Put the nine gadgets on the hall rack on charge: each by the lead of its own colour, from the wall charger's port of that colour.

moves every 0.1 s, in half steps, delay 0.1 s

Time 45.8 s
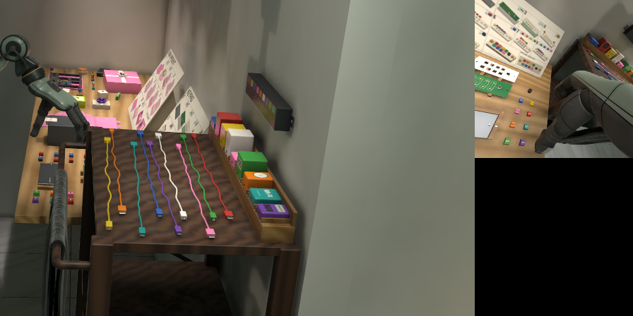C519 R398674767500600500599500488115t519487648i527625649m505626650r484626645e293657749

hold
Rm500498500
Ri497500500m500477498r500488501
Ri495500500m501448482r500451492
Ri493500499m502435455r502430465
Rm502453449r503440438
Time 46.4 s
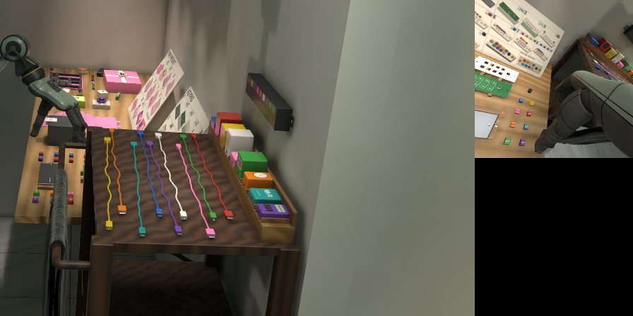C519 R398674767500600500599500488099t519487648i524624649m506586640r483593643e293657749

Rm502479464r504471444
Rm501495486r501494469
Rm500498492
Rm500500494r500500498
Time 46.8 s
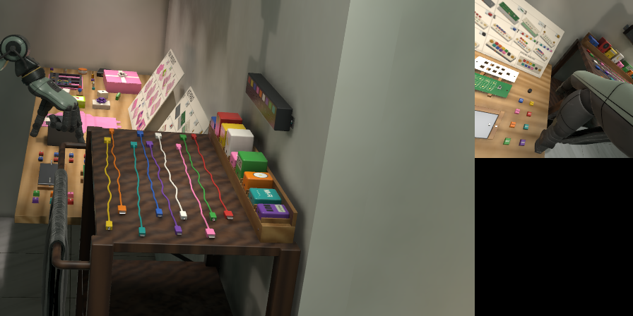C519 R398674767500600500599500488080t520487647i520621650m508552595r487548581e293657749

R500496500
R500484500e500484500
R500466500e500466500
R500454500e502456500
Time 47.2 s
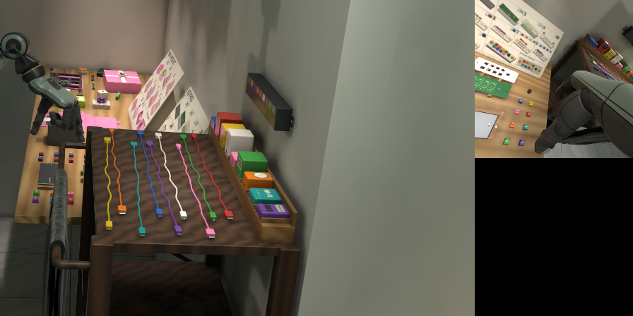C519 R398672767500600500599500488080t520487647i520621650m508553590r487548580e293655749

R500448500e504456501
R500450500e504458501
R500458500e500460500
R500462500e500460500
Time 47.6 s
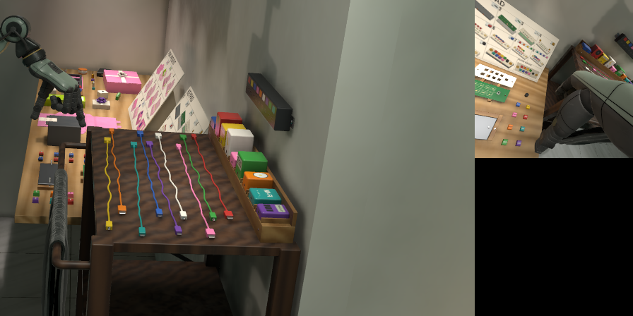C519 R398662767500600500599500488080t520487647i520621650m508553590r487548580e294646749

R500460500e500460500
R500460500e500460500
R500466500e496460499
R500480500e493466497
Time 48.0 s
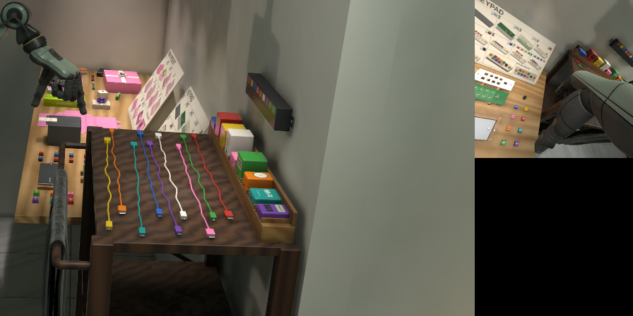C519 R398652767500600500599500488080t520487647i520621650m508553590r487548580e294637749

hold
hold
hold
hold
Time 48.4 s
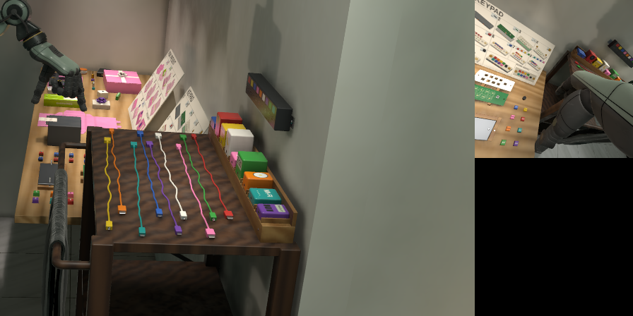C519 R398651767500600500599500488080t520487647i520621650m508553590r487548580e293632749

R492490512500494498500t500501500i499500500
R484480528502488498500t500504501i500496500
R474468551503478497500t500507501i500493500
R464456569505470495500t500510501i500491500
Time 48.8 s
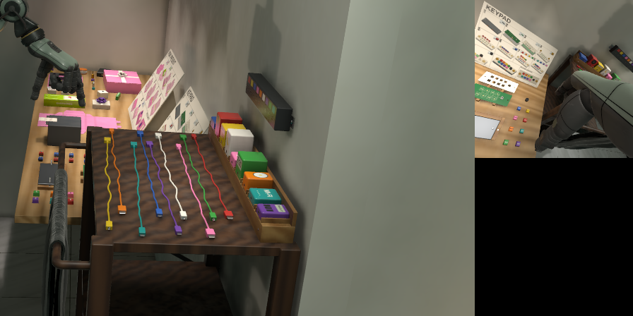C519 R396648771501600501600499495076t520489648i520617650m508553590r487548580e292633749

R458450579505464495500t500511501i500491500
R454450581507462494500t500511500i500490500
R450454582507462496500t500511500i500489497
R444458582508462498500t500510499i500489490
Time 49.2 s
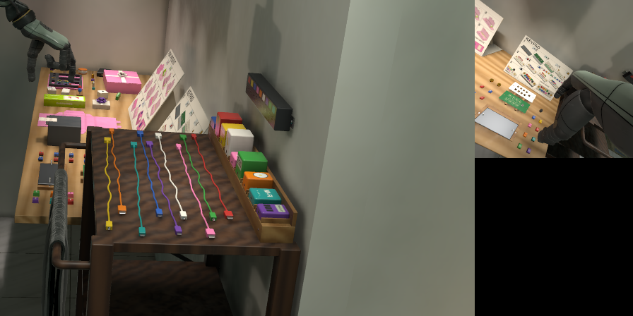C519 R386637789505600505597494522056t520503649i520605650m508553590r487548580e290633750

R440462580510462498500t500508496i501490486
R435466579510462498500t500509489i502491484
R429474577510462498500t501511482i502491489
R426482573510462498500t502509484i502491495
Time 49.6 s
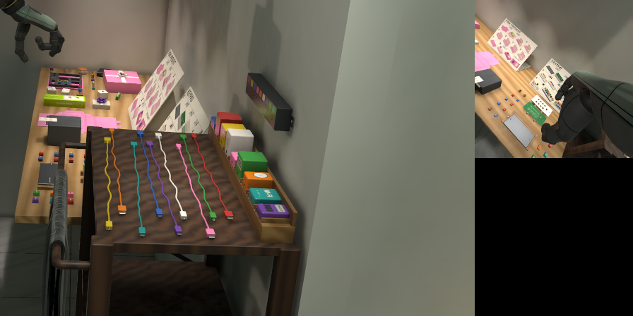C519 R372629807506599512587489548036t520516642i521590633m508553590r487548580e289633752

R421490570510462500500t501508490i501490499
R416498567508462500500t501508496i501490500
R411500562508460500500t500509499i500495500
R410500556511460502500t500507500i500496500
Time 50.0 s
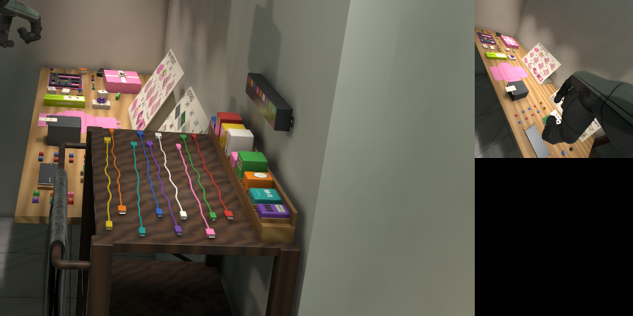C519 R354627822503598519569485570019t522527629i523578631m508552590r487548580e283634752

R411500552511462504500t500507500
R414500545509466502500t500499500
R433500533507474503500t501502498i501493497m500500497r500500497
R458502521505482503500t500499500i500500499m501500500r500500499
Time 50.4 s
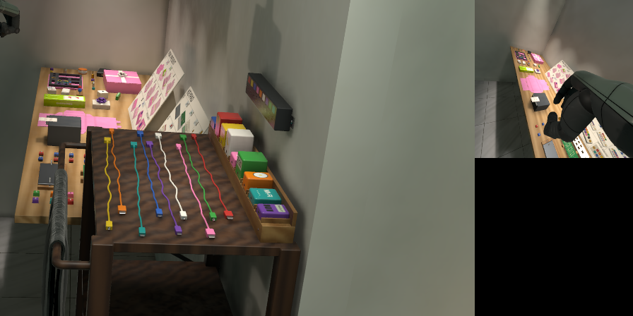C519 R337627832497597524550481584011t522534629i523576631m508552590r487548580e278635749

R480500510t500504500i500501500m500500501
Rt500502500i500500501m500500501
Rt501506498i501494498m500500497r500501497
Rt500501500i500501500m499500500r500500501
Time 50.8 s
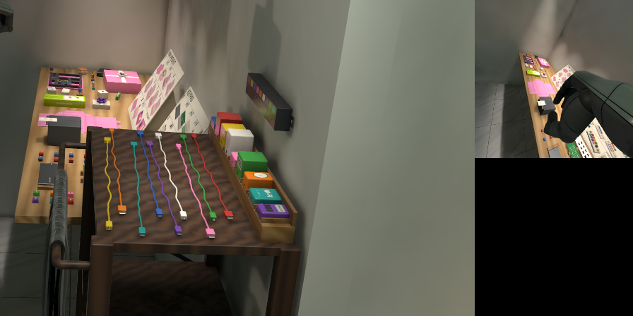C519 R331627835494596526544480587008t522536628i524574630m508552589r487548579e276635748

Rt500500501i499503501m500500501
B500500495
B500500485
B500500475
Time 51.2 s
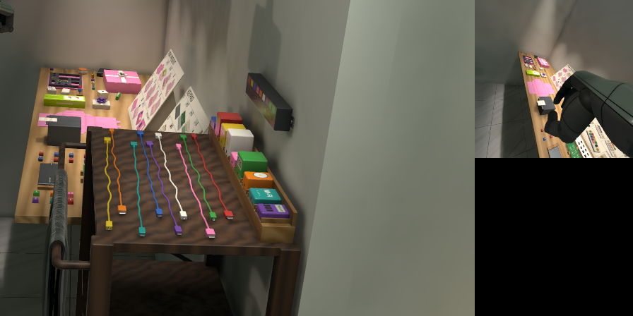C519 R332627834494596526545480587008t522537629i524576631m508552589r487548580e277635748

R502500498 B500500466
B500500457
B500500450
B500500444
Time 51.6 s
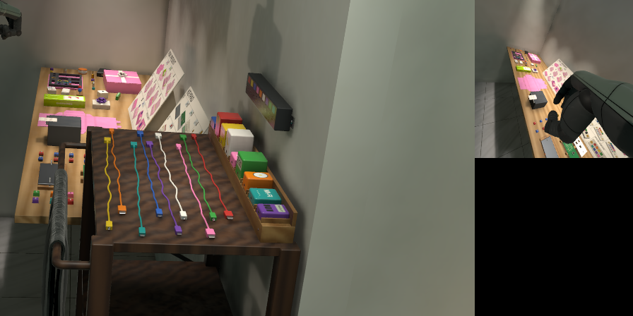C519 R342627824497596526555479581008t522537629i523576631m508552589r487548580e277635746

R502500500 B500500441
B500500438
B500500438
B500500439
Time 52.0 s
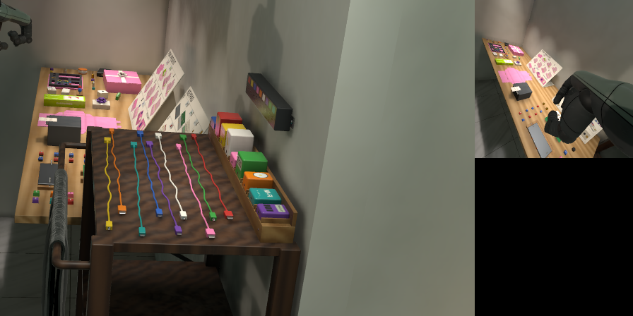C519 R355627806502596526569480570008t522537629i523576631m508552589r487548580e276635741

B500500441
B500500446
B500500452
B500500460
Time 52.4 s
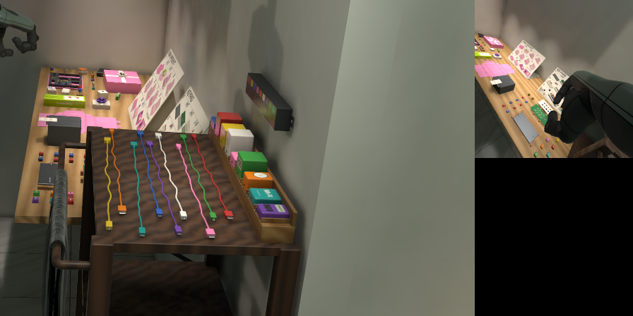C519 R364627787506596526580479557008t522537629i523576631m508552589r487548580e275635737

B500500468
R498500502 B500500477
B500500488
B501500497
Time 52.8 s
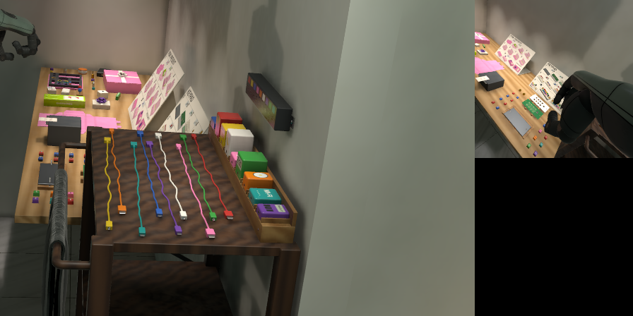C519 R367627777509596525584479549008t522537629i523576631m508552589r487548580e274635734

B506500500
B513500501
B520500501
B527500500
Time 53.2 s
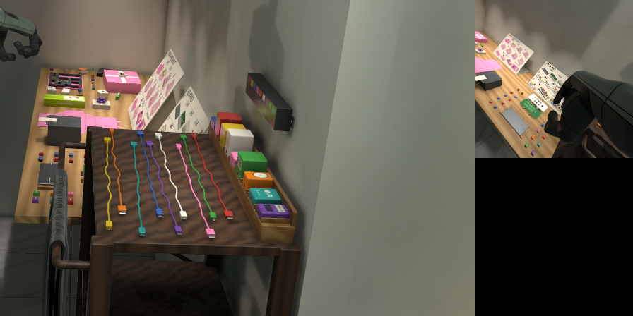C519 R369627775509596525585479549008t522537629i523576631m508552589r487548580e276635732

B534500500
B539500500
B544500500
B549500500
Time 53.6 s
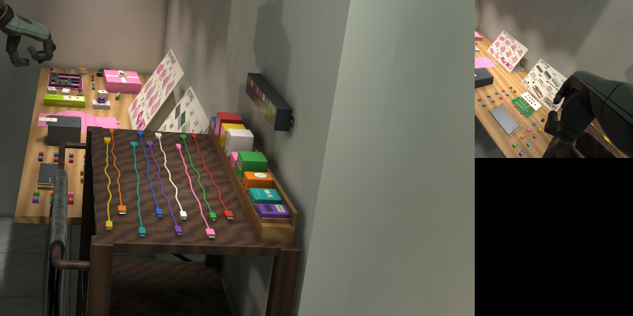C519 R382627764509596525585479549008t522537629i523576631m508552589r487548580e287635723

B554500501
B558500501
B560500500
B561500500
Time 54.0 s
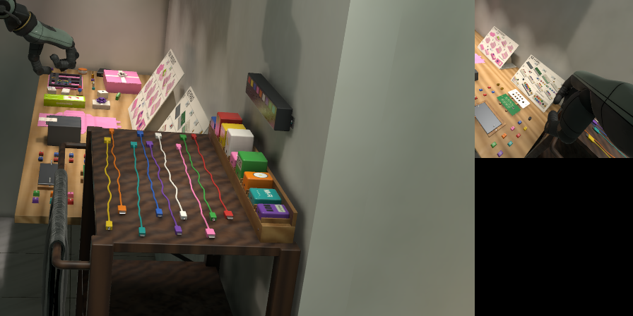C519 R400627749509596525584479549008t522537629i523576631m508552589r487548580e305635708

B562500500
B563500500
R500500500 B563500500
B561500500
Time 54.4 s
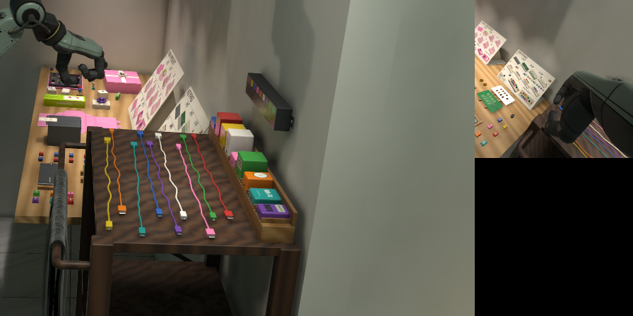C519 R422627731509596525584479549008t522537629i523576631m508552589r487548580e326635691

B558500500
B555500500
B552500500
B547500501
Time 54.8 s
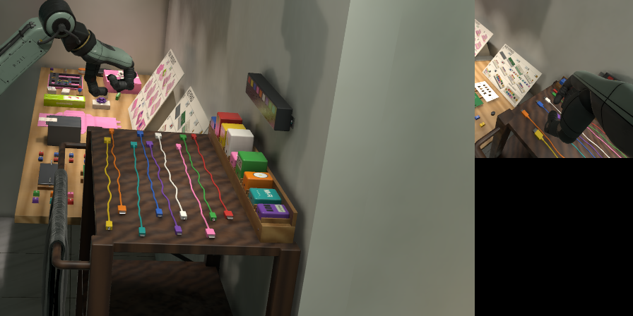C519 R442627715509596525585480549008t522537629i523576631m508552589r487548580e347635674

B542500501
B536500500
B530500500
B523500500
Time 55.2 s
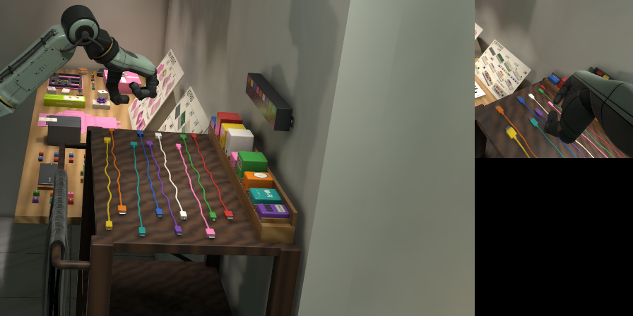C519 R455627703509596525584480549008t522537629i523576631m508552589r487548580e361635662

B516500500
B509500500
B504500498
B500500489
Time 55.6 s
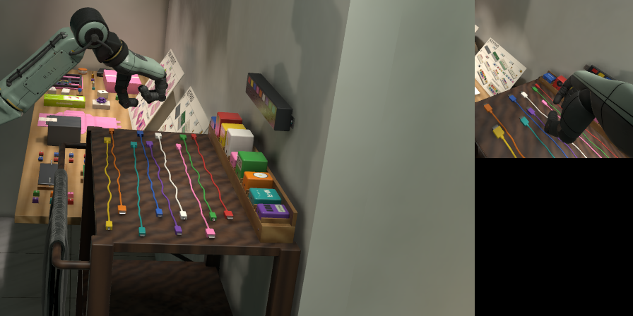C519 R460627700509596525584480550008t522537629i523576631m508552589r487548580e367635657

B499500476
B500500464
R501500496 B500500454
B500500447
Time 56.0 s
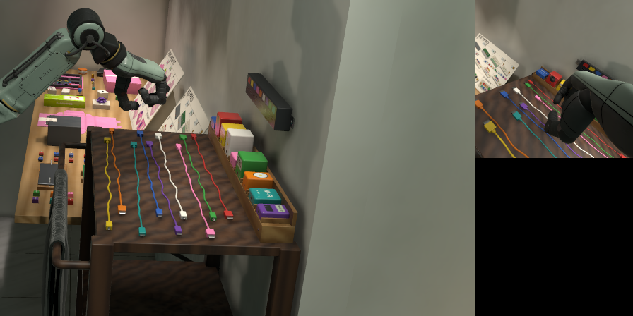C519 R462627690511596524588480542008t522537629i523576631m508552589r487548580e366635655

B500500444
B500500445
B500500449
B500500456
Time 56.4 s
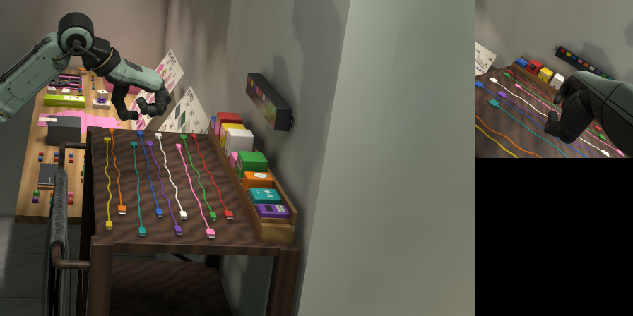C519 R464627670515596522594479527008t522537629i523576631m508552589r487548580e364635652

R500500500 B500500467
B500500481
R500500502
R501500504
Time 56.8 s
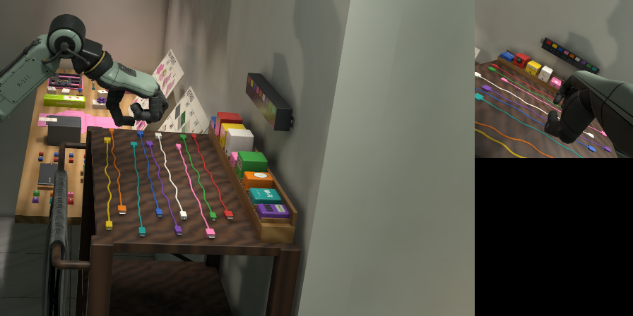C519 R464627659517596521596479519008t522537629i523576631m508552589r487548580e362635650

hold
hold
hold
R505504515502500502500t500501500i500499500
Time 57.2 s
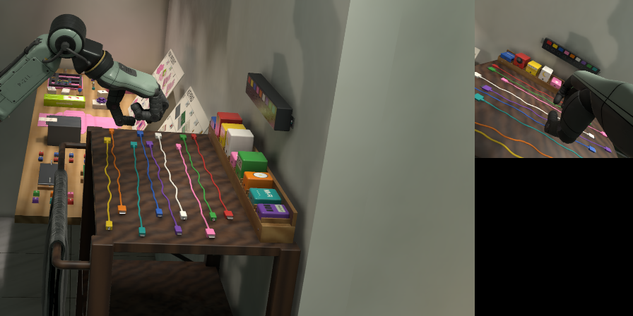C519 R464627660517596521596480519008t522537629i523576631m508552589r487548580e362635650

R511508534503500503500
R519514561504498507500
R526520584506498511500
R532524600509500512500
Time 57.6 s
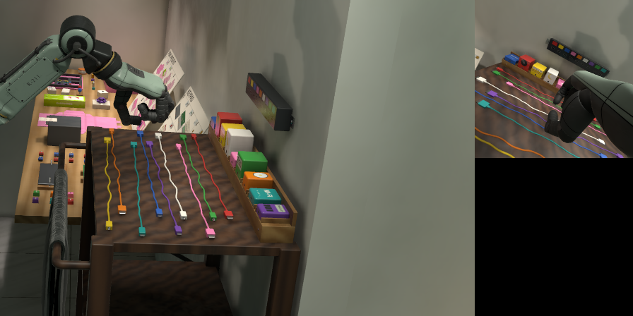C519 R467630670512597523597483519007t522537629i524575631m508552589r487548580e364635651

R533524607511500512500
R534524609511500512500
R533526607513500512500
R530532600513500512500
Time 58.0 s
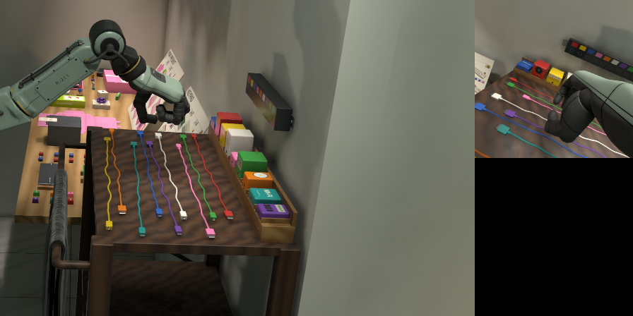C519 R474635694502595530598492518007t522537629i524575631m508552589r487548580e373633654

R525538589511500512500
R517544570511500512500
R511544553510500510500
R505534534508502507500
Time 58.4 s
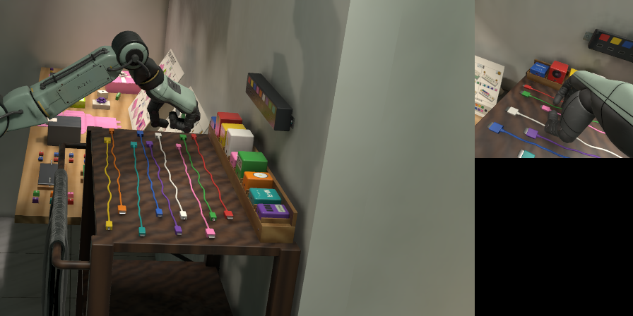C519 R478644713492593537598501518007t522537629i524575631m508552589r487548580e380632659

R502522518505502503500
hold
R500504500502500500500
hold
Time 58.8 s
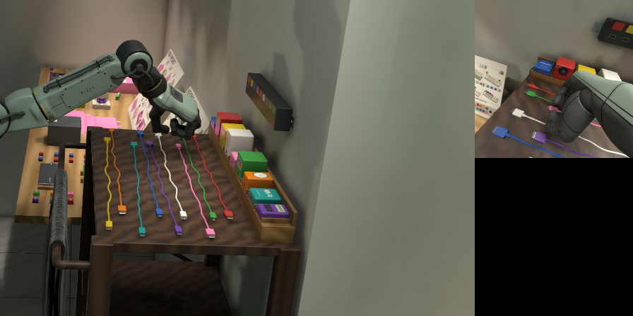C519 R478648716490591539598503518007t522537629i524575631m508552589r487548580e380632660

hold
R500500500
hold
R500502500
R506510501
R515520501
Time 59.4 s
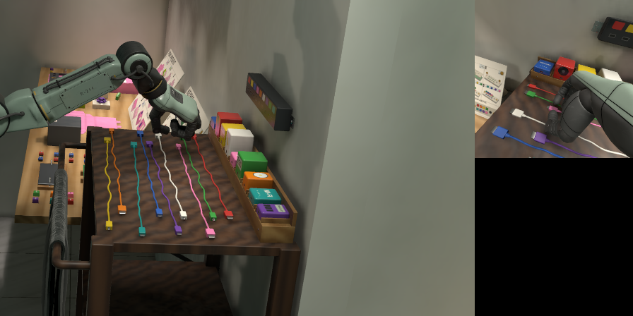C519 R479649716490591540598503518007t522537629i524575631m508552589r487548580e380632660

R521528502500498500500
R521534502
R514534499
R504528499
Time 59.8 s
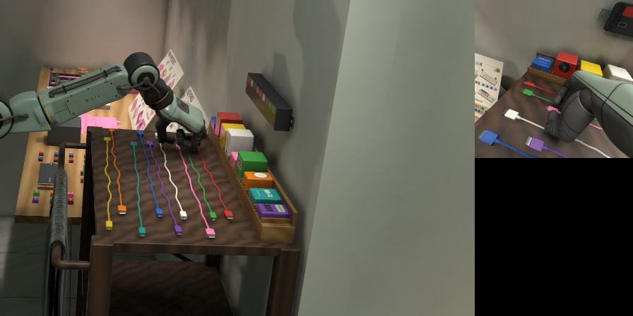C519 R483656717489591540598503519007t522537629i524575631m508552589r487548580e382631660

R500518500
R498514498
R496514499
hold
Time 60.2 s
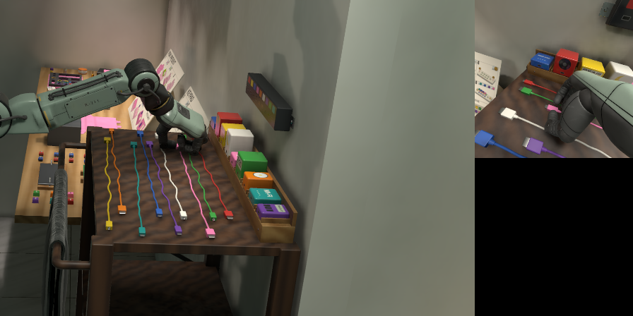C519 R484658717491591540598502519007t523538628i524574629m508552589r487548580e381631660

hold
R498508498t500502500i500502501
R497502497t500503500
R500496490t500503500
R500492482t500503500i499501501
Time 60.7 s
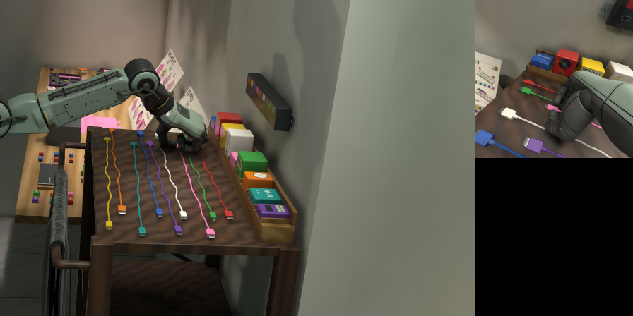C519 R483658717490591540598502519005t523539629i524575629m508552589r487548580e381631660

R501492477t499503500i499501501
R504496479
R504504489t500503500
R502512498
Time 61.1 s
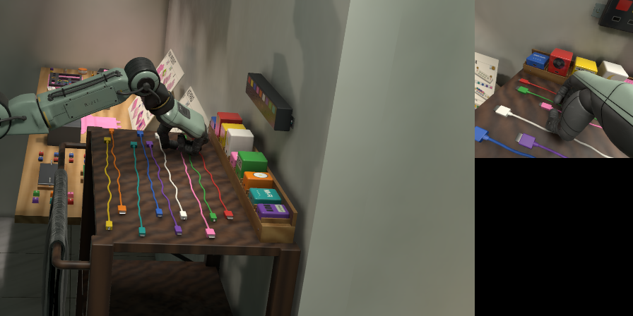C519 R484656712490591540598503519003t522542629i523576630m508552589r487548580e381631659

R500516500t500502500
R498514500t500502500
Rt500502500
Rt500502500
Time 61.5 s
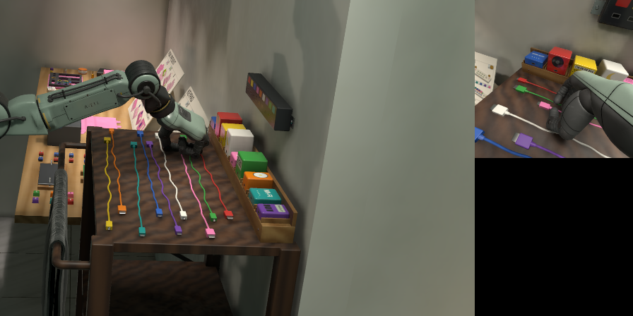C519 R484658712491591540598502519000t522545628i524575629m508552589r487548580e381631658

Rt500502500i500501501
Rt500502500
Rt500498501i500499502
Rt499487500i499501502
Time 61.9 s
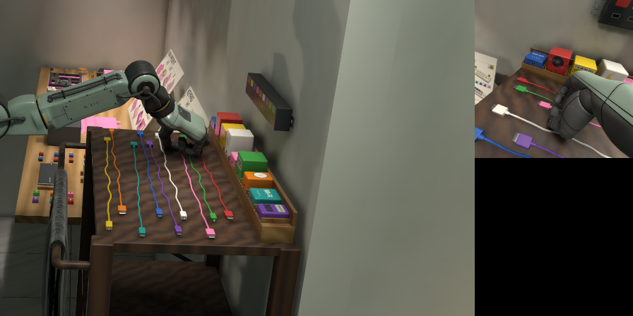C519 R484658712491591540598502519000t523547628i524576629m508552589r487548580e381631658

Rt499485500
Rt499486500i499502502
Rt500492501i499502503
hold
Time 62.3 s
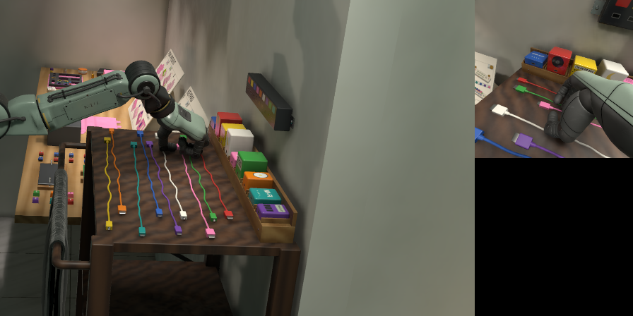C519 R485658712491591540598502519011t522534628i524575629m508552589r487548580e381631658

Rt500499500i499503503
Ri499503503
Rt500502499
Rt500504500
Rt500505500i499504503
R497508503t500504501
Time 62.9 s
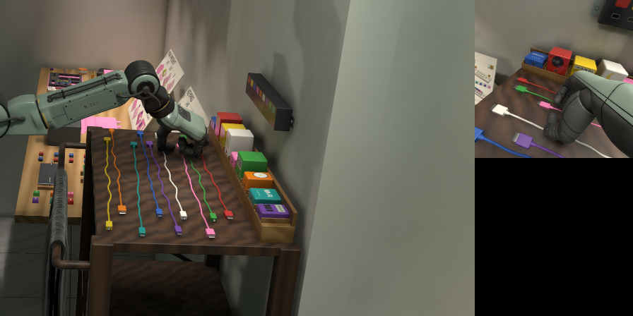C519 R484658712491591540598502519012t522532628i524575630m508552589r487548580e381631658

R496500509
R494500520i499504503
R494502528i499503503
R495508526
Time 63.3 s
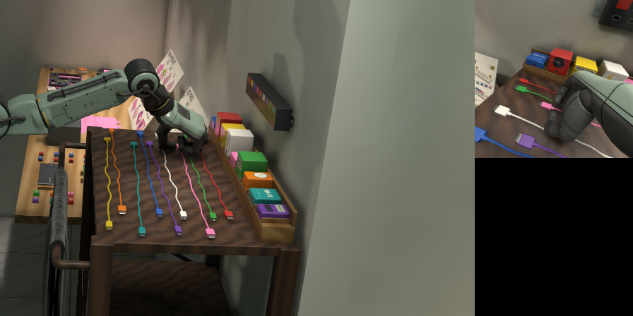C519 R484657713491591540598502518010t522536629i523577631m508552589r487548580e381631659

R497516513
R497518505
Ri499502502
Ri499502502
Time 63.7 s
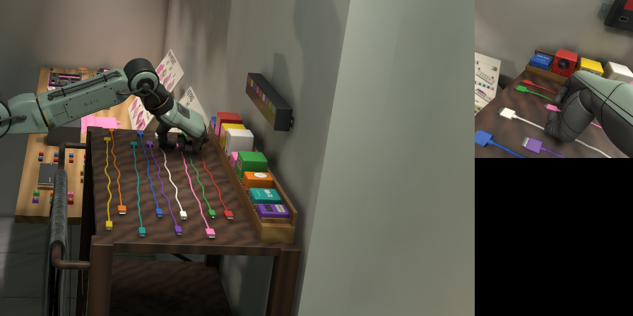C519 R484657716491591540598501518009t522536629i523577631m508552589r487548580e381631660

hold
Ri499501502
Rt500503500i500497501
Rt500504500i501495501
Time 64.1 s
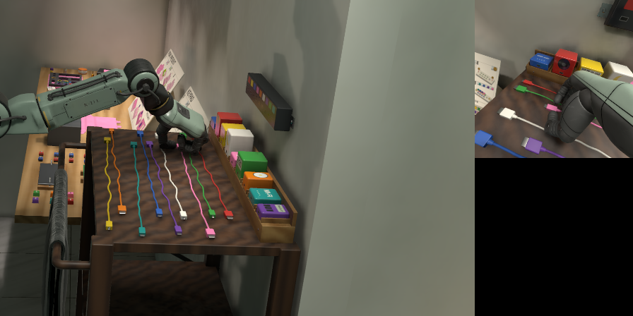C519 R484658716491591540598501518009t522537629i523576630m508552589r487548580e381631660

Ri500500501
Ri500501500
hold
Rt500501500
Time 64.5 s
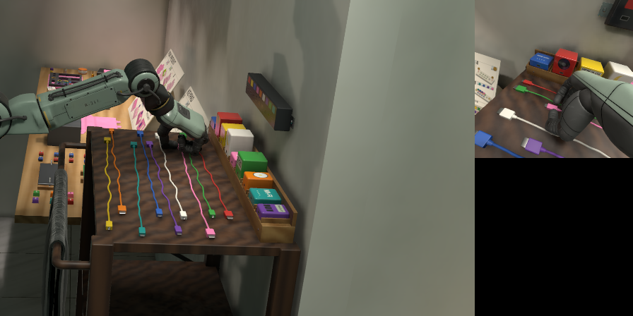C519 R484658716491591540598501519004t523541628i524575629m508552589r487548580e381631660

Rt500502500i500501501
Ri500502501
Rt499502501i499502502
Rt499502501i499502502
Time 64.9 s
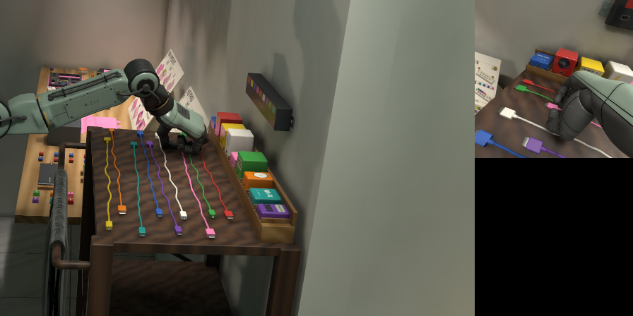C519 R484658716491591540598502519003t523542628i524576629m508552589r487548580e381631660

hold
Rt500502500
Rt500502500
Rt500502500
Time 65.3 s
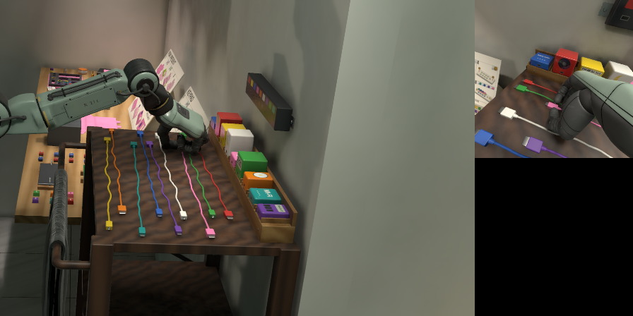C519 R483658716491591540598502519001t523544628i524577629m508552589r487548580e381631660

hold
Rt499502501
hold
Rt499502500
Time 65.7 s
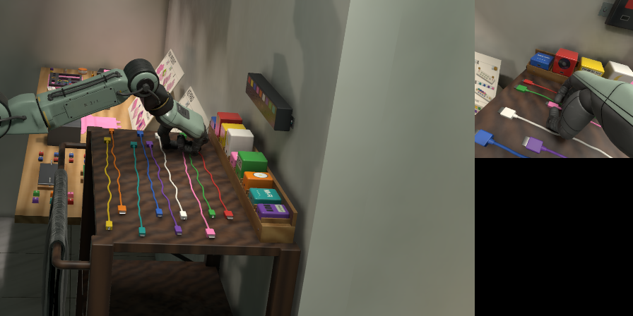C519 R483658716491591540598502519000t523546628i524577629m508552589r487548580e381631660

Rt499502500
hold
Rt500502500
Rt500498500i500500501
Rt500501499i500498500m500500498r500500498
Rt500502498i500497500m500500496r500500496
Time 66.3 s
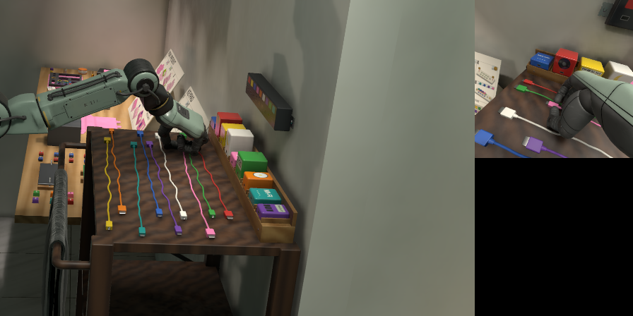C519 R483658716491591540598502519000t523548628i524577629m508552589r487548580e381631660

hold
Rm500500496r500500496
R494508501m500500496r500500497
R494504501m500500496r500500497
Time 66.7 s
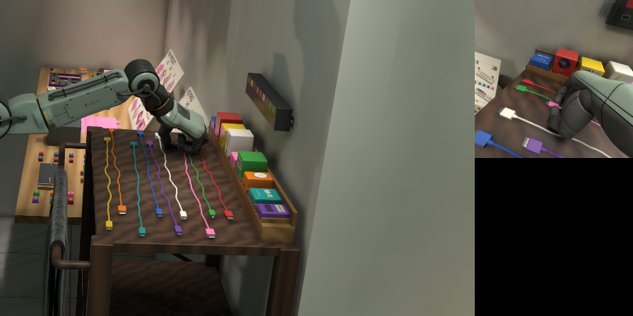C519 R484658717491591540598502519000t523548627i524576628m508552585r487548576e381631660

R496502501m500500496r500500497
Rm500500496r500501497
Rr500501497
Rm500500497r500501497
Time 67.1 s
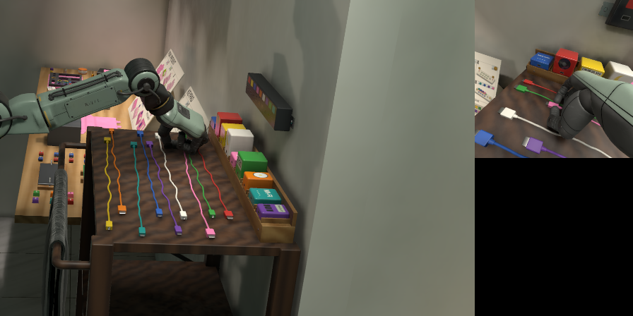C519 R483658717490591540598502519000t523548627i524576629m508553580r487549572e381631660

Rm500501497
R496496501t501500500m500501499r500500499
R496486501t500496501i500499501m500500506r500499505
R485468499t500491501i500499501m500501509r500500508
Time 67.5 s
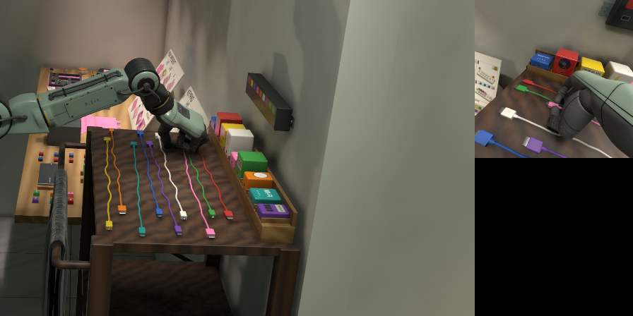C519 R483657717490591540598503519000t523548627i524576629m508553576r487550569e381631660

R464450495t499491501m500499511r500500509
R464458495m500500507r500500507
R483480497m500500503
Rm500500502
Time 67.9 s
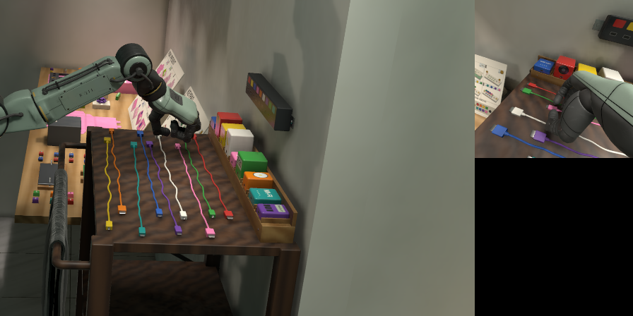C519 R478649716491591540598502518006t522539628i524575630m508552588r487549578e379632659

hold
hold
hold
hold
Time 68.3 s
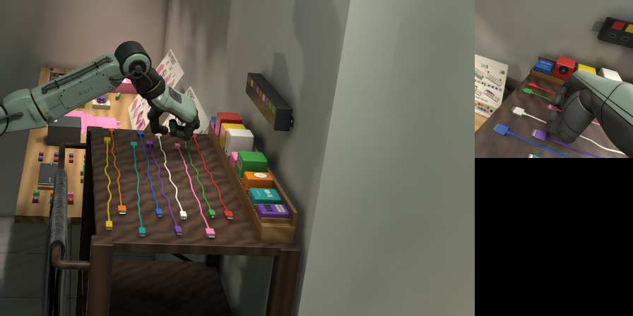C519 R478649716490591540598503519007t522538629i524575630m508552590r487549580e379632659

hold
R509510502500498500500
R517522504500496500500
R524530505500494500500
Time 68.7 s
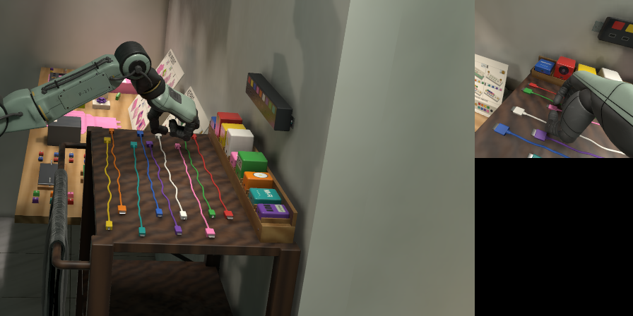C519 R478649716490591540598503519007t522538629i524575630m508552590r487549580e380632659

R526534505500494500500
R515532503
R504526499
R500518500500500498500
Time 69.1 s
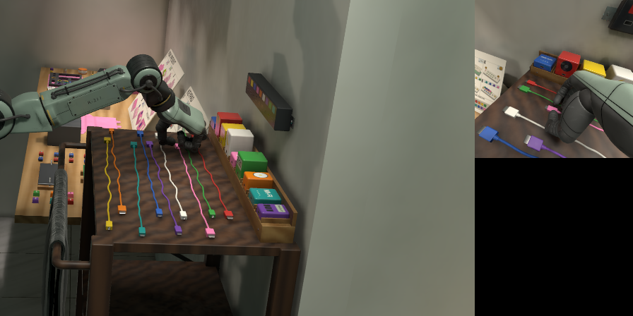C519 R483657717488591539597503523007t522538629i524575630m508552590r487549580e383631660

R498516498
hold
Ri499502502
Rt500500501
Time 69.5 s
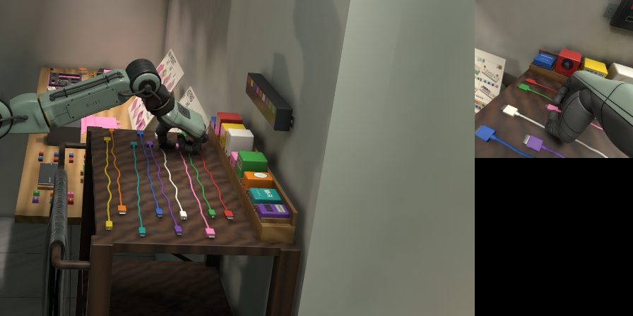C519 R483658717489591539597502523006t522538628i524574629m508552590r487549580e382631660

Ri499502503
Rt500501501i499501502
R498508498t500504501i500497502
R499502496t500504500i500496501
R500498490t500504500i500501501
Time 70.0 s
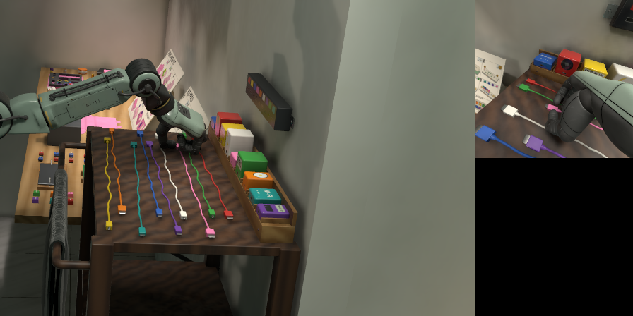C519 R483658717489591539597502523004t522540629i524573630m508552590r487549580e382631660

R500494482t500503500
R501492477t500503500
R502496481t500503500
R502506489t500504500
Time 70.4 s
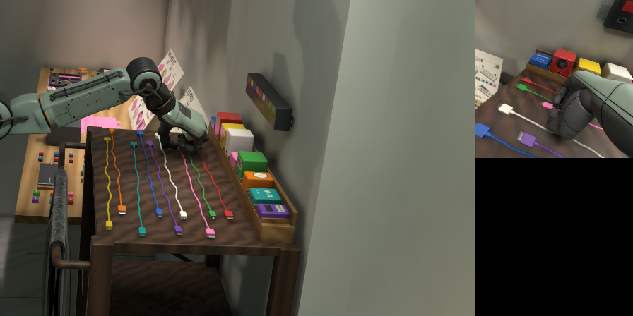C519 R483656713489591539597502523001t522544629i524575631m508552590r487549580e382631659

R501514496t500504500
R502514500
R500514498t500503500
Rt500503500
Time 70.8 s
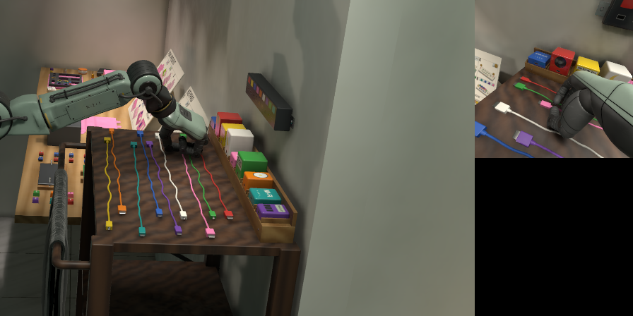C519 R484658712489591539597502523000t523548629i524573629m508552590r487549580e382631658

R498512498
Rt499503500i499501501
Rt499503500
Rt499503500
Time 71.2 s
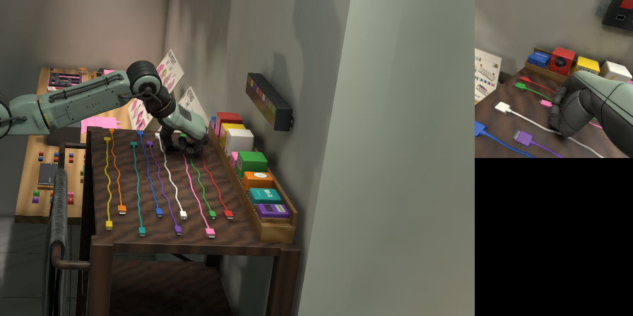C519 R484658712489591539597501523000t523551629i524574629m508552590r487549580e382631658

Rt500486500i500499502
R499512496t500478501i499502502
Rt500476501i499503502
Rt500484499i498505502
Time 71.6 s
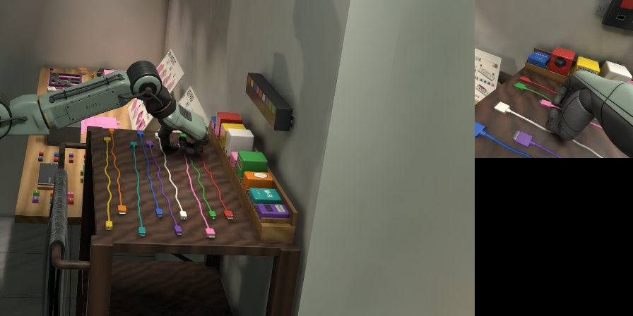C519 R484658712489591539597501523001t523542628i524573629m508552590r487549580e382631658

hold
Rt500494501i498505503
Rt499505502i498505503
Rt499509501i498506504
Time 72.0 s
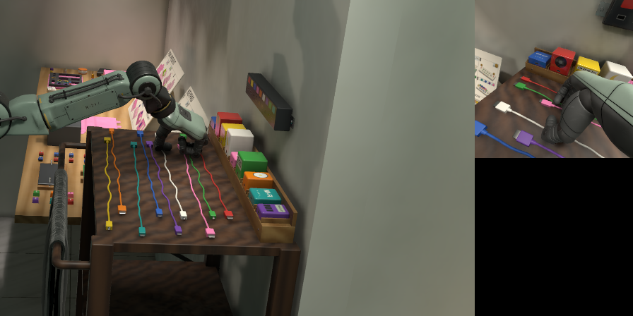C519 R484658713489591539597501524019t523525628i524574629m508552590r487549580e382631658

Rt499510499
Rt499507499i498506503
R500510500t500506498
R499502504t500502500i498507503
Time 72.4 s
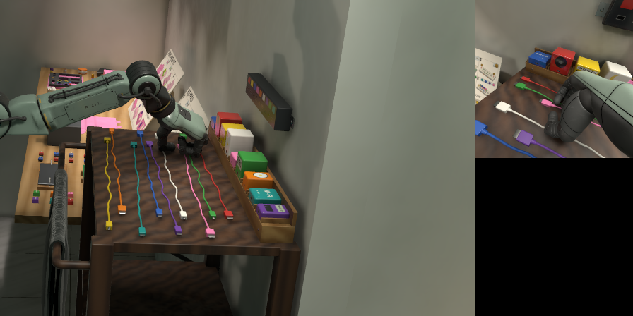C519 R484658713489591539597501524008t522536628i524575630m508552590r487549580e382631658

R497498515t500500501
R496502528t500498501i498506503
R494508528
R495516515i499502502
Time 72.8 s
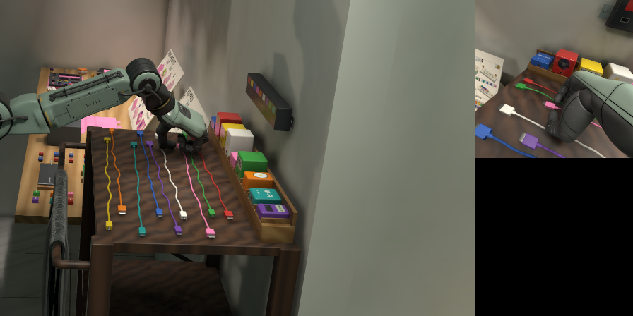C519 R483657716489591539597502523010t522537629i523579631m508552590r487549580e382631659

R497518505
R497518503i499501502
hold
Ri499500502
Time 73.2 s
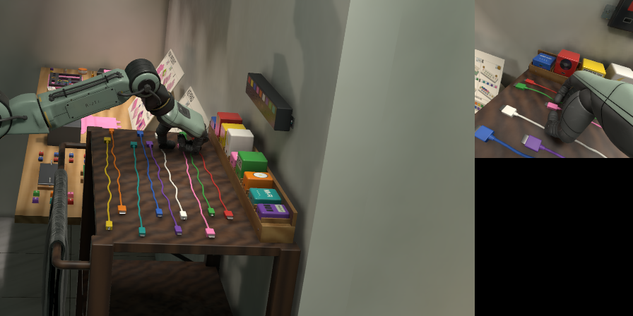C519 R483658716490591539597501523010t522536629i523579631m508552590r487549580e382631659

hold
Rt500502500i500497501
Rt500504500i500499500
hold
hold
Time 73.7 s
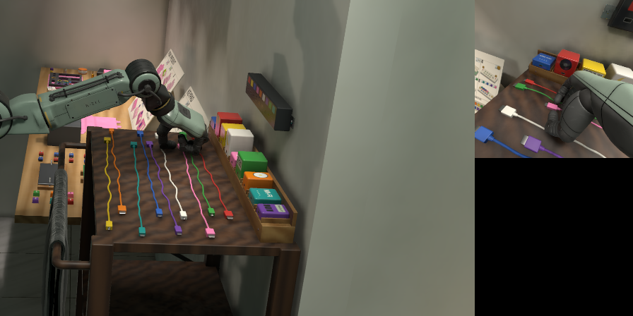C519 R484658717490591539597501523008t522538629i523578630m508552590r487549580e382631659

R493514504i500501501
hold
Rt500497500i500499501m500500499r500500499
Rt500499499i500497500m500500496r500500496
Rt500500499i500496500
Rm500500496r500500496
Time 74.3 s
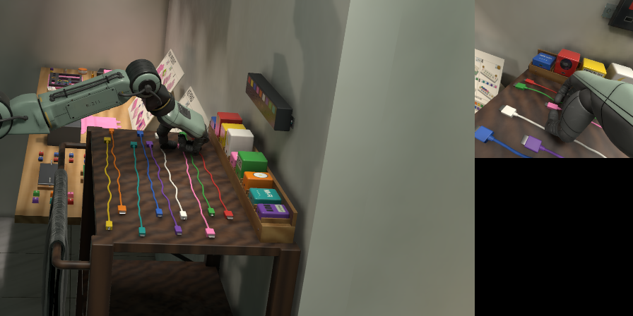C519 R484658717490591539597501523007t522539628i524578629m508553587r487549578e382631660

Rm500500496r500500497
Rt500501500m500500496r500500497
Rm500500496r500500497
R494512501m500500496r500500497
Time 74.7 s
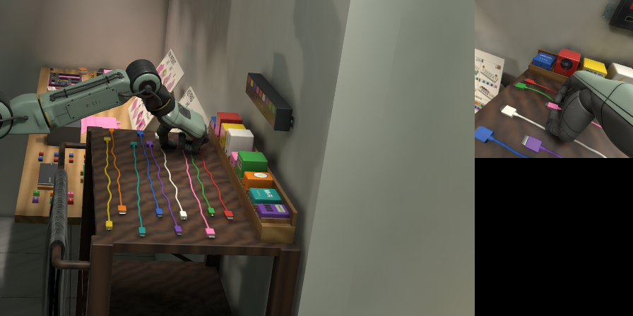C519 R483658717490591539597501523005t522540627i524576628m508553582r487549574e382631660

Rt500501500i500497501m500500496r500501497
Rm500500496r500501497
Rm500501497r500501497
Rt500501500m500501498r500501498
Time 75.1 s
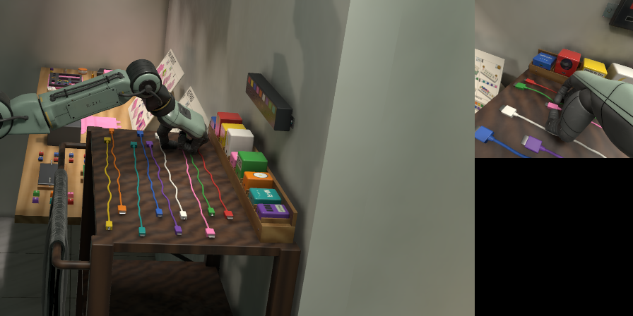C519 R484658717489591539597501523004t522541627i524575628m508553577r487550570e382631660

Rt500502499i500498500r499501498
Rr499502499
Rt500501500
Ri500498501
Rt500498502i499503503m500499513r501497512
Rt500501502
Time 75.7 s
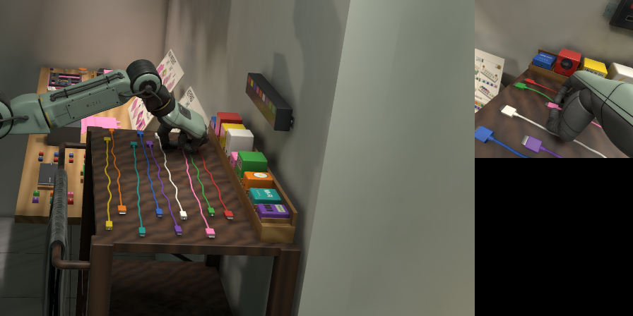C519 R483658717489591539597501523002t522542627i524574628m508554576r486552568e382631660

Rt500502501
R494512501t499503501
Rt500503501
hold
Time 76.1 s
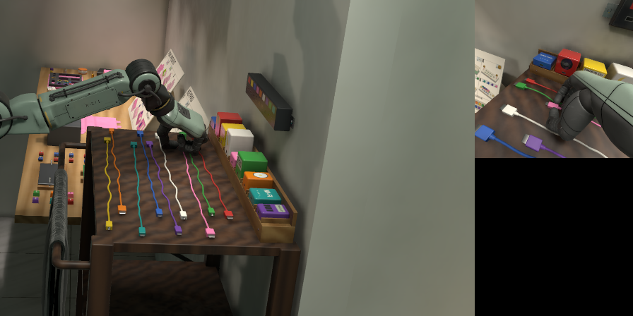C519 R483658717489591539597501523001t523544628i524576629m508553589r487549579e382631660

Rt500502501
Rt500502500
Rt499502500
Rt499498500
Rt500500499i500499501m500500499r500500499
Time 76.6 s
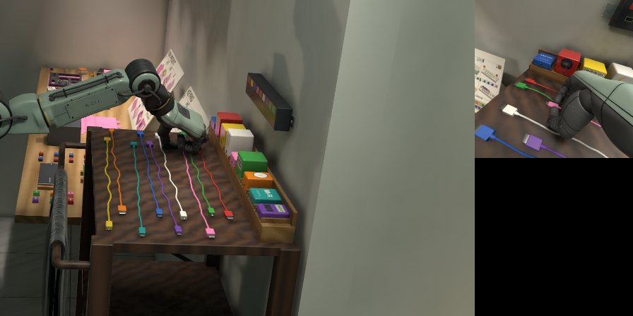C519 R483658717489591539597501523000t523547628i524576629m508553589r487549579e382631660

Rt500502498i500497500m500500496r500500496
hold
Rm500500496r500500496
R494510501m500500496r500500497
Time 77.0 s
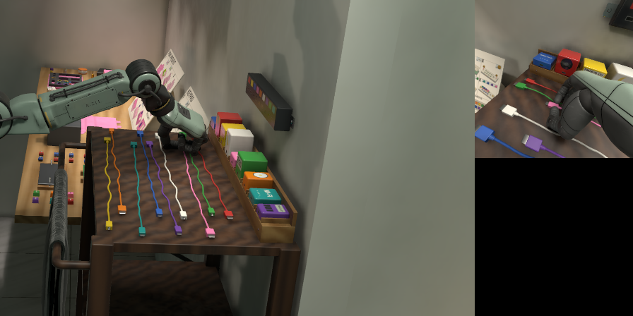C519 R483658717489591539597501523000t523547627i524575628m508553586r487549576e382631660

R494504501m500500496r500500497
R496502501m500500496r500500497
R497504503m500500496r500501497
Rr500501497
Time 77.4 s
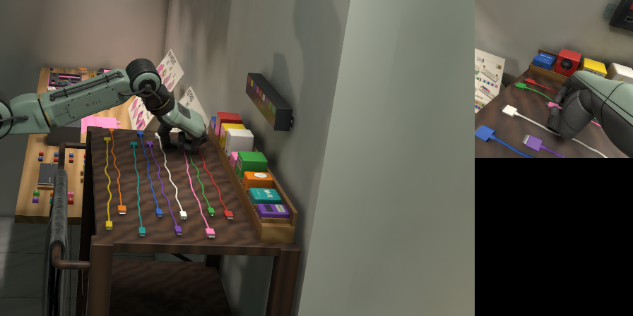C519 R483658717489591539597502523000t523547627i524575629m508553581r487549573e382631660

Rm500500497r500501497
Rm500501497
R496498501t500501500m500501499
R496488501t500497501i500499501m500500505r500499504
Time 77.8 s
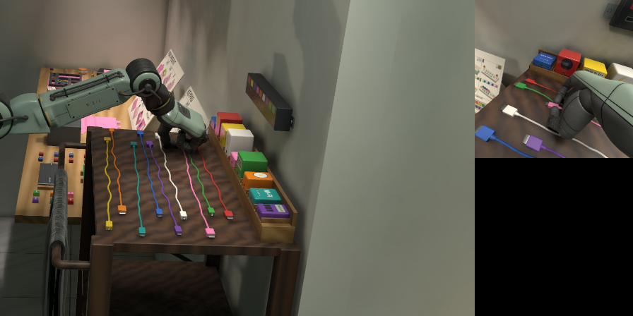C519 R483658717489591539597502523000t523547627i524575629m508553577r487550569e382631660

R487470499t500492501i500500501m500498509r500498509
R468450495t500491501m500500508r500499510
R464456493m499500508
R481480496
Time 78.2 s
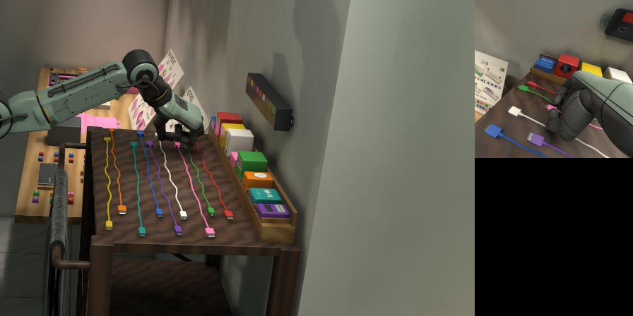C519 R479651716489591539597502523003t523541628i524575630m508552584r487548577e381631659

R496496499m500500503r500500501
Rm500500501
hold
hold
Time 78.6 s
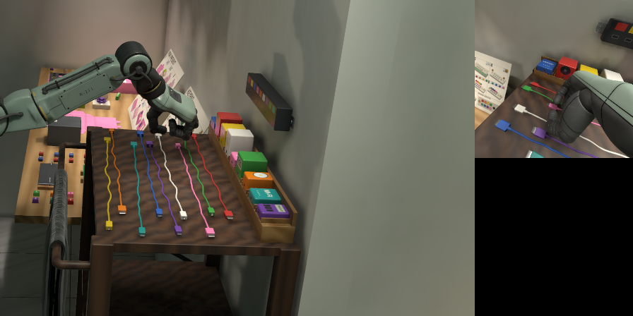C519 R477649716489591539597502523007t522537629i524575630m508552589r487549579e380632659

hold
hold
R509510502
R518520506
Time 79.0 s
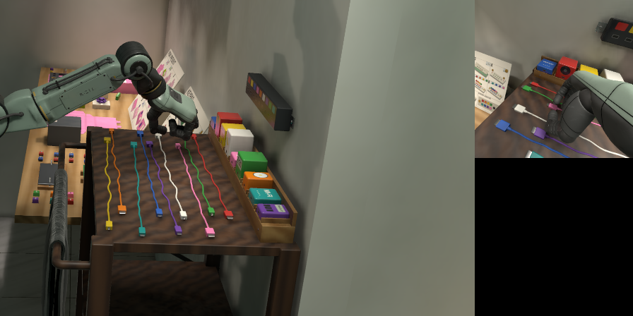C519 R477649716488591539597503523007t522537629i524575630m508552589r487549580e380632659

R522530508
R524534507
R515532503
R504526501
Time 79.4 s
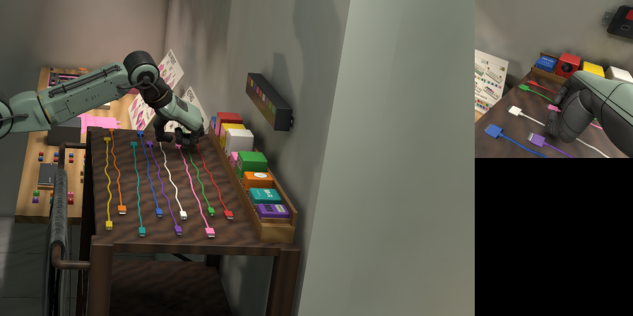C519 R482655717488591539597503523007t522537629i524575630m508552589r487549580e382631660

R500520500
R498514498
Ri499501502
Ri499501502
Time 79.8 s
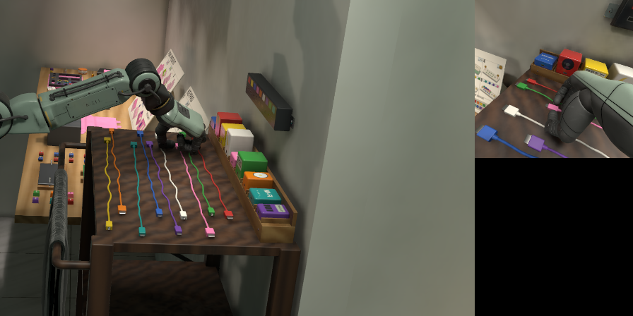C519 R483658718489591539597502523006t523538629i524574629m508552589r487549580e382631660

Rt499500500
Ri499502502
Rt499501500i499501502
R498512498t500504500i500497501
hold
Rt500504500i500501501
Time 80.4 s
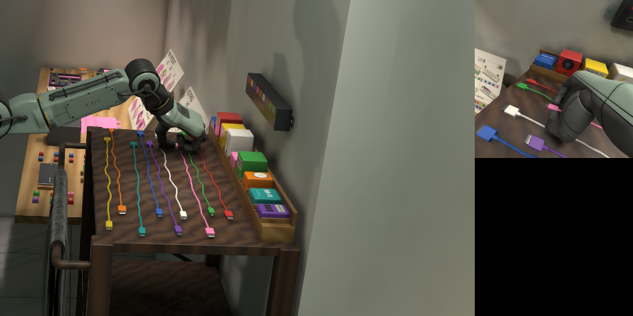C519 R483658718489591539597501523005t522539628i524574629m508552589r487549580e382631660

Rt500503500
hold
Rt499502501
Rt499503501i499502502
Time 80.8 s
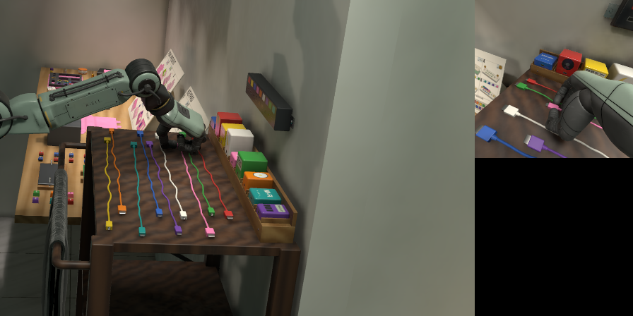C519 R483658718489591539597501523001t523543628i524573629m508552589r487549580e382631660

hold
Rt499503500
Rt500499500i500500501
Rt500501499i500497500m500500497r500500498
Rt500502498m500500496r500500496
Ri500497500
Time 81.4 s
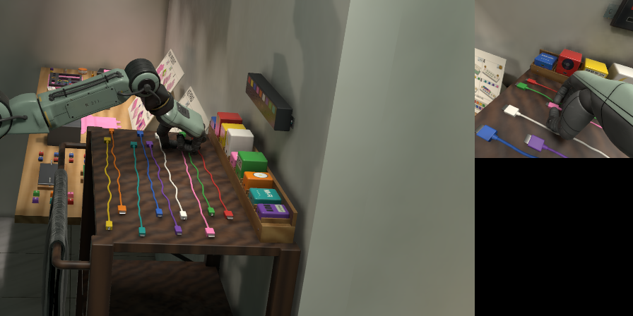C519 R483658717489591539597501523000t523545628i524574629m508552589r487549579e382631660

Rm500500496r500500496
R496506499m500500496r500500497
R496502499m500500496r500500497
Rm500500496r500500497
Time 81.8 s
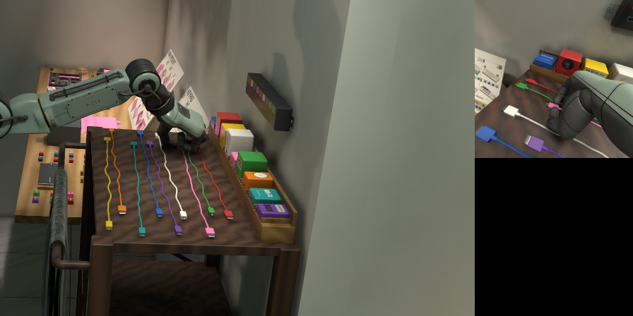C519 R483658718489591539597502523000t522545627i524573629m508553583r487549574e382631660

R496504499m500500496r500501497
Rr500501497
Rm500501497r500501497
Rt501504499i501496499r499501498
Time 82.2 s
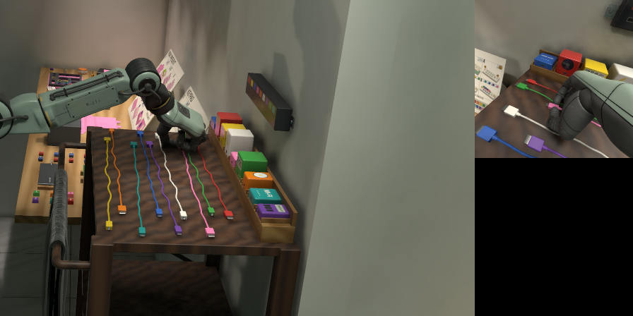C519 R483658718489591539597502523000t522546627i524573629m508553578r487550570e382631660

Rt501507497i501493497r499502499
Rt501508496i501492497
Rt501508496r500501499
hold
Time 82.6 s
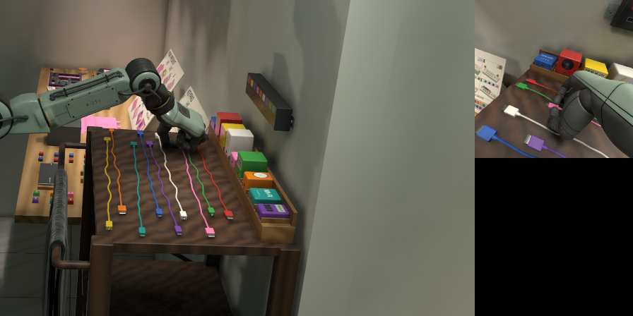C519 R483658717489591539597502523000t522546628i524573629m508554577r486551568e382631660

R496498499i501492497
R493488497m500501499
R490470494500508500500t501507497i501493497
R494454489500518500500t501504498i501496498
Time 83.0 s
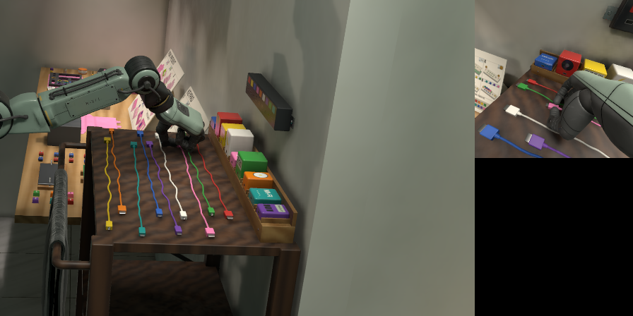C519 R482656717489591539597502522000t522546628i524572630m508554576r486552568e382631660

R495444478500534500500i501496499
R501440465500548500500t501505498i501495498
R505450446498558498500t501506497
R510464430498562498500t501507497i501493497
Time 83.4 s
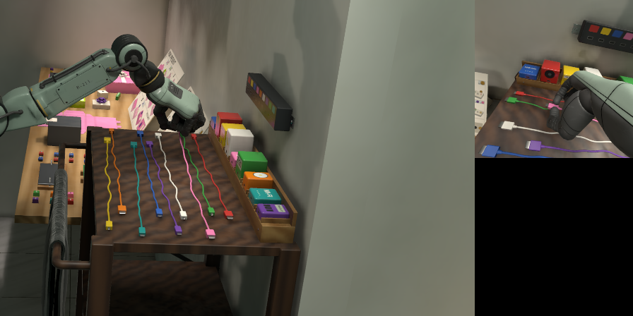C519 R482643711501591541600502493000t522546628i524572630m508555576r486552568e379632660

R513478419498562500500t501508496i501492496
R516486413496564501500t501509496
R516488411496564499500
R516488413496564499500i502491496
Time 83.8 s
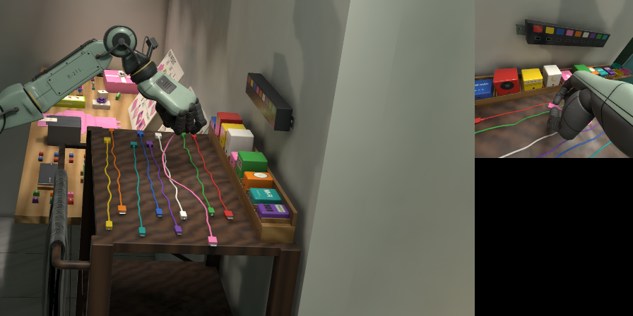C519 R486639692520592534585501447000t522546628i524572630m508555576r486552568e377632660

R522496420496564501500
R528508429496564501500
R536526447494564501500
R544540466495564503500
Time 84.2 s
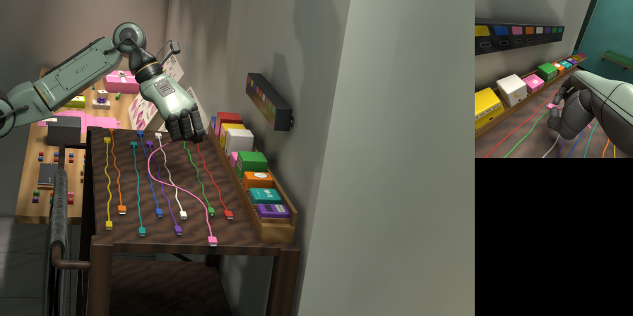C519 R491639675534592520550500413000t522546628i525572630m508555576r486552568e382631662

R549544479497558503500
R550540487496548501500
R546528494498530500500
R539514500498514500500
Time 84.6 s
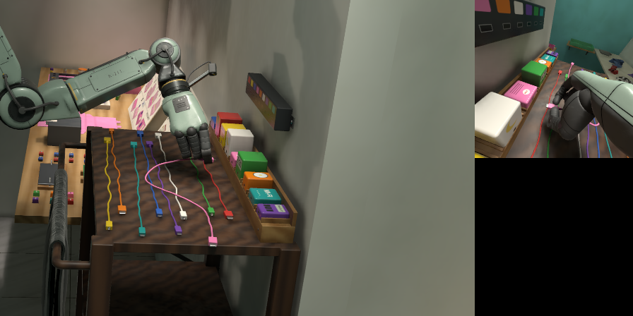C519 R502648670537593503513499401000t522546628i525572630m508555576r486552568e396625668

R527506502
R515502503
R506500501t502508496i501492496
R504500501t502505498i500495498
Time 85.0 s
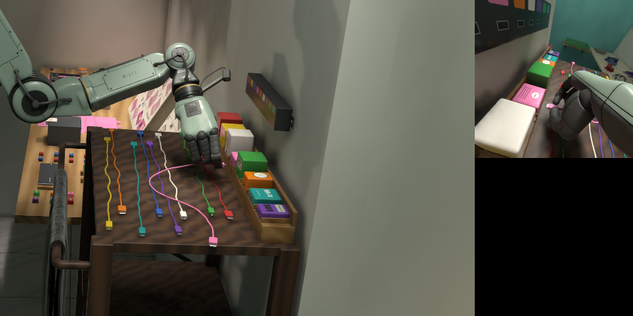C519 R508649670537593501509498400000t522546628i525572630m508555576r486552568e402621670

Rt502504498i500496498
Rt501504498
hold
hold
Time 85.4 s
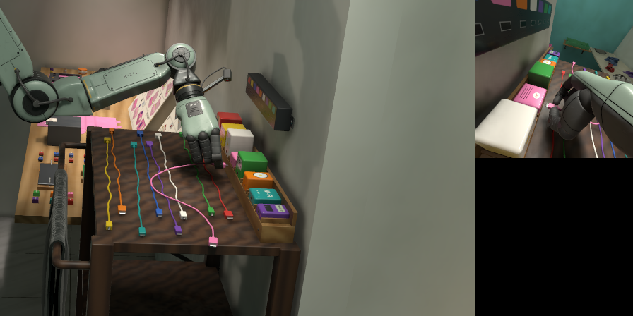C519 R508650671537593501509498400000t522546628i524572630m508555576r486552568e403621670

R502498498510500500500
R503496497520500500500
R505494497523498501500
R505494497520498500500
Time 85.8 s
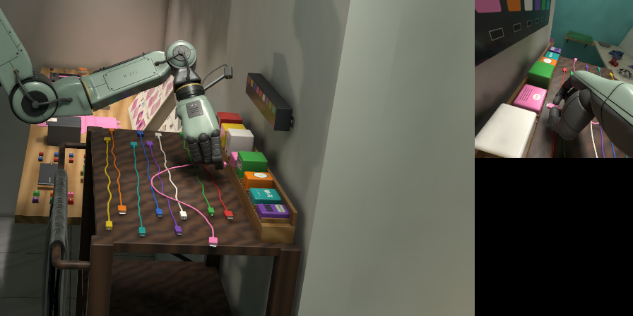C519 R509649671537592511509508401000t522546628i524572630m508555576r486552568e403621669

R503496497512500499500
R500498500504500501500
hold
R500500500
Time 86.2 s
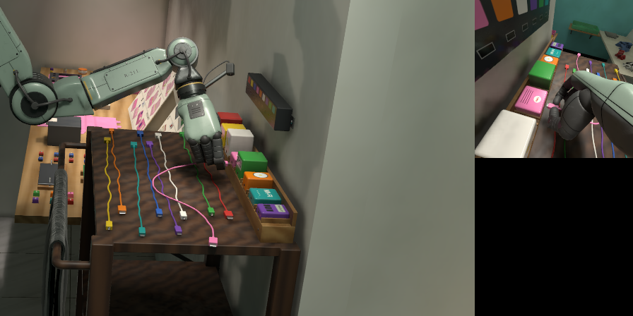C519 R509648671537591518510515402000t522546628i524572630m508555576r486552568e404621667

hold
hold
hold
hold
R498498500498498500500
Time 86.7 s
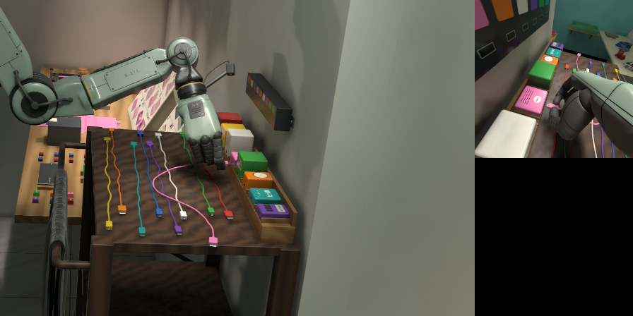C519 R509648671537591518510515402000t522546628i524572630m508555576r486552568e404621667

R494496501496498501500
R494496501496498501500
R496496501496498501500
hold
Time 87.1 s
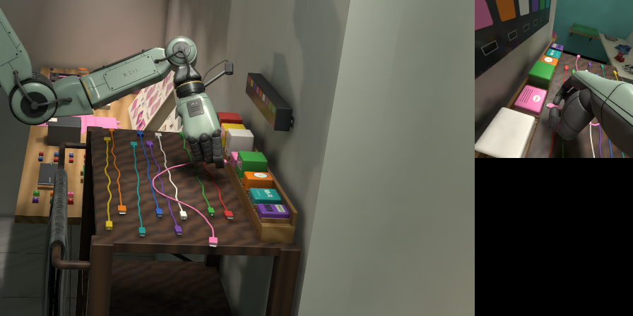C519 R508648671536592516511513401000t522546628i524572630m508555576r486552568e403621667

R498498500498500500500
hold
hold
R502500500496498499500t501505498
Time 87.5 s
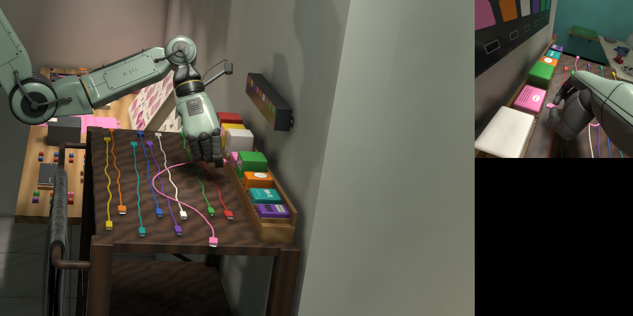C519 R508647671536592515511512401000t522546628i524572630m508555576r486552568e403621667

R506498501491496498500t501507497i501494497
R509498502493498497500
R509500502
R506500501504500501500t501507496
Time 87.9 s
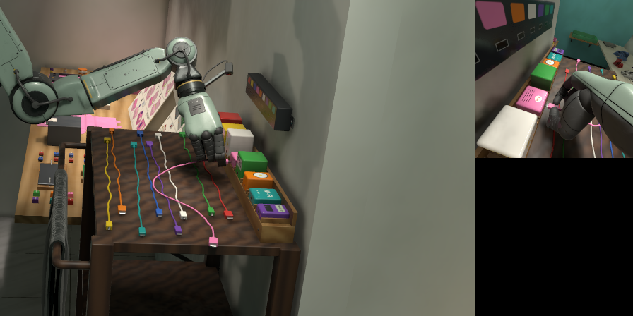C519 R510647671537592512513507401000t522546629i524572630m508555576r486552568e403621668

R506500499511500502500
R506500499
hold
R505500503489498498500t502509496i502492496
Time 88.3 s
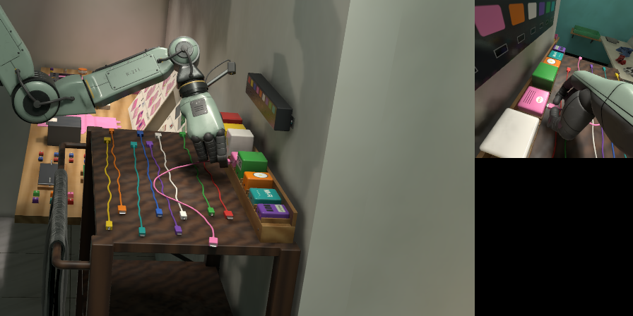C519 R510647671536592516513512402000t522546628i524572630m508555576r486552568e405621667

R507500505481498496500t502510495i502490495
R507500503491500498500t502512494i502489494
R506500501507500503500t503513493i502487493
R506500499509500502500t504514492i503486492
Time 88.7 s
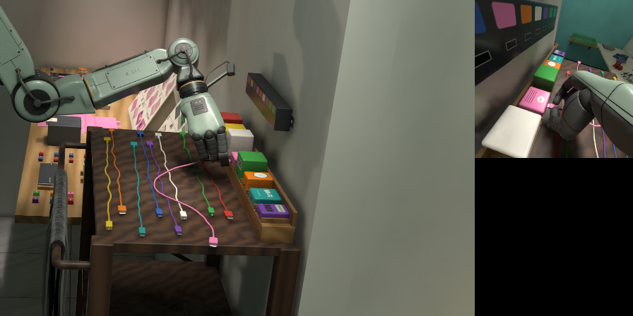C519 R511647671537592510513505401000t521546628i524572630m508555576r486552568e404621669

Rt504515492i503485492
hold
hold
R507500503506500501500
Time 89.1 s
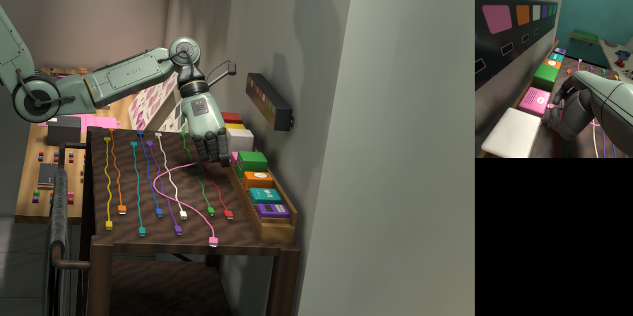C519 R511647671536592513513508401000t520546628i524572630m508555576r486552568e405620668

R509500504509500502500
R511500504506500501500
R513502505500500500500
R513502505489498498500
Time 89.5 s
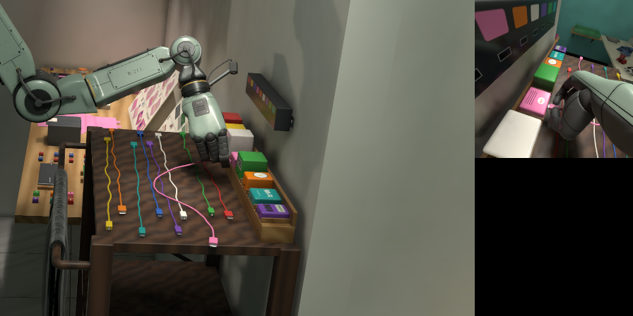C519 R512647671536592516513513402000t520547628i524572630m508555576r486552568e406620667

R514502507483498496500
R511502506491500498500
R509500504504500501500
hold
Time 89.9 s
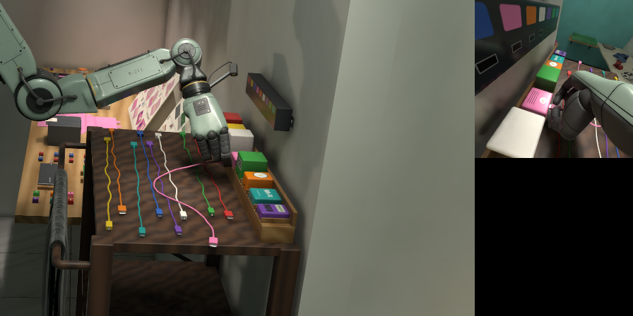C519 R512647671537592510513505401000t519547628i524573631m508555576r486552568e406620669

hold
hold
hold
hold
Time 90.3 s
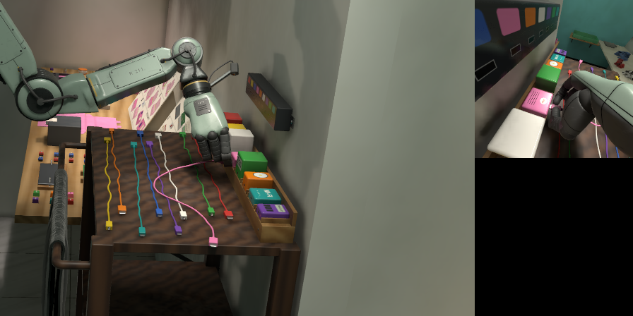C519 R513647671537592512513507401000t519547628i524572631m508555576r486552568e406619669

Rt507514492
hold
R507502503507500503500
R509502502513500503500
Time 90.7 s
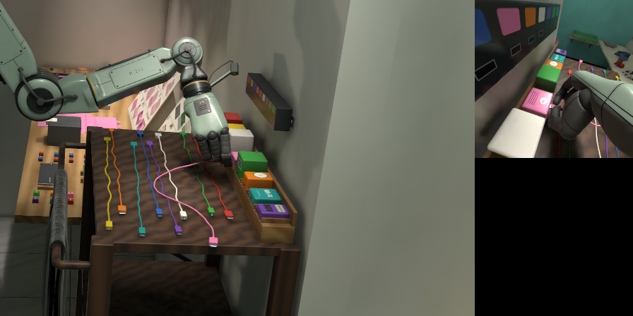C519 R513647672537592512513508401000t520547628i524572631m508555576r486552568e406619669

R510502500511500502500
R511502502
R509502504489500498500
R509504504474500495500
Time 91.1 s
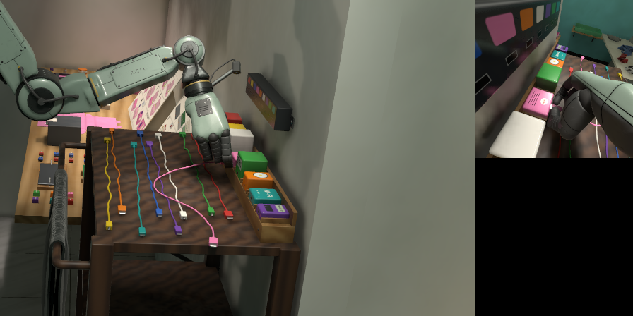C519 R513647672536592517513513402000t521547628i524572631m508555576r486552568e407619668

R509504502485500497500
R506502501504498501500
R508502498509498502500
R506502499504500501500
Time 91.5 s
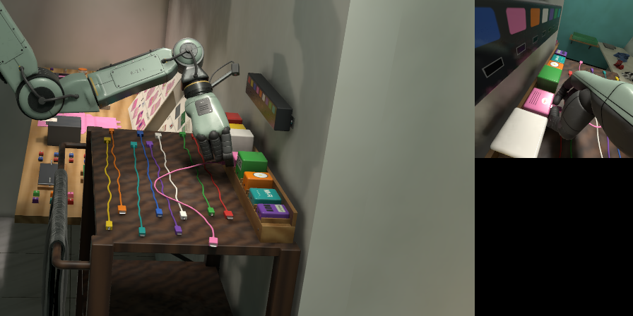C519 R514647672537592511513507401000t522547628i524572631m508555576r486552568e407619669

R507502503
R506502501
hold
Rt502508496i501491496
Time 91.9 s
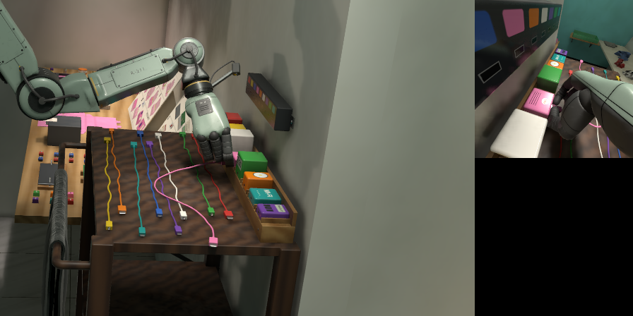C519 R514647672537592512513508401000t522547628i524572631m508555576r486552568e407619669

R504502501t500501500i500499500
Rt500499500i500501500
R502502500
R498500500t500498500i500502500
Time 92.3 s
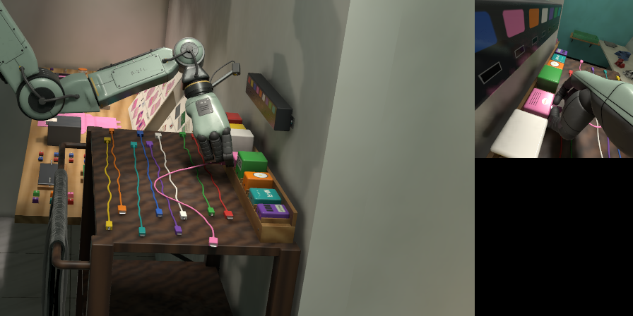C519 R514647672537592512513508401000t521546628i524573631m508555576r486552568e407619669

R492500500i500502500
R479500496t501497500i500503500
R465500489t501496500i500501500m500499503r500499502
R463500488t501496500m500498508r500499506
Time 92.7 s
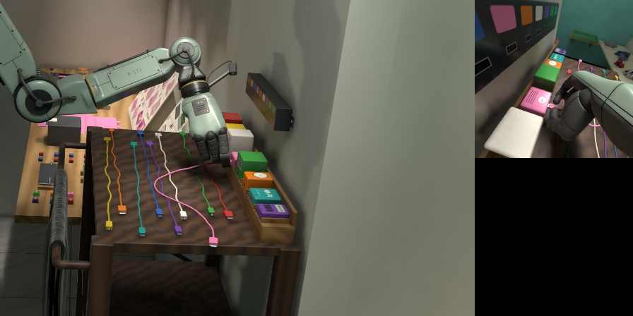C519 R511647671537592512513508401002t522544628i524576631m508555576r486552568e405620668

R478502492t500497501i500498500m500498509r500499506
R493502497t500498501m500499509r500499507
R500502500m500500506r500499506
Rt500499500m500500503r500498505
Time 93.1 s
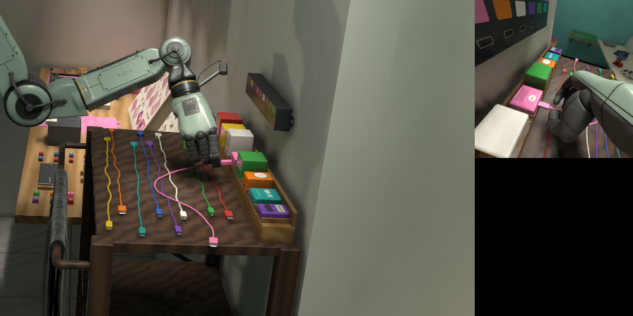C519 R506647670537592512513508401004t522540629i524574631m508552586r486550575e401623667

Rm500500502
hold
Rr500500501
Rt500501500i500498500
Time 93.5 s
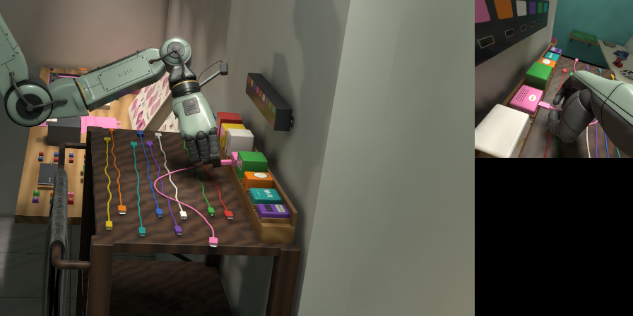C519 R506647670537592512513508401005t522539629i524574631m508552589r486548579e401623667

Rt500505500i500495500
R502502500
Ri501495500
Rt500503500i501495500
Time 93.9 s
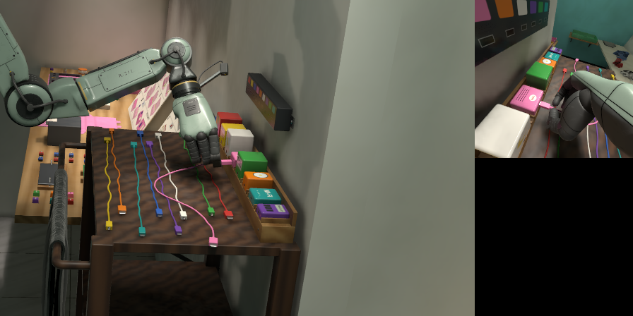C519 R507648670537592512513508401000t522543629i524570631m508552589r486548580e401623667

Rt500503500i501495500
R502498502t500503500i500495500
Rt500504500
R502498502t500504500
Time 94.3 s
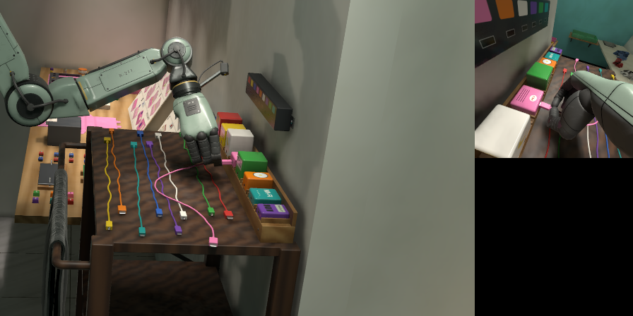C519 R507647670537592512513508401000t522546629i525564631m508552589r486548580e401623667

R504498501t500501499i500498499
R511498504t501502498i501495497m500500497r500500497
R515498505t501502497m500500496
R518498506t501504498i501494497r500500496
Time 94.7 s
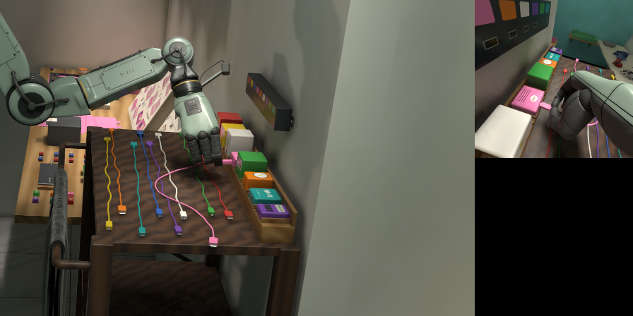C519 R508647670536592512513508401000t522547629i525564631m508552587r486548578e402622667

R518498506m500500496r500500496
Rm500500496
Rm500500496r500501497
Rm500500496r500501497
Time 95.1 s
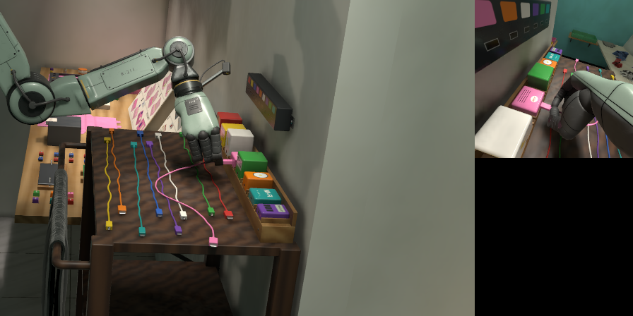C519 R508647670536592512513508401000t522547629i525565631m508552582r486548574e403622668

Rt501503499i501495498
R513498505t500501499i500498499m500500501r500499500
R511500504t500499500i500501500r500499502
R509502502
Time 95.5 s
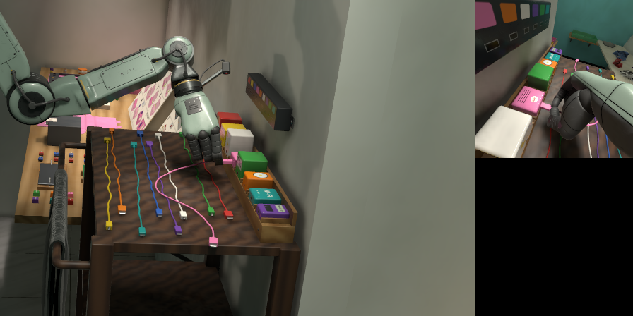C519 R508647670536592512513508401000t522547628i525565632m508552580r486549572e402622668

R504500501t500498500i500501500m500500501
R504496501t500498500i500501500
R502492500t500497500i499503500
R493476497t500494500i499508500m500500502r500500502
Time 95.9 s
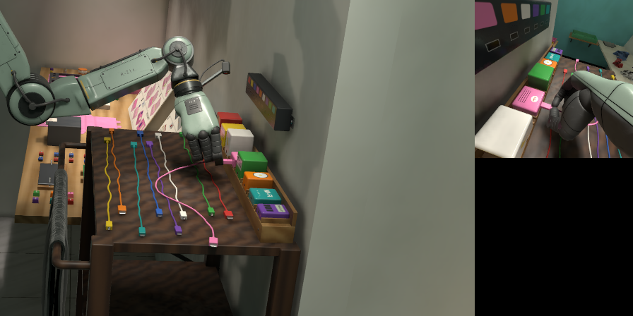C519 R508647670536592512513508401000t522545628i525566631m508552582r486548573e402622667

R485466495t500493500i498511499m500499504r500500504
R487474497i499507499m500500506r500500505
R492488500t500498500i500502500m500501505
Rr500500502
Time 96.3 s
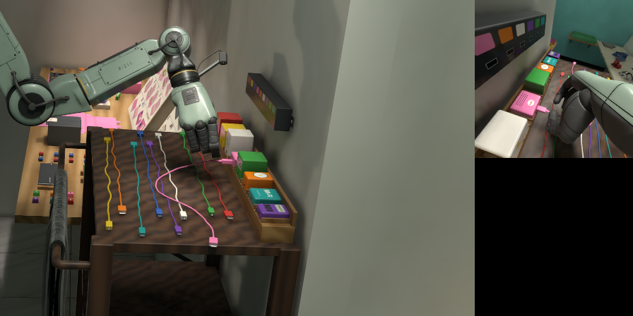C519 R505641669537592512513508401006t522538628i523576630m508552587r486548578e402622667

Rm500501502r500500501
Ri500499500
hold
hold
R494498493499492504500
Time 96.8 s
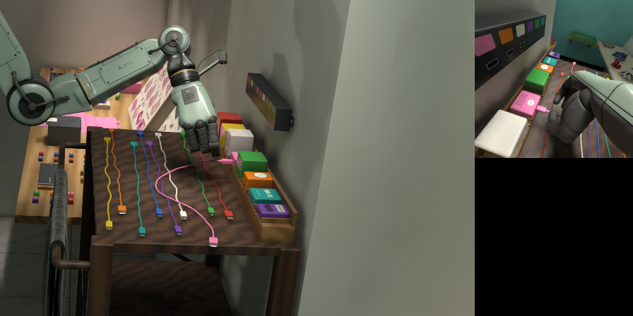C519 R505641669537592512513508401006t522538628i524575631m508553589r486548579e402622667

R487494488498484509500
R477490476493470514500
R468486464490458521500r500500501
R464482457487450523500t500499500
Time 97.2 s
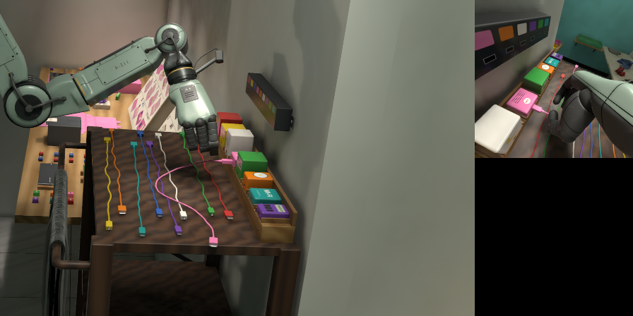C519 R502640667529595513526506404006t522538628i524575631m508553589r486548579e400623665

R464484455484446522500
R471488451482446520500
R482492447478448519500
R493498440475448518500
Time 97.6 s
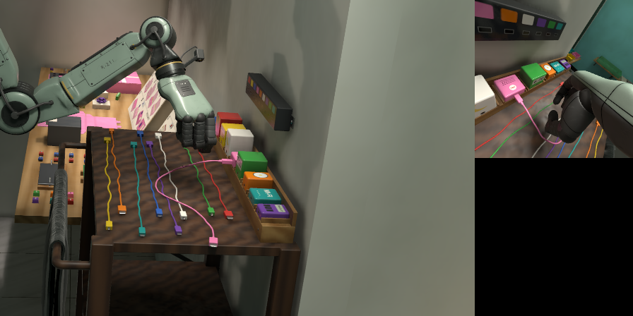C519 R494637656508599509561503421007t522537629i524575631m508553589r486548580e396626659

R501502438475448516500
R503502436474448512500
R503502438473448510500
R504510444473448506500
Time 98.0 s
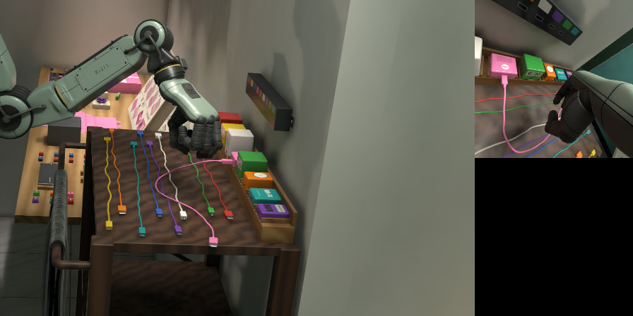C519 R493637642496599490587499451007t522537629i524575631m508553589r486548580e395627654

R506516452472448502500
R509524463471448500500
R513532473471450498500
R511536477472452494500
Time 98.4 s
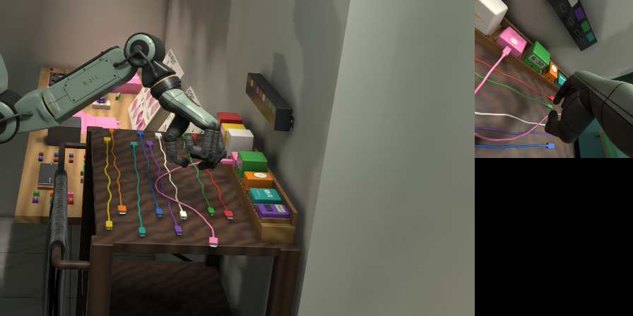C519 R495640630501595468599495490007t522537629i524575631m508553589r486548580e390629650

R510534481476456491500
R507524486484468493500
R504514491491480496500
R501508496495490497500
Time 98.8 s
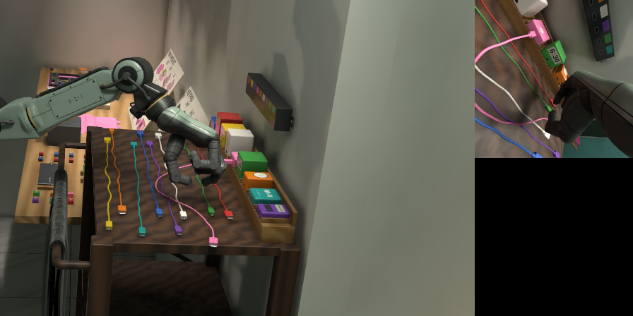C519 R498646625517587455597492522007t522537629i524575631m508553589r486548580e382631649

hold
hold
R507506496500502500500
R516512488500504500500
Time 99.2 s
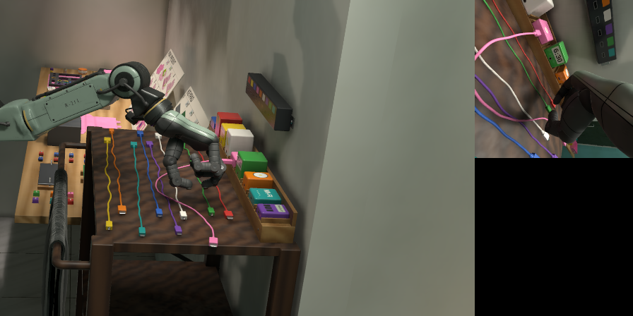C519 R499647625521586454596492527007t522537629i524575631m508553589r486548580e380632648

R526518480500506500500
R532524477500508498500
R528526480500508498500
R521522485502506500500
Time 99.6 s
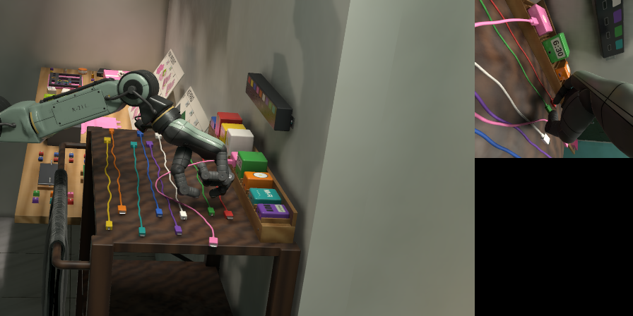C519 R504651621519586453597491523007t522537629i524575631m508553589r486548580e384631648

R512520491502504500500
R503520497
R498516500
R498510500
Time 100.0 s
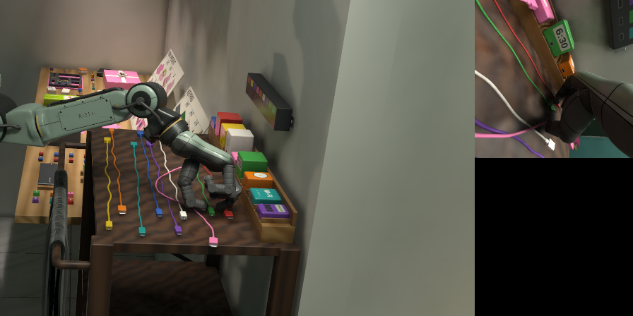C519 R507656619517587453598491519007t522537629i524575631m508553589r486548580e386630647

hold
R500506500t501500501
hold
Rt502500501
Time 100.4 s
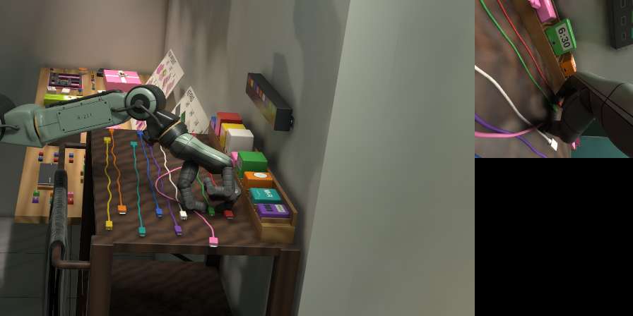C519 R507657619518586453598491520007t521538628i524575631m508553589r486548580e386630647

Ri500498500
Rt501504501i500495500
Ri501495500
Ri501495500
Rt501503500i501495500
Ri501495500
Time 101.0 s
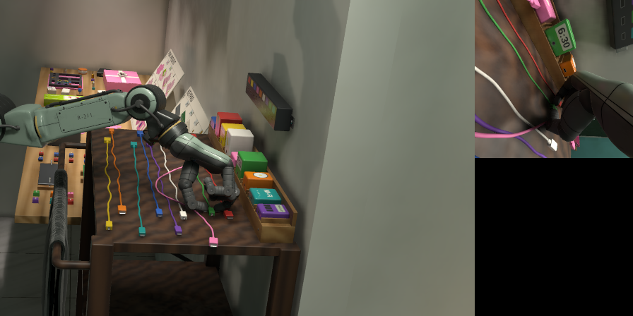C519 R507657619518586453598491520001t522541629i524571631m508553589r486548580e386630647

Rt501500499i500498499r500500499
Rt501503498i501496498m500500497r500500497
Rt501504498i501495497m500500496r500500496
R496506499
Rm500500496r500500496
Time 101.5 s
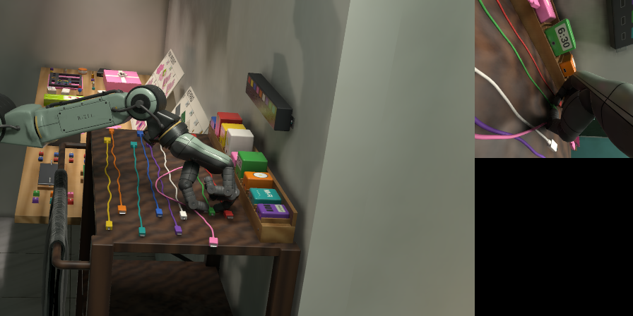C519 R507657619518586453598491520000t522542628i525569630m508553587r486548577e386630647

R498504498m500500496
Rm500500496r500500497
Rm500500496r500501497
hold
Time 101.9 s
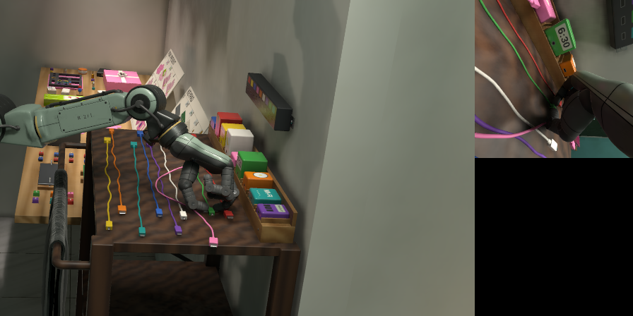C519 R507657619518586453598491520000t522542628i525569630m508553582r486548573e386630647

Rm500500496r500501497
hold
Rt501505498i501494498m500501497r500501497
Rt501508497i501491497m500501499r500502498
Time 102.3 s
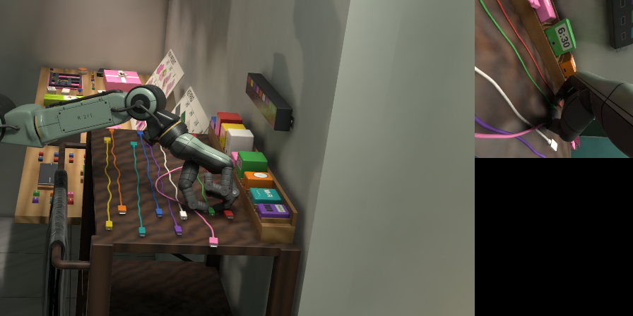C519 R507657619518586453598491520000t522542628i525569630m508553578r486550570e386630647

Rt501510496i501490496
R498504498
Ri502490495m500500499
R495498497
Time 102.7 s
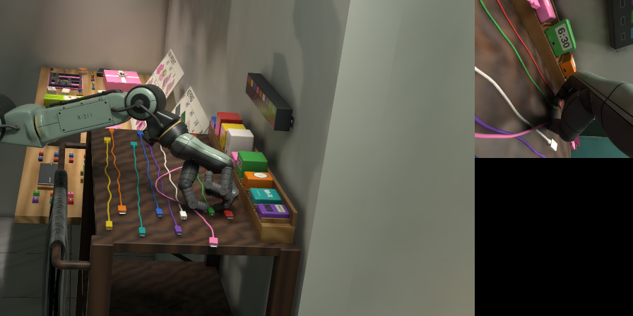C519 R507657619518586453598491520000t522542628i524568631m508554577r486552568e386630647

R493490497
R487478497498494500500t502509496i502491495r500500499
R477468497498486500500t501506498i501494497
R461462492500472500500t501505498i501495498
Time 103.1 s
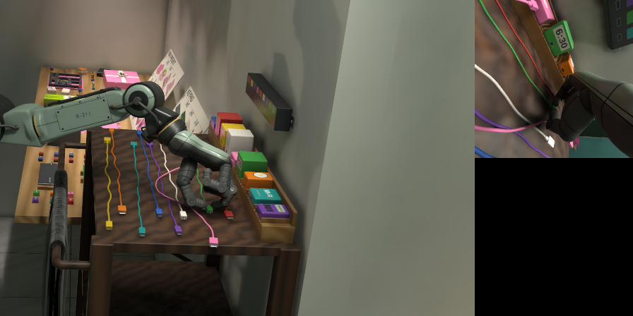C519 R505654618518586453597491521000t522542628i525568631m508554576r486552568e385630647

R452460486502458500500
R449466491502448500500t501507497i501493497
R455470501500442500500i501492496
R472480524500438502500t501509496i501491495
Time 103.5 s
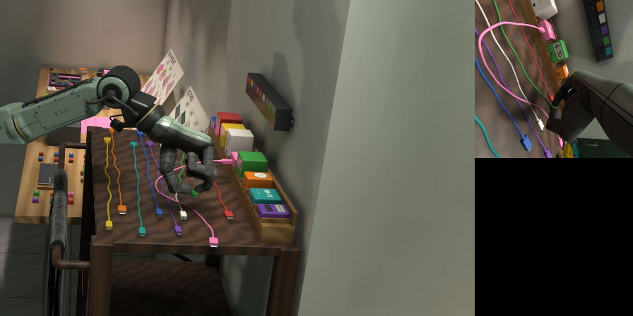C519 R496646617532586460587491549000t522542629i525568631m508554576r486552567e379632644

R490488547500438502500
R502494565500440502500t502511495i502490494
R509496572500440502500
R515500570502438502500
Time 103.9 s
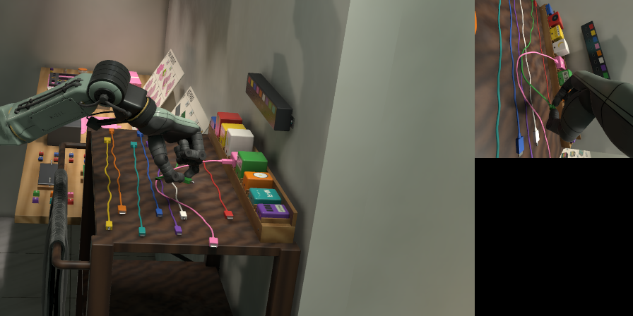C519 R493643627546586478556491582000t521542629i524568631m508554576r486552567e381631641

R521502567502438502500
R529508561500440502500
R538512555500442502500
R543512546502448502500
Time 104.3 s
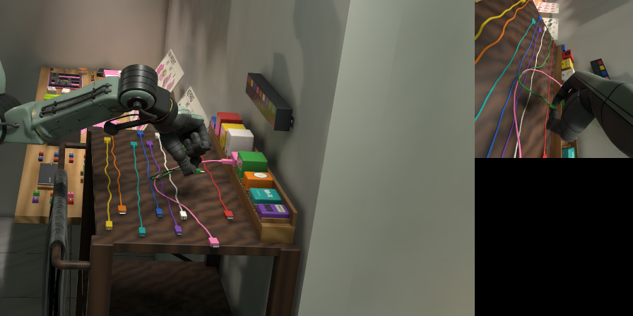C519 R498644642551586500513492599000t521542629i524568631m508554576r486552567e394626638

R543510538502460502500
R538508527500476502500
R534504513500490500500
R524502505
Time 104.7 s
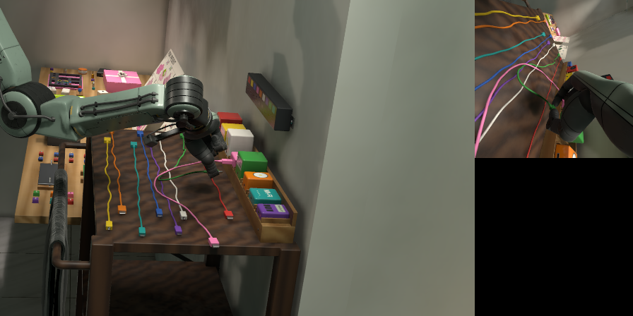C519 R506646651548586515484491598000t521542629i524568631m508554576r486552567e409618636

R513500503
Rt502509496i502491495
R502500500t501506498i501494497
Rt501505498i501495497
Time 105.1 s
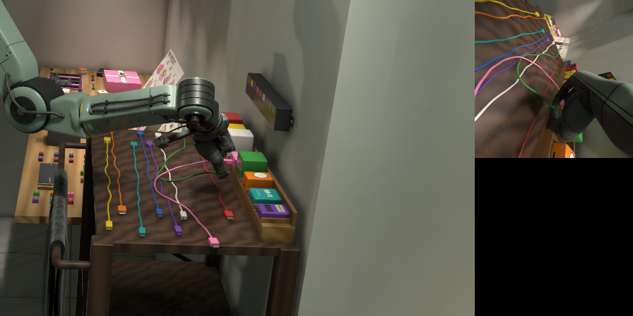C519 R510647653548586516482491598000t522542629i524568631m508554576r486552567e412616636

R500500500
hold
hold
R504498501500500502500
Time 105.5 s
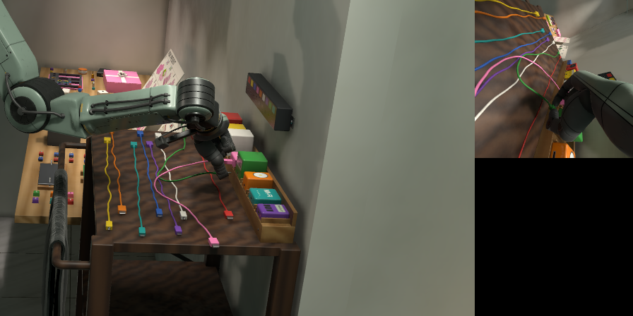C519 R511647653548586516482491598000t522542629i524568631m508554576r486552567e412616636

R508498500499500504500
R510498500499500506500
R510498500
R506498501498500502500
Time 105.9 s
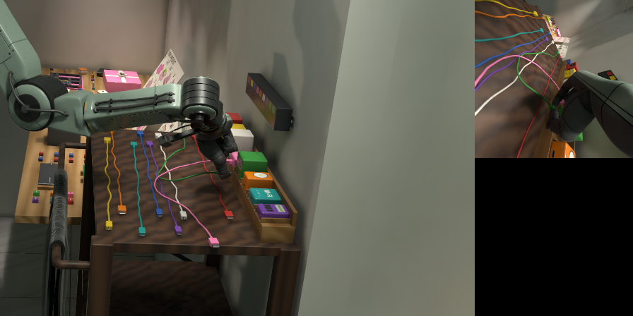C519 R512647653545588516482491598000t522542629i524568631m508554576r486552567e415614635

hold
hold
hold
hold
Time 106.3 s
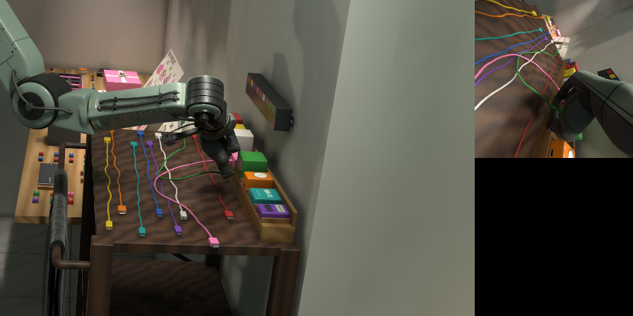C519 R513646653544588516482492598000t522542629i524568631m508554576r486552567e416613635

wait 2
R504498499t501507496i501493496
R508498500502500500500t501508496
R510498500
R508500500
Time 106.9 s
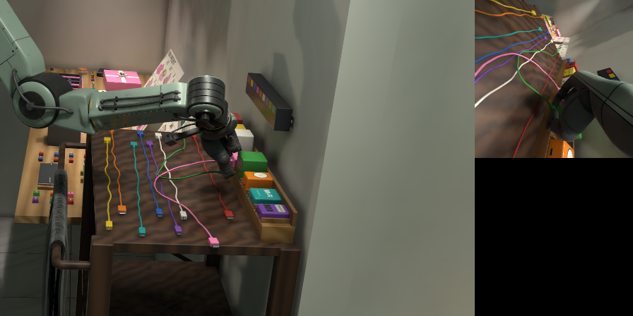C519 R514646653544588516482491598000t522542629i524568631m508554576r486552567e417612635

R504500501
hold
hold
hold
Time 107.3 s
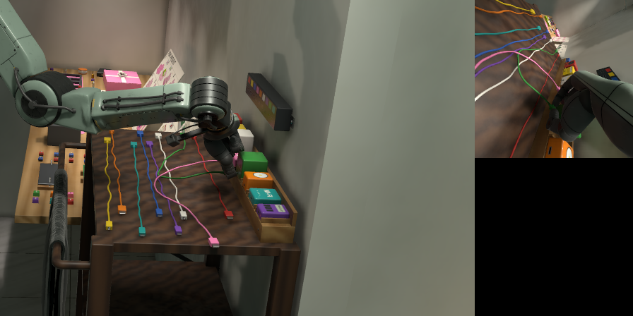C519 R515646653544588516482491598000t522542629i524568631m508554576r486552567e418612635

hold
hold
R502500500
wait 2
R504500499i502492496
R508500500t501508496i502491495
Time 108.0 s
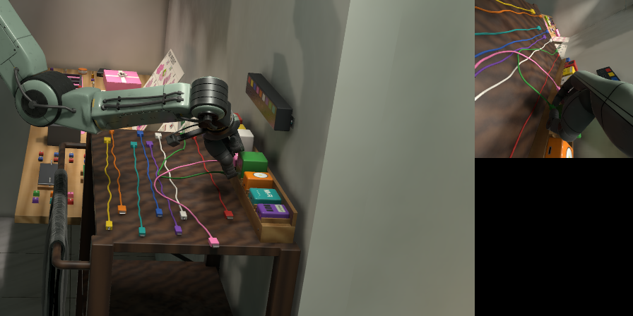C519 R515646653544588516482491598000t522542629i524568631m508554576r486552567e418612635

R510500500t501510495i502490494
R510500500t502512495i502488494
Rt501513494i502487493
Rt502515493i503486492
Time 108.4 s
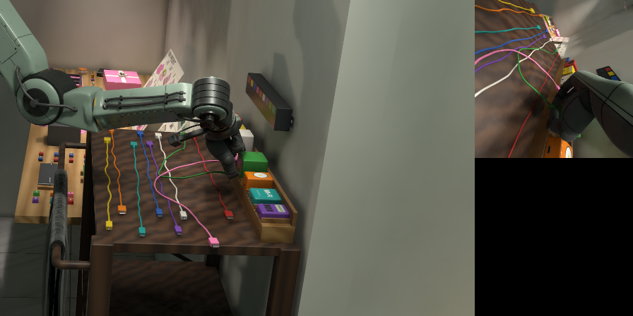C519 R516646653544588516482491598000t522542628i525568631m508554576r486552567e419611635

Rt502516492i503484491
hold
Rt502514493i497487492
Rt502514493
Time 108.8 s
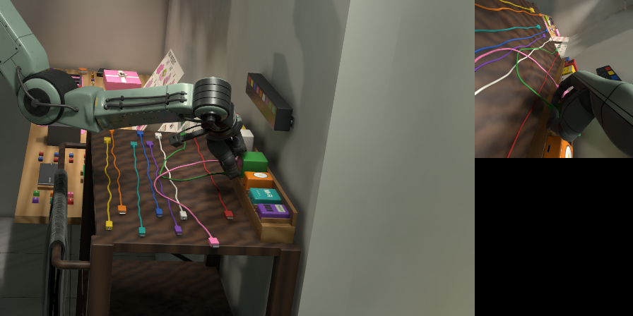C519 R516646653544588516482491598000t521543629i524568632m508554576r486552567e419611635

Rt500506497i500493496
R500502500t499500500i491501500
R500500500i492503501
Rt501498500i498502500
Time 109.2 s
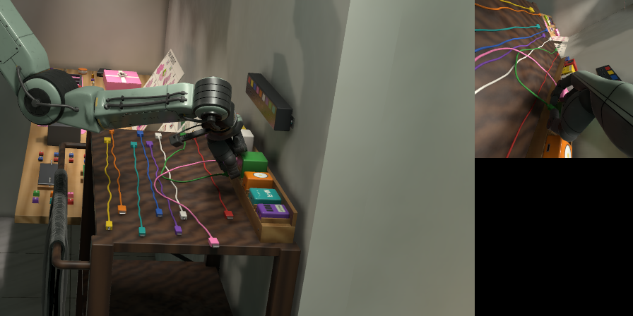C519 R516646653544588516482491598000t521543629i528568631m508554576r486552567e419611635

R498500498i499502500
R493500497t500497500i499503500
R483500496t500496500i499504500
R474502495t500498500i499504499m500499503r500499503
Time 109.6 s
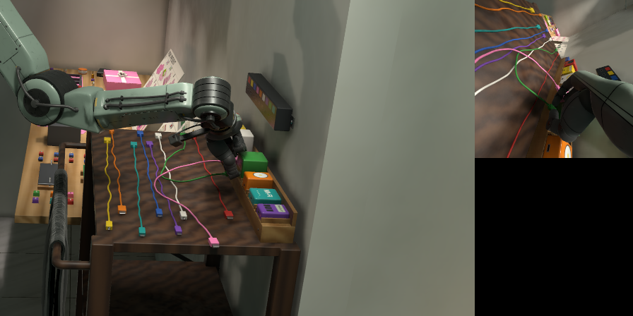C519 R516646653544588516482491598002t521541629i525570632m508554576r486552567e418611635

R477504497m500499507r500499506
R487504499r500499506
Rt501501500m500500507r500499507
Rm500500507r500499506
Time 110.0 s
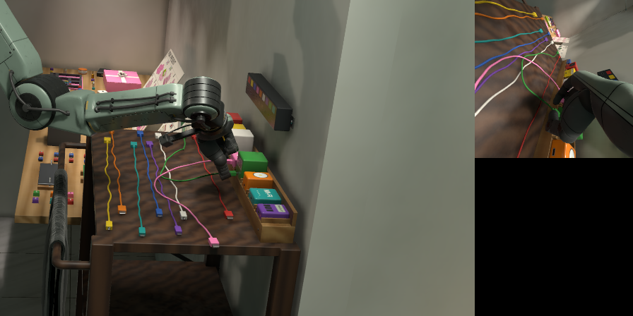C519 R512647652545588516482491598006t521539629i524574631m508553581r486550572e415614635

Ri500499500m500500506r500499505
Rm500500503r500499503
R498500500m500500502
hold
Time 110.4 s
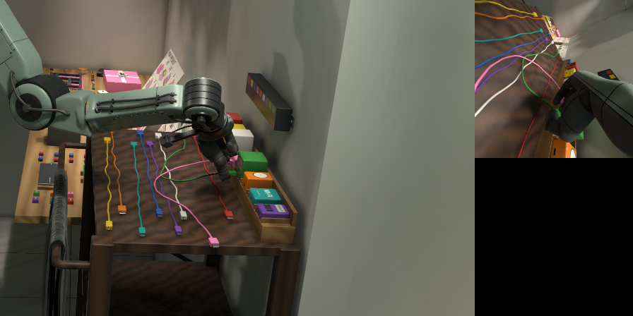C519 R512647652544588516482491598005t522539629i524574631m508553588r486549579e415614635

Rt500502500i500497500r500500501
R500502502t500504500i501495500
R501504504t500504500i501495500
Rt500504500i501495500
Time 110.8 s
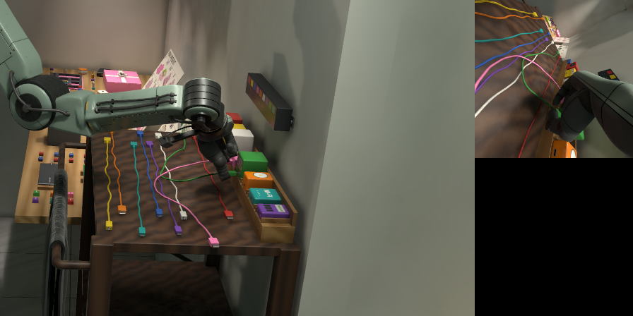C519 R512647652544588516482491598000t522542629i524570631m508552589r486549580e415614635

Rt500503500i500495500
R500498500t500503500i501495500
R502498500t500504500
R502496500t500500499i500499499
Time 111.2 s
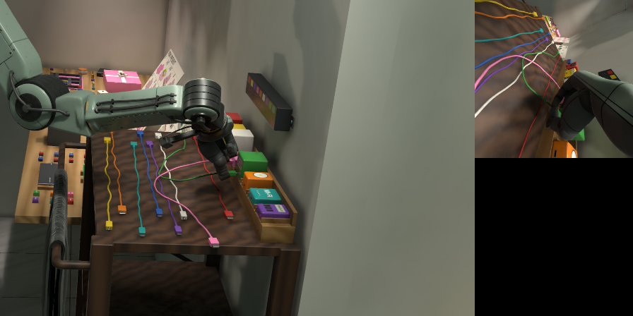C519 R512647653544588516482491598000t523545629i525565632m508552589r486549580e415614635

R504496501t500503498i500496498m500500498r500500498
R511498502t500504497i501495497m500499496r500500496
R515500503
R519500502m500500496r500500496
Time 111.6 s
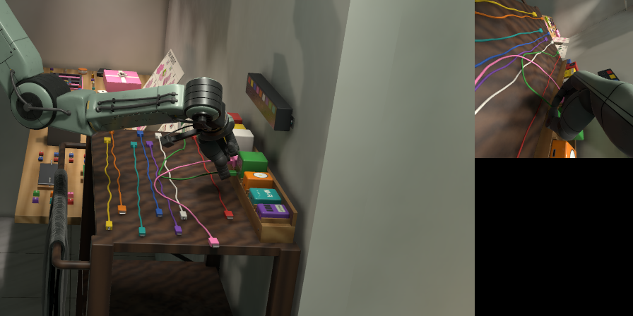C519 R512647653544588516482491598000t524544629i525565631m508552587r486549577e416613635

R521502502i500495498m500500496r500500497
R517502503m500500496r500500497
Rm500500496r500501497
hold
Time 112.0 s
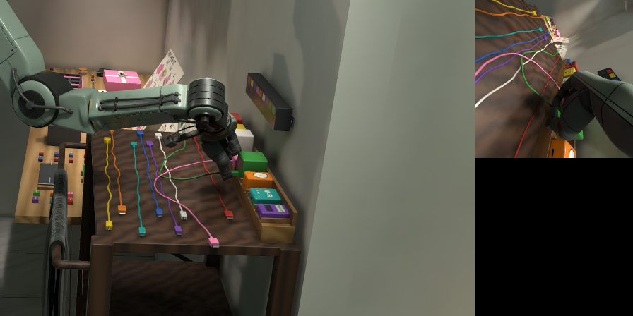C519 R513647653544588517482491598000t524544629i525565631m508552582r486549573e417612635

Rm500501497r500501497
hold
R510500500t499502499i500500499m500500502r500500501
R508500500t498497500i499506500m500500507r500499507
R506502501t499494501i499510500m500499509
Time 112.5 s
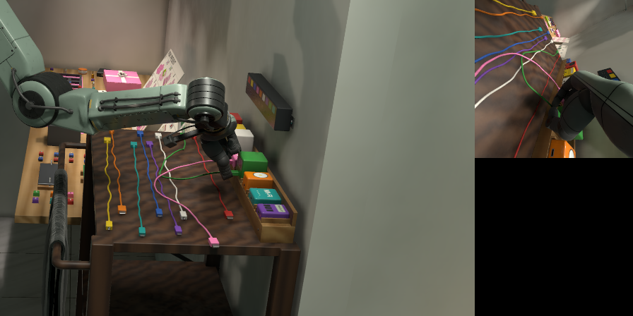C519 R513647653544588516482491598000t524544628i525565631m508552580r486550571e417612635

R504500499t498493501i498510500m500498505r500501505
R502496500t498492501i499508501m499500504r500500504
R498488498t498496500i499502500r500500504
R487474497t500499500i500499500r500499504
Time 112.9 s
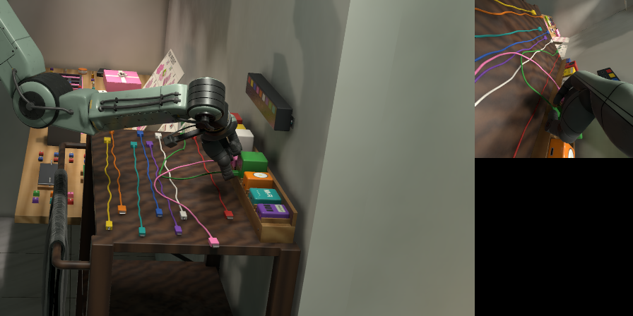C519 R514646653545588516482491598007t522537629i524576631m508551588r486549579e417613635

R481466496t500501500m500501501r500499501
R487478497i500499500
R496492499t500501500r500500499
hold
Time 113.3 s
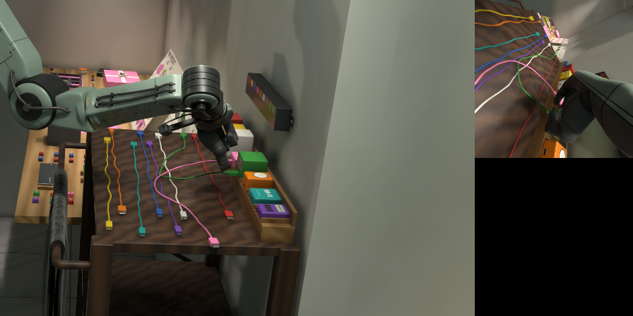C519 R511641652545588516482491598007t522537629i524575631m508552589r486548581e415613635

hold
hold
hold
hold
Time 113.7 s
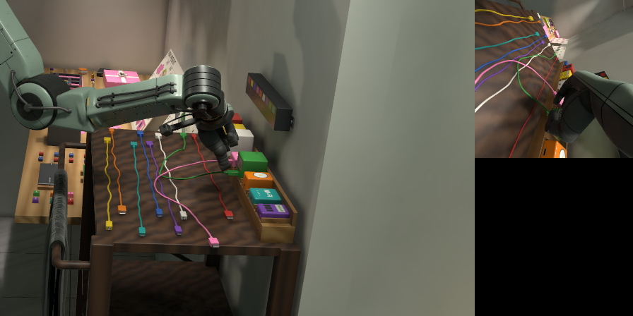C519 R511641652544588516482491598007t522538629i524575631m508552589r486548580e415613635

R498500502
hold
R495498495500508500500
R485494487500516500500
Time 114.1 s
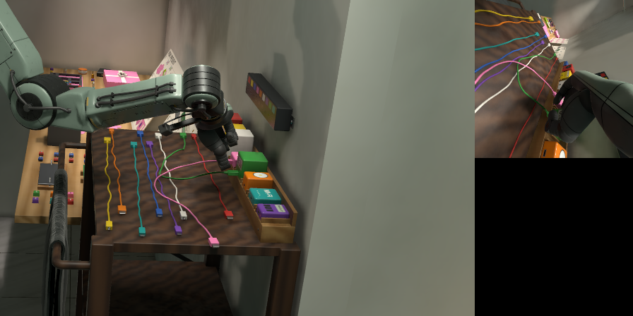C519 R511641652545588516483491598007t522538629i524575631m508552589r486548580e415613635

R470488476500528498500
R458482468500540498500
R451482461500550498500
R445484454500556498500
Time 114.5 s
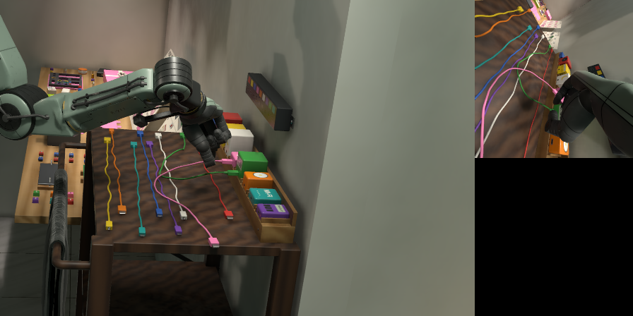C519 R504638646548588504508491599007t522538629i524575631m508552589r486548580e405620636

R442488449500560498500
R441496443500562498500
R443502445500562498500
R449508443498562500500
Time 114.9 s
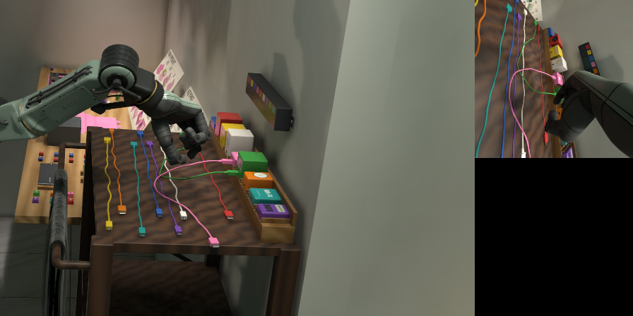C519 R491636633546587482552490585007t522538629i524575631m508553589r486548580e386629640

R460516447498560500500
R480528455496562499500
R496538464496560499500
R508542470496558501500
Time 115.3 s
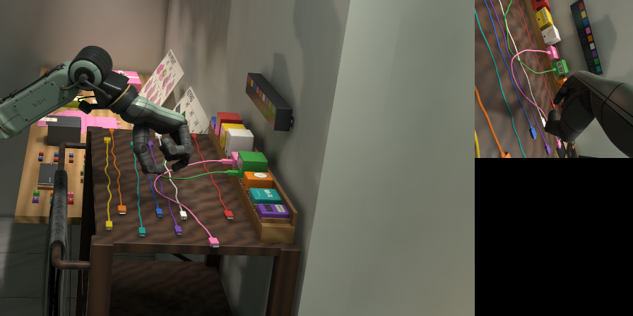C519 R484640621533587463585491552007t522538629i524575631m508553589r486548580e372634645

R513538477496548501500
R511526485498532498500
R507516492498518498500
hold
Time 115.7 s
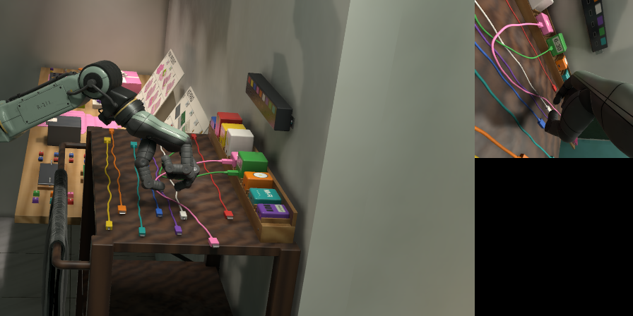C519 R485647616520587454597491524007t522538629i524575631m508553589r486548580e369634648

R500502500498502500500
hold
hold
R511508494
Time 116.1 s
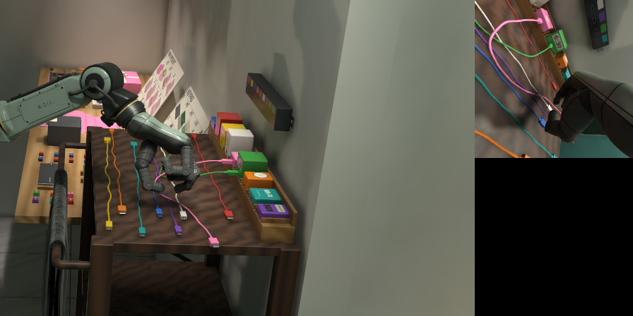C519 R485648616518586453597491522007t522538629i524575631m508553589r486548580e369634648

R521514485
R530520477
R533526472
R526526478
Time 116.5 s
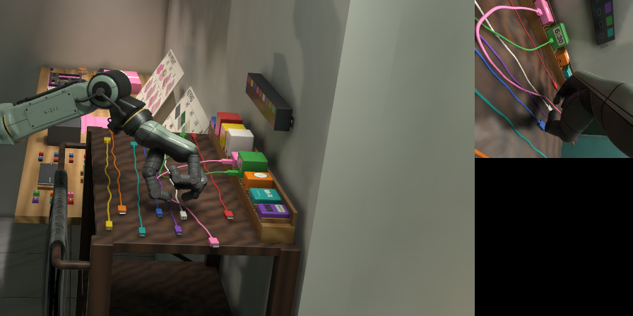C519 R490651613518586453597491522007t522538629i524575631m508553589r486548580e372633647

R514524487
R505518495
R500514500
hold
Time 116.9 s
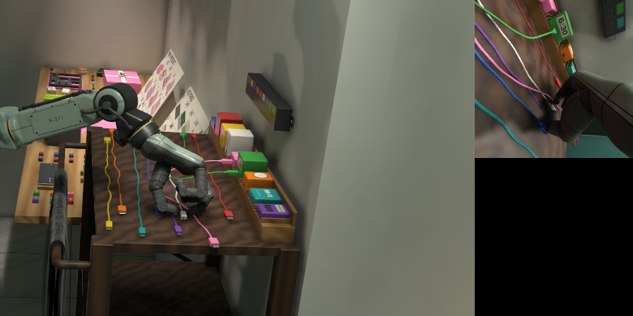C519 R493656610518586453597491522007t522538629i524575631m508553589r486548580e375633646

R500508500
hold
Rt502499501
R500506498
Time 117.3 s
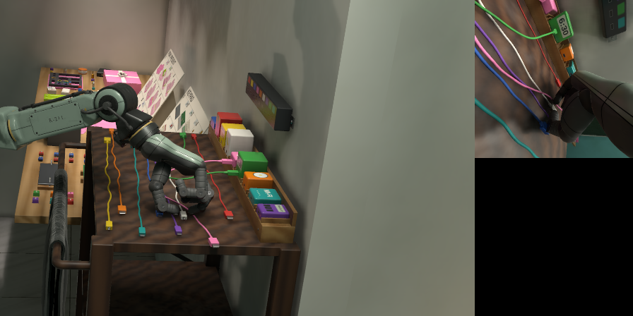C519 R493656610518586452597492522006t521538628i524575631m508553589r486548580e375633646

Rt503495501i500504500
Rt503490502i499507500
Rt504487501i499509500
Rt503487501
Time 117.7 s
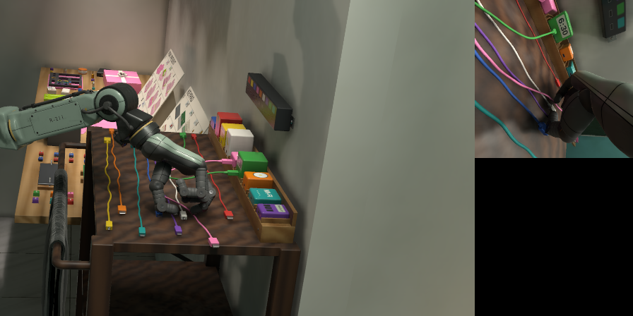C519 R494656610518586452597491522013t521534629i523580631m508553589r486548580e375633646

Rt504489500
Rt504492500
Rt504494500
R498512498t504496500
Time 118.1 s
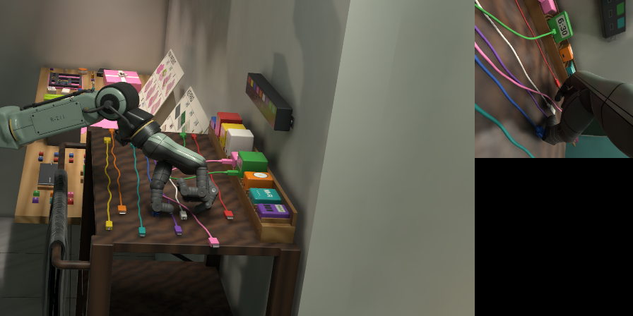C519 R494655610518586452597492522024t521525628i523585631m508553589r486548580e376633646

Rt504498500
hold
R498512500t504500500
Rt504501501
R498508500
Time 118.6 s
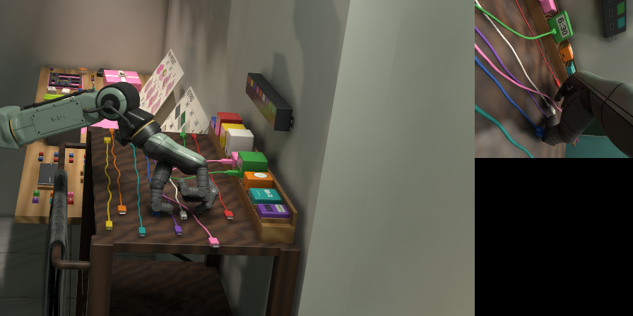C519 R494655610518586452597492522025t521524627i523585631m508553589r486548580e376633646

R500504500t505502501
R500498500
R498492502t504502500
R498492502t502501501
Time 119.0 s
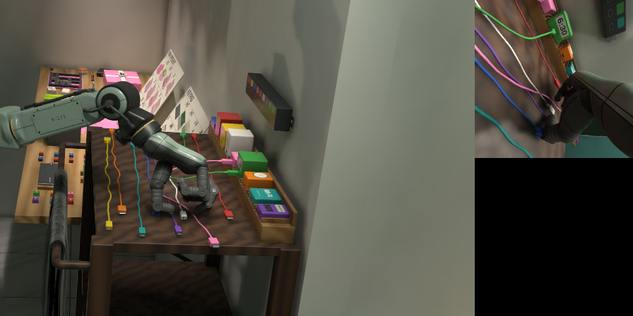C519 R494655610518586453597492522023t525526628i523585631m508553589r486548580e376633646

Rt499501501
Rt497501501
Rt496501500
hold
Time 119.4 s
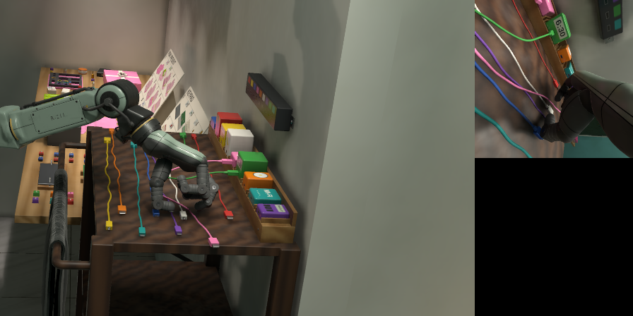C519 R494654610518586453597491522022t525528629i523585631m508553589r486548580e376633646

R500500498t499503500i501496500
R498500498502502500500t500505500i501495500
R498502498i501495500
R497504497i500495500
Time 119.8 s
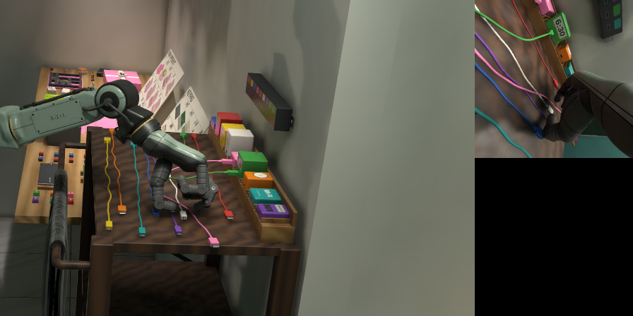C519 R494654610518586453597491521018t523530629i523582631m508553589r486548580e376633646

R497504497i500495500
R498502498t499501500
R500502500t499502500
R500504500t500504500
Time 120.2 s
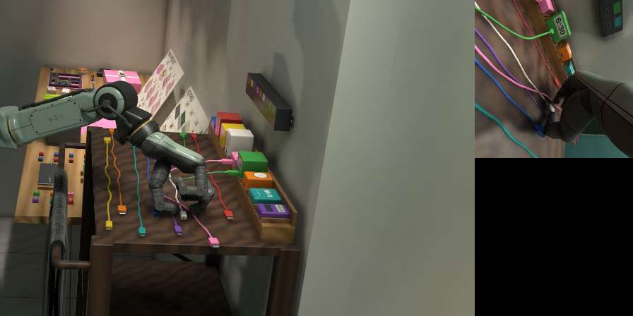C519 R493655610518587453597491521012t523533629i524576631m508553589r486548580e375633646

Rt500500499i500498499
R500500502t501502499i501496499m500500498r500500497
R500500502t500501500i500499500m500500501r500500499
R500500500t500501500i500499500m500500501
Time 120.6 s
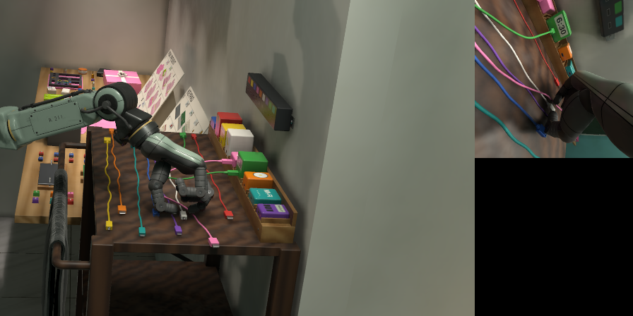C519 R493655610518587453597491521009t522536628i524574630m508553589r486549580e375633646

Rt500501500i500502500r500500501
Rt500501500i500501500
hold
Rt500502500i500498500
R500500502t500501500i500499500m500500499
R500502502t500503499i500497499m500500496r500500497
R500504500t500502500i500499500m500499500r500500501
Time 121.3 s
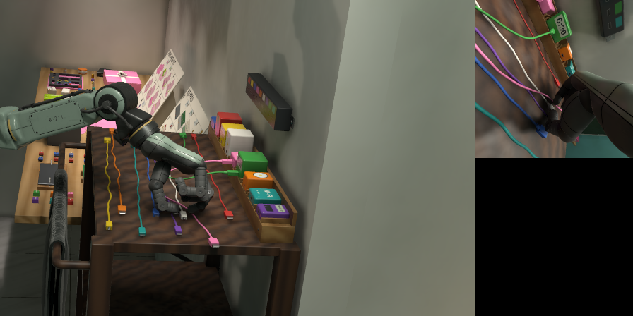C519 R493655610518586453597491521005t523539628i524573630m508553589r486548579e375633646

R500504500t500501500i500499500m500500501r500500501
R500504500t500502499i500497499m500500498r500500499
R500506500t500502499m500500496r500500496
R500508500
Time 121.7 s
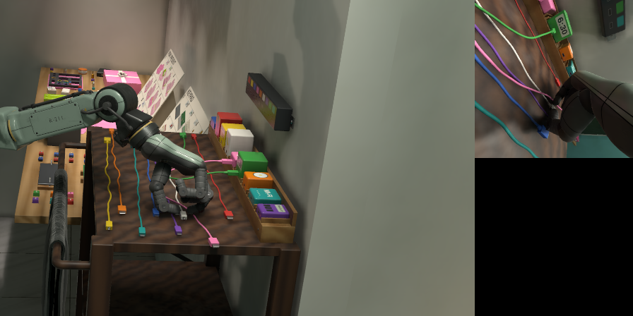C519 R494656610518586453597491521001t522541627i524571630m508552587r486549578e375633646

Rt500499502i500502501m500500503r500500503
Rt500498502m500500503
Rt500498502
Ri499502501m500501502
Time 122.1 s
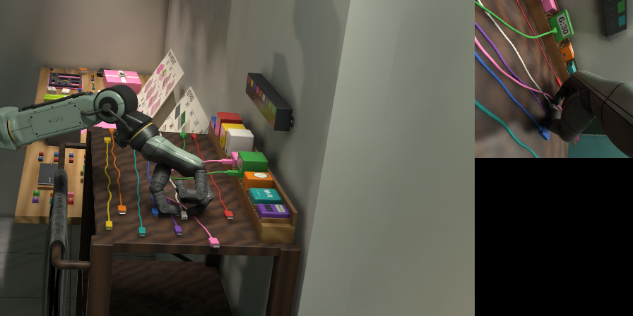C519 R494657610518587453597491521001t522542628i524572630m508552588r486548580e375633646

Rt500498502i499501501
R500504498t500502501i500497500
Rt501504501i501495500
Ri501495500
R500504498t501500500i500499500
Rt501502498i501496498m500500498r500500498
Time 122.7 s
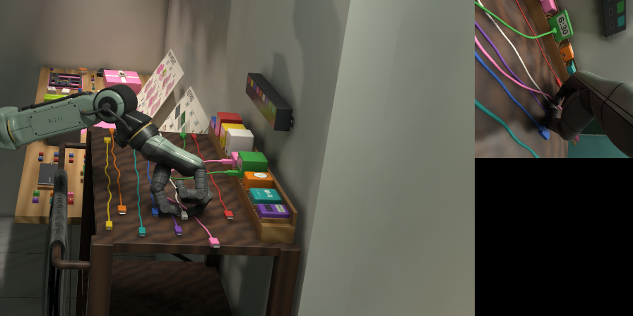C519 R493656610518586453597491521000t522543629i524571631m508553590r486549580e375633646

Rt501504497i501495497m500499496r500500496
hold
Rm500500496r500500496
Rm500500496r500500497
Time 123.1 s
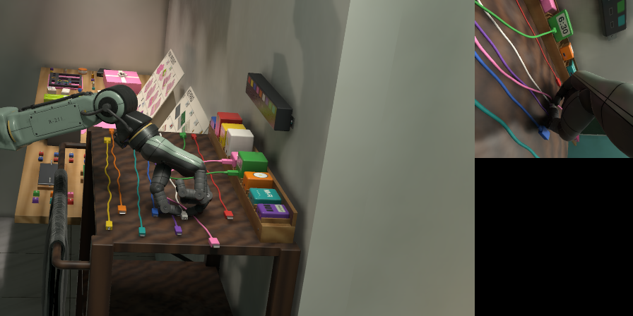C519 R494657610518587453597491521000t522544628i525570630m508552586r486549577e375633646

R500502500m500500496r500500497
Rm500500496r500501497
hold
Rm500500496r500501497
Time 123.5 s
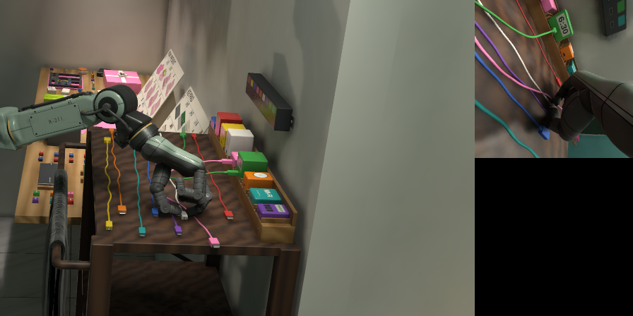C519 R493657610518587453597491521000t522544628i525570630m508552581r486549573e375633646

hold
Rm500501497r500501497
Rt501507497i501493497
Rt501510496i501490495r500501498
Rr500501499
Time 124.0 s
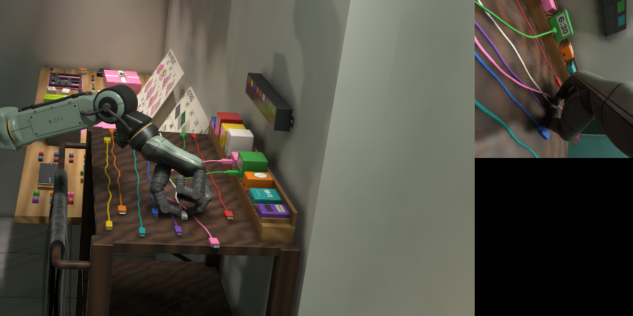C519 R493657610518587453597491521000t522544628i525570630m508553577r486551569e375633646

Ri502490495
R500498500m500501499
R500492500
R498484498498496500500t502508496i502491496
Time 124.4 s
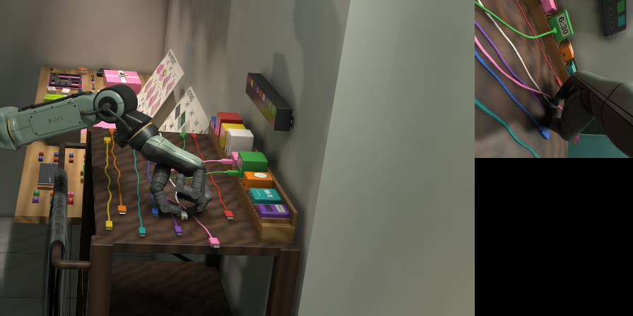C519 R493656610518587453597491521000t522544628i524570631m508554576r486551568e375633646

R494476499498490500500t501505498i501494498r500500499
R485476499500478500500t501504498i501495498
R477484497502462500500
R471490496502450500500t501506498i501494497
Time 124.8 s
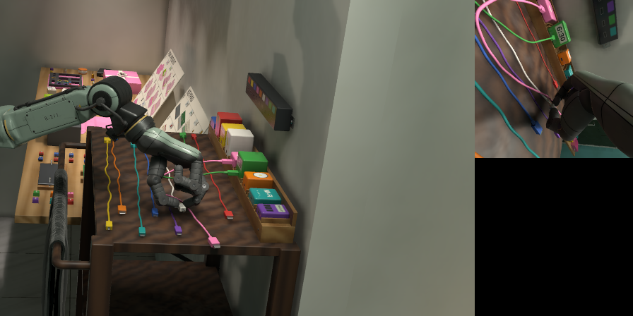C519 R491652610524586455594491533000t522544628i525570631m508554576r486551567e374633646

R467494497500444500500t501507497i501493496
R465498497500440500500t501508497i501492496
R465500497502440502500t501509496i501491495
R465498501502440502500t501510495i502490495
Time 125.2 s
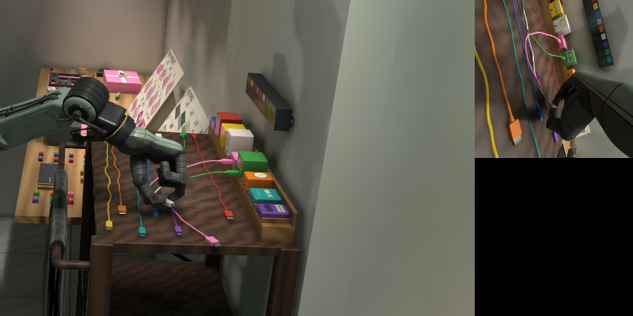C519 R485651610541586469571491570000t522544629i524570631m508554576r486551567e372633642

R469496507500440502500
R474498524501440504500
R484496548501440504500
R493494571500440502500
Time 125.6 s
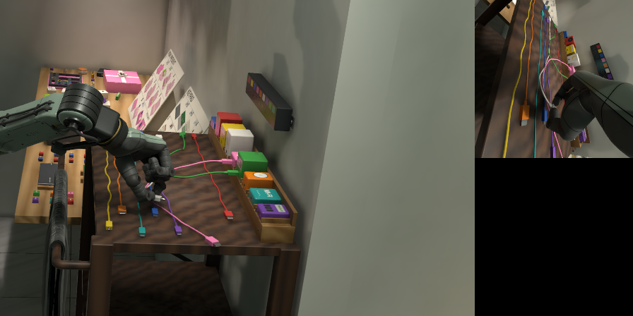C519 R479650615550586490533491594000t522544629i525569631m508554576r486551567e377631636

R500492588500440500500
R503492598500440498500
R503494600499440496500
R504492597499448496500
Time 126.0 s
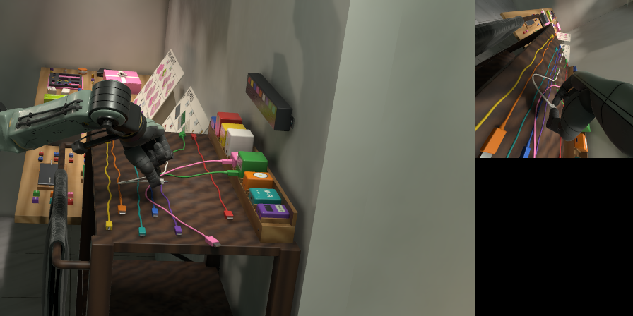C519 R478648635551585512488493599000t522544629i525569631m508554576r486551567e385629635

R509492598502460498500
R513492597502476500500
R517494597502492502500
R522492593501502506500
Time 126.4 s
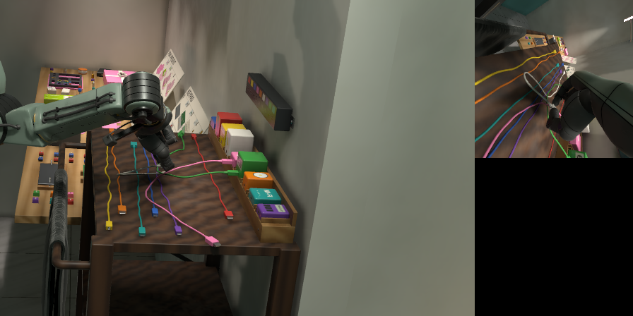C519 R481646657548584524464493593000t522544629i525569631m508554576r486551567e391628639

R524492591502508508500
R533494585501512506500
R543496577500518502500
R552498562502522500500
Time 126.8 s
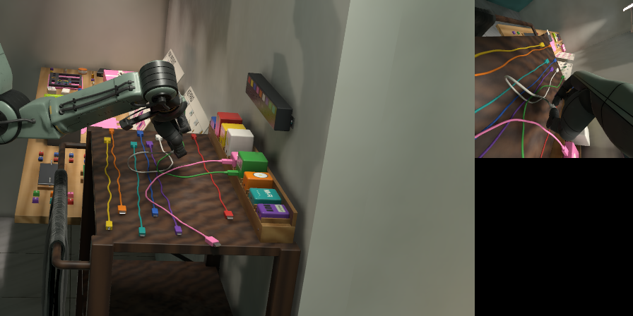C519 R487645677545587521471492595000t522544629i525569631m508554576r486551567e394627646

R557502547502522500500
R558504533502518500500
R551504518502512500500
R537504509
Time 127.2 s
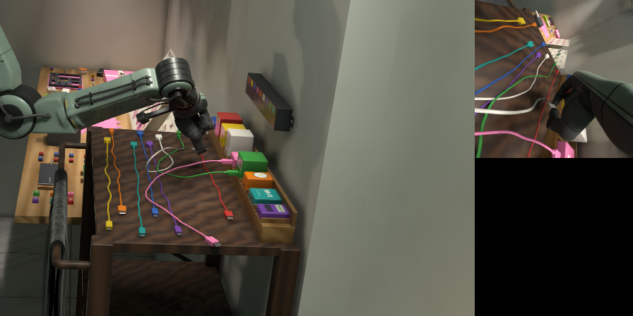C519 R499646686547587515484491598000t522544629i525569631m508554576r486551567e399625650

R524502505
R511500502t502509496i501491495
R504500501t502506498i501494497
Rt502504498i501495497
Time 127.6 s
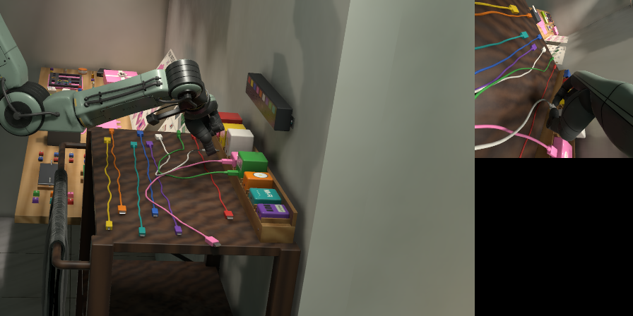C519 R504646687547587515486491599000t522544629i524570631m508554576r486551567e403623650

hold
Rt501505498
hold
hold
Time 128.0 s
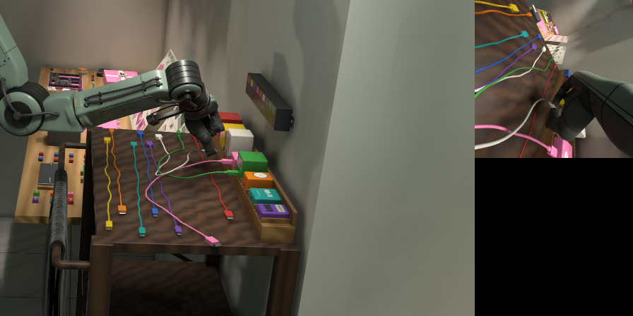C519 R504646687548587515486491599000t523543629i525569631m508554576r486551567e403623650

R506498499
R512498499498498502500
R513498501
R511498502498498502500
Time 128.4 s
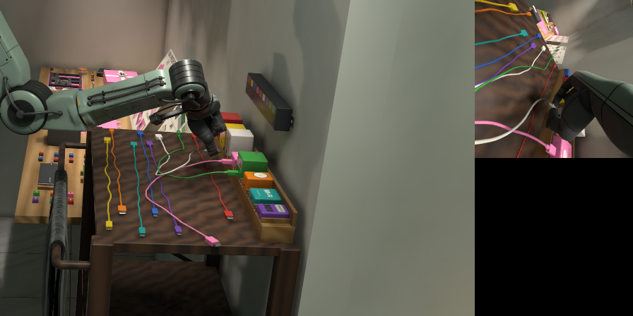C519 R505646687547587515485491599000t523543629i525569631m508554576r486551567e405622650

R506498501
hold
Rt501506497
R500500500500500502500t501507497i501493497
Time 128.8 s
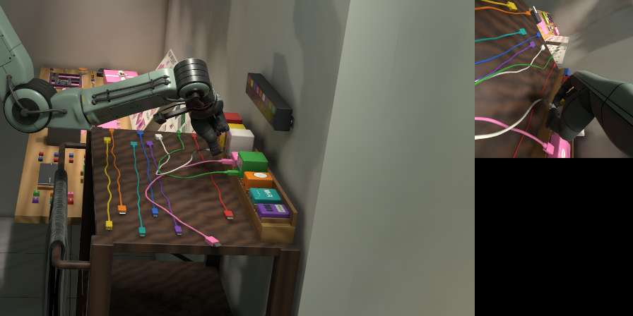C519 R506646687546588515485492598000t523543629i525569631m508554576r486551567e407621651

Rt501508496
hold
R502500500t501509496i501492496r500500501
R504500501500498500500t502511494i502490494
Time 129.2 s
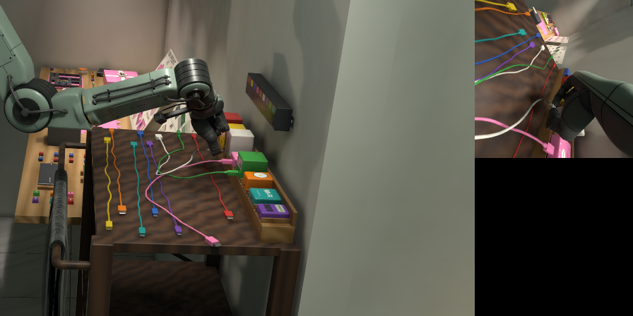C519 R506646687545588515484491598000t523543629i525569631m508554576r486551567e407620650

R509500502t502512494i502489494
R511502502t502513493i502488493
R513504503t502515492i502486492
R513504503t502516491i502485491
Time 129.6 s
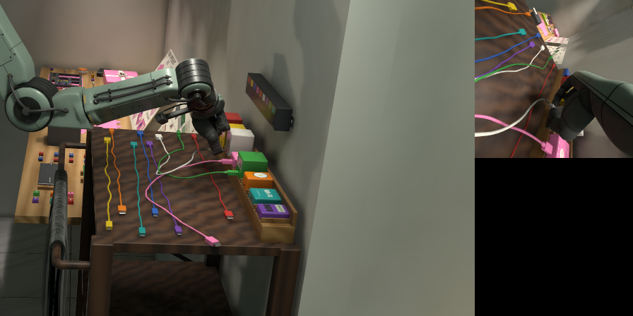C519 R507646687546587516483491598000t523544629i525569631m508554576r486551567e408620650

hold
R511508502499500504500
Rt503517491
hold
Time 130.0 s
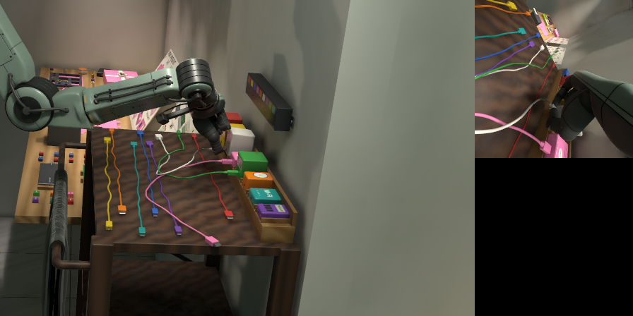C519 R507645687547587517482491598000t522544629i524569631m508554576r486551567e409620650

hold
R513508503
R517508503
R519508504
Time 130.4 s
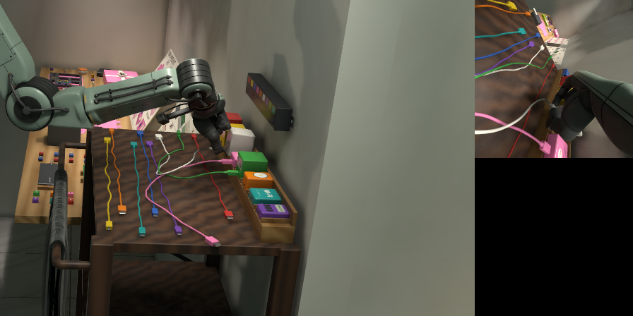C519 R508645688547587517482491598000t523544629i524569631m508554576r486551567e409620650

R521510504
hold
hold
hold
R515512501t502516491r500501501
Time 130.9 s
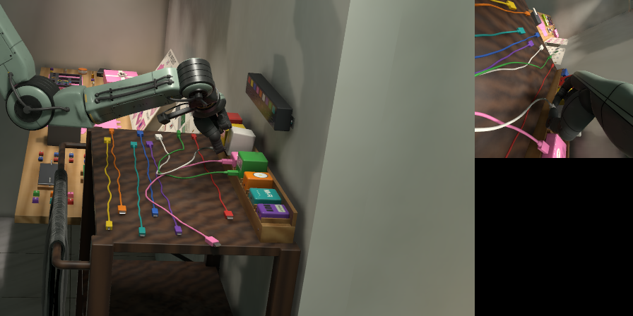C519 R508645688547586517482491598000t523544629i525569631m508554576r486551566e409619650

R511512502t501514492i502486492
R508512500t501513493i502487493
R504512499i502488493
R500512500t501512494
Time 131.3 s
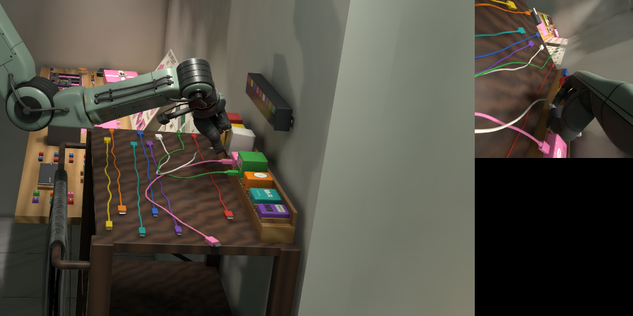C519 R508645688547587517482491598000t522544629i524569631m508554576r486551567e409620650

R498508498i502488494
R495504497i502489494
R491500498t502511494
R487500499t502510495i502491495
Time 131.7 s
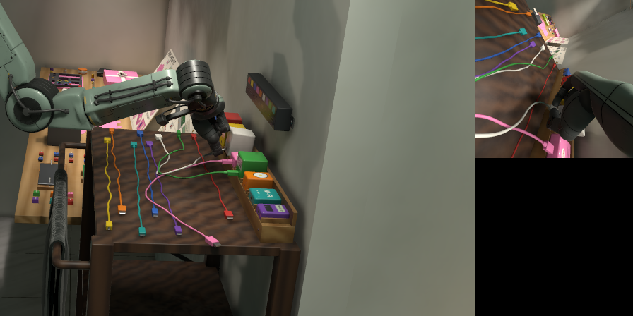C519 R507646687546588516483491598000t521544629i524569631m508554576r486552567e408620650

R487500499t502506497i501494497
R491500498t502505497i501495497
R496500499
hold
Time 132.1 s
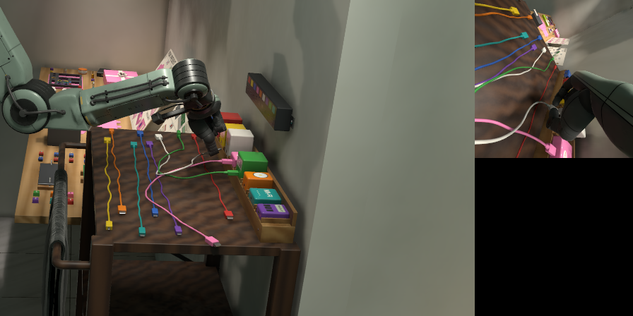C519 R505646687545588516483491598000t522544629i524569631m508554576r486552567e406621650

hold
R482500504500490500500
R464502506500480498500
R453508510501470496500
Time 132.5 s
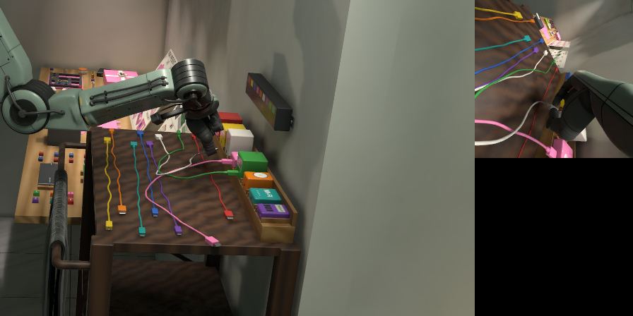C519 R502646687544588518478491597000t522543629i524569631m508554576r486552567e406621650

R450516513502462498500t501507497i501494497
R458526513502464498500i501493497
R470534513502470500500t502509496i502492496
R484532510500480500500t502510495
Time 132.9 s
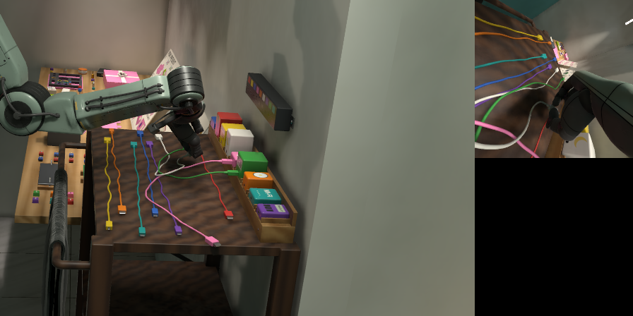C519 R492651690541586530454492588000t522543629i524569631m508554576r486552567e404623650

R493524504t502509496
R496516501t501505497i500495497
R498510500
R500508500
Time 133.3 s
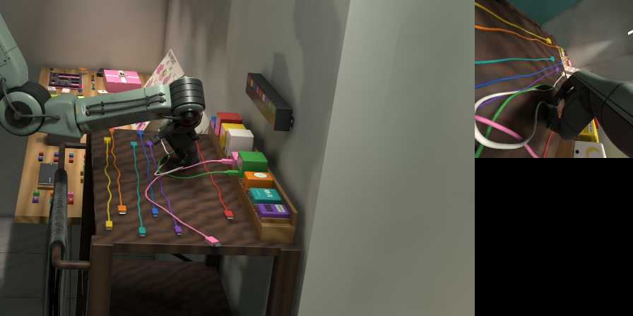C519 R490655692539586532449492585000t522543629i525569631m508554576r486552567e403623650

Rt502507497
Rt502507497i501493496
Rt503508497i502492496
Rt503509496i502491495
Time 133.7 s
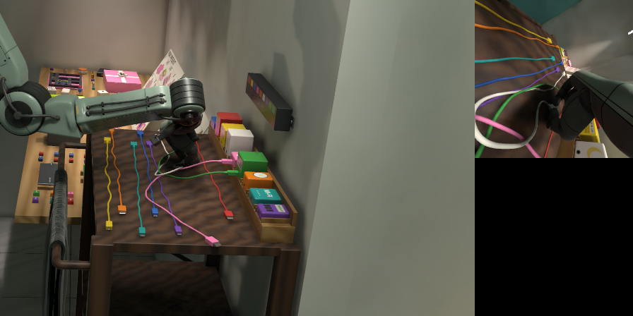C519 R490656692539586532448492585000t522544628i524570631m508554576r486552567e404623651

Rt503510496i502490495
Rt502508497i501492496
R500504498t500503499i500497499
Rt500499500i500501500
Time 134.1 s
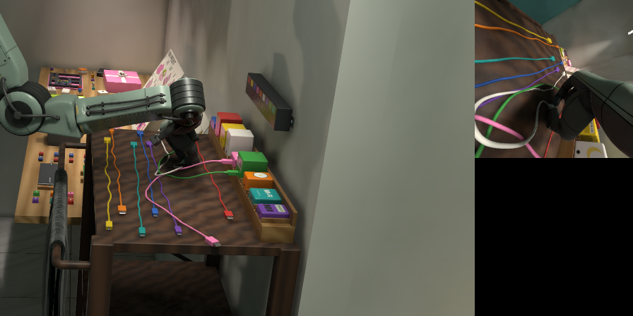C519 R490656692539586532448492585000t522544628i524570631m508554576r486552567e404623651

hold
Rt500498500i500501500
Ri500501500
Rt501496500i500504500
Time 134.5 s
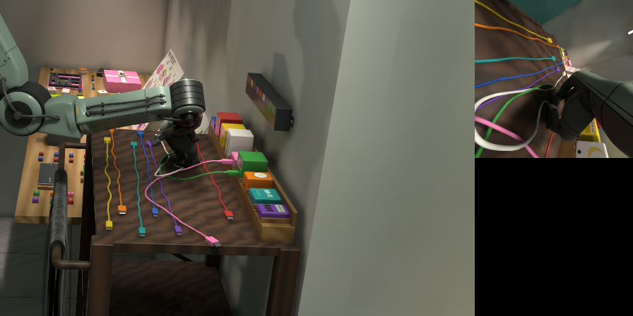C519 R490656691539586532449492585001t521542628i524571631m508554576r486552567e403623650

Rt501495500i500505500
Rt500496500
Rm500499503r500499502
Ri499500499m500498508r500499506
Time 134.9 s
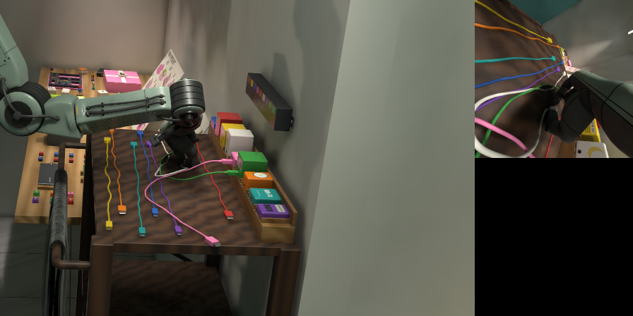C519 R490656691539586532449492585008t522538628i524576631m508554576r486552567e403623650

Rm500498509r500499506
R500498500t501500500m500499509r500499507
R500490500m500500506r500499506
R498478500m500500503r500498505
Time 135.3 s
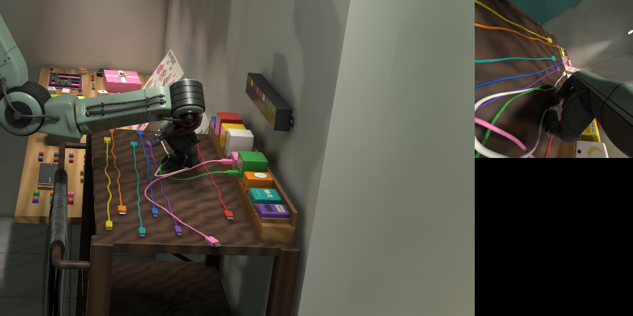C519 R490656691539586532449492585007t522537628i524575630m508552586r486550575e403623650

R498462500m500500502
R500454500r500499502
R500468500
hold
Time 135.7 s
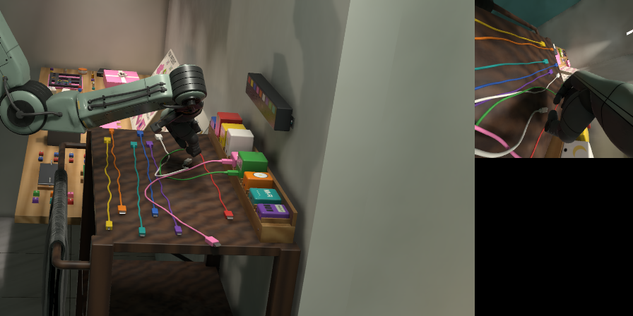C519 R490648691539586532449492585007t522538628i524575630m508552589r486548579e405622650

hold
hold
R500498500498508502500
R500498500497516507500
R498496502494530511500
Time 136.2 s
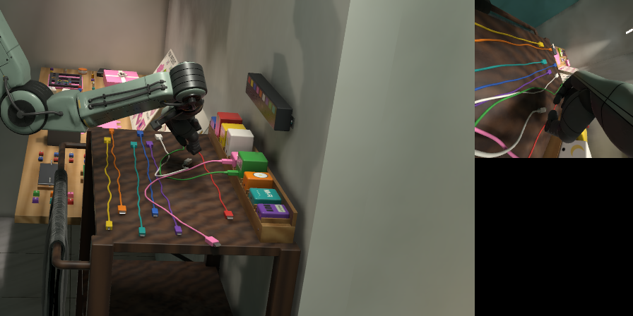C519 R490647691539587530451492587007t522538628i524575630m508552589r486548580e405622651

R497494503493542514500
R494492501494550518500
R494492501494554520500
R496494501494554520500
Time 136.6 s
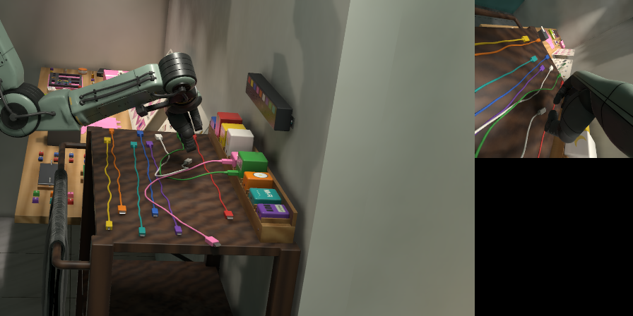C519 R490646691536592515480492598007t522538628i524575630m508552589r486548580e400625652

R496494501498554521500
R496494501501554522500
R496492501503554522500
R496492501506554519500
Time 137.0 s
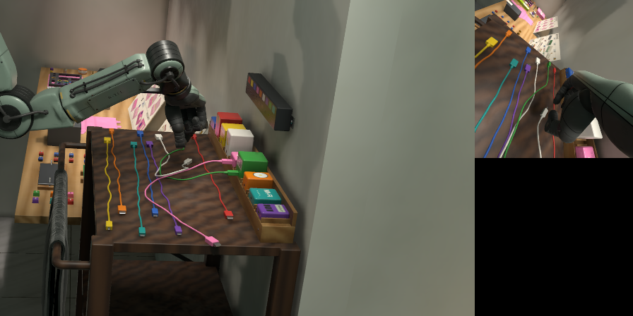C519 R488645690523597500522495597007t522538628i524576630m508552589r486548580e396626654

R494494501508554519500
R494492499508554519500
R496492499510554518500
R496494501514554517500
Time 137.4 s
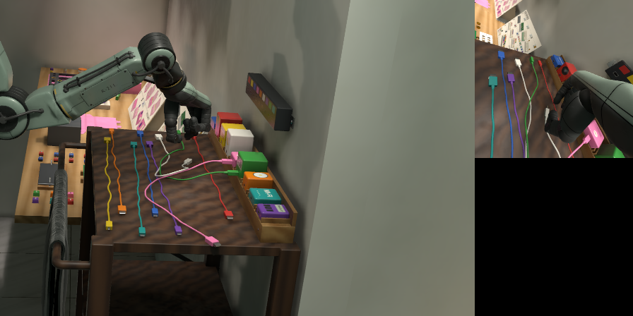C519 R487644690507600499561497579007t522538628i524576630m508552589r486548580e393628656

R494494501516554515500
R494494499515554513500
R494494501517556511500
R495500503519556510500
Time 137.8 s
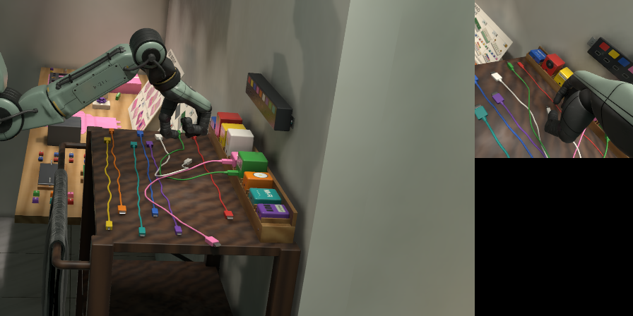C519 R485642691496599510588499547007t522538628i524576630m508552589r486548580e389629656

R497508503520554508500
R499514506521554504500
R499520506521556504500
R499520506521552502500
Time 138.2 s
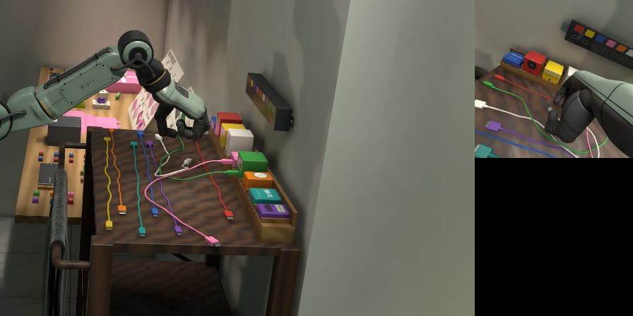C519 R485644693498596527600501506007t522538628i524576630m508552589r486548580e382631657

R499518506518546498500
R499514506512534497500
R499508504506520499500
R500502502504510499500
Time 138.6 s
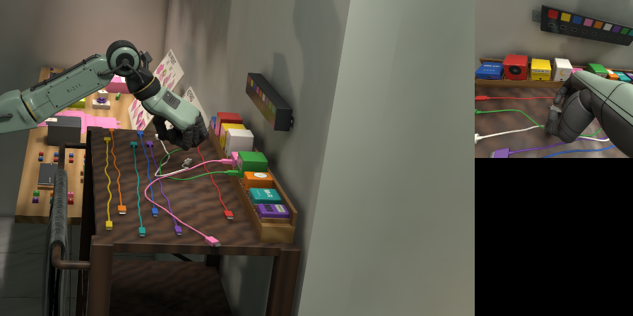C519 R485647694509592539596502472007t522538628i524576630m508552589r486548580e375633657

R500502500
hold
hold
hold
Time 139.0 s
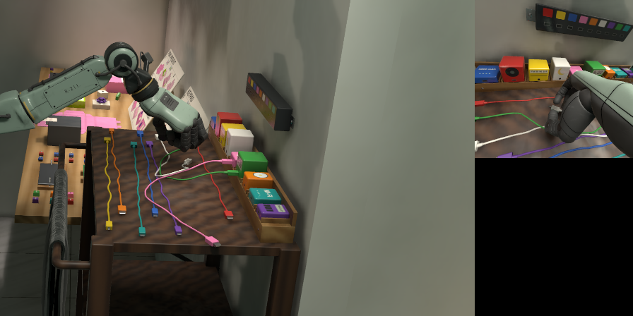C519 R485648695511591540595502468007t522538628i524576630m508552589r486548580e374633657

R507508494
R514520489
R521530483
R521534481
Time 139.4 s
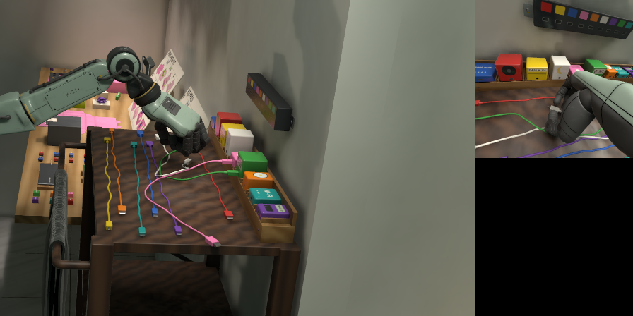C519 R487651693511591540595503468007t522538628i524576630m508552589r486548580e374633657

R514530487
R505524495
R500518500
R498512500
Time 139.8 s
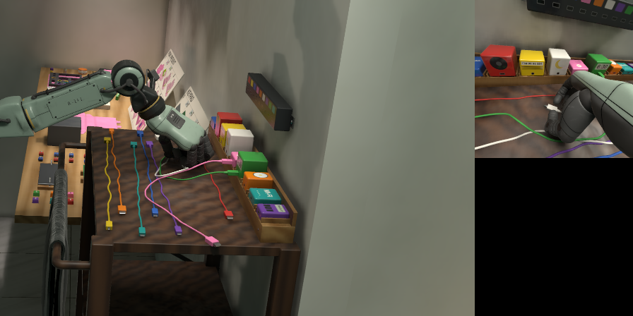C519 R490657691511591540595503468007t522538628i524576630m508552589r486548580e374633656

R498508500
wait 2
Rt500502501i500497501
Rt500504501i501496501
hold
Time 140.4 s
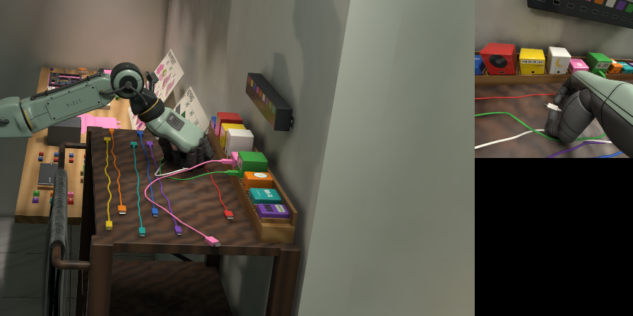C519 R490658691511591540595502468006t523538628i524575630m508552589r486548580e373633656

Rt500503500i501495500
Rt499502500i500495500
Rt499503500i500495500
Rt500500499i500498499
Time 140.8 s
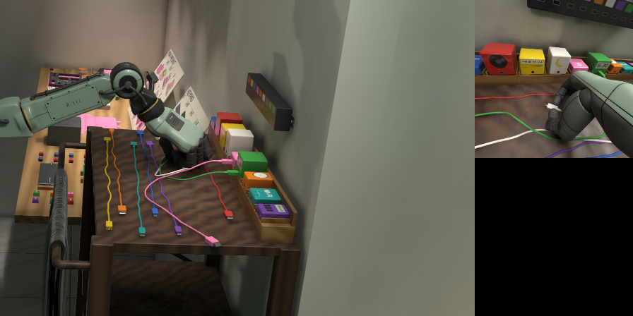C519 R490658691511591540595502468000t523542629i525570631m508552589r486548580e373633656

Rt500504498i501496498m500500497r500500497
Rt500505498i501495497m500500496
Rr500500496
Rm500500496r500500496
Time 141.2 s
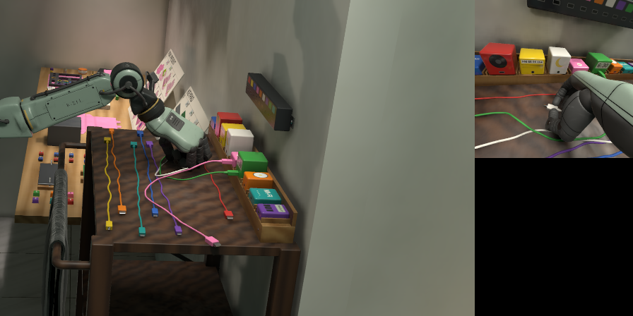C519 R490658691511591540595502468000t523542628i525569631m508552587r486548578e373633656

Rm500500496
R500502500m500500496r500500497
Rm500500496r500501497
hold
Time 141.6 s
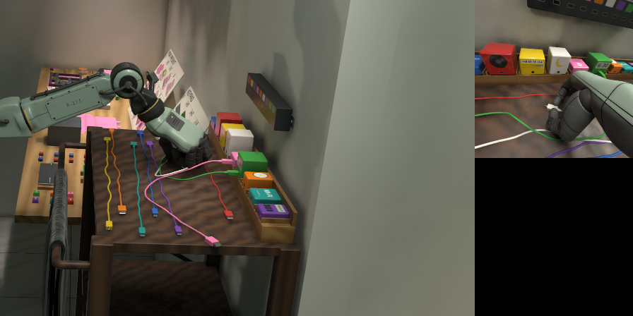C519 R490658691511591540595502468000t522542628i525569631m508552582r486548574e373633656

Rm500500496r500501497
hold
R498500500t500507497i501493497m500501498r500501498
R496494499t501510495i502490495m500502499r500501498
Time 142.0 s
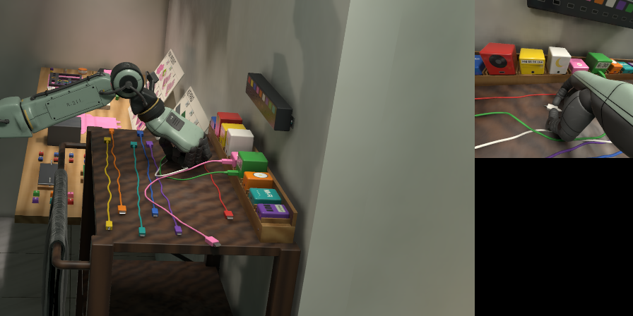C519 R490658691511591540595502468000t522542628i525569631m508552577r486550570e373633656

R494484499500502500500t501508496i502491495r500501498
R491472498500508500500t501505498i501494497m500501499r500502498
R491468496500522500500t501504498r500501499
R494472493498536498500t501505498
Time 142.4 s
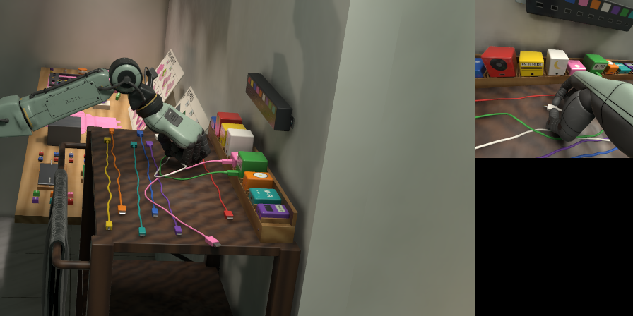C519 R488654691512591539594502465000t522543628i525569631m508554576r486551568e373633656

R500476492498548498500t501506498i501493497
R507480492500556498500t501507497i502492496
R511486494498560498500t501508497i502491496
R515488493498562498500t501509496i502490495
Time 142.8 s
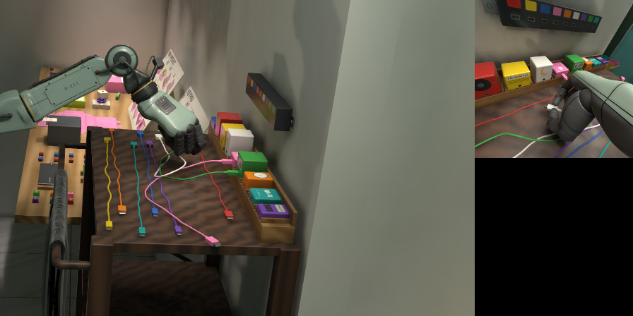C519 R489649688526591532577501436000t522542628i525568631m508554576r486552567e374633659

R517492494498562500500t501510495i501490494
R518494496498562500500
R522494497496556499500
R526496498496546501500
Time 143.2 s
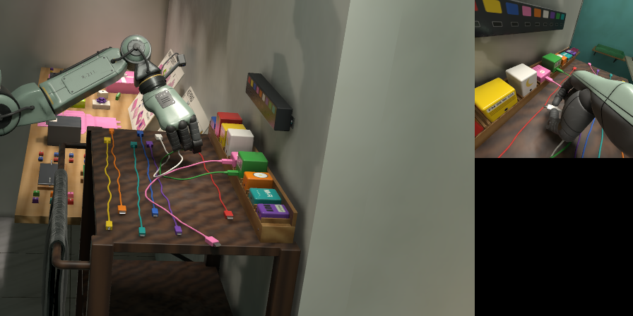C519 R493647686538591516539500408000t522542628i524568631m508554576r486552567e384629667

R531498502498532500500
R533502503498516500500
R527502502500506502500
R517500503t502509496i502491495
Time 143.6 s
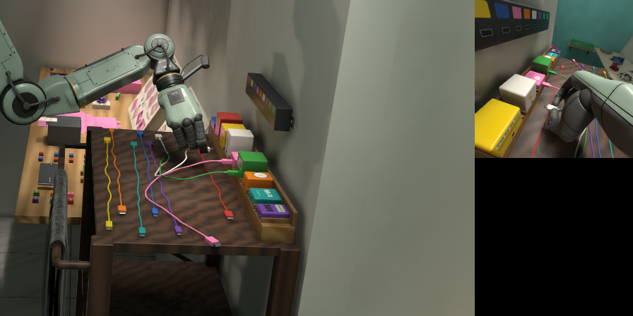C519 R499647686541591504515498401000t522542628i524568631m508554576r486552567e395624674

R509500502t502508497i502492496
R504502501t501504498i501495497
hold
hold
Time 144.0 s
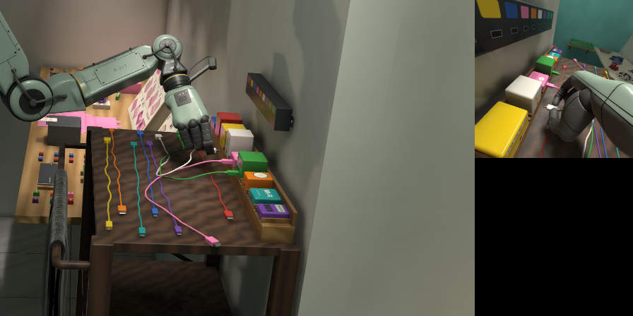C519 R502647687541591504514499401000t522542628i525568631m508554576r486552567e398622675

Rt501505498
hold
hold
R504498501500504500500
R509498502498508500500
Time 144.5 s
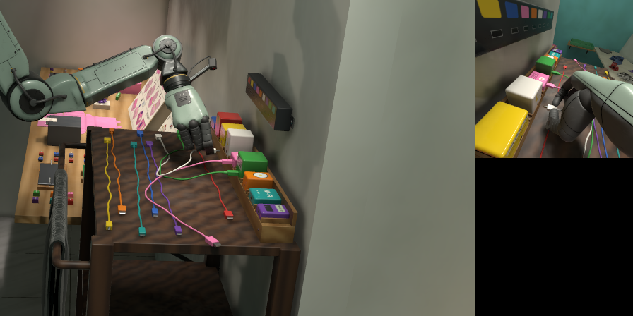C519 R502647687541591505514499401000t522542628i524568631m508554576r486552567e398622675

R511498502498508500500
R511498502500508500500
R506498499
R502498500
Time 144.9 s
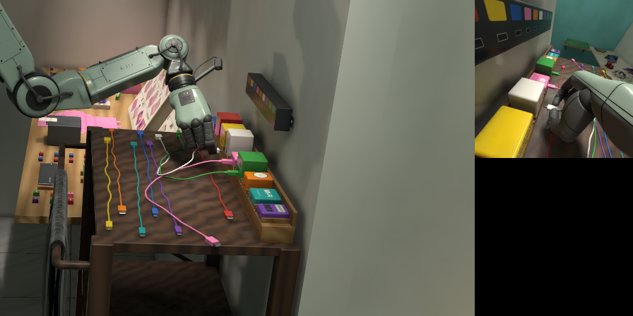C519 R504647687541591501508498400000t522542628i524568631m508554576r486552567e401620677

hold
hold
R506500501t501507497i501493496
R511500502
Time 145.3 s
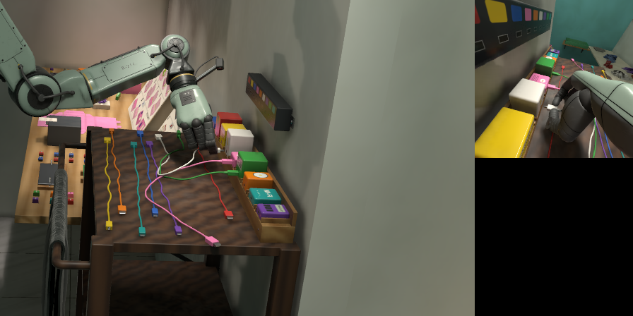C519 R504647687541591501508498400000t522542628i524568631m508554576r486552567e402620677

R511498502t501508497
R509500502
R506500501
Rt502508497i502491496
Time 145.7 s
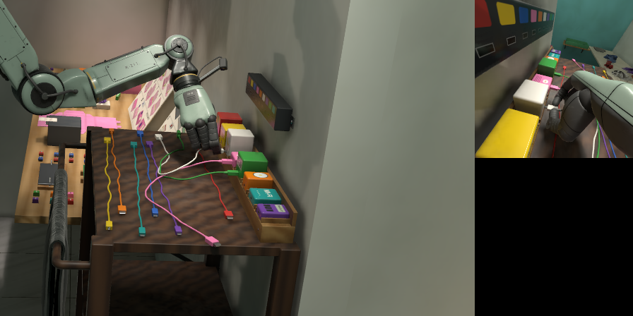C519 R507647687541591501508498400000t522542628i524568631m508554576r486552567e403619678

Rt502510496i502490495
R502500502500500502500t502511495i502488494
Rt503513494i503487492
Rt503514493i503485491
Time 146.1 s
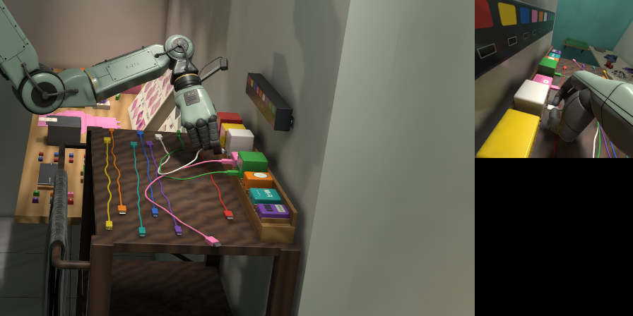C519 R507647687541591501508498400000t521543628i525568631m508554576r486552567e404618678

Rt503516492i503484490
R504500501
R509500502i499484490
R509500502t505513494i502487493
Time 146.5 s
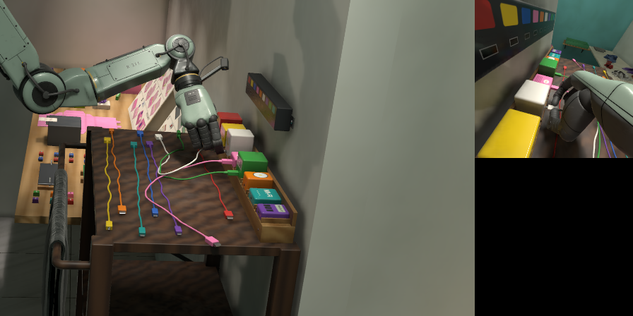C519 R507647687540592501508498400000t520543629i525568631m508554576r486552567e404618678

R509500502t505513493i503486492
Rt505515492i502485491
Rt505516492i501484490
hold
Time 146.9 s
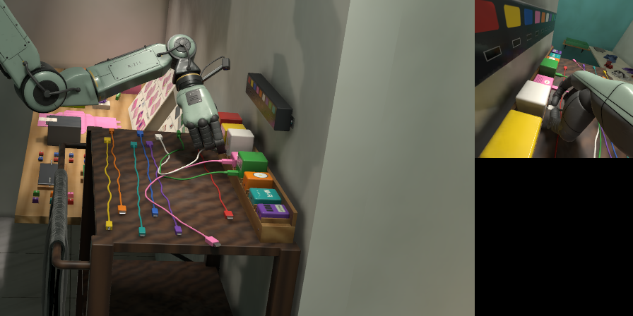C519 R508647687540592501508498400000t520543628i527568632m508554576r486552567e405618678

R507502503500500500500
R507502503t506516492
Rt505512494i500486492
Rt501504498i499495498
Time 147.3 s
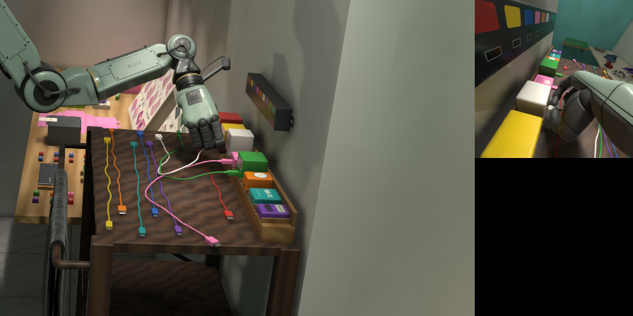C519 R508647687540592501507498400000t520544628i528568632m508554576r486552567e405618678

R504500501t500499500i499501500
hold
R498502500t500498500i499502500
R491500498t500498500i499502500
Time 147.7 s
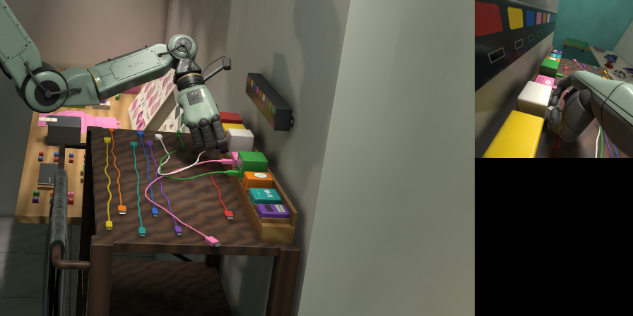C519 R509647688540592501507498400000t520543628i529568631m508554576r486552567e405618678

R487500495t500496500i500504500
R478502494i499506500m500499502r500499502
R473504498t501498500i498504500m500499507r500498506
R479504498t502499500m500498509r501497508
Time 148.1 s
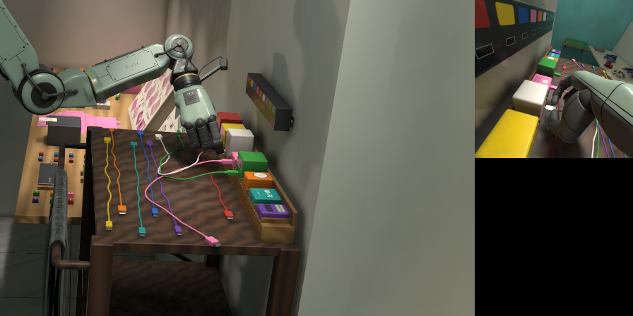C519 R506647687540592501508498400004t520540628i528572631m508554576r486551568e403619677

R492502500t502500500i497500499m500499509r500498508
R498502500m500500507r500499506
Ri498500499r500500504
hold
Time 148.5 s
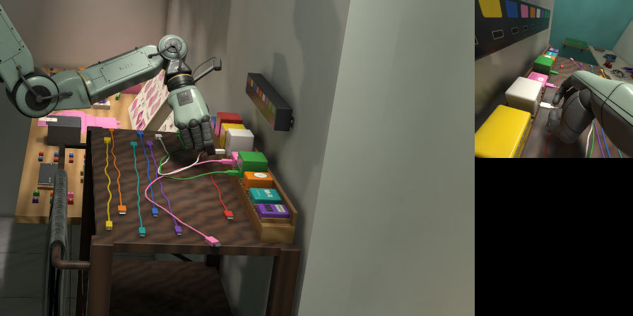C519 R503648687540592501508498400005t522539628i525574631m508552587r486548577e401621677

Rm500500501
Rt500501500i500498500r500500501
Rt500505500i500495500
hold
Ri500495500
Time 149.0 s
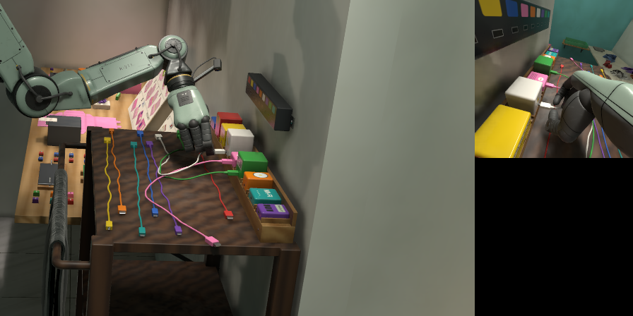C519 R503648687540592501508498400003t522540628i524572631m508552589r487548580e401621677

Rt500503500i500495500
Ri500495500
Rt500503500i500495500
Rt500504500i501495499
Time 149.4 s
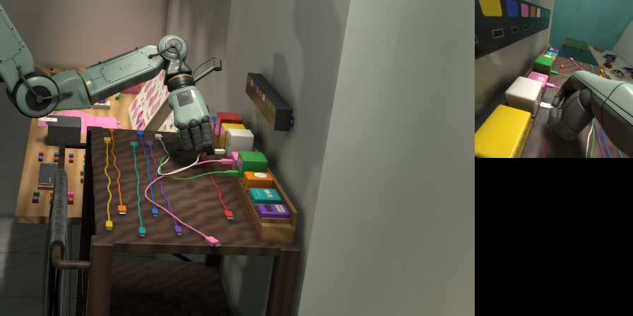C519 R503648687540592501508498400000t522545628i525566631m508552589r487548580e401621677

Rt500504500i501495499
Rt500500499i500498498
Rt501502498i501496497m500500497r500500497
Rm500500496r500500496
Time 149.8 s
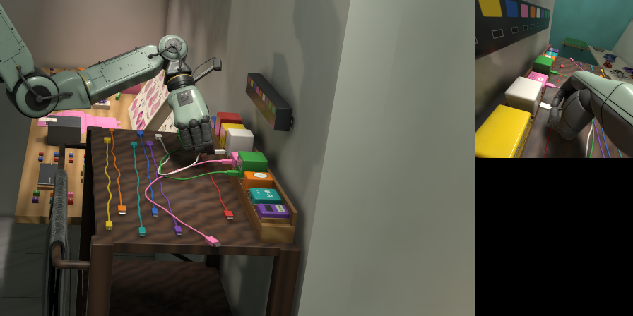C519 R503648687540592501508498400000t522546629i525564632m508552589r487548580e401621677

R500500502t501504498i501496498
Rm500500496r500500496
R503498503m500500496
R509498504m500500496r500500497
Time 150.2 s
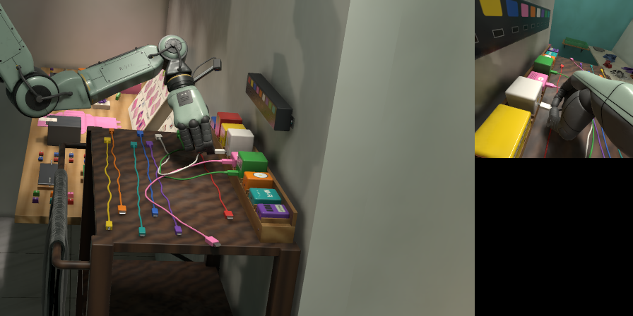C519 R503648687540592501508498400000t522546628i525564631m508552585r487548575e401621677

R515498505m500500496r500501497
R522498506
R524498507m500501497r500501497
R520500506
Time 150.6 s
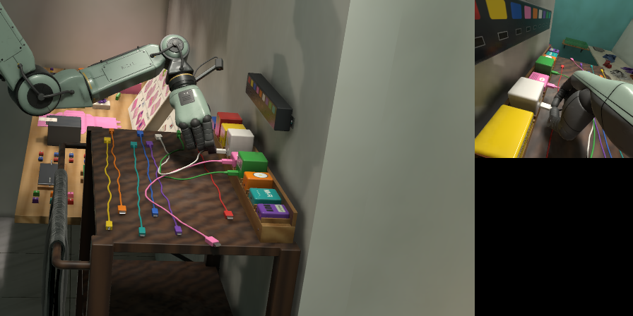C519 R504647687540592501507498400000t522546628i525564631m508552580r487549571e402619678

Rr500501498
hold
hold
R513500505t500501500i500497499
R511500504t500499500i500499500
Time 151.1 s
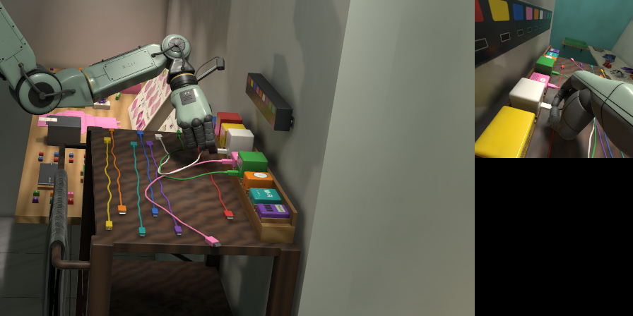C519 R504647687540592501507498400000t522547628i525565631m508553578r487551569e403619678

R507500503i500501500
R505500503
R504496501t500498500i500501500
R502490500t500498500i500501500
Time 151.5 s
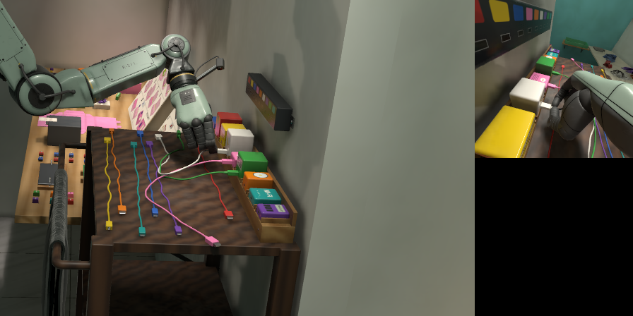C519 R504647688540592501507498400000t522546628i525566631m508553578r487551569e402619678

R493476497t500495500i500505499m500500501r500499501
R485466495t500493501i499510499m500499506r500498505
R487476497i499507499m500499508r500498507
R494490499m500499508r500499507
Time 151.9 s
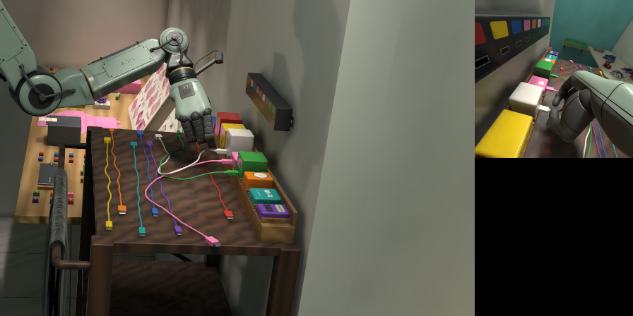C519 R503642687540592502508498400002t522541628i524572631m508553580r487549570e402620677

Rm500500506r500500506
R500500500
hold
hold
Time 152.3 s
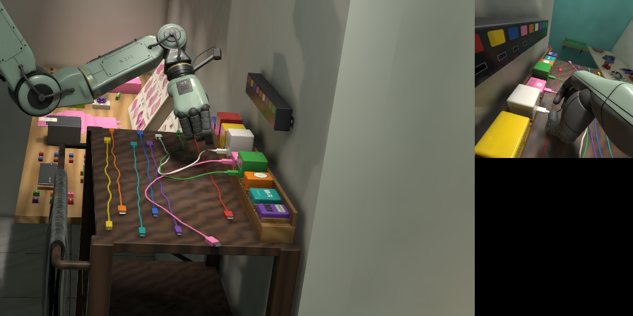C519 R502641687540592501508498400007t522538629i524575630m508552589r487548579e402620677

hold
hold
R500498502
hold
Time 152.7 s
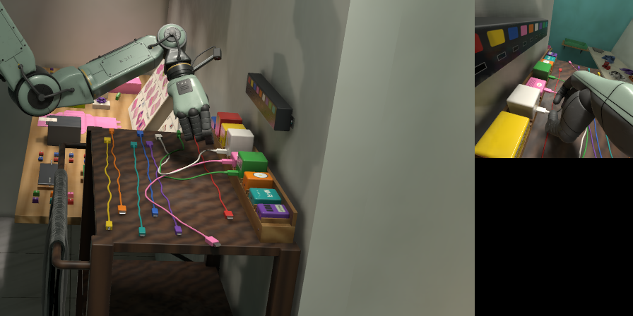C519 R502641687540592501507498400007t522538629i524575630m508552589r487549579e402620677

R498500502
hold
hold
hold
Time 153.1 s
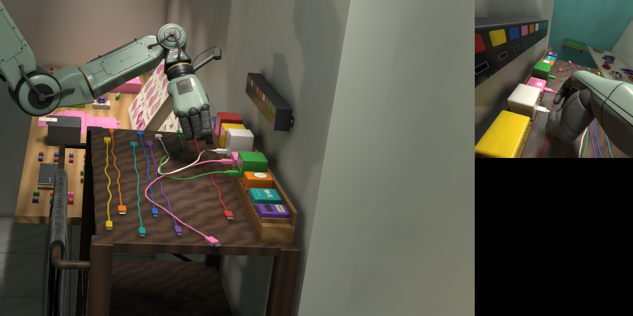C519 R502641687540592501507498400007t522538629i524575630m508552589r487549579e402620678

R483496506500492500500
R462492514500480500500
R437488522500468500500
R420486527502460500500
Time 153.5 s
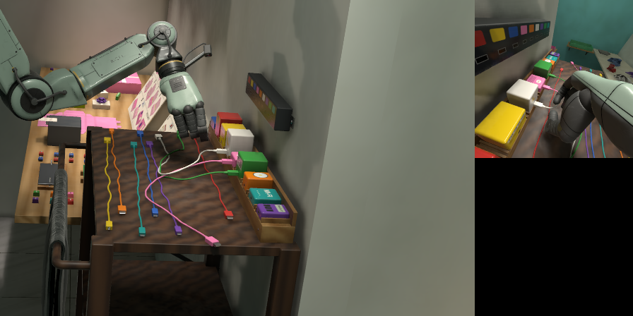C519 R496640690540592506518498402007t522538629i524575630m508552589r487549579e397622676

R411488535502452500500
R407492542500446500500
R412502549500442502500
R421512552502440502500
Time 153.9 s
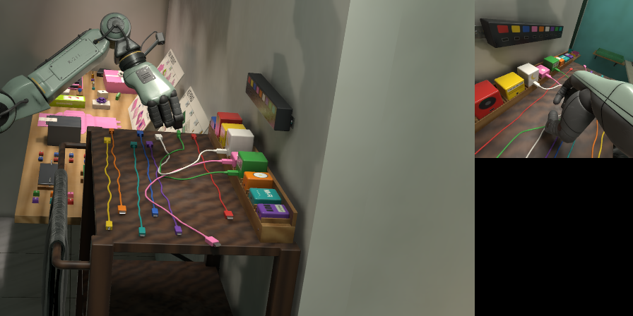C519 R476638699535592520553498415007t522538629i524575630m508552589r487549579e379631669

R427516552502440502500
R432518554502440502500
R432520555503438503500
R430520556503440503500
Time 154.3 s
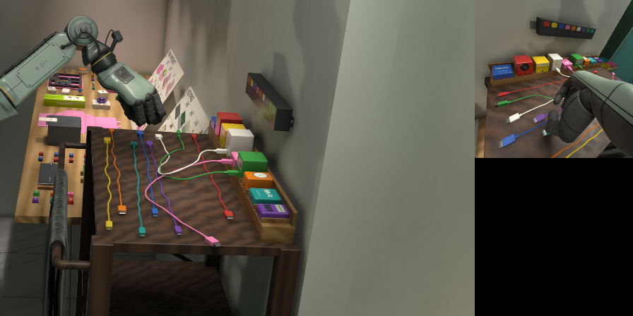C519 R459641711521592534585499448007t522538629i524575630m508552589r487549579e364634659

R430518556502440502500
R432520555502440502500
R434518555503442503500
R438518552503444503500
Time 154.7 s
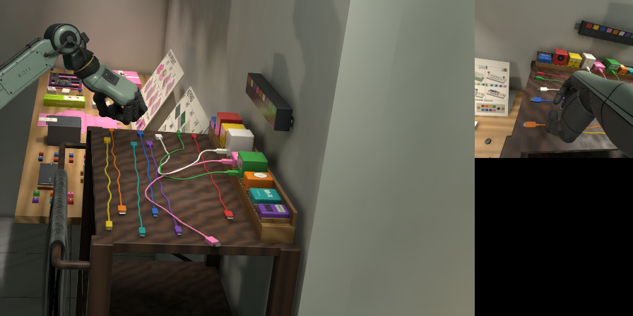C519 R443645723503592539600501490007t522538629i524575630m508552589r487549579e354635651

R452514541502454502500
R469510527502470502500
R483506516501484504500
hold
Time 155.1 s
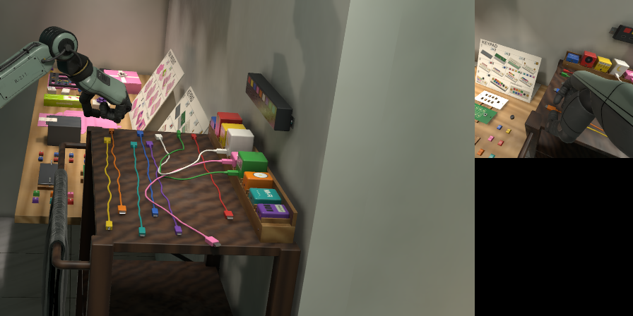C519 R433648731491592539598502520007t522538629i524575630m508552589r487549579e351635649

hold
hold
hold
hold
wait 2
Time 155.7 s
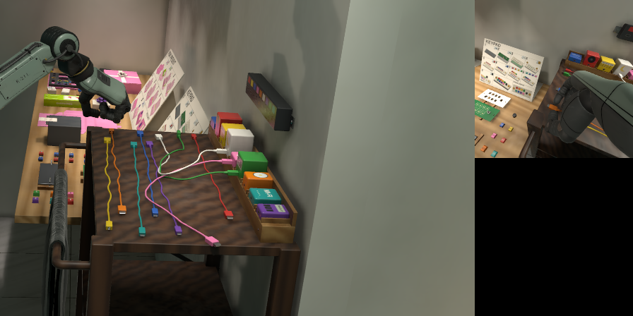C519 R433648731489592539598503521007t522538629i524575630m508552589r487549579e352635649

R508510500502498500500
R517520503
R521530504500496500500
R524534505500496500500
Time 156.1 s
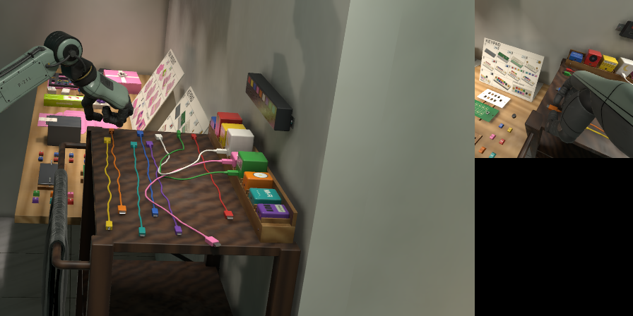C519 R435651732489591539597503522007t522538629i524575630m508552589r487549579e352635649

R517530503
R506524501502498498500
R500518500
R498512498
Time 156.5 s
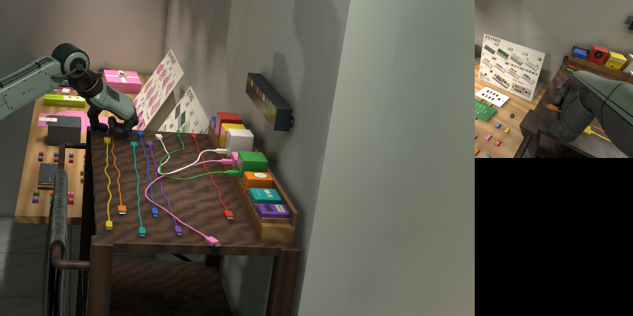C519 R438657733488591539597502525007t522538629i524575630m508552589r487549579e352635650

R500506500
R500506500t500499500
hold
Ri500500501
Rt500500501i500499501
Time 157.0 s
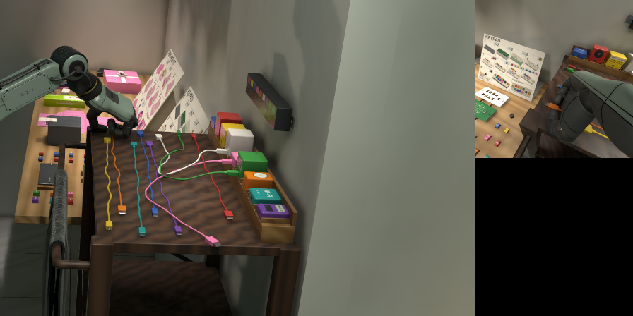C519 R438658733489591540597501525006t522538628i524575630m508552589r487549579e352635649

Rt500504501i501496501
hold
Ri500495500
Rt499503500i500495500
Ri500498500
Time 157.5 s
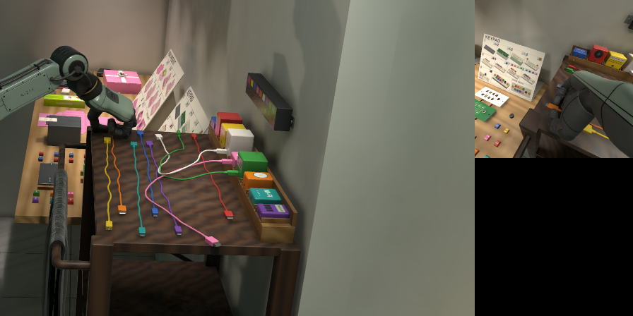C519 R438658733489591540597501525001t523541629i525571631m508552589r487549579e352635649

Rt499499499i500499499
Rt500501498i501497498m500500497r500500497
Rt500502498m500500496
Rt500503499i500496499r500500496
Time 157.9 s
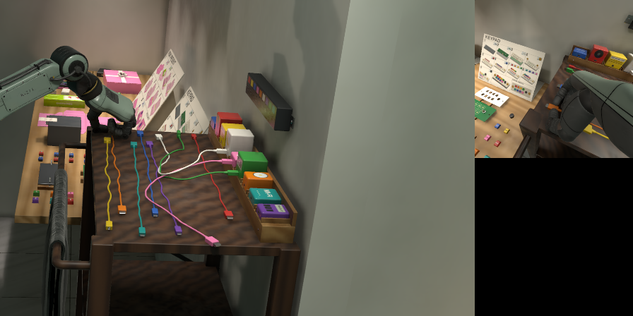C519 R438658733489591540597501525001t523541628i524569630m508552588r487549579e352635649

Rm500500496r500500497
R500502498i500497499m500500496r500500497
Rt500504499m500500496r500500497
R500502500m500500496r500501497
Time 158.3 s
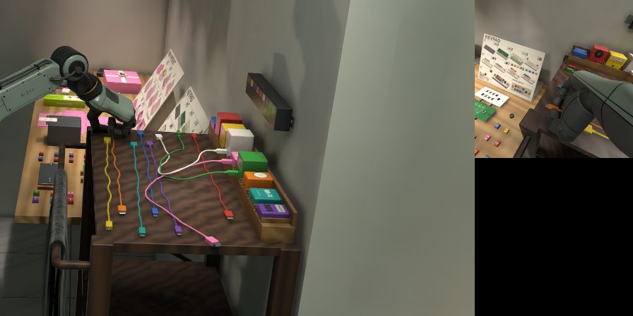C519 R438658733489591540597501525000t522541627i525568630m508552583r487549574e352635649

hold
R500502498m500500496r500501497
hold
R500502500t501504499i501495499m500501498r500501497
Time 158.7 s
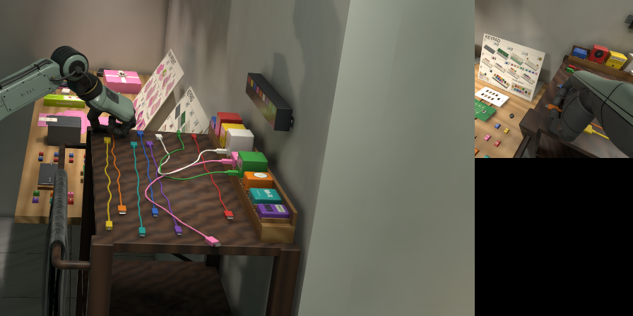C519 R438658733489591540597501525000t522542628i524569630m508553579r487550571e352635649

Rt501508497i501492497r500502498
Rt502509497i502491496
Rt502510496i502491495
R498502500m500501499
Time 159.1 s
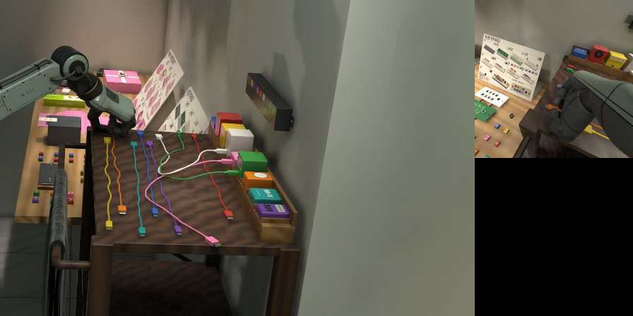C519 R438658732489591540597501525000t523542628i525568630m508553577r487552568e352635649

R498496500t501510496
R500488500498502502500i501490495
R502476500500508500500t501507498i501493497r500500499
R506472499500518500500t501504499i501496498
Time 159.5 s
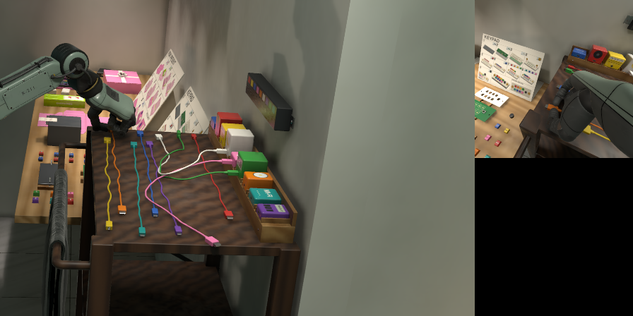C519 R438656732489591539597502523000t522542628i524568631m508554576r487552568e352635650

R511478496500534500500
R515484495500548500500t501505498i501494497
R519488494500556500500t501506497i501493496
R522490495500560500500t501507497i501492496
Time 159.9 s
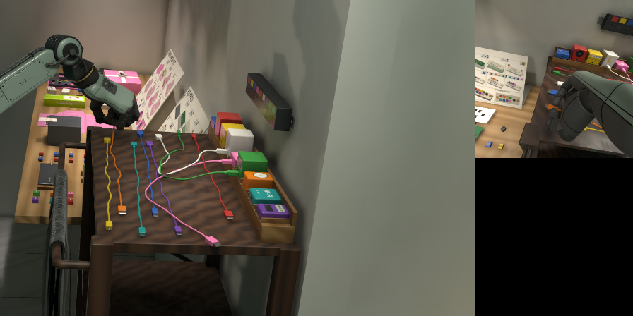C519 R441652731500591541600502494000t523542628i525568631m508554576r487552567e354635650

R522492495498562498500t501509496i501492495
R522494495498562498500i501491495
R522494495502562498500t501510495i502490494
R522492495503562497500
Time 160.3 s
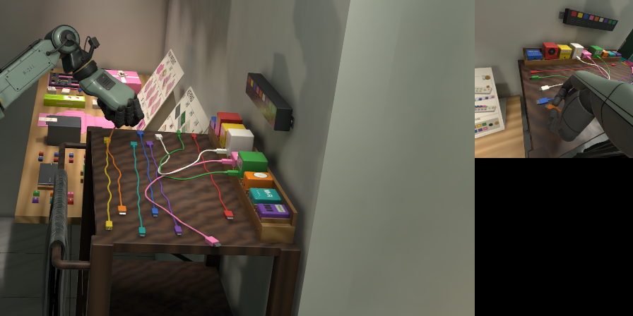C519 R446650730518591538589502454000t523542628i524568631m508554576r487552567e359635657

R523492493505562497500
R526492488505560495500
R533488472505554495500
R537484455505548495500
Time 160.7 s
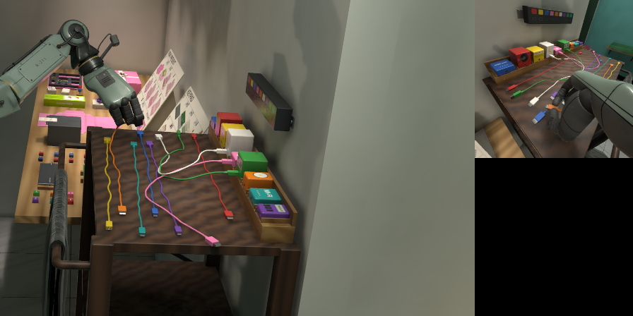C519 R453648727539588527554502416000t522542628i524568631m508554576r487552567e366633669

R546482437505540495500
R552478426507536494500
R552478419505534493500t502508496i502491495
R553476421505532493500t502509496
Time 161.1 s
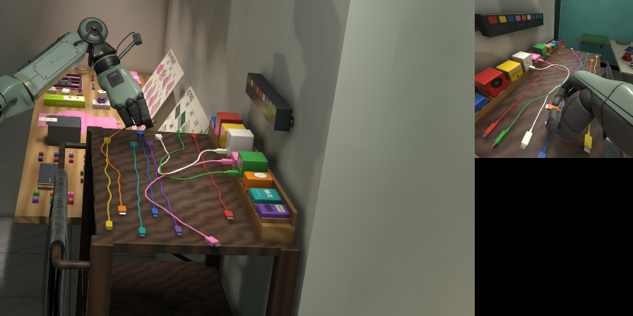C519 R463644715548585520530505405000t522542628i524568631m508554576r487552567e372632672

R553476421505532493500t502510495i502490494
R553478421503534493500
R552480419503532495500
R550482418502528498500
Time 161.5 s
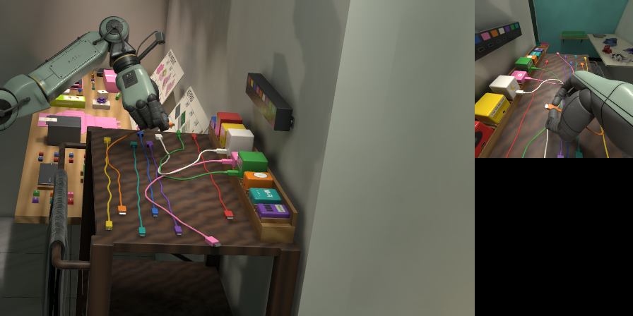C519 R477638694557582508503508400000t523542628i525568631m508554576r487552567e379630672

R545488413498518500500t501509496i502491495
R538496408495508503500t501510496i502490495
R531502405493502506500t501509496i501491495
R527506406493496508500t501510496i501490494
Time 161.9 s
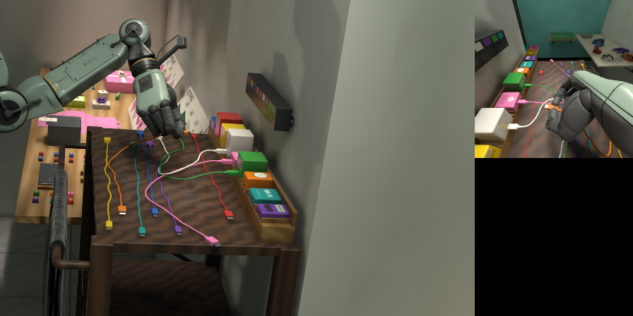C519 R486636674556583501491507401000t523542628i525568631m508554576r487552567e386629669

R527508406493494508500
R529508406493494508500
R529508408496494509500
R532510409498494509500
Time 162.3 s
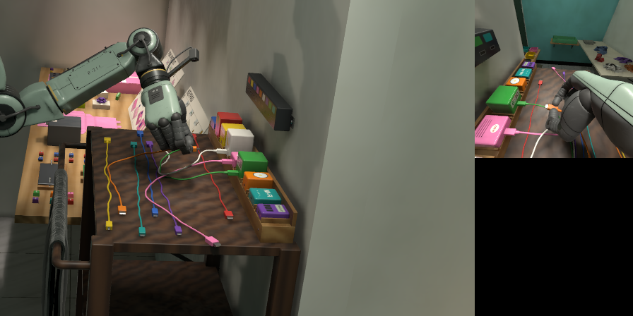C519 R492638656551586500494503400000t523542629i524568631m508554576r487552567e388629663

R538518418498488509500
R547526433497482507500
R553532452497478507500
R556532467497478507500
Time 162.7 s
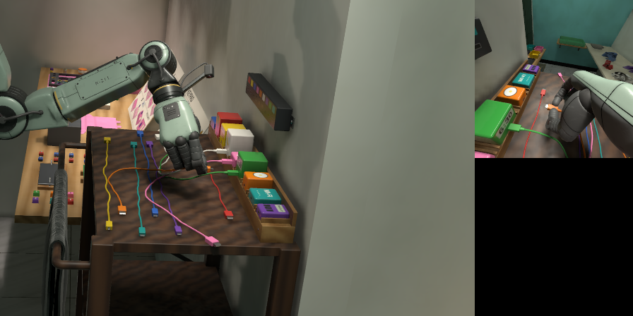C519 R502643637544590504505502400000t523542629i524568631m508554576r487552567e392628657

R552524487499484506500
R543514499
R529506504
R515502505500498500500
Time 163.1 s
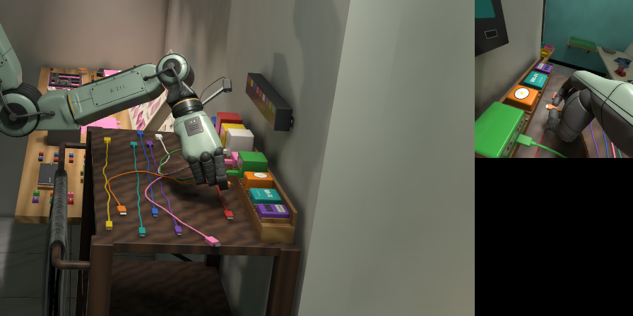C519 R512648634540591507514502401000t523542629i524568631m508554576r487552567e399625654

R507500505t502508496i502491495
Rt501505498i501494497
Rt501504498i501495497
hold
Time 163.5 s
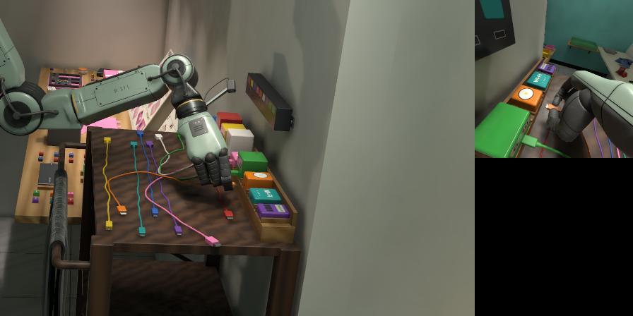C519 R513648634540591508514502401000t523542629i524568631m508554576r487552567e401624654

hold
R507498503496500501500t501505498r500500501
R513496503493500504500t501507497i501493496
R513496503493500504500
R511498504495500503500
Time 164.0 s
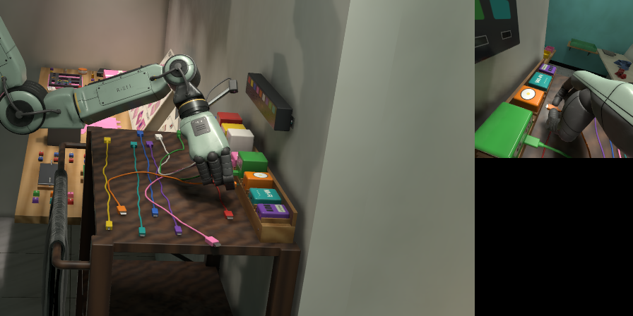C519 R515647635539592505514499401000t523542628i524568631m508554576r487552568e403623655

R509500502
R506498501500500500500
R506500499506500501500
R506500499511500502500
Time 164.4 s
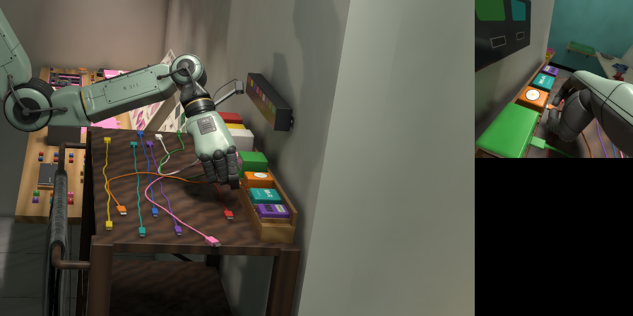C519 R517647635537593503514497401000t523542628i524568631m508554576r487552568e405622656

hold
R504500501t502508497i502492496
R505500503489500498500t502510496i502490494
R507500505481500496500t502511495i502489493
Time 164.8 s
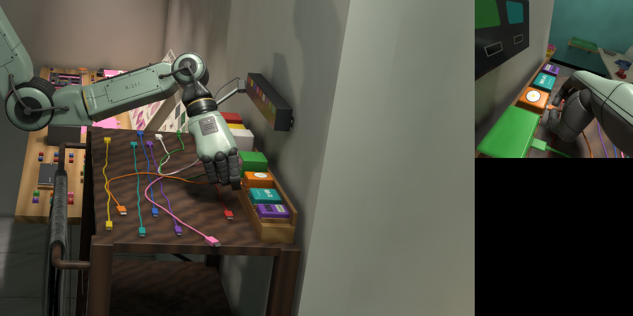C519 R518647635537593507514502401000t522542628i524568631m508554576r487552568e406621655

R507502505493500497500t502513494i502487492
R507502503508500500500t503514494i503486492
R508500500509500502500t503516493i503484491
hold
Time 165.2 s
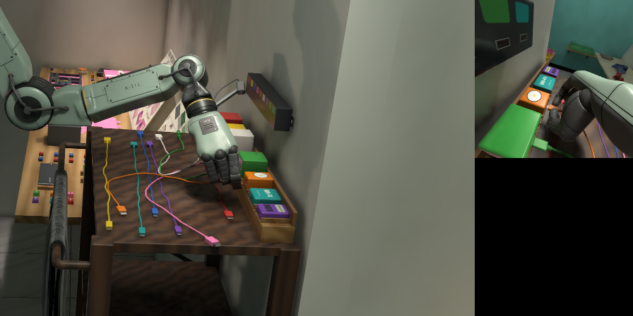C519 R518647635538592503514498401000t522542628i524568631m508554576r487552568e406621656

Ri502484490
hold
hold
hold
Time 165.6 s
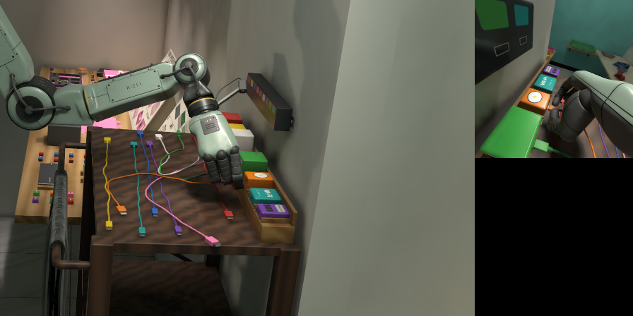C519 R518647635538593504514499401000t521543629i524568631m508554576r487552568e407621656

hold
R505504503504498501500
R507504505511498502500
R509504504
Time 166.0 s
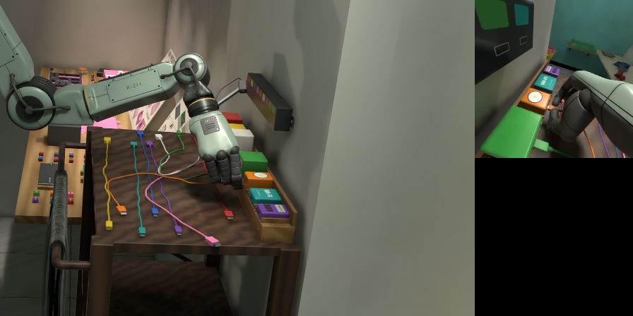C519 R518647635537593506514500401000t521543629i524568631m508554576r487552568e407621656

R511504506500500500500
R512504508489500498500
R514502509481500498500t506515492
R512502508490500500500
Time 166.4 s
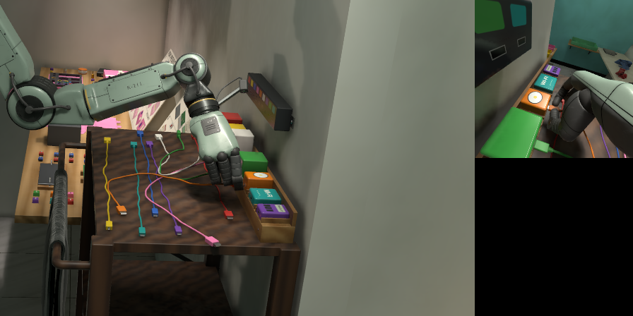C519 R519647635538592506514500401000t520543629i524568631m508554576r487552568e407620656

R510502506504498501500
hold
hold
R507502503500500500500
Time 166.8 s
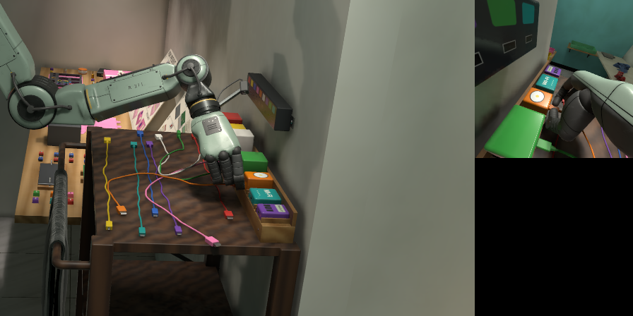C519 R519647636538593504515498401000t523543629i524568631m508554576r487552568e407620656

hold
Rt503512494i503488493
R506502501t501504498i501496498
R504500501t500499500i499500500
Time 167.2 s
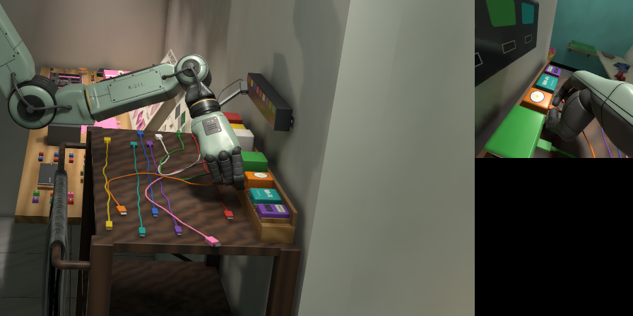C519 R519647636538593504514498401000t523543629i525568631m508554576r487552568e407620656

Ri499501500
R502500502t500499500i499501500
R500498500t500499500i500501500
R496490499t500496500i499503500
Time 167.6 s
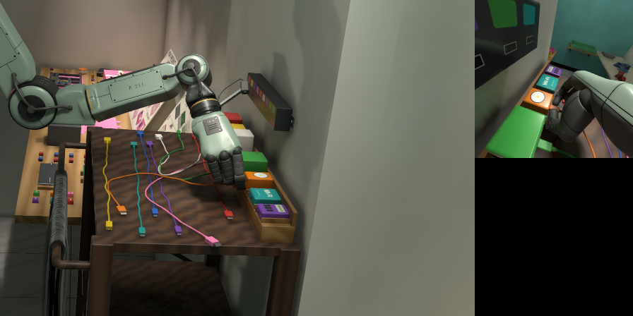C519 R520647636538593504515499401001t522541629i524570631m508554576r487552568e407620656

R489476496t500495500i499506499m500499504r500499503
R483468496t500497500i499505499m500498508r500499506
R485476497i500502500m500498509r500499506
R494490499t500501500m499499508r500499506
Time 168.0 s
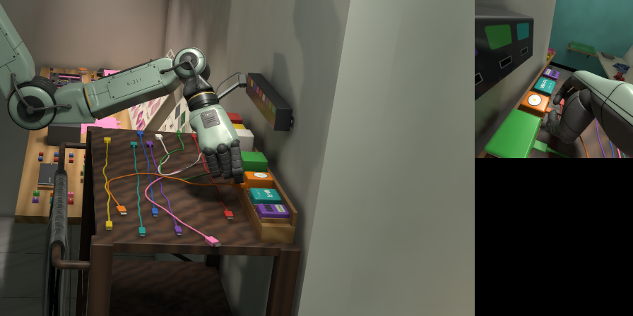C519 R518643635538593504515498401007t522537629i524575631m508553580r487551571e407621656

Ri500499500m499500506r500498505
R500500500r500498505
hold
hold
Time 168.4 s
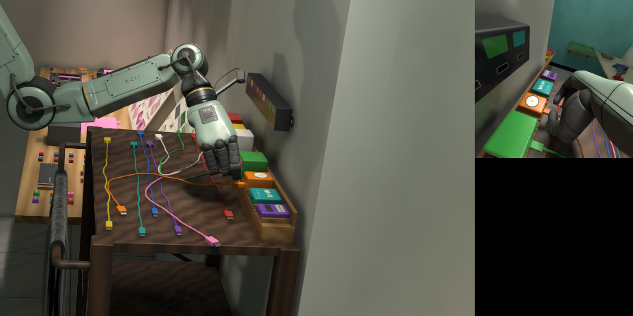C519 R517641635538593504515498401006t522538629i524575631m508552588r487549578e407621656

Rm500500501
hold
R500500502
hold
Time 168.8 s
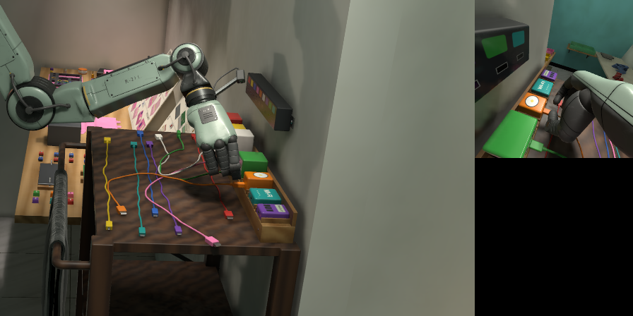C519 R517641635538593504515498401006t522538629i524575631m508552589r487548579e407621656

hold
hold
R491496498500498500500i500499499
R485494497500494500500t500503499i500497499m500501498r500500498
R485494497500494500500t500500499i500499500m500501500r500500501
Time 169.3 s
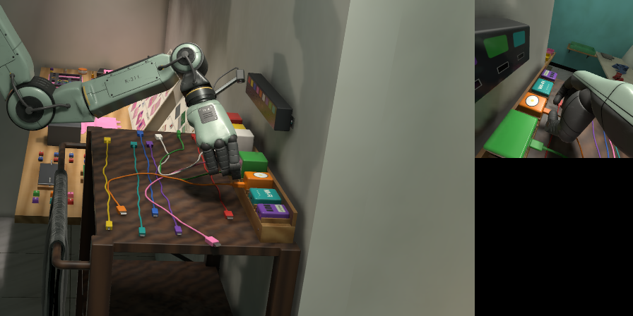C519 R516641635537593504515498401006t522538629i524575631m508552589r487548579e406621656

R487492497500494500500t500502499i500497499m500500499r500500499
R491496498t500499500i500501500m500500502r500500501
Rt500500501
Ri500501501r500500501
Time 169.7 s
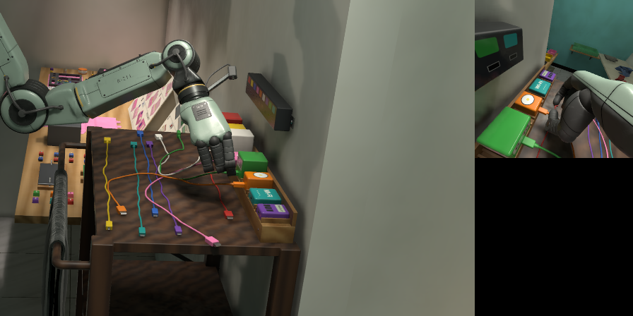C519 R513640635537593506519498402003t522540628i524573630m508552588r487548579e403623655

hold
hold
hold
R486496491499492504500t500498500i500501500
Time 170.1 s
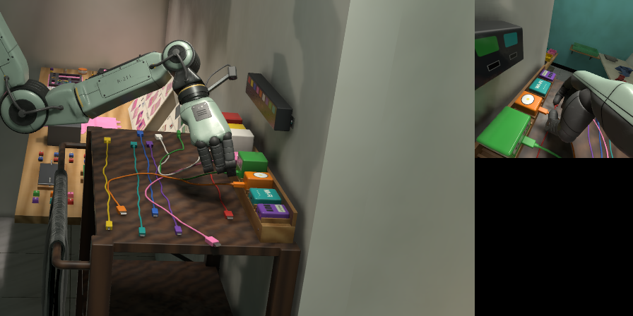C519 R513640635537593506519498402005t522539629i524574631m508552590r487548580e403623655

R471492478496482509500
R452488459493470516500
R435486444491460522500
R425488438487454525500
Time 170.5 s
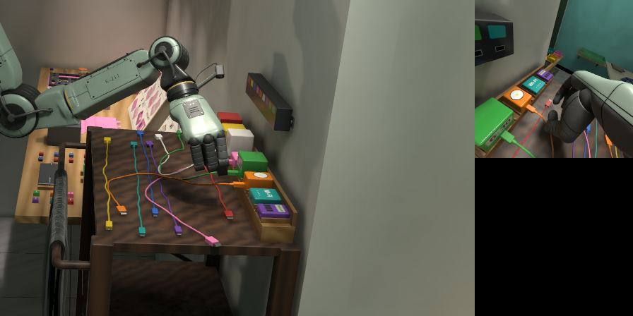C519 R505638628527596507536497407007t522538629i524575631m508552590r487548580e399625652

R424490441483450524500
R426500448479448525500
R429510456476448523500
R430518460474448520500
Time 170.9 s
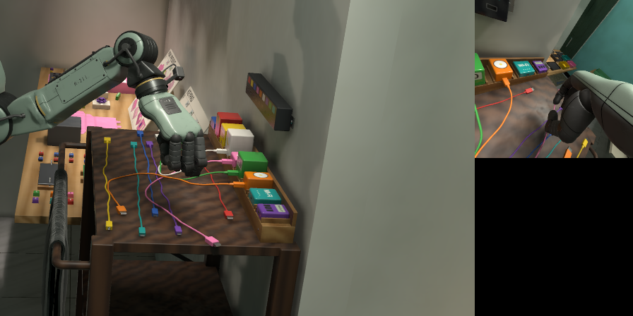C519 R488637616507600500570495428007t522537629i524575631m508552590r487548580e390629646

R430522462473448518500
R431522464471448516500
R431522466470450513500
R433522465469450507500
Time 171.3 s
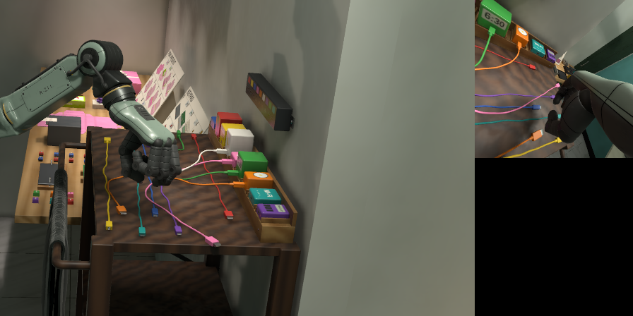C519 R472642606499598479593493463007t522537629i524575631m508552590r487548580e376633646

R433522465470450504500
R436522469472454502500
R440520470471456500500
R452516476477466499500
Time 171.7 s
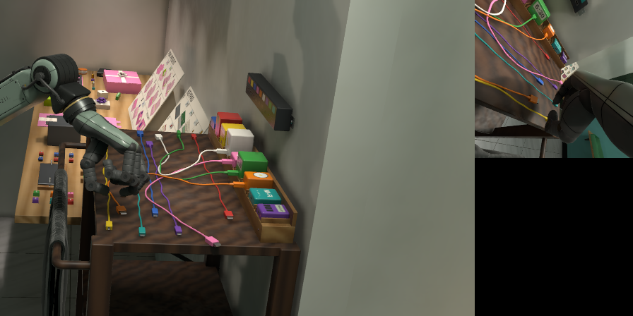C519 R458646598509591459600491501007t522537629i524575631m508552590r487548580e357635650

R470510484485478499500
R486506493492488500500
R495504497
hold
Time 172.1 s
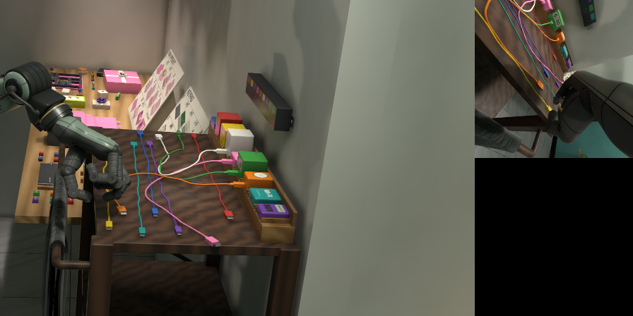C519 R452648595517586452598491517007t522537629i524575631m508552590r487548580e349635655

hold
hold
R507504492500496500500
R514508487500492500500
R522516479500488500500
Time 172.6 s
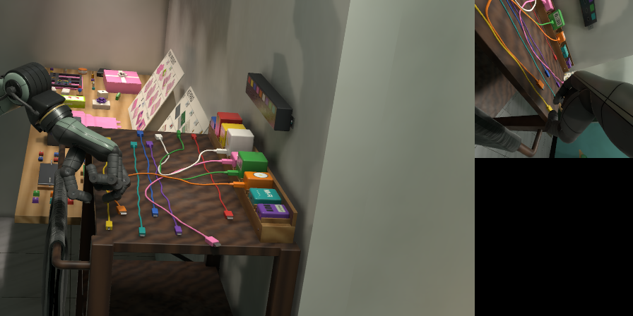C519 R453648594517586452598491518007t522537629i524575631m508552590r487548580e349635655

R527522472500484500500
R525522474500486500500
R519520482500490500500
R510520492500494500500
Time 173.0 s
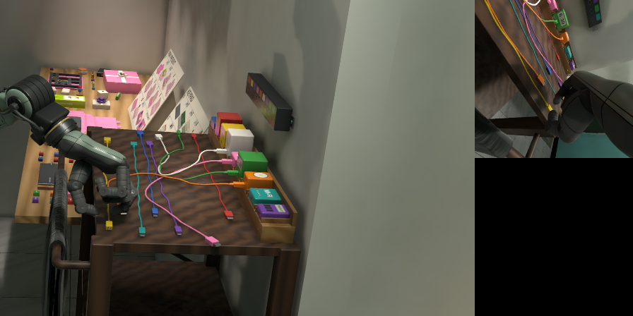C519 R458653589521586454596491528007t522537629i524575631m508552590r487548580e355635651

R502518498
R498514500
R500510500
hold
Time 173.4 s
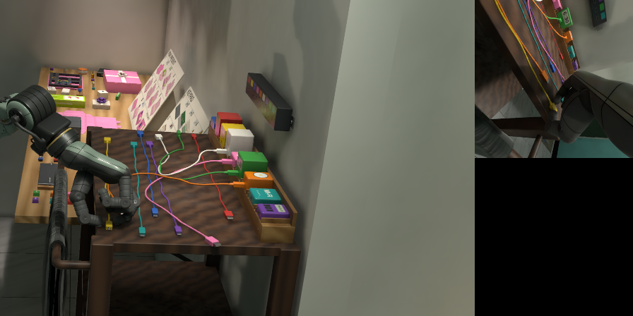C519 R460656588523586454595491531007t522538628i524575631m508552590r487548580e355635651

R500506500t501500501
hold
Ri499500500
Rt501501501i500498500
Rt501504501i501495500
Ri501495500
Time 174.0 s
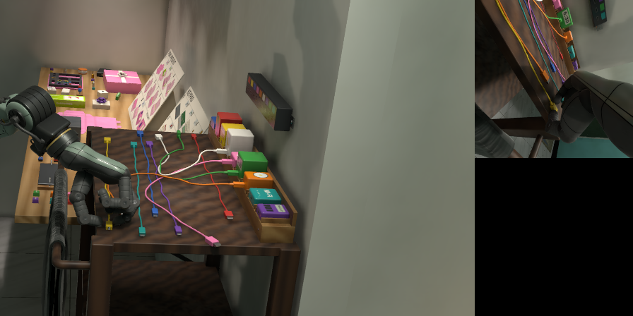C519 R460657588523586454595491531006t521538628i524575631m508552590r487548580e355635651

Ri501495500
Rt500502500i500495500
Rt500503500i500495500
Rt501499499i500499499m500500499
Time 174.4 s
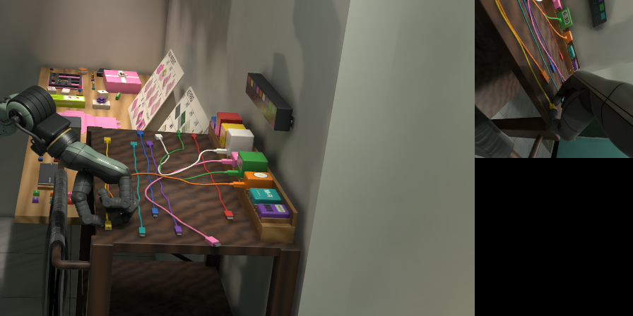C519 R460657588523586454595491531001t522541629i525570631m508552590r487548580e355635651

Rt501502498i500497498m500500497r500500497
Ri501497498m500500496r500500496
Rt501504499i501496499m500500496
Rt501503499m500500496r500500496
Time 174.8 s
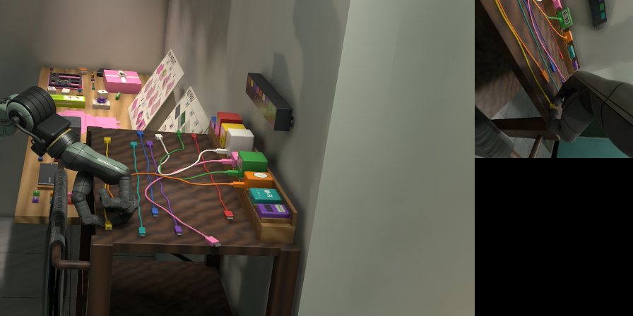C519 R460657588523586454595491531000t522542628i524569630m508553587r487548577e355635651

R498502500m500500496
Rt501503499i500496499m500500496r500500497
Rt501504499m500500496r500501497
R500502500
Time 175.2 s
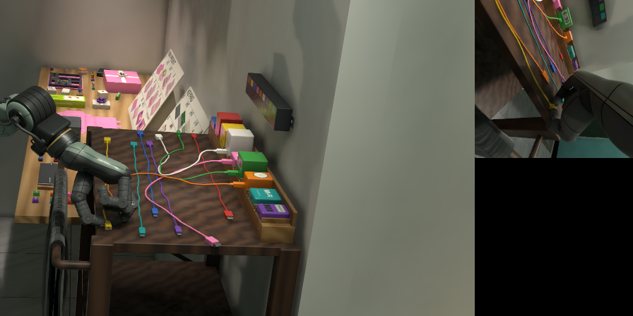C519 R460657588523586454595491531000t522542628i525569630m508553582r487548573e355635651

Rm500500496r500501497
hold
R500500500t501505498i501495498m500501497r500501498
R500496500t501508496i501492496m500501499r500502499
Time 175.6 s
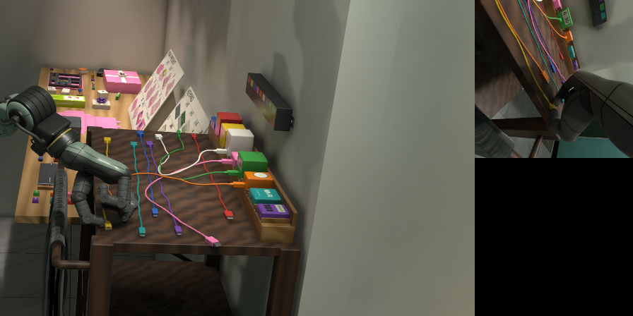C519 R460657588523586454595491531000t522542628i524568630m508553578r487549570e355635651

R500488500500498500500r500502499
R500474502500492500500t501505498i501495498m500501499r500501499
R503466503500484500500t501504498i501496498
R506462507500470500500t501505498
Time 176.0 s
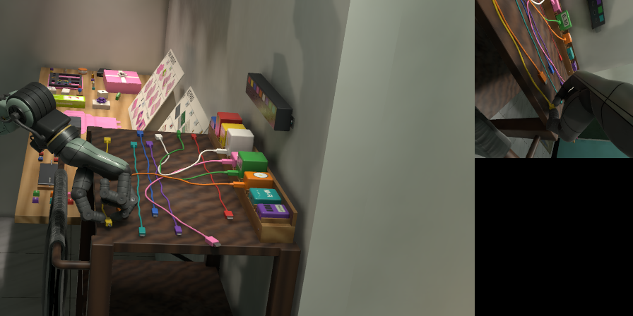C519 R460654588524586455594491533000t522542628i524568630m508554576r487552568e356635650

R507464513500456500500
R509466514500446500500t501506498i501495498
R510468518500440500500t501507497i501494497
R514468528500440498500t501508496i501493496
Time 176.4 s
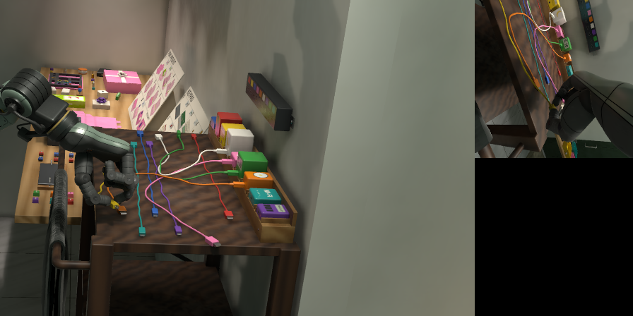C519 R462646591537585464579491560000t522542628i525568630m508554575r487551568e363634643

R521470541499442496500t501509496i501492496
R528476562497444495500t502510495i502491495
R533480579497448495500
R537482586497450495500
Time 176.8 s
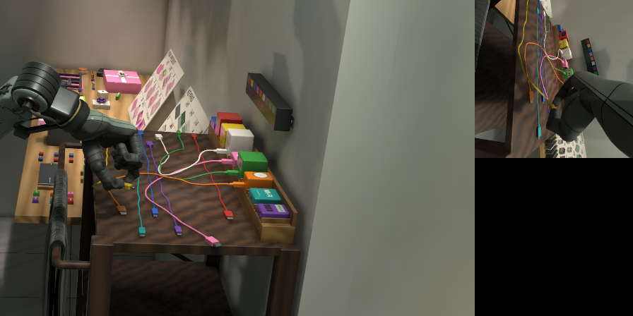C519 R467639601552583481545491589000t522542628i525568630m508554575r487551568e372632635

R539482588496448493500i501491495
R539482588496448493500
R537482588496450493500
R538482590496450493500
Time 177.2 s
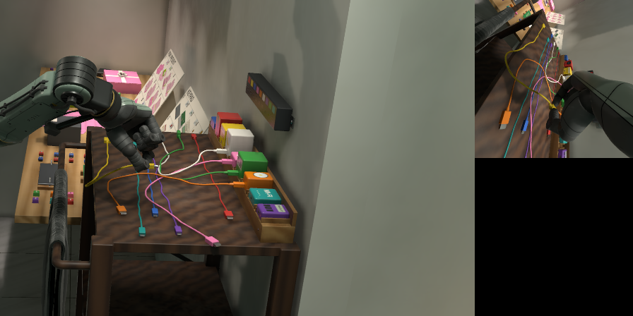C519 R475635621560580500508494599000t522542628i525568630m508554575r487551568e381630633

R538482590497450495500
R532486591497458497500
R526492591500468498500
R518502592502482500500
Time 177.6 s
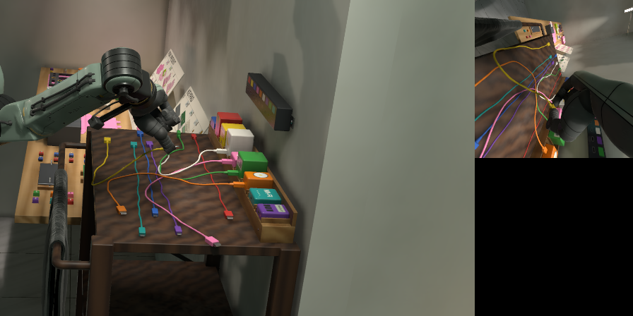C519 R483631642560578519473498596000t522542628i525568630m508554575r487551568e393626634

R510506596503492503500
R504510597504498507500
R504510597504500509500
R506512597504500509500
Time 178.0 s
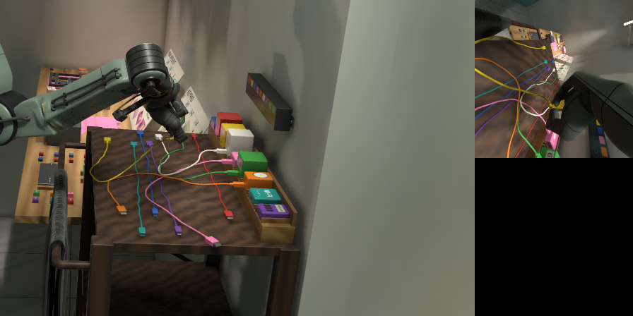C519 R486633664556579525464496593000t522542628i525568630m508554575r487551568e395626641

R506512597502500508500
R506514595502502508500
R508514592502504508500
R516522583500508508500
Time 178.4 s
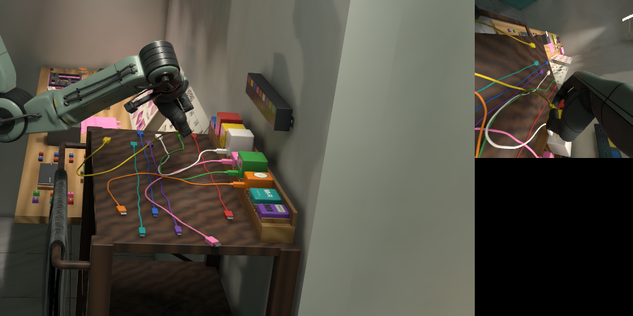C519 R487636685550583525465493593000t522542628i525568630m508554575r487551568e396626648

R525532570500516508500
R534538554501520506500
R539538539501520504500
R540528524500514500500
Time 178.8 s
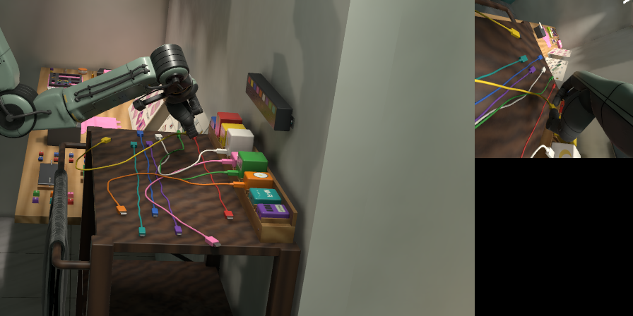C519 R492642701547586520475492596000t522542628i525568630m508554575r487551568e398626655

R537514512500508498500
R528506504
R516502501
Rt501508496i501492496r499500499
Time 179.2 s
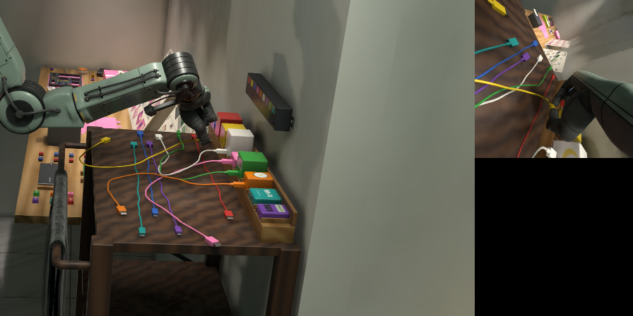C519 R500646705548586516481492598000t522542628i525568630m508554575r487551568e401624657

R502500500t501505498i500495498
R502500500t501504498i500496498
Ri501496498
hold
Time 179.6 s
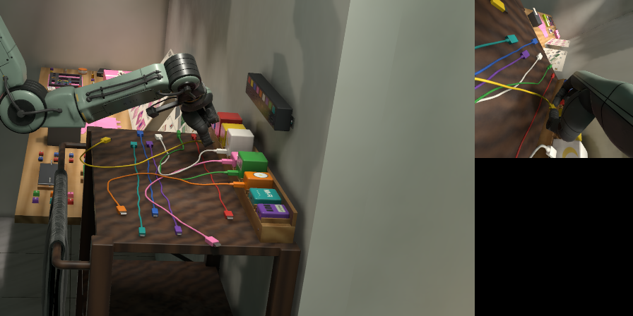C519 R501647705548586516481492598000t522542628i524568631m508554575r486551567e402623657

hold
hold
R504498501501502504500
R509496504499502506500
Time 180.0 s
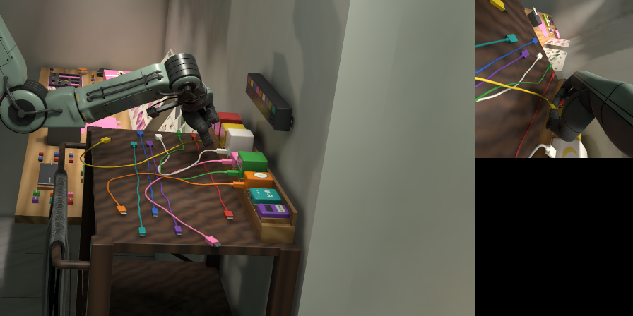C519 R501647705548586516482492598000t522542628i525568631m508554575r486551567e402623657

R511496504499502506500
R511498502499502506500
R506498501
hold
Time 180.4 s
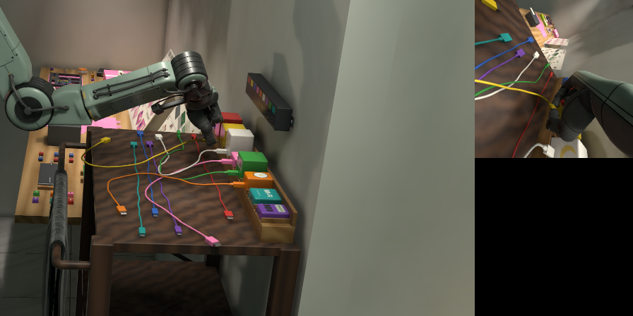C519 R503646705544588515484491598000t522542628i525568631m508554575r486551567e406621657

R498500500
hold
hold
hold
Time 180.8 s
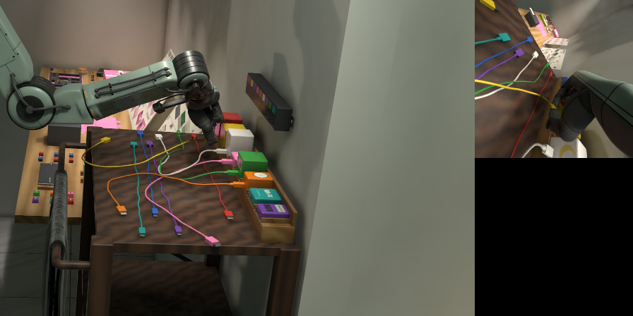C519 R503646706544588515484491598000t522542628i525568631m508554575r486551567e406621658

hold
R500500498
hold
hold
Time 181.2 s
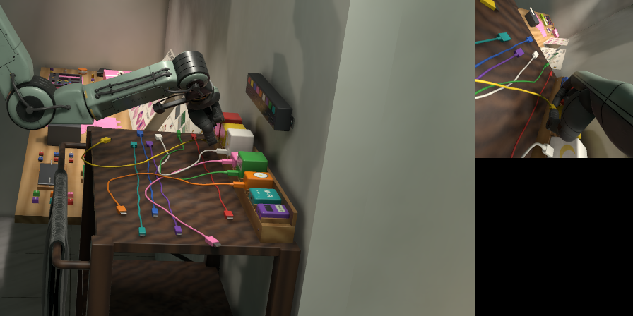C519 R503646705544588515484491598000t522542628i525568631m508554575r486551567e406621657

hold
R504500501t502506497i501494497
R507500503t502507497
R509500502t501508497i501493497
R508500500
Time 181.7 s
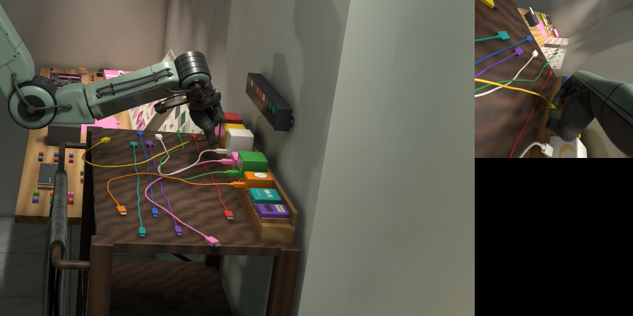C519 R504646706544589515484491598000t522542628i525568630m508554575r486551567e407621658

R504498499500502500500
R502498500
R502500500500500500500
hold
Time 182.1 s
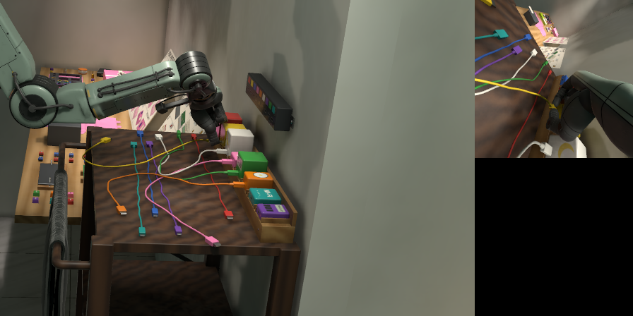C519 R505646706544589515484491598000t522542629i525568631m508554575r486551567e407620658

Rt502510495i502491495
R506500501t502512494i502489494
R510500500t502513493i502488493
R513500501t502515492i502486492
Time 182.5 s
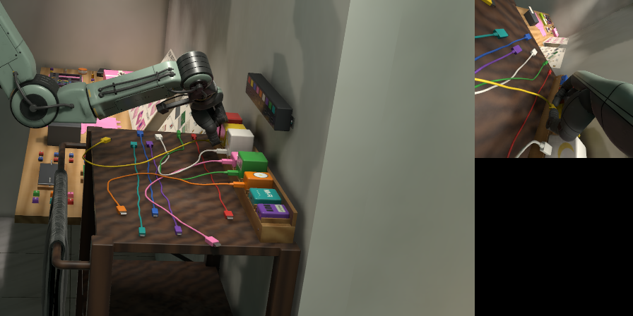C519 R505646706544589515484491598000t522542629i525568631m508554575r486551567e408620658

R513502501t502516491i503485491
R510502500
hold
hold
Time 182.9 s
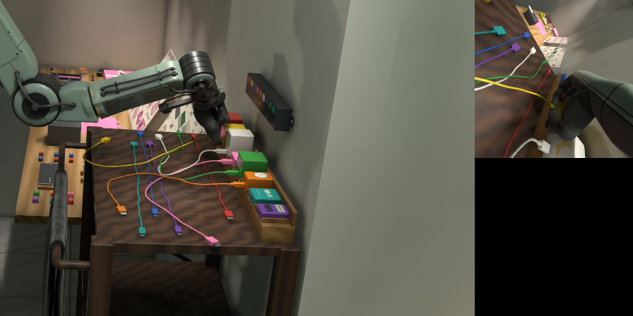C519 R506646706544589515484491598000t523543628i528568631m508554575r486551567e409619658

R503502503
Rt501512494i499488493
Rt500504498i499496498
R502502500t500499500i500501500
hold
R502500500t500499500
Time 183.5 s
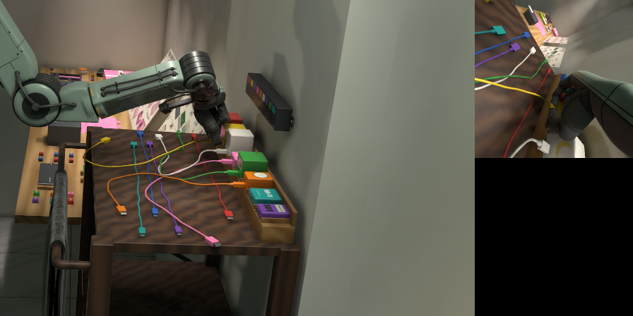C519 R507646706544588515484491598000t523542628i528568631m508554575r486551567e409619658

R498500498t500499500i500501500
R489500496t500497500i500504500m500500501r500500501
R478504494t500496500
R472506494t500498500i500503500m500499502r500499502
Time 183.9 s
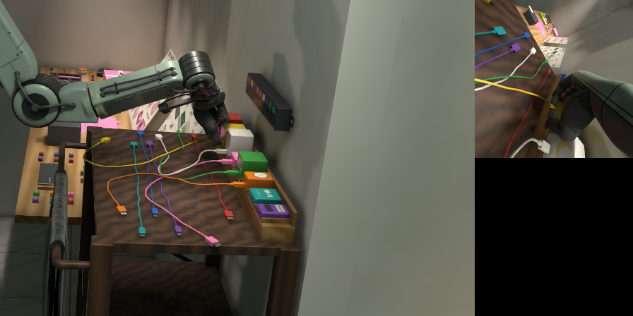C519 R506646706544589515484491598003t523540628i529570631m508554576r486551567e408620658

R480506494t499500500i498502500m500499506r500498506
R491504496i497501500m500498509r501499506
Ri496500500m500499509r501499507
R500502502m500500507r501499506
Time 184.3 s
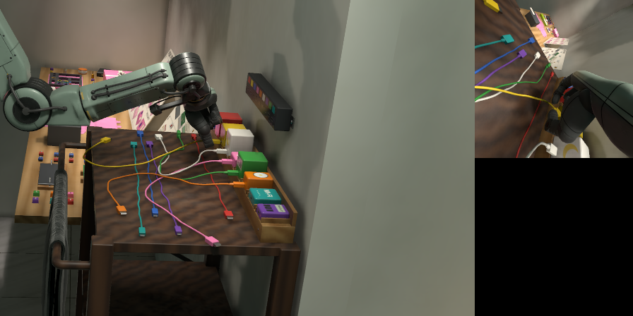C519 R502647704544588515484491598005t523539628i527574631m508553582r486550573e404622657

Ri498500500m500500504r500499505
hold
Rt500501500i500498500m500500501
Rt500505500i501495500m500500501r500500501
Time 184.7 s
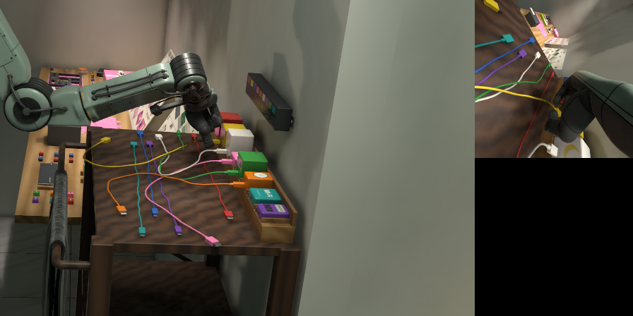C519 R502647705544589515484491598005t523539628i524574631m508552589r487549579e404622657

R500500502
Ri500495500
R498500500t500503500i500495500
Ri500495500
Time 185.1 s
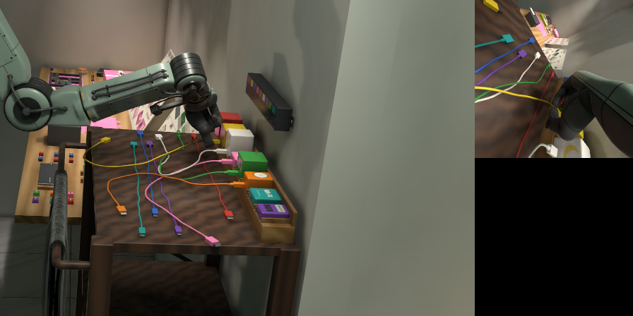C519 R502647705544589515484491598000t523543628i525569631m508552589r487549580e404622657

Rt500503500i501495500
Rt499504500i500498499
Rt500501499i501498498r500500499
Rt500504498i501495497m500500497r500500497
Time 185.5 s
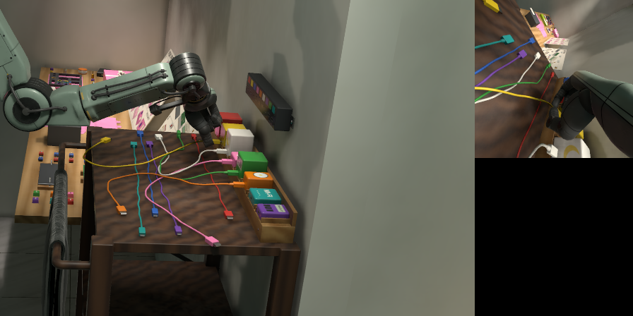C519 R501647705544589515484491598000t522545629i525565632m508552589r487549580e404622657

Rm500500496r500500496
hold
Rm500500496r500500497
R502498500m500500496r500500497
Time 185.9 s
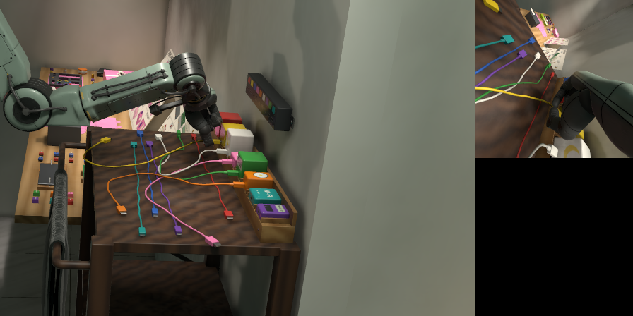C519 R501647705544589515484491598000t522545629i525564631m508552586r487549576e404622657

Rt500502499i500497499m500500496r500500497
R502498500m500500497r500501497
R504498501m500500499r500501499
R509498502
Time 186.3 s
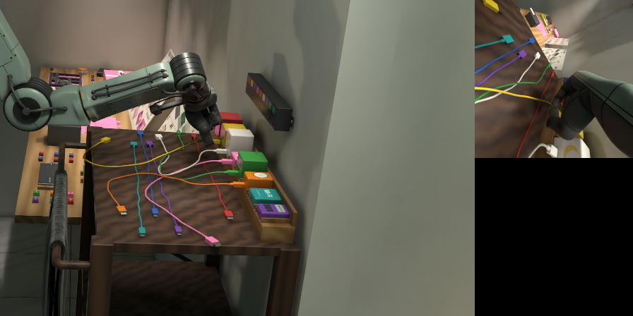C519 R502647705544589515484491598000t522545629i525564631m508552581r487549573e404622657

R515500501t500503499i501497498
R519500502i501496498r500500499
R521500502t500504499m500501499
R518500500m500501498r500501498
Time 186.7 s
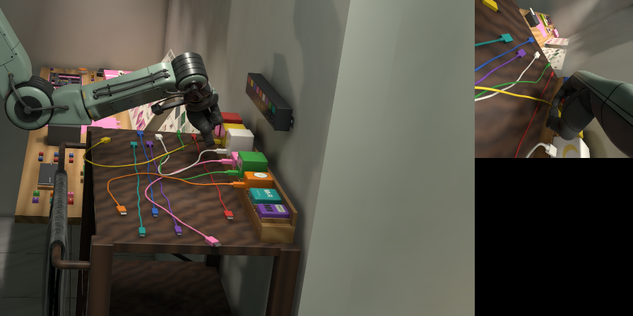C519 R503647705544589515484491598000t523545628i525564631m508552581r487550572e406621657

hold
Rm500500498r500501498
hold
hold
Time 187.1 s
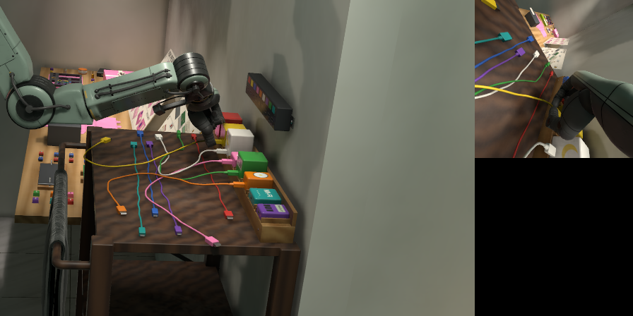C519 R503647705544589515484491598000t524545628i525564631m508553579r487551569e406621657

R512500499t499501499i500499498m500500502r500499502
R508500500t499496500i499506499m500500507r500499506
R506498499t499493501i499510500m500500507r500499507
R504498499t498492501i498510500m500501505r500499507
R502496500t498493501i498509501m500500503r500499505
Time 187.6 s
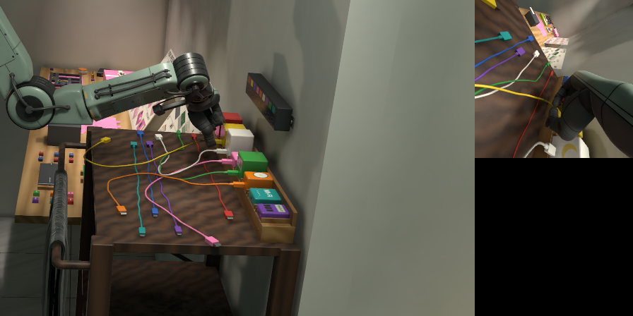C519 R503647705544589515484491598000t524543628i525568629m508553584r487550574e406621657

R498490502t499498500m500499504
R488478501i500501501
R481468498i500498500
R485476497
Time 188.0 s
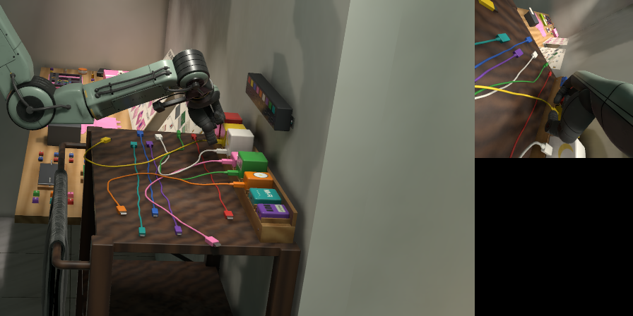C519 R503644705544589515484491598008t522537629i523577631m508552589r487549579e406621657

R493488497
hold
hold
hold
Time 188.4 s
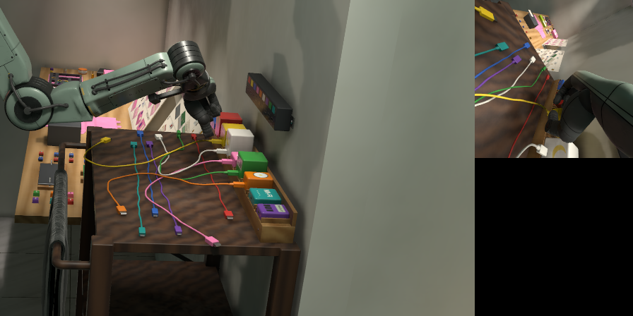C519 R500641705544589515484491598007t522538629i524575630m508552589r487549579e405622657

hold
R488496501499508504500t501498500i500502500
R472494502498520509500
R452490506499534513500
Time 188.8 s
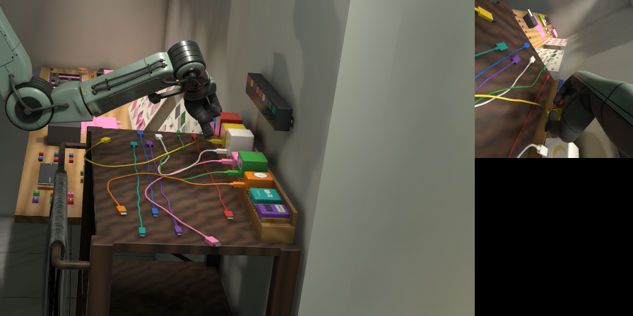C519 R500641705543589514487491599007t522537629i524575630m508552589r487549579e405622657

R436486508498546519500
R428484507499554523500
R424484508503556522500
R428492507505556523500
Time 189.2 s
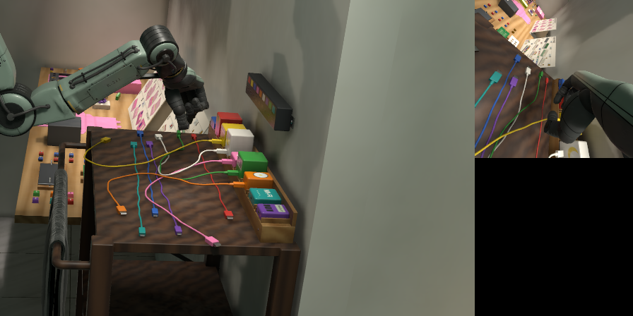C519 R486638705533594500521493598010t523536629i524577631m508552589r487549579e393627659

R434500508507558523500
R439508511509558523500
R441512511513558522500
R443514510514558519500
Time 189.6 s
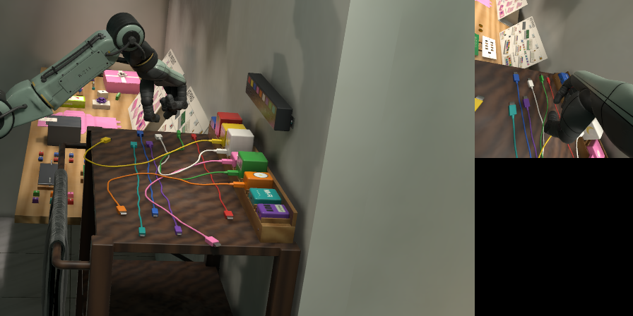C519 R471638707515599495562495579010t523536629i524577631m508552589r487549579e381631660

R443516510516556517500
R441516511517556515500
R441514511519558512500
R443514510521558510500
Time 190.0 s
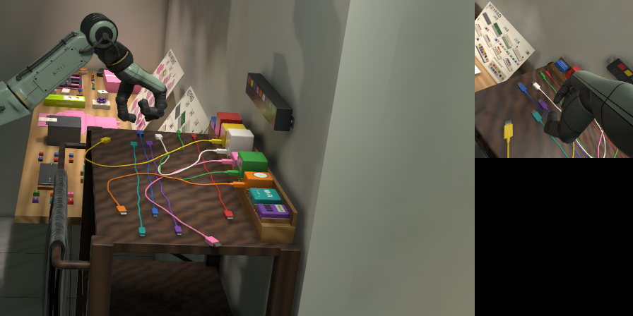C519 R457641709501600504590498544010t523536629i524577631m508552589r487549579e368634658

R445516510522556508500
R447516509522552506500
R449514509521552504500
R451514510521550502500
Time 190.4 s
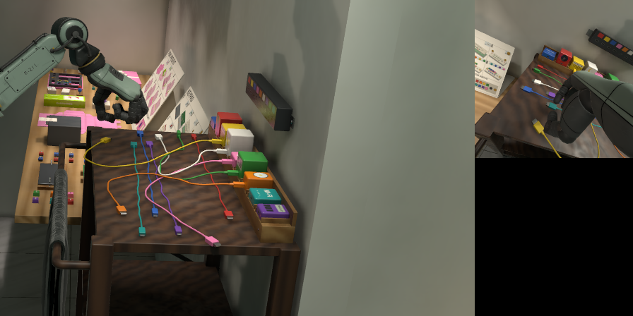C519 R445644712500598520600499502010t523536629i524577631m508552589r487549579e356635652

R451514510520548500500
R457512509516544501500
R469508507512532499500
R482506504508518498500
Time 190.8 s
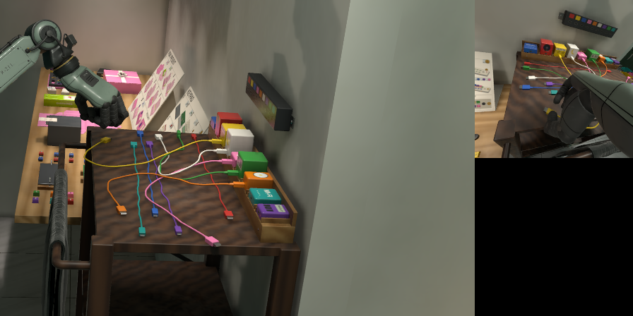C519 R434647714511594533594502465010t523536629i524577631m508552589r487549579e349635645

R492504502
R498502500500502502500
R500500502500500502500
hold
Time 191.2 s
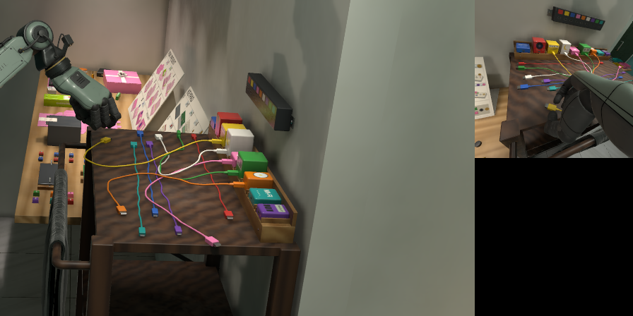C519 R432648715514593535590502457010t523536629i524577631m508552589r487549579e348635643

R500500500
hold
R503504497500498500500
R511514494500496500500
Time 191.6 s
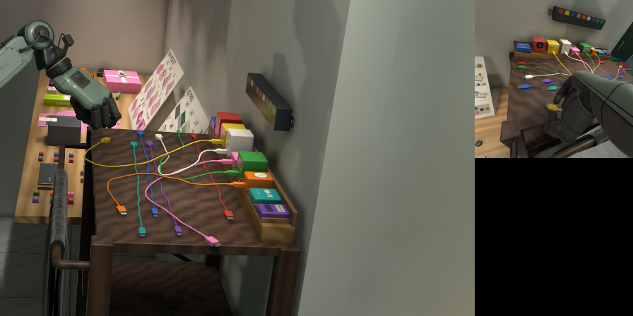C519 R432648715514593535591503458010t523536629i524577631m508552589r487549579e348635643

R516524490500494500500
R522532487500492500500
R520532490500492500500
R511530494
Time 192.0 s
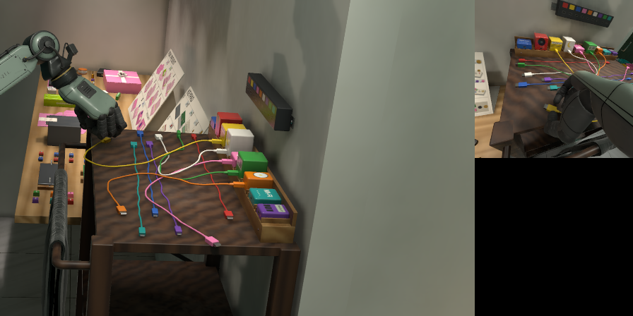C519 R436654713511593536593503463010t523536629i524577631m508552589r487549579e346634642

R502522498
R500516500
R500508500500500498500
R500504500
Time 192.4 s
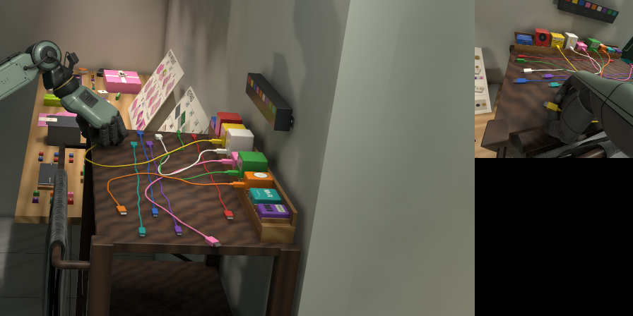C519 R437658713511593536593503464009t523536629i524577630m508552589r487549579e344634641

Rt499500500
R500504500
hold
Rt499503501i500498501
Rt499505501i500496501
Rt500504500
Ri500495500
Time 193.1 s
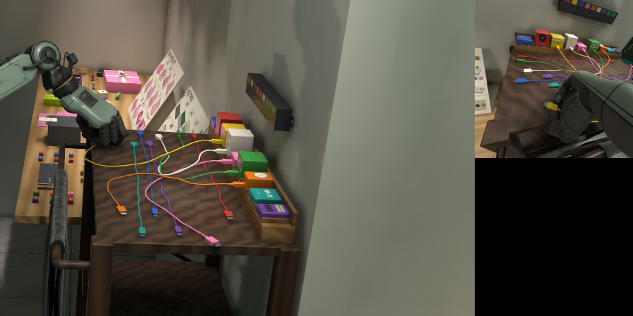C519 R437658712512593536593502464006t522538629i524575631m508552589r487549579e344634641

Rt500501500i501495500
Rt500497500i500499500
Rt500500499i500499499m500500499r500500499
Rt500502498i500498498m500500496r500500496
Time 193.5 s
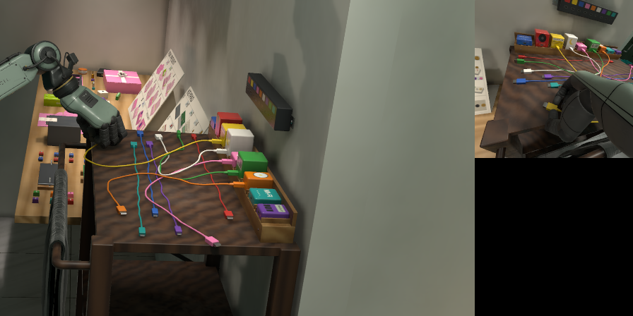C519 R437658712512593536593502464003t522539629i524571631m508552589r487549579e344634641

hold
Rt500503499i500496499m500500496r500500496
Rm500500496r500500497
Rm500500496r500500497
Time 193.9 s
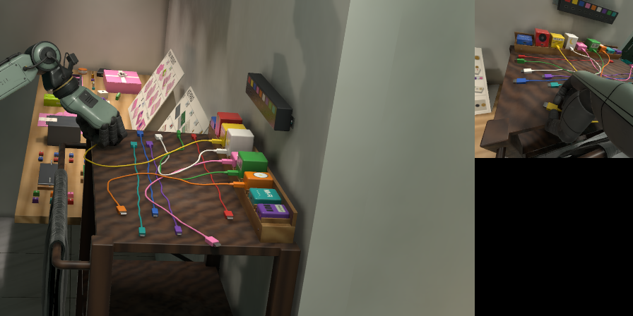C519 R437658712512593536593502464003t522540627i524571629m508552585r487549575e344634641

R498500500t500503499m500500496r500501497
Rm500500496r500501497
Rt500503500m500500496r500501497
Rt500502500i500498500m500501498r500501498
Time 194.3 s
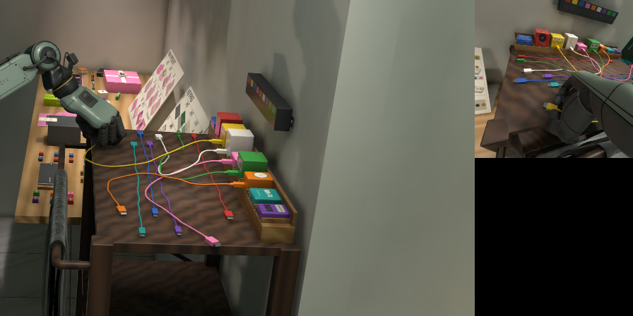C519 R437658712512593536593502464003t522540628i524571630m508553580r487550571e344634641

Rm500501501r500501500
Rt501503499i501497499r500500501
Rt501506498i501495498m500500501
Rt501508497i501493497m500500499r500500499
Rt501509496i501492496m500500498r500501498
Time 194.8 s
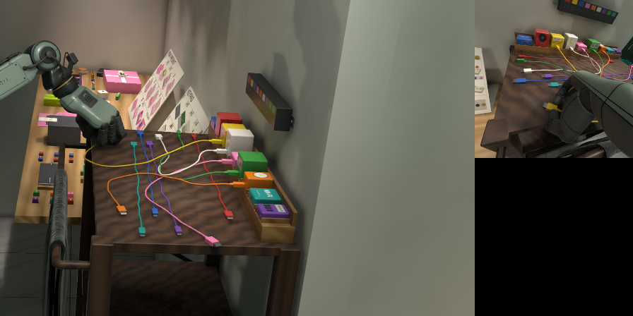C519 R437658712512593536593502464003t522540628i524571630m508553579r487550571e344634641

R500498500t501509496i502491495m500500497
R500492500r500501498
R504478499500502500500t501506498i501493497m500501498
R511462496500506500500t500503499i500496498
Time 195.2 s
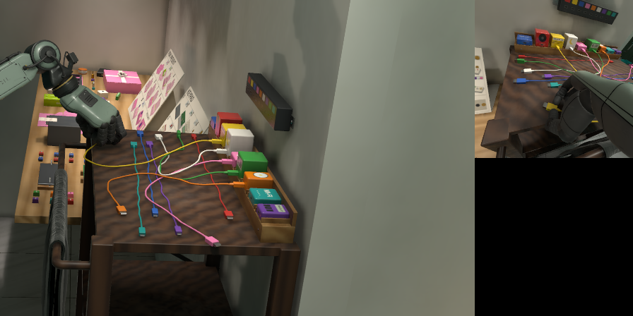C519 R437657712512593536593502464002t523541628i525571630m508553577r487551568e344634641

R522448487500514500500
R535434480500522502500
R548428475500528502500t501504498i501495497
R559430471500532500500t501505498i501494497
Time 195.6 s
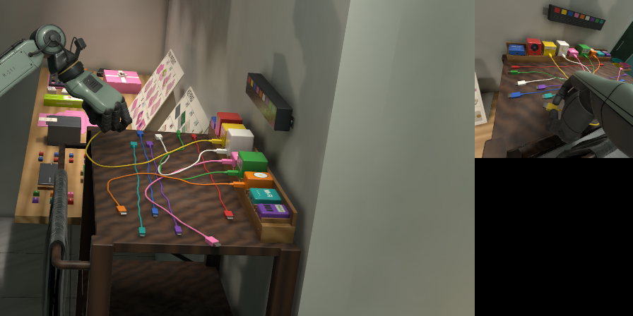C519 R442646710515593535589503454003t522540628i524571630m508554575r487552568e350635647

R569436467500534498500t501507498i501493497
R574440466501536496500t501508497i502492496
R577444467503536493500i502491496
R577446467503534493500t501509496i502491495
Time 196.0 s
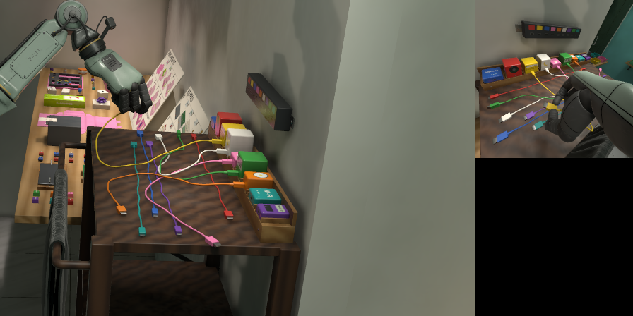C519 R457632703524592531575503434003t523540628i524571631m508554575r487552568e365634660

R577446467503534493500t501510496i501489495
R577446467502534491500
R580450471502534491500
R581458477505536493500
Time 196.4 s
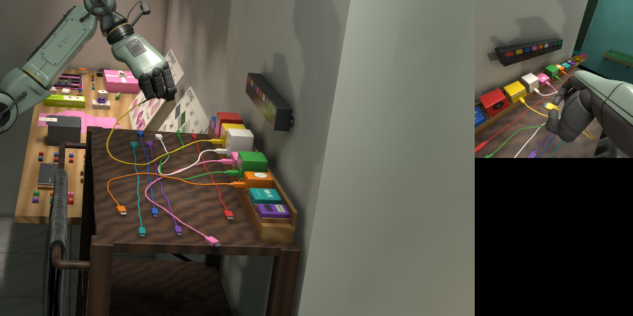C519 R474620695536589526556502417003t523540628i524570631m508554575r487552568e382630670

R583468486505536495500
R585480498503534497500
R586488508503530497500
R580494511502526500500
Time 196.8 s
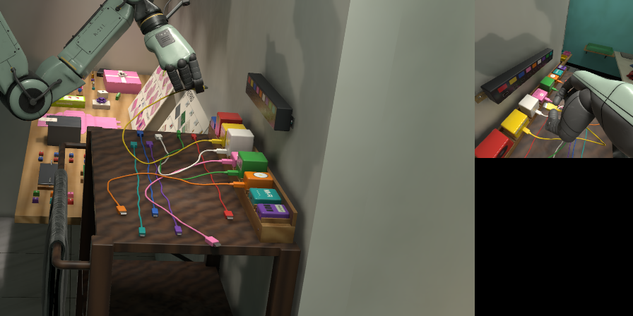C519 R491613692545587519534503406003t523540628i524570631m508554575r487552568e399621677

R570496510501520504500
R555500509500512508500
R538502506497504513500
R524502505495500515500
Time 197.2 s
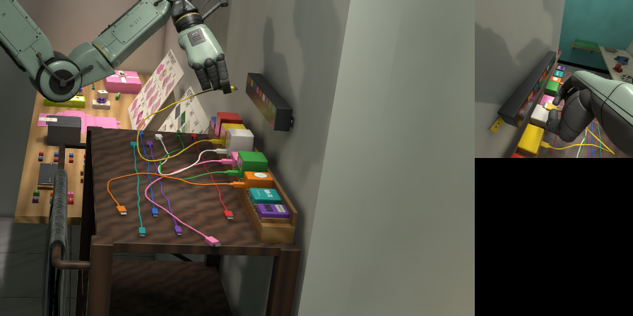C519 R509612694544589512516505401003t523540628i524570631m508554575r487552568e413611683

R511500504497498513500t501509496i502491495
R504500501500500508500t501506498i501494497
R500498500500500502500t501504498i501495497
R498500498
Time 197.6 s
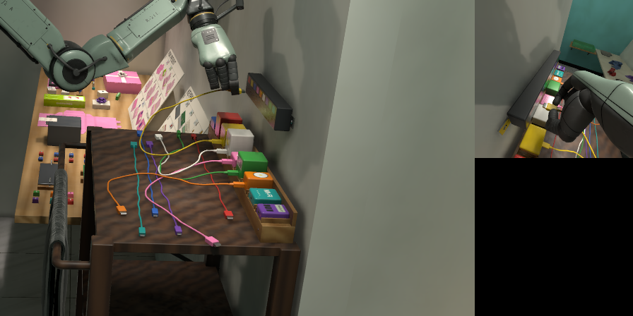C519 R512612695536593509515504401003t523540628i524570631m508554575r487552568e418605685

hold
R500500500
hold
R504500501t500507498i501493497
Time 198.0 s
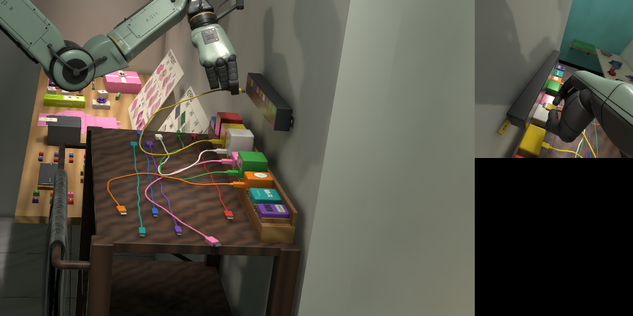C519 R512612694536593509516504401003t523540628i524570631m508554575r487552568e418605685

R510500500500500498500i501493496
R512500499497502497500t501508497
R513498501i502492496
R513498503
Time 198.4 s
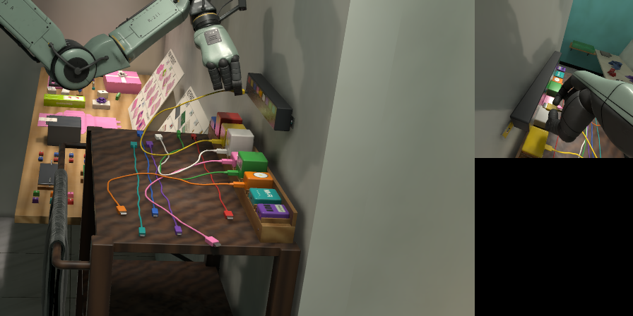C519 R514612695537593508515503401003t523540629i524570631m508554575r487552568e419605685

R511500502498500502500
R508500500498502502500
R507500503500506500500i501491495
R505500505500508500500t502509496i501490494
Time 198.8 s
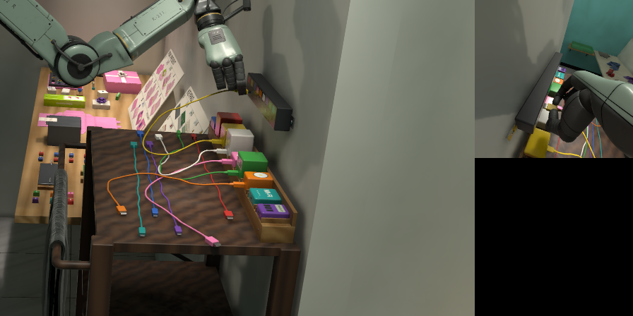C519 R516612695536593507513502401003t522540628i525570631m508554575r487552568e421603686

R506500507500508500500t502511495i502488493
R507500505500502500500t503513495i503487493
R508500498500488500500t503514494i503485492
R507502496500480500500t503516493i503484490
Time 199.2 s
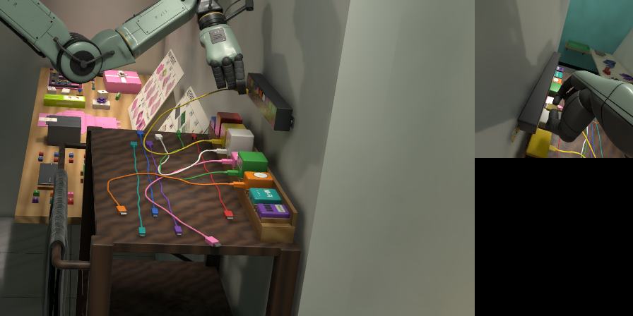C519 R516612695537593506511502401002t522541628i525570631m508554575r487552568e422601687

R508502498500482500500
R506502499500492500500
R505502503500506500500
R505502505500512500500
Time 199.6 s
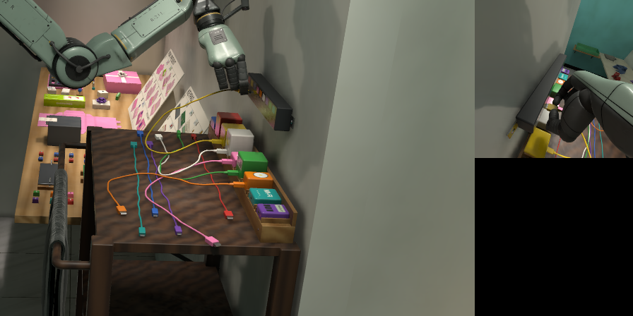C519 R517612695536593509520502402002t521541628i524570631m508554575r487552568e420604685

hold
hold
hold
R507502503500504502500
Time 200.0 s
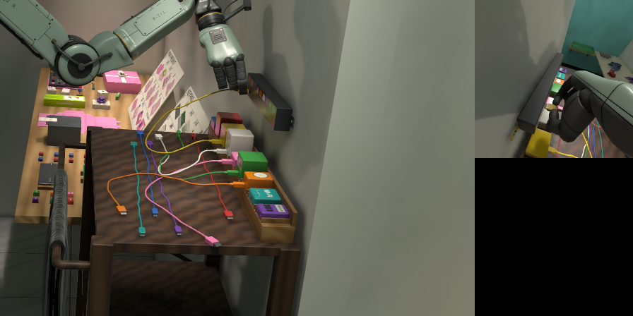C519 R517612695537593507515502401002t521541628i524570631m508554575r487552568e421602686

R507502505500510502500
R508504507500512500500
R508504507500508500500
R509502502500494500500
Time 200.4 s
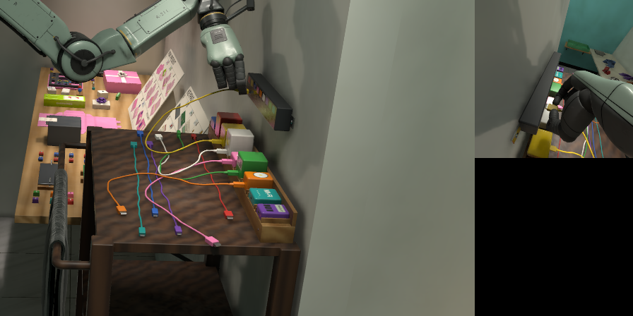C519 R517612695537593505508502400002t521541628i524571631m508554575r487552568e422600687

R510502498500478500500
R509502496500476500500
R510502500500486500500
R509502504500506502500
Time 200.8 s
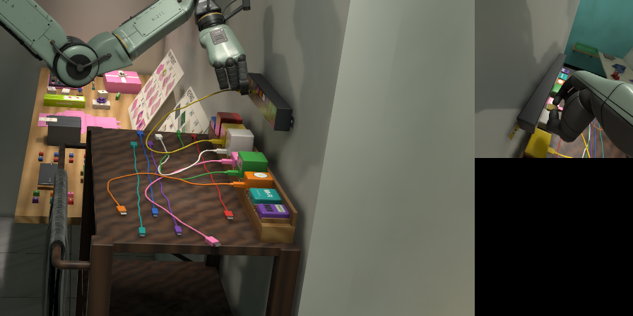C519 R517612695536593509520502402002t521541628i524571631m508554575r487552568e421603685

R508504509500520500500
R508504510500520500500
R508502509500512500500
R509502502500494500500
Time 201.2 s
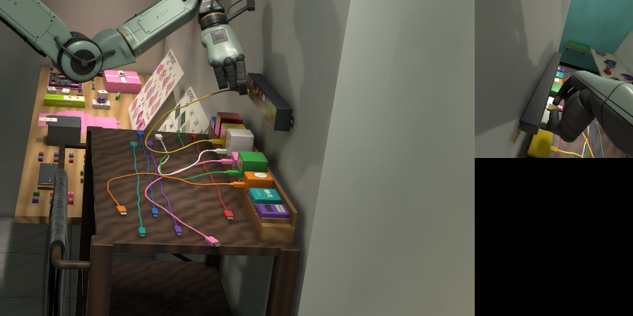C519 R517612696537593505509502400002t521541628i524571631m508554575r487552568e422600687

R510502498500480502500
R512502497500478502500t505515493
R510502500500486500500
R509502504500504500500
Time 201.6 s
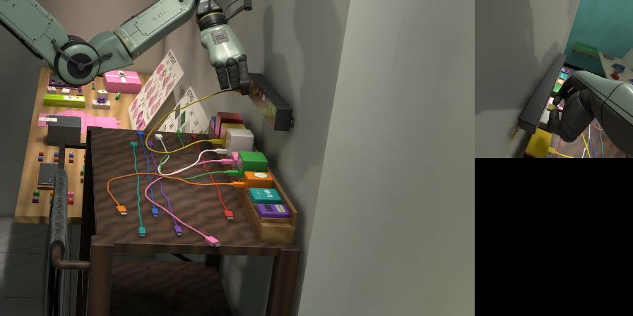C519 R517612695535593509520502402002t521541628i524570631m508554575r487552568e421602686

R510504508500520500500
R510504510500522500500
R511502506500512500500
R512502499500494500500
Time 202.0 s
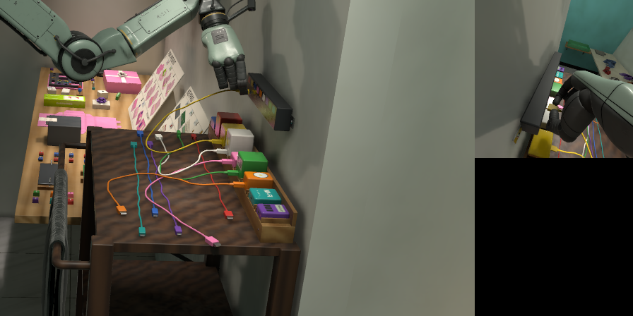C519 R517612696537593505508502400002t521541628i524571631m508554575r487552568e423600687

R512502497500480500500
R512504499500478502500
R510502500500484500500
R507502503500500500500
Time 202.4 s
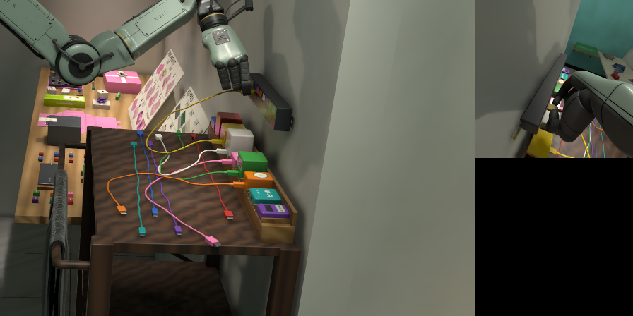C519 R518612695536593509520502402003t521541628i524570631m508554575r487552568e422602686

R507502503500512500500
R507502503500510500500
hold
Rt506516493
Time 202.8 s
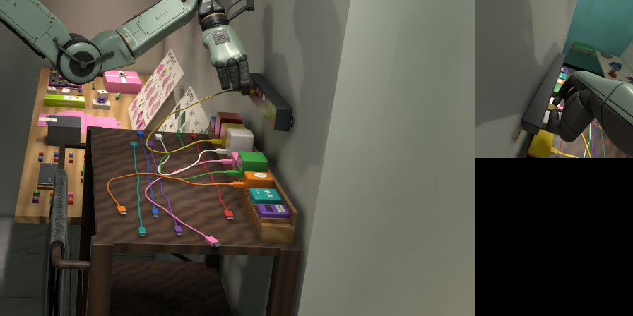C519 R518612695536593508515502401002t521541628i524570631m508554575r487552568e422601686

hold
Rt504512495i502487493
Rt502504499i501495498
R504502501t500499500i501500500
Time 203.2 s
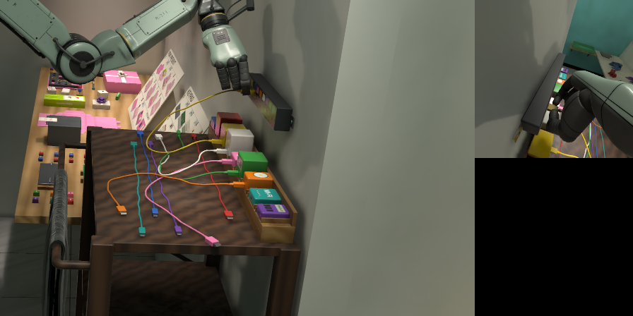C519 R518612695536593508515502401003t521541629i524570631m508554575r487552568e422601686

Ri500501500
R502500502t500499500
R500498502t500499500i499501500
R496490501t501497500i500503500
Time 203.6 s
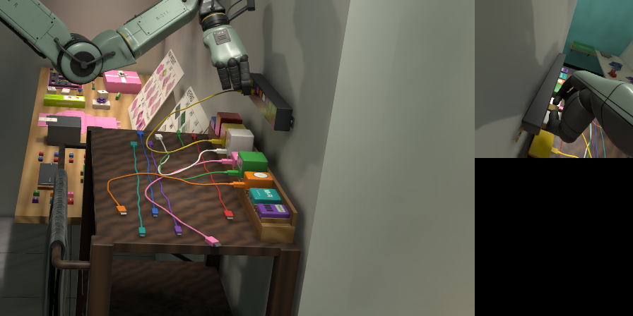C519 R519612695536593508515502401005t521539629i524572631m508554575r487552568e422601686

R487476499t501495500i500505500
R481466496t500497500i500505499m500500501r500499501
R485476497t500499500i499503499m500499506r500498506
R496490499i499500499m500498509
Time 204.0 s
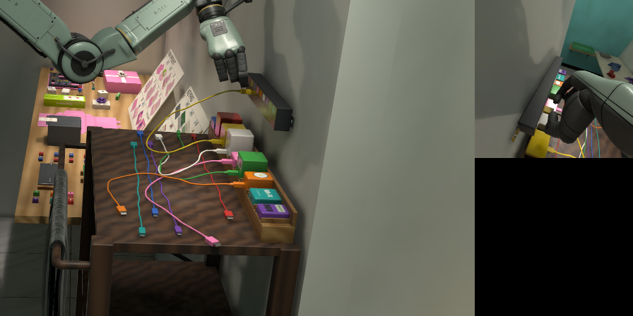C519 R516606695537593508515502401011t521535629i524577631m508554576r487551568e422601687

R500498500t501501500m500498509r500499507
Rm500500507r500499506
Rm500500505r500499505
Rr500499504
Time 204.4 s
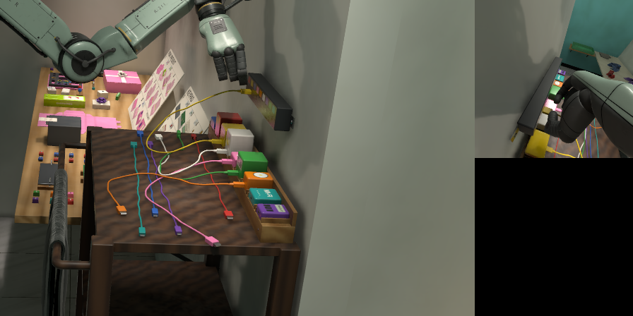C519 R516606695536593508515502401009t522536629i523577630m508552587r487549577e422601687

hold
Rm500500501
R492498502500496498500t500499500i500501500
R479498507501486496500
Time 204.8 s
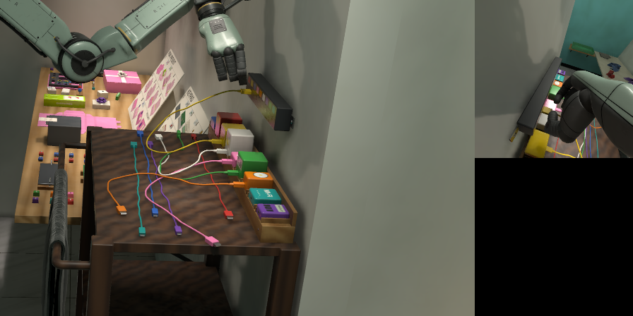C519 R516606695536593508516502401009t522537629i523577630m508552589r487548580e422601687

R460496513503474493500
R442492517501464494500
R431492523499456494500
R423500531500446498500
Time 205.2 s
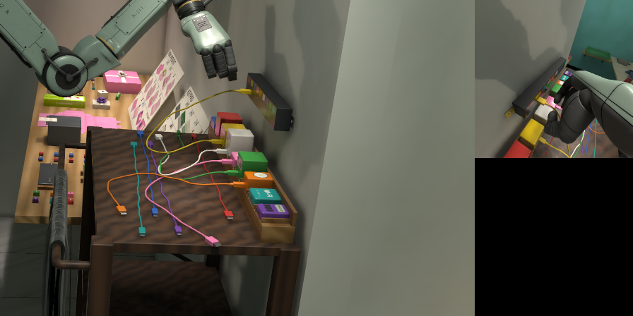C519 R506605699538591517537502407010t522536629i523578630m508552589r487548580e414609685

R424510537498440502500
R432528545497438505500
R440544552497438507500
R443554557497438507500
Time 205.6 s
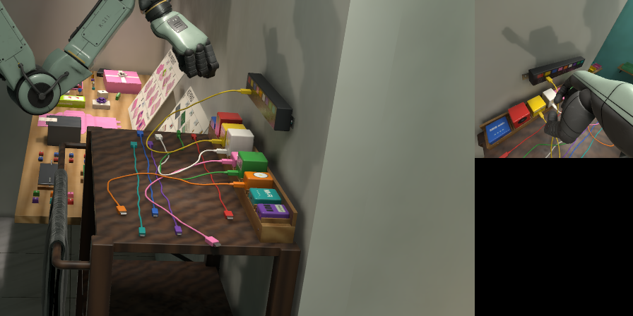C519 R489609708526592530574501433010t522535629i523578630m508552589r487548580e401620679

R445558559499438504500
R447560558500438502500
R450560554502438502500
R455562547502438502500
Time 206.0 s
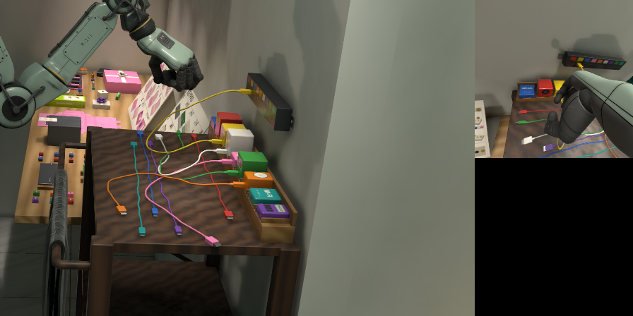C519 R476621721508593536597502474010t522535629i523578630m508552589r487548580e389627673

R463566537502438502500
R470568523502438502500
R478570511502440502500
R485568505502444502500
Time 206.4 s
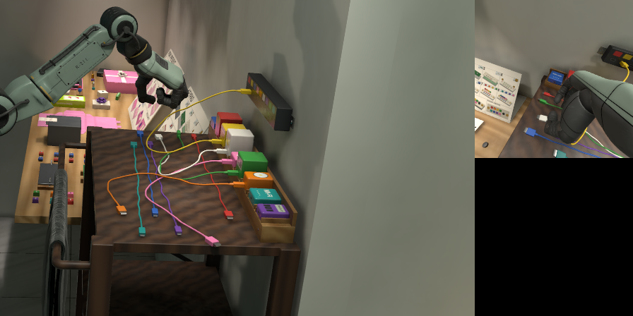C519 R467636728490593535598502522010t522535629i523578630m508552589r487548580e381631665

R487560505502450502500
R491544504502464502500
R496528501502478502500
R498512500500490500500
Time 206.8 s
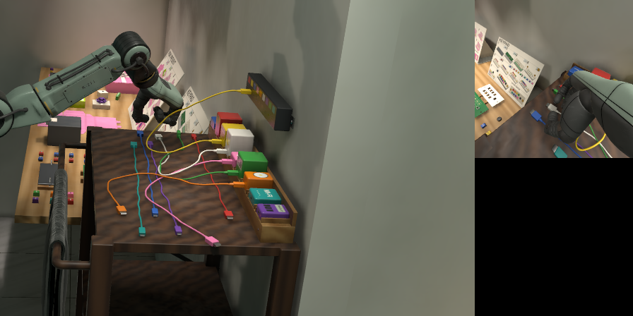C519 R464647729478593531585503552010t522535629i523578630m508552589r487548580e381631662

R498504500
R500500500500500500500
hold
hold
R500502500
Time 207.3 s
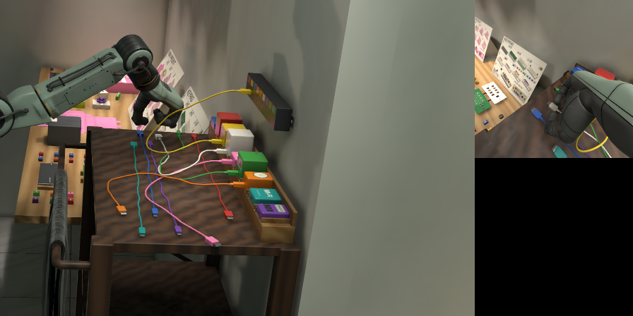C519 R464648729478593530584503555010t522535629i523578630m508552589r487548580e381631662

R507510503500502500500
R514518507500504500500
R521528510500506500500
R521534510500506500500
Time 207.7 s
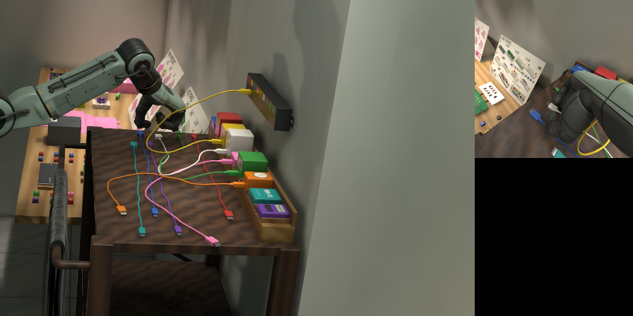C519 R466651730478593530585503553010t522535629i523578630m508552589r487548580e381631662

R514532507
R507524503
R502518500
R500512498
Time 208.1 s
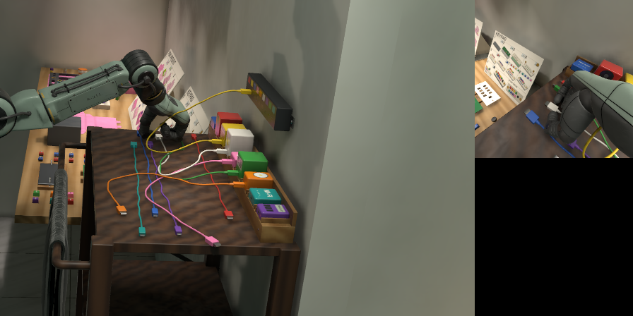C519 R469657731478593531586503551010t522535629i523578630m508552589r487548580e382631663

R500506498
hold
hold
Rt500503500i500497500
Rt500505500i500496500
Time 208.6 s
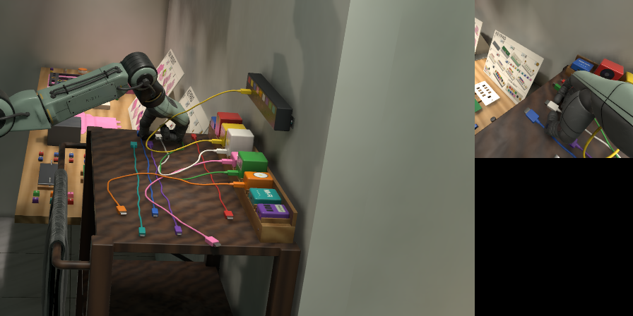C519 R469658731479593531586502551010t522536628i524578630m508552589r487548580e381631663

hold
Ri501496501
Ri500496501
R498504500t500497500i500501500
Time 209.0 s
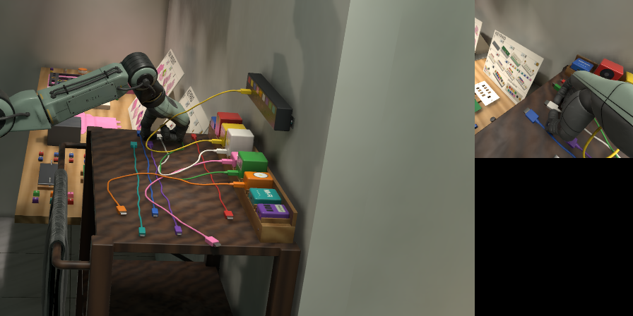C519 R469658731479593531586502551004t523540628i524574630m508552589r487548580e381631663

Rt500499499i500499499m500500498r500500498
Rt500501498i500498498m500499496r500500496
hold
Rt500503499i500497499m500500496r500500496
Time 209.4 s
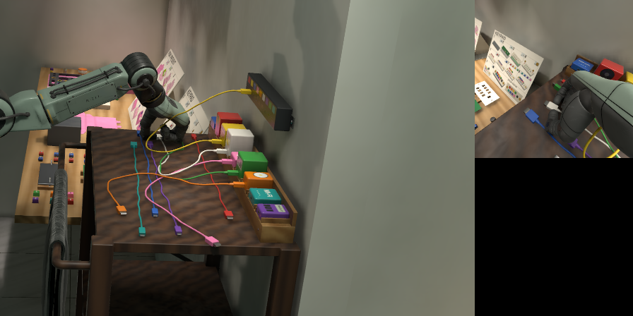C519 R469658731479593531586502551005t523539628i524573630m508552588r487548579e381631663

Ri500497500m500500496r500500497
Rm500500496r500500497
R498500500m500500496r500501497
Rt500503500m500500496r500501497
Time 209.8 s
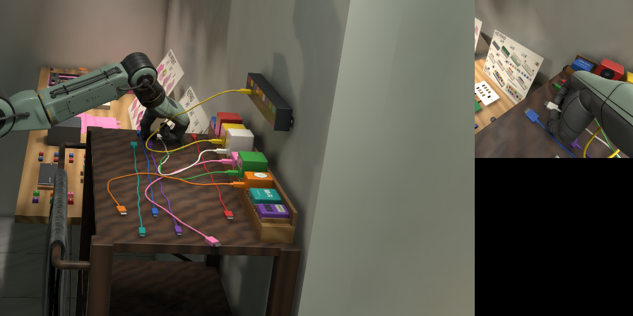C519 R469658731479593531586503551003t522540627i524572629m508552583r487548574e381631663

Ri500497499m500500496r500501497
Rm500501497r500501497
Rt501503499
Rt501506498i501494498m500502499r500502499
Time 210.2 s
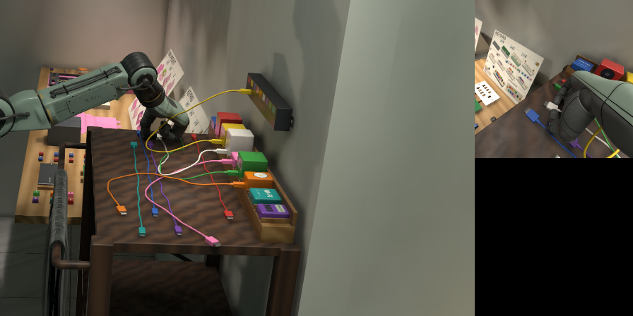C519 R469658731479593531586503551003t522540628i524572630m508552578r487550570e381631663

Rt502509497i502491497
Rr500501499
Rt501509496i501491496
R500498500t501510496m500500499
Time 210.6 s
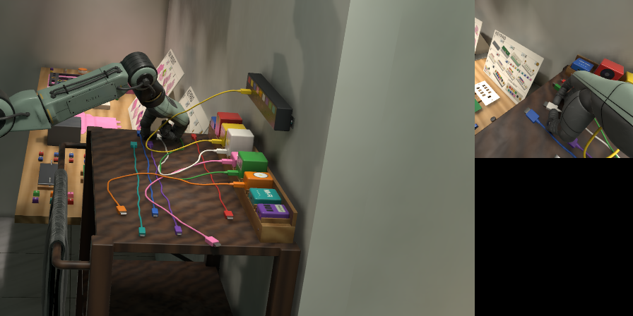C519 R469658731479593531586503551003t523541628i525571630m508554577r487551569e381631663

R500492500
R493480497500504500500t501508497
R480468494502508500500t501505498i501495497
R459464490500516500500t501504499i501496498
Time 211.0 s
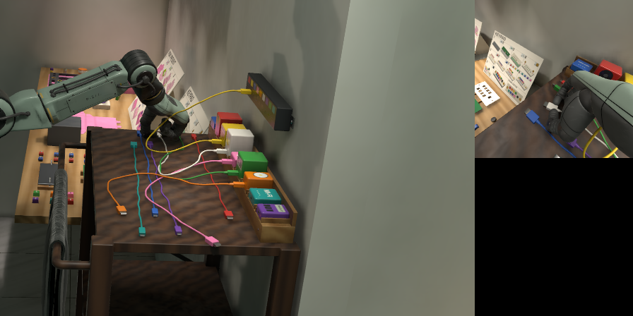C519 R468657731479593531586503551002t522541628i524571630m508554576r487551568e381631663

R437462483500526500500t501505498i501495497
R428460470500534500500t501506498i501493497
R439456456500538502500t501507497
R461450441500538502500t501508497i501492496
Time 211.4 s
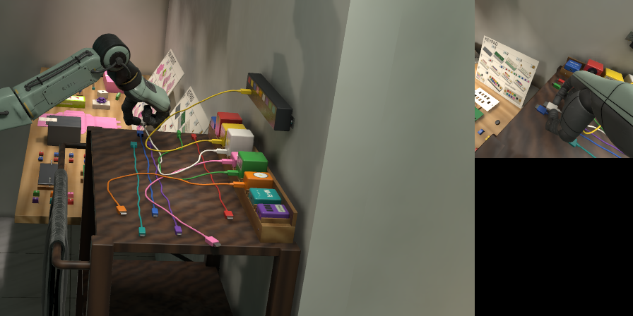C519 R457647727486593535594502533003t522541628i524571630m508554576r487551568e369634658

R483444428498538502500t502509496i502491495
R495440421498538502500t502510496i502490495
R499440420498538502500
R499440420498538502500
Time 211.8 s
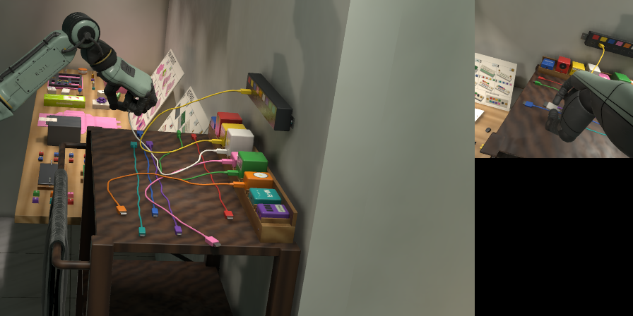C519 R451635712496592538600502504002t523541628i524571630m508554576r487551568e362635655

R499440418498538500500
R509444420498538500500
R525452425498538502500
R546462431498540502500
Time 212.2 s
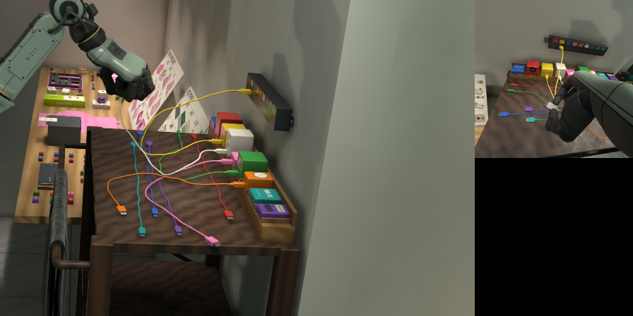C519 R452622694508592538597503475002t523541628i524571631m508554576r487551568e365635655

R566470437498540502500
R575476439498538500500
R579476438498540498500
R578476436498540498500
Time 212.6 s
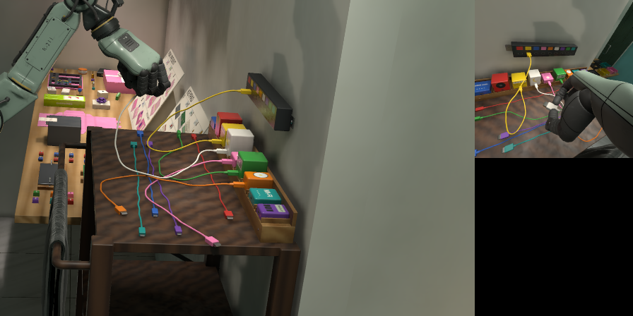C519 R465615680517592535585504447002t523541628i524571631m508554576r487551568e379632658

R577476439500540498500
R580480446500540498500
R583486456498540500500
R586494471498540500500
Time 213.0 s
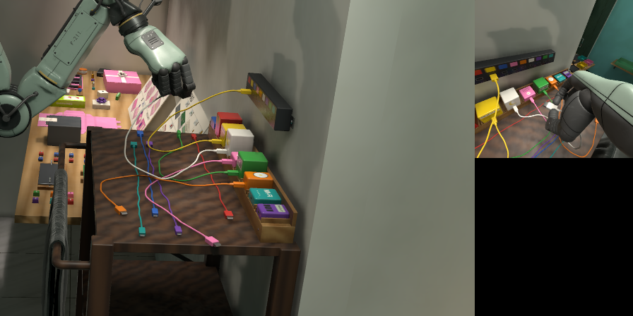C519 R483610666527592528566504425002t523541628i524571631m508554576r487551568e394627660

R591502487498540500500
R589506497498538502500
R584508502498534500500
R575508504498524498500
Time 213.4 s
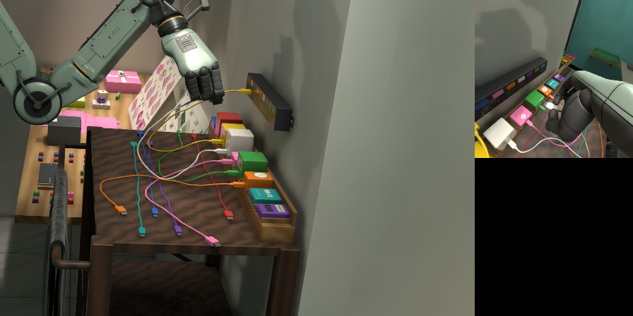C519 R502611662532593519541505409002t523541628i524571631m508554576r487551568e409619664

R561508507498514498500
R542504505500506498500
R525502503
R513500501
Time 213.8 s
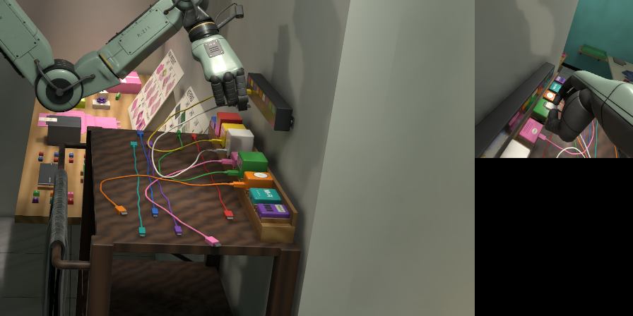C519 R516612663534593514529504404002t523541628i524571631m508554576r487551568e417612667

R506500501t501507497i501492496
Rt501504499i501495498r499501499
hold
R500500500
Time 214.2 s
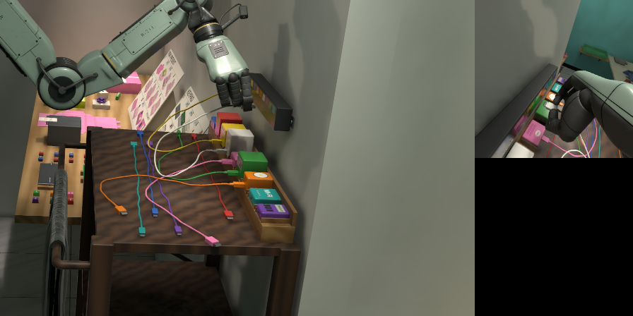C519 R518612664535593514529504404003t523541628i524571631m508554576r487552568e418611667

hold
hold
R507500503500502500500t501507497i501493496r500499501
R515498503
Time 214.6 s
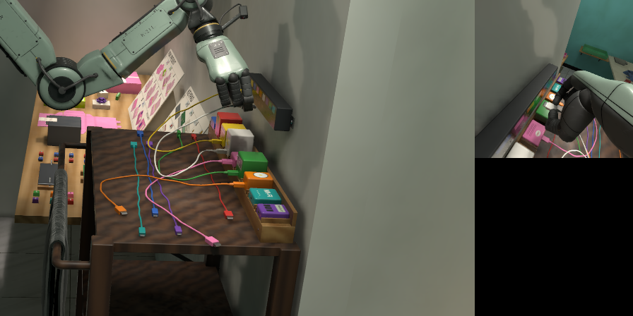C519 R518612664535593514529504404003t523540629i525571631m508554576r486552567e418611667

R517498503498502500500t501508497i501492496
R515498503
R511498504
R507498503
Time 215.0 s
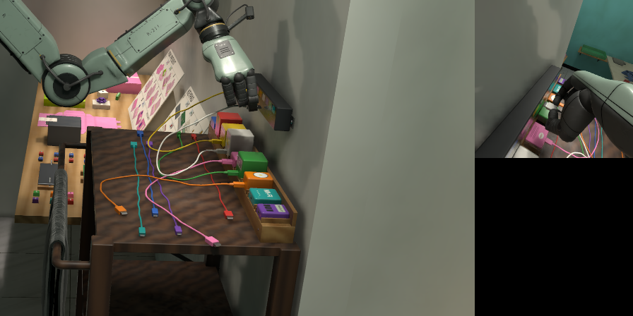C519 R521612664535593513527503404003t523541629i524571631m508554576r486551568e421609668

R505500503500504500500
R505500503500510500500t502509496i502491495
R507500505500510500500t502511495i502489494
Rt502513494i502488493
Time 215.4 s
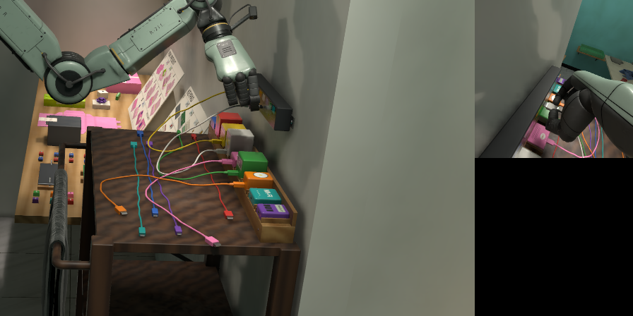C519 R522612665535593512524503403002t522541629i524571631m508554576r486551568e422608669

R506500501500492500500t503514494i503486493
R508500498500482500500t503515493i503485492
R507502496500482500500t503516493i503484491
R506502499500488500500
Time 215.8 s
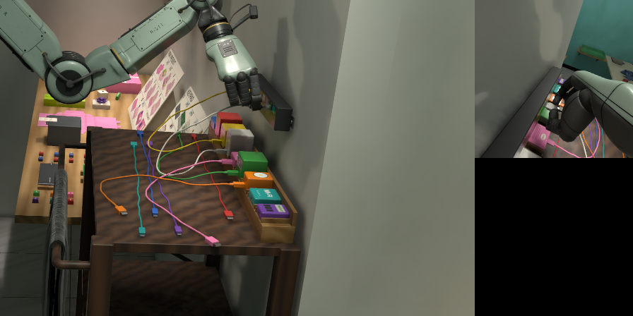C519 R522612664535593513528503404002t522541628i525571631m508554576r486551568e422608668

R505502503500500500500t504516492
R503502505500510500500
R503502505500510500500
hold
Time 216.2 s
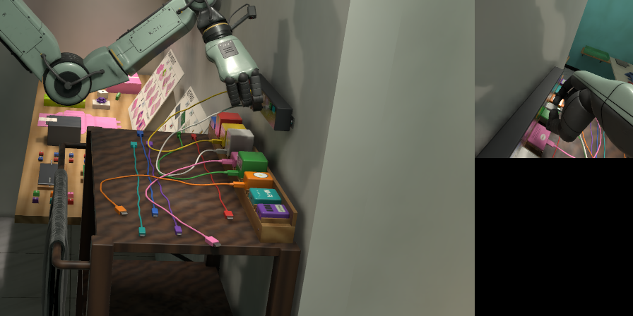C519 R523612664535593514529503404002t522541629i524571631m508554576r486551568e422608668

R505500503500500500500
hold
hold
R505502503500504500500
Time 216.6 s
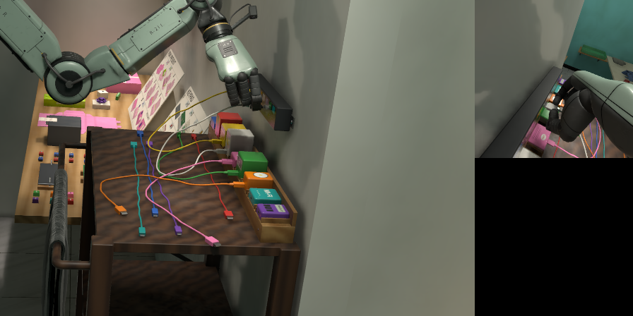C519 R522612665535593513527503404002t522541629i524571631m508554576r486551568e422608668

R505502505500510500500
R508502507500512500500
hold
R509502502500492500500
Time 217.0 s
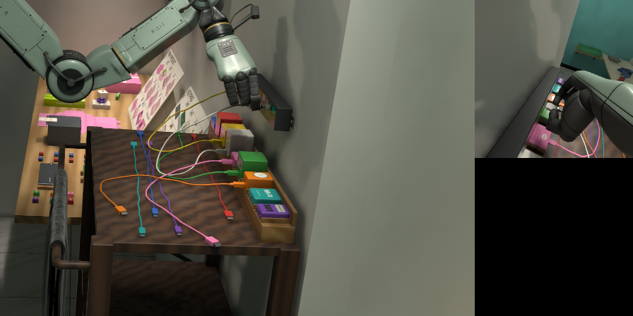C519 R523612665536593511521503402002t521541629i524571631m508554576r486551568e423607670

R510502498500480500500
R510502498500478500500
R508502500500486500500
R507502505500504500500
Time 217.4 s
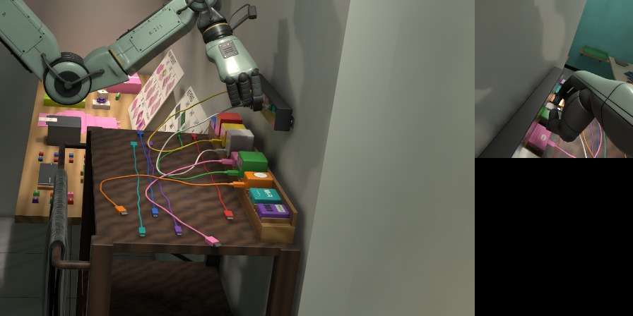C519 R523612664535593514531503405002t522541629i524571631m508554576r486551568e421609668

R508502509500520502500
R508502510500522502500
R508502509500512500500
R509502504500494500500
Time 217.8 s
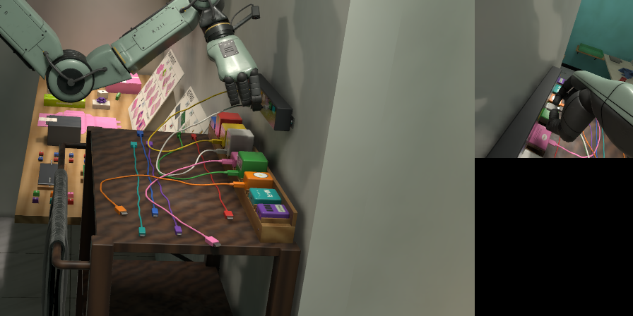C519 R523612665536593511522504402002t521541628i524571631m508554576r486551568e423607669

R510502500500480500500
R512502499500478500500
R513502501500484500500
R510502506500504500500
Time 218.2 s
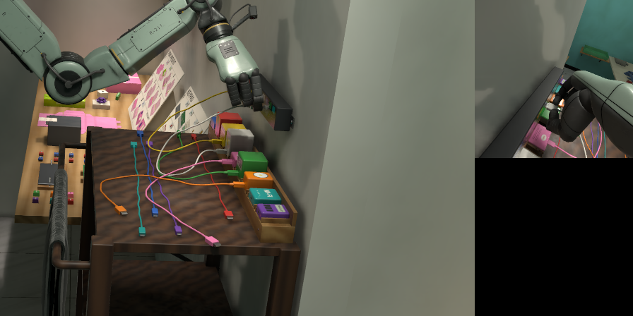C519 R523612664534593514531503405002t521541629i524571631m508554576r486551568e422608668

R508502510500520500500
R510502510498520500500
R510502508498512500500
R511502506500494500500
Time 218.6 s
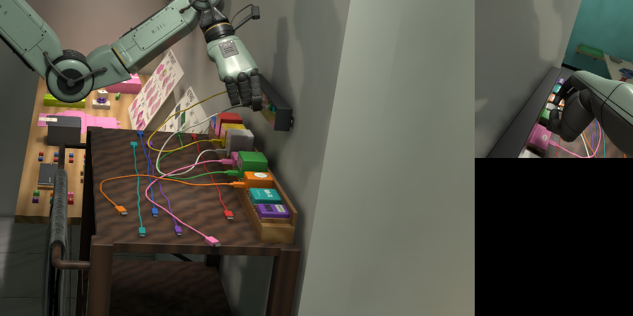C519 R523612665536593511522503403002t520541628i524571631m508554576r486551568e423607669

R513502501500480502500
R512502499500478502500t506516493
R513504501500484500500
R510504506500500500500
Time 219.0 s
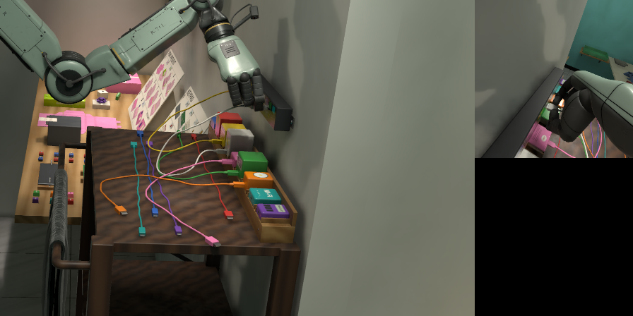C519 R524612664534593514531503405002t521541628i524571631m508554576r486551568e422608668

R508502509500512500500
R508502509500510500500
R509504504
hold
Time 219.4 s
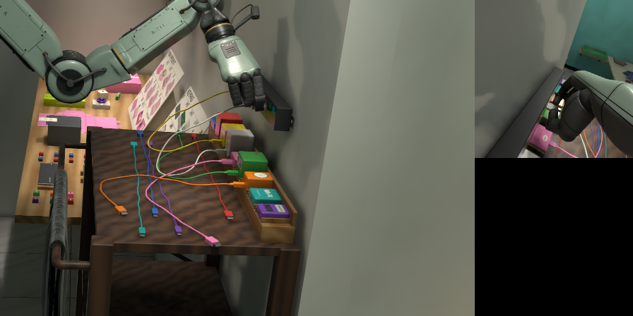C519 R524612665535593513527503404002t523541629i524571631m508554576r486551568e423607669

R506502501
hold
hold
R504502501t502508497i502491496
R504502499t501500500i500499500
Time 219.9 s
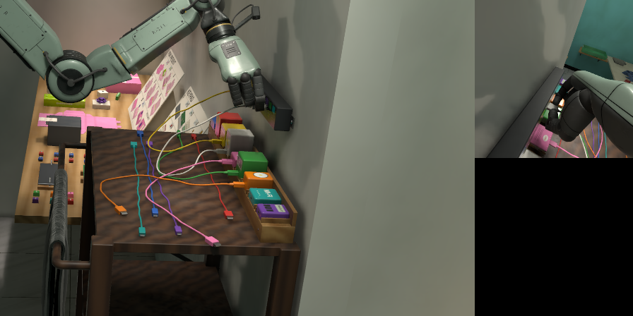C519 R524612665535593513527503404002t523541629i524571631m508554576r486551568e423607669

Rt500499500i500501500
R502502500t500499500
R500498500t500499500i500502500
R498492498t500499500
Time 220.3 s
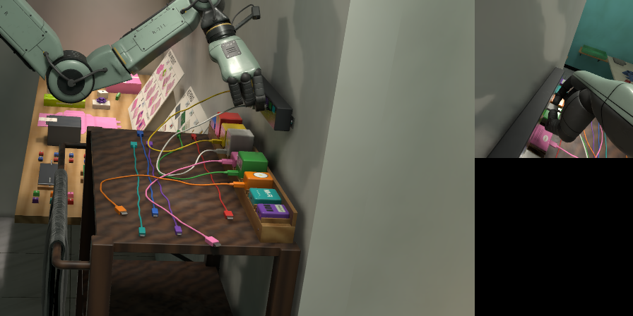C519 R524612665535593513527503404004t523540629i524572631m508554576r486551568e423607668

R489478498t500495501i499505500
R483466496t500496500m500499502r500499502
R485474497t500498500m500499507r500498506
R494490499t500500499m500498509r501499506
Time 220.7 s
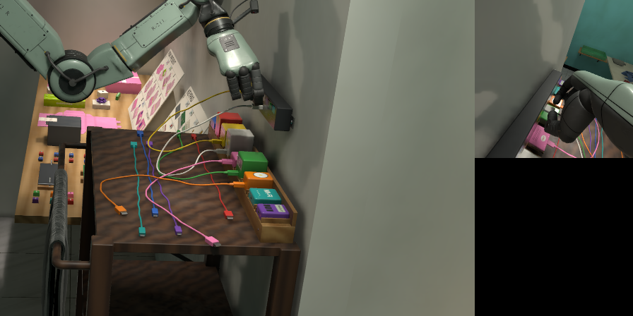C519 R522608664535593513527503404010t523536630i524576631m508554576r486551568e423607669

Ri500500499m500499509r501499507
Rm500500507r501499506
Rr500499505
R498498500
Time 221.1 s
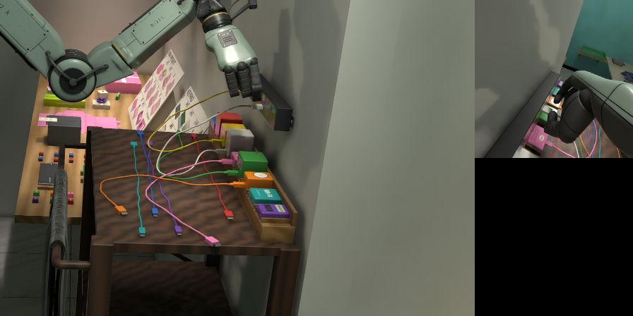C519 R522606664535593513527503404009t523536629i523577630m508552587r487549577e423607669

Rm499500501
hold
Rm500500501
hold
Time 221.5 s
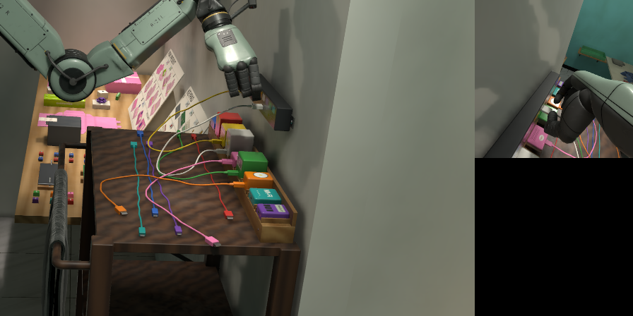C519 R521606664535593513527503404010t523536629i523577630m508552589r487549579e423606669

hold
R498498500
hold
hold
R485498489498492502500
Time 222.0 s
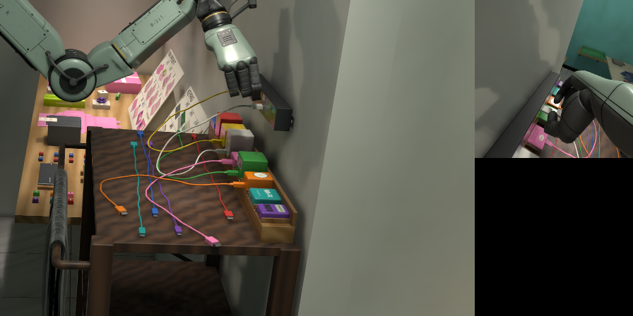C519 R521606665535593513527503404010t523536629i523577630m508552590r487549579e423606669

R468496474495480505500
R445492454491466508500
R423490439486454513500
R415500430481448516500
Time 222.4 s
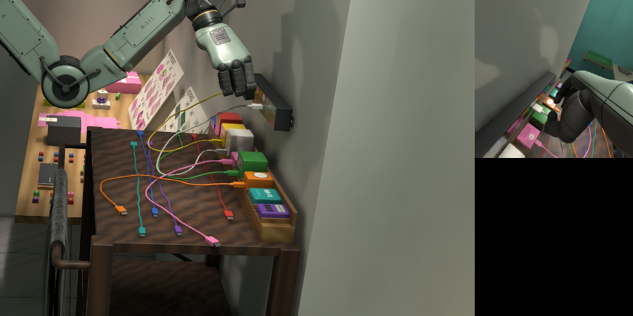C519 R515605659530594514541501409010t523536629i523577630m508552590r487549579e419611665

R417514428478446519500
R421534429476446522500
R426550430474446522500
R428558430472446520500
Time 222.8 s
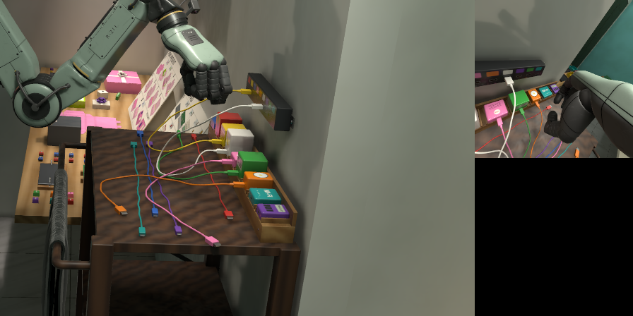C519 R495608643512599506574495433010t523536629i523577630m508552590r487549579e408620654

R428558430471446518500
R428558432472446514500
R428558434471446508500
R428560442470448504500
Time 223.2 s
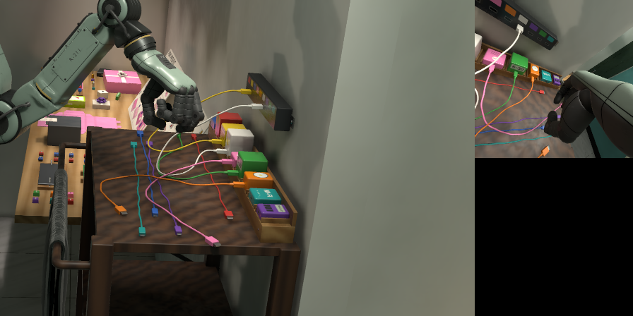C519 R479621627500599487596496471010t523536629i523577630m508552590r487549579e391628646

R431562454471448500500
R436560469472448496500
R441560482472448494500
R446556487476452491500
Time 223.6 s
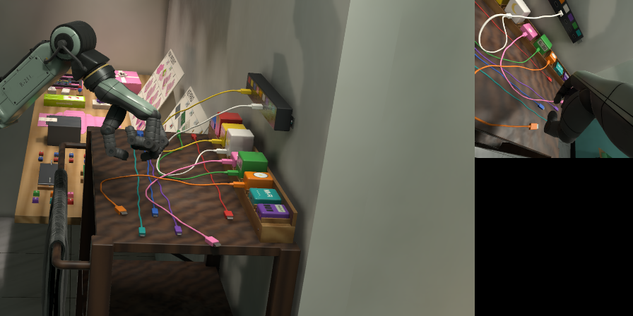C519 R465634615510594467599494513010t523536629i523577630m508552590r487549579e366634648

R451552490479458490500
R461542492484466491500
R474530495488476492500
R487516497493488495500
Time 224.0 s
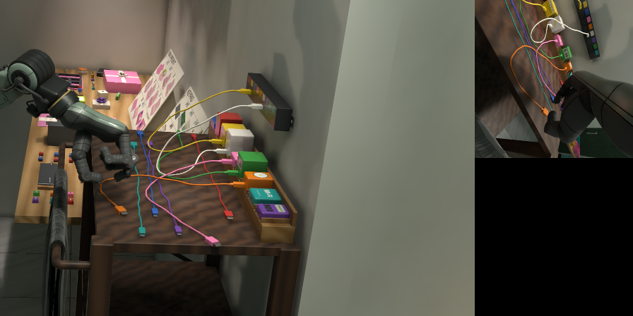C519 R455645612529586459589491545010t523536629i523577630m508552590r487549579e346635656

R496506499
R498502498498498502500
hold
R500500500
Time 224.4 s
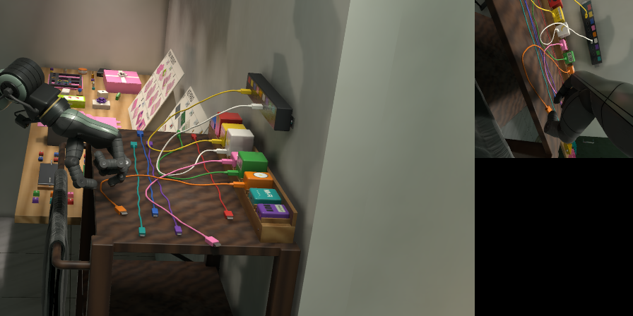C519 R453647612533584458586491551010t523536629i523577630m508552590r487549579e343634658

hold
hold
R506504499
R513508495500502500500
R524516489502504500500
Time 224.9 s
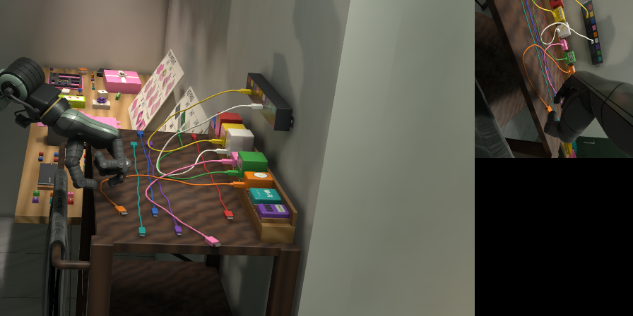C519 R453648612533584458586492551010t523536629i523577630m508552590r487549579e344634658

R534522485502504500500
R534524485500504498500
R526524488
R515522493500502500500
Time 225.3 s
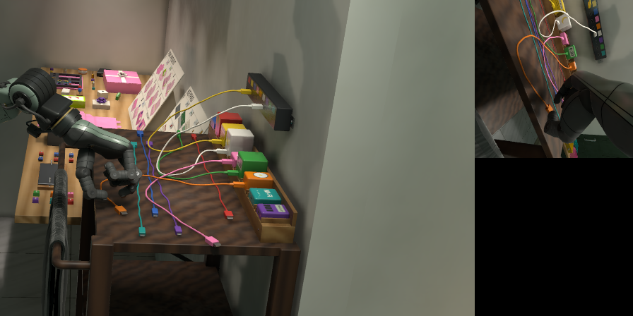C519 R460652609532585458587491548010t523536629i523577630m508552590r487549579e348635655

R503520497
R500518500
R500512500
R500508502
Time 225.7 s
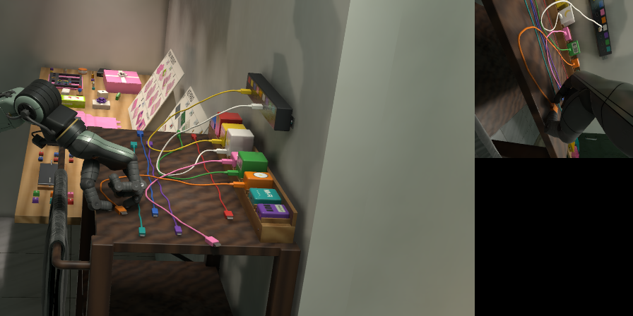C519 R462656608532585457588491547009t522536628i523577630m508552590r487549579e348635655

hold
R500506500
hold
Rt502499502
Rt501502501i500497500
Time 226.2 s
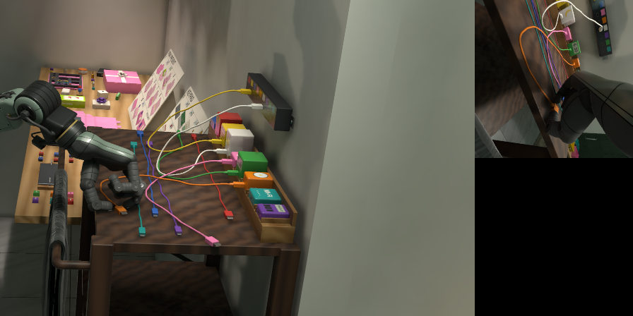C519 R462657608532585457588491547009t521536627i523577630m508552590r487549579e348635655

Rt501504501i500495500
hold
Ri500495500
Ri500495501
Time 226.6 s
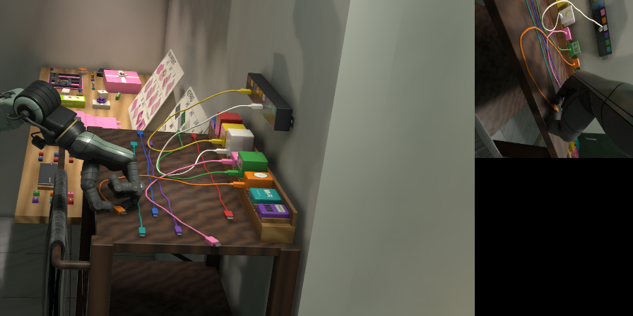C519 R462657608532585457588491547004t521540628i524573630m508552590r487549579e348635655

Rt501496500i500498500
Rt501499500i500499499m500500499
Rt501502499i500498498m500500496r500500497
Ri500497498
Ri500496499m500500496r500500496
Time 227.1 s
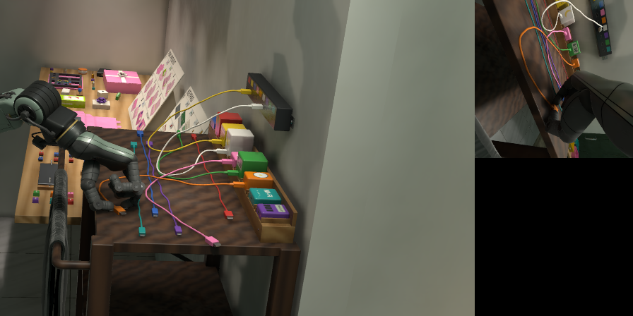C519 R462657608532585457588491547004t521539627i524571630m508552588r487549579e348635655

Rt501503500m500500496r500500497
R500502500m500500496r500500497
Rm500500496r500500497
Rt501503499i501496498m500500496r500501497
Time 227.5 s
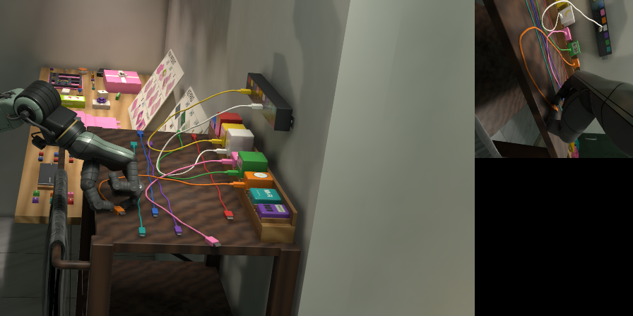C519 R462657608532585457588491547003t521540628i524571630m508552583r487549574e348635655

hold
Rm500500496r500501497
Ri501496499m500501497r500501497
R500502500t500501500i500498500m500500499r500500499
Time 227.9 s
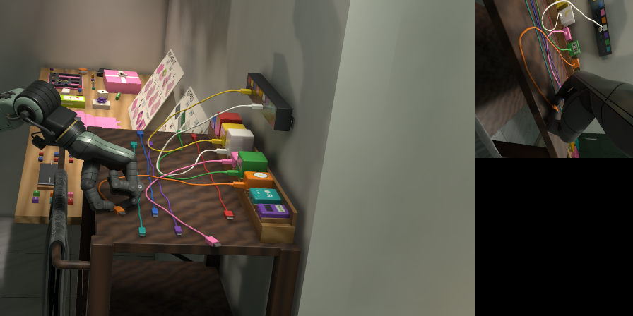C519 R462657608532585457588491547003t522540628i524571630m508552578r487550571e348635655

R500500500t499500500i499500500m500500502r500499502
R500498500500494500500t500499500i500501500
R502498498500486500500t500499500
R501500494500488500500t500499500i500501500
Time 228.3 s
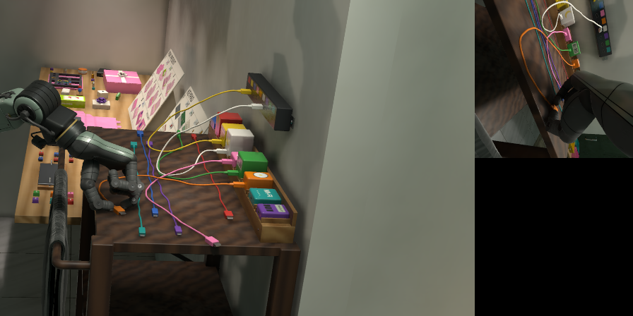C519 R462656608533585458587491549004t521539628i524571631m508553578r487549571e348635655

Rt500499500i500502500
R500502498t500499500
R500504500m500500502r500500501
R500506500i499501500m500499503r500500502
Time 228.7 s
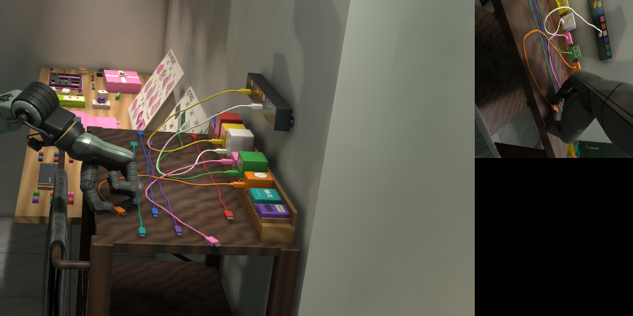C519 R462657607535585460584491553006t521538628i524573630m508553579r487549572e350635654

Ri499502500r500500502
Rt501499501m500500502
hold
Rt502499502m500500504r500499504
Rt501502502i500497501m500500507r500499506
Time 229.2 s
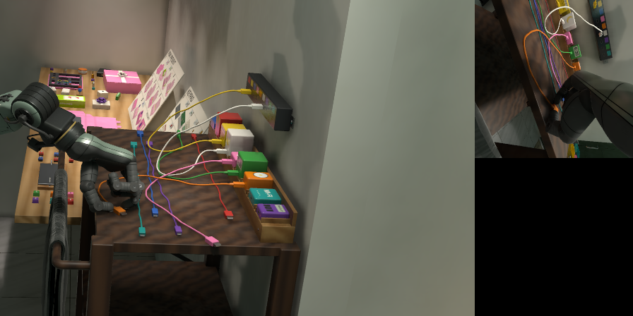C519 R462657607535585460584491553006t521538627i524575630m508552582r487549574e350635654

Rt501504502i500496501
Rt501504501i500495500
Ri501495500
Rt501499500i500498499
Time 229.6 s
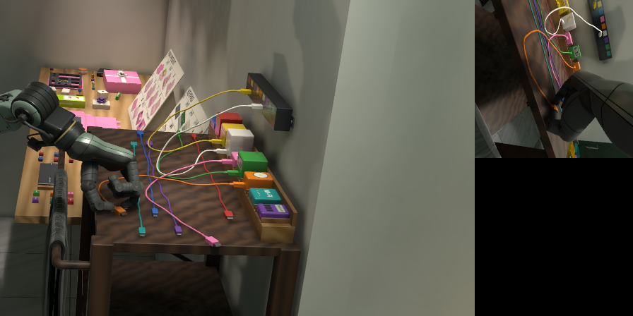C519 R462657607535585460584491553003t521541629i524573631m508552589r487548579e350635654

Rt502501499i501496498m500500497r500501497
Rt502502498m500500496r500500496
Rt502504498i501495498
R498506498t501504499m500500496r500500497
Rm500500496r500500497
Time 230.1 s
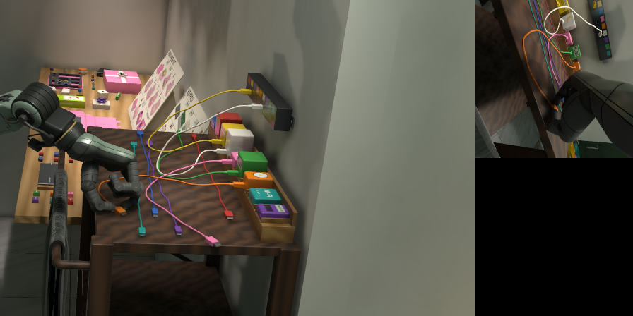C519 R462657607535585460584491553002t522540627i524571630m508552585r487548576e350635654

hold
R500504498m500500496r500501497
hold
Rm500500496r500501497
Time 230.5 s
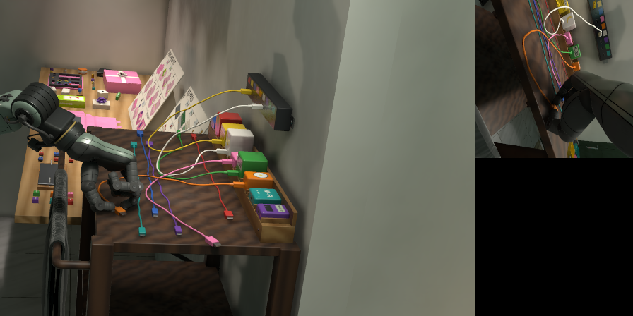C519 R462657607535585460584491553002t522541628i524571630m508552581r487549573e350635654

hold
Rm500501497r500501497
Rt501503499
Rt500501500i500498500m500501500r500500499
R500502498t500499500i500499500m500499501r500499502
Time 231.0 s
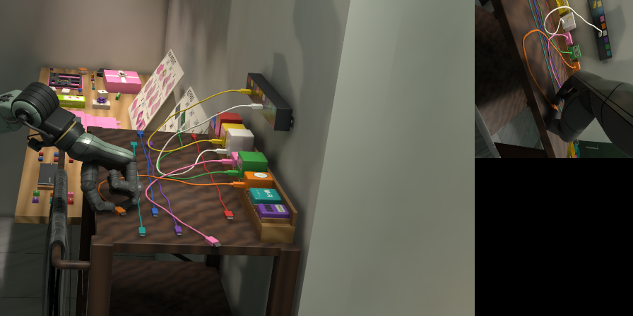C519 R462657607535585460584491553002t522541628i524571630m508553576r487550568e350635654

Ri500501500
R500502500t500499500m500499501
Rt500499500i500502500
Rt501498500i500502500
Rt500495501i499505500
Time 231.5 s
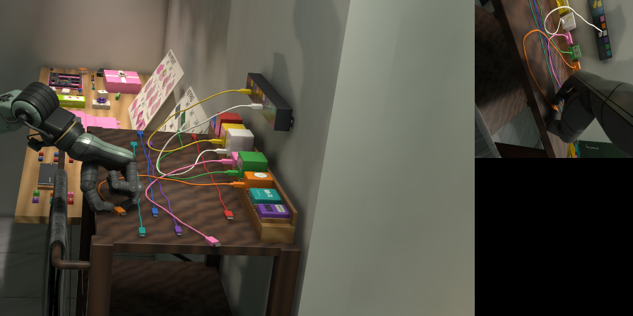C519 R462657607535585460584491553004t522540628i524572630m508552577r487549570e350635654

hold
Rt500495501
Ri500501500
Ri500499500
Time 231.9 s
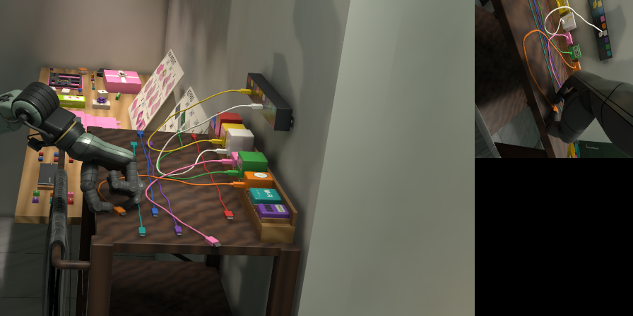C519 R462657607535585460584491553010t521535628i523577630m508552578r487549570e350635654

R500498498t501498501
R502498498500498500500
R503498497500494500500t501499500
R503498497t500501500
R503500495t500502500i500501500m500500502r500500501
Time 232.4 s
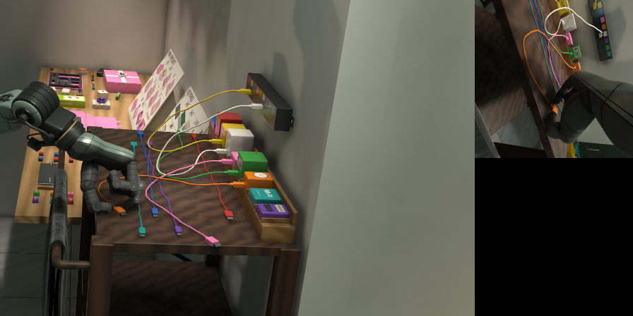C519 R462656607535585460583491555011t522534628i523576630m508552578r487549570e351635654

R502504498m500500506r500499505
R500506500m500500507r500499507
R500506500m500500507
Rt501500501
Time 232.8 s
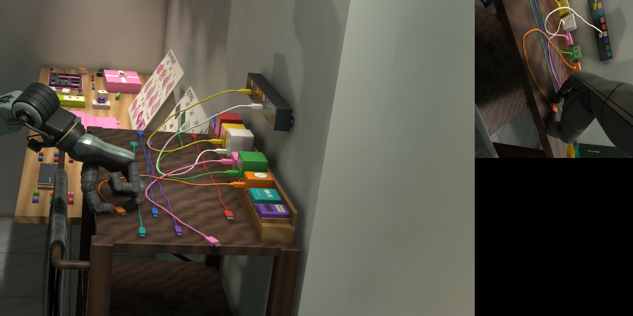C519 R463657607536585461583491556010t521536628i523577630m508552583r487548575e351635654

hold
hold
Rt501501501i500498500m499501503r500500502
Rt501504501i500495500
Rr500500502
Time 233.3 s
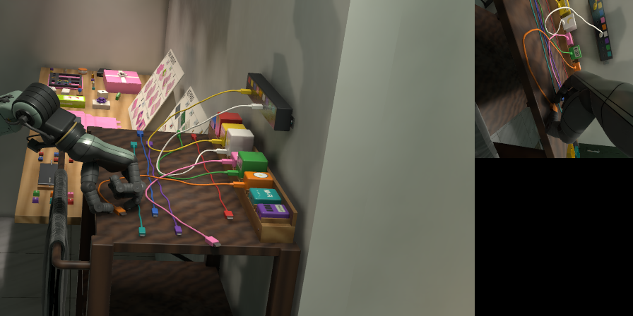C519 R462657606535585460583491556009t521536628i523577630m508552587r487548578e351635654

Ri501495500m500500501
Ri501495500
hold
Rt501498500i500499500
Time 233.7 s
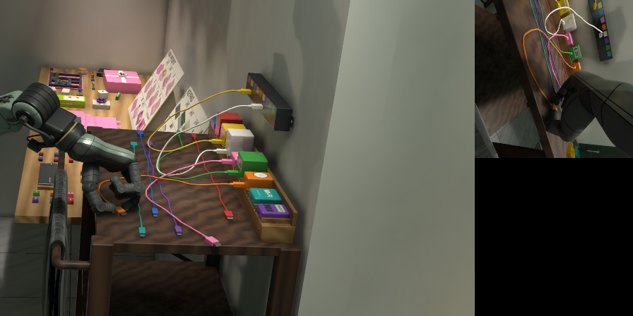C519 R463657607536585461583491556003t521539628i524571631m508552590r487548580e351635653

Rt501500499i500498499m500500498r500500498
Rt501502499i500497498m500500496r500500496
hold
Rt501504499i501496499m500500496r500500496
R498504500m500500496r500500497
Rm500500496r500500497
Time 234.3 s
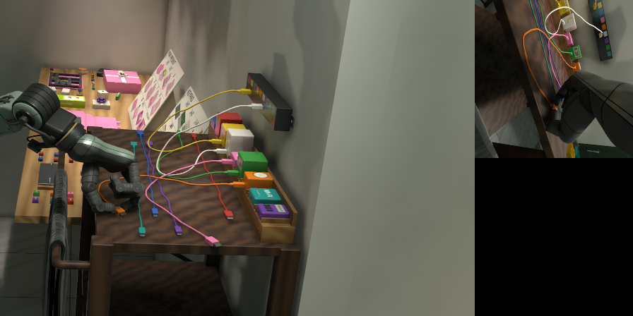C519 R463657606536585461583491556003t522539627i524570630m508553585r487548576e351635653

Rm500500496r500501497
R498504500
Rm500500496r500501497
hold
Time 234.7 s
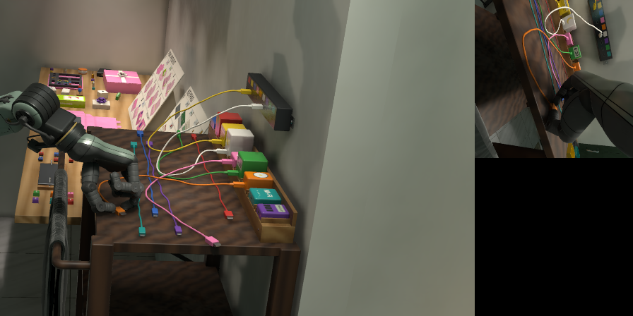C519 R463657606536585461583491555003t522540628i525570630m508553580r487549572e351635654

R500504502t501505499i501494498m500501497r500501497
Rt501508497i501491496
Rt501510497i501490496r500502499
Rt502510496r500501499
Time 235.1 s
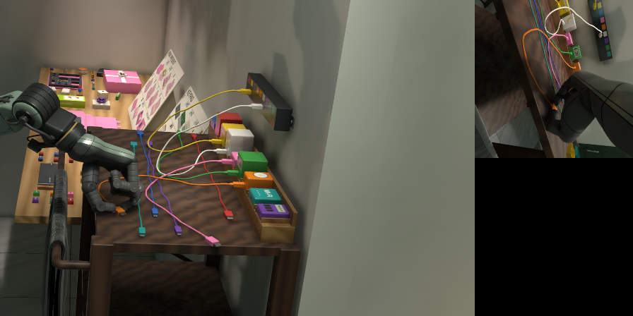C519 R463657607536585461583491555003t522540628i524570631m508554577r487551568e351635653

R500502500i502490495m500500499
R500496500
R500486502500498500500
R504468507500494498500t501509497i502492496
R509450514500490500500t501506498i501495497
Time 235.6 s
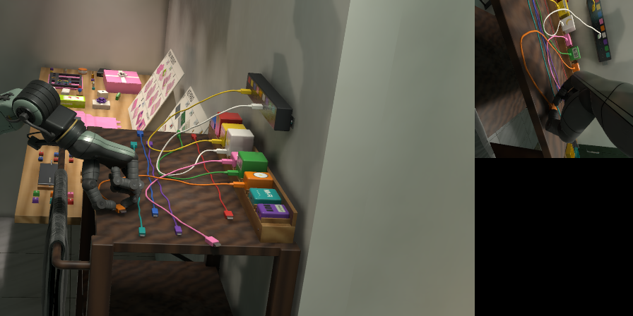C519 R463654607536585461582491557003t522540628i524570631m508554576r487551568e352635653

R518436529500482502500t500504498i500495498
R527428541500474500500t500505498
R532428553500470500500t501506497i501494497
R536430562500468502500t501507497i501493496
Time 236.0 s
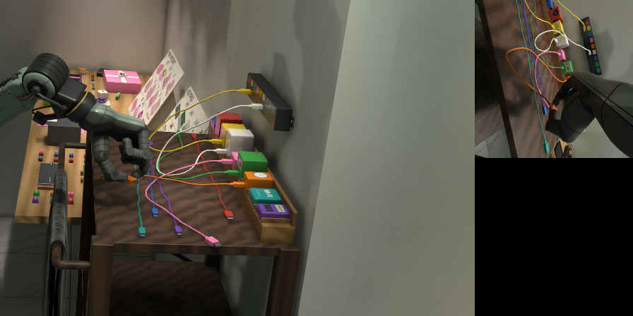C519 R467640615542584467572491569003t522540628i524570631m508554576r487551568e359635649

R539436567500468502500t501508497i502492496
R542442571500468502500t501509496i502491495
R543444575502466502500t501510496i502490495
R543446575502466502500
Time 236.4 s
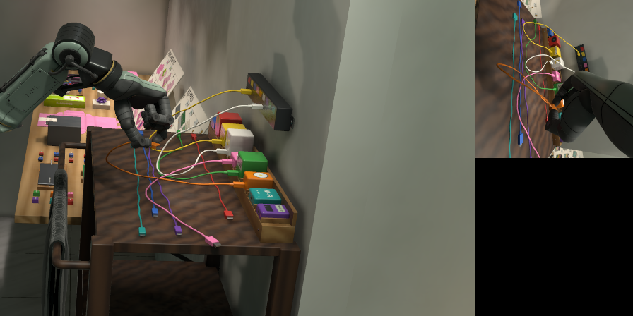C519 R476626630548585477554493584002t522540628i525570631m508554576r487551568e374633642

R543446575502466500500t501511495
R543444575502466500500i502489494
R543446575502468502500
R544450572500468502500
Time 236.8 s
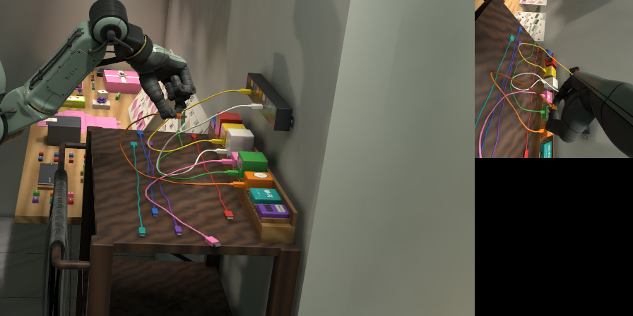C519 R485614647552585490531493595002t522540628i525570631m508554576r487551568e391628640

R551460567500466500500
R558476559502466500500
R568496551502468500500
R575508543502468500500
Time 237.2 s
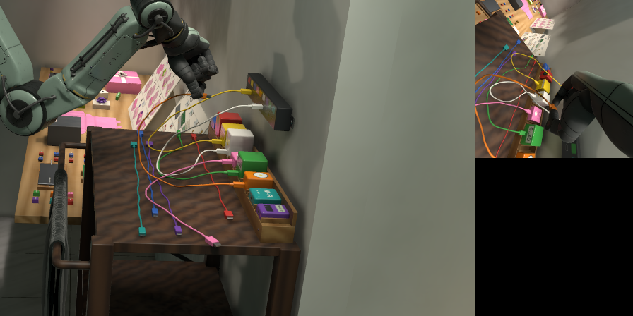C519 R497607662552585503506493600002t522540628i525570631m508554576r487551568e408619641

R573514537502472500500
R568514530500478498500
R556510521500486498500
R543506511
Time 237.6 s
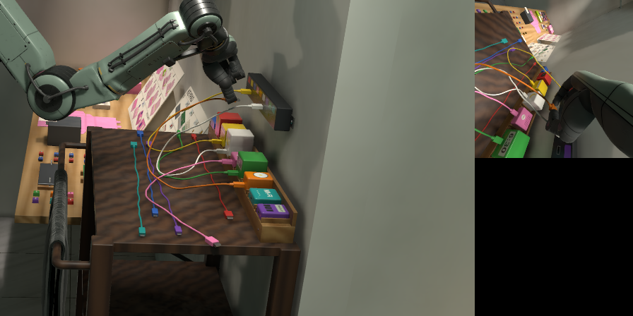C519 R511610670550586512488493599002t522540628i525570631m508554576r487551568e421610642

R528504504
R515504501
R508502500t501509496i501491495
Rt501506498i501493497
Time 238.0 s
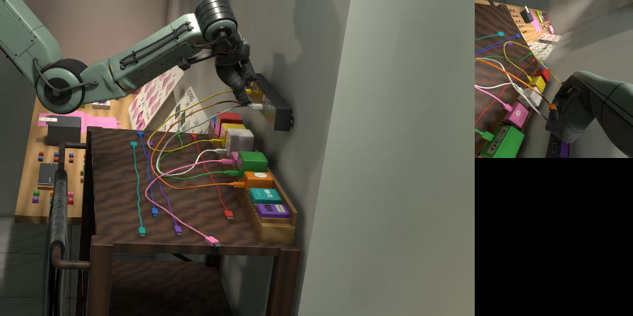C519 R518611672550585513486493599002t522540628i525570631m508554576r487551568e425606643

Rt501505498i501494497
hold
hold
hold
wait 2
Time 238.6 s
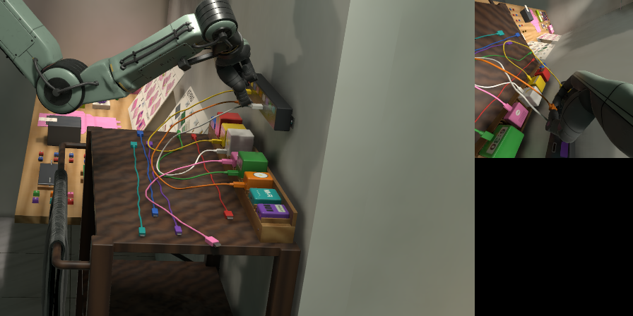C519 R519611672551585513486493599003t522540629i524570631m508554576r487551568e425606643

hold
R508500500500498502500t501506498i501493497
R515498501499496504500t501508497i501492496
R515498503499496504500
R513498503499498504500
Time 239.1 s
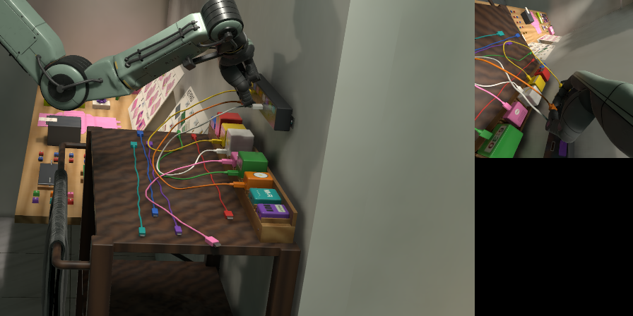C519 R520611672549586514484493598003t522540629i524569631m508554576r487551568e427604643

R511500502
R513502501t501510496i502490495
R512502499500496500500t501512495i502488494
R509502496500490500500t502513494i503487493
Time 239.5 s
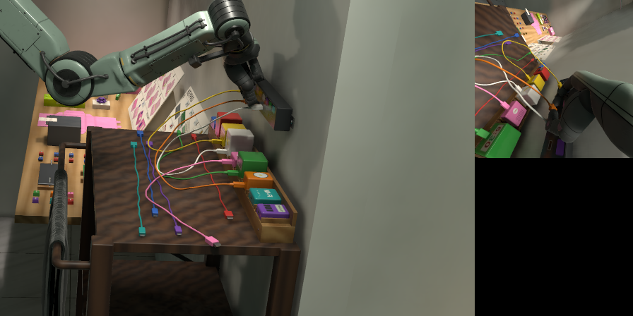C519 R522610673547587514483493598002t522540629i524570631m508554576r487551568e430601643

R507504496502490500500t501511495i502488494
Rt502513494i503487493
R506504501500506500500t501514494i502485492
R507504503500518500500t502516493i503484491
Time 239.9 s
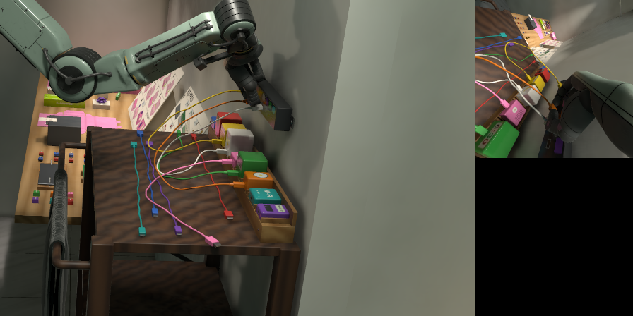C519 R523610673547587516479493597002t522540628i525570631m508554576r487551568e432599643

R505504503500520500500t502516492i502483490
R506504501500512500500
R506504499500500500500
R503504497500490500500
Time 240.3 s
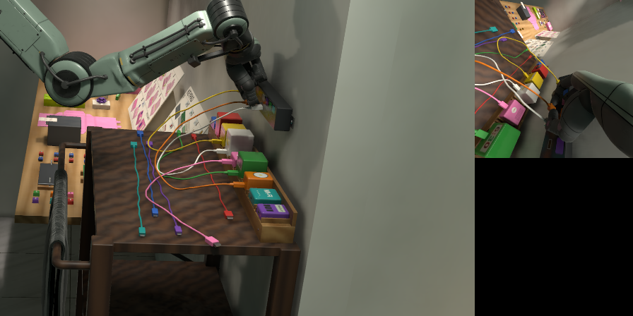C519 R523610673548587511489493599001t522540629i530569632m508554576r487551568e429602644

R504504499500490500500
hold
hold
R504504499500494500500
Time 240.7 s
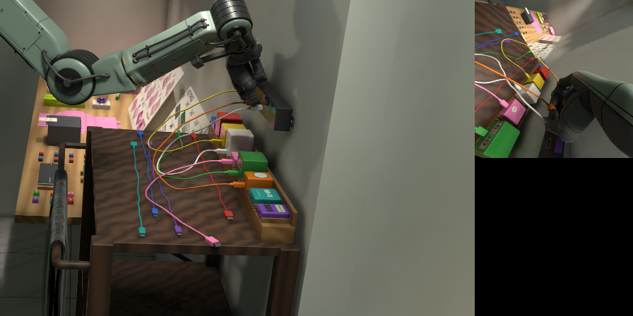C519 R523610673548587513484494598001t522540629i530568632m508554576r487551568e431601643

R506504499502490500500t503517492
R506504499502488500500
R506504501500492500500
R507504503500506502500
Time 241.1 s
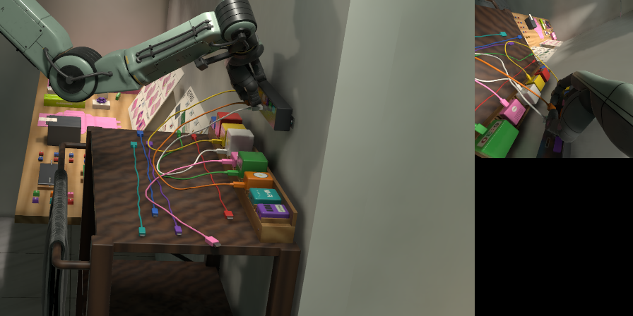C519 R523610673547587517477493597001t523541629i530569632m508554576r487551568e432599643

R507504505500520502500
R505504505500522500500
R507504505500514498500
R509504502500496500500t505517491i498484489
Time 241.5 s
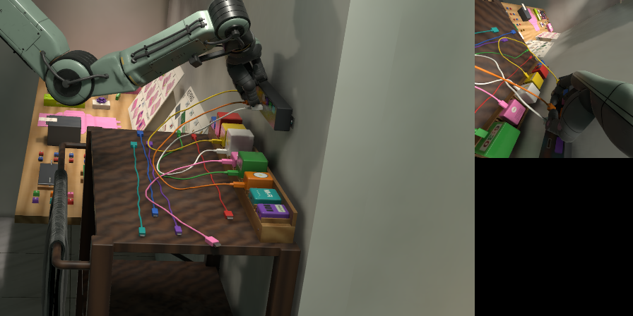C519 R524610673548587511489493599001t522541629i530568631m508554576r487551568e430601644

R508504498502478500500
R510504498502478500500
R511506496500488500500i504484491
R510506498500506500500
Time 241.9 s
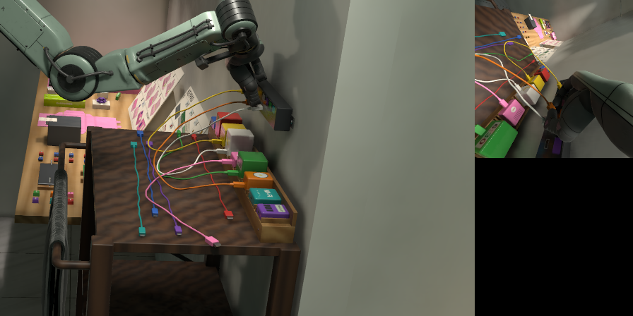C519 R524610673547587517477493597002t526540629i524569631m508554576r487551568e432599643

R508506500500522500500
R508506500500522500500t500516492
R508506498500514500500
R509506496502496502500
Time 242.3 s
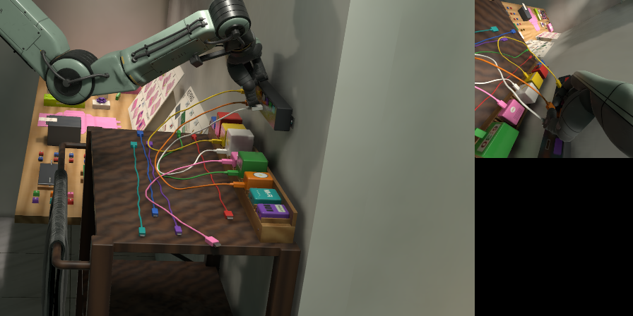C519 R524610674548587511488494599002t527540629i524570631m508554576r487551568e430601644

R511506494502480502500
R511504494500480500500
R511504494500488500500
R510506498500506500500
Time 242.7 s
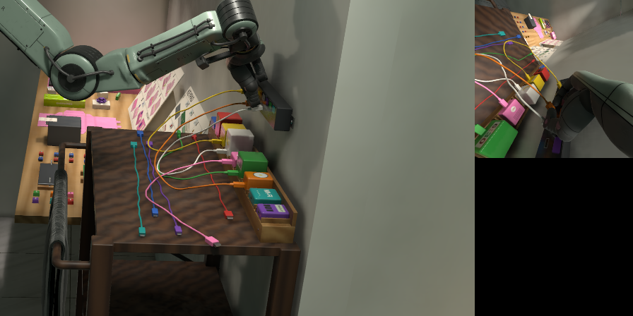C519 R524610673546587517477493597002t527541629i524570632m508554576r487551568e433598643

R510506500500520500500t498516492i503483490
R510506500500522500500
R510506500500516500500
R509506502500500500500
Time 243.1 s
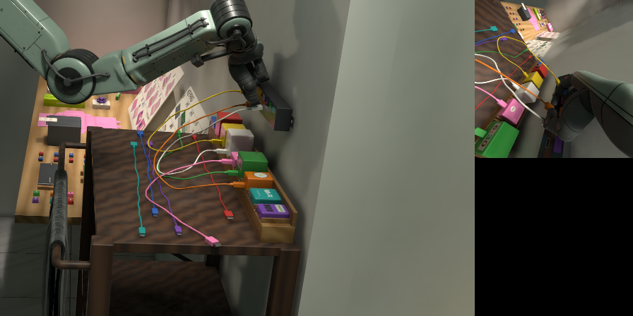C519 R525610673548587511489493599001t526541629i528569632m508554576r487551568e431601644

R508506500500488500500
R508506498502490500500
R508506500
R508506500500498500500
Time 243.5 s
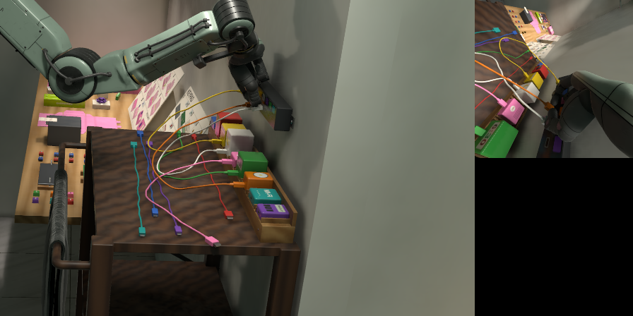C519 R525610673548587514484493598001t524541629i529569632m508554576r487551568e431600643

hold
hold
R508504500500496500500
R510502500500492500500
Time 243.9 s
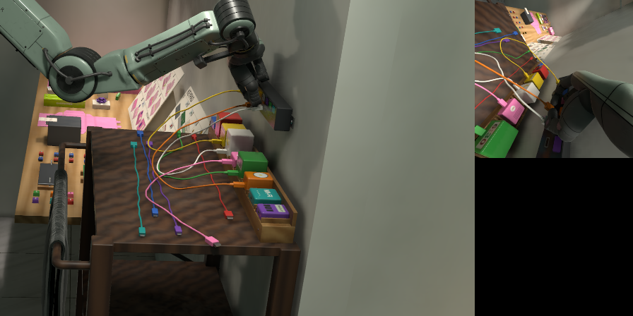C519 R525610673547587514483493598001t524541629i529569632m508554576r487551568e432599643

R510502500500488500500
R511502502
R511502504502506500500
R511502504502520500500
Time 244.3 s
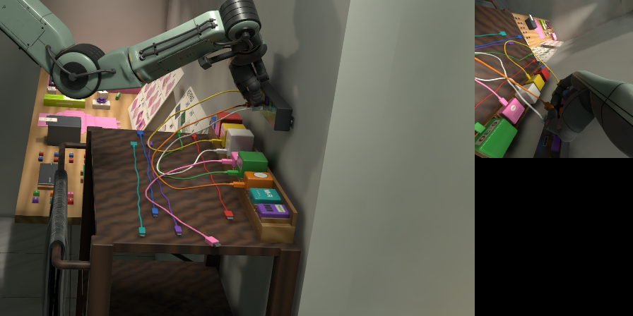C519 R525610673546587517477493597001t525541629i529569632m508554576r487551568e433597643

R509504504500522500500
R509504504500514498500
R511504502500494500500
R512504497500480500500t503516491i499483489
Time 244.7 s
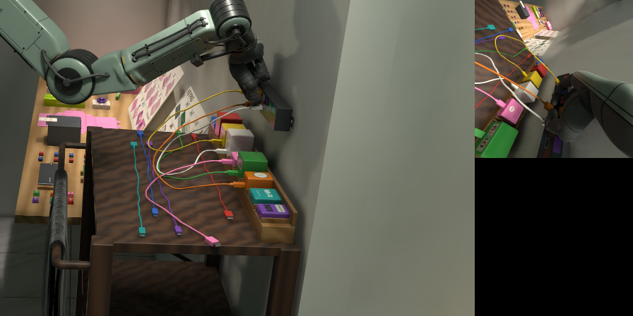C519 R525610673548587512489493599001t524541629i529569632m508553576r487551568e431601644

R512504499500480500500
R513504501500488500500
R511506502500504500500i502484490
R508506500500520500500
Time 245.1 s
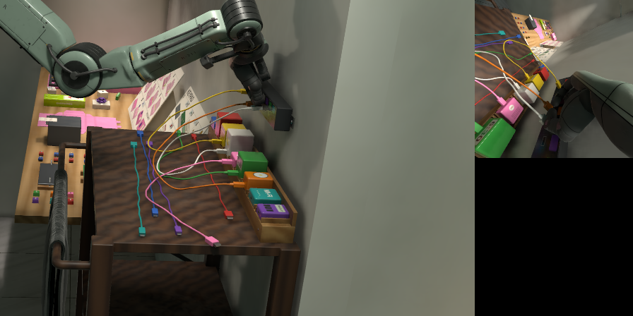C519 R526610674546587517477493597002t526540629i524569631m508554576r487551568e434597643

R506508501500522500500
R506508501500516500500t500517491i498483489
R506508501500496502500
R508508498500480502500
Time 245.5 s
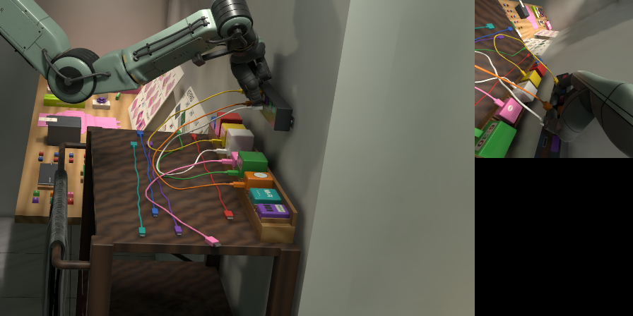C519 R526609674548587512489493599001t525541629i528569631m508553576r487551568e431600644

R512508497498480500500i502484490
R510508498498488500500
R508506500500506500500i503485492
R508508500500520500500
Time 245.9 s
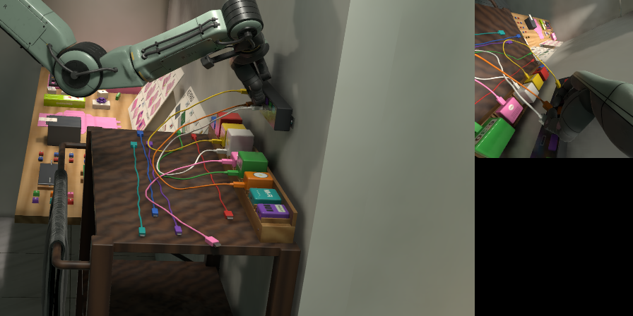C519 R526609674546587517478493597001t525541629i524568630m508554576r487551568e434596643

R509508502500522500500t499516492i503486493
R507508505498516502500t499511495i502491496
R507510503498500502500i502490496
R508510500t500512494
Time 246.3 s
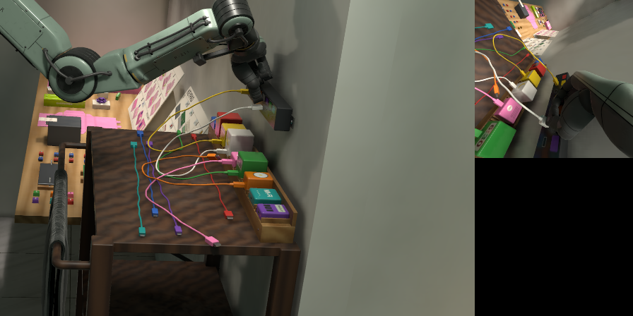C519 R526609674548587511489493599000t525547627i526561627m508553575r487551568e432600644

Rt500513494i502489495
R504502501500500500500t500513493i502489494
hold
Rm500501500
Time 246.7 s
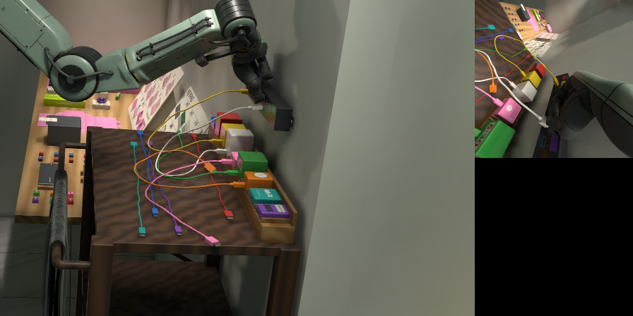C519 R527609674548587514486492599000t524548627i526561629m508553575r487551568e432599644

Ri502489493
Rt500512492i502490493
Ri502489493
Rt501513492
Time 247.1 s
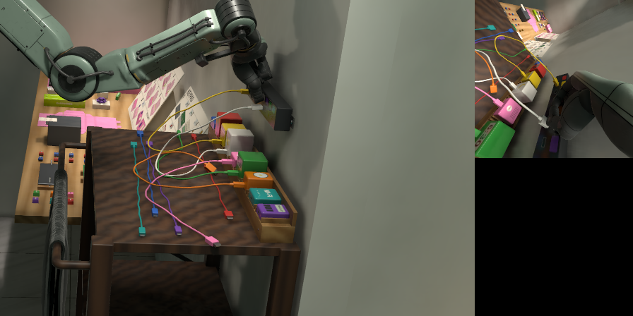C519 R526609674548587513486492599000t524548627i526561628m508554575r487551568e432599644

hold
hold
Rt501513493
Ri503488494
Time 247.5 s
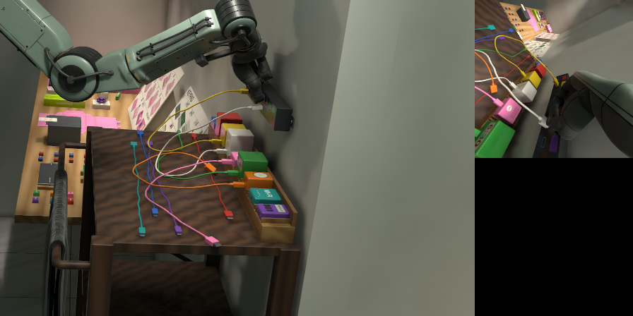C519 R526609674548587514486492599000t524548627i526561628m508554575r487551568e432599644

Ri503489493
Rt500510494i502492495m500501498r500501498
Rt499505497i501496498m500501497r500501497
R504502499t499500499i501501500
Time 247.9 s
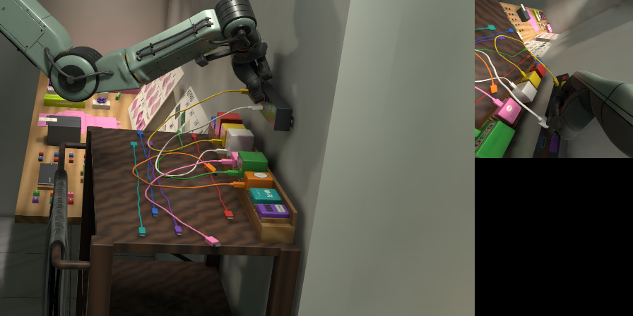C519 R526609674548587514486492599000t524547627i526561629m508555574r487552566e432599644

Rt499497500i500503501m500499500r499500500
Rt499500499i500501500m500498505r500499504
Rt500506497i501494497m500498507r500498505
Rt501513494i502489494m500499505
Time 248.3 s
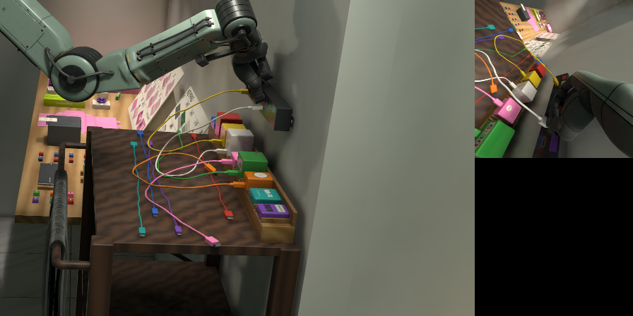C519 R527609674548587513487492599000t523546627i526563629m508553575r486551567e432599644

Rt501514493i502487493m500501501r500500501
Rm500501498r500501499
R502502502i503489494m500501499
R500498500t501507496i501496497m500500502r500499502
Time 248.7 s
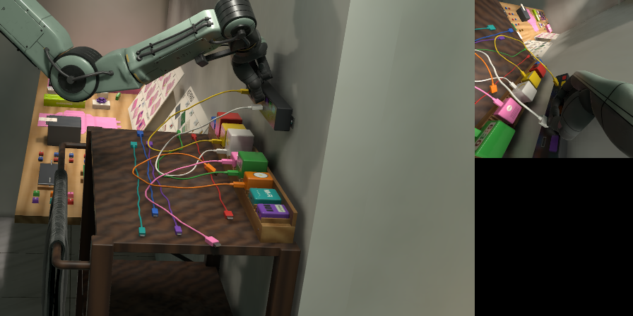C519 R526609674548587513487492599000t523547627i526560629m508554577r486551569e432599644

R493494497t500497500i499507501m500499506r500499506
R482486494500502500500t499493502i498512502m500499510r500499506
R469480488500506500500t499492502i498511502m500499505r500499507
R455478479500512500500i499507501m500500503r500499506
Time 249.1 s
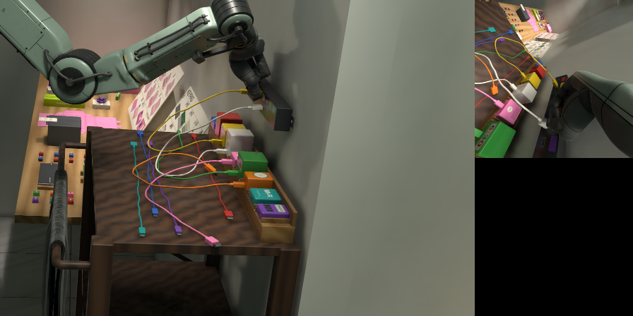C519 R525608673548587513487492599000t523545627i525566629m508553583r486550574e431600643

R442484467498520500500m500500503r500499504
R431488455498528500500m500500503
R426494448500532502500m500500503
R426506440500534502500
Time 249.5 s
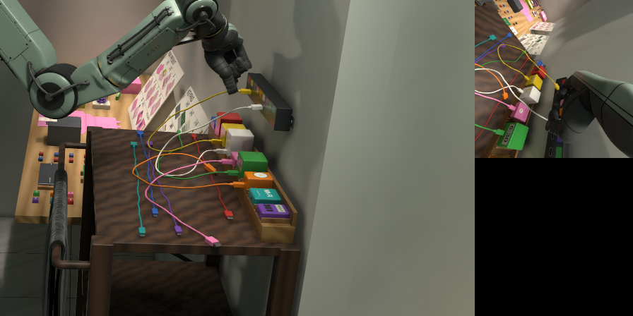C519 R511603664550587503505493600004t522539629i524573631m508552588r486549579e423609642

R426516432498536500500
R430524423498536500500
R433532418498536502500
R433534416498536502500
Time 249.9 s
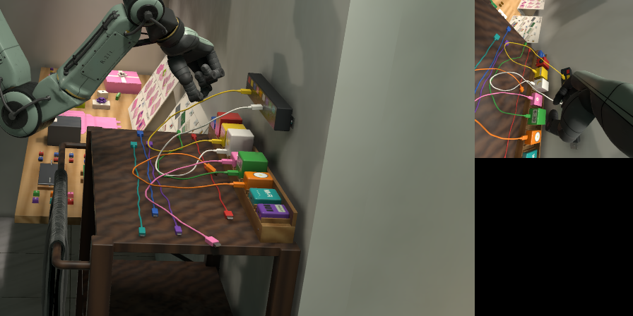C519 R495607648549586490532493595004t522539629i524573631m508552589r486549579e407620638

R433534418498534500500
R436534422496534501500
R444530428497532503500
R458522448498522502500
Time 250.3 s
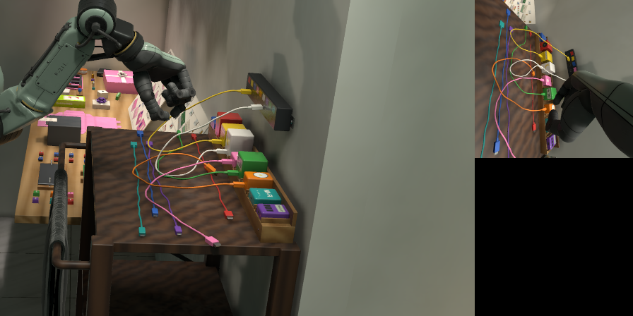C519 R480614630545586477555494583004t522539629i524573631m508552589r486549579e391628637

R475514469498514502500
R491508486
R499502494
R500500498
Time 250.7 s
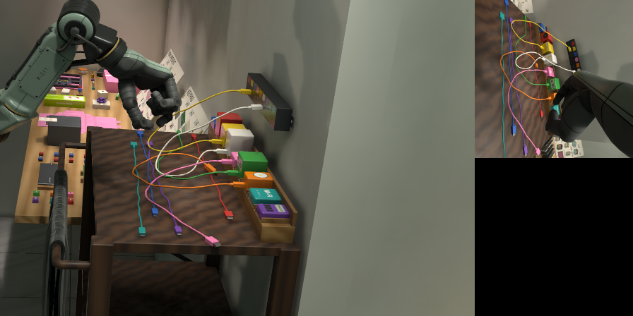C519 R476617623542587472562495578004t522539629i524573631m508552589r486549579e384630637

hold
hold
R496506509503508503500t501499500i500501500
R490512521508518507500
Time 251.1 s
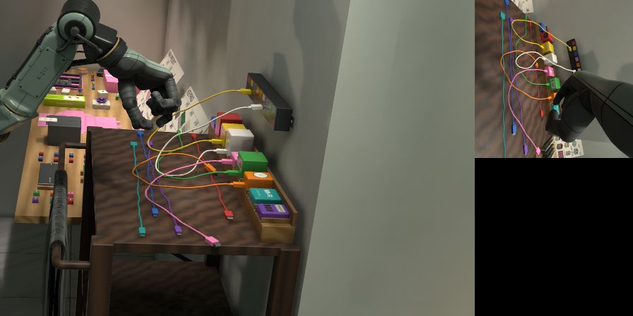C519 R475617623541587472563495577004t522539629i524573631m508552589r486549579e384630637

R481520537513530514500
R472530551518540519500
R467534558522546518500
R466536560526548517500
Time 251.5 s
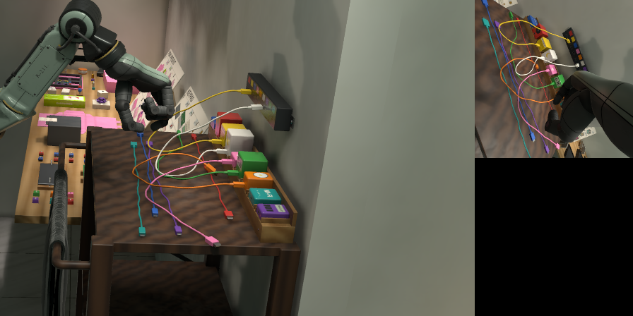C519 R470623632523594474581496558006t523539629i524574631m508552589r486549579e380631642

R466536560530548514500
R468538560531550512500
R470536560533550509500
R474536559532550505500
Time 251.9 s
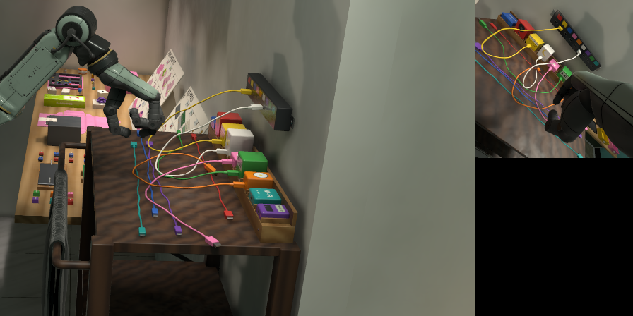C519 R462631647506599491597496522006t523538629i524574631m508552589r486549579e370634649

R485536552533550503500
R496536548535550499500
R506536546534550495500
R510536545531548493500
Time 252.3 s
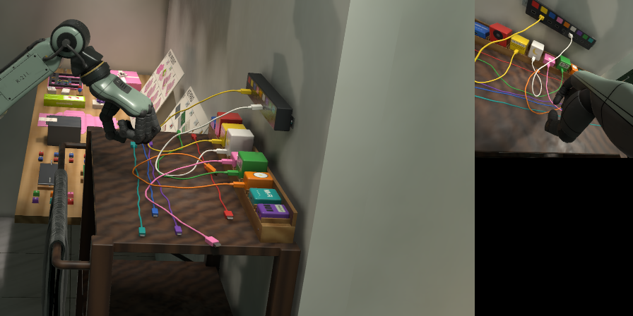C519 R459639659506599514598497483006t523538629i524574631m508552589r486549579e357635651

R509534543530546489500
R508532539528546488500
R507530533522538489500
R508530527516528490500
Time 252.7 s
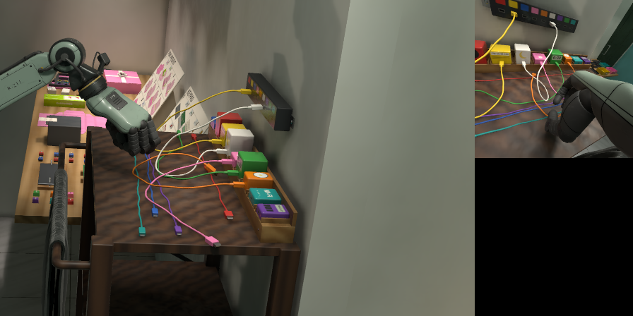C519 R462646669520593531586498449006t523538629i524574631m508552589r486549579e347635650

R510528516510518492500
R508528507
R506524501
R506522501
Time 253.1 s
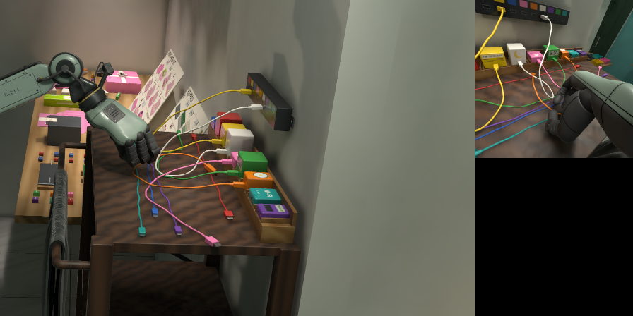C519 R464653672528590534580498440006t523538629i524574631m508552589r486549579e343634649

R504516499
R502508500
hold
R500502500
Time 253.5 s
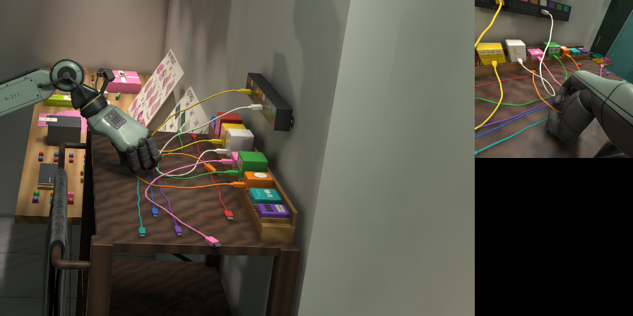C519 R465656672528590534580498440006t523538629i524574631m508552589r486549579e343634649

R500502500
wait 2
Rt500503500i500497500
Rt500505500i501495500
hold
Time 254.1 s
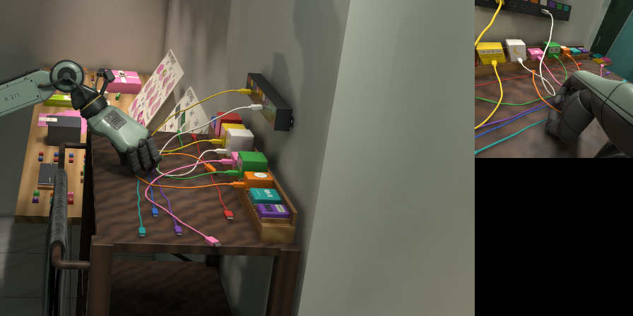C519 R465656672528590534580498440006t523538629i524574631m508552589r486549579e343634649

Rt500504500i501495500
Ri500495500
Rt500503500i500495500
Rt499503500i500495500
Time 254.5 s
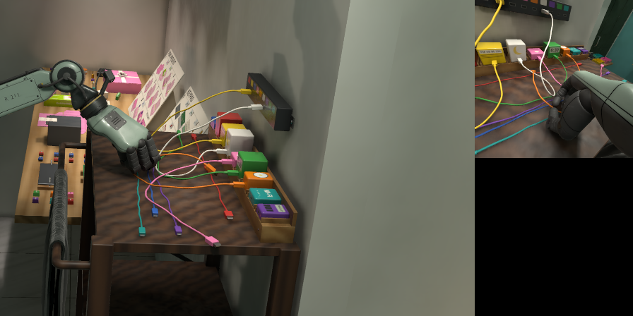C519 R465656672528590534580498440000t523544629i525567631m508552589r486549579e343634649

Rt500504500
Rt500505499i501495499
Rt500505499i501495498
Rt500506499
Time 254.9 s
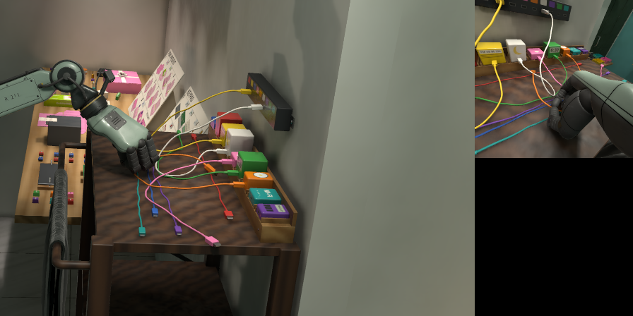C519 R465656672528590534580498440000t522547630i525564631m508552589r486549579e343634649

Rt500503498i500497498
R500498500t501506496i501494496m500500497r500500497
R498492500t501509494i502491494m500500496
R497484503i502491495r500500496
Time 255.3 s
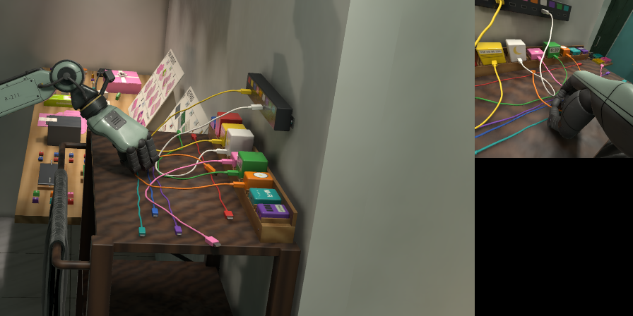C519 R465656672528590534580498440000t522547630i525564631m508553589r486549579e343634649

R493476504500498500500m500500496r500500497
R489466504500492498500m500500496r500500497
R482458504497484497500m500500496r500500497
R478454503495478497500m500500496r500501497
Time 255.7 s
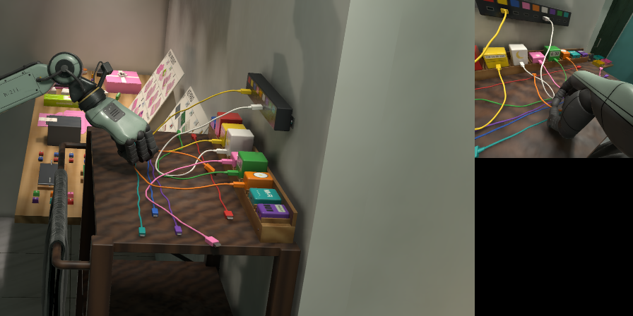C519 R463650673528590534581497442000t523547630i526563631m508553583r486549574e343634649

R478454503495474495500m500500496r500501497
R477454499496472493500r500501497
R479454490496472493500m500501497r500501497
R484454483496470493500r500501497
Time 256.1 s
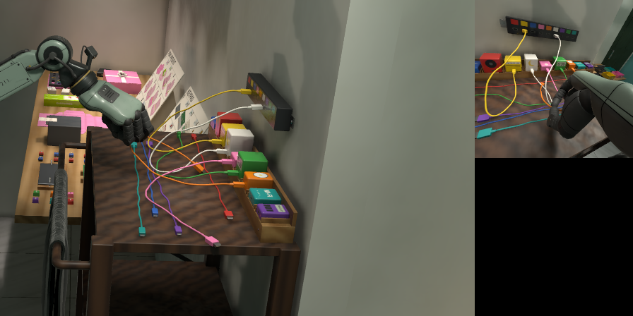C519 R458640673525590536591491459000t523547630i526563631m508553578r486550571e340634649

R489452478496470493500m500501498r500501498
R490454473498472492500r500501499
R490458472498472492500
R489464470498470492500
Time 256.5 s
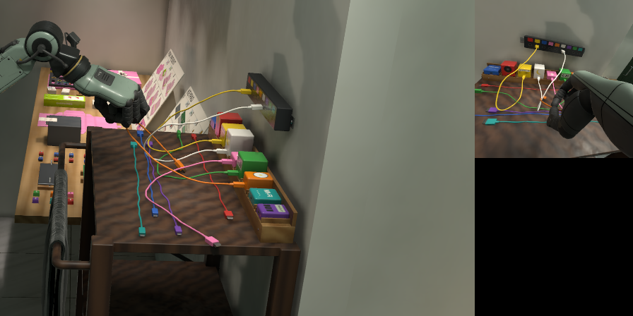C519 R455630669522590539597485480000t523547630i526563631m508554576r486551568e342634652

R490474463498470492500
R491486459498472492500
R492492461499474494500
R492494465499478494500
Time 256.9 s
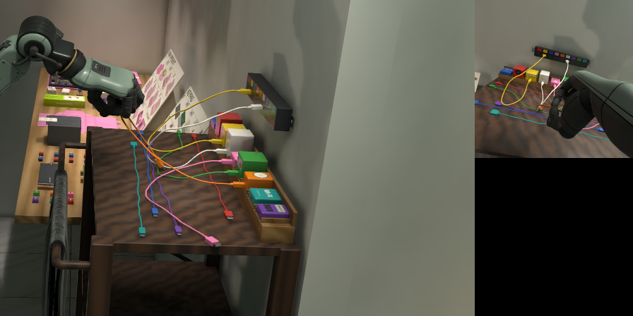C519 R452624661519589542597478502000t523547630i526563631m508554576r486551568e349635653

R495496475499484496500
R497498486500490498500
R499500494
hold
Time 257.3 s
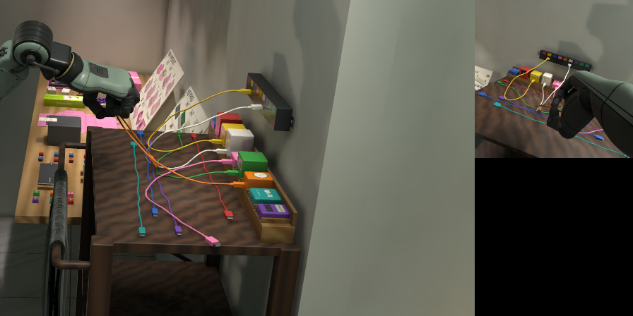C519 R451623656517588544596474514000t523547630i526563631m508554576r486551568e354635652

R500500500500500502500
hold
hold
R505500505
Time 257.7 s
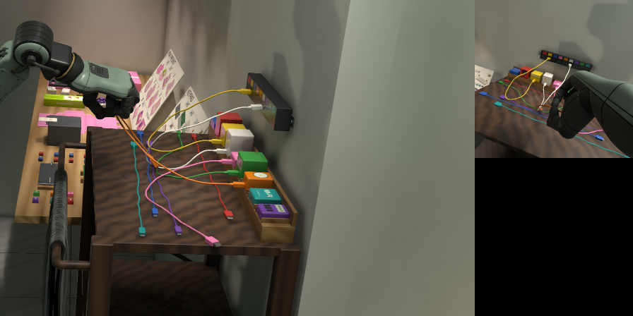C519 R451623655516588544595475515000t523547630i526563631m508554576r486551568e354635652

R513500512500498502500
R523500520501496504500
R532500526501494506500
R537498529499494506500
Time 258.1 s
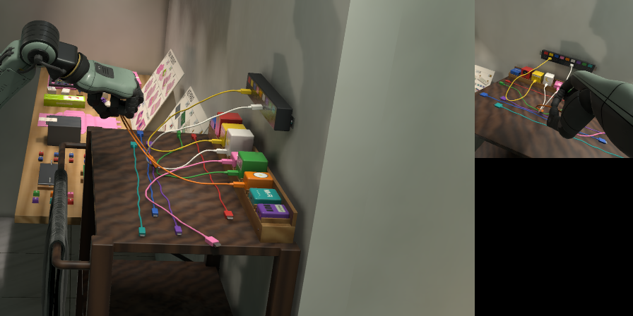C519 R454623658514588544596476517000t523547630i526563631m508554576r486551568e357635650

R535498531499494506500
R531496532501494506500
R527492531501494506500
R521488532499494504500
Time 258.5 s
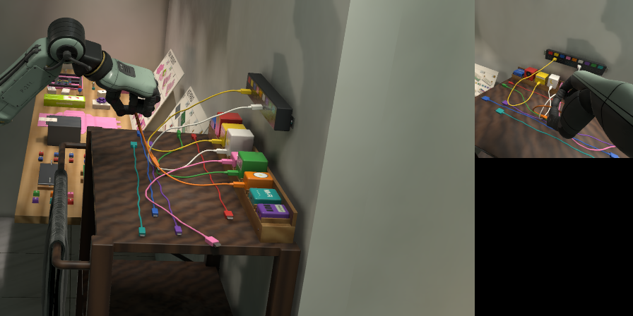C519 R461623665507589545596481522000t523547630i526563631m508554576r486551568e367634648

R517486531499496504500
R515488530499496506500
R512488528501494506500
R509490521501496504500
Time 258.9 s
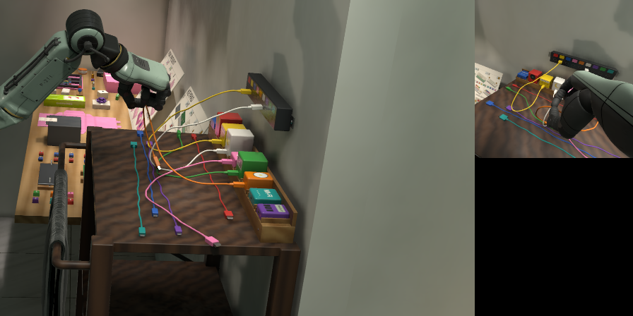C519 R465620672501590544596486526000t523547630i526563631m508554576r486551568e375633647

R506494511
hold
hold
hold
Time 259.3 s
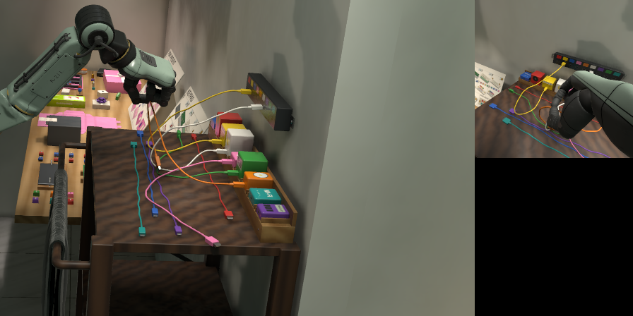C519 R466619675499590545595488527000t523547630i526563631m508554576r486551568e378632647

R503496503502498502500
R506494507505498503500
R508490510510498506500
R511486514514498509500
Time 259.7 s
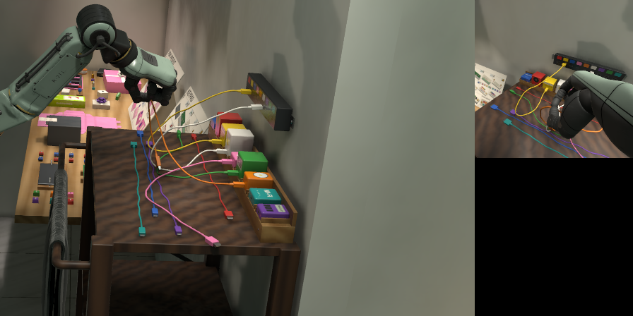C519 R467618676497589546595488528000t523547630i526563631m508554576r486551568e380632647

R513484514517498511500
R514482516517498511500
R514482517517500511500
R512482518517500511500
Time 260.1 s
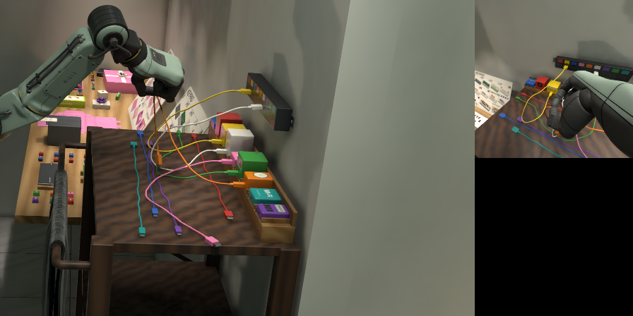C519 R469614679490582556596493528000t523547630i526563631m508554576r486551568e385630646

R512482516517498511500
R511484514514498509500
R508490510510500506500
R506494507507502503500
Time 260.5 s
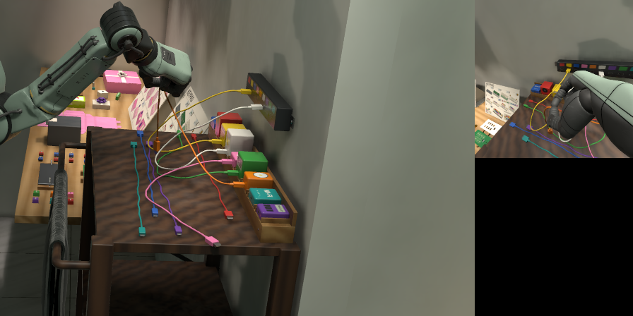C519 R472610683483574565596497529000t523547630i526563631m508554576r486551568e390628645

hold
hold
hold
hold
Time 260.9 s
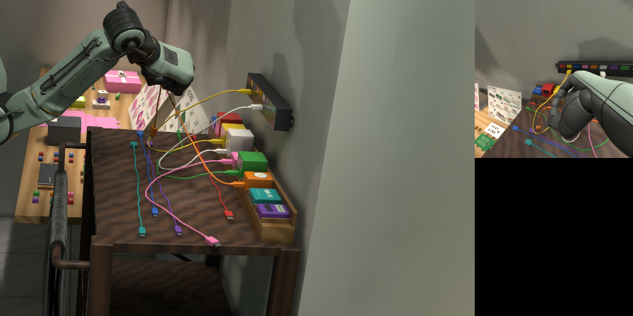C519 R472609684482572567596498528000t523547630i526563631m508554576r486551568e391628645

hold
hold
hold
hold
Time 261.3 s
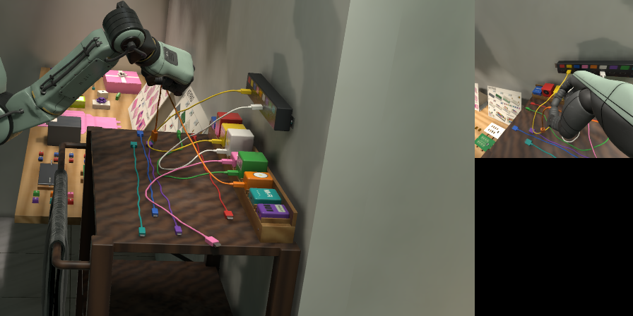C519 R472609684482572567596498528000t523547630i526563631m508554576r486551568e391628645

hold
hold
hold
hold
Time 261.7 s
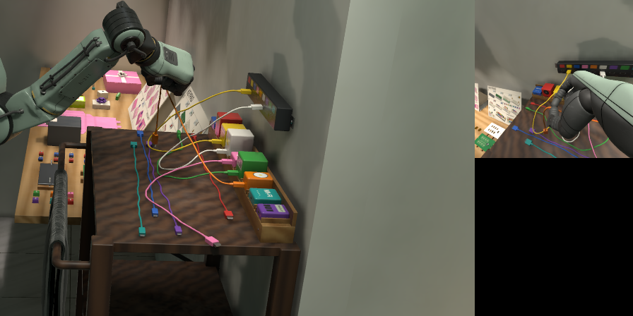C519 R472609684482572567596498528000t523547630i526563631m508554576r486551568e391628645

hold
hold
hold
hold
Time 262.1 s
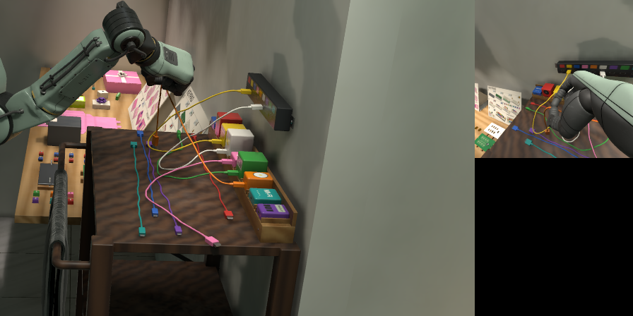C519 R472609684482572567596498528000t523547630i526563631m508554576r486551568e391628645

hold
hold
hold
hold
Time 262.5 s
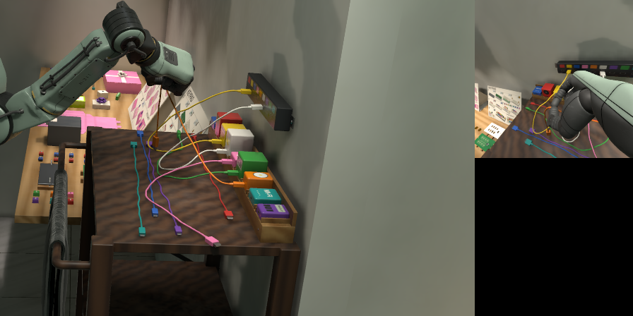C519 R472609684482572567596498528000t523547630i526563631m508554576r486551568e391628645

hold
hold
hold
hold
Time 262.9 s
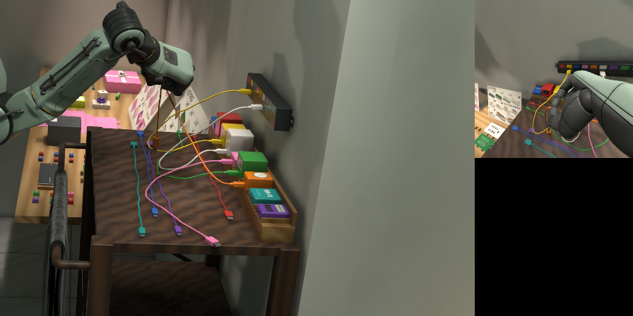C519 R472609684482572567596498528000t523547630i526563631m508554576r486551568e391628645

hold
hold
R495500495
R490500490
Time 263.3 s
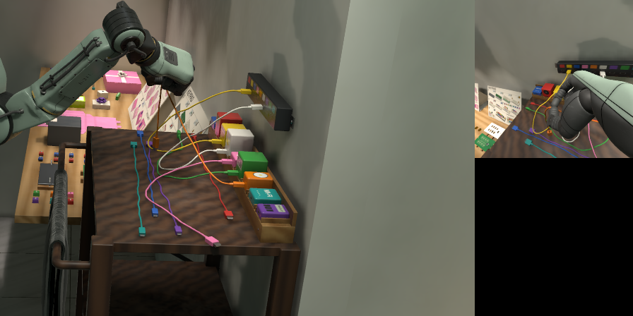C519 R472609684482572567596498528000t523547630i526563631m508554576r486551568e391628645

R482498481500502498500
R476498472499502494500
R468500464501504494500
R463500461501504494500
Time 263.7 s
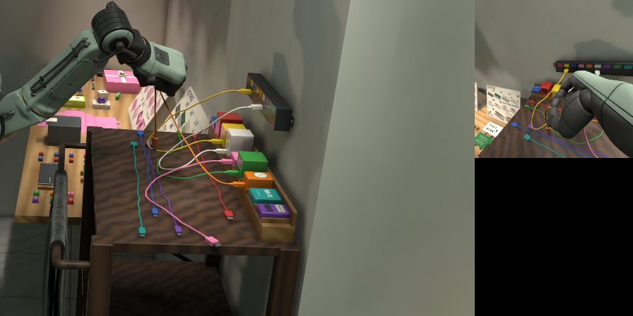C519 R468609679485573567596495526000t523547630i526563631m508554576r486551568e387630644

R465502460501504494500
R468504464499504494500
R471504467499504494500
R475506469499504494500
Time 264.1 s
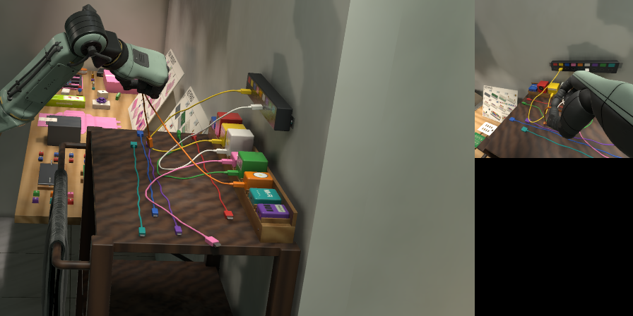C519 R461610671492573568597490522000t523547630i526563631m508554576r486551568e379632643

R477508468499504494500
R477508470499504494500
R480508472499504494500
R482510473499504494500
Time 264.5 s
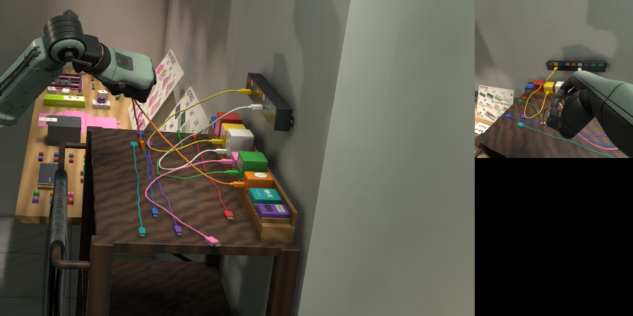C519 R456611664498574567597485519000t523547630i526563631m508554576r486551568e371633644

R484512471497504495500
R487514470495504497500
R493516469494502501500
R499518467491502504500
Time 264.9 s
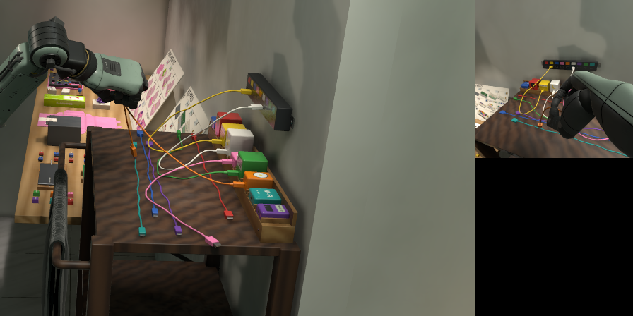C519 R453614657503575566597482516000t523547630i526563631m508554576r486551568e366634645

R503520465488502503500
R503520467488502503500
R503522467489502504500
R503522467489500504500
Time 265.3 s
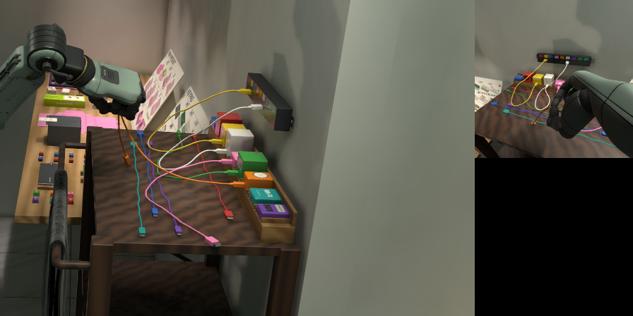C519 R453619649502580560598486516000t523547630i526563631m508554576r486551568e367634643

R503524467489500504500
R503526467489502504500
R503528469487502505500
R504530471486500503500
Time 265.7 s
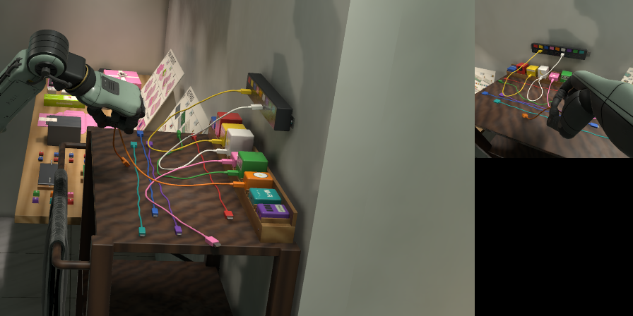C519 R454625642500585553598490516000t523547630i526563631m508554576r486551568e369634641

R504532471488500503500
R503532469489502504500
R504532471489502504500
R504532471488500503500
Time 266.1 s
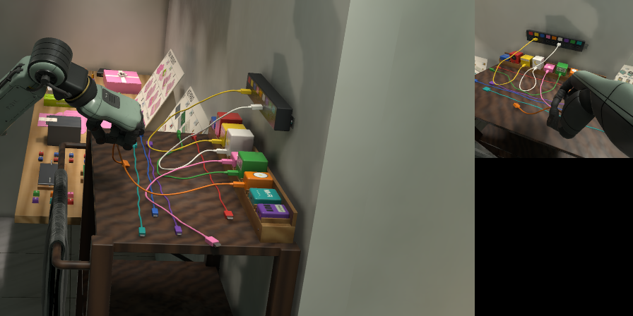C519 R455632634498589545599494516000t523547630i526563631m508554576r486551568e370633641

R502528473488500503500
R502522479491500504500
R501516485494500501500
R502510491496502501500
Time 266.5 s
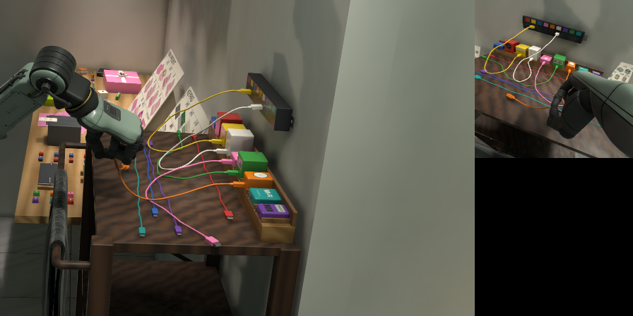C519 R455637629496592539599498517000t523547630i526563631m508554576r486551568e370633640

R501504496
R500500500498500500500
R500500500
hold
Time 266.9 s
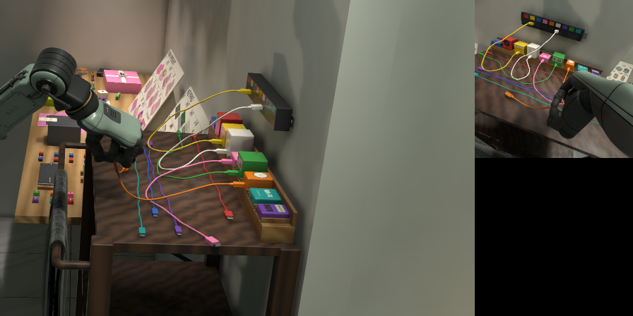C519 R456639628495593537599499516000t523547630i526563631m508554576r486551568e370633640

hold
hold
R500510498
R499524496
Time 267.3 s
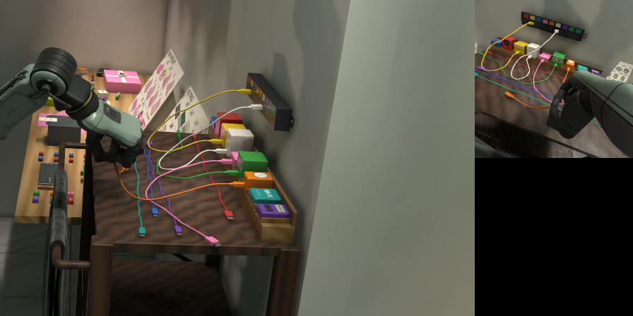C519 R456639628495593537599498516000t523547630i526563631m508554576r486551568e370633640

R498538492
R498546490
R497548488500500498500
R498548490
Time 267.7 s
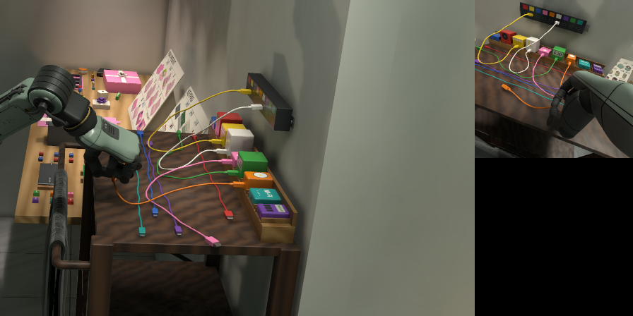C519 R455648626495593537599499516000t523547630i526563631m508554576r486551568e367634642

R499540494
R499530496
R500520498
R500512500
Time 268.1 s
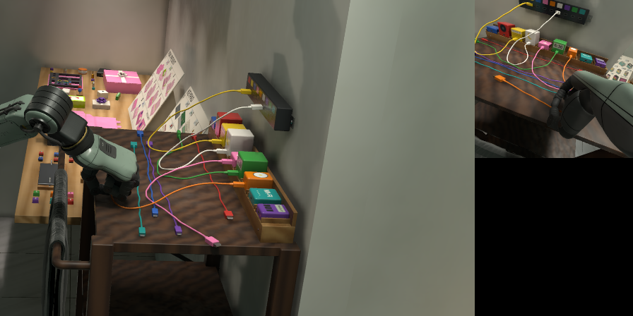C519 R455656625496593537599498516000t522547630i526563631m508554576r486551568e365634643

hold
hold
hold
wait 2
R500500502
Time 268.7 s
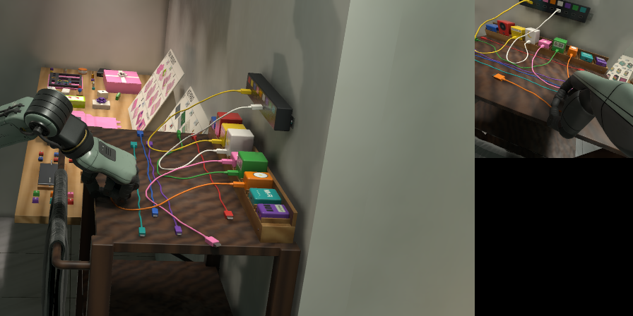C519 R455657625496593537599498516000t522547630i526563631m508554576r486551568e364634644

hold
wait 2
Rt501507496i501493496m500500501r500500501
Rt500500498i499501498m500499506r500498505
Rt500491499i498510499m500499510r500497508
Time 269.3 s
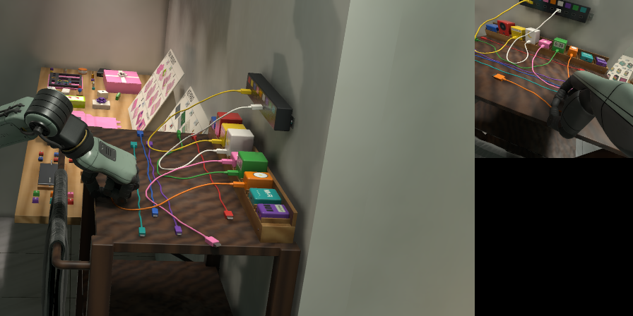C519 R455657625496593537599498516000t523547630i526563631m508554576r486552568e364634644

Rt500489499i498513499m499501509r500499507
Rt500489501i498512501m500500503r500499507
Rt500495500m500500503
Ri500502500m500500502r500499503
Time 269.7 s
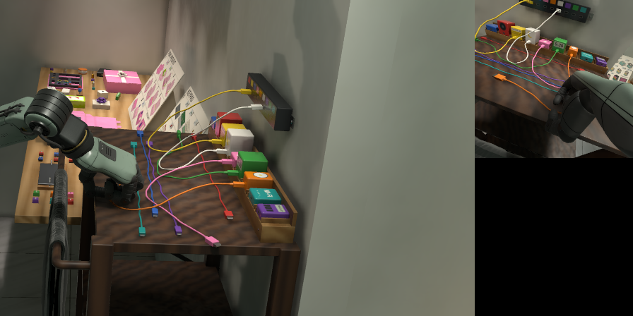C519 R455657625496593537599498516008t522537628i524575630m508554586r486549576e364634644

Rm500499504
Rm500500502r500500501
hold
R500496500m500500501
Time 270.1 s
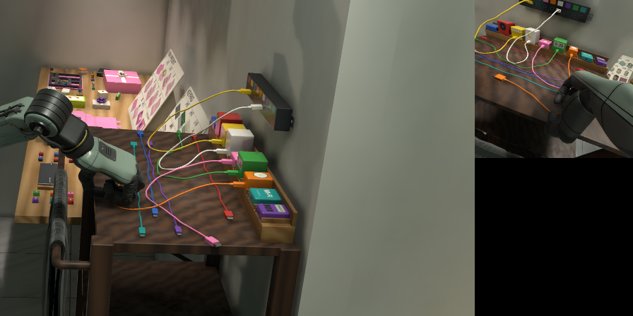C519 R455657625496593537599498516010t522536628i524577630m508553589r486548580e364634644

R500492502
R499484504
R498476511500502500500
R497470523500504500500
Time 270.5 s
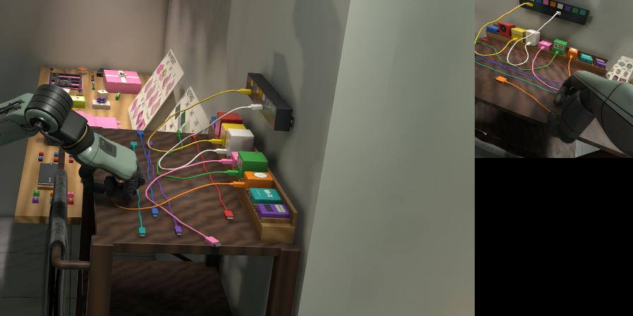C519 R455655625496593537599498516010t522536628i524577630m508552590r486548580e364634644

R492468541500506502500
R490470557500510502500
R489474572500514502500
R488482578500516502500
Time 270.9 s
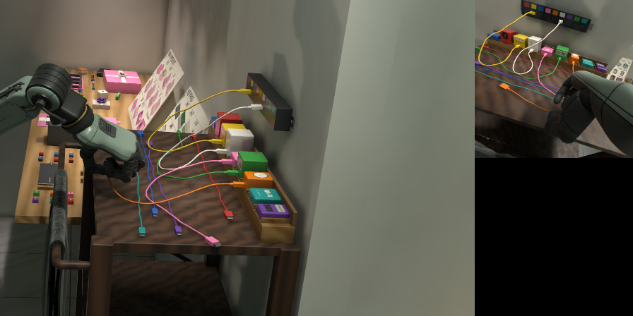C519 R454648636498593537600499509010t522536628i524577630m508552590r486548580e361635647

R488492578500516502500
R488500578500514502500
R488504576502514502500
R487506574502514502500
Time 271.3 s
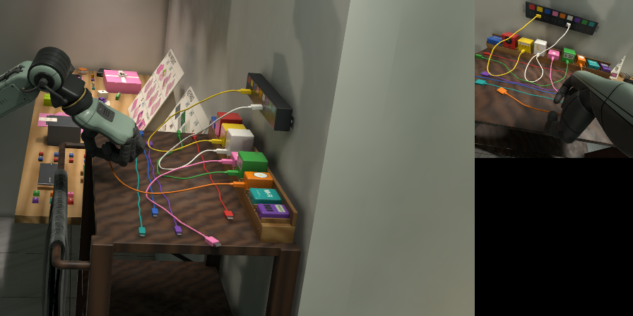C519 R451646653500593537600501497010t522536628i524577630m508552590r486548580e350635653

R488506570502514502500
R489506555502512500500
R493504536500508500500
R498502519
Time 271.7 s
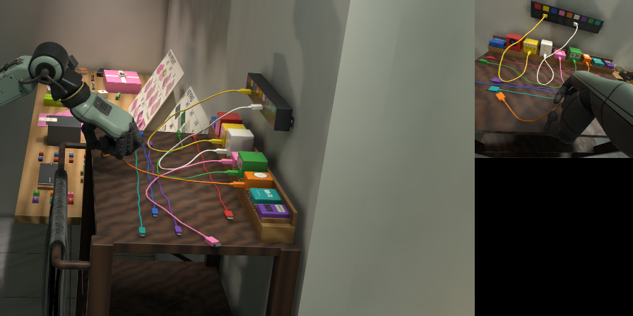C519 R448648667503593537599502487010t522536628i524577630m508552590r486548580e340634653

R500500508
R500500502502500500500
hold
hold
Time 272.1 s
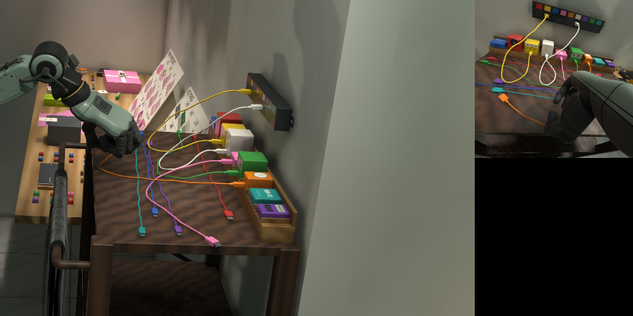C519 R449648669503593537599502487010t522536628i524577630m508552590r486548580e339634652

R497498517500504500500
R493496534500508500500
R490496549502512498500
R492496557502514498500
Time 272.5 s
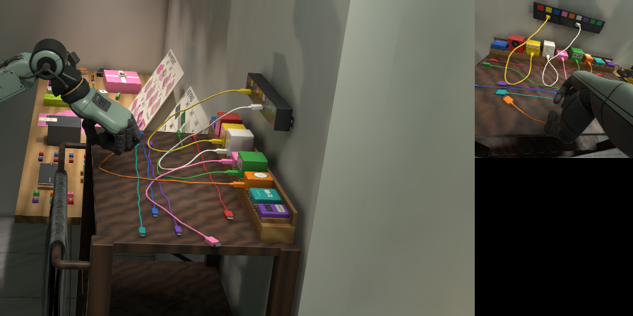C519 R448647674505593537598502482010t522536628i524577630m508552590r486548580e338634651

R493494561502516498500
R493498561501516496500
R495502560501516496500
R497502560502518498500
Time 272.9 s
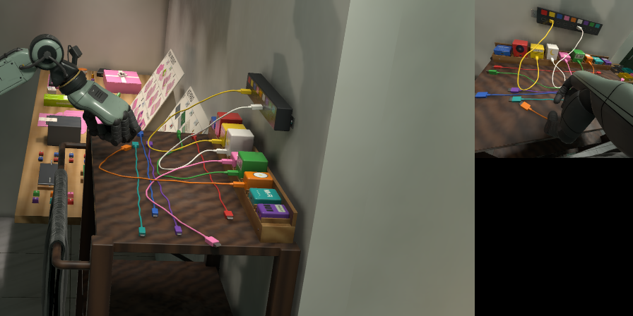C519 R446647687512592537595499470010t522536628i524577630m508552590r486548580e336633646

R497504562502518498500
R500508566502518498500
R500506559503518497500
R499504543502514498500
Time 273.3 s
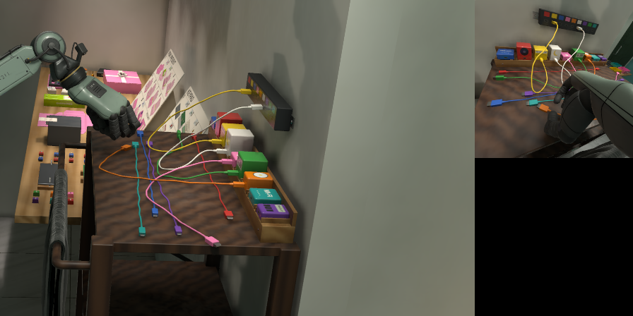C519 R446647699519592535591498458010t522536628i524577630m508552590r486548580e343634643

R499502525
R500500510502502502500
hold
R500500498500500500500
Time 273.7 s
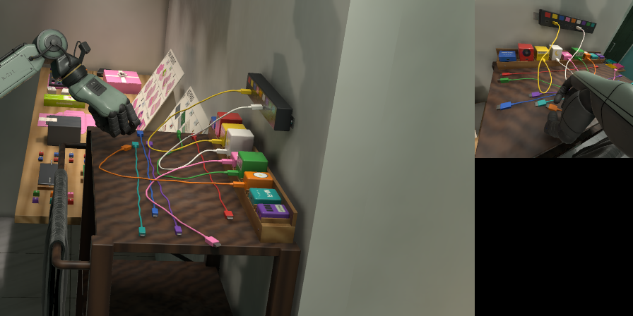C519 R446648706522591535587498451010t522536628i524577630m508552590r486548580e347635645

hold
hold
R507510496500498500500
R516520490500494500500
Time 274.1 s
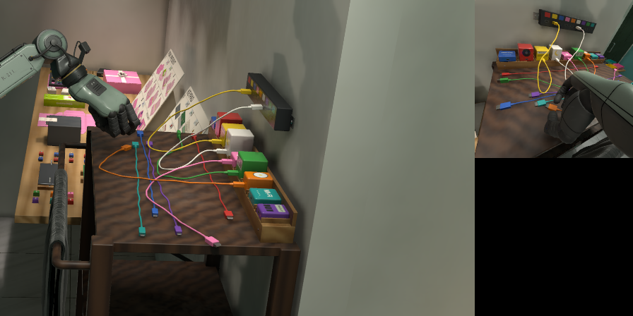C519 R446648706522591535588497452010t522536628i524577630m508552590r486548580e347635645

R521528485500492500500
R523530483500494500500
R516530488
R507526494500498498500
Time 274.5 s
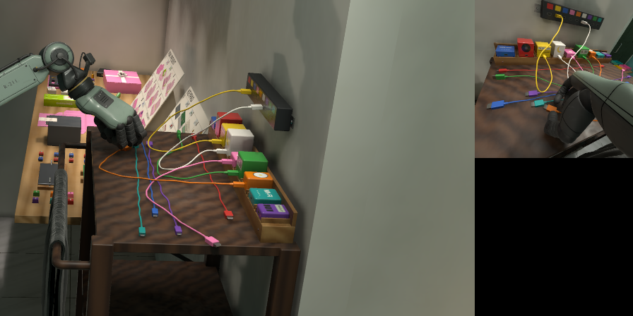C519 R451654703520591536590498456010t522536628i524577630m508552590r486548580e345634645

R500518500
R498512500
hold
hold
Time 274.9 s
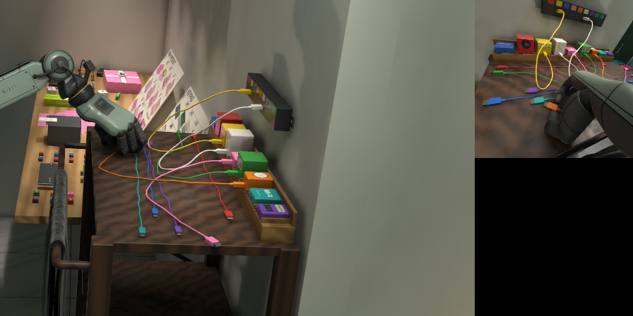C519 R451658703520591536590497457010t523536628i524577630m508552590r486548580e344634644

R502504500t499500501
hold
Ri500498500
Rt499504501i500495500
hold
Ri500495500
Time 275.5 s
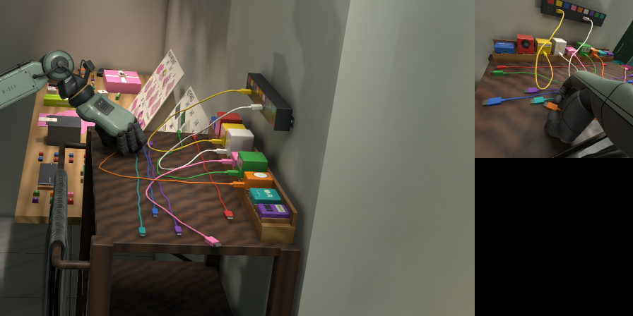C519 R451658703520591536590497457007t523537628i524574630m508552590r486548580e344634644

Ri500495500
Ri500495500
Rt499499500i500499499
Rt500502499i501496498m500500497r500500498
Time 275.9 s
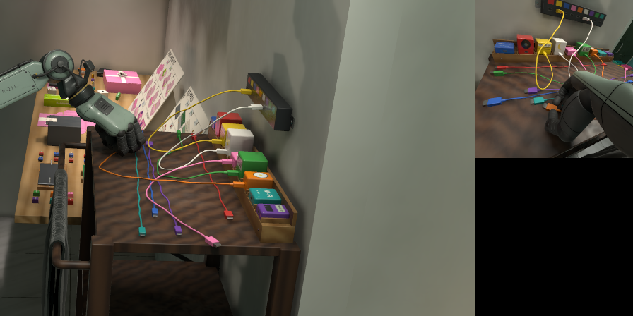C519 R451658703520591536590497457003t523539629i524570631m508552590r486548580e344634644

Rt500504498i501495497m500499496r500500496
Ri501495498
Rm500500496r500500496
Rm500500496r500500497
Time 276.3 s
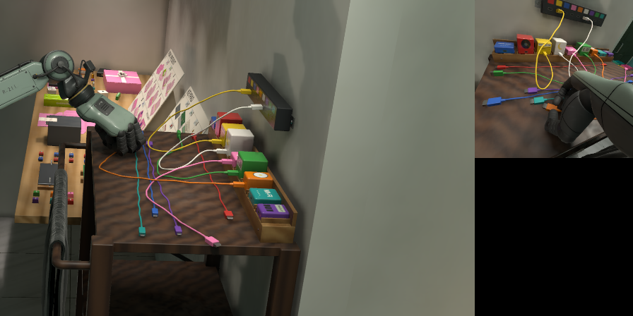C519 R451658703520591536590497457002t523539628i524570630m508552586r486548576e344634644

R500502500m500500496r500500497
Rm500500496r500501497
hold
Rm500500496r500501497
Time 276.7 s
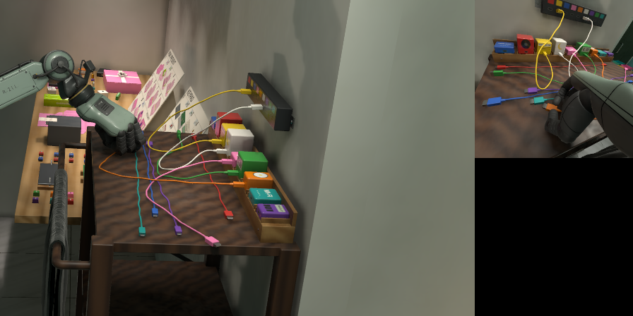C519 R451658703520591536590497457002t523539628i524570630m508552581r486549572e344634644

hold
Rt500505499i501494498m500501497r500501497
R500496500t500508497i501491496m500502499
R500488498500502500500t501510496i502490495m500502499r500502498
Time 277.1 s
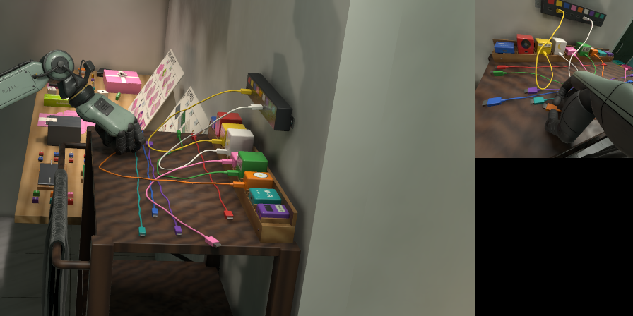C519 R451658703520591536590497457003t523539628i524569631m508553577r486550569e344634644

R501476494500508500500t501509497i502491496
R499468486500516502500t500506498i501494497m500500499
R497468476500532502500t500505499i501495498
R494472464500546502500t500505498i501494497
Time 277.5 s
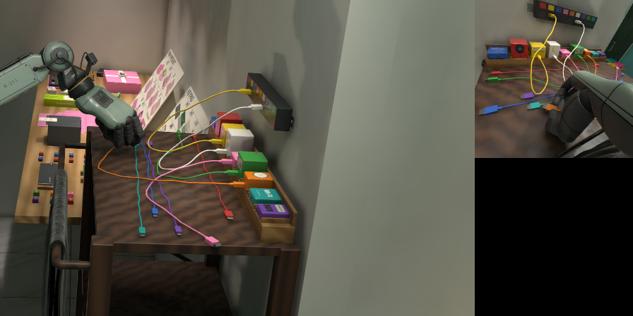C519 R451652700523591534586498448003t522539628i524569631m508554576r486552568e345635645

R499470455502554500500t501507498i501493497
R505466448502554498500t501508497i501492496
R516456443501550496500t501509496i501491495
R526446439503546495500t501510496i502490495
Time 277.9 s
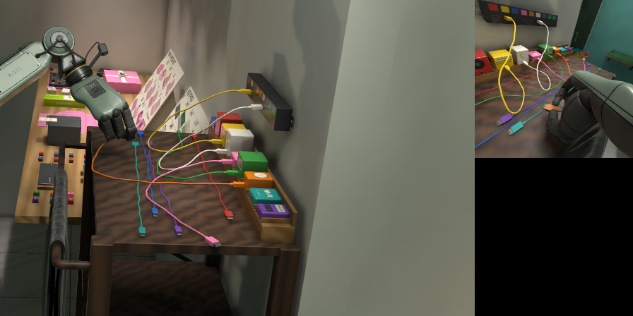C519 R452645689536590524559498419003t522540629i524569631m508554576r486552568e350635648

R531438436503544493500t501511495i502489494
R535436435502542491500
R543438442502536491500
R553438452501528494500
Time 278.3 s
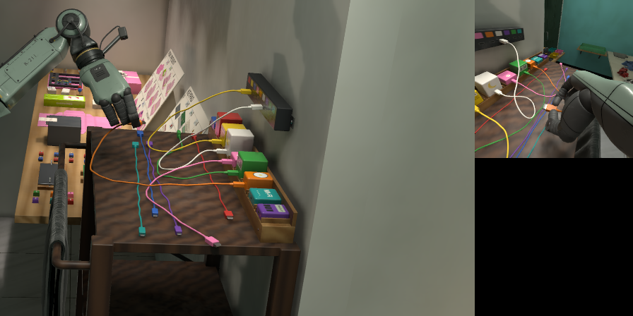C519 R460632675547587514531499405003t522540629i524569631m508554576r486552568e360635655

R566440465499520494500
R575444478499514496500
R580446483499510496500
R581448485500508498500
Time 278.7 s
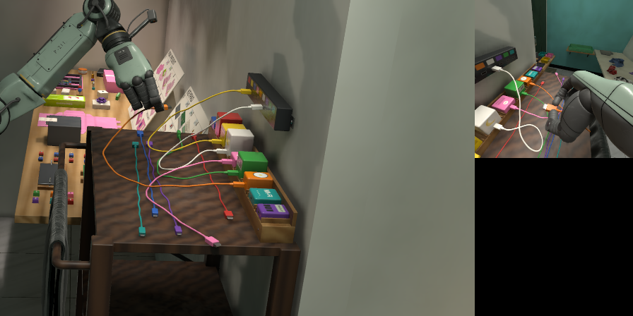C519 R475619668551585508518499402003t522540629i524569631m508554576r486552568e378632664

R582460491500506500500
R585472498500504502500
R587484506499502504500
R586494512499500504500
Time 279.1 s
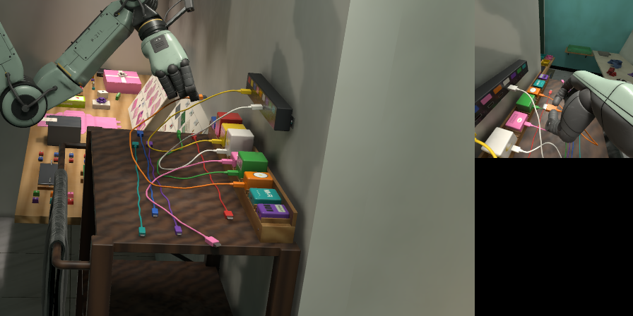C519 R493611667550586506513499401003t522540629i524569631m508554576r486552568e397624669

R581500513499500506500
R572502513500500508500
R560502512499500506500
R545504509499500506500
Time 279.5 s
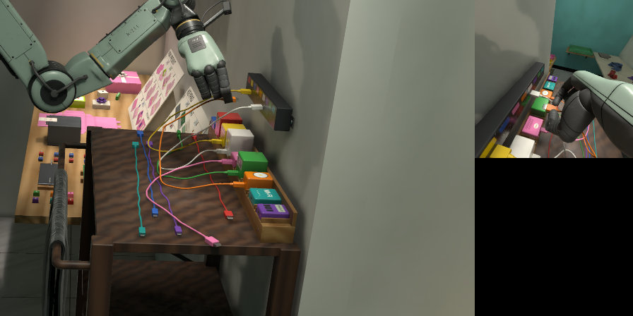C519 R510611670545589505513499401003t522540629i524569631m508554576r486552568e411615673

R528504506499498506500
R515502505499498504500
R507500503t501509496i502491495
R502500500500500502500t501506498i501494497
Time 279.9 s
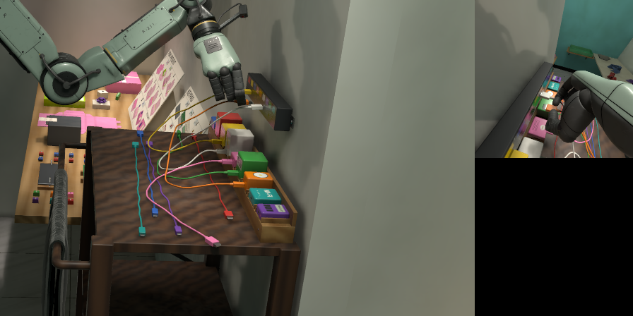C519 R516612671541591504513499401003t522540629i524569631m508554576r486552568e417610674

Rt501505498i501495497
hold
R500500500
hold
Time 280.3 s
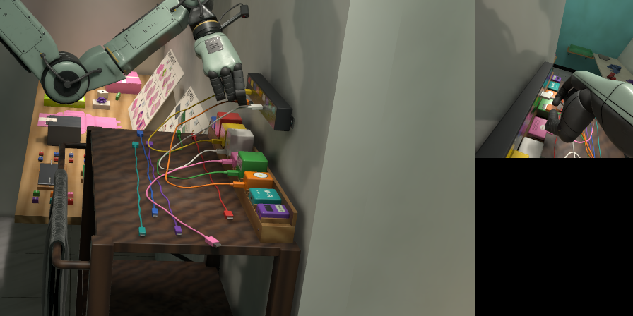C519 R516612671540592504513499401003t522539629i524569631m508554576r486552568e418610674

Ri501494497
R506498501498502500500t501507497i502492496
R513496503496504501500
R515496505494504501500t501508497
R515498505i501492496
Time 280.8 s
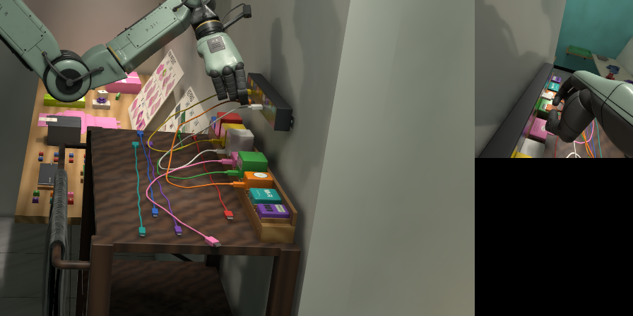C519 R518612671540592503512498401003t522539629i525569631m508554576r486552568e419608675

R511498504498502500500
R509498502
R507498503500504500500
R505500503500508500500t501509496i501491495
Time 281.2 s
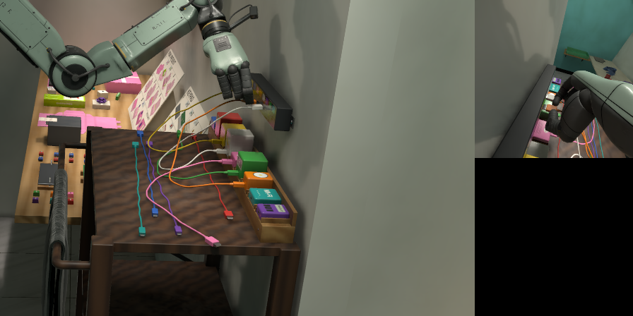C519 R520611672539592500510495401003t522540629i525569631m508554576r486552568e422606676

R505502505500510500500t502511495i502489494
R507502503t502512494i502488493
R506500499500492500500t503514494i503486493
R505500497500482500500t503515493i503485491
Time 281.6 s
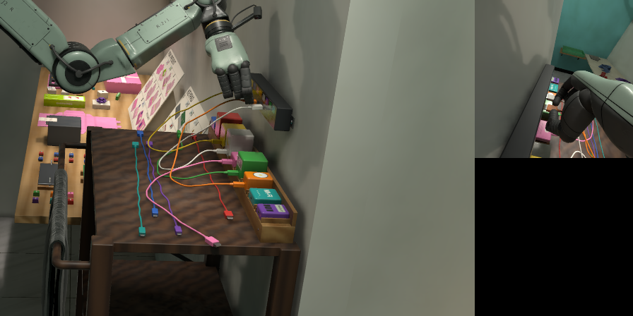C519 R521611672539592498505495400002t521540628i524569631m508554576r486552568e423604677

R505500497500482500500t503517492i503483490
R506502499500488500500i503483490
R506502501500500500500
R505502505500510500500
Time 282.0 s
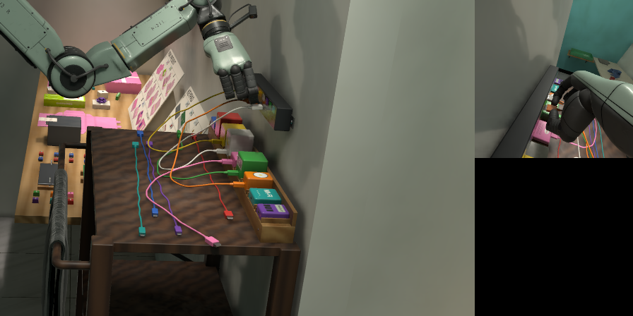C519 R521611671539592502516495401001t521541628i528569632m508554576r486552568e421607675

R503502505500510500500
hold
hold
R503502503494504499500
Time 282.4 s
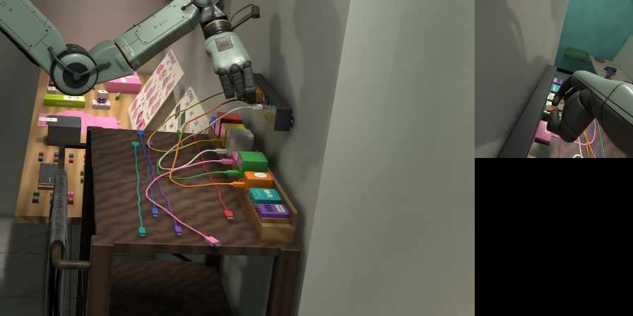C519 R521611672539592500510496401002t520541629i525569632m508554576r486552568e422605676

R504502507485508497500
R504502507489510498500t506516492
R505502505496508501500
R506502501498494500500
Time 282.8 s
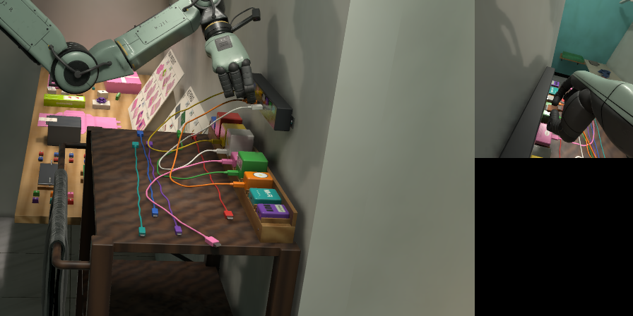C519 R521611672540591492505489401002t520541629i525570632m508554576r486552568e422604679

R507502496500480500500
R509502496500478500500
R510502498500486500500
R509502502500504500500
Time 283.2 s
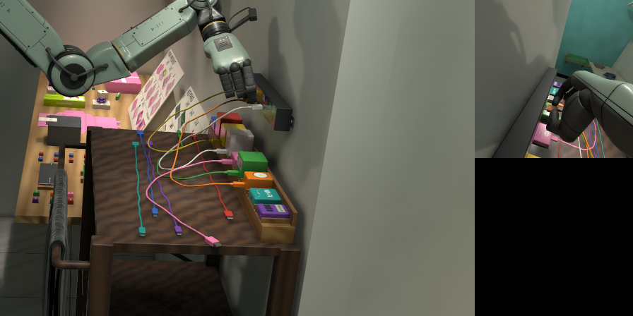C519 R521611672541591495514489402002t521540629i525570632m508554576r486552568e420607677

R510502506500520500500
R510502508500522500500
R510502506500512500500
R508504500500494500500
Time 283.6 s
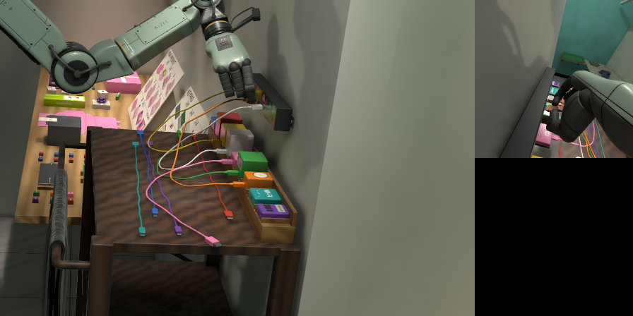C519 R521611672540591492505489401002t521541629i525570632m508554576r486552568e423604679

R510502498500480500500
R509502496500478500500
R510502498500486500500
R509502502500504500500
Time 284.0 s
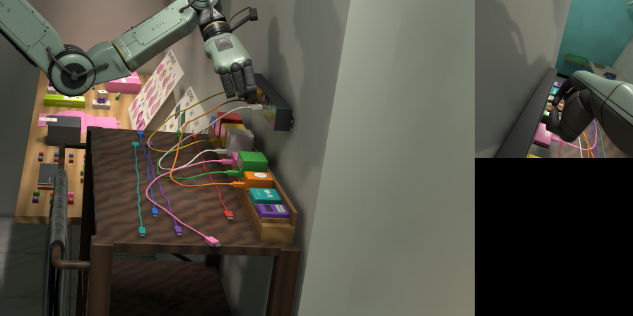C519 R522611672541591496514489402002t521540629i525570632m508554576r486552568e421607677

R510502506500520500500
R510502508498522500500
R510502506498512500500
R511502502500494500500
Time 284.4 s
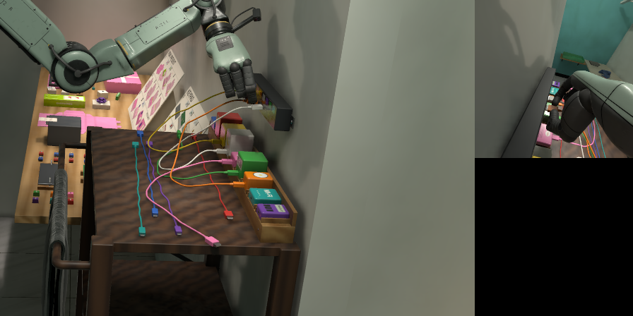C519 R522611672540591492505489401002t521541628i525570632m508554576r486552568e423604679

R510502498500480500500t507516492
R510502498500478500500
R510502500500484500500
R511502502500500500500
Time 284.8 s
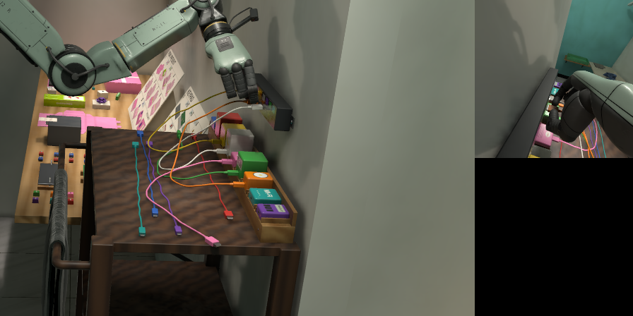C519 R522611672541591495514489402002t522540629i525570632m508554576r486552568e421606677

R509502504500512500500
R509502504500510500500
hold
hold
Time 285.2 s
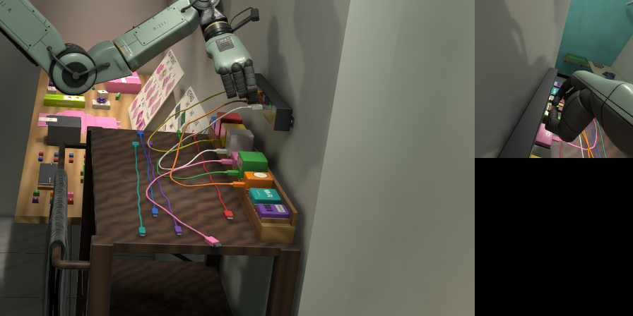C519 R522611672541591494511489401002t523540629i525570632m508554576r486552568e422605678

R509502504500504500500
R509502504500510500500
R511504504500512500500
R511502504500508500500
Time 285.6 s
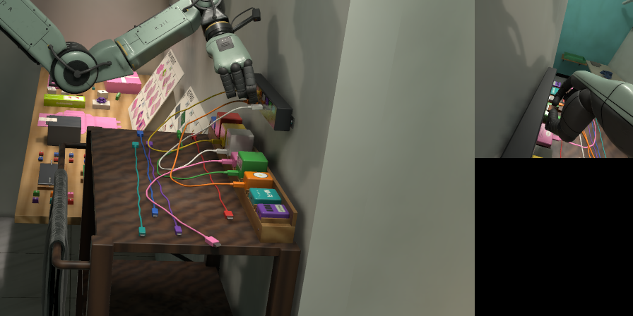C519 R522611672541591493507489401002t523540629i525569632m508554576r486552568e423604678

R511502502500494500500
R510502498498480500500
R507502496498478500500
R508502498500486500500
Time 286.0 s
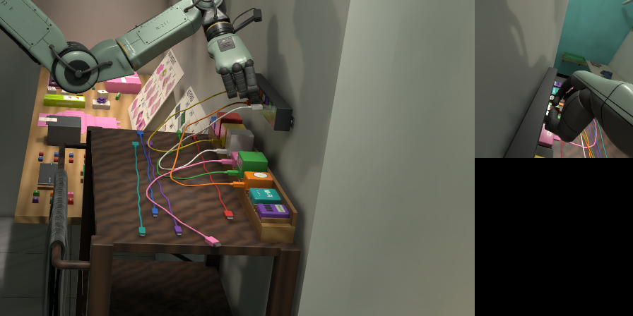C519 R523611672541591494510488401002t524540629i525569632m508554576r486552568e422605678

R507502503500504500500
R507502505500520500500
R507502505500522500500
R507502505500514500500
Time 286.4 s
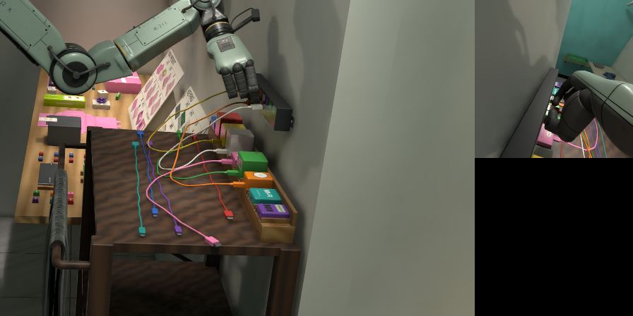C519 R523611672541591493509488401002t523540629i525569632m508554576r486552568e422604678

R508502500500496500500
R510502498500480500500
R509502496500478500500
R510502498500484500500
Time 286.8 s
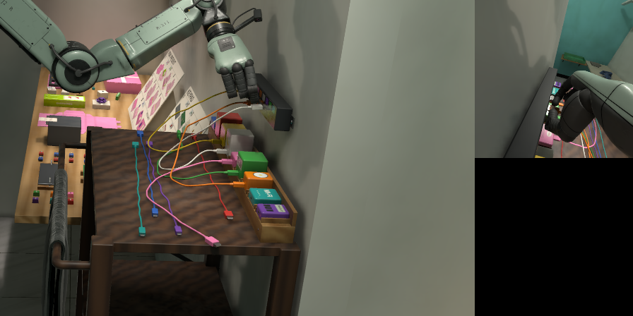C519 R523611672541591494510488401002t524540629i525569632m508554576r486552568e422605678

R511504502500500500500
R509502504500512500500
R509502504500510500500
hold
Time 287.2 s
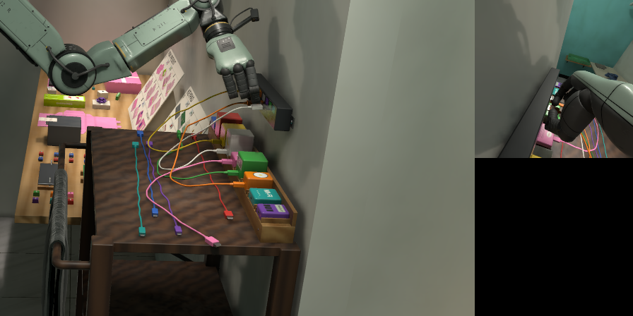C519 R523611672541591495512489401002t523540629i525569632m508554576r486552568e422605678

hold
R506502501t503516493i503483489
R502502500
R496502499
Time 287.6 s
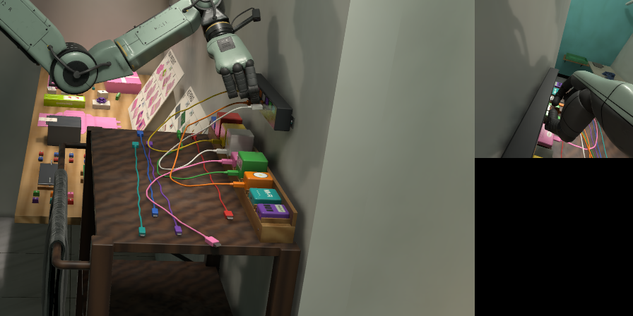C519 R523611672541591494511489401002t523540629i525569632m508554576r486552568e422605678

R491502498
R487502497t503515493i504485490
R483500496t502516492i504484489
R478498494i501483488
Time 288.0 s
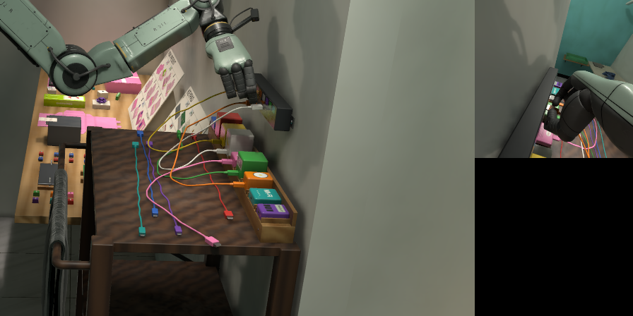C519 R522611672541591494511489401002t526540630i527569632m508554576r486552568e421606678

R477498499i497482487
R482500500t502513493i502487492r500500499
R487500499t501510495i501493497m500501499
R493500497i500497500
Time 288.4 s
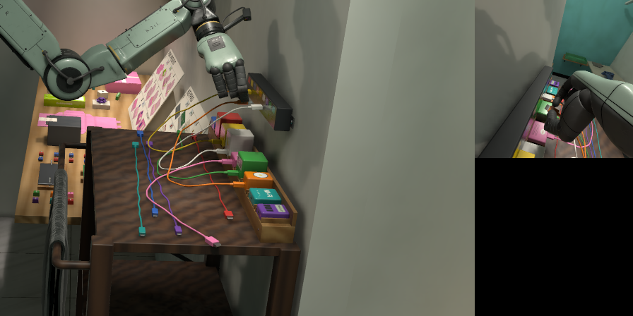C519 R517611671541591494511489401003t524538631i525565628m508554576r486552567e418609677

R497500497t501512493
hold
hold
Rt501509495i501493496m500499501
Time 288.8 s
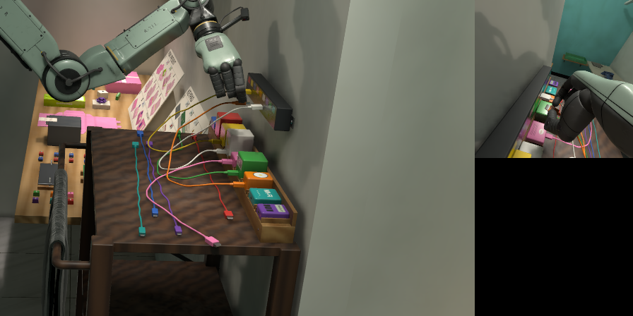C519 R516611671541591494511489401003t524539630i524568631m508555575r486552567e418609677

hold
R498500500
R493500497t500507497i501493496
R487500497
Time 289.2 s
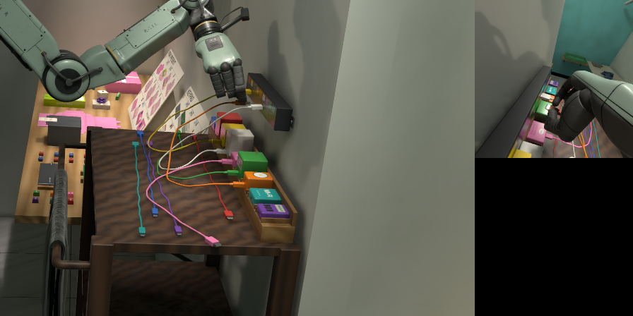C519 R516611671541591494511489401002t524540629i524569631m508554576r486552567e418609677

R476500493t500506497i501494497
R465500491
R456498487502498500500
R450500484502496500500
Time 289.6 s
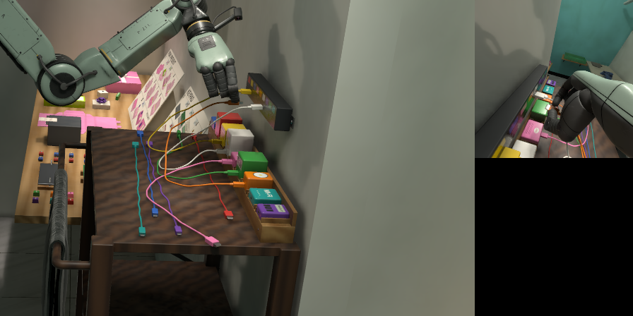C519 R511611670541591494511489401003t524540629i524569631m508554576r486552567e414612676

R443500482505492497500r500500501
R436502479507488496500t500507496i501493496
R432504478506484499500t500509496i501492496
R432508478504480501500t500510495i502491495
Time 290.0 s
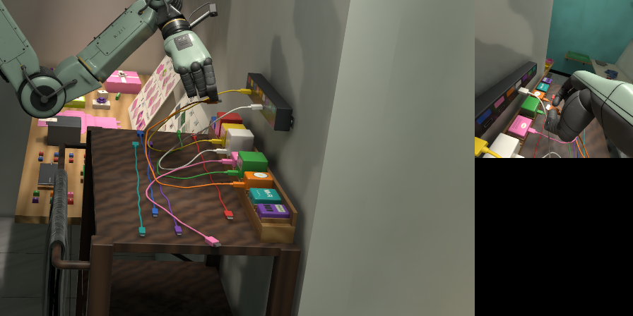C519 R499611666543590500517492402003t524540629i524569631m508554576r486552567e404620671

R434514477505476503500t500511495i502490495
R434522477503472505500t500512494i502489494
R434528479501468506500
R434532479499464506500
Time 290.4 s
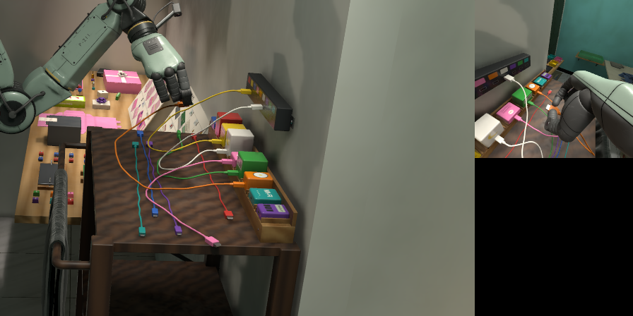C519 R484614661541591511535496406002t524540629i524569631m508554576r486552568e390628663

R435534481499464506500
R438534489501464504500
R447538501502464502500
R453542512500464502500
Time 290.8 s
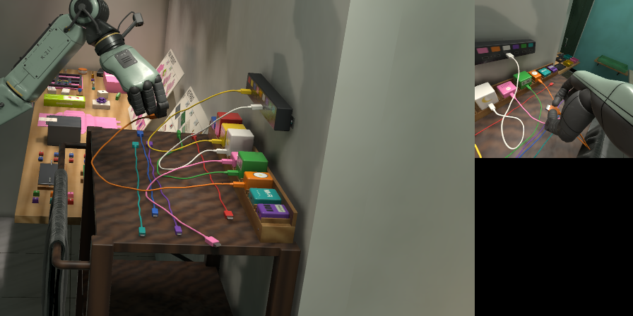C519 R469622658533592521560498420002t523540629i524569631m508554576r486552568e371634655

R460544523500464500500
R464544530500464500500
R464546532502462500500
R466546534502464500500
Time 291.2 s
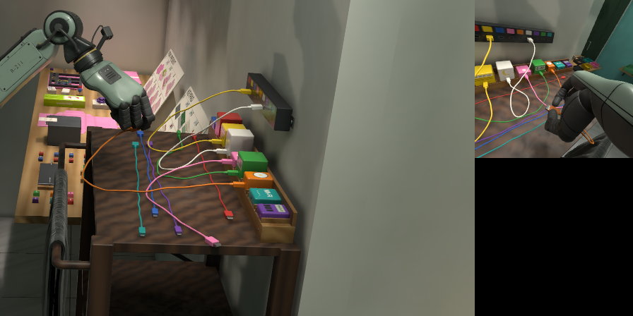C519 R459631663525592529580498440002t523540629i524569631m508554576r486552568e353635651

R469544535500466500500
R473542536500468500500
R478540541502472500500
R483536547502476500500
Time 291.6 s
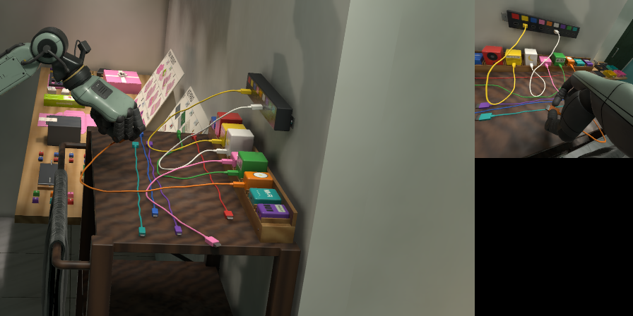C519 R453640670517592534592498460002t523540629i524569631m508554576r486552568e340634650

R489534552502482500500
R493530553500484500500
R494528550500486500500
R496528546502488500500
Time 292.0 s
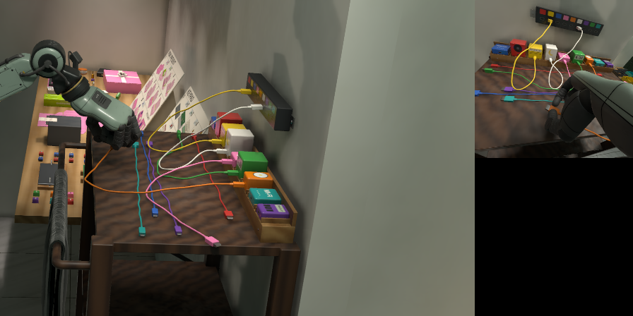C519 R449649682510592537597498478002t523540629i524569631m508554576r486552568e336633647

R498526537502492500500
R500520527500496500500
R502516518t500510494i502491495
R501514512t500507496i501494497r500500499
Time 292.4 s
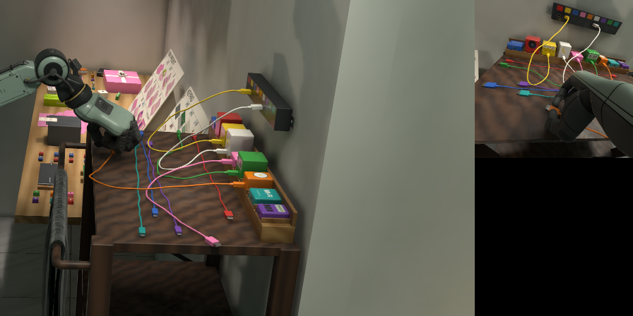C519 R448654691508592538599498484002t523540629i524569631m508554576r486552568e336633646

R501510506t500506497i501495498
R501506504502500500500
Ri501495497
Rt500506497i501494497
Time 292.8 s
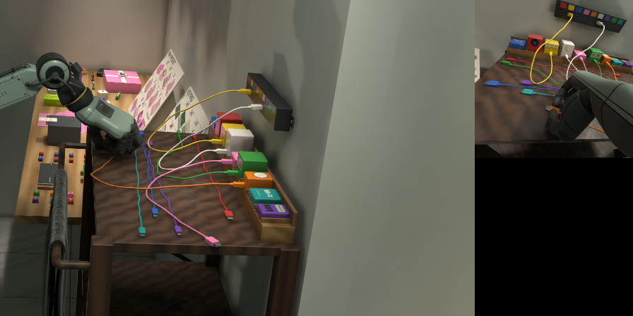C519 R448656693508592538599498484002t523540629i524569632m508554576r486552567e336633645

Rt500507496i501493496r500500501
Rt500508496i501492496
Rt500507497i501494497
Rt500502499i500498499r500500499
Rt500499500i500501500r500500499
hold
R500502500t500498500i500501500
Ri500502500
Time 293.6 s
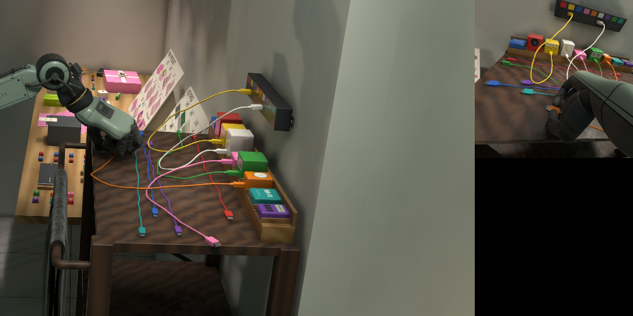C519 R448657693508592538599498484004t523539629i524570631m508554576r486552567e336633645

Rt500496500i499504500
Rt500496500i499507499m500499504r500498504
Rt500497500m500499507r500497507
Rt500500501m500500507r500497508
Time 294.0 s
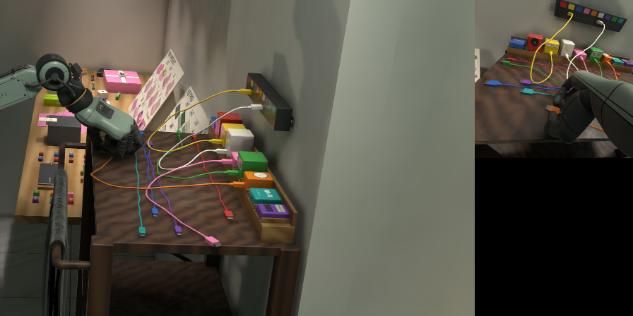C519 R448657693508592538599498484010t523535628i524575631m508553578r487550569e336633645

Rt500501500m500500507r500499507
R500498500i500499500m500500507r500500506
R500496500i500499500r500500504
R500492500
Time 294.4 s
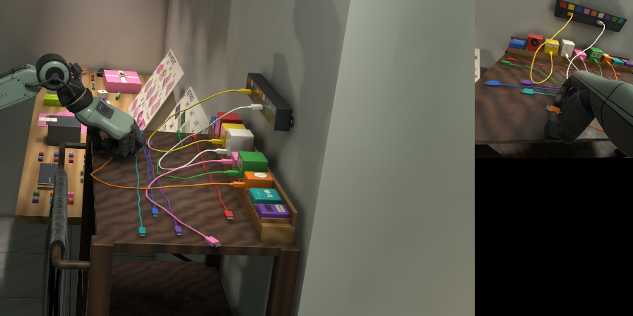C519 R448656693508592538599498484010t522536629i523577630m508553587r487549578e336633645

R499488496r500500501
R495484478
R494484464m500500501
R496490472
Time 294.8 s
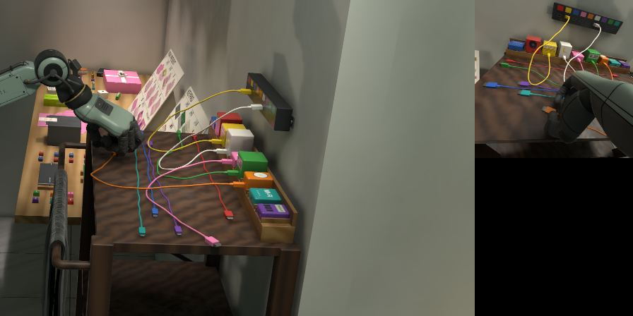C519 R448654690508592539599498484010t522536628i523577630m508553589r487549579e335633646

R498496490
hold
hold
hold
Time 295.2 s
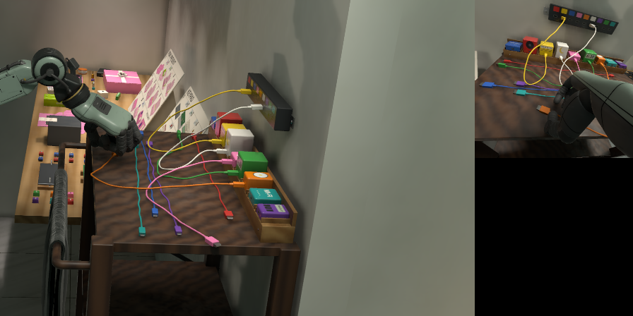C519 R447653687508592539599498484010t522536628i523577630m508553590r486549579e334633646

hold
R498506500498504500500t500501500i500498500
R497514503496508501500t499500500i500499500
R497520503498508500500t500503499i500497499m500500499r500500499
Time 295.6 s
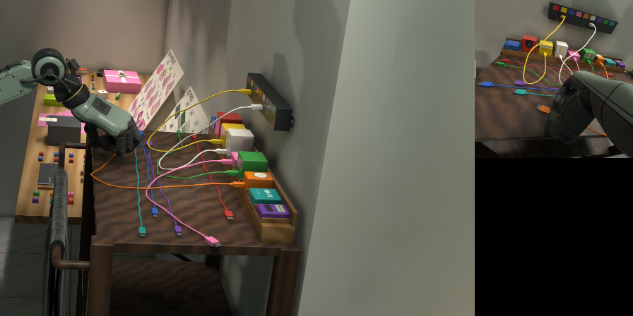C519 R447654687509592537598498482009t522536628i524576631m508553590r486549579e334633646

R498522500498506500500t500501500i500499500m499500500r500500501
R498516500
R498512500t501503499i501496499m500500498r500500499
Rt500500501i500499500m500500501r500500499
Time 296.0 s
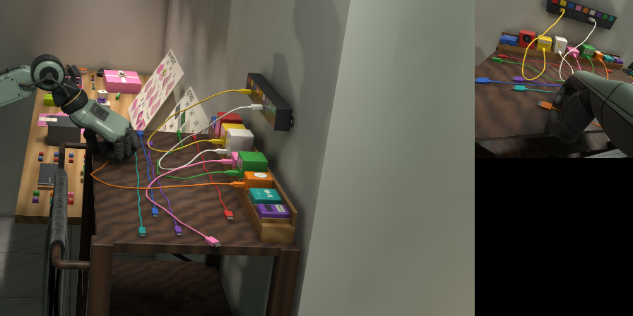C519 R447657688510593536598498479007t522537628i524575630m508552589r487548580e333633645

Rt500500501i500499500m500500501
Rt499503500i500497499m500500499r500500499
Rt499500501i500501500m500500501r500500501
Ri500499501m500500501
Rt499502501i500497501m500500501
Rt499504501
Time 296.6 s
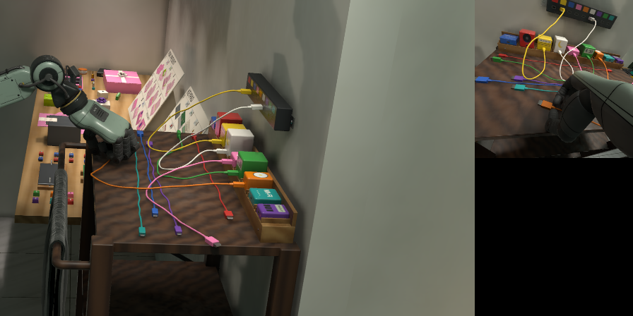C519 R447658688510593536598498479003t523540628i524573630m508552590r487548579e332632644

Ri501495500
Rt500504500i501495500
Rt500500499i500498499
Rt500502498i500496497m500500498r500500498
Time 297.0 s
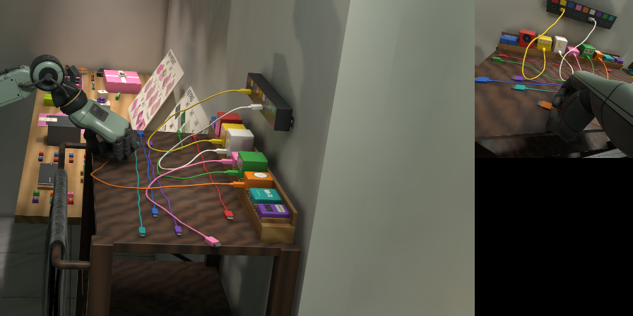C519 R447658688510593536598498479000t522542629i525569632m508552589r486549580e332632644

Rt500505497i501494496m500500496r500500496
hold
Rm500500496r500500496
Rm500500496r500500497
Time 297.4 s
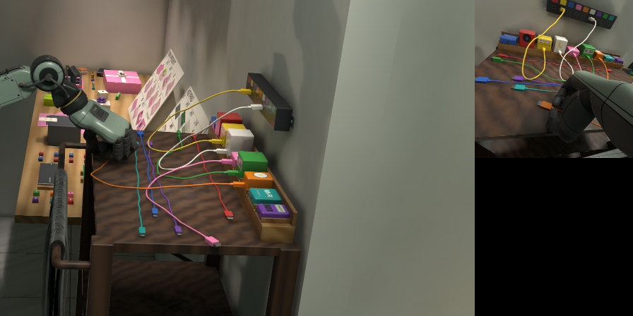C519 R447658688510593536598498479000t522541628i524569631m508552586r487549576e332632644

Rm500500496r500500497
Rm500500496r500501497
hold
Rm500500496r500501497
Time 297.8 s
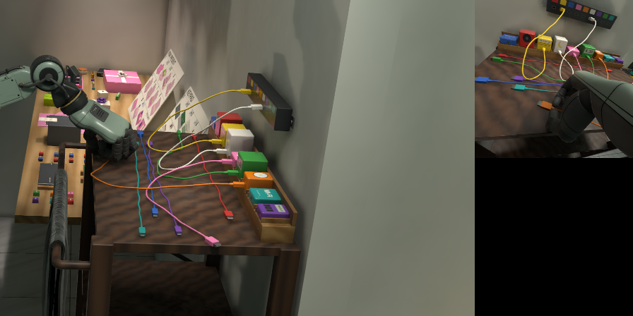C519 R447658688510593536598498479000t522541628i524569631m508552581r487549573e332632644

hold
Rm500501497r500501497
Rt501508498i502492496
R502500500t501513495i502488493m500501500r500501499
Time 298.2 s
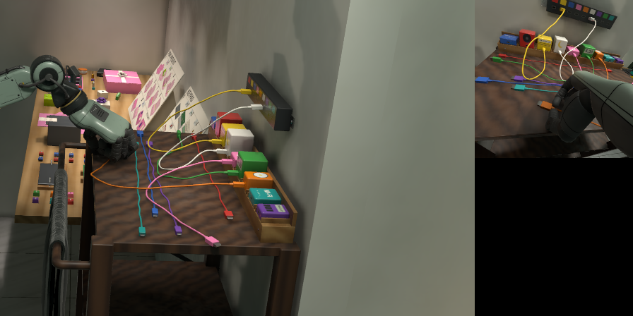C519 R447658688510593536598498479000t522541628i524569631m508553577r486550569e332632644

Rt502516493i503485491
R500498500t502516492i503484490m500501500
R500496500t502515493i503485491m500500499r500501499
R500492500t502513493i502487493m500500499
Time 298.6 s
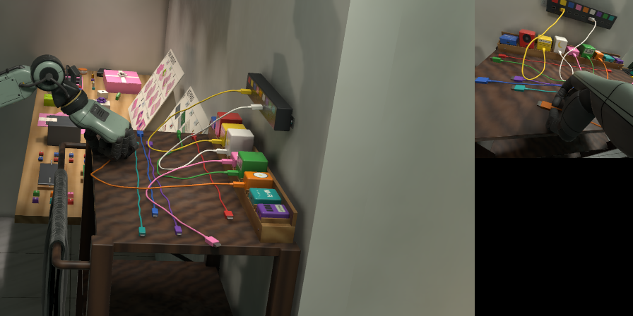C519 R447658687510593536598498479000t523546627i526564629m508554577r486551568e333633645

R500486500t501509496i500492496m500500499
R500480500t502511495i501490495
R500478500t502512494i502489494
R500486500i502488494
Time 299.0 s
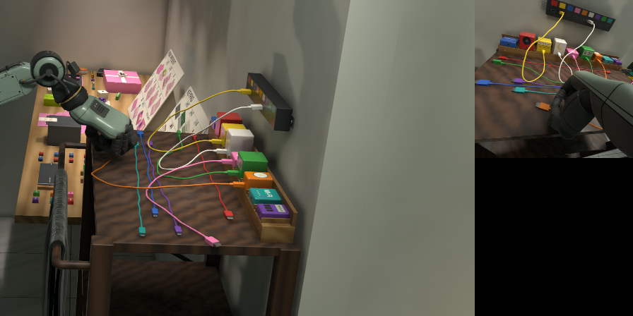C519 R447655687510593536598498479000t522549627i526562628m508554576r486552567e333633645

Rt502513493
Ri502488493
hold
Rt502507495i501494496m500499503r500499503
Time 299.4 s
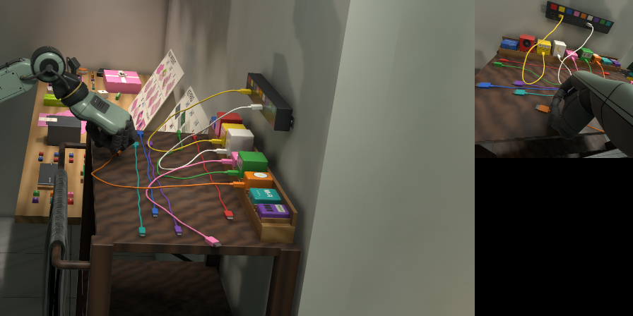C519 R447653687510593536598498479000t522549627i526561629m508554576r486552567e334633645

Rt501497499i500505500m500500505r500497507
Rt500490501i498513502m500497510r500498508
Rt500490502i498513503m500498510r500499507
Rm500500508r500499506
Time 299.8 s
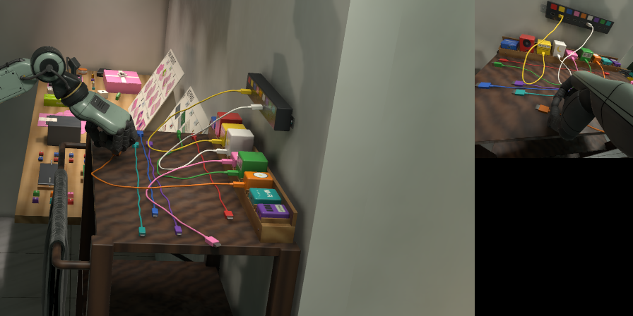C519 R447653687510593536598498479000t522546627i526566629m508553581r487549574e334633645

Ri500502500
R501506504500498500500t500500499m500501502
R504512507502496500500t500501500
R503518505502496500500
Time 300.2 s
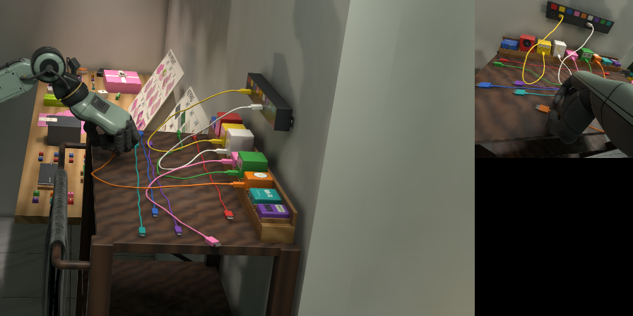C519 R447653688510593536598498479006t522538629i525574631m508553589r487548579e334633645

R501520504i499499500
R500514502
R500510500t500501500
hold
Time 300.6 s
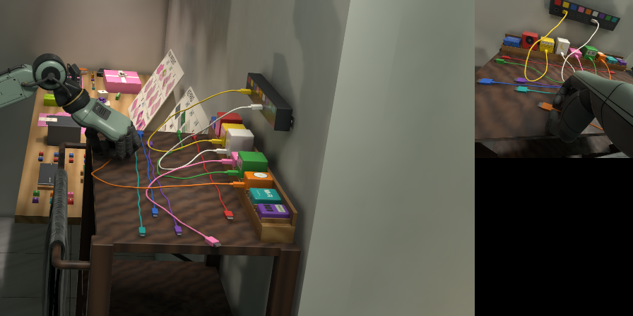C519 R447657689509593537598498481005t522539629i524573631m508552590r487548579e334633645

hold
hold
Rt500503500i500496500
Rt500504500i501495500
Rt500504500i501495500
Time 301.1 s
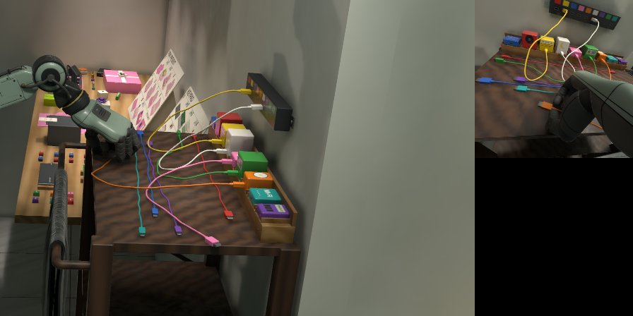C519 R447658689509593537598498481002t522541629i524571631m508552590r487548579e333633645

Rt500503500i501495500
Rt500501499i500498499
Rt501504497i501495496m500500497r500501497
Rt501508495i501492494m500499496r500500496
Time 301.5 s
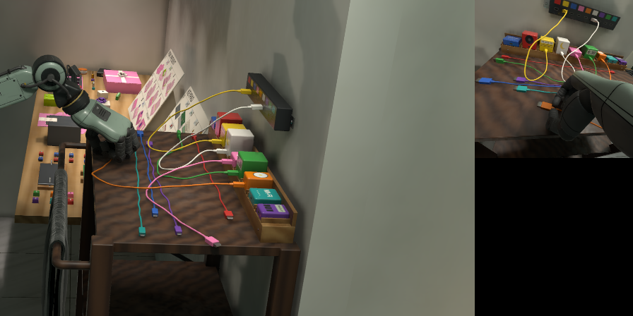C519 R447657689509593537598498481000t522542629i524569632m508552590r487548579e333633645

hold
Rt501509496i502491496m500500496r500500497
Rm500500496r500500497
Rm500500496r500500497
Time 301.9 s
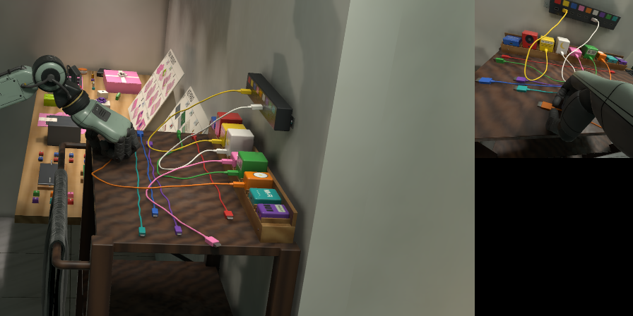C519 R447658689509593537598498481000t522542629i524569631m508552584r487549575e333633645

Rm500500496r500501497
Rt501508497i501492496m500500496r500501497
Rt501505498i501495497m500500496r500501497
Rt500504498i500496497m500501497r500501497
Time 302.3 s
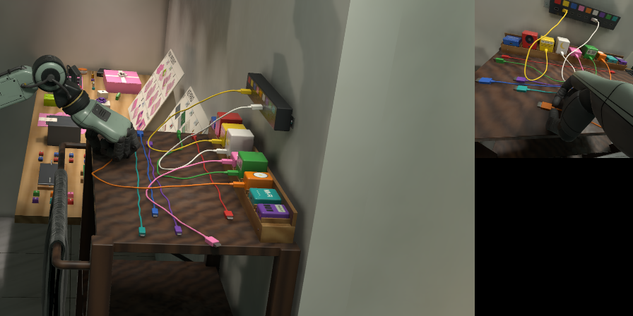C519 R447658689509593537598498481000t522542629i525569631m508552579r487550571e333633645

Rt501504498
Rm500502499r500502499
hold
hold
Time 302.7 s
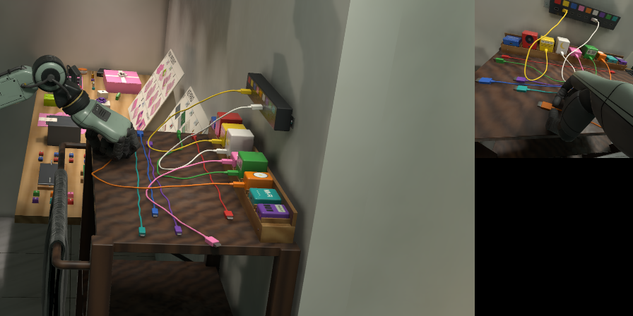C519 R447658689509593537598498481000t522542629i524569631m508554577r486551568e333633645

Rt500502499i500498499r500499500
R500498500t499500500i500499500m500499500
Rt500499500i500501500
hold
Rt501498500i500502500
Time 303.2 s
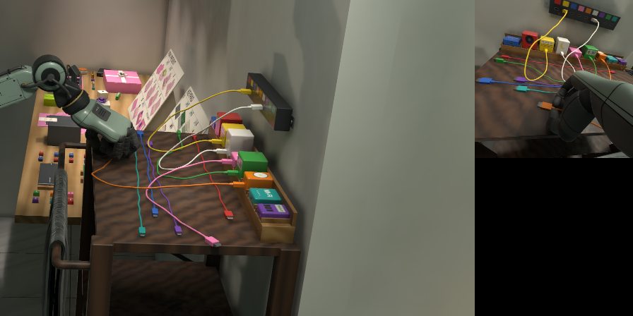C519 R447657689509593537598498481001t522542629i524569631m508553577r486551568e333633645

Rt500498500i499503500m500499505r500499505
Rm500500507r500499506
Ri500502500m500500507r500499507
Rm500500507r500499506
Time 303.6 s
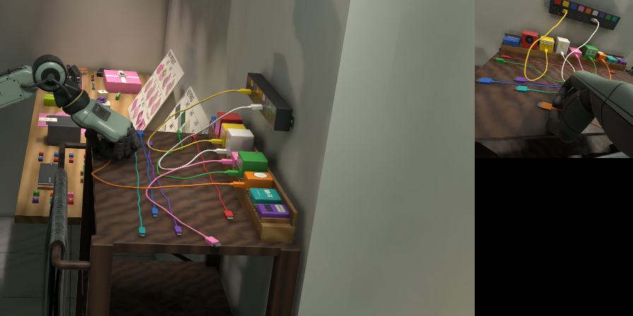C519 R447657689509593537598498481003t522540629i524573631m508552581r487550572e333633645

R500498498m500500506r500499505
R499498496m500499504
R499500496m500500502
R500502498r500500501
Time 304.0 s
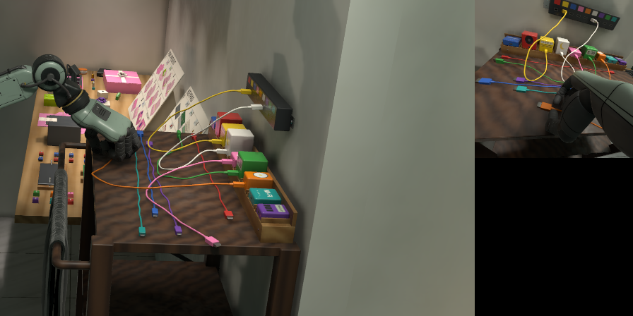C519 R447657688509593537598498481004t522539629i524573631m508552588r487548579e333633645

R500504498
hold
Rm500500501
hold
hold
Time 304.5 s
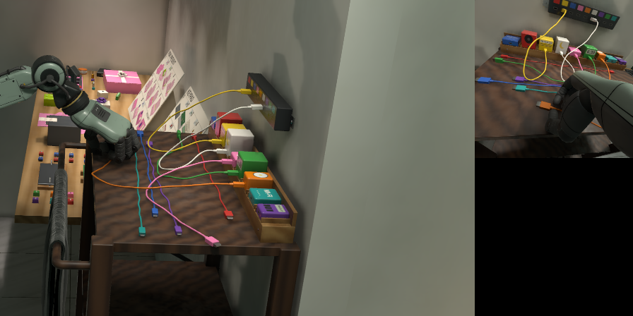C519 R447658688509593537598498481004t522539629i524573631m508552590r487548580e333633645

Rt500503500i500496500
Rt500505500i501495500
Ri501495500
Rt500503500i501494500
Rt500503500i500495500
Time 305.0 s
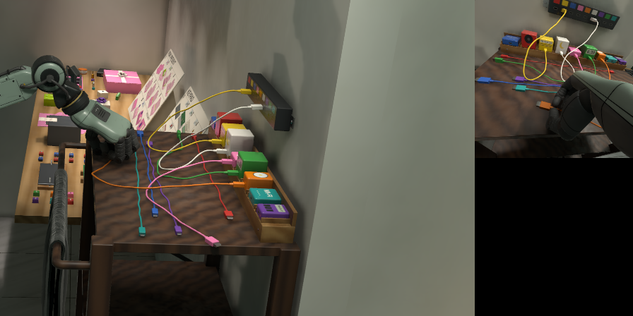C519 R447658688509593537598498481000t522544629i525568631m508552590r487548580e333633645

Rt500503500i500495500
Rt500504500
Rt500499500i500499500
Rt500504498i501495497m500500499r500500499
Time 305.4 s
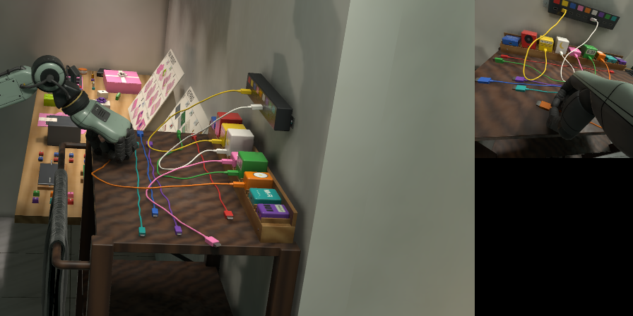C519 R447658688509593537598498481000t522546629i525564632m508552590r487548580e333633645

Rm500500497r500500497
Rm500500496
Rm500500496r500500497
Rt500505497i501494497m500500496r500500496
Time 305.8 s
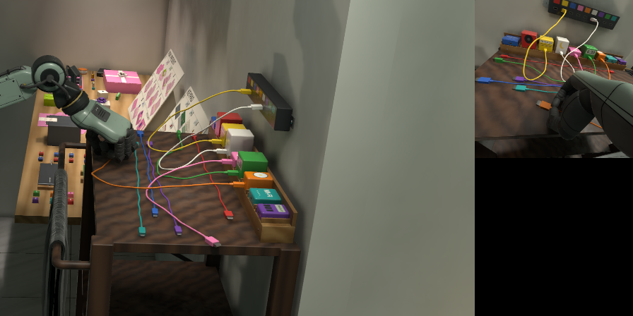C519 R447658688509593537598498481000t522546629i525564631m508552587r487548577e333633645

Rm500500496
Rm500500496r500500497
Rm500500496r500501497
Rm500500496r500501497
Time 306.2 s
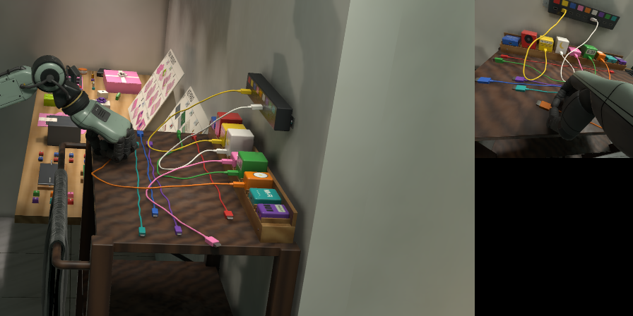C519 R447658688509593537598498481000t522546629i525563631m508552582r487549573e333633645

hold
Ri501495497m500501497r500501497
hold
hold
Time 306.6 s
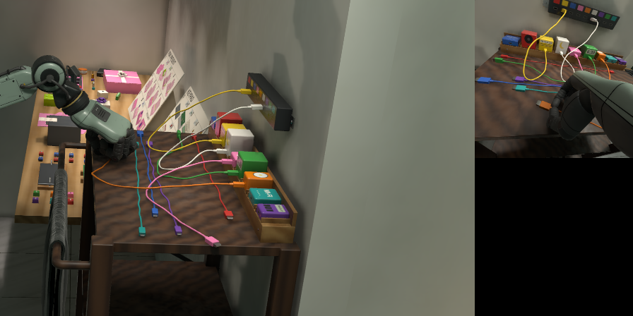C519 R447658688509593537598498481000t522546629i525563631m508553578r487550570e333633645

R500496500i501494497m500501499r500502498
R500492500t501506497
R500486500
R500482500
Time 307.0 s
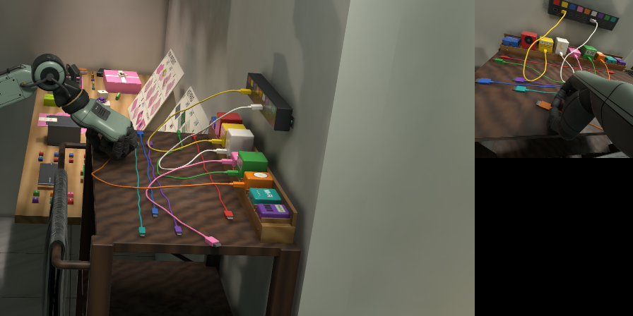C519 R447656688509593537598498481000t522546629i525563631m508554576r487552567e333633645

R500478500
R500476500
R500484500
hold
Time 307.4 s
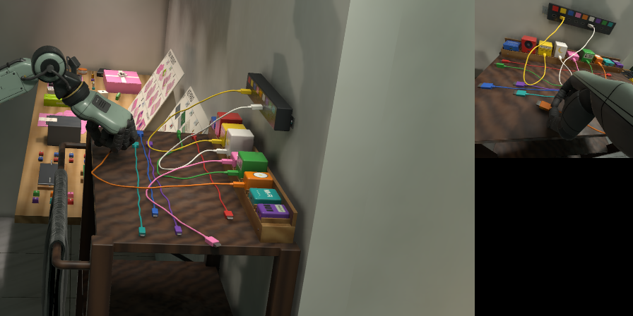C519 R447652688509593537598498481000t522546629i525563631m508554576r487552567e335633646

R500498500
hold
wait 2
R500494500
R500484500
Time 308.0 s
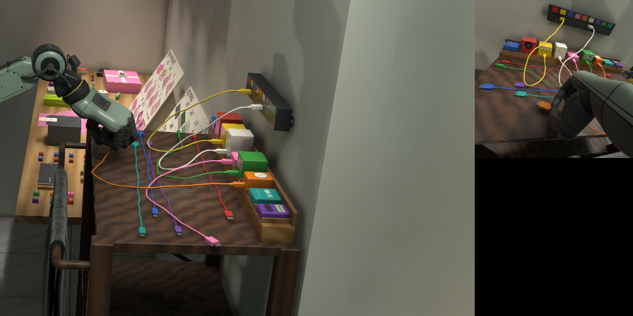C519 R447651688509593537598498481000t522546629i525563631m508554576r487552567e335633646

R501474496500506498500
R502470489498518498500
R504468479498534498500
R507470468497548497500i501494496
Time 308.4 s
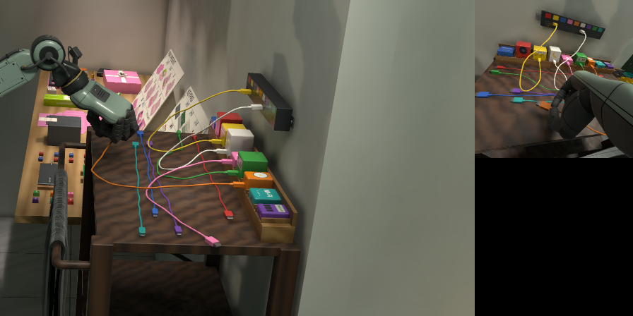C519 R448645686514593535596497471000t522546629i525563631m508554576r487552567e337633646

R512470461497556495500t501507496i502493495
R515468456497560495500t501508496i502492495
R525458454499562494500t501510495i502491494
R533450452500562492500i501490494
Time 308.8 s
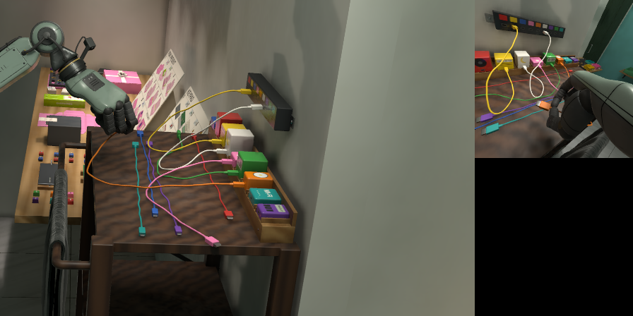C519 R451638676530592524575493434000t522546629i526563631m508554576r487552567e342634645

R540442448500560492500t501511494i501489493
R549438451503558493500
R559440463503550493500
R569444477501540494500i497490493
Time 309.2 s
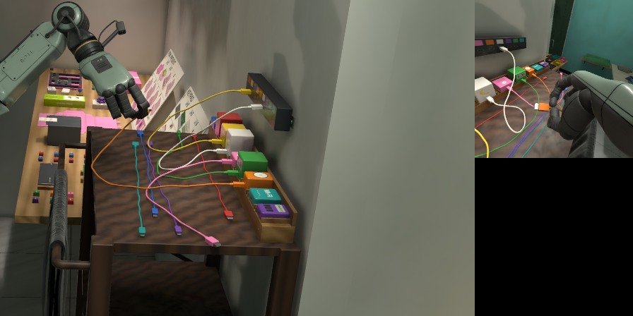C519 R461625665544589510539491408000t520546628i531562631m508554576r487552567e360635654

R578448491501530494500
R584452502501520496500t503510496i496493495
R588460510501514496500
R589468514502510498500i497492495
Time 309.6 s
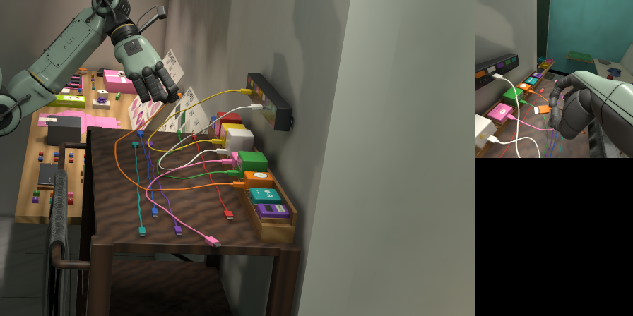C519 R479614664549587502519491402000t519549628i529561631m508554576r487552567e383630665

R589480514500506500500i500490493
R587492516500502502500
R581500517499500506500
R575502515500500508500t507510495
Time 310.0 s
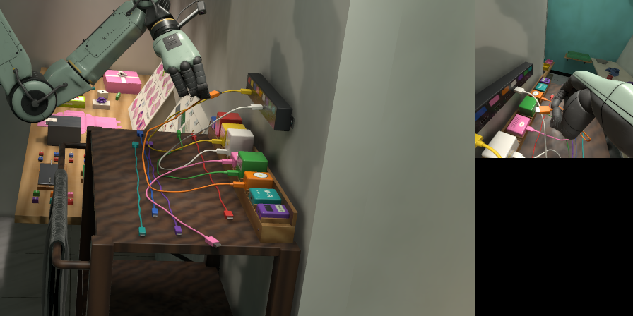C519 R499611667547588500515492401000t517549628i525562631m508554576r487552567e401622671

R564502513499498506500
R549504510499498506500
R530504506500500508500
R517502503500500508500
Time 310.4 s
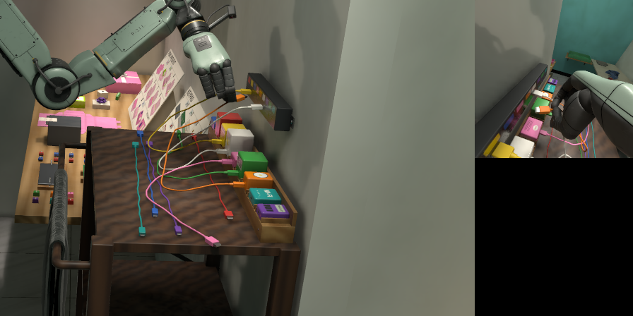C519 R511612670541591499515492401000t517549628i525562631m508554576r487552567e413614674

R508500500t507508496i502491494
R502500500500498502500t506505498i501493496m500500499
Rt506504498i501494496
hold
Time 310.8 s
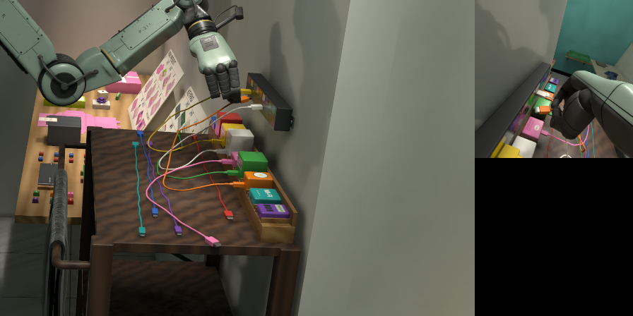C519 R513612670538593499516493402000t517548628i525561631m508554576r487552567e416611675

hold
Ri501495497
Rt506504499i501496497m500500501r500499501
Rt506503499m500499503r500499502
Ri501497498m500499504r500498503
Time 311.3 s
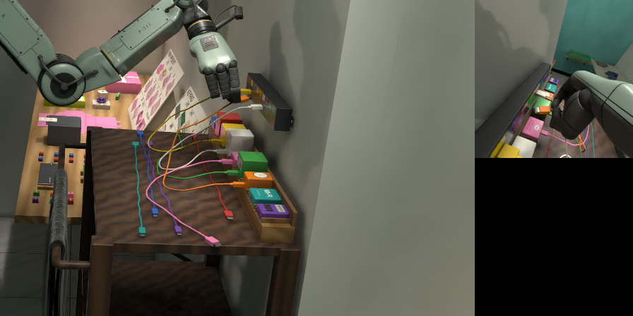C519 R513612670538593499516493402000t517548628i525561631m508554575r487552567e416611675

Rm500499504r500499504
Rm500500503r500499503
Rm500500502
Rm500500502r500500501
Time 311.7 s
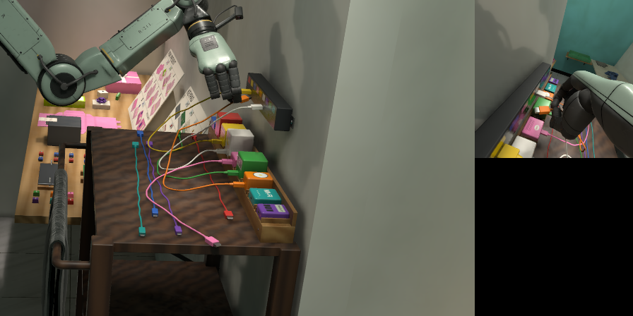C519 R513612670538593499516493402000t517548628i526561631m508553580r487550572e416611675

R500500500r500500501
hold
R500500500500502500500
R502500498498506498500
R503500495494512499500
R505500493490522500500
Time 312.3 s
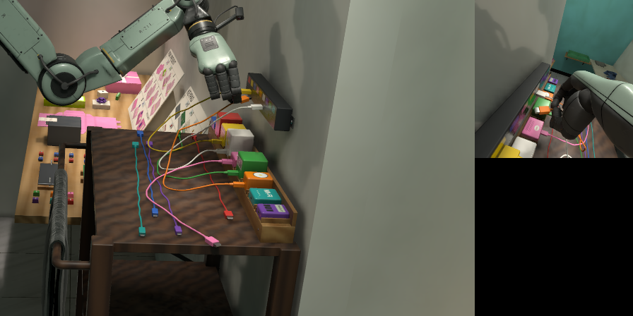C519 R513612670538592498514492401000t517548628i526561631m508553582r487550573e416611675

R507500492487528499500
R507502492487526499500
R507502494488522501500
R505502495
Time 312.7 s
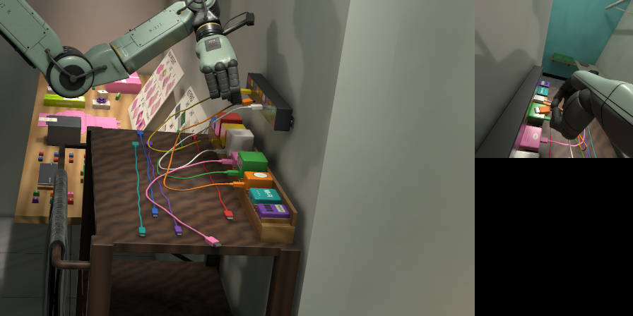C519 R514612668537591483496483401000t517548628i526561631m508553582r487550573e420607678

R502502498498504500500
R500502498500502500500
hold
hold
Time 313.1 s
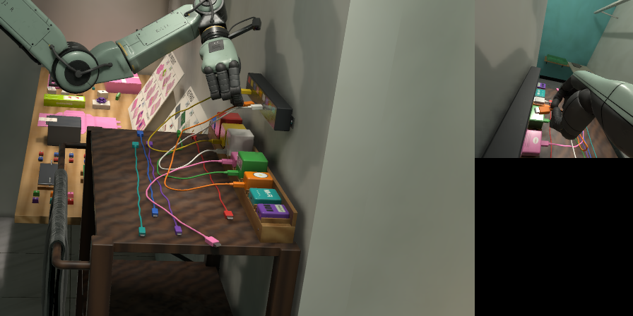C519 R515613667535591478490480403000t517548628i526561631m508553582r487550573e422605680

hold
R504500501t505502500
R507498503m500500501r500499501
R507498503
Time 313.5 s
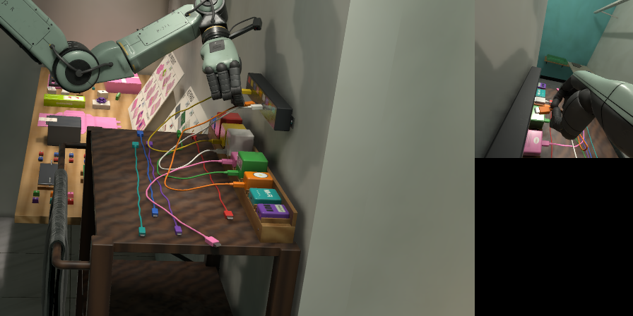C519 R515613667536591478490480403000t517548628i526561631m508553582r487550573e422604680

R505498503i500498498
R503500503m500500501r500500501
R502500502
R503498503r500500501
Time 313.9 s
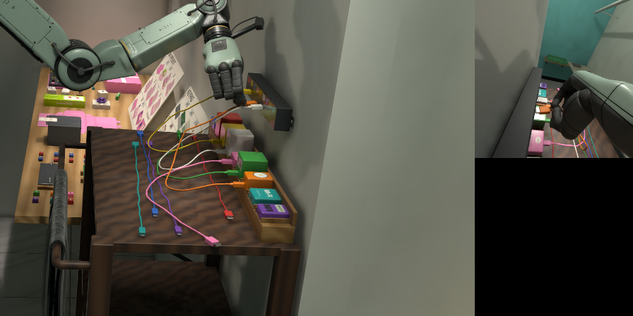C519 R517613668535591478490480403000t517548628i526561631m508553583r487549574e423603680

R501496506
R500498508m500500501
R500498508
R500496508
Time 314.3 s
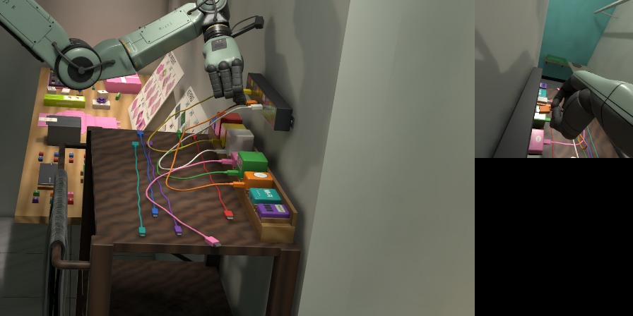C519 R516612669536591478490480403000t517548628i525562631m508553584r487549574e423603681

R500496508r500500501
R502498508
R502498508
hold
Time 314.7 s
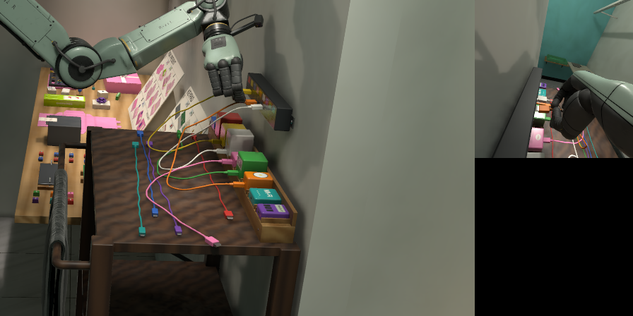C519 R516611670536591478489480403000t517548628i525562631m508553584r487549575e423602681

hold
hold
R504500501506498501500i501496498
R506500501511496502500t506505498i501494496m500500499r500500499
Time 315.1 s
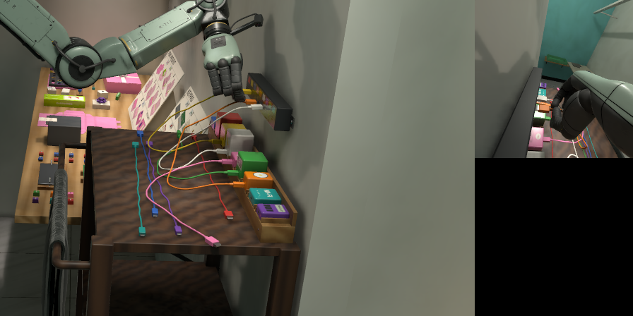C519 R516611670535591478490481402000t517548628i525562631m508553584r487549575e423602682

R506498499513496501500t506507497i501492495m500500497r500500497
R506500501513496503500m500500496
R508502500509498502500i502492495m500500496r500501497
R511500502m500500496r500501497
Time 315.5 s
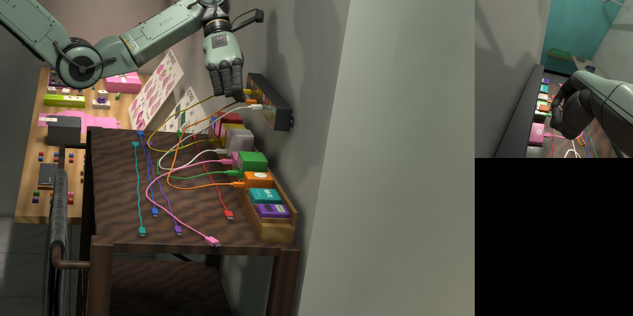C519 R516611671534593488492489401000t517548628i525562631m509553581r487549573e424602680

R511500504m500500497r500501497
R511500504t506507497m500501497r500501497
R513502503
R515502503r500501498
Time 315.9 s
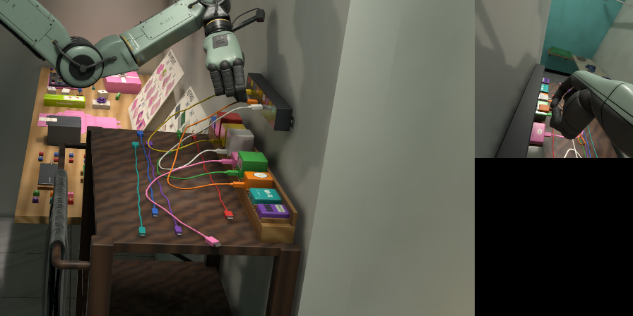C519 R517611671534593488492490401000t517549628i527562631m509554577r487551569e425602680

Rm500500499
hold
hold
R515502503500496500500
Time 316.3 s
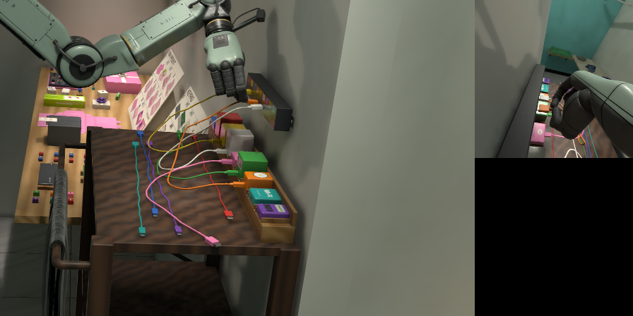C519 R517611671534593488492490401000t517549628i527562631m509554576r487551567e425601680

R515502505500494500500
R513502503500494500500
R511500502500494500500
R513500501
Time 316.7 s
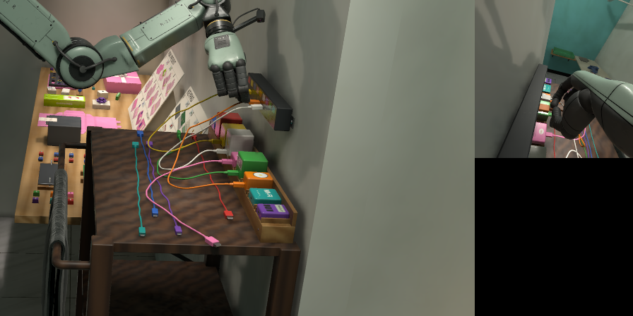C519 R518611671535593489496490401000t517549628i527562631m509554576r487551567e425602679

R513502503500498500500
R515502503
hold
hold
R511500504
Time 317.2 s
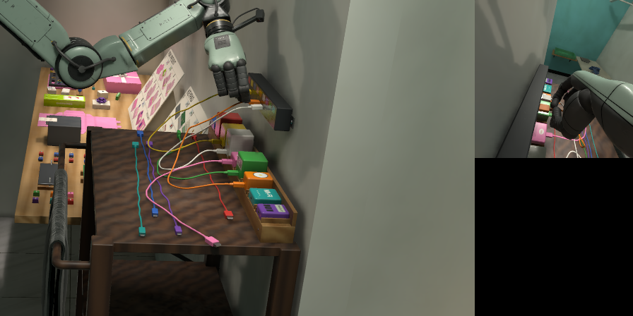C519 R518611671535593490497490401000t517549628i527562631m509554576r487551567e425602679

R509500502t506502498i500496496m500499503r500499503
Rt504494501i499506498m499499507r500499506
R506500501t503488501i498514500m500497510r500496509
R504496501t503487502i497515501m500498509r500497508
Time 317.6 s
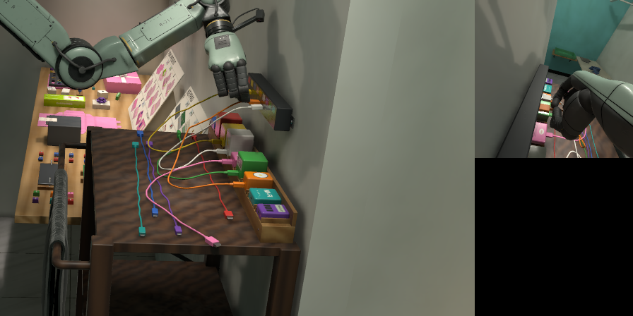C519 R518611671535593490497490401000t517547627i526564629m508553581r487550572e424602679

R502490502t507487502m500500507r500499506
R492478500t504494501
R483468497t502499500r500501502
R485474497t500502500m500501501
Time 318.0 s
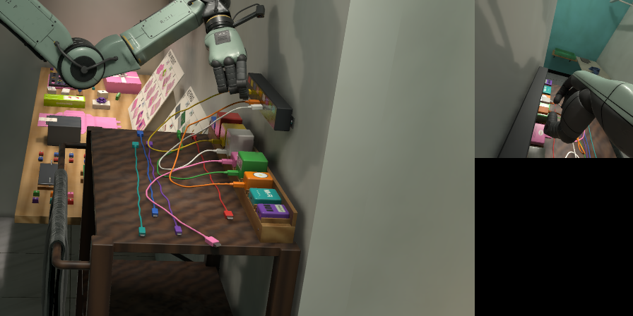C519 R518608671535593490498490401011t523534629i523577631m508552589r487548579e425602679

Ri500499500
hold
hold
R502500500
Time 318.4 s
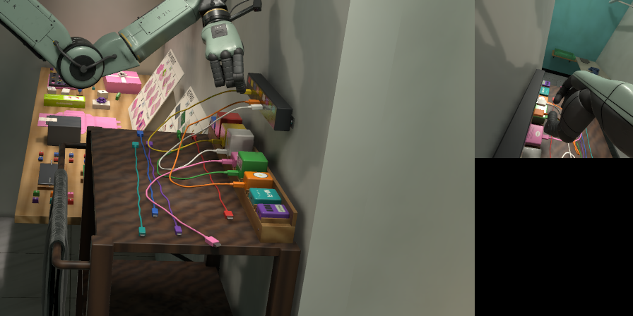C519 R516606671535593490498490401009t522536629i523577631m508552590r487549580e425602680

hold
hold
hold
R482496492501504487500t500502500i500497500
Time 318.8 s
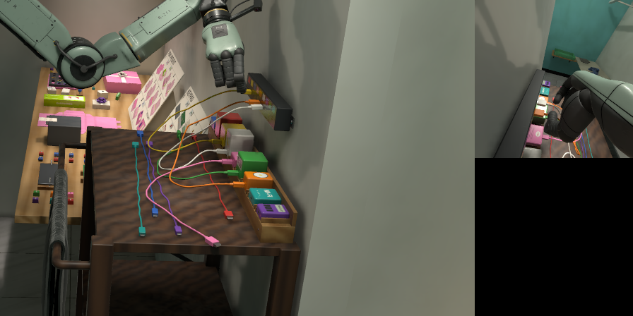C519 R516605670535593490498490401009t522536629i524577631m508552590r487549580e425602680

R463494479503510475500t500500499i500498499
R443496455505518468500t500502498i501496498m500500498r500500498
R436500430505524468500t500501500i500498500m499500500r500499500
R448516409504528471500t500500501i500499500r500499500
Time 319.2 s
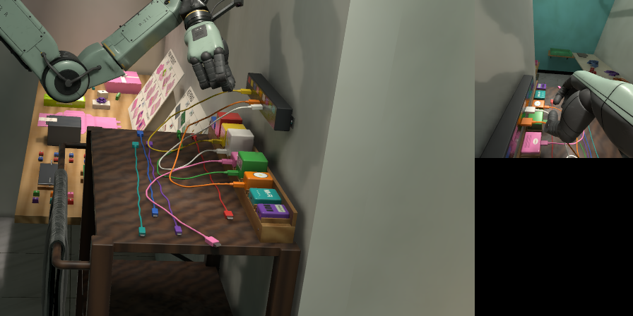C519 R508604663551585489486495401006t522537628i524573630m508553589r487549579e417610677

R467532393503532475500t500502499i500497499m500500499r500500499
R480540386503532485500t500501500i500500501m500500501r500501500
R483544385503530495500i500498500m501500500
R489544392502530500500t500503499i500497499m500500498r500500498
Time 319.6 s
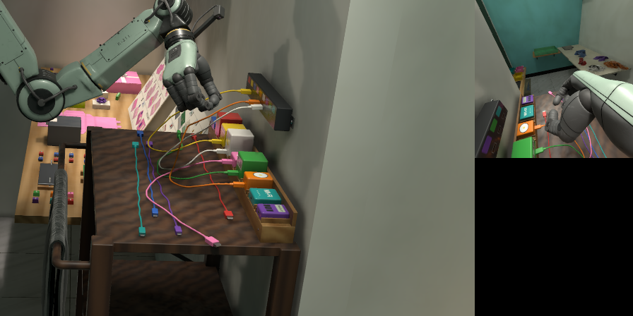C519 R501611639560577479464502407004t523539628i524572630m508552589r487549579e408619666

R493548401502530502500t500501501i500501500m500500501r500500501
R504552415505530503500m500500501
R517556427507530503500
R525560433507530503500
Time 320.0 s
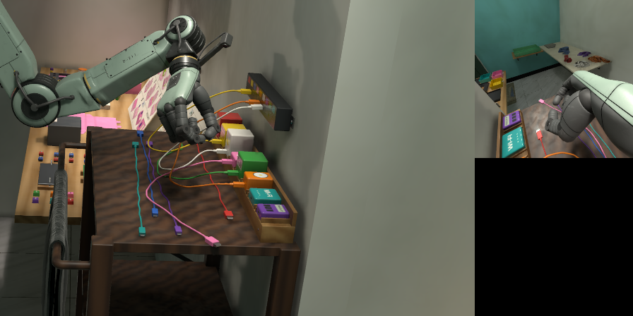C519 R501622618553578468444505417003t523540629i524573630m508552589r487549580e409619657

R525562437505530505500
R523560438505530505500
R522556440507528503500
R520548449505524505500
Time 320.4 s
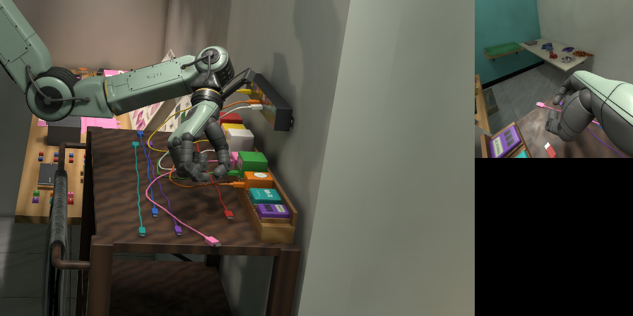C519 R506636603542581460426506433004t523540629i524573631m508552589r487549580e418613651

R517540457506520509500
R515534464506516511500
R512526471507514515500
R509520478508510517500
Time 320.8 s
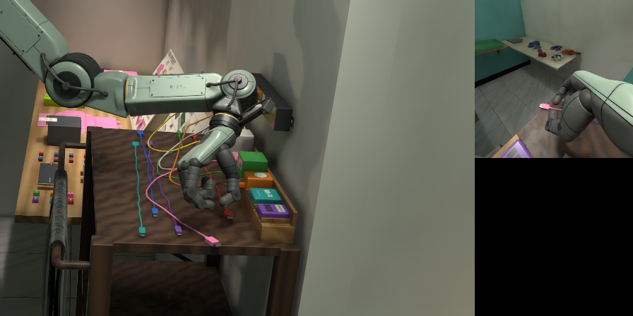C519 R509645594530586458416502445004t523540629i524573631m508552589r487549580e429603646

R505510487506506511500
hold
hold
hold
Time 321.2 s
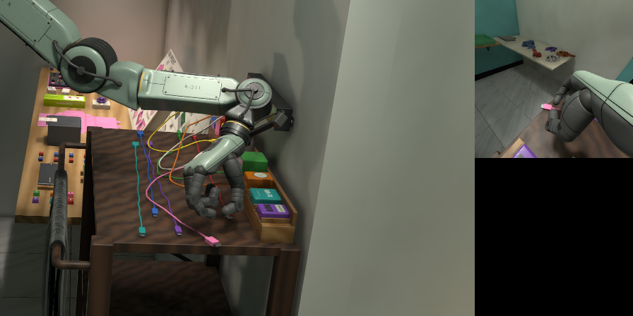C519 R510647592522589460414498449004t523540629i524573631m508552589r487549580e436594643

hold
hold
R492510493
R483522489
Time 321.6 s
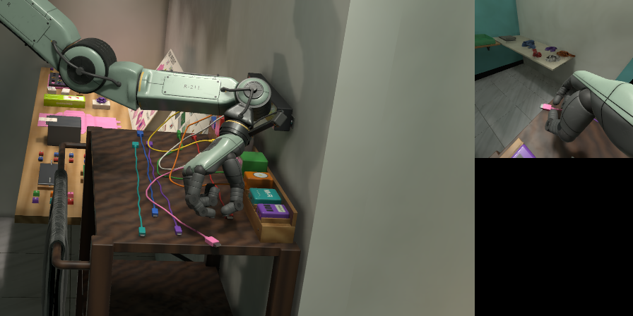C519 R510647592523589460414499448004t523540629i524573631m508552589r487549580e436594643

R479530486
R476534485
R485530489
R495526497
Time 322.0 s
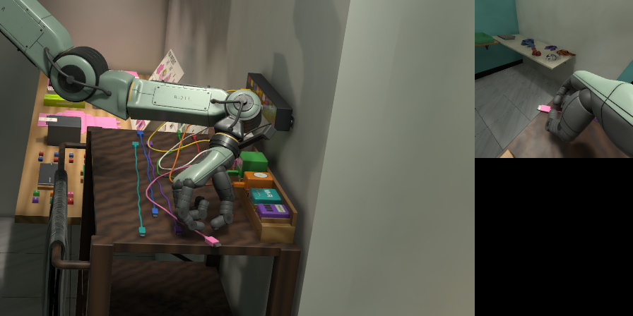C519 R505654588522589460414499449004t523540629i524573631m508552589r487549580e432598642

R500518500
R500512502
R500510500500500500500
hold
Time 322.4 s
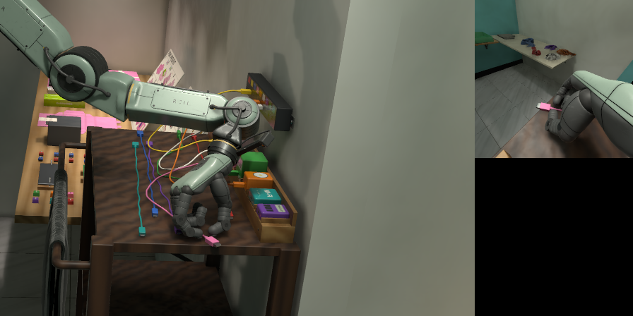C519 R505657588522589460414498449004t523540629i524573631m508552589r486549580e432598641

hold
Rt500502500i500498500
Rt500505500i501495500
hold
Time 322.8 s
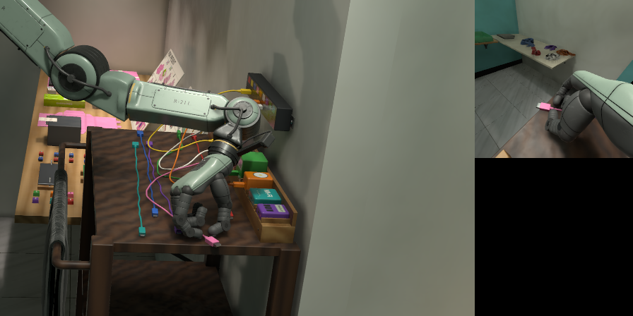C519 R505657588521589460414498449002t523541629i524572631m508552589r486549580e433598641

Rt500504500i501495500
Rt500503500i500495500
Rt500503500i500495500
Rt500504500i500496500
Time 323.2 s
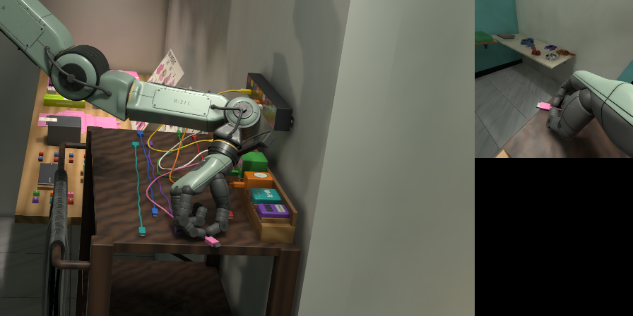C519 R505657588521589460414498449000t523546629i525566631m508552589r486549580e433598641

Rt499504500
Rt500501498i500498498m500500499r500500499
Rt501502497i501496497m500500496r500500496
hold
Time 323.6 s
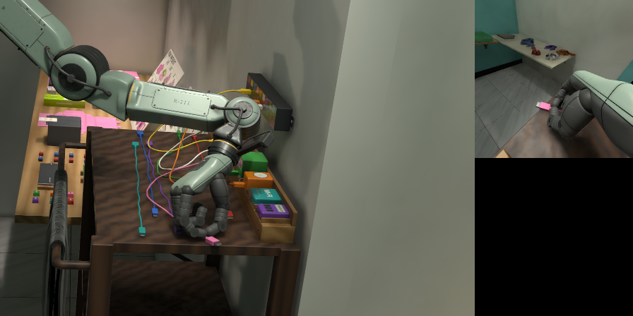C519 R505657588521589460414498449000t522547629i525564631m508552589r486549580e433598641

Rt500503499m500500496
Rm500500496r500500497
R502504500m500500496r500500497
R500502500m500500497r500500497
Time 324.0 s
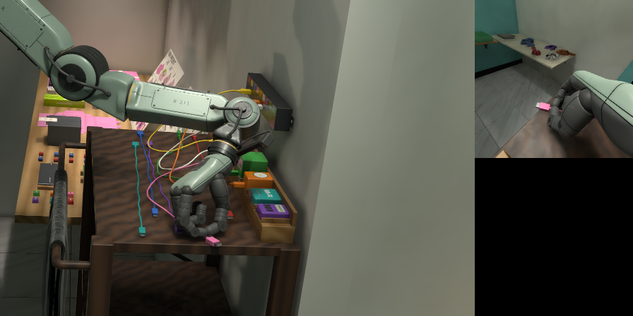C519 R505657588522589460414498448000t522548628i525563630m508552583r486549575e433598641

Rm500501497r500501497
R500500500
Rr500501498
hold
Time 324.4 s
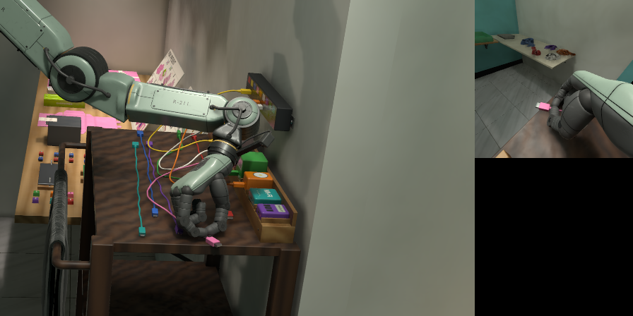C519 R505657588522589460414498449000t522548628i525563630m508553580r486550572e432599641

Ri500498500m500500501
hold
Rt500501499i500499499m500499502r500500502
Rt500497500i499504500m500500503r500499505
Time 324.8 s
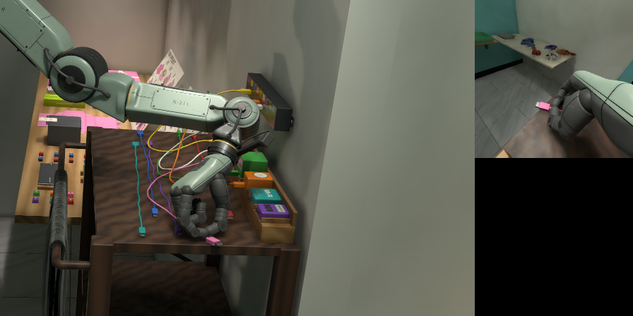C519 R505657588522589460414498449000t522548628i525563631m508553581r486550571e432599641

Rt500493500i499509500m500497506r500499507
Rt500492501i499509501r500501505
Rt500495500m500499504r500500503
Rm500501502r500500504
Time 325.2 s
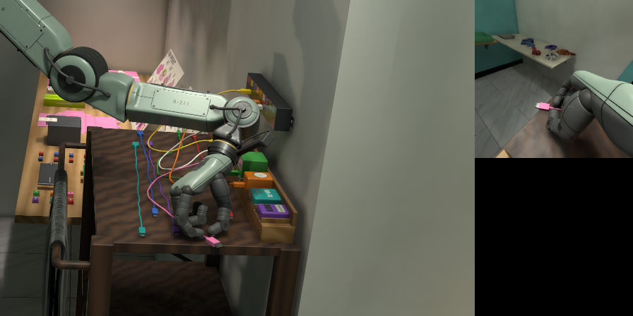C519 R505657588522589460414498449001t522541629i524572631m508550586r486549577e432599641

Ri500501500m499502503
Rr501499503
R500500498502498502500
R500500498507496505500
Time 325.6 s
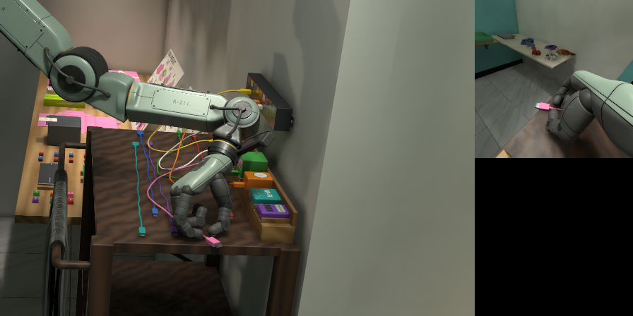C519 R505657588522589460414498448004t522540628i524573631m508552589r487548581e432599641

R502500498509496504500
R503500497507498505500r499500499
R502502498505498505500r499500498
R502506500
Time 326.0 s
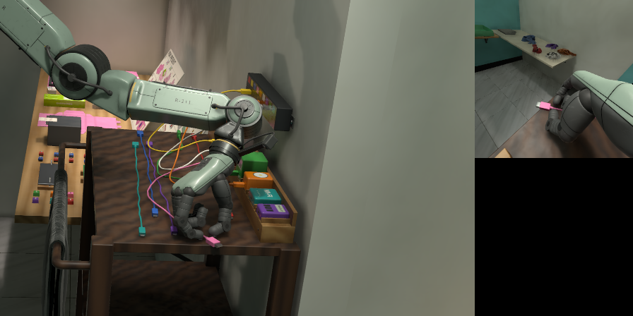C519 R505657588519592466416498446004t522540628i524573631m507552590r487548581e433597640

R500506500
hold
Rt500499501
hold
Ri500499500
Rt499503501i500495500
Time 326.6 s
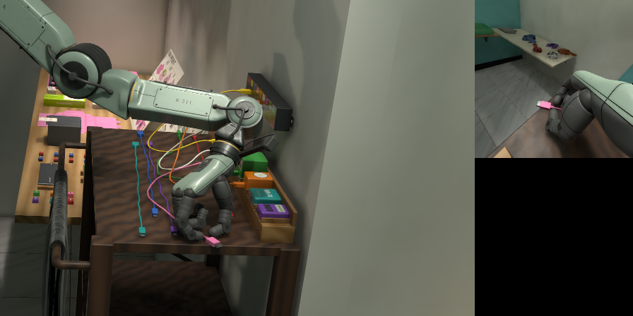C519 R505658588519592467416498446003t523540628i524573631m507552590r486548580e434596640

Rt500504501
R500502500500500500500t500504500i501494499
Rt500504500i501494500
Ri501495500
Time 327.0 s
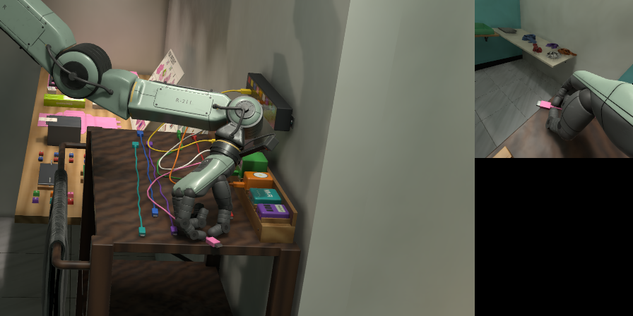C519 R506658588519592467416498446000t523544629i525568631m507552590r486548580e434596640

Rt499503500i500496500
Rt499503500
Rt499500500
Rt500502499i501496498m500500498r500501498
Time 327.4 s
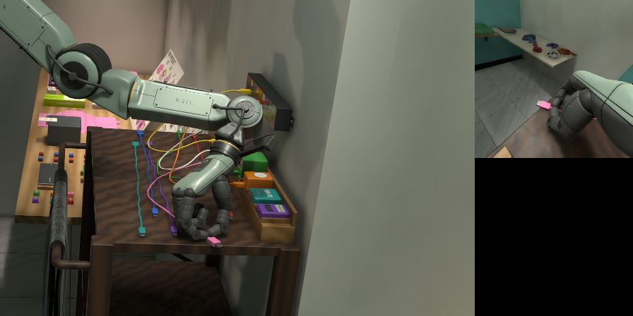C519 R506658588519592467416498446000t523546629i525564631m507552590r486548580e434596640

Rm501500496r500500496
hold
Rm500500496r500500496
Rm500500496r500500497
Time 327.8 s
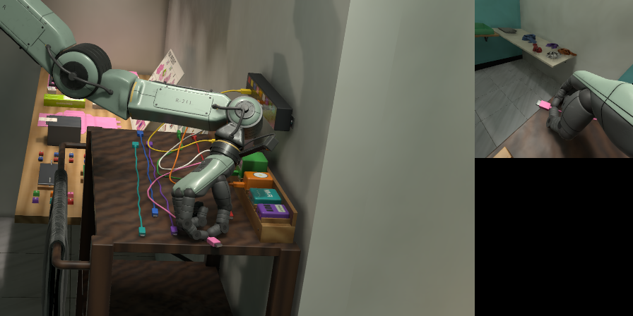C519 R506658588519592467416498446000t523546629i525564631m508552586r486548576e434596640

Rm500500496r500501497
hold
Rm500501498r500501498
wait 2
R500496498
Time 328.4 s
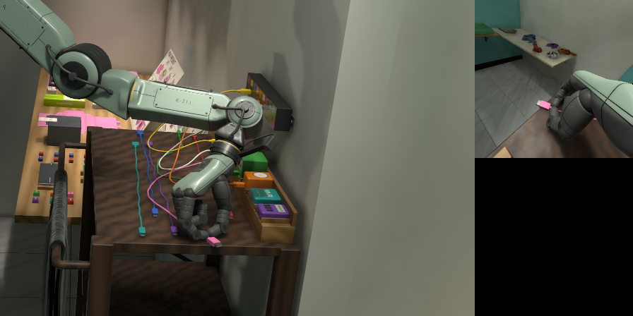C519 R506658588519592467416498446000t523546629i525564631m508553581r486549572e434596640

R498486500500500498500
R495470507499494496500
R491458514497488495500m500499501r500500501
R484458522495484495500
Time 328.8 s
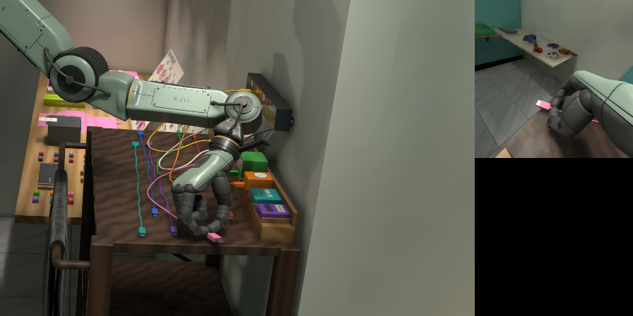C519 R505654589521592467417499444000t523545629i525563631m508553581r486550572e431600641

R482460529495480497500
R482460532495478497500
R481458535495476497500
R476454540495472497500
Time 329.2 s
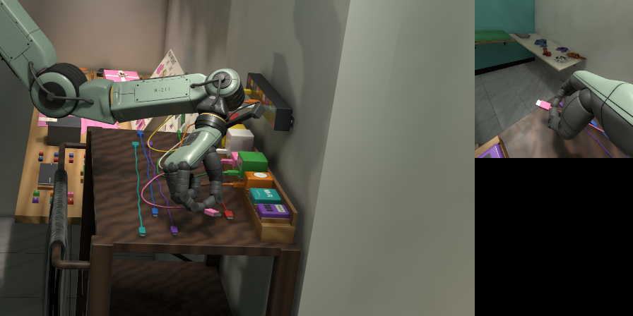C519 R502645595529590468426500433000t523545629i525563631m508552581r486550573e421610645

R471450547495468497500t500503498i500496498
R469446554493466497500m500500499r500501499
R469442564493464495500
R470442572492466493500
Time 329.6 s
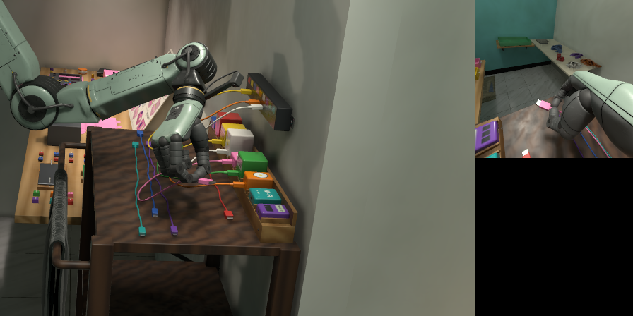C519 R496634605539588473444499417000t522545629i525563631m508552581r486550572e409619650

R472444578494470493500
R474444577494470493500
R474446577494470493500
R474448579496470493500
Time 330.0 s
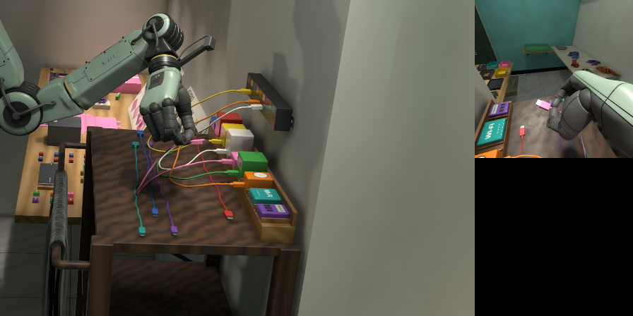C519 R490621622549585480466498406000t522545629i525563631m508552581r486550572e399625656

R476450579497470495500
R485458583497470497500
R497472589498472498500
R508482594498472500500
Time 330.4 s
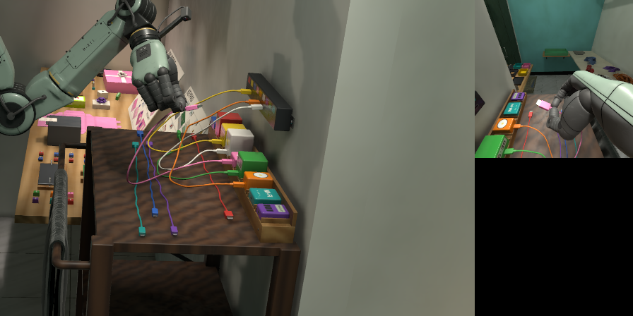C519 R486610640556582490488496401000t522545629i525563631m508552581r486550572e394627661

R514488595500472502500
R520494592501474504500
R527498586499478506500
R544504570499484506500
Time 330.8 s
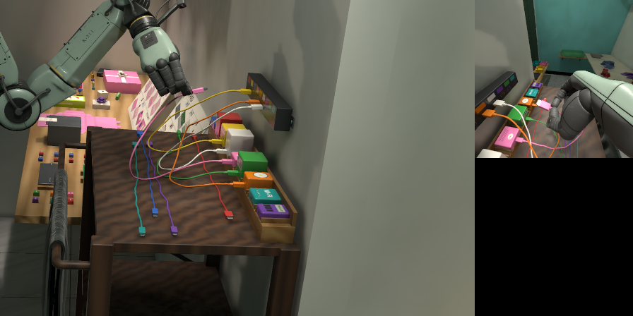C519 R488607661556583500508495400000t522545629i525563631m508552581r486550572e394626668

R560512553501490506500
R570516538502496508500
R571516528500498510500
R563512519500500510500
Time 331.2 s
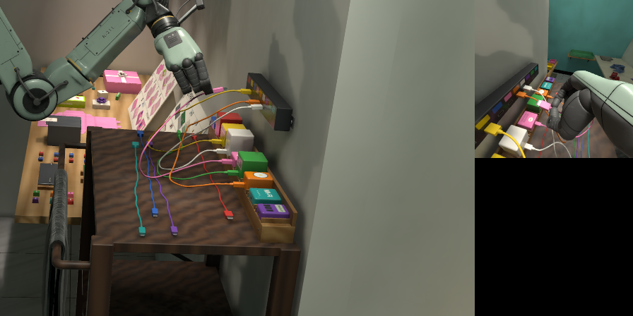C519 R500610674551586504516495401000t522545629i525563631m508552581r486550572e403620674

R550508512499500513500
R534504505497500517500
R521500502497500517500
R510500500500500510500t500503499i500497499
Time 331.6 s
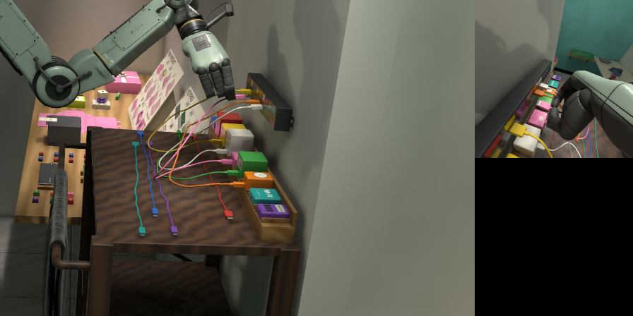C519 R511612677541591502517495402000t522545629i525563631m508552581r486550572e413612677

R504500499
Rm500500501r500499501
hold
hold
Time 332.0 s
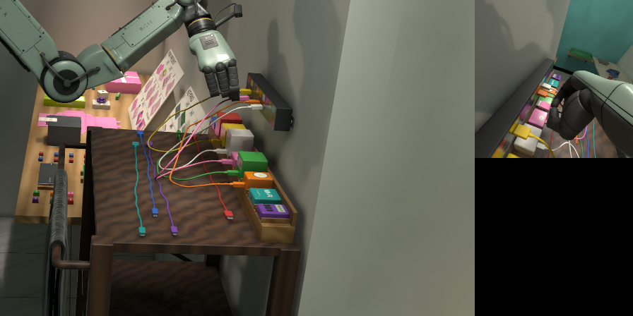C519 R512612678537593502517495402000t522545629i525563631m508552581r486550572e416610678

hold
R506502499509496504500
R510502498518492508500
R511500496516492507500
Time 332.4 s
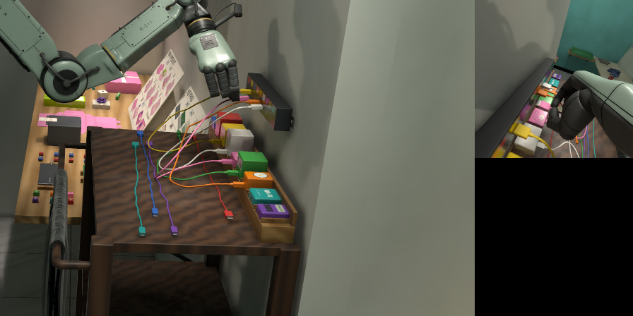C519 R512613678536593505518498402000t522545629i525563631m508552581r486550573e417610677

R510500498510496506500
R508498500
R507498505500498502500
R505500503
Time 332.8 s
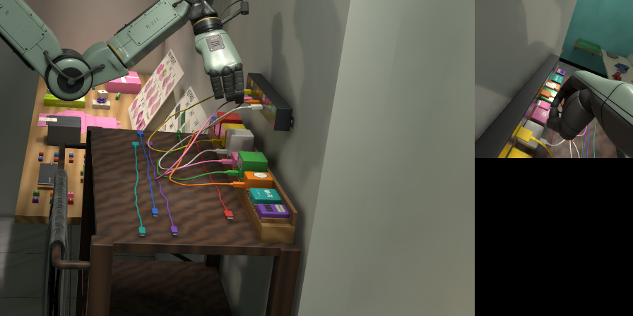C519 R514613678531594514521507403000t522545629i525563631m508552581r486550573e420608675

Ri501497498
hold
Rt501504498m500501499r500500499
hold
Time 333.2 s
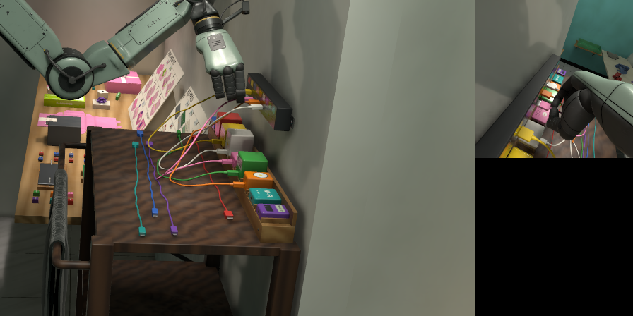C519 R514612678531594514522507403000t522545629i525563631m508552581r486550573e420607675

Rr500501499
hold
R502502500
R500502500
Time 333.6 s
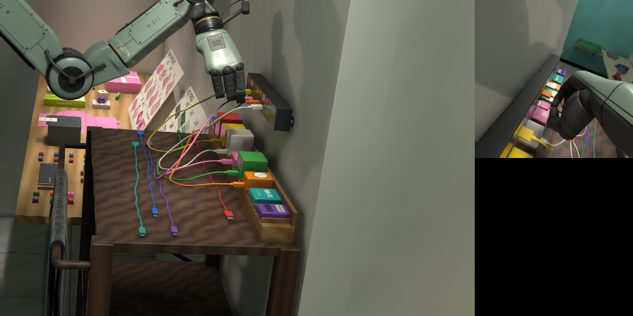C519 R514612678531594514522507403000t522545629i525563631m508553580r486550571e420607675

R500502500
R502502500
hold
R504502501
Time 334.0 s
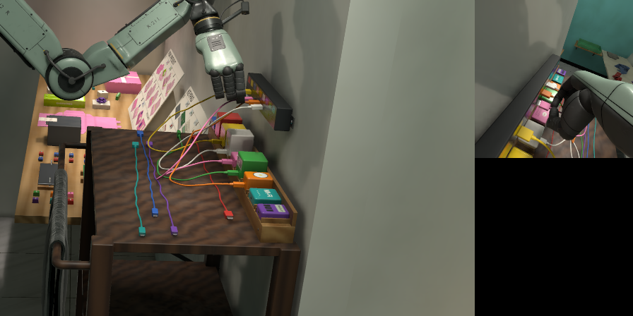C519 R514613678531594514522507403000t522545629i525563631m508553580r486550571e420608675

hold
R504500501
hold
hold
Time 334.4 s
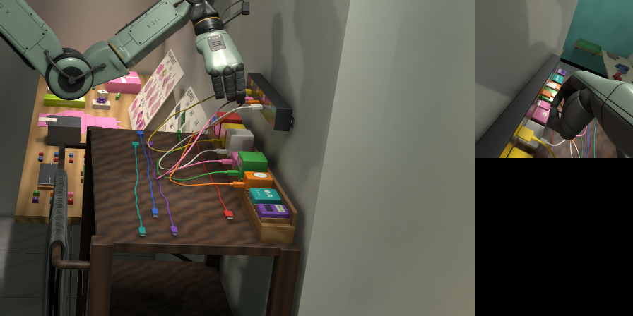C519 R515613678531594514522507403000t522545629i525563631m508553580r486550571e420607675

R502502500
R498502500
R496500499
R496500499
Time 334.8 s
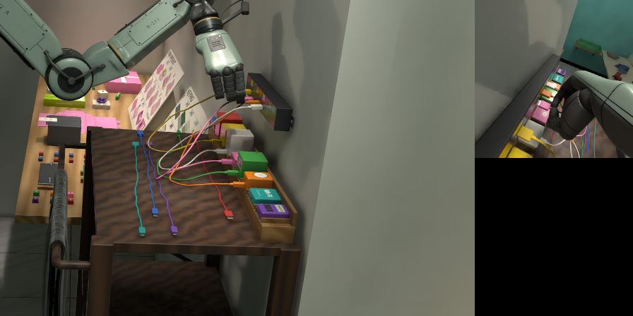C519 R514613678531594514522507403000t522545629i525563631m508553580r486550571e420608675

hold
Rt500503499
Rm500499501r500499501
hold
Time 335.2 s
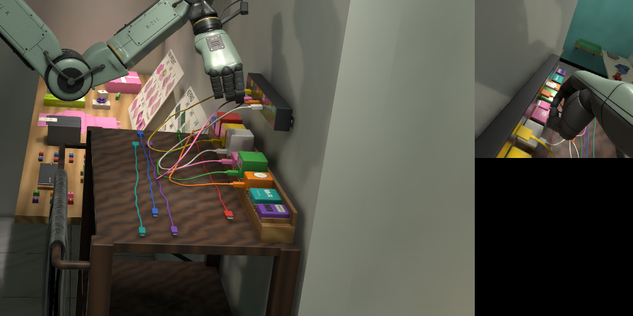C519 R514613678531594514522507403000t522545629i525563631m508553581r486550571e420608675

hold
R500500498
R502500498
R503500497
R504500499
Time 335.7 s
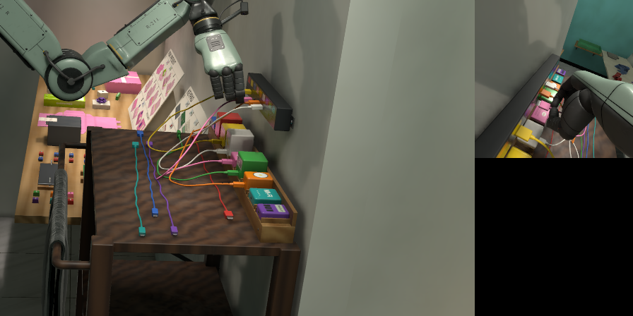C519 R514613678531594514522507403000t522545629i525563631m508552581r486549572e420608675

R506500501
hold
R505498503494500499500t501504498i501496498m500501499r500501499
R507496505489500498500t501505497m500501498r500501498
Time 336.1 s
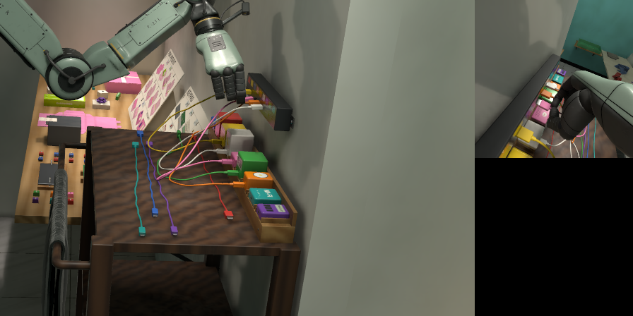C519 R515613678531594514522507403000t522545629i525563631m508552581r486549572e420608675

R508494507487500497500i500495497m500501497r500501497
R508496507487500497500t501506497m500500497r500501497
R510498506489500498500i501494496m500500497
R509500504494498499500t502507497r500501498
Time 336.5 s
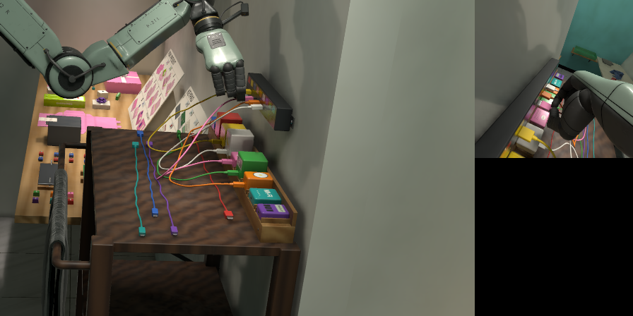C519 R515612678532595505521498402000t521545629i525563631m508553578r486551569e420607677

Rm500501498
hold
hold
R507500503
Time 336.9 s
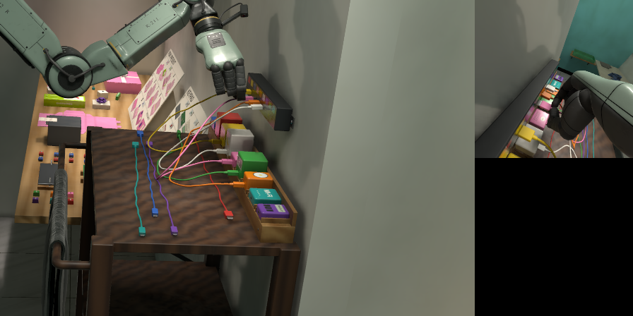C519 R515612678532595503522495402000t521546629i525563631m508554576r486552567e419607678

R504498501t501505498
R504498501i501494497
R502498502
R502496502i501495497
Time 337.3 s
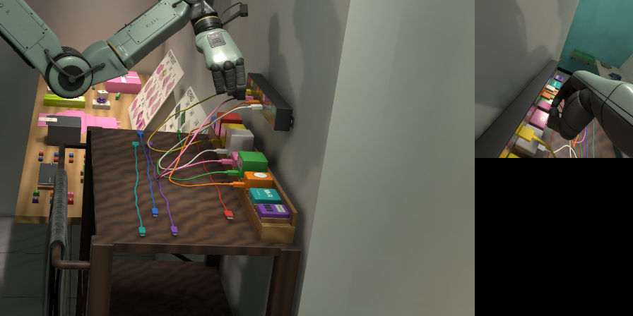C519 R515612678532595503522495403000t521546629i525563631m508554576r486552567e419608678

hold
R500498500m500500501r500500501
R498500498
R493502497509500502500t501504498m500499501
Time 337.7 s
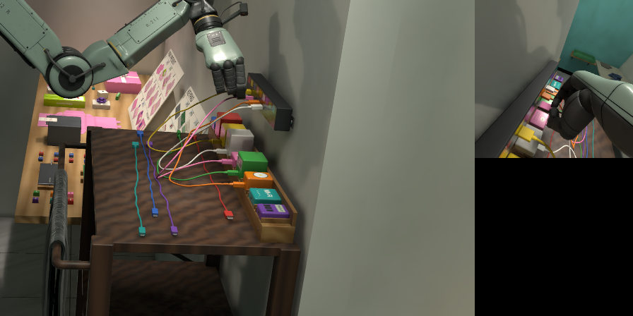C519 R515611678533595503522495403000t521546629i525563631m508554576r486552568e419607678

R493504497515500503500i500498499m500499502r500499502
R495502497513500501500m500499502
Ri501497499
Rt501503498i501497498
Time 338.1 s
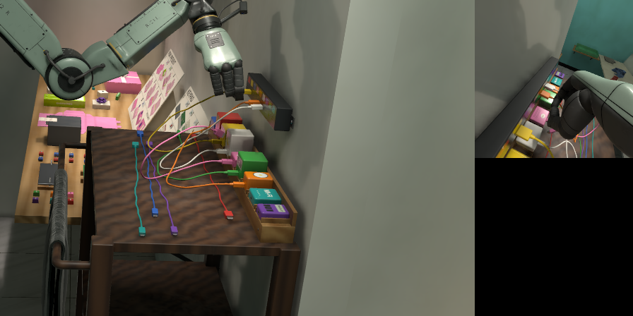C519 R514612678531594510522503402000t522547628i525562630m508553578r486551570e419608676

Rr500500499
Rm500500499
Rt501502499i500499499m500500501r500500501
Rm500500502r500499502
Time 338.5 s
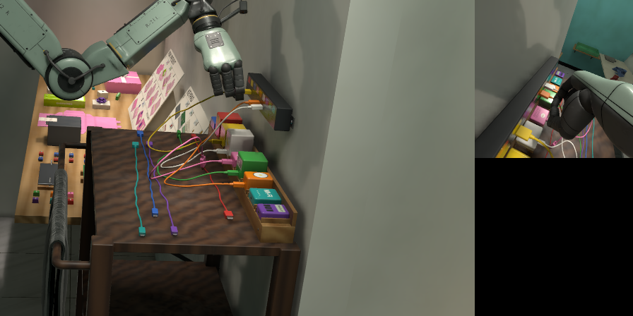C519 R514612678531594510522503402000t522547628i526562630m508553578r486551569e419608676

Rt501501500m500500503r500499503
hold
Rm500500502
R496498499500496500500t500498500i500503500m500500503r500500502
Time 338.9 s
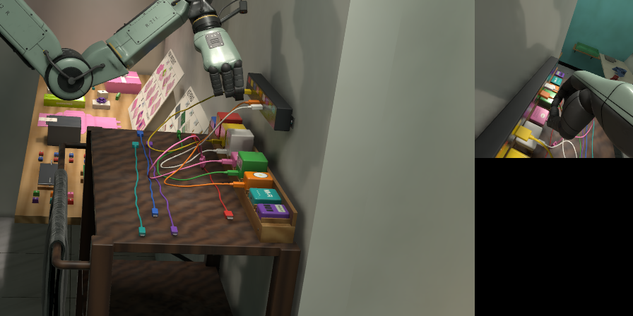C519 R514612678531594510522503402000t522547628i526562630m508553581r486550572e419608676

R489494496500490500500t500492500i499510500m500499506r500499505
R478490491500480498500t500488502i498515501m499500507r500499506
R471488488500472498500t500490500i498513500r500499506
R462494486500468498500m500500503
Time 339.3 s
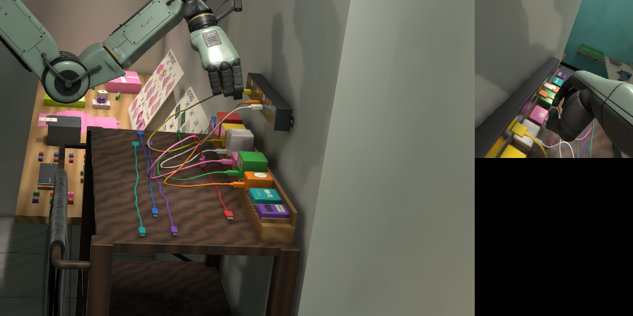C519 R511610677531594513530503405002t522540629i525571630m508552587r486549577e417610674

R455502481500466498500i499502500
R450512478499464496500
R446518477499464496500
R446524477500464498500
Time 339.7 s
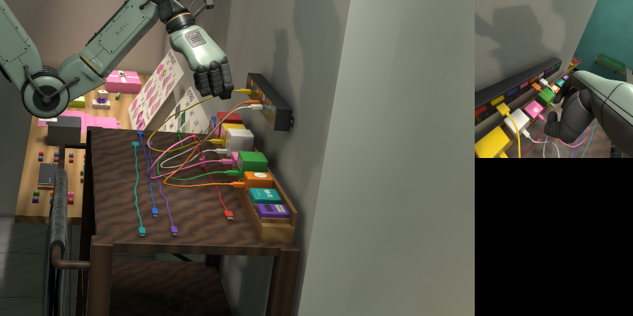C519 R502611673528594520554501416011t522535628i523578631m508552590r486548580e407619668

R450528478500464498500
R461536482500466498500
R473540487502466498500
R481542490502466498500
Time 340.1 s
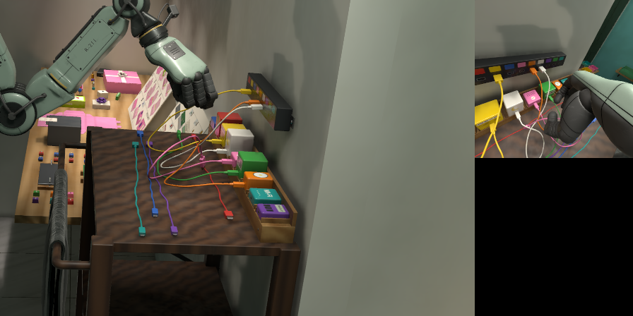C519 R491617669524593526575499434011t522535628i523578631m508552590r486548580e393627659

R486540493502470498500
R491530496502478498500
R495520497502486498500
R500510498
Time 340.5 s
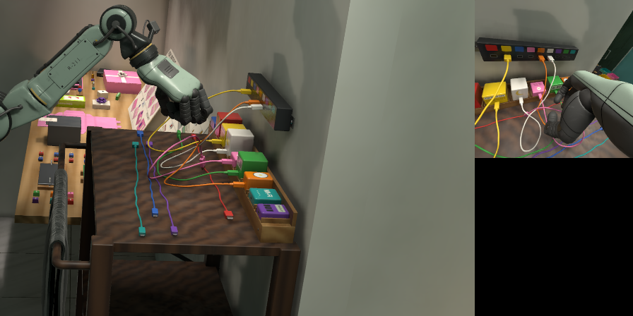C519 R487625667519593532588499452011t522535628i523578631m508552590r486548580e384631654

hold
R500500500500500500500
hold
hold
R503506497t500503500i500497500
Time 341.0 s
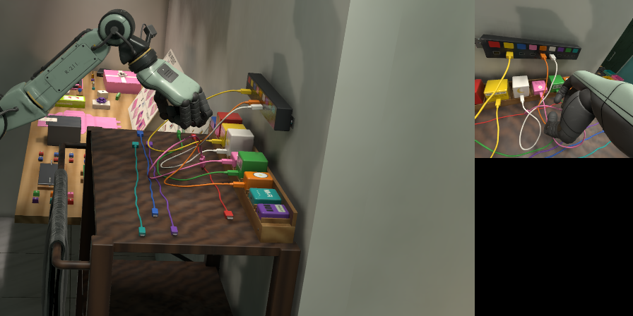C519 R487626667518593533589498455011t522535628i523578631m508552590r486548580e382631653

R507512494t500502500i500498499m500500499r500500499
R513520493t500501500i500499500m499500500
R514524491t500499500i500499500
R512524491t500501499i500497499m500500499r500500498
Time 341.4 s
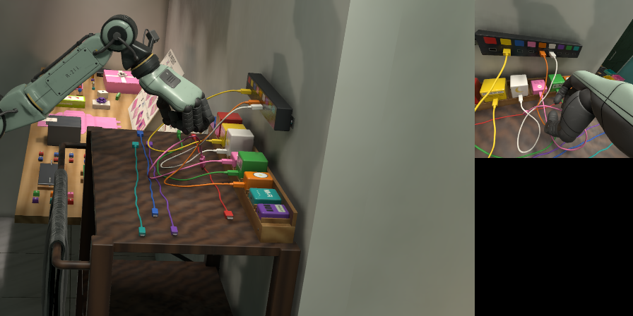C519 R489630666518593533589498455009t522536628i523576630m508552589r486548579e382631653

R509522492t500501500i500499500m500500501r500500501
R505516495t500501500i500498500m501500500r501500500
R503510497t500500501i500500501m500500501r500500501
Ri500499500
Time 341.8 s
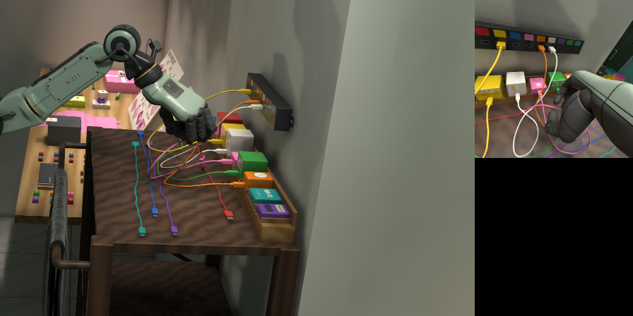C519 R491634665518593533589498455007t522537628i524575631m508552589r487548579e381632653

R500502500t500501500i500501500
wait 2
Ri500498500
Rt500504500i501495500
hold
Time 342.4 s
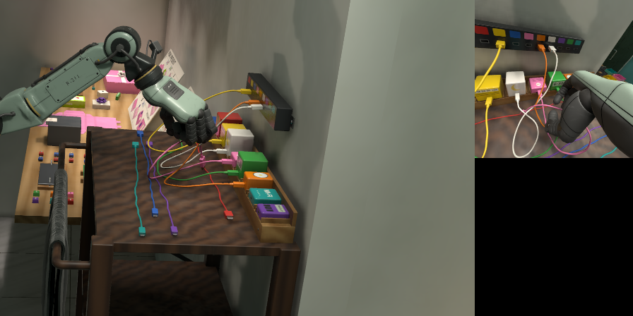C519 R491634665519593533589498455006t522538628i524574631m508552590r486548579e380632653

Ri501495500
Rt500502500i500495500
Rt500502500i500495500
Rt500503500i500495500
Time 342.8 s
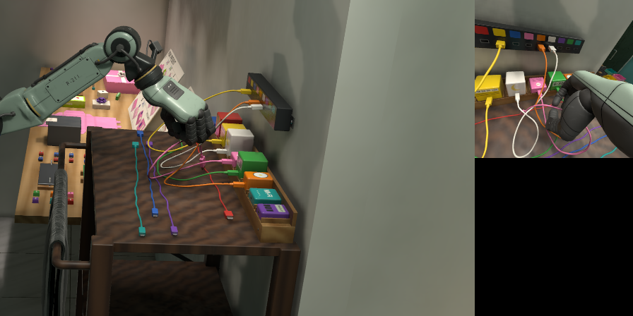C519 R491634665519593533589498455000t522542629i525568631m508552590r486548579e380632653

Rt500504500i501495500
Rt500504500i501495499
Rt500504500i501495499
Rt500505500i501495499
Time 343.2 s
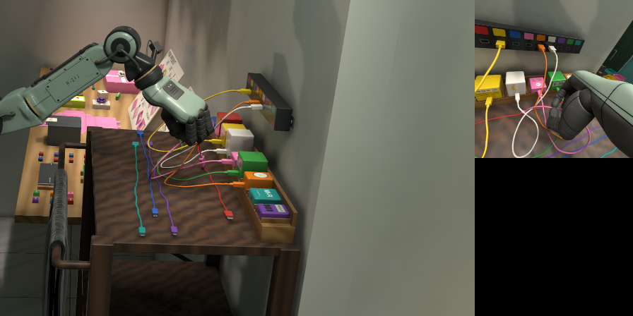C519 R491634665518593533589498455000t523545629i525563631m508552590r486548579e380632653

hold
Rt500502498i500497498
Rt500505497i500494496m500500497r500500498
Rt500508496i501492495m500500496r500500496
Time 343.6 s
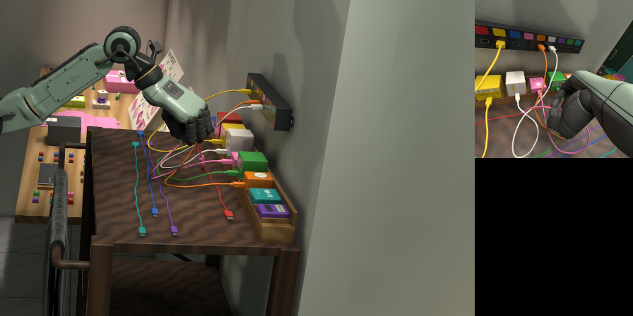C519 R491634665519593533589498455000t523546630i525562632m508552590r486548579e380632653

hold
Rm500500496r500500496
Rm500500496r500500497
Rm500500496r500501497
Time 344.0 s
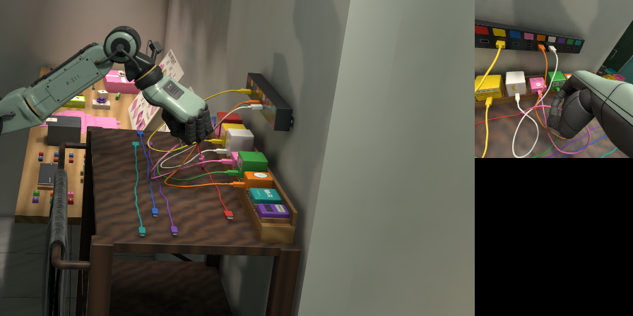C519 R491634665519593533589498455000t523548629i525561631m508552584r486548574e380632653

Rm500500496r500501497
Rm500500496r500501497
Rm500500496r500501497
Rm500500497r500501497
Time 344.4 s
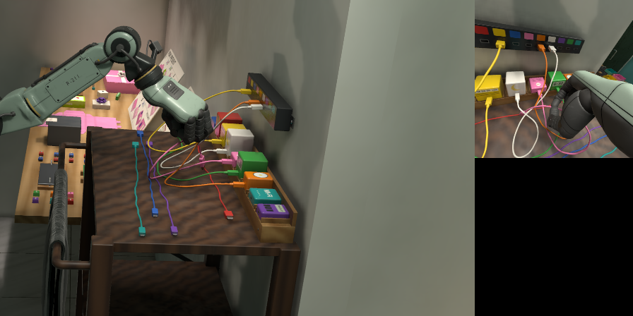C519 R491634665518593533589498455000t523548629i525561631m508552579r486550571e380632653

Rm500501498
Rm500501498r500501498
R500498500m500502499r500501499
R500492502m500501499
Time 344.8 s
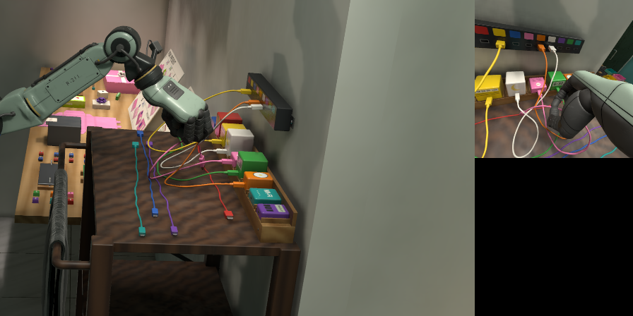C519 R491634665518593533589498455000t523548629i525561631m508553576r486551568e380632653

R501482504
R501474506
R503468505
R503472505
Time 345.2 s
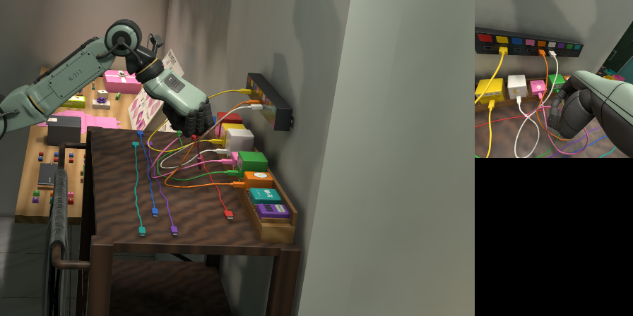C519 R491630666519593533589498455000t523548629i525561631m508554576r486551567e383631653

R501482504
R500490502
hold
hold
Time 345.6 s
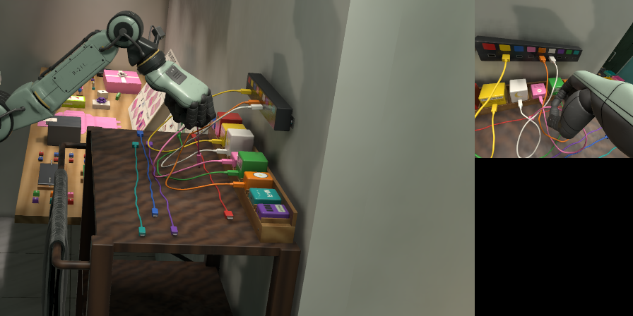C519 R492626666519593533589498455000t523548629i525561631m508554576r486551567e386630653

hold
R500494502
R501488504
R501478506502500500500
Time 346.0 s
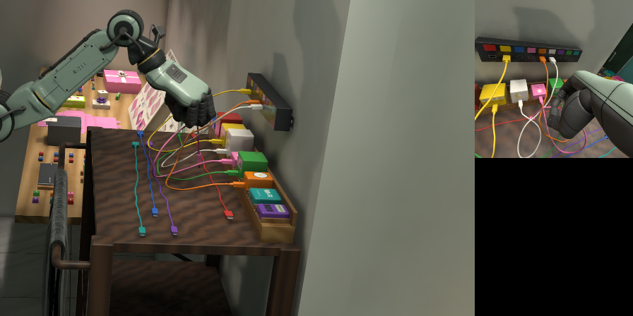C519 R492626667519593533589498455000t523548629i525561631m508554576r486551567e386630653

R502468510504500499500
R503460512503498497500
R504458511505498497500
R504458511506500499500
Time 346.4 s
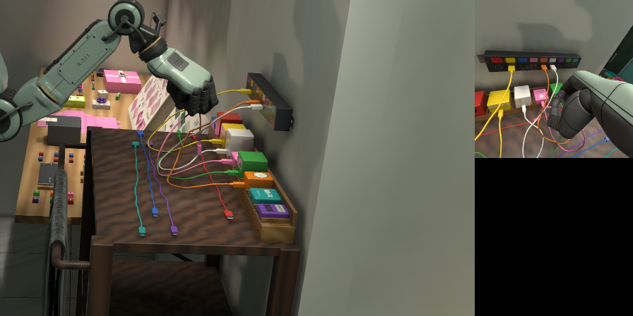C519 R492618669520592535589498455000t523548629i525561631m508554576r486551567e390629654

R503458512505502497500
R500458508505502497500
R499458506507502496500
R498458502507504496500
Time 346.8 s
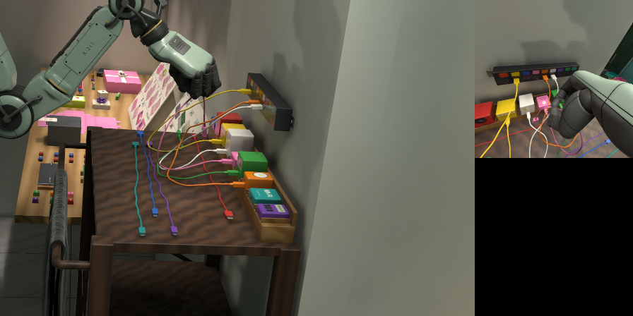C519 R493609671522589539589498454000t523548629i525561631m508554576r486551567e396626655

R498456498509506496500
R494462493509510496500
R491468486509514496500
R484480475507520494500
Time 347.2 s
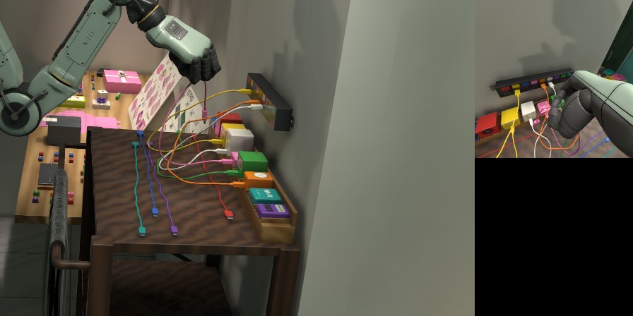C519 R492600671528586543586498448000t523548629i525561631m508554576r486551567e400625655

R478490466505526495500
R475498458505532495500
R473502453505536495500
R473504451505536495500
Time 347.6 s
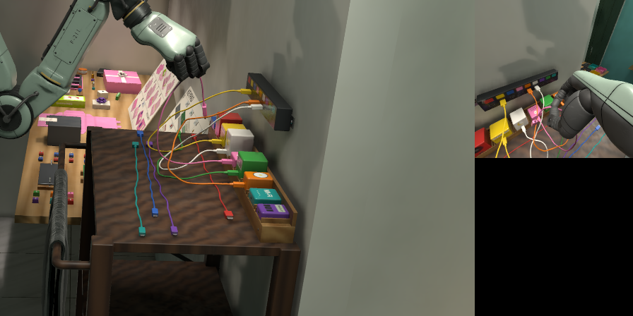C519 R488598662541582540572498431000t523548629i525561631m508554576r486551567e396626654

R475506450503536495500
R480508453502536498500
R486510454502536498500
R497516456502536498500
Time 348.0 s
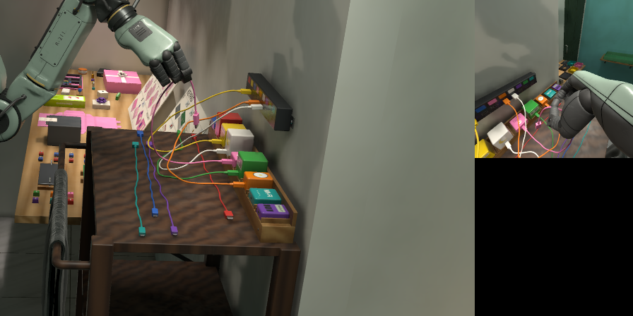C519 R484599651553579530551498414000t523548629i525561631m508554576r486551567e389629654

R503520456500536498500
R507522458498538500500
R510522459498538502500
R512522459498536500500
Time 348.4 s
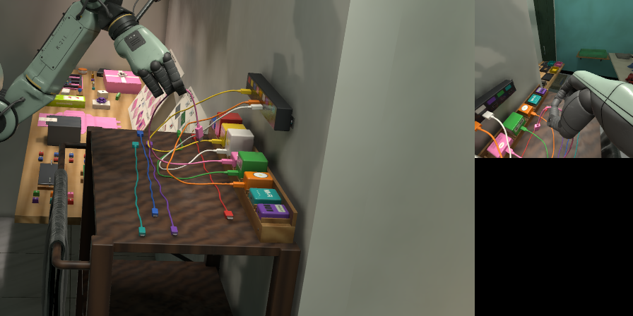C519 R485603640560579514525499403000t522548629i525561631m508554576r486551567e387630655

R512522459498536500500
R512522459500536500500
R512524459500536500500
R514526460498536500500
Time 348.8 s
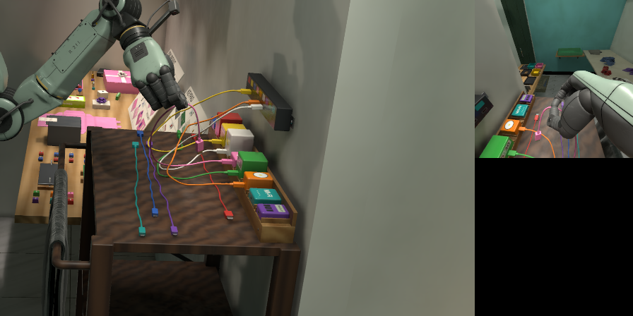C519 R487608631562579498498499400000t522548629i525561631m508554576r486551567e390629656

R515526464498532502500
R518530468500530502500
R522534469500528502500
R524536470500524502500
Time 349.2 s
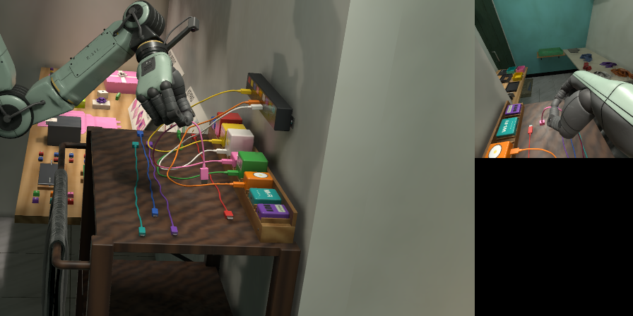C519 R491615622558579483473498404000t522548629i525561631m508554576r486551567e395627656

R523534473500524502500
R521532475500522502500
R520528477500518502500
R513520485500514502500
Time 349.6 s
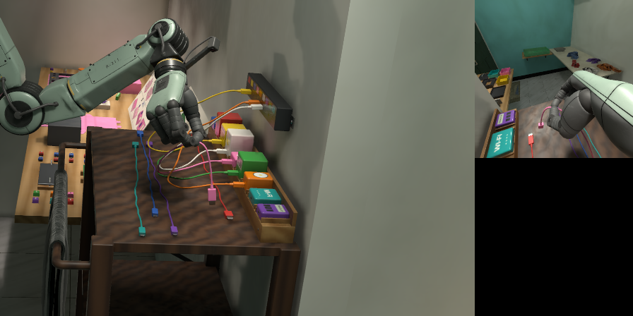C519 R496622615553580473457498410000t522548629i525561631m508554576r486551567e401624655

R507510492500508502500
R501504496
R500502498
R500500500
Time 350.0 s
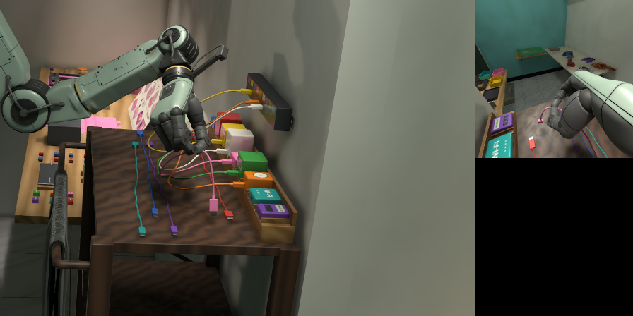C519 R497625614551581470452498412000t522548629i525561631m508554576r486551567e404622655

hold
hold
hold
hold
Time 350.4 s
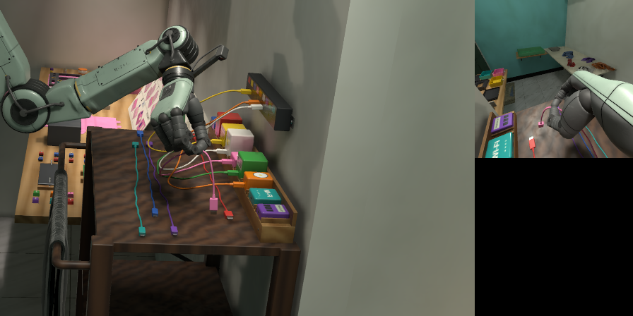C519 R498625614551581470452498412000t522548629i525561631m508554576r486551567e404622655

hold
hold
hold
hold
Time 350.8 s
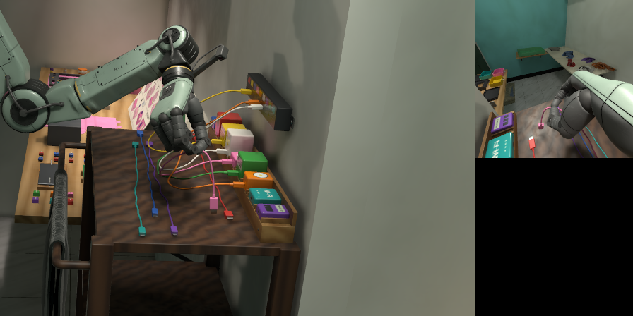C519 R498625614551581471452498412000t522548629i525561631m508554576r486551567e404622655

hold
hold
hold
R503504493498500500500
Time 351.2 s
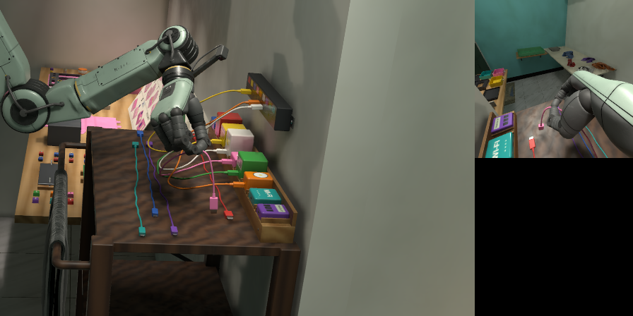C519 R498625614551581471452498412000t522548629i525561631m508554576r486551567e404622655

R506508489496498501500
R508514480491494504500
R511518473487494507500
R509524476487494507500
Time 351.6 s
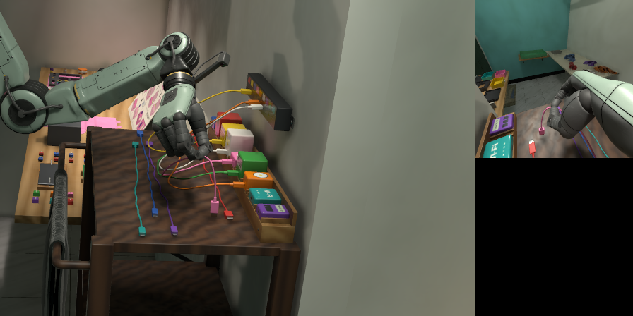C519 R499627610550581468455492411000t522548629i525561631m508554576r486551567e404623654

R505528487490496508500
R500532498490500510500
R496532509491504508500
R492534518493506508500
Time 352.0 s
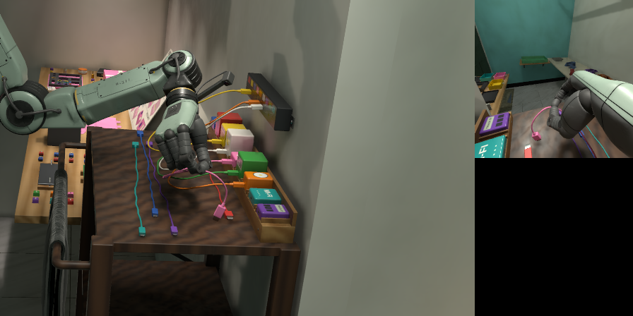C519 R500634608544581462457482411000t522548629i525561631m508554576r486551567e403623654

R490532521496506509500
R489530523497506507500
R487526523497506505500
R485526524499506504500
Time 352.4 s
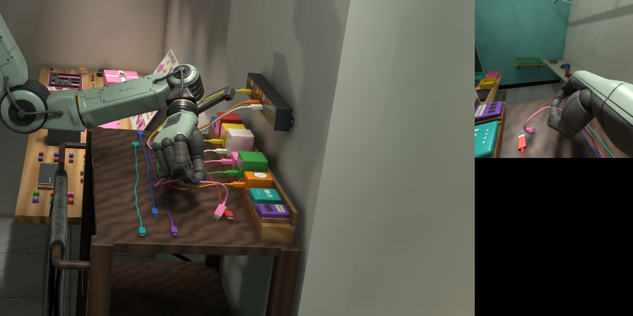C519 R497640612539582458455477414000t522548629i525561631m508554576r486551567e403623656

R487522523499506504500
R490516519499504504500
R494508511
R497504505
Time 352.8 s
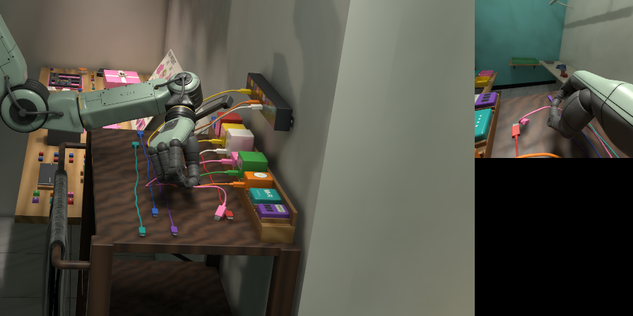C519 R494645617534582455452474416000t522548629i525561631m508554576r486551567e402623658

R498502500
hold
R500500500
hold
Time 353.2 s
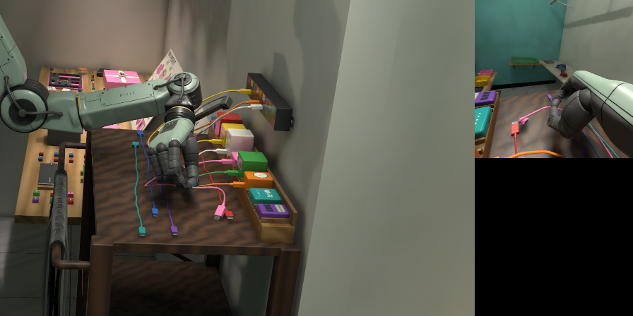C519 R494645617534582455452474416000t522548629i525561631m508554576r486551567e402623658

hold
hold
R494502501
R486506503502502500500
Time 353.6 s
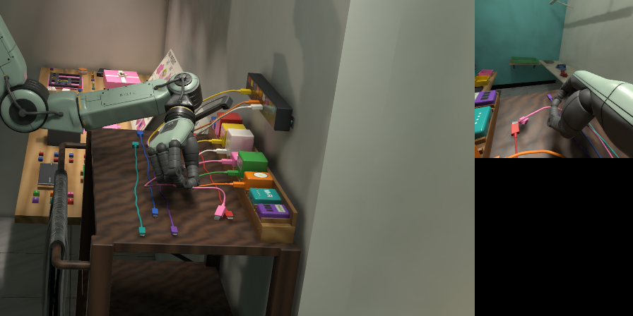C519 R494645617534582455452474416000t522548629i525561631m508554576r486551567e402623658

R477512507503502497500
R469516509503500497500
R463518510503500497500
R464516512505502495500
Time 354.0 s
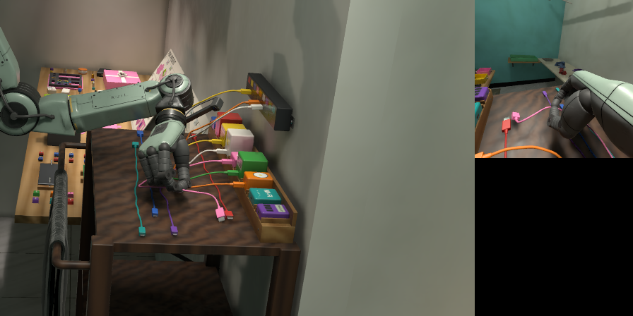C519 R488648619535583457451477416000t522548629i525561631m508554576r486551567e397626658

R466514513505500497500
R466514513505500497500
R468512513505498497500
R470510513505498497500
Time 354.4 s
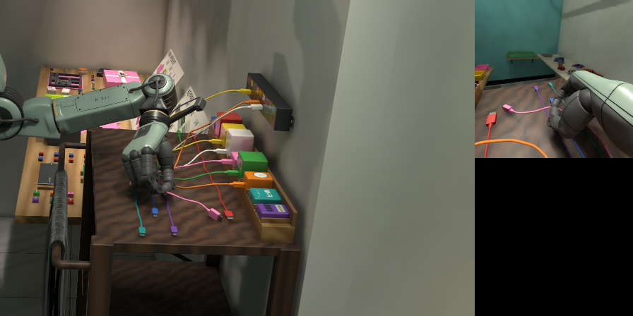C519 R481652622538583460450482415000t522548629i525561631m508554576r486551567e389629658

R470510511505498497500
R472510510505498497500
R481506508506498499500
R489504506
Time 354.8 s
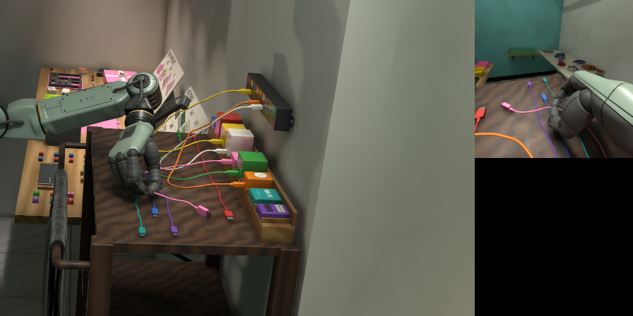C519 R474654624541584464452487414000t522548629i525561631m508554576r486551567e381631657

R495502503
R498502500500500500500
hold
hold
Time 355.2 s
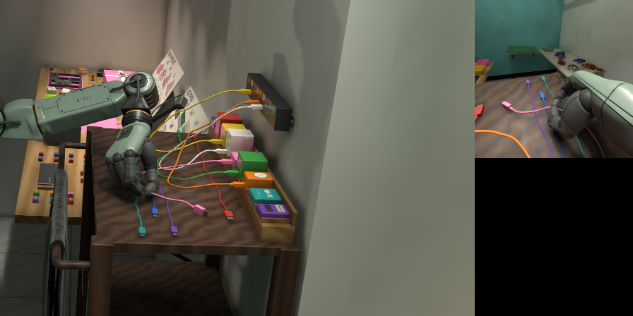C519 R474654625541584465452488413000t522548629i525561631m508554576r486551567e379632657

hold
R500502500t500505497i501495496m500500501r500500501
R500504500t500498498i500504498m500500502r500498505
R500504500t500490501i498514500m500499507r500497509
R500504500t500487501i498514500m500499508r500500508
R498500500t500489501i498513501r500500507
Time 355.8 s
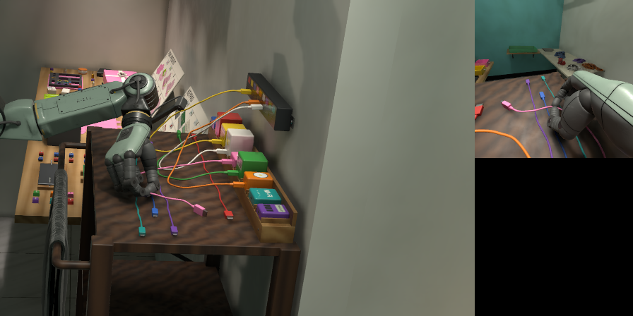C519 R474655625541584465452488413000t522547628i525564630m508554577r486550570e379632656

R498496500i499506500r500499504
R500488500i500502500m500499506
R500478500
R500466500m500500504
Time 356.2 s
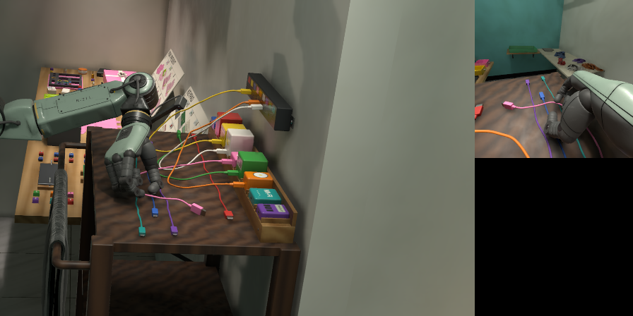C519 R473654625541584465452488413012t522534629i523578631m508553586r486548579e379632657

R500462500
R500476500
R500492500
hold
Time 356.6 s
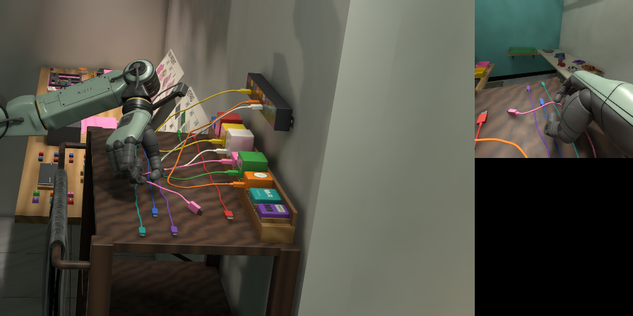C519 R473647625541584465452488413012t522534629i523578631m508553590r486548579e381631657

hold
R509498496
R521496491502502502500
R536494486507506503500
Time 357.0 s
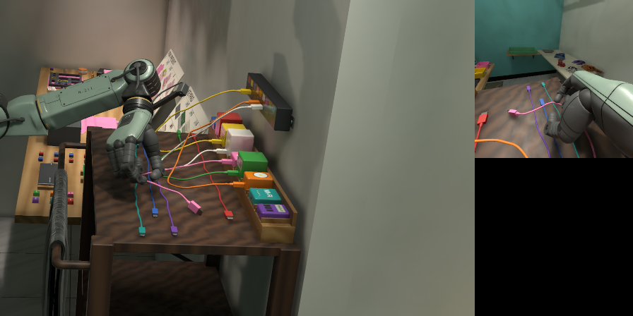C519 R474647625541584465452488413012t522534629i523578631m508553590r486548579e382631657

R550492483507508503500
R557494482507508503500
R557496482509508502500
R554502486509508502500
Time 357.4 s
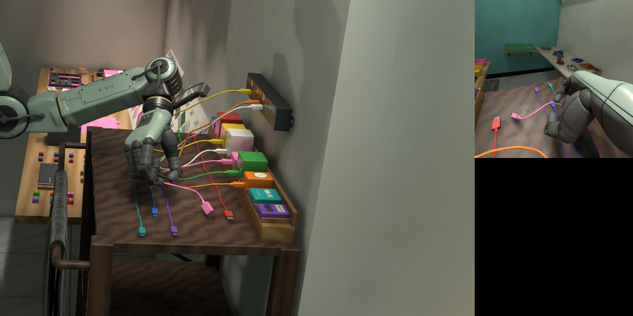C519 R484646621537587467447491415012t522534629i523578631m508553590r486548579e394627657

R549508491509508502500
R546512494508508500500
R542514497508506500500
R530510498506504501500
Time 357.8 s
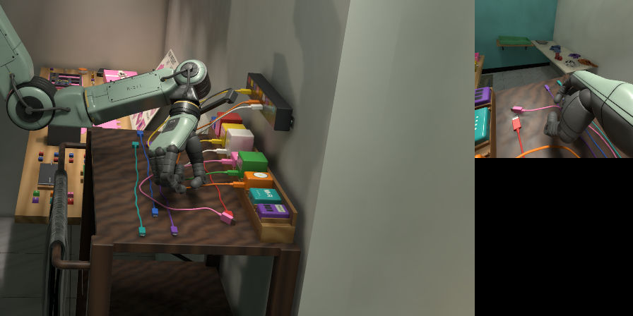C519 R495648619534589470442495419012t522534629i523578631m508553590r486548579e408620656

R518504498504502501500
R508502498
hold
hold
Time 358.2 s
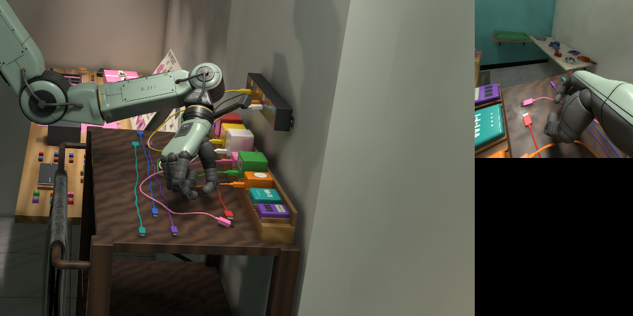C519 R500649619532591473440497420012t522534629i523578631m508553590r486548579e413617656

hold
hold
R505500495500494502500t500501499i500499499
R508500488503486505500t500503499i500497499m500500498r500500499
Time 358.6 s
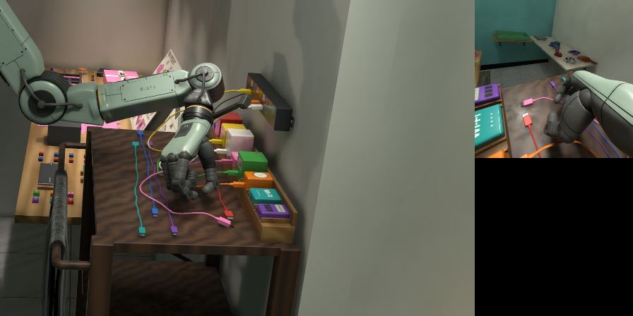C519 R501649619532591473441497419012t522534629i523578631m508553590r486548579e413617656

R512500481506476509500t500501500i500499500m499500500r501500500
R515502476505470513500t500502499i500498499m500500499r500500499
R517502474505468513500t501504499i501496499m500500496r500500497
R519502475505468513500r500500496
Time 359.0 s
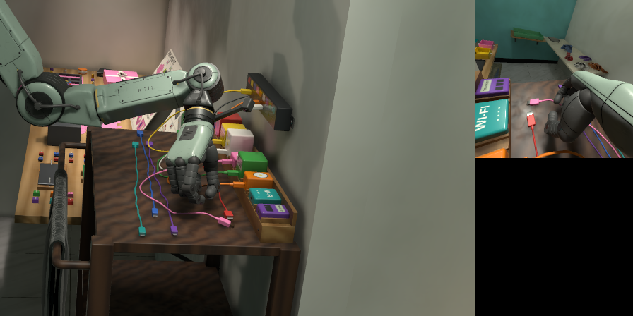C519 R503650615529594482457496410009t522536628i524576630m508553588r487548579e412617653

R517502476503468514500t500499501i500501501m500500502r500500502
R517502476501468514500
R517502474501468514500m500500503
R517502476501470514500m500500501
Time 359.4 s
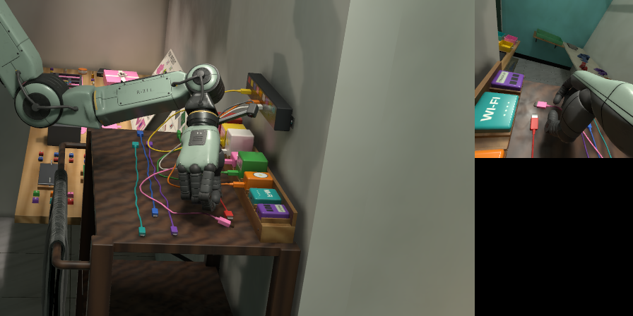C519 R507651610521597491482495402008t522537628i524576630m508552589r487548580e413617650

R515506483500478510500
R510512492499486504500
R505516497
R504518499500498500500
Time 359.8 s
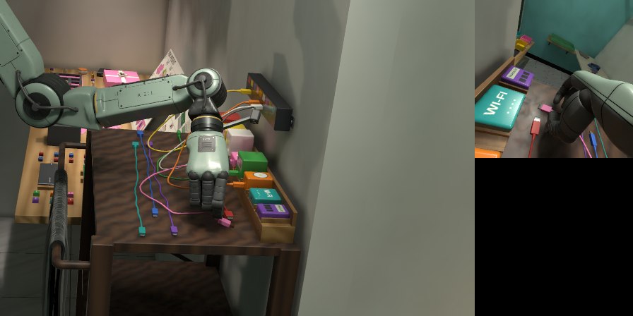C519 R510652607515599494496494400009t522536629i524576630m508552589r487548580e414616647

R502514500
R502508500
R500506500
hold
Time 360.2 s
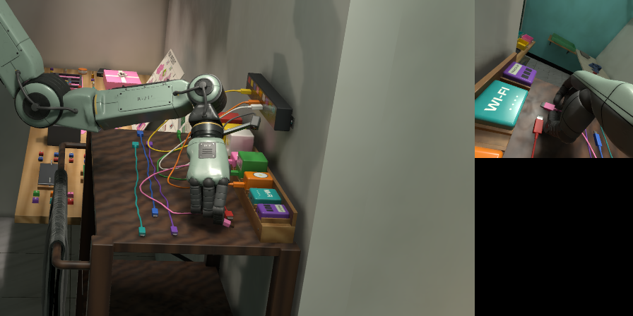C519 R511655607515599494497494400009t522536629i524576630m508552589r487548580e414616647

hold
hold
R500500500t500504500i500497500
Rt500505500i500495500
hold
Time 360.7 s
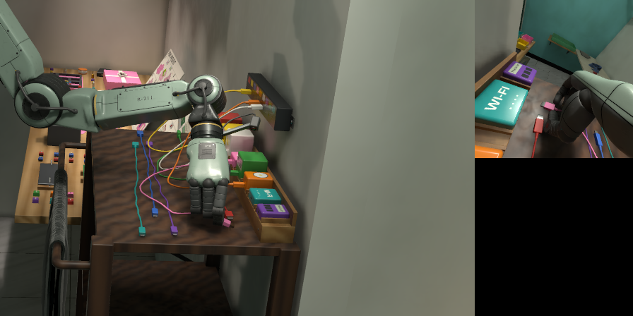C519 R510656607515599494497494400007t522538629i524575631m508552589r487548580e414616647

Ri501495500
Rt500497499i500499499
Rt500500498i500498498m500500498r500500498
Rt500502498i500497498m500500496r500500496
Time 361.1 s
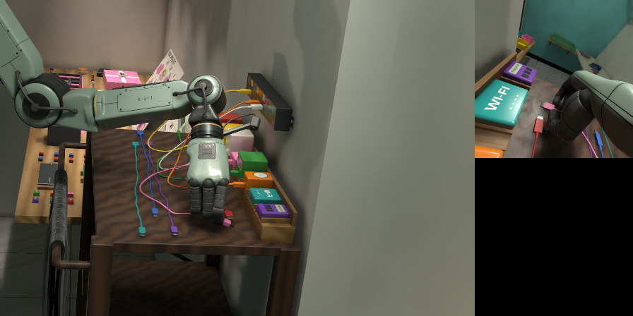C519 R511656607515599494497494400004t522539629i524571630m508552589r487548580e414616647

hold
Rt501503499i501497499m500500496r500500496
Rt501504499i501497499m500500496r500500497
Rm500500496r500500497
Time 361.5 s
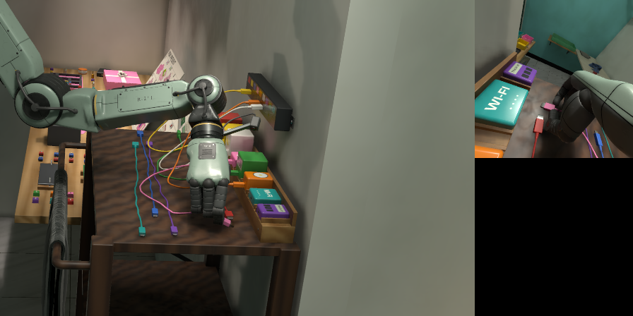C519 R511656607515599494497494400003t522539628i525570630m508552584r487548575e414616647

Rm500500496r500501497
Ri500496499m500500496r500501497
Rr500501497
Rt500504499m500501497r500501497
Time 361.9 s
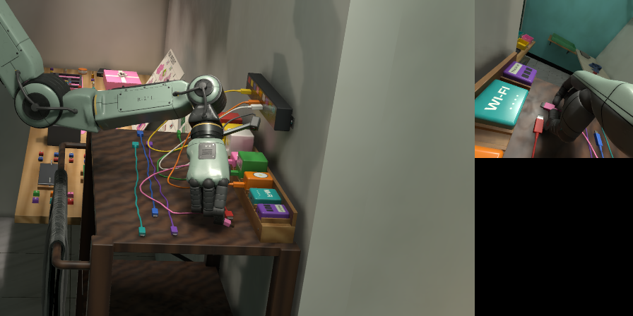C519 R511656607515599494497494400002t523540628i524570630m508553579r487549571e414616647

hold
hold
R498494498t501506498i501494498m500501499r500502498
R494484499t501507497
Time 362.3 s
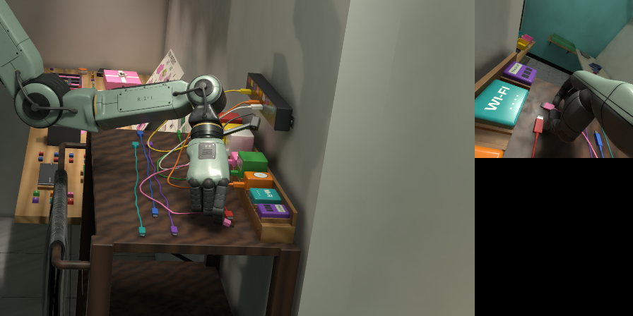C519 R510656607515599494497494400002t522540628i524570630m508554577r486550569e414616647

R488472501501502494500i501493497
R482462500499504488500
R472456502500508482500
R466452503500510473500
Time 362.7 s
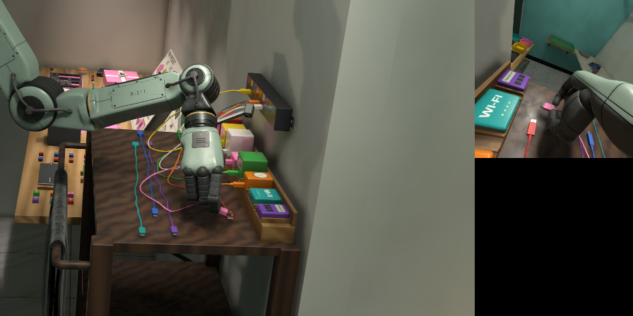C519 R508649607522597493495494400003t522540629i524570631m508554576r486552567e411618647

R466452503500510469500
R468456503498510472500
R476470503498508480500
R486482503499506488500
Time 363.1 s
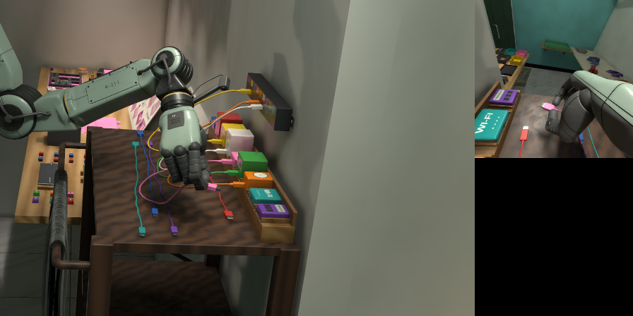C519 R501638607542590490486496401003t522540629i524570631m508554576r486552567e400624648

R496492501
R500498500500500498500
hold
hold
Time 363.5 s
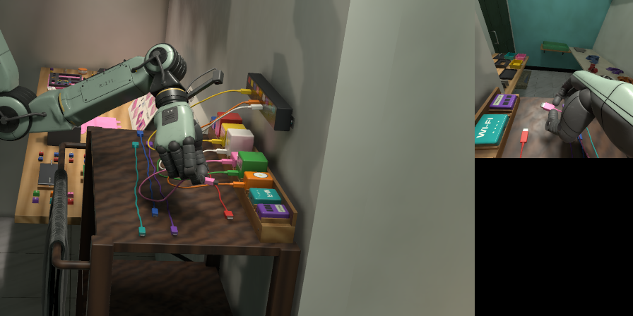C519 R500637607545589490485496401003t522540629i524570631m508554576r486552567e398626649

hold
R493490508
R485476517500498500500
R475456528500494500500
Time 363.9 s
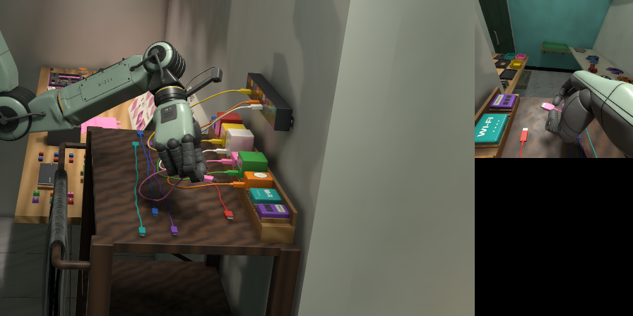C519 R499635608545589490485496401003t522540629i524570631m508554576r486552567e397626649

R467442538500492500500
R463436547502492498500
R465438555502490498500
R469448564500490498500
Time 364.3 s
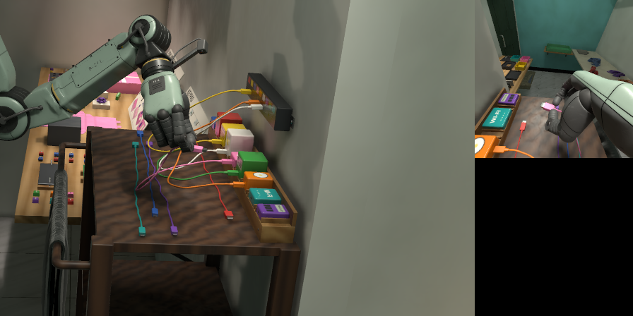C519 R492622618547588493491497400003t522540629i524570631m508554576r486552567e396627651

R473456573499490496500
R476458579501490494500
R481462582502490491500
R489472584501488494500
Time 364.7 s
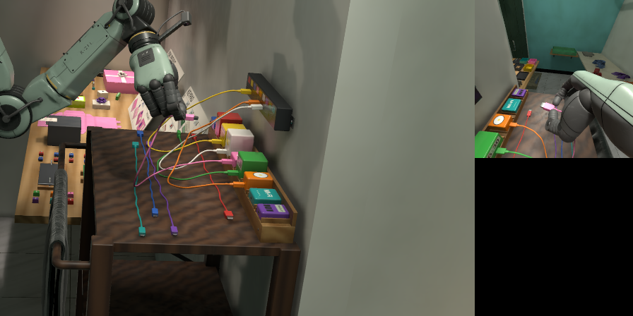C519 R486612634551586496498497400003t522540629i524570631m508554576r486552567e394627657

R498480586501484496500
R507486589502482498500
R513490591502482500500
R519494588500482500500
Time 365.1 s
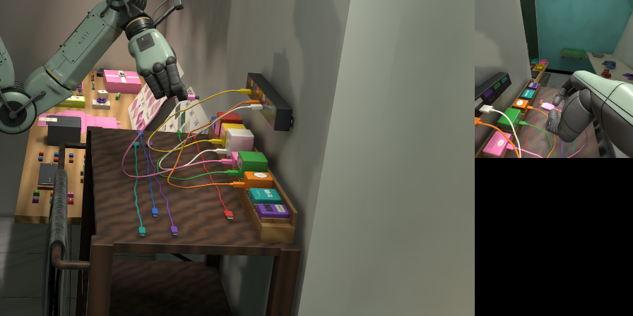C519 R486608654554584503510497401003t522540629i524570631m508554576r486552567e393627663

R524496583500484502500
R537500568501488504500
R554508552501492506500
R567514537502496508500
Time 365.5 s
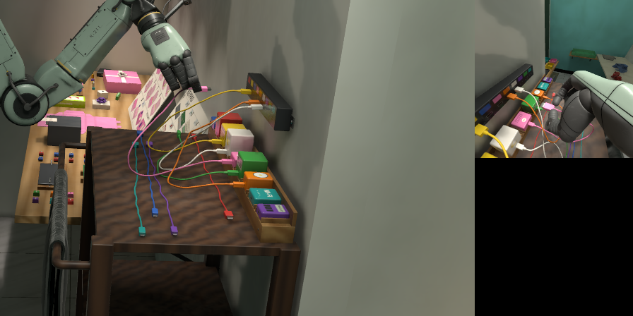C519 R493608671552585507520496402003t522540629i524570631m508554576r486552567e397624670

R574514529500498508500
R568512522
R557510516
R543508511
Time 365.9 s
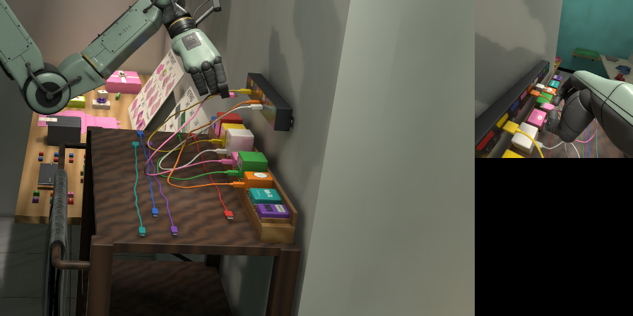C519 R508611677547588508521497402003t522540629i524570631m508554576r486552567e408617675

R534504505502500500500
R523502501
R513500501
hold
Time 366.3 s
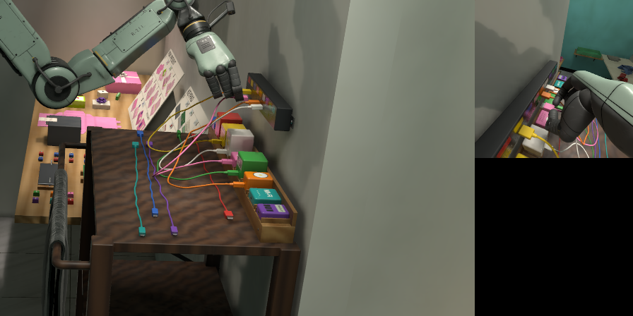C519 R515612679547588508521498402003t522540629i524570631m508554576r486552567e412614676

R502500500
hold
hold
R504500499494500499500t501508497
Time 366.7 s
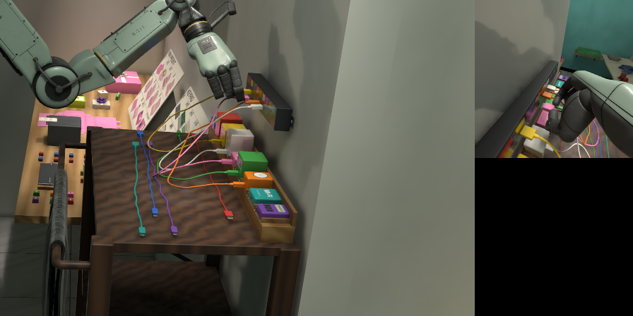C519 R515612679547588508521498402003t522540629i524570631m508554576r486552567e413613676

R509500502489502498500i501493496
R509500504
R509500502498502498500
R506498501
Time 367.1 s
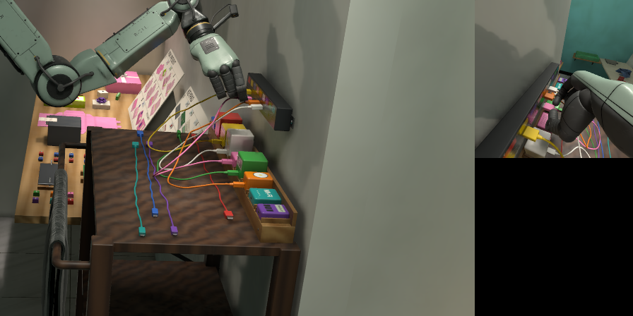C519 R517612679548588504520493402003t523540629i524570631m508554576r486552567e413613677

R504498499
hold
hold
R502500502
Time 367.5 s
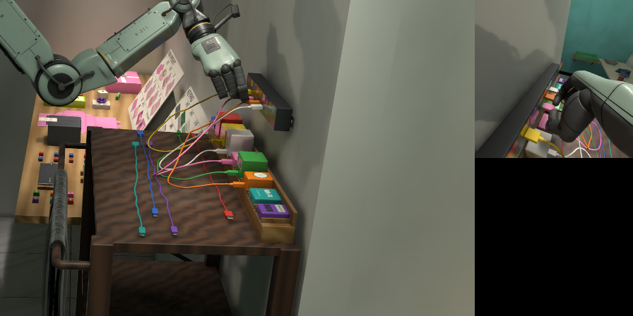C519 R517612679548587503520493402003t522540629i524570631m508554576r486552567e413612677

hold
hold
R504500501t501512494i502488494r500500501
R504500501502500502500t502515493i503486493
R505500503502502502500i503485492
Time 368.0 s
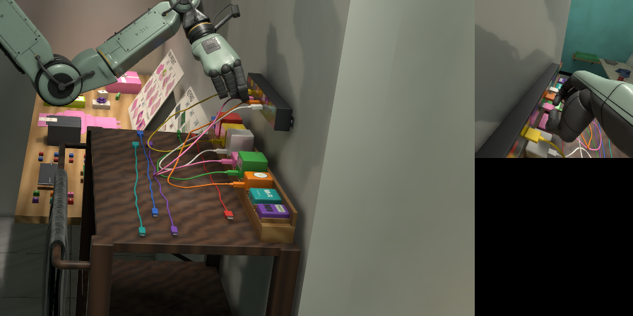C519 R518612679548587503519493402002t522540629i524570631m508554576r486552567e414612677

R507500505502504500500
R507502505502504500500r500500499
R507502505
R511502502500494500500
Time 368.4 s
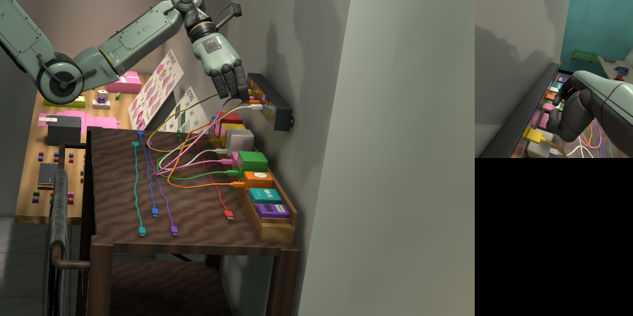C519 R518612679548587503517494402002t521540629i524570631m508554576r486552568e415611678

R512500499498488500500
R512502499500490500500
R513504501
R513504505500504502500
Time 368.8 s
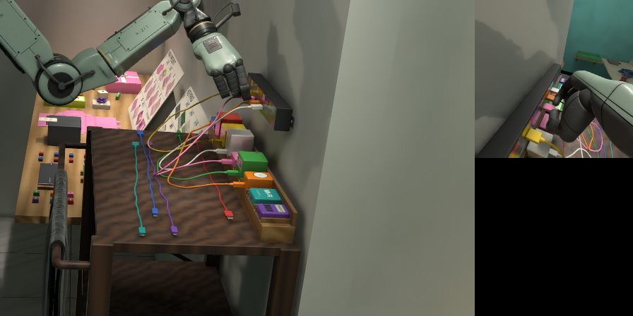C519 R518611679548587506522494403002t521540629i524570631m508554576r486552567e414612677

R514504507500510502500
hold
R513504503500498500500
hold
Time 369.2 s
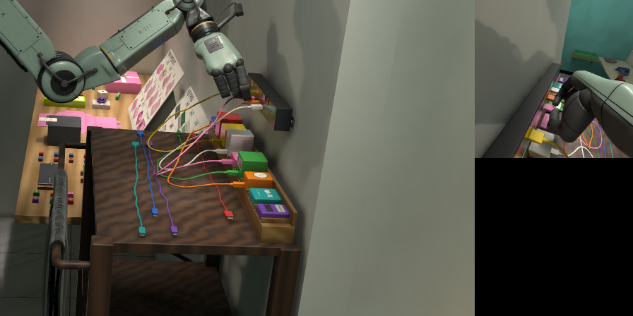C519 R519611680548588504518494402002t520541629i524570631m508554576r486552567e415611678

hold
hold
R513504501500494500500t505516492i503484491
R513504501500490500500t506517492
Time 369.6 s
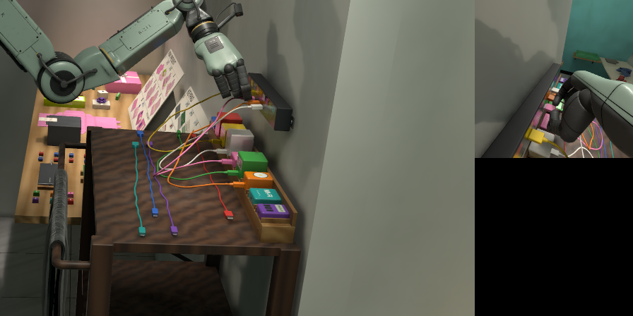C519 R519611680548588504519494402002t520540629i524570631m508554576r486552567e415611678

R515504501500488500500
hold
R513506505500504502500
R510506508500516502500
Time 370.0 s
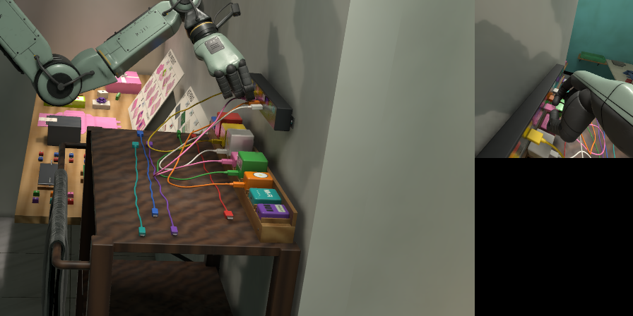C519 R520611679548587507526494404002t520541629i525570631m508554576r486552567e414612676

R508506509500518500500
R510504506500514500500
R511504504500498502500
R511506502500486502500
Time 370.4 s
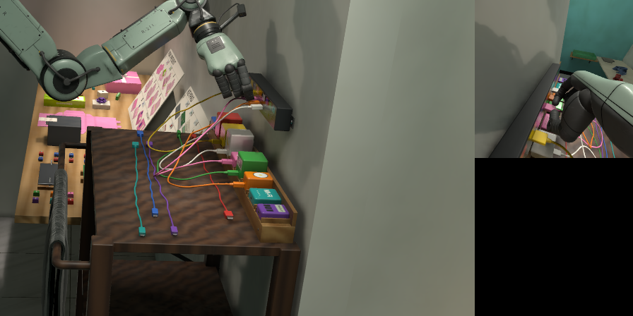C519 R520612680549587502516494401002t520541629i525570631m508554576r486552567e417609679

R511506502
R511506504500498500500
hold
hold
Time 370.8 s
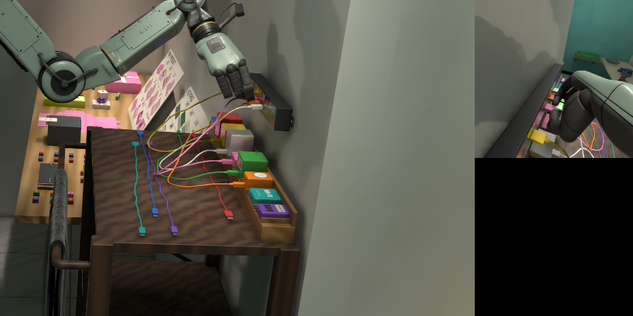C519 R520611680548587505520494402002t520541629i525570631m508554576r486552567e416611678

R509504502t503509496i501491496
Rt499500500i500499500
R506502501t500499500i500501500
R504502501
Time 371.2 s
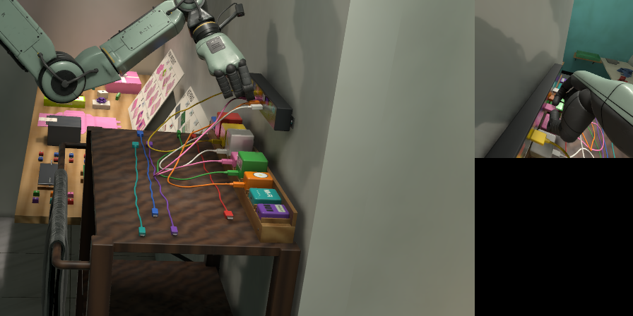C519 R520611680548587505520494402003t519540629i525570631m508554576r486552567e416611678

R500498500t501499500i500502500
R496492499t501498500
R489478498t501494500i500506500m500500501r500500501
R483466496t501496500i499505500m500499506r500498505
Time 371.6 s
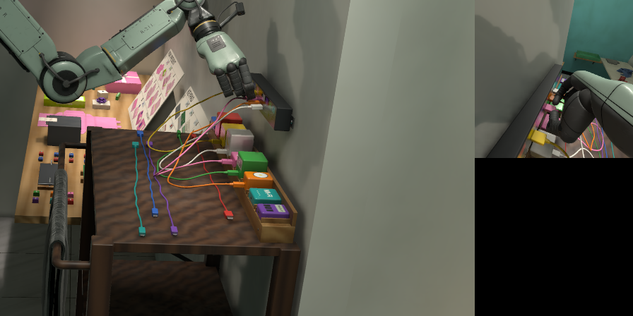C519 R520610680548588505520494402006t520538629i525572631m508554576r486552567e416610678

R485474497t502498500m500498509r500499506
R494490499m500498509r500499506
Rt501501500m500500507r500499506
Ri499500499r500499505
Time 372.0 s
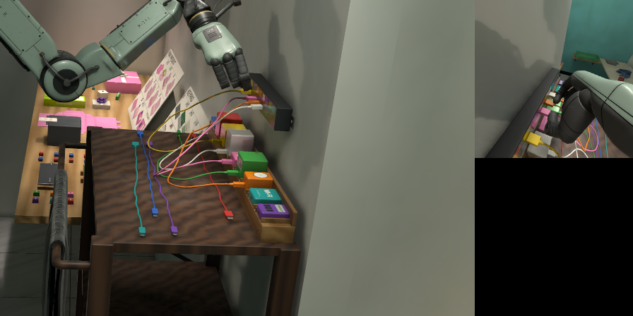C519 R517606679548588505520494402010t522535629i524577631m508552586r486550574e416610678

Rm500500503r500498505
Rr500499503
hold
hold
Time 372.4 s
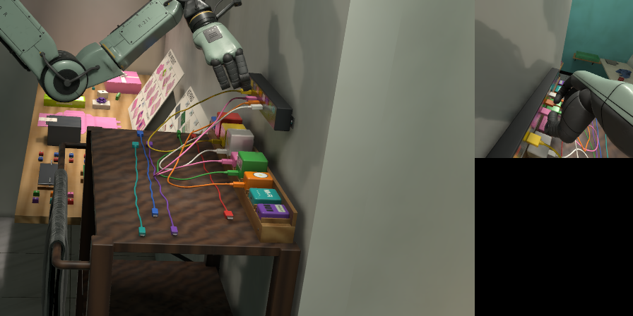C519 R518606679548588505520494402009t522536629i523577630m508552589r487548579e416610678

R487496505500494502500t500499500i500501500
R472490510500486502500
R449484521500476502500i500501500
R431482533500466502500
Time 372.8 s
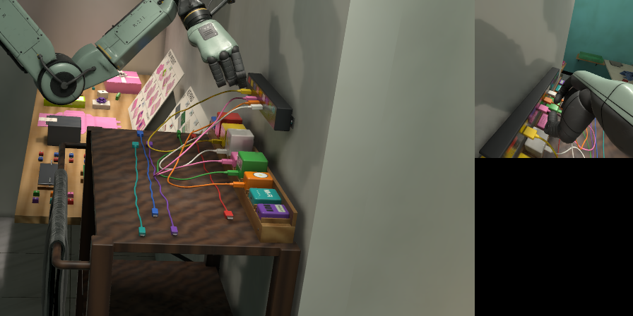C519 R513604681547588508528495404010t522535629i523577630m508552589r487548580e414612678

R428488554499460504500
R434498573499458506500
R442506590499456506500
R444512600499456504500
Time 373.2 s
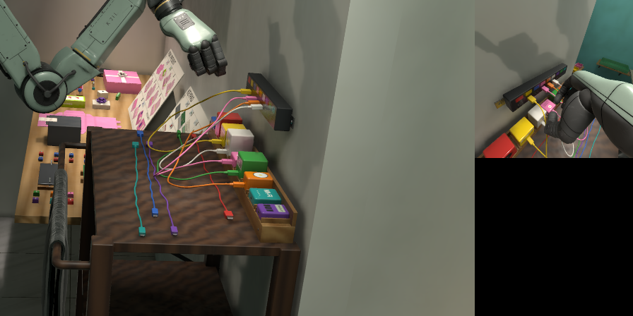C519 R498603695540589521555495417011t522535629i523578630m508552589r487548580e405618678

R445512604499456504500
R445514604499456504500
R450520601499454504500
R457532593499452506500
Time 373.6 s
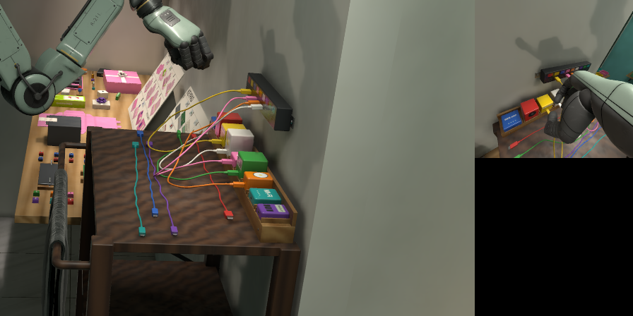C519 R485606718528591531580495440011t522535629i523578630m508552589r487548580e397621682

R470552580499448504500
R482574567497444503500
R487588556497442503500
R492592547498446502500
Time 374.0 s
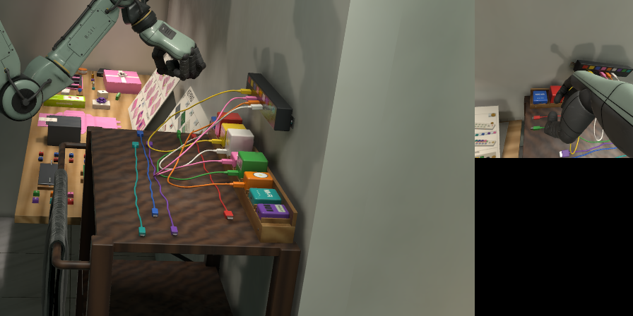C519 R478619735512593535597497476011t522535629i523578630m508552589r487548580e390624679

R495590534498462500500
R498586519500478500500
R498580509502488500500
R498572500
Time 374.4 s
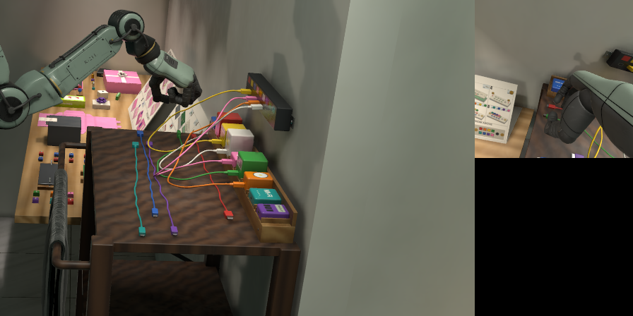C519 R476638741502594535600498501011t522535629i523578630m508552589r487548580e385628673

R499552496
R501532496
R502514500
R500508500
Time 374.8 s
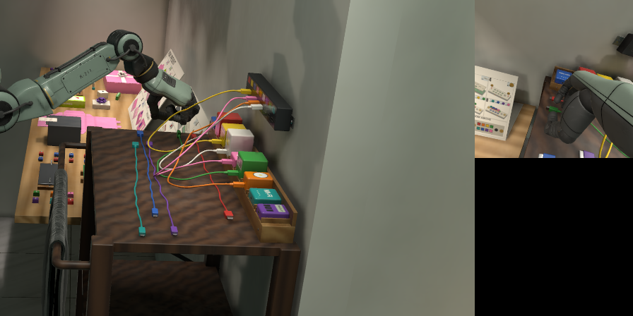C519 R476648741502593536600497502011t522535629i523578630m508552589r487548580e381630670

hold
hold
hold
R508506498
R514516497
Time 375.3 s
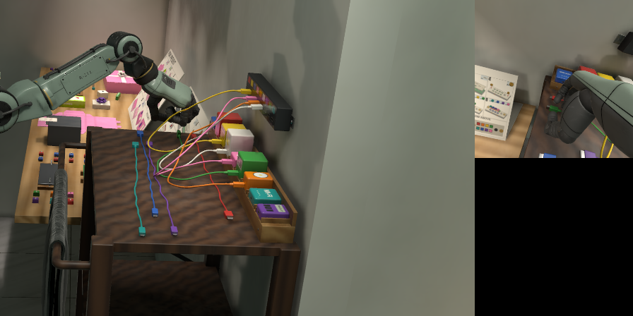C519 R476648741502593536600497502011t522535629i523578630m508552589r487548580e380630670

R516522497
R516526497
R508520498
R498512500
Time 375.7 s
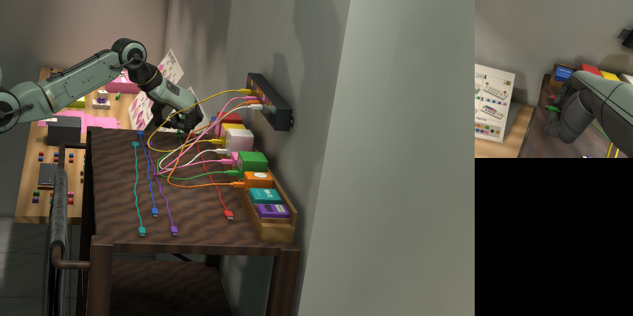C519 R480653740502593536600497502011t522535629i523578630m508552589r487548580e381630669

R489506498
R483502497
R481498498
R485496497
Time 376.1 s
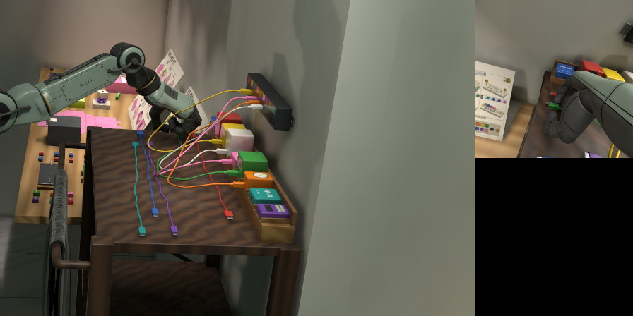C519 R478655740502593536600497502011t522535629i523578630m508552589r487548580e379631668

R488494492498496500500
R491492488498494498500
R495492487498494498500
R496494491498494500500
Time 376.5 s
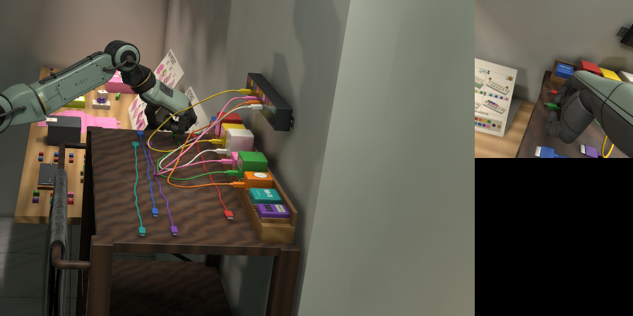C519 R475653739502594535600496504011t522535629i523578630m508552589r487548580e377631667

hold
R500498498
hold
hold
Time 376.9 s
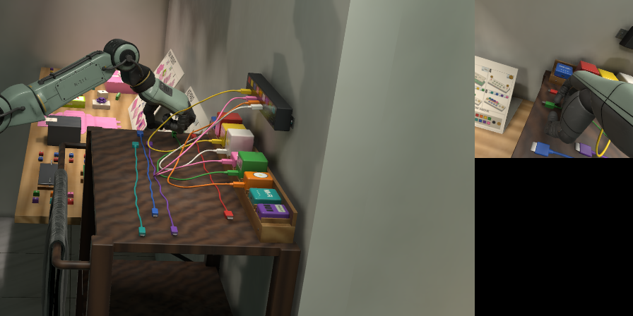C519 R474652737501594534600497507011t522535629i523578630m508552589r487548580e377631666

R498500502499492494500
R497498505497484488500
R495500507497482486500
R495504507499482486500
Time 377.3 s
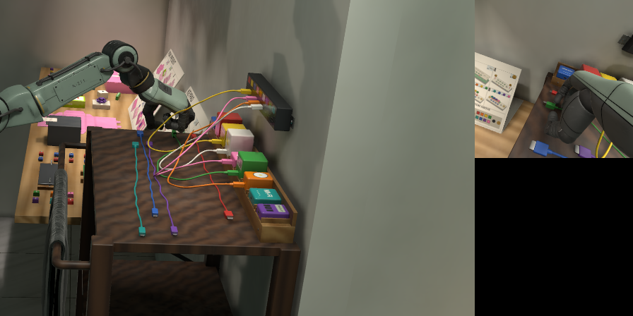C519 R474652738504594533599491515011t522535629i523578630m508552589r487548580e376632666

R497506505500488490500
R500508502
R500508500500498500500
R500506500
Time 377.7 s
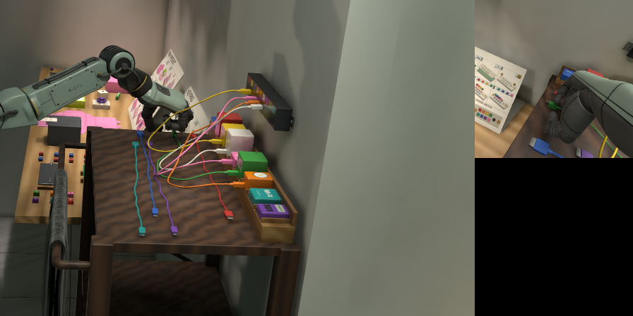C519 R474654739507594533596486522011t522535629i523578630m508552589r487548580e374632664

R498502498
R494500499
R492500500
R491500498
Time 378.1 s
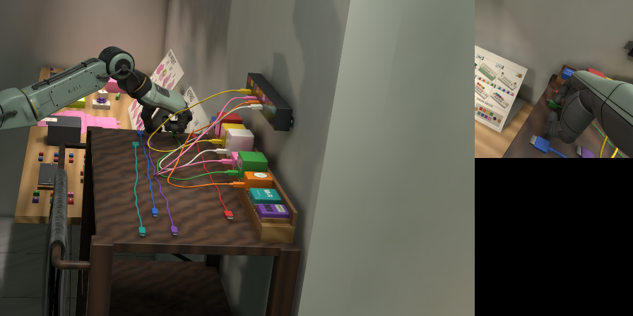C519 R473654739506594533596486522011t522535629i523578630m508552589r487548580e373633664

R493502497
R493504497
R494504499
R496506499
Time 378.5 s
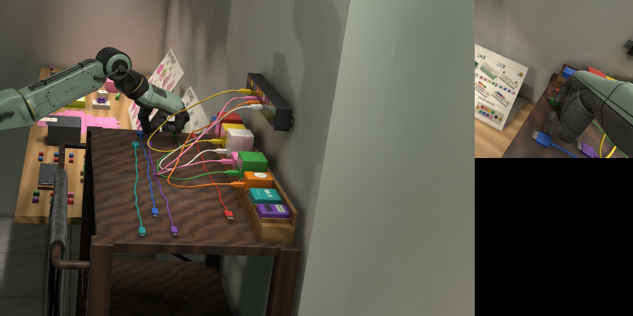C519 R472655738506594533596486522011t522535629i523578630m508552589r487548580e372633663

hold
R500504500
R506500501
R511496502i499500501
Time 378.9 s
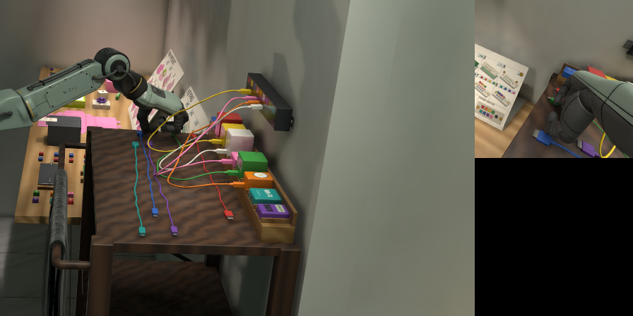C519 R471655738507594533596485522011t522535629i524577630m508552589r487548580e371633663

R509494502
R504496501
hold
hold
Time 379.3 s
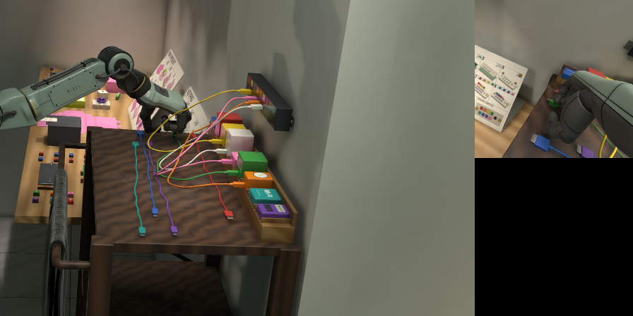C519 R473654739506594533596486522011t522535629i523578631m508552589r487548580e373633664

R502492500500500502500t500502500i500498500
R507486503499500506500t500501499i500498499
R517488504498500509500t501505498i501495498m500500498r500500498
R526492507498500509500t500502500i500498500m500501500r500500501
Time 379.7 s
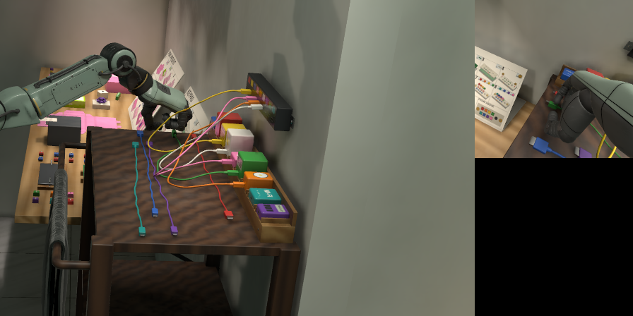C519 R474652739503594533597489522009t522536628i523576630m508552589r487548580e375632665

R530496508498500509500t500501499i500498499r500500499
R533496509498500509500t500498501i500501501m500500501r500500501
R528498506498500509500i500499500
R519502504499500506500t500502499i500497499m500500498r500500499
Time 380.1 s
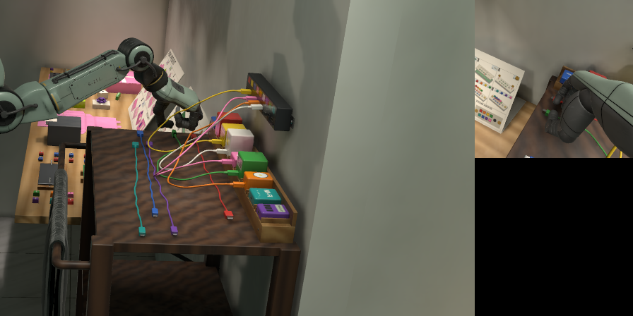C519 R480652741497595531597496523007t522537628i524574630m508553589r487548579e383629669

R511506502t500500501i500500501m499500500r500500501
R502508502t500501500m500500501
R498508500t500500501i500502501r500500501
R498506500
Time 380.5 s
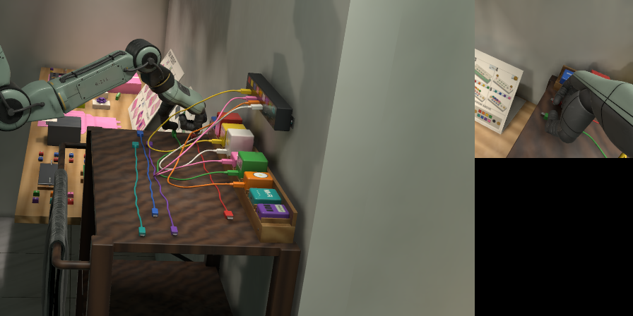C519 R482653741495595531597498523006t522538629i524574631m508552589r487548580e387628671

R502502500
R504500501
R507500503
R509500502
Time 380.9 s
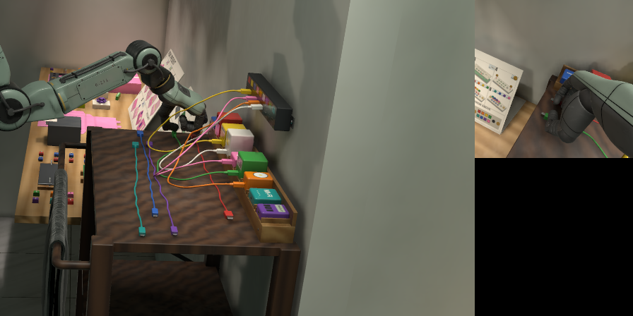C519 R483654741495595531597498523006t522538629i524574631m508552590r487548580e387628671

R508502500
R508502500
R506506501
R504508501
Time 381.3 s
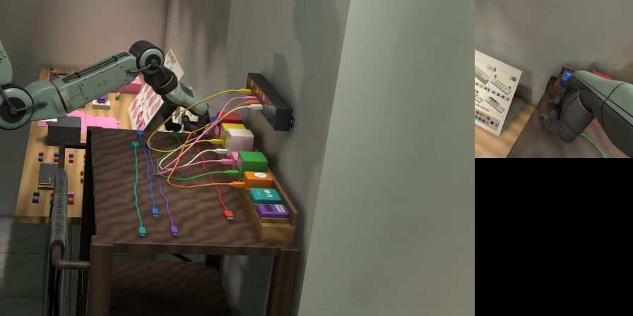C519 R485654742495595531597498523006t523538628i524574631m508552590r487548580e388627671

hold
R498504498
R489498498t499498501
R481492496
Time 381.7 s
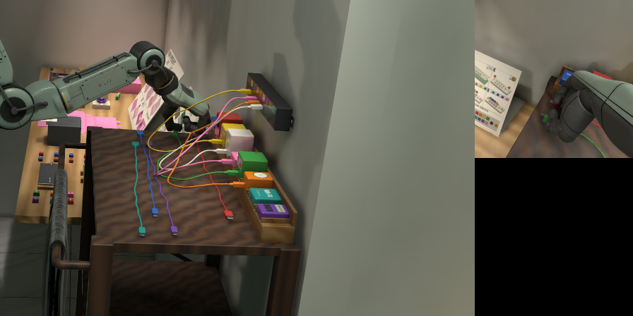C519 R485654742495595531597498523005t523539628i524574631m508552590r487548580e388627671

R478490494t499498501
R478490494t500500501
R485494497t500501500
Rt500501500
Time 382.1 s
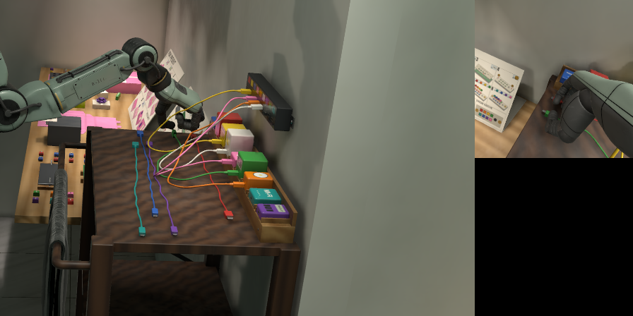C519 R480652740495595531597498522007t522537629i524574631m508552590r487548580e385629670

hold
hold
R497500495502504502500
R493500487507508503500
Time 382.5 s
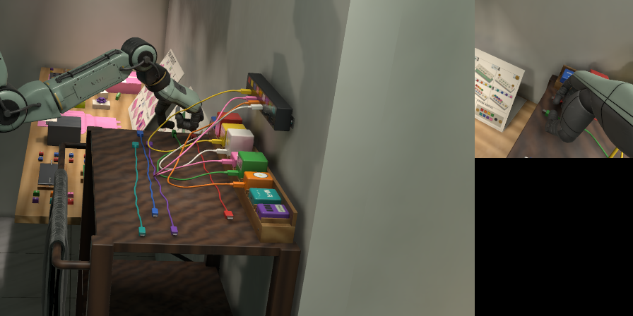C519 R480652740495595531597498522006t522538629i524574631m508552590r487548580e385629670

R491506486509508502500
R493512487509508502500
R496516493
R499520496502502500500
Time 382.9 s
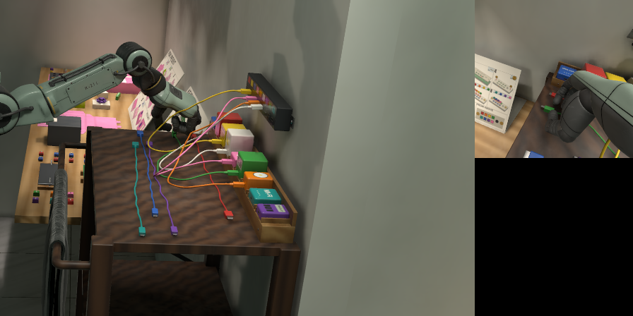C519 R478654738495593537599498516006t522538629i524574631m508552590r487548580e382630667

R500516500
R500510500
hold
R500502500
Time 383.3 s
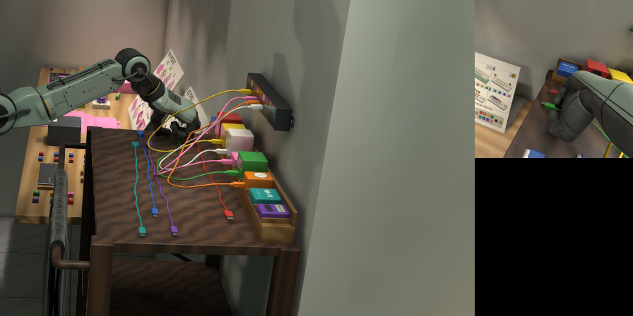C519 R478657738496593537599498516006t522538629i524574631m508552590r487548580e380631666

R500502500
hold
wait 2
R502502498t500503500i500496500
R503502497t500504500i500495500
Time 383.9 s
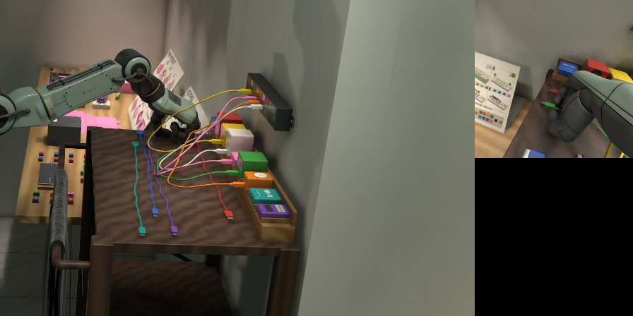C519 R478657738496593537599498516006t522538629i524574631m508552590r487548580e380631666

Rt500504500i500495500
Rt500504500i501495500
Ri501495500
Rt500503500i501495500
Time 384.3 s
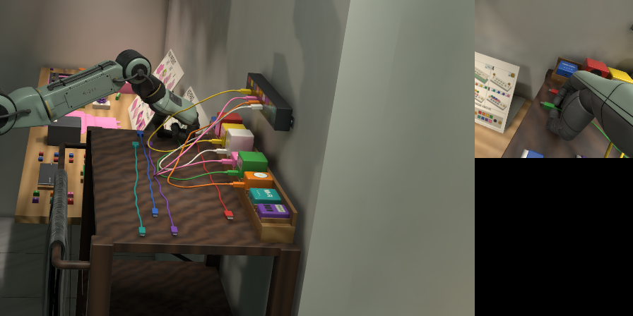C519 R479657737496593537599498516000t522542629i524569631m508552590r487548580e380631666

Rt500500499i500499499m500500499r500500499
Rt500503497i500497497m500500497r500500497
Rt501504497m500499496r500500496
Rt501505498i501495498m500500496
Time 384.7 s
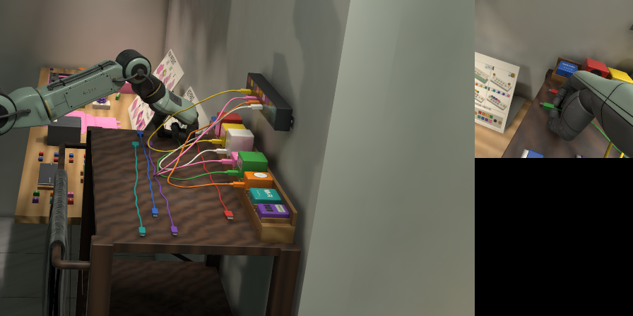C519 R479657737496593537599498516000t522543629i525567631m508552589r487549579e380631666

Rm500500496r500500496
Rm500500496
R500500500t501505498m500500496r500500497
Rm500500496r500501497
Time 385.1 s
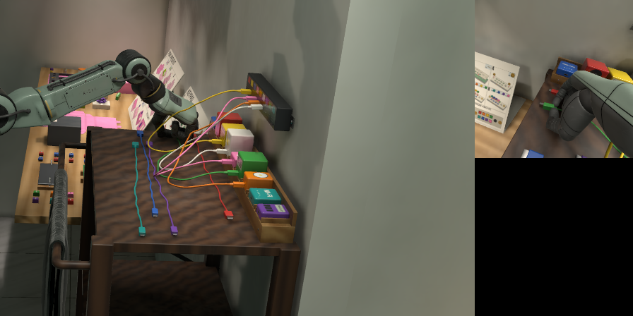C519 R479657737496593537599498516000t522544629i525566631m508552583r487549574e380631666

Rt501506497i501495497m500500496r500501497
R498494500t501507497i501494497m500500496r500501497
R494486501m500501497r500501497
R484476501i501493497m500501498
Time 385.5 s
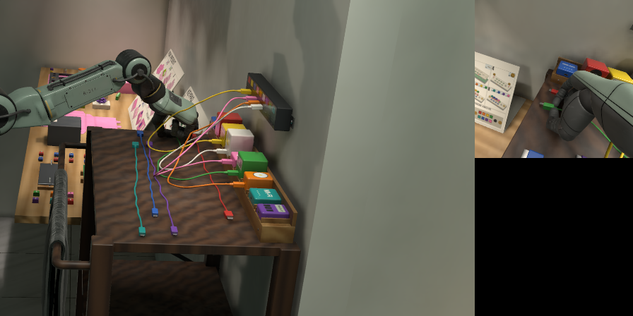C519 R479657738496593537599498516000t522544628i525566631m508552578r487550571e380631666

R471468500m500502498r500501498
R455462499498502502500t501507497m500501499r500502499
R442460498499506504500i501493496
R438458487501508504500
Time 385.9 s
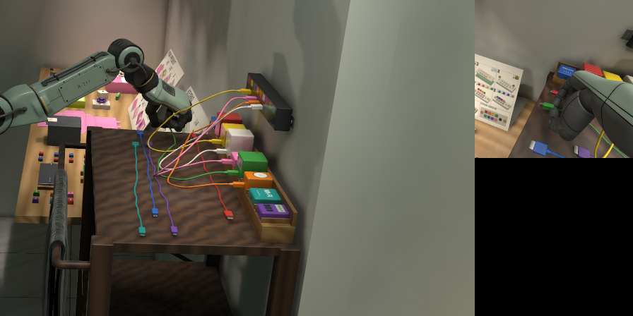C519 R473650738496593537599498515000t522544629i525566631m508554576r486551568e378631666

R437460473502510502500
R440464458502512502500
R444466447505514503500
R449468445505516503500
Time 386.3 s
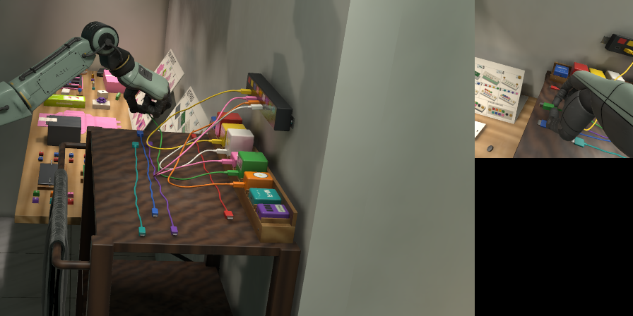C519 R459641732498592539600499506000t522544629i525566631m508554576r487552568e369634661

R457472452504514501500
R471480467502510502500
R483490479500506502500
R494496491
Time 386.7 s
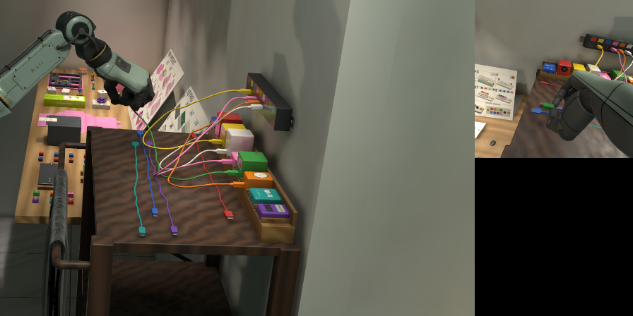C519 R450635722502591542600500496000t522544629i525566631m508554576r487552568e360635655

R497500497
hold
R500500500
hold
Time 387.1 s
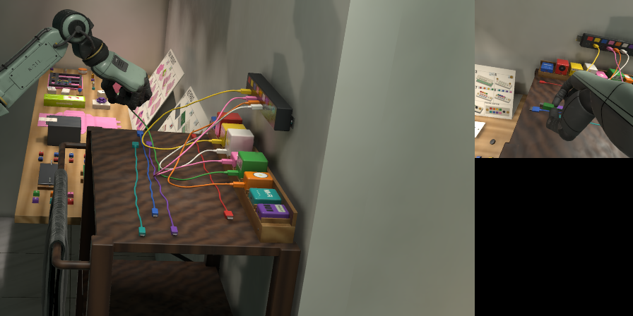C519 R449635721502591542600500495000t522544629i525566631m508554576r486552568e359635655

hold
R491506498498500500500
R479510496
R462518494496500501500
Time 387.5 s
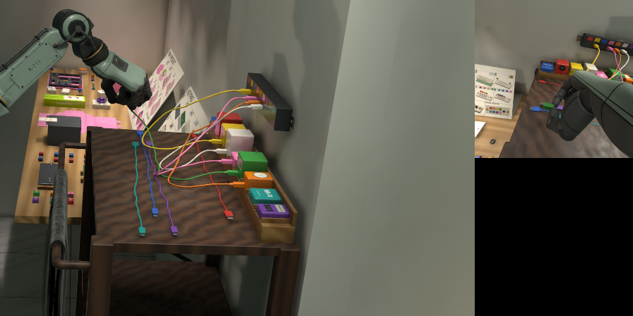C519 R448635720502591542600500495000t522544629i525566631m508554576r486552568e359635655

R451526490494500499500
R449528480494504499500
R455524471496506501500
R471516459496510501500
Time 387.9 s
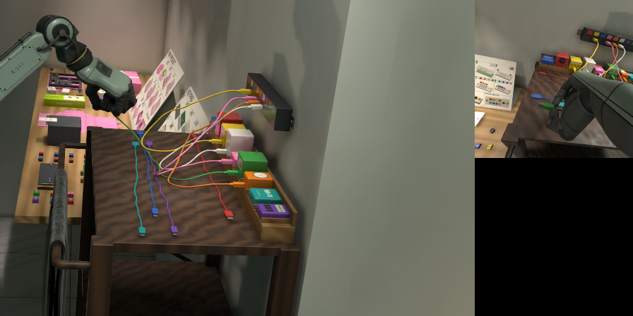C519 R439640718503592538600500494000t522544629i525566631m508554576r487552568e350635648

R486510452496512501500
R496504460498510500500
R498502474498506500500
R499500488
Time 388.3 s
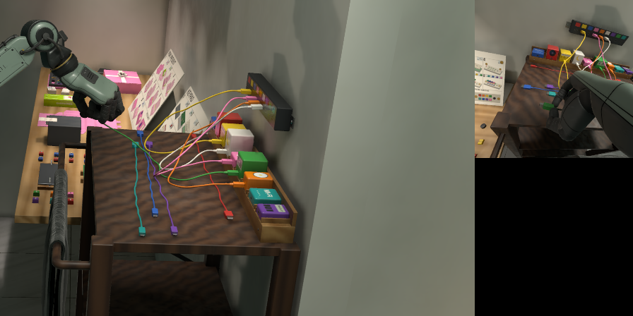C519 R435643708505593536599500486000t522544629i525566631m508554576r486552568e342634642

R501500496498502500500
hold
R500500500
hold
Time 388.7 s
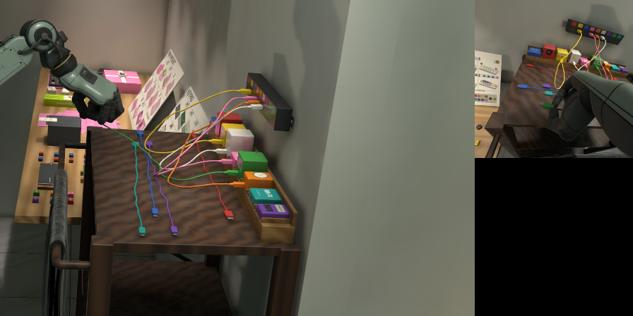C519 R435643707506594535599500484000t522544629i525566631m508554576r486552568e342634642

hold
R507492496
R517482492502502500500
R532466487
R543452483502504500500
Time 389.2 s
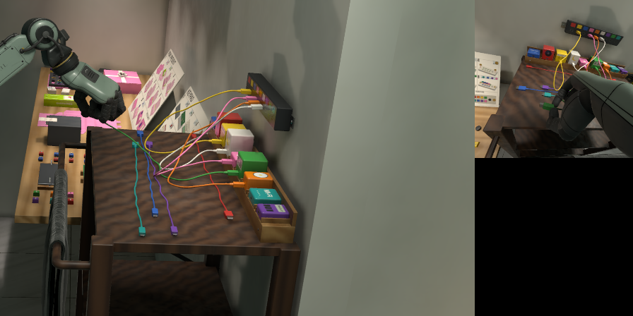C519 R436641706506593535599500484000t522544629i525566631m508554576r487552568e343634643

R550446475504508499500
R554448466506512499500
R555454451508518498500
R555460441507524496500
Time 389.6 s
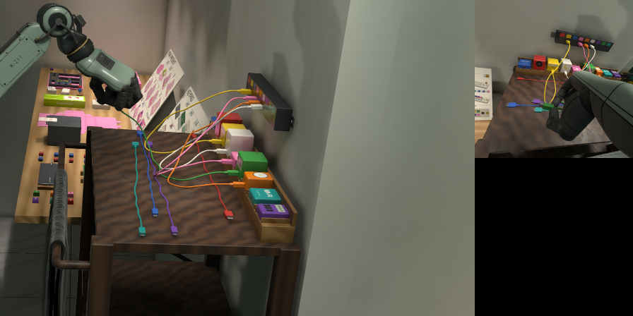C519 R447630700509592538598500478000t522544629i525566631m508554576r486552568e354635651

R554462437509526496500
R551464434511528496500
R544470429511528494500
R537474427510528492500
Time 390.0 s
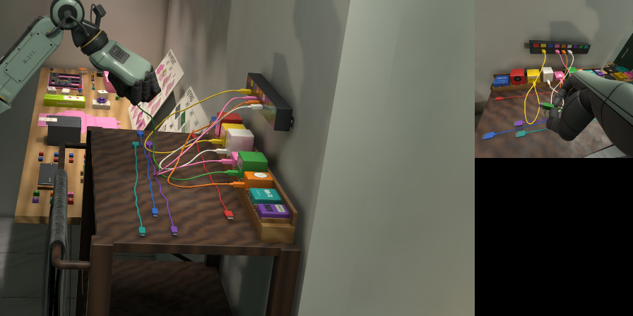C519 R460621687518588543592500460000t522544629i525566631m508554576r487552568e363635654

R529480418510530492500
R524482413512532489500
R520484412514532489500
R518488414516532488500
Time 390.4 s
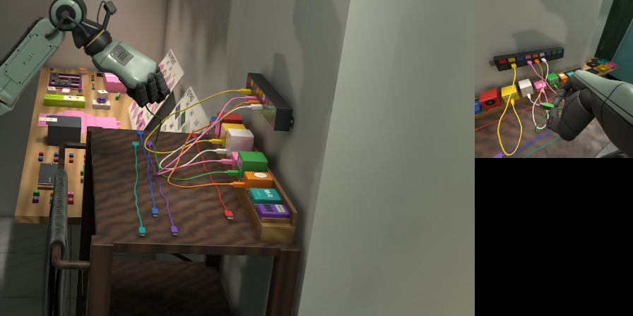C519 R468616669533582546581500441000t522544629i525566631m508554576r486552568e364635652

R518490414518532490500
R519490418521530493500
R519492424521528493500
R516496433522524495500
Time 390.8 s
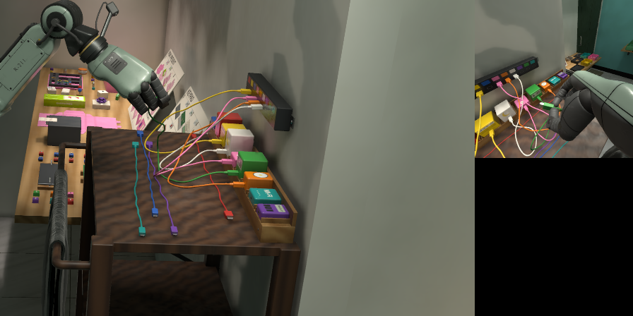C519 R473613650549573548565505425000t522544629i525566631m508554576r486552568e363635650

R510496453516518497500
R504496472508512498500
R501500487
R502500498500502500500
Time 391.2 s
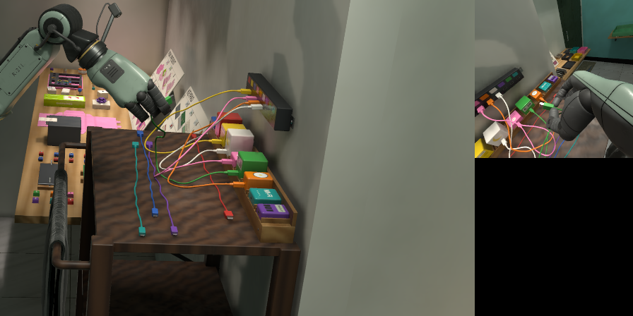C519 R476611639558565549555514417000t522544629i525566631m508554576r486552568e365635649

hold
R500500500
hold
hold
R506498501507500503500
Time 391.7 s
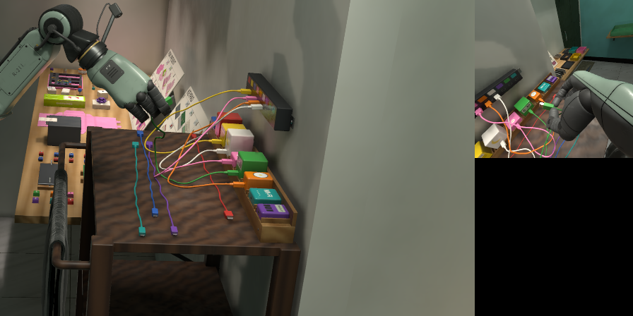C519 R476611639558565549554514417000t522544629i525566631m508554576r486552568e365635649

R516498501513498505500
R531496500522496509500
R541492499530494516500
R547490500537494519500
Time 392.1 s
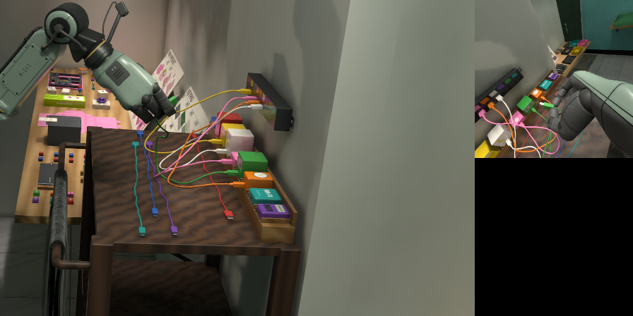C519 R479611639555562556554525420000t522544629i525566631m508554576r486552568e372634647

R547490500539494520500
R546490503537494521500
R542492503537496521500
R538496504538498523500
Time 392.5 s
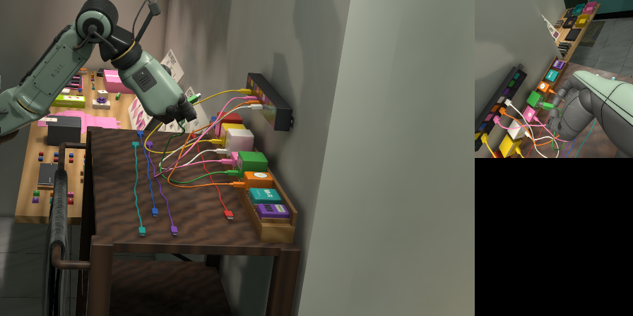C519 R489608641543551575552554434000t522544629i525566631m508554576r486552568e390628638

R534500507536500525500
R531504510534500525500
R531504510535502527500
R531504510535502527500
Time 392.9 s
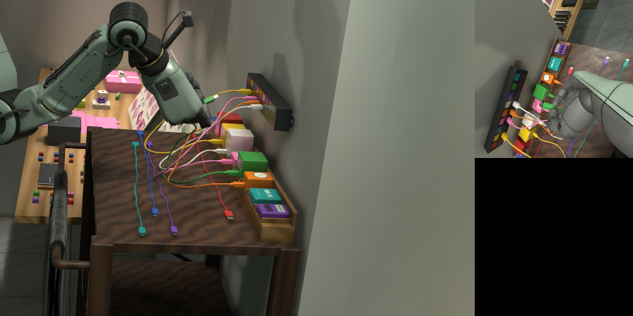C519 R497608643534535587539579453000t522544629i525566631m508554576r486552568e401622632

R531504510535500527500
R531508510533500528500
R535508511530500526500
R540510514527500529500
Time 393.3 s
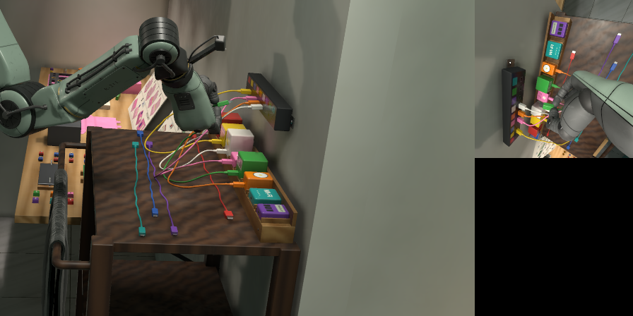C519 R504608646529517594520595476000t522544629i525566631m508554576r486552568e410616628

R542512515523498530500
R540512516518498525500
R537510512512498520500
R535506509505500515500
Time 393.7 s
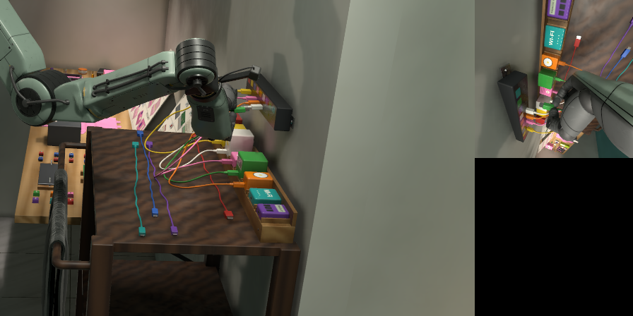C519 R512610649525505597499600495000t522544629i525566631m508554576r486552568e419608626

R530502506500500510500
R519500504
R511500502498502502500
R506500501
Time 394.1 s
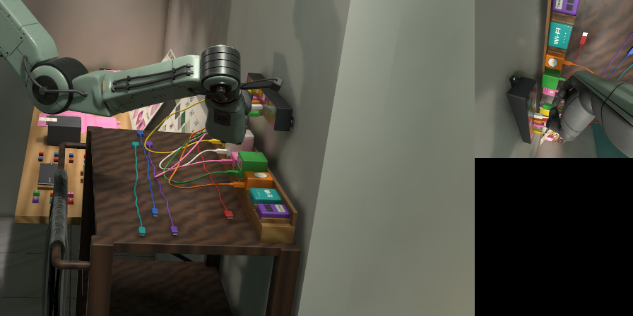C519 R519611651524505597491600498000t522544629i525566631m508554576r486552568e426601625

R502500500498500500500
hold
hold
R504502501500500502500
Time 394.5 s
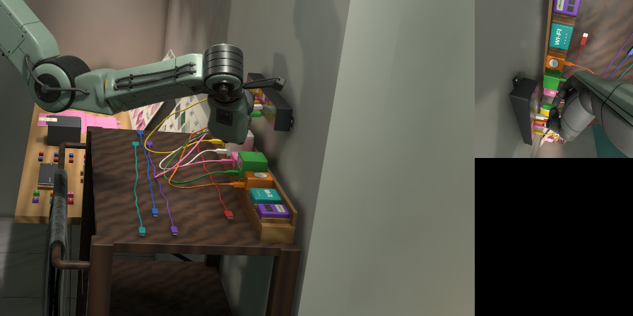C519 R520611651524506597490599497000t522544629i525566631m508554576r486552568e427600625

R509502502
R507500503500498502500
R504500501
R506498501
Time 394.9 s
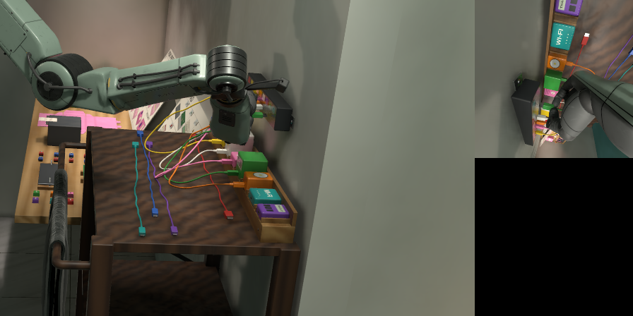C519 R521612651523506597489599497000t522544629i525566631m508554576r486552568e428599625

R506500501
R504500501
R504500501
R504500501
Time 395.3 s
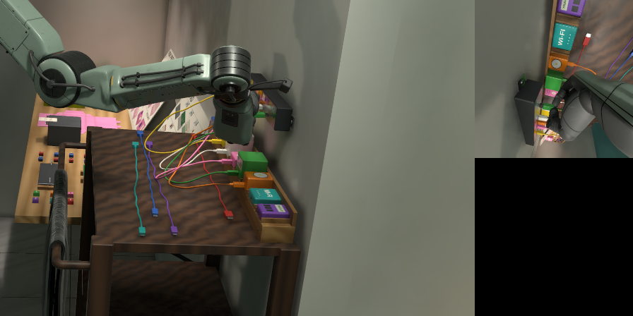C519 R522611652523506597489599497000t522544629i525566631m508554576r486552568e429598625

hold
hold
R504500501t503511495i502489493r500499500
R504498501t503513494i503487492
R507498503500504500500t503514494
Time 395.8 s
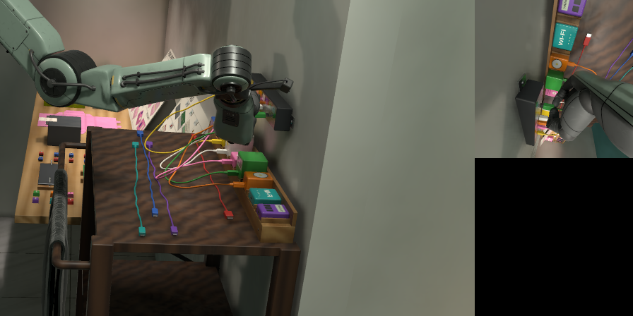C519 R522611652523506597488599497000t522544629i525566631m508554576r487552568e429597625

R507498503500506500500
R507500503t503514493
R511500502
R513500501500494500500
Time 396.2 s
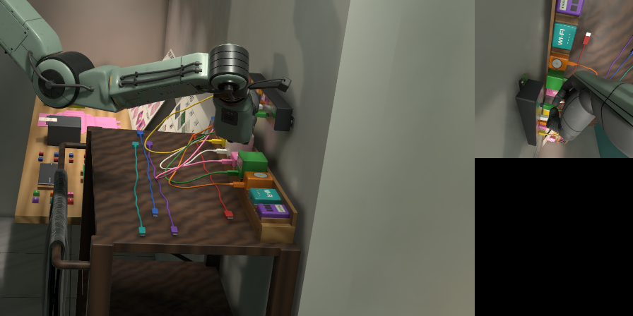C519 R523611652526506596488599497000t522544629i525566631m508554576r487551568e429598626

R512500499498490500500
R512500499
R513500501
R513500505500504498500
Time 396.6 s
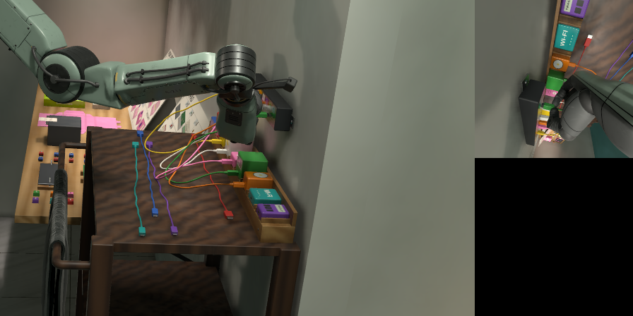C519 R523611652522506597488599496000t521545629i525566631m508554576r487551568e431595625

R514500507500508498500
R513500505
R515498503500498500500
hold
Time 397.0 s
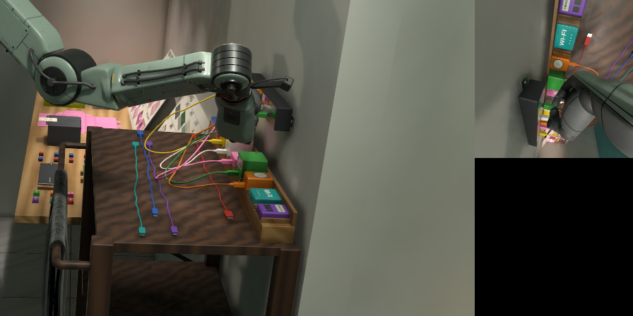C519 R523611652525506597489599497000t521545629i525567631m508554576r487551568e430597626

R515500503
hold
hold
hold
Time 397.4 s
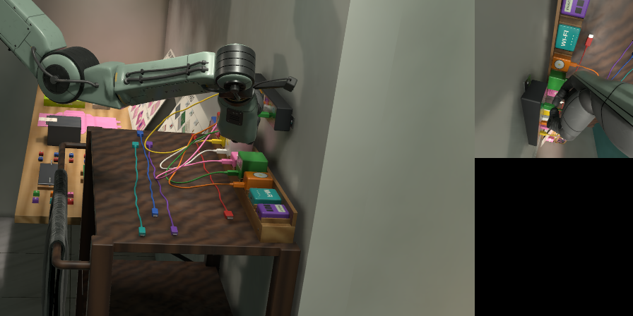C519 R524611652524506597489599497000t521545629i525566631m508554576r487551568e431596625

R507502503t503510496i502489494
Rt501503499i501496498
R505500503t500499500i500501500
R502500502
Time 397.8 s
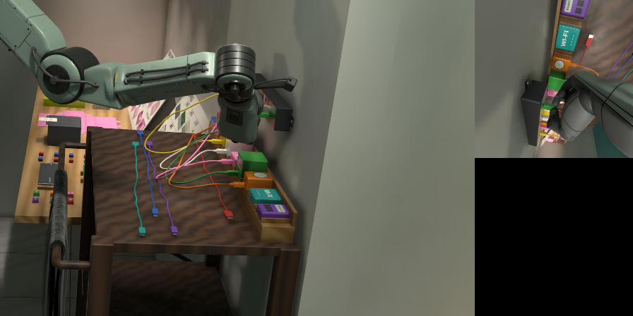C519 R524611652524506597489599497000t521544629i525567631m508554576r487551568e431596625

R502500500t500499500i500501500
R501500496t500499500i500501500
R499500486t501497500i500503500
R497500474t501492500i499508499m500499504r500499503
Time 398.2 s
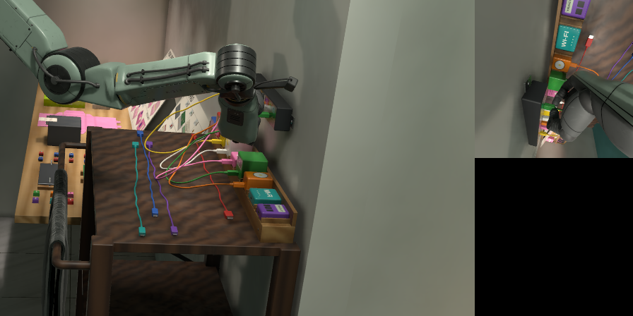C519 R525611651524506597489599496000t521542629i524569631m508554576r487551568e431596625

R493498467t501493500i499507499m500498508r500498507
R492498465t500497500i499504500m500498509r500497508
R495498475t500501500m500499508r500498507
Rm500500506r500499505
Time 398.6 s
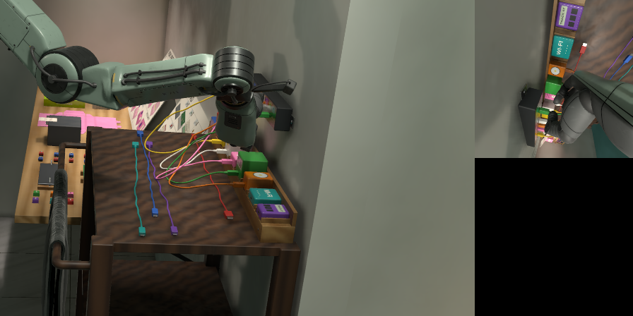C519 R523611644524506597489599497008t522536629i523576631m508552584r487548575e431594622

R500500500
Rr500500502
hold
Rm500501501
R498498498i500498500
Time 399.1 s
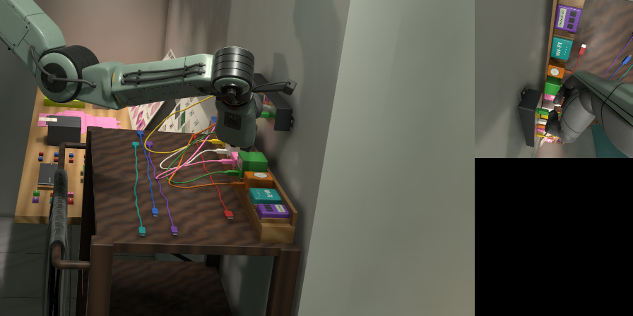C519 R523611644524506597489599496007t522538629i523576631m508552589r487548579e431594621

R487496495501500496500t501504500i501495500
R473494489502500491500i501494500
R458488485498498482500i501494500
R447482483490498473500t500502500i501494500
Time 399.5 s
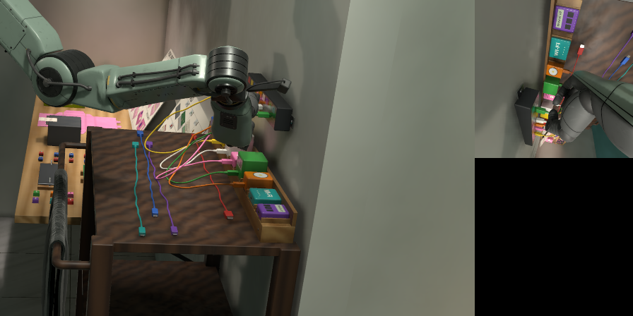C519 R521610643524505597492600497003t522540629i524571631m508553590r487548579e428597621

R448480489479498470500t500502500i501494500
R456480497468496466500t500503500i501494500
R464480506461494463500t500504500
R469482509457496462500t500504500
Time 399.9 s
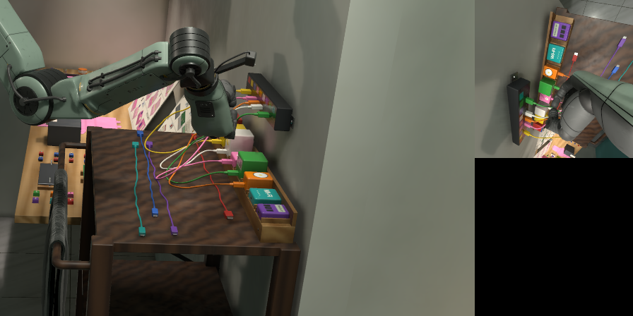C519 R510606640525515596515597481000t523543629i525564631m508553590r487548579e418608623

R469482509455496461500t500504500
R468480511455496463500t500505500
R466482524454500465500t500501499i500498499
R467484538451504470500t500502498i500497498m500500497r500501498
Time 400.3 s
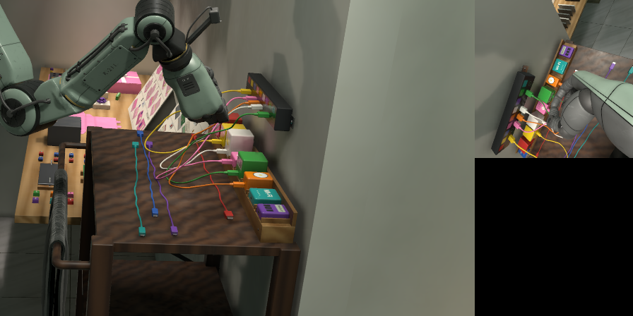C519 R503603641530539587542577451000t522547629i526563632m508553590r487548579e409617630

R470486551452506478500m500499496r500500497
R474488559457510483500r500500496
R474490561460512486500m500500496r500500497
R474490561463510488500r500501497
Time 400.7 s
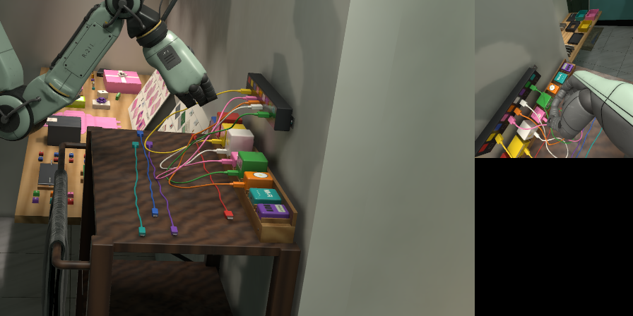C519 R497601650544560567551545426000t522547628i525562631m508552586r487548577e401623643

R476492560465510487500m500500497
R477496564467508489500
R476500579474504491500
R477504591479502496500
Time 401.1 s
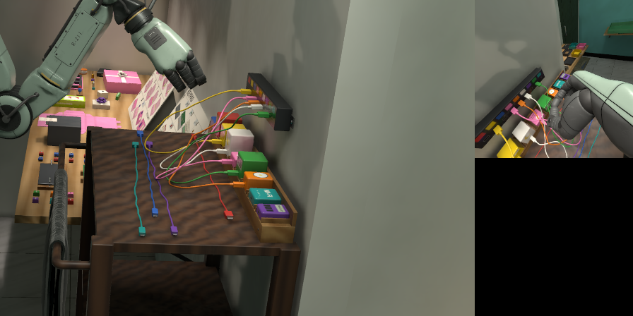C519 R492599660554570547548520415000t522547628i525562631m508553583r487549574e394627656

R479508605484498499500
R479514619490492500500i500499499
R477516623492490502500t500501499
R477516623493492504500
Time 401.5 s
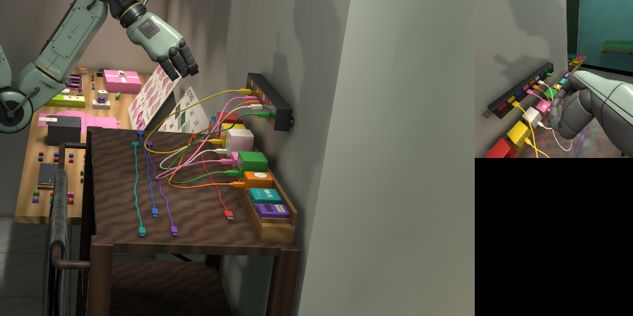C519 R486601685556575535549505413000t522547628i525562631m508552582r487549574e389628668

R481522621493492504500
R486530614493494506500
R492546604494496510500
R498560595494498511500
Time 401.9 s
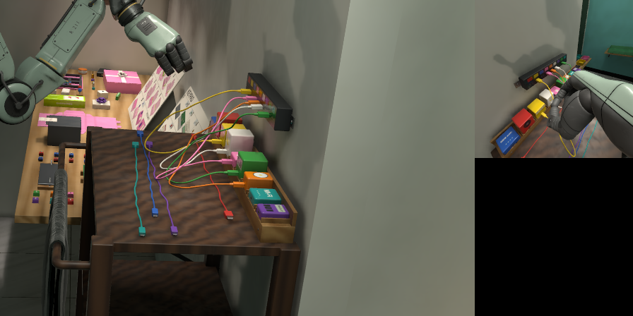C519 R481606711552579533553500415000t522547628i525562631m508552582r487549574e387626679

R500570588492500512500
R504572585494502511500
R510572576494502511500
R516570564494502511500
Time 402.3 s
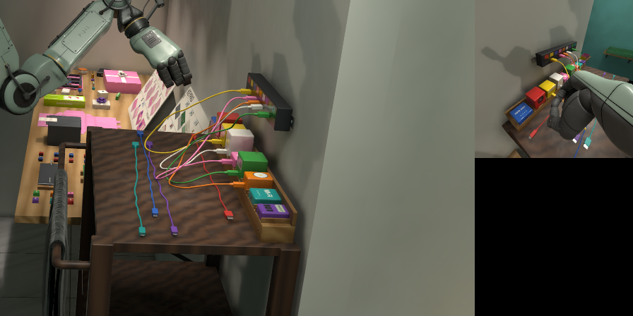C519 R481621731545585527552500415000t522547628i525562630m508552582r487549574e387623687

R527568547496500511500
R536566533498498511500t500502499i500498499
R538562525500500508500
R535554519500500508500
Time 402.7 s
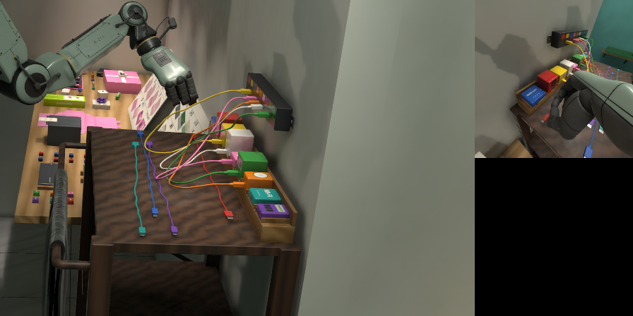C519 R486637743538589523552500414000t522547628i525562630m508552582r487549574e392618694

R525538513
R515522505500500502500
R508510500500500502500
R504502499
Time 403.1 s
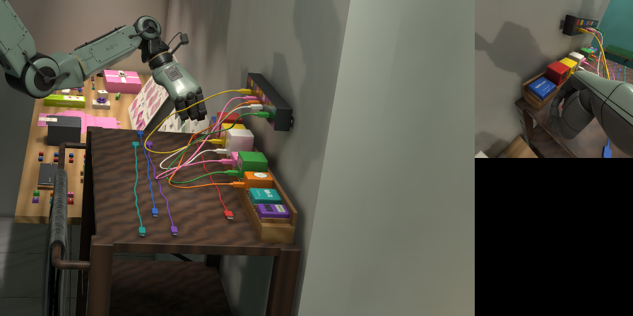C519 R491646747535591522551501414000t522547628i525562630m508552582r487549574e396615696

hold
hold
R505508493
R509518486
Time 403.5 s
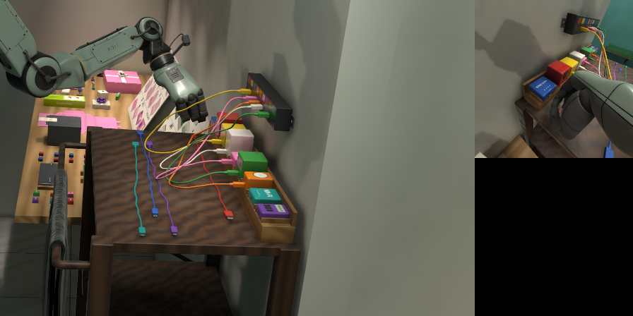C519 R492647747534591522551502414000t522547628i525562630m508552582r487549574e396615697

R513526483
R515532483
R510530488
R501524496
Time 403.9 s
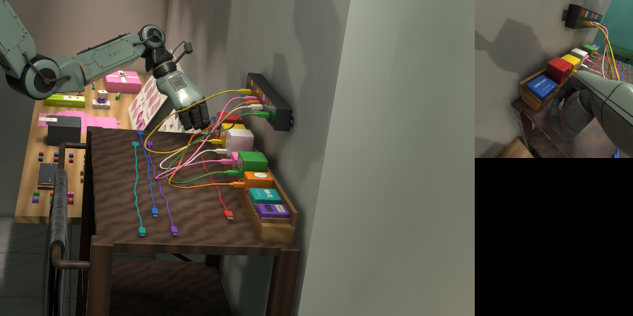C519 R495652743534591523551502414000t522547628i525562630m508552582r487549574e397616694

R498520498
R498516498
R491508498
R485508497t500506498i501495497
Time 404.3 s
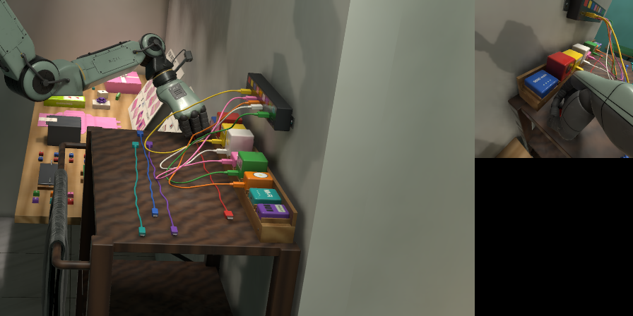C519 R495656743534591523551502414000t522547627i525562630m508552582r487549574e396616693

R479506496t501510495i502490493m500501499r500501498
R472506494t501511494i503489492m500500497r500501497
R472504494t500509495i501491494m500500496r500501497
R476502495t499504498i500495497r500501497
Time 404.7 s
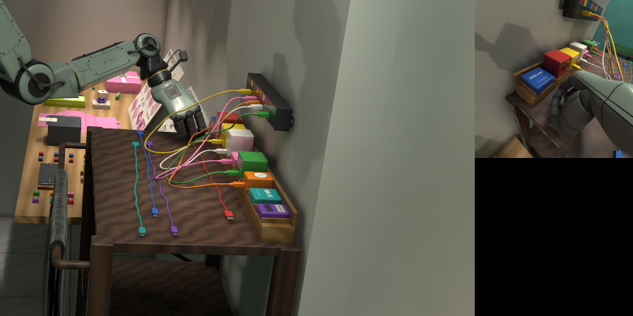C519 R491657742534591523551502414000t524549627i527562629m508553581r487550572e393619692

R485496497t499499500i501500500m500500497r500501497
R496488499t499497501i500502501m500501497r500501497
R502482502m500501500r500500501
R502482502m500500503r500499503
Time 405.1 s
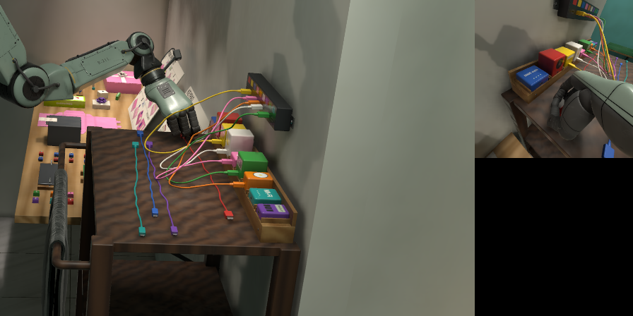C519 R488655741534591523551502414000t522547627i526563630m509553577r487551568e391620691

Rt501504498i501495497m500500504r500499504
R500496498t501510495i502490494r500499502
Rt502512494i503489493m500500499r500500499
R500500500t501506497i501494497m500500497r500501497
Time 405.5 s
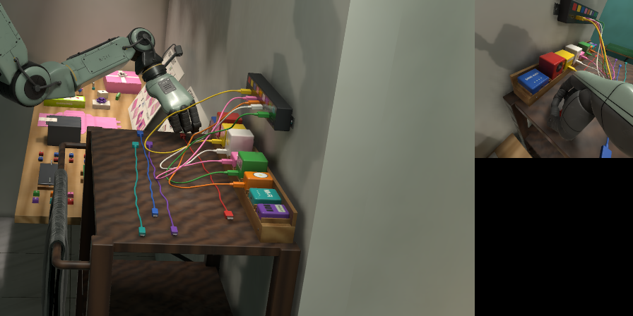C519 R488653741534591523551502414000t522548626i527562629m509553580r487550572e392619691

R500500500500498500500t501503498i501497498
R496496499500488500500t501499500i501502500m500500501r500499501
R491490498500478500500t500491501i499510501m499500507r500499506
R487482495500462500500t500486502i498516502m499499511r500500508
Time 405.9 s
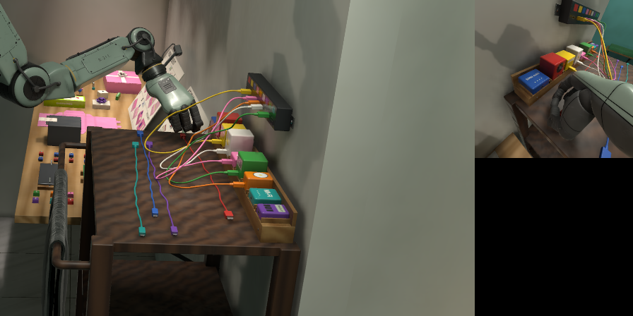C519 R488653741533591524555502416000t522548626i527562629m509553578r487551569e391620690

R482478494500448500500t500488502i498514502r500499507
R482474492502440500500t500494501i498507501m500500505r500499505
R480474492502438500500t500499501r500498503
R480474494500436500500t500501500
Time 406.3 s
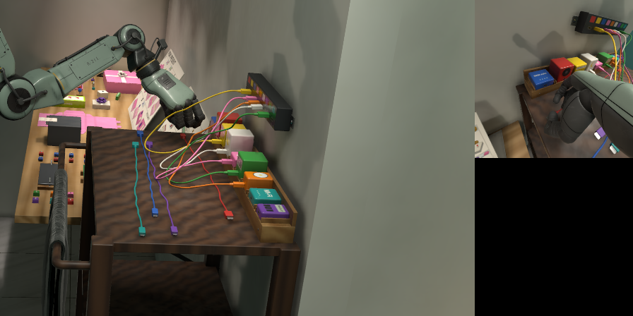C519 R484648741522591534581502441011t522535628i525578631m508552589r487549578e385626680

R483478496500436500500i499499499
R489494496502440500500t500501500i500499500
R495510497502444502500t500501500
R500518500500460502500t500501500i500499500
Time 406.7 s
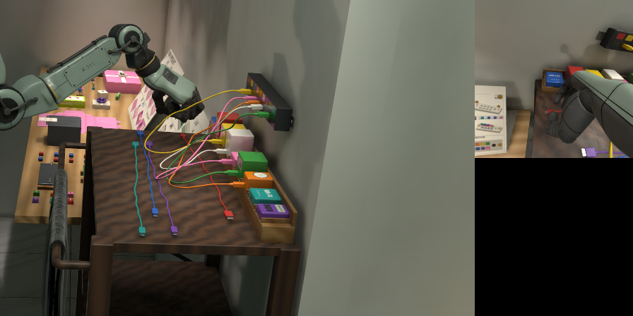C519 R479644740504592540599502486010t522536628i524577631m508552589r487548580e383629672

R502520502502476500500t500501500
R502514502
R500506500500498502500
hold
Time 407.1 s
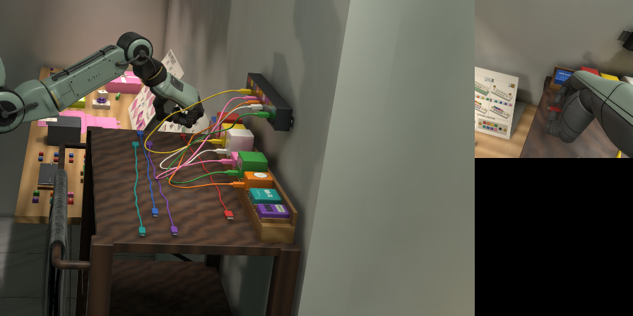C519 R479648740495591541600502507009t522537628i524576631m508552589r487548580e384629669

R500500500500500500500
hold
hold
R507506496500496498500i500499500
R514516491501492496500
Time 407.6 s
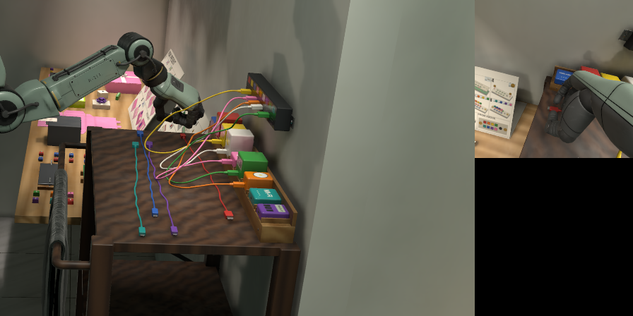C519 R479648740495591540600502507008t522537628i524576631m508552589r487548580e384629669

R522524487501490496500t500503499i500497499m500500498r500501498
R526530486501488496500t500499500i499500500m500500501r500501500
R521528491501492496500t500501499i500498499m501500500
R509524496502496498500t500499501i500501501m500500502r500500501
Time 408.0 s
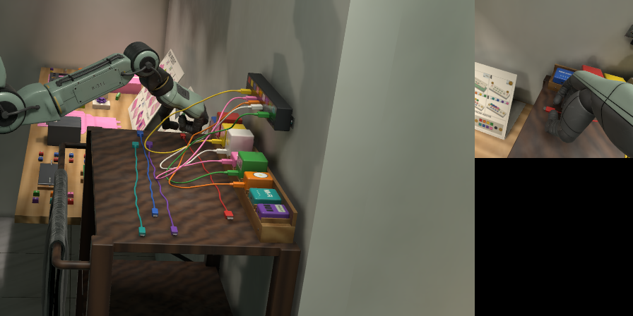C519 R483653738494591540599499515006t522538628i524575630m508552588r487549578e385629668

R502516500t501500500i500499500m500500501
R500510498t500500501i500501501
R500504498
R500504500
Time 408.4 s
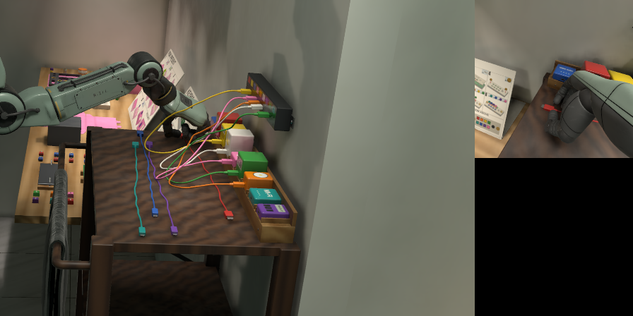C519 R485657737494591541598499517007t523538628i524575631m508552590r487549579e385629667

R500502500
hold
hold
R498500500t500503500i500496500
R498502500t500505500i500495500
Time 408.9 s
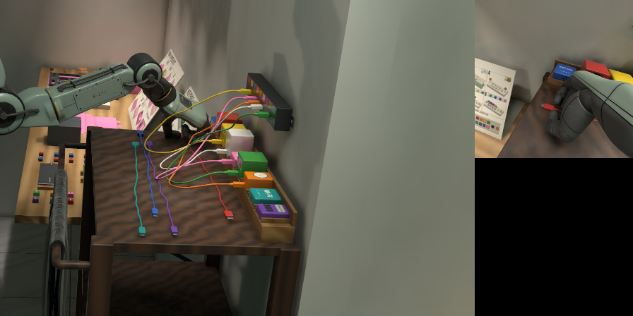C519 R485657737494591541599498517007t522538629i524575631m508552590r487549579e385629667

Ri501495500
Rt500503500i501495500
Rt500502500i501494499
Rt500499499i500498498m500500499
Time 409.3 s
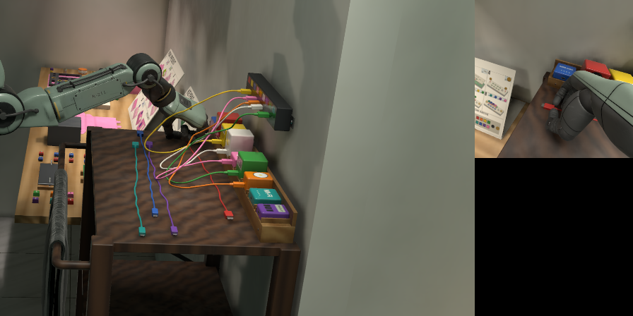C519 R485658737494591541599498517000t522542629i524570632m508552590r487549579e385629667

Rt500502498i500497497m500500497r500500498
Rm500499496r500500496
Ri500498500m500500496
Rm500500496r500500497
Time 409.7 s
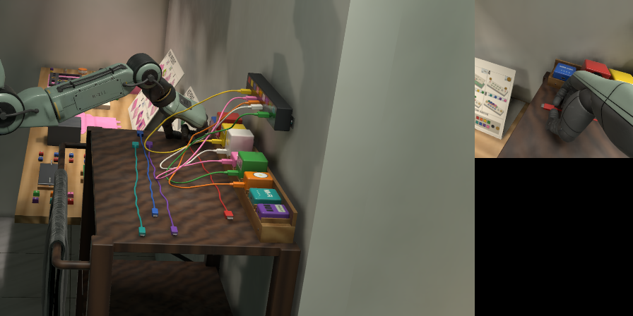C519 R485658737494591541599498517000t522541628i524568630m508552587r487549578e385629667

Rm500500497r500500497
Rm500500497r500501497
R500498500
R498494500t501503499i501497498m500501498r500501498
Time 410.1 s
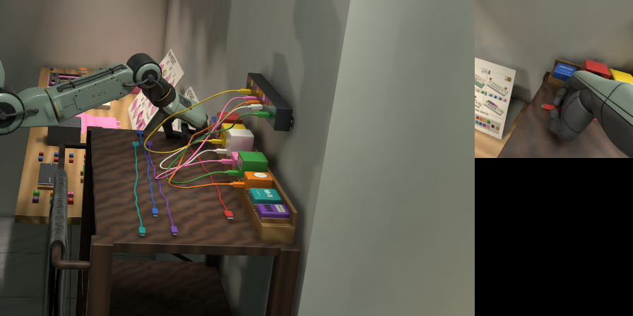C519 R485658737494591541599498517000t522542628i524569631m508552583r487549573e385629667

R496486501m500501498
R496480499500506500500m500501498r500500498
R495476497500516500500i500497499m500500498
R495478495500528500500
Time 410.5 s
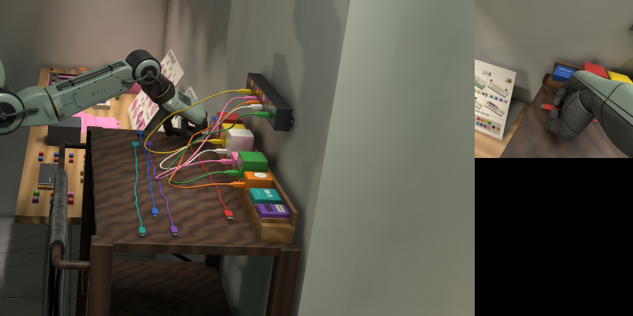C519 R484655737495591541599498515000t522542628i525568631m508553580r487550571e384629667

R496482493498540500500t501504499
R498486492498548500500t501505498i501496498m500500498r500501499
R498490492498554500500i501495498m500501498r500501498
R499492494498556500500t501506497i501494497m500501498
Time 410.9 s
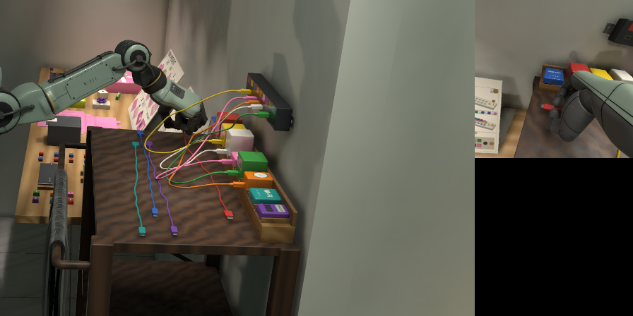C519 R484651736507591540599499487000t522542628i524568631m508553579r487550570e381630669

R499492494498554498500m500501498r500501498
R501492494498554498500t501507497i501493497
R500492492500554500500
R503492487500554502500t501508497
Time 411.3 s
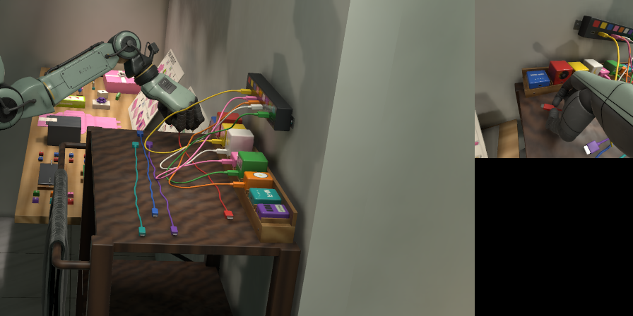C519 R484649734523591534585498447000t522542628i524568631m508554576r487552568e382629675

R509494484498554502500
R512496479498554500500
R513498477498554500500
R513498477498554502500
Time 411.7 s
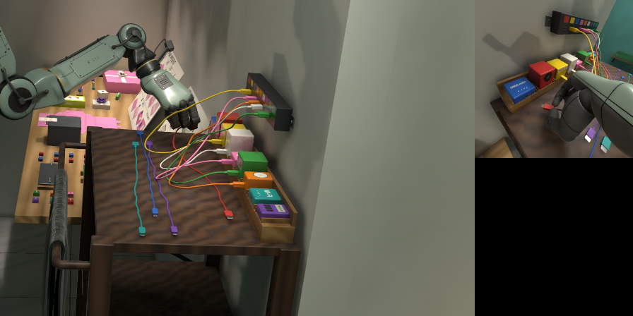C519 R486647730535591522557498418000t522543628i524568631m508554576r487552568e387624683

R515498476498554502500
R517498474498550500500
R517498476498542500500
R521500483500528502500
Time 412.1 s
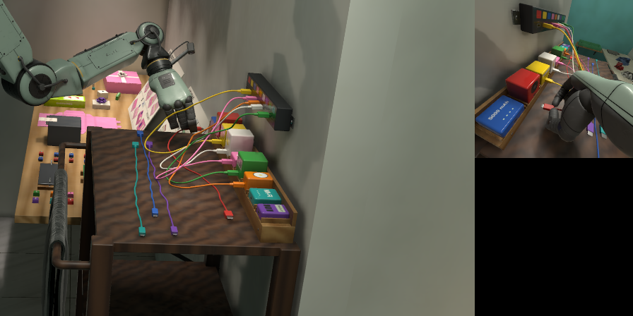C519 R490647724541591507520498402000t522543628i524568631m508554576r487552568e396617691

R523502493500516502500
R518502496500508500500t501506497
R510500500t501504498i501496497
R504500501t501503499i501496498m500500501
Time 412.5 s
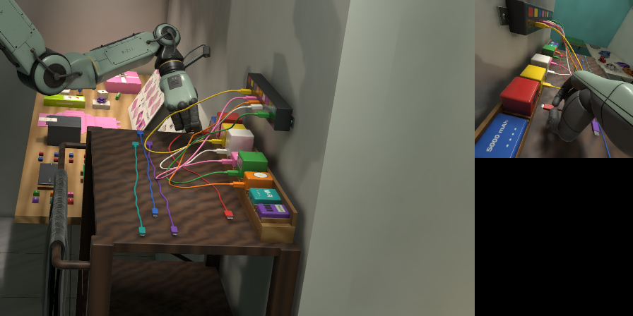C519 R495648721541591500505498400000t522543628i524568631m508554576r487552568e403612695

Rm500499502r500499501
R500500500r500499502
hold
hold
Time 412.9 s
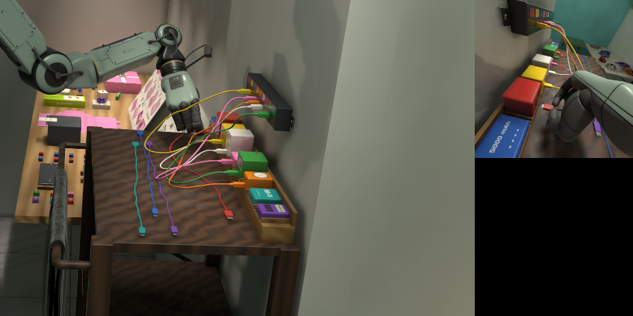C519 R495648721541591500505498400000t523542629i525568631m508553578r487551569e403612695

R504500501505502503500
R506498501509502504500
R506498501
R504500499
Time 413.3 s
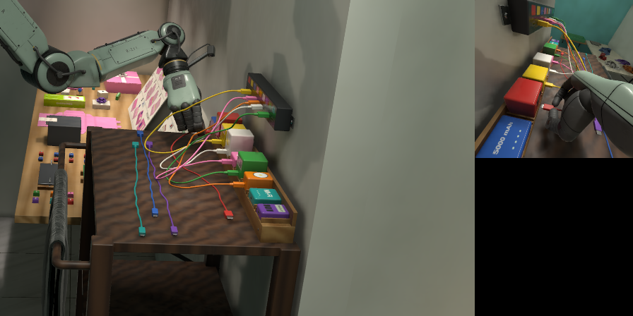C519 R496648722539592503504502400000t523542629i525568631m508553578r487551570e404611695

R504500501
R506498501
R506498501
R504500501
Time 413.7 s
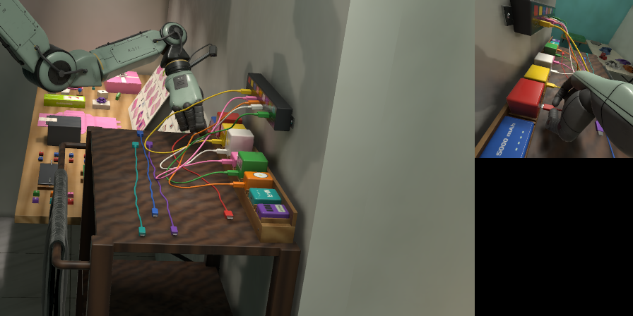C519 R497647722539592504504502400000t523542629i525568631m508553578r487551570e405610695

R502500500502500500500
R502500500
hold
hold
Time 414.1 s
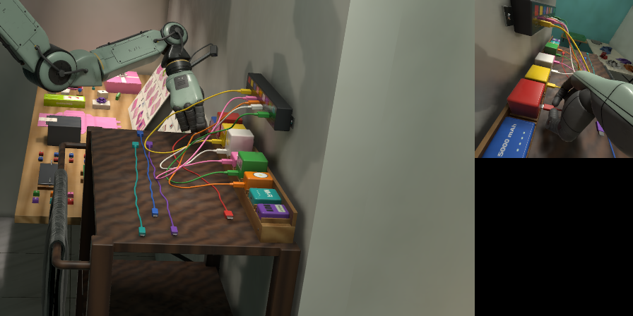C519 R498647722539592504504503400000t522542629i525568631m508553578r487551570e406610695

R502500502t501505498m500500501
R504500501502500502500t501508496i501493496
R506500501504500501500t502511495i502490495m500500499
R506500501506500501500t502512494i502488493r500500499
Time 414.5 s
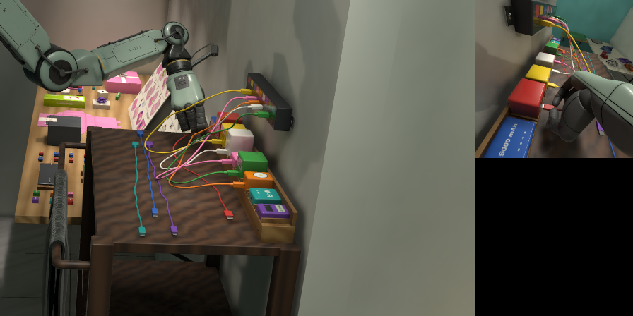C519 R498647722539592505504504400000t522543628i524568631m508553579r487551570e406610695

R506500501506500501500t503513494i503487493m500501498r500501498
R508500500502500502500t503514493i503486492
R509502502492500500500
R509502504485500497500m500500499
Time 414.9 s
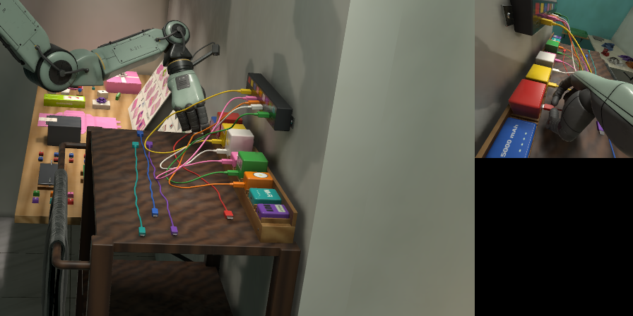C519 R498647722538592507504506400000t522543628i528567631m508554577r487552568e406610694

R509502504
R511500504
R511500504504500501500
R511500502508500500500
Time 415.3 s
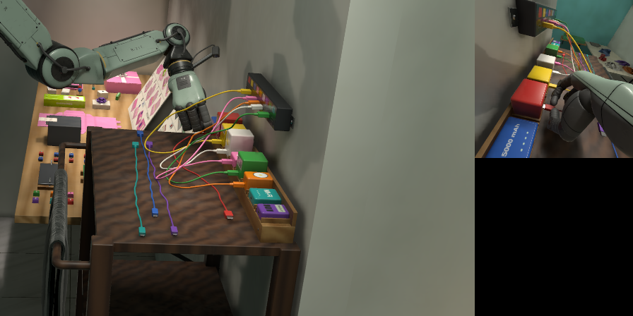C519 R499648722539592502504501400000t520543628i529567631m508554576r487552568e407608696

hold
Rt506513493
hold
hold
R507500503t503507497i497492496
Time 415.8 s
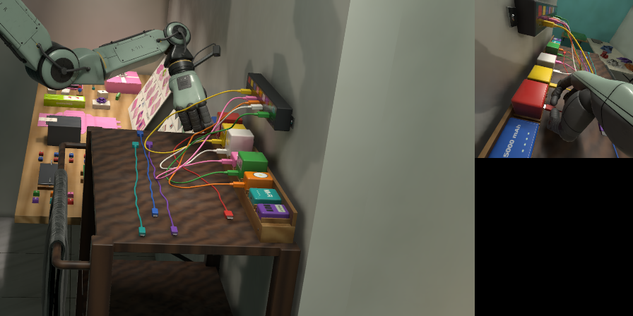C519 R499647722539592505504504400000t520543628i530567631m508554576r487552568e407609696

R504500501t499500500i500499500
Rt499499500i501500500
R500500500i501501500
R496498499t500498500i501502500
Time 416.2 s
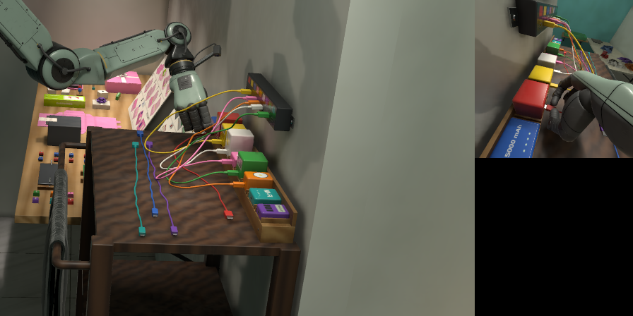C519 R500647722539592505504504400000t520543628i529567631m508554576r487552568e407609696

R489498498i500503500m500500501r500500501
R485500497t501496500i498506499m500499506r500498505
R483504496i497505499m500498509r500497508
R487504497t501498500i496503499m500498509r500497508
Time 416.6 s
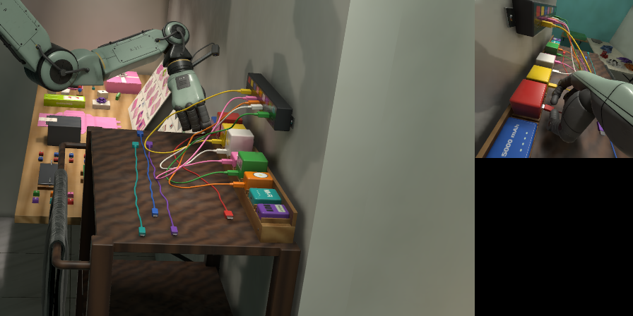C519 R498647722539592505504504400002t520541628i529571631m508554577r487551569e406610695

R494502499t501500500m500500507r500499506
R498502500i498500500m500500505r500500504
hold
Ri499500500
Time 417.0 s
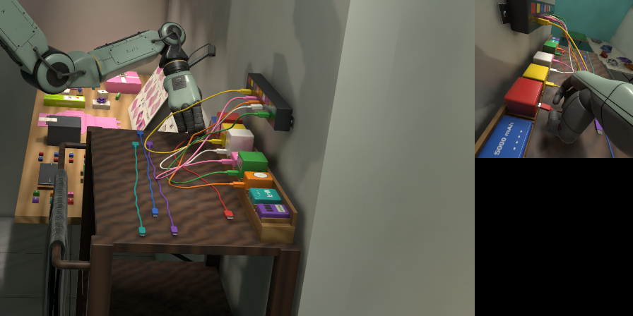C519 R496648722539592505504504400005t522539628i525574630m508552588r487549578e404611694

Rr500500501
Rt500501500i499499500
R499502504t500504500i500495500
R499504506t500504500
R499504504t500504500i500495500
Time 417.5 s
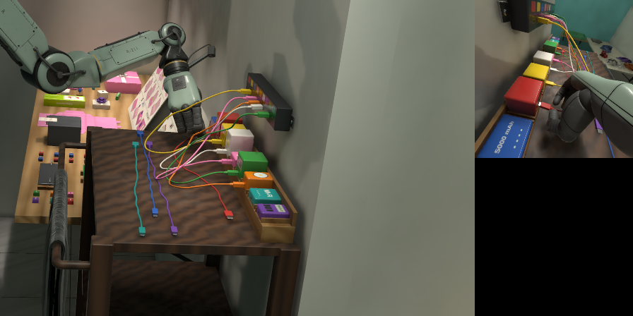C519 R496648722539592505504504400001t522541628i524571631m508552589r487549580e404611695

Rt500503500i500495500
R502498498t500503500i500495500
R503494495t500503500i500495500
R503494493t500504500i500501500
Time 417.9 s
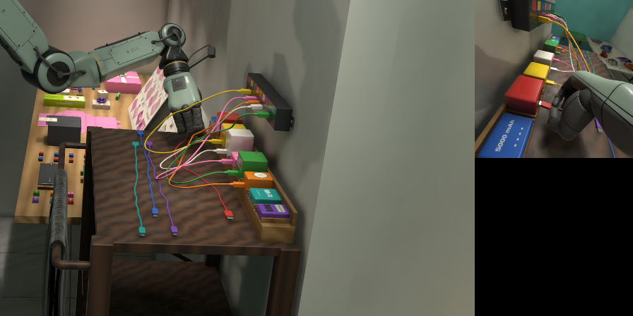C519 R496649722539592505504504400000t522545628i525566631m508552589r487549580e405611695

R503494495
R508496500t501500500i500498499
R513498503t501500499i501494498m500500498r500500498
R518498506500500500500t502500499m500500496r500500496
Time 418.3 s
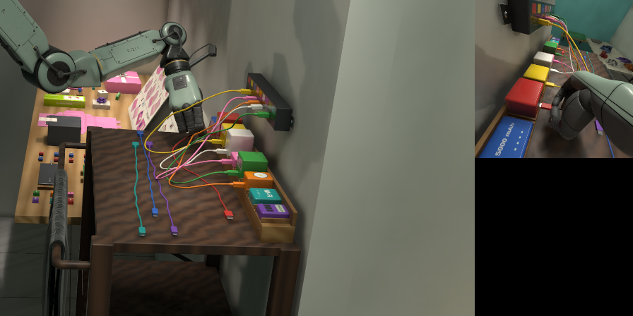C519 R497648722539592505503504400000t521548628i525567631m508552589r487549580e405611695

R522498509t502502499
Rm500500496r500500496
Rm500500496r500500497
Rm500500496r500500497
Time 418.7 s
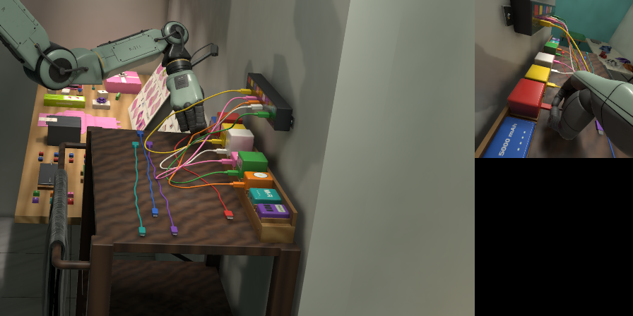C519 R498647722539592505503504400000t522547628i525566631m508552584r487549575e407609696

Rm500500496r500501497
Rt501501499i501496498m500500498r500500498
R515500505t500501500i500498500m500500501r500500501
R511500504t500499500i500501500
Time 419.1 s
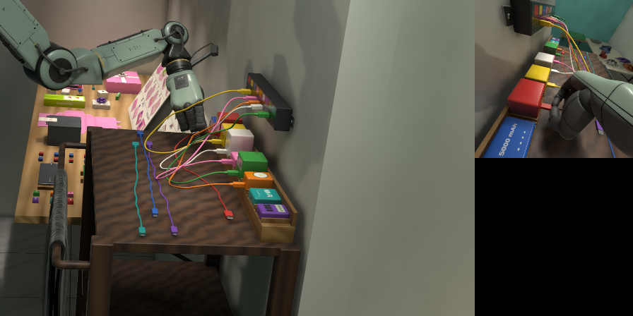C519 R498647722539592505503504400000t522547628i525566631m508552580r487549572e406609696

R509500502m500500502
R506500501t500498500
R504496499t500498500i500501500
R502490500t500495500i499503500
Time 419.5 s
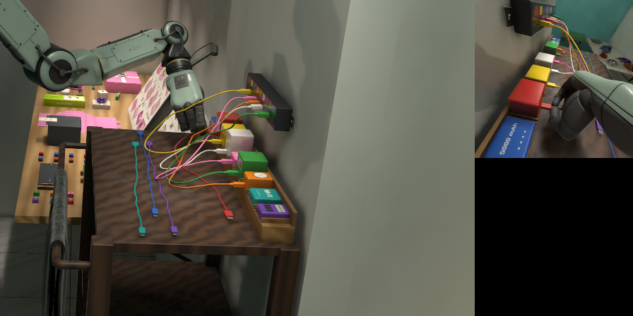C519 R498647722539592505503504400000t521547628i524567631m509552582r487549573e406610695

R493478497t500491501i499508500m500500503r500500502
R485468497t501492501i499508499r500499504
R485476497t501496501i500504500r500499505
R492490500m499500504
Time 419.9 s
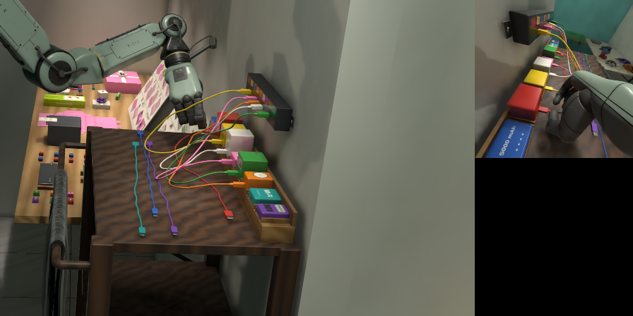C519 R496642722539592505504504400006t522538628i524575631m509552585r487548576e405610695

R498498500i500499500m499500504r500500502
hold
Rm500501502r500500501
hold
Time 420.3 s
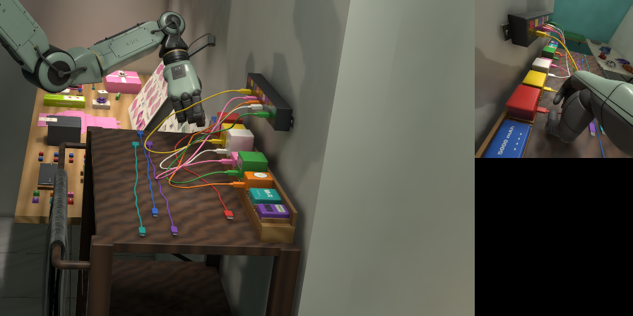C519 R495641722539592505504504400006t522538629i524575631m508552589r487548579e405610695

R498498500t500501500i500498500
R493490506500494498500t500504500i501495500
R489478515497484495500i501495500
R481464525496472491500t500504500i501494500
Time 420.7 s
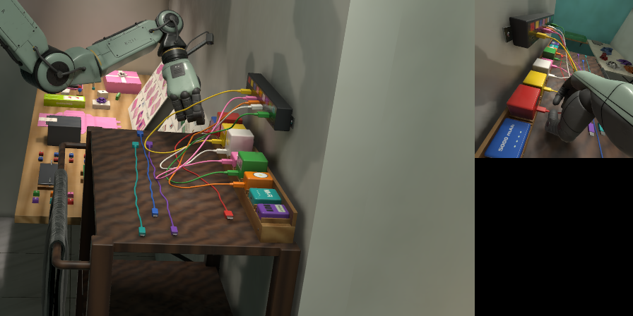C519 R495640723540592506507504400003t522540629i524572631m508553589r487548580e404611695

R472450531497462486500t500503500i501495500
R469440519497456486500t500503500i500495500
R473436506498452490500t500503500i500495500
R478432492498448492500t500504500
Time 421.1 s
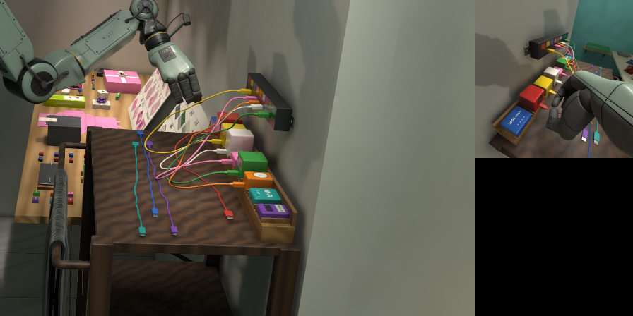C519 R489628728544588517537499407000t522544629i525566631m508553590r487548580e396617692

R480430484496444493500t500504500
R482434473494444493500t500504500
R486440462490446494500t500501499i501497499
R496450444483446497500t500502498i501496498m500500497r500501498
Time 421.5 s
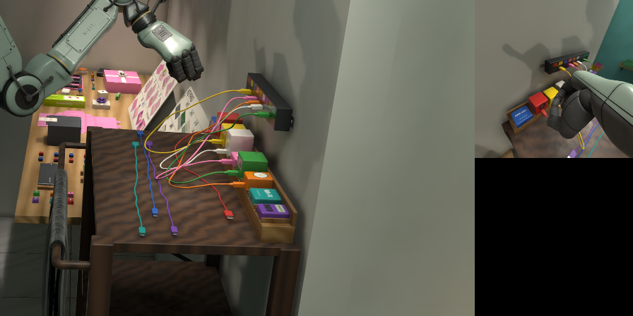C519 R484613725538587531571494430000t522548629i525564632m508553590r487548580e390623684

R508464423475448499500m500500496r500500497
R516474411471452500500r500500496
R517480406469454498500m500500496r500500496
R517480406467454499500
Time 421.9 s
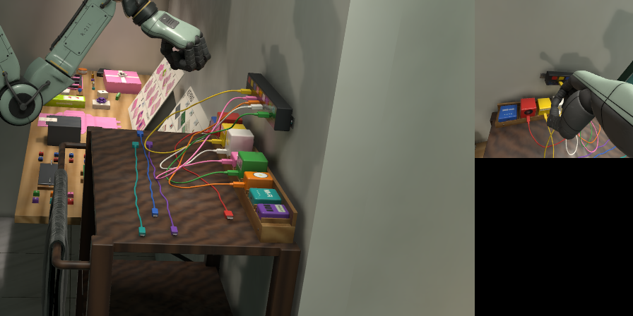C519 R486605707527593526592483465000t522547628i525562631m508553586r487548576e392625674

R516480404465452499500m500500497r500501498
R516482402465452499500
R517484398465454499500
R518492392465454497500t500502499i500498499
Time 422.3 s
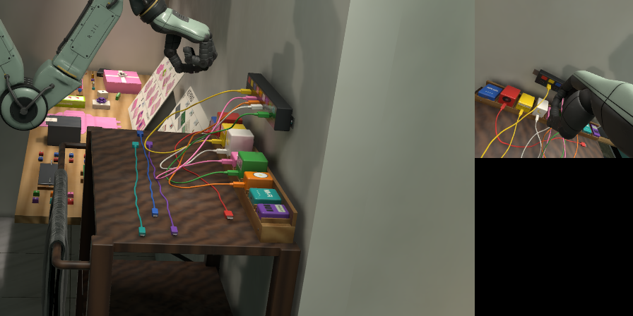C519 R489602685522597510597478506000t522547628i525562631m508553582r487549573e399624663

R518504384466456493500
R516512376467456491500t500501499i500499499
R514518372467456489500
R513520370466456487500
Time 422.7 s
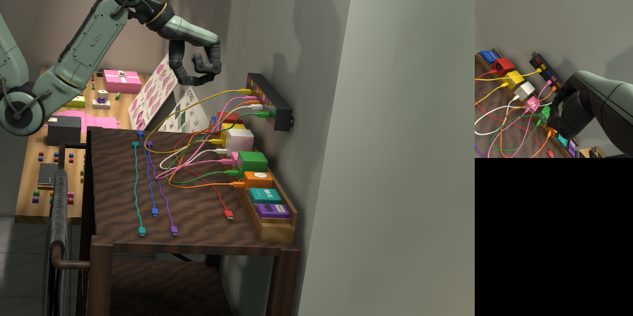C519 R494603658527596493587479544000t522547628i525562631m508553582r487549573e404623650

R515522370466456487500
R519526377469456488500
R519536390471456488500
R521548408477454487500
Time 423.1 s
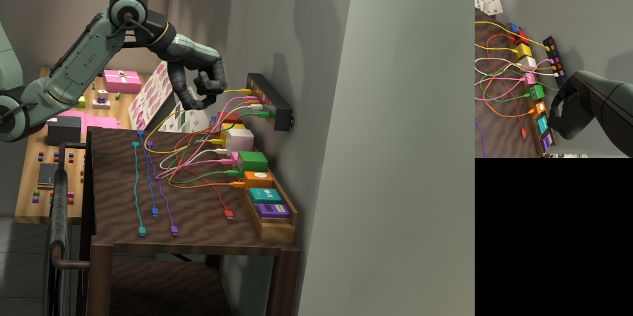C519 R498608630541589482564486575000t522547628i525562631m508553582r487549573e403622636

R525564427483452487500
R528576441487452486500
R528578451489454488500
R528576459490458490500
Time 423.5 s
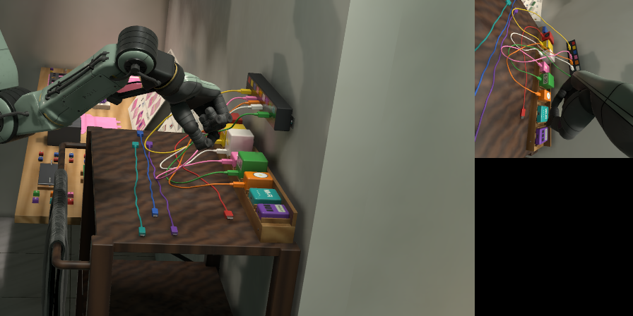C519 R505623615555583489532491594000t522547628i525562631m508553582r487549573e402620626

R531576473492462490500
R534574489494470491500
R536566505496478493500
R532556518497486495500
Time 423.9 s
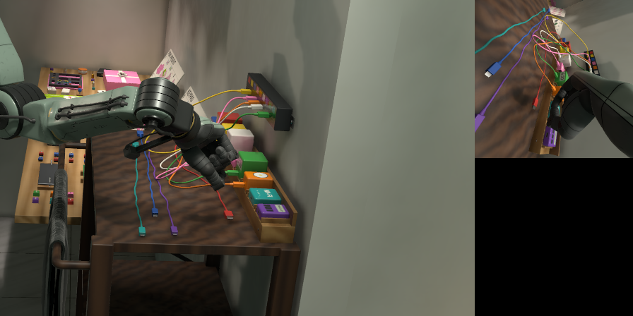C519 R512639610562578502505494600000t522547628i525562631m508553582r487549573e407615621

R524540517497492497500
R515526511500496498500
R507512505500498500500
hold
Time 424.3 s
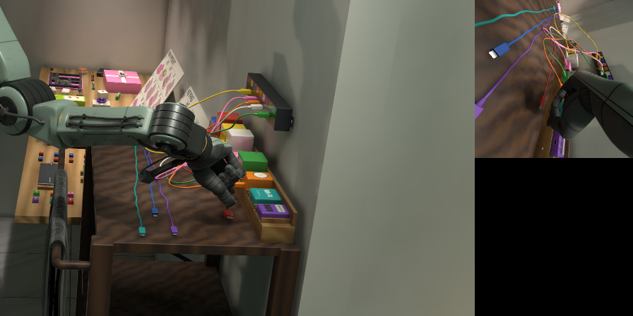C519 R517647614564577505498495600000t522547628i525562631m508553582r487549573e410613621

hold
hold
R506504509
R512510518500500498500
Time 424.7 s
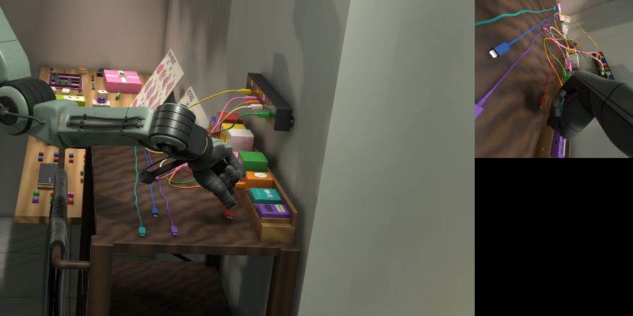C519 R518648614564577505498495600000t522547628i525562631m508553582r487549573e411613621

R518516527
R518520529
R512520520t500502499
R504522509
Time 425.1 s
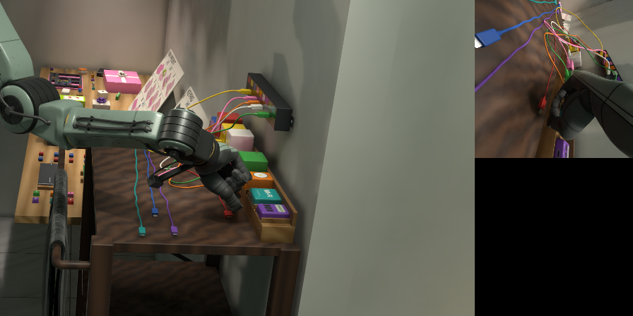C519 R521651619564576505498495600000t522547628i525562631m508553582r487549573e412613623

R500522502
R500518498
R495510497
R491506496t501503499i501497498
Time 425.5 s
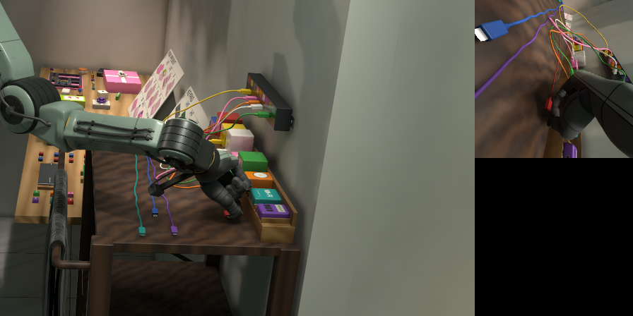C519 R522655620565576505498495600000t522547628i525563631m508553582r487549573e412613624

R484504491t501504499i501496498m500500498r500501498
R477504489m500500497r500501497
R473504487t501503499m500500497
R473502487r500501498
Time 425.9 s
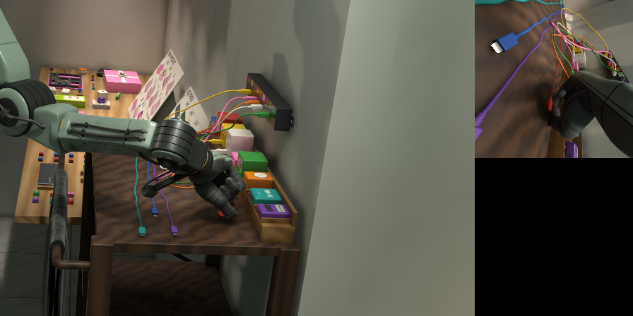C519 R518656618565576505498495600000t521548628i526562631m508553580r487550571e410614623

R477502489m500501498
R482502492
R489494496r500500499
R496486499
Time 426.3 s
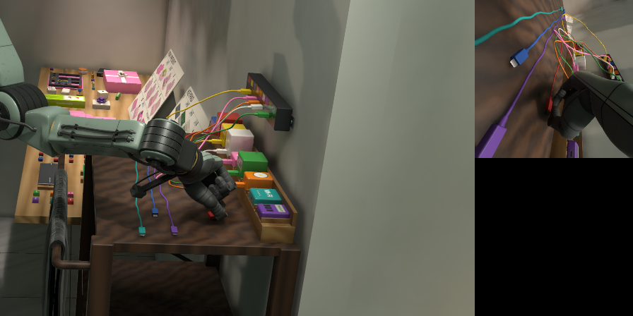C519 R514655616565576505498495600000t521548628i526562631m508554578r487551570e406616623

R502482500
R502482502
R502490502
hold
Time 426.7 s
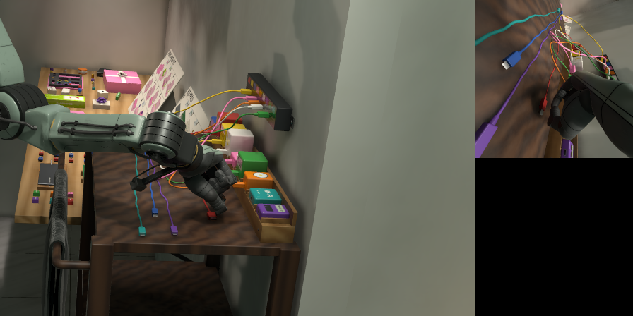C519 R514652616564576505498495600000t522548628i526562631m508554578r487551569e406616623

R500500500
hold
Rt501501500i500498499
R498498500502508500500t500498500i499502499m500499503r500499503
R496496501502518502500t500492500i498510500m500499508r500499506
R495494503502528502500t500489501i498514500m500499505r500499507
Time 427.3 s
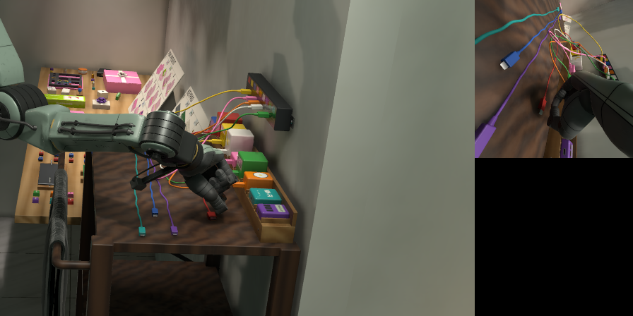C519 R514652616565576504501494600000t522547628i525563631m508554578r487551570e406617624

R493492504504534501500t500490501m500500508r500499507
R493492504506536501500m500499505r500499505
R492492502506538499500
R494494501504538499500m500500502
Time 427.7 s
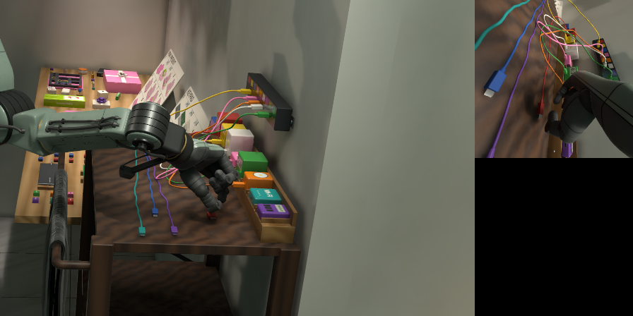C519 R512650616563578491525491596009t522536629i523577631m508552588r487549578e398623629

R495498503502538500500
R495500503502538500500
R494500501502540500500
R496502501500538500500
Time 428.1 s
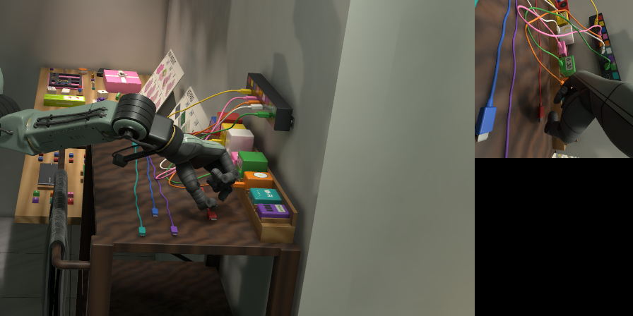C519 R511650616557578475552489585010t522536629i523577631m508552589r487549579e390627635

R497504503500538502500
R497502503502538502500
R496502501502538500500
R496502501500538500500
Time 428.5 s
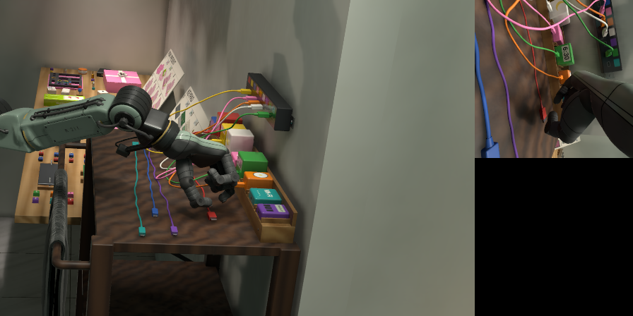C519 R510650615546579461575489565010t522535629i523577631m508552589r487549579e385630641

R495502503500538500500
R495502503500538500500
R496504501502538500500
R498506500502532500500
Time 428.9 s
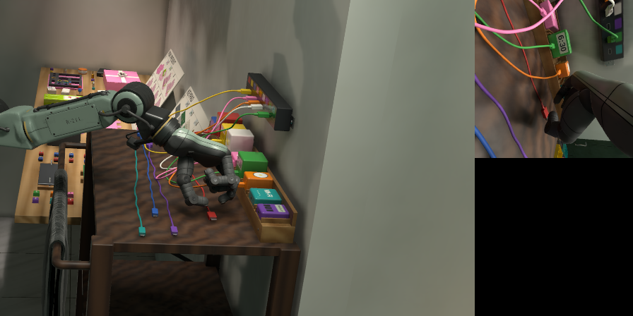C519 R508651615533580450591488541010t522535629i523577631m508552589r487549579e383631645

R498510502500522500500
R498518502500512500500
R498522500
R500516500
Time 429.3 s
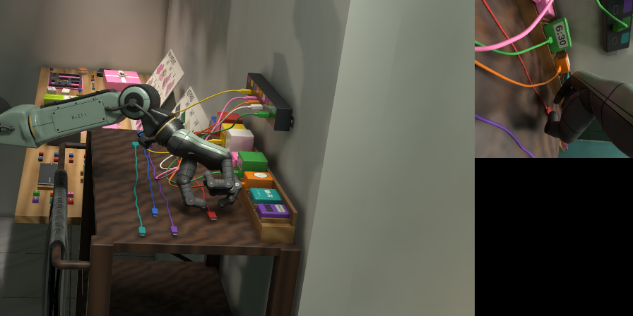C519 R507652615524580446596487524010t522535629i523577631m508552589r487549579e383631647

R500510500
R500508500
hold
hold
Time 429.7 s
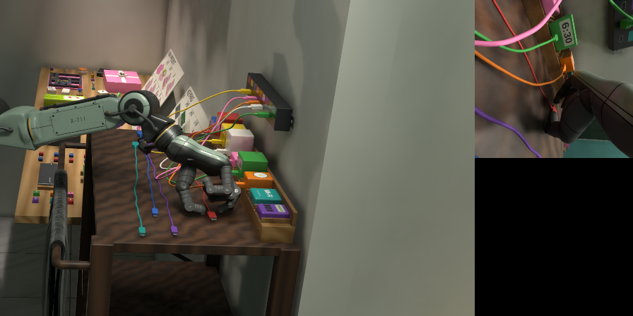C519 R507656615524580446596487523010t522535629i523577631m508552589r487549579e382631647

R498504502t500502500i500499500
R498508502t501505500i501495500
Rt501505500
Ri501495500
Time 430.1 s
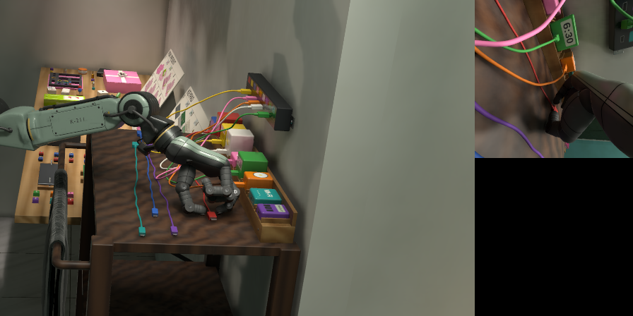C519 R507656615524580445596487523008t520537629i524576631m508552589r487549579e382631647

Ri500495500
Ri500495500
Rt502498500i500499499
Rt502500499i501498498m500500498r500500498
Rt502502498i501497497m500499496r500500496
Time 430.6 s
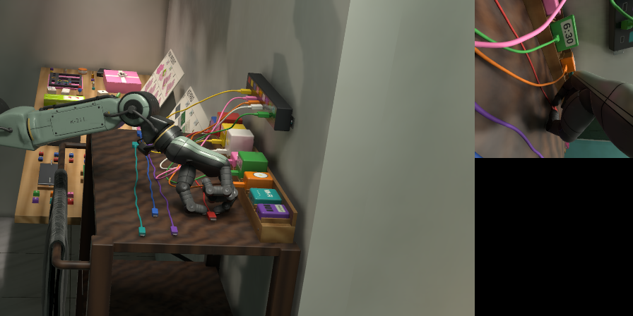C519 R507656615524580446596487524003t521539628i524570631m508552589r487549579e382631647

hold
Rt502504499i500495499m500500496r500500497
Rm500500496r500500497
Rt502505499i501494498m500500496r500500497
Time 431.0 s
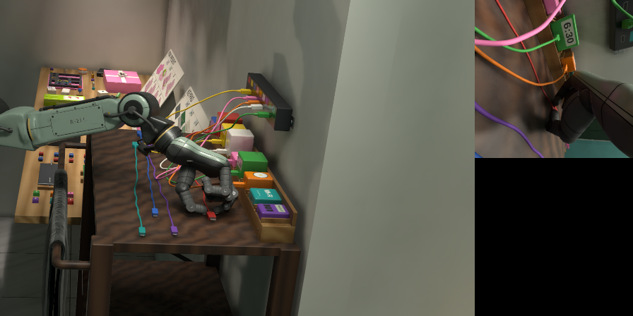C519 R507657615524580446596487524002t521539627i524570630m508552585r487549575e382631647

R498498500t502506498m500500496r500500497
R493492497t502507498i501493497m500500496r500501497
R482484492500498500500t502506498i501494497m500500496r500501497
R466476487t501504499i501496499m500501497r500501497
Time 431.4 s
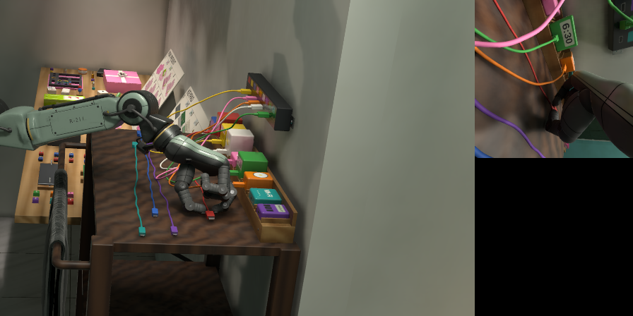C519 R506655615524580446596487524002t522539628i524569631m508552579r487549571e382631647

R453476483500498500500t501503499i501497499m500502499r500501498
R446480479t500504499r500501500
R457486483500498502500i500496498
R475492489t500505498i500495498r500501500
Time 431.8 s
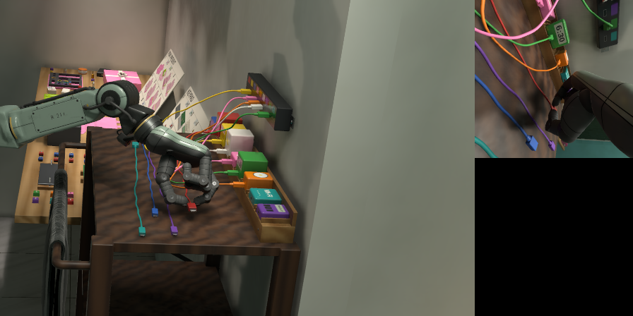C519 R496651611525580446596487525003t522539629i525569631m508554578r487551569e375633647

R489498496i500496498m500500499r500501499
R498500498t501503498i501497498m500500499
R500500498m500500501r500499501
hold
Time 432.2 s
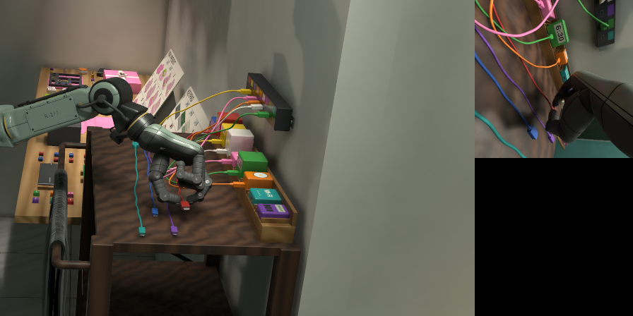C519 R494650610525581446596488526003t522539629i524569631m508554577r487552568e372634647

Rt500503499m500500502r500499502
hold
R498500500
R489498498
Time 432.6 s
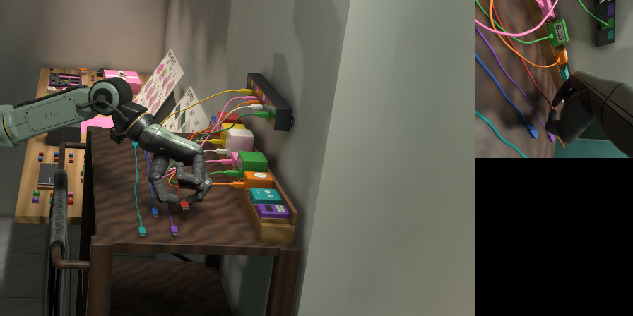C519 R493650610525581446596488526003t522539628i525569631m508554579r487550570e372633647

R474496495500498500500
R451494490500496498500
R432494486500496500500
R422492490500494500500t500504499
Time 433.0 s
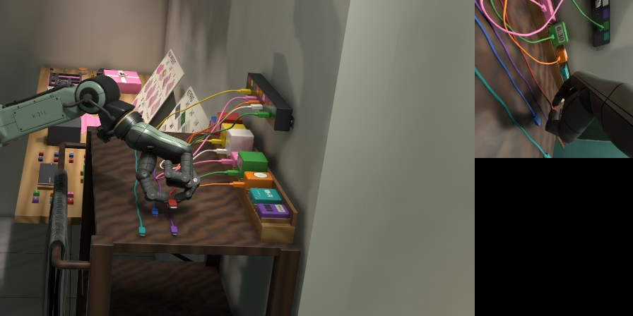C519 R486649609526581447595487528003t522539629i525569631m508554579r487551571e367634648

R418492497500492500500t500505498i500496498
R415494506498490502500m500500499r500501498
R417496512498488502500t500506498i501495498m500500498
R421496515500488500500t500507497i501494497m500500497r500501498
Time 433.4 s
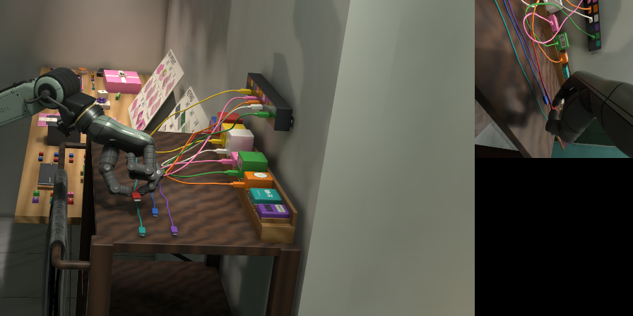C519 R468647609530580448593488535003t522539629i524569631m508554579r487551570e352635653

R429496513500488500500i501493497
R449498509500492502500r500500499
R468500505500496502500
R486502501500498502500
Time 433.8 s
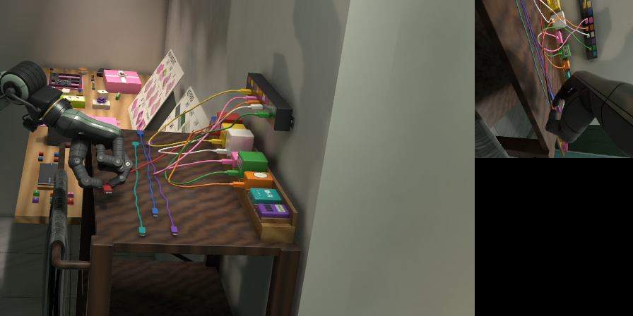C519 R454646611534580451590487541003t521540629i524569631m508554576r487552568e339634660

R496502501t500505498i501495497
Rt500503499i501496498m500500501
Rm500500502r500499501
Rr500499502
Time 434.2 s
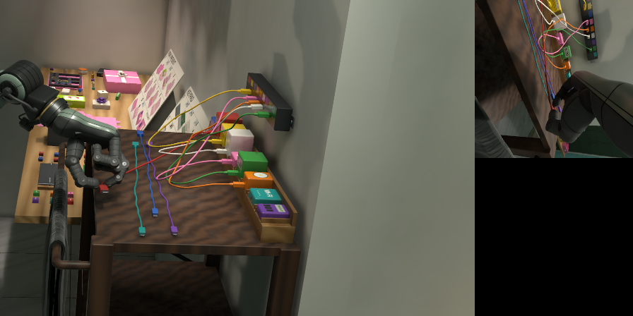C519 R453647612534581451590488542003t521540629i524569631m508554576r487551568e337633661

Rm500500502
hold
R506504499500502500500
R512510497500508500500
R520518498500514500500
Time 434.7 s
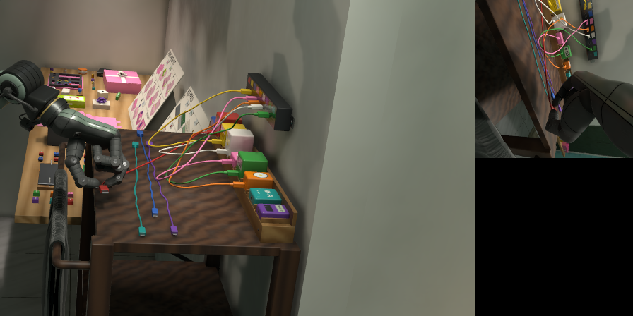C519 R453647612533581451590488541003t521540629i524569631m508554579r487551570e338633660

R526524498500518500500
R529526500500518498500m500500501r500500501
R525524501500514498500t500504498i501495497m500499500
R515522501500508500500t500505498m500500499r500501499
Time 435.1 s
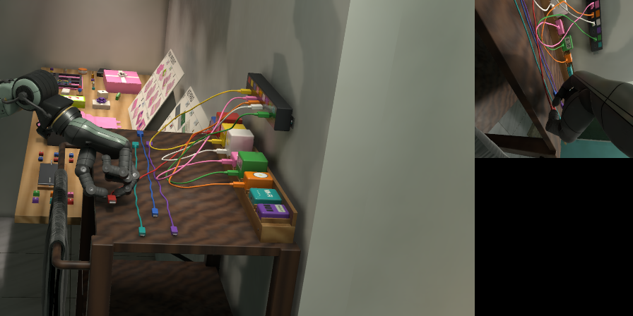C519 R458652611527581447595488530003t521539629i525569631m508554579r487551570e339634657

R508518500t500504498m500500498
R504510501t500503498i500497498r500500499
R500506500m500500501r500499501
R500504500
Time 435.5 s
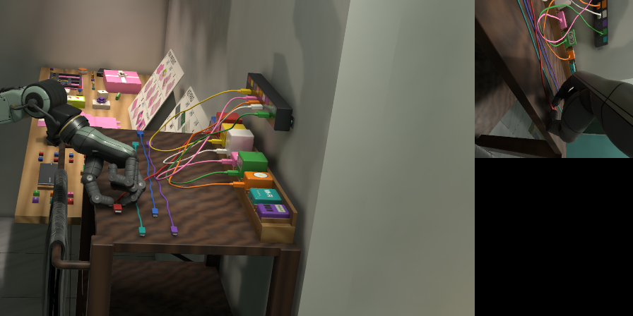C519 R461656611525581446596488526003t521539629i525569631m508553578r487551569e340634656

hold
hold
Rt500503499
Rt500501500i500499500
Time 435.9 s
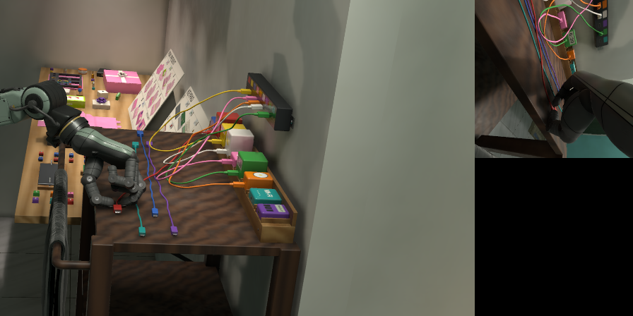C519 R461656611525581446596488526003t521539628i524569631m508553579r487550570e340634656

Rt500499500i500501500
hold
Rt500498500i500502500
hold
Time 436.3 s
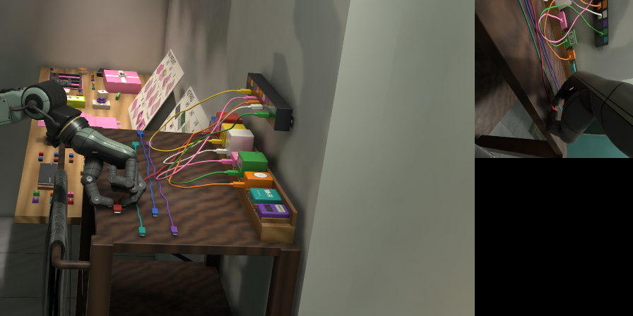C519 R461656611525581446596488526004t521538628i524570631m508553579r487550570e340634656

R500500500t500496500i499503500
Rt500495500i499503500
hold
Rt501497501
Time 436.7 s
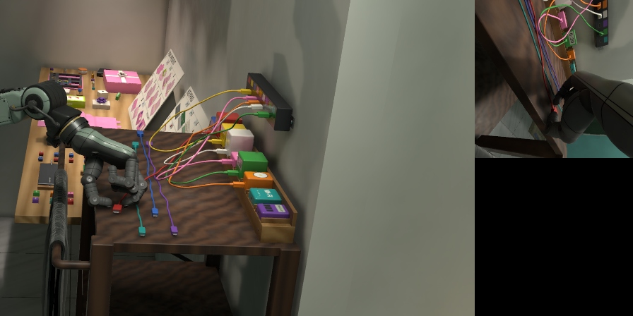C519 R461656611525581446596488526010t520534628i524573631m508553579r487550570e340634656

Rt501498500
hold
R500500500
hold
Rt500500501
hold
Rt500501500
hold
Rt500501499
R500500500500504500500
R502500498500518500500
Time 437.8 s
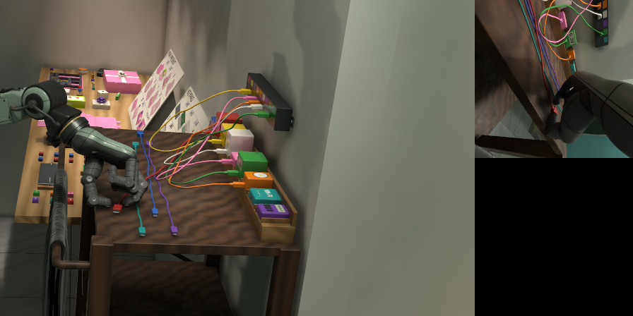C519 R461656611525581446596488526011t521533628i524574631m508553579r487550570e340634656

R503500497498532500500t501501501i500502500m500499504r500499503
R505500497498536500500m500499505r500499504
R505500497500532500500t501502500
R503500497500520500500t501501501
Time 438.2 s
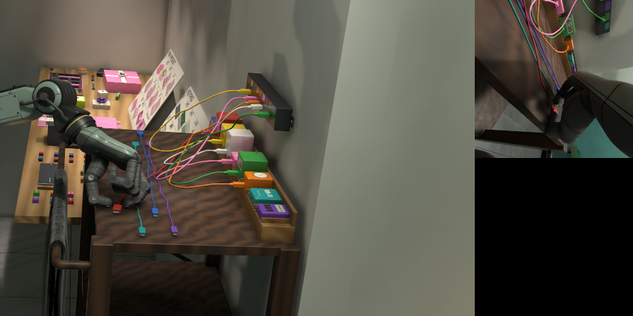C519 R461656610513580442599488507010t521535628i524575631m508552582r487549573e342634654

R502500500
hold
hold
Rt501501500i500498499m500500506r500499506
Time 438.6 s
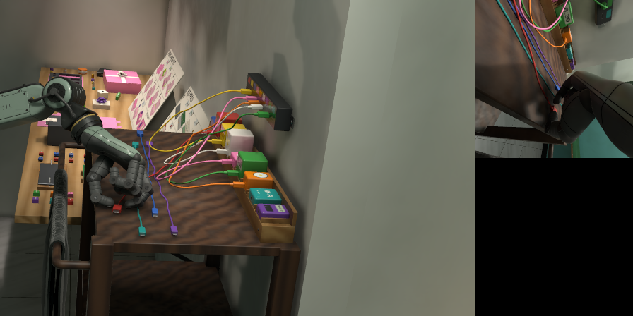C519 R461656610508580441599488498009t522536629i524576631m508552584r487549574e344635653

Rt501504500i501495500
R500502500
Ri501495500
Rt500502500i500495500
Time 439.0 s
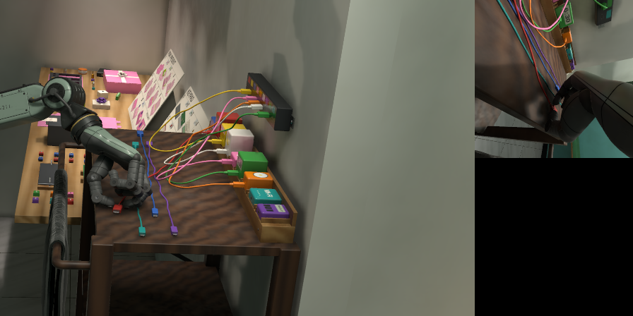C519 R461656610508580441599488498004t522539628i524572631m508552589r487548580e344635653

R502502500t501498500i500499499
Rt501501499i500497498m500500498r500500498
Rt501503498i501496497m500499496r500500496
hold
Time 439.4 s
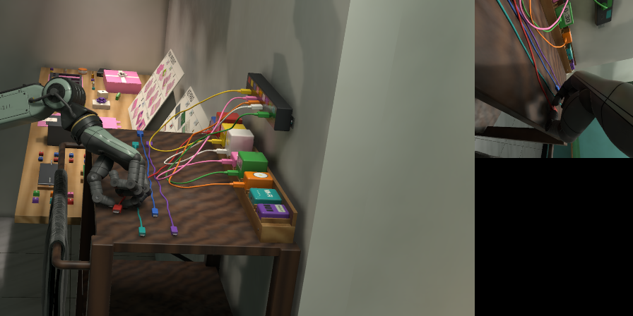C519 R461656610508580441599488498004t522538628i524570630m508552589r487548580e344635653

Rt501504499i501496499m500500496r500500496
Rt501502500i500498500m500500496r500500497
Rm500500496r500500497
Rm500500497r500501497
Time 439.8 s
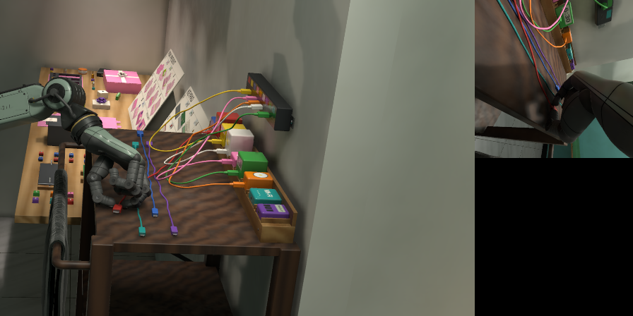C519 R461656610508580441599488498002t522539628i525569631m508552584r487548574e344635653

Rt501503499i501497498m500501497
Ri501496498r500501498
Rt501504499m500501497r500501498
Rm500501497r500501497
Ri501495498
Rt501505498m500501498r500501498
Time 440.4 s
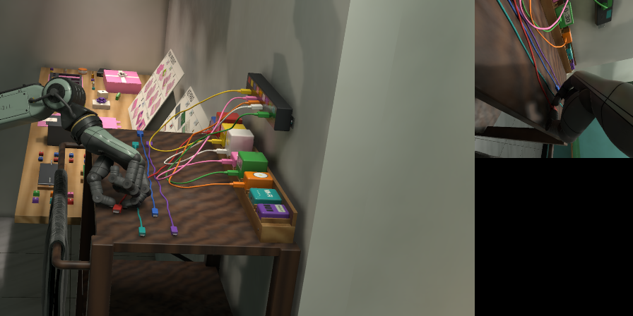C519 R461656610508580441599488498003t522539628i525569630m508553578r487550569e344635653

R500500500t501506498i501494498
R498496500
R496486501m500500499
R496470509500498500500t501503499i500496498
R494456522500494500500i500497498m500499501r500500501
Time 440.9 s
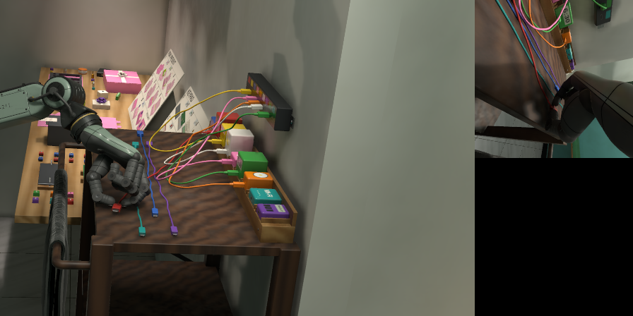C519 R461655610508580441599488498003t522539628i525569631m508554576r487551568e344635653

R494446540500488502500m500499502
R494440559501484504500m500499503r500499502
R499440572501476504500t500504498i501496498m500500501
R504442577501470504500t500505498i501495498r499500500
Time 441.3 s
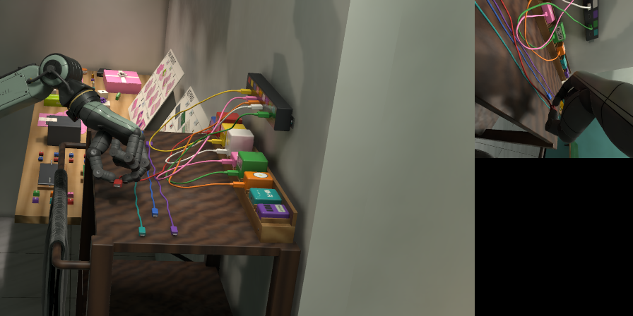C519 R460644619512581442599489506003t522539628i524569631m508553578r487551569e345635652

R509444580500464502500m500501498r500501498
R512448583500460502500t501506497i501494497r500501498
R514450583500456502500t501507498
R515452581502454500500m500500499
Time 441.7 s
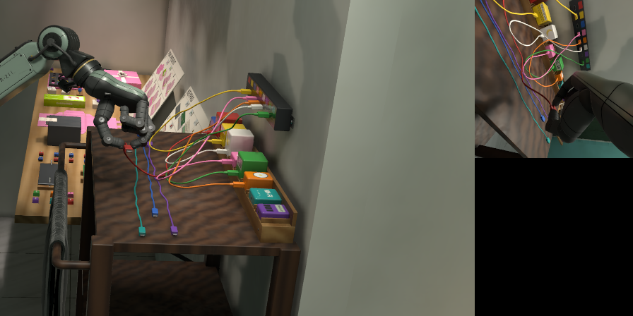C519 R461631637526580447594491532003t522539628i524569631m508554577r486551568e349635651

R517456578502450500500
R521460577502446502500t501507497i501493497
R523464577502444502500
R525464577502444500500
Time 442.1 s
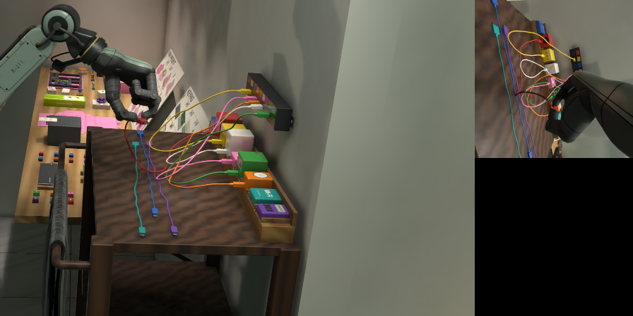C519 R466622655544580460576491565003t522539629i524569631m508554576r486551568e359635652

R527466576502442500500
R533468577502442502500
R542470579502444502500
R550474579502444502500
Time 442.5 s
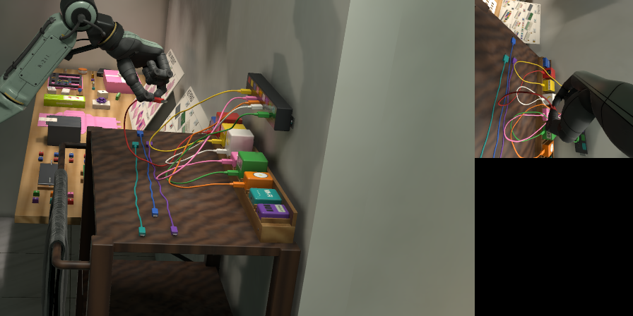C519 R471615671556580478547491588003t522539629i524569631m508554576r486551568e375633652

R555478574502446502500
R557482564502452500500
R562490550502464500500
R565498537502474502500
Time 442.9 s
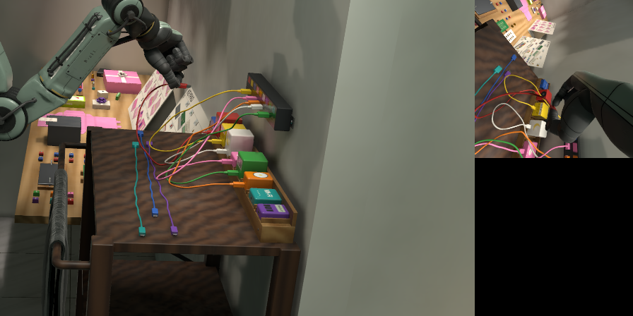C519 R483609690559581504504492600003t522539629i524569631m508554576r486551568e395627654

R567502528502478500500
R569504524502482500500
R566504521500484500500
R561504520500486500500
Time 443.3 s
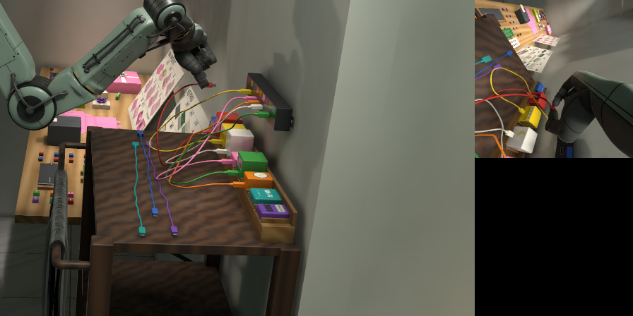C519 R498610698557581515487491599003t522539629i524569631m508554576r486551568e409619655

R553504517502490498500
R541504512
R528502504
R515500501500500500500i502492496
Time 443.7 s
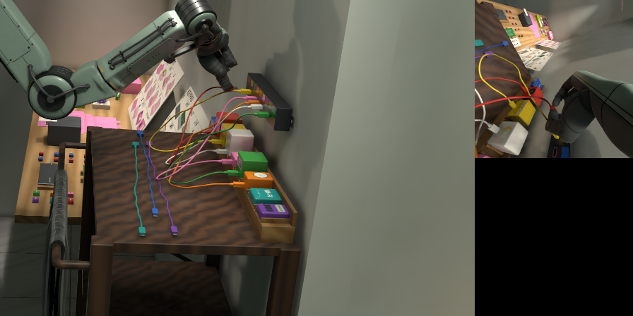C519 R509611702555581519479491597003t522539629i524569631m508554576r486551568e418613656

hold
R502500500t501504498i501495497
Ri500495498m500500501r500500501
Rt500504499m500500502r500499502
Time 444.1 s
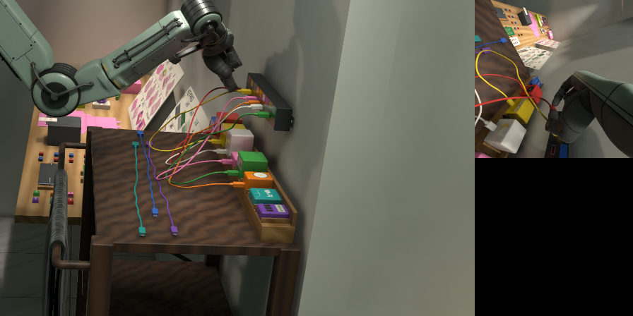C519 R511611702555581519479491597003t522539629i525569631m508554576r486551568e419612656

Rm500499503
Rr500499502
R502500500
R507498503
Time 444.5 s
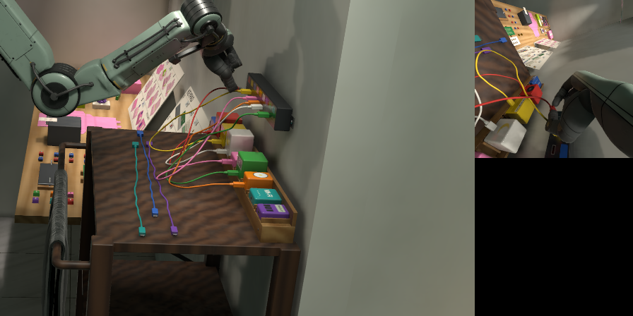C519 R511611702555581519479491597003t522539629i524569632m508553579r486550570e419612656

R515496503497500503500
R515496503
R511498502498498502500
R506500501t501505498r500500499
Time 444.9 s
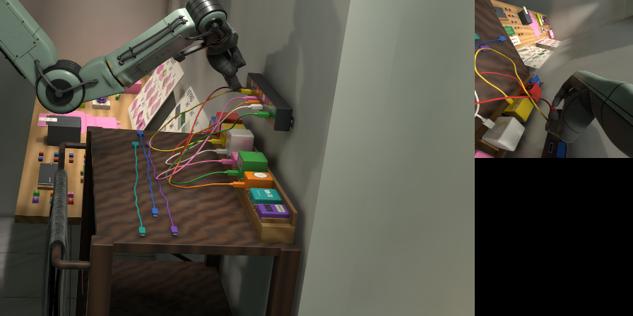C519 R513610703554582518479493598003t522539629i524569632m508553579r486550571e421610657

R504500501500500500500
R504500501
R506500501
hold
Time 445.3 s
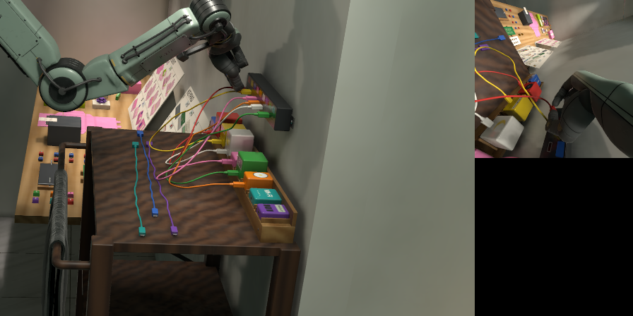C519 R515610703554582518479493597003t522539629i524569632m508553579r487550570e423609657

R504500501
Rt500506498i501494497m500501499r500501499
Rt500507497i501493496m500501498
Rr500501498
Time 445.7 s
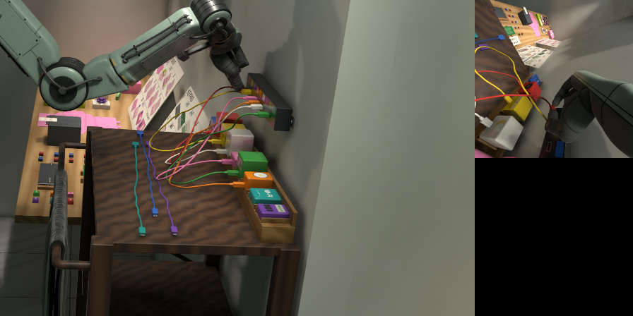C519 R515610703554582518479493597003t523539629i524569632m508553578r486551569e423609657

Rt500508497i502492496m500500498
Rt500509496i502491495
Rt501513494i503487493
R506500501t501516493i503485491
R508500500500498500500i502484491
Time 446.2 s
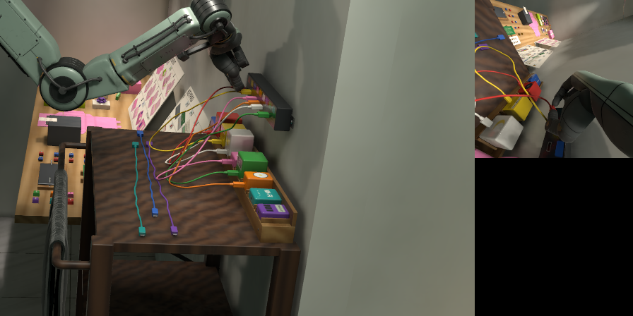C519 R515610703554582518479493597003t523539629i525569632m508554576r486551568e423609657

R508502500500496500500
R508504500500498500500t501516492
R509504502500506500500
R511504504
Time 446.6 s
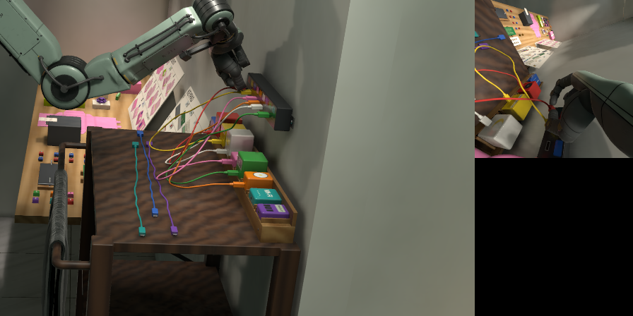C519 R516610703554582518477493597002t522540629i531568631m508554576r486551568e424608657

R513504501500496500500
R515504501t504516492
R515504503502504500500
R513504503
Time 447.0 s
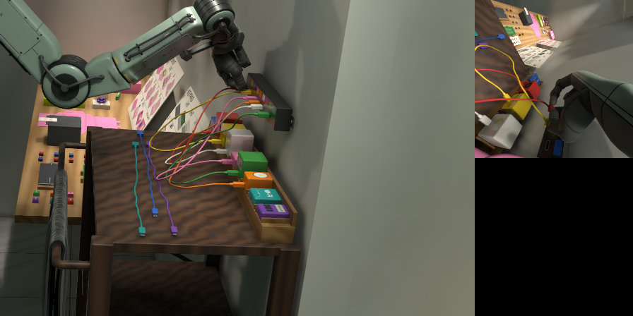C519 R516610703554582518477493597001t521540629i531568631m508554576r486551568e424607658

R513504501500500498500
hold
Rt505516492i496484490
hold
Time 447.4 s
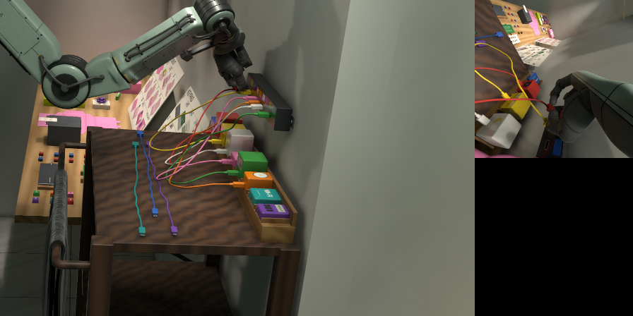C519 R517610704554582518479493597001t522540629i532568631m508554576r486551568e424607658

hold
Ri500485491
hold
Ri502486492
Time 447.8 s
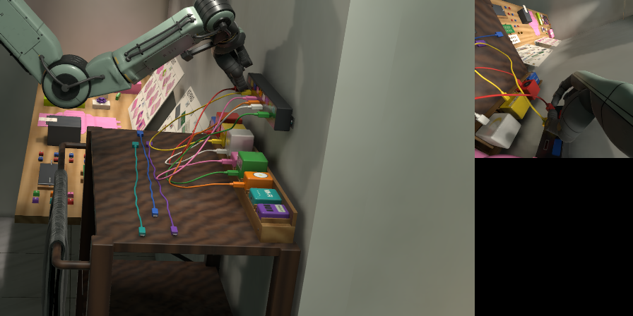C519 R517610704554582518479493597002t524539629i526568631m508554576r486551568e424607658

R508506500500500502500
hold
Ri499484490
hold
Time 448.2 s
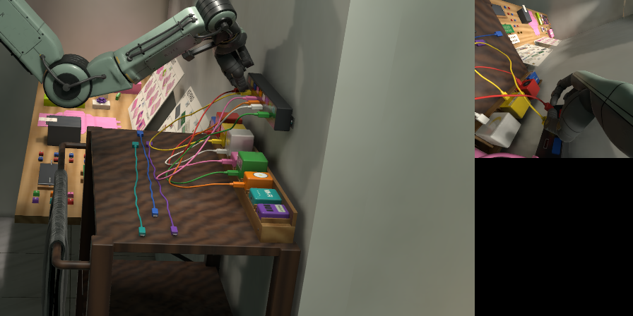C519 R518610704554582518479493598001t525540629i530568632m508554576r486551568e425607658

hold
Rt499511495i502489494
hold
Rt499511495
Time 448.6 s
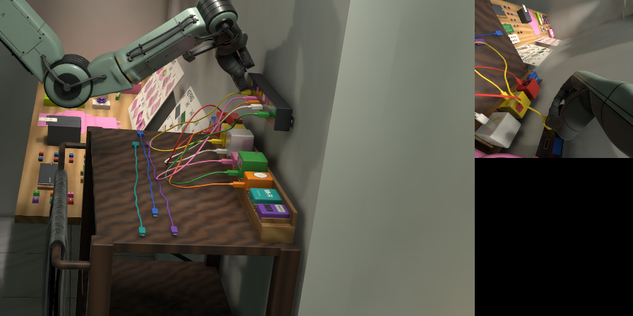C519 R518610704554582518479493598000t525547626i526561627m508554576r486551568e425607658

Rt500512495i501490495
Rt500512494
Ri501489494
Rt500513493
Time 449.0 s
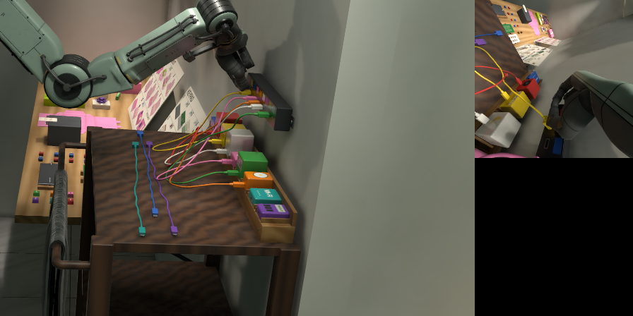C519 R518610704554582518479493597000t524547627i527561629m508554576r486551568e425607658

Rt500508496i501493497m500501497r500501498
Rt499503498i500498499r500501497
R496498499t499502498i499500499m500500499r500500499
R489496498t499497500i498506500m500499506r500498505
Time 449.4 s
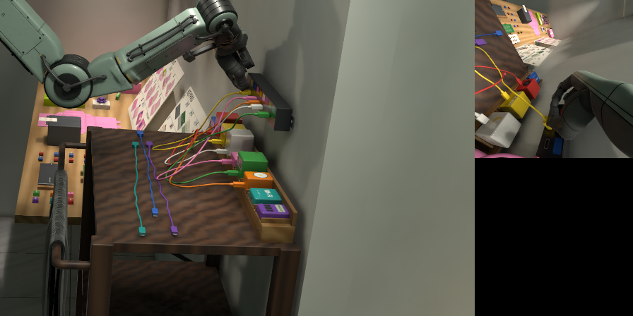C519 R518611704554582518479493597000t523547628i528561630m508555574r486552566e425607658

R479490496t499491501i498512501m500499508r500497511
R464486493500504500500t499490501i498513501m500499513r500498509
R446484489500512500500i499509501m499501508r500499507
R430484486500522500500t500497500i499503500m499500507r500499505
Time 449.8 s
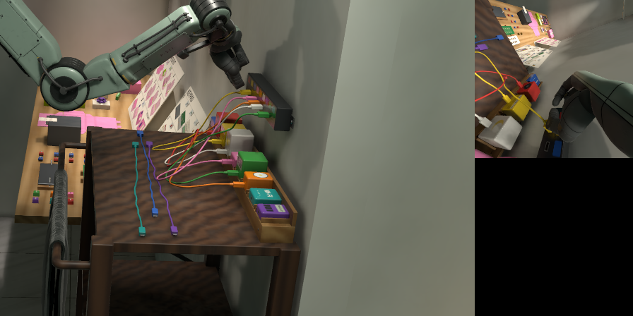C519 R514609703554582517480493598003t522540628i525572630m508553582r487549575e422609657

R423488484502530500500m500500504
R425494483504534501500t500501500m500500502
R435502485510540506500m500500501
R454510487518546508500
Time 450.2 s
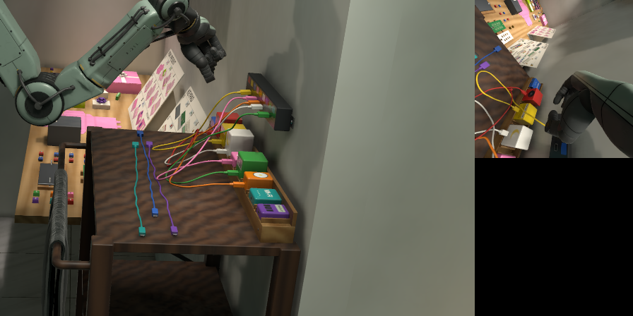C519 R498606699557582507501491600008t522537628i524575630m508553589r487548579e408620657

R468516486524548509500
R473520487528550508500
R475520489530552508500
R475520489530554508500
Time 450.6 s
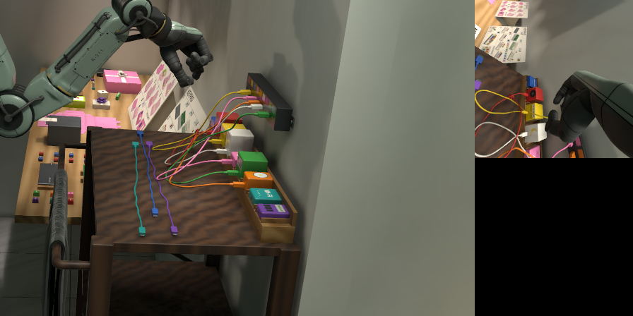C519 R489609696552585501538475589007t522538628i524575630m508553589r487548580e393628657

R475520487530554508500
R475520489530554508500
R477522489530552506500
R481524490530550506500
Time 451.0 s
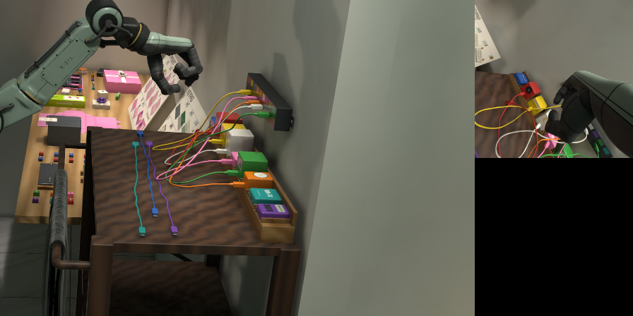C519 R483614693547588502572461558007t522538628i524575630m508553589r487548580e377633656

R492530491529548502500t500501500
R509540496529544494500
R523550501530540489500
R531552503528536486500
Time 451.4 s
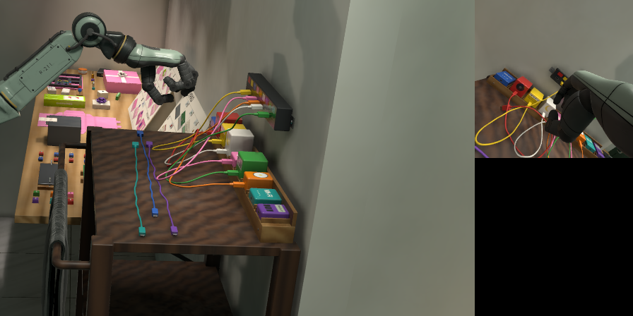C519 R482620691547588506586453518006t522539628i524575630m508553589r487548580e364635655

R534550505523530485500
R526538505517522486500
R517526504512514491500
R509514502507508494500
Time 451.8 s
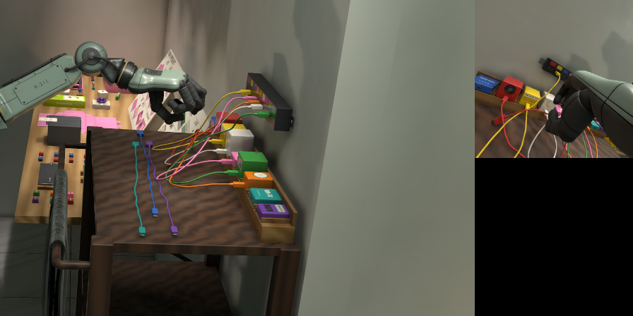C519 R489630692557582510582444489006t522539628i524575630m508553589r487548580e359635653

hold
hold
hold
R508510500
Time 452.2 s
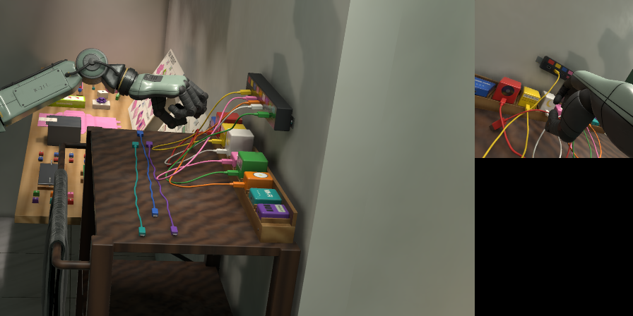C519 R490632692559580510580442484006t522539628i524575630m508553589r487548580e358635653

R517522503
R523532503
R525534503500500502500
R517526503
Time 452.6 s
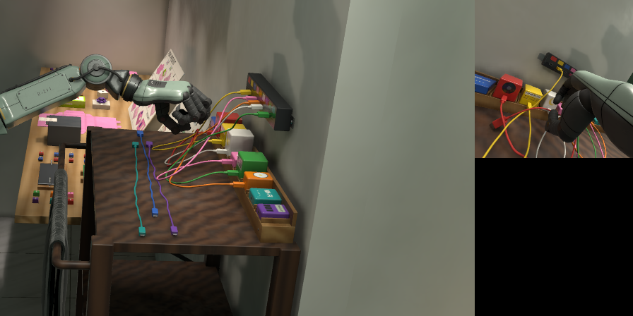C519 R493636693559580510580442484006t522539628i524575630m508553589r487548580e360635654

R509514502
hold
hold
hold
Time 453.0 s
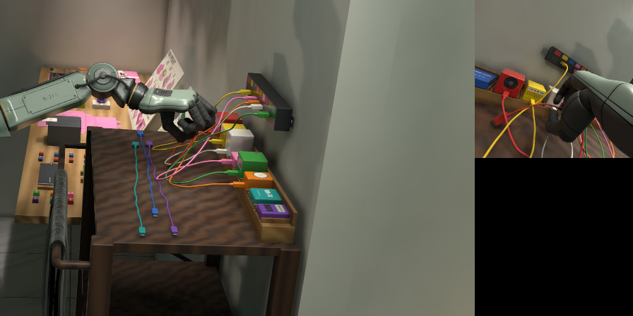C519 R496640693559580510581443484006t522539628i524575630m508553589r487548580e361635654

hold
hold
Rt500503500i500496500
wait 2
Rt500502500i500496500
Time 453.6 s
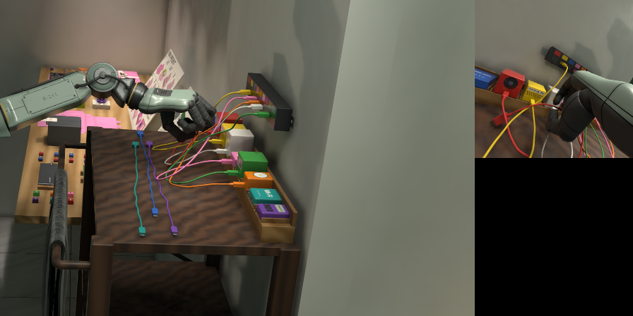C519 R496640693559580510581443484003t522541628i524573631m508553589r487548580e361635654

Rt500502500
Rt500502500i501496500
Rt500503500i501496500
Rt500503500i501496500
Rt500504500i500496500
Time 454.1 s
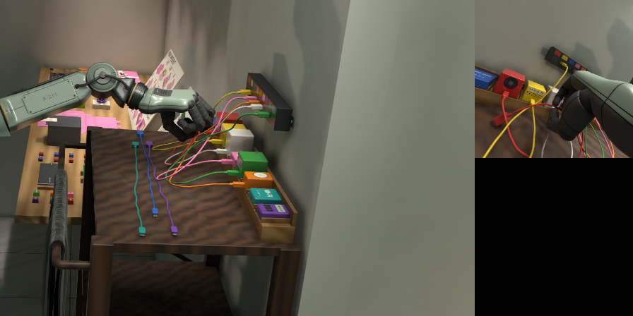C519 R496640693559580510581443484000t522544628i525568631m508553589r487548580e361635654

Rt500504500i500496499
Rt500504500i500496499
Rt500504500i501495499
Rt500505500
Rt501502498i501497498
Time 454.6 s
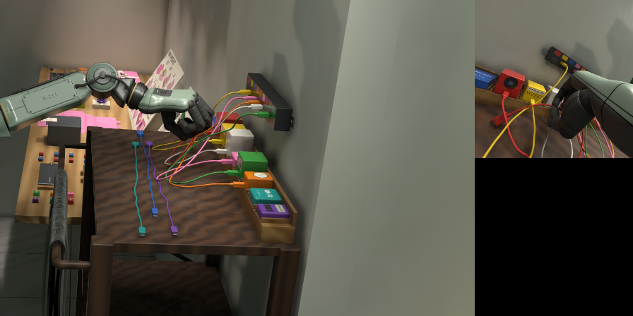C519 R496640693559580510581443484000t522547629i525565632m508553589r487548580e361635654

Rt501506496i501493496m500500497r500501497
Rt501508495i501491495m500500496r500500496
hold
Rm500500496r500500497
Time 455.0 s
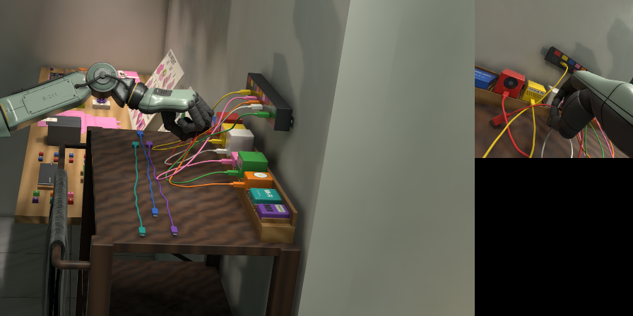C519 R496640693559580510581443484000t523548629i525563631m508553587r487549577e361635654

Rm500500496r500500497
Rr500500497
Rm500500496r500501497
Rr500501497
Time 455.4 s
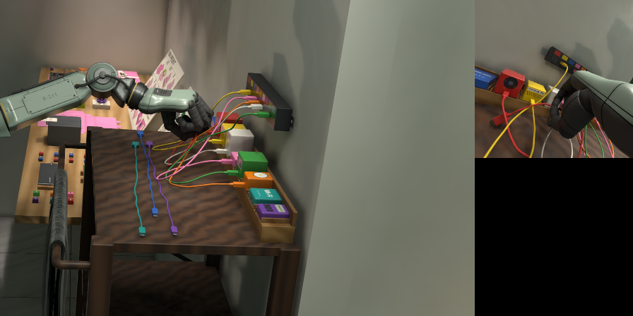C519 R496640693559580510581443484000t523548629i525563631m508553582r487548573e361635654

Rm500500496r500501497
Rm500500497r500501497
Rm500500497
R500494498t501508496m500501498r500501498
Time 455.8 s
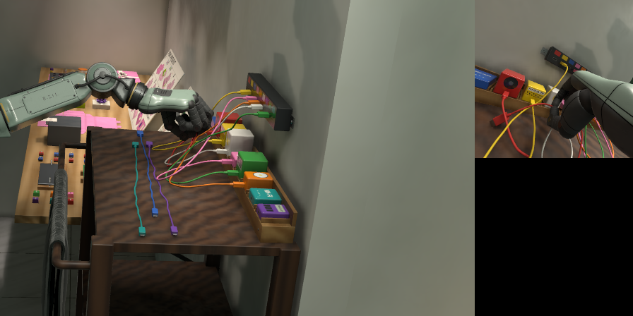C519 R496640693559580510581443484000t523548629i525563631m508553578r487550570e361635654

R497486495i502492496r500502499
R492476493
R488468492
R485458497501502506500
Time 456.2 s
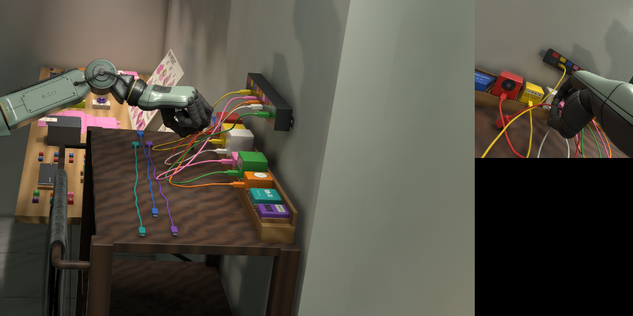C519 R495637692559580510581443484000t523548629i526563631m508554576r486552568e361635654

R485452505503502512500
R483448518503502516500
R479448527504504520500
R473458536503506524500
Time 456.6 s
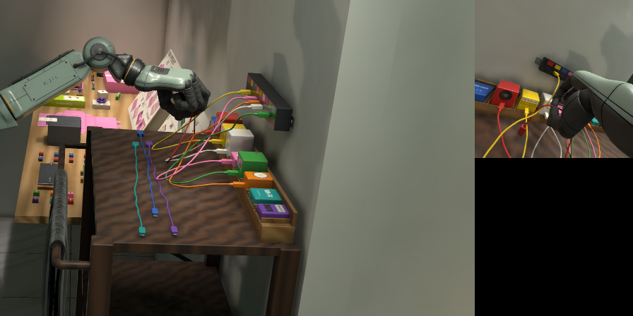C519 R491627694553584511584449482000t523548629i527563631m508554576r486552568e365634656

R468472544505506525500
R468488550505506525500
R465502555505506525500
R465506557505506523500
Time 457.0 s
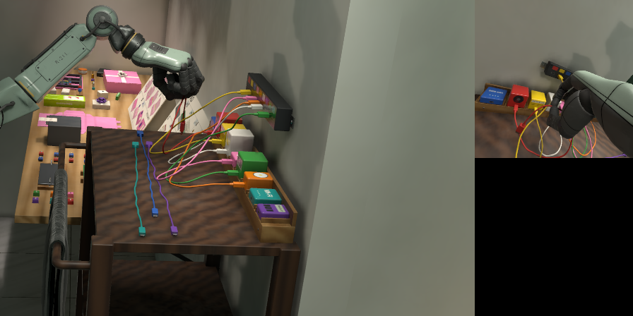C519 R484621703538592512591465477000t523548629i527562631m508554576r486552568e375632664

R468506552505504522500
R477504538504504518500
R486504521503502512500
R494502510
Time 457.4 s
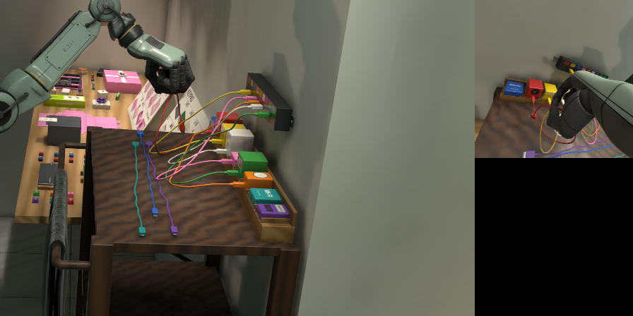C519 R477622713525596514594479472000t523548629i527562631m508554576r486552568e380630670

R498500502
hold
hold
hold
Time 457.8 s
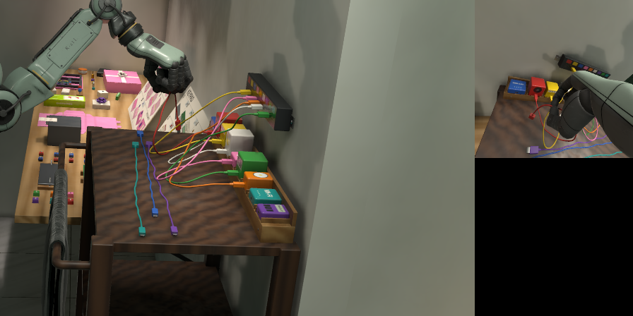C519 R475623715522596515594483472000t523548629i527562631m508554576r486552568e381630671

hold
hold
hold
hold
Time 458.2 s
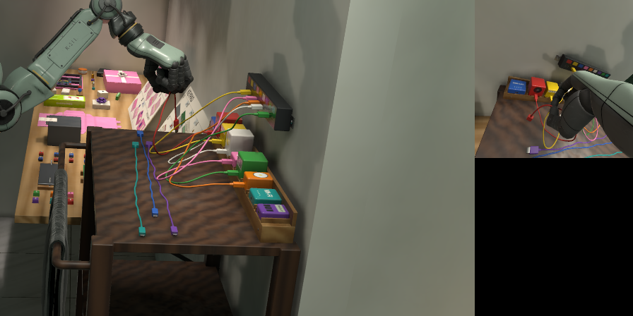C519 R475623715522596515594483472000t523548629i527562631m508554576r486552568e381630671

hold
hold
R490500502502496502500
R477500507502492502500
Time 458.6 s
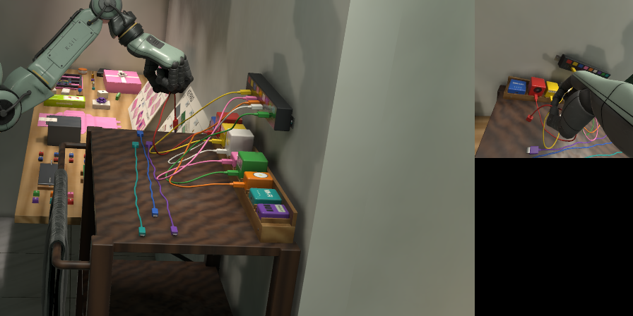C519 R475623715522596515594483472000t523548629i527562631m508554576r486552568e381630671

R459502511503486503500
R446504514505480505500
R438502517507476505500
R434504518505474505500
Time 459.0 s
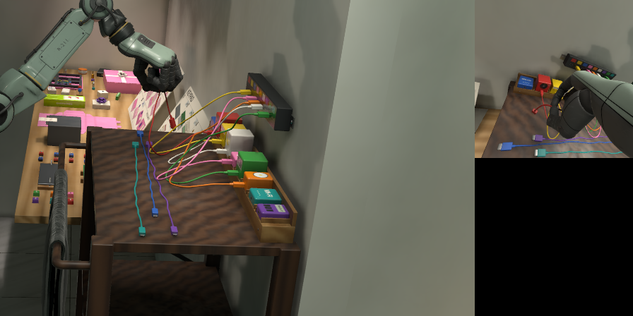C519 R467623717518596519597485481000t523548629i527562631m508554576r486552568e376631668

R438508515506474507500
R443514512508476507500
R450520505508478507500
R457526499508480507500
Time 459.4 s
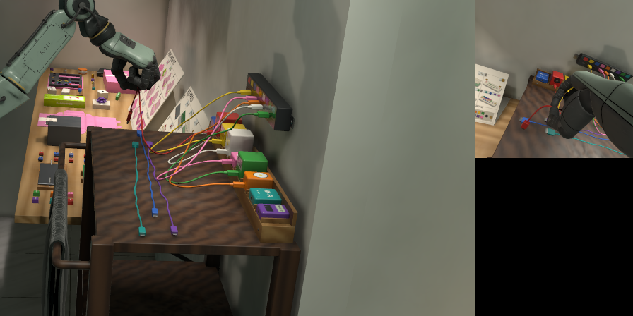C519 R453625721510596526599489500000t523548629i527562631m508554576r486552568e368634663

R468530493507484505500
R481530486507488505500
R493530477505492503500
R500532471504496501500
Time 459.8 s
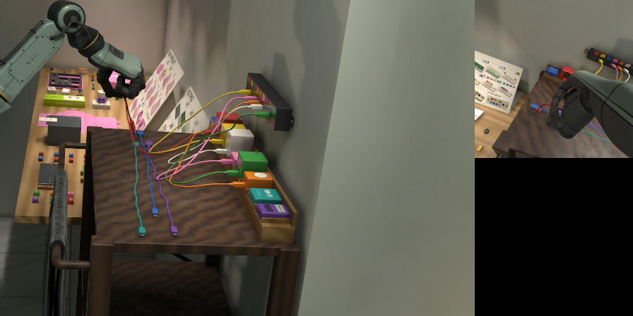C519 R445631720503595532599493512000t523548629i527562631m508554576r486552568e360635655

R503532469504498501500
R505532468504498501500
R506532470502498500500
R504532471
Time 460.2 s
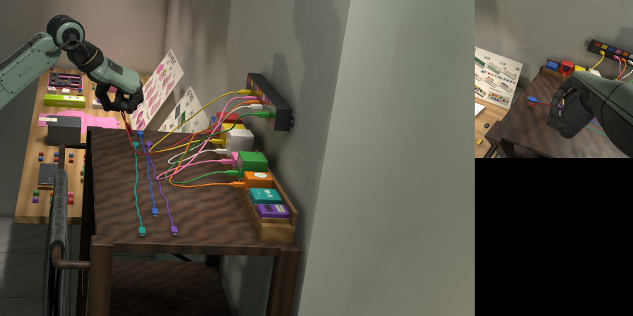C519 R446638713501594535599494514000t523548629i527562631m508554576r486552568e353635651

R504532471
R506532470500498500500
R504532471
R504530472
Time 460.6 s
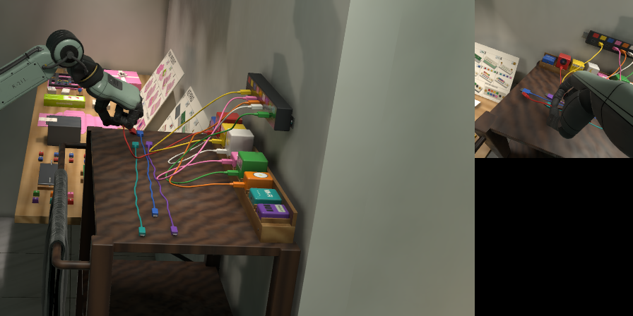C519 R447645707501594535599494516000t523548629i527562631m508554576r486552568e347635648

R503530477
R502530479
R502528481
R503524483
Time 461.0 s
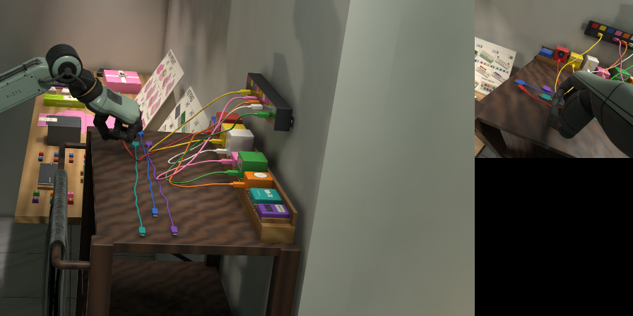C519 R448652701500594535599494516000t523548629i527562631m508554576r486552568e343634648

R501518487
R501510494
R502506498
hold
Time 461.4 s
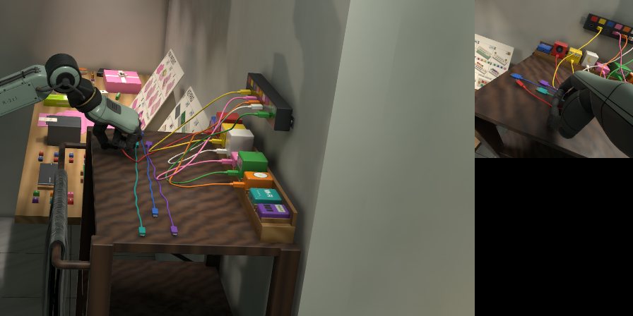C519 R448656698501594535599493516000t523548629i527562631m508554576r486552568e341634648

R500500498
hold
R500500500
hold
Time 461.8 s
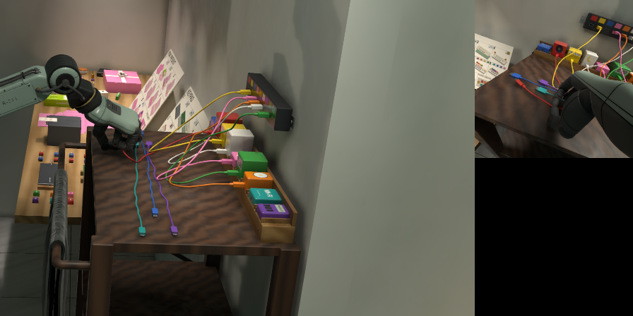C519 R448657698501594535599493516000t523548629i527562631m508554576r486552568e340634648

hold
hold
R496502499t500506496i500495496m500500501r500499501
R491504498t500500498i499502498m500499506r500498505
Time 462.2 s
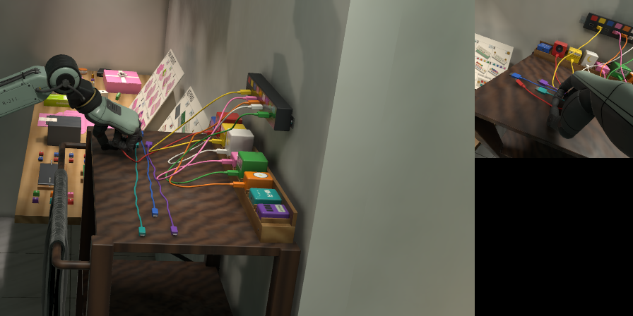C519 R448657698501594535599493516000t523548629i527562631m508554576r486552568e340634648

R489504498t499493500i498509500m500498512r500497508
R491502498t499491501i498510501r500500508
Rt500491501i498510500m500500507r500499507
R498500500t500496501i499504500
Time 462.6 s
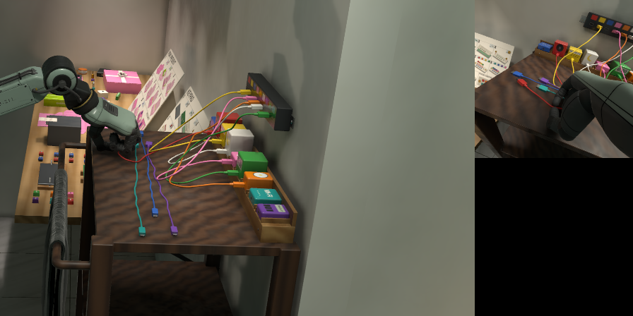C519 R447657698501594535599493516000t522543628i525570631m508552587r487549575e338634647

Rt500499500m500500502
R500500500r500499501
hold
hold
R500494500
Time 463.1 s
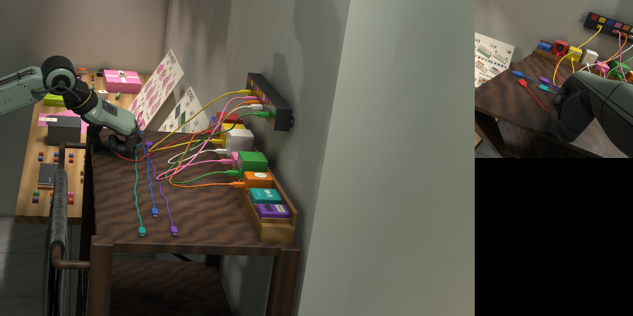C519 R446657698501594535599493516005t522539629i524574631m508552590r487548580e338634647

R498488502
R496480511500506500500
R496478521502512500500
R502484538504522499500
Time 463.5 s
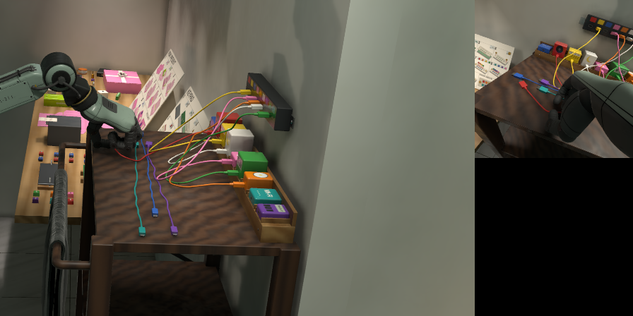C519 R446655699501594535599493514005t522539629i524574631m508552590r487548580e339634647

R505488552504530499500
R506492558506534499500
R509494561506536499500
R507494554506530499500
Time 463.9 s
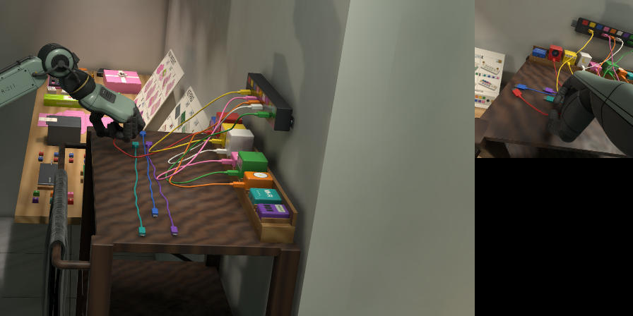C519 R447652709510592537599493493005t522539629i524574631m508552590r487548580e343634644

R504496536504522501500
R502498520502512502500
R502498508502504500500
hold
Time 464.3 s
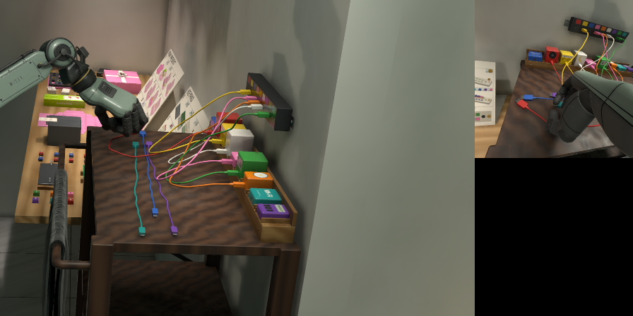C519 R449651718516591537597493475005t522539629i524574631m508552590r487548580e350635647

hold
hold
hold
R500498510i500498499
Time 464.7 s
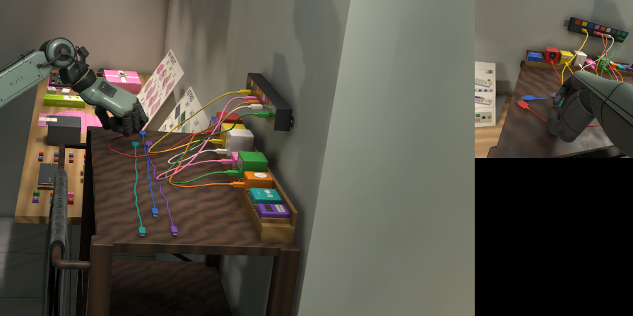C519 R449651718517591538596493475005t522539629i524574631m508552590r487548580e349635647

R500496520500502500500t501503499i501496499m500500497r500501497
R503496532498508500500t500501500i500499500m500501500r500501500
R503498544498518500500r500500501
R505504550497528503500m500500502
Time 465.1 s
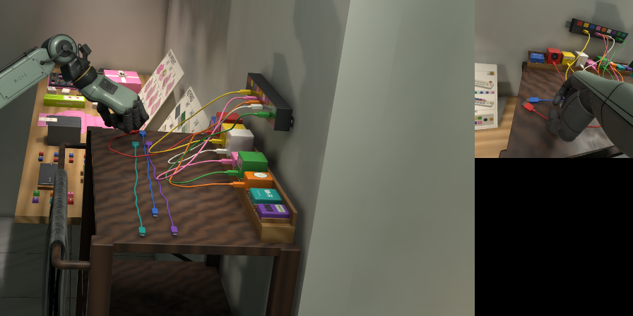C519 R449650723518591536595493470003t522540628i524572630m508552589r487549579e353635649

R504508546497534503500t500499500
R503508534496530501500
R500506520498520500500
R500502508500510502500
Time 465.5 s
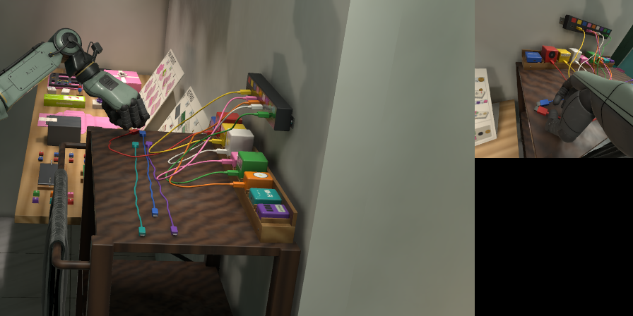C519 R450652732525592529586493450004t522540629i524573631m508552590r487548580e361635660

R500500500500504502500
R500500500
hold
hold
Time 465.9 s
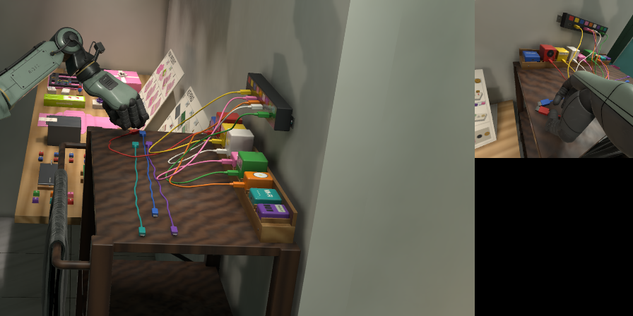C519 R450652732525592529584493447004t522539628i524573631m508552590r487548580e362634663

hold
R500506498505500497500
R500514498513502493500
R500520498516504490500
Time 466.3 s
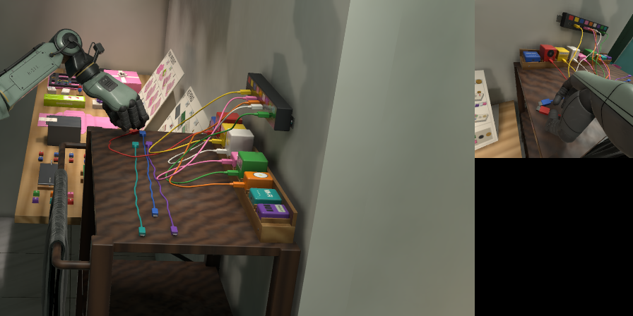C519 R450653733527591531584494446004t522539628i524573631m508552590r487548580e362634662

R500522498514502491500
R500520498509502496500
R500512500
hold
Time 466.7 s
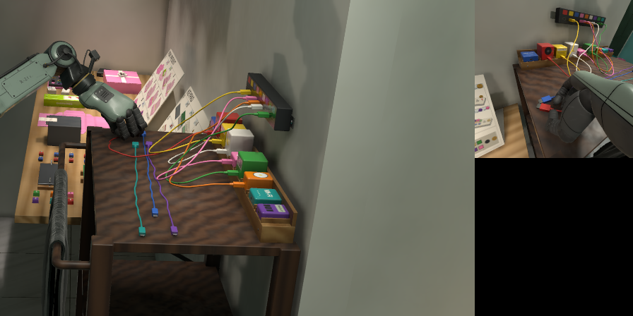C519 R450657733532587539583495444004t522539628i524573631m508552590r487548580e358635657

R500502500
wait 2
R500502500t500503500i501497500
Rt500505500i501495500
hold
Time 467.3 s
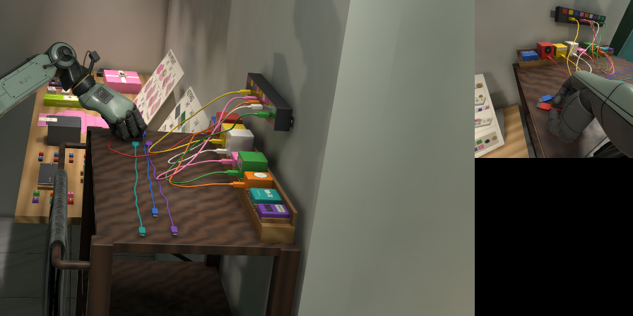C519 R450657733532587539583495444002t523541628i524572631m508552590r487548580e358635656

R500502500i500495500
Rt499503500i500495500
Rt500499501i499500500
Rt500501500i501498499m500500499r500500499
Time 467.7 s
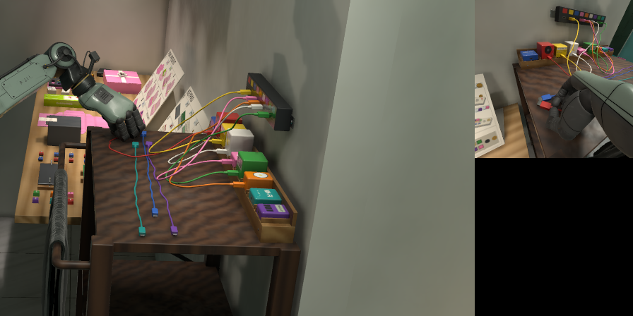C519 R450658733532587539583495444000t523545628i525566631m508552590r487548580e358635656

Rt500504498i501495497m500500496r500500496
Rt500506498i501493497
Rt500505498m500500496r500500496
Rm500500496r500500497
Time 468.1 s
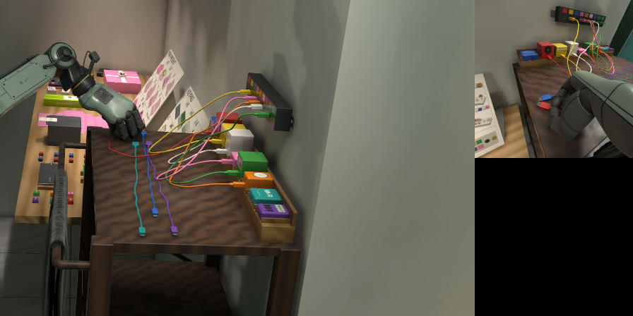C519 R450658733532587539583495444000t523546628i525564630m508552586r487548576e358635656

Rm500500496r500500497
Rt500506497i501494497m500500496r500500497
R500498500t500507496i501493496m500500496r500501497
R500492500t501508496i502492496m500500496r500501497
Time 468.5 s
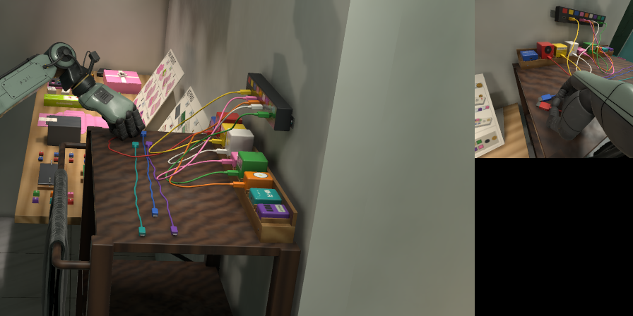C519 R450658733532587539583495444000t523546628i525564630m508552581r487549573e358635656

R502478498t501507497i501493497m500500496r500501497
R505466493500504500500t501504498i501496498r500501497
R506458490500508500500i500497498m500501498
R506456490500508500500t500504498i501496498r500502499
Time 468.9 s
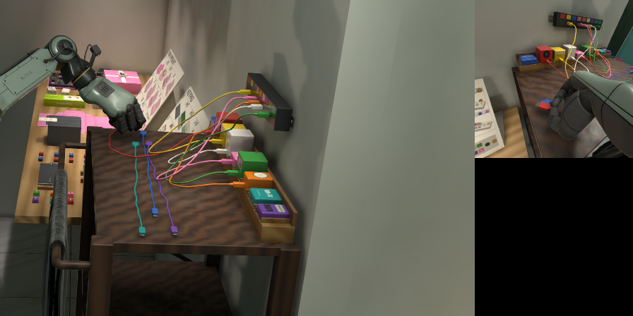C519 R451652732532587538582495442000t523546628i525564631m508553577r487550569e359635657

R507464492500506500500
R505480495500504500500
R503490497
R502496500500502498500
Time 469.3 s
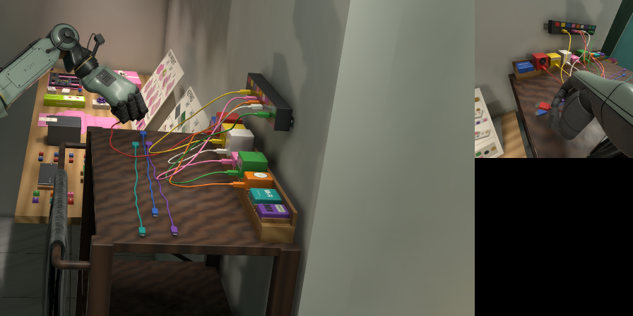C519 R452646730534587537579495439000t522546628i525564631m508553576r487552568e361635660

R500498500
hold
hold
hold
R507488494498504500500
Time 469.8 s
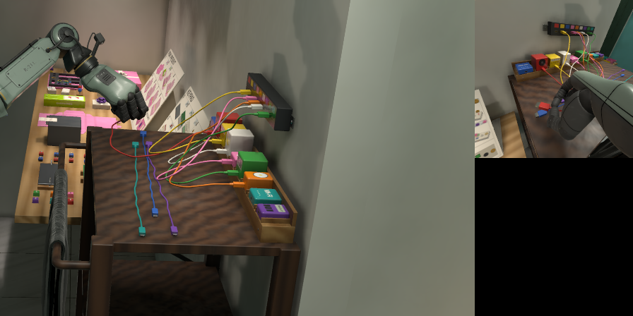C519 R452645730535586536579494439000t522546628i525564631m508553576r487552568e361635660

R516472486498508498500
R526452478495516495500
R536436470490524494500
R546428466490528494500
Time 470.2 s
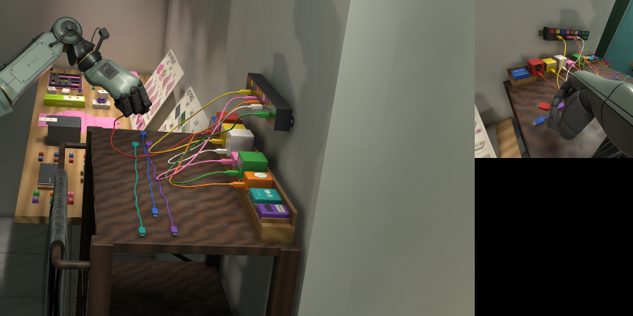C519 R455639727539586532574492434000t522546628i525564631m508553576r487552568e364634664

R551428460492530493500t501505498i501495497
R556434455495532495500t501506497i501494496r500500499
R559440451496534499500t501507497i501493496
R562444448498536498500t501508496i501492495
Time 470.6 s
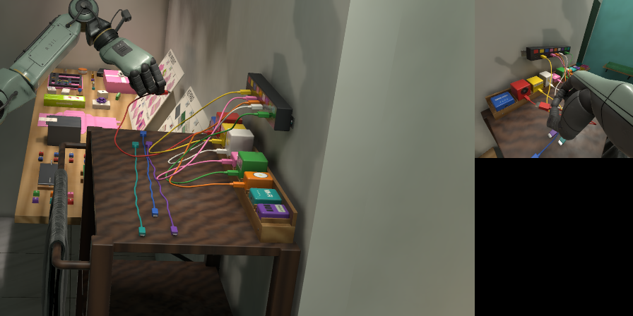C519 R467624718548586518557485419000t522546628i525564631m508553576r487552568e374630675

R565448449500538498500t502509496
R566458455500534500500
R568468463498530500500i502491495m500501499
R568482473498524500500t501507497i501492496
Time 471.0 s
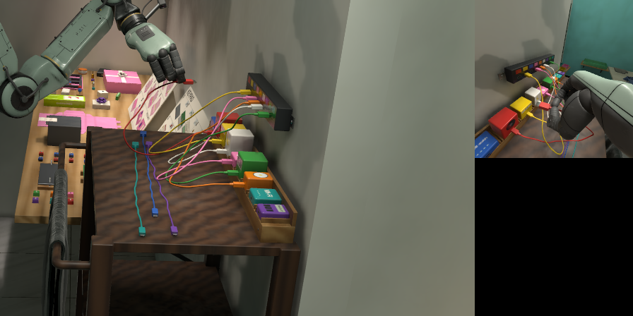C519 R481613706551586505534485407000t522546628i525564631m508553576r487552567e389623684

R568494481500520498500i501493496
R566500486500518498500
R563502490500514498500t502508496i502492495
R552502495500510500500t502509495i502491494
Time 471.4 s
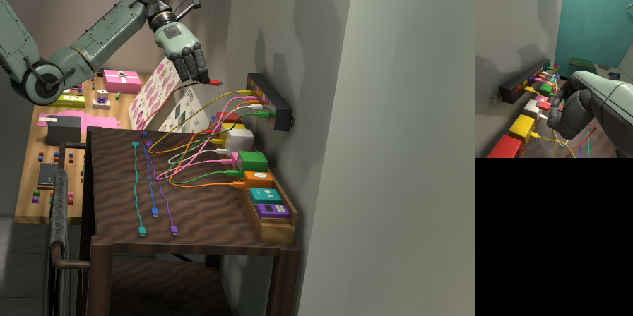C519 R495611702551586496519484403000t522546629i525564631m508554575r487552567e402616689

R539504500500506500500
R525502503
R511500502
R504498501t501508496i501492495
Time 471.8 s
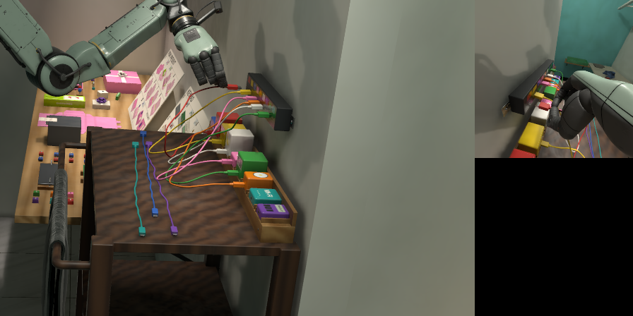C519 R506612701550586492512484402000t522546629i525564631m508554575r487552567e408610690

Rt501505498i501495497
hold
Rm500499501
Rr500500501
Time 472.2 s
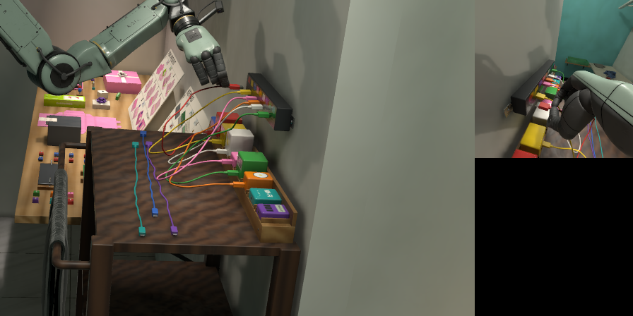C519 R507611701550586492512484402000t522546629i525563631m508554575r487552567e409610690

hold
hold
R500500500
R506500501494496499500
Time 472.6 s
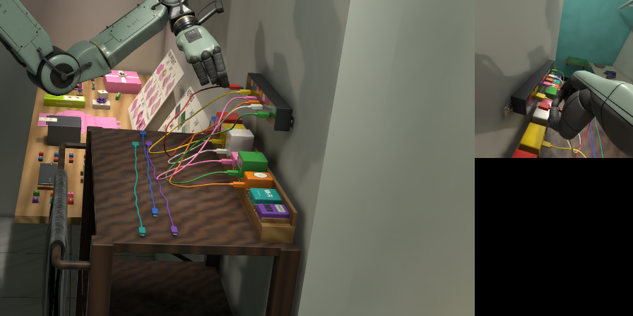C519 R507611701550586492513484402000t522546629i525564631m508553576r487552568e409610690

R512500499488494501500t500506497i501494497
R510502500r500500499
R506500501m500501500
R506500501
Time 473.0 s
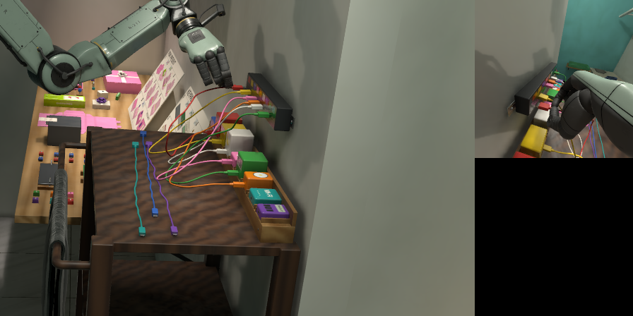C519 R509612701550586489515479403000t522546629i525564632m508553576r487552568e409610691

R506498501
R506498501
R504500501
Rt501506497i501493496
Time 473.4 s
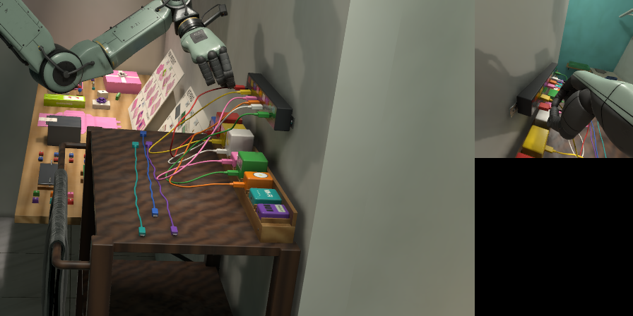C519 R510612701550586489515479403000t522547629i525564632m508554576r487552567e410609691

Rt502508496i502492495
Rt502509496i502491495
Rt502510495i502490494
Rt502511494i502489493
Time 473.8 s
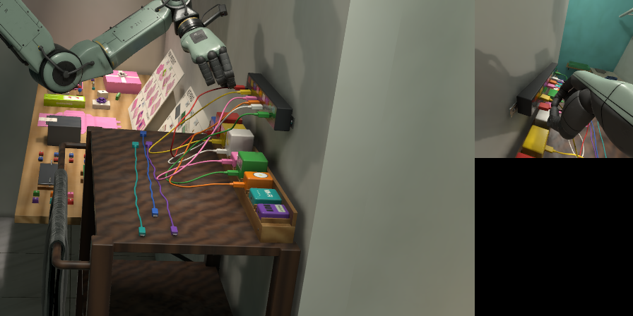C519 R510612701550586489515479403000t522547629i525564632m508554576r487552567e410609691

Rt502512493i502488492
Rt502513493
R500500500t502514492i501486490
R496500501498500500500
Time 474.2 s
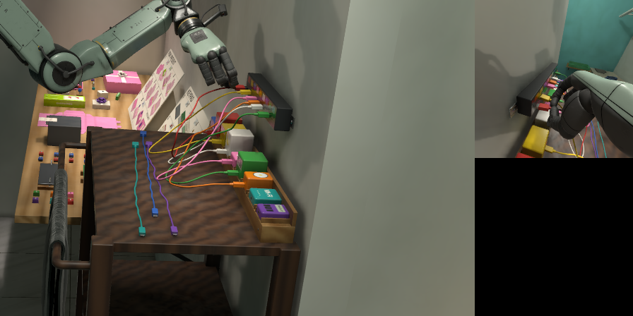C519 R510612701551586489515479403000t522547629i528564632m508554576r487552567e410609691

R494502501498506498500t502510495i500489493m500500499
R494500501497512497500t503511494
Rt503512494i502488493
hold
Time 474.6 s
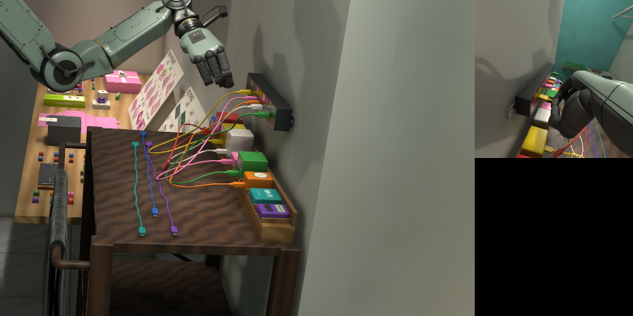C519 R509612701551585485510477403000t521550627i526562630m508554575r487552567e410609692

hold
hold
Rt503511494i502490493
Rt503506497i502494496m500501497r499501497
Rt502501499i501498499
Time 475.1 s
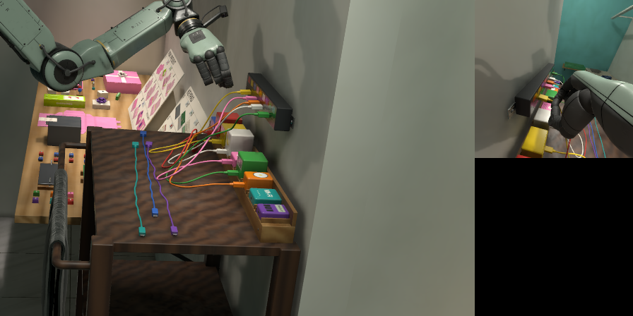C519 R509612701551585485510477403000t521550627i526562630m508554575r487552567e410608692

R494500499t501499499i500500499m500500499r500500499
R487498497t500494500i498506500m500499506r501498505
R474498495498498500500t500490501i498512500m500498509r501497508
R458498495498494500500t500489502i498513501m500499510r500497512
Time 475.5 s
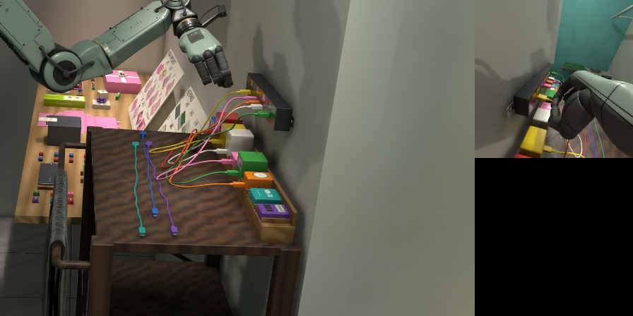C519 R508611701551585485510477403000t521547627i526564630m508554574r486552566e409609692

R449504491498484502500t501493501i499508501m500500507r500498510
R448512485497470507500m499500507
R449518482496458509500m499499506
R453522479494450510500t500501500i500499500
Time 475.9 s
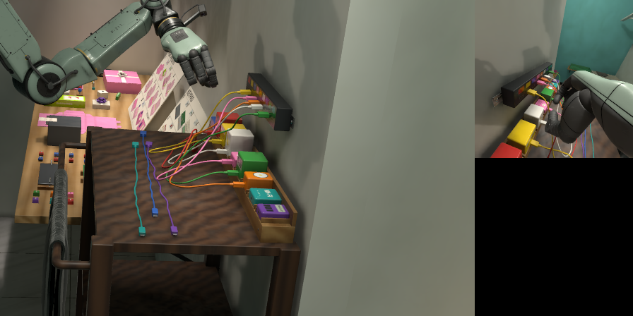C519 R498613699551586491523476406008t522537629i524576631m508553585r487548579e400617687

R457526479491446508500
R463530479491446506500
R475534481484448501500
R490540482476452495500i499499499
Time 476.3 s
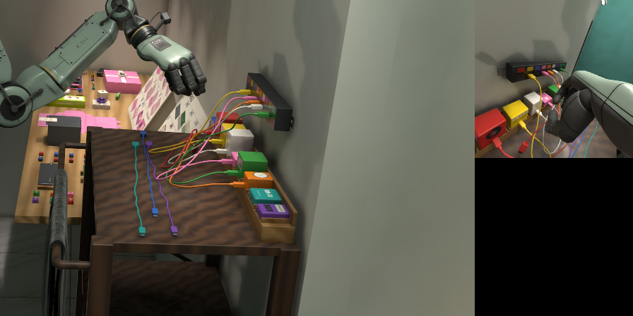C519 R489617696546589503556474421006t522538629i524575631m507552589r487548579e384628673

R503542483473456489500
R509542486472460485500t500501500
R510538488477468487500
R506528490483478489500
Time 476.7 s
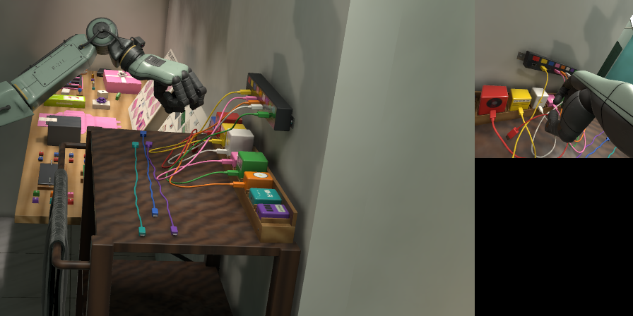C519 R488627692549587504579457456006t522538629i524574630m507552589r487548580e370634660

R505514495490488494500
R504506499
R502502502500498498500
hold
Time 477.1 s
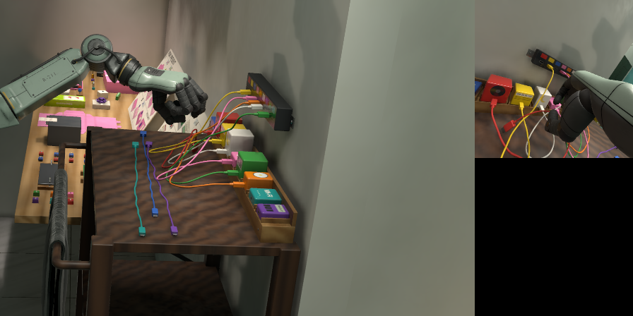C519 R489631690553585502581450469005t522539629i524574630m507552589r487548580e364634657

hold
hold
R508510498
R516524499
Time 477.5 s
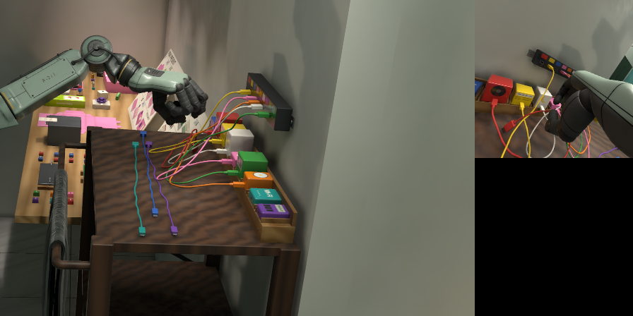C519 R489631690554584502581450470005t522539629i524574630m507552589r487548580e364635657

R520532500
R523532501
R516524501
R506512501
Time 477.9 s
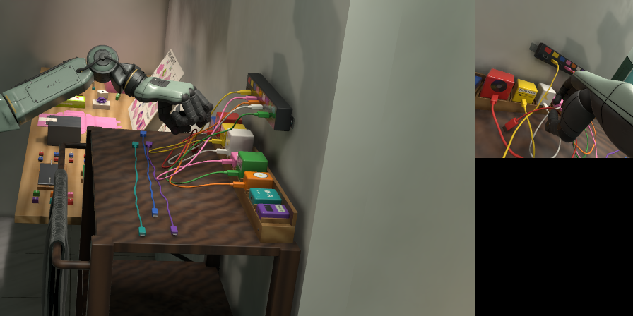C519 R493637690553585502581450470005t522539629i524574630m507552589r487548580e365634657

R500504500
hold
R500500500500500502500
hold
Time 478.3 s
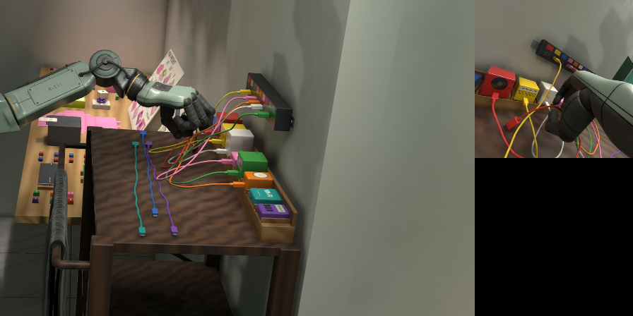C519 R494639690554584502581450469005t522539629i524574630m507552589r487548580e365634657

hold
Ri500499500
Rt500504500i501496500
hold
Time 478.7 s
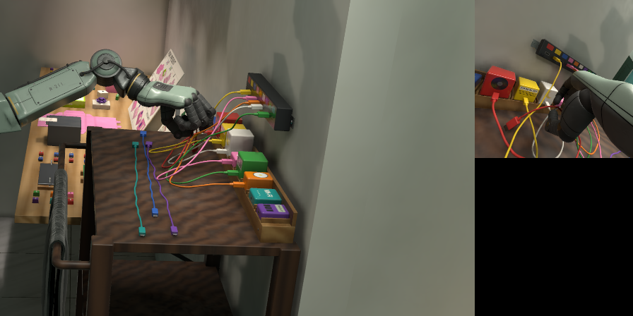C519 R494639690553585502581450469005t522539629i524574630m507552589r487548580e366634657

Rt500504500i500496500
Rt500503500i500496500
Rt500503500i500496500
Rt500503500i501496500
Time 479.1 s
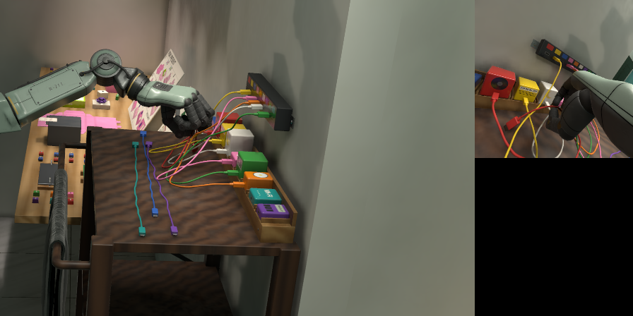C519 R494639690553585502581450469000t522544629i524569631m507552589r487548580e366634657

Rt500504500i501496500
Rt500504500i501495500
Rt500504500i500495500
Rt500505500i500495499
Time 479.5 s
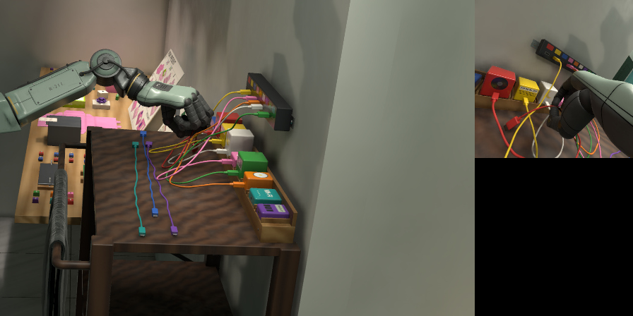C519 R494639690553585502581450469000t522547629i525565631m507552589r487548580e366634657

Rt500502498i500498498
Rt500505497i501494497m500500498r500500499
Rt501508495i502491495m501500496r500500496
Rt501509495i502491495
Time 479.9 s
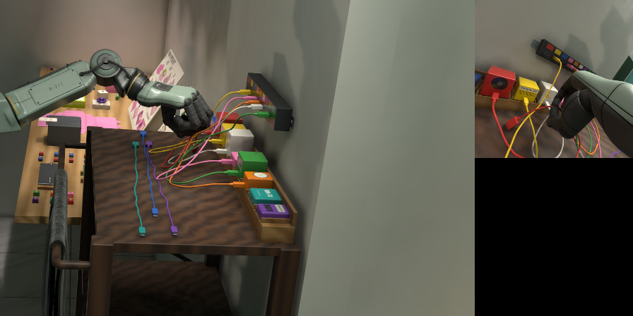C519 R494639690553585502581450469000t522547629i525565631m508552589r487548579e366634657

Rm500500496r500500496
Rm500500496r500500497
Ri501492496m500500496r500500497
Rm500500496r500500497
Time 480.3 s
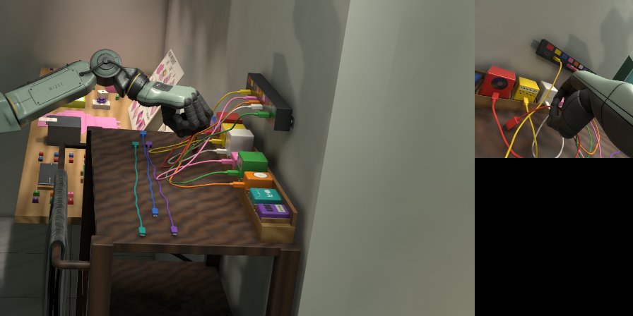C519 R494639690553585502581450469000t523548629i526563631m508552583r487548574e366634657

R500498498m500500496r500501497
R498494498m500500496r500501497
R495486497m500500497r500501497
R491478498m500501498
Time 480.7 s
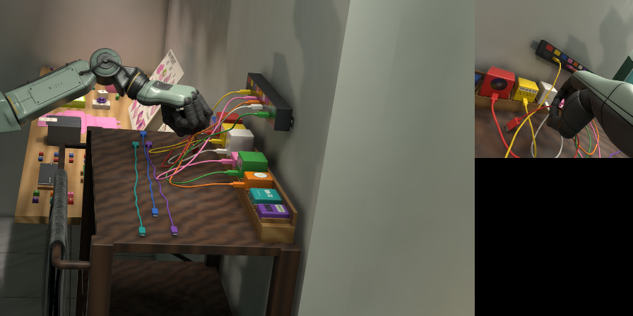C519 R494638690553585502581450469000t523548629i525563631m508552579r487549571e366634657

R488468501500500502500m500501498r500501498
R483460506501498506500m500501499r500502499
R479454515504494511500m500501499
R474452524505490515500
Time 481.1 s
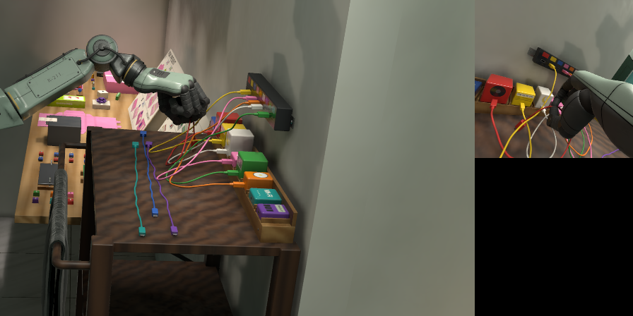C519 R490630691550586504583453470000t523548629i525563631m508553576r487551568e367634658

R470460533506488519500
R464474542509488523500r499500499
R458488550509488525500
R452498553509486525500
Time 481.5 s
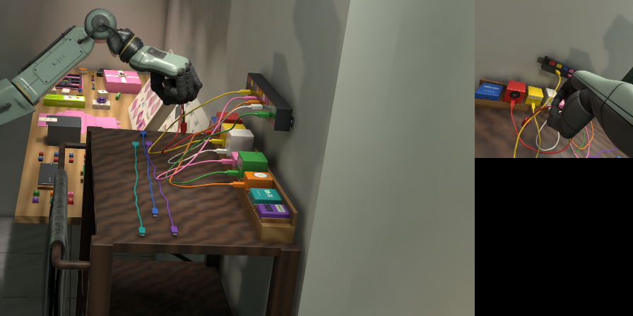C519 R484623698539591511590465474000t523548629i525563631m508554576r487551568e372633661

R447504548509484523500
R441508541508480519500
R435510530507476515500
R431512521505472513500
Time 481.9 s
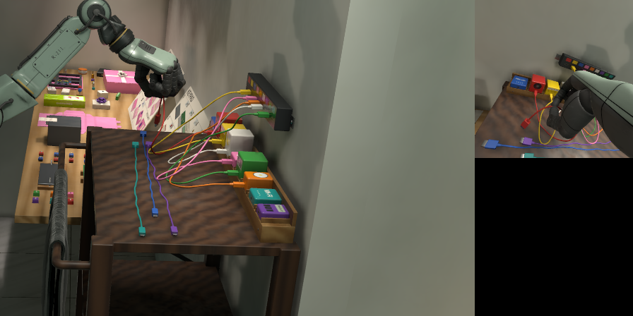C519 R470624710520595522597482486000t523548629i525563631m508554576r486551567e373633663

R434512516504472511500
R439512513504474511500
R457510507504482507500
R474506503503488505500
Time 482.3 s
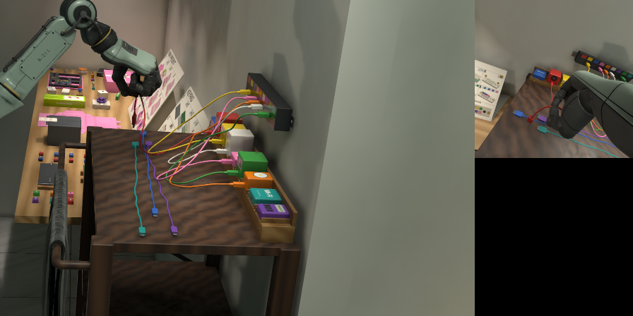C519 R455627713508596527599490505000t523548629i525563631m508554576r486551567e367634659

R488502503
R496502501
hold
hold
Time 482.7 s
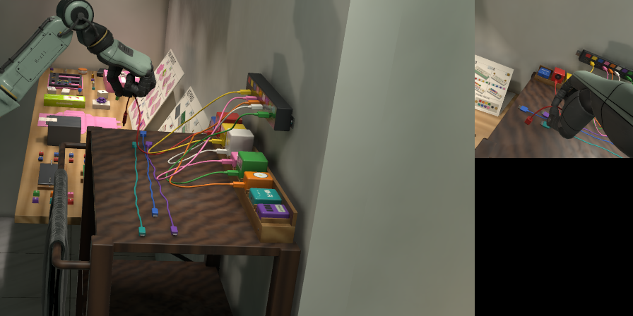C519 R453627714506596528599491509000t523548629i525563631m508554576r486551567e365634658

hold
hold
hold
hold
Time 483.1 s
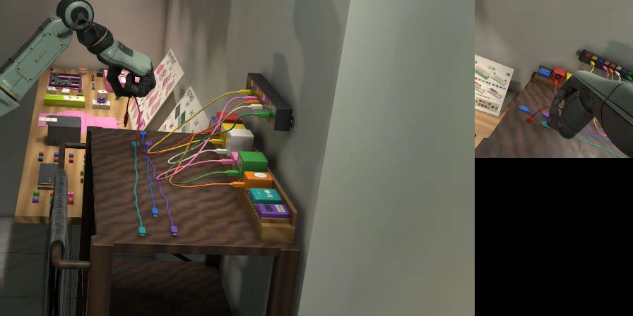C519 R452627714506596529599491509000t523548629i525563631m508554576r486551567e365634658

hold
hold
R494504499500498500500
R484510499500494500500
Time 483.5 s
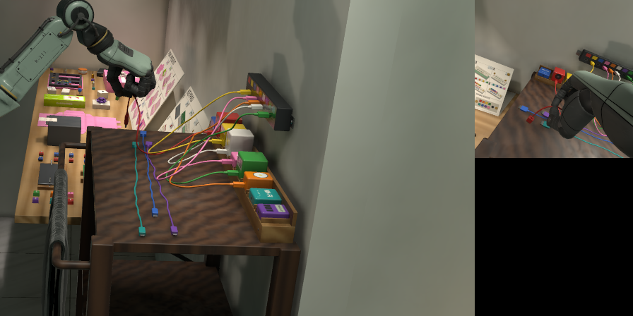C519 R452627714506596529599491509000t523548629i525563631m508554576r486551567e365634658

R471518500502490502500
R465524497505488503500
R463528491505490503500
R470532486504490501500
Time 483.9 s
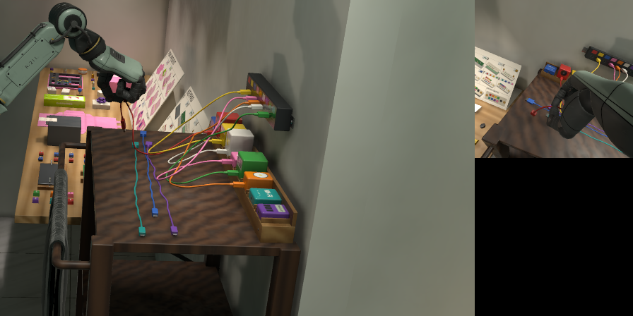C519 R446632713502595531598493516000t523548629i525563631m508554576r486551567e359635654

R481534479506490501500
R492534473507494503500
R500534469504496501500
R502534469502496500500
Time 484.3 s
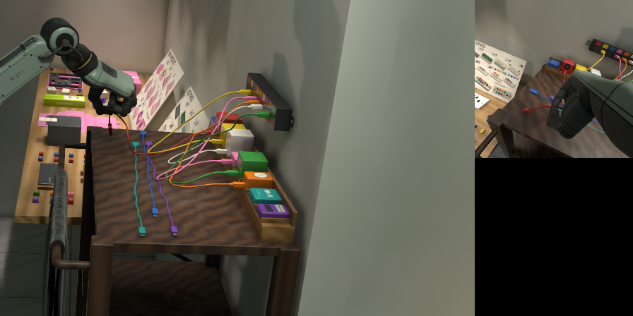C519 R442639708499594534597493522000t523548629i525563631m508554576r486551567e349635649

R502534469500496500500
R502534469500496500500
R504534471500496500500
R502534473
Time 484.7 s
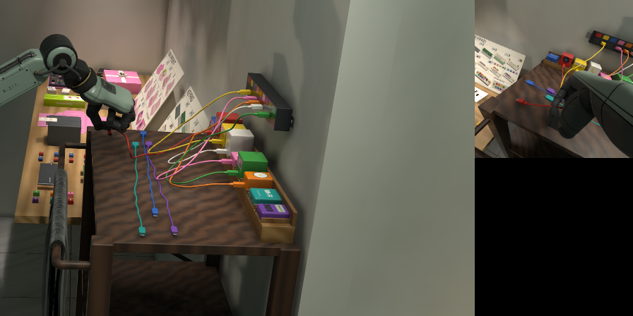C519 R443647702498594535597493525000t523548629i525563631m508554576r486551567e342634648

R503532475500498500500
R503530477
R502526481500498500500
R501524485
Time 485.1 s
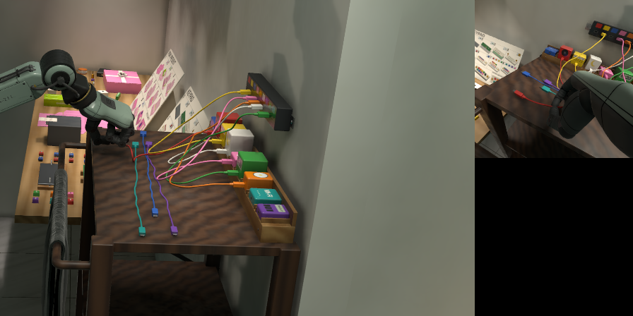C519 R443654696497594535596493527000t523548629i525563631m508554576r486551567e339634648

R500518490
R500510492
R501504496
hold
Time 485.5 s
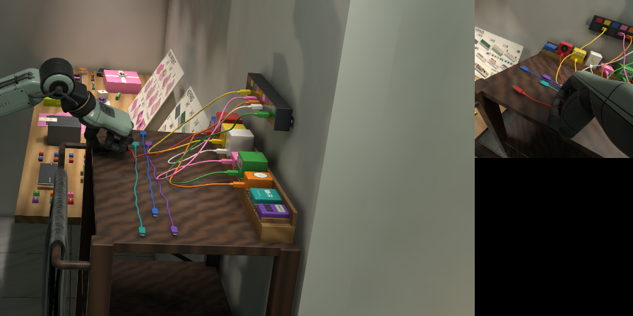C519 R444657694497594535596493527000t523548629i525563631m508554576r486551567e337634649

hold
hold
R500500500500498500500
Rt500504497i501498497m500499504r501499503
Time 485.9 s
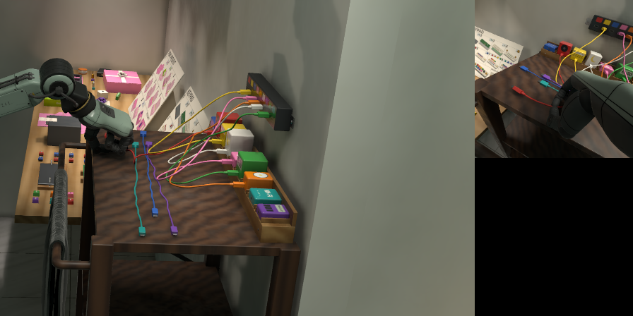C519 R444657694497594535596493527000t523548629i525563631m508554576r486551567e337634649

Rt499495499i499506499m500499507r501498509
Rt499490500i498511500m500499512
Rt500489501i498511501m500499509r500500508
Rm500500506r500499505
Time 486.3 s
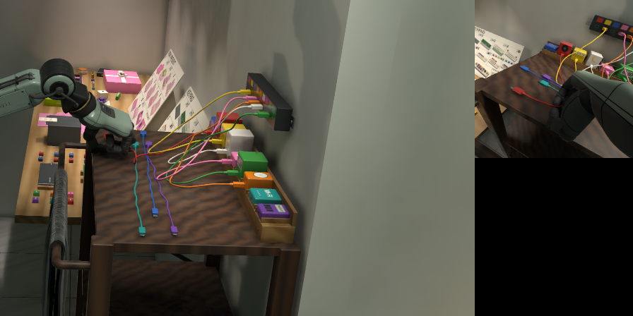C519 R444657694497594535596493528001t522541628i524571630m508553585r487549575e337634649

Rt500498500
Rm500500502r500499502
hold
hold
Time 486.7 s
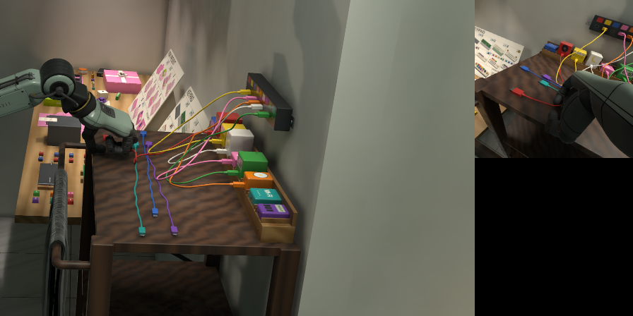C519 R444657694497594535596493528007t522537629i523576631m508552589r487548580e337634649

Ri500499500
hold
R500498500
R500494500
R500486500
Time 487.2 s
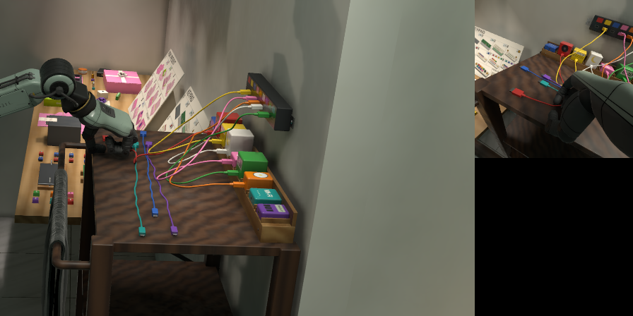C519 R444657694497594535596493528007t522537629i524575631m508552590r487548580e337634649

R500476500
R500468500
R500462500
R500464500
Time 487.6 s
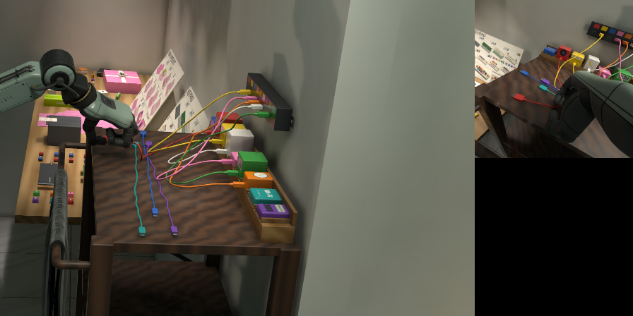C519 R444651694497594535596493528007t522537629i524575631m508552590r487548580e339634649

R500478500
hold
hold
R498500500500502500500t500499500
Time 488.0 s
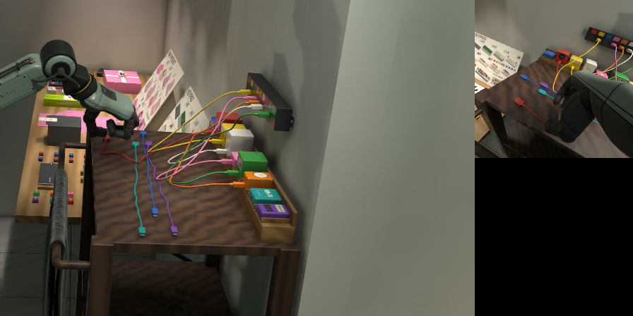C519 R444647694497594535596493528007t522537629i524575631m508552590r487548580e341634649

R495502507502504500500
R494504518504508499500t500502499i500497499m500500499r500500499
R491508533510518500500t500501500i500498500m499500500r499500500
R485512544515524501500r499500500
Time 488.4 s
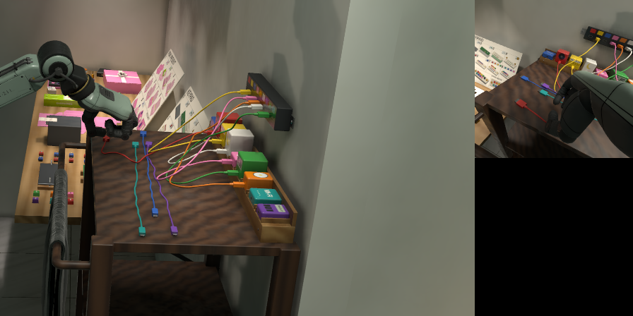C519 R443648697499593537597492523006t522538628i524574630m508552589r487548579e339634649

R480516549516526499500t501503499i501497499m500500498r500500499
R482518549514524499500t500502500i500500499m500501500r501500500
R486522542510518500500i500498499
R494526530508510498500t500500501i500501501m500500501r500500501
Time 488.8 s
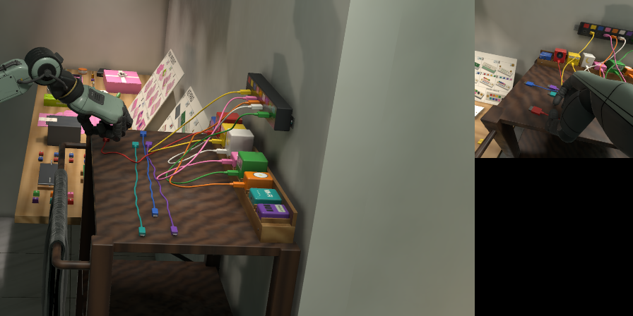C519 R439651708506588546600491504003t522540628i524572630m508553589r487548579e332632642

R498526519504504499500i500501501
R498522511
R499514506
hold
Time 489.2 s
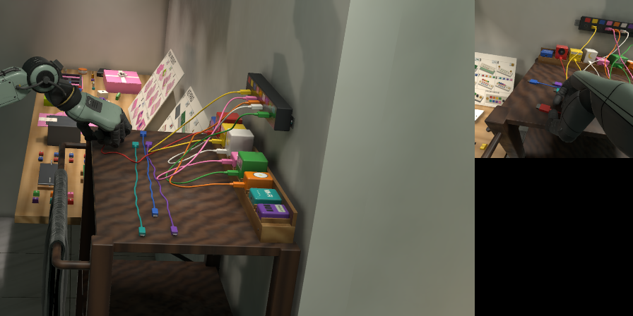C519 R439656712508587548600491500004t522540629i524573631m508552589r486548580e332632638

R500502500
R500502500
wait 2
R500502500t500503500i500496500
Rt500505500i500495500
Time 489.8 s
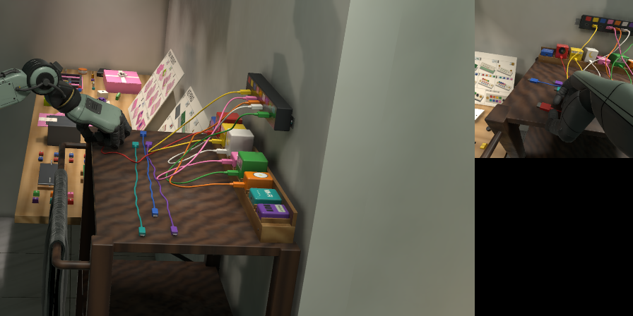C519 R439657712508587548600491500003t522540629i524573631m508552589r486548580e332632638

R500502498i501495500
Ri501495500
R500502500t499503500i500495500
Ri500495500
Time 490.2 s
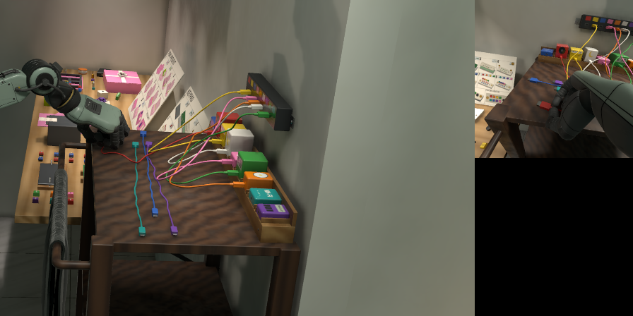C519 R439657712508587548600491500000t523545628i525568631m508552589r486548580e331632638

Rt499503500
R500500500t499499500i500499499
R500496500t500501499i501497498m500500499r500500499
R502488502t500504497i501495496m500500496r500500496
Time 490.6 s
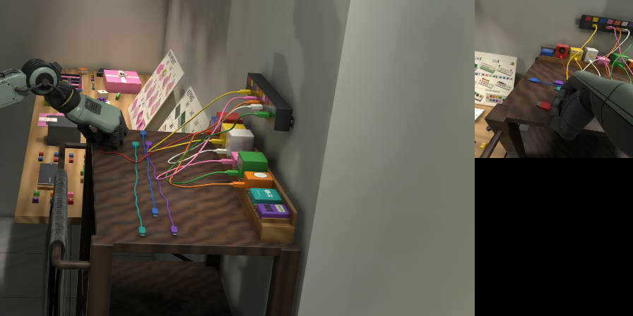C519 R438657712508587548600491500000t523546629i525564632m508552589r486548580e331632638

R507476503500504500500t501504498i501496498
R509466502500510500500t500503499i500497499m500500496r500500496
R511458502500514500500m500500496r500500497
R511454502500514500500t501503498m500500496r500500497
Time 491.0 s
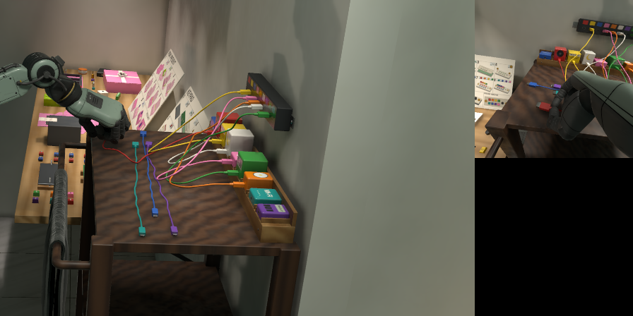C519 R440653712510587548600491496000t522546628i525564631m508552585r486548576e334632639

R509470502500510500500t501504498i501496498m500500496r500501497
Rt501505497i501495497m500500496r500501497
Rt501504498i501496498m500500496r500501497
Rt500503498i500497498m500501498r500501497
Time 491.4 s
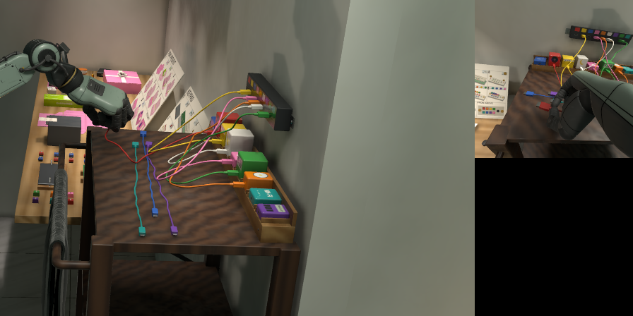C519 R442646712513587547599491489000t522546628i525564631m508552580r486549572e337633640

R502498500r500501499
R508490498500506500500m500501501
R518478496502514502500t501503499
R532460495503526505500
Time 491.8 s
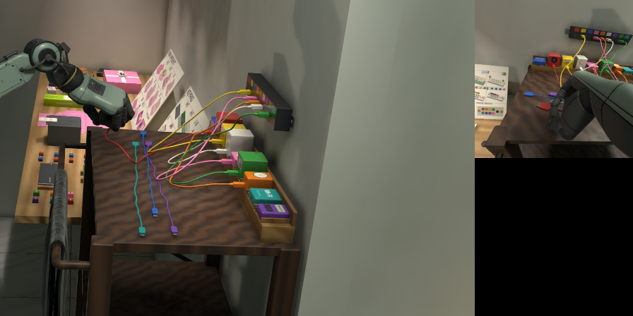C519 R442645712514587547599491487000t522546628i525564631m508553578r486550570e338633640

R545444492504536507500m500500501r500500501
R555436490502542508500t501504498i501497498r500501500
R561436489501546506500t501505498i501496498m500500499r500501499
R565438488501550504500t501505497i501495497m500500498r500501498
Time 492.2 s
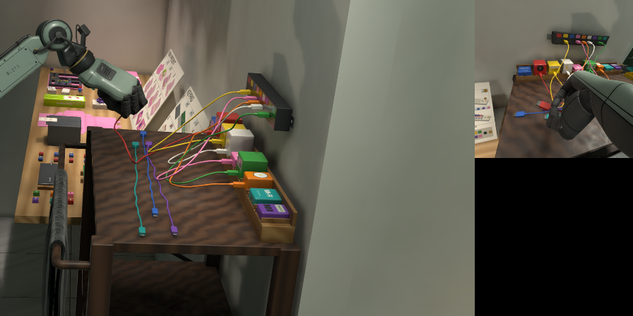C519 R452634710522587545593496463000t523546628i525564631m508554579r486551570e352635649

R568442485500552502500t501506497m500500497
R572444483500552502500i501494497r500500498
R572448481498552502500
R574450482498552500500t501507497
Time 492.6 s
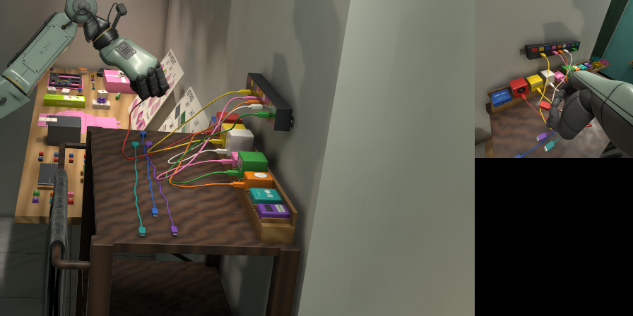C519 R467621707536586536572499431000t523546628i525564631m508554576r486552568e372633666

R574454484498550500500i501493496
R571466487498544500500
R569480487498538500500
R567492490498530500500
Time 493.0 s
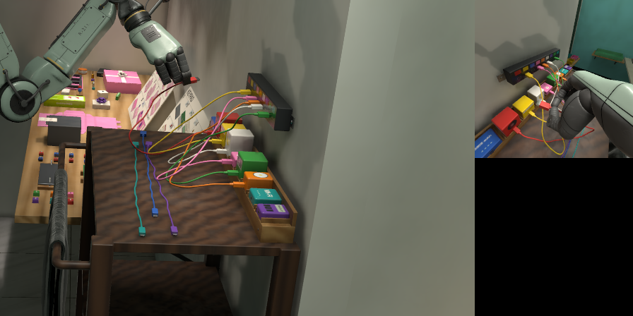C519 R484612702545587520542499409000t523546629i525564631m508554576r486551567e392624680

R566498494500524498500
R562500495500520498500
R556502496500518500500
R547502500500512500500
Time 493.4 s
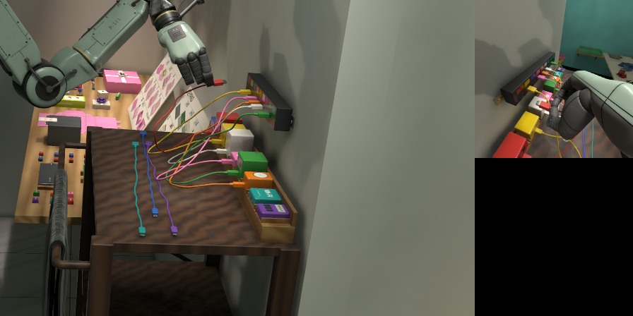C519 R499611700548587510523498403000t523546629i525564631m508554576r486551567e404616685

R535502503
R521502502
R508500500500500498500t501506497i501494497
R502500502t501505497i501495497
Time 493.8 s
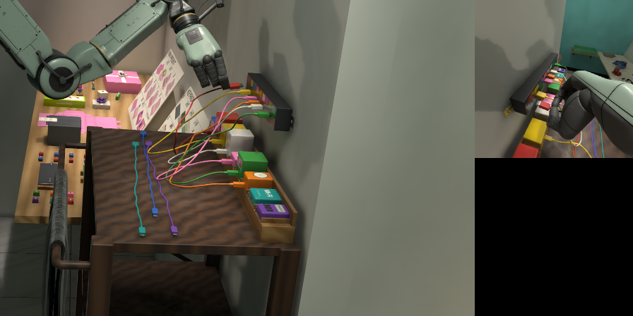C519 R507612701548587507517498402000t523546629i525564631m508554576r486551567e410611687

R500500502t501503498i501497498
Rm500500502r500500502
Rt500503499r500499502
R500500500m500500503r500499503
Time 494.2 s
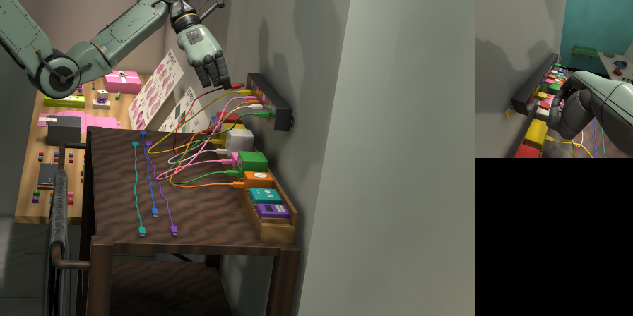C519 R508612701549587507517498401000t523546628i525564631m508554576r486551568e410611687

hold
hold
hold
hold
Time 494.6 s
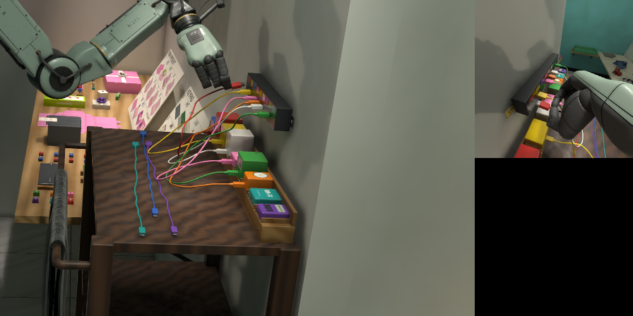C519 R508612701549587507517498401000t523546629i525564631m508553579r486550570e410611687

hold
hold
hold
R502502502491506504500
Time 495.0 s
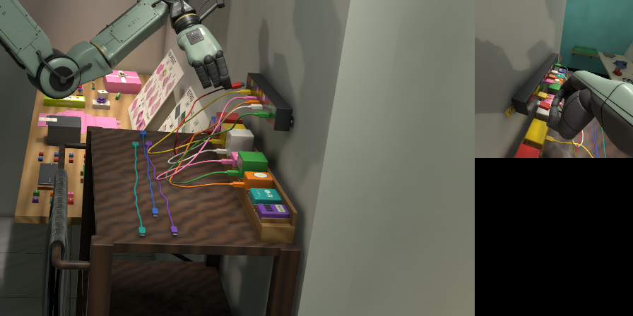C519 R508612701549587507517498401000t523546629i525564631m508553579r486550571e410611687

R505504503479510509500
R508504507475510509500
R508504507477510509500
hold
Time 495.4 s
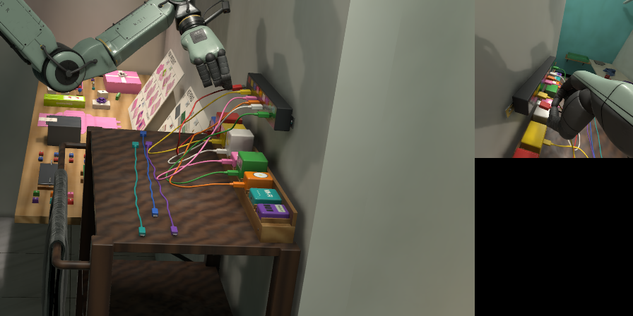C519 R509613701545589493512486402000t523546629i525564631m508553579r486550571e412607691

hold
R499500496500500500500
R500500498
hold
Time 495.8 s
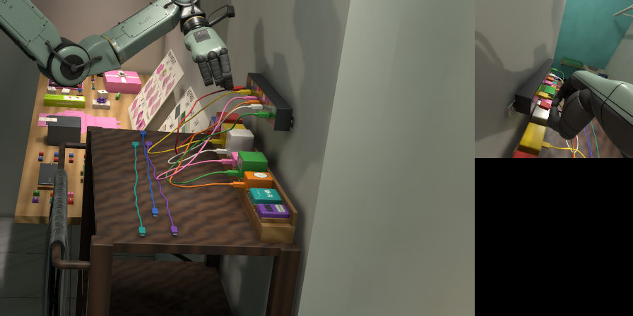C519 R509613701543589487510481402000t523546629i525564631m508553579r486550571e414605693

hold
hold
R500500500
R500500500
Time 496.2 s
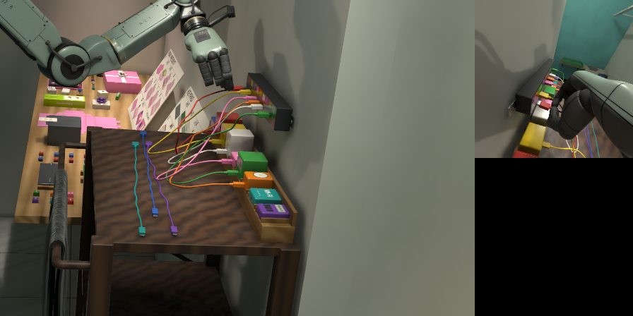C519 R509613701543589487510481402000t523546629i525564631m508553579r486550571e414605693

R502500502
R505500503
R504500501
R504500499
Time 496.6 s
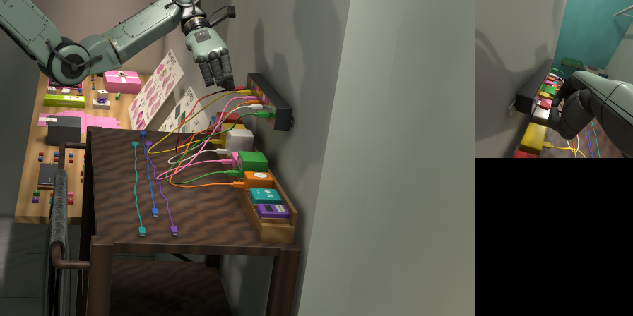C519 R510613701543589487510481402000t523546629i525564631m508553579r486550571e414605693

R504498499501500494500
R502496500503500487500
R500496500503500485500t502504498i500496498
R500498500503500485500t502503498
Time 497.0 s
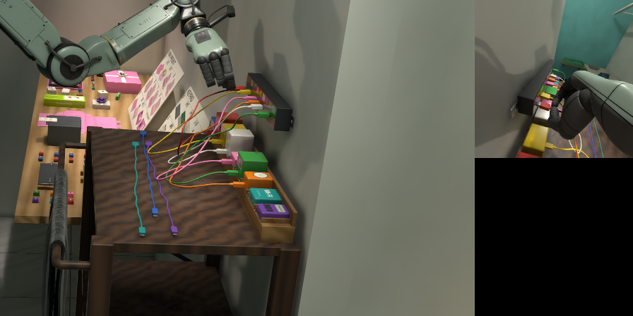C519 R510613701547587488509482402000t522546629i525564631m508554579r486550571e413606693

hold
R502500500
hold
Rt501504499
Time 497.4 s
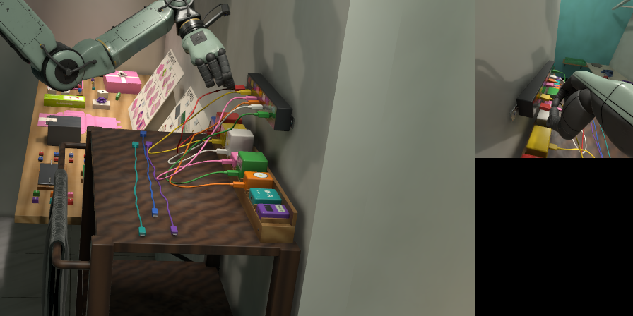C519 R510612701553584489508483402000t523546628i525564632m508553579r486550571e411608692

Rt501504498i501495497m500500499r500500499
Rt501505498i501494497m500500498r500501498
Ri501494496m500500497
Rt501506497i501493496r500501498
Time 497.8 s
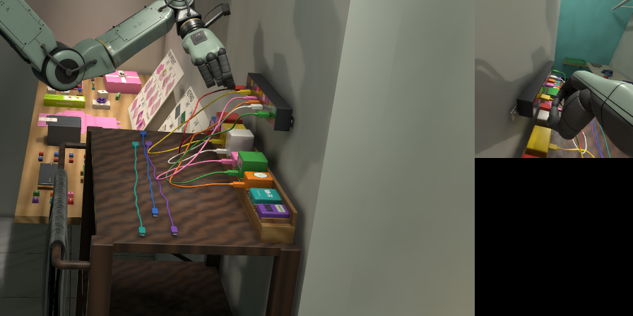C519 R511612701553584489508483402000t523546628i525564632m508554578r486551570e411608692

R502500502498500498500
R502500502489500498500
R500500502483500497500
R501500504479500496500i502492495
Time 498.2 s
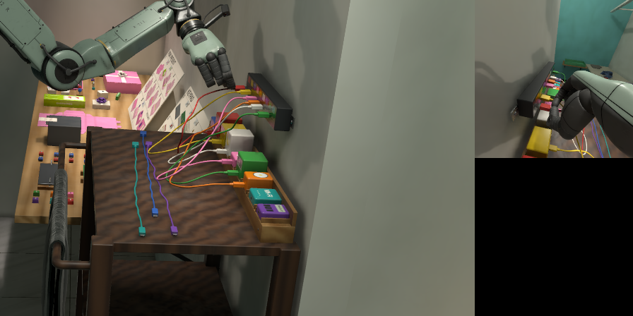C519 R511612701553583486507479402000t523547628i525564632m508553576r486552568e411608692

R503500503478500494500
R503500503485500497500
R504500501494500499500
R506500501502500500500
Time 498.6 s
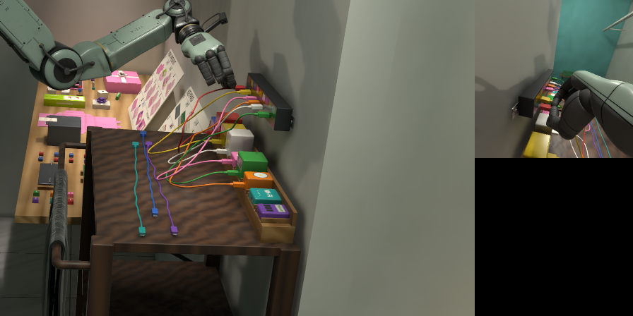C519 R511612701555579475506466406000t523547628i525564632m508553576r486552568e409608694

R506502501508500500500
R506500501
R506500501504498501500
hold
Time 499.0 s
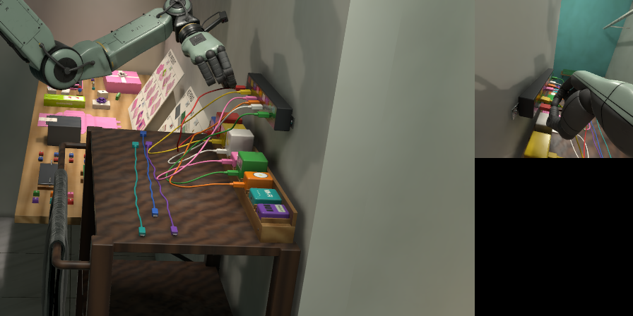C519 R511612701555580477506468405000t523547628i525564632m508553576r486552568e410608694

R507502503
hold
R509502502502500502500
R510502500507500503500
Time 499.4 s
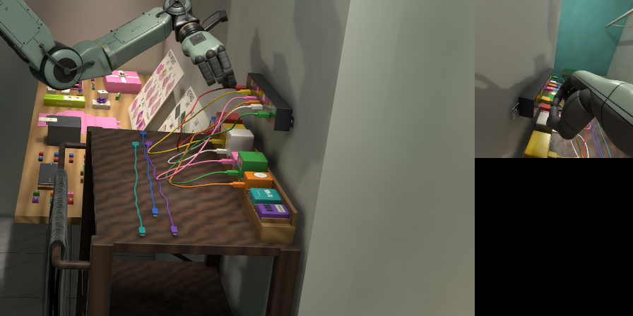C519 R511612701555580478507469405000t523547628i525564632m508553576r486552568e410608694

R511502502511500502500
R513502501511500502500
R515504501507500503500
R515504503504500501500
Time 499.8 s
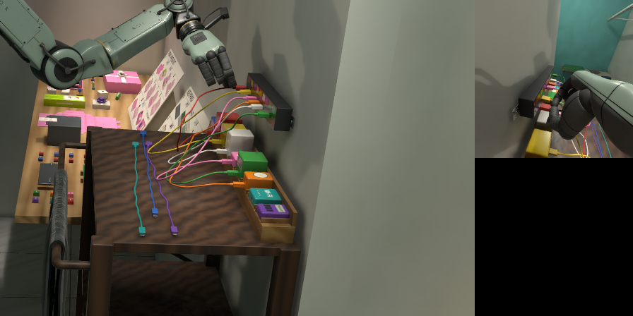C519 R511612702554582483507475403000t523546628i526564631m508553576r486552568e411607693

hold
hold
hold
R513502503
R515502503
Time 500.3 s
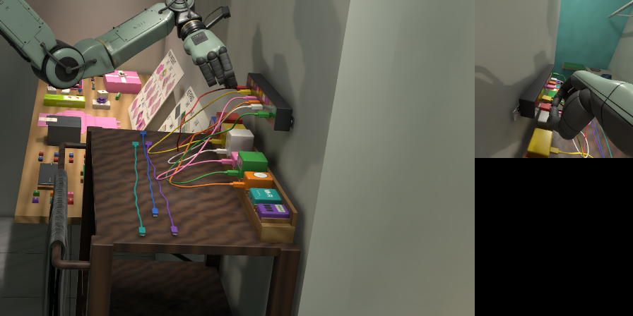C519 R511612702554582484507477403000t523546628i526564631m508553576r486552568e411607693

R517504503
R517504504
R515504505
hold
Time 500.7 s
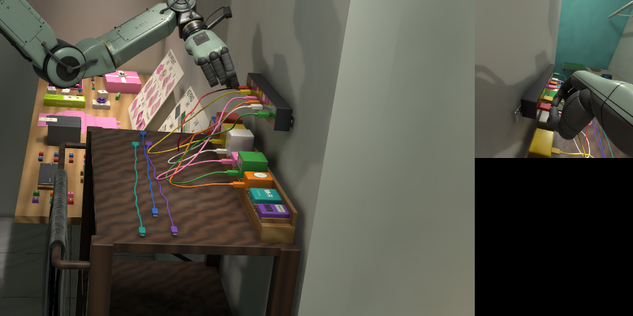C519 R513612702554583484507477403000t523546628i526564631m508553576r486552568e412607693

R515504503
R515504503
hold
hold
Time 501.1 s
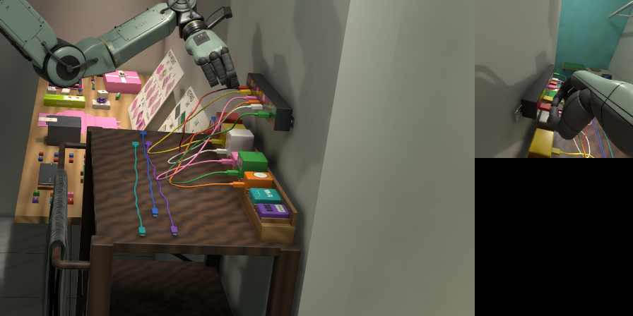C519 R513612702554582484507477403000t523546628i526564631m508553576r486552568e412606693

hold
R511504504t502505498i501493496
R509504502t501502499i500497498
R507504503t500499500i501500500
R504502501500500502500i500501500
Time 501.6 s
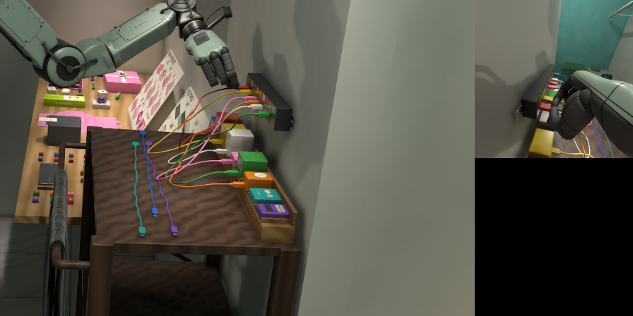C519 R513612702554582484507477403000t523546628i525564631m508553576r486552568e412607693

R502496500
R500490500t500498500i500502500
R494482499t500497500i500503500
R485474497t500496500i500505500m500500501r500500501
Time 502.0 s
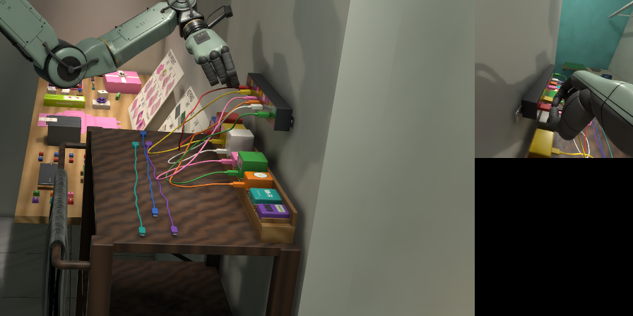C519 R513611702554583484507477403000t523545628i525565631m508553576r486552568e412606693

R483476497i499505500m500499506r500498505
R487482499t500499501i499503500m500498509r500497508
R494490499m500499509r500497508
Rm500500507r500499506
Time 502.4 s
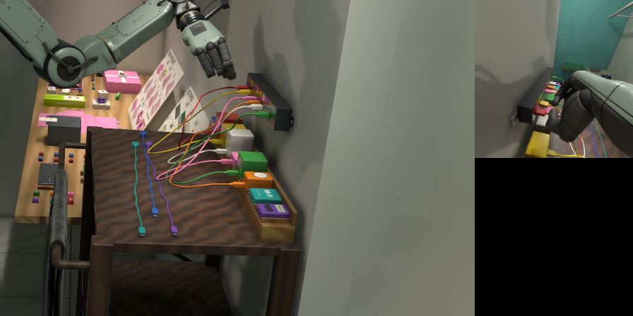C519 R510606701554583485507477403001t523542628i525571631m508552582r486550572e411607694

Rr500500504
R500500498t499500500m500501503
R498498498t499499500i499501500
R487498505500496500500t499498500i499502500r500500501
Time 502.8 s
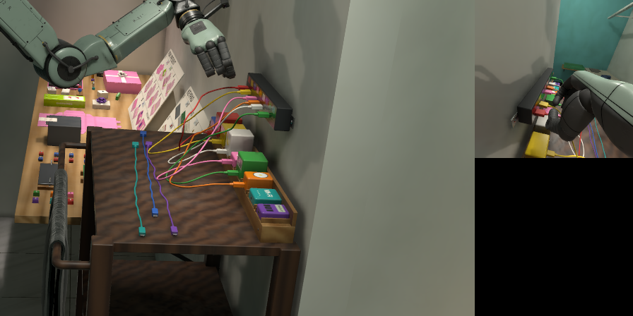C519 R510606701554583485507477403001t523542629i525571631m508552589r486549579e411607694

R474498512500490500500t500498500
R454502522500480500500
R437506530502470502500
R432520535503460503500
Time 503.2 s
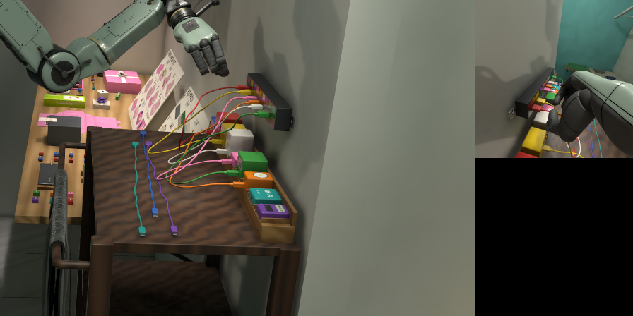C519 R504606704555583489515477404004t522540629i524573631m508553590r486549580e406611693

R436534534503450503500
R440544533505444505500
R442548535506440507500
R442550535506440507500
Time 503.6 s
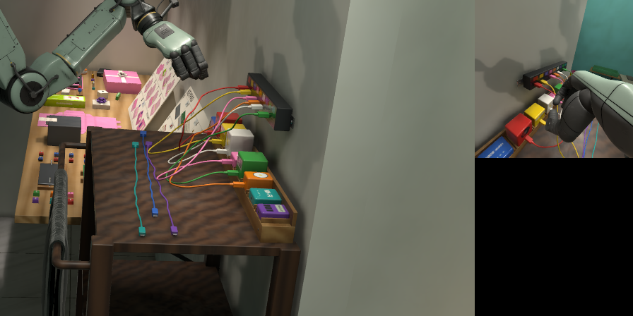C519 R489612713552585511550481415004t522540629i524573631m508553590r486549580e390623684

R444552535506440507500
R444554535506440507500
R447558532506440507500
R453568527506442507500
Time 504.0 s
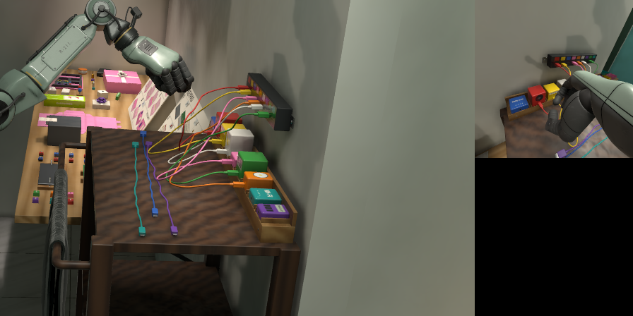C519 R476624722536586535583487446004t522540629i524573631m508553590r486549580e375631670

R456578522505446505500
R461584517503448505500
R464586512503450503500
R473578510503462503500
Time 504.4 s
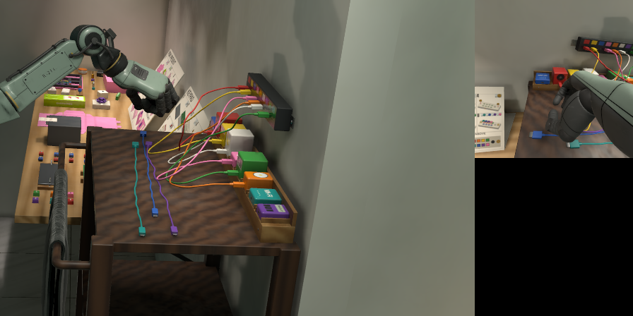C519 R465640728515587547598491485004t522540629i524573631m508553590r486549580e363635658

R483566508503476503500
R493548506502488502500
R499534504
R498520502
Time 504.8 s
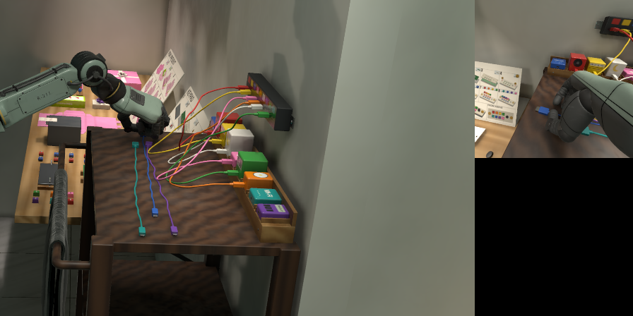C519 R460654730503586550600493506004t522540629i524573631m508553590r486549580e358635653

R498510500
R500504500
hold
hold
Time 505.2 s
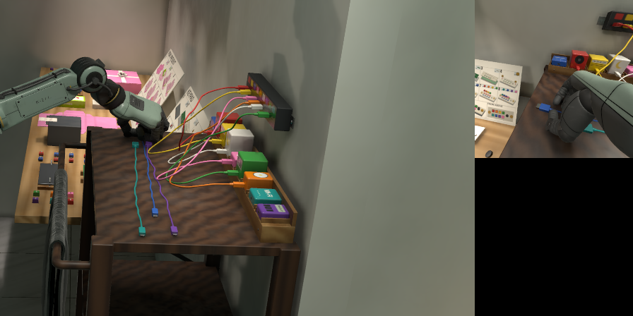C519 R460657730503586551600493506004t522540629i524573631m508553590r486549580e357635653

R498508502t500505500i500496500
R497510503t500506500i501495500
R496512501i501495500
R496512501500500502500t500504500i501494500
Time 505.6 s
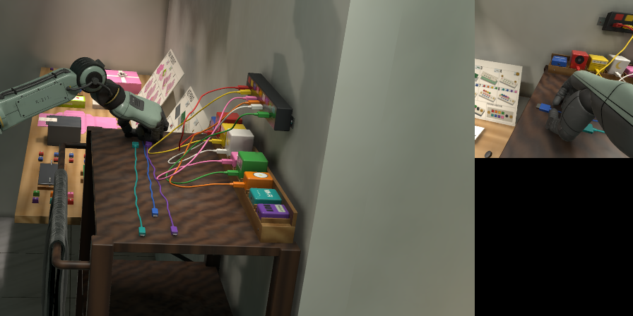C519 R460657730504586550600492506000t522543629i524570631m508553590r486549580e357635653

Rt500503500i500495500
R498510502t500503500i500495500
Rt500500499i500499499
Rt501503497i501497497m500500499r500500499
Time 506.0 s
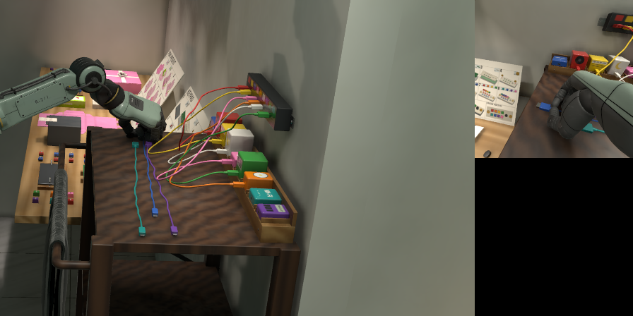C519 R460657730504587550599492506000t522547630i525565632m508553589r486549580e357635653

R498504500t501506496i501494496m500499496r500500496
R498496500t501508496i501492496
R499482496502506502500m500500496
R502468489502510502500t501507496i501493496m500500496r500500497
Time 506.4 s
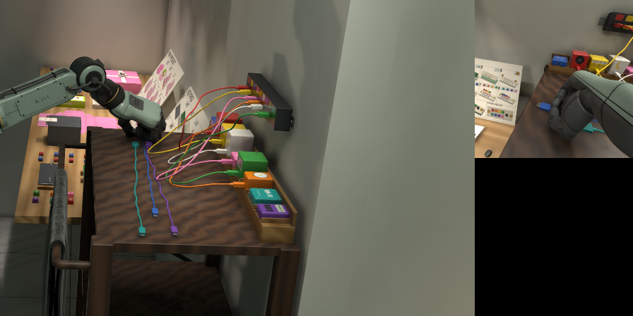C519 R459657730503587550600493506000t522546629i525564631m508552586r486549577e357635653

R501456485500512502500t501505497i501496497m500500496r500500497
R503454487500514500500t501504498i501497498m500500496r500500497
R503472493500510500500i501496498m500500496r500501497
Rt501505497m500500496r500501497
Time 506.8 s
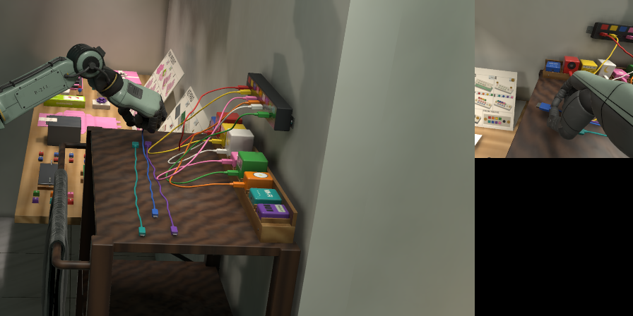C519 R460648728508586550600493497000t522546629i525564631m508552582r486549573e358635654

R500498500t500504498m500500497r500501497
Ri500497498m500501498r500501497
hold
R500500500
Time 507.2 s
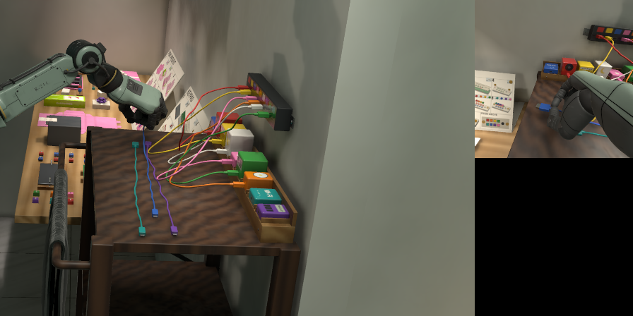C519 R460647727508586550600493495000t522546629i525564631m508553578r486550570e358635654

R498502502i501496498
R495508507
R491516514
R484526522
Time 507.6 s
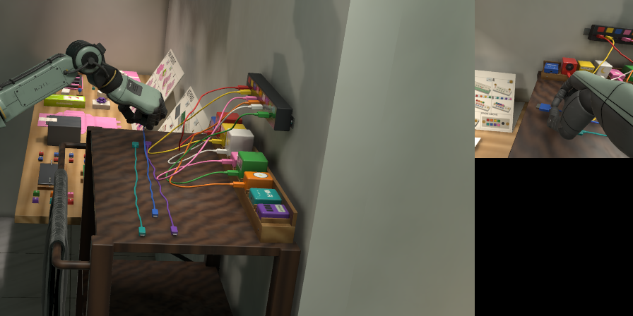C519 R460647728508586550600493495000t522546629i525564631m508553577r486551568e358635654

R481534527
R484532522
R491526514
R496518509
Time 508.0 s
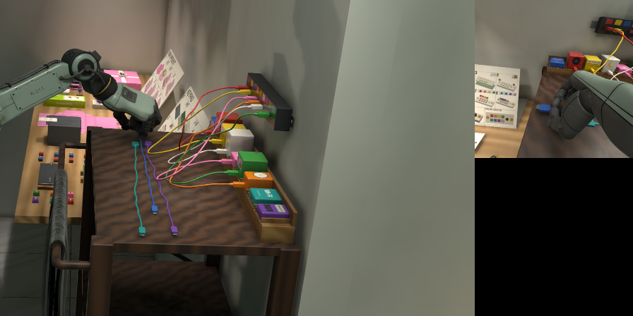C519 R456654733508586550600493495000t522547629i525564631m508553577r486551568e356635653

R499512504
hold
hold
hold
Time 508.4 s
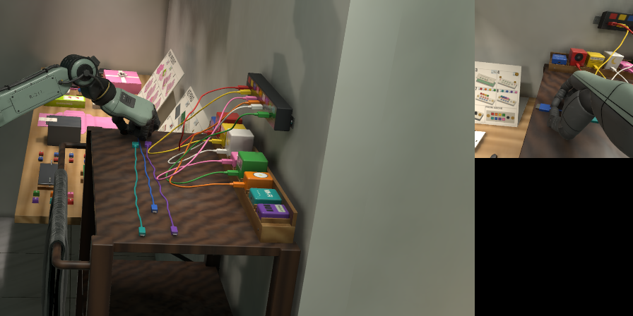C519 R456657734508586550600493495000t522547629i525564631m508553577r486551568e356635652

Rt500502499i500498499
R500500500t501500500i500499500
Rt500499500i500501500
hold
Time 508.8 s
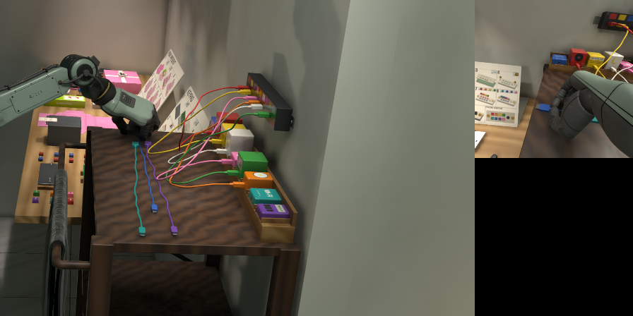C519 R456657734508586550600493495000t522546629i525564631m508553577r486551568e356635652

Rt500497500i500505500m500499503r500499503
Rt500495500i499507500m500499507r500499506
Rt500496500m500499509r500499507
Rt500498500i499503500m499500508r500499507
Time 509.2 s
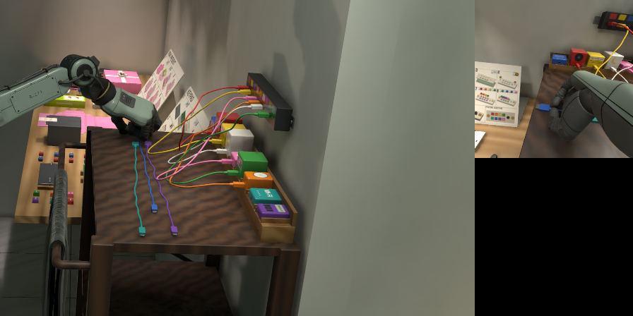C519 R456657734508586550600493495000t522543629i525570631m508552582r486549573e356635652

Rm499500505r500499505
hold
Rm500500502r500500502
R500502500
hold
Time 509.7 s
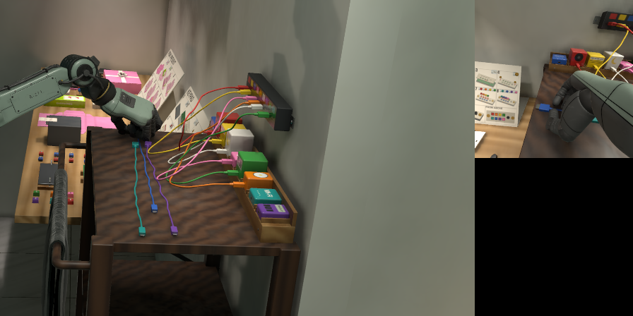C519 R456657734508586550600493495001t522542629i524572631m508552588r486548579e356635652

hold
hold
hold
R500502500t500503500i500496500
R500504502t500505500i500494500
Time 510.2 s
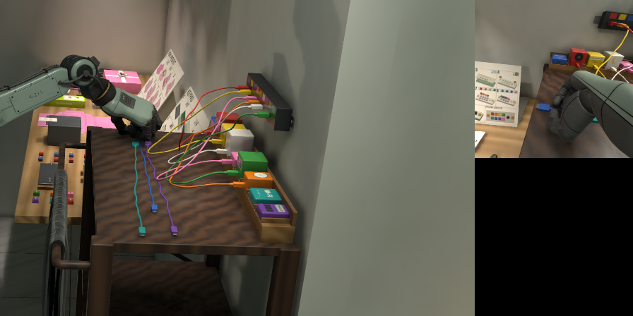C519 R456657734508586550600493495001t522542629i524572631m508552589r486549580e356635652

Ri501494500
Rt500504500i501494499
Rt500503500
Rt500499500
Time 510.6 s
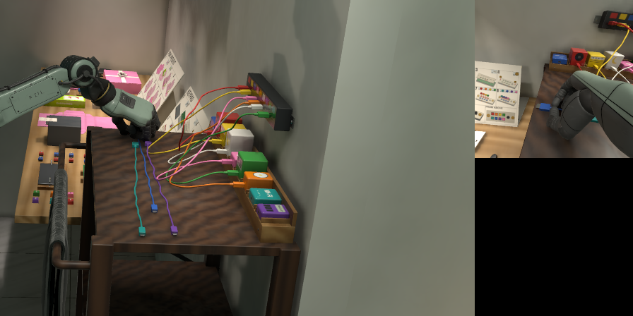C519 R456657735508586550600493495000t523547629i525565631m508552589r486549580e356635652

Rt500502499i501497498m500501500r500500499
Rt500504498i501494497m500500497r500500497
R500496500t500505498m500500496r500500496
R500490500t500506497i501494496
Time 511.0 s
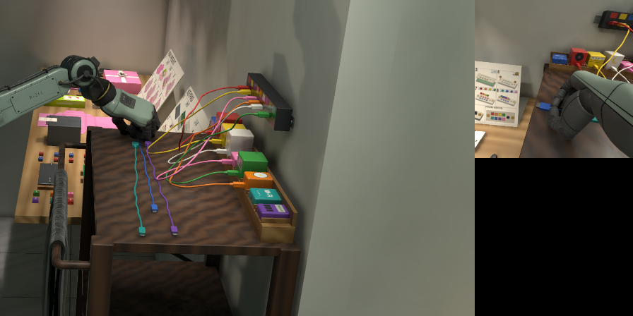C519 R456657734508586550600493495000t523546629i525564631m508552588r486549578e356635652

R503476495500504500500m500500496r500500497
R505464487500510500500t501504498i501496498m500500496r500500497
R507456484500514500500m500500496r500500497
R505456487500514500500m500500496r500501497
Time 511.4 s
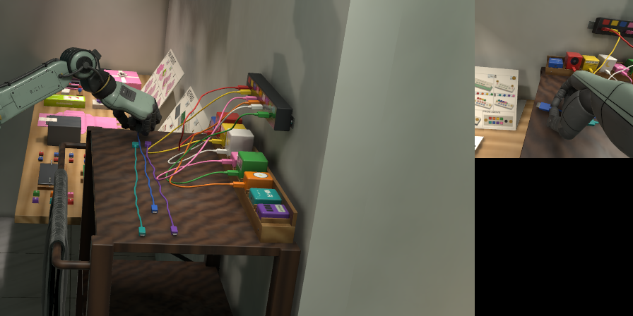C519 R457651733511586549599493490000t522546629i525564631m508552583r486549574e356635653

R502472491500508500500t500505497i500494497m500500496r500501497
Rt500504498i500495497r500501497
Rm500501497r500501497
Ri501496498r500501498
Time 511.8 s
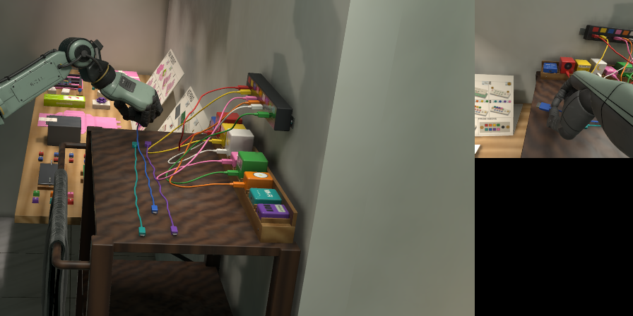C519 R457647731513586549599493485000t522546629i525564631m508552578r486550570e358635654

R502498498500502500500m500501499
R503488493500506500500
R505474485500510502500
R510454471501518504500
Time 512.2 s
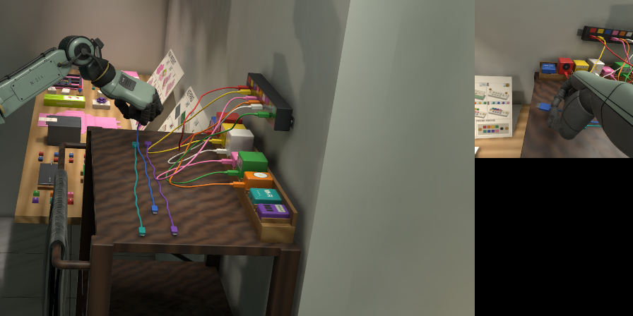C519 R458645730514586549598493483000t522546629i525564631m508553577r486551568e358635654

R516438460501524504500
R519430453499530504500t501505498i501495497
R522426450499534506500t501506497i501494496r500501500
R530430449501540504500i501493496r500501499
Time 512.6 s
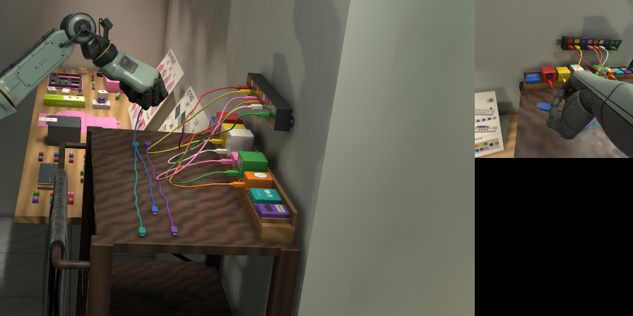C519 R462631721521586546593497463000t522546629i525564631m508553577r486551568e363635658

R538436447498546502500t501507496m500501499
R541440444498550502500t501508496i502492495
R545442443498554502500
R549446442498556500500i502491495
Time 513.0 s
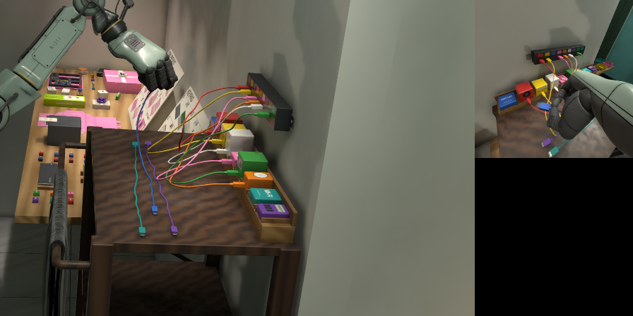C519 R470617708534586537574499433000t522546629i525564631m508554576r486552568e375632667

R550450446498554500500t501508496
R551464452498546500500
R557480459498540500500
R560496465498534500500
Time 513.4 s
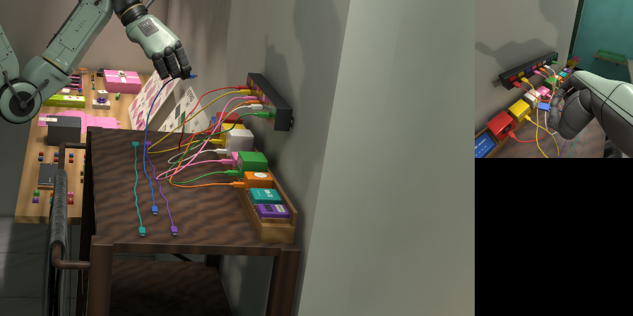C519 R482608696545587521544499410000t522546629i526564632m508554576r486552568e390625677

R561506469498528500500
R562512472500524500500
R562512474500524498500
R558510475500522498500
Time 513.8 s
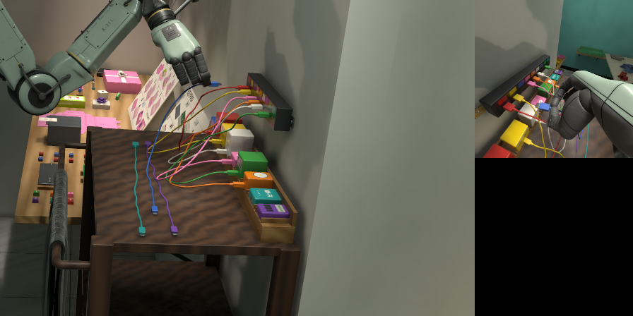C519 R496609689548587511524499403000t522546629i526564632m508554576r486552568e401620679

R555510480500520498500
R547508488500514500500
R538504494500508500500
R524502499
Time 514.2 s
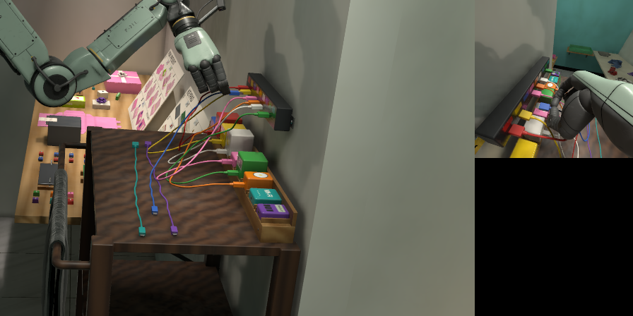C519 R508611685549587505511499401000t522546629i526564632m508554576r486552568e409614680

R511502502t501507496i500493495
R504498501t501506497i500493496
Rt501504498i500496497
Rt501504498
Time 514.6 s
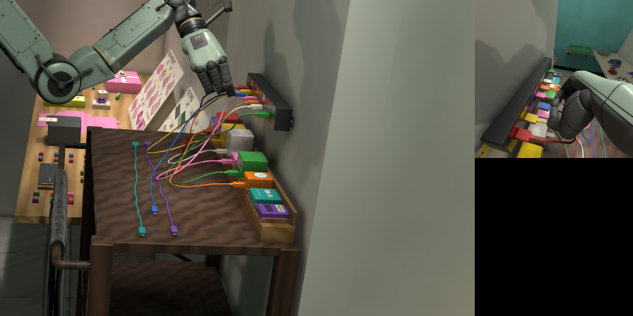C519 R511612685549587504511499401000t522546629i525564631m508554576r486552568e412612681

Rm500499501r500500501
hold
hold
R504502501509494502500
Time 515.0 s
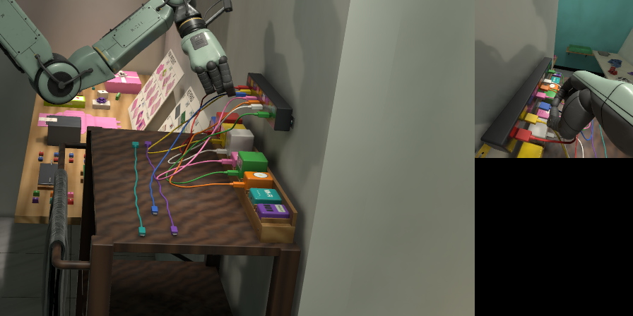C519 R511612685549587504511499401000t522546629i525564631m508553577r486552568e412612681

R509502502517490503500
R510500500513494501500m500500501
R506500499r500499501
R506500501
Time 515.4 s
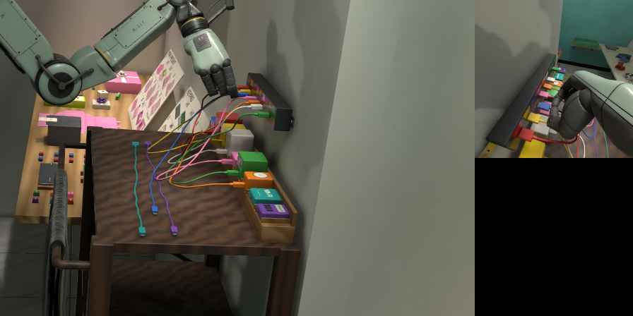C519 R512612686548587513515507401000t522546629i525564631m508553577r486552568e413612679

R507500503
R507500503
hold
R504500499
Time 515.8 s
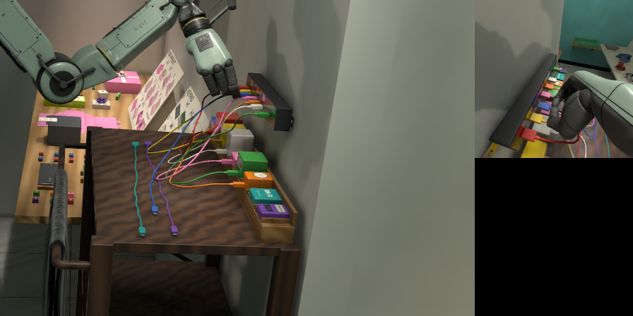C519 R513612687548587513515507401000t522546629i525564631m508553578r486551569e414612679

Rt501505497i501494497m500500499r500501499
Rt501506497
Rt501507496i501493496m500501499r500501498
Rt501508496i501492496m500501499
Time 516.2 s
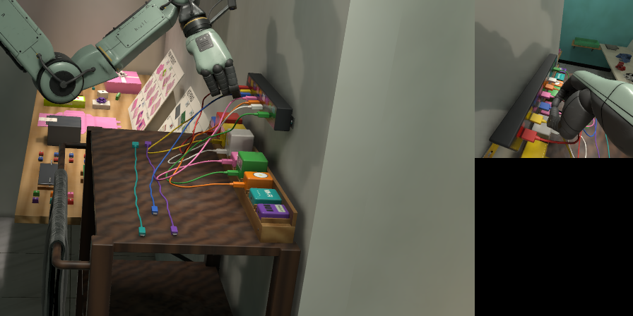C519 R513612687548587513515507401000t522546629i525564631m508553577r486552569e414612679

Ri502491495
hold
R504502499504498501500
R506502501506496501500t501509496
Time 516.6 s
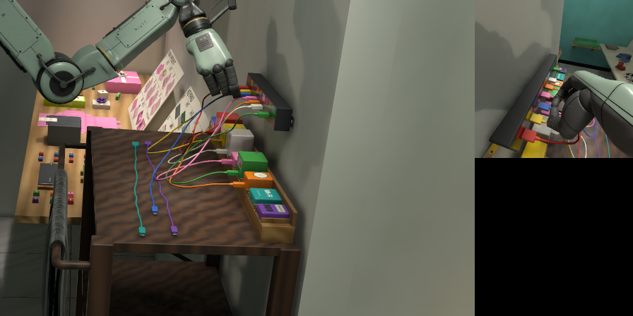C519 R513612686548587514515507401000t522546629i525564631m508554576r486552567e414612679

R506502501504500501500
R506502501504504501500
R509500502500502500500
R509500502496498499500
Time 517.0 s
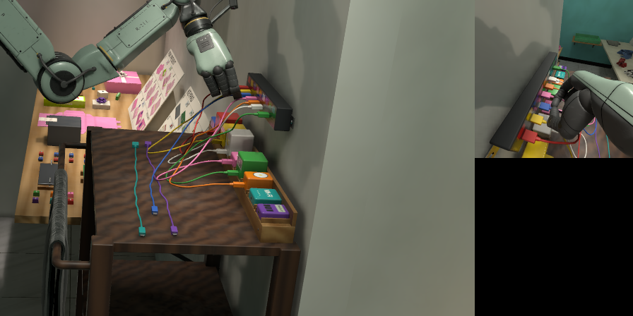C519 R514612686547587516514511402000t522546629i525564631m508554576r486552567e415611678

hold
hold
R509502502502498502500
R511502502504496501500
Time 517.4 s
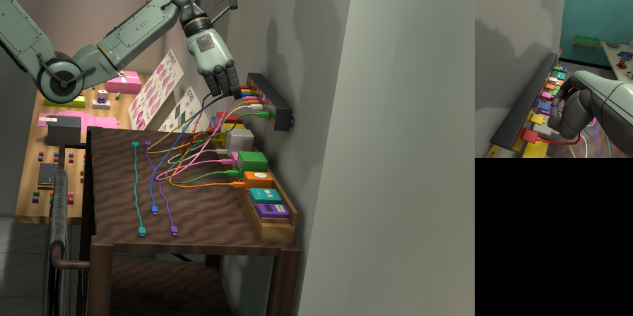C519 R514612687547587515515509402000t521546629i525564631m508554576r486552567e414611679

R511500502506500501500
R513502503504504501500
hold
R513502505500498500500
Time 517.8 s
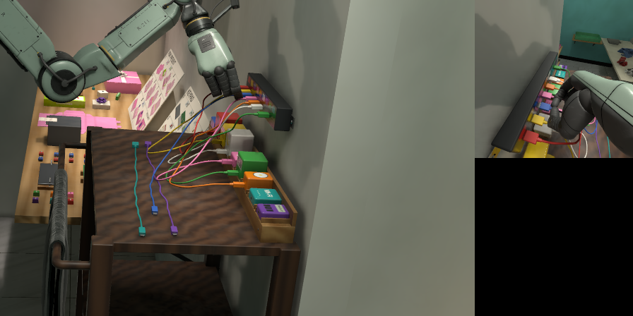C519 R514612686547587518514512402000t521546629i525564631m508554576r486552567e415611678

hold
hold
hold
R513502503
R515502505
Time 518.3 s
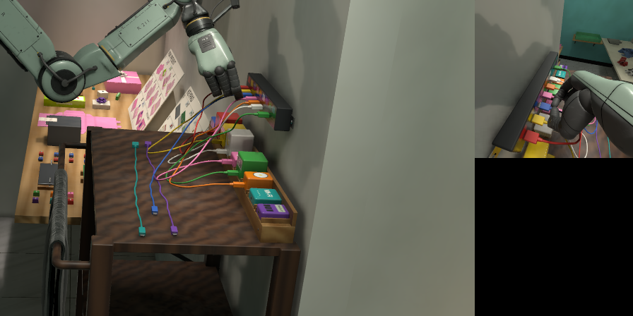C519 R514612687547587518515512402000t521546629i525564631m508554576r486552567e415610678

R517502504
R519502504
R522502506
R520504506
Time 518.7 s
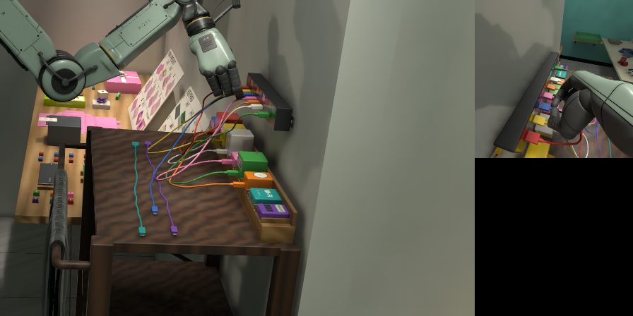C519 R515612687547586518515512402000t521546629i525564631m508554576r486552567e416610678

R515504505
R517504504
hold
hold
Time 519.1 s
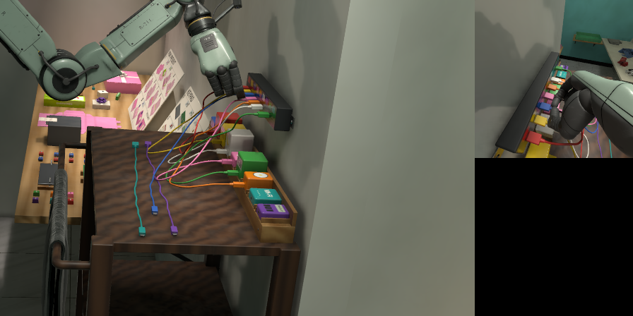C519 R516612687547587518515512402000t521547629i525564631m508554576r486552567e416610678

R513504503t502508496i501492495m500499501r500499501
R509504502t502503497i500498497m500499506r500498505
R504502501t501498499i499504499m500501508r500500508
R498500500t501496500i499506500m500499511r500498510
R496496499t501495501i499507501m500499507r500498508
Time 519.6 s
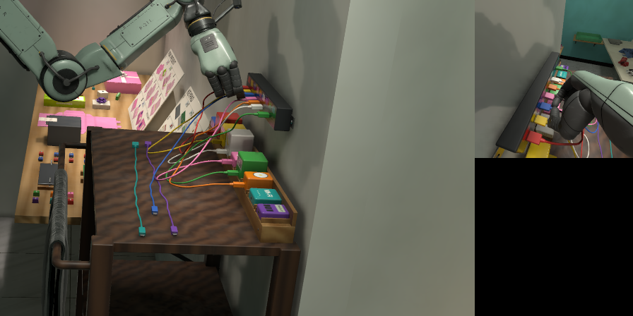C519 R516612687547586518515512402000t521546628i525565630m508553581r486550572e416610678

R494490499i499506501m500499505
R492482502t500499500i499504500
R489476506498500500500i500501500
R490480519494500499500i500499500m500500501
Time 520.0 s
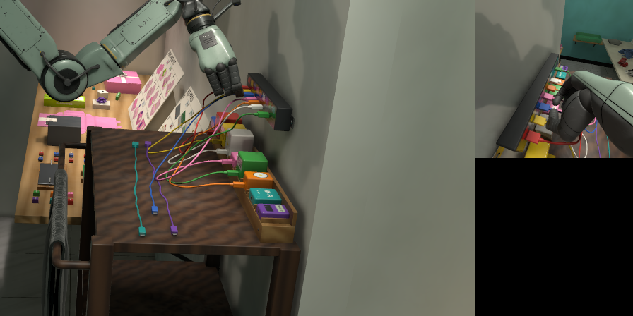C519 R515610687547587518515512402001t522542629i524572631m508553589r486548580e416610679

R492488530489500498500i500498500
R493498532
R493502526
R497502513
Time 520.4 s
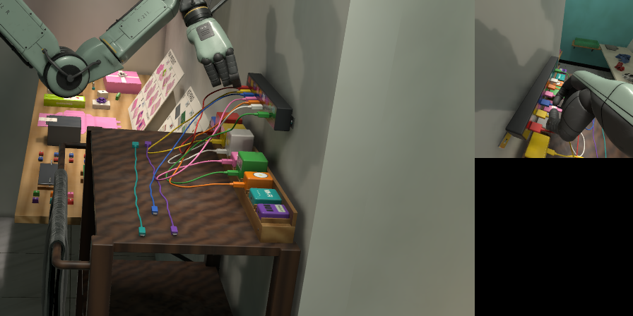C519 R513607692547587514515507401001t522542628i524571631m508553590r486548580e416609683

hold
hold
R502510502489498498500
R505522505481498496500
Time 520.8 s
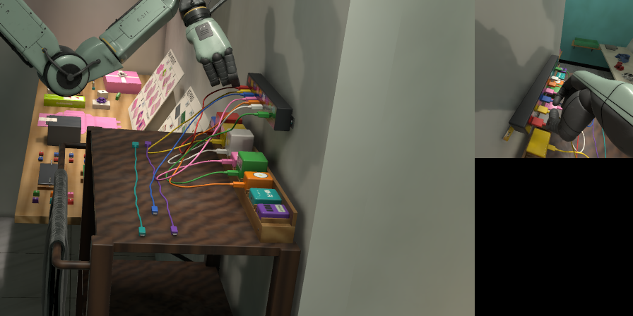C519 R512607694547587514515507401000t522542628i524571631m508553590r486548580e415608684

R503526505485500495500
R500522502491500496500
R500514500
R500504498
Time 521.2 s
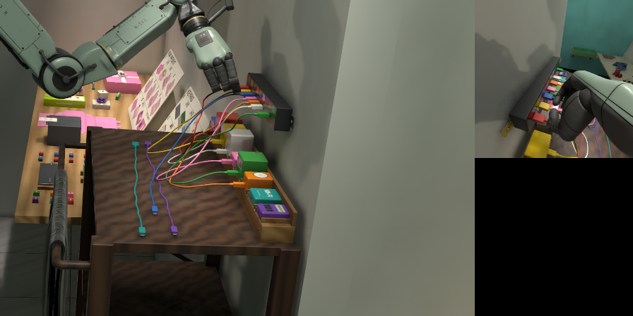C519 R513612695550587504516496401000t522542628i524571631m508553590r486548580e412610685

hold
hold
Ri500499500
Rt500503500i500496500
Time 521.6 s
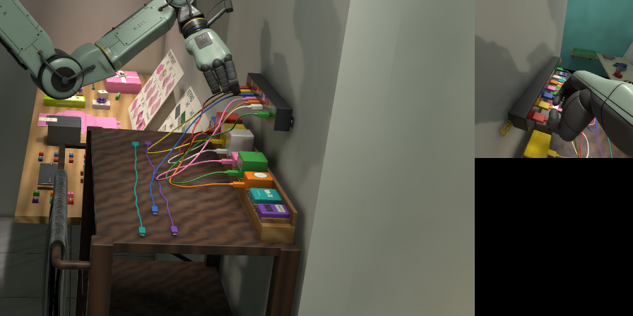C519 R513612694550586504516495401000t522542628i524571631m508553590r486548580e412611685

Rt500504500i500495500
Rt500504500i501495500
Rt500504500i501494499
Rt500504500i501494499
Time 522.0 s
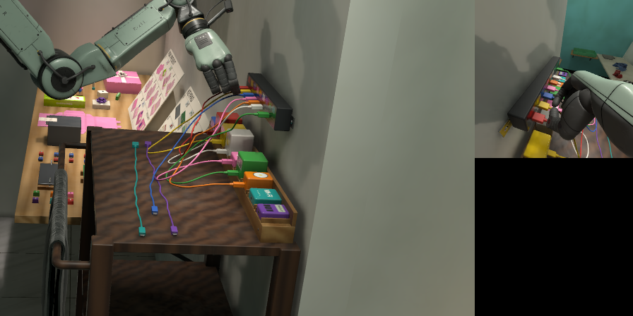C519 R513612694550586504516495401000t522545629i525567631m508553590r486548580e412611685

Rt500504500
R502500500t500500499i500499499
R504500499t501503498i501496498m500500498r500500499
R506500501t501506497i501494497m500499496r500500496
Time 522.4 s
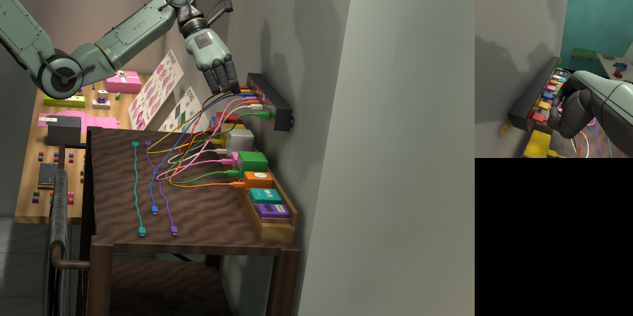C519 R513612694550586504516495401000t522547629i525564632m508553590r486548580e412611685

R509500502t501507497i501493497
R511500502i501493496m500500496r500500496
R513500503m500500496r500500497
Rm500500496r500500497
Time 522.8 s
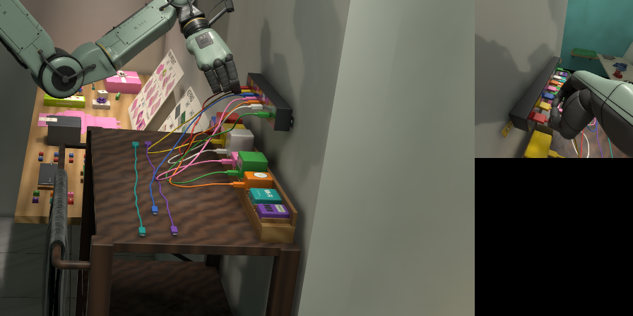C519 R514612694550586504516495401000t520547629i525564632m508552586r486548576e413610685

R511500502t502505498i501494497m500500496r500501497
Rt502502499i501495498m500500496r500501497
Rm500501498r500501498
Rr500501499
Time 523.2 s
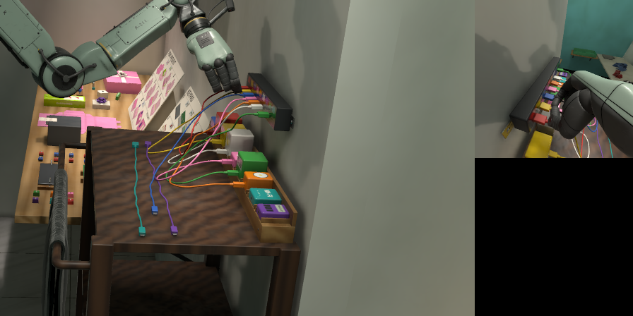C519 R514612694550586504516496401000t521549628i525564631m508552580r486549572e413610685

R509502502t501501499i500497498m500500502r500500501
R505502503t501498500i500502499m500498504r500499505
R502502502t501495501i499506500m500500509r500499507
R500502500t501494501i499507500r500499507
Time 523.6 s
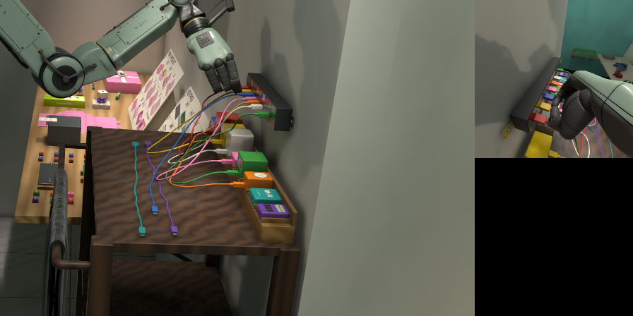C519 R514612694550586504516496401000t522547627i525564630m508551582r486549574e413610685

R496496499i499507500
R493490497m499500502
R492484493i500502500
R494480489i500499500
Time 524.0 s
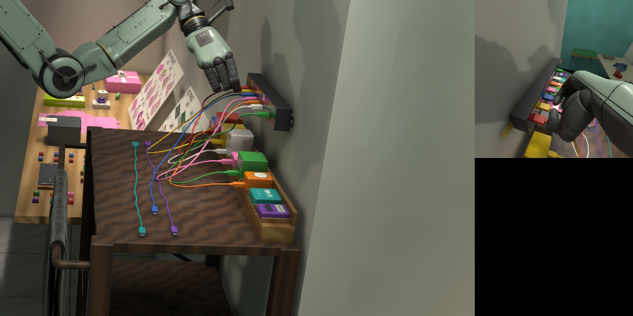C519 R513611694550586504516495401001t522542628i524572630m508553589r486548579e412610685

R499482476
R506490460
R508494451
R509494449
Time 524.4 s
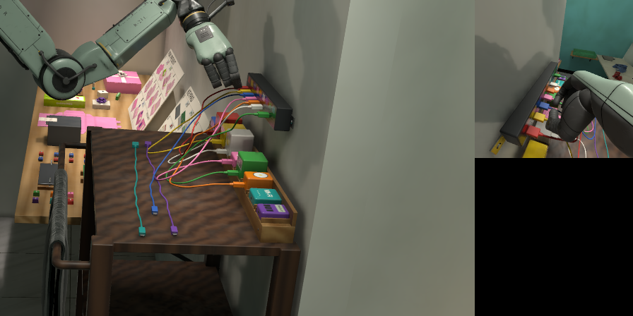C519 R514608688550586504516496401001t522542628i524571630m508552589r486548579e413610683

R505496466
R501498487
hold
hold
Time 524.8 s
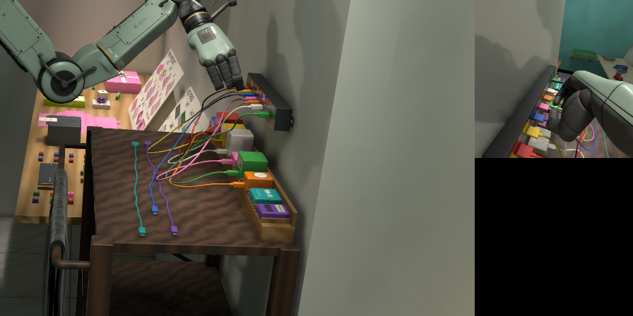C519 R515607682550586504516496401001t522542628i524571630m508552589r486548579e414611679

R503506495
R506514489498500500500
R505520487
R506524489
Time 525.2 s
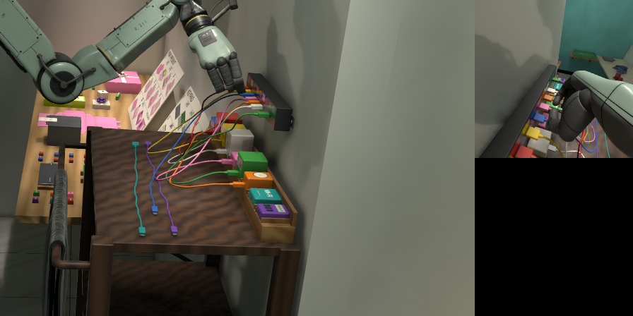C519 R516609680550587504516495401001t522542628i524571630m508552589r486548579e414611679

R505520493
R502512498
hold
Rt500501500
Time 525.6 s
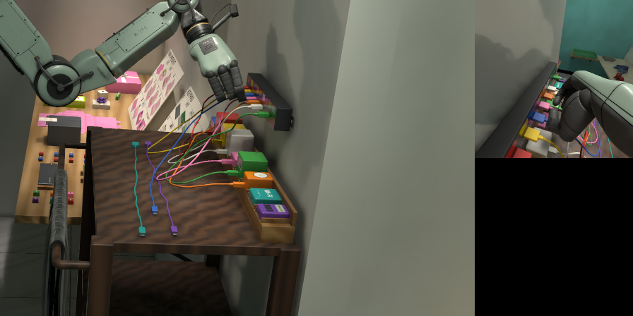C519 R516612679550587504516495401001t522542628i524571630m508552589r486548579e413613677

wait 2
Rt500503500i501497500
Rt500505500i501495500
hold
Rt500504500i500495500
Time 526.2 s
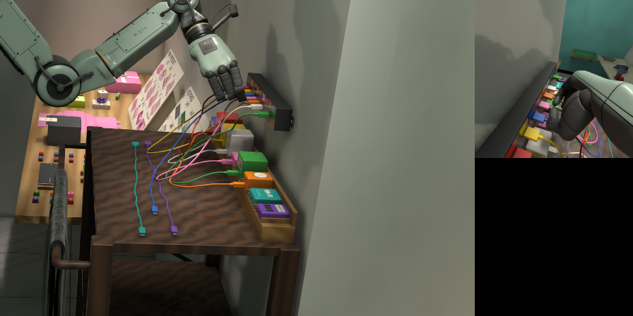C519 R516612679550587504516495401000t522544629i525569631m507552589r486548579e413613677

Rt500503500i500495500
Rt500504500
Rt500504500i500499500
R502500500t500502499i501497499
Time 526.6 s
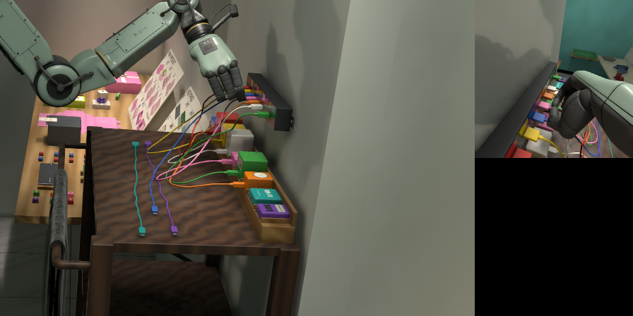C519 R516612679550587504516495401000t522547629i525564631m507552589r486548579e413613677

R506500501t500504497i501495497m500500498r500500498
R508500500t501506496i502492496m501500496r500500496
R508498500i501492496
R509498502m500500496r500500496
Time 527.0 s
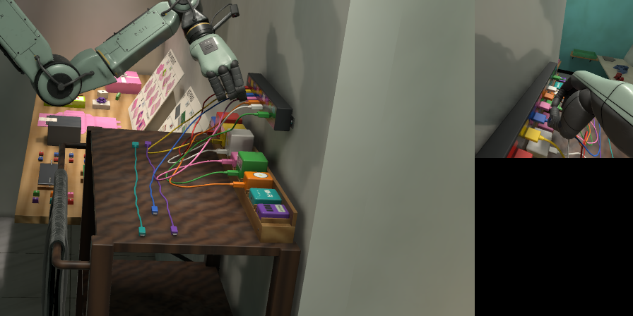C519 R517612679550587503516495401000t521547629i525564631m508552587r486548578e413612677

R511500504m500500496r500500497
Rm500500496r500501497
Rm500500496r500501497
R509502502
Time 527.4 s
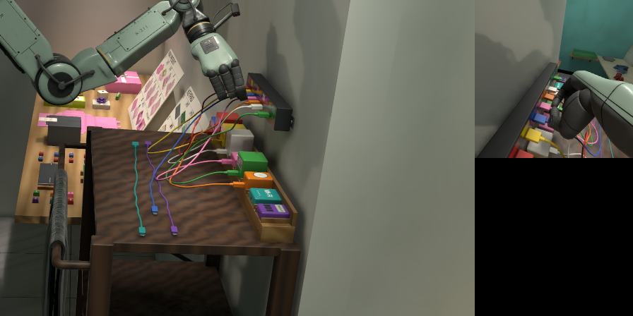C519 R517612679550587503516495401000t521547629i525564632m508552582r486549573e414612678

Rm500500496r500501497
Rt502506497i501494496m500500499r500500499
R504502501t502502498i501499497m500500503r500499503
R502502500t502497499i500504498m500500506r500499507
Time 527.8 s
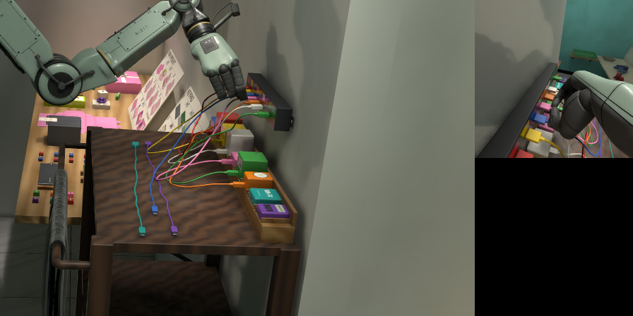C519 R517612679550587503516495401000t521547629i525565632m508552578r486550570e414612678

R500502500t501495500i499506499r500499507
R498496498t500494501i499506501r500500506
R494492499t500495501m500500503
R491486498t500498500
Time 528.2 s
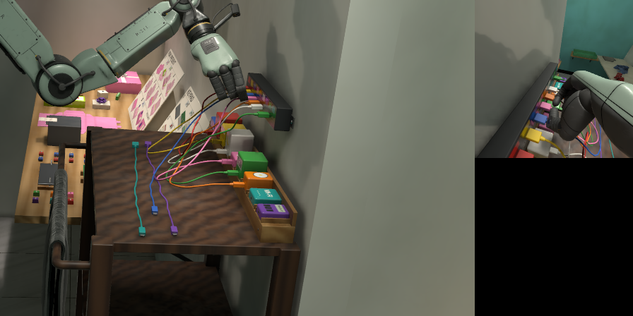C519 R517612679550587504516495401000t522543629i524570630m508552584r486548578e413612677

R491480498m500500503
R491474496t500501500i500499500m500500503
R488474492
R488480492m500501502
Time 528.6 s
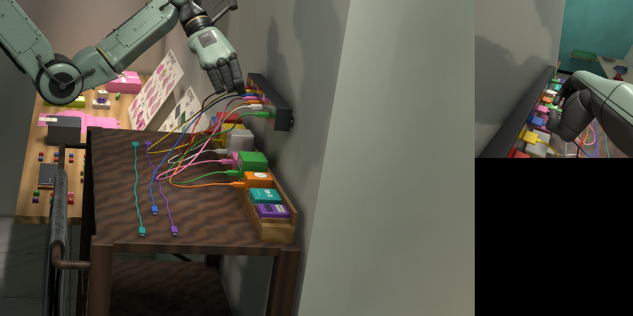C519 R515607679550586504516495401001t522541629i524571631m508552587r486549579e414612678

R493490495
hold
hold
hold
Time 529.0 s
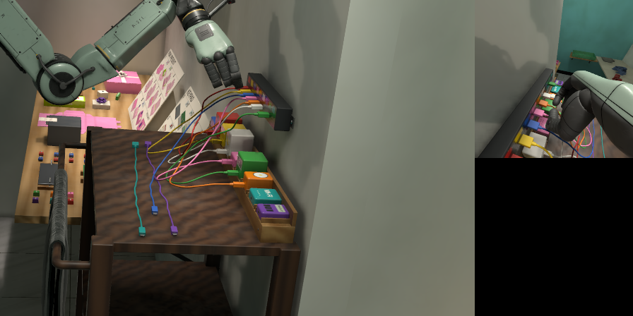C519 R513605677550587504516495401001t522542629i524571631m508553589r486549579e414612678

R490498490500494500500t500497500i500503500
R475494477500484500500t500496500i500504500
R456490456498472500500
R444490438495460505500
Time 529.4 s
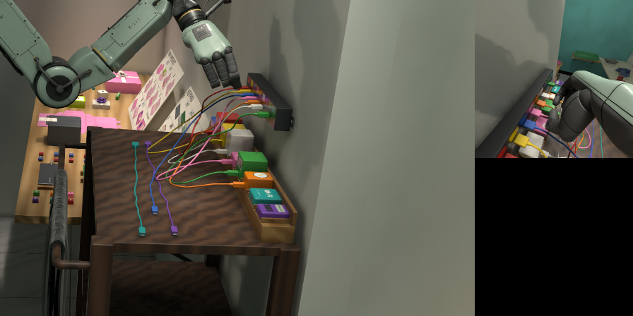C519 R511604676550587506522495403004t522540629i524573631m508553589r486549579e412614675

R446502430490454510500
R454514428485452516500
R460524427479450519500
R464528426476450522500
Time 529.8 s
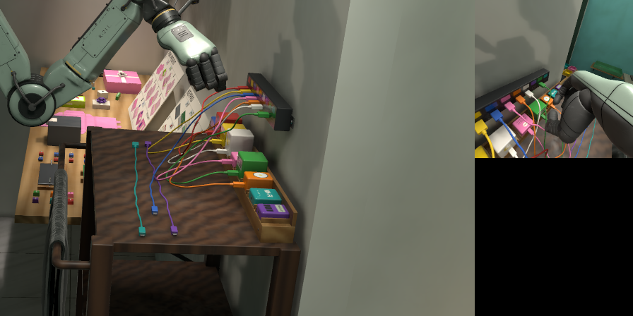C519 R499605661539591515553491416007t522538629i524575631m508553589r486549579e403622663

R466530426474450522500
R464530426472448522500
R462534426472450522500
R463540430472452520500
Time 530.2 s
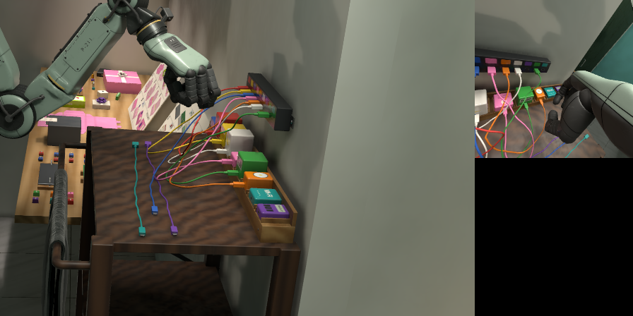C519 R491612644519598507583488446007t522538629i524575631m508553589r486549579e397626652

R463552441466456515500
R461568451461460510500
R459582462457464507500
R460590466456466503500
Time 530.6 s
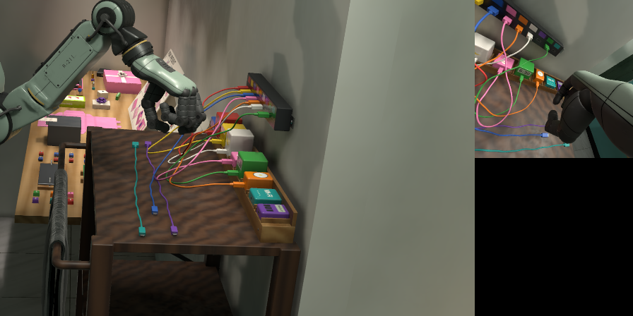C519 R482624630507599486598490480007t522538629i524575631m508553589r486549579e386630647

R460592468455468501500
R463584469459470501500
R473562477469478500500
R483540487480486500500
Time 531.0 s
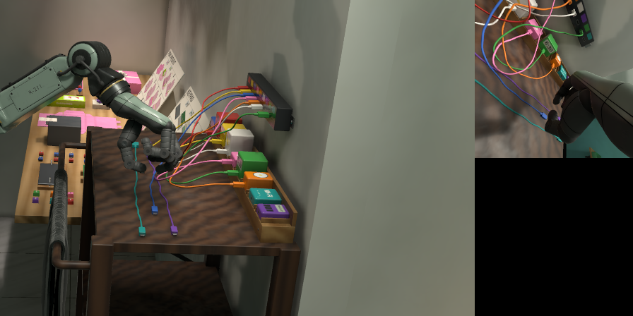C519 R473643621513590457599490509007t522538629i524575631m508553589r486549579e363635650

R492520493
R498506498498498498500
hold
R500500500500500500500
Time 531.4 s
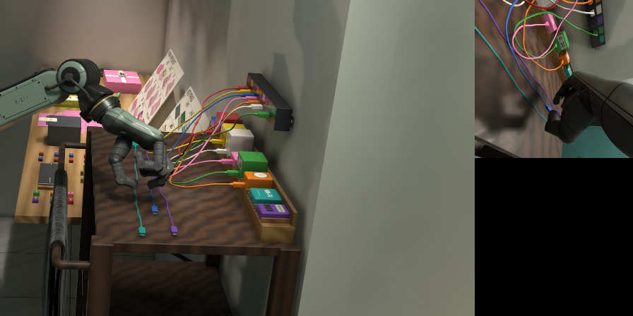C519 R471648619516585450598491516007t522538629i524575631m508553589r486549579e356635651

hold
hold
R507504494
R516510486
R524518477
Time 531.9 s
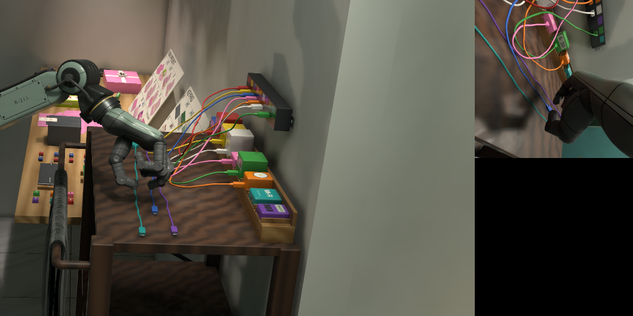C519 R472648618516585450598491516007t522538629i524575631m508553589r486549579e356635651

R529522471
R526522476
R519520484500500500500
R509522492
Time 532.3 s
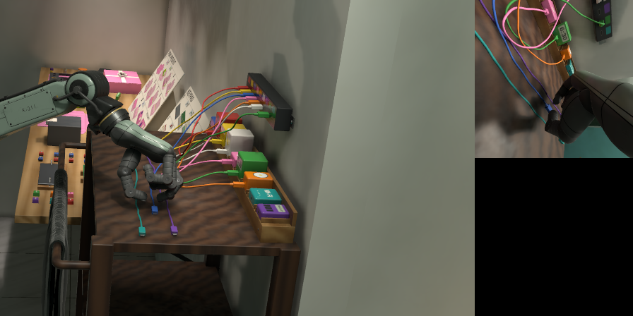C519 R478653613516585450598491516007t522538629i524575631m508553589r486549579e361635650

R502520498
R498516500
R500510500
hold
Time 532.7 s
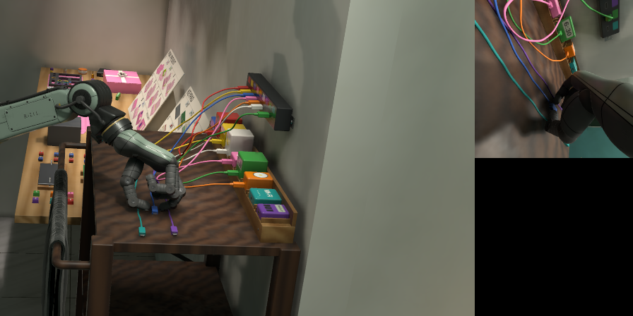C519 R479656612516585450598491516006t522538628i524575631m508553589r486549579e361635650

hold
Rt501504501i500496500
Rt501506501i500495500
Ri500495500
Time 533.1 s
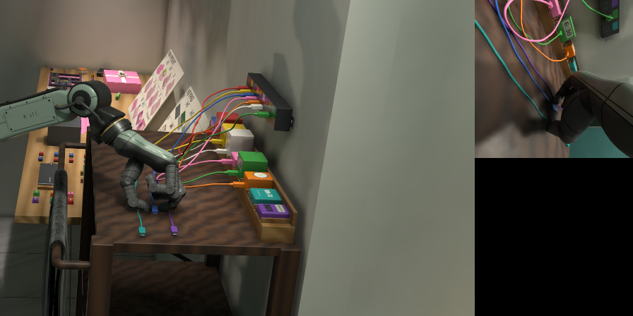C519 R479657612516585450598491516005t521539628i524574631m508553589r486549579e361635650

Ri501495500
Rt500498499i500499499
Rt501500498i501497498m500500498r500500498
Rt501502498i501496497m500499496r500500496
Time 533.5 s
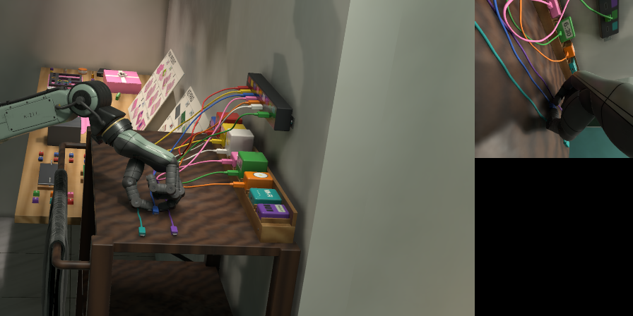C519 R479657612516585450598491516000t522542628i524571631m508553589r486549579e361635650

Ri501496499
Rm500500496r500500497
Rm500500496r500500497
R498504500m500500496r500500497
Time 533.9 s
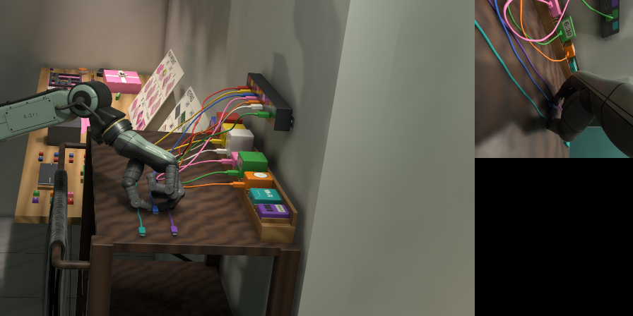C519 R479657612516585450598491516000t522543627i525570630m508552584r486549575e361635650

R498502500t500503499m500500496r500501497
Rm500500496r500501497
Ri500496499m500500496r500501497
Rt501503499r500501497
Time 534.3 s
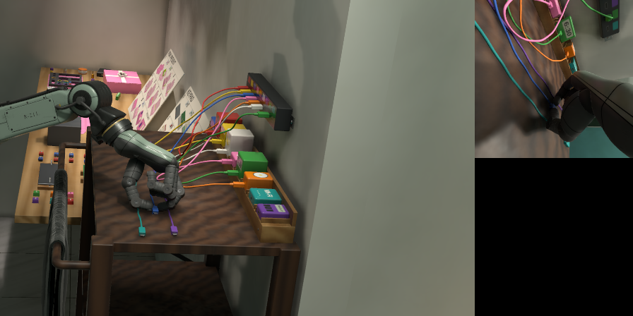C519 R479657612516585450598491516000t522543628i525569630m508552579r486550571e361635650

Rm500501498r500501497
R498502498t501504499r500501498
R498498498t501506498i501494498r500501499
R498494500t501508497i501492497
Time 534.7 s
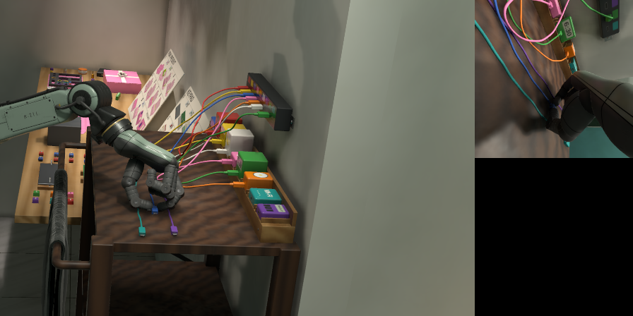C519 R479657612516585450598491516000t522543628i524569630m508553577r486551568e361635650

R495482503500498500500t501507497i501493497m500501499
R489468506500494500500t501505498i501496498
R484458512500490500500t501504498
R481452516500486500500
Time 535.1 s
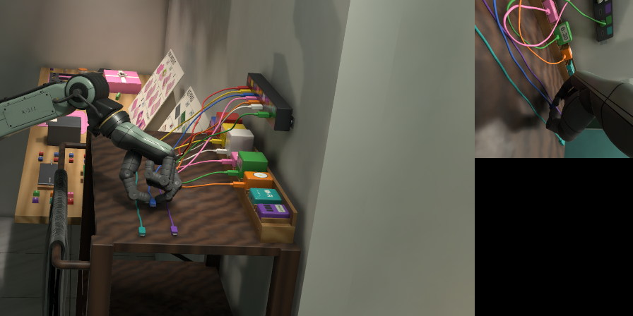C519 R477652613517585451598491519000t522543628i524569631m508554576r486551568e361635650

R481456514500486500500m500500501
R486470509500490502500t501506498i501495498
R493484506i501494497
Ri501495498m500500499
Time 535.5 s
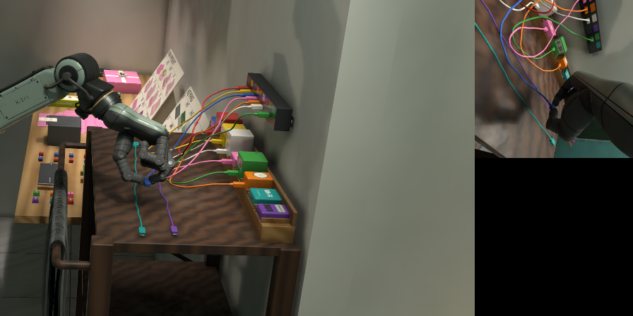C519 R474643616521585452596492528000t522543628i525569631m508554576r486551568e360635650

R500498500500500500500t500504498i500496498
R500500500m500499500
hold
Rt501504498m500500501
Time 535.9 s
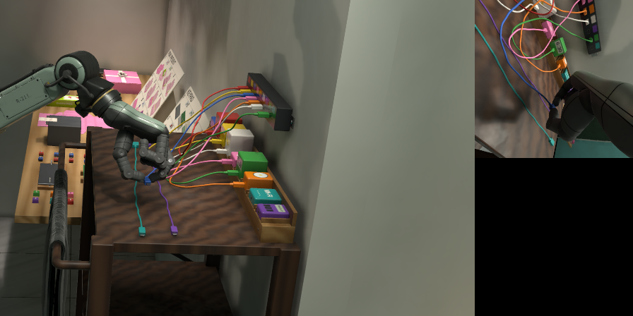C519 R474643616521585452596492528000t522543629i524569631m508554576r486551568e360635650

hold
R500498502500498500500
R496492511500492500500
R489482525500484502500
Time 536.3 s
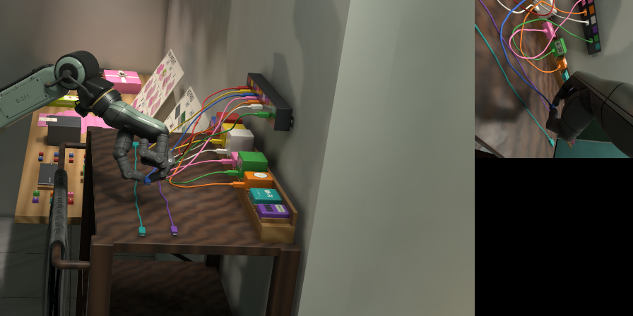C519 R474643616521585452596492528000t522543629i524569631m508554577r486551568e360635650

R481468545500470502500
R477456562500458502500
R472450569499454504500t501505497i501495497
R473450573499452504500t501506497i501494497m500500499
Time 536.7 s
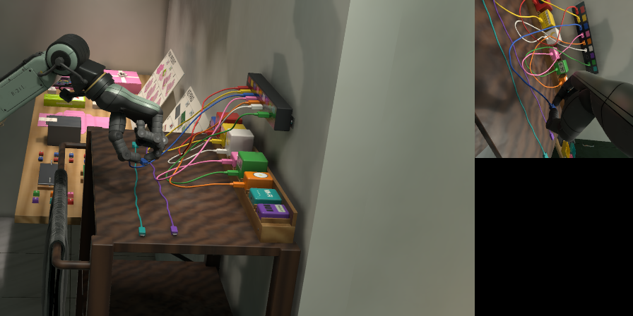C519 R469635628532585459585493552000t522543629i524569631m508554577r486551568e359635650

R476452579501452504500t501507497
R481458582501456504500t501508496i502493496
R488466586501460504500t501509496i502492496
R493472591503462503500
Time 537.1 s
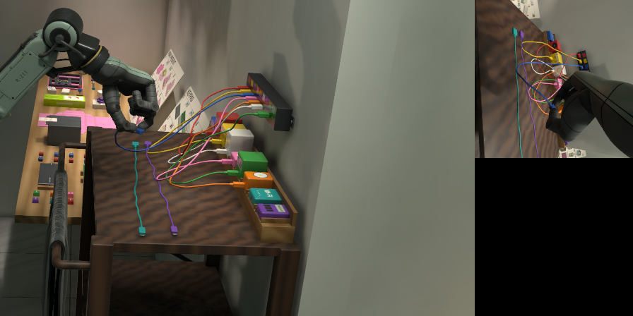C519 R465625646543585470563496578000t522543628i525569631m508554576r486551568e364635649

R495474593502466502500
R495476593502466502500i501491495
R496476595502466502500
R498478595502468502500
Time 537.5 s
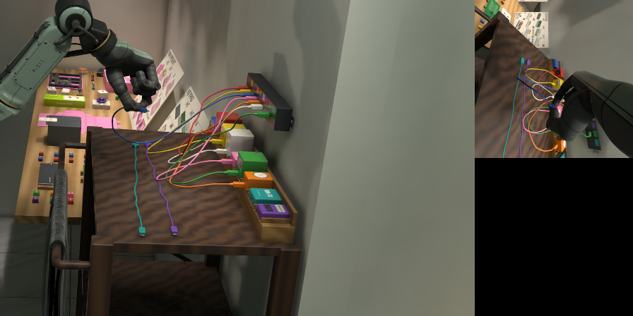C519 R464620664547586481543496590000t522543628i525569631m508554576r486551568e371634650

R500484596502468500500
R504494595502470500500
R508506594502474502500
R512514594502476502500
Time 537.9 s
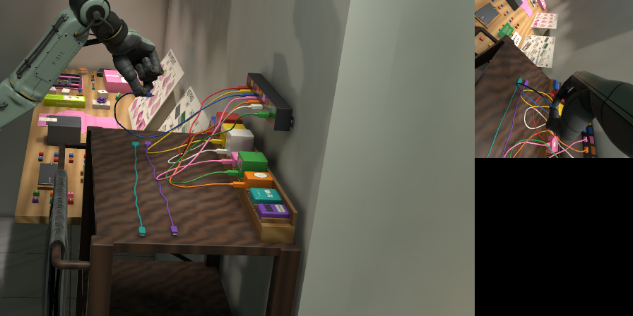C519 R464617688551586493519496598000t522543628i525569631m508554576r486551568e378632654

R514518595502476500500
R514518595502476500500
R514520593502476500500
R517522590502478500500
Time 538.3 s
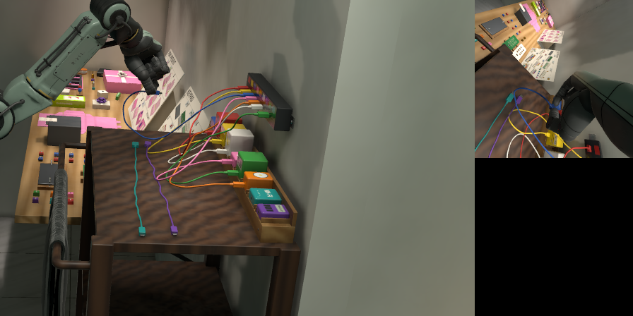C519 R467621709550586502502497600000t522543628i525569631m508554576r486551568e383631659

R522524581504482499500
R527530568502484500500
R535536550502488500500
R543540538502492500500
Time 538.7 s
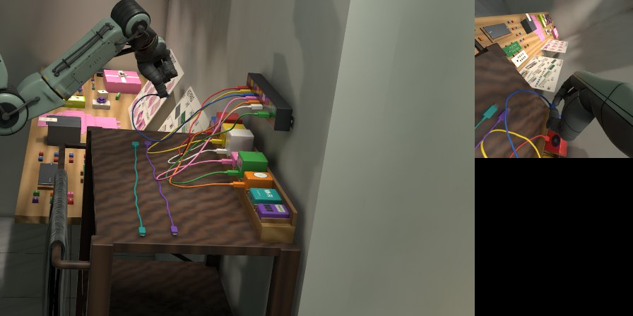C519 R471626724550586508490496599000t522543628i525569631m508554576r486551568e388629665

R546544531502494500500
R545544529502494500500
R546544531
R545544529502496500500
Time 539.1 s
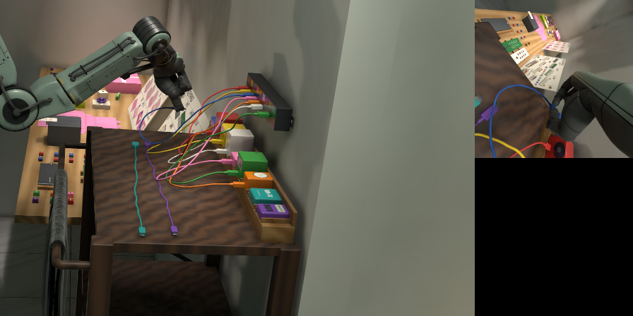C519 R482637733549587511484496599000t522543628i525569631m508554576r486551568e393626667

R545538527502494498500
R544532523
R538522516500498500500
R529514510
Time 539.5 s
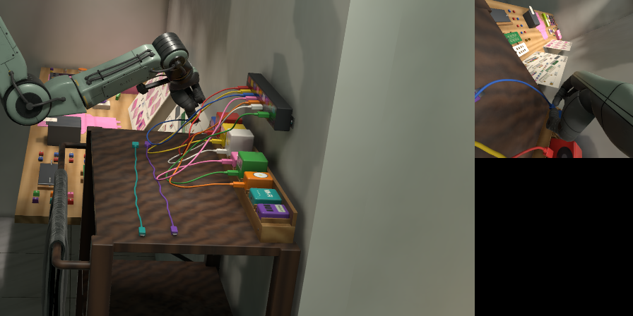C519 R492645739548587513481496598000t522543628i525569631m508554576r486551568e399623670

R519506504
R511502502t502508497i501492496
Rt502507497i501493496
R502500500t501504499i500496498
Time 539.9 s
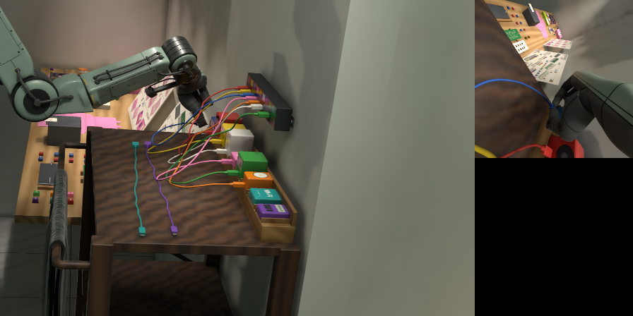C519 R495646740548587513481496598000t522543629i524569631m508554576r486551568e402621671

Rt501504498i501496498
Rm500500501
hold
hold
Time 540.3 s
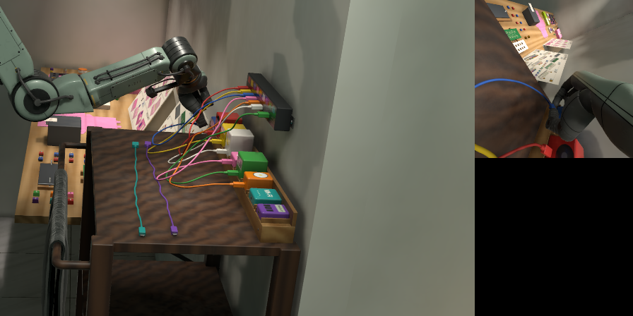C519 R496646740548587513481496598000t523543629i525569631m508554576r486551568e402621671

R504498501502500498500t501505498i501495498
R509498502
R509500502i501495497m500500499
R504500501t501506497
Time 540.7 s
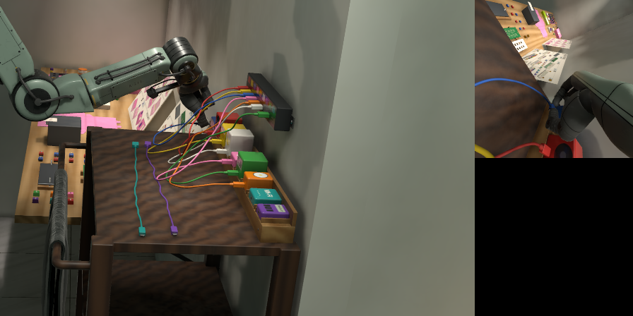C519 R497646740549586514481495598000t523543629i525569631m508554577r486551568e403621671

R504500501
R506498501
R506498501
R504500501
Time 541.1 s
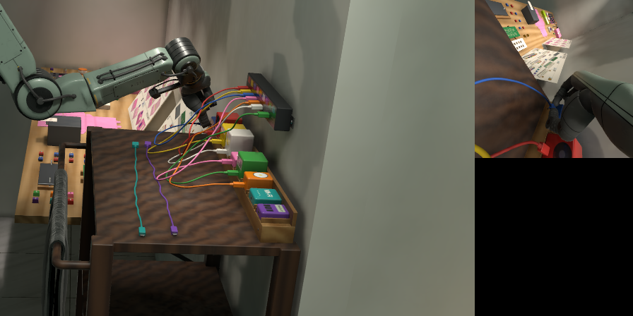C519 R498646741549586514481495598000t523543628i525569631m508554576r486551568e404620672

hold
hold
hold
R502500500i500494497
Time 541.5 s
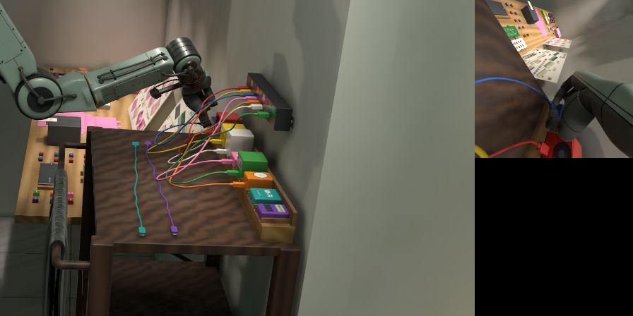C519 R499646741549586514481495598000t523543628i525569631m508554576r486551568e404620672

R504500501502500500500
R506500501504500501500t500507497i501493497
R506500499506500501500t500509496i501492496
R508500498t500510495i502491495
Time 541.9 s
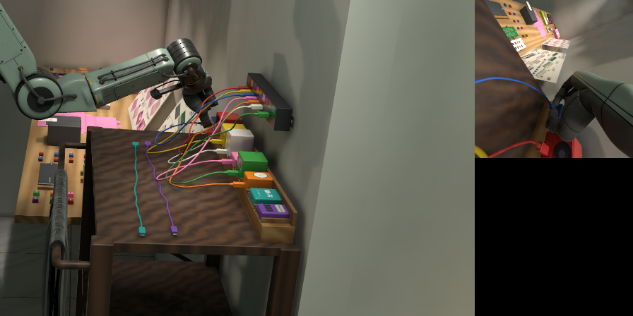C519 R499646741549586516481493598000t523543628i524569630m508554576r486551568e405620672

R508502500t500512495i502489495
R509502502494500499500t501513494i503488494
R509502502487500499500t501514493i502487493
R509502504489500498500i502487493
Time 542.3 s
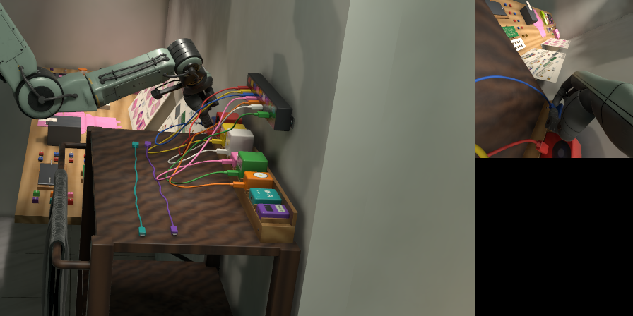C519 R499646741549586514481495598000t523543628i526569631m508554576r486551568e405619672

R511502502498500498500
R510502500504500501500
R512502499508500500500
hold
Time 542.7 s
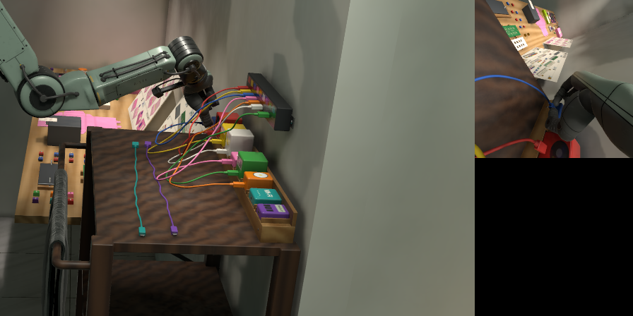C519 R500646741549586514480496598000t524543629i525569631m508554576r486551568e406619673

R511502502500502500500
hold
R511502502500500500500
hold
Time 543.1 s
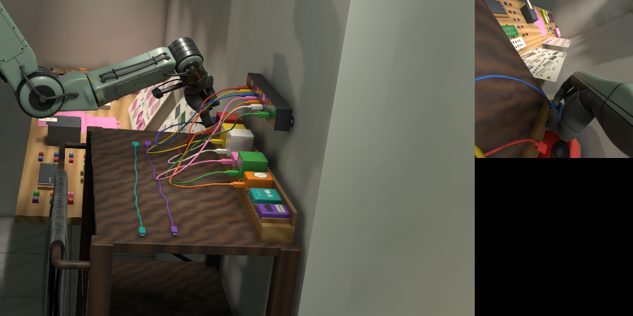C519 R500646741549586514481495598000t524543628i525569631m508554576r486551568e406619672

hold
R506502501t500507497i501493497
R504502501t501500500i500499500
R500502500t500499500i500501500
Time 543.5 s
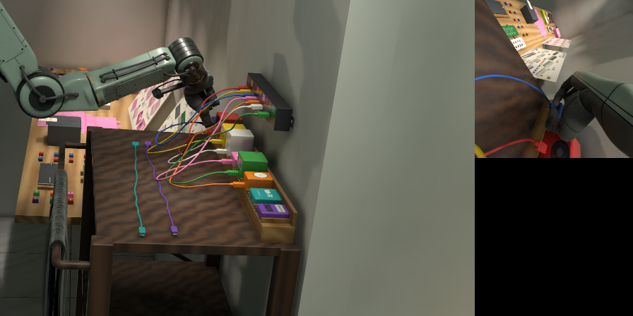C519 R500646741549586514481495598000t524543628i525569631m508554576r486551568e406619672

R498500498t500499500
R496496499t500499500i500501500
R494490499t500498500i500501500
R489482498t500497500i500503500
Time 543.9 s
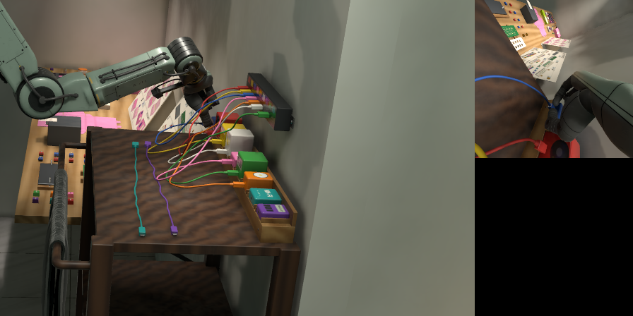C519 R499645741550586514481495598001t524541629i525570631m508554576r486551568e405619672

R485476497t499498500i499504500m500499506r500498505
R485476499m500498509r500499506
R489480498i499501500m500498509r500499506
R494490499t499500500m500500507r500499506
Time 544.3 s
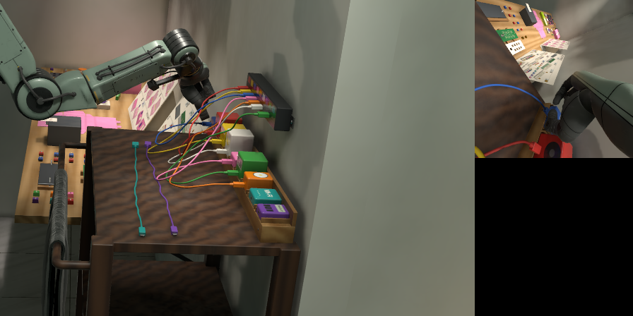C519 R496640740550586514481495598005t523539629i524574631m508552583r486550573e404620672

Rm500501505r500499506
R500500500
hold
R500500498
R498508498r500499501
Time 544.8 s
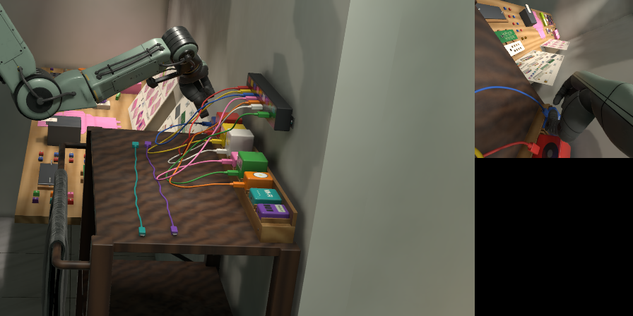C519 R496640740549586514481495598005t523539629i524574631m508553589r486549579e404620672

R493518497
R493528497
R496530499
R498524500
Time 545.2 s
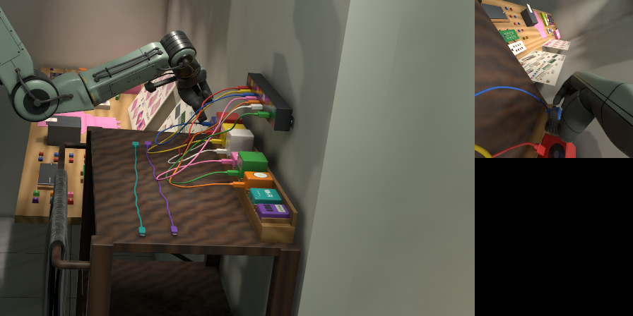C519 R495643740549586514481495598005t523539629i524574631m508553589r486548580e402621671

R500516500
hold
hold
hold
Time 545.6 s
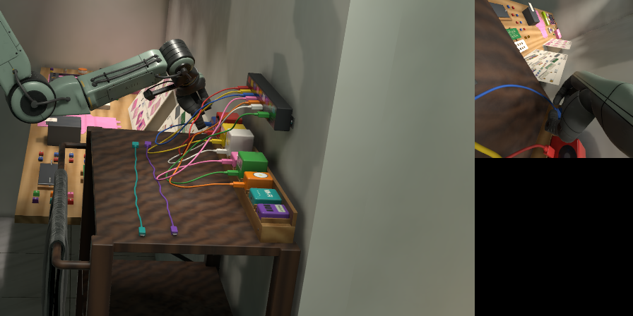C519 R495647740549586514481495598005t523539629i524574631m508553589r486548580e401622671

Rt500503500i501496500
R500498500t500505500i501495500
Ri501495500
Rt499503500i500495500
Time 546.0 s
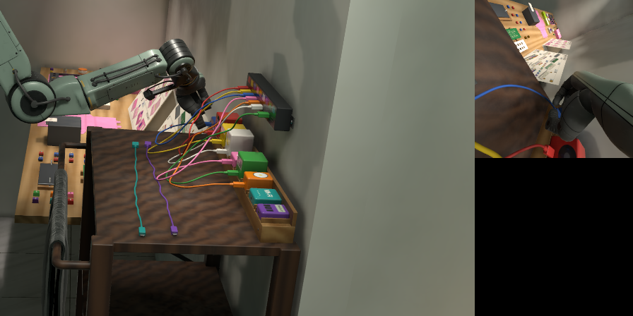C519 R495647740549586514481495598000t523542629i525570631m508553589r486548580e401622671

Rt499503500i500495500
R502498500t500503500i501495500
Rt500504500
R504498499t500500499i500498499
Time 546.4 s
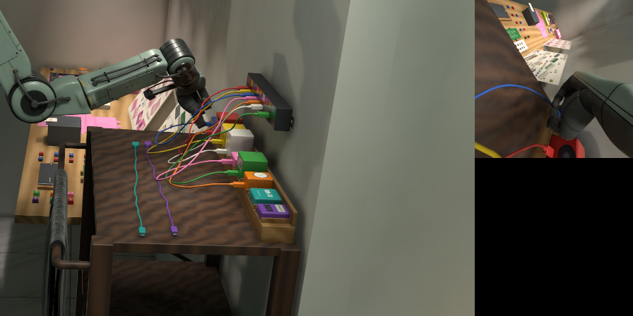C519 R495647740549586514481495598000t522545629i525565632m508553589r486548580e401622671

R508500500t500503498i500496497m500500499r500501498
R513502501t500504498i500495497m500500496r500500496
R517500503
R521500504i501495498m500500496r500500496
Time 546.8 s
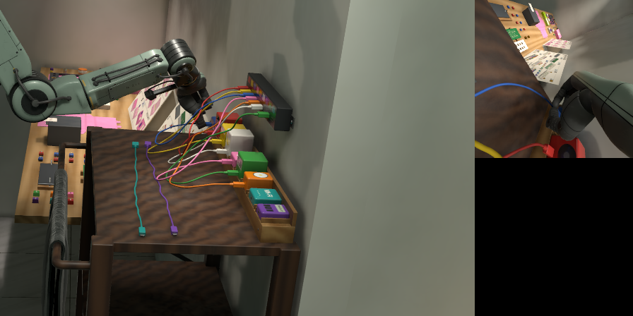C519 R496647740549586514481495598000t523545629i525565631m508553586r486548577e402621671

Rm500500496r500500497
R516500501m500500496r500500497
Rm500500496r500501497
hold
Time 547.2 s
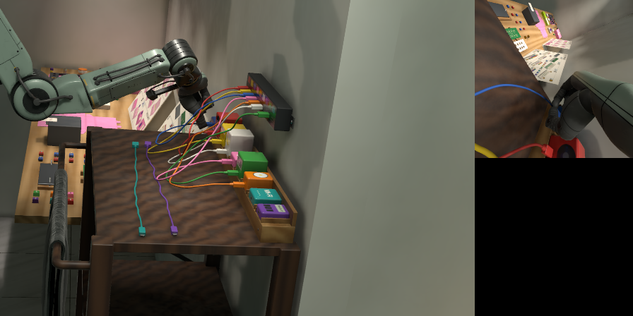C519 R496647740549586514481495598000t524545628i525565631m508553582r486548574e403621671

Rm500500497r500500497
R512498499t498502499i500498499m500500501r500499500
R508498498t498498500i499504500m500499506r500499505
R504500499t498495500i499508499m499500507r500499507
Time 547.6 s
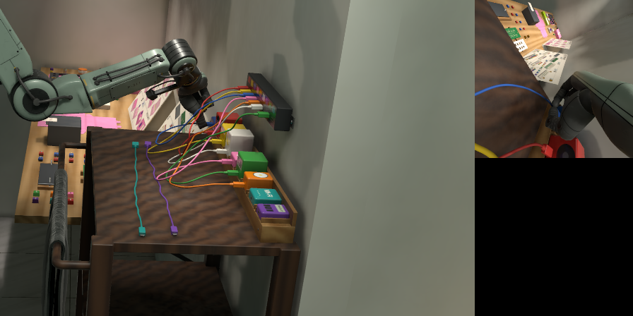C519 R496647740549586514481495598000t524545628i525565631m508553580r486548571e403621671

R500500498t499494501i499509500m499500504r500500507
R498494498t498493501i499508500m500500503
R496490499m500500503
R494482499t500499500i499500500
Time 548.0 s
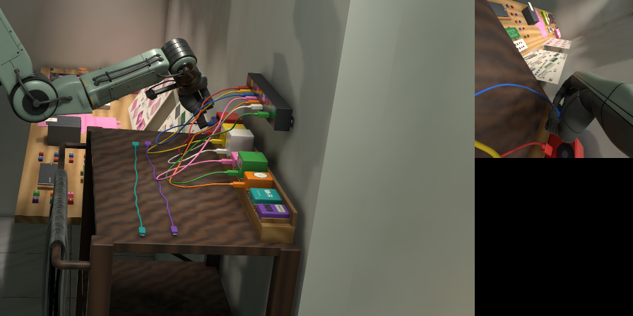C519 R496646740550586514481495598005t522539629i524574630m508552586r486548579e402621671

R489478498i500499500m500500503
R487472499t500501500
R485472497i500499500m500500501
R489482498
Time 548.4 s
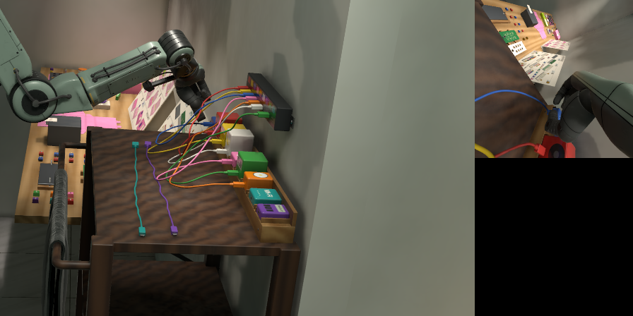C519 R494641739550586514481494598005t522539629i524574630m508552590r486548579e402621671

hold
hold
hold
R490488494498504500500t500499500i500501500
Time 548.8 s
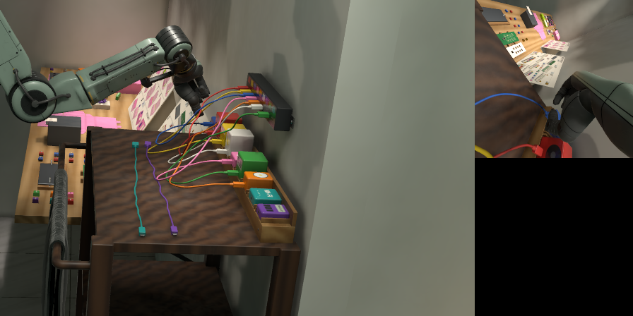C519 R493640739549586514481495598005t522539629i524574630m508552589r486548579e401622671

R474472485498506500500
R454454475496510499500
R439440462494516499500
R435440444494520499500
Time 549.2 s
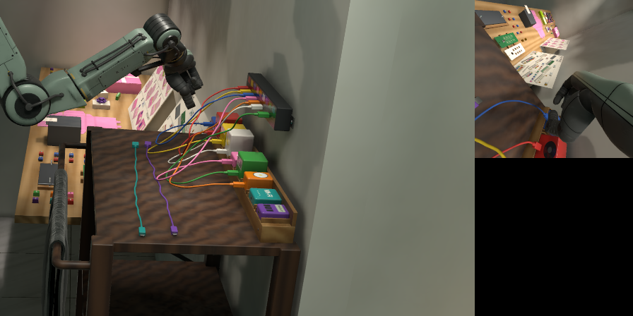C519 R486632735551586509487497599006t522538629i524575631m508552589r486548579e398624670

R440448423494522499500
R450460398496524501500
R456472379498526502500
R458476372498526502500
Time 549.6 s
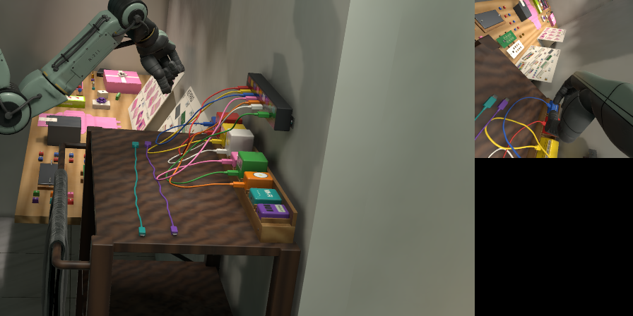C519 R473621715552585498504499600007t522538629i524575631m508552589r486548579e389628665

R460478370498526502500
R466484368498528502500
R474490369496532501500
R488502368496536501500
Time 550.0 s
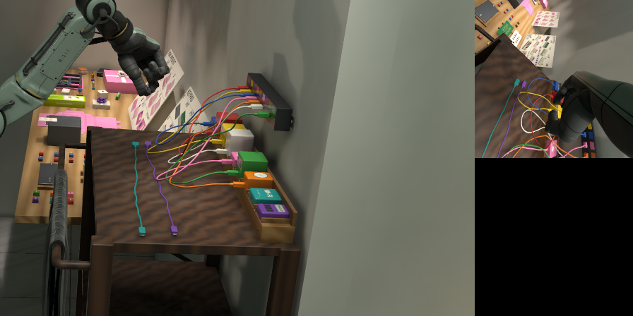C519 R465617686550586489524499597007t522538629i524575631m508552589r486548579e380632656

R502514365498542502500
R509522363498546502500
R512524365496548501500
R512526366496548501500
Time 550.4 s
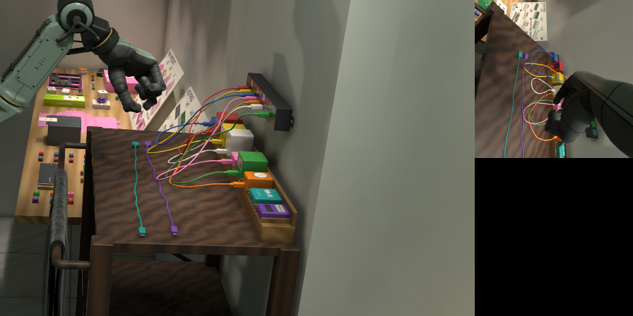C519 R466620656543586474553499585007t522538629i524575631m508552589r486548579e373633650

R511528369498548498500
R510534373500546498500
R507540380499544496500
R505546389499544494500
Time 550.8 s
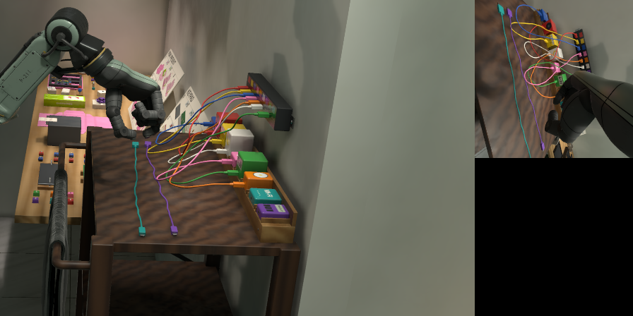C519 R468627627532586461579498561007t522538629i524575631m508552589r486548579e369634647

R504548395499544494500
R504550397499544494500
R505550401501542494500
R505552417501534494500
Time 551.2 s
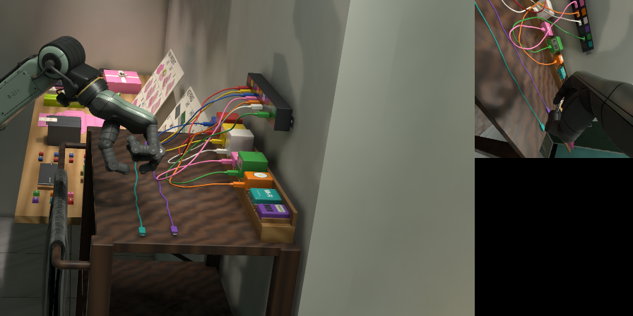C519 R468637604521586454594494532007t522538629i524575631m508552589r486548579e364635647

R503550436499524494500
R501540465497514497500
R497526488
R500514498498502500500
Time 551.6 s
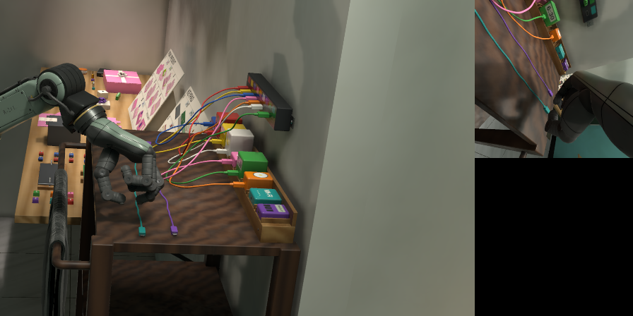C519 R469647592516586451598491517007t522538629i524575631m508552589r486548579e362635647

hold
R502502500
hold
hold
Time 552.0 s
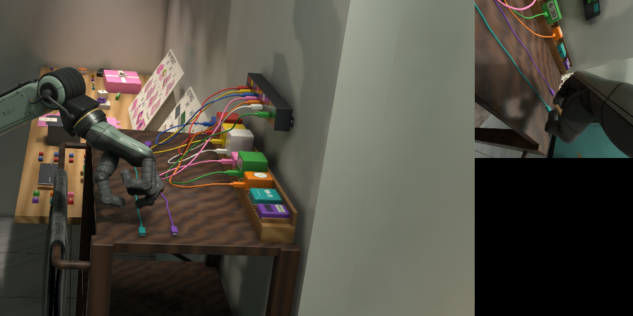C519 R469648592516585450598492517007t522538629i524575631m508552589r486548579e362635648

hold
R505504495
R514510487500502500500
R524518477
R527522474500502500500
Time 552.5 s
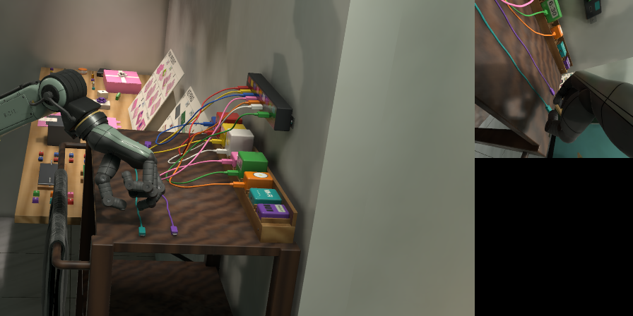C519 R470649591516585450598492516007t522538629i524575631m508552589r486548579e363635647

R524524477
R517522484500502498500
R509520492
R502518498
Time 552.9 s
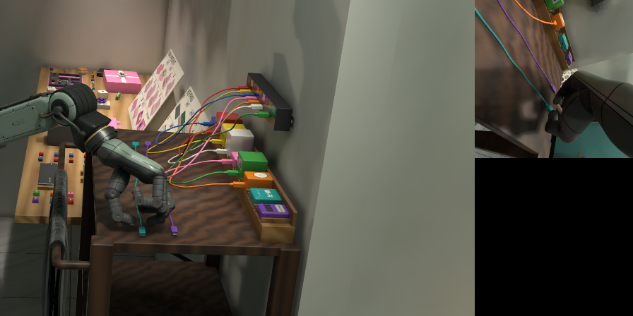C519 R475654586515585450599492515007t522538629i524575631m508552589r486548579e367634645

R500514500
R500512500
hold
R500506500
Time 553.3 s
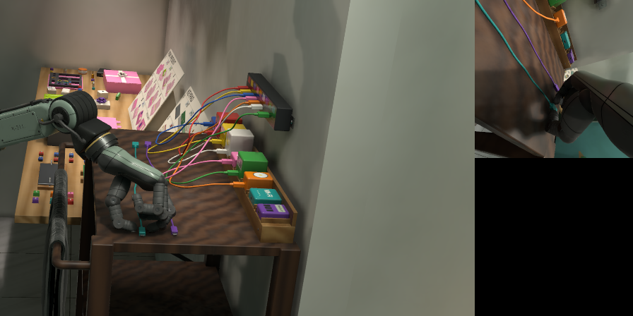C519 R476657585515585450599491515006t521538628i524575631m508552589r486548579e366634645

R500506500
Rt502499501
Rt501501501i500498500
Rt501504501i500495500
hold
Ri501495500
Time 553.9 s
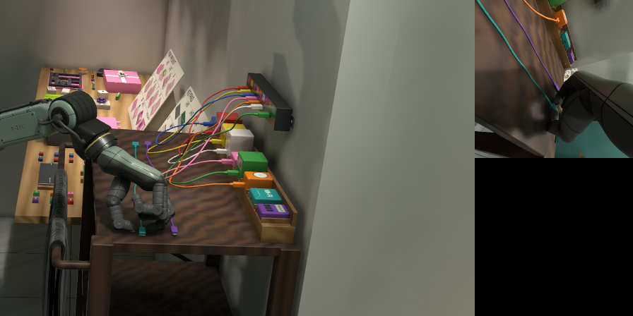C519 R476657585515585450598491515004t521539628i524573630m508552589r486548579e366634645

Rt501502500i501495500
Rt501502500
Rt501499499i500499499
Rt501501498i500498498m500500497r500500498
Rt501502498i501497498m500500496r500500496
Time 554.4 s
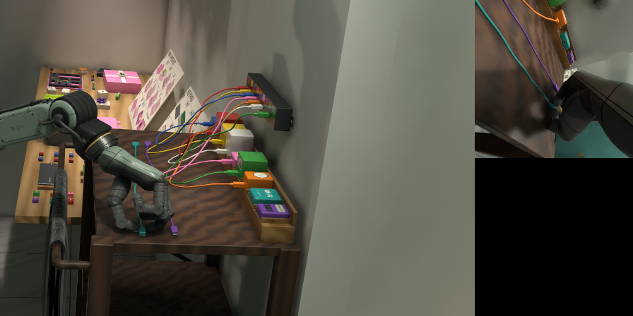C519 R476657585516585450598491515000t522542628i524570630m508552589r486548579e366634645

Rt501503499i501496499
Rm500500496r500500496
R498504500m500500496r500500497
R498502500m500500496r500501497
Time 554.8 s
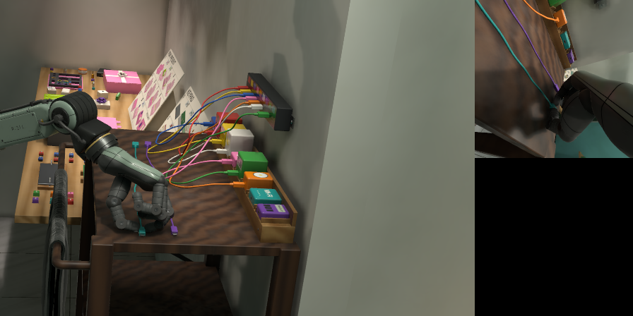C519 R476657585516585450598491515000t522542627i525569630m508553584r486548575e366634645

Rm500500496r500501497
Ri500496499m500500496r500501497
hold
Rt500503499m500500497r500501497
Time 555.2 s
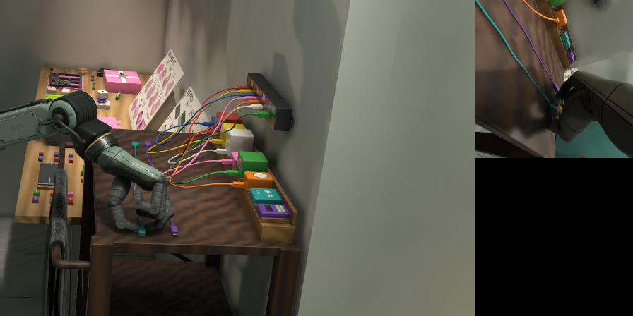C519 R476657585515585450598491515000t522542627i525569630m508553579r486549571e366634645

R498502500t501505499i501495498m500501498
R498496500t501508498i502493497r500501498
R500490500t501508497m500501499r500501499
R501480496500498500500t501506498i501494498
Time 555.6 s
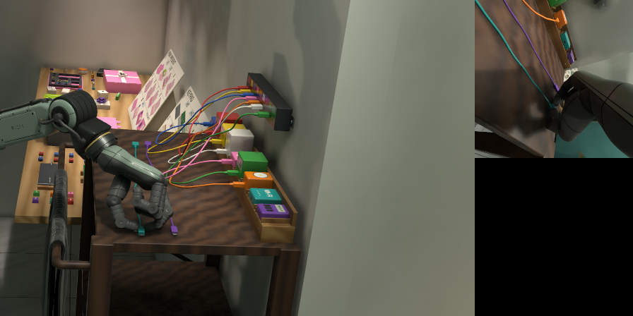C519 R476656585515585450599491515000t522543628i525569631m508553577r486551568e366634645

R502470491500496500500t500503499i500496498
R505460487500492500500
R507460486500488500500
R506476490
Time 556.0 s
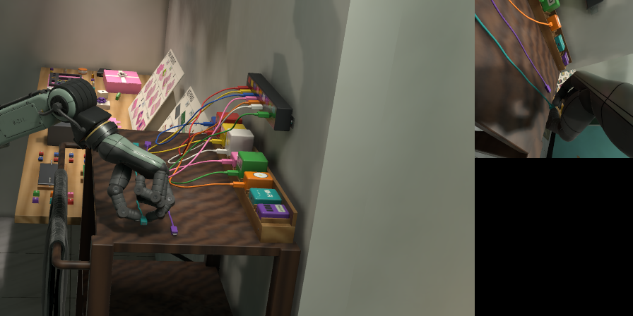C519 R476649583518585451598491519000t522543629i525569631m508554576r486551568e369634643

hold
hold
hold
Rm500500501
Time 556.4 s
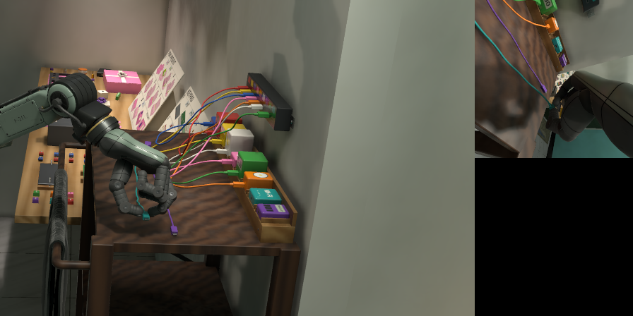C519 R477647583519585451597491521000t522543629i525569631m508554576r486551568e371633641

hold
R501498496500498500500
R507496484500494502500
R514494468500492502500
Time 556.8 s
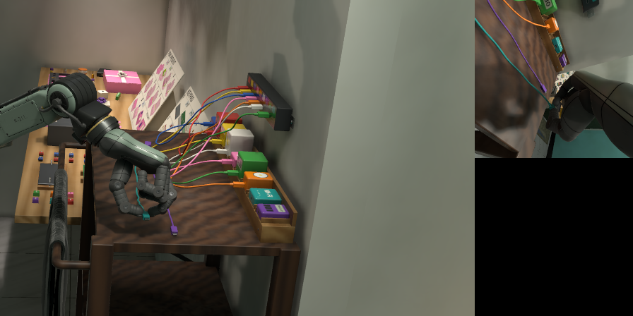C519 R477647582519585451597491522000t522543629i525569631m508554577r486551568e371633641

R525488446498486500500
R535484433498478500500
R542482440500472502500t501505498i501495498m500500499
R547482463500464502500t501506497i501494497
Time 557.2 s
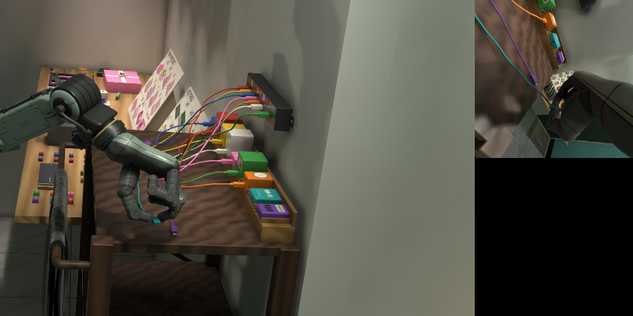C519 R484644570525585454593492535000t522543629i525569631m508554577r486551568e379630632

R554482495500456500500i501493497
R560484520500450498500t501507497i501492496
R559486536500446498500t501508496i501492495
R553488546500446500500
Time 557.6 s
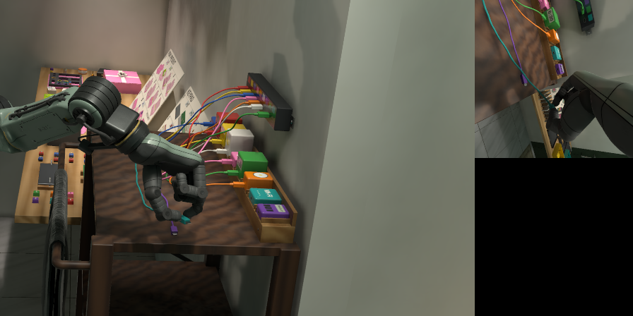C519 R497641571539585464575493565000t522543629i525568631m508554576r486551568e391623620

R541494559502446500500
R530502571502444500500
R521506577500446500500
R519506580502448502500
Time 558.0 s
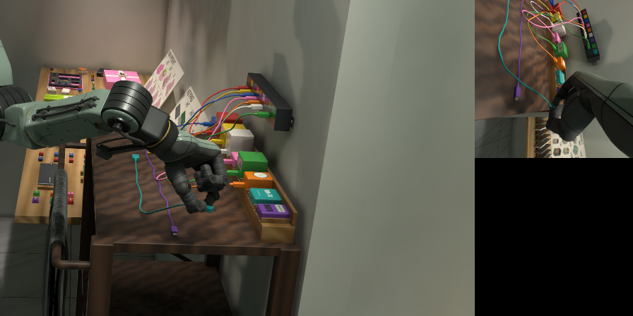C519 R506640585550585483542493591000t522542629i524568631m508554576r486551568e402616615

R519510580502452502500
R522512573500458500500
R523516569500466500500
R522516565502472502500
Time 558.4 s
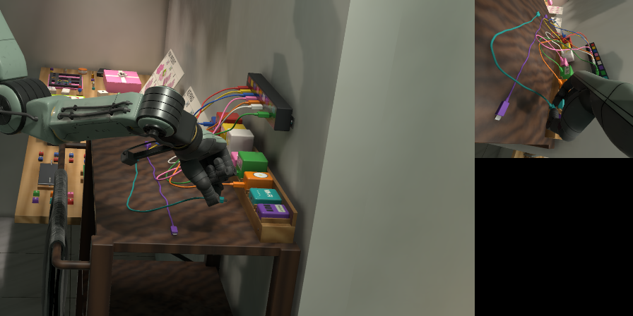C519 R511642603553585501508493599000t522542629i524568631m508554576r486551568e410611616

R523514559502474502500
R525514550500478500500
R526510535500486500500i502493496
R525506521500492500500m500500499r500501499
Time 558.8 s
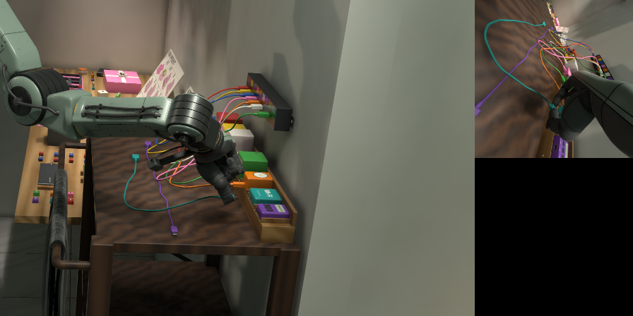C519 R515645615552585510492493599000t522542629i524568631m508554576r486551568e417606618

R519502510
R509500504t500505498i500494497
R504500501t500503499i500496498
Rm500500501r500499501
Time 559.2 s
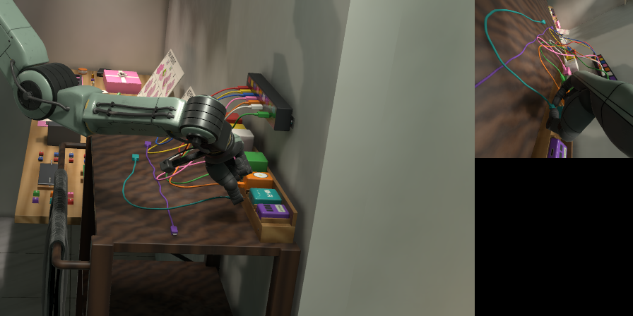C519 R519646618551585512488493599000t522543628i525568631m508554575r486552567e421603618

hold
hold
R506500501504498499500t501504498
R513500501508496498500t501505498i501495498
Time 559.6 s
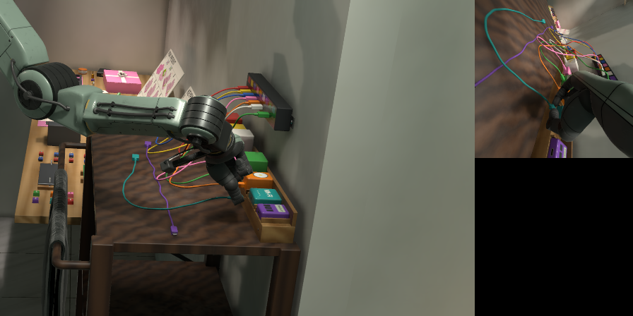C519 R520646618551585513488492599000t522542629i525568631m508554576r486551568e421603618

R512498499506498499500i501494497
R508498498
R506500501
R507500503
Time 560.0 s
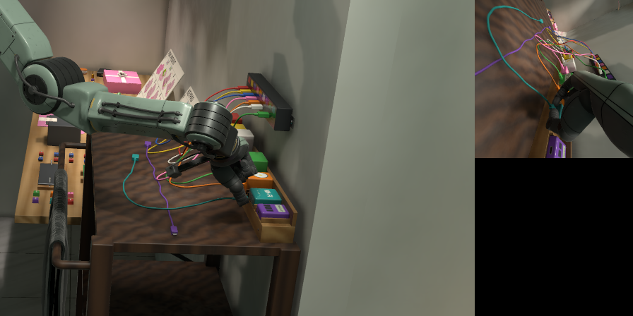C519 R522646618551584516487489598000t522542629i525568631m508554576r486551568e424599617

R507498503
R506498501t501506497m500500499
Rt500508496i501493496
Rt500509496i501492496
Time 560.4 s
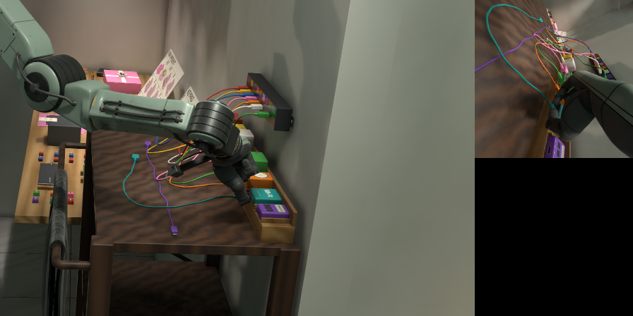C519 R523646619551584516487489598000t523542629i525568631m508554576r486551568e425598617

Rt500510495i501491495
Rt500511495i502489495
Rt500512494i502488494
hold
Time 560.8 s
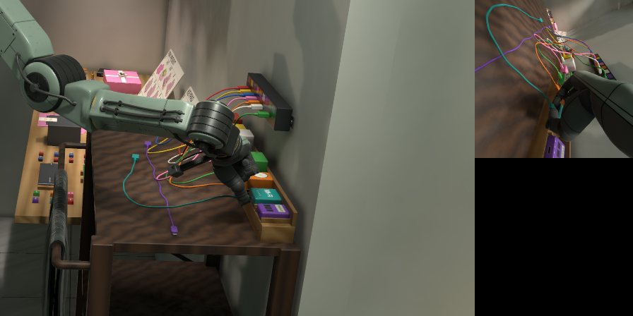C519 R523646619551584516487489598000t523542629i524568631m508554575r486551568e425598617

Rt501512494r500501499
R504502499502500502500
R504502499506500501500
hold
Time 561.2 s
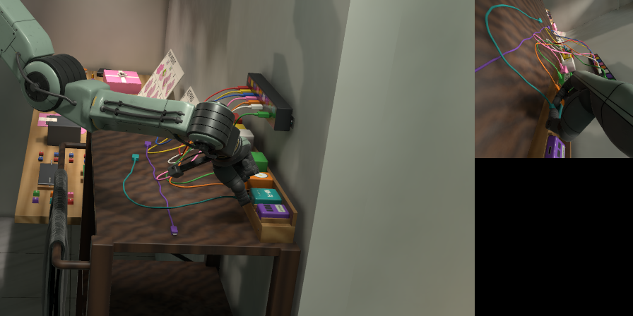C519 R523646619551584518487488598000t522542629i524568631m508554575r486552567e425598617

R502502502
R504500501498500500500
R504500501494500499500
R504500501491500498500
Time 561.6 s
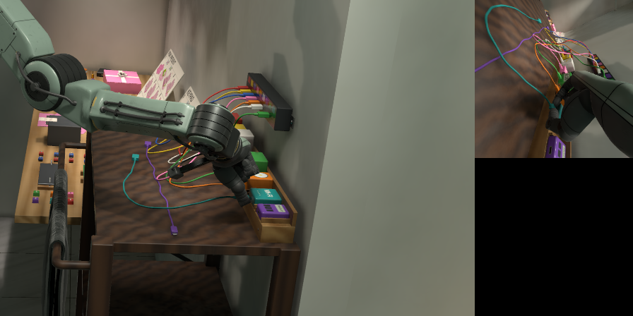C519 R523646619551584518487488598000t523542629i524568631m508554575r486552567e425598616

R504502499491500498500
R504502499
R504502499502500502500
R506502499504500501500
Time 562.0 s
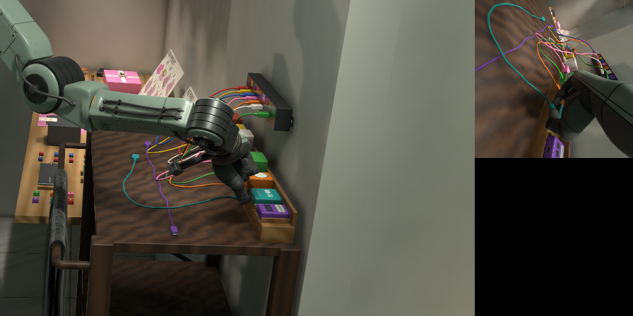C519 R523646619552584514486492599000t523542629i524568631m508554575r486552567e424599618

R506502501504500501500
hold
hold
R504502501496498499500t500513494i502487493
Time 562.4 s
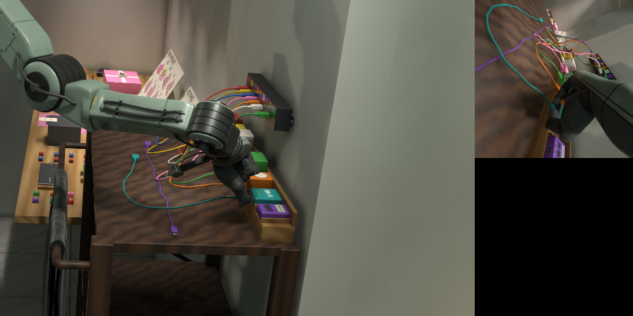C519 R523646619551584516487489598000t523542628i524568631m508554575r486552567e425598617

R504500501493496497500t501514493i503486492
R504500501491496498500
R504500501492496500500t500514493
R504502501500498500500
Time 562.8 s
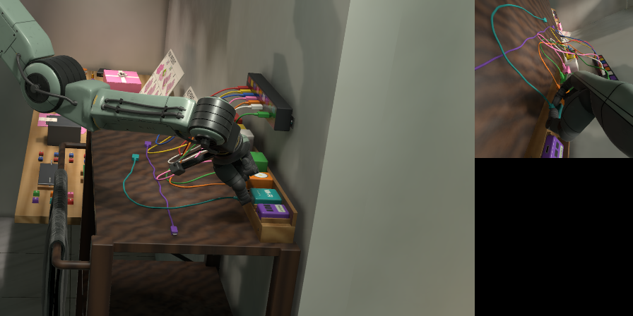C519 R523646618552584513484495599000t523543628i526568631m508554575r486552567e425599618

R506502501506500501500
hold
R506502501500500500500
hold
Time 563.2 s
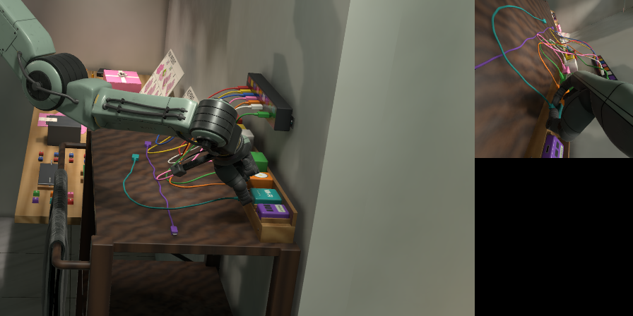C519 R523646618552584515483492598000t522543628i526568631m508554575r486552567e426598617

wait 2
R506502501
R509502502
R509502502504500501500
R510502500507500503500
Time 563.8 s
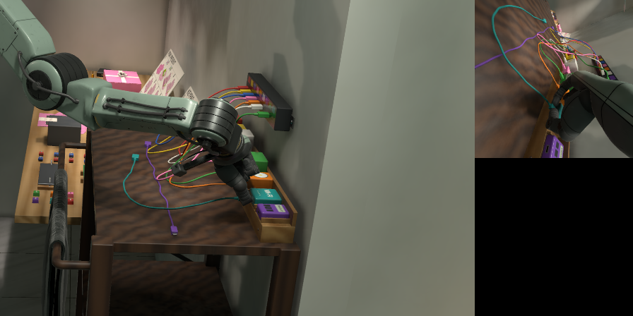C519 R523646619552584515483493598000t522543628i526568631m508554575r486552567e426597617

R510502500
R511502502
R511502504493500497500
R513502503487500497500
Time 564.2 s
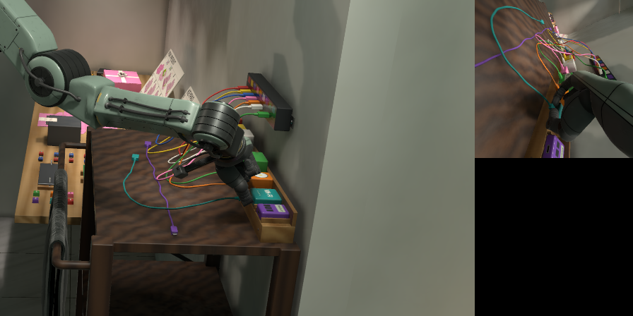C519 R524646619551584518483489598000t522543628i526568631m508554575r486552567e427595616

R511502504489500498500
R511502502
R510502500504500501500
R510502500509500502500
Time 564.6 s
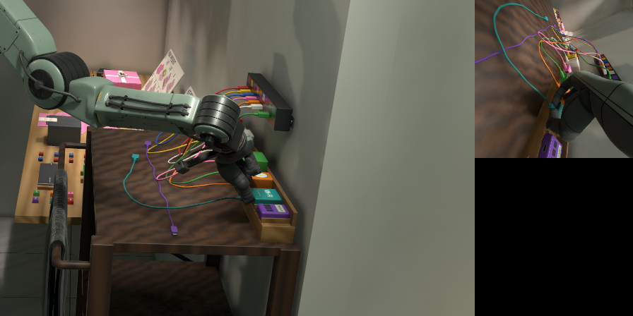C519 R524646619552584512483496598000t522543628i526568631m508554575r486552567e427597618

hold
Rt502514493
hold
hold
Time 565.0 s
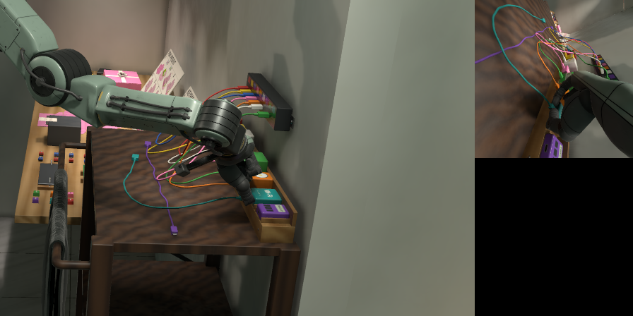C519 R525646619551584516483492598000t522543628i526568631m508554575r486552567e428595617

R506504501t500507497i500493497
R504502499t499500500i500499500
R500502500t500499500i500501500
R498502500
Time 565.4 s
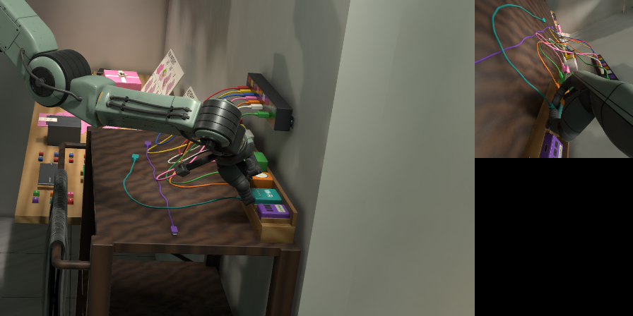C519 R525646619551584516483492598000t522542628i526568631m508554575r486552567e427596617

R498498498t500499500i500501500
R495490497t500498500i500501500
R489480498t500496500i500503500
R485474497t500497500i500504500m500499503r500499502
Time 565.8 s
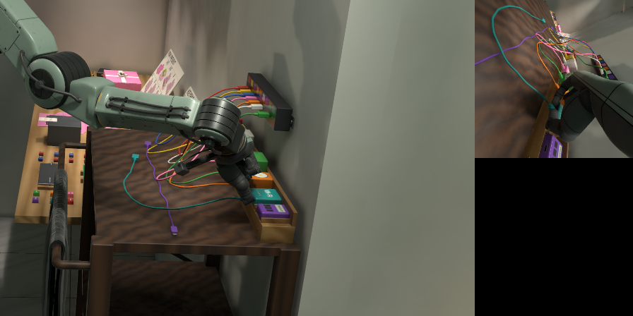C519 R524645619551584516483492598002t522541628i526570631m508554575r486552567e427597617

R485476497t500499500i499503500m500499507r500498506
R487482499t500501500i498502499m500501508r500499507
R494490499500500500500m500500507r500499506
Ri499500500m500500507r500499506
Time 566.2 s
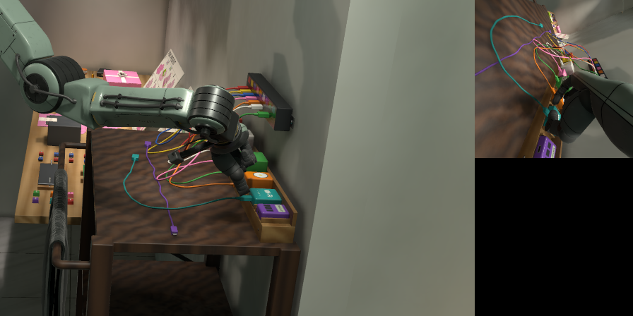C519 R521640618551584515483492598005t522538628i525573631m508553582r486550572e424599617

Rr500498505
Rm500500504r500499504
R498498500r500499502
R485488499503506503500
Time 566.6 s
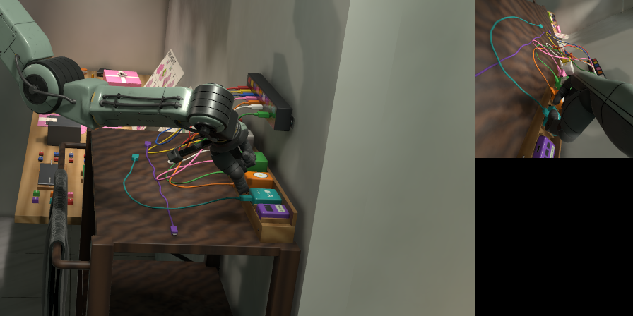C519 R521640618551584515483492598005t522539628i524574631m508553588r486549579e424599617

R473476498508512509500
R455464501511520514500
R439454503514528517500
R431458513519534521500
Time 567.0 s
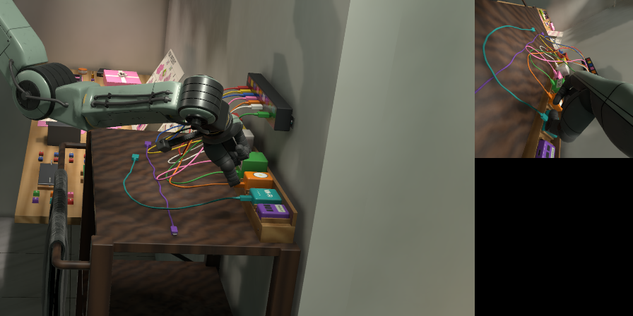C519 R517636618549586515490488599005t522539628i524573631m508553589r486548579e420604618

R428470528522538524500
R427482542524542526500
R425490553524544528500
R425494561527546529500
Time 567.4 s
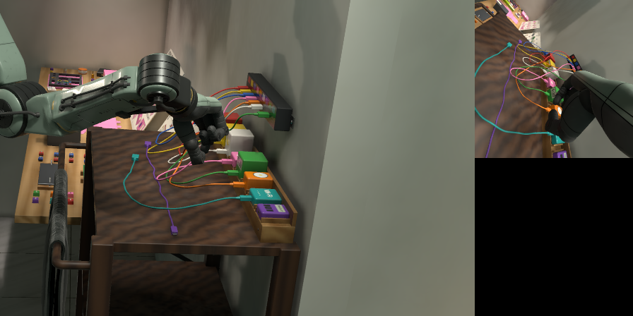C519 R499628623537592515525474593005t522539628i524573631m508553589r486548579e406616622

R424496563527546531500
R424500563527546531500
R428504567527546529500
R436514575527546529500
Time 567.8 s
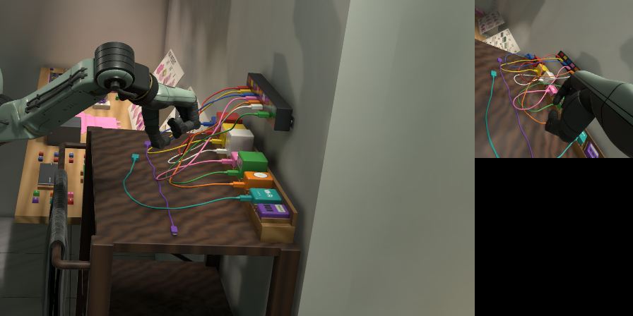C519 R481627637522595523562468572005t522539628i524573631m508553589r486548579e389627633

R449526585525546529500
R456536591525546529500
R459540595527546529500
R462542592526544527500
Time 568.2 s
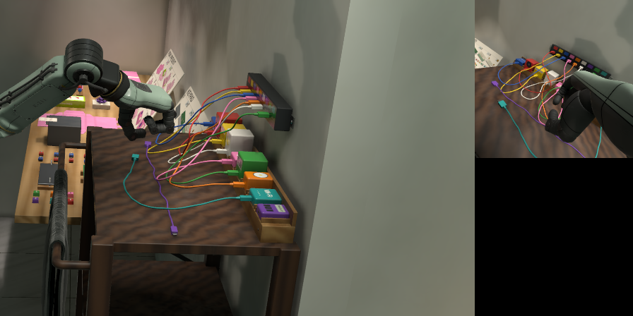C519 R469632656511593535589475538005t522539628i524573631m508553589r486548579e370634646

R466544587522540524500
R475548575516532519500
R487554562513522512500
R496558548510512506500
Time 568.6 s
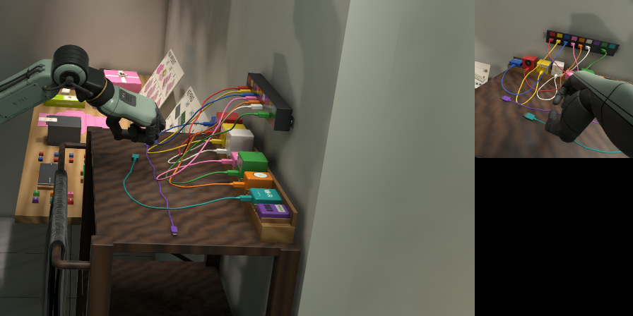C519 R461641675506588546599489507005t522539628i524573631m508553589r486548579e352635652

R500556531505506503500
R501548516
R501538506
R500526500
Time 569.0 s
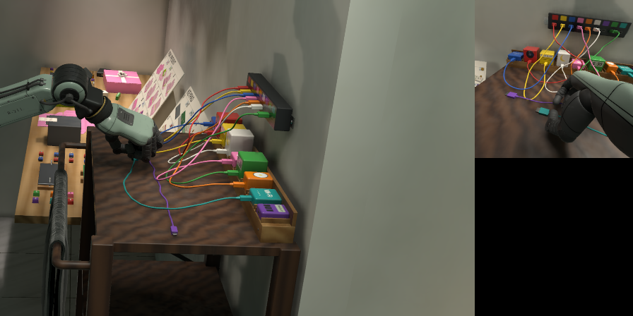C519 R460653683506587550600493500005t522539628i524573631m508553589r486548579e345635652

R500514500500502500500
R500506500
R500502500500500500500
hold
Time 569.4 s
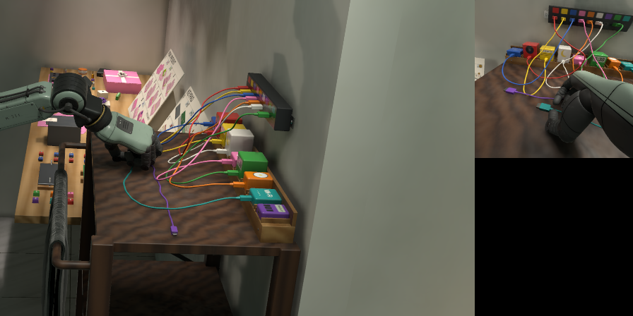C519 R460657683506587550600493499005t522539628i524573631m508553589r486548579e344635652

hold
R500502498t500501500i500498500
R498502498t500504500i500495500
Ri500495500
Rt499504501i500495500
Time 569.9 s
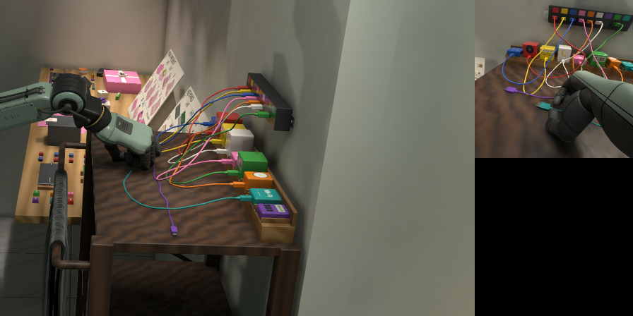C519 R460657683506587550600493499001t523541628i524570631m508553589r486548579e343635652

Ri501495500
Rt500503500i501495500
Rt500503500i501495500
Rt500504500
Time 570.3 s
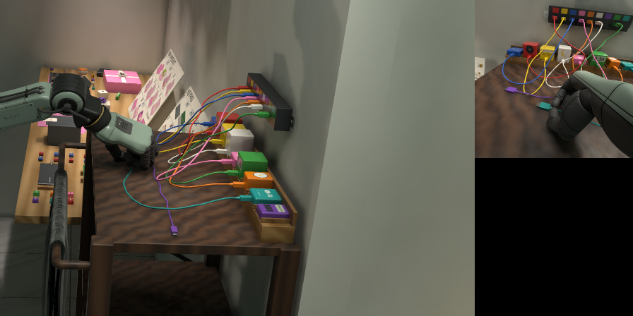C519 R460657683506587550600493499000t523545629i525565631m508553589r486548579e343635652

R500496502t500504500
R500488500t500502499i500497498
R502478498500504500500t500505497i501493496m500500496r500500497
R503468495500510500500r500500496
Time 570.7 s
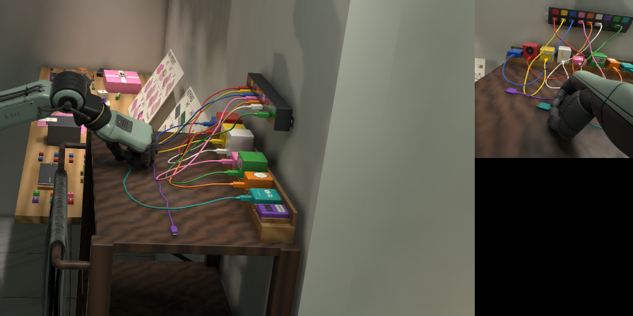C519 R460656683507587550600493499000t522546629i525564632m508553589r486548579e344635652

R503460495500514500500t500504498i501494497m500500496
R503458493500514500500t500505497m500500496r500500497
R501474496i501494496m500500496r500500497
R500492500t501507497i502493496m500500496r500500497
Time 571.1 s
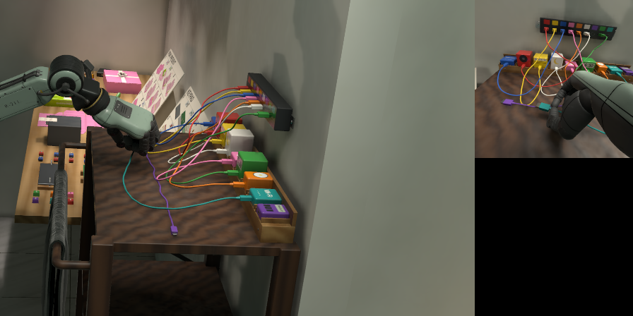C519 R461648682511587549599493490000t522546629i525563632m508553584r486548575e344635651

Rt500506497i501494496m500500496r500501497
R500500500t500505497i501495497r500501497
Rm500500497r500501497
Rr500501498
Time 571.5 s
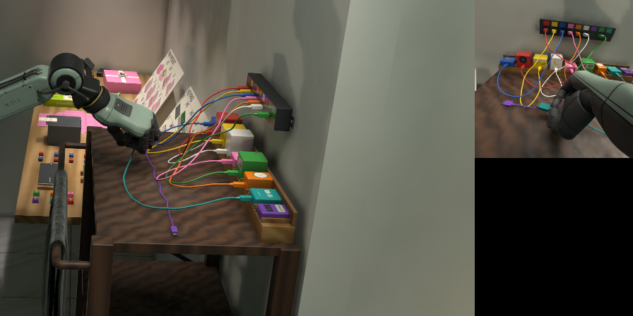C519 R461647682511587549599493490000t522546629i525563631m508553579r486549571e345635651

R501492496502504500500r500502499
R504478489502510500500
R510456479504520499500
R514436470506530499500
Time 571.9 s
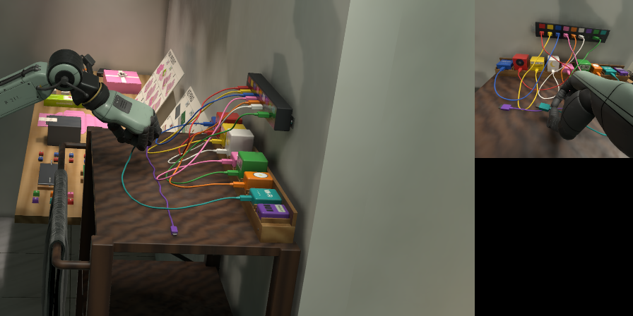C519 R461645680513586549599493486000t522546629i525563631m508553578r486551569e345635651

R518424461506536501500
R523420454506540501500t501506497i501494496m500501499r500500499
R531428444504544499500t501507497i501493496
R538438437502546500500t501508496i502492495m500501499r500500498
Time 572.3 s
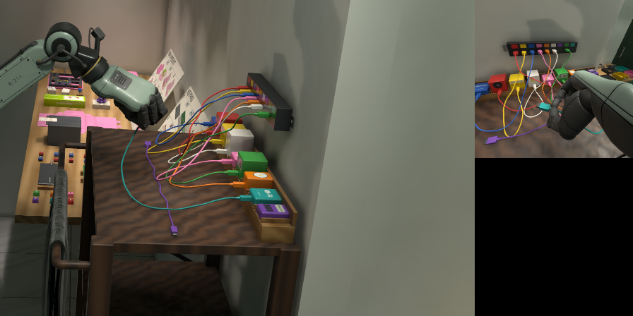C519 R467627671529583548590494456000t522546629i525563631m508554577r486551569e351635651

R543446432500546500500m500500499
R546452427498548500500t501509495i502491494
R548456426498548500500
R549458432498546500500
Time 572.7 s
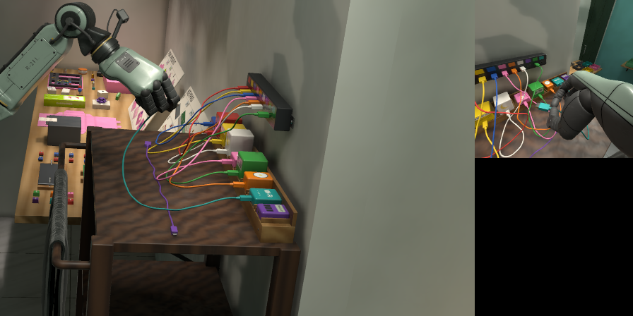C519 R477615655544583535569495428000t522546629i526563631m508554576r486551567e366634652

R553468444498542500500
R561482460498536500500
R569494477498530500500
R573500486498526500500
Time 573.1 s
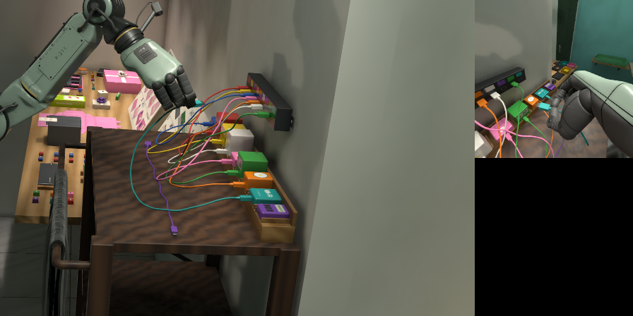C519 R490610643552583521545495411000t522546629i525563631m508554576r486551567e384631653

R574504490498524500500
R574506492498524500500
R570506493498522498500
R568504494500520498500
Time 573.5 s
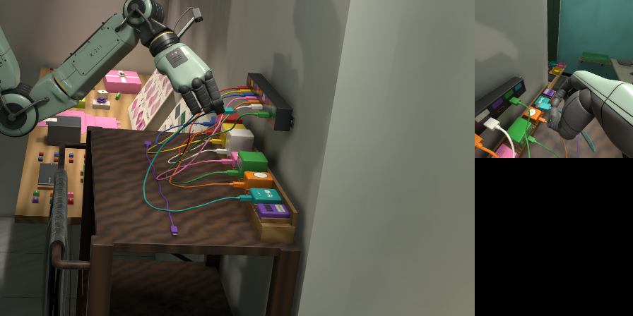C519 R506611640554583511528494404000t522546629i525563631m508554576r486551567e398625656

R561504497500516500500
R549504500500510500500
R533504503
R517502503500502498500
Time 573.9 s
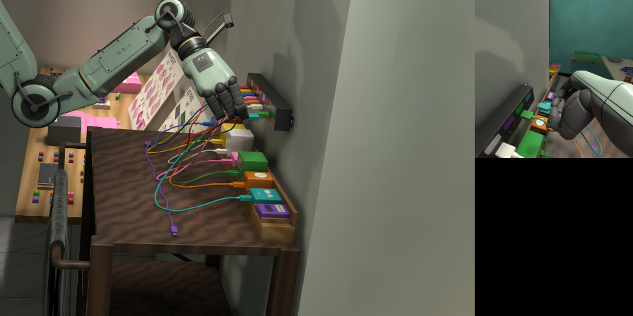C519 R518612640555583505518494402000t522546629i525563631m508554576r486551567e408620658

R506500501t501508496i501492495
Rt501505497i501494496r500501500
R502500500t501504498i501495497r500500501
Rm500500501
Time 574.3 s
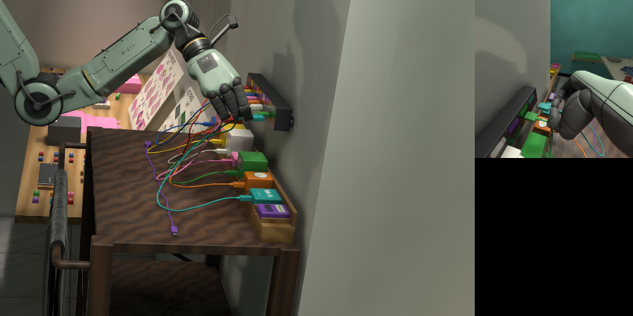C519 R520612640556583505517494402000t522546629i525563631m508554576r486552567e410619658

hold
hold
R500498500498500502500
R502498502493500506500
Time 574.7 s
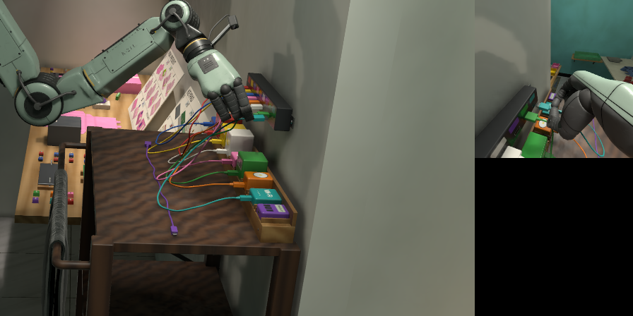C519 R520612640556583505517494402000t522546629i525563631m508554577r486551568e410619658

R507498503490502508500
R509498502491502506500
R507500503497500503500
R504500501
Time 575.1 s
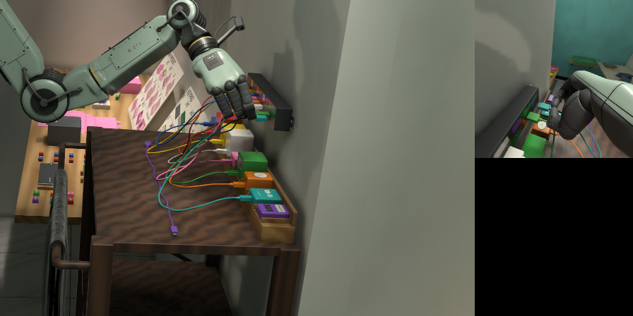C519 R521612640552585499517489402000t522546629i525563631m508554577r486551568e412617659

R504500499
R506500501
hold
R504500501
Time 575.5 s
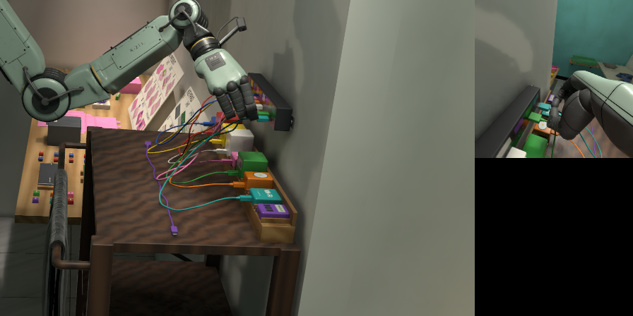C519 R522612640552586500517489402000t522546629i525563631m508554577r486551568e413616660

Rt501505498i501494497
Rt501506497i501493496
Rt501507497m500500499
Rt502508496i502492495r500500499
Rt502509496i502491495
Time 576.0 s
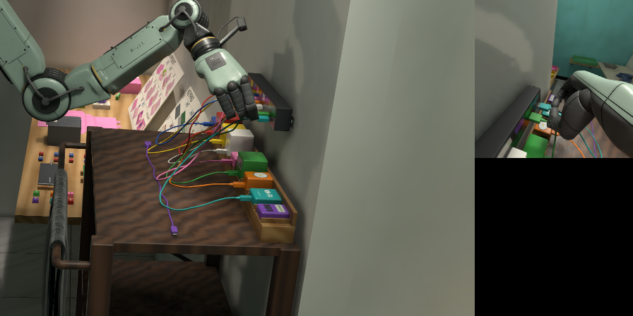C519 R522612640552586500517489402000t522546629i525563631m508554576r486551568e413616660

Rt502509495i502491494
R504500501498500500500
R504502501496498499500t501509495
R505502503496500499500
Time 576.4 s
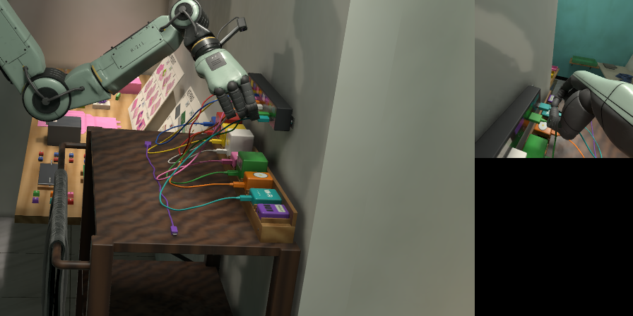C519 R522612640552586499517488402000t522546629i525563632m508554576r486551567e413616660

R507500503496504499500
R509500502
R509502502502498500500
R509502502504498501500
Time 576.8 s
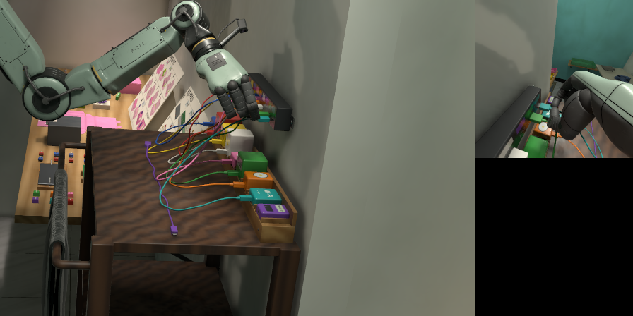C519 R523612640552585496516486402000t521546629i525563632m508554576r486551567e413616660

hold
hold
R509502502496498499500
hold
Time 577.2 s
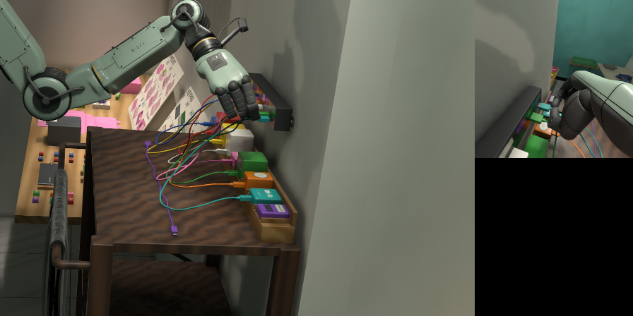C519 R523612640552585498517487402000t521546629i525563632m508554576r486551567e414616660

R509502504500502500500
R511502504504504501500
R513502503
R515502503498498500500
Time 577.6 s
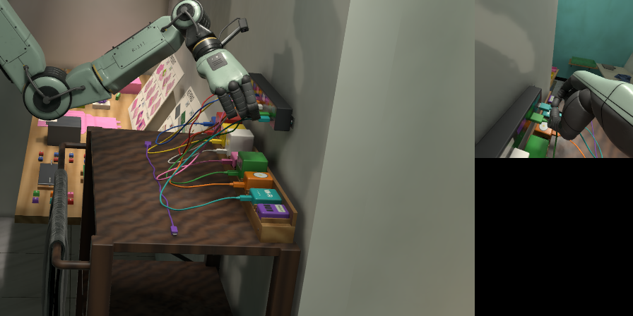C519 R523612640552585498516488402000t521546629i525563631m508554576r486551567e414616660

hold
hold
hold
R513504503
hold
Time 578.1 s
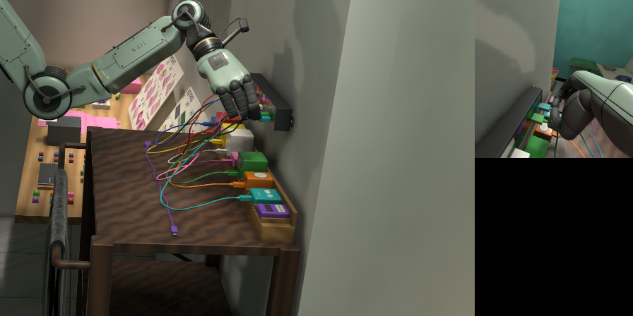C519 R524612640552585497517487402000t521546629i525563631m508554576r486551567e414616660

R515504505
R517504504
R518504506
R517504504500500500500
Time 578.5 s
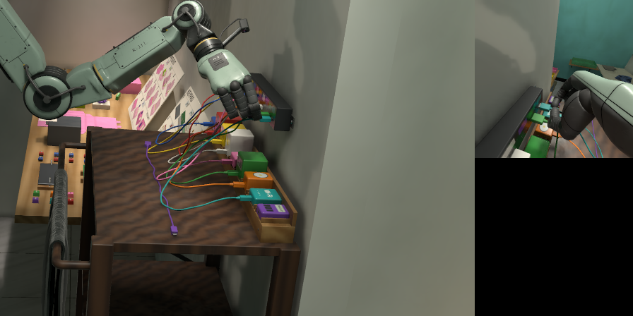C519 R524612640552585497517487402000t521546629i525563631m508554576r486551567e414615660

R515502505
R515504505
hold
hold
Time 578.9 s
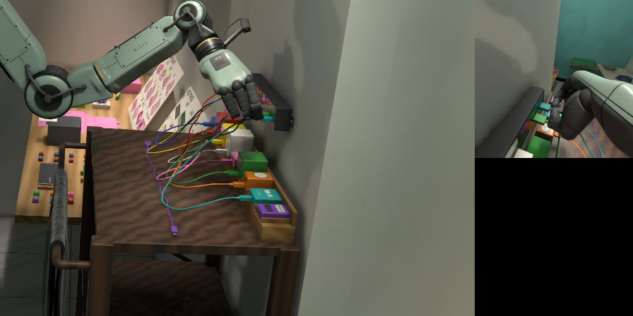C519 R525612641552585497517487402000t521546629i525563631m508554576r486551567e415615660

hold
R511502504i502491495
R507502503t503505497i501496496m500499504r500499504
R504502501t501500499i499503499m500500507r500498509
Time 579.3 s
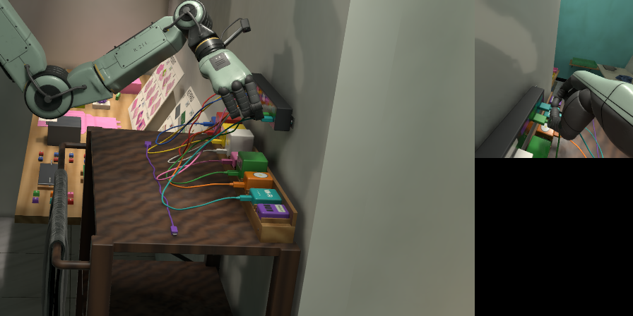C519 R525612641552585497517487402000t521546629i526563631m508554576r486551567e415615660

R500500500t501497500i498507499m500497510r500499509
R496496499t501496500i498507500m500499509r500499507
R493490497t501495501m500499505r500499505
R491482498m500500503
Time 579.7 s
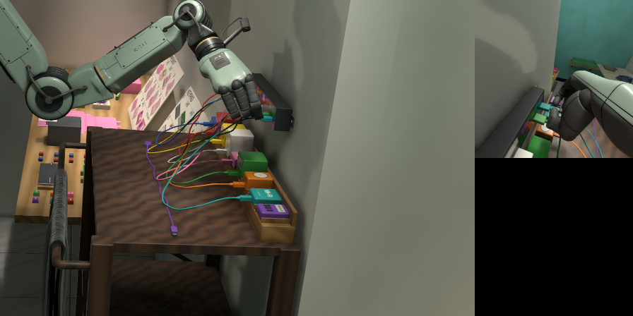C519 R524611641552585497517487402000t522543628i524570630m508551587r486549577e414615660

R491478498t500499500m499501502
R489478498t500501500
R489482498t500501500
R494490499i500499500
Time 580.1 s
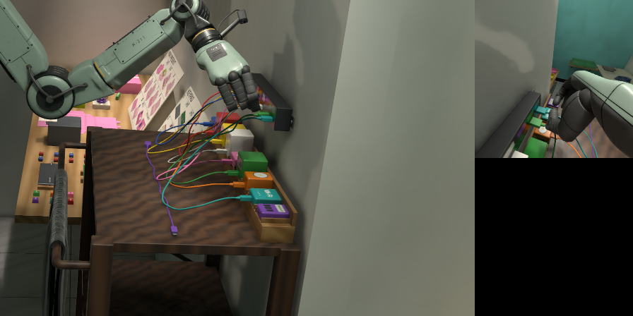C519 R522607640552585497517487402001t522542629i524571631m508552589r486548580e415615660

hold
hold
hold
R486496491498496502500t500496500i500504500
R470492482495492505500
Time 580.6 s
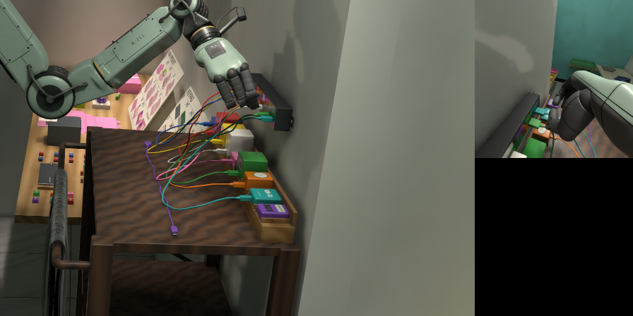C519 R522606640552585497517487402000t522542629i524571631m508552589r486548580e415615661

R448488468488484509500
R431488455482476512500
R430496450479470517500
R438508450476466520500
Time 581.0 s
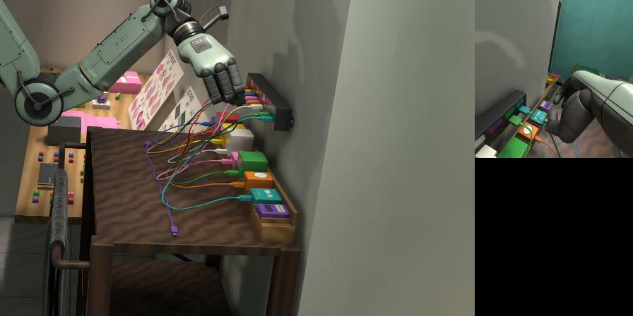C519 R511604633547588496530480407006t522538629i524575631m507553590r486548580e408620657

R448522450472462522500
R457530450470458523500
R458532450470456523500
R458532450470456523500
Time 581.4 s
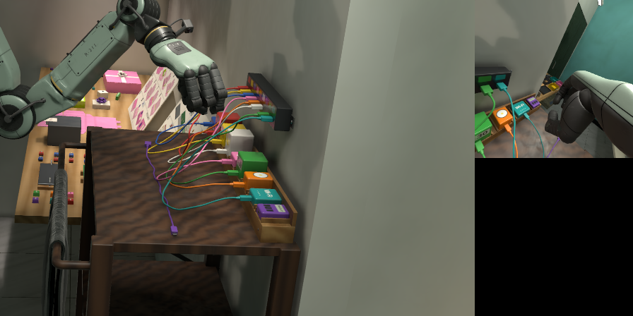C519 R499608622534593489559469425006t522538629i524575631m507553590r486548580e397626650

R459532452470458523500
R459536453471458525500
R466544456470458523500
R475554460470458523500
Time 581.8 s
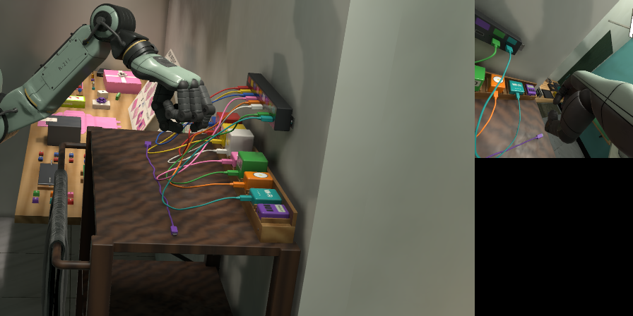C519 R489615610523594476585469457006t522538629i524575631m507553590r486548580e387630645

R480564465468458523500
R485570470470458523500
R488576474472460522500
R489574478474464520500
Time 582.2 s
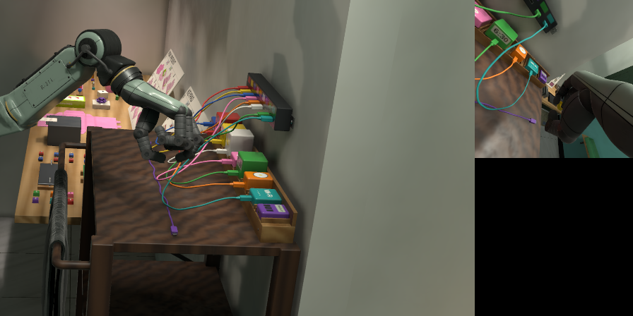C519 R484629602517590461598479494006t522538629i524575631m507553590r486548580e378632644

R492568483481472514500
R494560489488484509500
R497542495495492503500
R500526500
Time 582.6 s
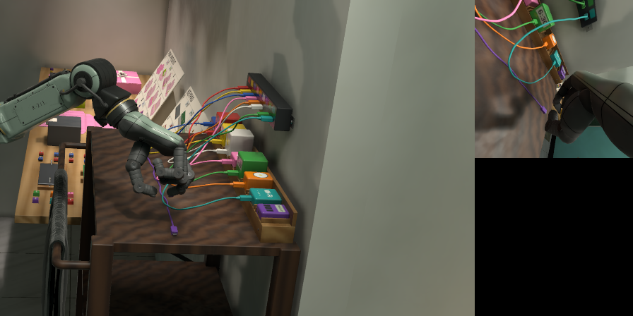C519 R482644597516585451598491517006t522538629i524575631m507553590r486548580e372633644

R500512500
R500504500
hold
R500500500
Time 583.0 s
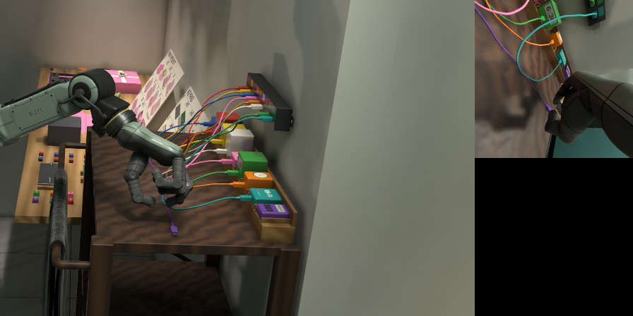C519 R482648597517585451598492519006t522538629i524575631m507553590r486548580e371634645

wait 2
R507504494
R516510486
R524518478
R529522473
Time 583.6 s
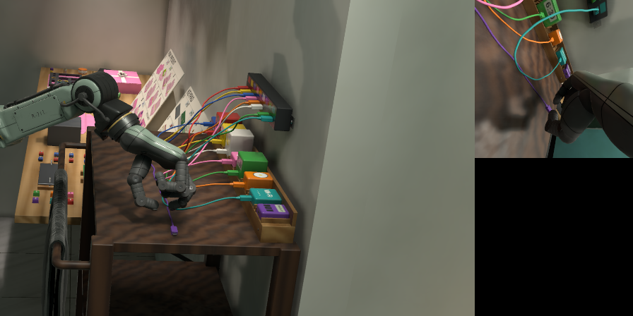C519 R485649595517585451598492519006t522538629i524575631m507553590r486548580e372633644

R526522476
R519522482
R510522492
R503518497
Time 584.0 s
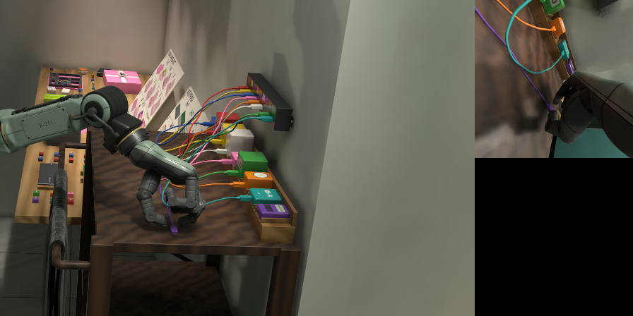C519 R490654591516585451598492518006t522538629i524575631m507553590r486548580e376632642

R498514500
R498510500
R500508500
hold
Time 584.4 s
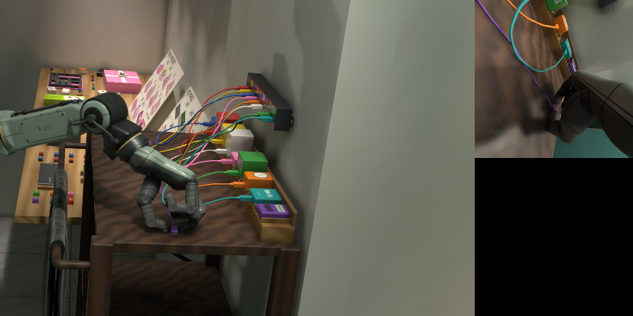C519 R490657591517585450598492519006t522538628i524575631m507553590r486548580e376632642

Rt501499501i499500500
hold
Rt501502501i500498500
Rt501504501i501495500
hold
Rt501503501i501495500
Rt500502500i500495500
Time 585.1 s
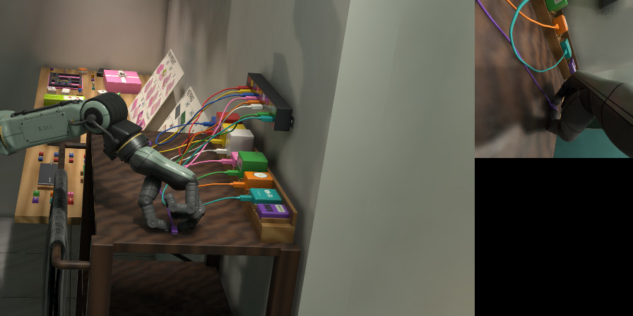C519 R490657591517585451598491519002t522541628i524571631m507552590r486548580e376632642

Rt501498500i499500500
Rt501500499i500499499m500500499r500500499
Rt501502498i501497498m501500496r500500496
R498506500
Rt501503499i501496499m500500496r500500496
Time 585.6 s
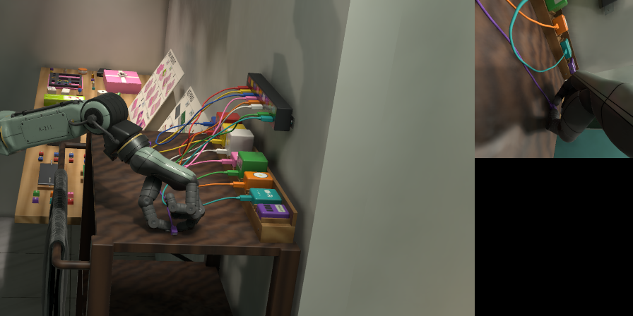C519 R490657590517585451598491519000t522542627i525570630m508553587r486548578e376632642

Rm500500496r500500497
R498504500m500500496r500500497
R498502500m500500496r500501497
Rm500500496r500501497
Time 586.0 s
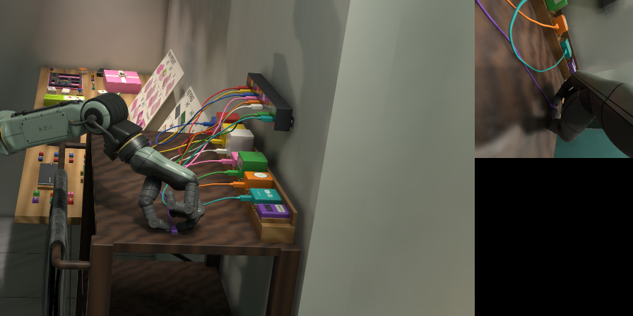C519 R490657591517585451598491519000t522542627i525569630m508553582r486549573e376632642

Rt500503499m500500496r500501497
hold
Rm500501497r500501497
R498502500t500504499i500495499
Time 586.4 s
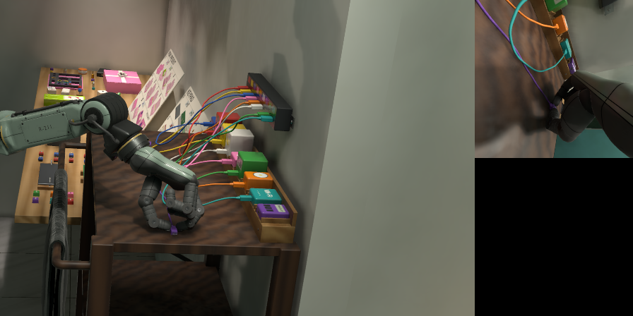C519 R490657591517585451598491519000t522542628i525569630m508553578r486550570e376632642

R498496500t501507498i501493497r500501498
R498490498500502500500t501508497i501492496r500501499
R494480493500504500500i501493497
R488474490500504500500t501505498i501495498
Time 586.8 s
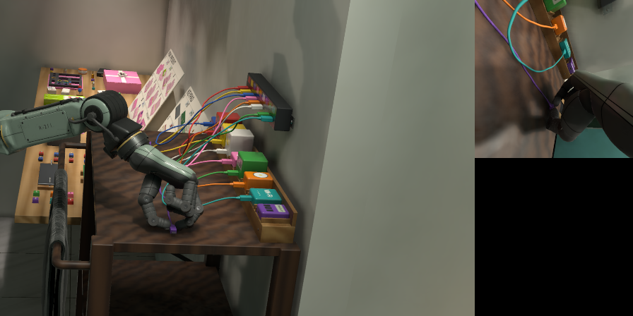C519 R490655590516585451598492518000t522542628i524568630m508554576r486551568e376632642

R478470484500508500500t501504499i501496499
R475472481500512500500i501496498
R485482487
R495494495
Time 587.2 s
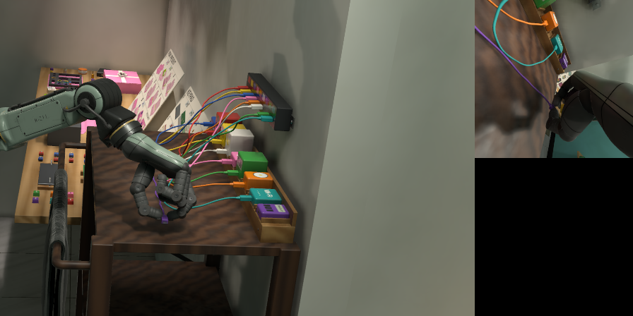C519 R485649587514585450599491511000t522542629i525568631m508554576r486551568e376632642

hold
Rm500500501r500500501
hold
hold
R491496488500502502500
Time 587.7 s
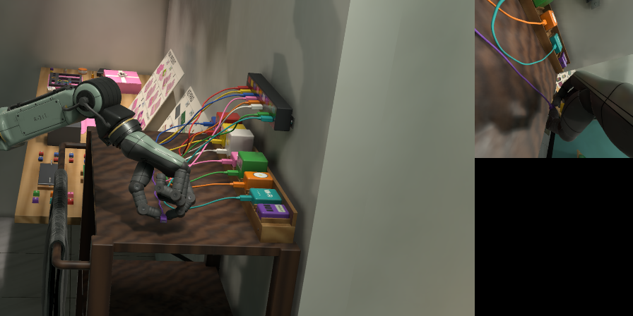C519 R485649587513585450599491511000t522542629i525568631m508554577r486551568e376632642

R482490473
R470484453498502502500
R459478435498502502500
R459476431499498504500
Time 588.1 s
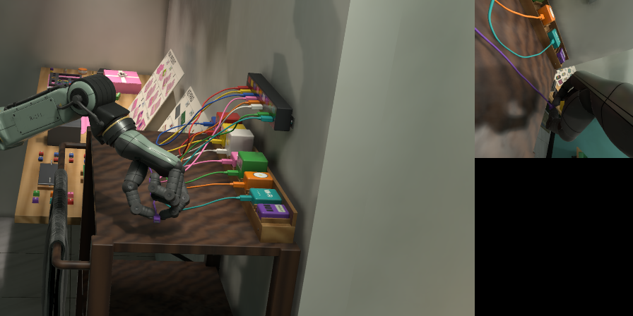C519 R481647581511585449599493510000t522542629i525568631m508554577r486551569e375632640

R470476437499492504500
R499480455498478502500t501505498i501495498m500500499r500500499
R528486476498462502500t501506497i501495497
R545488488500452502500t501507497i501494497
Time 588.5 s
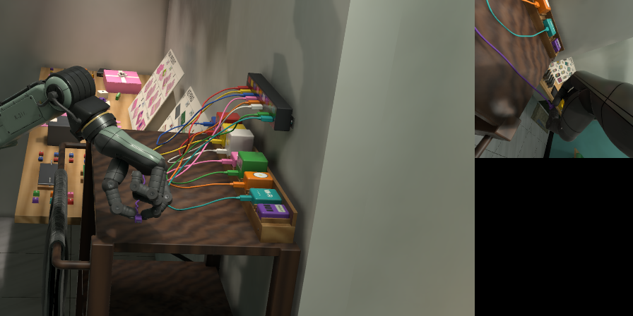C519 R476642568514585449598495519000t522542629i525568631m508554577r486551568e378631633

R554488493500446500500t501508496i501493496
R556492502500444500500i501492496
R554496513502444500500t501509496
R549500528502442500500
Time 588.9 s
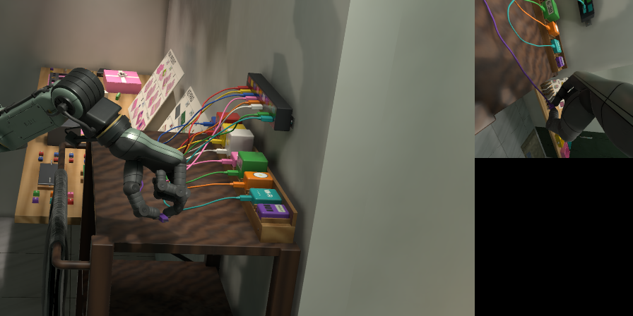C519 R488640567532585458583496555000t522542629i525568631m508554576r486551568e388625622

R548504541502442500500
R547508547502444500500
R548508551502444500500
R546510553502444500500
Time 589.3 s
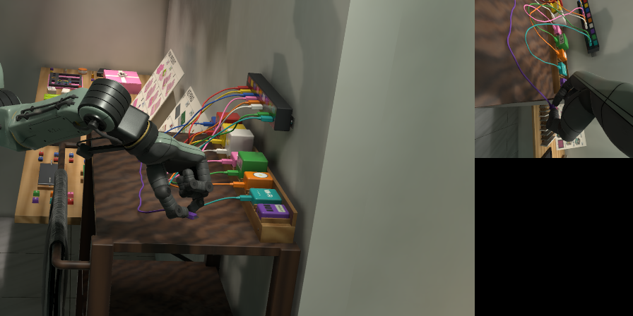C519 R499641575547585476552496585000t522542629i524568631m508554576r486551568e398617614

R546512552500448502500
R544512554500452502500
R544512554502456500500
R542512550502460500500
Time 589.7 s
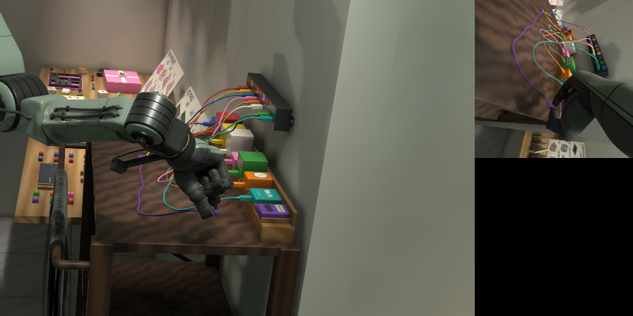C519 R510643588552585497514496599000t522542629i524568631m508554576r486551568e412607609

R540510545500466500500
R536508533500476500500
R534506523500484502500
R525504513
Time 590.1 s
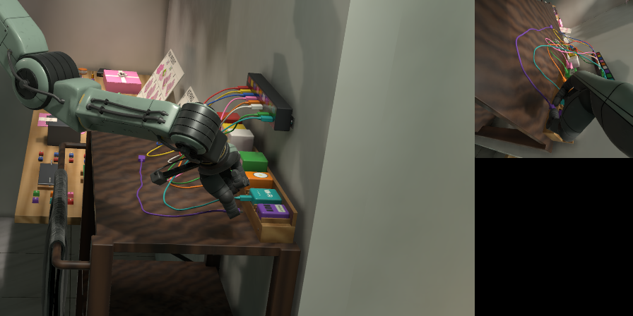C519 R519646599551585511488495599000t522542629i524568631m508554576r486551568e424593608

R513500505500498500500
R504500501t501508496
R502498500t501505497i501495497m500501499
R502500500t501504498i501496498
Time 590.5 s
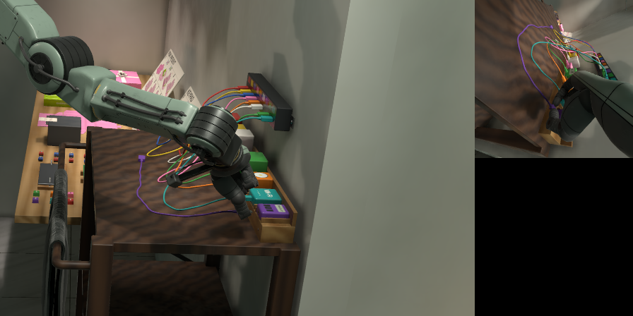C519 R522646601551585513484494599000t522542629i524568631m508554576r486551568e429587607

Rm500500501
hold
hold
R506500499502498498500
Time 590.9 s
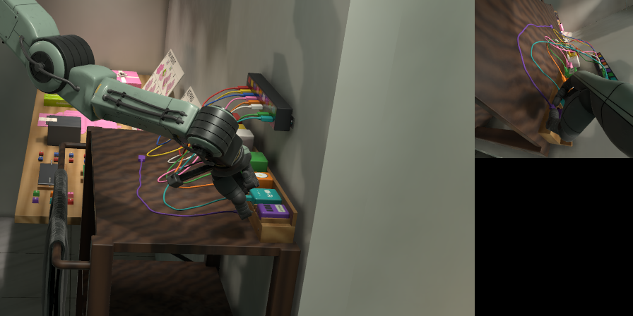C519 R523646601551585513484495599000t522542629i525568631m508554576r486551568e430586607

R510500498503494497500t501506497i501495497
R508500498t501507497i501493496m500500499
R506498499
R506500501t501506497i501494497
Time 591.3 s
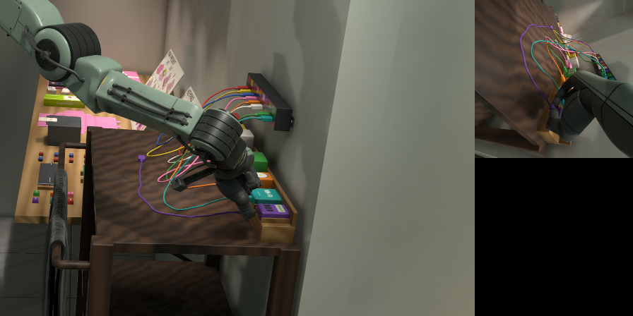C519 R524646601551584516481493598000t522542628i525568631m508554577r486551568e433579605

R507498503
R507498503
R506500501
hold
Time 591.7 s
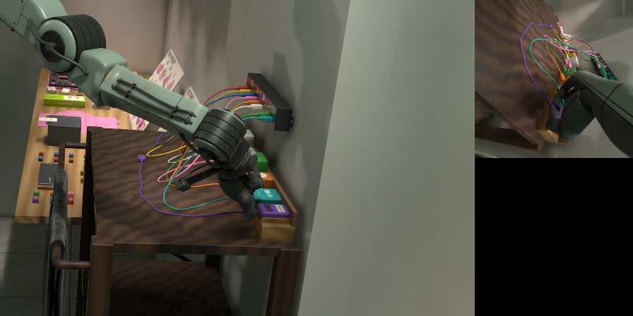C519 R526646601551584516481493598000t522542628i525568631m508554576r486551568e435575604

Rt500507497
Rt500508497i501492496
Rt501510496i502491495
Rt501511495i502489494
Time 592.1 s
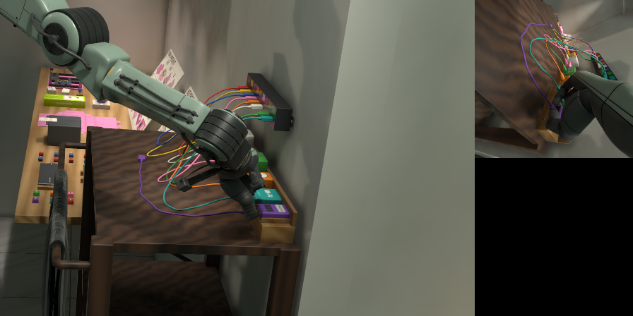C519 R526646601551584516481493598000t522542628i525568631m508554576r486551568e436572604

Rt501513494i502488493
R500500502t501514493i502487492
R498500500
R494500499
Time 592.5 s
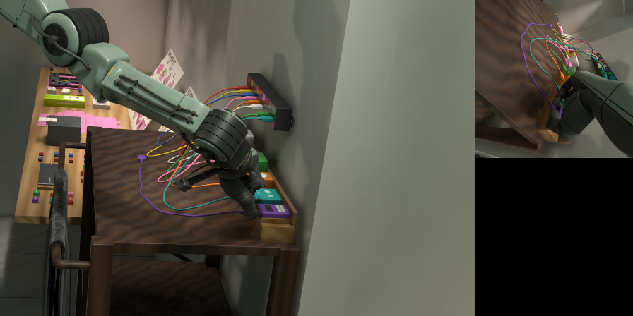C519 R526646601551584515481493598000t522543629i524568631m508554576r486551568e436573604

R489502498t501510495i502490494
R487500499t501506497i501494496m500500499r500501499
R489500498
hold
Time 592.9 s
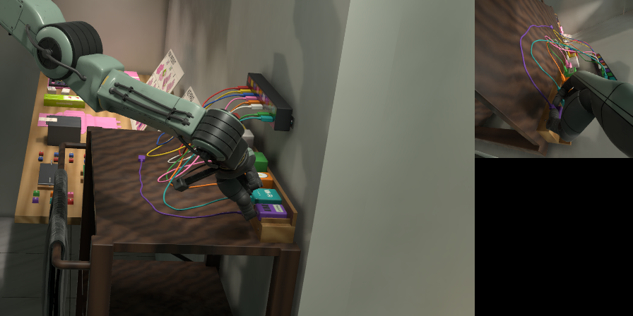C519 R524646601551584515481493598000t522542629i524568631m508554576r486552567e433580605

Ri501494497
hold
R500498500
Re500508502
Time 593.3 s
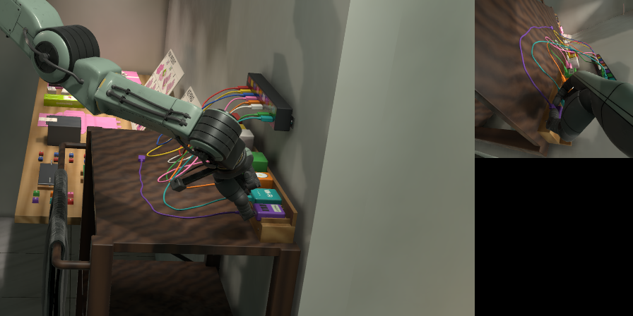C519 R524647600551584516481493598000t522543628i524569631m508554575r486552567e432581605

R500498500e498520502
Re497532503
Re497540503
Re497542503
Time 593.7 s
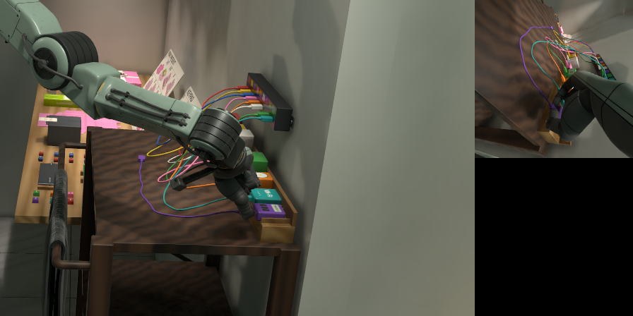C519 R524646600551584515482493598000t522543628i524569631m508554575r486552567e431585605

Re498540502
Re500532500
R500500500e500526500
Re500516500
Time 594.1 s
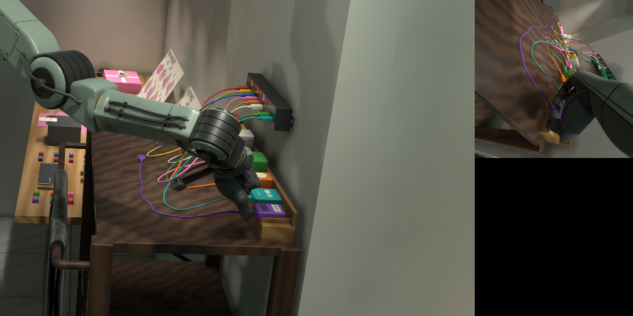C519 R524646600551584515481493598000t522543628i524569631m508554575r486552567e431594606

hold
hold
hold
hold
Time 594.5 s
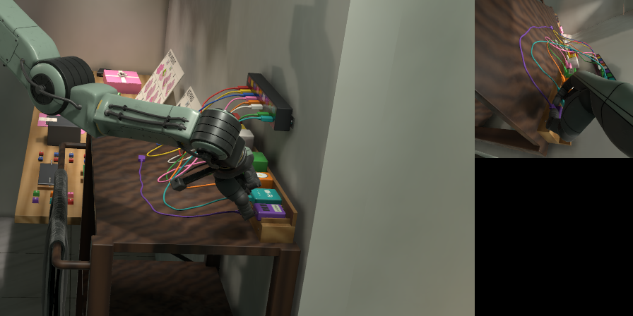C519 R524646600551584515481493598000t522543628i524569631m508554575r486552567e431596606

R502500500500498500500
R502500502502496498500
R504500501
R504502501
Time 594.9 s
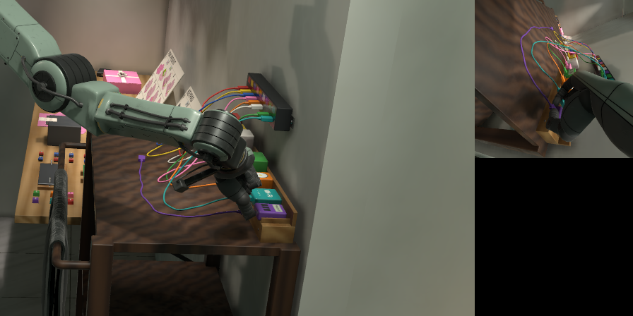C519 R524646601552584517480493598000t522543628i524569631m508554575r486552567e431595606

R506498501
R507500503
R507500503
R506500501
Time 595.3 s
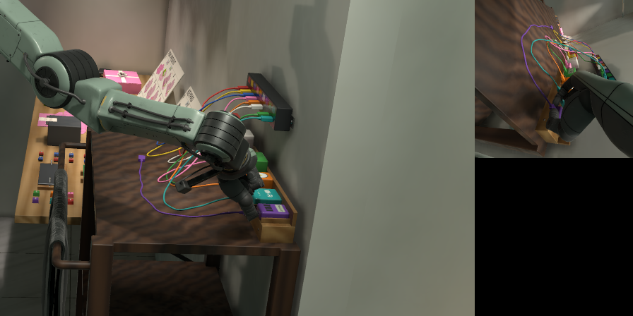C519 R526646601552584517480493598000t522543628i524569631m508554575r486552567e433592605

R504500501
Rt500507497i501492496m500500501r500499501
Rt500509496i502491495
Rt500510495i502489494
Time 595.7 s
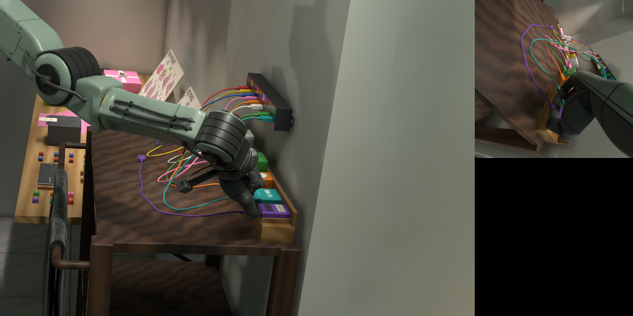C519 R526646601552584517480493598000t522543628i524569631m508554575r486552567e433591605

Rt500511495i502488494
Rt501513494i503487493
hold
R502500502
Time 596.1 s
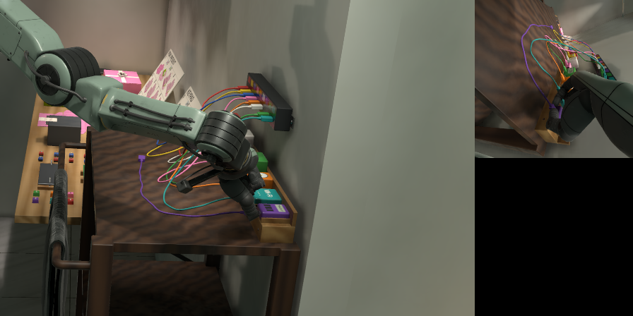C519 R526646601552584517480493598000t522543628i526568631m508554576r486551568e433591605

R500500502t501513493
R500500502502500502500t501512494i500488493
R500500502504500501500t501513493i500487492
R501500504498500498500t501512494i499489493
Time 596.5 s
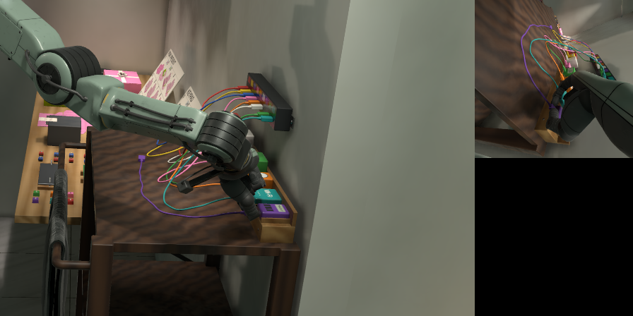C519 R526646601552584518480492598000t522543628i528568631m508554576r486551568e433591605

R503500503491500498500t501510495i499490494m500500499r500501499
R503502503496500499500t501509496i499492495
R506500501504500501500t502510495i502490494
Rt501512494i502489494
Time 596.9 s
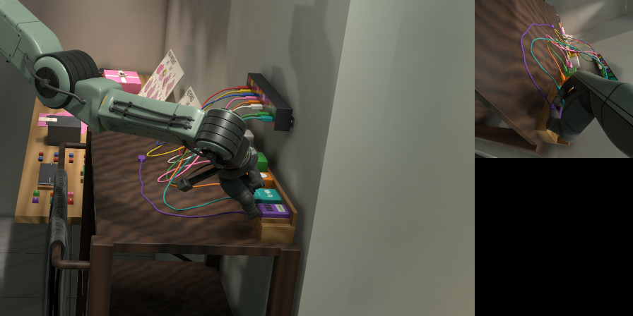C519 R526646602552584516480494598000t522542629i524568631m508554575r486552567e433593606

R506500499500500500500t501513493i502488493
R504500501t501514493i502487493m500500501
hold
hold
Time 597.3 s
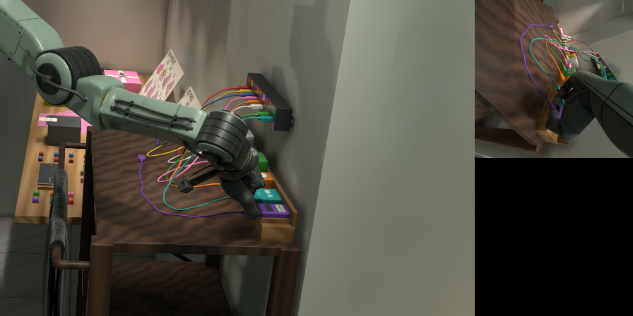C519 R526646601552584517480493598000t523542629i524568630m508554575r486552567e433591605

R506500501498500500500
hold
R509500502502500500500
R511502502506500501500
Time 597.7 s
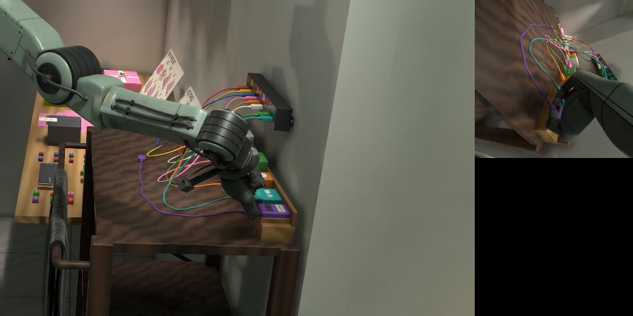C519 R526646601552584517480493598000t523542629i524568630m508554576r486552567e434591605

hold
R511502502500500500500
R511502502493500497500
R511502504487500497500
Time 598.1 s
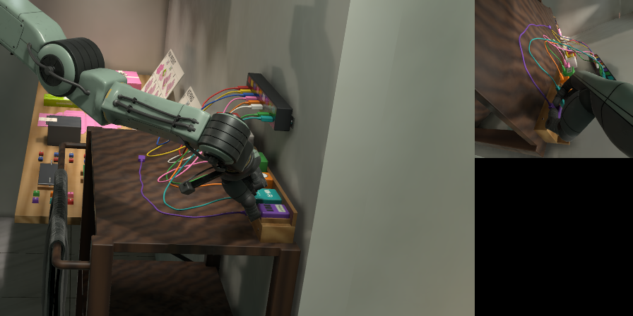C519 R527646601551584518480491598000t523542629i524568630m508554576r486552567e435586604

R511502504489500498500
hold
R511502502504500501500
R510502500509500502500
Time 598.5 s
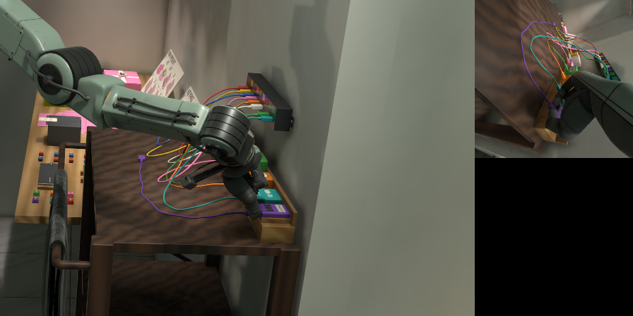C519 R528646602552584514479497598000t524542629i524568630m508554576r486552567e434591607

R508502500
R506502501500500500500
hold
hold
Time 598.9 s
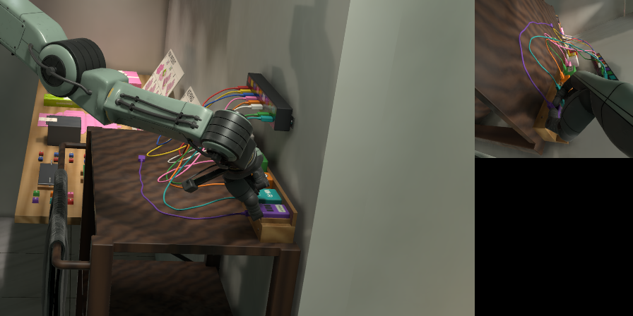C519 R528646602552584516479494598000t524543628i524568631m508554576r486552567e436587605

hold
hold
Rt499513493
hold
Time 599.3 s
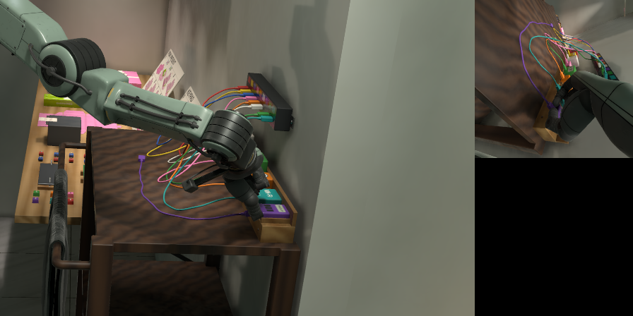C519 R528646602552584516479494598000t523543628i524568631m508554576r486552567e436587605

Rt499509496i502491495
Rt500502499i500498499
R502500502t500499500i500501500
hold
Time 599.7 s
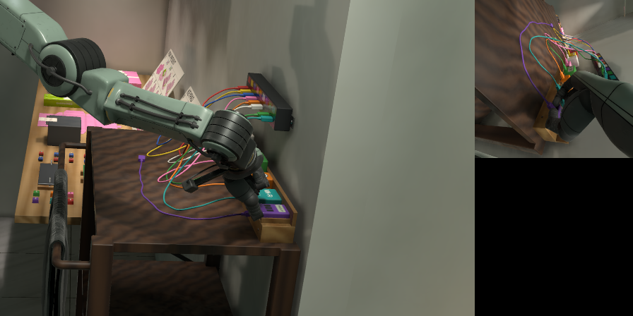C519 R528646602552584516479494598000t523542628i524568631m508554576r486552567e436587605

R500500500t500499500i500501500
R492500500t500498500i500502500
R483500497t500496500i499504500
R470502494
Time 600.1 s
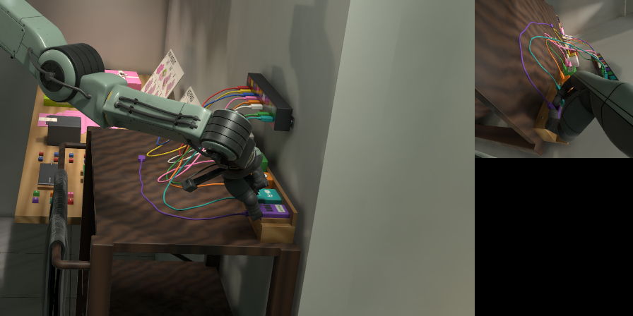C519 R527646602552584516479494598002t523541628i524570630m508554576r486552567e435589605

R467504491t500498500m500499503r500499502
R478506494t500501500i500501500m500499507r500498506
R491502498t499501500m500500507
Rm500500507r500499506
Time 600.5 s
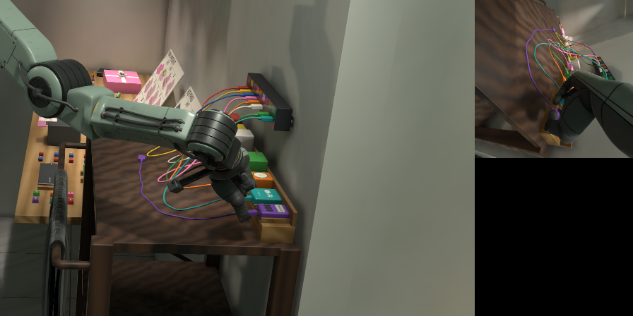C519 R522647600552584516479494598005t523539628i524573631m508553581r486551570e430598606

Rm500500507r500499506
Rm500500503r500499506
Rm500500503r500499505
Rt500502500i500498500m500500502r500499503
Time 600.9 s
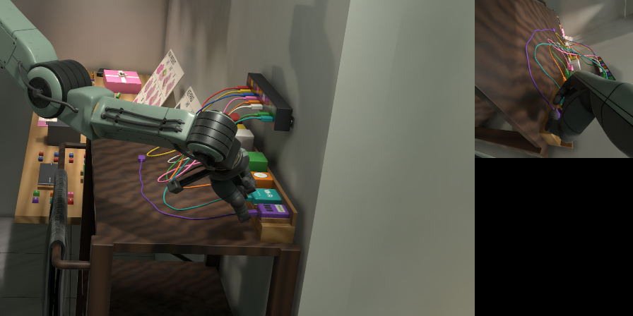C519 R522647600552584516479494598005t522539628i524574631m508553587r486549578e429598606

R500502498t500505500i500495500
hold
Ri501495500
R500500500t500503500i501495500
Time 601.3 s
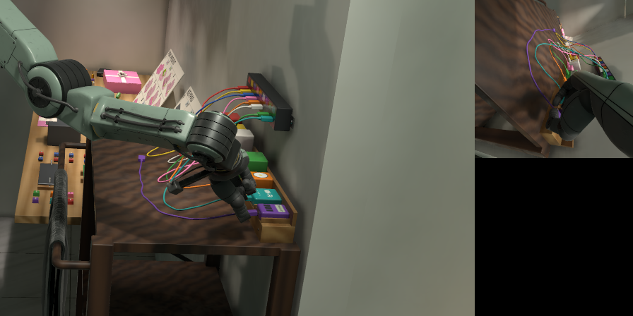C519 R522647600552584516479494598000t522543628i524569631m508553589r486548580e429598606

R502498500i501495500
Rt500503500i500495500
R502498502t500504500
R502498502t500499500i500499499
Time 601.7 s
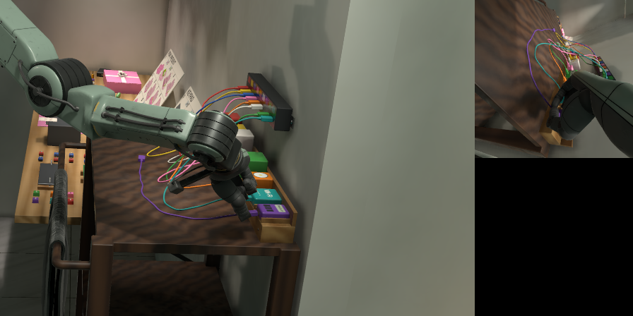C519 R522647600552584516479494598000t522546629i525564631m508553589r486548580e430597606

R508498500t500501499i500498498m500500499r500500498
R513500501i501497497m500499496r500500496
R517500503t500502499
R517500504i501497499m500500496r500500496
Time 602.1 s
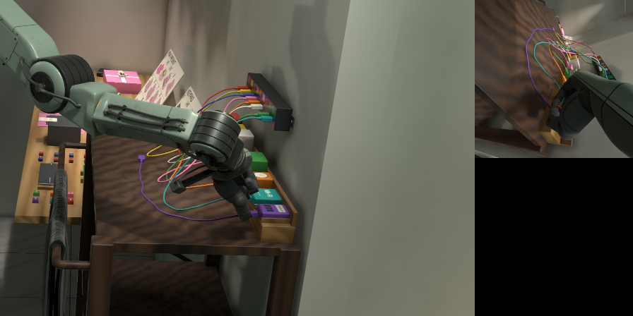C519 R523647600552584516479494598000t524546628i525563630m508552587r486548577e431595605

R515500505t497502499m500500496r500500497
Rm500500496r500500497
Rt500502499m500500496r500501497
Ri500498499m500500496r500501497
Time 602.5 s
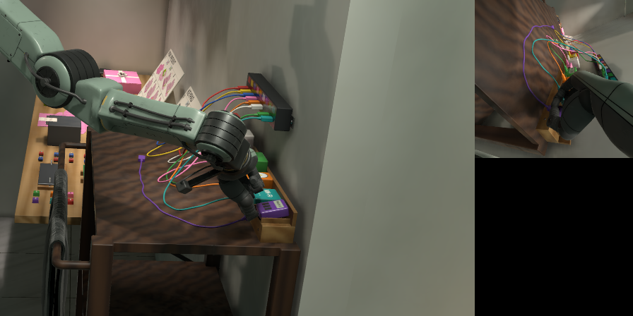C519 R526647601552584516479494598000t523547627i526562630m508552582r486548573e433592605

Rr500501497
Rm500501498r500501498
Rr500501498
Rr500501499
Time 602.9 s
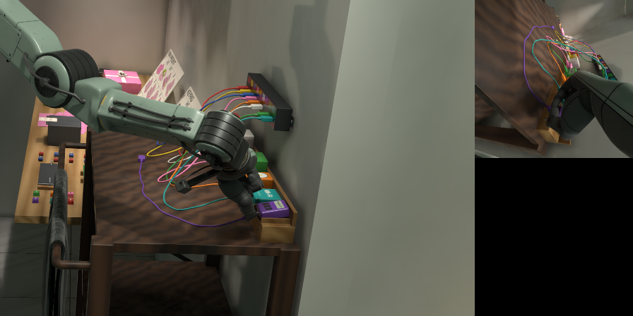C519 R525647601552584516479494598000t523547627i526562630m508553578r486550570e433592605

R500498498501500496500t499500500i500501500m500500502r500500501
R498496498502500491500t499495501i499507501m500499507r500499506
R495496497505498485500t499491502i498512501m500498509r500499507
R495498497507496476500t500492501i498511501m499500509r500499507
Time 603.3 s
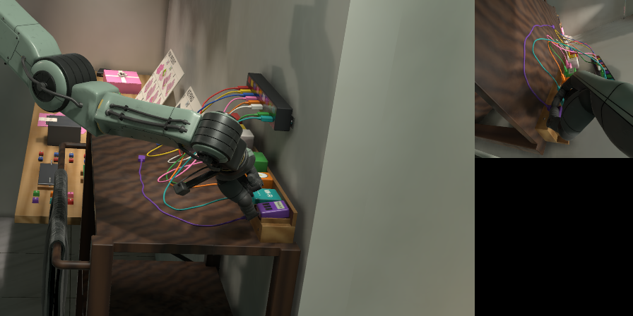C519 R525646600556581517479494598000t522544628i525566630m508552583r486550573e431594605

R495500497508496472500i499508500m500500503r500499506
R496502499508496472500i500503500m500501502
R498504498509496474500
R500506500507498476500
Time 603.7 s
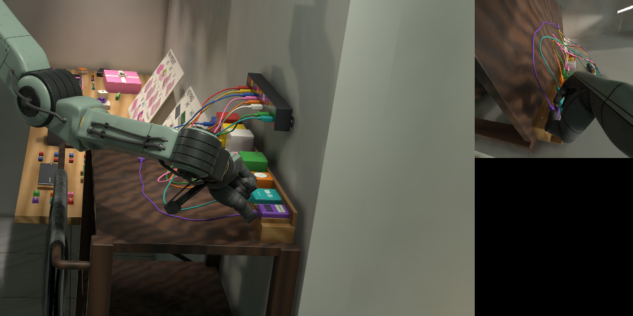C519 R525646600570567524474492596007t522538629i524576631m508552588r486548580e425602605

R502508502505498485500
R502508502
R504508501500500500500
R504510501
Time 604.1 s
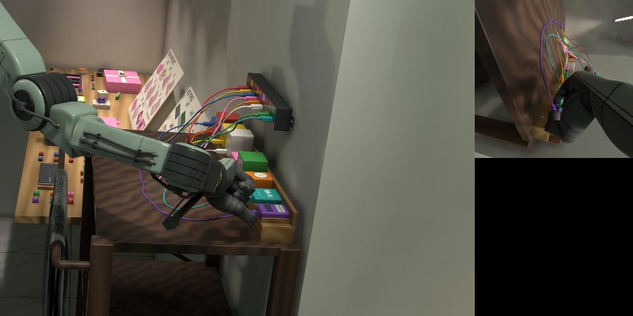C519 R526647601576560527472492596007t522538629i524576631m508553589r486548580e423604604

hold
hold
hold
hold
R494500499
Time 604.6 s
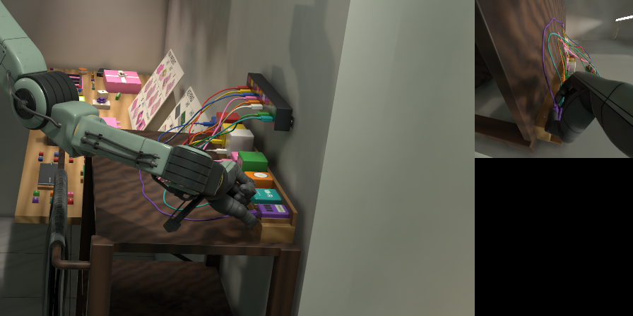C519 R526648601575560527473492596007t522538629i524576631m508553589r486548580e424603604

R487500499
R485500499
R485500499
hold
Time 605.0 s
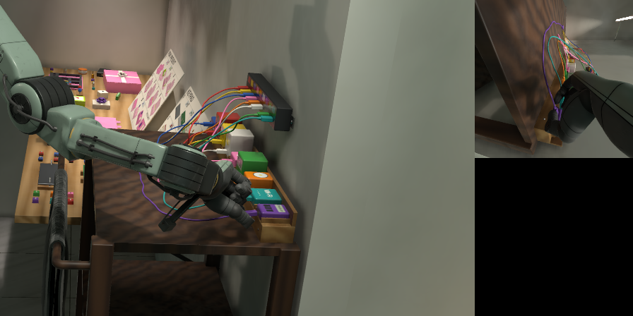C519 R524648600575560526473492596007t522538629i524576631m508553589r486548580e422606605

hold
hold
Rt500503500i500498500
Rt500506500i500495500
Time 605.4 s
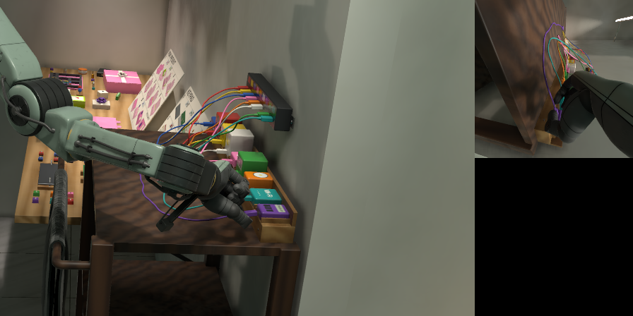C519 R523648600575560526473492596007t522538629i524576631m508553589r486548580e421607605

hold
Ri501495500
Rt500502500i501495500
Rt500502500i501495500
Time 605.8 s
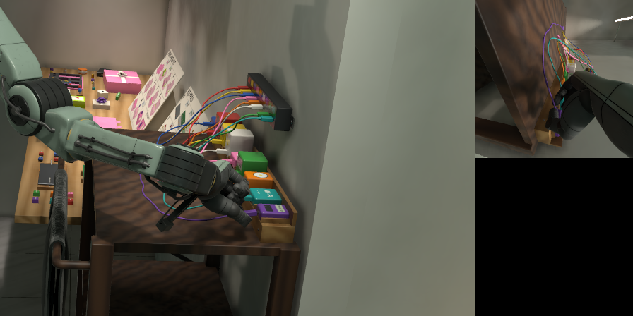C519 R523648600575560527473492596000t523543629i524570631m508553589r486548580e421607605

Rt500499499i500499499
Rt500503497i500496497m500500499r500500498
Rt501508495i501492495m500500496r500500496
Rt501511494i502490494
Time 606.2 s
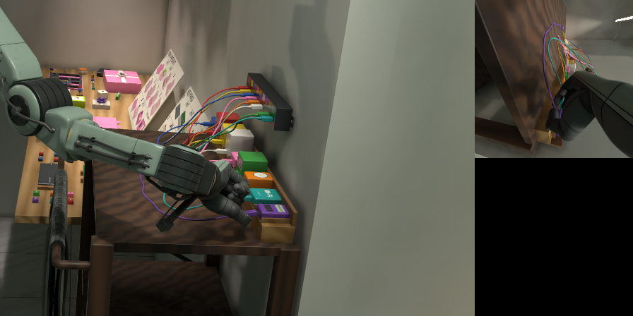C519 R523648600575560527473492596000t522542628i524568631m508553589r486549579e421607605

Rm500500496r500500496
Rt501512494i502489494m500500496r500500497
Rm500500496r500500497
Rm500500496r500501497
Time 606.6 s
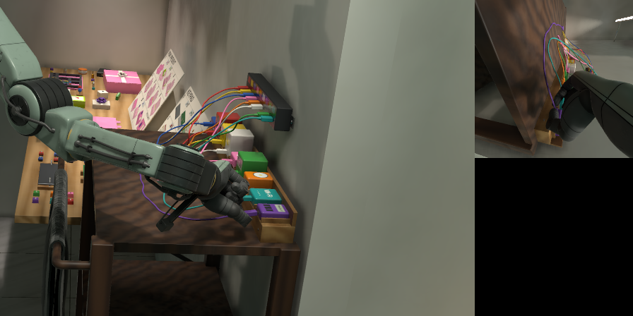C519 R523648600575560527473492596000t522542629i524568630m508553583r486549574e421607605

Rm500500496r500501497
hold
R500498500t502513494m500500497r500501497
R500496502
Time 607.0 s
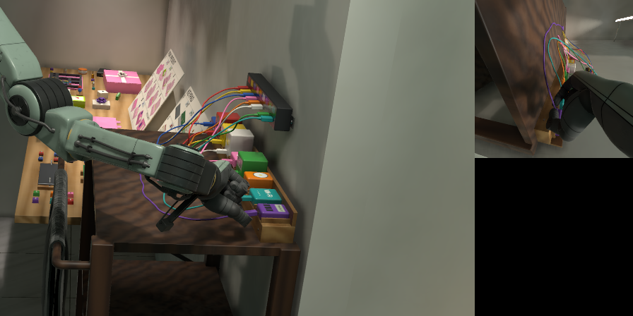C519 R523648600575560527473492596000t522542629i524568630m508553578r486550571e421607605

R500494502m500501498r500501497
R501494504
R503494503
hold
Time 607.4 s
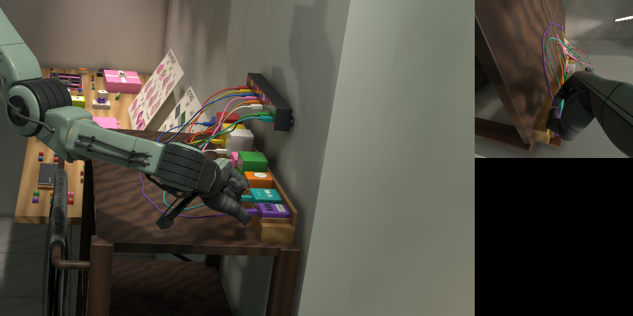C519 R523647601575560526473492596000t523543629i524568631m508554576r486551568e421607605

hold
hold
hold
R504502501t501514492i502488493r500501500
Rt502515492i503487493
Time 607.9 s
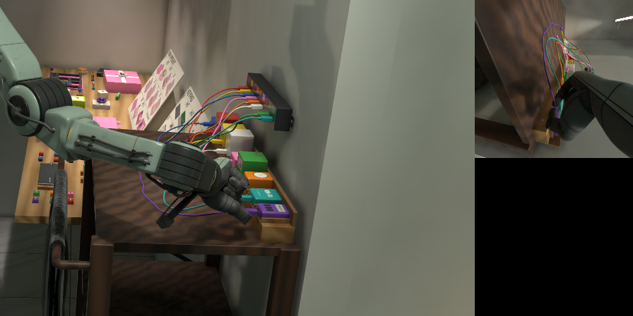C519 R523647601575560527473492596000t523543629i524568631m508554576r486551568e421607605

R507502503
R509502502
R509502502t501515492i501486492
R509502502
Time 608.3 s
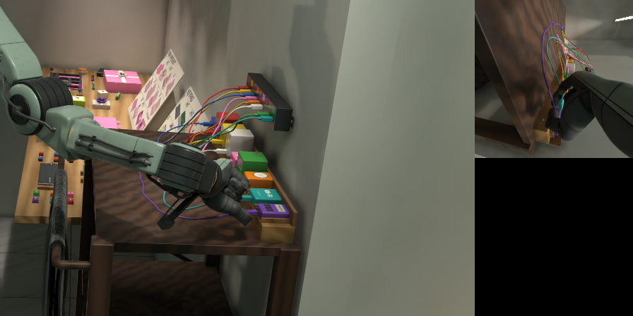C519 R524647601575560527473492596000t523543628i527568631m508554576r486552568e422607605

R509500504
R509500504
hold
hold
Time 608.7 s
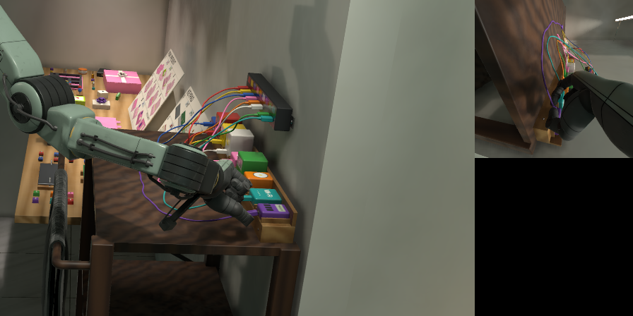C519 R525648600575560527473492596000t523544628i529568631m508554576r486552568e423605605

hold
Rt502511494i498487492
R505498503t500504498i498495498
R502498502t500499500i501500500
Ri501501500
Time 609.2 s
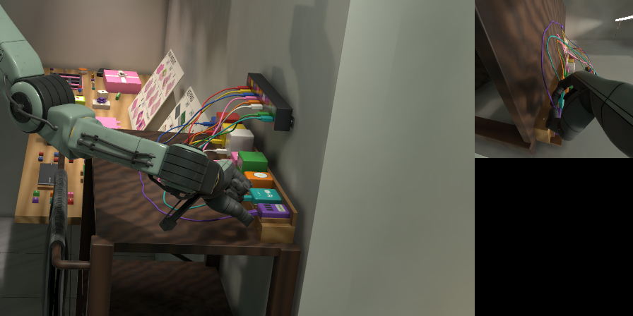C519 R525647601575560527473492596000t523543628i529568631m508554576r486552568e423606605

Rt500499500
Rt500498500i500502500
R502502502501500494500t500497500i500505500m500499503r500499502
R504504501503500487500t500494500i498508500m500499505r500498505
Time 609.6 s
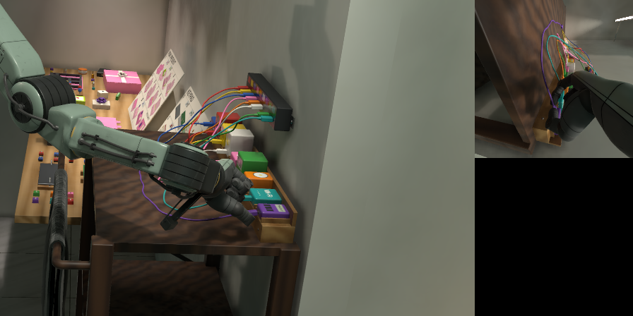C519 R525647601575560527472492596000t523542628i530569631m508554576r486552568e423605605

R504504499503500485500t499495501i496507500m500499508r500497507
R502502500503500485500t499497501i496503500m500500507r500498508
R500500500t499500501i497500500m500500507r500499506
Rt500501500i498499500m500500505r500500504
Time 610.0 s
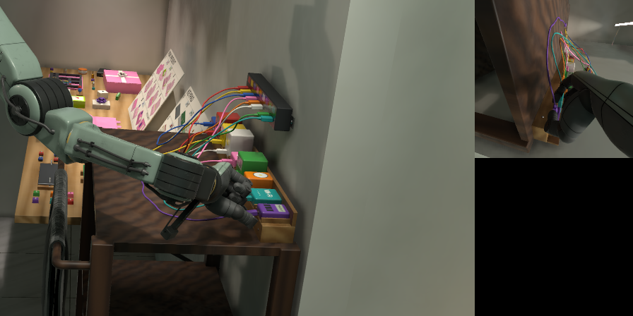C519 R526648601581551528472493596009t523537629i526577631m508552584r487549575e421607605

R500500500500500498500r500500502
hold
R500500500r500500501
Ri500498500m500500501
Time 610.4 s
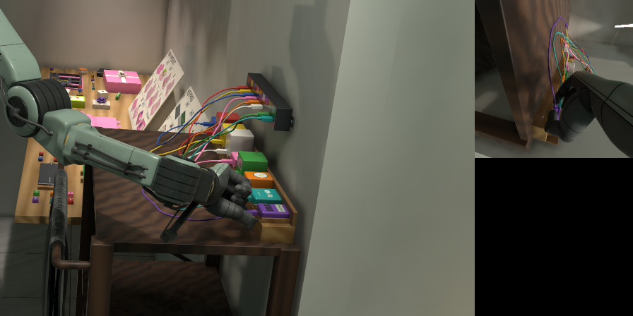C519 R526648601582550528472493596007t523538629i524576631m508552589r486548579e421608605

R502498502t500504500i500495500
R503498503i500495500
Ri500494500
R500500502t500503500i501494500
Rt500498500i500499500
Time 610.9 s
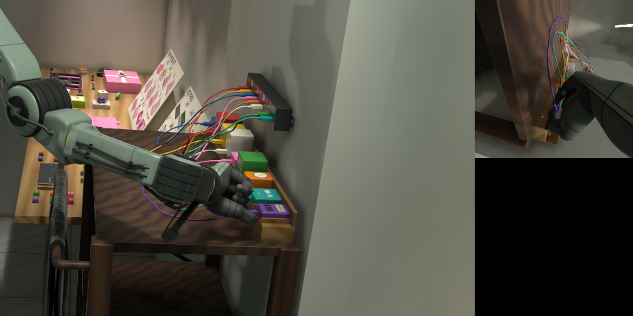C519 R526647601582550528472493596001t523541629i524571631m508552590r486548580e421608605

Rt500504497i501495497m500500498r500500499
Rt501510494i502490493m500499496r500500496
R500500500500500502500t502515492i503486491
R500496500498502509500m500500496r500500496
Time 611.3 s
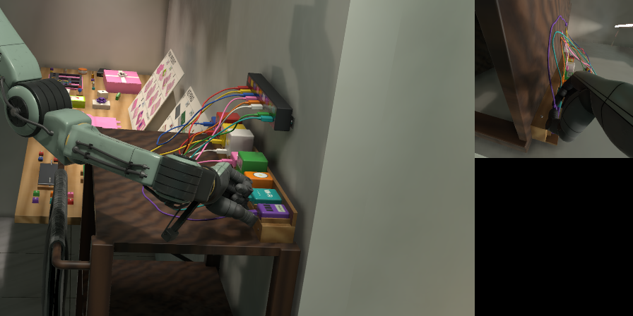C519 R527647602582550528472493596000t523541628i525568630m508552588r486548578e421608605

R500494500496506517500t502516493i503485492m500500496r500500497
R500494502496506521500m500500496r500500497
R500496502498504519500m500500496r500501497
R502496502499502513500m500500496r500501497
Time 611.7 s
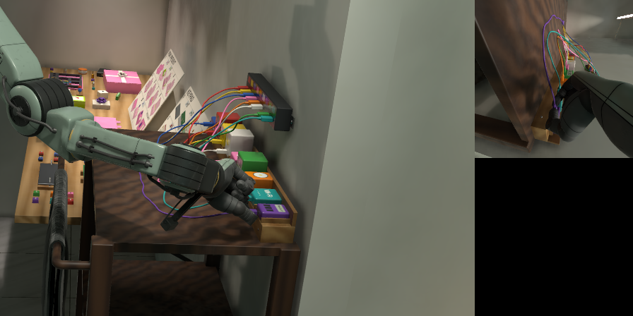C519 R526647601577559524475492597000t522542628i524568631m508552583r487549573e422607606

hold
Rm500500497r500501497
R500500500
Rm500501498r500501498
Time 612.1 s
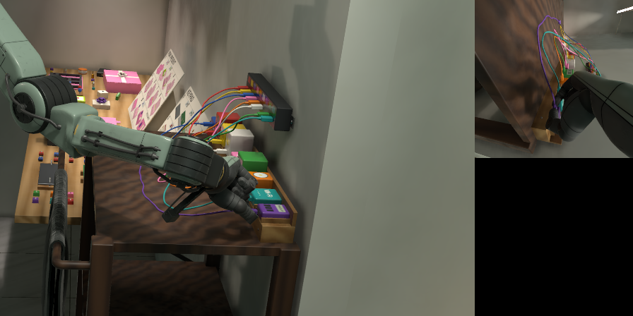C519 R526647602574564523477491597000t522542628i524568631m508552579r486550570e423606606

R502500502502500500500
R504500501504500501500m500502499r500501499
R504500501498500500500
R507500503491500498500
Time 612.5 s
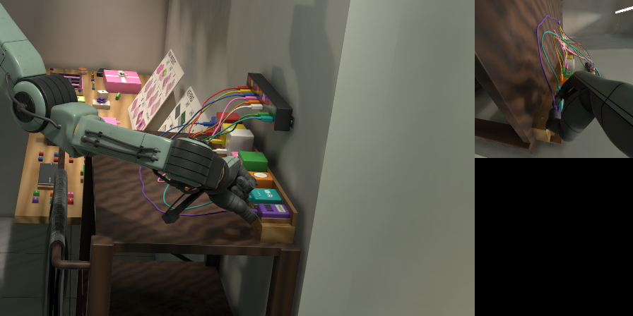C519 R526647602573563524477490597000t522542628i525568631m508553577r486551568e424605606

R509500502498500498500
R509500502506500501500
R511500502502500500500
R511500504496500499500
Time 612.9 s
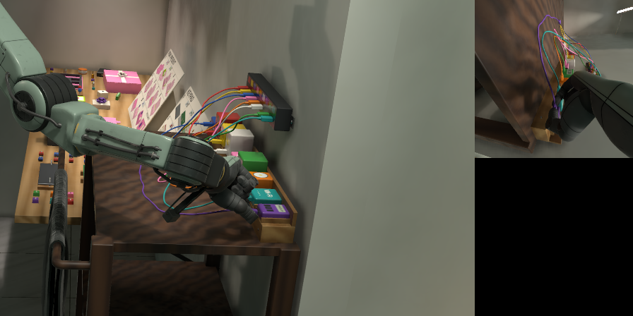C519 R527647602574563524477491597000t523542628i525568631m508554576r486551568e424605606

R511500504
R513500503500500500500
hold
R511502504
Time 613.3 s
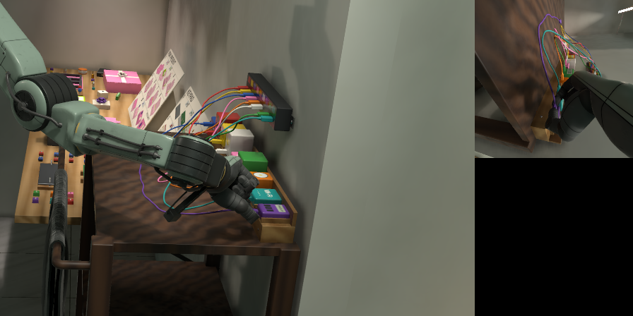C519 R527646602574563523477492597000t523542628i525568631m508554576r486551568e424605606

hold
hold
R507500503t500508497i501492496
Rt500501500i500499500
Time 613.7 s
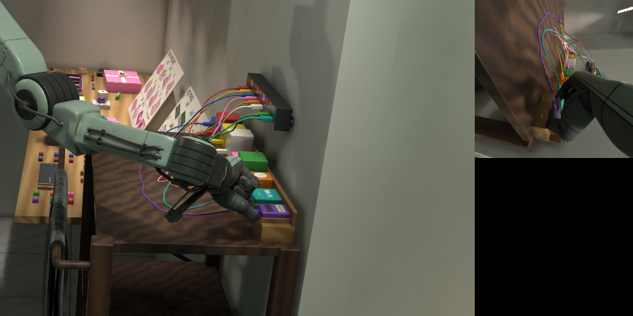C519 R528647602574563523477492597000t523542628i525568631m508554576r486551568e424604606

R504500501t500499500i500501500
hold
R502500500t500499500i500501500
R498496500t500499500i500501500
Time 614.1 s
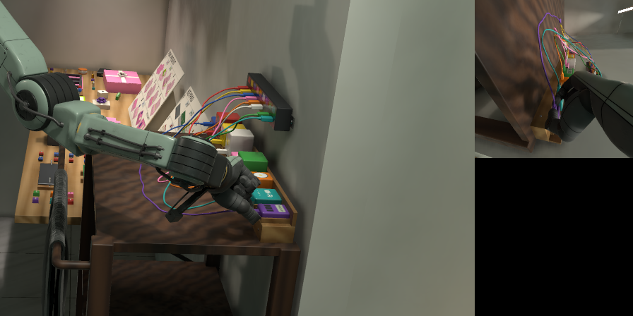C519 R528647602574563523477492597002t524541628i524569631m508554576r486551568e424604606

R494490499t500495500i500505500
R491484498t500494500i500505499
R487476497t499497500i499505500m500499503r500499502
R483472497t499500500i499502500m500499507r500499506
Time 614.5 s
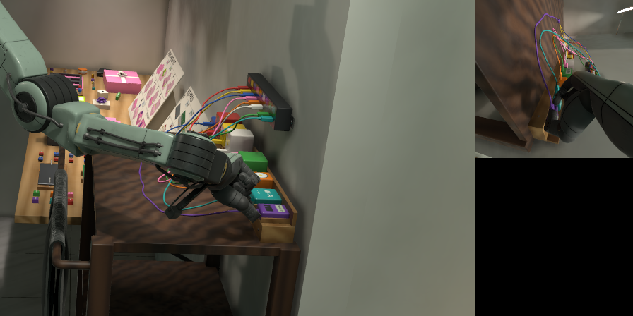C519 R527645602574563523477492597008t523537628i524573631m508554576r486551568e423606606

R489480498t499502500m500500507r500497508
Rm499500507r500498508
R500500500m499500506r500499506
Rm500499505
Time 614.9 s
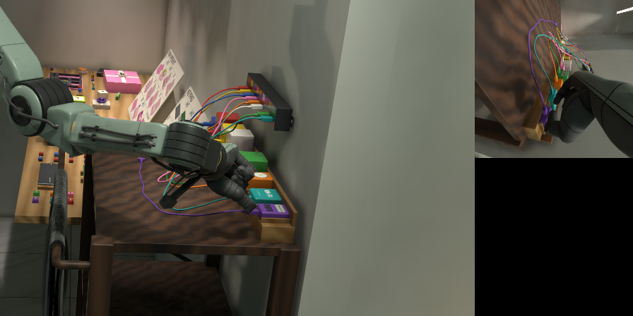C519 R525640601574563523477492597008t523537628i524575631m508553584r487548576e422608606

Rm500500503r500500502
R498490500m500500502e500492500
R500472500e500476500
R500458500e500464500
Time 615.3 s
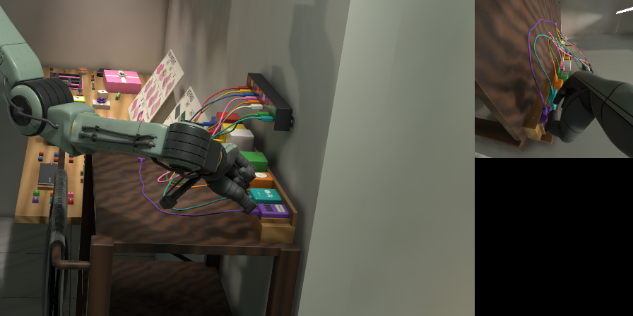C519 R525640601574563523477492597007t523537628i524575631m508553589r486548579e422607606

R500454500e500460500
R498458500e500462500
R500468500e498462500
R500484500e498474500
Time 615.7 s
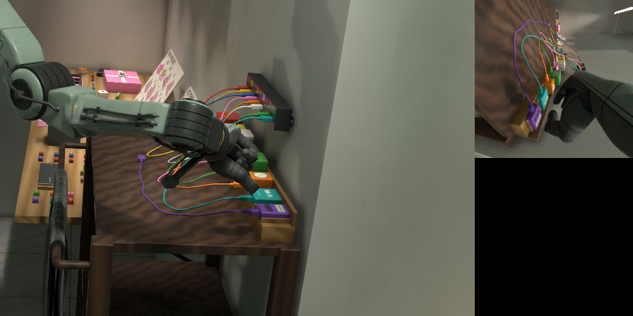C519 R525630601574563523477492597007t523537628i524575631m508552589r487548579e422599606

hold
hold
hold
hold
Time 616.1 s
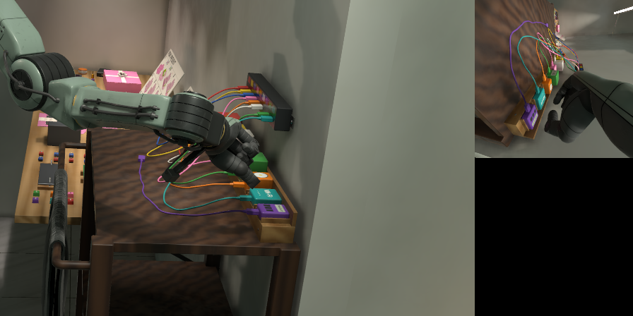C519 R525628601574563523477492597007t522537628i524575631m508552589r486548579e422595606

R482492504505506505500i500499500
R463486508508512510500
R447482511512518516500t500502499i501497498m500500499r500500499
R435478514516522519500t500501500i500498500m500500501r500500501
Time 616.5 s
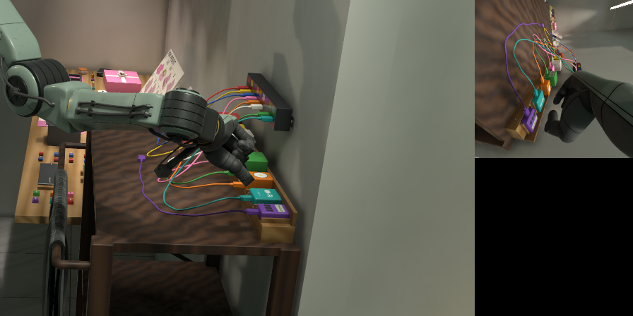C519 R521627602572566521482488598007t522537628i524575631m508552589r487548579e418600608

R430478519519522521500i500499500m500500501r500500501
R428482528520526524500t500503499i500497499m500500499r500500499
R428484538522530528500t500500501i500499500m500501500r500500499
R427490550525532531500t499500500i500499500m500501500
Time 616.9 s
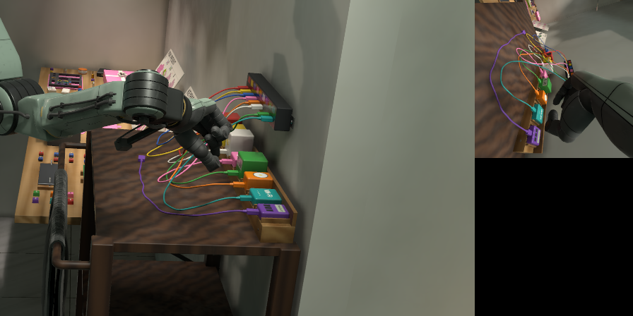C519 R506623606564575517503475597005t523539628i524573630m508552590r486548580e406612613

R430496564528536533500t500500501i500501501m500500501r500500501
R432500572528538535500
R430500574528538537500
R432502574530538536500
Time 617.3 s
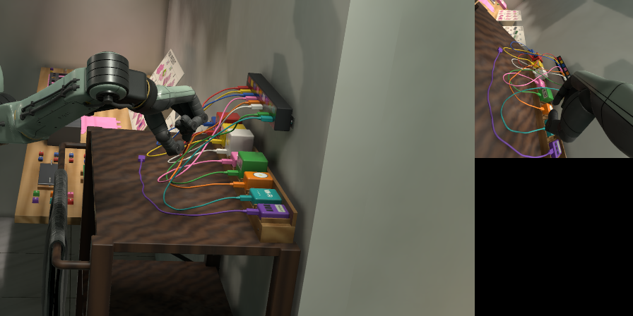C519 R489622619549586517537462585004t522539629i524573631m508553590r487548580e393624624

R434504575530538534500
R441510578528538535500
R451518584528536535500
R460528592528536533500
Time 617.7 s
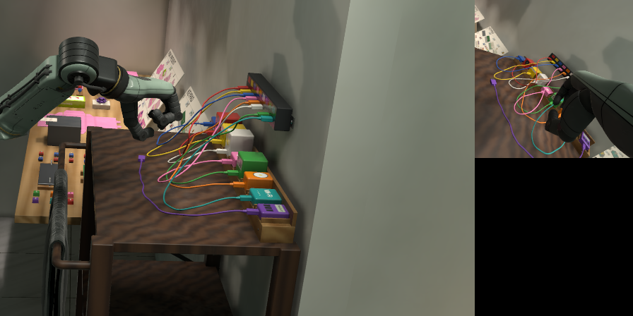C519 R474623636530592524570461560004t522539629i524573631m508553590r486548580e379631637

R468538597526536533500
R472542600526534533500
R474542600527534531500
R479546592525534529500
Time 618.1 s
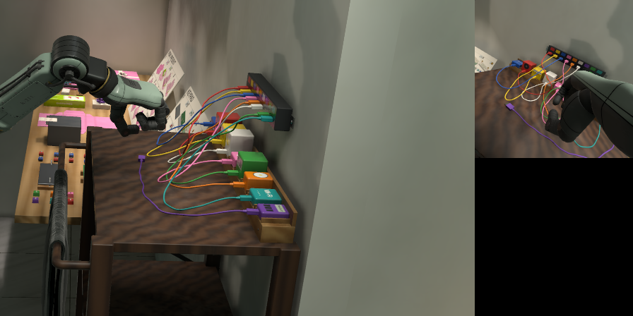C519 R465631658514592536592474531004t522540629i524573631m508553590r486548580e364635648

R485550583522530526500
R495554571516520519500
R507558554510512510500
R514558536505508505500
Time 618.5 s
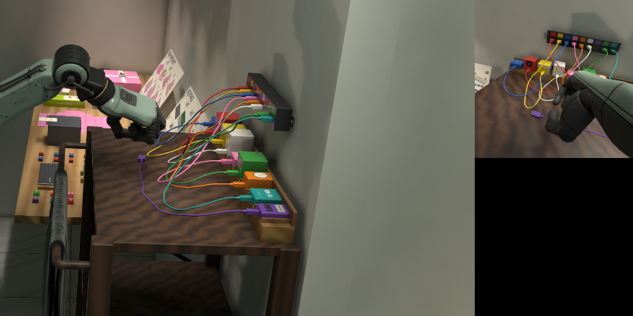C519 R461642677505588548599490507004t522540629i524573631m508553590r486548580e353635652

R513556522503504503500
R510546510502502502500
R507534503
R502522502
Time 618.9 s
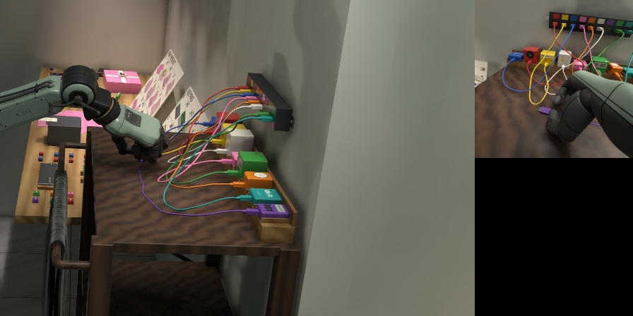C519 R464653683504586550600494503004t522540629i524573631m508553590r486548580e350635652

R500512500
R502506500
hold
R500500500
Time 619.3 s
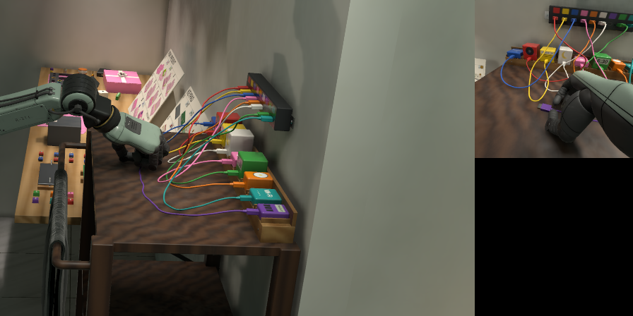C519 R464657683504586551600494503004t522540629i524573631m508553590r486548580e349635652

hold
hold
R500502498
R500504498t500504500i500496500
R499506496t500505500i500495500
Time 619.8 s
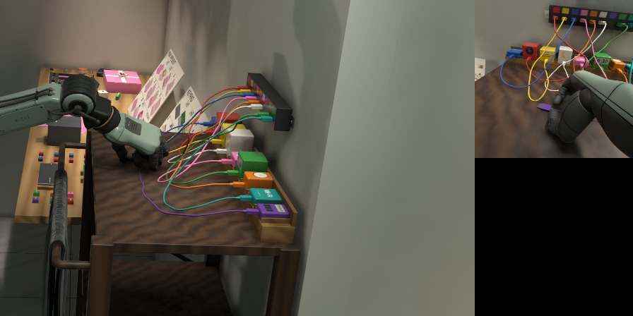C519 R464657683504586550600494503004t522540629i524573631m508553590r486548580e349635652

Rt500505500
Rt499503500i500495500
Rt499503500i501495500
Rt499503500i501495500
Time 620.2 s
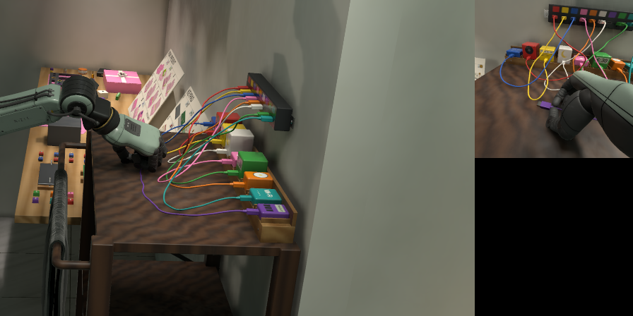C519 R464657683504586551600494503000t523545629i525567631m508552590r486548580e349635652

Rt499503500
Rt500499500i500499499
R500496500t500502498i500497497m500500499r500500499
R500490500500502500500t500505497i501494496m500500496r500500496
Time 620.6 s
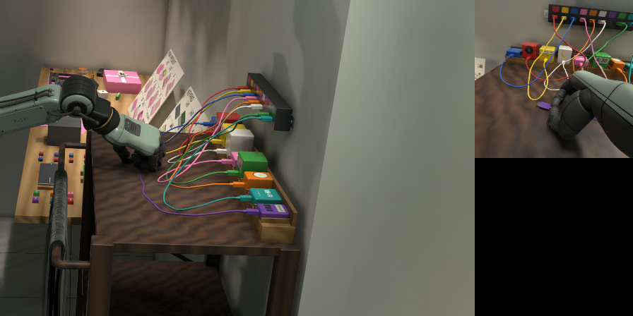C519 R464657682504586550600494503000t523546629i525564631m508552590r486548580e349635652

R497476497500506500500t500507497i501493497
R492466493500508500500t500504498i501496498m500500496r500500496
R490458492500512500500m500500496r500500497
R490456492500514500500t501505497i501495497m500500496r500500497
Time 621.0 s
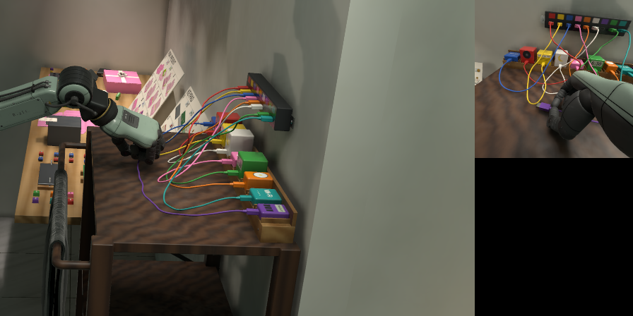C519 R463652681507586550600494498000t522546629i525564631m508553585r487548575e348635652

R495472497500508500500t501504498i501496498m500500496r500501497
Rt501505498i501495498m500500496r500501497
Rt500504498m500500496r500501497
Ri500496498r500501497
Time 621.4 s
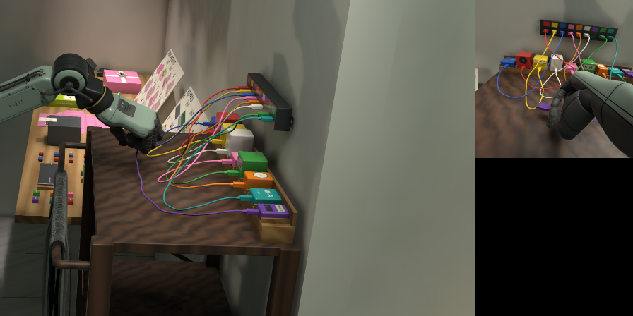C519 R462647681510586550599493492000t523546629i525564631m508553580r486549571e347635652

Rm500501498r500501498
R499492494500504500500r500501499
R501480487502510498500
R505460476503518495500
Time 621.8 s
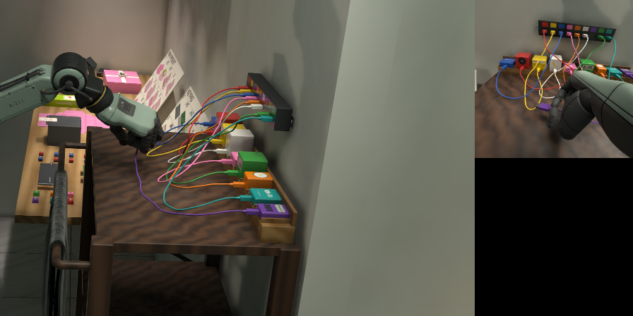C519 R462645680511586550599493490000t522546629i525564631m508554577r486551569e347635652

R509438465503526495500
R509424457505532493500i501495497
R512418452505538493500t500505498r500501499
R518422451503542495500t500506497i501494496m500500499
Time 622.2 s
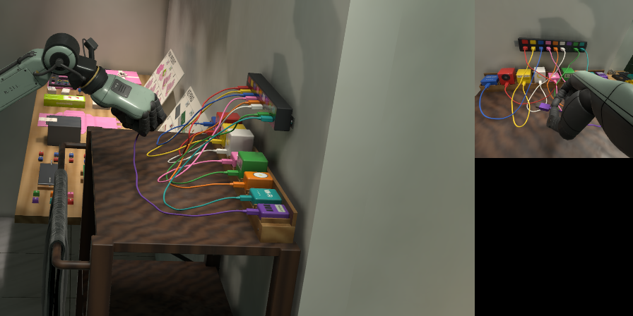C519 R465631672525584549594489469000t522546629i525564631m508554577r486551569e348635652

R528428449501546496500t501507497i502493496
R538434447502550498500t501508496
R543440444500554500500t501509496i502492495
R548446447498554500500r500500499
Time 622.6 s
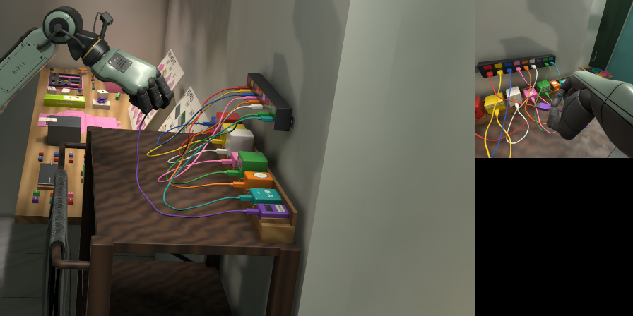C519 R472616659544582538577488437000t522546629i526564631m508554576r486552568e358635651

R550452455498552500500
R555466470498546500500
R561484487498538500500
R566500502498532500500
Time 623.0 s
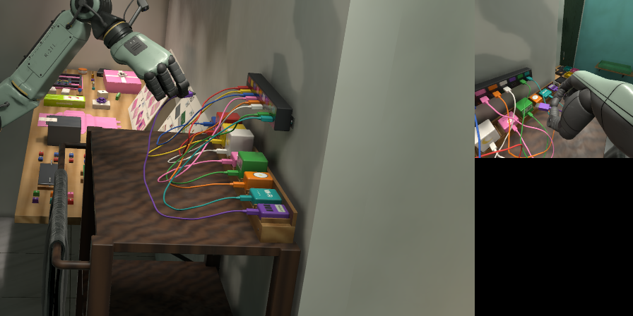C519 R484607650554582519549488414000t522547629i526564632m508554576r486552567e378632655

R568508512498528500500
R569512516500526500500
R569514516500526500500
R566512514498524500500
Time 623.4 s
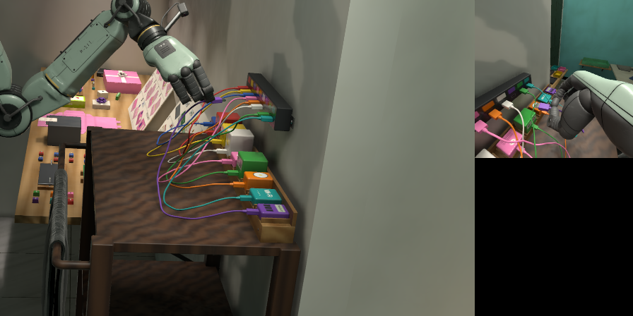C519 R499609652556582507529488405000t522547629i526564632m508554576r486552567e392628660

R565512515500520498500
R556510513500516498500
R543506509500510500500
R528502506
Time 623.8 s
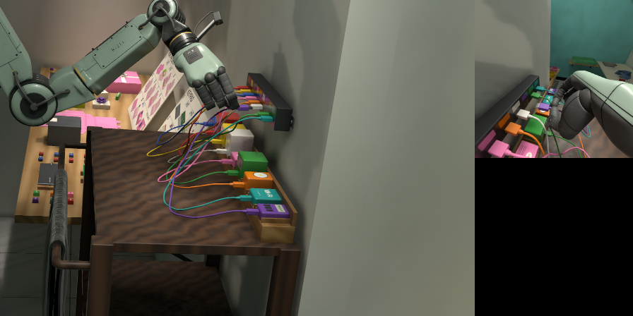C519 R513611654557582498515487402000t522547629i526564632m508554576r486552567e404622665

R515502503
Rt501507496i500492495
R502500500t501504498i500495497
Rr500500501
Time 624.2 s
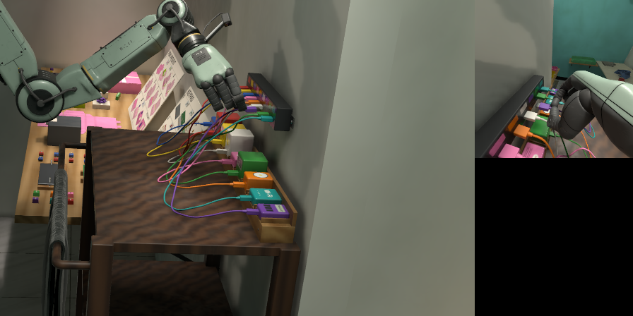C519 R516612655557582498515488402000t522547629i525564631m508554576r486552567e407619666

Rt501504498m500500501
hold
Rt500504498r500499501
hold
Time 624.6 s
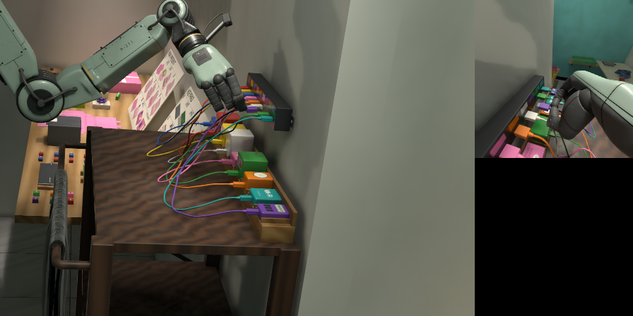C519 R516612655557582498515488402000t522546629i526564631m508554577r486552568e407619666

R502500500498502502500
R508500500500504508500
R511500502500504508500
R508498500
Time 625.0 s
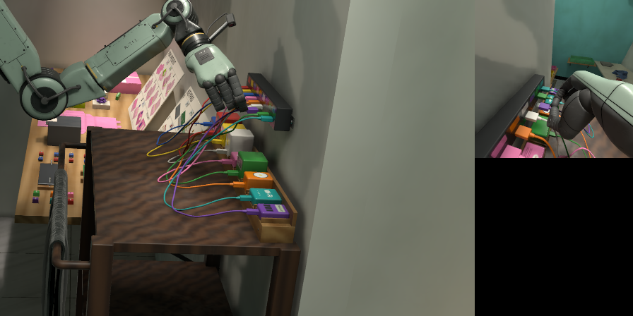C519 R517612655555584497514488402000t522546629i526564631m508554577r486551569e409618667

R504500501
R504498501
R506498501
R506498501
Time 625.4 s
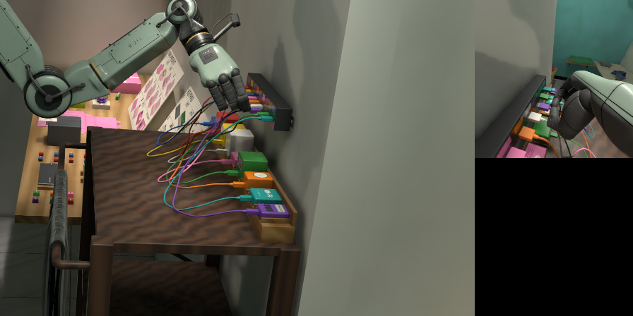C519 R519612655553585497513488402000t522546629i526564631m508554577r486551569e411617667

R506500501
hold
Rt501505498
Rt502506497i501494496r500501499
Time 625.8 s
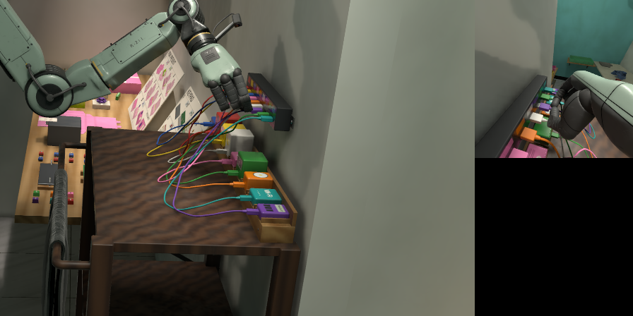C519 R519612655553585497513488402000t521546629i526564631m508554577r486551569e412616667

Ri501493496m500500499
Rt502507496i501492495
Rt502509496i501491495
R502500500500502500500
R502500500500504500500
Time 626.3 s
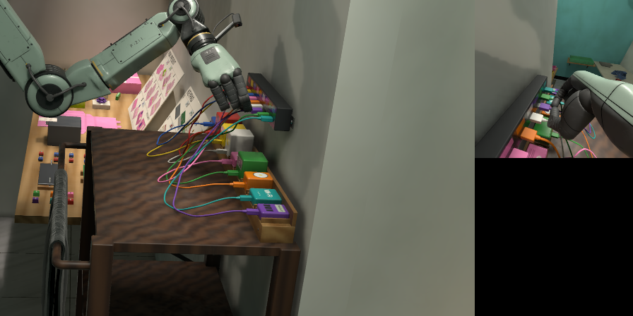C519 R519612656553584497513488402000t521546629i525564632m508554576r486552568e412616667

R502500502498504500500
R505500503494502501500
R505502503498500502500
R506502501505498503500
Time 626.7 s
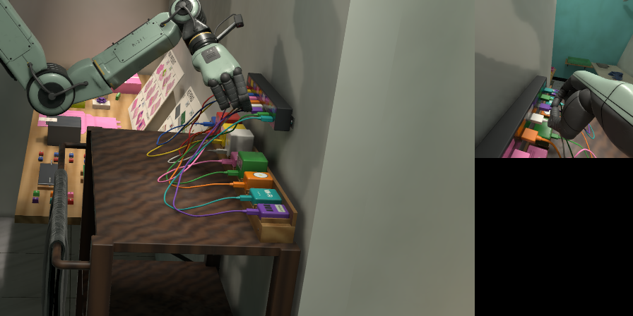C519 R520612656553585494511486402000t521547629i525564632m508554576r486552568e412616668

R508500500
R509500502
hold
hold
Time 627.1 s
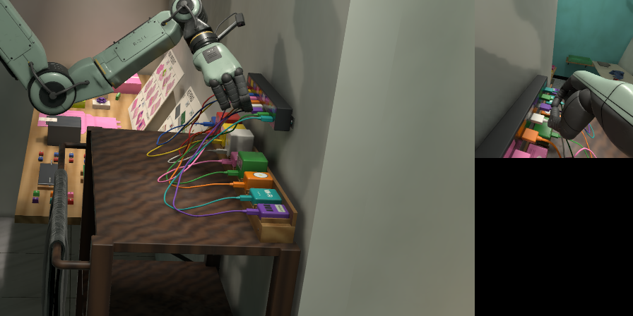C519 R520612656552585496512488401000t521547629i525564632m508554576r486552568e413615668

R507500503498502502500
R504500501497502505500
R504498501497502507500
R502500502495502507500
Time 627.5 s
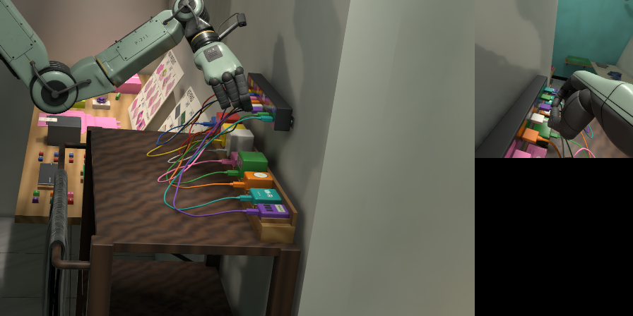C519 R520612656550586494511487401000t521547629i525564632m508554576r486552568e414614668

R505500503495500503500
R507500503496500501500
R507500503502500500500
R509502502506500501500
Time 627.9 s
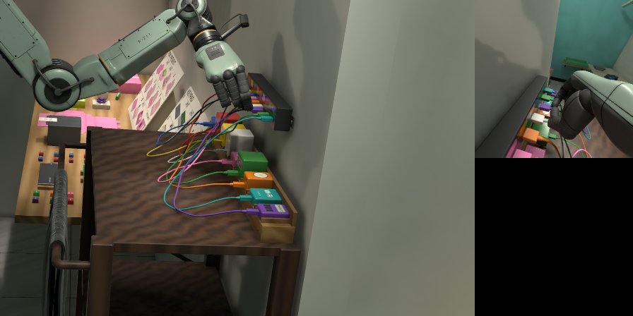C519 R520611656548587491510485402000t521547629i525564632m508554576r486552568e415613669

hold
R511502502498500500500
hold
hold
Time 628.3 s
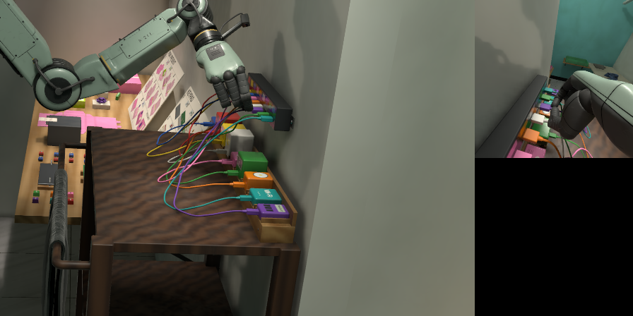C519 R520611656548588493510486401000t521547629i525564632m508554576r486552568e416613669

hold
R509502502496498499500
R507504503494498499500
R507504505494500501500
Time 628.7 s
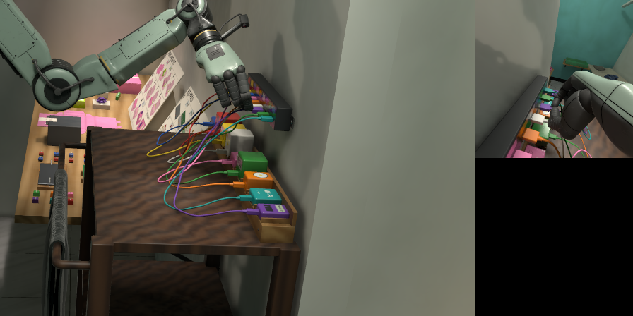C519 R520611656548587491511484402000t521547629i525564632m508554576r486552568e415613669

R507504505494500501500
R509504502500498500500
R510504500504498501500
R511502502502500502500
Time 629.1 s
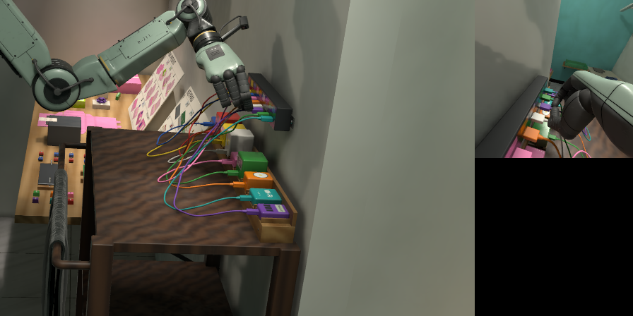C519 R520612656548587489511482402000t521547629i525564632m508554576r486552568e415613670

R511502504498502500500
hold
hold
hold
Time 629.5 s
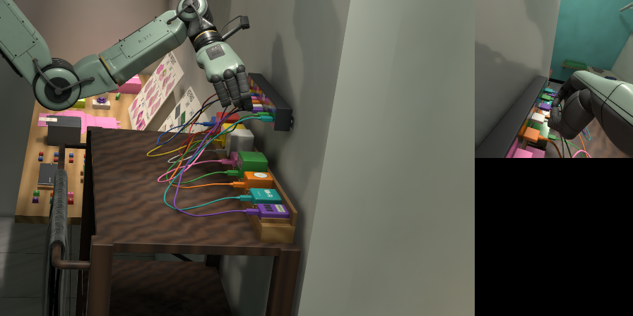C519 R520611656548587489510482402000t521547629i525564632m508554576r486552568e415613670

R509502502
R506502501
R502502500
R500502500
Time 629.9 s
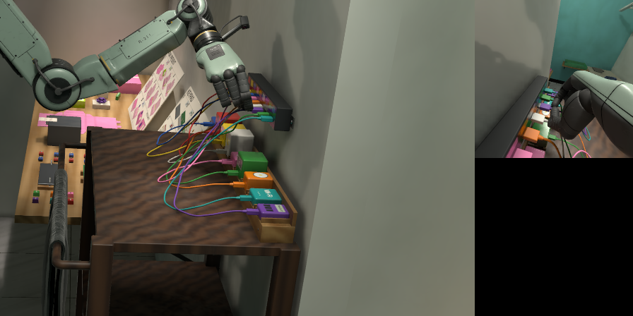C519 R520611656548587489510482402000t521547629i525564632m508554576r486552568e415613670

R498502498
R496502499
R496502499t502507496i502492495
Rt501505497i501494496m500501499r500500499
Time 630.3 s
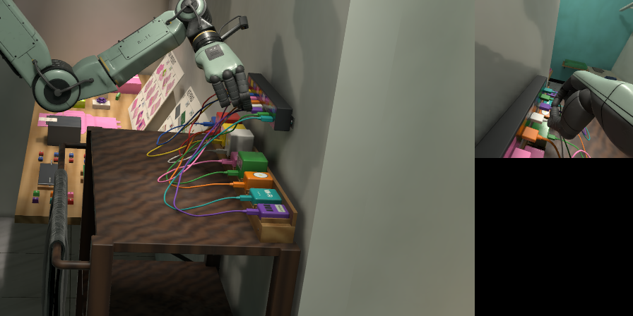C519 R519612656548587489510482402000t521547629i525564632m508554576r486552568e415614670

R500500500t501504498i501495497m500501500r499500500
Rm500500501r500500501
hold
R498500500492500500500
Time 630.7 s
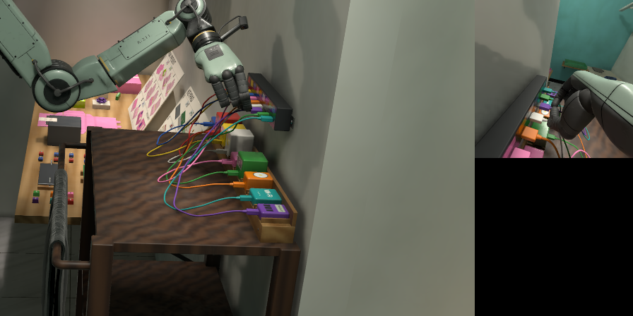C519 R519612656548587489510482402000t522547629i525564632m508554576r486552568e415614670

R498500502483500497500
R498500502479500496500
R498500502481500496500
R500500502487500497500m500500501
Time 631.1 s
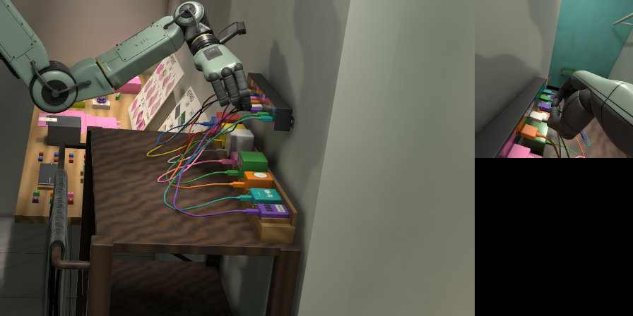C519 R519611656549584478510470405000t522547629i525564632m508554577r486552569e413615671

R504500499
hold
R504500499r500499501
R506500501504500501500t501505498i501494496
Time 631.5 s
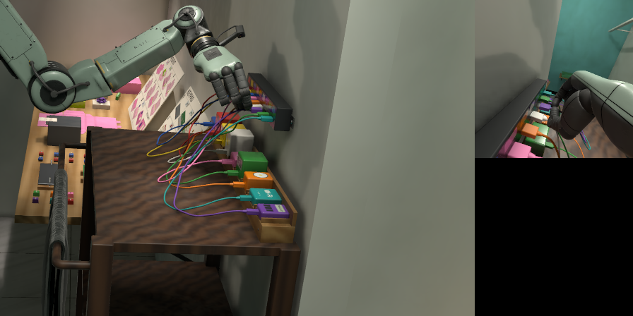C519 R519611655550583475509466406000t521547629i525564632m508554578r486552569e412615672

R506500501506500501500t501506497m500500499r500500499
R506500501t502507497i501492495
R508502500500500500500m500500498
Rt503508496i502491494
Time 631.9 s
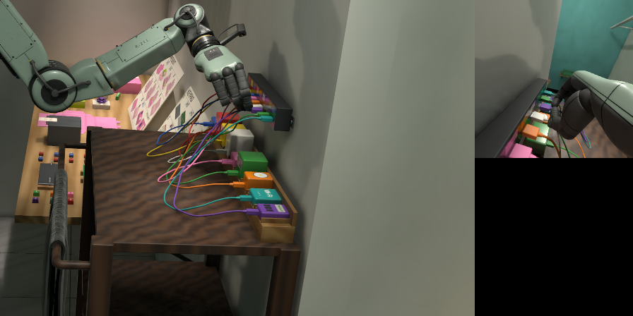C519 R520611655550584477510469406000t521547629i525564632m508554577r486551568e413615672

Ri502490494
R505500503
hold
hold
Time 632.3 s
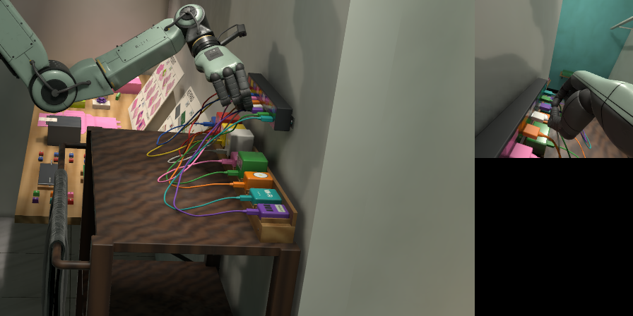C519 R520611656550584477510468406000t521547629i525564632m508554576r486551568e413615672

R506500501498500500500
R507500503494500499500
R507500505491500498500
R509502502498500498500
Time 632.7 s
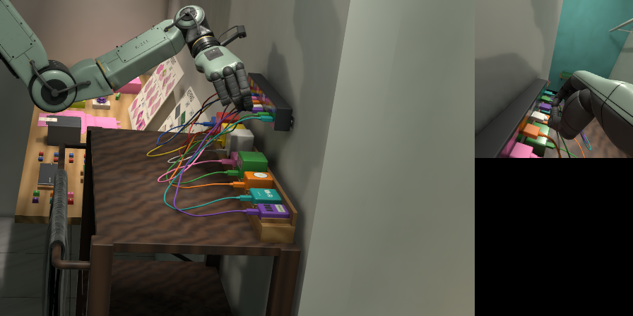C519 R520611656550583474510465407000t521547629i525564632m508554576r486551568e412615672

R511502502
hold
R511502504498500500500
R513502503500500500500
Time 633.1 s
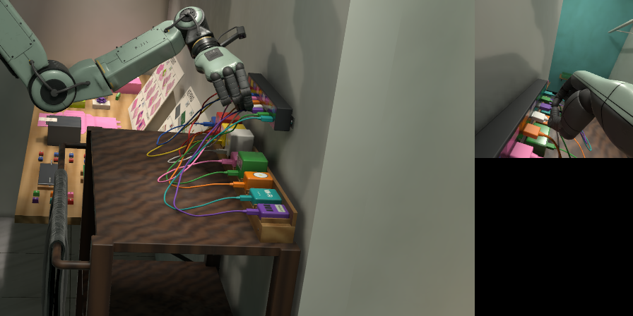C519 R520611655550583474509465407000t521547629i525564632m508554576r486551568e412615672

R513500503504500499500
hold
hold
R511502504
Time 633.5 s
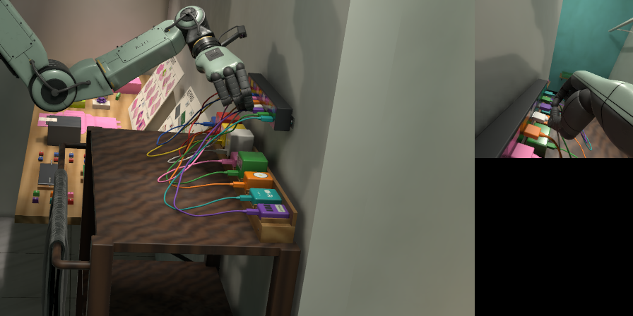C519 R520611656550583475509466406000t521547629i525564632m508554576r486551568e413615672

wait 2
R513502503
R515502503502500502500
R515502505504500501500
R517502504504500501500
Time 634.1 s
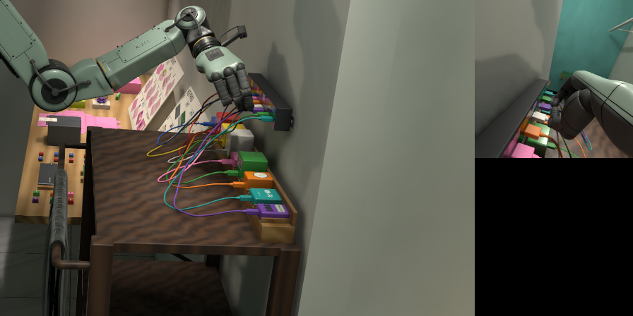C519 R520611656550583476509467406000t521547629i525564632m508554576r486551568e413614672

R519502504506498501500
R519504504506498501500
R517504504507500503500
R515504505507500503500
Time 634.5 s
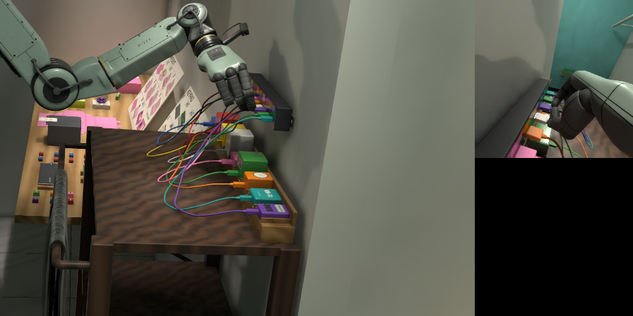C519 R522611656550584479510471405000t521547629i525564632m508554576r486551568e414613672

R515504505506500501500
R517504504
hold
hold
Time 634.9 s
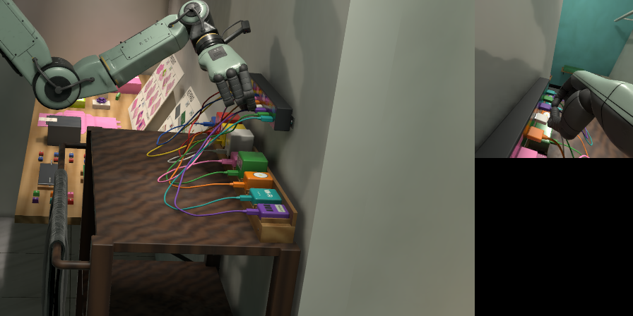C519 R522611656549585482510474404000t521547629i525564632m508554576r486551568e415613671

R513502503i502492495m500500501
R509502502t502503498i501498497m500500502r500498505
R504502501t502497499i500504498m500499507r500499506
R500500500t501495500i499506499m500497511r500497509
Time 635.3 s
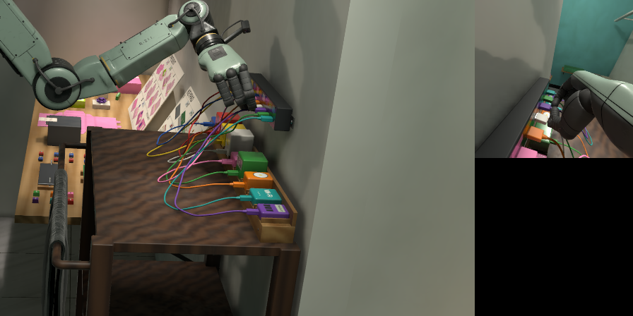C519 R522611656549585483510475404000t521547628i525565631m508554577r486550570e415613671

R498494498t501494501i499506500m500498510r500498508
R494490499t500495502m500500507r500499506
R490482502m500501502
R489478506t500500501m500501502
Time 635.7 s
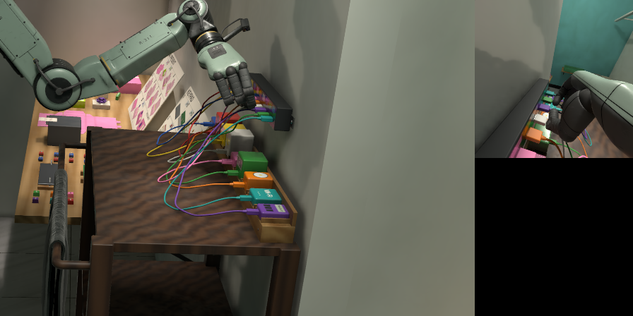C519 R521610656549585483510475404001t522541629i524571631m508552589r486548580e415613671

R493484514t500501500
R495490524i500499500
R496494529
R496496528
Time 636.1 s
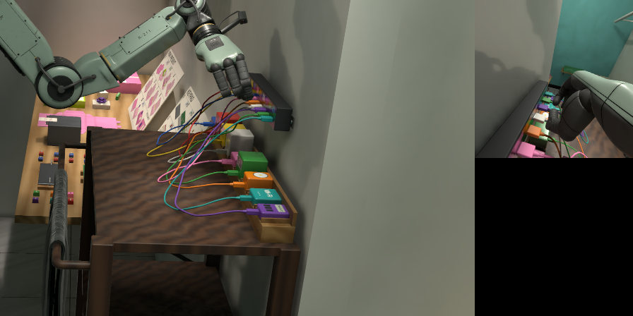C519 R519607660549585482510474404001t522542629i524571631m508552590r486548580e415612673

R497498517
hold
hold
hold
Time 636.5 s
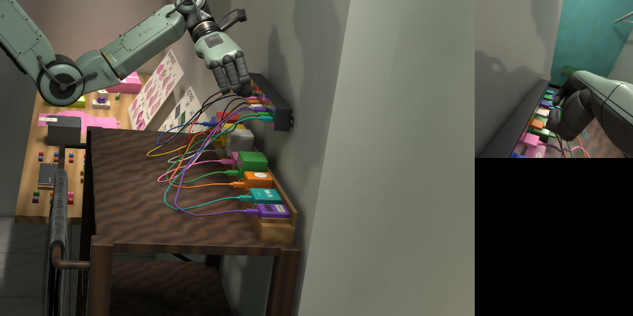C519 R519606663549585482510474404001t522542629i524571631m508552590r486548580e415612675

hold
R500504500508496500500
R500512500517494503500
R500520498523492503500
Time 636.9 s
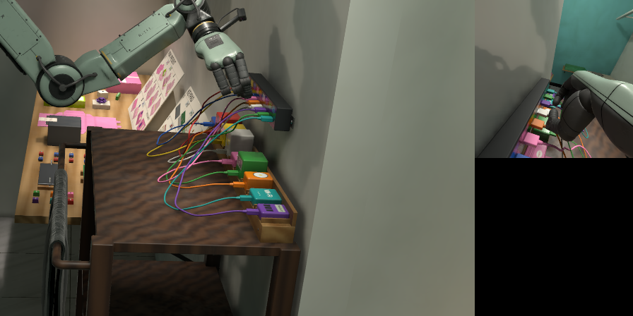C519 R519607663549586487512479403001t522542629i524571631m508552590r486548580e415612674

R500524498525490503500
R500520498517494503500
R500514500
hold
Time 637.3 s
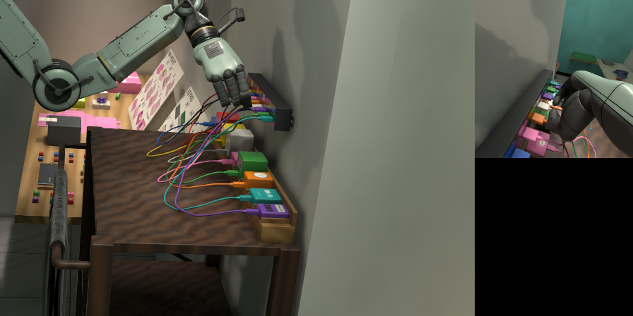C519 R519612664547588502517493402000t522542629i524571631m508552590r486548580e415613671

hold
hold
hold
Rt500502500i500498500
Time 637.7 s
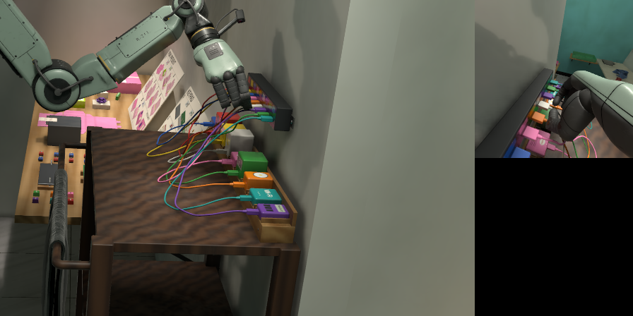C519 R519612664547588502517493402000t522542629i524571631m508552590r486548580e414614670

Rt500505500i501495500
hold
Rt500505500i501494500
Rt500504500i500495500
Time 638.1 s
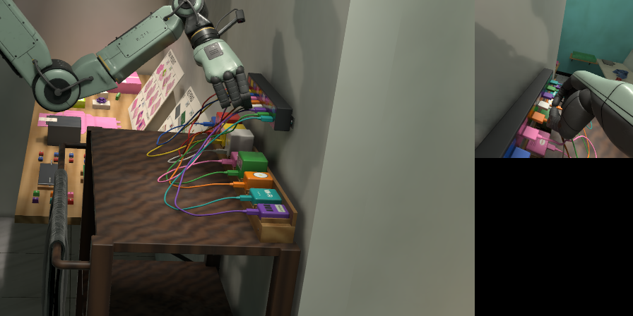C519 R519612664547588502517493402000t522546629i525567631m508552590r486548580e415614670

R502500502t500504500i500495499
Rt500500499i500499499
R506500501t501503498i501496498m500500499r500500499
R509498502t501506496i501493496m500500496r500500496
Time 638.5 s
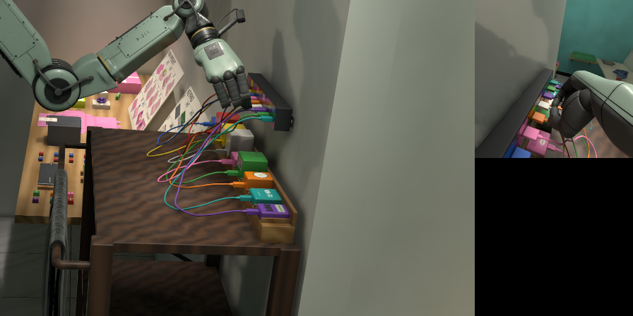C519 R519612664547588502517493402000t522548629i525565632m508552590r486548580e415613671

R509498502t501507496i501492496
R509498502m500500496r500500496
R509498502m500500496r500500497
Rm500500496r500500497
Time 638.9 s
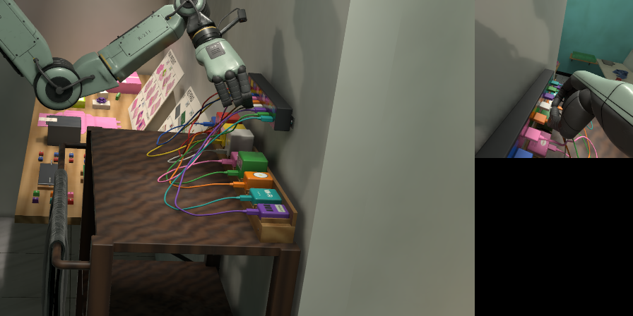C519 R520612664547588502517493402000t521547629i525565632m508552585r486549575e416613671

Rm500500496r500500497
Rm500500496r500501497
hold
R509500502m500500496r500501497
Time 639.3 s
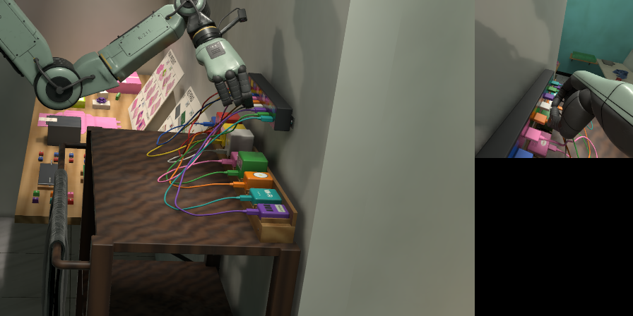C519 R520612664547588502517493402000t521547629i525565632m508553580r486549572e416613671

R511500502
Rm500501497r500501497
R513500503
hold
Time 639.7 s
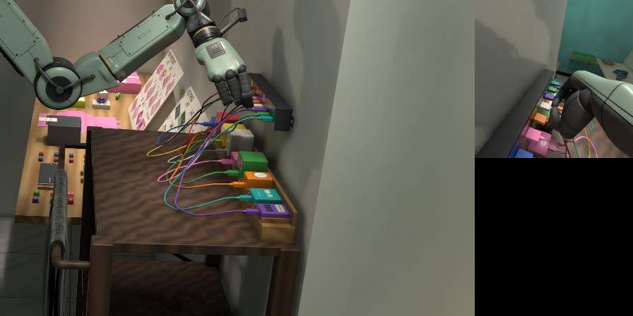C519 R520612664547588502517493402000t521547629i525565632m508553576r486550568e416612671

Rr500501499
hold
hold
R509500502t501504498i501496498
R506500501t500499500i500499500r500499500
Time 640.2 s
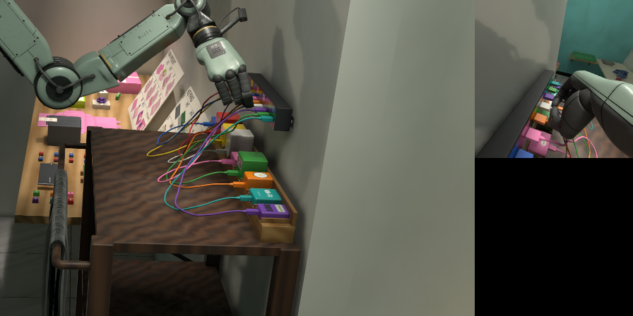C519 R520611664547588502517493402000t521547629i525565632m508554576r486551567e416612671

R502502500i500501500
R498500500t500499500
R496496501t500499500i500502500
R496490499t500498500i500502500m500500501r500500501
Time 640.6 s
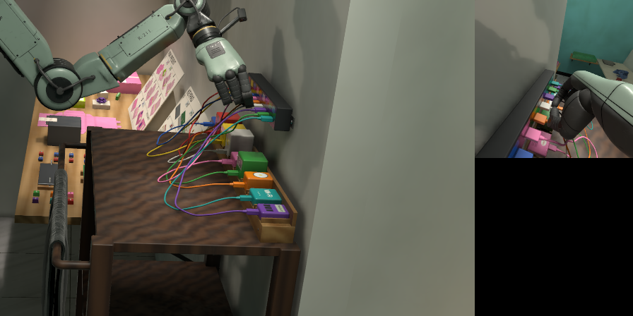C519 R520611664547588502517493402000t521546629i525565632m508554576r486550567e415613671

R492482500t500495500i499506500m500499506r500499506
R491478504t501496499i499505499m500500507r500497507
R493484516m500500507r500498508
R495492526t501500500m499500507r500499507
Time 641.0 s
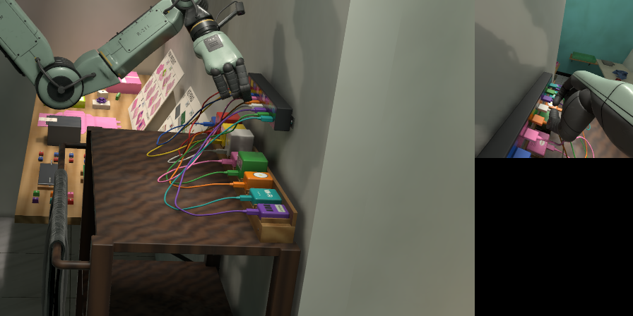C519 R518608665547588502517493402001t522542629i524571631m508553582r486548573e416612671

R496496529m499499506
R496496528i500499500
R496498517m500500502
hold
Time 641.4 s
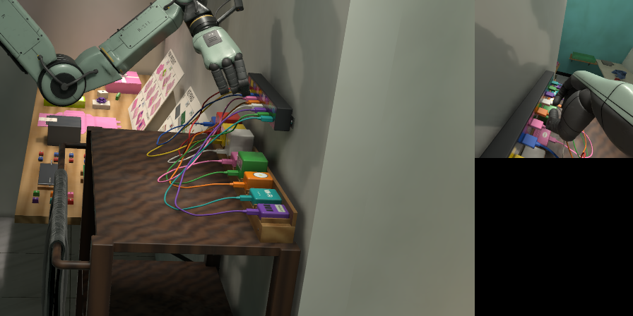C519 R517607671547588502517493402000t522542629i524571631m508552588r486548579e416611674

hold
Rm500500501r500500501
hold
R502510502
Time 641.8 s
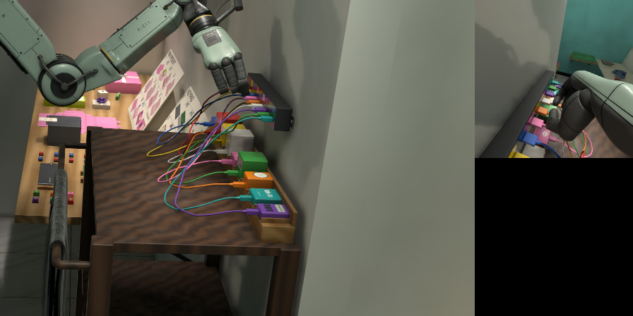C519 R517607671547588502517493402000t522542629i524571631m508552589r486548580e416611675

R502522502
R500524502
R500520502
R500512500
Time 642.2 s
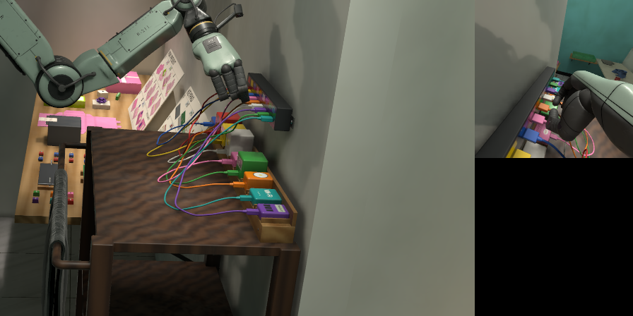C519 R518611671547588502517493402000t522542629i524571631m508552589r486548580e415612674

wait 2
R500500500
Rt500503500i501496500
Rt500505500i501495500
Ri501495500
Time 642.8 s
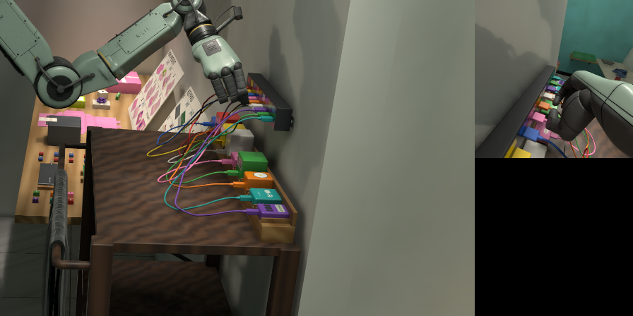C519 R518612671547588502517493402000t522543629i524570631m508552589r486548580e414613674

Rt500504500i500495500
Rt500504500i500495500
R502500500t500504500i501495499
R504500501t500501499i500498499
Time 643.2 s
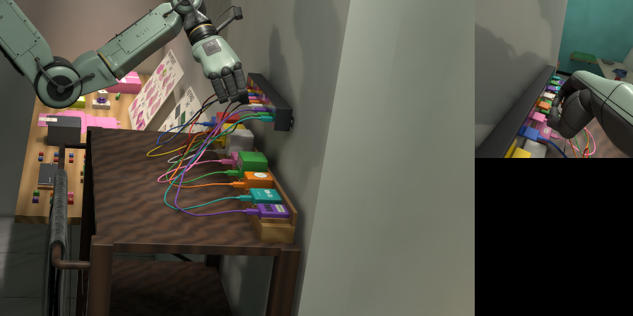C519 R518612671547588502517493402000t522547629i525564631m508552589r486548580e414613674

R508500500t501504497i501496497m500500499r500501499
R511500502t501506496i501493496m500500496r500500496
R511498502t501508496i501492496
R511498502m500500496r500500496
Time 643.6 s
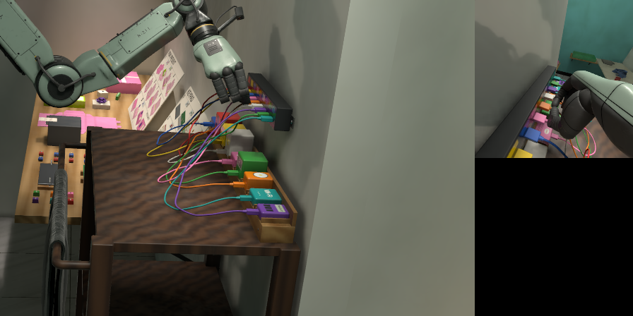C519 R518612671547588502517493402000t521547629i525564631m508552588r486549579e415612674

R511500504m500500496r500500497
R513502503m500500496r500500497
Rm500500496r500501497
Rm500500496r500501497
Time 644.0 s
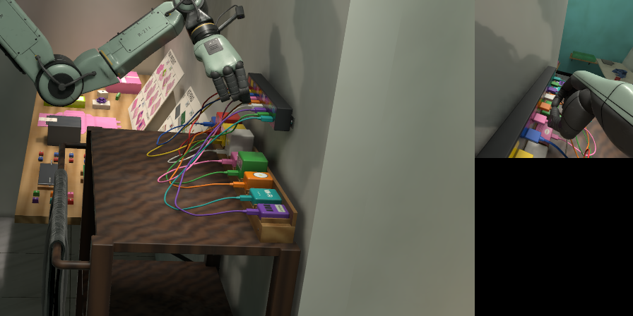C519 R519611671547588501517493402000t521547629i525564632m508552583r486548574e416612675

hold
Rm500500497r500501497
R511502504t501504498i501496498m500500499r500500499
R507502503t500500501i500499500m500500502r500500501
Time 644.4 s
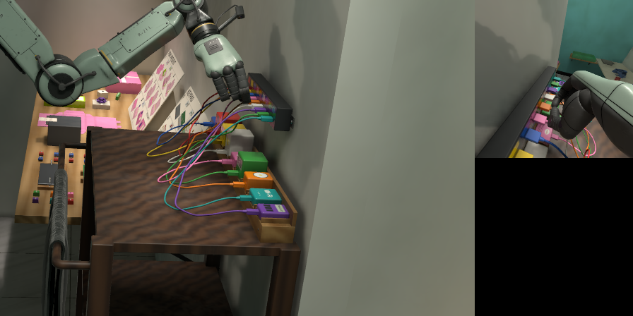C519 R519611671547588502517493402000t521547629i525564632m508552579r486550571e416612675

R504502501t500499500i500501500m500500502
R500502500
R498498500t500498499i500502500
R496494499t500498500i500502500
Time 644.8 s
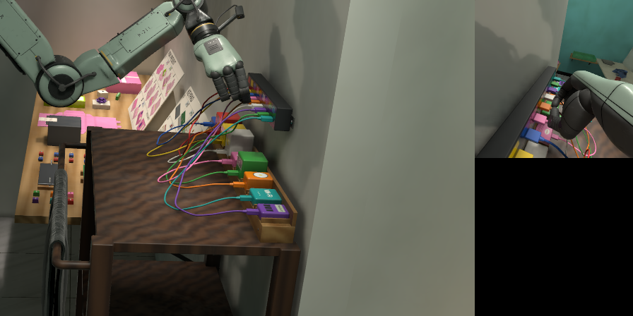C519 R518611672547588502517493402000t521546629i525565632m508552580r486550571e415612674

R493486497t500495500i499505500m500500501r500500501
R491478498t501496500i499506500m500500503r500499504
R489476498t501498499i499504499r500499506
R487476499m500500503r500499506
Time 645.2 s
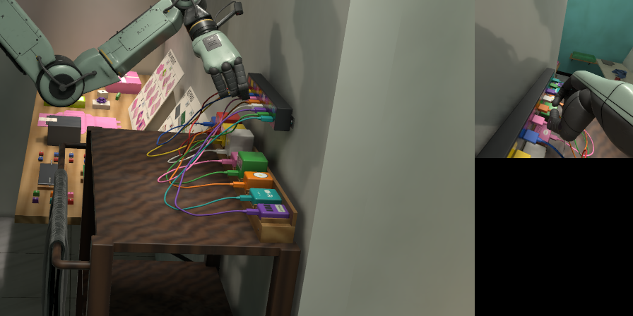C519 R518609671547588502517493402000t521543629i524568632m508552580r486549572e415612675

R489484498m500500503
R496492499t501500500r500500502
Rm500500503
Rm500500503r500500501
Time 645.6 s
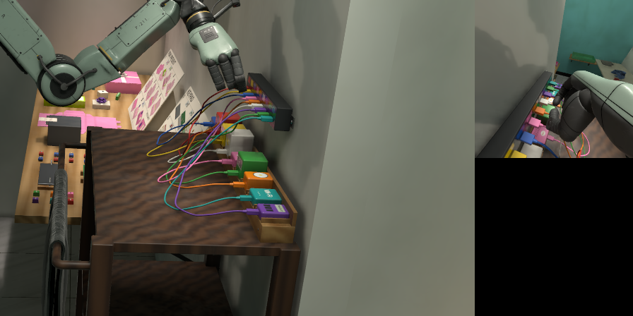C519 R515605671547588502517493402001t522542628i524571631m508552585r486548579e416611675

hold
R493498495502498500500t500496500i500503500m500500503
R481496488502494498500t500493500i499507500
R460494476503488495500t500490501i499510500
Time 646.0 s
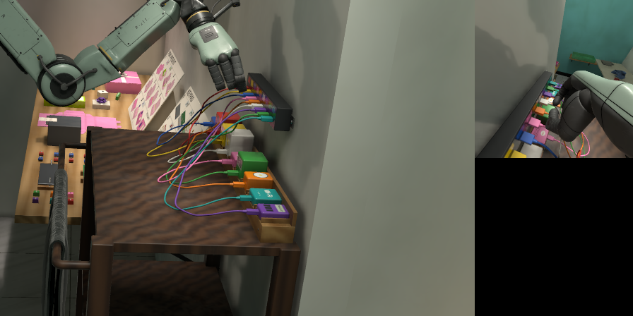C519 R515605671547588502518493402001t522541628i524572631m508552588r486548580e415612675

R439492462507480494500t500489501i499511500
R427494448507474494500t500489500i499511499
R423502437505470495500t499489503i498511503
R424512430503468495500t497489509i497510508
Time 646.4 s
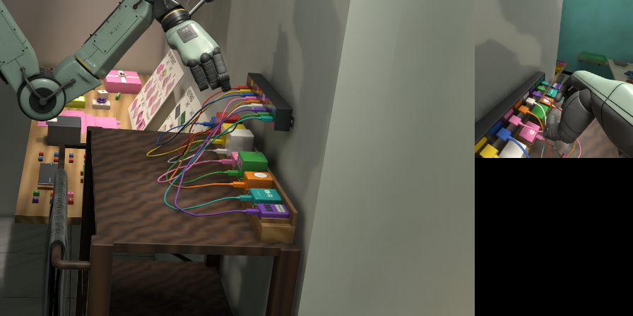C519 R503603663550586513531496405021t522528629i523585631m508552589r486548580e405620667

R430518429502466498500t496493508i498505507
R436520430502466500500t498496505i499504506
R441520435502470500500t498498502
R444520440500472500500
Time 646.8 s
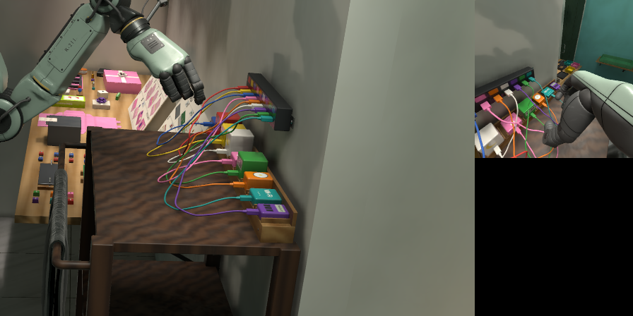C519 R487607648546584527555497416036t519518637i520594638m508552589r486548580e388630653

R447518444500472500500t500499501
R449518443500474500500t502500500
R454516448500476500500
R465512462500482500500t501500500
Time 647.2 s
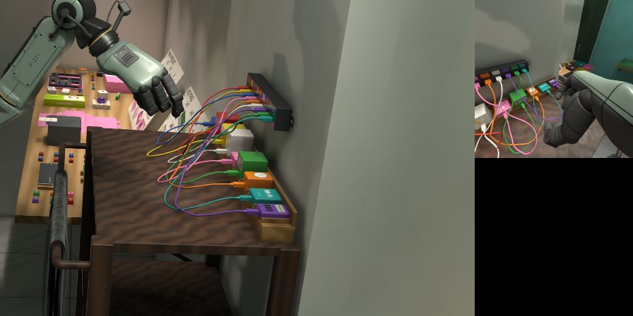C519 R475611636540584537571496430038t519517639i520596640m508552589r486548580e376633646

R479508478500490500500
R492504491500496500500
hold
R500500500
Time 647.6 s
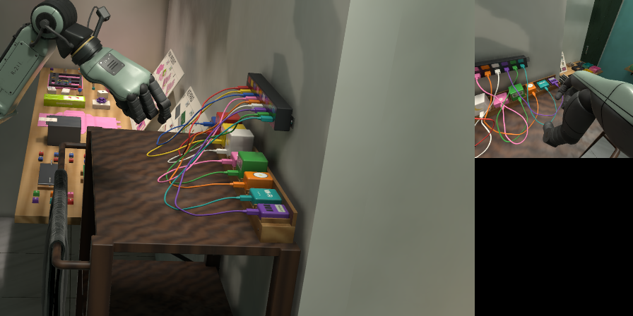C519 R470613630537584540578496437038t520517639i520596640m508552589r486548580e371634644

hold
hold
hold
hold
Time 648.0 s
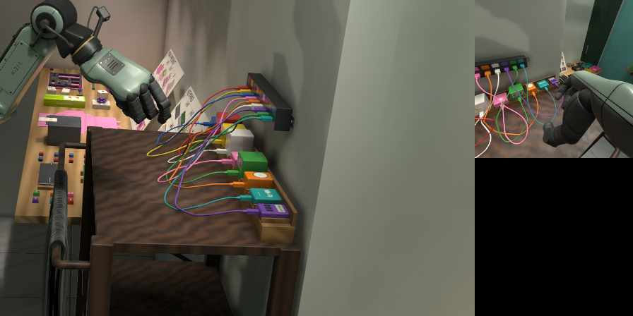C519 R470613630537584540578496437038t520517639i520596640m508552589r486548580e371634644

hold
hold
hold
hold
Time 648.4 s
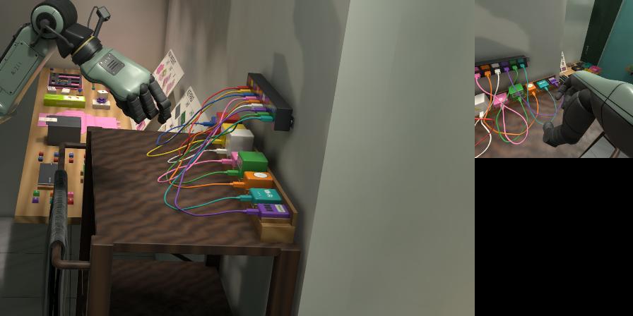C519 R470613630537584540578496437038t520517639i520596640m508552589r486548580e371634644

hold
hold
hold
hold
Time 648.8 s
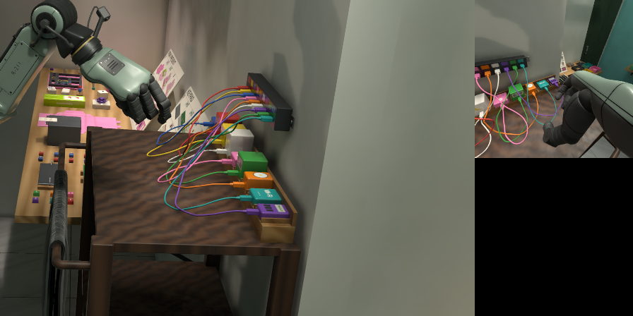C519 R470613630537584540578496437038t520517639i520596640m508552589r486548580e371634644

done
